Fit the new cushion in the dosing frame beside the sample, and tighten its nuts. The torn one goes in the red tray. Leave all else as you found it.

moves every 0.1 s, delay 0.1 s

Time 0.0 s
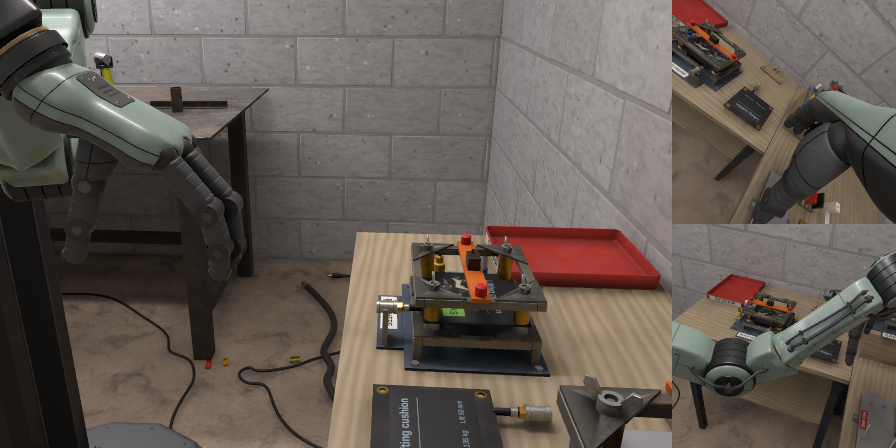C522 R458556374500600500600500495115t519487648i527625649m505626650r484626645e408552435

hold
Rt508504502i500504499m500501500
Rt544531501i502518492m500511498r500505499
Rt569567485i505534480m500527495r498514495
Rt561597460i506540471m500541486r496535482
Rt514604444i505529476m501543476r495535480
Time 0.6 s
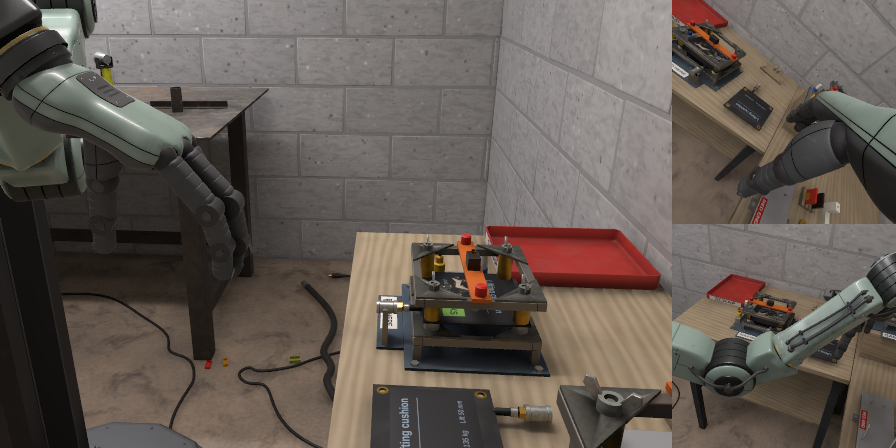C522 R458556374500600500600500495106t563515648i529642642m505638648r483632644e408552435

Rt481576455i503515485m501524484r496529479
Rt477536479m501512489r498511491
Rt488509497i499497502m500504496r499503497
Rt496491508i491470524m499474517r500488510
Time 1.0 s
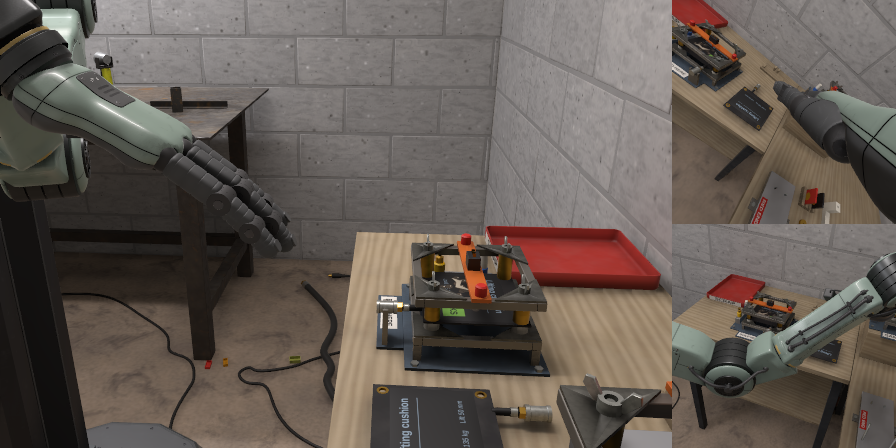C522 R458556374500600500600500494035t576620591i534669619m506678628r478670621e408552435

Rt490475514i488431535m499417521r503437523
Rt478458513i491403525m501382483r507391495
Rt464448500i497423509m503406449r508398449
Rt467456494
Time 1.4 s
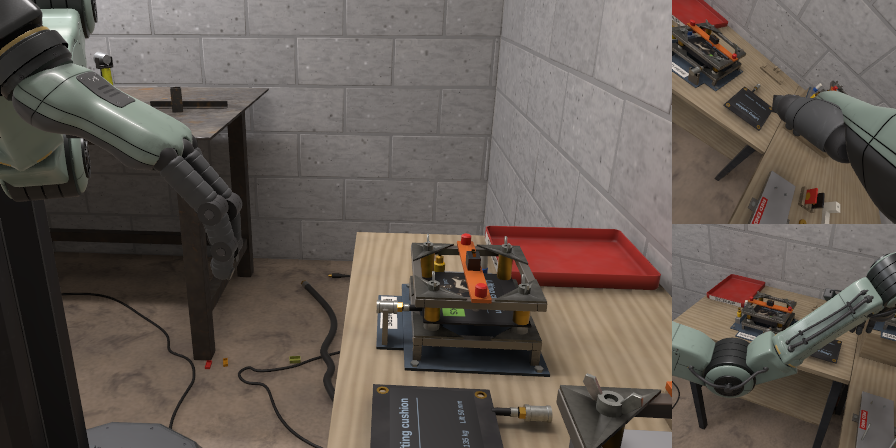C522 R458556374500600500600500495000t563598605i522605653m505596646r482604643e408552435

Rt478474492i501487497r502487464
Rt490490495i500496499m500497492
Rt495497496i500498500m500500493r500500494
R500497500t497497498i500495499m500500495
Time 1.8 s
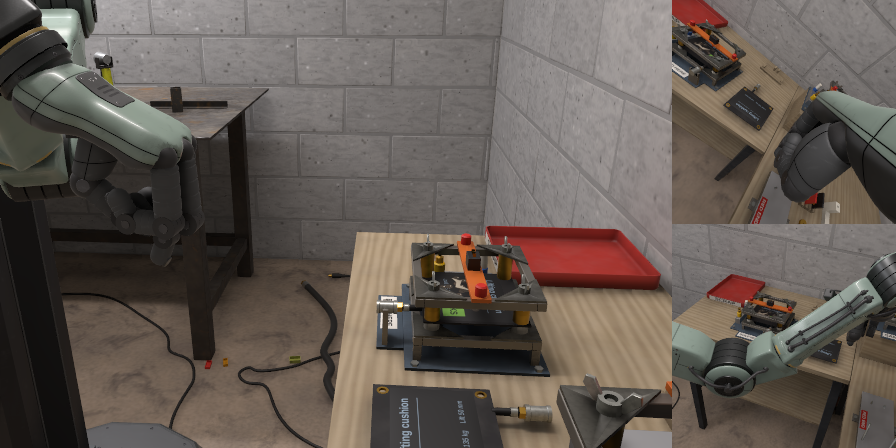C522 R458556374500600500600500495000t530556598i523563650m508552595r487548584e408552435

R500491500i501494498e500491500
R500483500i501496499e500483500
R500477501e500478500
R500474501e500476499
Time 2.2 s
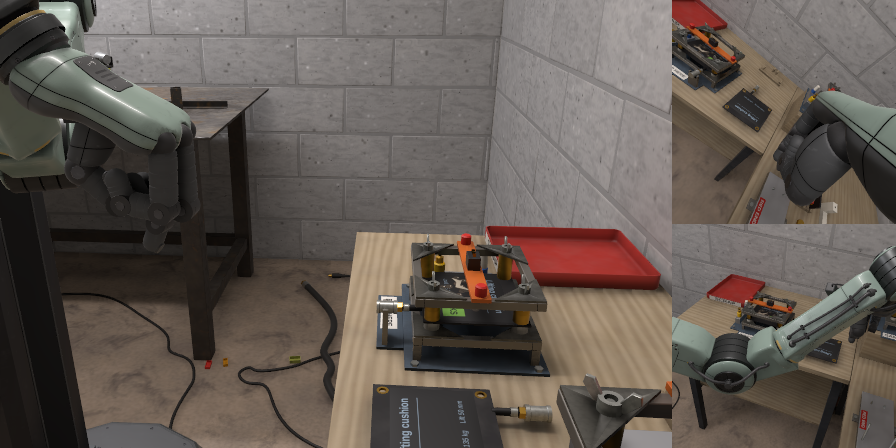C522 R458552374500600500600500495000t527553597i523558649m508552590r487548580e408548435

R500475500i500499500e500477499
R500479500e500480500
R500481500e500481500
R500482500e500482500
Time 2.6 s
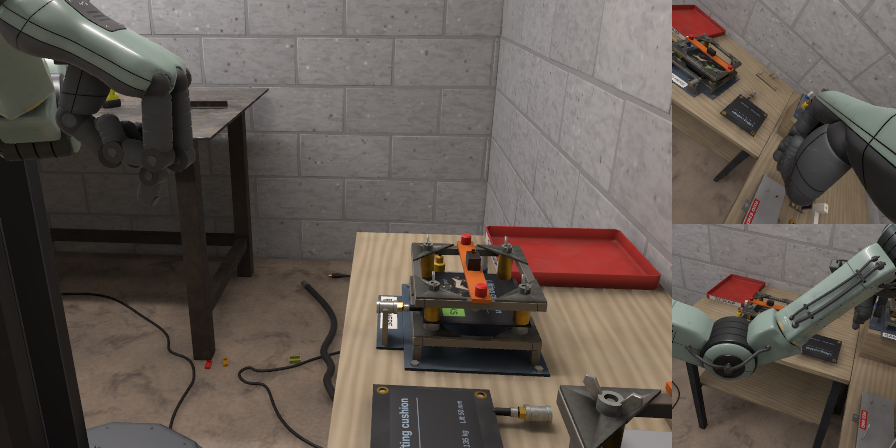C522 R458541374500600500600500495000t527553596i523558649m508552590r487548580e408538434

R500485500e500484501
R500491501e499489502
hold
hold
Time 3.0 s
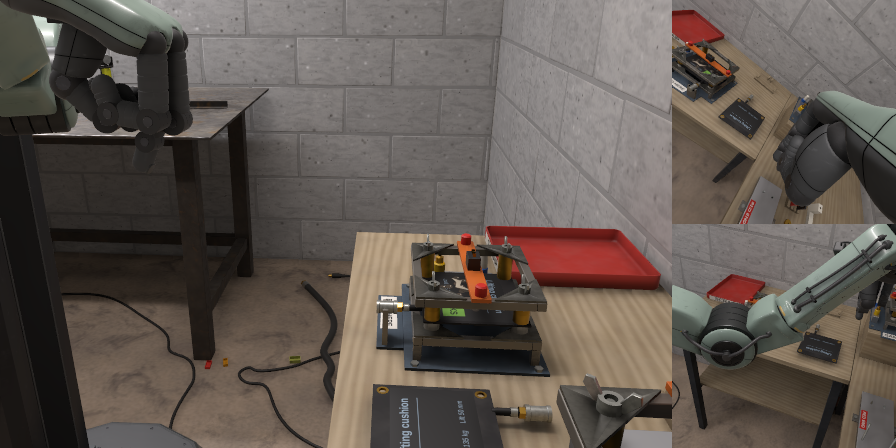C522 R458535374500600500600500495000t527553596i523557649m508552590r487548580e408531435

hold
hold
R500499500
B502500496
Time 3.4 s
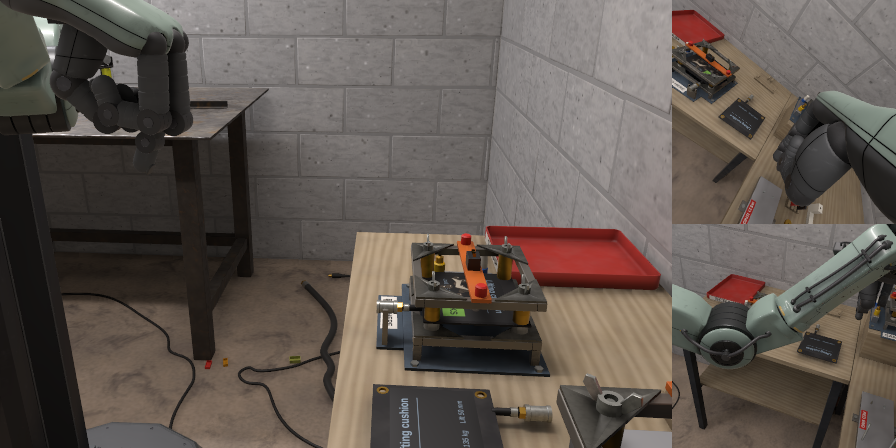C522 R458535374500600500600500495000t527553596i523557649m508552590r487548580e408531435

B507500485
B513500471
R500501499 B519499459
B523499451
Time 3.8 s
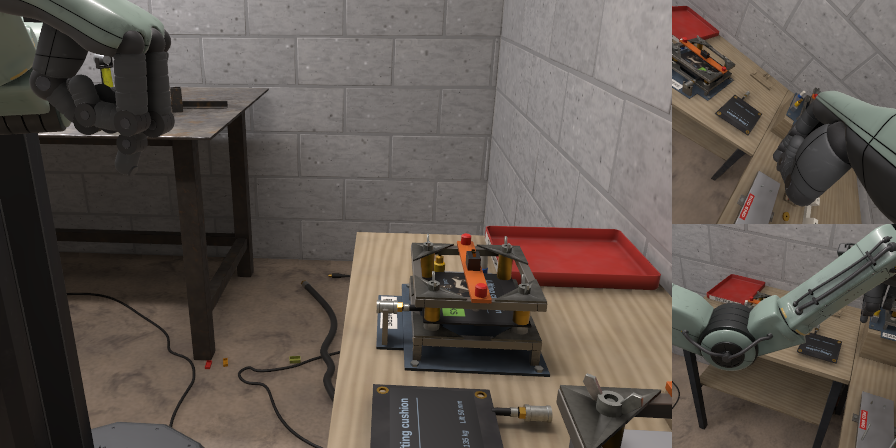C522 R454535370500600500600500490000t527553596i523558649m508552590r487548580e407531433

R499500499 B525499447
B526499446
B524499449
B520499456
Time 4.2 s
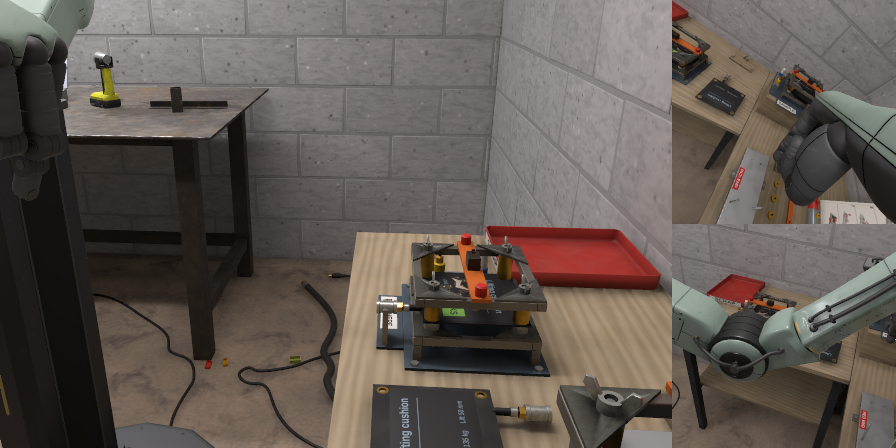C522 R438535355500600500597500474000t527553596i523558649m508552590r487548580e402531425

B515499467
R500499501 B510500480
hold
R502499502
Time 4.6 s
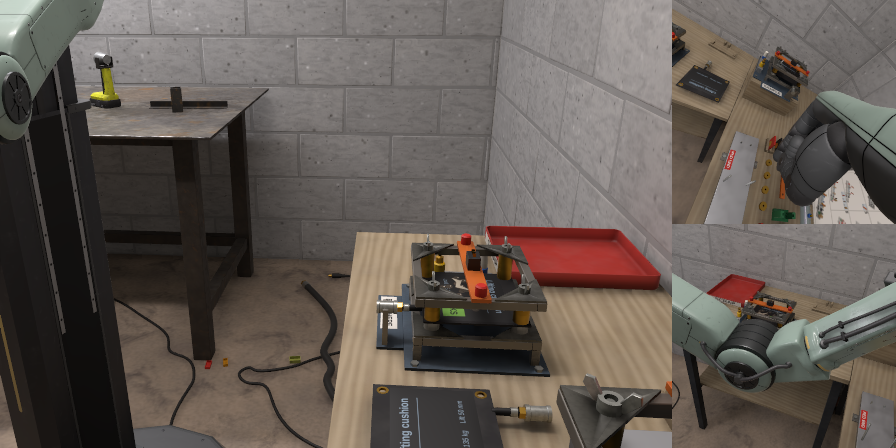C522 R427535347500600500593500464000t527553596i523558649m508552590r487548580e399531421

hold
hold
hold
R509506507500500499500
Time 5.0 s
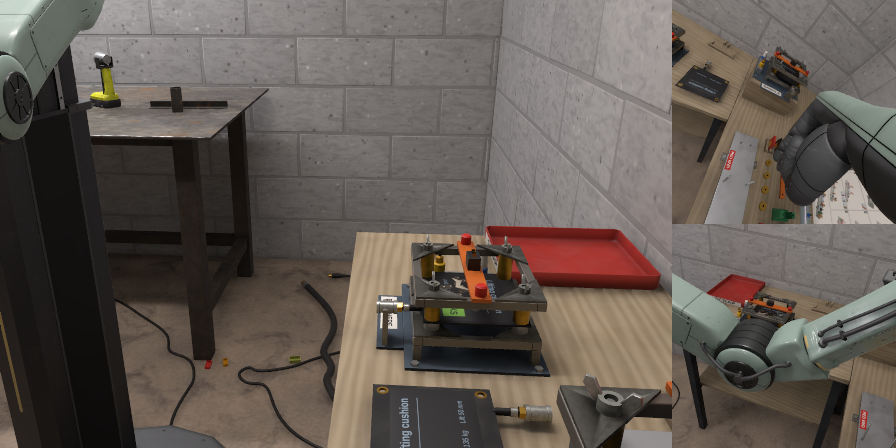C522 R428535348500600500593500464000t527553596i523558649m508552590r487548580e399531421

R518512516499501498500
R526518524499501497500
R531521528499501497500
R534523530499501497500
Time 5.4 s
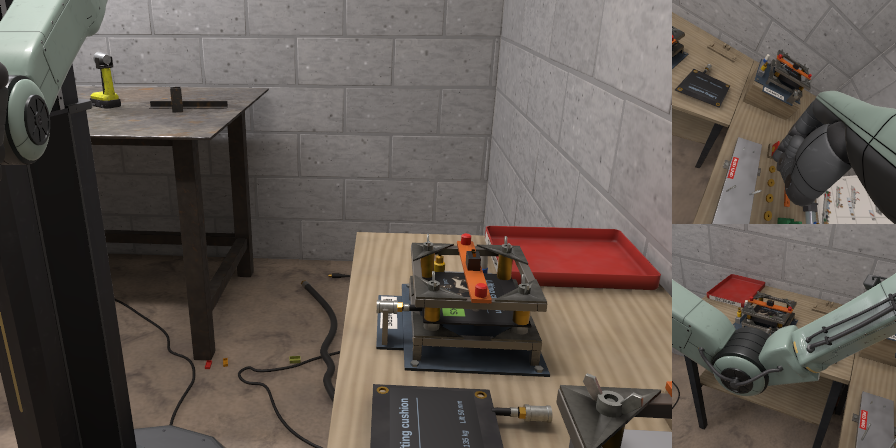C522 R435540354503600499593497463000t527553596i523558649m508552590r487548580e402540426

R534524531499501496500
R534524531499501496500
R534524531499502496500
R535523530499502497500
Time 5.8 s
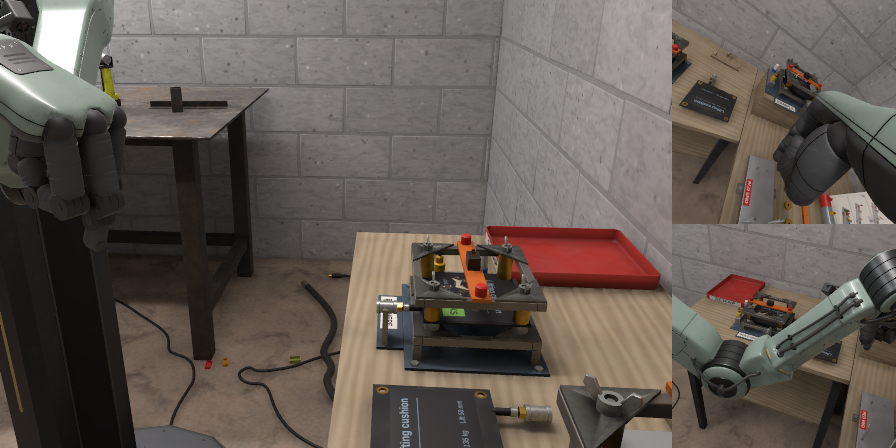C522 R450550367508600496592491462000t527553596i523558649m508552590r487548580e409555438

R535522531500501498500
R536520531500501498500
R536520531
R536519532500501500500
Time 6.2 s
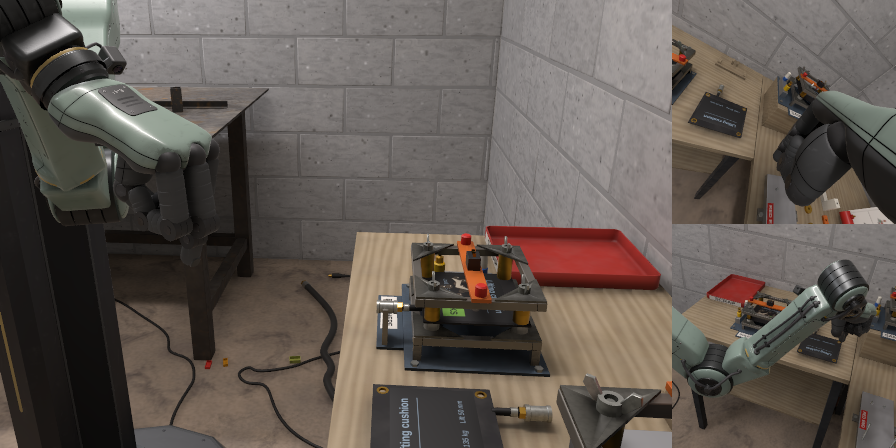C522 R466560381511599495590488459000t527553596i523558649m508552590r487548580e416567451

R537517532501501500500
R537516532501502501500
R537515532501502502500
R538514532501501502500
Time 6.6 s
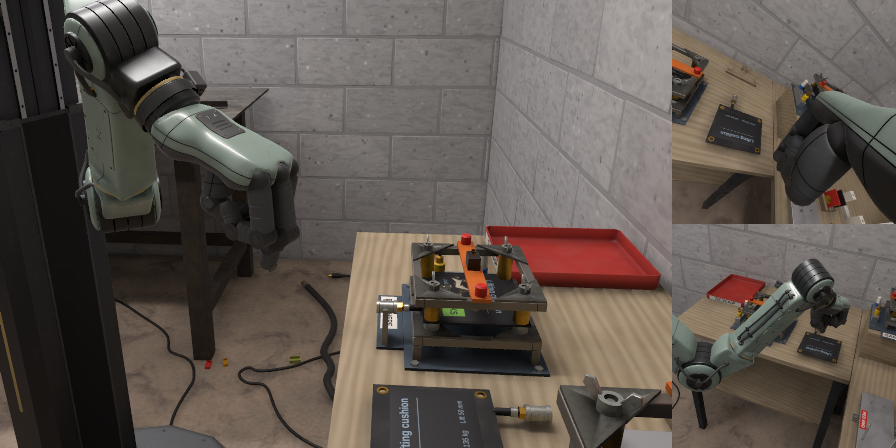C522 R483568395510599495590489457000t527553596i523558649m508552590r487548580e423574463

R539513532502501502500
R539514533502501503500
R538513533502501503500
R538513533502502503500
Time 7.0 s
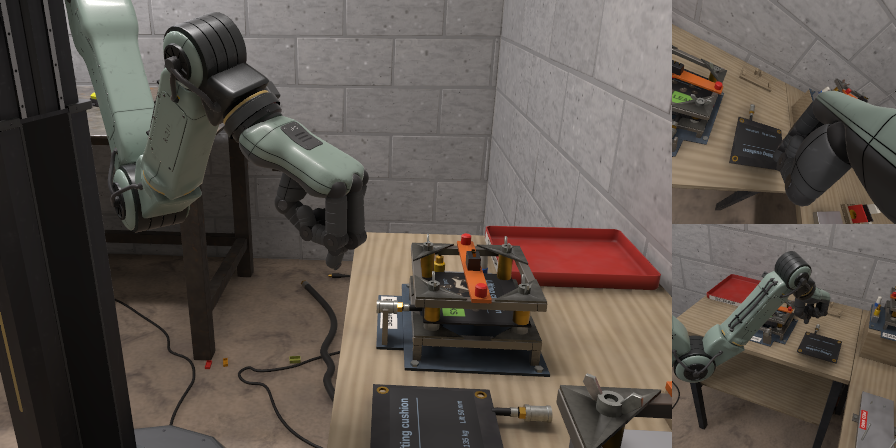C522 R500574410506600497589494455000t527553596i523558649m508552590r487548580e430576473

R538513532502502503500
R538513532501501503500
R539513532501501503500
R538512532502501503500
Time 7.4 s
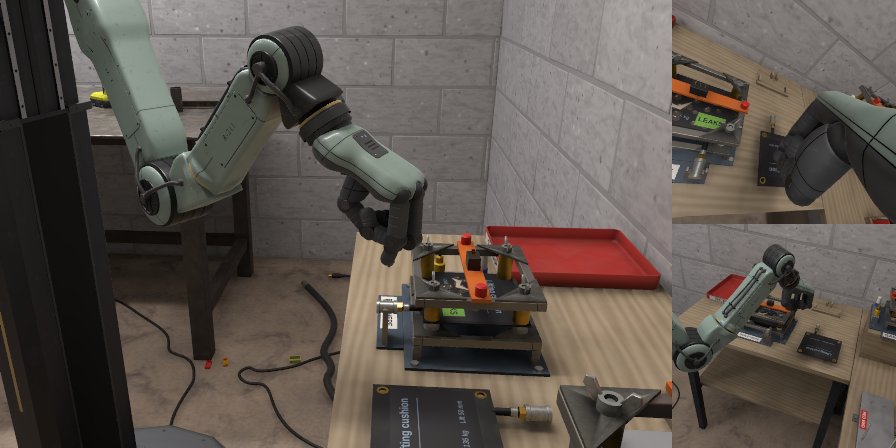C522 R516580424500600500588500453000t527553596i523558649m508552590r487548580e438577480

R535511530502501502500
R528509524501501501500
R518506516501501501500
R509503508
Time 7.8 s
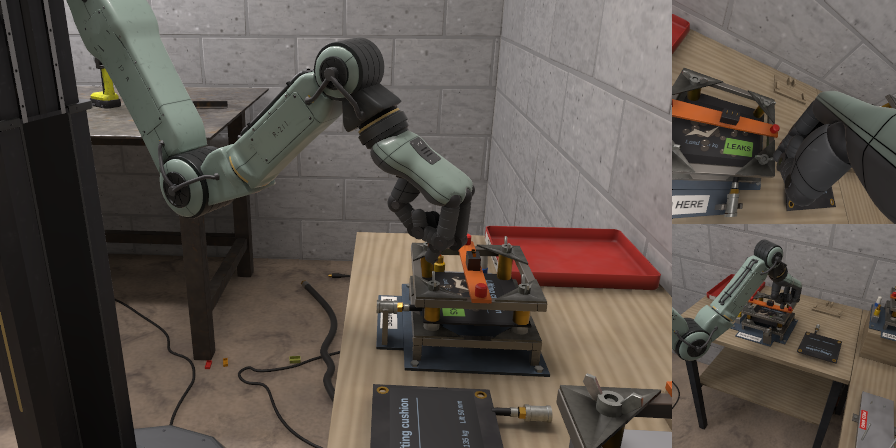C522 R532585437496600502587505451000t527553596i523558649m508552590r487548580e445575485

hold
hold
hold
hold
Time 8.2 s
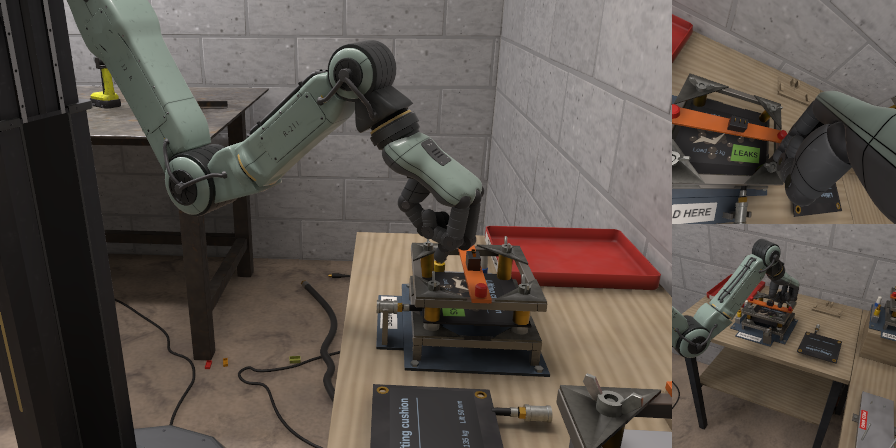C522 R534586439495600503587506451000t527553596i523558649m508552590r487548580e447574486

hold
R506504497501501502500
R511509494501502503500
R509516495502502504500
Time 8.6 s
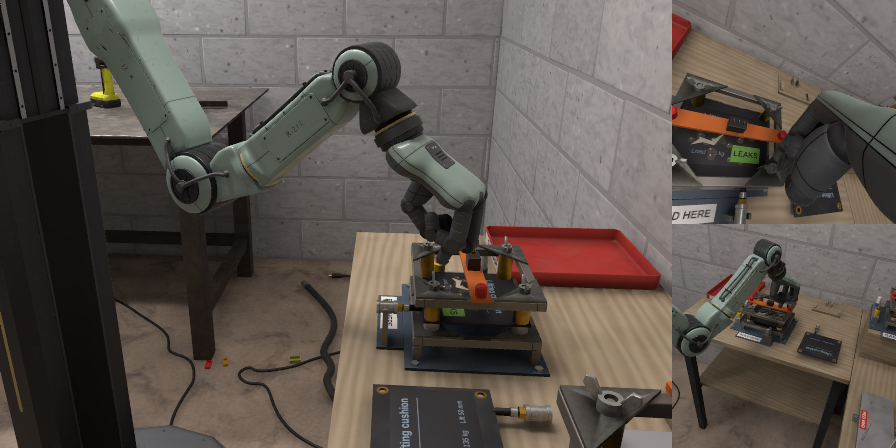C522 R536587439494600504586507450000t527553596i523558649m508552590r487548580e448574485

R503519499503501505500
R498512505502500503500
R495503509
R493500509500498500500
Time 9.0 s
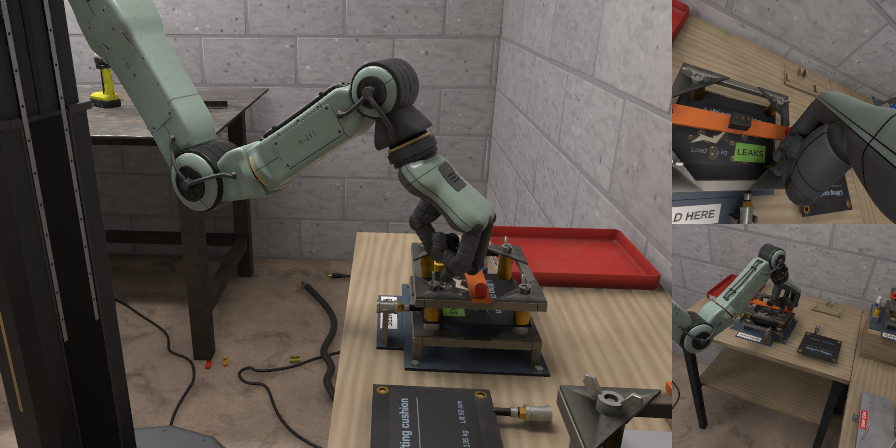C522 R536594439488599507585514449000t527553596i523558649m508552590r487548580e450572485

R494500506500496500500
R495500504500493500500
R494500503500490501500
R493500501500487501500
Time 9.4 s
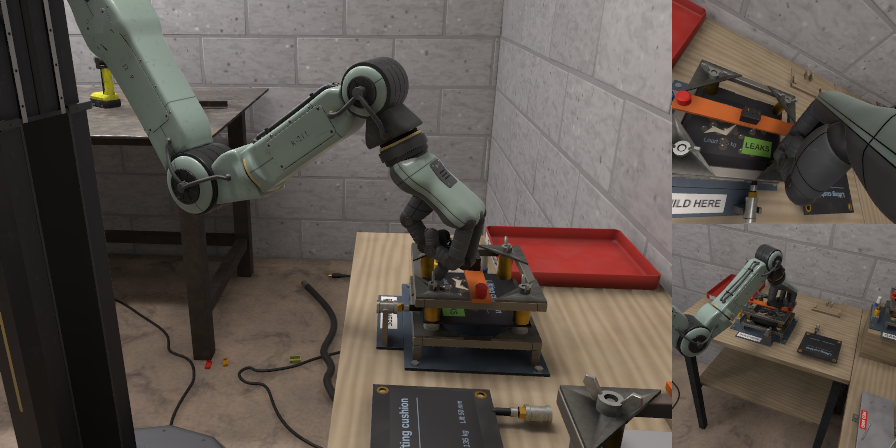C522 R534593442488599506589514456000t527553596i523560650m508552590r487548580e447574486

R493500500500485500500i500497499
R493500499501484500500
R493500498501484500500
R493500496500487500500i500496499
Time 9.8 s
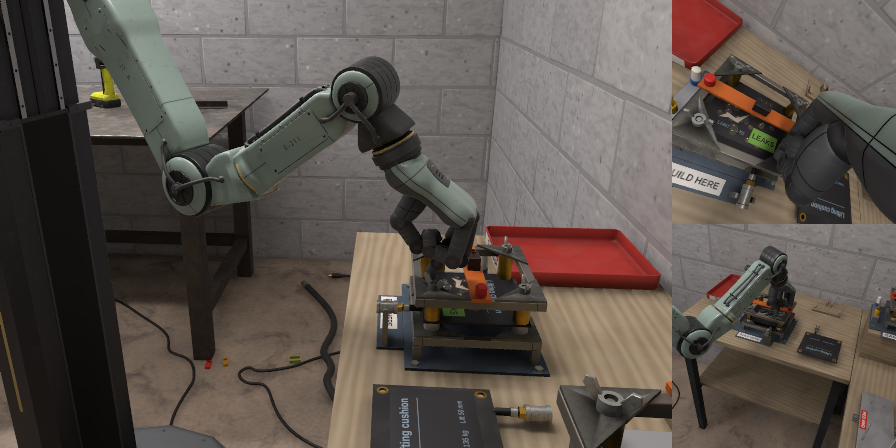C522 R531593442486599503597514478000t527553596i523560650m508552590r487548580e446574484

R493500495500491500500i501495498
R493500492500495500500
R494500490i500497499
Ri500499500
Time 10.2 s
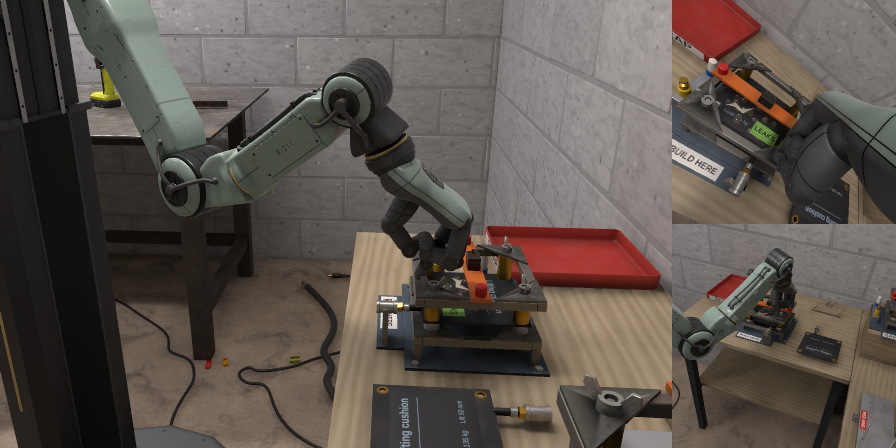C522 R528594439486599501599514490000t527552597i524556648m508552590r487548580e445574481

R499500497
hold
Ri500501500
R500500498
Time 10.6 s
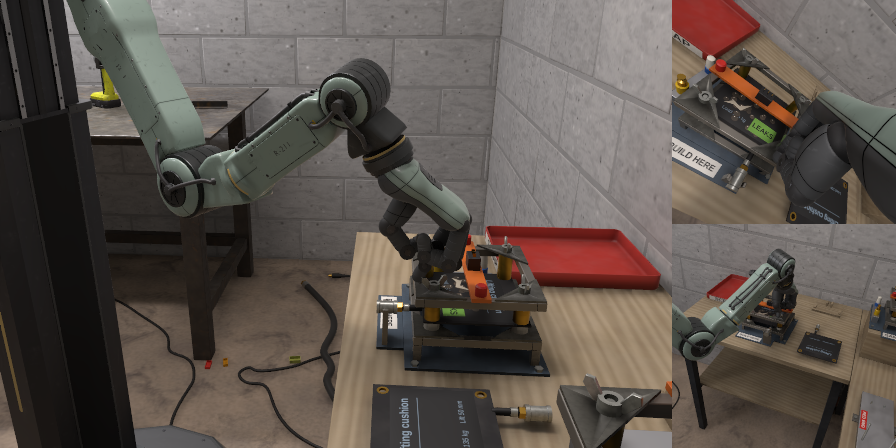C522 R528594438486599501599514490000t527552597i523555648m508552590r487548580e445574481

R503499490
R507499483
R514499485i499502501
R519499492
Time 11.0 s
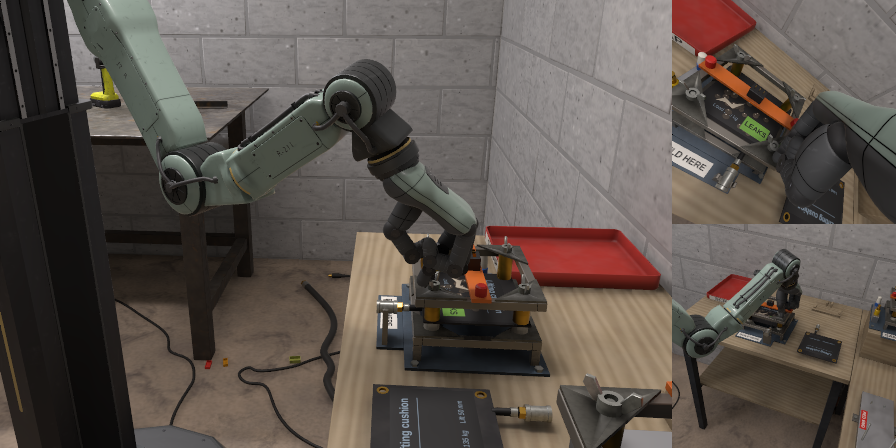C522 R530593434486599501598514490000t527552597i524554648m508552590r487548580e446572478

R520499502i499503501
R517499511i499504501
R509499518i499504501
R500499522i499504501
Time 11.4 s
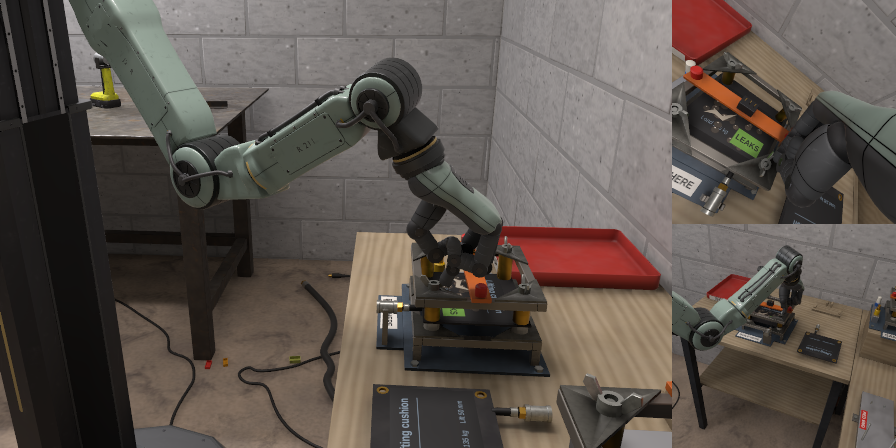C522 R537593435486599501598514490000t527552597i523556648m508552590r487548580e451568477

R490499520i499504501
R482500515i499504501
R480500505
R481500495
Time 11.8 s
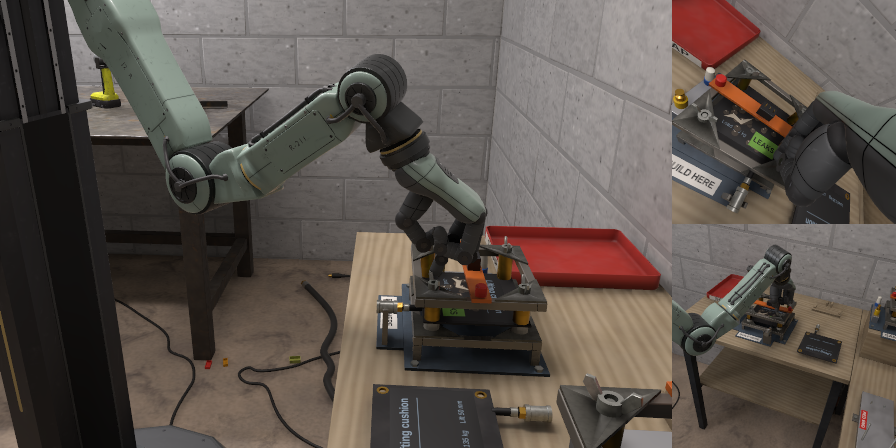C522 R532593442486599501599514490000t527553597i523559649m508552590r487548580e448572482

R486501486
R494501480
R504500479
R512500481
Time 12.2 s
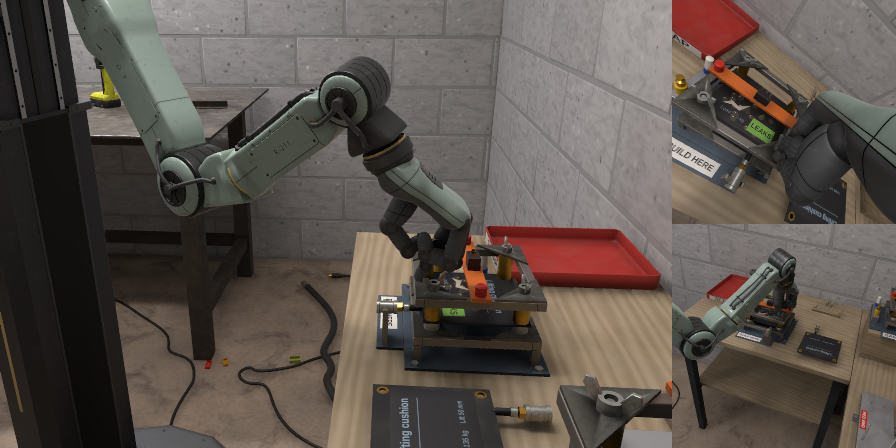C522 R528593436486599501599514490000t527553597i523557649m508552590r487548580e445573480

R519500489
R521500499
R518499510
R512499518i499506502
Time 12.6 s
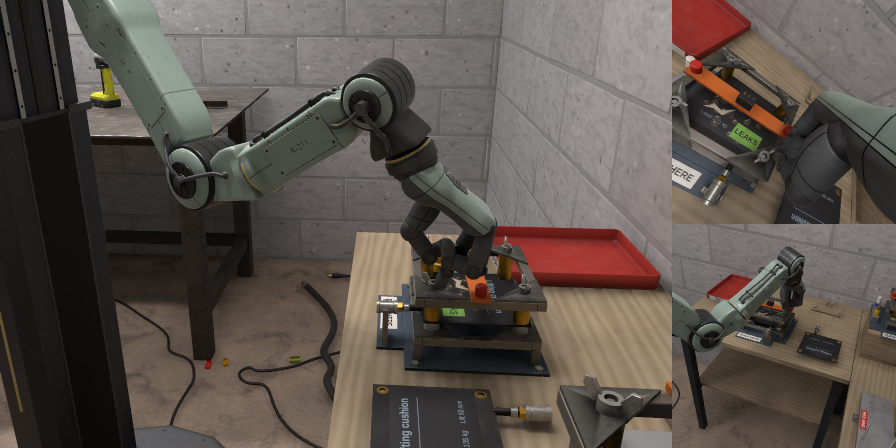C522 R535593433486599501598514490000t527552597i523557649m508552590r487548580e450569476

R502499521
R493499521i499504501
R485499515i499500500
R480500508i499500500
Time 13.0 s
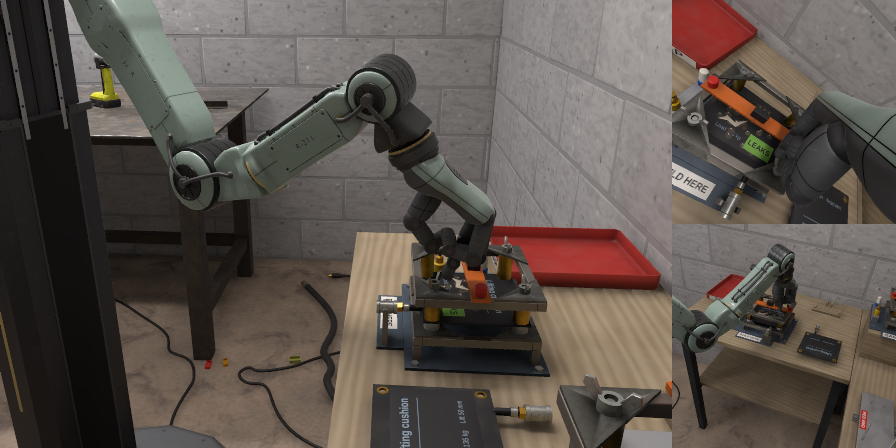C522 R535592441486599501598514490000t527553596i522565651m508552590r487548580e450571480

R480501497
R484501488i500496499
R492501481i500495498
R500501476i500494498
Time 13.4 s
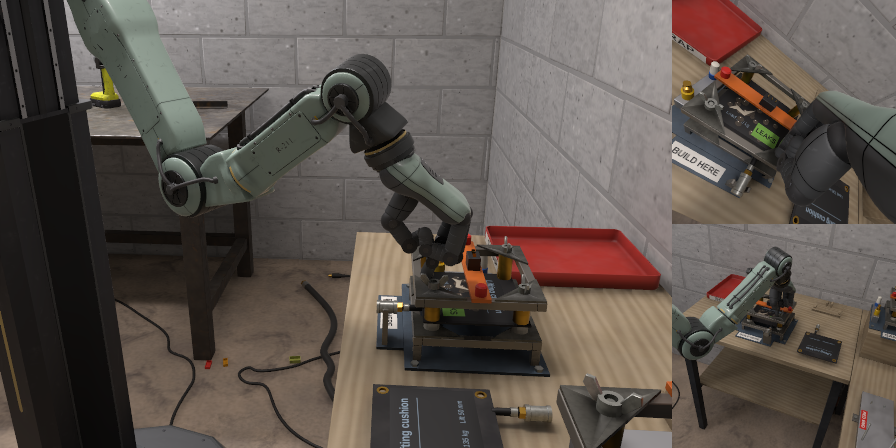C522 R528592440486599501599514490000t527553596i522565651m508552590r487548580e445574482

R510501478i501492498
R518500484i499502501
R521500496i499502501
R520499508i499503501
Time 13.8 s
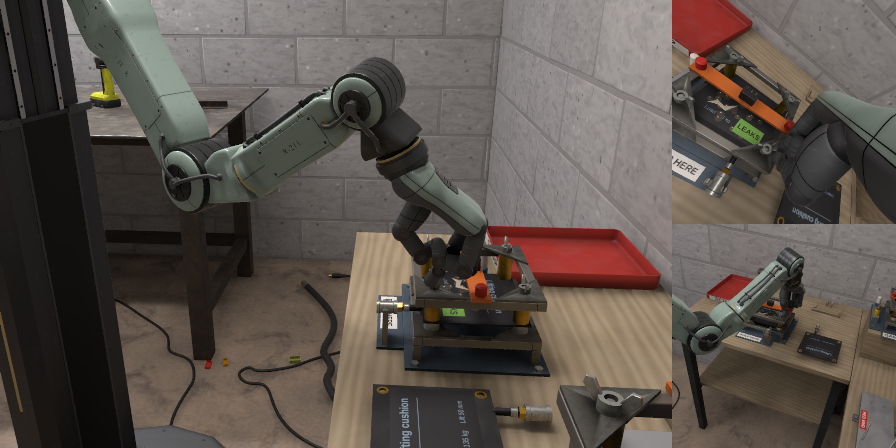C522 R532593432486599502598514490000t527553596i524554648m508552590r487548580e449570477

R514499516
R505499520i500502501
R495499521i500499500
R486499518i500498499
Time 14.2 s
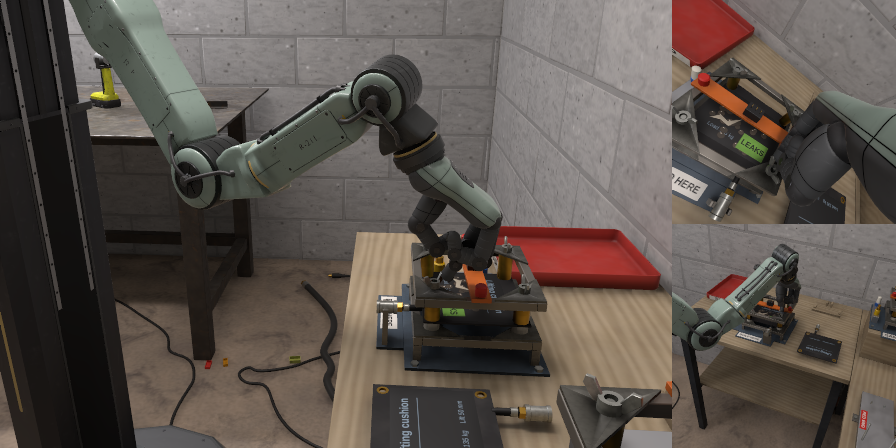C522 R537592438486599501598514490000t527553596i523558649m508552590r487548580e451569479

R481499510i500498499
R480500501
R483500490i500501500
R490501482
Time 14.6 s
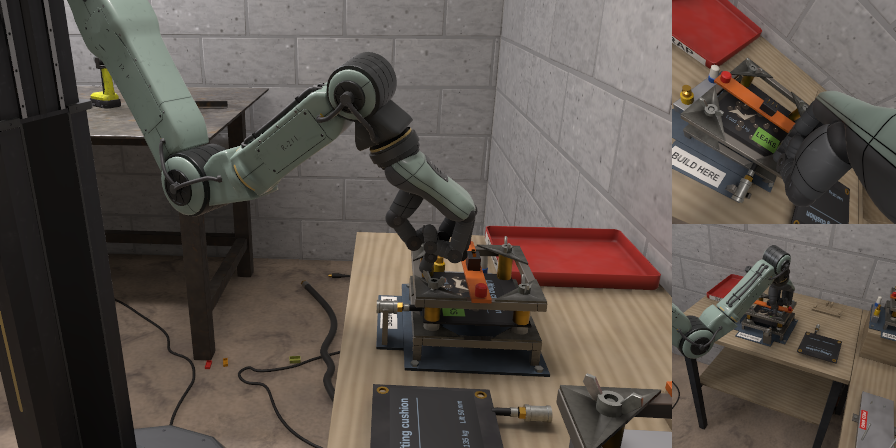C522 R529592442486599501599514490000t527552597i523557649m508552590r487548580e446574482

R500501479i499502501
R508501479
R516500485i499503501
R521500494
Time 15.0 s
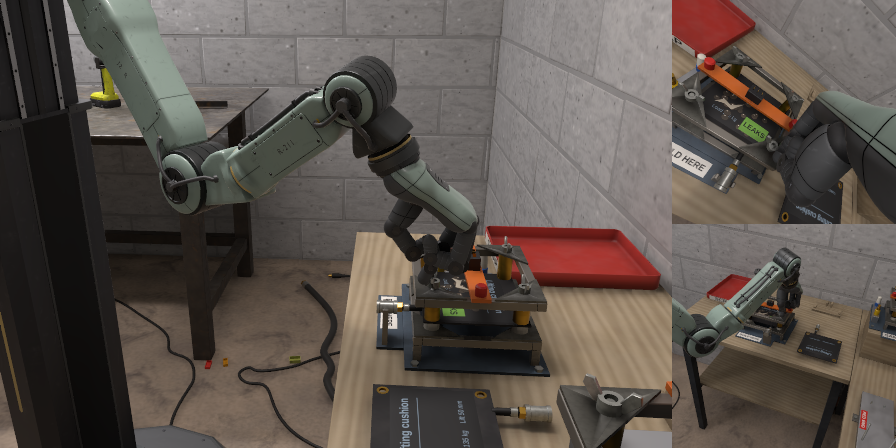C522 R530592433486599501598514490000t527552597i524555648m508552590r487548580e447571478

R520500504i499504501
R516499513i499505502
R507499520
R497499522
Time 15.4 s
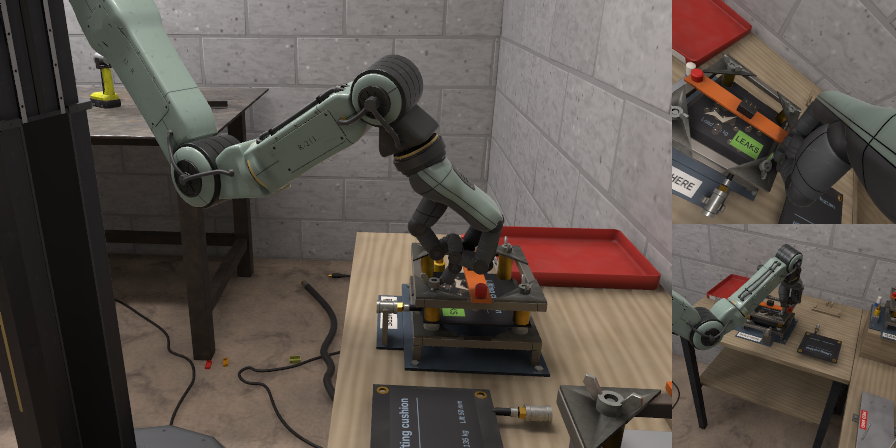C522 R537592436486599501598514490000t527553597i523558649m508552590r487548580e452568477

R487499518
R482499512i500501500
R480500502i500496499
R482501493
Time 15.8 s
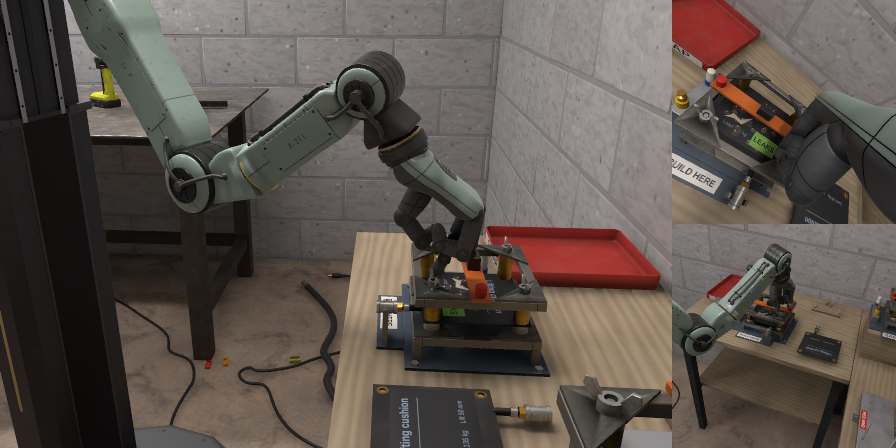C522 R532592442486599501599514490000t527553596i522562650m508552590r487548580e448572482

R489501485i501496499
R497501480
R507501480
R514501485
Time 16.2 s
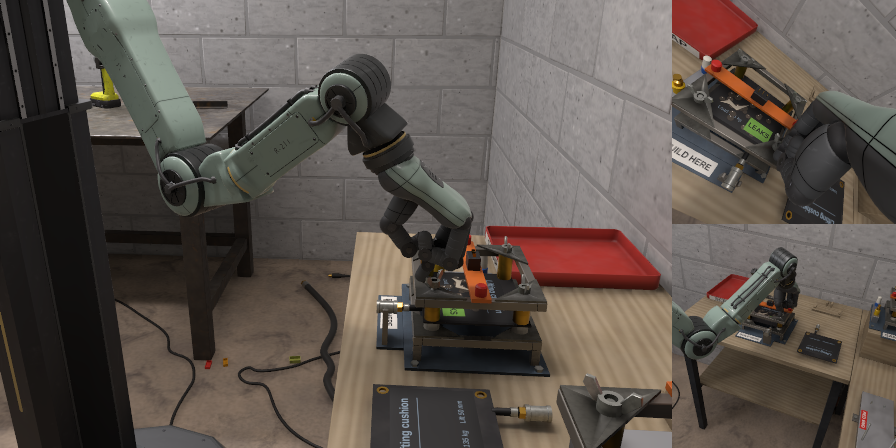C522 R528592435486599501599514490000t527553596i523558649m508552590r487548580e446573479

R519500493
R520499502
R515499512
R508498518
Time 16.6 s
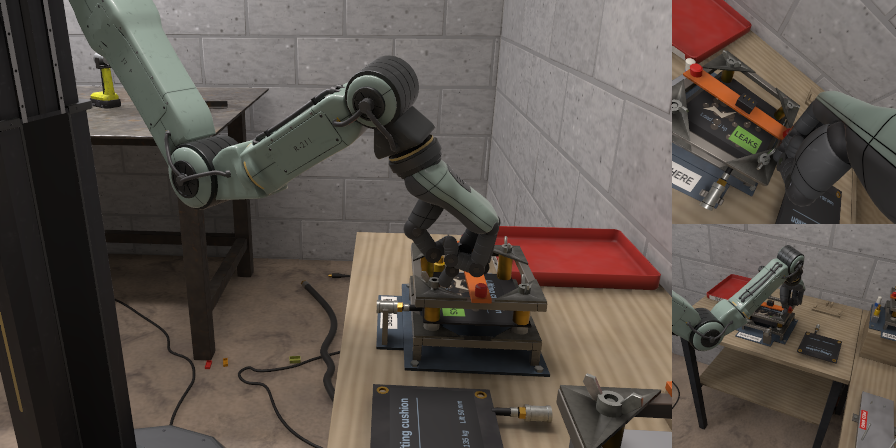C522 R536592434486599501598514490000t527553596i523558649m508552590r487548580e451568476

R499499520
R490499518
R483499512
R480500504
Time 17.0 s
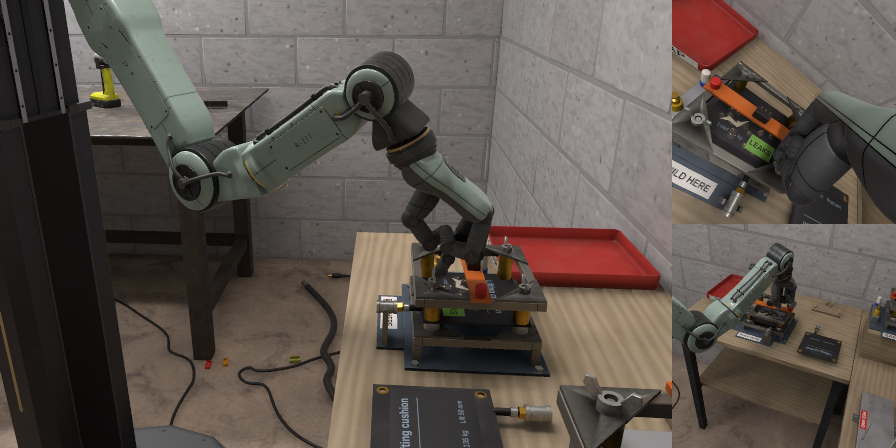C522 R534592442486599501599514490000t527553596i523558649m508552590r487548580e450571481

R482501494
R487501486
R496501482
R504501482
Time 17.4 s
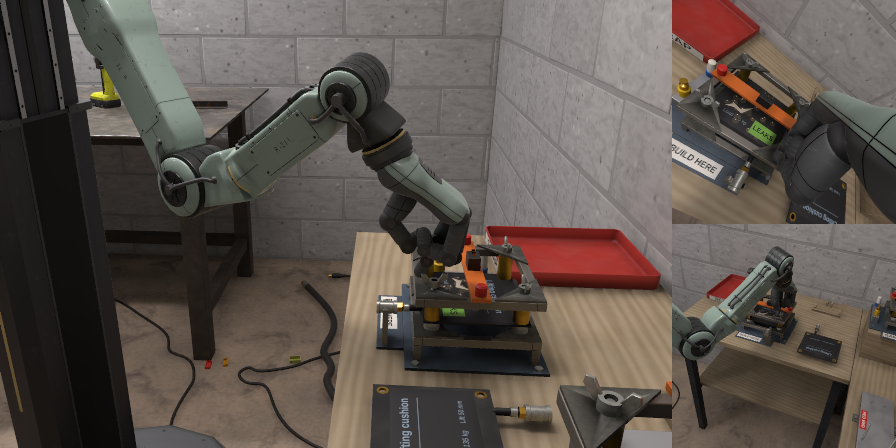C522 R528592438486599501599514490000t527553596i523558649m508552590r487548580e445574481

R504500488
R502500496
hold
hold
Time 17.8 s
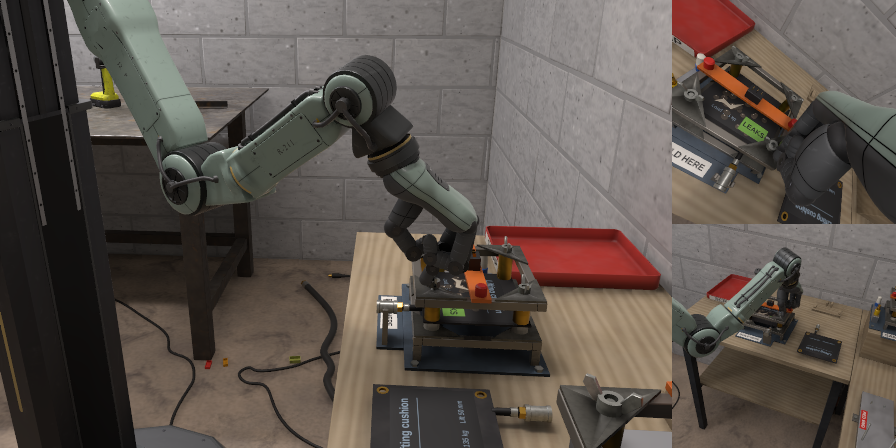C522 R529592434486599501598514490000t527553596i523558649m508552590r487548580e447572478

R500489500500501496500
R504481500499502493500
R519484501499507494500
R536492502500513497500
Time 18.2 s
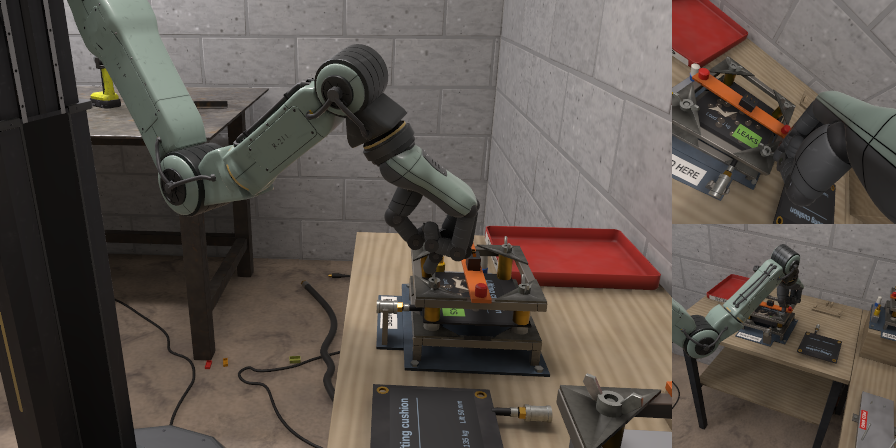C522 R531587434493600501599507487000t527553596i523558649m508552590r487548580e446572478

R547497501500516499500
R550499501499517499500
R548500501499517499500
R546500501499516500500
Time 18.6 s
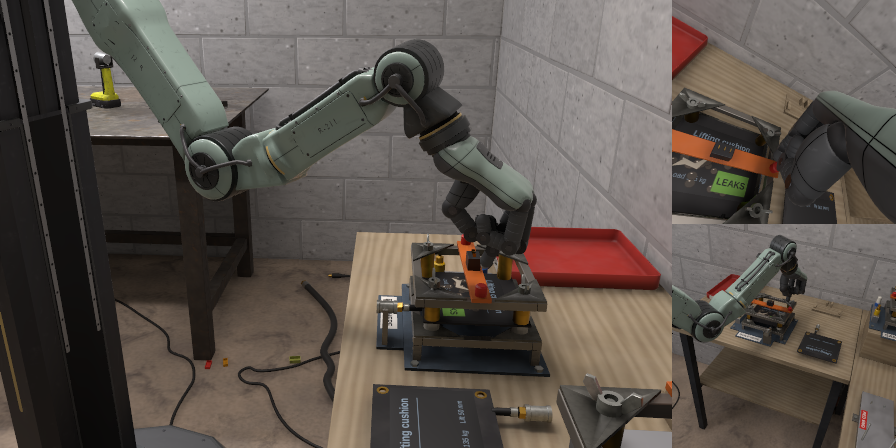C522 R551586435494600502593506463000t527553596i523558649m508552590r487548580e457566479

R540504501500514501500
R531510501501511502500
R517517500502506503500
R505520500502502504500
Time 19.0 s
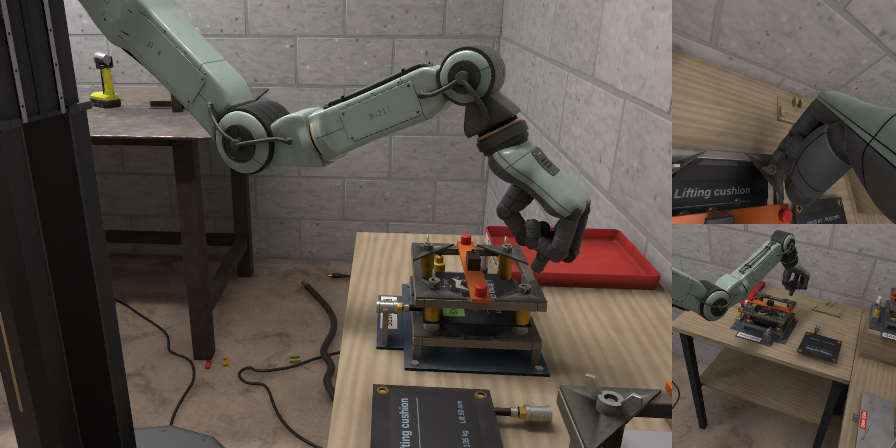C522 R567589435491599506584510447000t527553596i523558649m508552590r487548580e469556480

R498514504501501503500
R495504509
R494500509500498500500
R494500506500495500500
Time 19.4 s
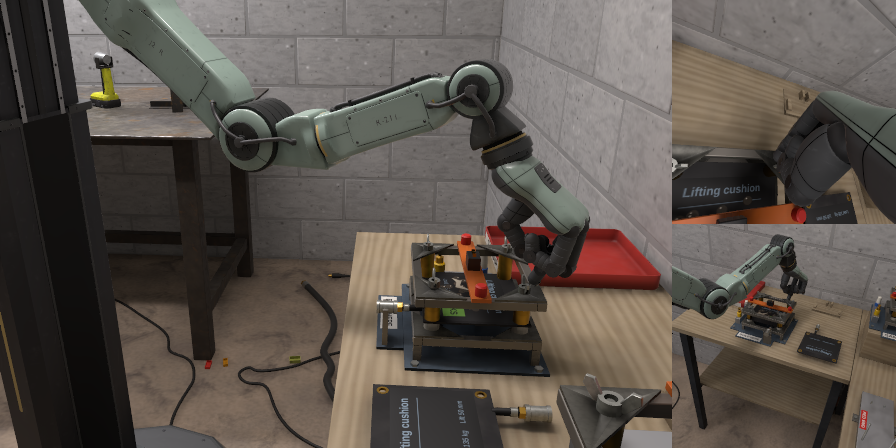C522 R566594438488599507583514446000t527553596i523558649m508552590r487548580e470555481

R494500503500492500500
R494500502500490500500
R493500501501487500500i500497499
R493500500501485500500
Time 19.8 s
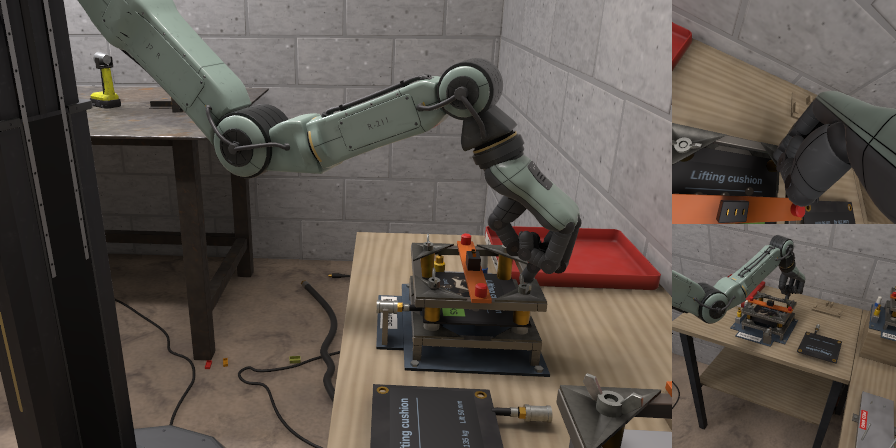C522 R564593439488599505590514458000t527553596i523560650m508552590r487548580e468557481

R493501499500485500500i500496499
R493501498500485500500
R492500497500487501500i500496499
R492500495500490500500i500497499
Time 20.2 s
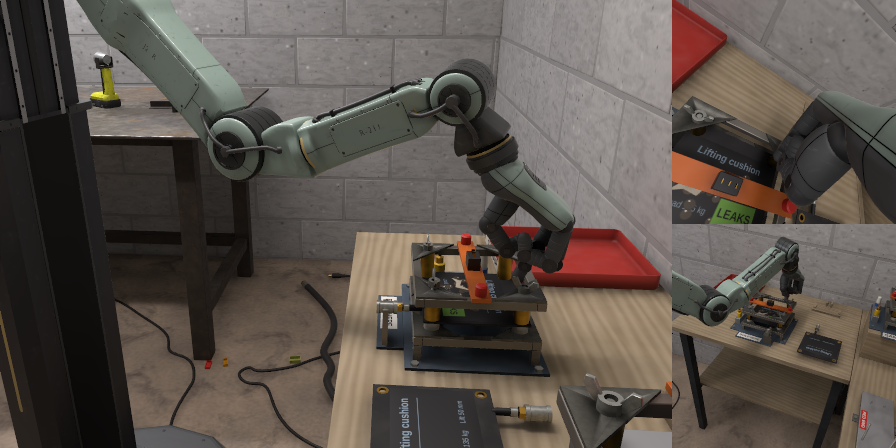C522 R561594439487599502597514479000t527553596i523558649m508552590r487548580e466558478

R493500492501495500500
R493500490
hold
R499500497500500500500
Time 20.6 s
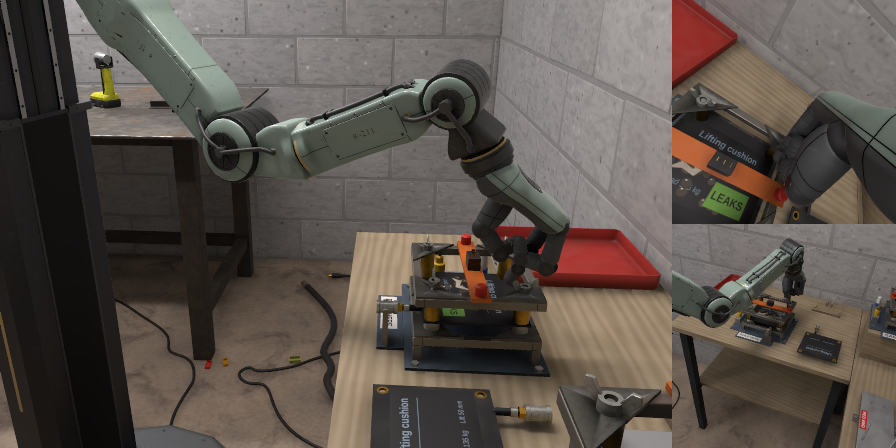C522 R558594436486599502598514486000t527553596i523557649m508552590r487548580e465558476

hold
hold
R502499489i500499500
R506499481i499500500
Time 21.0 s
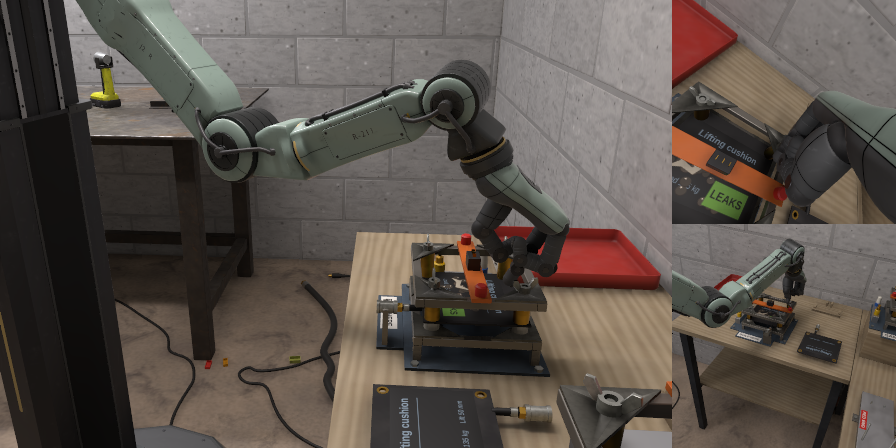C522 R558594436486599502598514487000t527553596i523556648m508552590r487548580e465558476

R513499483i500501500
R519499490
R520500501i499503501
R517499511i499502501
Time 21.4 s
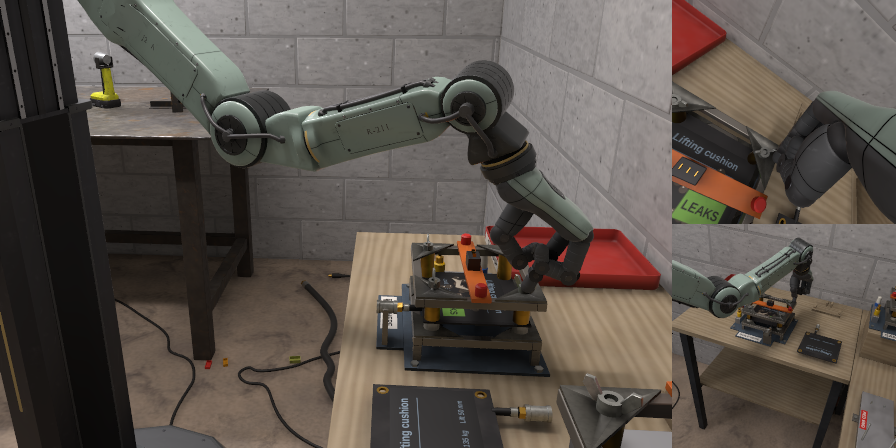C522 R564593429486599502598514486000t527552597i524555648m508552590r487548580e469551471

R509499519i499503501
R501499522i499503501
R491499520
R484500515
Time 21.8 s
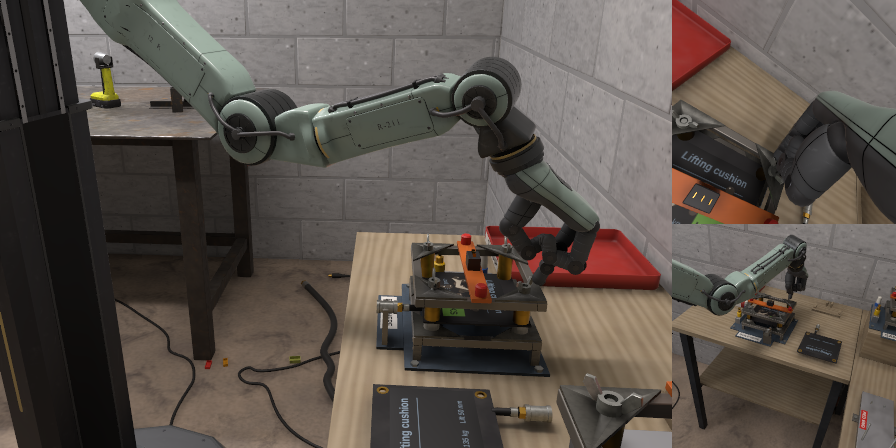C522 R567593437487599502598514486000t527553596i523560650m508552590r487548580e471551475

R481500506
R480500496i500497499
R485501487i500496499
R492501481i501495498
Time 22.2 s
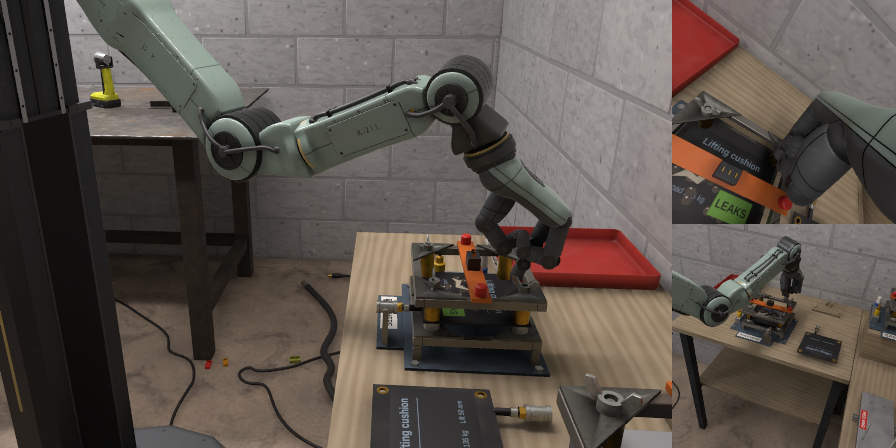C522 R559593438487599502598513486000t527553596i523561650m508552590r487548580e466558477

R503500479
R512500480i500499499
R518500487
R520499496i500501500
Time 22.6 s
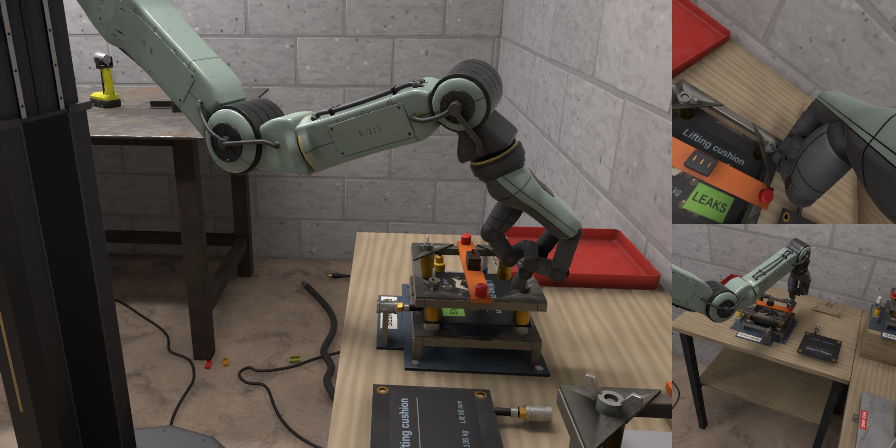C522 R561593430486599502598514486000t527552597i524554648m508552590r487548580e467554473

R518499507
R513499516
R505499521i499502501
R496499522i499502501
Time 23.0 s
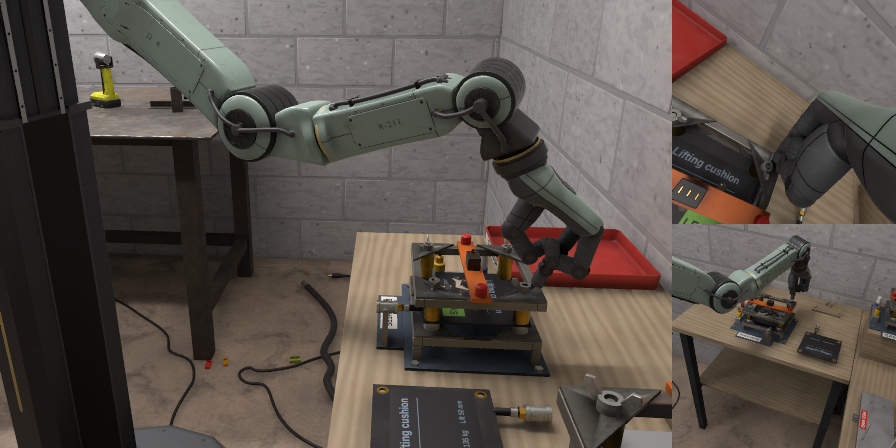C522 R567593433486599502598514486000t527552597i524555648m508552590r487548580e472549473

R486500518i499503501
R480500511
R480500500
R483501490
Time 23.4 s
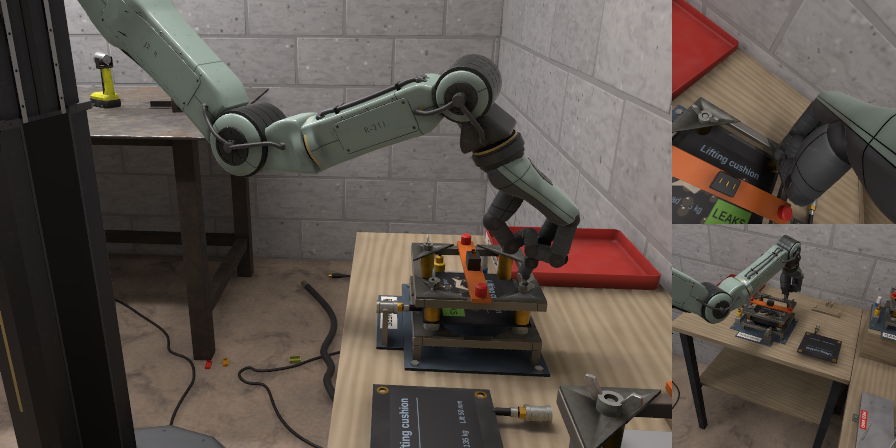C522 R562592440487599502598513486000t527553596i522562650m508552590r487548580e467556477

R490501483
R498501479i500496499
R508500479i500496499
R515500483
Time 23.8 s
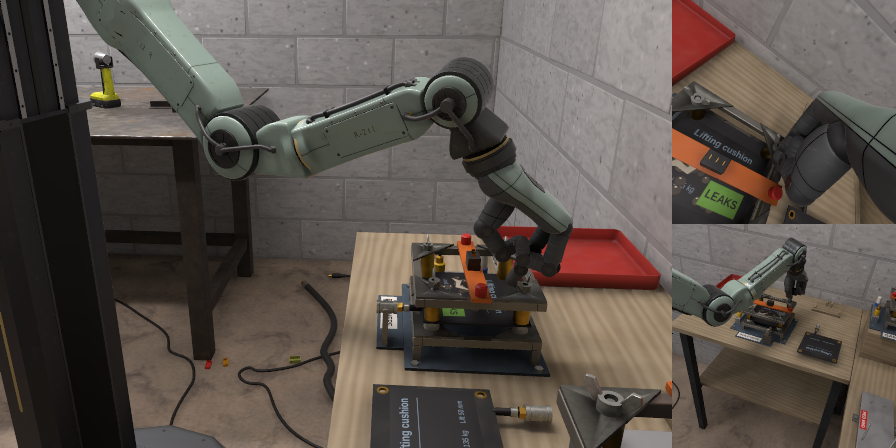C522 R559593433486599502598514486000t527553596i523556648m508552590r487548580e465557475

R520499492
R521499502i499503501
R516499512i499506502
R508499519
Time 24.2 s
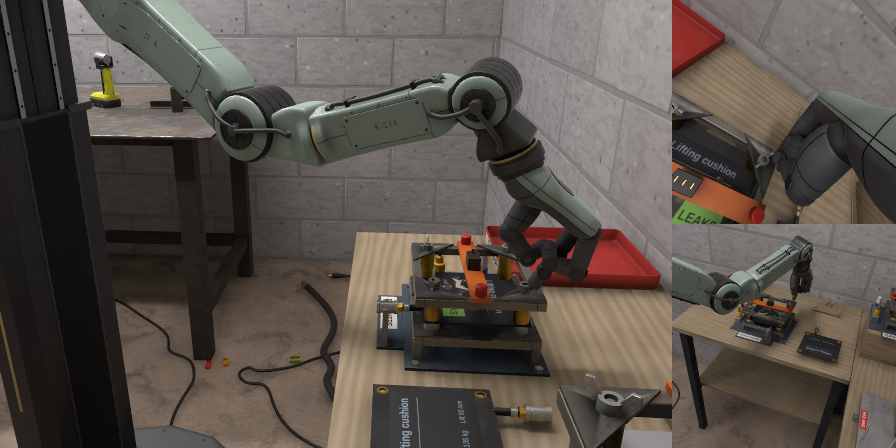C522 R566593431486599502598514486000t527553596i524553647m508552590r487548580e471549471

R499499522i499505502
R490499520i499503501
R483500513i499502501
R480500505i500499500
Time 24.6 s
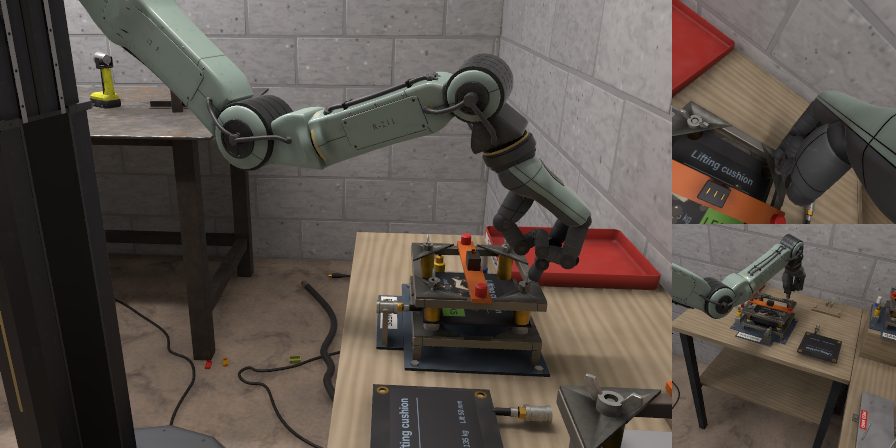C522 R565592439487599502598513486000t527553596i522563650m508552590r487548580e470553476

R481501494
R486501485i500496499
R495501480500500501500i501493498
R504500478i500496499
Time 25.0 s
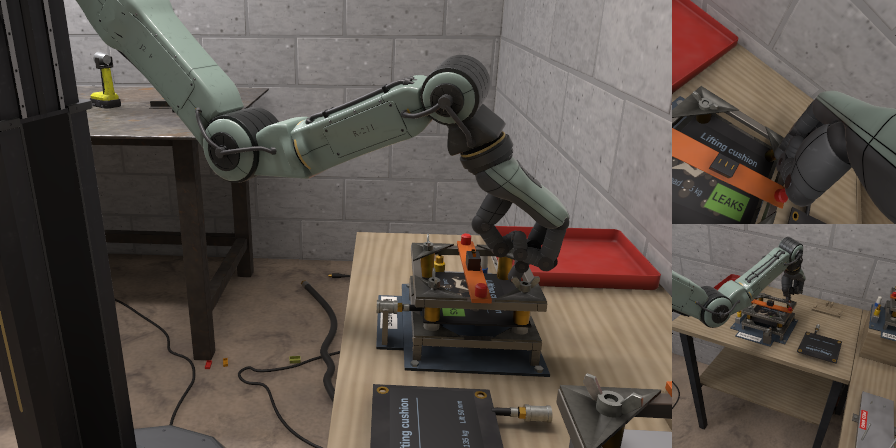C522 R558592436487599502598514486000t527553596i522562650m508552590r487548580e465558476

R512500480i501495498
R518499486
R521500499i500501500
R519499510i500501500
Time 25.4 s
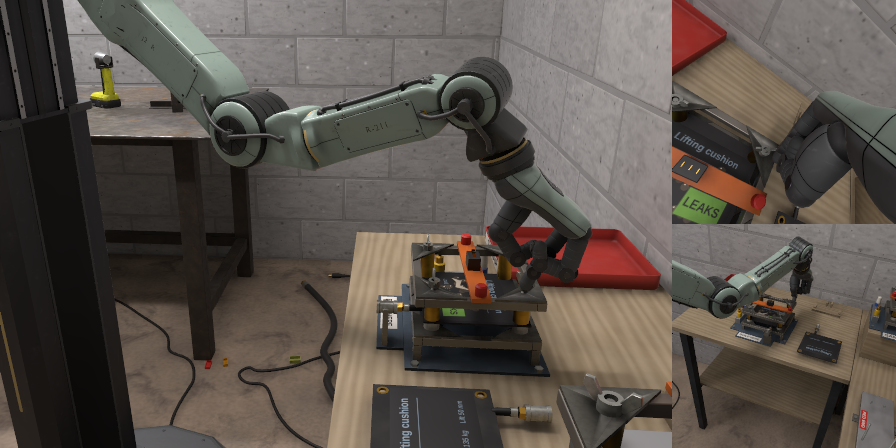C522 R563592429486599502598515486000t527552597i524554648m508552590r487548580e469551471

R512499517
R503498521
R493499521i499502501
R485500517i499502501
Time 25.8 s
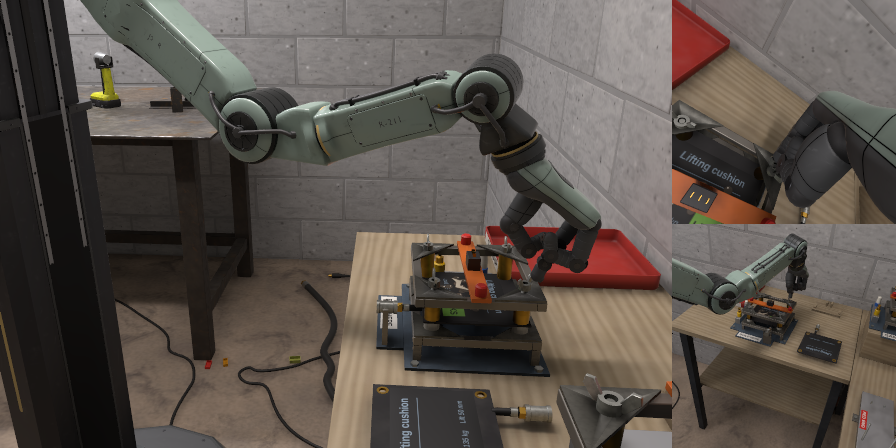C522 R567592436486599502598514486000t527552597i524556648m508552590r487548580e472550474

R481500508i499502501
R480500498
R485500488
R492501481
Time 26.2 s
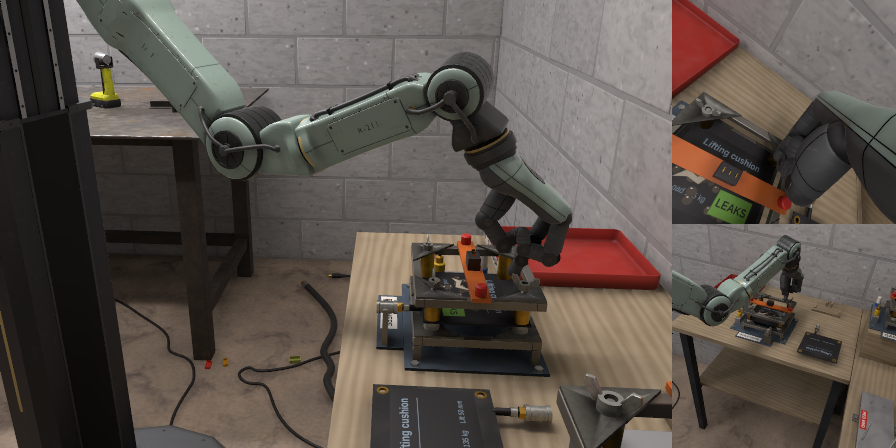C522 R559592439487599501598514486000t527553597i523558649m508552590r487548580e466557477

R502501480
R510501482
R516500488
R519500496
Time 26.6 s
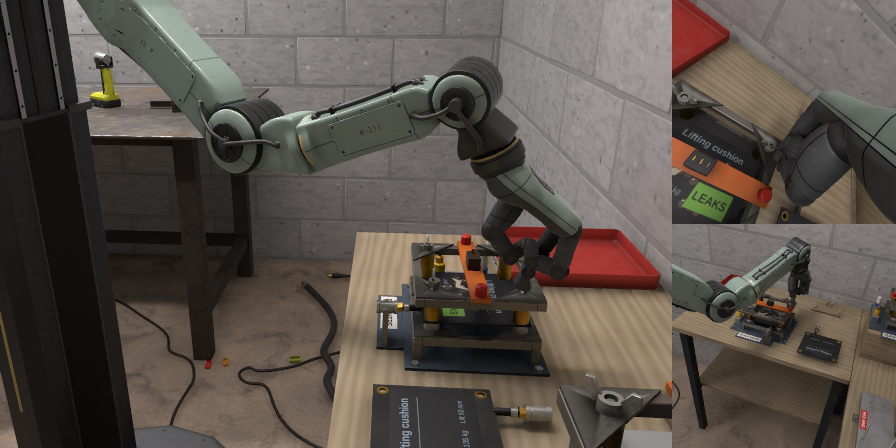C522 R561592430486599502598514486000t527553597i523557649m508552590r487548580e467554473

R518499506
R514498514
R505499519
R496499521
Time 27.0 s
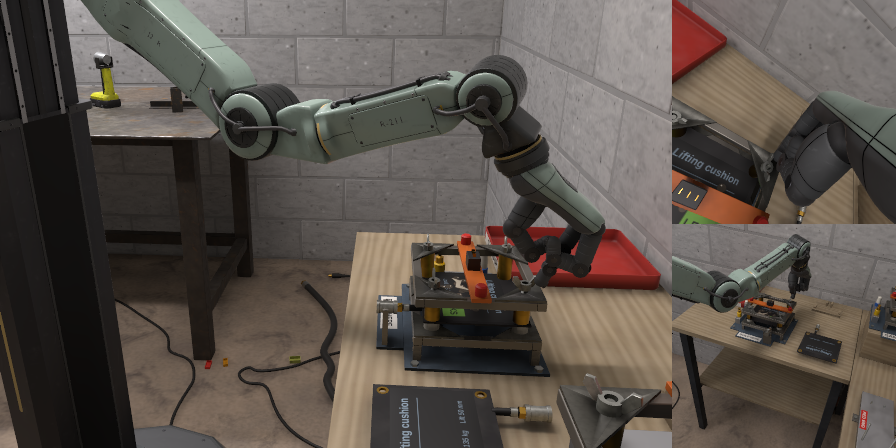C522 R568592434486599502598514486000t527553597i523557649m508552590r487548580e472548473

R487499516
R482500510
R481501501
R483501492
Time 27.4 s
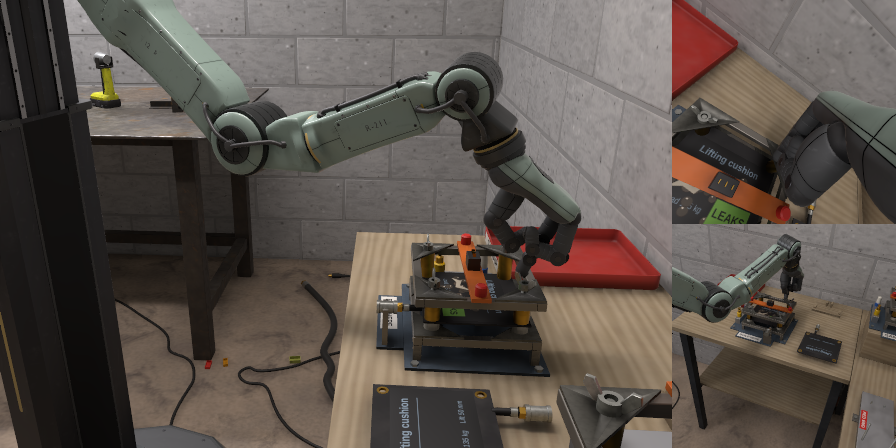C522 R562592440487599501598514486000t527553597i523557649m508552590r487548580e468556477

R490500484
R497501481
R500500488
hold
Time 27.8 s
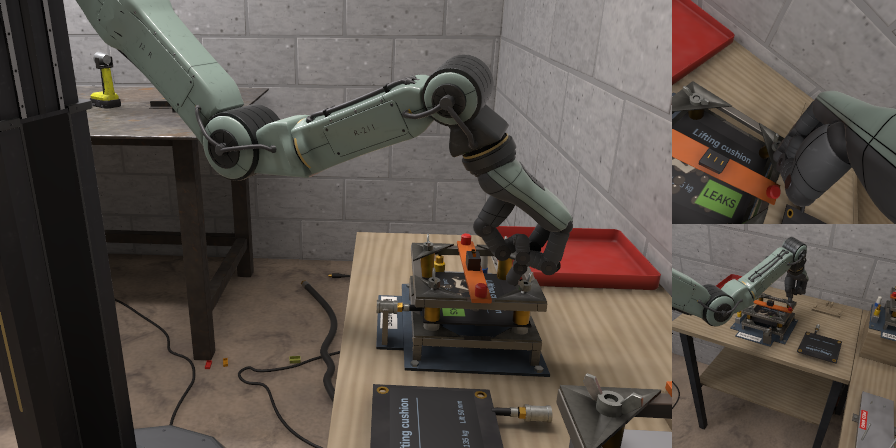C522 R558592433486599502598514486000t527553597i523557649m508552590r487548580e465556475

hold
hold
hold
R500491501500500496500
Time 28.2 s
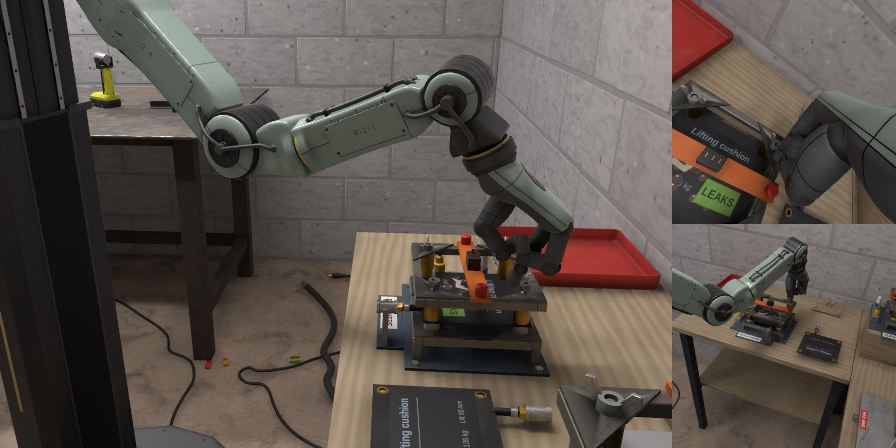C522 R558592433486599502598514486000t527553597i523557649m508552590r487548580e466556474

R501482505499501493500
R505484519499506494500
R511491536499511497500
R515497545499514499500
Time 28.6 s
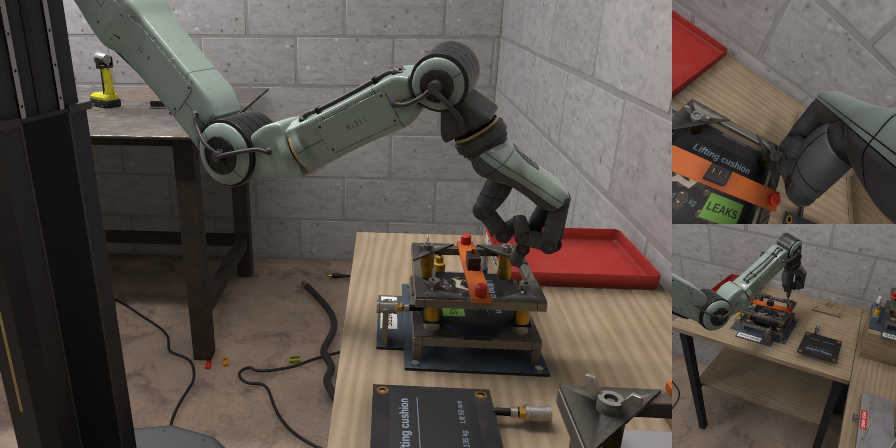C522 R560586439494600501598506480000t527553597i523557649m508552590r487548580e464559477

R516500547500515500500
R515500547500515500500
R514500544500514500500
R512505537501511502500
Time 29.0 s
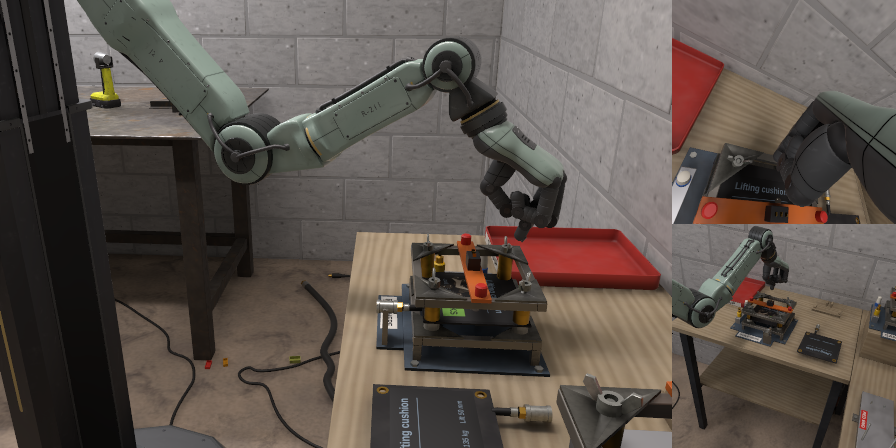C522 R567586460495600502591505458000t527553597i523557649m508552590r487548580e466563490

R510511527502508503500
R506518514503505505500
R502520504503502506500
R497512504
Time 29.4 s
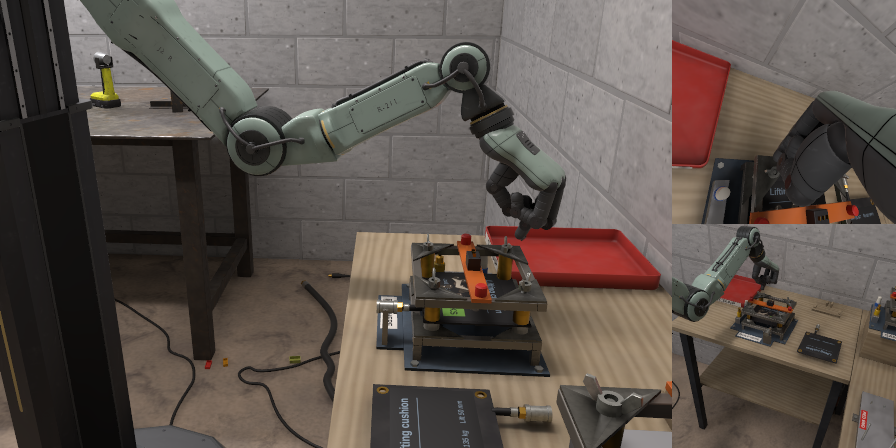C522 R570592470489599506585512448000t527553597i523557649m508552590r487548580e469561497

R494503508501499500500
R494500509500497500500
R494500506500496500500
R494500503500493500500
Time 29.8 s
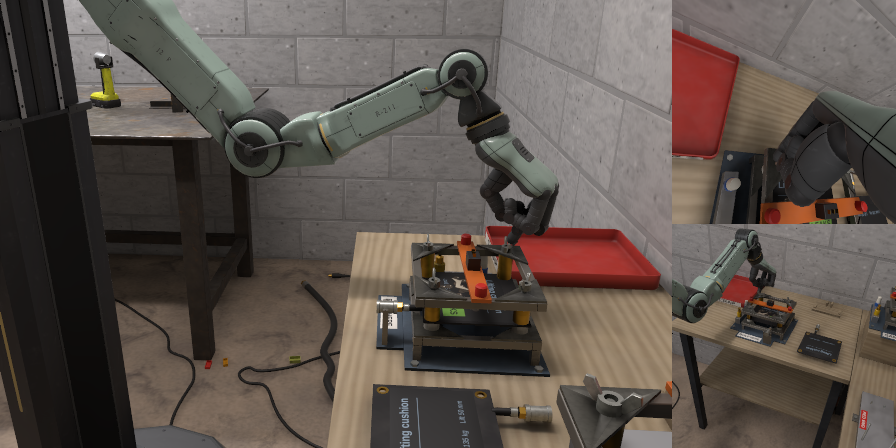C522 R568594473488599506586514451000t527553597i523558649m508552590r487548580e469562498

R494501501500489500500i500499500
R494500501500487500500
R493500501501485500500i500498499
R493501500501484501500
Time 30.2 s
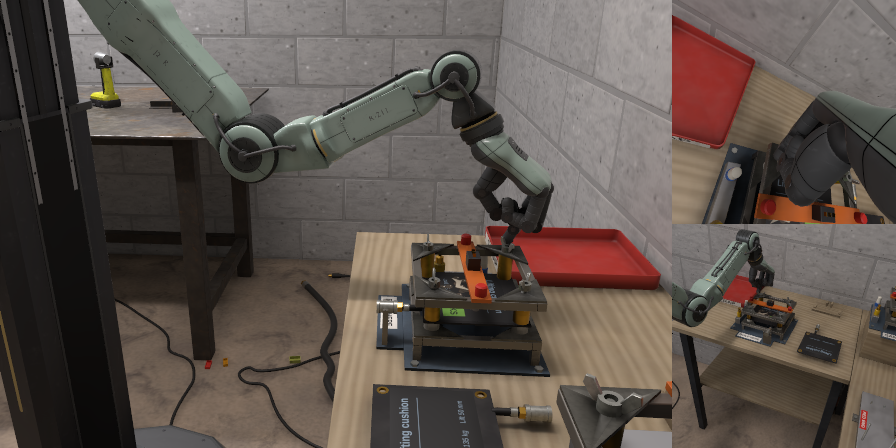C522 R566594473487599504593513466000t527553596i523560650m508552590r487548580e466564497

R493501498500485501500
R493500496500487500500i500499500
R492500495500490500500
R492500492500495500500i500498500
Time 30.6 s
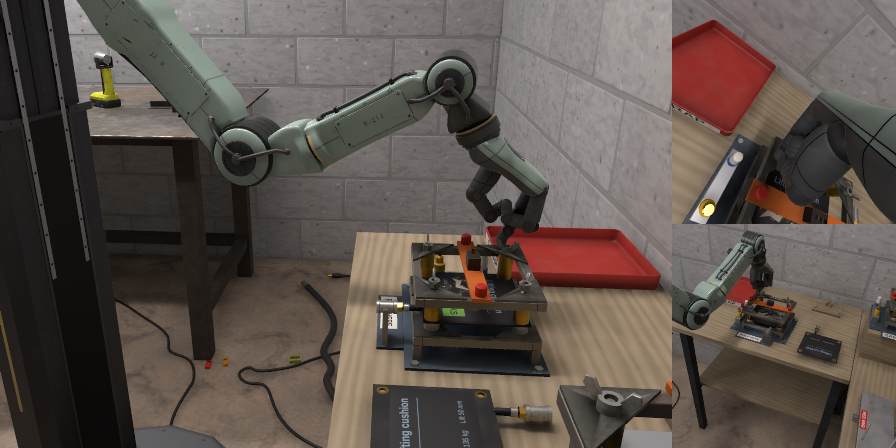C522 R563594473486599501598514487000t527553596i523561650m508552590r487548580e465565494

R493500490i501494498
R496500492i501494498
Ri501494498
hold
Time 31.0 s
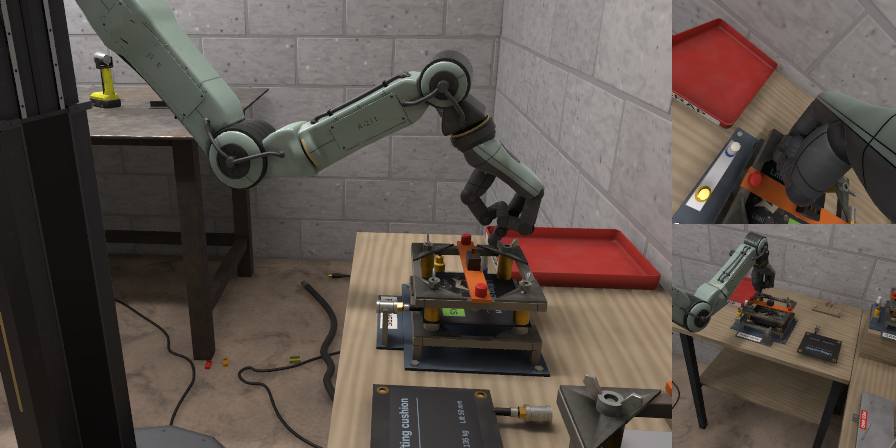C522 R561594470486599501599514490000t527553596i524555648m508552590r487548580e463566493

Ri500499500
R501500498
R503499490i500501500
R507499483i500501500
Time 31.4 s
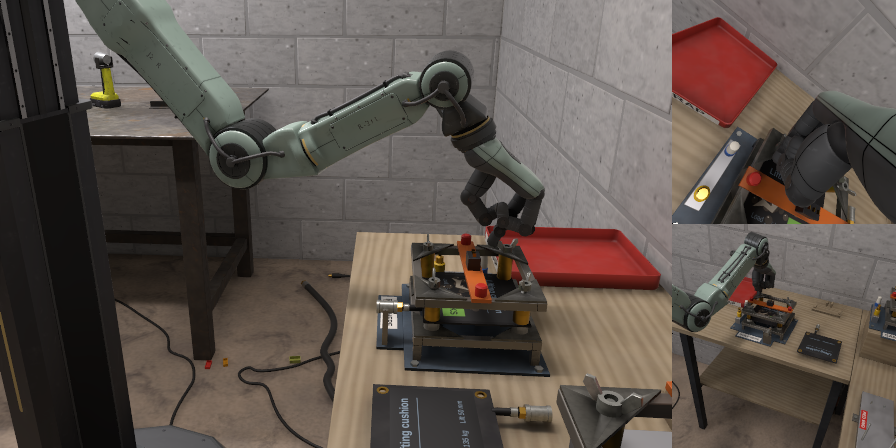C522 R561594469486599501598514489000t527552597i524554648m508552590r487548580e463566492

R514499484
R519499491
R520499502
R517500512
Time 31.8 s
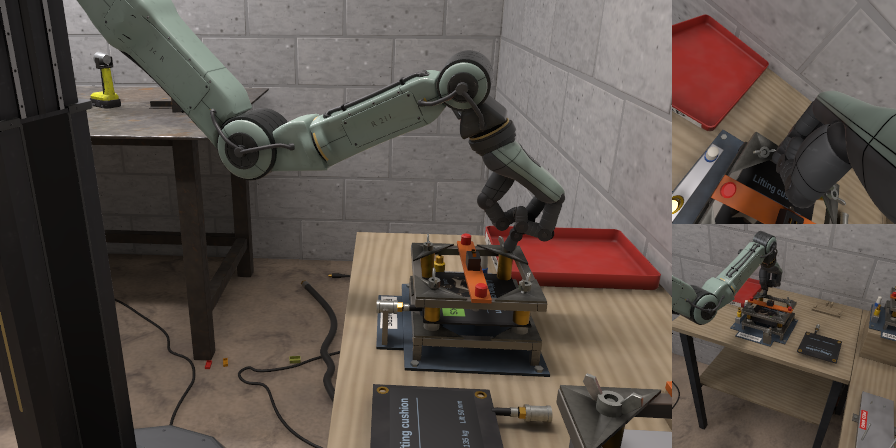C522 R567593464486599501598514489000t527551597i524554648m508552590r487548580e468561489

R508499519
R499499522i499502501
R490499520i499503501
R483499515i499503501
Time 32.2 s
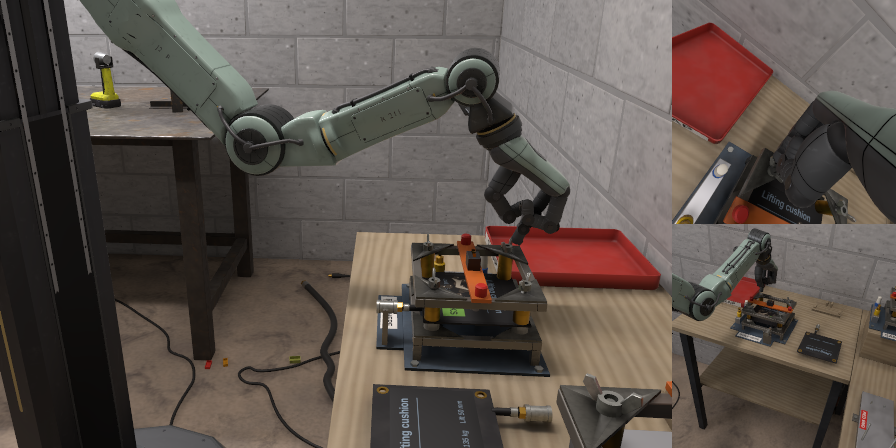C522 R570593471486599501598514489000t527552597i523557649m508552590r487548580e470560492

R479500505
R480501495
R486501486
R494501480i500498499
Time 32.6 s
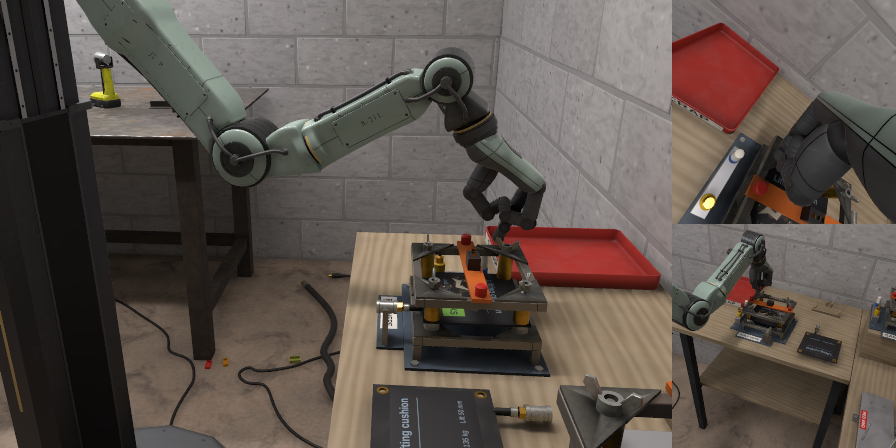C522 R562593472487599501599513489000t527553596i523560650m508552590r487548580e464565494

R504501479i500498499
R513500481
R520499489
R521500499i499502501
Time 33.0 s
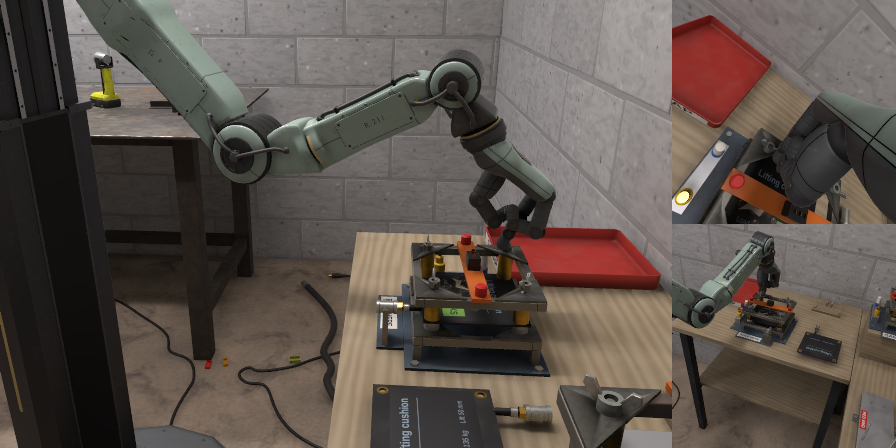C522 R564593464486599501598514489000t527552597i524555648m508552590r487548580e466563490

R518500510
R511499517i499503501
R501499521i499504501
R492498521i499503501
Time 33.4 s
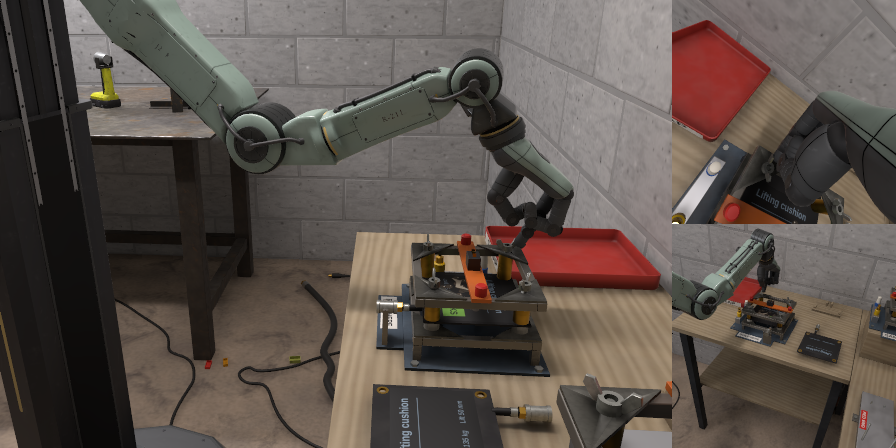C522 R571593468486599501598514489000t527553596i523558649m508552590r487548580e471559491

R484499516
R480500508i500499500
R480501497i500498499
R484501487i500496499
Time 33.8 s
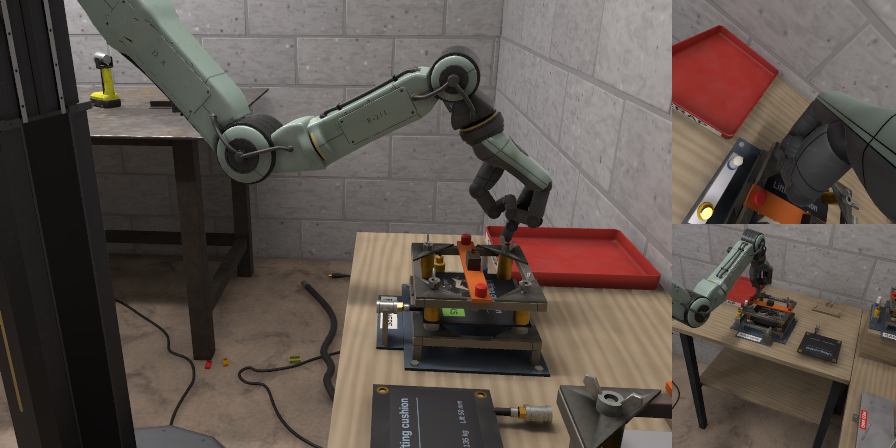C522 R564592474487599501599513489000t527553596i522563651m508552590r487548580e466564494

R493501481i501495499
R502501478
R511500480i500499499
R518499486i500499500
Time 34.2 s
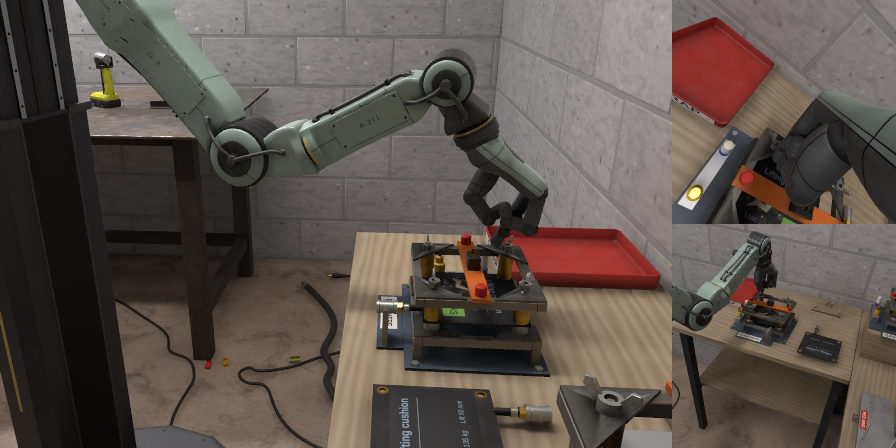C522 R562593466486599501598514490000t527553596i524554648m508552590r487548580e464565491

R521500497
R519500507500500500500i499503502
R513500516i499505502
R505499521i499506502
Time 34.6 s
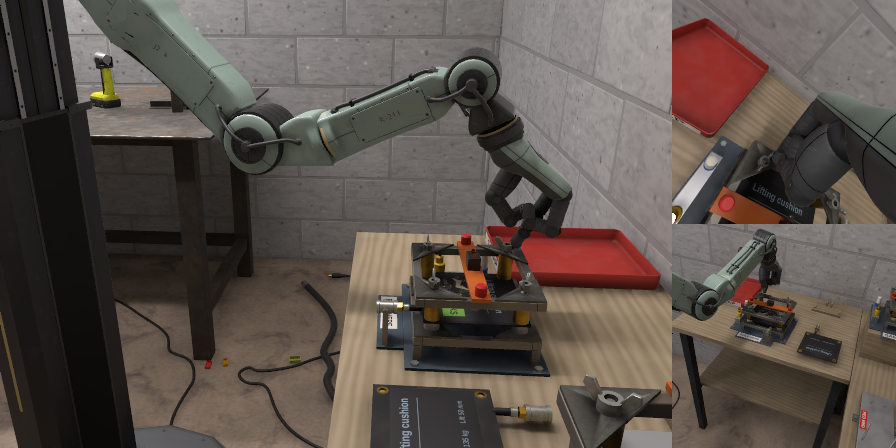C522 R570593466486599502598515490000t527552597i524555648m508552590r487548580e470559489

R494498520i499505502
R485499517
R480500509
R480500500i499500500
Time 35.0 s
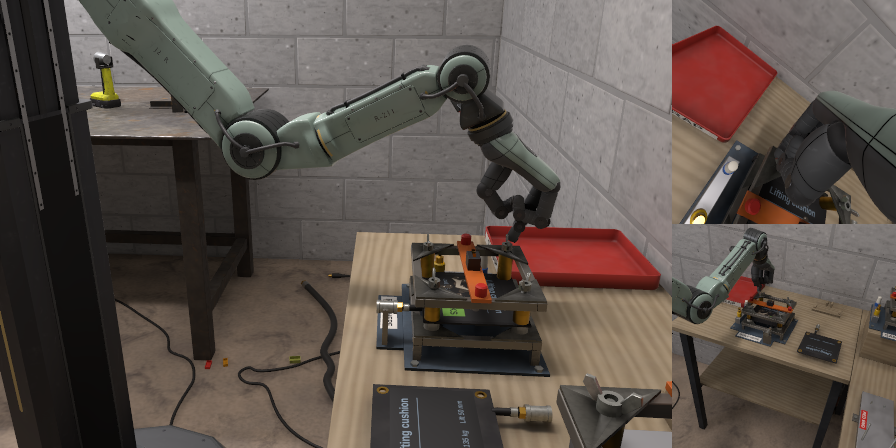C522 R567592473486599501599514489000t527553596i522563651m508552590r487548580e468562493

R484501490i500499500
R490501482
R500501478i500496499
R509501478i501495498
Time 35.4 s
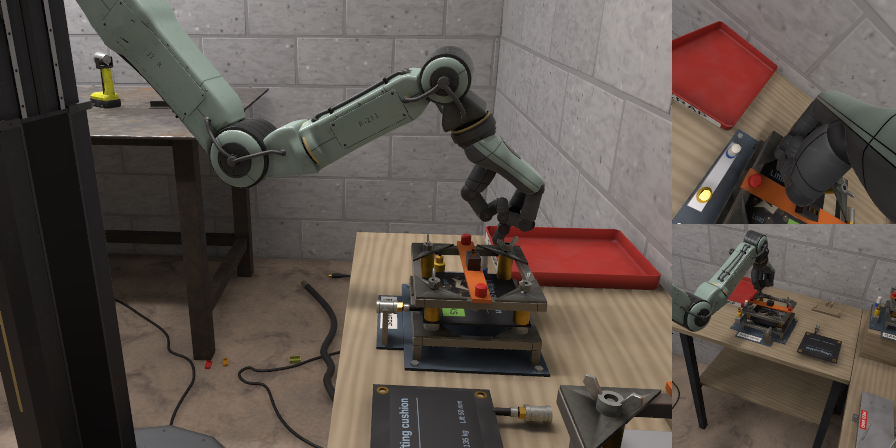C522 R561592470486599502599514490000t527553596i523562650m508552590r487548580e464565493

R516500482i500496499
R521500491i500499500
R520499504i499503502
R515499515i499504502
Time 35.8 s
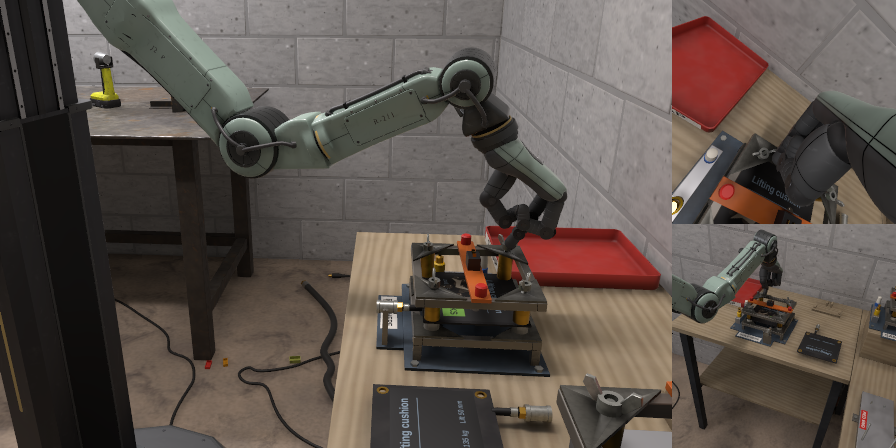C522 R568592464486599502598514490000t527553596i524554648m508552590r487548580e469560489

R506499521i499503501
R497498522
R487499518i500501500
R481500512
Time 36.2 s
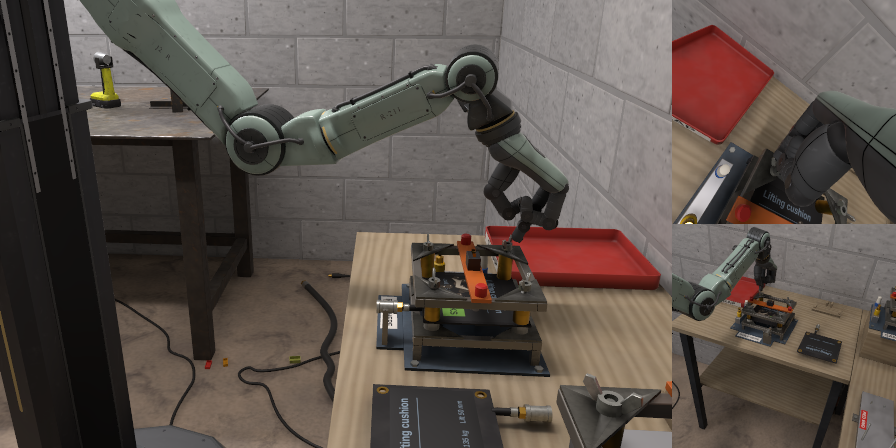C522 R569592472486599501598514489000t527553596i523559649m508552590r487548580e470560492

R480500501
R482500491
R490501483
R499501480
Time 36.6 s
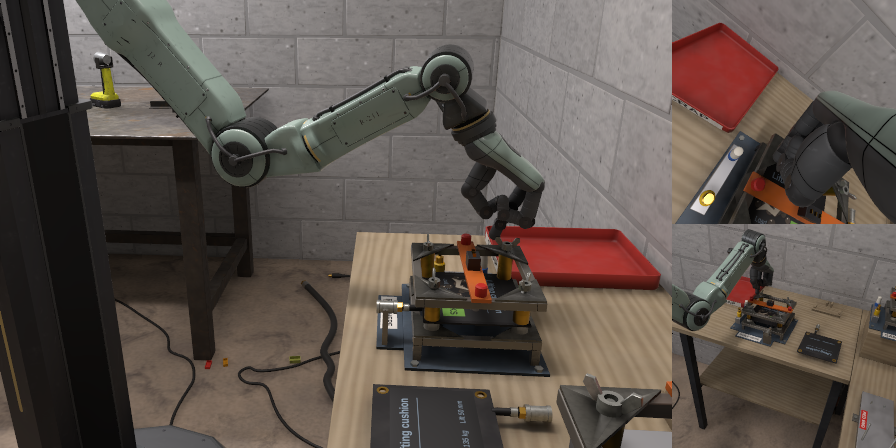C522 R561592471486599501599514489000t527552597i523556649m508552590r487548580e464565493

R508501481
R515501485
R519500495
R519499504
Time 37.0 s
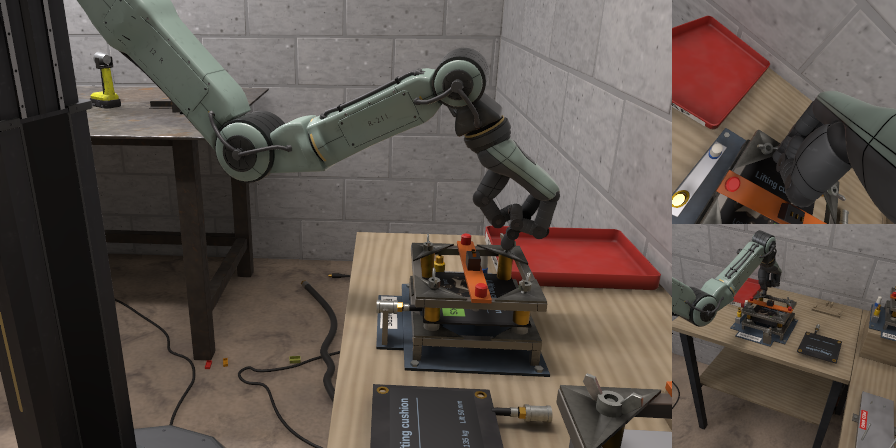C522 R566593464486599502598514490000t527552597i523556649m508552590r487548580e467562489

R515499512
R507499518
R497498520
R489498518
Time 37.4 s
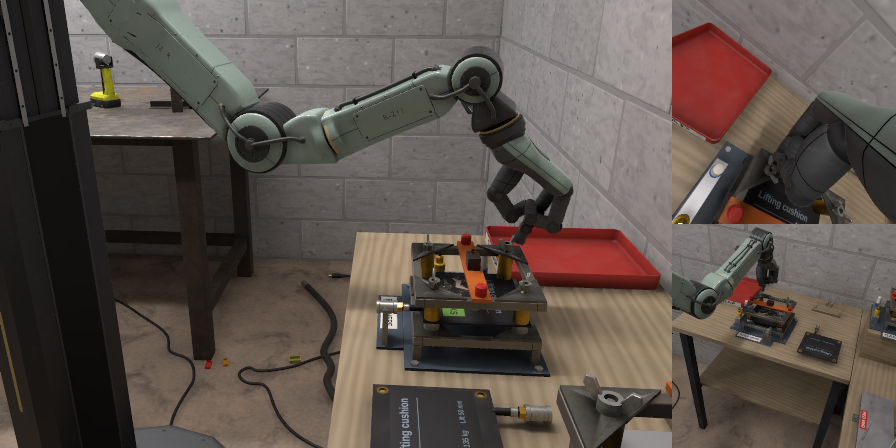C522 R571592470486599501598514489000t527552597i523556649m508552590r487548580e471558491

R483500511
R480500502
R482501492
R488501485
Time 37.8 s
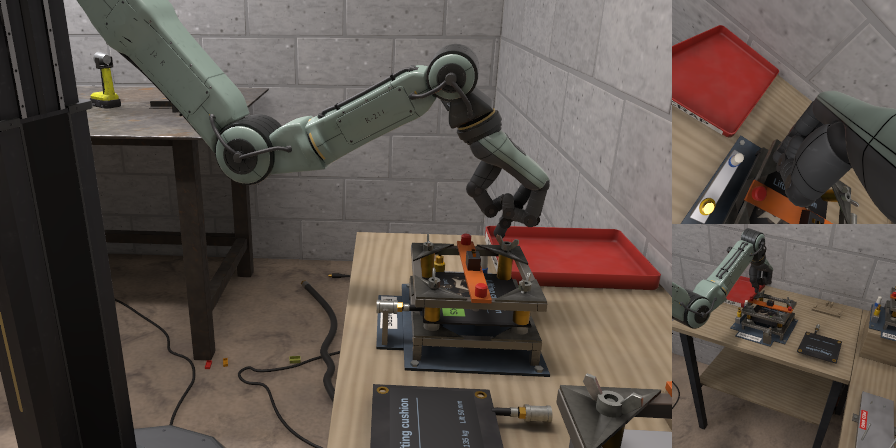C522 R563592473487599501599513489000t527552597i523556649m508552590r487548580e465564494

R498501482
R505501482
R505500488
R502500496
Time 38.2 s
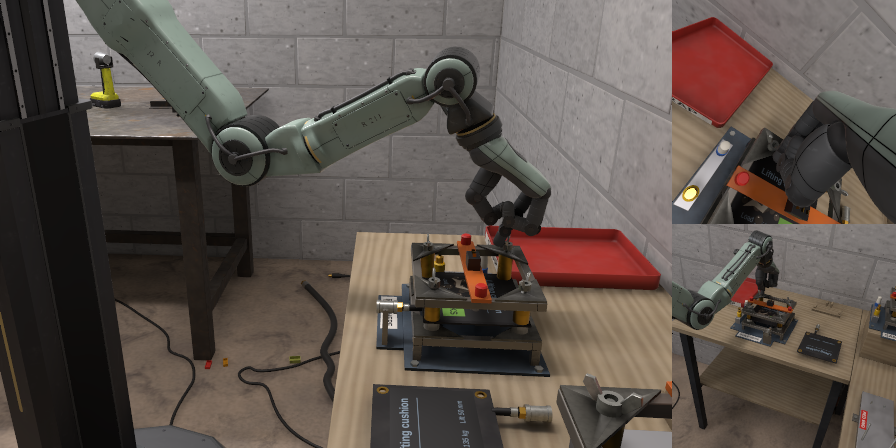C522 R562592466486599502598514489000t527552597i523556649m508552590r487548580e465564491

hold
hold
R498489501499500496500
R495480501499502492500
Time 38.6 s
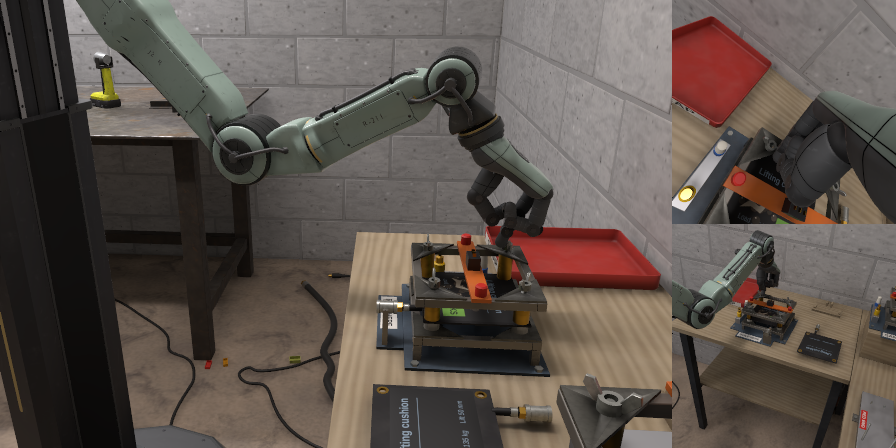C522 R563592465487599501599513489000t527552597i523556649m508552590r487548580e465563490

R486483503499508494500
R477491506500514497500
R473498508500517499500
R473501508500518500500
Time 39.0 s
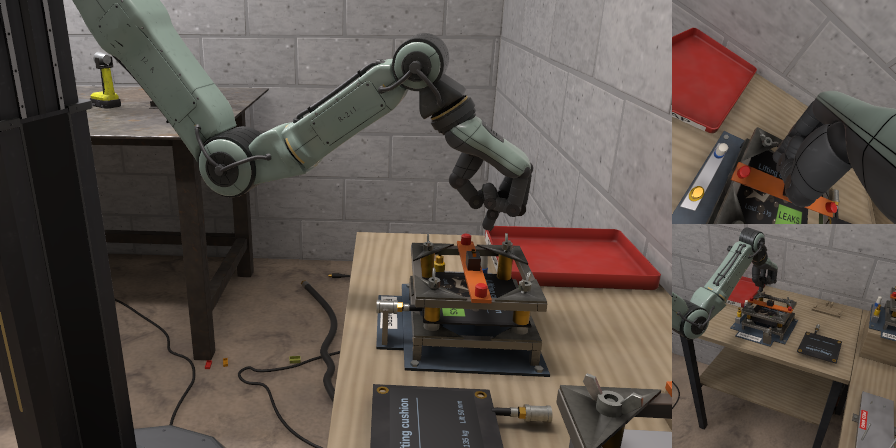C522 R556586467495600501597505475000t527552597i523556649m508552590r487548580e459569493

R472501508500518501500
R473501508500517501500
R477505507501515502500
R481511505502512504500
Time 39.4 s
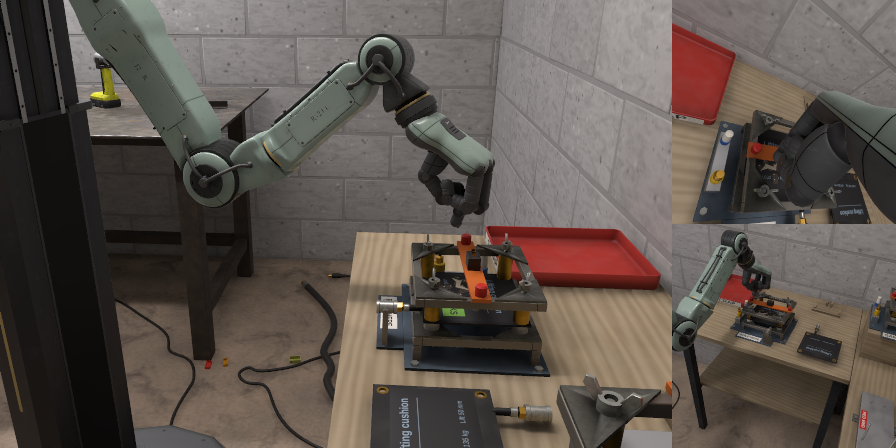C522 R544586471496600503587504450000t527552597i523556649m508552590r487548580e450576499

R490518502503507506500
R497521501504502507500
R499514504
R496505509
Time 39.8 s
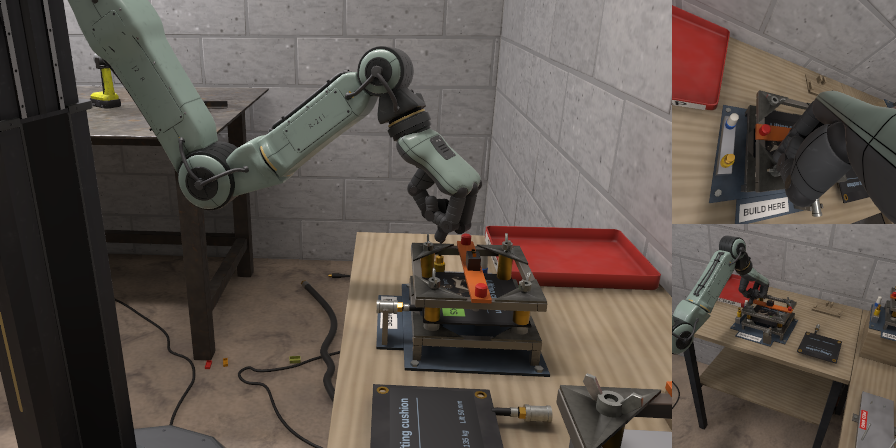C522 R540593472489599508581514443000t527552597i523556649m508552590r487548580e448577500

R494500510500498500500
R494499507500496500500
R495500504500493500500
R495501502500490501500i500502501
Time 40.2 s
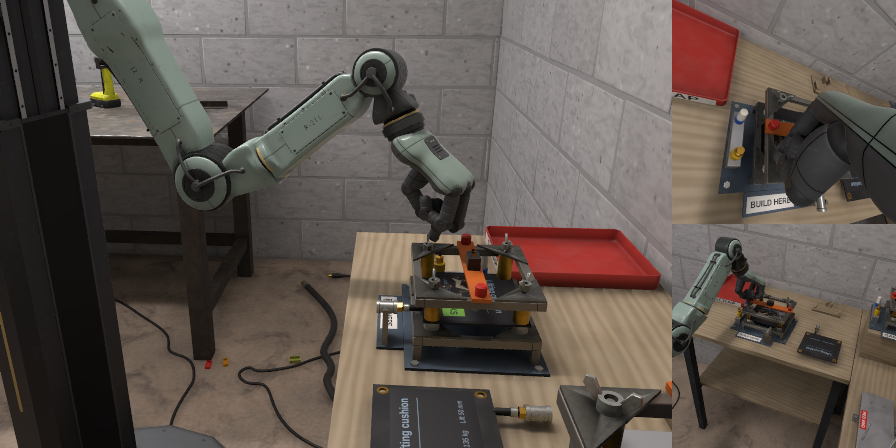C522 R537594475489599507584513447000t527552597i523557649m508552590r487548580e446578502

R493500501500487501500
R493500501500485500500
R493500500500484500500i500499500
R493501498501484500500
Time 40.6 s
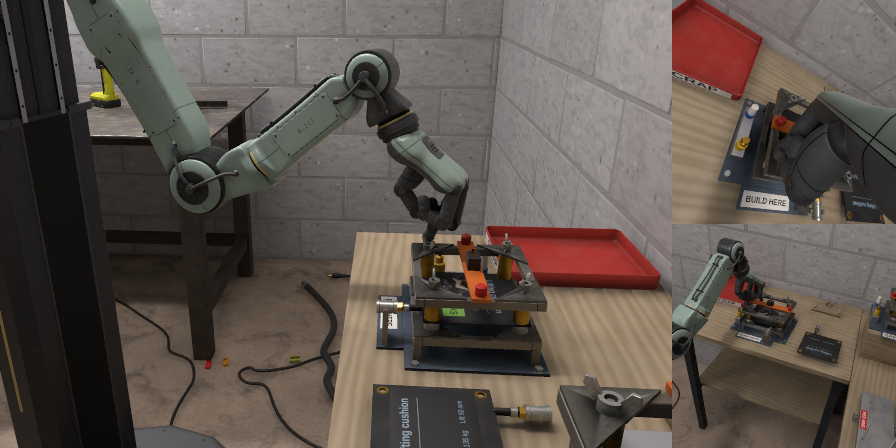C522 R535594476487599504593514465000t527553596i523560650m508552590r487548580e444579501

R493501497501487500500i500497499
R492500495500491500500
R492500493500495500500i500497499
R492500491i500496499
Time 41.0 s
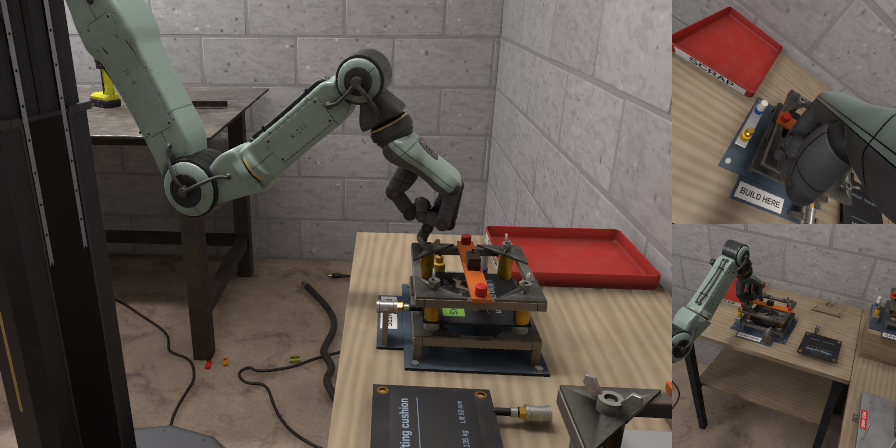C522 R532594475487599502597514482000t527553596i523560650m508552590r487548580e442580499

R495500493i500496499
hold
hold
hold
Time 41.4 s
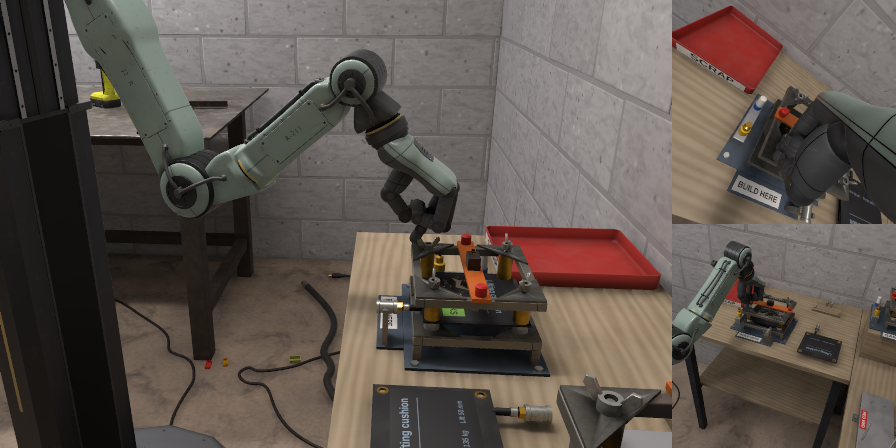C522 R531594473487599502598514483000t527553596i523556648m508552590r487548580e441580498

R502500490
R505499482
R512499482
R519500488
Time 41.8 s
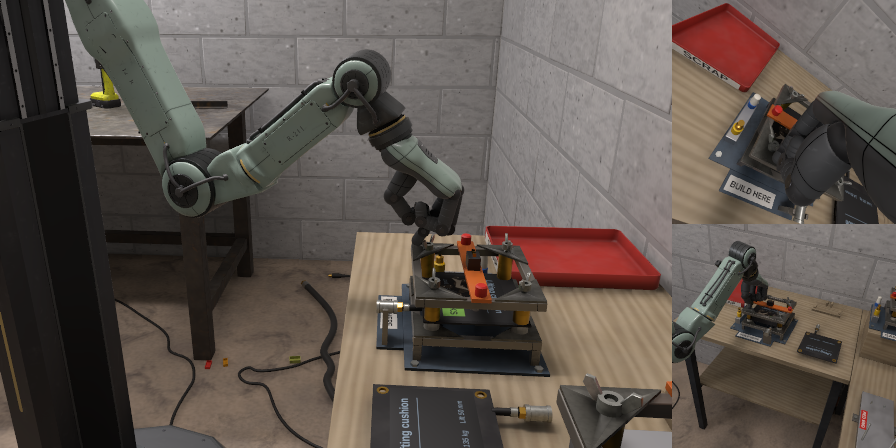C522 R532593468486599502598514483000t527553596i524553647m508552590r487548580e442579496

R520500499
R518500509i499504502
R511500517i499505502
R502499521i498506502
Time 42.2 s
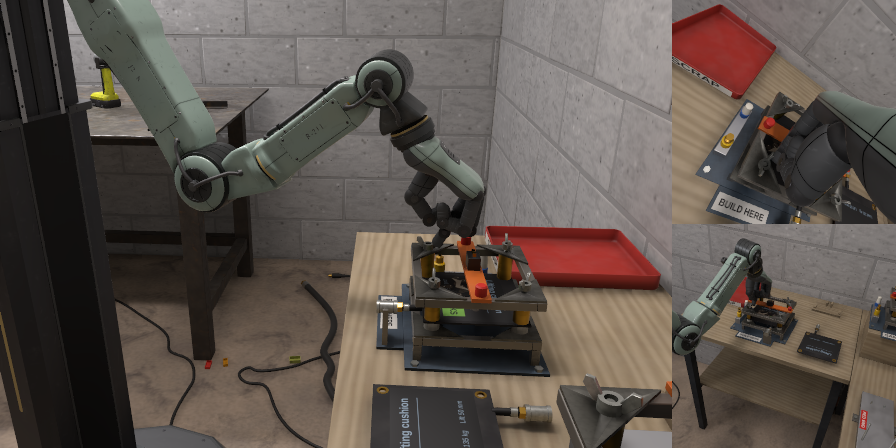C522 R540593469486599502597514483000t527553596i523556648m508552590r487548580e448576494

R492498521
R484499516
R480500507
R480500497
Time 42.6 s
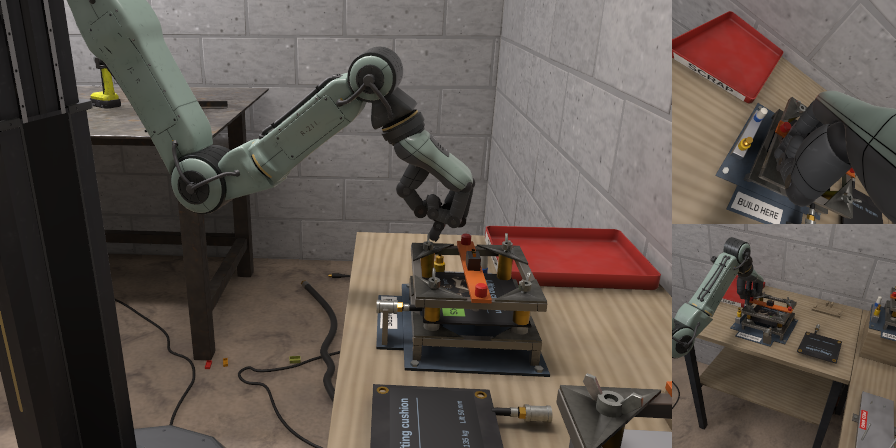C522 R536593476487599502598513483000t527553596i522563651m508552590r487548580e445578498

R485501488i500497499
R492501482i500496499
R501501479500500501500i500496499
R509501479i500497499
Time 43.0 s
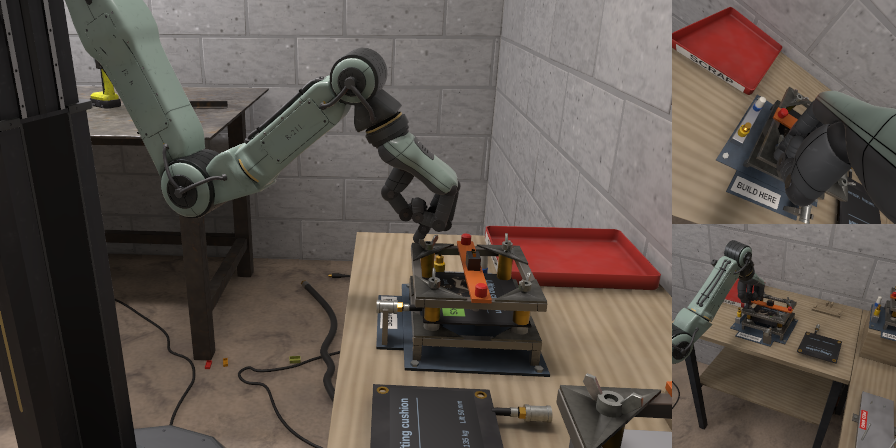C522 R531593472487599502598514483000t527553596i523558649m508552590r487548580e441580498

R517500485i500499500
R521500494i499501500
R520499505i499502501
R515499514i499505502
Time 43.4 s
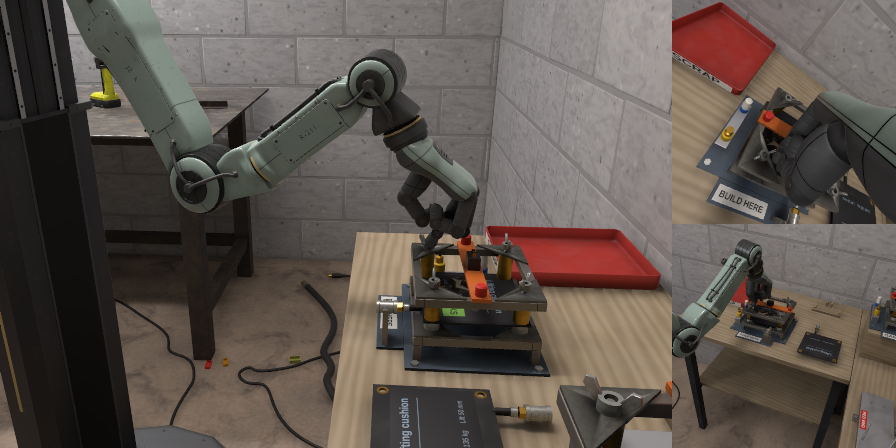C522 R537593467486599503597514483000t527553597i524553647m508552590r487548580e447577494

R506499519i499505502
R496498521
R487499518i499501500
R482500512
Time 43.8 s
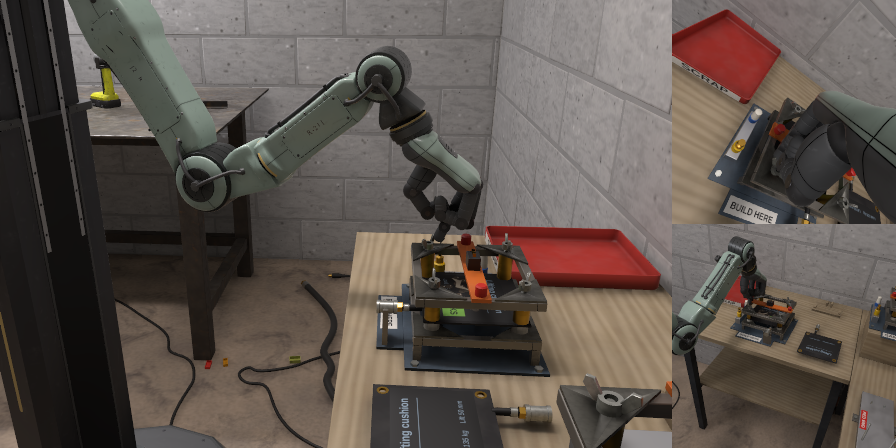C522 R539593474486599502598514483000t527553596i523560650m508552590r487548580e448577497

R480500501i500498499
R482500491
R489500483
R497501480
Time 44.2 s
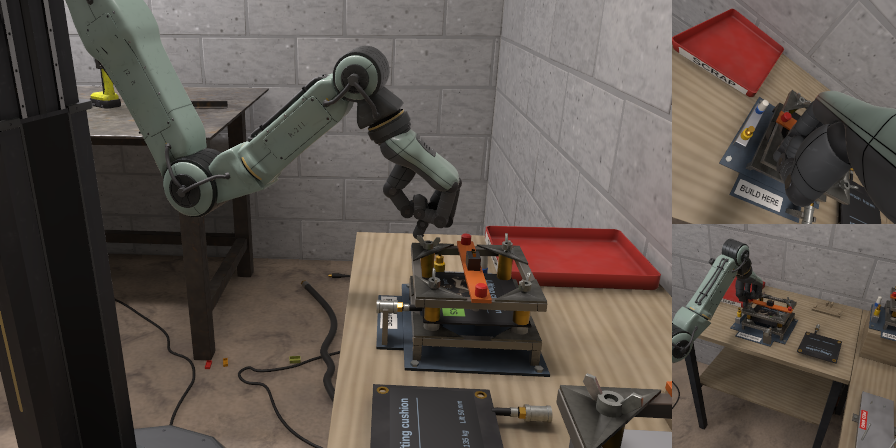C522 R531593474487599502598513483000t527553597i523557649m508552590r487548580e442580498

R507501480
R515500483
R520500491
R521500501
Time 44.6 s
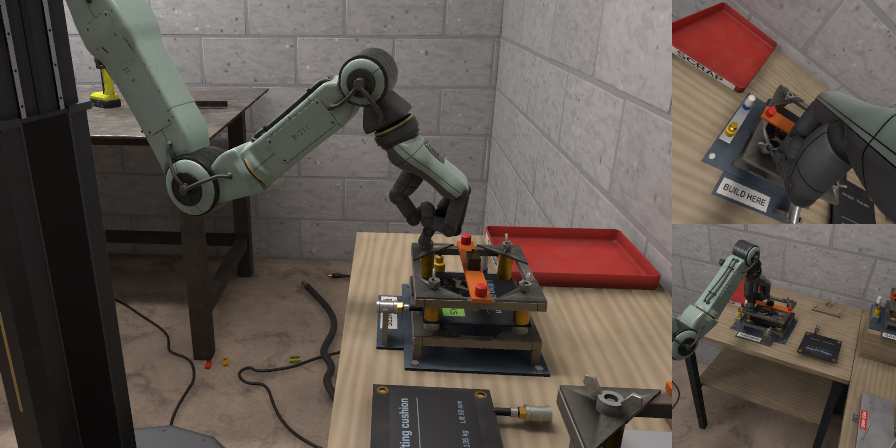C522 R535593467486599502597514483000t527552597i524555648m508552590r487548580e445578495

R516499512
R509499519i499504501
R500499521
R491499520i499505502
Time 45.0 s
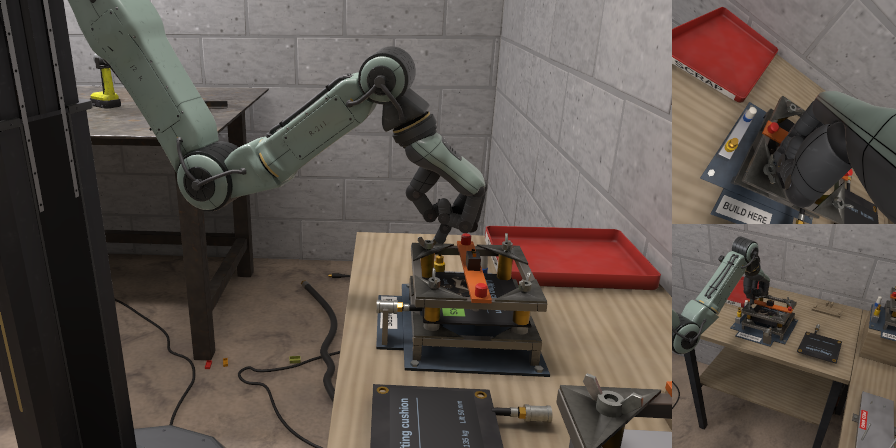C522 R540593472486599502597514483000t527552597i523557649m508552590r487548580e449576495

R484499514i499505501
R479500506i499503501
R481500495
R485501486i499499500
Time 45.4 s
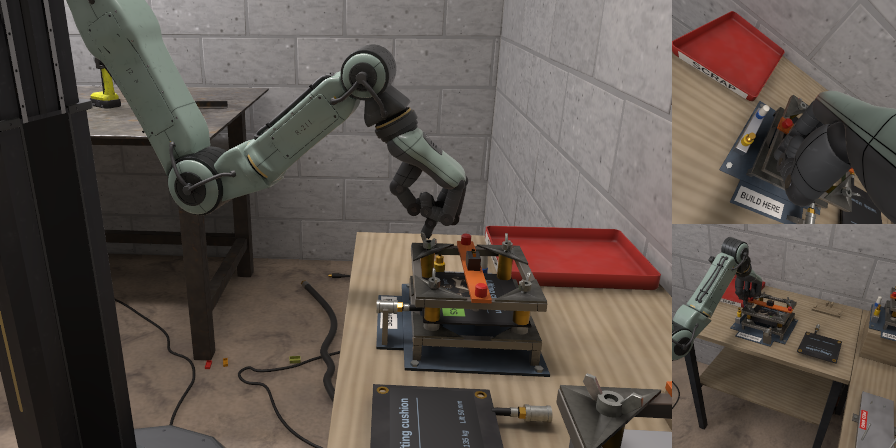C522 R533592476487599502598514483000t527553596i522561650m508552590r487548580e444579499

R494501481i500498499
R502501478
R511500481
R518500486
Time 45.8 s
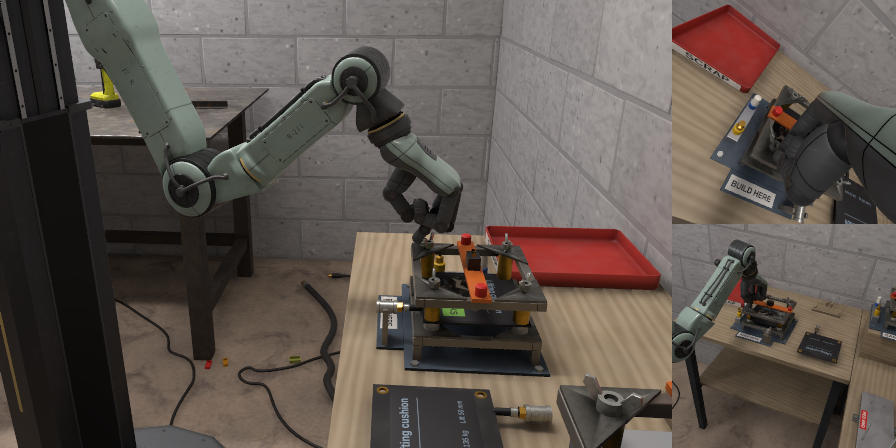C522 R532592469486599502598514483000t527553596i524555648m508552590r487548580e443579496

R521500496
R520500507i498506502
R513500516i498506502
R504499520i498505502
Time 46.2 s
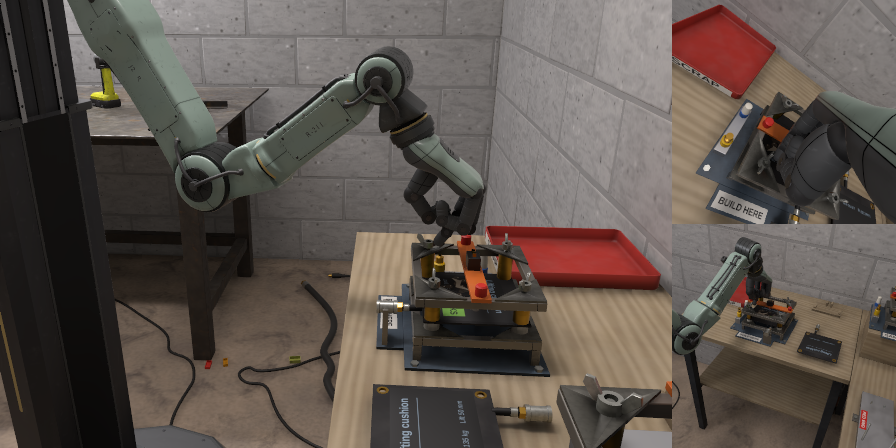C522 R540593468486599502597515483000t527553596i523559649m508552590r487548580e448576494

R494498520i499504501
R486499517
R481500509i500497499
R480500499i500494499
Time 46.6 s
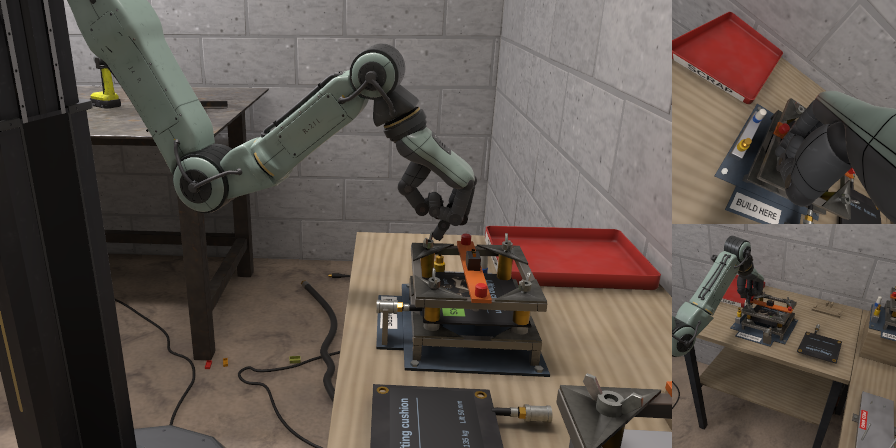C522 R536592476486599502598514483000t527553596i522567651m508552590r487548580e446578498

R484501490i501492498
R490501483i501493498
R500501480
R509501481
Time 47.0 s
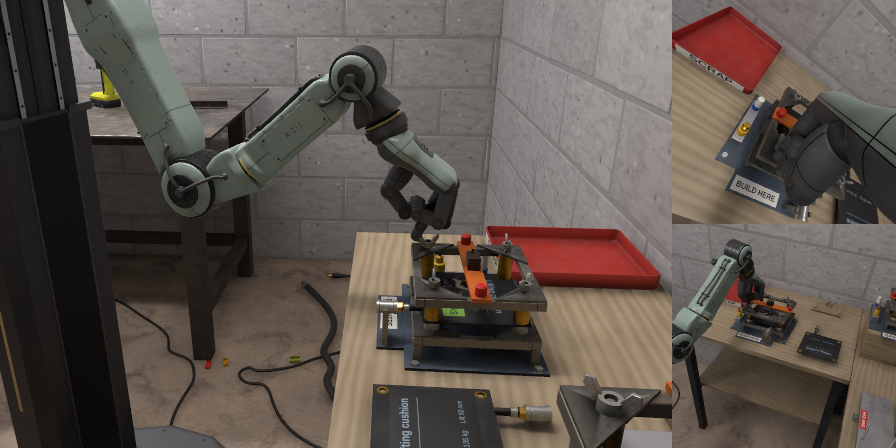C522 R530592471486599502598514483000t527553596i523557649m508552590r487548580e442580497

R516500487i500501500
R519500494
R518499504
R514499513
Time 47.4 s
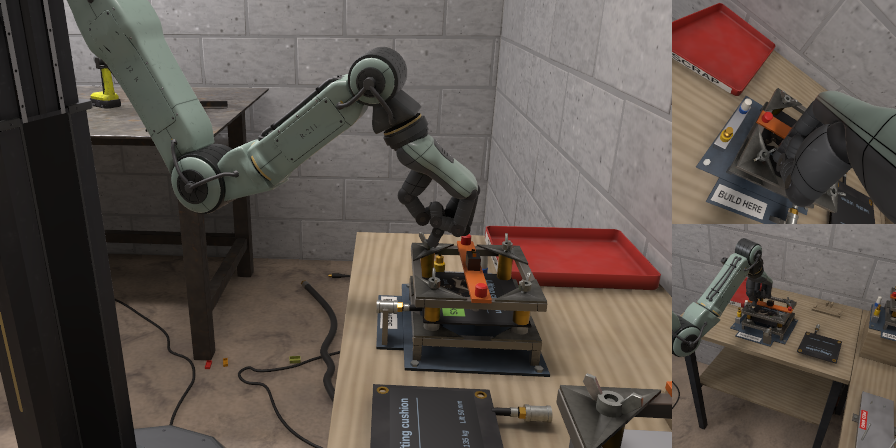C522 R538593467486599503597514483000t527552597i523556649m508552590r487548580e447576494

R506499518
R498499520
R489499517
R483499512
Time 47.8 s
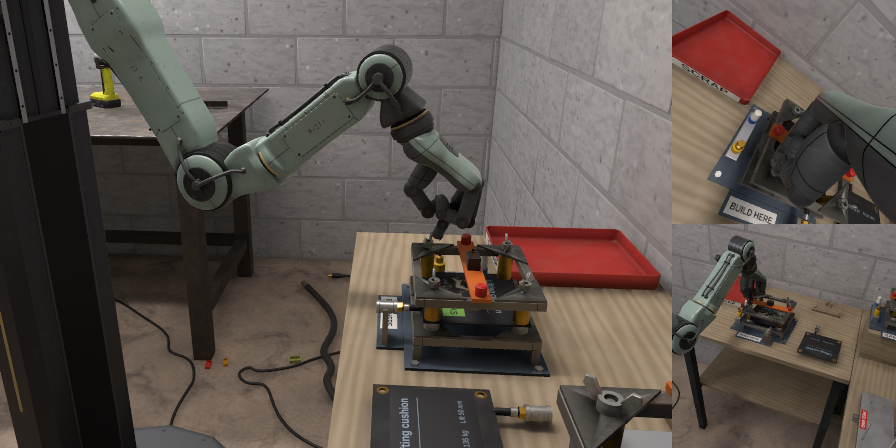C522 R539592474486599502598514483000t527552597i523556649m508552590r487548580e448576497

R480500502
R482500493
R489501486
R496502482
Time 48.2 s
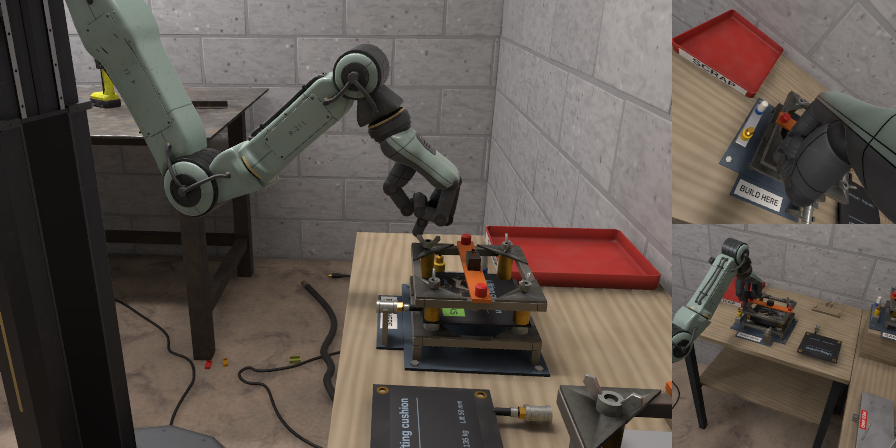C522 R531592474487599502598513483000t527552597i523556648m508552590r487548580e442579498

R500501488
R500500496
hold
hold
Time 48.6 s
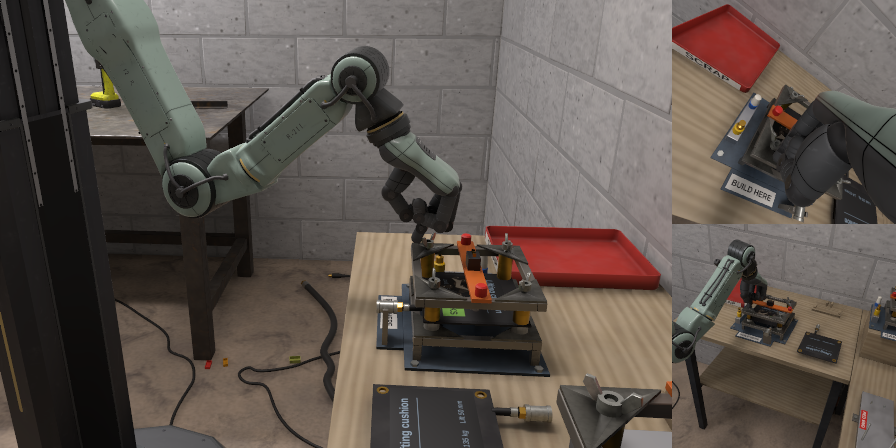C522 R531592470486599502598514483000t527552597i523556648m508552590r487548580e442579496

R500491498
R501483493500499499500
R502485479500498497500
R502492465500498496500
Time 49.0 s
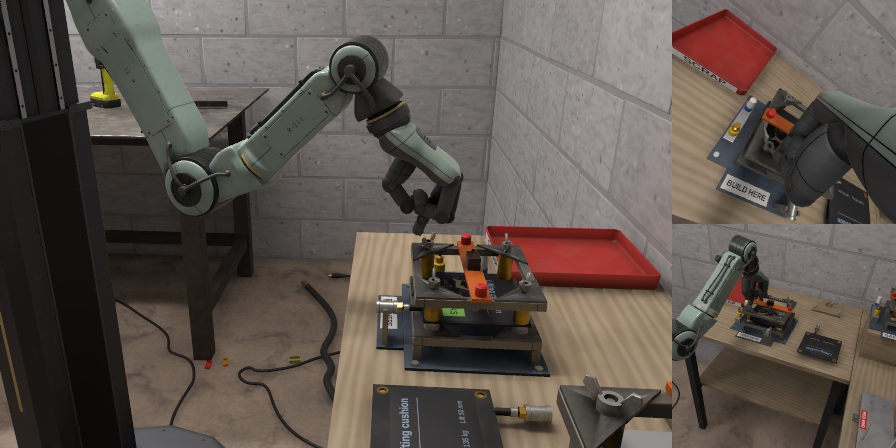C522 R531588468488599502598512484000t527552597i523556648m508552590r487548580e444578495

R503495458499497495500
R503496456499497495500
R502497458499497495500
R502496462499497495500
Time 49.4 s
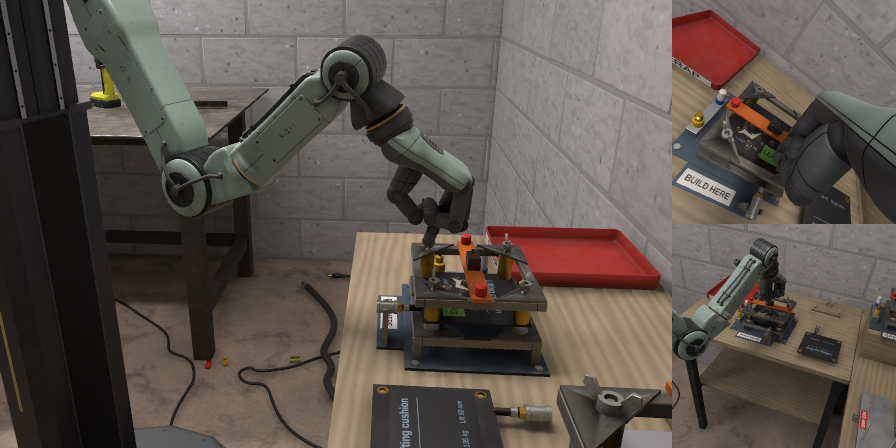C522 R533586449494600501599506488000t527552597i523556648m508552590r487548580e445575486

R502497471499498496500
R501498480499499497500
R500500490
R500500498
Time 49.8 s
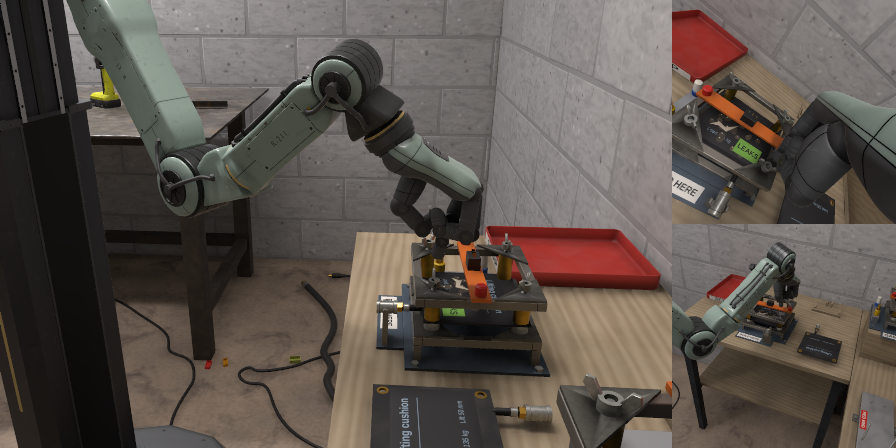C522 R533585437500600500600500491000t527552597i523556648m508552590r487548580e445573480

hold
hold
Ri499503501
Rt500502508i498512503
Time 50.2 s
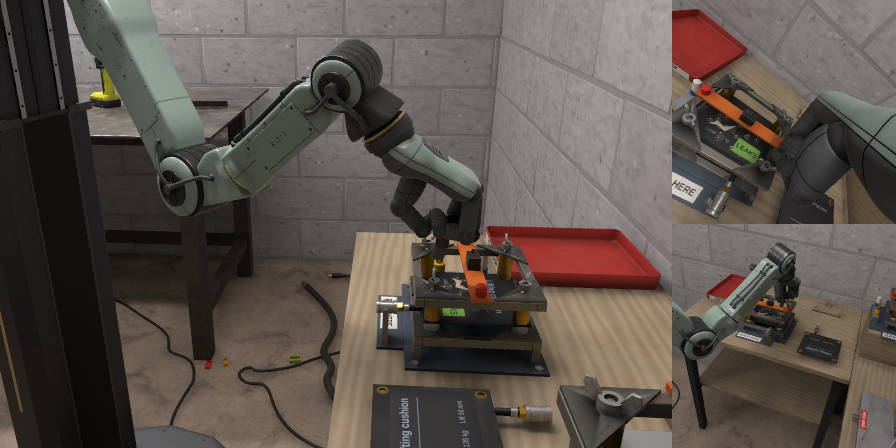C522 R533585437500600500600500491000t527552597i523556648m508552590r487548580e445573479

Rt498493532i497533506
Rt494466550i496549503
Rt493438541i498557497
Rt495444520i499541494
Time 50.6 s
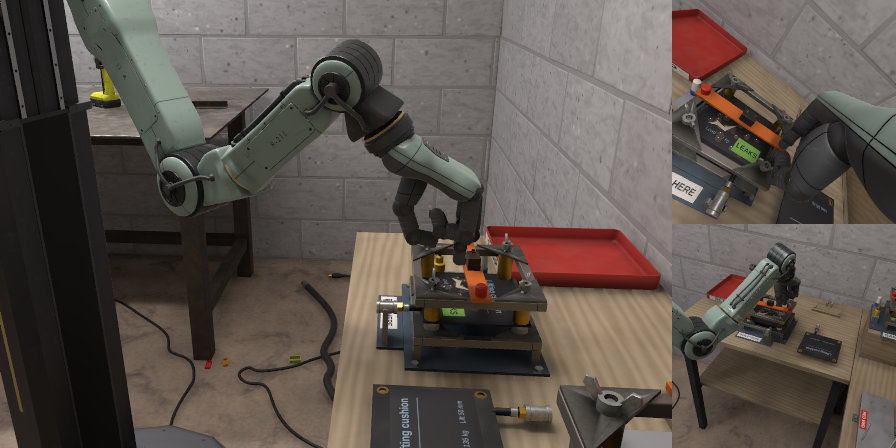C522 R533585437500600500600500491018t523536639i520593654m508552590r487548580e445573479

Rt498466502i500523495
Rt499487498
hold
hold
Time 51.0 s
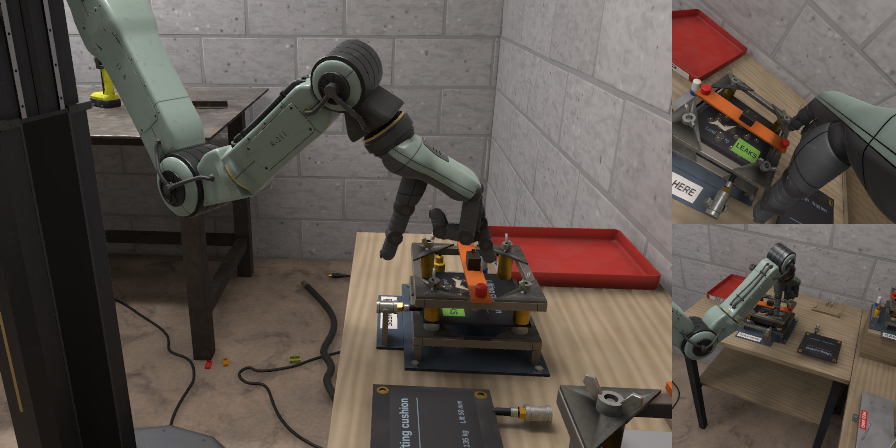C522 R533585437500600500600500491081t520488648i519624649m508552590r487548580e445573479

R500503500500496500500t500503501i500498501
R500505500500493500500t500506501i500495501
R500504500t500509501i500492501
Rt500511500i500490500
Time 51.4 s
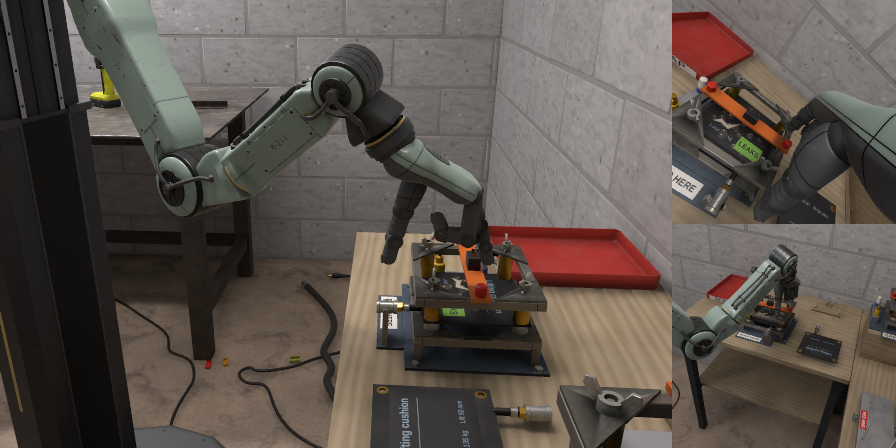C522 R533586437500600499600500497075t520492649i520621650m508552590r487548580e445573479

R500500500t500511500i500490500
Rt500511500i500490500
Rt500510499i500490500
Rt500509496i500489495
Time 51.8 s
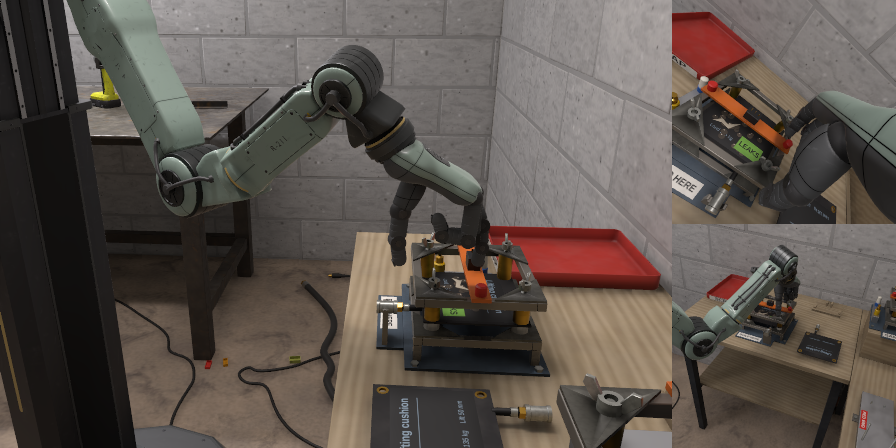C522 R534586437500600500600500497055t520506649i520607650m508552590r487548580e445573479

Rt500510489i500489489
Rt502511482i502490484
Rt501507487i502491486
Rt501505490i502491491
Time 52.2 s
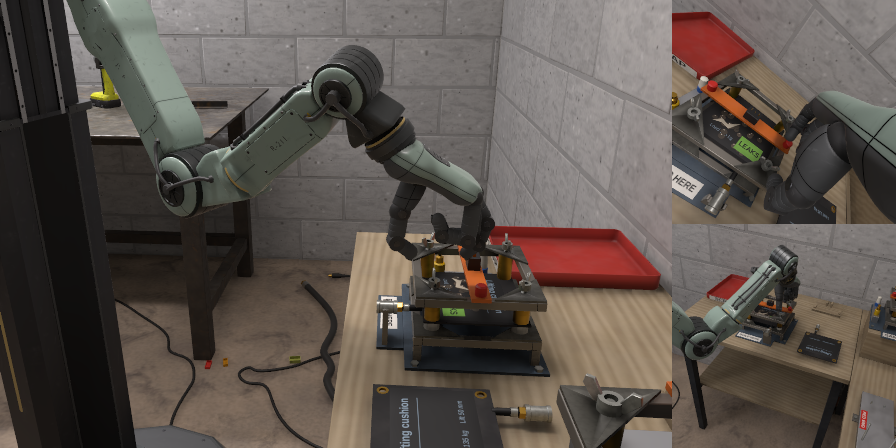C522 R534586437500600500600500497033t521520635i521592636m508552590r487548580e445573479

Rt501506496i502491497
Rt501509497i501490499
Rt501510499i501495500
Ri500495500
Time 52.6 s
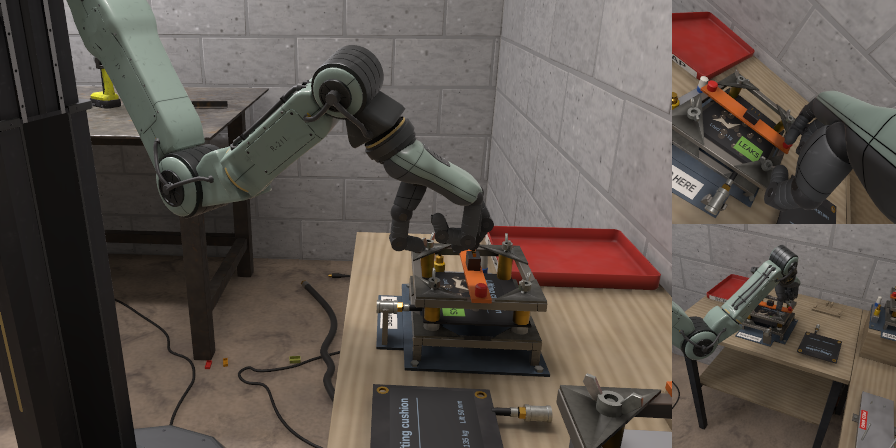C522 R534586437500600500600500497019t522528629i523580630m508552590r487548580e445573479

Rt500502500
Ri500498500
Rt500501500
hold
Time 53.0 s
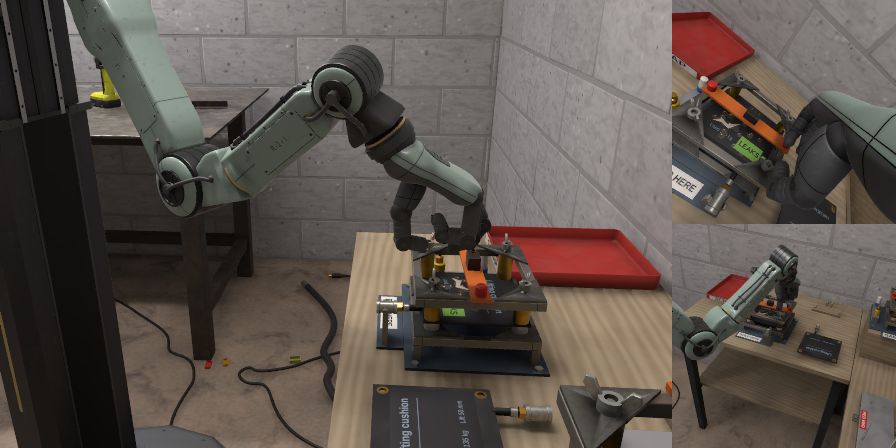C522 R534586437500600500600500497014t522532628i523578630m508552590r487548580e445573479

Ri500497499m500500499r500500499
Ri500499500m500501500r500501500
Rt500501500m500501500
Rt500502500i500501500r500500501
Ri500501500
Rt500501500
Rm500499500
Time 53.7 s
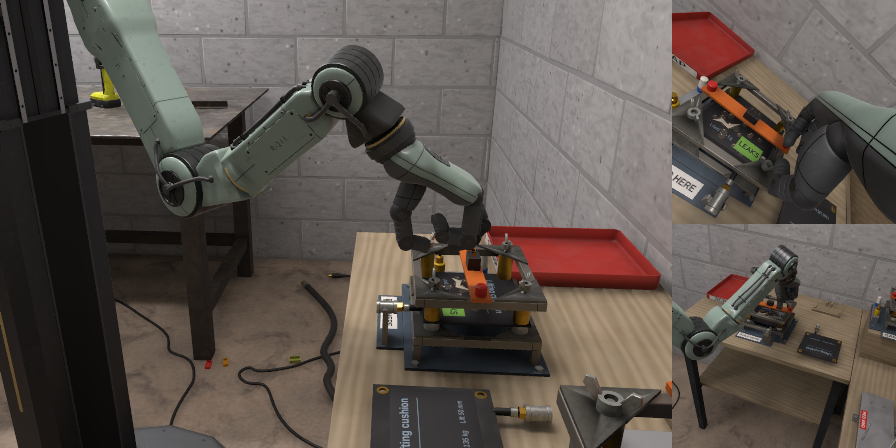C522 R534586437500600500600500497010t523536629i524577630m508552590r487548580e445573479

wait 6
R500501500500499500500
R500506500500494500500
R500511500500491500500
R500516500500492500500
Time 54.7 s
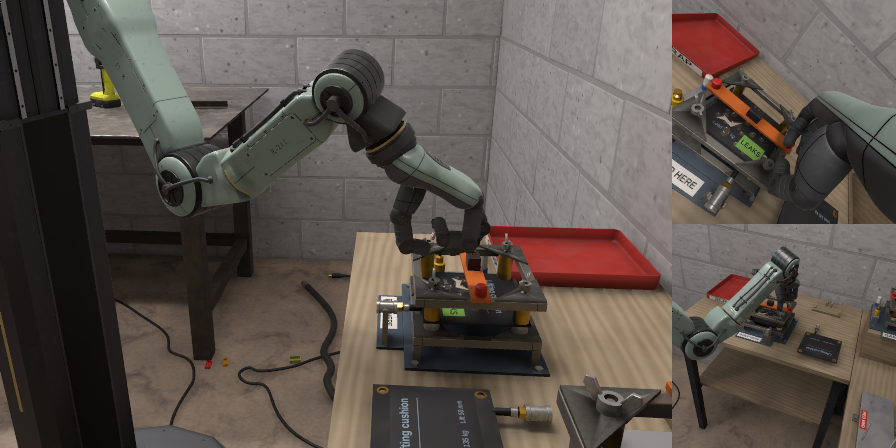C522 R534588437500600499600500503010t523536628i524577630m508552590r487548580e445573478

R500519501
R500519501501499500500
R500516501
R500509500
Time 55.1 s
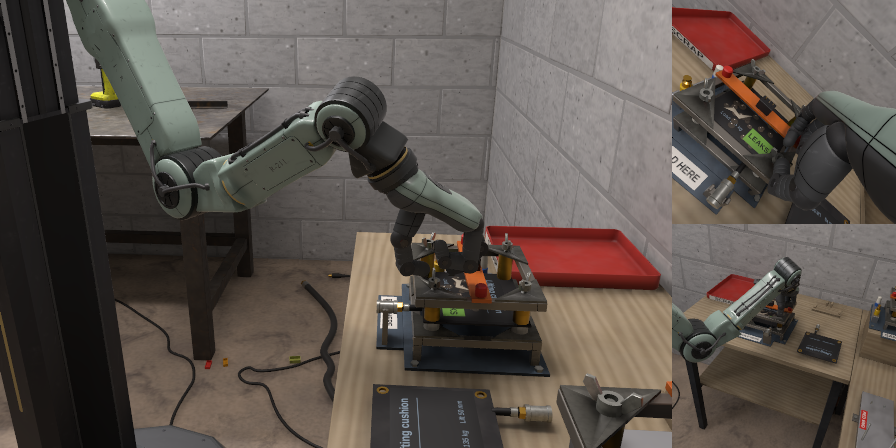C522 R534596437500600500600500508010t523536628i524577630m508552590r487548580e443574479

hold
R500500500
Rt500501500i500499500
Rt500504500i501495500
hold
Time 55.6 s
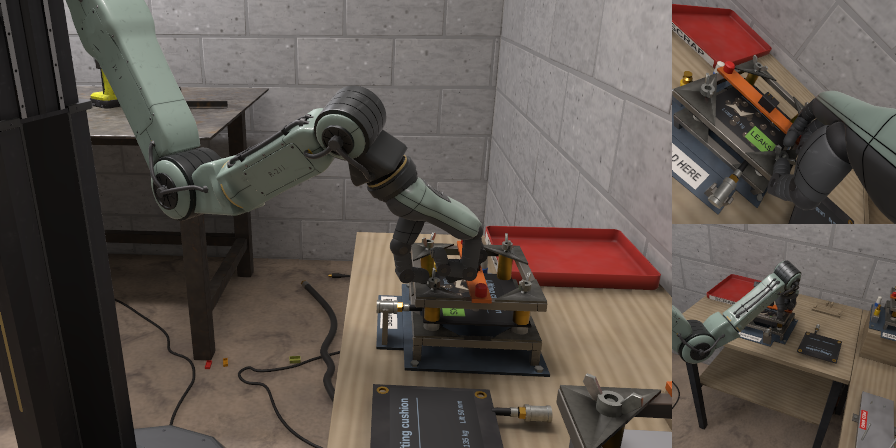C522 R534598437500600500600500508009t523536629i524577630m508552590r487548580e443574479

Ri501495500
Rt500497500i500495500
Ri500495500
Ri500495500
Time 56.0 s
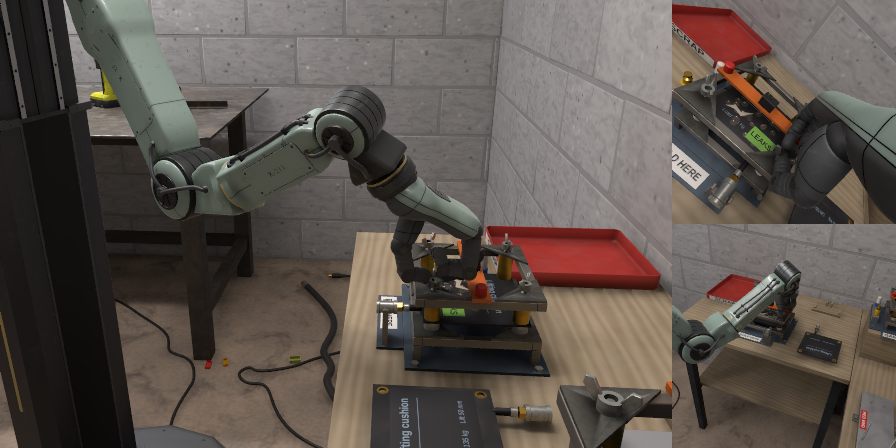C522 R534597437500600500600500508005t523537629i524570631m508552589r487548580e443574479

Ri501495500
Ri501495500
Rt500501500i500499500r500500499
Rt500503499i500498498m500500499r500500498
Rt500505498i500496497m500500496r500500496
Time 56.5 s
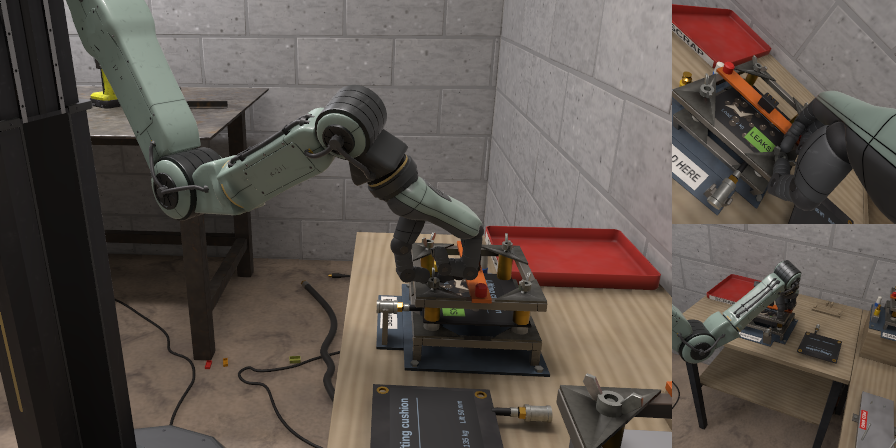C522 R534597437500600500600500508004t523536629i525566631m508552589r487548580e443574479

Rt500505498i501495497
Rt500506498i501493497m500500496r500500496
Rm500500496r500500497
Rm500500496r500500497
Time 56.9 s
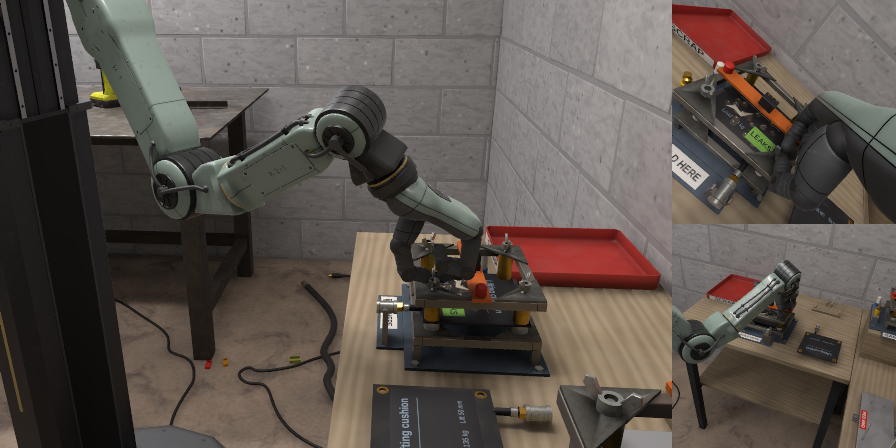C522 R534597437500600500600500508003t523538628i525567631m508552585r487548575e443574479

Rm500500496r500500497
hold
Rm500500496r500501497
R500500500500498500500
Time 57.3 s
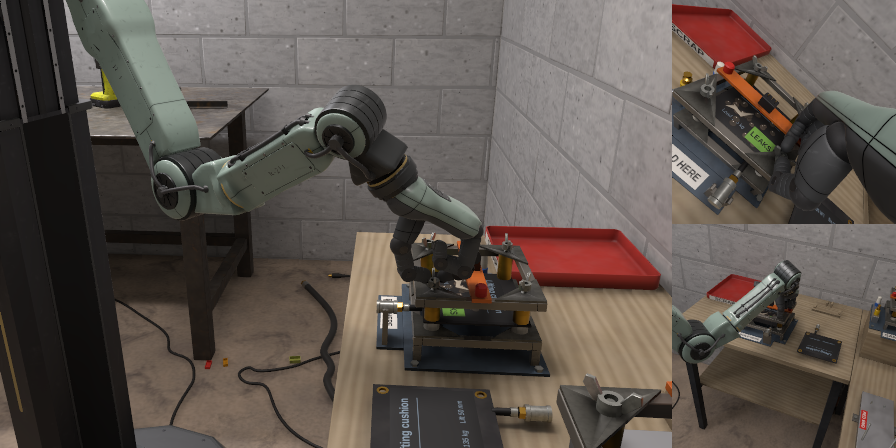C522 R534597437500600500600500508003t523538629i525566631m508552580r487549572e443574479

R500499500500492500500m500501497r500501497
R499497500500487500500
R497488499500491500500
R492480496500499500500m500501499r500502499
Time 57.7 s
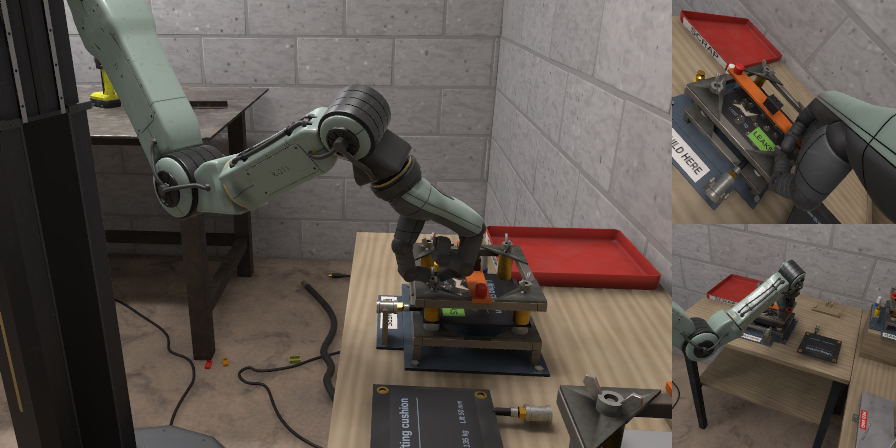C522 R534596438499600500598500521003t522538629i525566632m508553577r487550569e444573477

R476484488500508499500
R461495481500514500500
R454503477500516500500
R456509477500516500500
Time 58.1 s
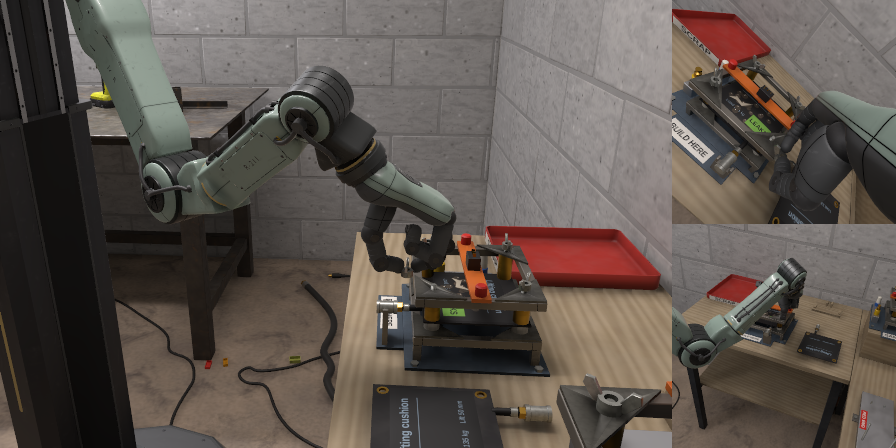C522 R521591431500600500600500507003t522538629i525566632m508554576r487552568e439575477

R467524483500512501500
R479539490500507501500
R490548496500503501500
R497549499
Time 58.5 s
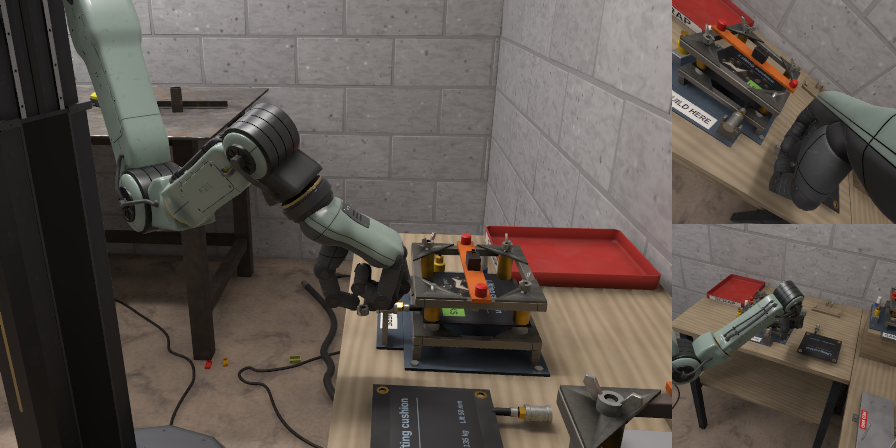C522 R508604425500600500600500492003t522538629i525566632m508554576r487552568e428581482

R500542500
R500533500
R500525501
R500518501t500504498i501495497
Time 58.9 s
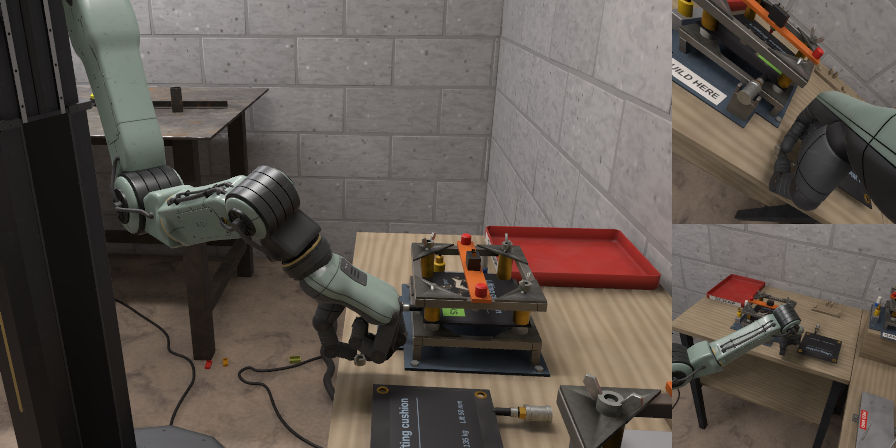C522 R508621425499600500600501492003t522538629i525566632m508554576r487552568e424583486

R500510500t500501499i500498499
Rt500499500i500501500
hold
Rt500498500i500502500
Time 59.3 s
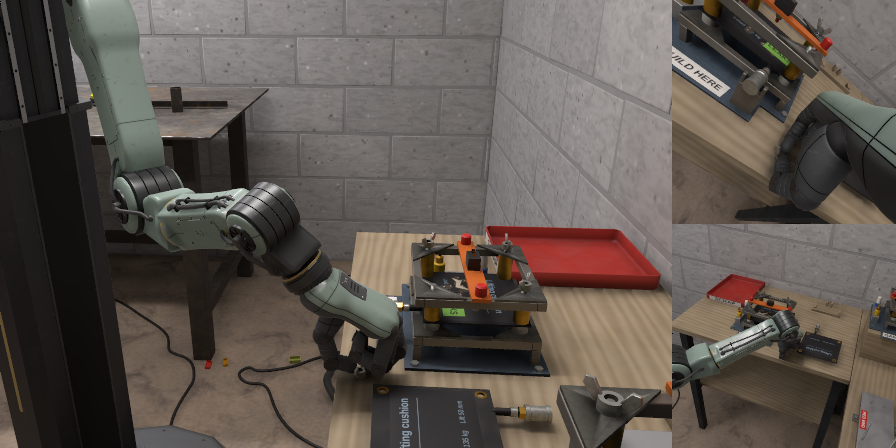C522 R508625425500600500600500492004t522538628i525566632m508554576r487552568e423583487

Rt500498500i499504500m500499503r500499503
Rt500495500i499509499m500499508r500499506
Ri499509499m500498509r500499506
Rt500498500m500499508r500499506
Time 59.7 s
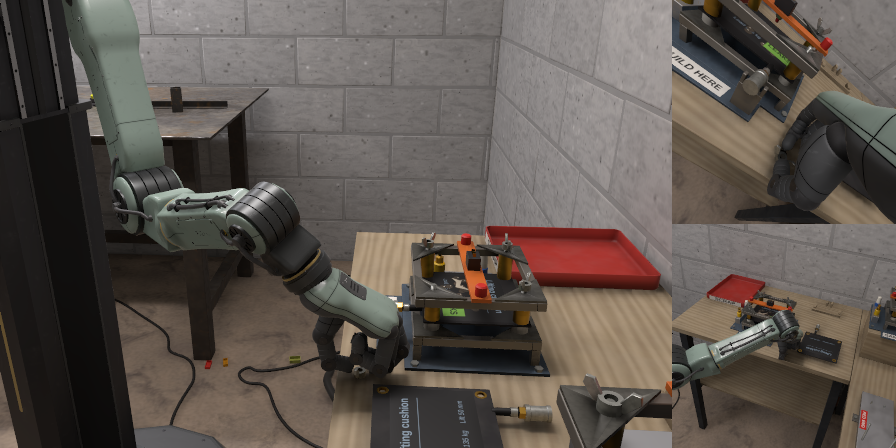C522 R508625425500600500600500492010t522534628i524573631m508553581r487551572e423583487

Rt500501500m500500506r500498505
Rt500502500r500498505
Rt500503500
Rm500500501
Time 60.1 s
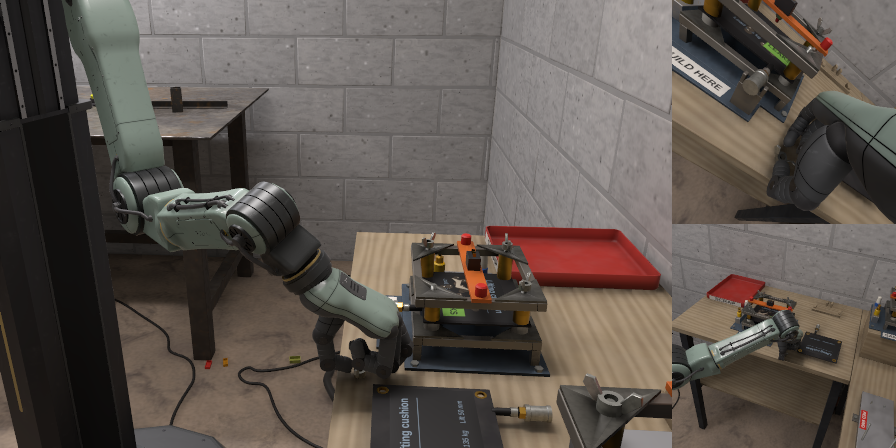C522 R508625425500600500600500492012t522534629i523577631m508552589r487548579e423583487

hold
hold
R500488500
R500474500
R501462500
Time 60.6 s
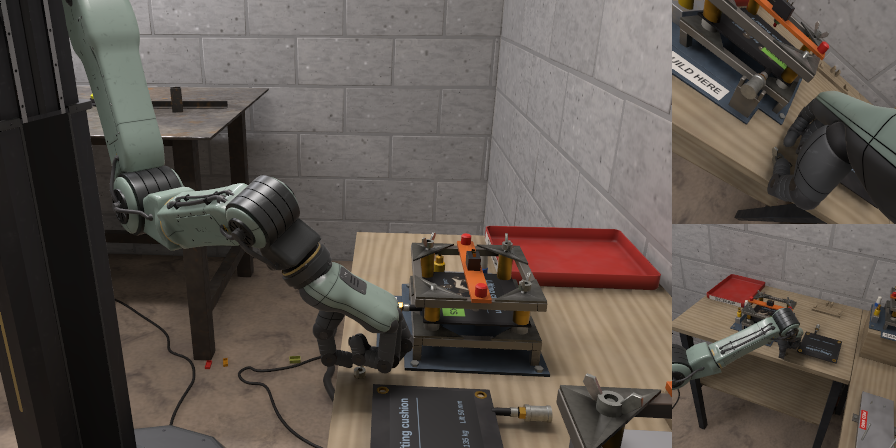C522 R508621425500600500600500492010t522535629i523577631m508552589r487548579e423583487

R501454500
R501449500
R504450501500501500500
R517458503501504500500
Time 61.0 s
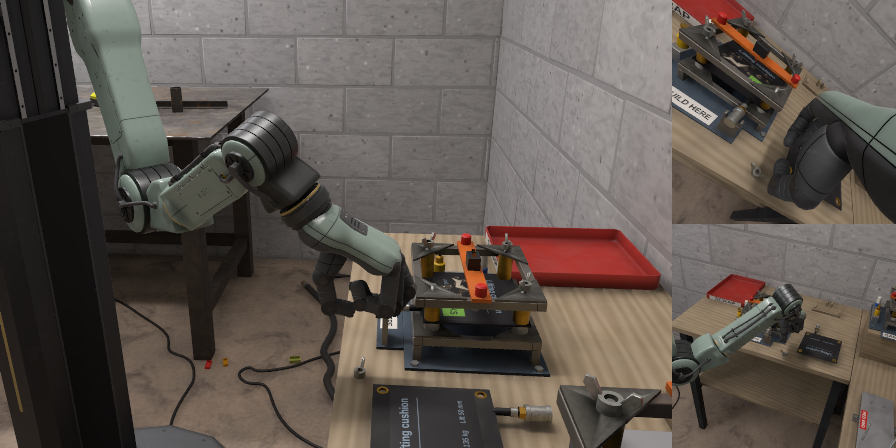C522 R508601425500600499600500491010t522535629i523577631m508552589r487548579e427581483

R531468505501506500500
R542482507500508501500
R548494508500509501500
R550499509500510500500
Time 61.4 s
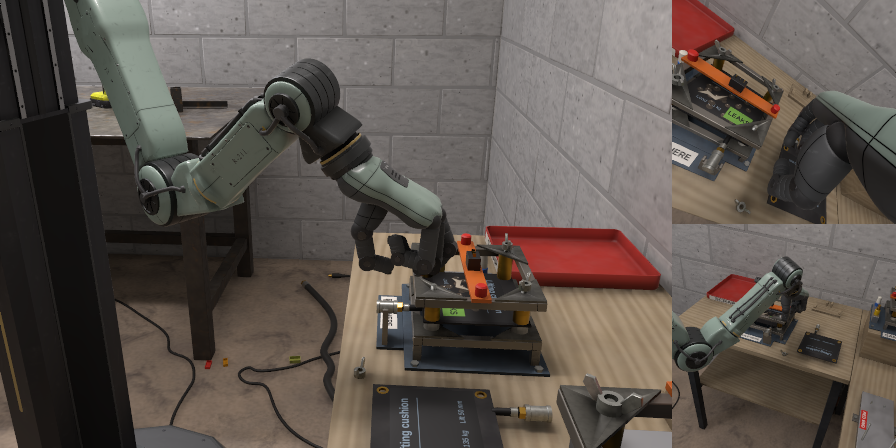C522 R523589427499600500598501481010t522535629i523577631m508552589r487548579e437576478

R550500509500510499500
R550500509499510499500
R550500509499510499500
R549500509499510499500
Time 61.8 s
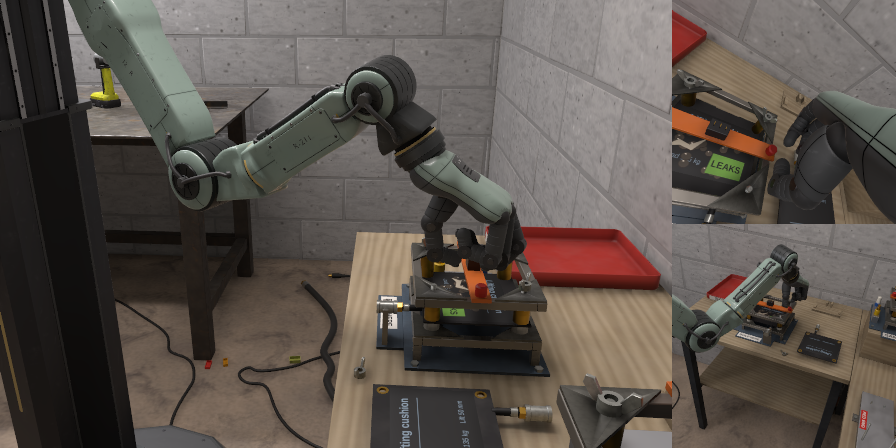C522 R545589431499600500594501466010t522535629i523577631m508552589r487548579e450570479

R545502508499509499500
R532509506499506499500
R519516503499504498500
R508518501
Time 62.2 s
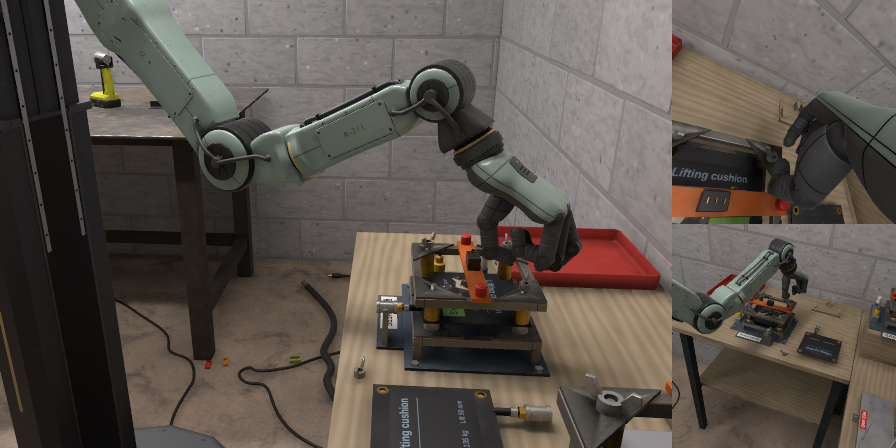C522 R562592434499600500590501456010t522535629i523577631m508552589r487548579e462563481

R501517499
R499511499
R499505500500500500500
R500501500
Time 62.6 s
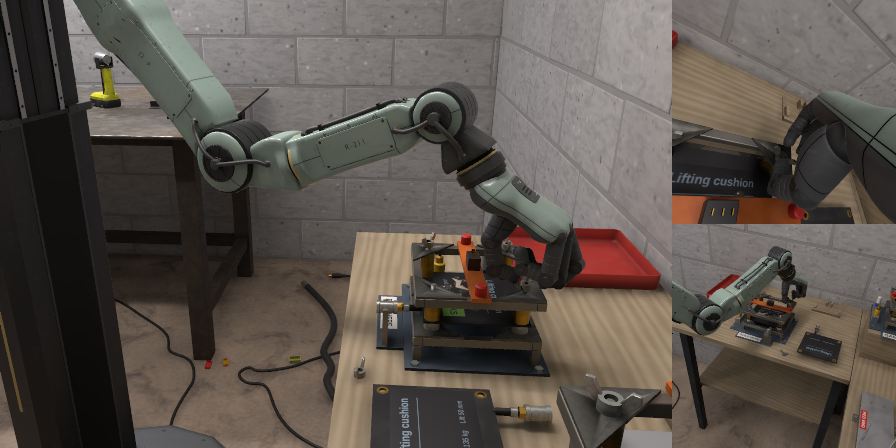C522 R564597434500600500589500455010t522535629i523577631m508552589r487548579e461564482

Ri500498500
Rt500504500i501495500
hold
Rt500504500i501495500
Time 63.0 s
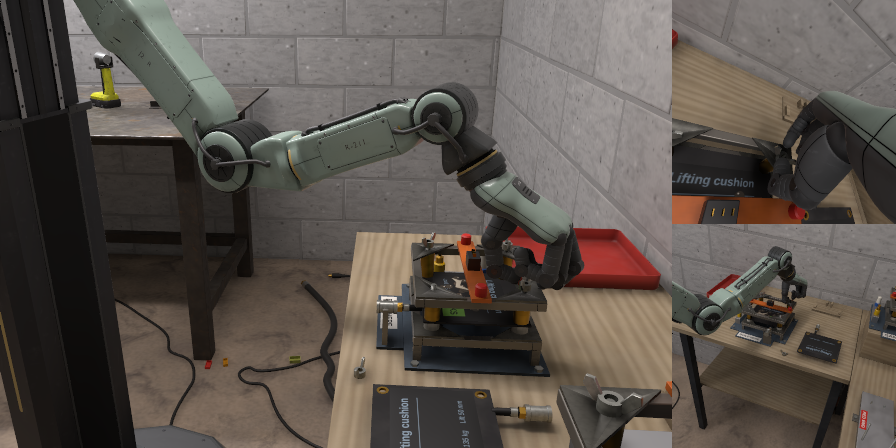C522 R564597434500600500589500455007t522537629i524574631m508552589r487548579e461564482

Ri500495500
Rt500497500i500495500
Ri501495500
Ri501495500
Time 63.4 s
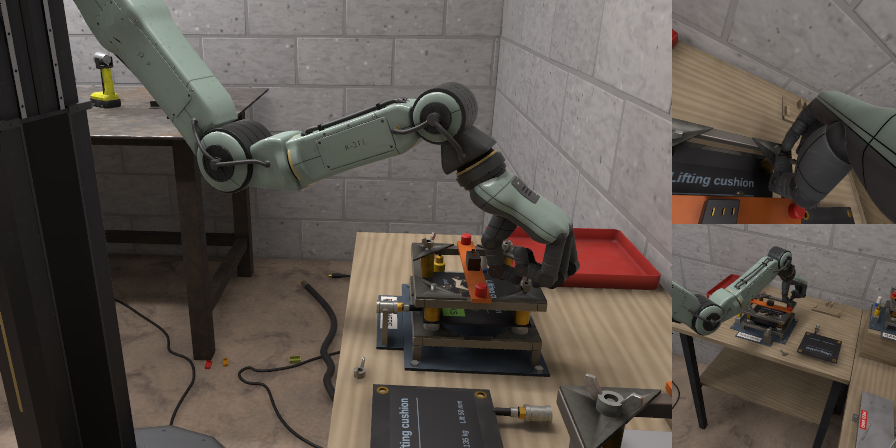C522 R564597434500600500589500455004t522538629i524568631m508552589r487548579e461564482

Ri501495500
Rt500502499i500499499
Rt500504498i500497497m500500497r500501498
Rt500506498i500496496m500500496r500500496
Ri501495497
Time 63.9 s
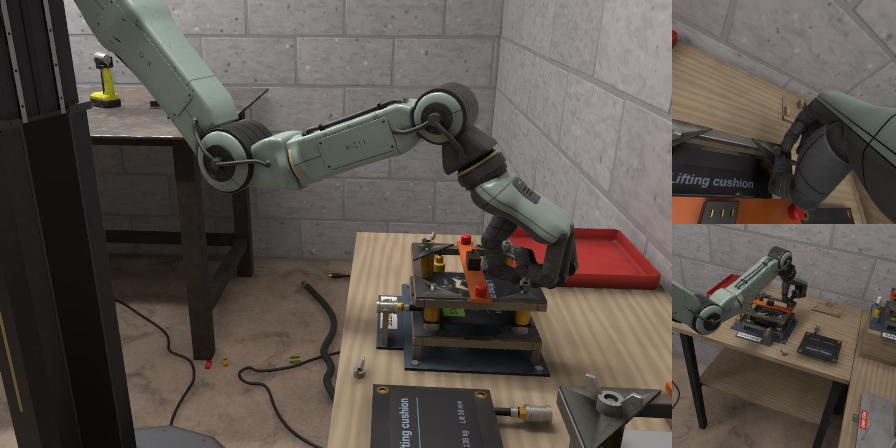C522 R564597434500600500589500455003t522537628i525566631m508552589r487548579e461564482

Rt500506498i501493496m500500496r500500497
Rm500500496r500500497
Rm500500496r500500497
Rm500500496r500500497
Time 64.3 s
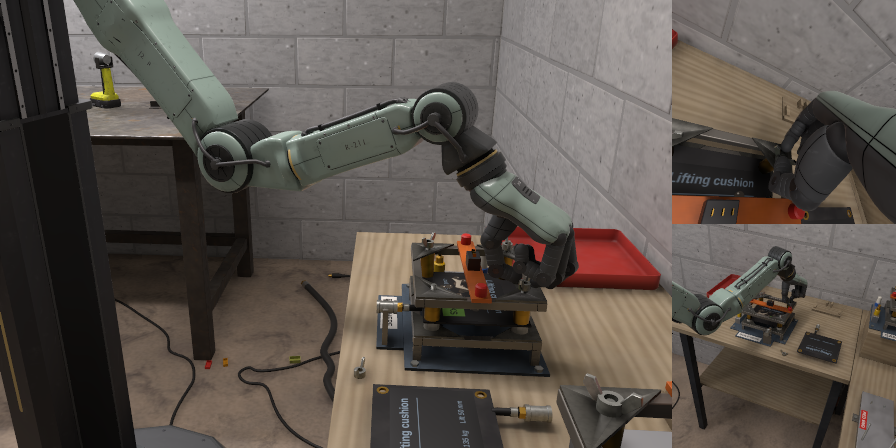C522 R564597434500600500589500455003t523538628i525567631m508552583r487549575e461564482

Rm500500496r500501497
hold
R500500500500499500500m500501497r500501497
R500500500500493500500
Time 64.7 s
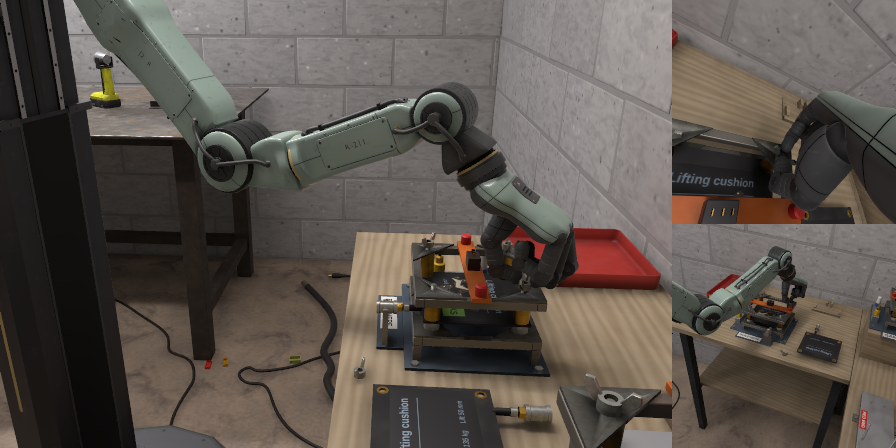C522 R564597434500600500589500455003t523538628i525567631m508552579r487549571e461564482

R500497500500487500500
R500487500500490500500i501493497m500501499r500502498
R496477500500496500500
R481478501500497499500
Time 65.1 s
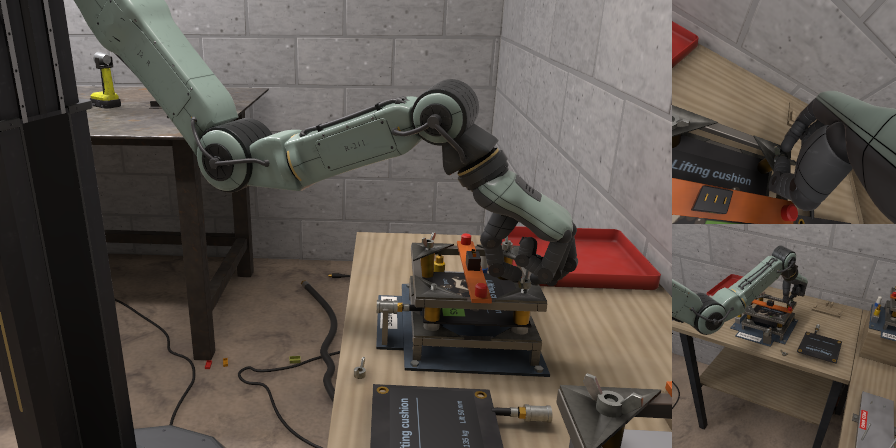C522 R564595434499600500594500467003t523538629i525567631m508554577r487550568e462562480

R464487501500495500500
R454495501500494500500
R450500500501494500500
R448502501501494501500
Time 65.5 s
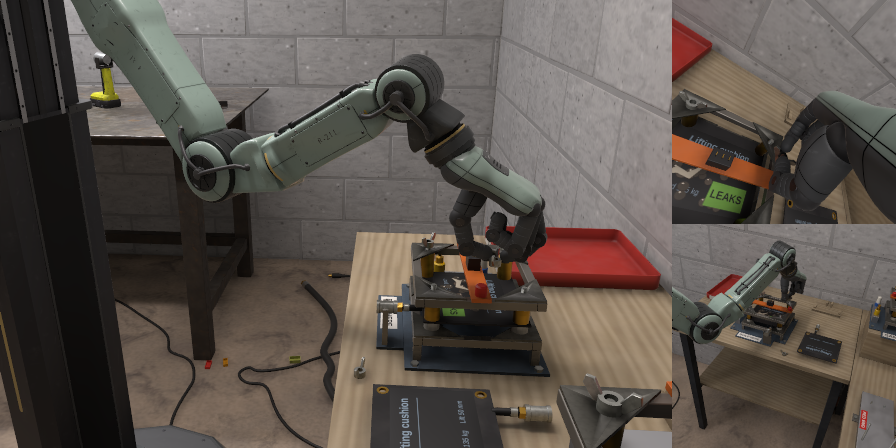C522 R550588435501600499596499473003t523538629i525566632m508554576r487552567e454568480

R448502501501494501500
R448502501501493501500
R449503501500493502500
R450508501500494502500
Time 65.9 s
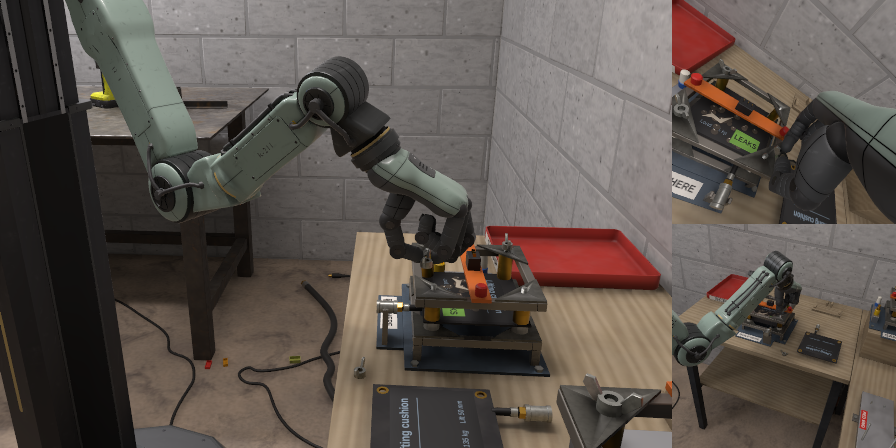C522 R527589435501600500598499483003t523538629i525566632m508554576r487552567e439577482

R454516501501494501500
R469530501501496501500
R485543500
R495550500
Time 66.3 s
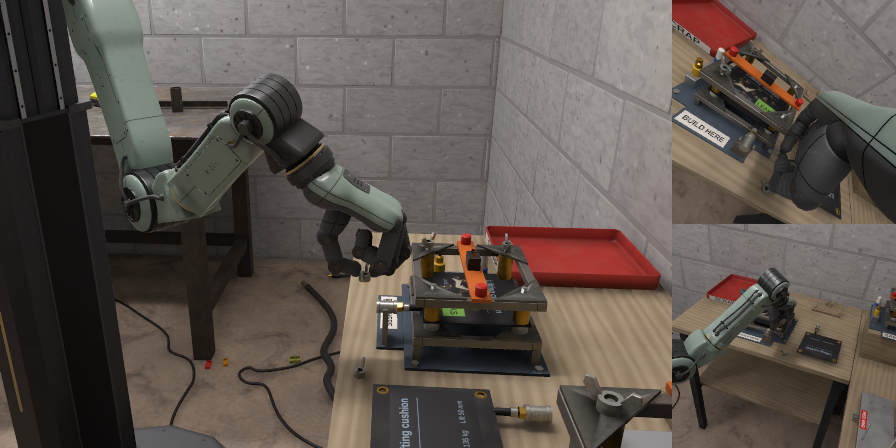C522 R509596435501600499600499491003t523538629i525566632m508554576r487552567e426583487

R499549500
R499540500
R499530500
R500523501
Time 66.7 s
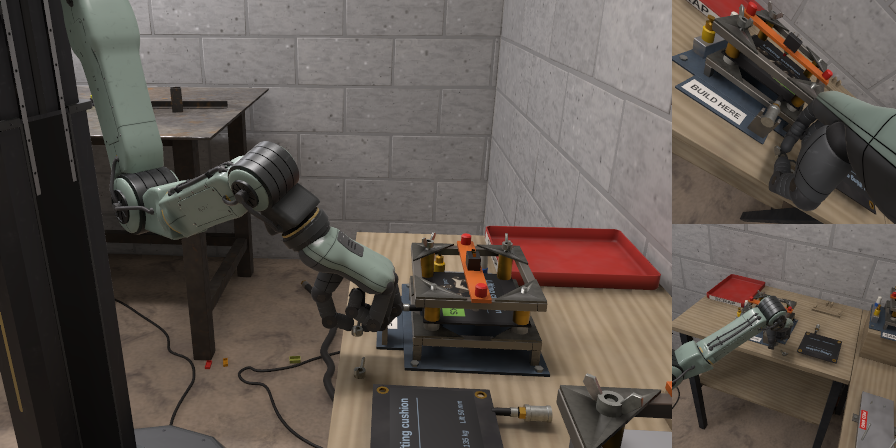C522 R507617435500600500600500491003t523538629i525566632m508554576r487552567e421585493

R500519501t500504498i501495497
R500510500t500502499i500498499
R500503500t500499500i500501500
hold
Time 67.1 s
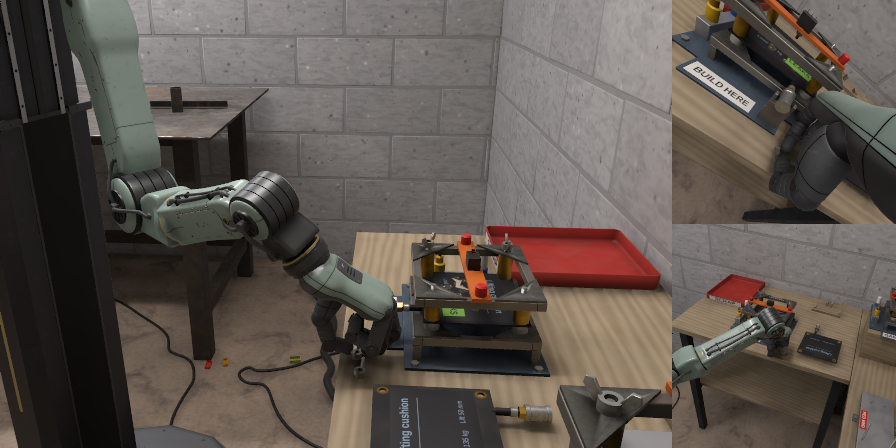C522 R507625436500600500600500491004t523538629i525567632m508554576r487552567e419586494

Rt500498500i500502500
Rt500498500i499504500m500499503r500499503
Rt500495500i499509499m500498508r500497507
Ri499509499m500498509r500497508
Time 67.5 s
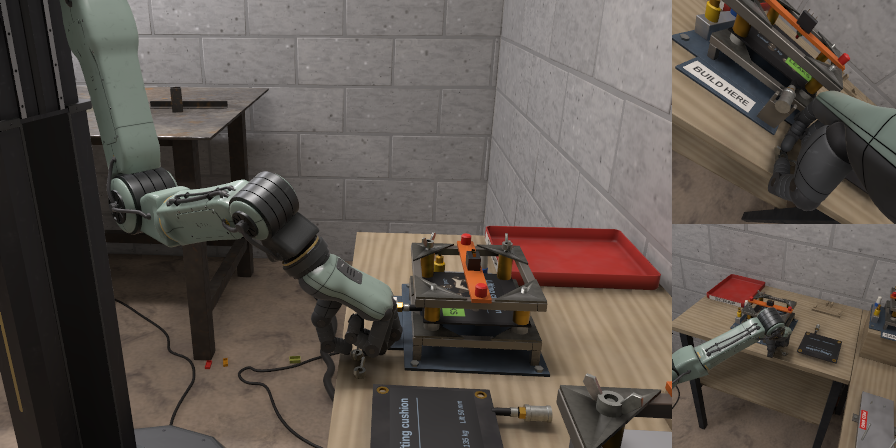C522 R507625436500600500600500491006t523536628i524569631m508554577r487551568e419586494

Rt500498500m500499508r500498508
Rt500501500i500502500m500500506r500500506
Rt500503500
Rr500500502
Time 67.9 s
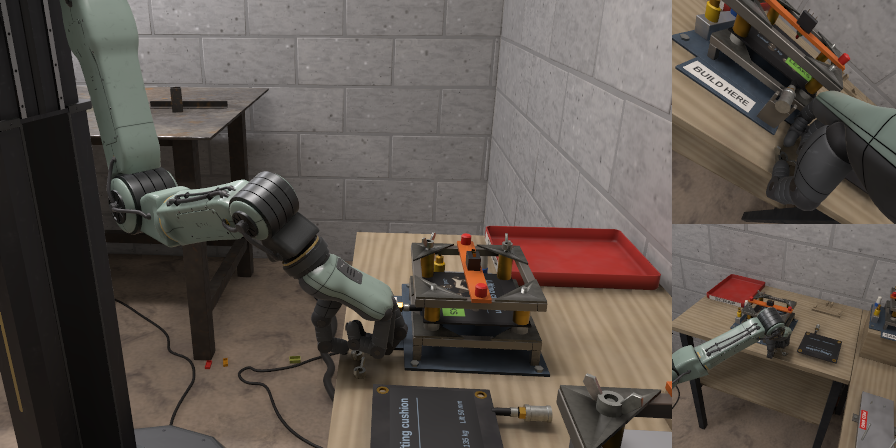C522 R507625436500600500600500491013t522533629i523577631m508552587r487548578e419586494

Rt500502500
hold
hold
R500488500
R500474500m500500501
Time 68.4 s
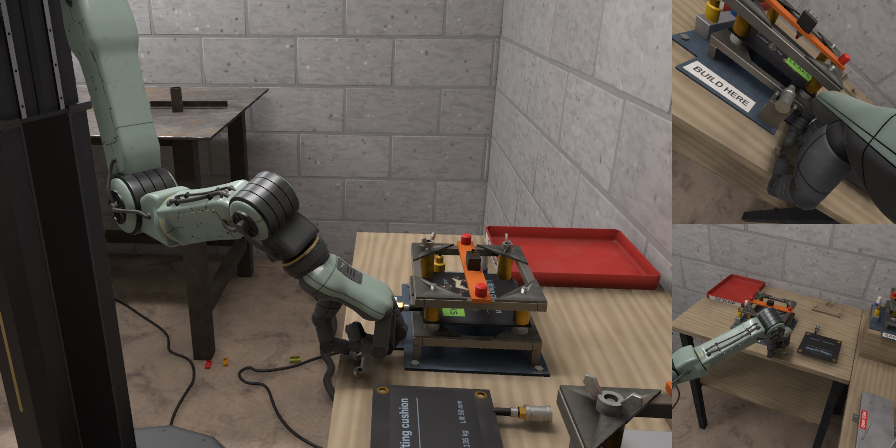C522 R507625436500600500600500491010t522535629i524577631m508552589r487548580e419586494

R500461499
R500453500
R501450500
R504451502
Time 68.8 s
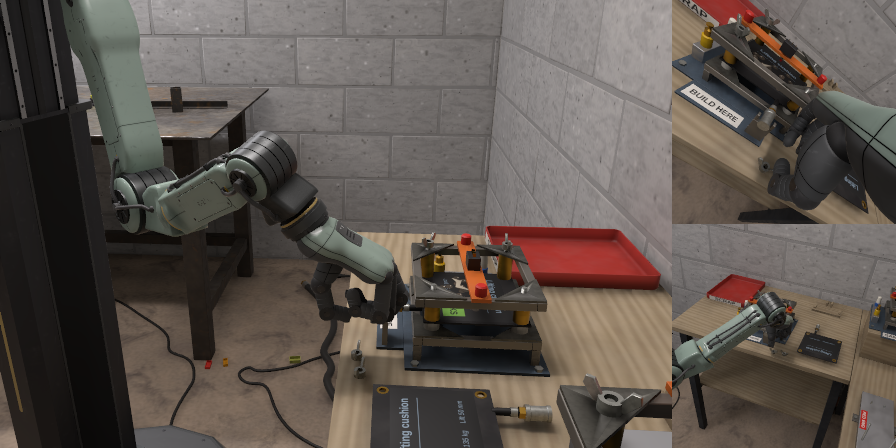C522 R507609436500600499600500491010t522536629i524577631m508552590r487548580e422585491

R515458509501498501500
R528468516
R538482520500498500500
R543494524500498500500
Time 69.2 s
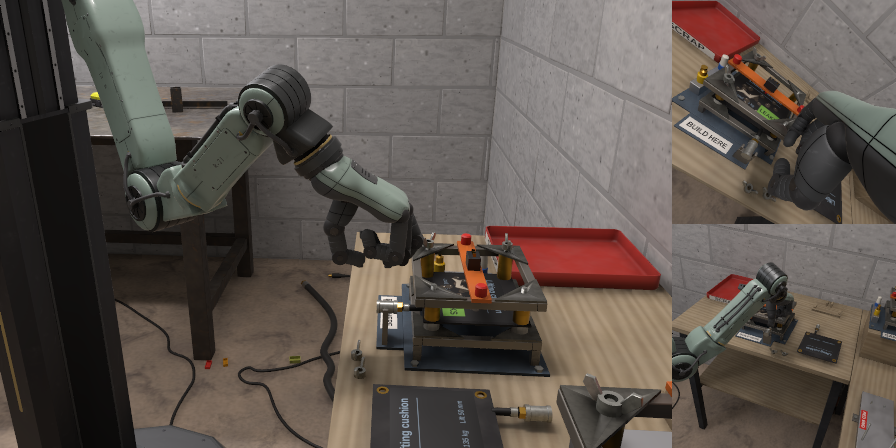C522 R514590439500600500600500492010t522536629i524577631m508552590r487548580e431581485

R545499525500498500500
R545500525500498499500
R545500525500498499500
R545500525500497499500
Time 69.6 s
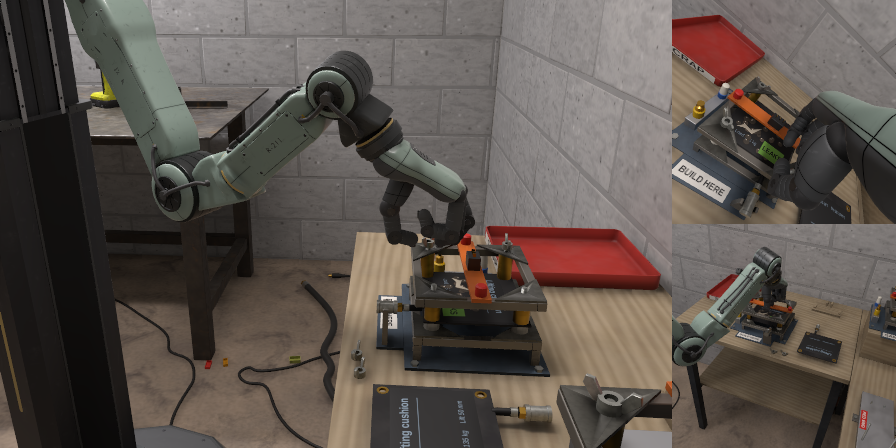C522 R533589450499600500600501496010t522536629i524577631m508552590r487548580e442577486

R544500525500497499500
R544500525500498499500
R543501524500498499500
R540502523
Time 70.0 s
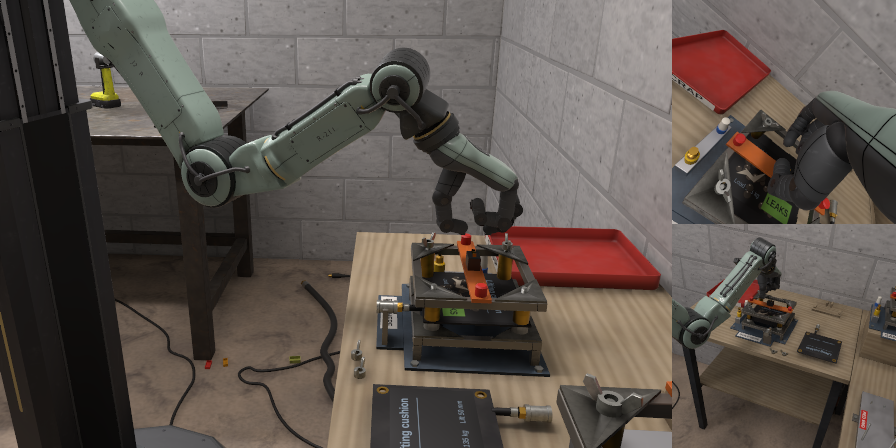C522 R553589461499600500600501500010t522536629i524577631m508552590r487548580e454571489

R529508516500499499500
R517515509
R507519503
R501518500
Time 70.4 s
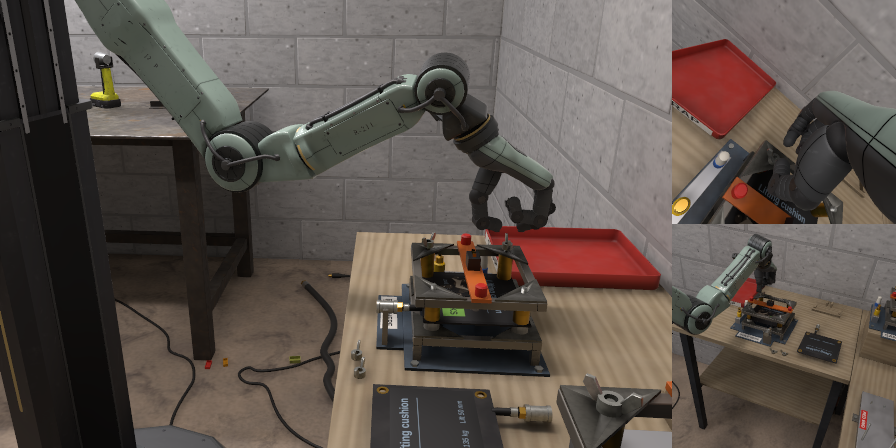C522 R567592469499600500600501502010t522536629i524577631m508552590r487548580e462566491

R499511499
hold
hold
Rt500501500i500498500
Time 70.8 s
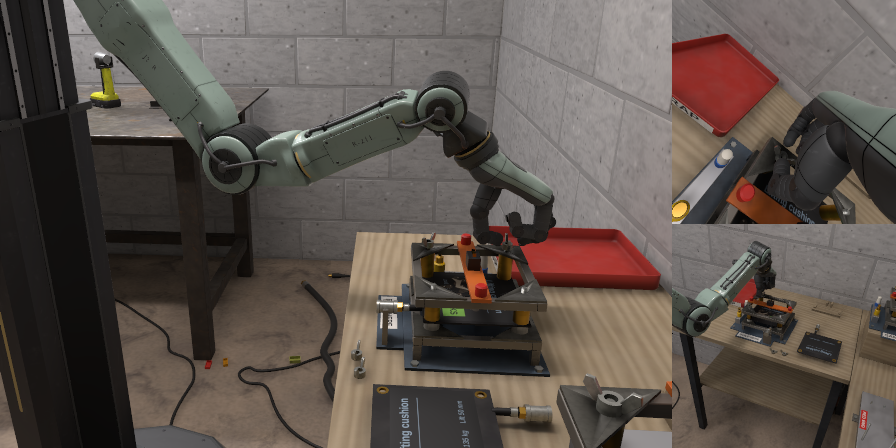C522 R567597469499600500600501501010t522536629i524577631m508552590r487548580e460567492

R500500500t500504500i501495500
hold
Rt500504500i501495500
Rt500499500i500495500
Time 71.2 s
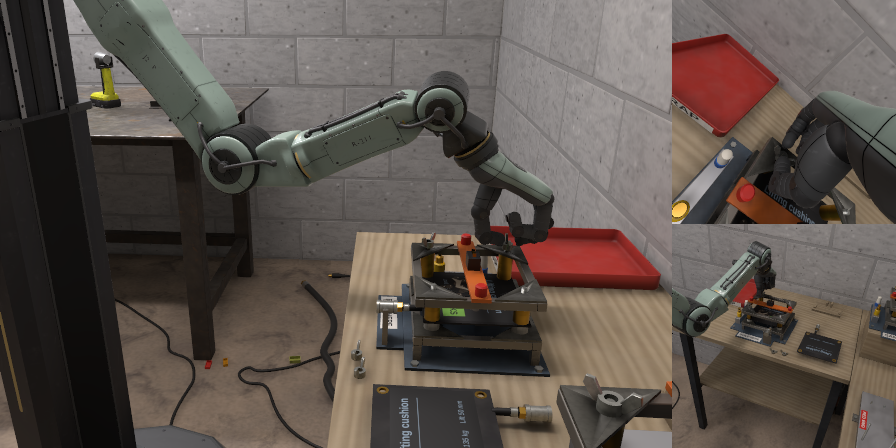C522 R567597469500600500600500501005t522538629i524573631m508552590r487548580e460568492

Rt500497500i500495500
Ri500495500
Ri501495500
Ri501495500
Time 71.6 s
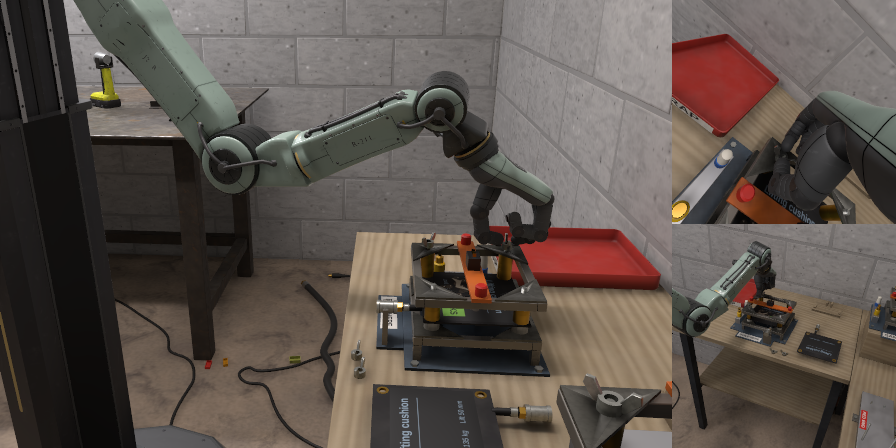C522 R567597469500600500600500501004t522536629i525567631m508552590r487548580e460568492

Rt500502499i500499499m500500499
Rt500505498i500497497m500500497r500500497
Rt501506498i501496496m500499496r500500496
Rt500505498m500500496
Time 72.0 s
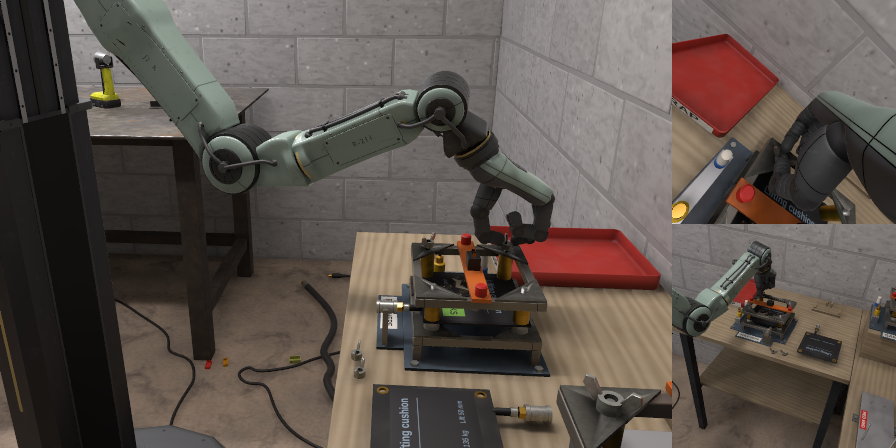C522 R567597469500600500600500501003t523538628i525567631m508552588r487548578e461567492

Rt500506498i501493496m500500496r500500496
Ri501493497m500500496
Rm500500496r500500497
Rm500500496r500501497
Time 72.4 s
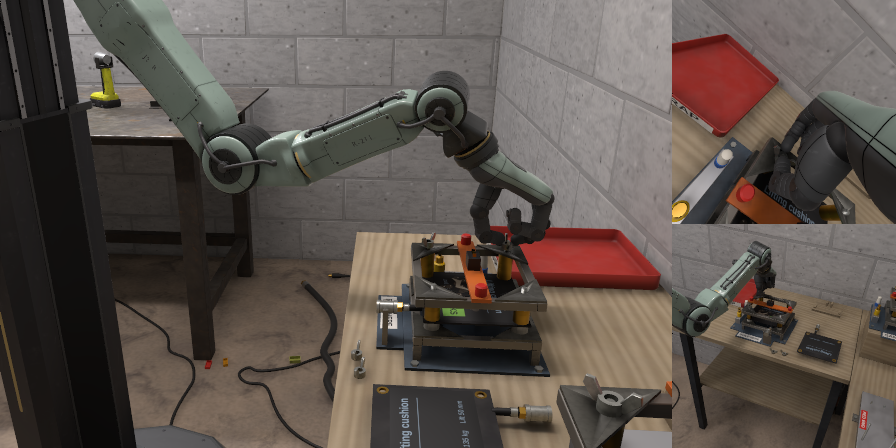C522 R567597469500600500600500501002t523538628i525567631m508552583r487548574e460567492

hold
Rm500500496r500501497
R500501500500498500500
R500500500500492499500m500501497r500501497
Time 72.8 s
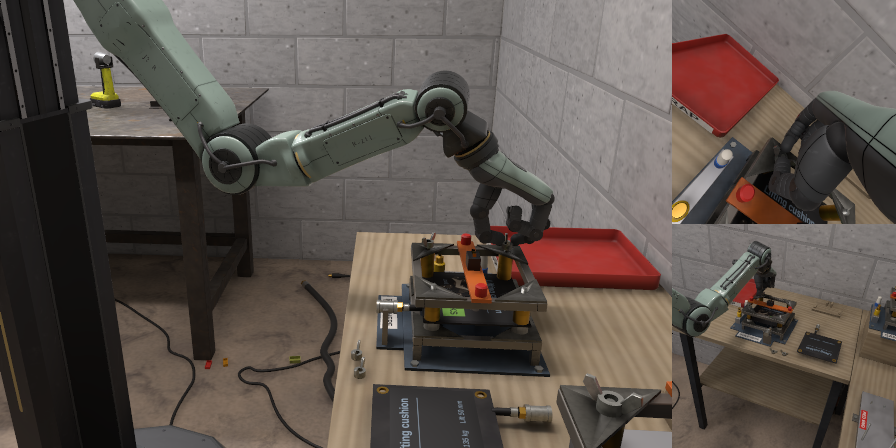C522 R567597469500600500600500502002t523538628i525567631m508552578r487550570e460567492

R500498500500487499500
R500487500500490500500
R497477502m500501499r500501499
R482479510500502500500
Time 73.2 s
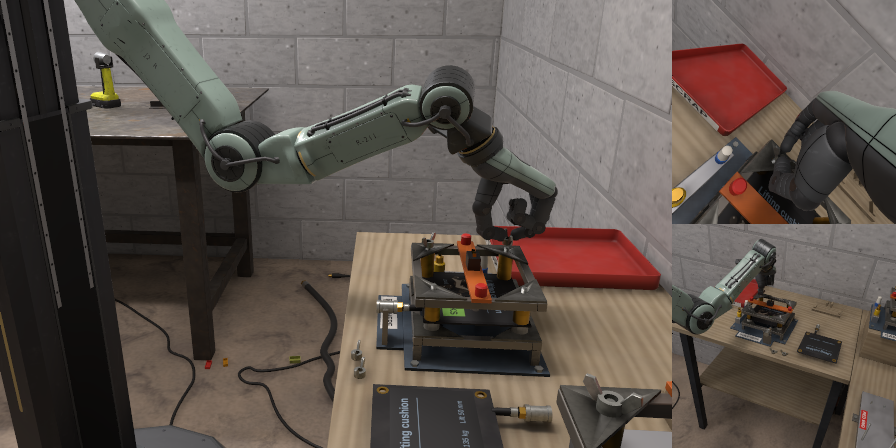C522 R567594469500600500599500516003t523538629i525567632m508553576r487550568e462566489

R467487519500505500500
R459495524500506501500
R456499525500506501500
R455502525500506501500
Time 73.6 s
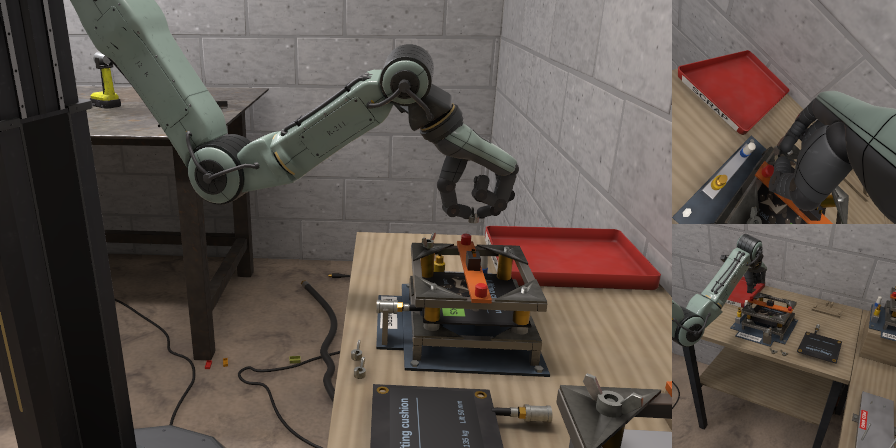C522 R552588477501600499600499509003t523538629i525567632m508554575r487551567e454573494

R455503525501506501500
R455502525501507501500
R455503526500507501500
R456507525500506501500
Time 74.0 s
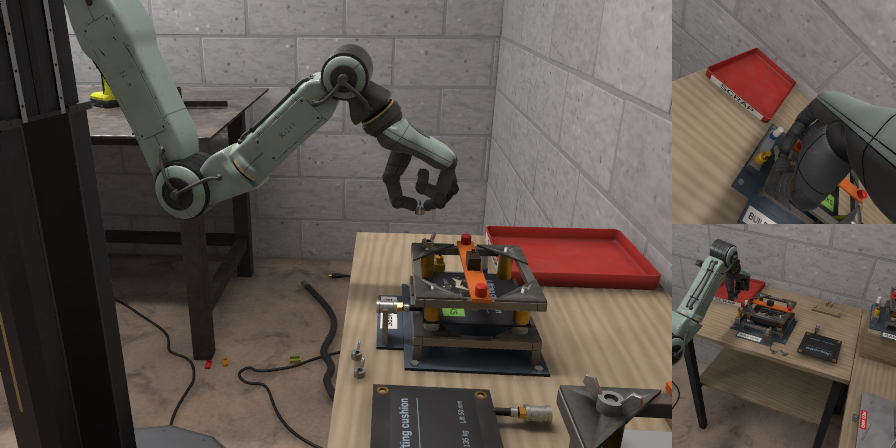C522 R533589488501600500600499498003t523538629i525567632m508554575r487551567e437582502

R459514523501505501500
R471529516501504501500
R485543508
R495550503
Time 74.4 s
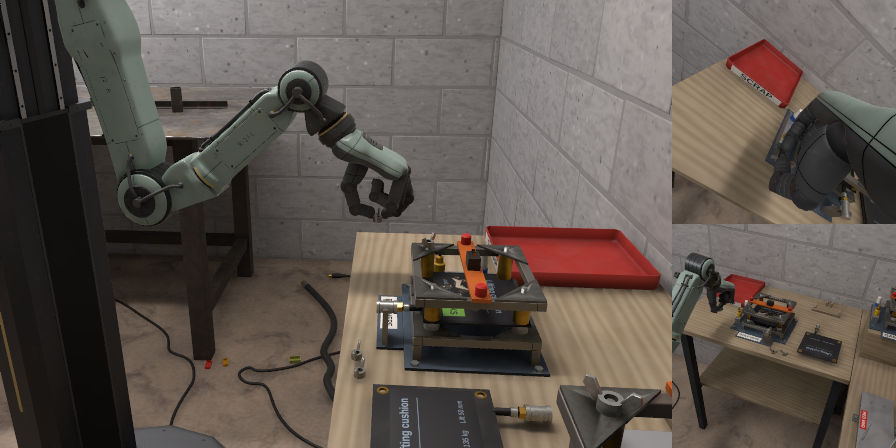C522 R517599497501600500600499492003t523538629i525567632m508554575r487551567e418588509

R499549500
R500541500
R500531500
R500523500
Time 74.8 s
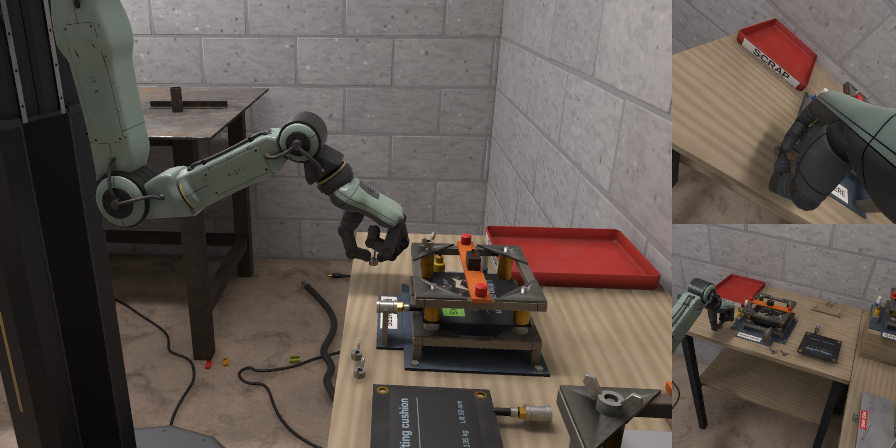C522 R517618497500600500600500492003t523538629i525566632m508554575r487551567e408589512

R499519500t500504498i501495497
R500511500t500502499i500498499
Rt500499500i500501500
hold
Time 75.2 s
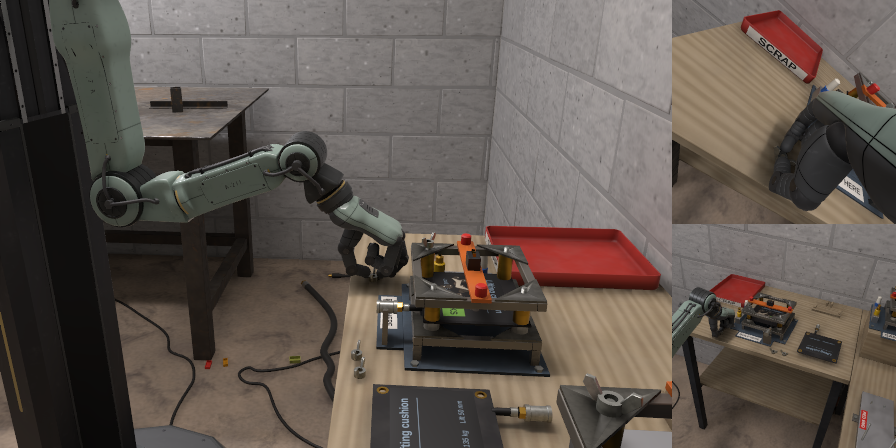C522 R517625497500600500600500492003t523538629i525567631m508554575r487551567e405589512

Rt500498500i500502500
Rt500497500i499505500m500499504r500499504
Rt500495500i499509499m500499507r500497507
Ri499509499m500501508r500498509
Rt500499500m500500507r500499507
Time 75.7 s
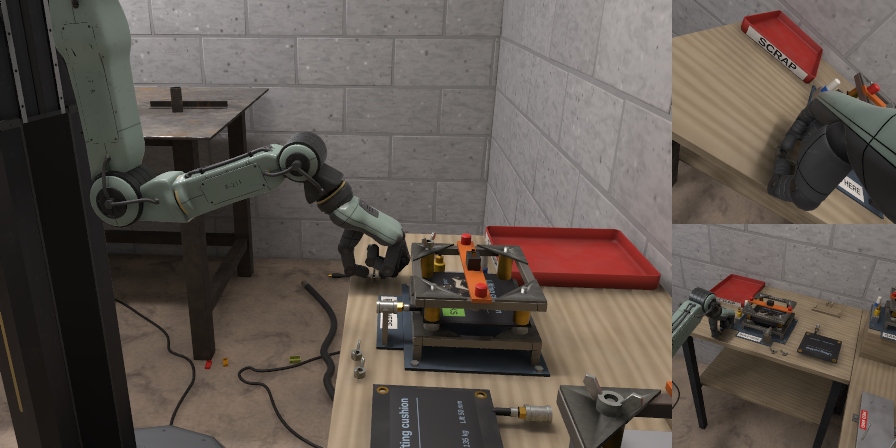C522 R517625497500600500600500492009t523534628i524572631m508553579r487550571e405589512

Rt500502500i500502500m499500507r500500505
Rt500503500r500500503
Rm500500503
Rr500500501
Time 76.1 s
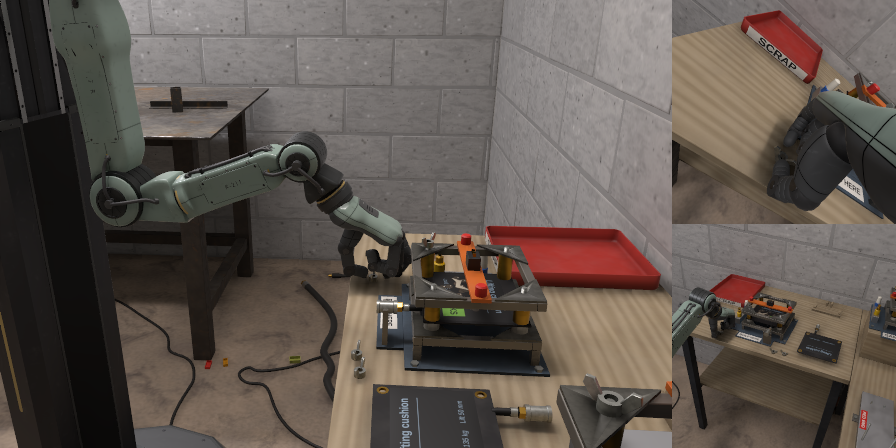C522 R517625497500600500600500492012t522534629i524578631m508553588r487549579e405589512

Rm500500501
hold
R500498500
R500487500
R500473500
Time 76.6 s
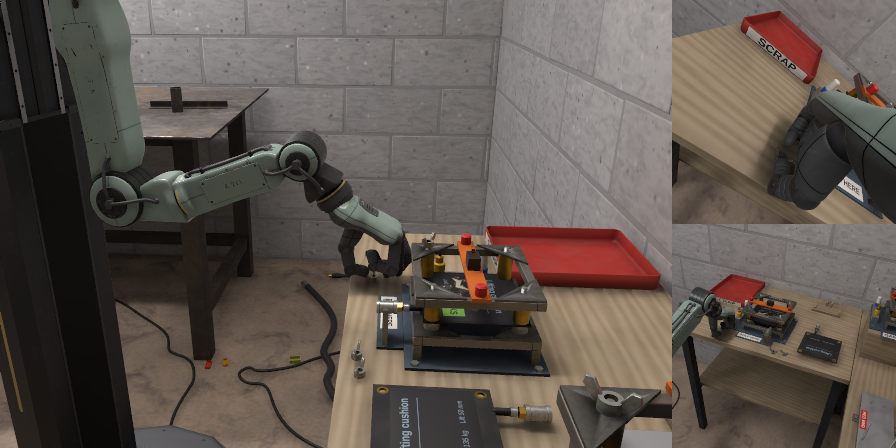C522 R517624497500600500600500492011t522535629i524577631m508553589r487549579e405589512

R500460500
R500451500
R501448499500501501500
R504449496500502501500
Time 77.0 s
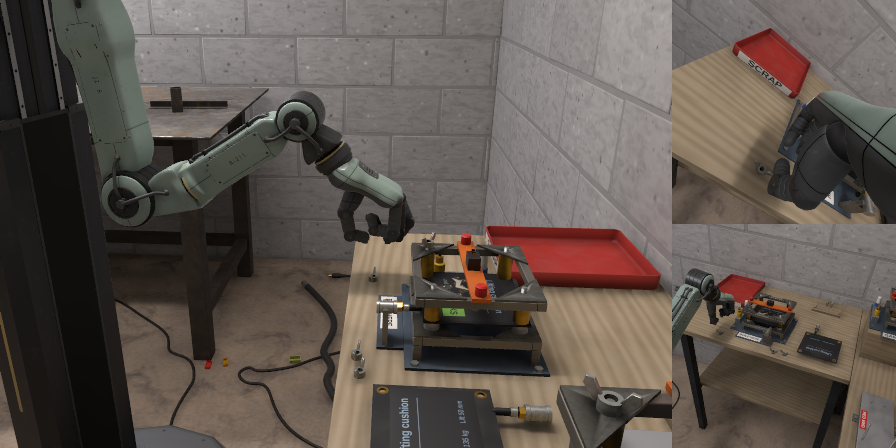C522 R517605497501600500600499491011t522535629i524577631m508553589r487549579e410589511

R512459485500507501500
R520472473500513501500
R524486467500517500500
R526495465500518500500
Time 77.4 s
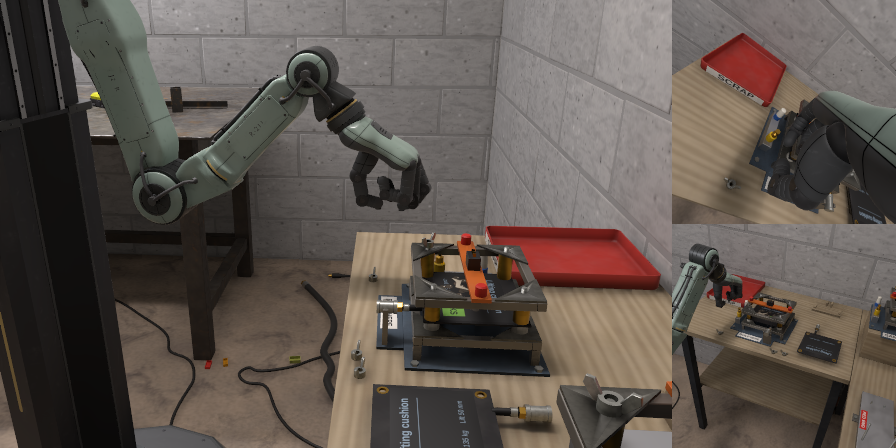C522 R523589489500600500597500477011t522535629i524577631m508553589r487549579e425586507

R526499465500517500500
R524501467499516500500
R518508475499513500500
R512515485499508499500
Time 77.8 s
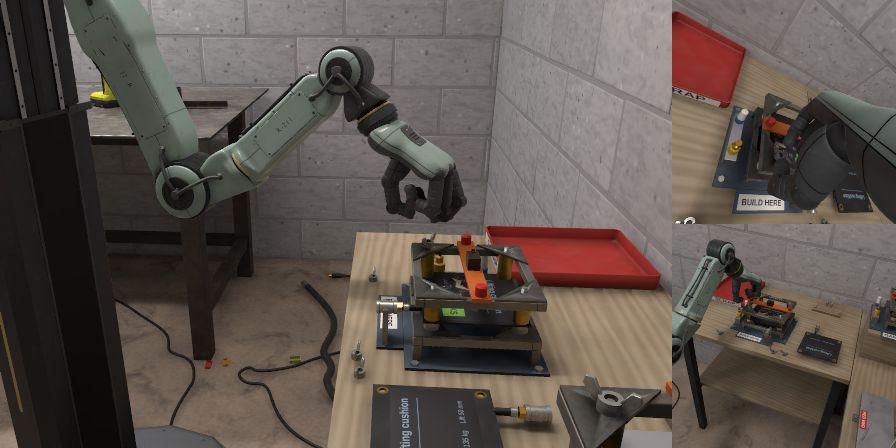C522 R534590474499600500588501453011t522535629i524577631m508553589r487549579e437582503

R506519493499504499500
R501518498
R499512501
hold
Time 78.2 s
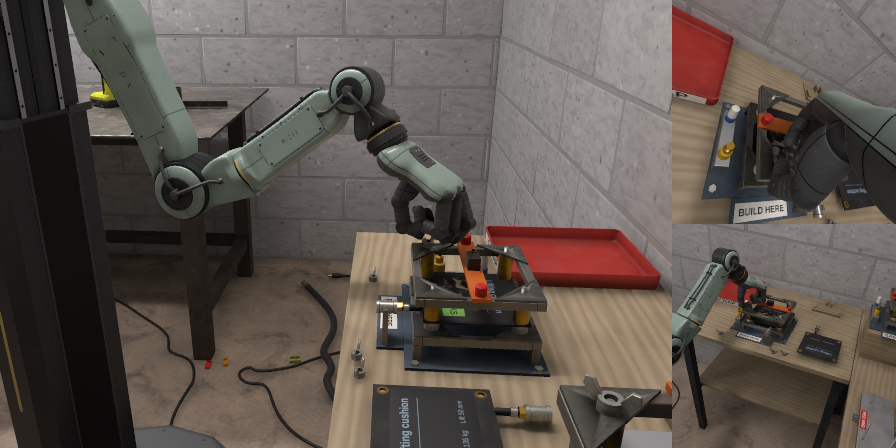C522 R536597471499600500586500448011t522535629i524577631m508553589r487549579e437582503

hold
Rt500501500i500498500
Rt500504500i500495500
hold
Rt500504500i501495500
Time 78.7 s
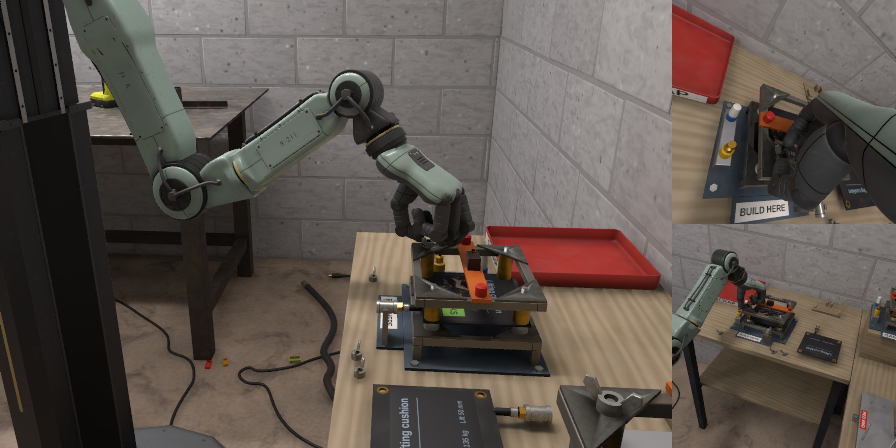C522 R536598471500600500586500449009t522536629i524576631m508553589r487549579e436583503

Ri501495500
Rt500499500i501495500
Rt499496500i500495500
Rt500496500i500495500
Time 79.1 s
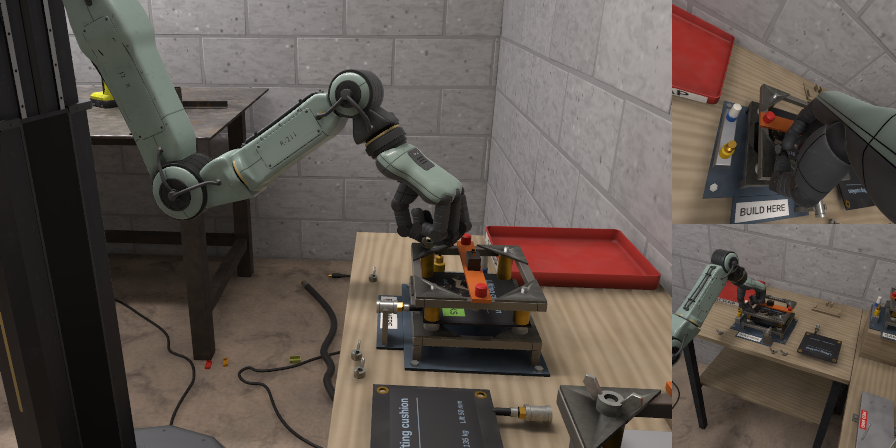C522 R536597471500600500586500449003t523539629i525569631m508553589r487549579e436583503

Ri500498500
Rt500504499i500498498
Rt501506498i501497497m500500497r500500497
Rt500508498i501495497m500500496r500500496
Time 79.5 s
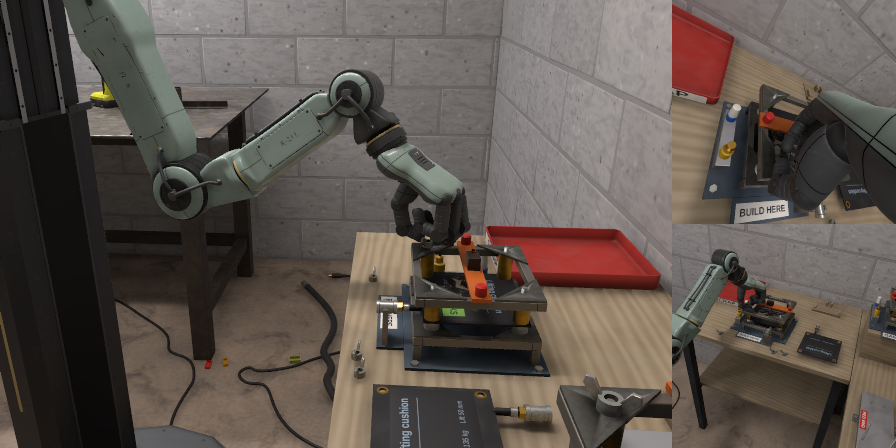C522 R536597471500600500586500449005t522536629i525567631m508553589r487549579e436583503

hold
Rt500506498i501494497m500500496r500500497
Ri501493497m500500496r500500497
Rm500500496r500500497
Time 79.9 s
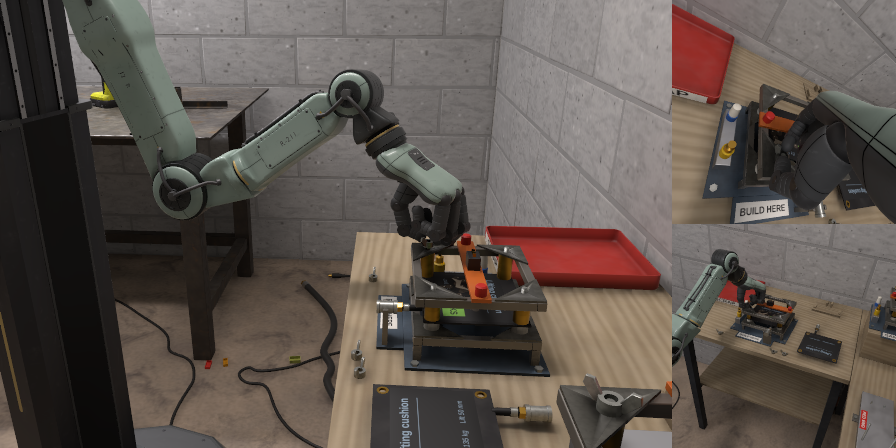C522 R536597471500600500586500449002t523539628i525568631m508553585r487549575e436583503

Rm500500496r500501497
Rm500500496r500501497
hold
R500500500500499500500m500500497r500501497
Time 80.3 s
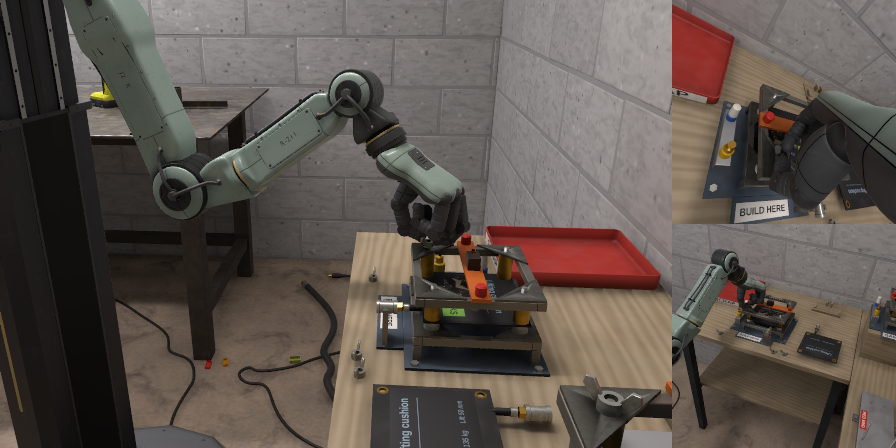C522 R536597471500600500586500449002t523539629i524567631m508553580r487550571e436583503

R501500500500492500500
R500497500500486500500m500501498r500501498
R498488501500489500500
R493480505500494500500
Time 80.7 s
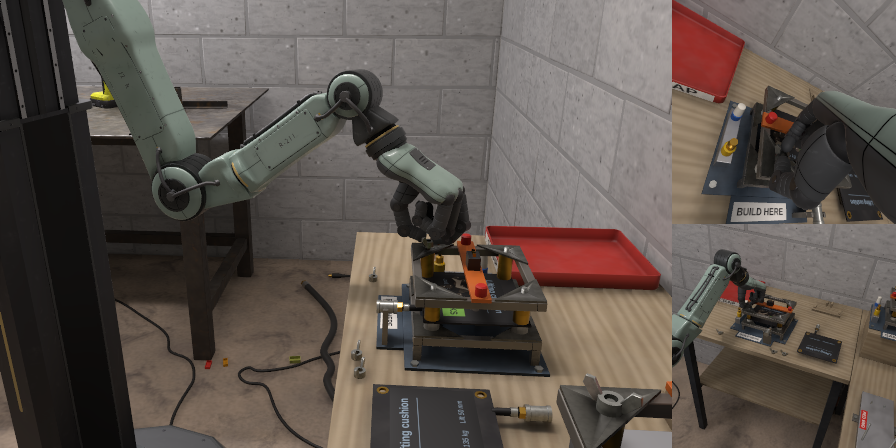C522 R536597471500600500591500459002t523539629i524567632m508553577r487551568e436583502

R479485515500492500500
R465495525500487500500
R458502529500484500500
R459509528501484501500
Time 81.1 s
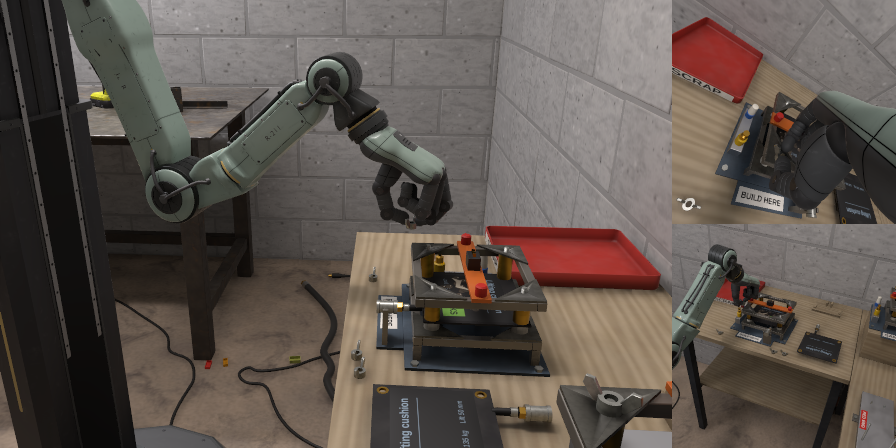C522 R527591478500600499596499472003t522539629i524567631m508554576r487551568e431585504

R470525521501488501500
R482541513501493501500
R491549506501497501500
R497548502
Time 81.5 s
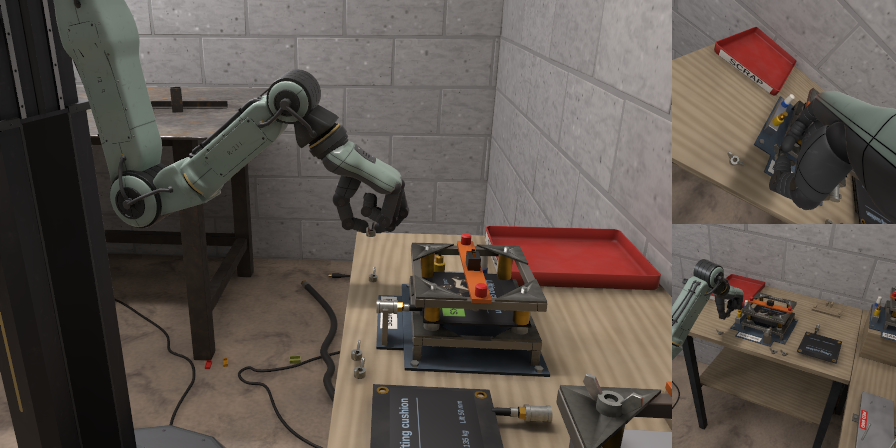C522 R514602487500600500600500490003t522539629i524567631m508554576r487551568e414589509

R500541500
R500532500
R499525500
R500519500t500504498i501495497r500501499
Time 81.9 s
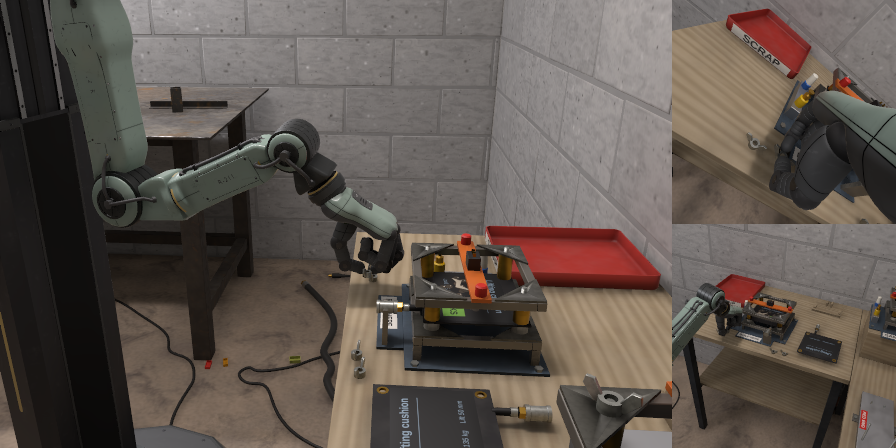C522 R513620488499600500600501491003t522539629i524567631m508554576r487551568e406589512

R500510500t500501499i500498499r500501500
Rt500499500i500501500r500499500
Rr500499501
Rt500499500i500502500
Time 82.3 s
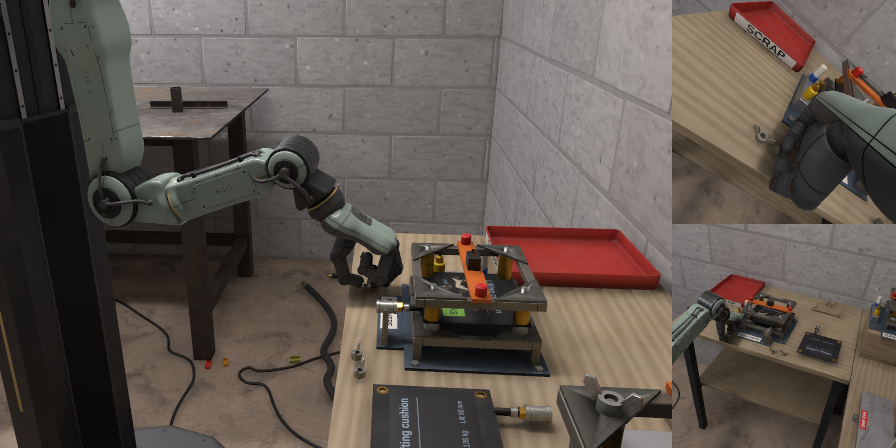C522 R513625488500600500600500491003t522539629i525567631m508554576r487551568e404589512

Rt500497500i499506500m500499504r500499504
Rt500494500i499509499m500498508r500499506
Rt500495500m500498509r500499507
Rt500498500m500500507r500499507
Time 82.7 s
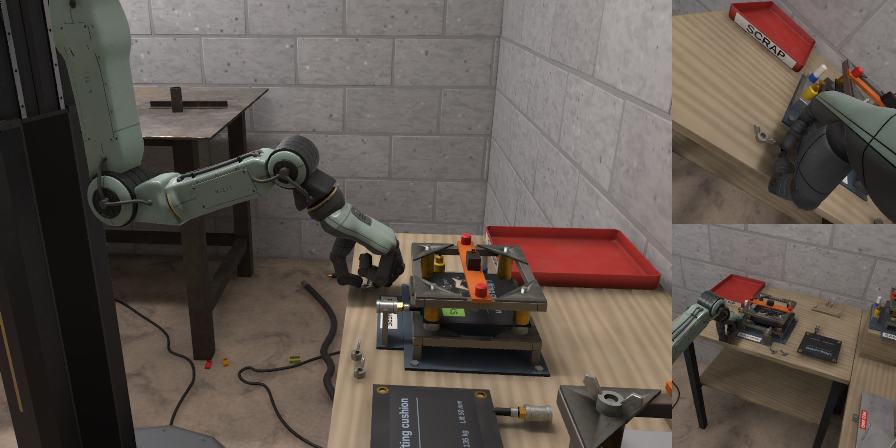C522 R513625488500600500600500491008t522536629i524573631m508553580r487550571e404589512

Rt500501500m500501506r500499505
Rt500502500
Rt500502500r500500502
Rm500500501
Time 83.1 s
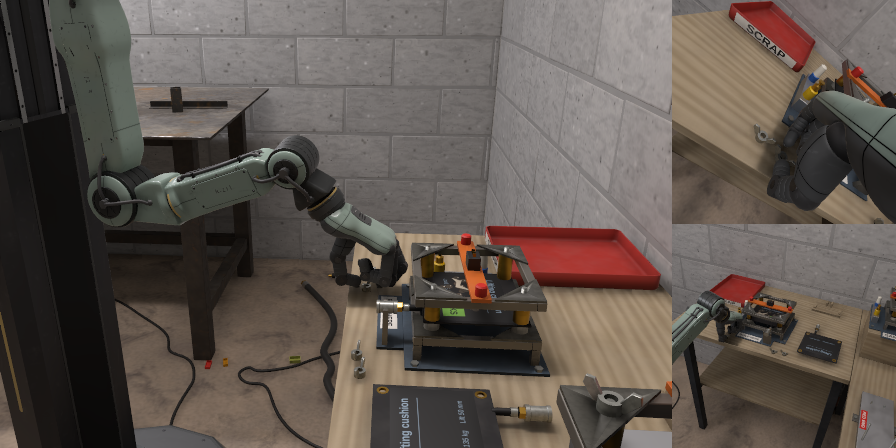C522 R513625488500600500600500491012t522534629i523577630m508553588r487548579e404589512

hold
hold
R500489500
R500476500
R500465500
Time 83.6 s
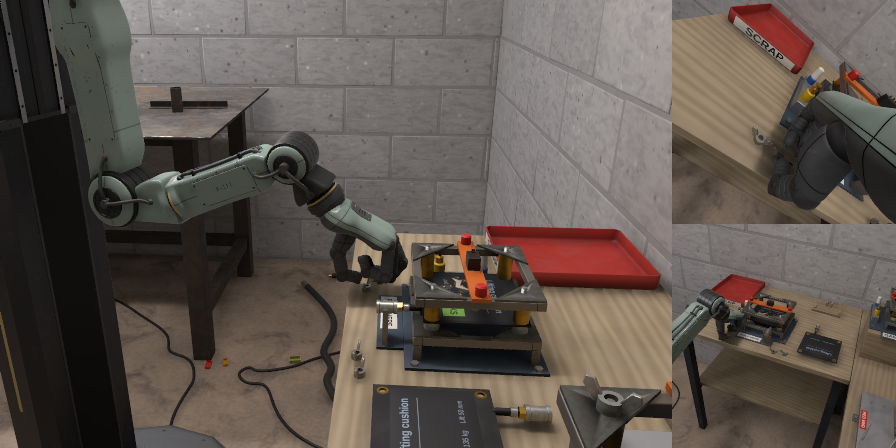C522 R513621488500600500600500491010t522535629i523577630m508552589r487549580e404589512

R500457500
R501453499
R501453499
R503454498
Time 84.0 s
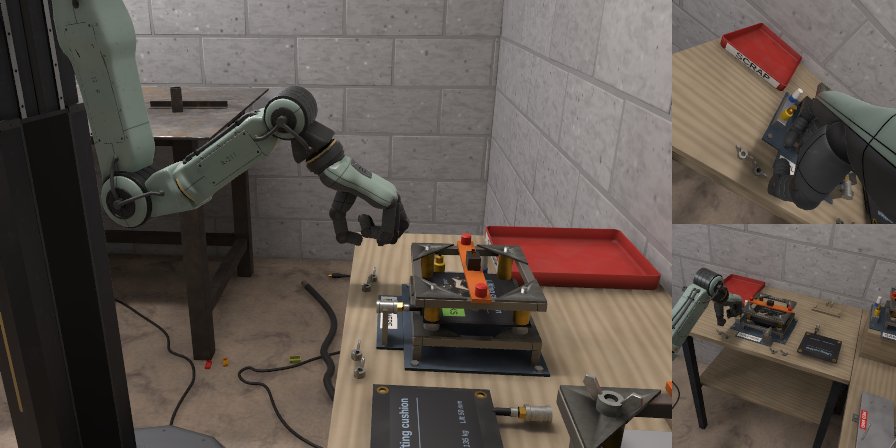C522 R513602488500600500600500491010t522535629i523577630m508552589r487549580e411589510

R506458496
R509469493
R511482492
R507492495
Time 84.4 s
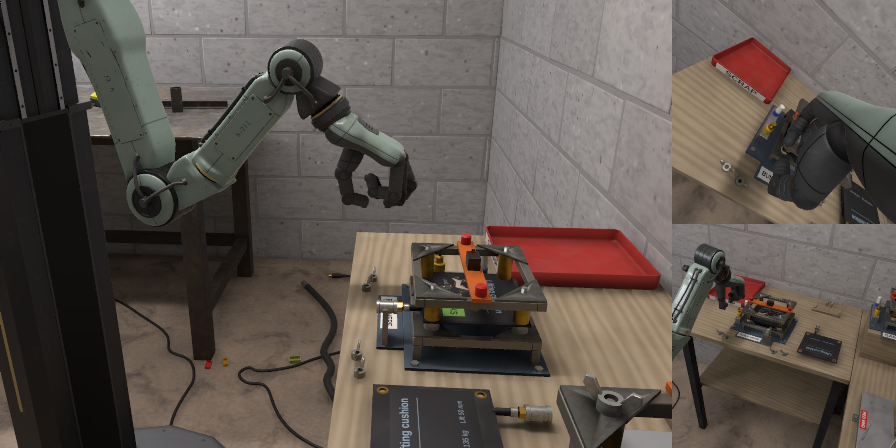C522 R516587485500600500600500491010t522535629i523577630m508552589r487549580e424587505

R502498499
hold
hold
hold
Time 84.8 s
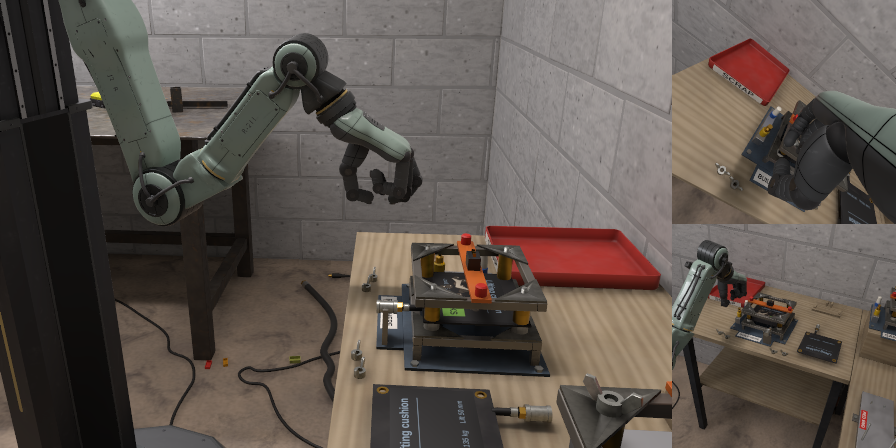C522 R517585485500600500600500491010t522535629i523577630m508552589r487549580e427586504

Rt500497505i499505507m500500505
Rt500484516i497520517m499502523
Rt500471520i503536519m498526549
Rt501461514i506539511m500564553
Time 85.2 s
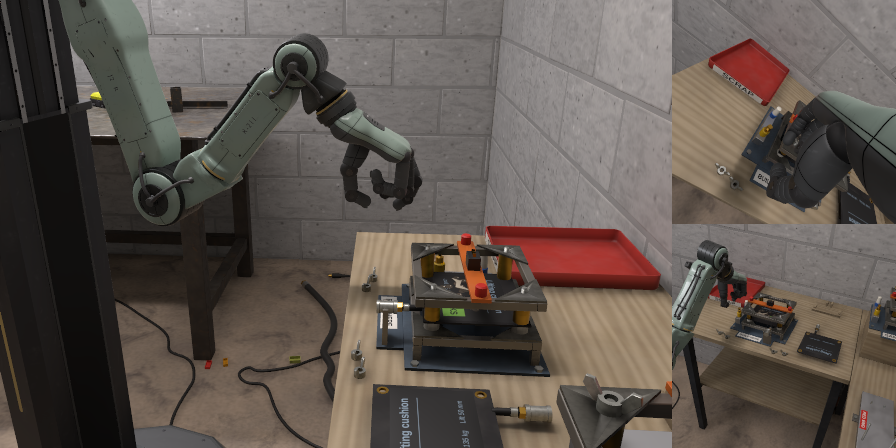C522 R517585485500600500600500491026t522526640i521591644m507552605r487549580e427586504

Rt499468504i508523502m501568534
Rt497482499i506510499m502544510
Rt497492498i503505499m501519500
hold
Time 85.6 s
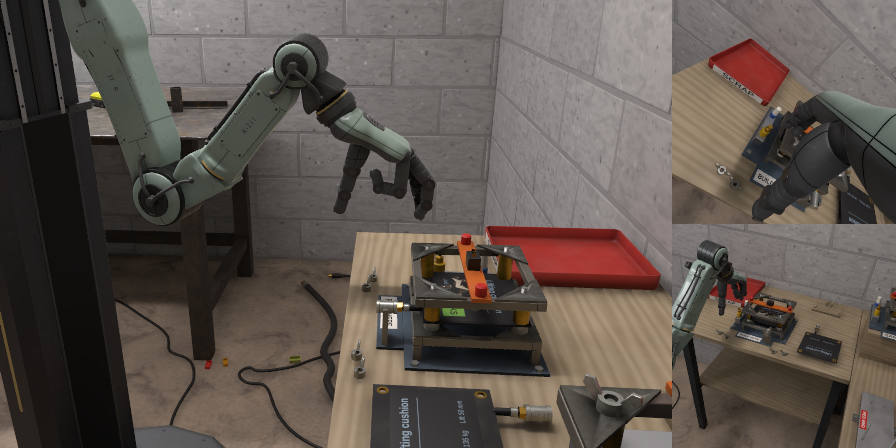C522 R517586485500600500600500491113t521489648i530623650m508620650r487549580e427586504

hold
R508500492t500503501i500496501m500497500
R517501483t500506501i500492501m500493500
R526501475t500510501i500490501m500490500
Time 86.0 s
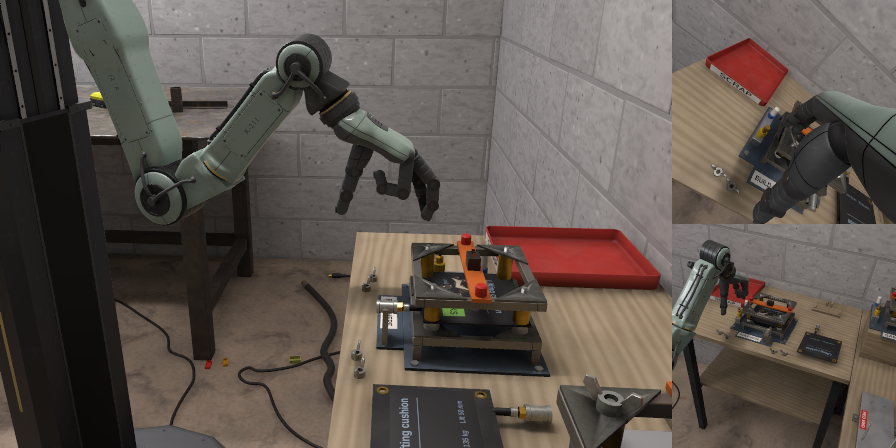C522 R520585482500600500600500491115t520489648i530623650m508623650r487549580e428585503

R532502470t500511500i500490500m500489500
R535502467t500510500i500490500m500489500
R532501469t500510500i500490500m500489500
R519500480t500510500i500490500m500489500
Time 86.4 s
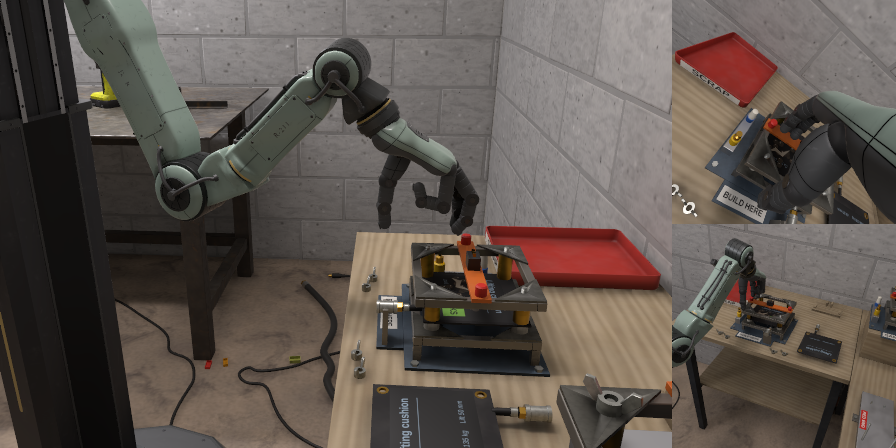C522 R534586469499600501600501491088t520502649i530609650m508609650r487549580e439580496

R506500493t500511500i500490500m500489500
Rt500511500i500490500m500489500
Rt500510500i500490500m500489500
R500500501t500509500i500490500m500489500
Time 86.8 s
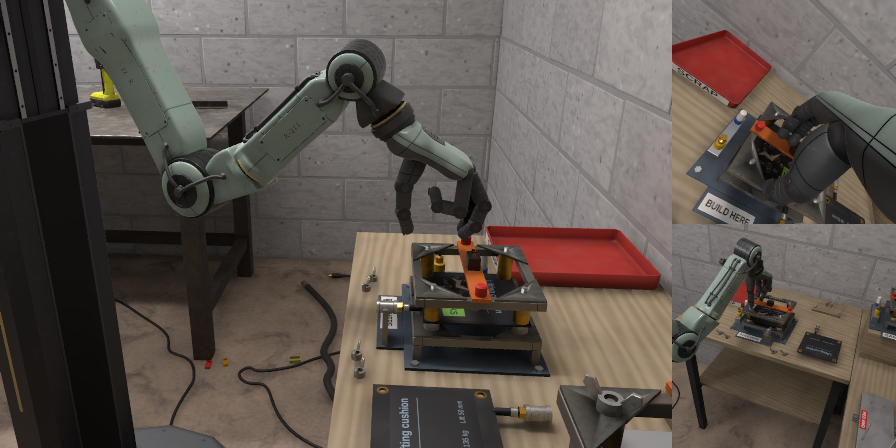C522 R537586466499600500600501491062t520515649i530596650m508596650r487549580e443578493

Rt500509500i500495500m500495500
Rt500502500i500495500m500496500
Rt500503500
Ri500497499
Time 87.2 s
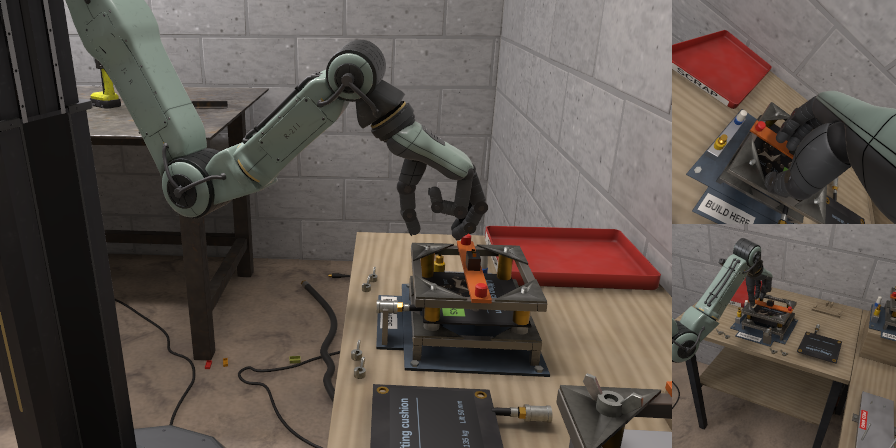C522 R537587466500600500600500491046t520523649i530588650m508587650r487549580e443578494

Rt500511498i500494499m500495499r500500498
Rt500502500i501500500m501500500r500499500
hold
Ri500503500r500500501
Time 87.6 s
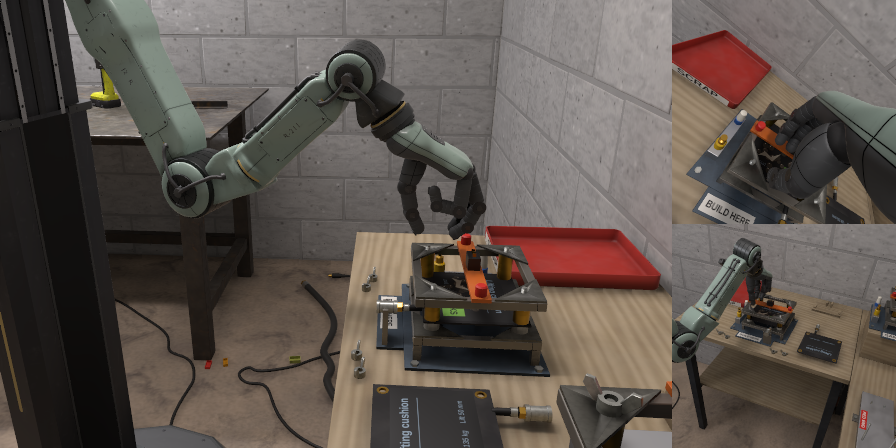C522 R537587466500600500600500491037t520529648i531584650m508585649r487548579e443578494

Rm500501500
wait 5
R502500498
R515501485
R528502473
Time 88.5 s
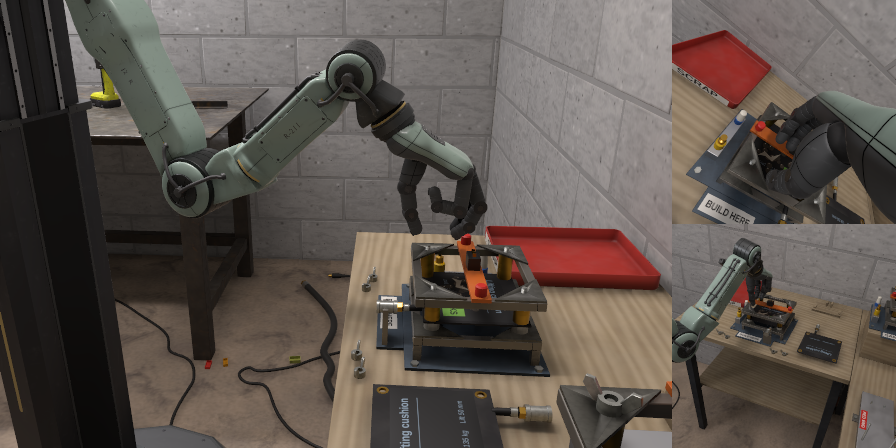C522 R537587466500600500600500491041t520526649i530587650m508586650r487548580e443578493

R529505472
R522509479
R511514489
R503517497
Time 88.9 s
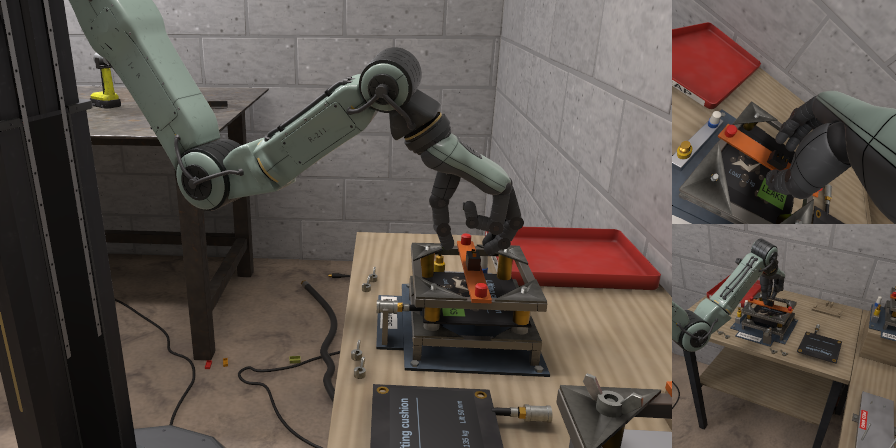C522 R549589455499600501600501491042t520526649i530587650m508586650r487548580e451572487

R500519500
R500517500
R500511500
hold
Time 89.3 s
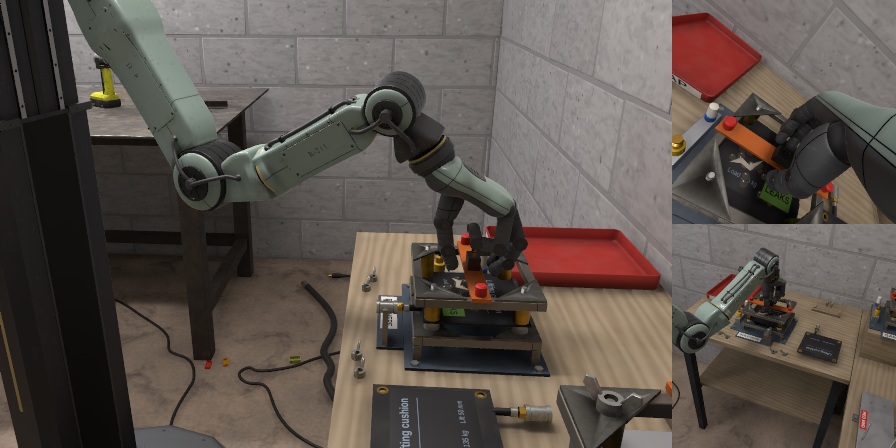C522 R549597454499600500600501491042t520526649i530587650m508586650r487548580e449574488

hold
R500499500t500503500i500499500m500499500
Rt500506500i500496500m500495500
hold
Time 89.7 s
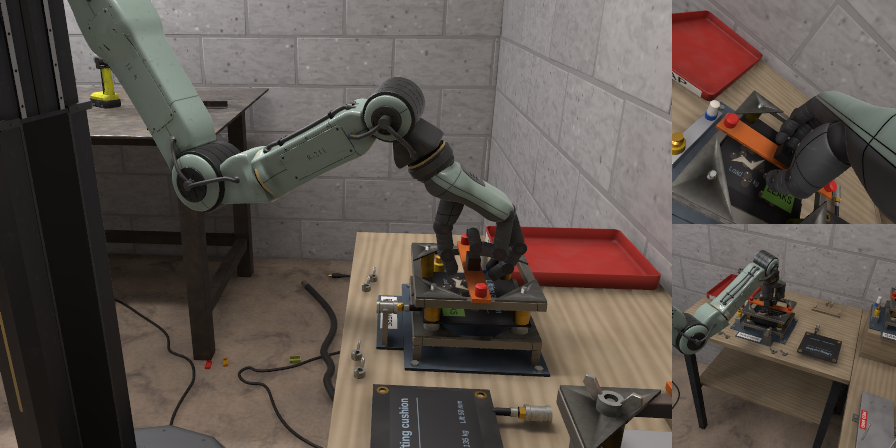C522 R549598454500600500600500491041t520526649i530586650m508586650r487548580e449574488

Rt500505500i500496500m500495500
Rt500505500i500496500m500495500
Ri500496500m500495500
Rt500504500i500496500m500495500
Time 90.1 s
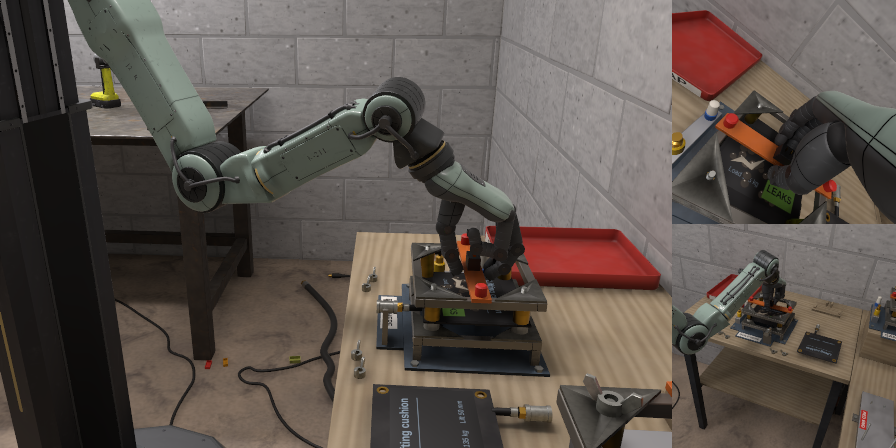C522 R549598454500600500600500491029t520533649i530581650m508580650r487548580e449574488

Rt500499500i500496500m500495500
Ri500496500m500501500
Ri500496500
Rt500503499i500501500m500499499
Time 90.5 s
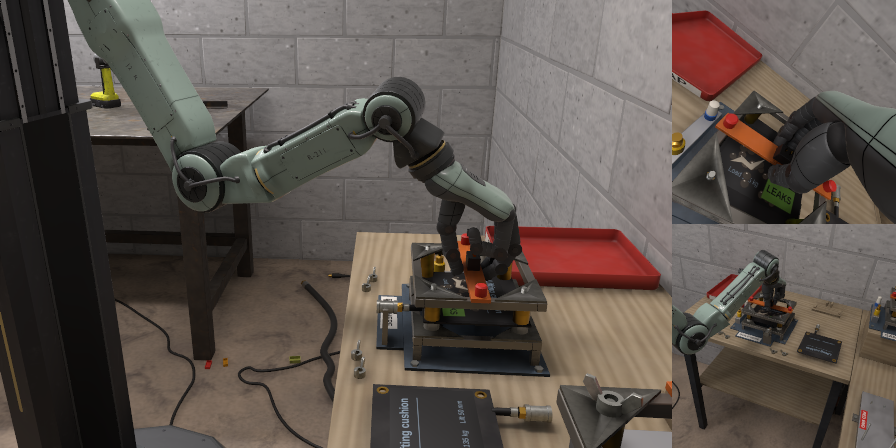C522 R550598454500600500600500491025t520533649i530577650m509577650r487548580e449574488

Rt501512497i500497499m499493498r500500498
Rt502521494i499492497m499489496r500500496
Rt502526491i498488496m499487495
Rt502525492r500500496
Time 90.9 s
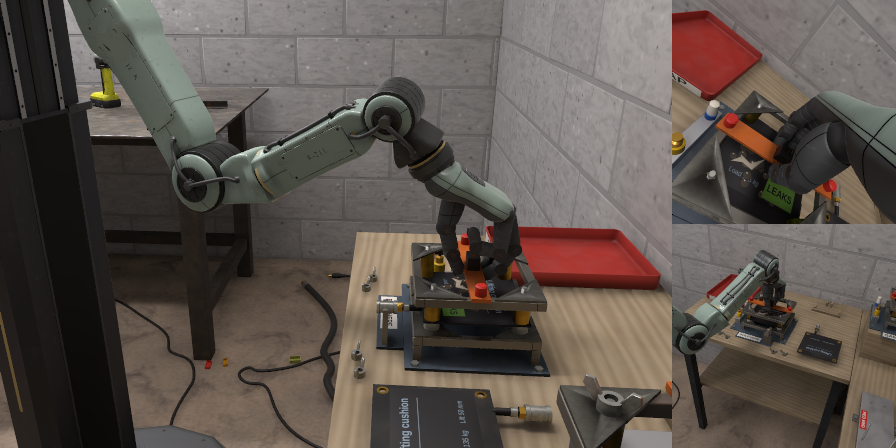C522 R549598454500600500600500491022t520536648i531576650m508576650r487548578e449574488

Rr500500497
Rr500500497
Rr500501497
hold
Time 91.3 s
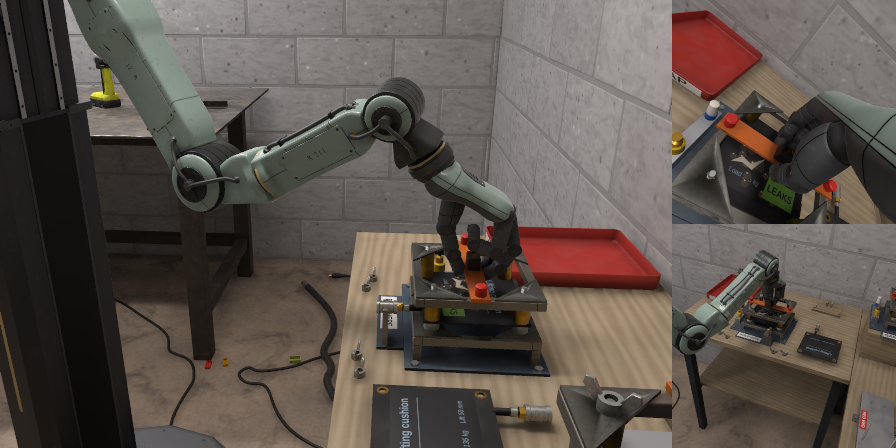C522 R549598454500600500600500491020t520536648i530576649m508576649r487548573e449574488

R500499500r500501497
R500497500
R500494500r500501497
R500492500
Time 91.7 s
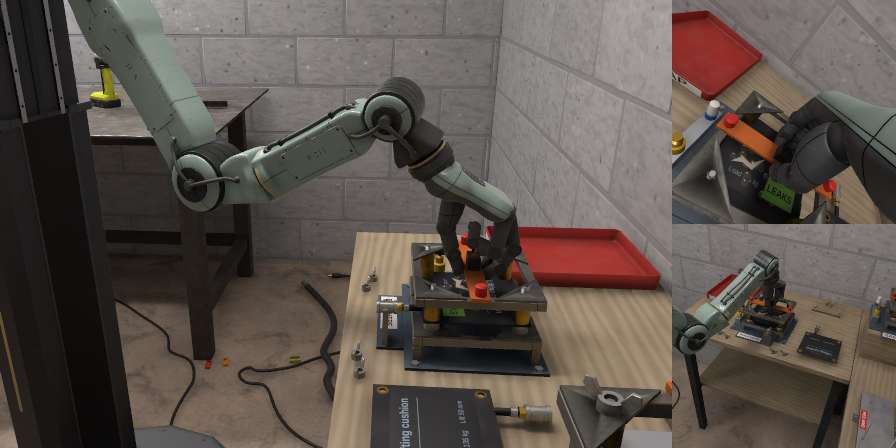C522 R549598454500600500600500491020t520536648i530576649m508576649r487550570e449574488

R500489500
R500486500r499501499
R500481500
R500479500
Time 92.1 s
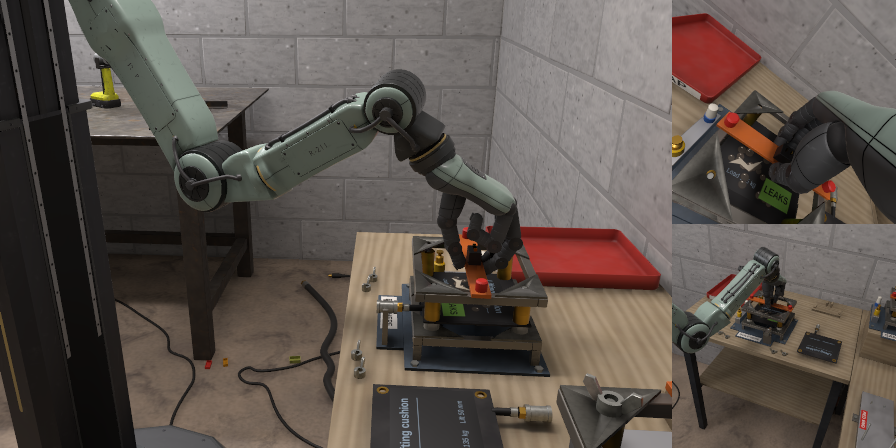C522 R550595454500600500600500491020t520536648i530576649m508576650r487551568e450573488

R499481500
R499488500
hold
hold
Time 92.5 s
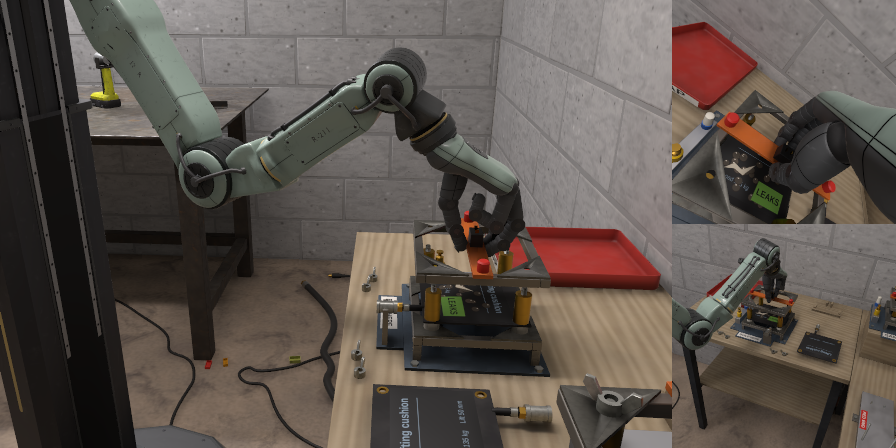C522 R550588454500600500600500491020t520536648i530576649m508576650r486551568e452572487

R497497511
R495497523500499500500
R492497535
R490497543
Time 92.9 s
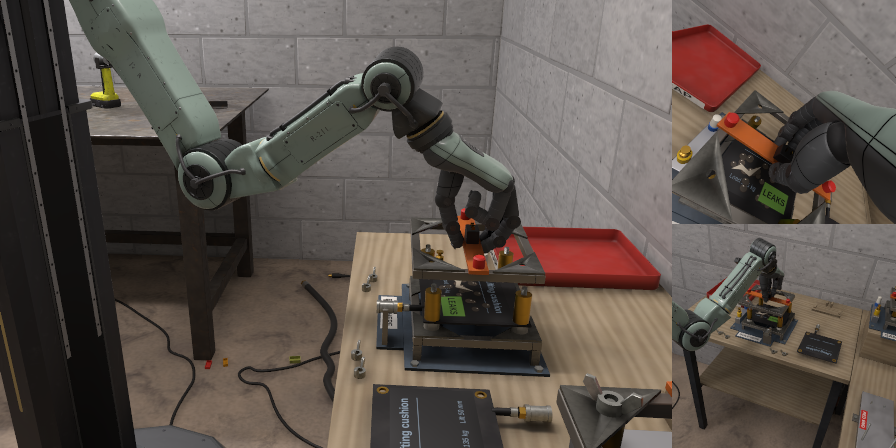C522 R549588458500600500600500491020t520536648i530576649m508576650r486551568e451573489

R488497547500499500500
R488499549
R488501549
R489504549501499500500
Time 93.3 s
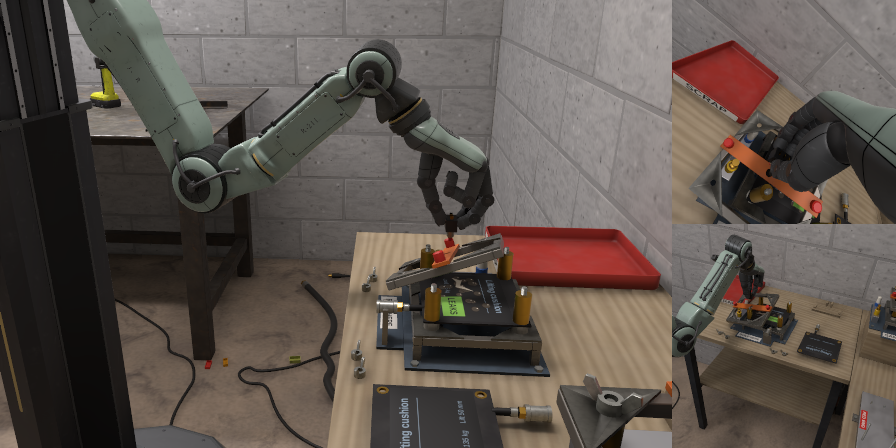C522 R544587479500600500600500492013t520541647i530573649m508573649r486551568e445578499

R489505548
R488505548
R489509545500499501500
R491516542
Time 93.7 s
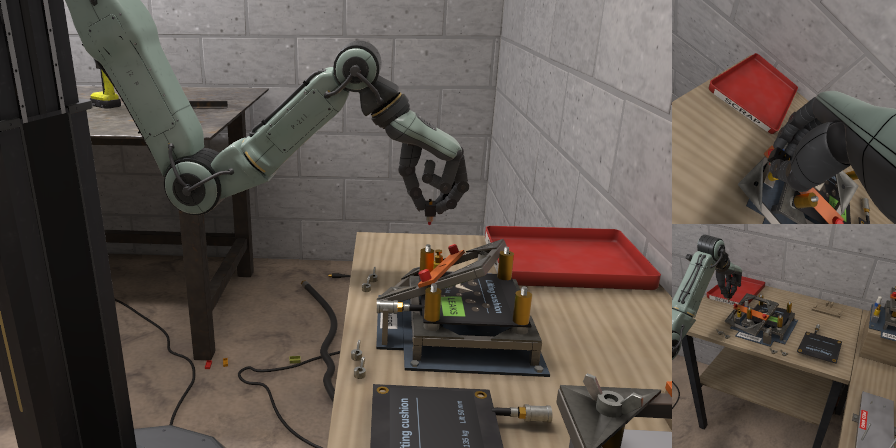C522 R539589500501600500600499493013t520541647i530573649m508573649r486551568e439582508

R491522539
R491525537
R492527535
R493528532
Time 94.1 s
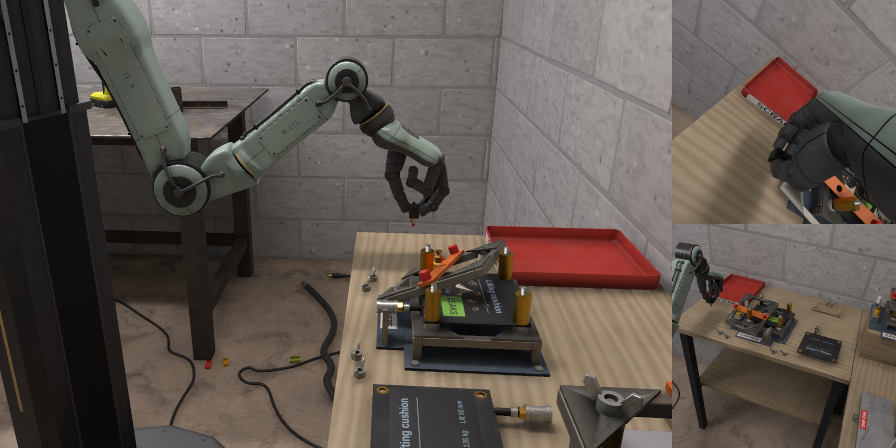C522 R535598518500600500600500494013t520541647i530573649m508573649r486551568e431585514

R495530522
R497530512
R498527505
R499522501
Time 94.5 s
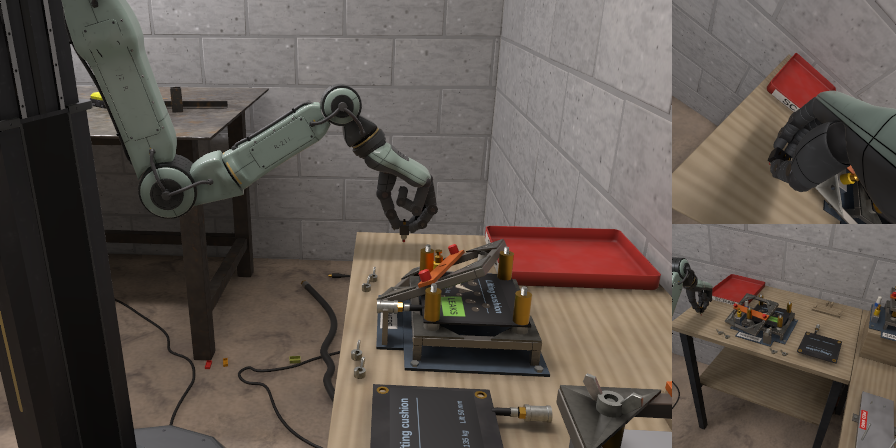C522 R532611529500600500600500494013t520541647i530573649m508573649r486551568e423587516

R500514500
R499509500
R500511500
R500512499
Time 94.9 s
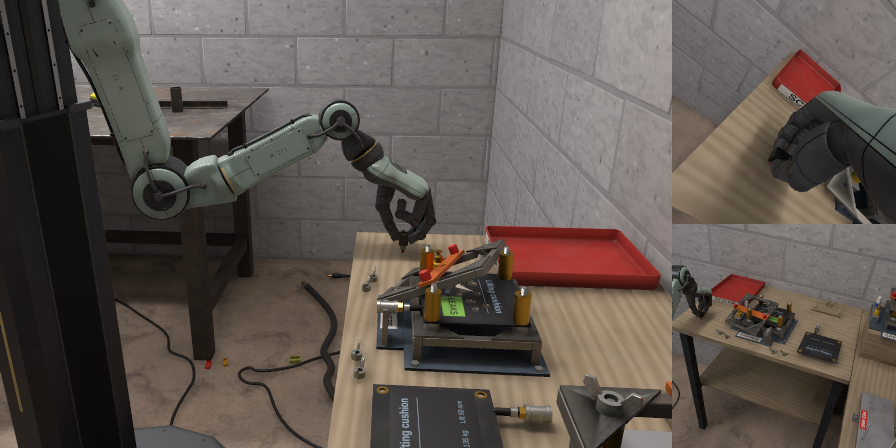C522 R532616529501600500600499494012t520542647i530573649m508573648r486551568e421587516

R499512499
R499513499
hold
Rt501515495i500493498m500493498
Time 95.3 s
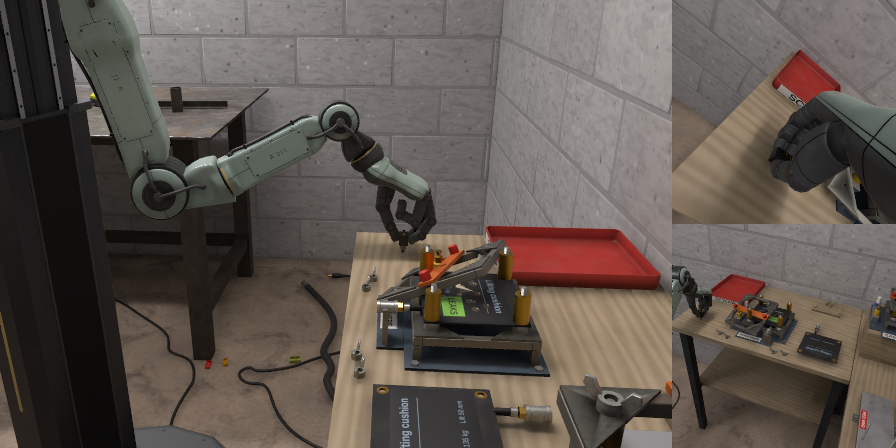C522 R532616529501600500600499494012t520541647i530573648m508572648r486551568e421587516

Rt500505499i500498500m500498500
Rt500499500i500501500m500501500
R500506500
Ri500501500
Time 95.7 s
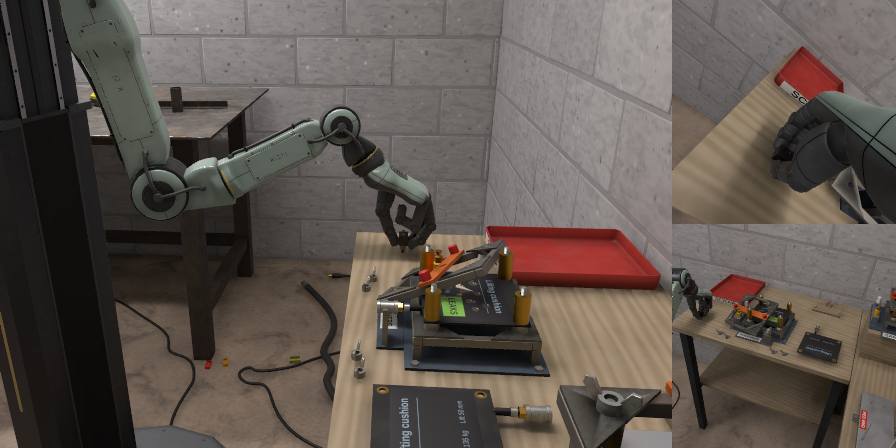C522 R532619529500600500600500494015t520540648i530574649m508573648r486551568e420588516

Rt500500499i500501500m500501500
Rt500498500i500503500m500503500
Rt500491500i500509500m500509500r500499503
Rt500487501i500511501m500512501r501498507
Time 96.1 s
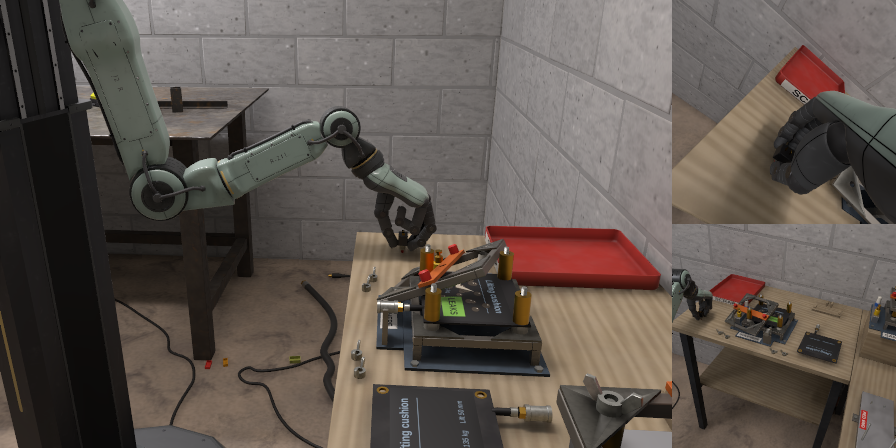C522 R532619529500600500600500494018t520538647i530576649m508575648r486551568e420588516

Rt500490501i501508501m500509502r501497508
Rr501498508
Rt500498501
Rr500500503
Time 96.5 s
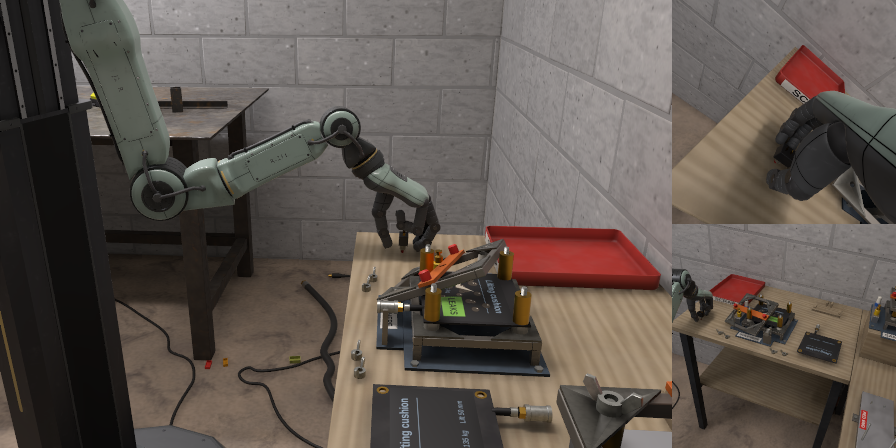C522 R532619529500600500600500494040t520527648i531586650m508586650r487548576e420588516

Ri500501500r500500502
hold
hold
hold
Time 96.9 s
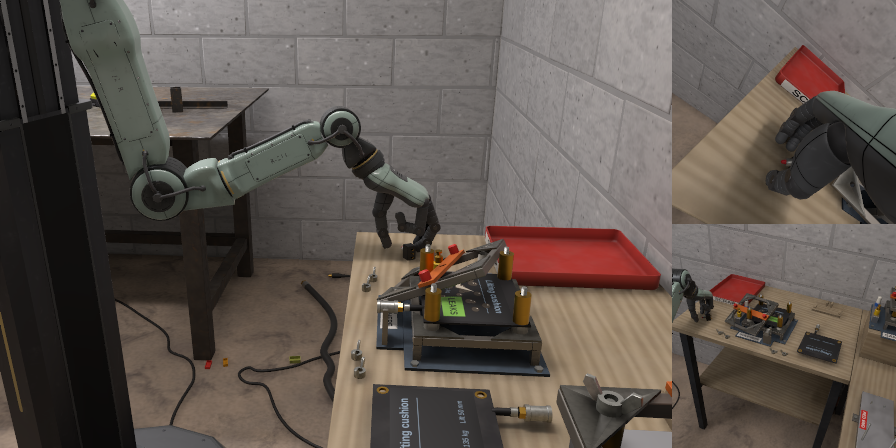C522 R532619529500600500600500494042t520526649i531586650m508586650r487548579e420588516

hold
R500489500
R500480499500498500500
R501482495500493500500
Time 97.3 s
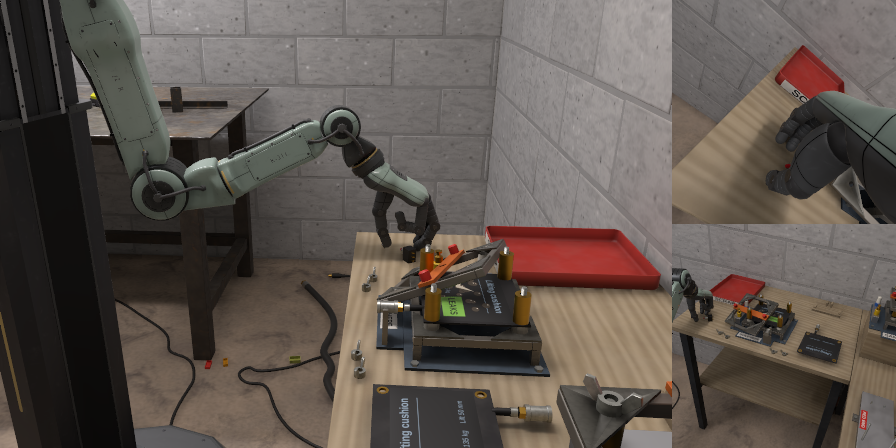C522 R532617529500600500600500494042t520526649i531587650m508586650r487548580e421587516

R503488492500489500500
R505493490500486500500
R505496489500484500500
R504497488500483500500
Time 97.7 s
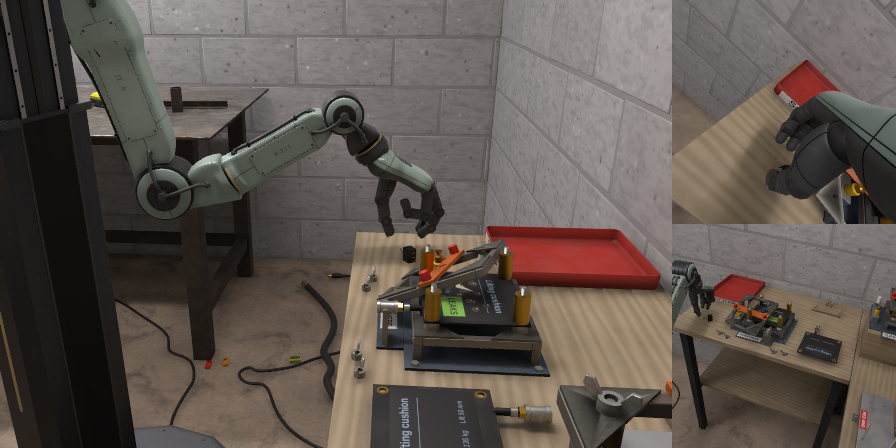C522 R533611526500600500600500510042t520526649i531587650m508586650r487548580e424587514

R504497488500484500500
R504497489500484500500
R504498489500484500500
R504498489500484500500
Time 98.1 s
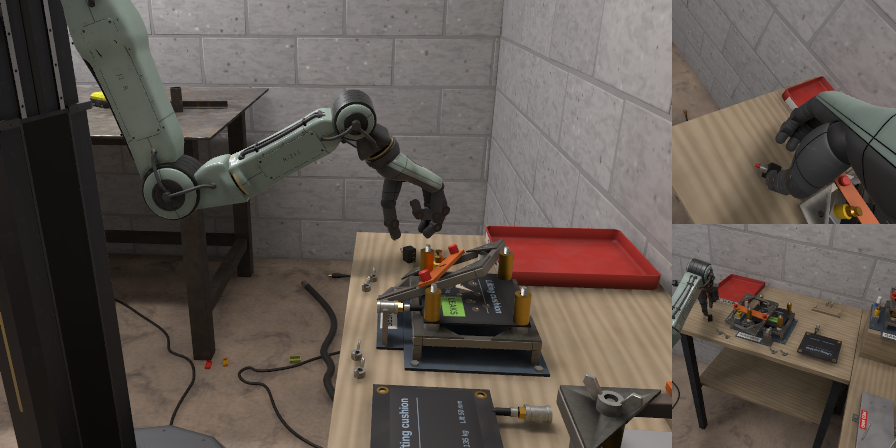C522 R535610521501600500594500535042t520526649i531587650m508586650r487548580e429585511

R504497490500485501500
R504497492500489501500
R502499495500492500500
R501500498
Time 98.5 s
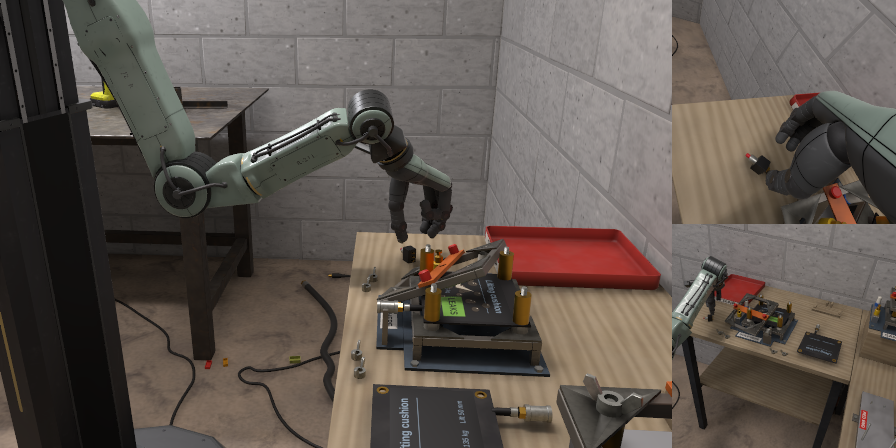C522 R537609517500600500584500554042t520526649i531587650m508586650r487548580e435583508

R500500499
hold
hold
R498502501500503500500
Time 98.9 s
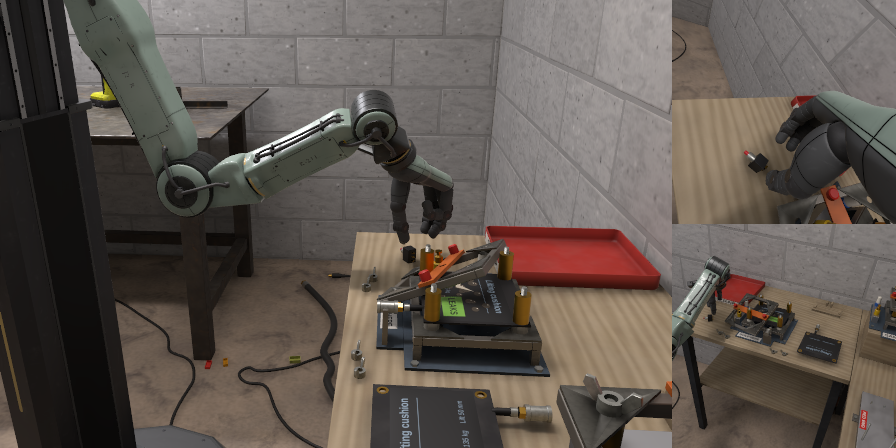C522 R537609516500600500582500557042t520526649i531587650m508586650r487548580e436583508

R496505503500507500500
R494508505500510500500
R493509506500512500500
R495512504500509500500
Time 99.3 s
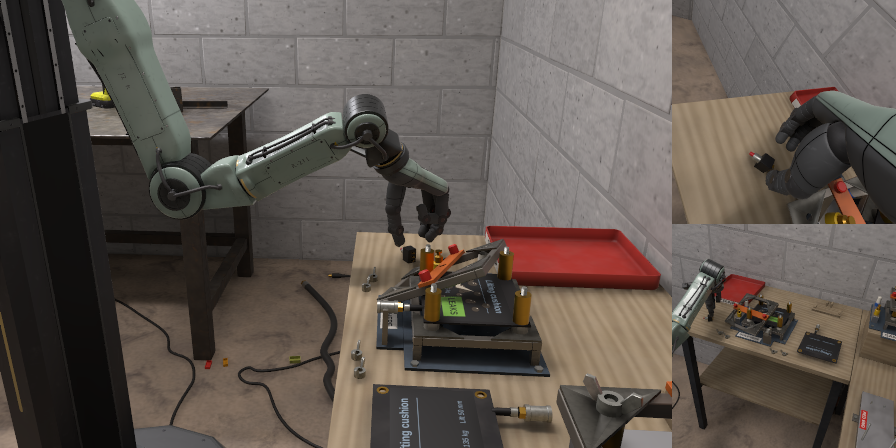C522 R535612518500600500588500547042t520526649i531587650m508586650r487548580e432584509

R497516502500505500500
R499517501
R500514501
R500508500
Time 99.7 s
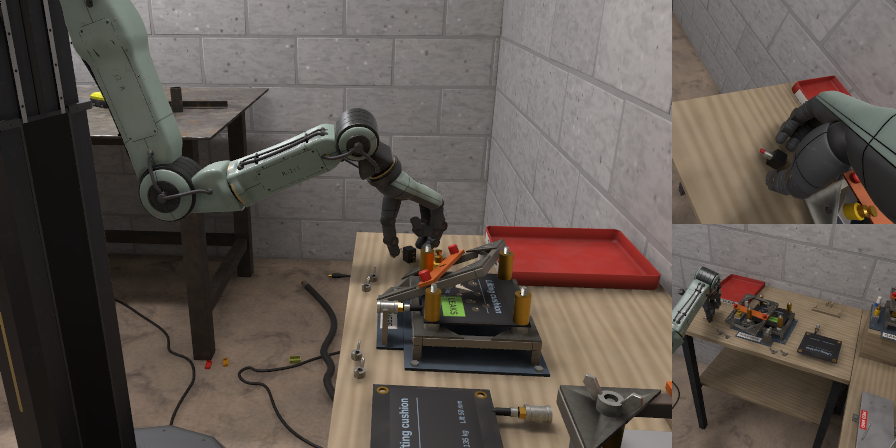C522 R534618518500600500591500541042t520526649i531587650m508586650r487548580e427586510

hold
hold
Rt500503500i500499500m500498500
Rt500506500i500496500m500495500
Rt500509500i500492500m500492500
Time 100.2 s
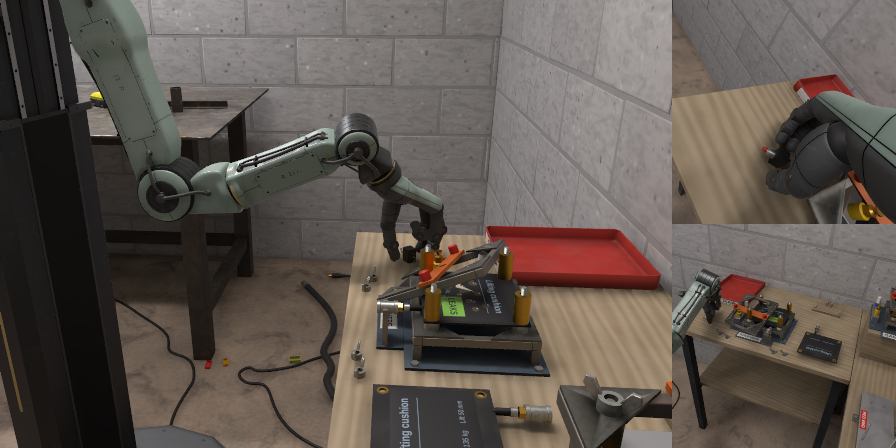C522 R534620518500600500591500541040t520527649i531586650m508585650r487548580e426586511

Rt500511500i500490500m500490500
Rt500506500i500489500m500495500
Rt500504500i500496500m500495500
Rt500503500i500496500m500496500
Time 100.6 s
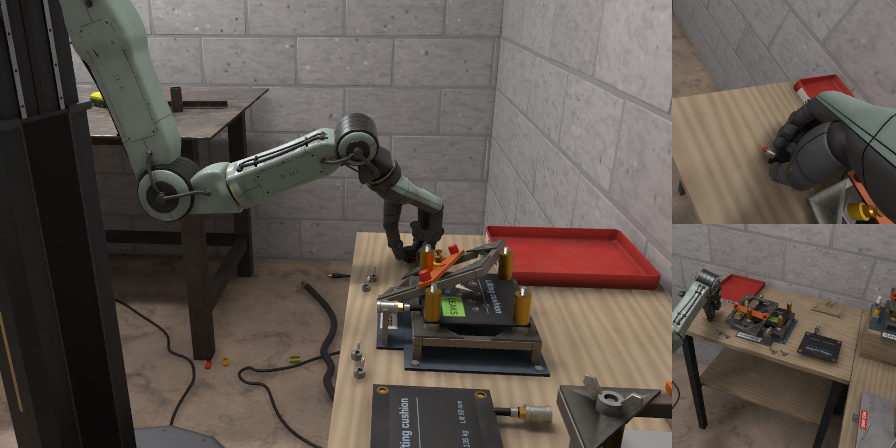C522 R534620518500600500591500541019t520537649i531575650m508576650r487548580e426586510

Rt500504499i500499500m500497499r500500499
Rt500510497i499496499m500495498r500501497
Rt501515495i499494498m500494497r500500496
Ri499493498m500493498
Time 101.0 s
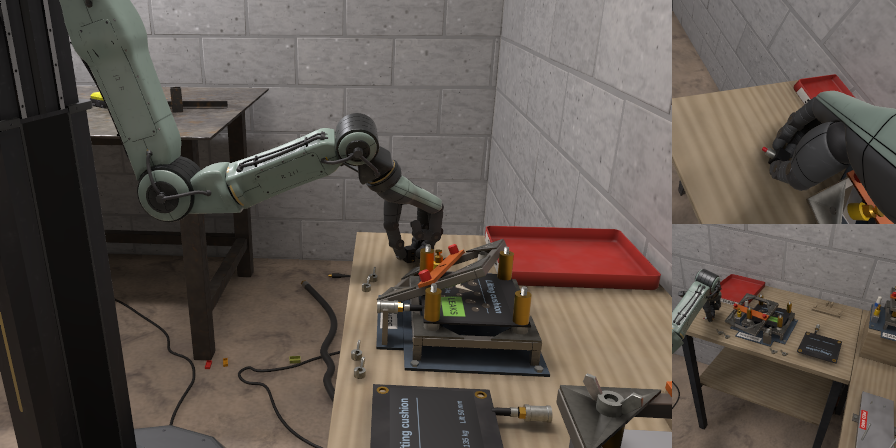C522 R534620518500600500591500541014t520540648i531573650m508573650r487549578e426586511

Rm500492497r500500497
Ri499493498r500500497
Rr500500497
Rm499493497r500500497
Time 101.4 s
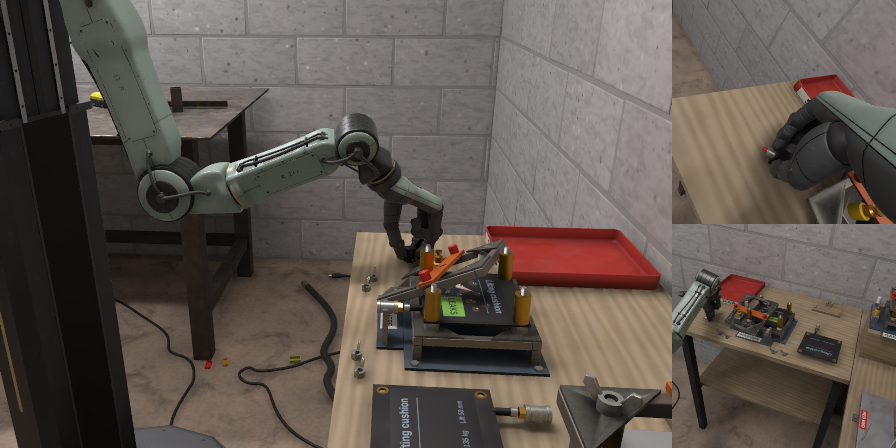C522 R534620518500600500591500541013t520541648i531573650m509573650r487548574e426586511

R500498500r500501497
R500489500
R502479502500501500500r500501497
R509478508500505500500
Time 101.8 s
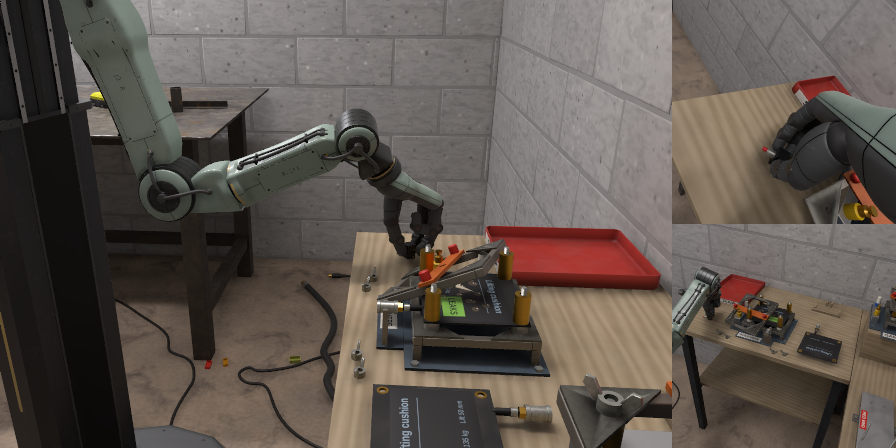C522 R534616519500600500591500541013t520541648i531573650m508573650r487549570e427586510

R517483515500509500500
R523491521500511500500r499502499
R526497523500513500500
R527500524500514500500
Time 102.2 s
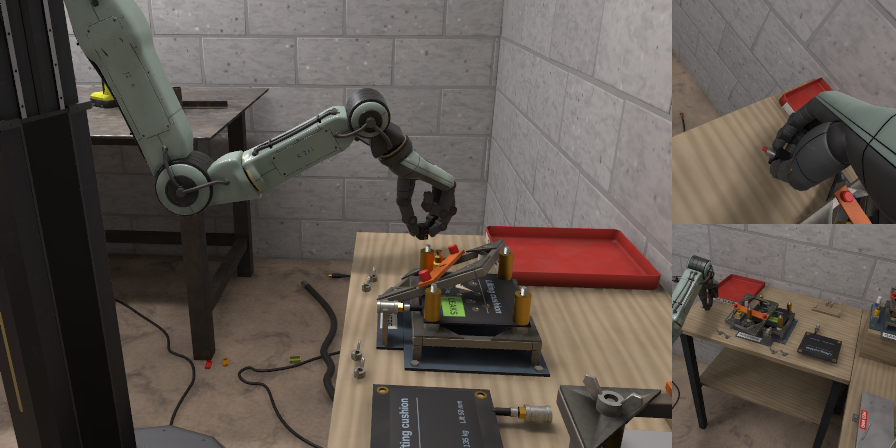C522 R542610526500600500596500527013t520541648i531573650m508573650r486551568e433584513

R527500524500514499500
R527500524500514499500
R527500524500514499500
R526503523500513500500
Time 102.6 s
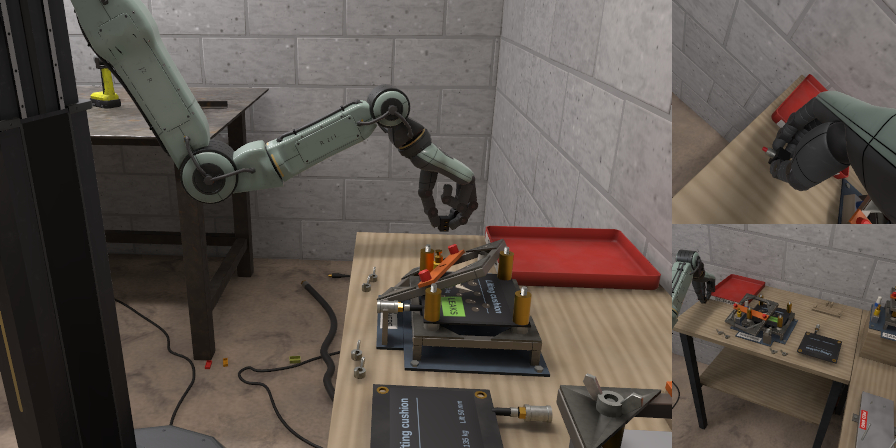C522 R554610536500600500600500506013t520541648i531573650m508573650r486552568e443580518

R522507520500511500500
R513513512500507499500
R505519505500503499500
R500518500
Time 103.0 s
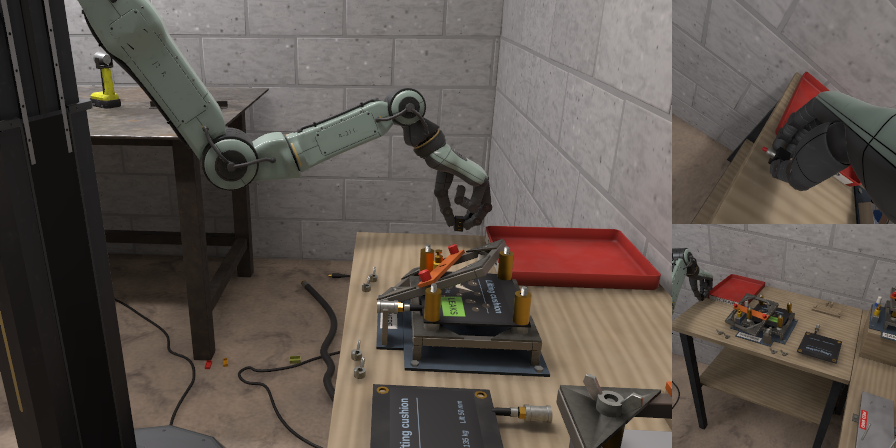C522 R563615544499600500600501491013t520541648i531573650m508573650r486552568e450576524

R499513499t500510497i499495498m500495498
R500507499t500503499i500498499m500498499
R500502500t500499500i500501500m500501500
hold
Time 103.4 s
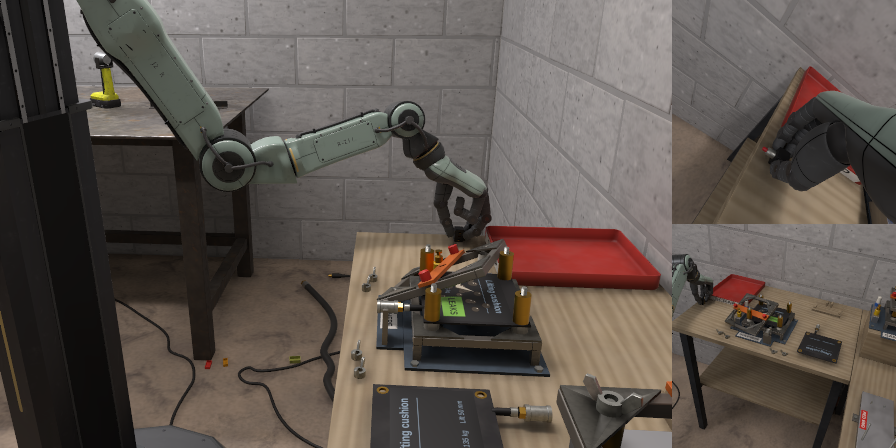C522 R563620544500600500600500491014t520540648i531573649m508573650r486552568e449577524

Ri500501500m500501500
Rt500499500i500501500m500501500
Rt500497500i500503500m500503500
Rt500492500i500507500m500507500r500499503
Rt500490500i500510500m500510500r500498507
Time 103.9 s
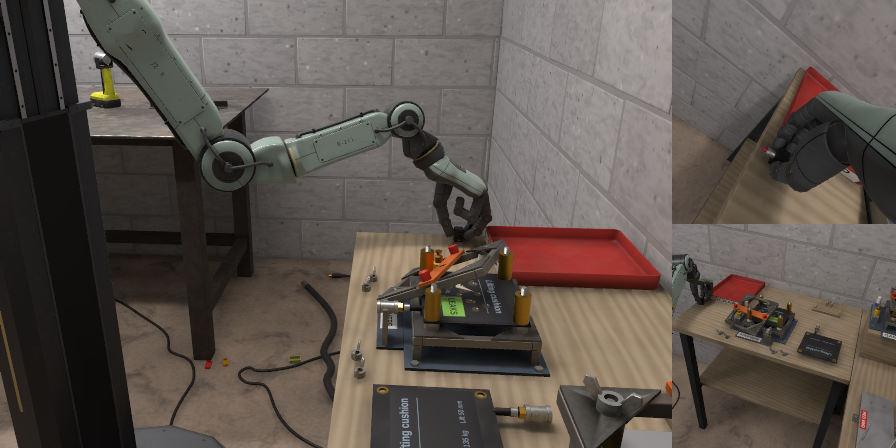C522 R563620544500600500600500491018t520538648i531575650m508575650r486552568e449577524

Rt500490500i500509500m500509500r501497508
Ri500506500r501498507
Rm500503500r500499505
Rr500500503
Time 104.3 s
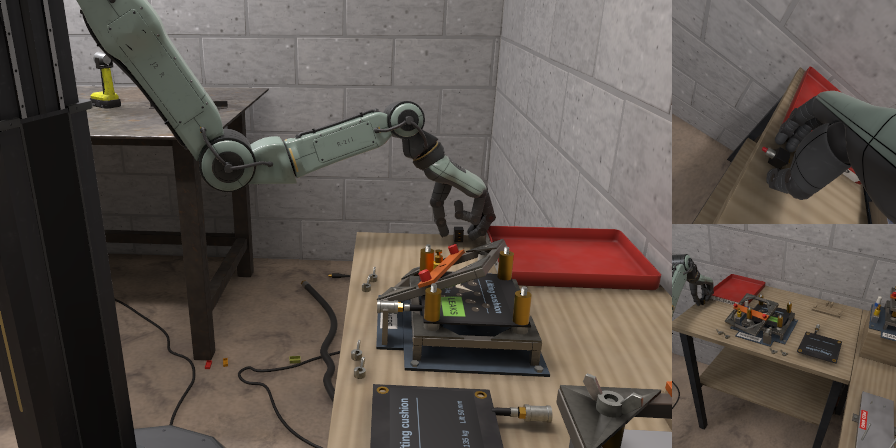C522 R562620544500600500600500491040t520527648i531586650m508585650r487548576e449577524

Rr500500502
Rm500501500
hold
hold
R500488500
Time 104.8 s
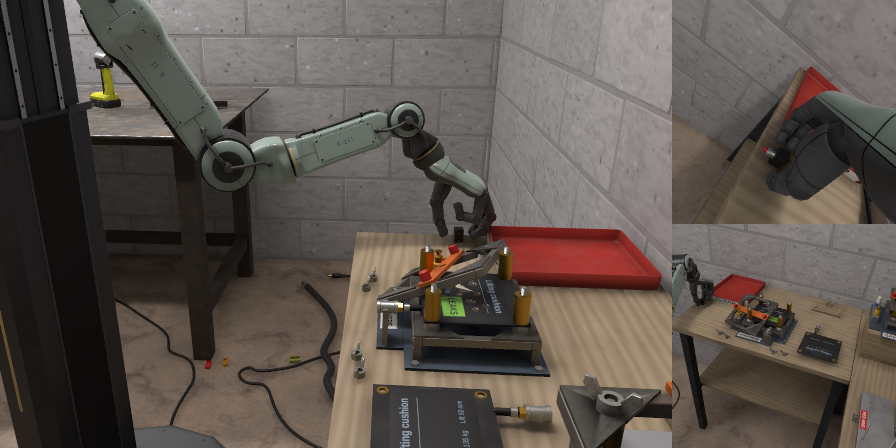C522 R562620544500600500600500491042t520526648i531587650m508587650r487548580e449577524

R499476499
R493468493
R487466486
R481467479m500499500
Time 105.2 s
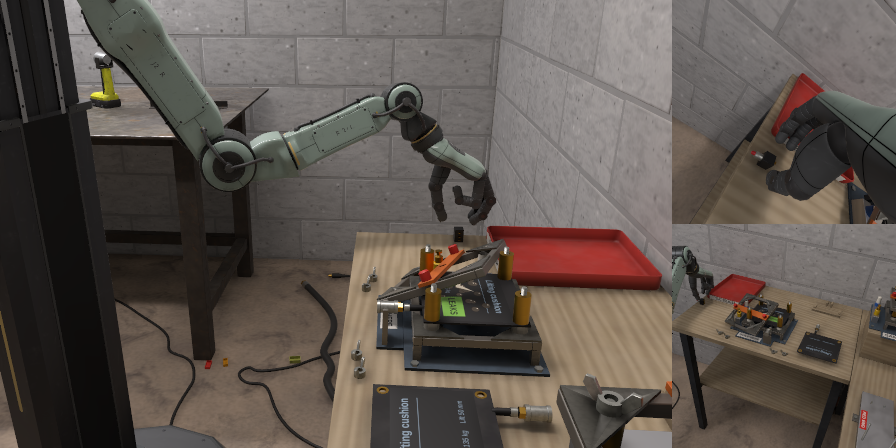C522 R560609542500600500600500491042t520526648i531587650m508587650r487548580e449577523

R477471476
R480479480
R486486486
R494493493
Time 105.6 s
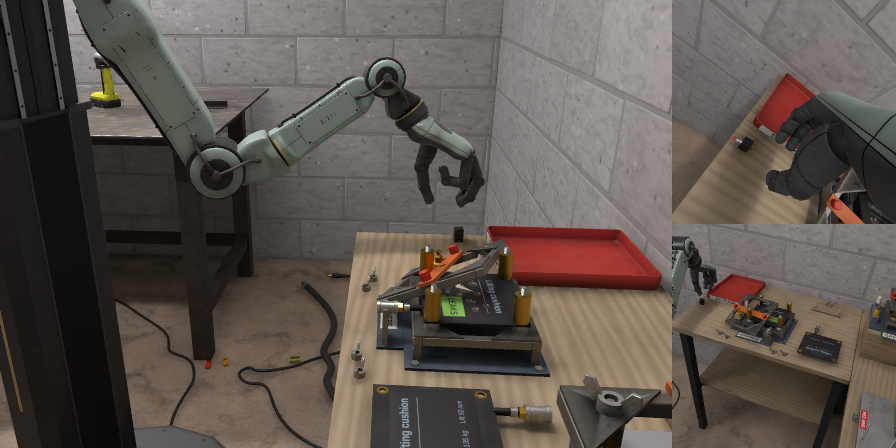C522 R552597533501600500600500491042t520526648i531587650m508586650r487548580e445579520

R499498498
hold
hold
hold
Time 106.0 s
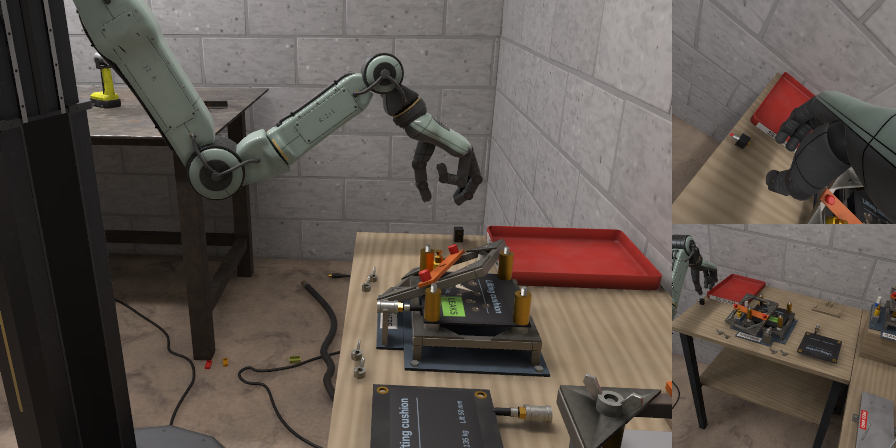C522 R551596531500600500600500491042t520526648i531587650m508586650r487548580e445579519

Rt500496502i500506502m500503501r500500501
Rt499484503i499518503m499512502r500498516
Rt500471501i497530501m498526502r498509544
Rt500468498i496529498m497530501r496553562
Rt500477496i497520496m498527498r495572548
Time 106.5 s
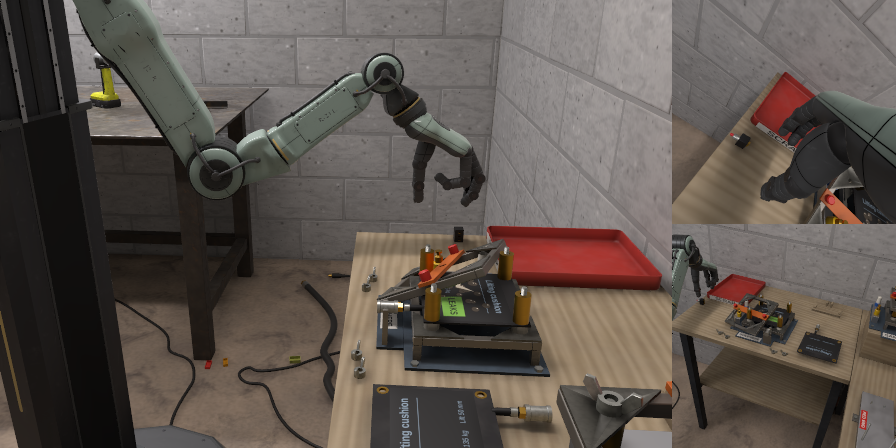C522 R551596532500600500600500491085t519504651i529611652m507605652r486549611e445579519

Rt500488497r499560521
Rr501529501
Rr502515498
hold
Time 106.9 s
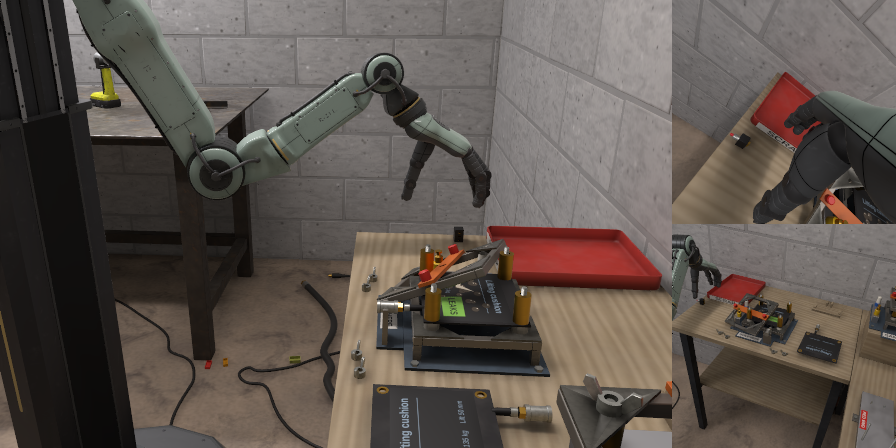C522 R551596532500600500600500491115t519487647i527625649m505625650r483619646e445579519

Rt500502501i500499501r500502499
R498497492t500509501i500493501m500496500r500494500
R494493481t500512501i500489501m500493500r500490500
R491489468t500513500i500489500m500490500r500489500
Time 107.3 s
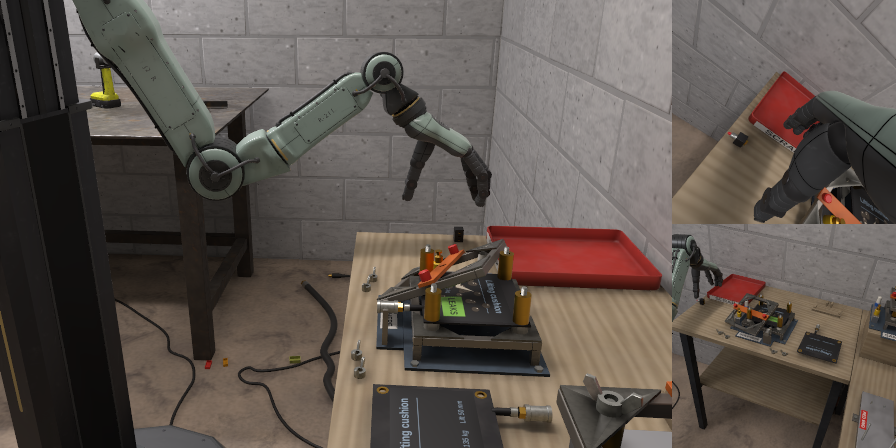C522 R550595529500600500600500491110t519493649i527619651m505624650r484621645e445579519

R488487456499501499500t500511500m500489500r500489500
R485488452497503496500t500511500i500495499m500489500r500489500
R484492453495505492500t500511500i500493500m500489500r500490500
R486497459493507489500t500511500i500490500m500489500r500489500
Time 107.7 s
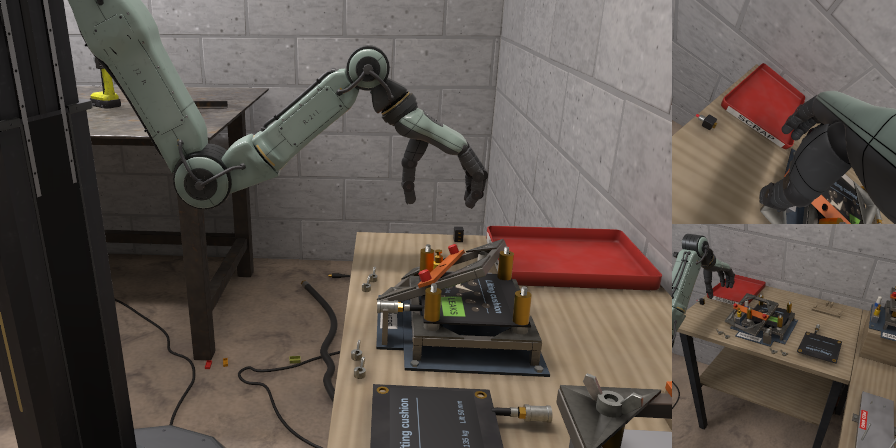C522 R545590510505600497599495488083t520507649i527610650m506610650r484607645e441581513

R488502467492508488500t500511500i500489500m500489500r500489500
R489505473491509487500t500510500i500489500m500489500r500489500
R490506474491509486500t500509500i500489500m500489500r500489500
R490506474491509486500t500508500i500489500m500489500r500490500
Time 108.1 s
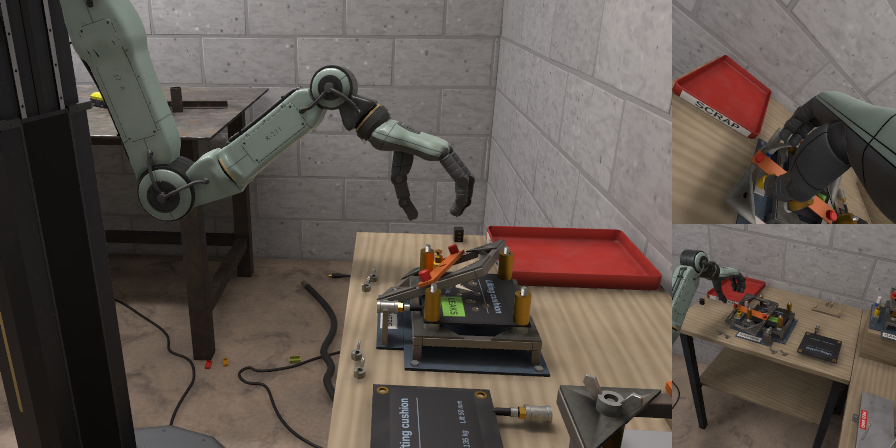C522 R540591495523596484594474478057t519520649i527596650m506596650r484593645e426586511

R490507475492509487500t500507500i500489500m500490500r500495500
R492506479493507489500t500502500i500498500m500499500r500497500
R495504484494505492500t500498500i500499500m500499500
R497502491496503495500t500501500i500498500m500498500r500498500
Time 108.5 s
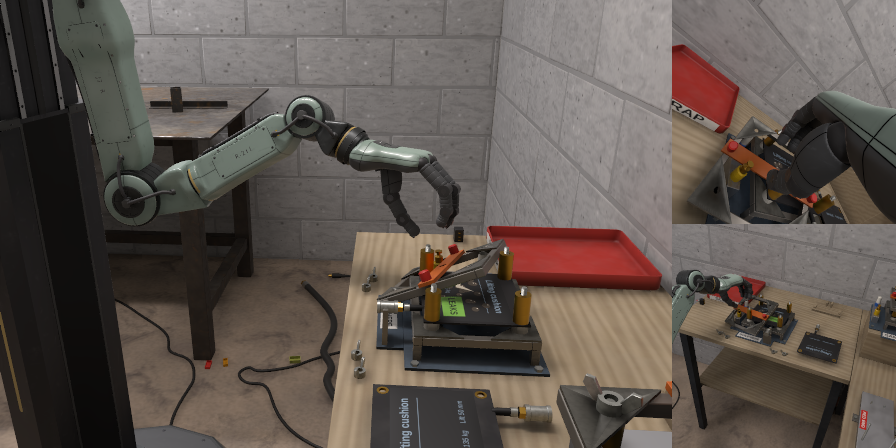C522 R537593484537588470585455471041t519527649i527587650m506587650r484586645e411589512

Rm500498500
R500501500t501509498i500494499m500497499
Rt500501500i500499500m500499500
hold
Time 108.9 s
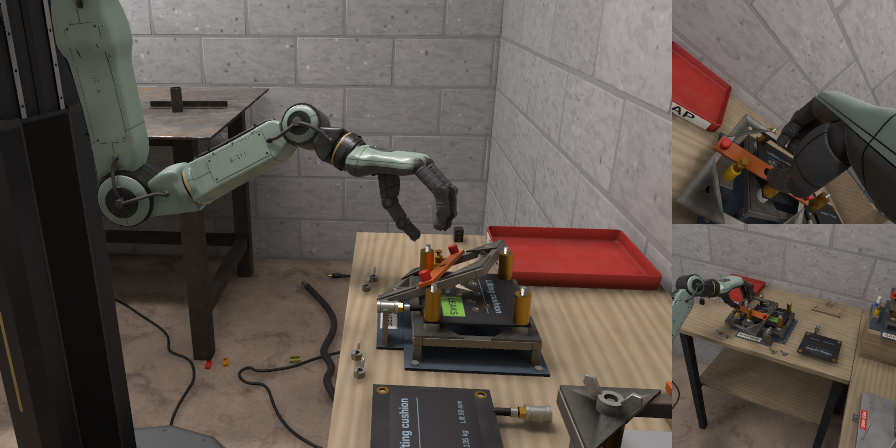C522 R537593482539586468583452471034t520531648i527582650m506585650r484584645e408589513

R502504499
R506510496501501501500
R508513494
R507514494501501500500
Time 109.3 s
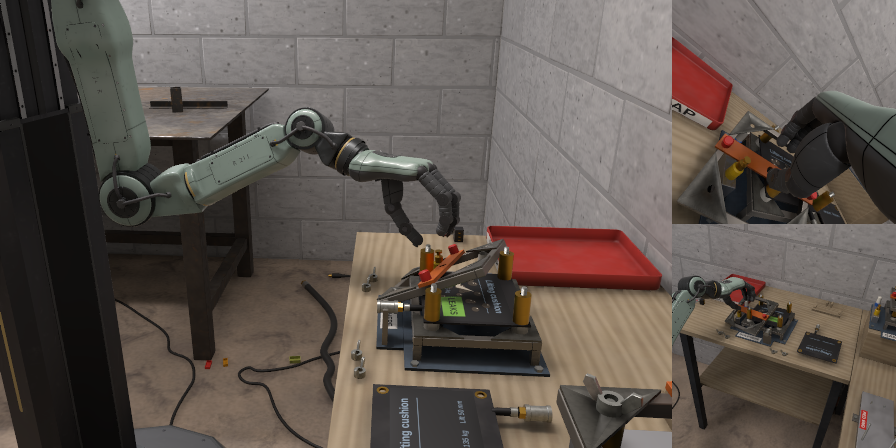C522 R538596481538587468583453470037t520528649i527583650m506585650r484584645e409589513

R506514494
R506514495
R506513496
R505512496
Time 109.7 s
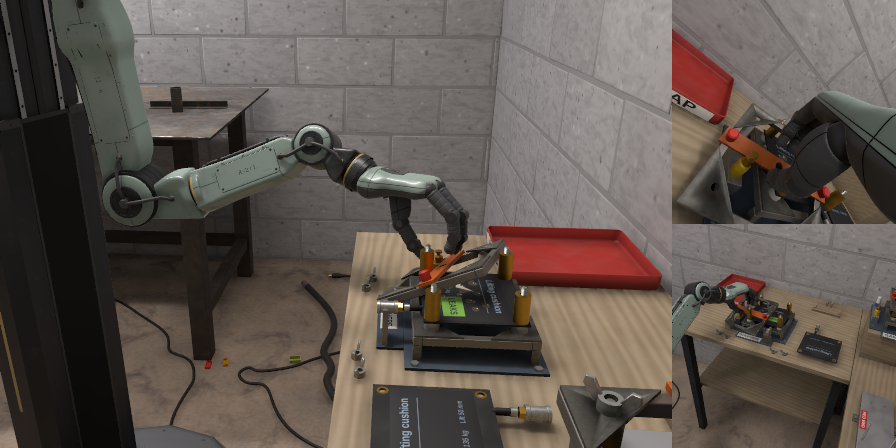C522 R541602479538587468583453469037t520528649i527583650m506585650r484584645e410589512

R503508497
hold
hold
hold
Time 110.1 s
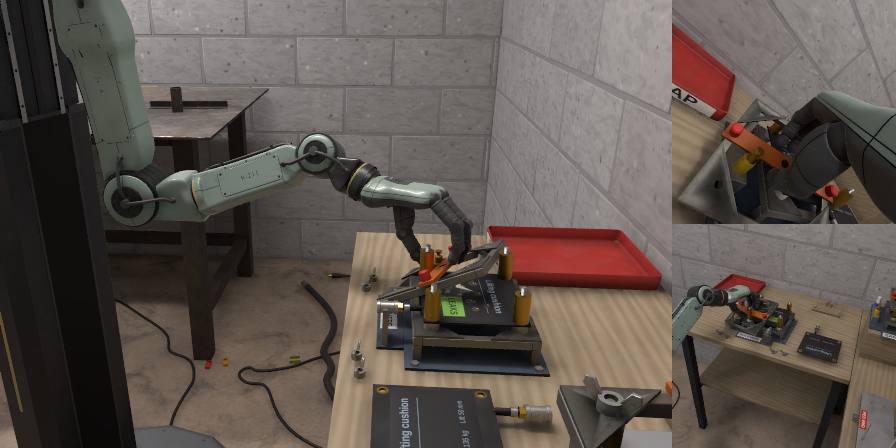C522 R542605478538587468583453469037t520528649i527583650m506584650r484584645e411589512

hold
R501501499
R501502499
R501503499
R501503498
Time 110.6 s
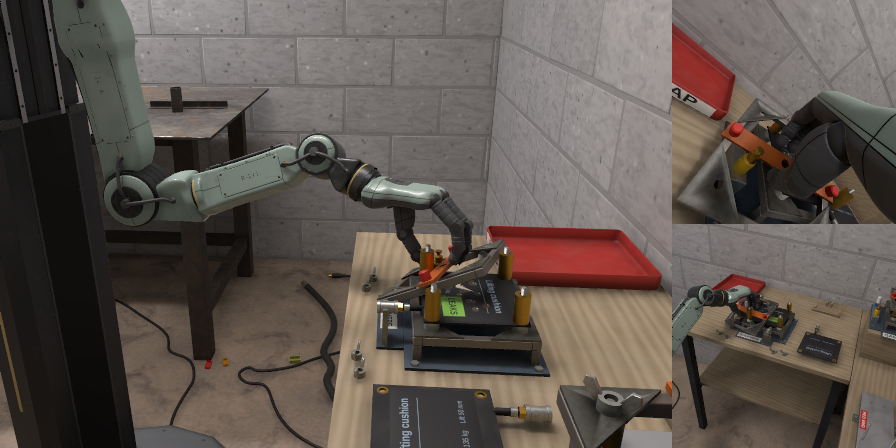C522 R543605478538587468583453469037t520528649i527583650m506584650r484584645e411589512

R502503498
R502503499
R501502499
hold
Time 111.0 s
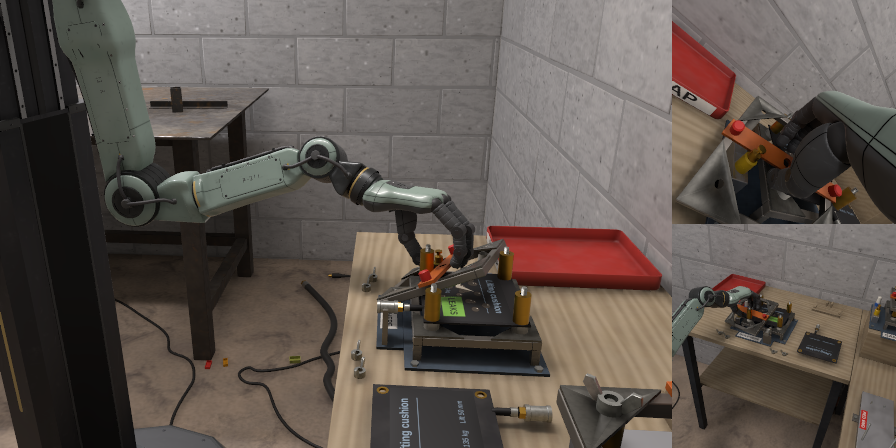C522 R543607477538587468583453469036t520528649i527583650m506584650r484584645e411589512

hold
Rt500501500i500497500m500498500r500498500
R500502500t500504500i500494500m500495500r500495500
hold
Rt500504500i500494500m500495500r500495500
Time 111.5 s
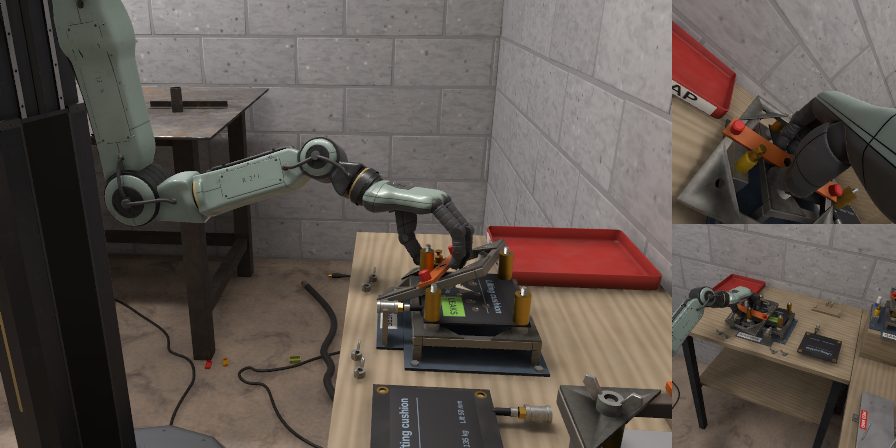C522 R543607477538587468583453469030t520531648i527579650m506581650r484581645e411589512

Rt500503500i500494500m500495500r500495500
Rt499503500i500494500m500495500r500495500
Rt499498500i500499499m500495500r500495500
Rt500501500i500497499m500499500r500499500
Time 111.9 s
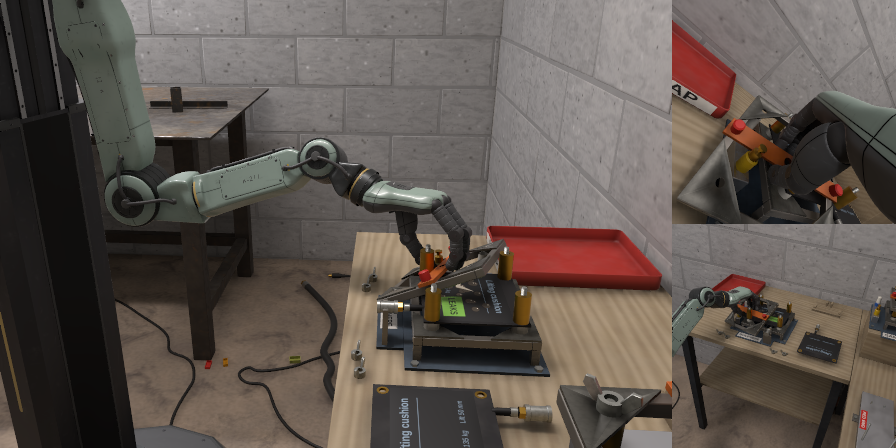C522 R543607477538587468583453469023t520533649i527575651m506576650r484576646e411589512

Rt501511497i500492497m500498498r500498499
R499501500t502521494i500487496m500496497r500497499
Rt502526492i500484495m500493497r500496499
hold
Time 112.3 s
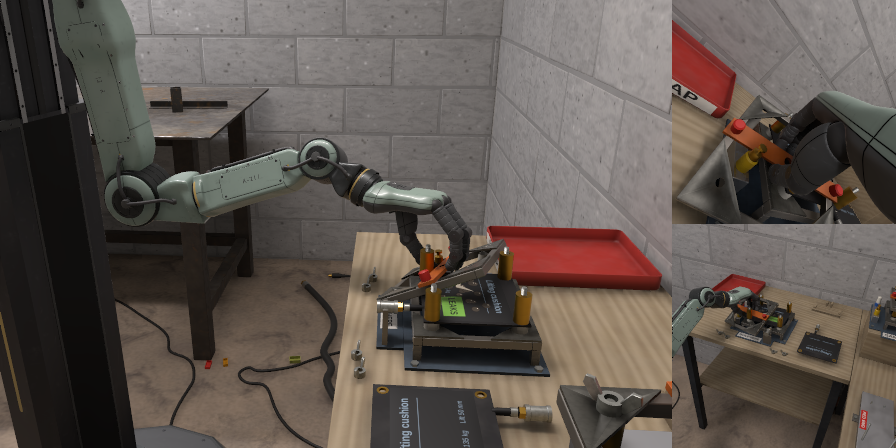C522 R543607477538587468583453469021t520535648i527574650m506575649r484575646e411589512

hold
Ri499484495r500495498
hold
hold
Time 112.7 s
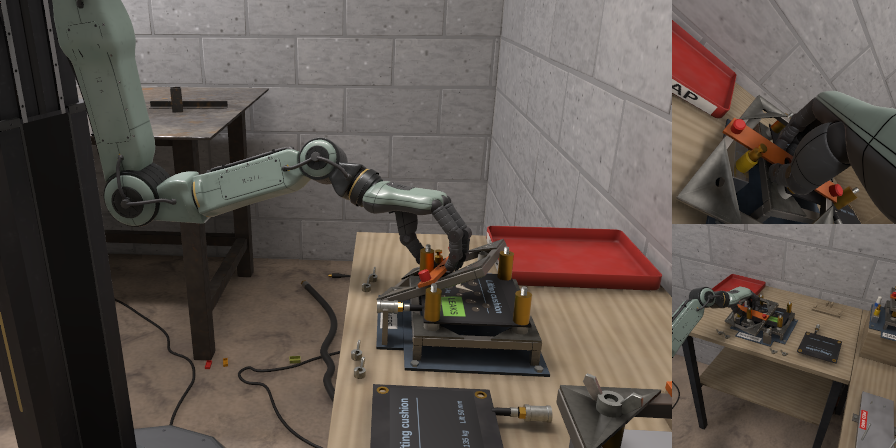C522 R543607477538587468583453469021t520535648i527574650m505575649r484575646e411589512

R500498500
R500496500
R501493499
R501491499500500500500
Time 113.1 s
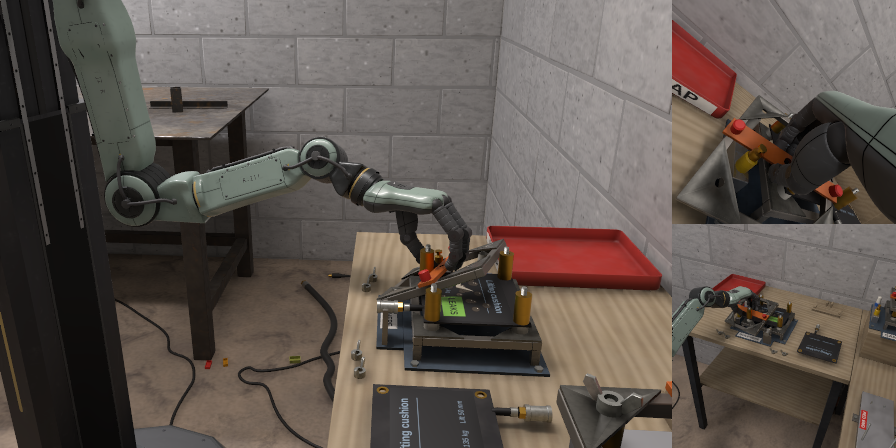C522 R543607477538587468583453469021t520535648i527574650m505575649r484575645e411589512

R501487500m500495498r501497499
R501483500
R502481500
R503482500t502526492i500488496m500496499
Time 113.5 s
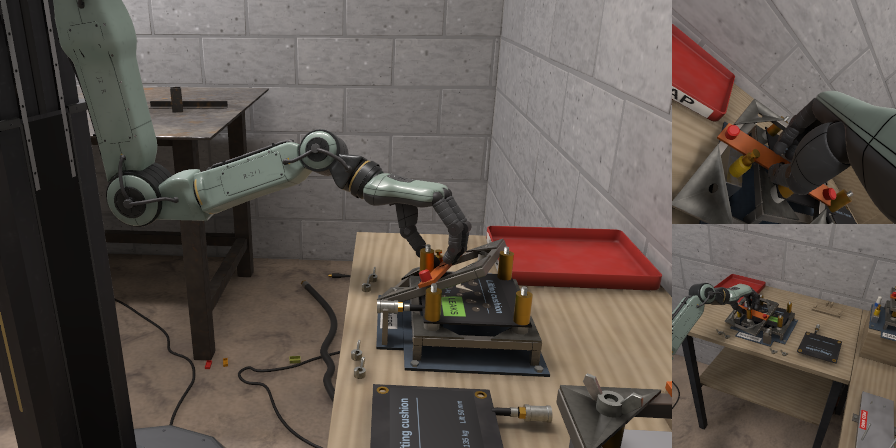C522 R543603477537587468583454469009t520539648i527562647m505570648r484571644e412589512

R502493500m500497499
Rt499488504i500508503m500504502r499503501
R499500500t499491504i500505503m500502503r499499501
Rt499496503i500502502m500500502r499498501
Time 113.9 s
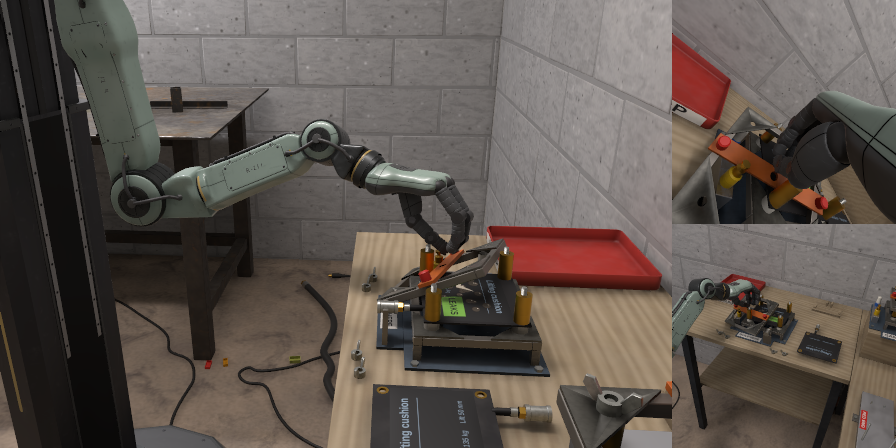C522 R544599477538587468583453469003t520546646i527565648m505570648r484573645e414589511

Rt500502501i500497501m500497501r500496500
Rt500505500i500495500m500495500r500495500
Rt500505500i500496500m500495500r500495500
Rt500504500m500495500r500495500
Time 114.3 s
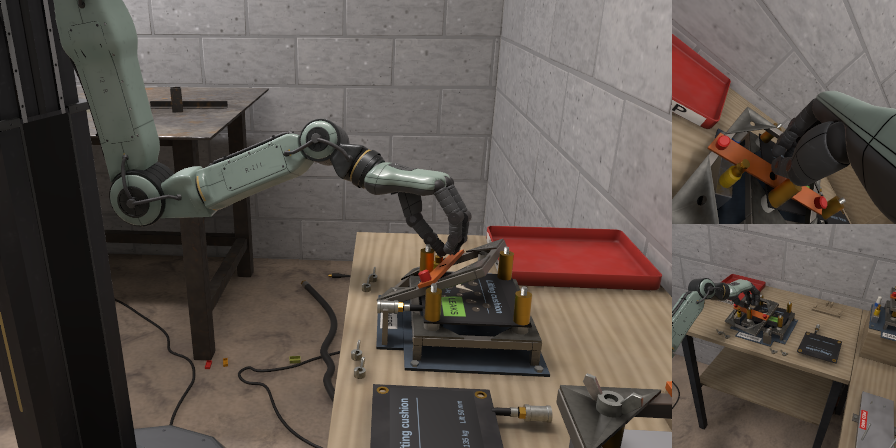C522 R544599477538587468583453469001t519546648i527564650m505567650r484568645e414589511

Rt500504500m500496500r500495500
Rt501507498i499494498m500498499
Rt502516494i499489496m500496498
Rt503523490i499485494m500494497
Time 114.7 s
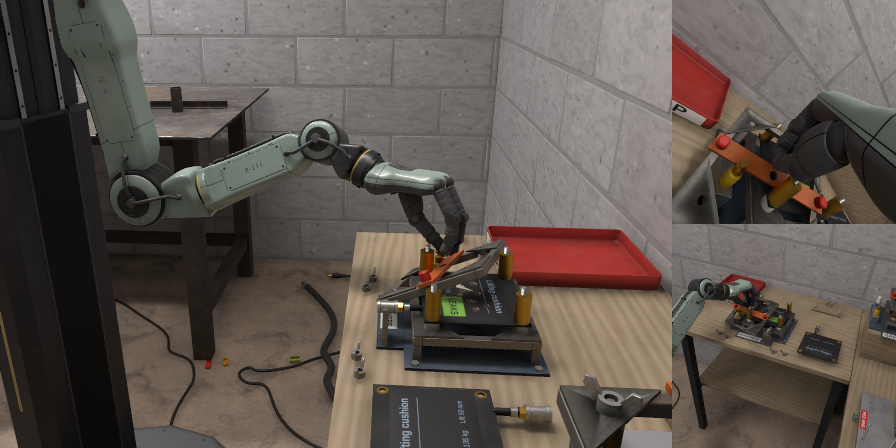C522 R544599477538587468583453469000t519549648i527562650m505562649r483562645e414589511

Rt502514495i500490496m500497499
Rt501505498i500495498m501500500
Rt501499500i500498499m500502501
hold
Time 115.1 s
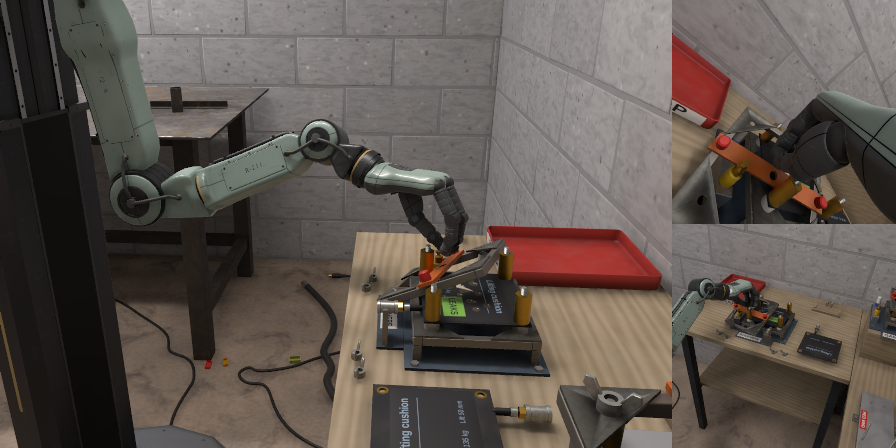C522 R544599477538587468583453469000t519551648i528562650m506561649r484562645e414589511

Rt500500499i500498499
hold
hold
hold
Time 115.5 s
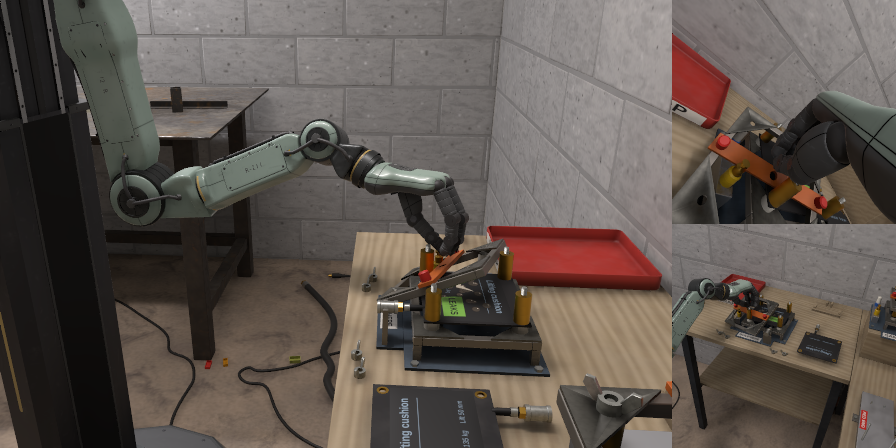C522 R544599477538587468583453469000t519549647i528562650m505562650r484562645e414589511

Rt501502500
hold
Ri499498500
hold
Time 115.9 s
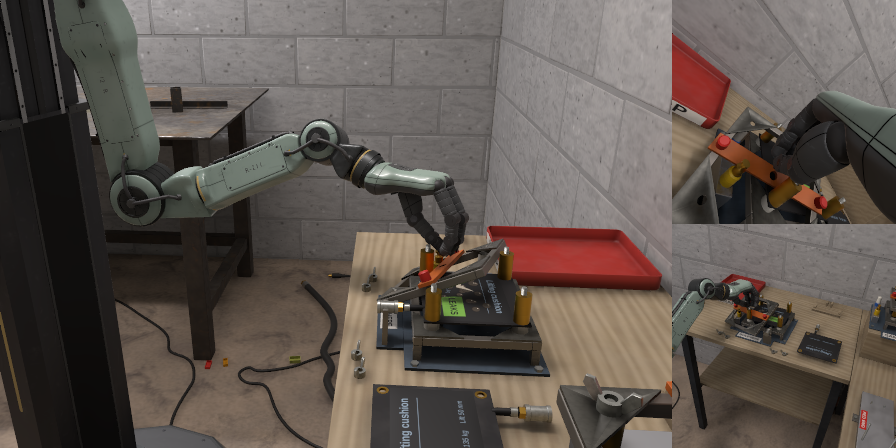C522 R544599477538587468583453469000t519549648i528562650m505562650r484562645e414589511

hold
hold
Ri500498499
Rt501503500
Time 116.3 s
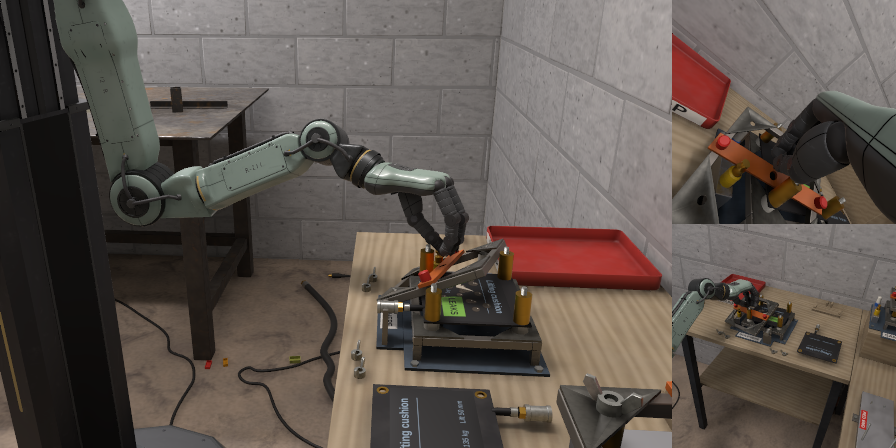C522 R544599477538587468583453469000t519548648i527562650m505562650r484562645e414589511

hold
Ri500497499
hold
hold
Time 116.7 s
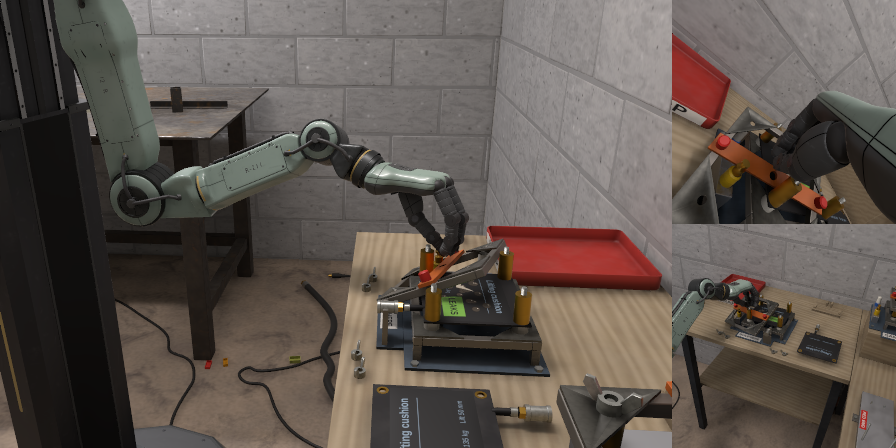C522 R544599477538587468583453469000t519549648i528562650m505562650r484562645e414589511

Ri499497499
hold
hold
Rt501502499i500498499
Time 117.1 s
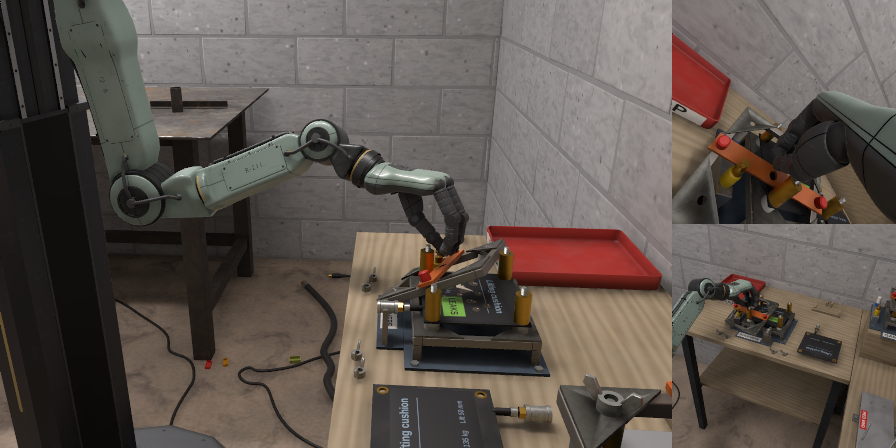C522 R544599477538587468583453469000t519549648i527562650m505562650r484562645e414589511

hold
hold
hold
hold
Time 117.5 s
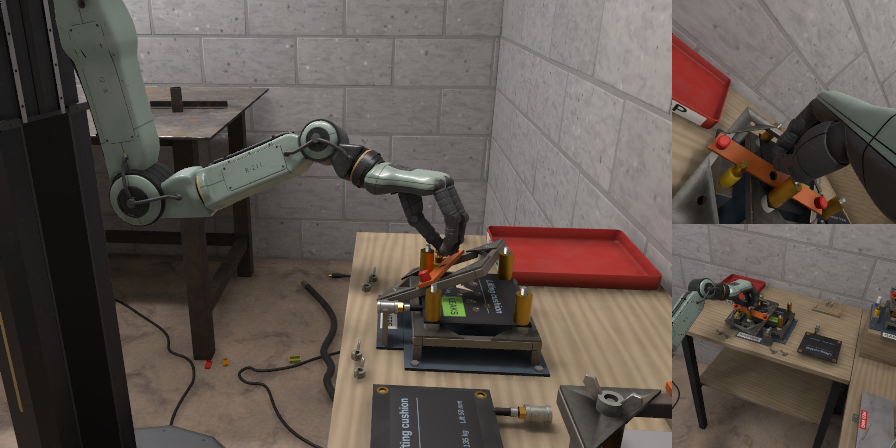C522 R544599477538587468583453469000t519549648i527563650m505562650r484562645e414589511

hold
hold
hold
Rt501503500i500497499
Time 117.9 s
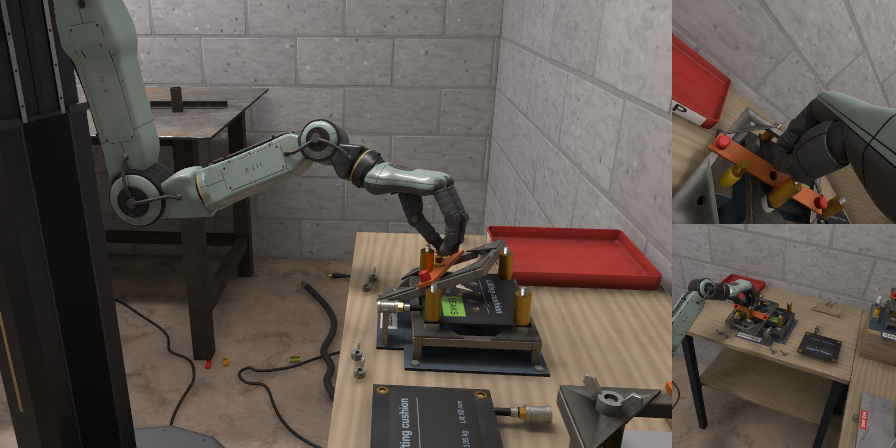C522 R544599477538587468583453469000t519549648i527563650m505562650r484562645e414589511

hold
R499498501
R497490503t501500500i499500500m500502500r500503500
R496484504501501500500t501496500i499504500m500505500r500506500
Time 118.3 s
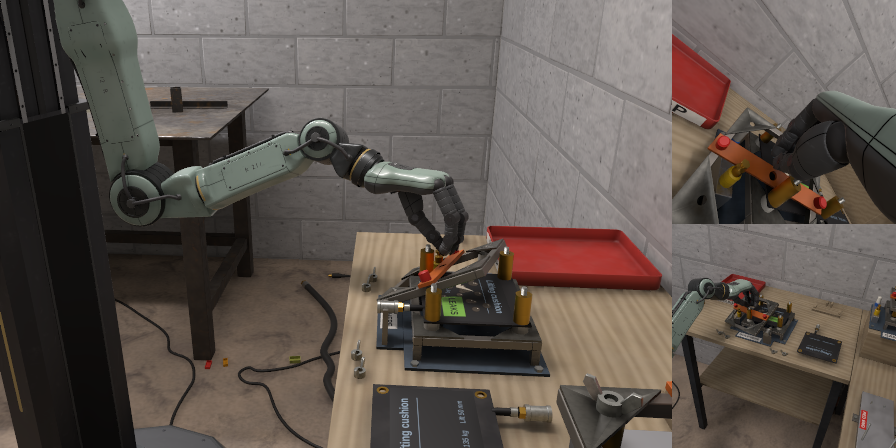C522 R543598477538587468583453469000t519550649i528563650m505562650r484562645e414589511

R499485500503505500500t501494500i500506500m500506500r500507500
R504488496504508500500m500505500
R507490494504509500500r500503500
R507492494504509500500
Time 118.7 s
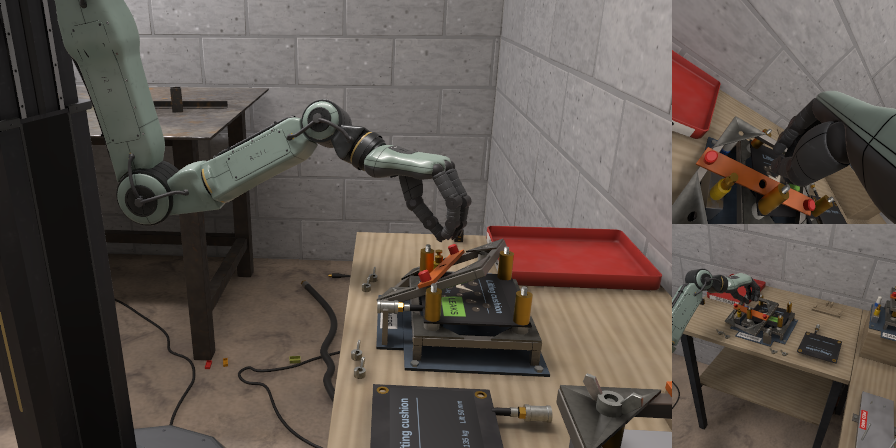C522 R544592477535588469580454460005t520544649i527568650m505569650r484569645e417588511

R506493494504508500500t500499500
R504494495503506500500
hold
hold
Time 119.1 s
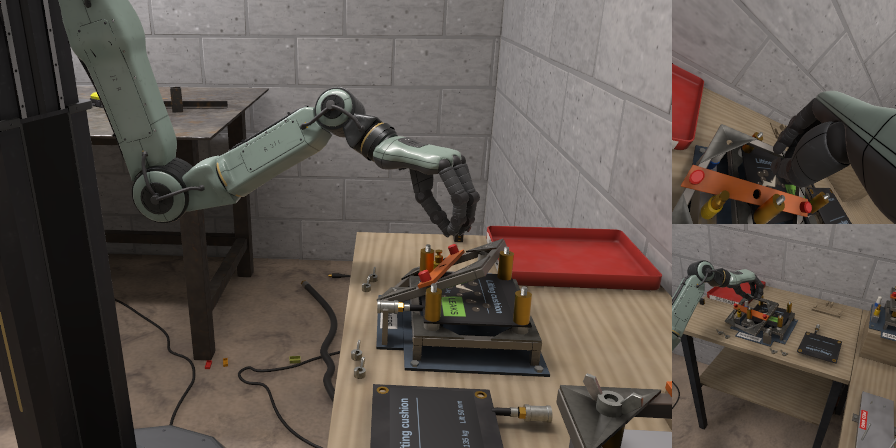C522 R546589474532590470575456450007t520543649i528569650m505569650r483570645e424587511

hold
hold
Ri500501500
Rt500494501i500509502m500503501r500499500
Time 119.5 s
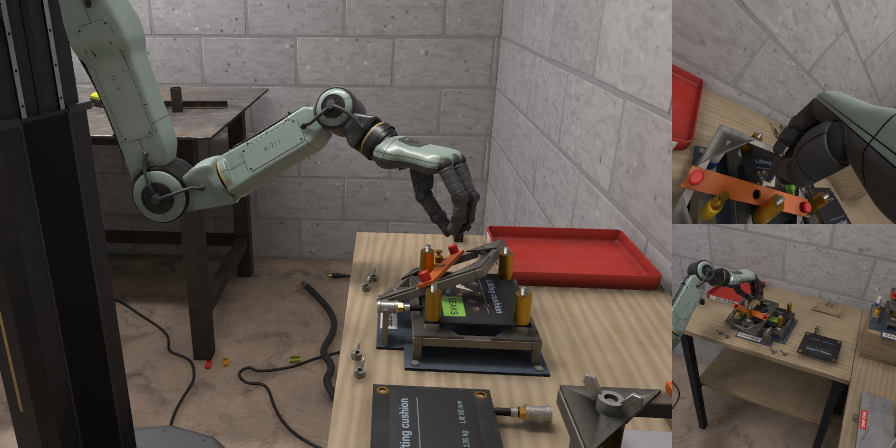C522 R546589474532590470575456450007t520543649i528569650m505569650r483570645e424587511

Rt499477504i501527504m500518504r501488491
Rt500458502i502544501m501535504r503475468
Rt500453498i503545497m503548500r503480450
Rt501465495i502530495r501493450
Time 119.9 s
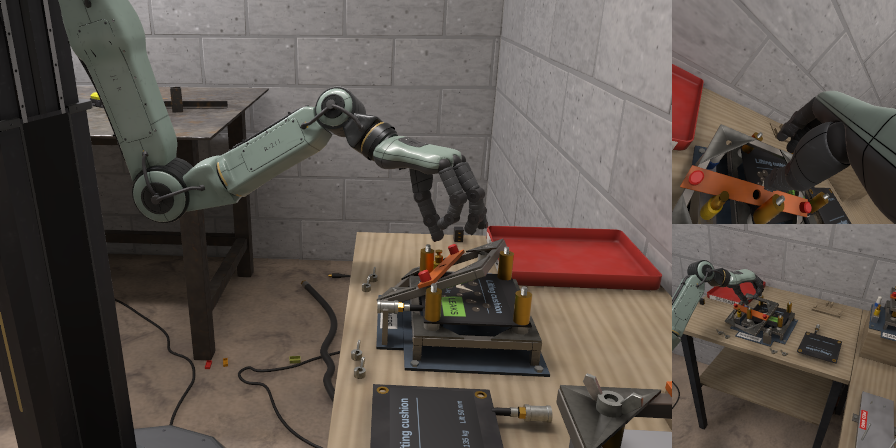C522 R546589474532590470575456450067t519513652i529604654m506595654r486550624e424587511

Rm502523496r500501470
Rr500500488
Rr500500494
Rr500501496
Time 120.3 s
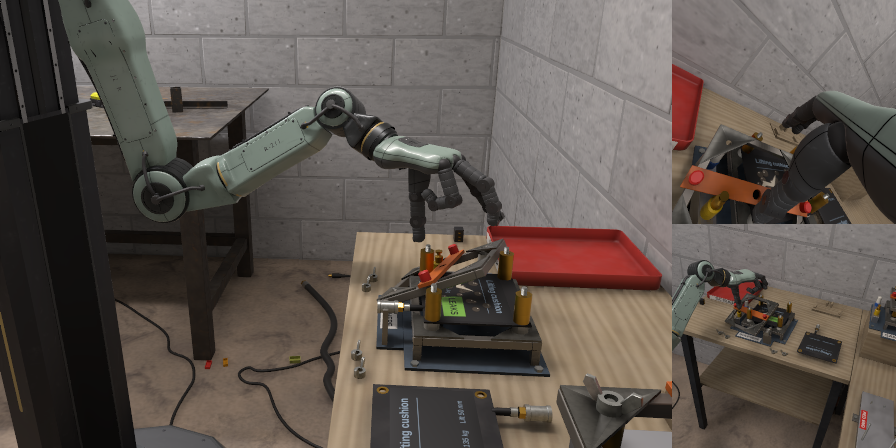C522 R546589474532590470575456450115t520487647i530623650m508625650r486547583e424587511

R501500500
R503506498
R505513496
R506517494
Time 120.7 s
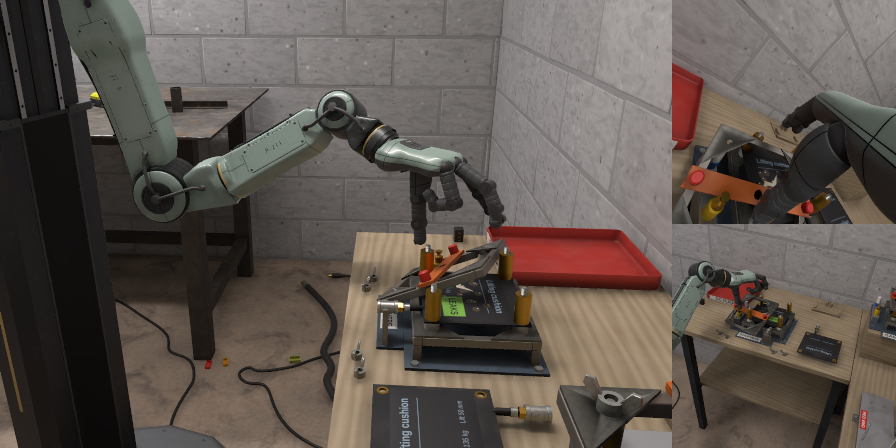C522 R547591474532590470575456450115t520487647i530623650m508626650r486548580e424587511

R506518494
R506517495
R505515495
R503509497500500500500
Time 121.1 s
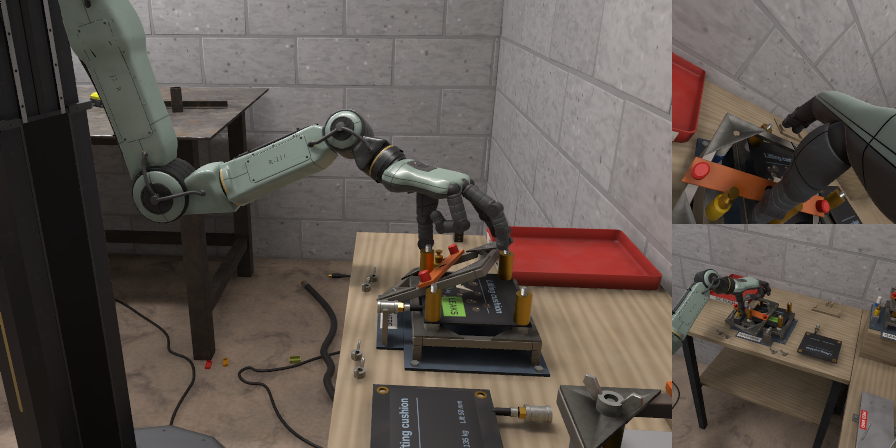C522 R549599471532590470575457450115t520487647i530623650m508626650r486548580e424587510

R501503499
hold
hold
hold
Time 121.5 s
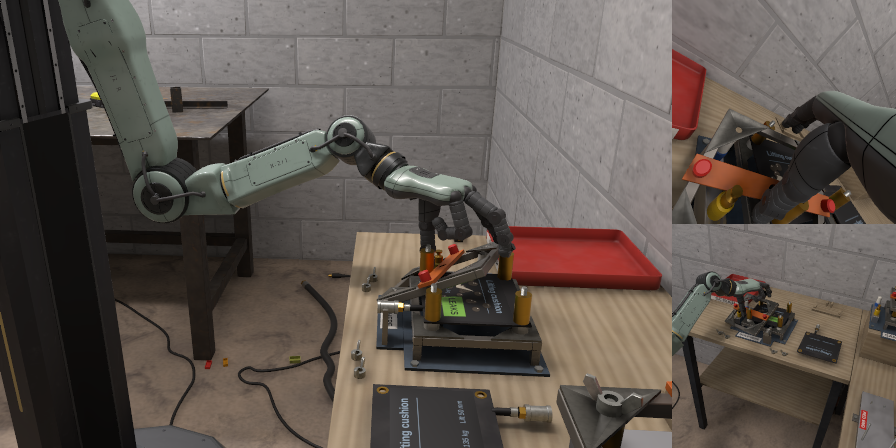C522 R550601471532590470575457450115t520487647i530623650m508626650r486548580e424587510

hold
R501501499
R501503499
R501503499
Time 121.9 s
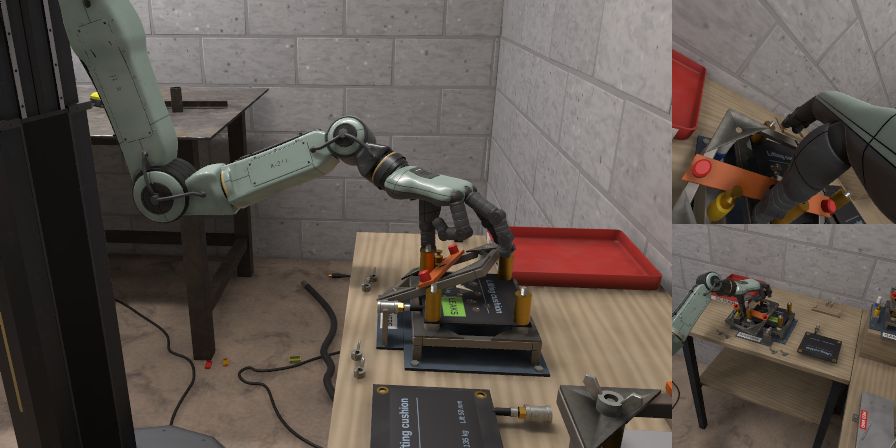C522 R550601470532590470575457450115t520487647i530623650m508626650r486548580e425587510

R501503499
R501503498
R501503498
hold
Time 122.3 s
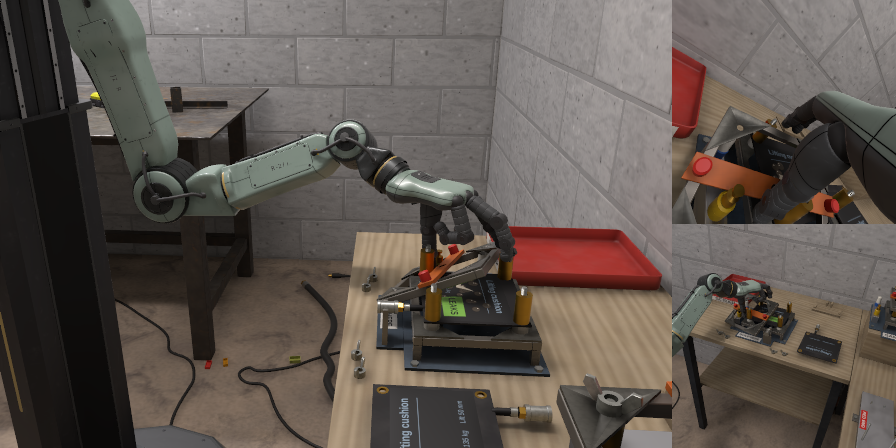C522 R551602470532590470575457450115t520487647i530623650m508626650r486548580e425587510

hold
hold
hold
hold
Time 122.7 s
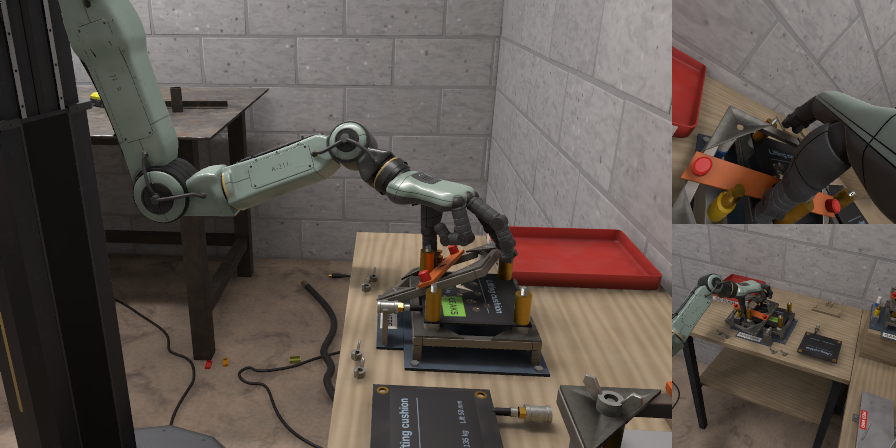C522 R551603470532590470575457450115t520487647i530623650m508626650r486548580e425587510

hold
hold
hold
hold
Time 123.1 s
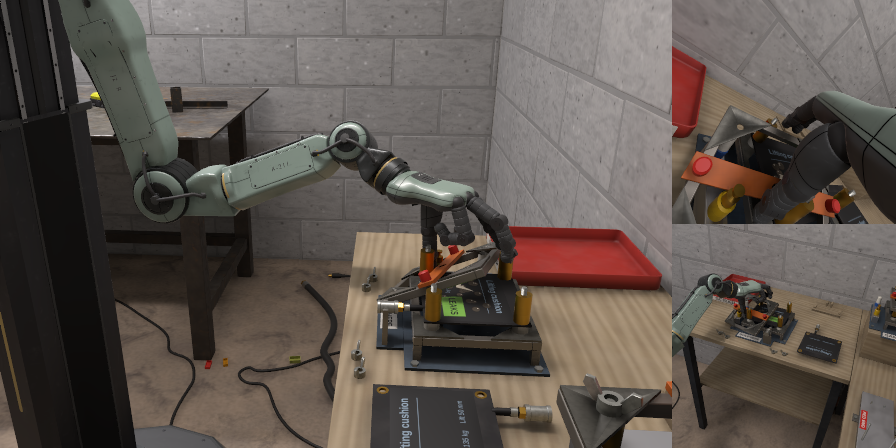C522 R551603470532590470575457450115t520487647i530623650m508626650r486548580e425587510

hold
hold
hold
hold
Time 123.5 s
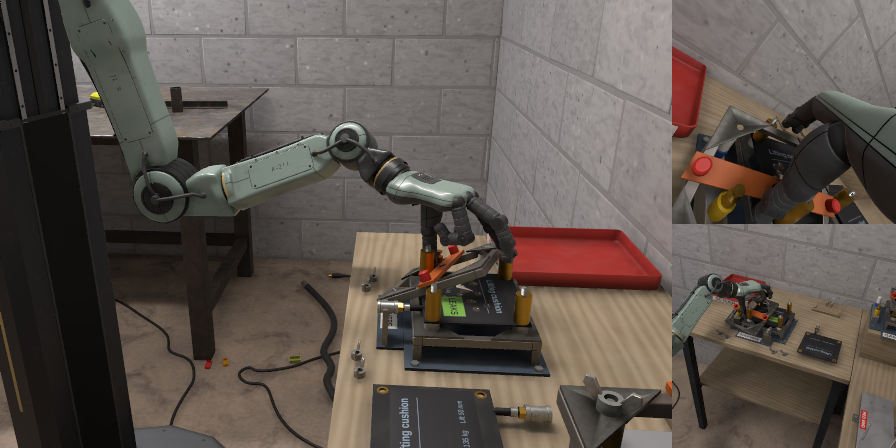C522 R551603470532590470575457450115t520487647i530623650m508626650r486548580e425587510

hold
hold
hold
hold
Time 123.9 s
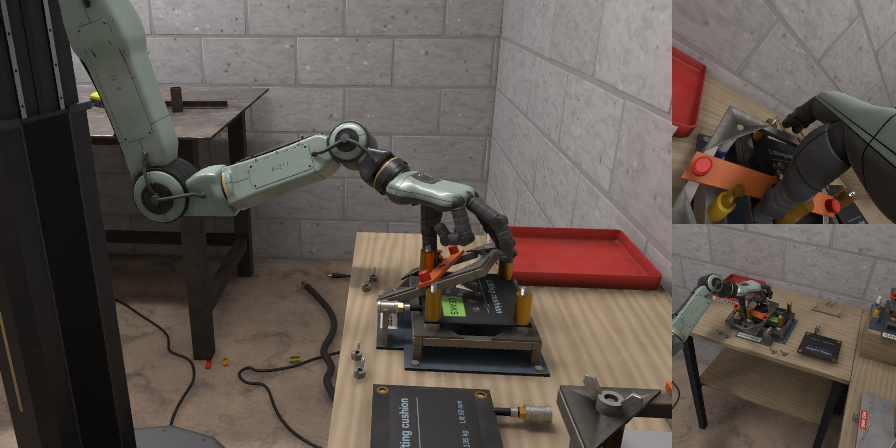C522 R551603470532590470575457450115t520487647i530623650m508626650r486548580e425587510

hold
hold
hold
hold
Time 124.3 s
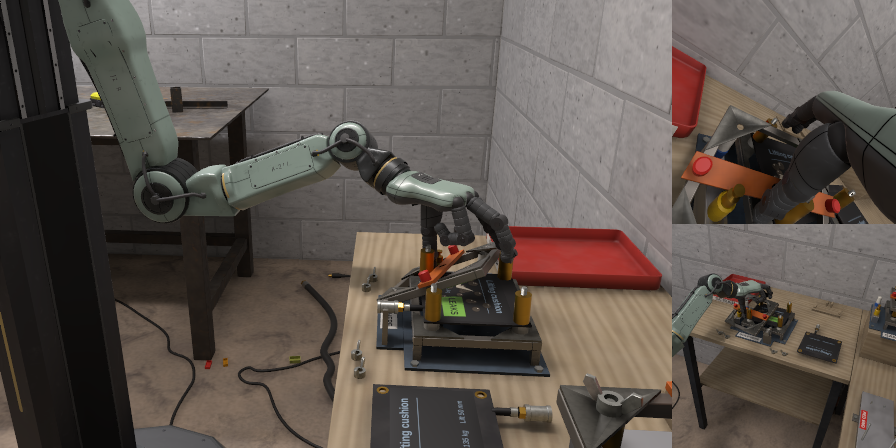C522 R551603470532590470575457450115t520487647i530623650m508626650r486548580e425587510

hold
hold
hold
hold
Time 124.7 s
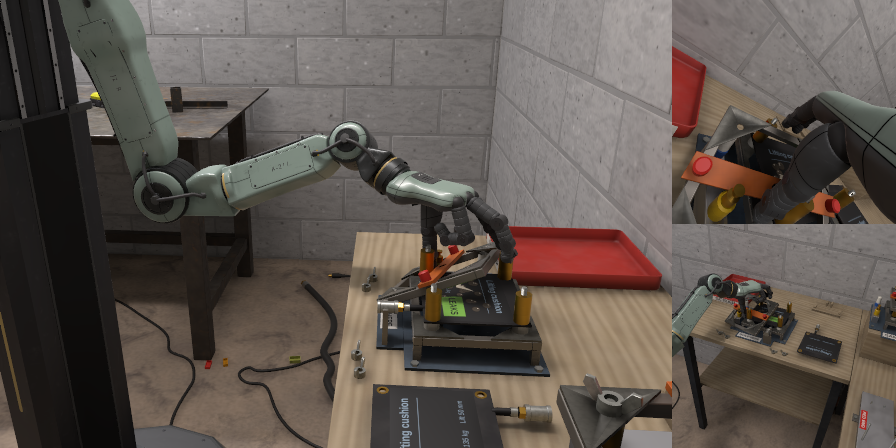C522 R551603470532590470575457450115t520487647i530623650m508626650r486548580e425587510

hold
hold
hold
hold
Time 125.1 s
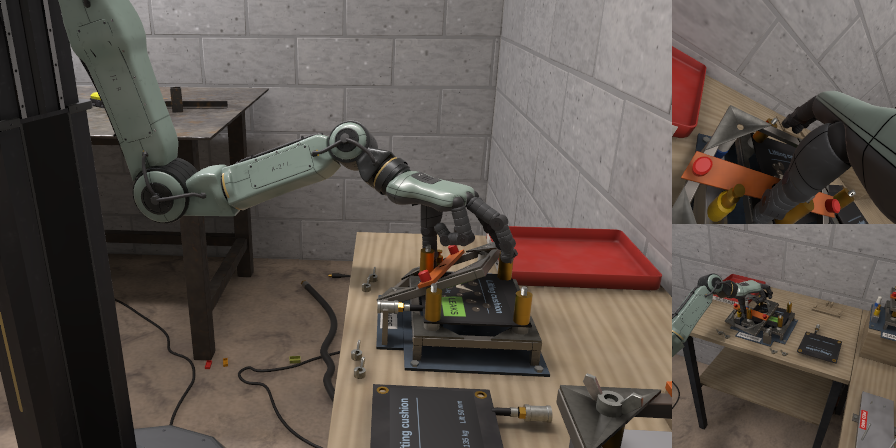C522 R551603470532590470575457450115t520487647i530623650m508626650r486548580e425587510

hold
hold
hold
hold
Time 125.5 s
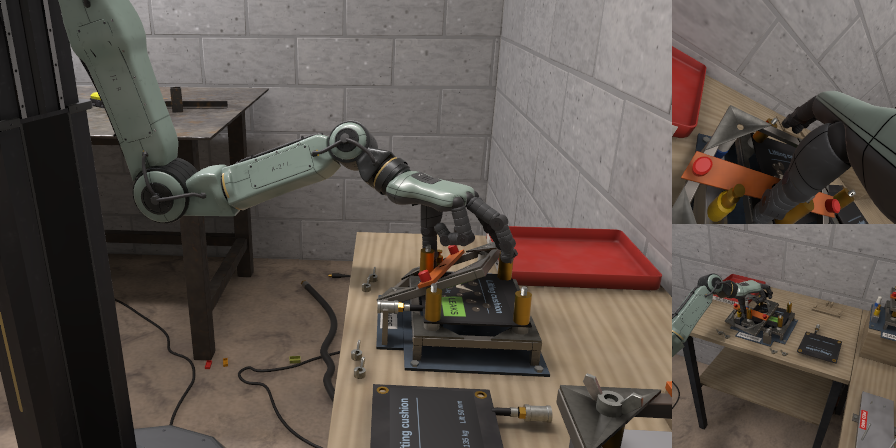C522 R551603470532590470575457450115t520487647i530623650m508626650r486548580e425587510

hold
hold
hold
hold
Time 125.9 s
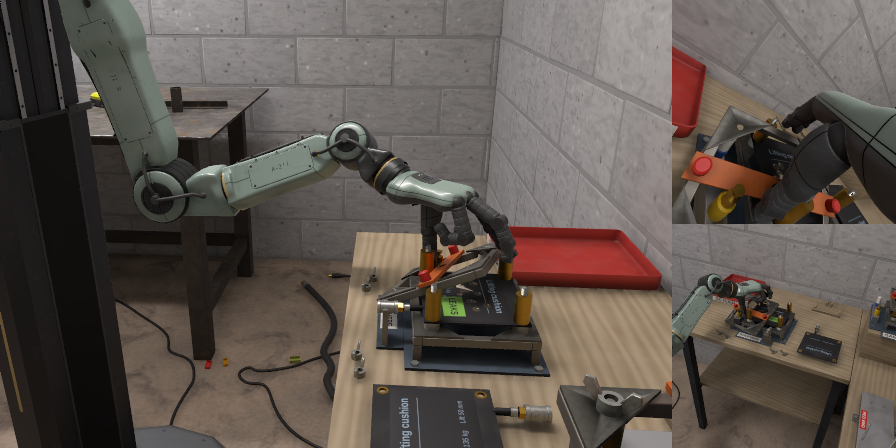C522 R551603470532590470575457450115t520487647i530623650m508626650r486548580e425587510

hold
hold
hold
hold
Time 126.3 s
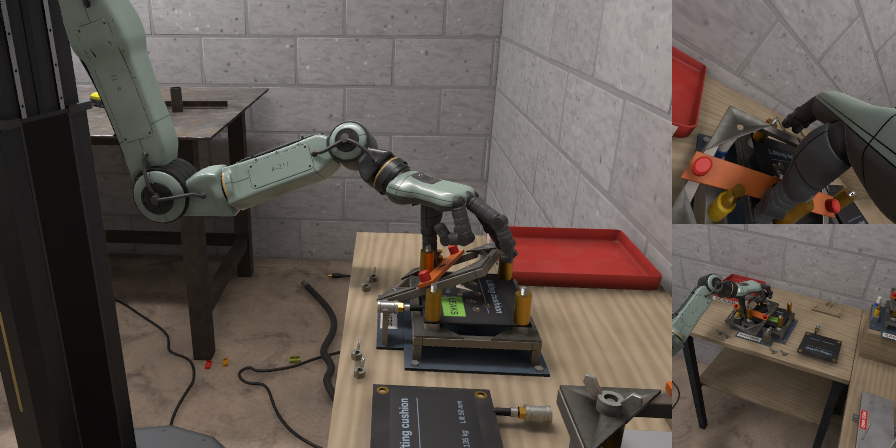C522 R551603470532590470575457450115t520487647i530623650m508626650r486548580e425587510

R499501501t500507501i500498500m500498500
Rt500510501i500495500m500495500
R499501501i500497500
Rt500501501i501501499m500495500
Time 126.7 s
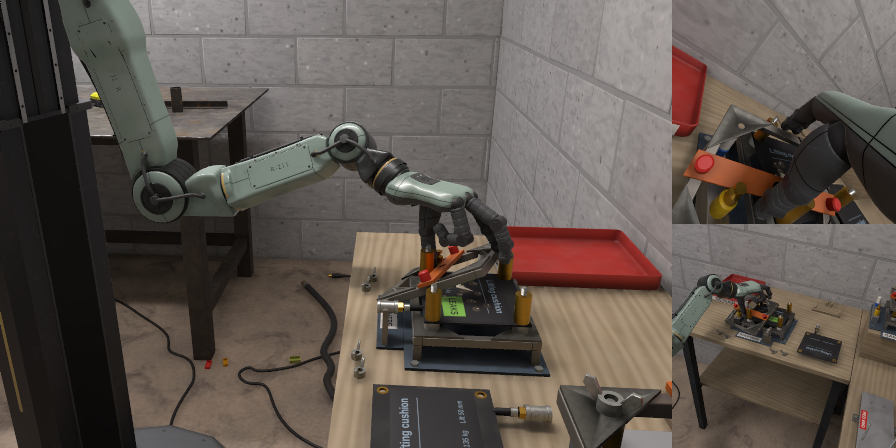C522 R550603470532590470575457450108t520492648i530616652m508623650r486548580e424587510

R499500500i501504498m500495500
R499501500i501505498m500495500
Ri500510497m500495500
Rt500499500m500495500
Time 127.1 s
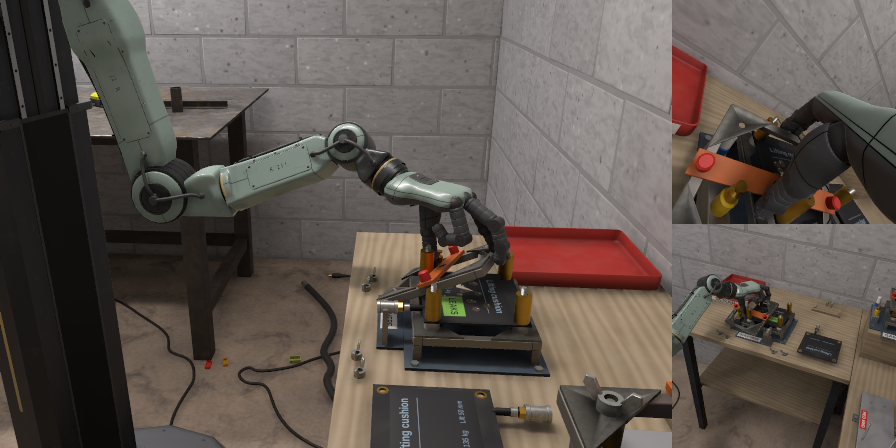C522 R550603470532590470575457450104t519492649i531614652m508617650r486548580e424587510

Rm501500500
Rt500507501i500502499m500497500r500500499
Rt500519503i500495501m500491500r500500497
Rt501532503i500490502m500485499r500500496
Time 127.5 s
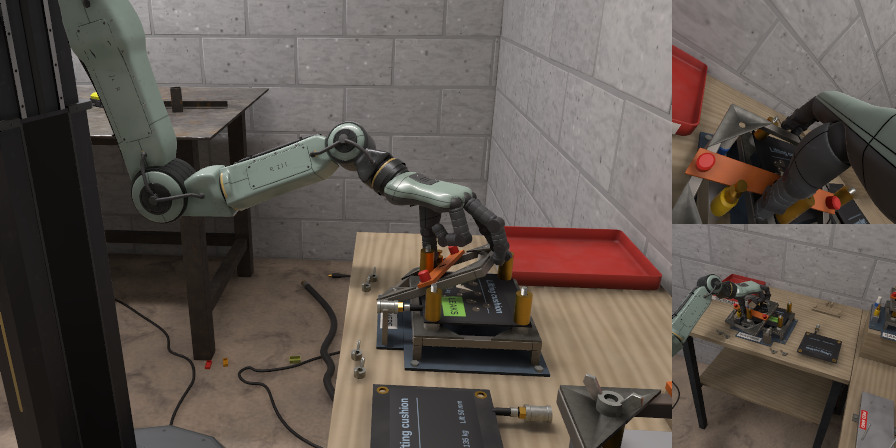C522 R550603470532590470575457450104t519494649i530617652m508616650r486548579e424587510

R500500500t501532503i500491502m500483500
Rt501532502i500492501m500482499r500500497
Rm499482499r500500497
Rm499481499r500500497
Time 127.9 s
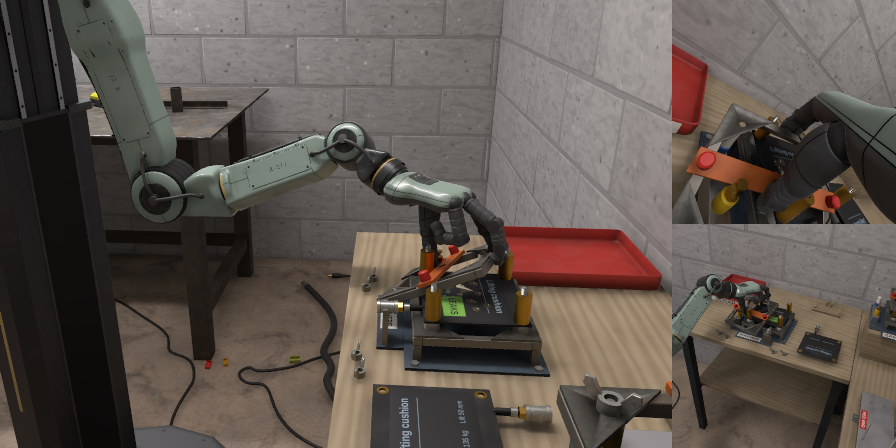C522 R550603471532590470575457450098t519497650i530612653m509615650r486548575e424587510

Rt502530502r500501497
R501500499500501500500i499493501r500501497
Rr500501497
R500500500500500499500r500501497
R500499500500500497500
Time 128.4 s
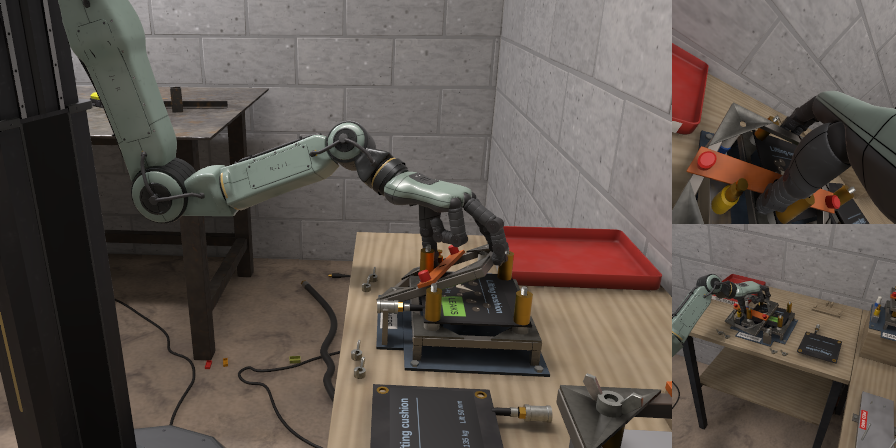C522 R550603471531590470575457450097t519497650i530612653m508615650r486549570e424587510

R500498499500501496500r500501498
R499497499500501496500r500502499
R499497500499501496500
R500496500499501496500
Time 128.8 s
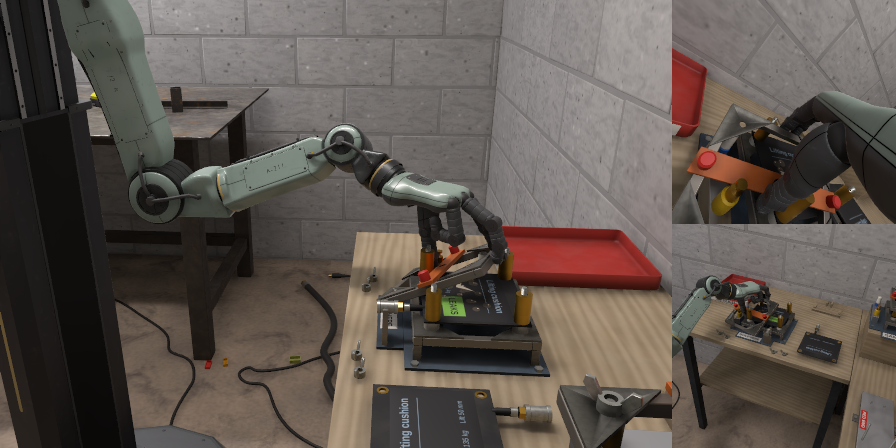C522 R550603471534589471574455450097t519497650i530612653m508615650r486551568e422587510

R500495500499501496500
R500495500
R500495500500500498500
R501494500
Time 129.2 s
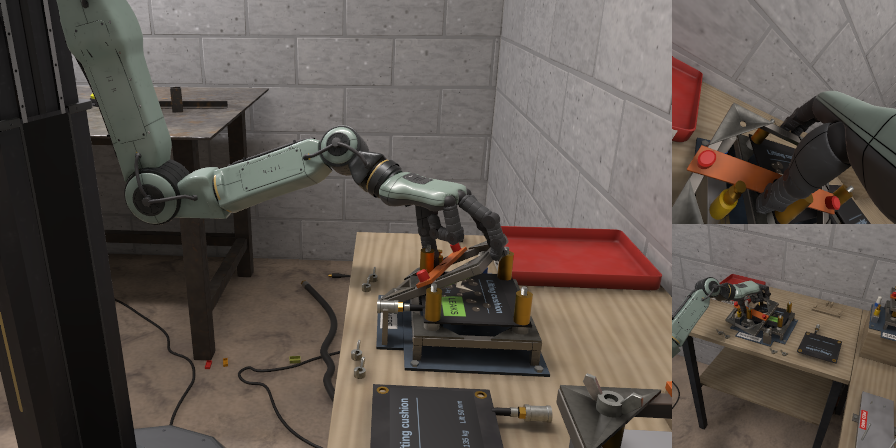C522 R550602470538588470572452450097t520497650i530612653m508615650r486552568e421587511

R501494500
R501494500
hold
Rm500483499
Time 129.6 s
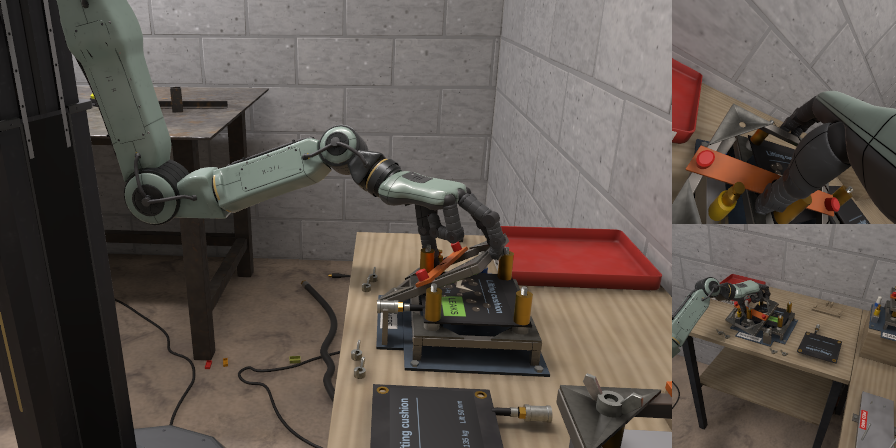C522 R550601470538587470572451450097t520497650i530611653m508614650r486552568e421587511

hold
hold
hold
Rt501531502
hold
hold
Rt500531502
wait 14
Rm501483499
hold
Rm500483499
hold
hold
hold
Rt501531502
hold
hold
hold
hold
hold
hold
Rt502531502
hold
hold
hold
hold
hold
hold
hold
hold
hold
hold
hold
hold
hold
R501497500500501501500
R501497500500500502500
R501497500500500502500
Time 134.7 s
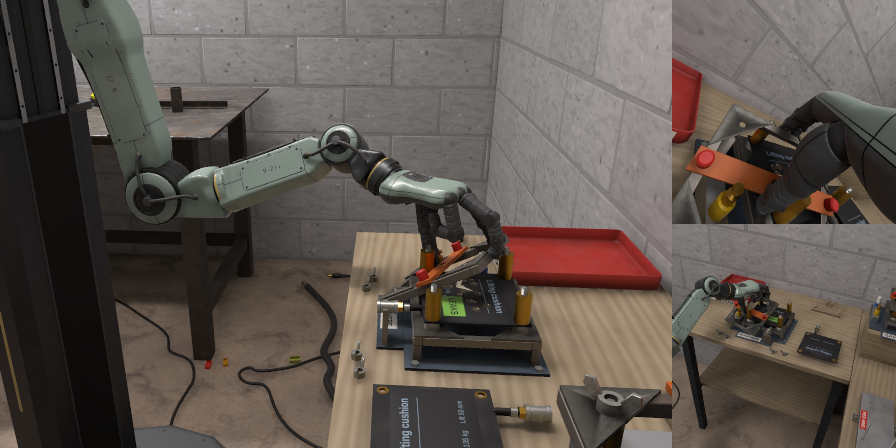C522 R550601470537588470572452450096t520497650i530611653m508613650r486552568e421587511

R502498501500501502500
R502498501500500503500
R502497500501500503500
R502497500501500503500t500530502
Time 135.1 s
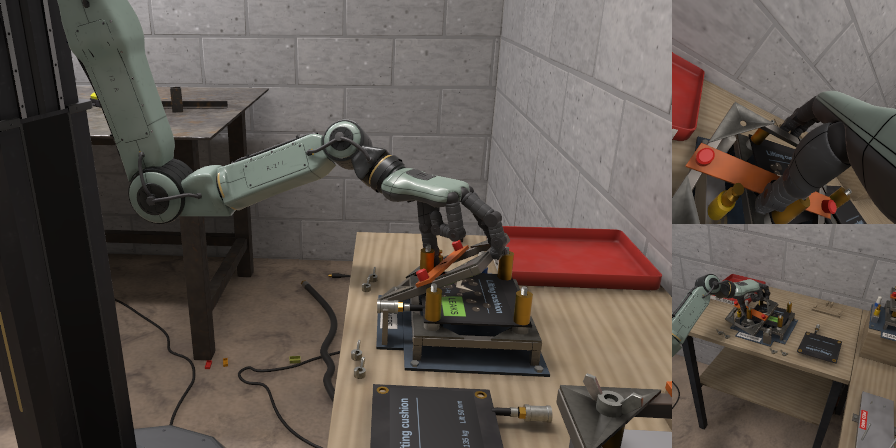C522 R550601471534589470574455450096t520497650i530611653m508613650r486552568e423587510

R502496500
R502495500500500503500
R502495500
R502495500501500502500
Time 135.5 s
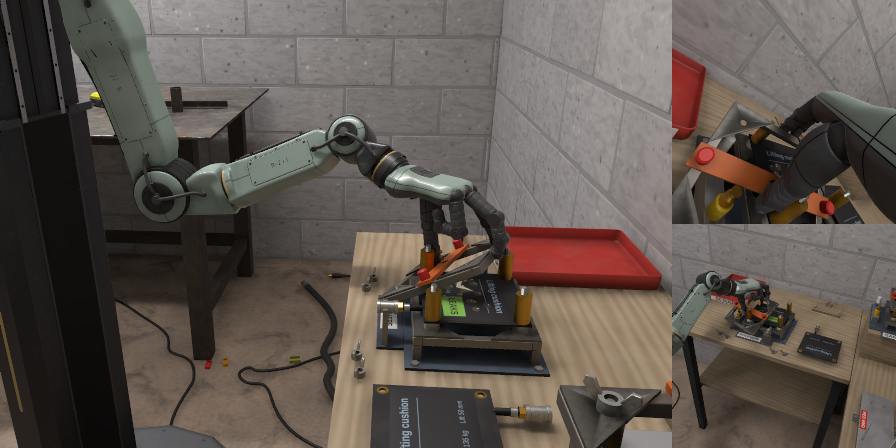C522 R550600471531590470575457450096t520497650i530611653m508612650r486552568e425587510

Rm500485499
hold
R500506499t502524498i500496499m500490498
R500505499500500499500t502524498
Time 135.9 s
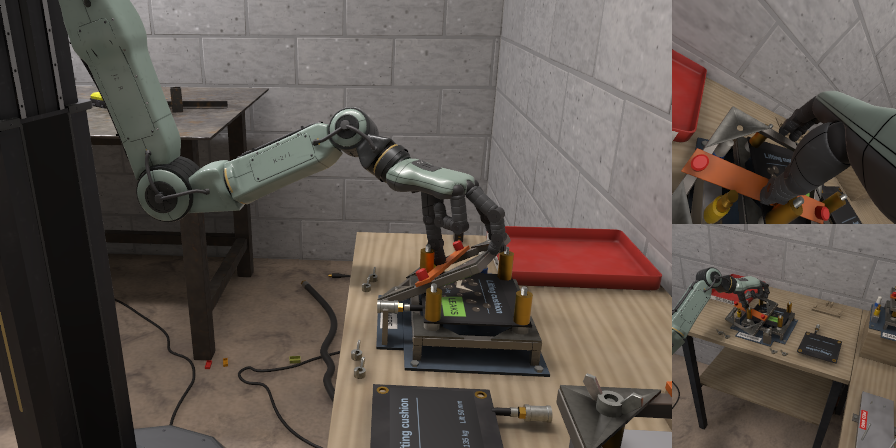C522 R550598471530591471576459450081t518507652i529606653m508607650r486552568e427586510

hold
Rt503525498i500494500m499487499
Rt503526498m499486499
Ri500493500
Rt503527498m500485499
Rm500485498
hold
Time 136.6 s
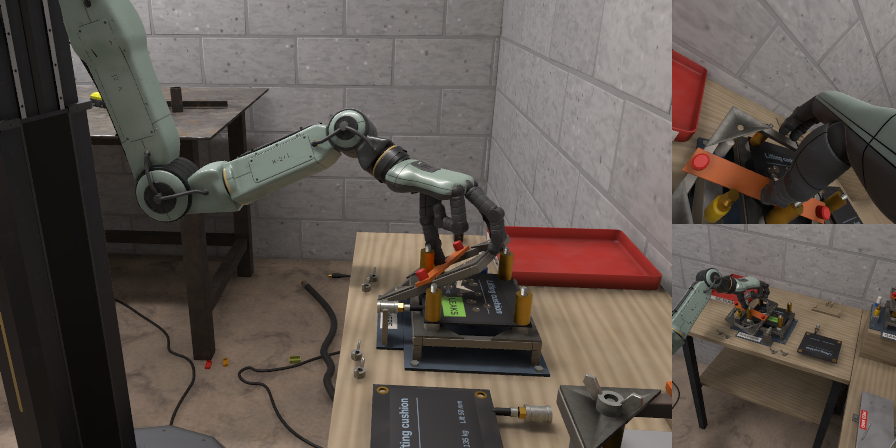C522 R550599471531591471576458450080t518507650i530605652m508607650r486552568e426586510

hold
Rt503528498i500493500
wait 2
Rt503529497
hold
Ri499492499m499485498
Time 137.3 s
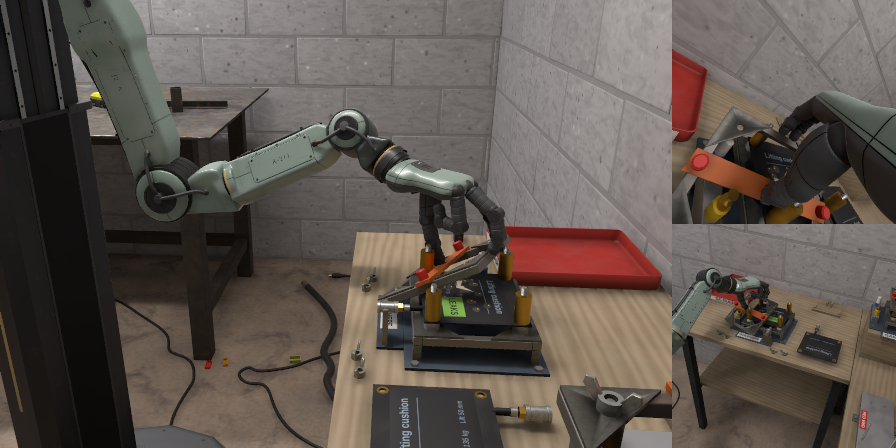C522 R550598471531591471576458450077t518509650i530605652m508606649r486552568e426586510

Rt502521495i499486498m499481498
Rt502522495m499481498
Rt502523494i500487498
Rt502525495m499482497
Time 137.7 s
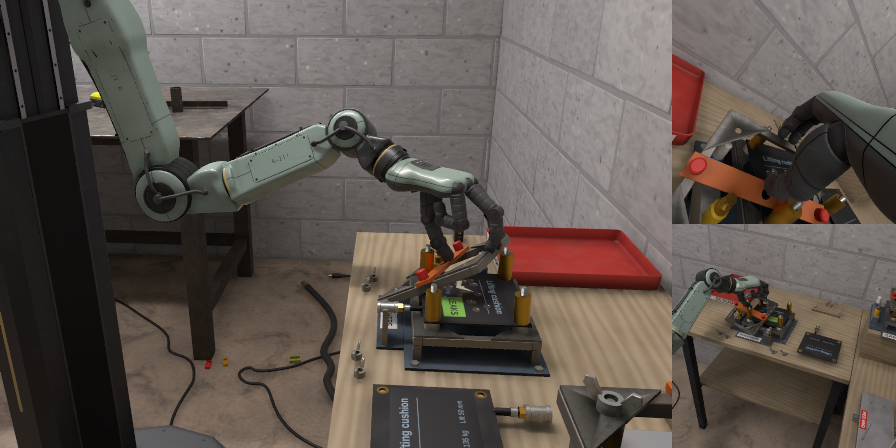C522 R550598471532590470575456451061t519519649i530598650m508600649r486552568e426586510

R499508499501501502500
R500508499
hold
hold
hold
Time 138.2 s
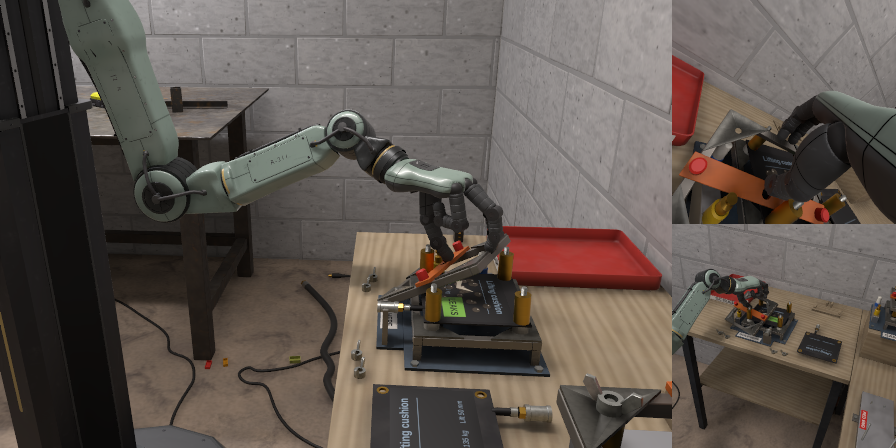C522 R550598471533589470575456451058t519520649i530594649m508600650r486552568e425586510

hold
hold
hold
hold
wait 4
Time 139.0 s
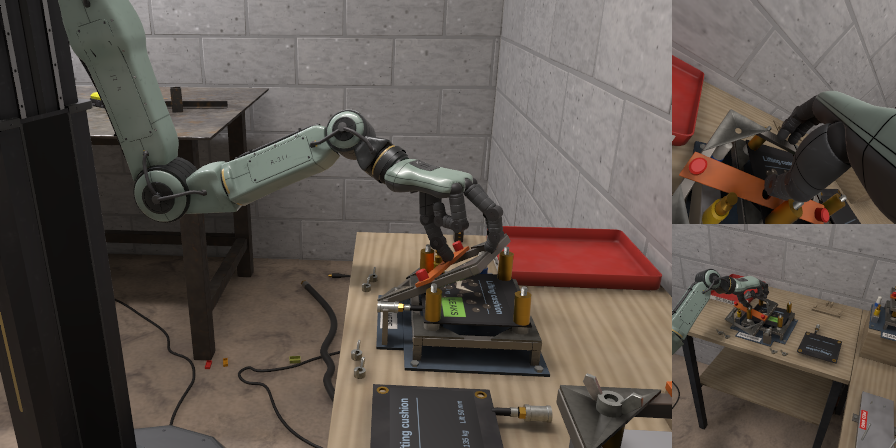C522 R550598471533589470575456451058t519520649i530594649m508600650r486552568e425586510

hold
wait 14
R501501499500500500500
hold
hold
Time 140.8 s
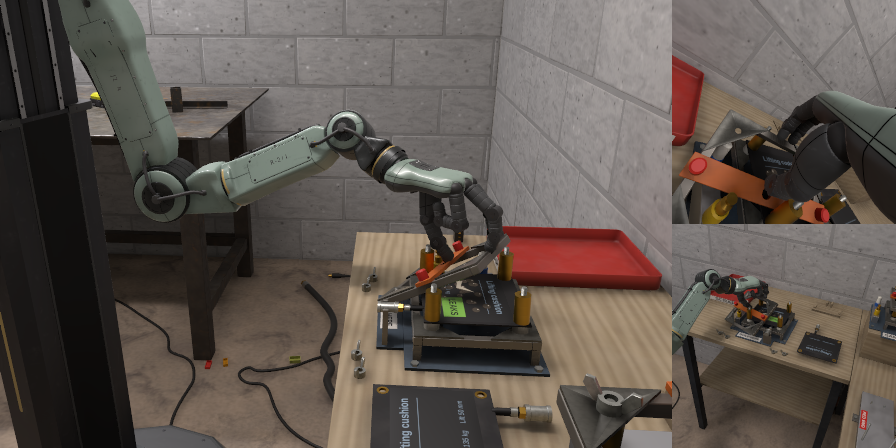C522 R550598471534589469575455451058t519520649i530593649m508600650r486552568e425587510

hold
R500500500500500500500
hold
Rm499482496
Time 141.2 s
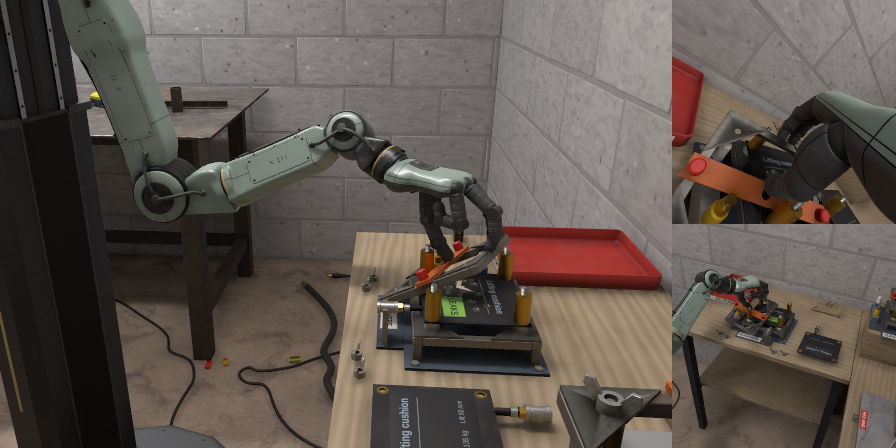C522 R550598471534589469575455451058t519519649i530593650m508599650r486552568e425587510

hold
R500500500500500500500
hold
hold
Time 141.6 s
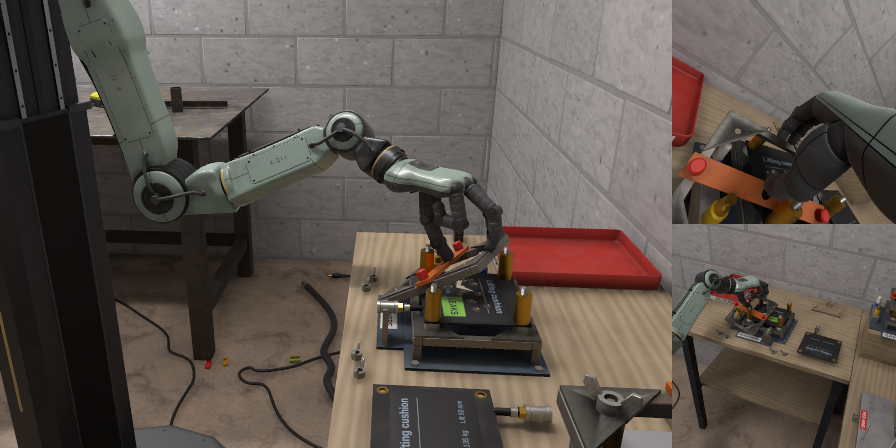C522 R550597471534589469575455451058t519519649i530593650m508599650r486552568e425587510

hold
Rt502525495
Rt502514499i500503502m500491499r500499502
Rt501489502i500514503m500510501r500497507
Rt501473500i500527501m500524500r500499508
Rt501468498i501533497m500527499r500499507
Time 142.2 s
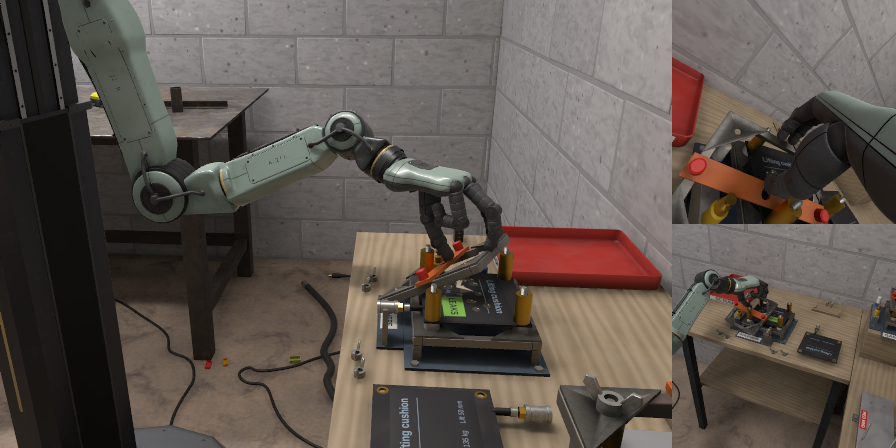C522 R550597471535589469575454452066t519517650i530601652m508602651r486550572e424587510

Rt500473495i500519496m500518499r500499506
Rt500489497i500507498m500506499
Rt500497499m500501500
hold
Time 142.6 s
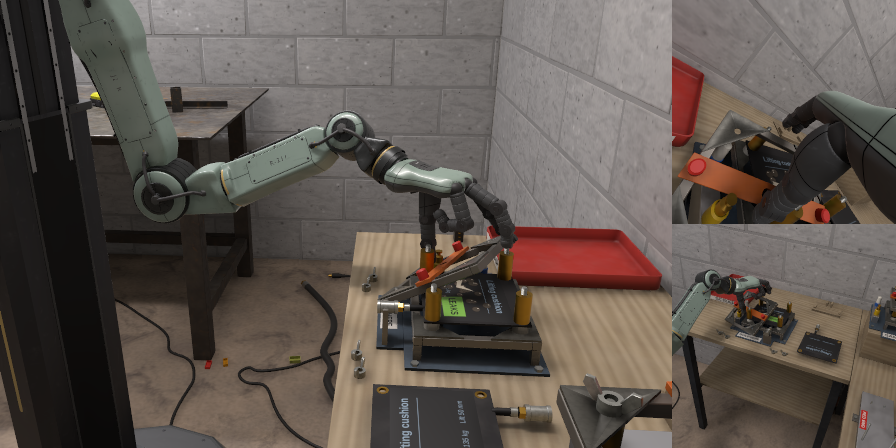C522 R551598471534589469575455451115t520486647i530625649m508626650r486549579e425587510

hold
hold
hold
hold
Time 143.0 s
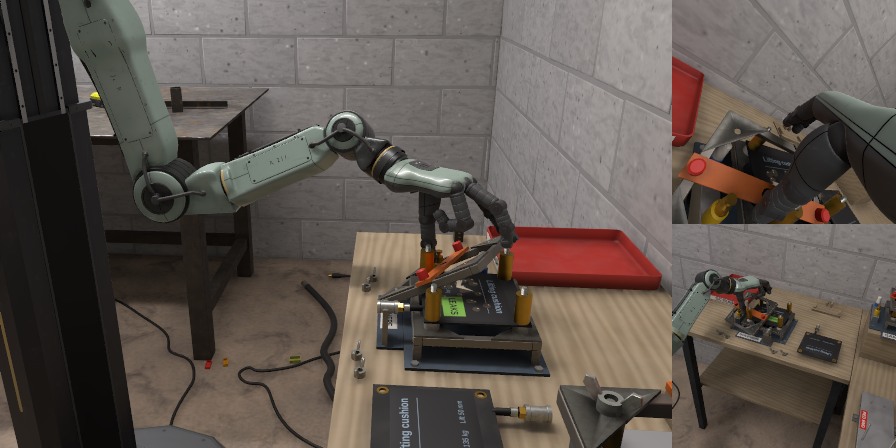C522 R550598471534589469575455451115t520487647i530626649m508626650r486549580e425587510

hold
R497496503501501502500
R495492505502501503500t500507502i500498501m500498500
R493489504502498504500t500511502i500495501m500495500
R492488503502495505500t500513501i500491501m500491500
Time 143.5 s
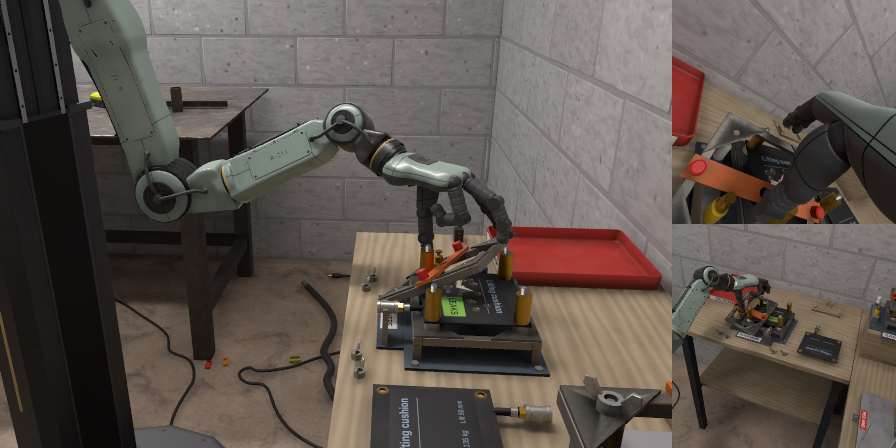C522 R549595472531590471576458450115t520490648i530624649m508625650r486549580e425586510

R491491499503493506500t500512500i500491500m500490500
R491495496504491507500t500510500i500493499m500489500
R492497495505489508500t499509500i500493499m500489500
R492497495505489509500t500510500i500492500m500489500
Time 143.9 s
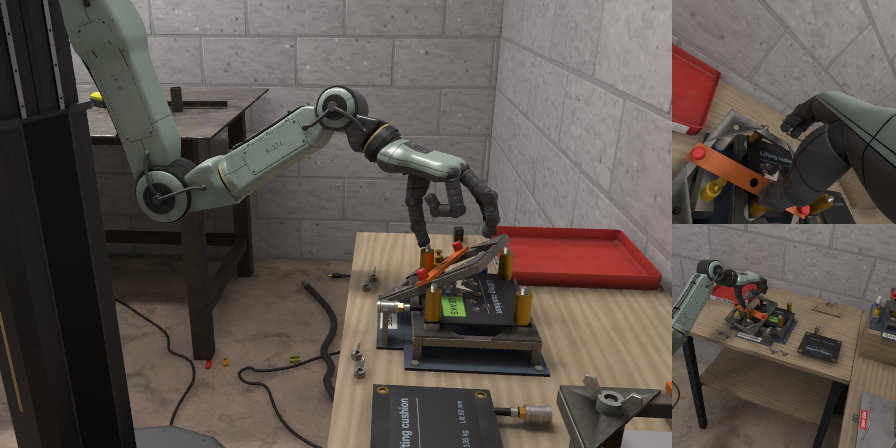C522 R545592472525594479585468458088t520505649i530612650m508612650r486549580e427586508

R492496495505489509500t500511500i501490500m500489500
R492497495505489508500t500510500i501489500m500489500
R492497495505490508500t500509500i500490500m500489500
R492497496505490508500t500509500i500490500m500489500
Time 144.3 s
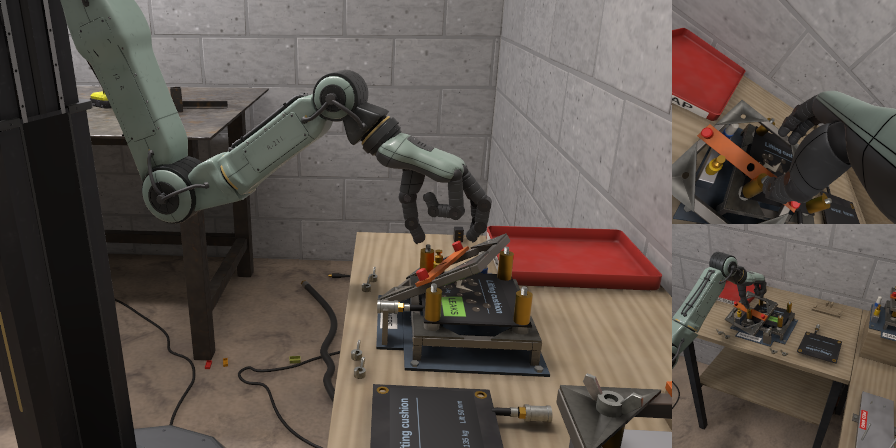C522 R541591470516598489594482472063t520517649i531600650m508598650r486549580e431584504

R492496496504490508500t500508500i500490500m500489500
R492497496504490509500t500507500i500489500m500495500
R494497496504491507500t500502500i500494500m500495500
R495498497503494505500t500499500i500498500m500499500
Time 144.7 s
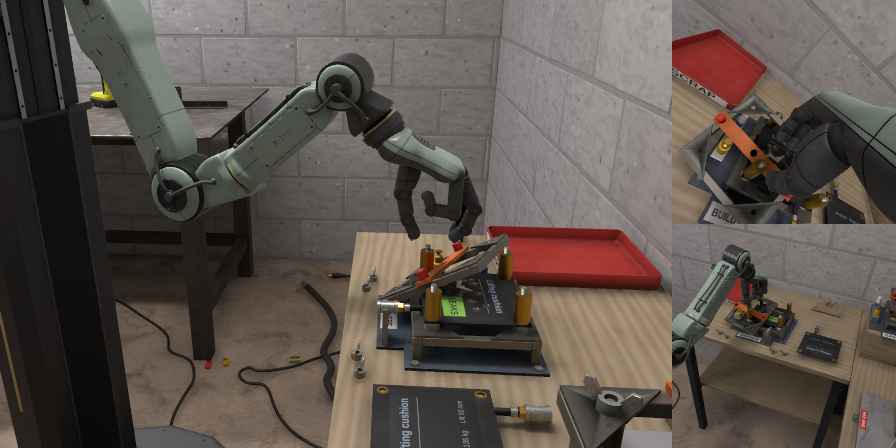C522 R537589469504600497599495487042t520527649i531587650m508587650r486549580e437582498

Rt500507498i500496499m500495499r500500499
Rt500501500i500498500m500499500r501500500
R500499500500500500500t500506499i499496499m500497499r500500499
Rt501515497i499491498m500493498r500500497
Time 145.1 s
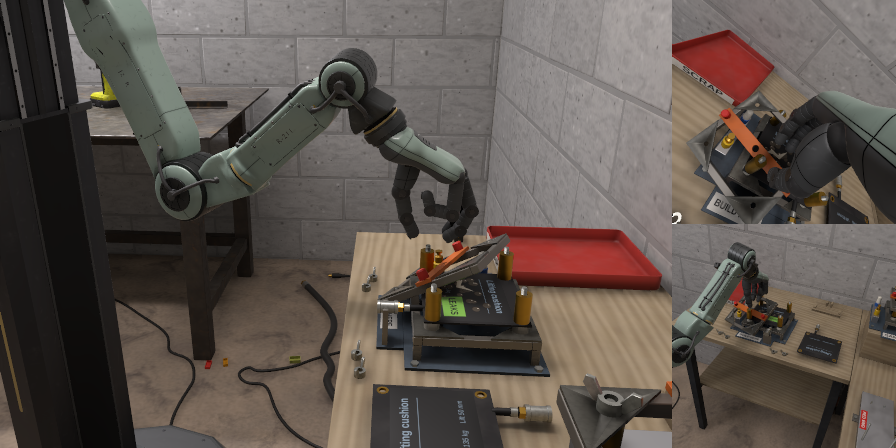C522 R535589469501600499600499490035t520529648i531584650m508584649r487549579e439580496

R500500500500499500500t500500501i500499500m500499500r500500501
R500502501500496500500t500498501r500500501
R500503502500494500500t499493502i501503502m500502502r500500502
R500503503500493500500m500500501
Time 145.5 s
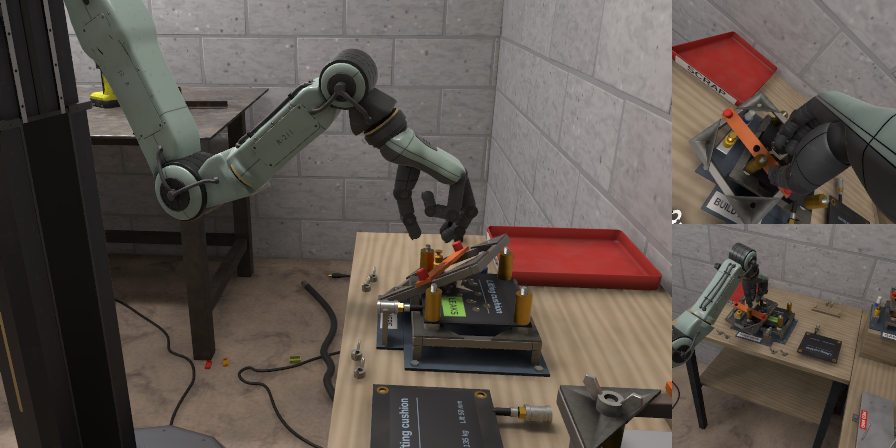C522 R535590469501600499600499494030t520532649i531582650m508582649r487549579e439580496

R501503504501492501500t500499500i500499500
R501503504501491501500
R500503503500491500500
R500504503500492500500
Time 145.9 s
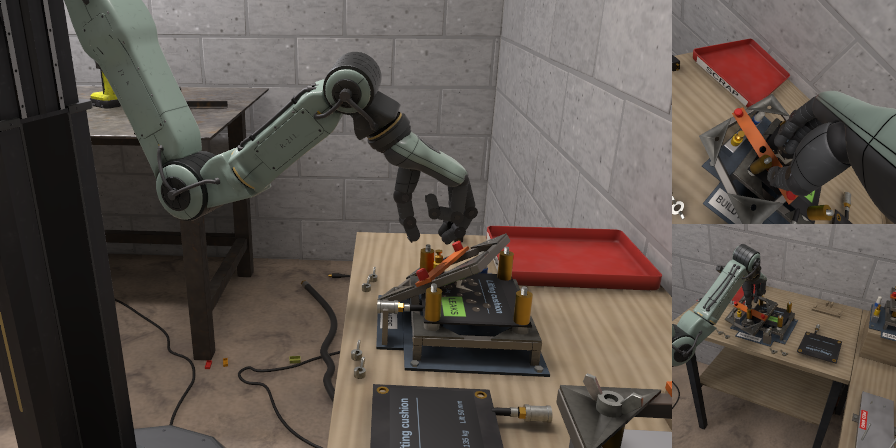C522 R536591471500600500600500507031t519531649i531581650m508581650r487549579e440580495

R500504503500492500500
R500504503500492500500
R500506503501492501500
R500510502500495501500
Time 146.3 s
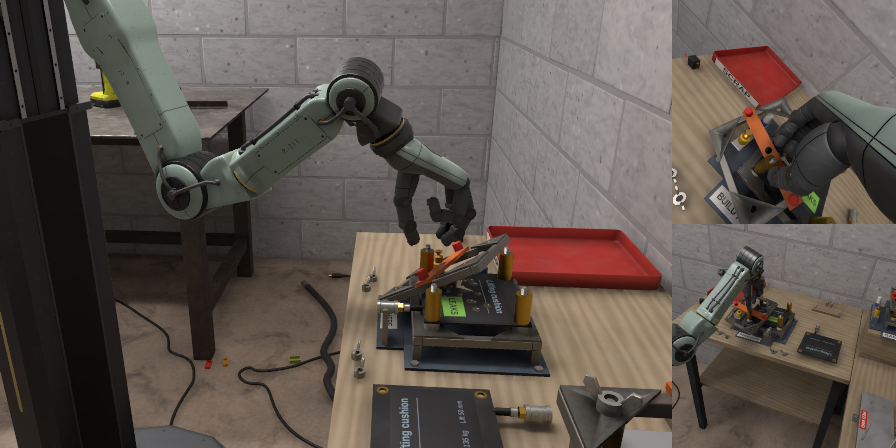C522 R536593472500600500598500520031t519531649i531581650m508581650r487549579e440579494

R500513500500498500500
R500514500
R499512500
R500507501
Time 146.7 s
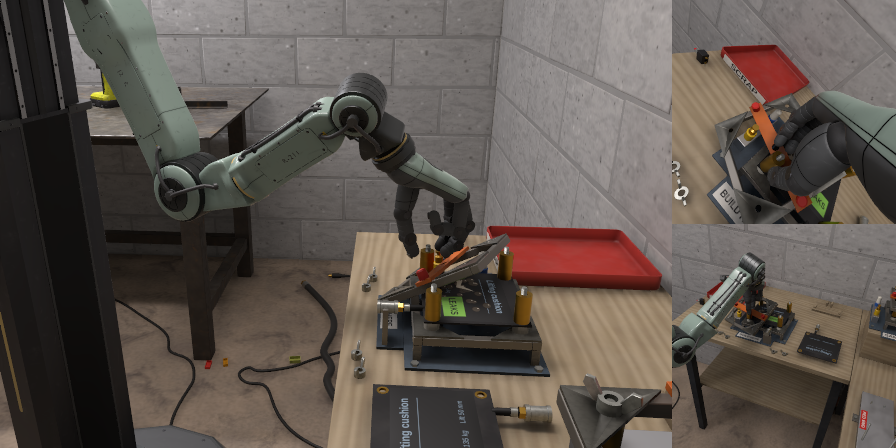C522 R536599472499600500597500523031t519531649i531581650m508581650r487549579e439580494

R500502500
R500500500
Rt500502500i500498500m500498500
Rt500505500i500495500m500495500
Rt500505500i500495500m500495500
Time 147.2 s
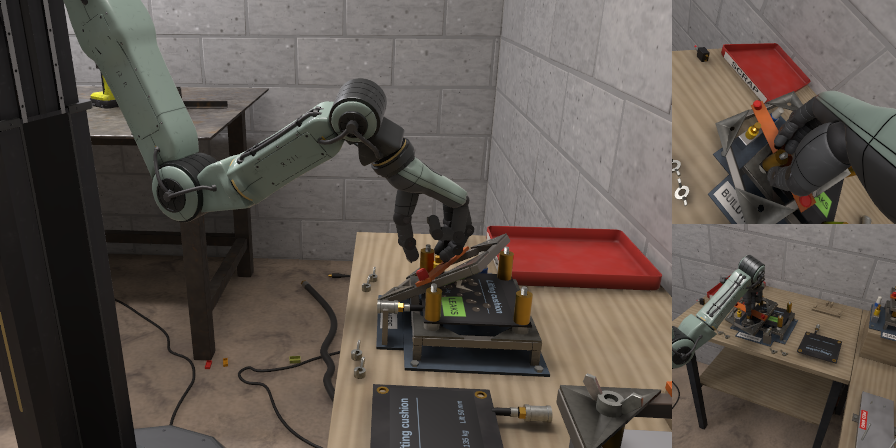C522 R536600472500600500597500523031t519531649i531581650m508581650r487549579e439580495

Rt500505500i500495500m500495500
Rt500504500i500495500m500495500
Rt500504500m500496500
Rt500506498i500498499m500498499r500500499
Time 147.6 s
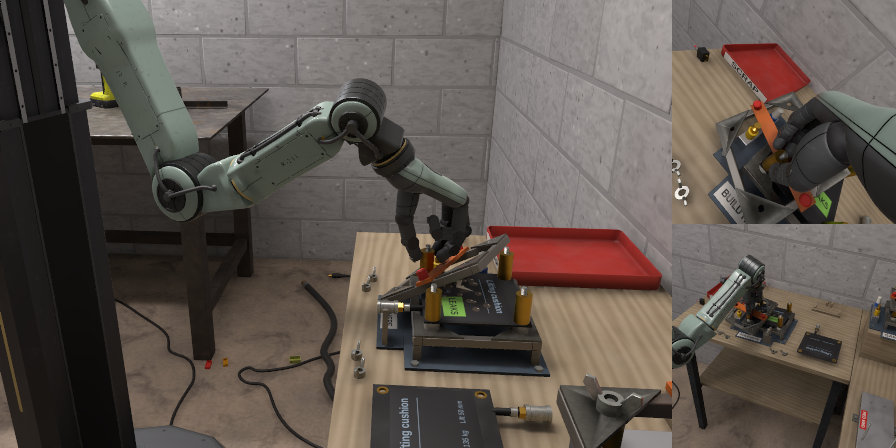C522 R536600472500600500597500523019t520537649i531574650m508575650r487549579e439580495

Rt501515495i499495497m500495497r500500497
Rt502523491i498490496m499491495r500500496
Rt503523491i498490496
Rt503523492i498489497r500500497
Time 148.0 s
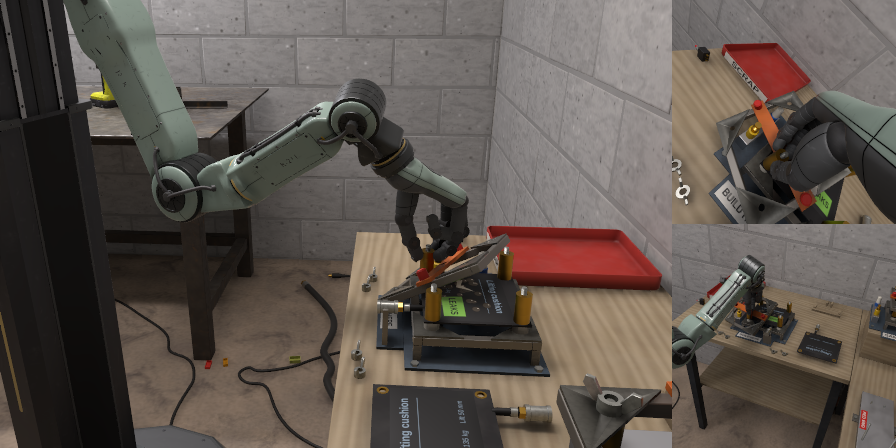C522 R535600472499600500597500523012t519540648i531572649m508570648r487549577e438580495

Rt503523492i498488497m500492497r500500497
Ri498488496r500500497
Rr500501497
Rt503522492i498489496r500501497
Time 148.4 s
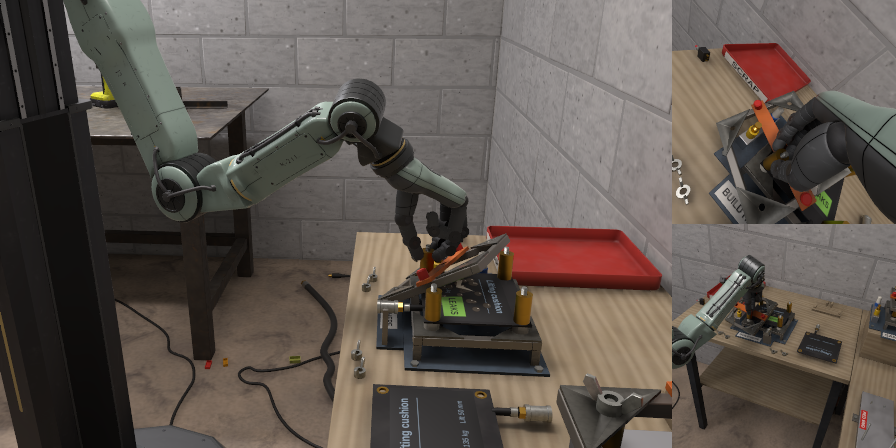C522 R535600472500600500597500523011t519541648i531571649m508570648r487549573e438580495

R501499500500502500500t502521493i498491497m500494497r500501497
R501498500500504500500t502520493r500501497
R501497500500506500500t502519494
R501496500500507500500t503518494r500501498
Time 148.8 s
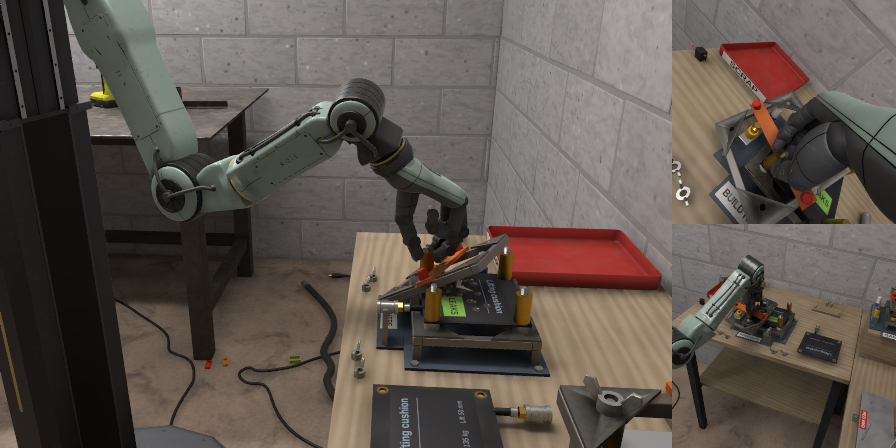C522 R535600472499600500598501520011t519541648i531571649m508570648r487550569e438581495

R501495500500507499500i499492497m499494497r500501499
R501493500499507499500t503517494
R501492500499507499500m500495498
R501491500500507499500t504517495
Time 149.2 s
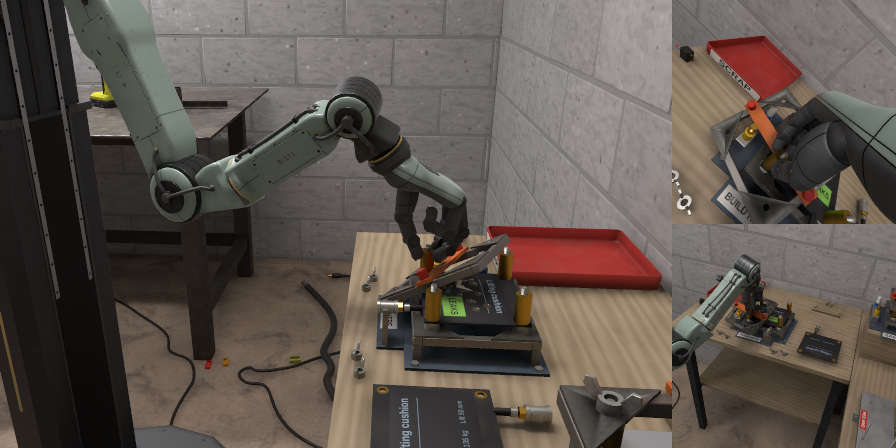C522 R535599472499600500599501510011t518541648i531571649m507570648r487551568e437581496

R501490499500507500500t504518494i498492497m500494497
R501489500500507500500t505517494
R501492500500506500500t503514495m500495498
R502495500500505500500t501507498i500499500m500499500
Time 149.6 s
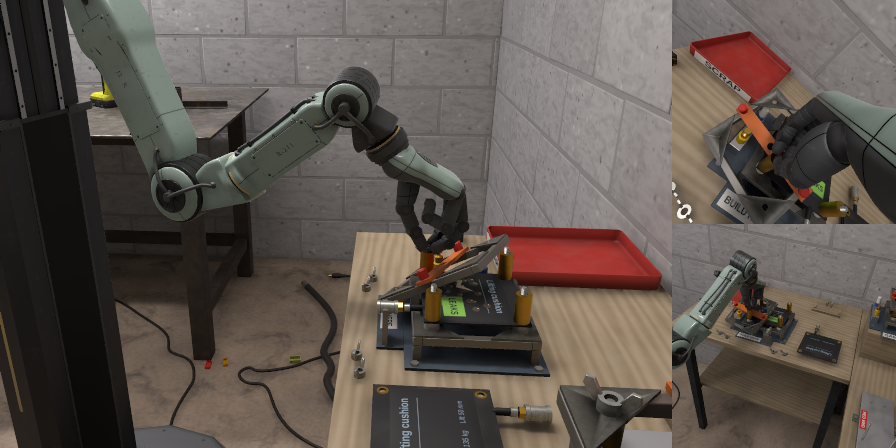C522 R535596472500600500600500500000t520549645i530565647m508566646r487551568e437581497

Rt500501501i500500501m500501502r500500501
Rt499488505i501507503m500507504r500498507
Rt499488504
Rt499487504r500499507
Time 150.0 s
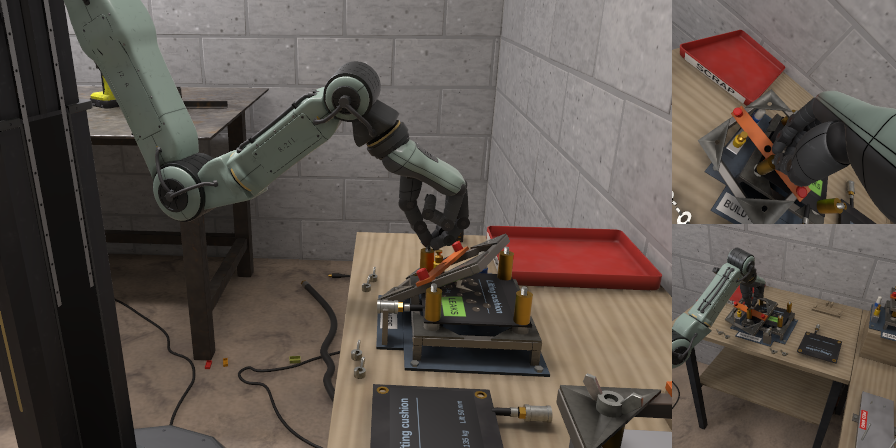C522 R536594472500600500600500495000t520551646i530567648m508567648r487551569e438581497

Rt500495501r500499507
Rt500499500
R500491501500501500500
R498479501500503500500
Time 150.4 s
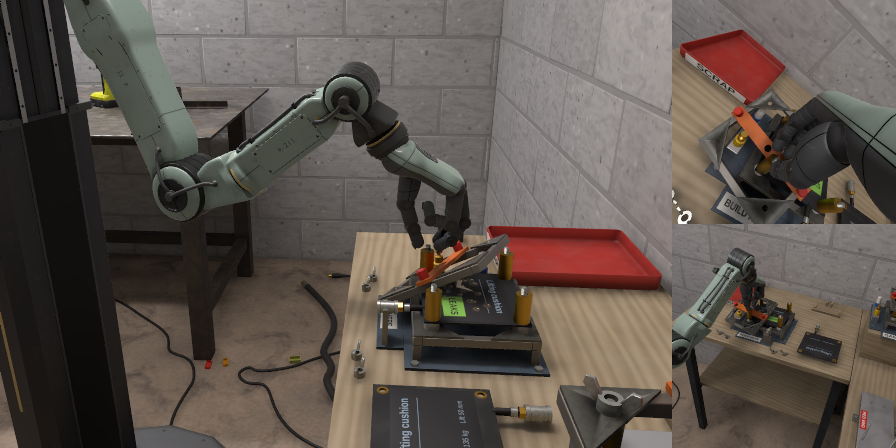C522 R536595472500600500600500495013t519540649i531572650m508572650r487548579e438581498

R497477502500505500500
R497482503500507500500
R498489502500505500500
hold
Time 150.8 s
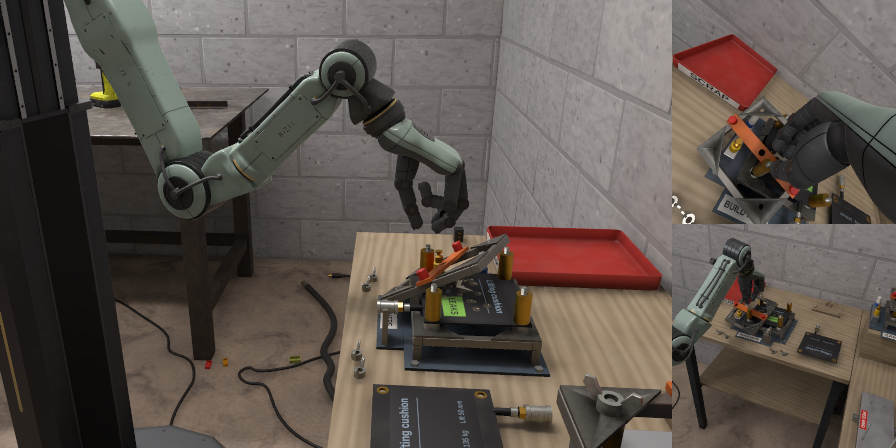C522 R535586473500600500599500488013t519540649i531572650m508572650r487548580e440580497

hold
R500500500
Rt500497500i500504501m500501500
Rt500484503i500519504m500512503r500498509
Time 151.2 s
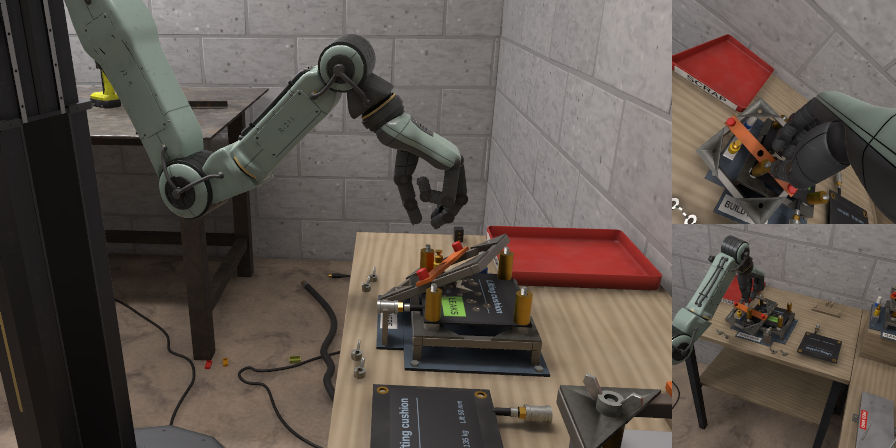C522 R534585473500600500599500487013t519540649i531572650m508572650r487548580e441580497

Rt500466503i499536503m500530504r499503534
Rt500458500i498539500m498545501r497538561
Rt501465497i496534495m497535499r495571555
Rt500477495r498567529
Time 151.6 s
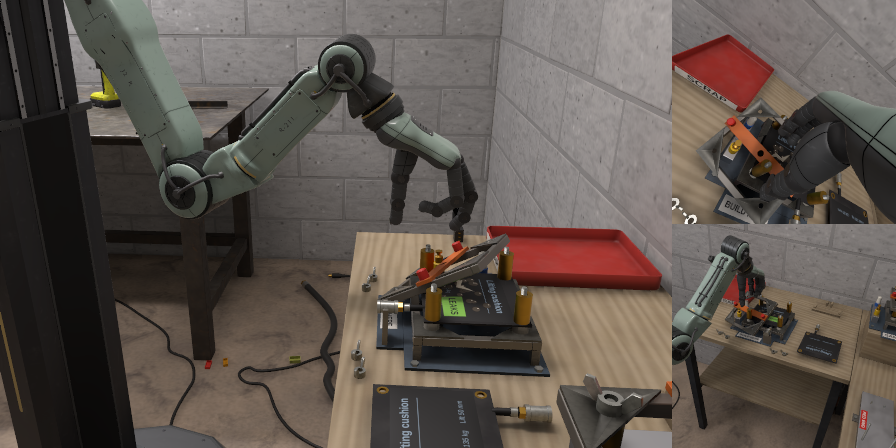C522 R534585473500600500599500487088t519503651i530611653m507608653r484564632e441580497

Rt500489497m499512497r501539504
Rr501517498
Rt500501500i500498500m500502498r500506499
R500501501498502498500t500502501i500498501r500503499
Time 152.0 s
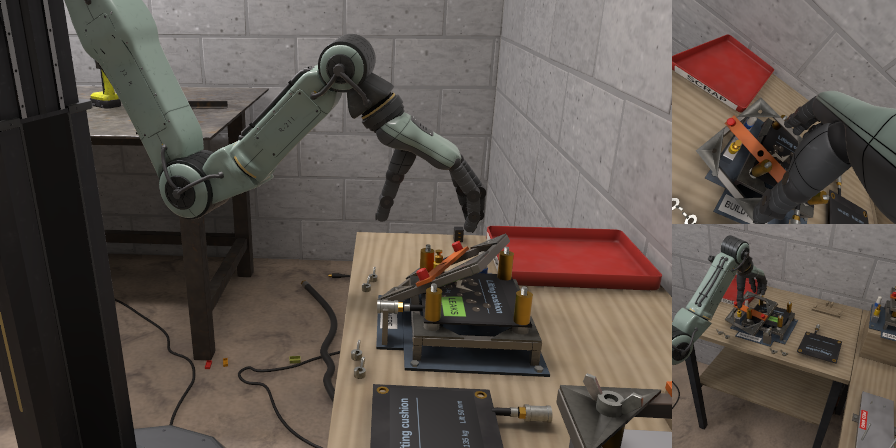C522 R534585473500600500599500487115t519487647i527625649m505625650r484622646e441580497

R499503502497504495500m500498500
R497506503495505491500
R496508504494506488500
R496509505493507487500
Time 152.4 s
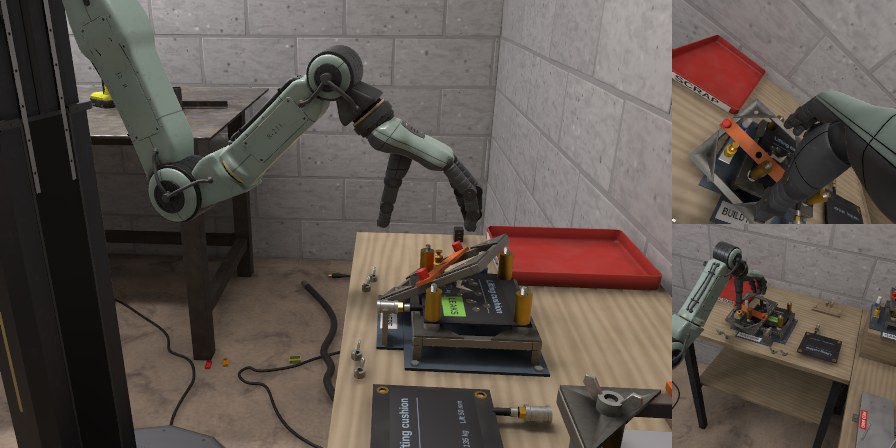C522 R534587474510599494598489481115t519489648i527623650m505623650r484623645e435583501

R497509505492507487500
R497510504492507487500
R497510504493507487500
R496510505493507486500
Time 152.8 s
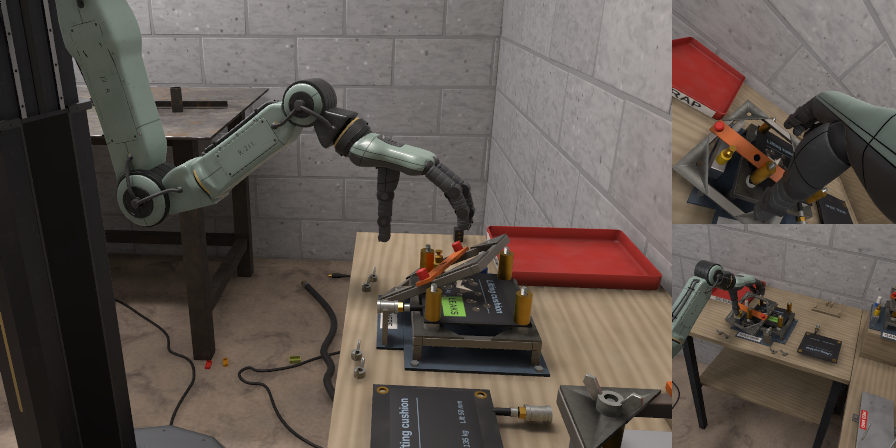C522 R534591475528594481591468473114t519490648i527623650m505623650r484623645e418588508

R496510505492507486500
R497513504493507488500
R498516504494506490500
R498520503496504493500
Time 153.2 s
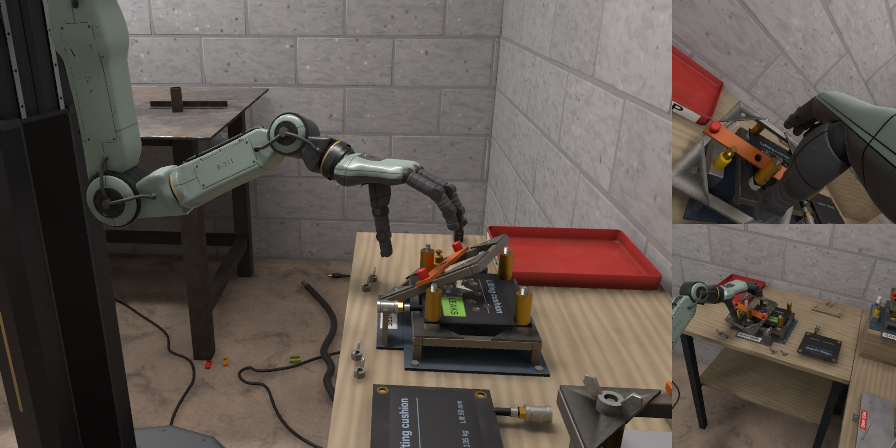C522 R533595477542585468579448468114t519490648i527623650m505623650r484623645e403589513

R499525502498501496500
R500525501
R500523500
R502518498
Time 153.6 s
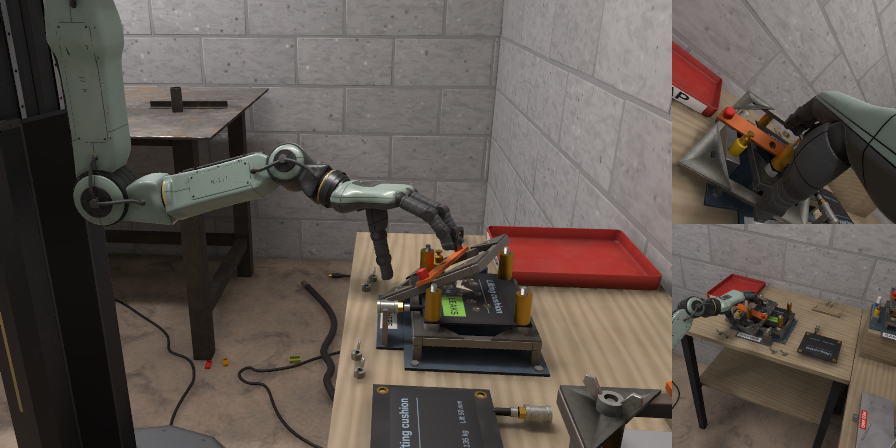C522 R533605477546581464575443468114t519490648i527623650m505623650r484623645e397589514

R504513497t500502500i500499500r500499500
R504509497t500503501i500498500r500497500
R503507497t500512503i500494502m500497501
R502504497t500501500i500499500m500498500
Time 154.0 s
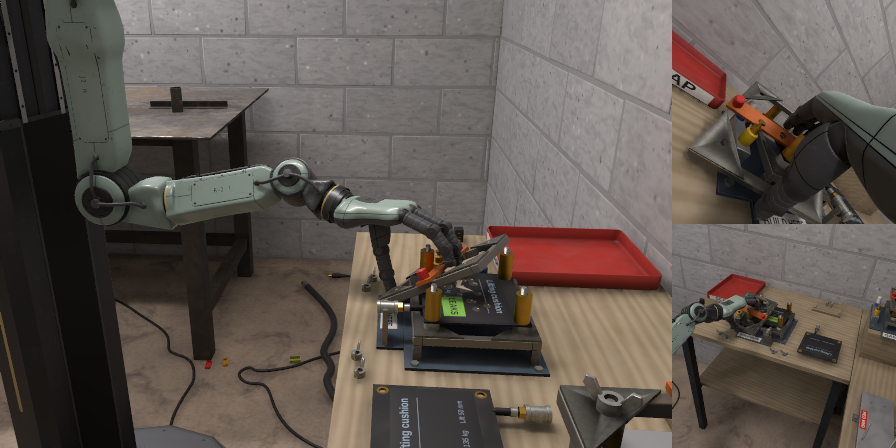C522 R534611476546581464575443468111t520492649i527621650m505623650r484621645e397589514

Rt500505501i500497501
Rt500517502i500491501m500496500r500496500
Rt500530502i500487501m500493500
Rt500531502i500486501m500492500
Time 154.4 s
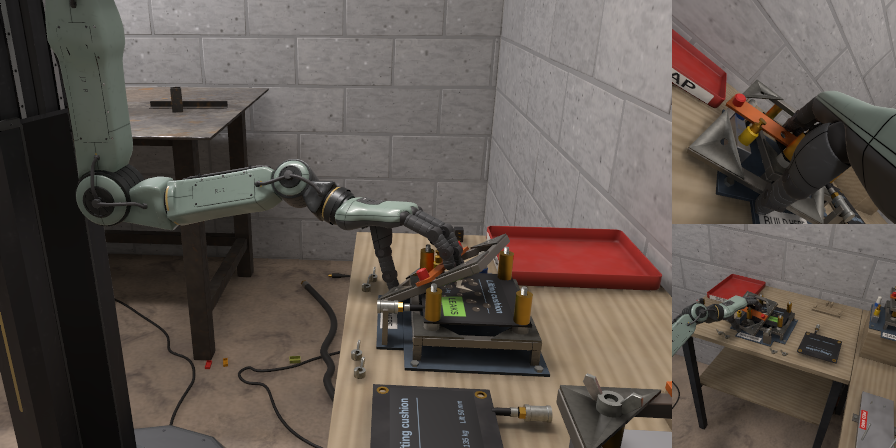C522 R534611476546581464576443468101t520497650i527615652m505619650r484618645e398589514

Rt501536501i500483501m500493500
Rt501536501i499481502
Rt502537499i499480500m500494500r500498500
R502500499m500493500
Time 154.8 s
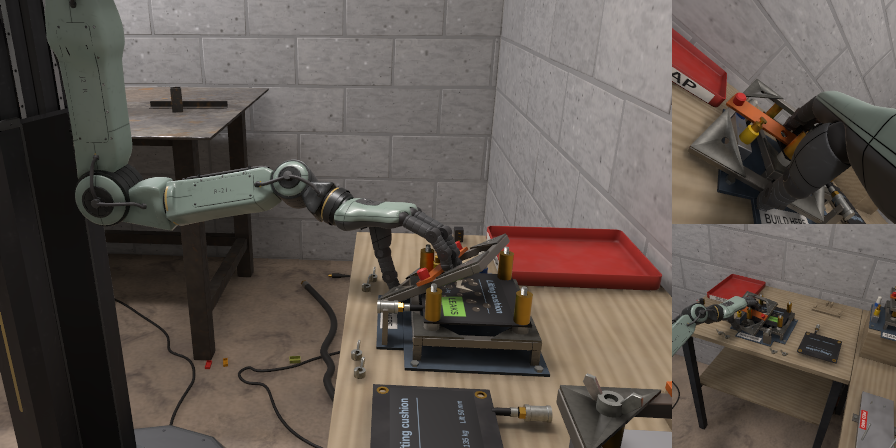C522 R534612476546581464576443468095t519500650i527614652m505615650r484617645e398589514

Rt502536499i500480501
Rr500493501
hold
Rr500494501
Ri499481501r500496501
hold
Rr500495500
Rr500495500
hold
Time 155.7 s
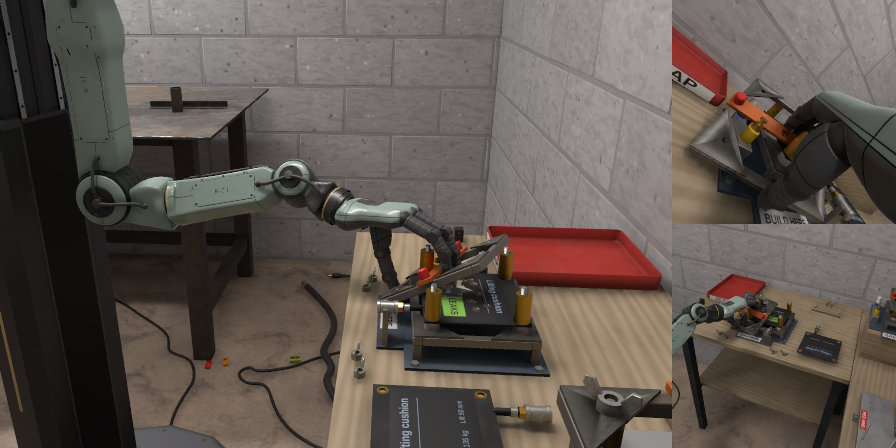C522 R534612476545582464576444468095t520500650i527613651m505614650r484615645e398589514

Rr500497501
hold
Rr500496501
Rr500495500
hold
hold
hold
Rr500496500
Rt502536499
Rr500497501
Rr500498501
Rr500497501
Rr500495500
Ri500481501
hold
Rr500496500
Rr500497500
hold
Rr500497501
hold
Ri499481501
Rr500495500
hold
hold
Rt503536500r500497500
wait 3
Rr500497501
hold
hold
Rr501495500
hold
hold
Rr500497500
hold
hold
Ri499480502
Rr500497501
hold
Rt503535500i500480501
Rr500495500
Rr500496500
Rr500496500
Rr500497500
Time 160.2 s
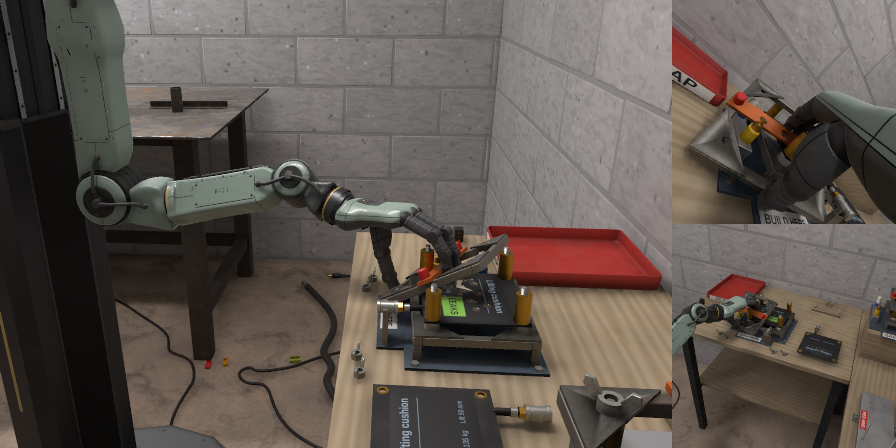C522 R534612476545582464576444468095t520500650i527613651m505614650r484615645e398589514

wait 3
Rr500497500
hold
R501498499500501500500r500498500
R501497499501501501500
R502496500501500501500
R501494500502500502500i499481501
R502493499502501503500r500499500
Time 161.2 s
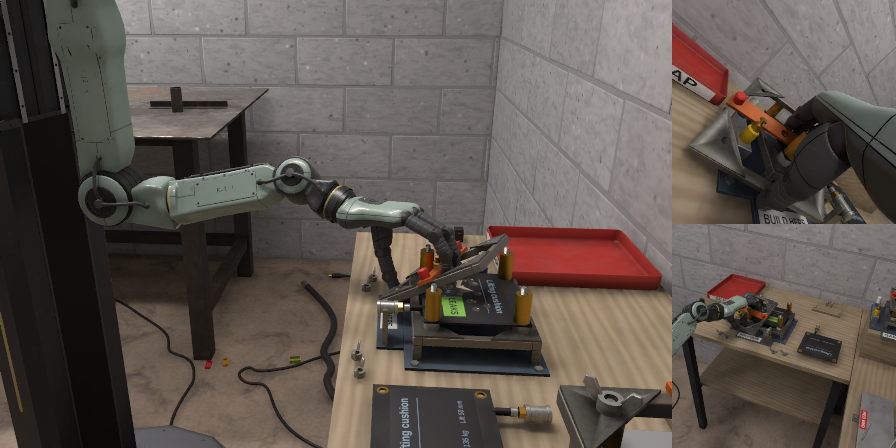C522 R534612476543583465577446467094t520500650i527612651m505614650r484615645e399589514

R502491500502501503500i499481501
R501491500502501503500r500500501
R501492499502501503500
Rt501535499r500498500
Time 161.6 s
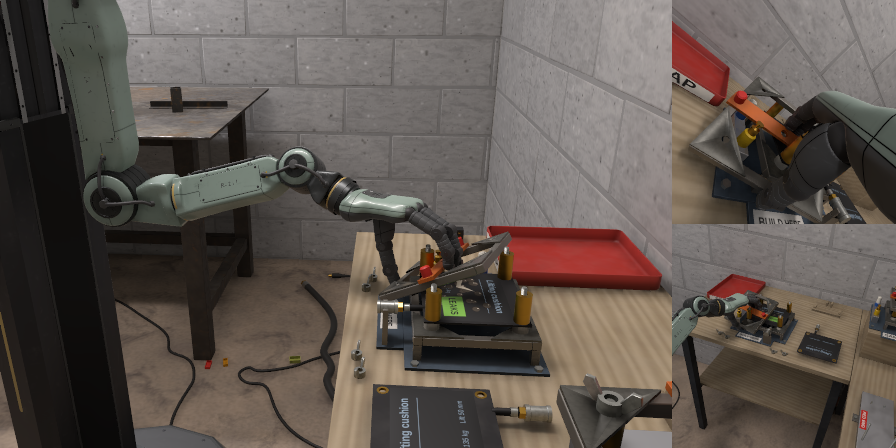C522 R534609476539586467579450465094t521500650i527612651m505613650r484615645e402589513

Rr500495500
hold
Rr500499500
hold
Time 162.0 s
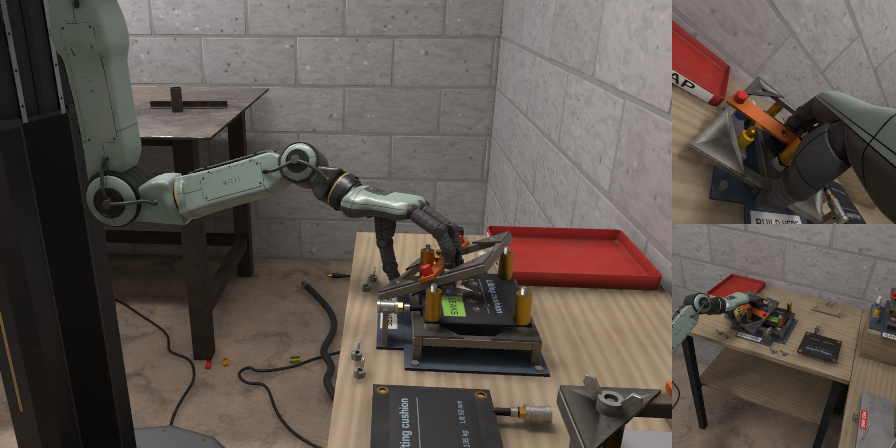C522 R535609476538587468580452464094t520500650i527612651m505613650r484614645e403589513

hold
hold
Rr500498501
hold
Rr500497501
Rr500495500
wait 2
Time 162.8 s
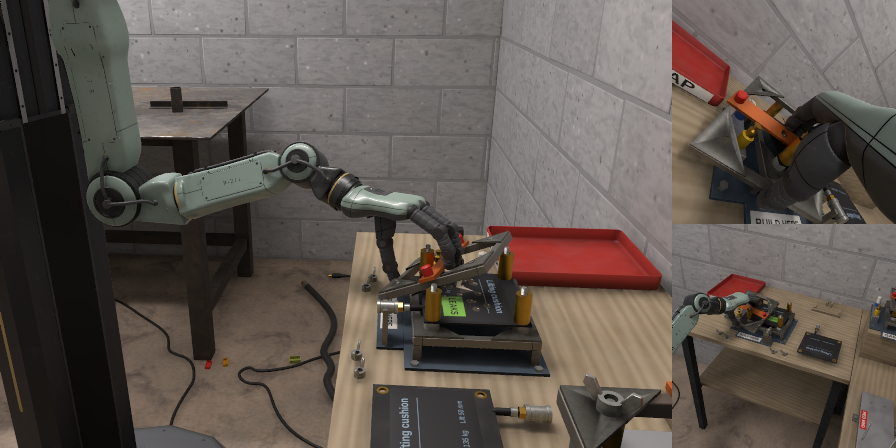C522 R535609476538587468580452464094t520500650i527612651m505613650r484614646e403589513

Rr500499500
hold
hold
Rr500498500
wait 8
Rt501535499
hold
hold
hold
R500496501500500500500
R500494501501500501500
R500493500501501502500
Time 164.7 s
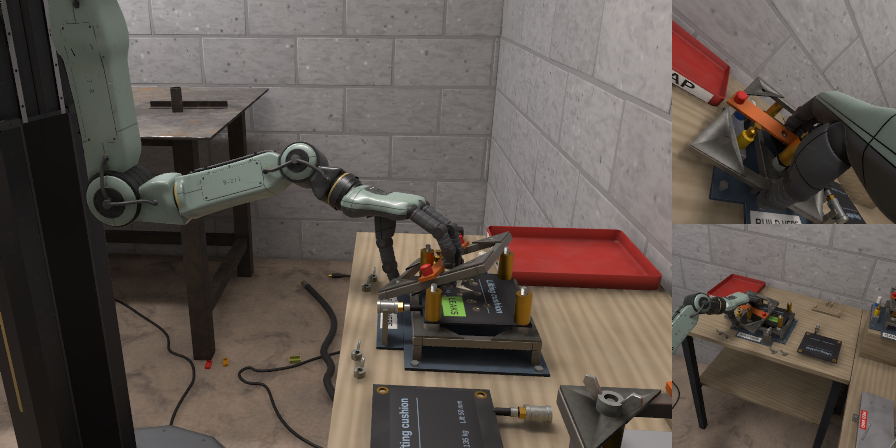C522 R534608476538587468580452464094t520500650i527612651m505613650r484614645e403589513

R500492500501501502500r501499500
R501491500
R501491500501500501500t502535500
R501490500r500498501
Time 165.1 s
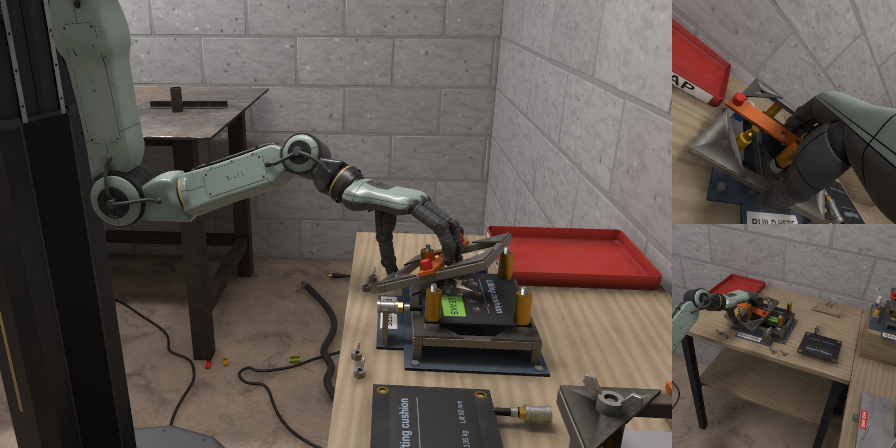C522 R534607476534589469582456463094t519500650i527611651m505613650r484614645e405589513

R502490500500501500500t503535500
R502490500500501501500r499497501
R502489500501500500500t505536500i499483501r500495500
R502489499501500500500r500496500
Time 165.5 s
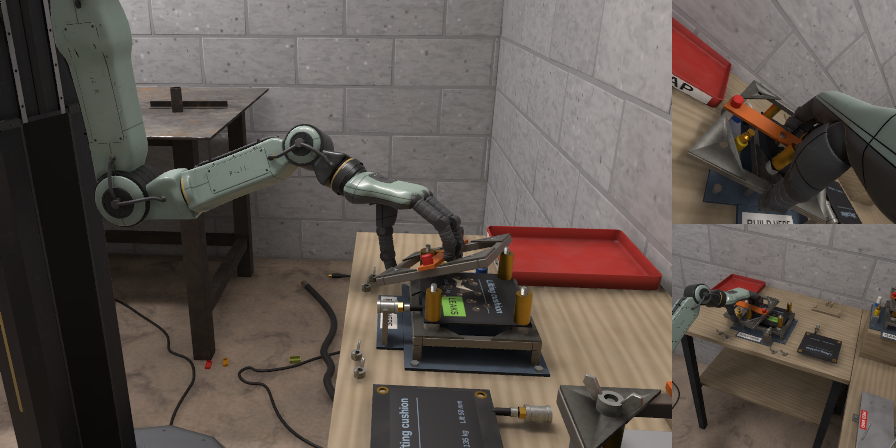C522 R534604476531590470583459462094t518499650i527611652m505613650r484614646e407589512

R503489499501501500500m500496500
R503488500501501500500t505537500i499484501r499500500
R503490500500501500500t506538500i499485501
Rr500502500
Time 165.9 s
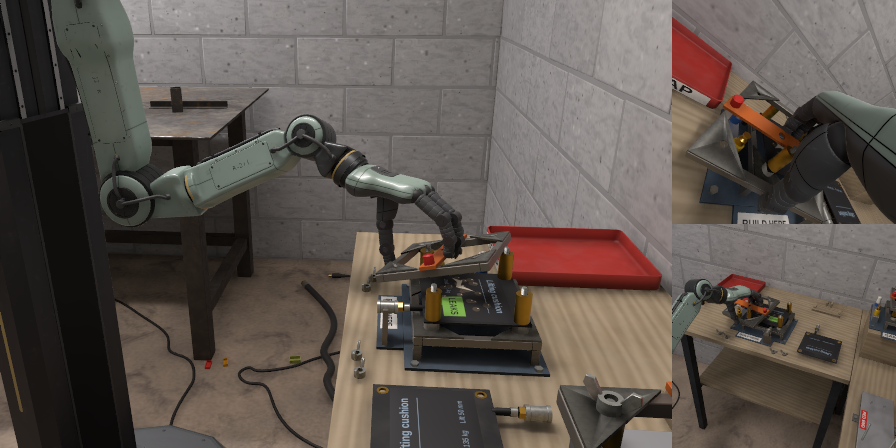C522 R534602476529592472584462462094t518498649i527610652m505612650r484612646e410589512

R504495500r500501500
Rr500499500
Rm499497500r500496500
Rt506538500r500498500
Rr500503500
Rt507538500
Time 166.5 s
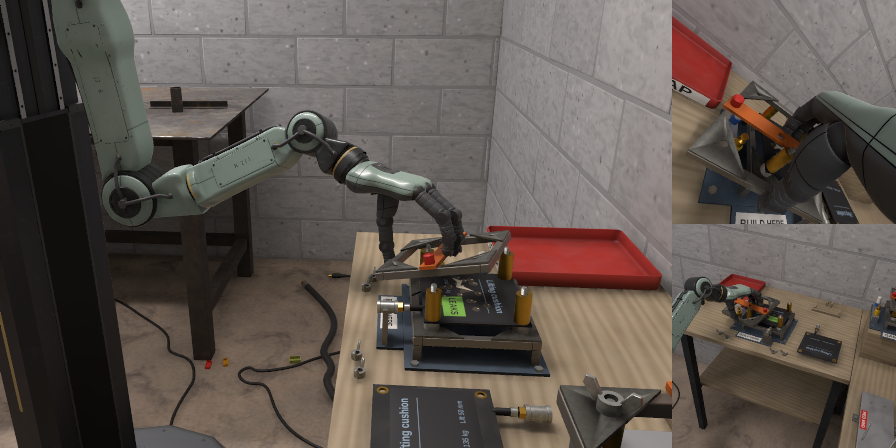C522 R534601476528592472584463461094t518498649i527610652m505612650r484611646e410589512

hold
Rr500495500
Rr500495500
hold
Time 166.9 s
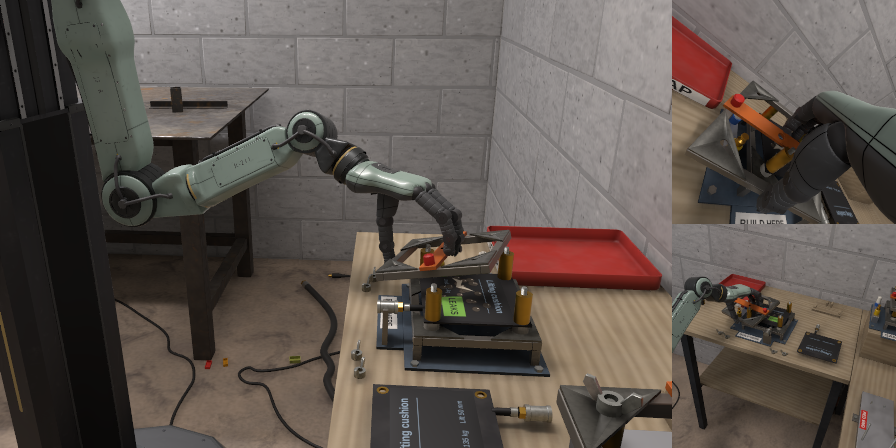C522 R534601476528592472584463461094t519498649i527610652m505612650r484612646e410589512

Rr500504500
hold
hold
Rr500497500
Rr500495500
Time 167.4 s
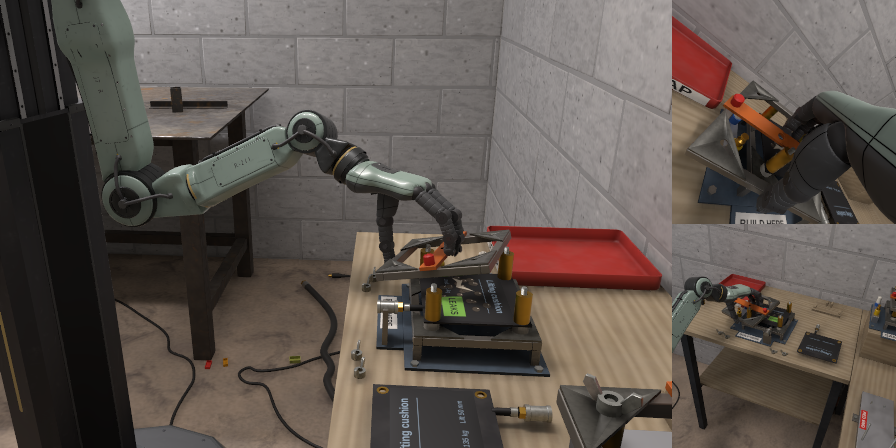C522 R534601476528592472584463461094t519498649i527610652m505612650r484614646e410589512

Rr500496500
Rt507538500r500504500
hold
hold
Rr500495500
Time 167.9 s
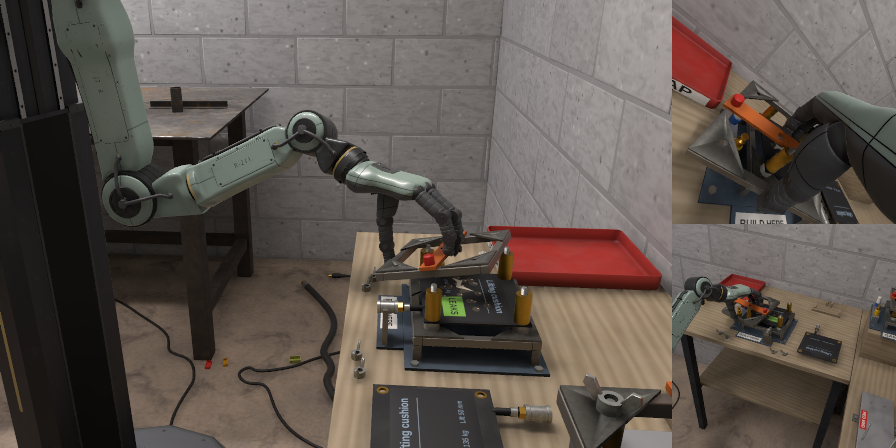C522 R534601476528592472584463461094t519498649i527610652m505612650r484614646e410589512

Rr500495500
Rr500495500
Rm500497500r500504500
hold
hold
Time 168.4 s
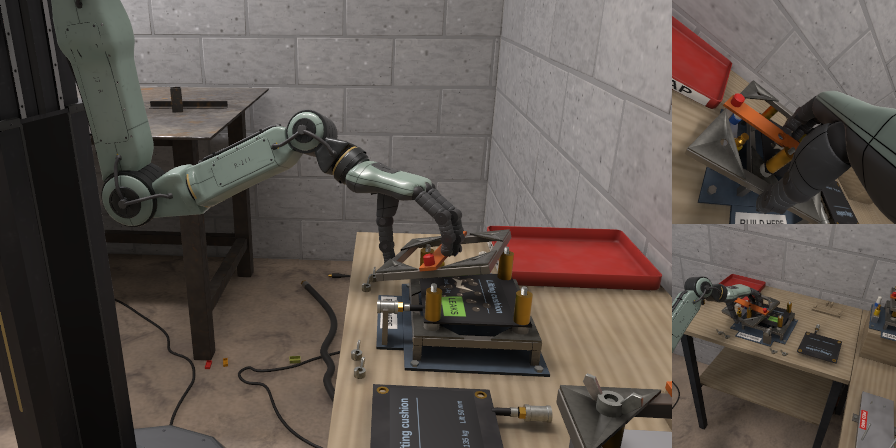C522 R534601476528592472584463461094t519498649i527610652m505612650r484610646e410589512

Rr500497500
Rr500495500
hold
Rr500504500
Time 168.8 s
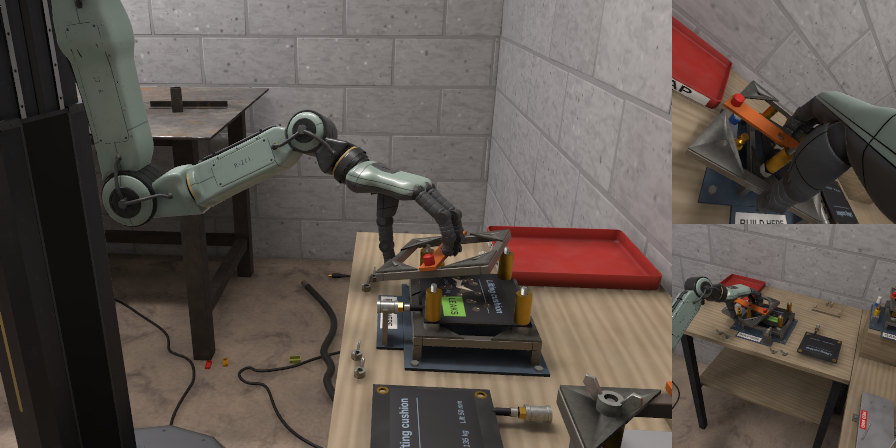C522 R534601476528592472584463461094t519498649i527610652m505612650r484610646e410589512

hold
hold
R503496498500498498500r500496500
R502496497500496498500i498485500
R502497496500495499500
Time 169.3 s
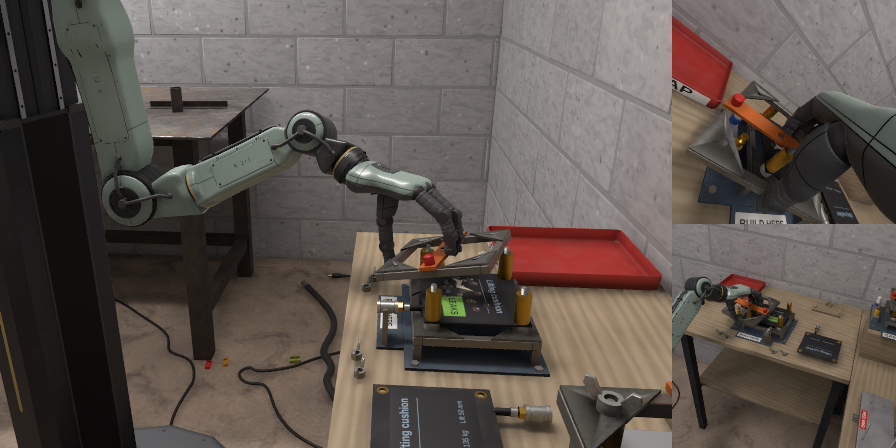C522 R533601476528592472585463463094t520498650i527610652m505612650r484614646e410589512

R501498495500494499500t504538500i499484501r500504500
R500498495500494499500t503538500m501497500
R500498496500495499500t502537500i500484501
R501498498500497499500t501537500i500483501r500496500
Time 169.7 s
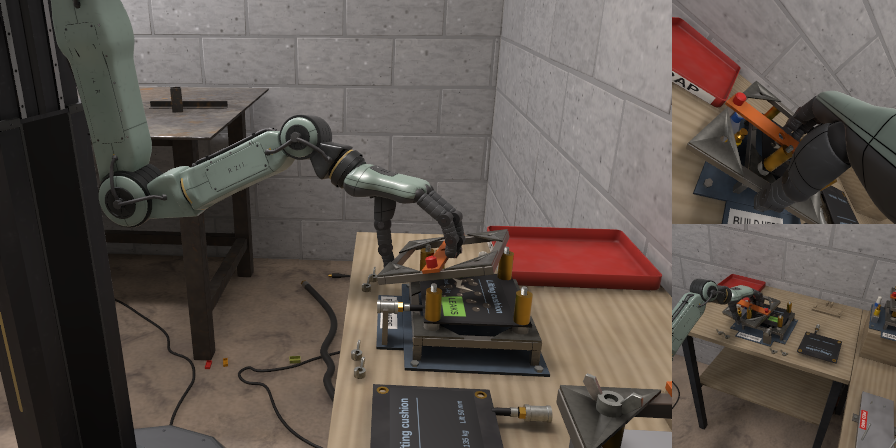C522 R533601474530592475588463471094t523498650i526611652m505612650r484614646e409589511

Rt500536500i500482501r500496500
Rr500496500
Rt500536500r500504499
Rt500536500
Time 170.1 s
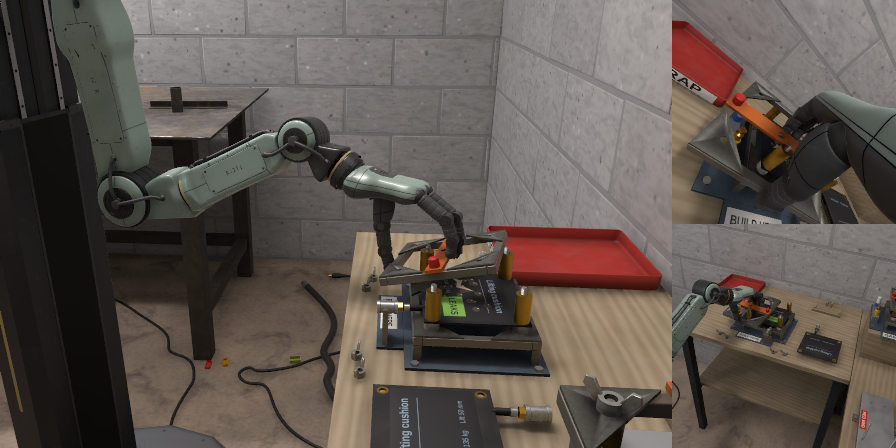C522 R533602473531592476589463473094t522499650i526611652m505612650r484611646e409589511

Rt500536500
Rt500536500r500499500
hold
hold
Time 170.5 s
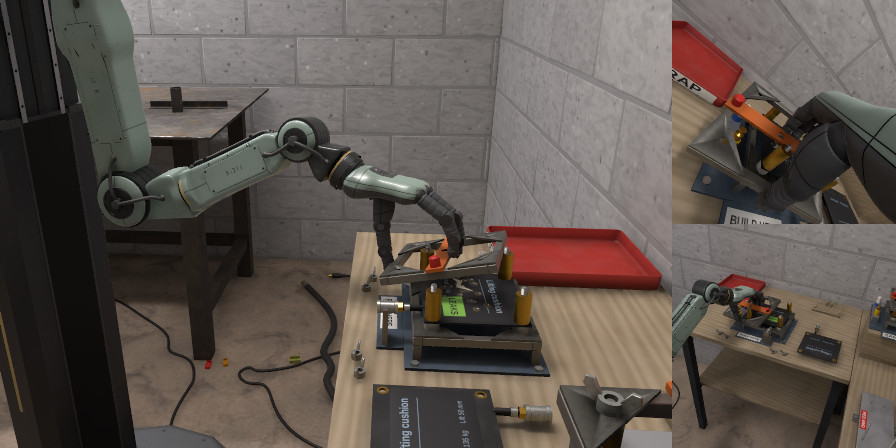C522 R533602473531592476589463473094t521499650i526611652m505613650r484614645e409589511

Ri500482501r500501500
Rt501536500
R501497500500499499500
R500497498500496499500r500499500
R499497497500494500500
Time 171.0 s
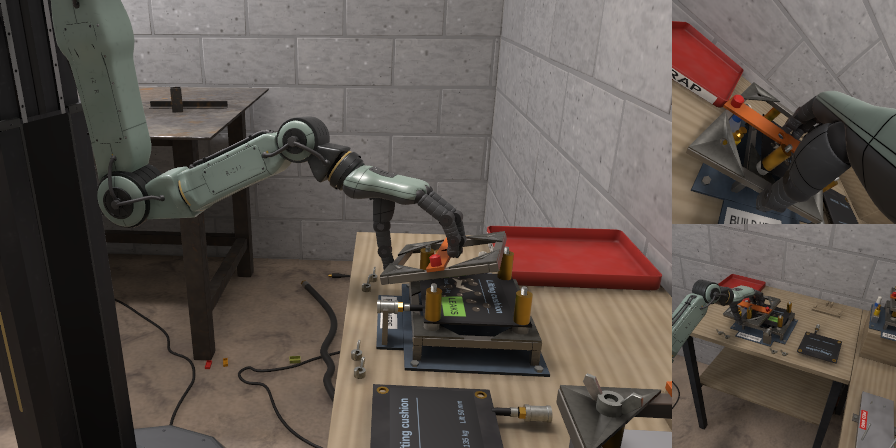C522 R533601473531592476589463474094t520499650i526611652m505613650r484614645e409589511

R499497496500494500500m500495501
R499497497500496499500t502534500i499481501m500494501r500501500
R499496499500498499500m500493500
R499495500500498499500
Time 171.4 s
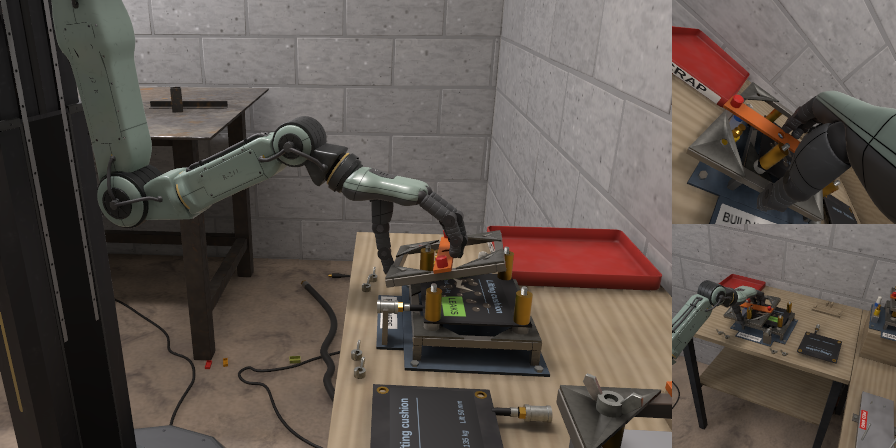C522 R533601472532592479591464481094t519500650i527612651m506614651r484614645e409589511

R499495499r500499500
R500497499500499500500t502537498i500479500m500494500r500494501
R503501500500500500500t502537497i501487499m500496500
Rt502536496i501485499r500494500
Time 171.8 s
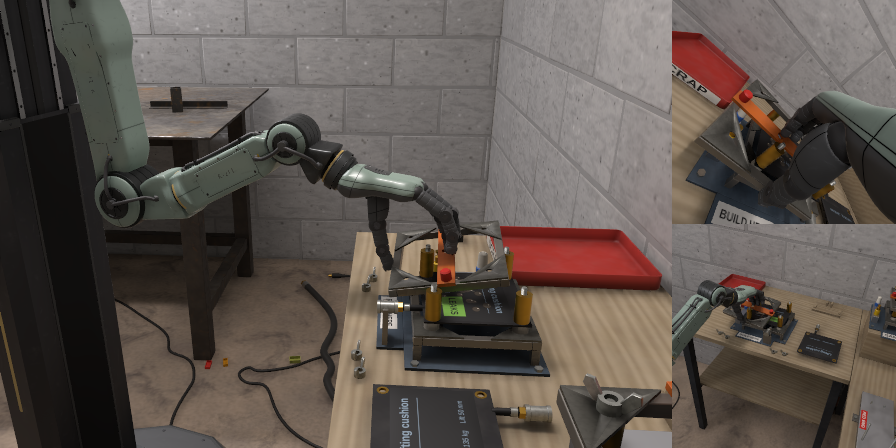C522 R531600472534592479591463483083t519504650i526605652m506607650r484611646e408589511

R504501501r500496500
Rr500499500
Rr500503500
hold
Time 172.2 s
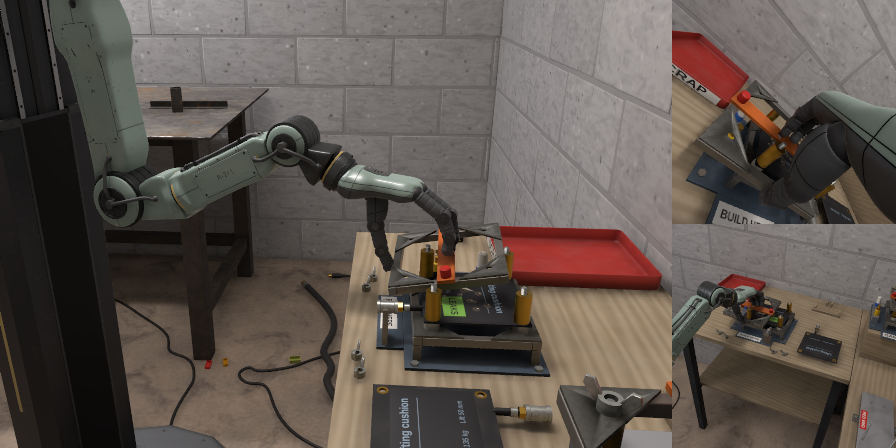C522 R531600472534592479591462482081t519505650i526606651m506604650r484607646e408589511

hold
Rr500497500
Rr500495500
Rr500497500
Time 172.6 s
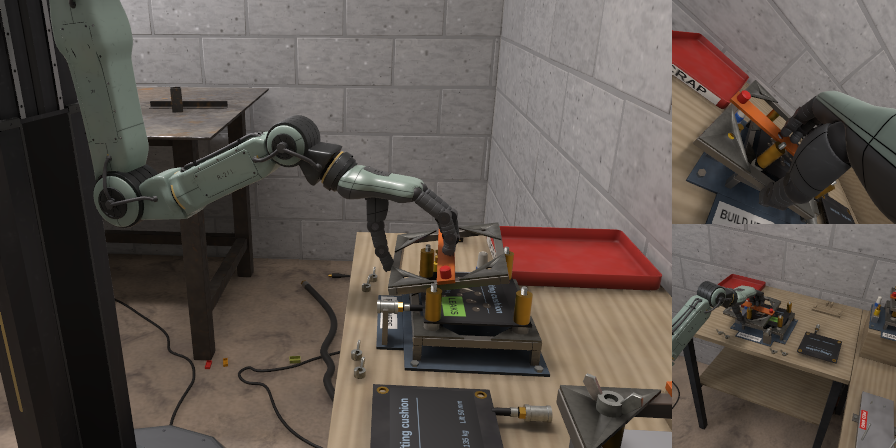C522 R531600472534592479591462482082t519505650i526606651m506604650r484608646e408589511

Rr500504500
Rr500505500
hold
Rr500495500
Rt503536497r500495500
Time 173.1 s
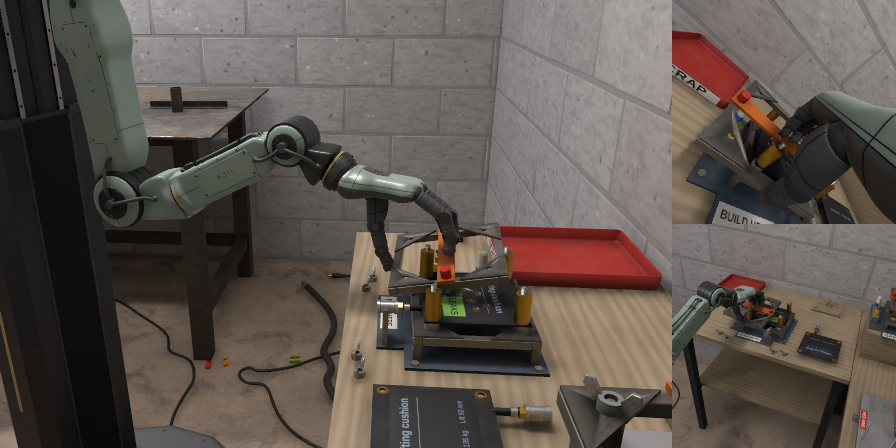C522 R531600472534592479591462482082t519504650i526606651m506604650r484610646e408589511

hold
Rr500504500
hold
hold
Rr500497500
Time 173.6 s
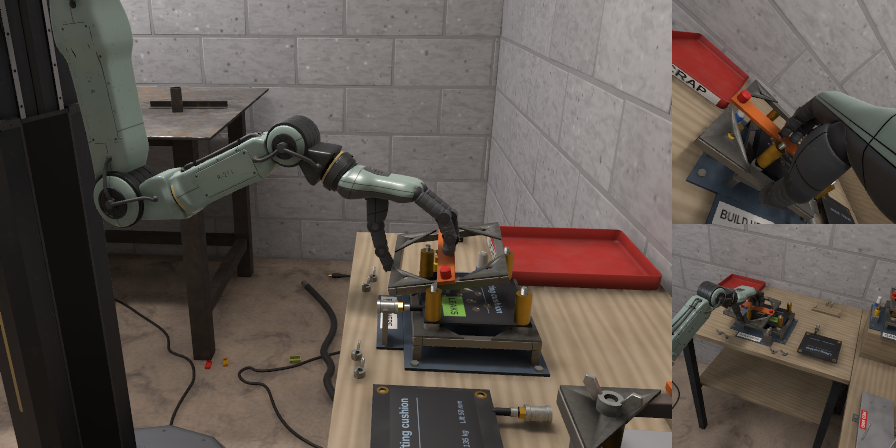C522 R531600472534592479591462482082t519504650i526606651m506604650r484609646e408589511

Rr500495500
Rr500496500
Rr500504500
hold
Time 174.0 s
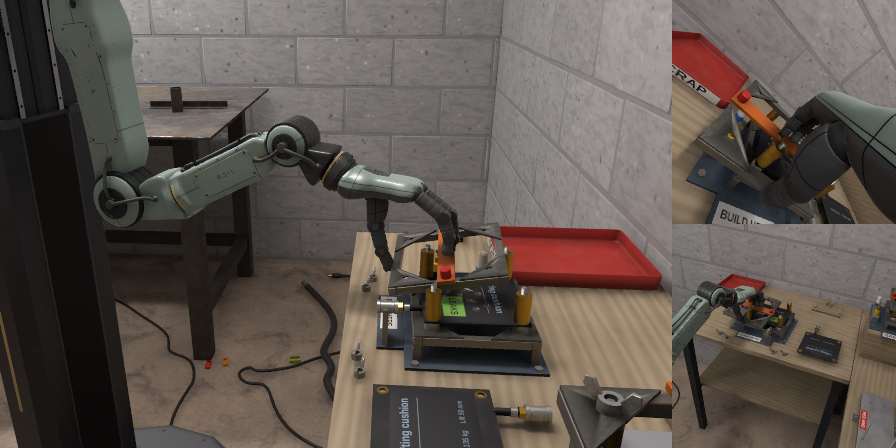C522 R531600472534592479591462482082t519505650i526606651m506604650r484606646e408589511

Rt504536497
Rr500495500
Rr500495500
Rr500495500
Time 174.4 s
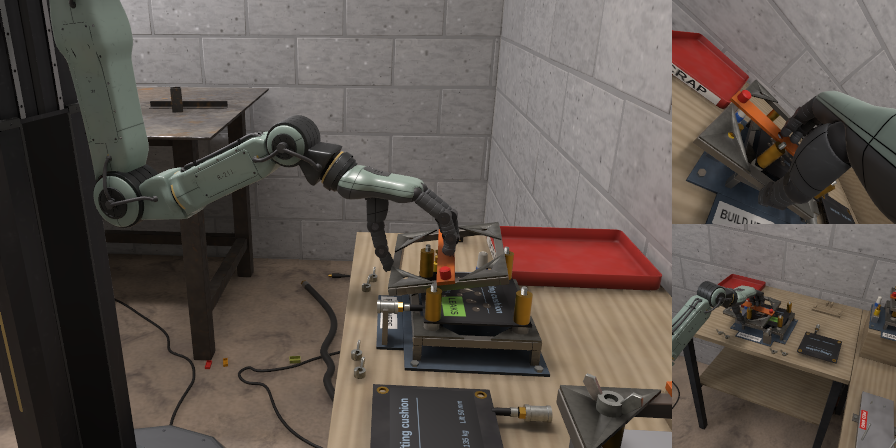C522 R531600472534592479591462482082t520504650i526606651m506604650r484608646e408589511

Rt503536497r500504500
hold
hold
Rr500497500
Rr500495500
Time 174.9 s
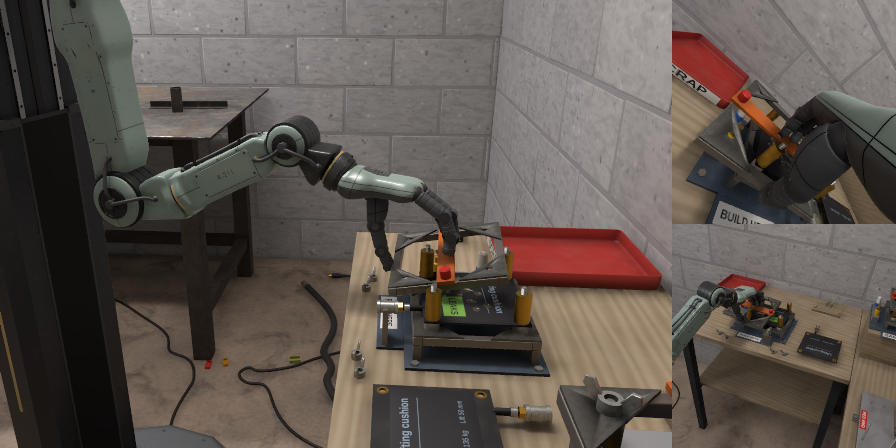C522 R531600472534592479591462482082t520504650i526606651m506604650r484610646e408589511

hold
Rr500504500
R506499500
R507499500t502532498i500487500m500501500
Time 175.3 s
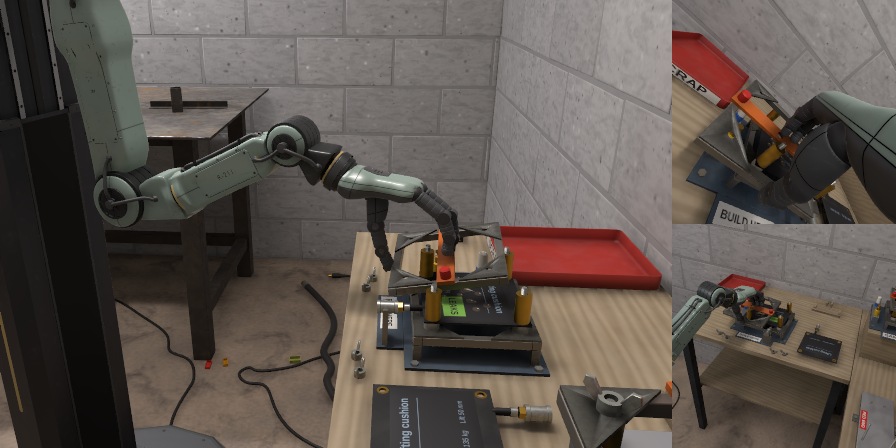C522 R531600472534592479591462482082t520504650i526605651m506604650r484608646e408589511

Rt501532498i500488500r500496500
R507499500t501536497i500487499m500500499r500496500
Rt502537497i501486500r500495500
Rr500504500
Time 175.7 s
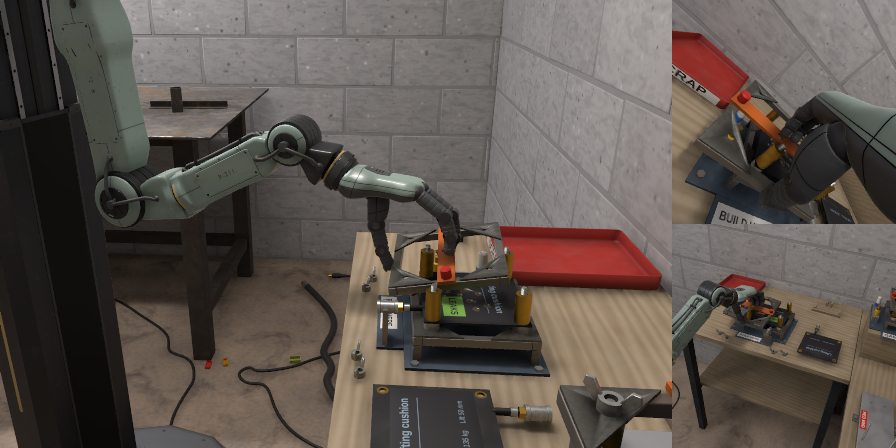C522 R532600472534592479591462482083t518503649i526604651m506605650r484607646e408589511

hold
hold
Rr500496500
hold
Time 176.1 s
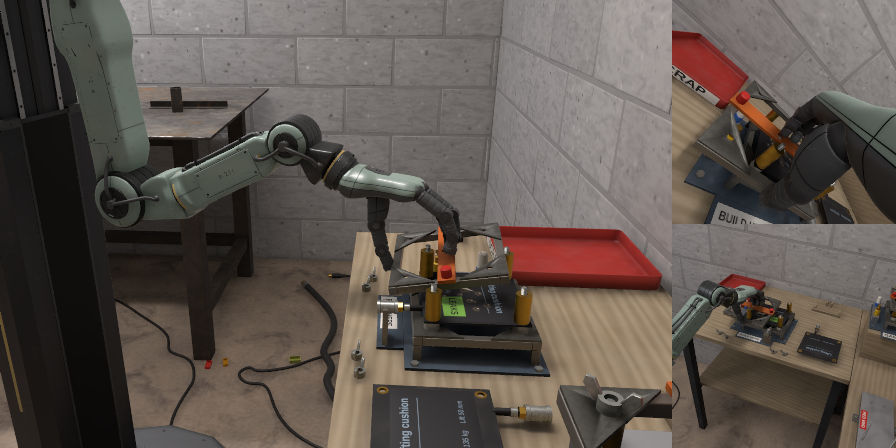C522 R532600471534592479591462482082t518503649i526604651m506604649r484610646e408589511

R507500501
R508499501t502529499i500490500r500501500
R509499500t501510501i500497500
R509499500t500501500i500501500
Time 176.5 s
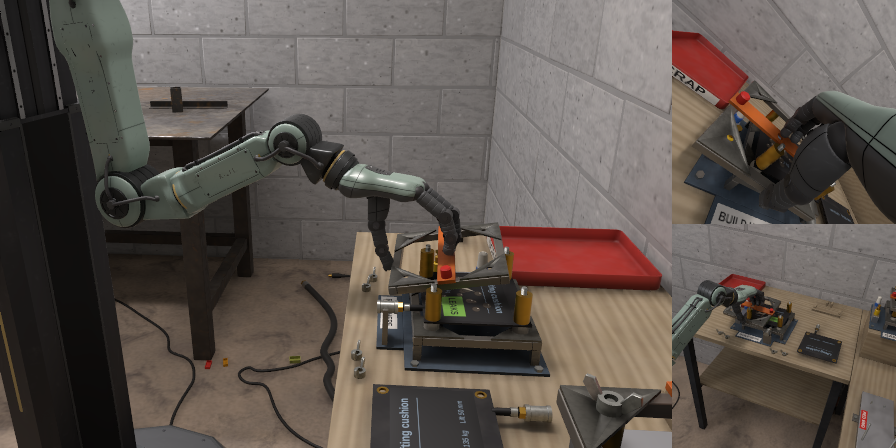C522 R532599471534592479591462482083t518501649i526603651m506604649r484607646e409589511

hold
hold
Ri500501500
Rt501501500i501502499m500503500r500503500
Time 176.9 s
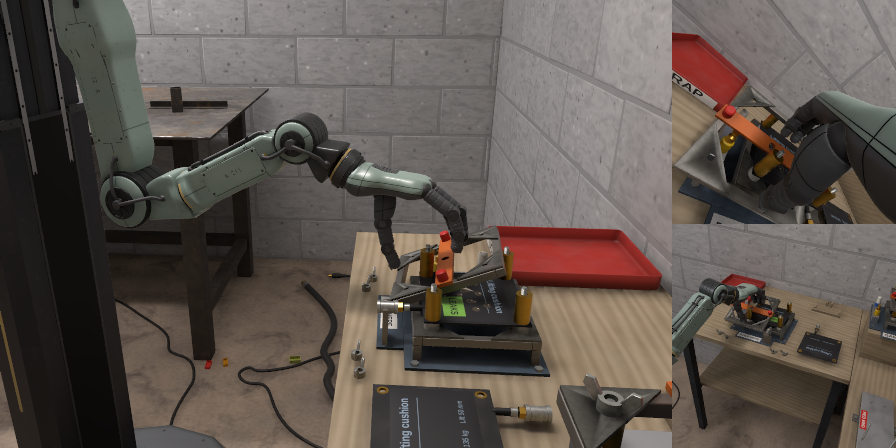C522 R535599471534592479591462482084t518502649i526604651m506604649r484608646e410589510

Ri501504499m500506500r500504500
Ri501505499
R499502500
Ri500503500
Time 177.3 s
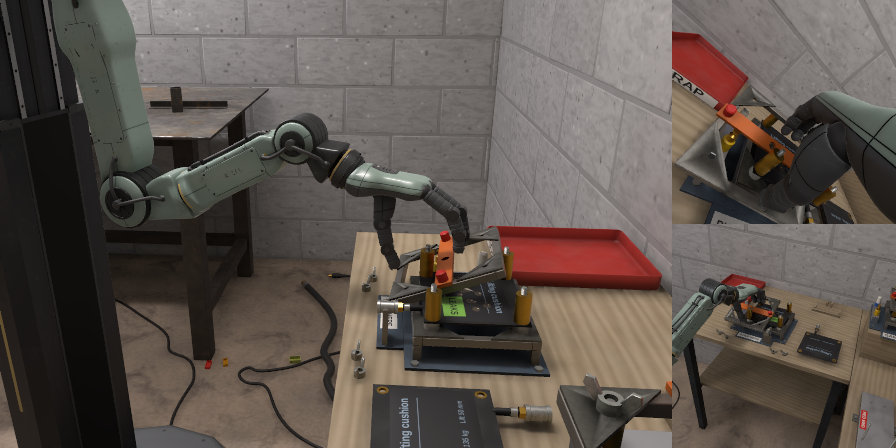C522 R534599471534592479591462482088t519502649i527609650m506610649r484611646e410589510

hold
hold
R498501502501499500500t500495500i500504500m500505501r500504499
R497502503503498499500t500492500i500507500m500508501r500508499
R496502503503499498500t500489499i500510499m500511500r500510500
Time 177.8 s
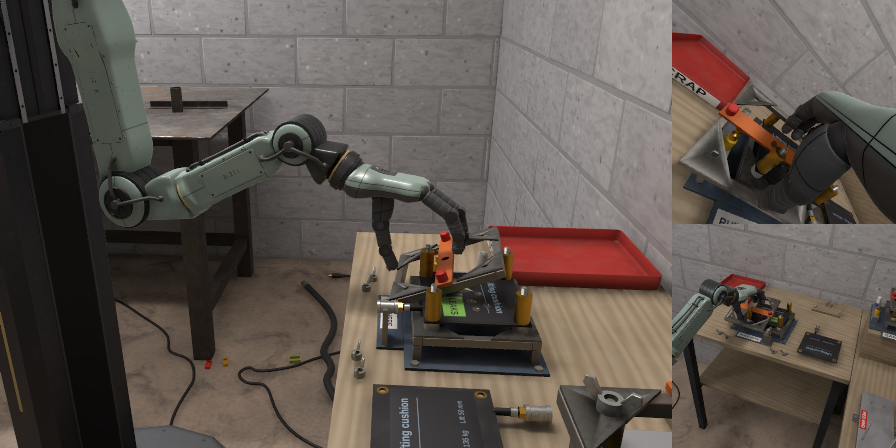C522 R534600472534592480591463483095t519499649i527613650m506613650r484613645e410589510

R497502503503499498500t501491499i500508500m500510500r500510500
R497502503503498498500i500506499
R497502502503499498500
hold
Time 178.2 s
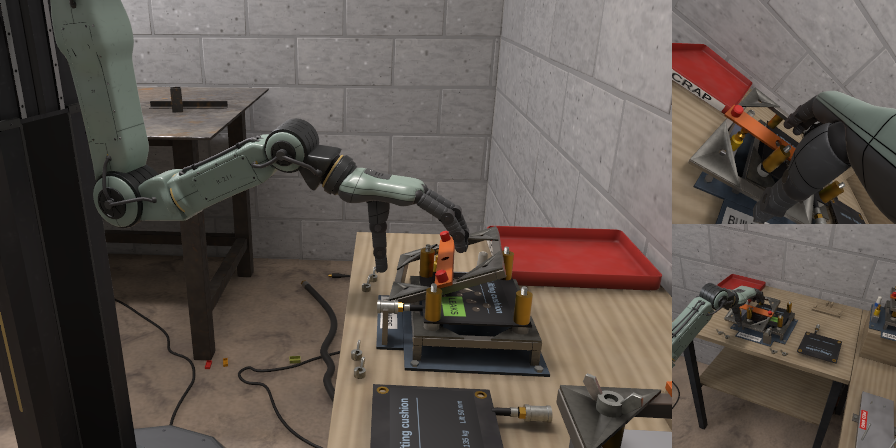C522 R532601474537592486590460483115t520489648i527624649m505624650r483625645e407589511

hold
R500500500
R500501500501499500500
R500504501
R501508500501500499500
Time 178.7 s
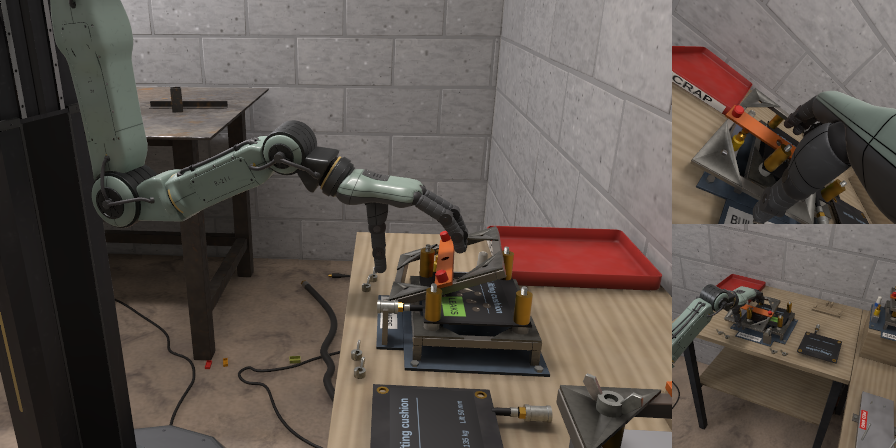C522 R532601474538592487590460483115t520488648i527624649m505624650r483625645e406589511

R503511500501500499500
R504512499
R504512499
R504510499
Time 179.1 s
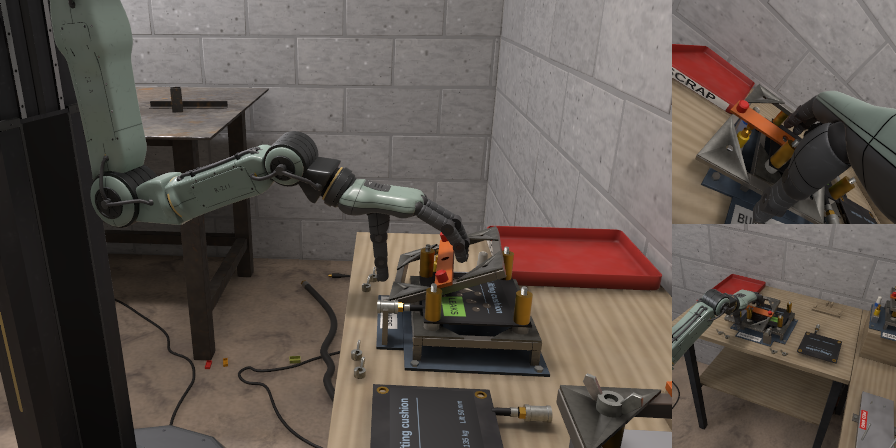C522 R533606474539591488590460482115t520488648i527624649m505625650r483625645e406589511

R502506499
hold
hold
Rt500504501i500496501m500499500r500498500
Rt500507501i500493501m500496500r500495500
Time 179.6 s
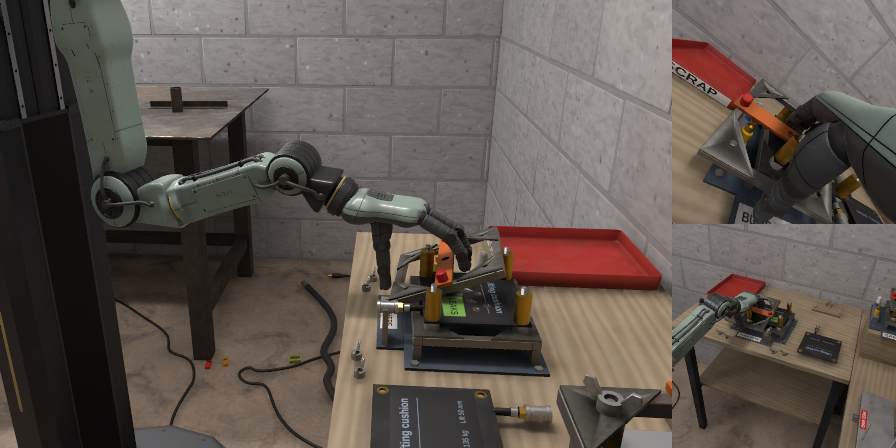C522 R534608473539591488590459483115t520488648i527624649m505625650r483625645e406589511

Rr500495500
Rt499505500i500496500m500496500r500495500
Rt499503500i500496500m500496500r500495500
Rt499503500i500496500m500496500r500495500
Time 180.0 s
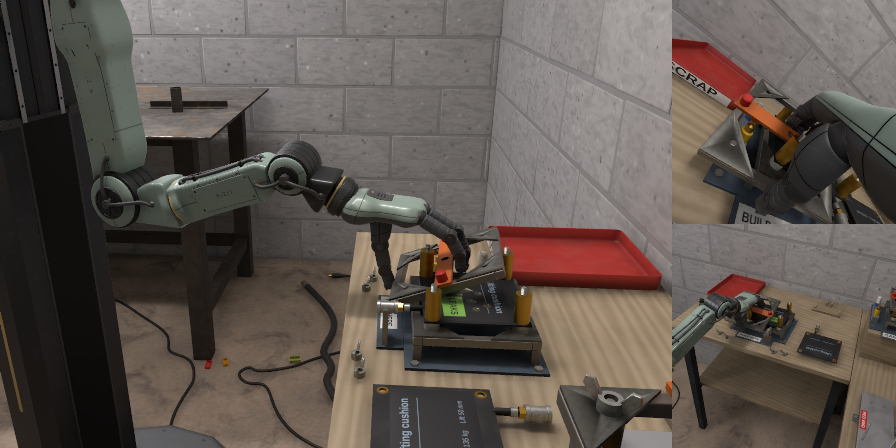C522 R534608473539591488590459482103t520496649i527617650m506620650r484619645e406589511

Rt500503500i500501500m500496500r500495500
Rt500503500m500496500r500495500
Rt500498500m500496500r500499500
Rm500496500
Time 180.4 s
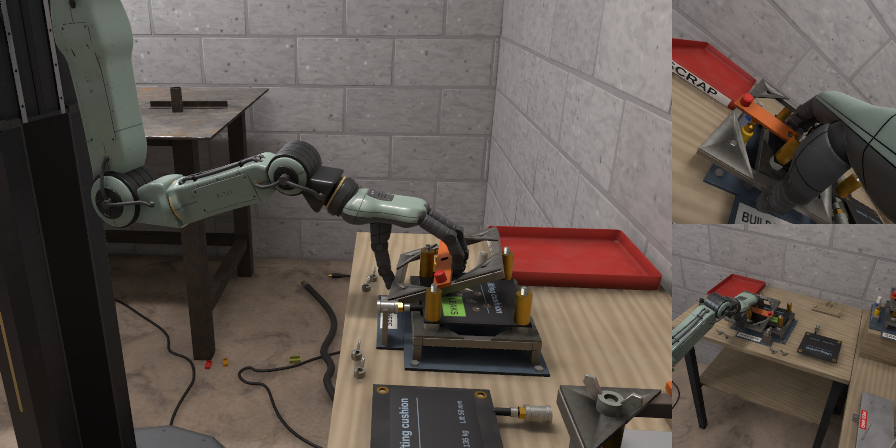C522 R534609473539591488590460483099t519498649i527617650m506615650r484614645e406589511

Rm500496500
Rm500496500
Rt500499500m500496500
Rt500508501i500496501m500499500r500498500
Rt501522502i500488502m500495500r500496501
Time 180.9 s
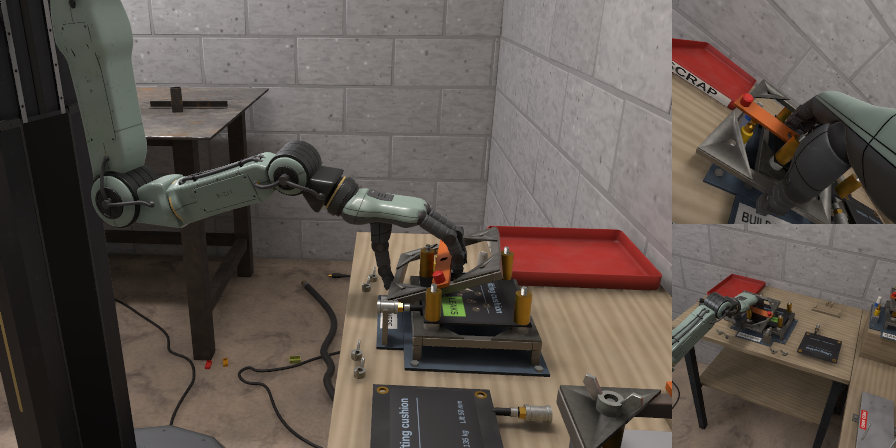C522 R534608473539591488590459482099t519496649i527617650m506611650r484614645e406589511

Rt501537500i500480502m500491499r500494501
Rt501539499i500480501m500488499r500493500
R501499500t501538498i499480500m500488498r501494500
Rt501538498m500488499
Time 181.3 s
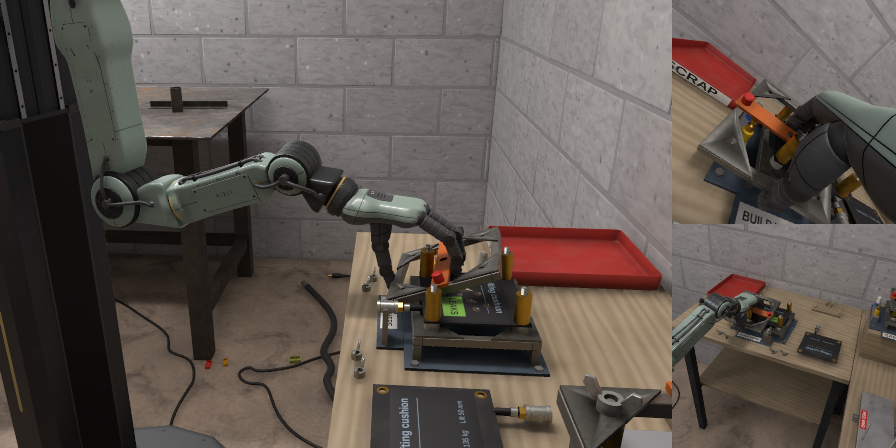C522 R534609473539592488590460482091t520501650i527612651m505609650r483612646e406589511

Ri500481501m500490499r501494500
Ri500482501r500494500
Rt500539498
Rr500494500
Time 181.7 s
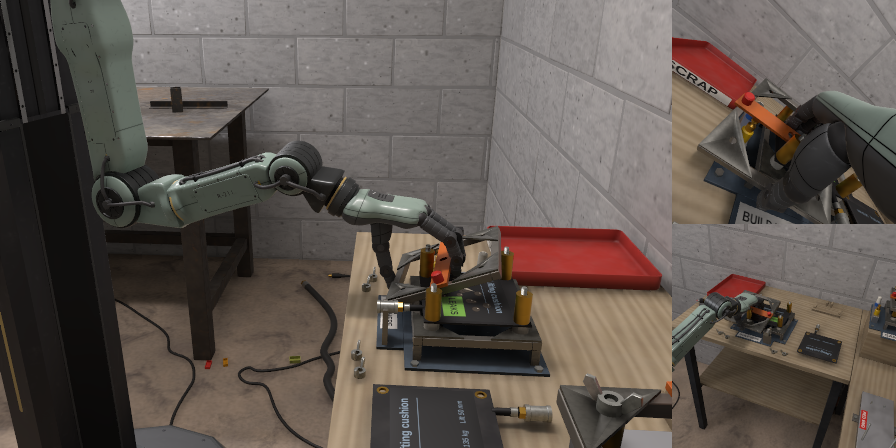C522 R534609473538592489590460482090t520500650i527611651m505607650r484610645e406589511

hold
hold
hold
Rt499539498
hold
hold
hold
Rt499538498
hold
hold
Rt498538498
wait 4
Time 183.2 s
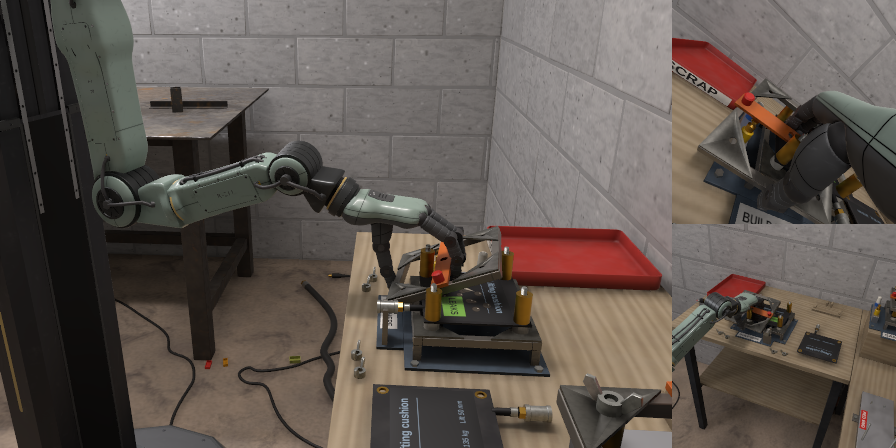C522 R534609473539592489590460482090t519500650i527611651m506607650r484610645e406589511

hold
Rm501491500
hold
hold
hold
Ri501481501
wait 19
R499497500500498499500i500481501
R500496500
R500495499499498499500
R500494499499497500500
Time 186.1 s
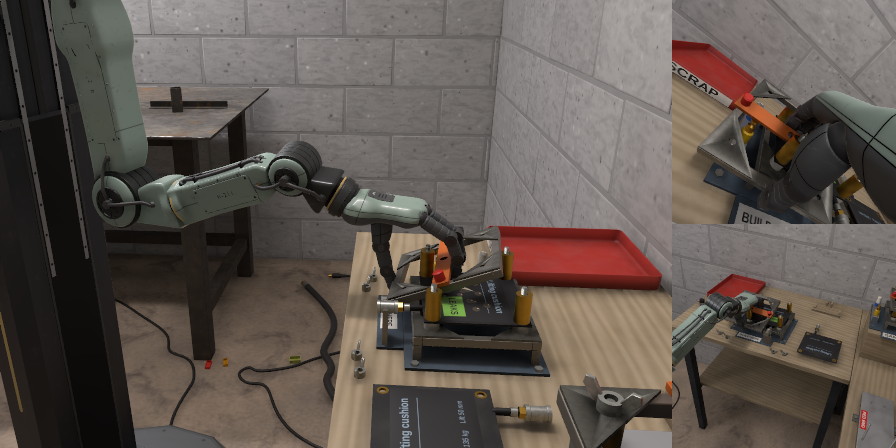C522 R534609473539592490590460483090t519500649i527611651m506607650r484610645e407589511

R500493500
R499493500500499499500t500538498
R499492500t501538498r500494500
R499492500500499499500t502538498
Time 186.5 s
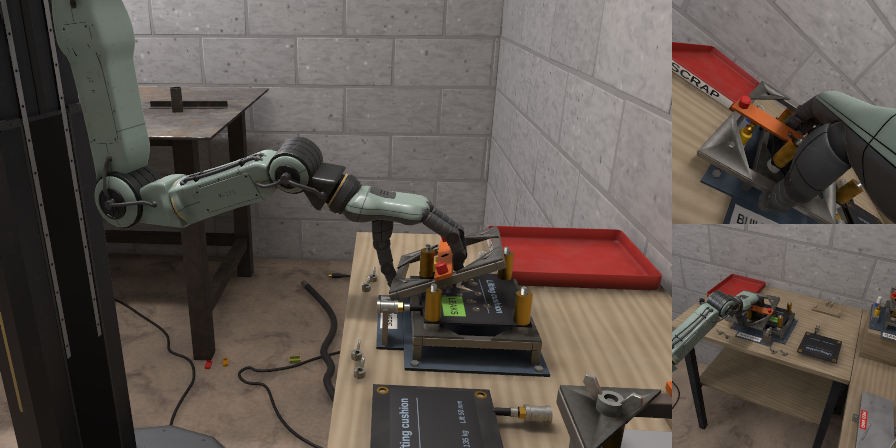C522 R535607473539592491591460486089t517500649i528611651m506607650r484610645e408589510

R499491500r500494500
R499491500500500500500
R500493500t503538498i499482501r500493501
hold
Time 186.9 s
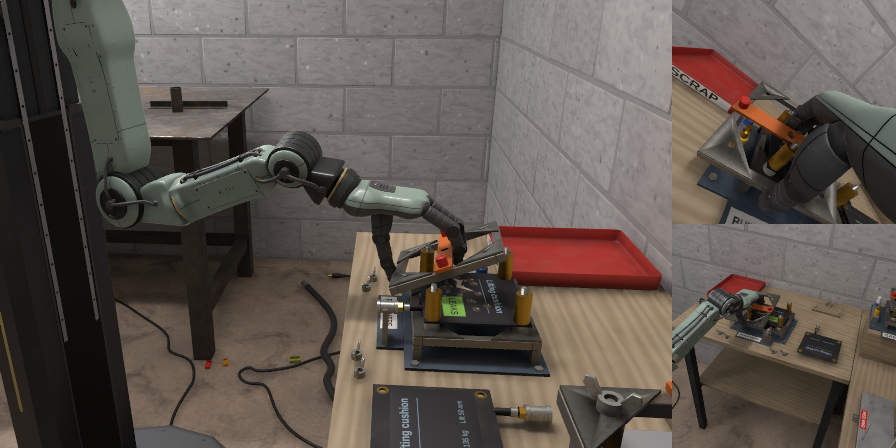C522 R534604473538592491591461487089t517500649i528611651m506606650r484610645e409589510

R499497500i499481501
Rr500495500
Rm500493499
hold
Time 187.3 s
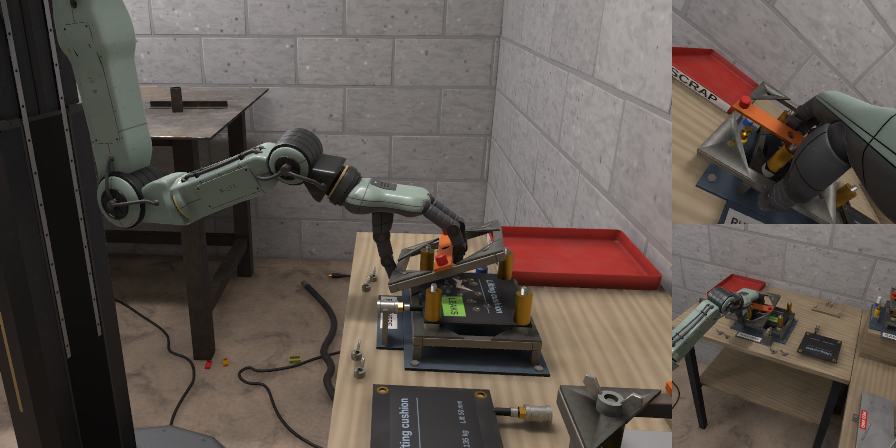C522 R535604473538592491591461487089t519500649i527611651m506606650r483609646e409589510

R499497501
R500493501500499501500
R500489500501499503500
R500487499502499505500
R500486499502499508500
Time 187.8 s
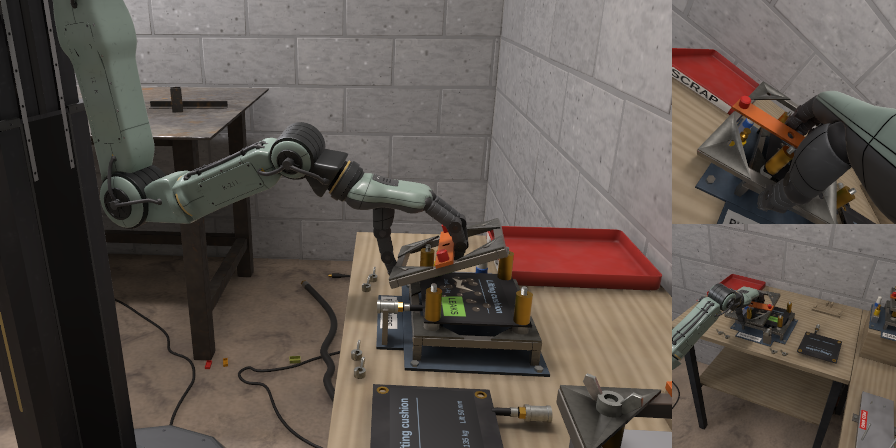C522 R535602473535593492592464488089t519500649i527611651m506606650r483609645e411589509

R500484499503499510500
R500484500503498510500
R500485500503498511500
R500486499503498511500r501495500
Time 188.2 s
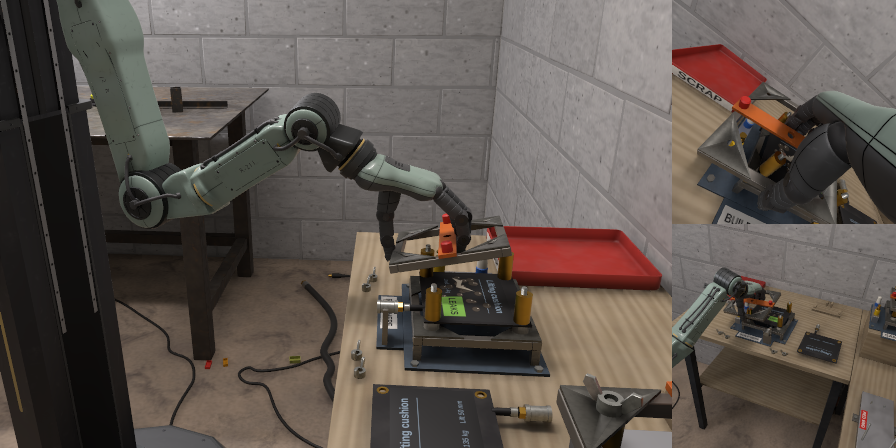C522 R534597473521598497597479488089t519501649i527611651m506606650r483609645e422587504

R501487499502498509500
R500489499502497507500
R499491500501497504500r500495500
R499494499500498501500t502537498
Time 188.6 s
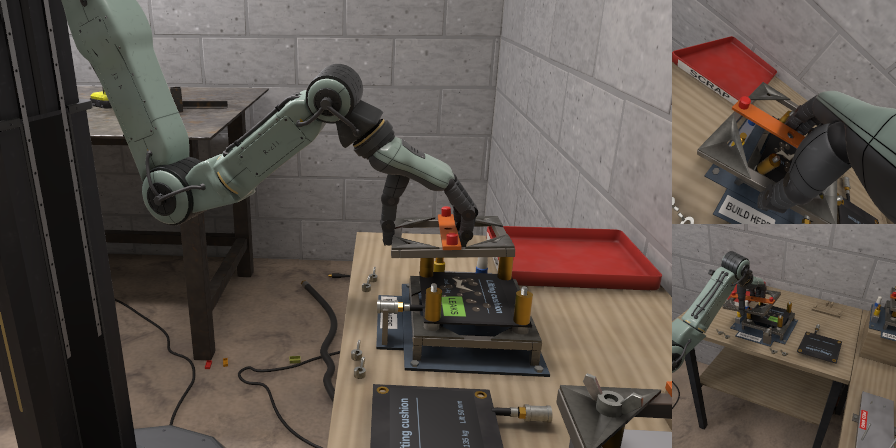C522 R534593473506600501599494491089t519501649i527612651m506606650r484608645e433583499

hold
Rr500496500
hold
Rm500493500
hold
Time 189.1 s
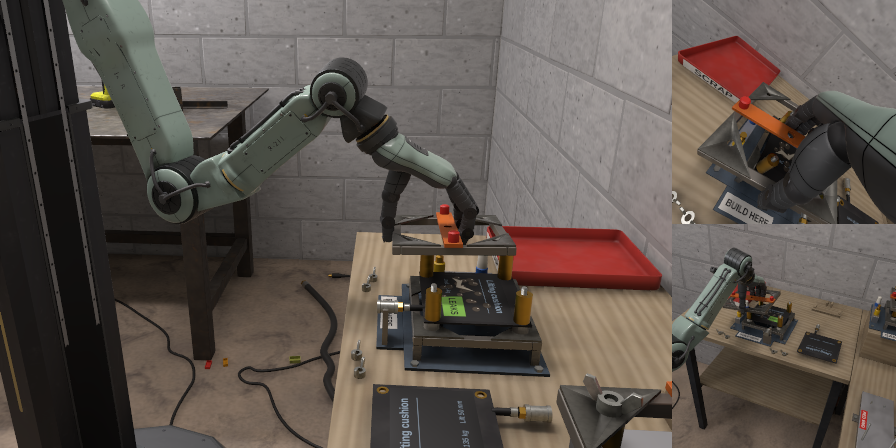C522 R534592472504600501600496493089t519501649i527612651m506606650r483609645e435582498

hold
Rm500493499
Ri499480501
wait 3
R498497509501500499500
R496497519502500500500
R494497528502500500500
R494497533503500499500t501537498
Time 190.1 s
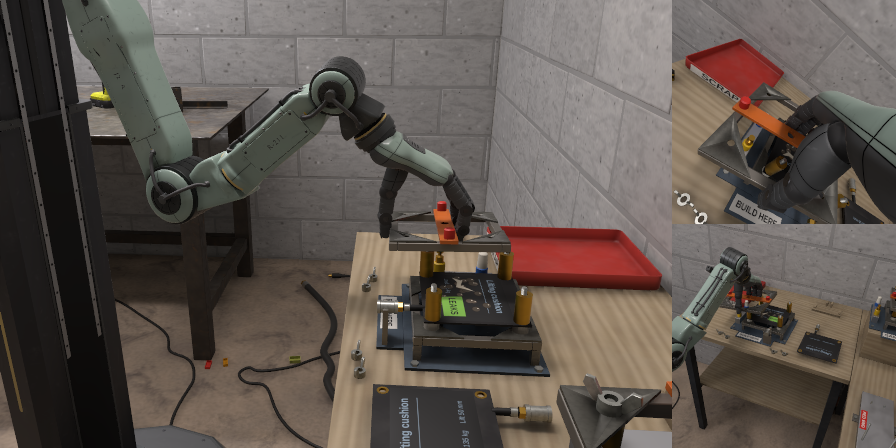C522 R533592478503600503600497493089t519501649i527612651m505606650r483608645e434583500

R493497537504499499500
R492497538504499499500
R492498538504500500500
R493498538504500500500
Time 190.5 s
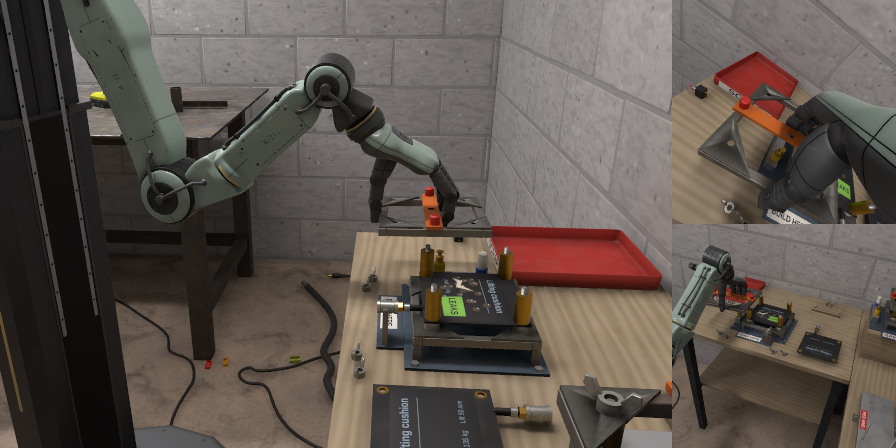C522 R530592495503600508600498493089t519501649i527612651m505606650r483608645e430585505

R493500538503499499500
R492504537503499499500
R493508535503500499500
R494513532i500479501
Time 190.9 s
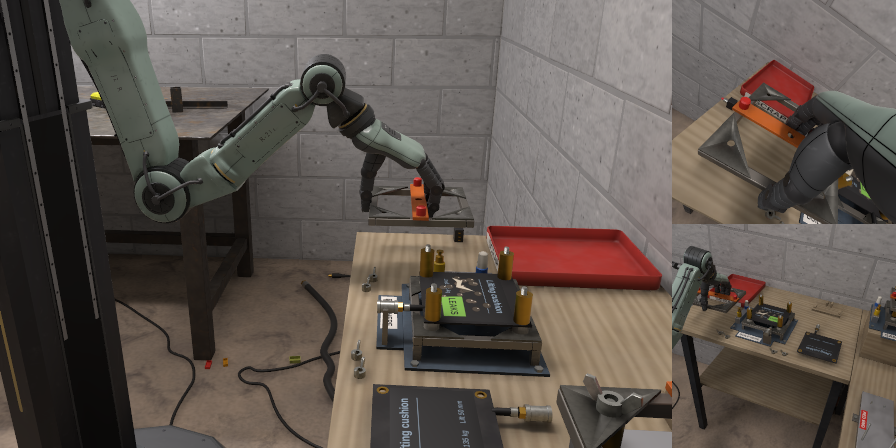C522 R527594512503599513600498494089t519501649i527612651m505606650r483608645e425586510

R494518530501500500500
R494521528
R495522524
R496523518
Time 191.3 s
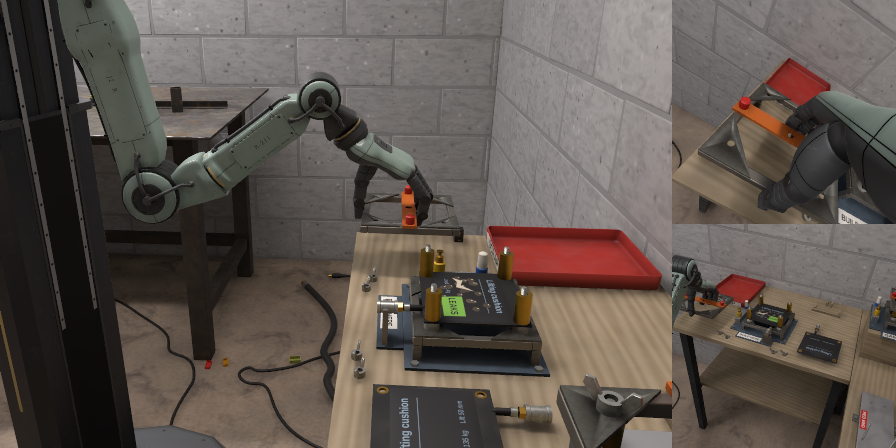C522 R524603525502599514600499493089t519501649i527612651m505606650r483608645e418588513

R497524511
R499523505
R499519501
R499514500
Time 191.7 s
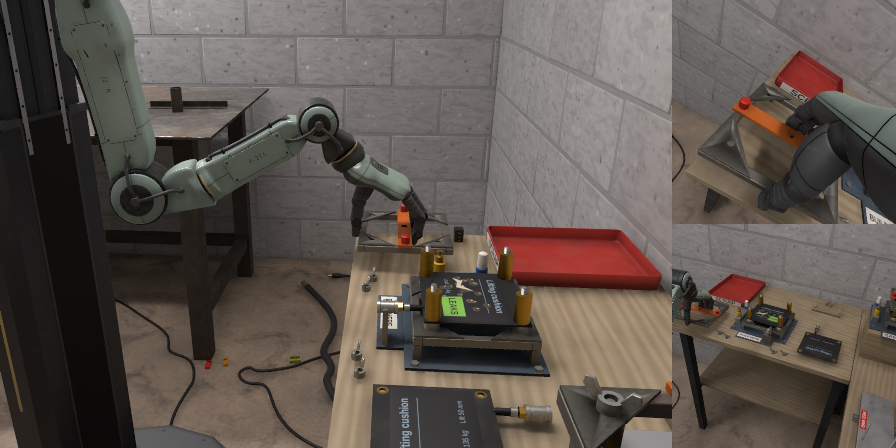C522 R523615529501599514600500493089t519501649i527612651m505606650r483608645e412589514

R500509499
R500505499
R499502500r501497500
R499500500
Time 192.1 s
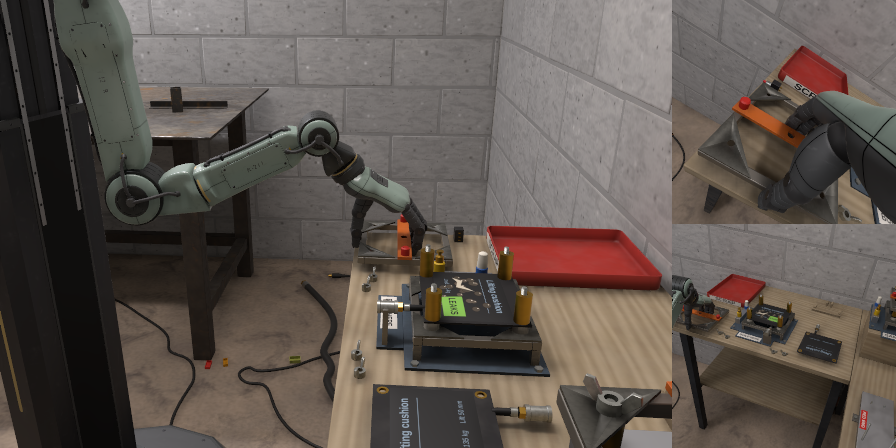C522 R523619529502599514600499493089t519501649i527612651m505606650r483608645e410589514

R500499500
Rt500528500i500485501m500495500r500497500
R500498500t500509501i500495501m500498500r500499500
Rt500499500i500501500m500501500r500501500
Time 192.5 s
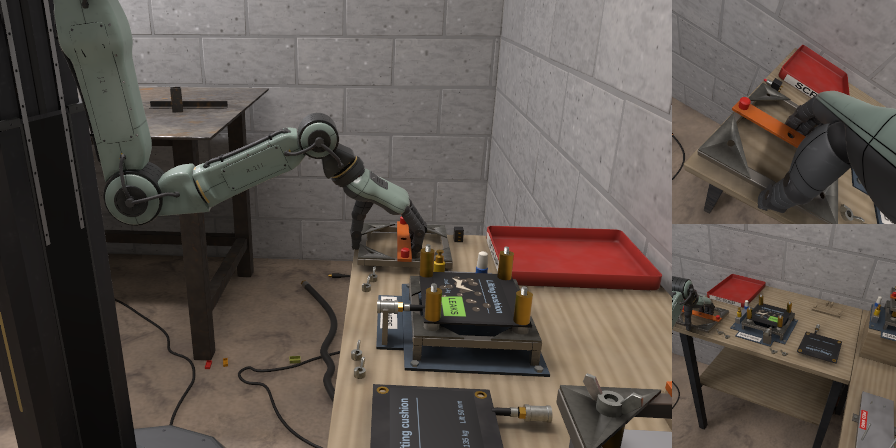C522 R523620529502599514600499493089t519501649i527612651m505606650r484609645e410589514

hold
R499497499
Rt500502500i500501500m500499499r500501500
Rt500501501i500503500m500500499r500503500
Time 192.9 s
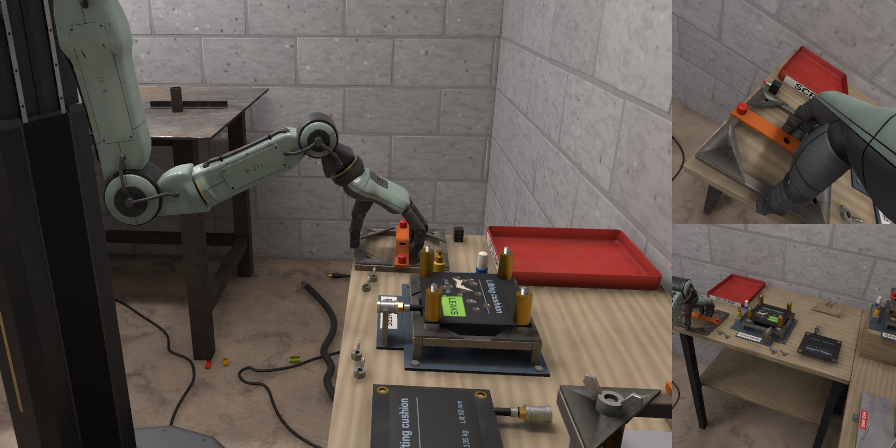C522 R524619529503599514600498493096t519497649i527613651m505610650r484610645e409589514

Rt500498501i500504500m500501500r500504500
Ri500502500m500501500
Rt500499500i500499500
Rt500498499i500501500m500503500r500504500
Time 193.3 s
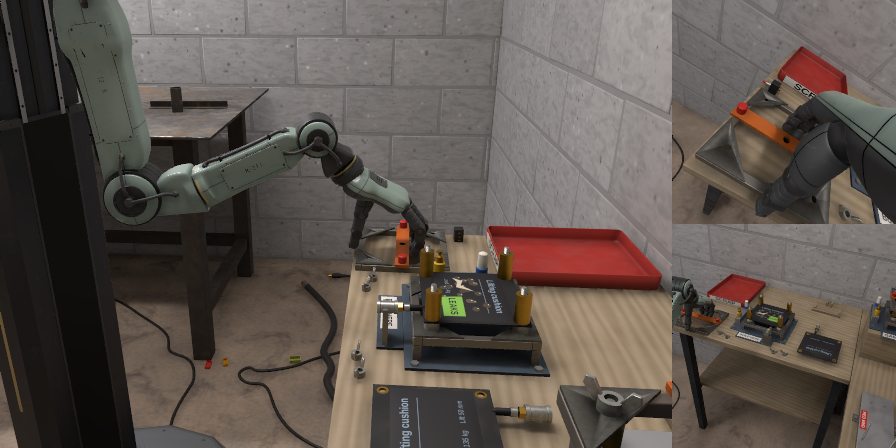C522 R523620529503599514600498493101t519495650i527617651m505612650r484614645e409589514

Rt500494498i500506499m500511500r500510500
Rm500513500r500510500
Ri500504499m500508499
Ri500502500m500502500
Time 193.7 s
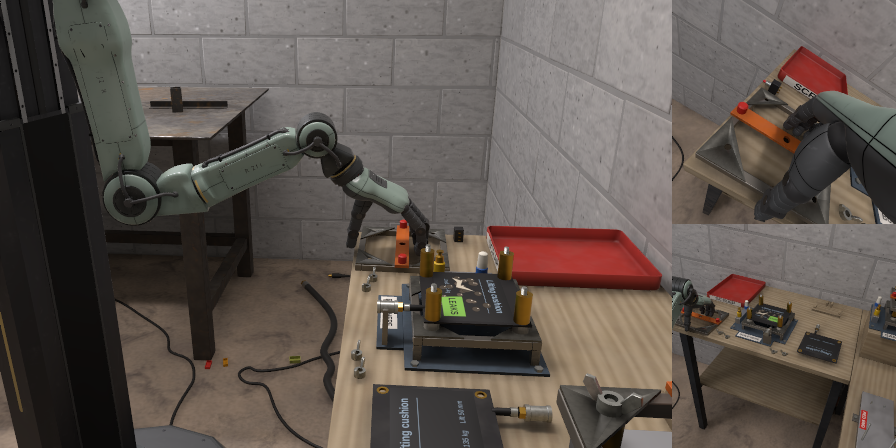C522 R523620529503599514600498493114t519490648i527622650m505623650r484624645e409589514

hold
hold
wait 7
R501499500
hold
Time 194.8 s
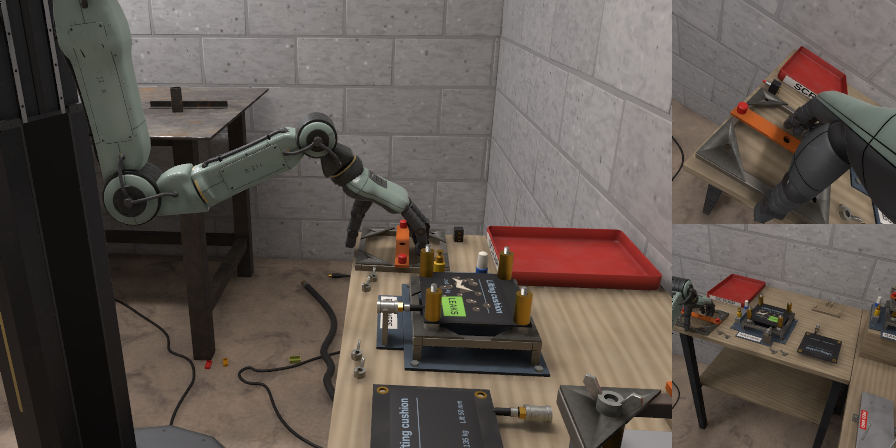C522 R523620529503599514600498493115t519489648i527623650m505624650r484624645e409589514

hold
hold
R500492500
R500484500
R500478500
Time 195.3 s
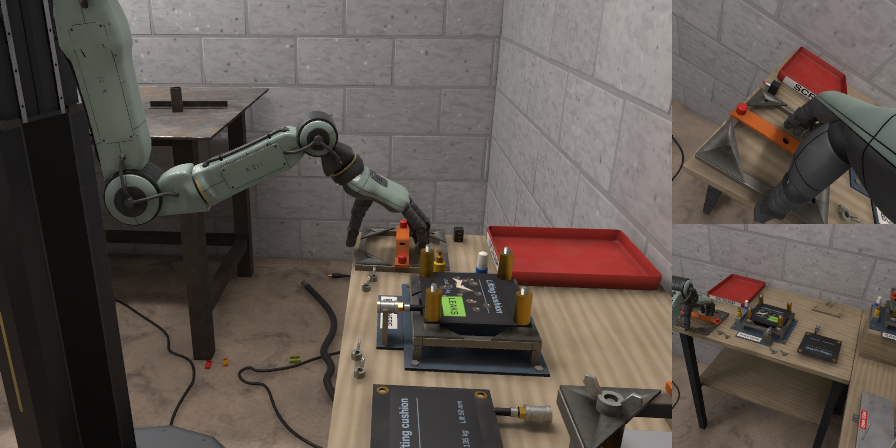C522 R524618529503599514600498493115t519489648i527623650m505624650r484624645e410589514

R500476500
R500480499
R501486497
R501493498
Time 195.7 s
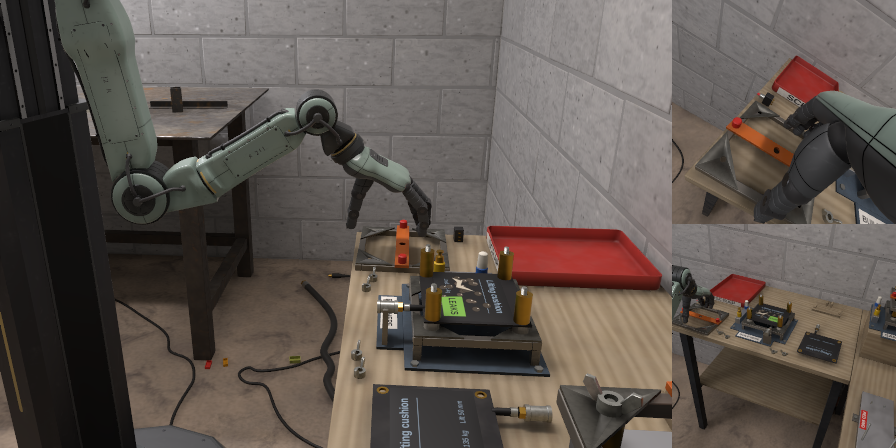C522 R524609529503599514600498493115t519489648i527623650m505624650r484624645e413589514

hold
hold
hold
Rt500499500i501501500r500490501
Ri502501500m502501500r500457494
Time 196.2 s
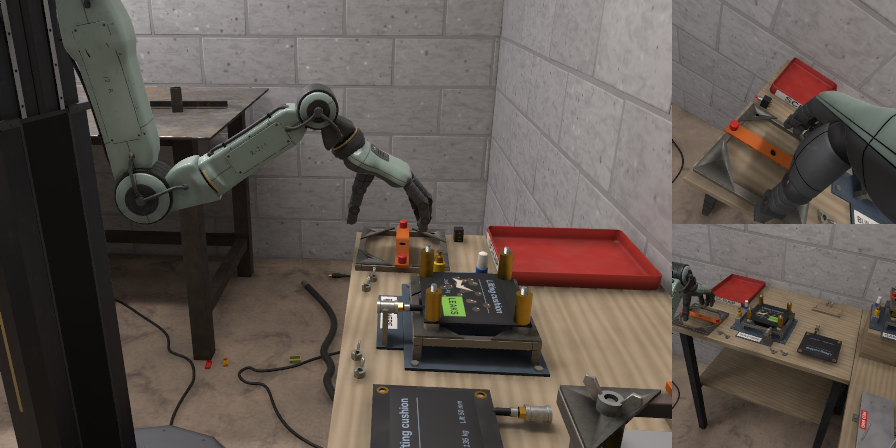C522 R524607529503599514600498493115t519489648i527623650m505624650r484624645e414589514

Rt500498500i503502500m503502500r501433468
Rr503439440
Rr499468447
Rr501491471
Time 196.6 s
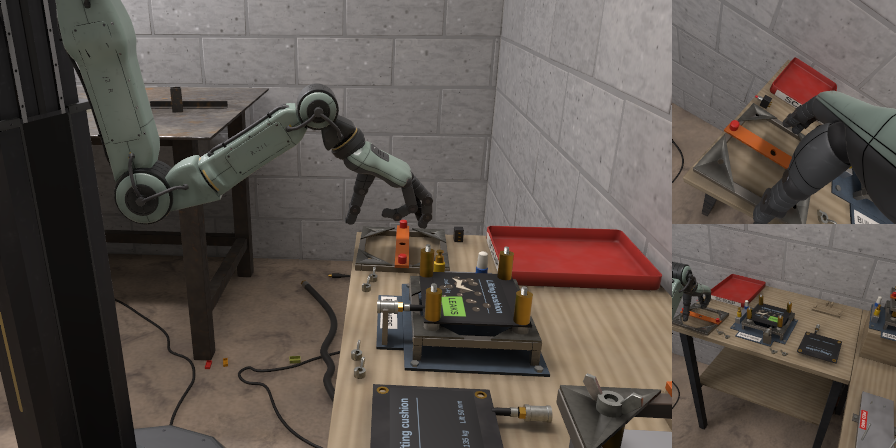C522 R524607529503599514600498493115t519487647i530624650m508625650r484550601e414589514

Rr502498492
Rr501500494
R500493499t500508501i500497500m500497500
R500481498t500511501i500493500m500493500
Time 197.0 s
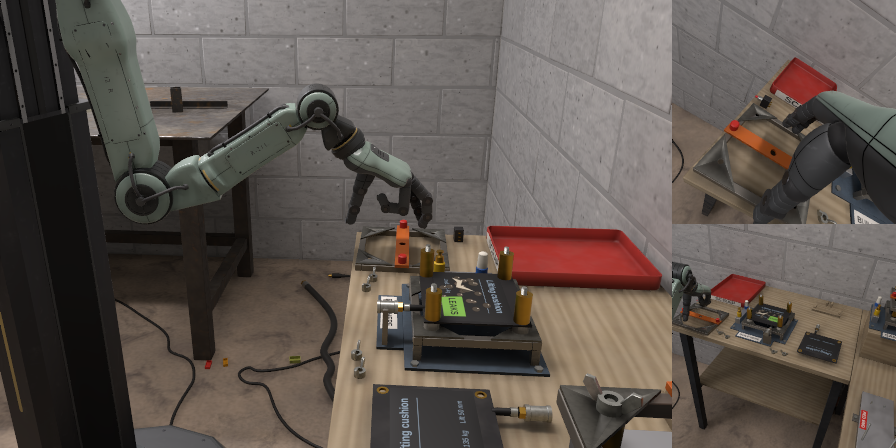C522 R524607529503599514600498493115t519487647i530624650m508625650r487548582e414589514

R502474489t500513501i501491500m500490500
R506474472t500511500i501492499m500489500
R509478459t500511500i500493499m500489500
R510483453499500500500t500511500i500492500m500489500
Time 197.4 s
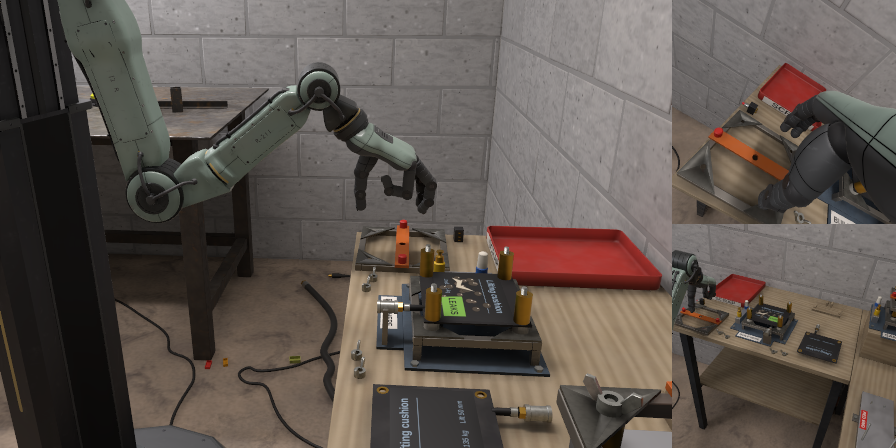C522 R526596520503599514600498493091t519503649i531612650m508614650r487548580e420588513

R510488451497500500500t500511500i500490500m500489500
R510493451496501501500t500511500i500489500m500489500
R508496462497501501500t500510500i500489500m500489500
R504499483t500509500i500489500m500489500
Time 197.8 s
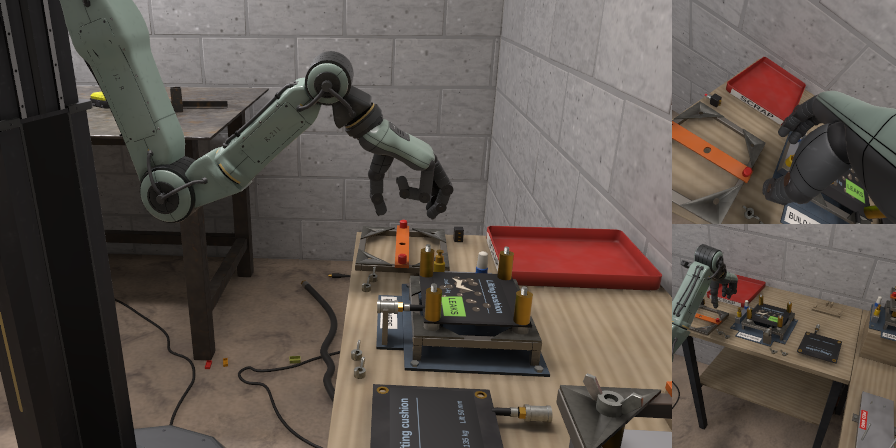C522 R530591499502599511600498493065t519516649i531600650m508600650r487548580e429585507

R501500497t500508500i500489500m500489500
R500500501499500500500t500508500i500489500m500489500
Rt501502499i500498499m500497499r500500499
Rt500498500i500499500m500499500
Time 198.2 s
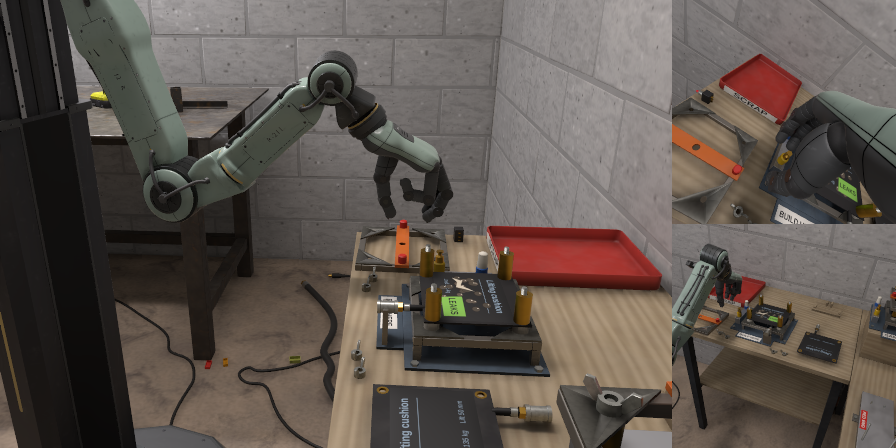C522 R530591496502600510600499493041t519526649i531586650m508586650r487548580e431585505

R500500500t500499500i500498500m500498500
Ri500500501m500499500
Rt501510498i500496499m500495498r500500498
Rt500501500i500498500m500499500r500500501
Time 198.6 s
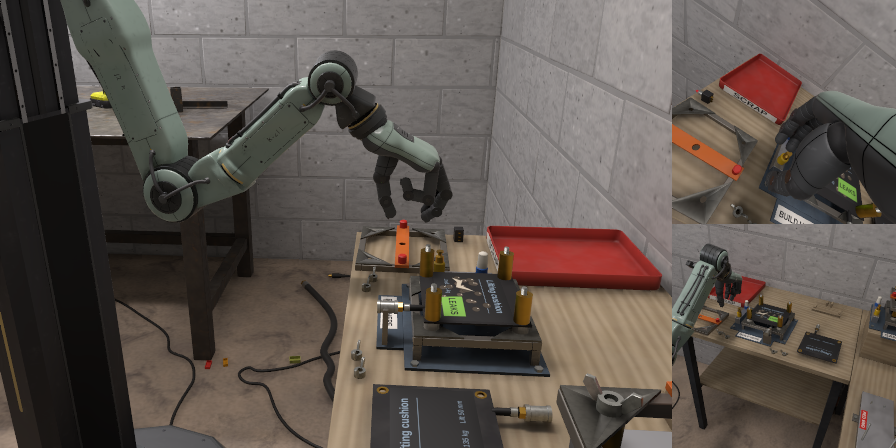C522 R531591496502600510600499493041t519525649i531586650m508585650r487548579e431585506

Rt500500501r500500501
Rt500505500i500496500m500498500r500501500
Rt500500501i500501500m501500500r500500501
Ri500501500m500501500
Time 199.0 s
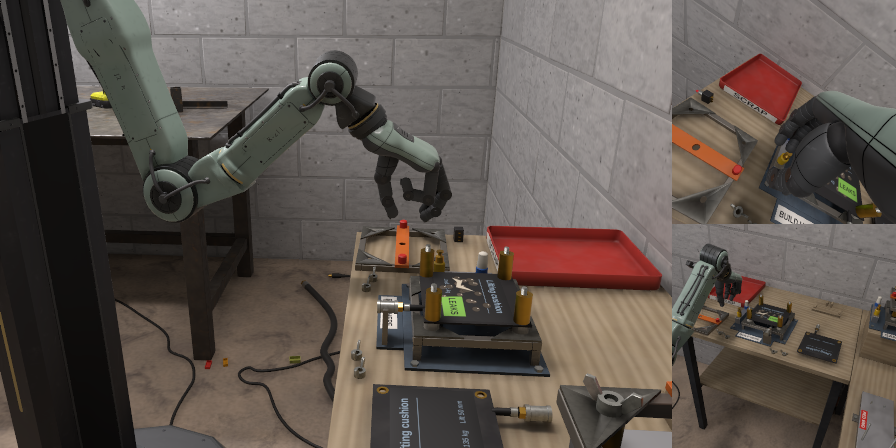C522 R531591496502600510600499493033t520530649i531582650m508582649r487549579e431585506

Rt500497500r500500501
hold
hold
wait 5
R502500489498500500500
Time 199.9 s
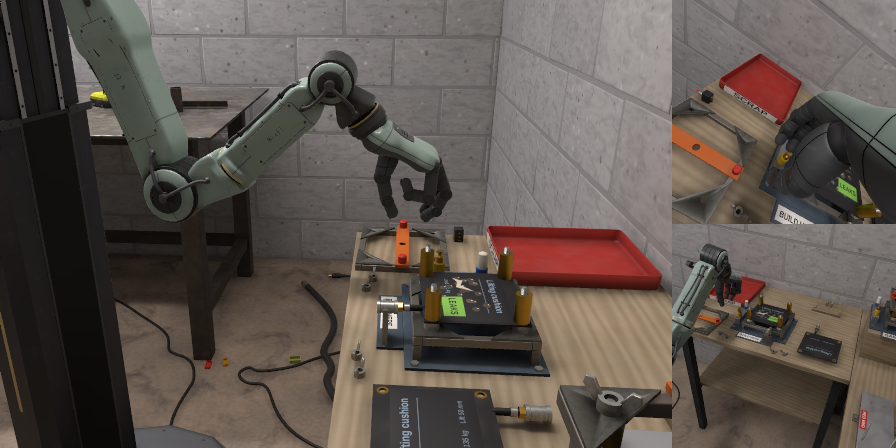C522 R531591496502600510600499493037t520528649i531584650m508584650r487549580e431585506

R507500468496501501500
R510499454495501501500
R511500452495501501500
R508506461496501501500
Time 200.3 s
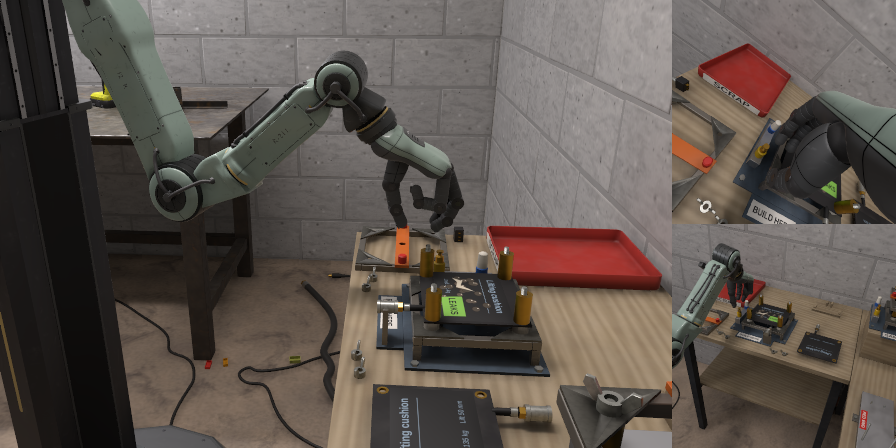C522 R534591481501600504600499492037t520528649i531584650m508584650r487549580e435583502

R504515478497500500500
R502520491498500500500
R500521498
R500516500
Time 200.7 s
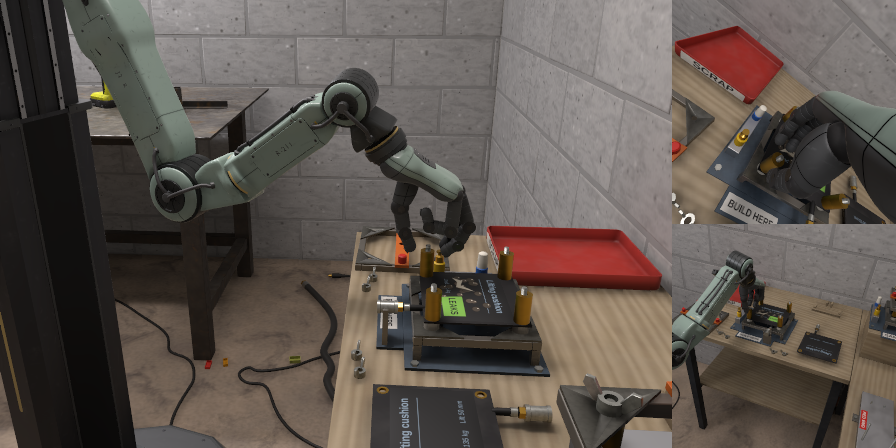C522 R536598472500600501600500492037t520528649i531584650m508584650r487549580e436582498

R500508500
hold
hold
Rt500504500i500496500m500497500
Rt500507500i500493500m500494500
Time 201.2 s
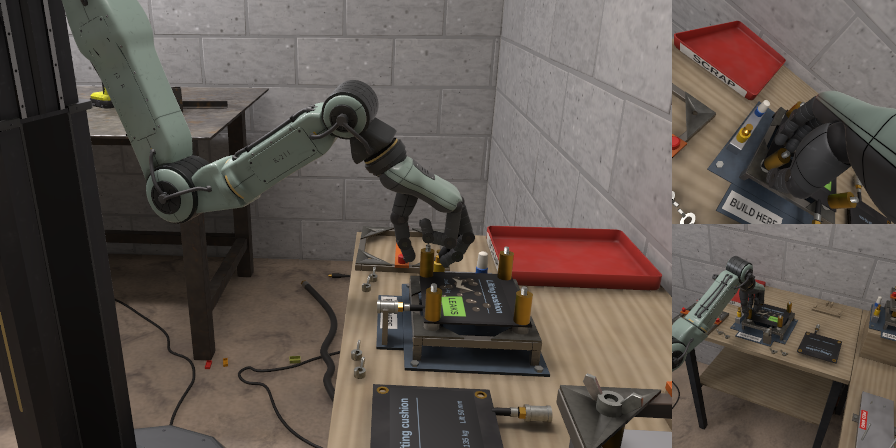C522 R535601472500600500600500492037t520528649i531584650m508584650r487549580e434583499

Rt500510500i500490500m500491500
Rt500509500i500495500m500490500
Rt500503500i500495500m500495500
Rt500499500i500499500m500501500
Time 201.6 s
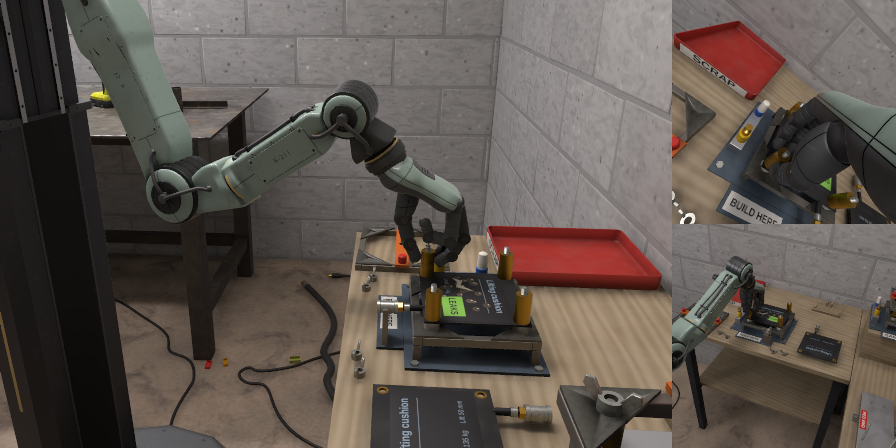C522 R535601472500600500600500492018t520538649i531575650m508574650r487549580e434583499

Rt500504498i500496499m500500499r500500499
Rt501513497i499492498m500494498r500500496
Rt501517495i499490497m500491497
Rt501513497i499493498m500494498r500500496
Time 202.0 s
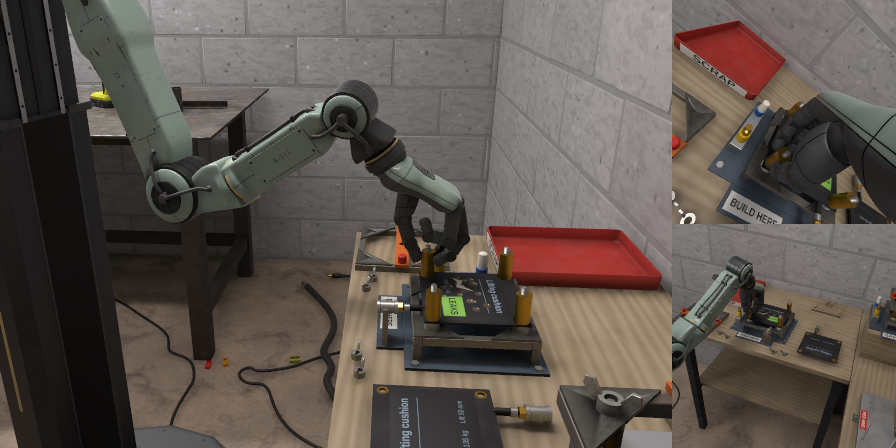C522 R535601472500600500600500492013t520540648i531571650m508572649r487549578e434583499

Rr500500497
Rr500500497
Rt503512496r500500497
Rr500501497
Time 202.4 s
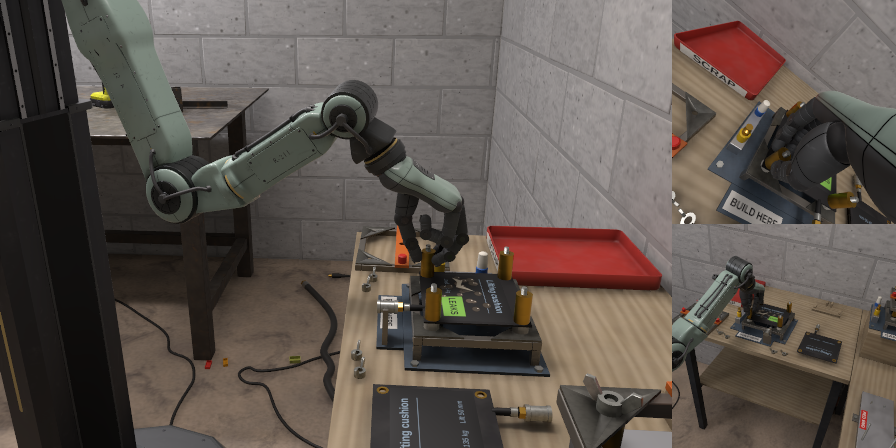C522 R535601472500600500600500492012t519540648i531571650m508572649r487549574e434583499

hold
R500493500r500501497
R500480500
R501468501t503513496i498493498m500495498r500501497
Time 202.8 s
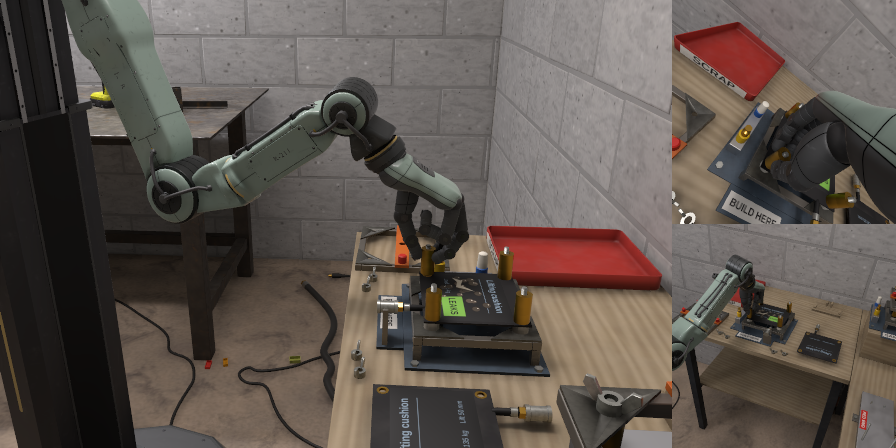C522 R535599472500600500600500492012t519540648i531571650m508572649r487550570e435583499

R501460502t503515496i498492498m500494498
R506466513t503517495i498491497m499493497r500502498
R514482531t503517494i498490496m499492497
R519495544t503516495
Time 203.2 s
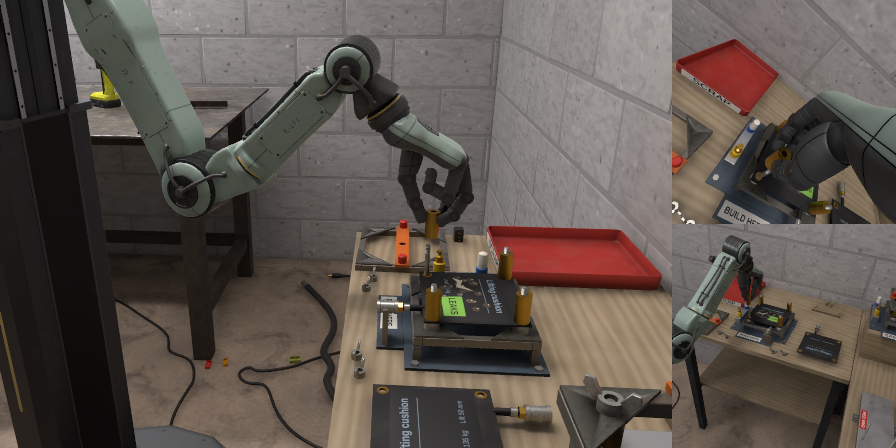C522 R537584476500600500600500491011t519541648i531571650m508572649r487552567e442580497

R521500549t503514496i498491497m500494498
R521504549
R520509548
R519514547t503513496
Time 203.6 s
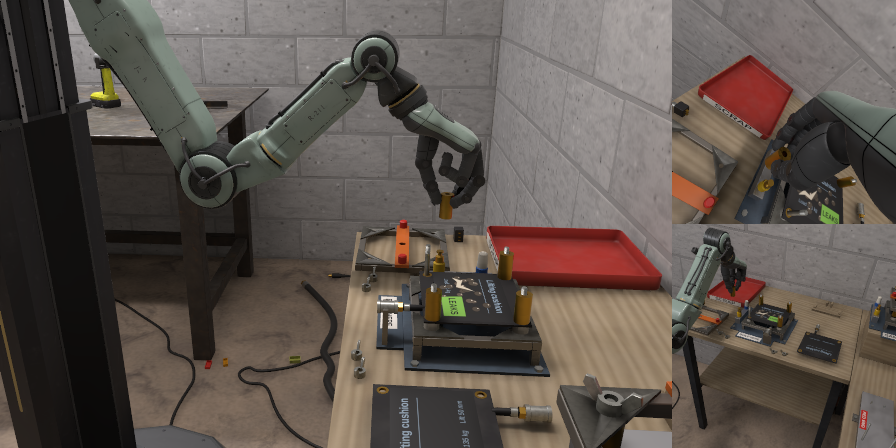C522 R547585498500600500600501491011t519541648i531571650m507571649r487552567e447578505

R519519546t503511497i498492498m500495498
R519521545t503510497i499493498m500496498
R519522544t503509497
R518523540t502508498i499494498m500497499
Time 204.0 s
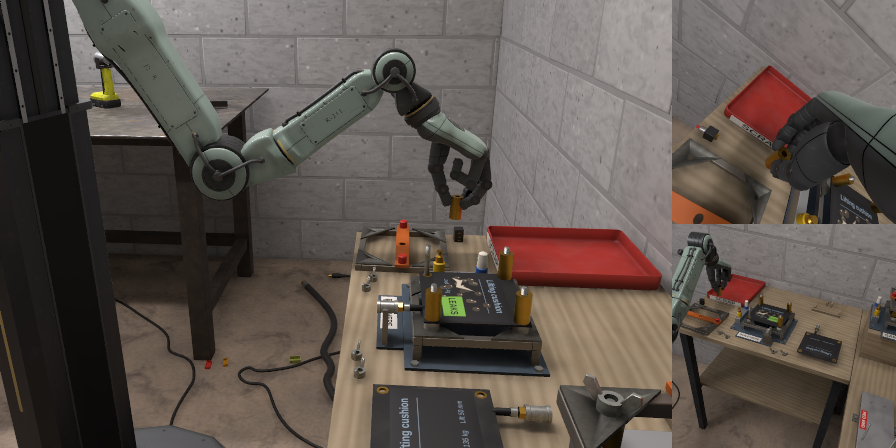C522 R555594519499600500600501491011t520541648i531572650m507571649r487552567e449577513

R515526535t502507498m501498499
R510529525
R505531511
R501529502m500497499
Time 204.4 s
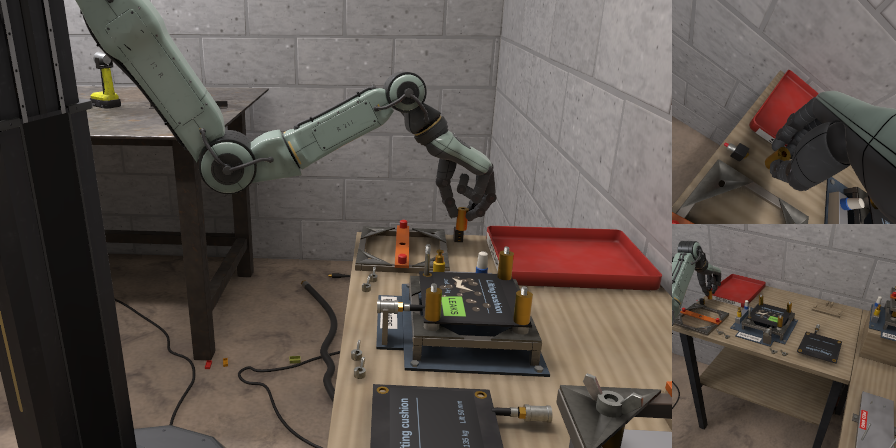C522 R561606532499600500600501492012t520540648i531571650m508572649r487552567e451576519

R499526499t501508498
R500518499t501504499i499497499m500498499
R500508499t501500500i500499500m501500500
Rt500499500i500501500m500501500
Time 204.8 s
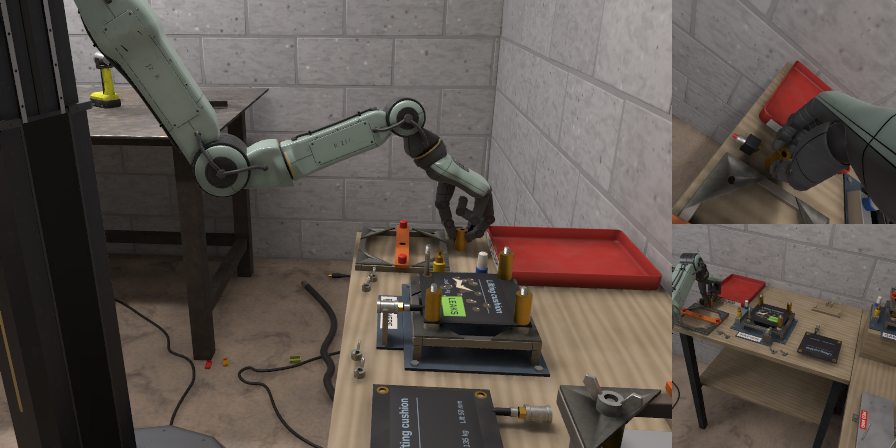C522 R561616532500600500600500492012t520540648i531571650m508572649r487552567e448578519

Ri500501500
Rt500499500i500501500m500502500
Ri500501500m500502500
Rt500495500i500506500m500506500r500500501
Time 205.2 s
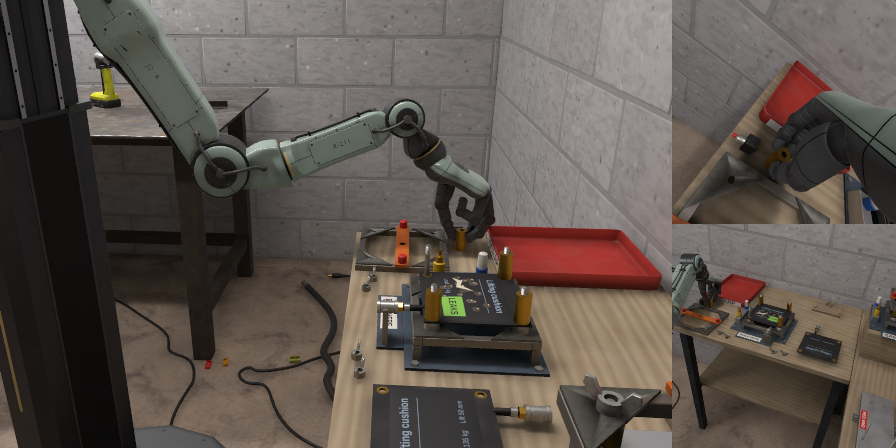C522 R561616532500600500600500492016t520538648i532573650m508573649r487552567e448578519

Rt500491500i499510499m500509500r500498505
Rt500491500i499510499m500509500r500498506
Rr500499506
Ri500502500r500499507
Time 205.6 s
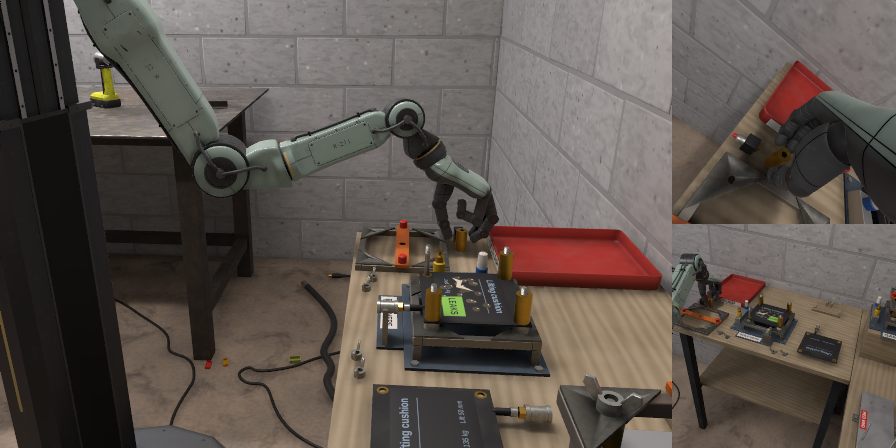C522 R561616532500600500600500492034t520530648i531583650m508583649r487550572e448578519

Rr500499506
Rr500498505
Rr500499502
hold
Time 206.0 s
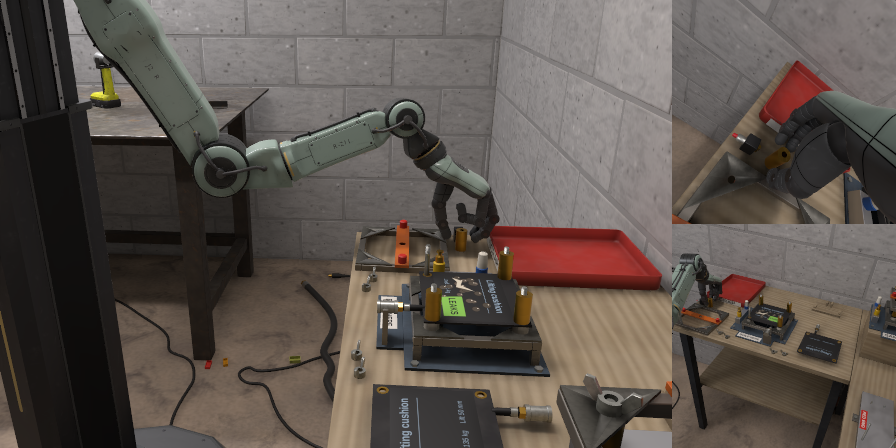C522 R561616532500600500600500492037t520528648i531584650m508584649r487548579e448578519

hold
R500488500
R499476496
R495471483
R490472468
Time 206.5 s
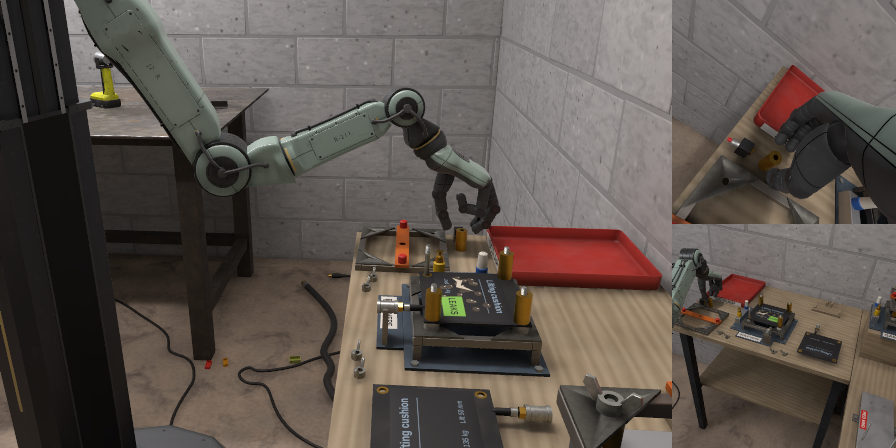C522 R561609531500600500600500492037t520528648i531584650m508584649r487548579e448578519

R488474459t499500500
R487476456
R487479456
R487481456
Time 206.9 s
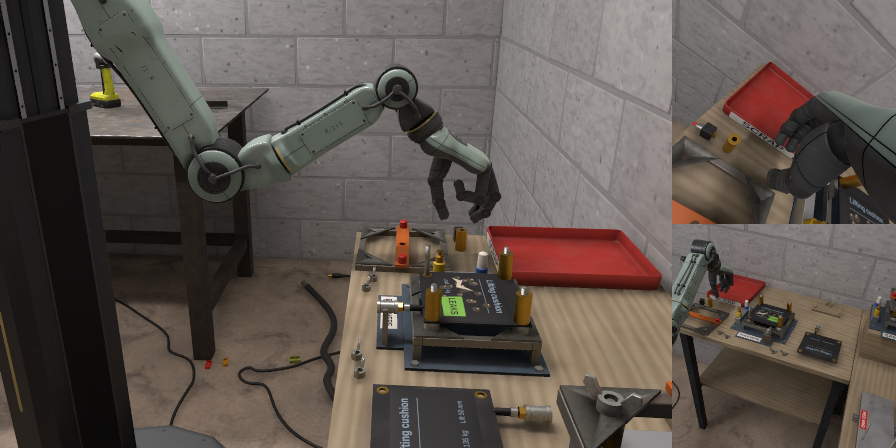C522 R555598513501600501600499492037t519528648i531584650m508584649r487548579e447578513

R486484454
R485488453
R485493452
R486497451
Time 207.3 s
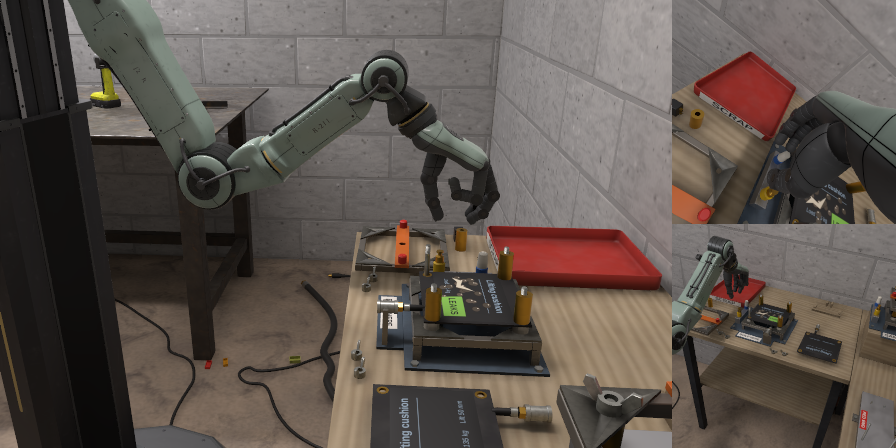C522 R549592492500600501600500492037t519528648i531584650m508584649r487548579e446578505

R486499452
R485499452
R485500451
R486500451499500500500
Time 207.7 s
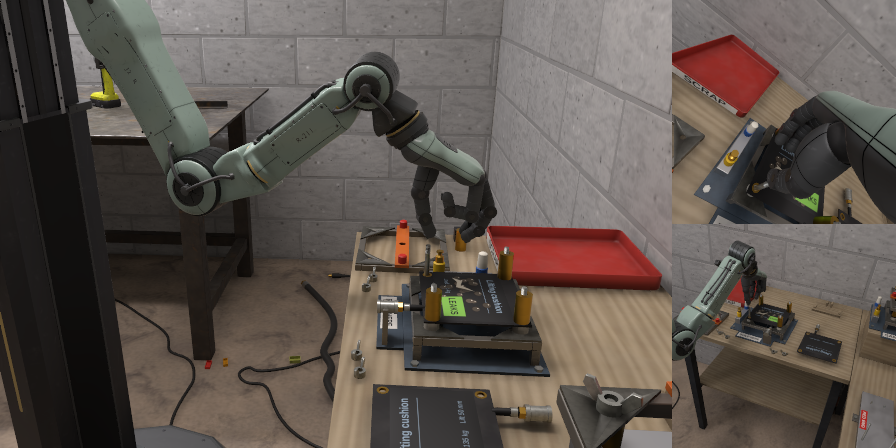C522 R542591470500600501600500492037t519528648i531584650m508584649r487548579e444578497

R486500452
R485500453
R486500454
R487502457
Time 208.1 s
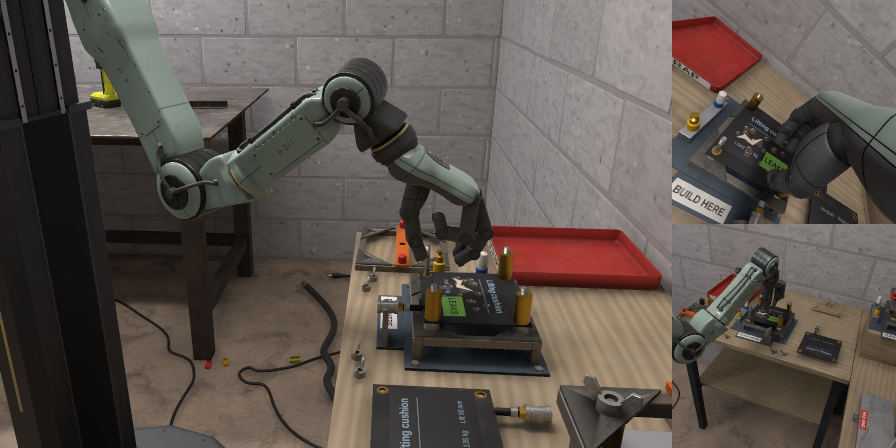C522 R536591449500600500600500492037t519528648i531584650m508584649r487548579e443577488

R491511471
R496519486
R499522496
R500519500
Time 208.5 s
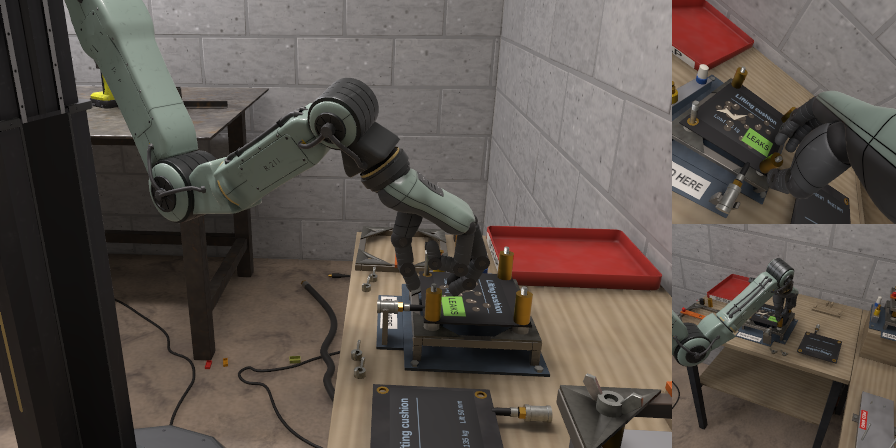C522 R533597438500600501600500492037t519528648i531584650m508584649r487548579e441576482

R500511501
R500503501
hold
Rt500501500m500499500
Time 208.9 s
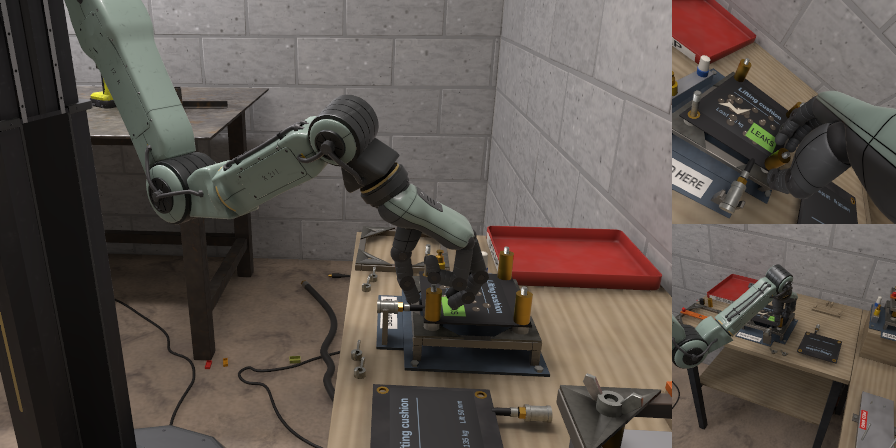C522 R533601438500600500600500492037t519528648i531584650m508584649r487548579e439577484

R500500500t500505500i500496500m500496500
Rt500508500i500492500m500492500
Rt500510500i500490500m500490500
Rt500502500i500499500m500499500
Rt501508498i499497499m500497499r500500498
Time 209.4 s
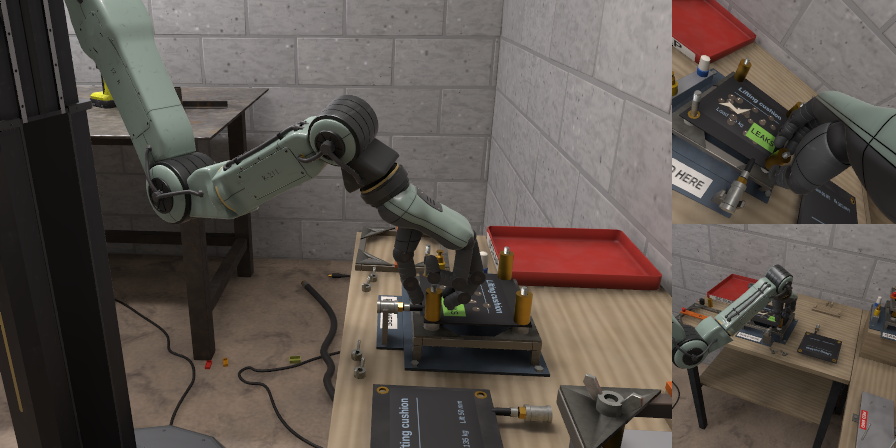C522 R533601438500600500600500492022t519535648i531577650m508577649r487548579e439577484

Rt500498500i500498500m500498500r500500501
Rr500500501
Ri500497501m500497501
Rt501505499i500499499m500499499r500500499
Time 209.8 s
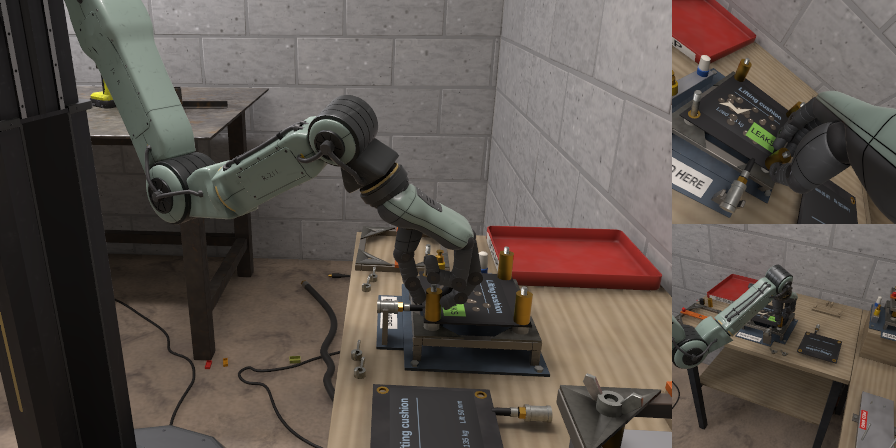C522 R533601438500600500600500492018t519536648i531574650m508574649r487548580e439577484

Rt501514497i499495498m499495498r500500497
Rt502521494i499493497m499492496r500500496
Ri499493498r500500496
Ri499492497r500500496
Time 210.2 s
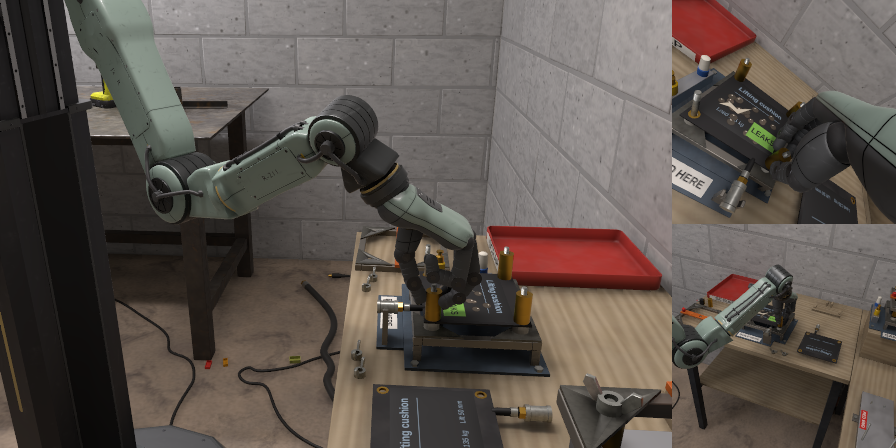C522 R532601438500600500600500492013t520540648i530572649m508571649r487548577e439577484

Rr500500497
Rr500500497
Ri498493498r500501497
R501497500
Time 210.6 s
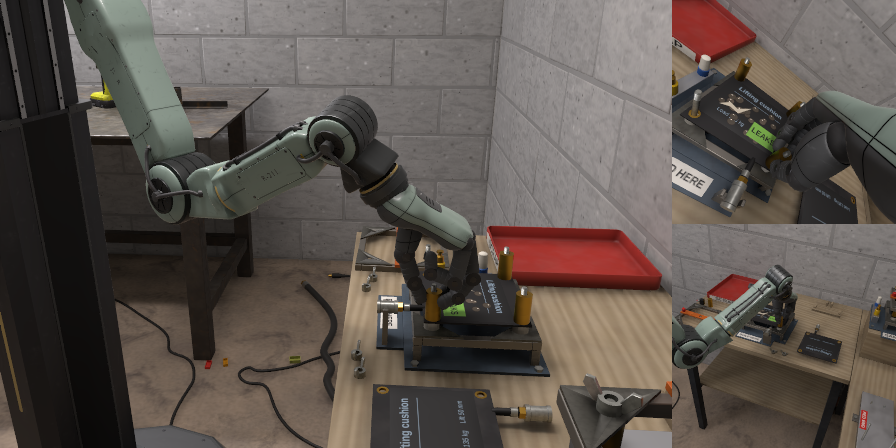C522 R532601438500600500600500492011t520541648i531571648m508571648r487548573e439577484

R501486500t500517494r500501497
R501474500
R501464501
R503460505t499516495r500501498
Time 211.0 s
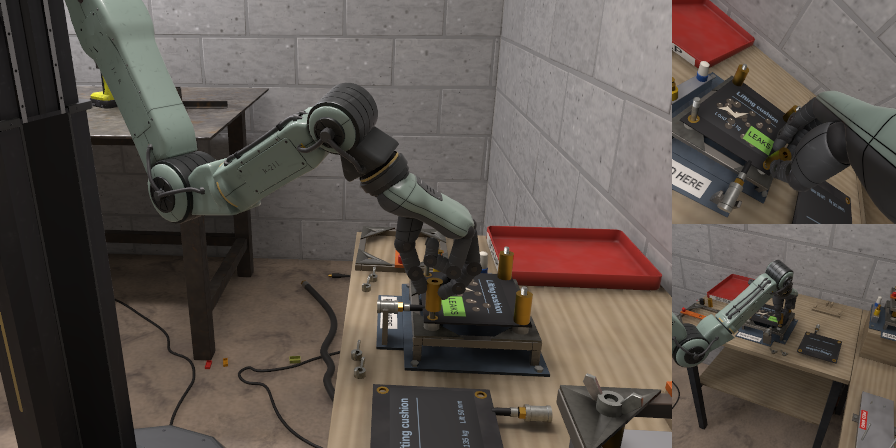C522 R532596438500600500600500492011t521541648i530571649m507571648r487550569e441576483

R508472522
R513487540
R516496549
R517499550
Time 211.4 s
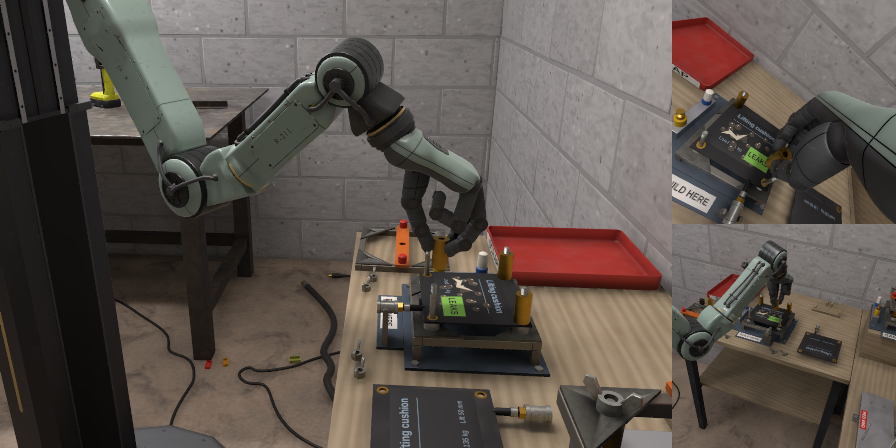C522 R536584447500600500600500492011t520541648i530572649m507571648r487551568e445575484

R517501550r500501500
R516501550
R516502550
R517503551
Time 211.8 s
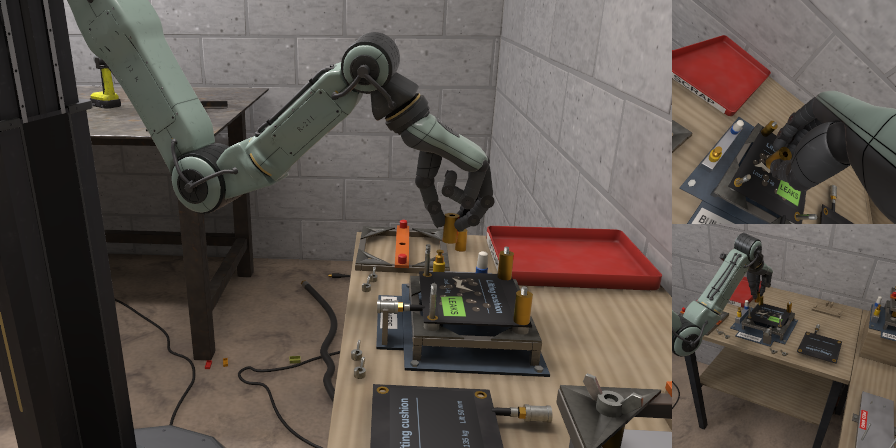C522 R543584470500600500600500492011t520541648i530572649m507571648r487551567e448576494

R517507550
R516513548
R515518547
R515520546t498515495
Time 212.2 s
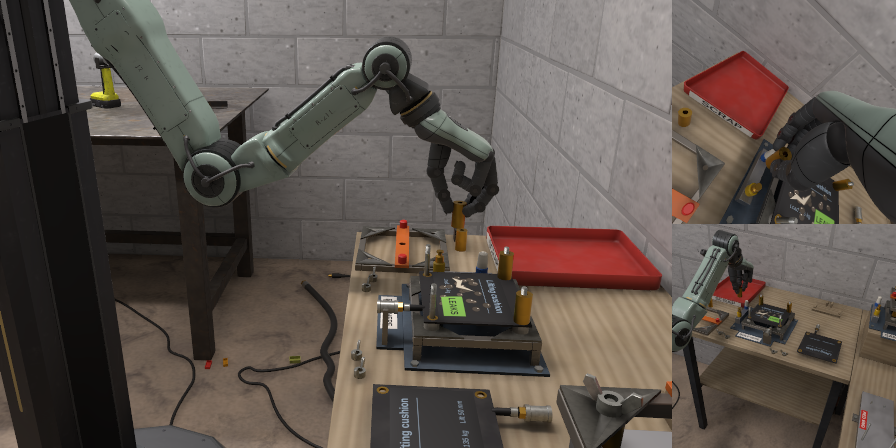C522 R551588492500600500600500492011t520541648i530572649m507571648r487551567e449577504

R515521546
R514521545
R512523539
R510525531
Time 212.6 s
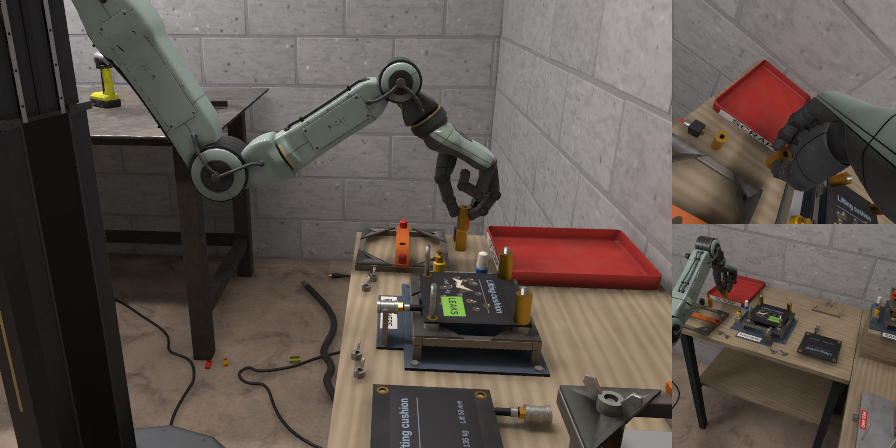C522 R557597513500600500600500492011t519542648i530572649m507572649r487551567e450577512

R506528518
R502530506
R500528500
R500522499t499511496i499494498m500494498
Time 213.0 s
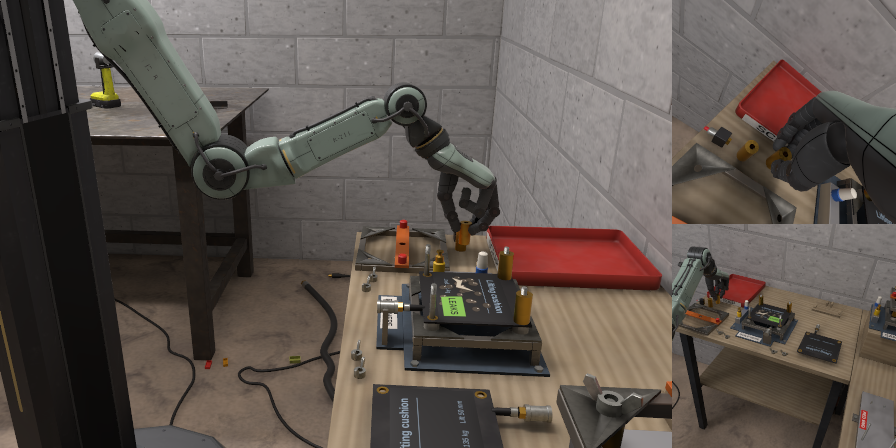C522 R560610522500600500600500492011t519542648i530572649m507572649r487551567e448578516

R500512499t500504499i500498499m500498499
Rt500499500i500501500m500501500
R499500499
Rt500499500i500501500m500501500
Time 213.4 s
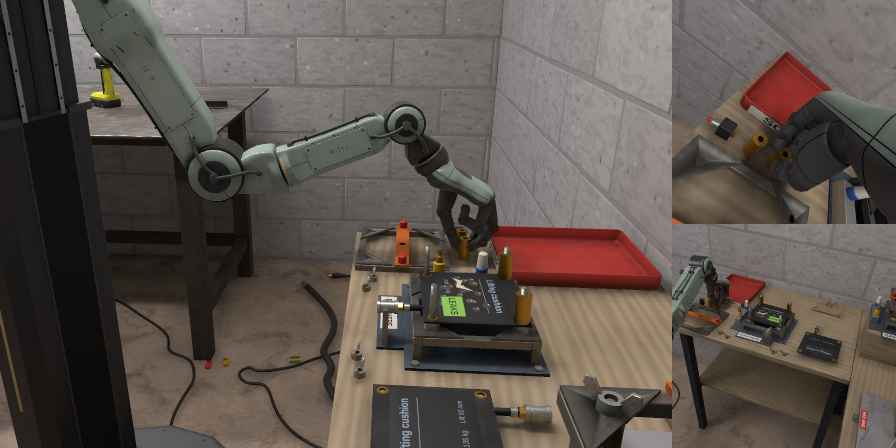C522 R561616522500600500600500492013t519540648i531573649m507572649r487551567e446579516

Ri500501500m500501500
Rt500497500i500503500m500503500
Rt500492500i500508500m500508500r500499503
Rt500490500i500510500m500509500r500497507
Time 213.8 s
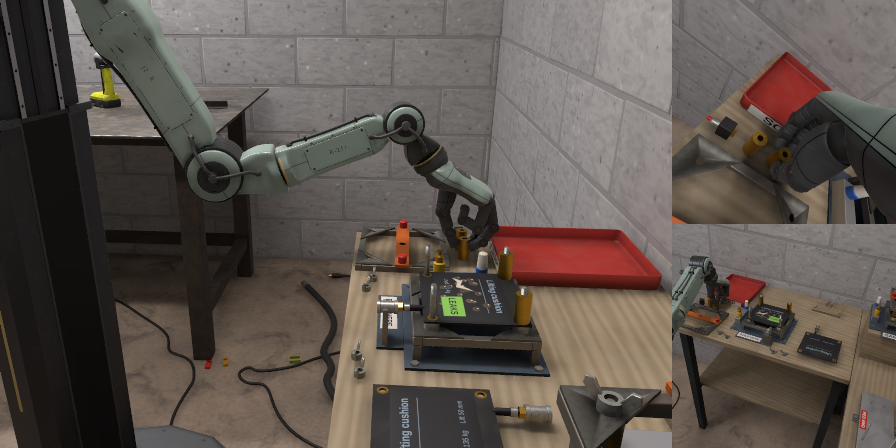C522 R560616522500600500600500492017t519539648i530575649m507574649r487551567e446579515

Rt500492501i500507501m501507501r500497508
Rr500498508
Rr500500505
Rr500500503
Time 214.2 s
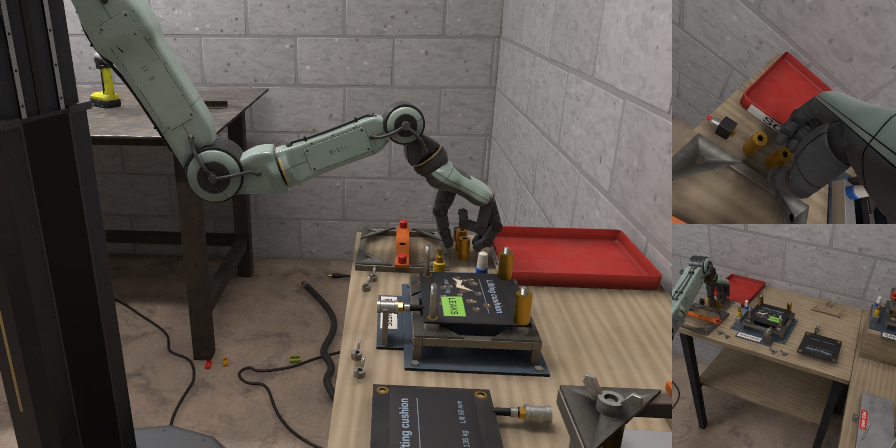C522 R560616522500600500600500492036t519529649i531584650m508583650r487548576e446579515

Rr500500502
hold
hold
R500487500
R501474497
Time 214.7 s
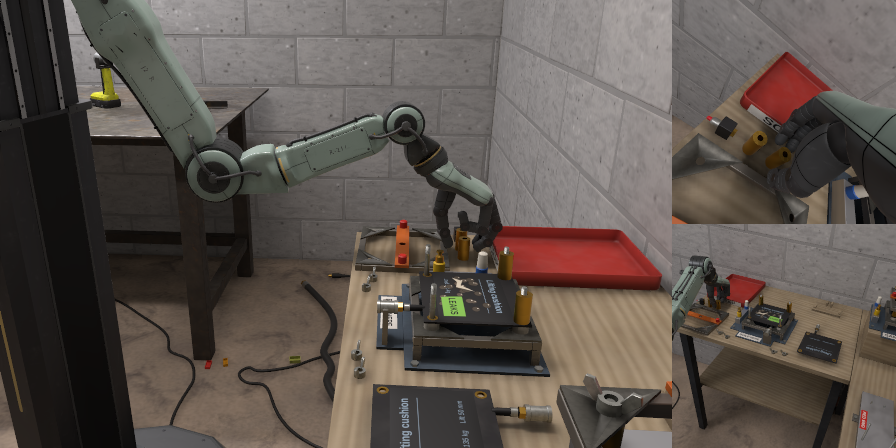C522 R560616522500600500600500492036t519528649i530584650m508583650r487548580e446579515

R502466485
R503465473
R504465464
R504469459
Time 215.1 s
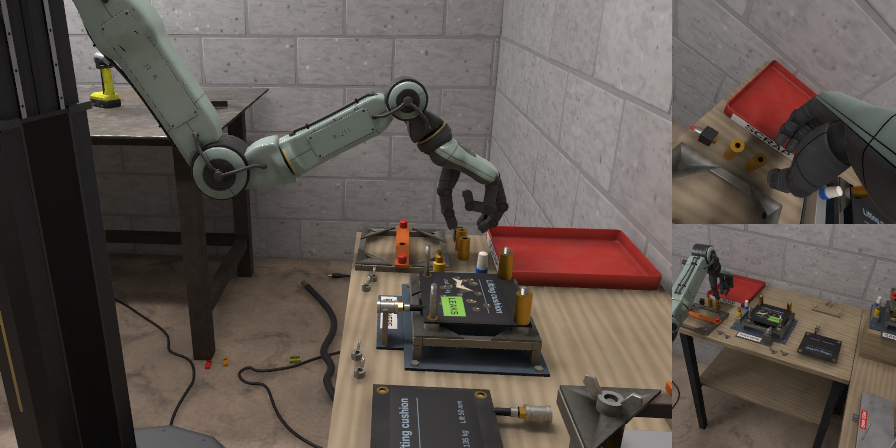C522 R561603515501600500600499492036t519528649i530584650m508583650r487548580e450577513

R505477456
R505485453
R505492450
R505497449
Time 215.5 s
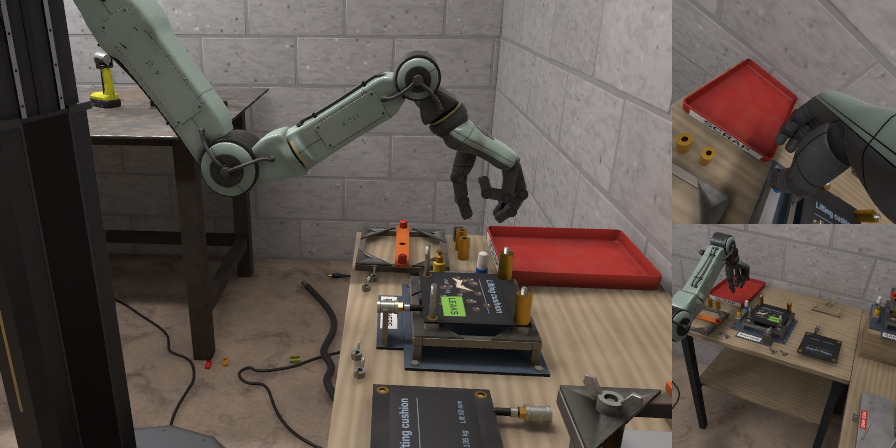C522 R563592496500600500600500492036t519528649i530584650m508583650r487548580e456573505

R506499450
R505501455
R503510469
R501519484
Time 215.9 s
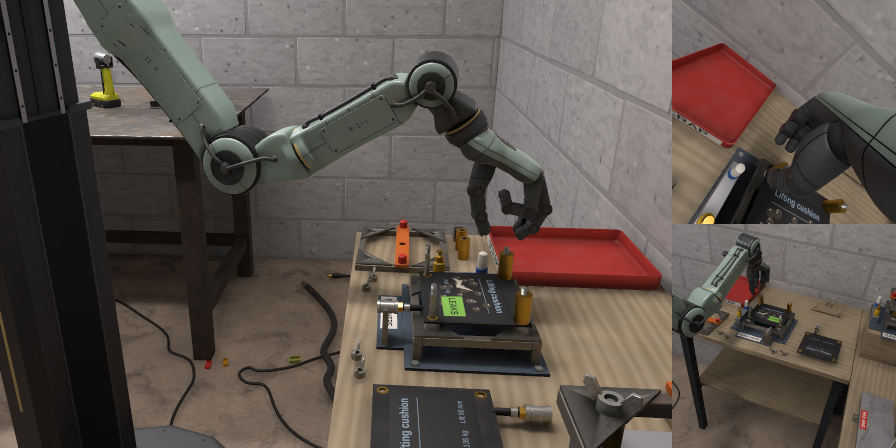C522 R566591474500600500600500492036t519528649i530584650m508583650r487548580e460569495

R500523495
R500520500
R500511501
hold
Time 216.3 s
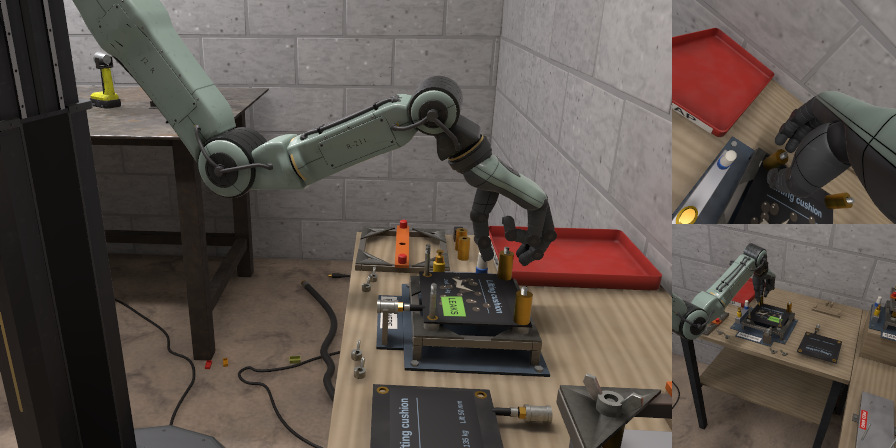C522 R566600470500600500600500492036t519528649i530584650m508583650r487548580e458570494

hold
R500500500t500502500i500497500m500498500
Rt500506500i500494500m500495500
Rt500509500i500491500m500491500
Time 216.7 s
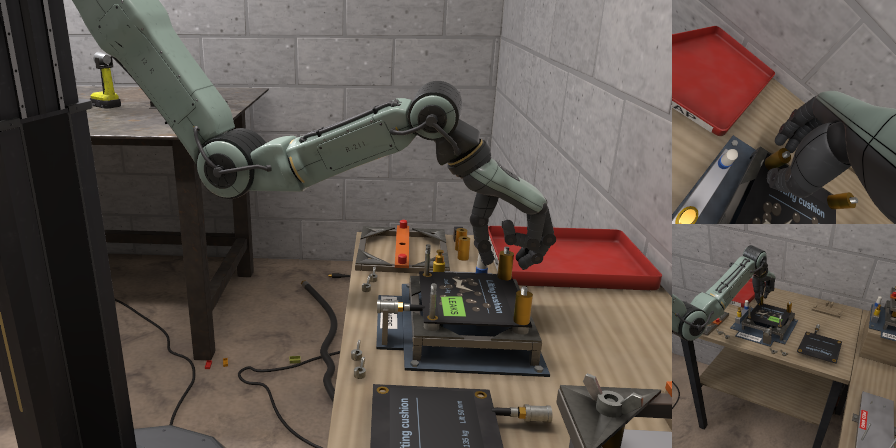C522 R566601470500600500600500492034t519529649i530582650m508583650r487548580e458570494

Rt500505500i500494500m500495500
Rt500505500i500494500m500495500
Rt500504500m500496500
Rt501505499i500497499m500497499
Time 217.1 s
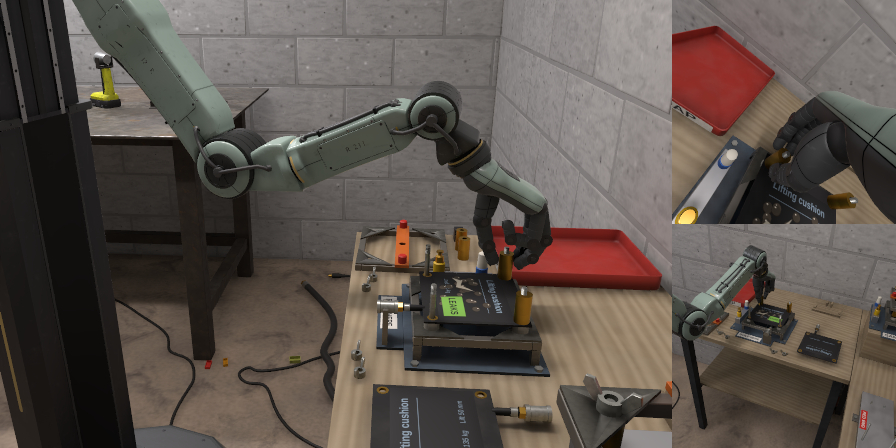C522 R566601470500600500600500492019t519537649i531574650m508575650r487548580e458570494

Rt501512497i499493498m499494498r500501497
Rt502518494i499490497m499492497r500500496
Rt502519494i499490497m499492497
Rt501519494m500492497r500500497
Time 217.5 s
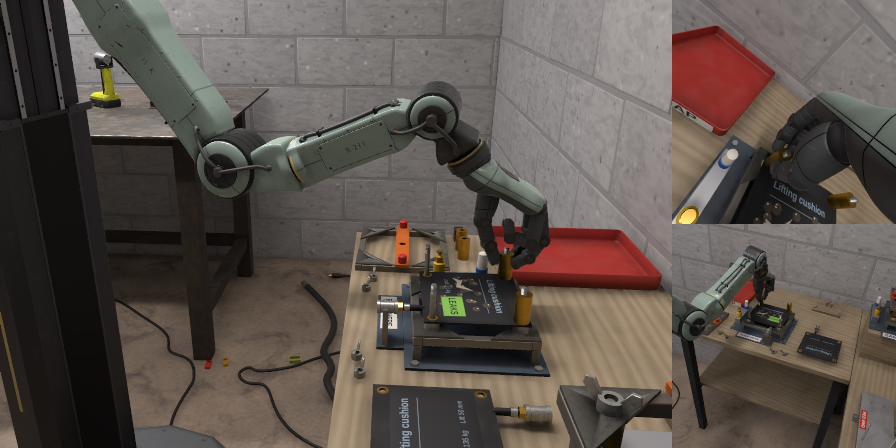C522 R566601470500600500600500492011t520540648i531570650m508571649r487548577e458570494

Rt501517494r500500497
Rt501515495i498493498m500494497r500500497
R501498500t500511497i499495499m500496499r500501497
R501488500t500509498i499496499m500497499r500501497
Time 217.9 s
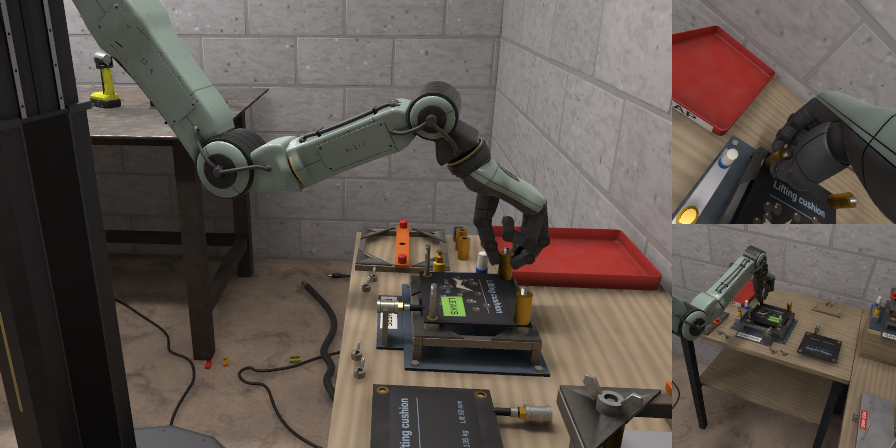C522 R566601470500600500600500492011t520541648i531570650m508571649r487548573e458570494

R500477500t500508498i499497499r500501497
R500467500t500506498i499498499m500498499r500501497
R500463503t500504498i499499499m500499499
R498471517t499503499r500501500
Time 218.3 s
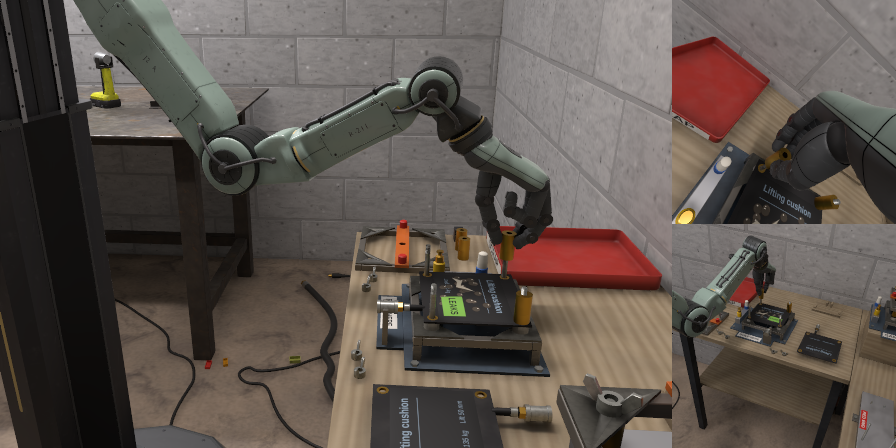C522 R566590470501600500600499492012t520540648i531571650m508572650r487550569e460568493

R495485532t499504499r500500502
R493498542t500508498i499496499m500496499
R493507547t501515496i499493498m500493497
R493516545t502519494i499491497m500491496r500501499
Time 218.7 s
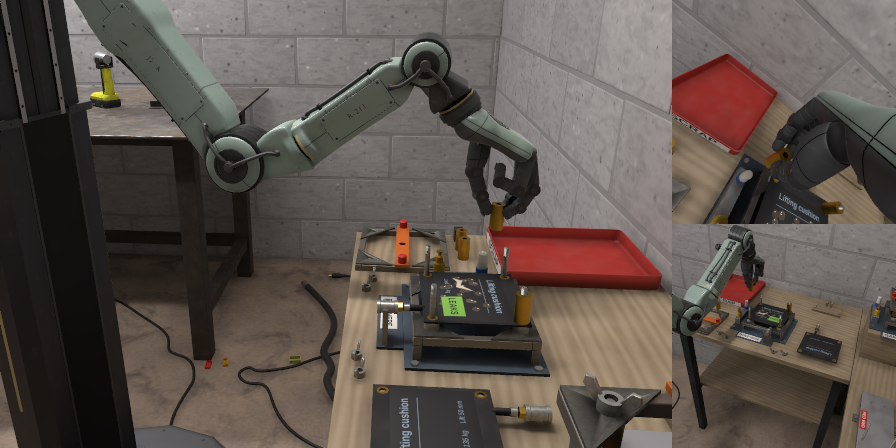C522 R564585485500600500600500492012t519540648i530571650m508572649r487550571e460569498

R493522542t501517494r500501498
R494526540t501514495i498492497m500493497r500501497
R495528538t501511497i498494498m500494498
R495529530t500510497
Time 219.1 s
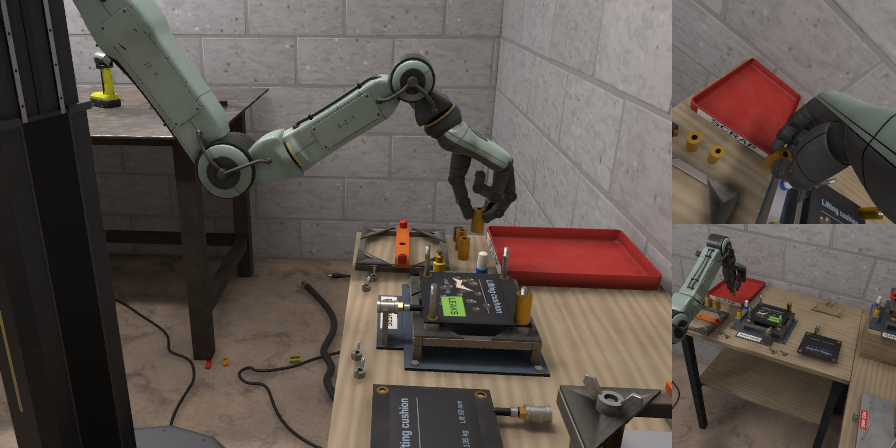C522 R561595503500600500600500492011t519541648i531570649m508572649r487551568e454575508

R496530520t501511497
R498530510t501511497i499495499
R499529503t500510498
R500525500t500509498m500495498
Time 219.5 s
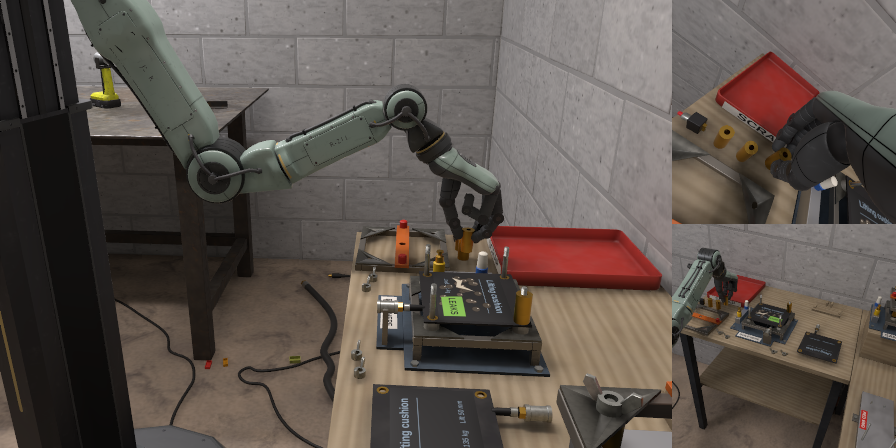C522 R560609511500600500600500492011t519541648i531571650m508572650r487551568e448578512

R500520500t500506499i499497499m500497499
R500510500t500502499i500499500m500499500
Rt500500499i500501500m500501500
hold
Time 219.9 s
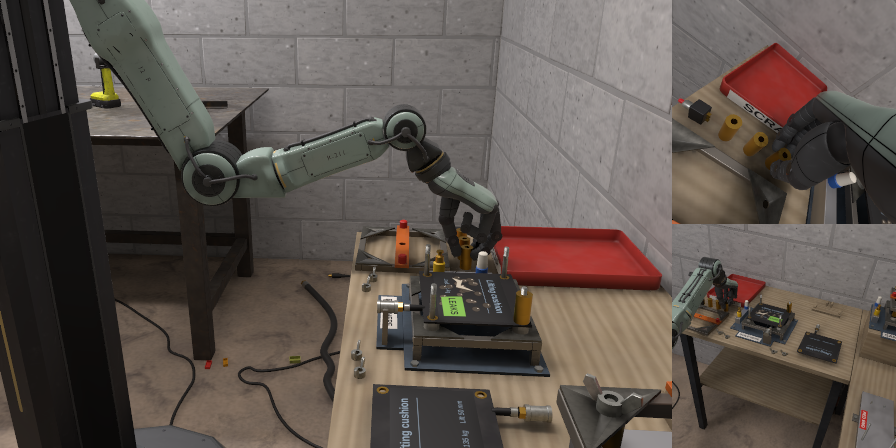C522 R560616511500600500600500492013t519539649i531571650m508572650r487551568e446579512

Rt500500499i500501500m500501500
R500500500t500499500i500501500m500501500
Rt500497500i500504500m500503500
Rt500493500i500509499m500508499r500499503
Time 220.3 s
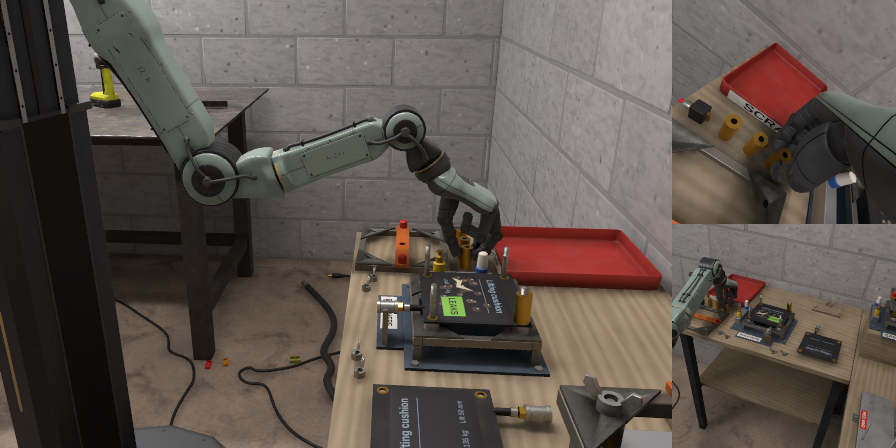C522 R560616511500600500600500492016t519538648i531572650m508574650r487551568e445579512

Rt501490501i500511500m500510500r500498507
Rt501493500r500497508
Rt500496500r500498508
Rt500499500
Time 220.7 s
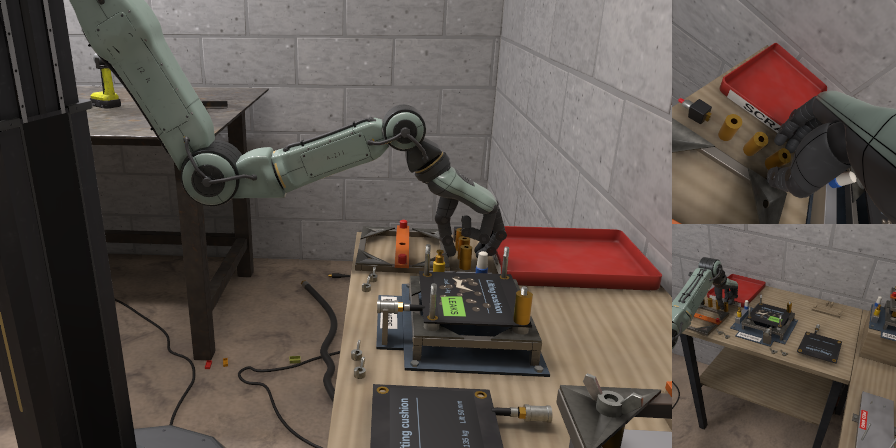C522 R560616511500600500600500492035t520529648i531583650m508583650r487549575e445579512

Rr500500503
hold
Rr500500501
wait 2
R500488499
R500475496
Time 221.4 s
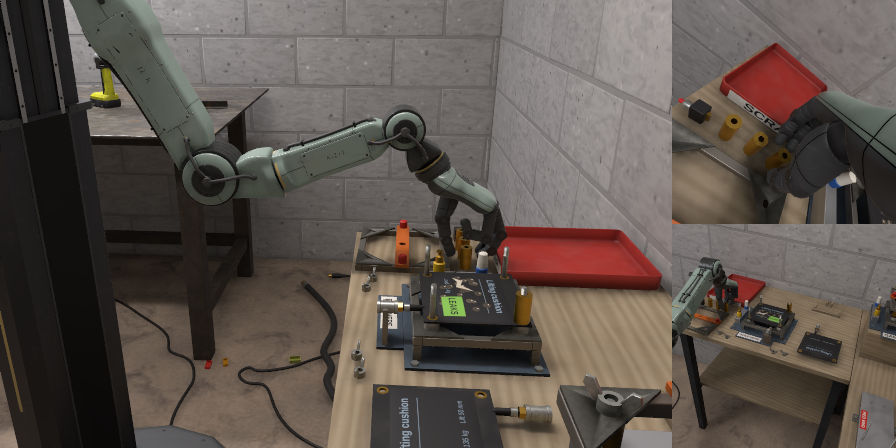C522 R560616511500600500600500492037t520528649i531584650m508584650r487548579e445579512

R501469483
R502469469
R502470460
R502473456
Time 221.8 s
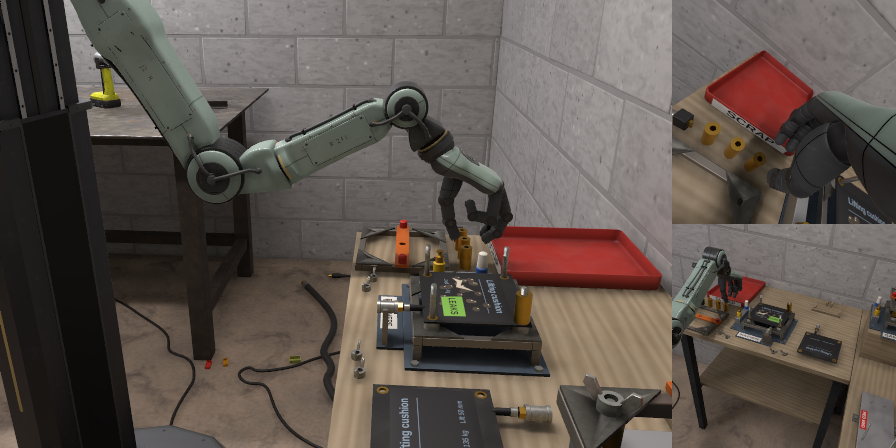C522 R560604504501600500600499492037t520528649i531584650m508584650r487548579e449577509

R502477455
R502480453
R502487451
R503493450
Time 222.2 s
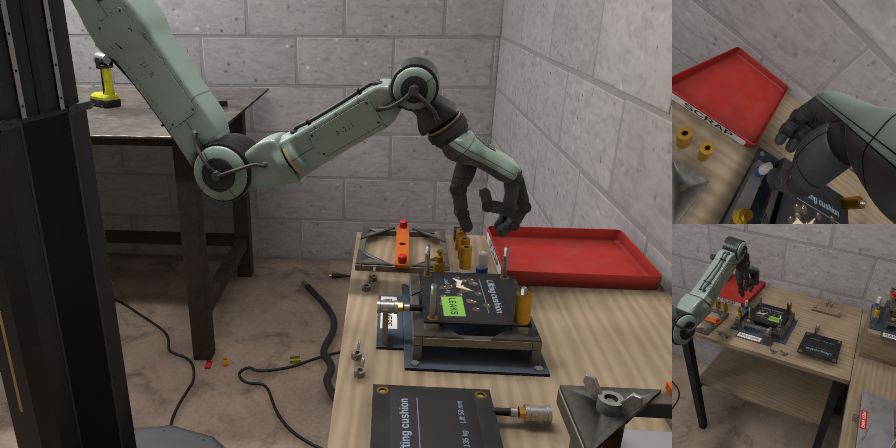C522 R561593484500600500600500492037t520528649i531584650m508584650r487548579e455573500

R503497449
R502499449
R502500449
R502499450
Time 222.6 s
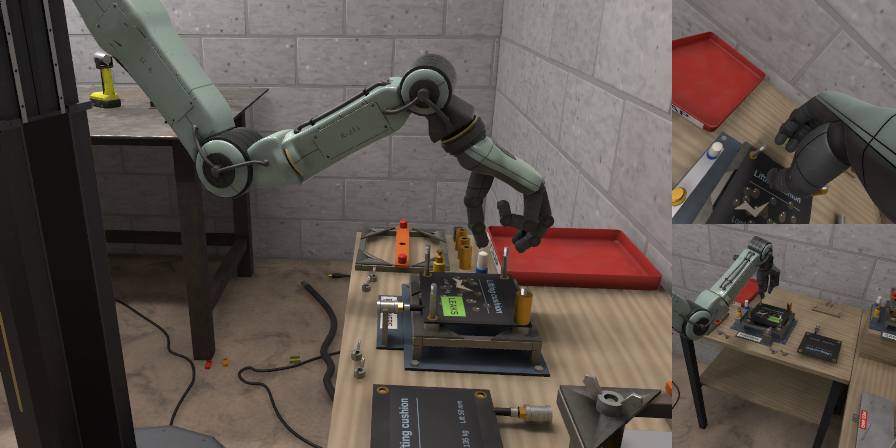C522 R562591461500600500600500492037t520528649i531584650m508584650r487548579e459568489

R502499451
R502502455
R501511469
R500519485
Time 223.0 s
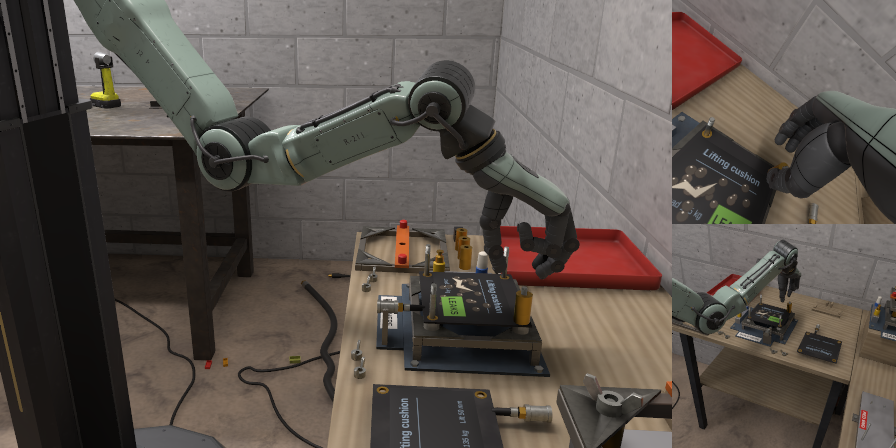C522 R563591439500600501600500492037t520528649i531584650m508584650r487548579e462561478

R500521496
R500519500
R500512501
hold
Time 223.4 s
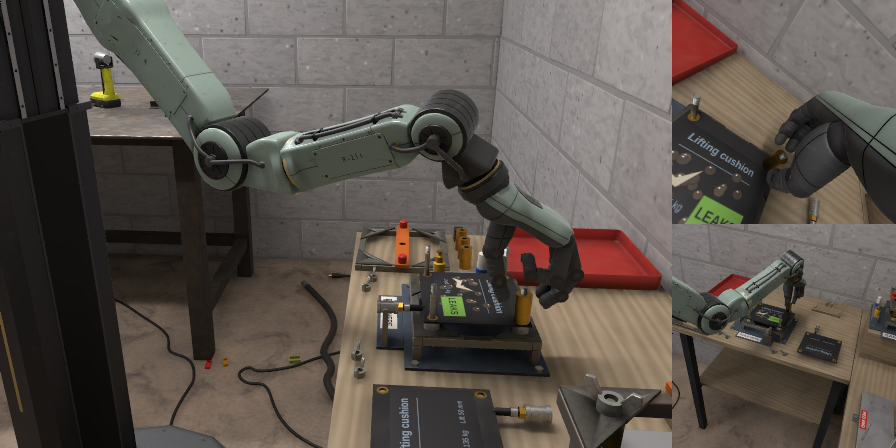C522 R563600435500600500600500492037t520528649i531584650m508584650r487548579e461561477

hold
Rt500502500i500497500m500498500
Rt500505500i500494500m500495500
Rt500508500i500491500m500491500
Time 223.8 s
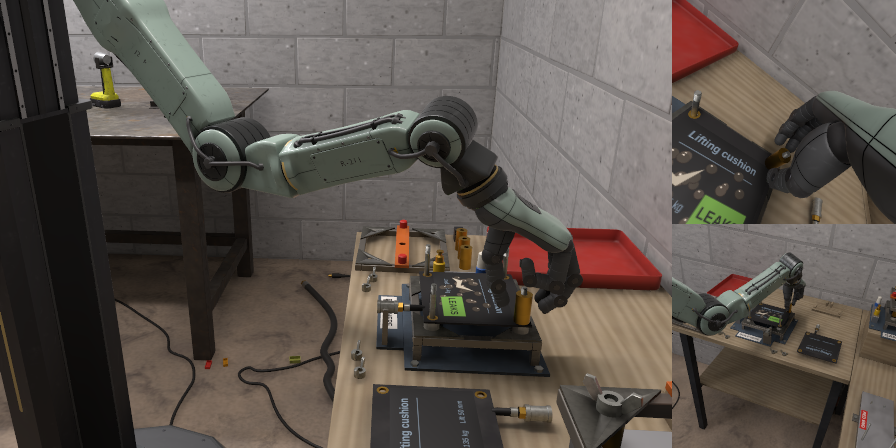C522 R563601435500600500600500492034t520529649i531582650m508583650r487548579e461562477

Rt500510500i500494500m500493500
Rt500504500i500494500m500495500
Rt500503500i500496500m500496500
Rt500501499i500498499m500499499
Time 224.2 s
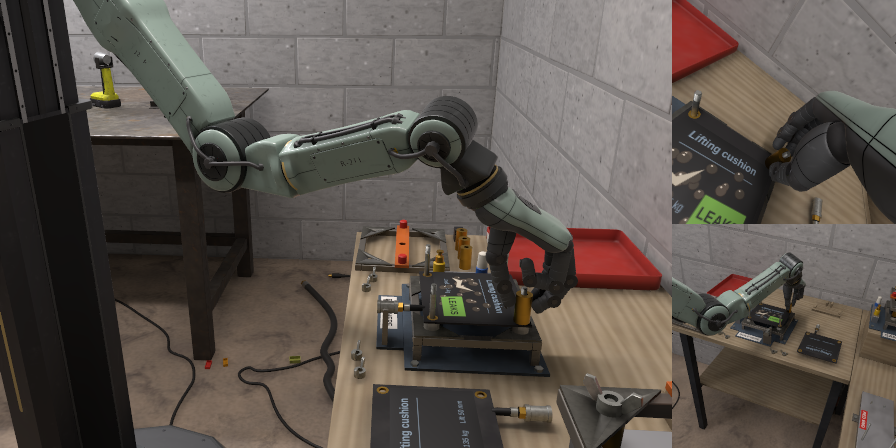C522 R563601435500600500600500492018t520537649i531574650m508575650r487548579e461562477

Rt501508497i499496498m500497498r500501498
Rt501515495i499493497m499494497r500500496
Rt502518494i498492497m499492497
Rt501517495r500500497
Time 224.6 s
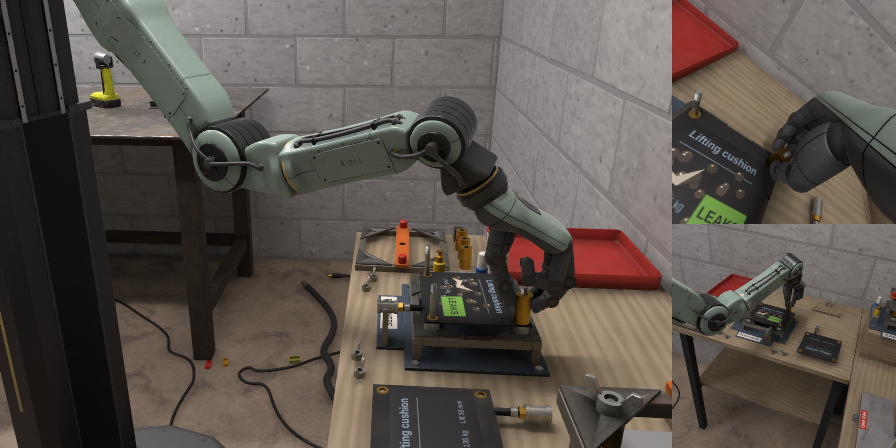C522 R563601436500600500600500492013t520540648i531571649m508572649r487549577e460562477

Rr500500497
Rt500513496i499494498m500495498r500500497
Rt500515495i499493498m500494498r500501497
Rt500516495r500501497
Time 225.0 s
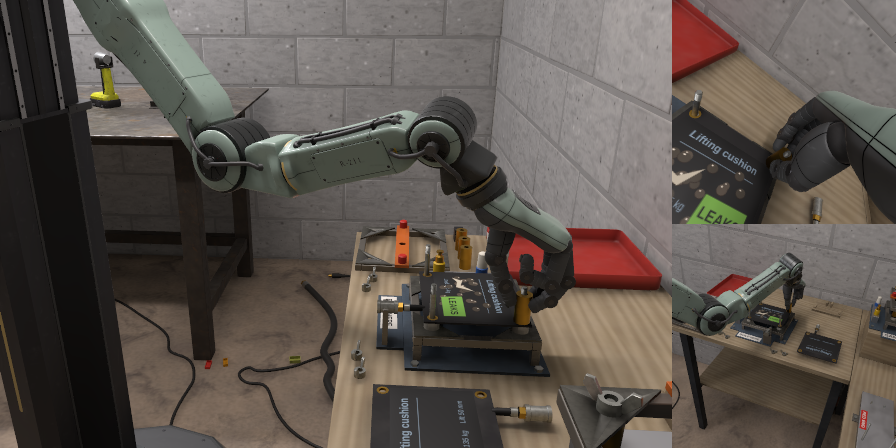C522 R563601436500600500600500492012t521540648i530571649m507571648r487548573e460562477

R501497500t500517495i499492498m500493497r500501497
R501488500r500501497
R501476500
R501465500
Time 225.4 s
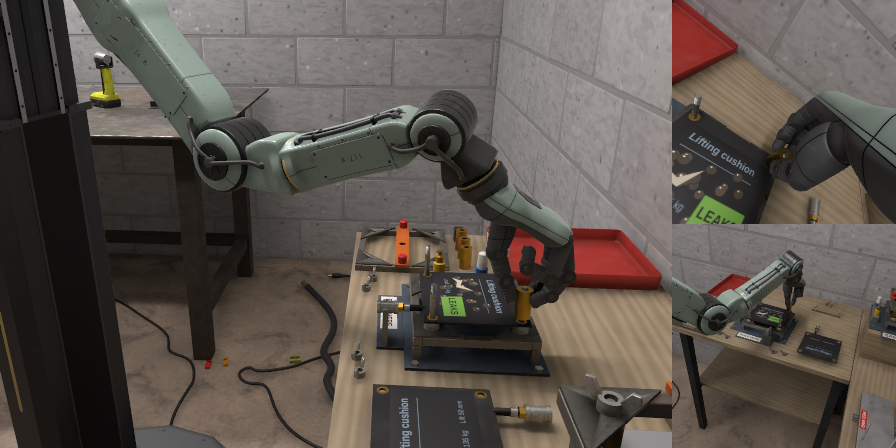C522 R563598436500600500600500492011t521541648i531570649m507571649r487550569e461562477

R501461503t499517494r500501498
R500471518
R498485535
R496494546
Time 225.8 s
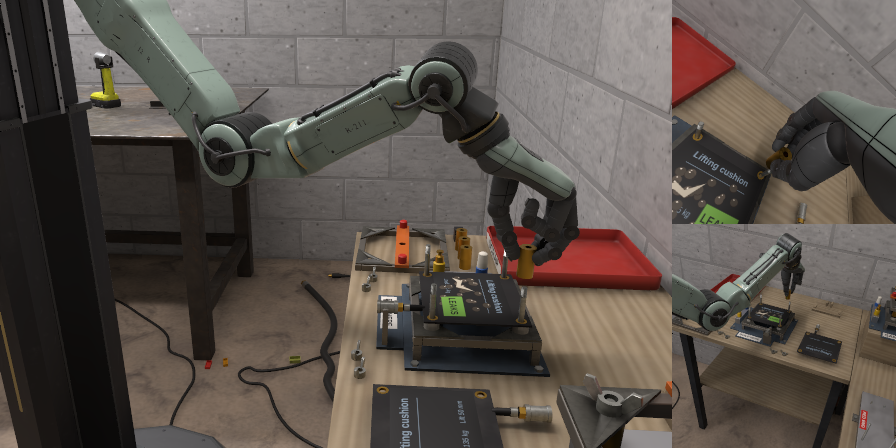C522 R563585441501600500600499492011t520541648i531570649m507572649r487551567e463560477

R497497550
R497501551
R496502550
R496502550
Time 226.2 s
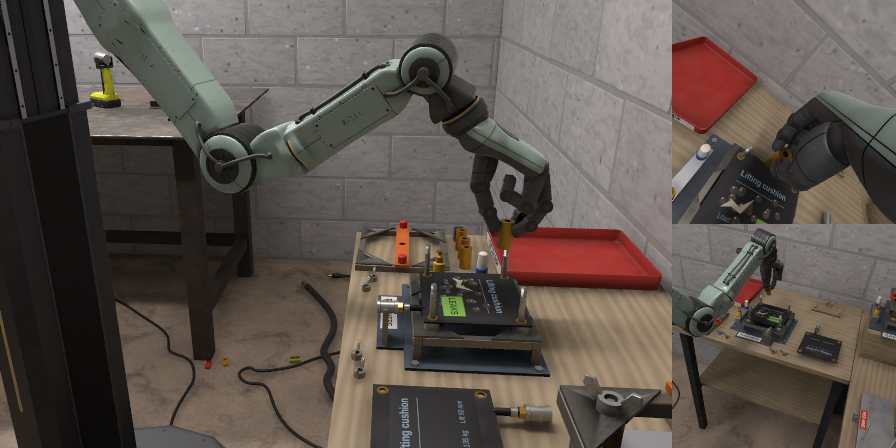C522 R561584463500600500600499492011t520541648i531570649m507572649r487551567e460566488

R497503550
R497510548
R497518545
R497526541
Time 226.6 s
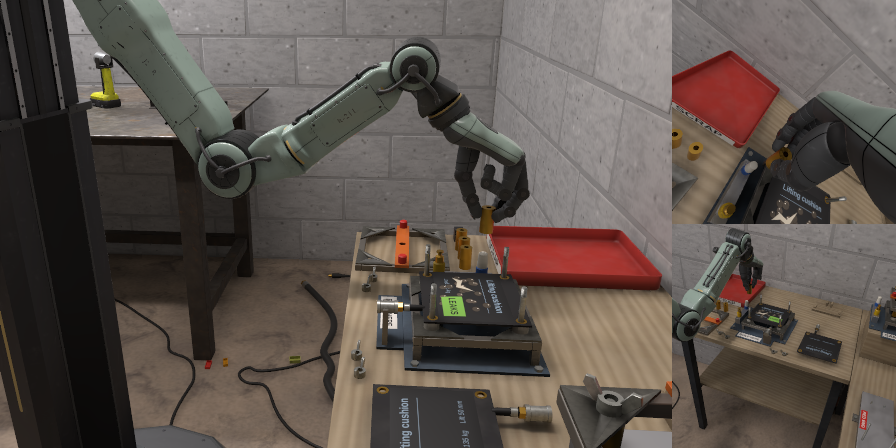C522 R560587485500600500600500492011t520541648i531570649m507572649r487551567e457572499

R498532536
R498534527t499515495m500491497r500501500
R498533518
R499532510
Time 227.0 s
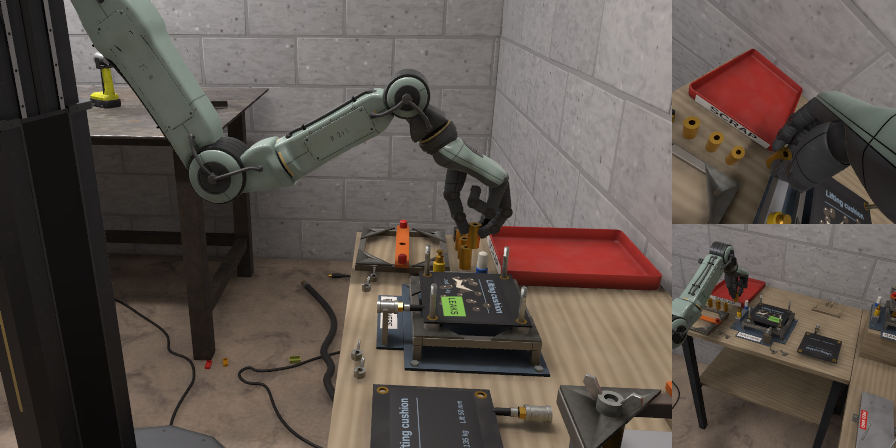C522 R559601499500600500600500492011t520541648i531570649m507572649r487552567e450577507

R500530503
R500525500
R499521500t499511496i499495498m500493496
R500511500t499504499i500498499m500498499
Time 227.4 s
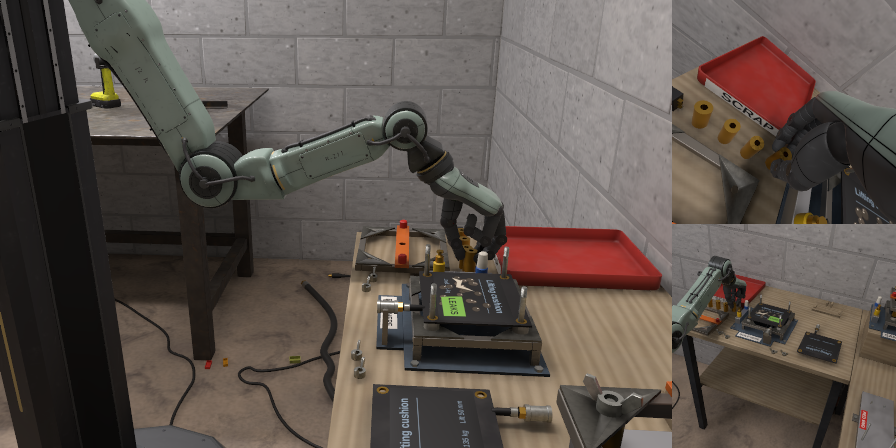C522 R559614501500600500600500492011t520541648i531570649m507572649r487552567e446579508

Rt500499500i500501500m500501500
hold
Ri500501500m500501500
R499500500t500499500i500501500m500501500
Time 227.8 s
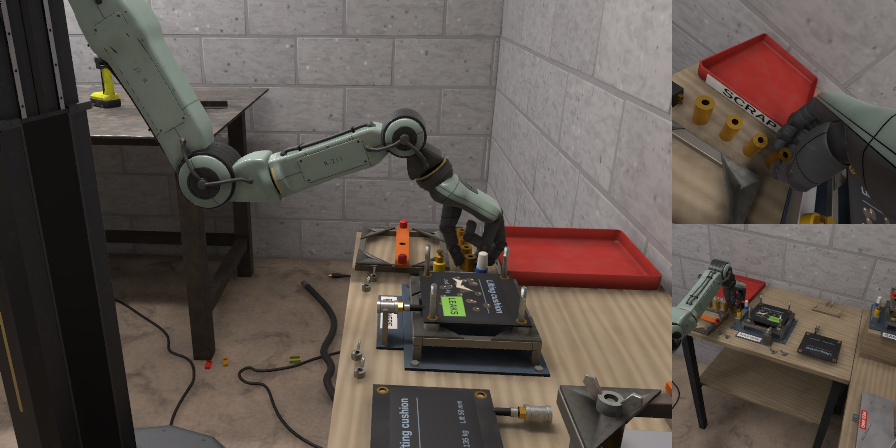C522 R559616501500600500600500492014t520539648i531572649m507573650r487552567e445579508

Rt500497500i500503500m500503500
Rt500492500i500509500m500508500r500498504
Rt500490500i499511500m500510500r500497507
Rm501507500r500497508
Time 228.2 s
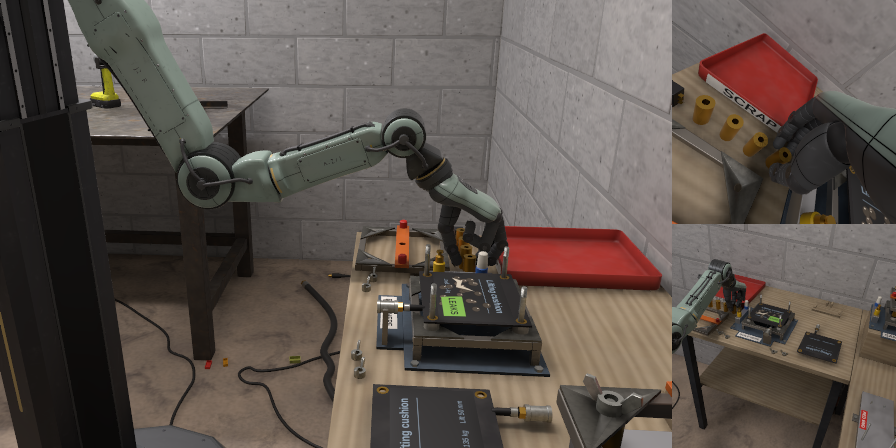C522 R559616501500600500600500492025t520534648i531578649m507579649r487551569e445579508

Rr500498507
Rr500499506
Rr500500504
hold
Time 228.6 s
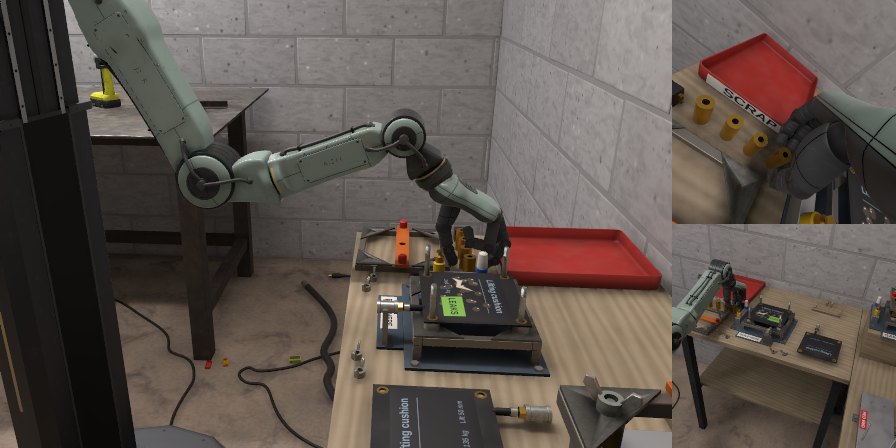C522 R559616501500600500600500492036t520529648i530584650m508584650r487548578e445579508

hold
R500486500
R499471499
R495460495
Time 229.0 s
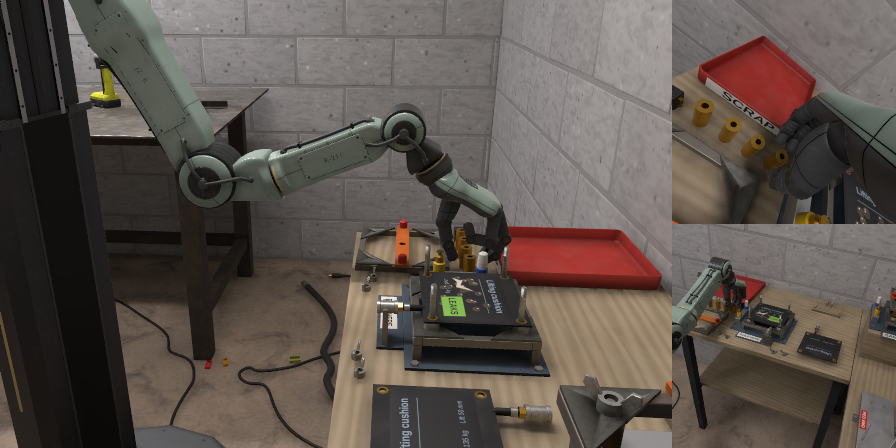C522 R559612501500600500600500492037t520528648i530584650m508584650r487548579e445579508

R490457491
R488464490
R489475491
R494487495
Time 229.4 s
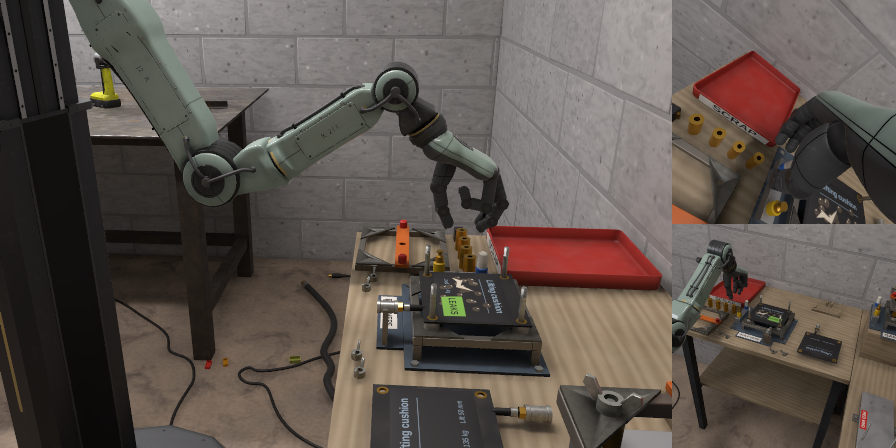C522 R554595497501600500600499492037t520528648i530584650m508584650r487548579e448578507

hold
hold
Rt500500501
Rt500496502i500506502m500503501r500500501
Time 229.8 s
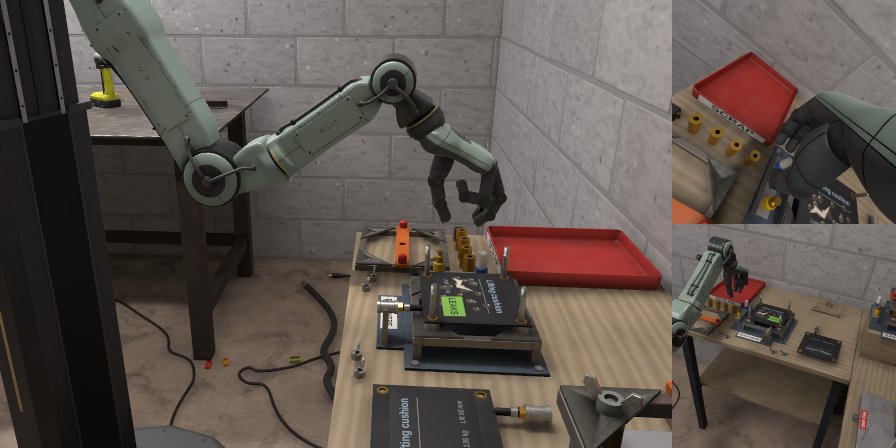C522 R553593496500600500600500492037t520528648i530584650m508584650r487548579e448578506

Rt500483503i500518503m499513502r500498516
Rt500470501i498532501m498528502r498509544
Rt500465498i497532498m497530501r497553563
Rt500474496m498529498r496572548
Ri499510497
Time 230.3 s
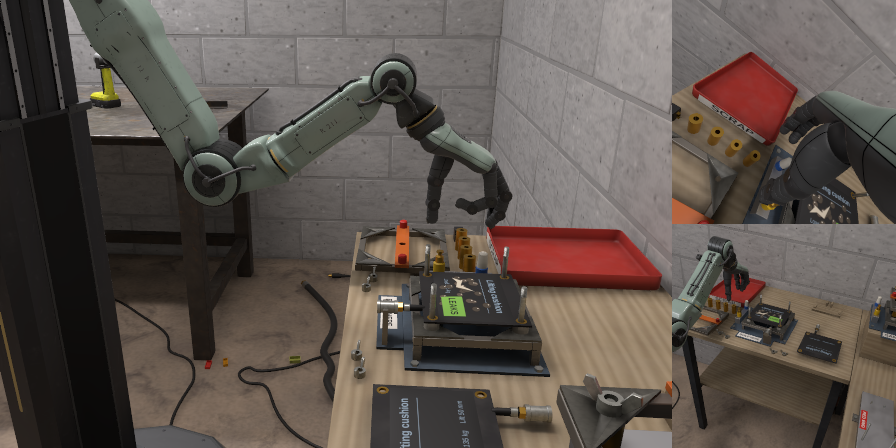C522 R553593496500600500600500492093t519500650i529615652m506609652r485559626e448578506

Rr501528501
Rr501515498
hold
hold
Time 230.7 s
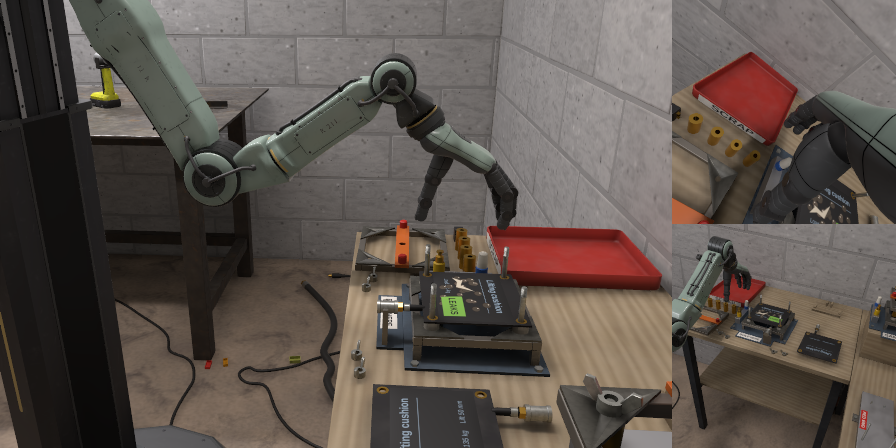C522 R553593496500600500600500492115t519487647i528625649m506626650r484620646e448578506

R491499492500502498500t500509501i500492501m500496500r500495500
R482498485499505496500t500512501i500489501m500493500r500490500
R476498481499506495500t500514501i500487501m500490500r500488500
R473498479499507495500t500512500i500489500m500490500r500489500
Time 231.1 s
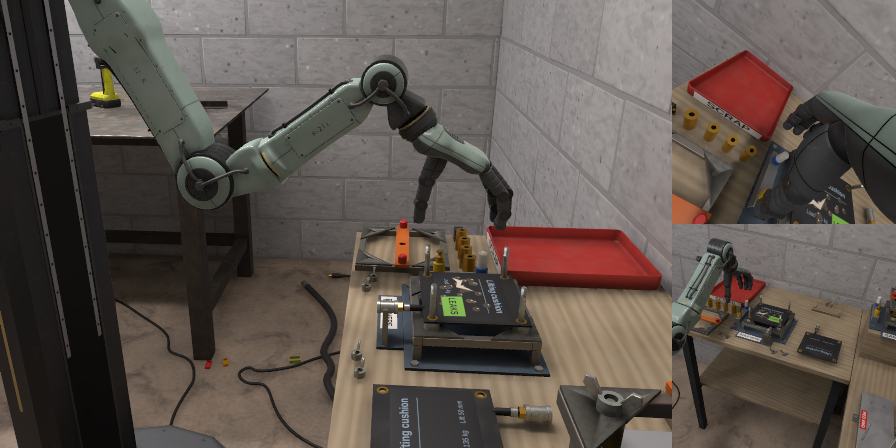C522 R550593493503600499599497488107t520494648i528618650m506622650r484620646e444580506

R473499479498507495500t500511500i500489500m500489500r500490500
R474499479498507495500t500511500i500489500m500489500r500489500
R474498479498507495500t500511500i500489500m500489500r500489500
R474498479498507495500t500512500i500489500m500489500r500489500
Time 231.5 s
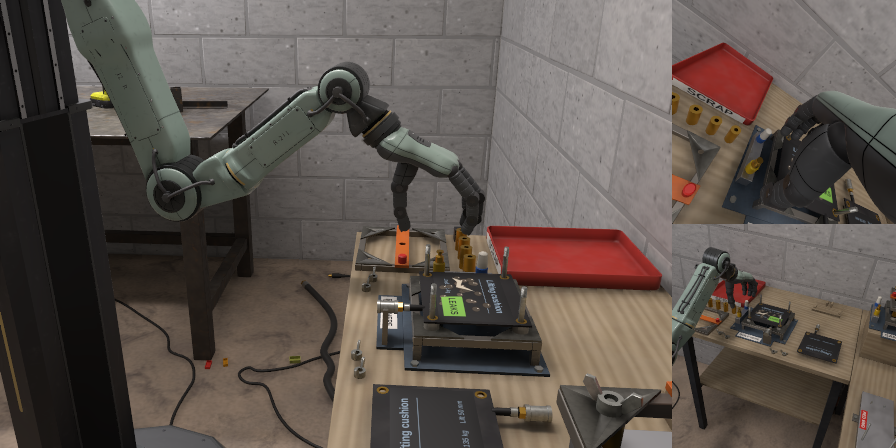C522 R538592484512599496597488478078t520509648i528603650m506609650r484607645e431585506

R474499479499507495500t500511500i500489500m500489500r500489500
R474499479499507494500t500509500i500489500m500489500r500489500
R475499479498506494500t500508500i500489500m500489500r500489500
R476499480497506493500t500508500i500489500m500489500r500489500
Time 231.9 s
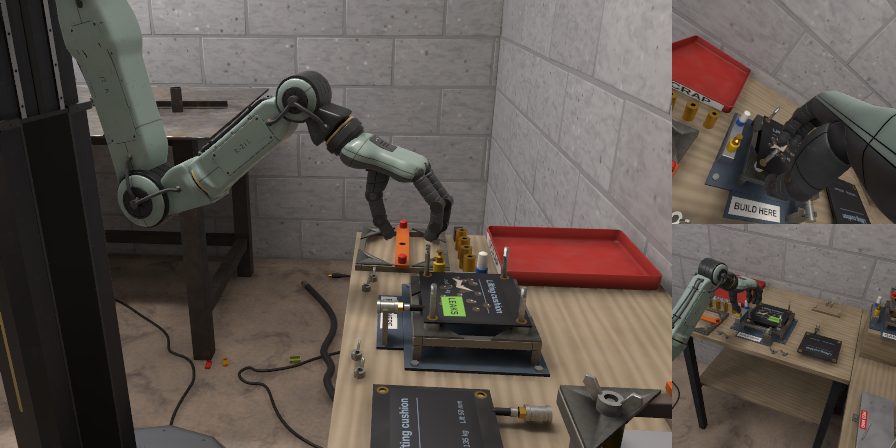C522 R527591474520598493592478468051t520522648i527589650m506595650r484593646e417588507

R481501483496506492500t500509500i500489500m500489500r500489500
R487502487496504491500t500509500i500495500m500489500r500489500
R494503491496503490500t500509500i500495500m500489500r500495500
R499504493495502490500t500501500m500499500r500495500
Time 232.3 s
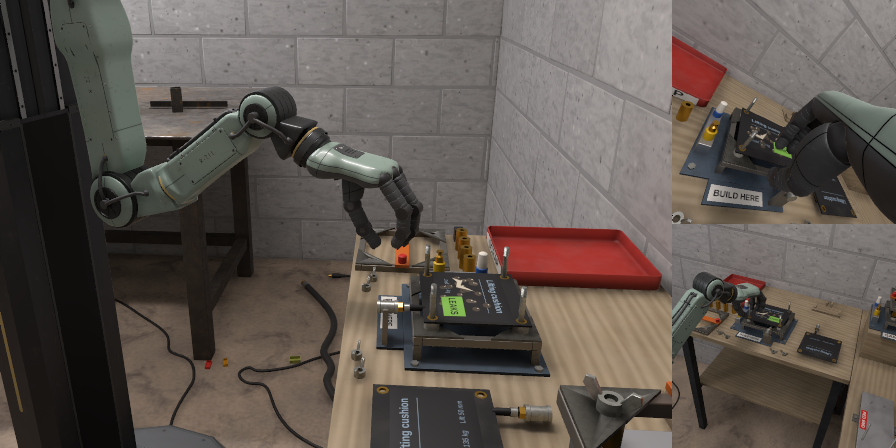C522 R519591466532594486586466462028t519532649i527577650m506581650r484579646e404589512

R500505494495501490500t501511497i499490498m500498499r500498500
R500505494495501490500t500501500i500498500m499498500
R500505495495501490500m500499500
R501505495495501490500t500507498i500497499m500497499
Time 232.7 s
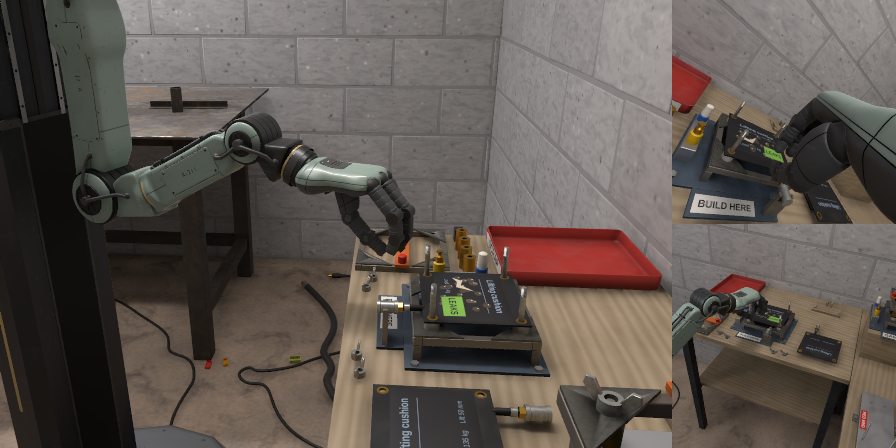C522 R519592463545587479579450463014t520540647i527570649m505576649r484574646e395589516

R501505494495502490500t500499501i500502500m500499500
R500505494495502490500t500502500i500499500m500499500
R501505495495501489500t501509497i500495498m500497499
R501507496495500489500t500500501i500501500m500500501
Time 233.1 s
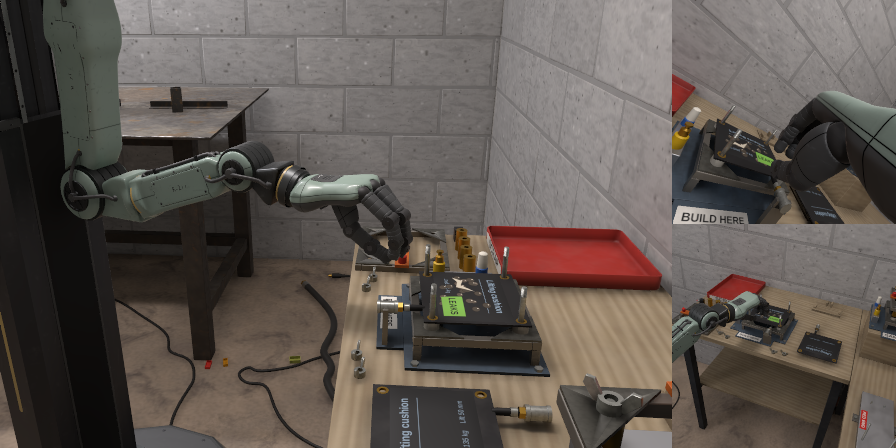C522 R520594460557577471569436466014t520540648i527572649m505574650r484574646e389589519

R501509497495500490500t499496501i500503501m500500501
R502510498495501490500m500501501
R502510498495501490500
R502509498495500490500t500499500i500501500
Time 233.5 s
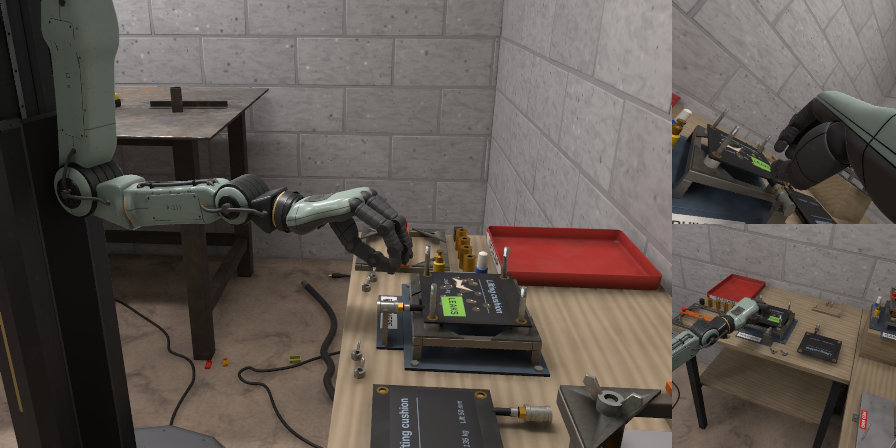C522 R521597458568564465557423471014t519540648i527572650m505574650r484574646e386588521

R501506497496500493500
R501504497498500496500
R502504499499499497500
R502505500499498497500
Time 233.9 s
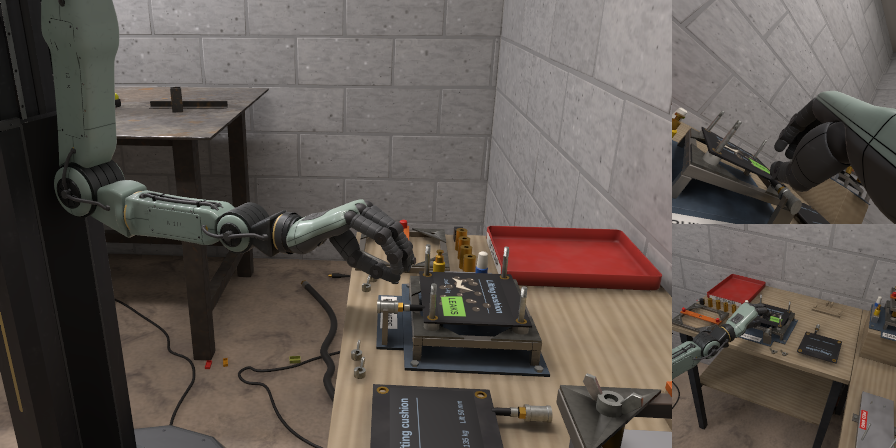C522 R522600457575554462548416476016t519539648i527573650m505574650r484574646e386588521

R501504500498498497500
R500503499498498497500
R500503498499497498500
R501505498500496500500
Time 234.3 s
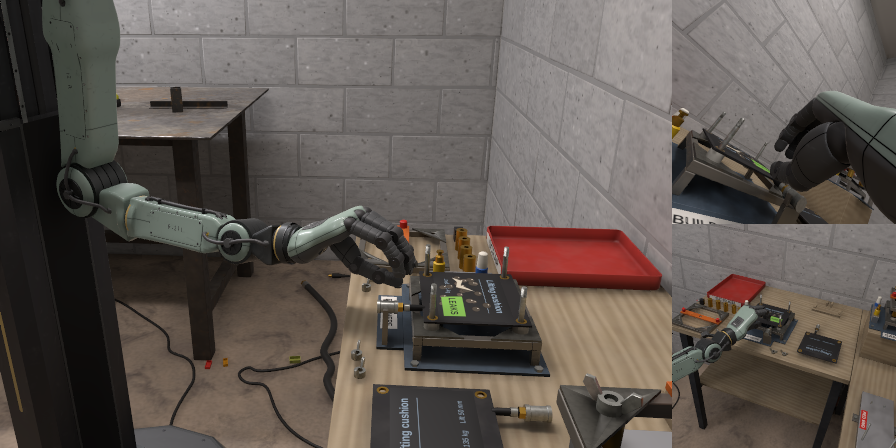C522 R523601457578549462545413479016t519539648i527573650m505574650r484574646e387588521

R502505499500496500500
R502505499500496500500
R502505499500495500500
R502508498500493499500
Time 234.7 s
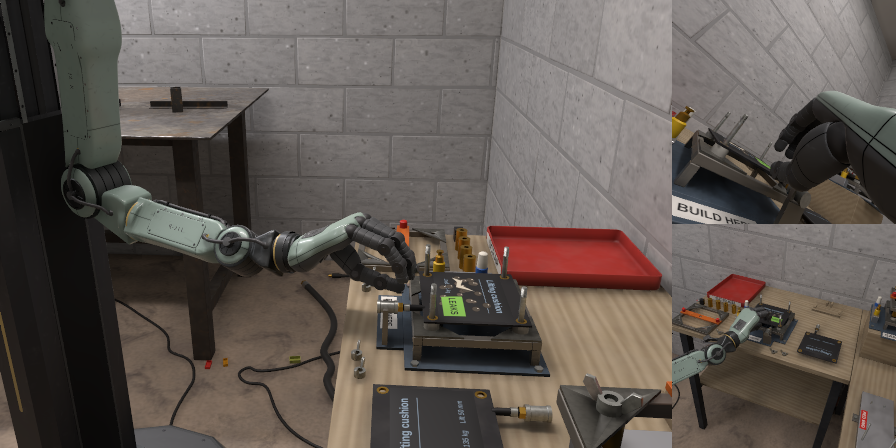C522 R523604456581549467546413482016t519539648i527573650m505574650r484574646e389588521

R504511498500493499500
R509509497500496499500
R514505496500498498500
R516502497500499498500
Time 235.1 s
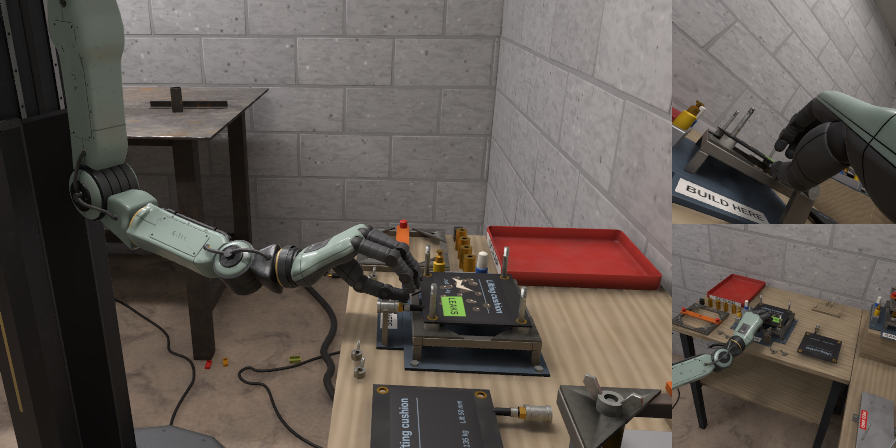C522 R526607456584548474546412486016t519539648i527573650m505574650r484574646e394589518

R516500497499500498500
R515499497499501498500
R517499496498501497500
R523499494496500497500t502503500
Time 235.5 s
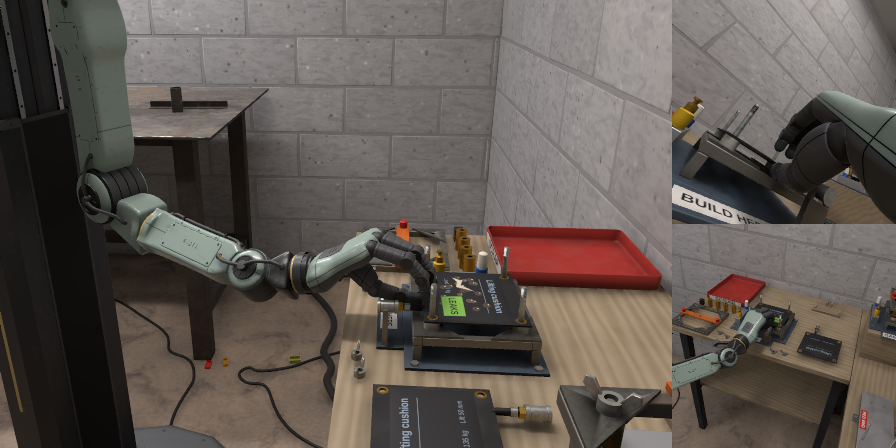C522 R531607455586545474543411487019t518536648i527573650m505574650r484574646e398589515

R528500492496500497500t503506500
R533501491496500495500t504509500
R528502493496499494500t503508500
R513498498496499494500
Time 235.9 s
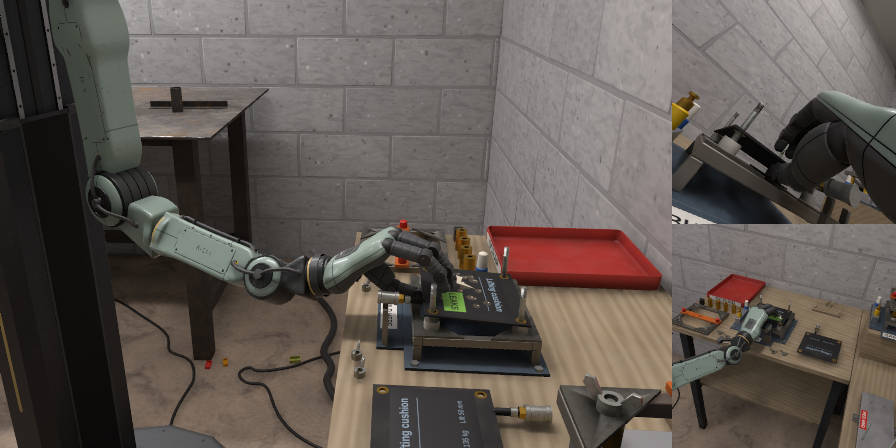C522 R540607453587540472539408491017t519538649i527573650m505574650r484574646e406589510

R504496500497500495500t500501500i500498500m500497500r500497500
R501500500497500495500t499503499i500499500m500499500r500494500
R501504500497499495500t500511497i500495499m500497499
R500504499498500497500t501522492i500490496m500495497
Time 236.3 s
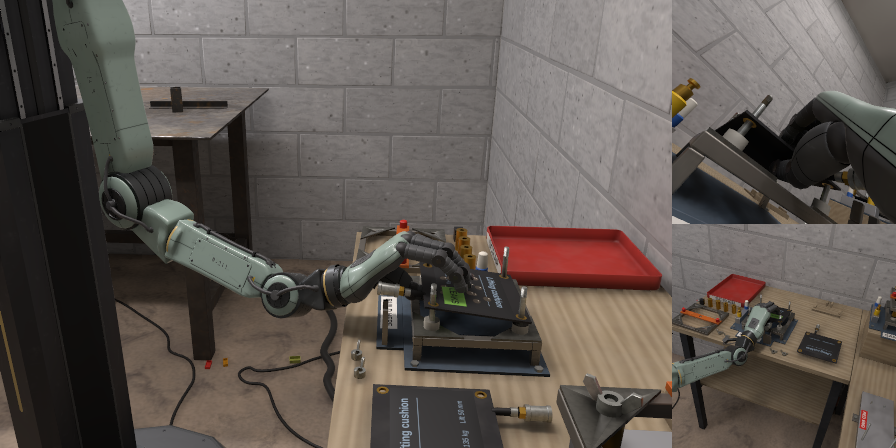C522 R543606452591531470531405497014t520540649i527572650m505572650r484572646e412589507

Rt503530487i499485494m500492496
Rt503524489i499486494
Ri499485494m500493497r500499500
Rt503521491r500498500
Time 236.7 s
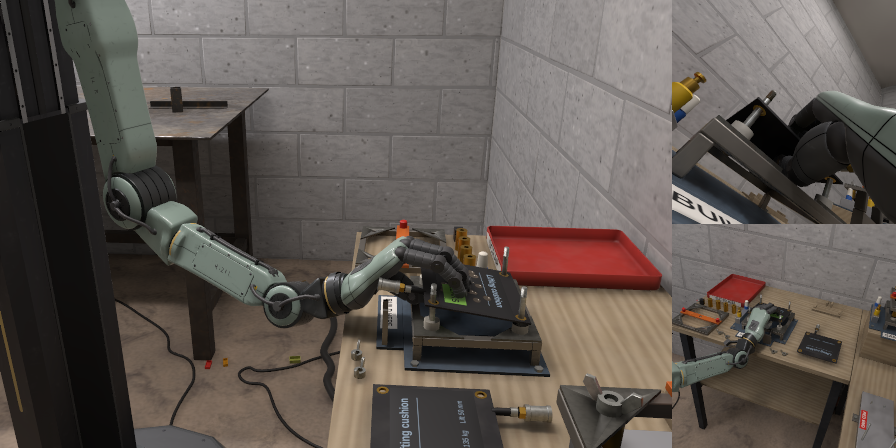C522 R544607452591528470529404498000t520550646i527569649m505569648r484569646e413588506

Ri500485494
Rr501495498
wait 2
R500496501498499499500
R501492501497499497500
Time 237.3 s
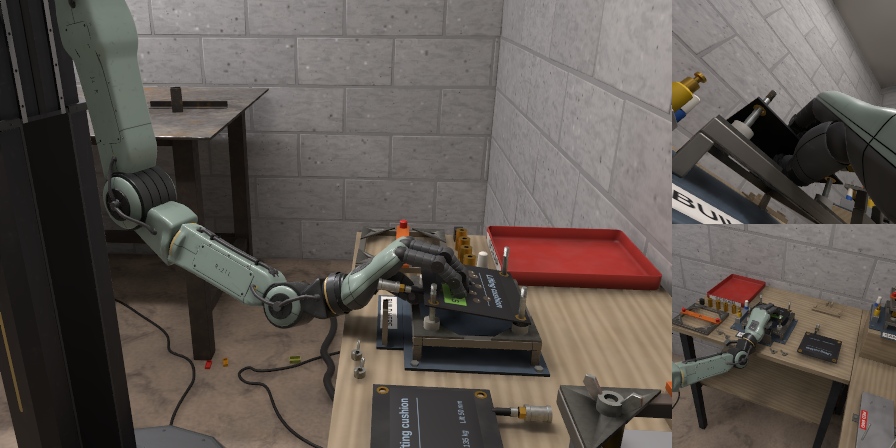C522 R544607452591528470529404498000t520550646i527569649m505569648r484567645e413588506

R502488500496500496500
R502486500496500496500
R502486501496499497500t502523490i499485494m501495498
R502485501496499496500
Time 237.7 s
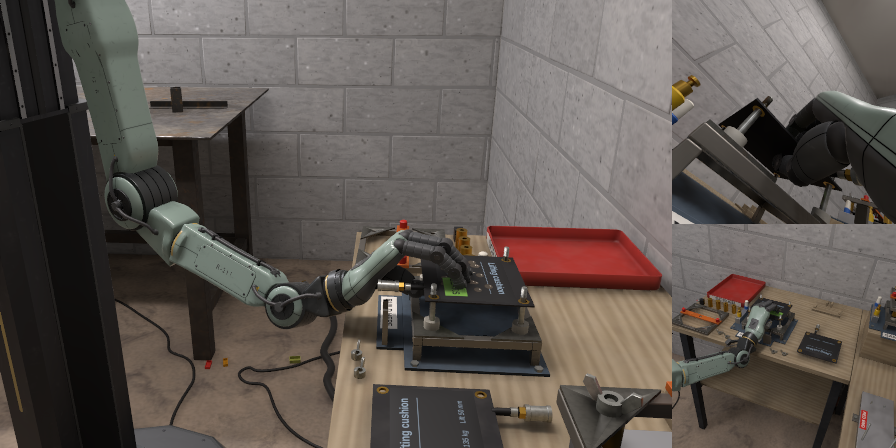C522 R544602452593521469524403504000t521549647i527569649m505568648r485565644e414588505

R501483500497500496500
R501483500498500497500
R500482500498499497500
R500481500498499497500
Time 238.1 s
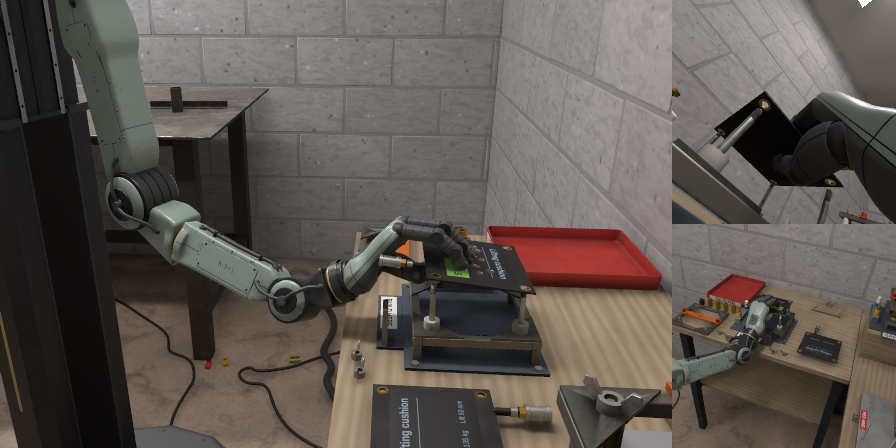C522 R544595452594515469519402509000t521549647i527568648m506567648r485564644e414588505

R500479500498500497500
R499480501
R499488501500499499500
Ri500487495r500497499
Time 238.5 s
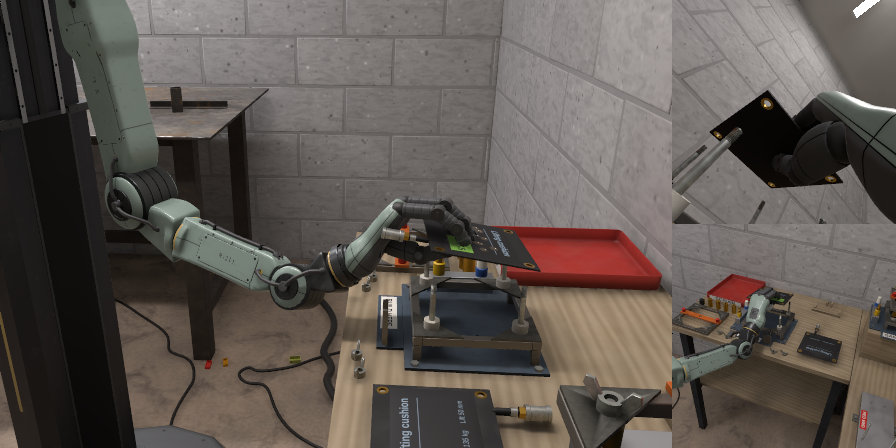C522 R545586452594511469515402511000t520549647i527567648m506567648r485565645e414588505

hold
hold
R505497510501500500500
R512494522503499501500
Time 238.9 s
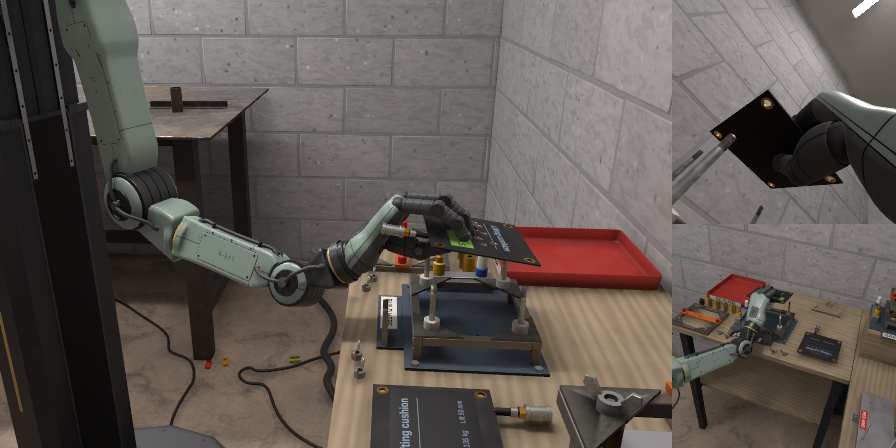C522 R545586452595511470515402511000t521549647i527568649m506567648r484565645e414588505

R518492532505498502500t501523490m500496499r500496498
R521491539506497502500
R523491542507497502500
R524491542507497503500
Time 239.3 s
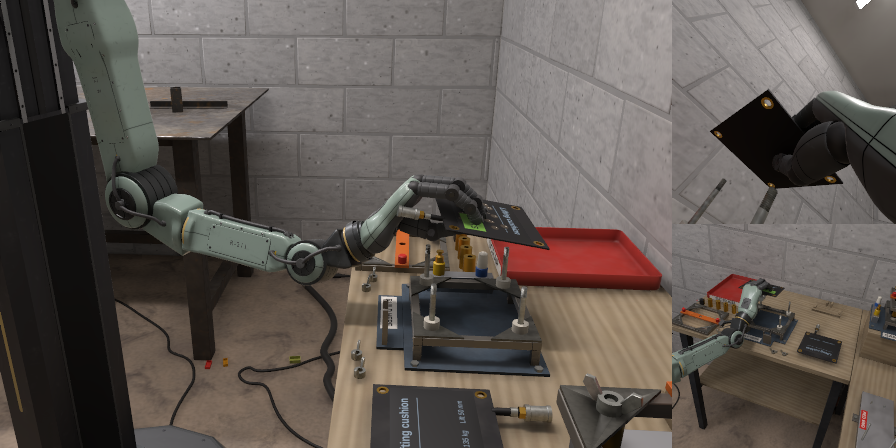C522 R552583466595515473517402505000t520549647i527568649m505567648r484565644e414588508

R526491541506496505500
R528493538506496509500
R529495532505495513500
R528497527503495515500
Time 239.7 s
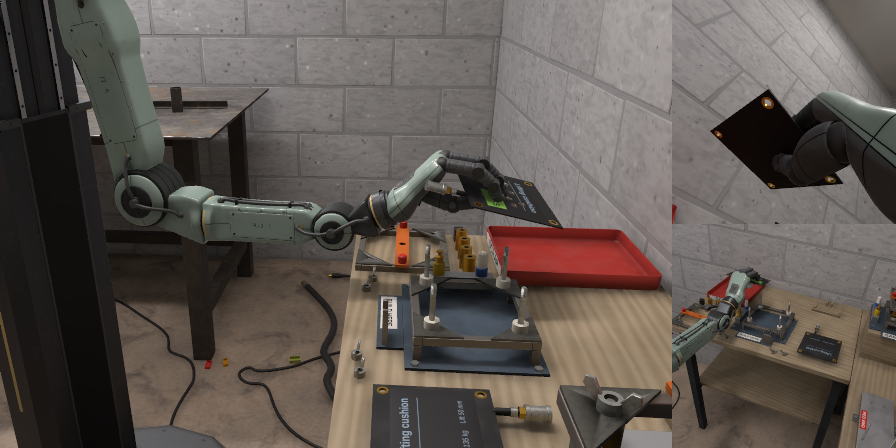C522 R564580484594526480525403496000t520549647i527568649m505567648r484564644e417588510

R528497522502496516500
R528498522502496516500
R528497522503496516500
R528498521502496516500
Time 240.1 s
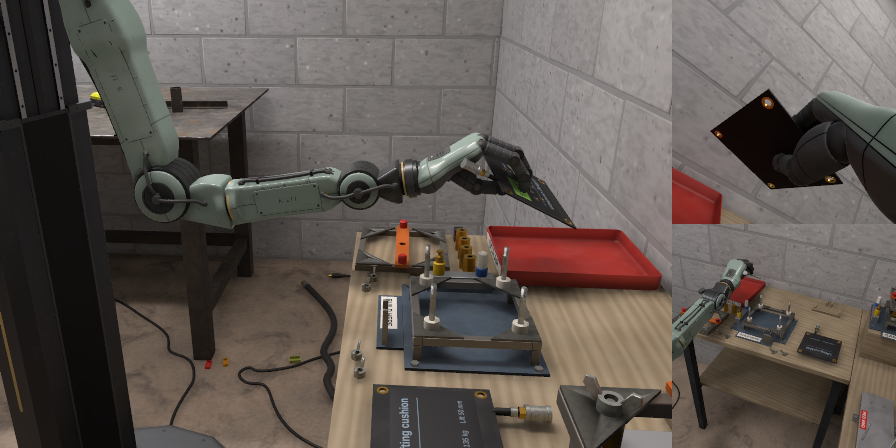C522 R576580495587548488548412495000t521549647i527568649m505567648r484564644e427586510

R531501521500497516500
R535504519497499516500
R539508515494501515500
R541512513491502514500
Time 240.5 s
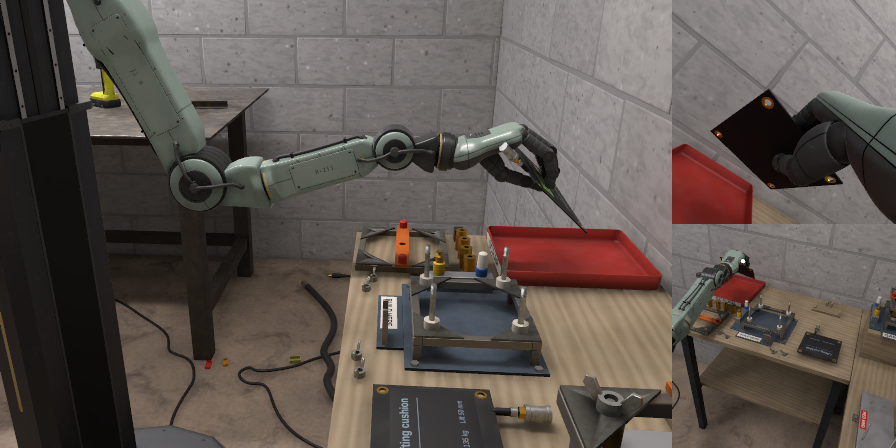C522 R590582505573568491568427497000t521549647i527568649m505567648r484564644e443580511

R540514511490503512500
R538512511490503511500
R530509508492502509500t500522490r501496498
R520506505494502506500
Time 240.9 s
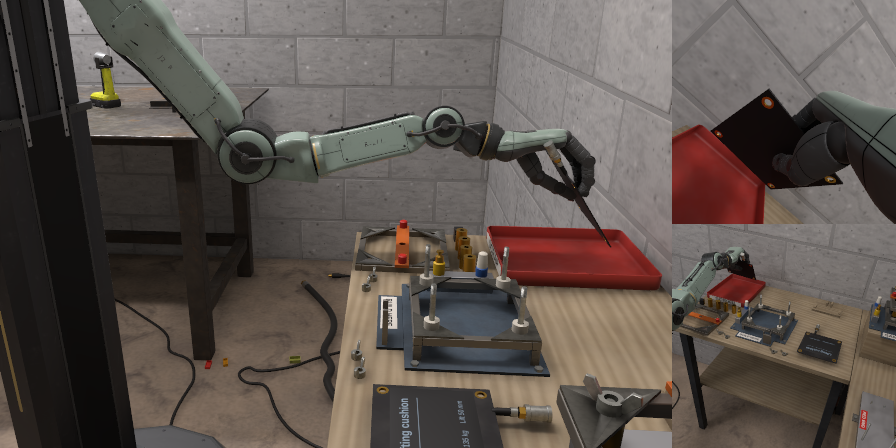C522 R607588511557579478581442504000t521549647i527568649m505567648r484564644e463568515

R510503501497501503500
hold
R500499498
hold
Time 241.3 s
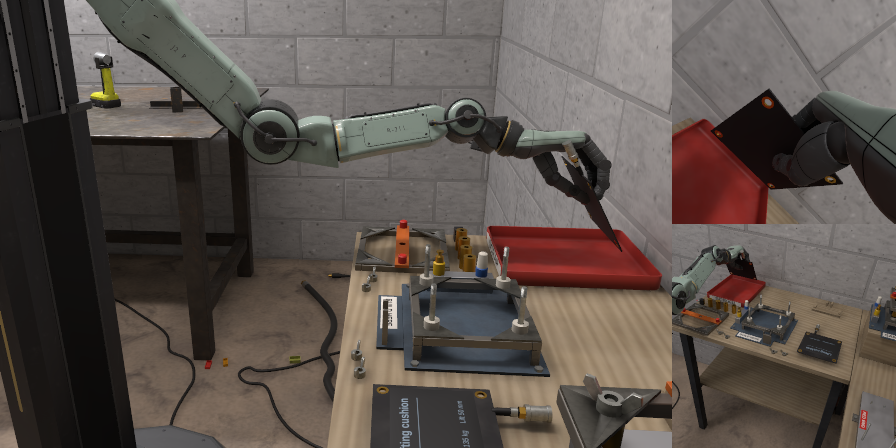C522 R613590512552581473585447506000t520549647i527568649m505567648r484564644e471562517

R500501499
R500508499
R500517499
R499523500
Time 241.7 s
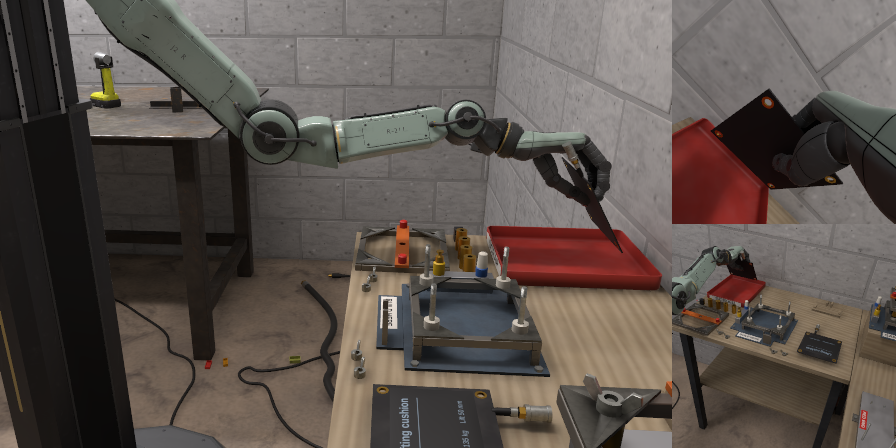C522 R613592512552581473585447506000t520549647i527568649m505567648r484564644e471562517

R499524500
R500523500
R500520500t500517493i499489496m500497499r500497499
R501513500t500507498i500496499m500499500r500499499
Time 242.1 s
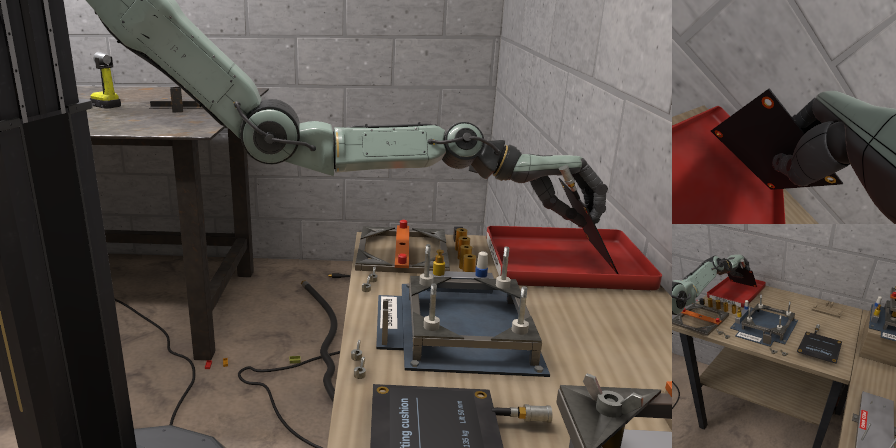C522 R613602512552581473585447506000t520549647i527568649m505567648r484564644e471562517

R503506501t500499500i501500500m500501500r500501500
R503506501500500501500i500501500
R502508500t500501500i500499500m500499500r500500501
R501509500t500502499i500499500m500500499r500501500
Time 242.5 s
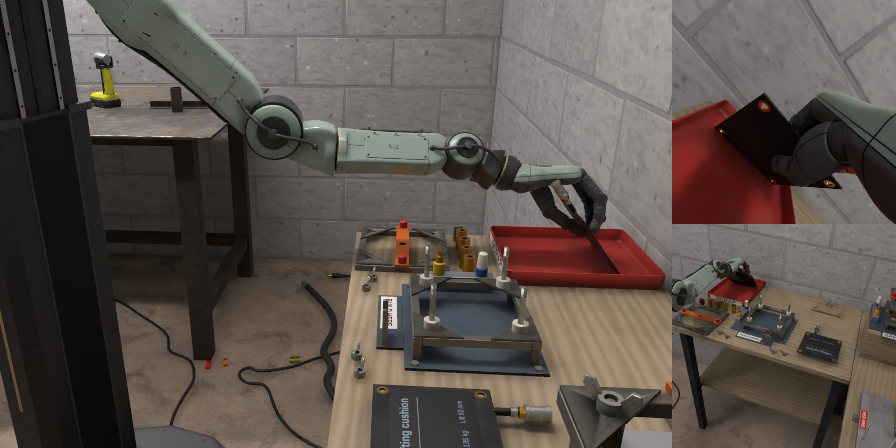C522 R613606512552581473585447506003t521546647i528569649m505568648r484565644e473560517

R499509501t500501499i500501500m500502500r500502500
R497508501t500497498i500506499m500506500r500506500
R496508501t499498499i500504500m500502501r500505501
R496507502t499495500i500506500m500504501r500506500
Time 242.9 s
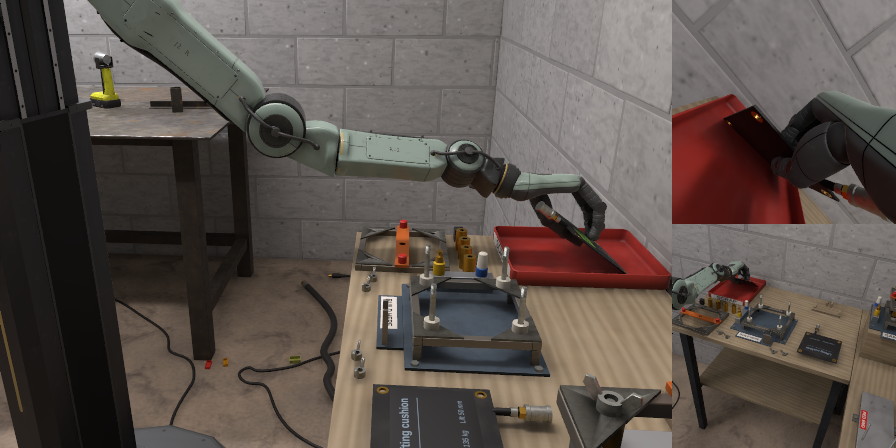C522 R613610512552581473585447506007t521544647i528571649m505570648r484567644e473559517

R495506503t499493501i500505501m500504501r500506501
R494505503500500501500t499488502i500507501m500508501r500509501
R493505503500500502500i500503501m500504501r499505501
R491505504500500502500t499490501i500505500m500505500r499506500
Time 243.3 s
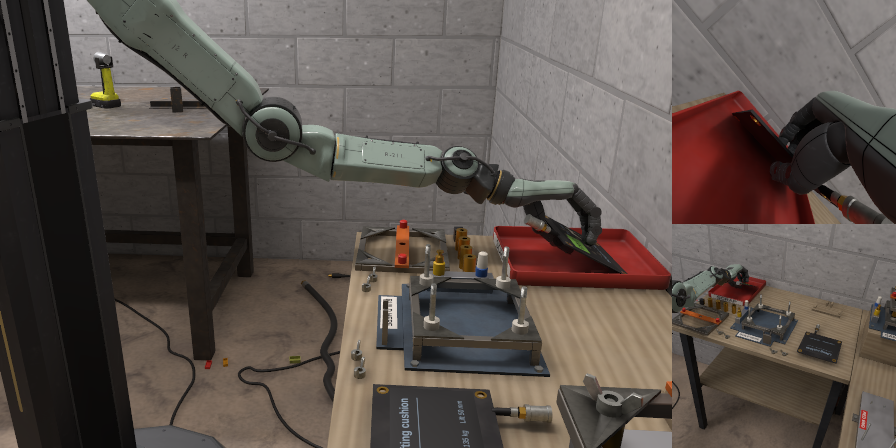C522 R611613513552581473585448506022t519536648i528578650m505575650r484576645e471561517

R490504504500500502500i500502500m500502500r500502500
R490503504500500502500t500493500i500505500m500505500r500505500
R490502504500500502500i500503500m500503500r500503500
R489501504500500503500t501494500i500505500m500506500r500506500
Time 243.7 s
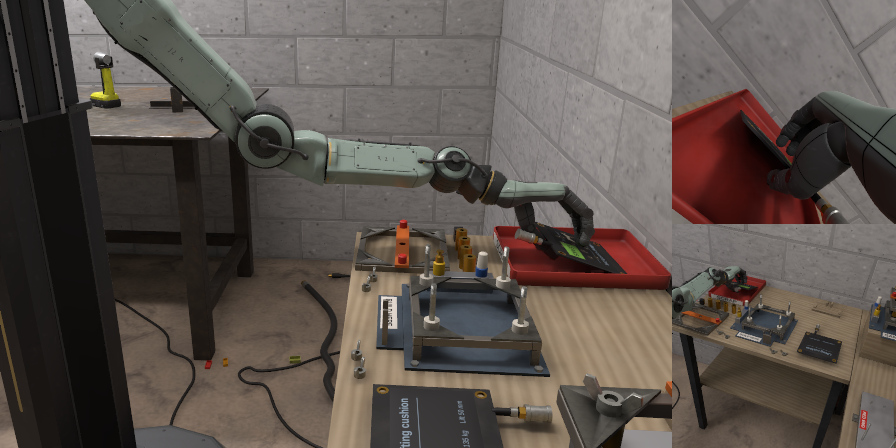C522 R607615515549583473587450506037t519526649i528583650m505580650r484581646e468565518

R489499504t501497500m500504500r500503500
R490498504501500502500t500496499i500506500m500506500r500506500
R492495503501500503500t500495499i500506500m500506500r500506500
R495488502i500504500
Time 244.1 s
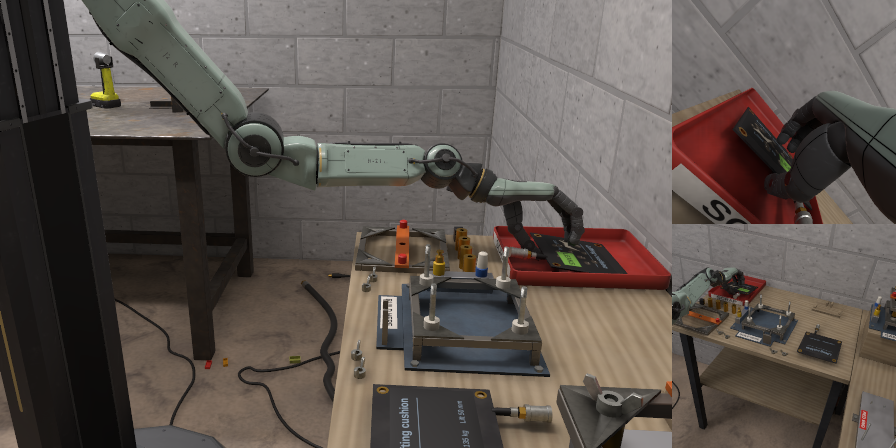C522 R602615517547585474588453506048t520520649i528588650m505586650r484587646e463568519

R498479500t500500501i500501500
R494471497503503501500t500504501
R488468494507505503500
R481471492509507505500
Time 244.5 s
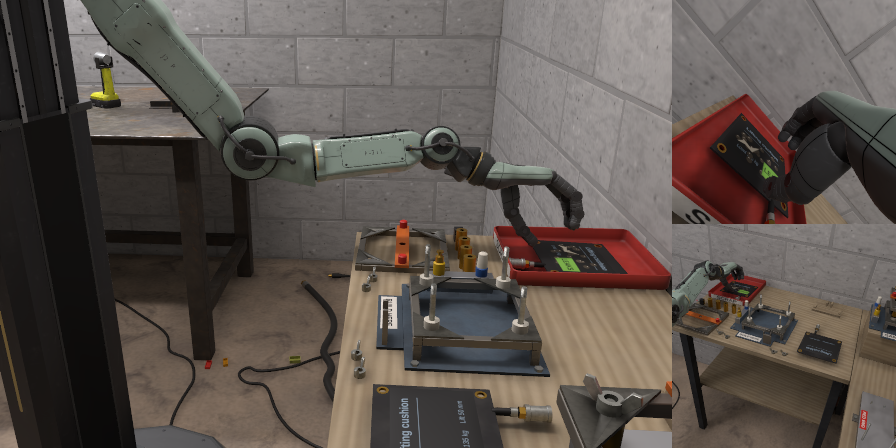C522 R599607517544586475589455503055t519518649i528592650m505591650r484592646e461570518

R478474491511508505500
R477477491512508505500t500501500
R478480491511508506500
R483484492509507505500
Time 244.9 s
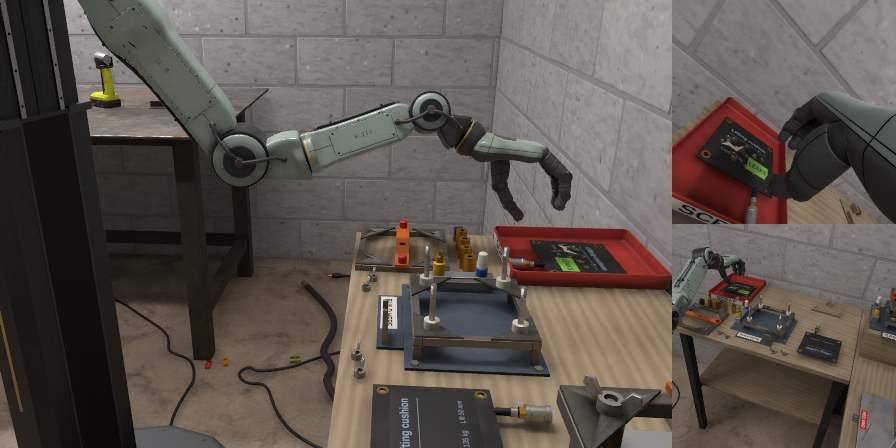C522 R590595514536592485592462487052t520521649i528592650m505591650r484592646e457573517

R489489494506505503500
R494495497503503502500
hold
hold
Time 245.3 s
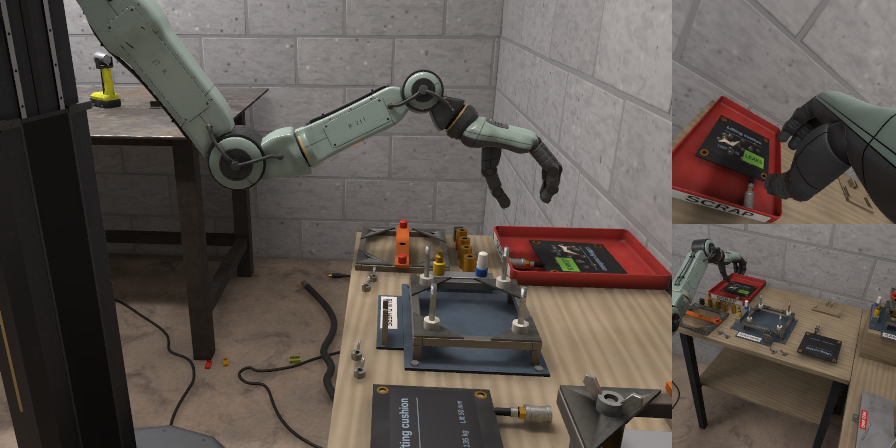C522 R584590512531595492592468476051t520521649i528592650m505591650r484592646e456573516

hold
Rt500494501i500508500m500504500r500501500
Rt499474500i500530495m500520498r500511499
Rt499453491i500550485m500543491r500532495
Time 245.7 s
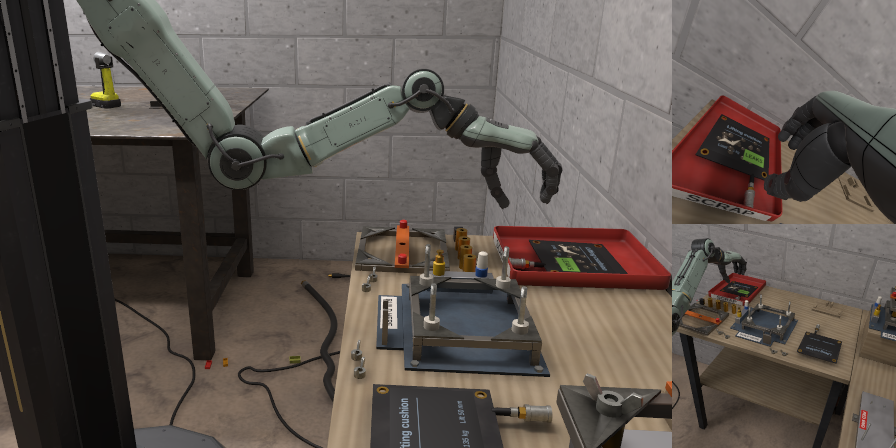C522 R584590512530595492592469476058t519518650i528596650m505593650r484592646e456573516

Rt498448481i499547482m500550484r500546488
Rt500460477i499534481m500541482r500550479
Rt500480485i500517488
Rt502493493m500512491
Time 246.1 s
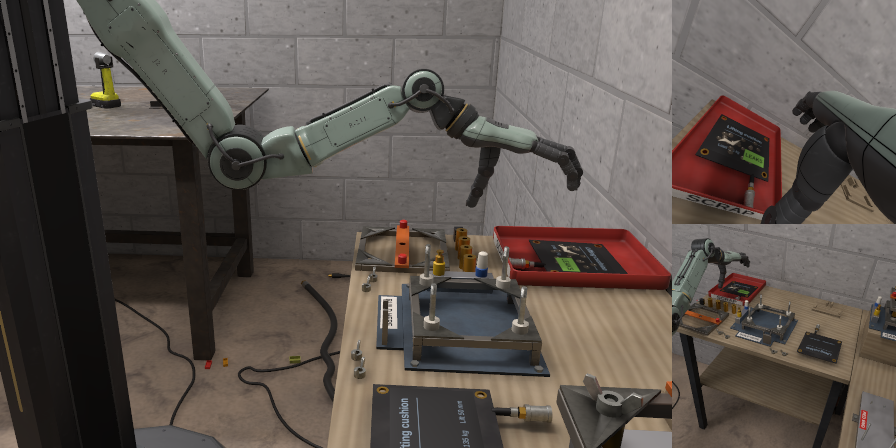C522 R584590512530595492592469476115t518460631i527650630m505648633r484645630e456573516

Rt501498497r500506495
R499499499t501501499i500499501m500498502r500500501
R494499491t500504502i500495505m500495505r500496504
R486498481t500505504m500495505
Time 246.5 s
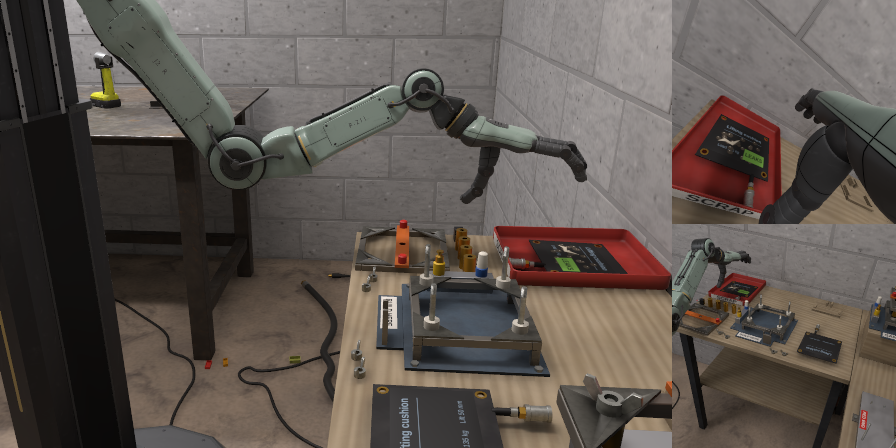C522 R583590511530595492592469476115t520457627i527654627m505653629r484654624e456573516

R478497470t500505505i500496505m500495505r500495505
R473496462t500504505i500495504r500496504
R470497459i500499500m500499500
R470497459t500509505i500494503m500496501
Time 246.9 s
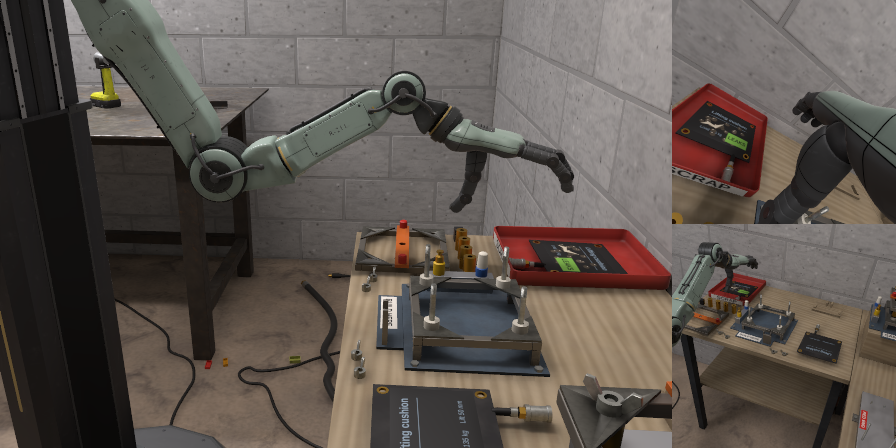C522 R573588497530595492592469476115t520463633i527648633m505648635r484648630e449577511

R470497460500500502500t500501501i500499501m500499500
R471498459501499503500t500505502i500497502m500497501
R471499459501498503500t500512506i500493503m500496502
R471500458500498504500t500519510i500489505m500493503
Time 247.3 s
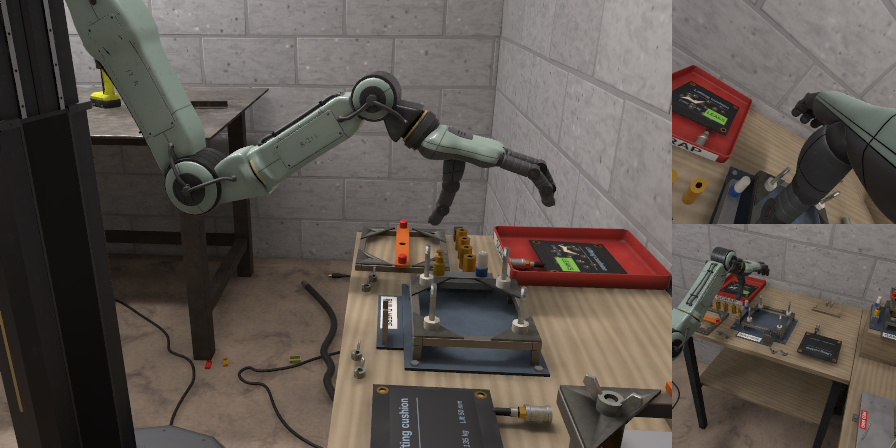C522 R560587479529596493593471477115t520468636i527645634m505645635r484647631e441581504

R471501458501498506500t500515508i500492504m500495502
R471501459501497507500t500486493i500507497m500505498
R471501459501496507500t500481491
R472502459501496508500
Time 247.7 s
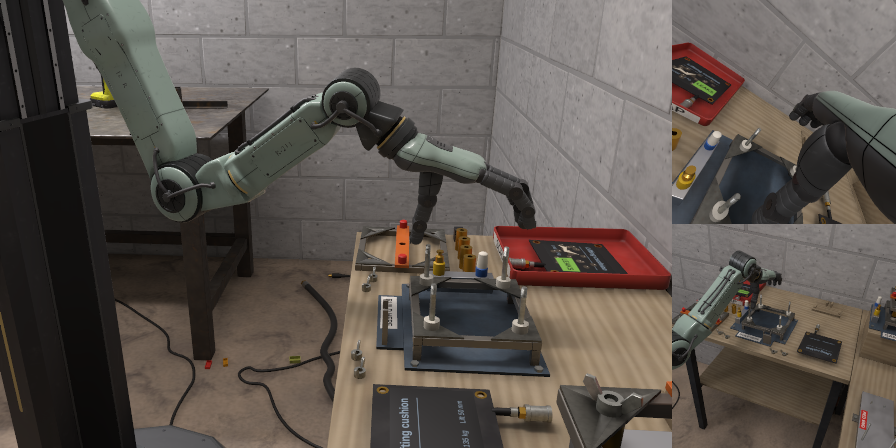C522 R546588461521598495596479481115t520475640i527641637m505643636r484647631e437581497

R472502458501497508500t500495497i500503499
R471502459501497507500
R471502459501497507500
R471503459501497507500
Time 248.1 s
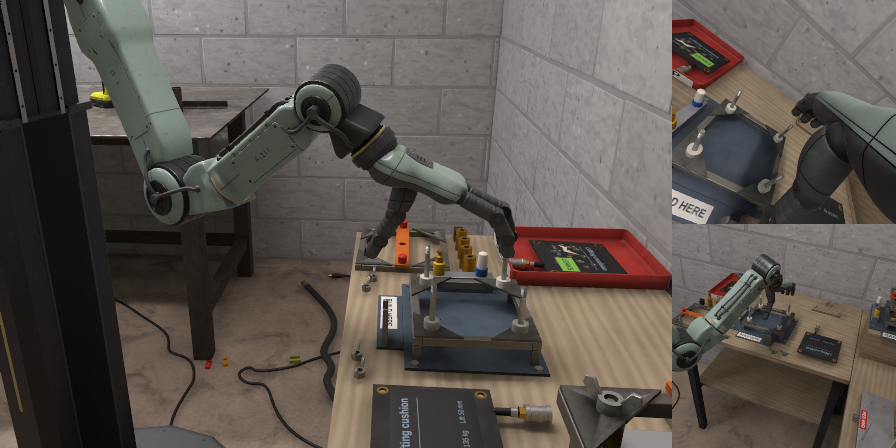C522 R533589442511599498599489486115t520465635i527647634m505647635r484647631e437579488

R472503459501497506500
R471506459501497506500
R471508459500498504500
R471510461500499502500
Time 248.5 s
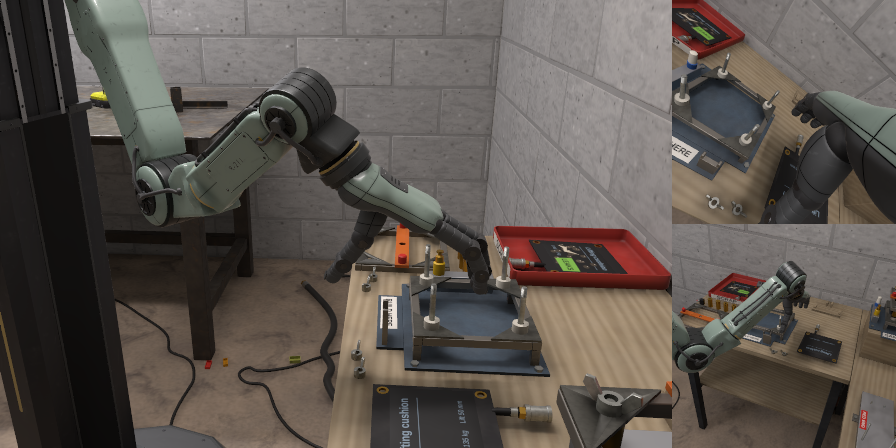C522 R519591424502600500600498491115t520465635i527647634m505647635r484647631e436576477

R472511462500500502500
R473512464
R479510471
R486507480
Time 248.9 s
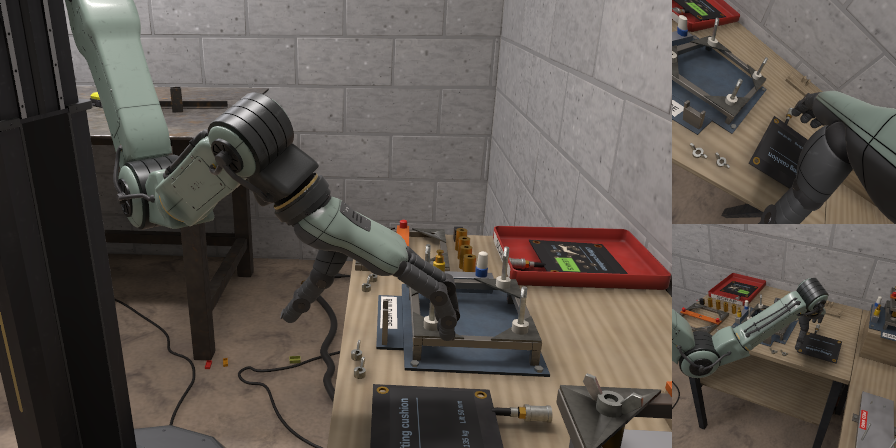C522 R507596407500600501600500492115t520465635i527647634m505647635r484647631e432574470

R493503490
hold
R500500501
hold
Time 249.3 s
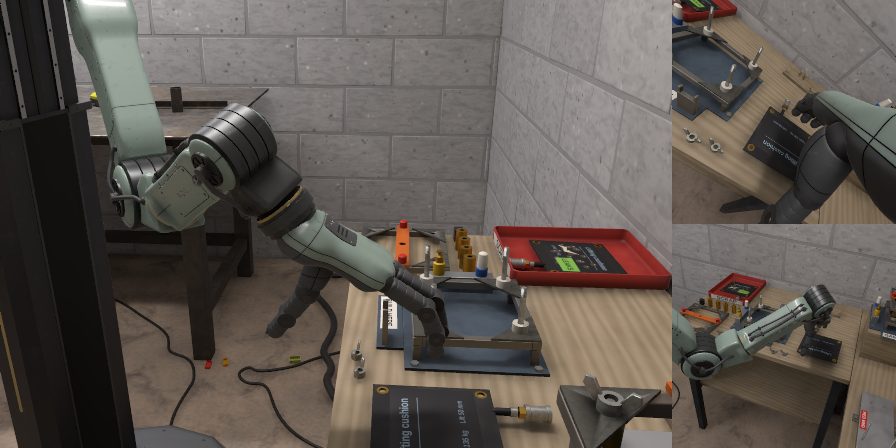C522 R504597403500600500600500492115t520465635i527647634m505647635r484647631e431573467

R500500500
B507500500
B521500500
B534500498
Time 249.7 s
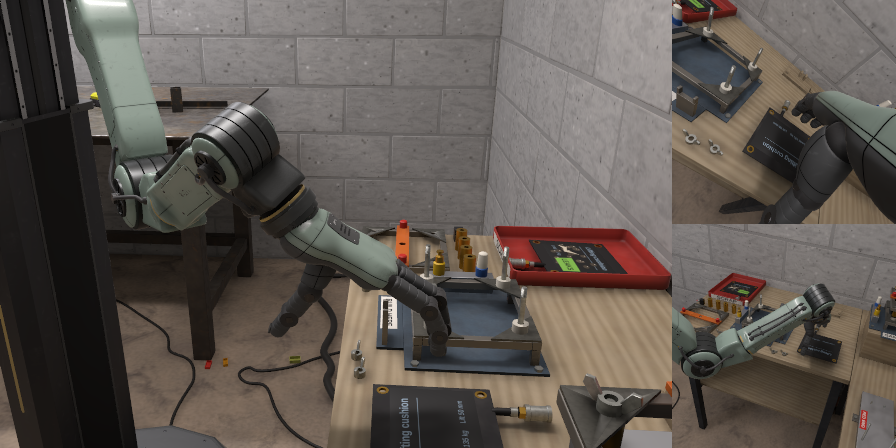C522 R506597403500600500600500492115t520465635i527647634m505647635r484647631e432574467

B542500496
B543500496
B537499497
B526499497
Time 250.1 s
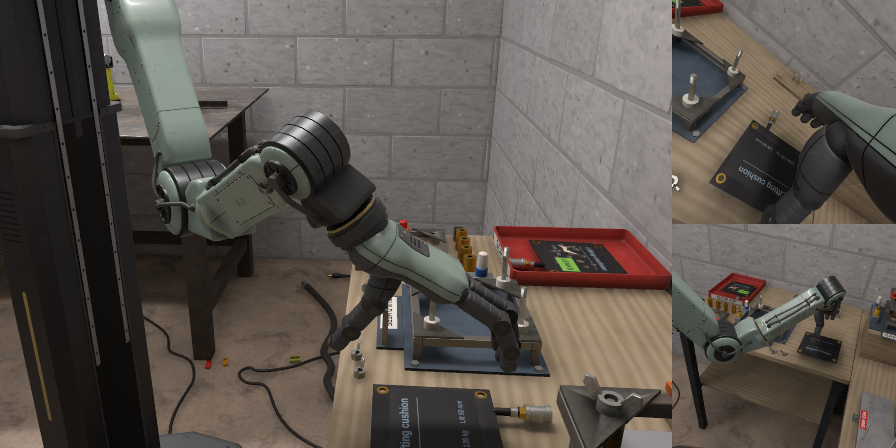C522 R524598396499600500600501492115t520465635i527647634m505647635r484647631e448574461

B512499499
hold
hold
hold
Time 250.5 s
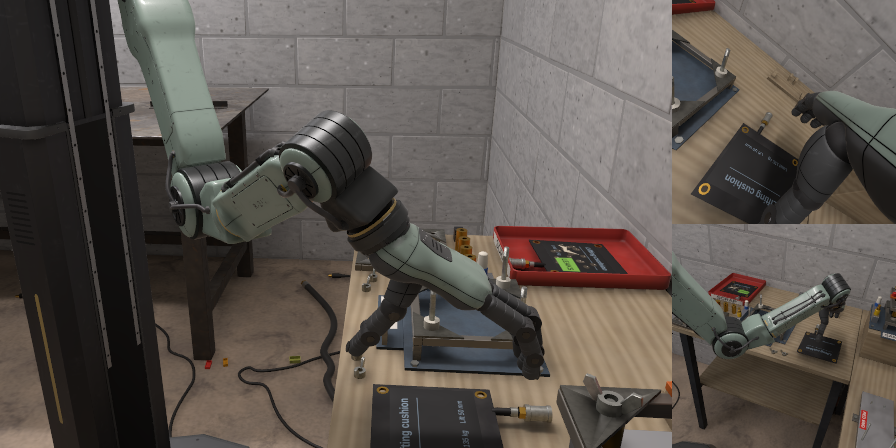C522 R527598394500600500600500491115t520465635i527647634m505647635r484647631e454573458

hold
hold
hold
hold
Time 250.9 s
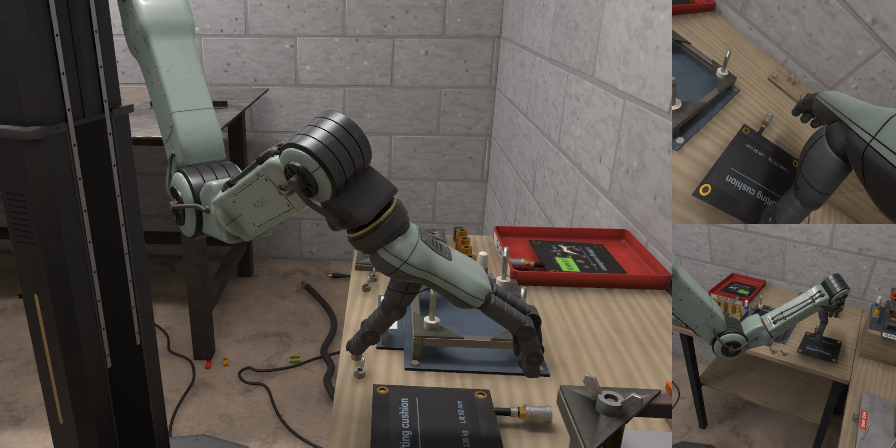C522 R528598394500600500600500491115t520465635i527647634m505647635r484647631e454574458

hold
hold
R500511500 B500500500
R500524501
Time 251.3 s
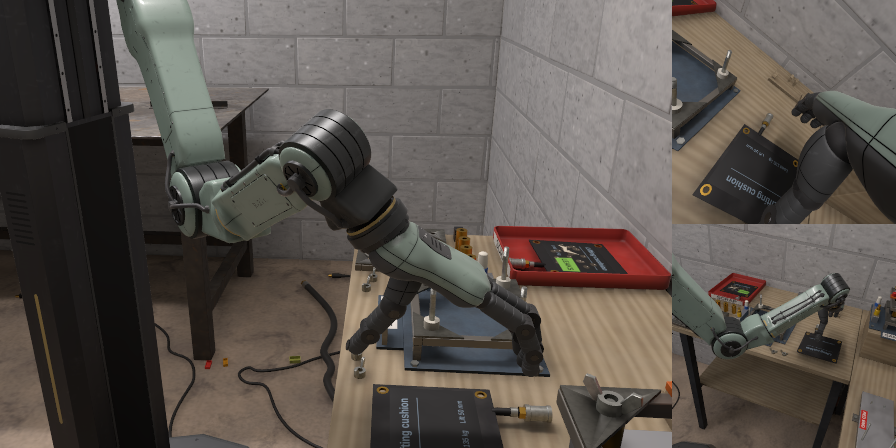C522 R528598394500600500600500492115t520465635i527647634m505647635r484647631e454574458

R500534501
R500539501
R500536501
R500528501
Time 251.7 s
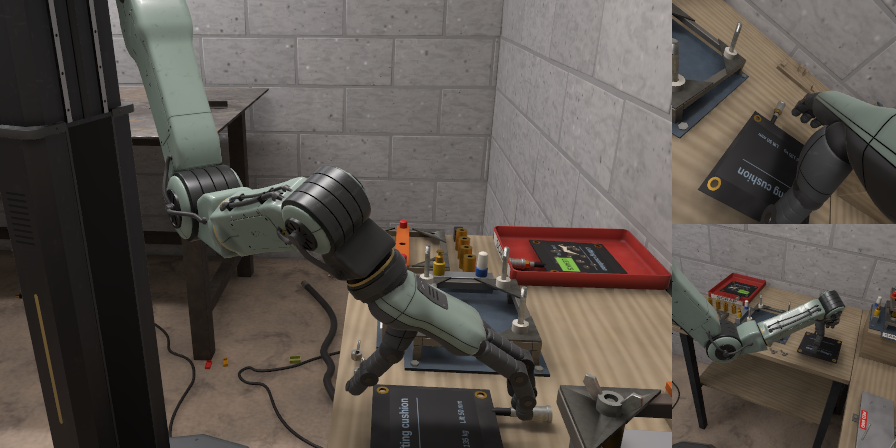C522 R527614395499600501600501492115t520465635i527647634m505647635r484647631e452576462

R500521501
R500517501
R500509500
R500503500
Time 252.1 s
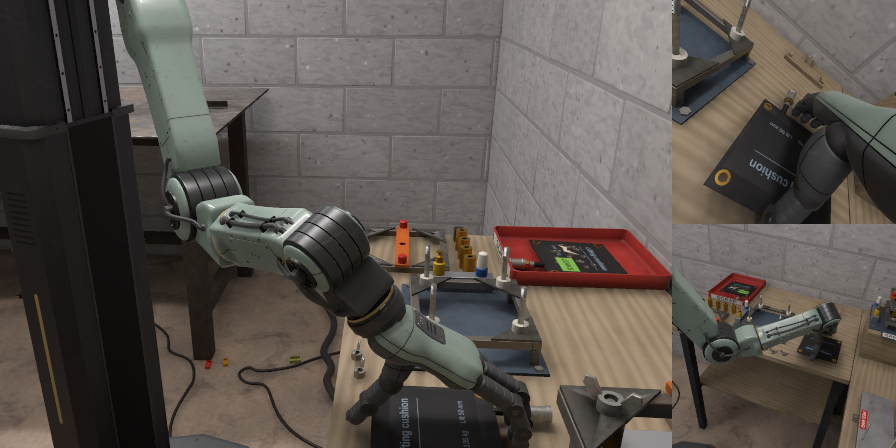C522 R527623395500600501600500492115t520465635i527647634m505647635r484647631e451577464

hold
Rt500502501i500498502m500499502r500499501
Rt500505503i500495504m500496504r500495504
Ri500494504m500495504
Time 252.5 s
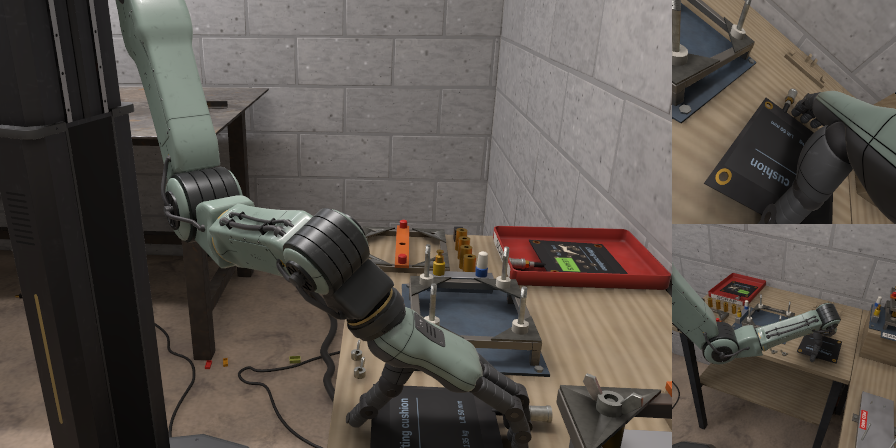C522 R527623395500600500600500492115t520466635i527646635m505646636r484647631e451577464

Ri500494504m500494504r500495504
Ri500495504m500495504r500496504
Rt500501500m500495504r500496504
Rt500502500i500496503m500495503r500495504
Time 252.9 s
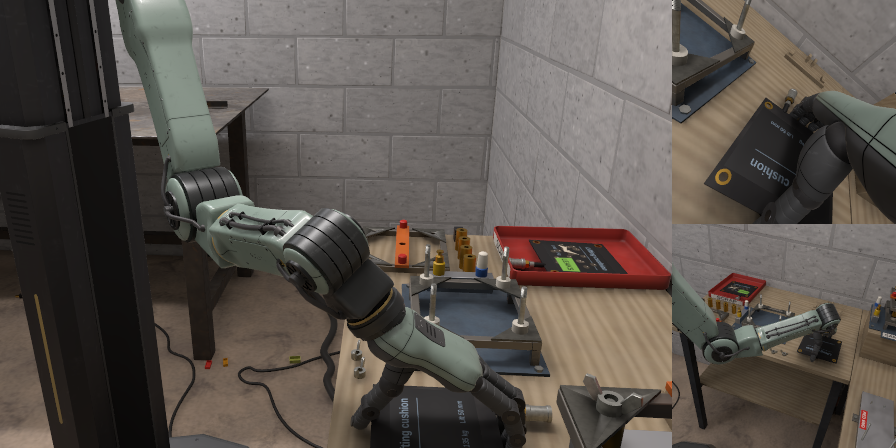C522 R527623395500600500600500492115t520471638i527639641m505640641r484641637e451577464

Rt500504502i500500499m500495504r500494504
Rt500504503i500501499m500495503r500493504
Rt500502501i500498501m500500499r500498501
Rt500503501i500495503m500500499r500497501
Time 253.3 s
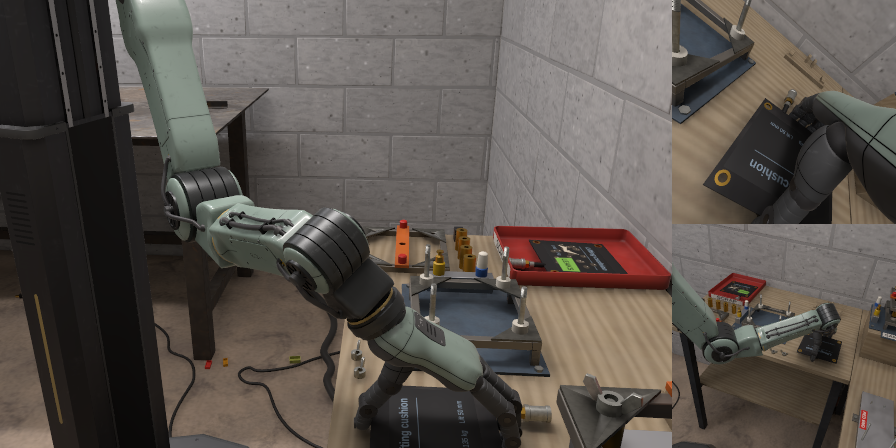C522 R528623395500600500600500492115t520473639i527639640m505635645r484636641e451577464

Rt500505501m500500499
Ri500495503m500497501
Rt499503501
Rr500497501
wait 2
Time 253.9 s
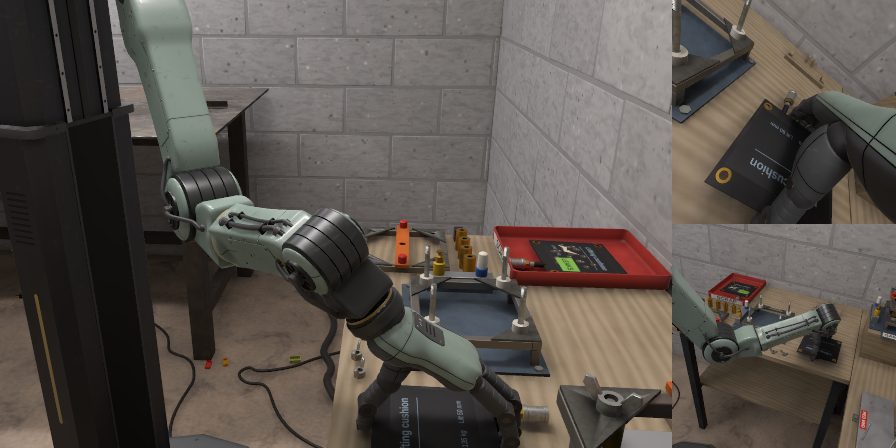C522 R527623395500600500600500492115t520476640i527636643m505634644r484635641e450577464

hold
hold
Rt499503501i500495502m500497501
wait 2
R500492500
R500484500
R499481499
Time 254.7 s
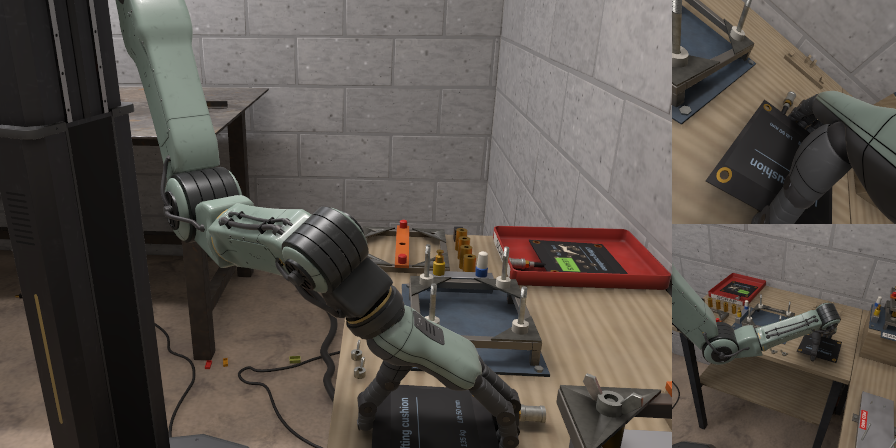C522 R527621395500600500600500491115t519477641i527634644m505632645r484634641e450577464

R497483498500501500500
R497490498500508500500t500503501m500498501r500498501
R499497499500516500500r500499500
R500500501500524500500
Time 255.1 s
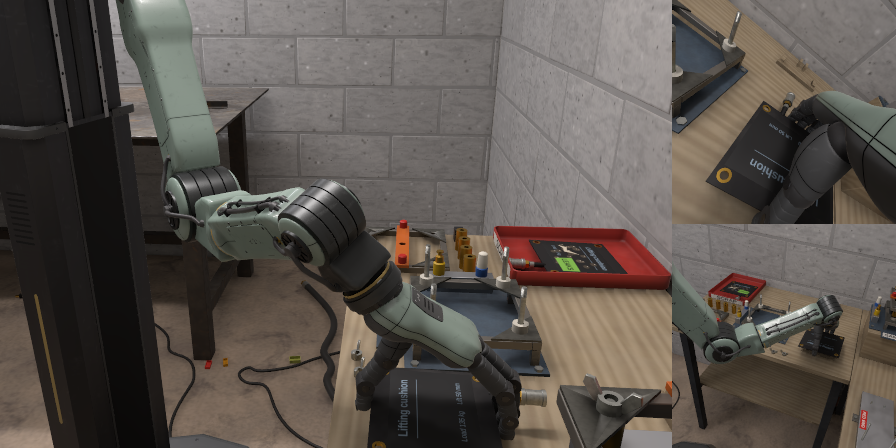C522 R526615394500600500599500486115t519478641i527634644m505632645r484633641e450577464

R500499501500530500500
R500499501500533500500
R500499500499533500500
R500500500499533500500
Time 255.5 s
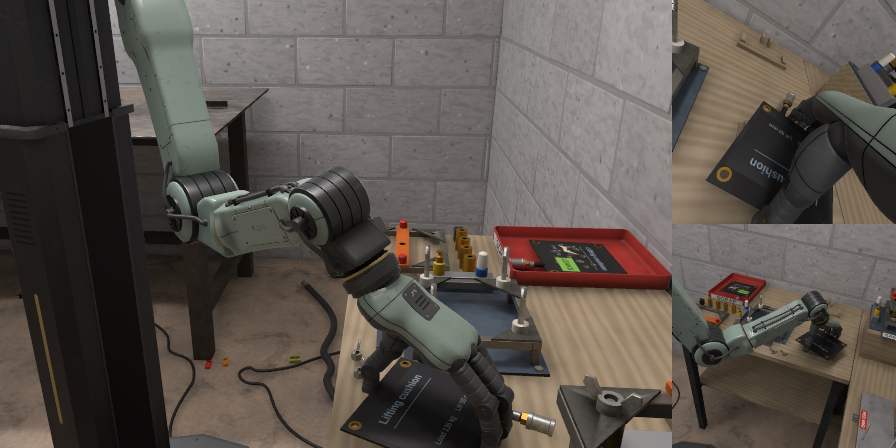C522 R526615395500600501584500446115t519478641i527634644m505632646r484633641e449581472

R501500500499533500500
R501500500500533501500
R500499500500533501500
R500499500499533500500
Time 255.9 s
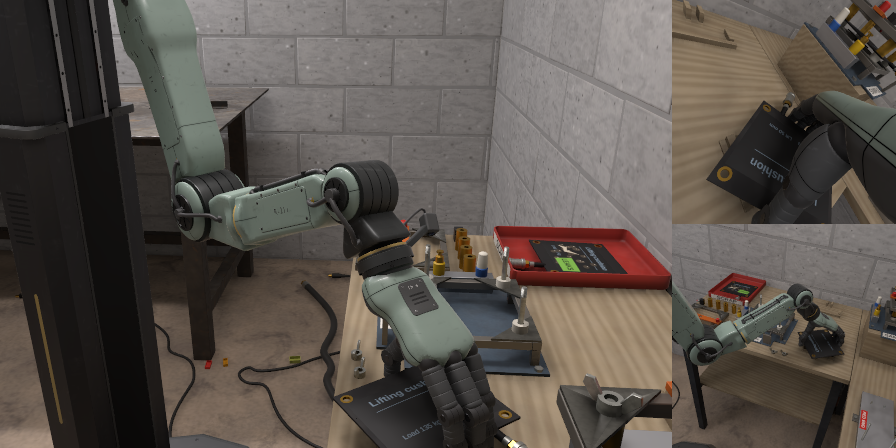C522 R526615394500600501546500411115t519479642i527633644m505631646r484633641e451582478

R500500501500532500500
R501499501500526501500
R500501500500519501500
R498508498500510501500
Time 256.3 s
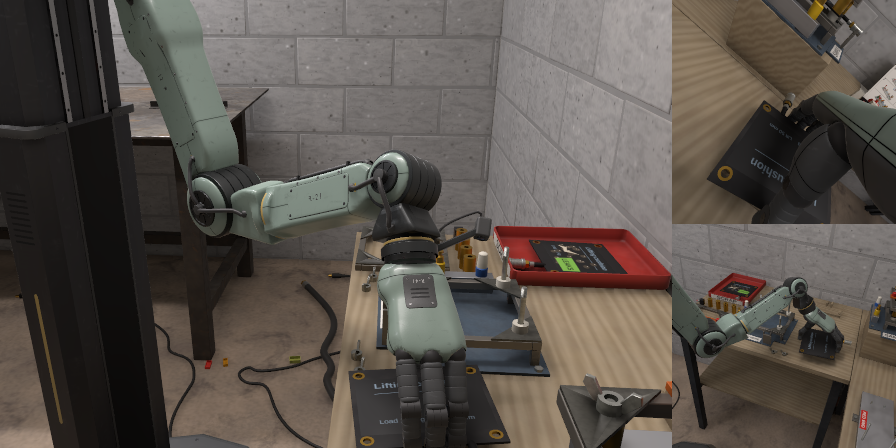C522 R527615395501600500501500400115t519479642i527633644m505631646r484633641e457580478

R497514498500503501500t501502501i500497501m500498501r500501500
R497515498
R498513499t500501501i500498501
R500507500t499500500i500499500m500499500r500499500
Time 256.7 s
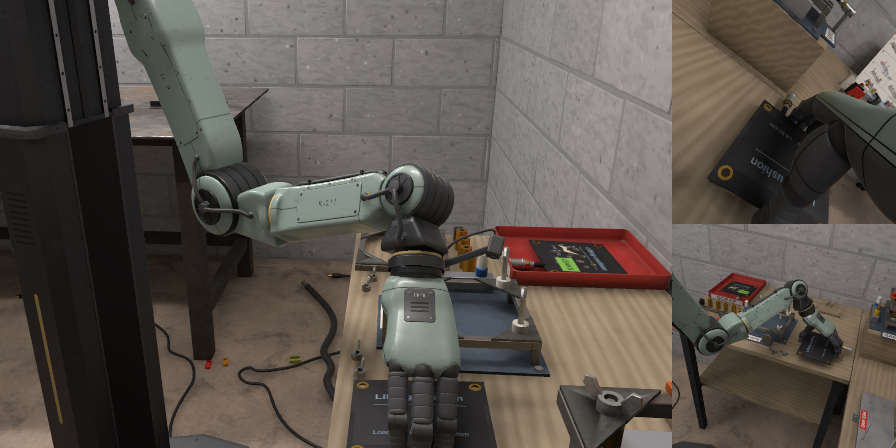C522 R526620394500600500491500400115t520479642i527633644m505631646r484634641e458580477

R500502501t499500499i500501499m500501499r500499500
Rt499499499r500500499
Rt500499499i500502499m500502499r500502499
Rt499498499i500502499m500502499r500502499
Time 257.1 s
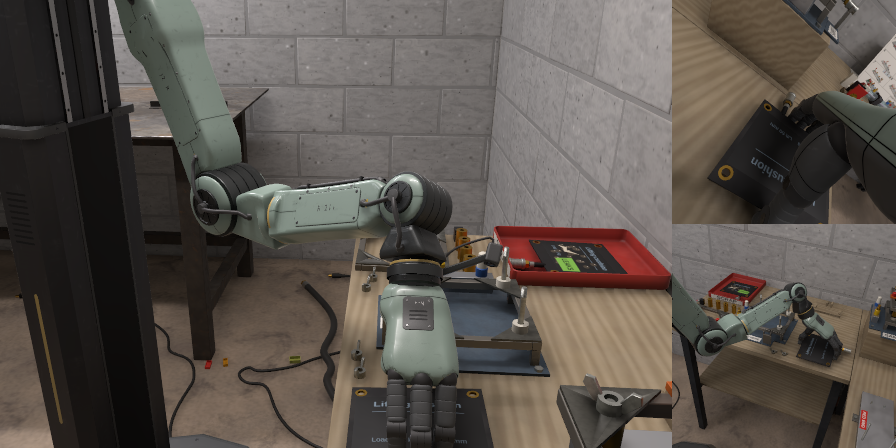C522 R525622394500600499491499400115t519478641i527634644m505632646r484633641e458580478

Rt502496498i500504498m500504498r500504498
Rt500493497i500507495m500510493r500508494
Rt498489495i500510493m500514489r500510492
Rt499492496i500508493m500510492r500510493
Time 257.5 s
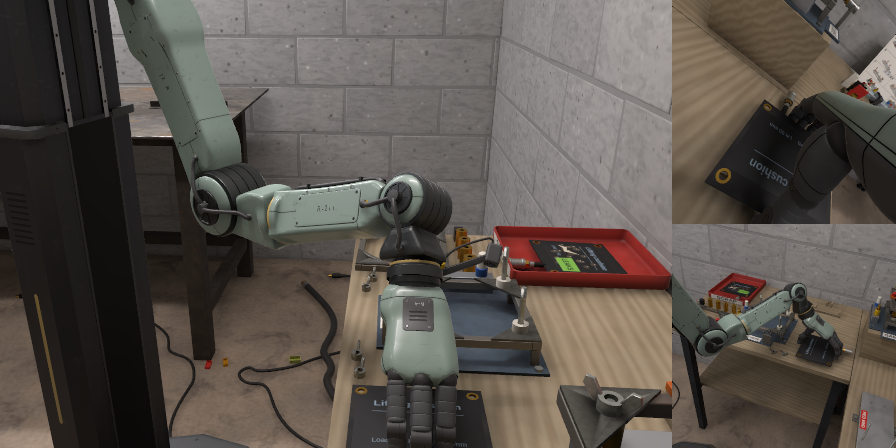C522 R525622394500600500491500400115t520474639i527638641m505637643r484638638e458580478

Rt500495497i500505496
Rm500501500r500503498
hold
hold
R500488500
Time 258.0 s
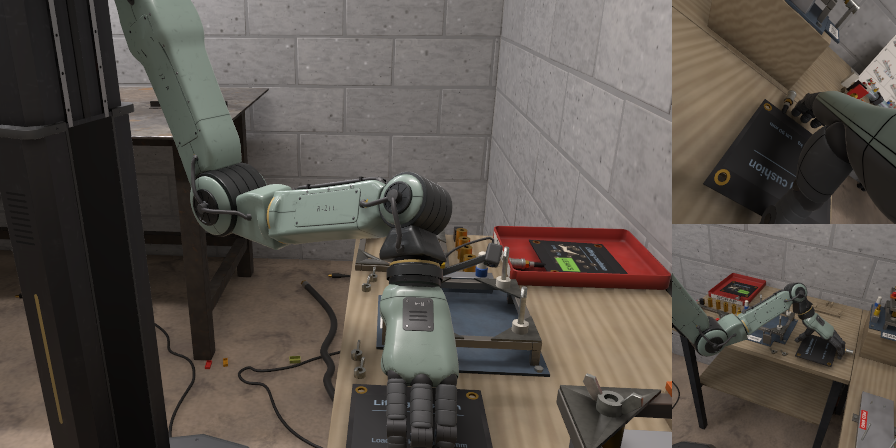C522 R525622394500600500491500400115t519465635i527646635m505647635r484647631e458580478

R500477500
R500475500
R500479500500498500500
R500487500500489500500
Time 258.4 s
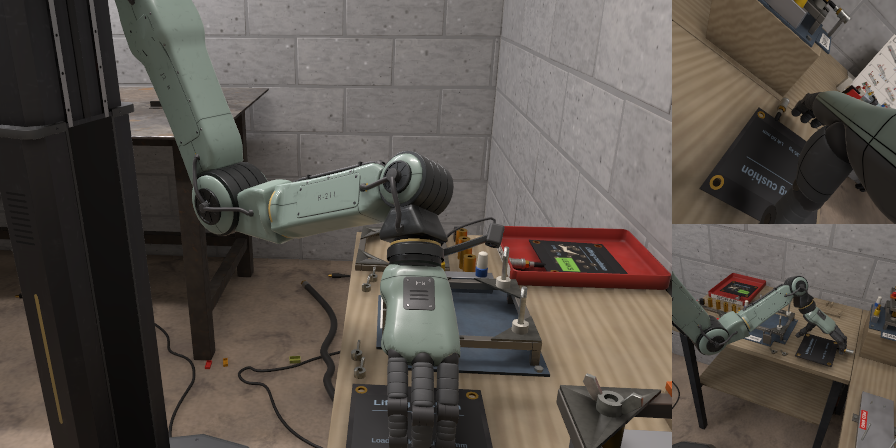C522 R525614394500600500491500400115t519465635i527646635m505647635r484648631e459579477

R500496500500479500500
R500500500500471500500
R500500500500467500500
R500500500500466500500
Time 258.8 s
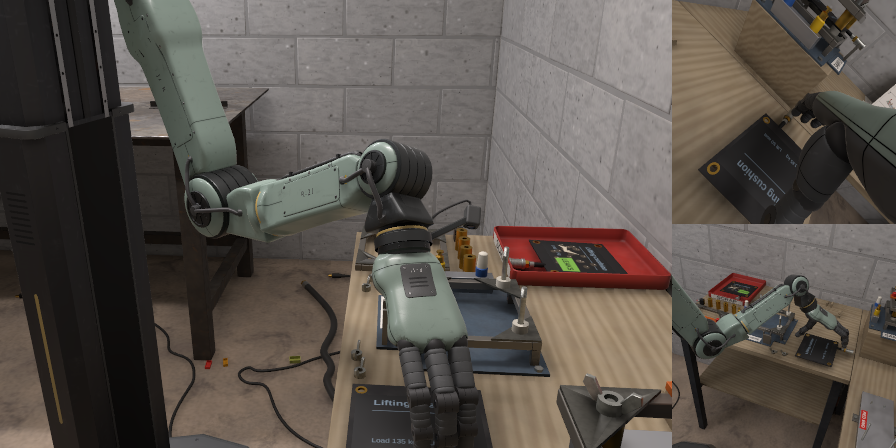C522 R526611394500600500521500402115t519465635i527646635m505647635r484648631e454581477

R500500500500467500500
R500500500501467499500
R499500499501466499500
R499500499500466499500
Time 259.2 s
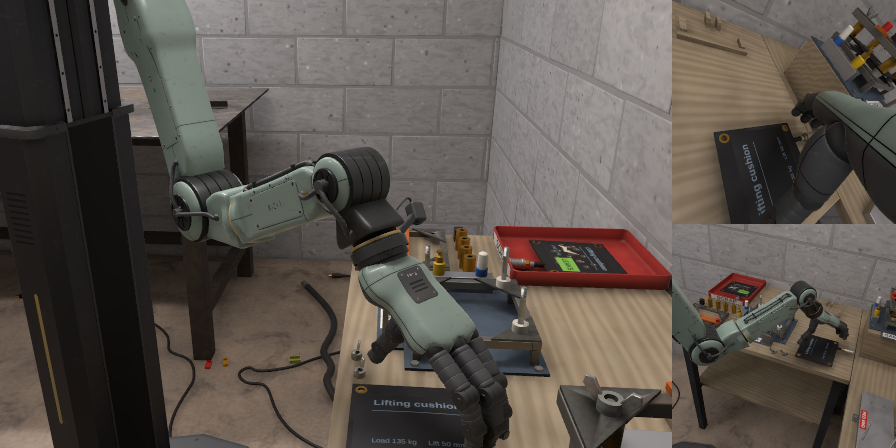C522 R526611394499600500567501426115t519465635i527646635m505647635r484648631e449582475

R500500500500467499500
R500500500501466500500
R500500499501464500500
R500500499501464500500
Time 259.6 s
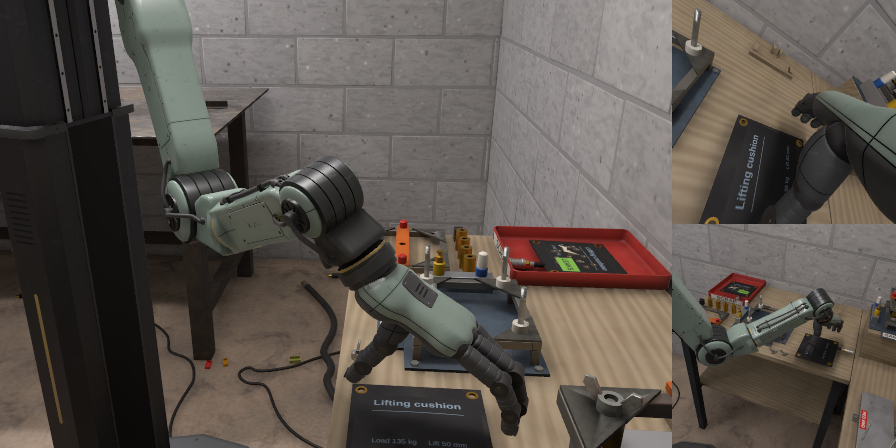C522 R526611394500600500595500470115t519465635i527646635m505647635r484648631e450579467

R500500500501462500500
R500500500500460500500
R500499500500460500500
R500499500501461501500
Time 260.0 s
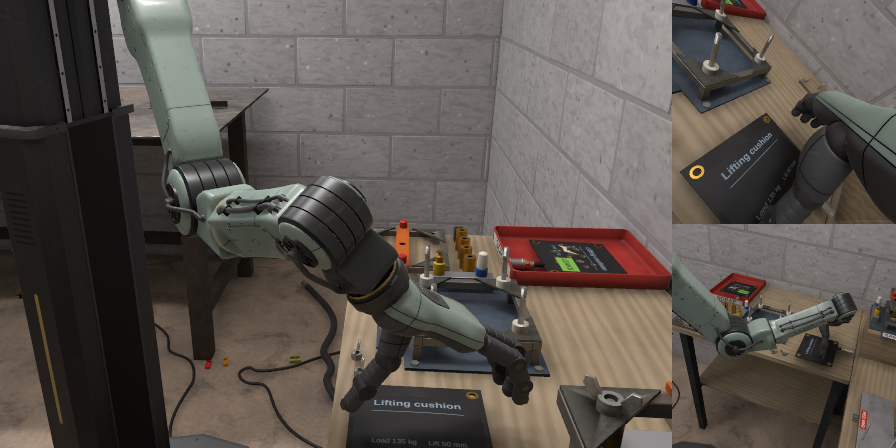C522 R526611394500600499596500529115t519465635i527646635m505647635r484648631e455570453

R500500500501464501500
R500500500501469500500
R500499500500474499500
R498499501498481497500
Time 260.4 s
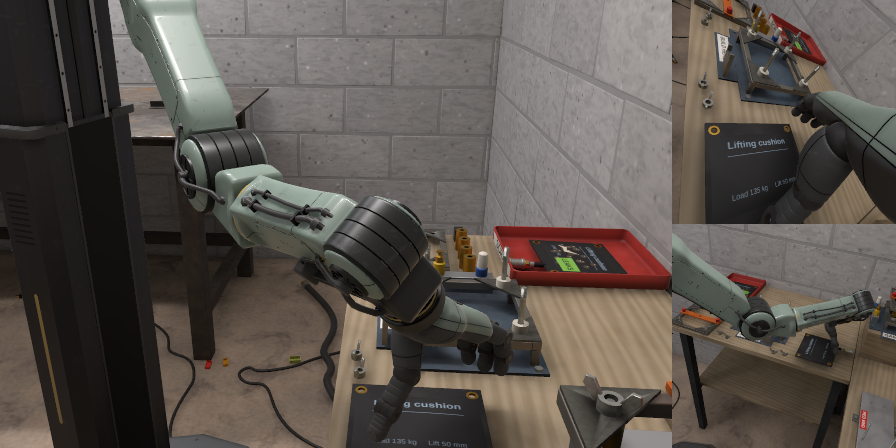C522 R526611394500600500566500575115t519465635i527646635m505647635r484648631e464556440

R497499501496487494500
R496499501496489493500
R496499501497488493500
R496501500497488493500
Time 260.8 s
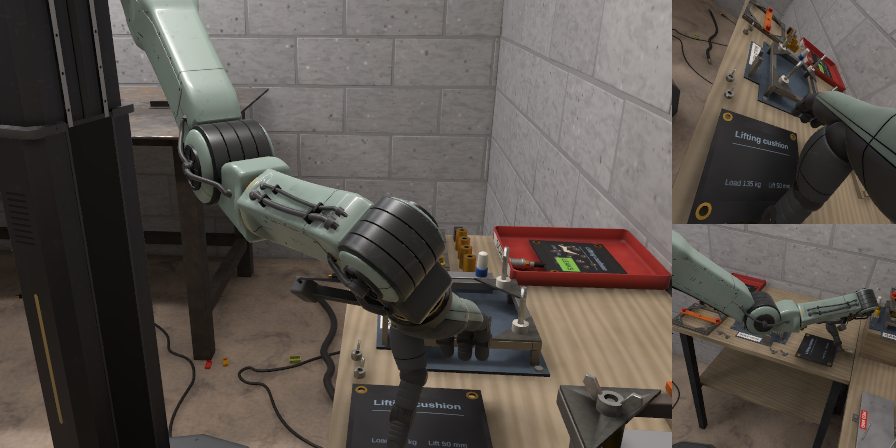C522 R525611394509600496546499589115t519465635i527646635m505647635r484648631e465555439

R497501500497490494500
R498500501498493496500
R499500501498495497500
hold
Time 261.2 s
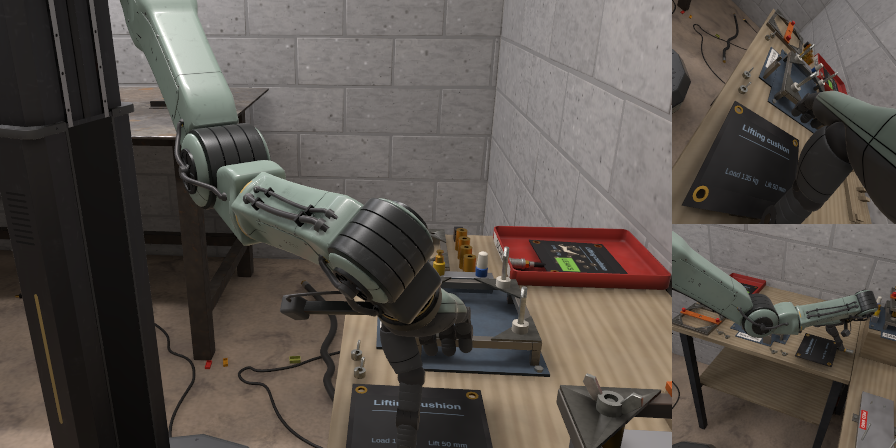C522 R524611394519598494531500595115t519465635i527646635m505647635r484648631e464556440

hold
R500502499500497500500
R500506499500493500500
R500509499500490501500
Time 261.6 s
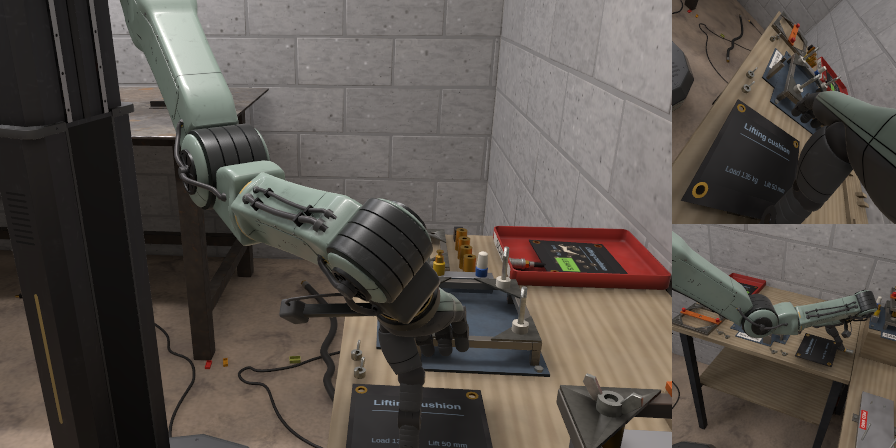C522 R524611394520598494527500596115t519465635i527646635m505647635r484648631e464556440

R500511500500488501500
R500513500500490500500
R500516500500494500500
R500517500
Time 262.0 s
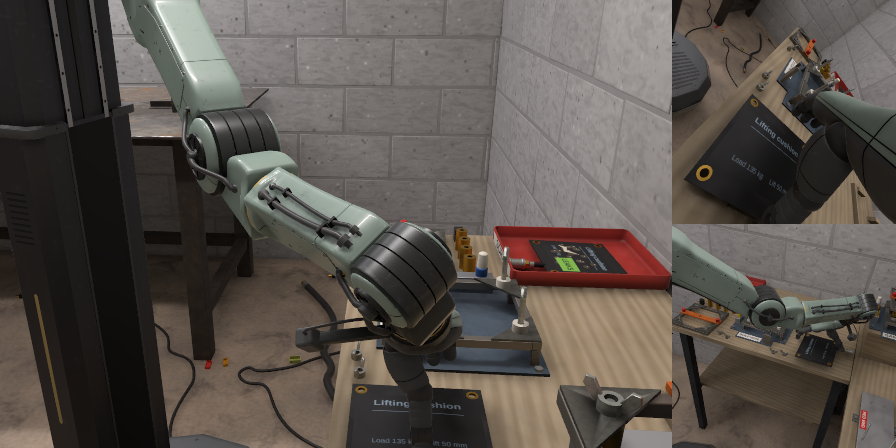C522 R524616394521598498511500599115t519465635i527646635m505647635r484648631e468550436

R500514500
R500508500
hold
R500500500
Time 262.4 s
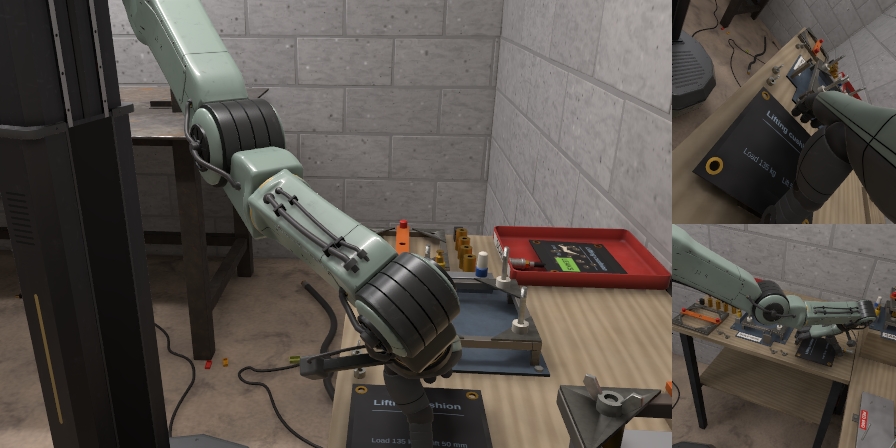C522 R524622394520598498509500600115t519465635i527646635m505647635r484648631e469547434

Rt500502501i500498502m500498502r500498502
Rt500506503i500495504m500495504r500495504
Ri500495504m500495504r500495504
Rt500504502i500494504m500494504r500495504
Ri500495504m500495504r500495504
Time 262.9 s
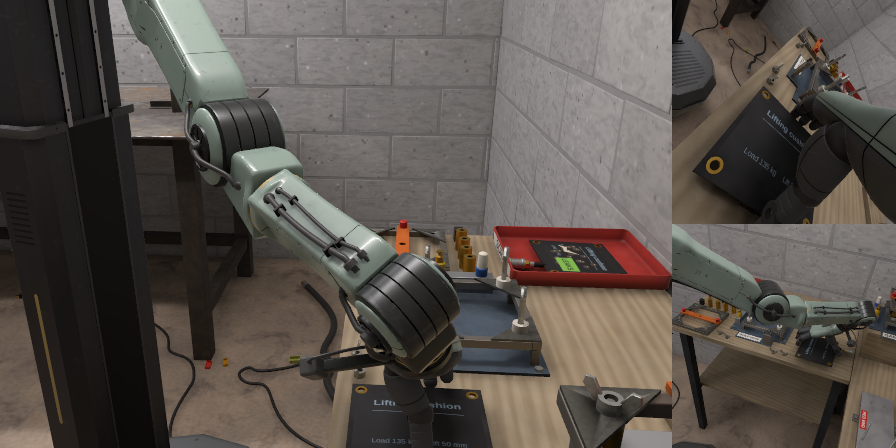C522 R524622394520598498509500600115t519470638i527642638m505643639r484643635e469547435

Ri500495504m500495504r500495504
Rt500502501i500501500m500495504r500495504
Rt500503502i500501498m500494503r500494504
Rt500504503m500499500r500494504
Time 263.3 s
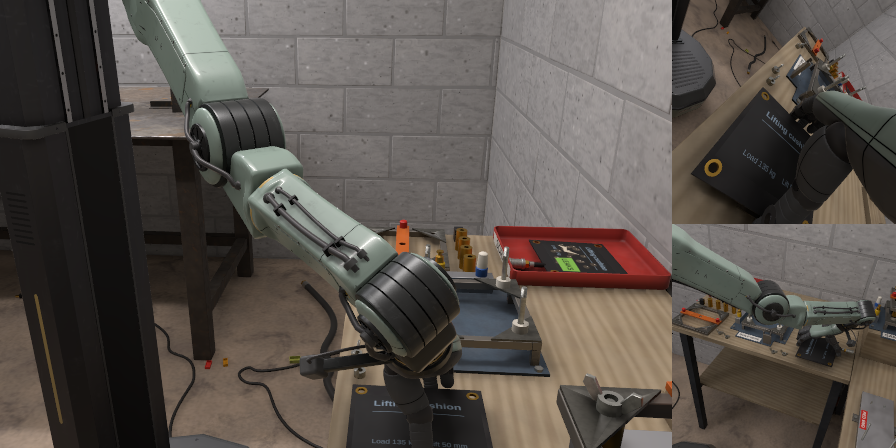C522 R524622394520598498509500600115t519472639i527639641m505637644r484637640e469547435

Rt500503501i500496502m500498500r500498501
Rt500504501i500494504m500497501r500497501
Rt500505501m500496501
Rt500503501
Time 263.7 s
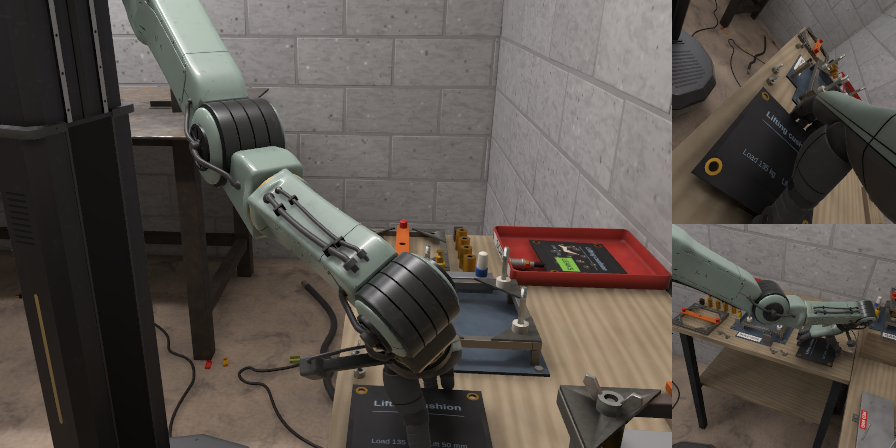C522 R524622394521598498509500600115t520475640i527638642m505637644r484635641e469547434

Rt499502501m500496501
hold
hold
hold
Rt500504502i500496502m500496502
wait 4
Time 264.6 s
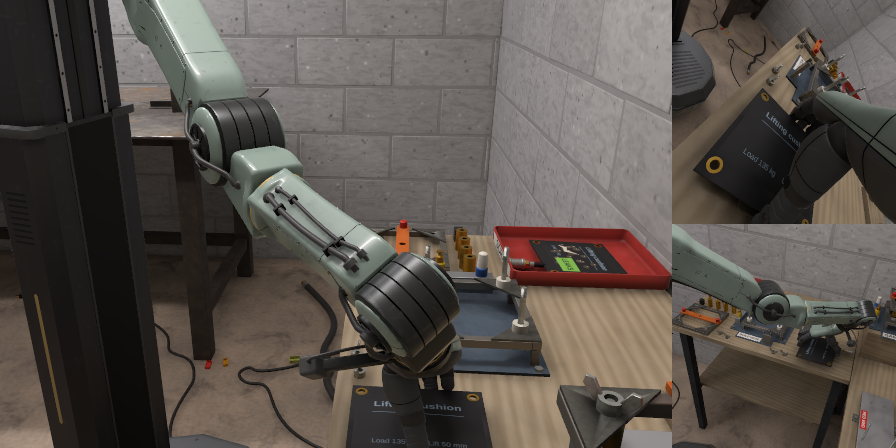C522 R524622394521598498509500600115t520477641i527636643m505634645r484634642e469547434

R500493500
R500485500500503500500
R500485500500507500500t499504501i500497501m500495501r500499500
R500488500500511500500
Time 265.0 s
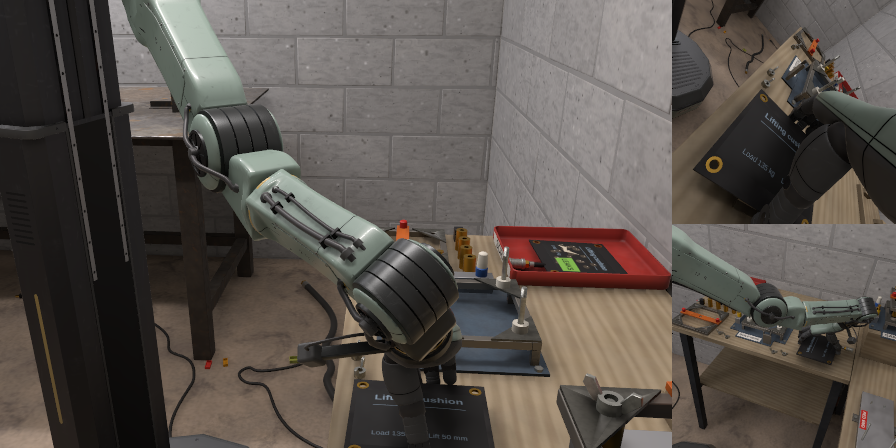C522 R524618394520598498513500599115t520477642i527634644m505634646r484633642e468549436

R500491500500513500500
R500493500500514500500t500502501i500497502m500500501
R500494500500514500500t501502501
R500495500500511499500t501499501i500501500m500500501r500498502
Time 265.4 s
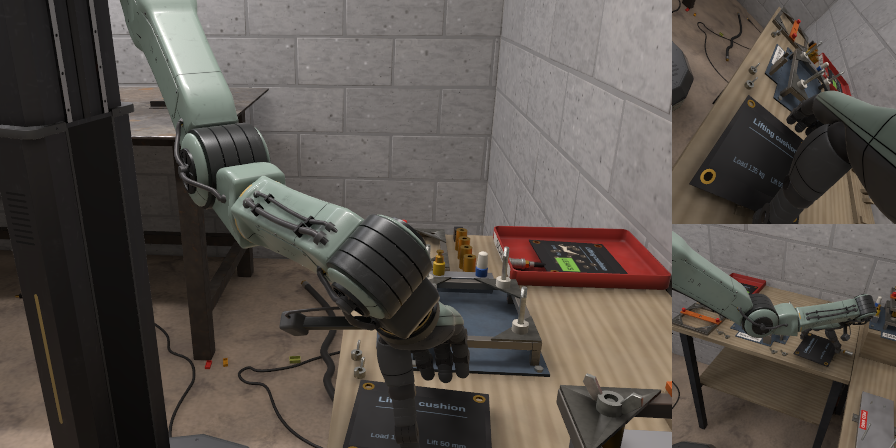C522 R524614394519598493533500594115t519481643i527631645m505630647r484632642e464556440

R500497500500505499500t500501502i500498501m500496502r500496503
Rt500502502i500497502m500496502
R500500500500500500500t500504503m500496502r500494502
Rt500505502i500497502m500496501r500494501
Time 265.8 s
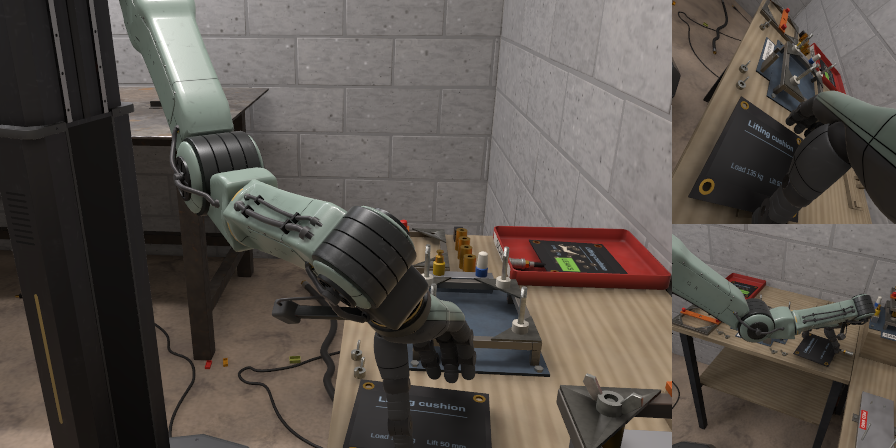C522 R524613393519598492540500592115t519482645i527629647m505627649r484628645e462559442

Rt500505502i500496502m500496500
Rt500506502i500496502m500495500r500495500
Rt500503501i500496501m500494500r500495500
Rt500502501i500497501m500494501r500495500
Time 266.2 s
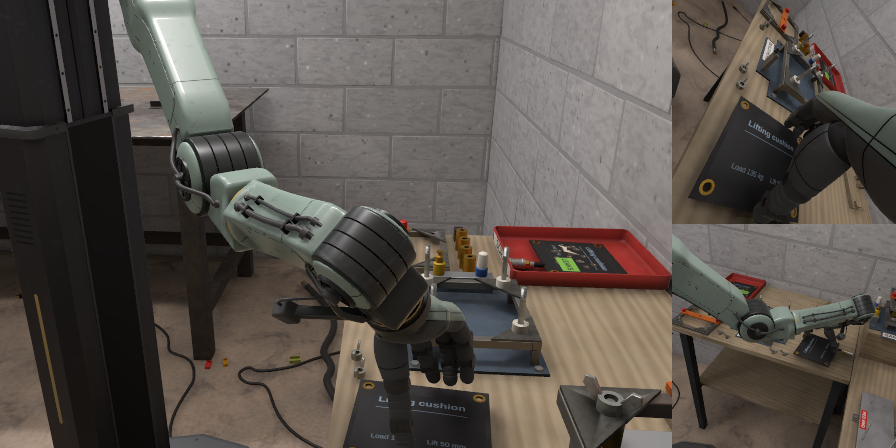C522 R524613393519598492540500592115t519488648i527625649m505621649r484621645e461559442

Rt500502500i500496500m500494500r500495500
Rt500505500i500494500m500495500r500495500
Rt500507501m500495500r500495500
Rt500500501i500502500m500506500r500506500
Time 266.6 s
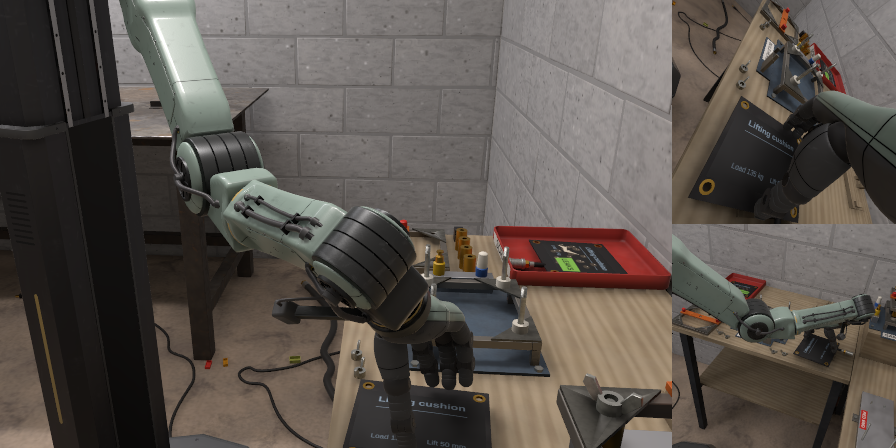C522 R524613393519598492540500592104t520493648i527618650m505614650r484615645e461559442

R500500500500498500500t500494499i500507499m500511500r500510500
R501501500500497501500t500490497i500510498m500514499r500513499
R501502500501497501500t500490496i500510496m500512497r500512497
R501502501501496501500t500488495i500511495m500511495r500512495
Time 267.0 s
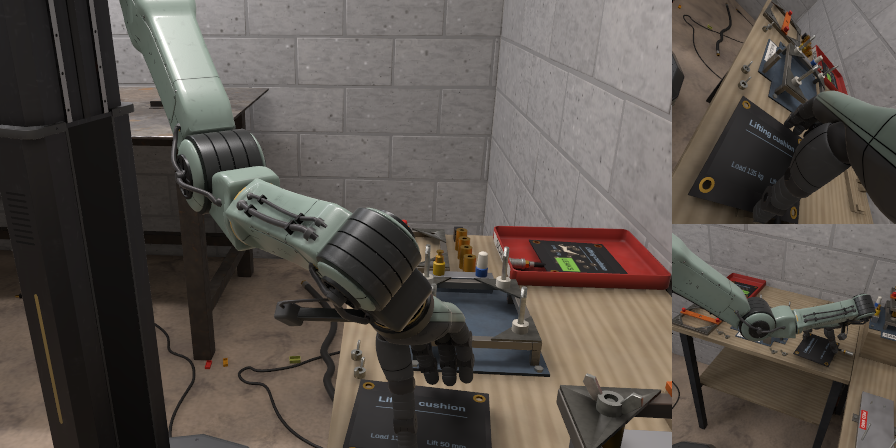C522 R524613393519598493537500593115t520487647i527626648m505626649r484626645e462558441

R500501501500496501500t500487493i500511493m500511493r500512493
R500501500500497501500t499489492i500511492m500511492r500510493
R501501500501497501500t499489493i500511492m500512492r500509493
R501501500501496502500t500491494i500509493m500509493r500509493
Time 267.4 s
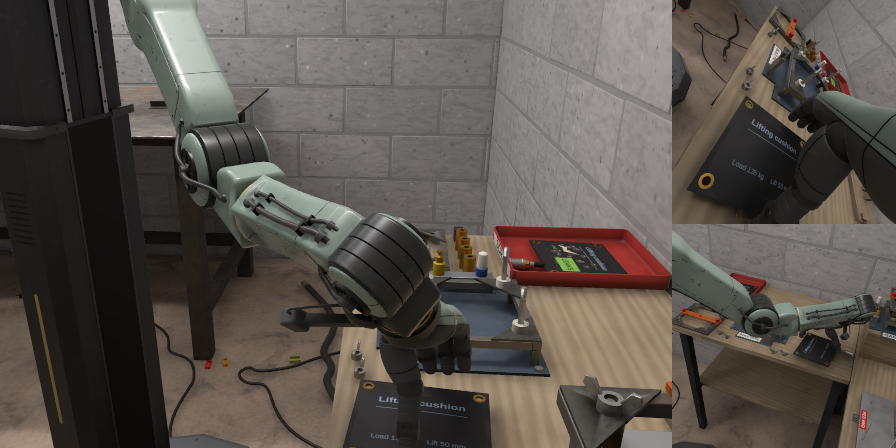C522 R524614394518598495532500595115t519472639i527639640m505639641r484640637e464556440

R500502500500496502500
R500502501500497501500m500502498
R500501501500497501500
R500501500501497501500
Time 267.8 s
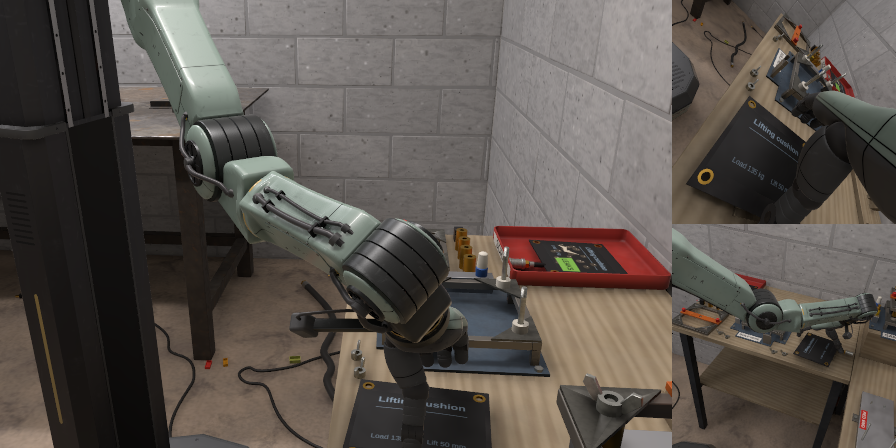C522 R524615394516599496526500596115t520465634i527646635m505646635r484647631e466553438

R501502500501496501500
R501503500500496501500
R501506500500497501500
R500511501
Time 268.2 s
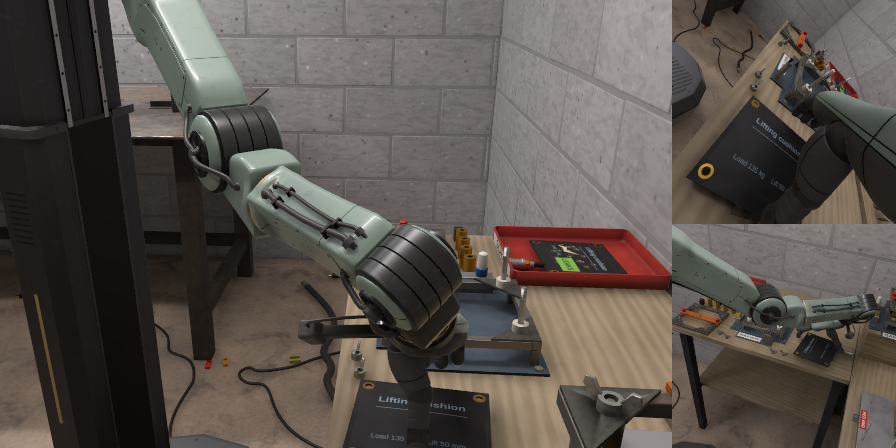C522 R524616394514599498521499598115t520465634i527646635m505647635r484647631e468549436

R500514500500499500500
R500515500
R500509500
hold
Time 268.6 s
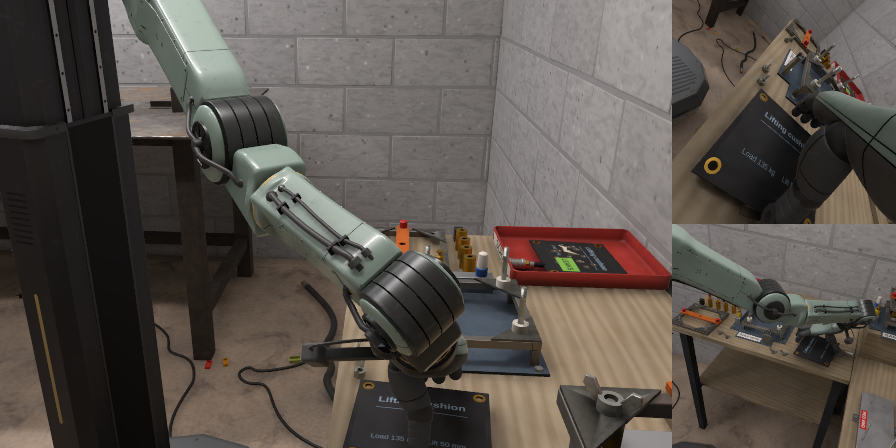C522 R524622394514599498519499598115t520465634i527646635m505647635r484647631e470546434

hold
Rt500502502i500499502m500498502r500497502
Rt500505503i500496504m500495504r500494504
Ri500495504m500495504r500495504
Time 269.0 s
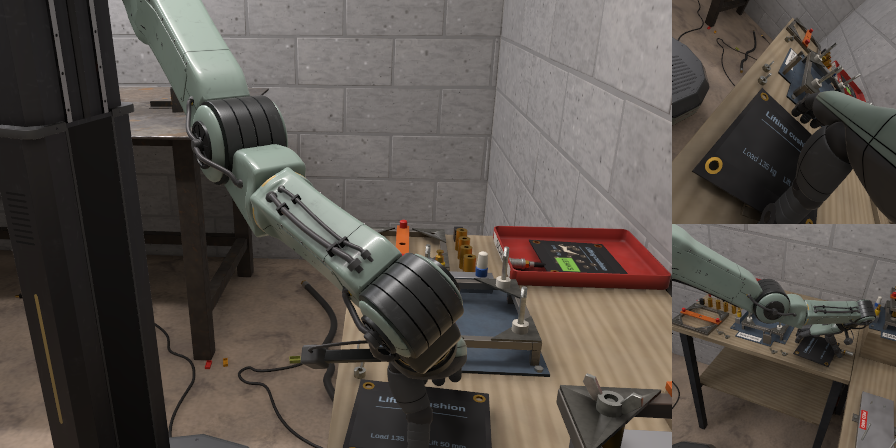C522 R524622394514599498519499598115t520466636i527646635m505646636r484646632e470546434

Rt500504501i500493505m500495504r500495504
Ri500494505m500495504r500496504
Rt500502501i500494504m500495504r500495504
Rt501504502i500500499m500495503r500495504
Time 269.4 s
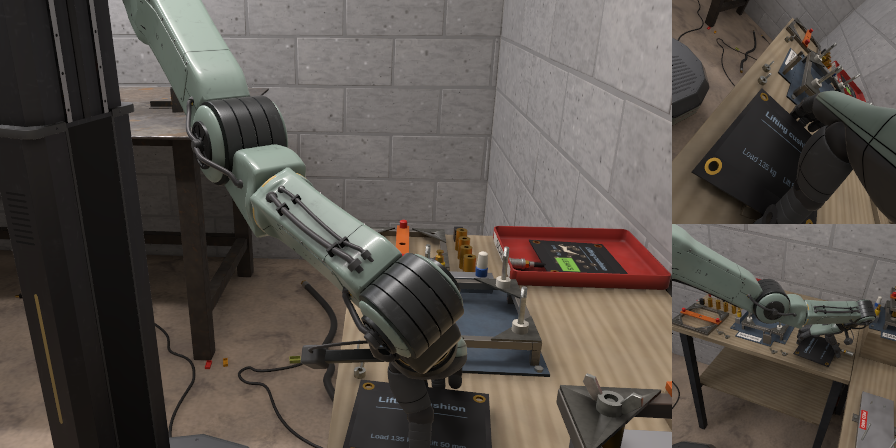C522 R524622394514599498519499598115t519471638i527640641m505639642r484640637e470546434

Rt501504503m500494503r500494504
Rt500503502i500497501m500499500r500494503
Rt500502500i500495503m500498500r500497501
Rt500505501i500493504m500498500r500497501
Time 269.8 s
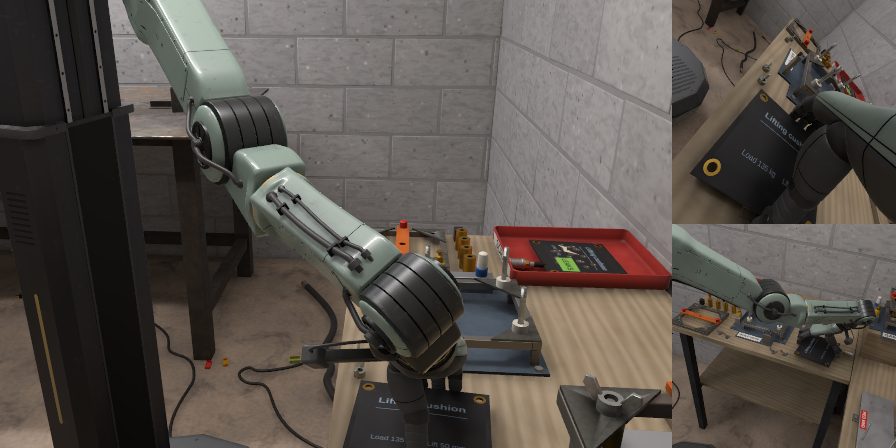C522 R524622394514599498519499598115t520473640i527638641m505637644r484636641e470546434

Rt499506502i500494503m500496501
hold
Rt499506502i500493503m500495501r500497501
Rt499506502i500493503m500495502
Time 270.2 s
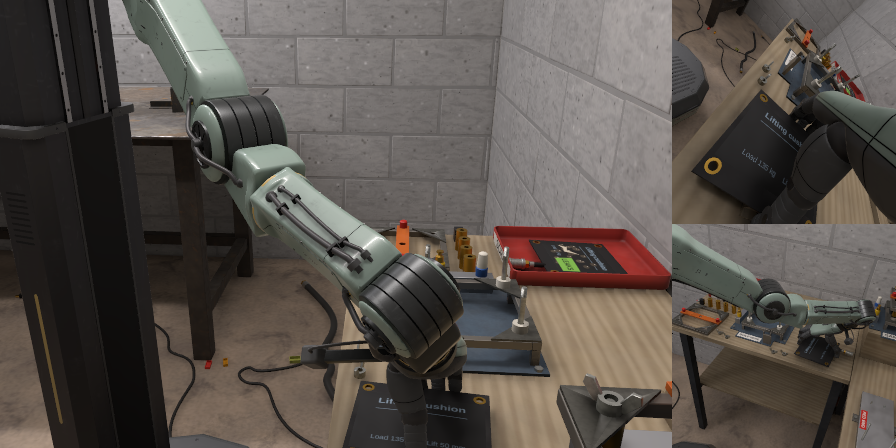C522 R524622394514599499519499598115t520476640i527636642m505636644r484635641e470546434

Rr500497501
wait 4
Rt499505502i500494503m500496502
hold
hold
hold
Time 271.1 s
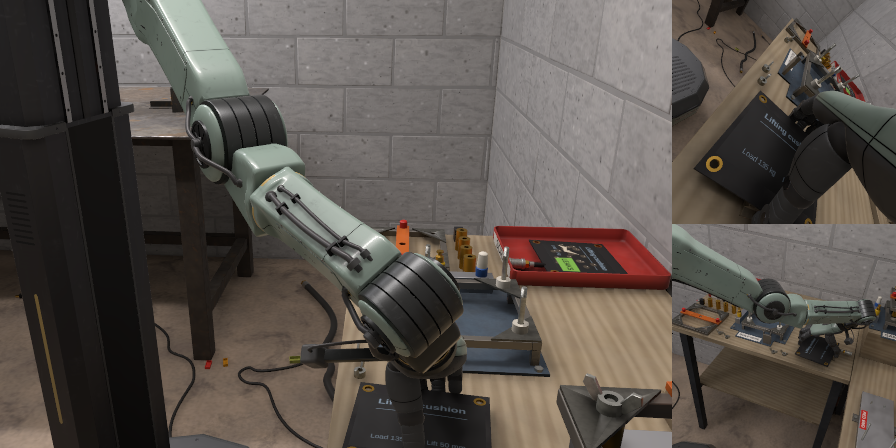C522 R524622394514599498519499598115t519479642i527634644m505633646r484633642e470546434

R501501501
R501499501
R501496501
R501492500
R500488500
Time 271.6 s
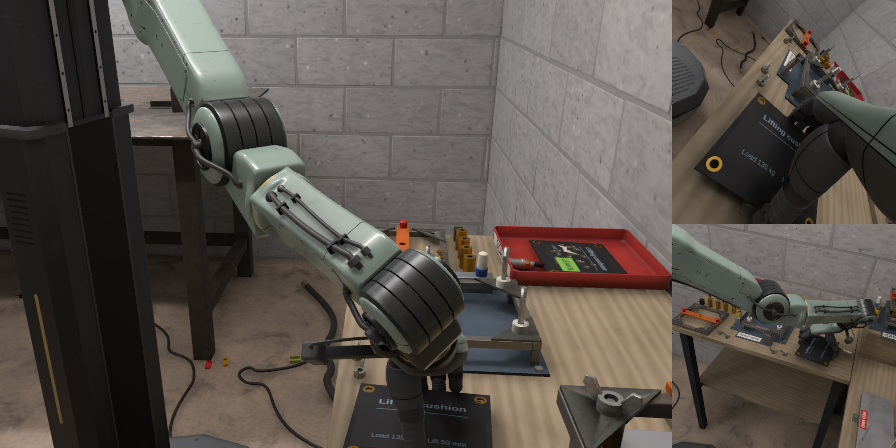C522 R524621394514599499519499598115t519480643i527633645m505632646r484632642e470546434

R499486500t500505502i500493503m501495502
R500486500
R500490500
hold
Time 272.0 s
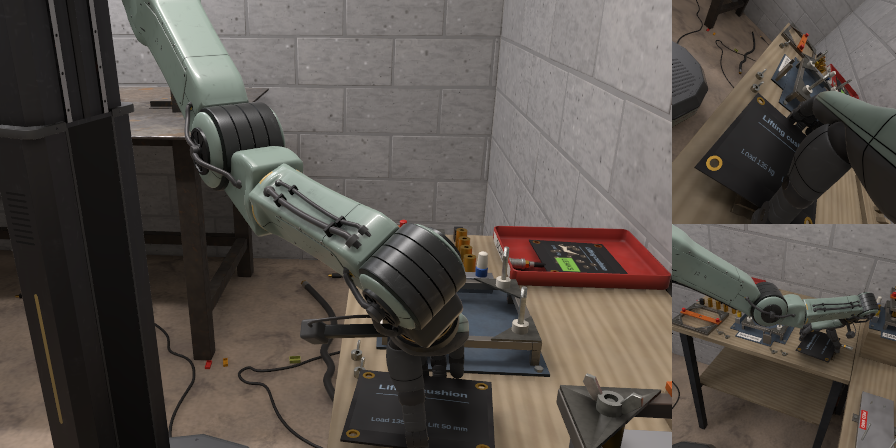C522 R524615394514599498519499598115t520481643i527632646m506631647r484632642e469548436

hold
R500505500500502500500
R500508500500505500500
R500503500500509500500
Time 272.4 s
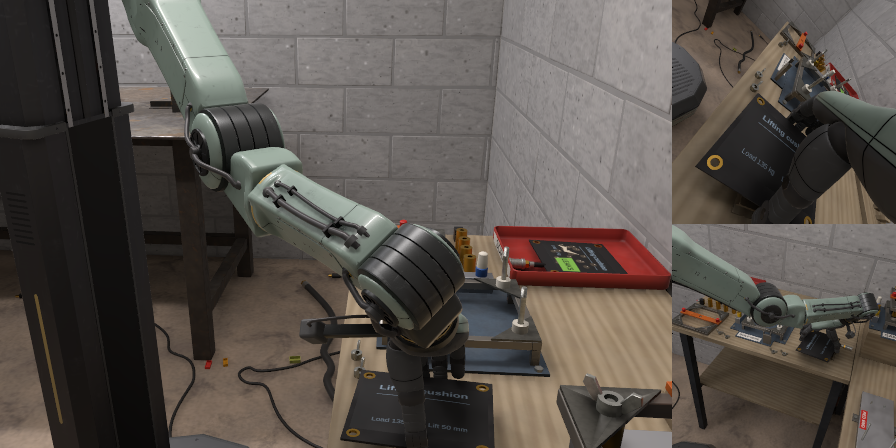C522 R524616394514599498522499598115t520482644i527631646m506630648r484632642e469549436

R500495500500512500500
R499492501500514500500t499506501i500493502m500495501
R499491500500514500500
R500491500500514500500
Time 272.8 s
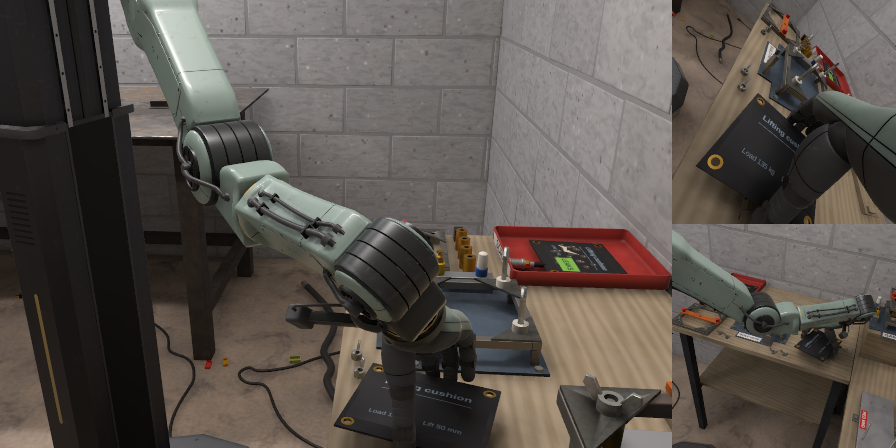C522 R524615394513599495540499592115t520482644i527630646m506629648r484632642e465555439

R500491500500515500500
R500490501500515499500
R500487501500515499500
R501484502500515500500
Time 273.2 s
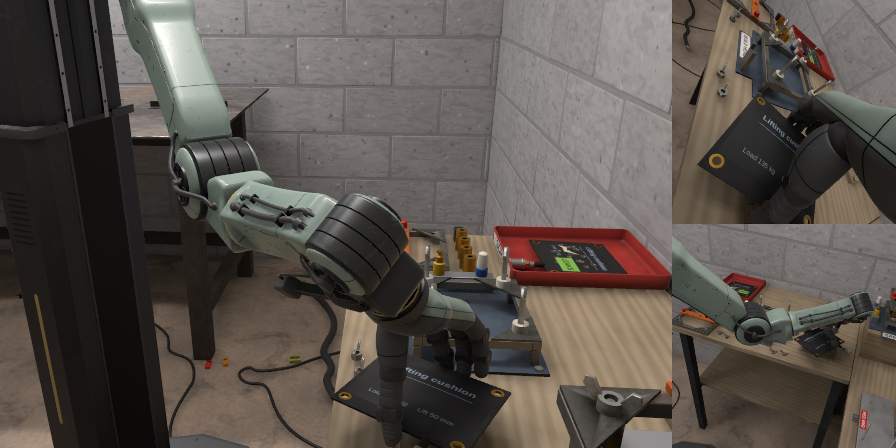C522 R524610394512599492560499580115t519484644i527629646m506629648r484632642e460561444

R501482503500515500500
R501481503500515500500
R501481503500516500500
R501482504500516500500
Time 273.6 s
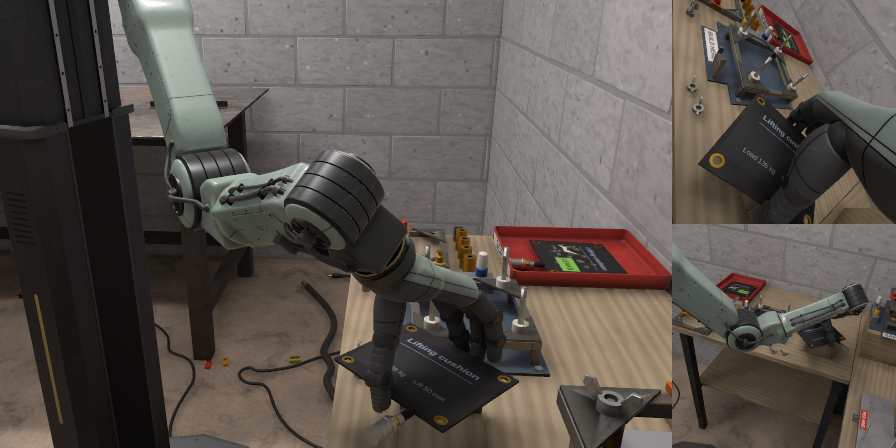C522 R525602395510599490577499563115t519484644i527629646m506628648r484632642e457566449

R501482504500515500500t500503501m499496501
R503483508500515500500
R506485512500515500500
R508489519500515500500
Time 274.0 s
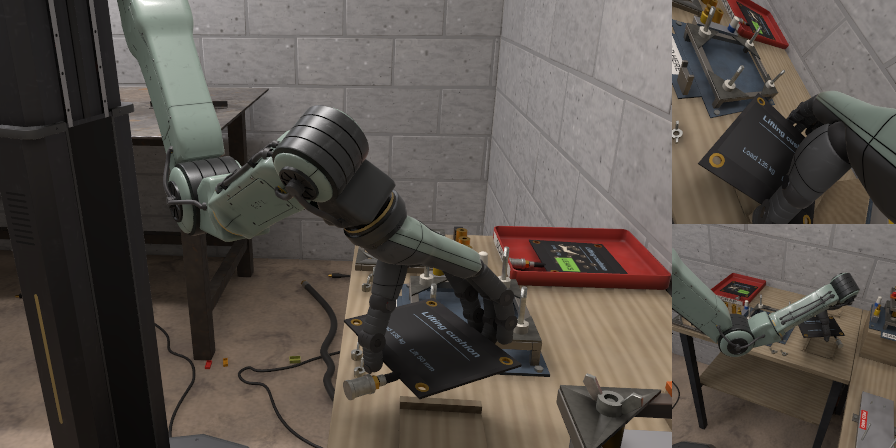C522 R525594398507599488591499542115t520484644i527628647m505628649r484632642e455570454

R510491525500515500500
R512493529500515500500
R513494530500515500500
R515495535500514500500
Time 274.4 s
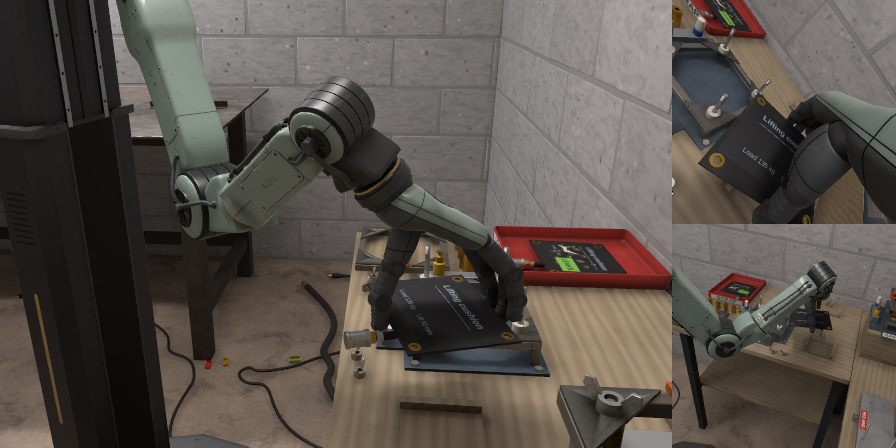C522 R530591409504599486598499519115t520484644i527628647m505628649r484632642e454576464

R518497539500513500500
R519500542500510500500
R519503543500506500500
R519504542501505500500
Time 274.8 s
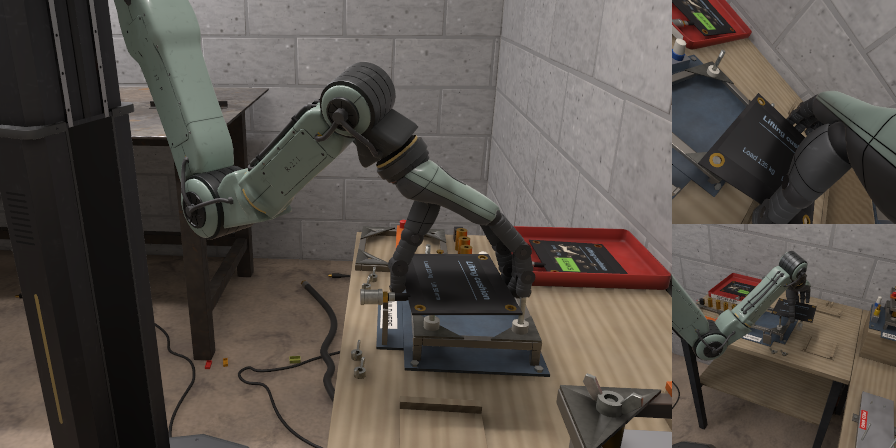C522 R538590426501599486600499501115t520484645i527628647m505627649r484632642e454581476

R519505541501505500500
R518504539500504500500
R516504536500503500500
R512502527500503500500
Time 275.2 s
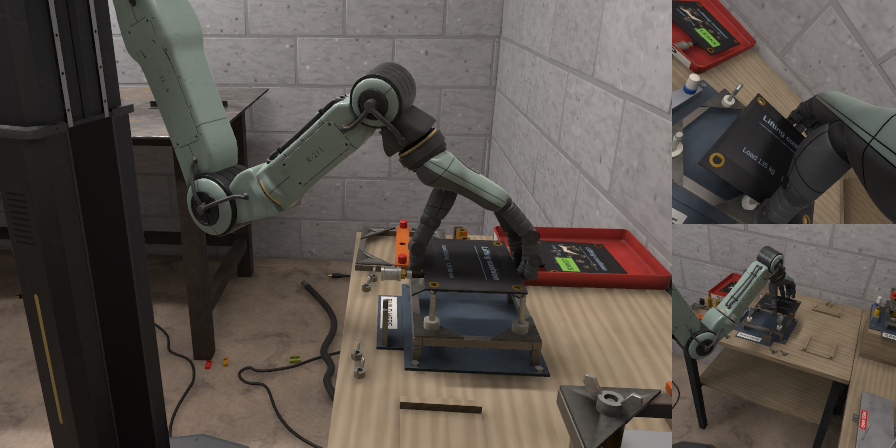C522 R546592444499599486600500494115t520484645i527628647m505627649r484632642e455583485

R508501518
R504501509501501500500
hold
hold
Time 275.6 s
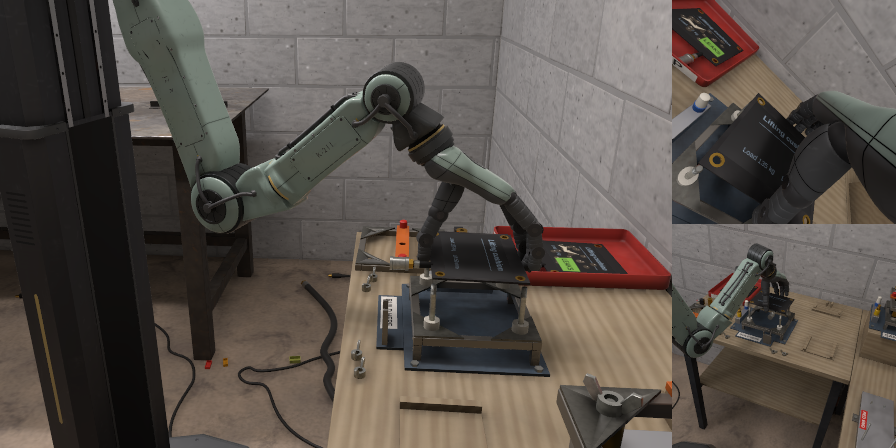C522 R549593451499599486600500491115t520484645i527628647m505627649r484632642e455583489

hold
R500504500500498499500
R500508499
R500509499500499499500
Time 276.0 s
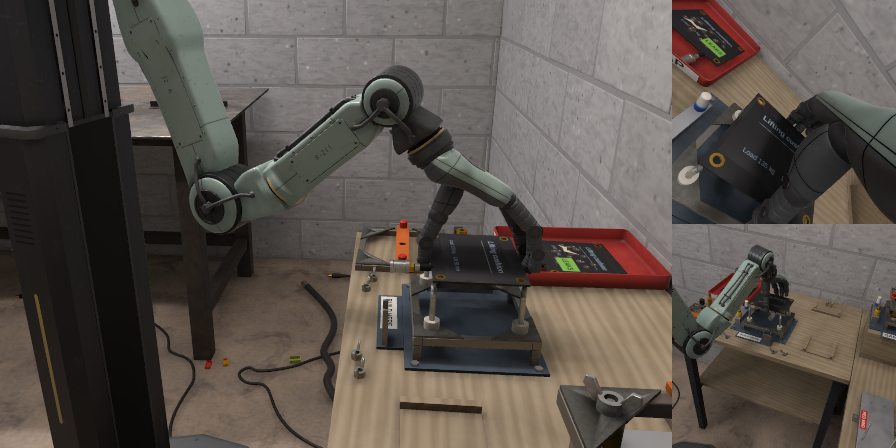C522 R549595451500599486600499493115t520484645i527628647m505627649r484632642e455584489

R500508499t499502501i499497502m501497501
Rt500501500i500499500m500499500
Rt500500499i500500499m500501500
Rt500499499i500500499m500501499r500501499
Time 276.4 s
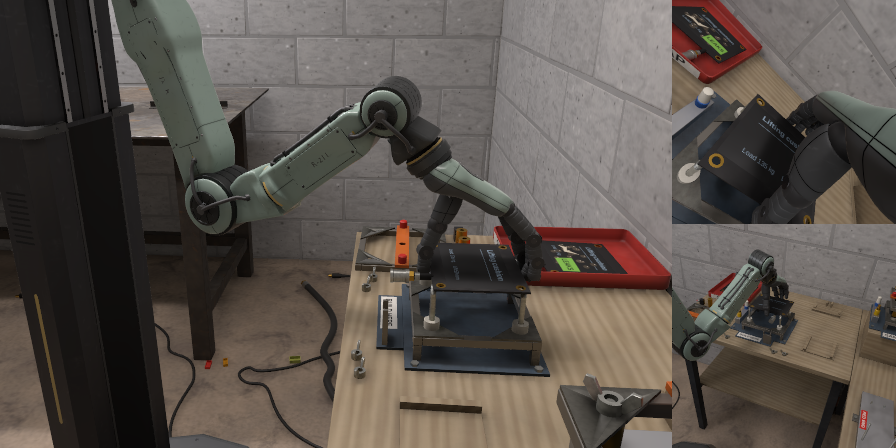C522 R549597451501599486600498493115t520483644i527629647m505628649r484632642e453584490

Ri500501499m500501499r500502499
Rt500499500i500501500m500501499
Rt500497498i500504498m500504498r500504498
Rt505492495i500509495m500509494r500507495
Rt501487493i500512492m500513491r500510493
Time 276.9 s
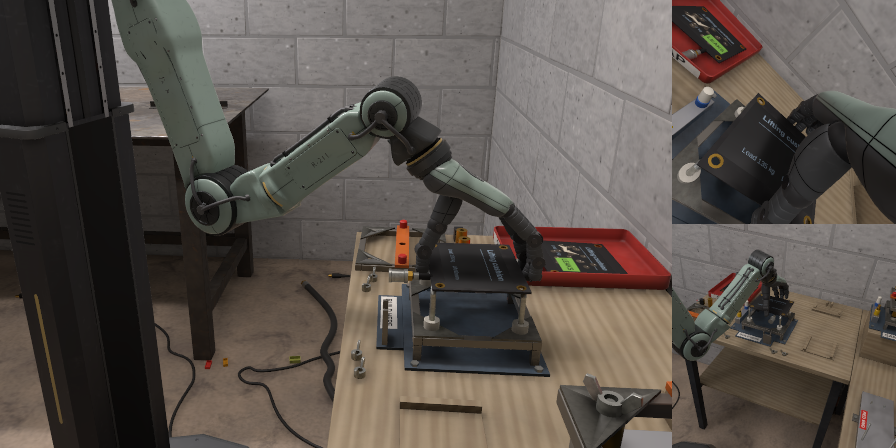C522 R549597451501599486600498493115t520481643i527631645m505630647r484634641e453584490

Rt498488494i500511492m500512491r500509493
Rt496494497r500505496
Ri500503498m500503498
hold
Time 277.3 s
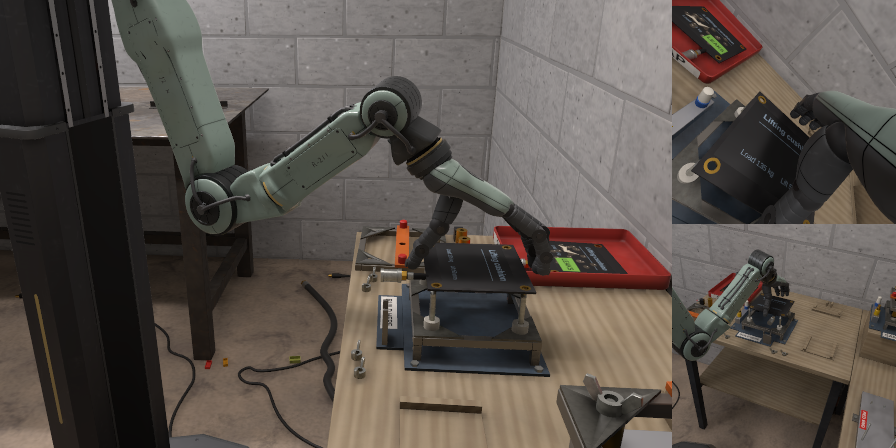C522 R549597451501599486600498493115t520467636i527644637m505644637r484645633e453584490

hold
R500487500
R500475500502502500500
R500473499506507500500
R500478498509510500500
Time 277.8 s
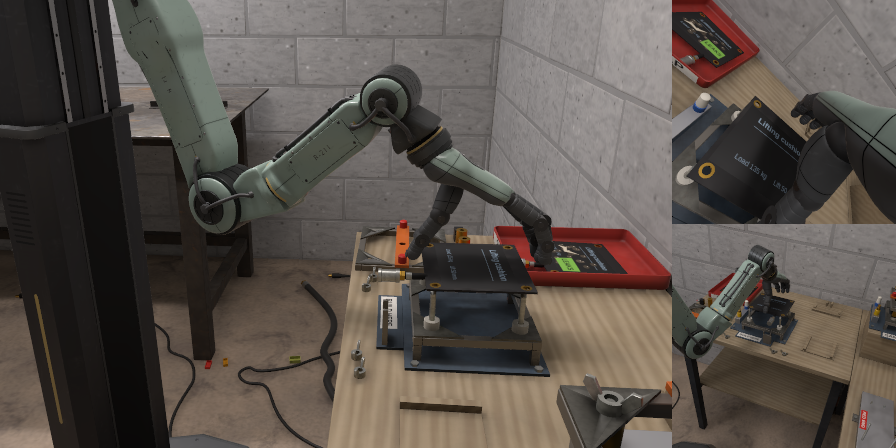C522 R549592451501599487600498492115t519468636i527645636m505645637r484645633e455583488

R501483498508509500500
R500488499506507500500
R500494500503504500500
R500498500501501500500
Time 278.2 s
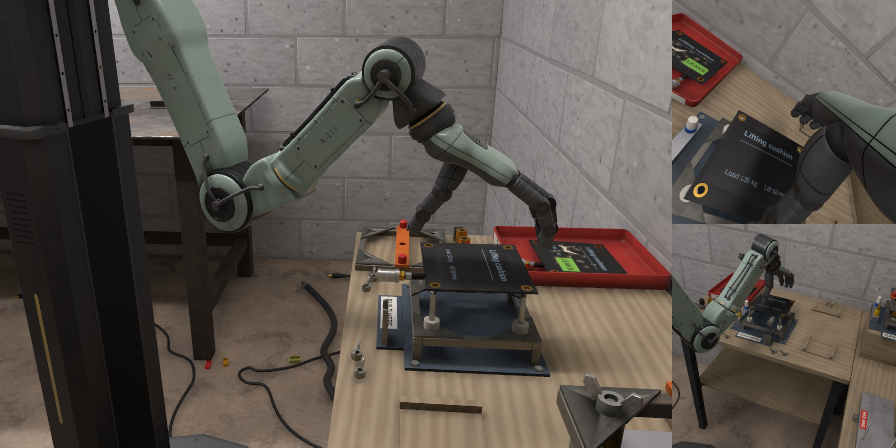C522 R549584451500600499598500479115t519468636i527645636m505645637r484645633e460581485

hold
hold
R500501500 B499500500
B491500500
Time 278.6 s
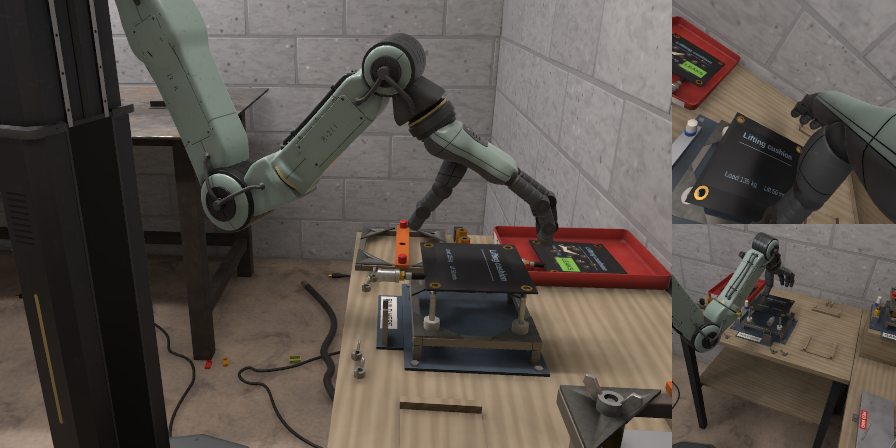C522 R549583451500600500597500478115t519468636i527645636m505645637r484645633e461581485

B478500500
B465500500
B458500500
B457500500
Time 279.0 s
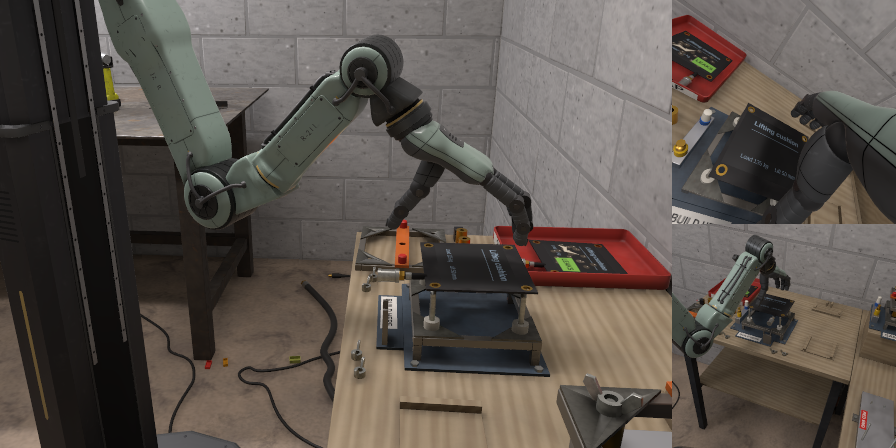C522 R539584454500600500598500478115t519468636i527645636m505645637r484645633e452581488

B464500500
B476500500
hold
hold
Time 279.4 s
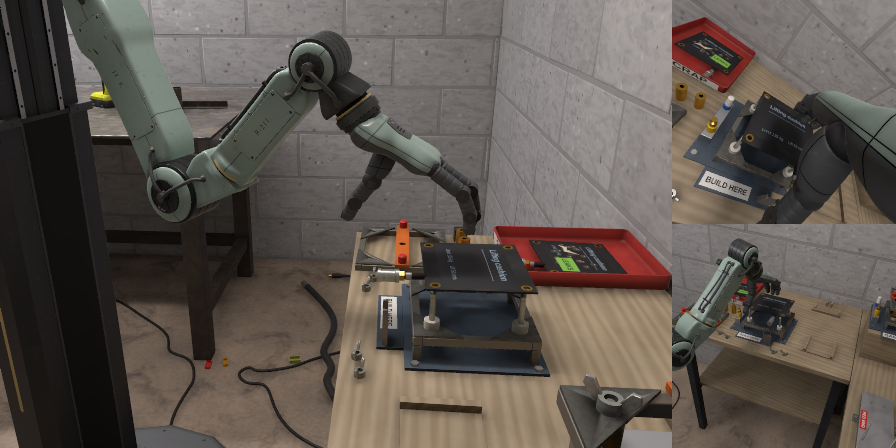C522 R525583460500600500597499478115t519468636i527645636m505645637r484645633e437581493

hold
hold
hold
hold
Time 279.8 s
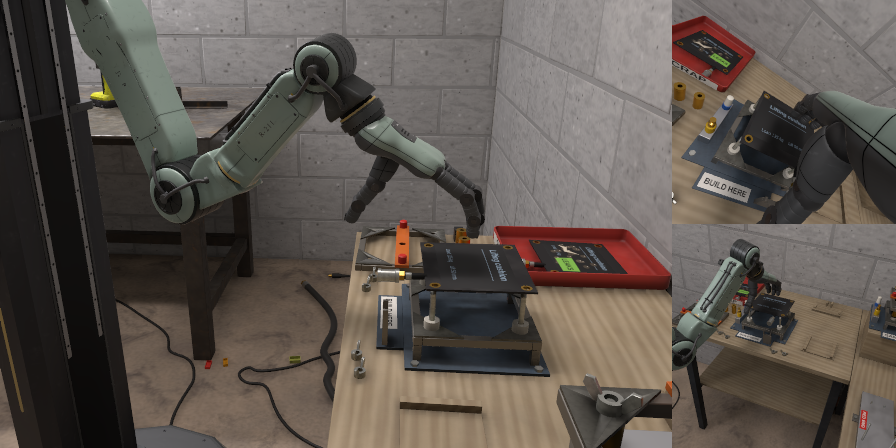C522 R526584459500600500598500478115t519468636i527645636m505645637r484645633e437581493

hold
hold
hold
Rt500502502i500497503m500499501
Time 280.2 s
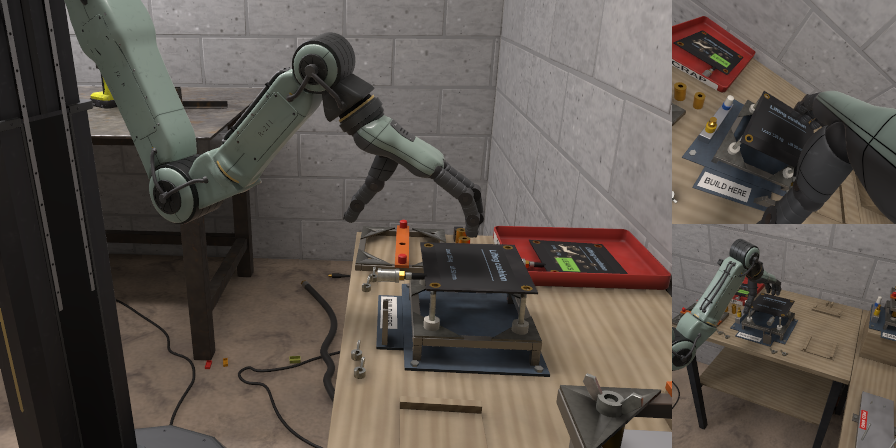C522 R526584459500600500597500478115t519468636i527645636m505645637r484645633e437581493

Rt501507506i500491508m500494505r500497503
Rt502514508i500488509m500487509r500491507
Rt503516509i500485509m500486510r500486510
Rt503512506i500488506m500487508r500491507
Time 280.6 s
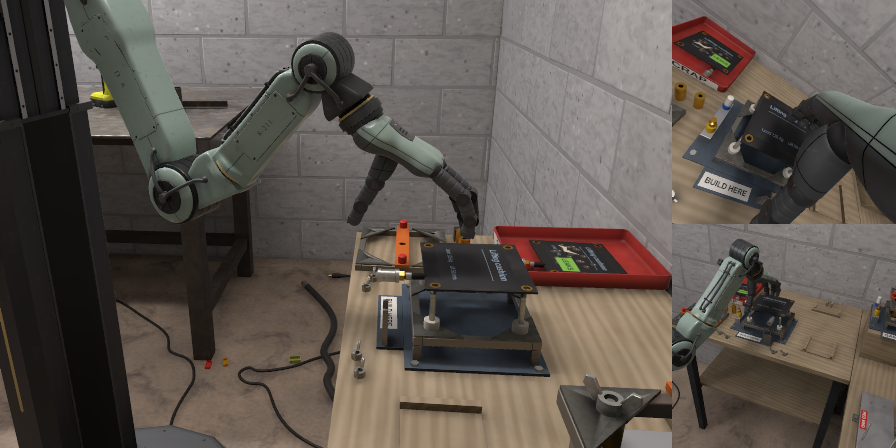C522 R526584459500600500598500478115t520477643i527635644m505636644r484639637e437581493

Rt501507503r500489506
Rt498503501
hold
R500500500500500499500t498503501i500498501m500497500r500496501
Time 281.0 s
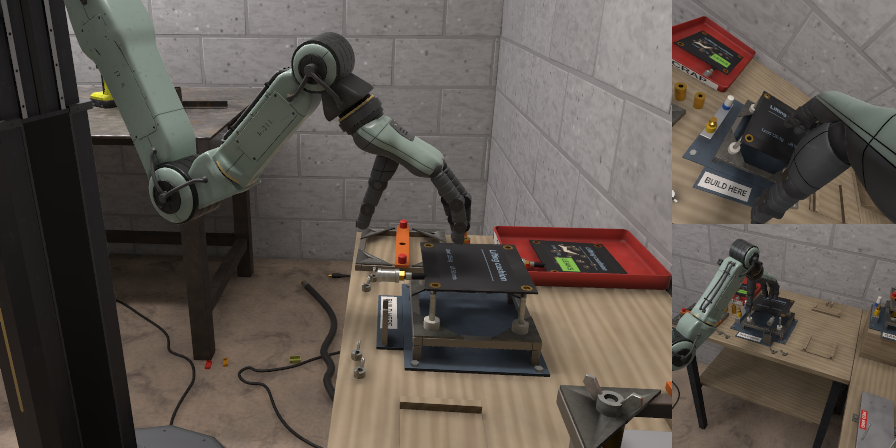C522 R526584459500600500597500478115t521487647i527626649m505626650r484627645e437581493

R499500499499501497500t499506501i500494501m500494500r500494500
R497500499498502494500t499509501i500491501m500491500r500491500
R496501499497503492500t499510500i500490500m500490500r500489500
R496500499497503492500t500510500i500491500m500489500r500489500
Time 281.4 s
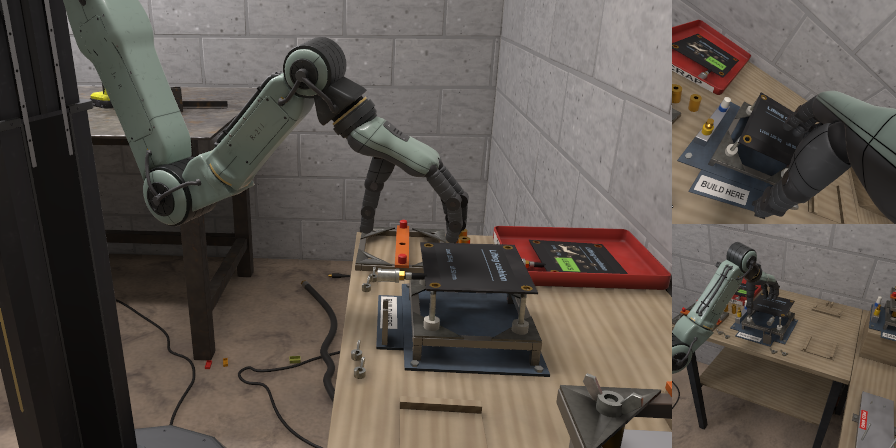C522 R526584459507600498597493476104t520495649i527617650m505619650r484619645e434582495

R497501499497503492500t500510500i500490500m500489500r500489500
R497501499497502492500t500510500i500490500m500489500r500489500
R497501499497502491500t500511500i500489500m500489500r500489500
R497501499497503491500t500511500i500489500m500489500r500489500
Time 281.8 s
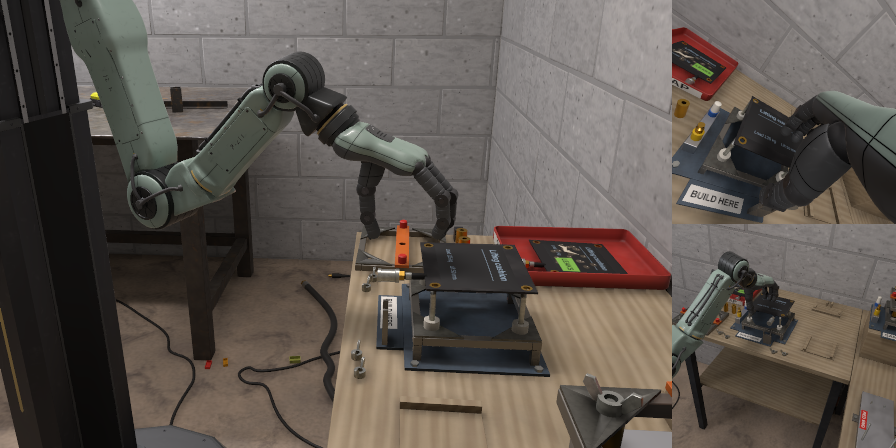C522 R525584458519598492594480473079t519507649i527605650m505605650r484604645e426585499

R497501499496503492500t500511500i500489500m500489500r500489500
R497502499496503492500t500510500i500489500m500489500r500489500
R497502499497503492500t500509500i500489500m500489500r500489500
R497501499497503492500t500509500i500489500m500489500r500489500
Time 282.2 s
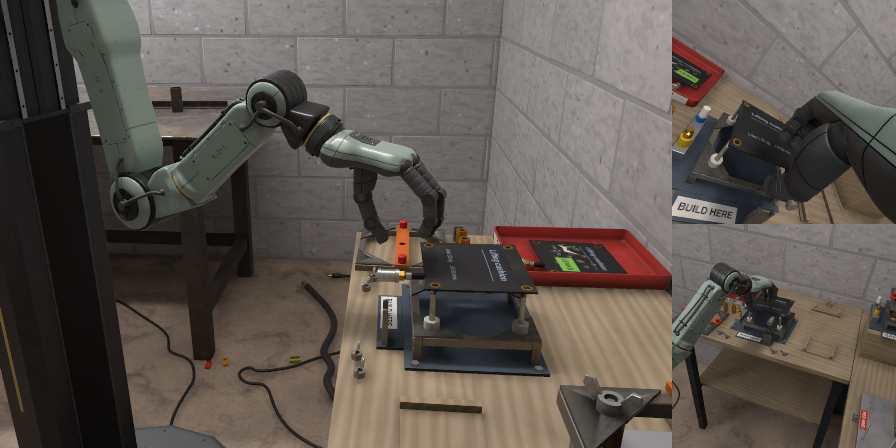C522 R524584458531594486589467470052t519520649i527591650m505591650r484591645e417588505

R497501499497502492500t500509500i500489500m500489500r500489500
R497502499497502491500t500510500i500489500m500489500r500489500
R497502499497503491500t500510500i500494500m500495500r500495500
R497502499497503492500t500509500i500495500m500495500r500496500
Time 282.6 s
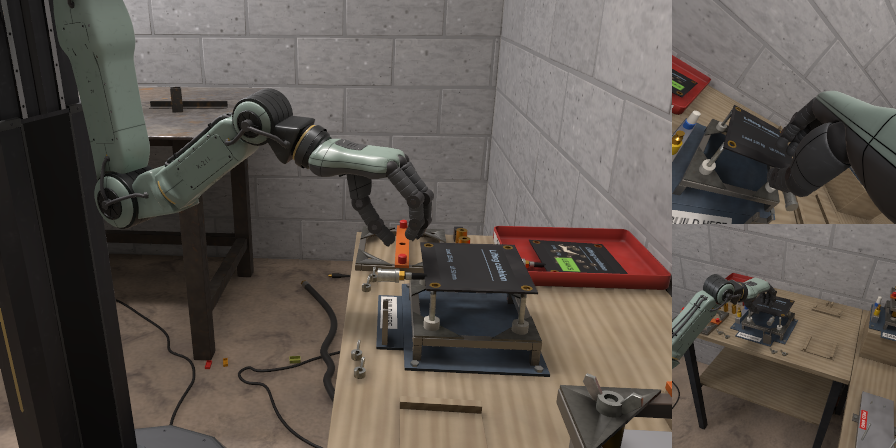C522 R523585457542589481583454468027t519531649i527577650m505577650r484577645e408589509

R497502499497503492500t501507498i500494498m500497499
R497502499497503492500t500499500i500498500m500498500
R497502499497502492500t500501500m500499500
R497502499497502491500t500508498i500496499m500498499
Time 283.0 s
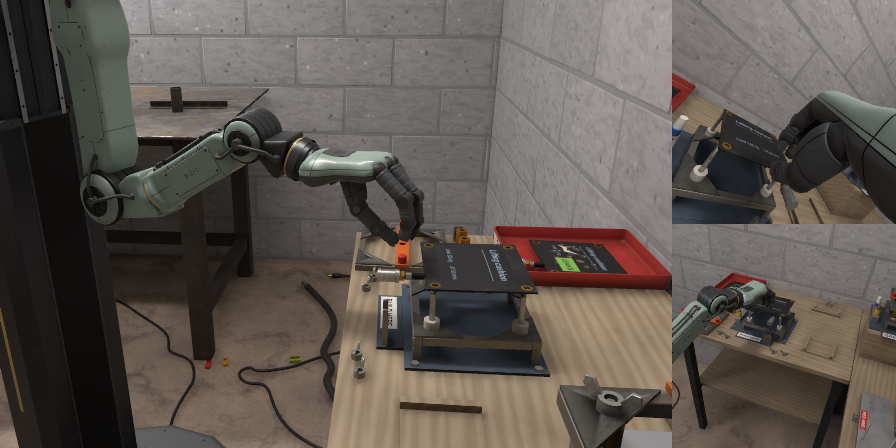C522 R522585456551582475575443467017t520537648i527572650m505574650r484575645e400589514

R497502499497503491500t502521494i500488496m500494498
R497502499497503492500t500499500i500501500m500500501
R498502499497503492500m500502501
R498502499496502492500t499489503
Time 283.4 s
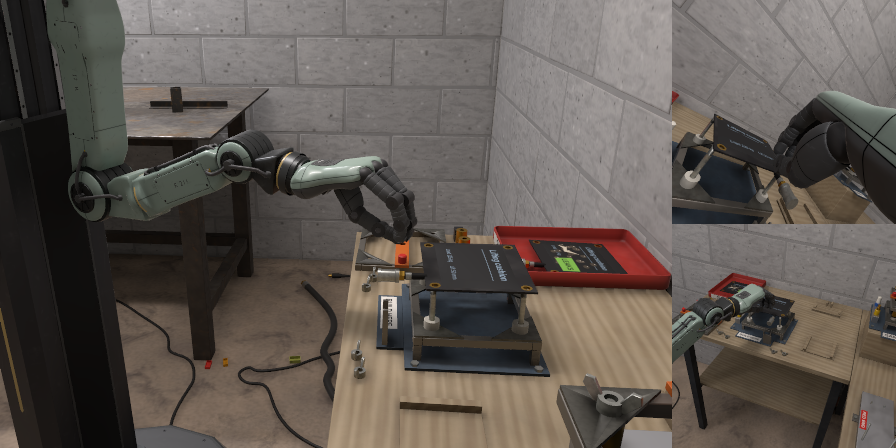C522 R521585455560573469565432467005t520546646i527568649m505571650r484574645e393589518

R499505500496501492500
R499506500496501491500
R500507500496500492500
R500507500496500492500
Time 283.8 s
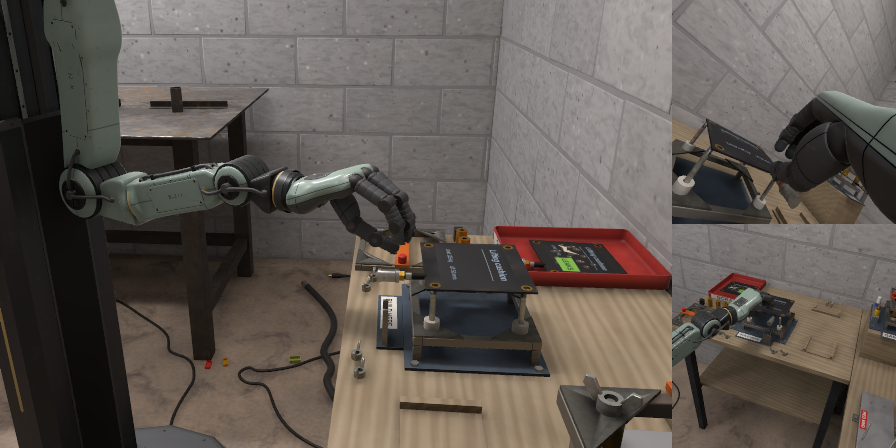C522 R521587455569563464555422471016t520539648i527573650m505574650r484574645e388588520

R500508500496500492500
R500508500496500492500
R501507500496500492500
R501507500496500492500
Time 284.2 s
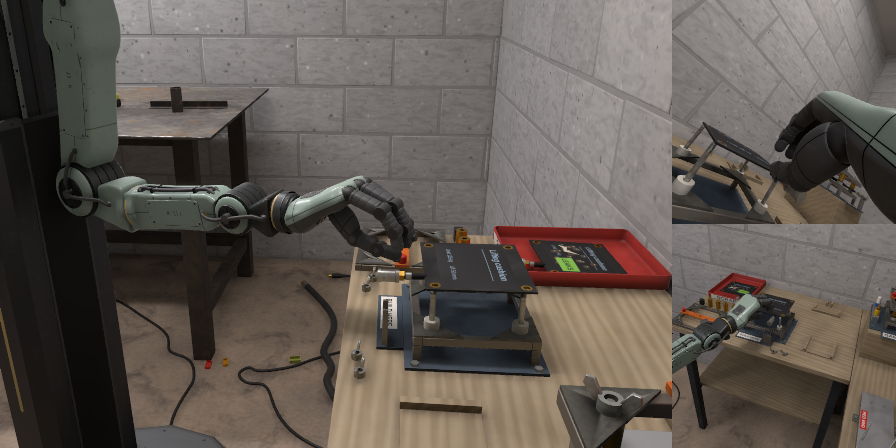C522 R522590455576551460545414476016t520539648i527573650m505574650r484574645e387588521

R500505497497499494500
R500504497498497496500
R501505500499495497500
R502508501499494498500
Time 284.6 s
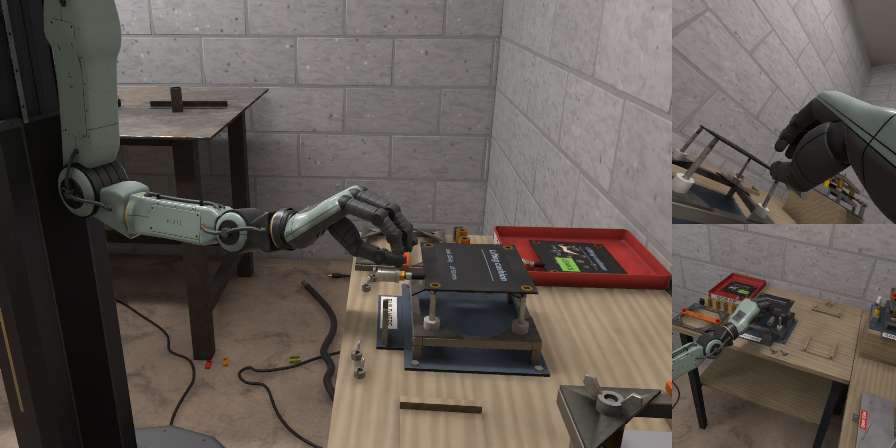C522 R522592454581543460538410481016t520539648i527573650m505574650r484574645e388588521

R502509501499493498500
R502509499499492497500
R502510498499491497500
R507508498499493497500
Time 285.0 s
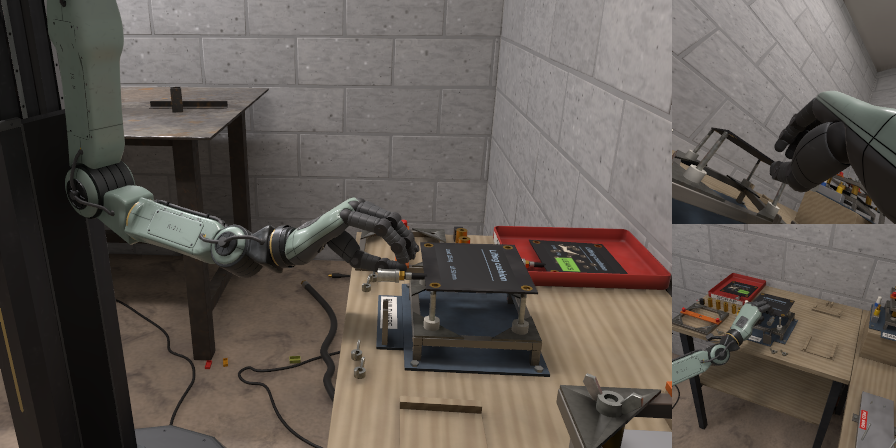C522 R523595454587539469536408487016t520539648i527573650m505574650r484574645e391589521

R516504496499497497500
R522501495498499496500
R524501495497500496500
R524500495497500497500
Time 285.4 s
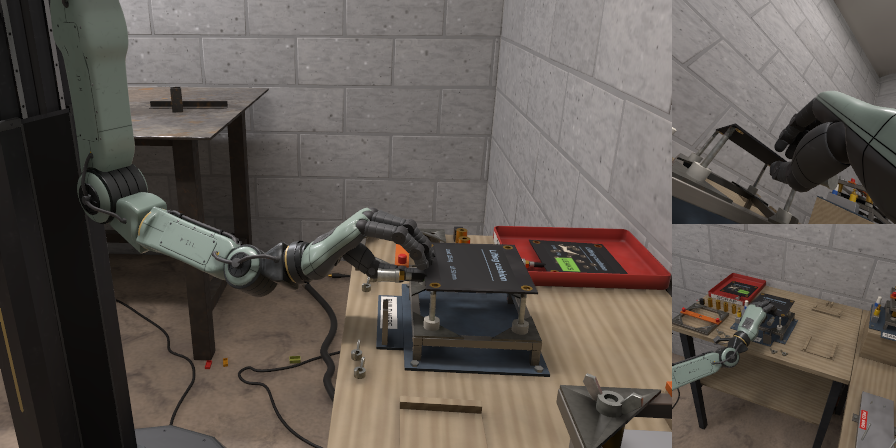C522 R531597453590533472531405491016t520539648i527573650m505574650r484574645e398589516

R524500495496500497500
R522500496495500497500
R520500496496500497500
R514501497496500497500t500502500i500497500m500496500r500497500
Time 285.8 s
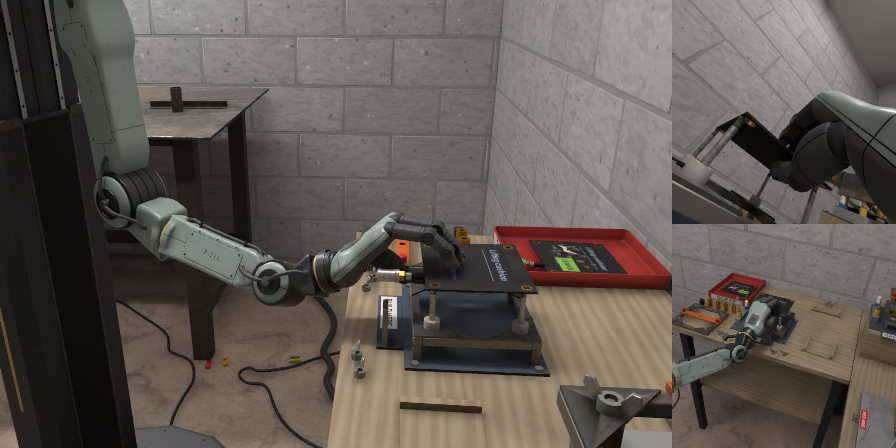C522 R541597451592526470526404497016t520539648i527573650m505574650r484574645e408589509

R505502499494500496500t500504500i500496500r500495500
R500502500495499496500r500496500
R499501500t500503499
Rt501512496i500493497m500497498r500495500
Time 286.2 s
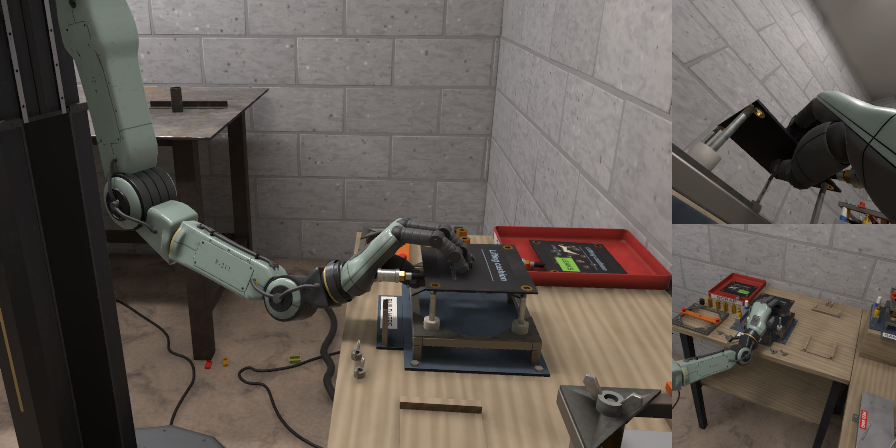C522 R543597450593519469521402504009t520542648i527570650m505570650r484570645e413588506

R500500500500500500500t502521492i500488495m500494497
Rt502519493i500488495
Rt503524490i499485494m501494498
hold
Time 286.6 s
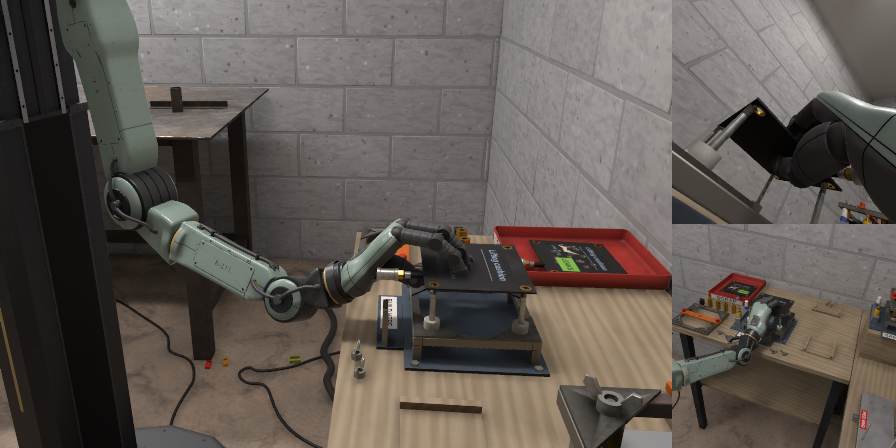C522 R543597450593519469521402504001t520548646i527568649m505567648r484566645e414588505

Ri499484494m501494498r500499500
Ri500483493m500493497
hold
Rt502523490m500493497r500499500
R500498500499500500500
R499494501498500498500
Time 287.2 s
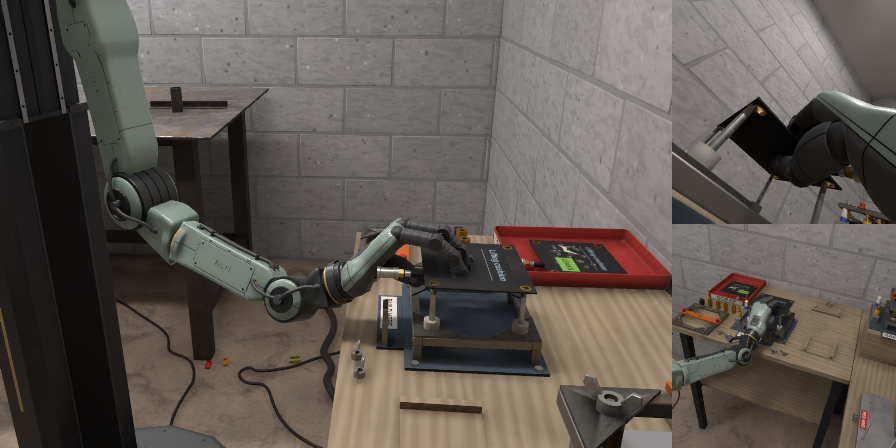C522 R543597450593518469521402504000t520549646i527568649m505567649r484565646e414588505

R499491501497500497500
R500490502497500497500r501495498
R501489503498499497500
R501489505498499498500
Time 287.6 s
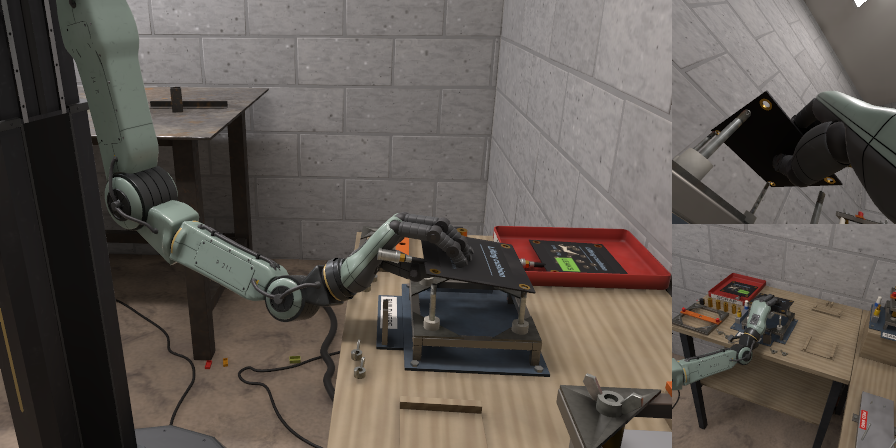C522 R543593451594514469517402508000t520549646i527568649m505567649r484565646e414588505

R500492504499499499500
R500496502
R500499501500500499500
hold
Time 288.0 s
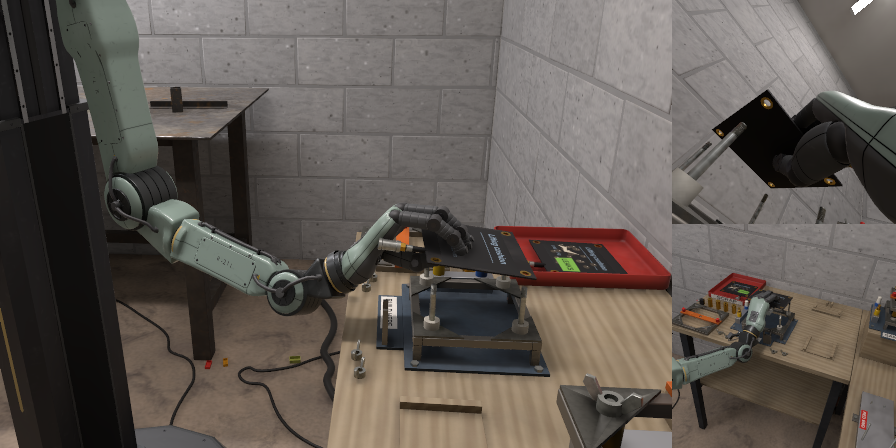C522 R544590452595512470515402509000t520549646i527568649m505566649r484563645e414588505

R500500500
R500502500
R501506500500501500500
R501508500i499483493m500492496
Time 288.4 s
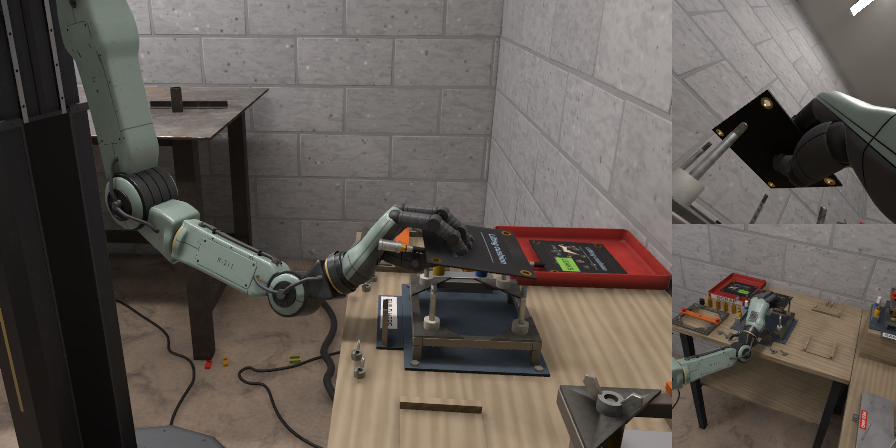C522 R544591452595511470514401510000t520549646i527568649m505566649r484563645e414588505

R501509501499501500500
R501508501
R501505499500501501500
R500502499
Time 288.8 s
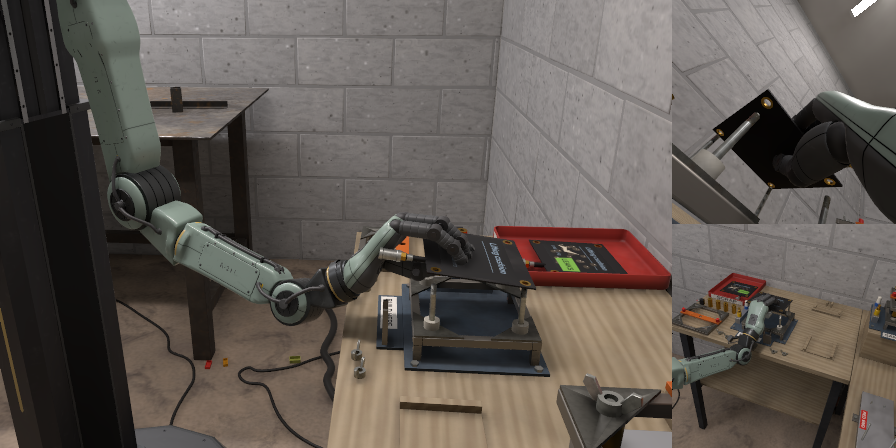C522 R544594452594510468514402510000t520549646i527568649m505566649r484563645e416588505

R501501500
R501501501500500501500
R500501502
R498502502500499501500
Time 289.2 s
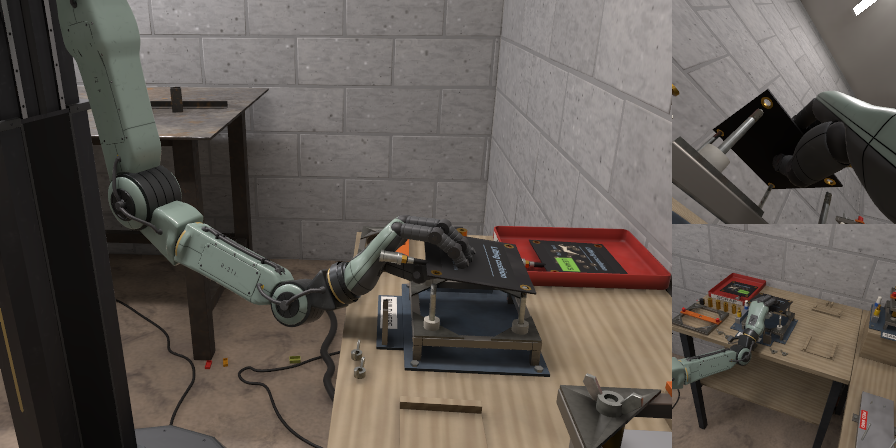C522 R544595452594512467516402510000t520549646i527568649m505566649r484563645e416588505

R497502500
R498501499500500501500
R500501499500500502500
R500502500501500502500
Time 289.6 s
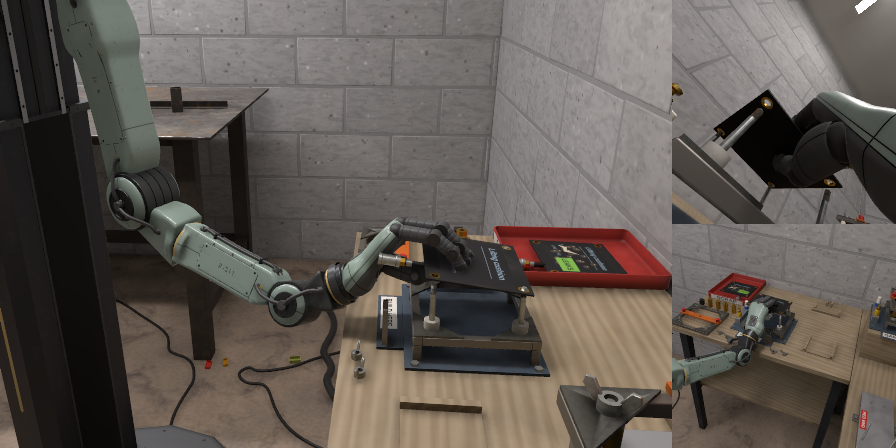C522 R544596452594513468517402510000t520549646i527568649m505566649r484563645e415588505

R499502500501500502500
R499502501
hold
hold
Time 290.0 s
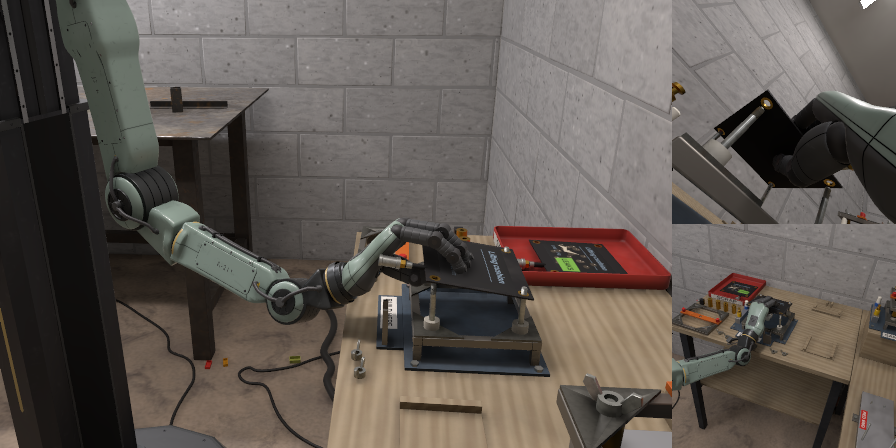C522 R544597452593516468520402509000t520549646i527568649m505566649r484563645e414588505

R499499500
hold
R499500500500500501500t502522491i499482493m501492496
R498502501
R498504501500500502500
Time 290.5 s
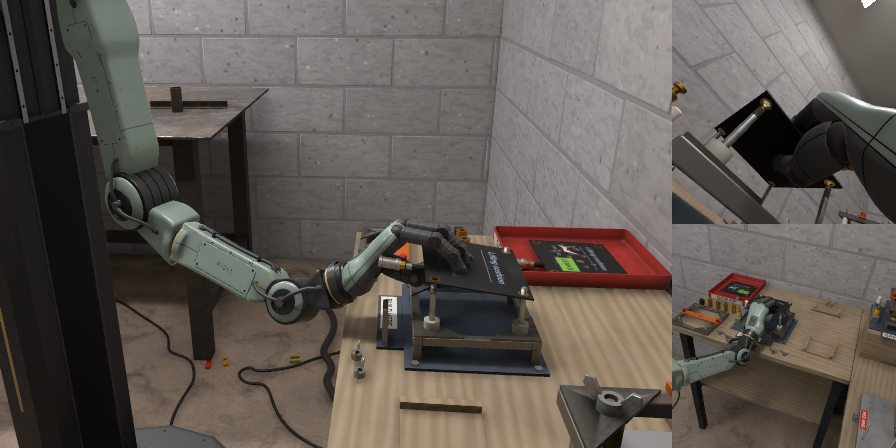C522 R544598452593516468520403510000t520549646i527568649m505566649r484563645e414588505

R499504500
R498502500
R499501500500501501500
hold
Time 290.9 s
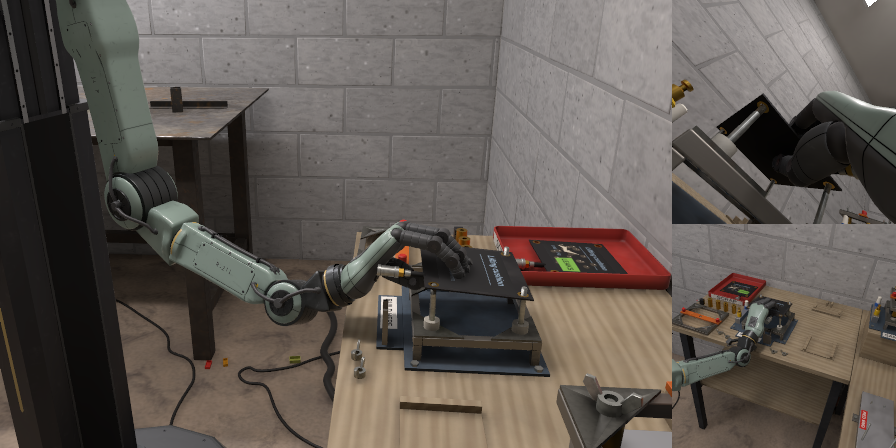C522 R544599452593518468522403510000t520548647i526567649m505565648r484562645e414588505

hold
hold
R499503500502500502500
R500507500503500503500
R501509500502500503500
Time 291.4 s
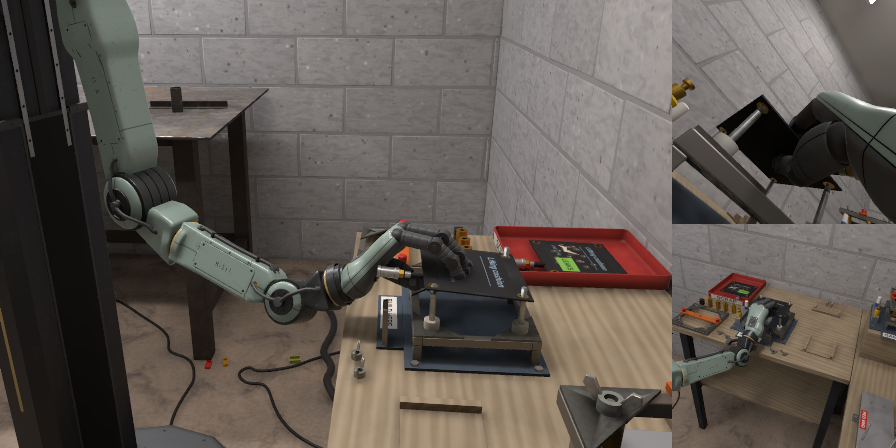C522 R544600452593520468524403509000t520548647i526567649m505565648r484562645e413588506

R501510500502500504500
R501510499503500505500
R500509499503500504500i500484493r500499499
R500507500
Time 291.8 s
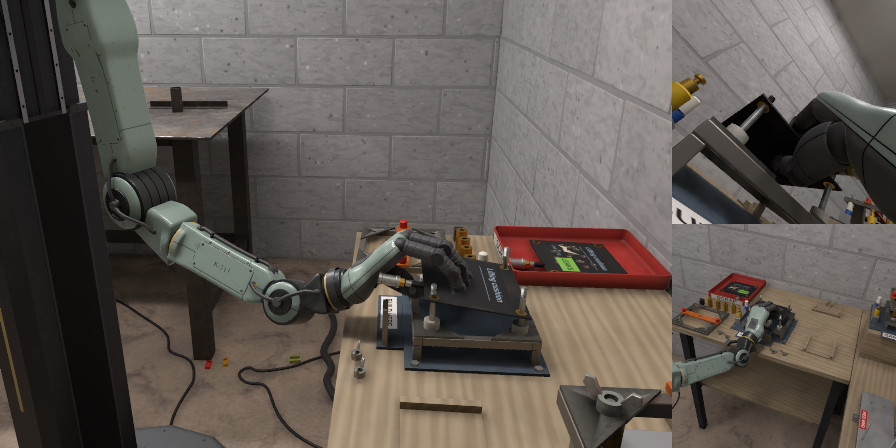C522 R544604452591526469529404505000t520548647i526567649m505565648r484562645e413588506

R501503500
R500500500500501501500
hold
hold
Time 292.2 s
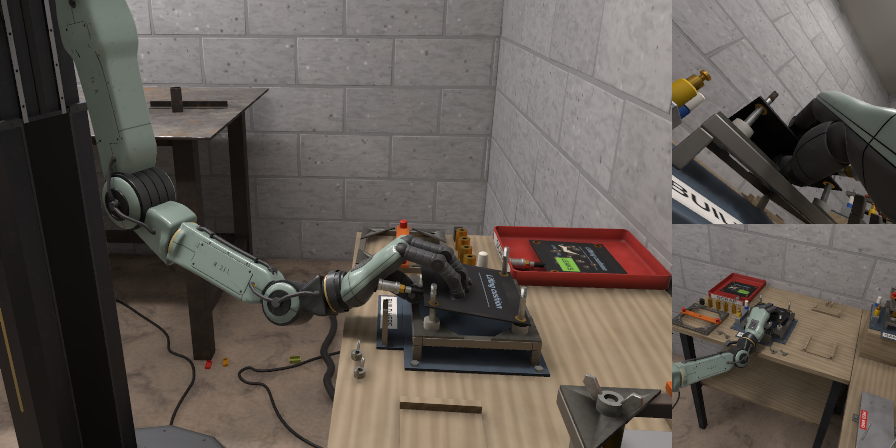C522 R544606452591529469531405504000t520548647i527567649m505565648r484563645e413589506

R500500500502500500500t502518493i500488495m501494497r500499500
R500499500503500501500t500506498i500496499m500498499r500499500
R500499500503500502500t500499500i500501500m500501500r500501500
R500499500503500501500
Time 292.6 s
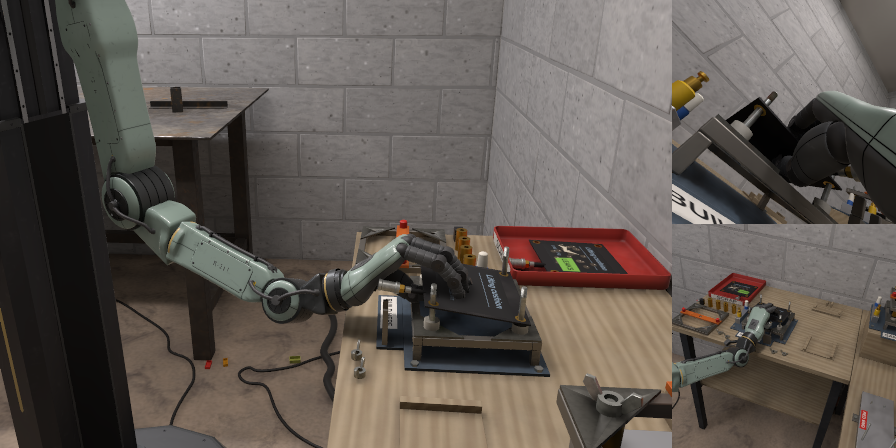C522 R544606452590530470532405501000t520547647i527567649m506566649r484563645e412589507

R500499500503501501500i500501500m500501500r500501500
R500499499503501502500t500500499i500501500m500501500r500501500
R498499500504500502500t500499500i500503500m500503500r500503500
R494499501504500502500t500498500i500503500m500503500r500503500
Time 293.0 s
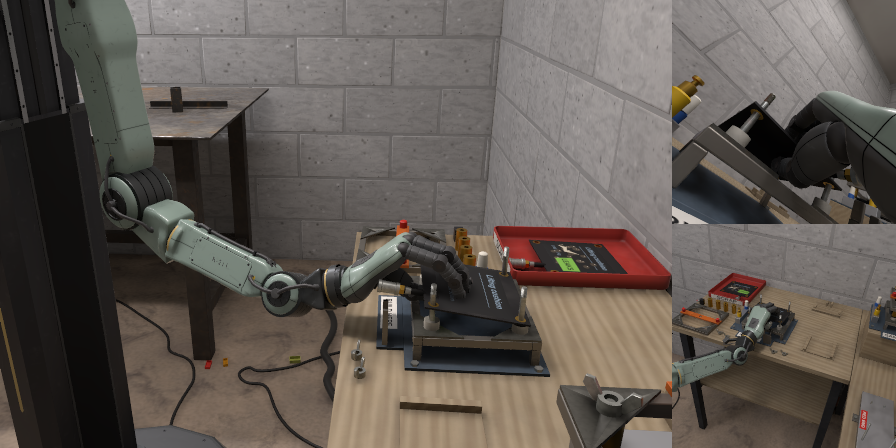C522 R544606452589534470534406497005t520544648i527569650m505567649r484564645e411589508

R487501502504501504500i500502500
R480502504504501505500t500499499
R477501504504500504500
R478502504504500504500t500502499
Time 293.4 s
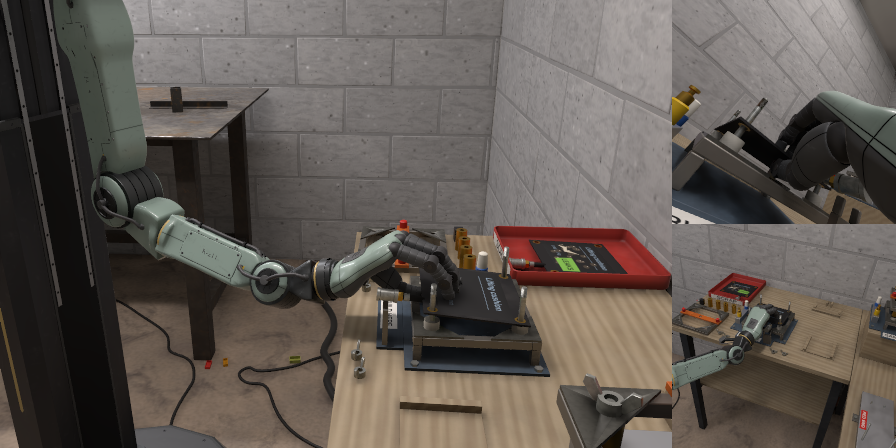C522 R538607453587541472540409490011t520541648i527571650m505570649r484567645e405589511

R480502505503503503500t500502499
R482500505502506502500
R485498504501507501500t500502499
R489497503500507501500t500502500
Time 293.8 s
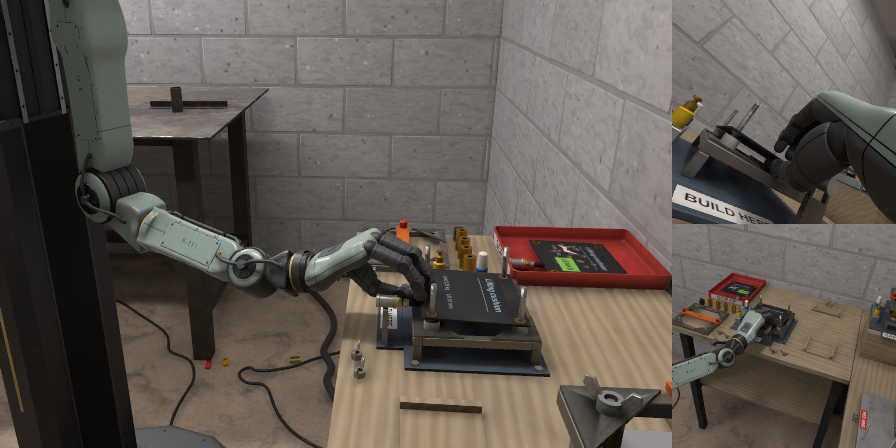C522 R529608455584546471543411484010t520542647i527571650m505570649r484567645e396589517

R491497503500506501500t500499501i500501500m500502500r500505500
R492493503500505501500t500497502r500506500
R493486502500505501500t499496502m500503501r500506500
R494484503501504502500i500501500
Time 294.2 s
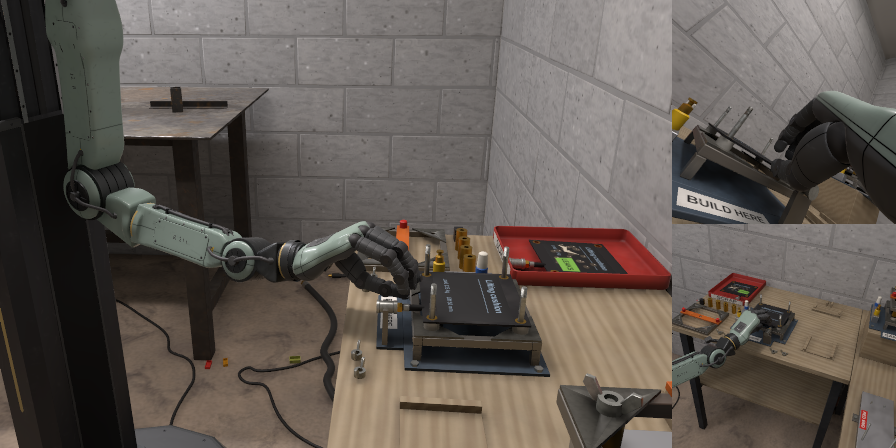C522 R525606456580548463543412480011t520542647i527572649m505572649r484571645e390589520

R497481504503502507500
R498479503505500512500
R499481503507500514500
R500485503508499514500
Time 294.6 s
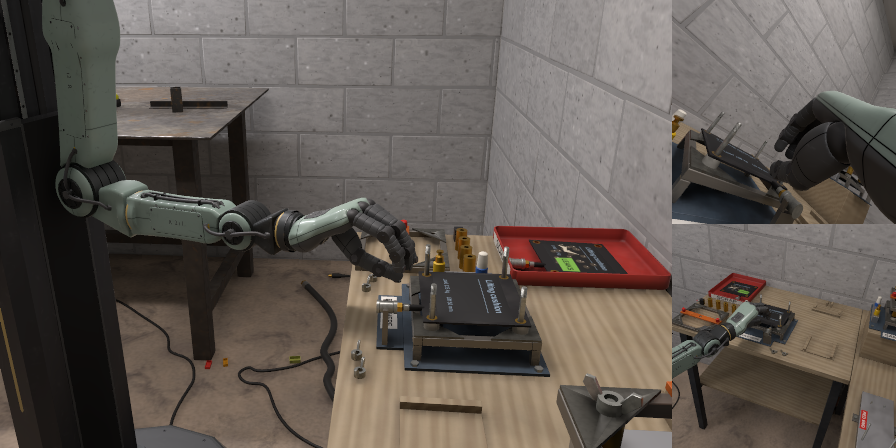C522 R522598457573558463551418474015t519539649i527573650m505573650r484574645e386588521

R501487502507499515500
R501488502507498516500
R500489501507497516500
R500491501506496516500
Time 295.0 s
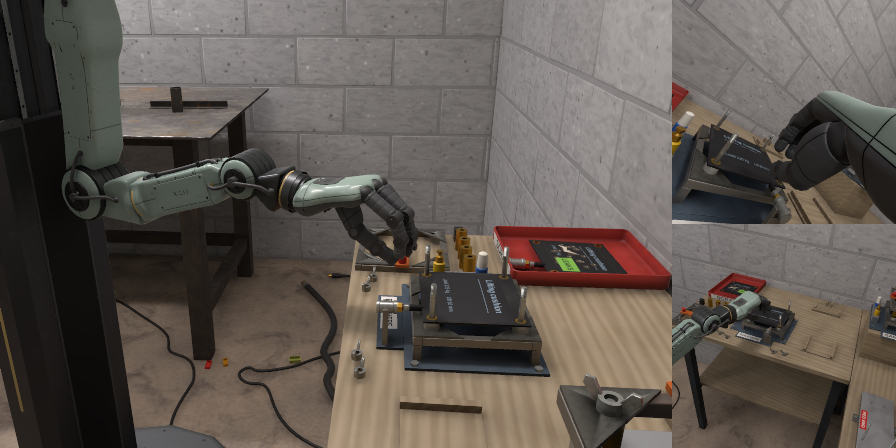C522 R522593459558577472569436467015t519539649i527573650m505573650r484574645e391589518

R500492501506495516500
R501493501506494516500
R501492501506494516500
R501492501506495516500
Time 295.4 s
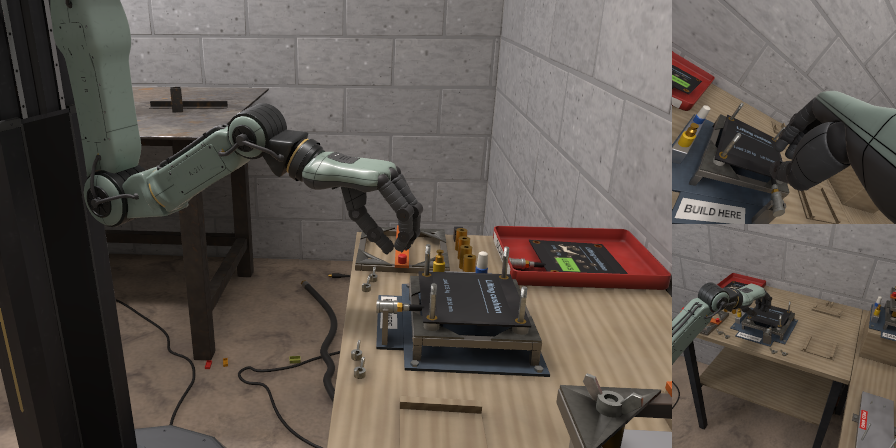C522 R521589460539590483584457468015t519539649i527573650m505573650r484574645e404589512

R501493501506495516500
R501493501506495515500
R501494501505496512500
R500496500503497509500
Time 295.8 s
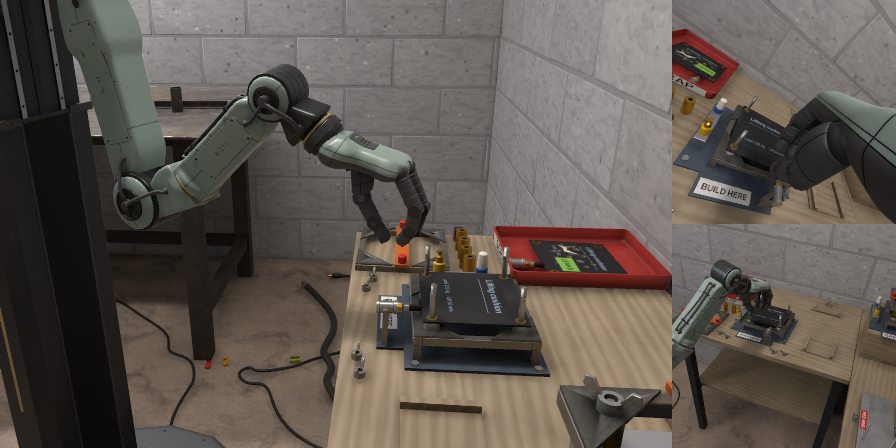C522 R521586461518598494594481472015t519539649i527573650m505573650r484574645e420587502

R500498500
R500499500501500501500
hold
hold
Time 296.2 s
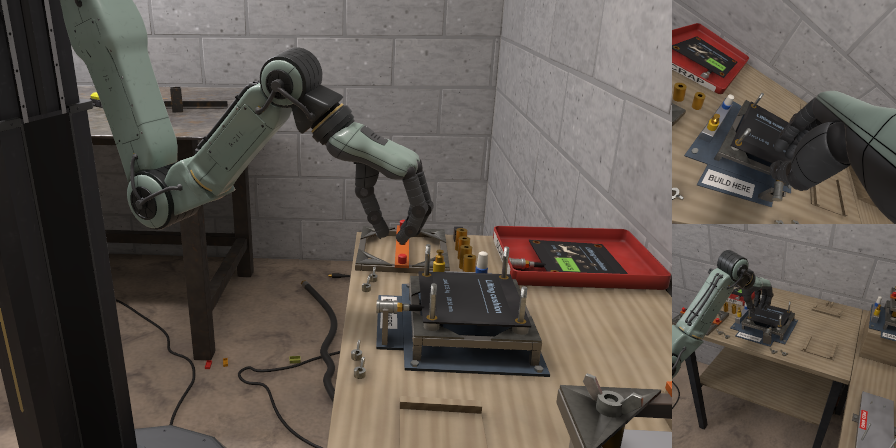C522 R521585461510599497596489474015t519539649i527573650m505573650r484574645e426585499

hold
Rt500495501i500507502m500502501
Rt500481503i501523504m500515503r501489493
Rt500463502i502538503m501533503r502477473
Rt500456498i503539498m502542500r502473448
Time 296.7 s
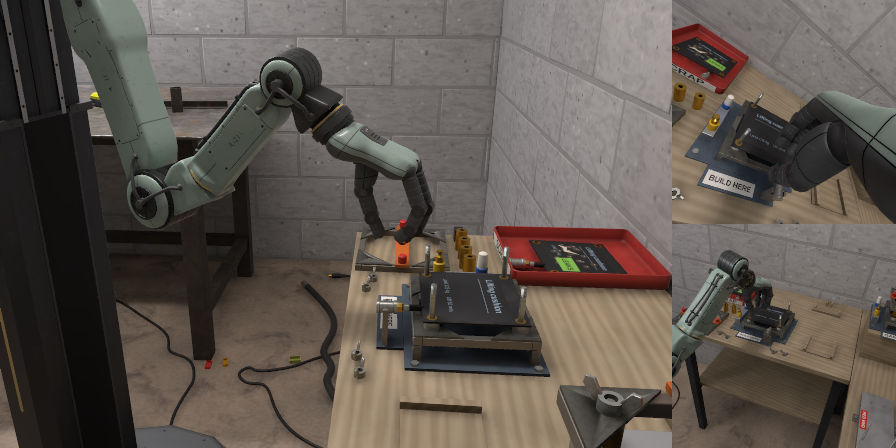C522 R521585461510599498596489474038t519528651i528588653m505582652r485567641e426585499

Rt501466496i503530495m503537497r502487447
Rr500500468
Rt500493498r500501488
Rr500500495
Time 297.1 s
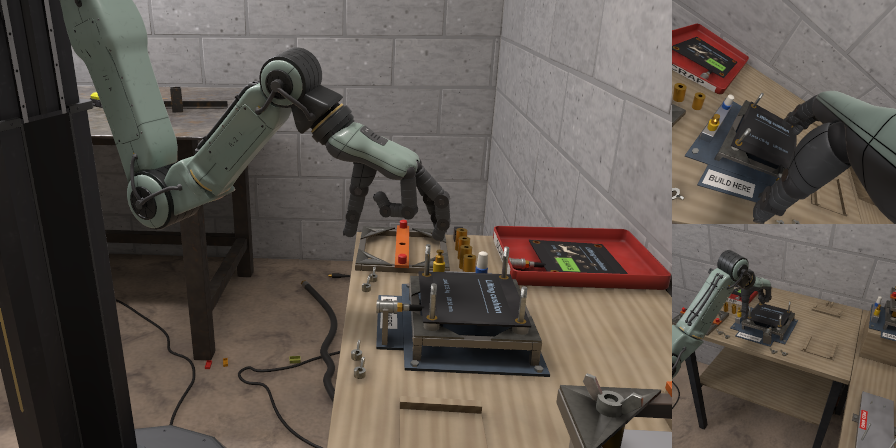C522 R521585461510599498596489474115t520488648i531625649m508624650r486549584e426585499

R501500501t500501500i500495501m500499500r500500496
R509501509t500504501i500492501m500495500
R519503518t500508501i500489501m500492500
R529504526t500510501i500490500m500490500
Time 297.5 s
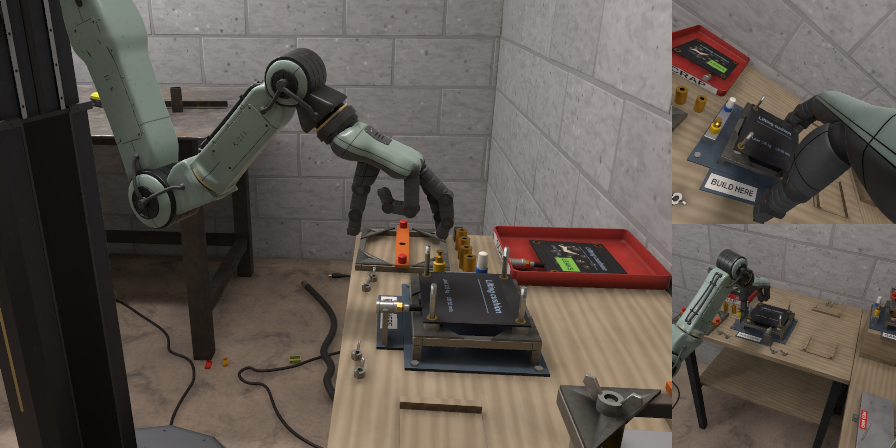C522 R523586464510599498596490474112t520490648i531619650m508622650r486549580e427585499

R537505533t500511500i500490500m500489500
R540506536t500510500i500490500m500489500
R540507536500499500500t500510500i500489500m500489500
R539511535500498501500t500511500i500489500m500489500
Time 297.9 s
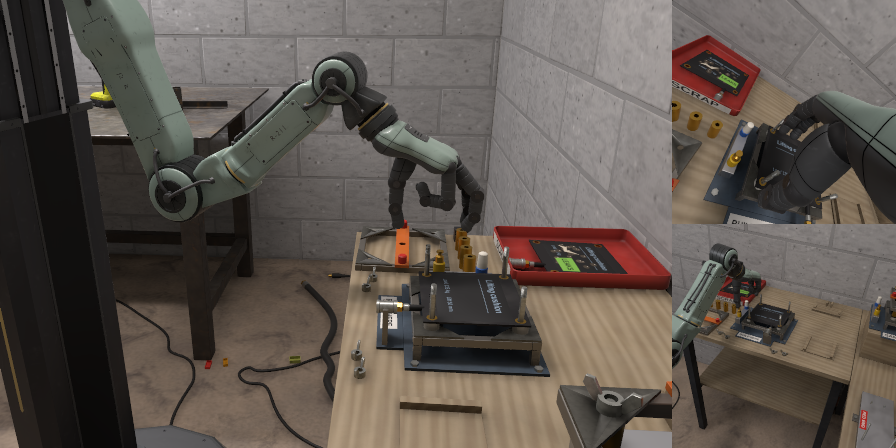C522 R539588478509600497596490474085t520503649i531605650m508609650r486549580e434583503

R537518534500496501500t500512500i500489500m500489500
R531529529501493503500t500511500i500489500m500489500
R525537524502490505500t500510500i500489500m500489500
R518533517502490505500t500509500i500494500m500489500
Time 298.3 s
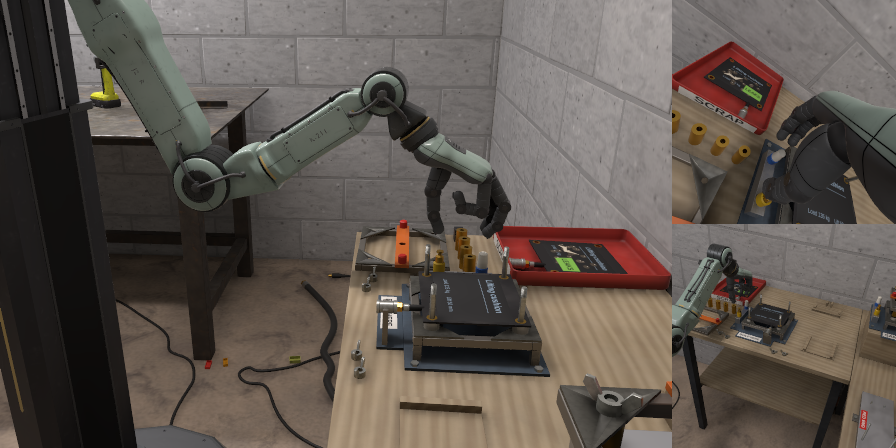C522 R554599493504600499598496482057t520517649i531591650m508595650r486549580e444580506

R511525511501493503500t500509500i500494500m500495500
R505513505501496501500t500508500m500495500
Rt500503500m500497500
Ri500498500m500498500
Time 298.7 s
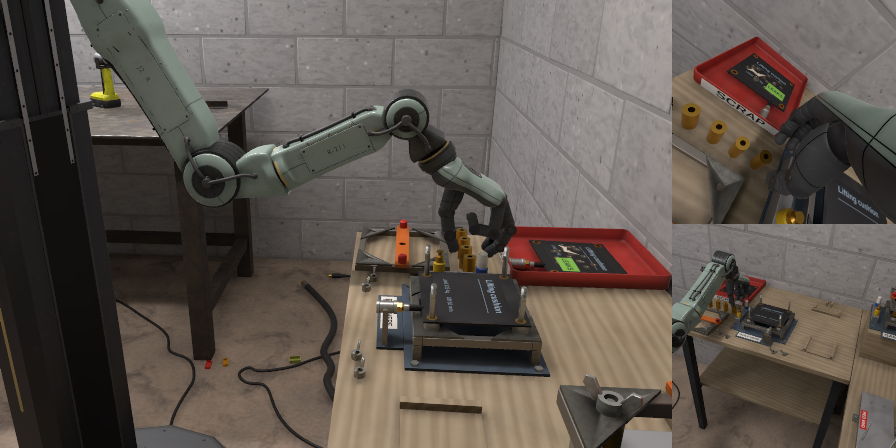C522 R559608497499600500600501491039t520527649i531584650m508586650r486549580e448578506

Rt500510498i499495499m500495499r500500498
Rt500501500i500500499m500499500r500499500
Ri500502500r500500501
Rr500500501
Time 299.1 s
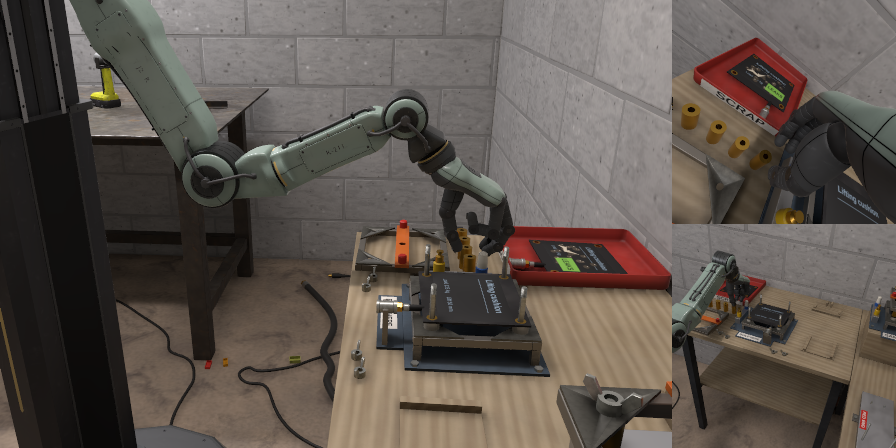C522 R558608497500600501600500491032t520531648i531582649m508583650r486548579e447578506

hold
R500501501
R502507507
R503514513
R502518510
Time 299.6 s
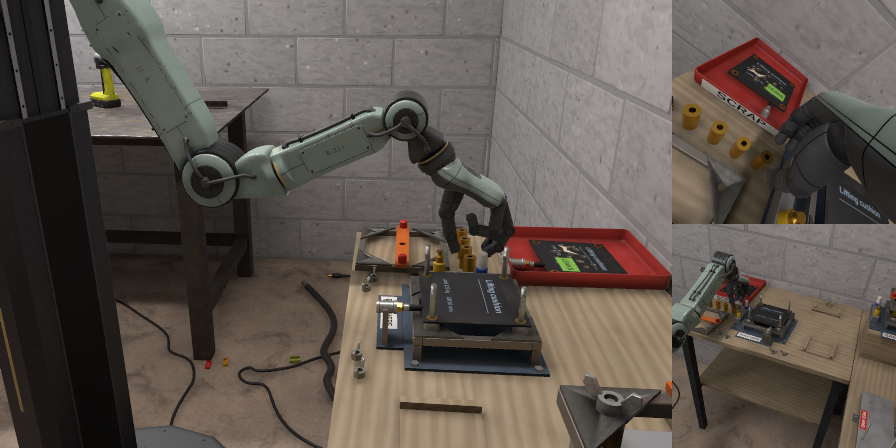C522 R559609498500600501600500491037t520528649i531584650m508583650r486548580e447578507

R501519504
R500512500
hold
R500500500
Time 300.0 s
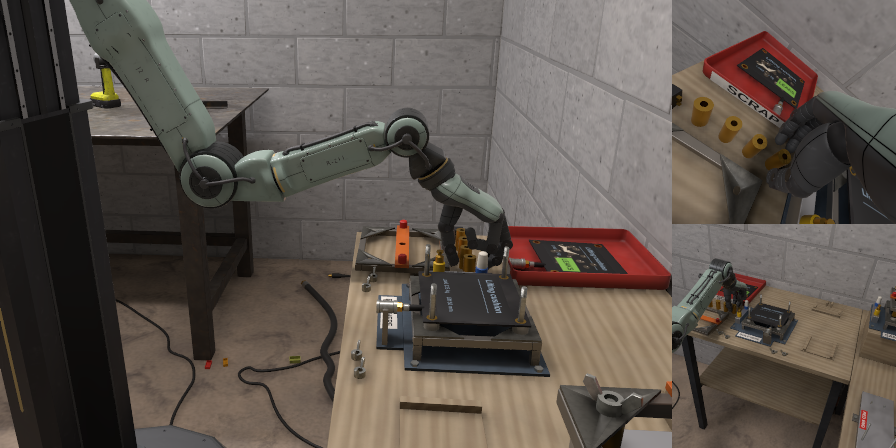C522 R559616501500600500600500491037t520528649i531584650m508583650r486548580e446579508

Rt500503500i500499500m500499500
Rt500506500i500495500m500495500
Rt500509500i500492500m500492500
Rt500505500i500489500m500490500
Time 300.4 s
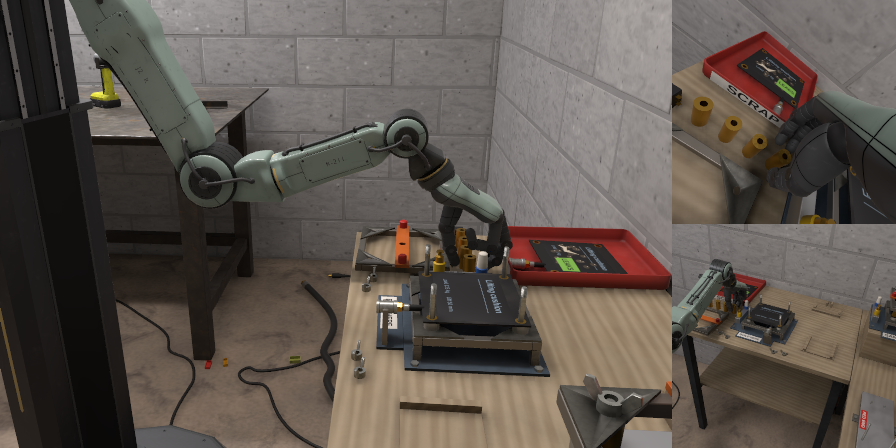C522 R559616501500600501600500491033t520531649i531583650m508582650r486548580e446579508

Rt500504500i500495500m500495500
Rt500504500i500495500m500496500
Rt500505500i500498500
Rt500504499i500497499m500497499r500500499
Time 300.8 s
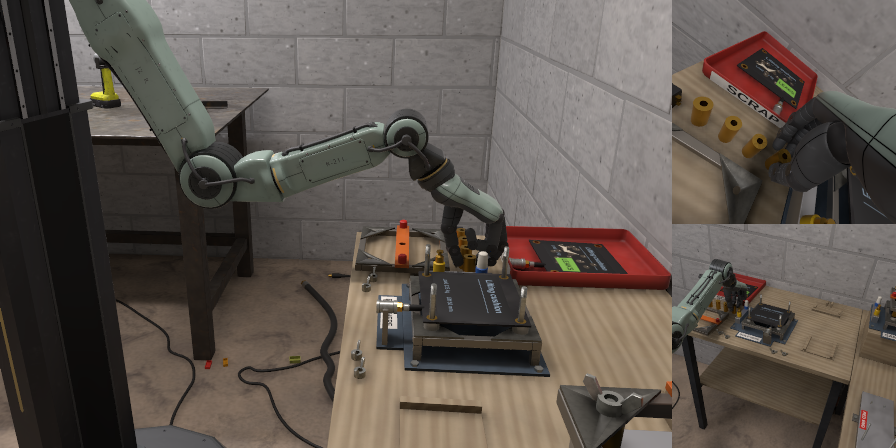C522 R559616501500600501600500491018t520537649i531574650m508574650r486548580e446579508

Rt501510496i499494498m500494497r500500497
Rt500510496r500500496
Rt500511497i499495499m500494498
Rt500511497i499494498m500494498r500500497
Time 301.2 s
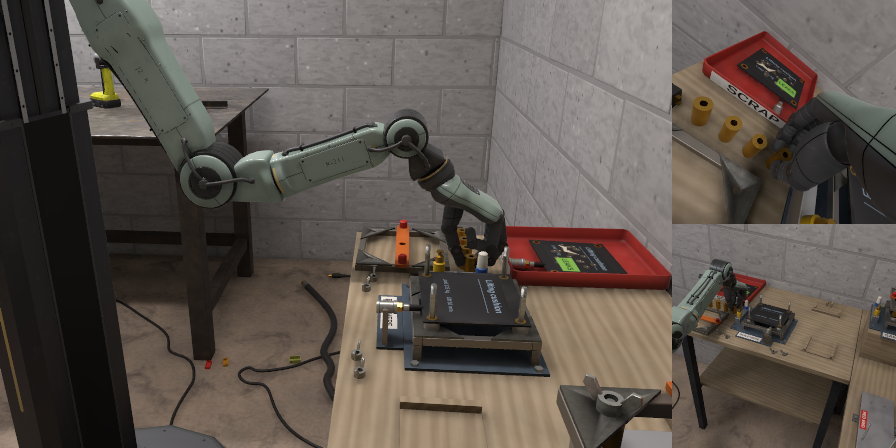C522 R559616501500600501600500491012t520540648i531571649m508572649r486548577e446579508

Rm500493498r500500497
Rt501512496i499494498r500500497
Rt501512497r500501497
R500498500t500511497i499495499r500501497
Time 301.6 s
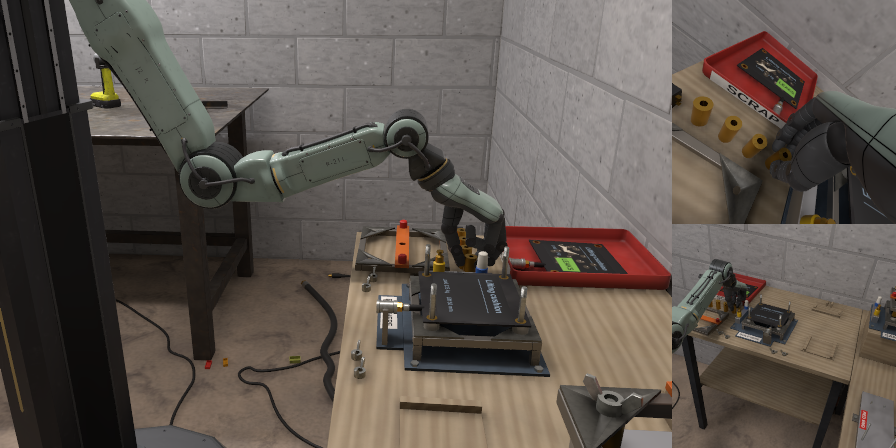C522 R559616501500600501600500491012t520540648i531570649m509571650r486549573e446579508

R500488500r500501497
R500475500t500509498i499496499m499494498r500501497
R500461499t500508498m499495498r500501497
R500452496r500501498
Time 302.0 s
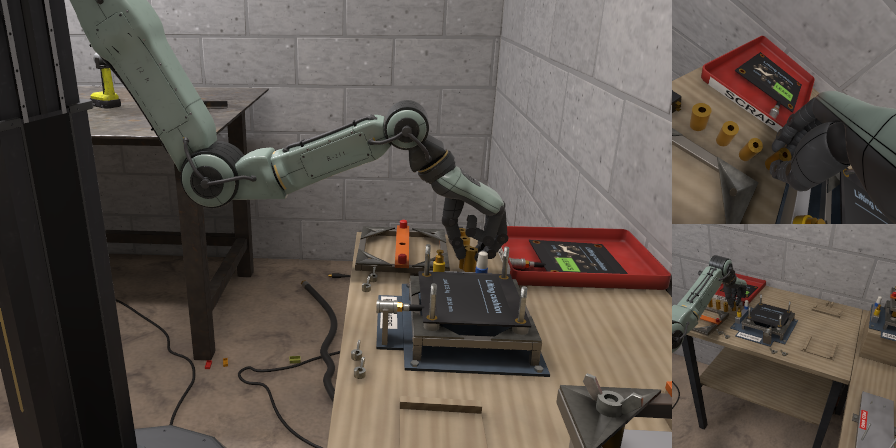C522 R559611501500600501600500491012t520540648i531570650m508571650r486550570e447578508

R501451486t500506498i499497499m500496498r500502499
R502456475t500504499i500498500m500497499r500501500
R502466463t500503499i500499500m500498499r500500501
R502476454t500503499r500499502
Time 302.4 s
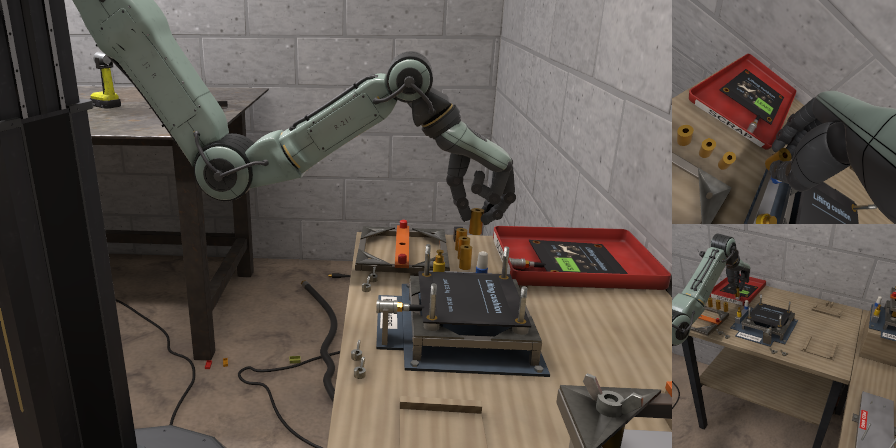C522 R560590495500600500600500491013t520539648i531570650m508571650r486552568e454574505

R503486449t499502499i500499499r500499503
R503493448i500500499m500499499r500499504
R503497448t500504499i500499499m500498499
R503499447t501508498i499497499m500496498
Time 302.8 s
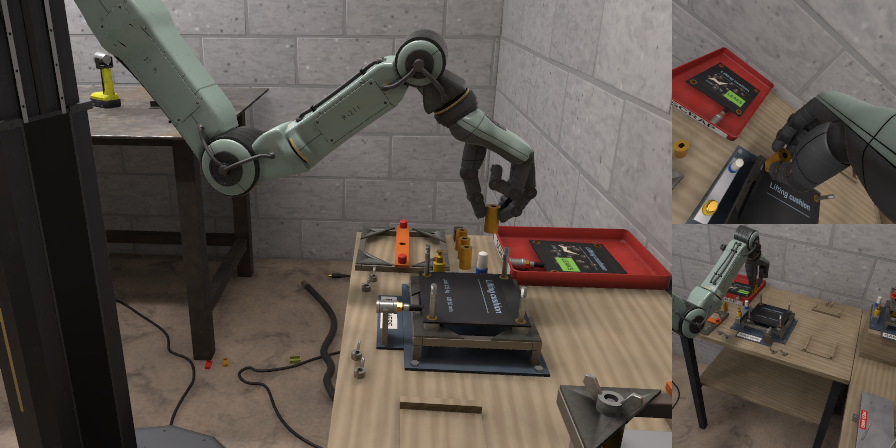C522 R561583473500600501600500492014t520538648i531570650m508571650r486550571e460569494

R503500447t501513496i499494498m500493497r500500499
R503500448t502519494i498491497m500490496r500500498
R503499451r500501497
R502500455r500501497
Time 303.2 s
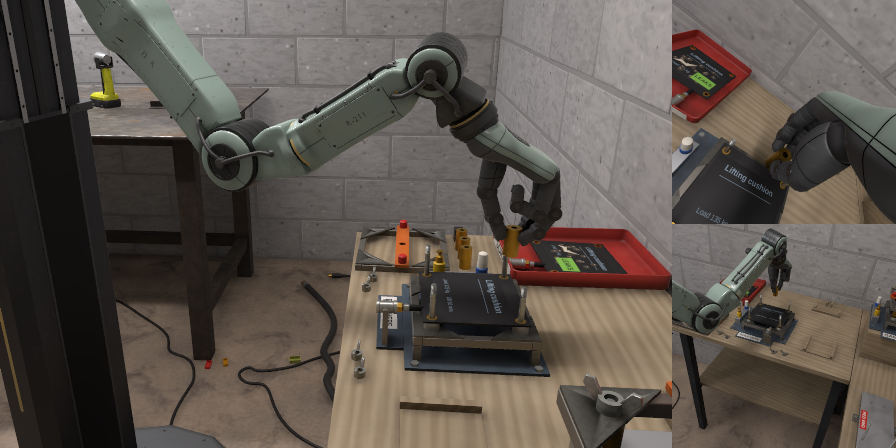C522 R562583450500600501600501492011t520540648i531570649m508571649r486550571e463563482

R501506470t501517495m499491496
R500512486t501515495i499493498r500501498
R500510496t501514496m499492496
R500506500t501512497i499494498m500493497
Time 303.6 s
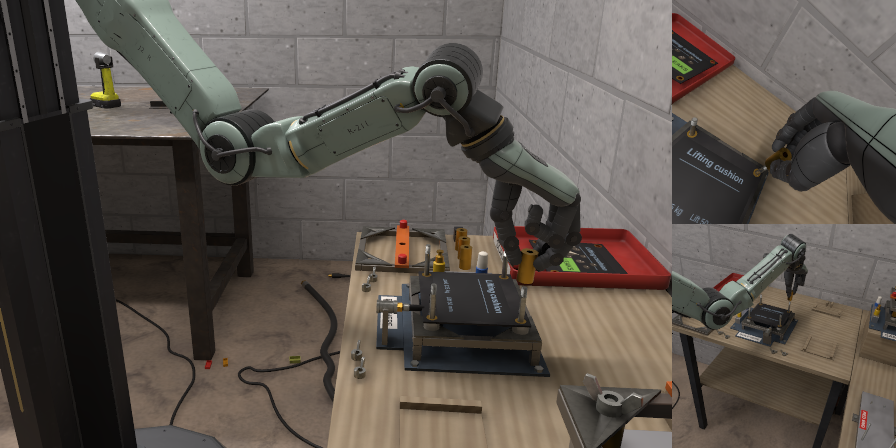C522 R563586435500600501600501492011t520541648i531570649m508571650r486551568e464558475

R501503501t500510497i498495498m500494497
R501502501499500500500t500509498i499496499m500495498
R500501501t500508498i499497499
R498501501t500507498m500496498
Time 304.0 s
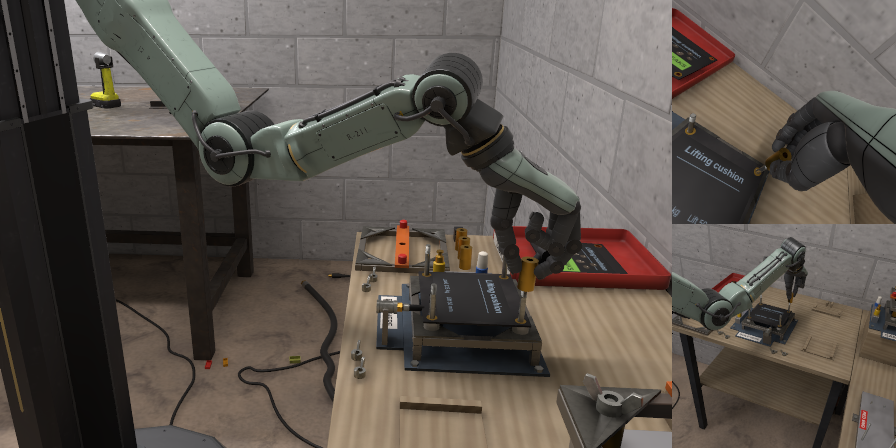C522 R563588435500600500600500492011t520540648i531570649m508571649r486552568e464559475

Rt500506498i499498499
R499501498t500504499m500497499
R500502499t500505499
R501503500t500509498i499496499m500495498
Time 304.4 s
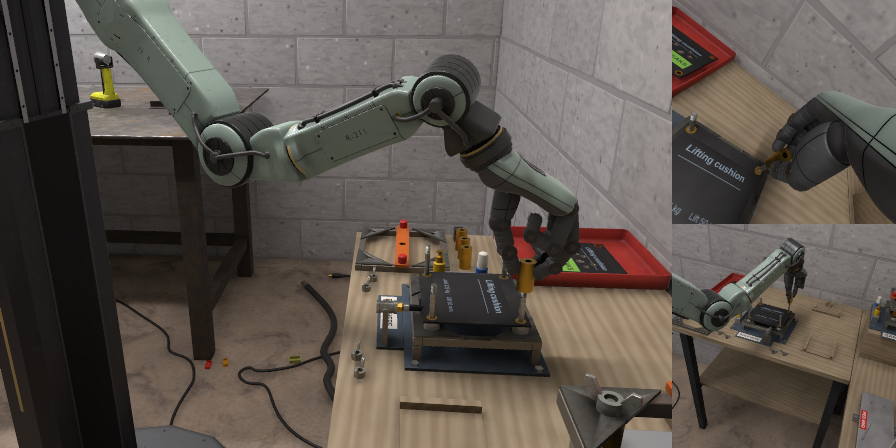C522 R563589435500600500600500491012t520539648i531570649m508571649r486552568e463559475

R501503501t500511497
Rt500510497
Rt500507498
Rt500505498i500497499m500496498
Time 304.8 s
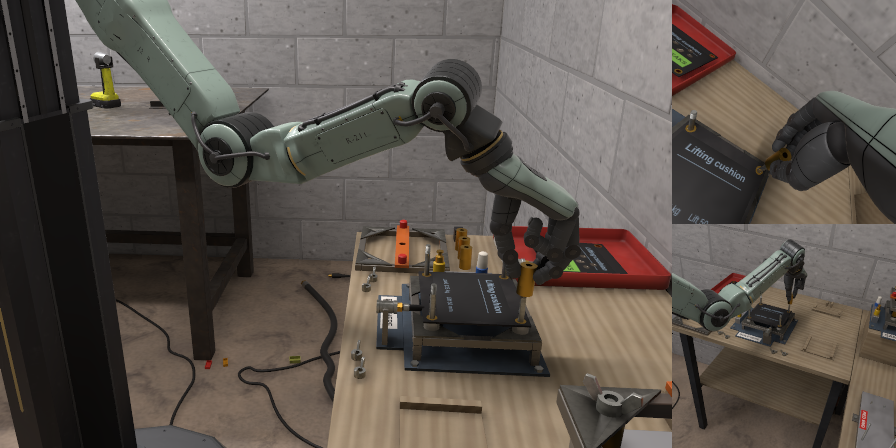C522 R563590435500600500600500491012t520540648i530570650m508571650r486552568e463560476

R500500500t500504499
R500509500i500498500m500497499
R499520500t500508498i499497499m500496498
R499524500t500510497m500495498
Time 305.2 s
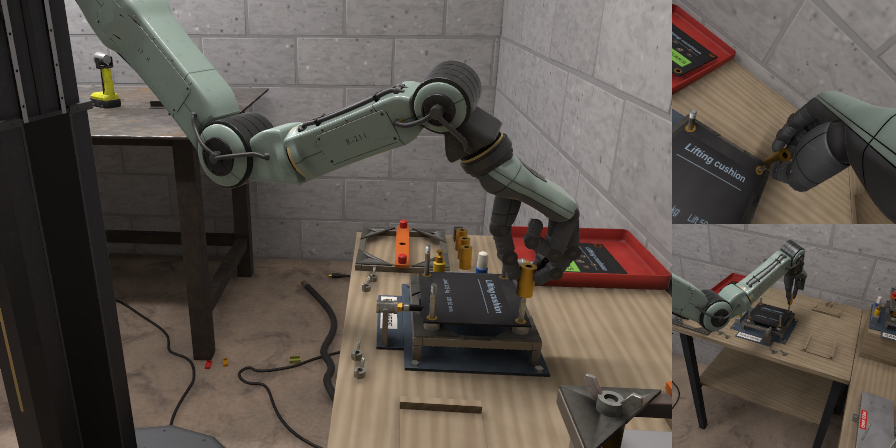C522 R563592435500600500600500491013t520539648i531570650m508571649r486552568e463560476

R500521499t500507498m500496498
R500513500t500502500i500499500m500499500
R500504500t500499500i500501500m500501500
R500500500
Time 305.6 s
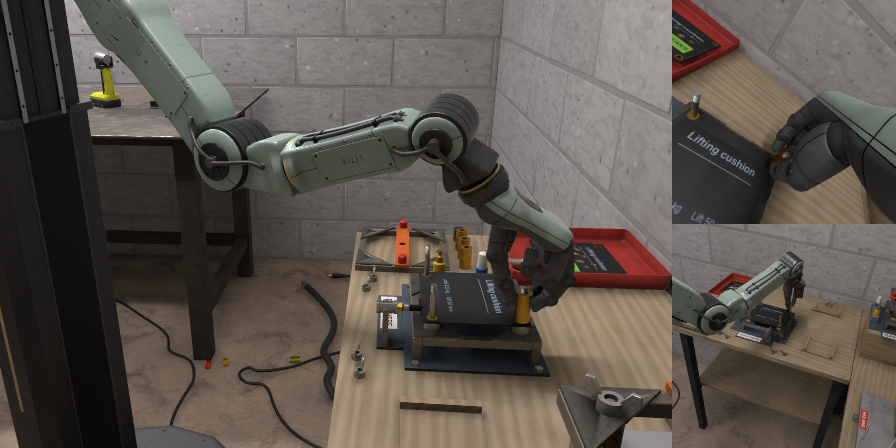C522 R563601435499600500600501492013t520539648i531570650m508571650r486552568e461562477

Rt500499500i500501500m500501500
Rt500499500i500501500m500501500
Rt500497500i500503500m500503500
Rt500494500i500509500m500508500r500499503
Rt500491500i500511500m500510500r500497507
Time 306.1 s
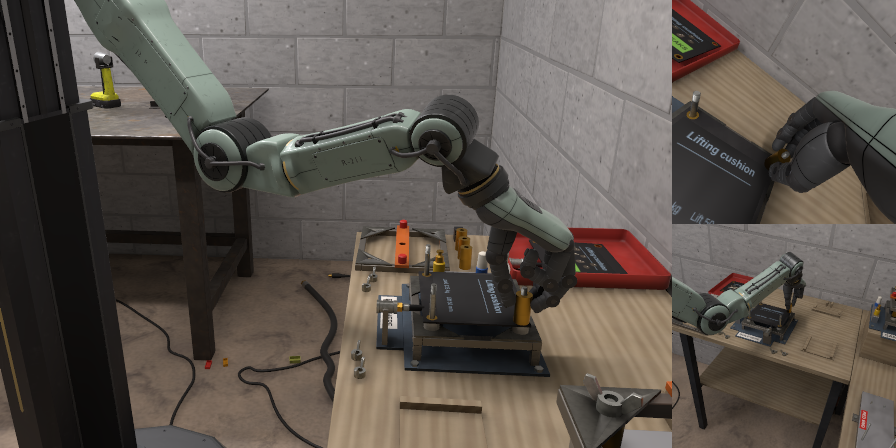C522 R563601435500600500600500491017t520536649i531572650m508573650r486552568e461562477

Rt500493500i500509500m500508500r500497508
Rt500497500r500498508
Rm500502500
Rr500500503
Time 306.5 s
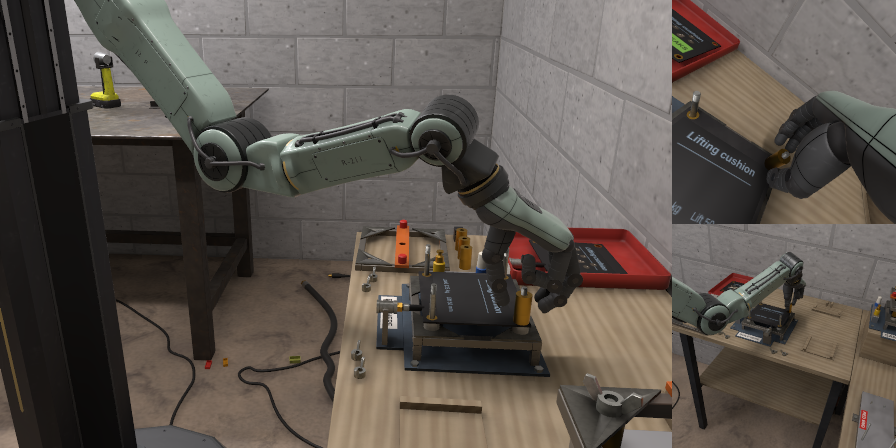C522 R563601435500600500600500491036t519528649i531583650m508583650r486549576e461562477

hold
Rr500500501
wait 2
R500486500
R500474504
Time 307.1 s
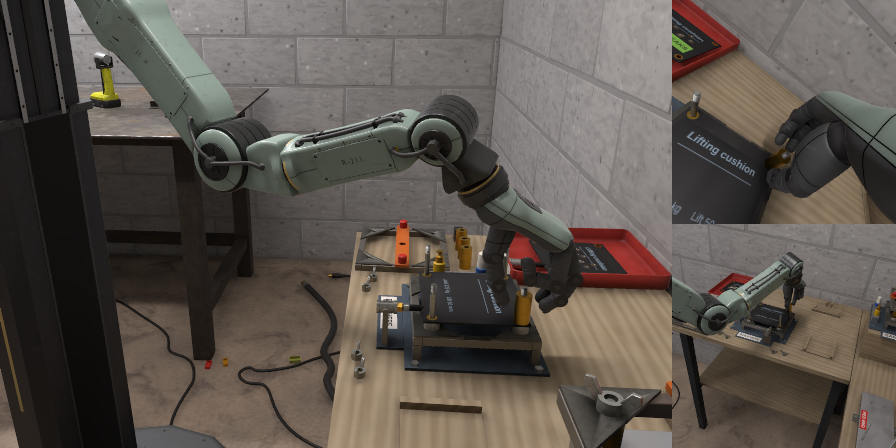C522 R563600435499600500600501492036t520528649i531583650m508584650r486548579e461562477

R499476522
R498485541
R497493551
R498497555
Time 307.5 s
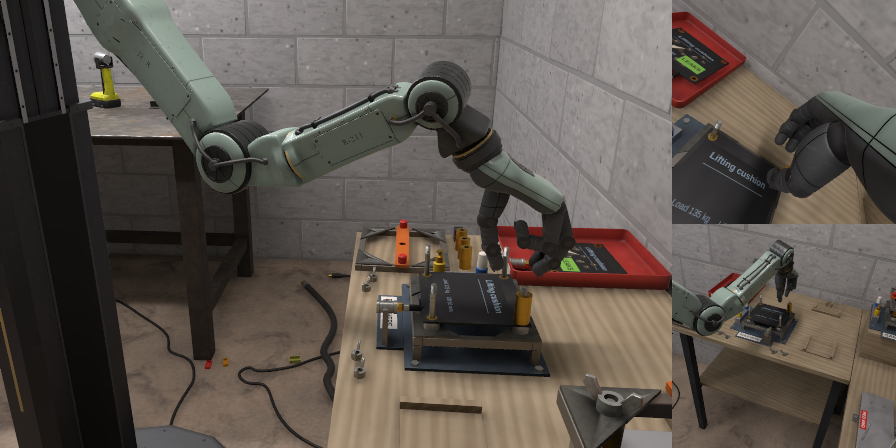C522 R562591447500600500600500491036t519528649i531584650m508584650r486548579e461564481

R498500555
R497501555
R497502555
R498504554
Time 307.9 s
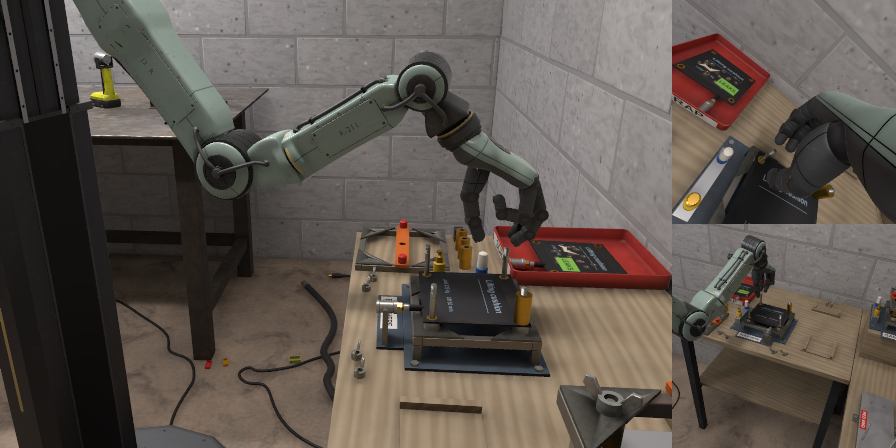C522 R561591472500600499600500491036t520528649i531584650m508584650r486548579e458570493

R498511552
R497519550
R497526545
R497531540
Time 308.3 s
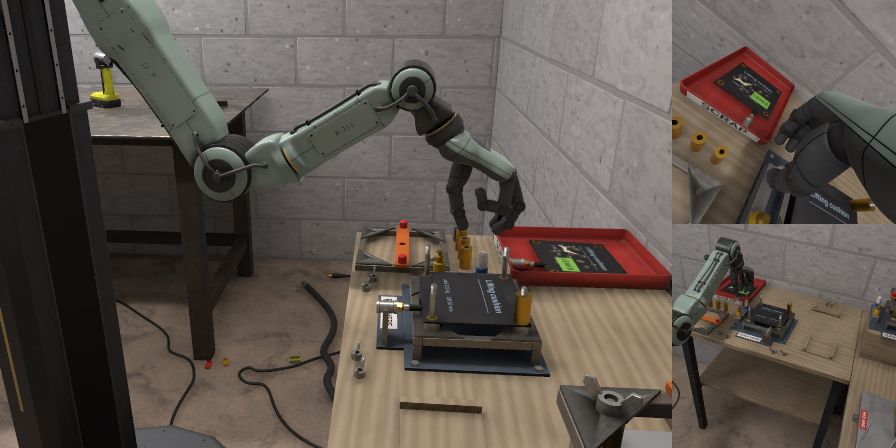C522 R560597495500600499600500491036t520528649i531584650m508584650r486548579e453575504

R497527531
R498518520
R500509510
hold
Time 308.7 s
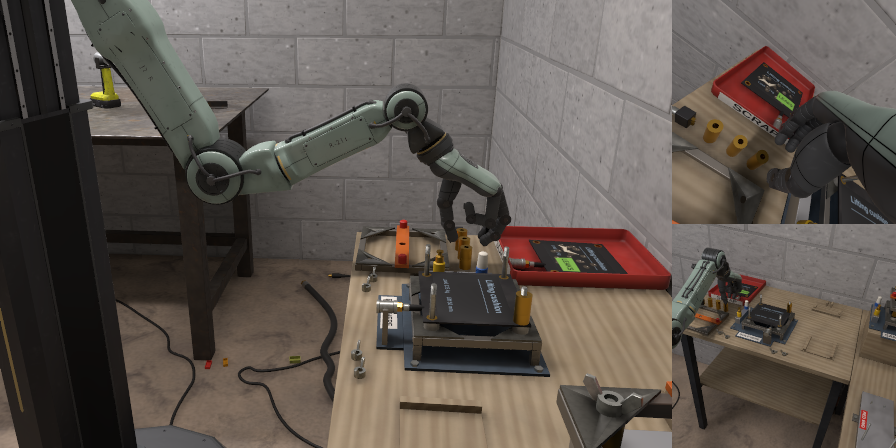C522 R559607507500600500600500491036t520528649i531584650m508584650r486548579e448578510

R500500500
hold
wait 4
R500501501
R500507507
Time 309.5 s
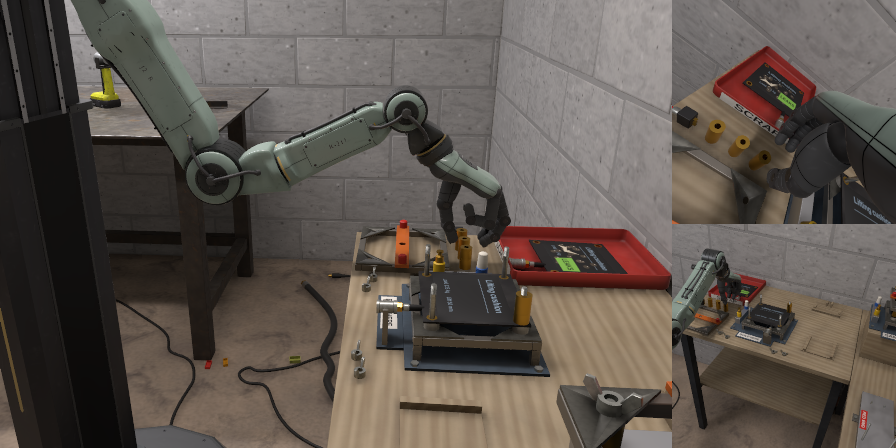C522 R559608507500600500600500491036t520528649i531584650m508584650r486548579e448578510

R501515512
R501519510
R500518504
R500511500
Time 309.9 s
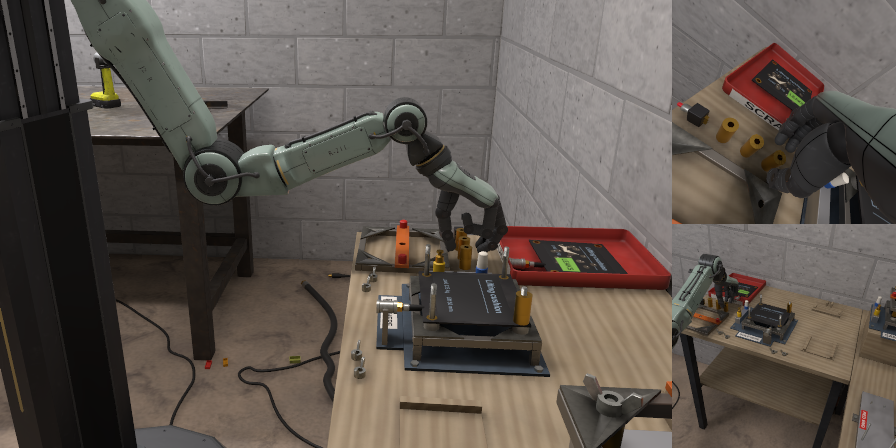C522 R560614511499600500600501491036t520528649i531584650m508584650r486548579e447579512

hold
hold
Rt500502500i500499500m500498500
Rt500505500i500495500m500495500
Rt500509500i500492500m500492500
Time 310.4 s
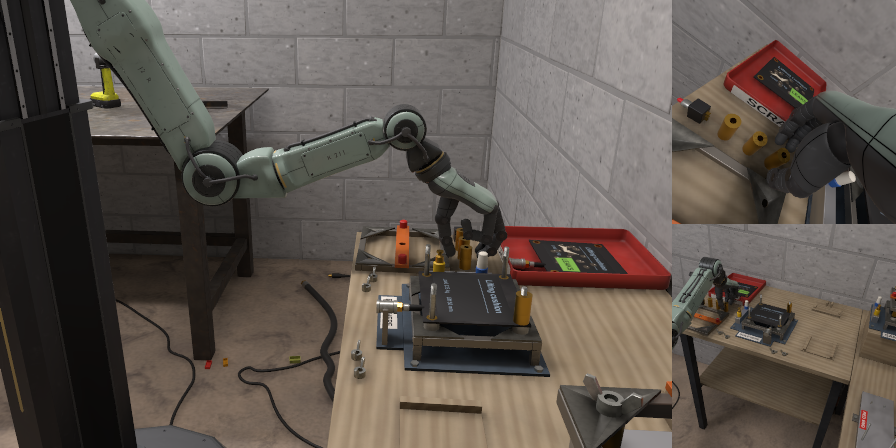C522 R559616511500600500600500491036t520529649i531583650m508584650r486548579e446579512

Rt500510500i500490500m500490500
Rt500504499i499498500m500498499
R500500500t500499500i499500500m500499500
Rt500498500i500498500m500498500
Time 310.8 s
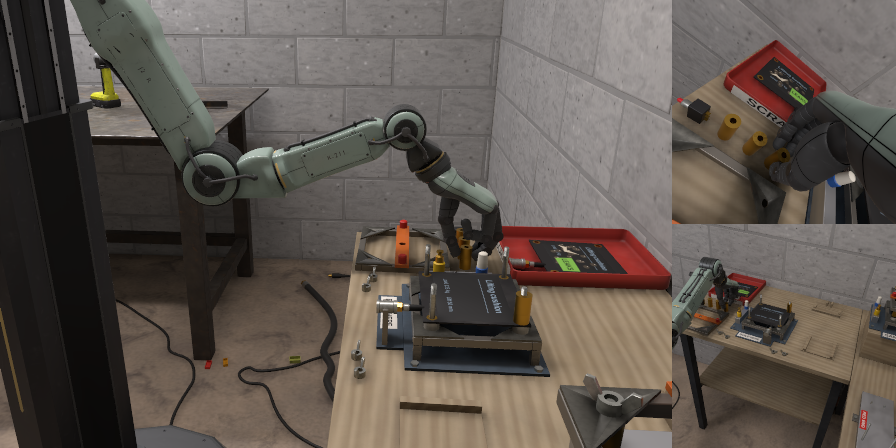C522 R559616511500600500600500491017t520538649i531574650m508574650r486548579e446579512

Rt500505499i500496499m500497499
Rt501513496i500493498m499494497r500500497
Rt500501500i500499500m500499500r500500501
Rt500502500i500499500r500500501
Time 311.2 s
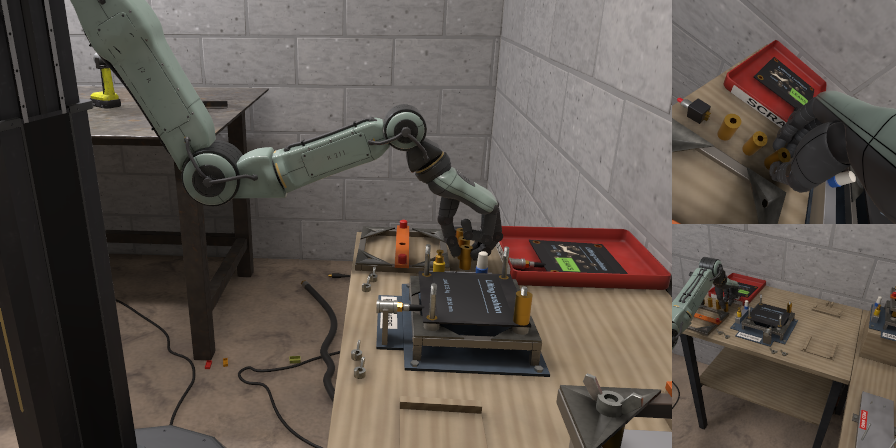C522 R560616511500600500600500491014t520540648i531573649m508572648r486548579e446579512

Rt501508498i499495499m500496499r500500498
Rt501512497m500495498
hold
Rt501511497i499494498m500494498r500500497
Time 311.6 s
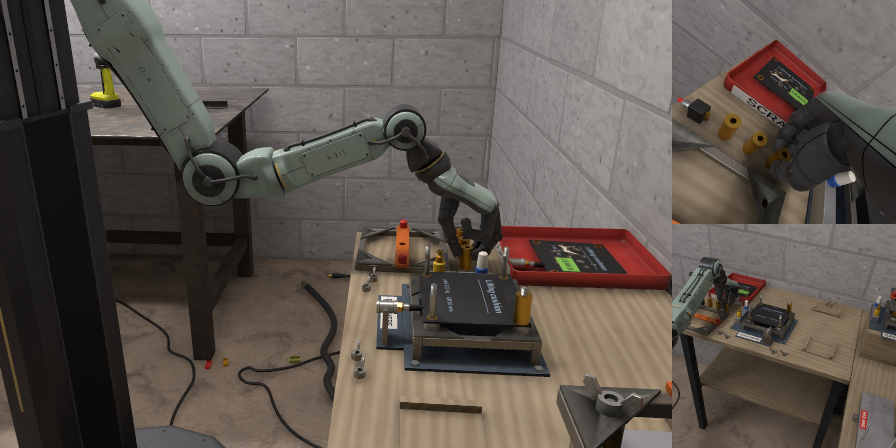C522 R560616511500600500600500491012t520541648i531572650m508572649r486549577e446579512

Ri499493498r500500497
Rr500500497
R500498500t501511497r500501497
R500488500
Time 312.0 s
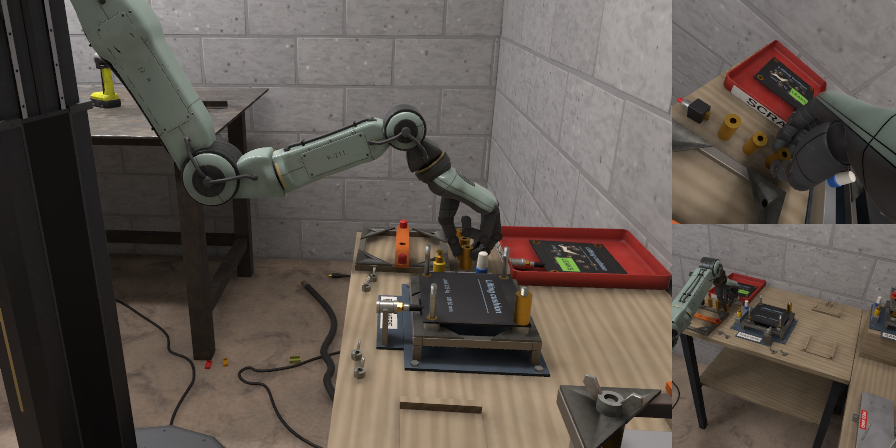C522 R560616511500600500600500491012t520541648i531571649m508571649r486549573e446579512

R500474500r500501497
R500461499t501514496m499493497r500501497
R501453495t501512496m499494497r500501497
R503454484t501514496i499493498m499493497r500501498
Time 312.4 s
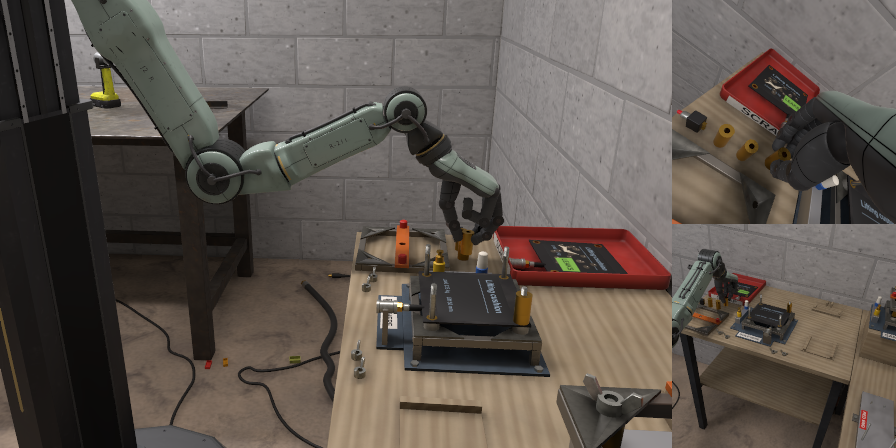C522 R560606511500600500600500491012t520541648i531571650m508571649r486550570e448578512

R505460471t501515495i498492497m500492497r500501498
R506469460t501516495r500501499
R506478454t501515495
R507485451
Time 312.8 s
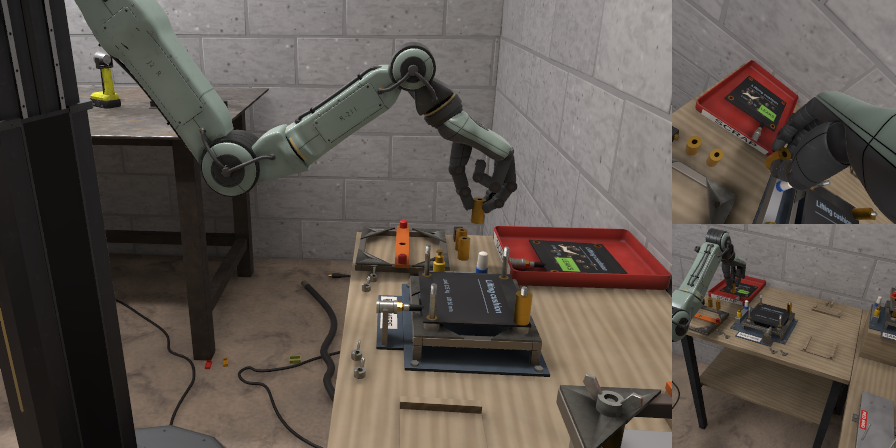C522 R561588499500600500600500491011t520541648i531571649m508571649r486551567e456573506

R507490450t501514496
R507494452
R506499458
R504506473t501514496i499493498m500494497
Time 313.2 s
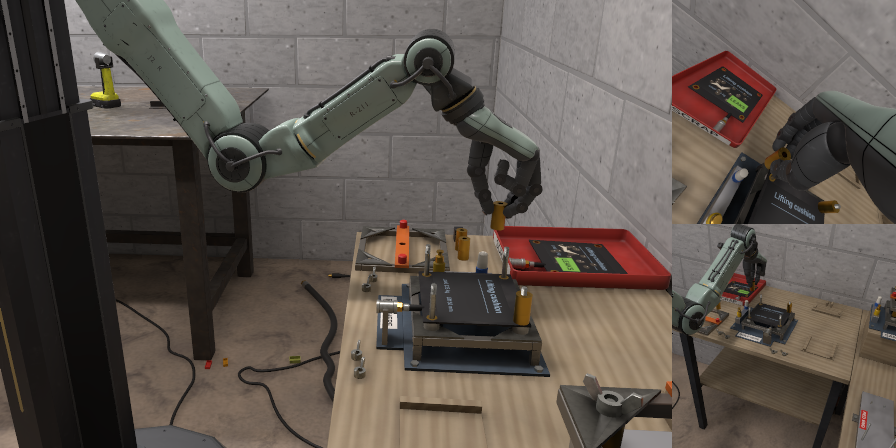C522 R565583477499600500600501492011t520541648i530571649m508571649r486551567e462568496

R502512488t500513496i499494498
R500511497t500512496
R500506500t500510497i499494498m500495498
R501502500
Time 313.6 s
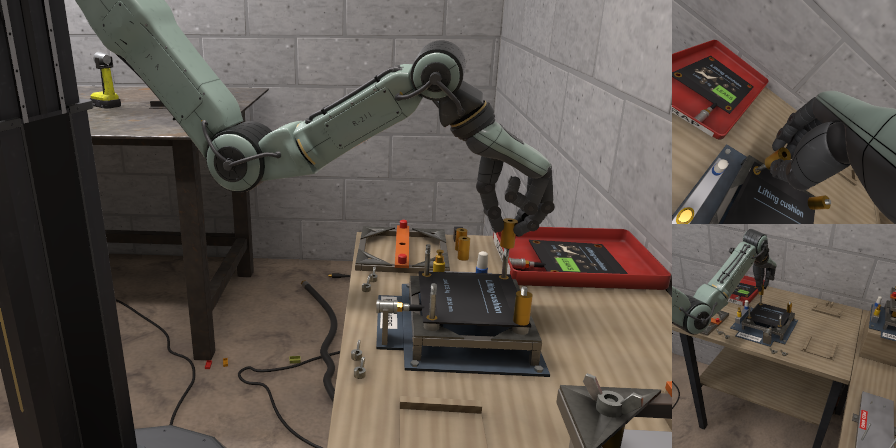C522 R566588470499600500600501492011t520541648i531571649m508571649r486551567e462567492

R501501501
R499501501
R498501501
R499500499
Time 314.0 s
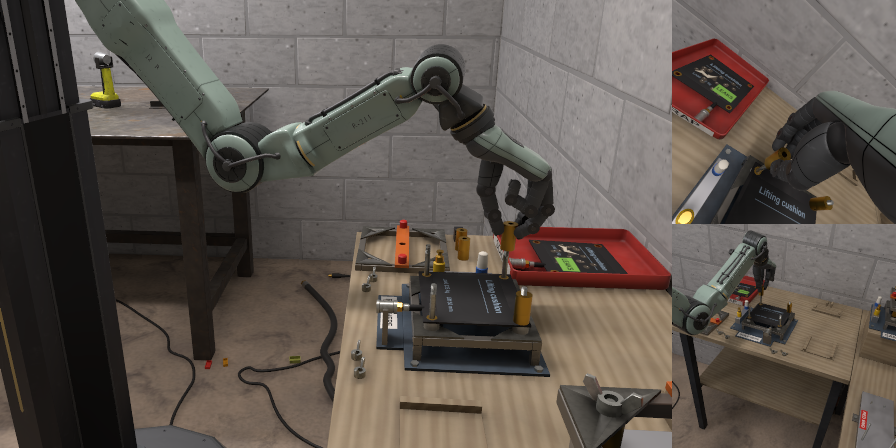C522 R566589470500600500600500492011t520541648i531571649m508571649r486551567e462567493

R500501498
R500503499
R500504501
Rt500509498i499495499
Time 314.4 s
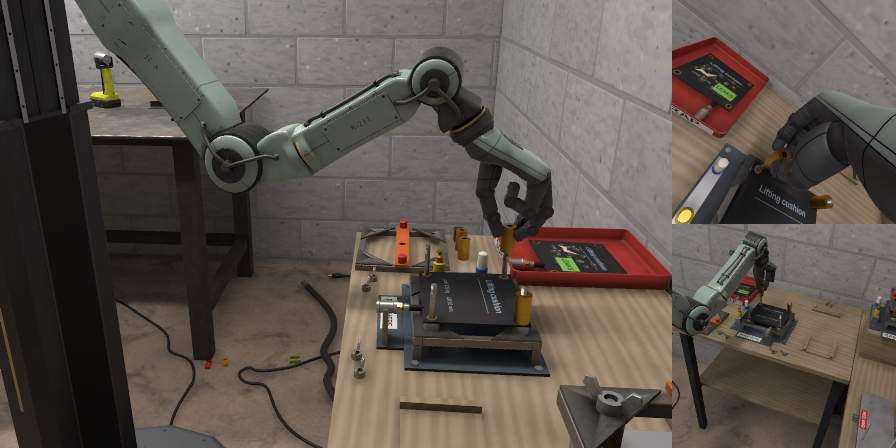C522 R566589469500600500600500491011t520541648i531571649m508571649r486551567e461567493

hold
Rt500509497
Rt500508497i499497498m499496498
R500502500t500504499i499498499m500498499
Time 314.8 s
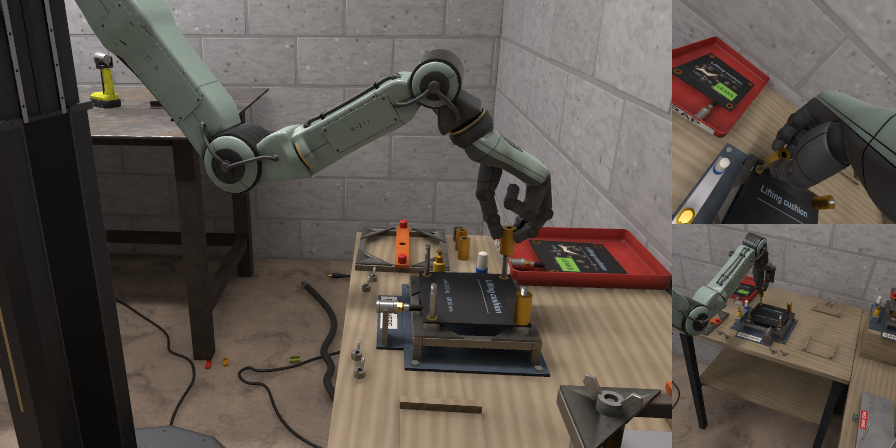C522 R566590470500600500600500491012t520540649i531571650m508571649r486551567e461568493

R500511500t500503499r500500501
R500521500t500507498i499496499m500496498r500499502
R500524500t501515495i499493498m499493497
R500520500t501512496i499494498m500494497
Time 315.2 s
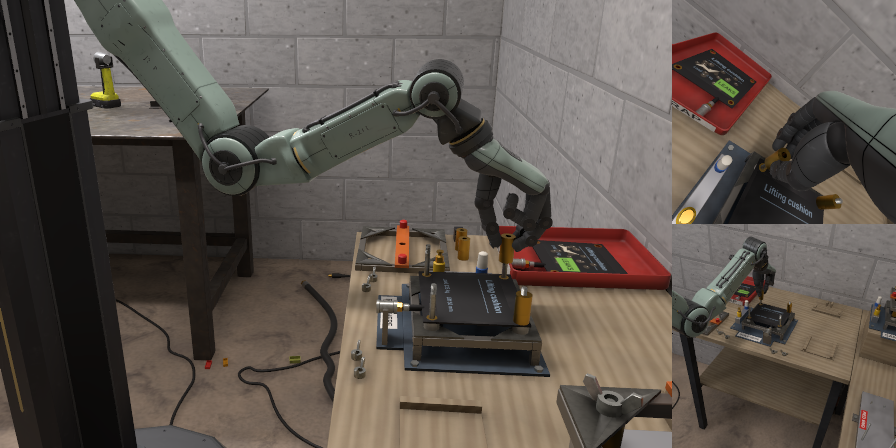C522 R566595470499600500600501491013t519540648i531571650m508571649r486551568e460569493

R500512500t500504499i500498499m500498499r500501499
Rt500499500i500501500m501501500
Rt500498500i500502500m500502500
hold
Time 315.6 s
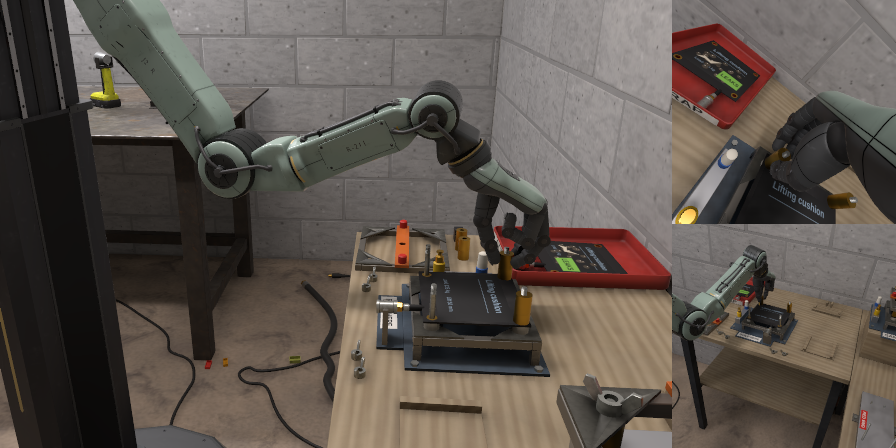C522 R566601470500600500600500492013t519539648i531571649m508571649r486551568e458570494

Rt500499500i500502500m500502500
Rt500497500i500503500m500503500
Rt500493500i500507500m500507500r500498503
Rt500491501i500509501m500509501r500497507
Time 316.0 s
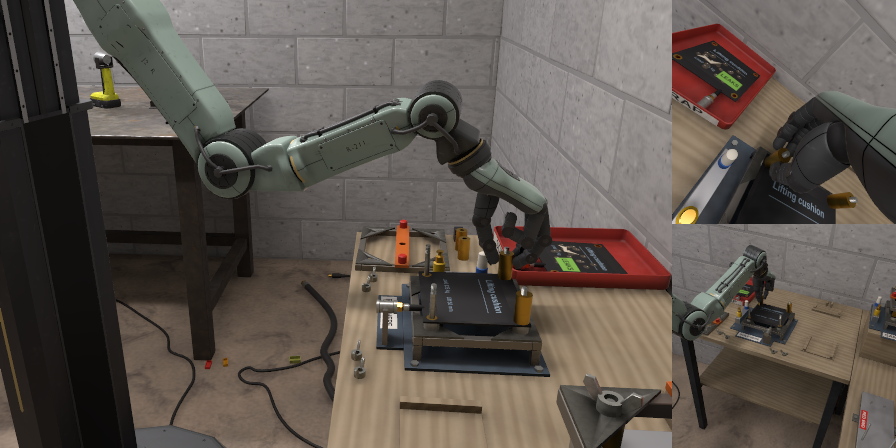C522 R566601470500600500600500491019t519536648i531575649m508575649r486552568e458570494

Rt500493500m500508501r500497508
Ri500504500r500499507
Rt500499500r500500505
hold
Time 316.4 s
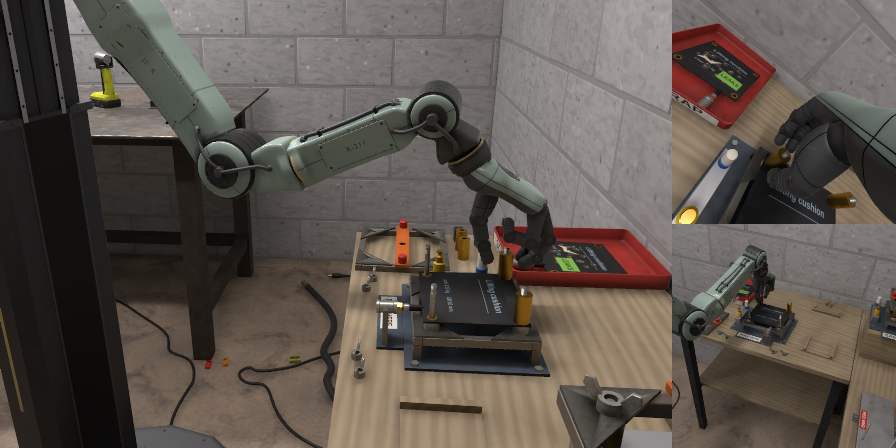C522 R566601470500600500600500491036t519529648i531583650m508584650r486548577e458570494

hold
R500488500r500500501
R500478503
R499476516
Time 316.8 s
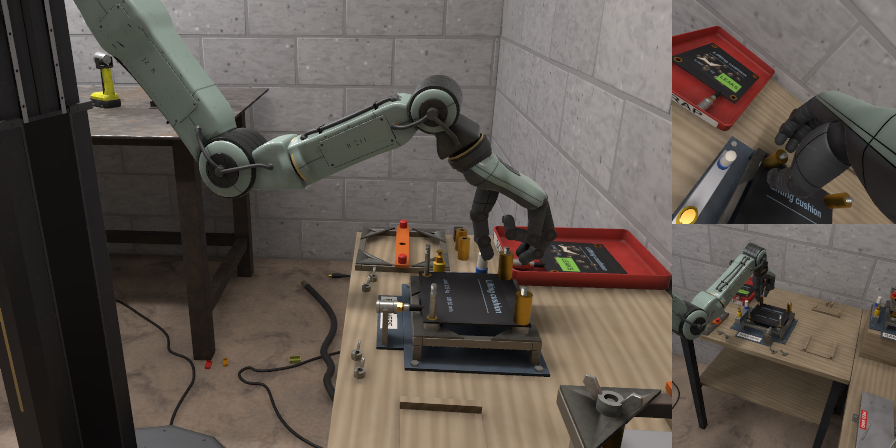C522 R566597470500600500600500491036t519529649i531583650m508584650r486548579e458570494

R497482531
R496490542
R495497547
R495501548
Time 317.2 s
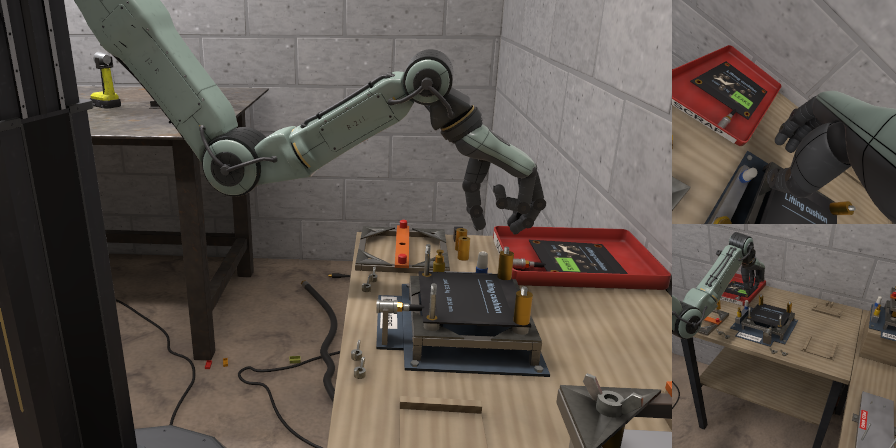C522 R564591484500600500600500491036t519529649i531583650m508584650r486548580e459570499

R495503547
R495510546
R495518543
R494528536
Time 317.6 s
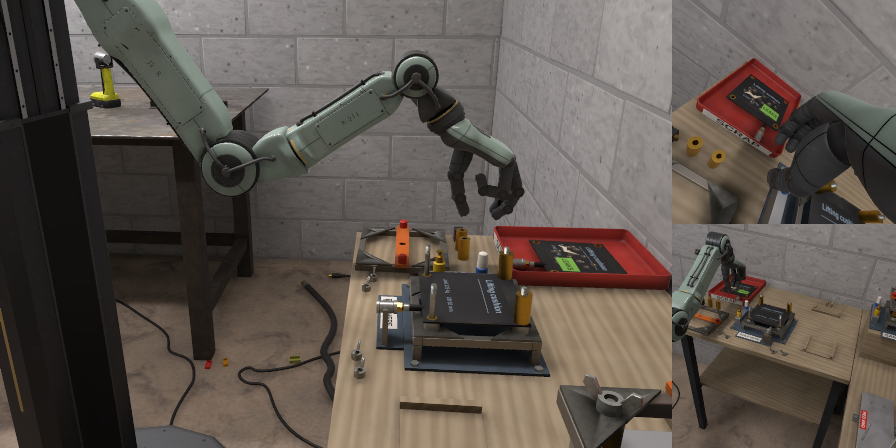C522 R562594505500600500600500491036t519529649i531583650m508584650r486548580e455574508

R495532528
R497527520
R498518512
R499509506
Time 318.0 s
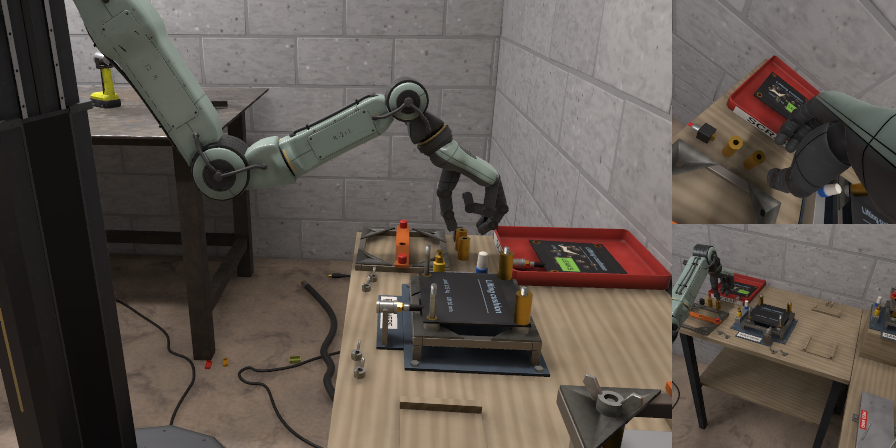C522 R560606517499600499600500491036t519529649i531583650m508584650r486548580e449577514

hold
R499500500
hold
hold
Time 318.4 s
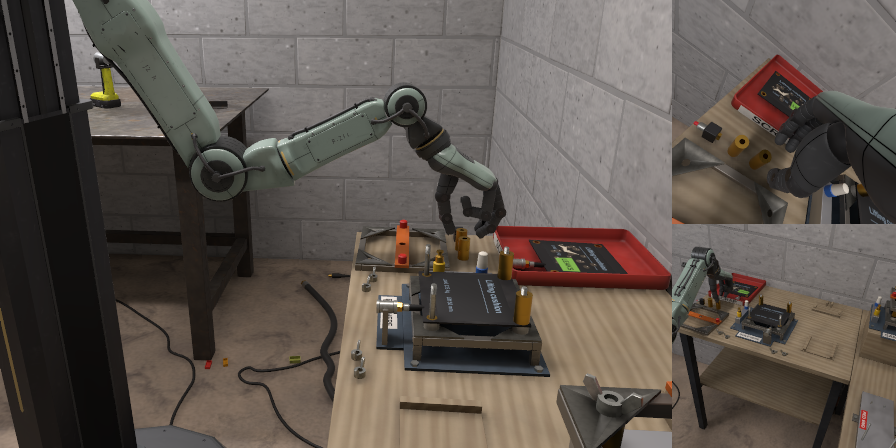C522 R560608518500600500600500491036t519529649i531583650m508584650r486548580e448578514

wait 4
R501501501
R502507507
R502514513
R502519510
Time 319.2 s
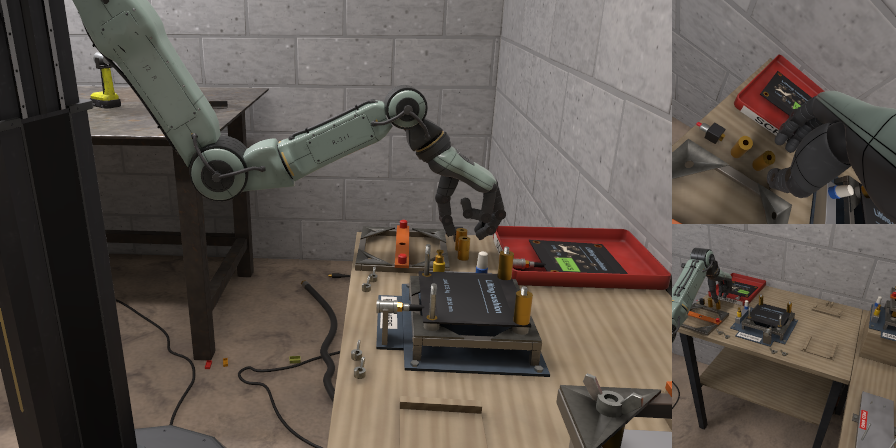C522 R561610520500600500600500491036t519529649i531583650m508584650r486548580e448578515

R501519503
R500512500
hold
hold
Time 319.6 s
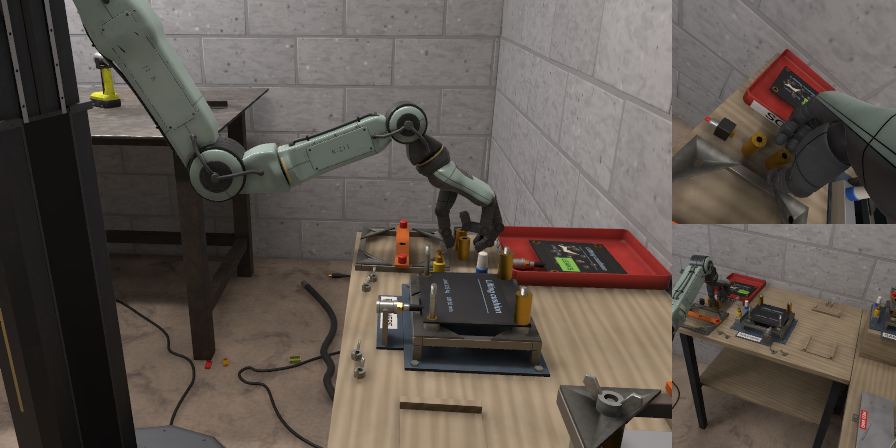C522 R561616522500600500600500491036t519529649i531583650m508584650r486548580e447579515

Rt500502500i500499500m500498500
Rt500506500i500496500m500495500
Rt500509500i500492500m500492500
Rt500507500i500490500
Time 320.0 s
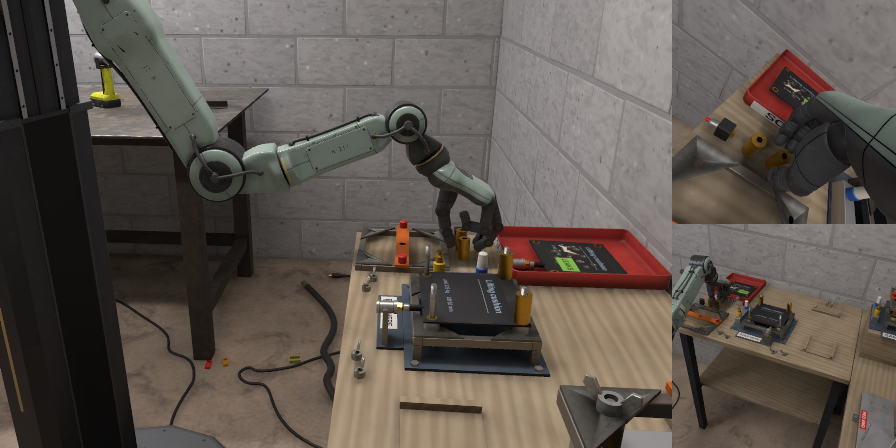C522 R561616522500600500600500491030t519532649i531581650m508581650r486548580e447579515

Ri500496500m500495500
Rt500504500i500496500m500495500
Rt500504499i499500500m500499499r500500499
Rt501510497i499496499m500497498r500500497
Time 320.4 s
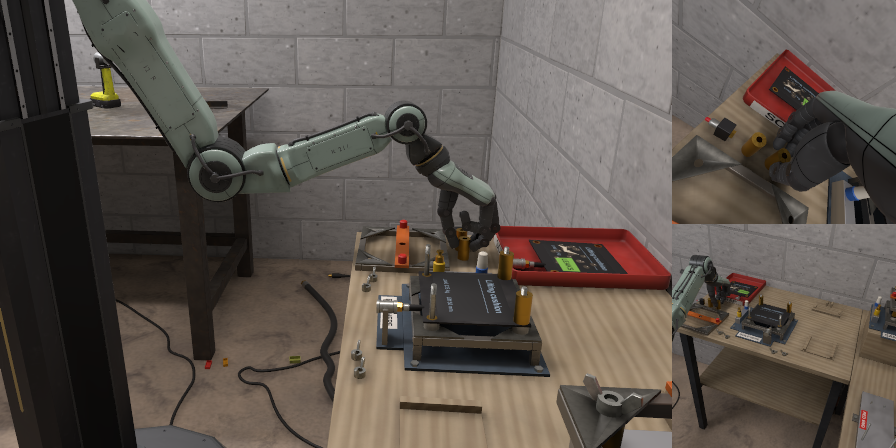C522 R561616522500600500600500491016t519538649i531574650m508573650r486548580e447579515

Rt502518494i499491497m499492496r500500496
Rt502518494i499489497m499490497
Rt501516495r500500497
Rr500500497
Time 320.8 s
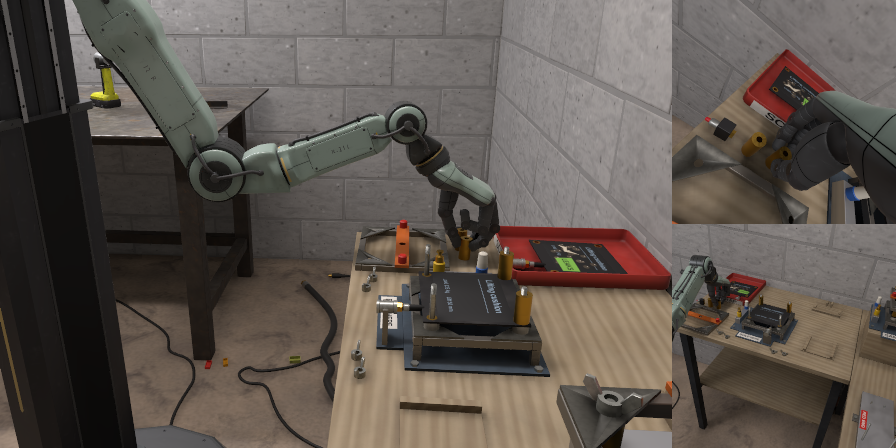C522 R561616522500600500600500491011t520542648i531571649m507572649r486549576e447579515

Ri498492497r500500497
R500498499r500501497
R500488499r500501497
R500474500
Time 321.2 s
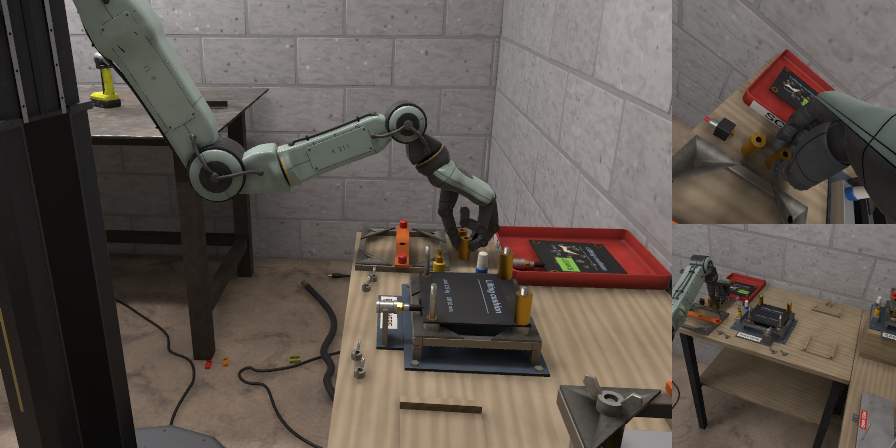C522 R561615521499600500600500491011t520542648i531571649m507572649r486549572e447579515

R499461499t501515495m500493497r500501497
R498454496
R495455484
R490463471t501516495r500501498
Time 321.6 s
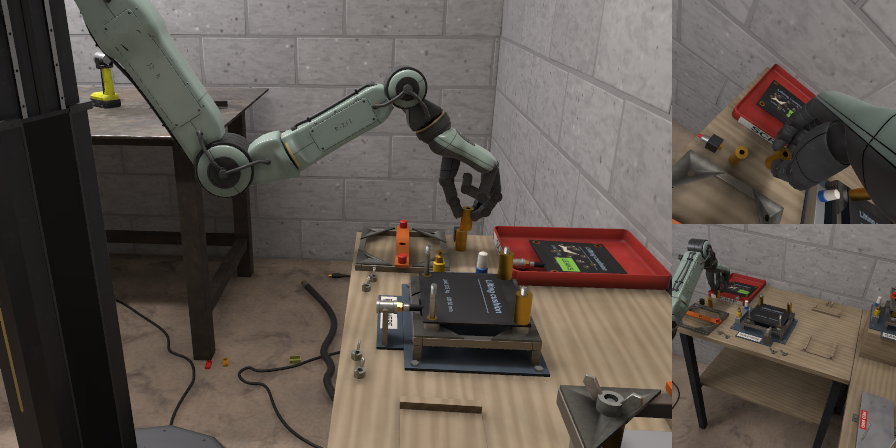C522 R560598520500600500600500491011t520542648i531571649m507572649r486550569e451577515

R487474460
R485482454
R483487452
R483489452
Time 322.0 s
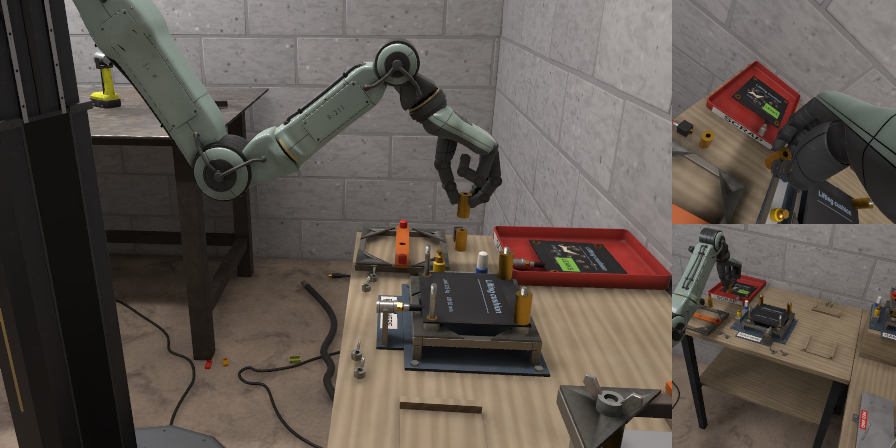C522 R554587502500600500600500492011t520542648i531571649m507572649r486551567e452576509

R484490452t500514495i499493498
R484492452
R483496452
R483498452t500513496
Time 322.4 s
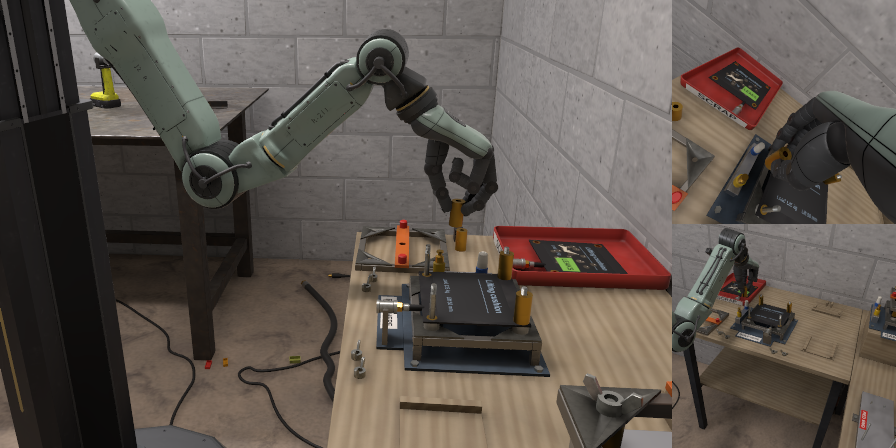C522 R547584480500600500600500492011t520542648i531571650m507572649r486551567e450576500

R484499451
R484499451
R483500452
R483500452
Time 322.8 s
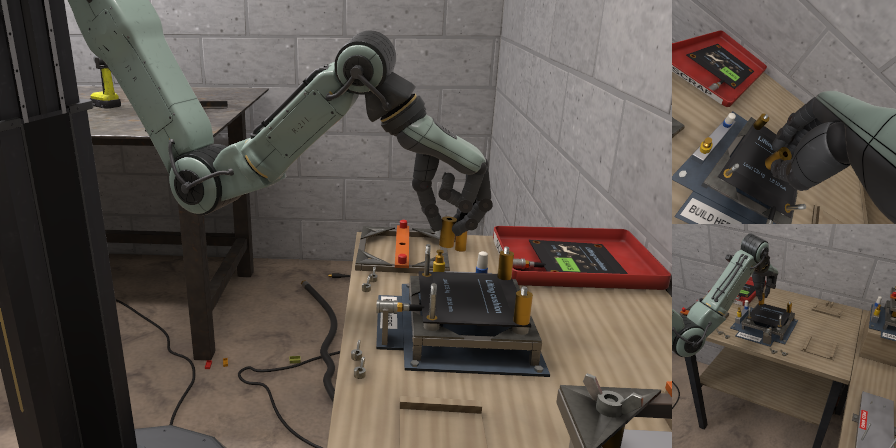C522 R539583458500600500600500492011t519542648i531571649m508572649r486551567e447576490

R485500455t500512496i499494498m500494497
R487501461
R491507474
R496512488t500513496i498494498
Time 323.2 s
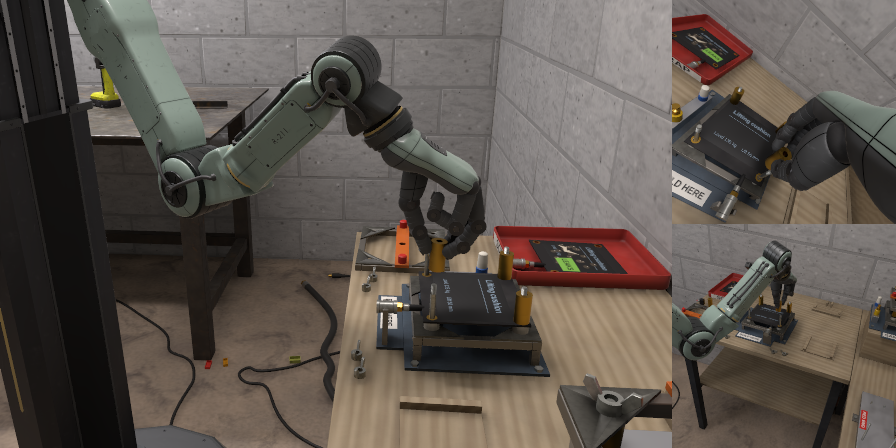C522 R533584440500600500600500492011t519542648i531571649m508572649r486551567e445574481

R499510497
R500506501t501514495i498493497m500493497
R500503501t501515495
R501501501i499492497m500492497
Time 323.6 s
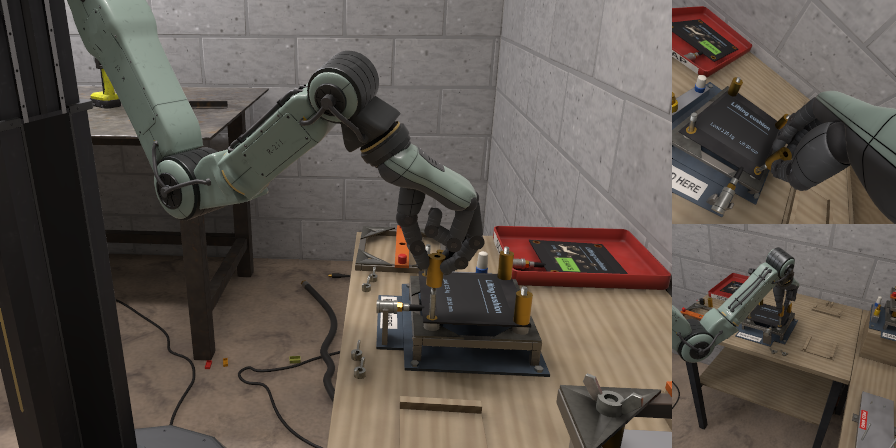C522 R532588438500600500600500492011t519542648i530571649m508572649r486551567e443574481

R500500501t501516495
R498501501
R498501499
R500501498
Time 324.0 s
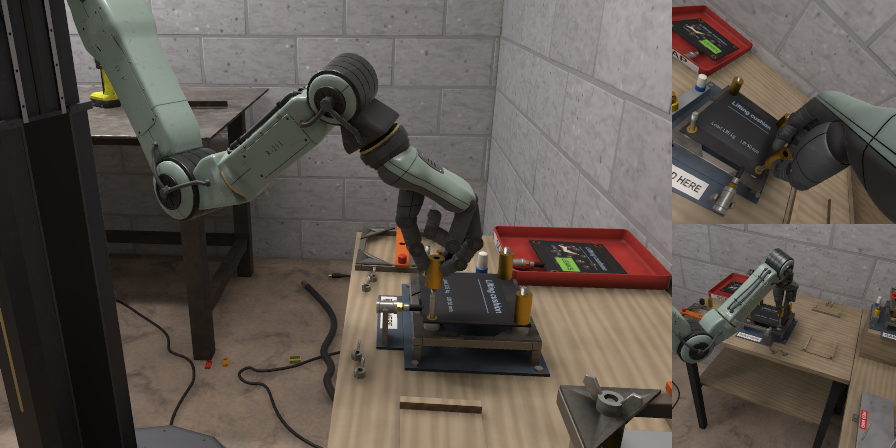C522 R532589438500600500600500491011t519542648i531571649m508572649r486551567e443575481

R501502499
R501504501
hold
hold
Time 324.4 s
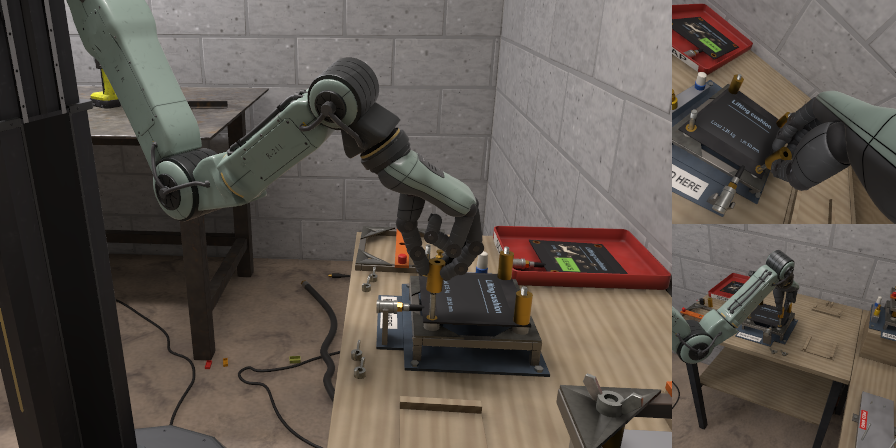C522 R532590438500600500600500491011t519542648i531571649m508572649r486551567e443575481

hold
R499511500
R500522500
R500525501
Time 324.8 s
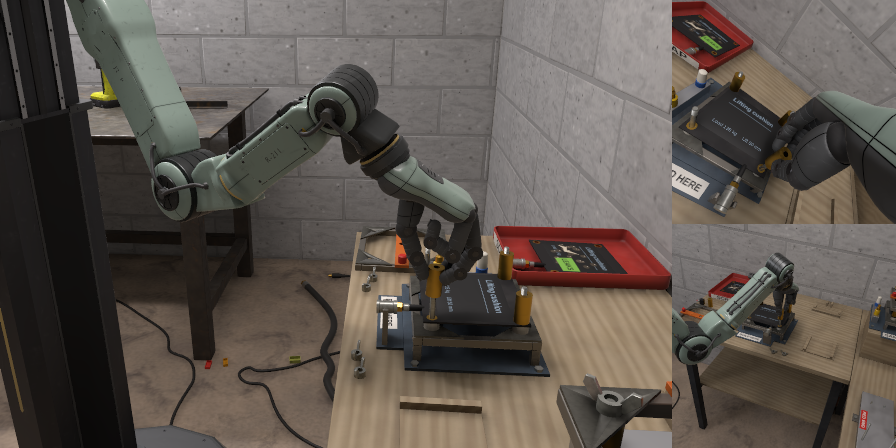C522 R532594438500600500600501491011t519542648i531571649m508572649r486551567e442576482

R500520501t501512496i499494498m500494497
R500512501t500504499i500498499m500498499
R500504500t500500499i500501500m500501500
Rt500499500
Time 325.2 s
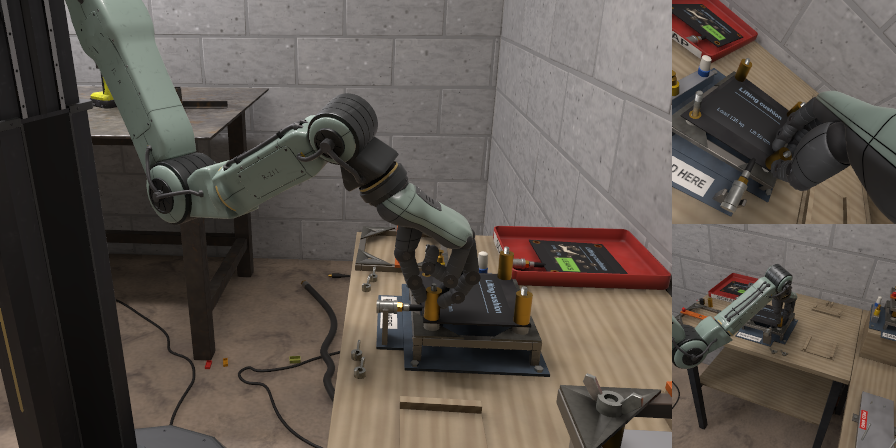C522 R532601438500600500600500491012t519541648i531571649m508572649r486551567e439577484

R500499500i500501500m500501500
Ri500501500m500501500
Rt500498500i500504500m500504500
Rt500493500i500508500m500508500r500499504
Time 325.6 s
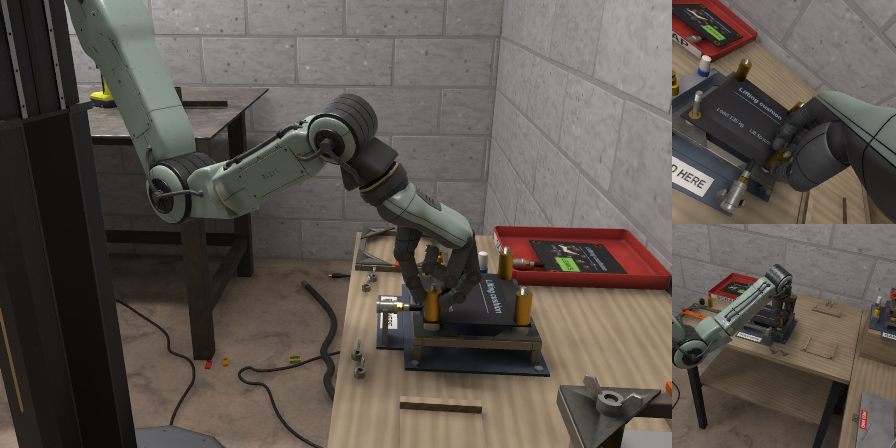C522 R532601438500600500600500491015t519539648i531573649m508574649r486551567e439578484

Rt501488500i500510500m500510500r500497507
Rt501491500m500507500r500497508
Ri500504501r500499507
Rr500500505
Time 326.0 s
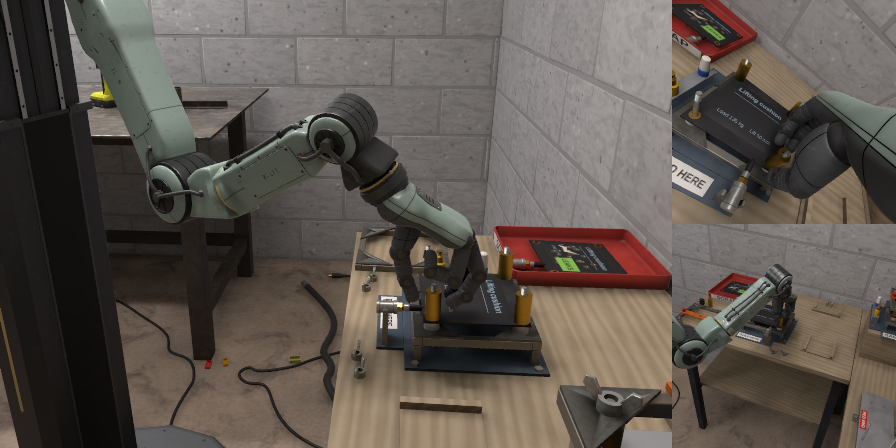C522 R532601438500600500600500491036t519529648i531583649m508584649r486548575e439577484

Rr500500504
Rt500500501
hold
hold
hold
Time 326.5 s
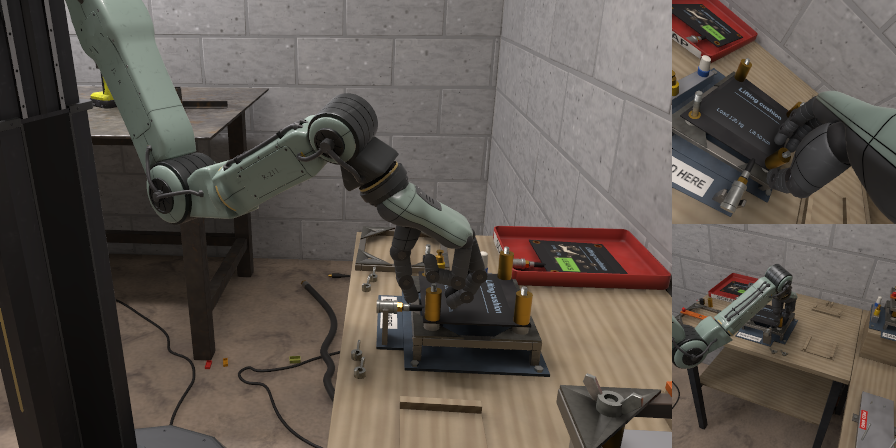C522 R532601438500600500600500491037t519528649i531584650m508584649r486548579e439577484

R500487500
R501475504
R506476519
R511484537
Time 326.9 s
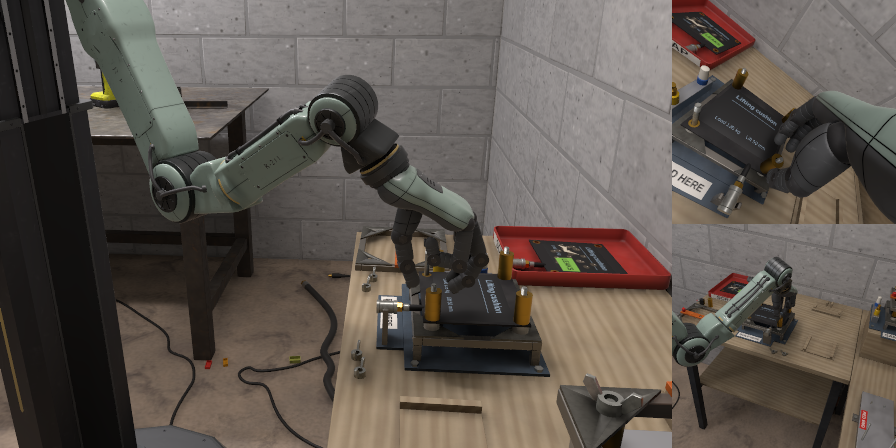C522 R533594440500600500600500491037t519528649i531584650m508584649r486548579e441577483

R515492547
R516498550
R516500551
R515500551
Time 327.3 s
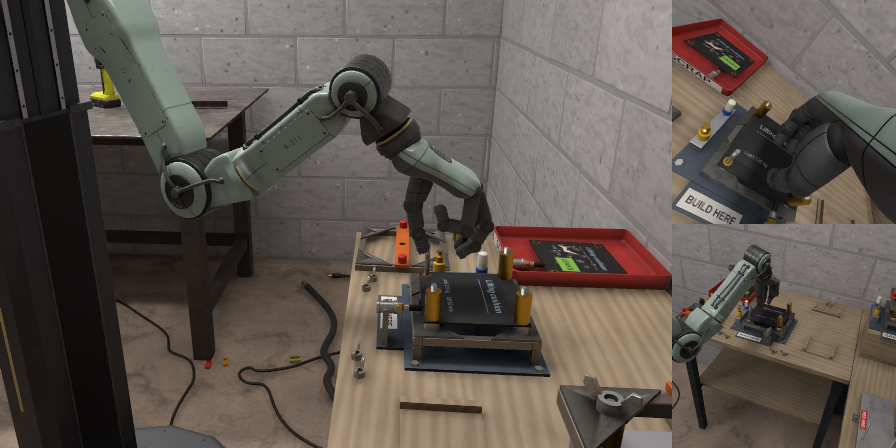C522 R539591461500600500600500491037t519528649i531584650m508584649r486548579e443578491

R515500551
R516500551
R516500551
R516501550
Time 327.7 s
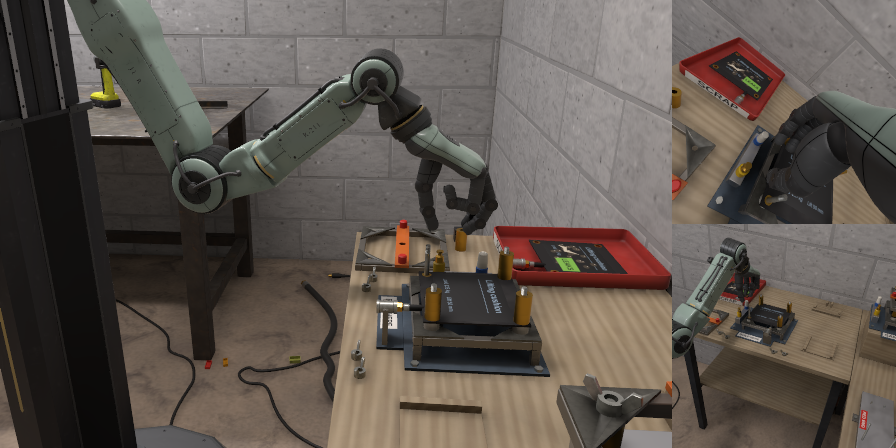C522 R546591484499600500600501491037t519528649i531584650m508584649r486548579e445579500

R516504550
R515508550
R515516547
R515522545
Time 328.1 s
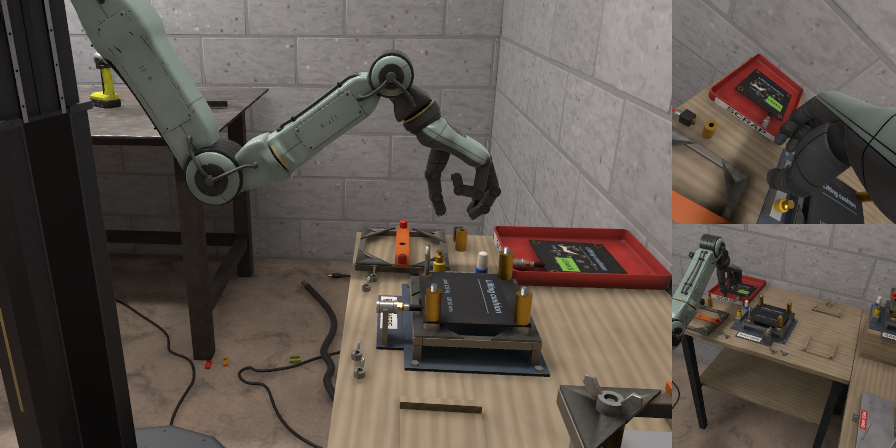C522 R553594506499600499600501491037t519528649i531584650m508584649r486548579e448578509

R514526542
R514526539
R511521531501500499500
R507514521
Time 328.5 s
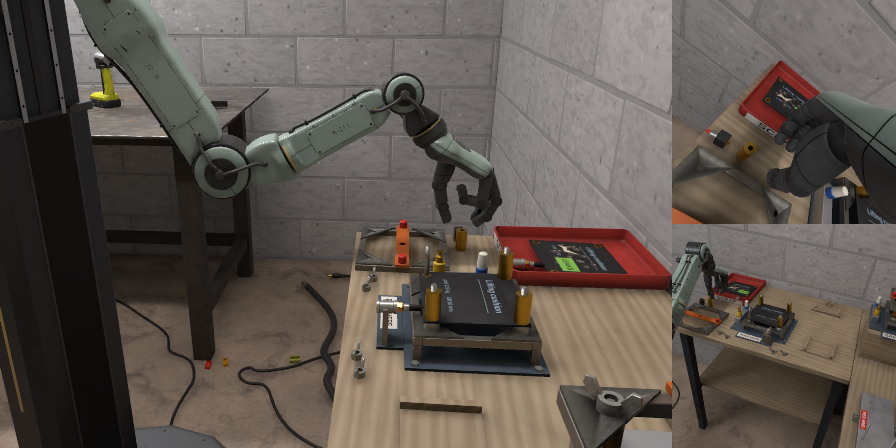C522 R559605524499600500600501491037t519528649i531584650m508584649r486548579e449578516

R503507510
hold
R500500499
hold
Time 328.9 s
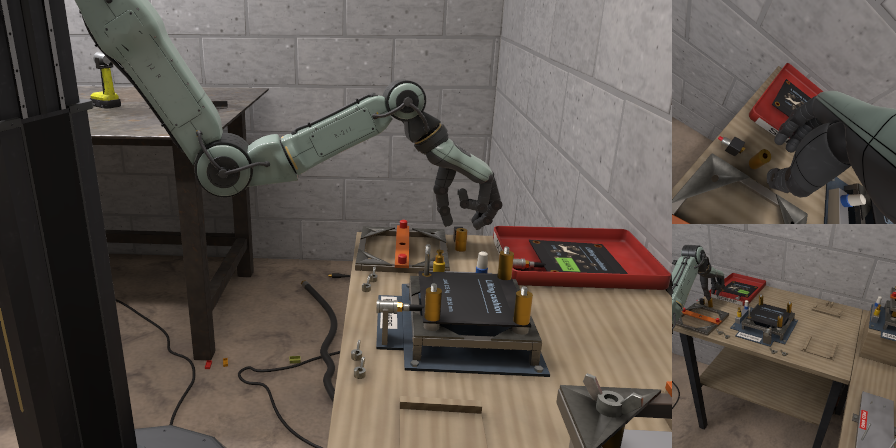C522 R561607528500600500600500491037t519528649i531584650m508584649r486548579e449577518

hold
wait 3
R500501501
R501507508
R503514514
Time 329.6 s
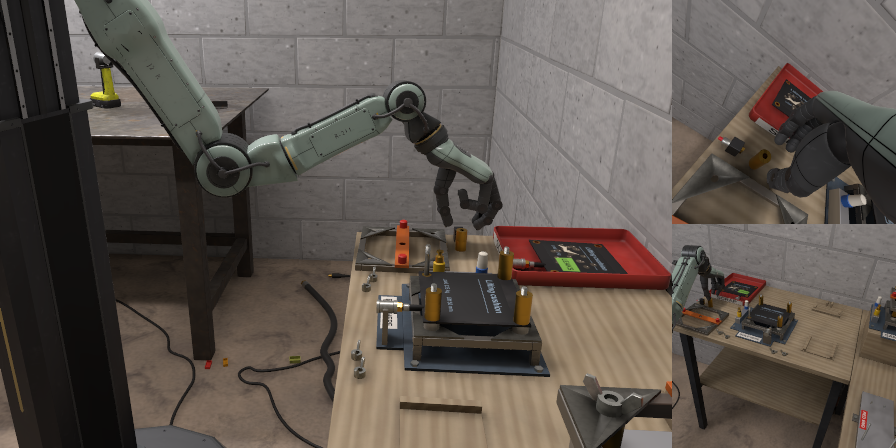C522 R561608529500600500600500491037t519528649i531584650m508584649r486548579e449577518

R502519510
R500519503
R500512500
R500503500
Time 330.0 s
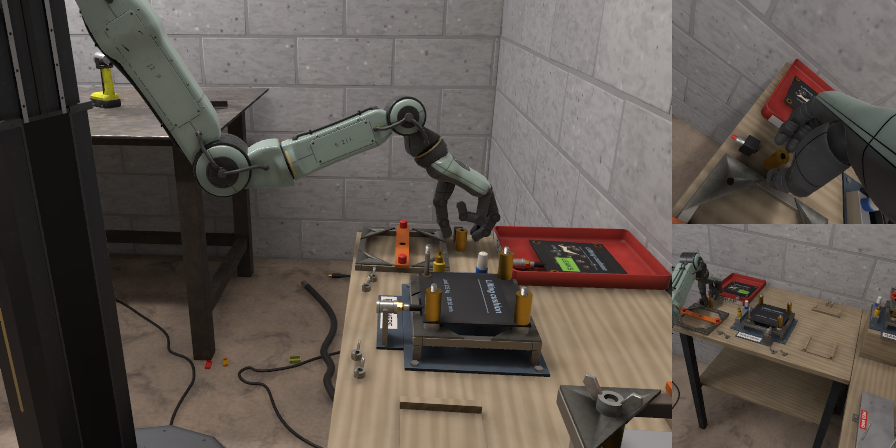C522 R562616532500600500600500491037t519528649i531584650m508584649r486548579e448578519

hold
Rt500503500i499497500m500499501
Rt500506500i499494500m500496501
Rt500509500i500491500m500492501
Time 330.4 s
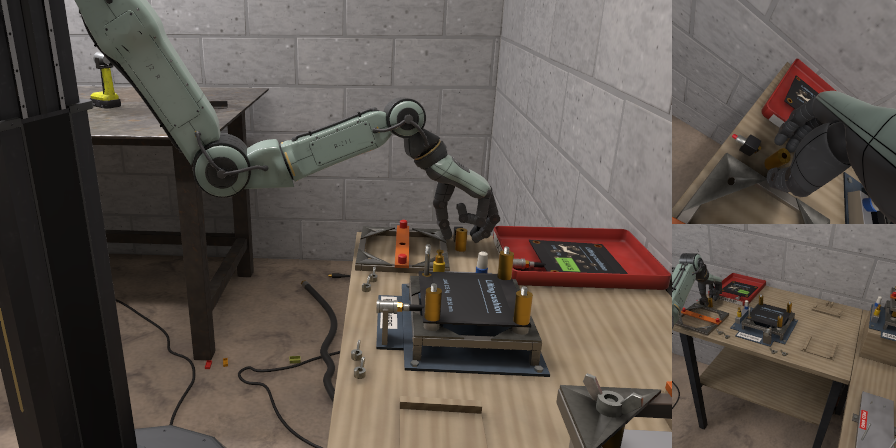C522 R562616532500600500600500491034t520530649i531582650m508584650r486548579e448578519

Rt500506500i500494500m500490500
Rt500505500i500494500m500494500
Rt500501499i500498499m500498499
Rt500507498i500496499m500497498r500500499
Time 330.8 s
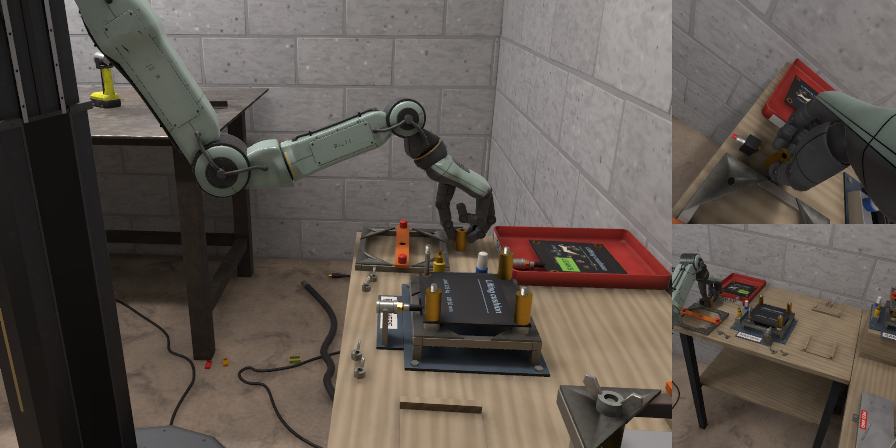C522 R562616532500600500600500491018t520537649i531574650m508574650r486548579e448578519

Rt501514496i499493498m500494497r500500497
Rt502520494i499490497m500491496r500500496
Ri498490497
Rm500492497r500500497
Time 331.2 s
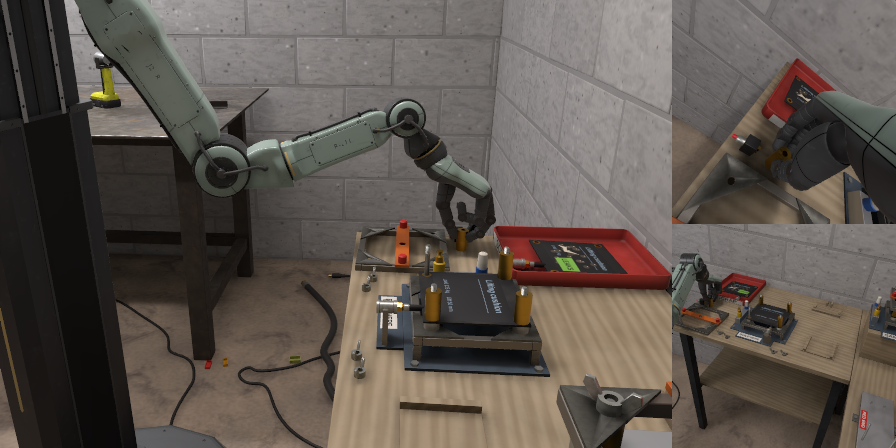C522 R562616532500600500600500491011t520542648i531572650m508572649r486548576e448578519

Ri498490497r500500497
Rr500500497
Rr500501497
Rr500501497
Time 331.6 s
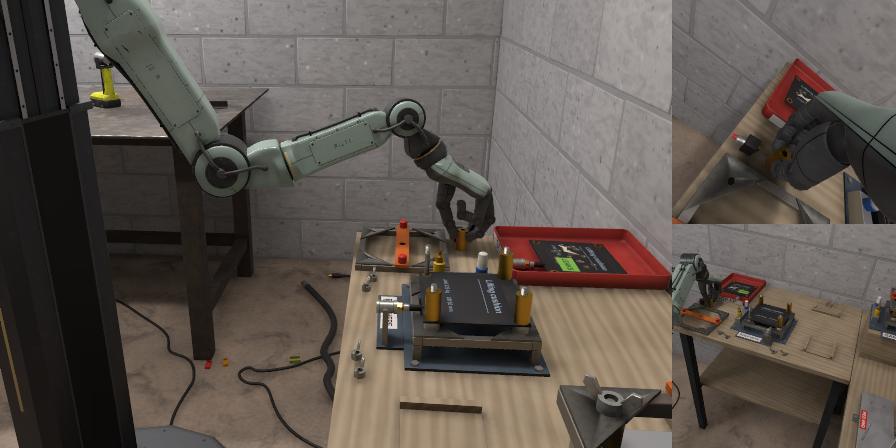C522 R562616532500600500600500491011t520542648i531571650m508572649r486548573e448578519

R500498500
R500488500t502515495i498492497m499494498r500501497
R500474500t502514495
R500460499r500501498
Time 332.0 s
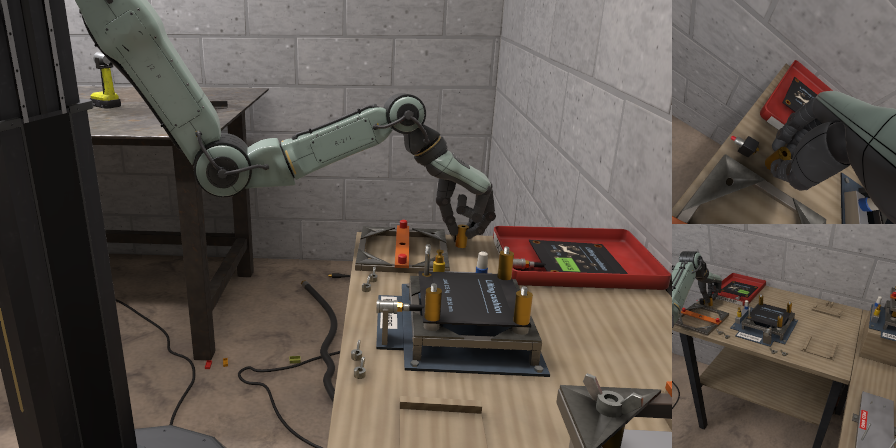C522 R562612532500600500600500491011t519542648i531571650m508572649r486550569e448578519

R498453495r500502499
R493456484t502515495i498491497
R488463471t502516495i498490497m500493497
R484474461t502517495
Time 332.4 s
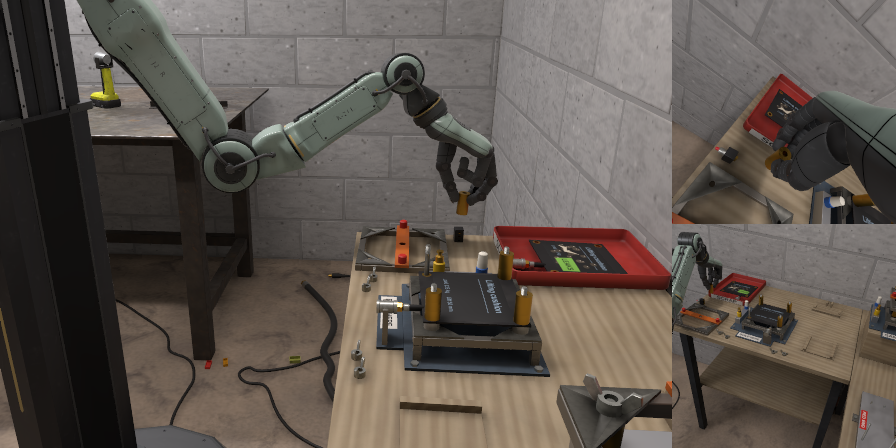C522 R559594528500600500600500491011t519542648i530572650m507571649r486552568e452576519

R481483455
R479488452
R479489453t502514496i499491497m500494498
R479491453t502511496i499493497m500495498
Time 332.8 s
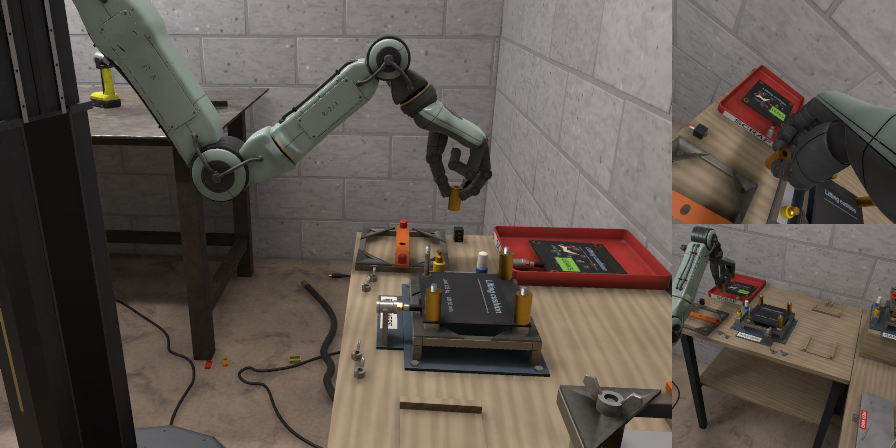C522 R551586508500600501600500491011t519542648i530572650m508571649r486552568e450577511

R480492452t502509497i499494498m500497499
R479495453t501507498i499495498
R479498453t501509497i499494498
R481500456t502512496i498492497m500495498
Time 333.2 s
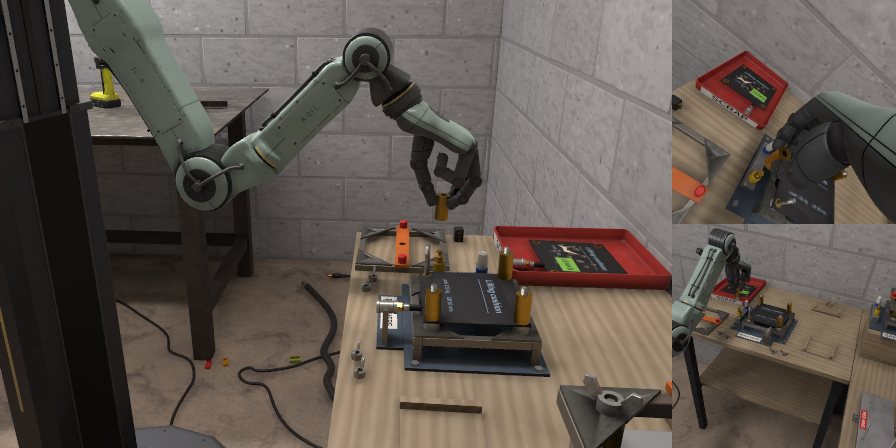C522 R542583487500600501600500491012t520541648i531572650m508572649r486552568e446579503

R483501461t502513496
R489507475t502515495i498491497m500493497
R495512488t502517495i498490497
R499511497i498489497m500493497
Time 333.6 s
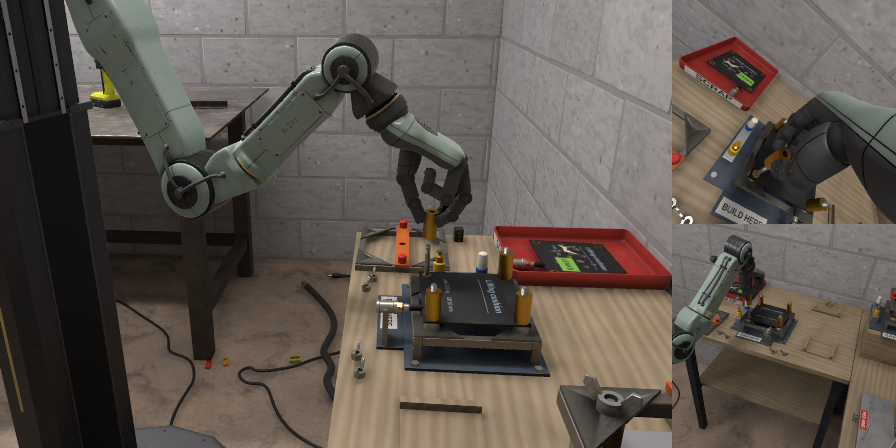C522 R535585473500600501600500491011t520541648i531571649m508571649r486552568e442580497

R500506500t502518494
R501503501t502516495i499490497
Rt502512496i499492497m500495498
R500501501t501509498i499494498m500496499
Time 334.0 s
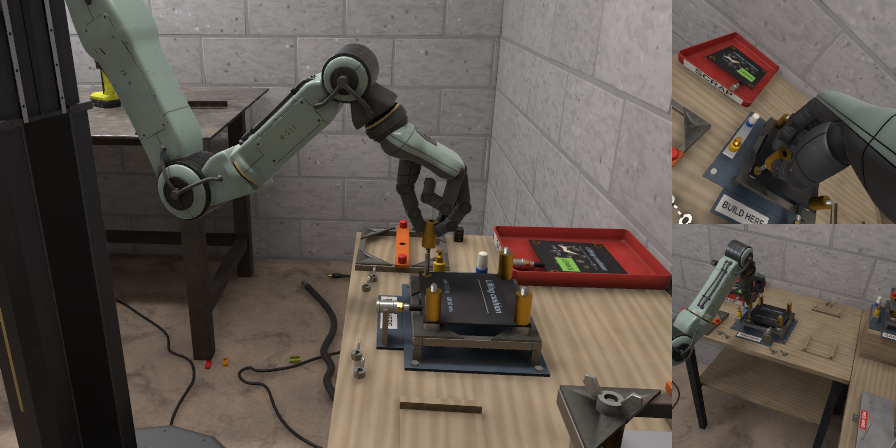C522 R536588472500600500600500491011t520542648i531571650m508571649r486552568e440580497

R498501501t501507498i499495498m500498499
R498500500t501506498
R500500498t501505499i499496499m500499500
R501502499t501504499i499497499
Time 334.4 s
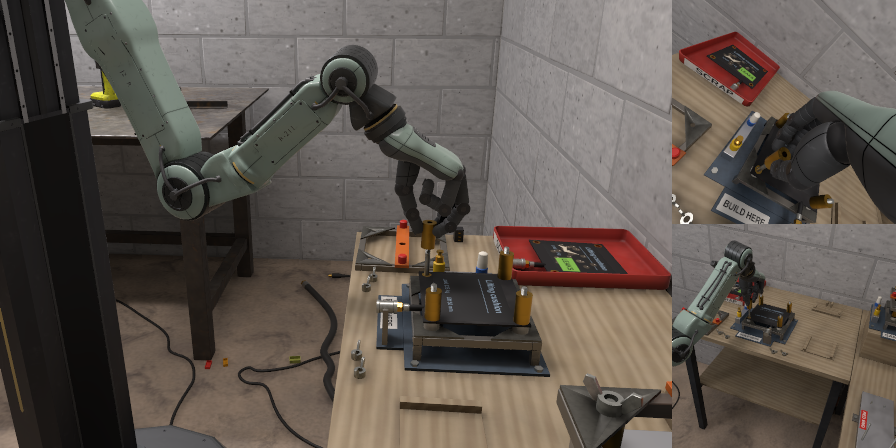C522 R535589472500600500600500491012t519541648i531571650m508572649r486552568e440581497

R501504500t501508498i498495498m500497499r500500501
R500503501
Rt501506499i499496499m500498499r500499500
Rt502507498r500500499
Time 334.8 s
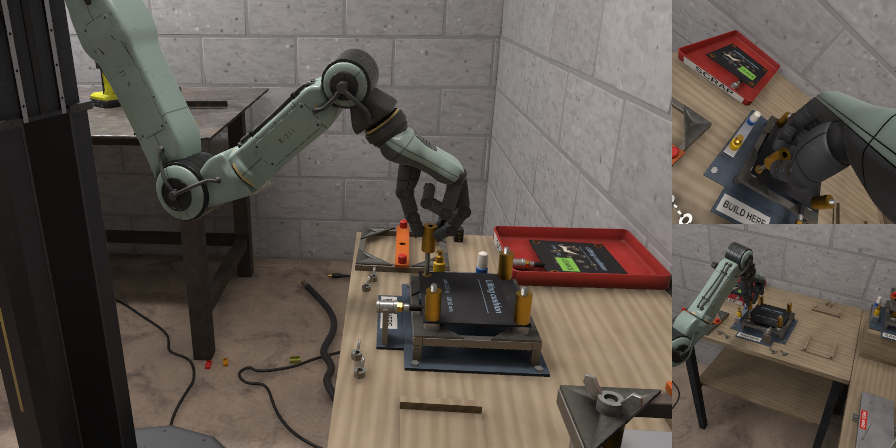C522 R535590472500600500600500491012t519540648i530571649m508572649r486552568e439581497

Rt502508498i499495499m500498499
R500502500t501506498i499496498
R500511500t501504499i499496499m500499500r500500501
R500521500t501503499r500499502
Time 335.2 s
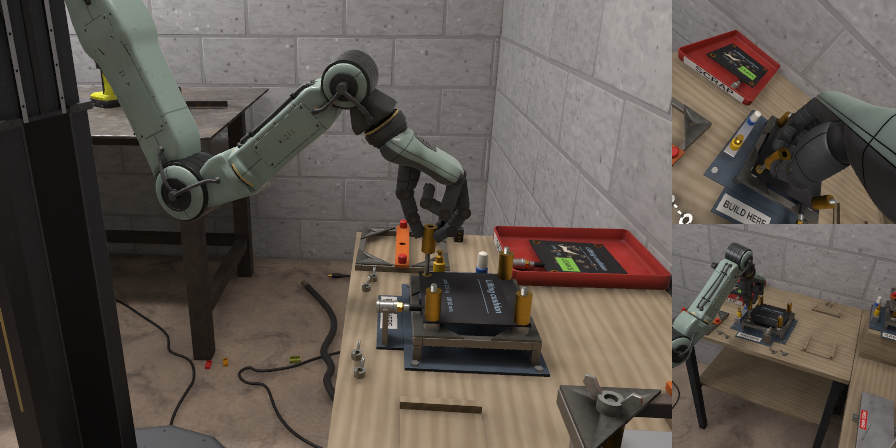C522 R535591472500600500600500491012t520540648i531572650m508572649r486552567e439581497

R500523501t501506498i499495498m500498499
R500520501i499496499
R500512500t500503500i500499500m500499500r500501499
R500504500t500500501i500501500m500501500
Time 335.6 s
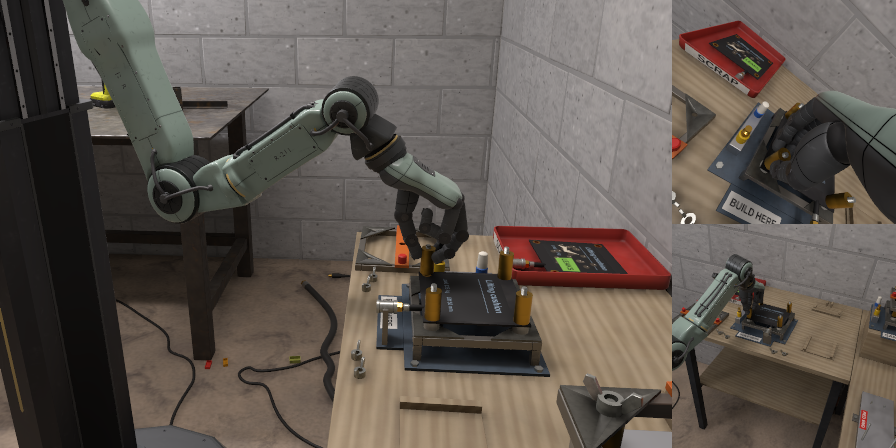C522 R535601472500600500600501491013t520540648i530571650m508572649r486551569e435583499

R500500500t500499500i500501500m500501500
Ri500502500m500502500
Rt500499499i500502500m500502500
Rt500497499i500504500m500504500
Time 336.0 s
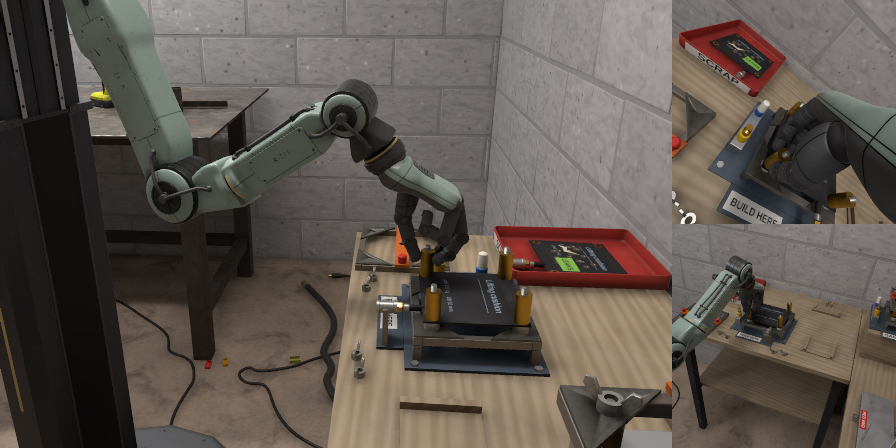C522 R535601472500600500600500491016t520538649i531573650m508573650r486552568e434583499

Rt500493500i500507500m500507500r500498503
Rt500491500i500509500m500509500r500498506
Ri500507500r500499506
Rr500499507
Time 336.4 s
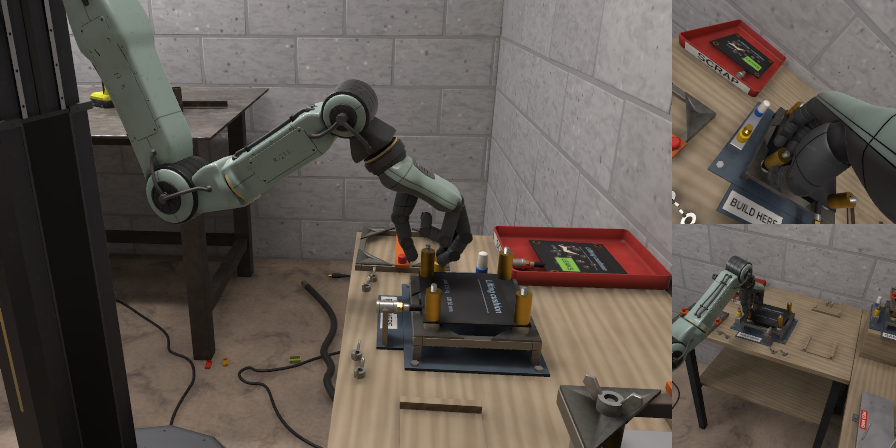C522 R535601472500600500600500491032t520531648i531581650m508581650r486550572e434583499

Rr500499506
hold
Rr500499502
hold
hold
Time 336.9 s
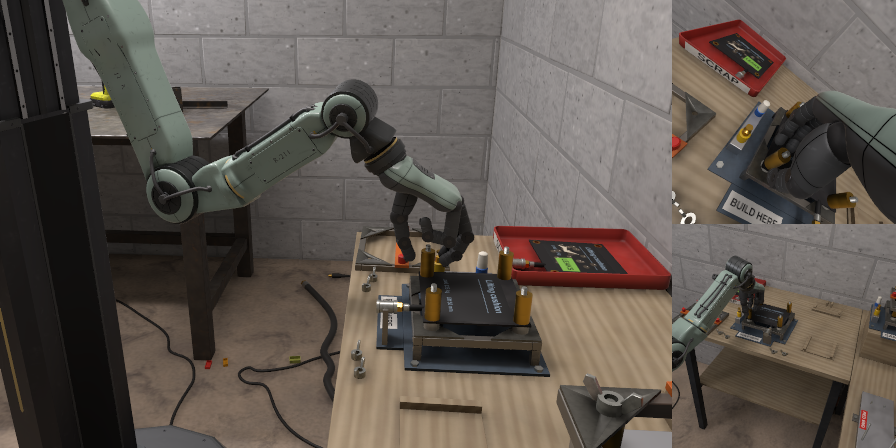C522 R535601472500600500600500491036t519529648i531584650m508583650r486549579e434583499

R500488500t500497500i500503500m500503500
R500476503
R499477519
R497486536
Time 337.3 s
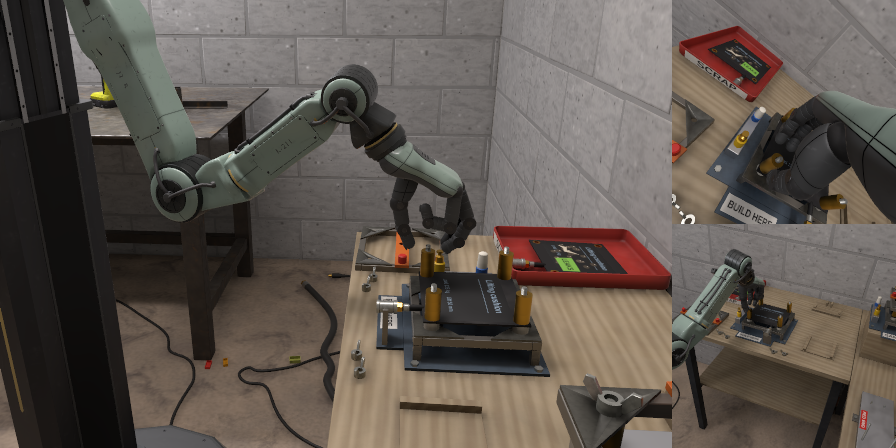C522 R535594474500600500600500491041t519526648i531586650m508586650r486548579e436582499

R497495546
R497502550
R497506551
R497509550
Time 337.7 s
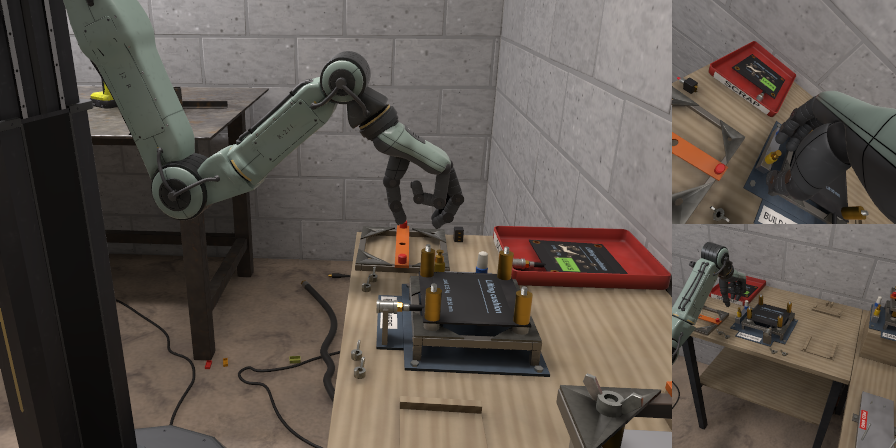C522 R534593495500600500600500491042t519526648i531586650m508586650r486548579e435584506

R497514549500501500500
R497519547
R498522545501501500500
R498523541501501500500
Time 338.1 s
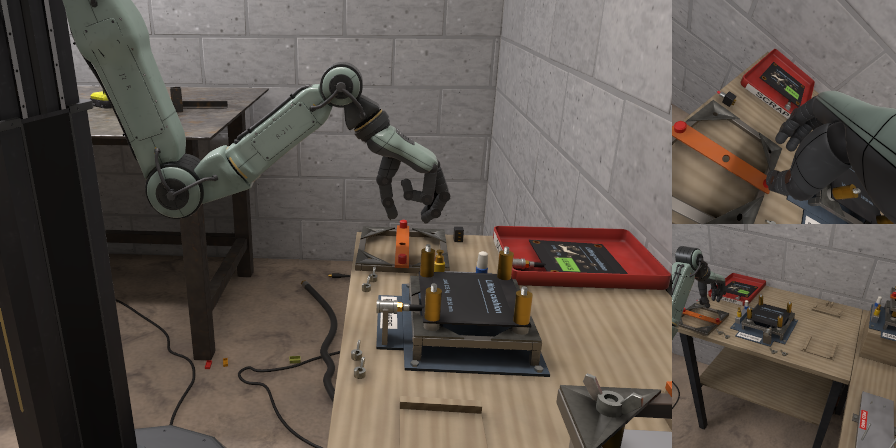C522 R533600516500600499599500490042t519526648i531586650m508586650r486548579e429586513

R498519531
R498513521501501500500
R499506510
R500502503
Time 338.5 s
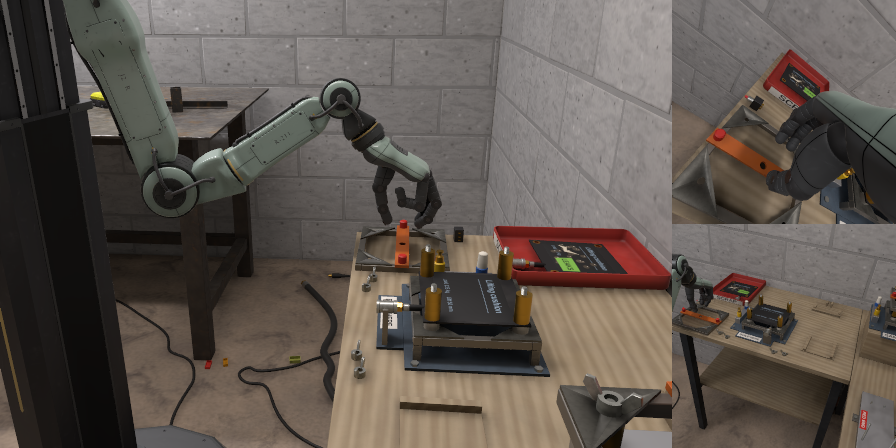C522 R532607529499600500599501488042t519526648i531586650m508586650r486548579e425587516

hold
hold
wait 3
R500501500
R500509500499499498500
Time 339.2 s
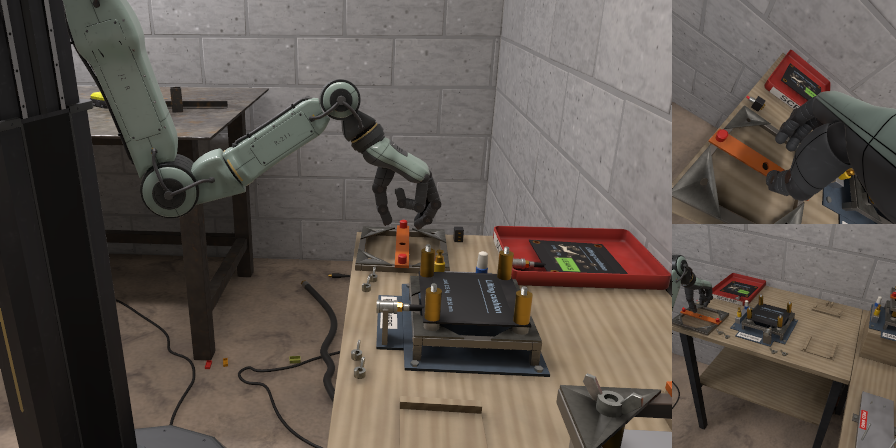C522 R532607529500600500599500488042t519526648i531586650m508586650r486548579e425587517

R501518500499499496500
R500521500
R500521500
R500520500
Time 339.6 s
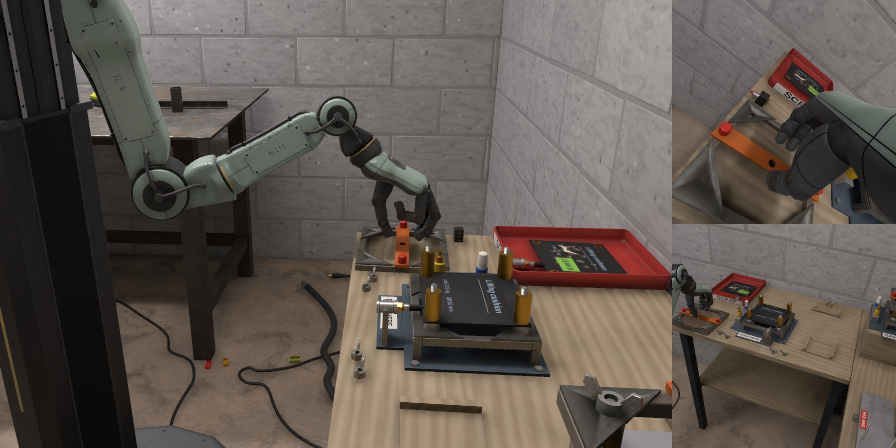C522 R532615529503600500599497489042t519526648i531586650m508586650r486548579e421588516

R500517500
R500509500
R500503500
hold
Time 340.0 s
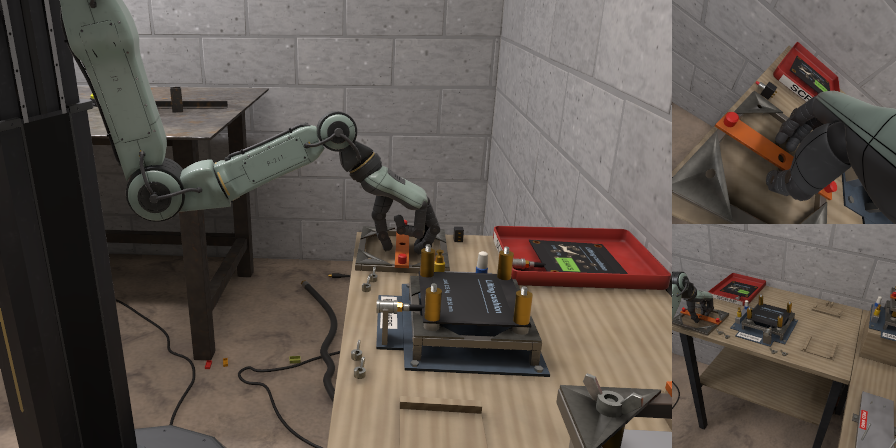C522 R533621529503600500599497489042t519526648i531586650m508586650r486548579e418588516

Rt500502500i500498500m500499500
Rt500505500i500495500m500496500
Ri500495500
Rt500504500i500495500m500496500
Rt500503500i500495500m500496500
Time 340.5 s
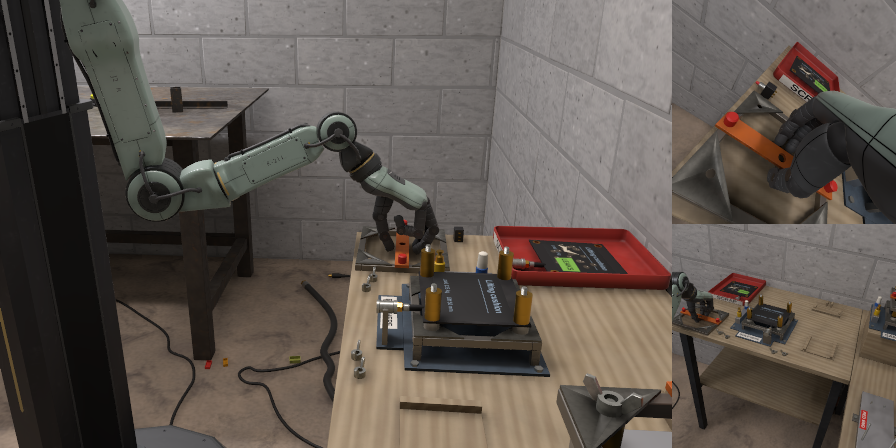C522 R533621529503600500599497489033t519530648i531582650m508583650r486548579e418588516

Rt500503500i500495500m500496500
Rt500503500i500495500m500496500
Rt500503500i500495500m500496500
Rt500499500i500495500m500496500
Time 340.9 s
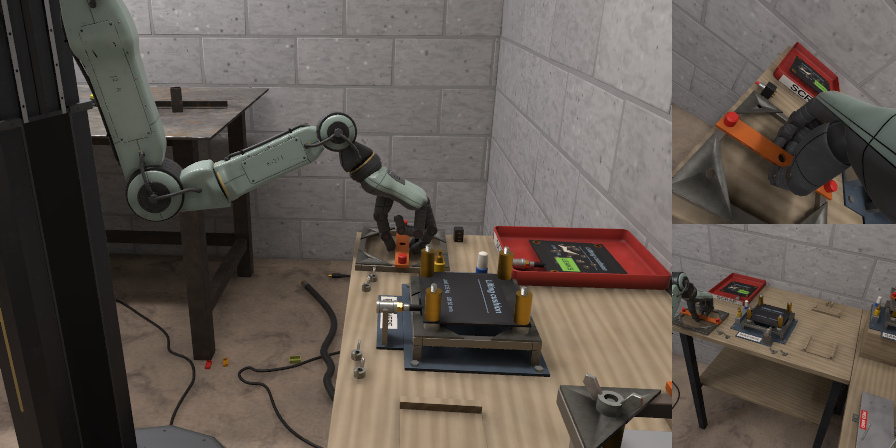C522 R532621529503600500599497489025t520533648i531576650m508578650r486548579e418588516

Ri500500499m500495500
Ri500500499m500495500
Rt500505499i499495499m500499499
Rt501515497i499490498m500495497r500501497
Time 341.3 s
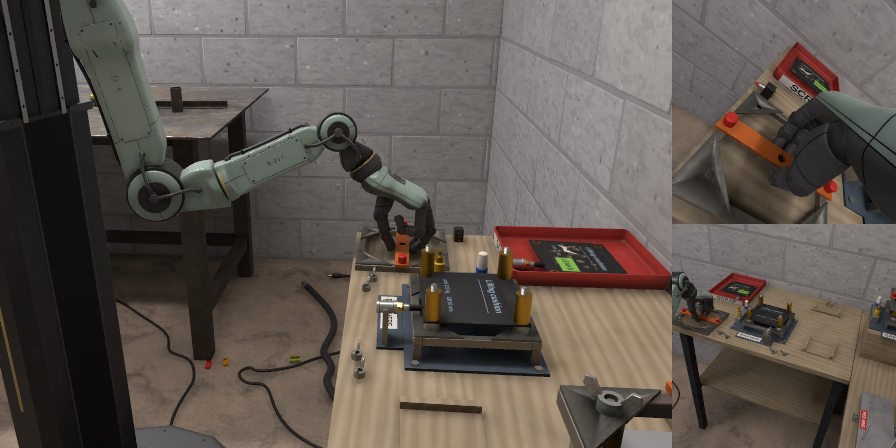C522 R533621529503600500599497489025t519531648i531576650m508574650r486548579e418588516

R499500500t502523493i498486496m500491495r500500496
Rt502525492i498486495m499489495
Ri498485495m499489495r500500497
Rt502523493r500500497
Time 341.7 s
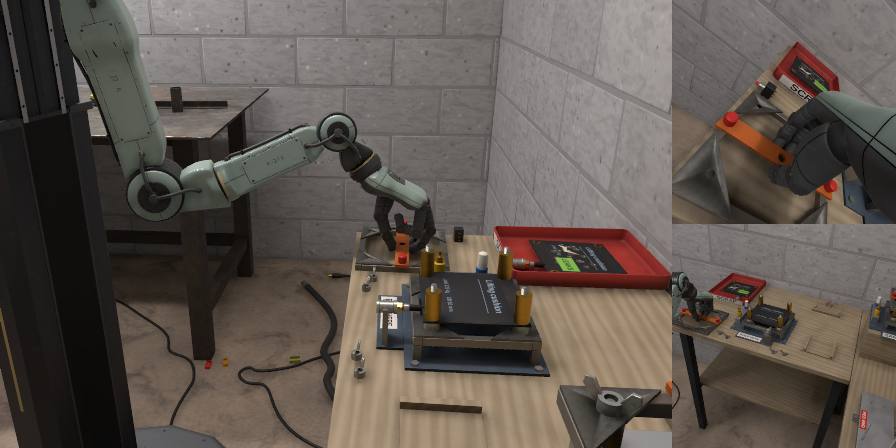C522 R533621529503600500599497489020t520535648i531574650m508574649r487548576e418588516

Rr500500497
Rm500489496r500501497
Rr500501497
R499497500
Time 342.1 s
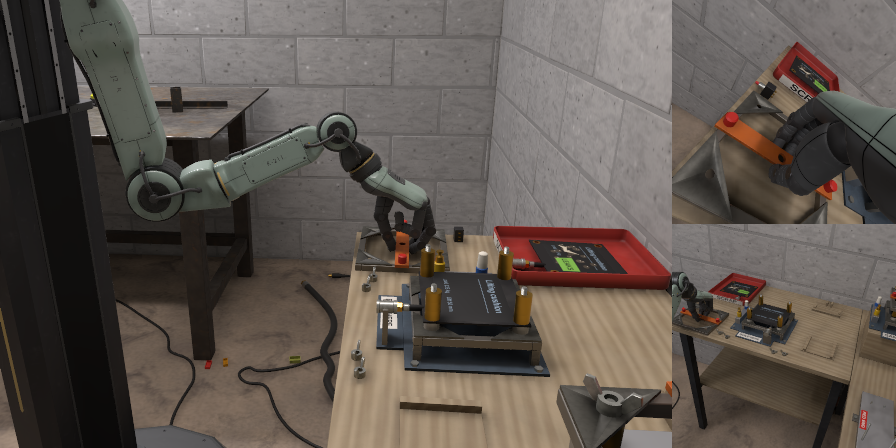C522 R533621529503600500599497489020t520535648i532574650m508574649r486549572e418588516

R499494500i497485495r500501497
R500491500
R501487500
R501485500t503524492r500502498
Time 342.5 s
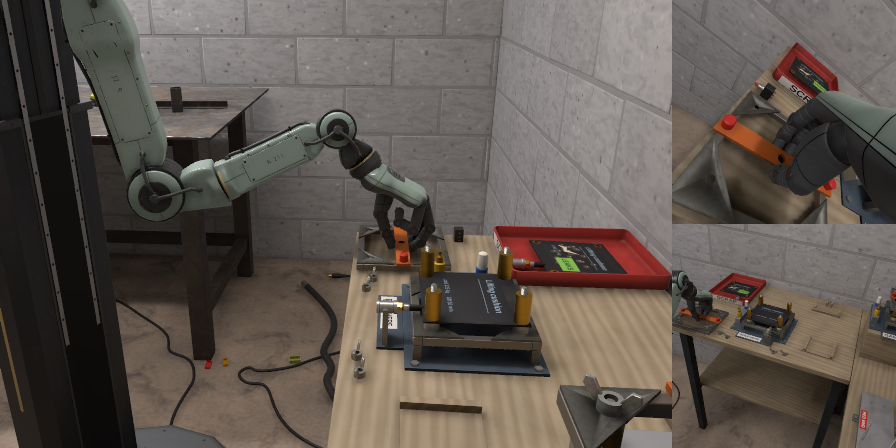C522 R532619529503600500599497489020t519534648i531573650m509574650r486550569e418588516

R500483500
R500487500
hold
hold
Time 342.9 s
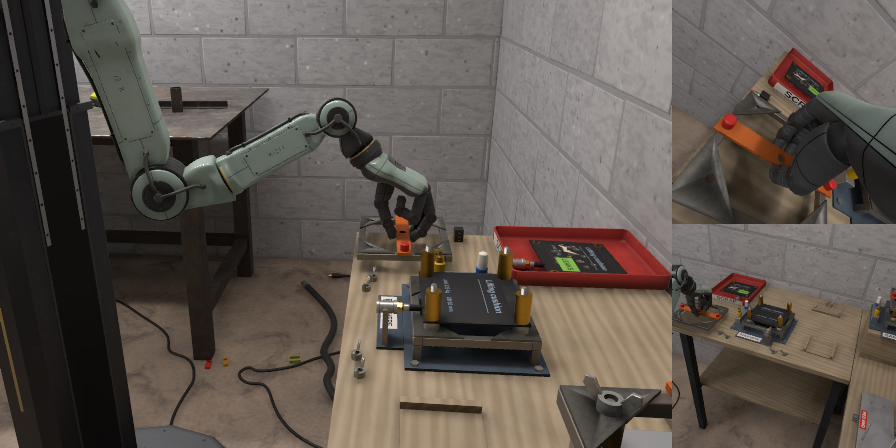C522 R533614529503600500599497489020t519534648i531573650m509574650r486552567e420588516

hold
hold
R499488500
R499477500
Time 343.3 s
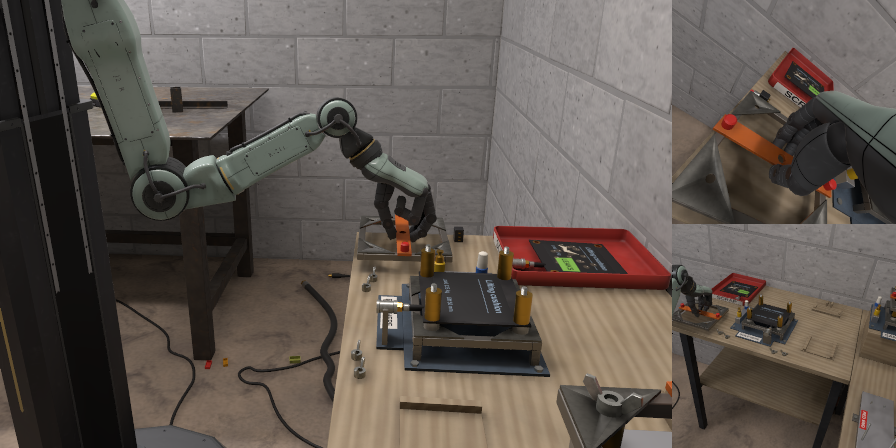C522 R532614529503600500599497489020t519534648i531573650m509574650r486552567e420588516

R500468498t504524492
R501465494
R504467484
R506471475
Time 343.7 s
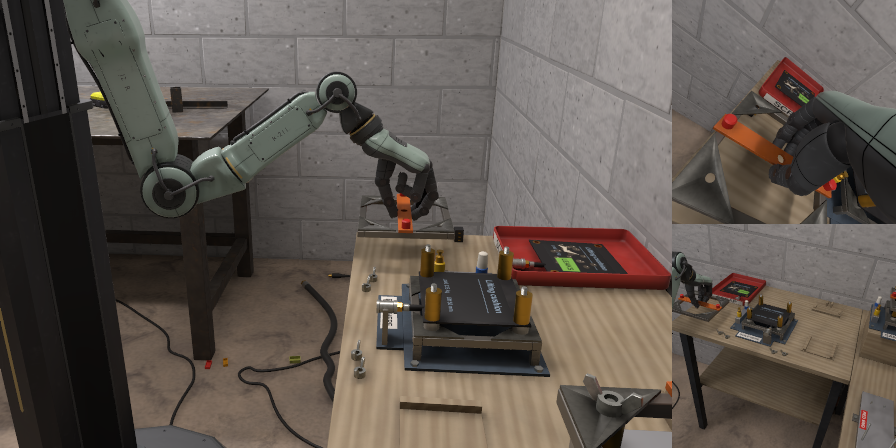C522 R533601527503600500599497489020t519534648i531573650m509574650r486552567e425587516

R507475468
R507479466
R508482465
R509484464
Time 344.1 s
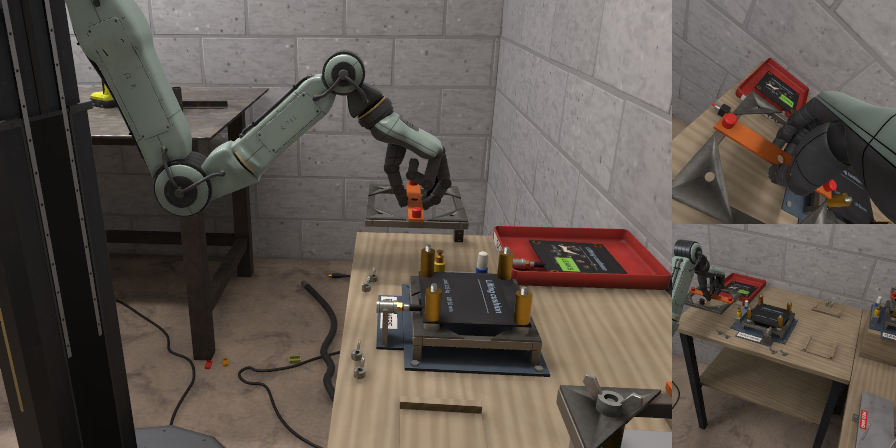C522 R536592513503600500599497489020t520534648i531573650m509574650r486552567e432585513

R508489462
R508492460
R509495459499501499500
R509497459
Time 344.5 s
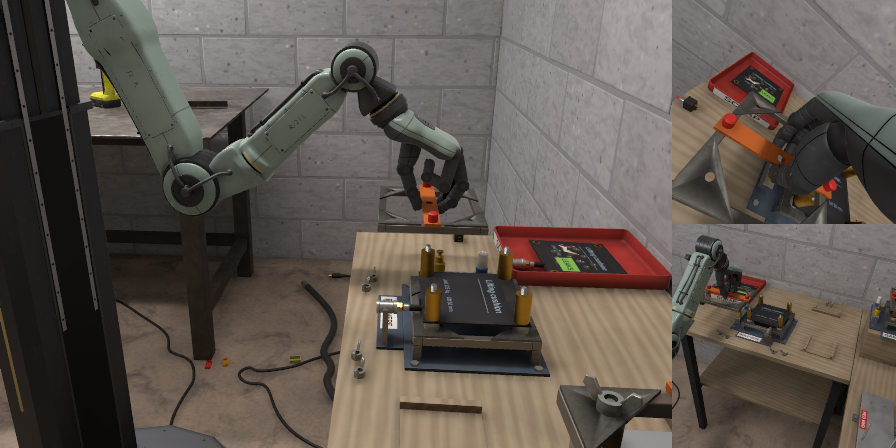C522 R540588495503600500599497489020t520534648i531573650m509574650r486552567e439582507

R509497460
R509497460
R509497459
R509497459499501500500
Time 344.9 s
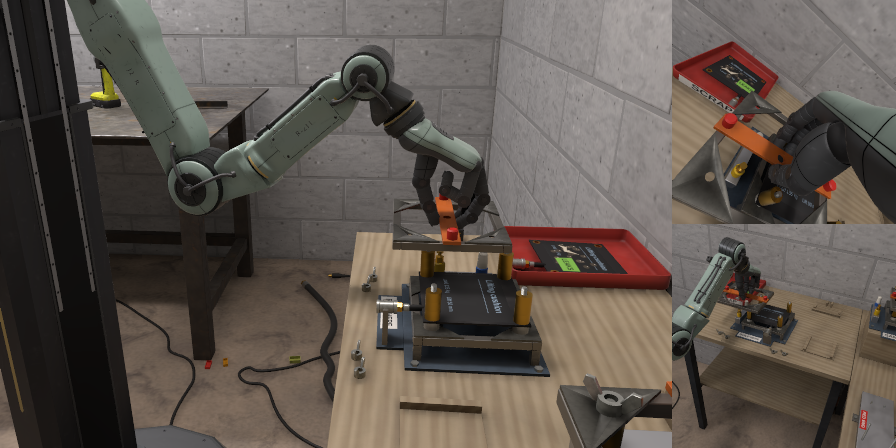C522 R545588477503600499599497489020t520534648i531573650m509574650r486552567e443579500

R508497460
R508498463
R507498468499501499500
R505498475
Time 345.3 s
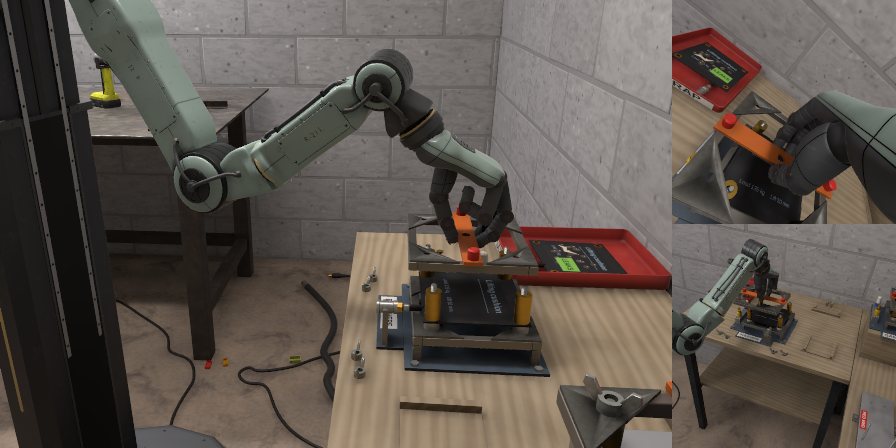C522 R549588460503600499599497488020t520534648i531573650m509574650r486552567e448575492

R502503485
R501506494
R499504500
R499499501
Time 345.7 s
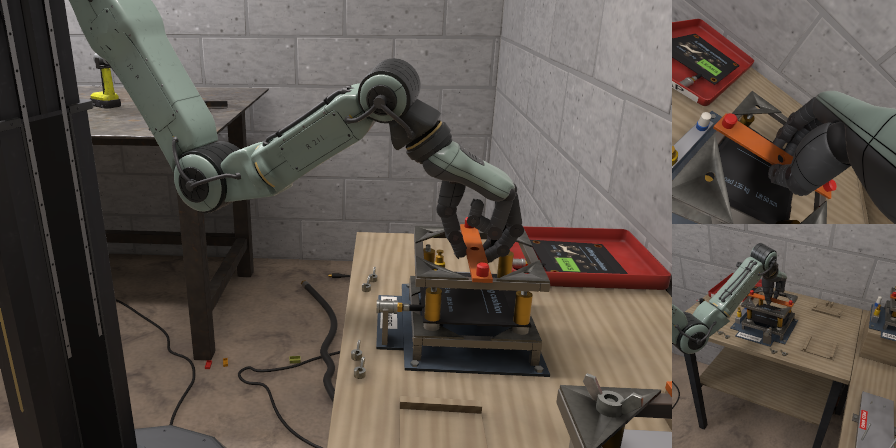C522 R550591454504600499599496487020t520534648i531573650m509574650r486552567e449574489

Rt504524493i497485495m499490496
hold
hold
hold
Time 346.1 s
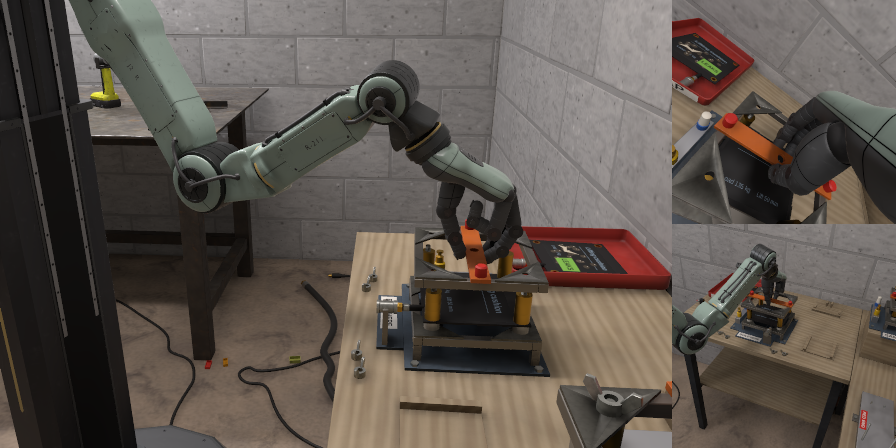C522 R550591454504600498599496487020t520534648i531573650m508574650r486552567e449574489

hold
hold
hold
R499498500501499501500
R500499500501497501500
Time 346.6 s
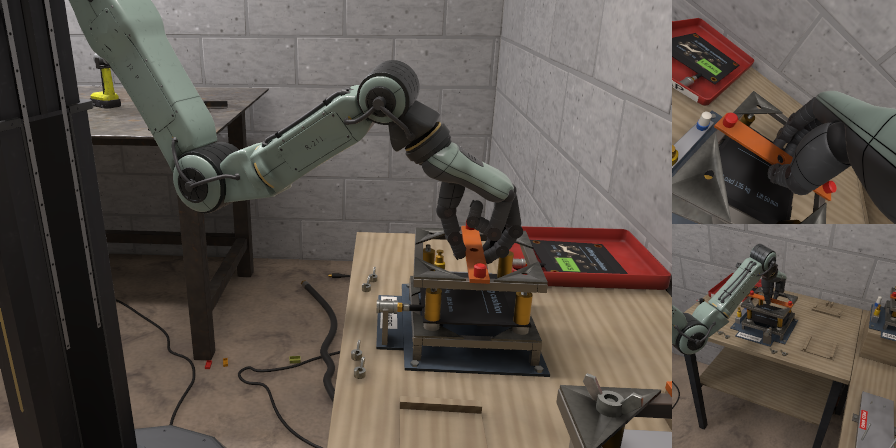C522 R550591454504600498599496487020t520534649i531573650m508574650r486552567e449574489

R500500500501497501500
R499501500501497502500
R499503500501498502500
R499504500
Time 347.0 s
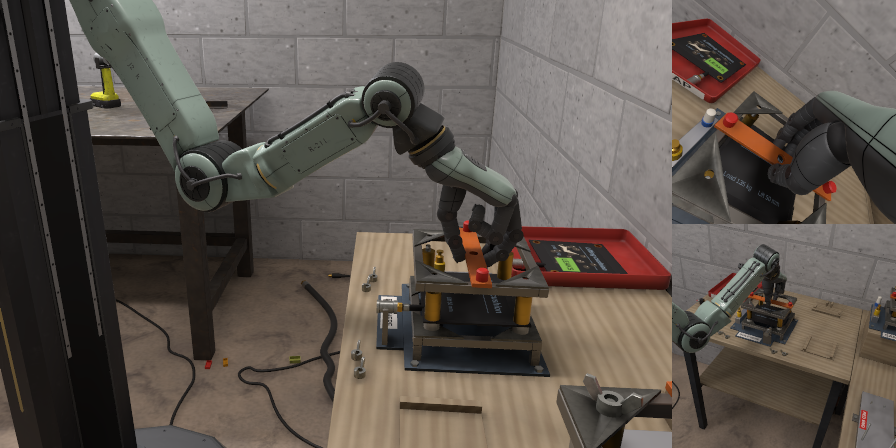C522 R550593454501600500600499492020t520534649i531573650m508574650r486552567e450573488

R499502500
Rt503525492m499492496
hold
hold
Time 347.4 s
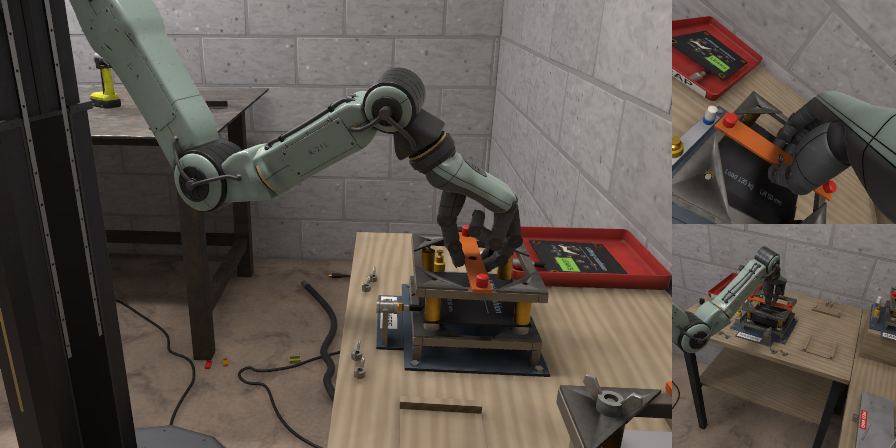C522 R550594454501600501600499492020t520534649i531573650m508574650r486552567e450573487

hold
hold
R500497500500499499500
R499498500501499499500
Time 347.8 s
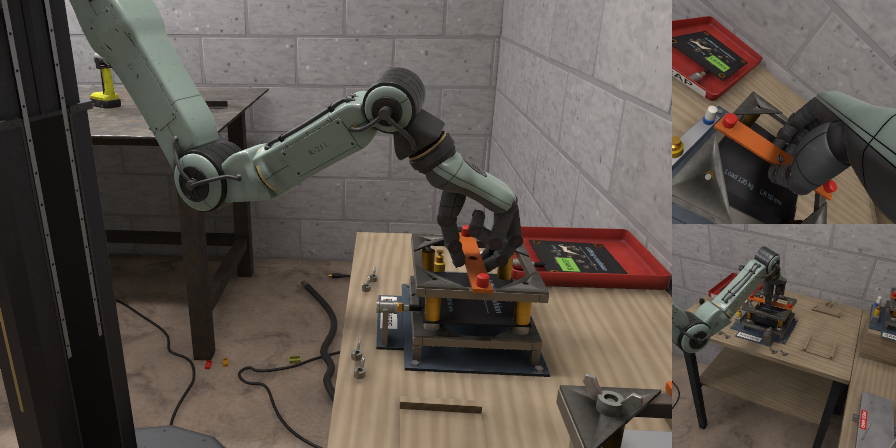C522 R550594454501600501600499492021t520534649i531573650m508574650r486552567e450573488

R499499500501500499500
R499499500
R500499501
R500499501
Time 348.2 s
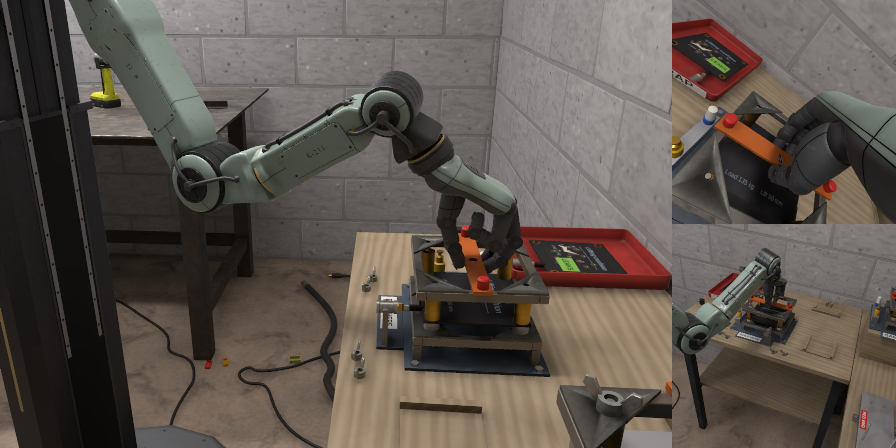C522 R550595454502600501600498493021t520534649i531573650m508574650r486552567e449574487

R499499501
R498499501
R498499500
R499499499
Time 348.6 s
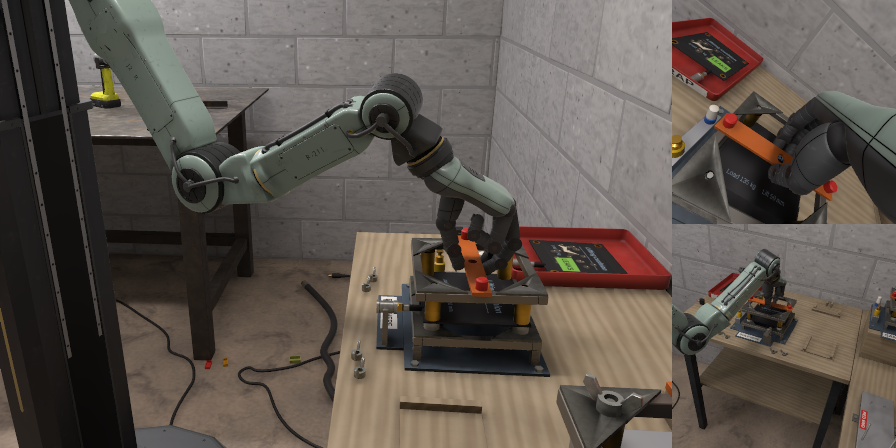C522 R550596454502600501600498493021t520534649i531573650m508574649r486552567e449574488

R500500499
R500500500
R500500501t502524492i498484494m500492497
R500501501
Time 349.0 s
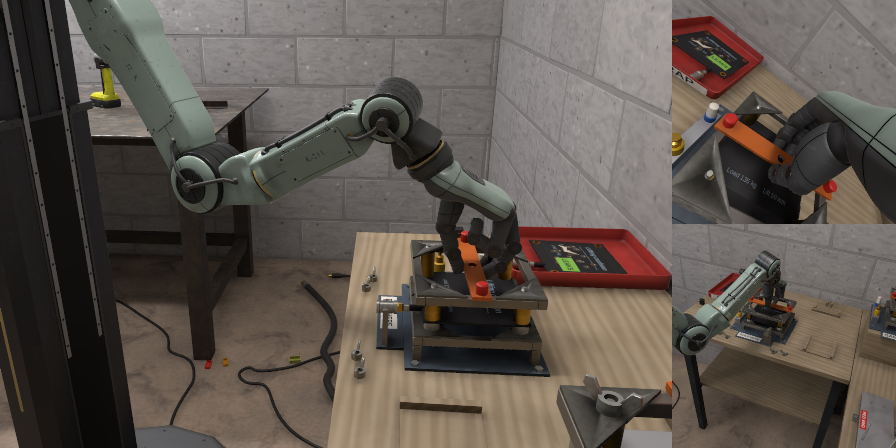C522 R550597454502600502600498493021t520534649i531573650m508574649r486552567e448574488

hold
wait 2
R499498500
R499501500t502519495i498488496m499494498
Rt501506499i499496499m500498500
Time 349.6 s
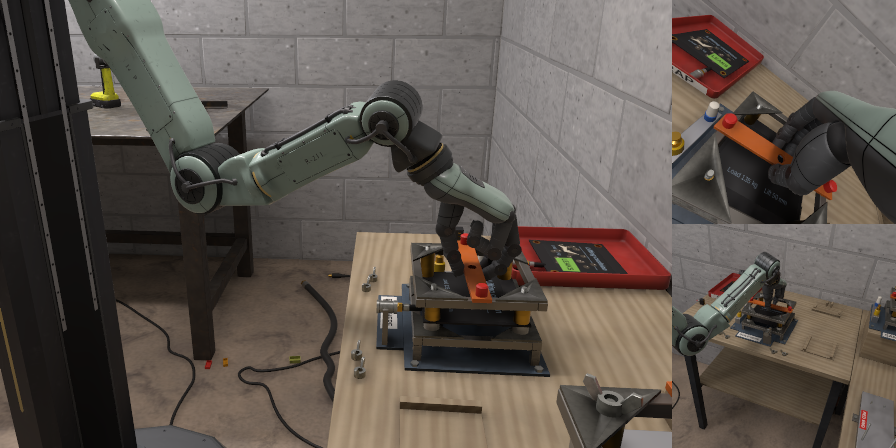C522 R550598454502600501600498492020t520534648i531573650m508574650r486552567e448575488

Rt500499500i500501500m500501500
hold
Rt500499500i500501500
Rm500501500
Rt500497500i500503500m500503500
R500500500t500494499i500509499m500508499r500498504
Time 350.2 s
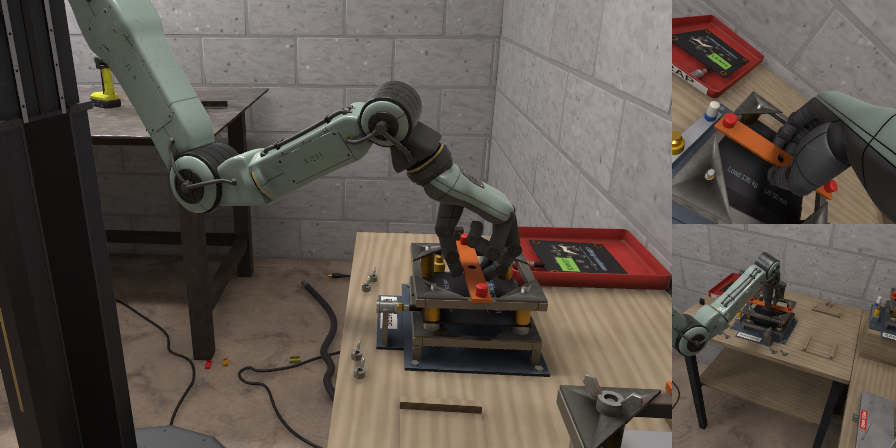C522 R550598454502600501600498493025t520531649i531575651m508576650r486552567e448575488

Rt500492500i499513499m500511500r500498506
Rt500495500i499509500m500508500r500499506
Rt500499500r500499507
Rt500501500r500499506
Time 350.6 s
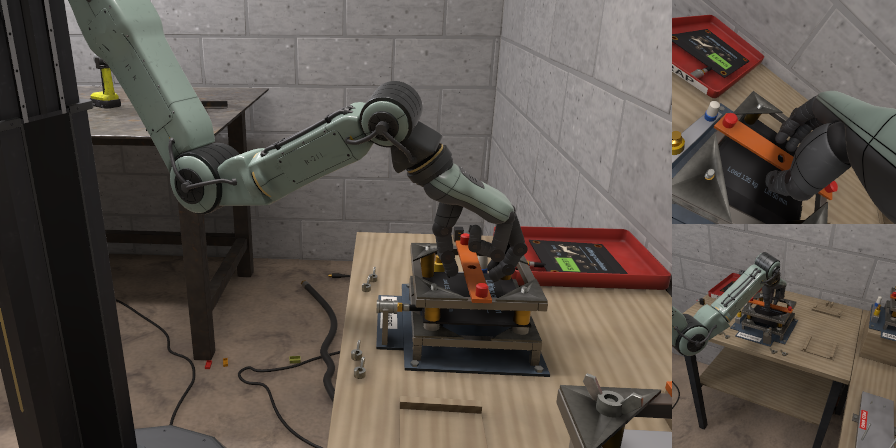C522 R550598454502600501600498493043t519525649i531587650m508586650r486550573e448575488

Ri500499500r500498505
Rr500499503
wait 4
R500501500
hold
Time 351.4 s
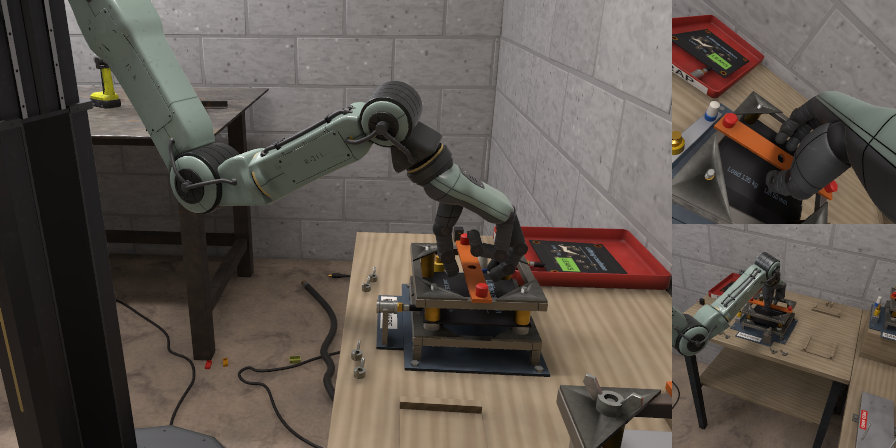C522 R550598454502600501600498493042t520526649i530587650m508587650r487548579e448575488

R500500500
hold
hold
R500490500
R500481501
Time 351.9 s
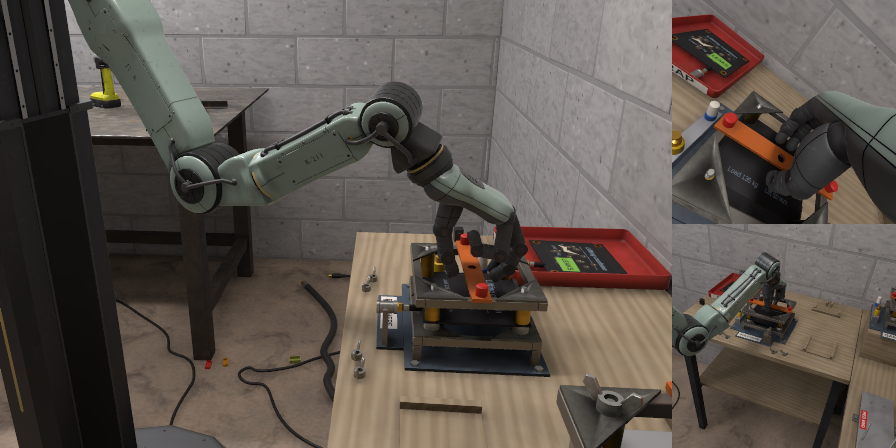C522 R550598454502600502600498493042t520526649i530587650m508587650r487548579e448575488

R501476508499500501500
R501476516
R501481518499501501500
R500489515
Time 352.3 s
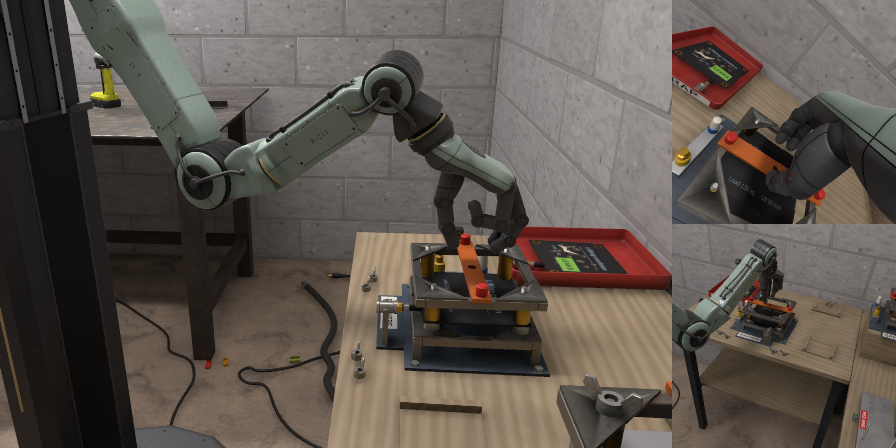C522 R550588458501600500600499492042t520526649i530587650m508587650r487548579e451573488

R500495508500500501500
R500499502500500501500
hold
hold
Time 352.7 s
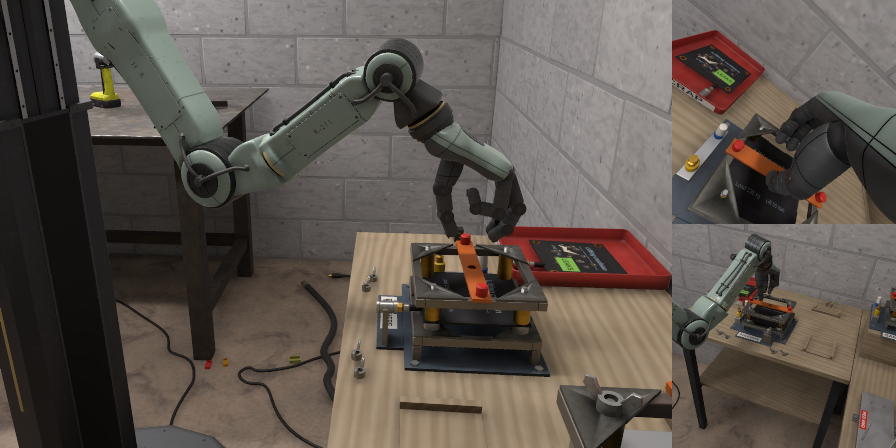C522 R550586461500600500600500492042t520526649i530587650m508587650r487548579e452573490

hold
Rt500496501i500506501m499495498
Rt500484502i497518502m498480485
Rt500471501i495530501m499469463
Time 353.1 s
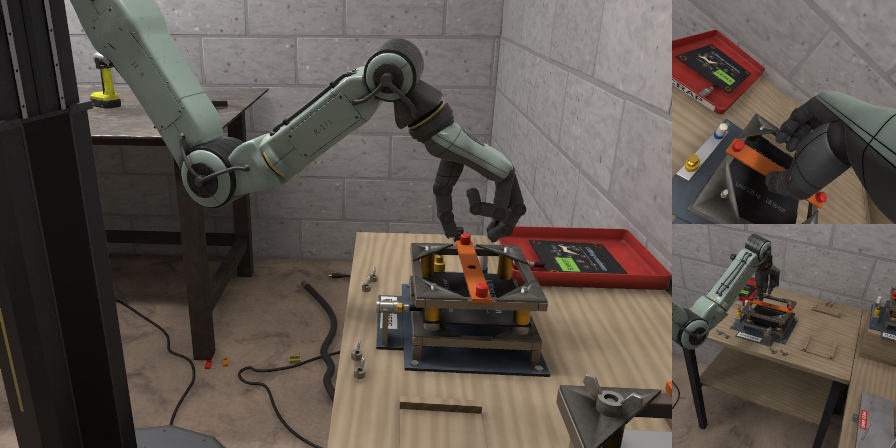C522 R550586461500600500600500492044t519523649i530590651m508583648r487548579e452573490

Rt500468498i491530497m500472453
Rt500476497i492520496m501487463
Rm501497477
hold
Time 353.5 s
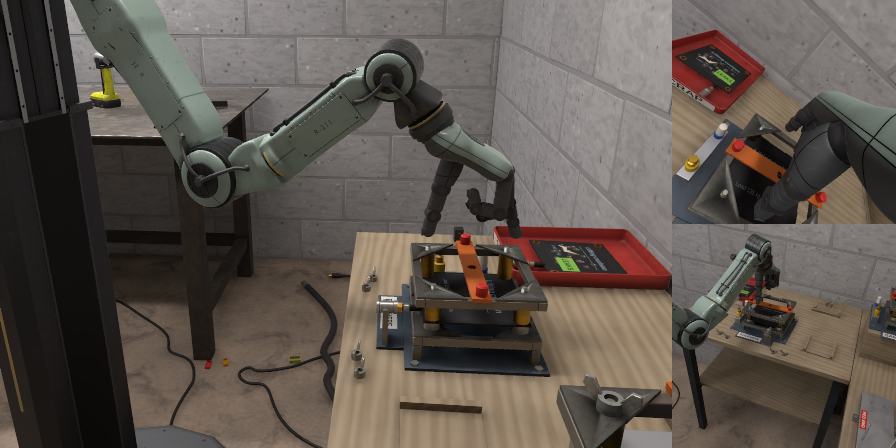C522 R550586461500600500600500492080t519489648i521622649m507552598r487548579e452573490

Rm501500494
hold
R500500501t500505501i499494501
R501500509t500509502i499491502
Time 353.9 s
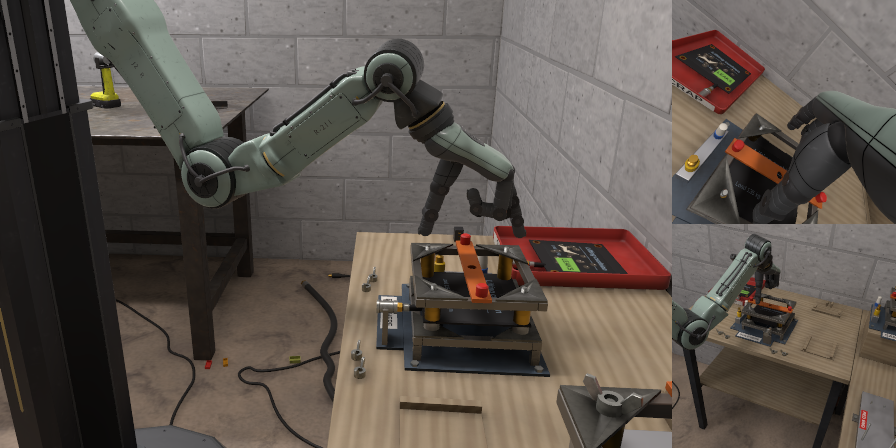C522 R550586461500600500600500492083t519487647i520625648m508552590r487548579e452573490

R503501520t500511501i499489501
R505501531t500512500i500489500
R506501538t500511500i500489500
R506502540t500510500i500490500
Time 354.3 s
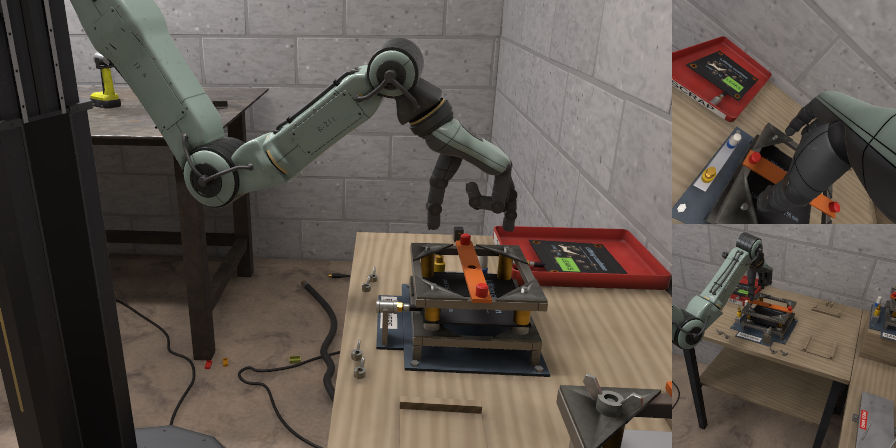C522 R552586471500600500600500491061t519501649i519610650m508552590r487548579e452574494

R506502540t500510500i500490500
R507502540502500500500t500511500i500489500
R507503540503500500500t500511500i500489500
R506506539505500500500t500510500i500489500
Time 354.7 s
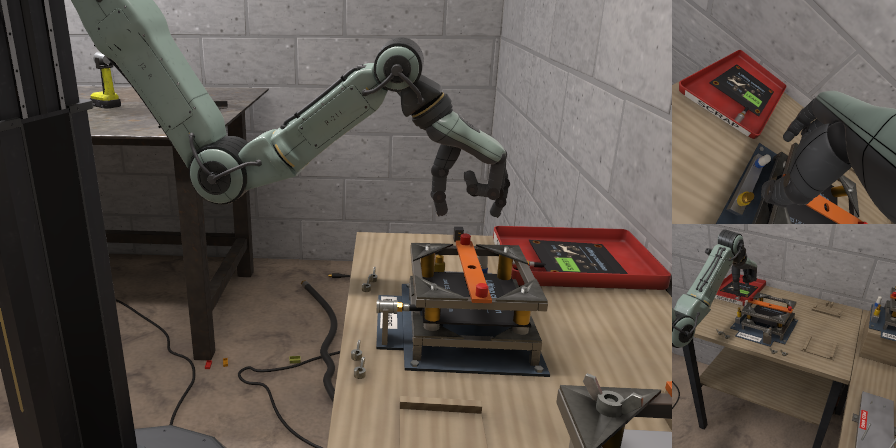C522 R555587490500600501600500491042t519513649i519597650m508552590r487548579e452575501

R505508538507499499500t500509500i500489500
R505511536510499499500t500509500i500495500
R505513532512500499500t500508500i500495500
R505514527514500499500t501503499i501494499m500500499
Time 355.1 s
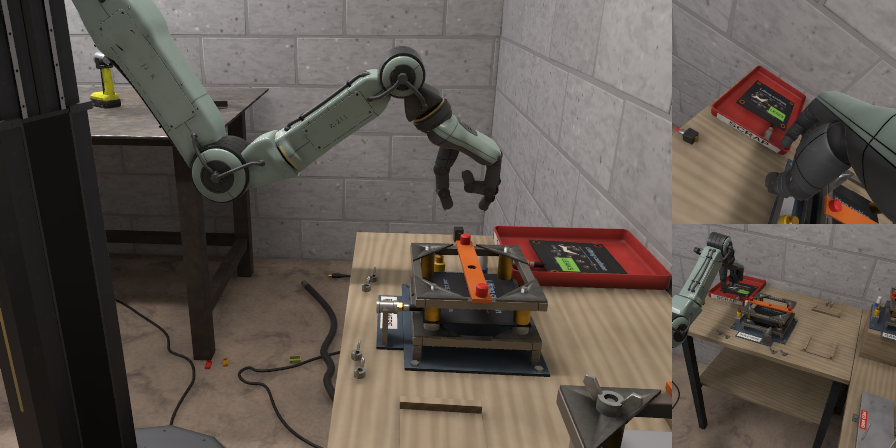C522 R557591507501599513600500492026t519525649i519586650m508552590r487548579e452576506

R504514523514500498500t500499500i500499500m499500500
R503514521514499498500t500501500i500499500
R503514521515499499500t500507499i501494499m500500499r500500499
R504514521515500499500t499500500i500501500m500501500r501500500
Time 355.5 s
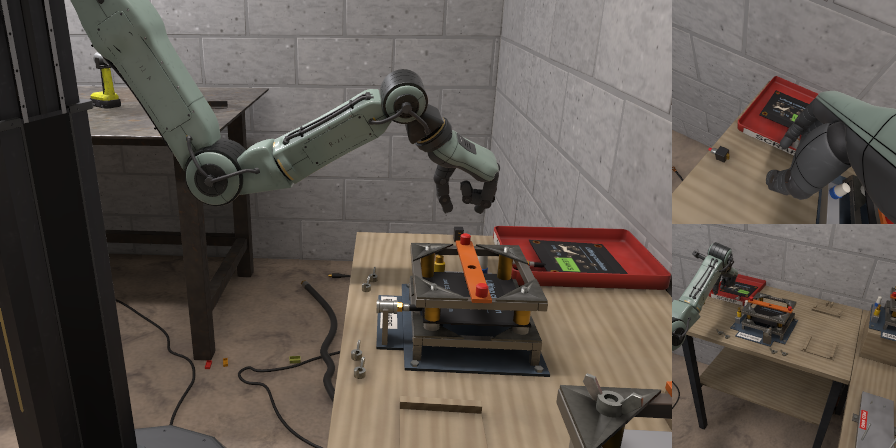C522 R559597518502594533600500493022t520527649i520584650m508552589r487548579e449578507

R504515521514500498500t499500500i500501500r500500501
R503515521514500498500t500498501m500500501r500500501
R503515521514500499500
R504515521514500499500
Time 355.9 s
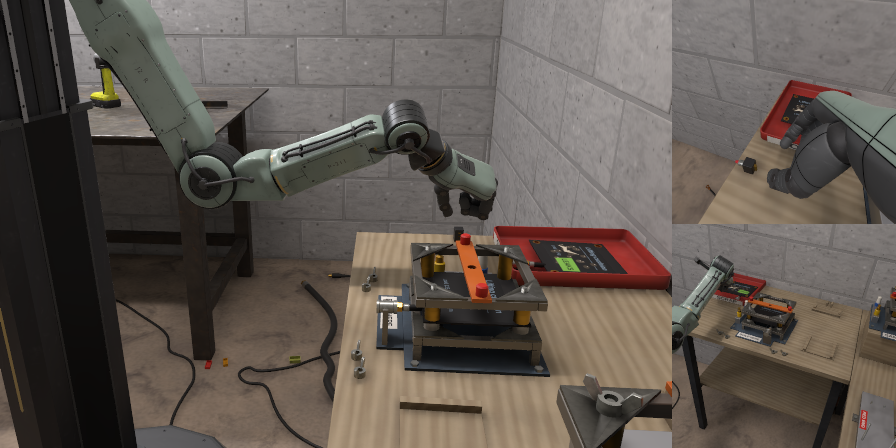C522 R561604529503585553600500493021t519528649i520583650m508553589r487548580e446579507

R504515521514500498500
R503513518512500499500
R502510514509500499500
R501506508505500499500
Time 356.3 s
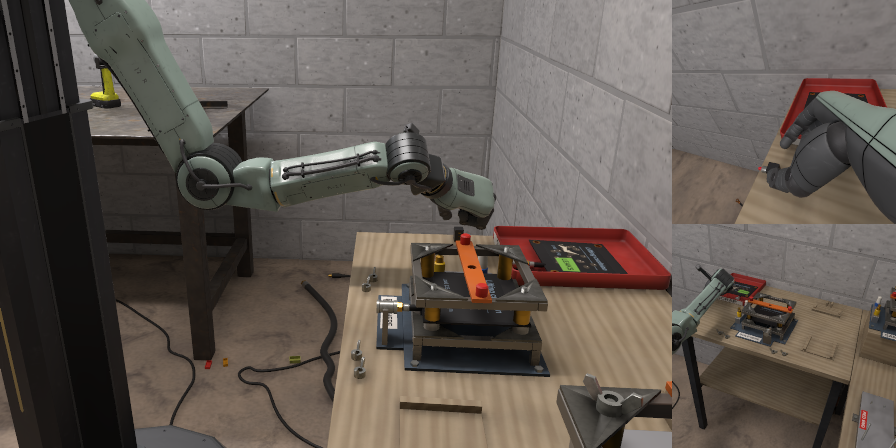C522 R562609538504573568600500494020t519529649i520583650m508552590r487548580e445580508

R500503503
hold
hold
R500507504
R500515508
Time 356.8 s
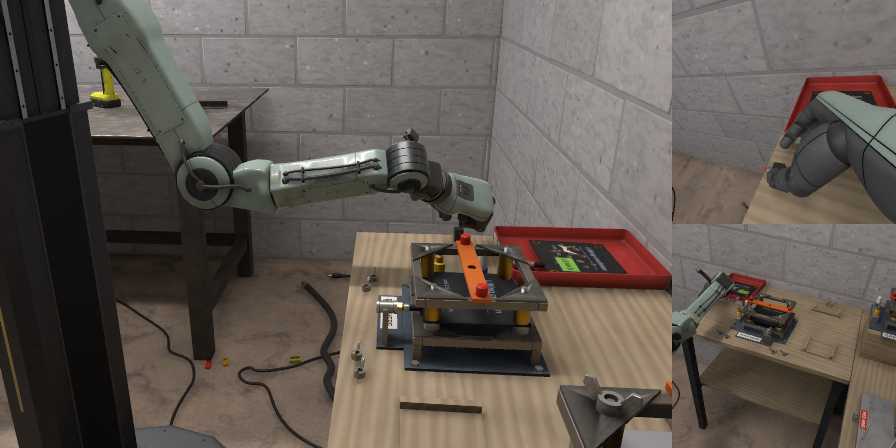C522 R563610540504571570600500494020t519529649i520583650m508552590r487548580e444580508

R500517506
R500516502
R500514500
R500512500
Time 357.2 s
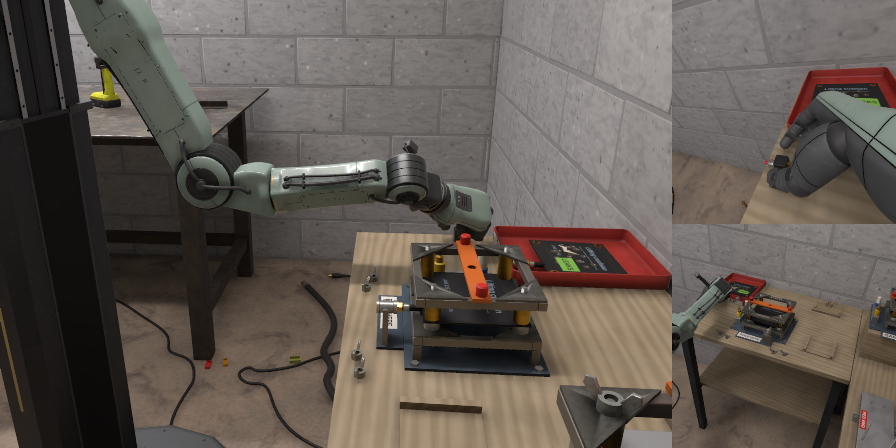C522 R563617542504571570600500494020t519529649i520583650m508552590r487548580e444580509

R500507500
hold
hold
Rt500503500
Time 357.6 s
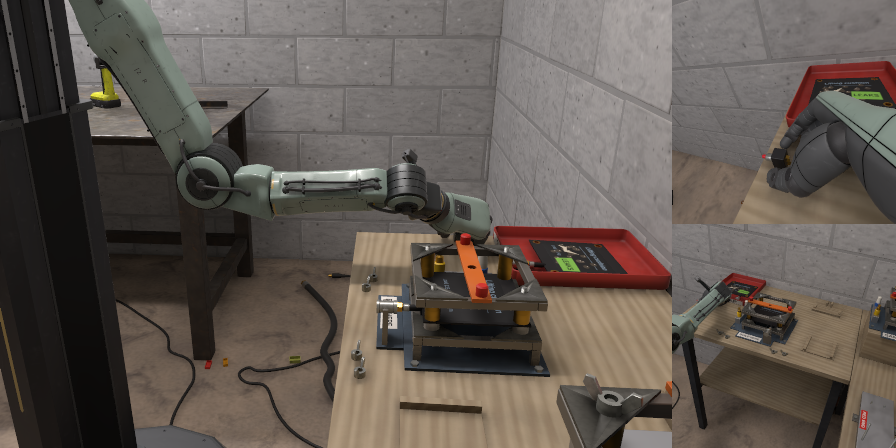C522 R563620542504571570600500494020t519529649i520583650m508552590r487548580e444580509

Rt500507500i500497501
hold
Rt500506500i500495500
Rt500505500i501493500
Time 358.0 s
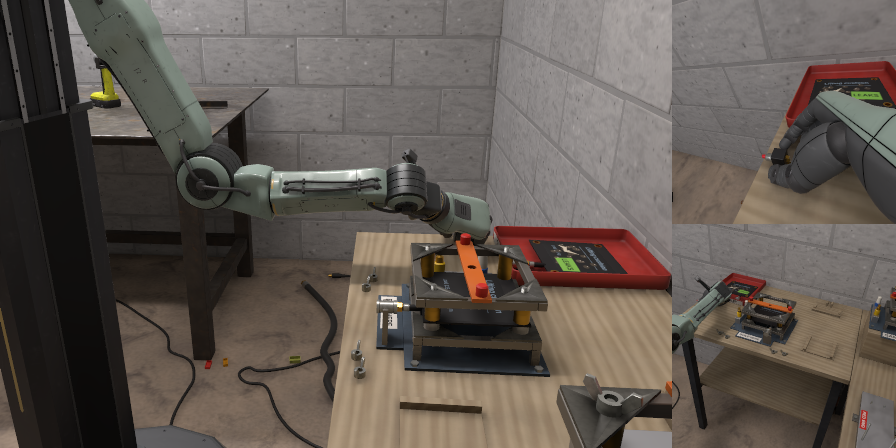C522 R563620542504571570600500494013t520535649i520581651m508552590r487548580e444580509

Rt500505500i501493500
Rt500505500i501494500
Rt500505500i501493500
Rt500502499i500496499
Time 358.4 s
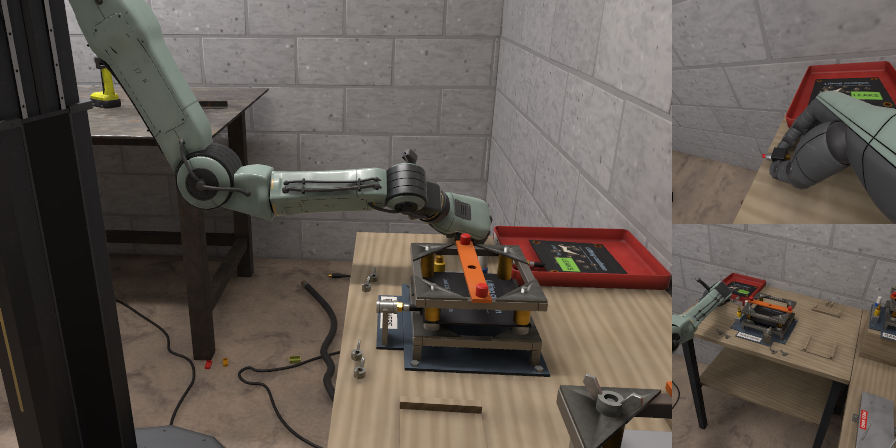C522 R563620542504571570600500494005t520540649i521574651m508552590r487548580e444580509

Rt500508497i501491497m500500498r500500498
Rt501514495i502486495m500499496r500500496
Rt501516495i502485495
Rt502516495m500500496r500500496
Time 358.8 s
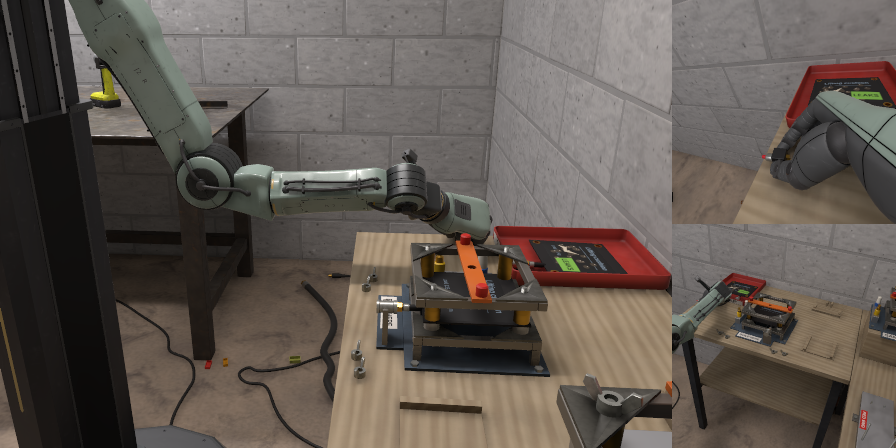C522 R563620542504571570600500494003t519540648i521572650m508552587r487549577e444580509

Rm500500496r500500497
Rm500500496r500500497
Rm500500496r500500497
hold
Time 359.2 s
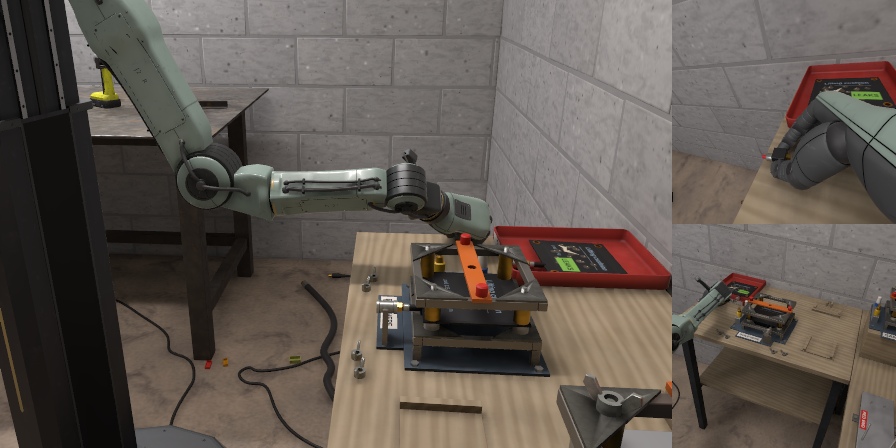C522 R563620542504571570600500494002t519541648i521572650m508552582r487549573e444580509

R500499500m500500496r500501497
R500493500
R500485500m500501497r500501497
R500476500
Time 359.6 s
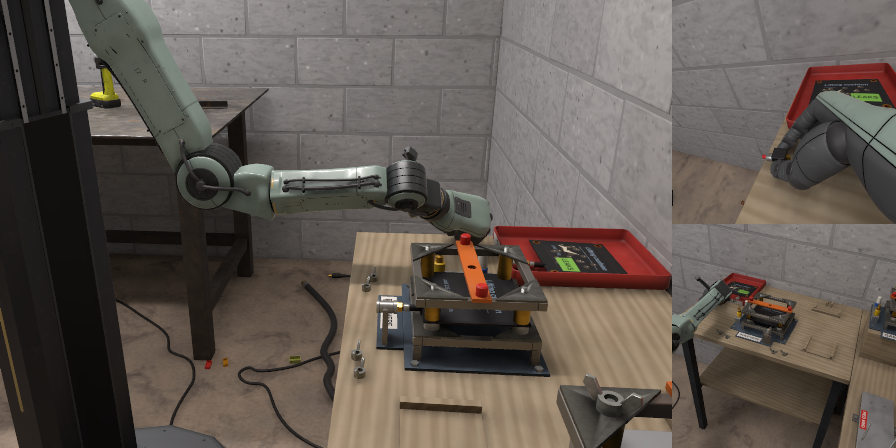C522 R563618542505571570600500494002t519541648i521572650m508552578r487549570e444580509

R500469499m500501498r500501498
R499461495497500500500
R498456491494500501500m500501499r499502499
R497465484489500501500
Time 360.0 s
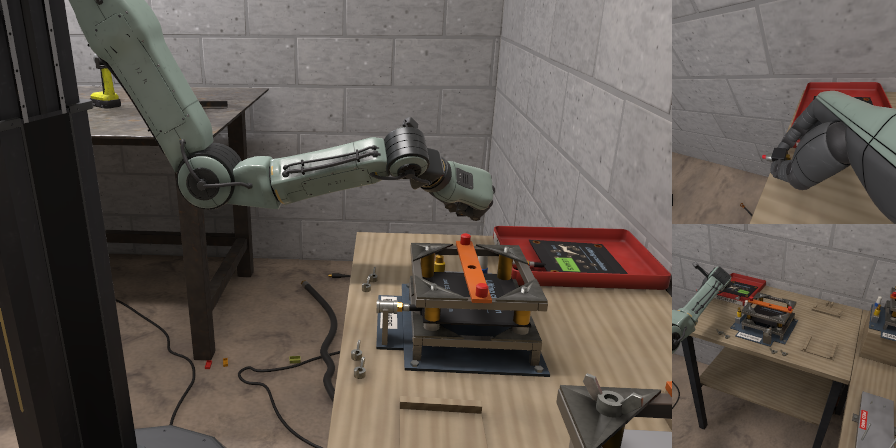C522 R562603541505573568600500493003t519541648i521572650m508553576r487551568e444580509

R497477477484500501500
R497484475483500502500
R497487474482500502500
R496488474482500502500
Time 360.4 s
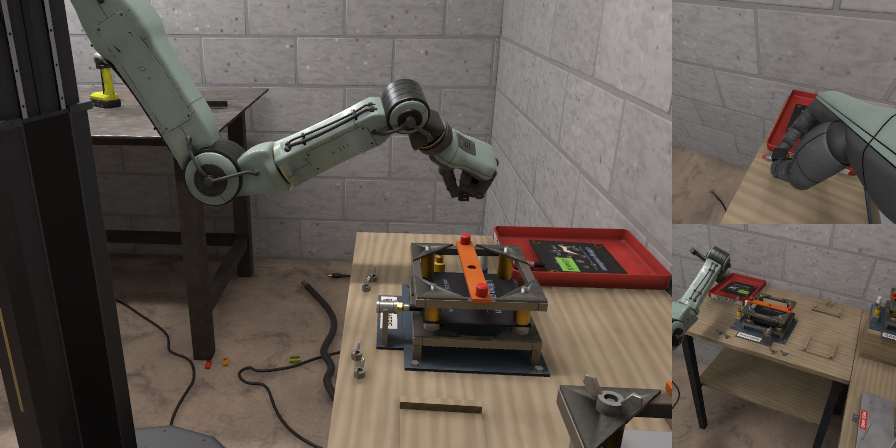C522 R561594530504587549600500492003t519541648i521572650m508554576r486552567e448578508

R496488475482500502500
R496488475482500502500
R496489475481500502500
R496489475481500502500
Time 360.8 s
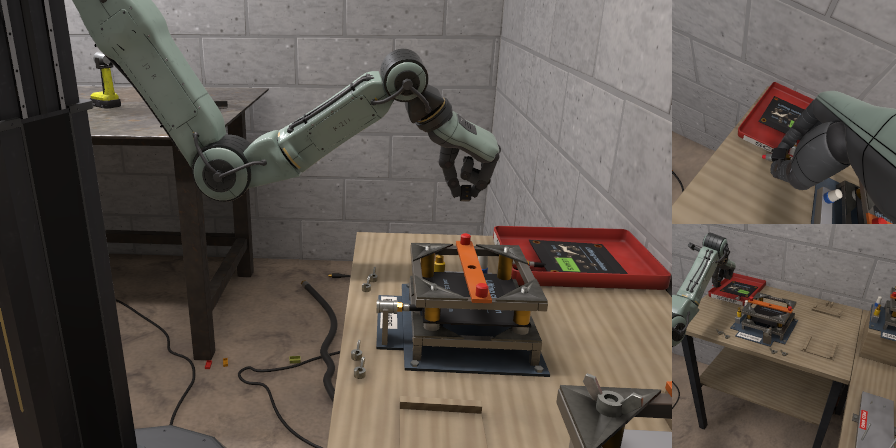C522 R559589517502597524600500492003t519541648i521572650m508554576r486552567e452576508

R496489476482500502500
R496490475482499502500
R496491474481499502500
R496493472481500501500
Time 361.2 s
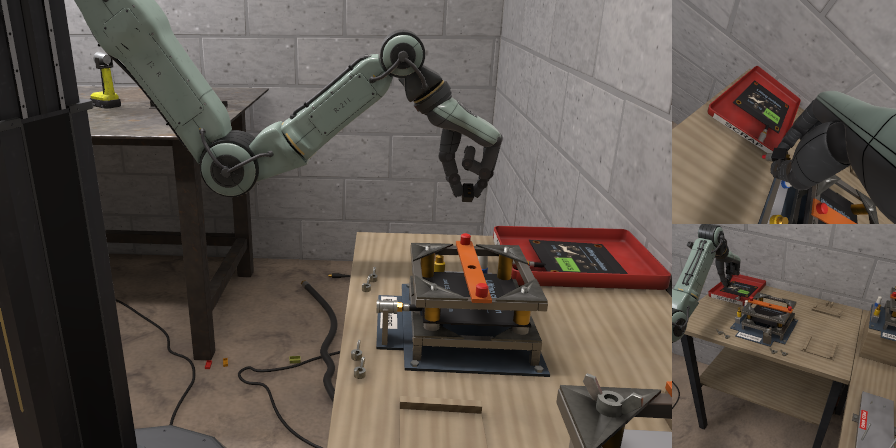C522 R557584505500600497600500492003t519541648i521572650m508554576r486552567e455574509

R495495471482500501500
R495497469482500502500
R495499466482500502500
R494501465482500502500
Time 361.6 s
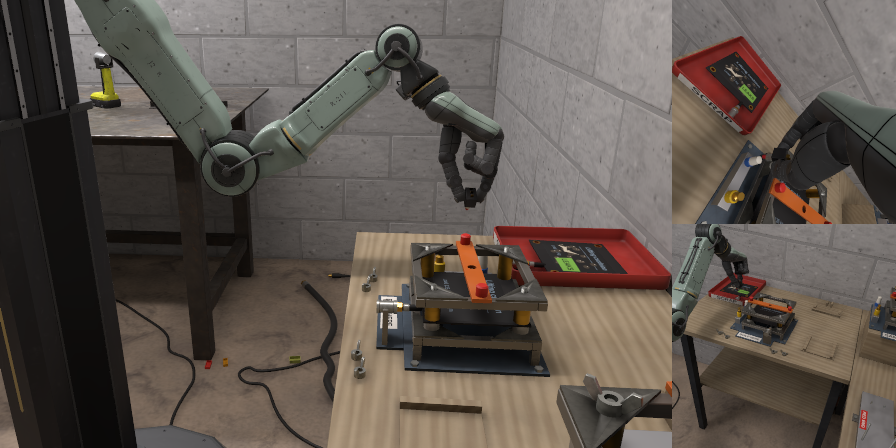C522 R555582490498595470600500492003t519541648i521572650m508554576r486552567e455574510

R494502464482500501500
R494503464482500501500
R494504464482500502500
R494503467483500502500
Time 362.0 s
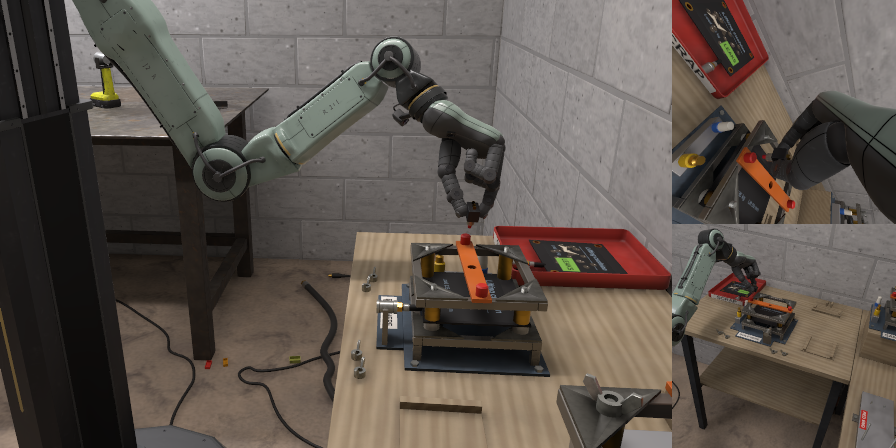C522 R552583473495584445600500492003t519541648i521572650m508554576r486552567e451576509

R495504471485500501500
R496507476490500500500
R497509480494500500500
R498510485497500500500
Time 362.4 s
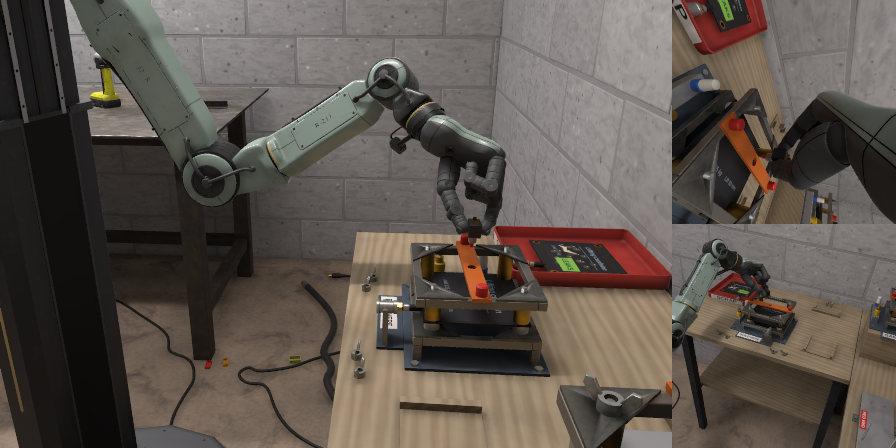C522 R550585460494572431600500492003t519541648i521572650m508554576r486552567e447579508

R499510489
R500506493
R500502498
hold
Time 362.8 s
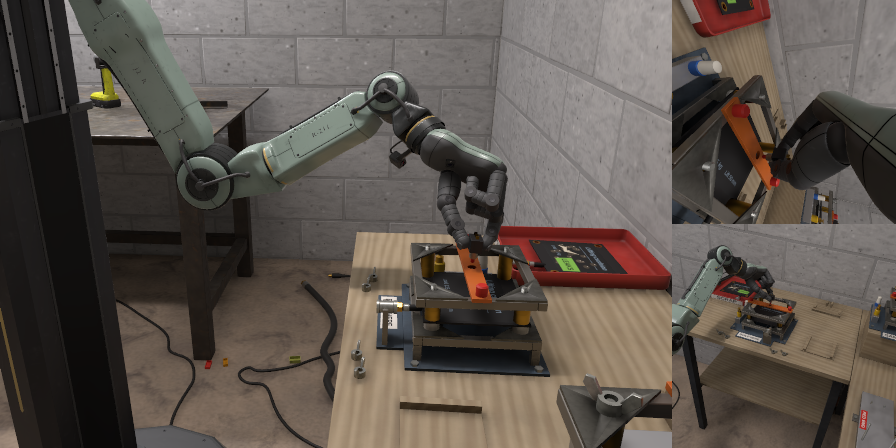C522 R550588455494571430600500492003t519541648i521572650m508554576r486552567e445579507

Rt503515495
hold
R499501501499501497500
R498503501498502495500
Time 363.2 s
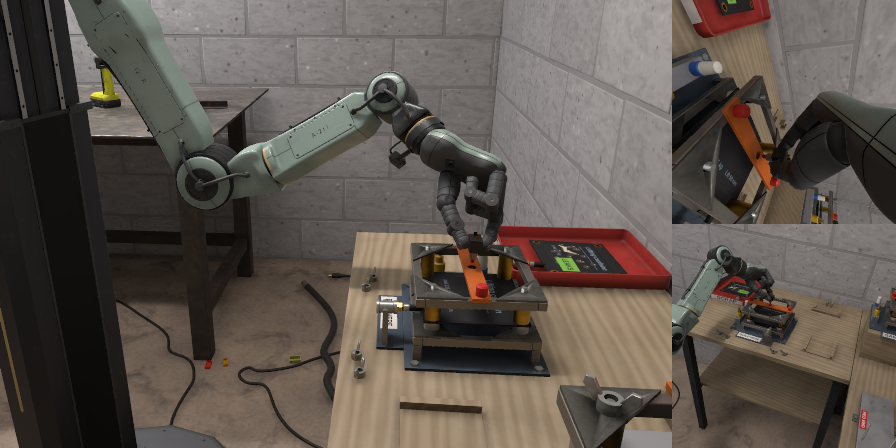C522 R549588456495571429600499491003t520541648i521572650m508554576r486552567e445579507

R498504501
R500504500
R500505499
R500505499
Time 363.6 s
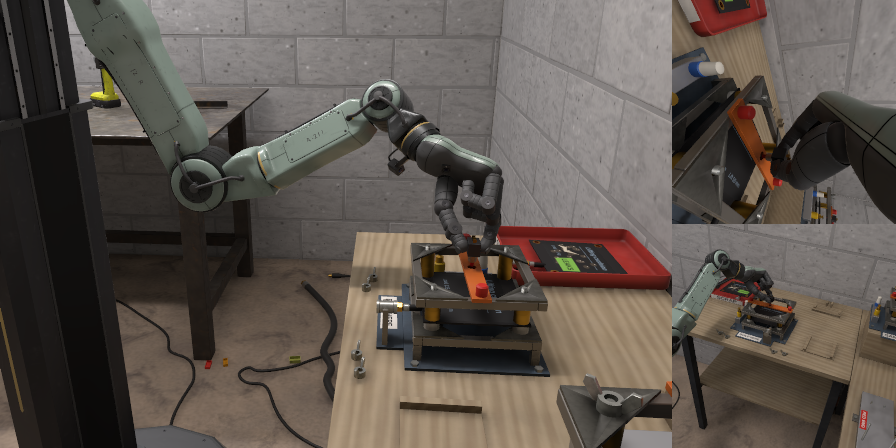C522 R549590456496570428599495490003t520541648i521572650m508554576r486552567e442581508

R500504500
R500504501
R500504501
R500504500
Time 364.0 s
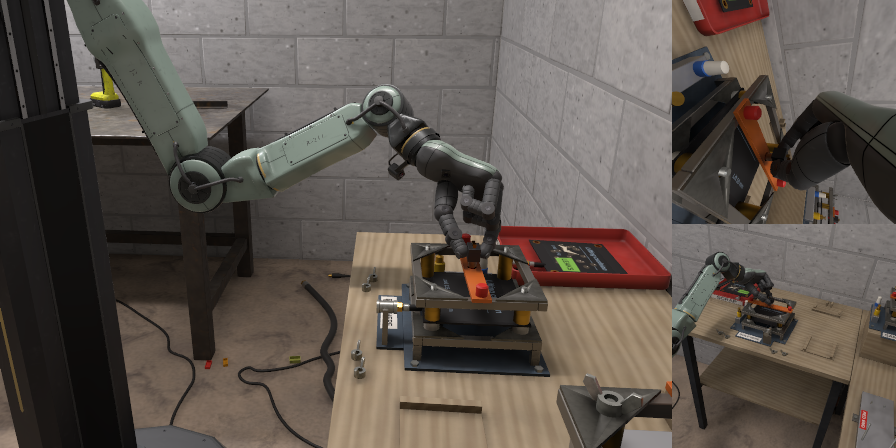C522 R549592456496570428599495490003t520541648i521572650m508554576r486552567e442581508

R500503499
R499503500
R499503500
R500503500
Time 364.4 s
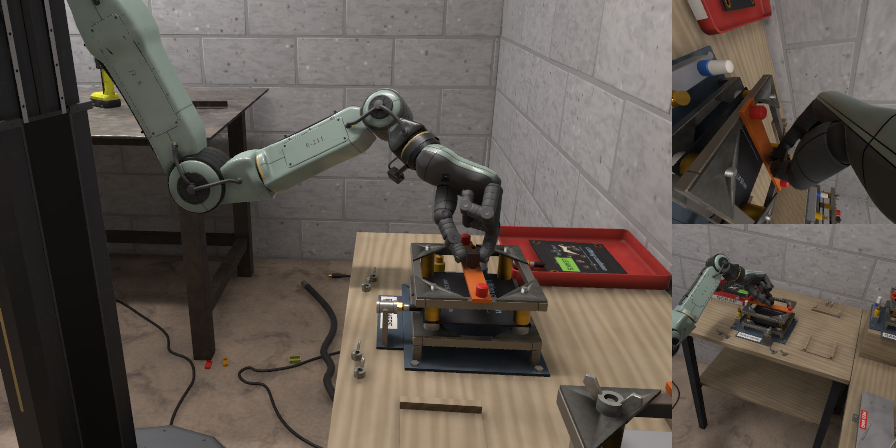C522 R549593456496570428599495490003t520541648i521572650m508554576r486552567e441581508

R500503500
R500503500
R500502500
R500502500
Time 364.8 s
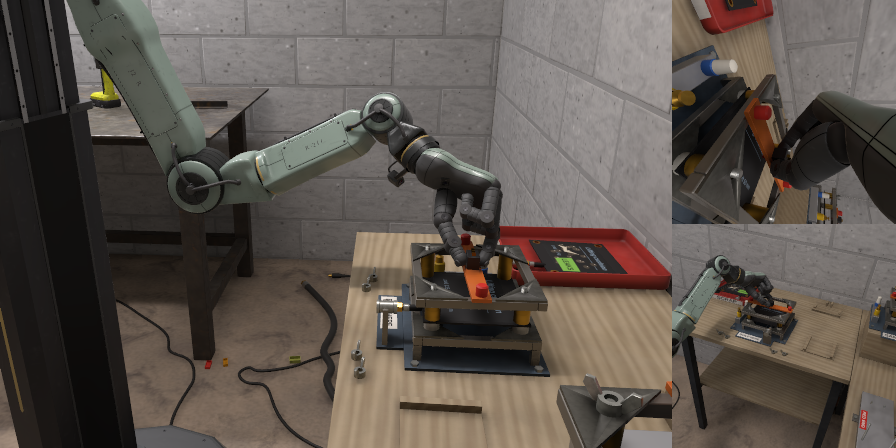C522 R549595456496570428599495490003t520541648i521572650m508554576r486552567e440581508

hold
R500501500
R500501500
hold
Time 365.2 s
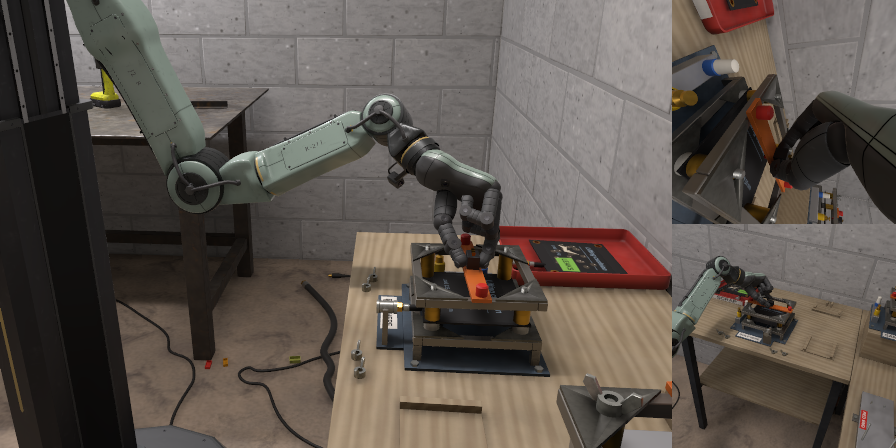C522 R549595456496570428599495490003t520541648i521572650m508554576r486552567e440582508

hold
Rt503522492i504477491
Rt503526490i505473489
Rt503527490
R500501500
R500503500i503472488
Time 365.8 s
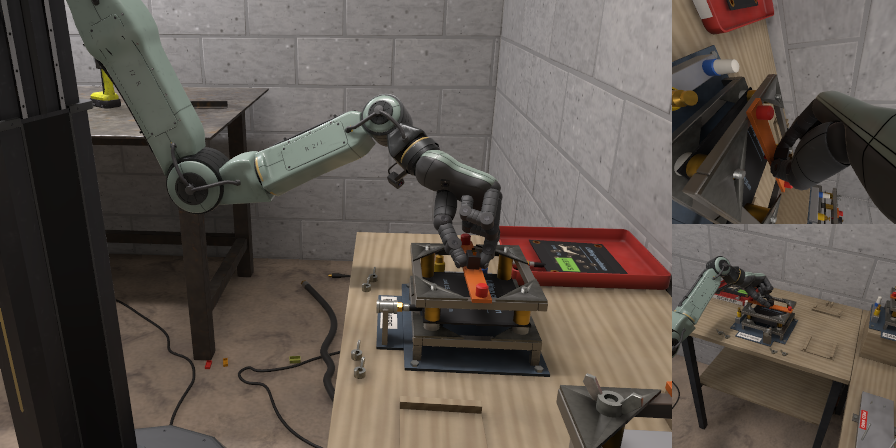C522 R549595456496570428599495490002t519542648i523572650m508554576r486552567e440582508

hold
R500505501
hold
R500507501t505526490
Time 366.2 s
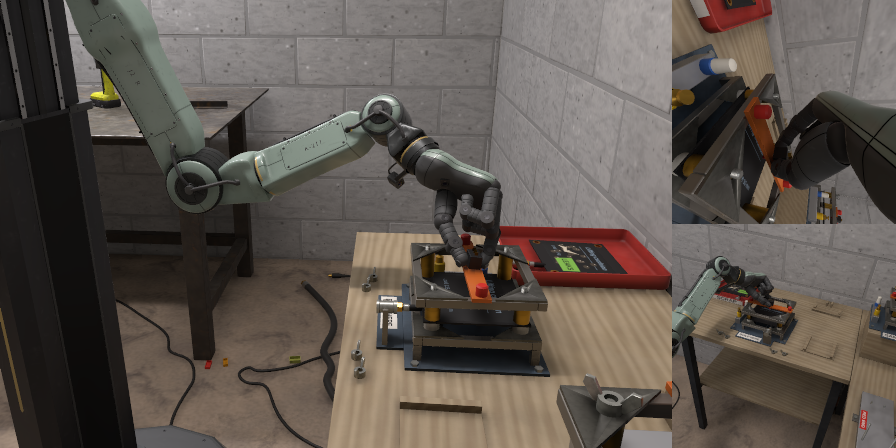C522 R549595455497569428599494490002t519542648i527572650m508554576r486552567e440582508

R500508501
R499509501
Rt506527490
R500510501
Rt507527490
Rt503527490
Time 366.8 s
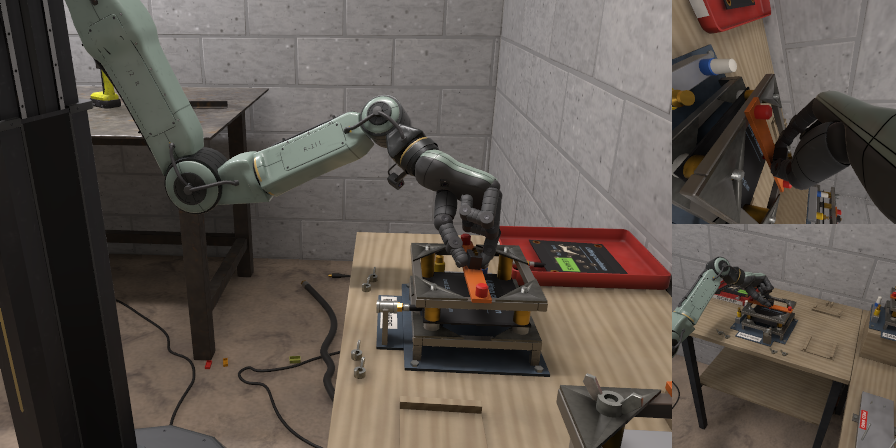C522 R549595455497569428599493490002t519542648i527571650m508554576r486552567e440582508

hold
hold
R499507501t504523492i499478491
R499505501t504520493i498481492
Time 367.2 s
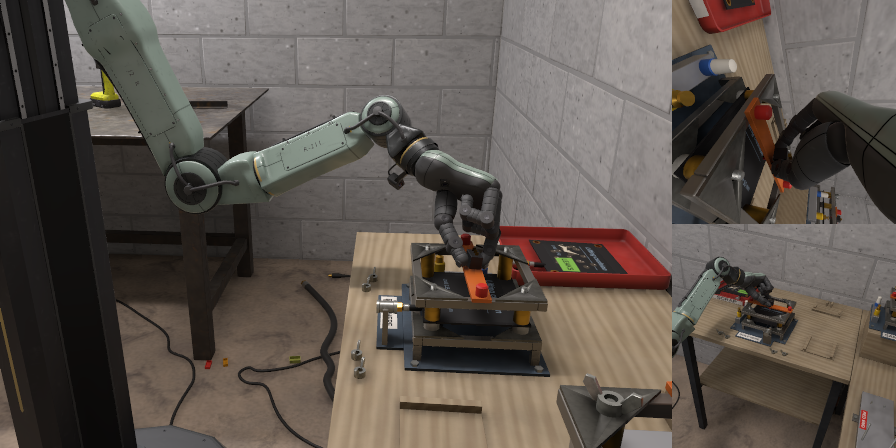C522 R549595456497569428599493490002t518542648i527571650m508554576r486552567e440582508

R500503501t503518494i498482493
R500501500t504516495i500484494
Rt504513497i501487496
R500499500t504512496
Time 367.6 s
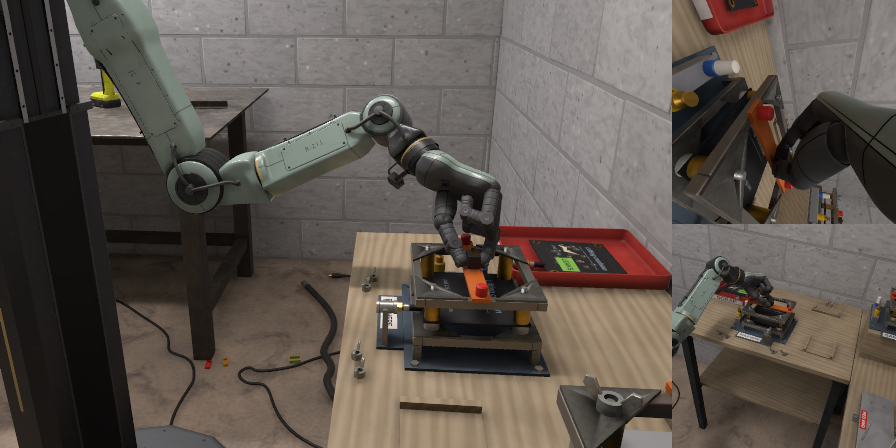C522 R549595456496570428599495490003t518541648i522572650m508554576r486552567e440582508

Rt503513496
R500500500t502513496
Rt501510497i501490497
Rt501503499i501497499
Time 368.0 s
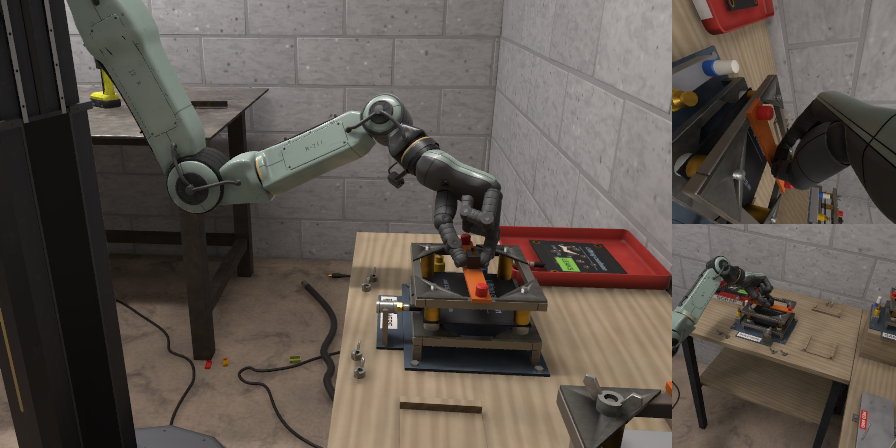C522 R549595456496570428599495490004t518541648i521572650m508554576r486552567e440582508

Rt501500500i500501500
Rt501499500
Rt500499500i500501500
Rt500499500
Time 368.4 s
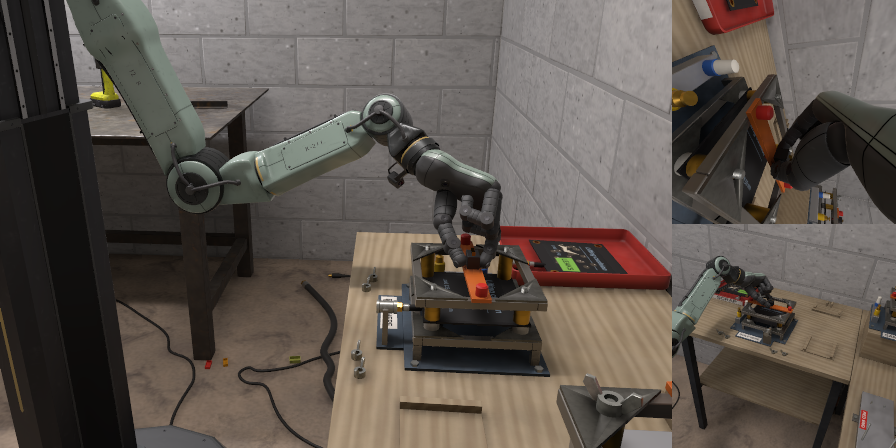C522 R549595456496570428599495490006t518539649i521574650m508554576r486552567e440582508

Rt500497500i500503500
Rt500496500i499504500
hold
Ri499501500m500498504r500498505
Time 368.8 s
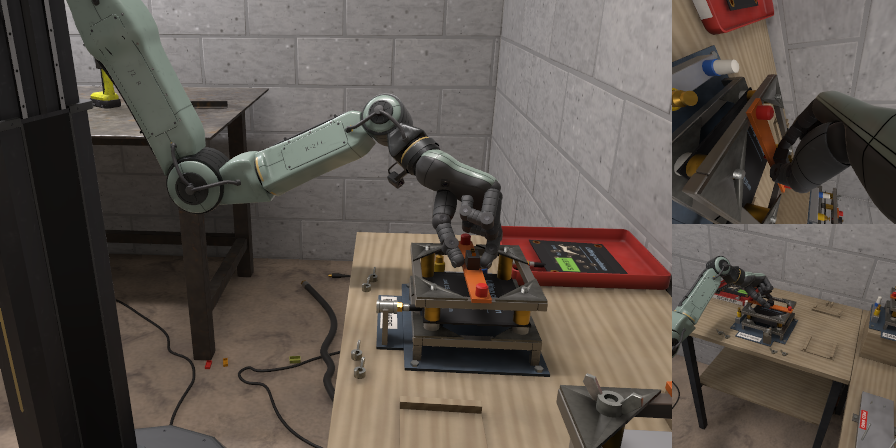C522 R549595456496570428599495490011t518536649i521577650m508554576r486552567e440582508

Rt501499500m500499504r501497508
Rt501496500i499503500m500499509r501498509
Rt501494500i499506500m500500506r500499507
hold
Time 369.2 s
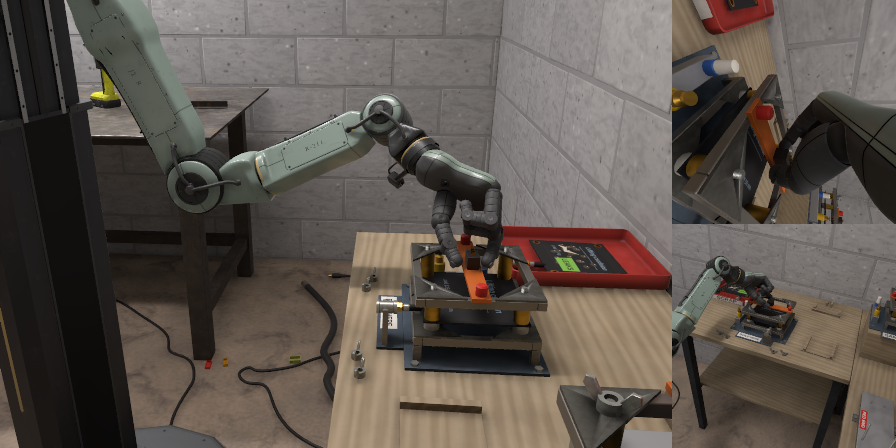C522 R549595456496570428599495490014t519533649i520580650m508552582r487549576e440582508

Rm500500503r500499503
hold
Rm500500503
Rm499500503
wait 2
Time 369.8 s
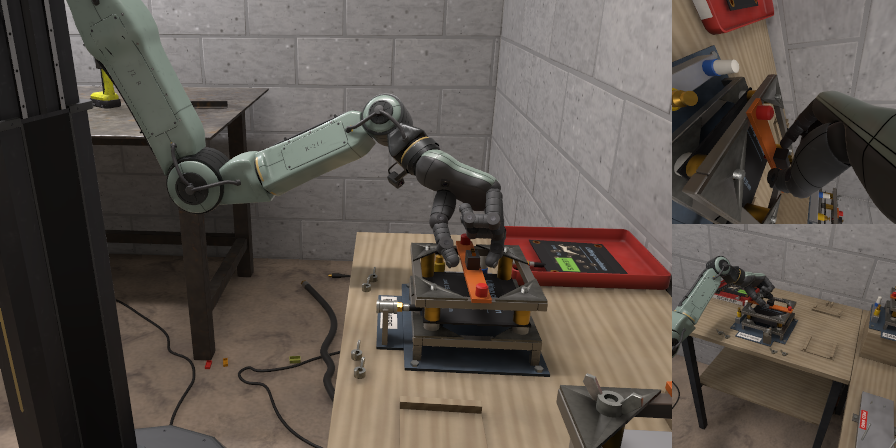C522 R549595456496570428599495490020t519529649i520584650m508552588r487548580e440582508

R500490500
R500480500501500499500
R499481499505500497500
R498487498510500495500
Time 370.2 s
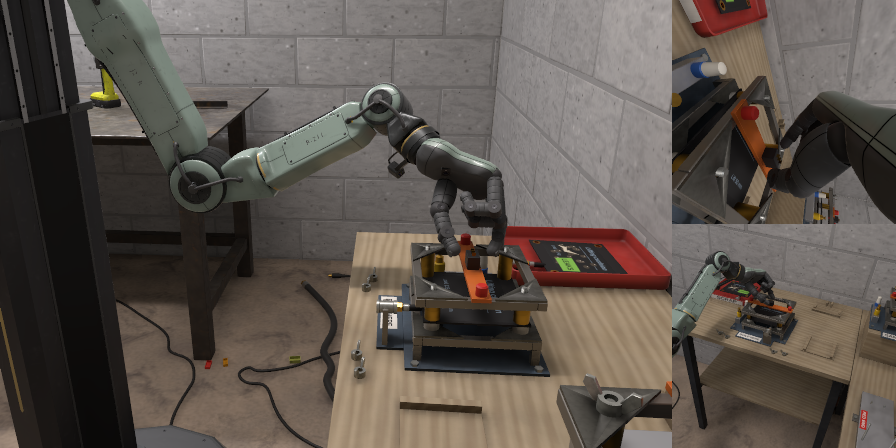C522 R549590456497571429599494490021t519529649i520584650m508552589r487548580e442581508

R498491497513500493500
R498493496515501492500
R498494496516501492500
R498494497515500492500
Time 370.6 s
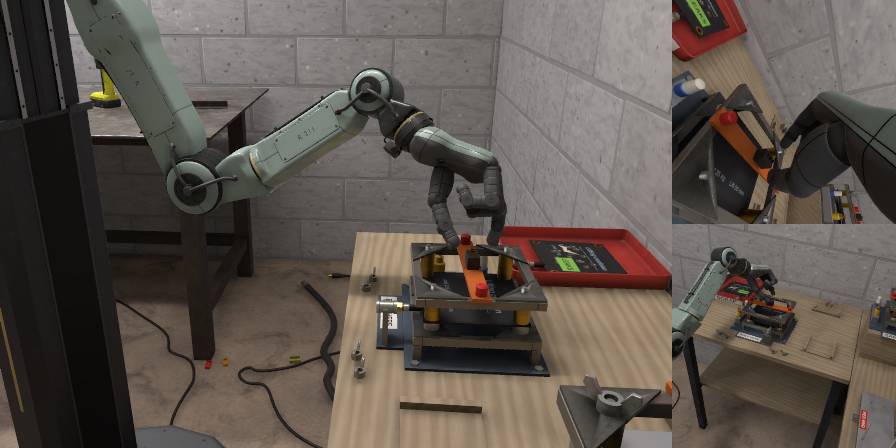C522 R549587455505584446598486487021t519529649i520584650m508552589r487548580e441581504

R498494497515500492500
R498494496515500492500
R498494496515500492500
R498495496515500492500
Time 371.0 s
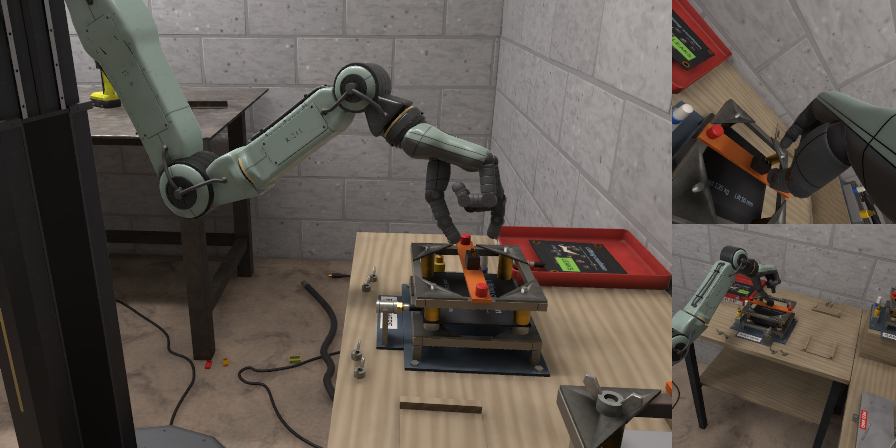C522 R548584455516593466596477483021t519529649i520584650m508552589r487548580e440581500

R498495496515500492500
R498495497514500493500
R498497498511501494500
R499498498508501496500
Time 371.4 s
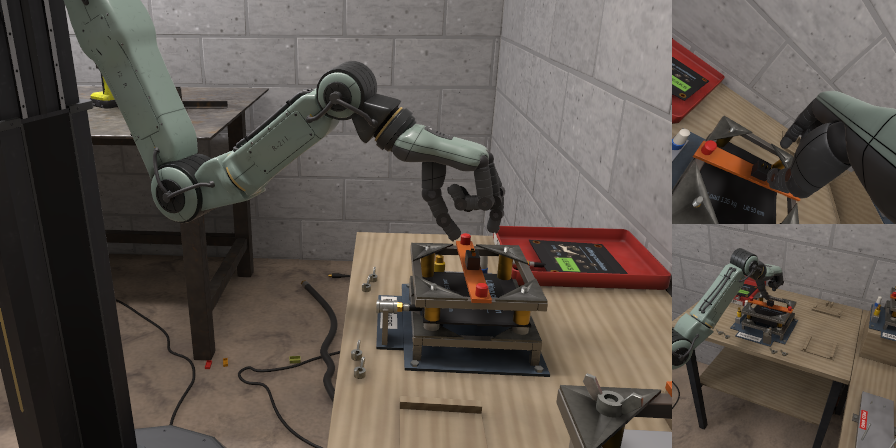C522 R548582454527595487593471477021t519529649i520584650m508552589r487548580e438581496

R499499499504500498500
R500499500
hold
hold
Rt501500500
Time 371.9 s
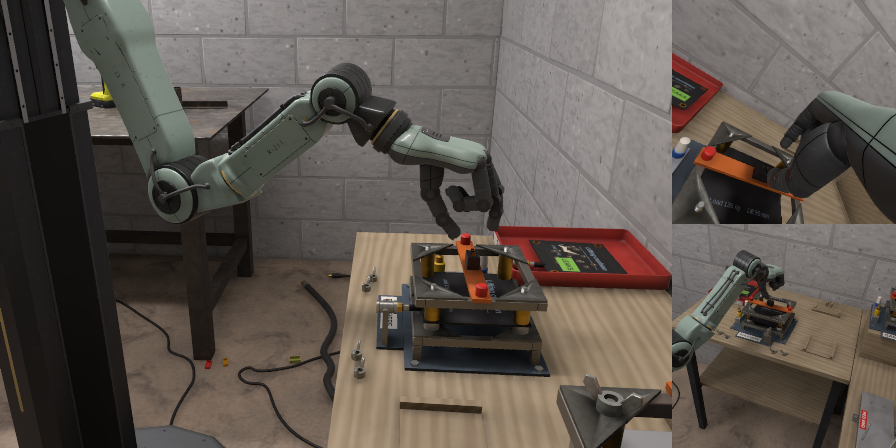C522 R548582454530595492592469475021t519529649i520584650m508552589r487548580e436581495

Rt518506501i500513500m500500507r500500501
Rt548530491i501542496m498513538r500499518
Rt561553473i505566482m497564560r496530556
Rt544570453i510565472m496616535r492591556
Rt503571446i510541476m500616494r492617521
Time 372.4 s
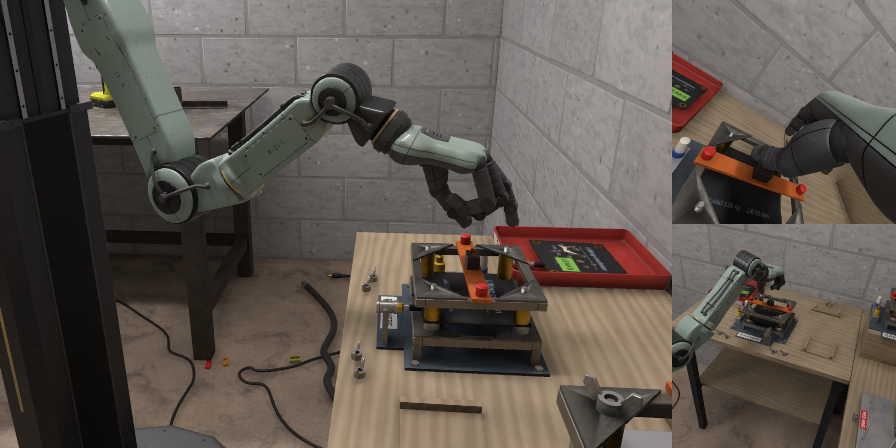C522 R548582454530595492592469475023t566554641i521625647m506566630r486548604e437581495

Ri510518486r495596480
Rt488519485i506508492m502513491r499535483
Rt499498502i499492508m500490507r500507494
Rt498482513i490457527m499447524r501470518
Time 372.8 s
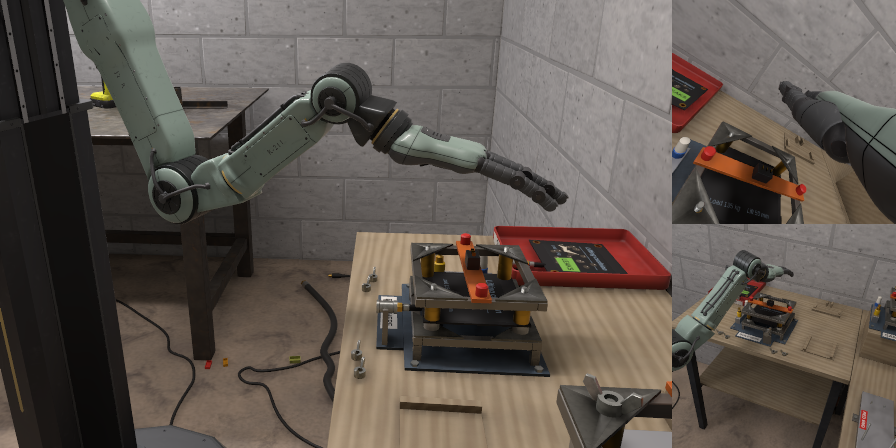C522 R548582454530595492592469475031t572623589i533667622m505679627r478668622e437581495

Rt486466517i488416532m500398500r504419515
Rt470453510i494407517m503392457r508390475
Rt462449495i499437502m503431445r507415444
Rt471464491r505464444
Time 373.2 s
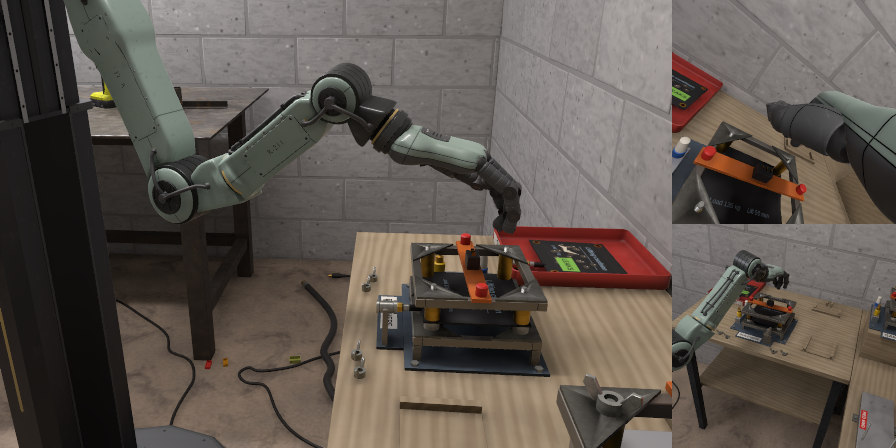C522 R548582454530595492592469475000t558591607i521591654m505574633r482584638e437581495

Rt485481494i500492498
Rt493494497i500498499m500499493r500500491
R500501500t496497498r500500497
R500507500i501495499r500500498
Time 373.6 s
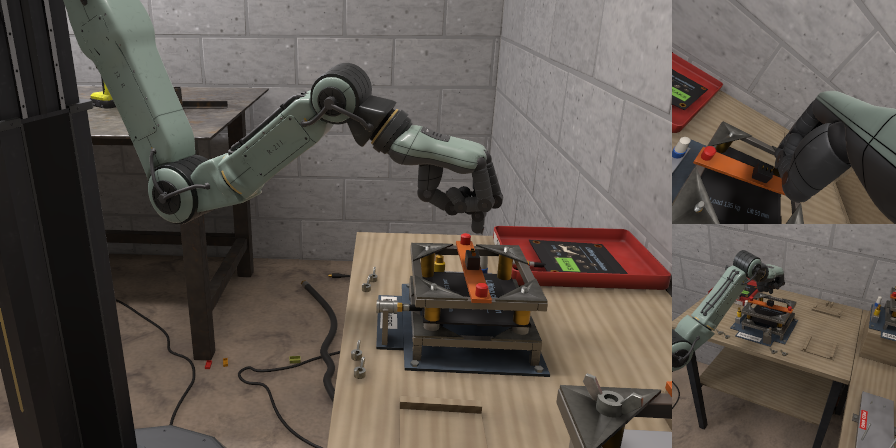C522 R548582454530595492592469475000t530555598i522562650m507552594r487548582e436581495

R500512500i500498500m500500498
R500513500i500497500
R500512500i500498499
R500508500
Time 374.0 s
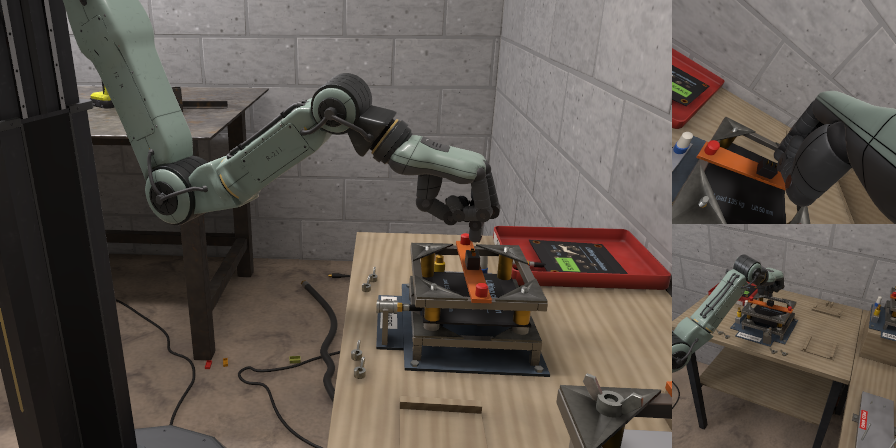C522 R548586454530595492592469475000t527553597i523560650m507552590r487548580e435582496

Ri500498500
Ri500497499
hold
Ri500499500
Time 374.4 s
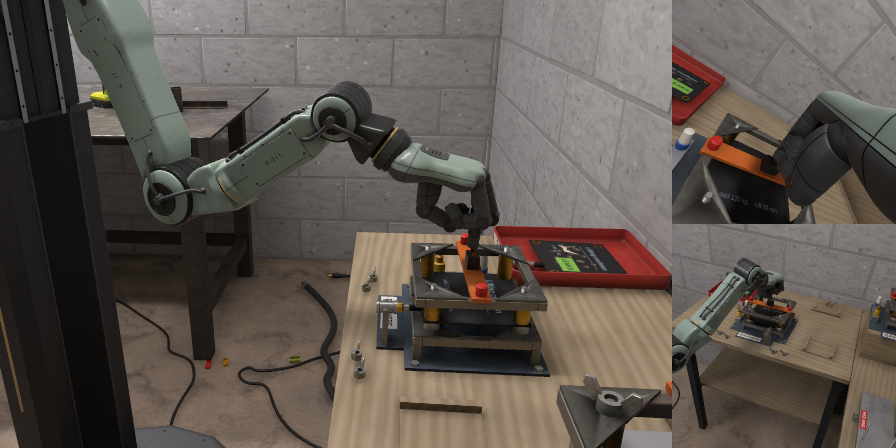C522 R548588454530595492592469475000t527553597i523557649m507552589r487548580e434583496

R500503500
R500506500i500502501
R500507500
R499507500
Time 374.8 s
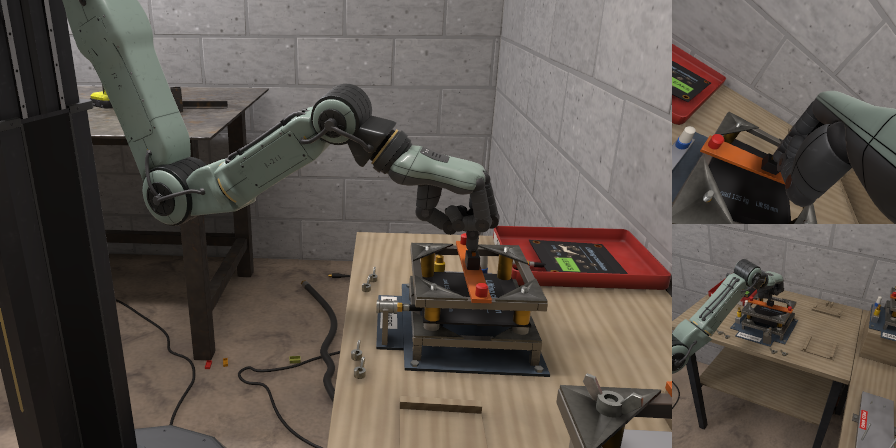C522 R548589454530595492592469475000t527553596i523557649m507552589r487548580e434583497

R500510500
R500512500
R500515500i499501500
R500518500
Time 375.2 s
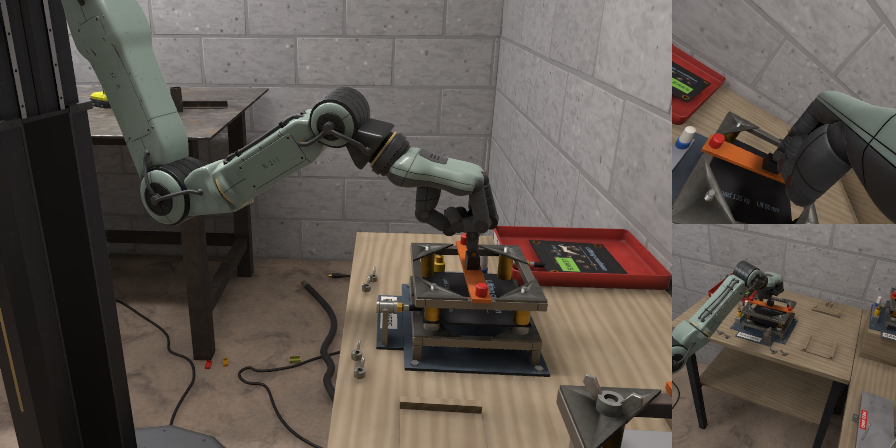C522 R548589454531595491591468475000t527553597i523557649m507552589r487548580e433583497

R500520500
R500522499
R501524499i499503501
R501525499
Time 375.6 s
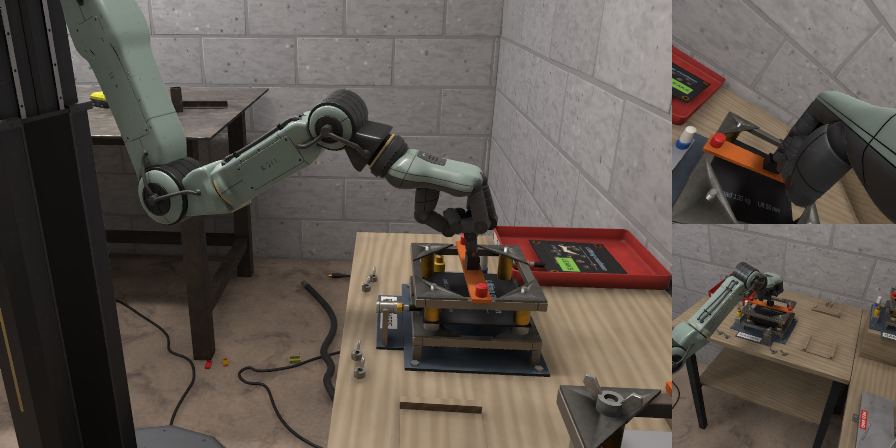C522 R548590454532594491591467475000t527552597i523557649m507552589r487548580e432583497

R500526500
hold
R500527499
R501528499
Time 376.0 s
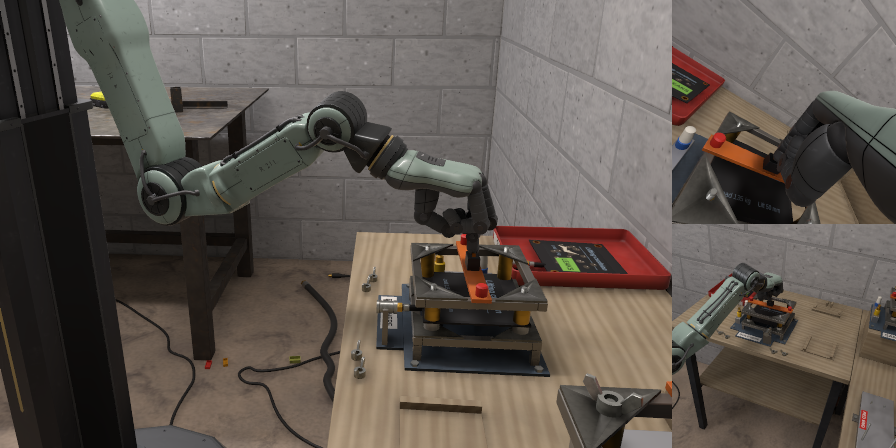C522 R548590454533594491591466475000t527553596i523558649m507552589r487548580e432583497

hold
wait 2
R501520499
R500511499i500501500
R501500499
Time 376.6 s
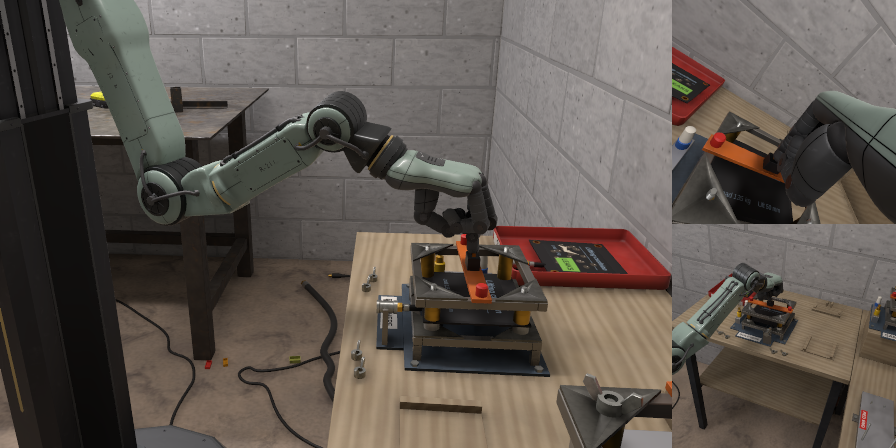C522 R548590454533594491591466475000t527553596i523559649m507552589r487548580e432583497

R501490499
R501484500
R500482501
R499490501i500502501
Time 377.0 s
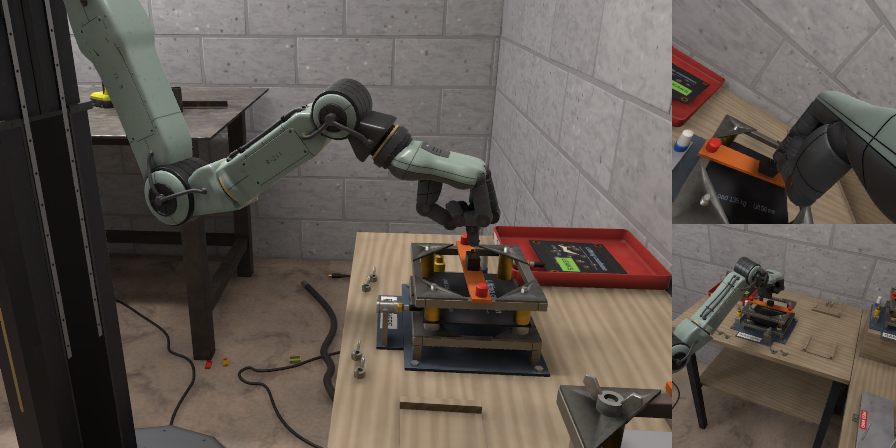C522 R548586454530595492592469475000t527552597i523557649m507552589r487548580e435582496

hold
Ri500501500
hold
hold
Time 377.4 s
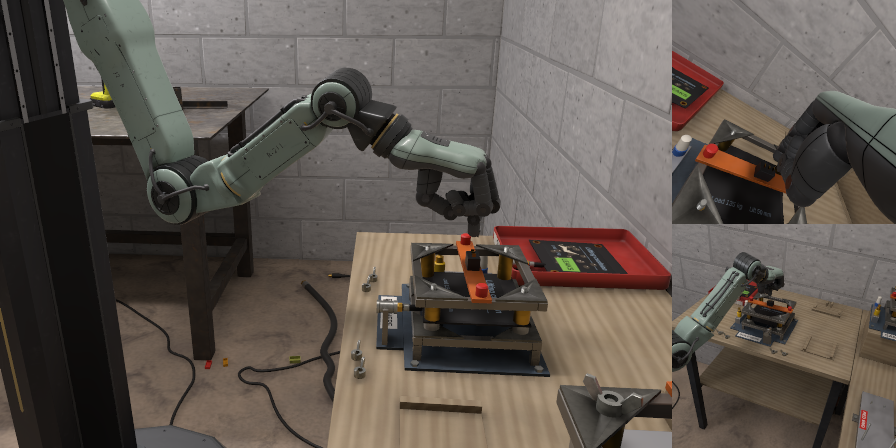C522 R548583454530595492592469475000t527553597i524557649m507552589r487548580e436582496

Rt500501508i498511503
Rt498493532i496533506
Rt495466550i496552503
Rt494438541i498557497
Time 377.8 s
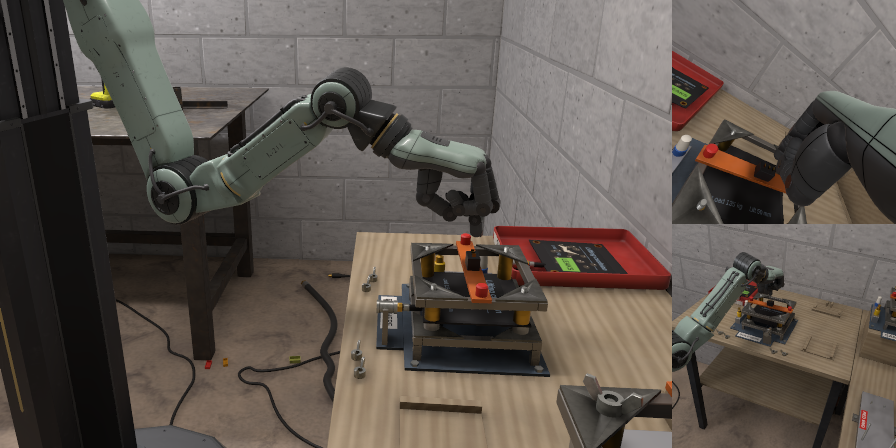C522 R548583454530595492592469475000t526553607i522567651m507552589r487548580e436582496

Rt495444520i499541494
hold
Rt499487498
hold
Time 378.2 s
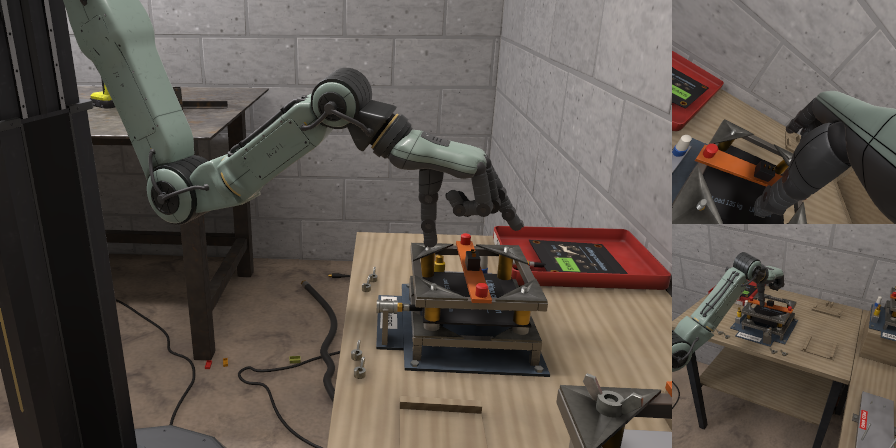C522 R548583454530595492592469475076t520491649i520620650m507552589r487548580e436582496

Ri500504499
R498500499t500503501i500498501
R491500495500499502500t500507501i500494501
R484501490501498504500t500510501i500490501
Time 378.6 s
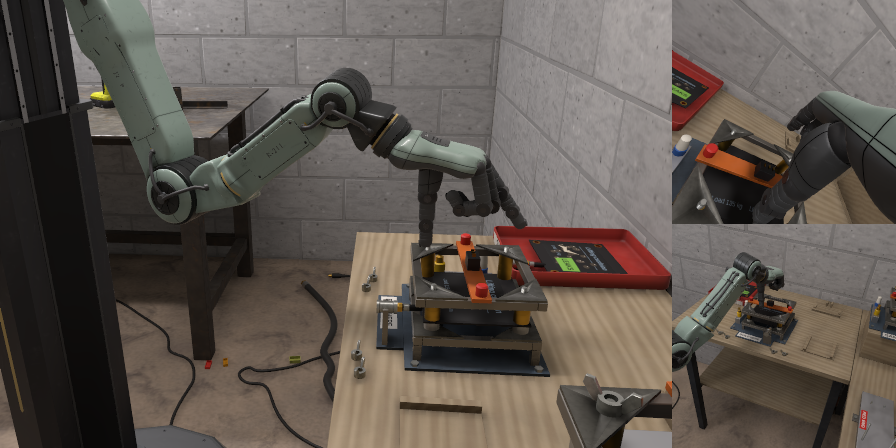C522 R548583454530595492592469475081t520487648i519623649m507552589r487548580e436582496

R480502488501497504500t500510500i500490500
R478502487501497505500t500510500i500490500
R477502488501497505500t500510500i500490500
R478502488501497505500t500511500i500489496
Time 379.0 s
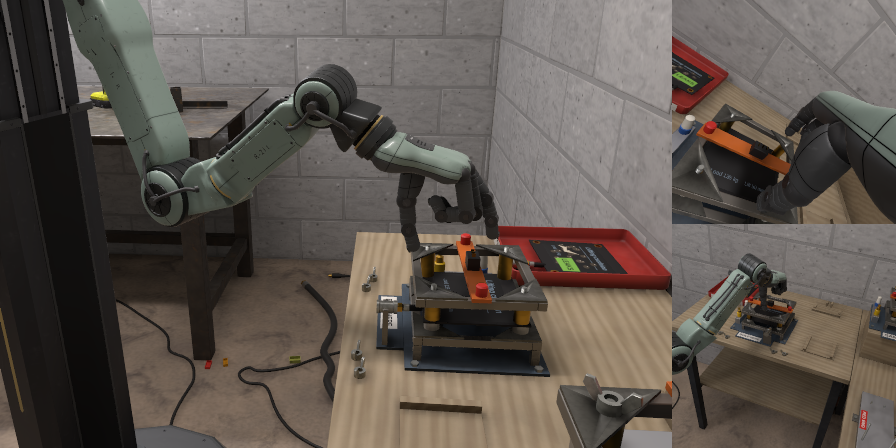C522 R539584449524597494595475479062t520500649i520610650m507552589r487548580e434582493

R478502488501497505500t500510496i500490490
R478501487501498505500t500511489i501490485
R478502487501498506500t501510484i502491484
R479502487501497506500i502491490
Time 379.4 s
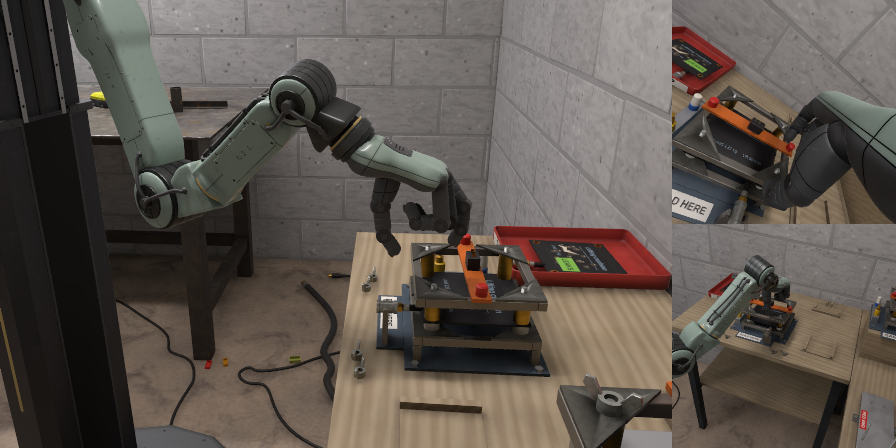C522 R528585444517598496597482482040t520514645i520595640m507552589r487548580e432582490

R479502487501497505500t502506490i502491496
R478502487501497505500t501508494i501490499
R478501488501497505500t501510497i501495500
R478502488501497505500t500509499i500495500
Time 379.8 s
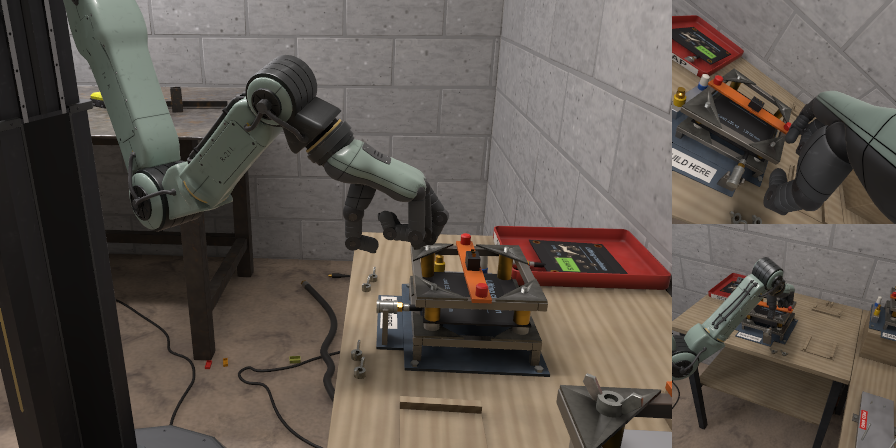C522 R518586438510600498599490487025t522524630i523583631m507552589r487548580e431581486

R480506488501498505500t500506500i500497500
R481511489501498505500t500501500
R486517492500498504500t500501500
R491522495500499503500t500502500i500499500
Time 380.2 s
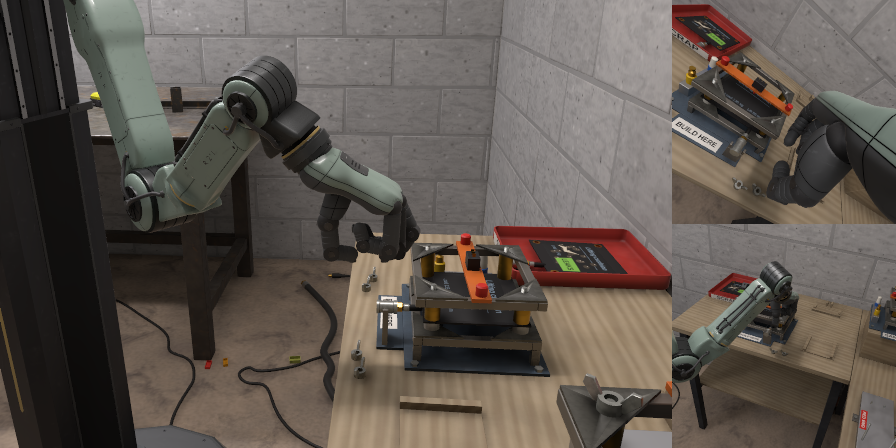C522 R509589433503600500599497490013t522533629i523578631m507552589r487548580e429581483

R495525498t500499500
R499525499t501502499i501496499m500501499r500500499
R500526500t500501500i500499500m500501500r500501500
R500526501t500502499i500499499r500501500
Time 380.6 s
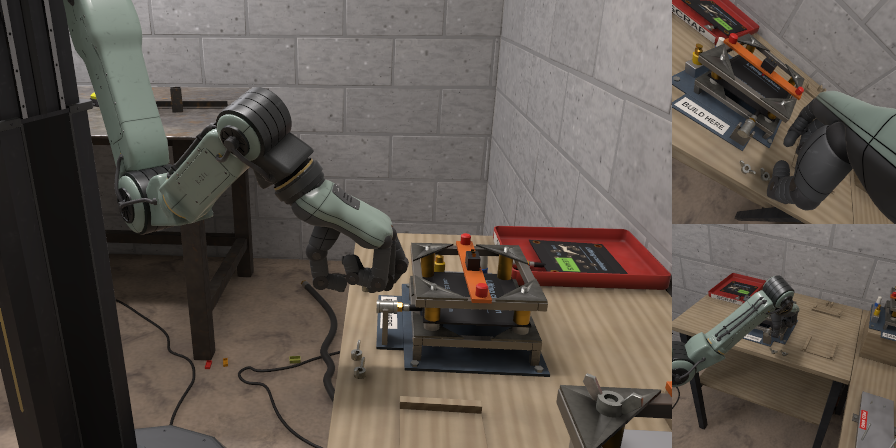C522 R506599432500600500600500491013t522533629i523577631m507552589r487548580e425583486

R500526500t500501500i500501500r500500501
R500525500t500501500i500501500
R500523500
R500520500
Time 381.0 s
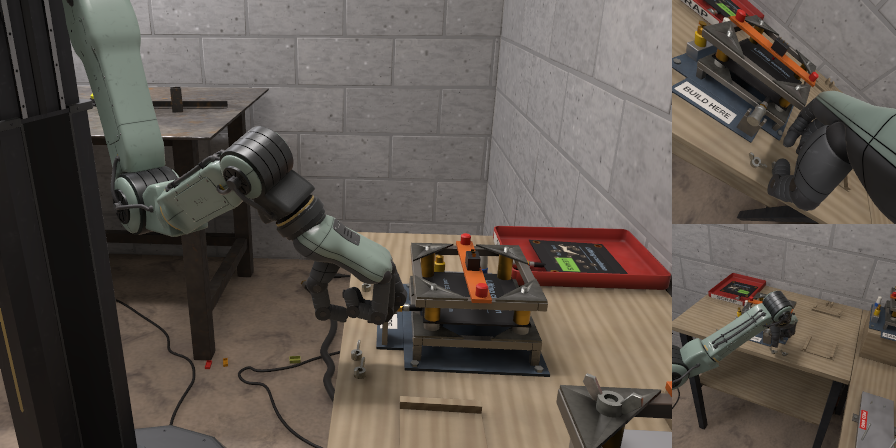C522 R506611432500600500600500491011t522535628i524577630m507553589r487549580e423584489

R500512500
hold
hold
hold
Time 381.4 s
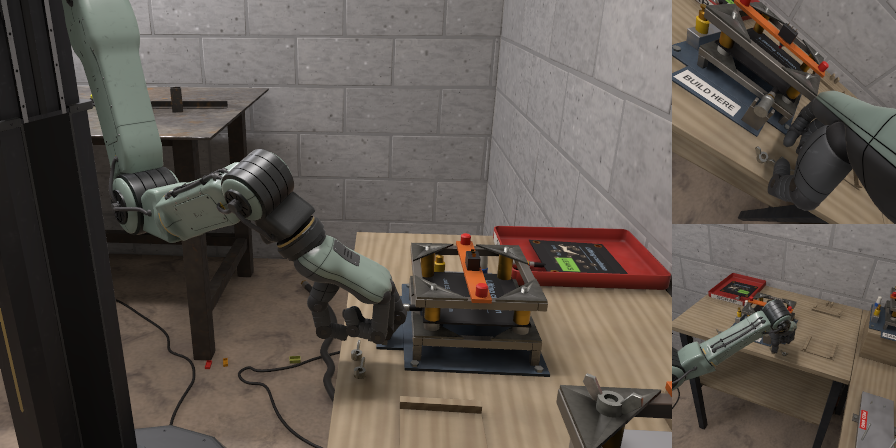C522 R506616432500600500600500491011t522535629i524577630m507553589r487549580e421585491

R500503504500504500500
R501507507500508500500
R501510509500510500500
R501513509500510500500
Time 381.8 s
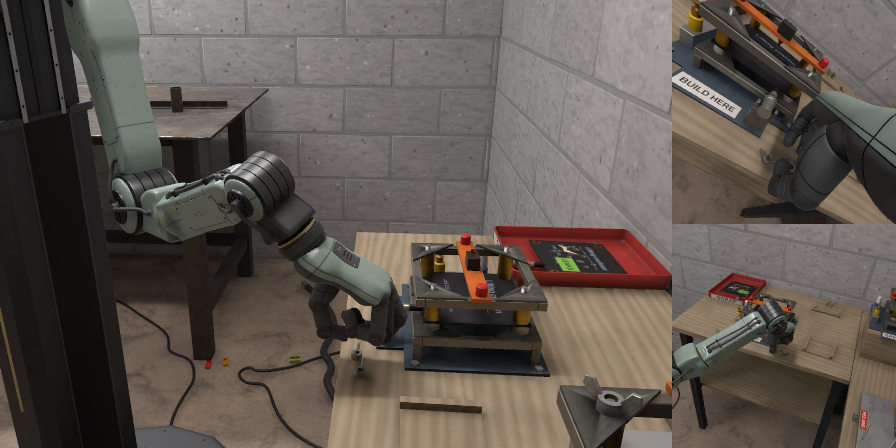C522 R506618434500600500599500483011t522535629i524577630m507553589r487549580e420586493

R501515505499506500500
R500515502499502500500
R500510500
hold
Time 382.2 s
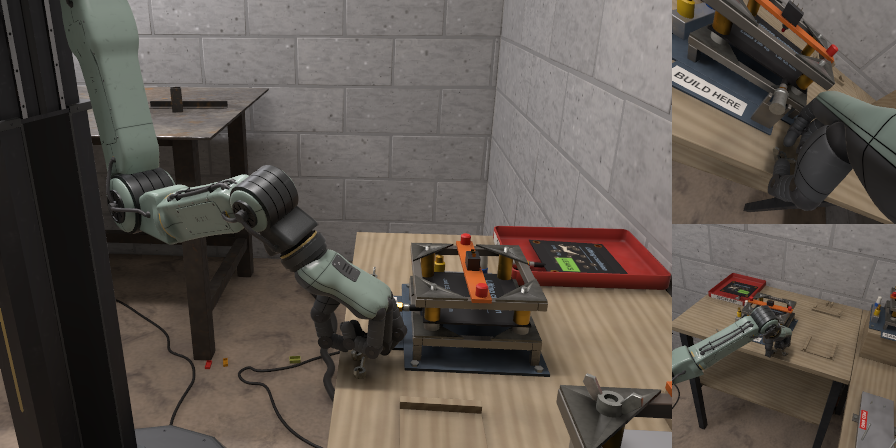C522 R507625435500600500597500476011t522535629i524577630m507553589r487549580e417587497

hold
Rt500501500i500498500
Rt500505500i500495500
hold
Ri501495500
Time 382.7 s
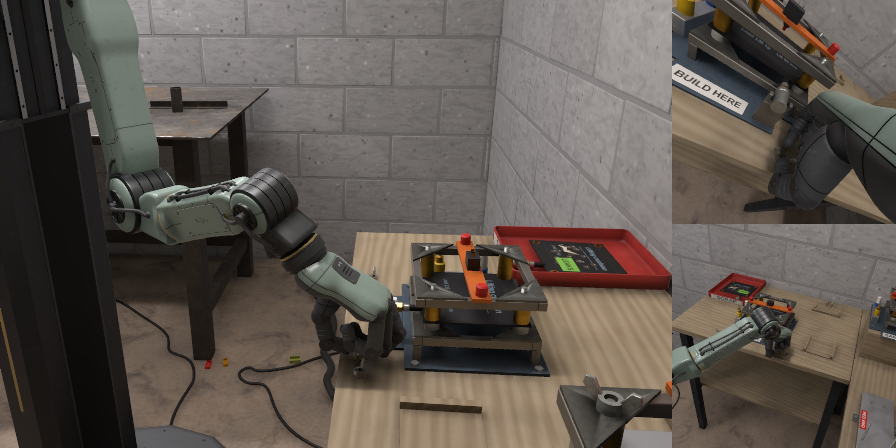C522 R507625435500600499597500476007t522538629i524574631m507553589r487549580e417587498

Ri501495500
Rt500501500i501495500
Rt500501500i500495500
Rt500499500i500499500
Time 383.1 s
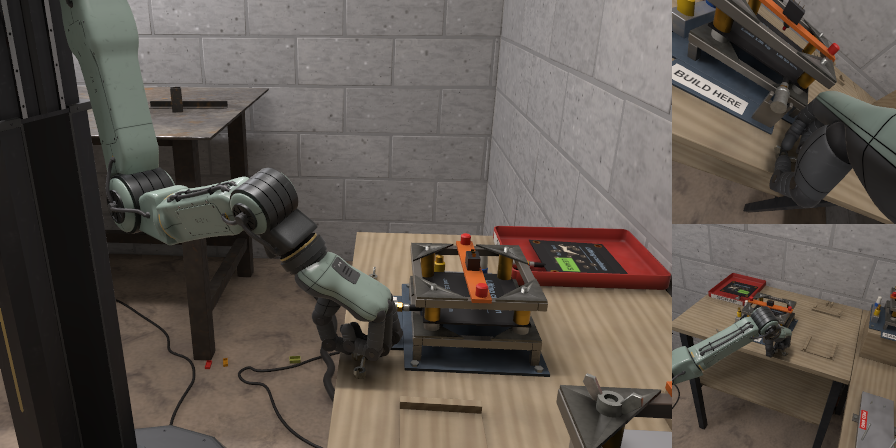C522 R507625435500600499597500476002t522540629i525569631m507553589r487549580e417587498

Rt500502499i500498499r500500499
Rt501504497i501496497m501500496r500500496
Rt501506497i501495497
Rm500500496r500500496
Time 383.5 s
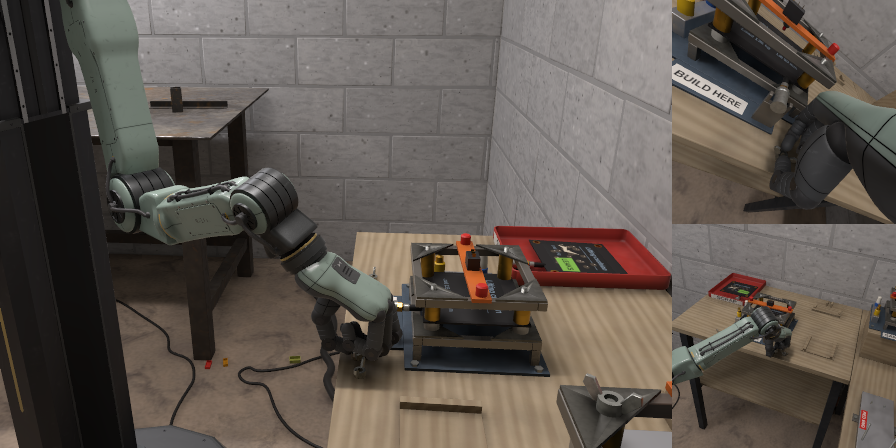C522 R507625435500600499597500476002t522540628i525569631m508553587r487549578e417587498

Rt500507497i501494497m500500496r500500497
Rm500500496r500500497
Rm500500496r500500497
R500498500m500500496r500501497
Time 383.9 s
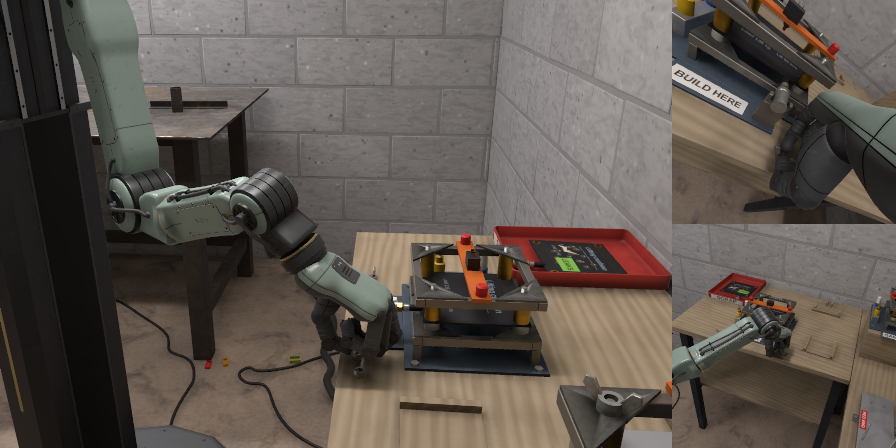C522 R507625435500600499597500476002t522540628i525569631m508553582r487549574e417587498

R500488500
R500476500m500500497r500501497
R500463500
R500454500m500501497r500501497
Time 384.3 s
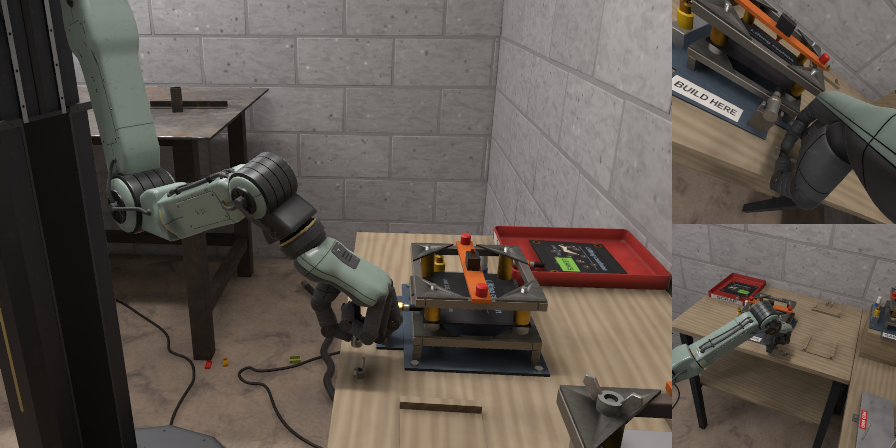C522 R507618436500600499597500476002t522540628i525569631m508553578r487550570e418587497

R501451500
R502451500
R512455500r500501499
R524462499501499500500
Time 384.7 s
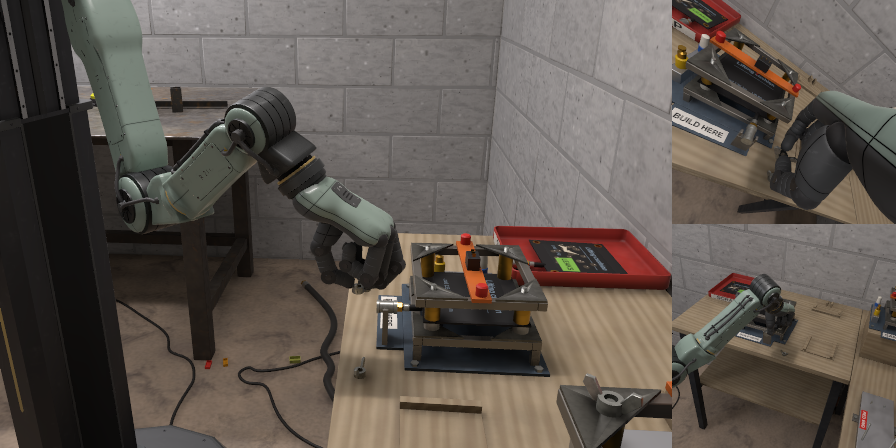C522 R508596435500600499597499475003t522540628i525569631m508554575r487551568e423585491

R537477499
R546492499501498501500
R550499499500497500500
R551500499
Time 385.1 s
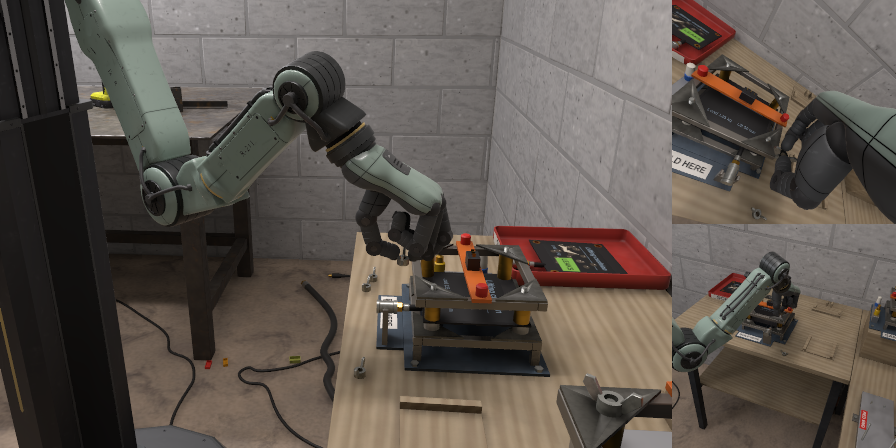C522 R525588435499600500598501478003t522540628i525569631m508554575r487551567e437578483

R550500499500498499500
R550500499
R551500499499498499500
R549501500
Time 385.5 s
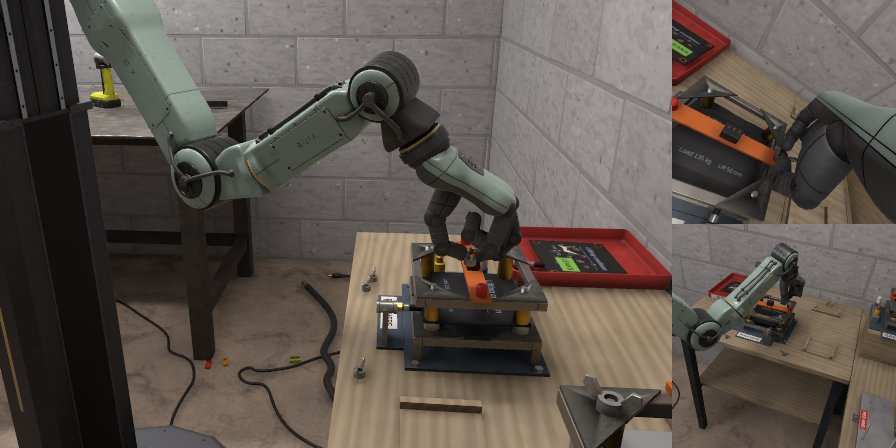C522 R547588435499600501598501481003t522540628i525569631m508554575r487551567e451570479

R541505500499499499500
R530510499499499498500
R516515499
R505517500
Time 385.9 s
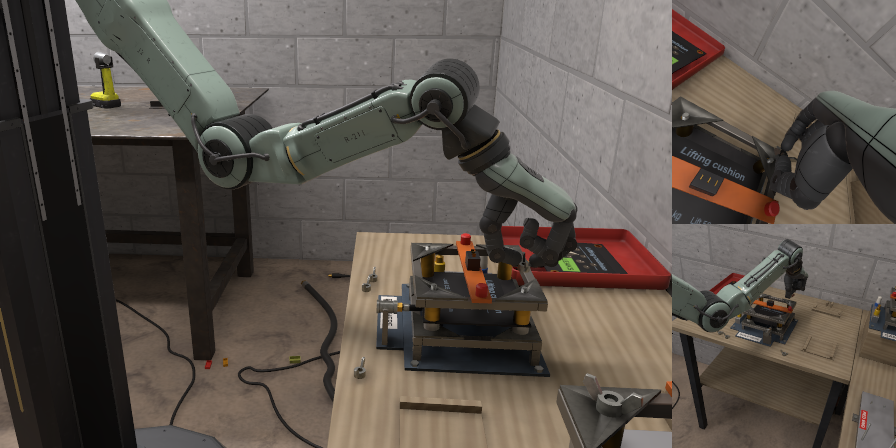C522 R563591434499600500599501483003t522540628i525569631m508554575r487551567e463560477

R500511500500500499500
R499504500
hold
hold
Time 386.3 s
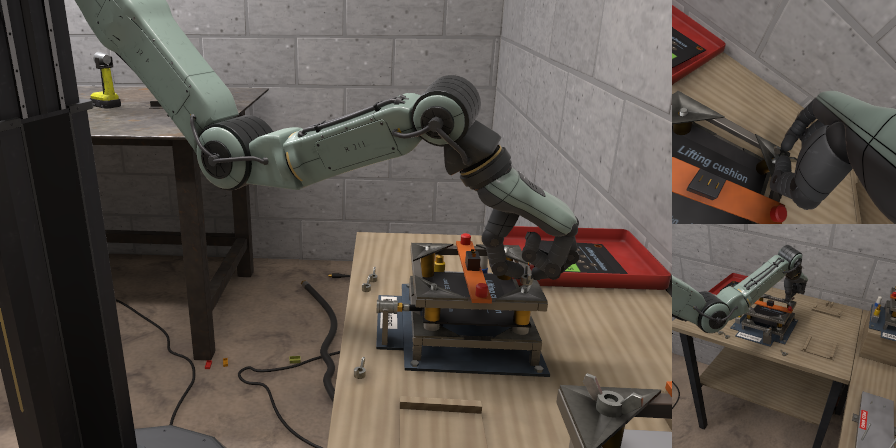C522 R564595434500600500599500483003t522540628i525569631m508554575r487551567e462561477

R500503500
R501506499
R501505499
R501503500
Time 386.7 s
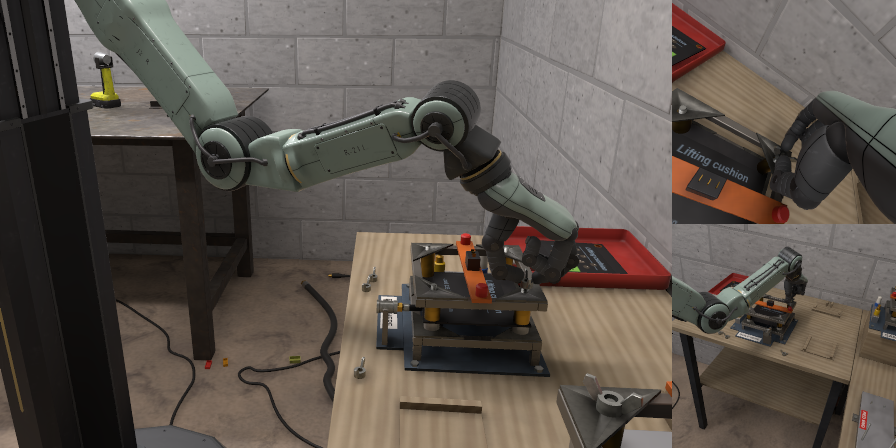C522 R564597434500600500599500483003t522540628i525569631m508554575r487551567e462561477

hold
R500502502
R499502502500503500500
R498502501500505500500
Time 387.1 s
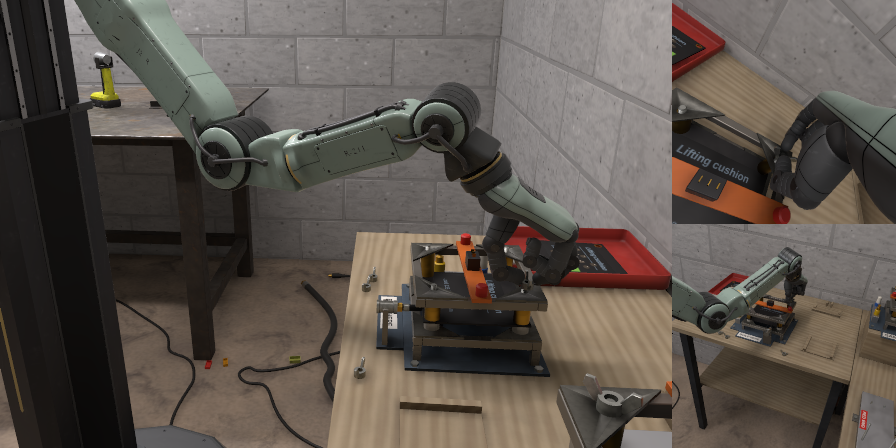C522 R564597434500600500598500482003t522540628i525569631m508554575r487551567e462561477

R498502500500505500500
R498502499500505500500
R500502498500506500500
R501502498500506500500
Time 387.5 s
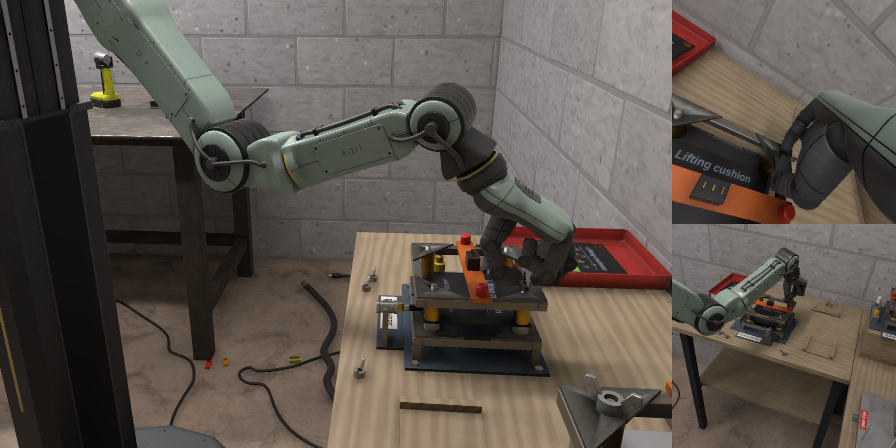C522 R564597434501600500597499474003t521539628i525568630m508554575r487551567e461563479

R501502499500506500500
R501502499499505500500t501505498i500496498
R501502500499503500500t500502499i500499499
Rt500499500i500501500
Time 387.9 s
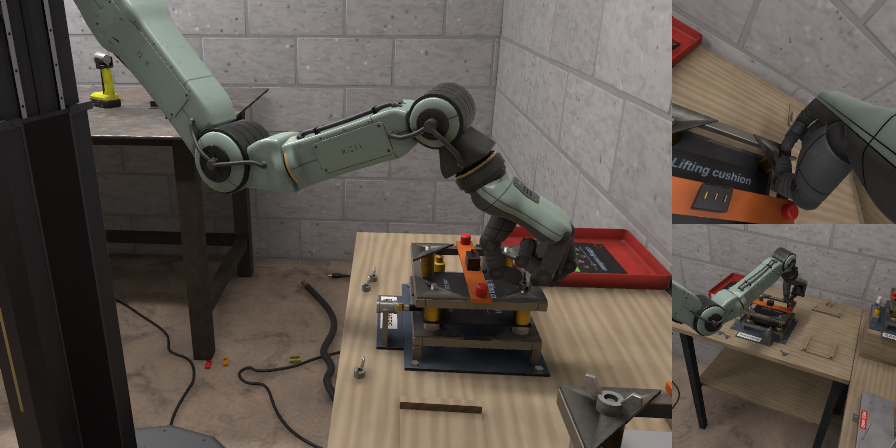C522 R563597434501600499594499467003t521539628i525568630m508554575r487551567e461563480

hold
Rt500499500i500502500
Rt501499500i500502500
Rt501496500i500504500
Rt501493501i499507500m500499504r500499503
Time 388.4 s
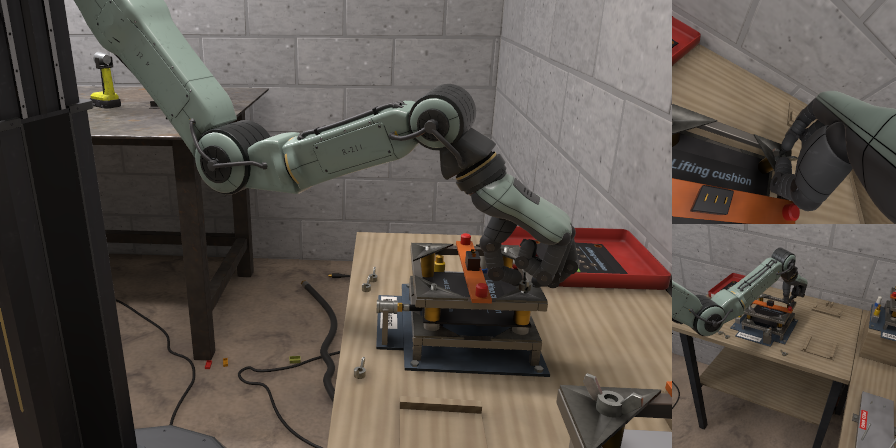C522 R564598434501600499594499466005t521538628i525569630m508554575r487551567e461564480

Rt501496500i499507500m500498508r500499506
Rt500500501m500498509r500499506
Rt500503500m500499508r500499507
Rm500501506r500499506
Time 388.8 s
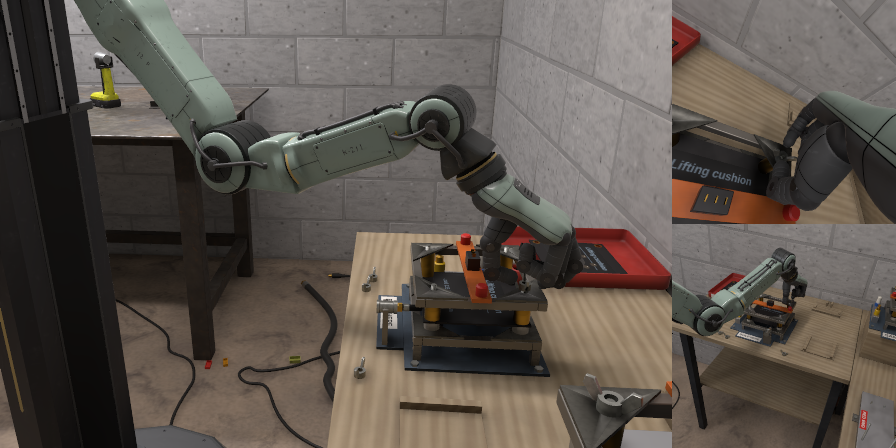C522 R564598434501600499594499466013t522533629i524577630m508552583r487550573e461564480

Rm500501504r500498505
Rr500499503
Rm500500501
R500498500m500500501
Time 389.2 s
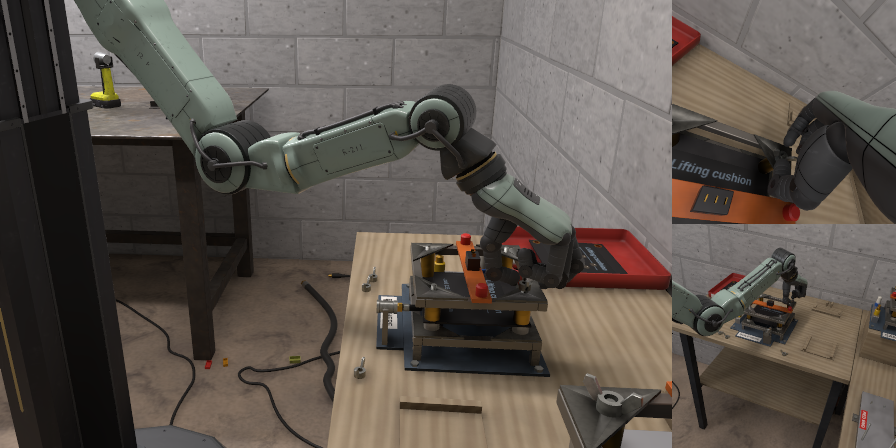C522 R564598434501600499594499466011t522535629i524577630m508552589r487548579e461564480

R500488500
R497478499
R482478495500498500500
R465484491501495501500
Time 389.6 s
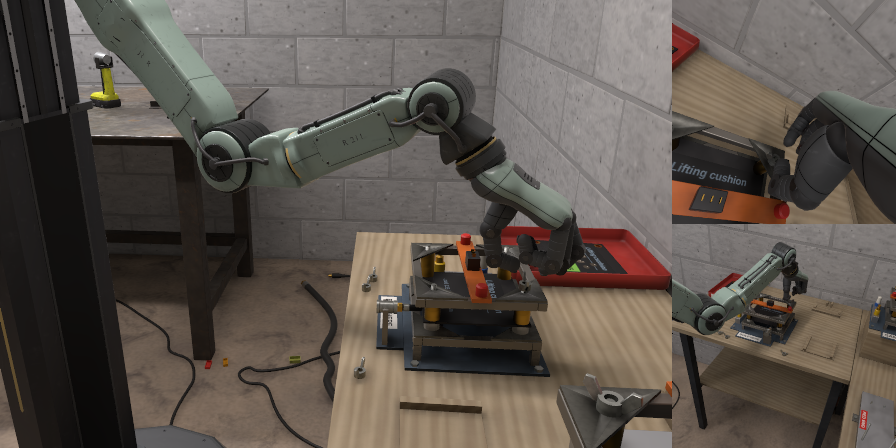C522 R562591434501600499594499467011t522535629i524577630m508552589r487548580e461563480

R454493489501494501500
R450498488500494500500
R449501488500493500500
R450501488501493501500
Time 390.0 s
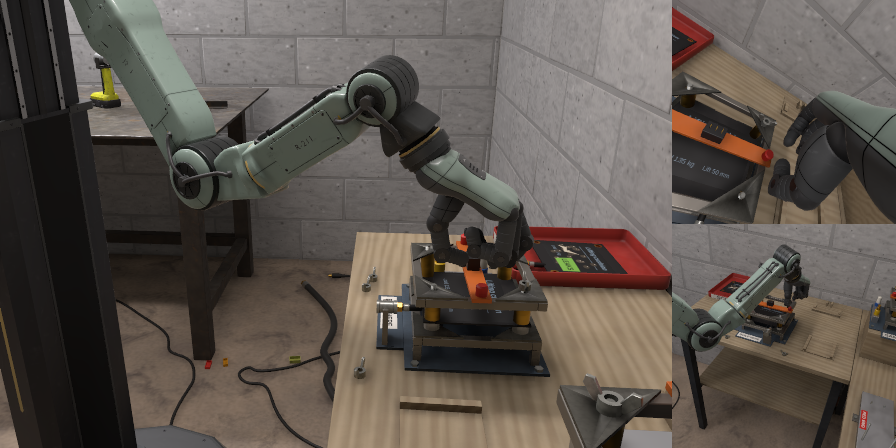C522 R542588429502600499597498475011t522535629i524577630m508552589r487548580e451569478

R450501488501493502500
R449501488501493501500
R449504488501493501500
R453510489500494501500
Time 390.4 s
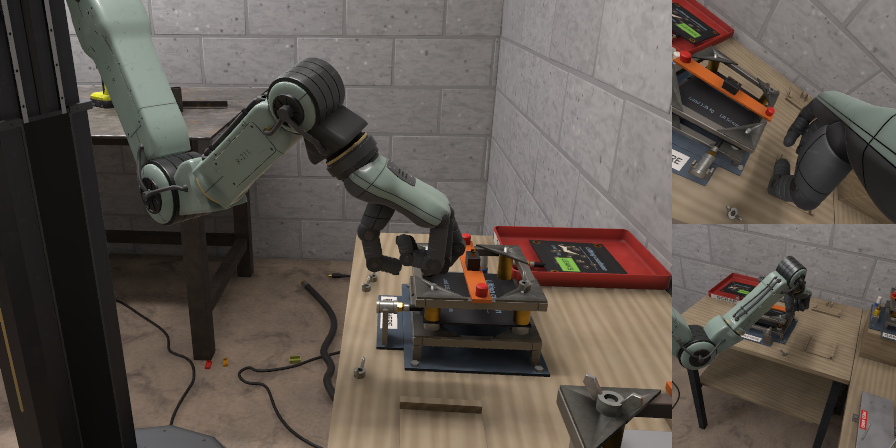C522 R520588424501600500599498486011t522535629i524577630m508552589r487548580e439575477

R467525492500496501500
R482541496501498501500
R492549498
R498547499
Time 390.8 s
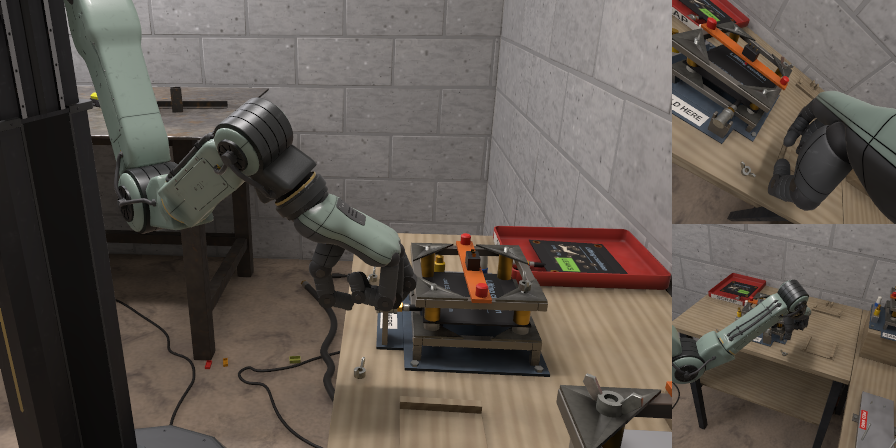C522 R507602421501600500600499491011t522535629i524577630m508552589r487548580e429580479

R500537500
R500525501499500500500
R500512501
hold
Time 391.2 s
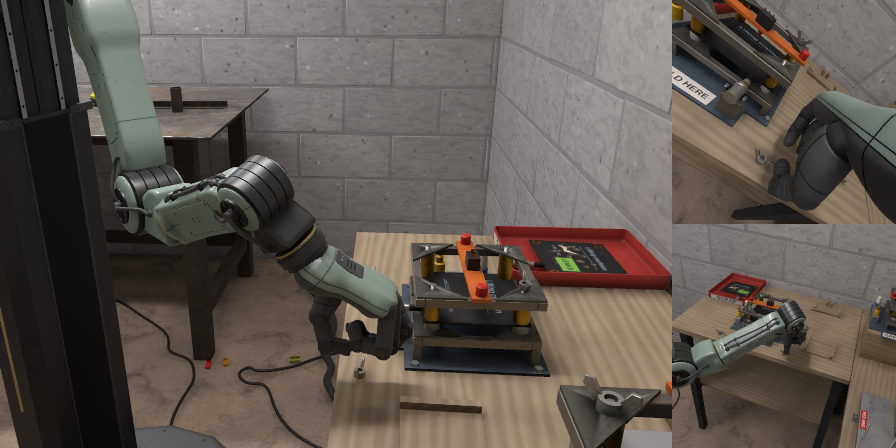C522 R507616421500600500600500491011t522535629i524577630m508552589r487548580e425582483

R500500500
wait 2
R500502502500503500500
R500504504500506500500
R501507506500510500500
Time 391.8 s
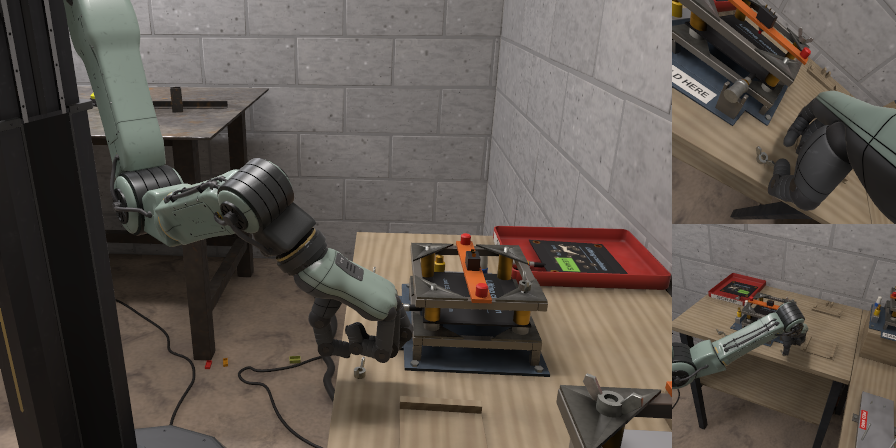C522 R507617421500600500599499489011t522535629i524577630m508552589r487548580e424582484

R501508506500512500500
R501509506500511500500
R501510505500508500500
R500513503500505500500
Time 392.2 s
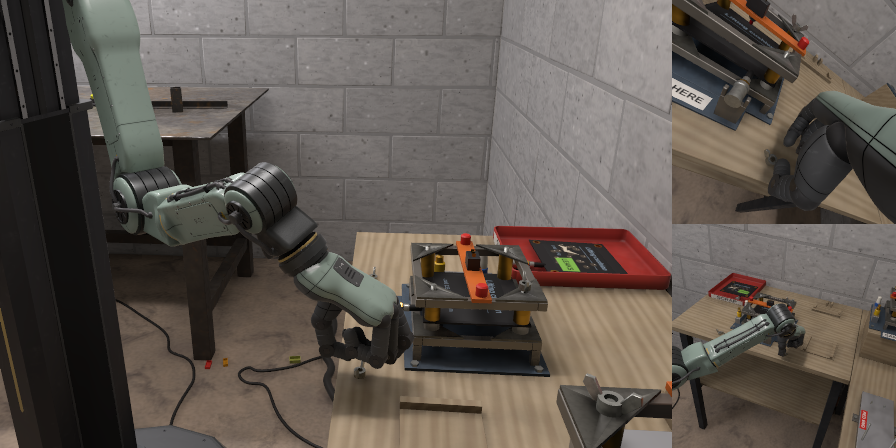C522 R508620424500600500596500473011t522535629i524577630m508552589r487548580e422584490

R500513501
R500508500
hold
hold
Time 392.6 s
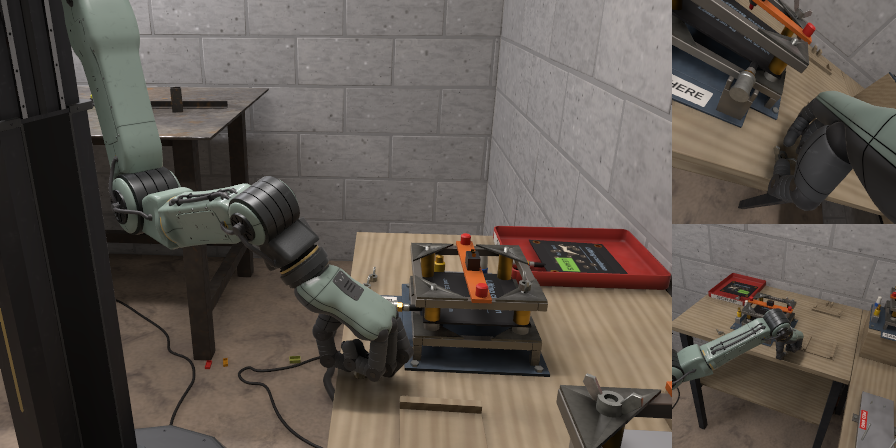C522 R508625424500600500595500469011t522535629i524577630m508552589r487548580e421585492

Rt500501500i500499500
Rt500505500i500496500
hold
Ri500496501
Ri500496500
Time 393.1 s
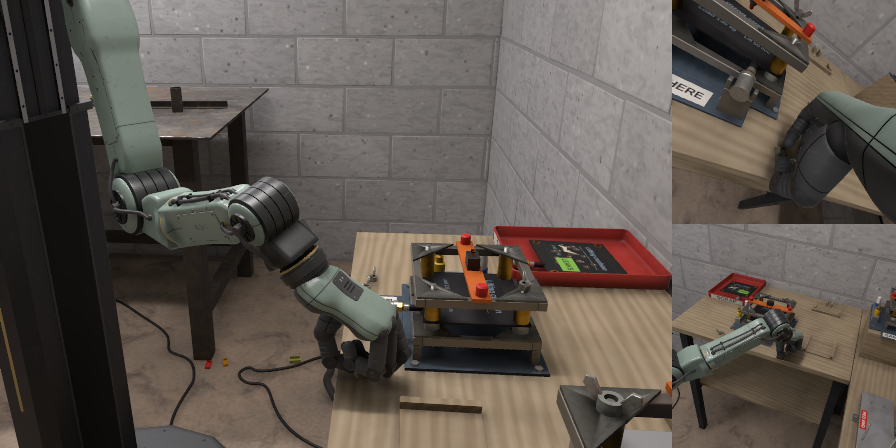C522 R508625424500600500595500469005t522539629i524574630m508552589r487548580e421585492

Ri500495500
Rt500501500i501495500
Rt500503500i500495500
Rt500499500i500499500
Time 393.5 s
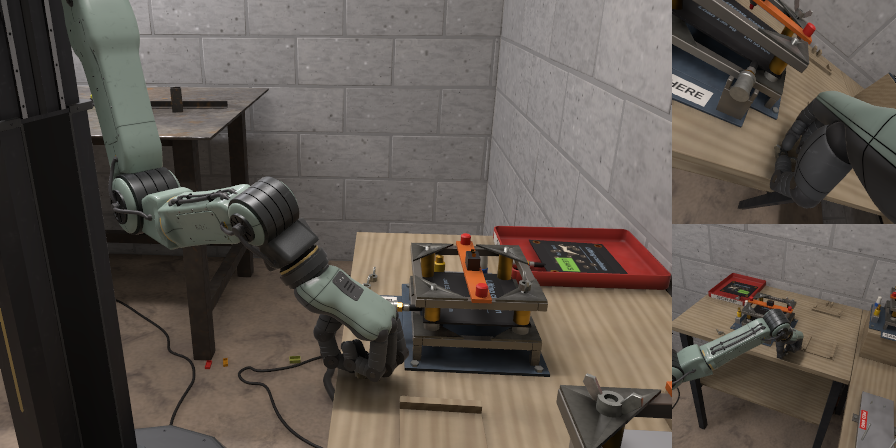C522 R508625424500600500595500469002t522540629i524569631m508552589r487548580e421585492

Rt500502498i500498498m500500499r500500499
Rt501503498i501497498m500500496r500500497
Rr500500496
Rt501505498i501496498m500500496
Rt500506498i500495498m500500496r500500497
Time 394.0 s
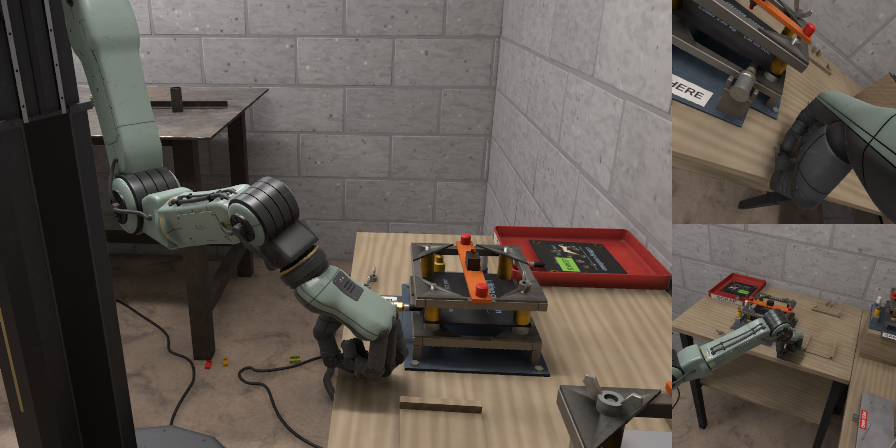C522 R508625424500600500595500469002t522540629i525569631m508553586r487549577e421585492

Rm500500496r500500497
R500498500t500507497i501494497m500500496r500500497
R500489500m500500496r500501497
R500477500m500500496r500501497
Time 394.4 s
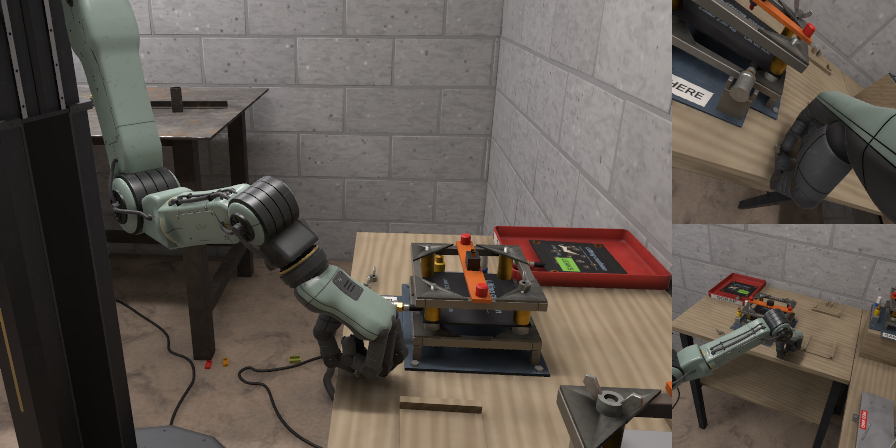C522 R507625424500600500595500469001t522540629i524569631m508553582r487549573e421585492

R500464500
R500455500m500501497r500501497
R501452500
R503453501500499500500
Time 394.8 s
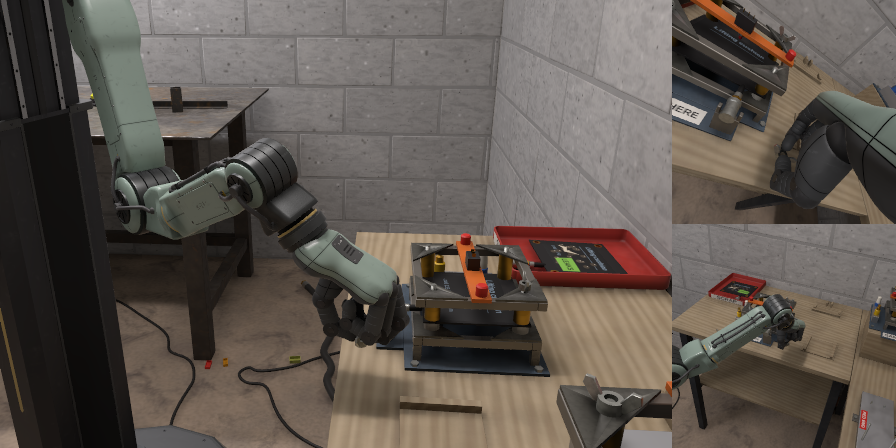C522 R507610424501600500595499469002t522540629i524569631m508553577r487550570e423584489

R511459505500494500500r500502499
R520469510501489501500
R527484513501485501500
R531495514500484500500
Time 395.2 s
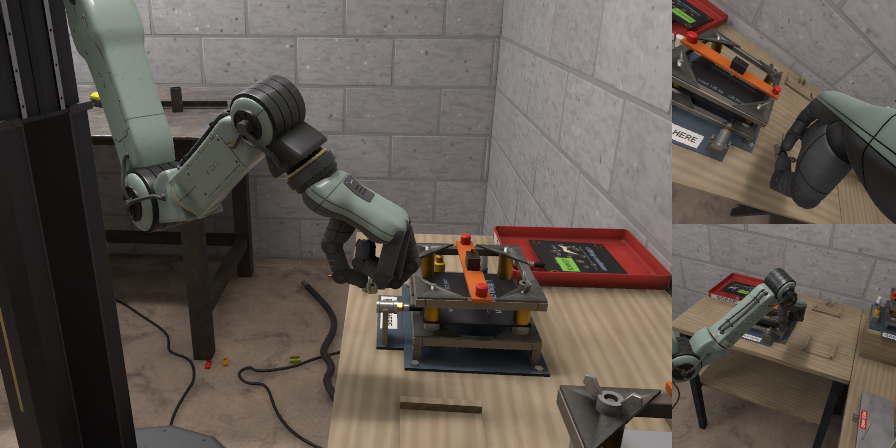C522 R512592427501600499597499477002t522540629i524569631m508554576r487552568e431580482

R531499515500484500500
R530500516500484500500
R528500514500484499500
R526502512501486499500
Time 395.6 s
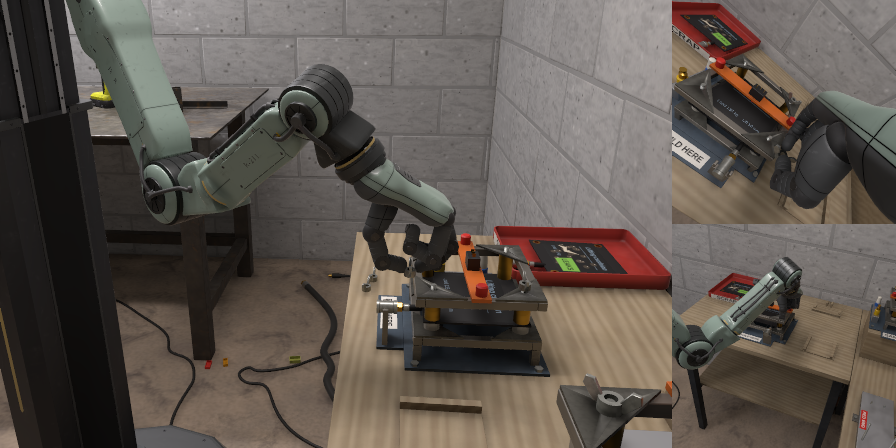C522 R526591433500600499600500502002t522540629i524569631m508554576r487552568e440575478

R517508508501491500500
R508513504500496500500
R502508501500499499500
hold
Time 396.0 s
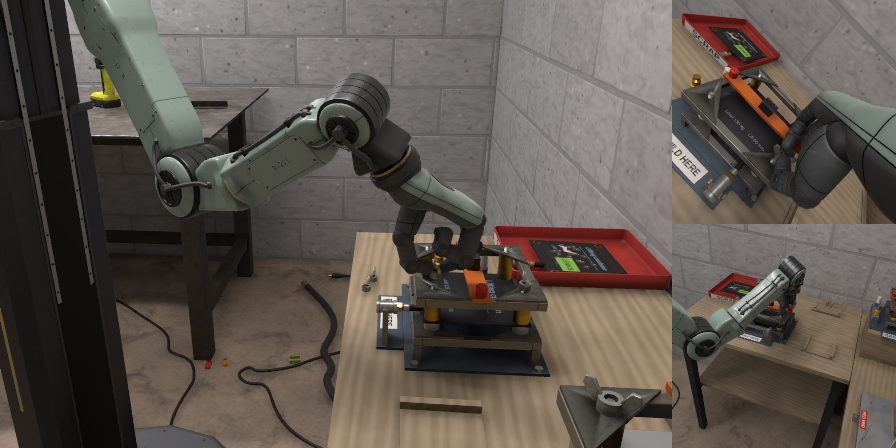C522 R534595437500600500598500517002t522540629i524569631m508554576r487552568e445572477

R499500500
hold
hold
R500503499
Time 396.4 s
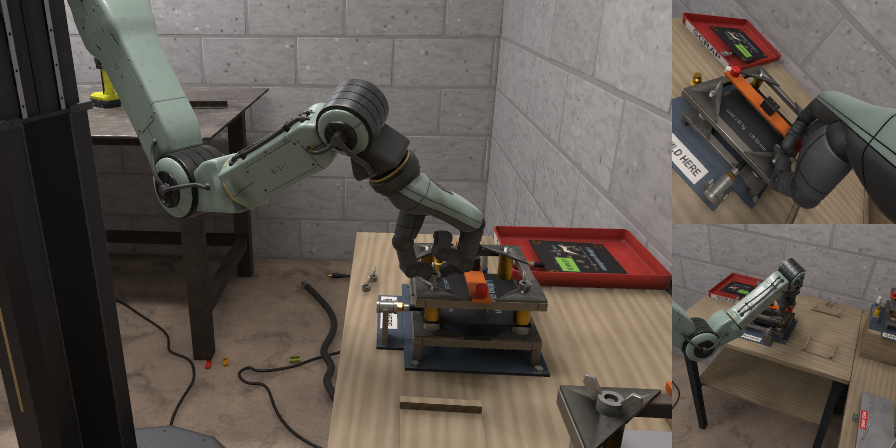C522 R534595437500600500598500518002t522540629i524569631m508554576r487552568e444573477

R500505499
R500505500
R501503500
R501502501
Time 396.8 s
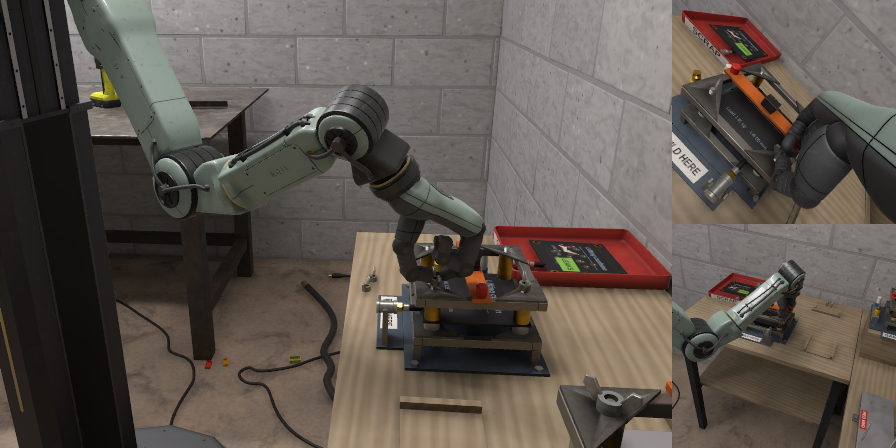C522 R534597437500600500598500517002t522540629i524569631m508554576r487552568e444573478

R500502502
R499502501500503500500
R498502501500505500500
R497502500500505500500
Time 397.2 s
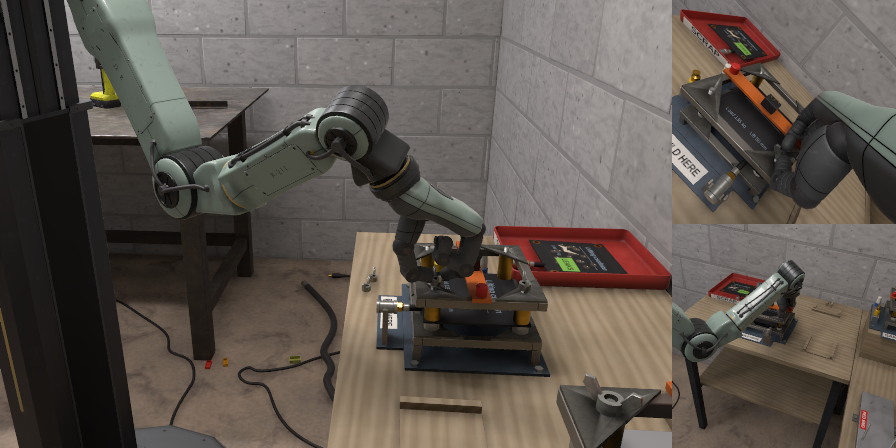C522 R534597437501600500599499516002t522541628i524569631m508554576r487552568e444573478

R498503499500506500500
R500502499500506501500
R501502498500506501500
R501502499500506500500
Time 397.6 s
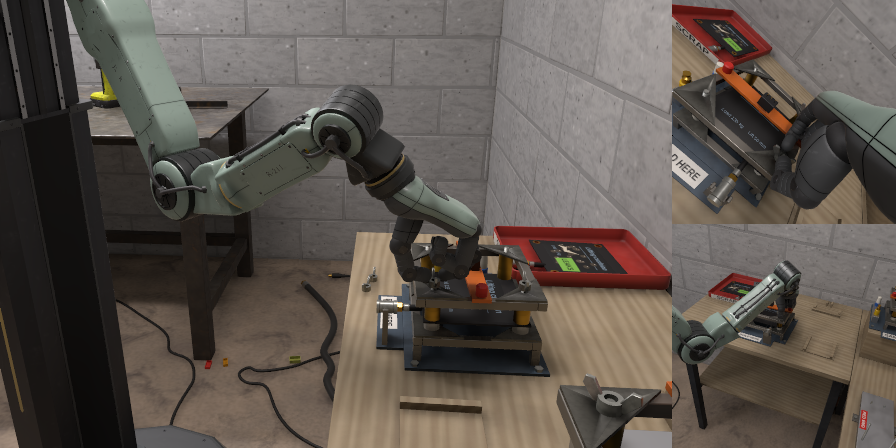C522 R533597437500600500600500507002t522540629i524569630m508554576r487552568e442575480

R501502500500505500500t501505498i501495498
R501502500500503500500t500502499i500498499
Rt500499500i500501500
hold
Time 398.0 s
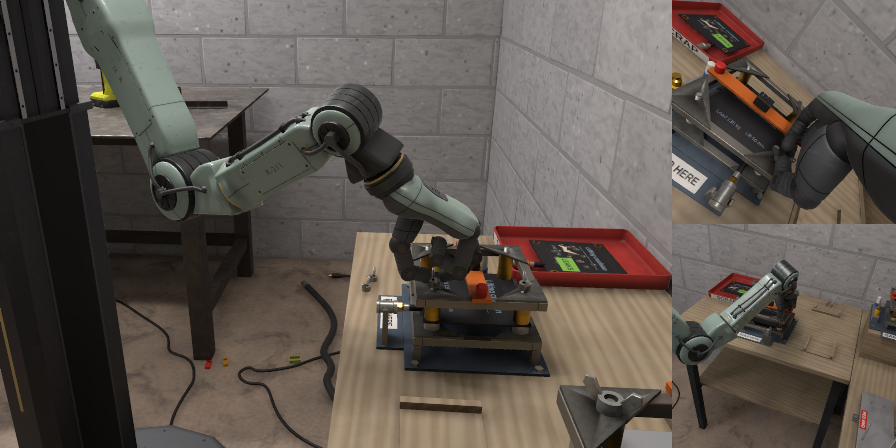C522 R533597437500600500600500500002t522540629i525568630m508554576r487552568e442575481

Rt500499500i500502500
Rt500499500i500502500
Rt500496500i499504500
Rt500494500i499507500m500499504r500498503
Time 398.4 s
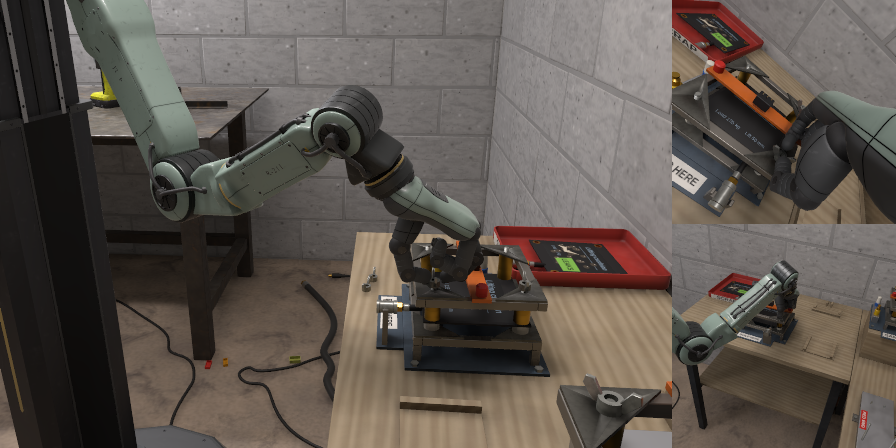C522 R533598437500600500600500500004t522538628i525570630m508554576r487552568e442575481

Rt500496500m500499508r500497507
Rt501500500m500498509r500497508
Rm500500507r500498507
Rm500500506r500499505
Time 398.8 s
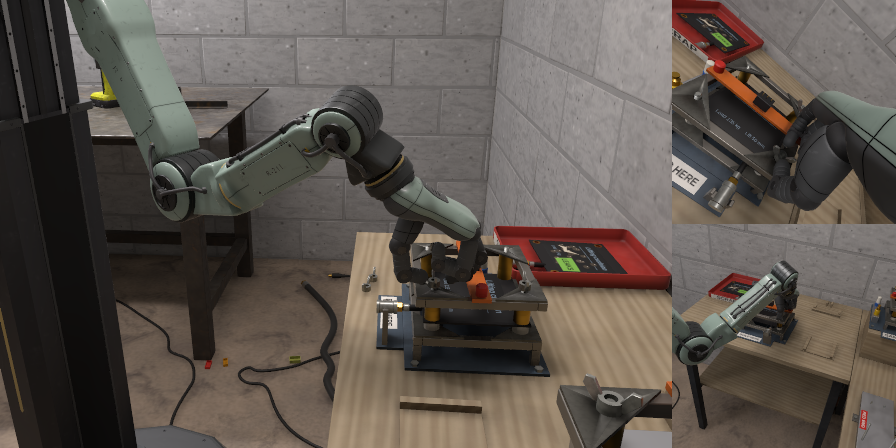C522 R534598437500600500600500500011t522534628i524577630m508552583r487549574e442575481

hold
Rr500500502
hold
R500498501
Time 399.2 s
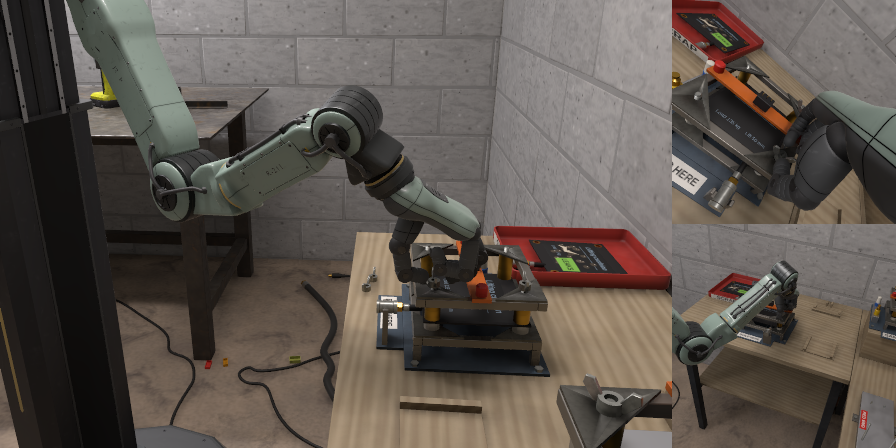C522 R534598437500600500600500500010t523535628i523577630m508552589r487548579e442575481

R500489501
R499479504
R493482520500501500500
R488489537500502500500
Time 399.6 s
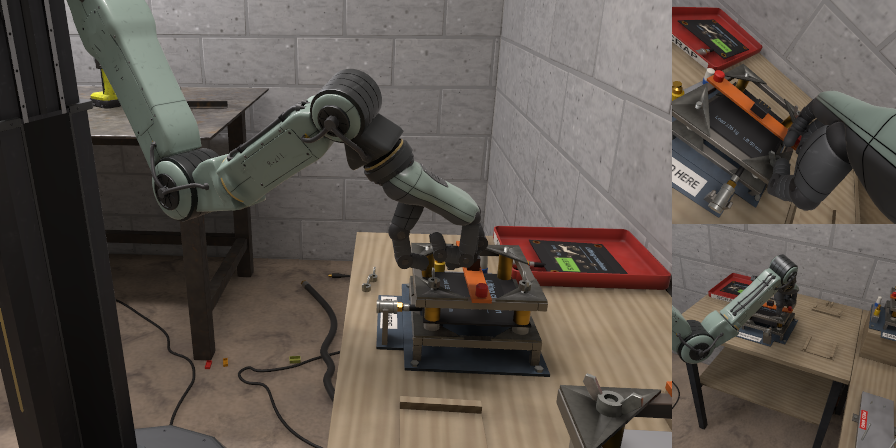C522 R533592439501600500600499500010t523535628i523577630m508552589r487548579e443575480

R485496547500502501500
R485499549500502501500
R485501548501502500500
R485501548501502500500
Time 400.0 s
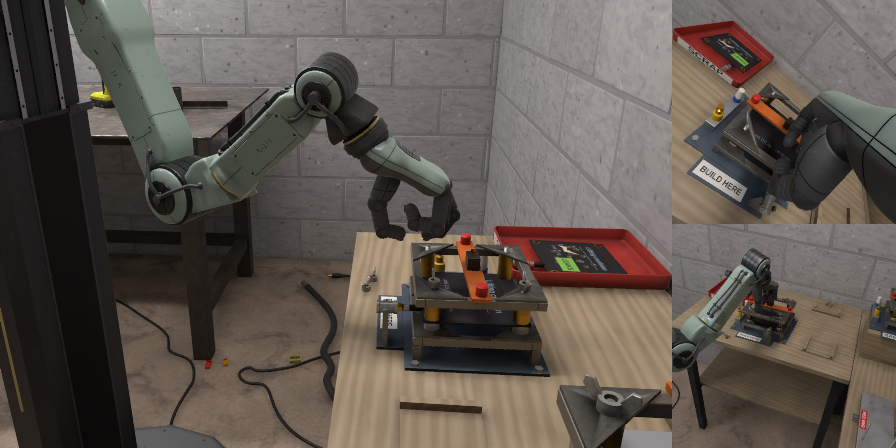C522 R527590459501600499600499496010t523535628i523577630m508552589r487548579e437581491

R485500548
R485500548501502501500
R485503548501502501500
R486508545500502501500
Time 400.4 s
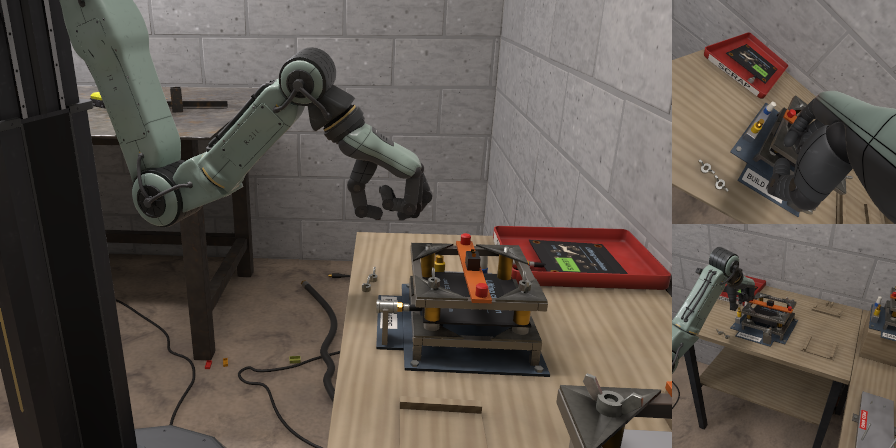C522 R520590480501600500600499493010t523535628i523577630m508552589r487548579e427585502

R490523533
R494538519501500500500
R497545508
R499545502
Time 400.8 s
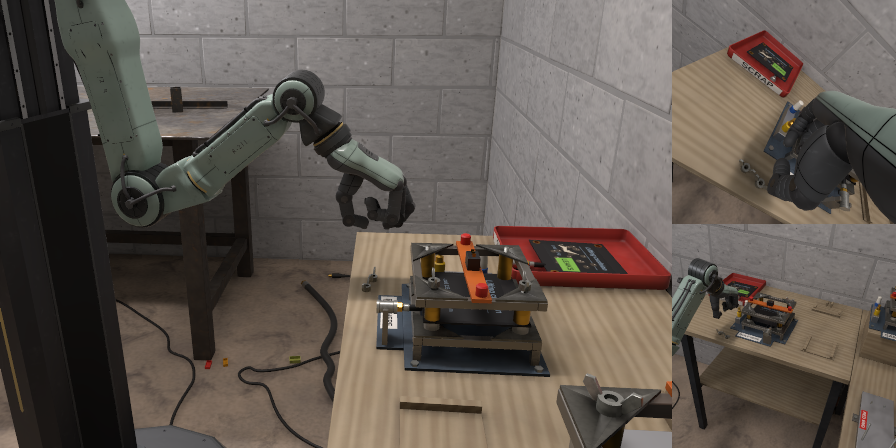C522 R516602493500600499600500491010t523535628i523577630m508552589r487548579e415588509

R500537500
R500525500
R500512499
hold
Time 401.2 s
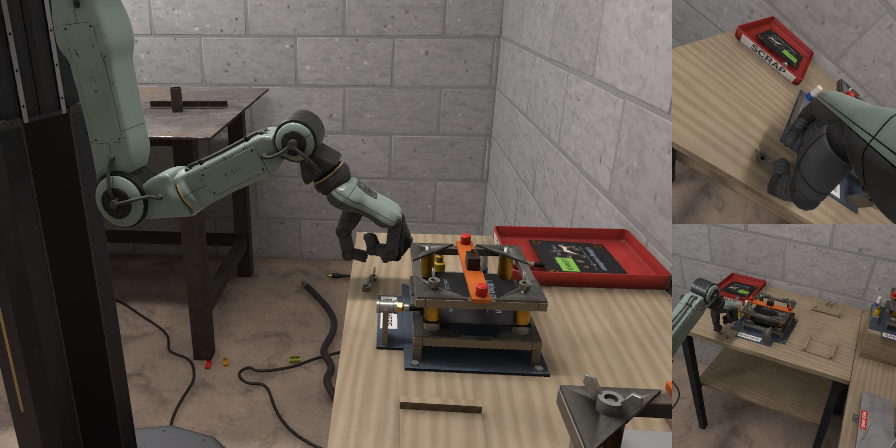C522 R516616493500600500600500492010t523535628i523577630m508552589r487548579e408589512

hold
hold
R501503503500504500500
R501507507500508500500
R501511509500510500500
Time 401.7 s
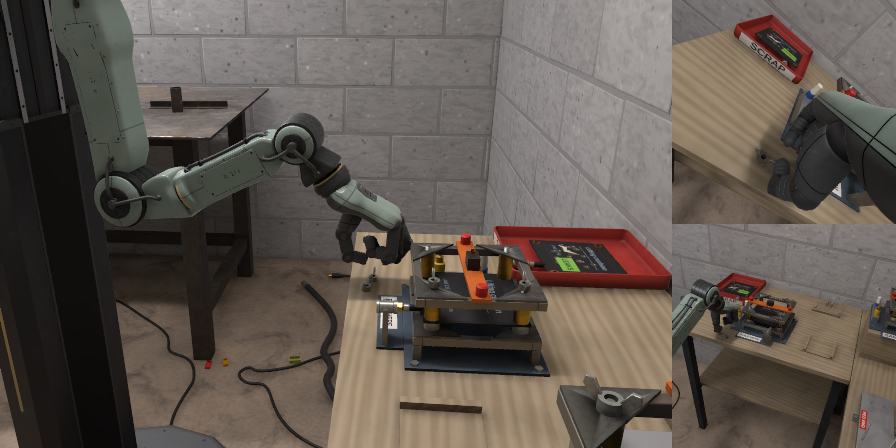C522 R516617494500600500599500489010t523535628i523577630m508552589r487548579e407589512

R502513508500511500500
R501515505500507500500
R500515502
R500509501
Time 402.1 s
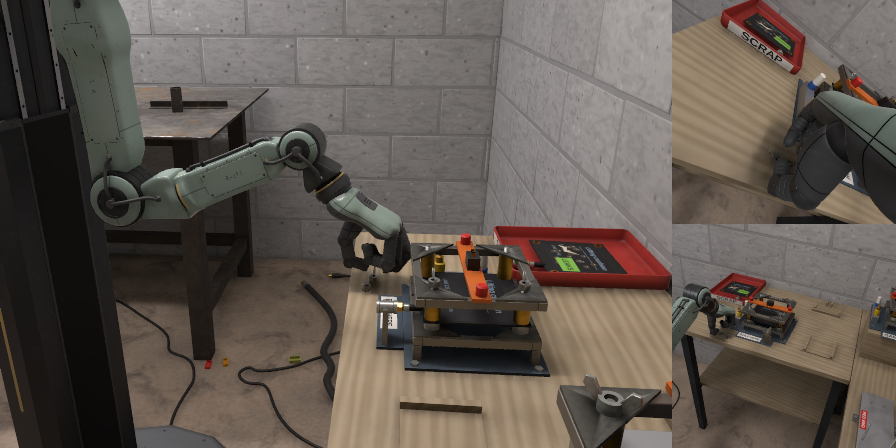C522 R516623497500600500597500475010t523535628i523577630m508552589r487548579e404589513

hold
R500500500
Rt500501500i500499500
Rt500505500i501495500
R500500500500501500500
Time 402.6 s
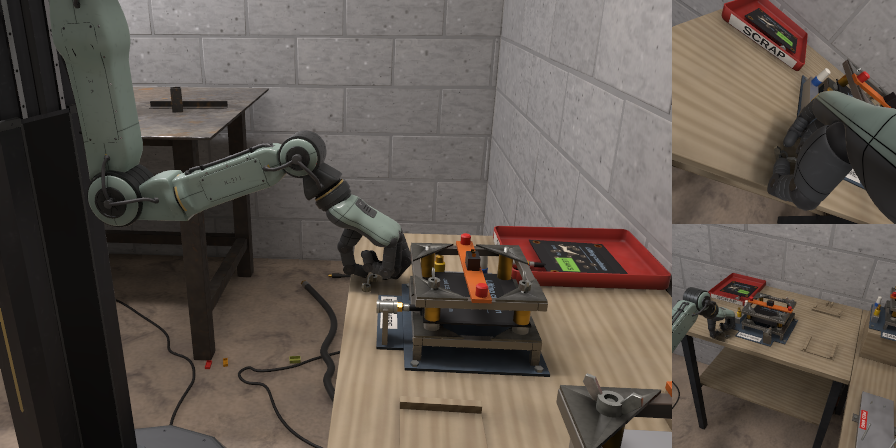C522 R516625497500600500597500475010t523536628i524576630m508552589r487548579e404589513

Ri500495500
Ri500495500
Ri500495500
Rt500501500i501495500
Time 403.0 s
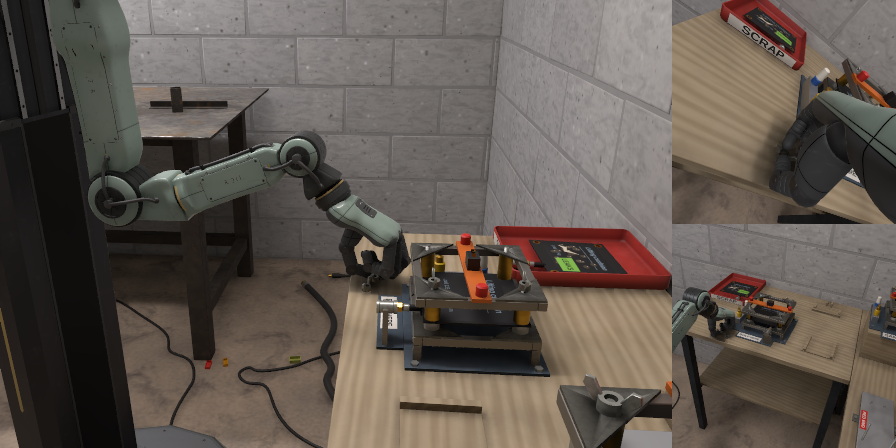C522 R516625497500600500597500475002t523540628i524570631m508552589r487548579e404589513

Rt500500499i500499499
R500500500t500503498i500498498m500500498r500501498
Rm500500496r500500496
Rt500505499i500496499
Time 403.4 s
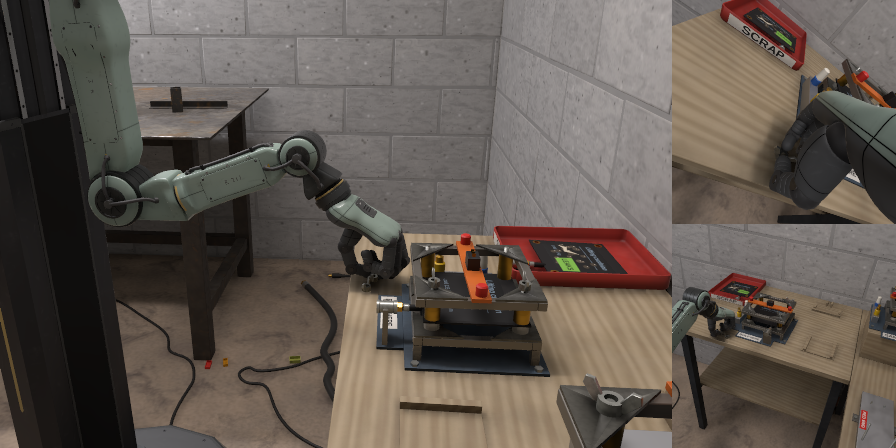C522 R516625497500600500597500475002t522540628i524569630m508552588r487549578e404589513

Ri501495499m500500496r500500497
Rt500504499i500497499m500500496r500500497
Rt500503499m500500496r500500497
Rr500501497
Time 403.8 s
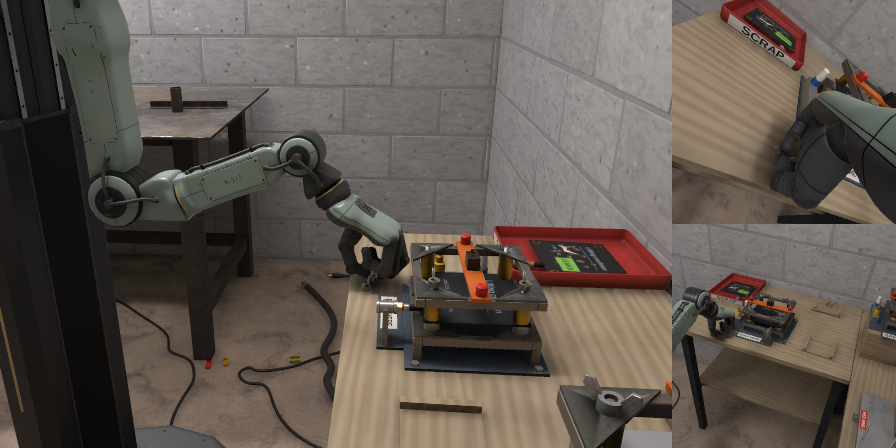C522 R516625497500600500597500475002t522540629i524569631m508552583r487549574e404589513

R500499500m500501498
R500489500m500501499
R500475500
R500463500
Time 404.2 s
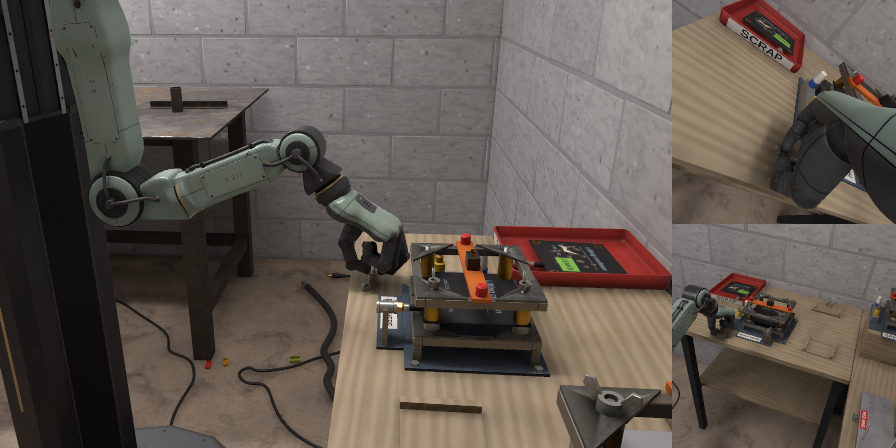C522 R516621497500600500597500475002t522540629i524569631m508553580r487550572e404589513

R500454500t501504498
R501450500r500501499
R502451499500499500500t501505498i501496498m500500498r500501498
R511455494500497500500m500500497r500501498
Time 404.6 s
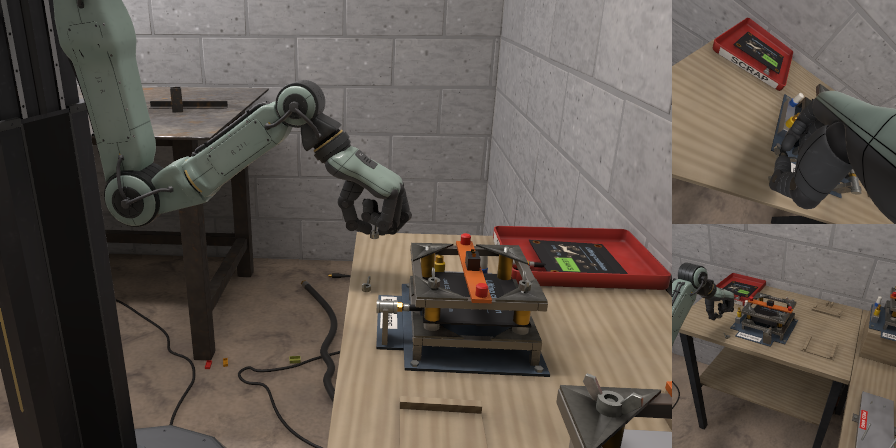C522 R517601497501600500597499475002t522540629i524569631m508553580r487550571e412589512

R522463488500494501500t501506497i501495497r500501498
R533478481500490501500i501494497m500501498r500501498
R542492477500488501500i501495497m500501498
R544499475500487500500i501494497
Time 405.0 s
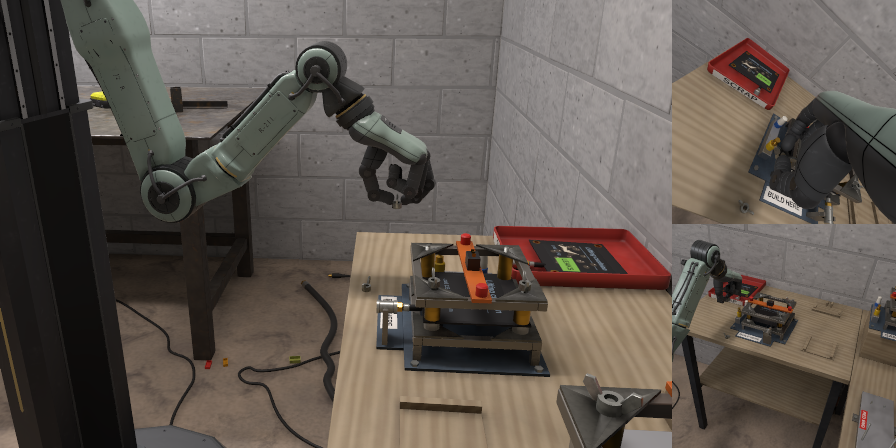C522 R528588491500600500599500486002t523540629i524569631m508554577r487551568e429585507

R544500475500487500500
R544500475500488499500
R544500475500488499500t501507497
R544500476500488499500
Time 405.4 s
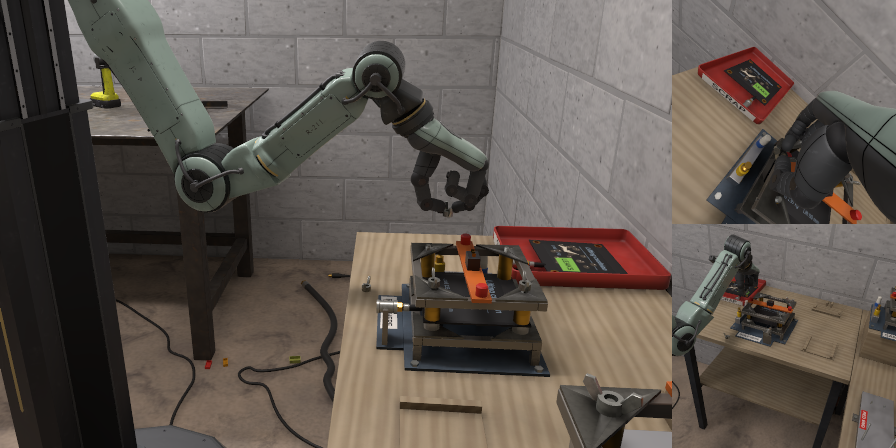C522 R547588480499600500600501506003t523540629i524569631m508554576r487552568e447577498

R542500477500488498500
R536505480500490498500
R528510485500492499500
R516515492500495499500
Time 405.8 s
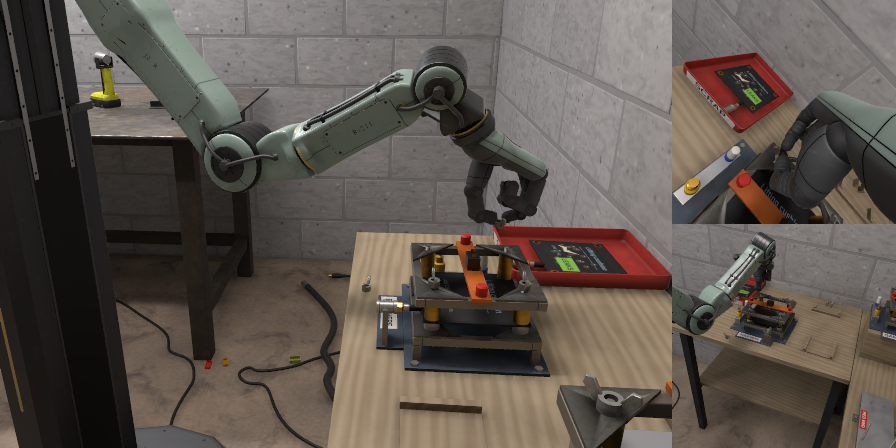C522 R565590471499600500597501523003t523540629i524569631m508554576r487552568e462566489

R505518497
R500513500
Rt501506497i501495498r500500499
Rt501504498i501497499
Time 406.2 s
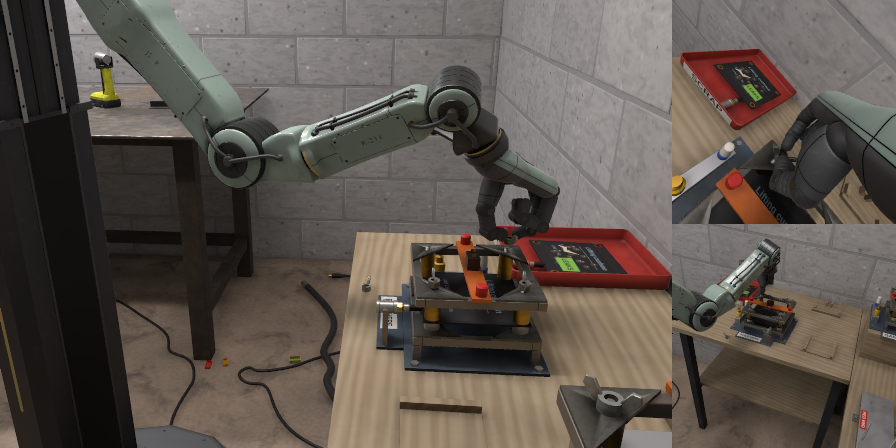C522 R567595469500600500597500526003t523540629i524569631m508554576r487552568e464564487

Rt500503498i500498499m500499502r500499501
R500501500m500499503r500499503
R499503500t500503499m500499504
R499505500r500499503
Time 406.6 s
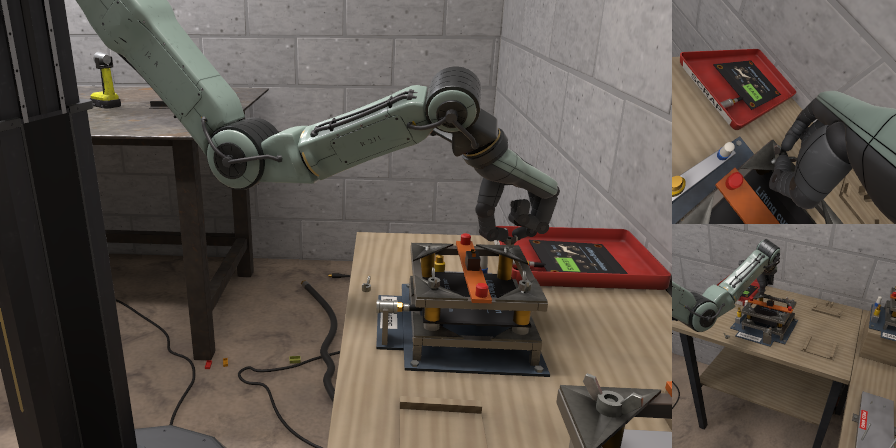C522 R567595469500600500597500526002t523540628i524569631m508553578r487551569e464564488

R500505500
R501503500
Ri501497498
R502502501t500505498i501496498
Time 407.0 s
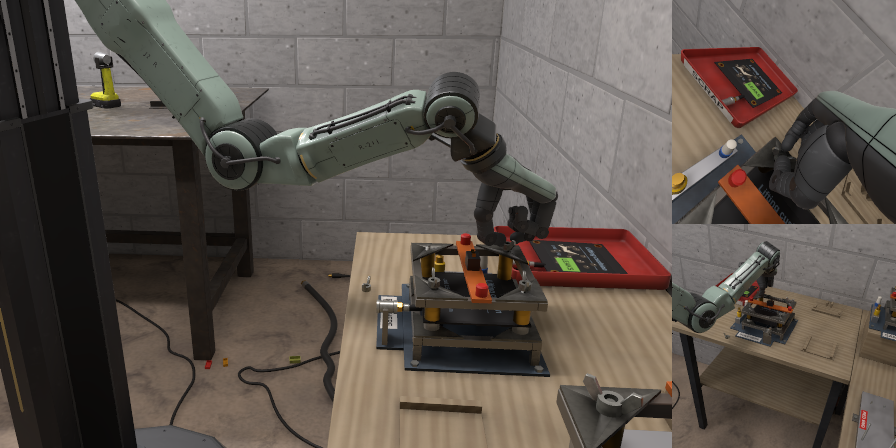C522 R567597469500600500597500526002t523539629i524568631m508553580r487550572e463565488

R501502502499502500500m500500499r500501498
R499501502499505500500t500506497m500501498
R499502501500506500500t501507497i501495498m500501497r500501497
R499502499500506500500m500501497
R499502499500506500500r500501498
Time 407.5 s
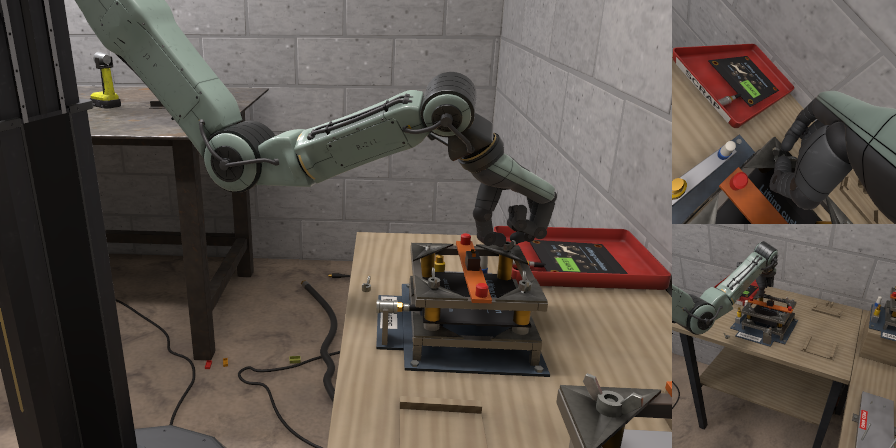C522 R567597469500600500598500520003t522539629i525568630m508554578r487551569e462566489

R500502499500505500500t501507497
R501502499500505500500
R501502500500506500500t501506498
Rt500502499i500498499
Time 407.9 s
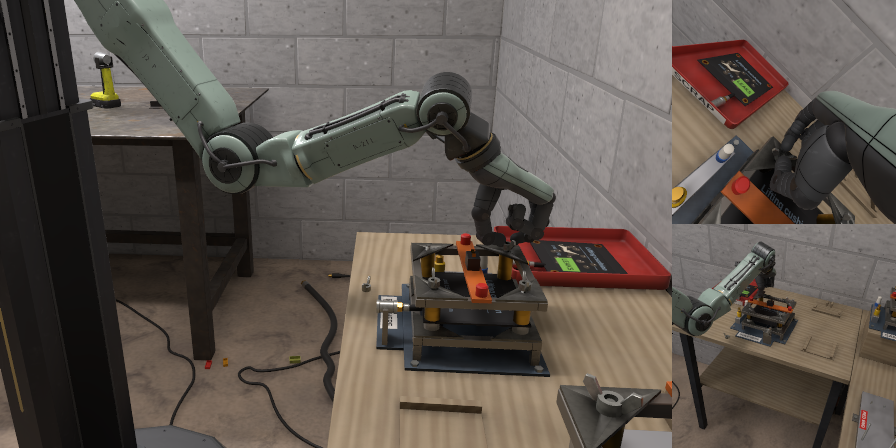C522 R567597469500600500599500512002t522540629i525568630m509554576r487552568e461567490

Rt500499500i500501500
hold
Rt500499500i500502500
Rt500498500i500502500
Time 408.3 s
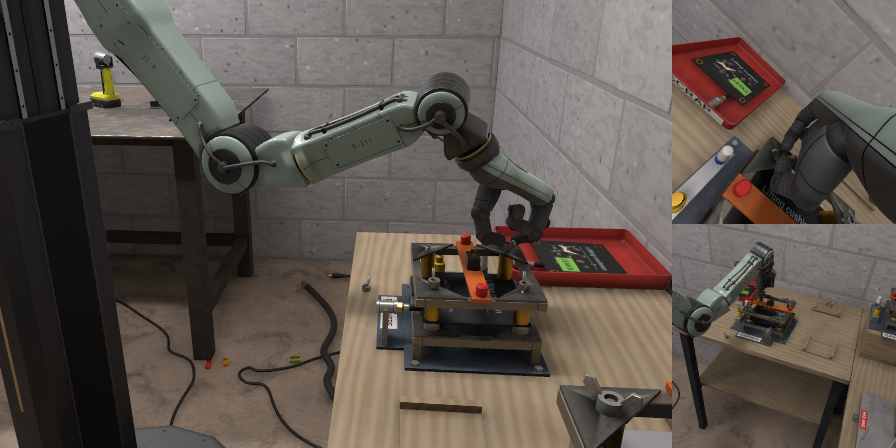C522 R567597469501600500600500509003t521539628i525568630m509554576r487552568e461567490

Rt500496500i499503500
Rt501493500i499507500m500499503r500499503
Rt501496500i499507500m500498508r500497507
Rt501500500m500498509r500497508
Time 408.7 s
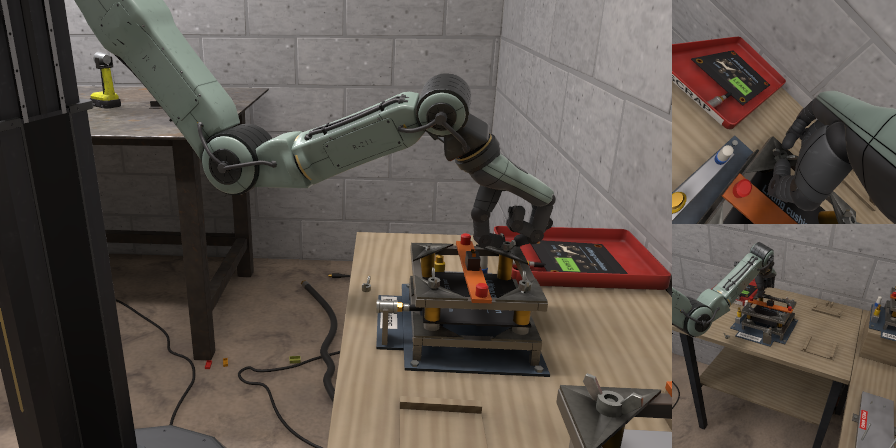C522 R567598469500600500600500509011t522534628i524574630m509553578r487551569e461567491

Rm499499508r500498508
Rt500502500m499500506
Rr500500503
Rr500500502
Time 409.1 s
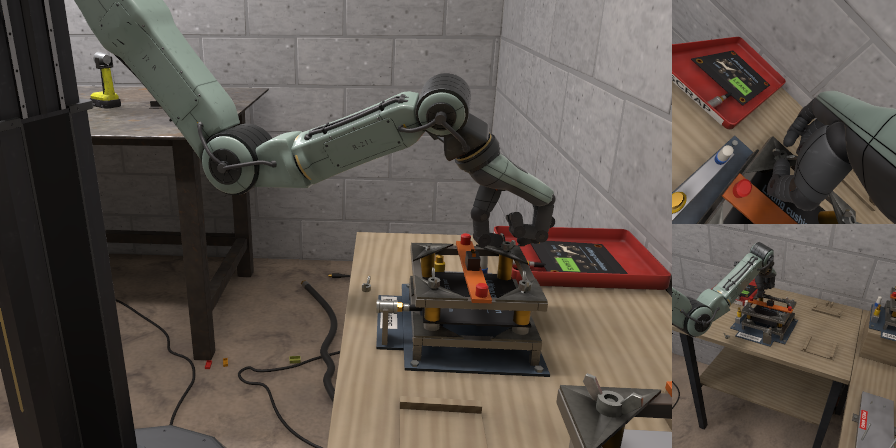C522 R567598469500600500600500509011t522535628i524577630m508552588r487548578e461567491

hold
R499499500
R499489501
R498479501
R485478505500502500500
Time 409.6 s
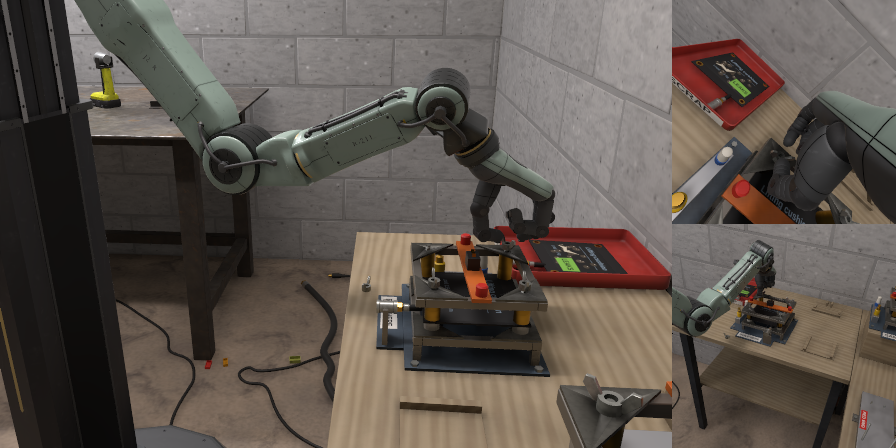C522 R567594469501600500600499509010t522535628i524577630m508552589r487548580e461567490

R468484509500503501500
R457492513500504501500
R452498515500504500500
R451501515500504501500
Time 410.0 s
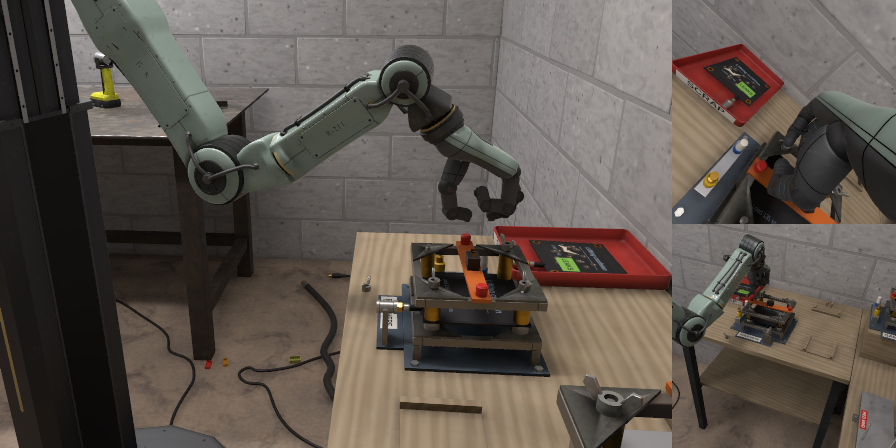C522 R552588473501600499600499504010t522535628i524577630m508552589r487548580e454573493

R451502515501505501500
R451502515501505501500
R451502515500504502500
R451504515500504502500
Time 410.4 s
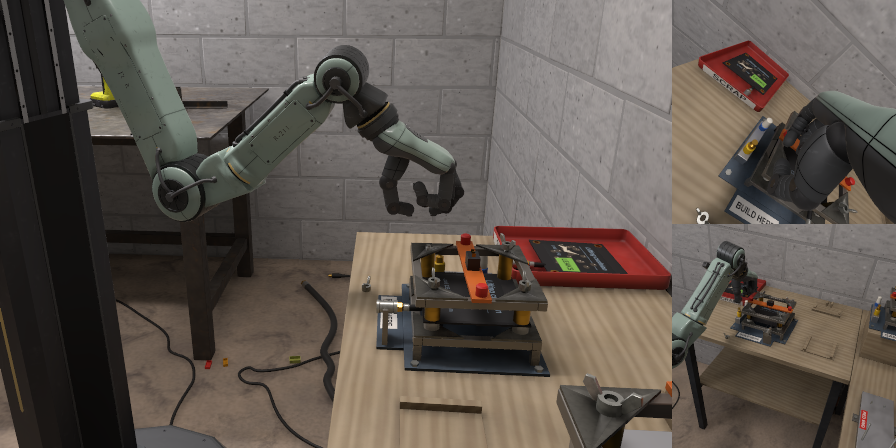C522 R531589480501600499600498496010t522535628i524577630m508552589r487548580e437582500

R454509514501504501500
R466524510501503501500
R480540506
R492548503
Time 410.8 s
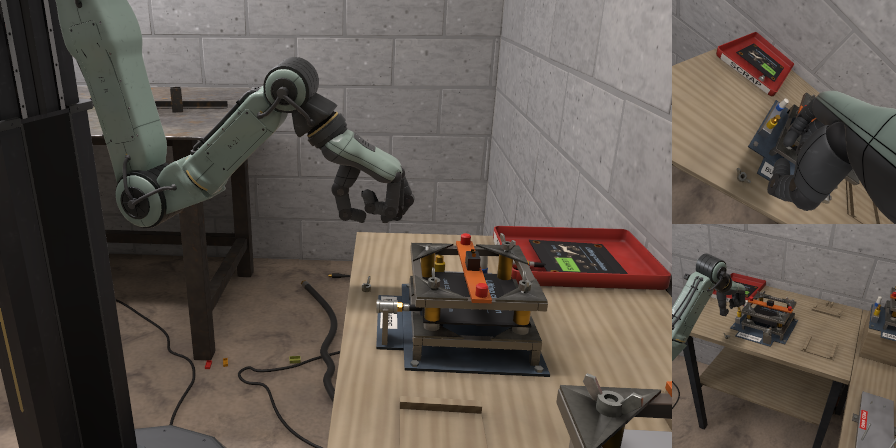C522 R514596485501600500600499491010t522535628i524577630m508552589r487548580e419588507

R498547500
R500538500
R499526500
R499513500
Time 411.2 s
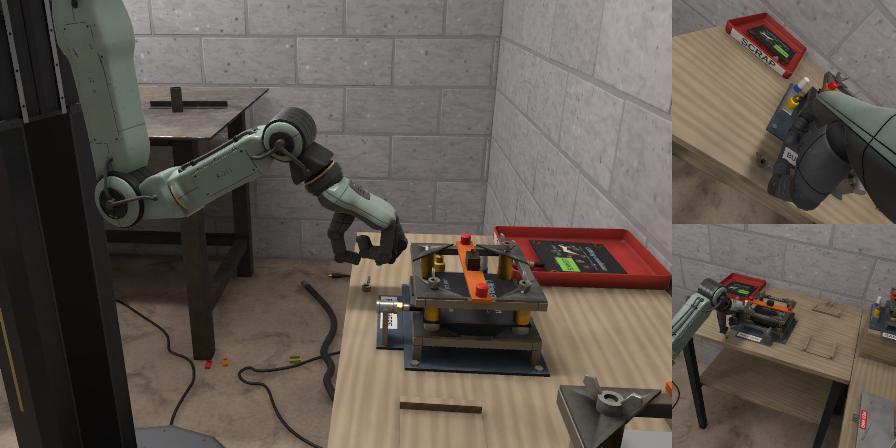C522 R512614485500600500600500492010t522535628i524577630m508552589r487548580e408589511

hold
hold
R501502501499503500500
R501505502499507500500
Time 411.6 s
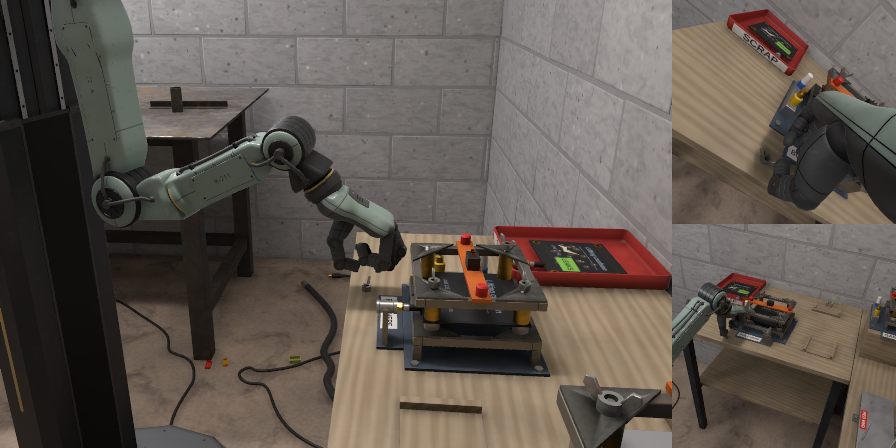C522 R512617485500600500600500491010t522535628i524577630m508552589r487548580e406589511

R501507503500510500500
R501508504500512500500
R501510504500511500500
R500511503500508500500
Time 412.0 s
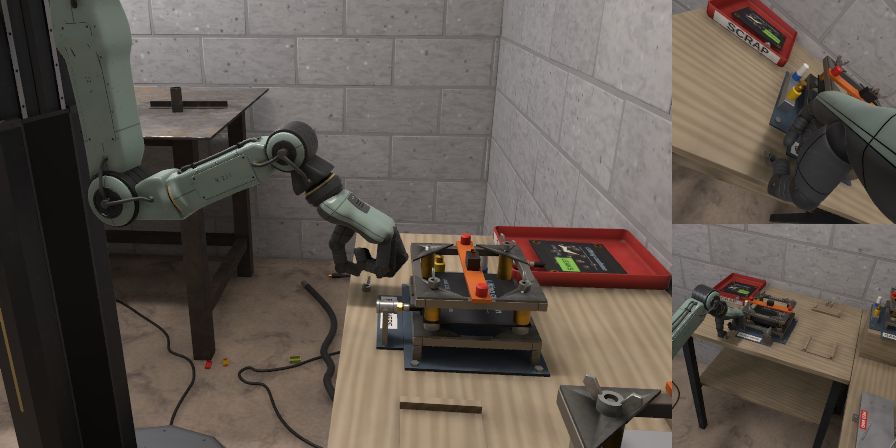C522 R513620487500600499597500475010t522535628i524577630m508552589r487548580e404589512

R500512502500504500500
R500512500
R500507500
R500503500
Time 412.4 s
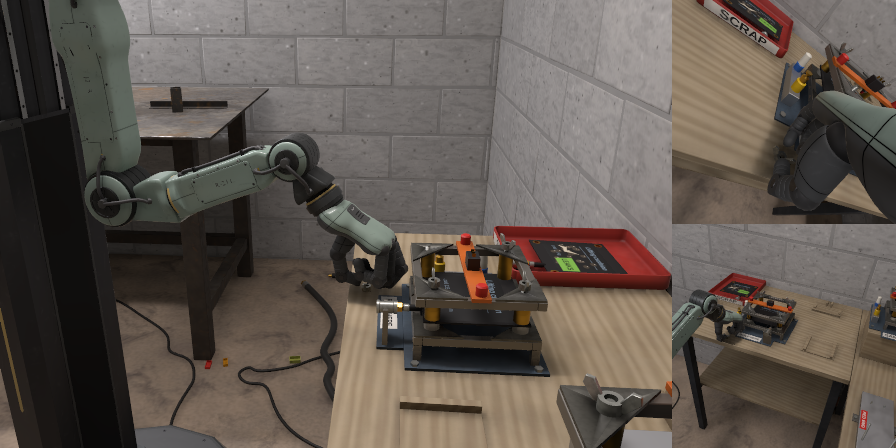C522 R513625487499600500595500470010t522535628i524577630m508552589r487548580e402589513

hold
Rt500501500i500499500
R500499500t500504500i500495500
hold
Rt500504500i500495500
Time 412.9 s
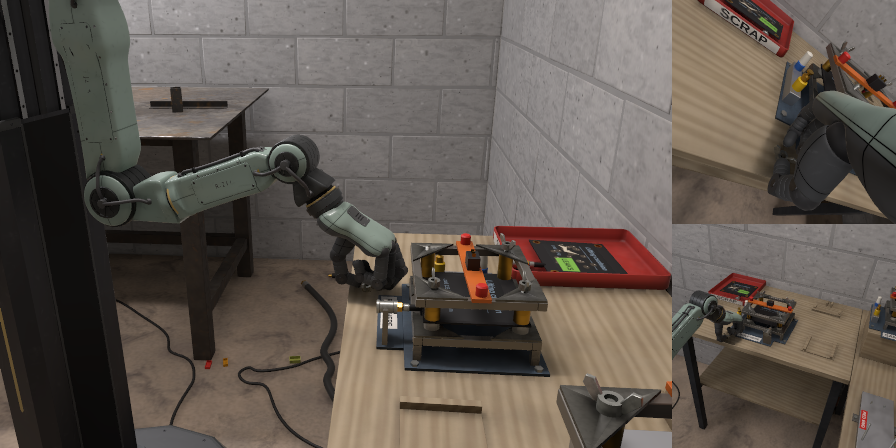C522 R513625487500600499595500470009t522536628i524576630m508552589r487548580e402589513

Ri501495500
Ri501495500
Rt500501500i501495500
Rt500498500i500499500
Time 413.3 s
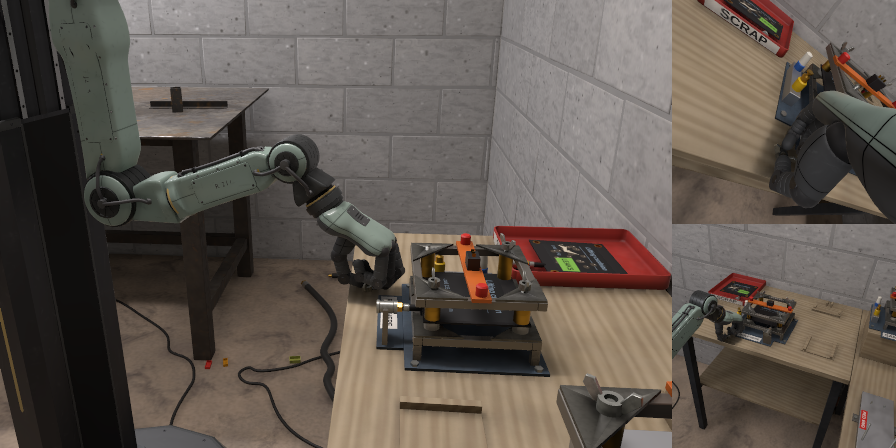C522 R513625487500600499595500470002t523540628i525570631m508552589r487548580e402589513

Rt500501499i500498499r500500499
Rt500503498i500498498m500500497r500500497
Rt500503499m500500496r500500496
Rt500504499i500496498
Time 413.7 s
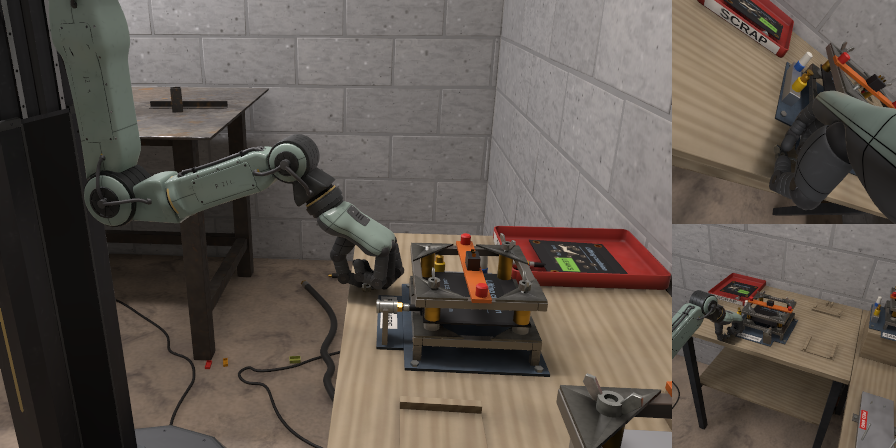C522 R513625487500600499595500470002t522539628i525568631m508552588r487548579e402589513

Rt500505499i501495498m500500496r500500496
Rm500500496
Rt500506498i501494498r500500497
R500499500i501493497m501500496r500501497
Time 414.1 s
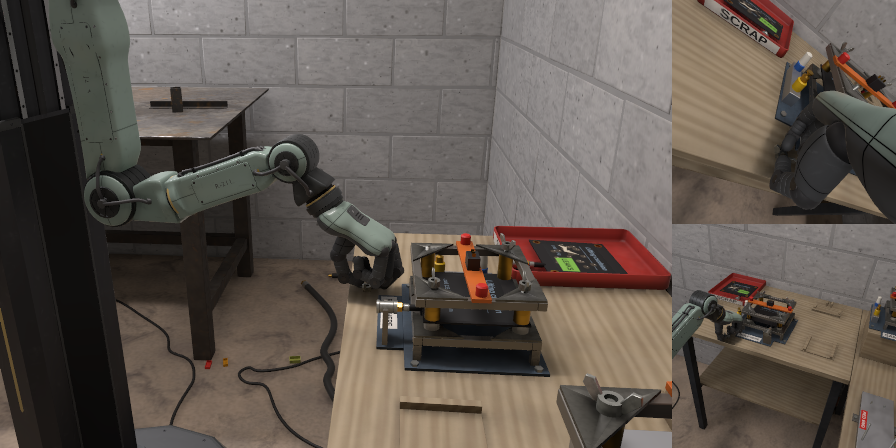C522 R513625487500600499595500470002t522540629i525569631m508552583r487548574e402589513

R500490500r500501497
R500477500m500500496r500501497
R500465500
R500457500m500501498r500501498
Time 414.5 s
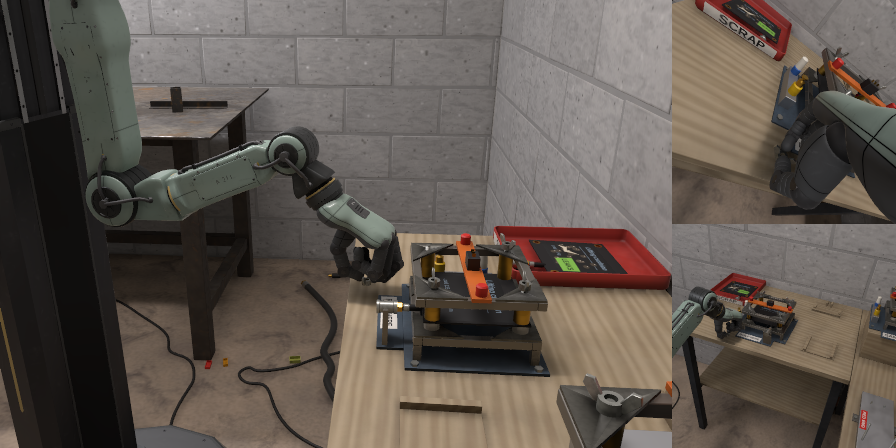C522 R513620487500600499595500470002t522540629i524568631m508552579r487549570e403589513

R501452500
R503452498m500502499r500502498
R512459492
R523469484500499500500
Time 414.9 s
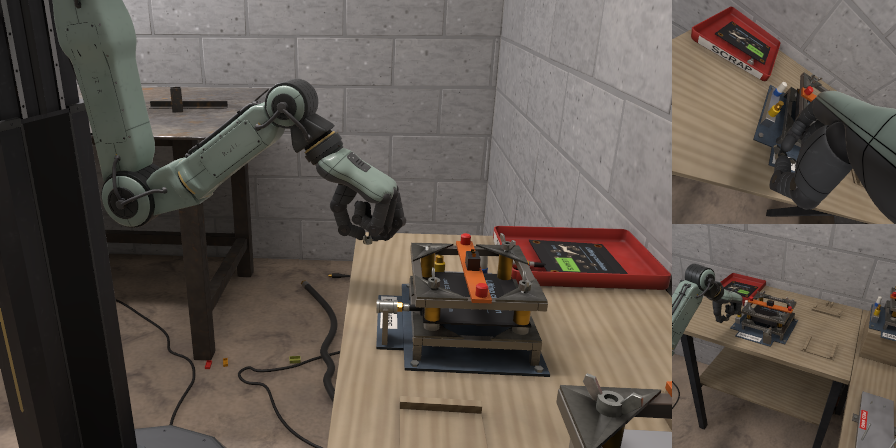C522 R513600487500600499595499470002t522540629i524568631m508553577r487551568e412589510

R533482478500498500500i501495497m500500499
R538494474500498501500t501504498i501497498m500499500
R537500474500498500500t500504498m500499502r500499502
R532502477500498499500
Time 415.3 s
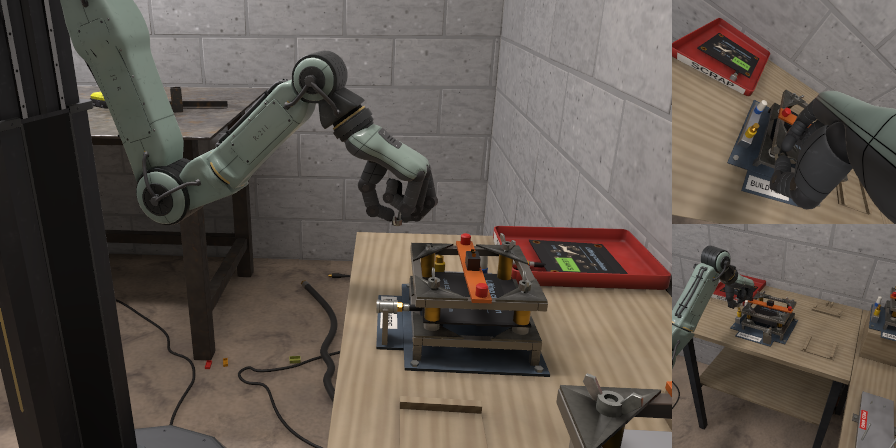C522 R526591478499600500596500472002t522540629i524568631m508554576r487552567e430585504

R521507485t500505498i500496498
R510512493i500495498m500501499
R502510498t501506497i501494497r500501499
Ri501495497
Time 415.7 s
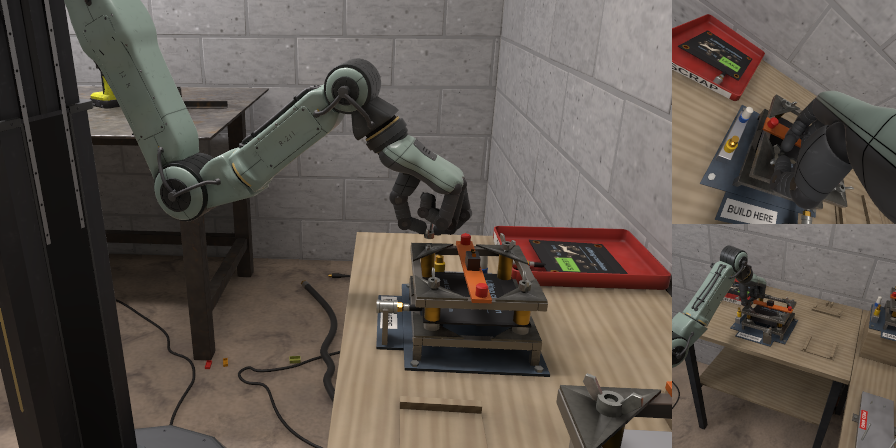C522 R536594471499600500597500474002t522540629i524568631m508553578r487551569e437582500

Rt500503498i501497498
Rm500499502r500499501
R500501500m500499503r500499502
R500503501t500503499r500499503
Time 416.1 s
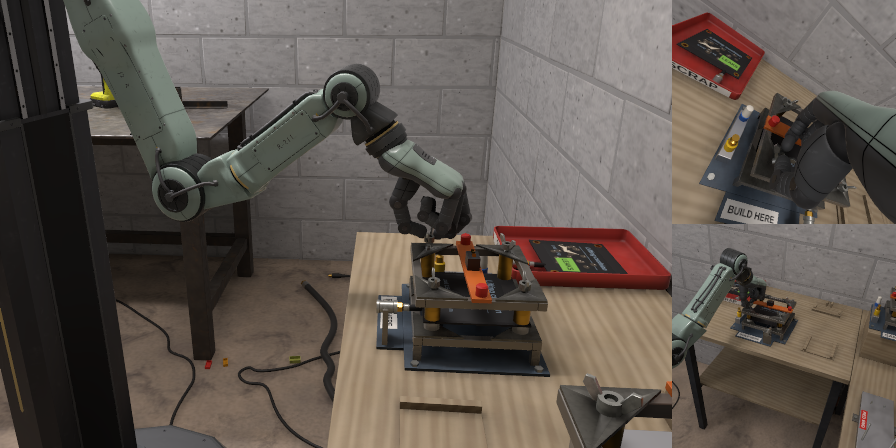C522 R536595471500600500597500474002t523540629i525568631m508554577r487551568e437582500

R500504501m500500502
R501504500
R501503499
R501502500
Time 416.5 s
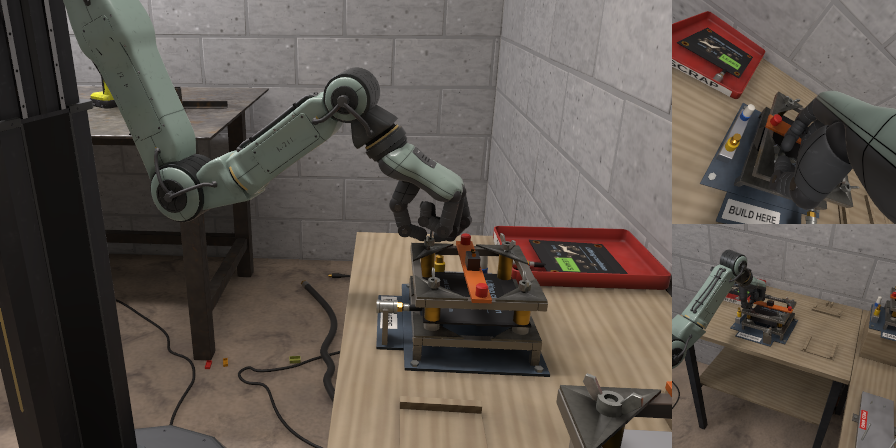C522 R536597471500600500597500474002t522540629i525568631m508553580r487550571e436583501

R500502501
R499502502501502500500t500504498i500496498
R498502501501504500500t500505498m500500499r500500499
R498502499500505500500i501495498m500500497r500501498
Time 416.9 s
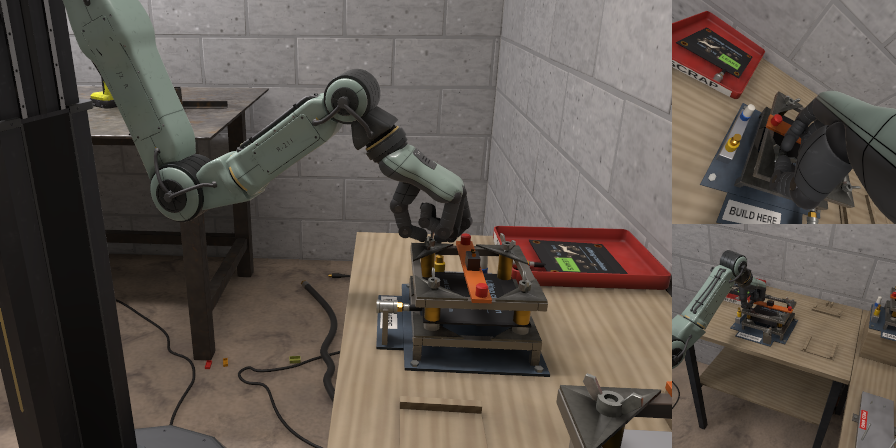C522 R536597472500600500596500473004t522538629i525568631m508553580r487550571e436583501

R498501498500506501500t501506498i501495498r500501497
R499501498500506501500i501494497m500501497
R500501498500506500500t501507497
R500501498500506500500
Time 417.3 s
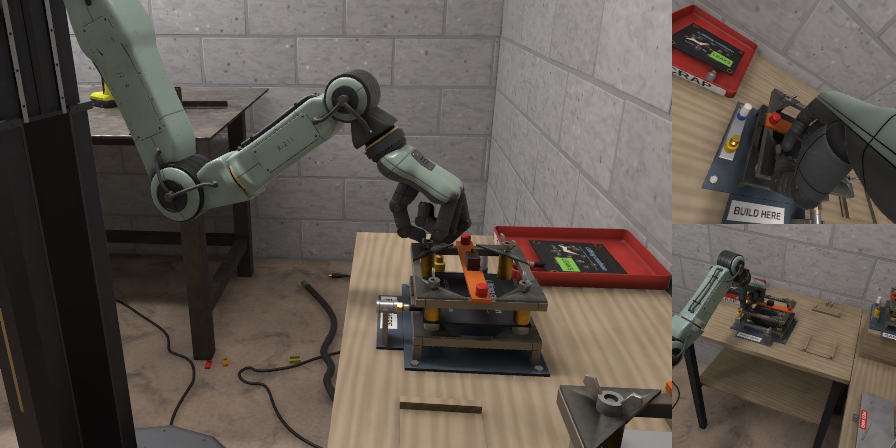C522 R536597472500600500594500465002t522539629i525568631m508554577r487551568e436583502

R500501499500505500500t501505498i501496498
R500501499500503500500t500502499i500498499
Rt500499500i500501500
hold
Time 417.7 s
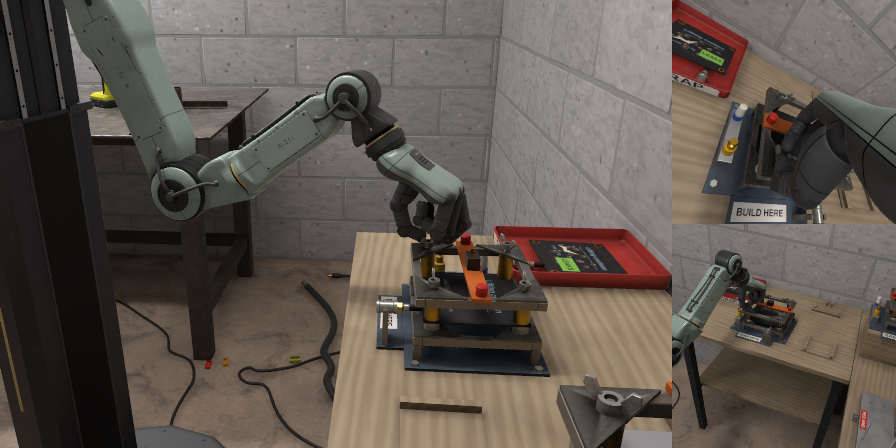C522 R536597472500600500591500458003t522539629i525568631m508554576r487551568e436583502

Rt500499500i500502500
Rt500498500i500502500
Rt500496500i500503500
Rt500494500i499507500m500499504r500499503
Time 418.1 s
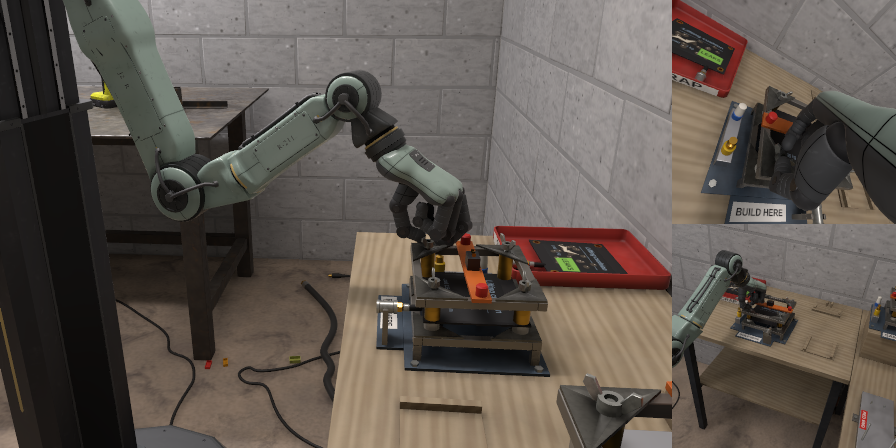C522 R536598471500600500591500458005t522538628i525570630m508554576r487551568e435583502

Rt500497500i499507500m500498508r500499506
Rt500500501m500498509r500499506
Rt500502500m500499508r500499506
Rm500500505r500498505
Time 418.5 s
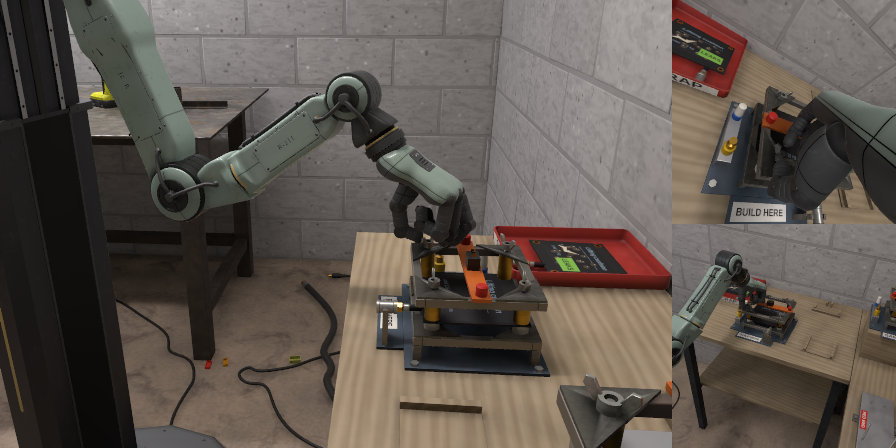C522 R536598471500600500591500458011t522534629i524577631m508552585r487550574e435583502

Rm500501504r500498505
Rr500499503
Rm500500501
R500498500
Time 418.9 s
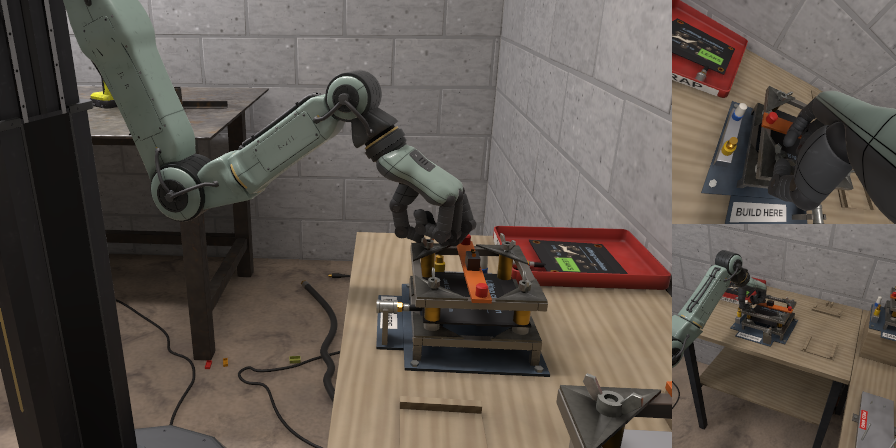C522 R536598471500600500591500458011t522535628i524577631m508553589r487548579e435583502

R500490500
R500480498
R499476487499497500500
R497477474500493501500
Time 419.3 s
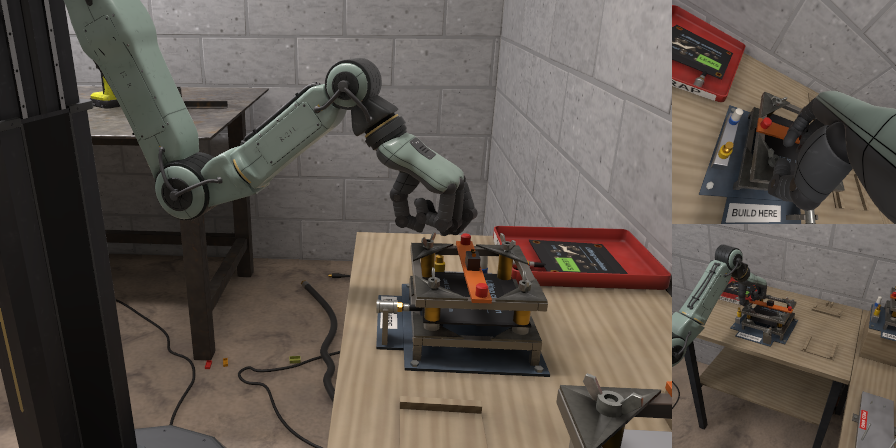C522 R536592470501600500591500459010t522535628i524577631m508552589r487548580e438582501

R496482464500491501500
R496488461500491500500
R497493469500493500500
R498495480500495500500
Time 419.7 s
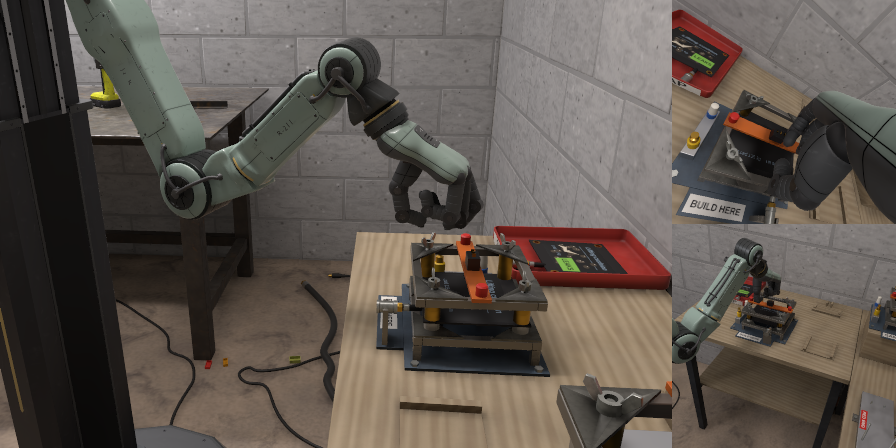C522 R535585455500600500596500471010t522535628i524577631m508552589r487548580e442578493

R499497491500497500500
hold
R500500500
hold
hold
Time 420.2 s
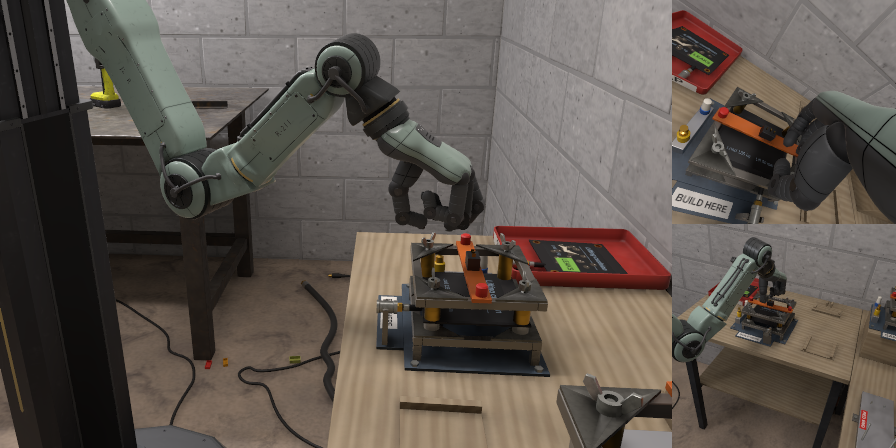C522 R534584451500600500597500475010t522535628i524577631m508552589r487548580e444577489

Rt515507503i499510504m499500507r500500502
Rt542526500i499544511m498513537r499499518
Rt555547487i504573500m497564560r496530556
Rt543563469i507572486m498616534r492591556
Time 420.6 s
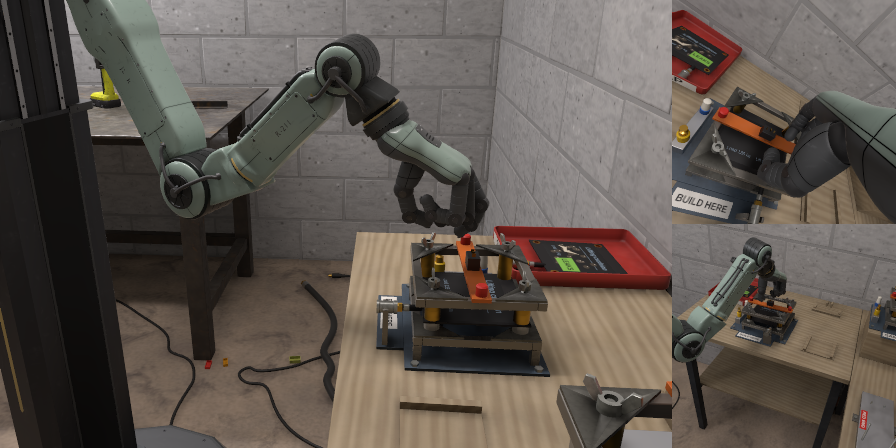C522 R534584451500600500597500474012t550549632i522605641m507556614r486546591e444577489

Rt511564460i510550476m500616493r492617521
Rt488547467i508523483r494596480
Rt490522482i505505495m501514490r499534483
Rt492504499i498486513m500491507r500507494
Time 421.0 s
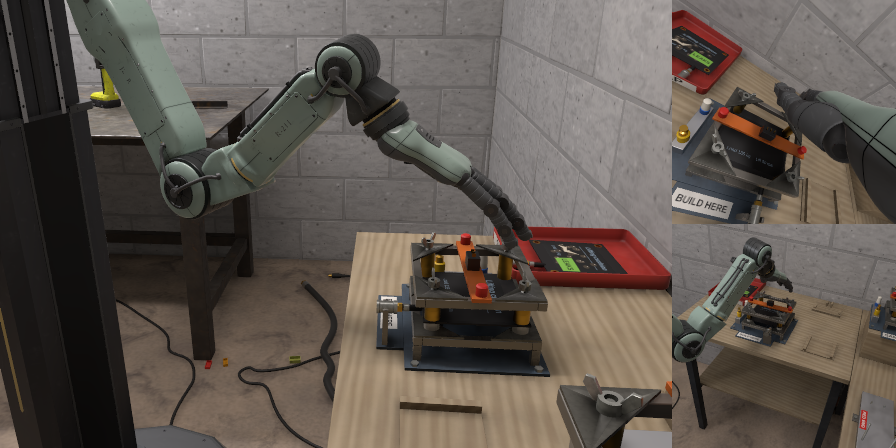C522 R534584451500600500597500474035t575620590i533669619m506680626r477666624e444577489

Rt497483511i490453531m499447525r501476514
Rt487465517i489414531m500397502r505418514
Rt474450511i494410516m502391458r508388474
Rt464448497i500435500m503431445r507412445
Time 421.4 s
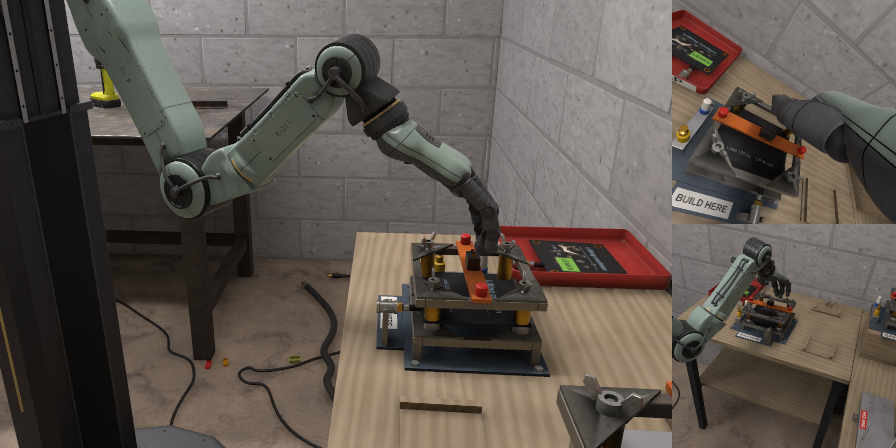C522 R534584451500600500597500474000t563599604i522605653m505595646r481610643e444577489

Rr504464444
Rt482480495i500491498m501496489
Rt494496498i500495499m500499493r500500491
R500500499t498498499i501494498r500500497
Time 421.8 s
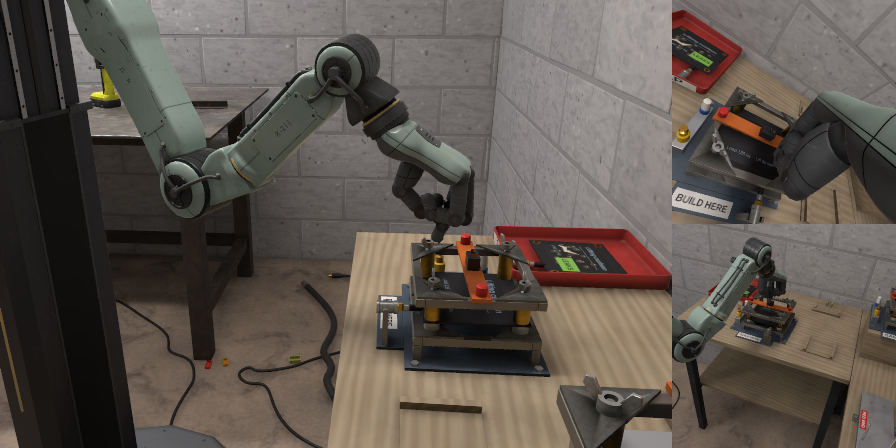C522 R534584451500600500597500474000t530555598i523561650m508552595r486548582e444577489

R497501493500496501500t498498499i500498499
R494502486500492501500t498498499i500498499
R490504478501489502500i500499500
R489505473501486503500t499500499
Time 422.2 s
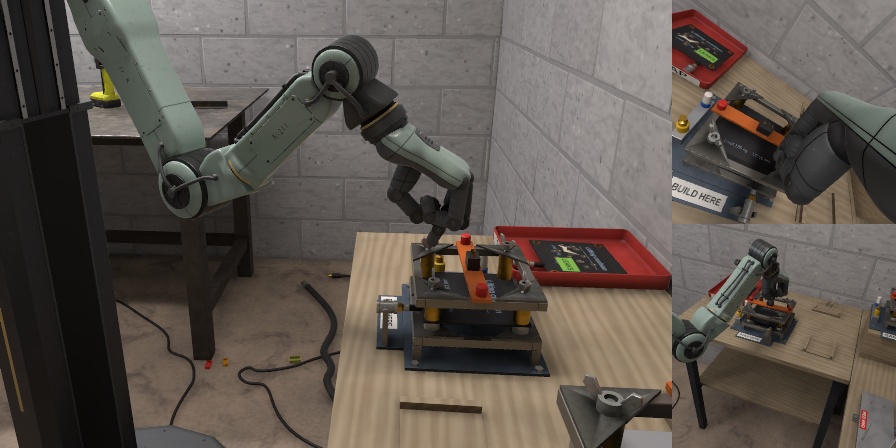C522 R532584447498600500598502483000t528553597i523557649m508552590r486548580e444576487

R491508476500487504500i500499500
R493511482500491505500i500501500
R497515491500495507500
R500517499500498507500
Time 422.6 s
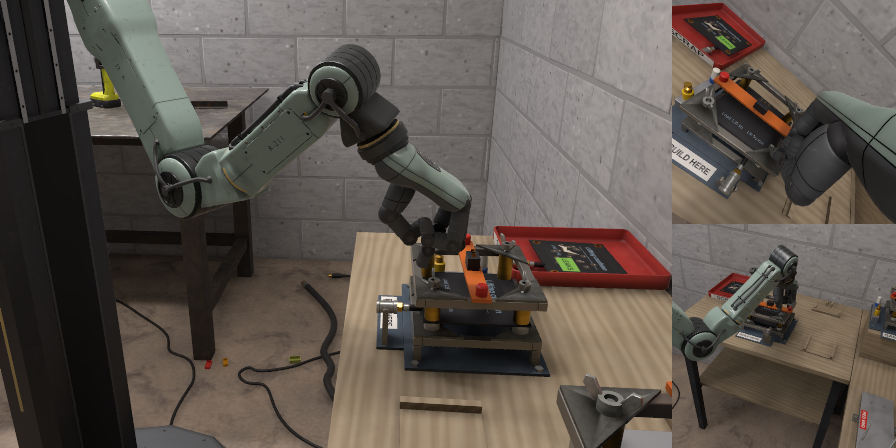C522 R528589437492600500600508499000t527553596i523557649m508552590r486548580e445573479

R506511507500500504500i500502501
R511504513
R516501512i500501500
R519501506
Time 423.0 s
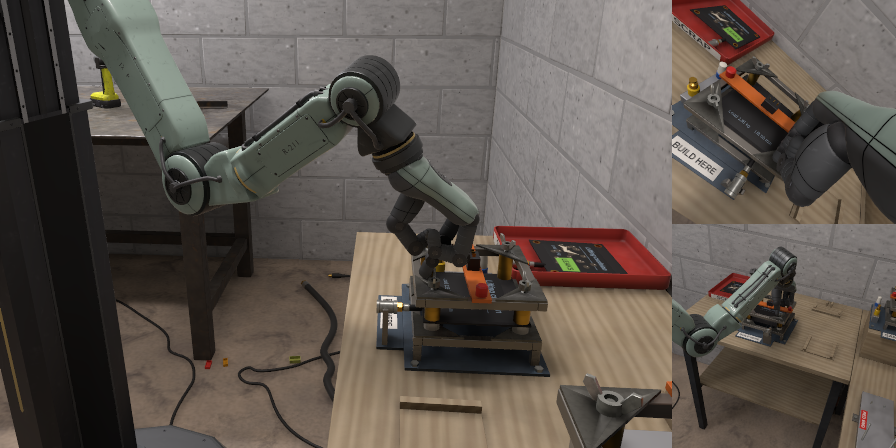C522 R531593441486599500599514500000t527553596i524556648m508552590r486548580e447572480

R519501496
R514500486i499503501
R504500480
R495500479i499503501
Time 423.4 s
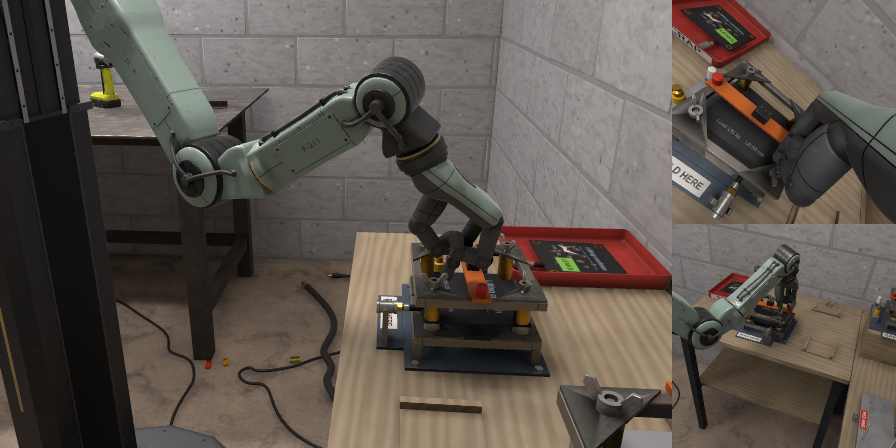C522 R538593438486599500599514500000t527552597i524556648m508552590r486548580e452569478

R486500484i499503501
R480500490
R480500500
R483500509i500497499
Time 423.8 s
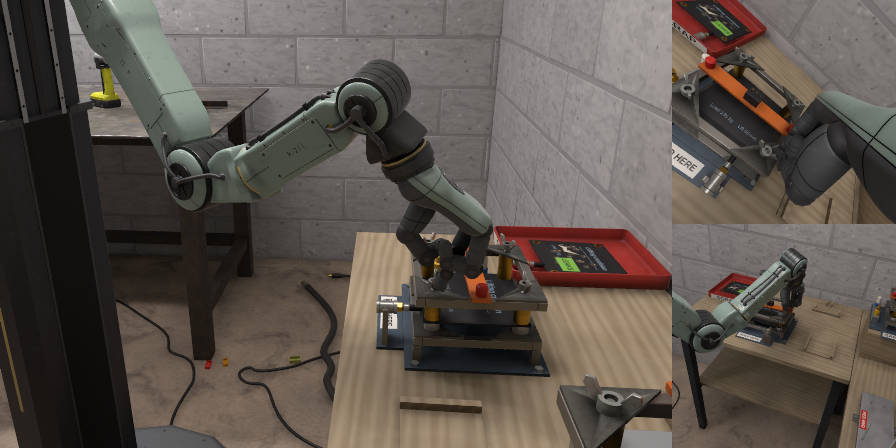C522 R532593432487599500599513500000t527553596i522562650m508552590r486548580e450569475

R490501517
R498501521
R509502523i500497499
R517502518i500497499
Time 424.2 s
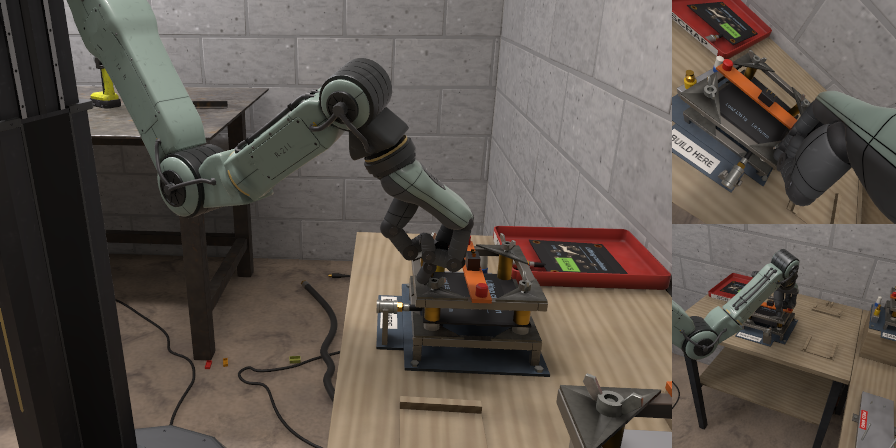C522 R528593438487599500599513499000t527553596i523559649m508552590r486548580e446573479

R521501508i500498499
R521500497
R515500486
R507499480
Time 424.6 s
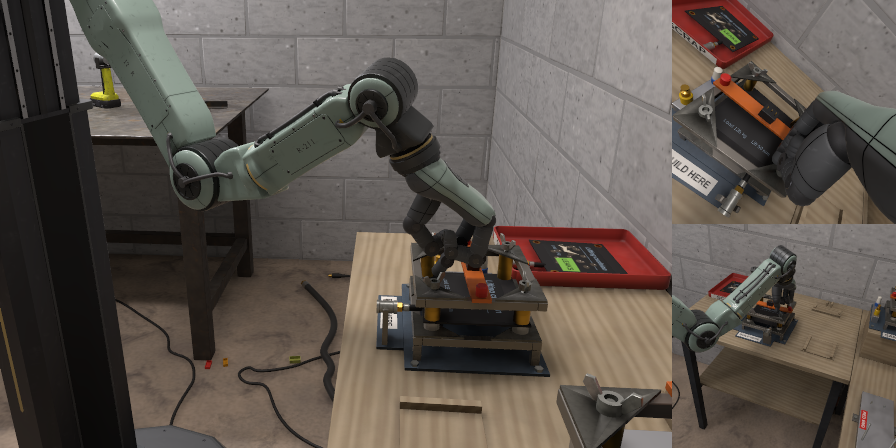C522 R537594441486599500599514500000t527553596i524552647m508552590r486548580e450570480

R497499480
R488499482i499503502
R481500489
R478501497i500499500
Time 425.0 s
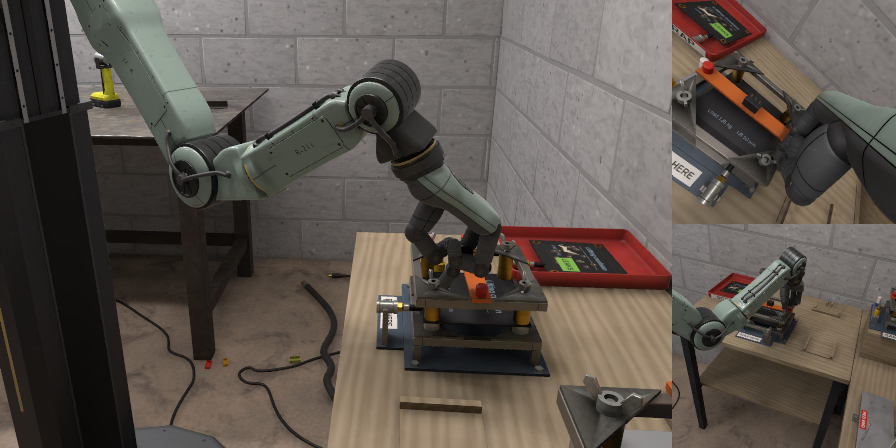C522 R535593433486599500599514500000t527553596i523558649m508552590r486548580e451568475

R481501507i499500500
R487500516
R498501521i500499500
R507502521i500497499
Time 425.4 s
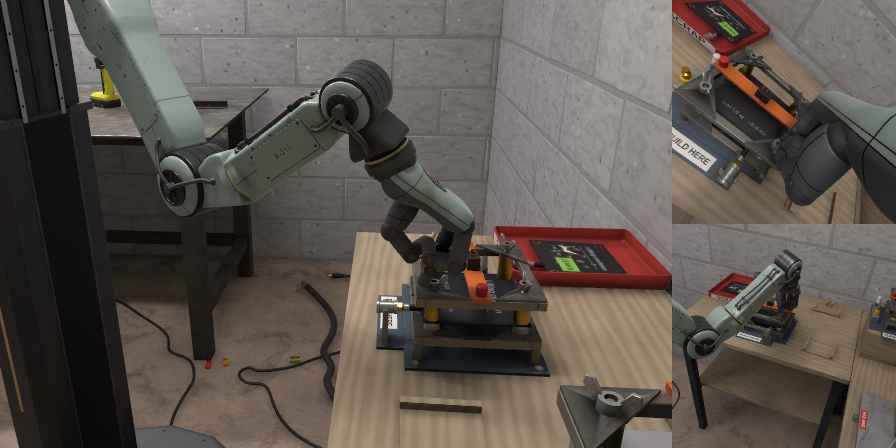C522 R528593436487599500599513500000t527553596i523561650m508552590r486548580e446572478

R515502517
R521501510i499500500
R522500499i500502501
R517500489i499502501
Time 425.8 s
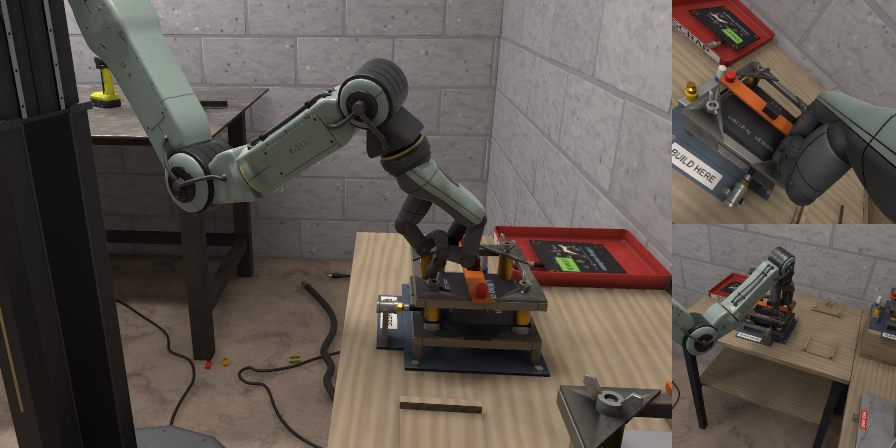C522 R535594442486599500599514500000t527553596i524555648m508552590r486548580e448572481

R508499481i499503501
R498499478
R489499482
R482500488
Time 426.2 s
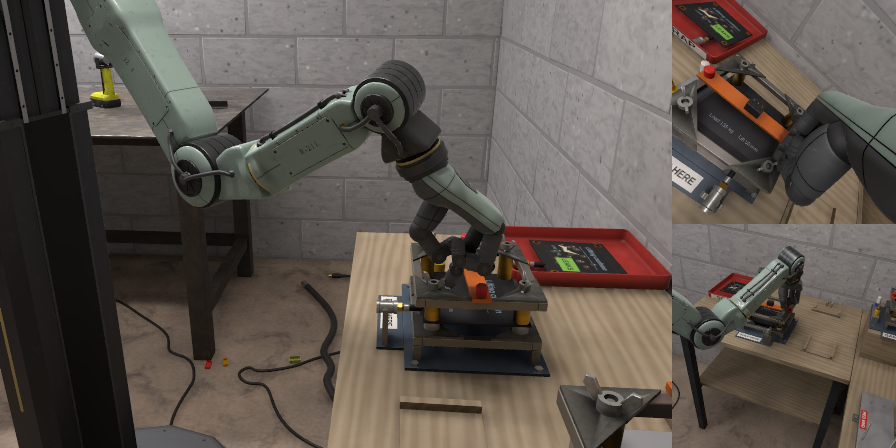C522 R537594434486599500599514500000t527553596i523559649m508552590r486548580e452568476

R480500497
R481501506
R487501514i500496499
R495501520i501495498
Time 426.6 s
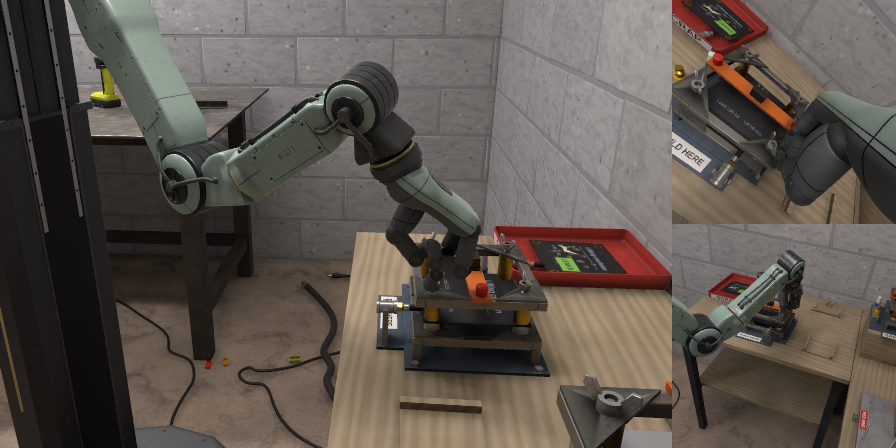C522 R529594434487599500599513500000t527553596i522562650m508552590r486548580e447571477

R506501522i501495498
R514501519i501496499
R520501511i500502501
R522501501i499503501
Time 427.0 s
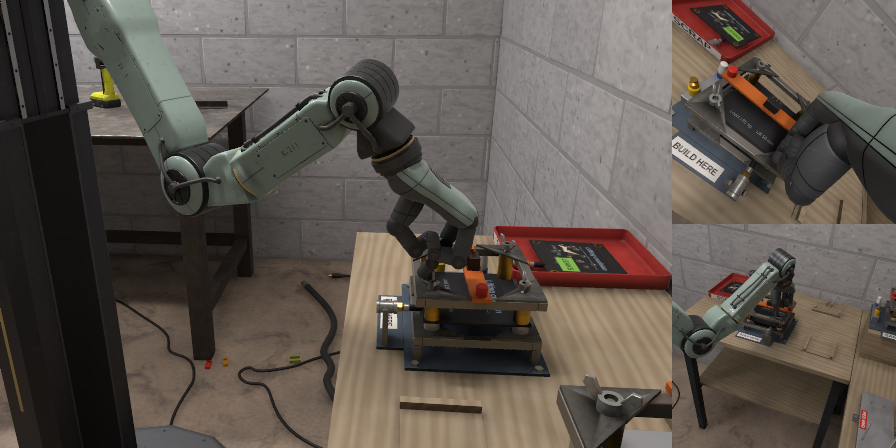C522 R531594442486599500599514500000t527553596i524553647m508552590r486548580e447573481

R518500490
R510500482i499504501
R500499479
R491499481i499504501
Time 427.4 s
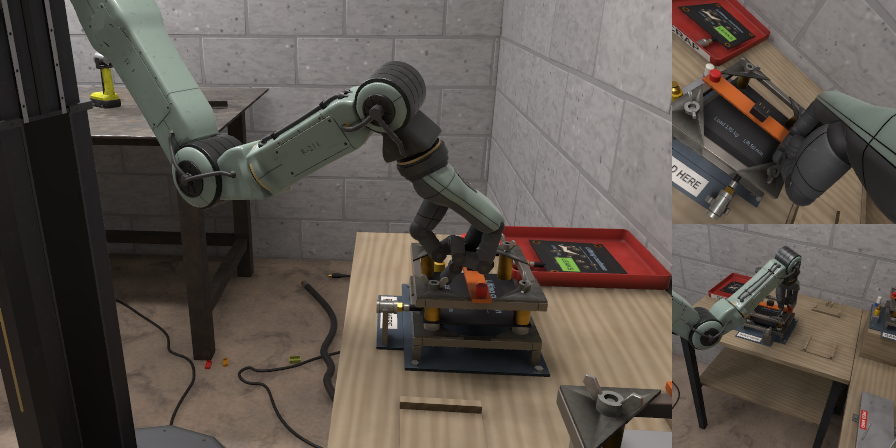C522 R538594437486599500599514500000t527553596i524555648m508552590r486548580e452569478

R483500487i499505501
R479500494i500498499
R481500505i501495498
R486500513i501491497
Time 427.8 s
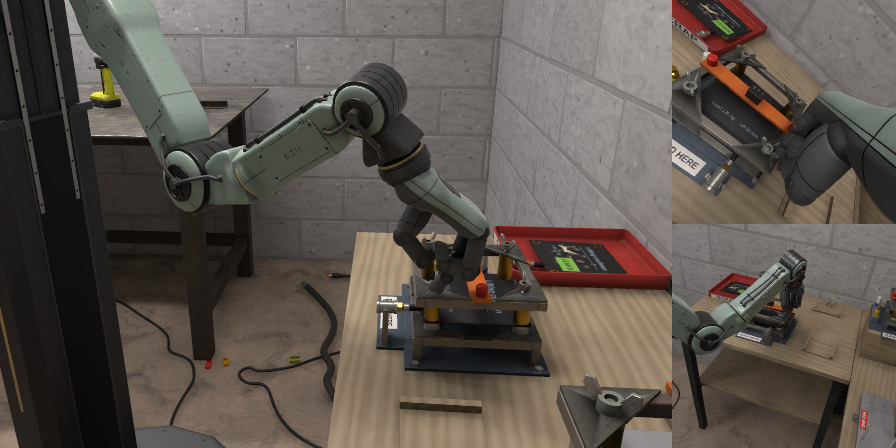C522 R531594433487599500599513500000t527553596i522562650m508552590r486548580e449570476

R495501519i501490497
R504501520i501491497
R512501516i500496499
R517502510i501496498
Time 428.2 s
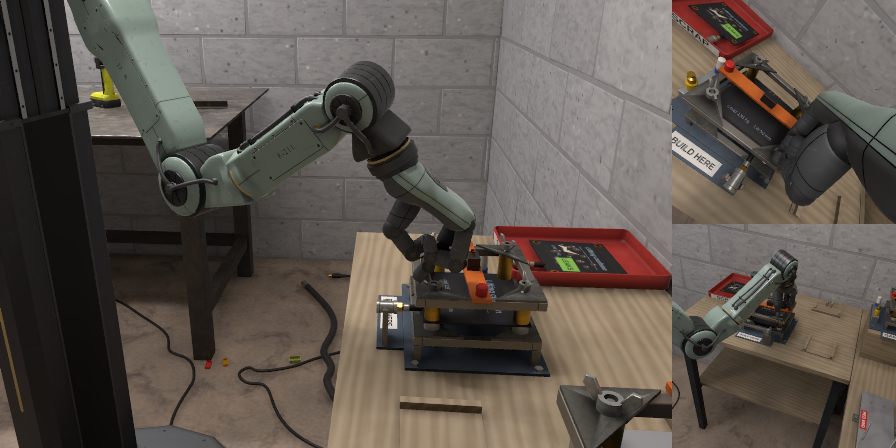C522 R530594440487599500599513500000t527553596i524550646m508552590r486548580e446573480

R513501505
hold
Ri499502501
hold
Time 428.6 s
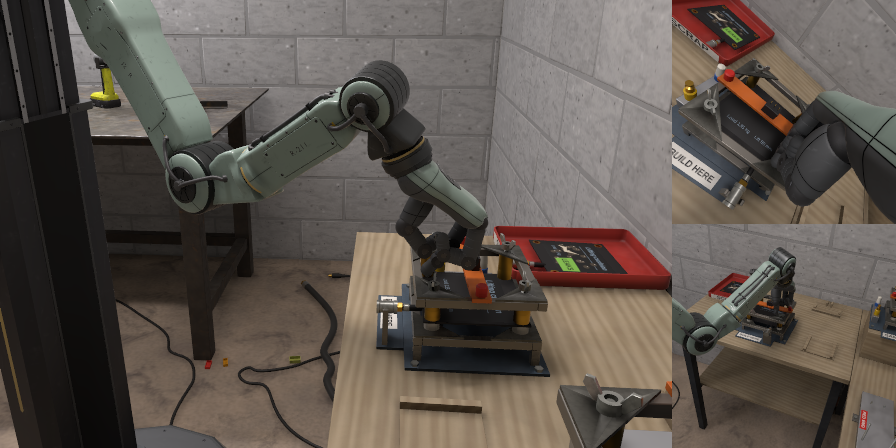C522 R533594441486599500599514500000t527553596i526546643m508552590r486548580e448572480

R501501500500501500500i499503502
R501500499500507500500
R501499499500513500500
R502499499500515500500i499502501
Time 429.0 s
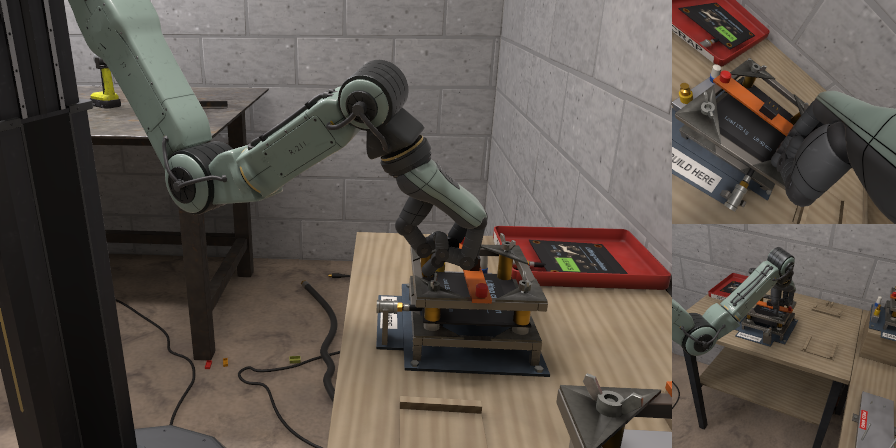C522 R533594442486599501599514493000t527553596i525548645m508552590r486548580e448572481

R504499498500515500500i499502501
R505499497499514500500i499503501
R505500496499512500500
R504500496500510500500i499503501
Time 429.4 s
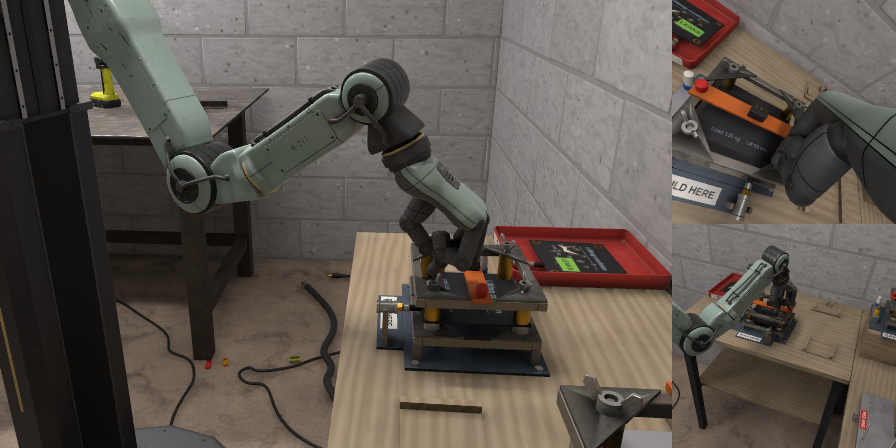C522 R535594441487599504595514472000t527553596i525548645m508552590r486548580e448573483

R504500496500509500500i499504502
R503500495500509500500i499505502
R503500494500510500500
R502500494499512500500
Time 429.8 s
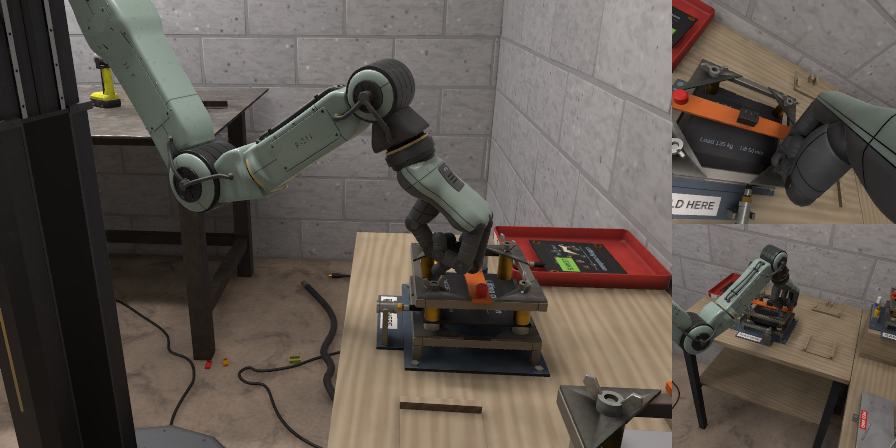C522 R536594439487599507590514458000t527553596i525548645m508552590r486548580e449573484

R501500494499514500500
R500500493500514500500
R499500493500513500500
R499500492499512500500
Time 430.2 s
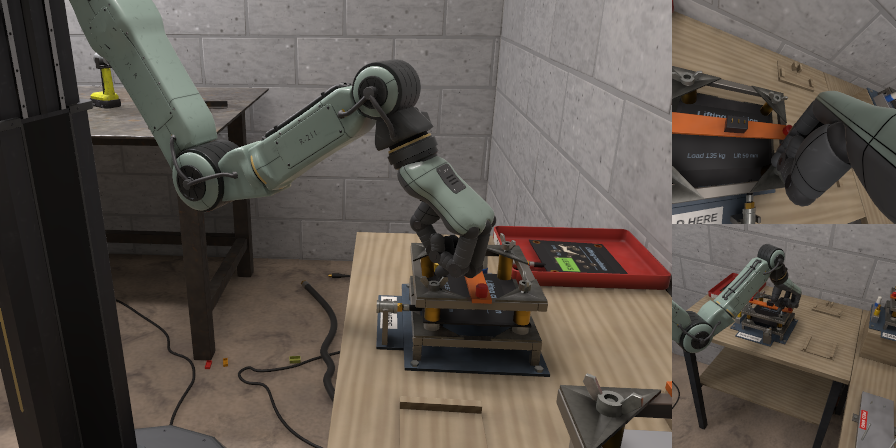C522 R537594438489599509579514441000t527553596i525547644m508552590r486548580e450573485

R498500492499513500500
R496499492500513500500
R495499492500513500500
R494499491500513500500i499505503
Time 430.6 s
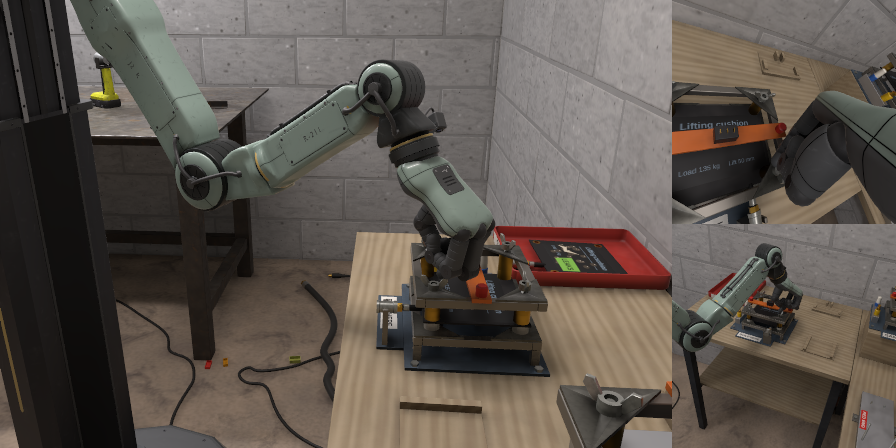C522 R536594437491599511567514427000t527553596i525547644m508552590r486548580e451572486

R499500499500500500500
R500499499499496501500
R499499497500499500500i499505502
R499500496500500500500
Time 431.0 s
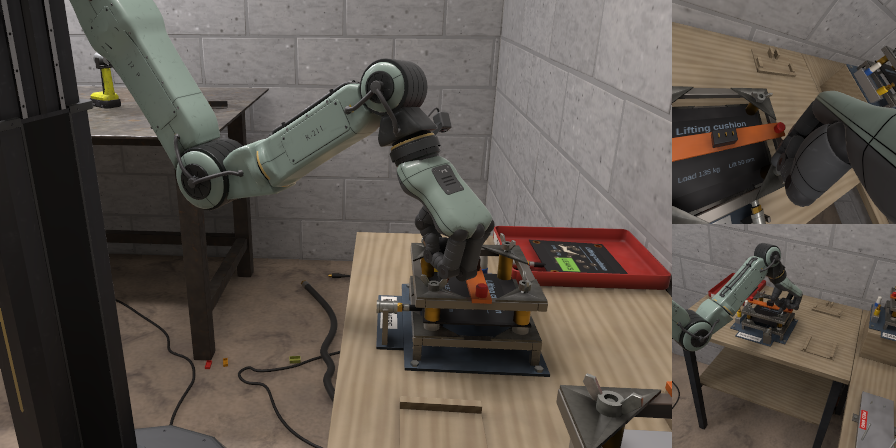C522 R536594437491599511564514424000t527553596i525548645m508552590r486548580e451572487

Ri499505502
R499499497i498506503
hold
R499491497498500499500
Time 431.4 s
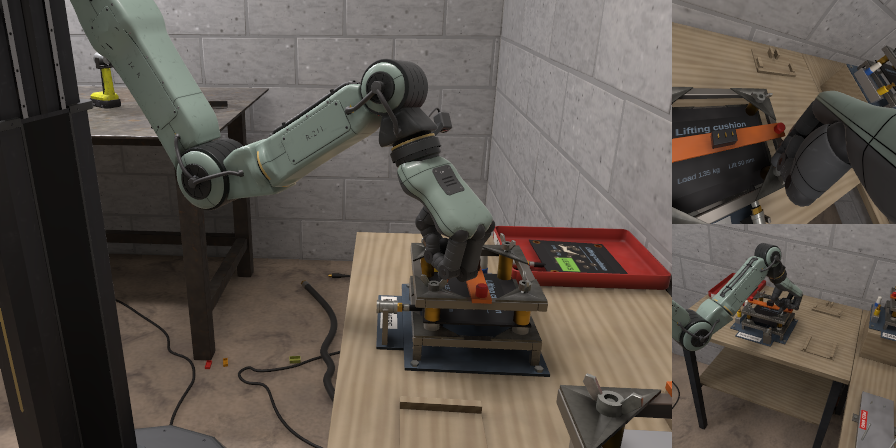C522 R537594437491599511564514424000t527553596i525548645m508552590r486548580e451572486

R499480497495500497500i498506502
R502477501494496496500i499506502
R508484510496489497500i499504501
R512492516498485498500i500501501
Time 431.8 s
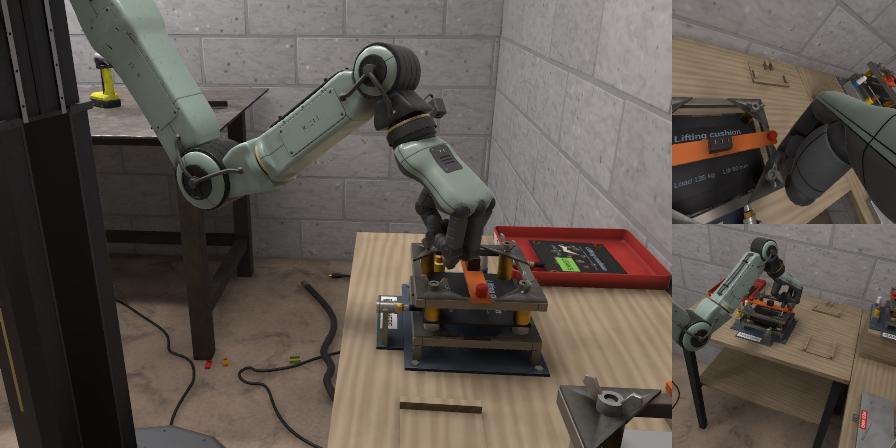C522 R537587437495600505568506427000t527553596i524555648m508552590r486548580e451573487

R514497518500483499500
R514500517500483500500i500499500
R514500516500483500500i500501500
R513500517501483500500
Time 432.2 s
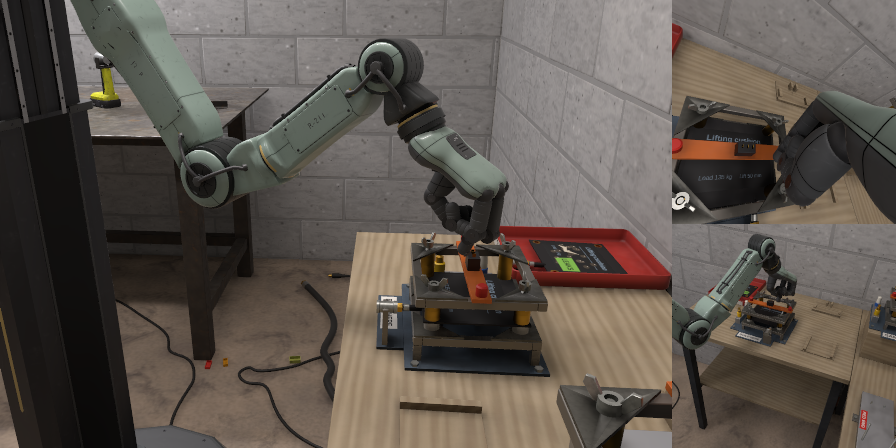C522 R544586445495600502584505446000t527553596i523557649m508552590r486548580e452572488

R513500517501483500500i500501500
R514500516500483499500i499502501
R514500516500483499500
R513500516500483500500
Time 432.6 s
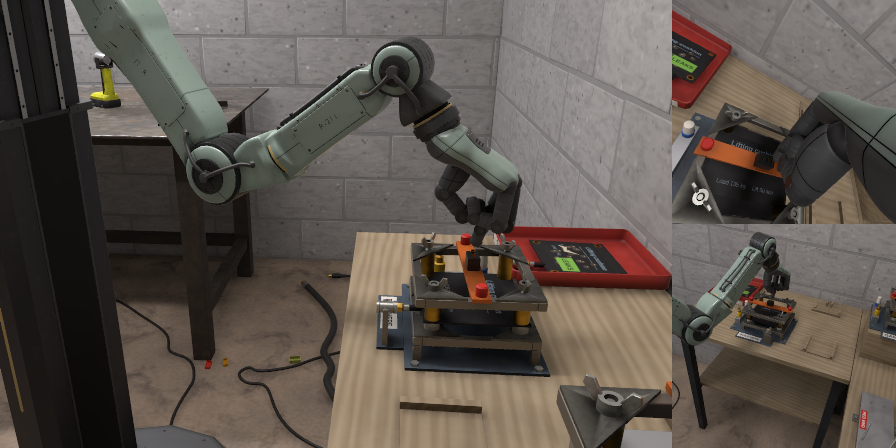C522 R550586452495600501595505471000t527553596i523557649m508552590r486548580e455570488

R513500516500484500500i500501500
R513500516500484500500
R513500516501483500500
R513500516501483500500
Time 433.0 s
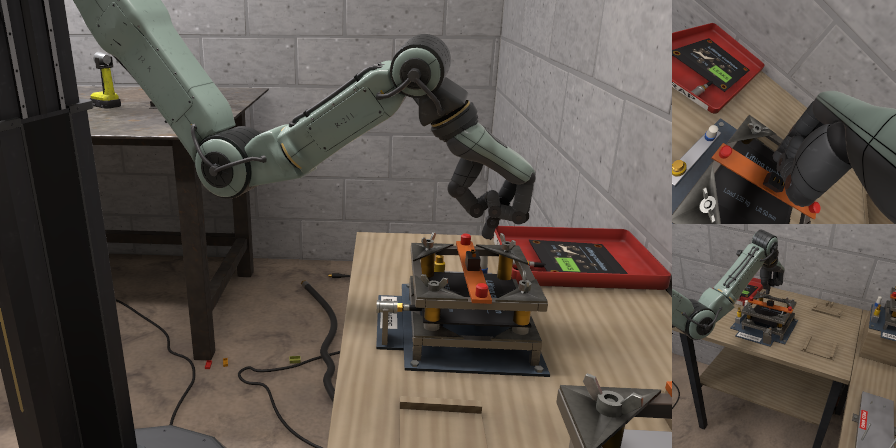C522 R556586459494600499600506496000t527553596i523557649m508552590r486548580e459568487

R513499515500484499500
R510500513500487499500
R508499510500490500500
R505499506501494500500
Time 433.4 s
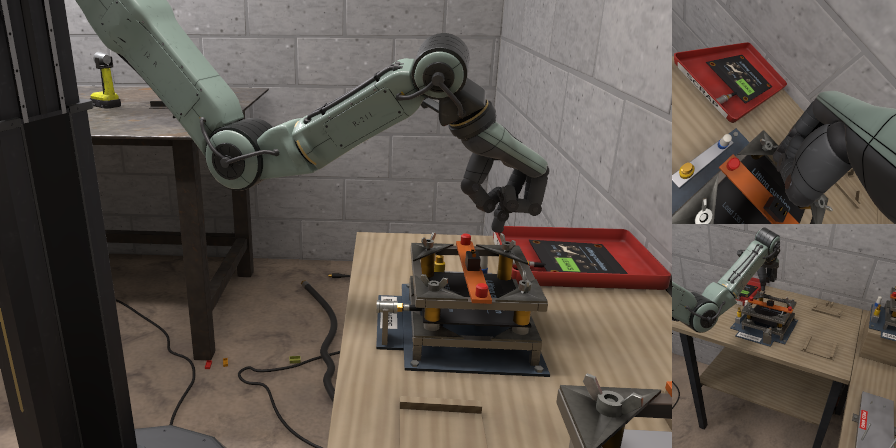C522 R561586465495600498598505519000t527553596i523557649m508552590r486548580e463564487

hold
hold
hold
R500501501
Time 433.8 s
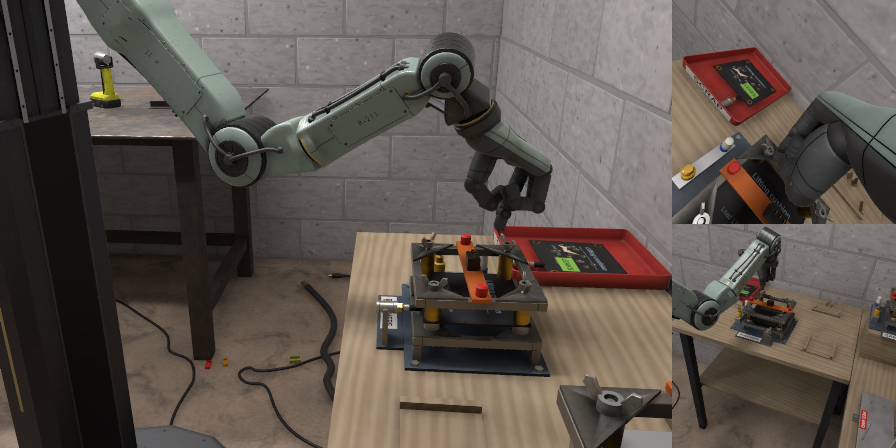C522 R562586466495600499597505522000t527553596i523557649m508552590r486548580e465563486

R500507502499500502500
R501513502498500505500
R501515502499500506500
R501513503499500505500
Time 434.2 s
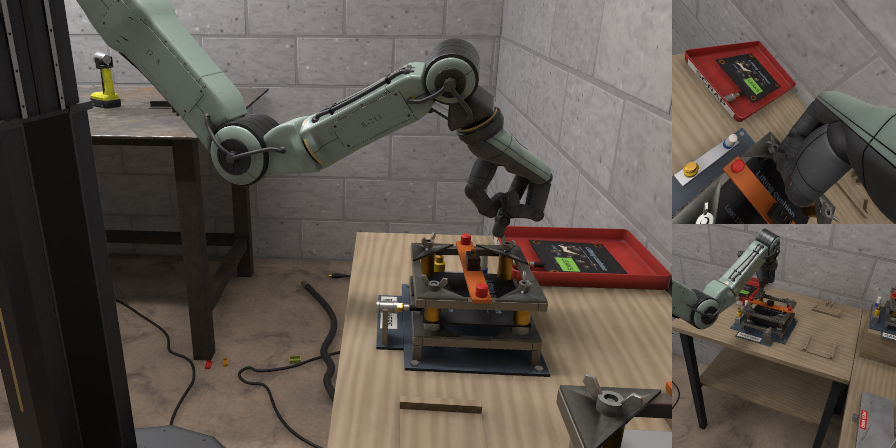C522 R562589467490599497597510522000t527553596i523557649m508552590r486548580e465562487

R502509509
R504504516
R510501517
R516501512500500500500
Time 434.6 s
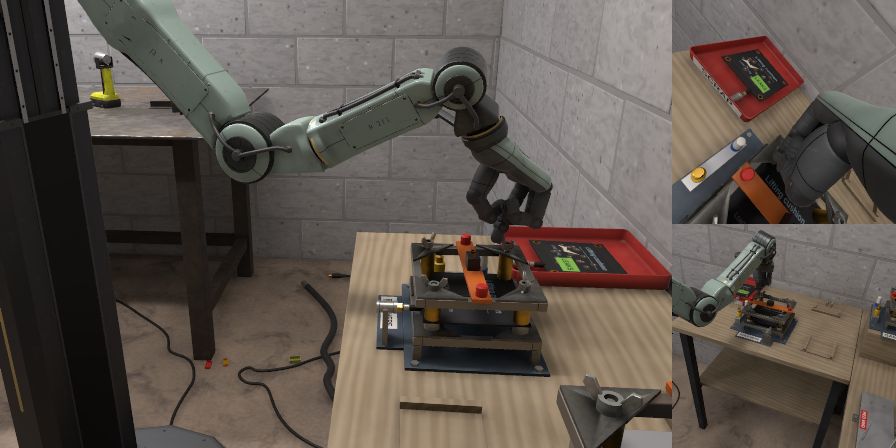C522 R563593472487599496597514522000t527552597i524556648m508552590r486548580e467562489

R519501503
R519500494
R512500485i499503501
R503499479
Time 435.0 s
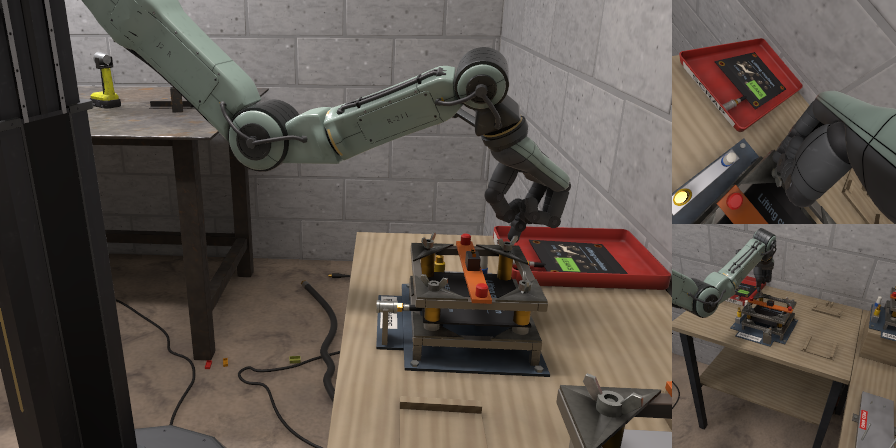C522 R571593472486599496596514522000t527552597i524556648m508552590r486548580e472557489

R493499478i499504501
R485500482
R480501491
R479501501
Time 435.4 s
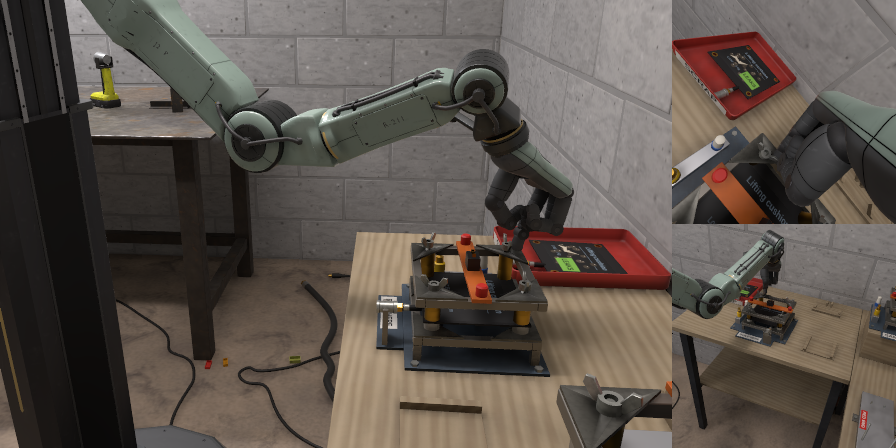C522 R567593464487599497597514522000t527553596i523559649m508552590r486548580e471557485

R483501512i500501500
R491501519
R502501522
R511501521
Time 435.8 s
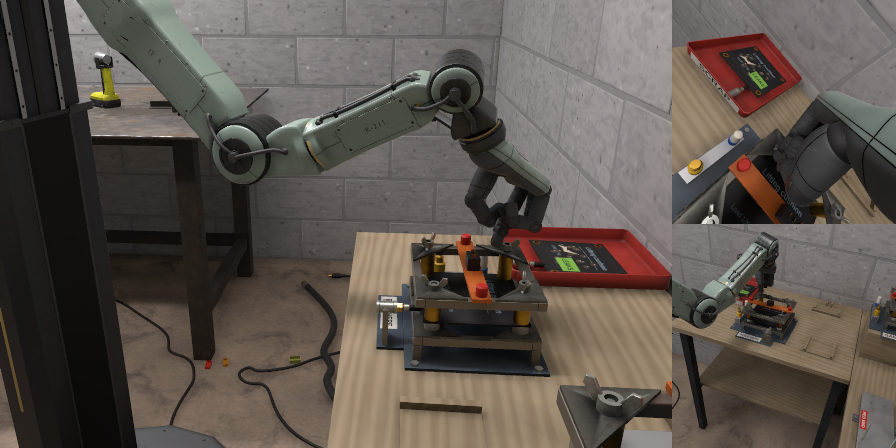C522 R561593469487599496597513522000t527553596i523557649m508552590r486548580e466562488

R518501515i499504501
R521501506
R519500494
R513498484i499505501
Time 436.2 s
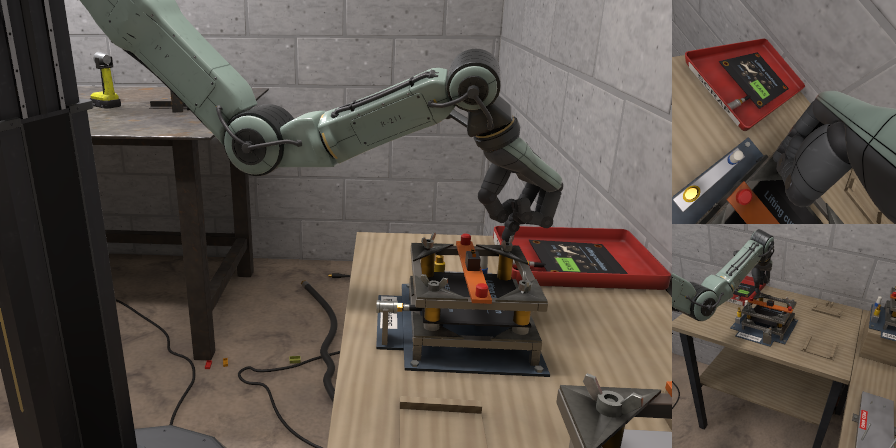C522 R569594474486599496596514522000t527552597i523557649m508552590r486548580e470559490

R504498479
R494499478i499505501
R486500482
R480501490i499504501
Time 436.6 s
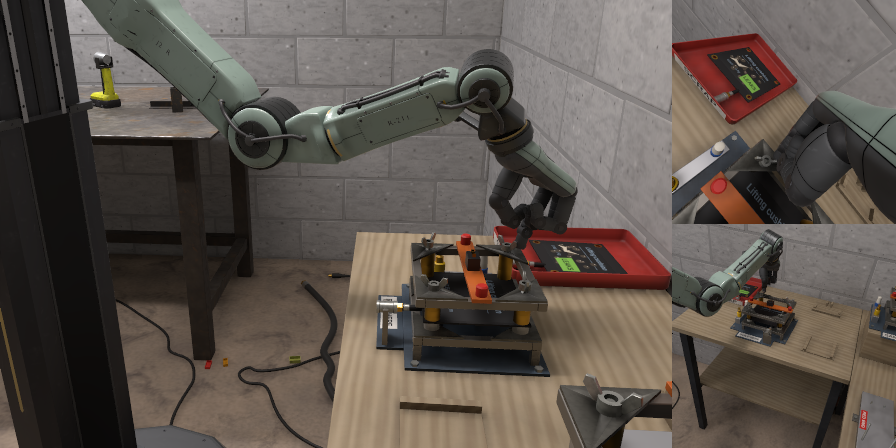C522 R569593465487599497597514522000t527553596i523559649m508552590r486548580e472556486

R480501501
R482501511
R491501518i500501500
R500501522
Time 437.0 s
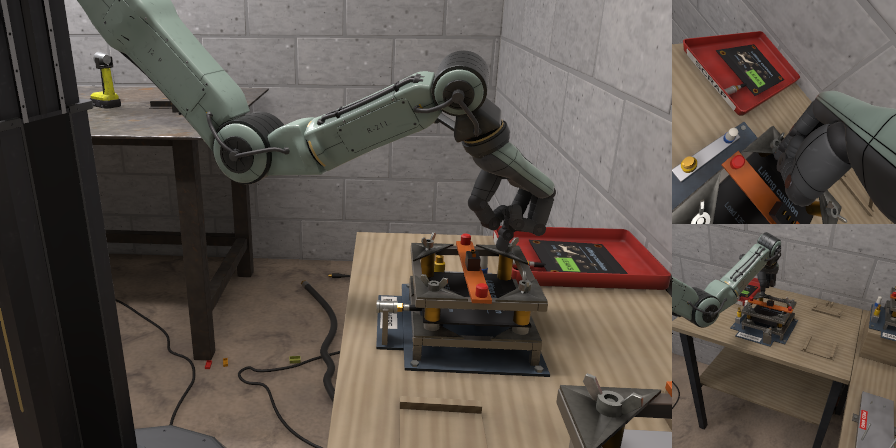C522 R562593466487599496597513522000t527553596i523561650m508552590r486548580e466562487

R510501522i500501500
R517501517
R521500506
R521500495i499505501
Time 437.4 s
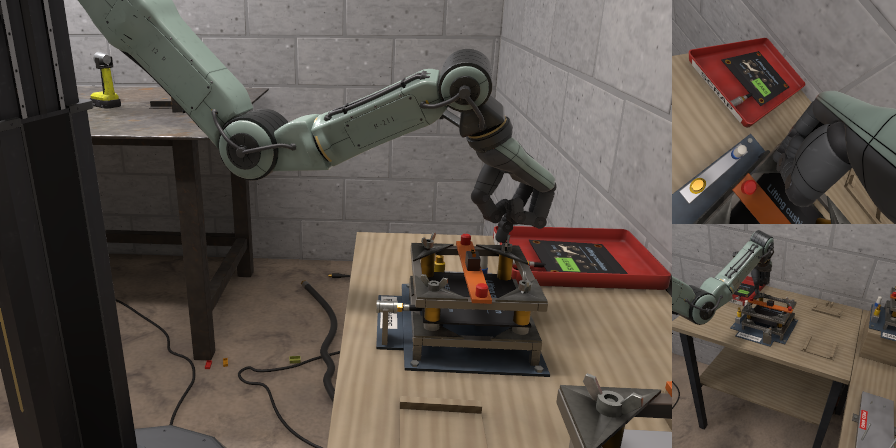C522 R566594474486599496597514522000t527553596i523557649m508552590r486548580e468561490

R514499485
R505499479
R494499478i499505501
R486499481
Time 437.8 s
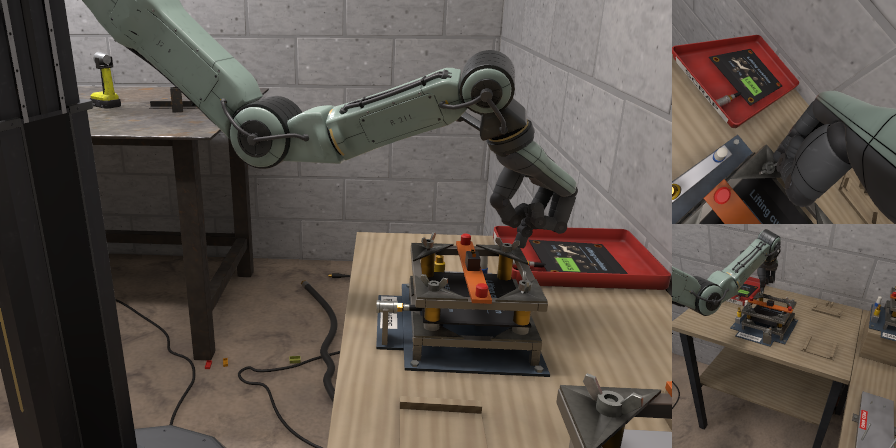C522 R571594468486599497596514522000t527553596i523558649m508552590r486548580e473555487

R481501490
R479501500
R482501510
R490501518
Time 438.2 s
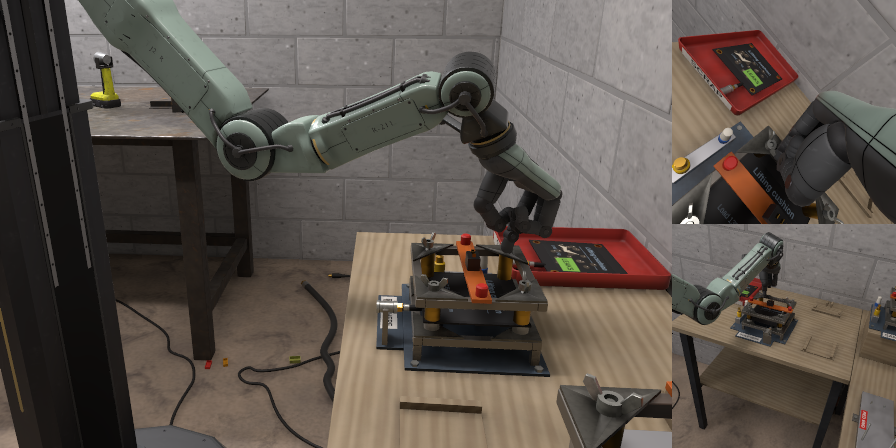C522 R563594465487599496597513522000t527553596i523560650m508552590r486548580e468560486

R500501522
R509501522
R517501516i499505501
R522501507i499506501
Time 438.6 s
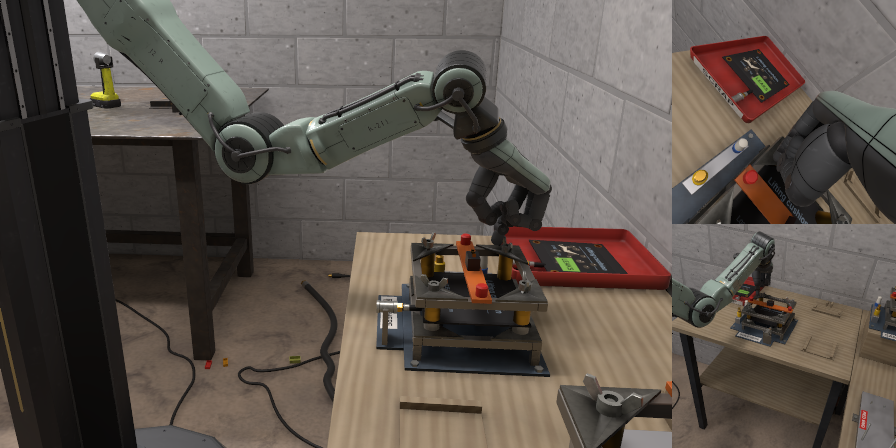C522 R564594473487599497597514522000t527553596i523557649m508552590r486548580e466562490

R520500496i499507502
R514498486
R505499479i499505501
R495500477i499503500
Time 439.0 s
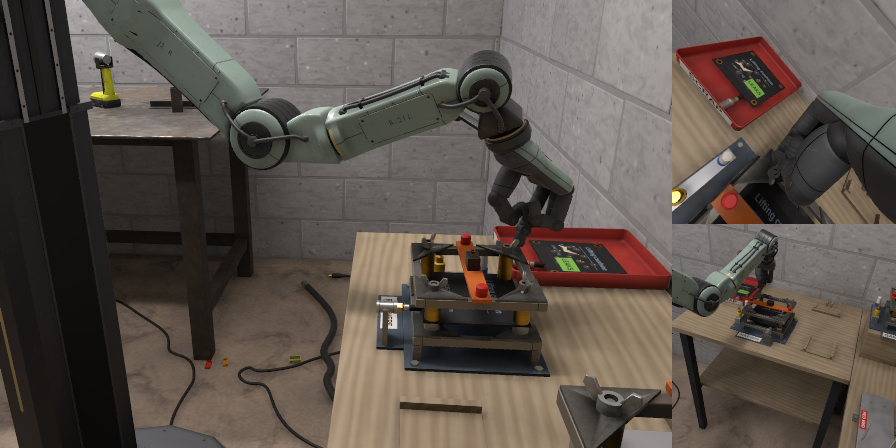C522 R571594470486599497596514522000t527553596i523560650m508552590r486548580e472556489

R487500482
R481500489
R480500500i500502500
R483500509
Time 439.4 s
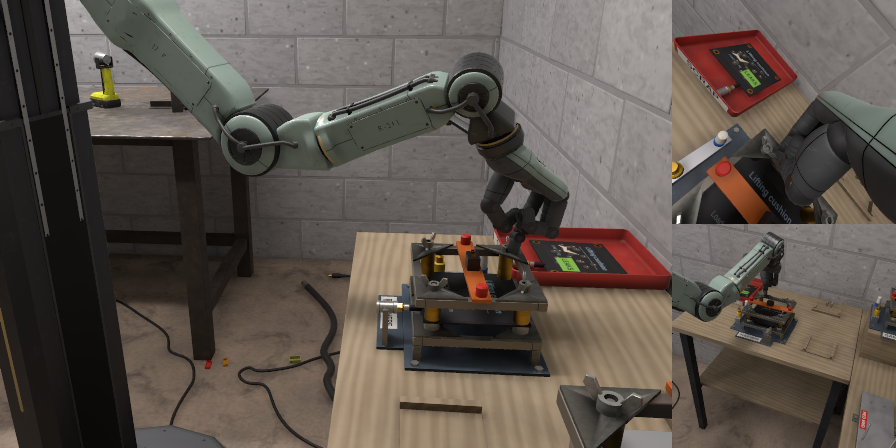C522 R565594464487599496597513522000t527553596i523560650m508552590r486548580e470558485

R491501517i500501500
R499501521
R508502520
R514502516
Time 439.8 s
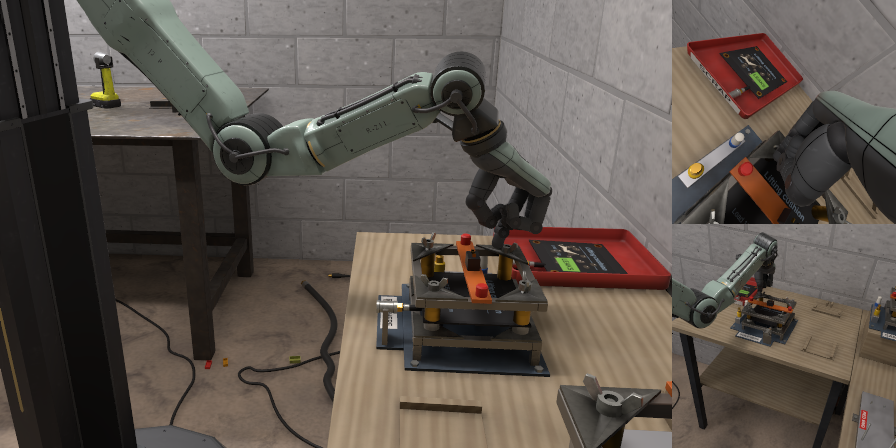C522 R562594470487599496597513522000t527553596i523557649m508552590r486548580e466563489

R512501509i499506501
hold
Ri499507502
Ri499508502
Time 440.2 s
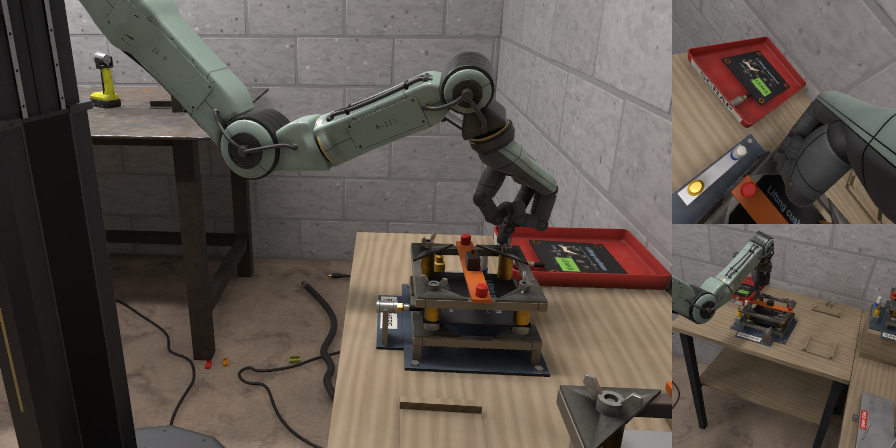C522 R566595474486599496597514522000t527552597i523556648m508552590r486548580e468561490

R501499499
R502498499500502500500i498508502
R502497498500505500500i498508502
R504497498500507500500i498509502
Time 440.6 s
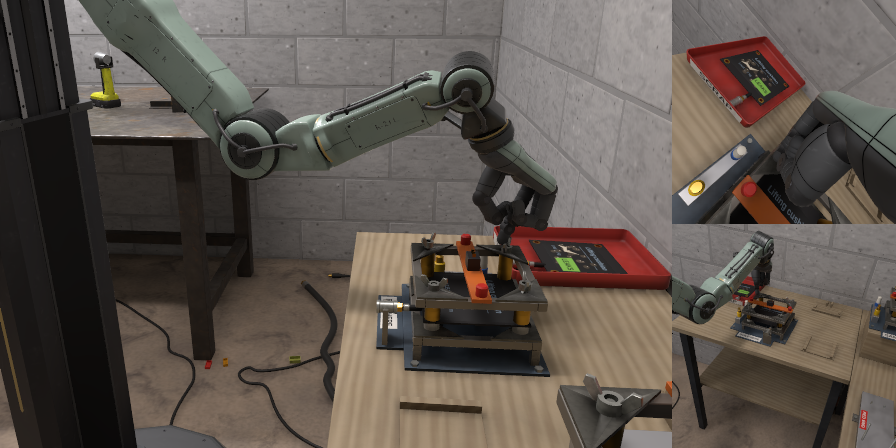C522 R566594474486599497597514520000t527553596i523557649m508552590r486548580e468561490

R506498497500509499500
R507498497500510499500i498509502
R507497496499510499500i498510502
R508497495499510499500i498511503
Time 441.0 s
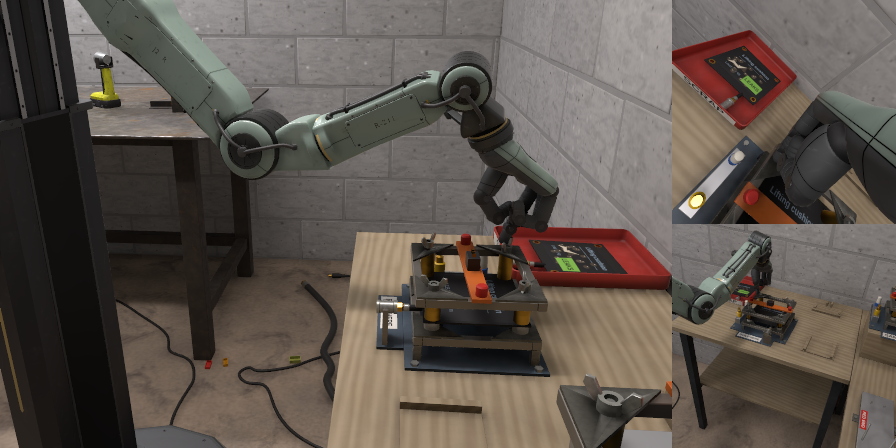C522 R567595474485599499599515507000t527553596i523556648m508552590r486548580e468561492

R508497494499510499500i498512503
R508497493500512499500i498513503
R508497491500514499500i497514503
R507497490499514499500i497515503
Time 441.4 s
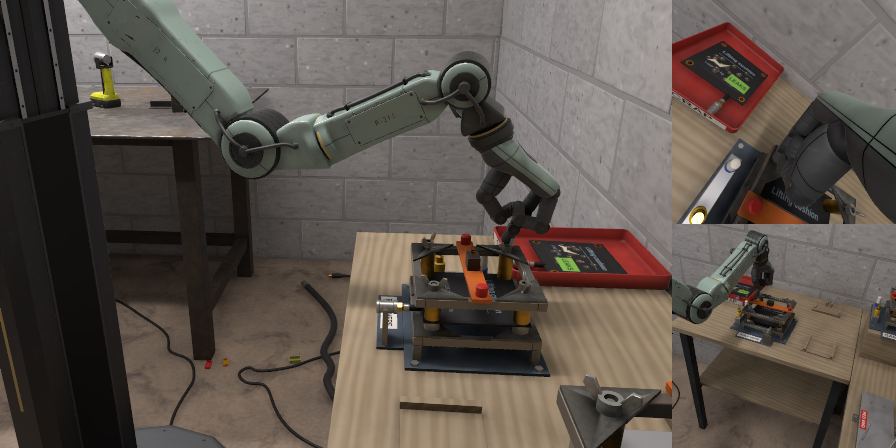C522 R568595473485599502598515491000t527552597i524554648m508552590r486548580e468562493

R501501499500498500500
Ri497516504
Ri497516503
Ri497515503
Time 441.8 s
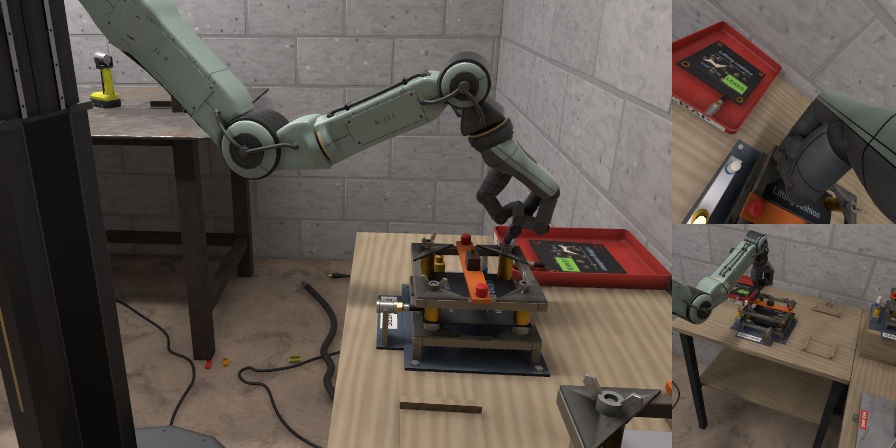C522 R568595473485599502598515490000t527553596i523558649m508552590r486548580e468562493

hold
hold
R502501497500501500500
R502500495500504500500
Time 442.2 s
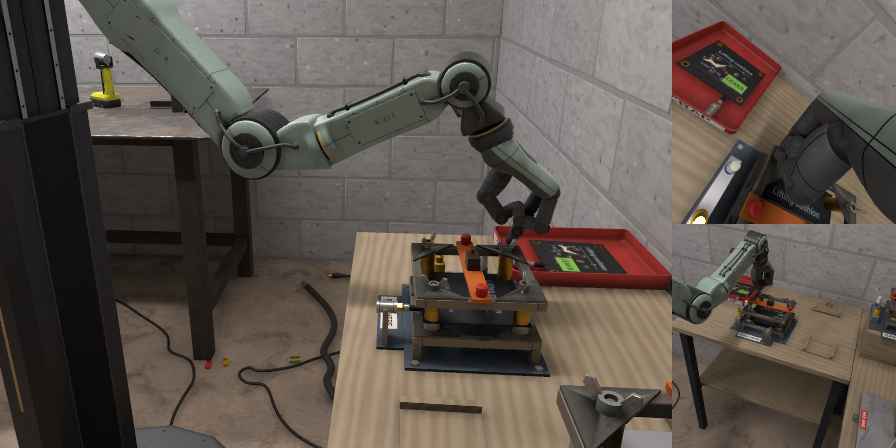C522 R568595473485599502598515490000t527553596i522561650m508552590r486548580e468562493

R503500494500507500500
R503500493500509500500i498509501
R503500492500509500500
R504499491499509500500i498508501
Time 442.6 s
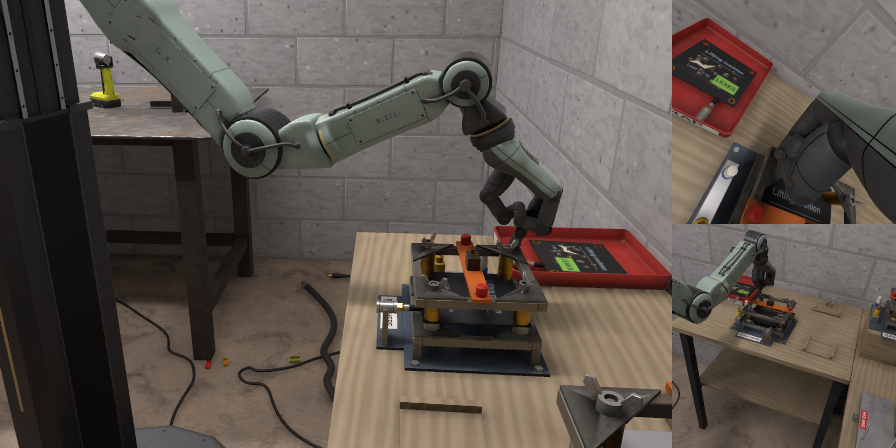C522 R569595472486599504597515480000t527553596i522562650m508552590r486548580e469562494

R504498490499509500500
R503498490499509499500i498508501
R502497489499511499500
R501497487499512500500
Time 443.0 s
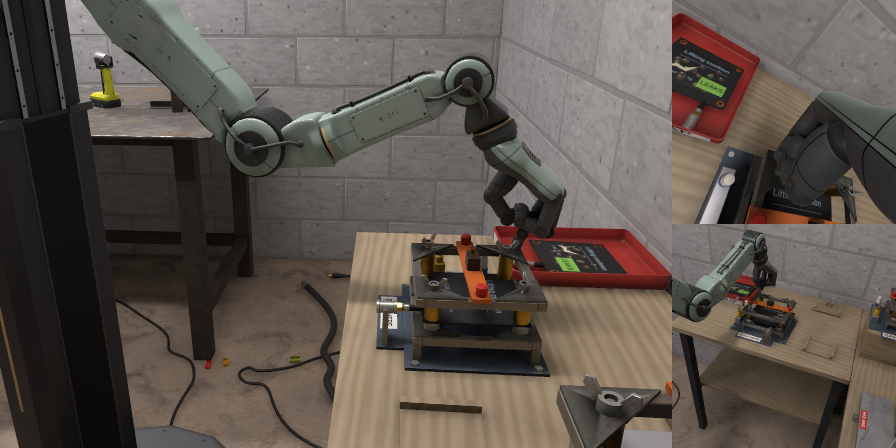C522 R570595471486599506593515468000t527553596i523559649m508552590r486548580e469561494

R500497486499513500500
R500500498500500500500 B500500500
R499500498i497513503
hold
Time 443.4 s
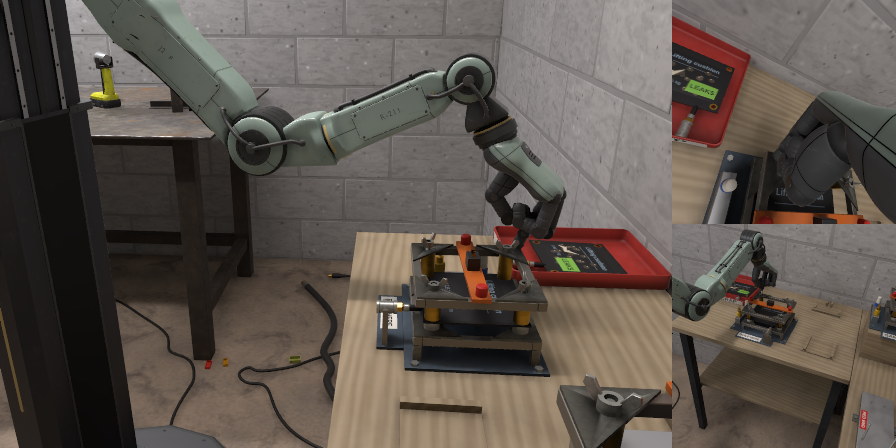C522 R570595471486599507591515462000t527553596i523560650m508552590r486548580e470561495

hold
hold
hold
R499498495i498507501
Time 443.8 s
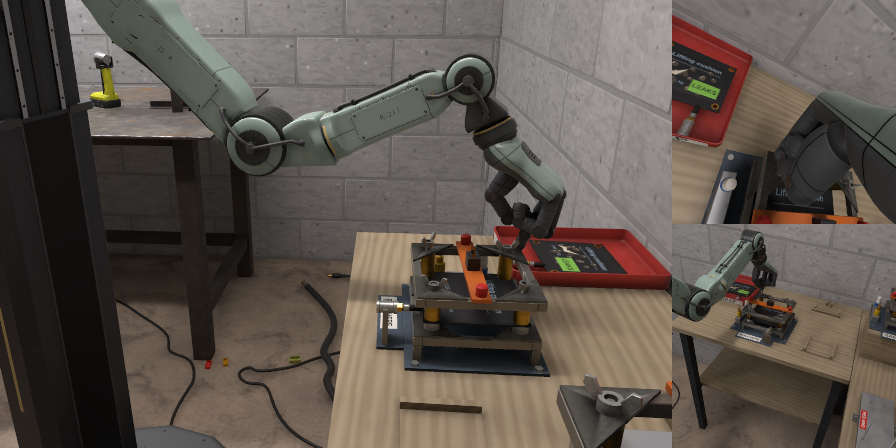C522 R570595471487599507591515462000t527553596i522564651m508552590r486548580e470561495

R498488498499500497500i499506501
R495477501497501494500
R478478504497505494500
R461486505498508496500i501495499
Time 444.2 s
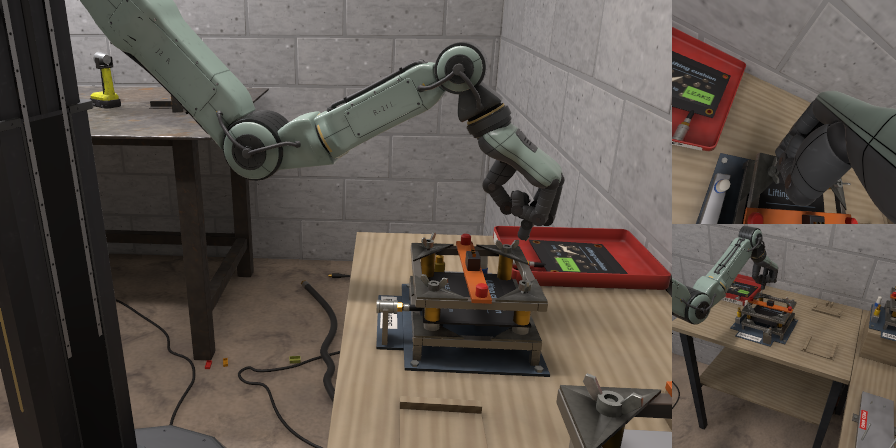C522 R568588471493600504591509460000t527553596i522567651m508552590r486548580e468563496

R452494504499510499500i501492498
R449499504500511501500i501493498
R449501505500512501500i501496499
R451501505500511501500
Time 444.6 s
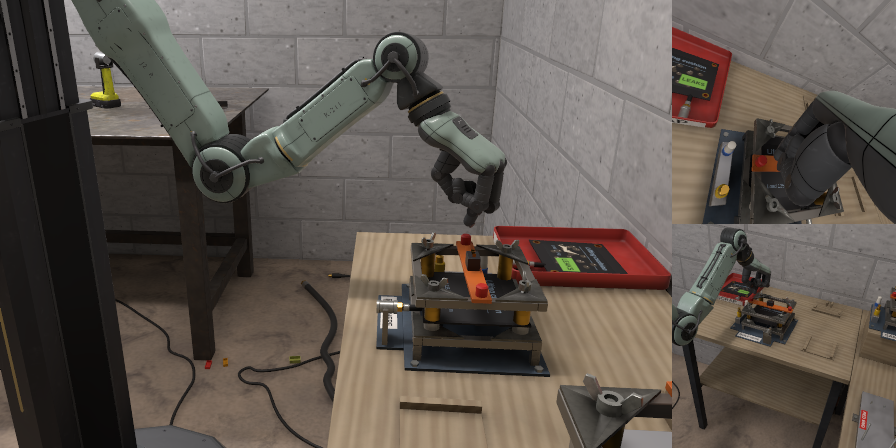C522 R547586472496600504584505446000t527553596i523559649m508552590r486548580e454574500

R460501504500509501500i500499500
R472501503500506502500
R486501501500503502500
hold
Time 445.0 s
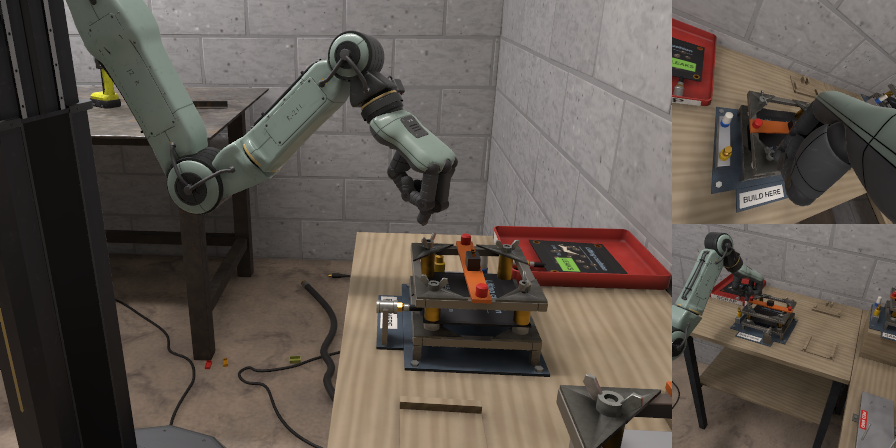C522 R532586474497600503577505436000t527553596i523558649m508552590r486548580e442580503

hold
hold
R500505501501500502500
R501512502503500504500
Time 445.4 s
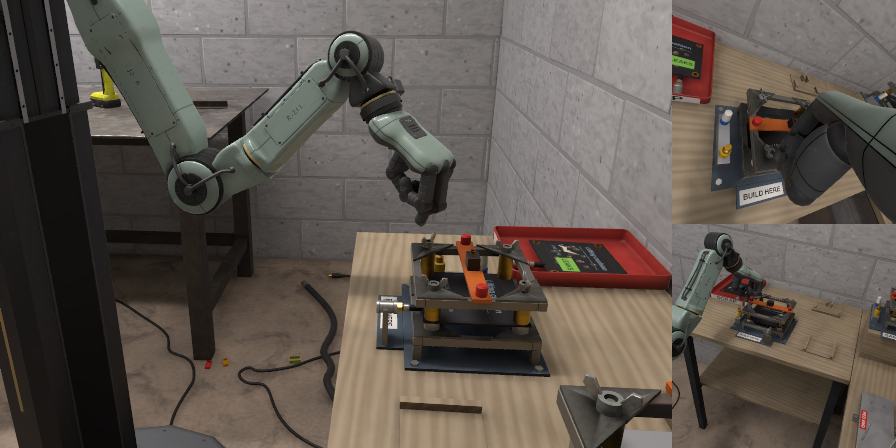C522 R531586474496600504577506436000t527553596i523558649m508552590r486548580e442580504

R501514502504500505500
R503513501503500504500
R510509503502500502500
R516504504
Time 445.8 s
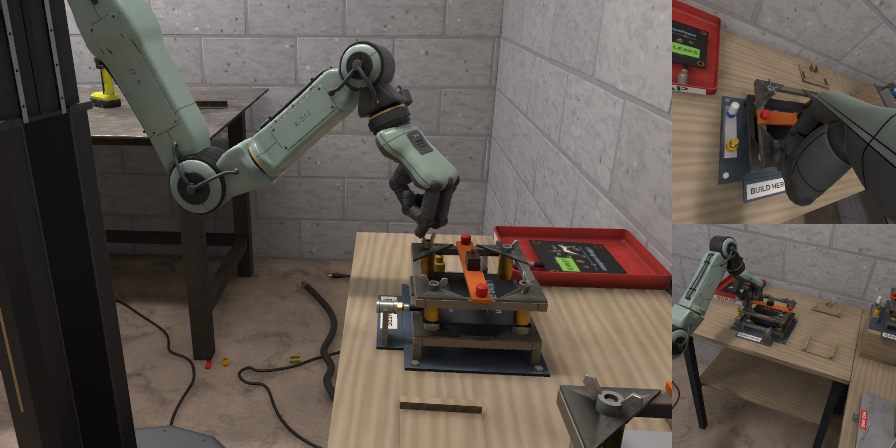C522 R532592475489599509576514436000t527553596i523558649m508552590r486548580e443580503

R518501499
R518501491i500501500
R511501484i500502501
R502500480i500502501
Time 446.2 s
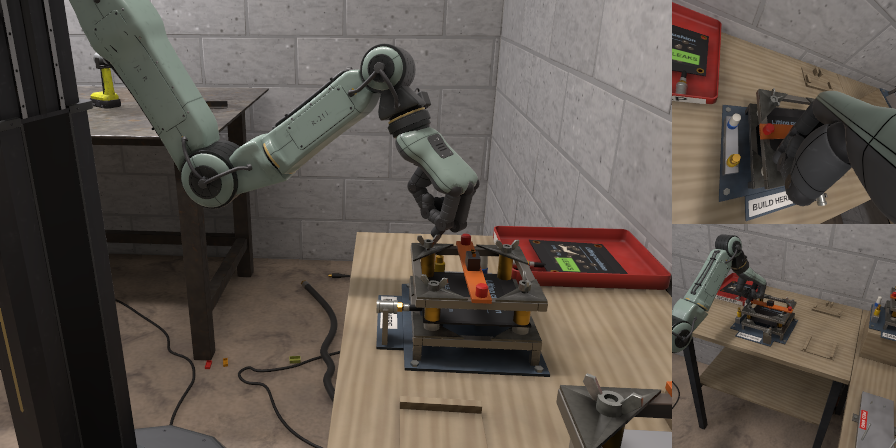C522 R540593474489599509576514437000t527553596i524553647m508552590r486548580e449577502

R491500482
R483500487i499504501
R479500496i499504501
R478500505i499503501
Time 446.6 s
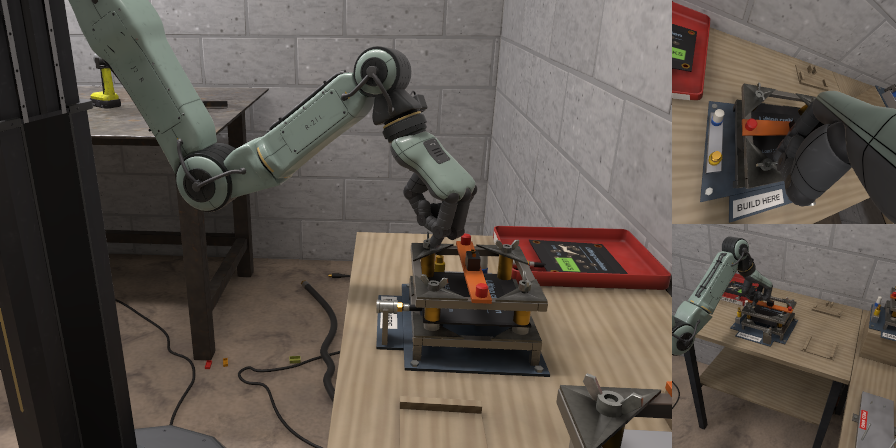C522 R536593467489599509576514436000t527553596i523558649m508552590r486548580e447577499

R484501513i499503501
R492501519i499501500
R503501520500500501500i500498499
R513501517i500498499
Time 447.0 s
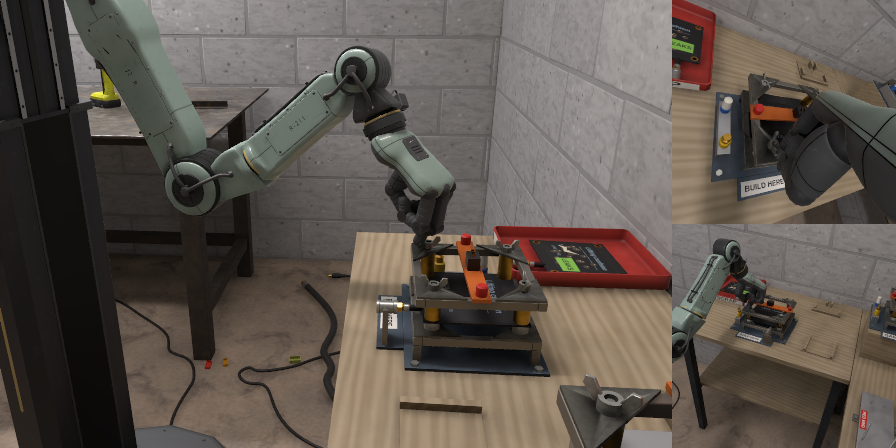C522 R530593473490599509576514436000t527553596i522563651m508552590r486548580e442580502

R521501512i500496499
R524501503
R521501493i499502501
R514500484i500501500
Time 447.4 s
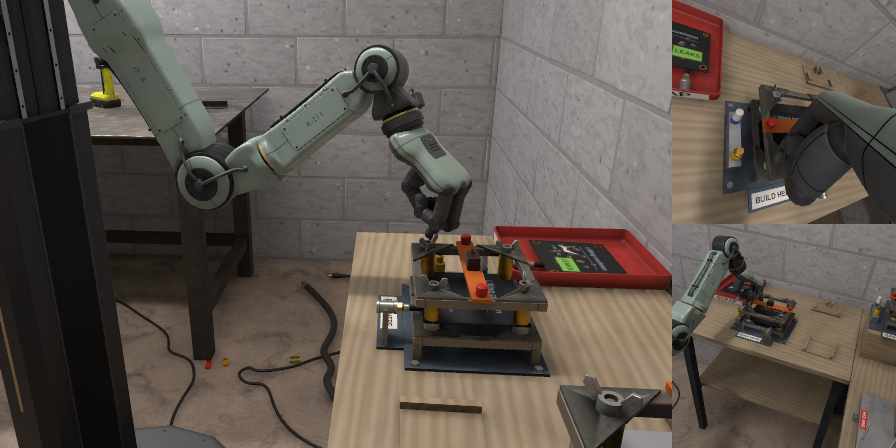C522 R538593476489599509576514436000t527553596i523556648m508552590r486548580e447578503

R503499480i499502500
R493499480i500501500
R484499486i500501500
R479500494i499502501
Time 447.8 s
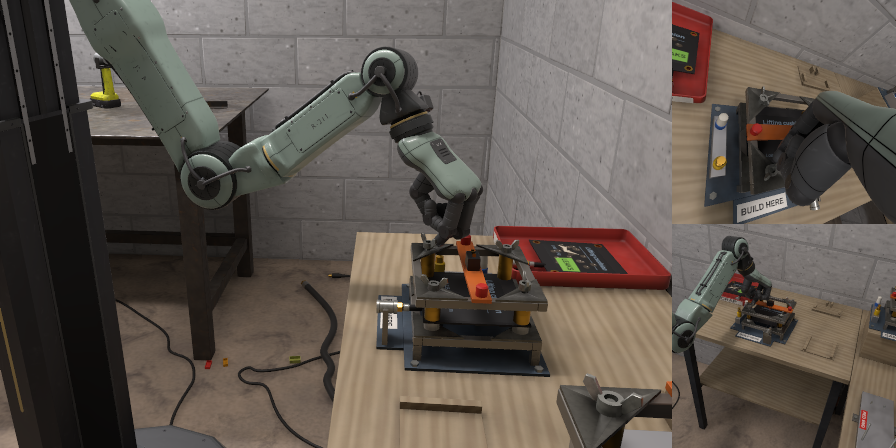C522 R538593468489599509576514436000t527553596i523556648m508552590r486548580e449577500

R479500503
R482500512
R491501518i501494498
R501501520i501494498
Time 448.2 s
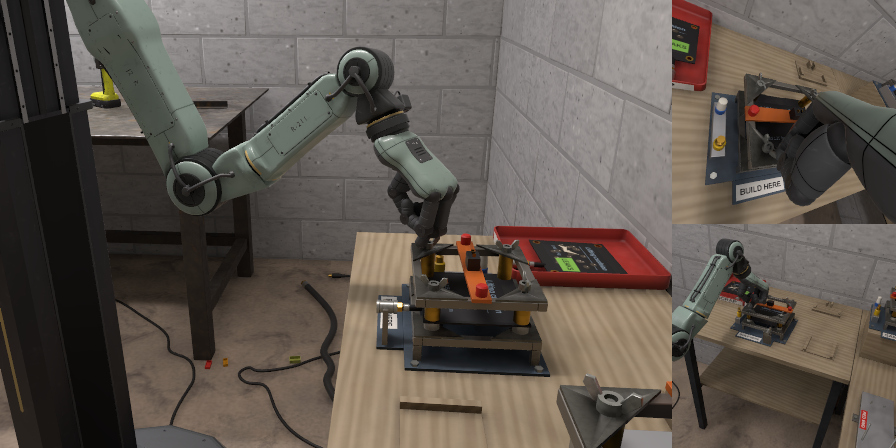C522 R530593470489599509576514436000t527553596i522562650m508552590r486548580e443580501

R511501517i501494498
R519501512
R522501503i500496498
R522501494i500498499
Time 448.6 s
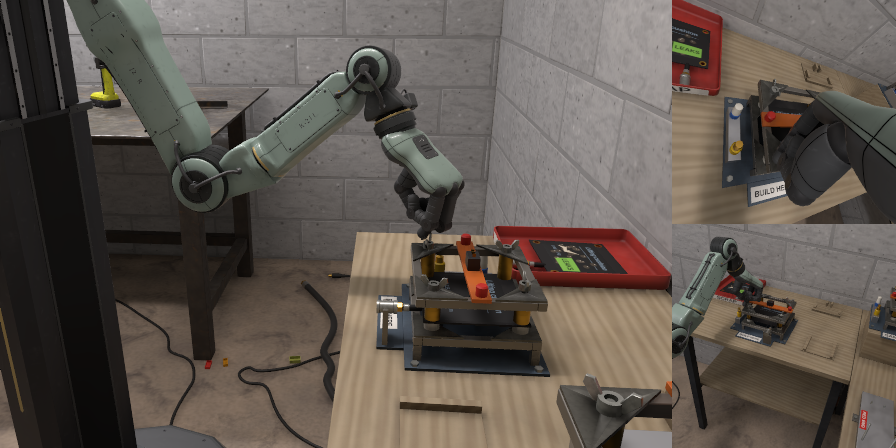C522 R535593476489599509576514436000t527553596i524553647m508552590r486548580e444579503

R515500485
R505499480
R494499481
R486499484
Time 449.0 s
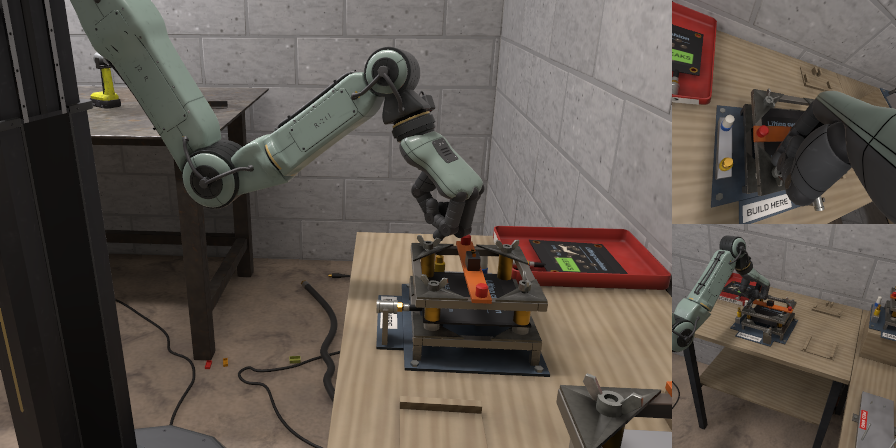C522 R540593470489599509576515437000t527553596i525550646m508552590r486548580e449576501

R480500492
R477501500
R480501509
R487501517
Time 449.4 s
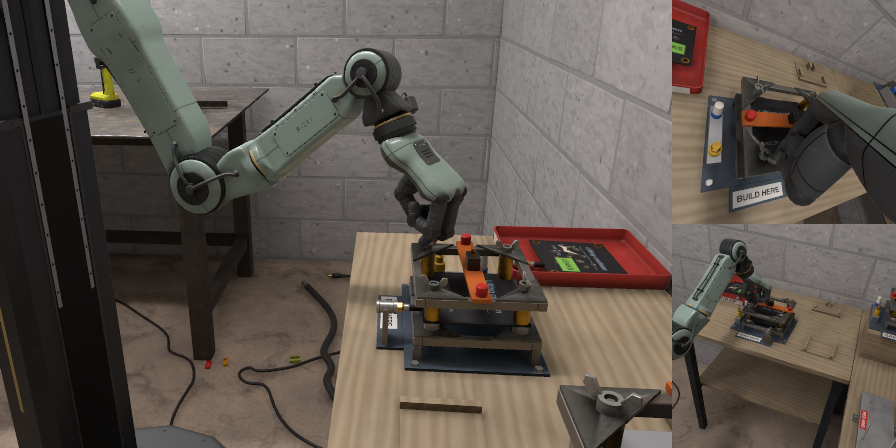C522 R532593468489599509576514436000t527553596i524555648m508552590r486548580e444579500

R499501521i501496498
R509501519i501496498
R518501513i501496498
R522501504
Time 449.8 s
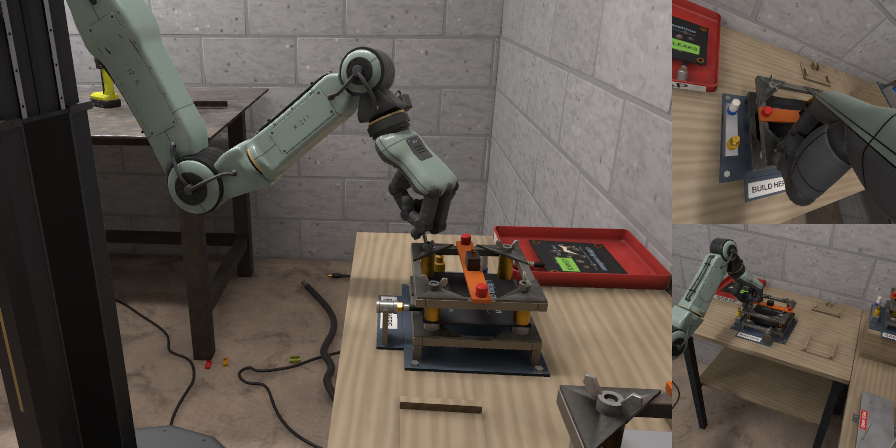C522 R533594476489599509576514436000t527553596i525550645m508552590r486548580e443580503

R520501494i500499500
R515500486
R506499480i499503502
R496499478
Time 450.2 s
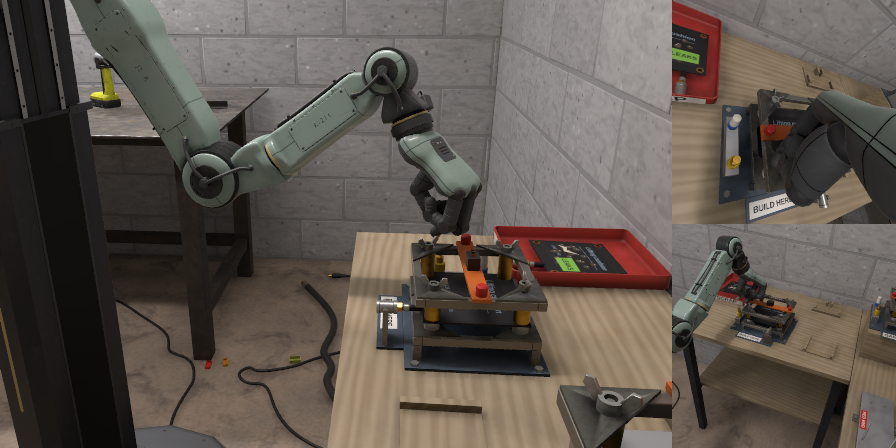C522 R540594473488599509576515437000t527553596i525547644m508552590r486548580e449577502

R486500483i499502501
R480500489
R477500498i499502501
R478501505i499503501
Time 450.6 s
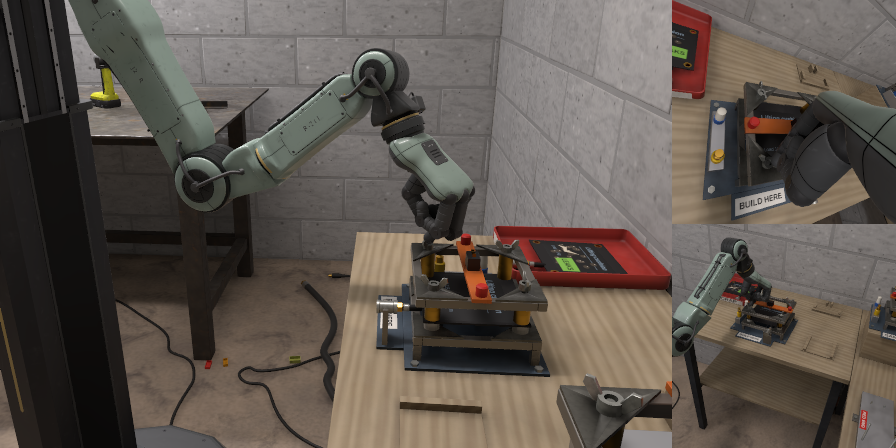C522 R536593468490599509576514437000t527553596i525548645m508552590r486548580e446578500

R482505511i499502501
R488507514i500498499
R498509514
R508511514i501494497
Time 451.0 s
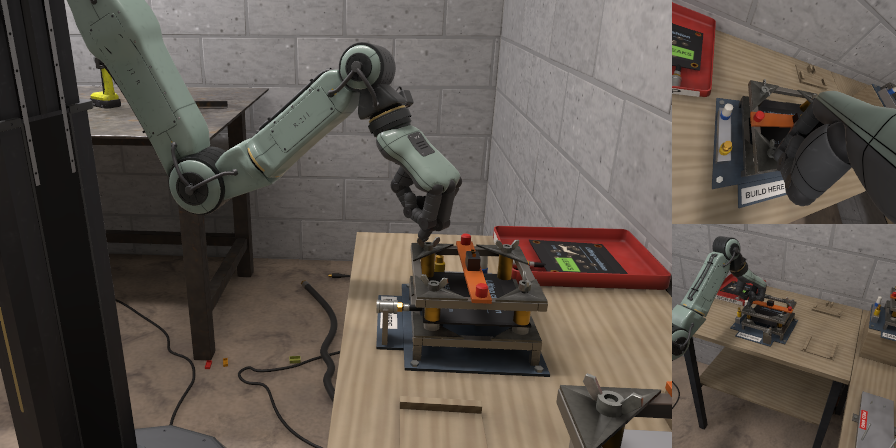C522 R533591473491599508576512436000t527553596i523560650m508552590r486548580e443580502

R514510508i502490496
R515506501i501492497
R510500497i500500501
Ri499503502
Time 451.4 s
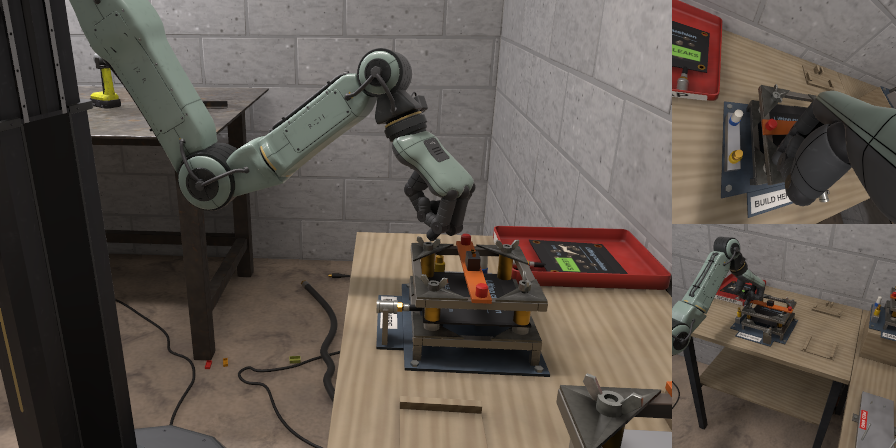C522 R538594475489599509576514436000t527553596i524551646m508552590r486548580e447578503

R499499498
Ri500503501
R500500501500501500500
R501499500500507500500
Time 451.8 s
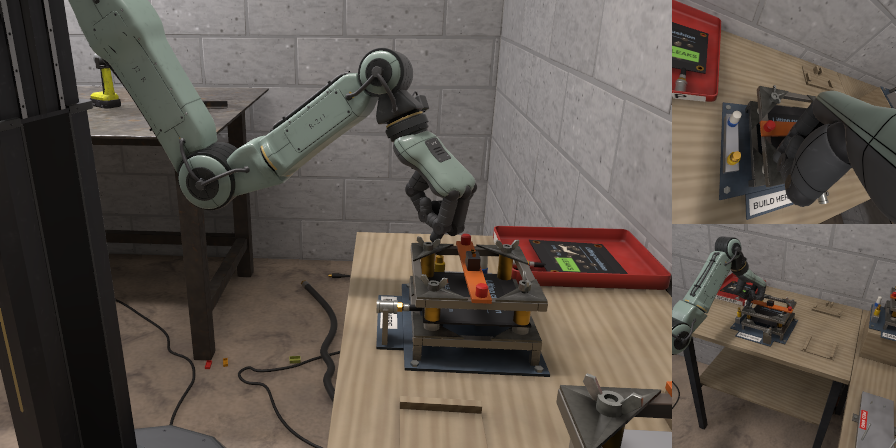C522 R538594474489599509576514436000t527553596i523557649m508552590r486548580e447578502

R500498499500513500500
R500498498500515500500
R501499497500515500500
R502500496500513500500
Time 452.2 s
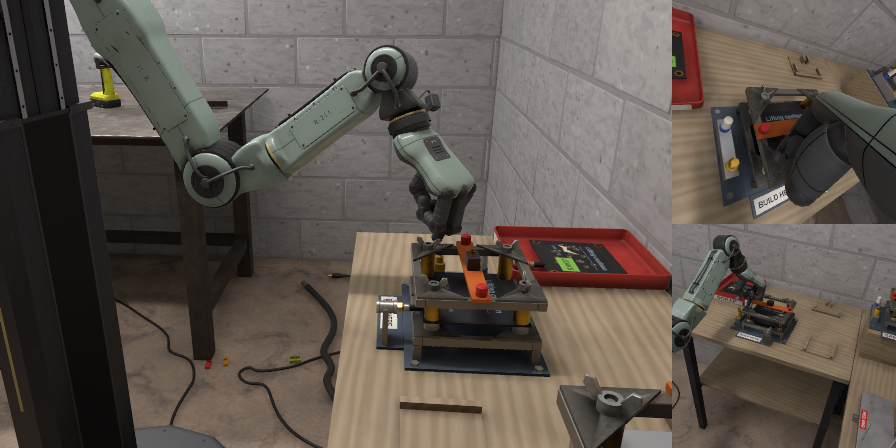C522 R539594474491599511562514423000t527553596i524557649m508552590r486548580e449577503

R501501495500511500500
R500500495500510500500
R499500495499510500500
R499500495499509500500i499502501
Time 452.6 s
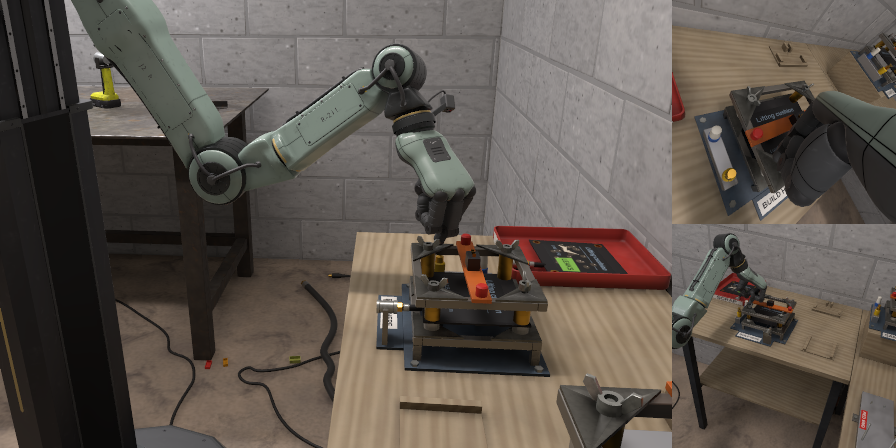C522 R539594472493599513548514413000t527553596i524556649m508552590r486548580e451576503

R499500494500509501500
R498500495500506501500i499503501
R497500495500503500500i499503501
R496500495
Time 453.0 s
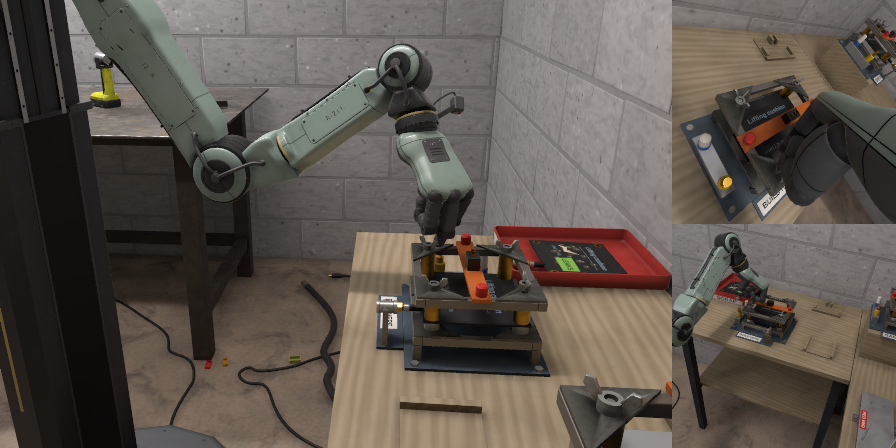C522 R539594470494599513538514409000t527553596i523557649m508552590r486548580e453575503

R496500496i499503501
R496500496
R495500497
R495500498
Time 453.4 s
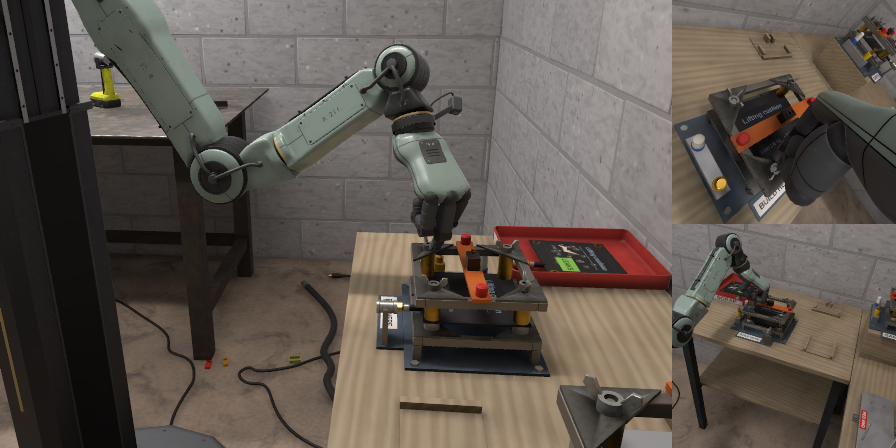C522 R537594469495599513537514408000t527553596i523558649m508552590r486548580e452575503

R494500498
R494500499
R495500500
R497500500
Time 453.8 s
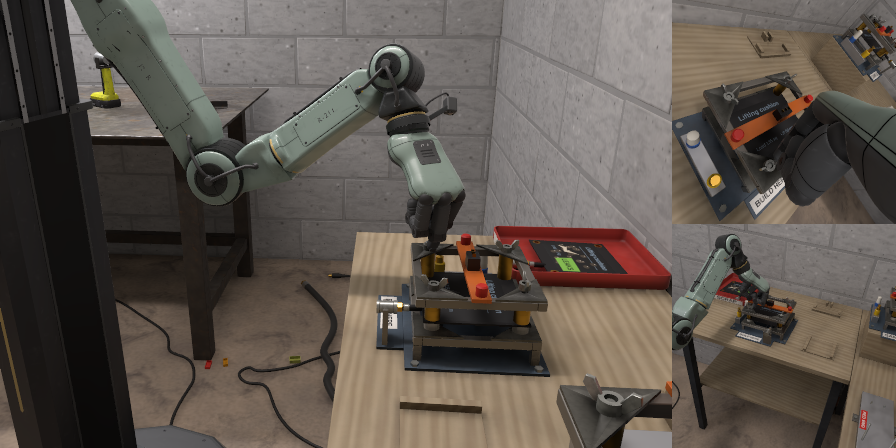C522 R535594468495599513537514408000t527553596i523560650m508552590r486548580e451576503

Ri500499500
hold
R499500500i500498499
R499499500
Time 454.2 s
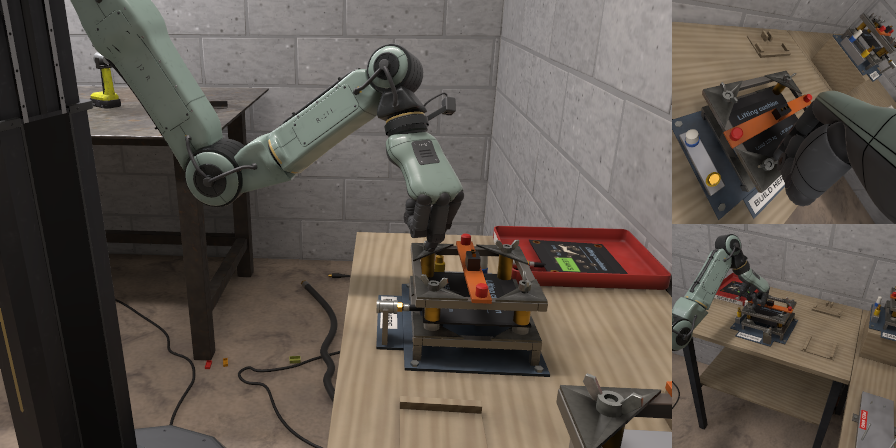C522 R535594468495599513537514408000t527553596i523560650m508552590r486548580e450576503

R499491501498500499500i500498499
R499483501496500498500i499501501
R499480502495500498500
R499481501495501498500i500498499
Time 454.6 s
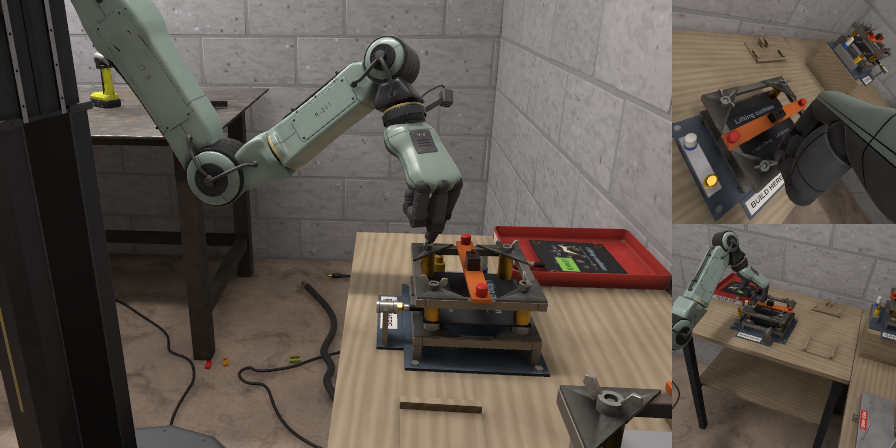C522 R534589468496600509538510408000t527553596i523560650m508552590r486548580e450576503

R500489500497500499500
R501497500499500500500i500499500
hold
hold
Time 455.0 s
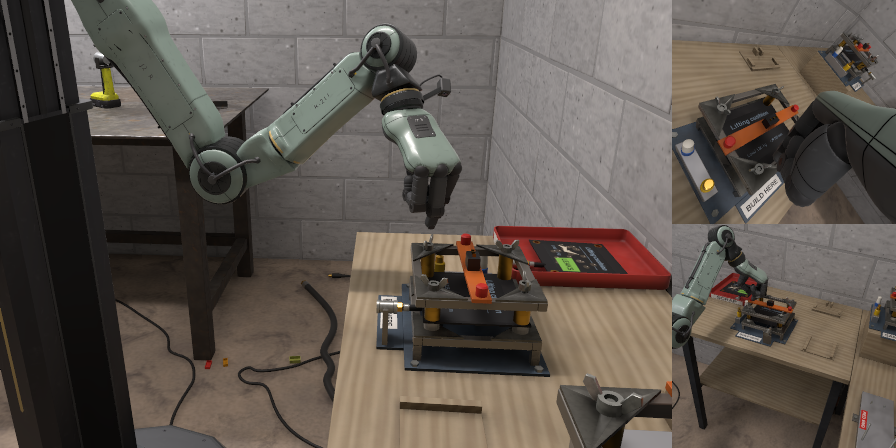C522 R535585468498600505537506407000t527553596i523557649m508552590r486548580e451576504

R499500502500495500500
R498500503500490500500
R497501504500487500500
R497501505500484500500
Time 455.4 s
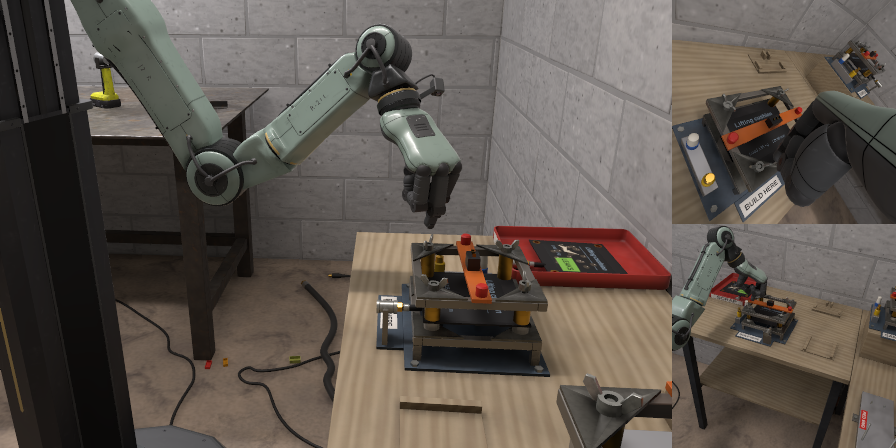C522 R534585469497600505546506412000t527553596i523557649m508552590r486548580e450577504

R497501505500482500500
R497501505500482500500
R497501506500482499500
R497501506500482499500
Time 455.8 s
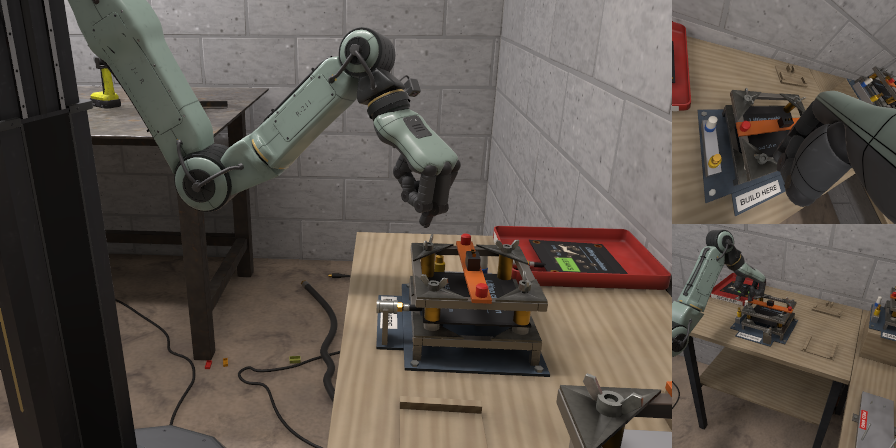C522 R533585471496600504569505427000t527553596i523557649m508552590r486548580e445579503

R497501505500482500500
R497500505500483500500
R498500504500487500500
R498501503501491500500
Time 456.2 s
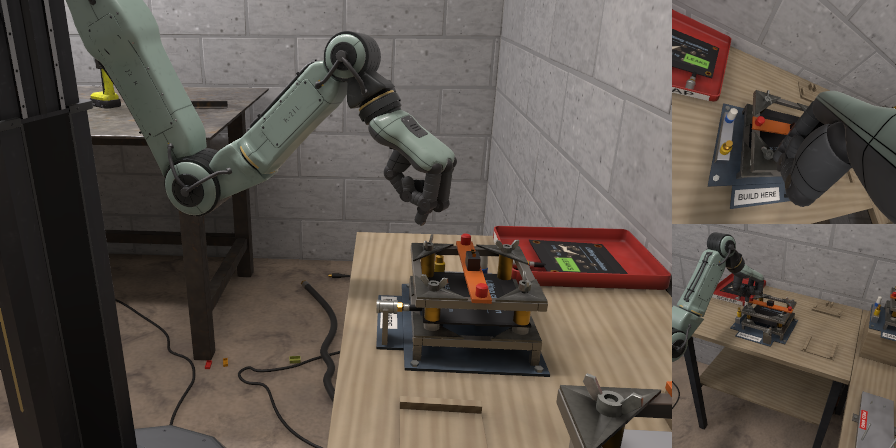C522 R531586474496600502585505448000t527553596i523557649m508552590r486548580e441581502

R499500501501495500500
R499500500
hold
hold
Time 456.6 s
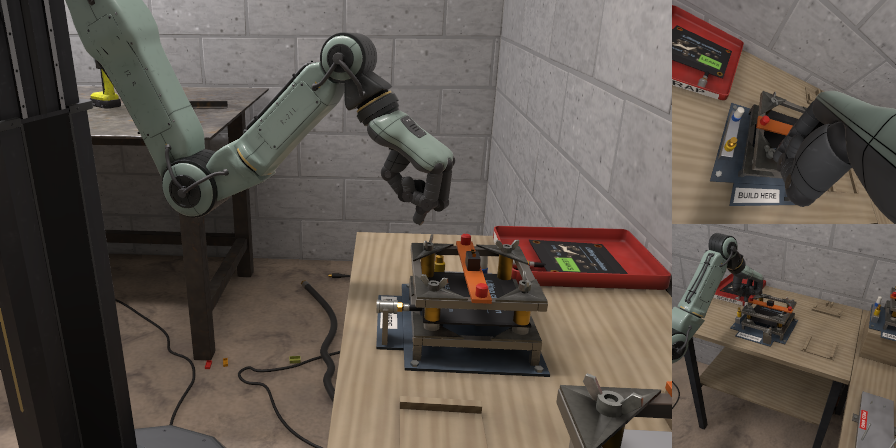C522 R531586474495600502589505454000t527553596i523557649m508552590r486548580e441581502

R501508500501501502500
R501516499502501504500
R501519499503500505500
R503517500503500504500
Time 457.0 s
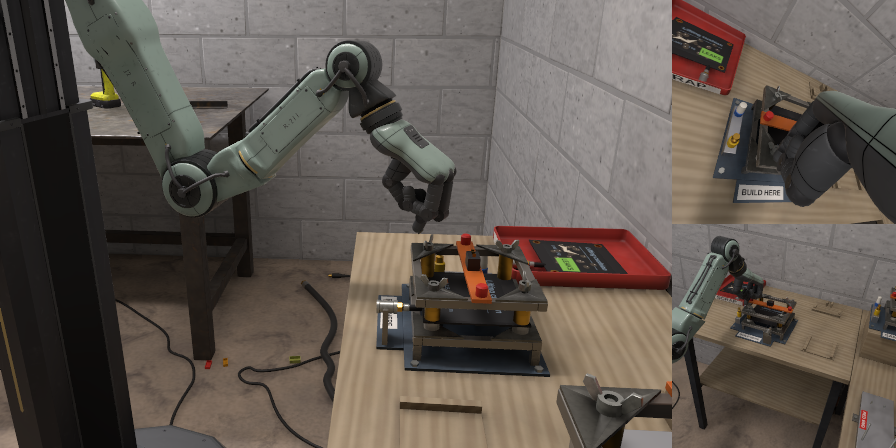C522 R531590474491600504588510453000t527553596i523557649m508552590r486548580e441581502

R509510503501501503500
R515504506
R511501504
R504500502
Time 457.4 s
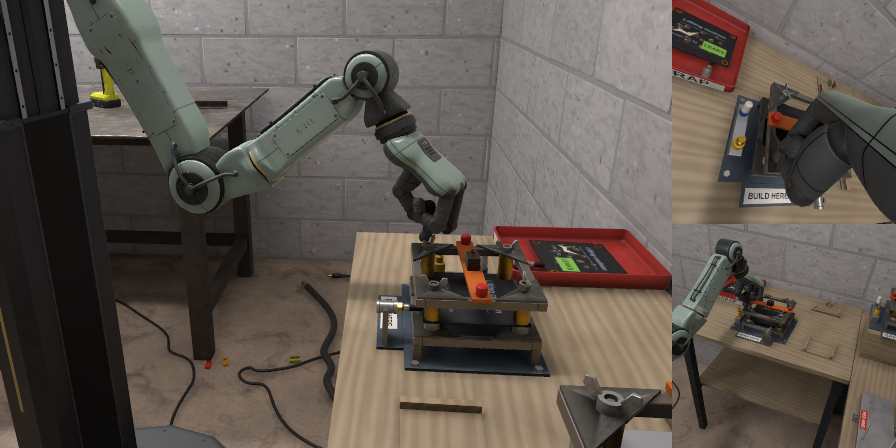C522 R535594475487599506587514453000t527553596i523556648m508552590r486548580e444580501

hold
hold
Ri500503501
R502499500
R503498501i499503501
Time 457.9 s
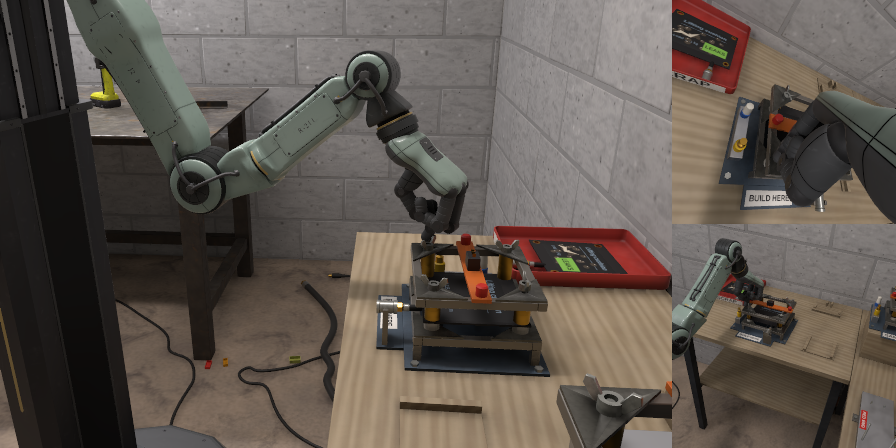C522 R535594476487599506587514453000t527553596i523556648m508552590r486548580e444579502

R504499500500504500500i499503501
R504500499500507499500i499504501
R505500498500509499500
R505500497500510500500
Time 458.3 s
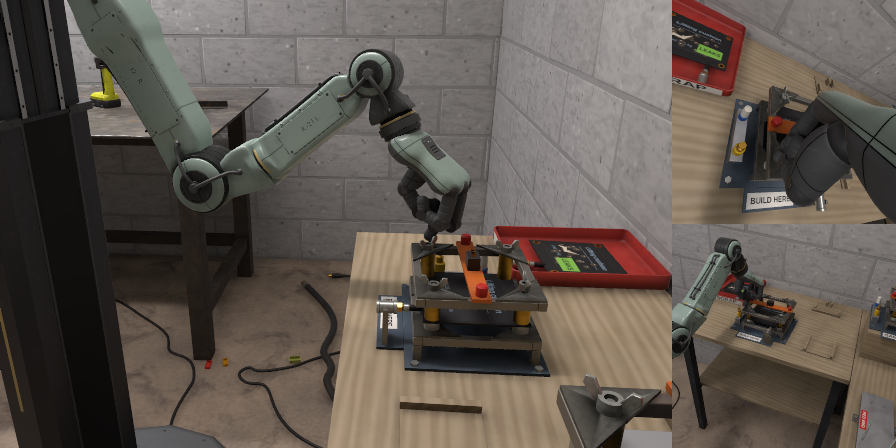C522 R537594476488599507585513448000t527553596i523557649m508552590r486548580e445579502

R504499496500509500500
R504500496500509500500
R503500496500510500500i499505502
R502500496500510500500
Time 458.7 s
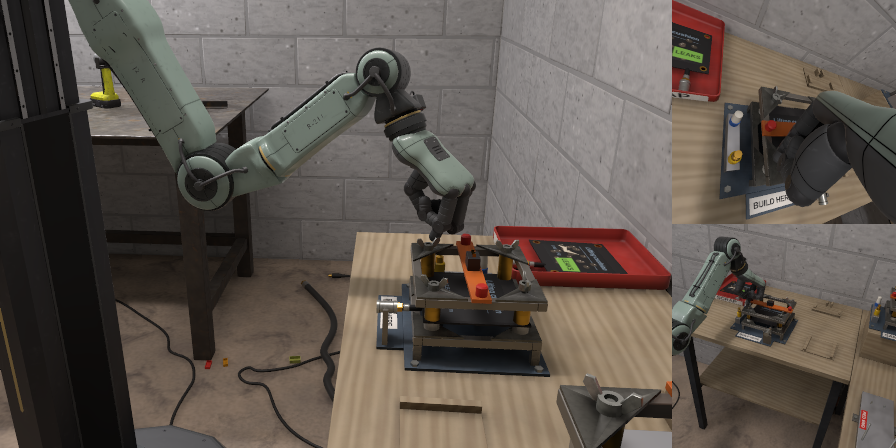C522 R538594475490599509576514436000t527553596i523556648m508552590r486548580e447578502

R502500495500509500500
R502500494500509500500i499504501
R501500494500509500500i500502501
R500500494500510500500
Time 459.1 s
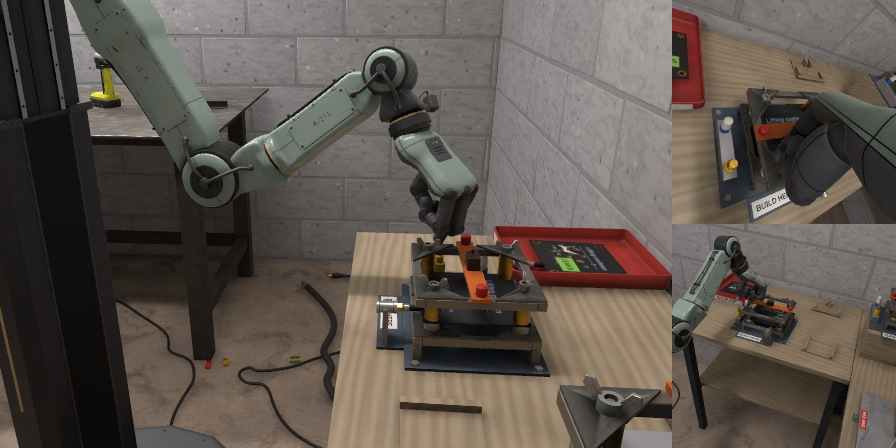C522 R539594473491599510566514426000t527553596i523557649m508552590r486548580e449577503

R499500495500511501500i499503501
R498500495499512501500i499505502
R498500494499509500500
R496500493500504500500
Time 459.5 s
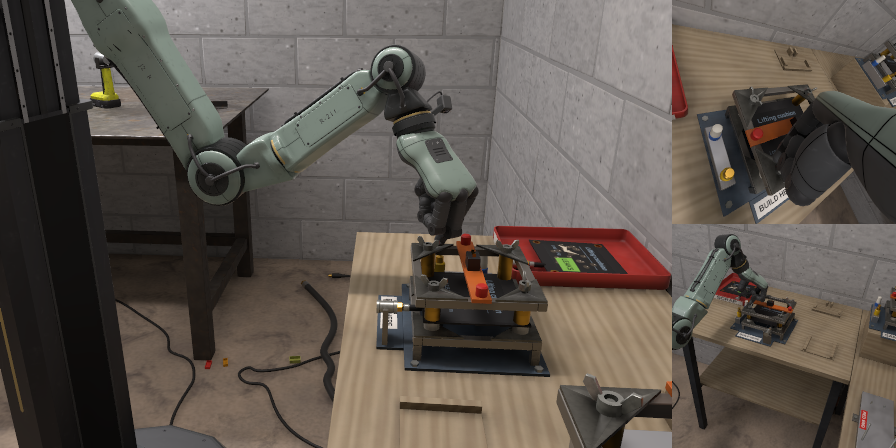C522 R540594472492599512553514416000t527553596i524555648m508552590r486548580e451576503

R495499492500502500500i498508502
R495499491
R494499492i498509503
R500499499500500500500i498509503
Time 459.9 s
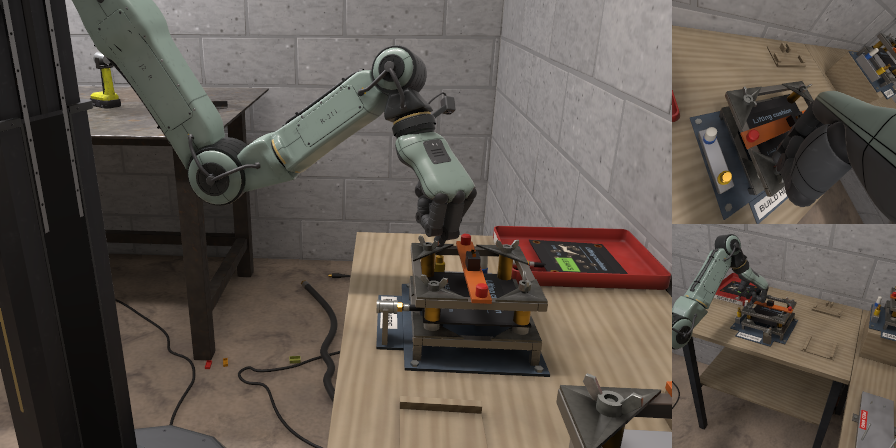C522 R539594470493599512549514414000t527552597i524554648m508552590r486548580e451576503

hold
Ri498508502
Ri498506502
R499501499i499505501
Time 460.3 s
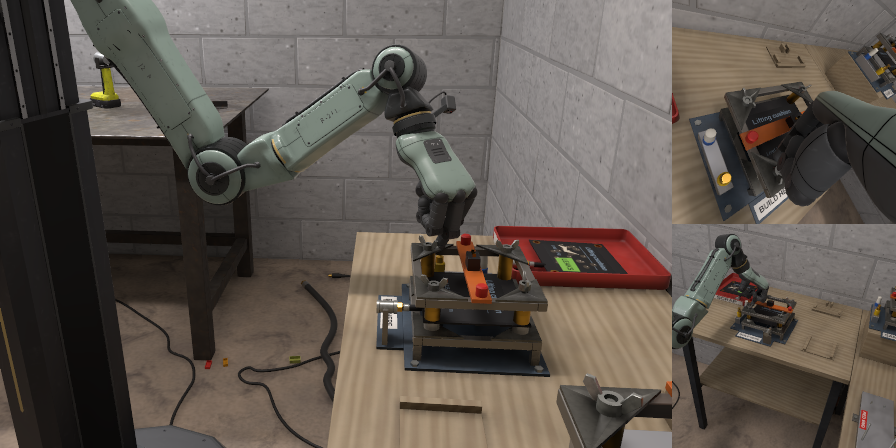C522 R539594470494599512549514414000t527553596i523558649m508552590r486548580e451576503

Ri499505501
R499494498498499499500
R500481498494499497500i498506502
R502476493494495497500
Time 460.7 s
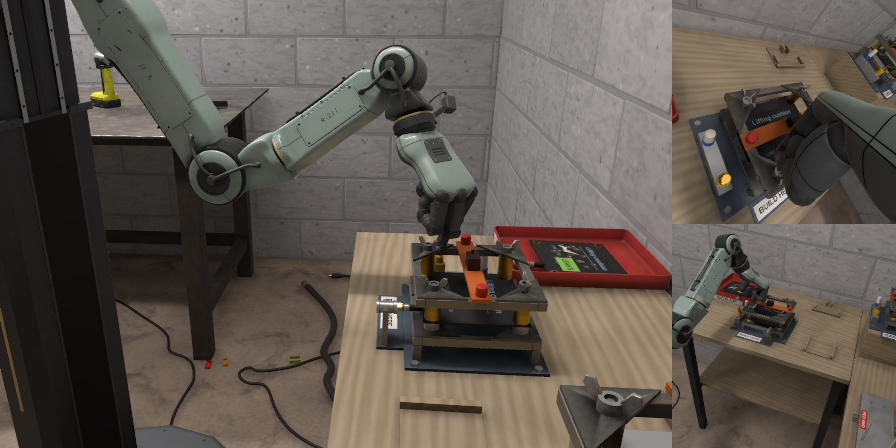C522 R540593470494599511550512414000t527553596i523559649m508552590r486548580e451576503

R507485486496488498500i500501500
R512494478498484499500i501495499
R514499476500482500500i501494498
R513500475500481500500
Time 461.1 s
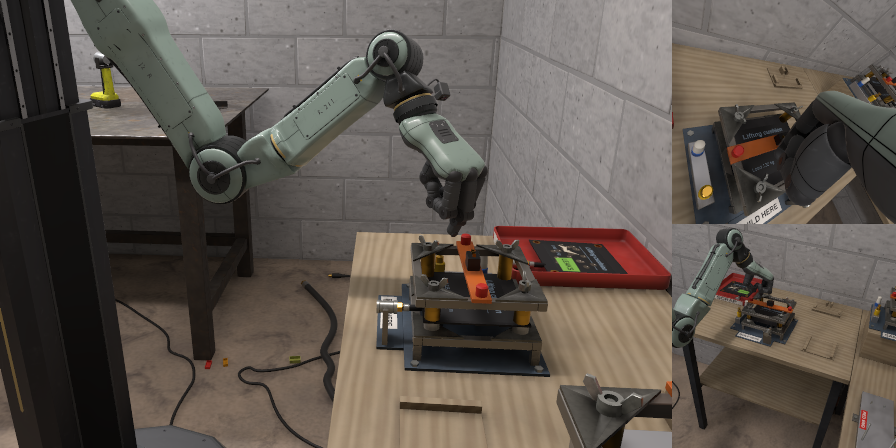C522 R543586464496600503563505422000t527553596i523562650m508552590r486548580e453575500

R512500476500481499500
R512500476500482499500i500498500
R513500476500482499500
R514500476500482500500
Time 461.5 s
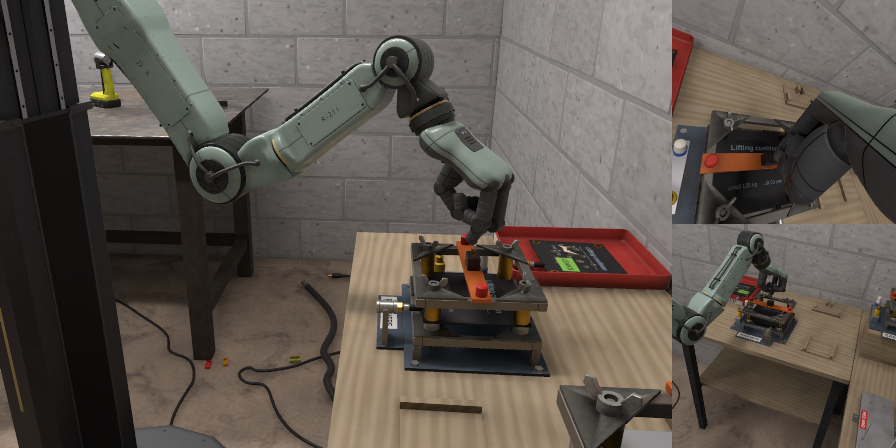C522 R548586453495600502582505443000t527553596i523557649m508552590r486548580e455571492

R514500475500482500500i500501500
R513500475500482499500
R512500476500482499500
R510500480500485499500i500498500
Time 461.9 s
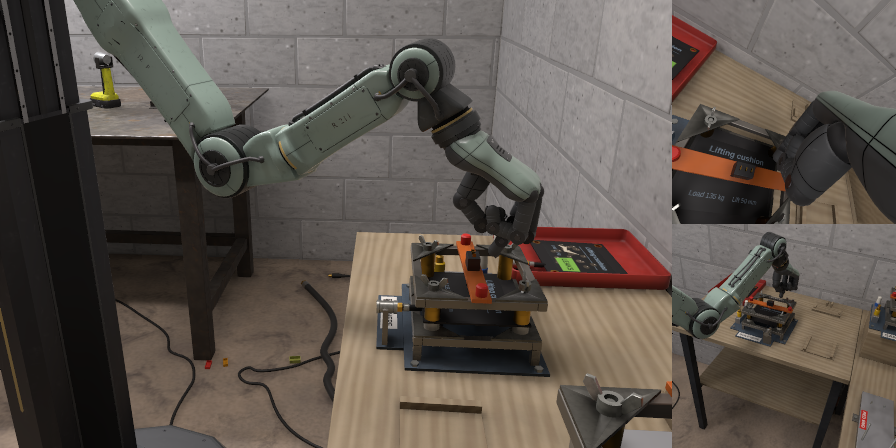C522 R555586442494600501595506468000t527553596i523557648m508552590r486548580e460565482

R507499485500489499500
R504499491500493499500i500498500
Ri500501501
R500500500
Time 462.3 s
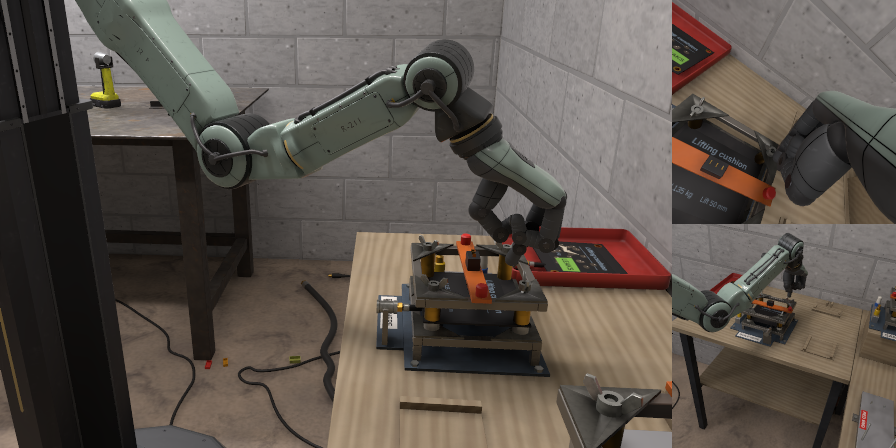C522 R558586435495600500599505486000t527553596i523556648m508552590r486548580e463560476

hold
hold
R501500501
R501500501
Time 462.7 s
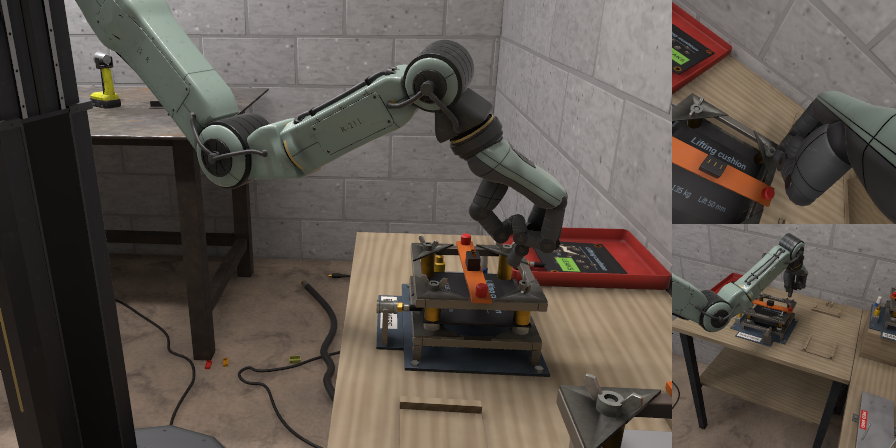C522 R558586435495600500599505486000t527553596i523557649m508552590r486548580e463560476

R501500501
R501501501
hold
hold
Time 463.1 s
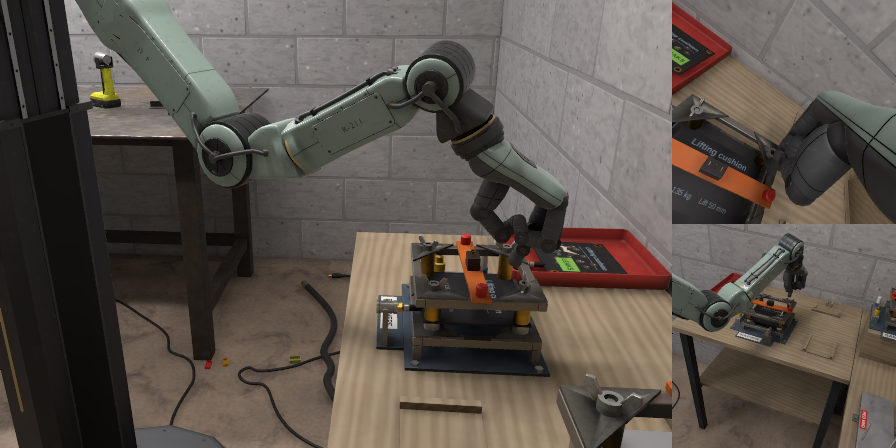C522 R559586435495600500599505486000t527553596i523557649m508552590r486548580e463560476

hold
R500505500501500503500
R500511500501500505500
R501514500501500506500i500499500
R502513501501500506500
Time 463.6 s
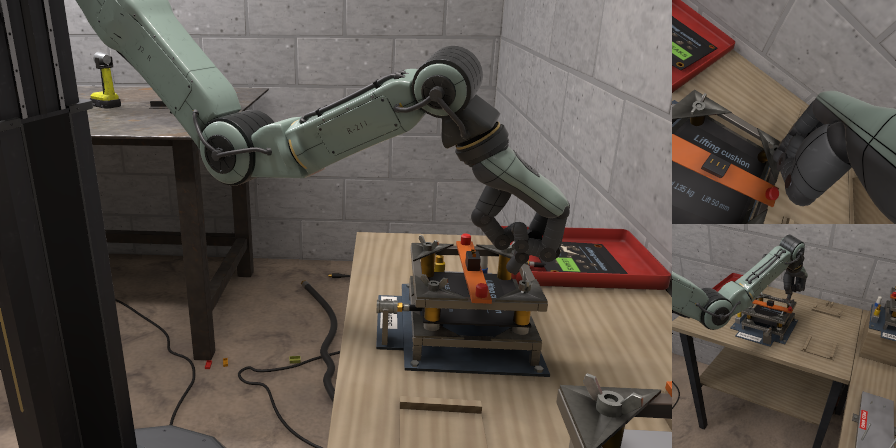C522 R558589435490599501599510486000t527553596i523557649m508552590r486548580e464559475

R506508507i499500500
R511504513
R516501510
R519500504i500502501
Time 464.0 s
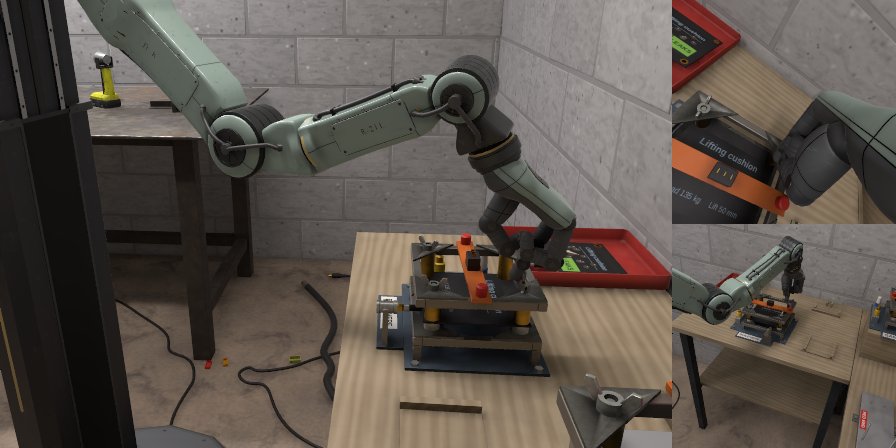C522 R562593438486599502598514486000t527553596i523556648m508552590r486548580e467556476

R518501494
R514501485
R503500480i499503501
R493499479
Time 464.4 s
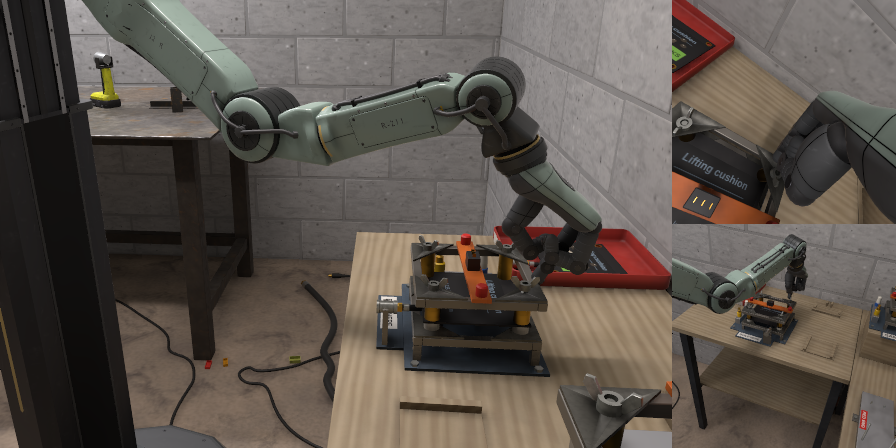C522 R568593435485599502598515487000t527553596i524556649m508552590r486548580e472550475

R484499484i499502501
R479500491i500501500
R479501501i500499500
R483500511
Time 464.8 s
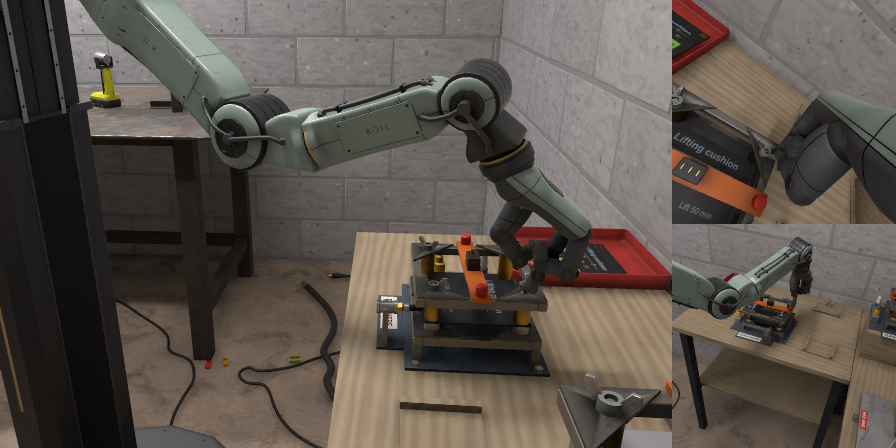C522 R561593430486599502598514486000t527553596i523560650m508552590r486548580e469552472

R491501518i500499500
R500501521
R511501520i500496499
R519502516i500497499
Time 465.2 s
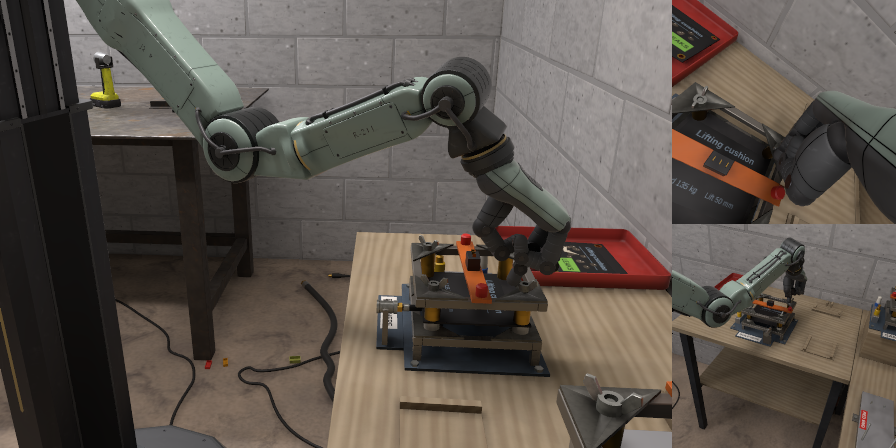C522 R559593436486599502598514486000t527553596i523558649m508552590r486548580e465558476

R522502507
R521501496
R515499486
R505498479i499503501
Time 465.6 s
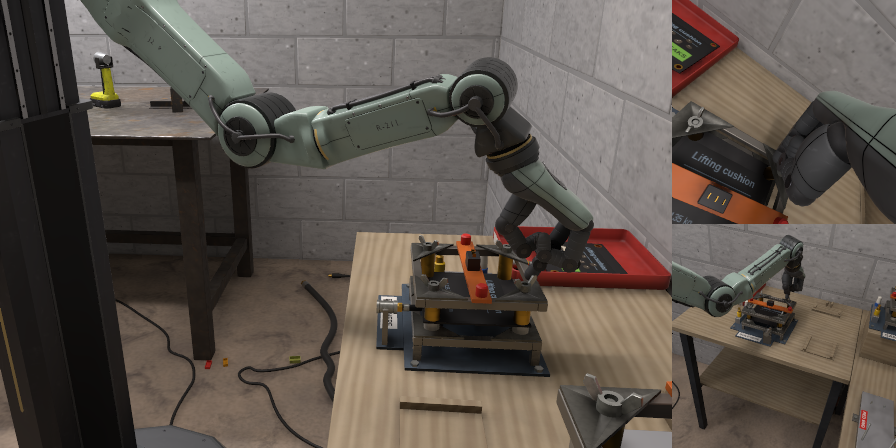C522 R567593438485599502598515486000t527553596i524555648m508552590r486548580e471552476

R493498478
R485499482i499503501
R481500491
R479501500i500499500
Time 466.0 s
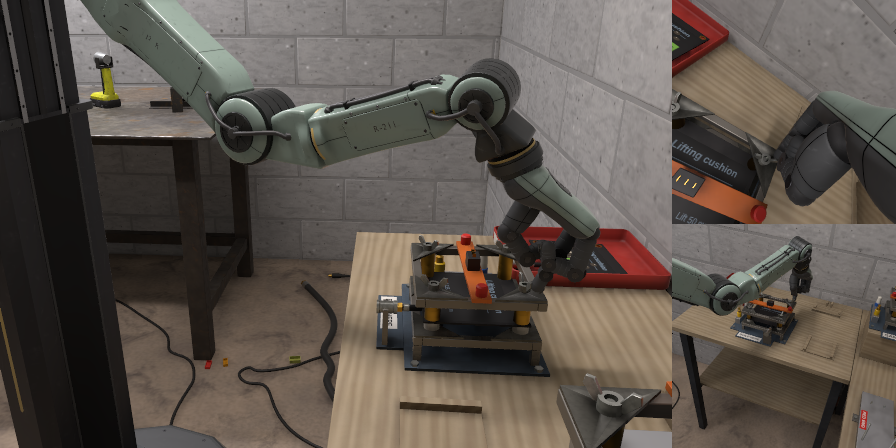C522 R564593430486599502598514486000t527553596i523560650m508552590r486548580e471550472

R482501509i500497499
R489501517
R500501521
R509501521
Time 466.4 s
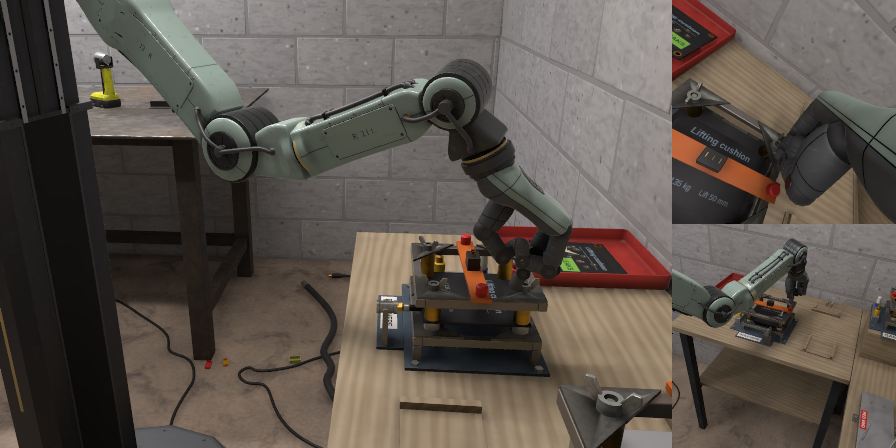C522 R558593434487599502598514486000t527553596i522561650m508552590r486548580e465557474

R517502516i501496499
R523502509i500498499
R522500497
R516499487i500501500
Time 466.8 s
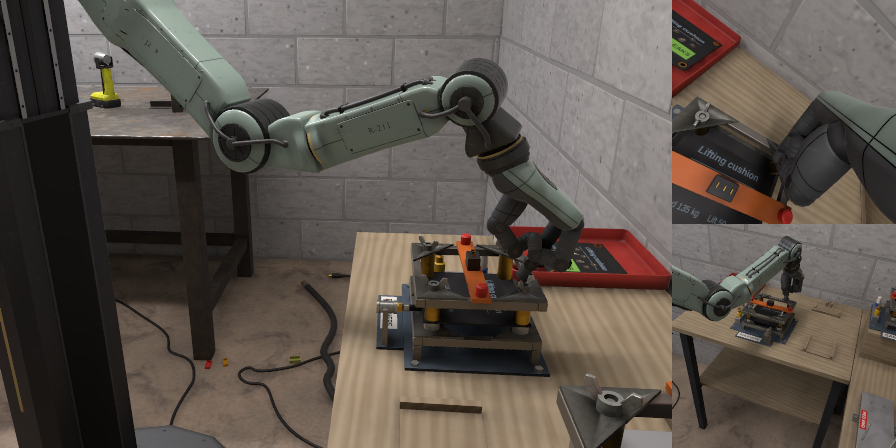C522 R565594439486599502598514486000t527553596i524555648m508552590r486548580e469555477

R506499480
R495499478
R486499482
R481499488i499502501
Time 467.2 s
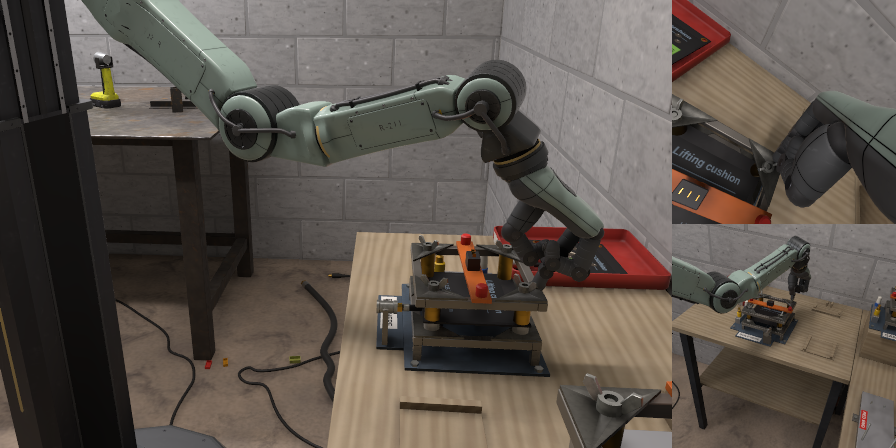C522 R567593431486599502598514486000t527552597i524556648m508552590r486548580e472549473

R479501499i499503501
R480501508
R488501516
R498501521i500498499
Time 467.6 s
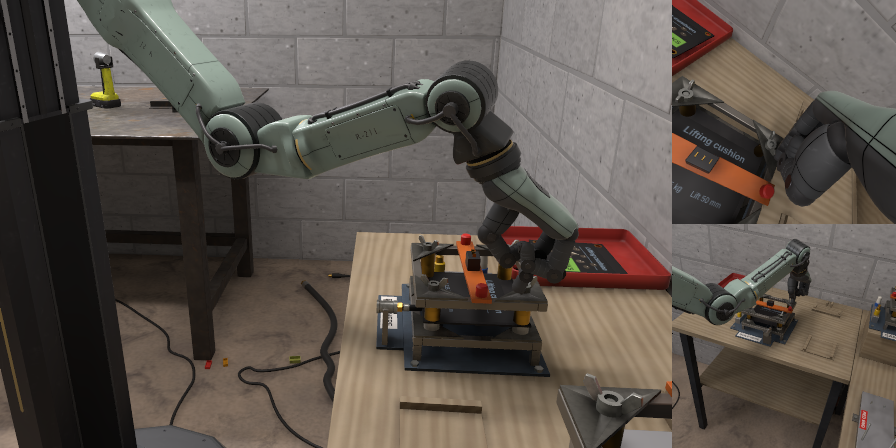C522 R558593432487599502598513486000t527553596i523560650m508552590r486548580e466555473

R509501521
R517502518
R521501509
R521501498
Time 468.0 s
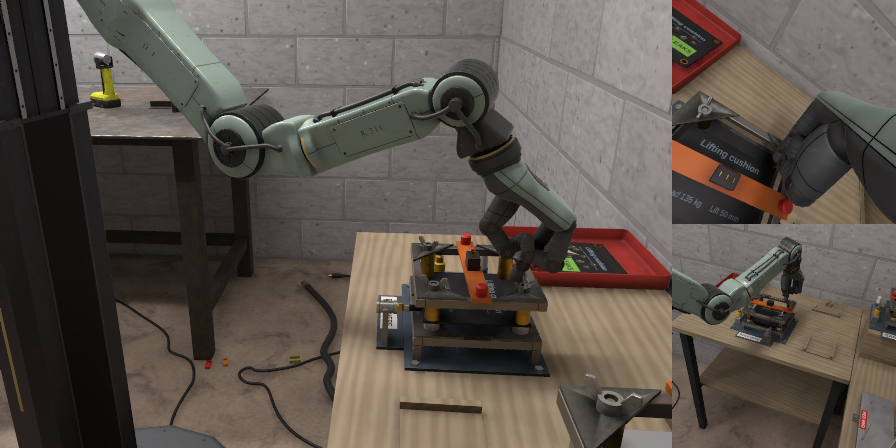C522 R562594439486599502598514486000t527552597i524555648m508552590r486548580e467557477

R517499488
R509498481i499503501
R497499479
R487499481i499504501
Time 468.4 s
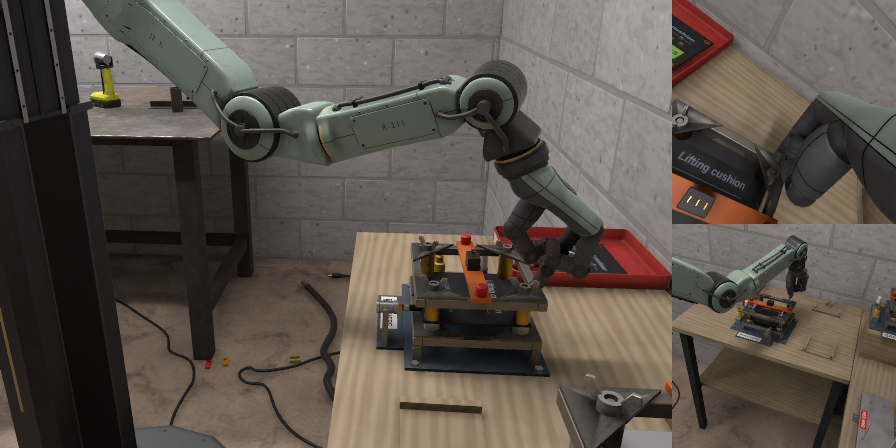C522 R568594434486599502598515487000t527552597i523556649m508552590r486548580e472549474

R481500488
R479501497
R481501507
R487500515i500501500
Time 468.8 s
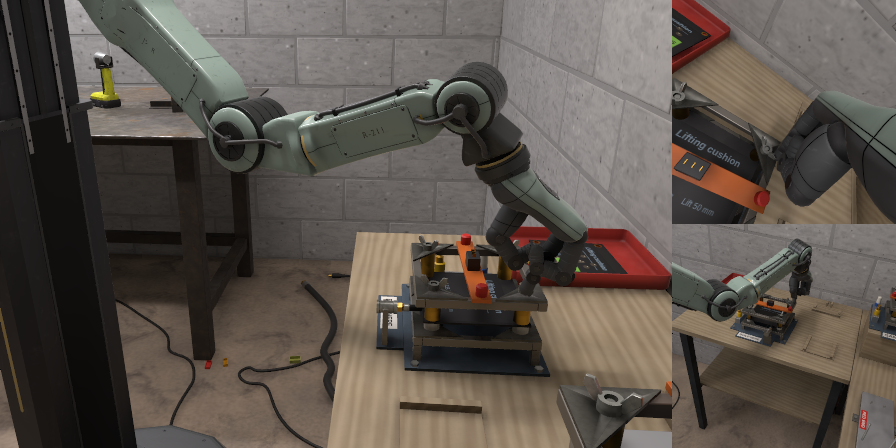C522 R560594430486599502598514486000t527553596i523559649m508552590r486548580e468553472

R497501519
R507501519
R515501515
R519501510
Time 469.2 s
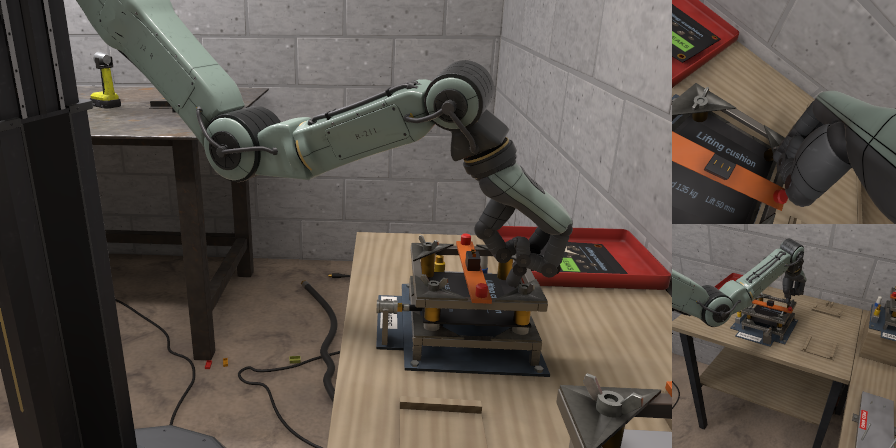C522 R560594437486599502598514486000t527553596i523556649m508552590r486548580e466557476

R514501505
R506500501
Ri499505501
hold
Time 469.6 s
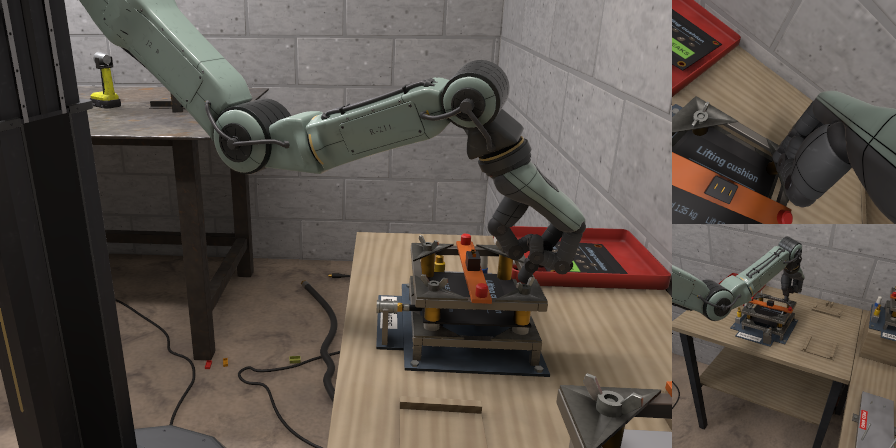C522 R564594439486599502598514486000t527552597i524556648m508552590r486548580e469555477

R500500498i499506502
hold
R500499498500505500500
R501499499500511500500
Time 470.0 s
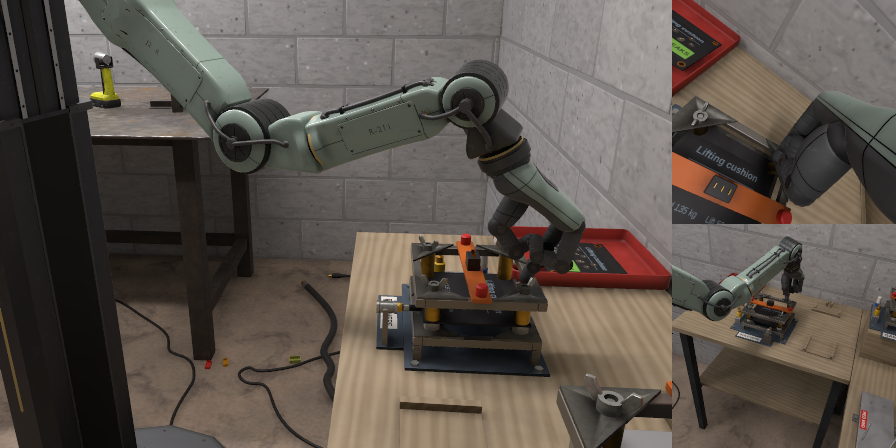C522 R564594439486599502598514485000t527553596i523558649m508552590r486548580e469555477

R502499499500513500500
R503499498500512500500
R504499496500511500500i499502500
R504499495500510500500
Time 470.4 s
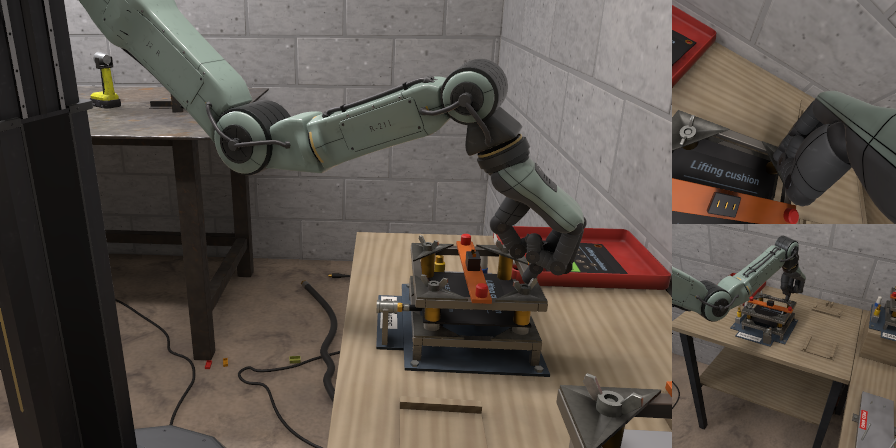C522 R565594438487599505593514467000t527553596i523559649m508552590r486548580e469556478

R503499495500509500500i499501500
R503499495499509500500i498507502
R502499494499510500500i498508503
R502499493500512500500i498508503
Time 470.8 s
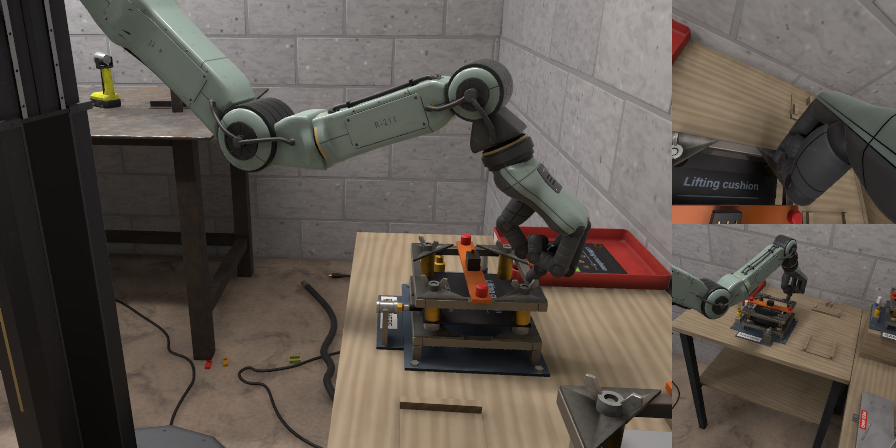C522 R566594437487599507588515454000t527553596i524555648m508552590r486548580e470555479

R501500492500513500500
R501499491499513499500i498506502
R500499490499513500500i498508502
R499498489499513500500i498509503
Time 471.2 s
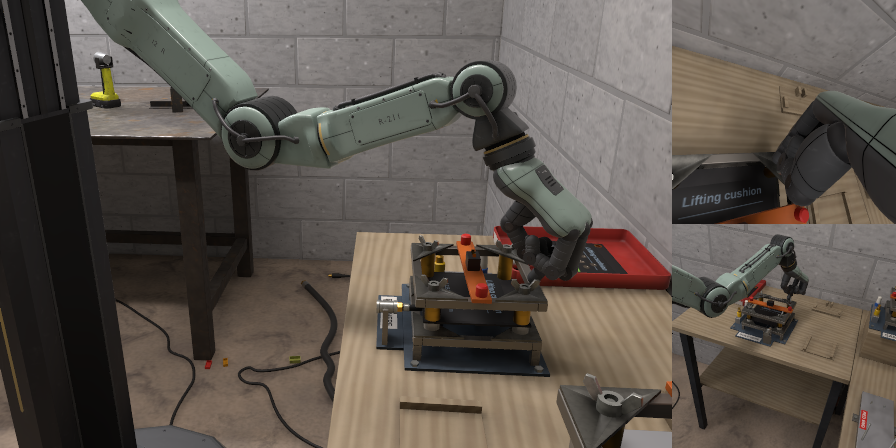C522 R567594436489599510577515438000t527553596i524553647m508552590r486548580e471554481

R497498488499513500500i498511503
R500500498500499500500i498510503 B500500500
Ri498511504
Ri498510503
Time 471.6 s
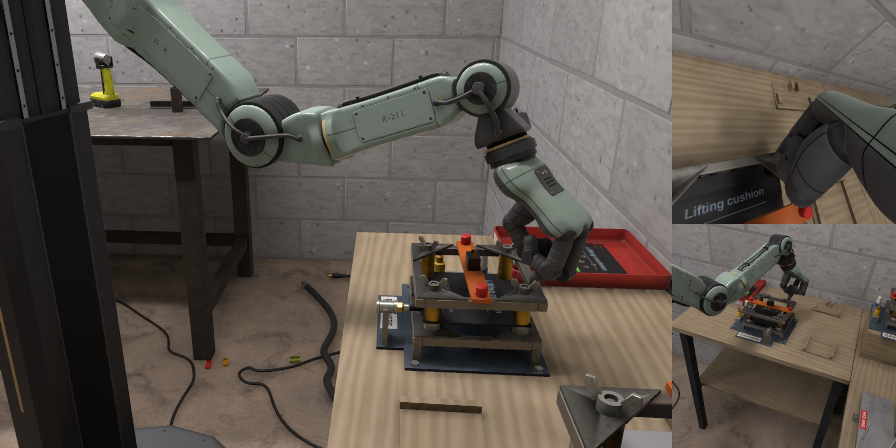C522 R567594436489599511573515433000t527552597i523556649m508552590r486548580e472554481

R499501497i498510503
hold
Ri498509503
Ri498509502
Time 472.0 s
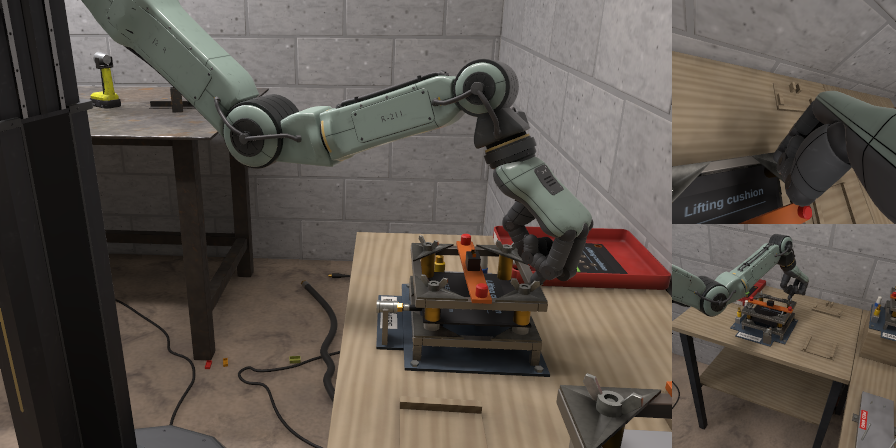C522 R567594436489599510573515433000t527553596i523557649m508552590r486548580e472554481

Ri498508502
Ri498507502
R499500498i498507502
R498493500
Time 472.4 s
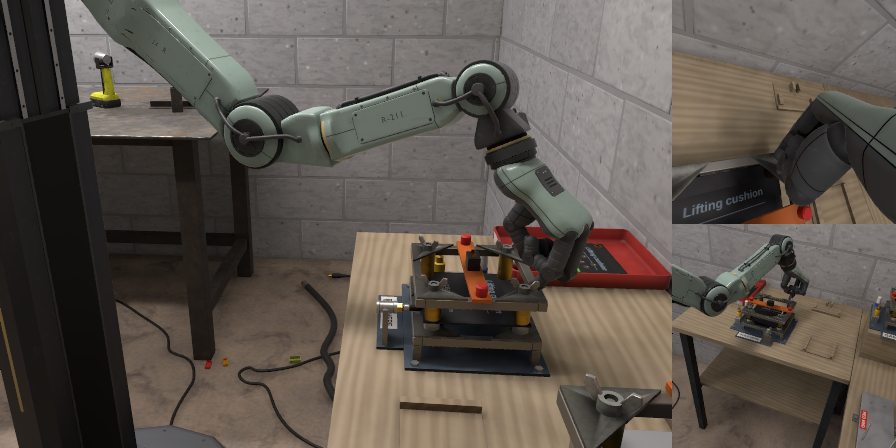C522 R567594436489599510573515433000t527553596i523561650m508552590r486548580e472554481

R497484502
R490478505499498499500
R480477509498495497500i500499500
R472480513498493496500i500496499
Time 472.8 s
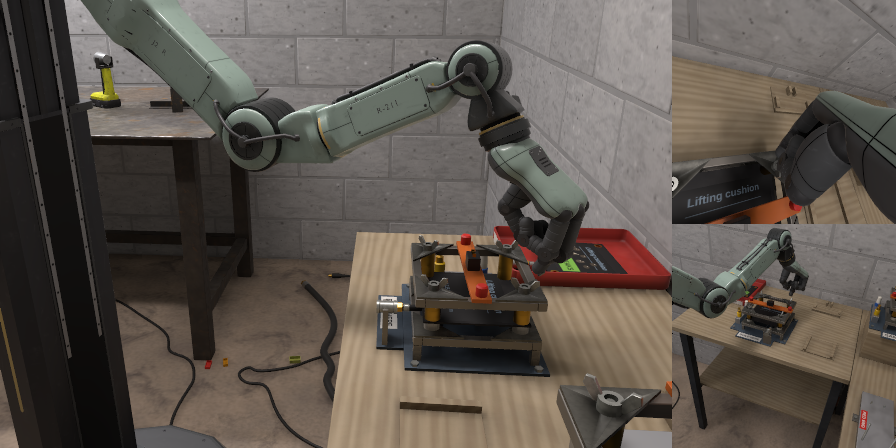C522 R564587438491599509575513435000t527553596i522566651m508552590r486548580e471555482

R467485516498492496500i501494499
R465490517498491495500i501493498
R463492518497490495500
R459491519497489495500
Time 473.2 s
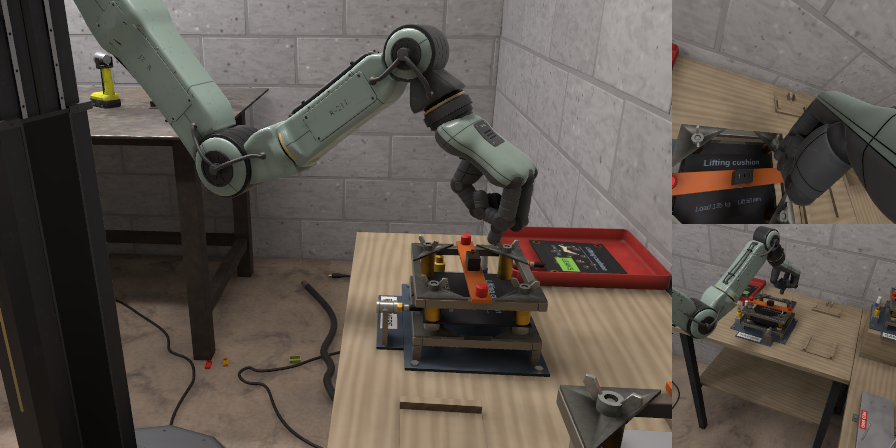C522 R550581444499600504583503444000t527553596i523559649m508552590r486548580e459567486

R456490520497489494500
R452490522496488493500
R450490523496488493500
R451489523497488494500
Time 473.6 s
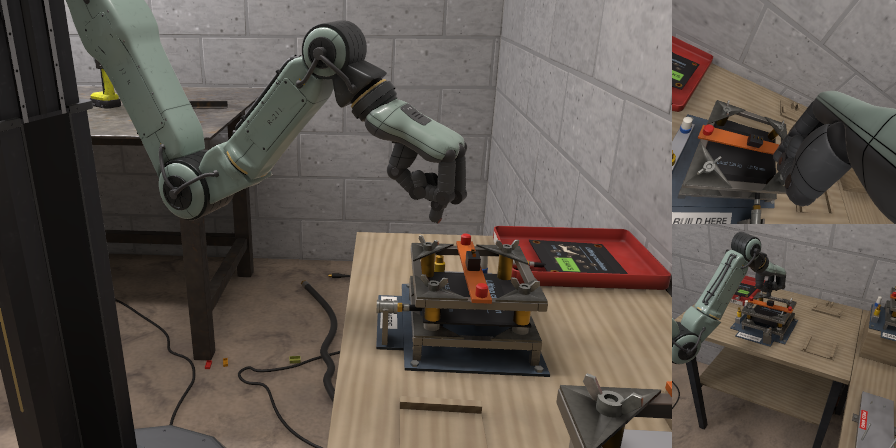C522 R531576453510599497591490459000t527553596i523558649m508552590r486548580e442578492

R455490521497488494500
R465493516497491496500
R477495511498494498500
R489498506500496499500
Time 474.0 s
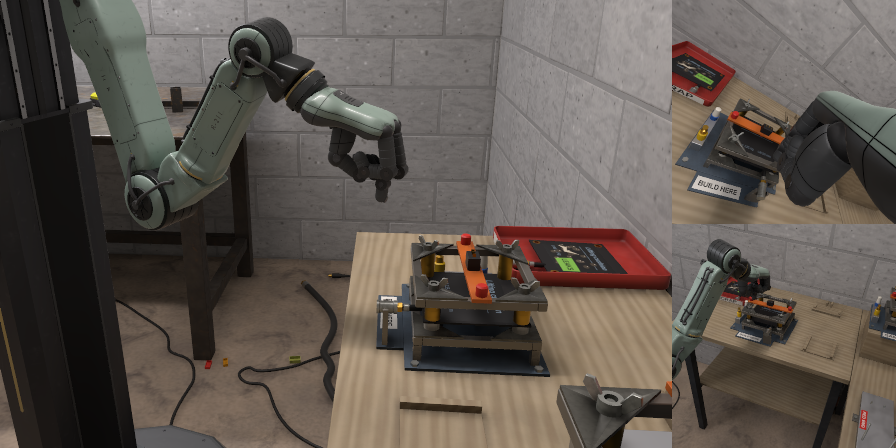C522 R514571461519598494594480473000t527553596i523558649m508552590r486548580e425585498

hold
hold
hold
hold
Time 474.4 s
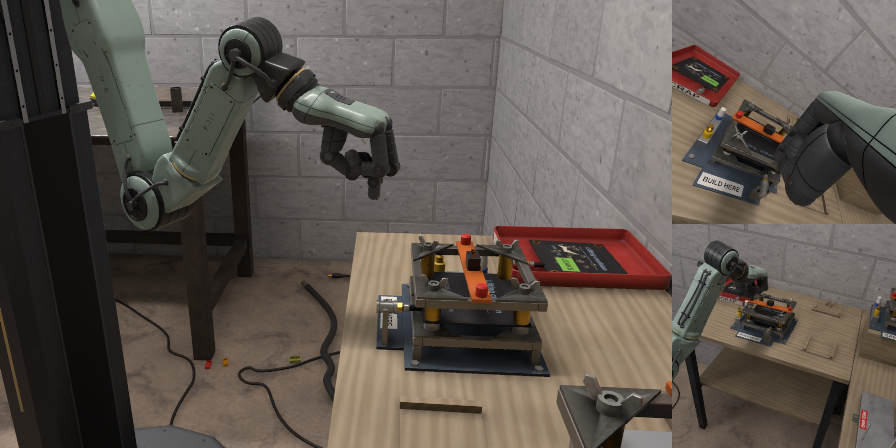C522 R512571462520598495595479475000t527553596i523558649m508552590r486548580e423586499

hold
R499500499
hold
hold
hold
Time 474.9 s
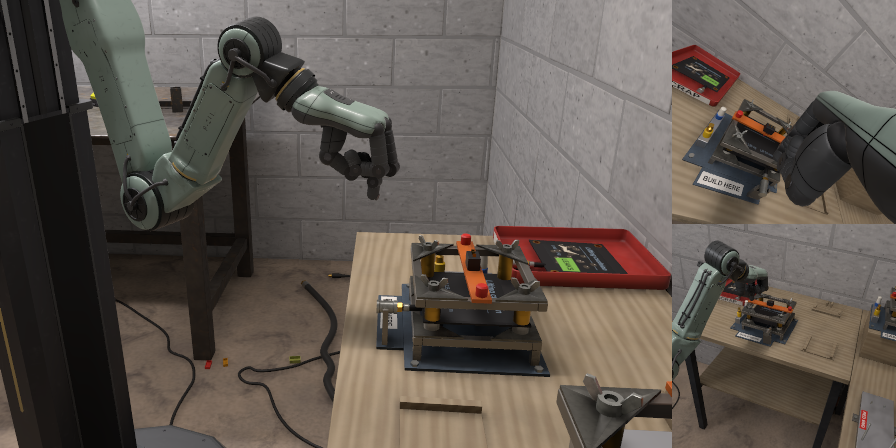C522 R512571461520598495595479475000t527553596i523558649m508552590r486548580e423586499

Rt500500505i499506502m500500502
Rt499497524i498525505m499503518r500499509
Rt495475547i499541505m498521544r499506537
Rt493441545i502554499m497557554r498534560
Rt494438526i505538497m498561539r495566554
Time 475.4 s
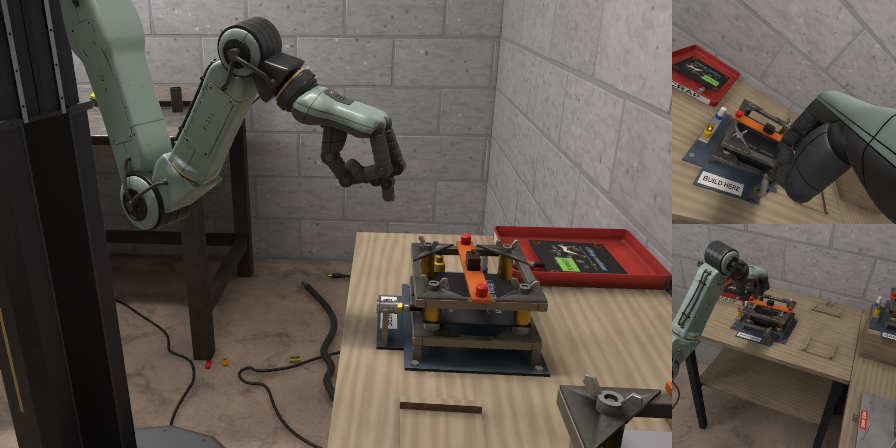C522 R512571461520598495595479475014t524542633i521589654m506562623r487548604e423586499

Rt497458506i505528495m500545515r495567528
Rt499483498m500524501r501539506
Rm500513500r502519498
Rr502510499
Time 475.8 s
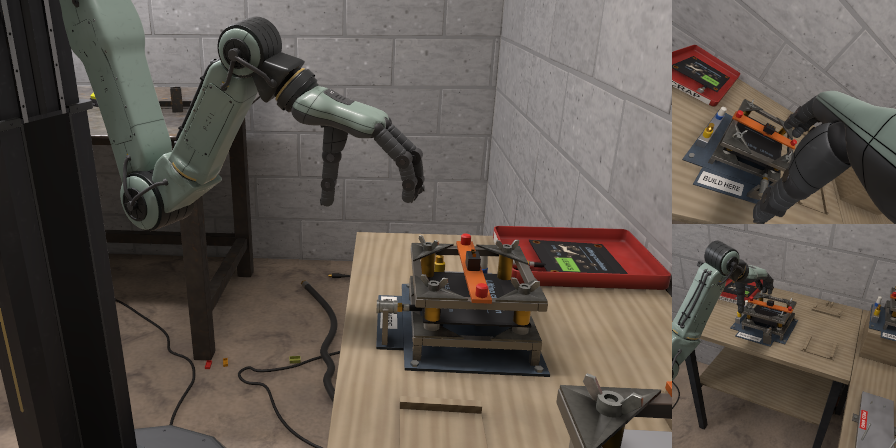C522 R512571461520598495595479475115t520488648i527625649m505620650r482617647e423586499

hold
hold
hold
hold
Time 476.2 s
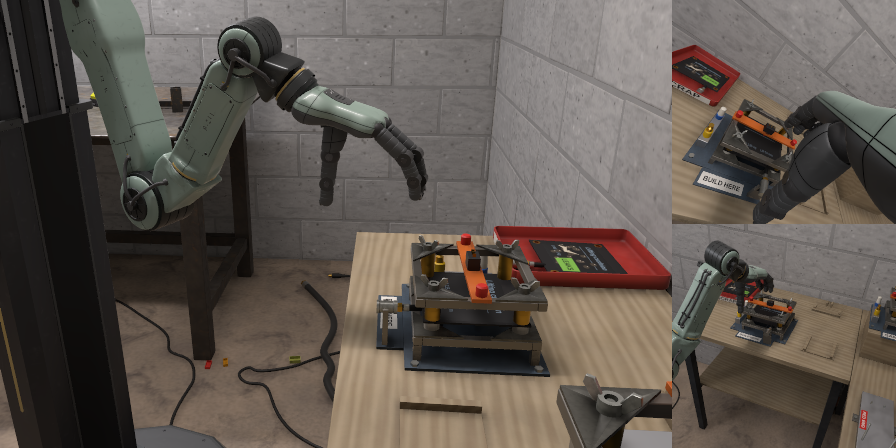C522 R512571461520598495595479475115t519487647i527625649m505626650r484626646e423586499

hold
hold
hold
hold
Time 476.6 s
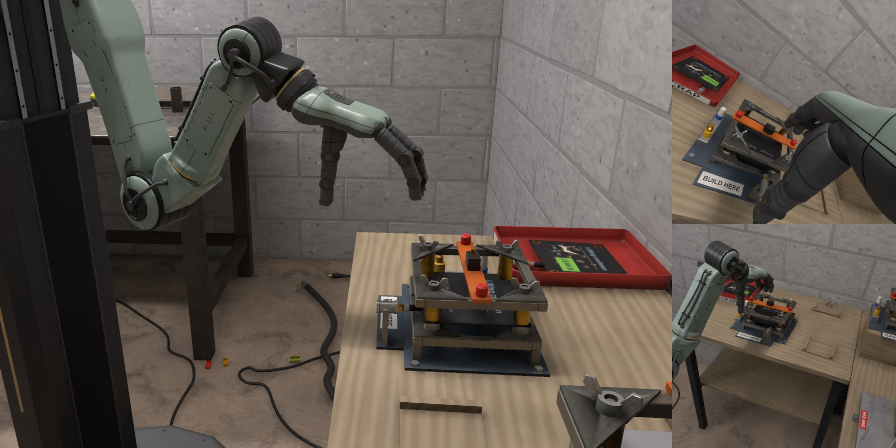C522 R512571461520598495595479475115t519487647i527625649m505626650r484626646e423586499

hold
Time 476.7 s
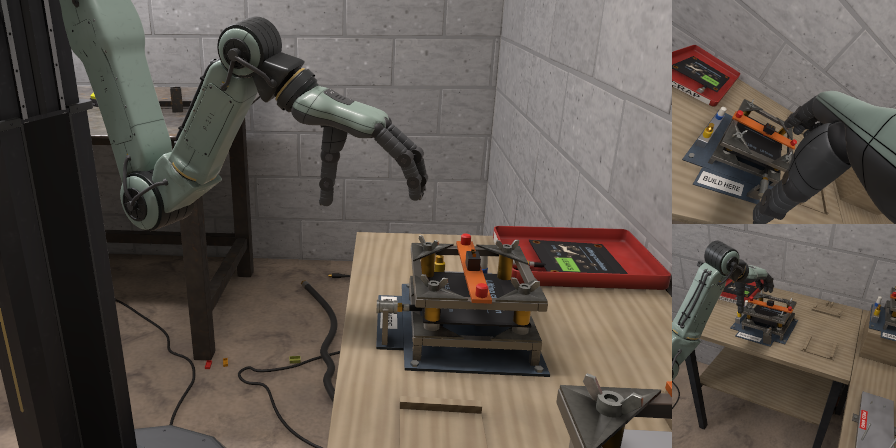C522 R512571461520598495595479475115t519487647i527625649m505626650r484626646e423586499

hold
hold
hold
hold
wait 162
done
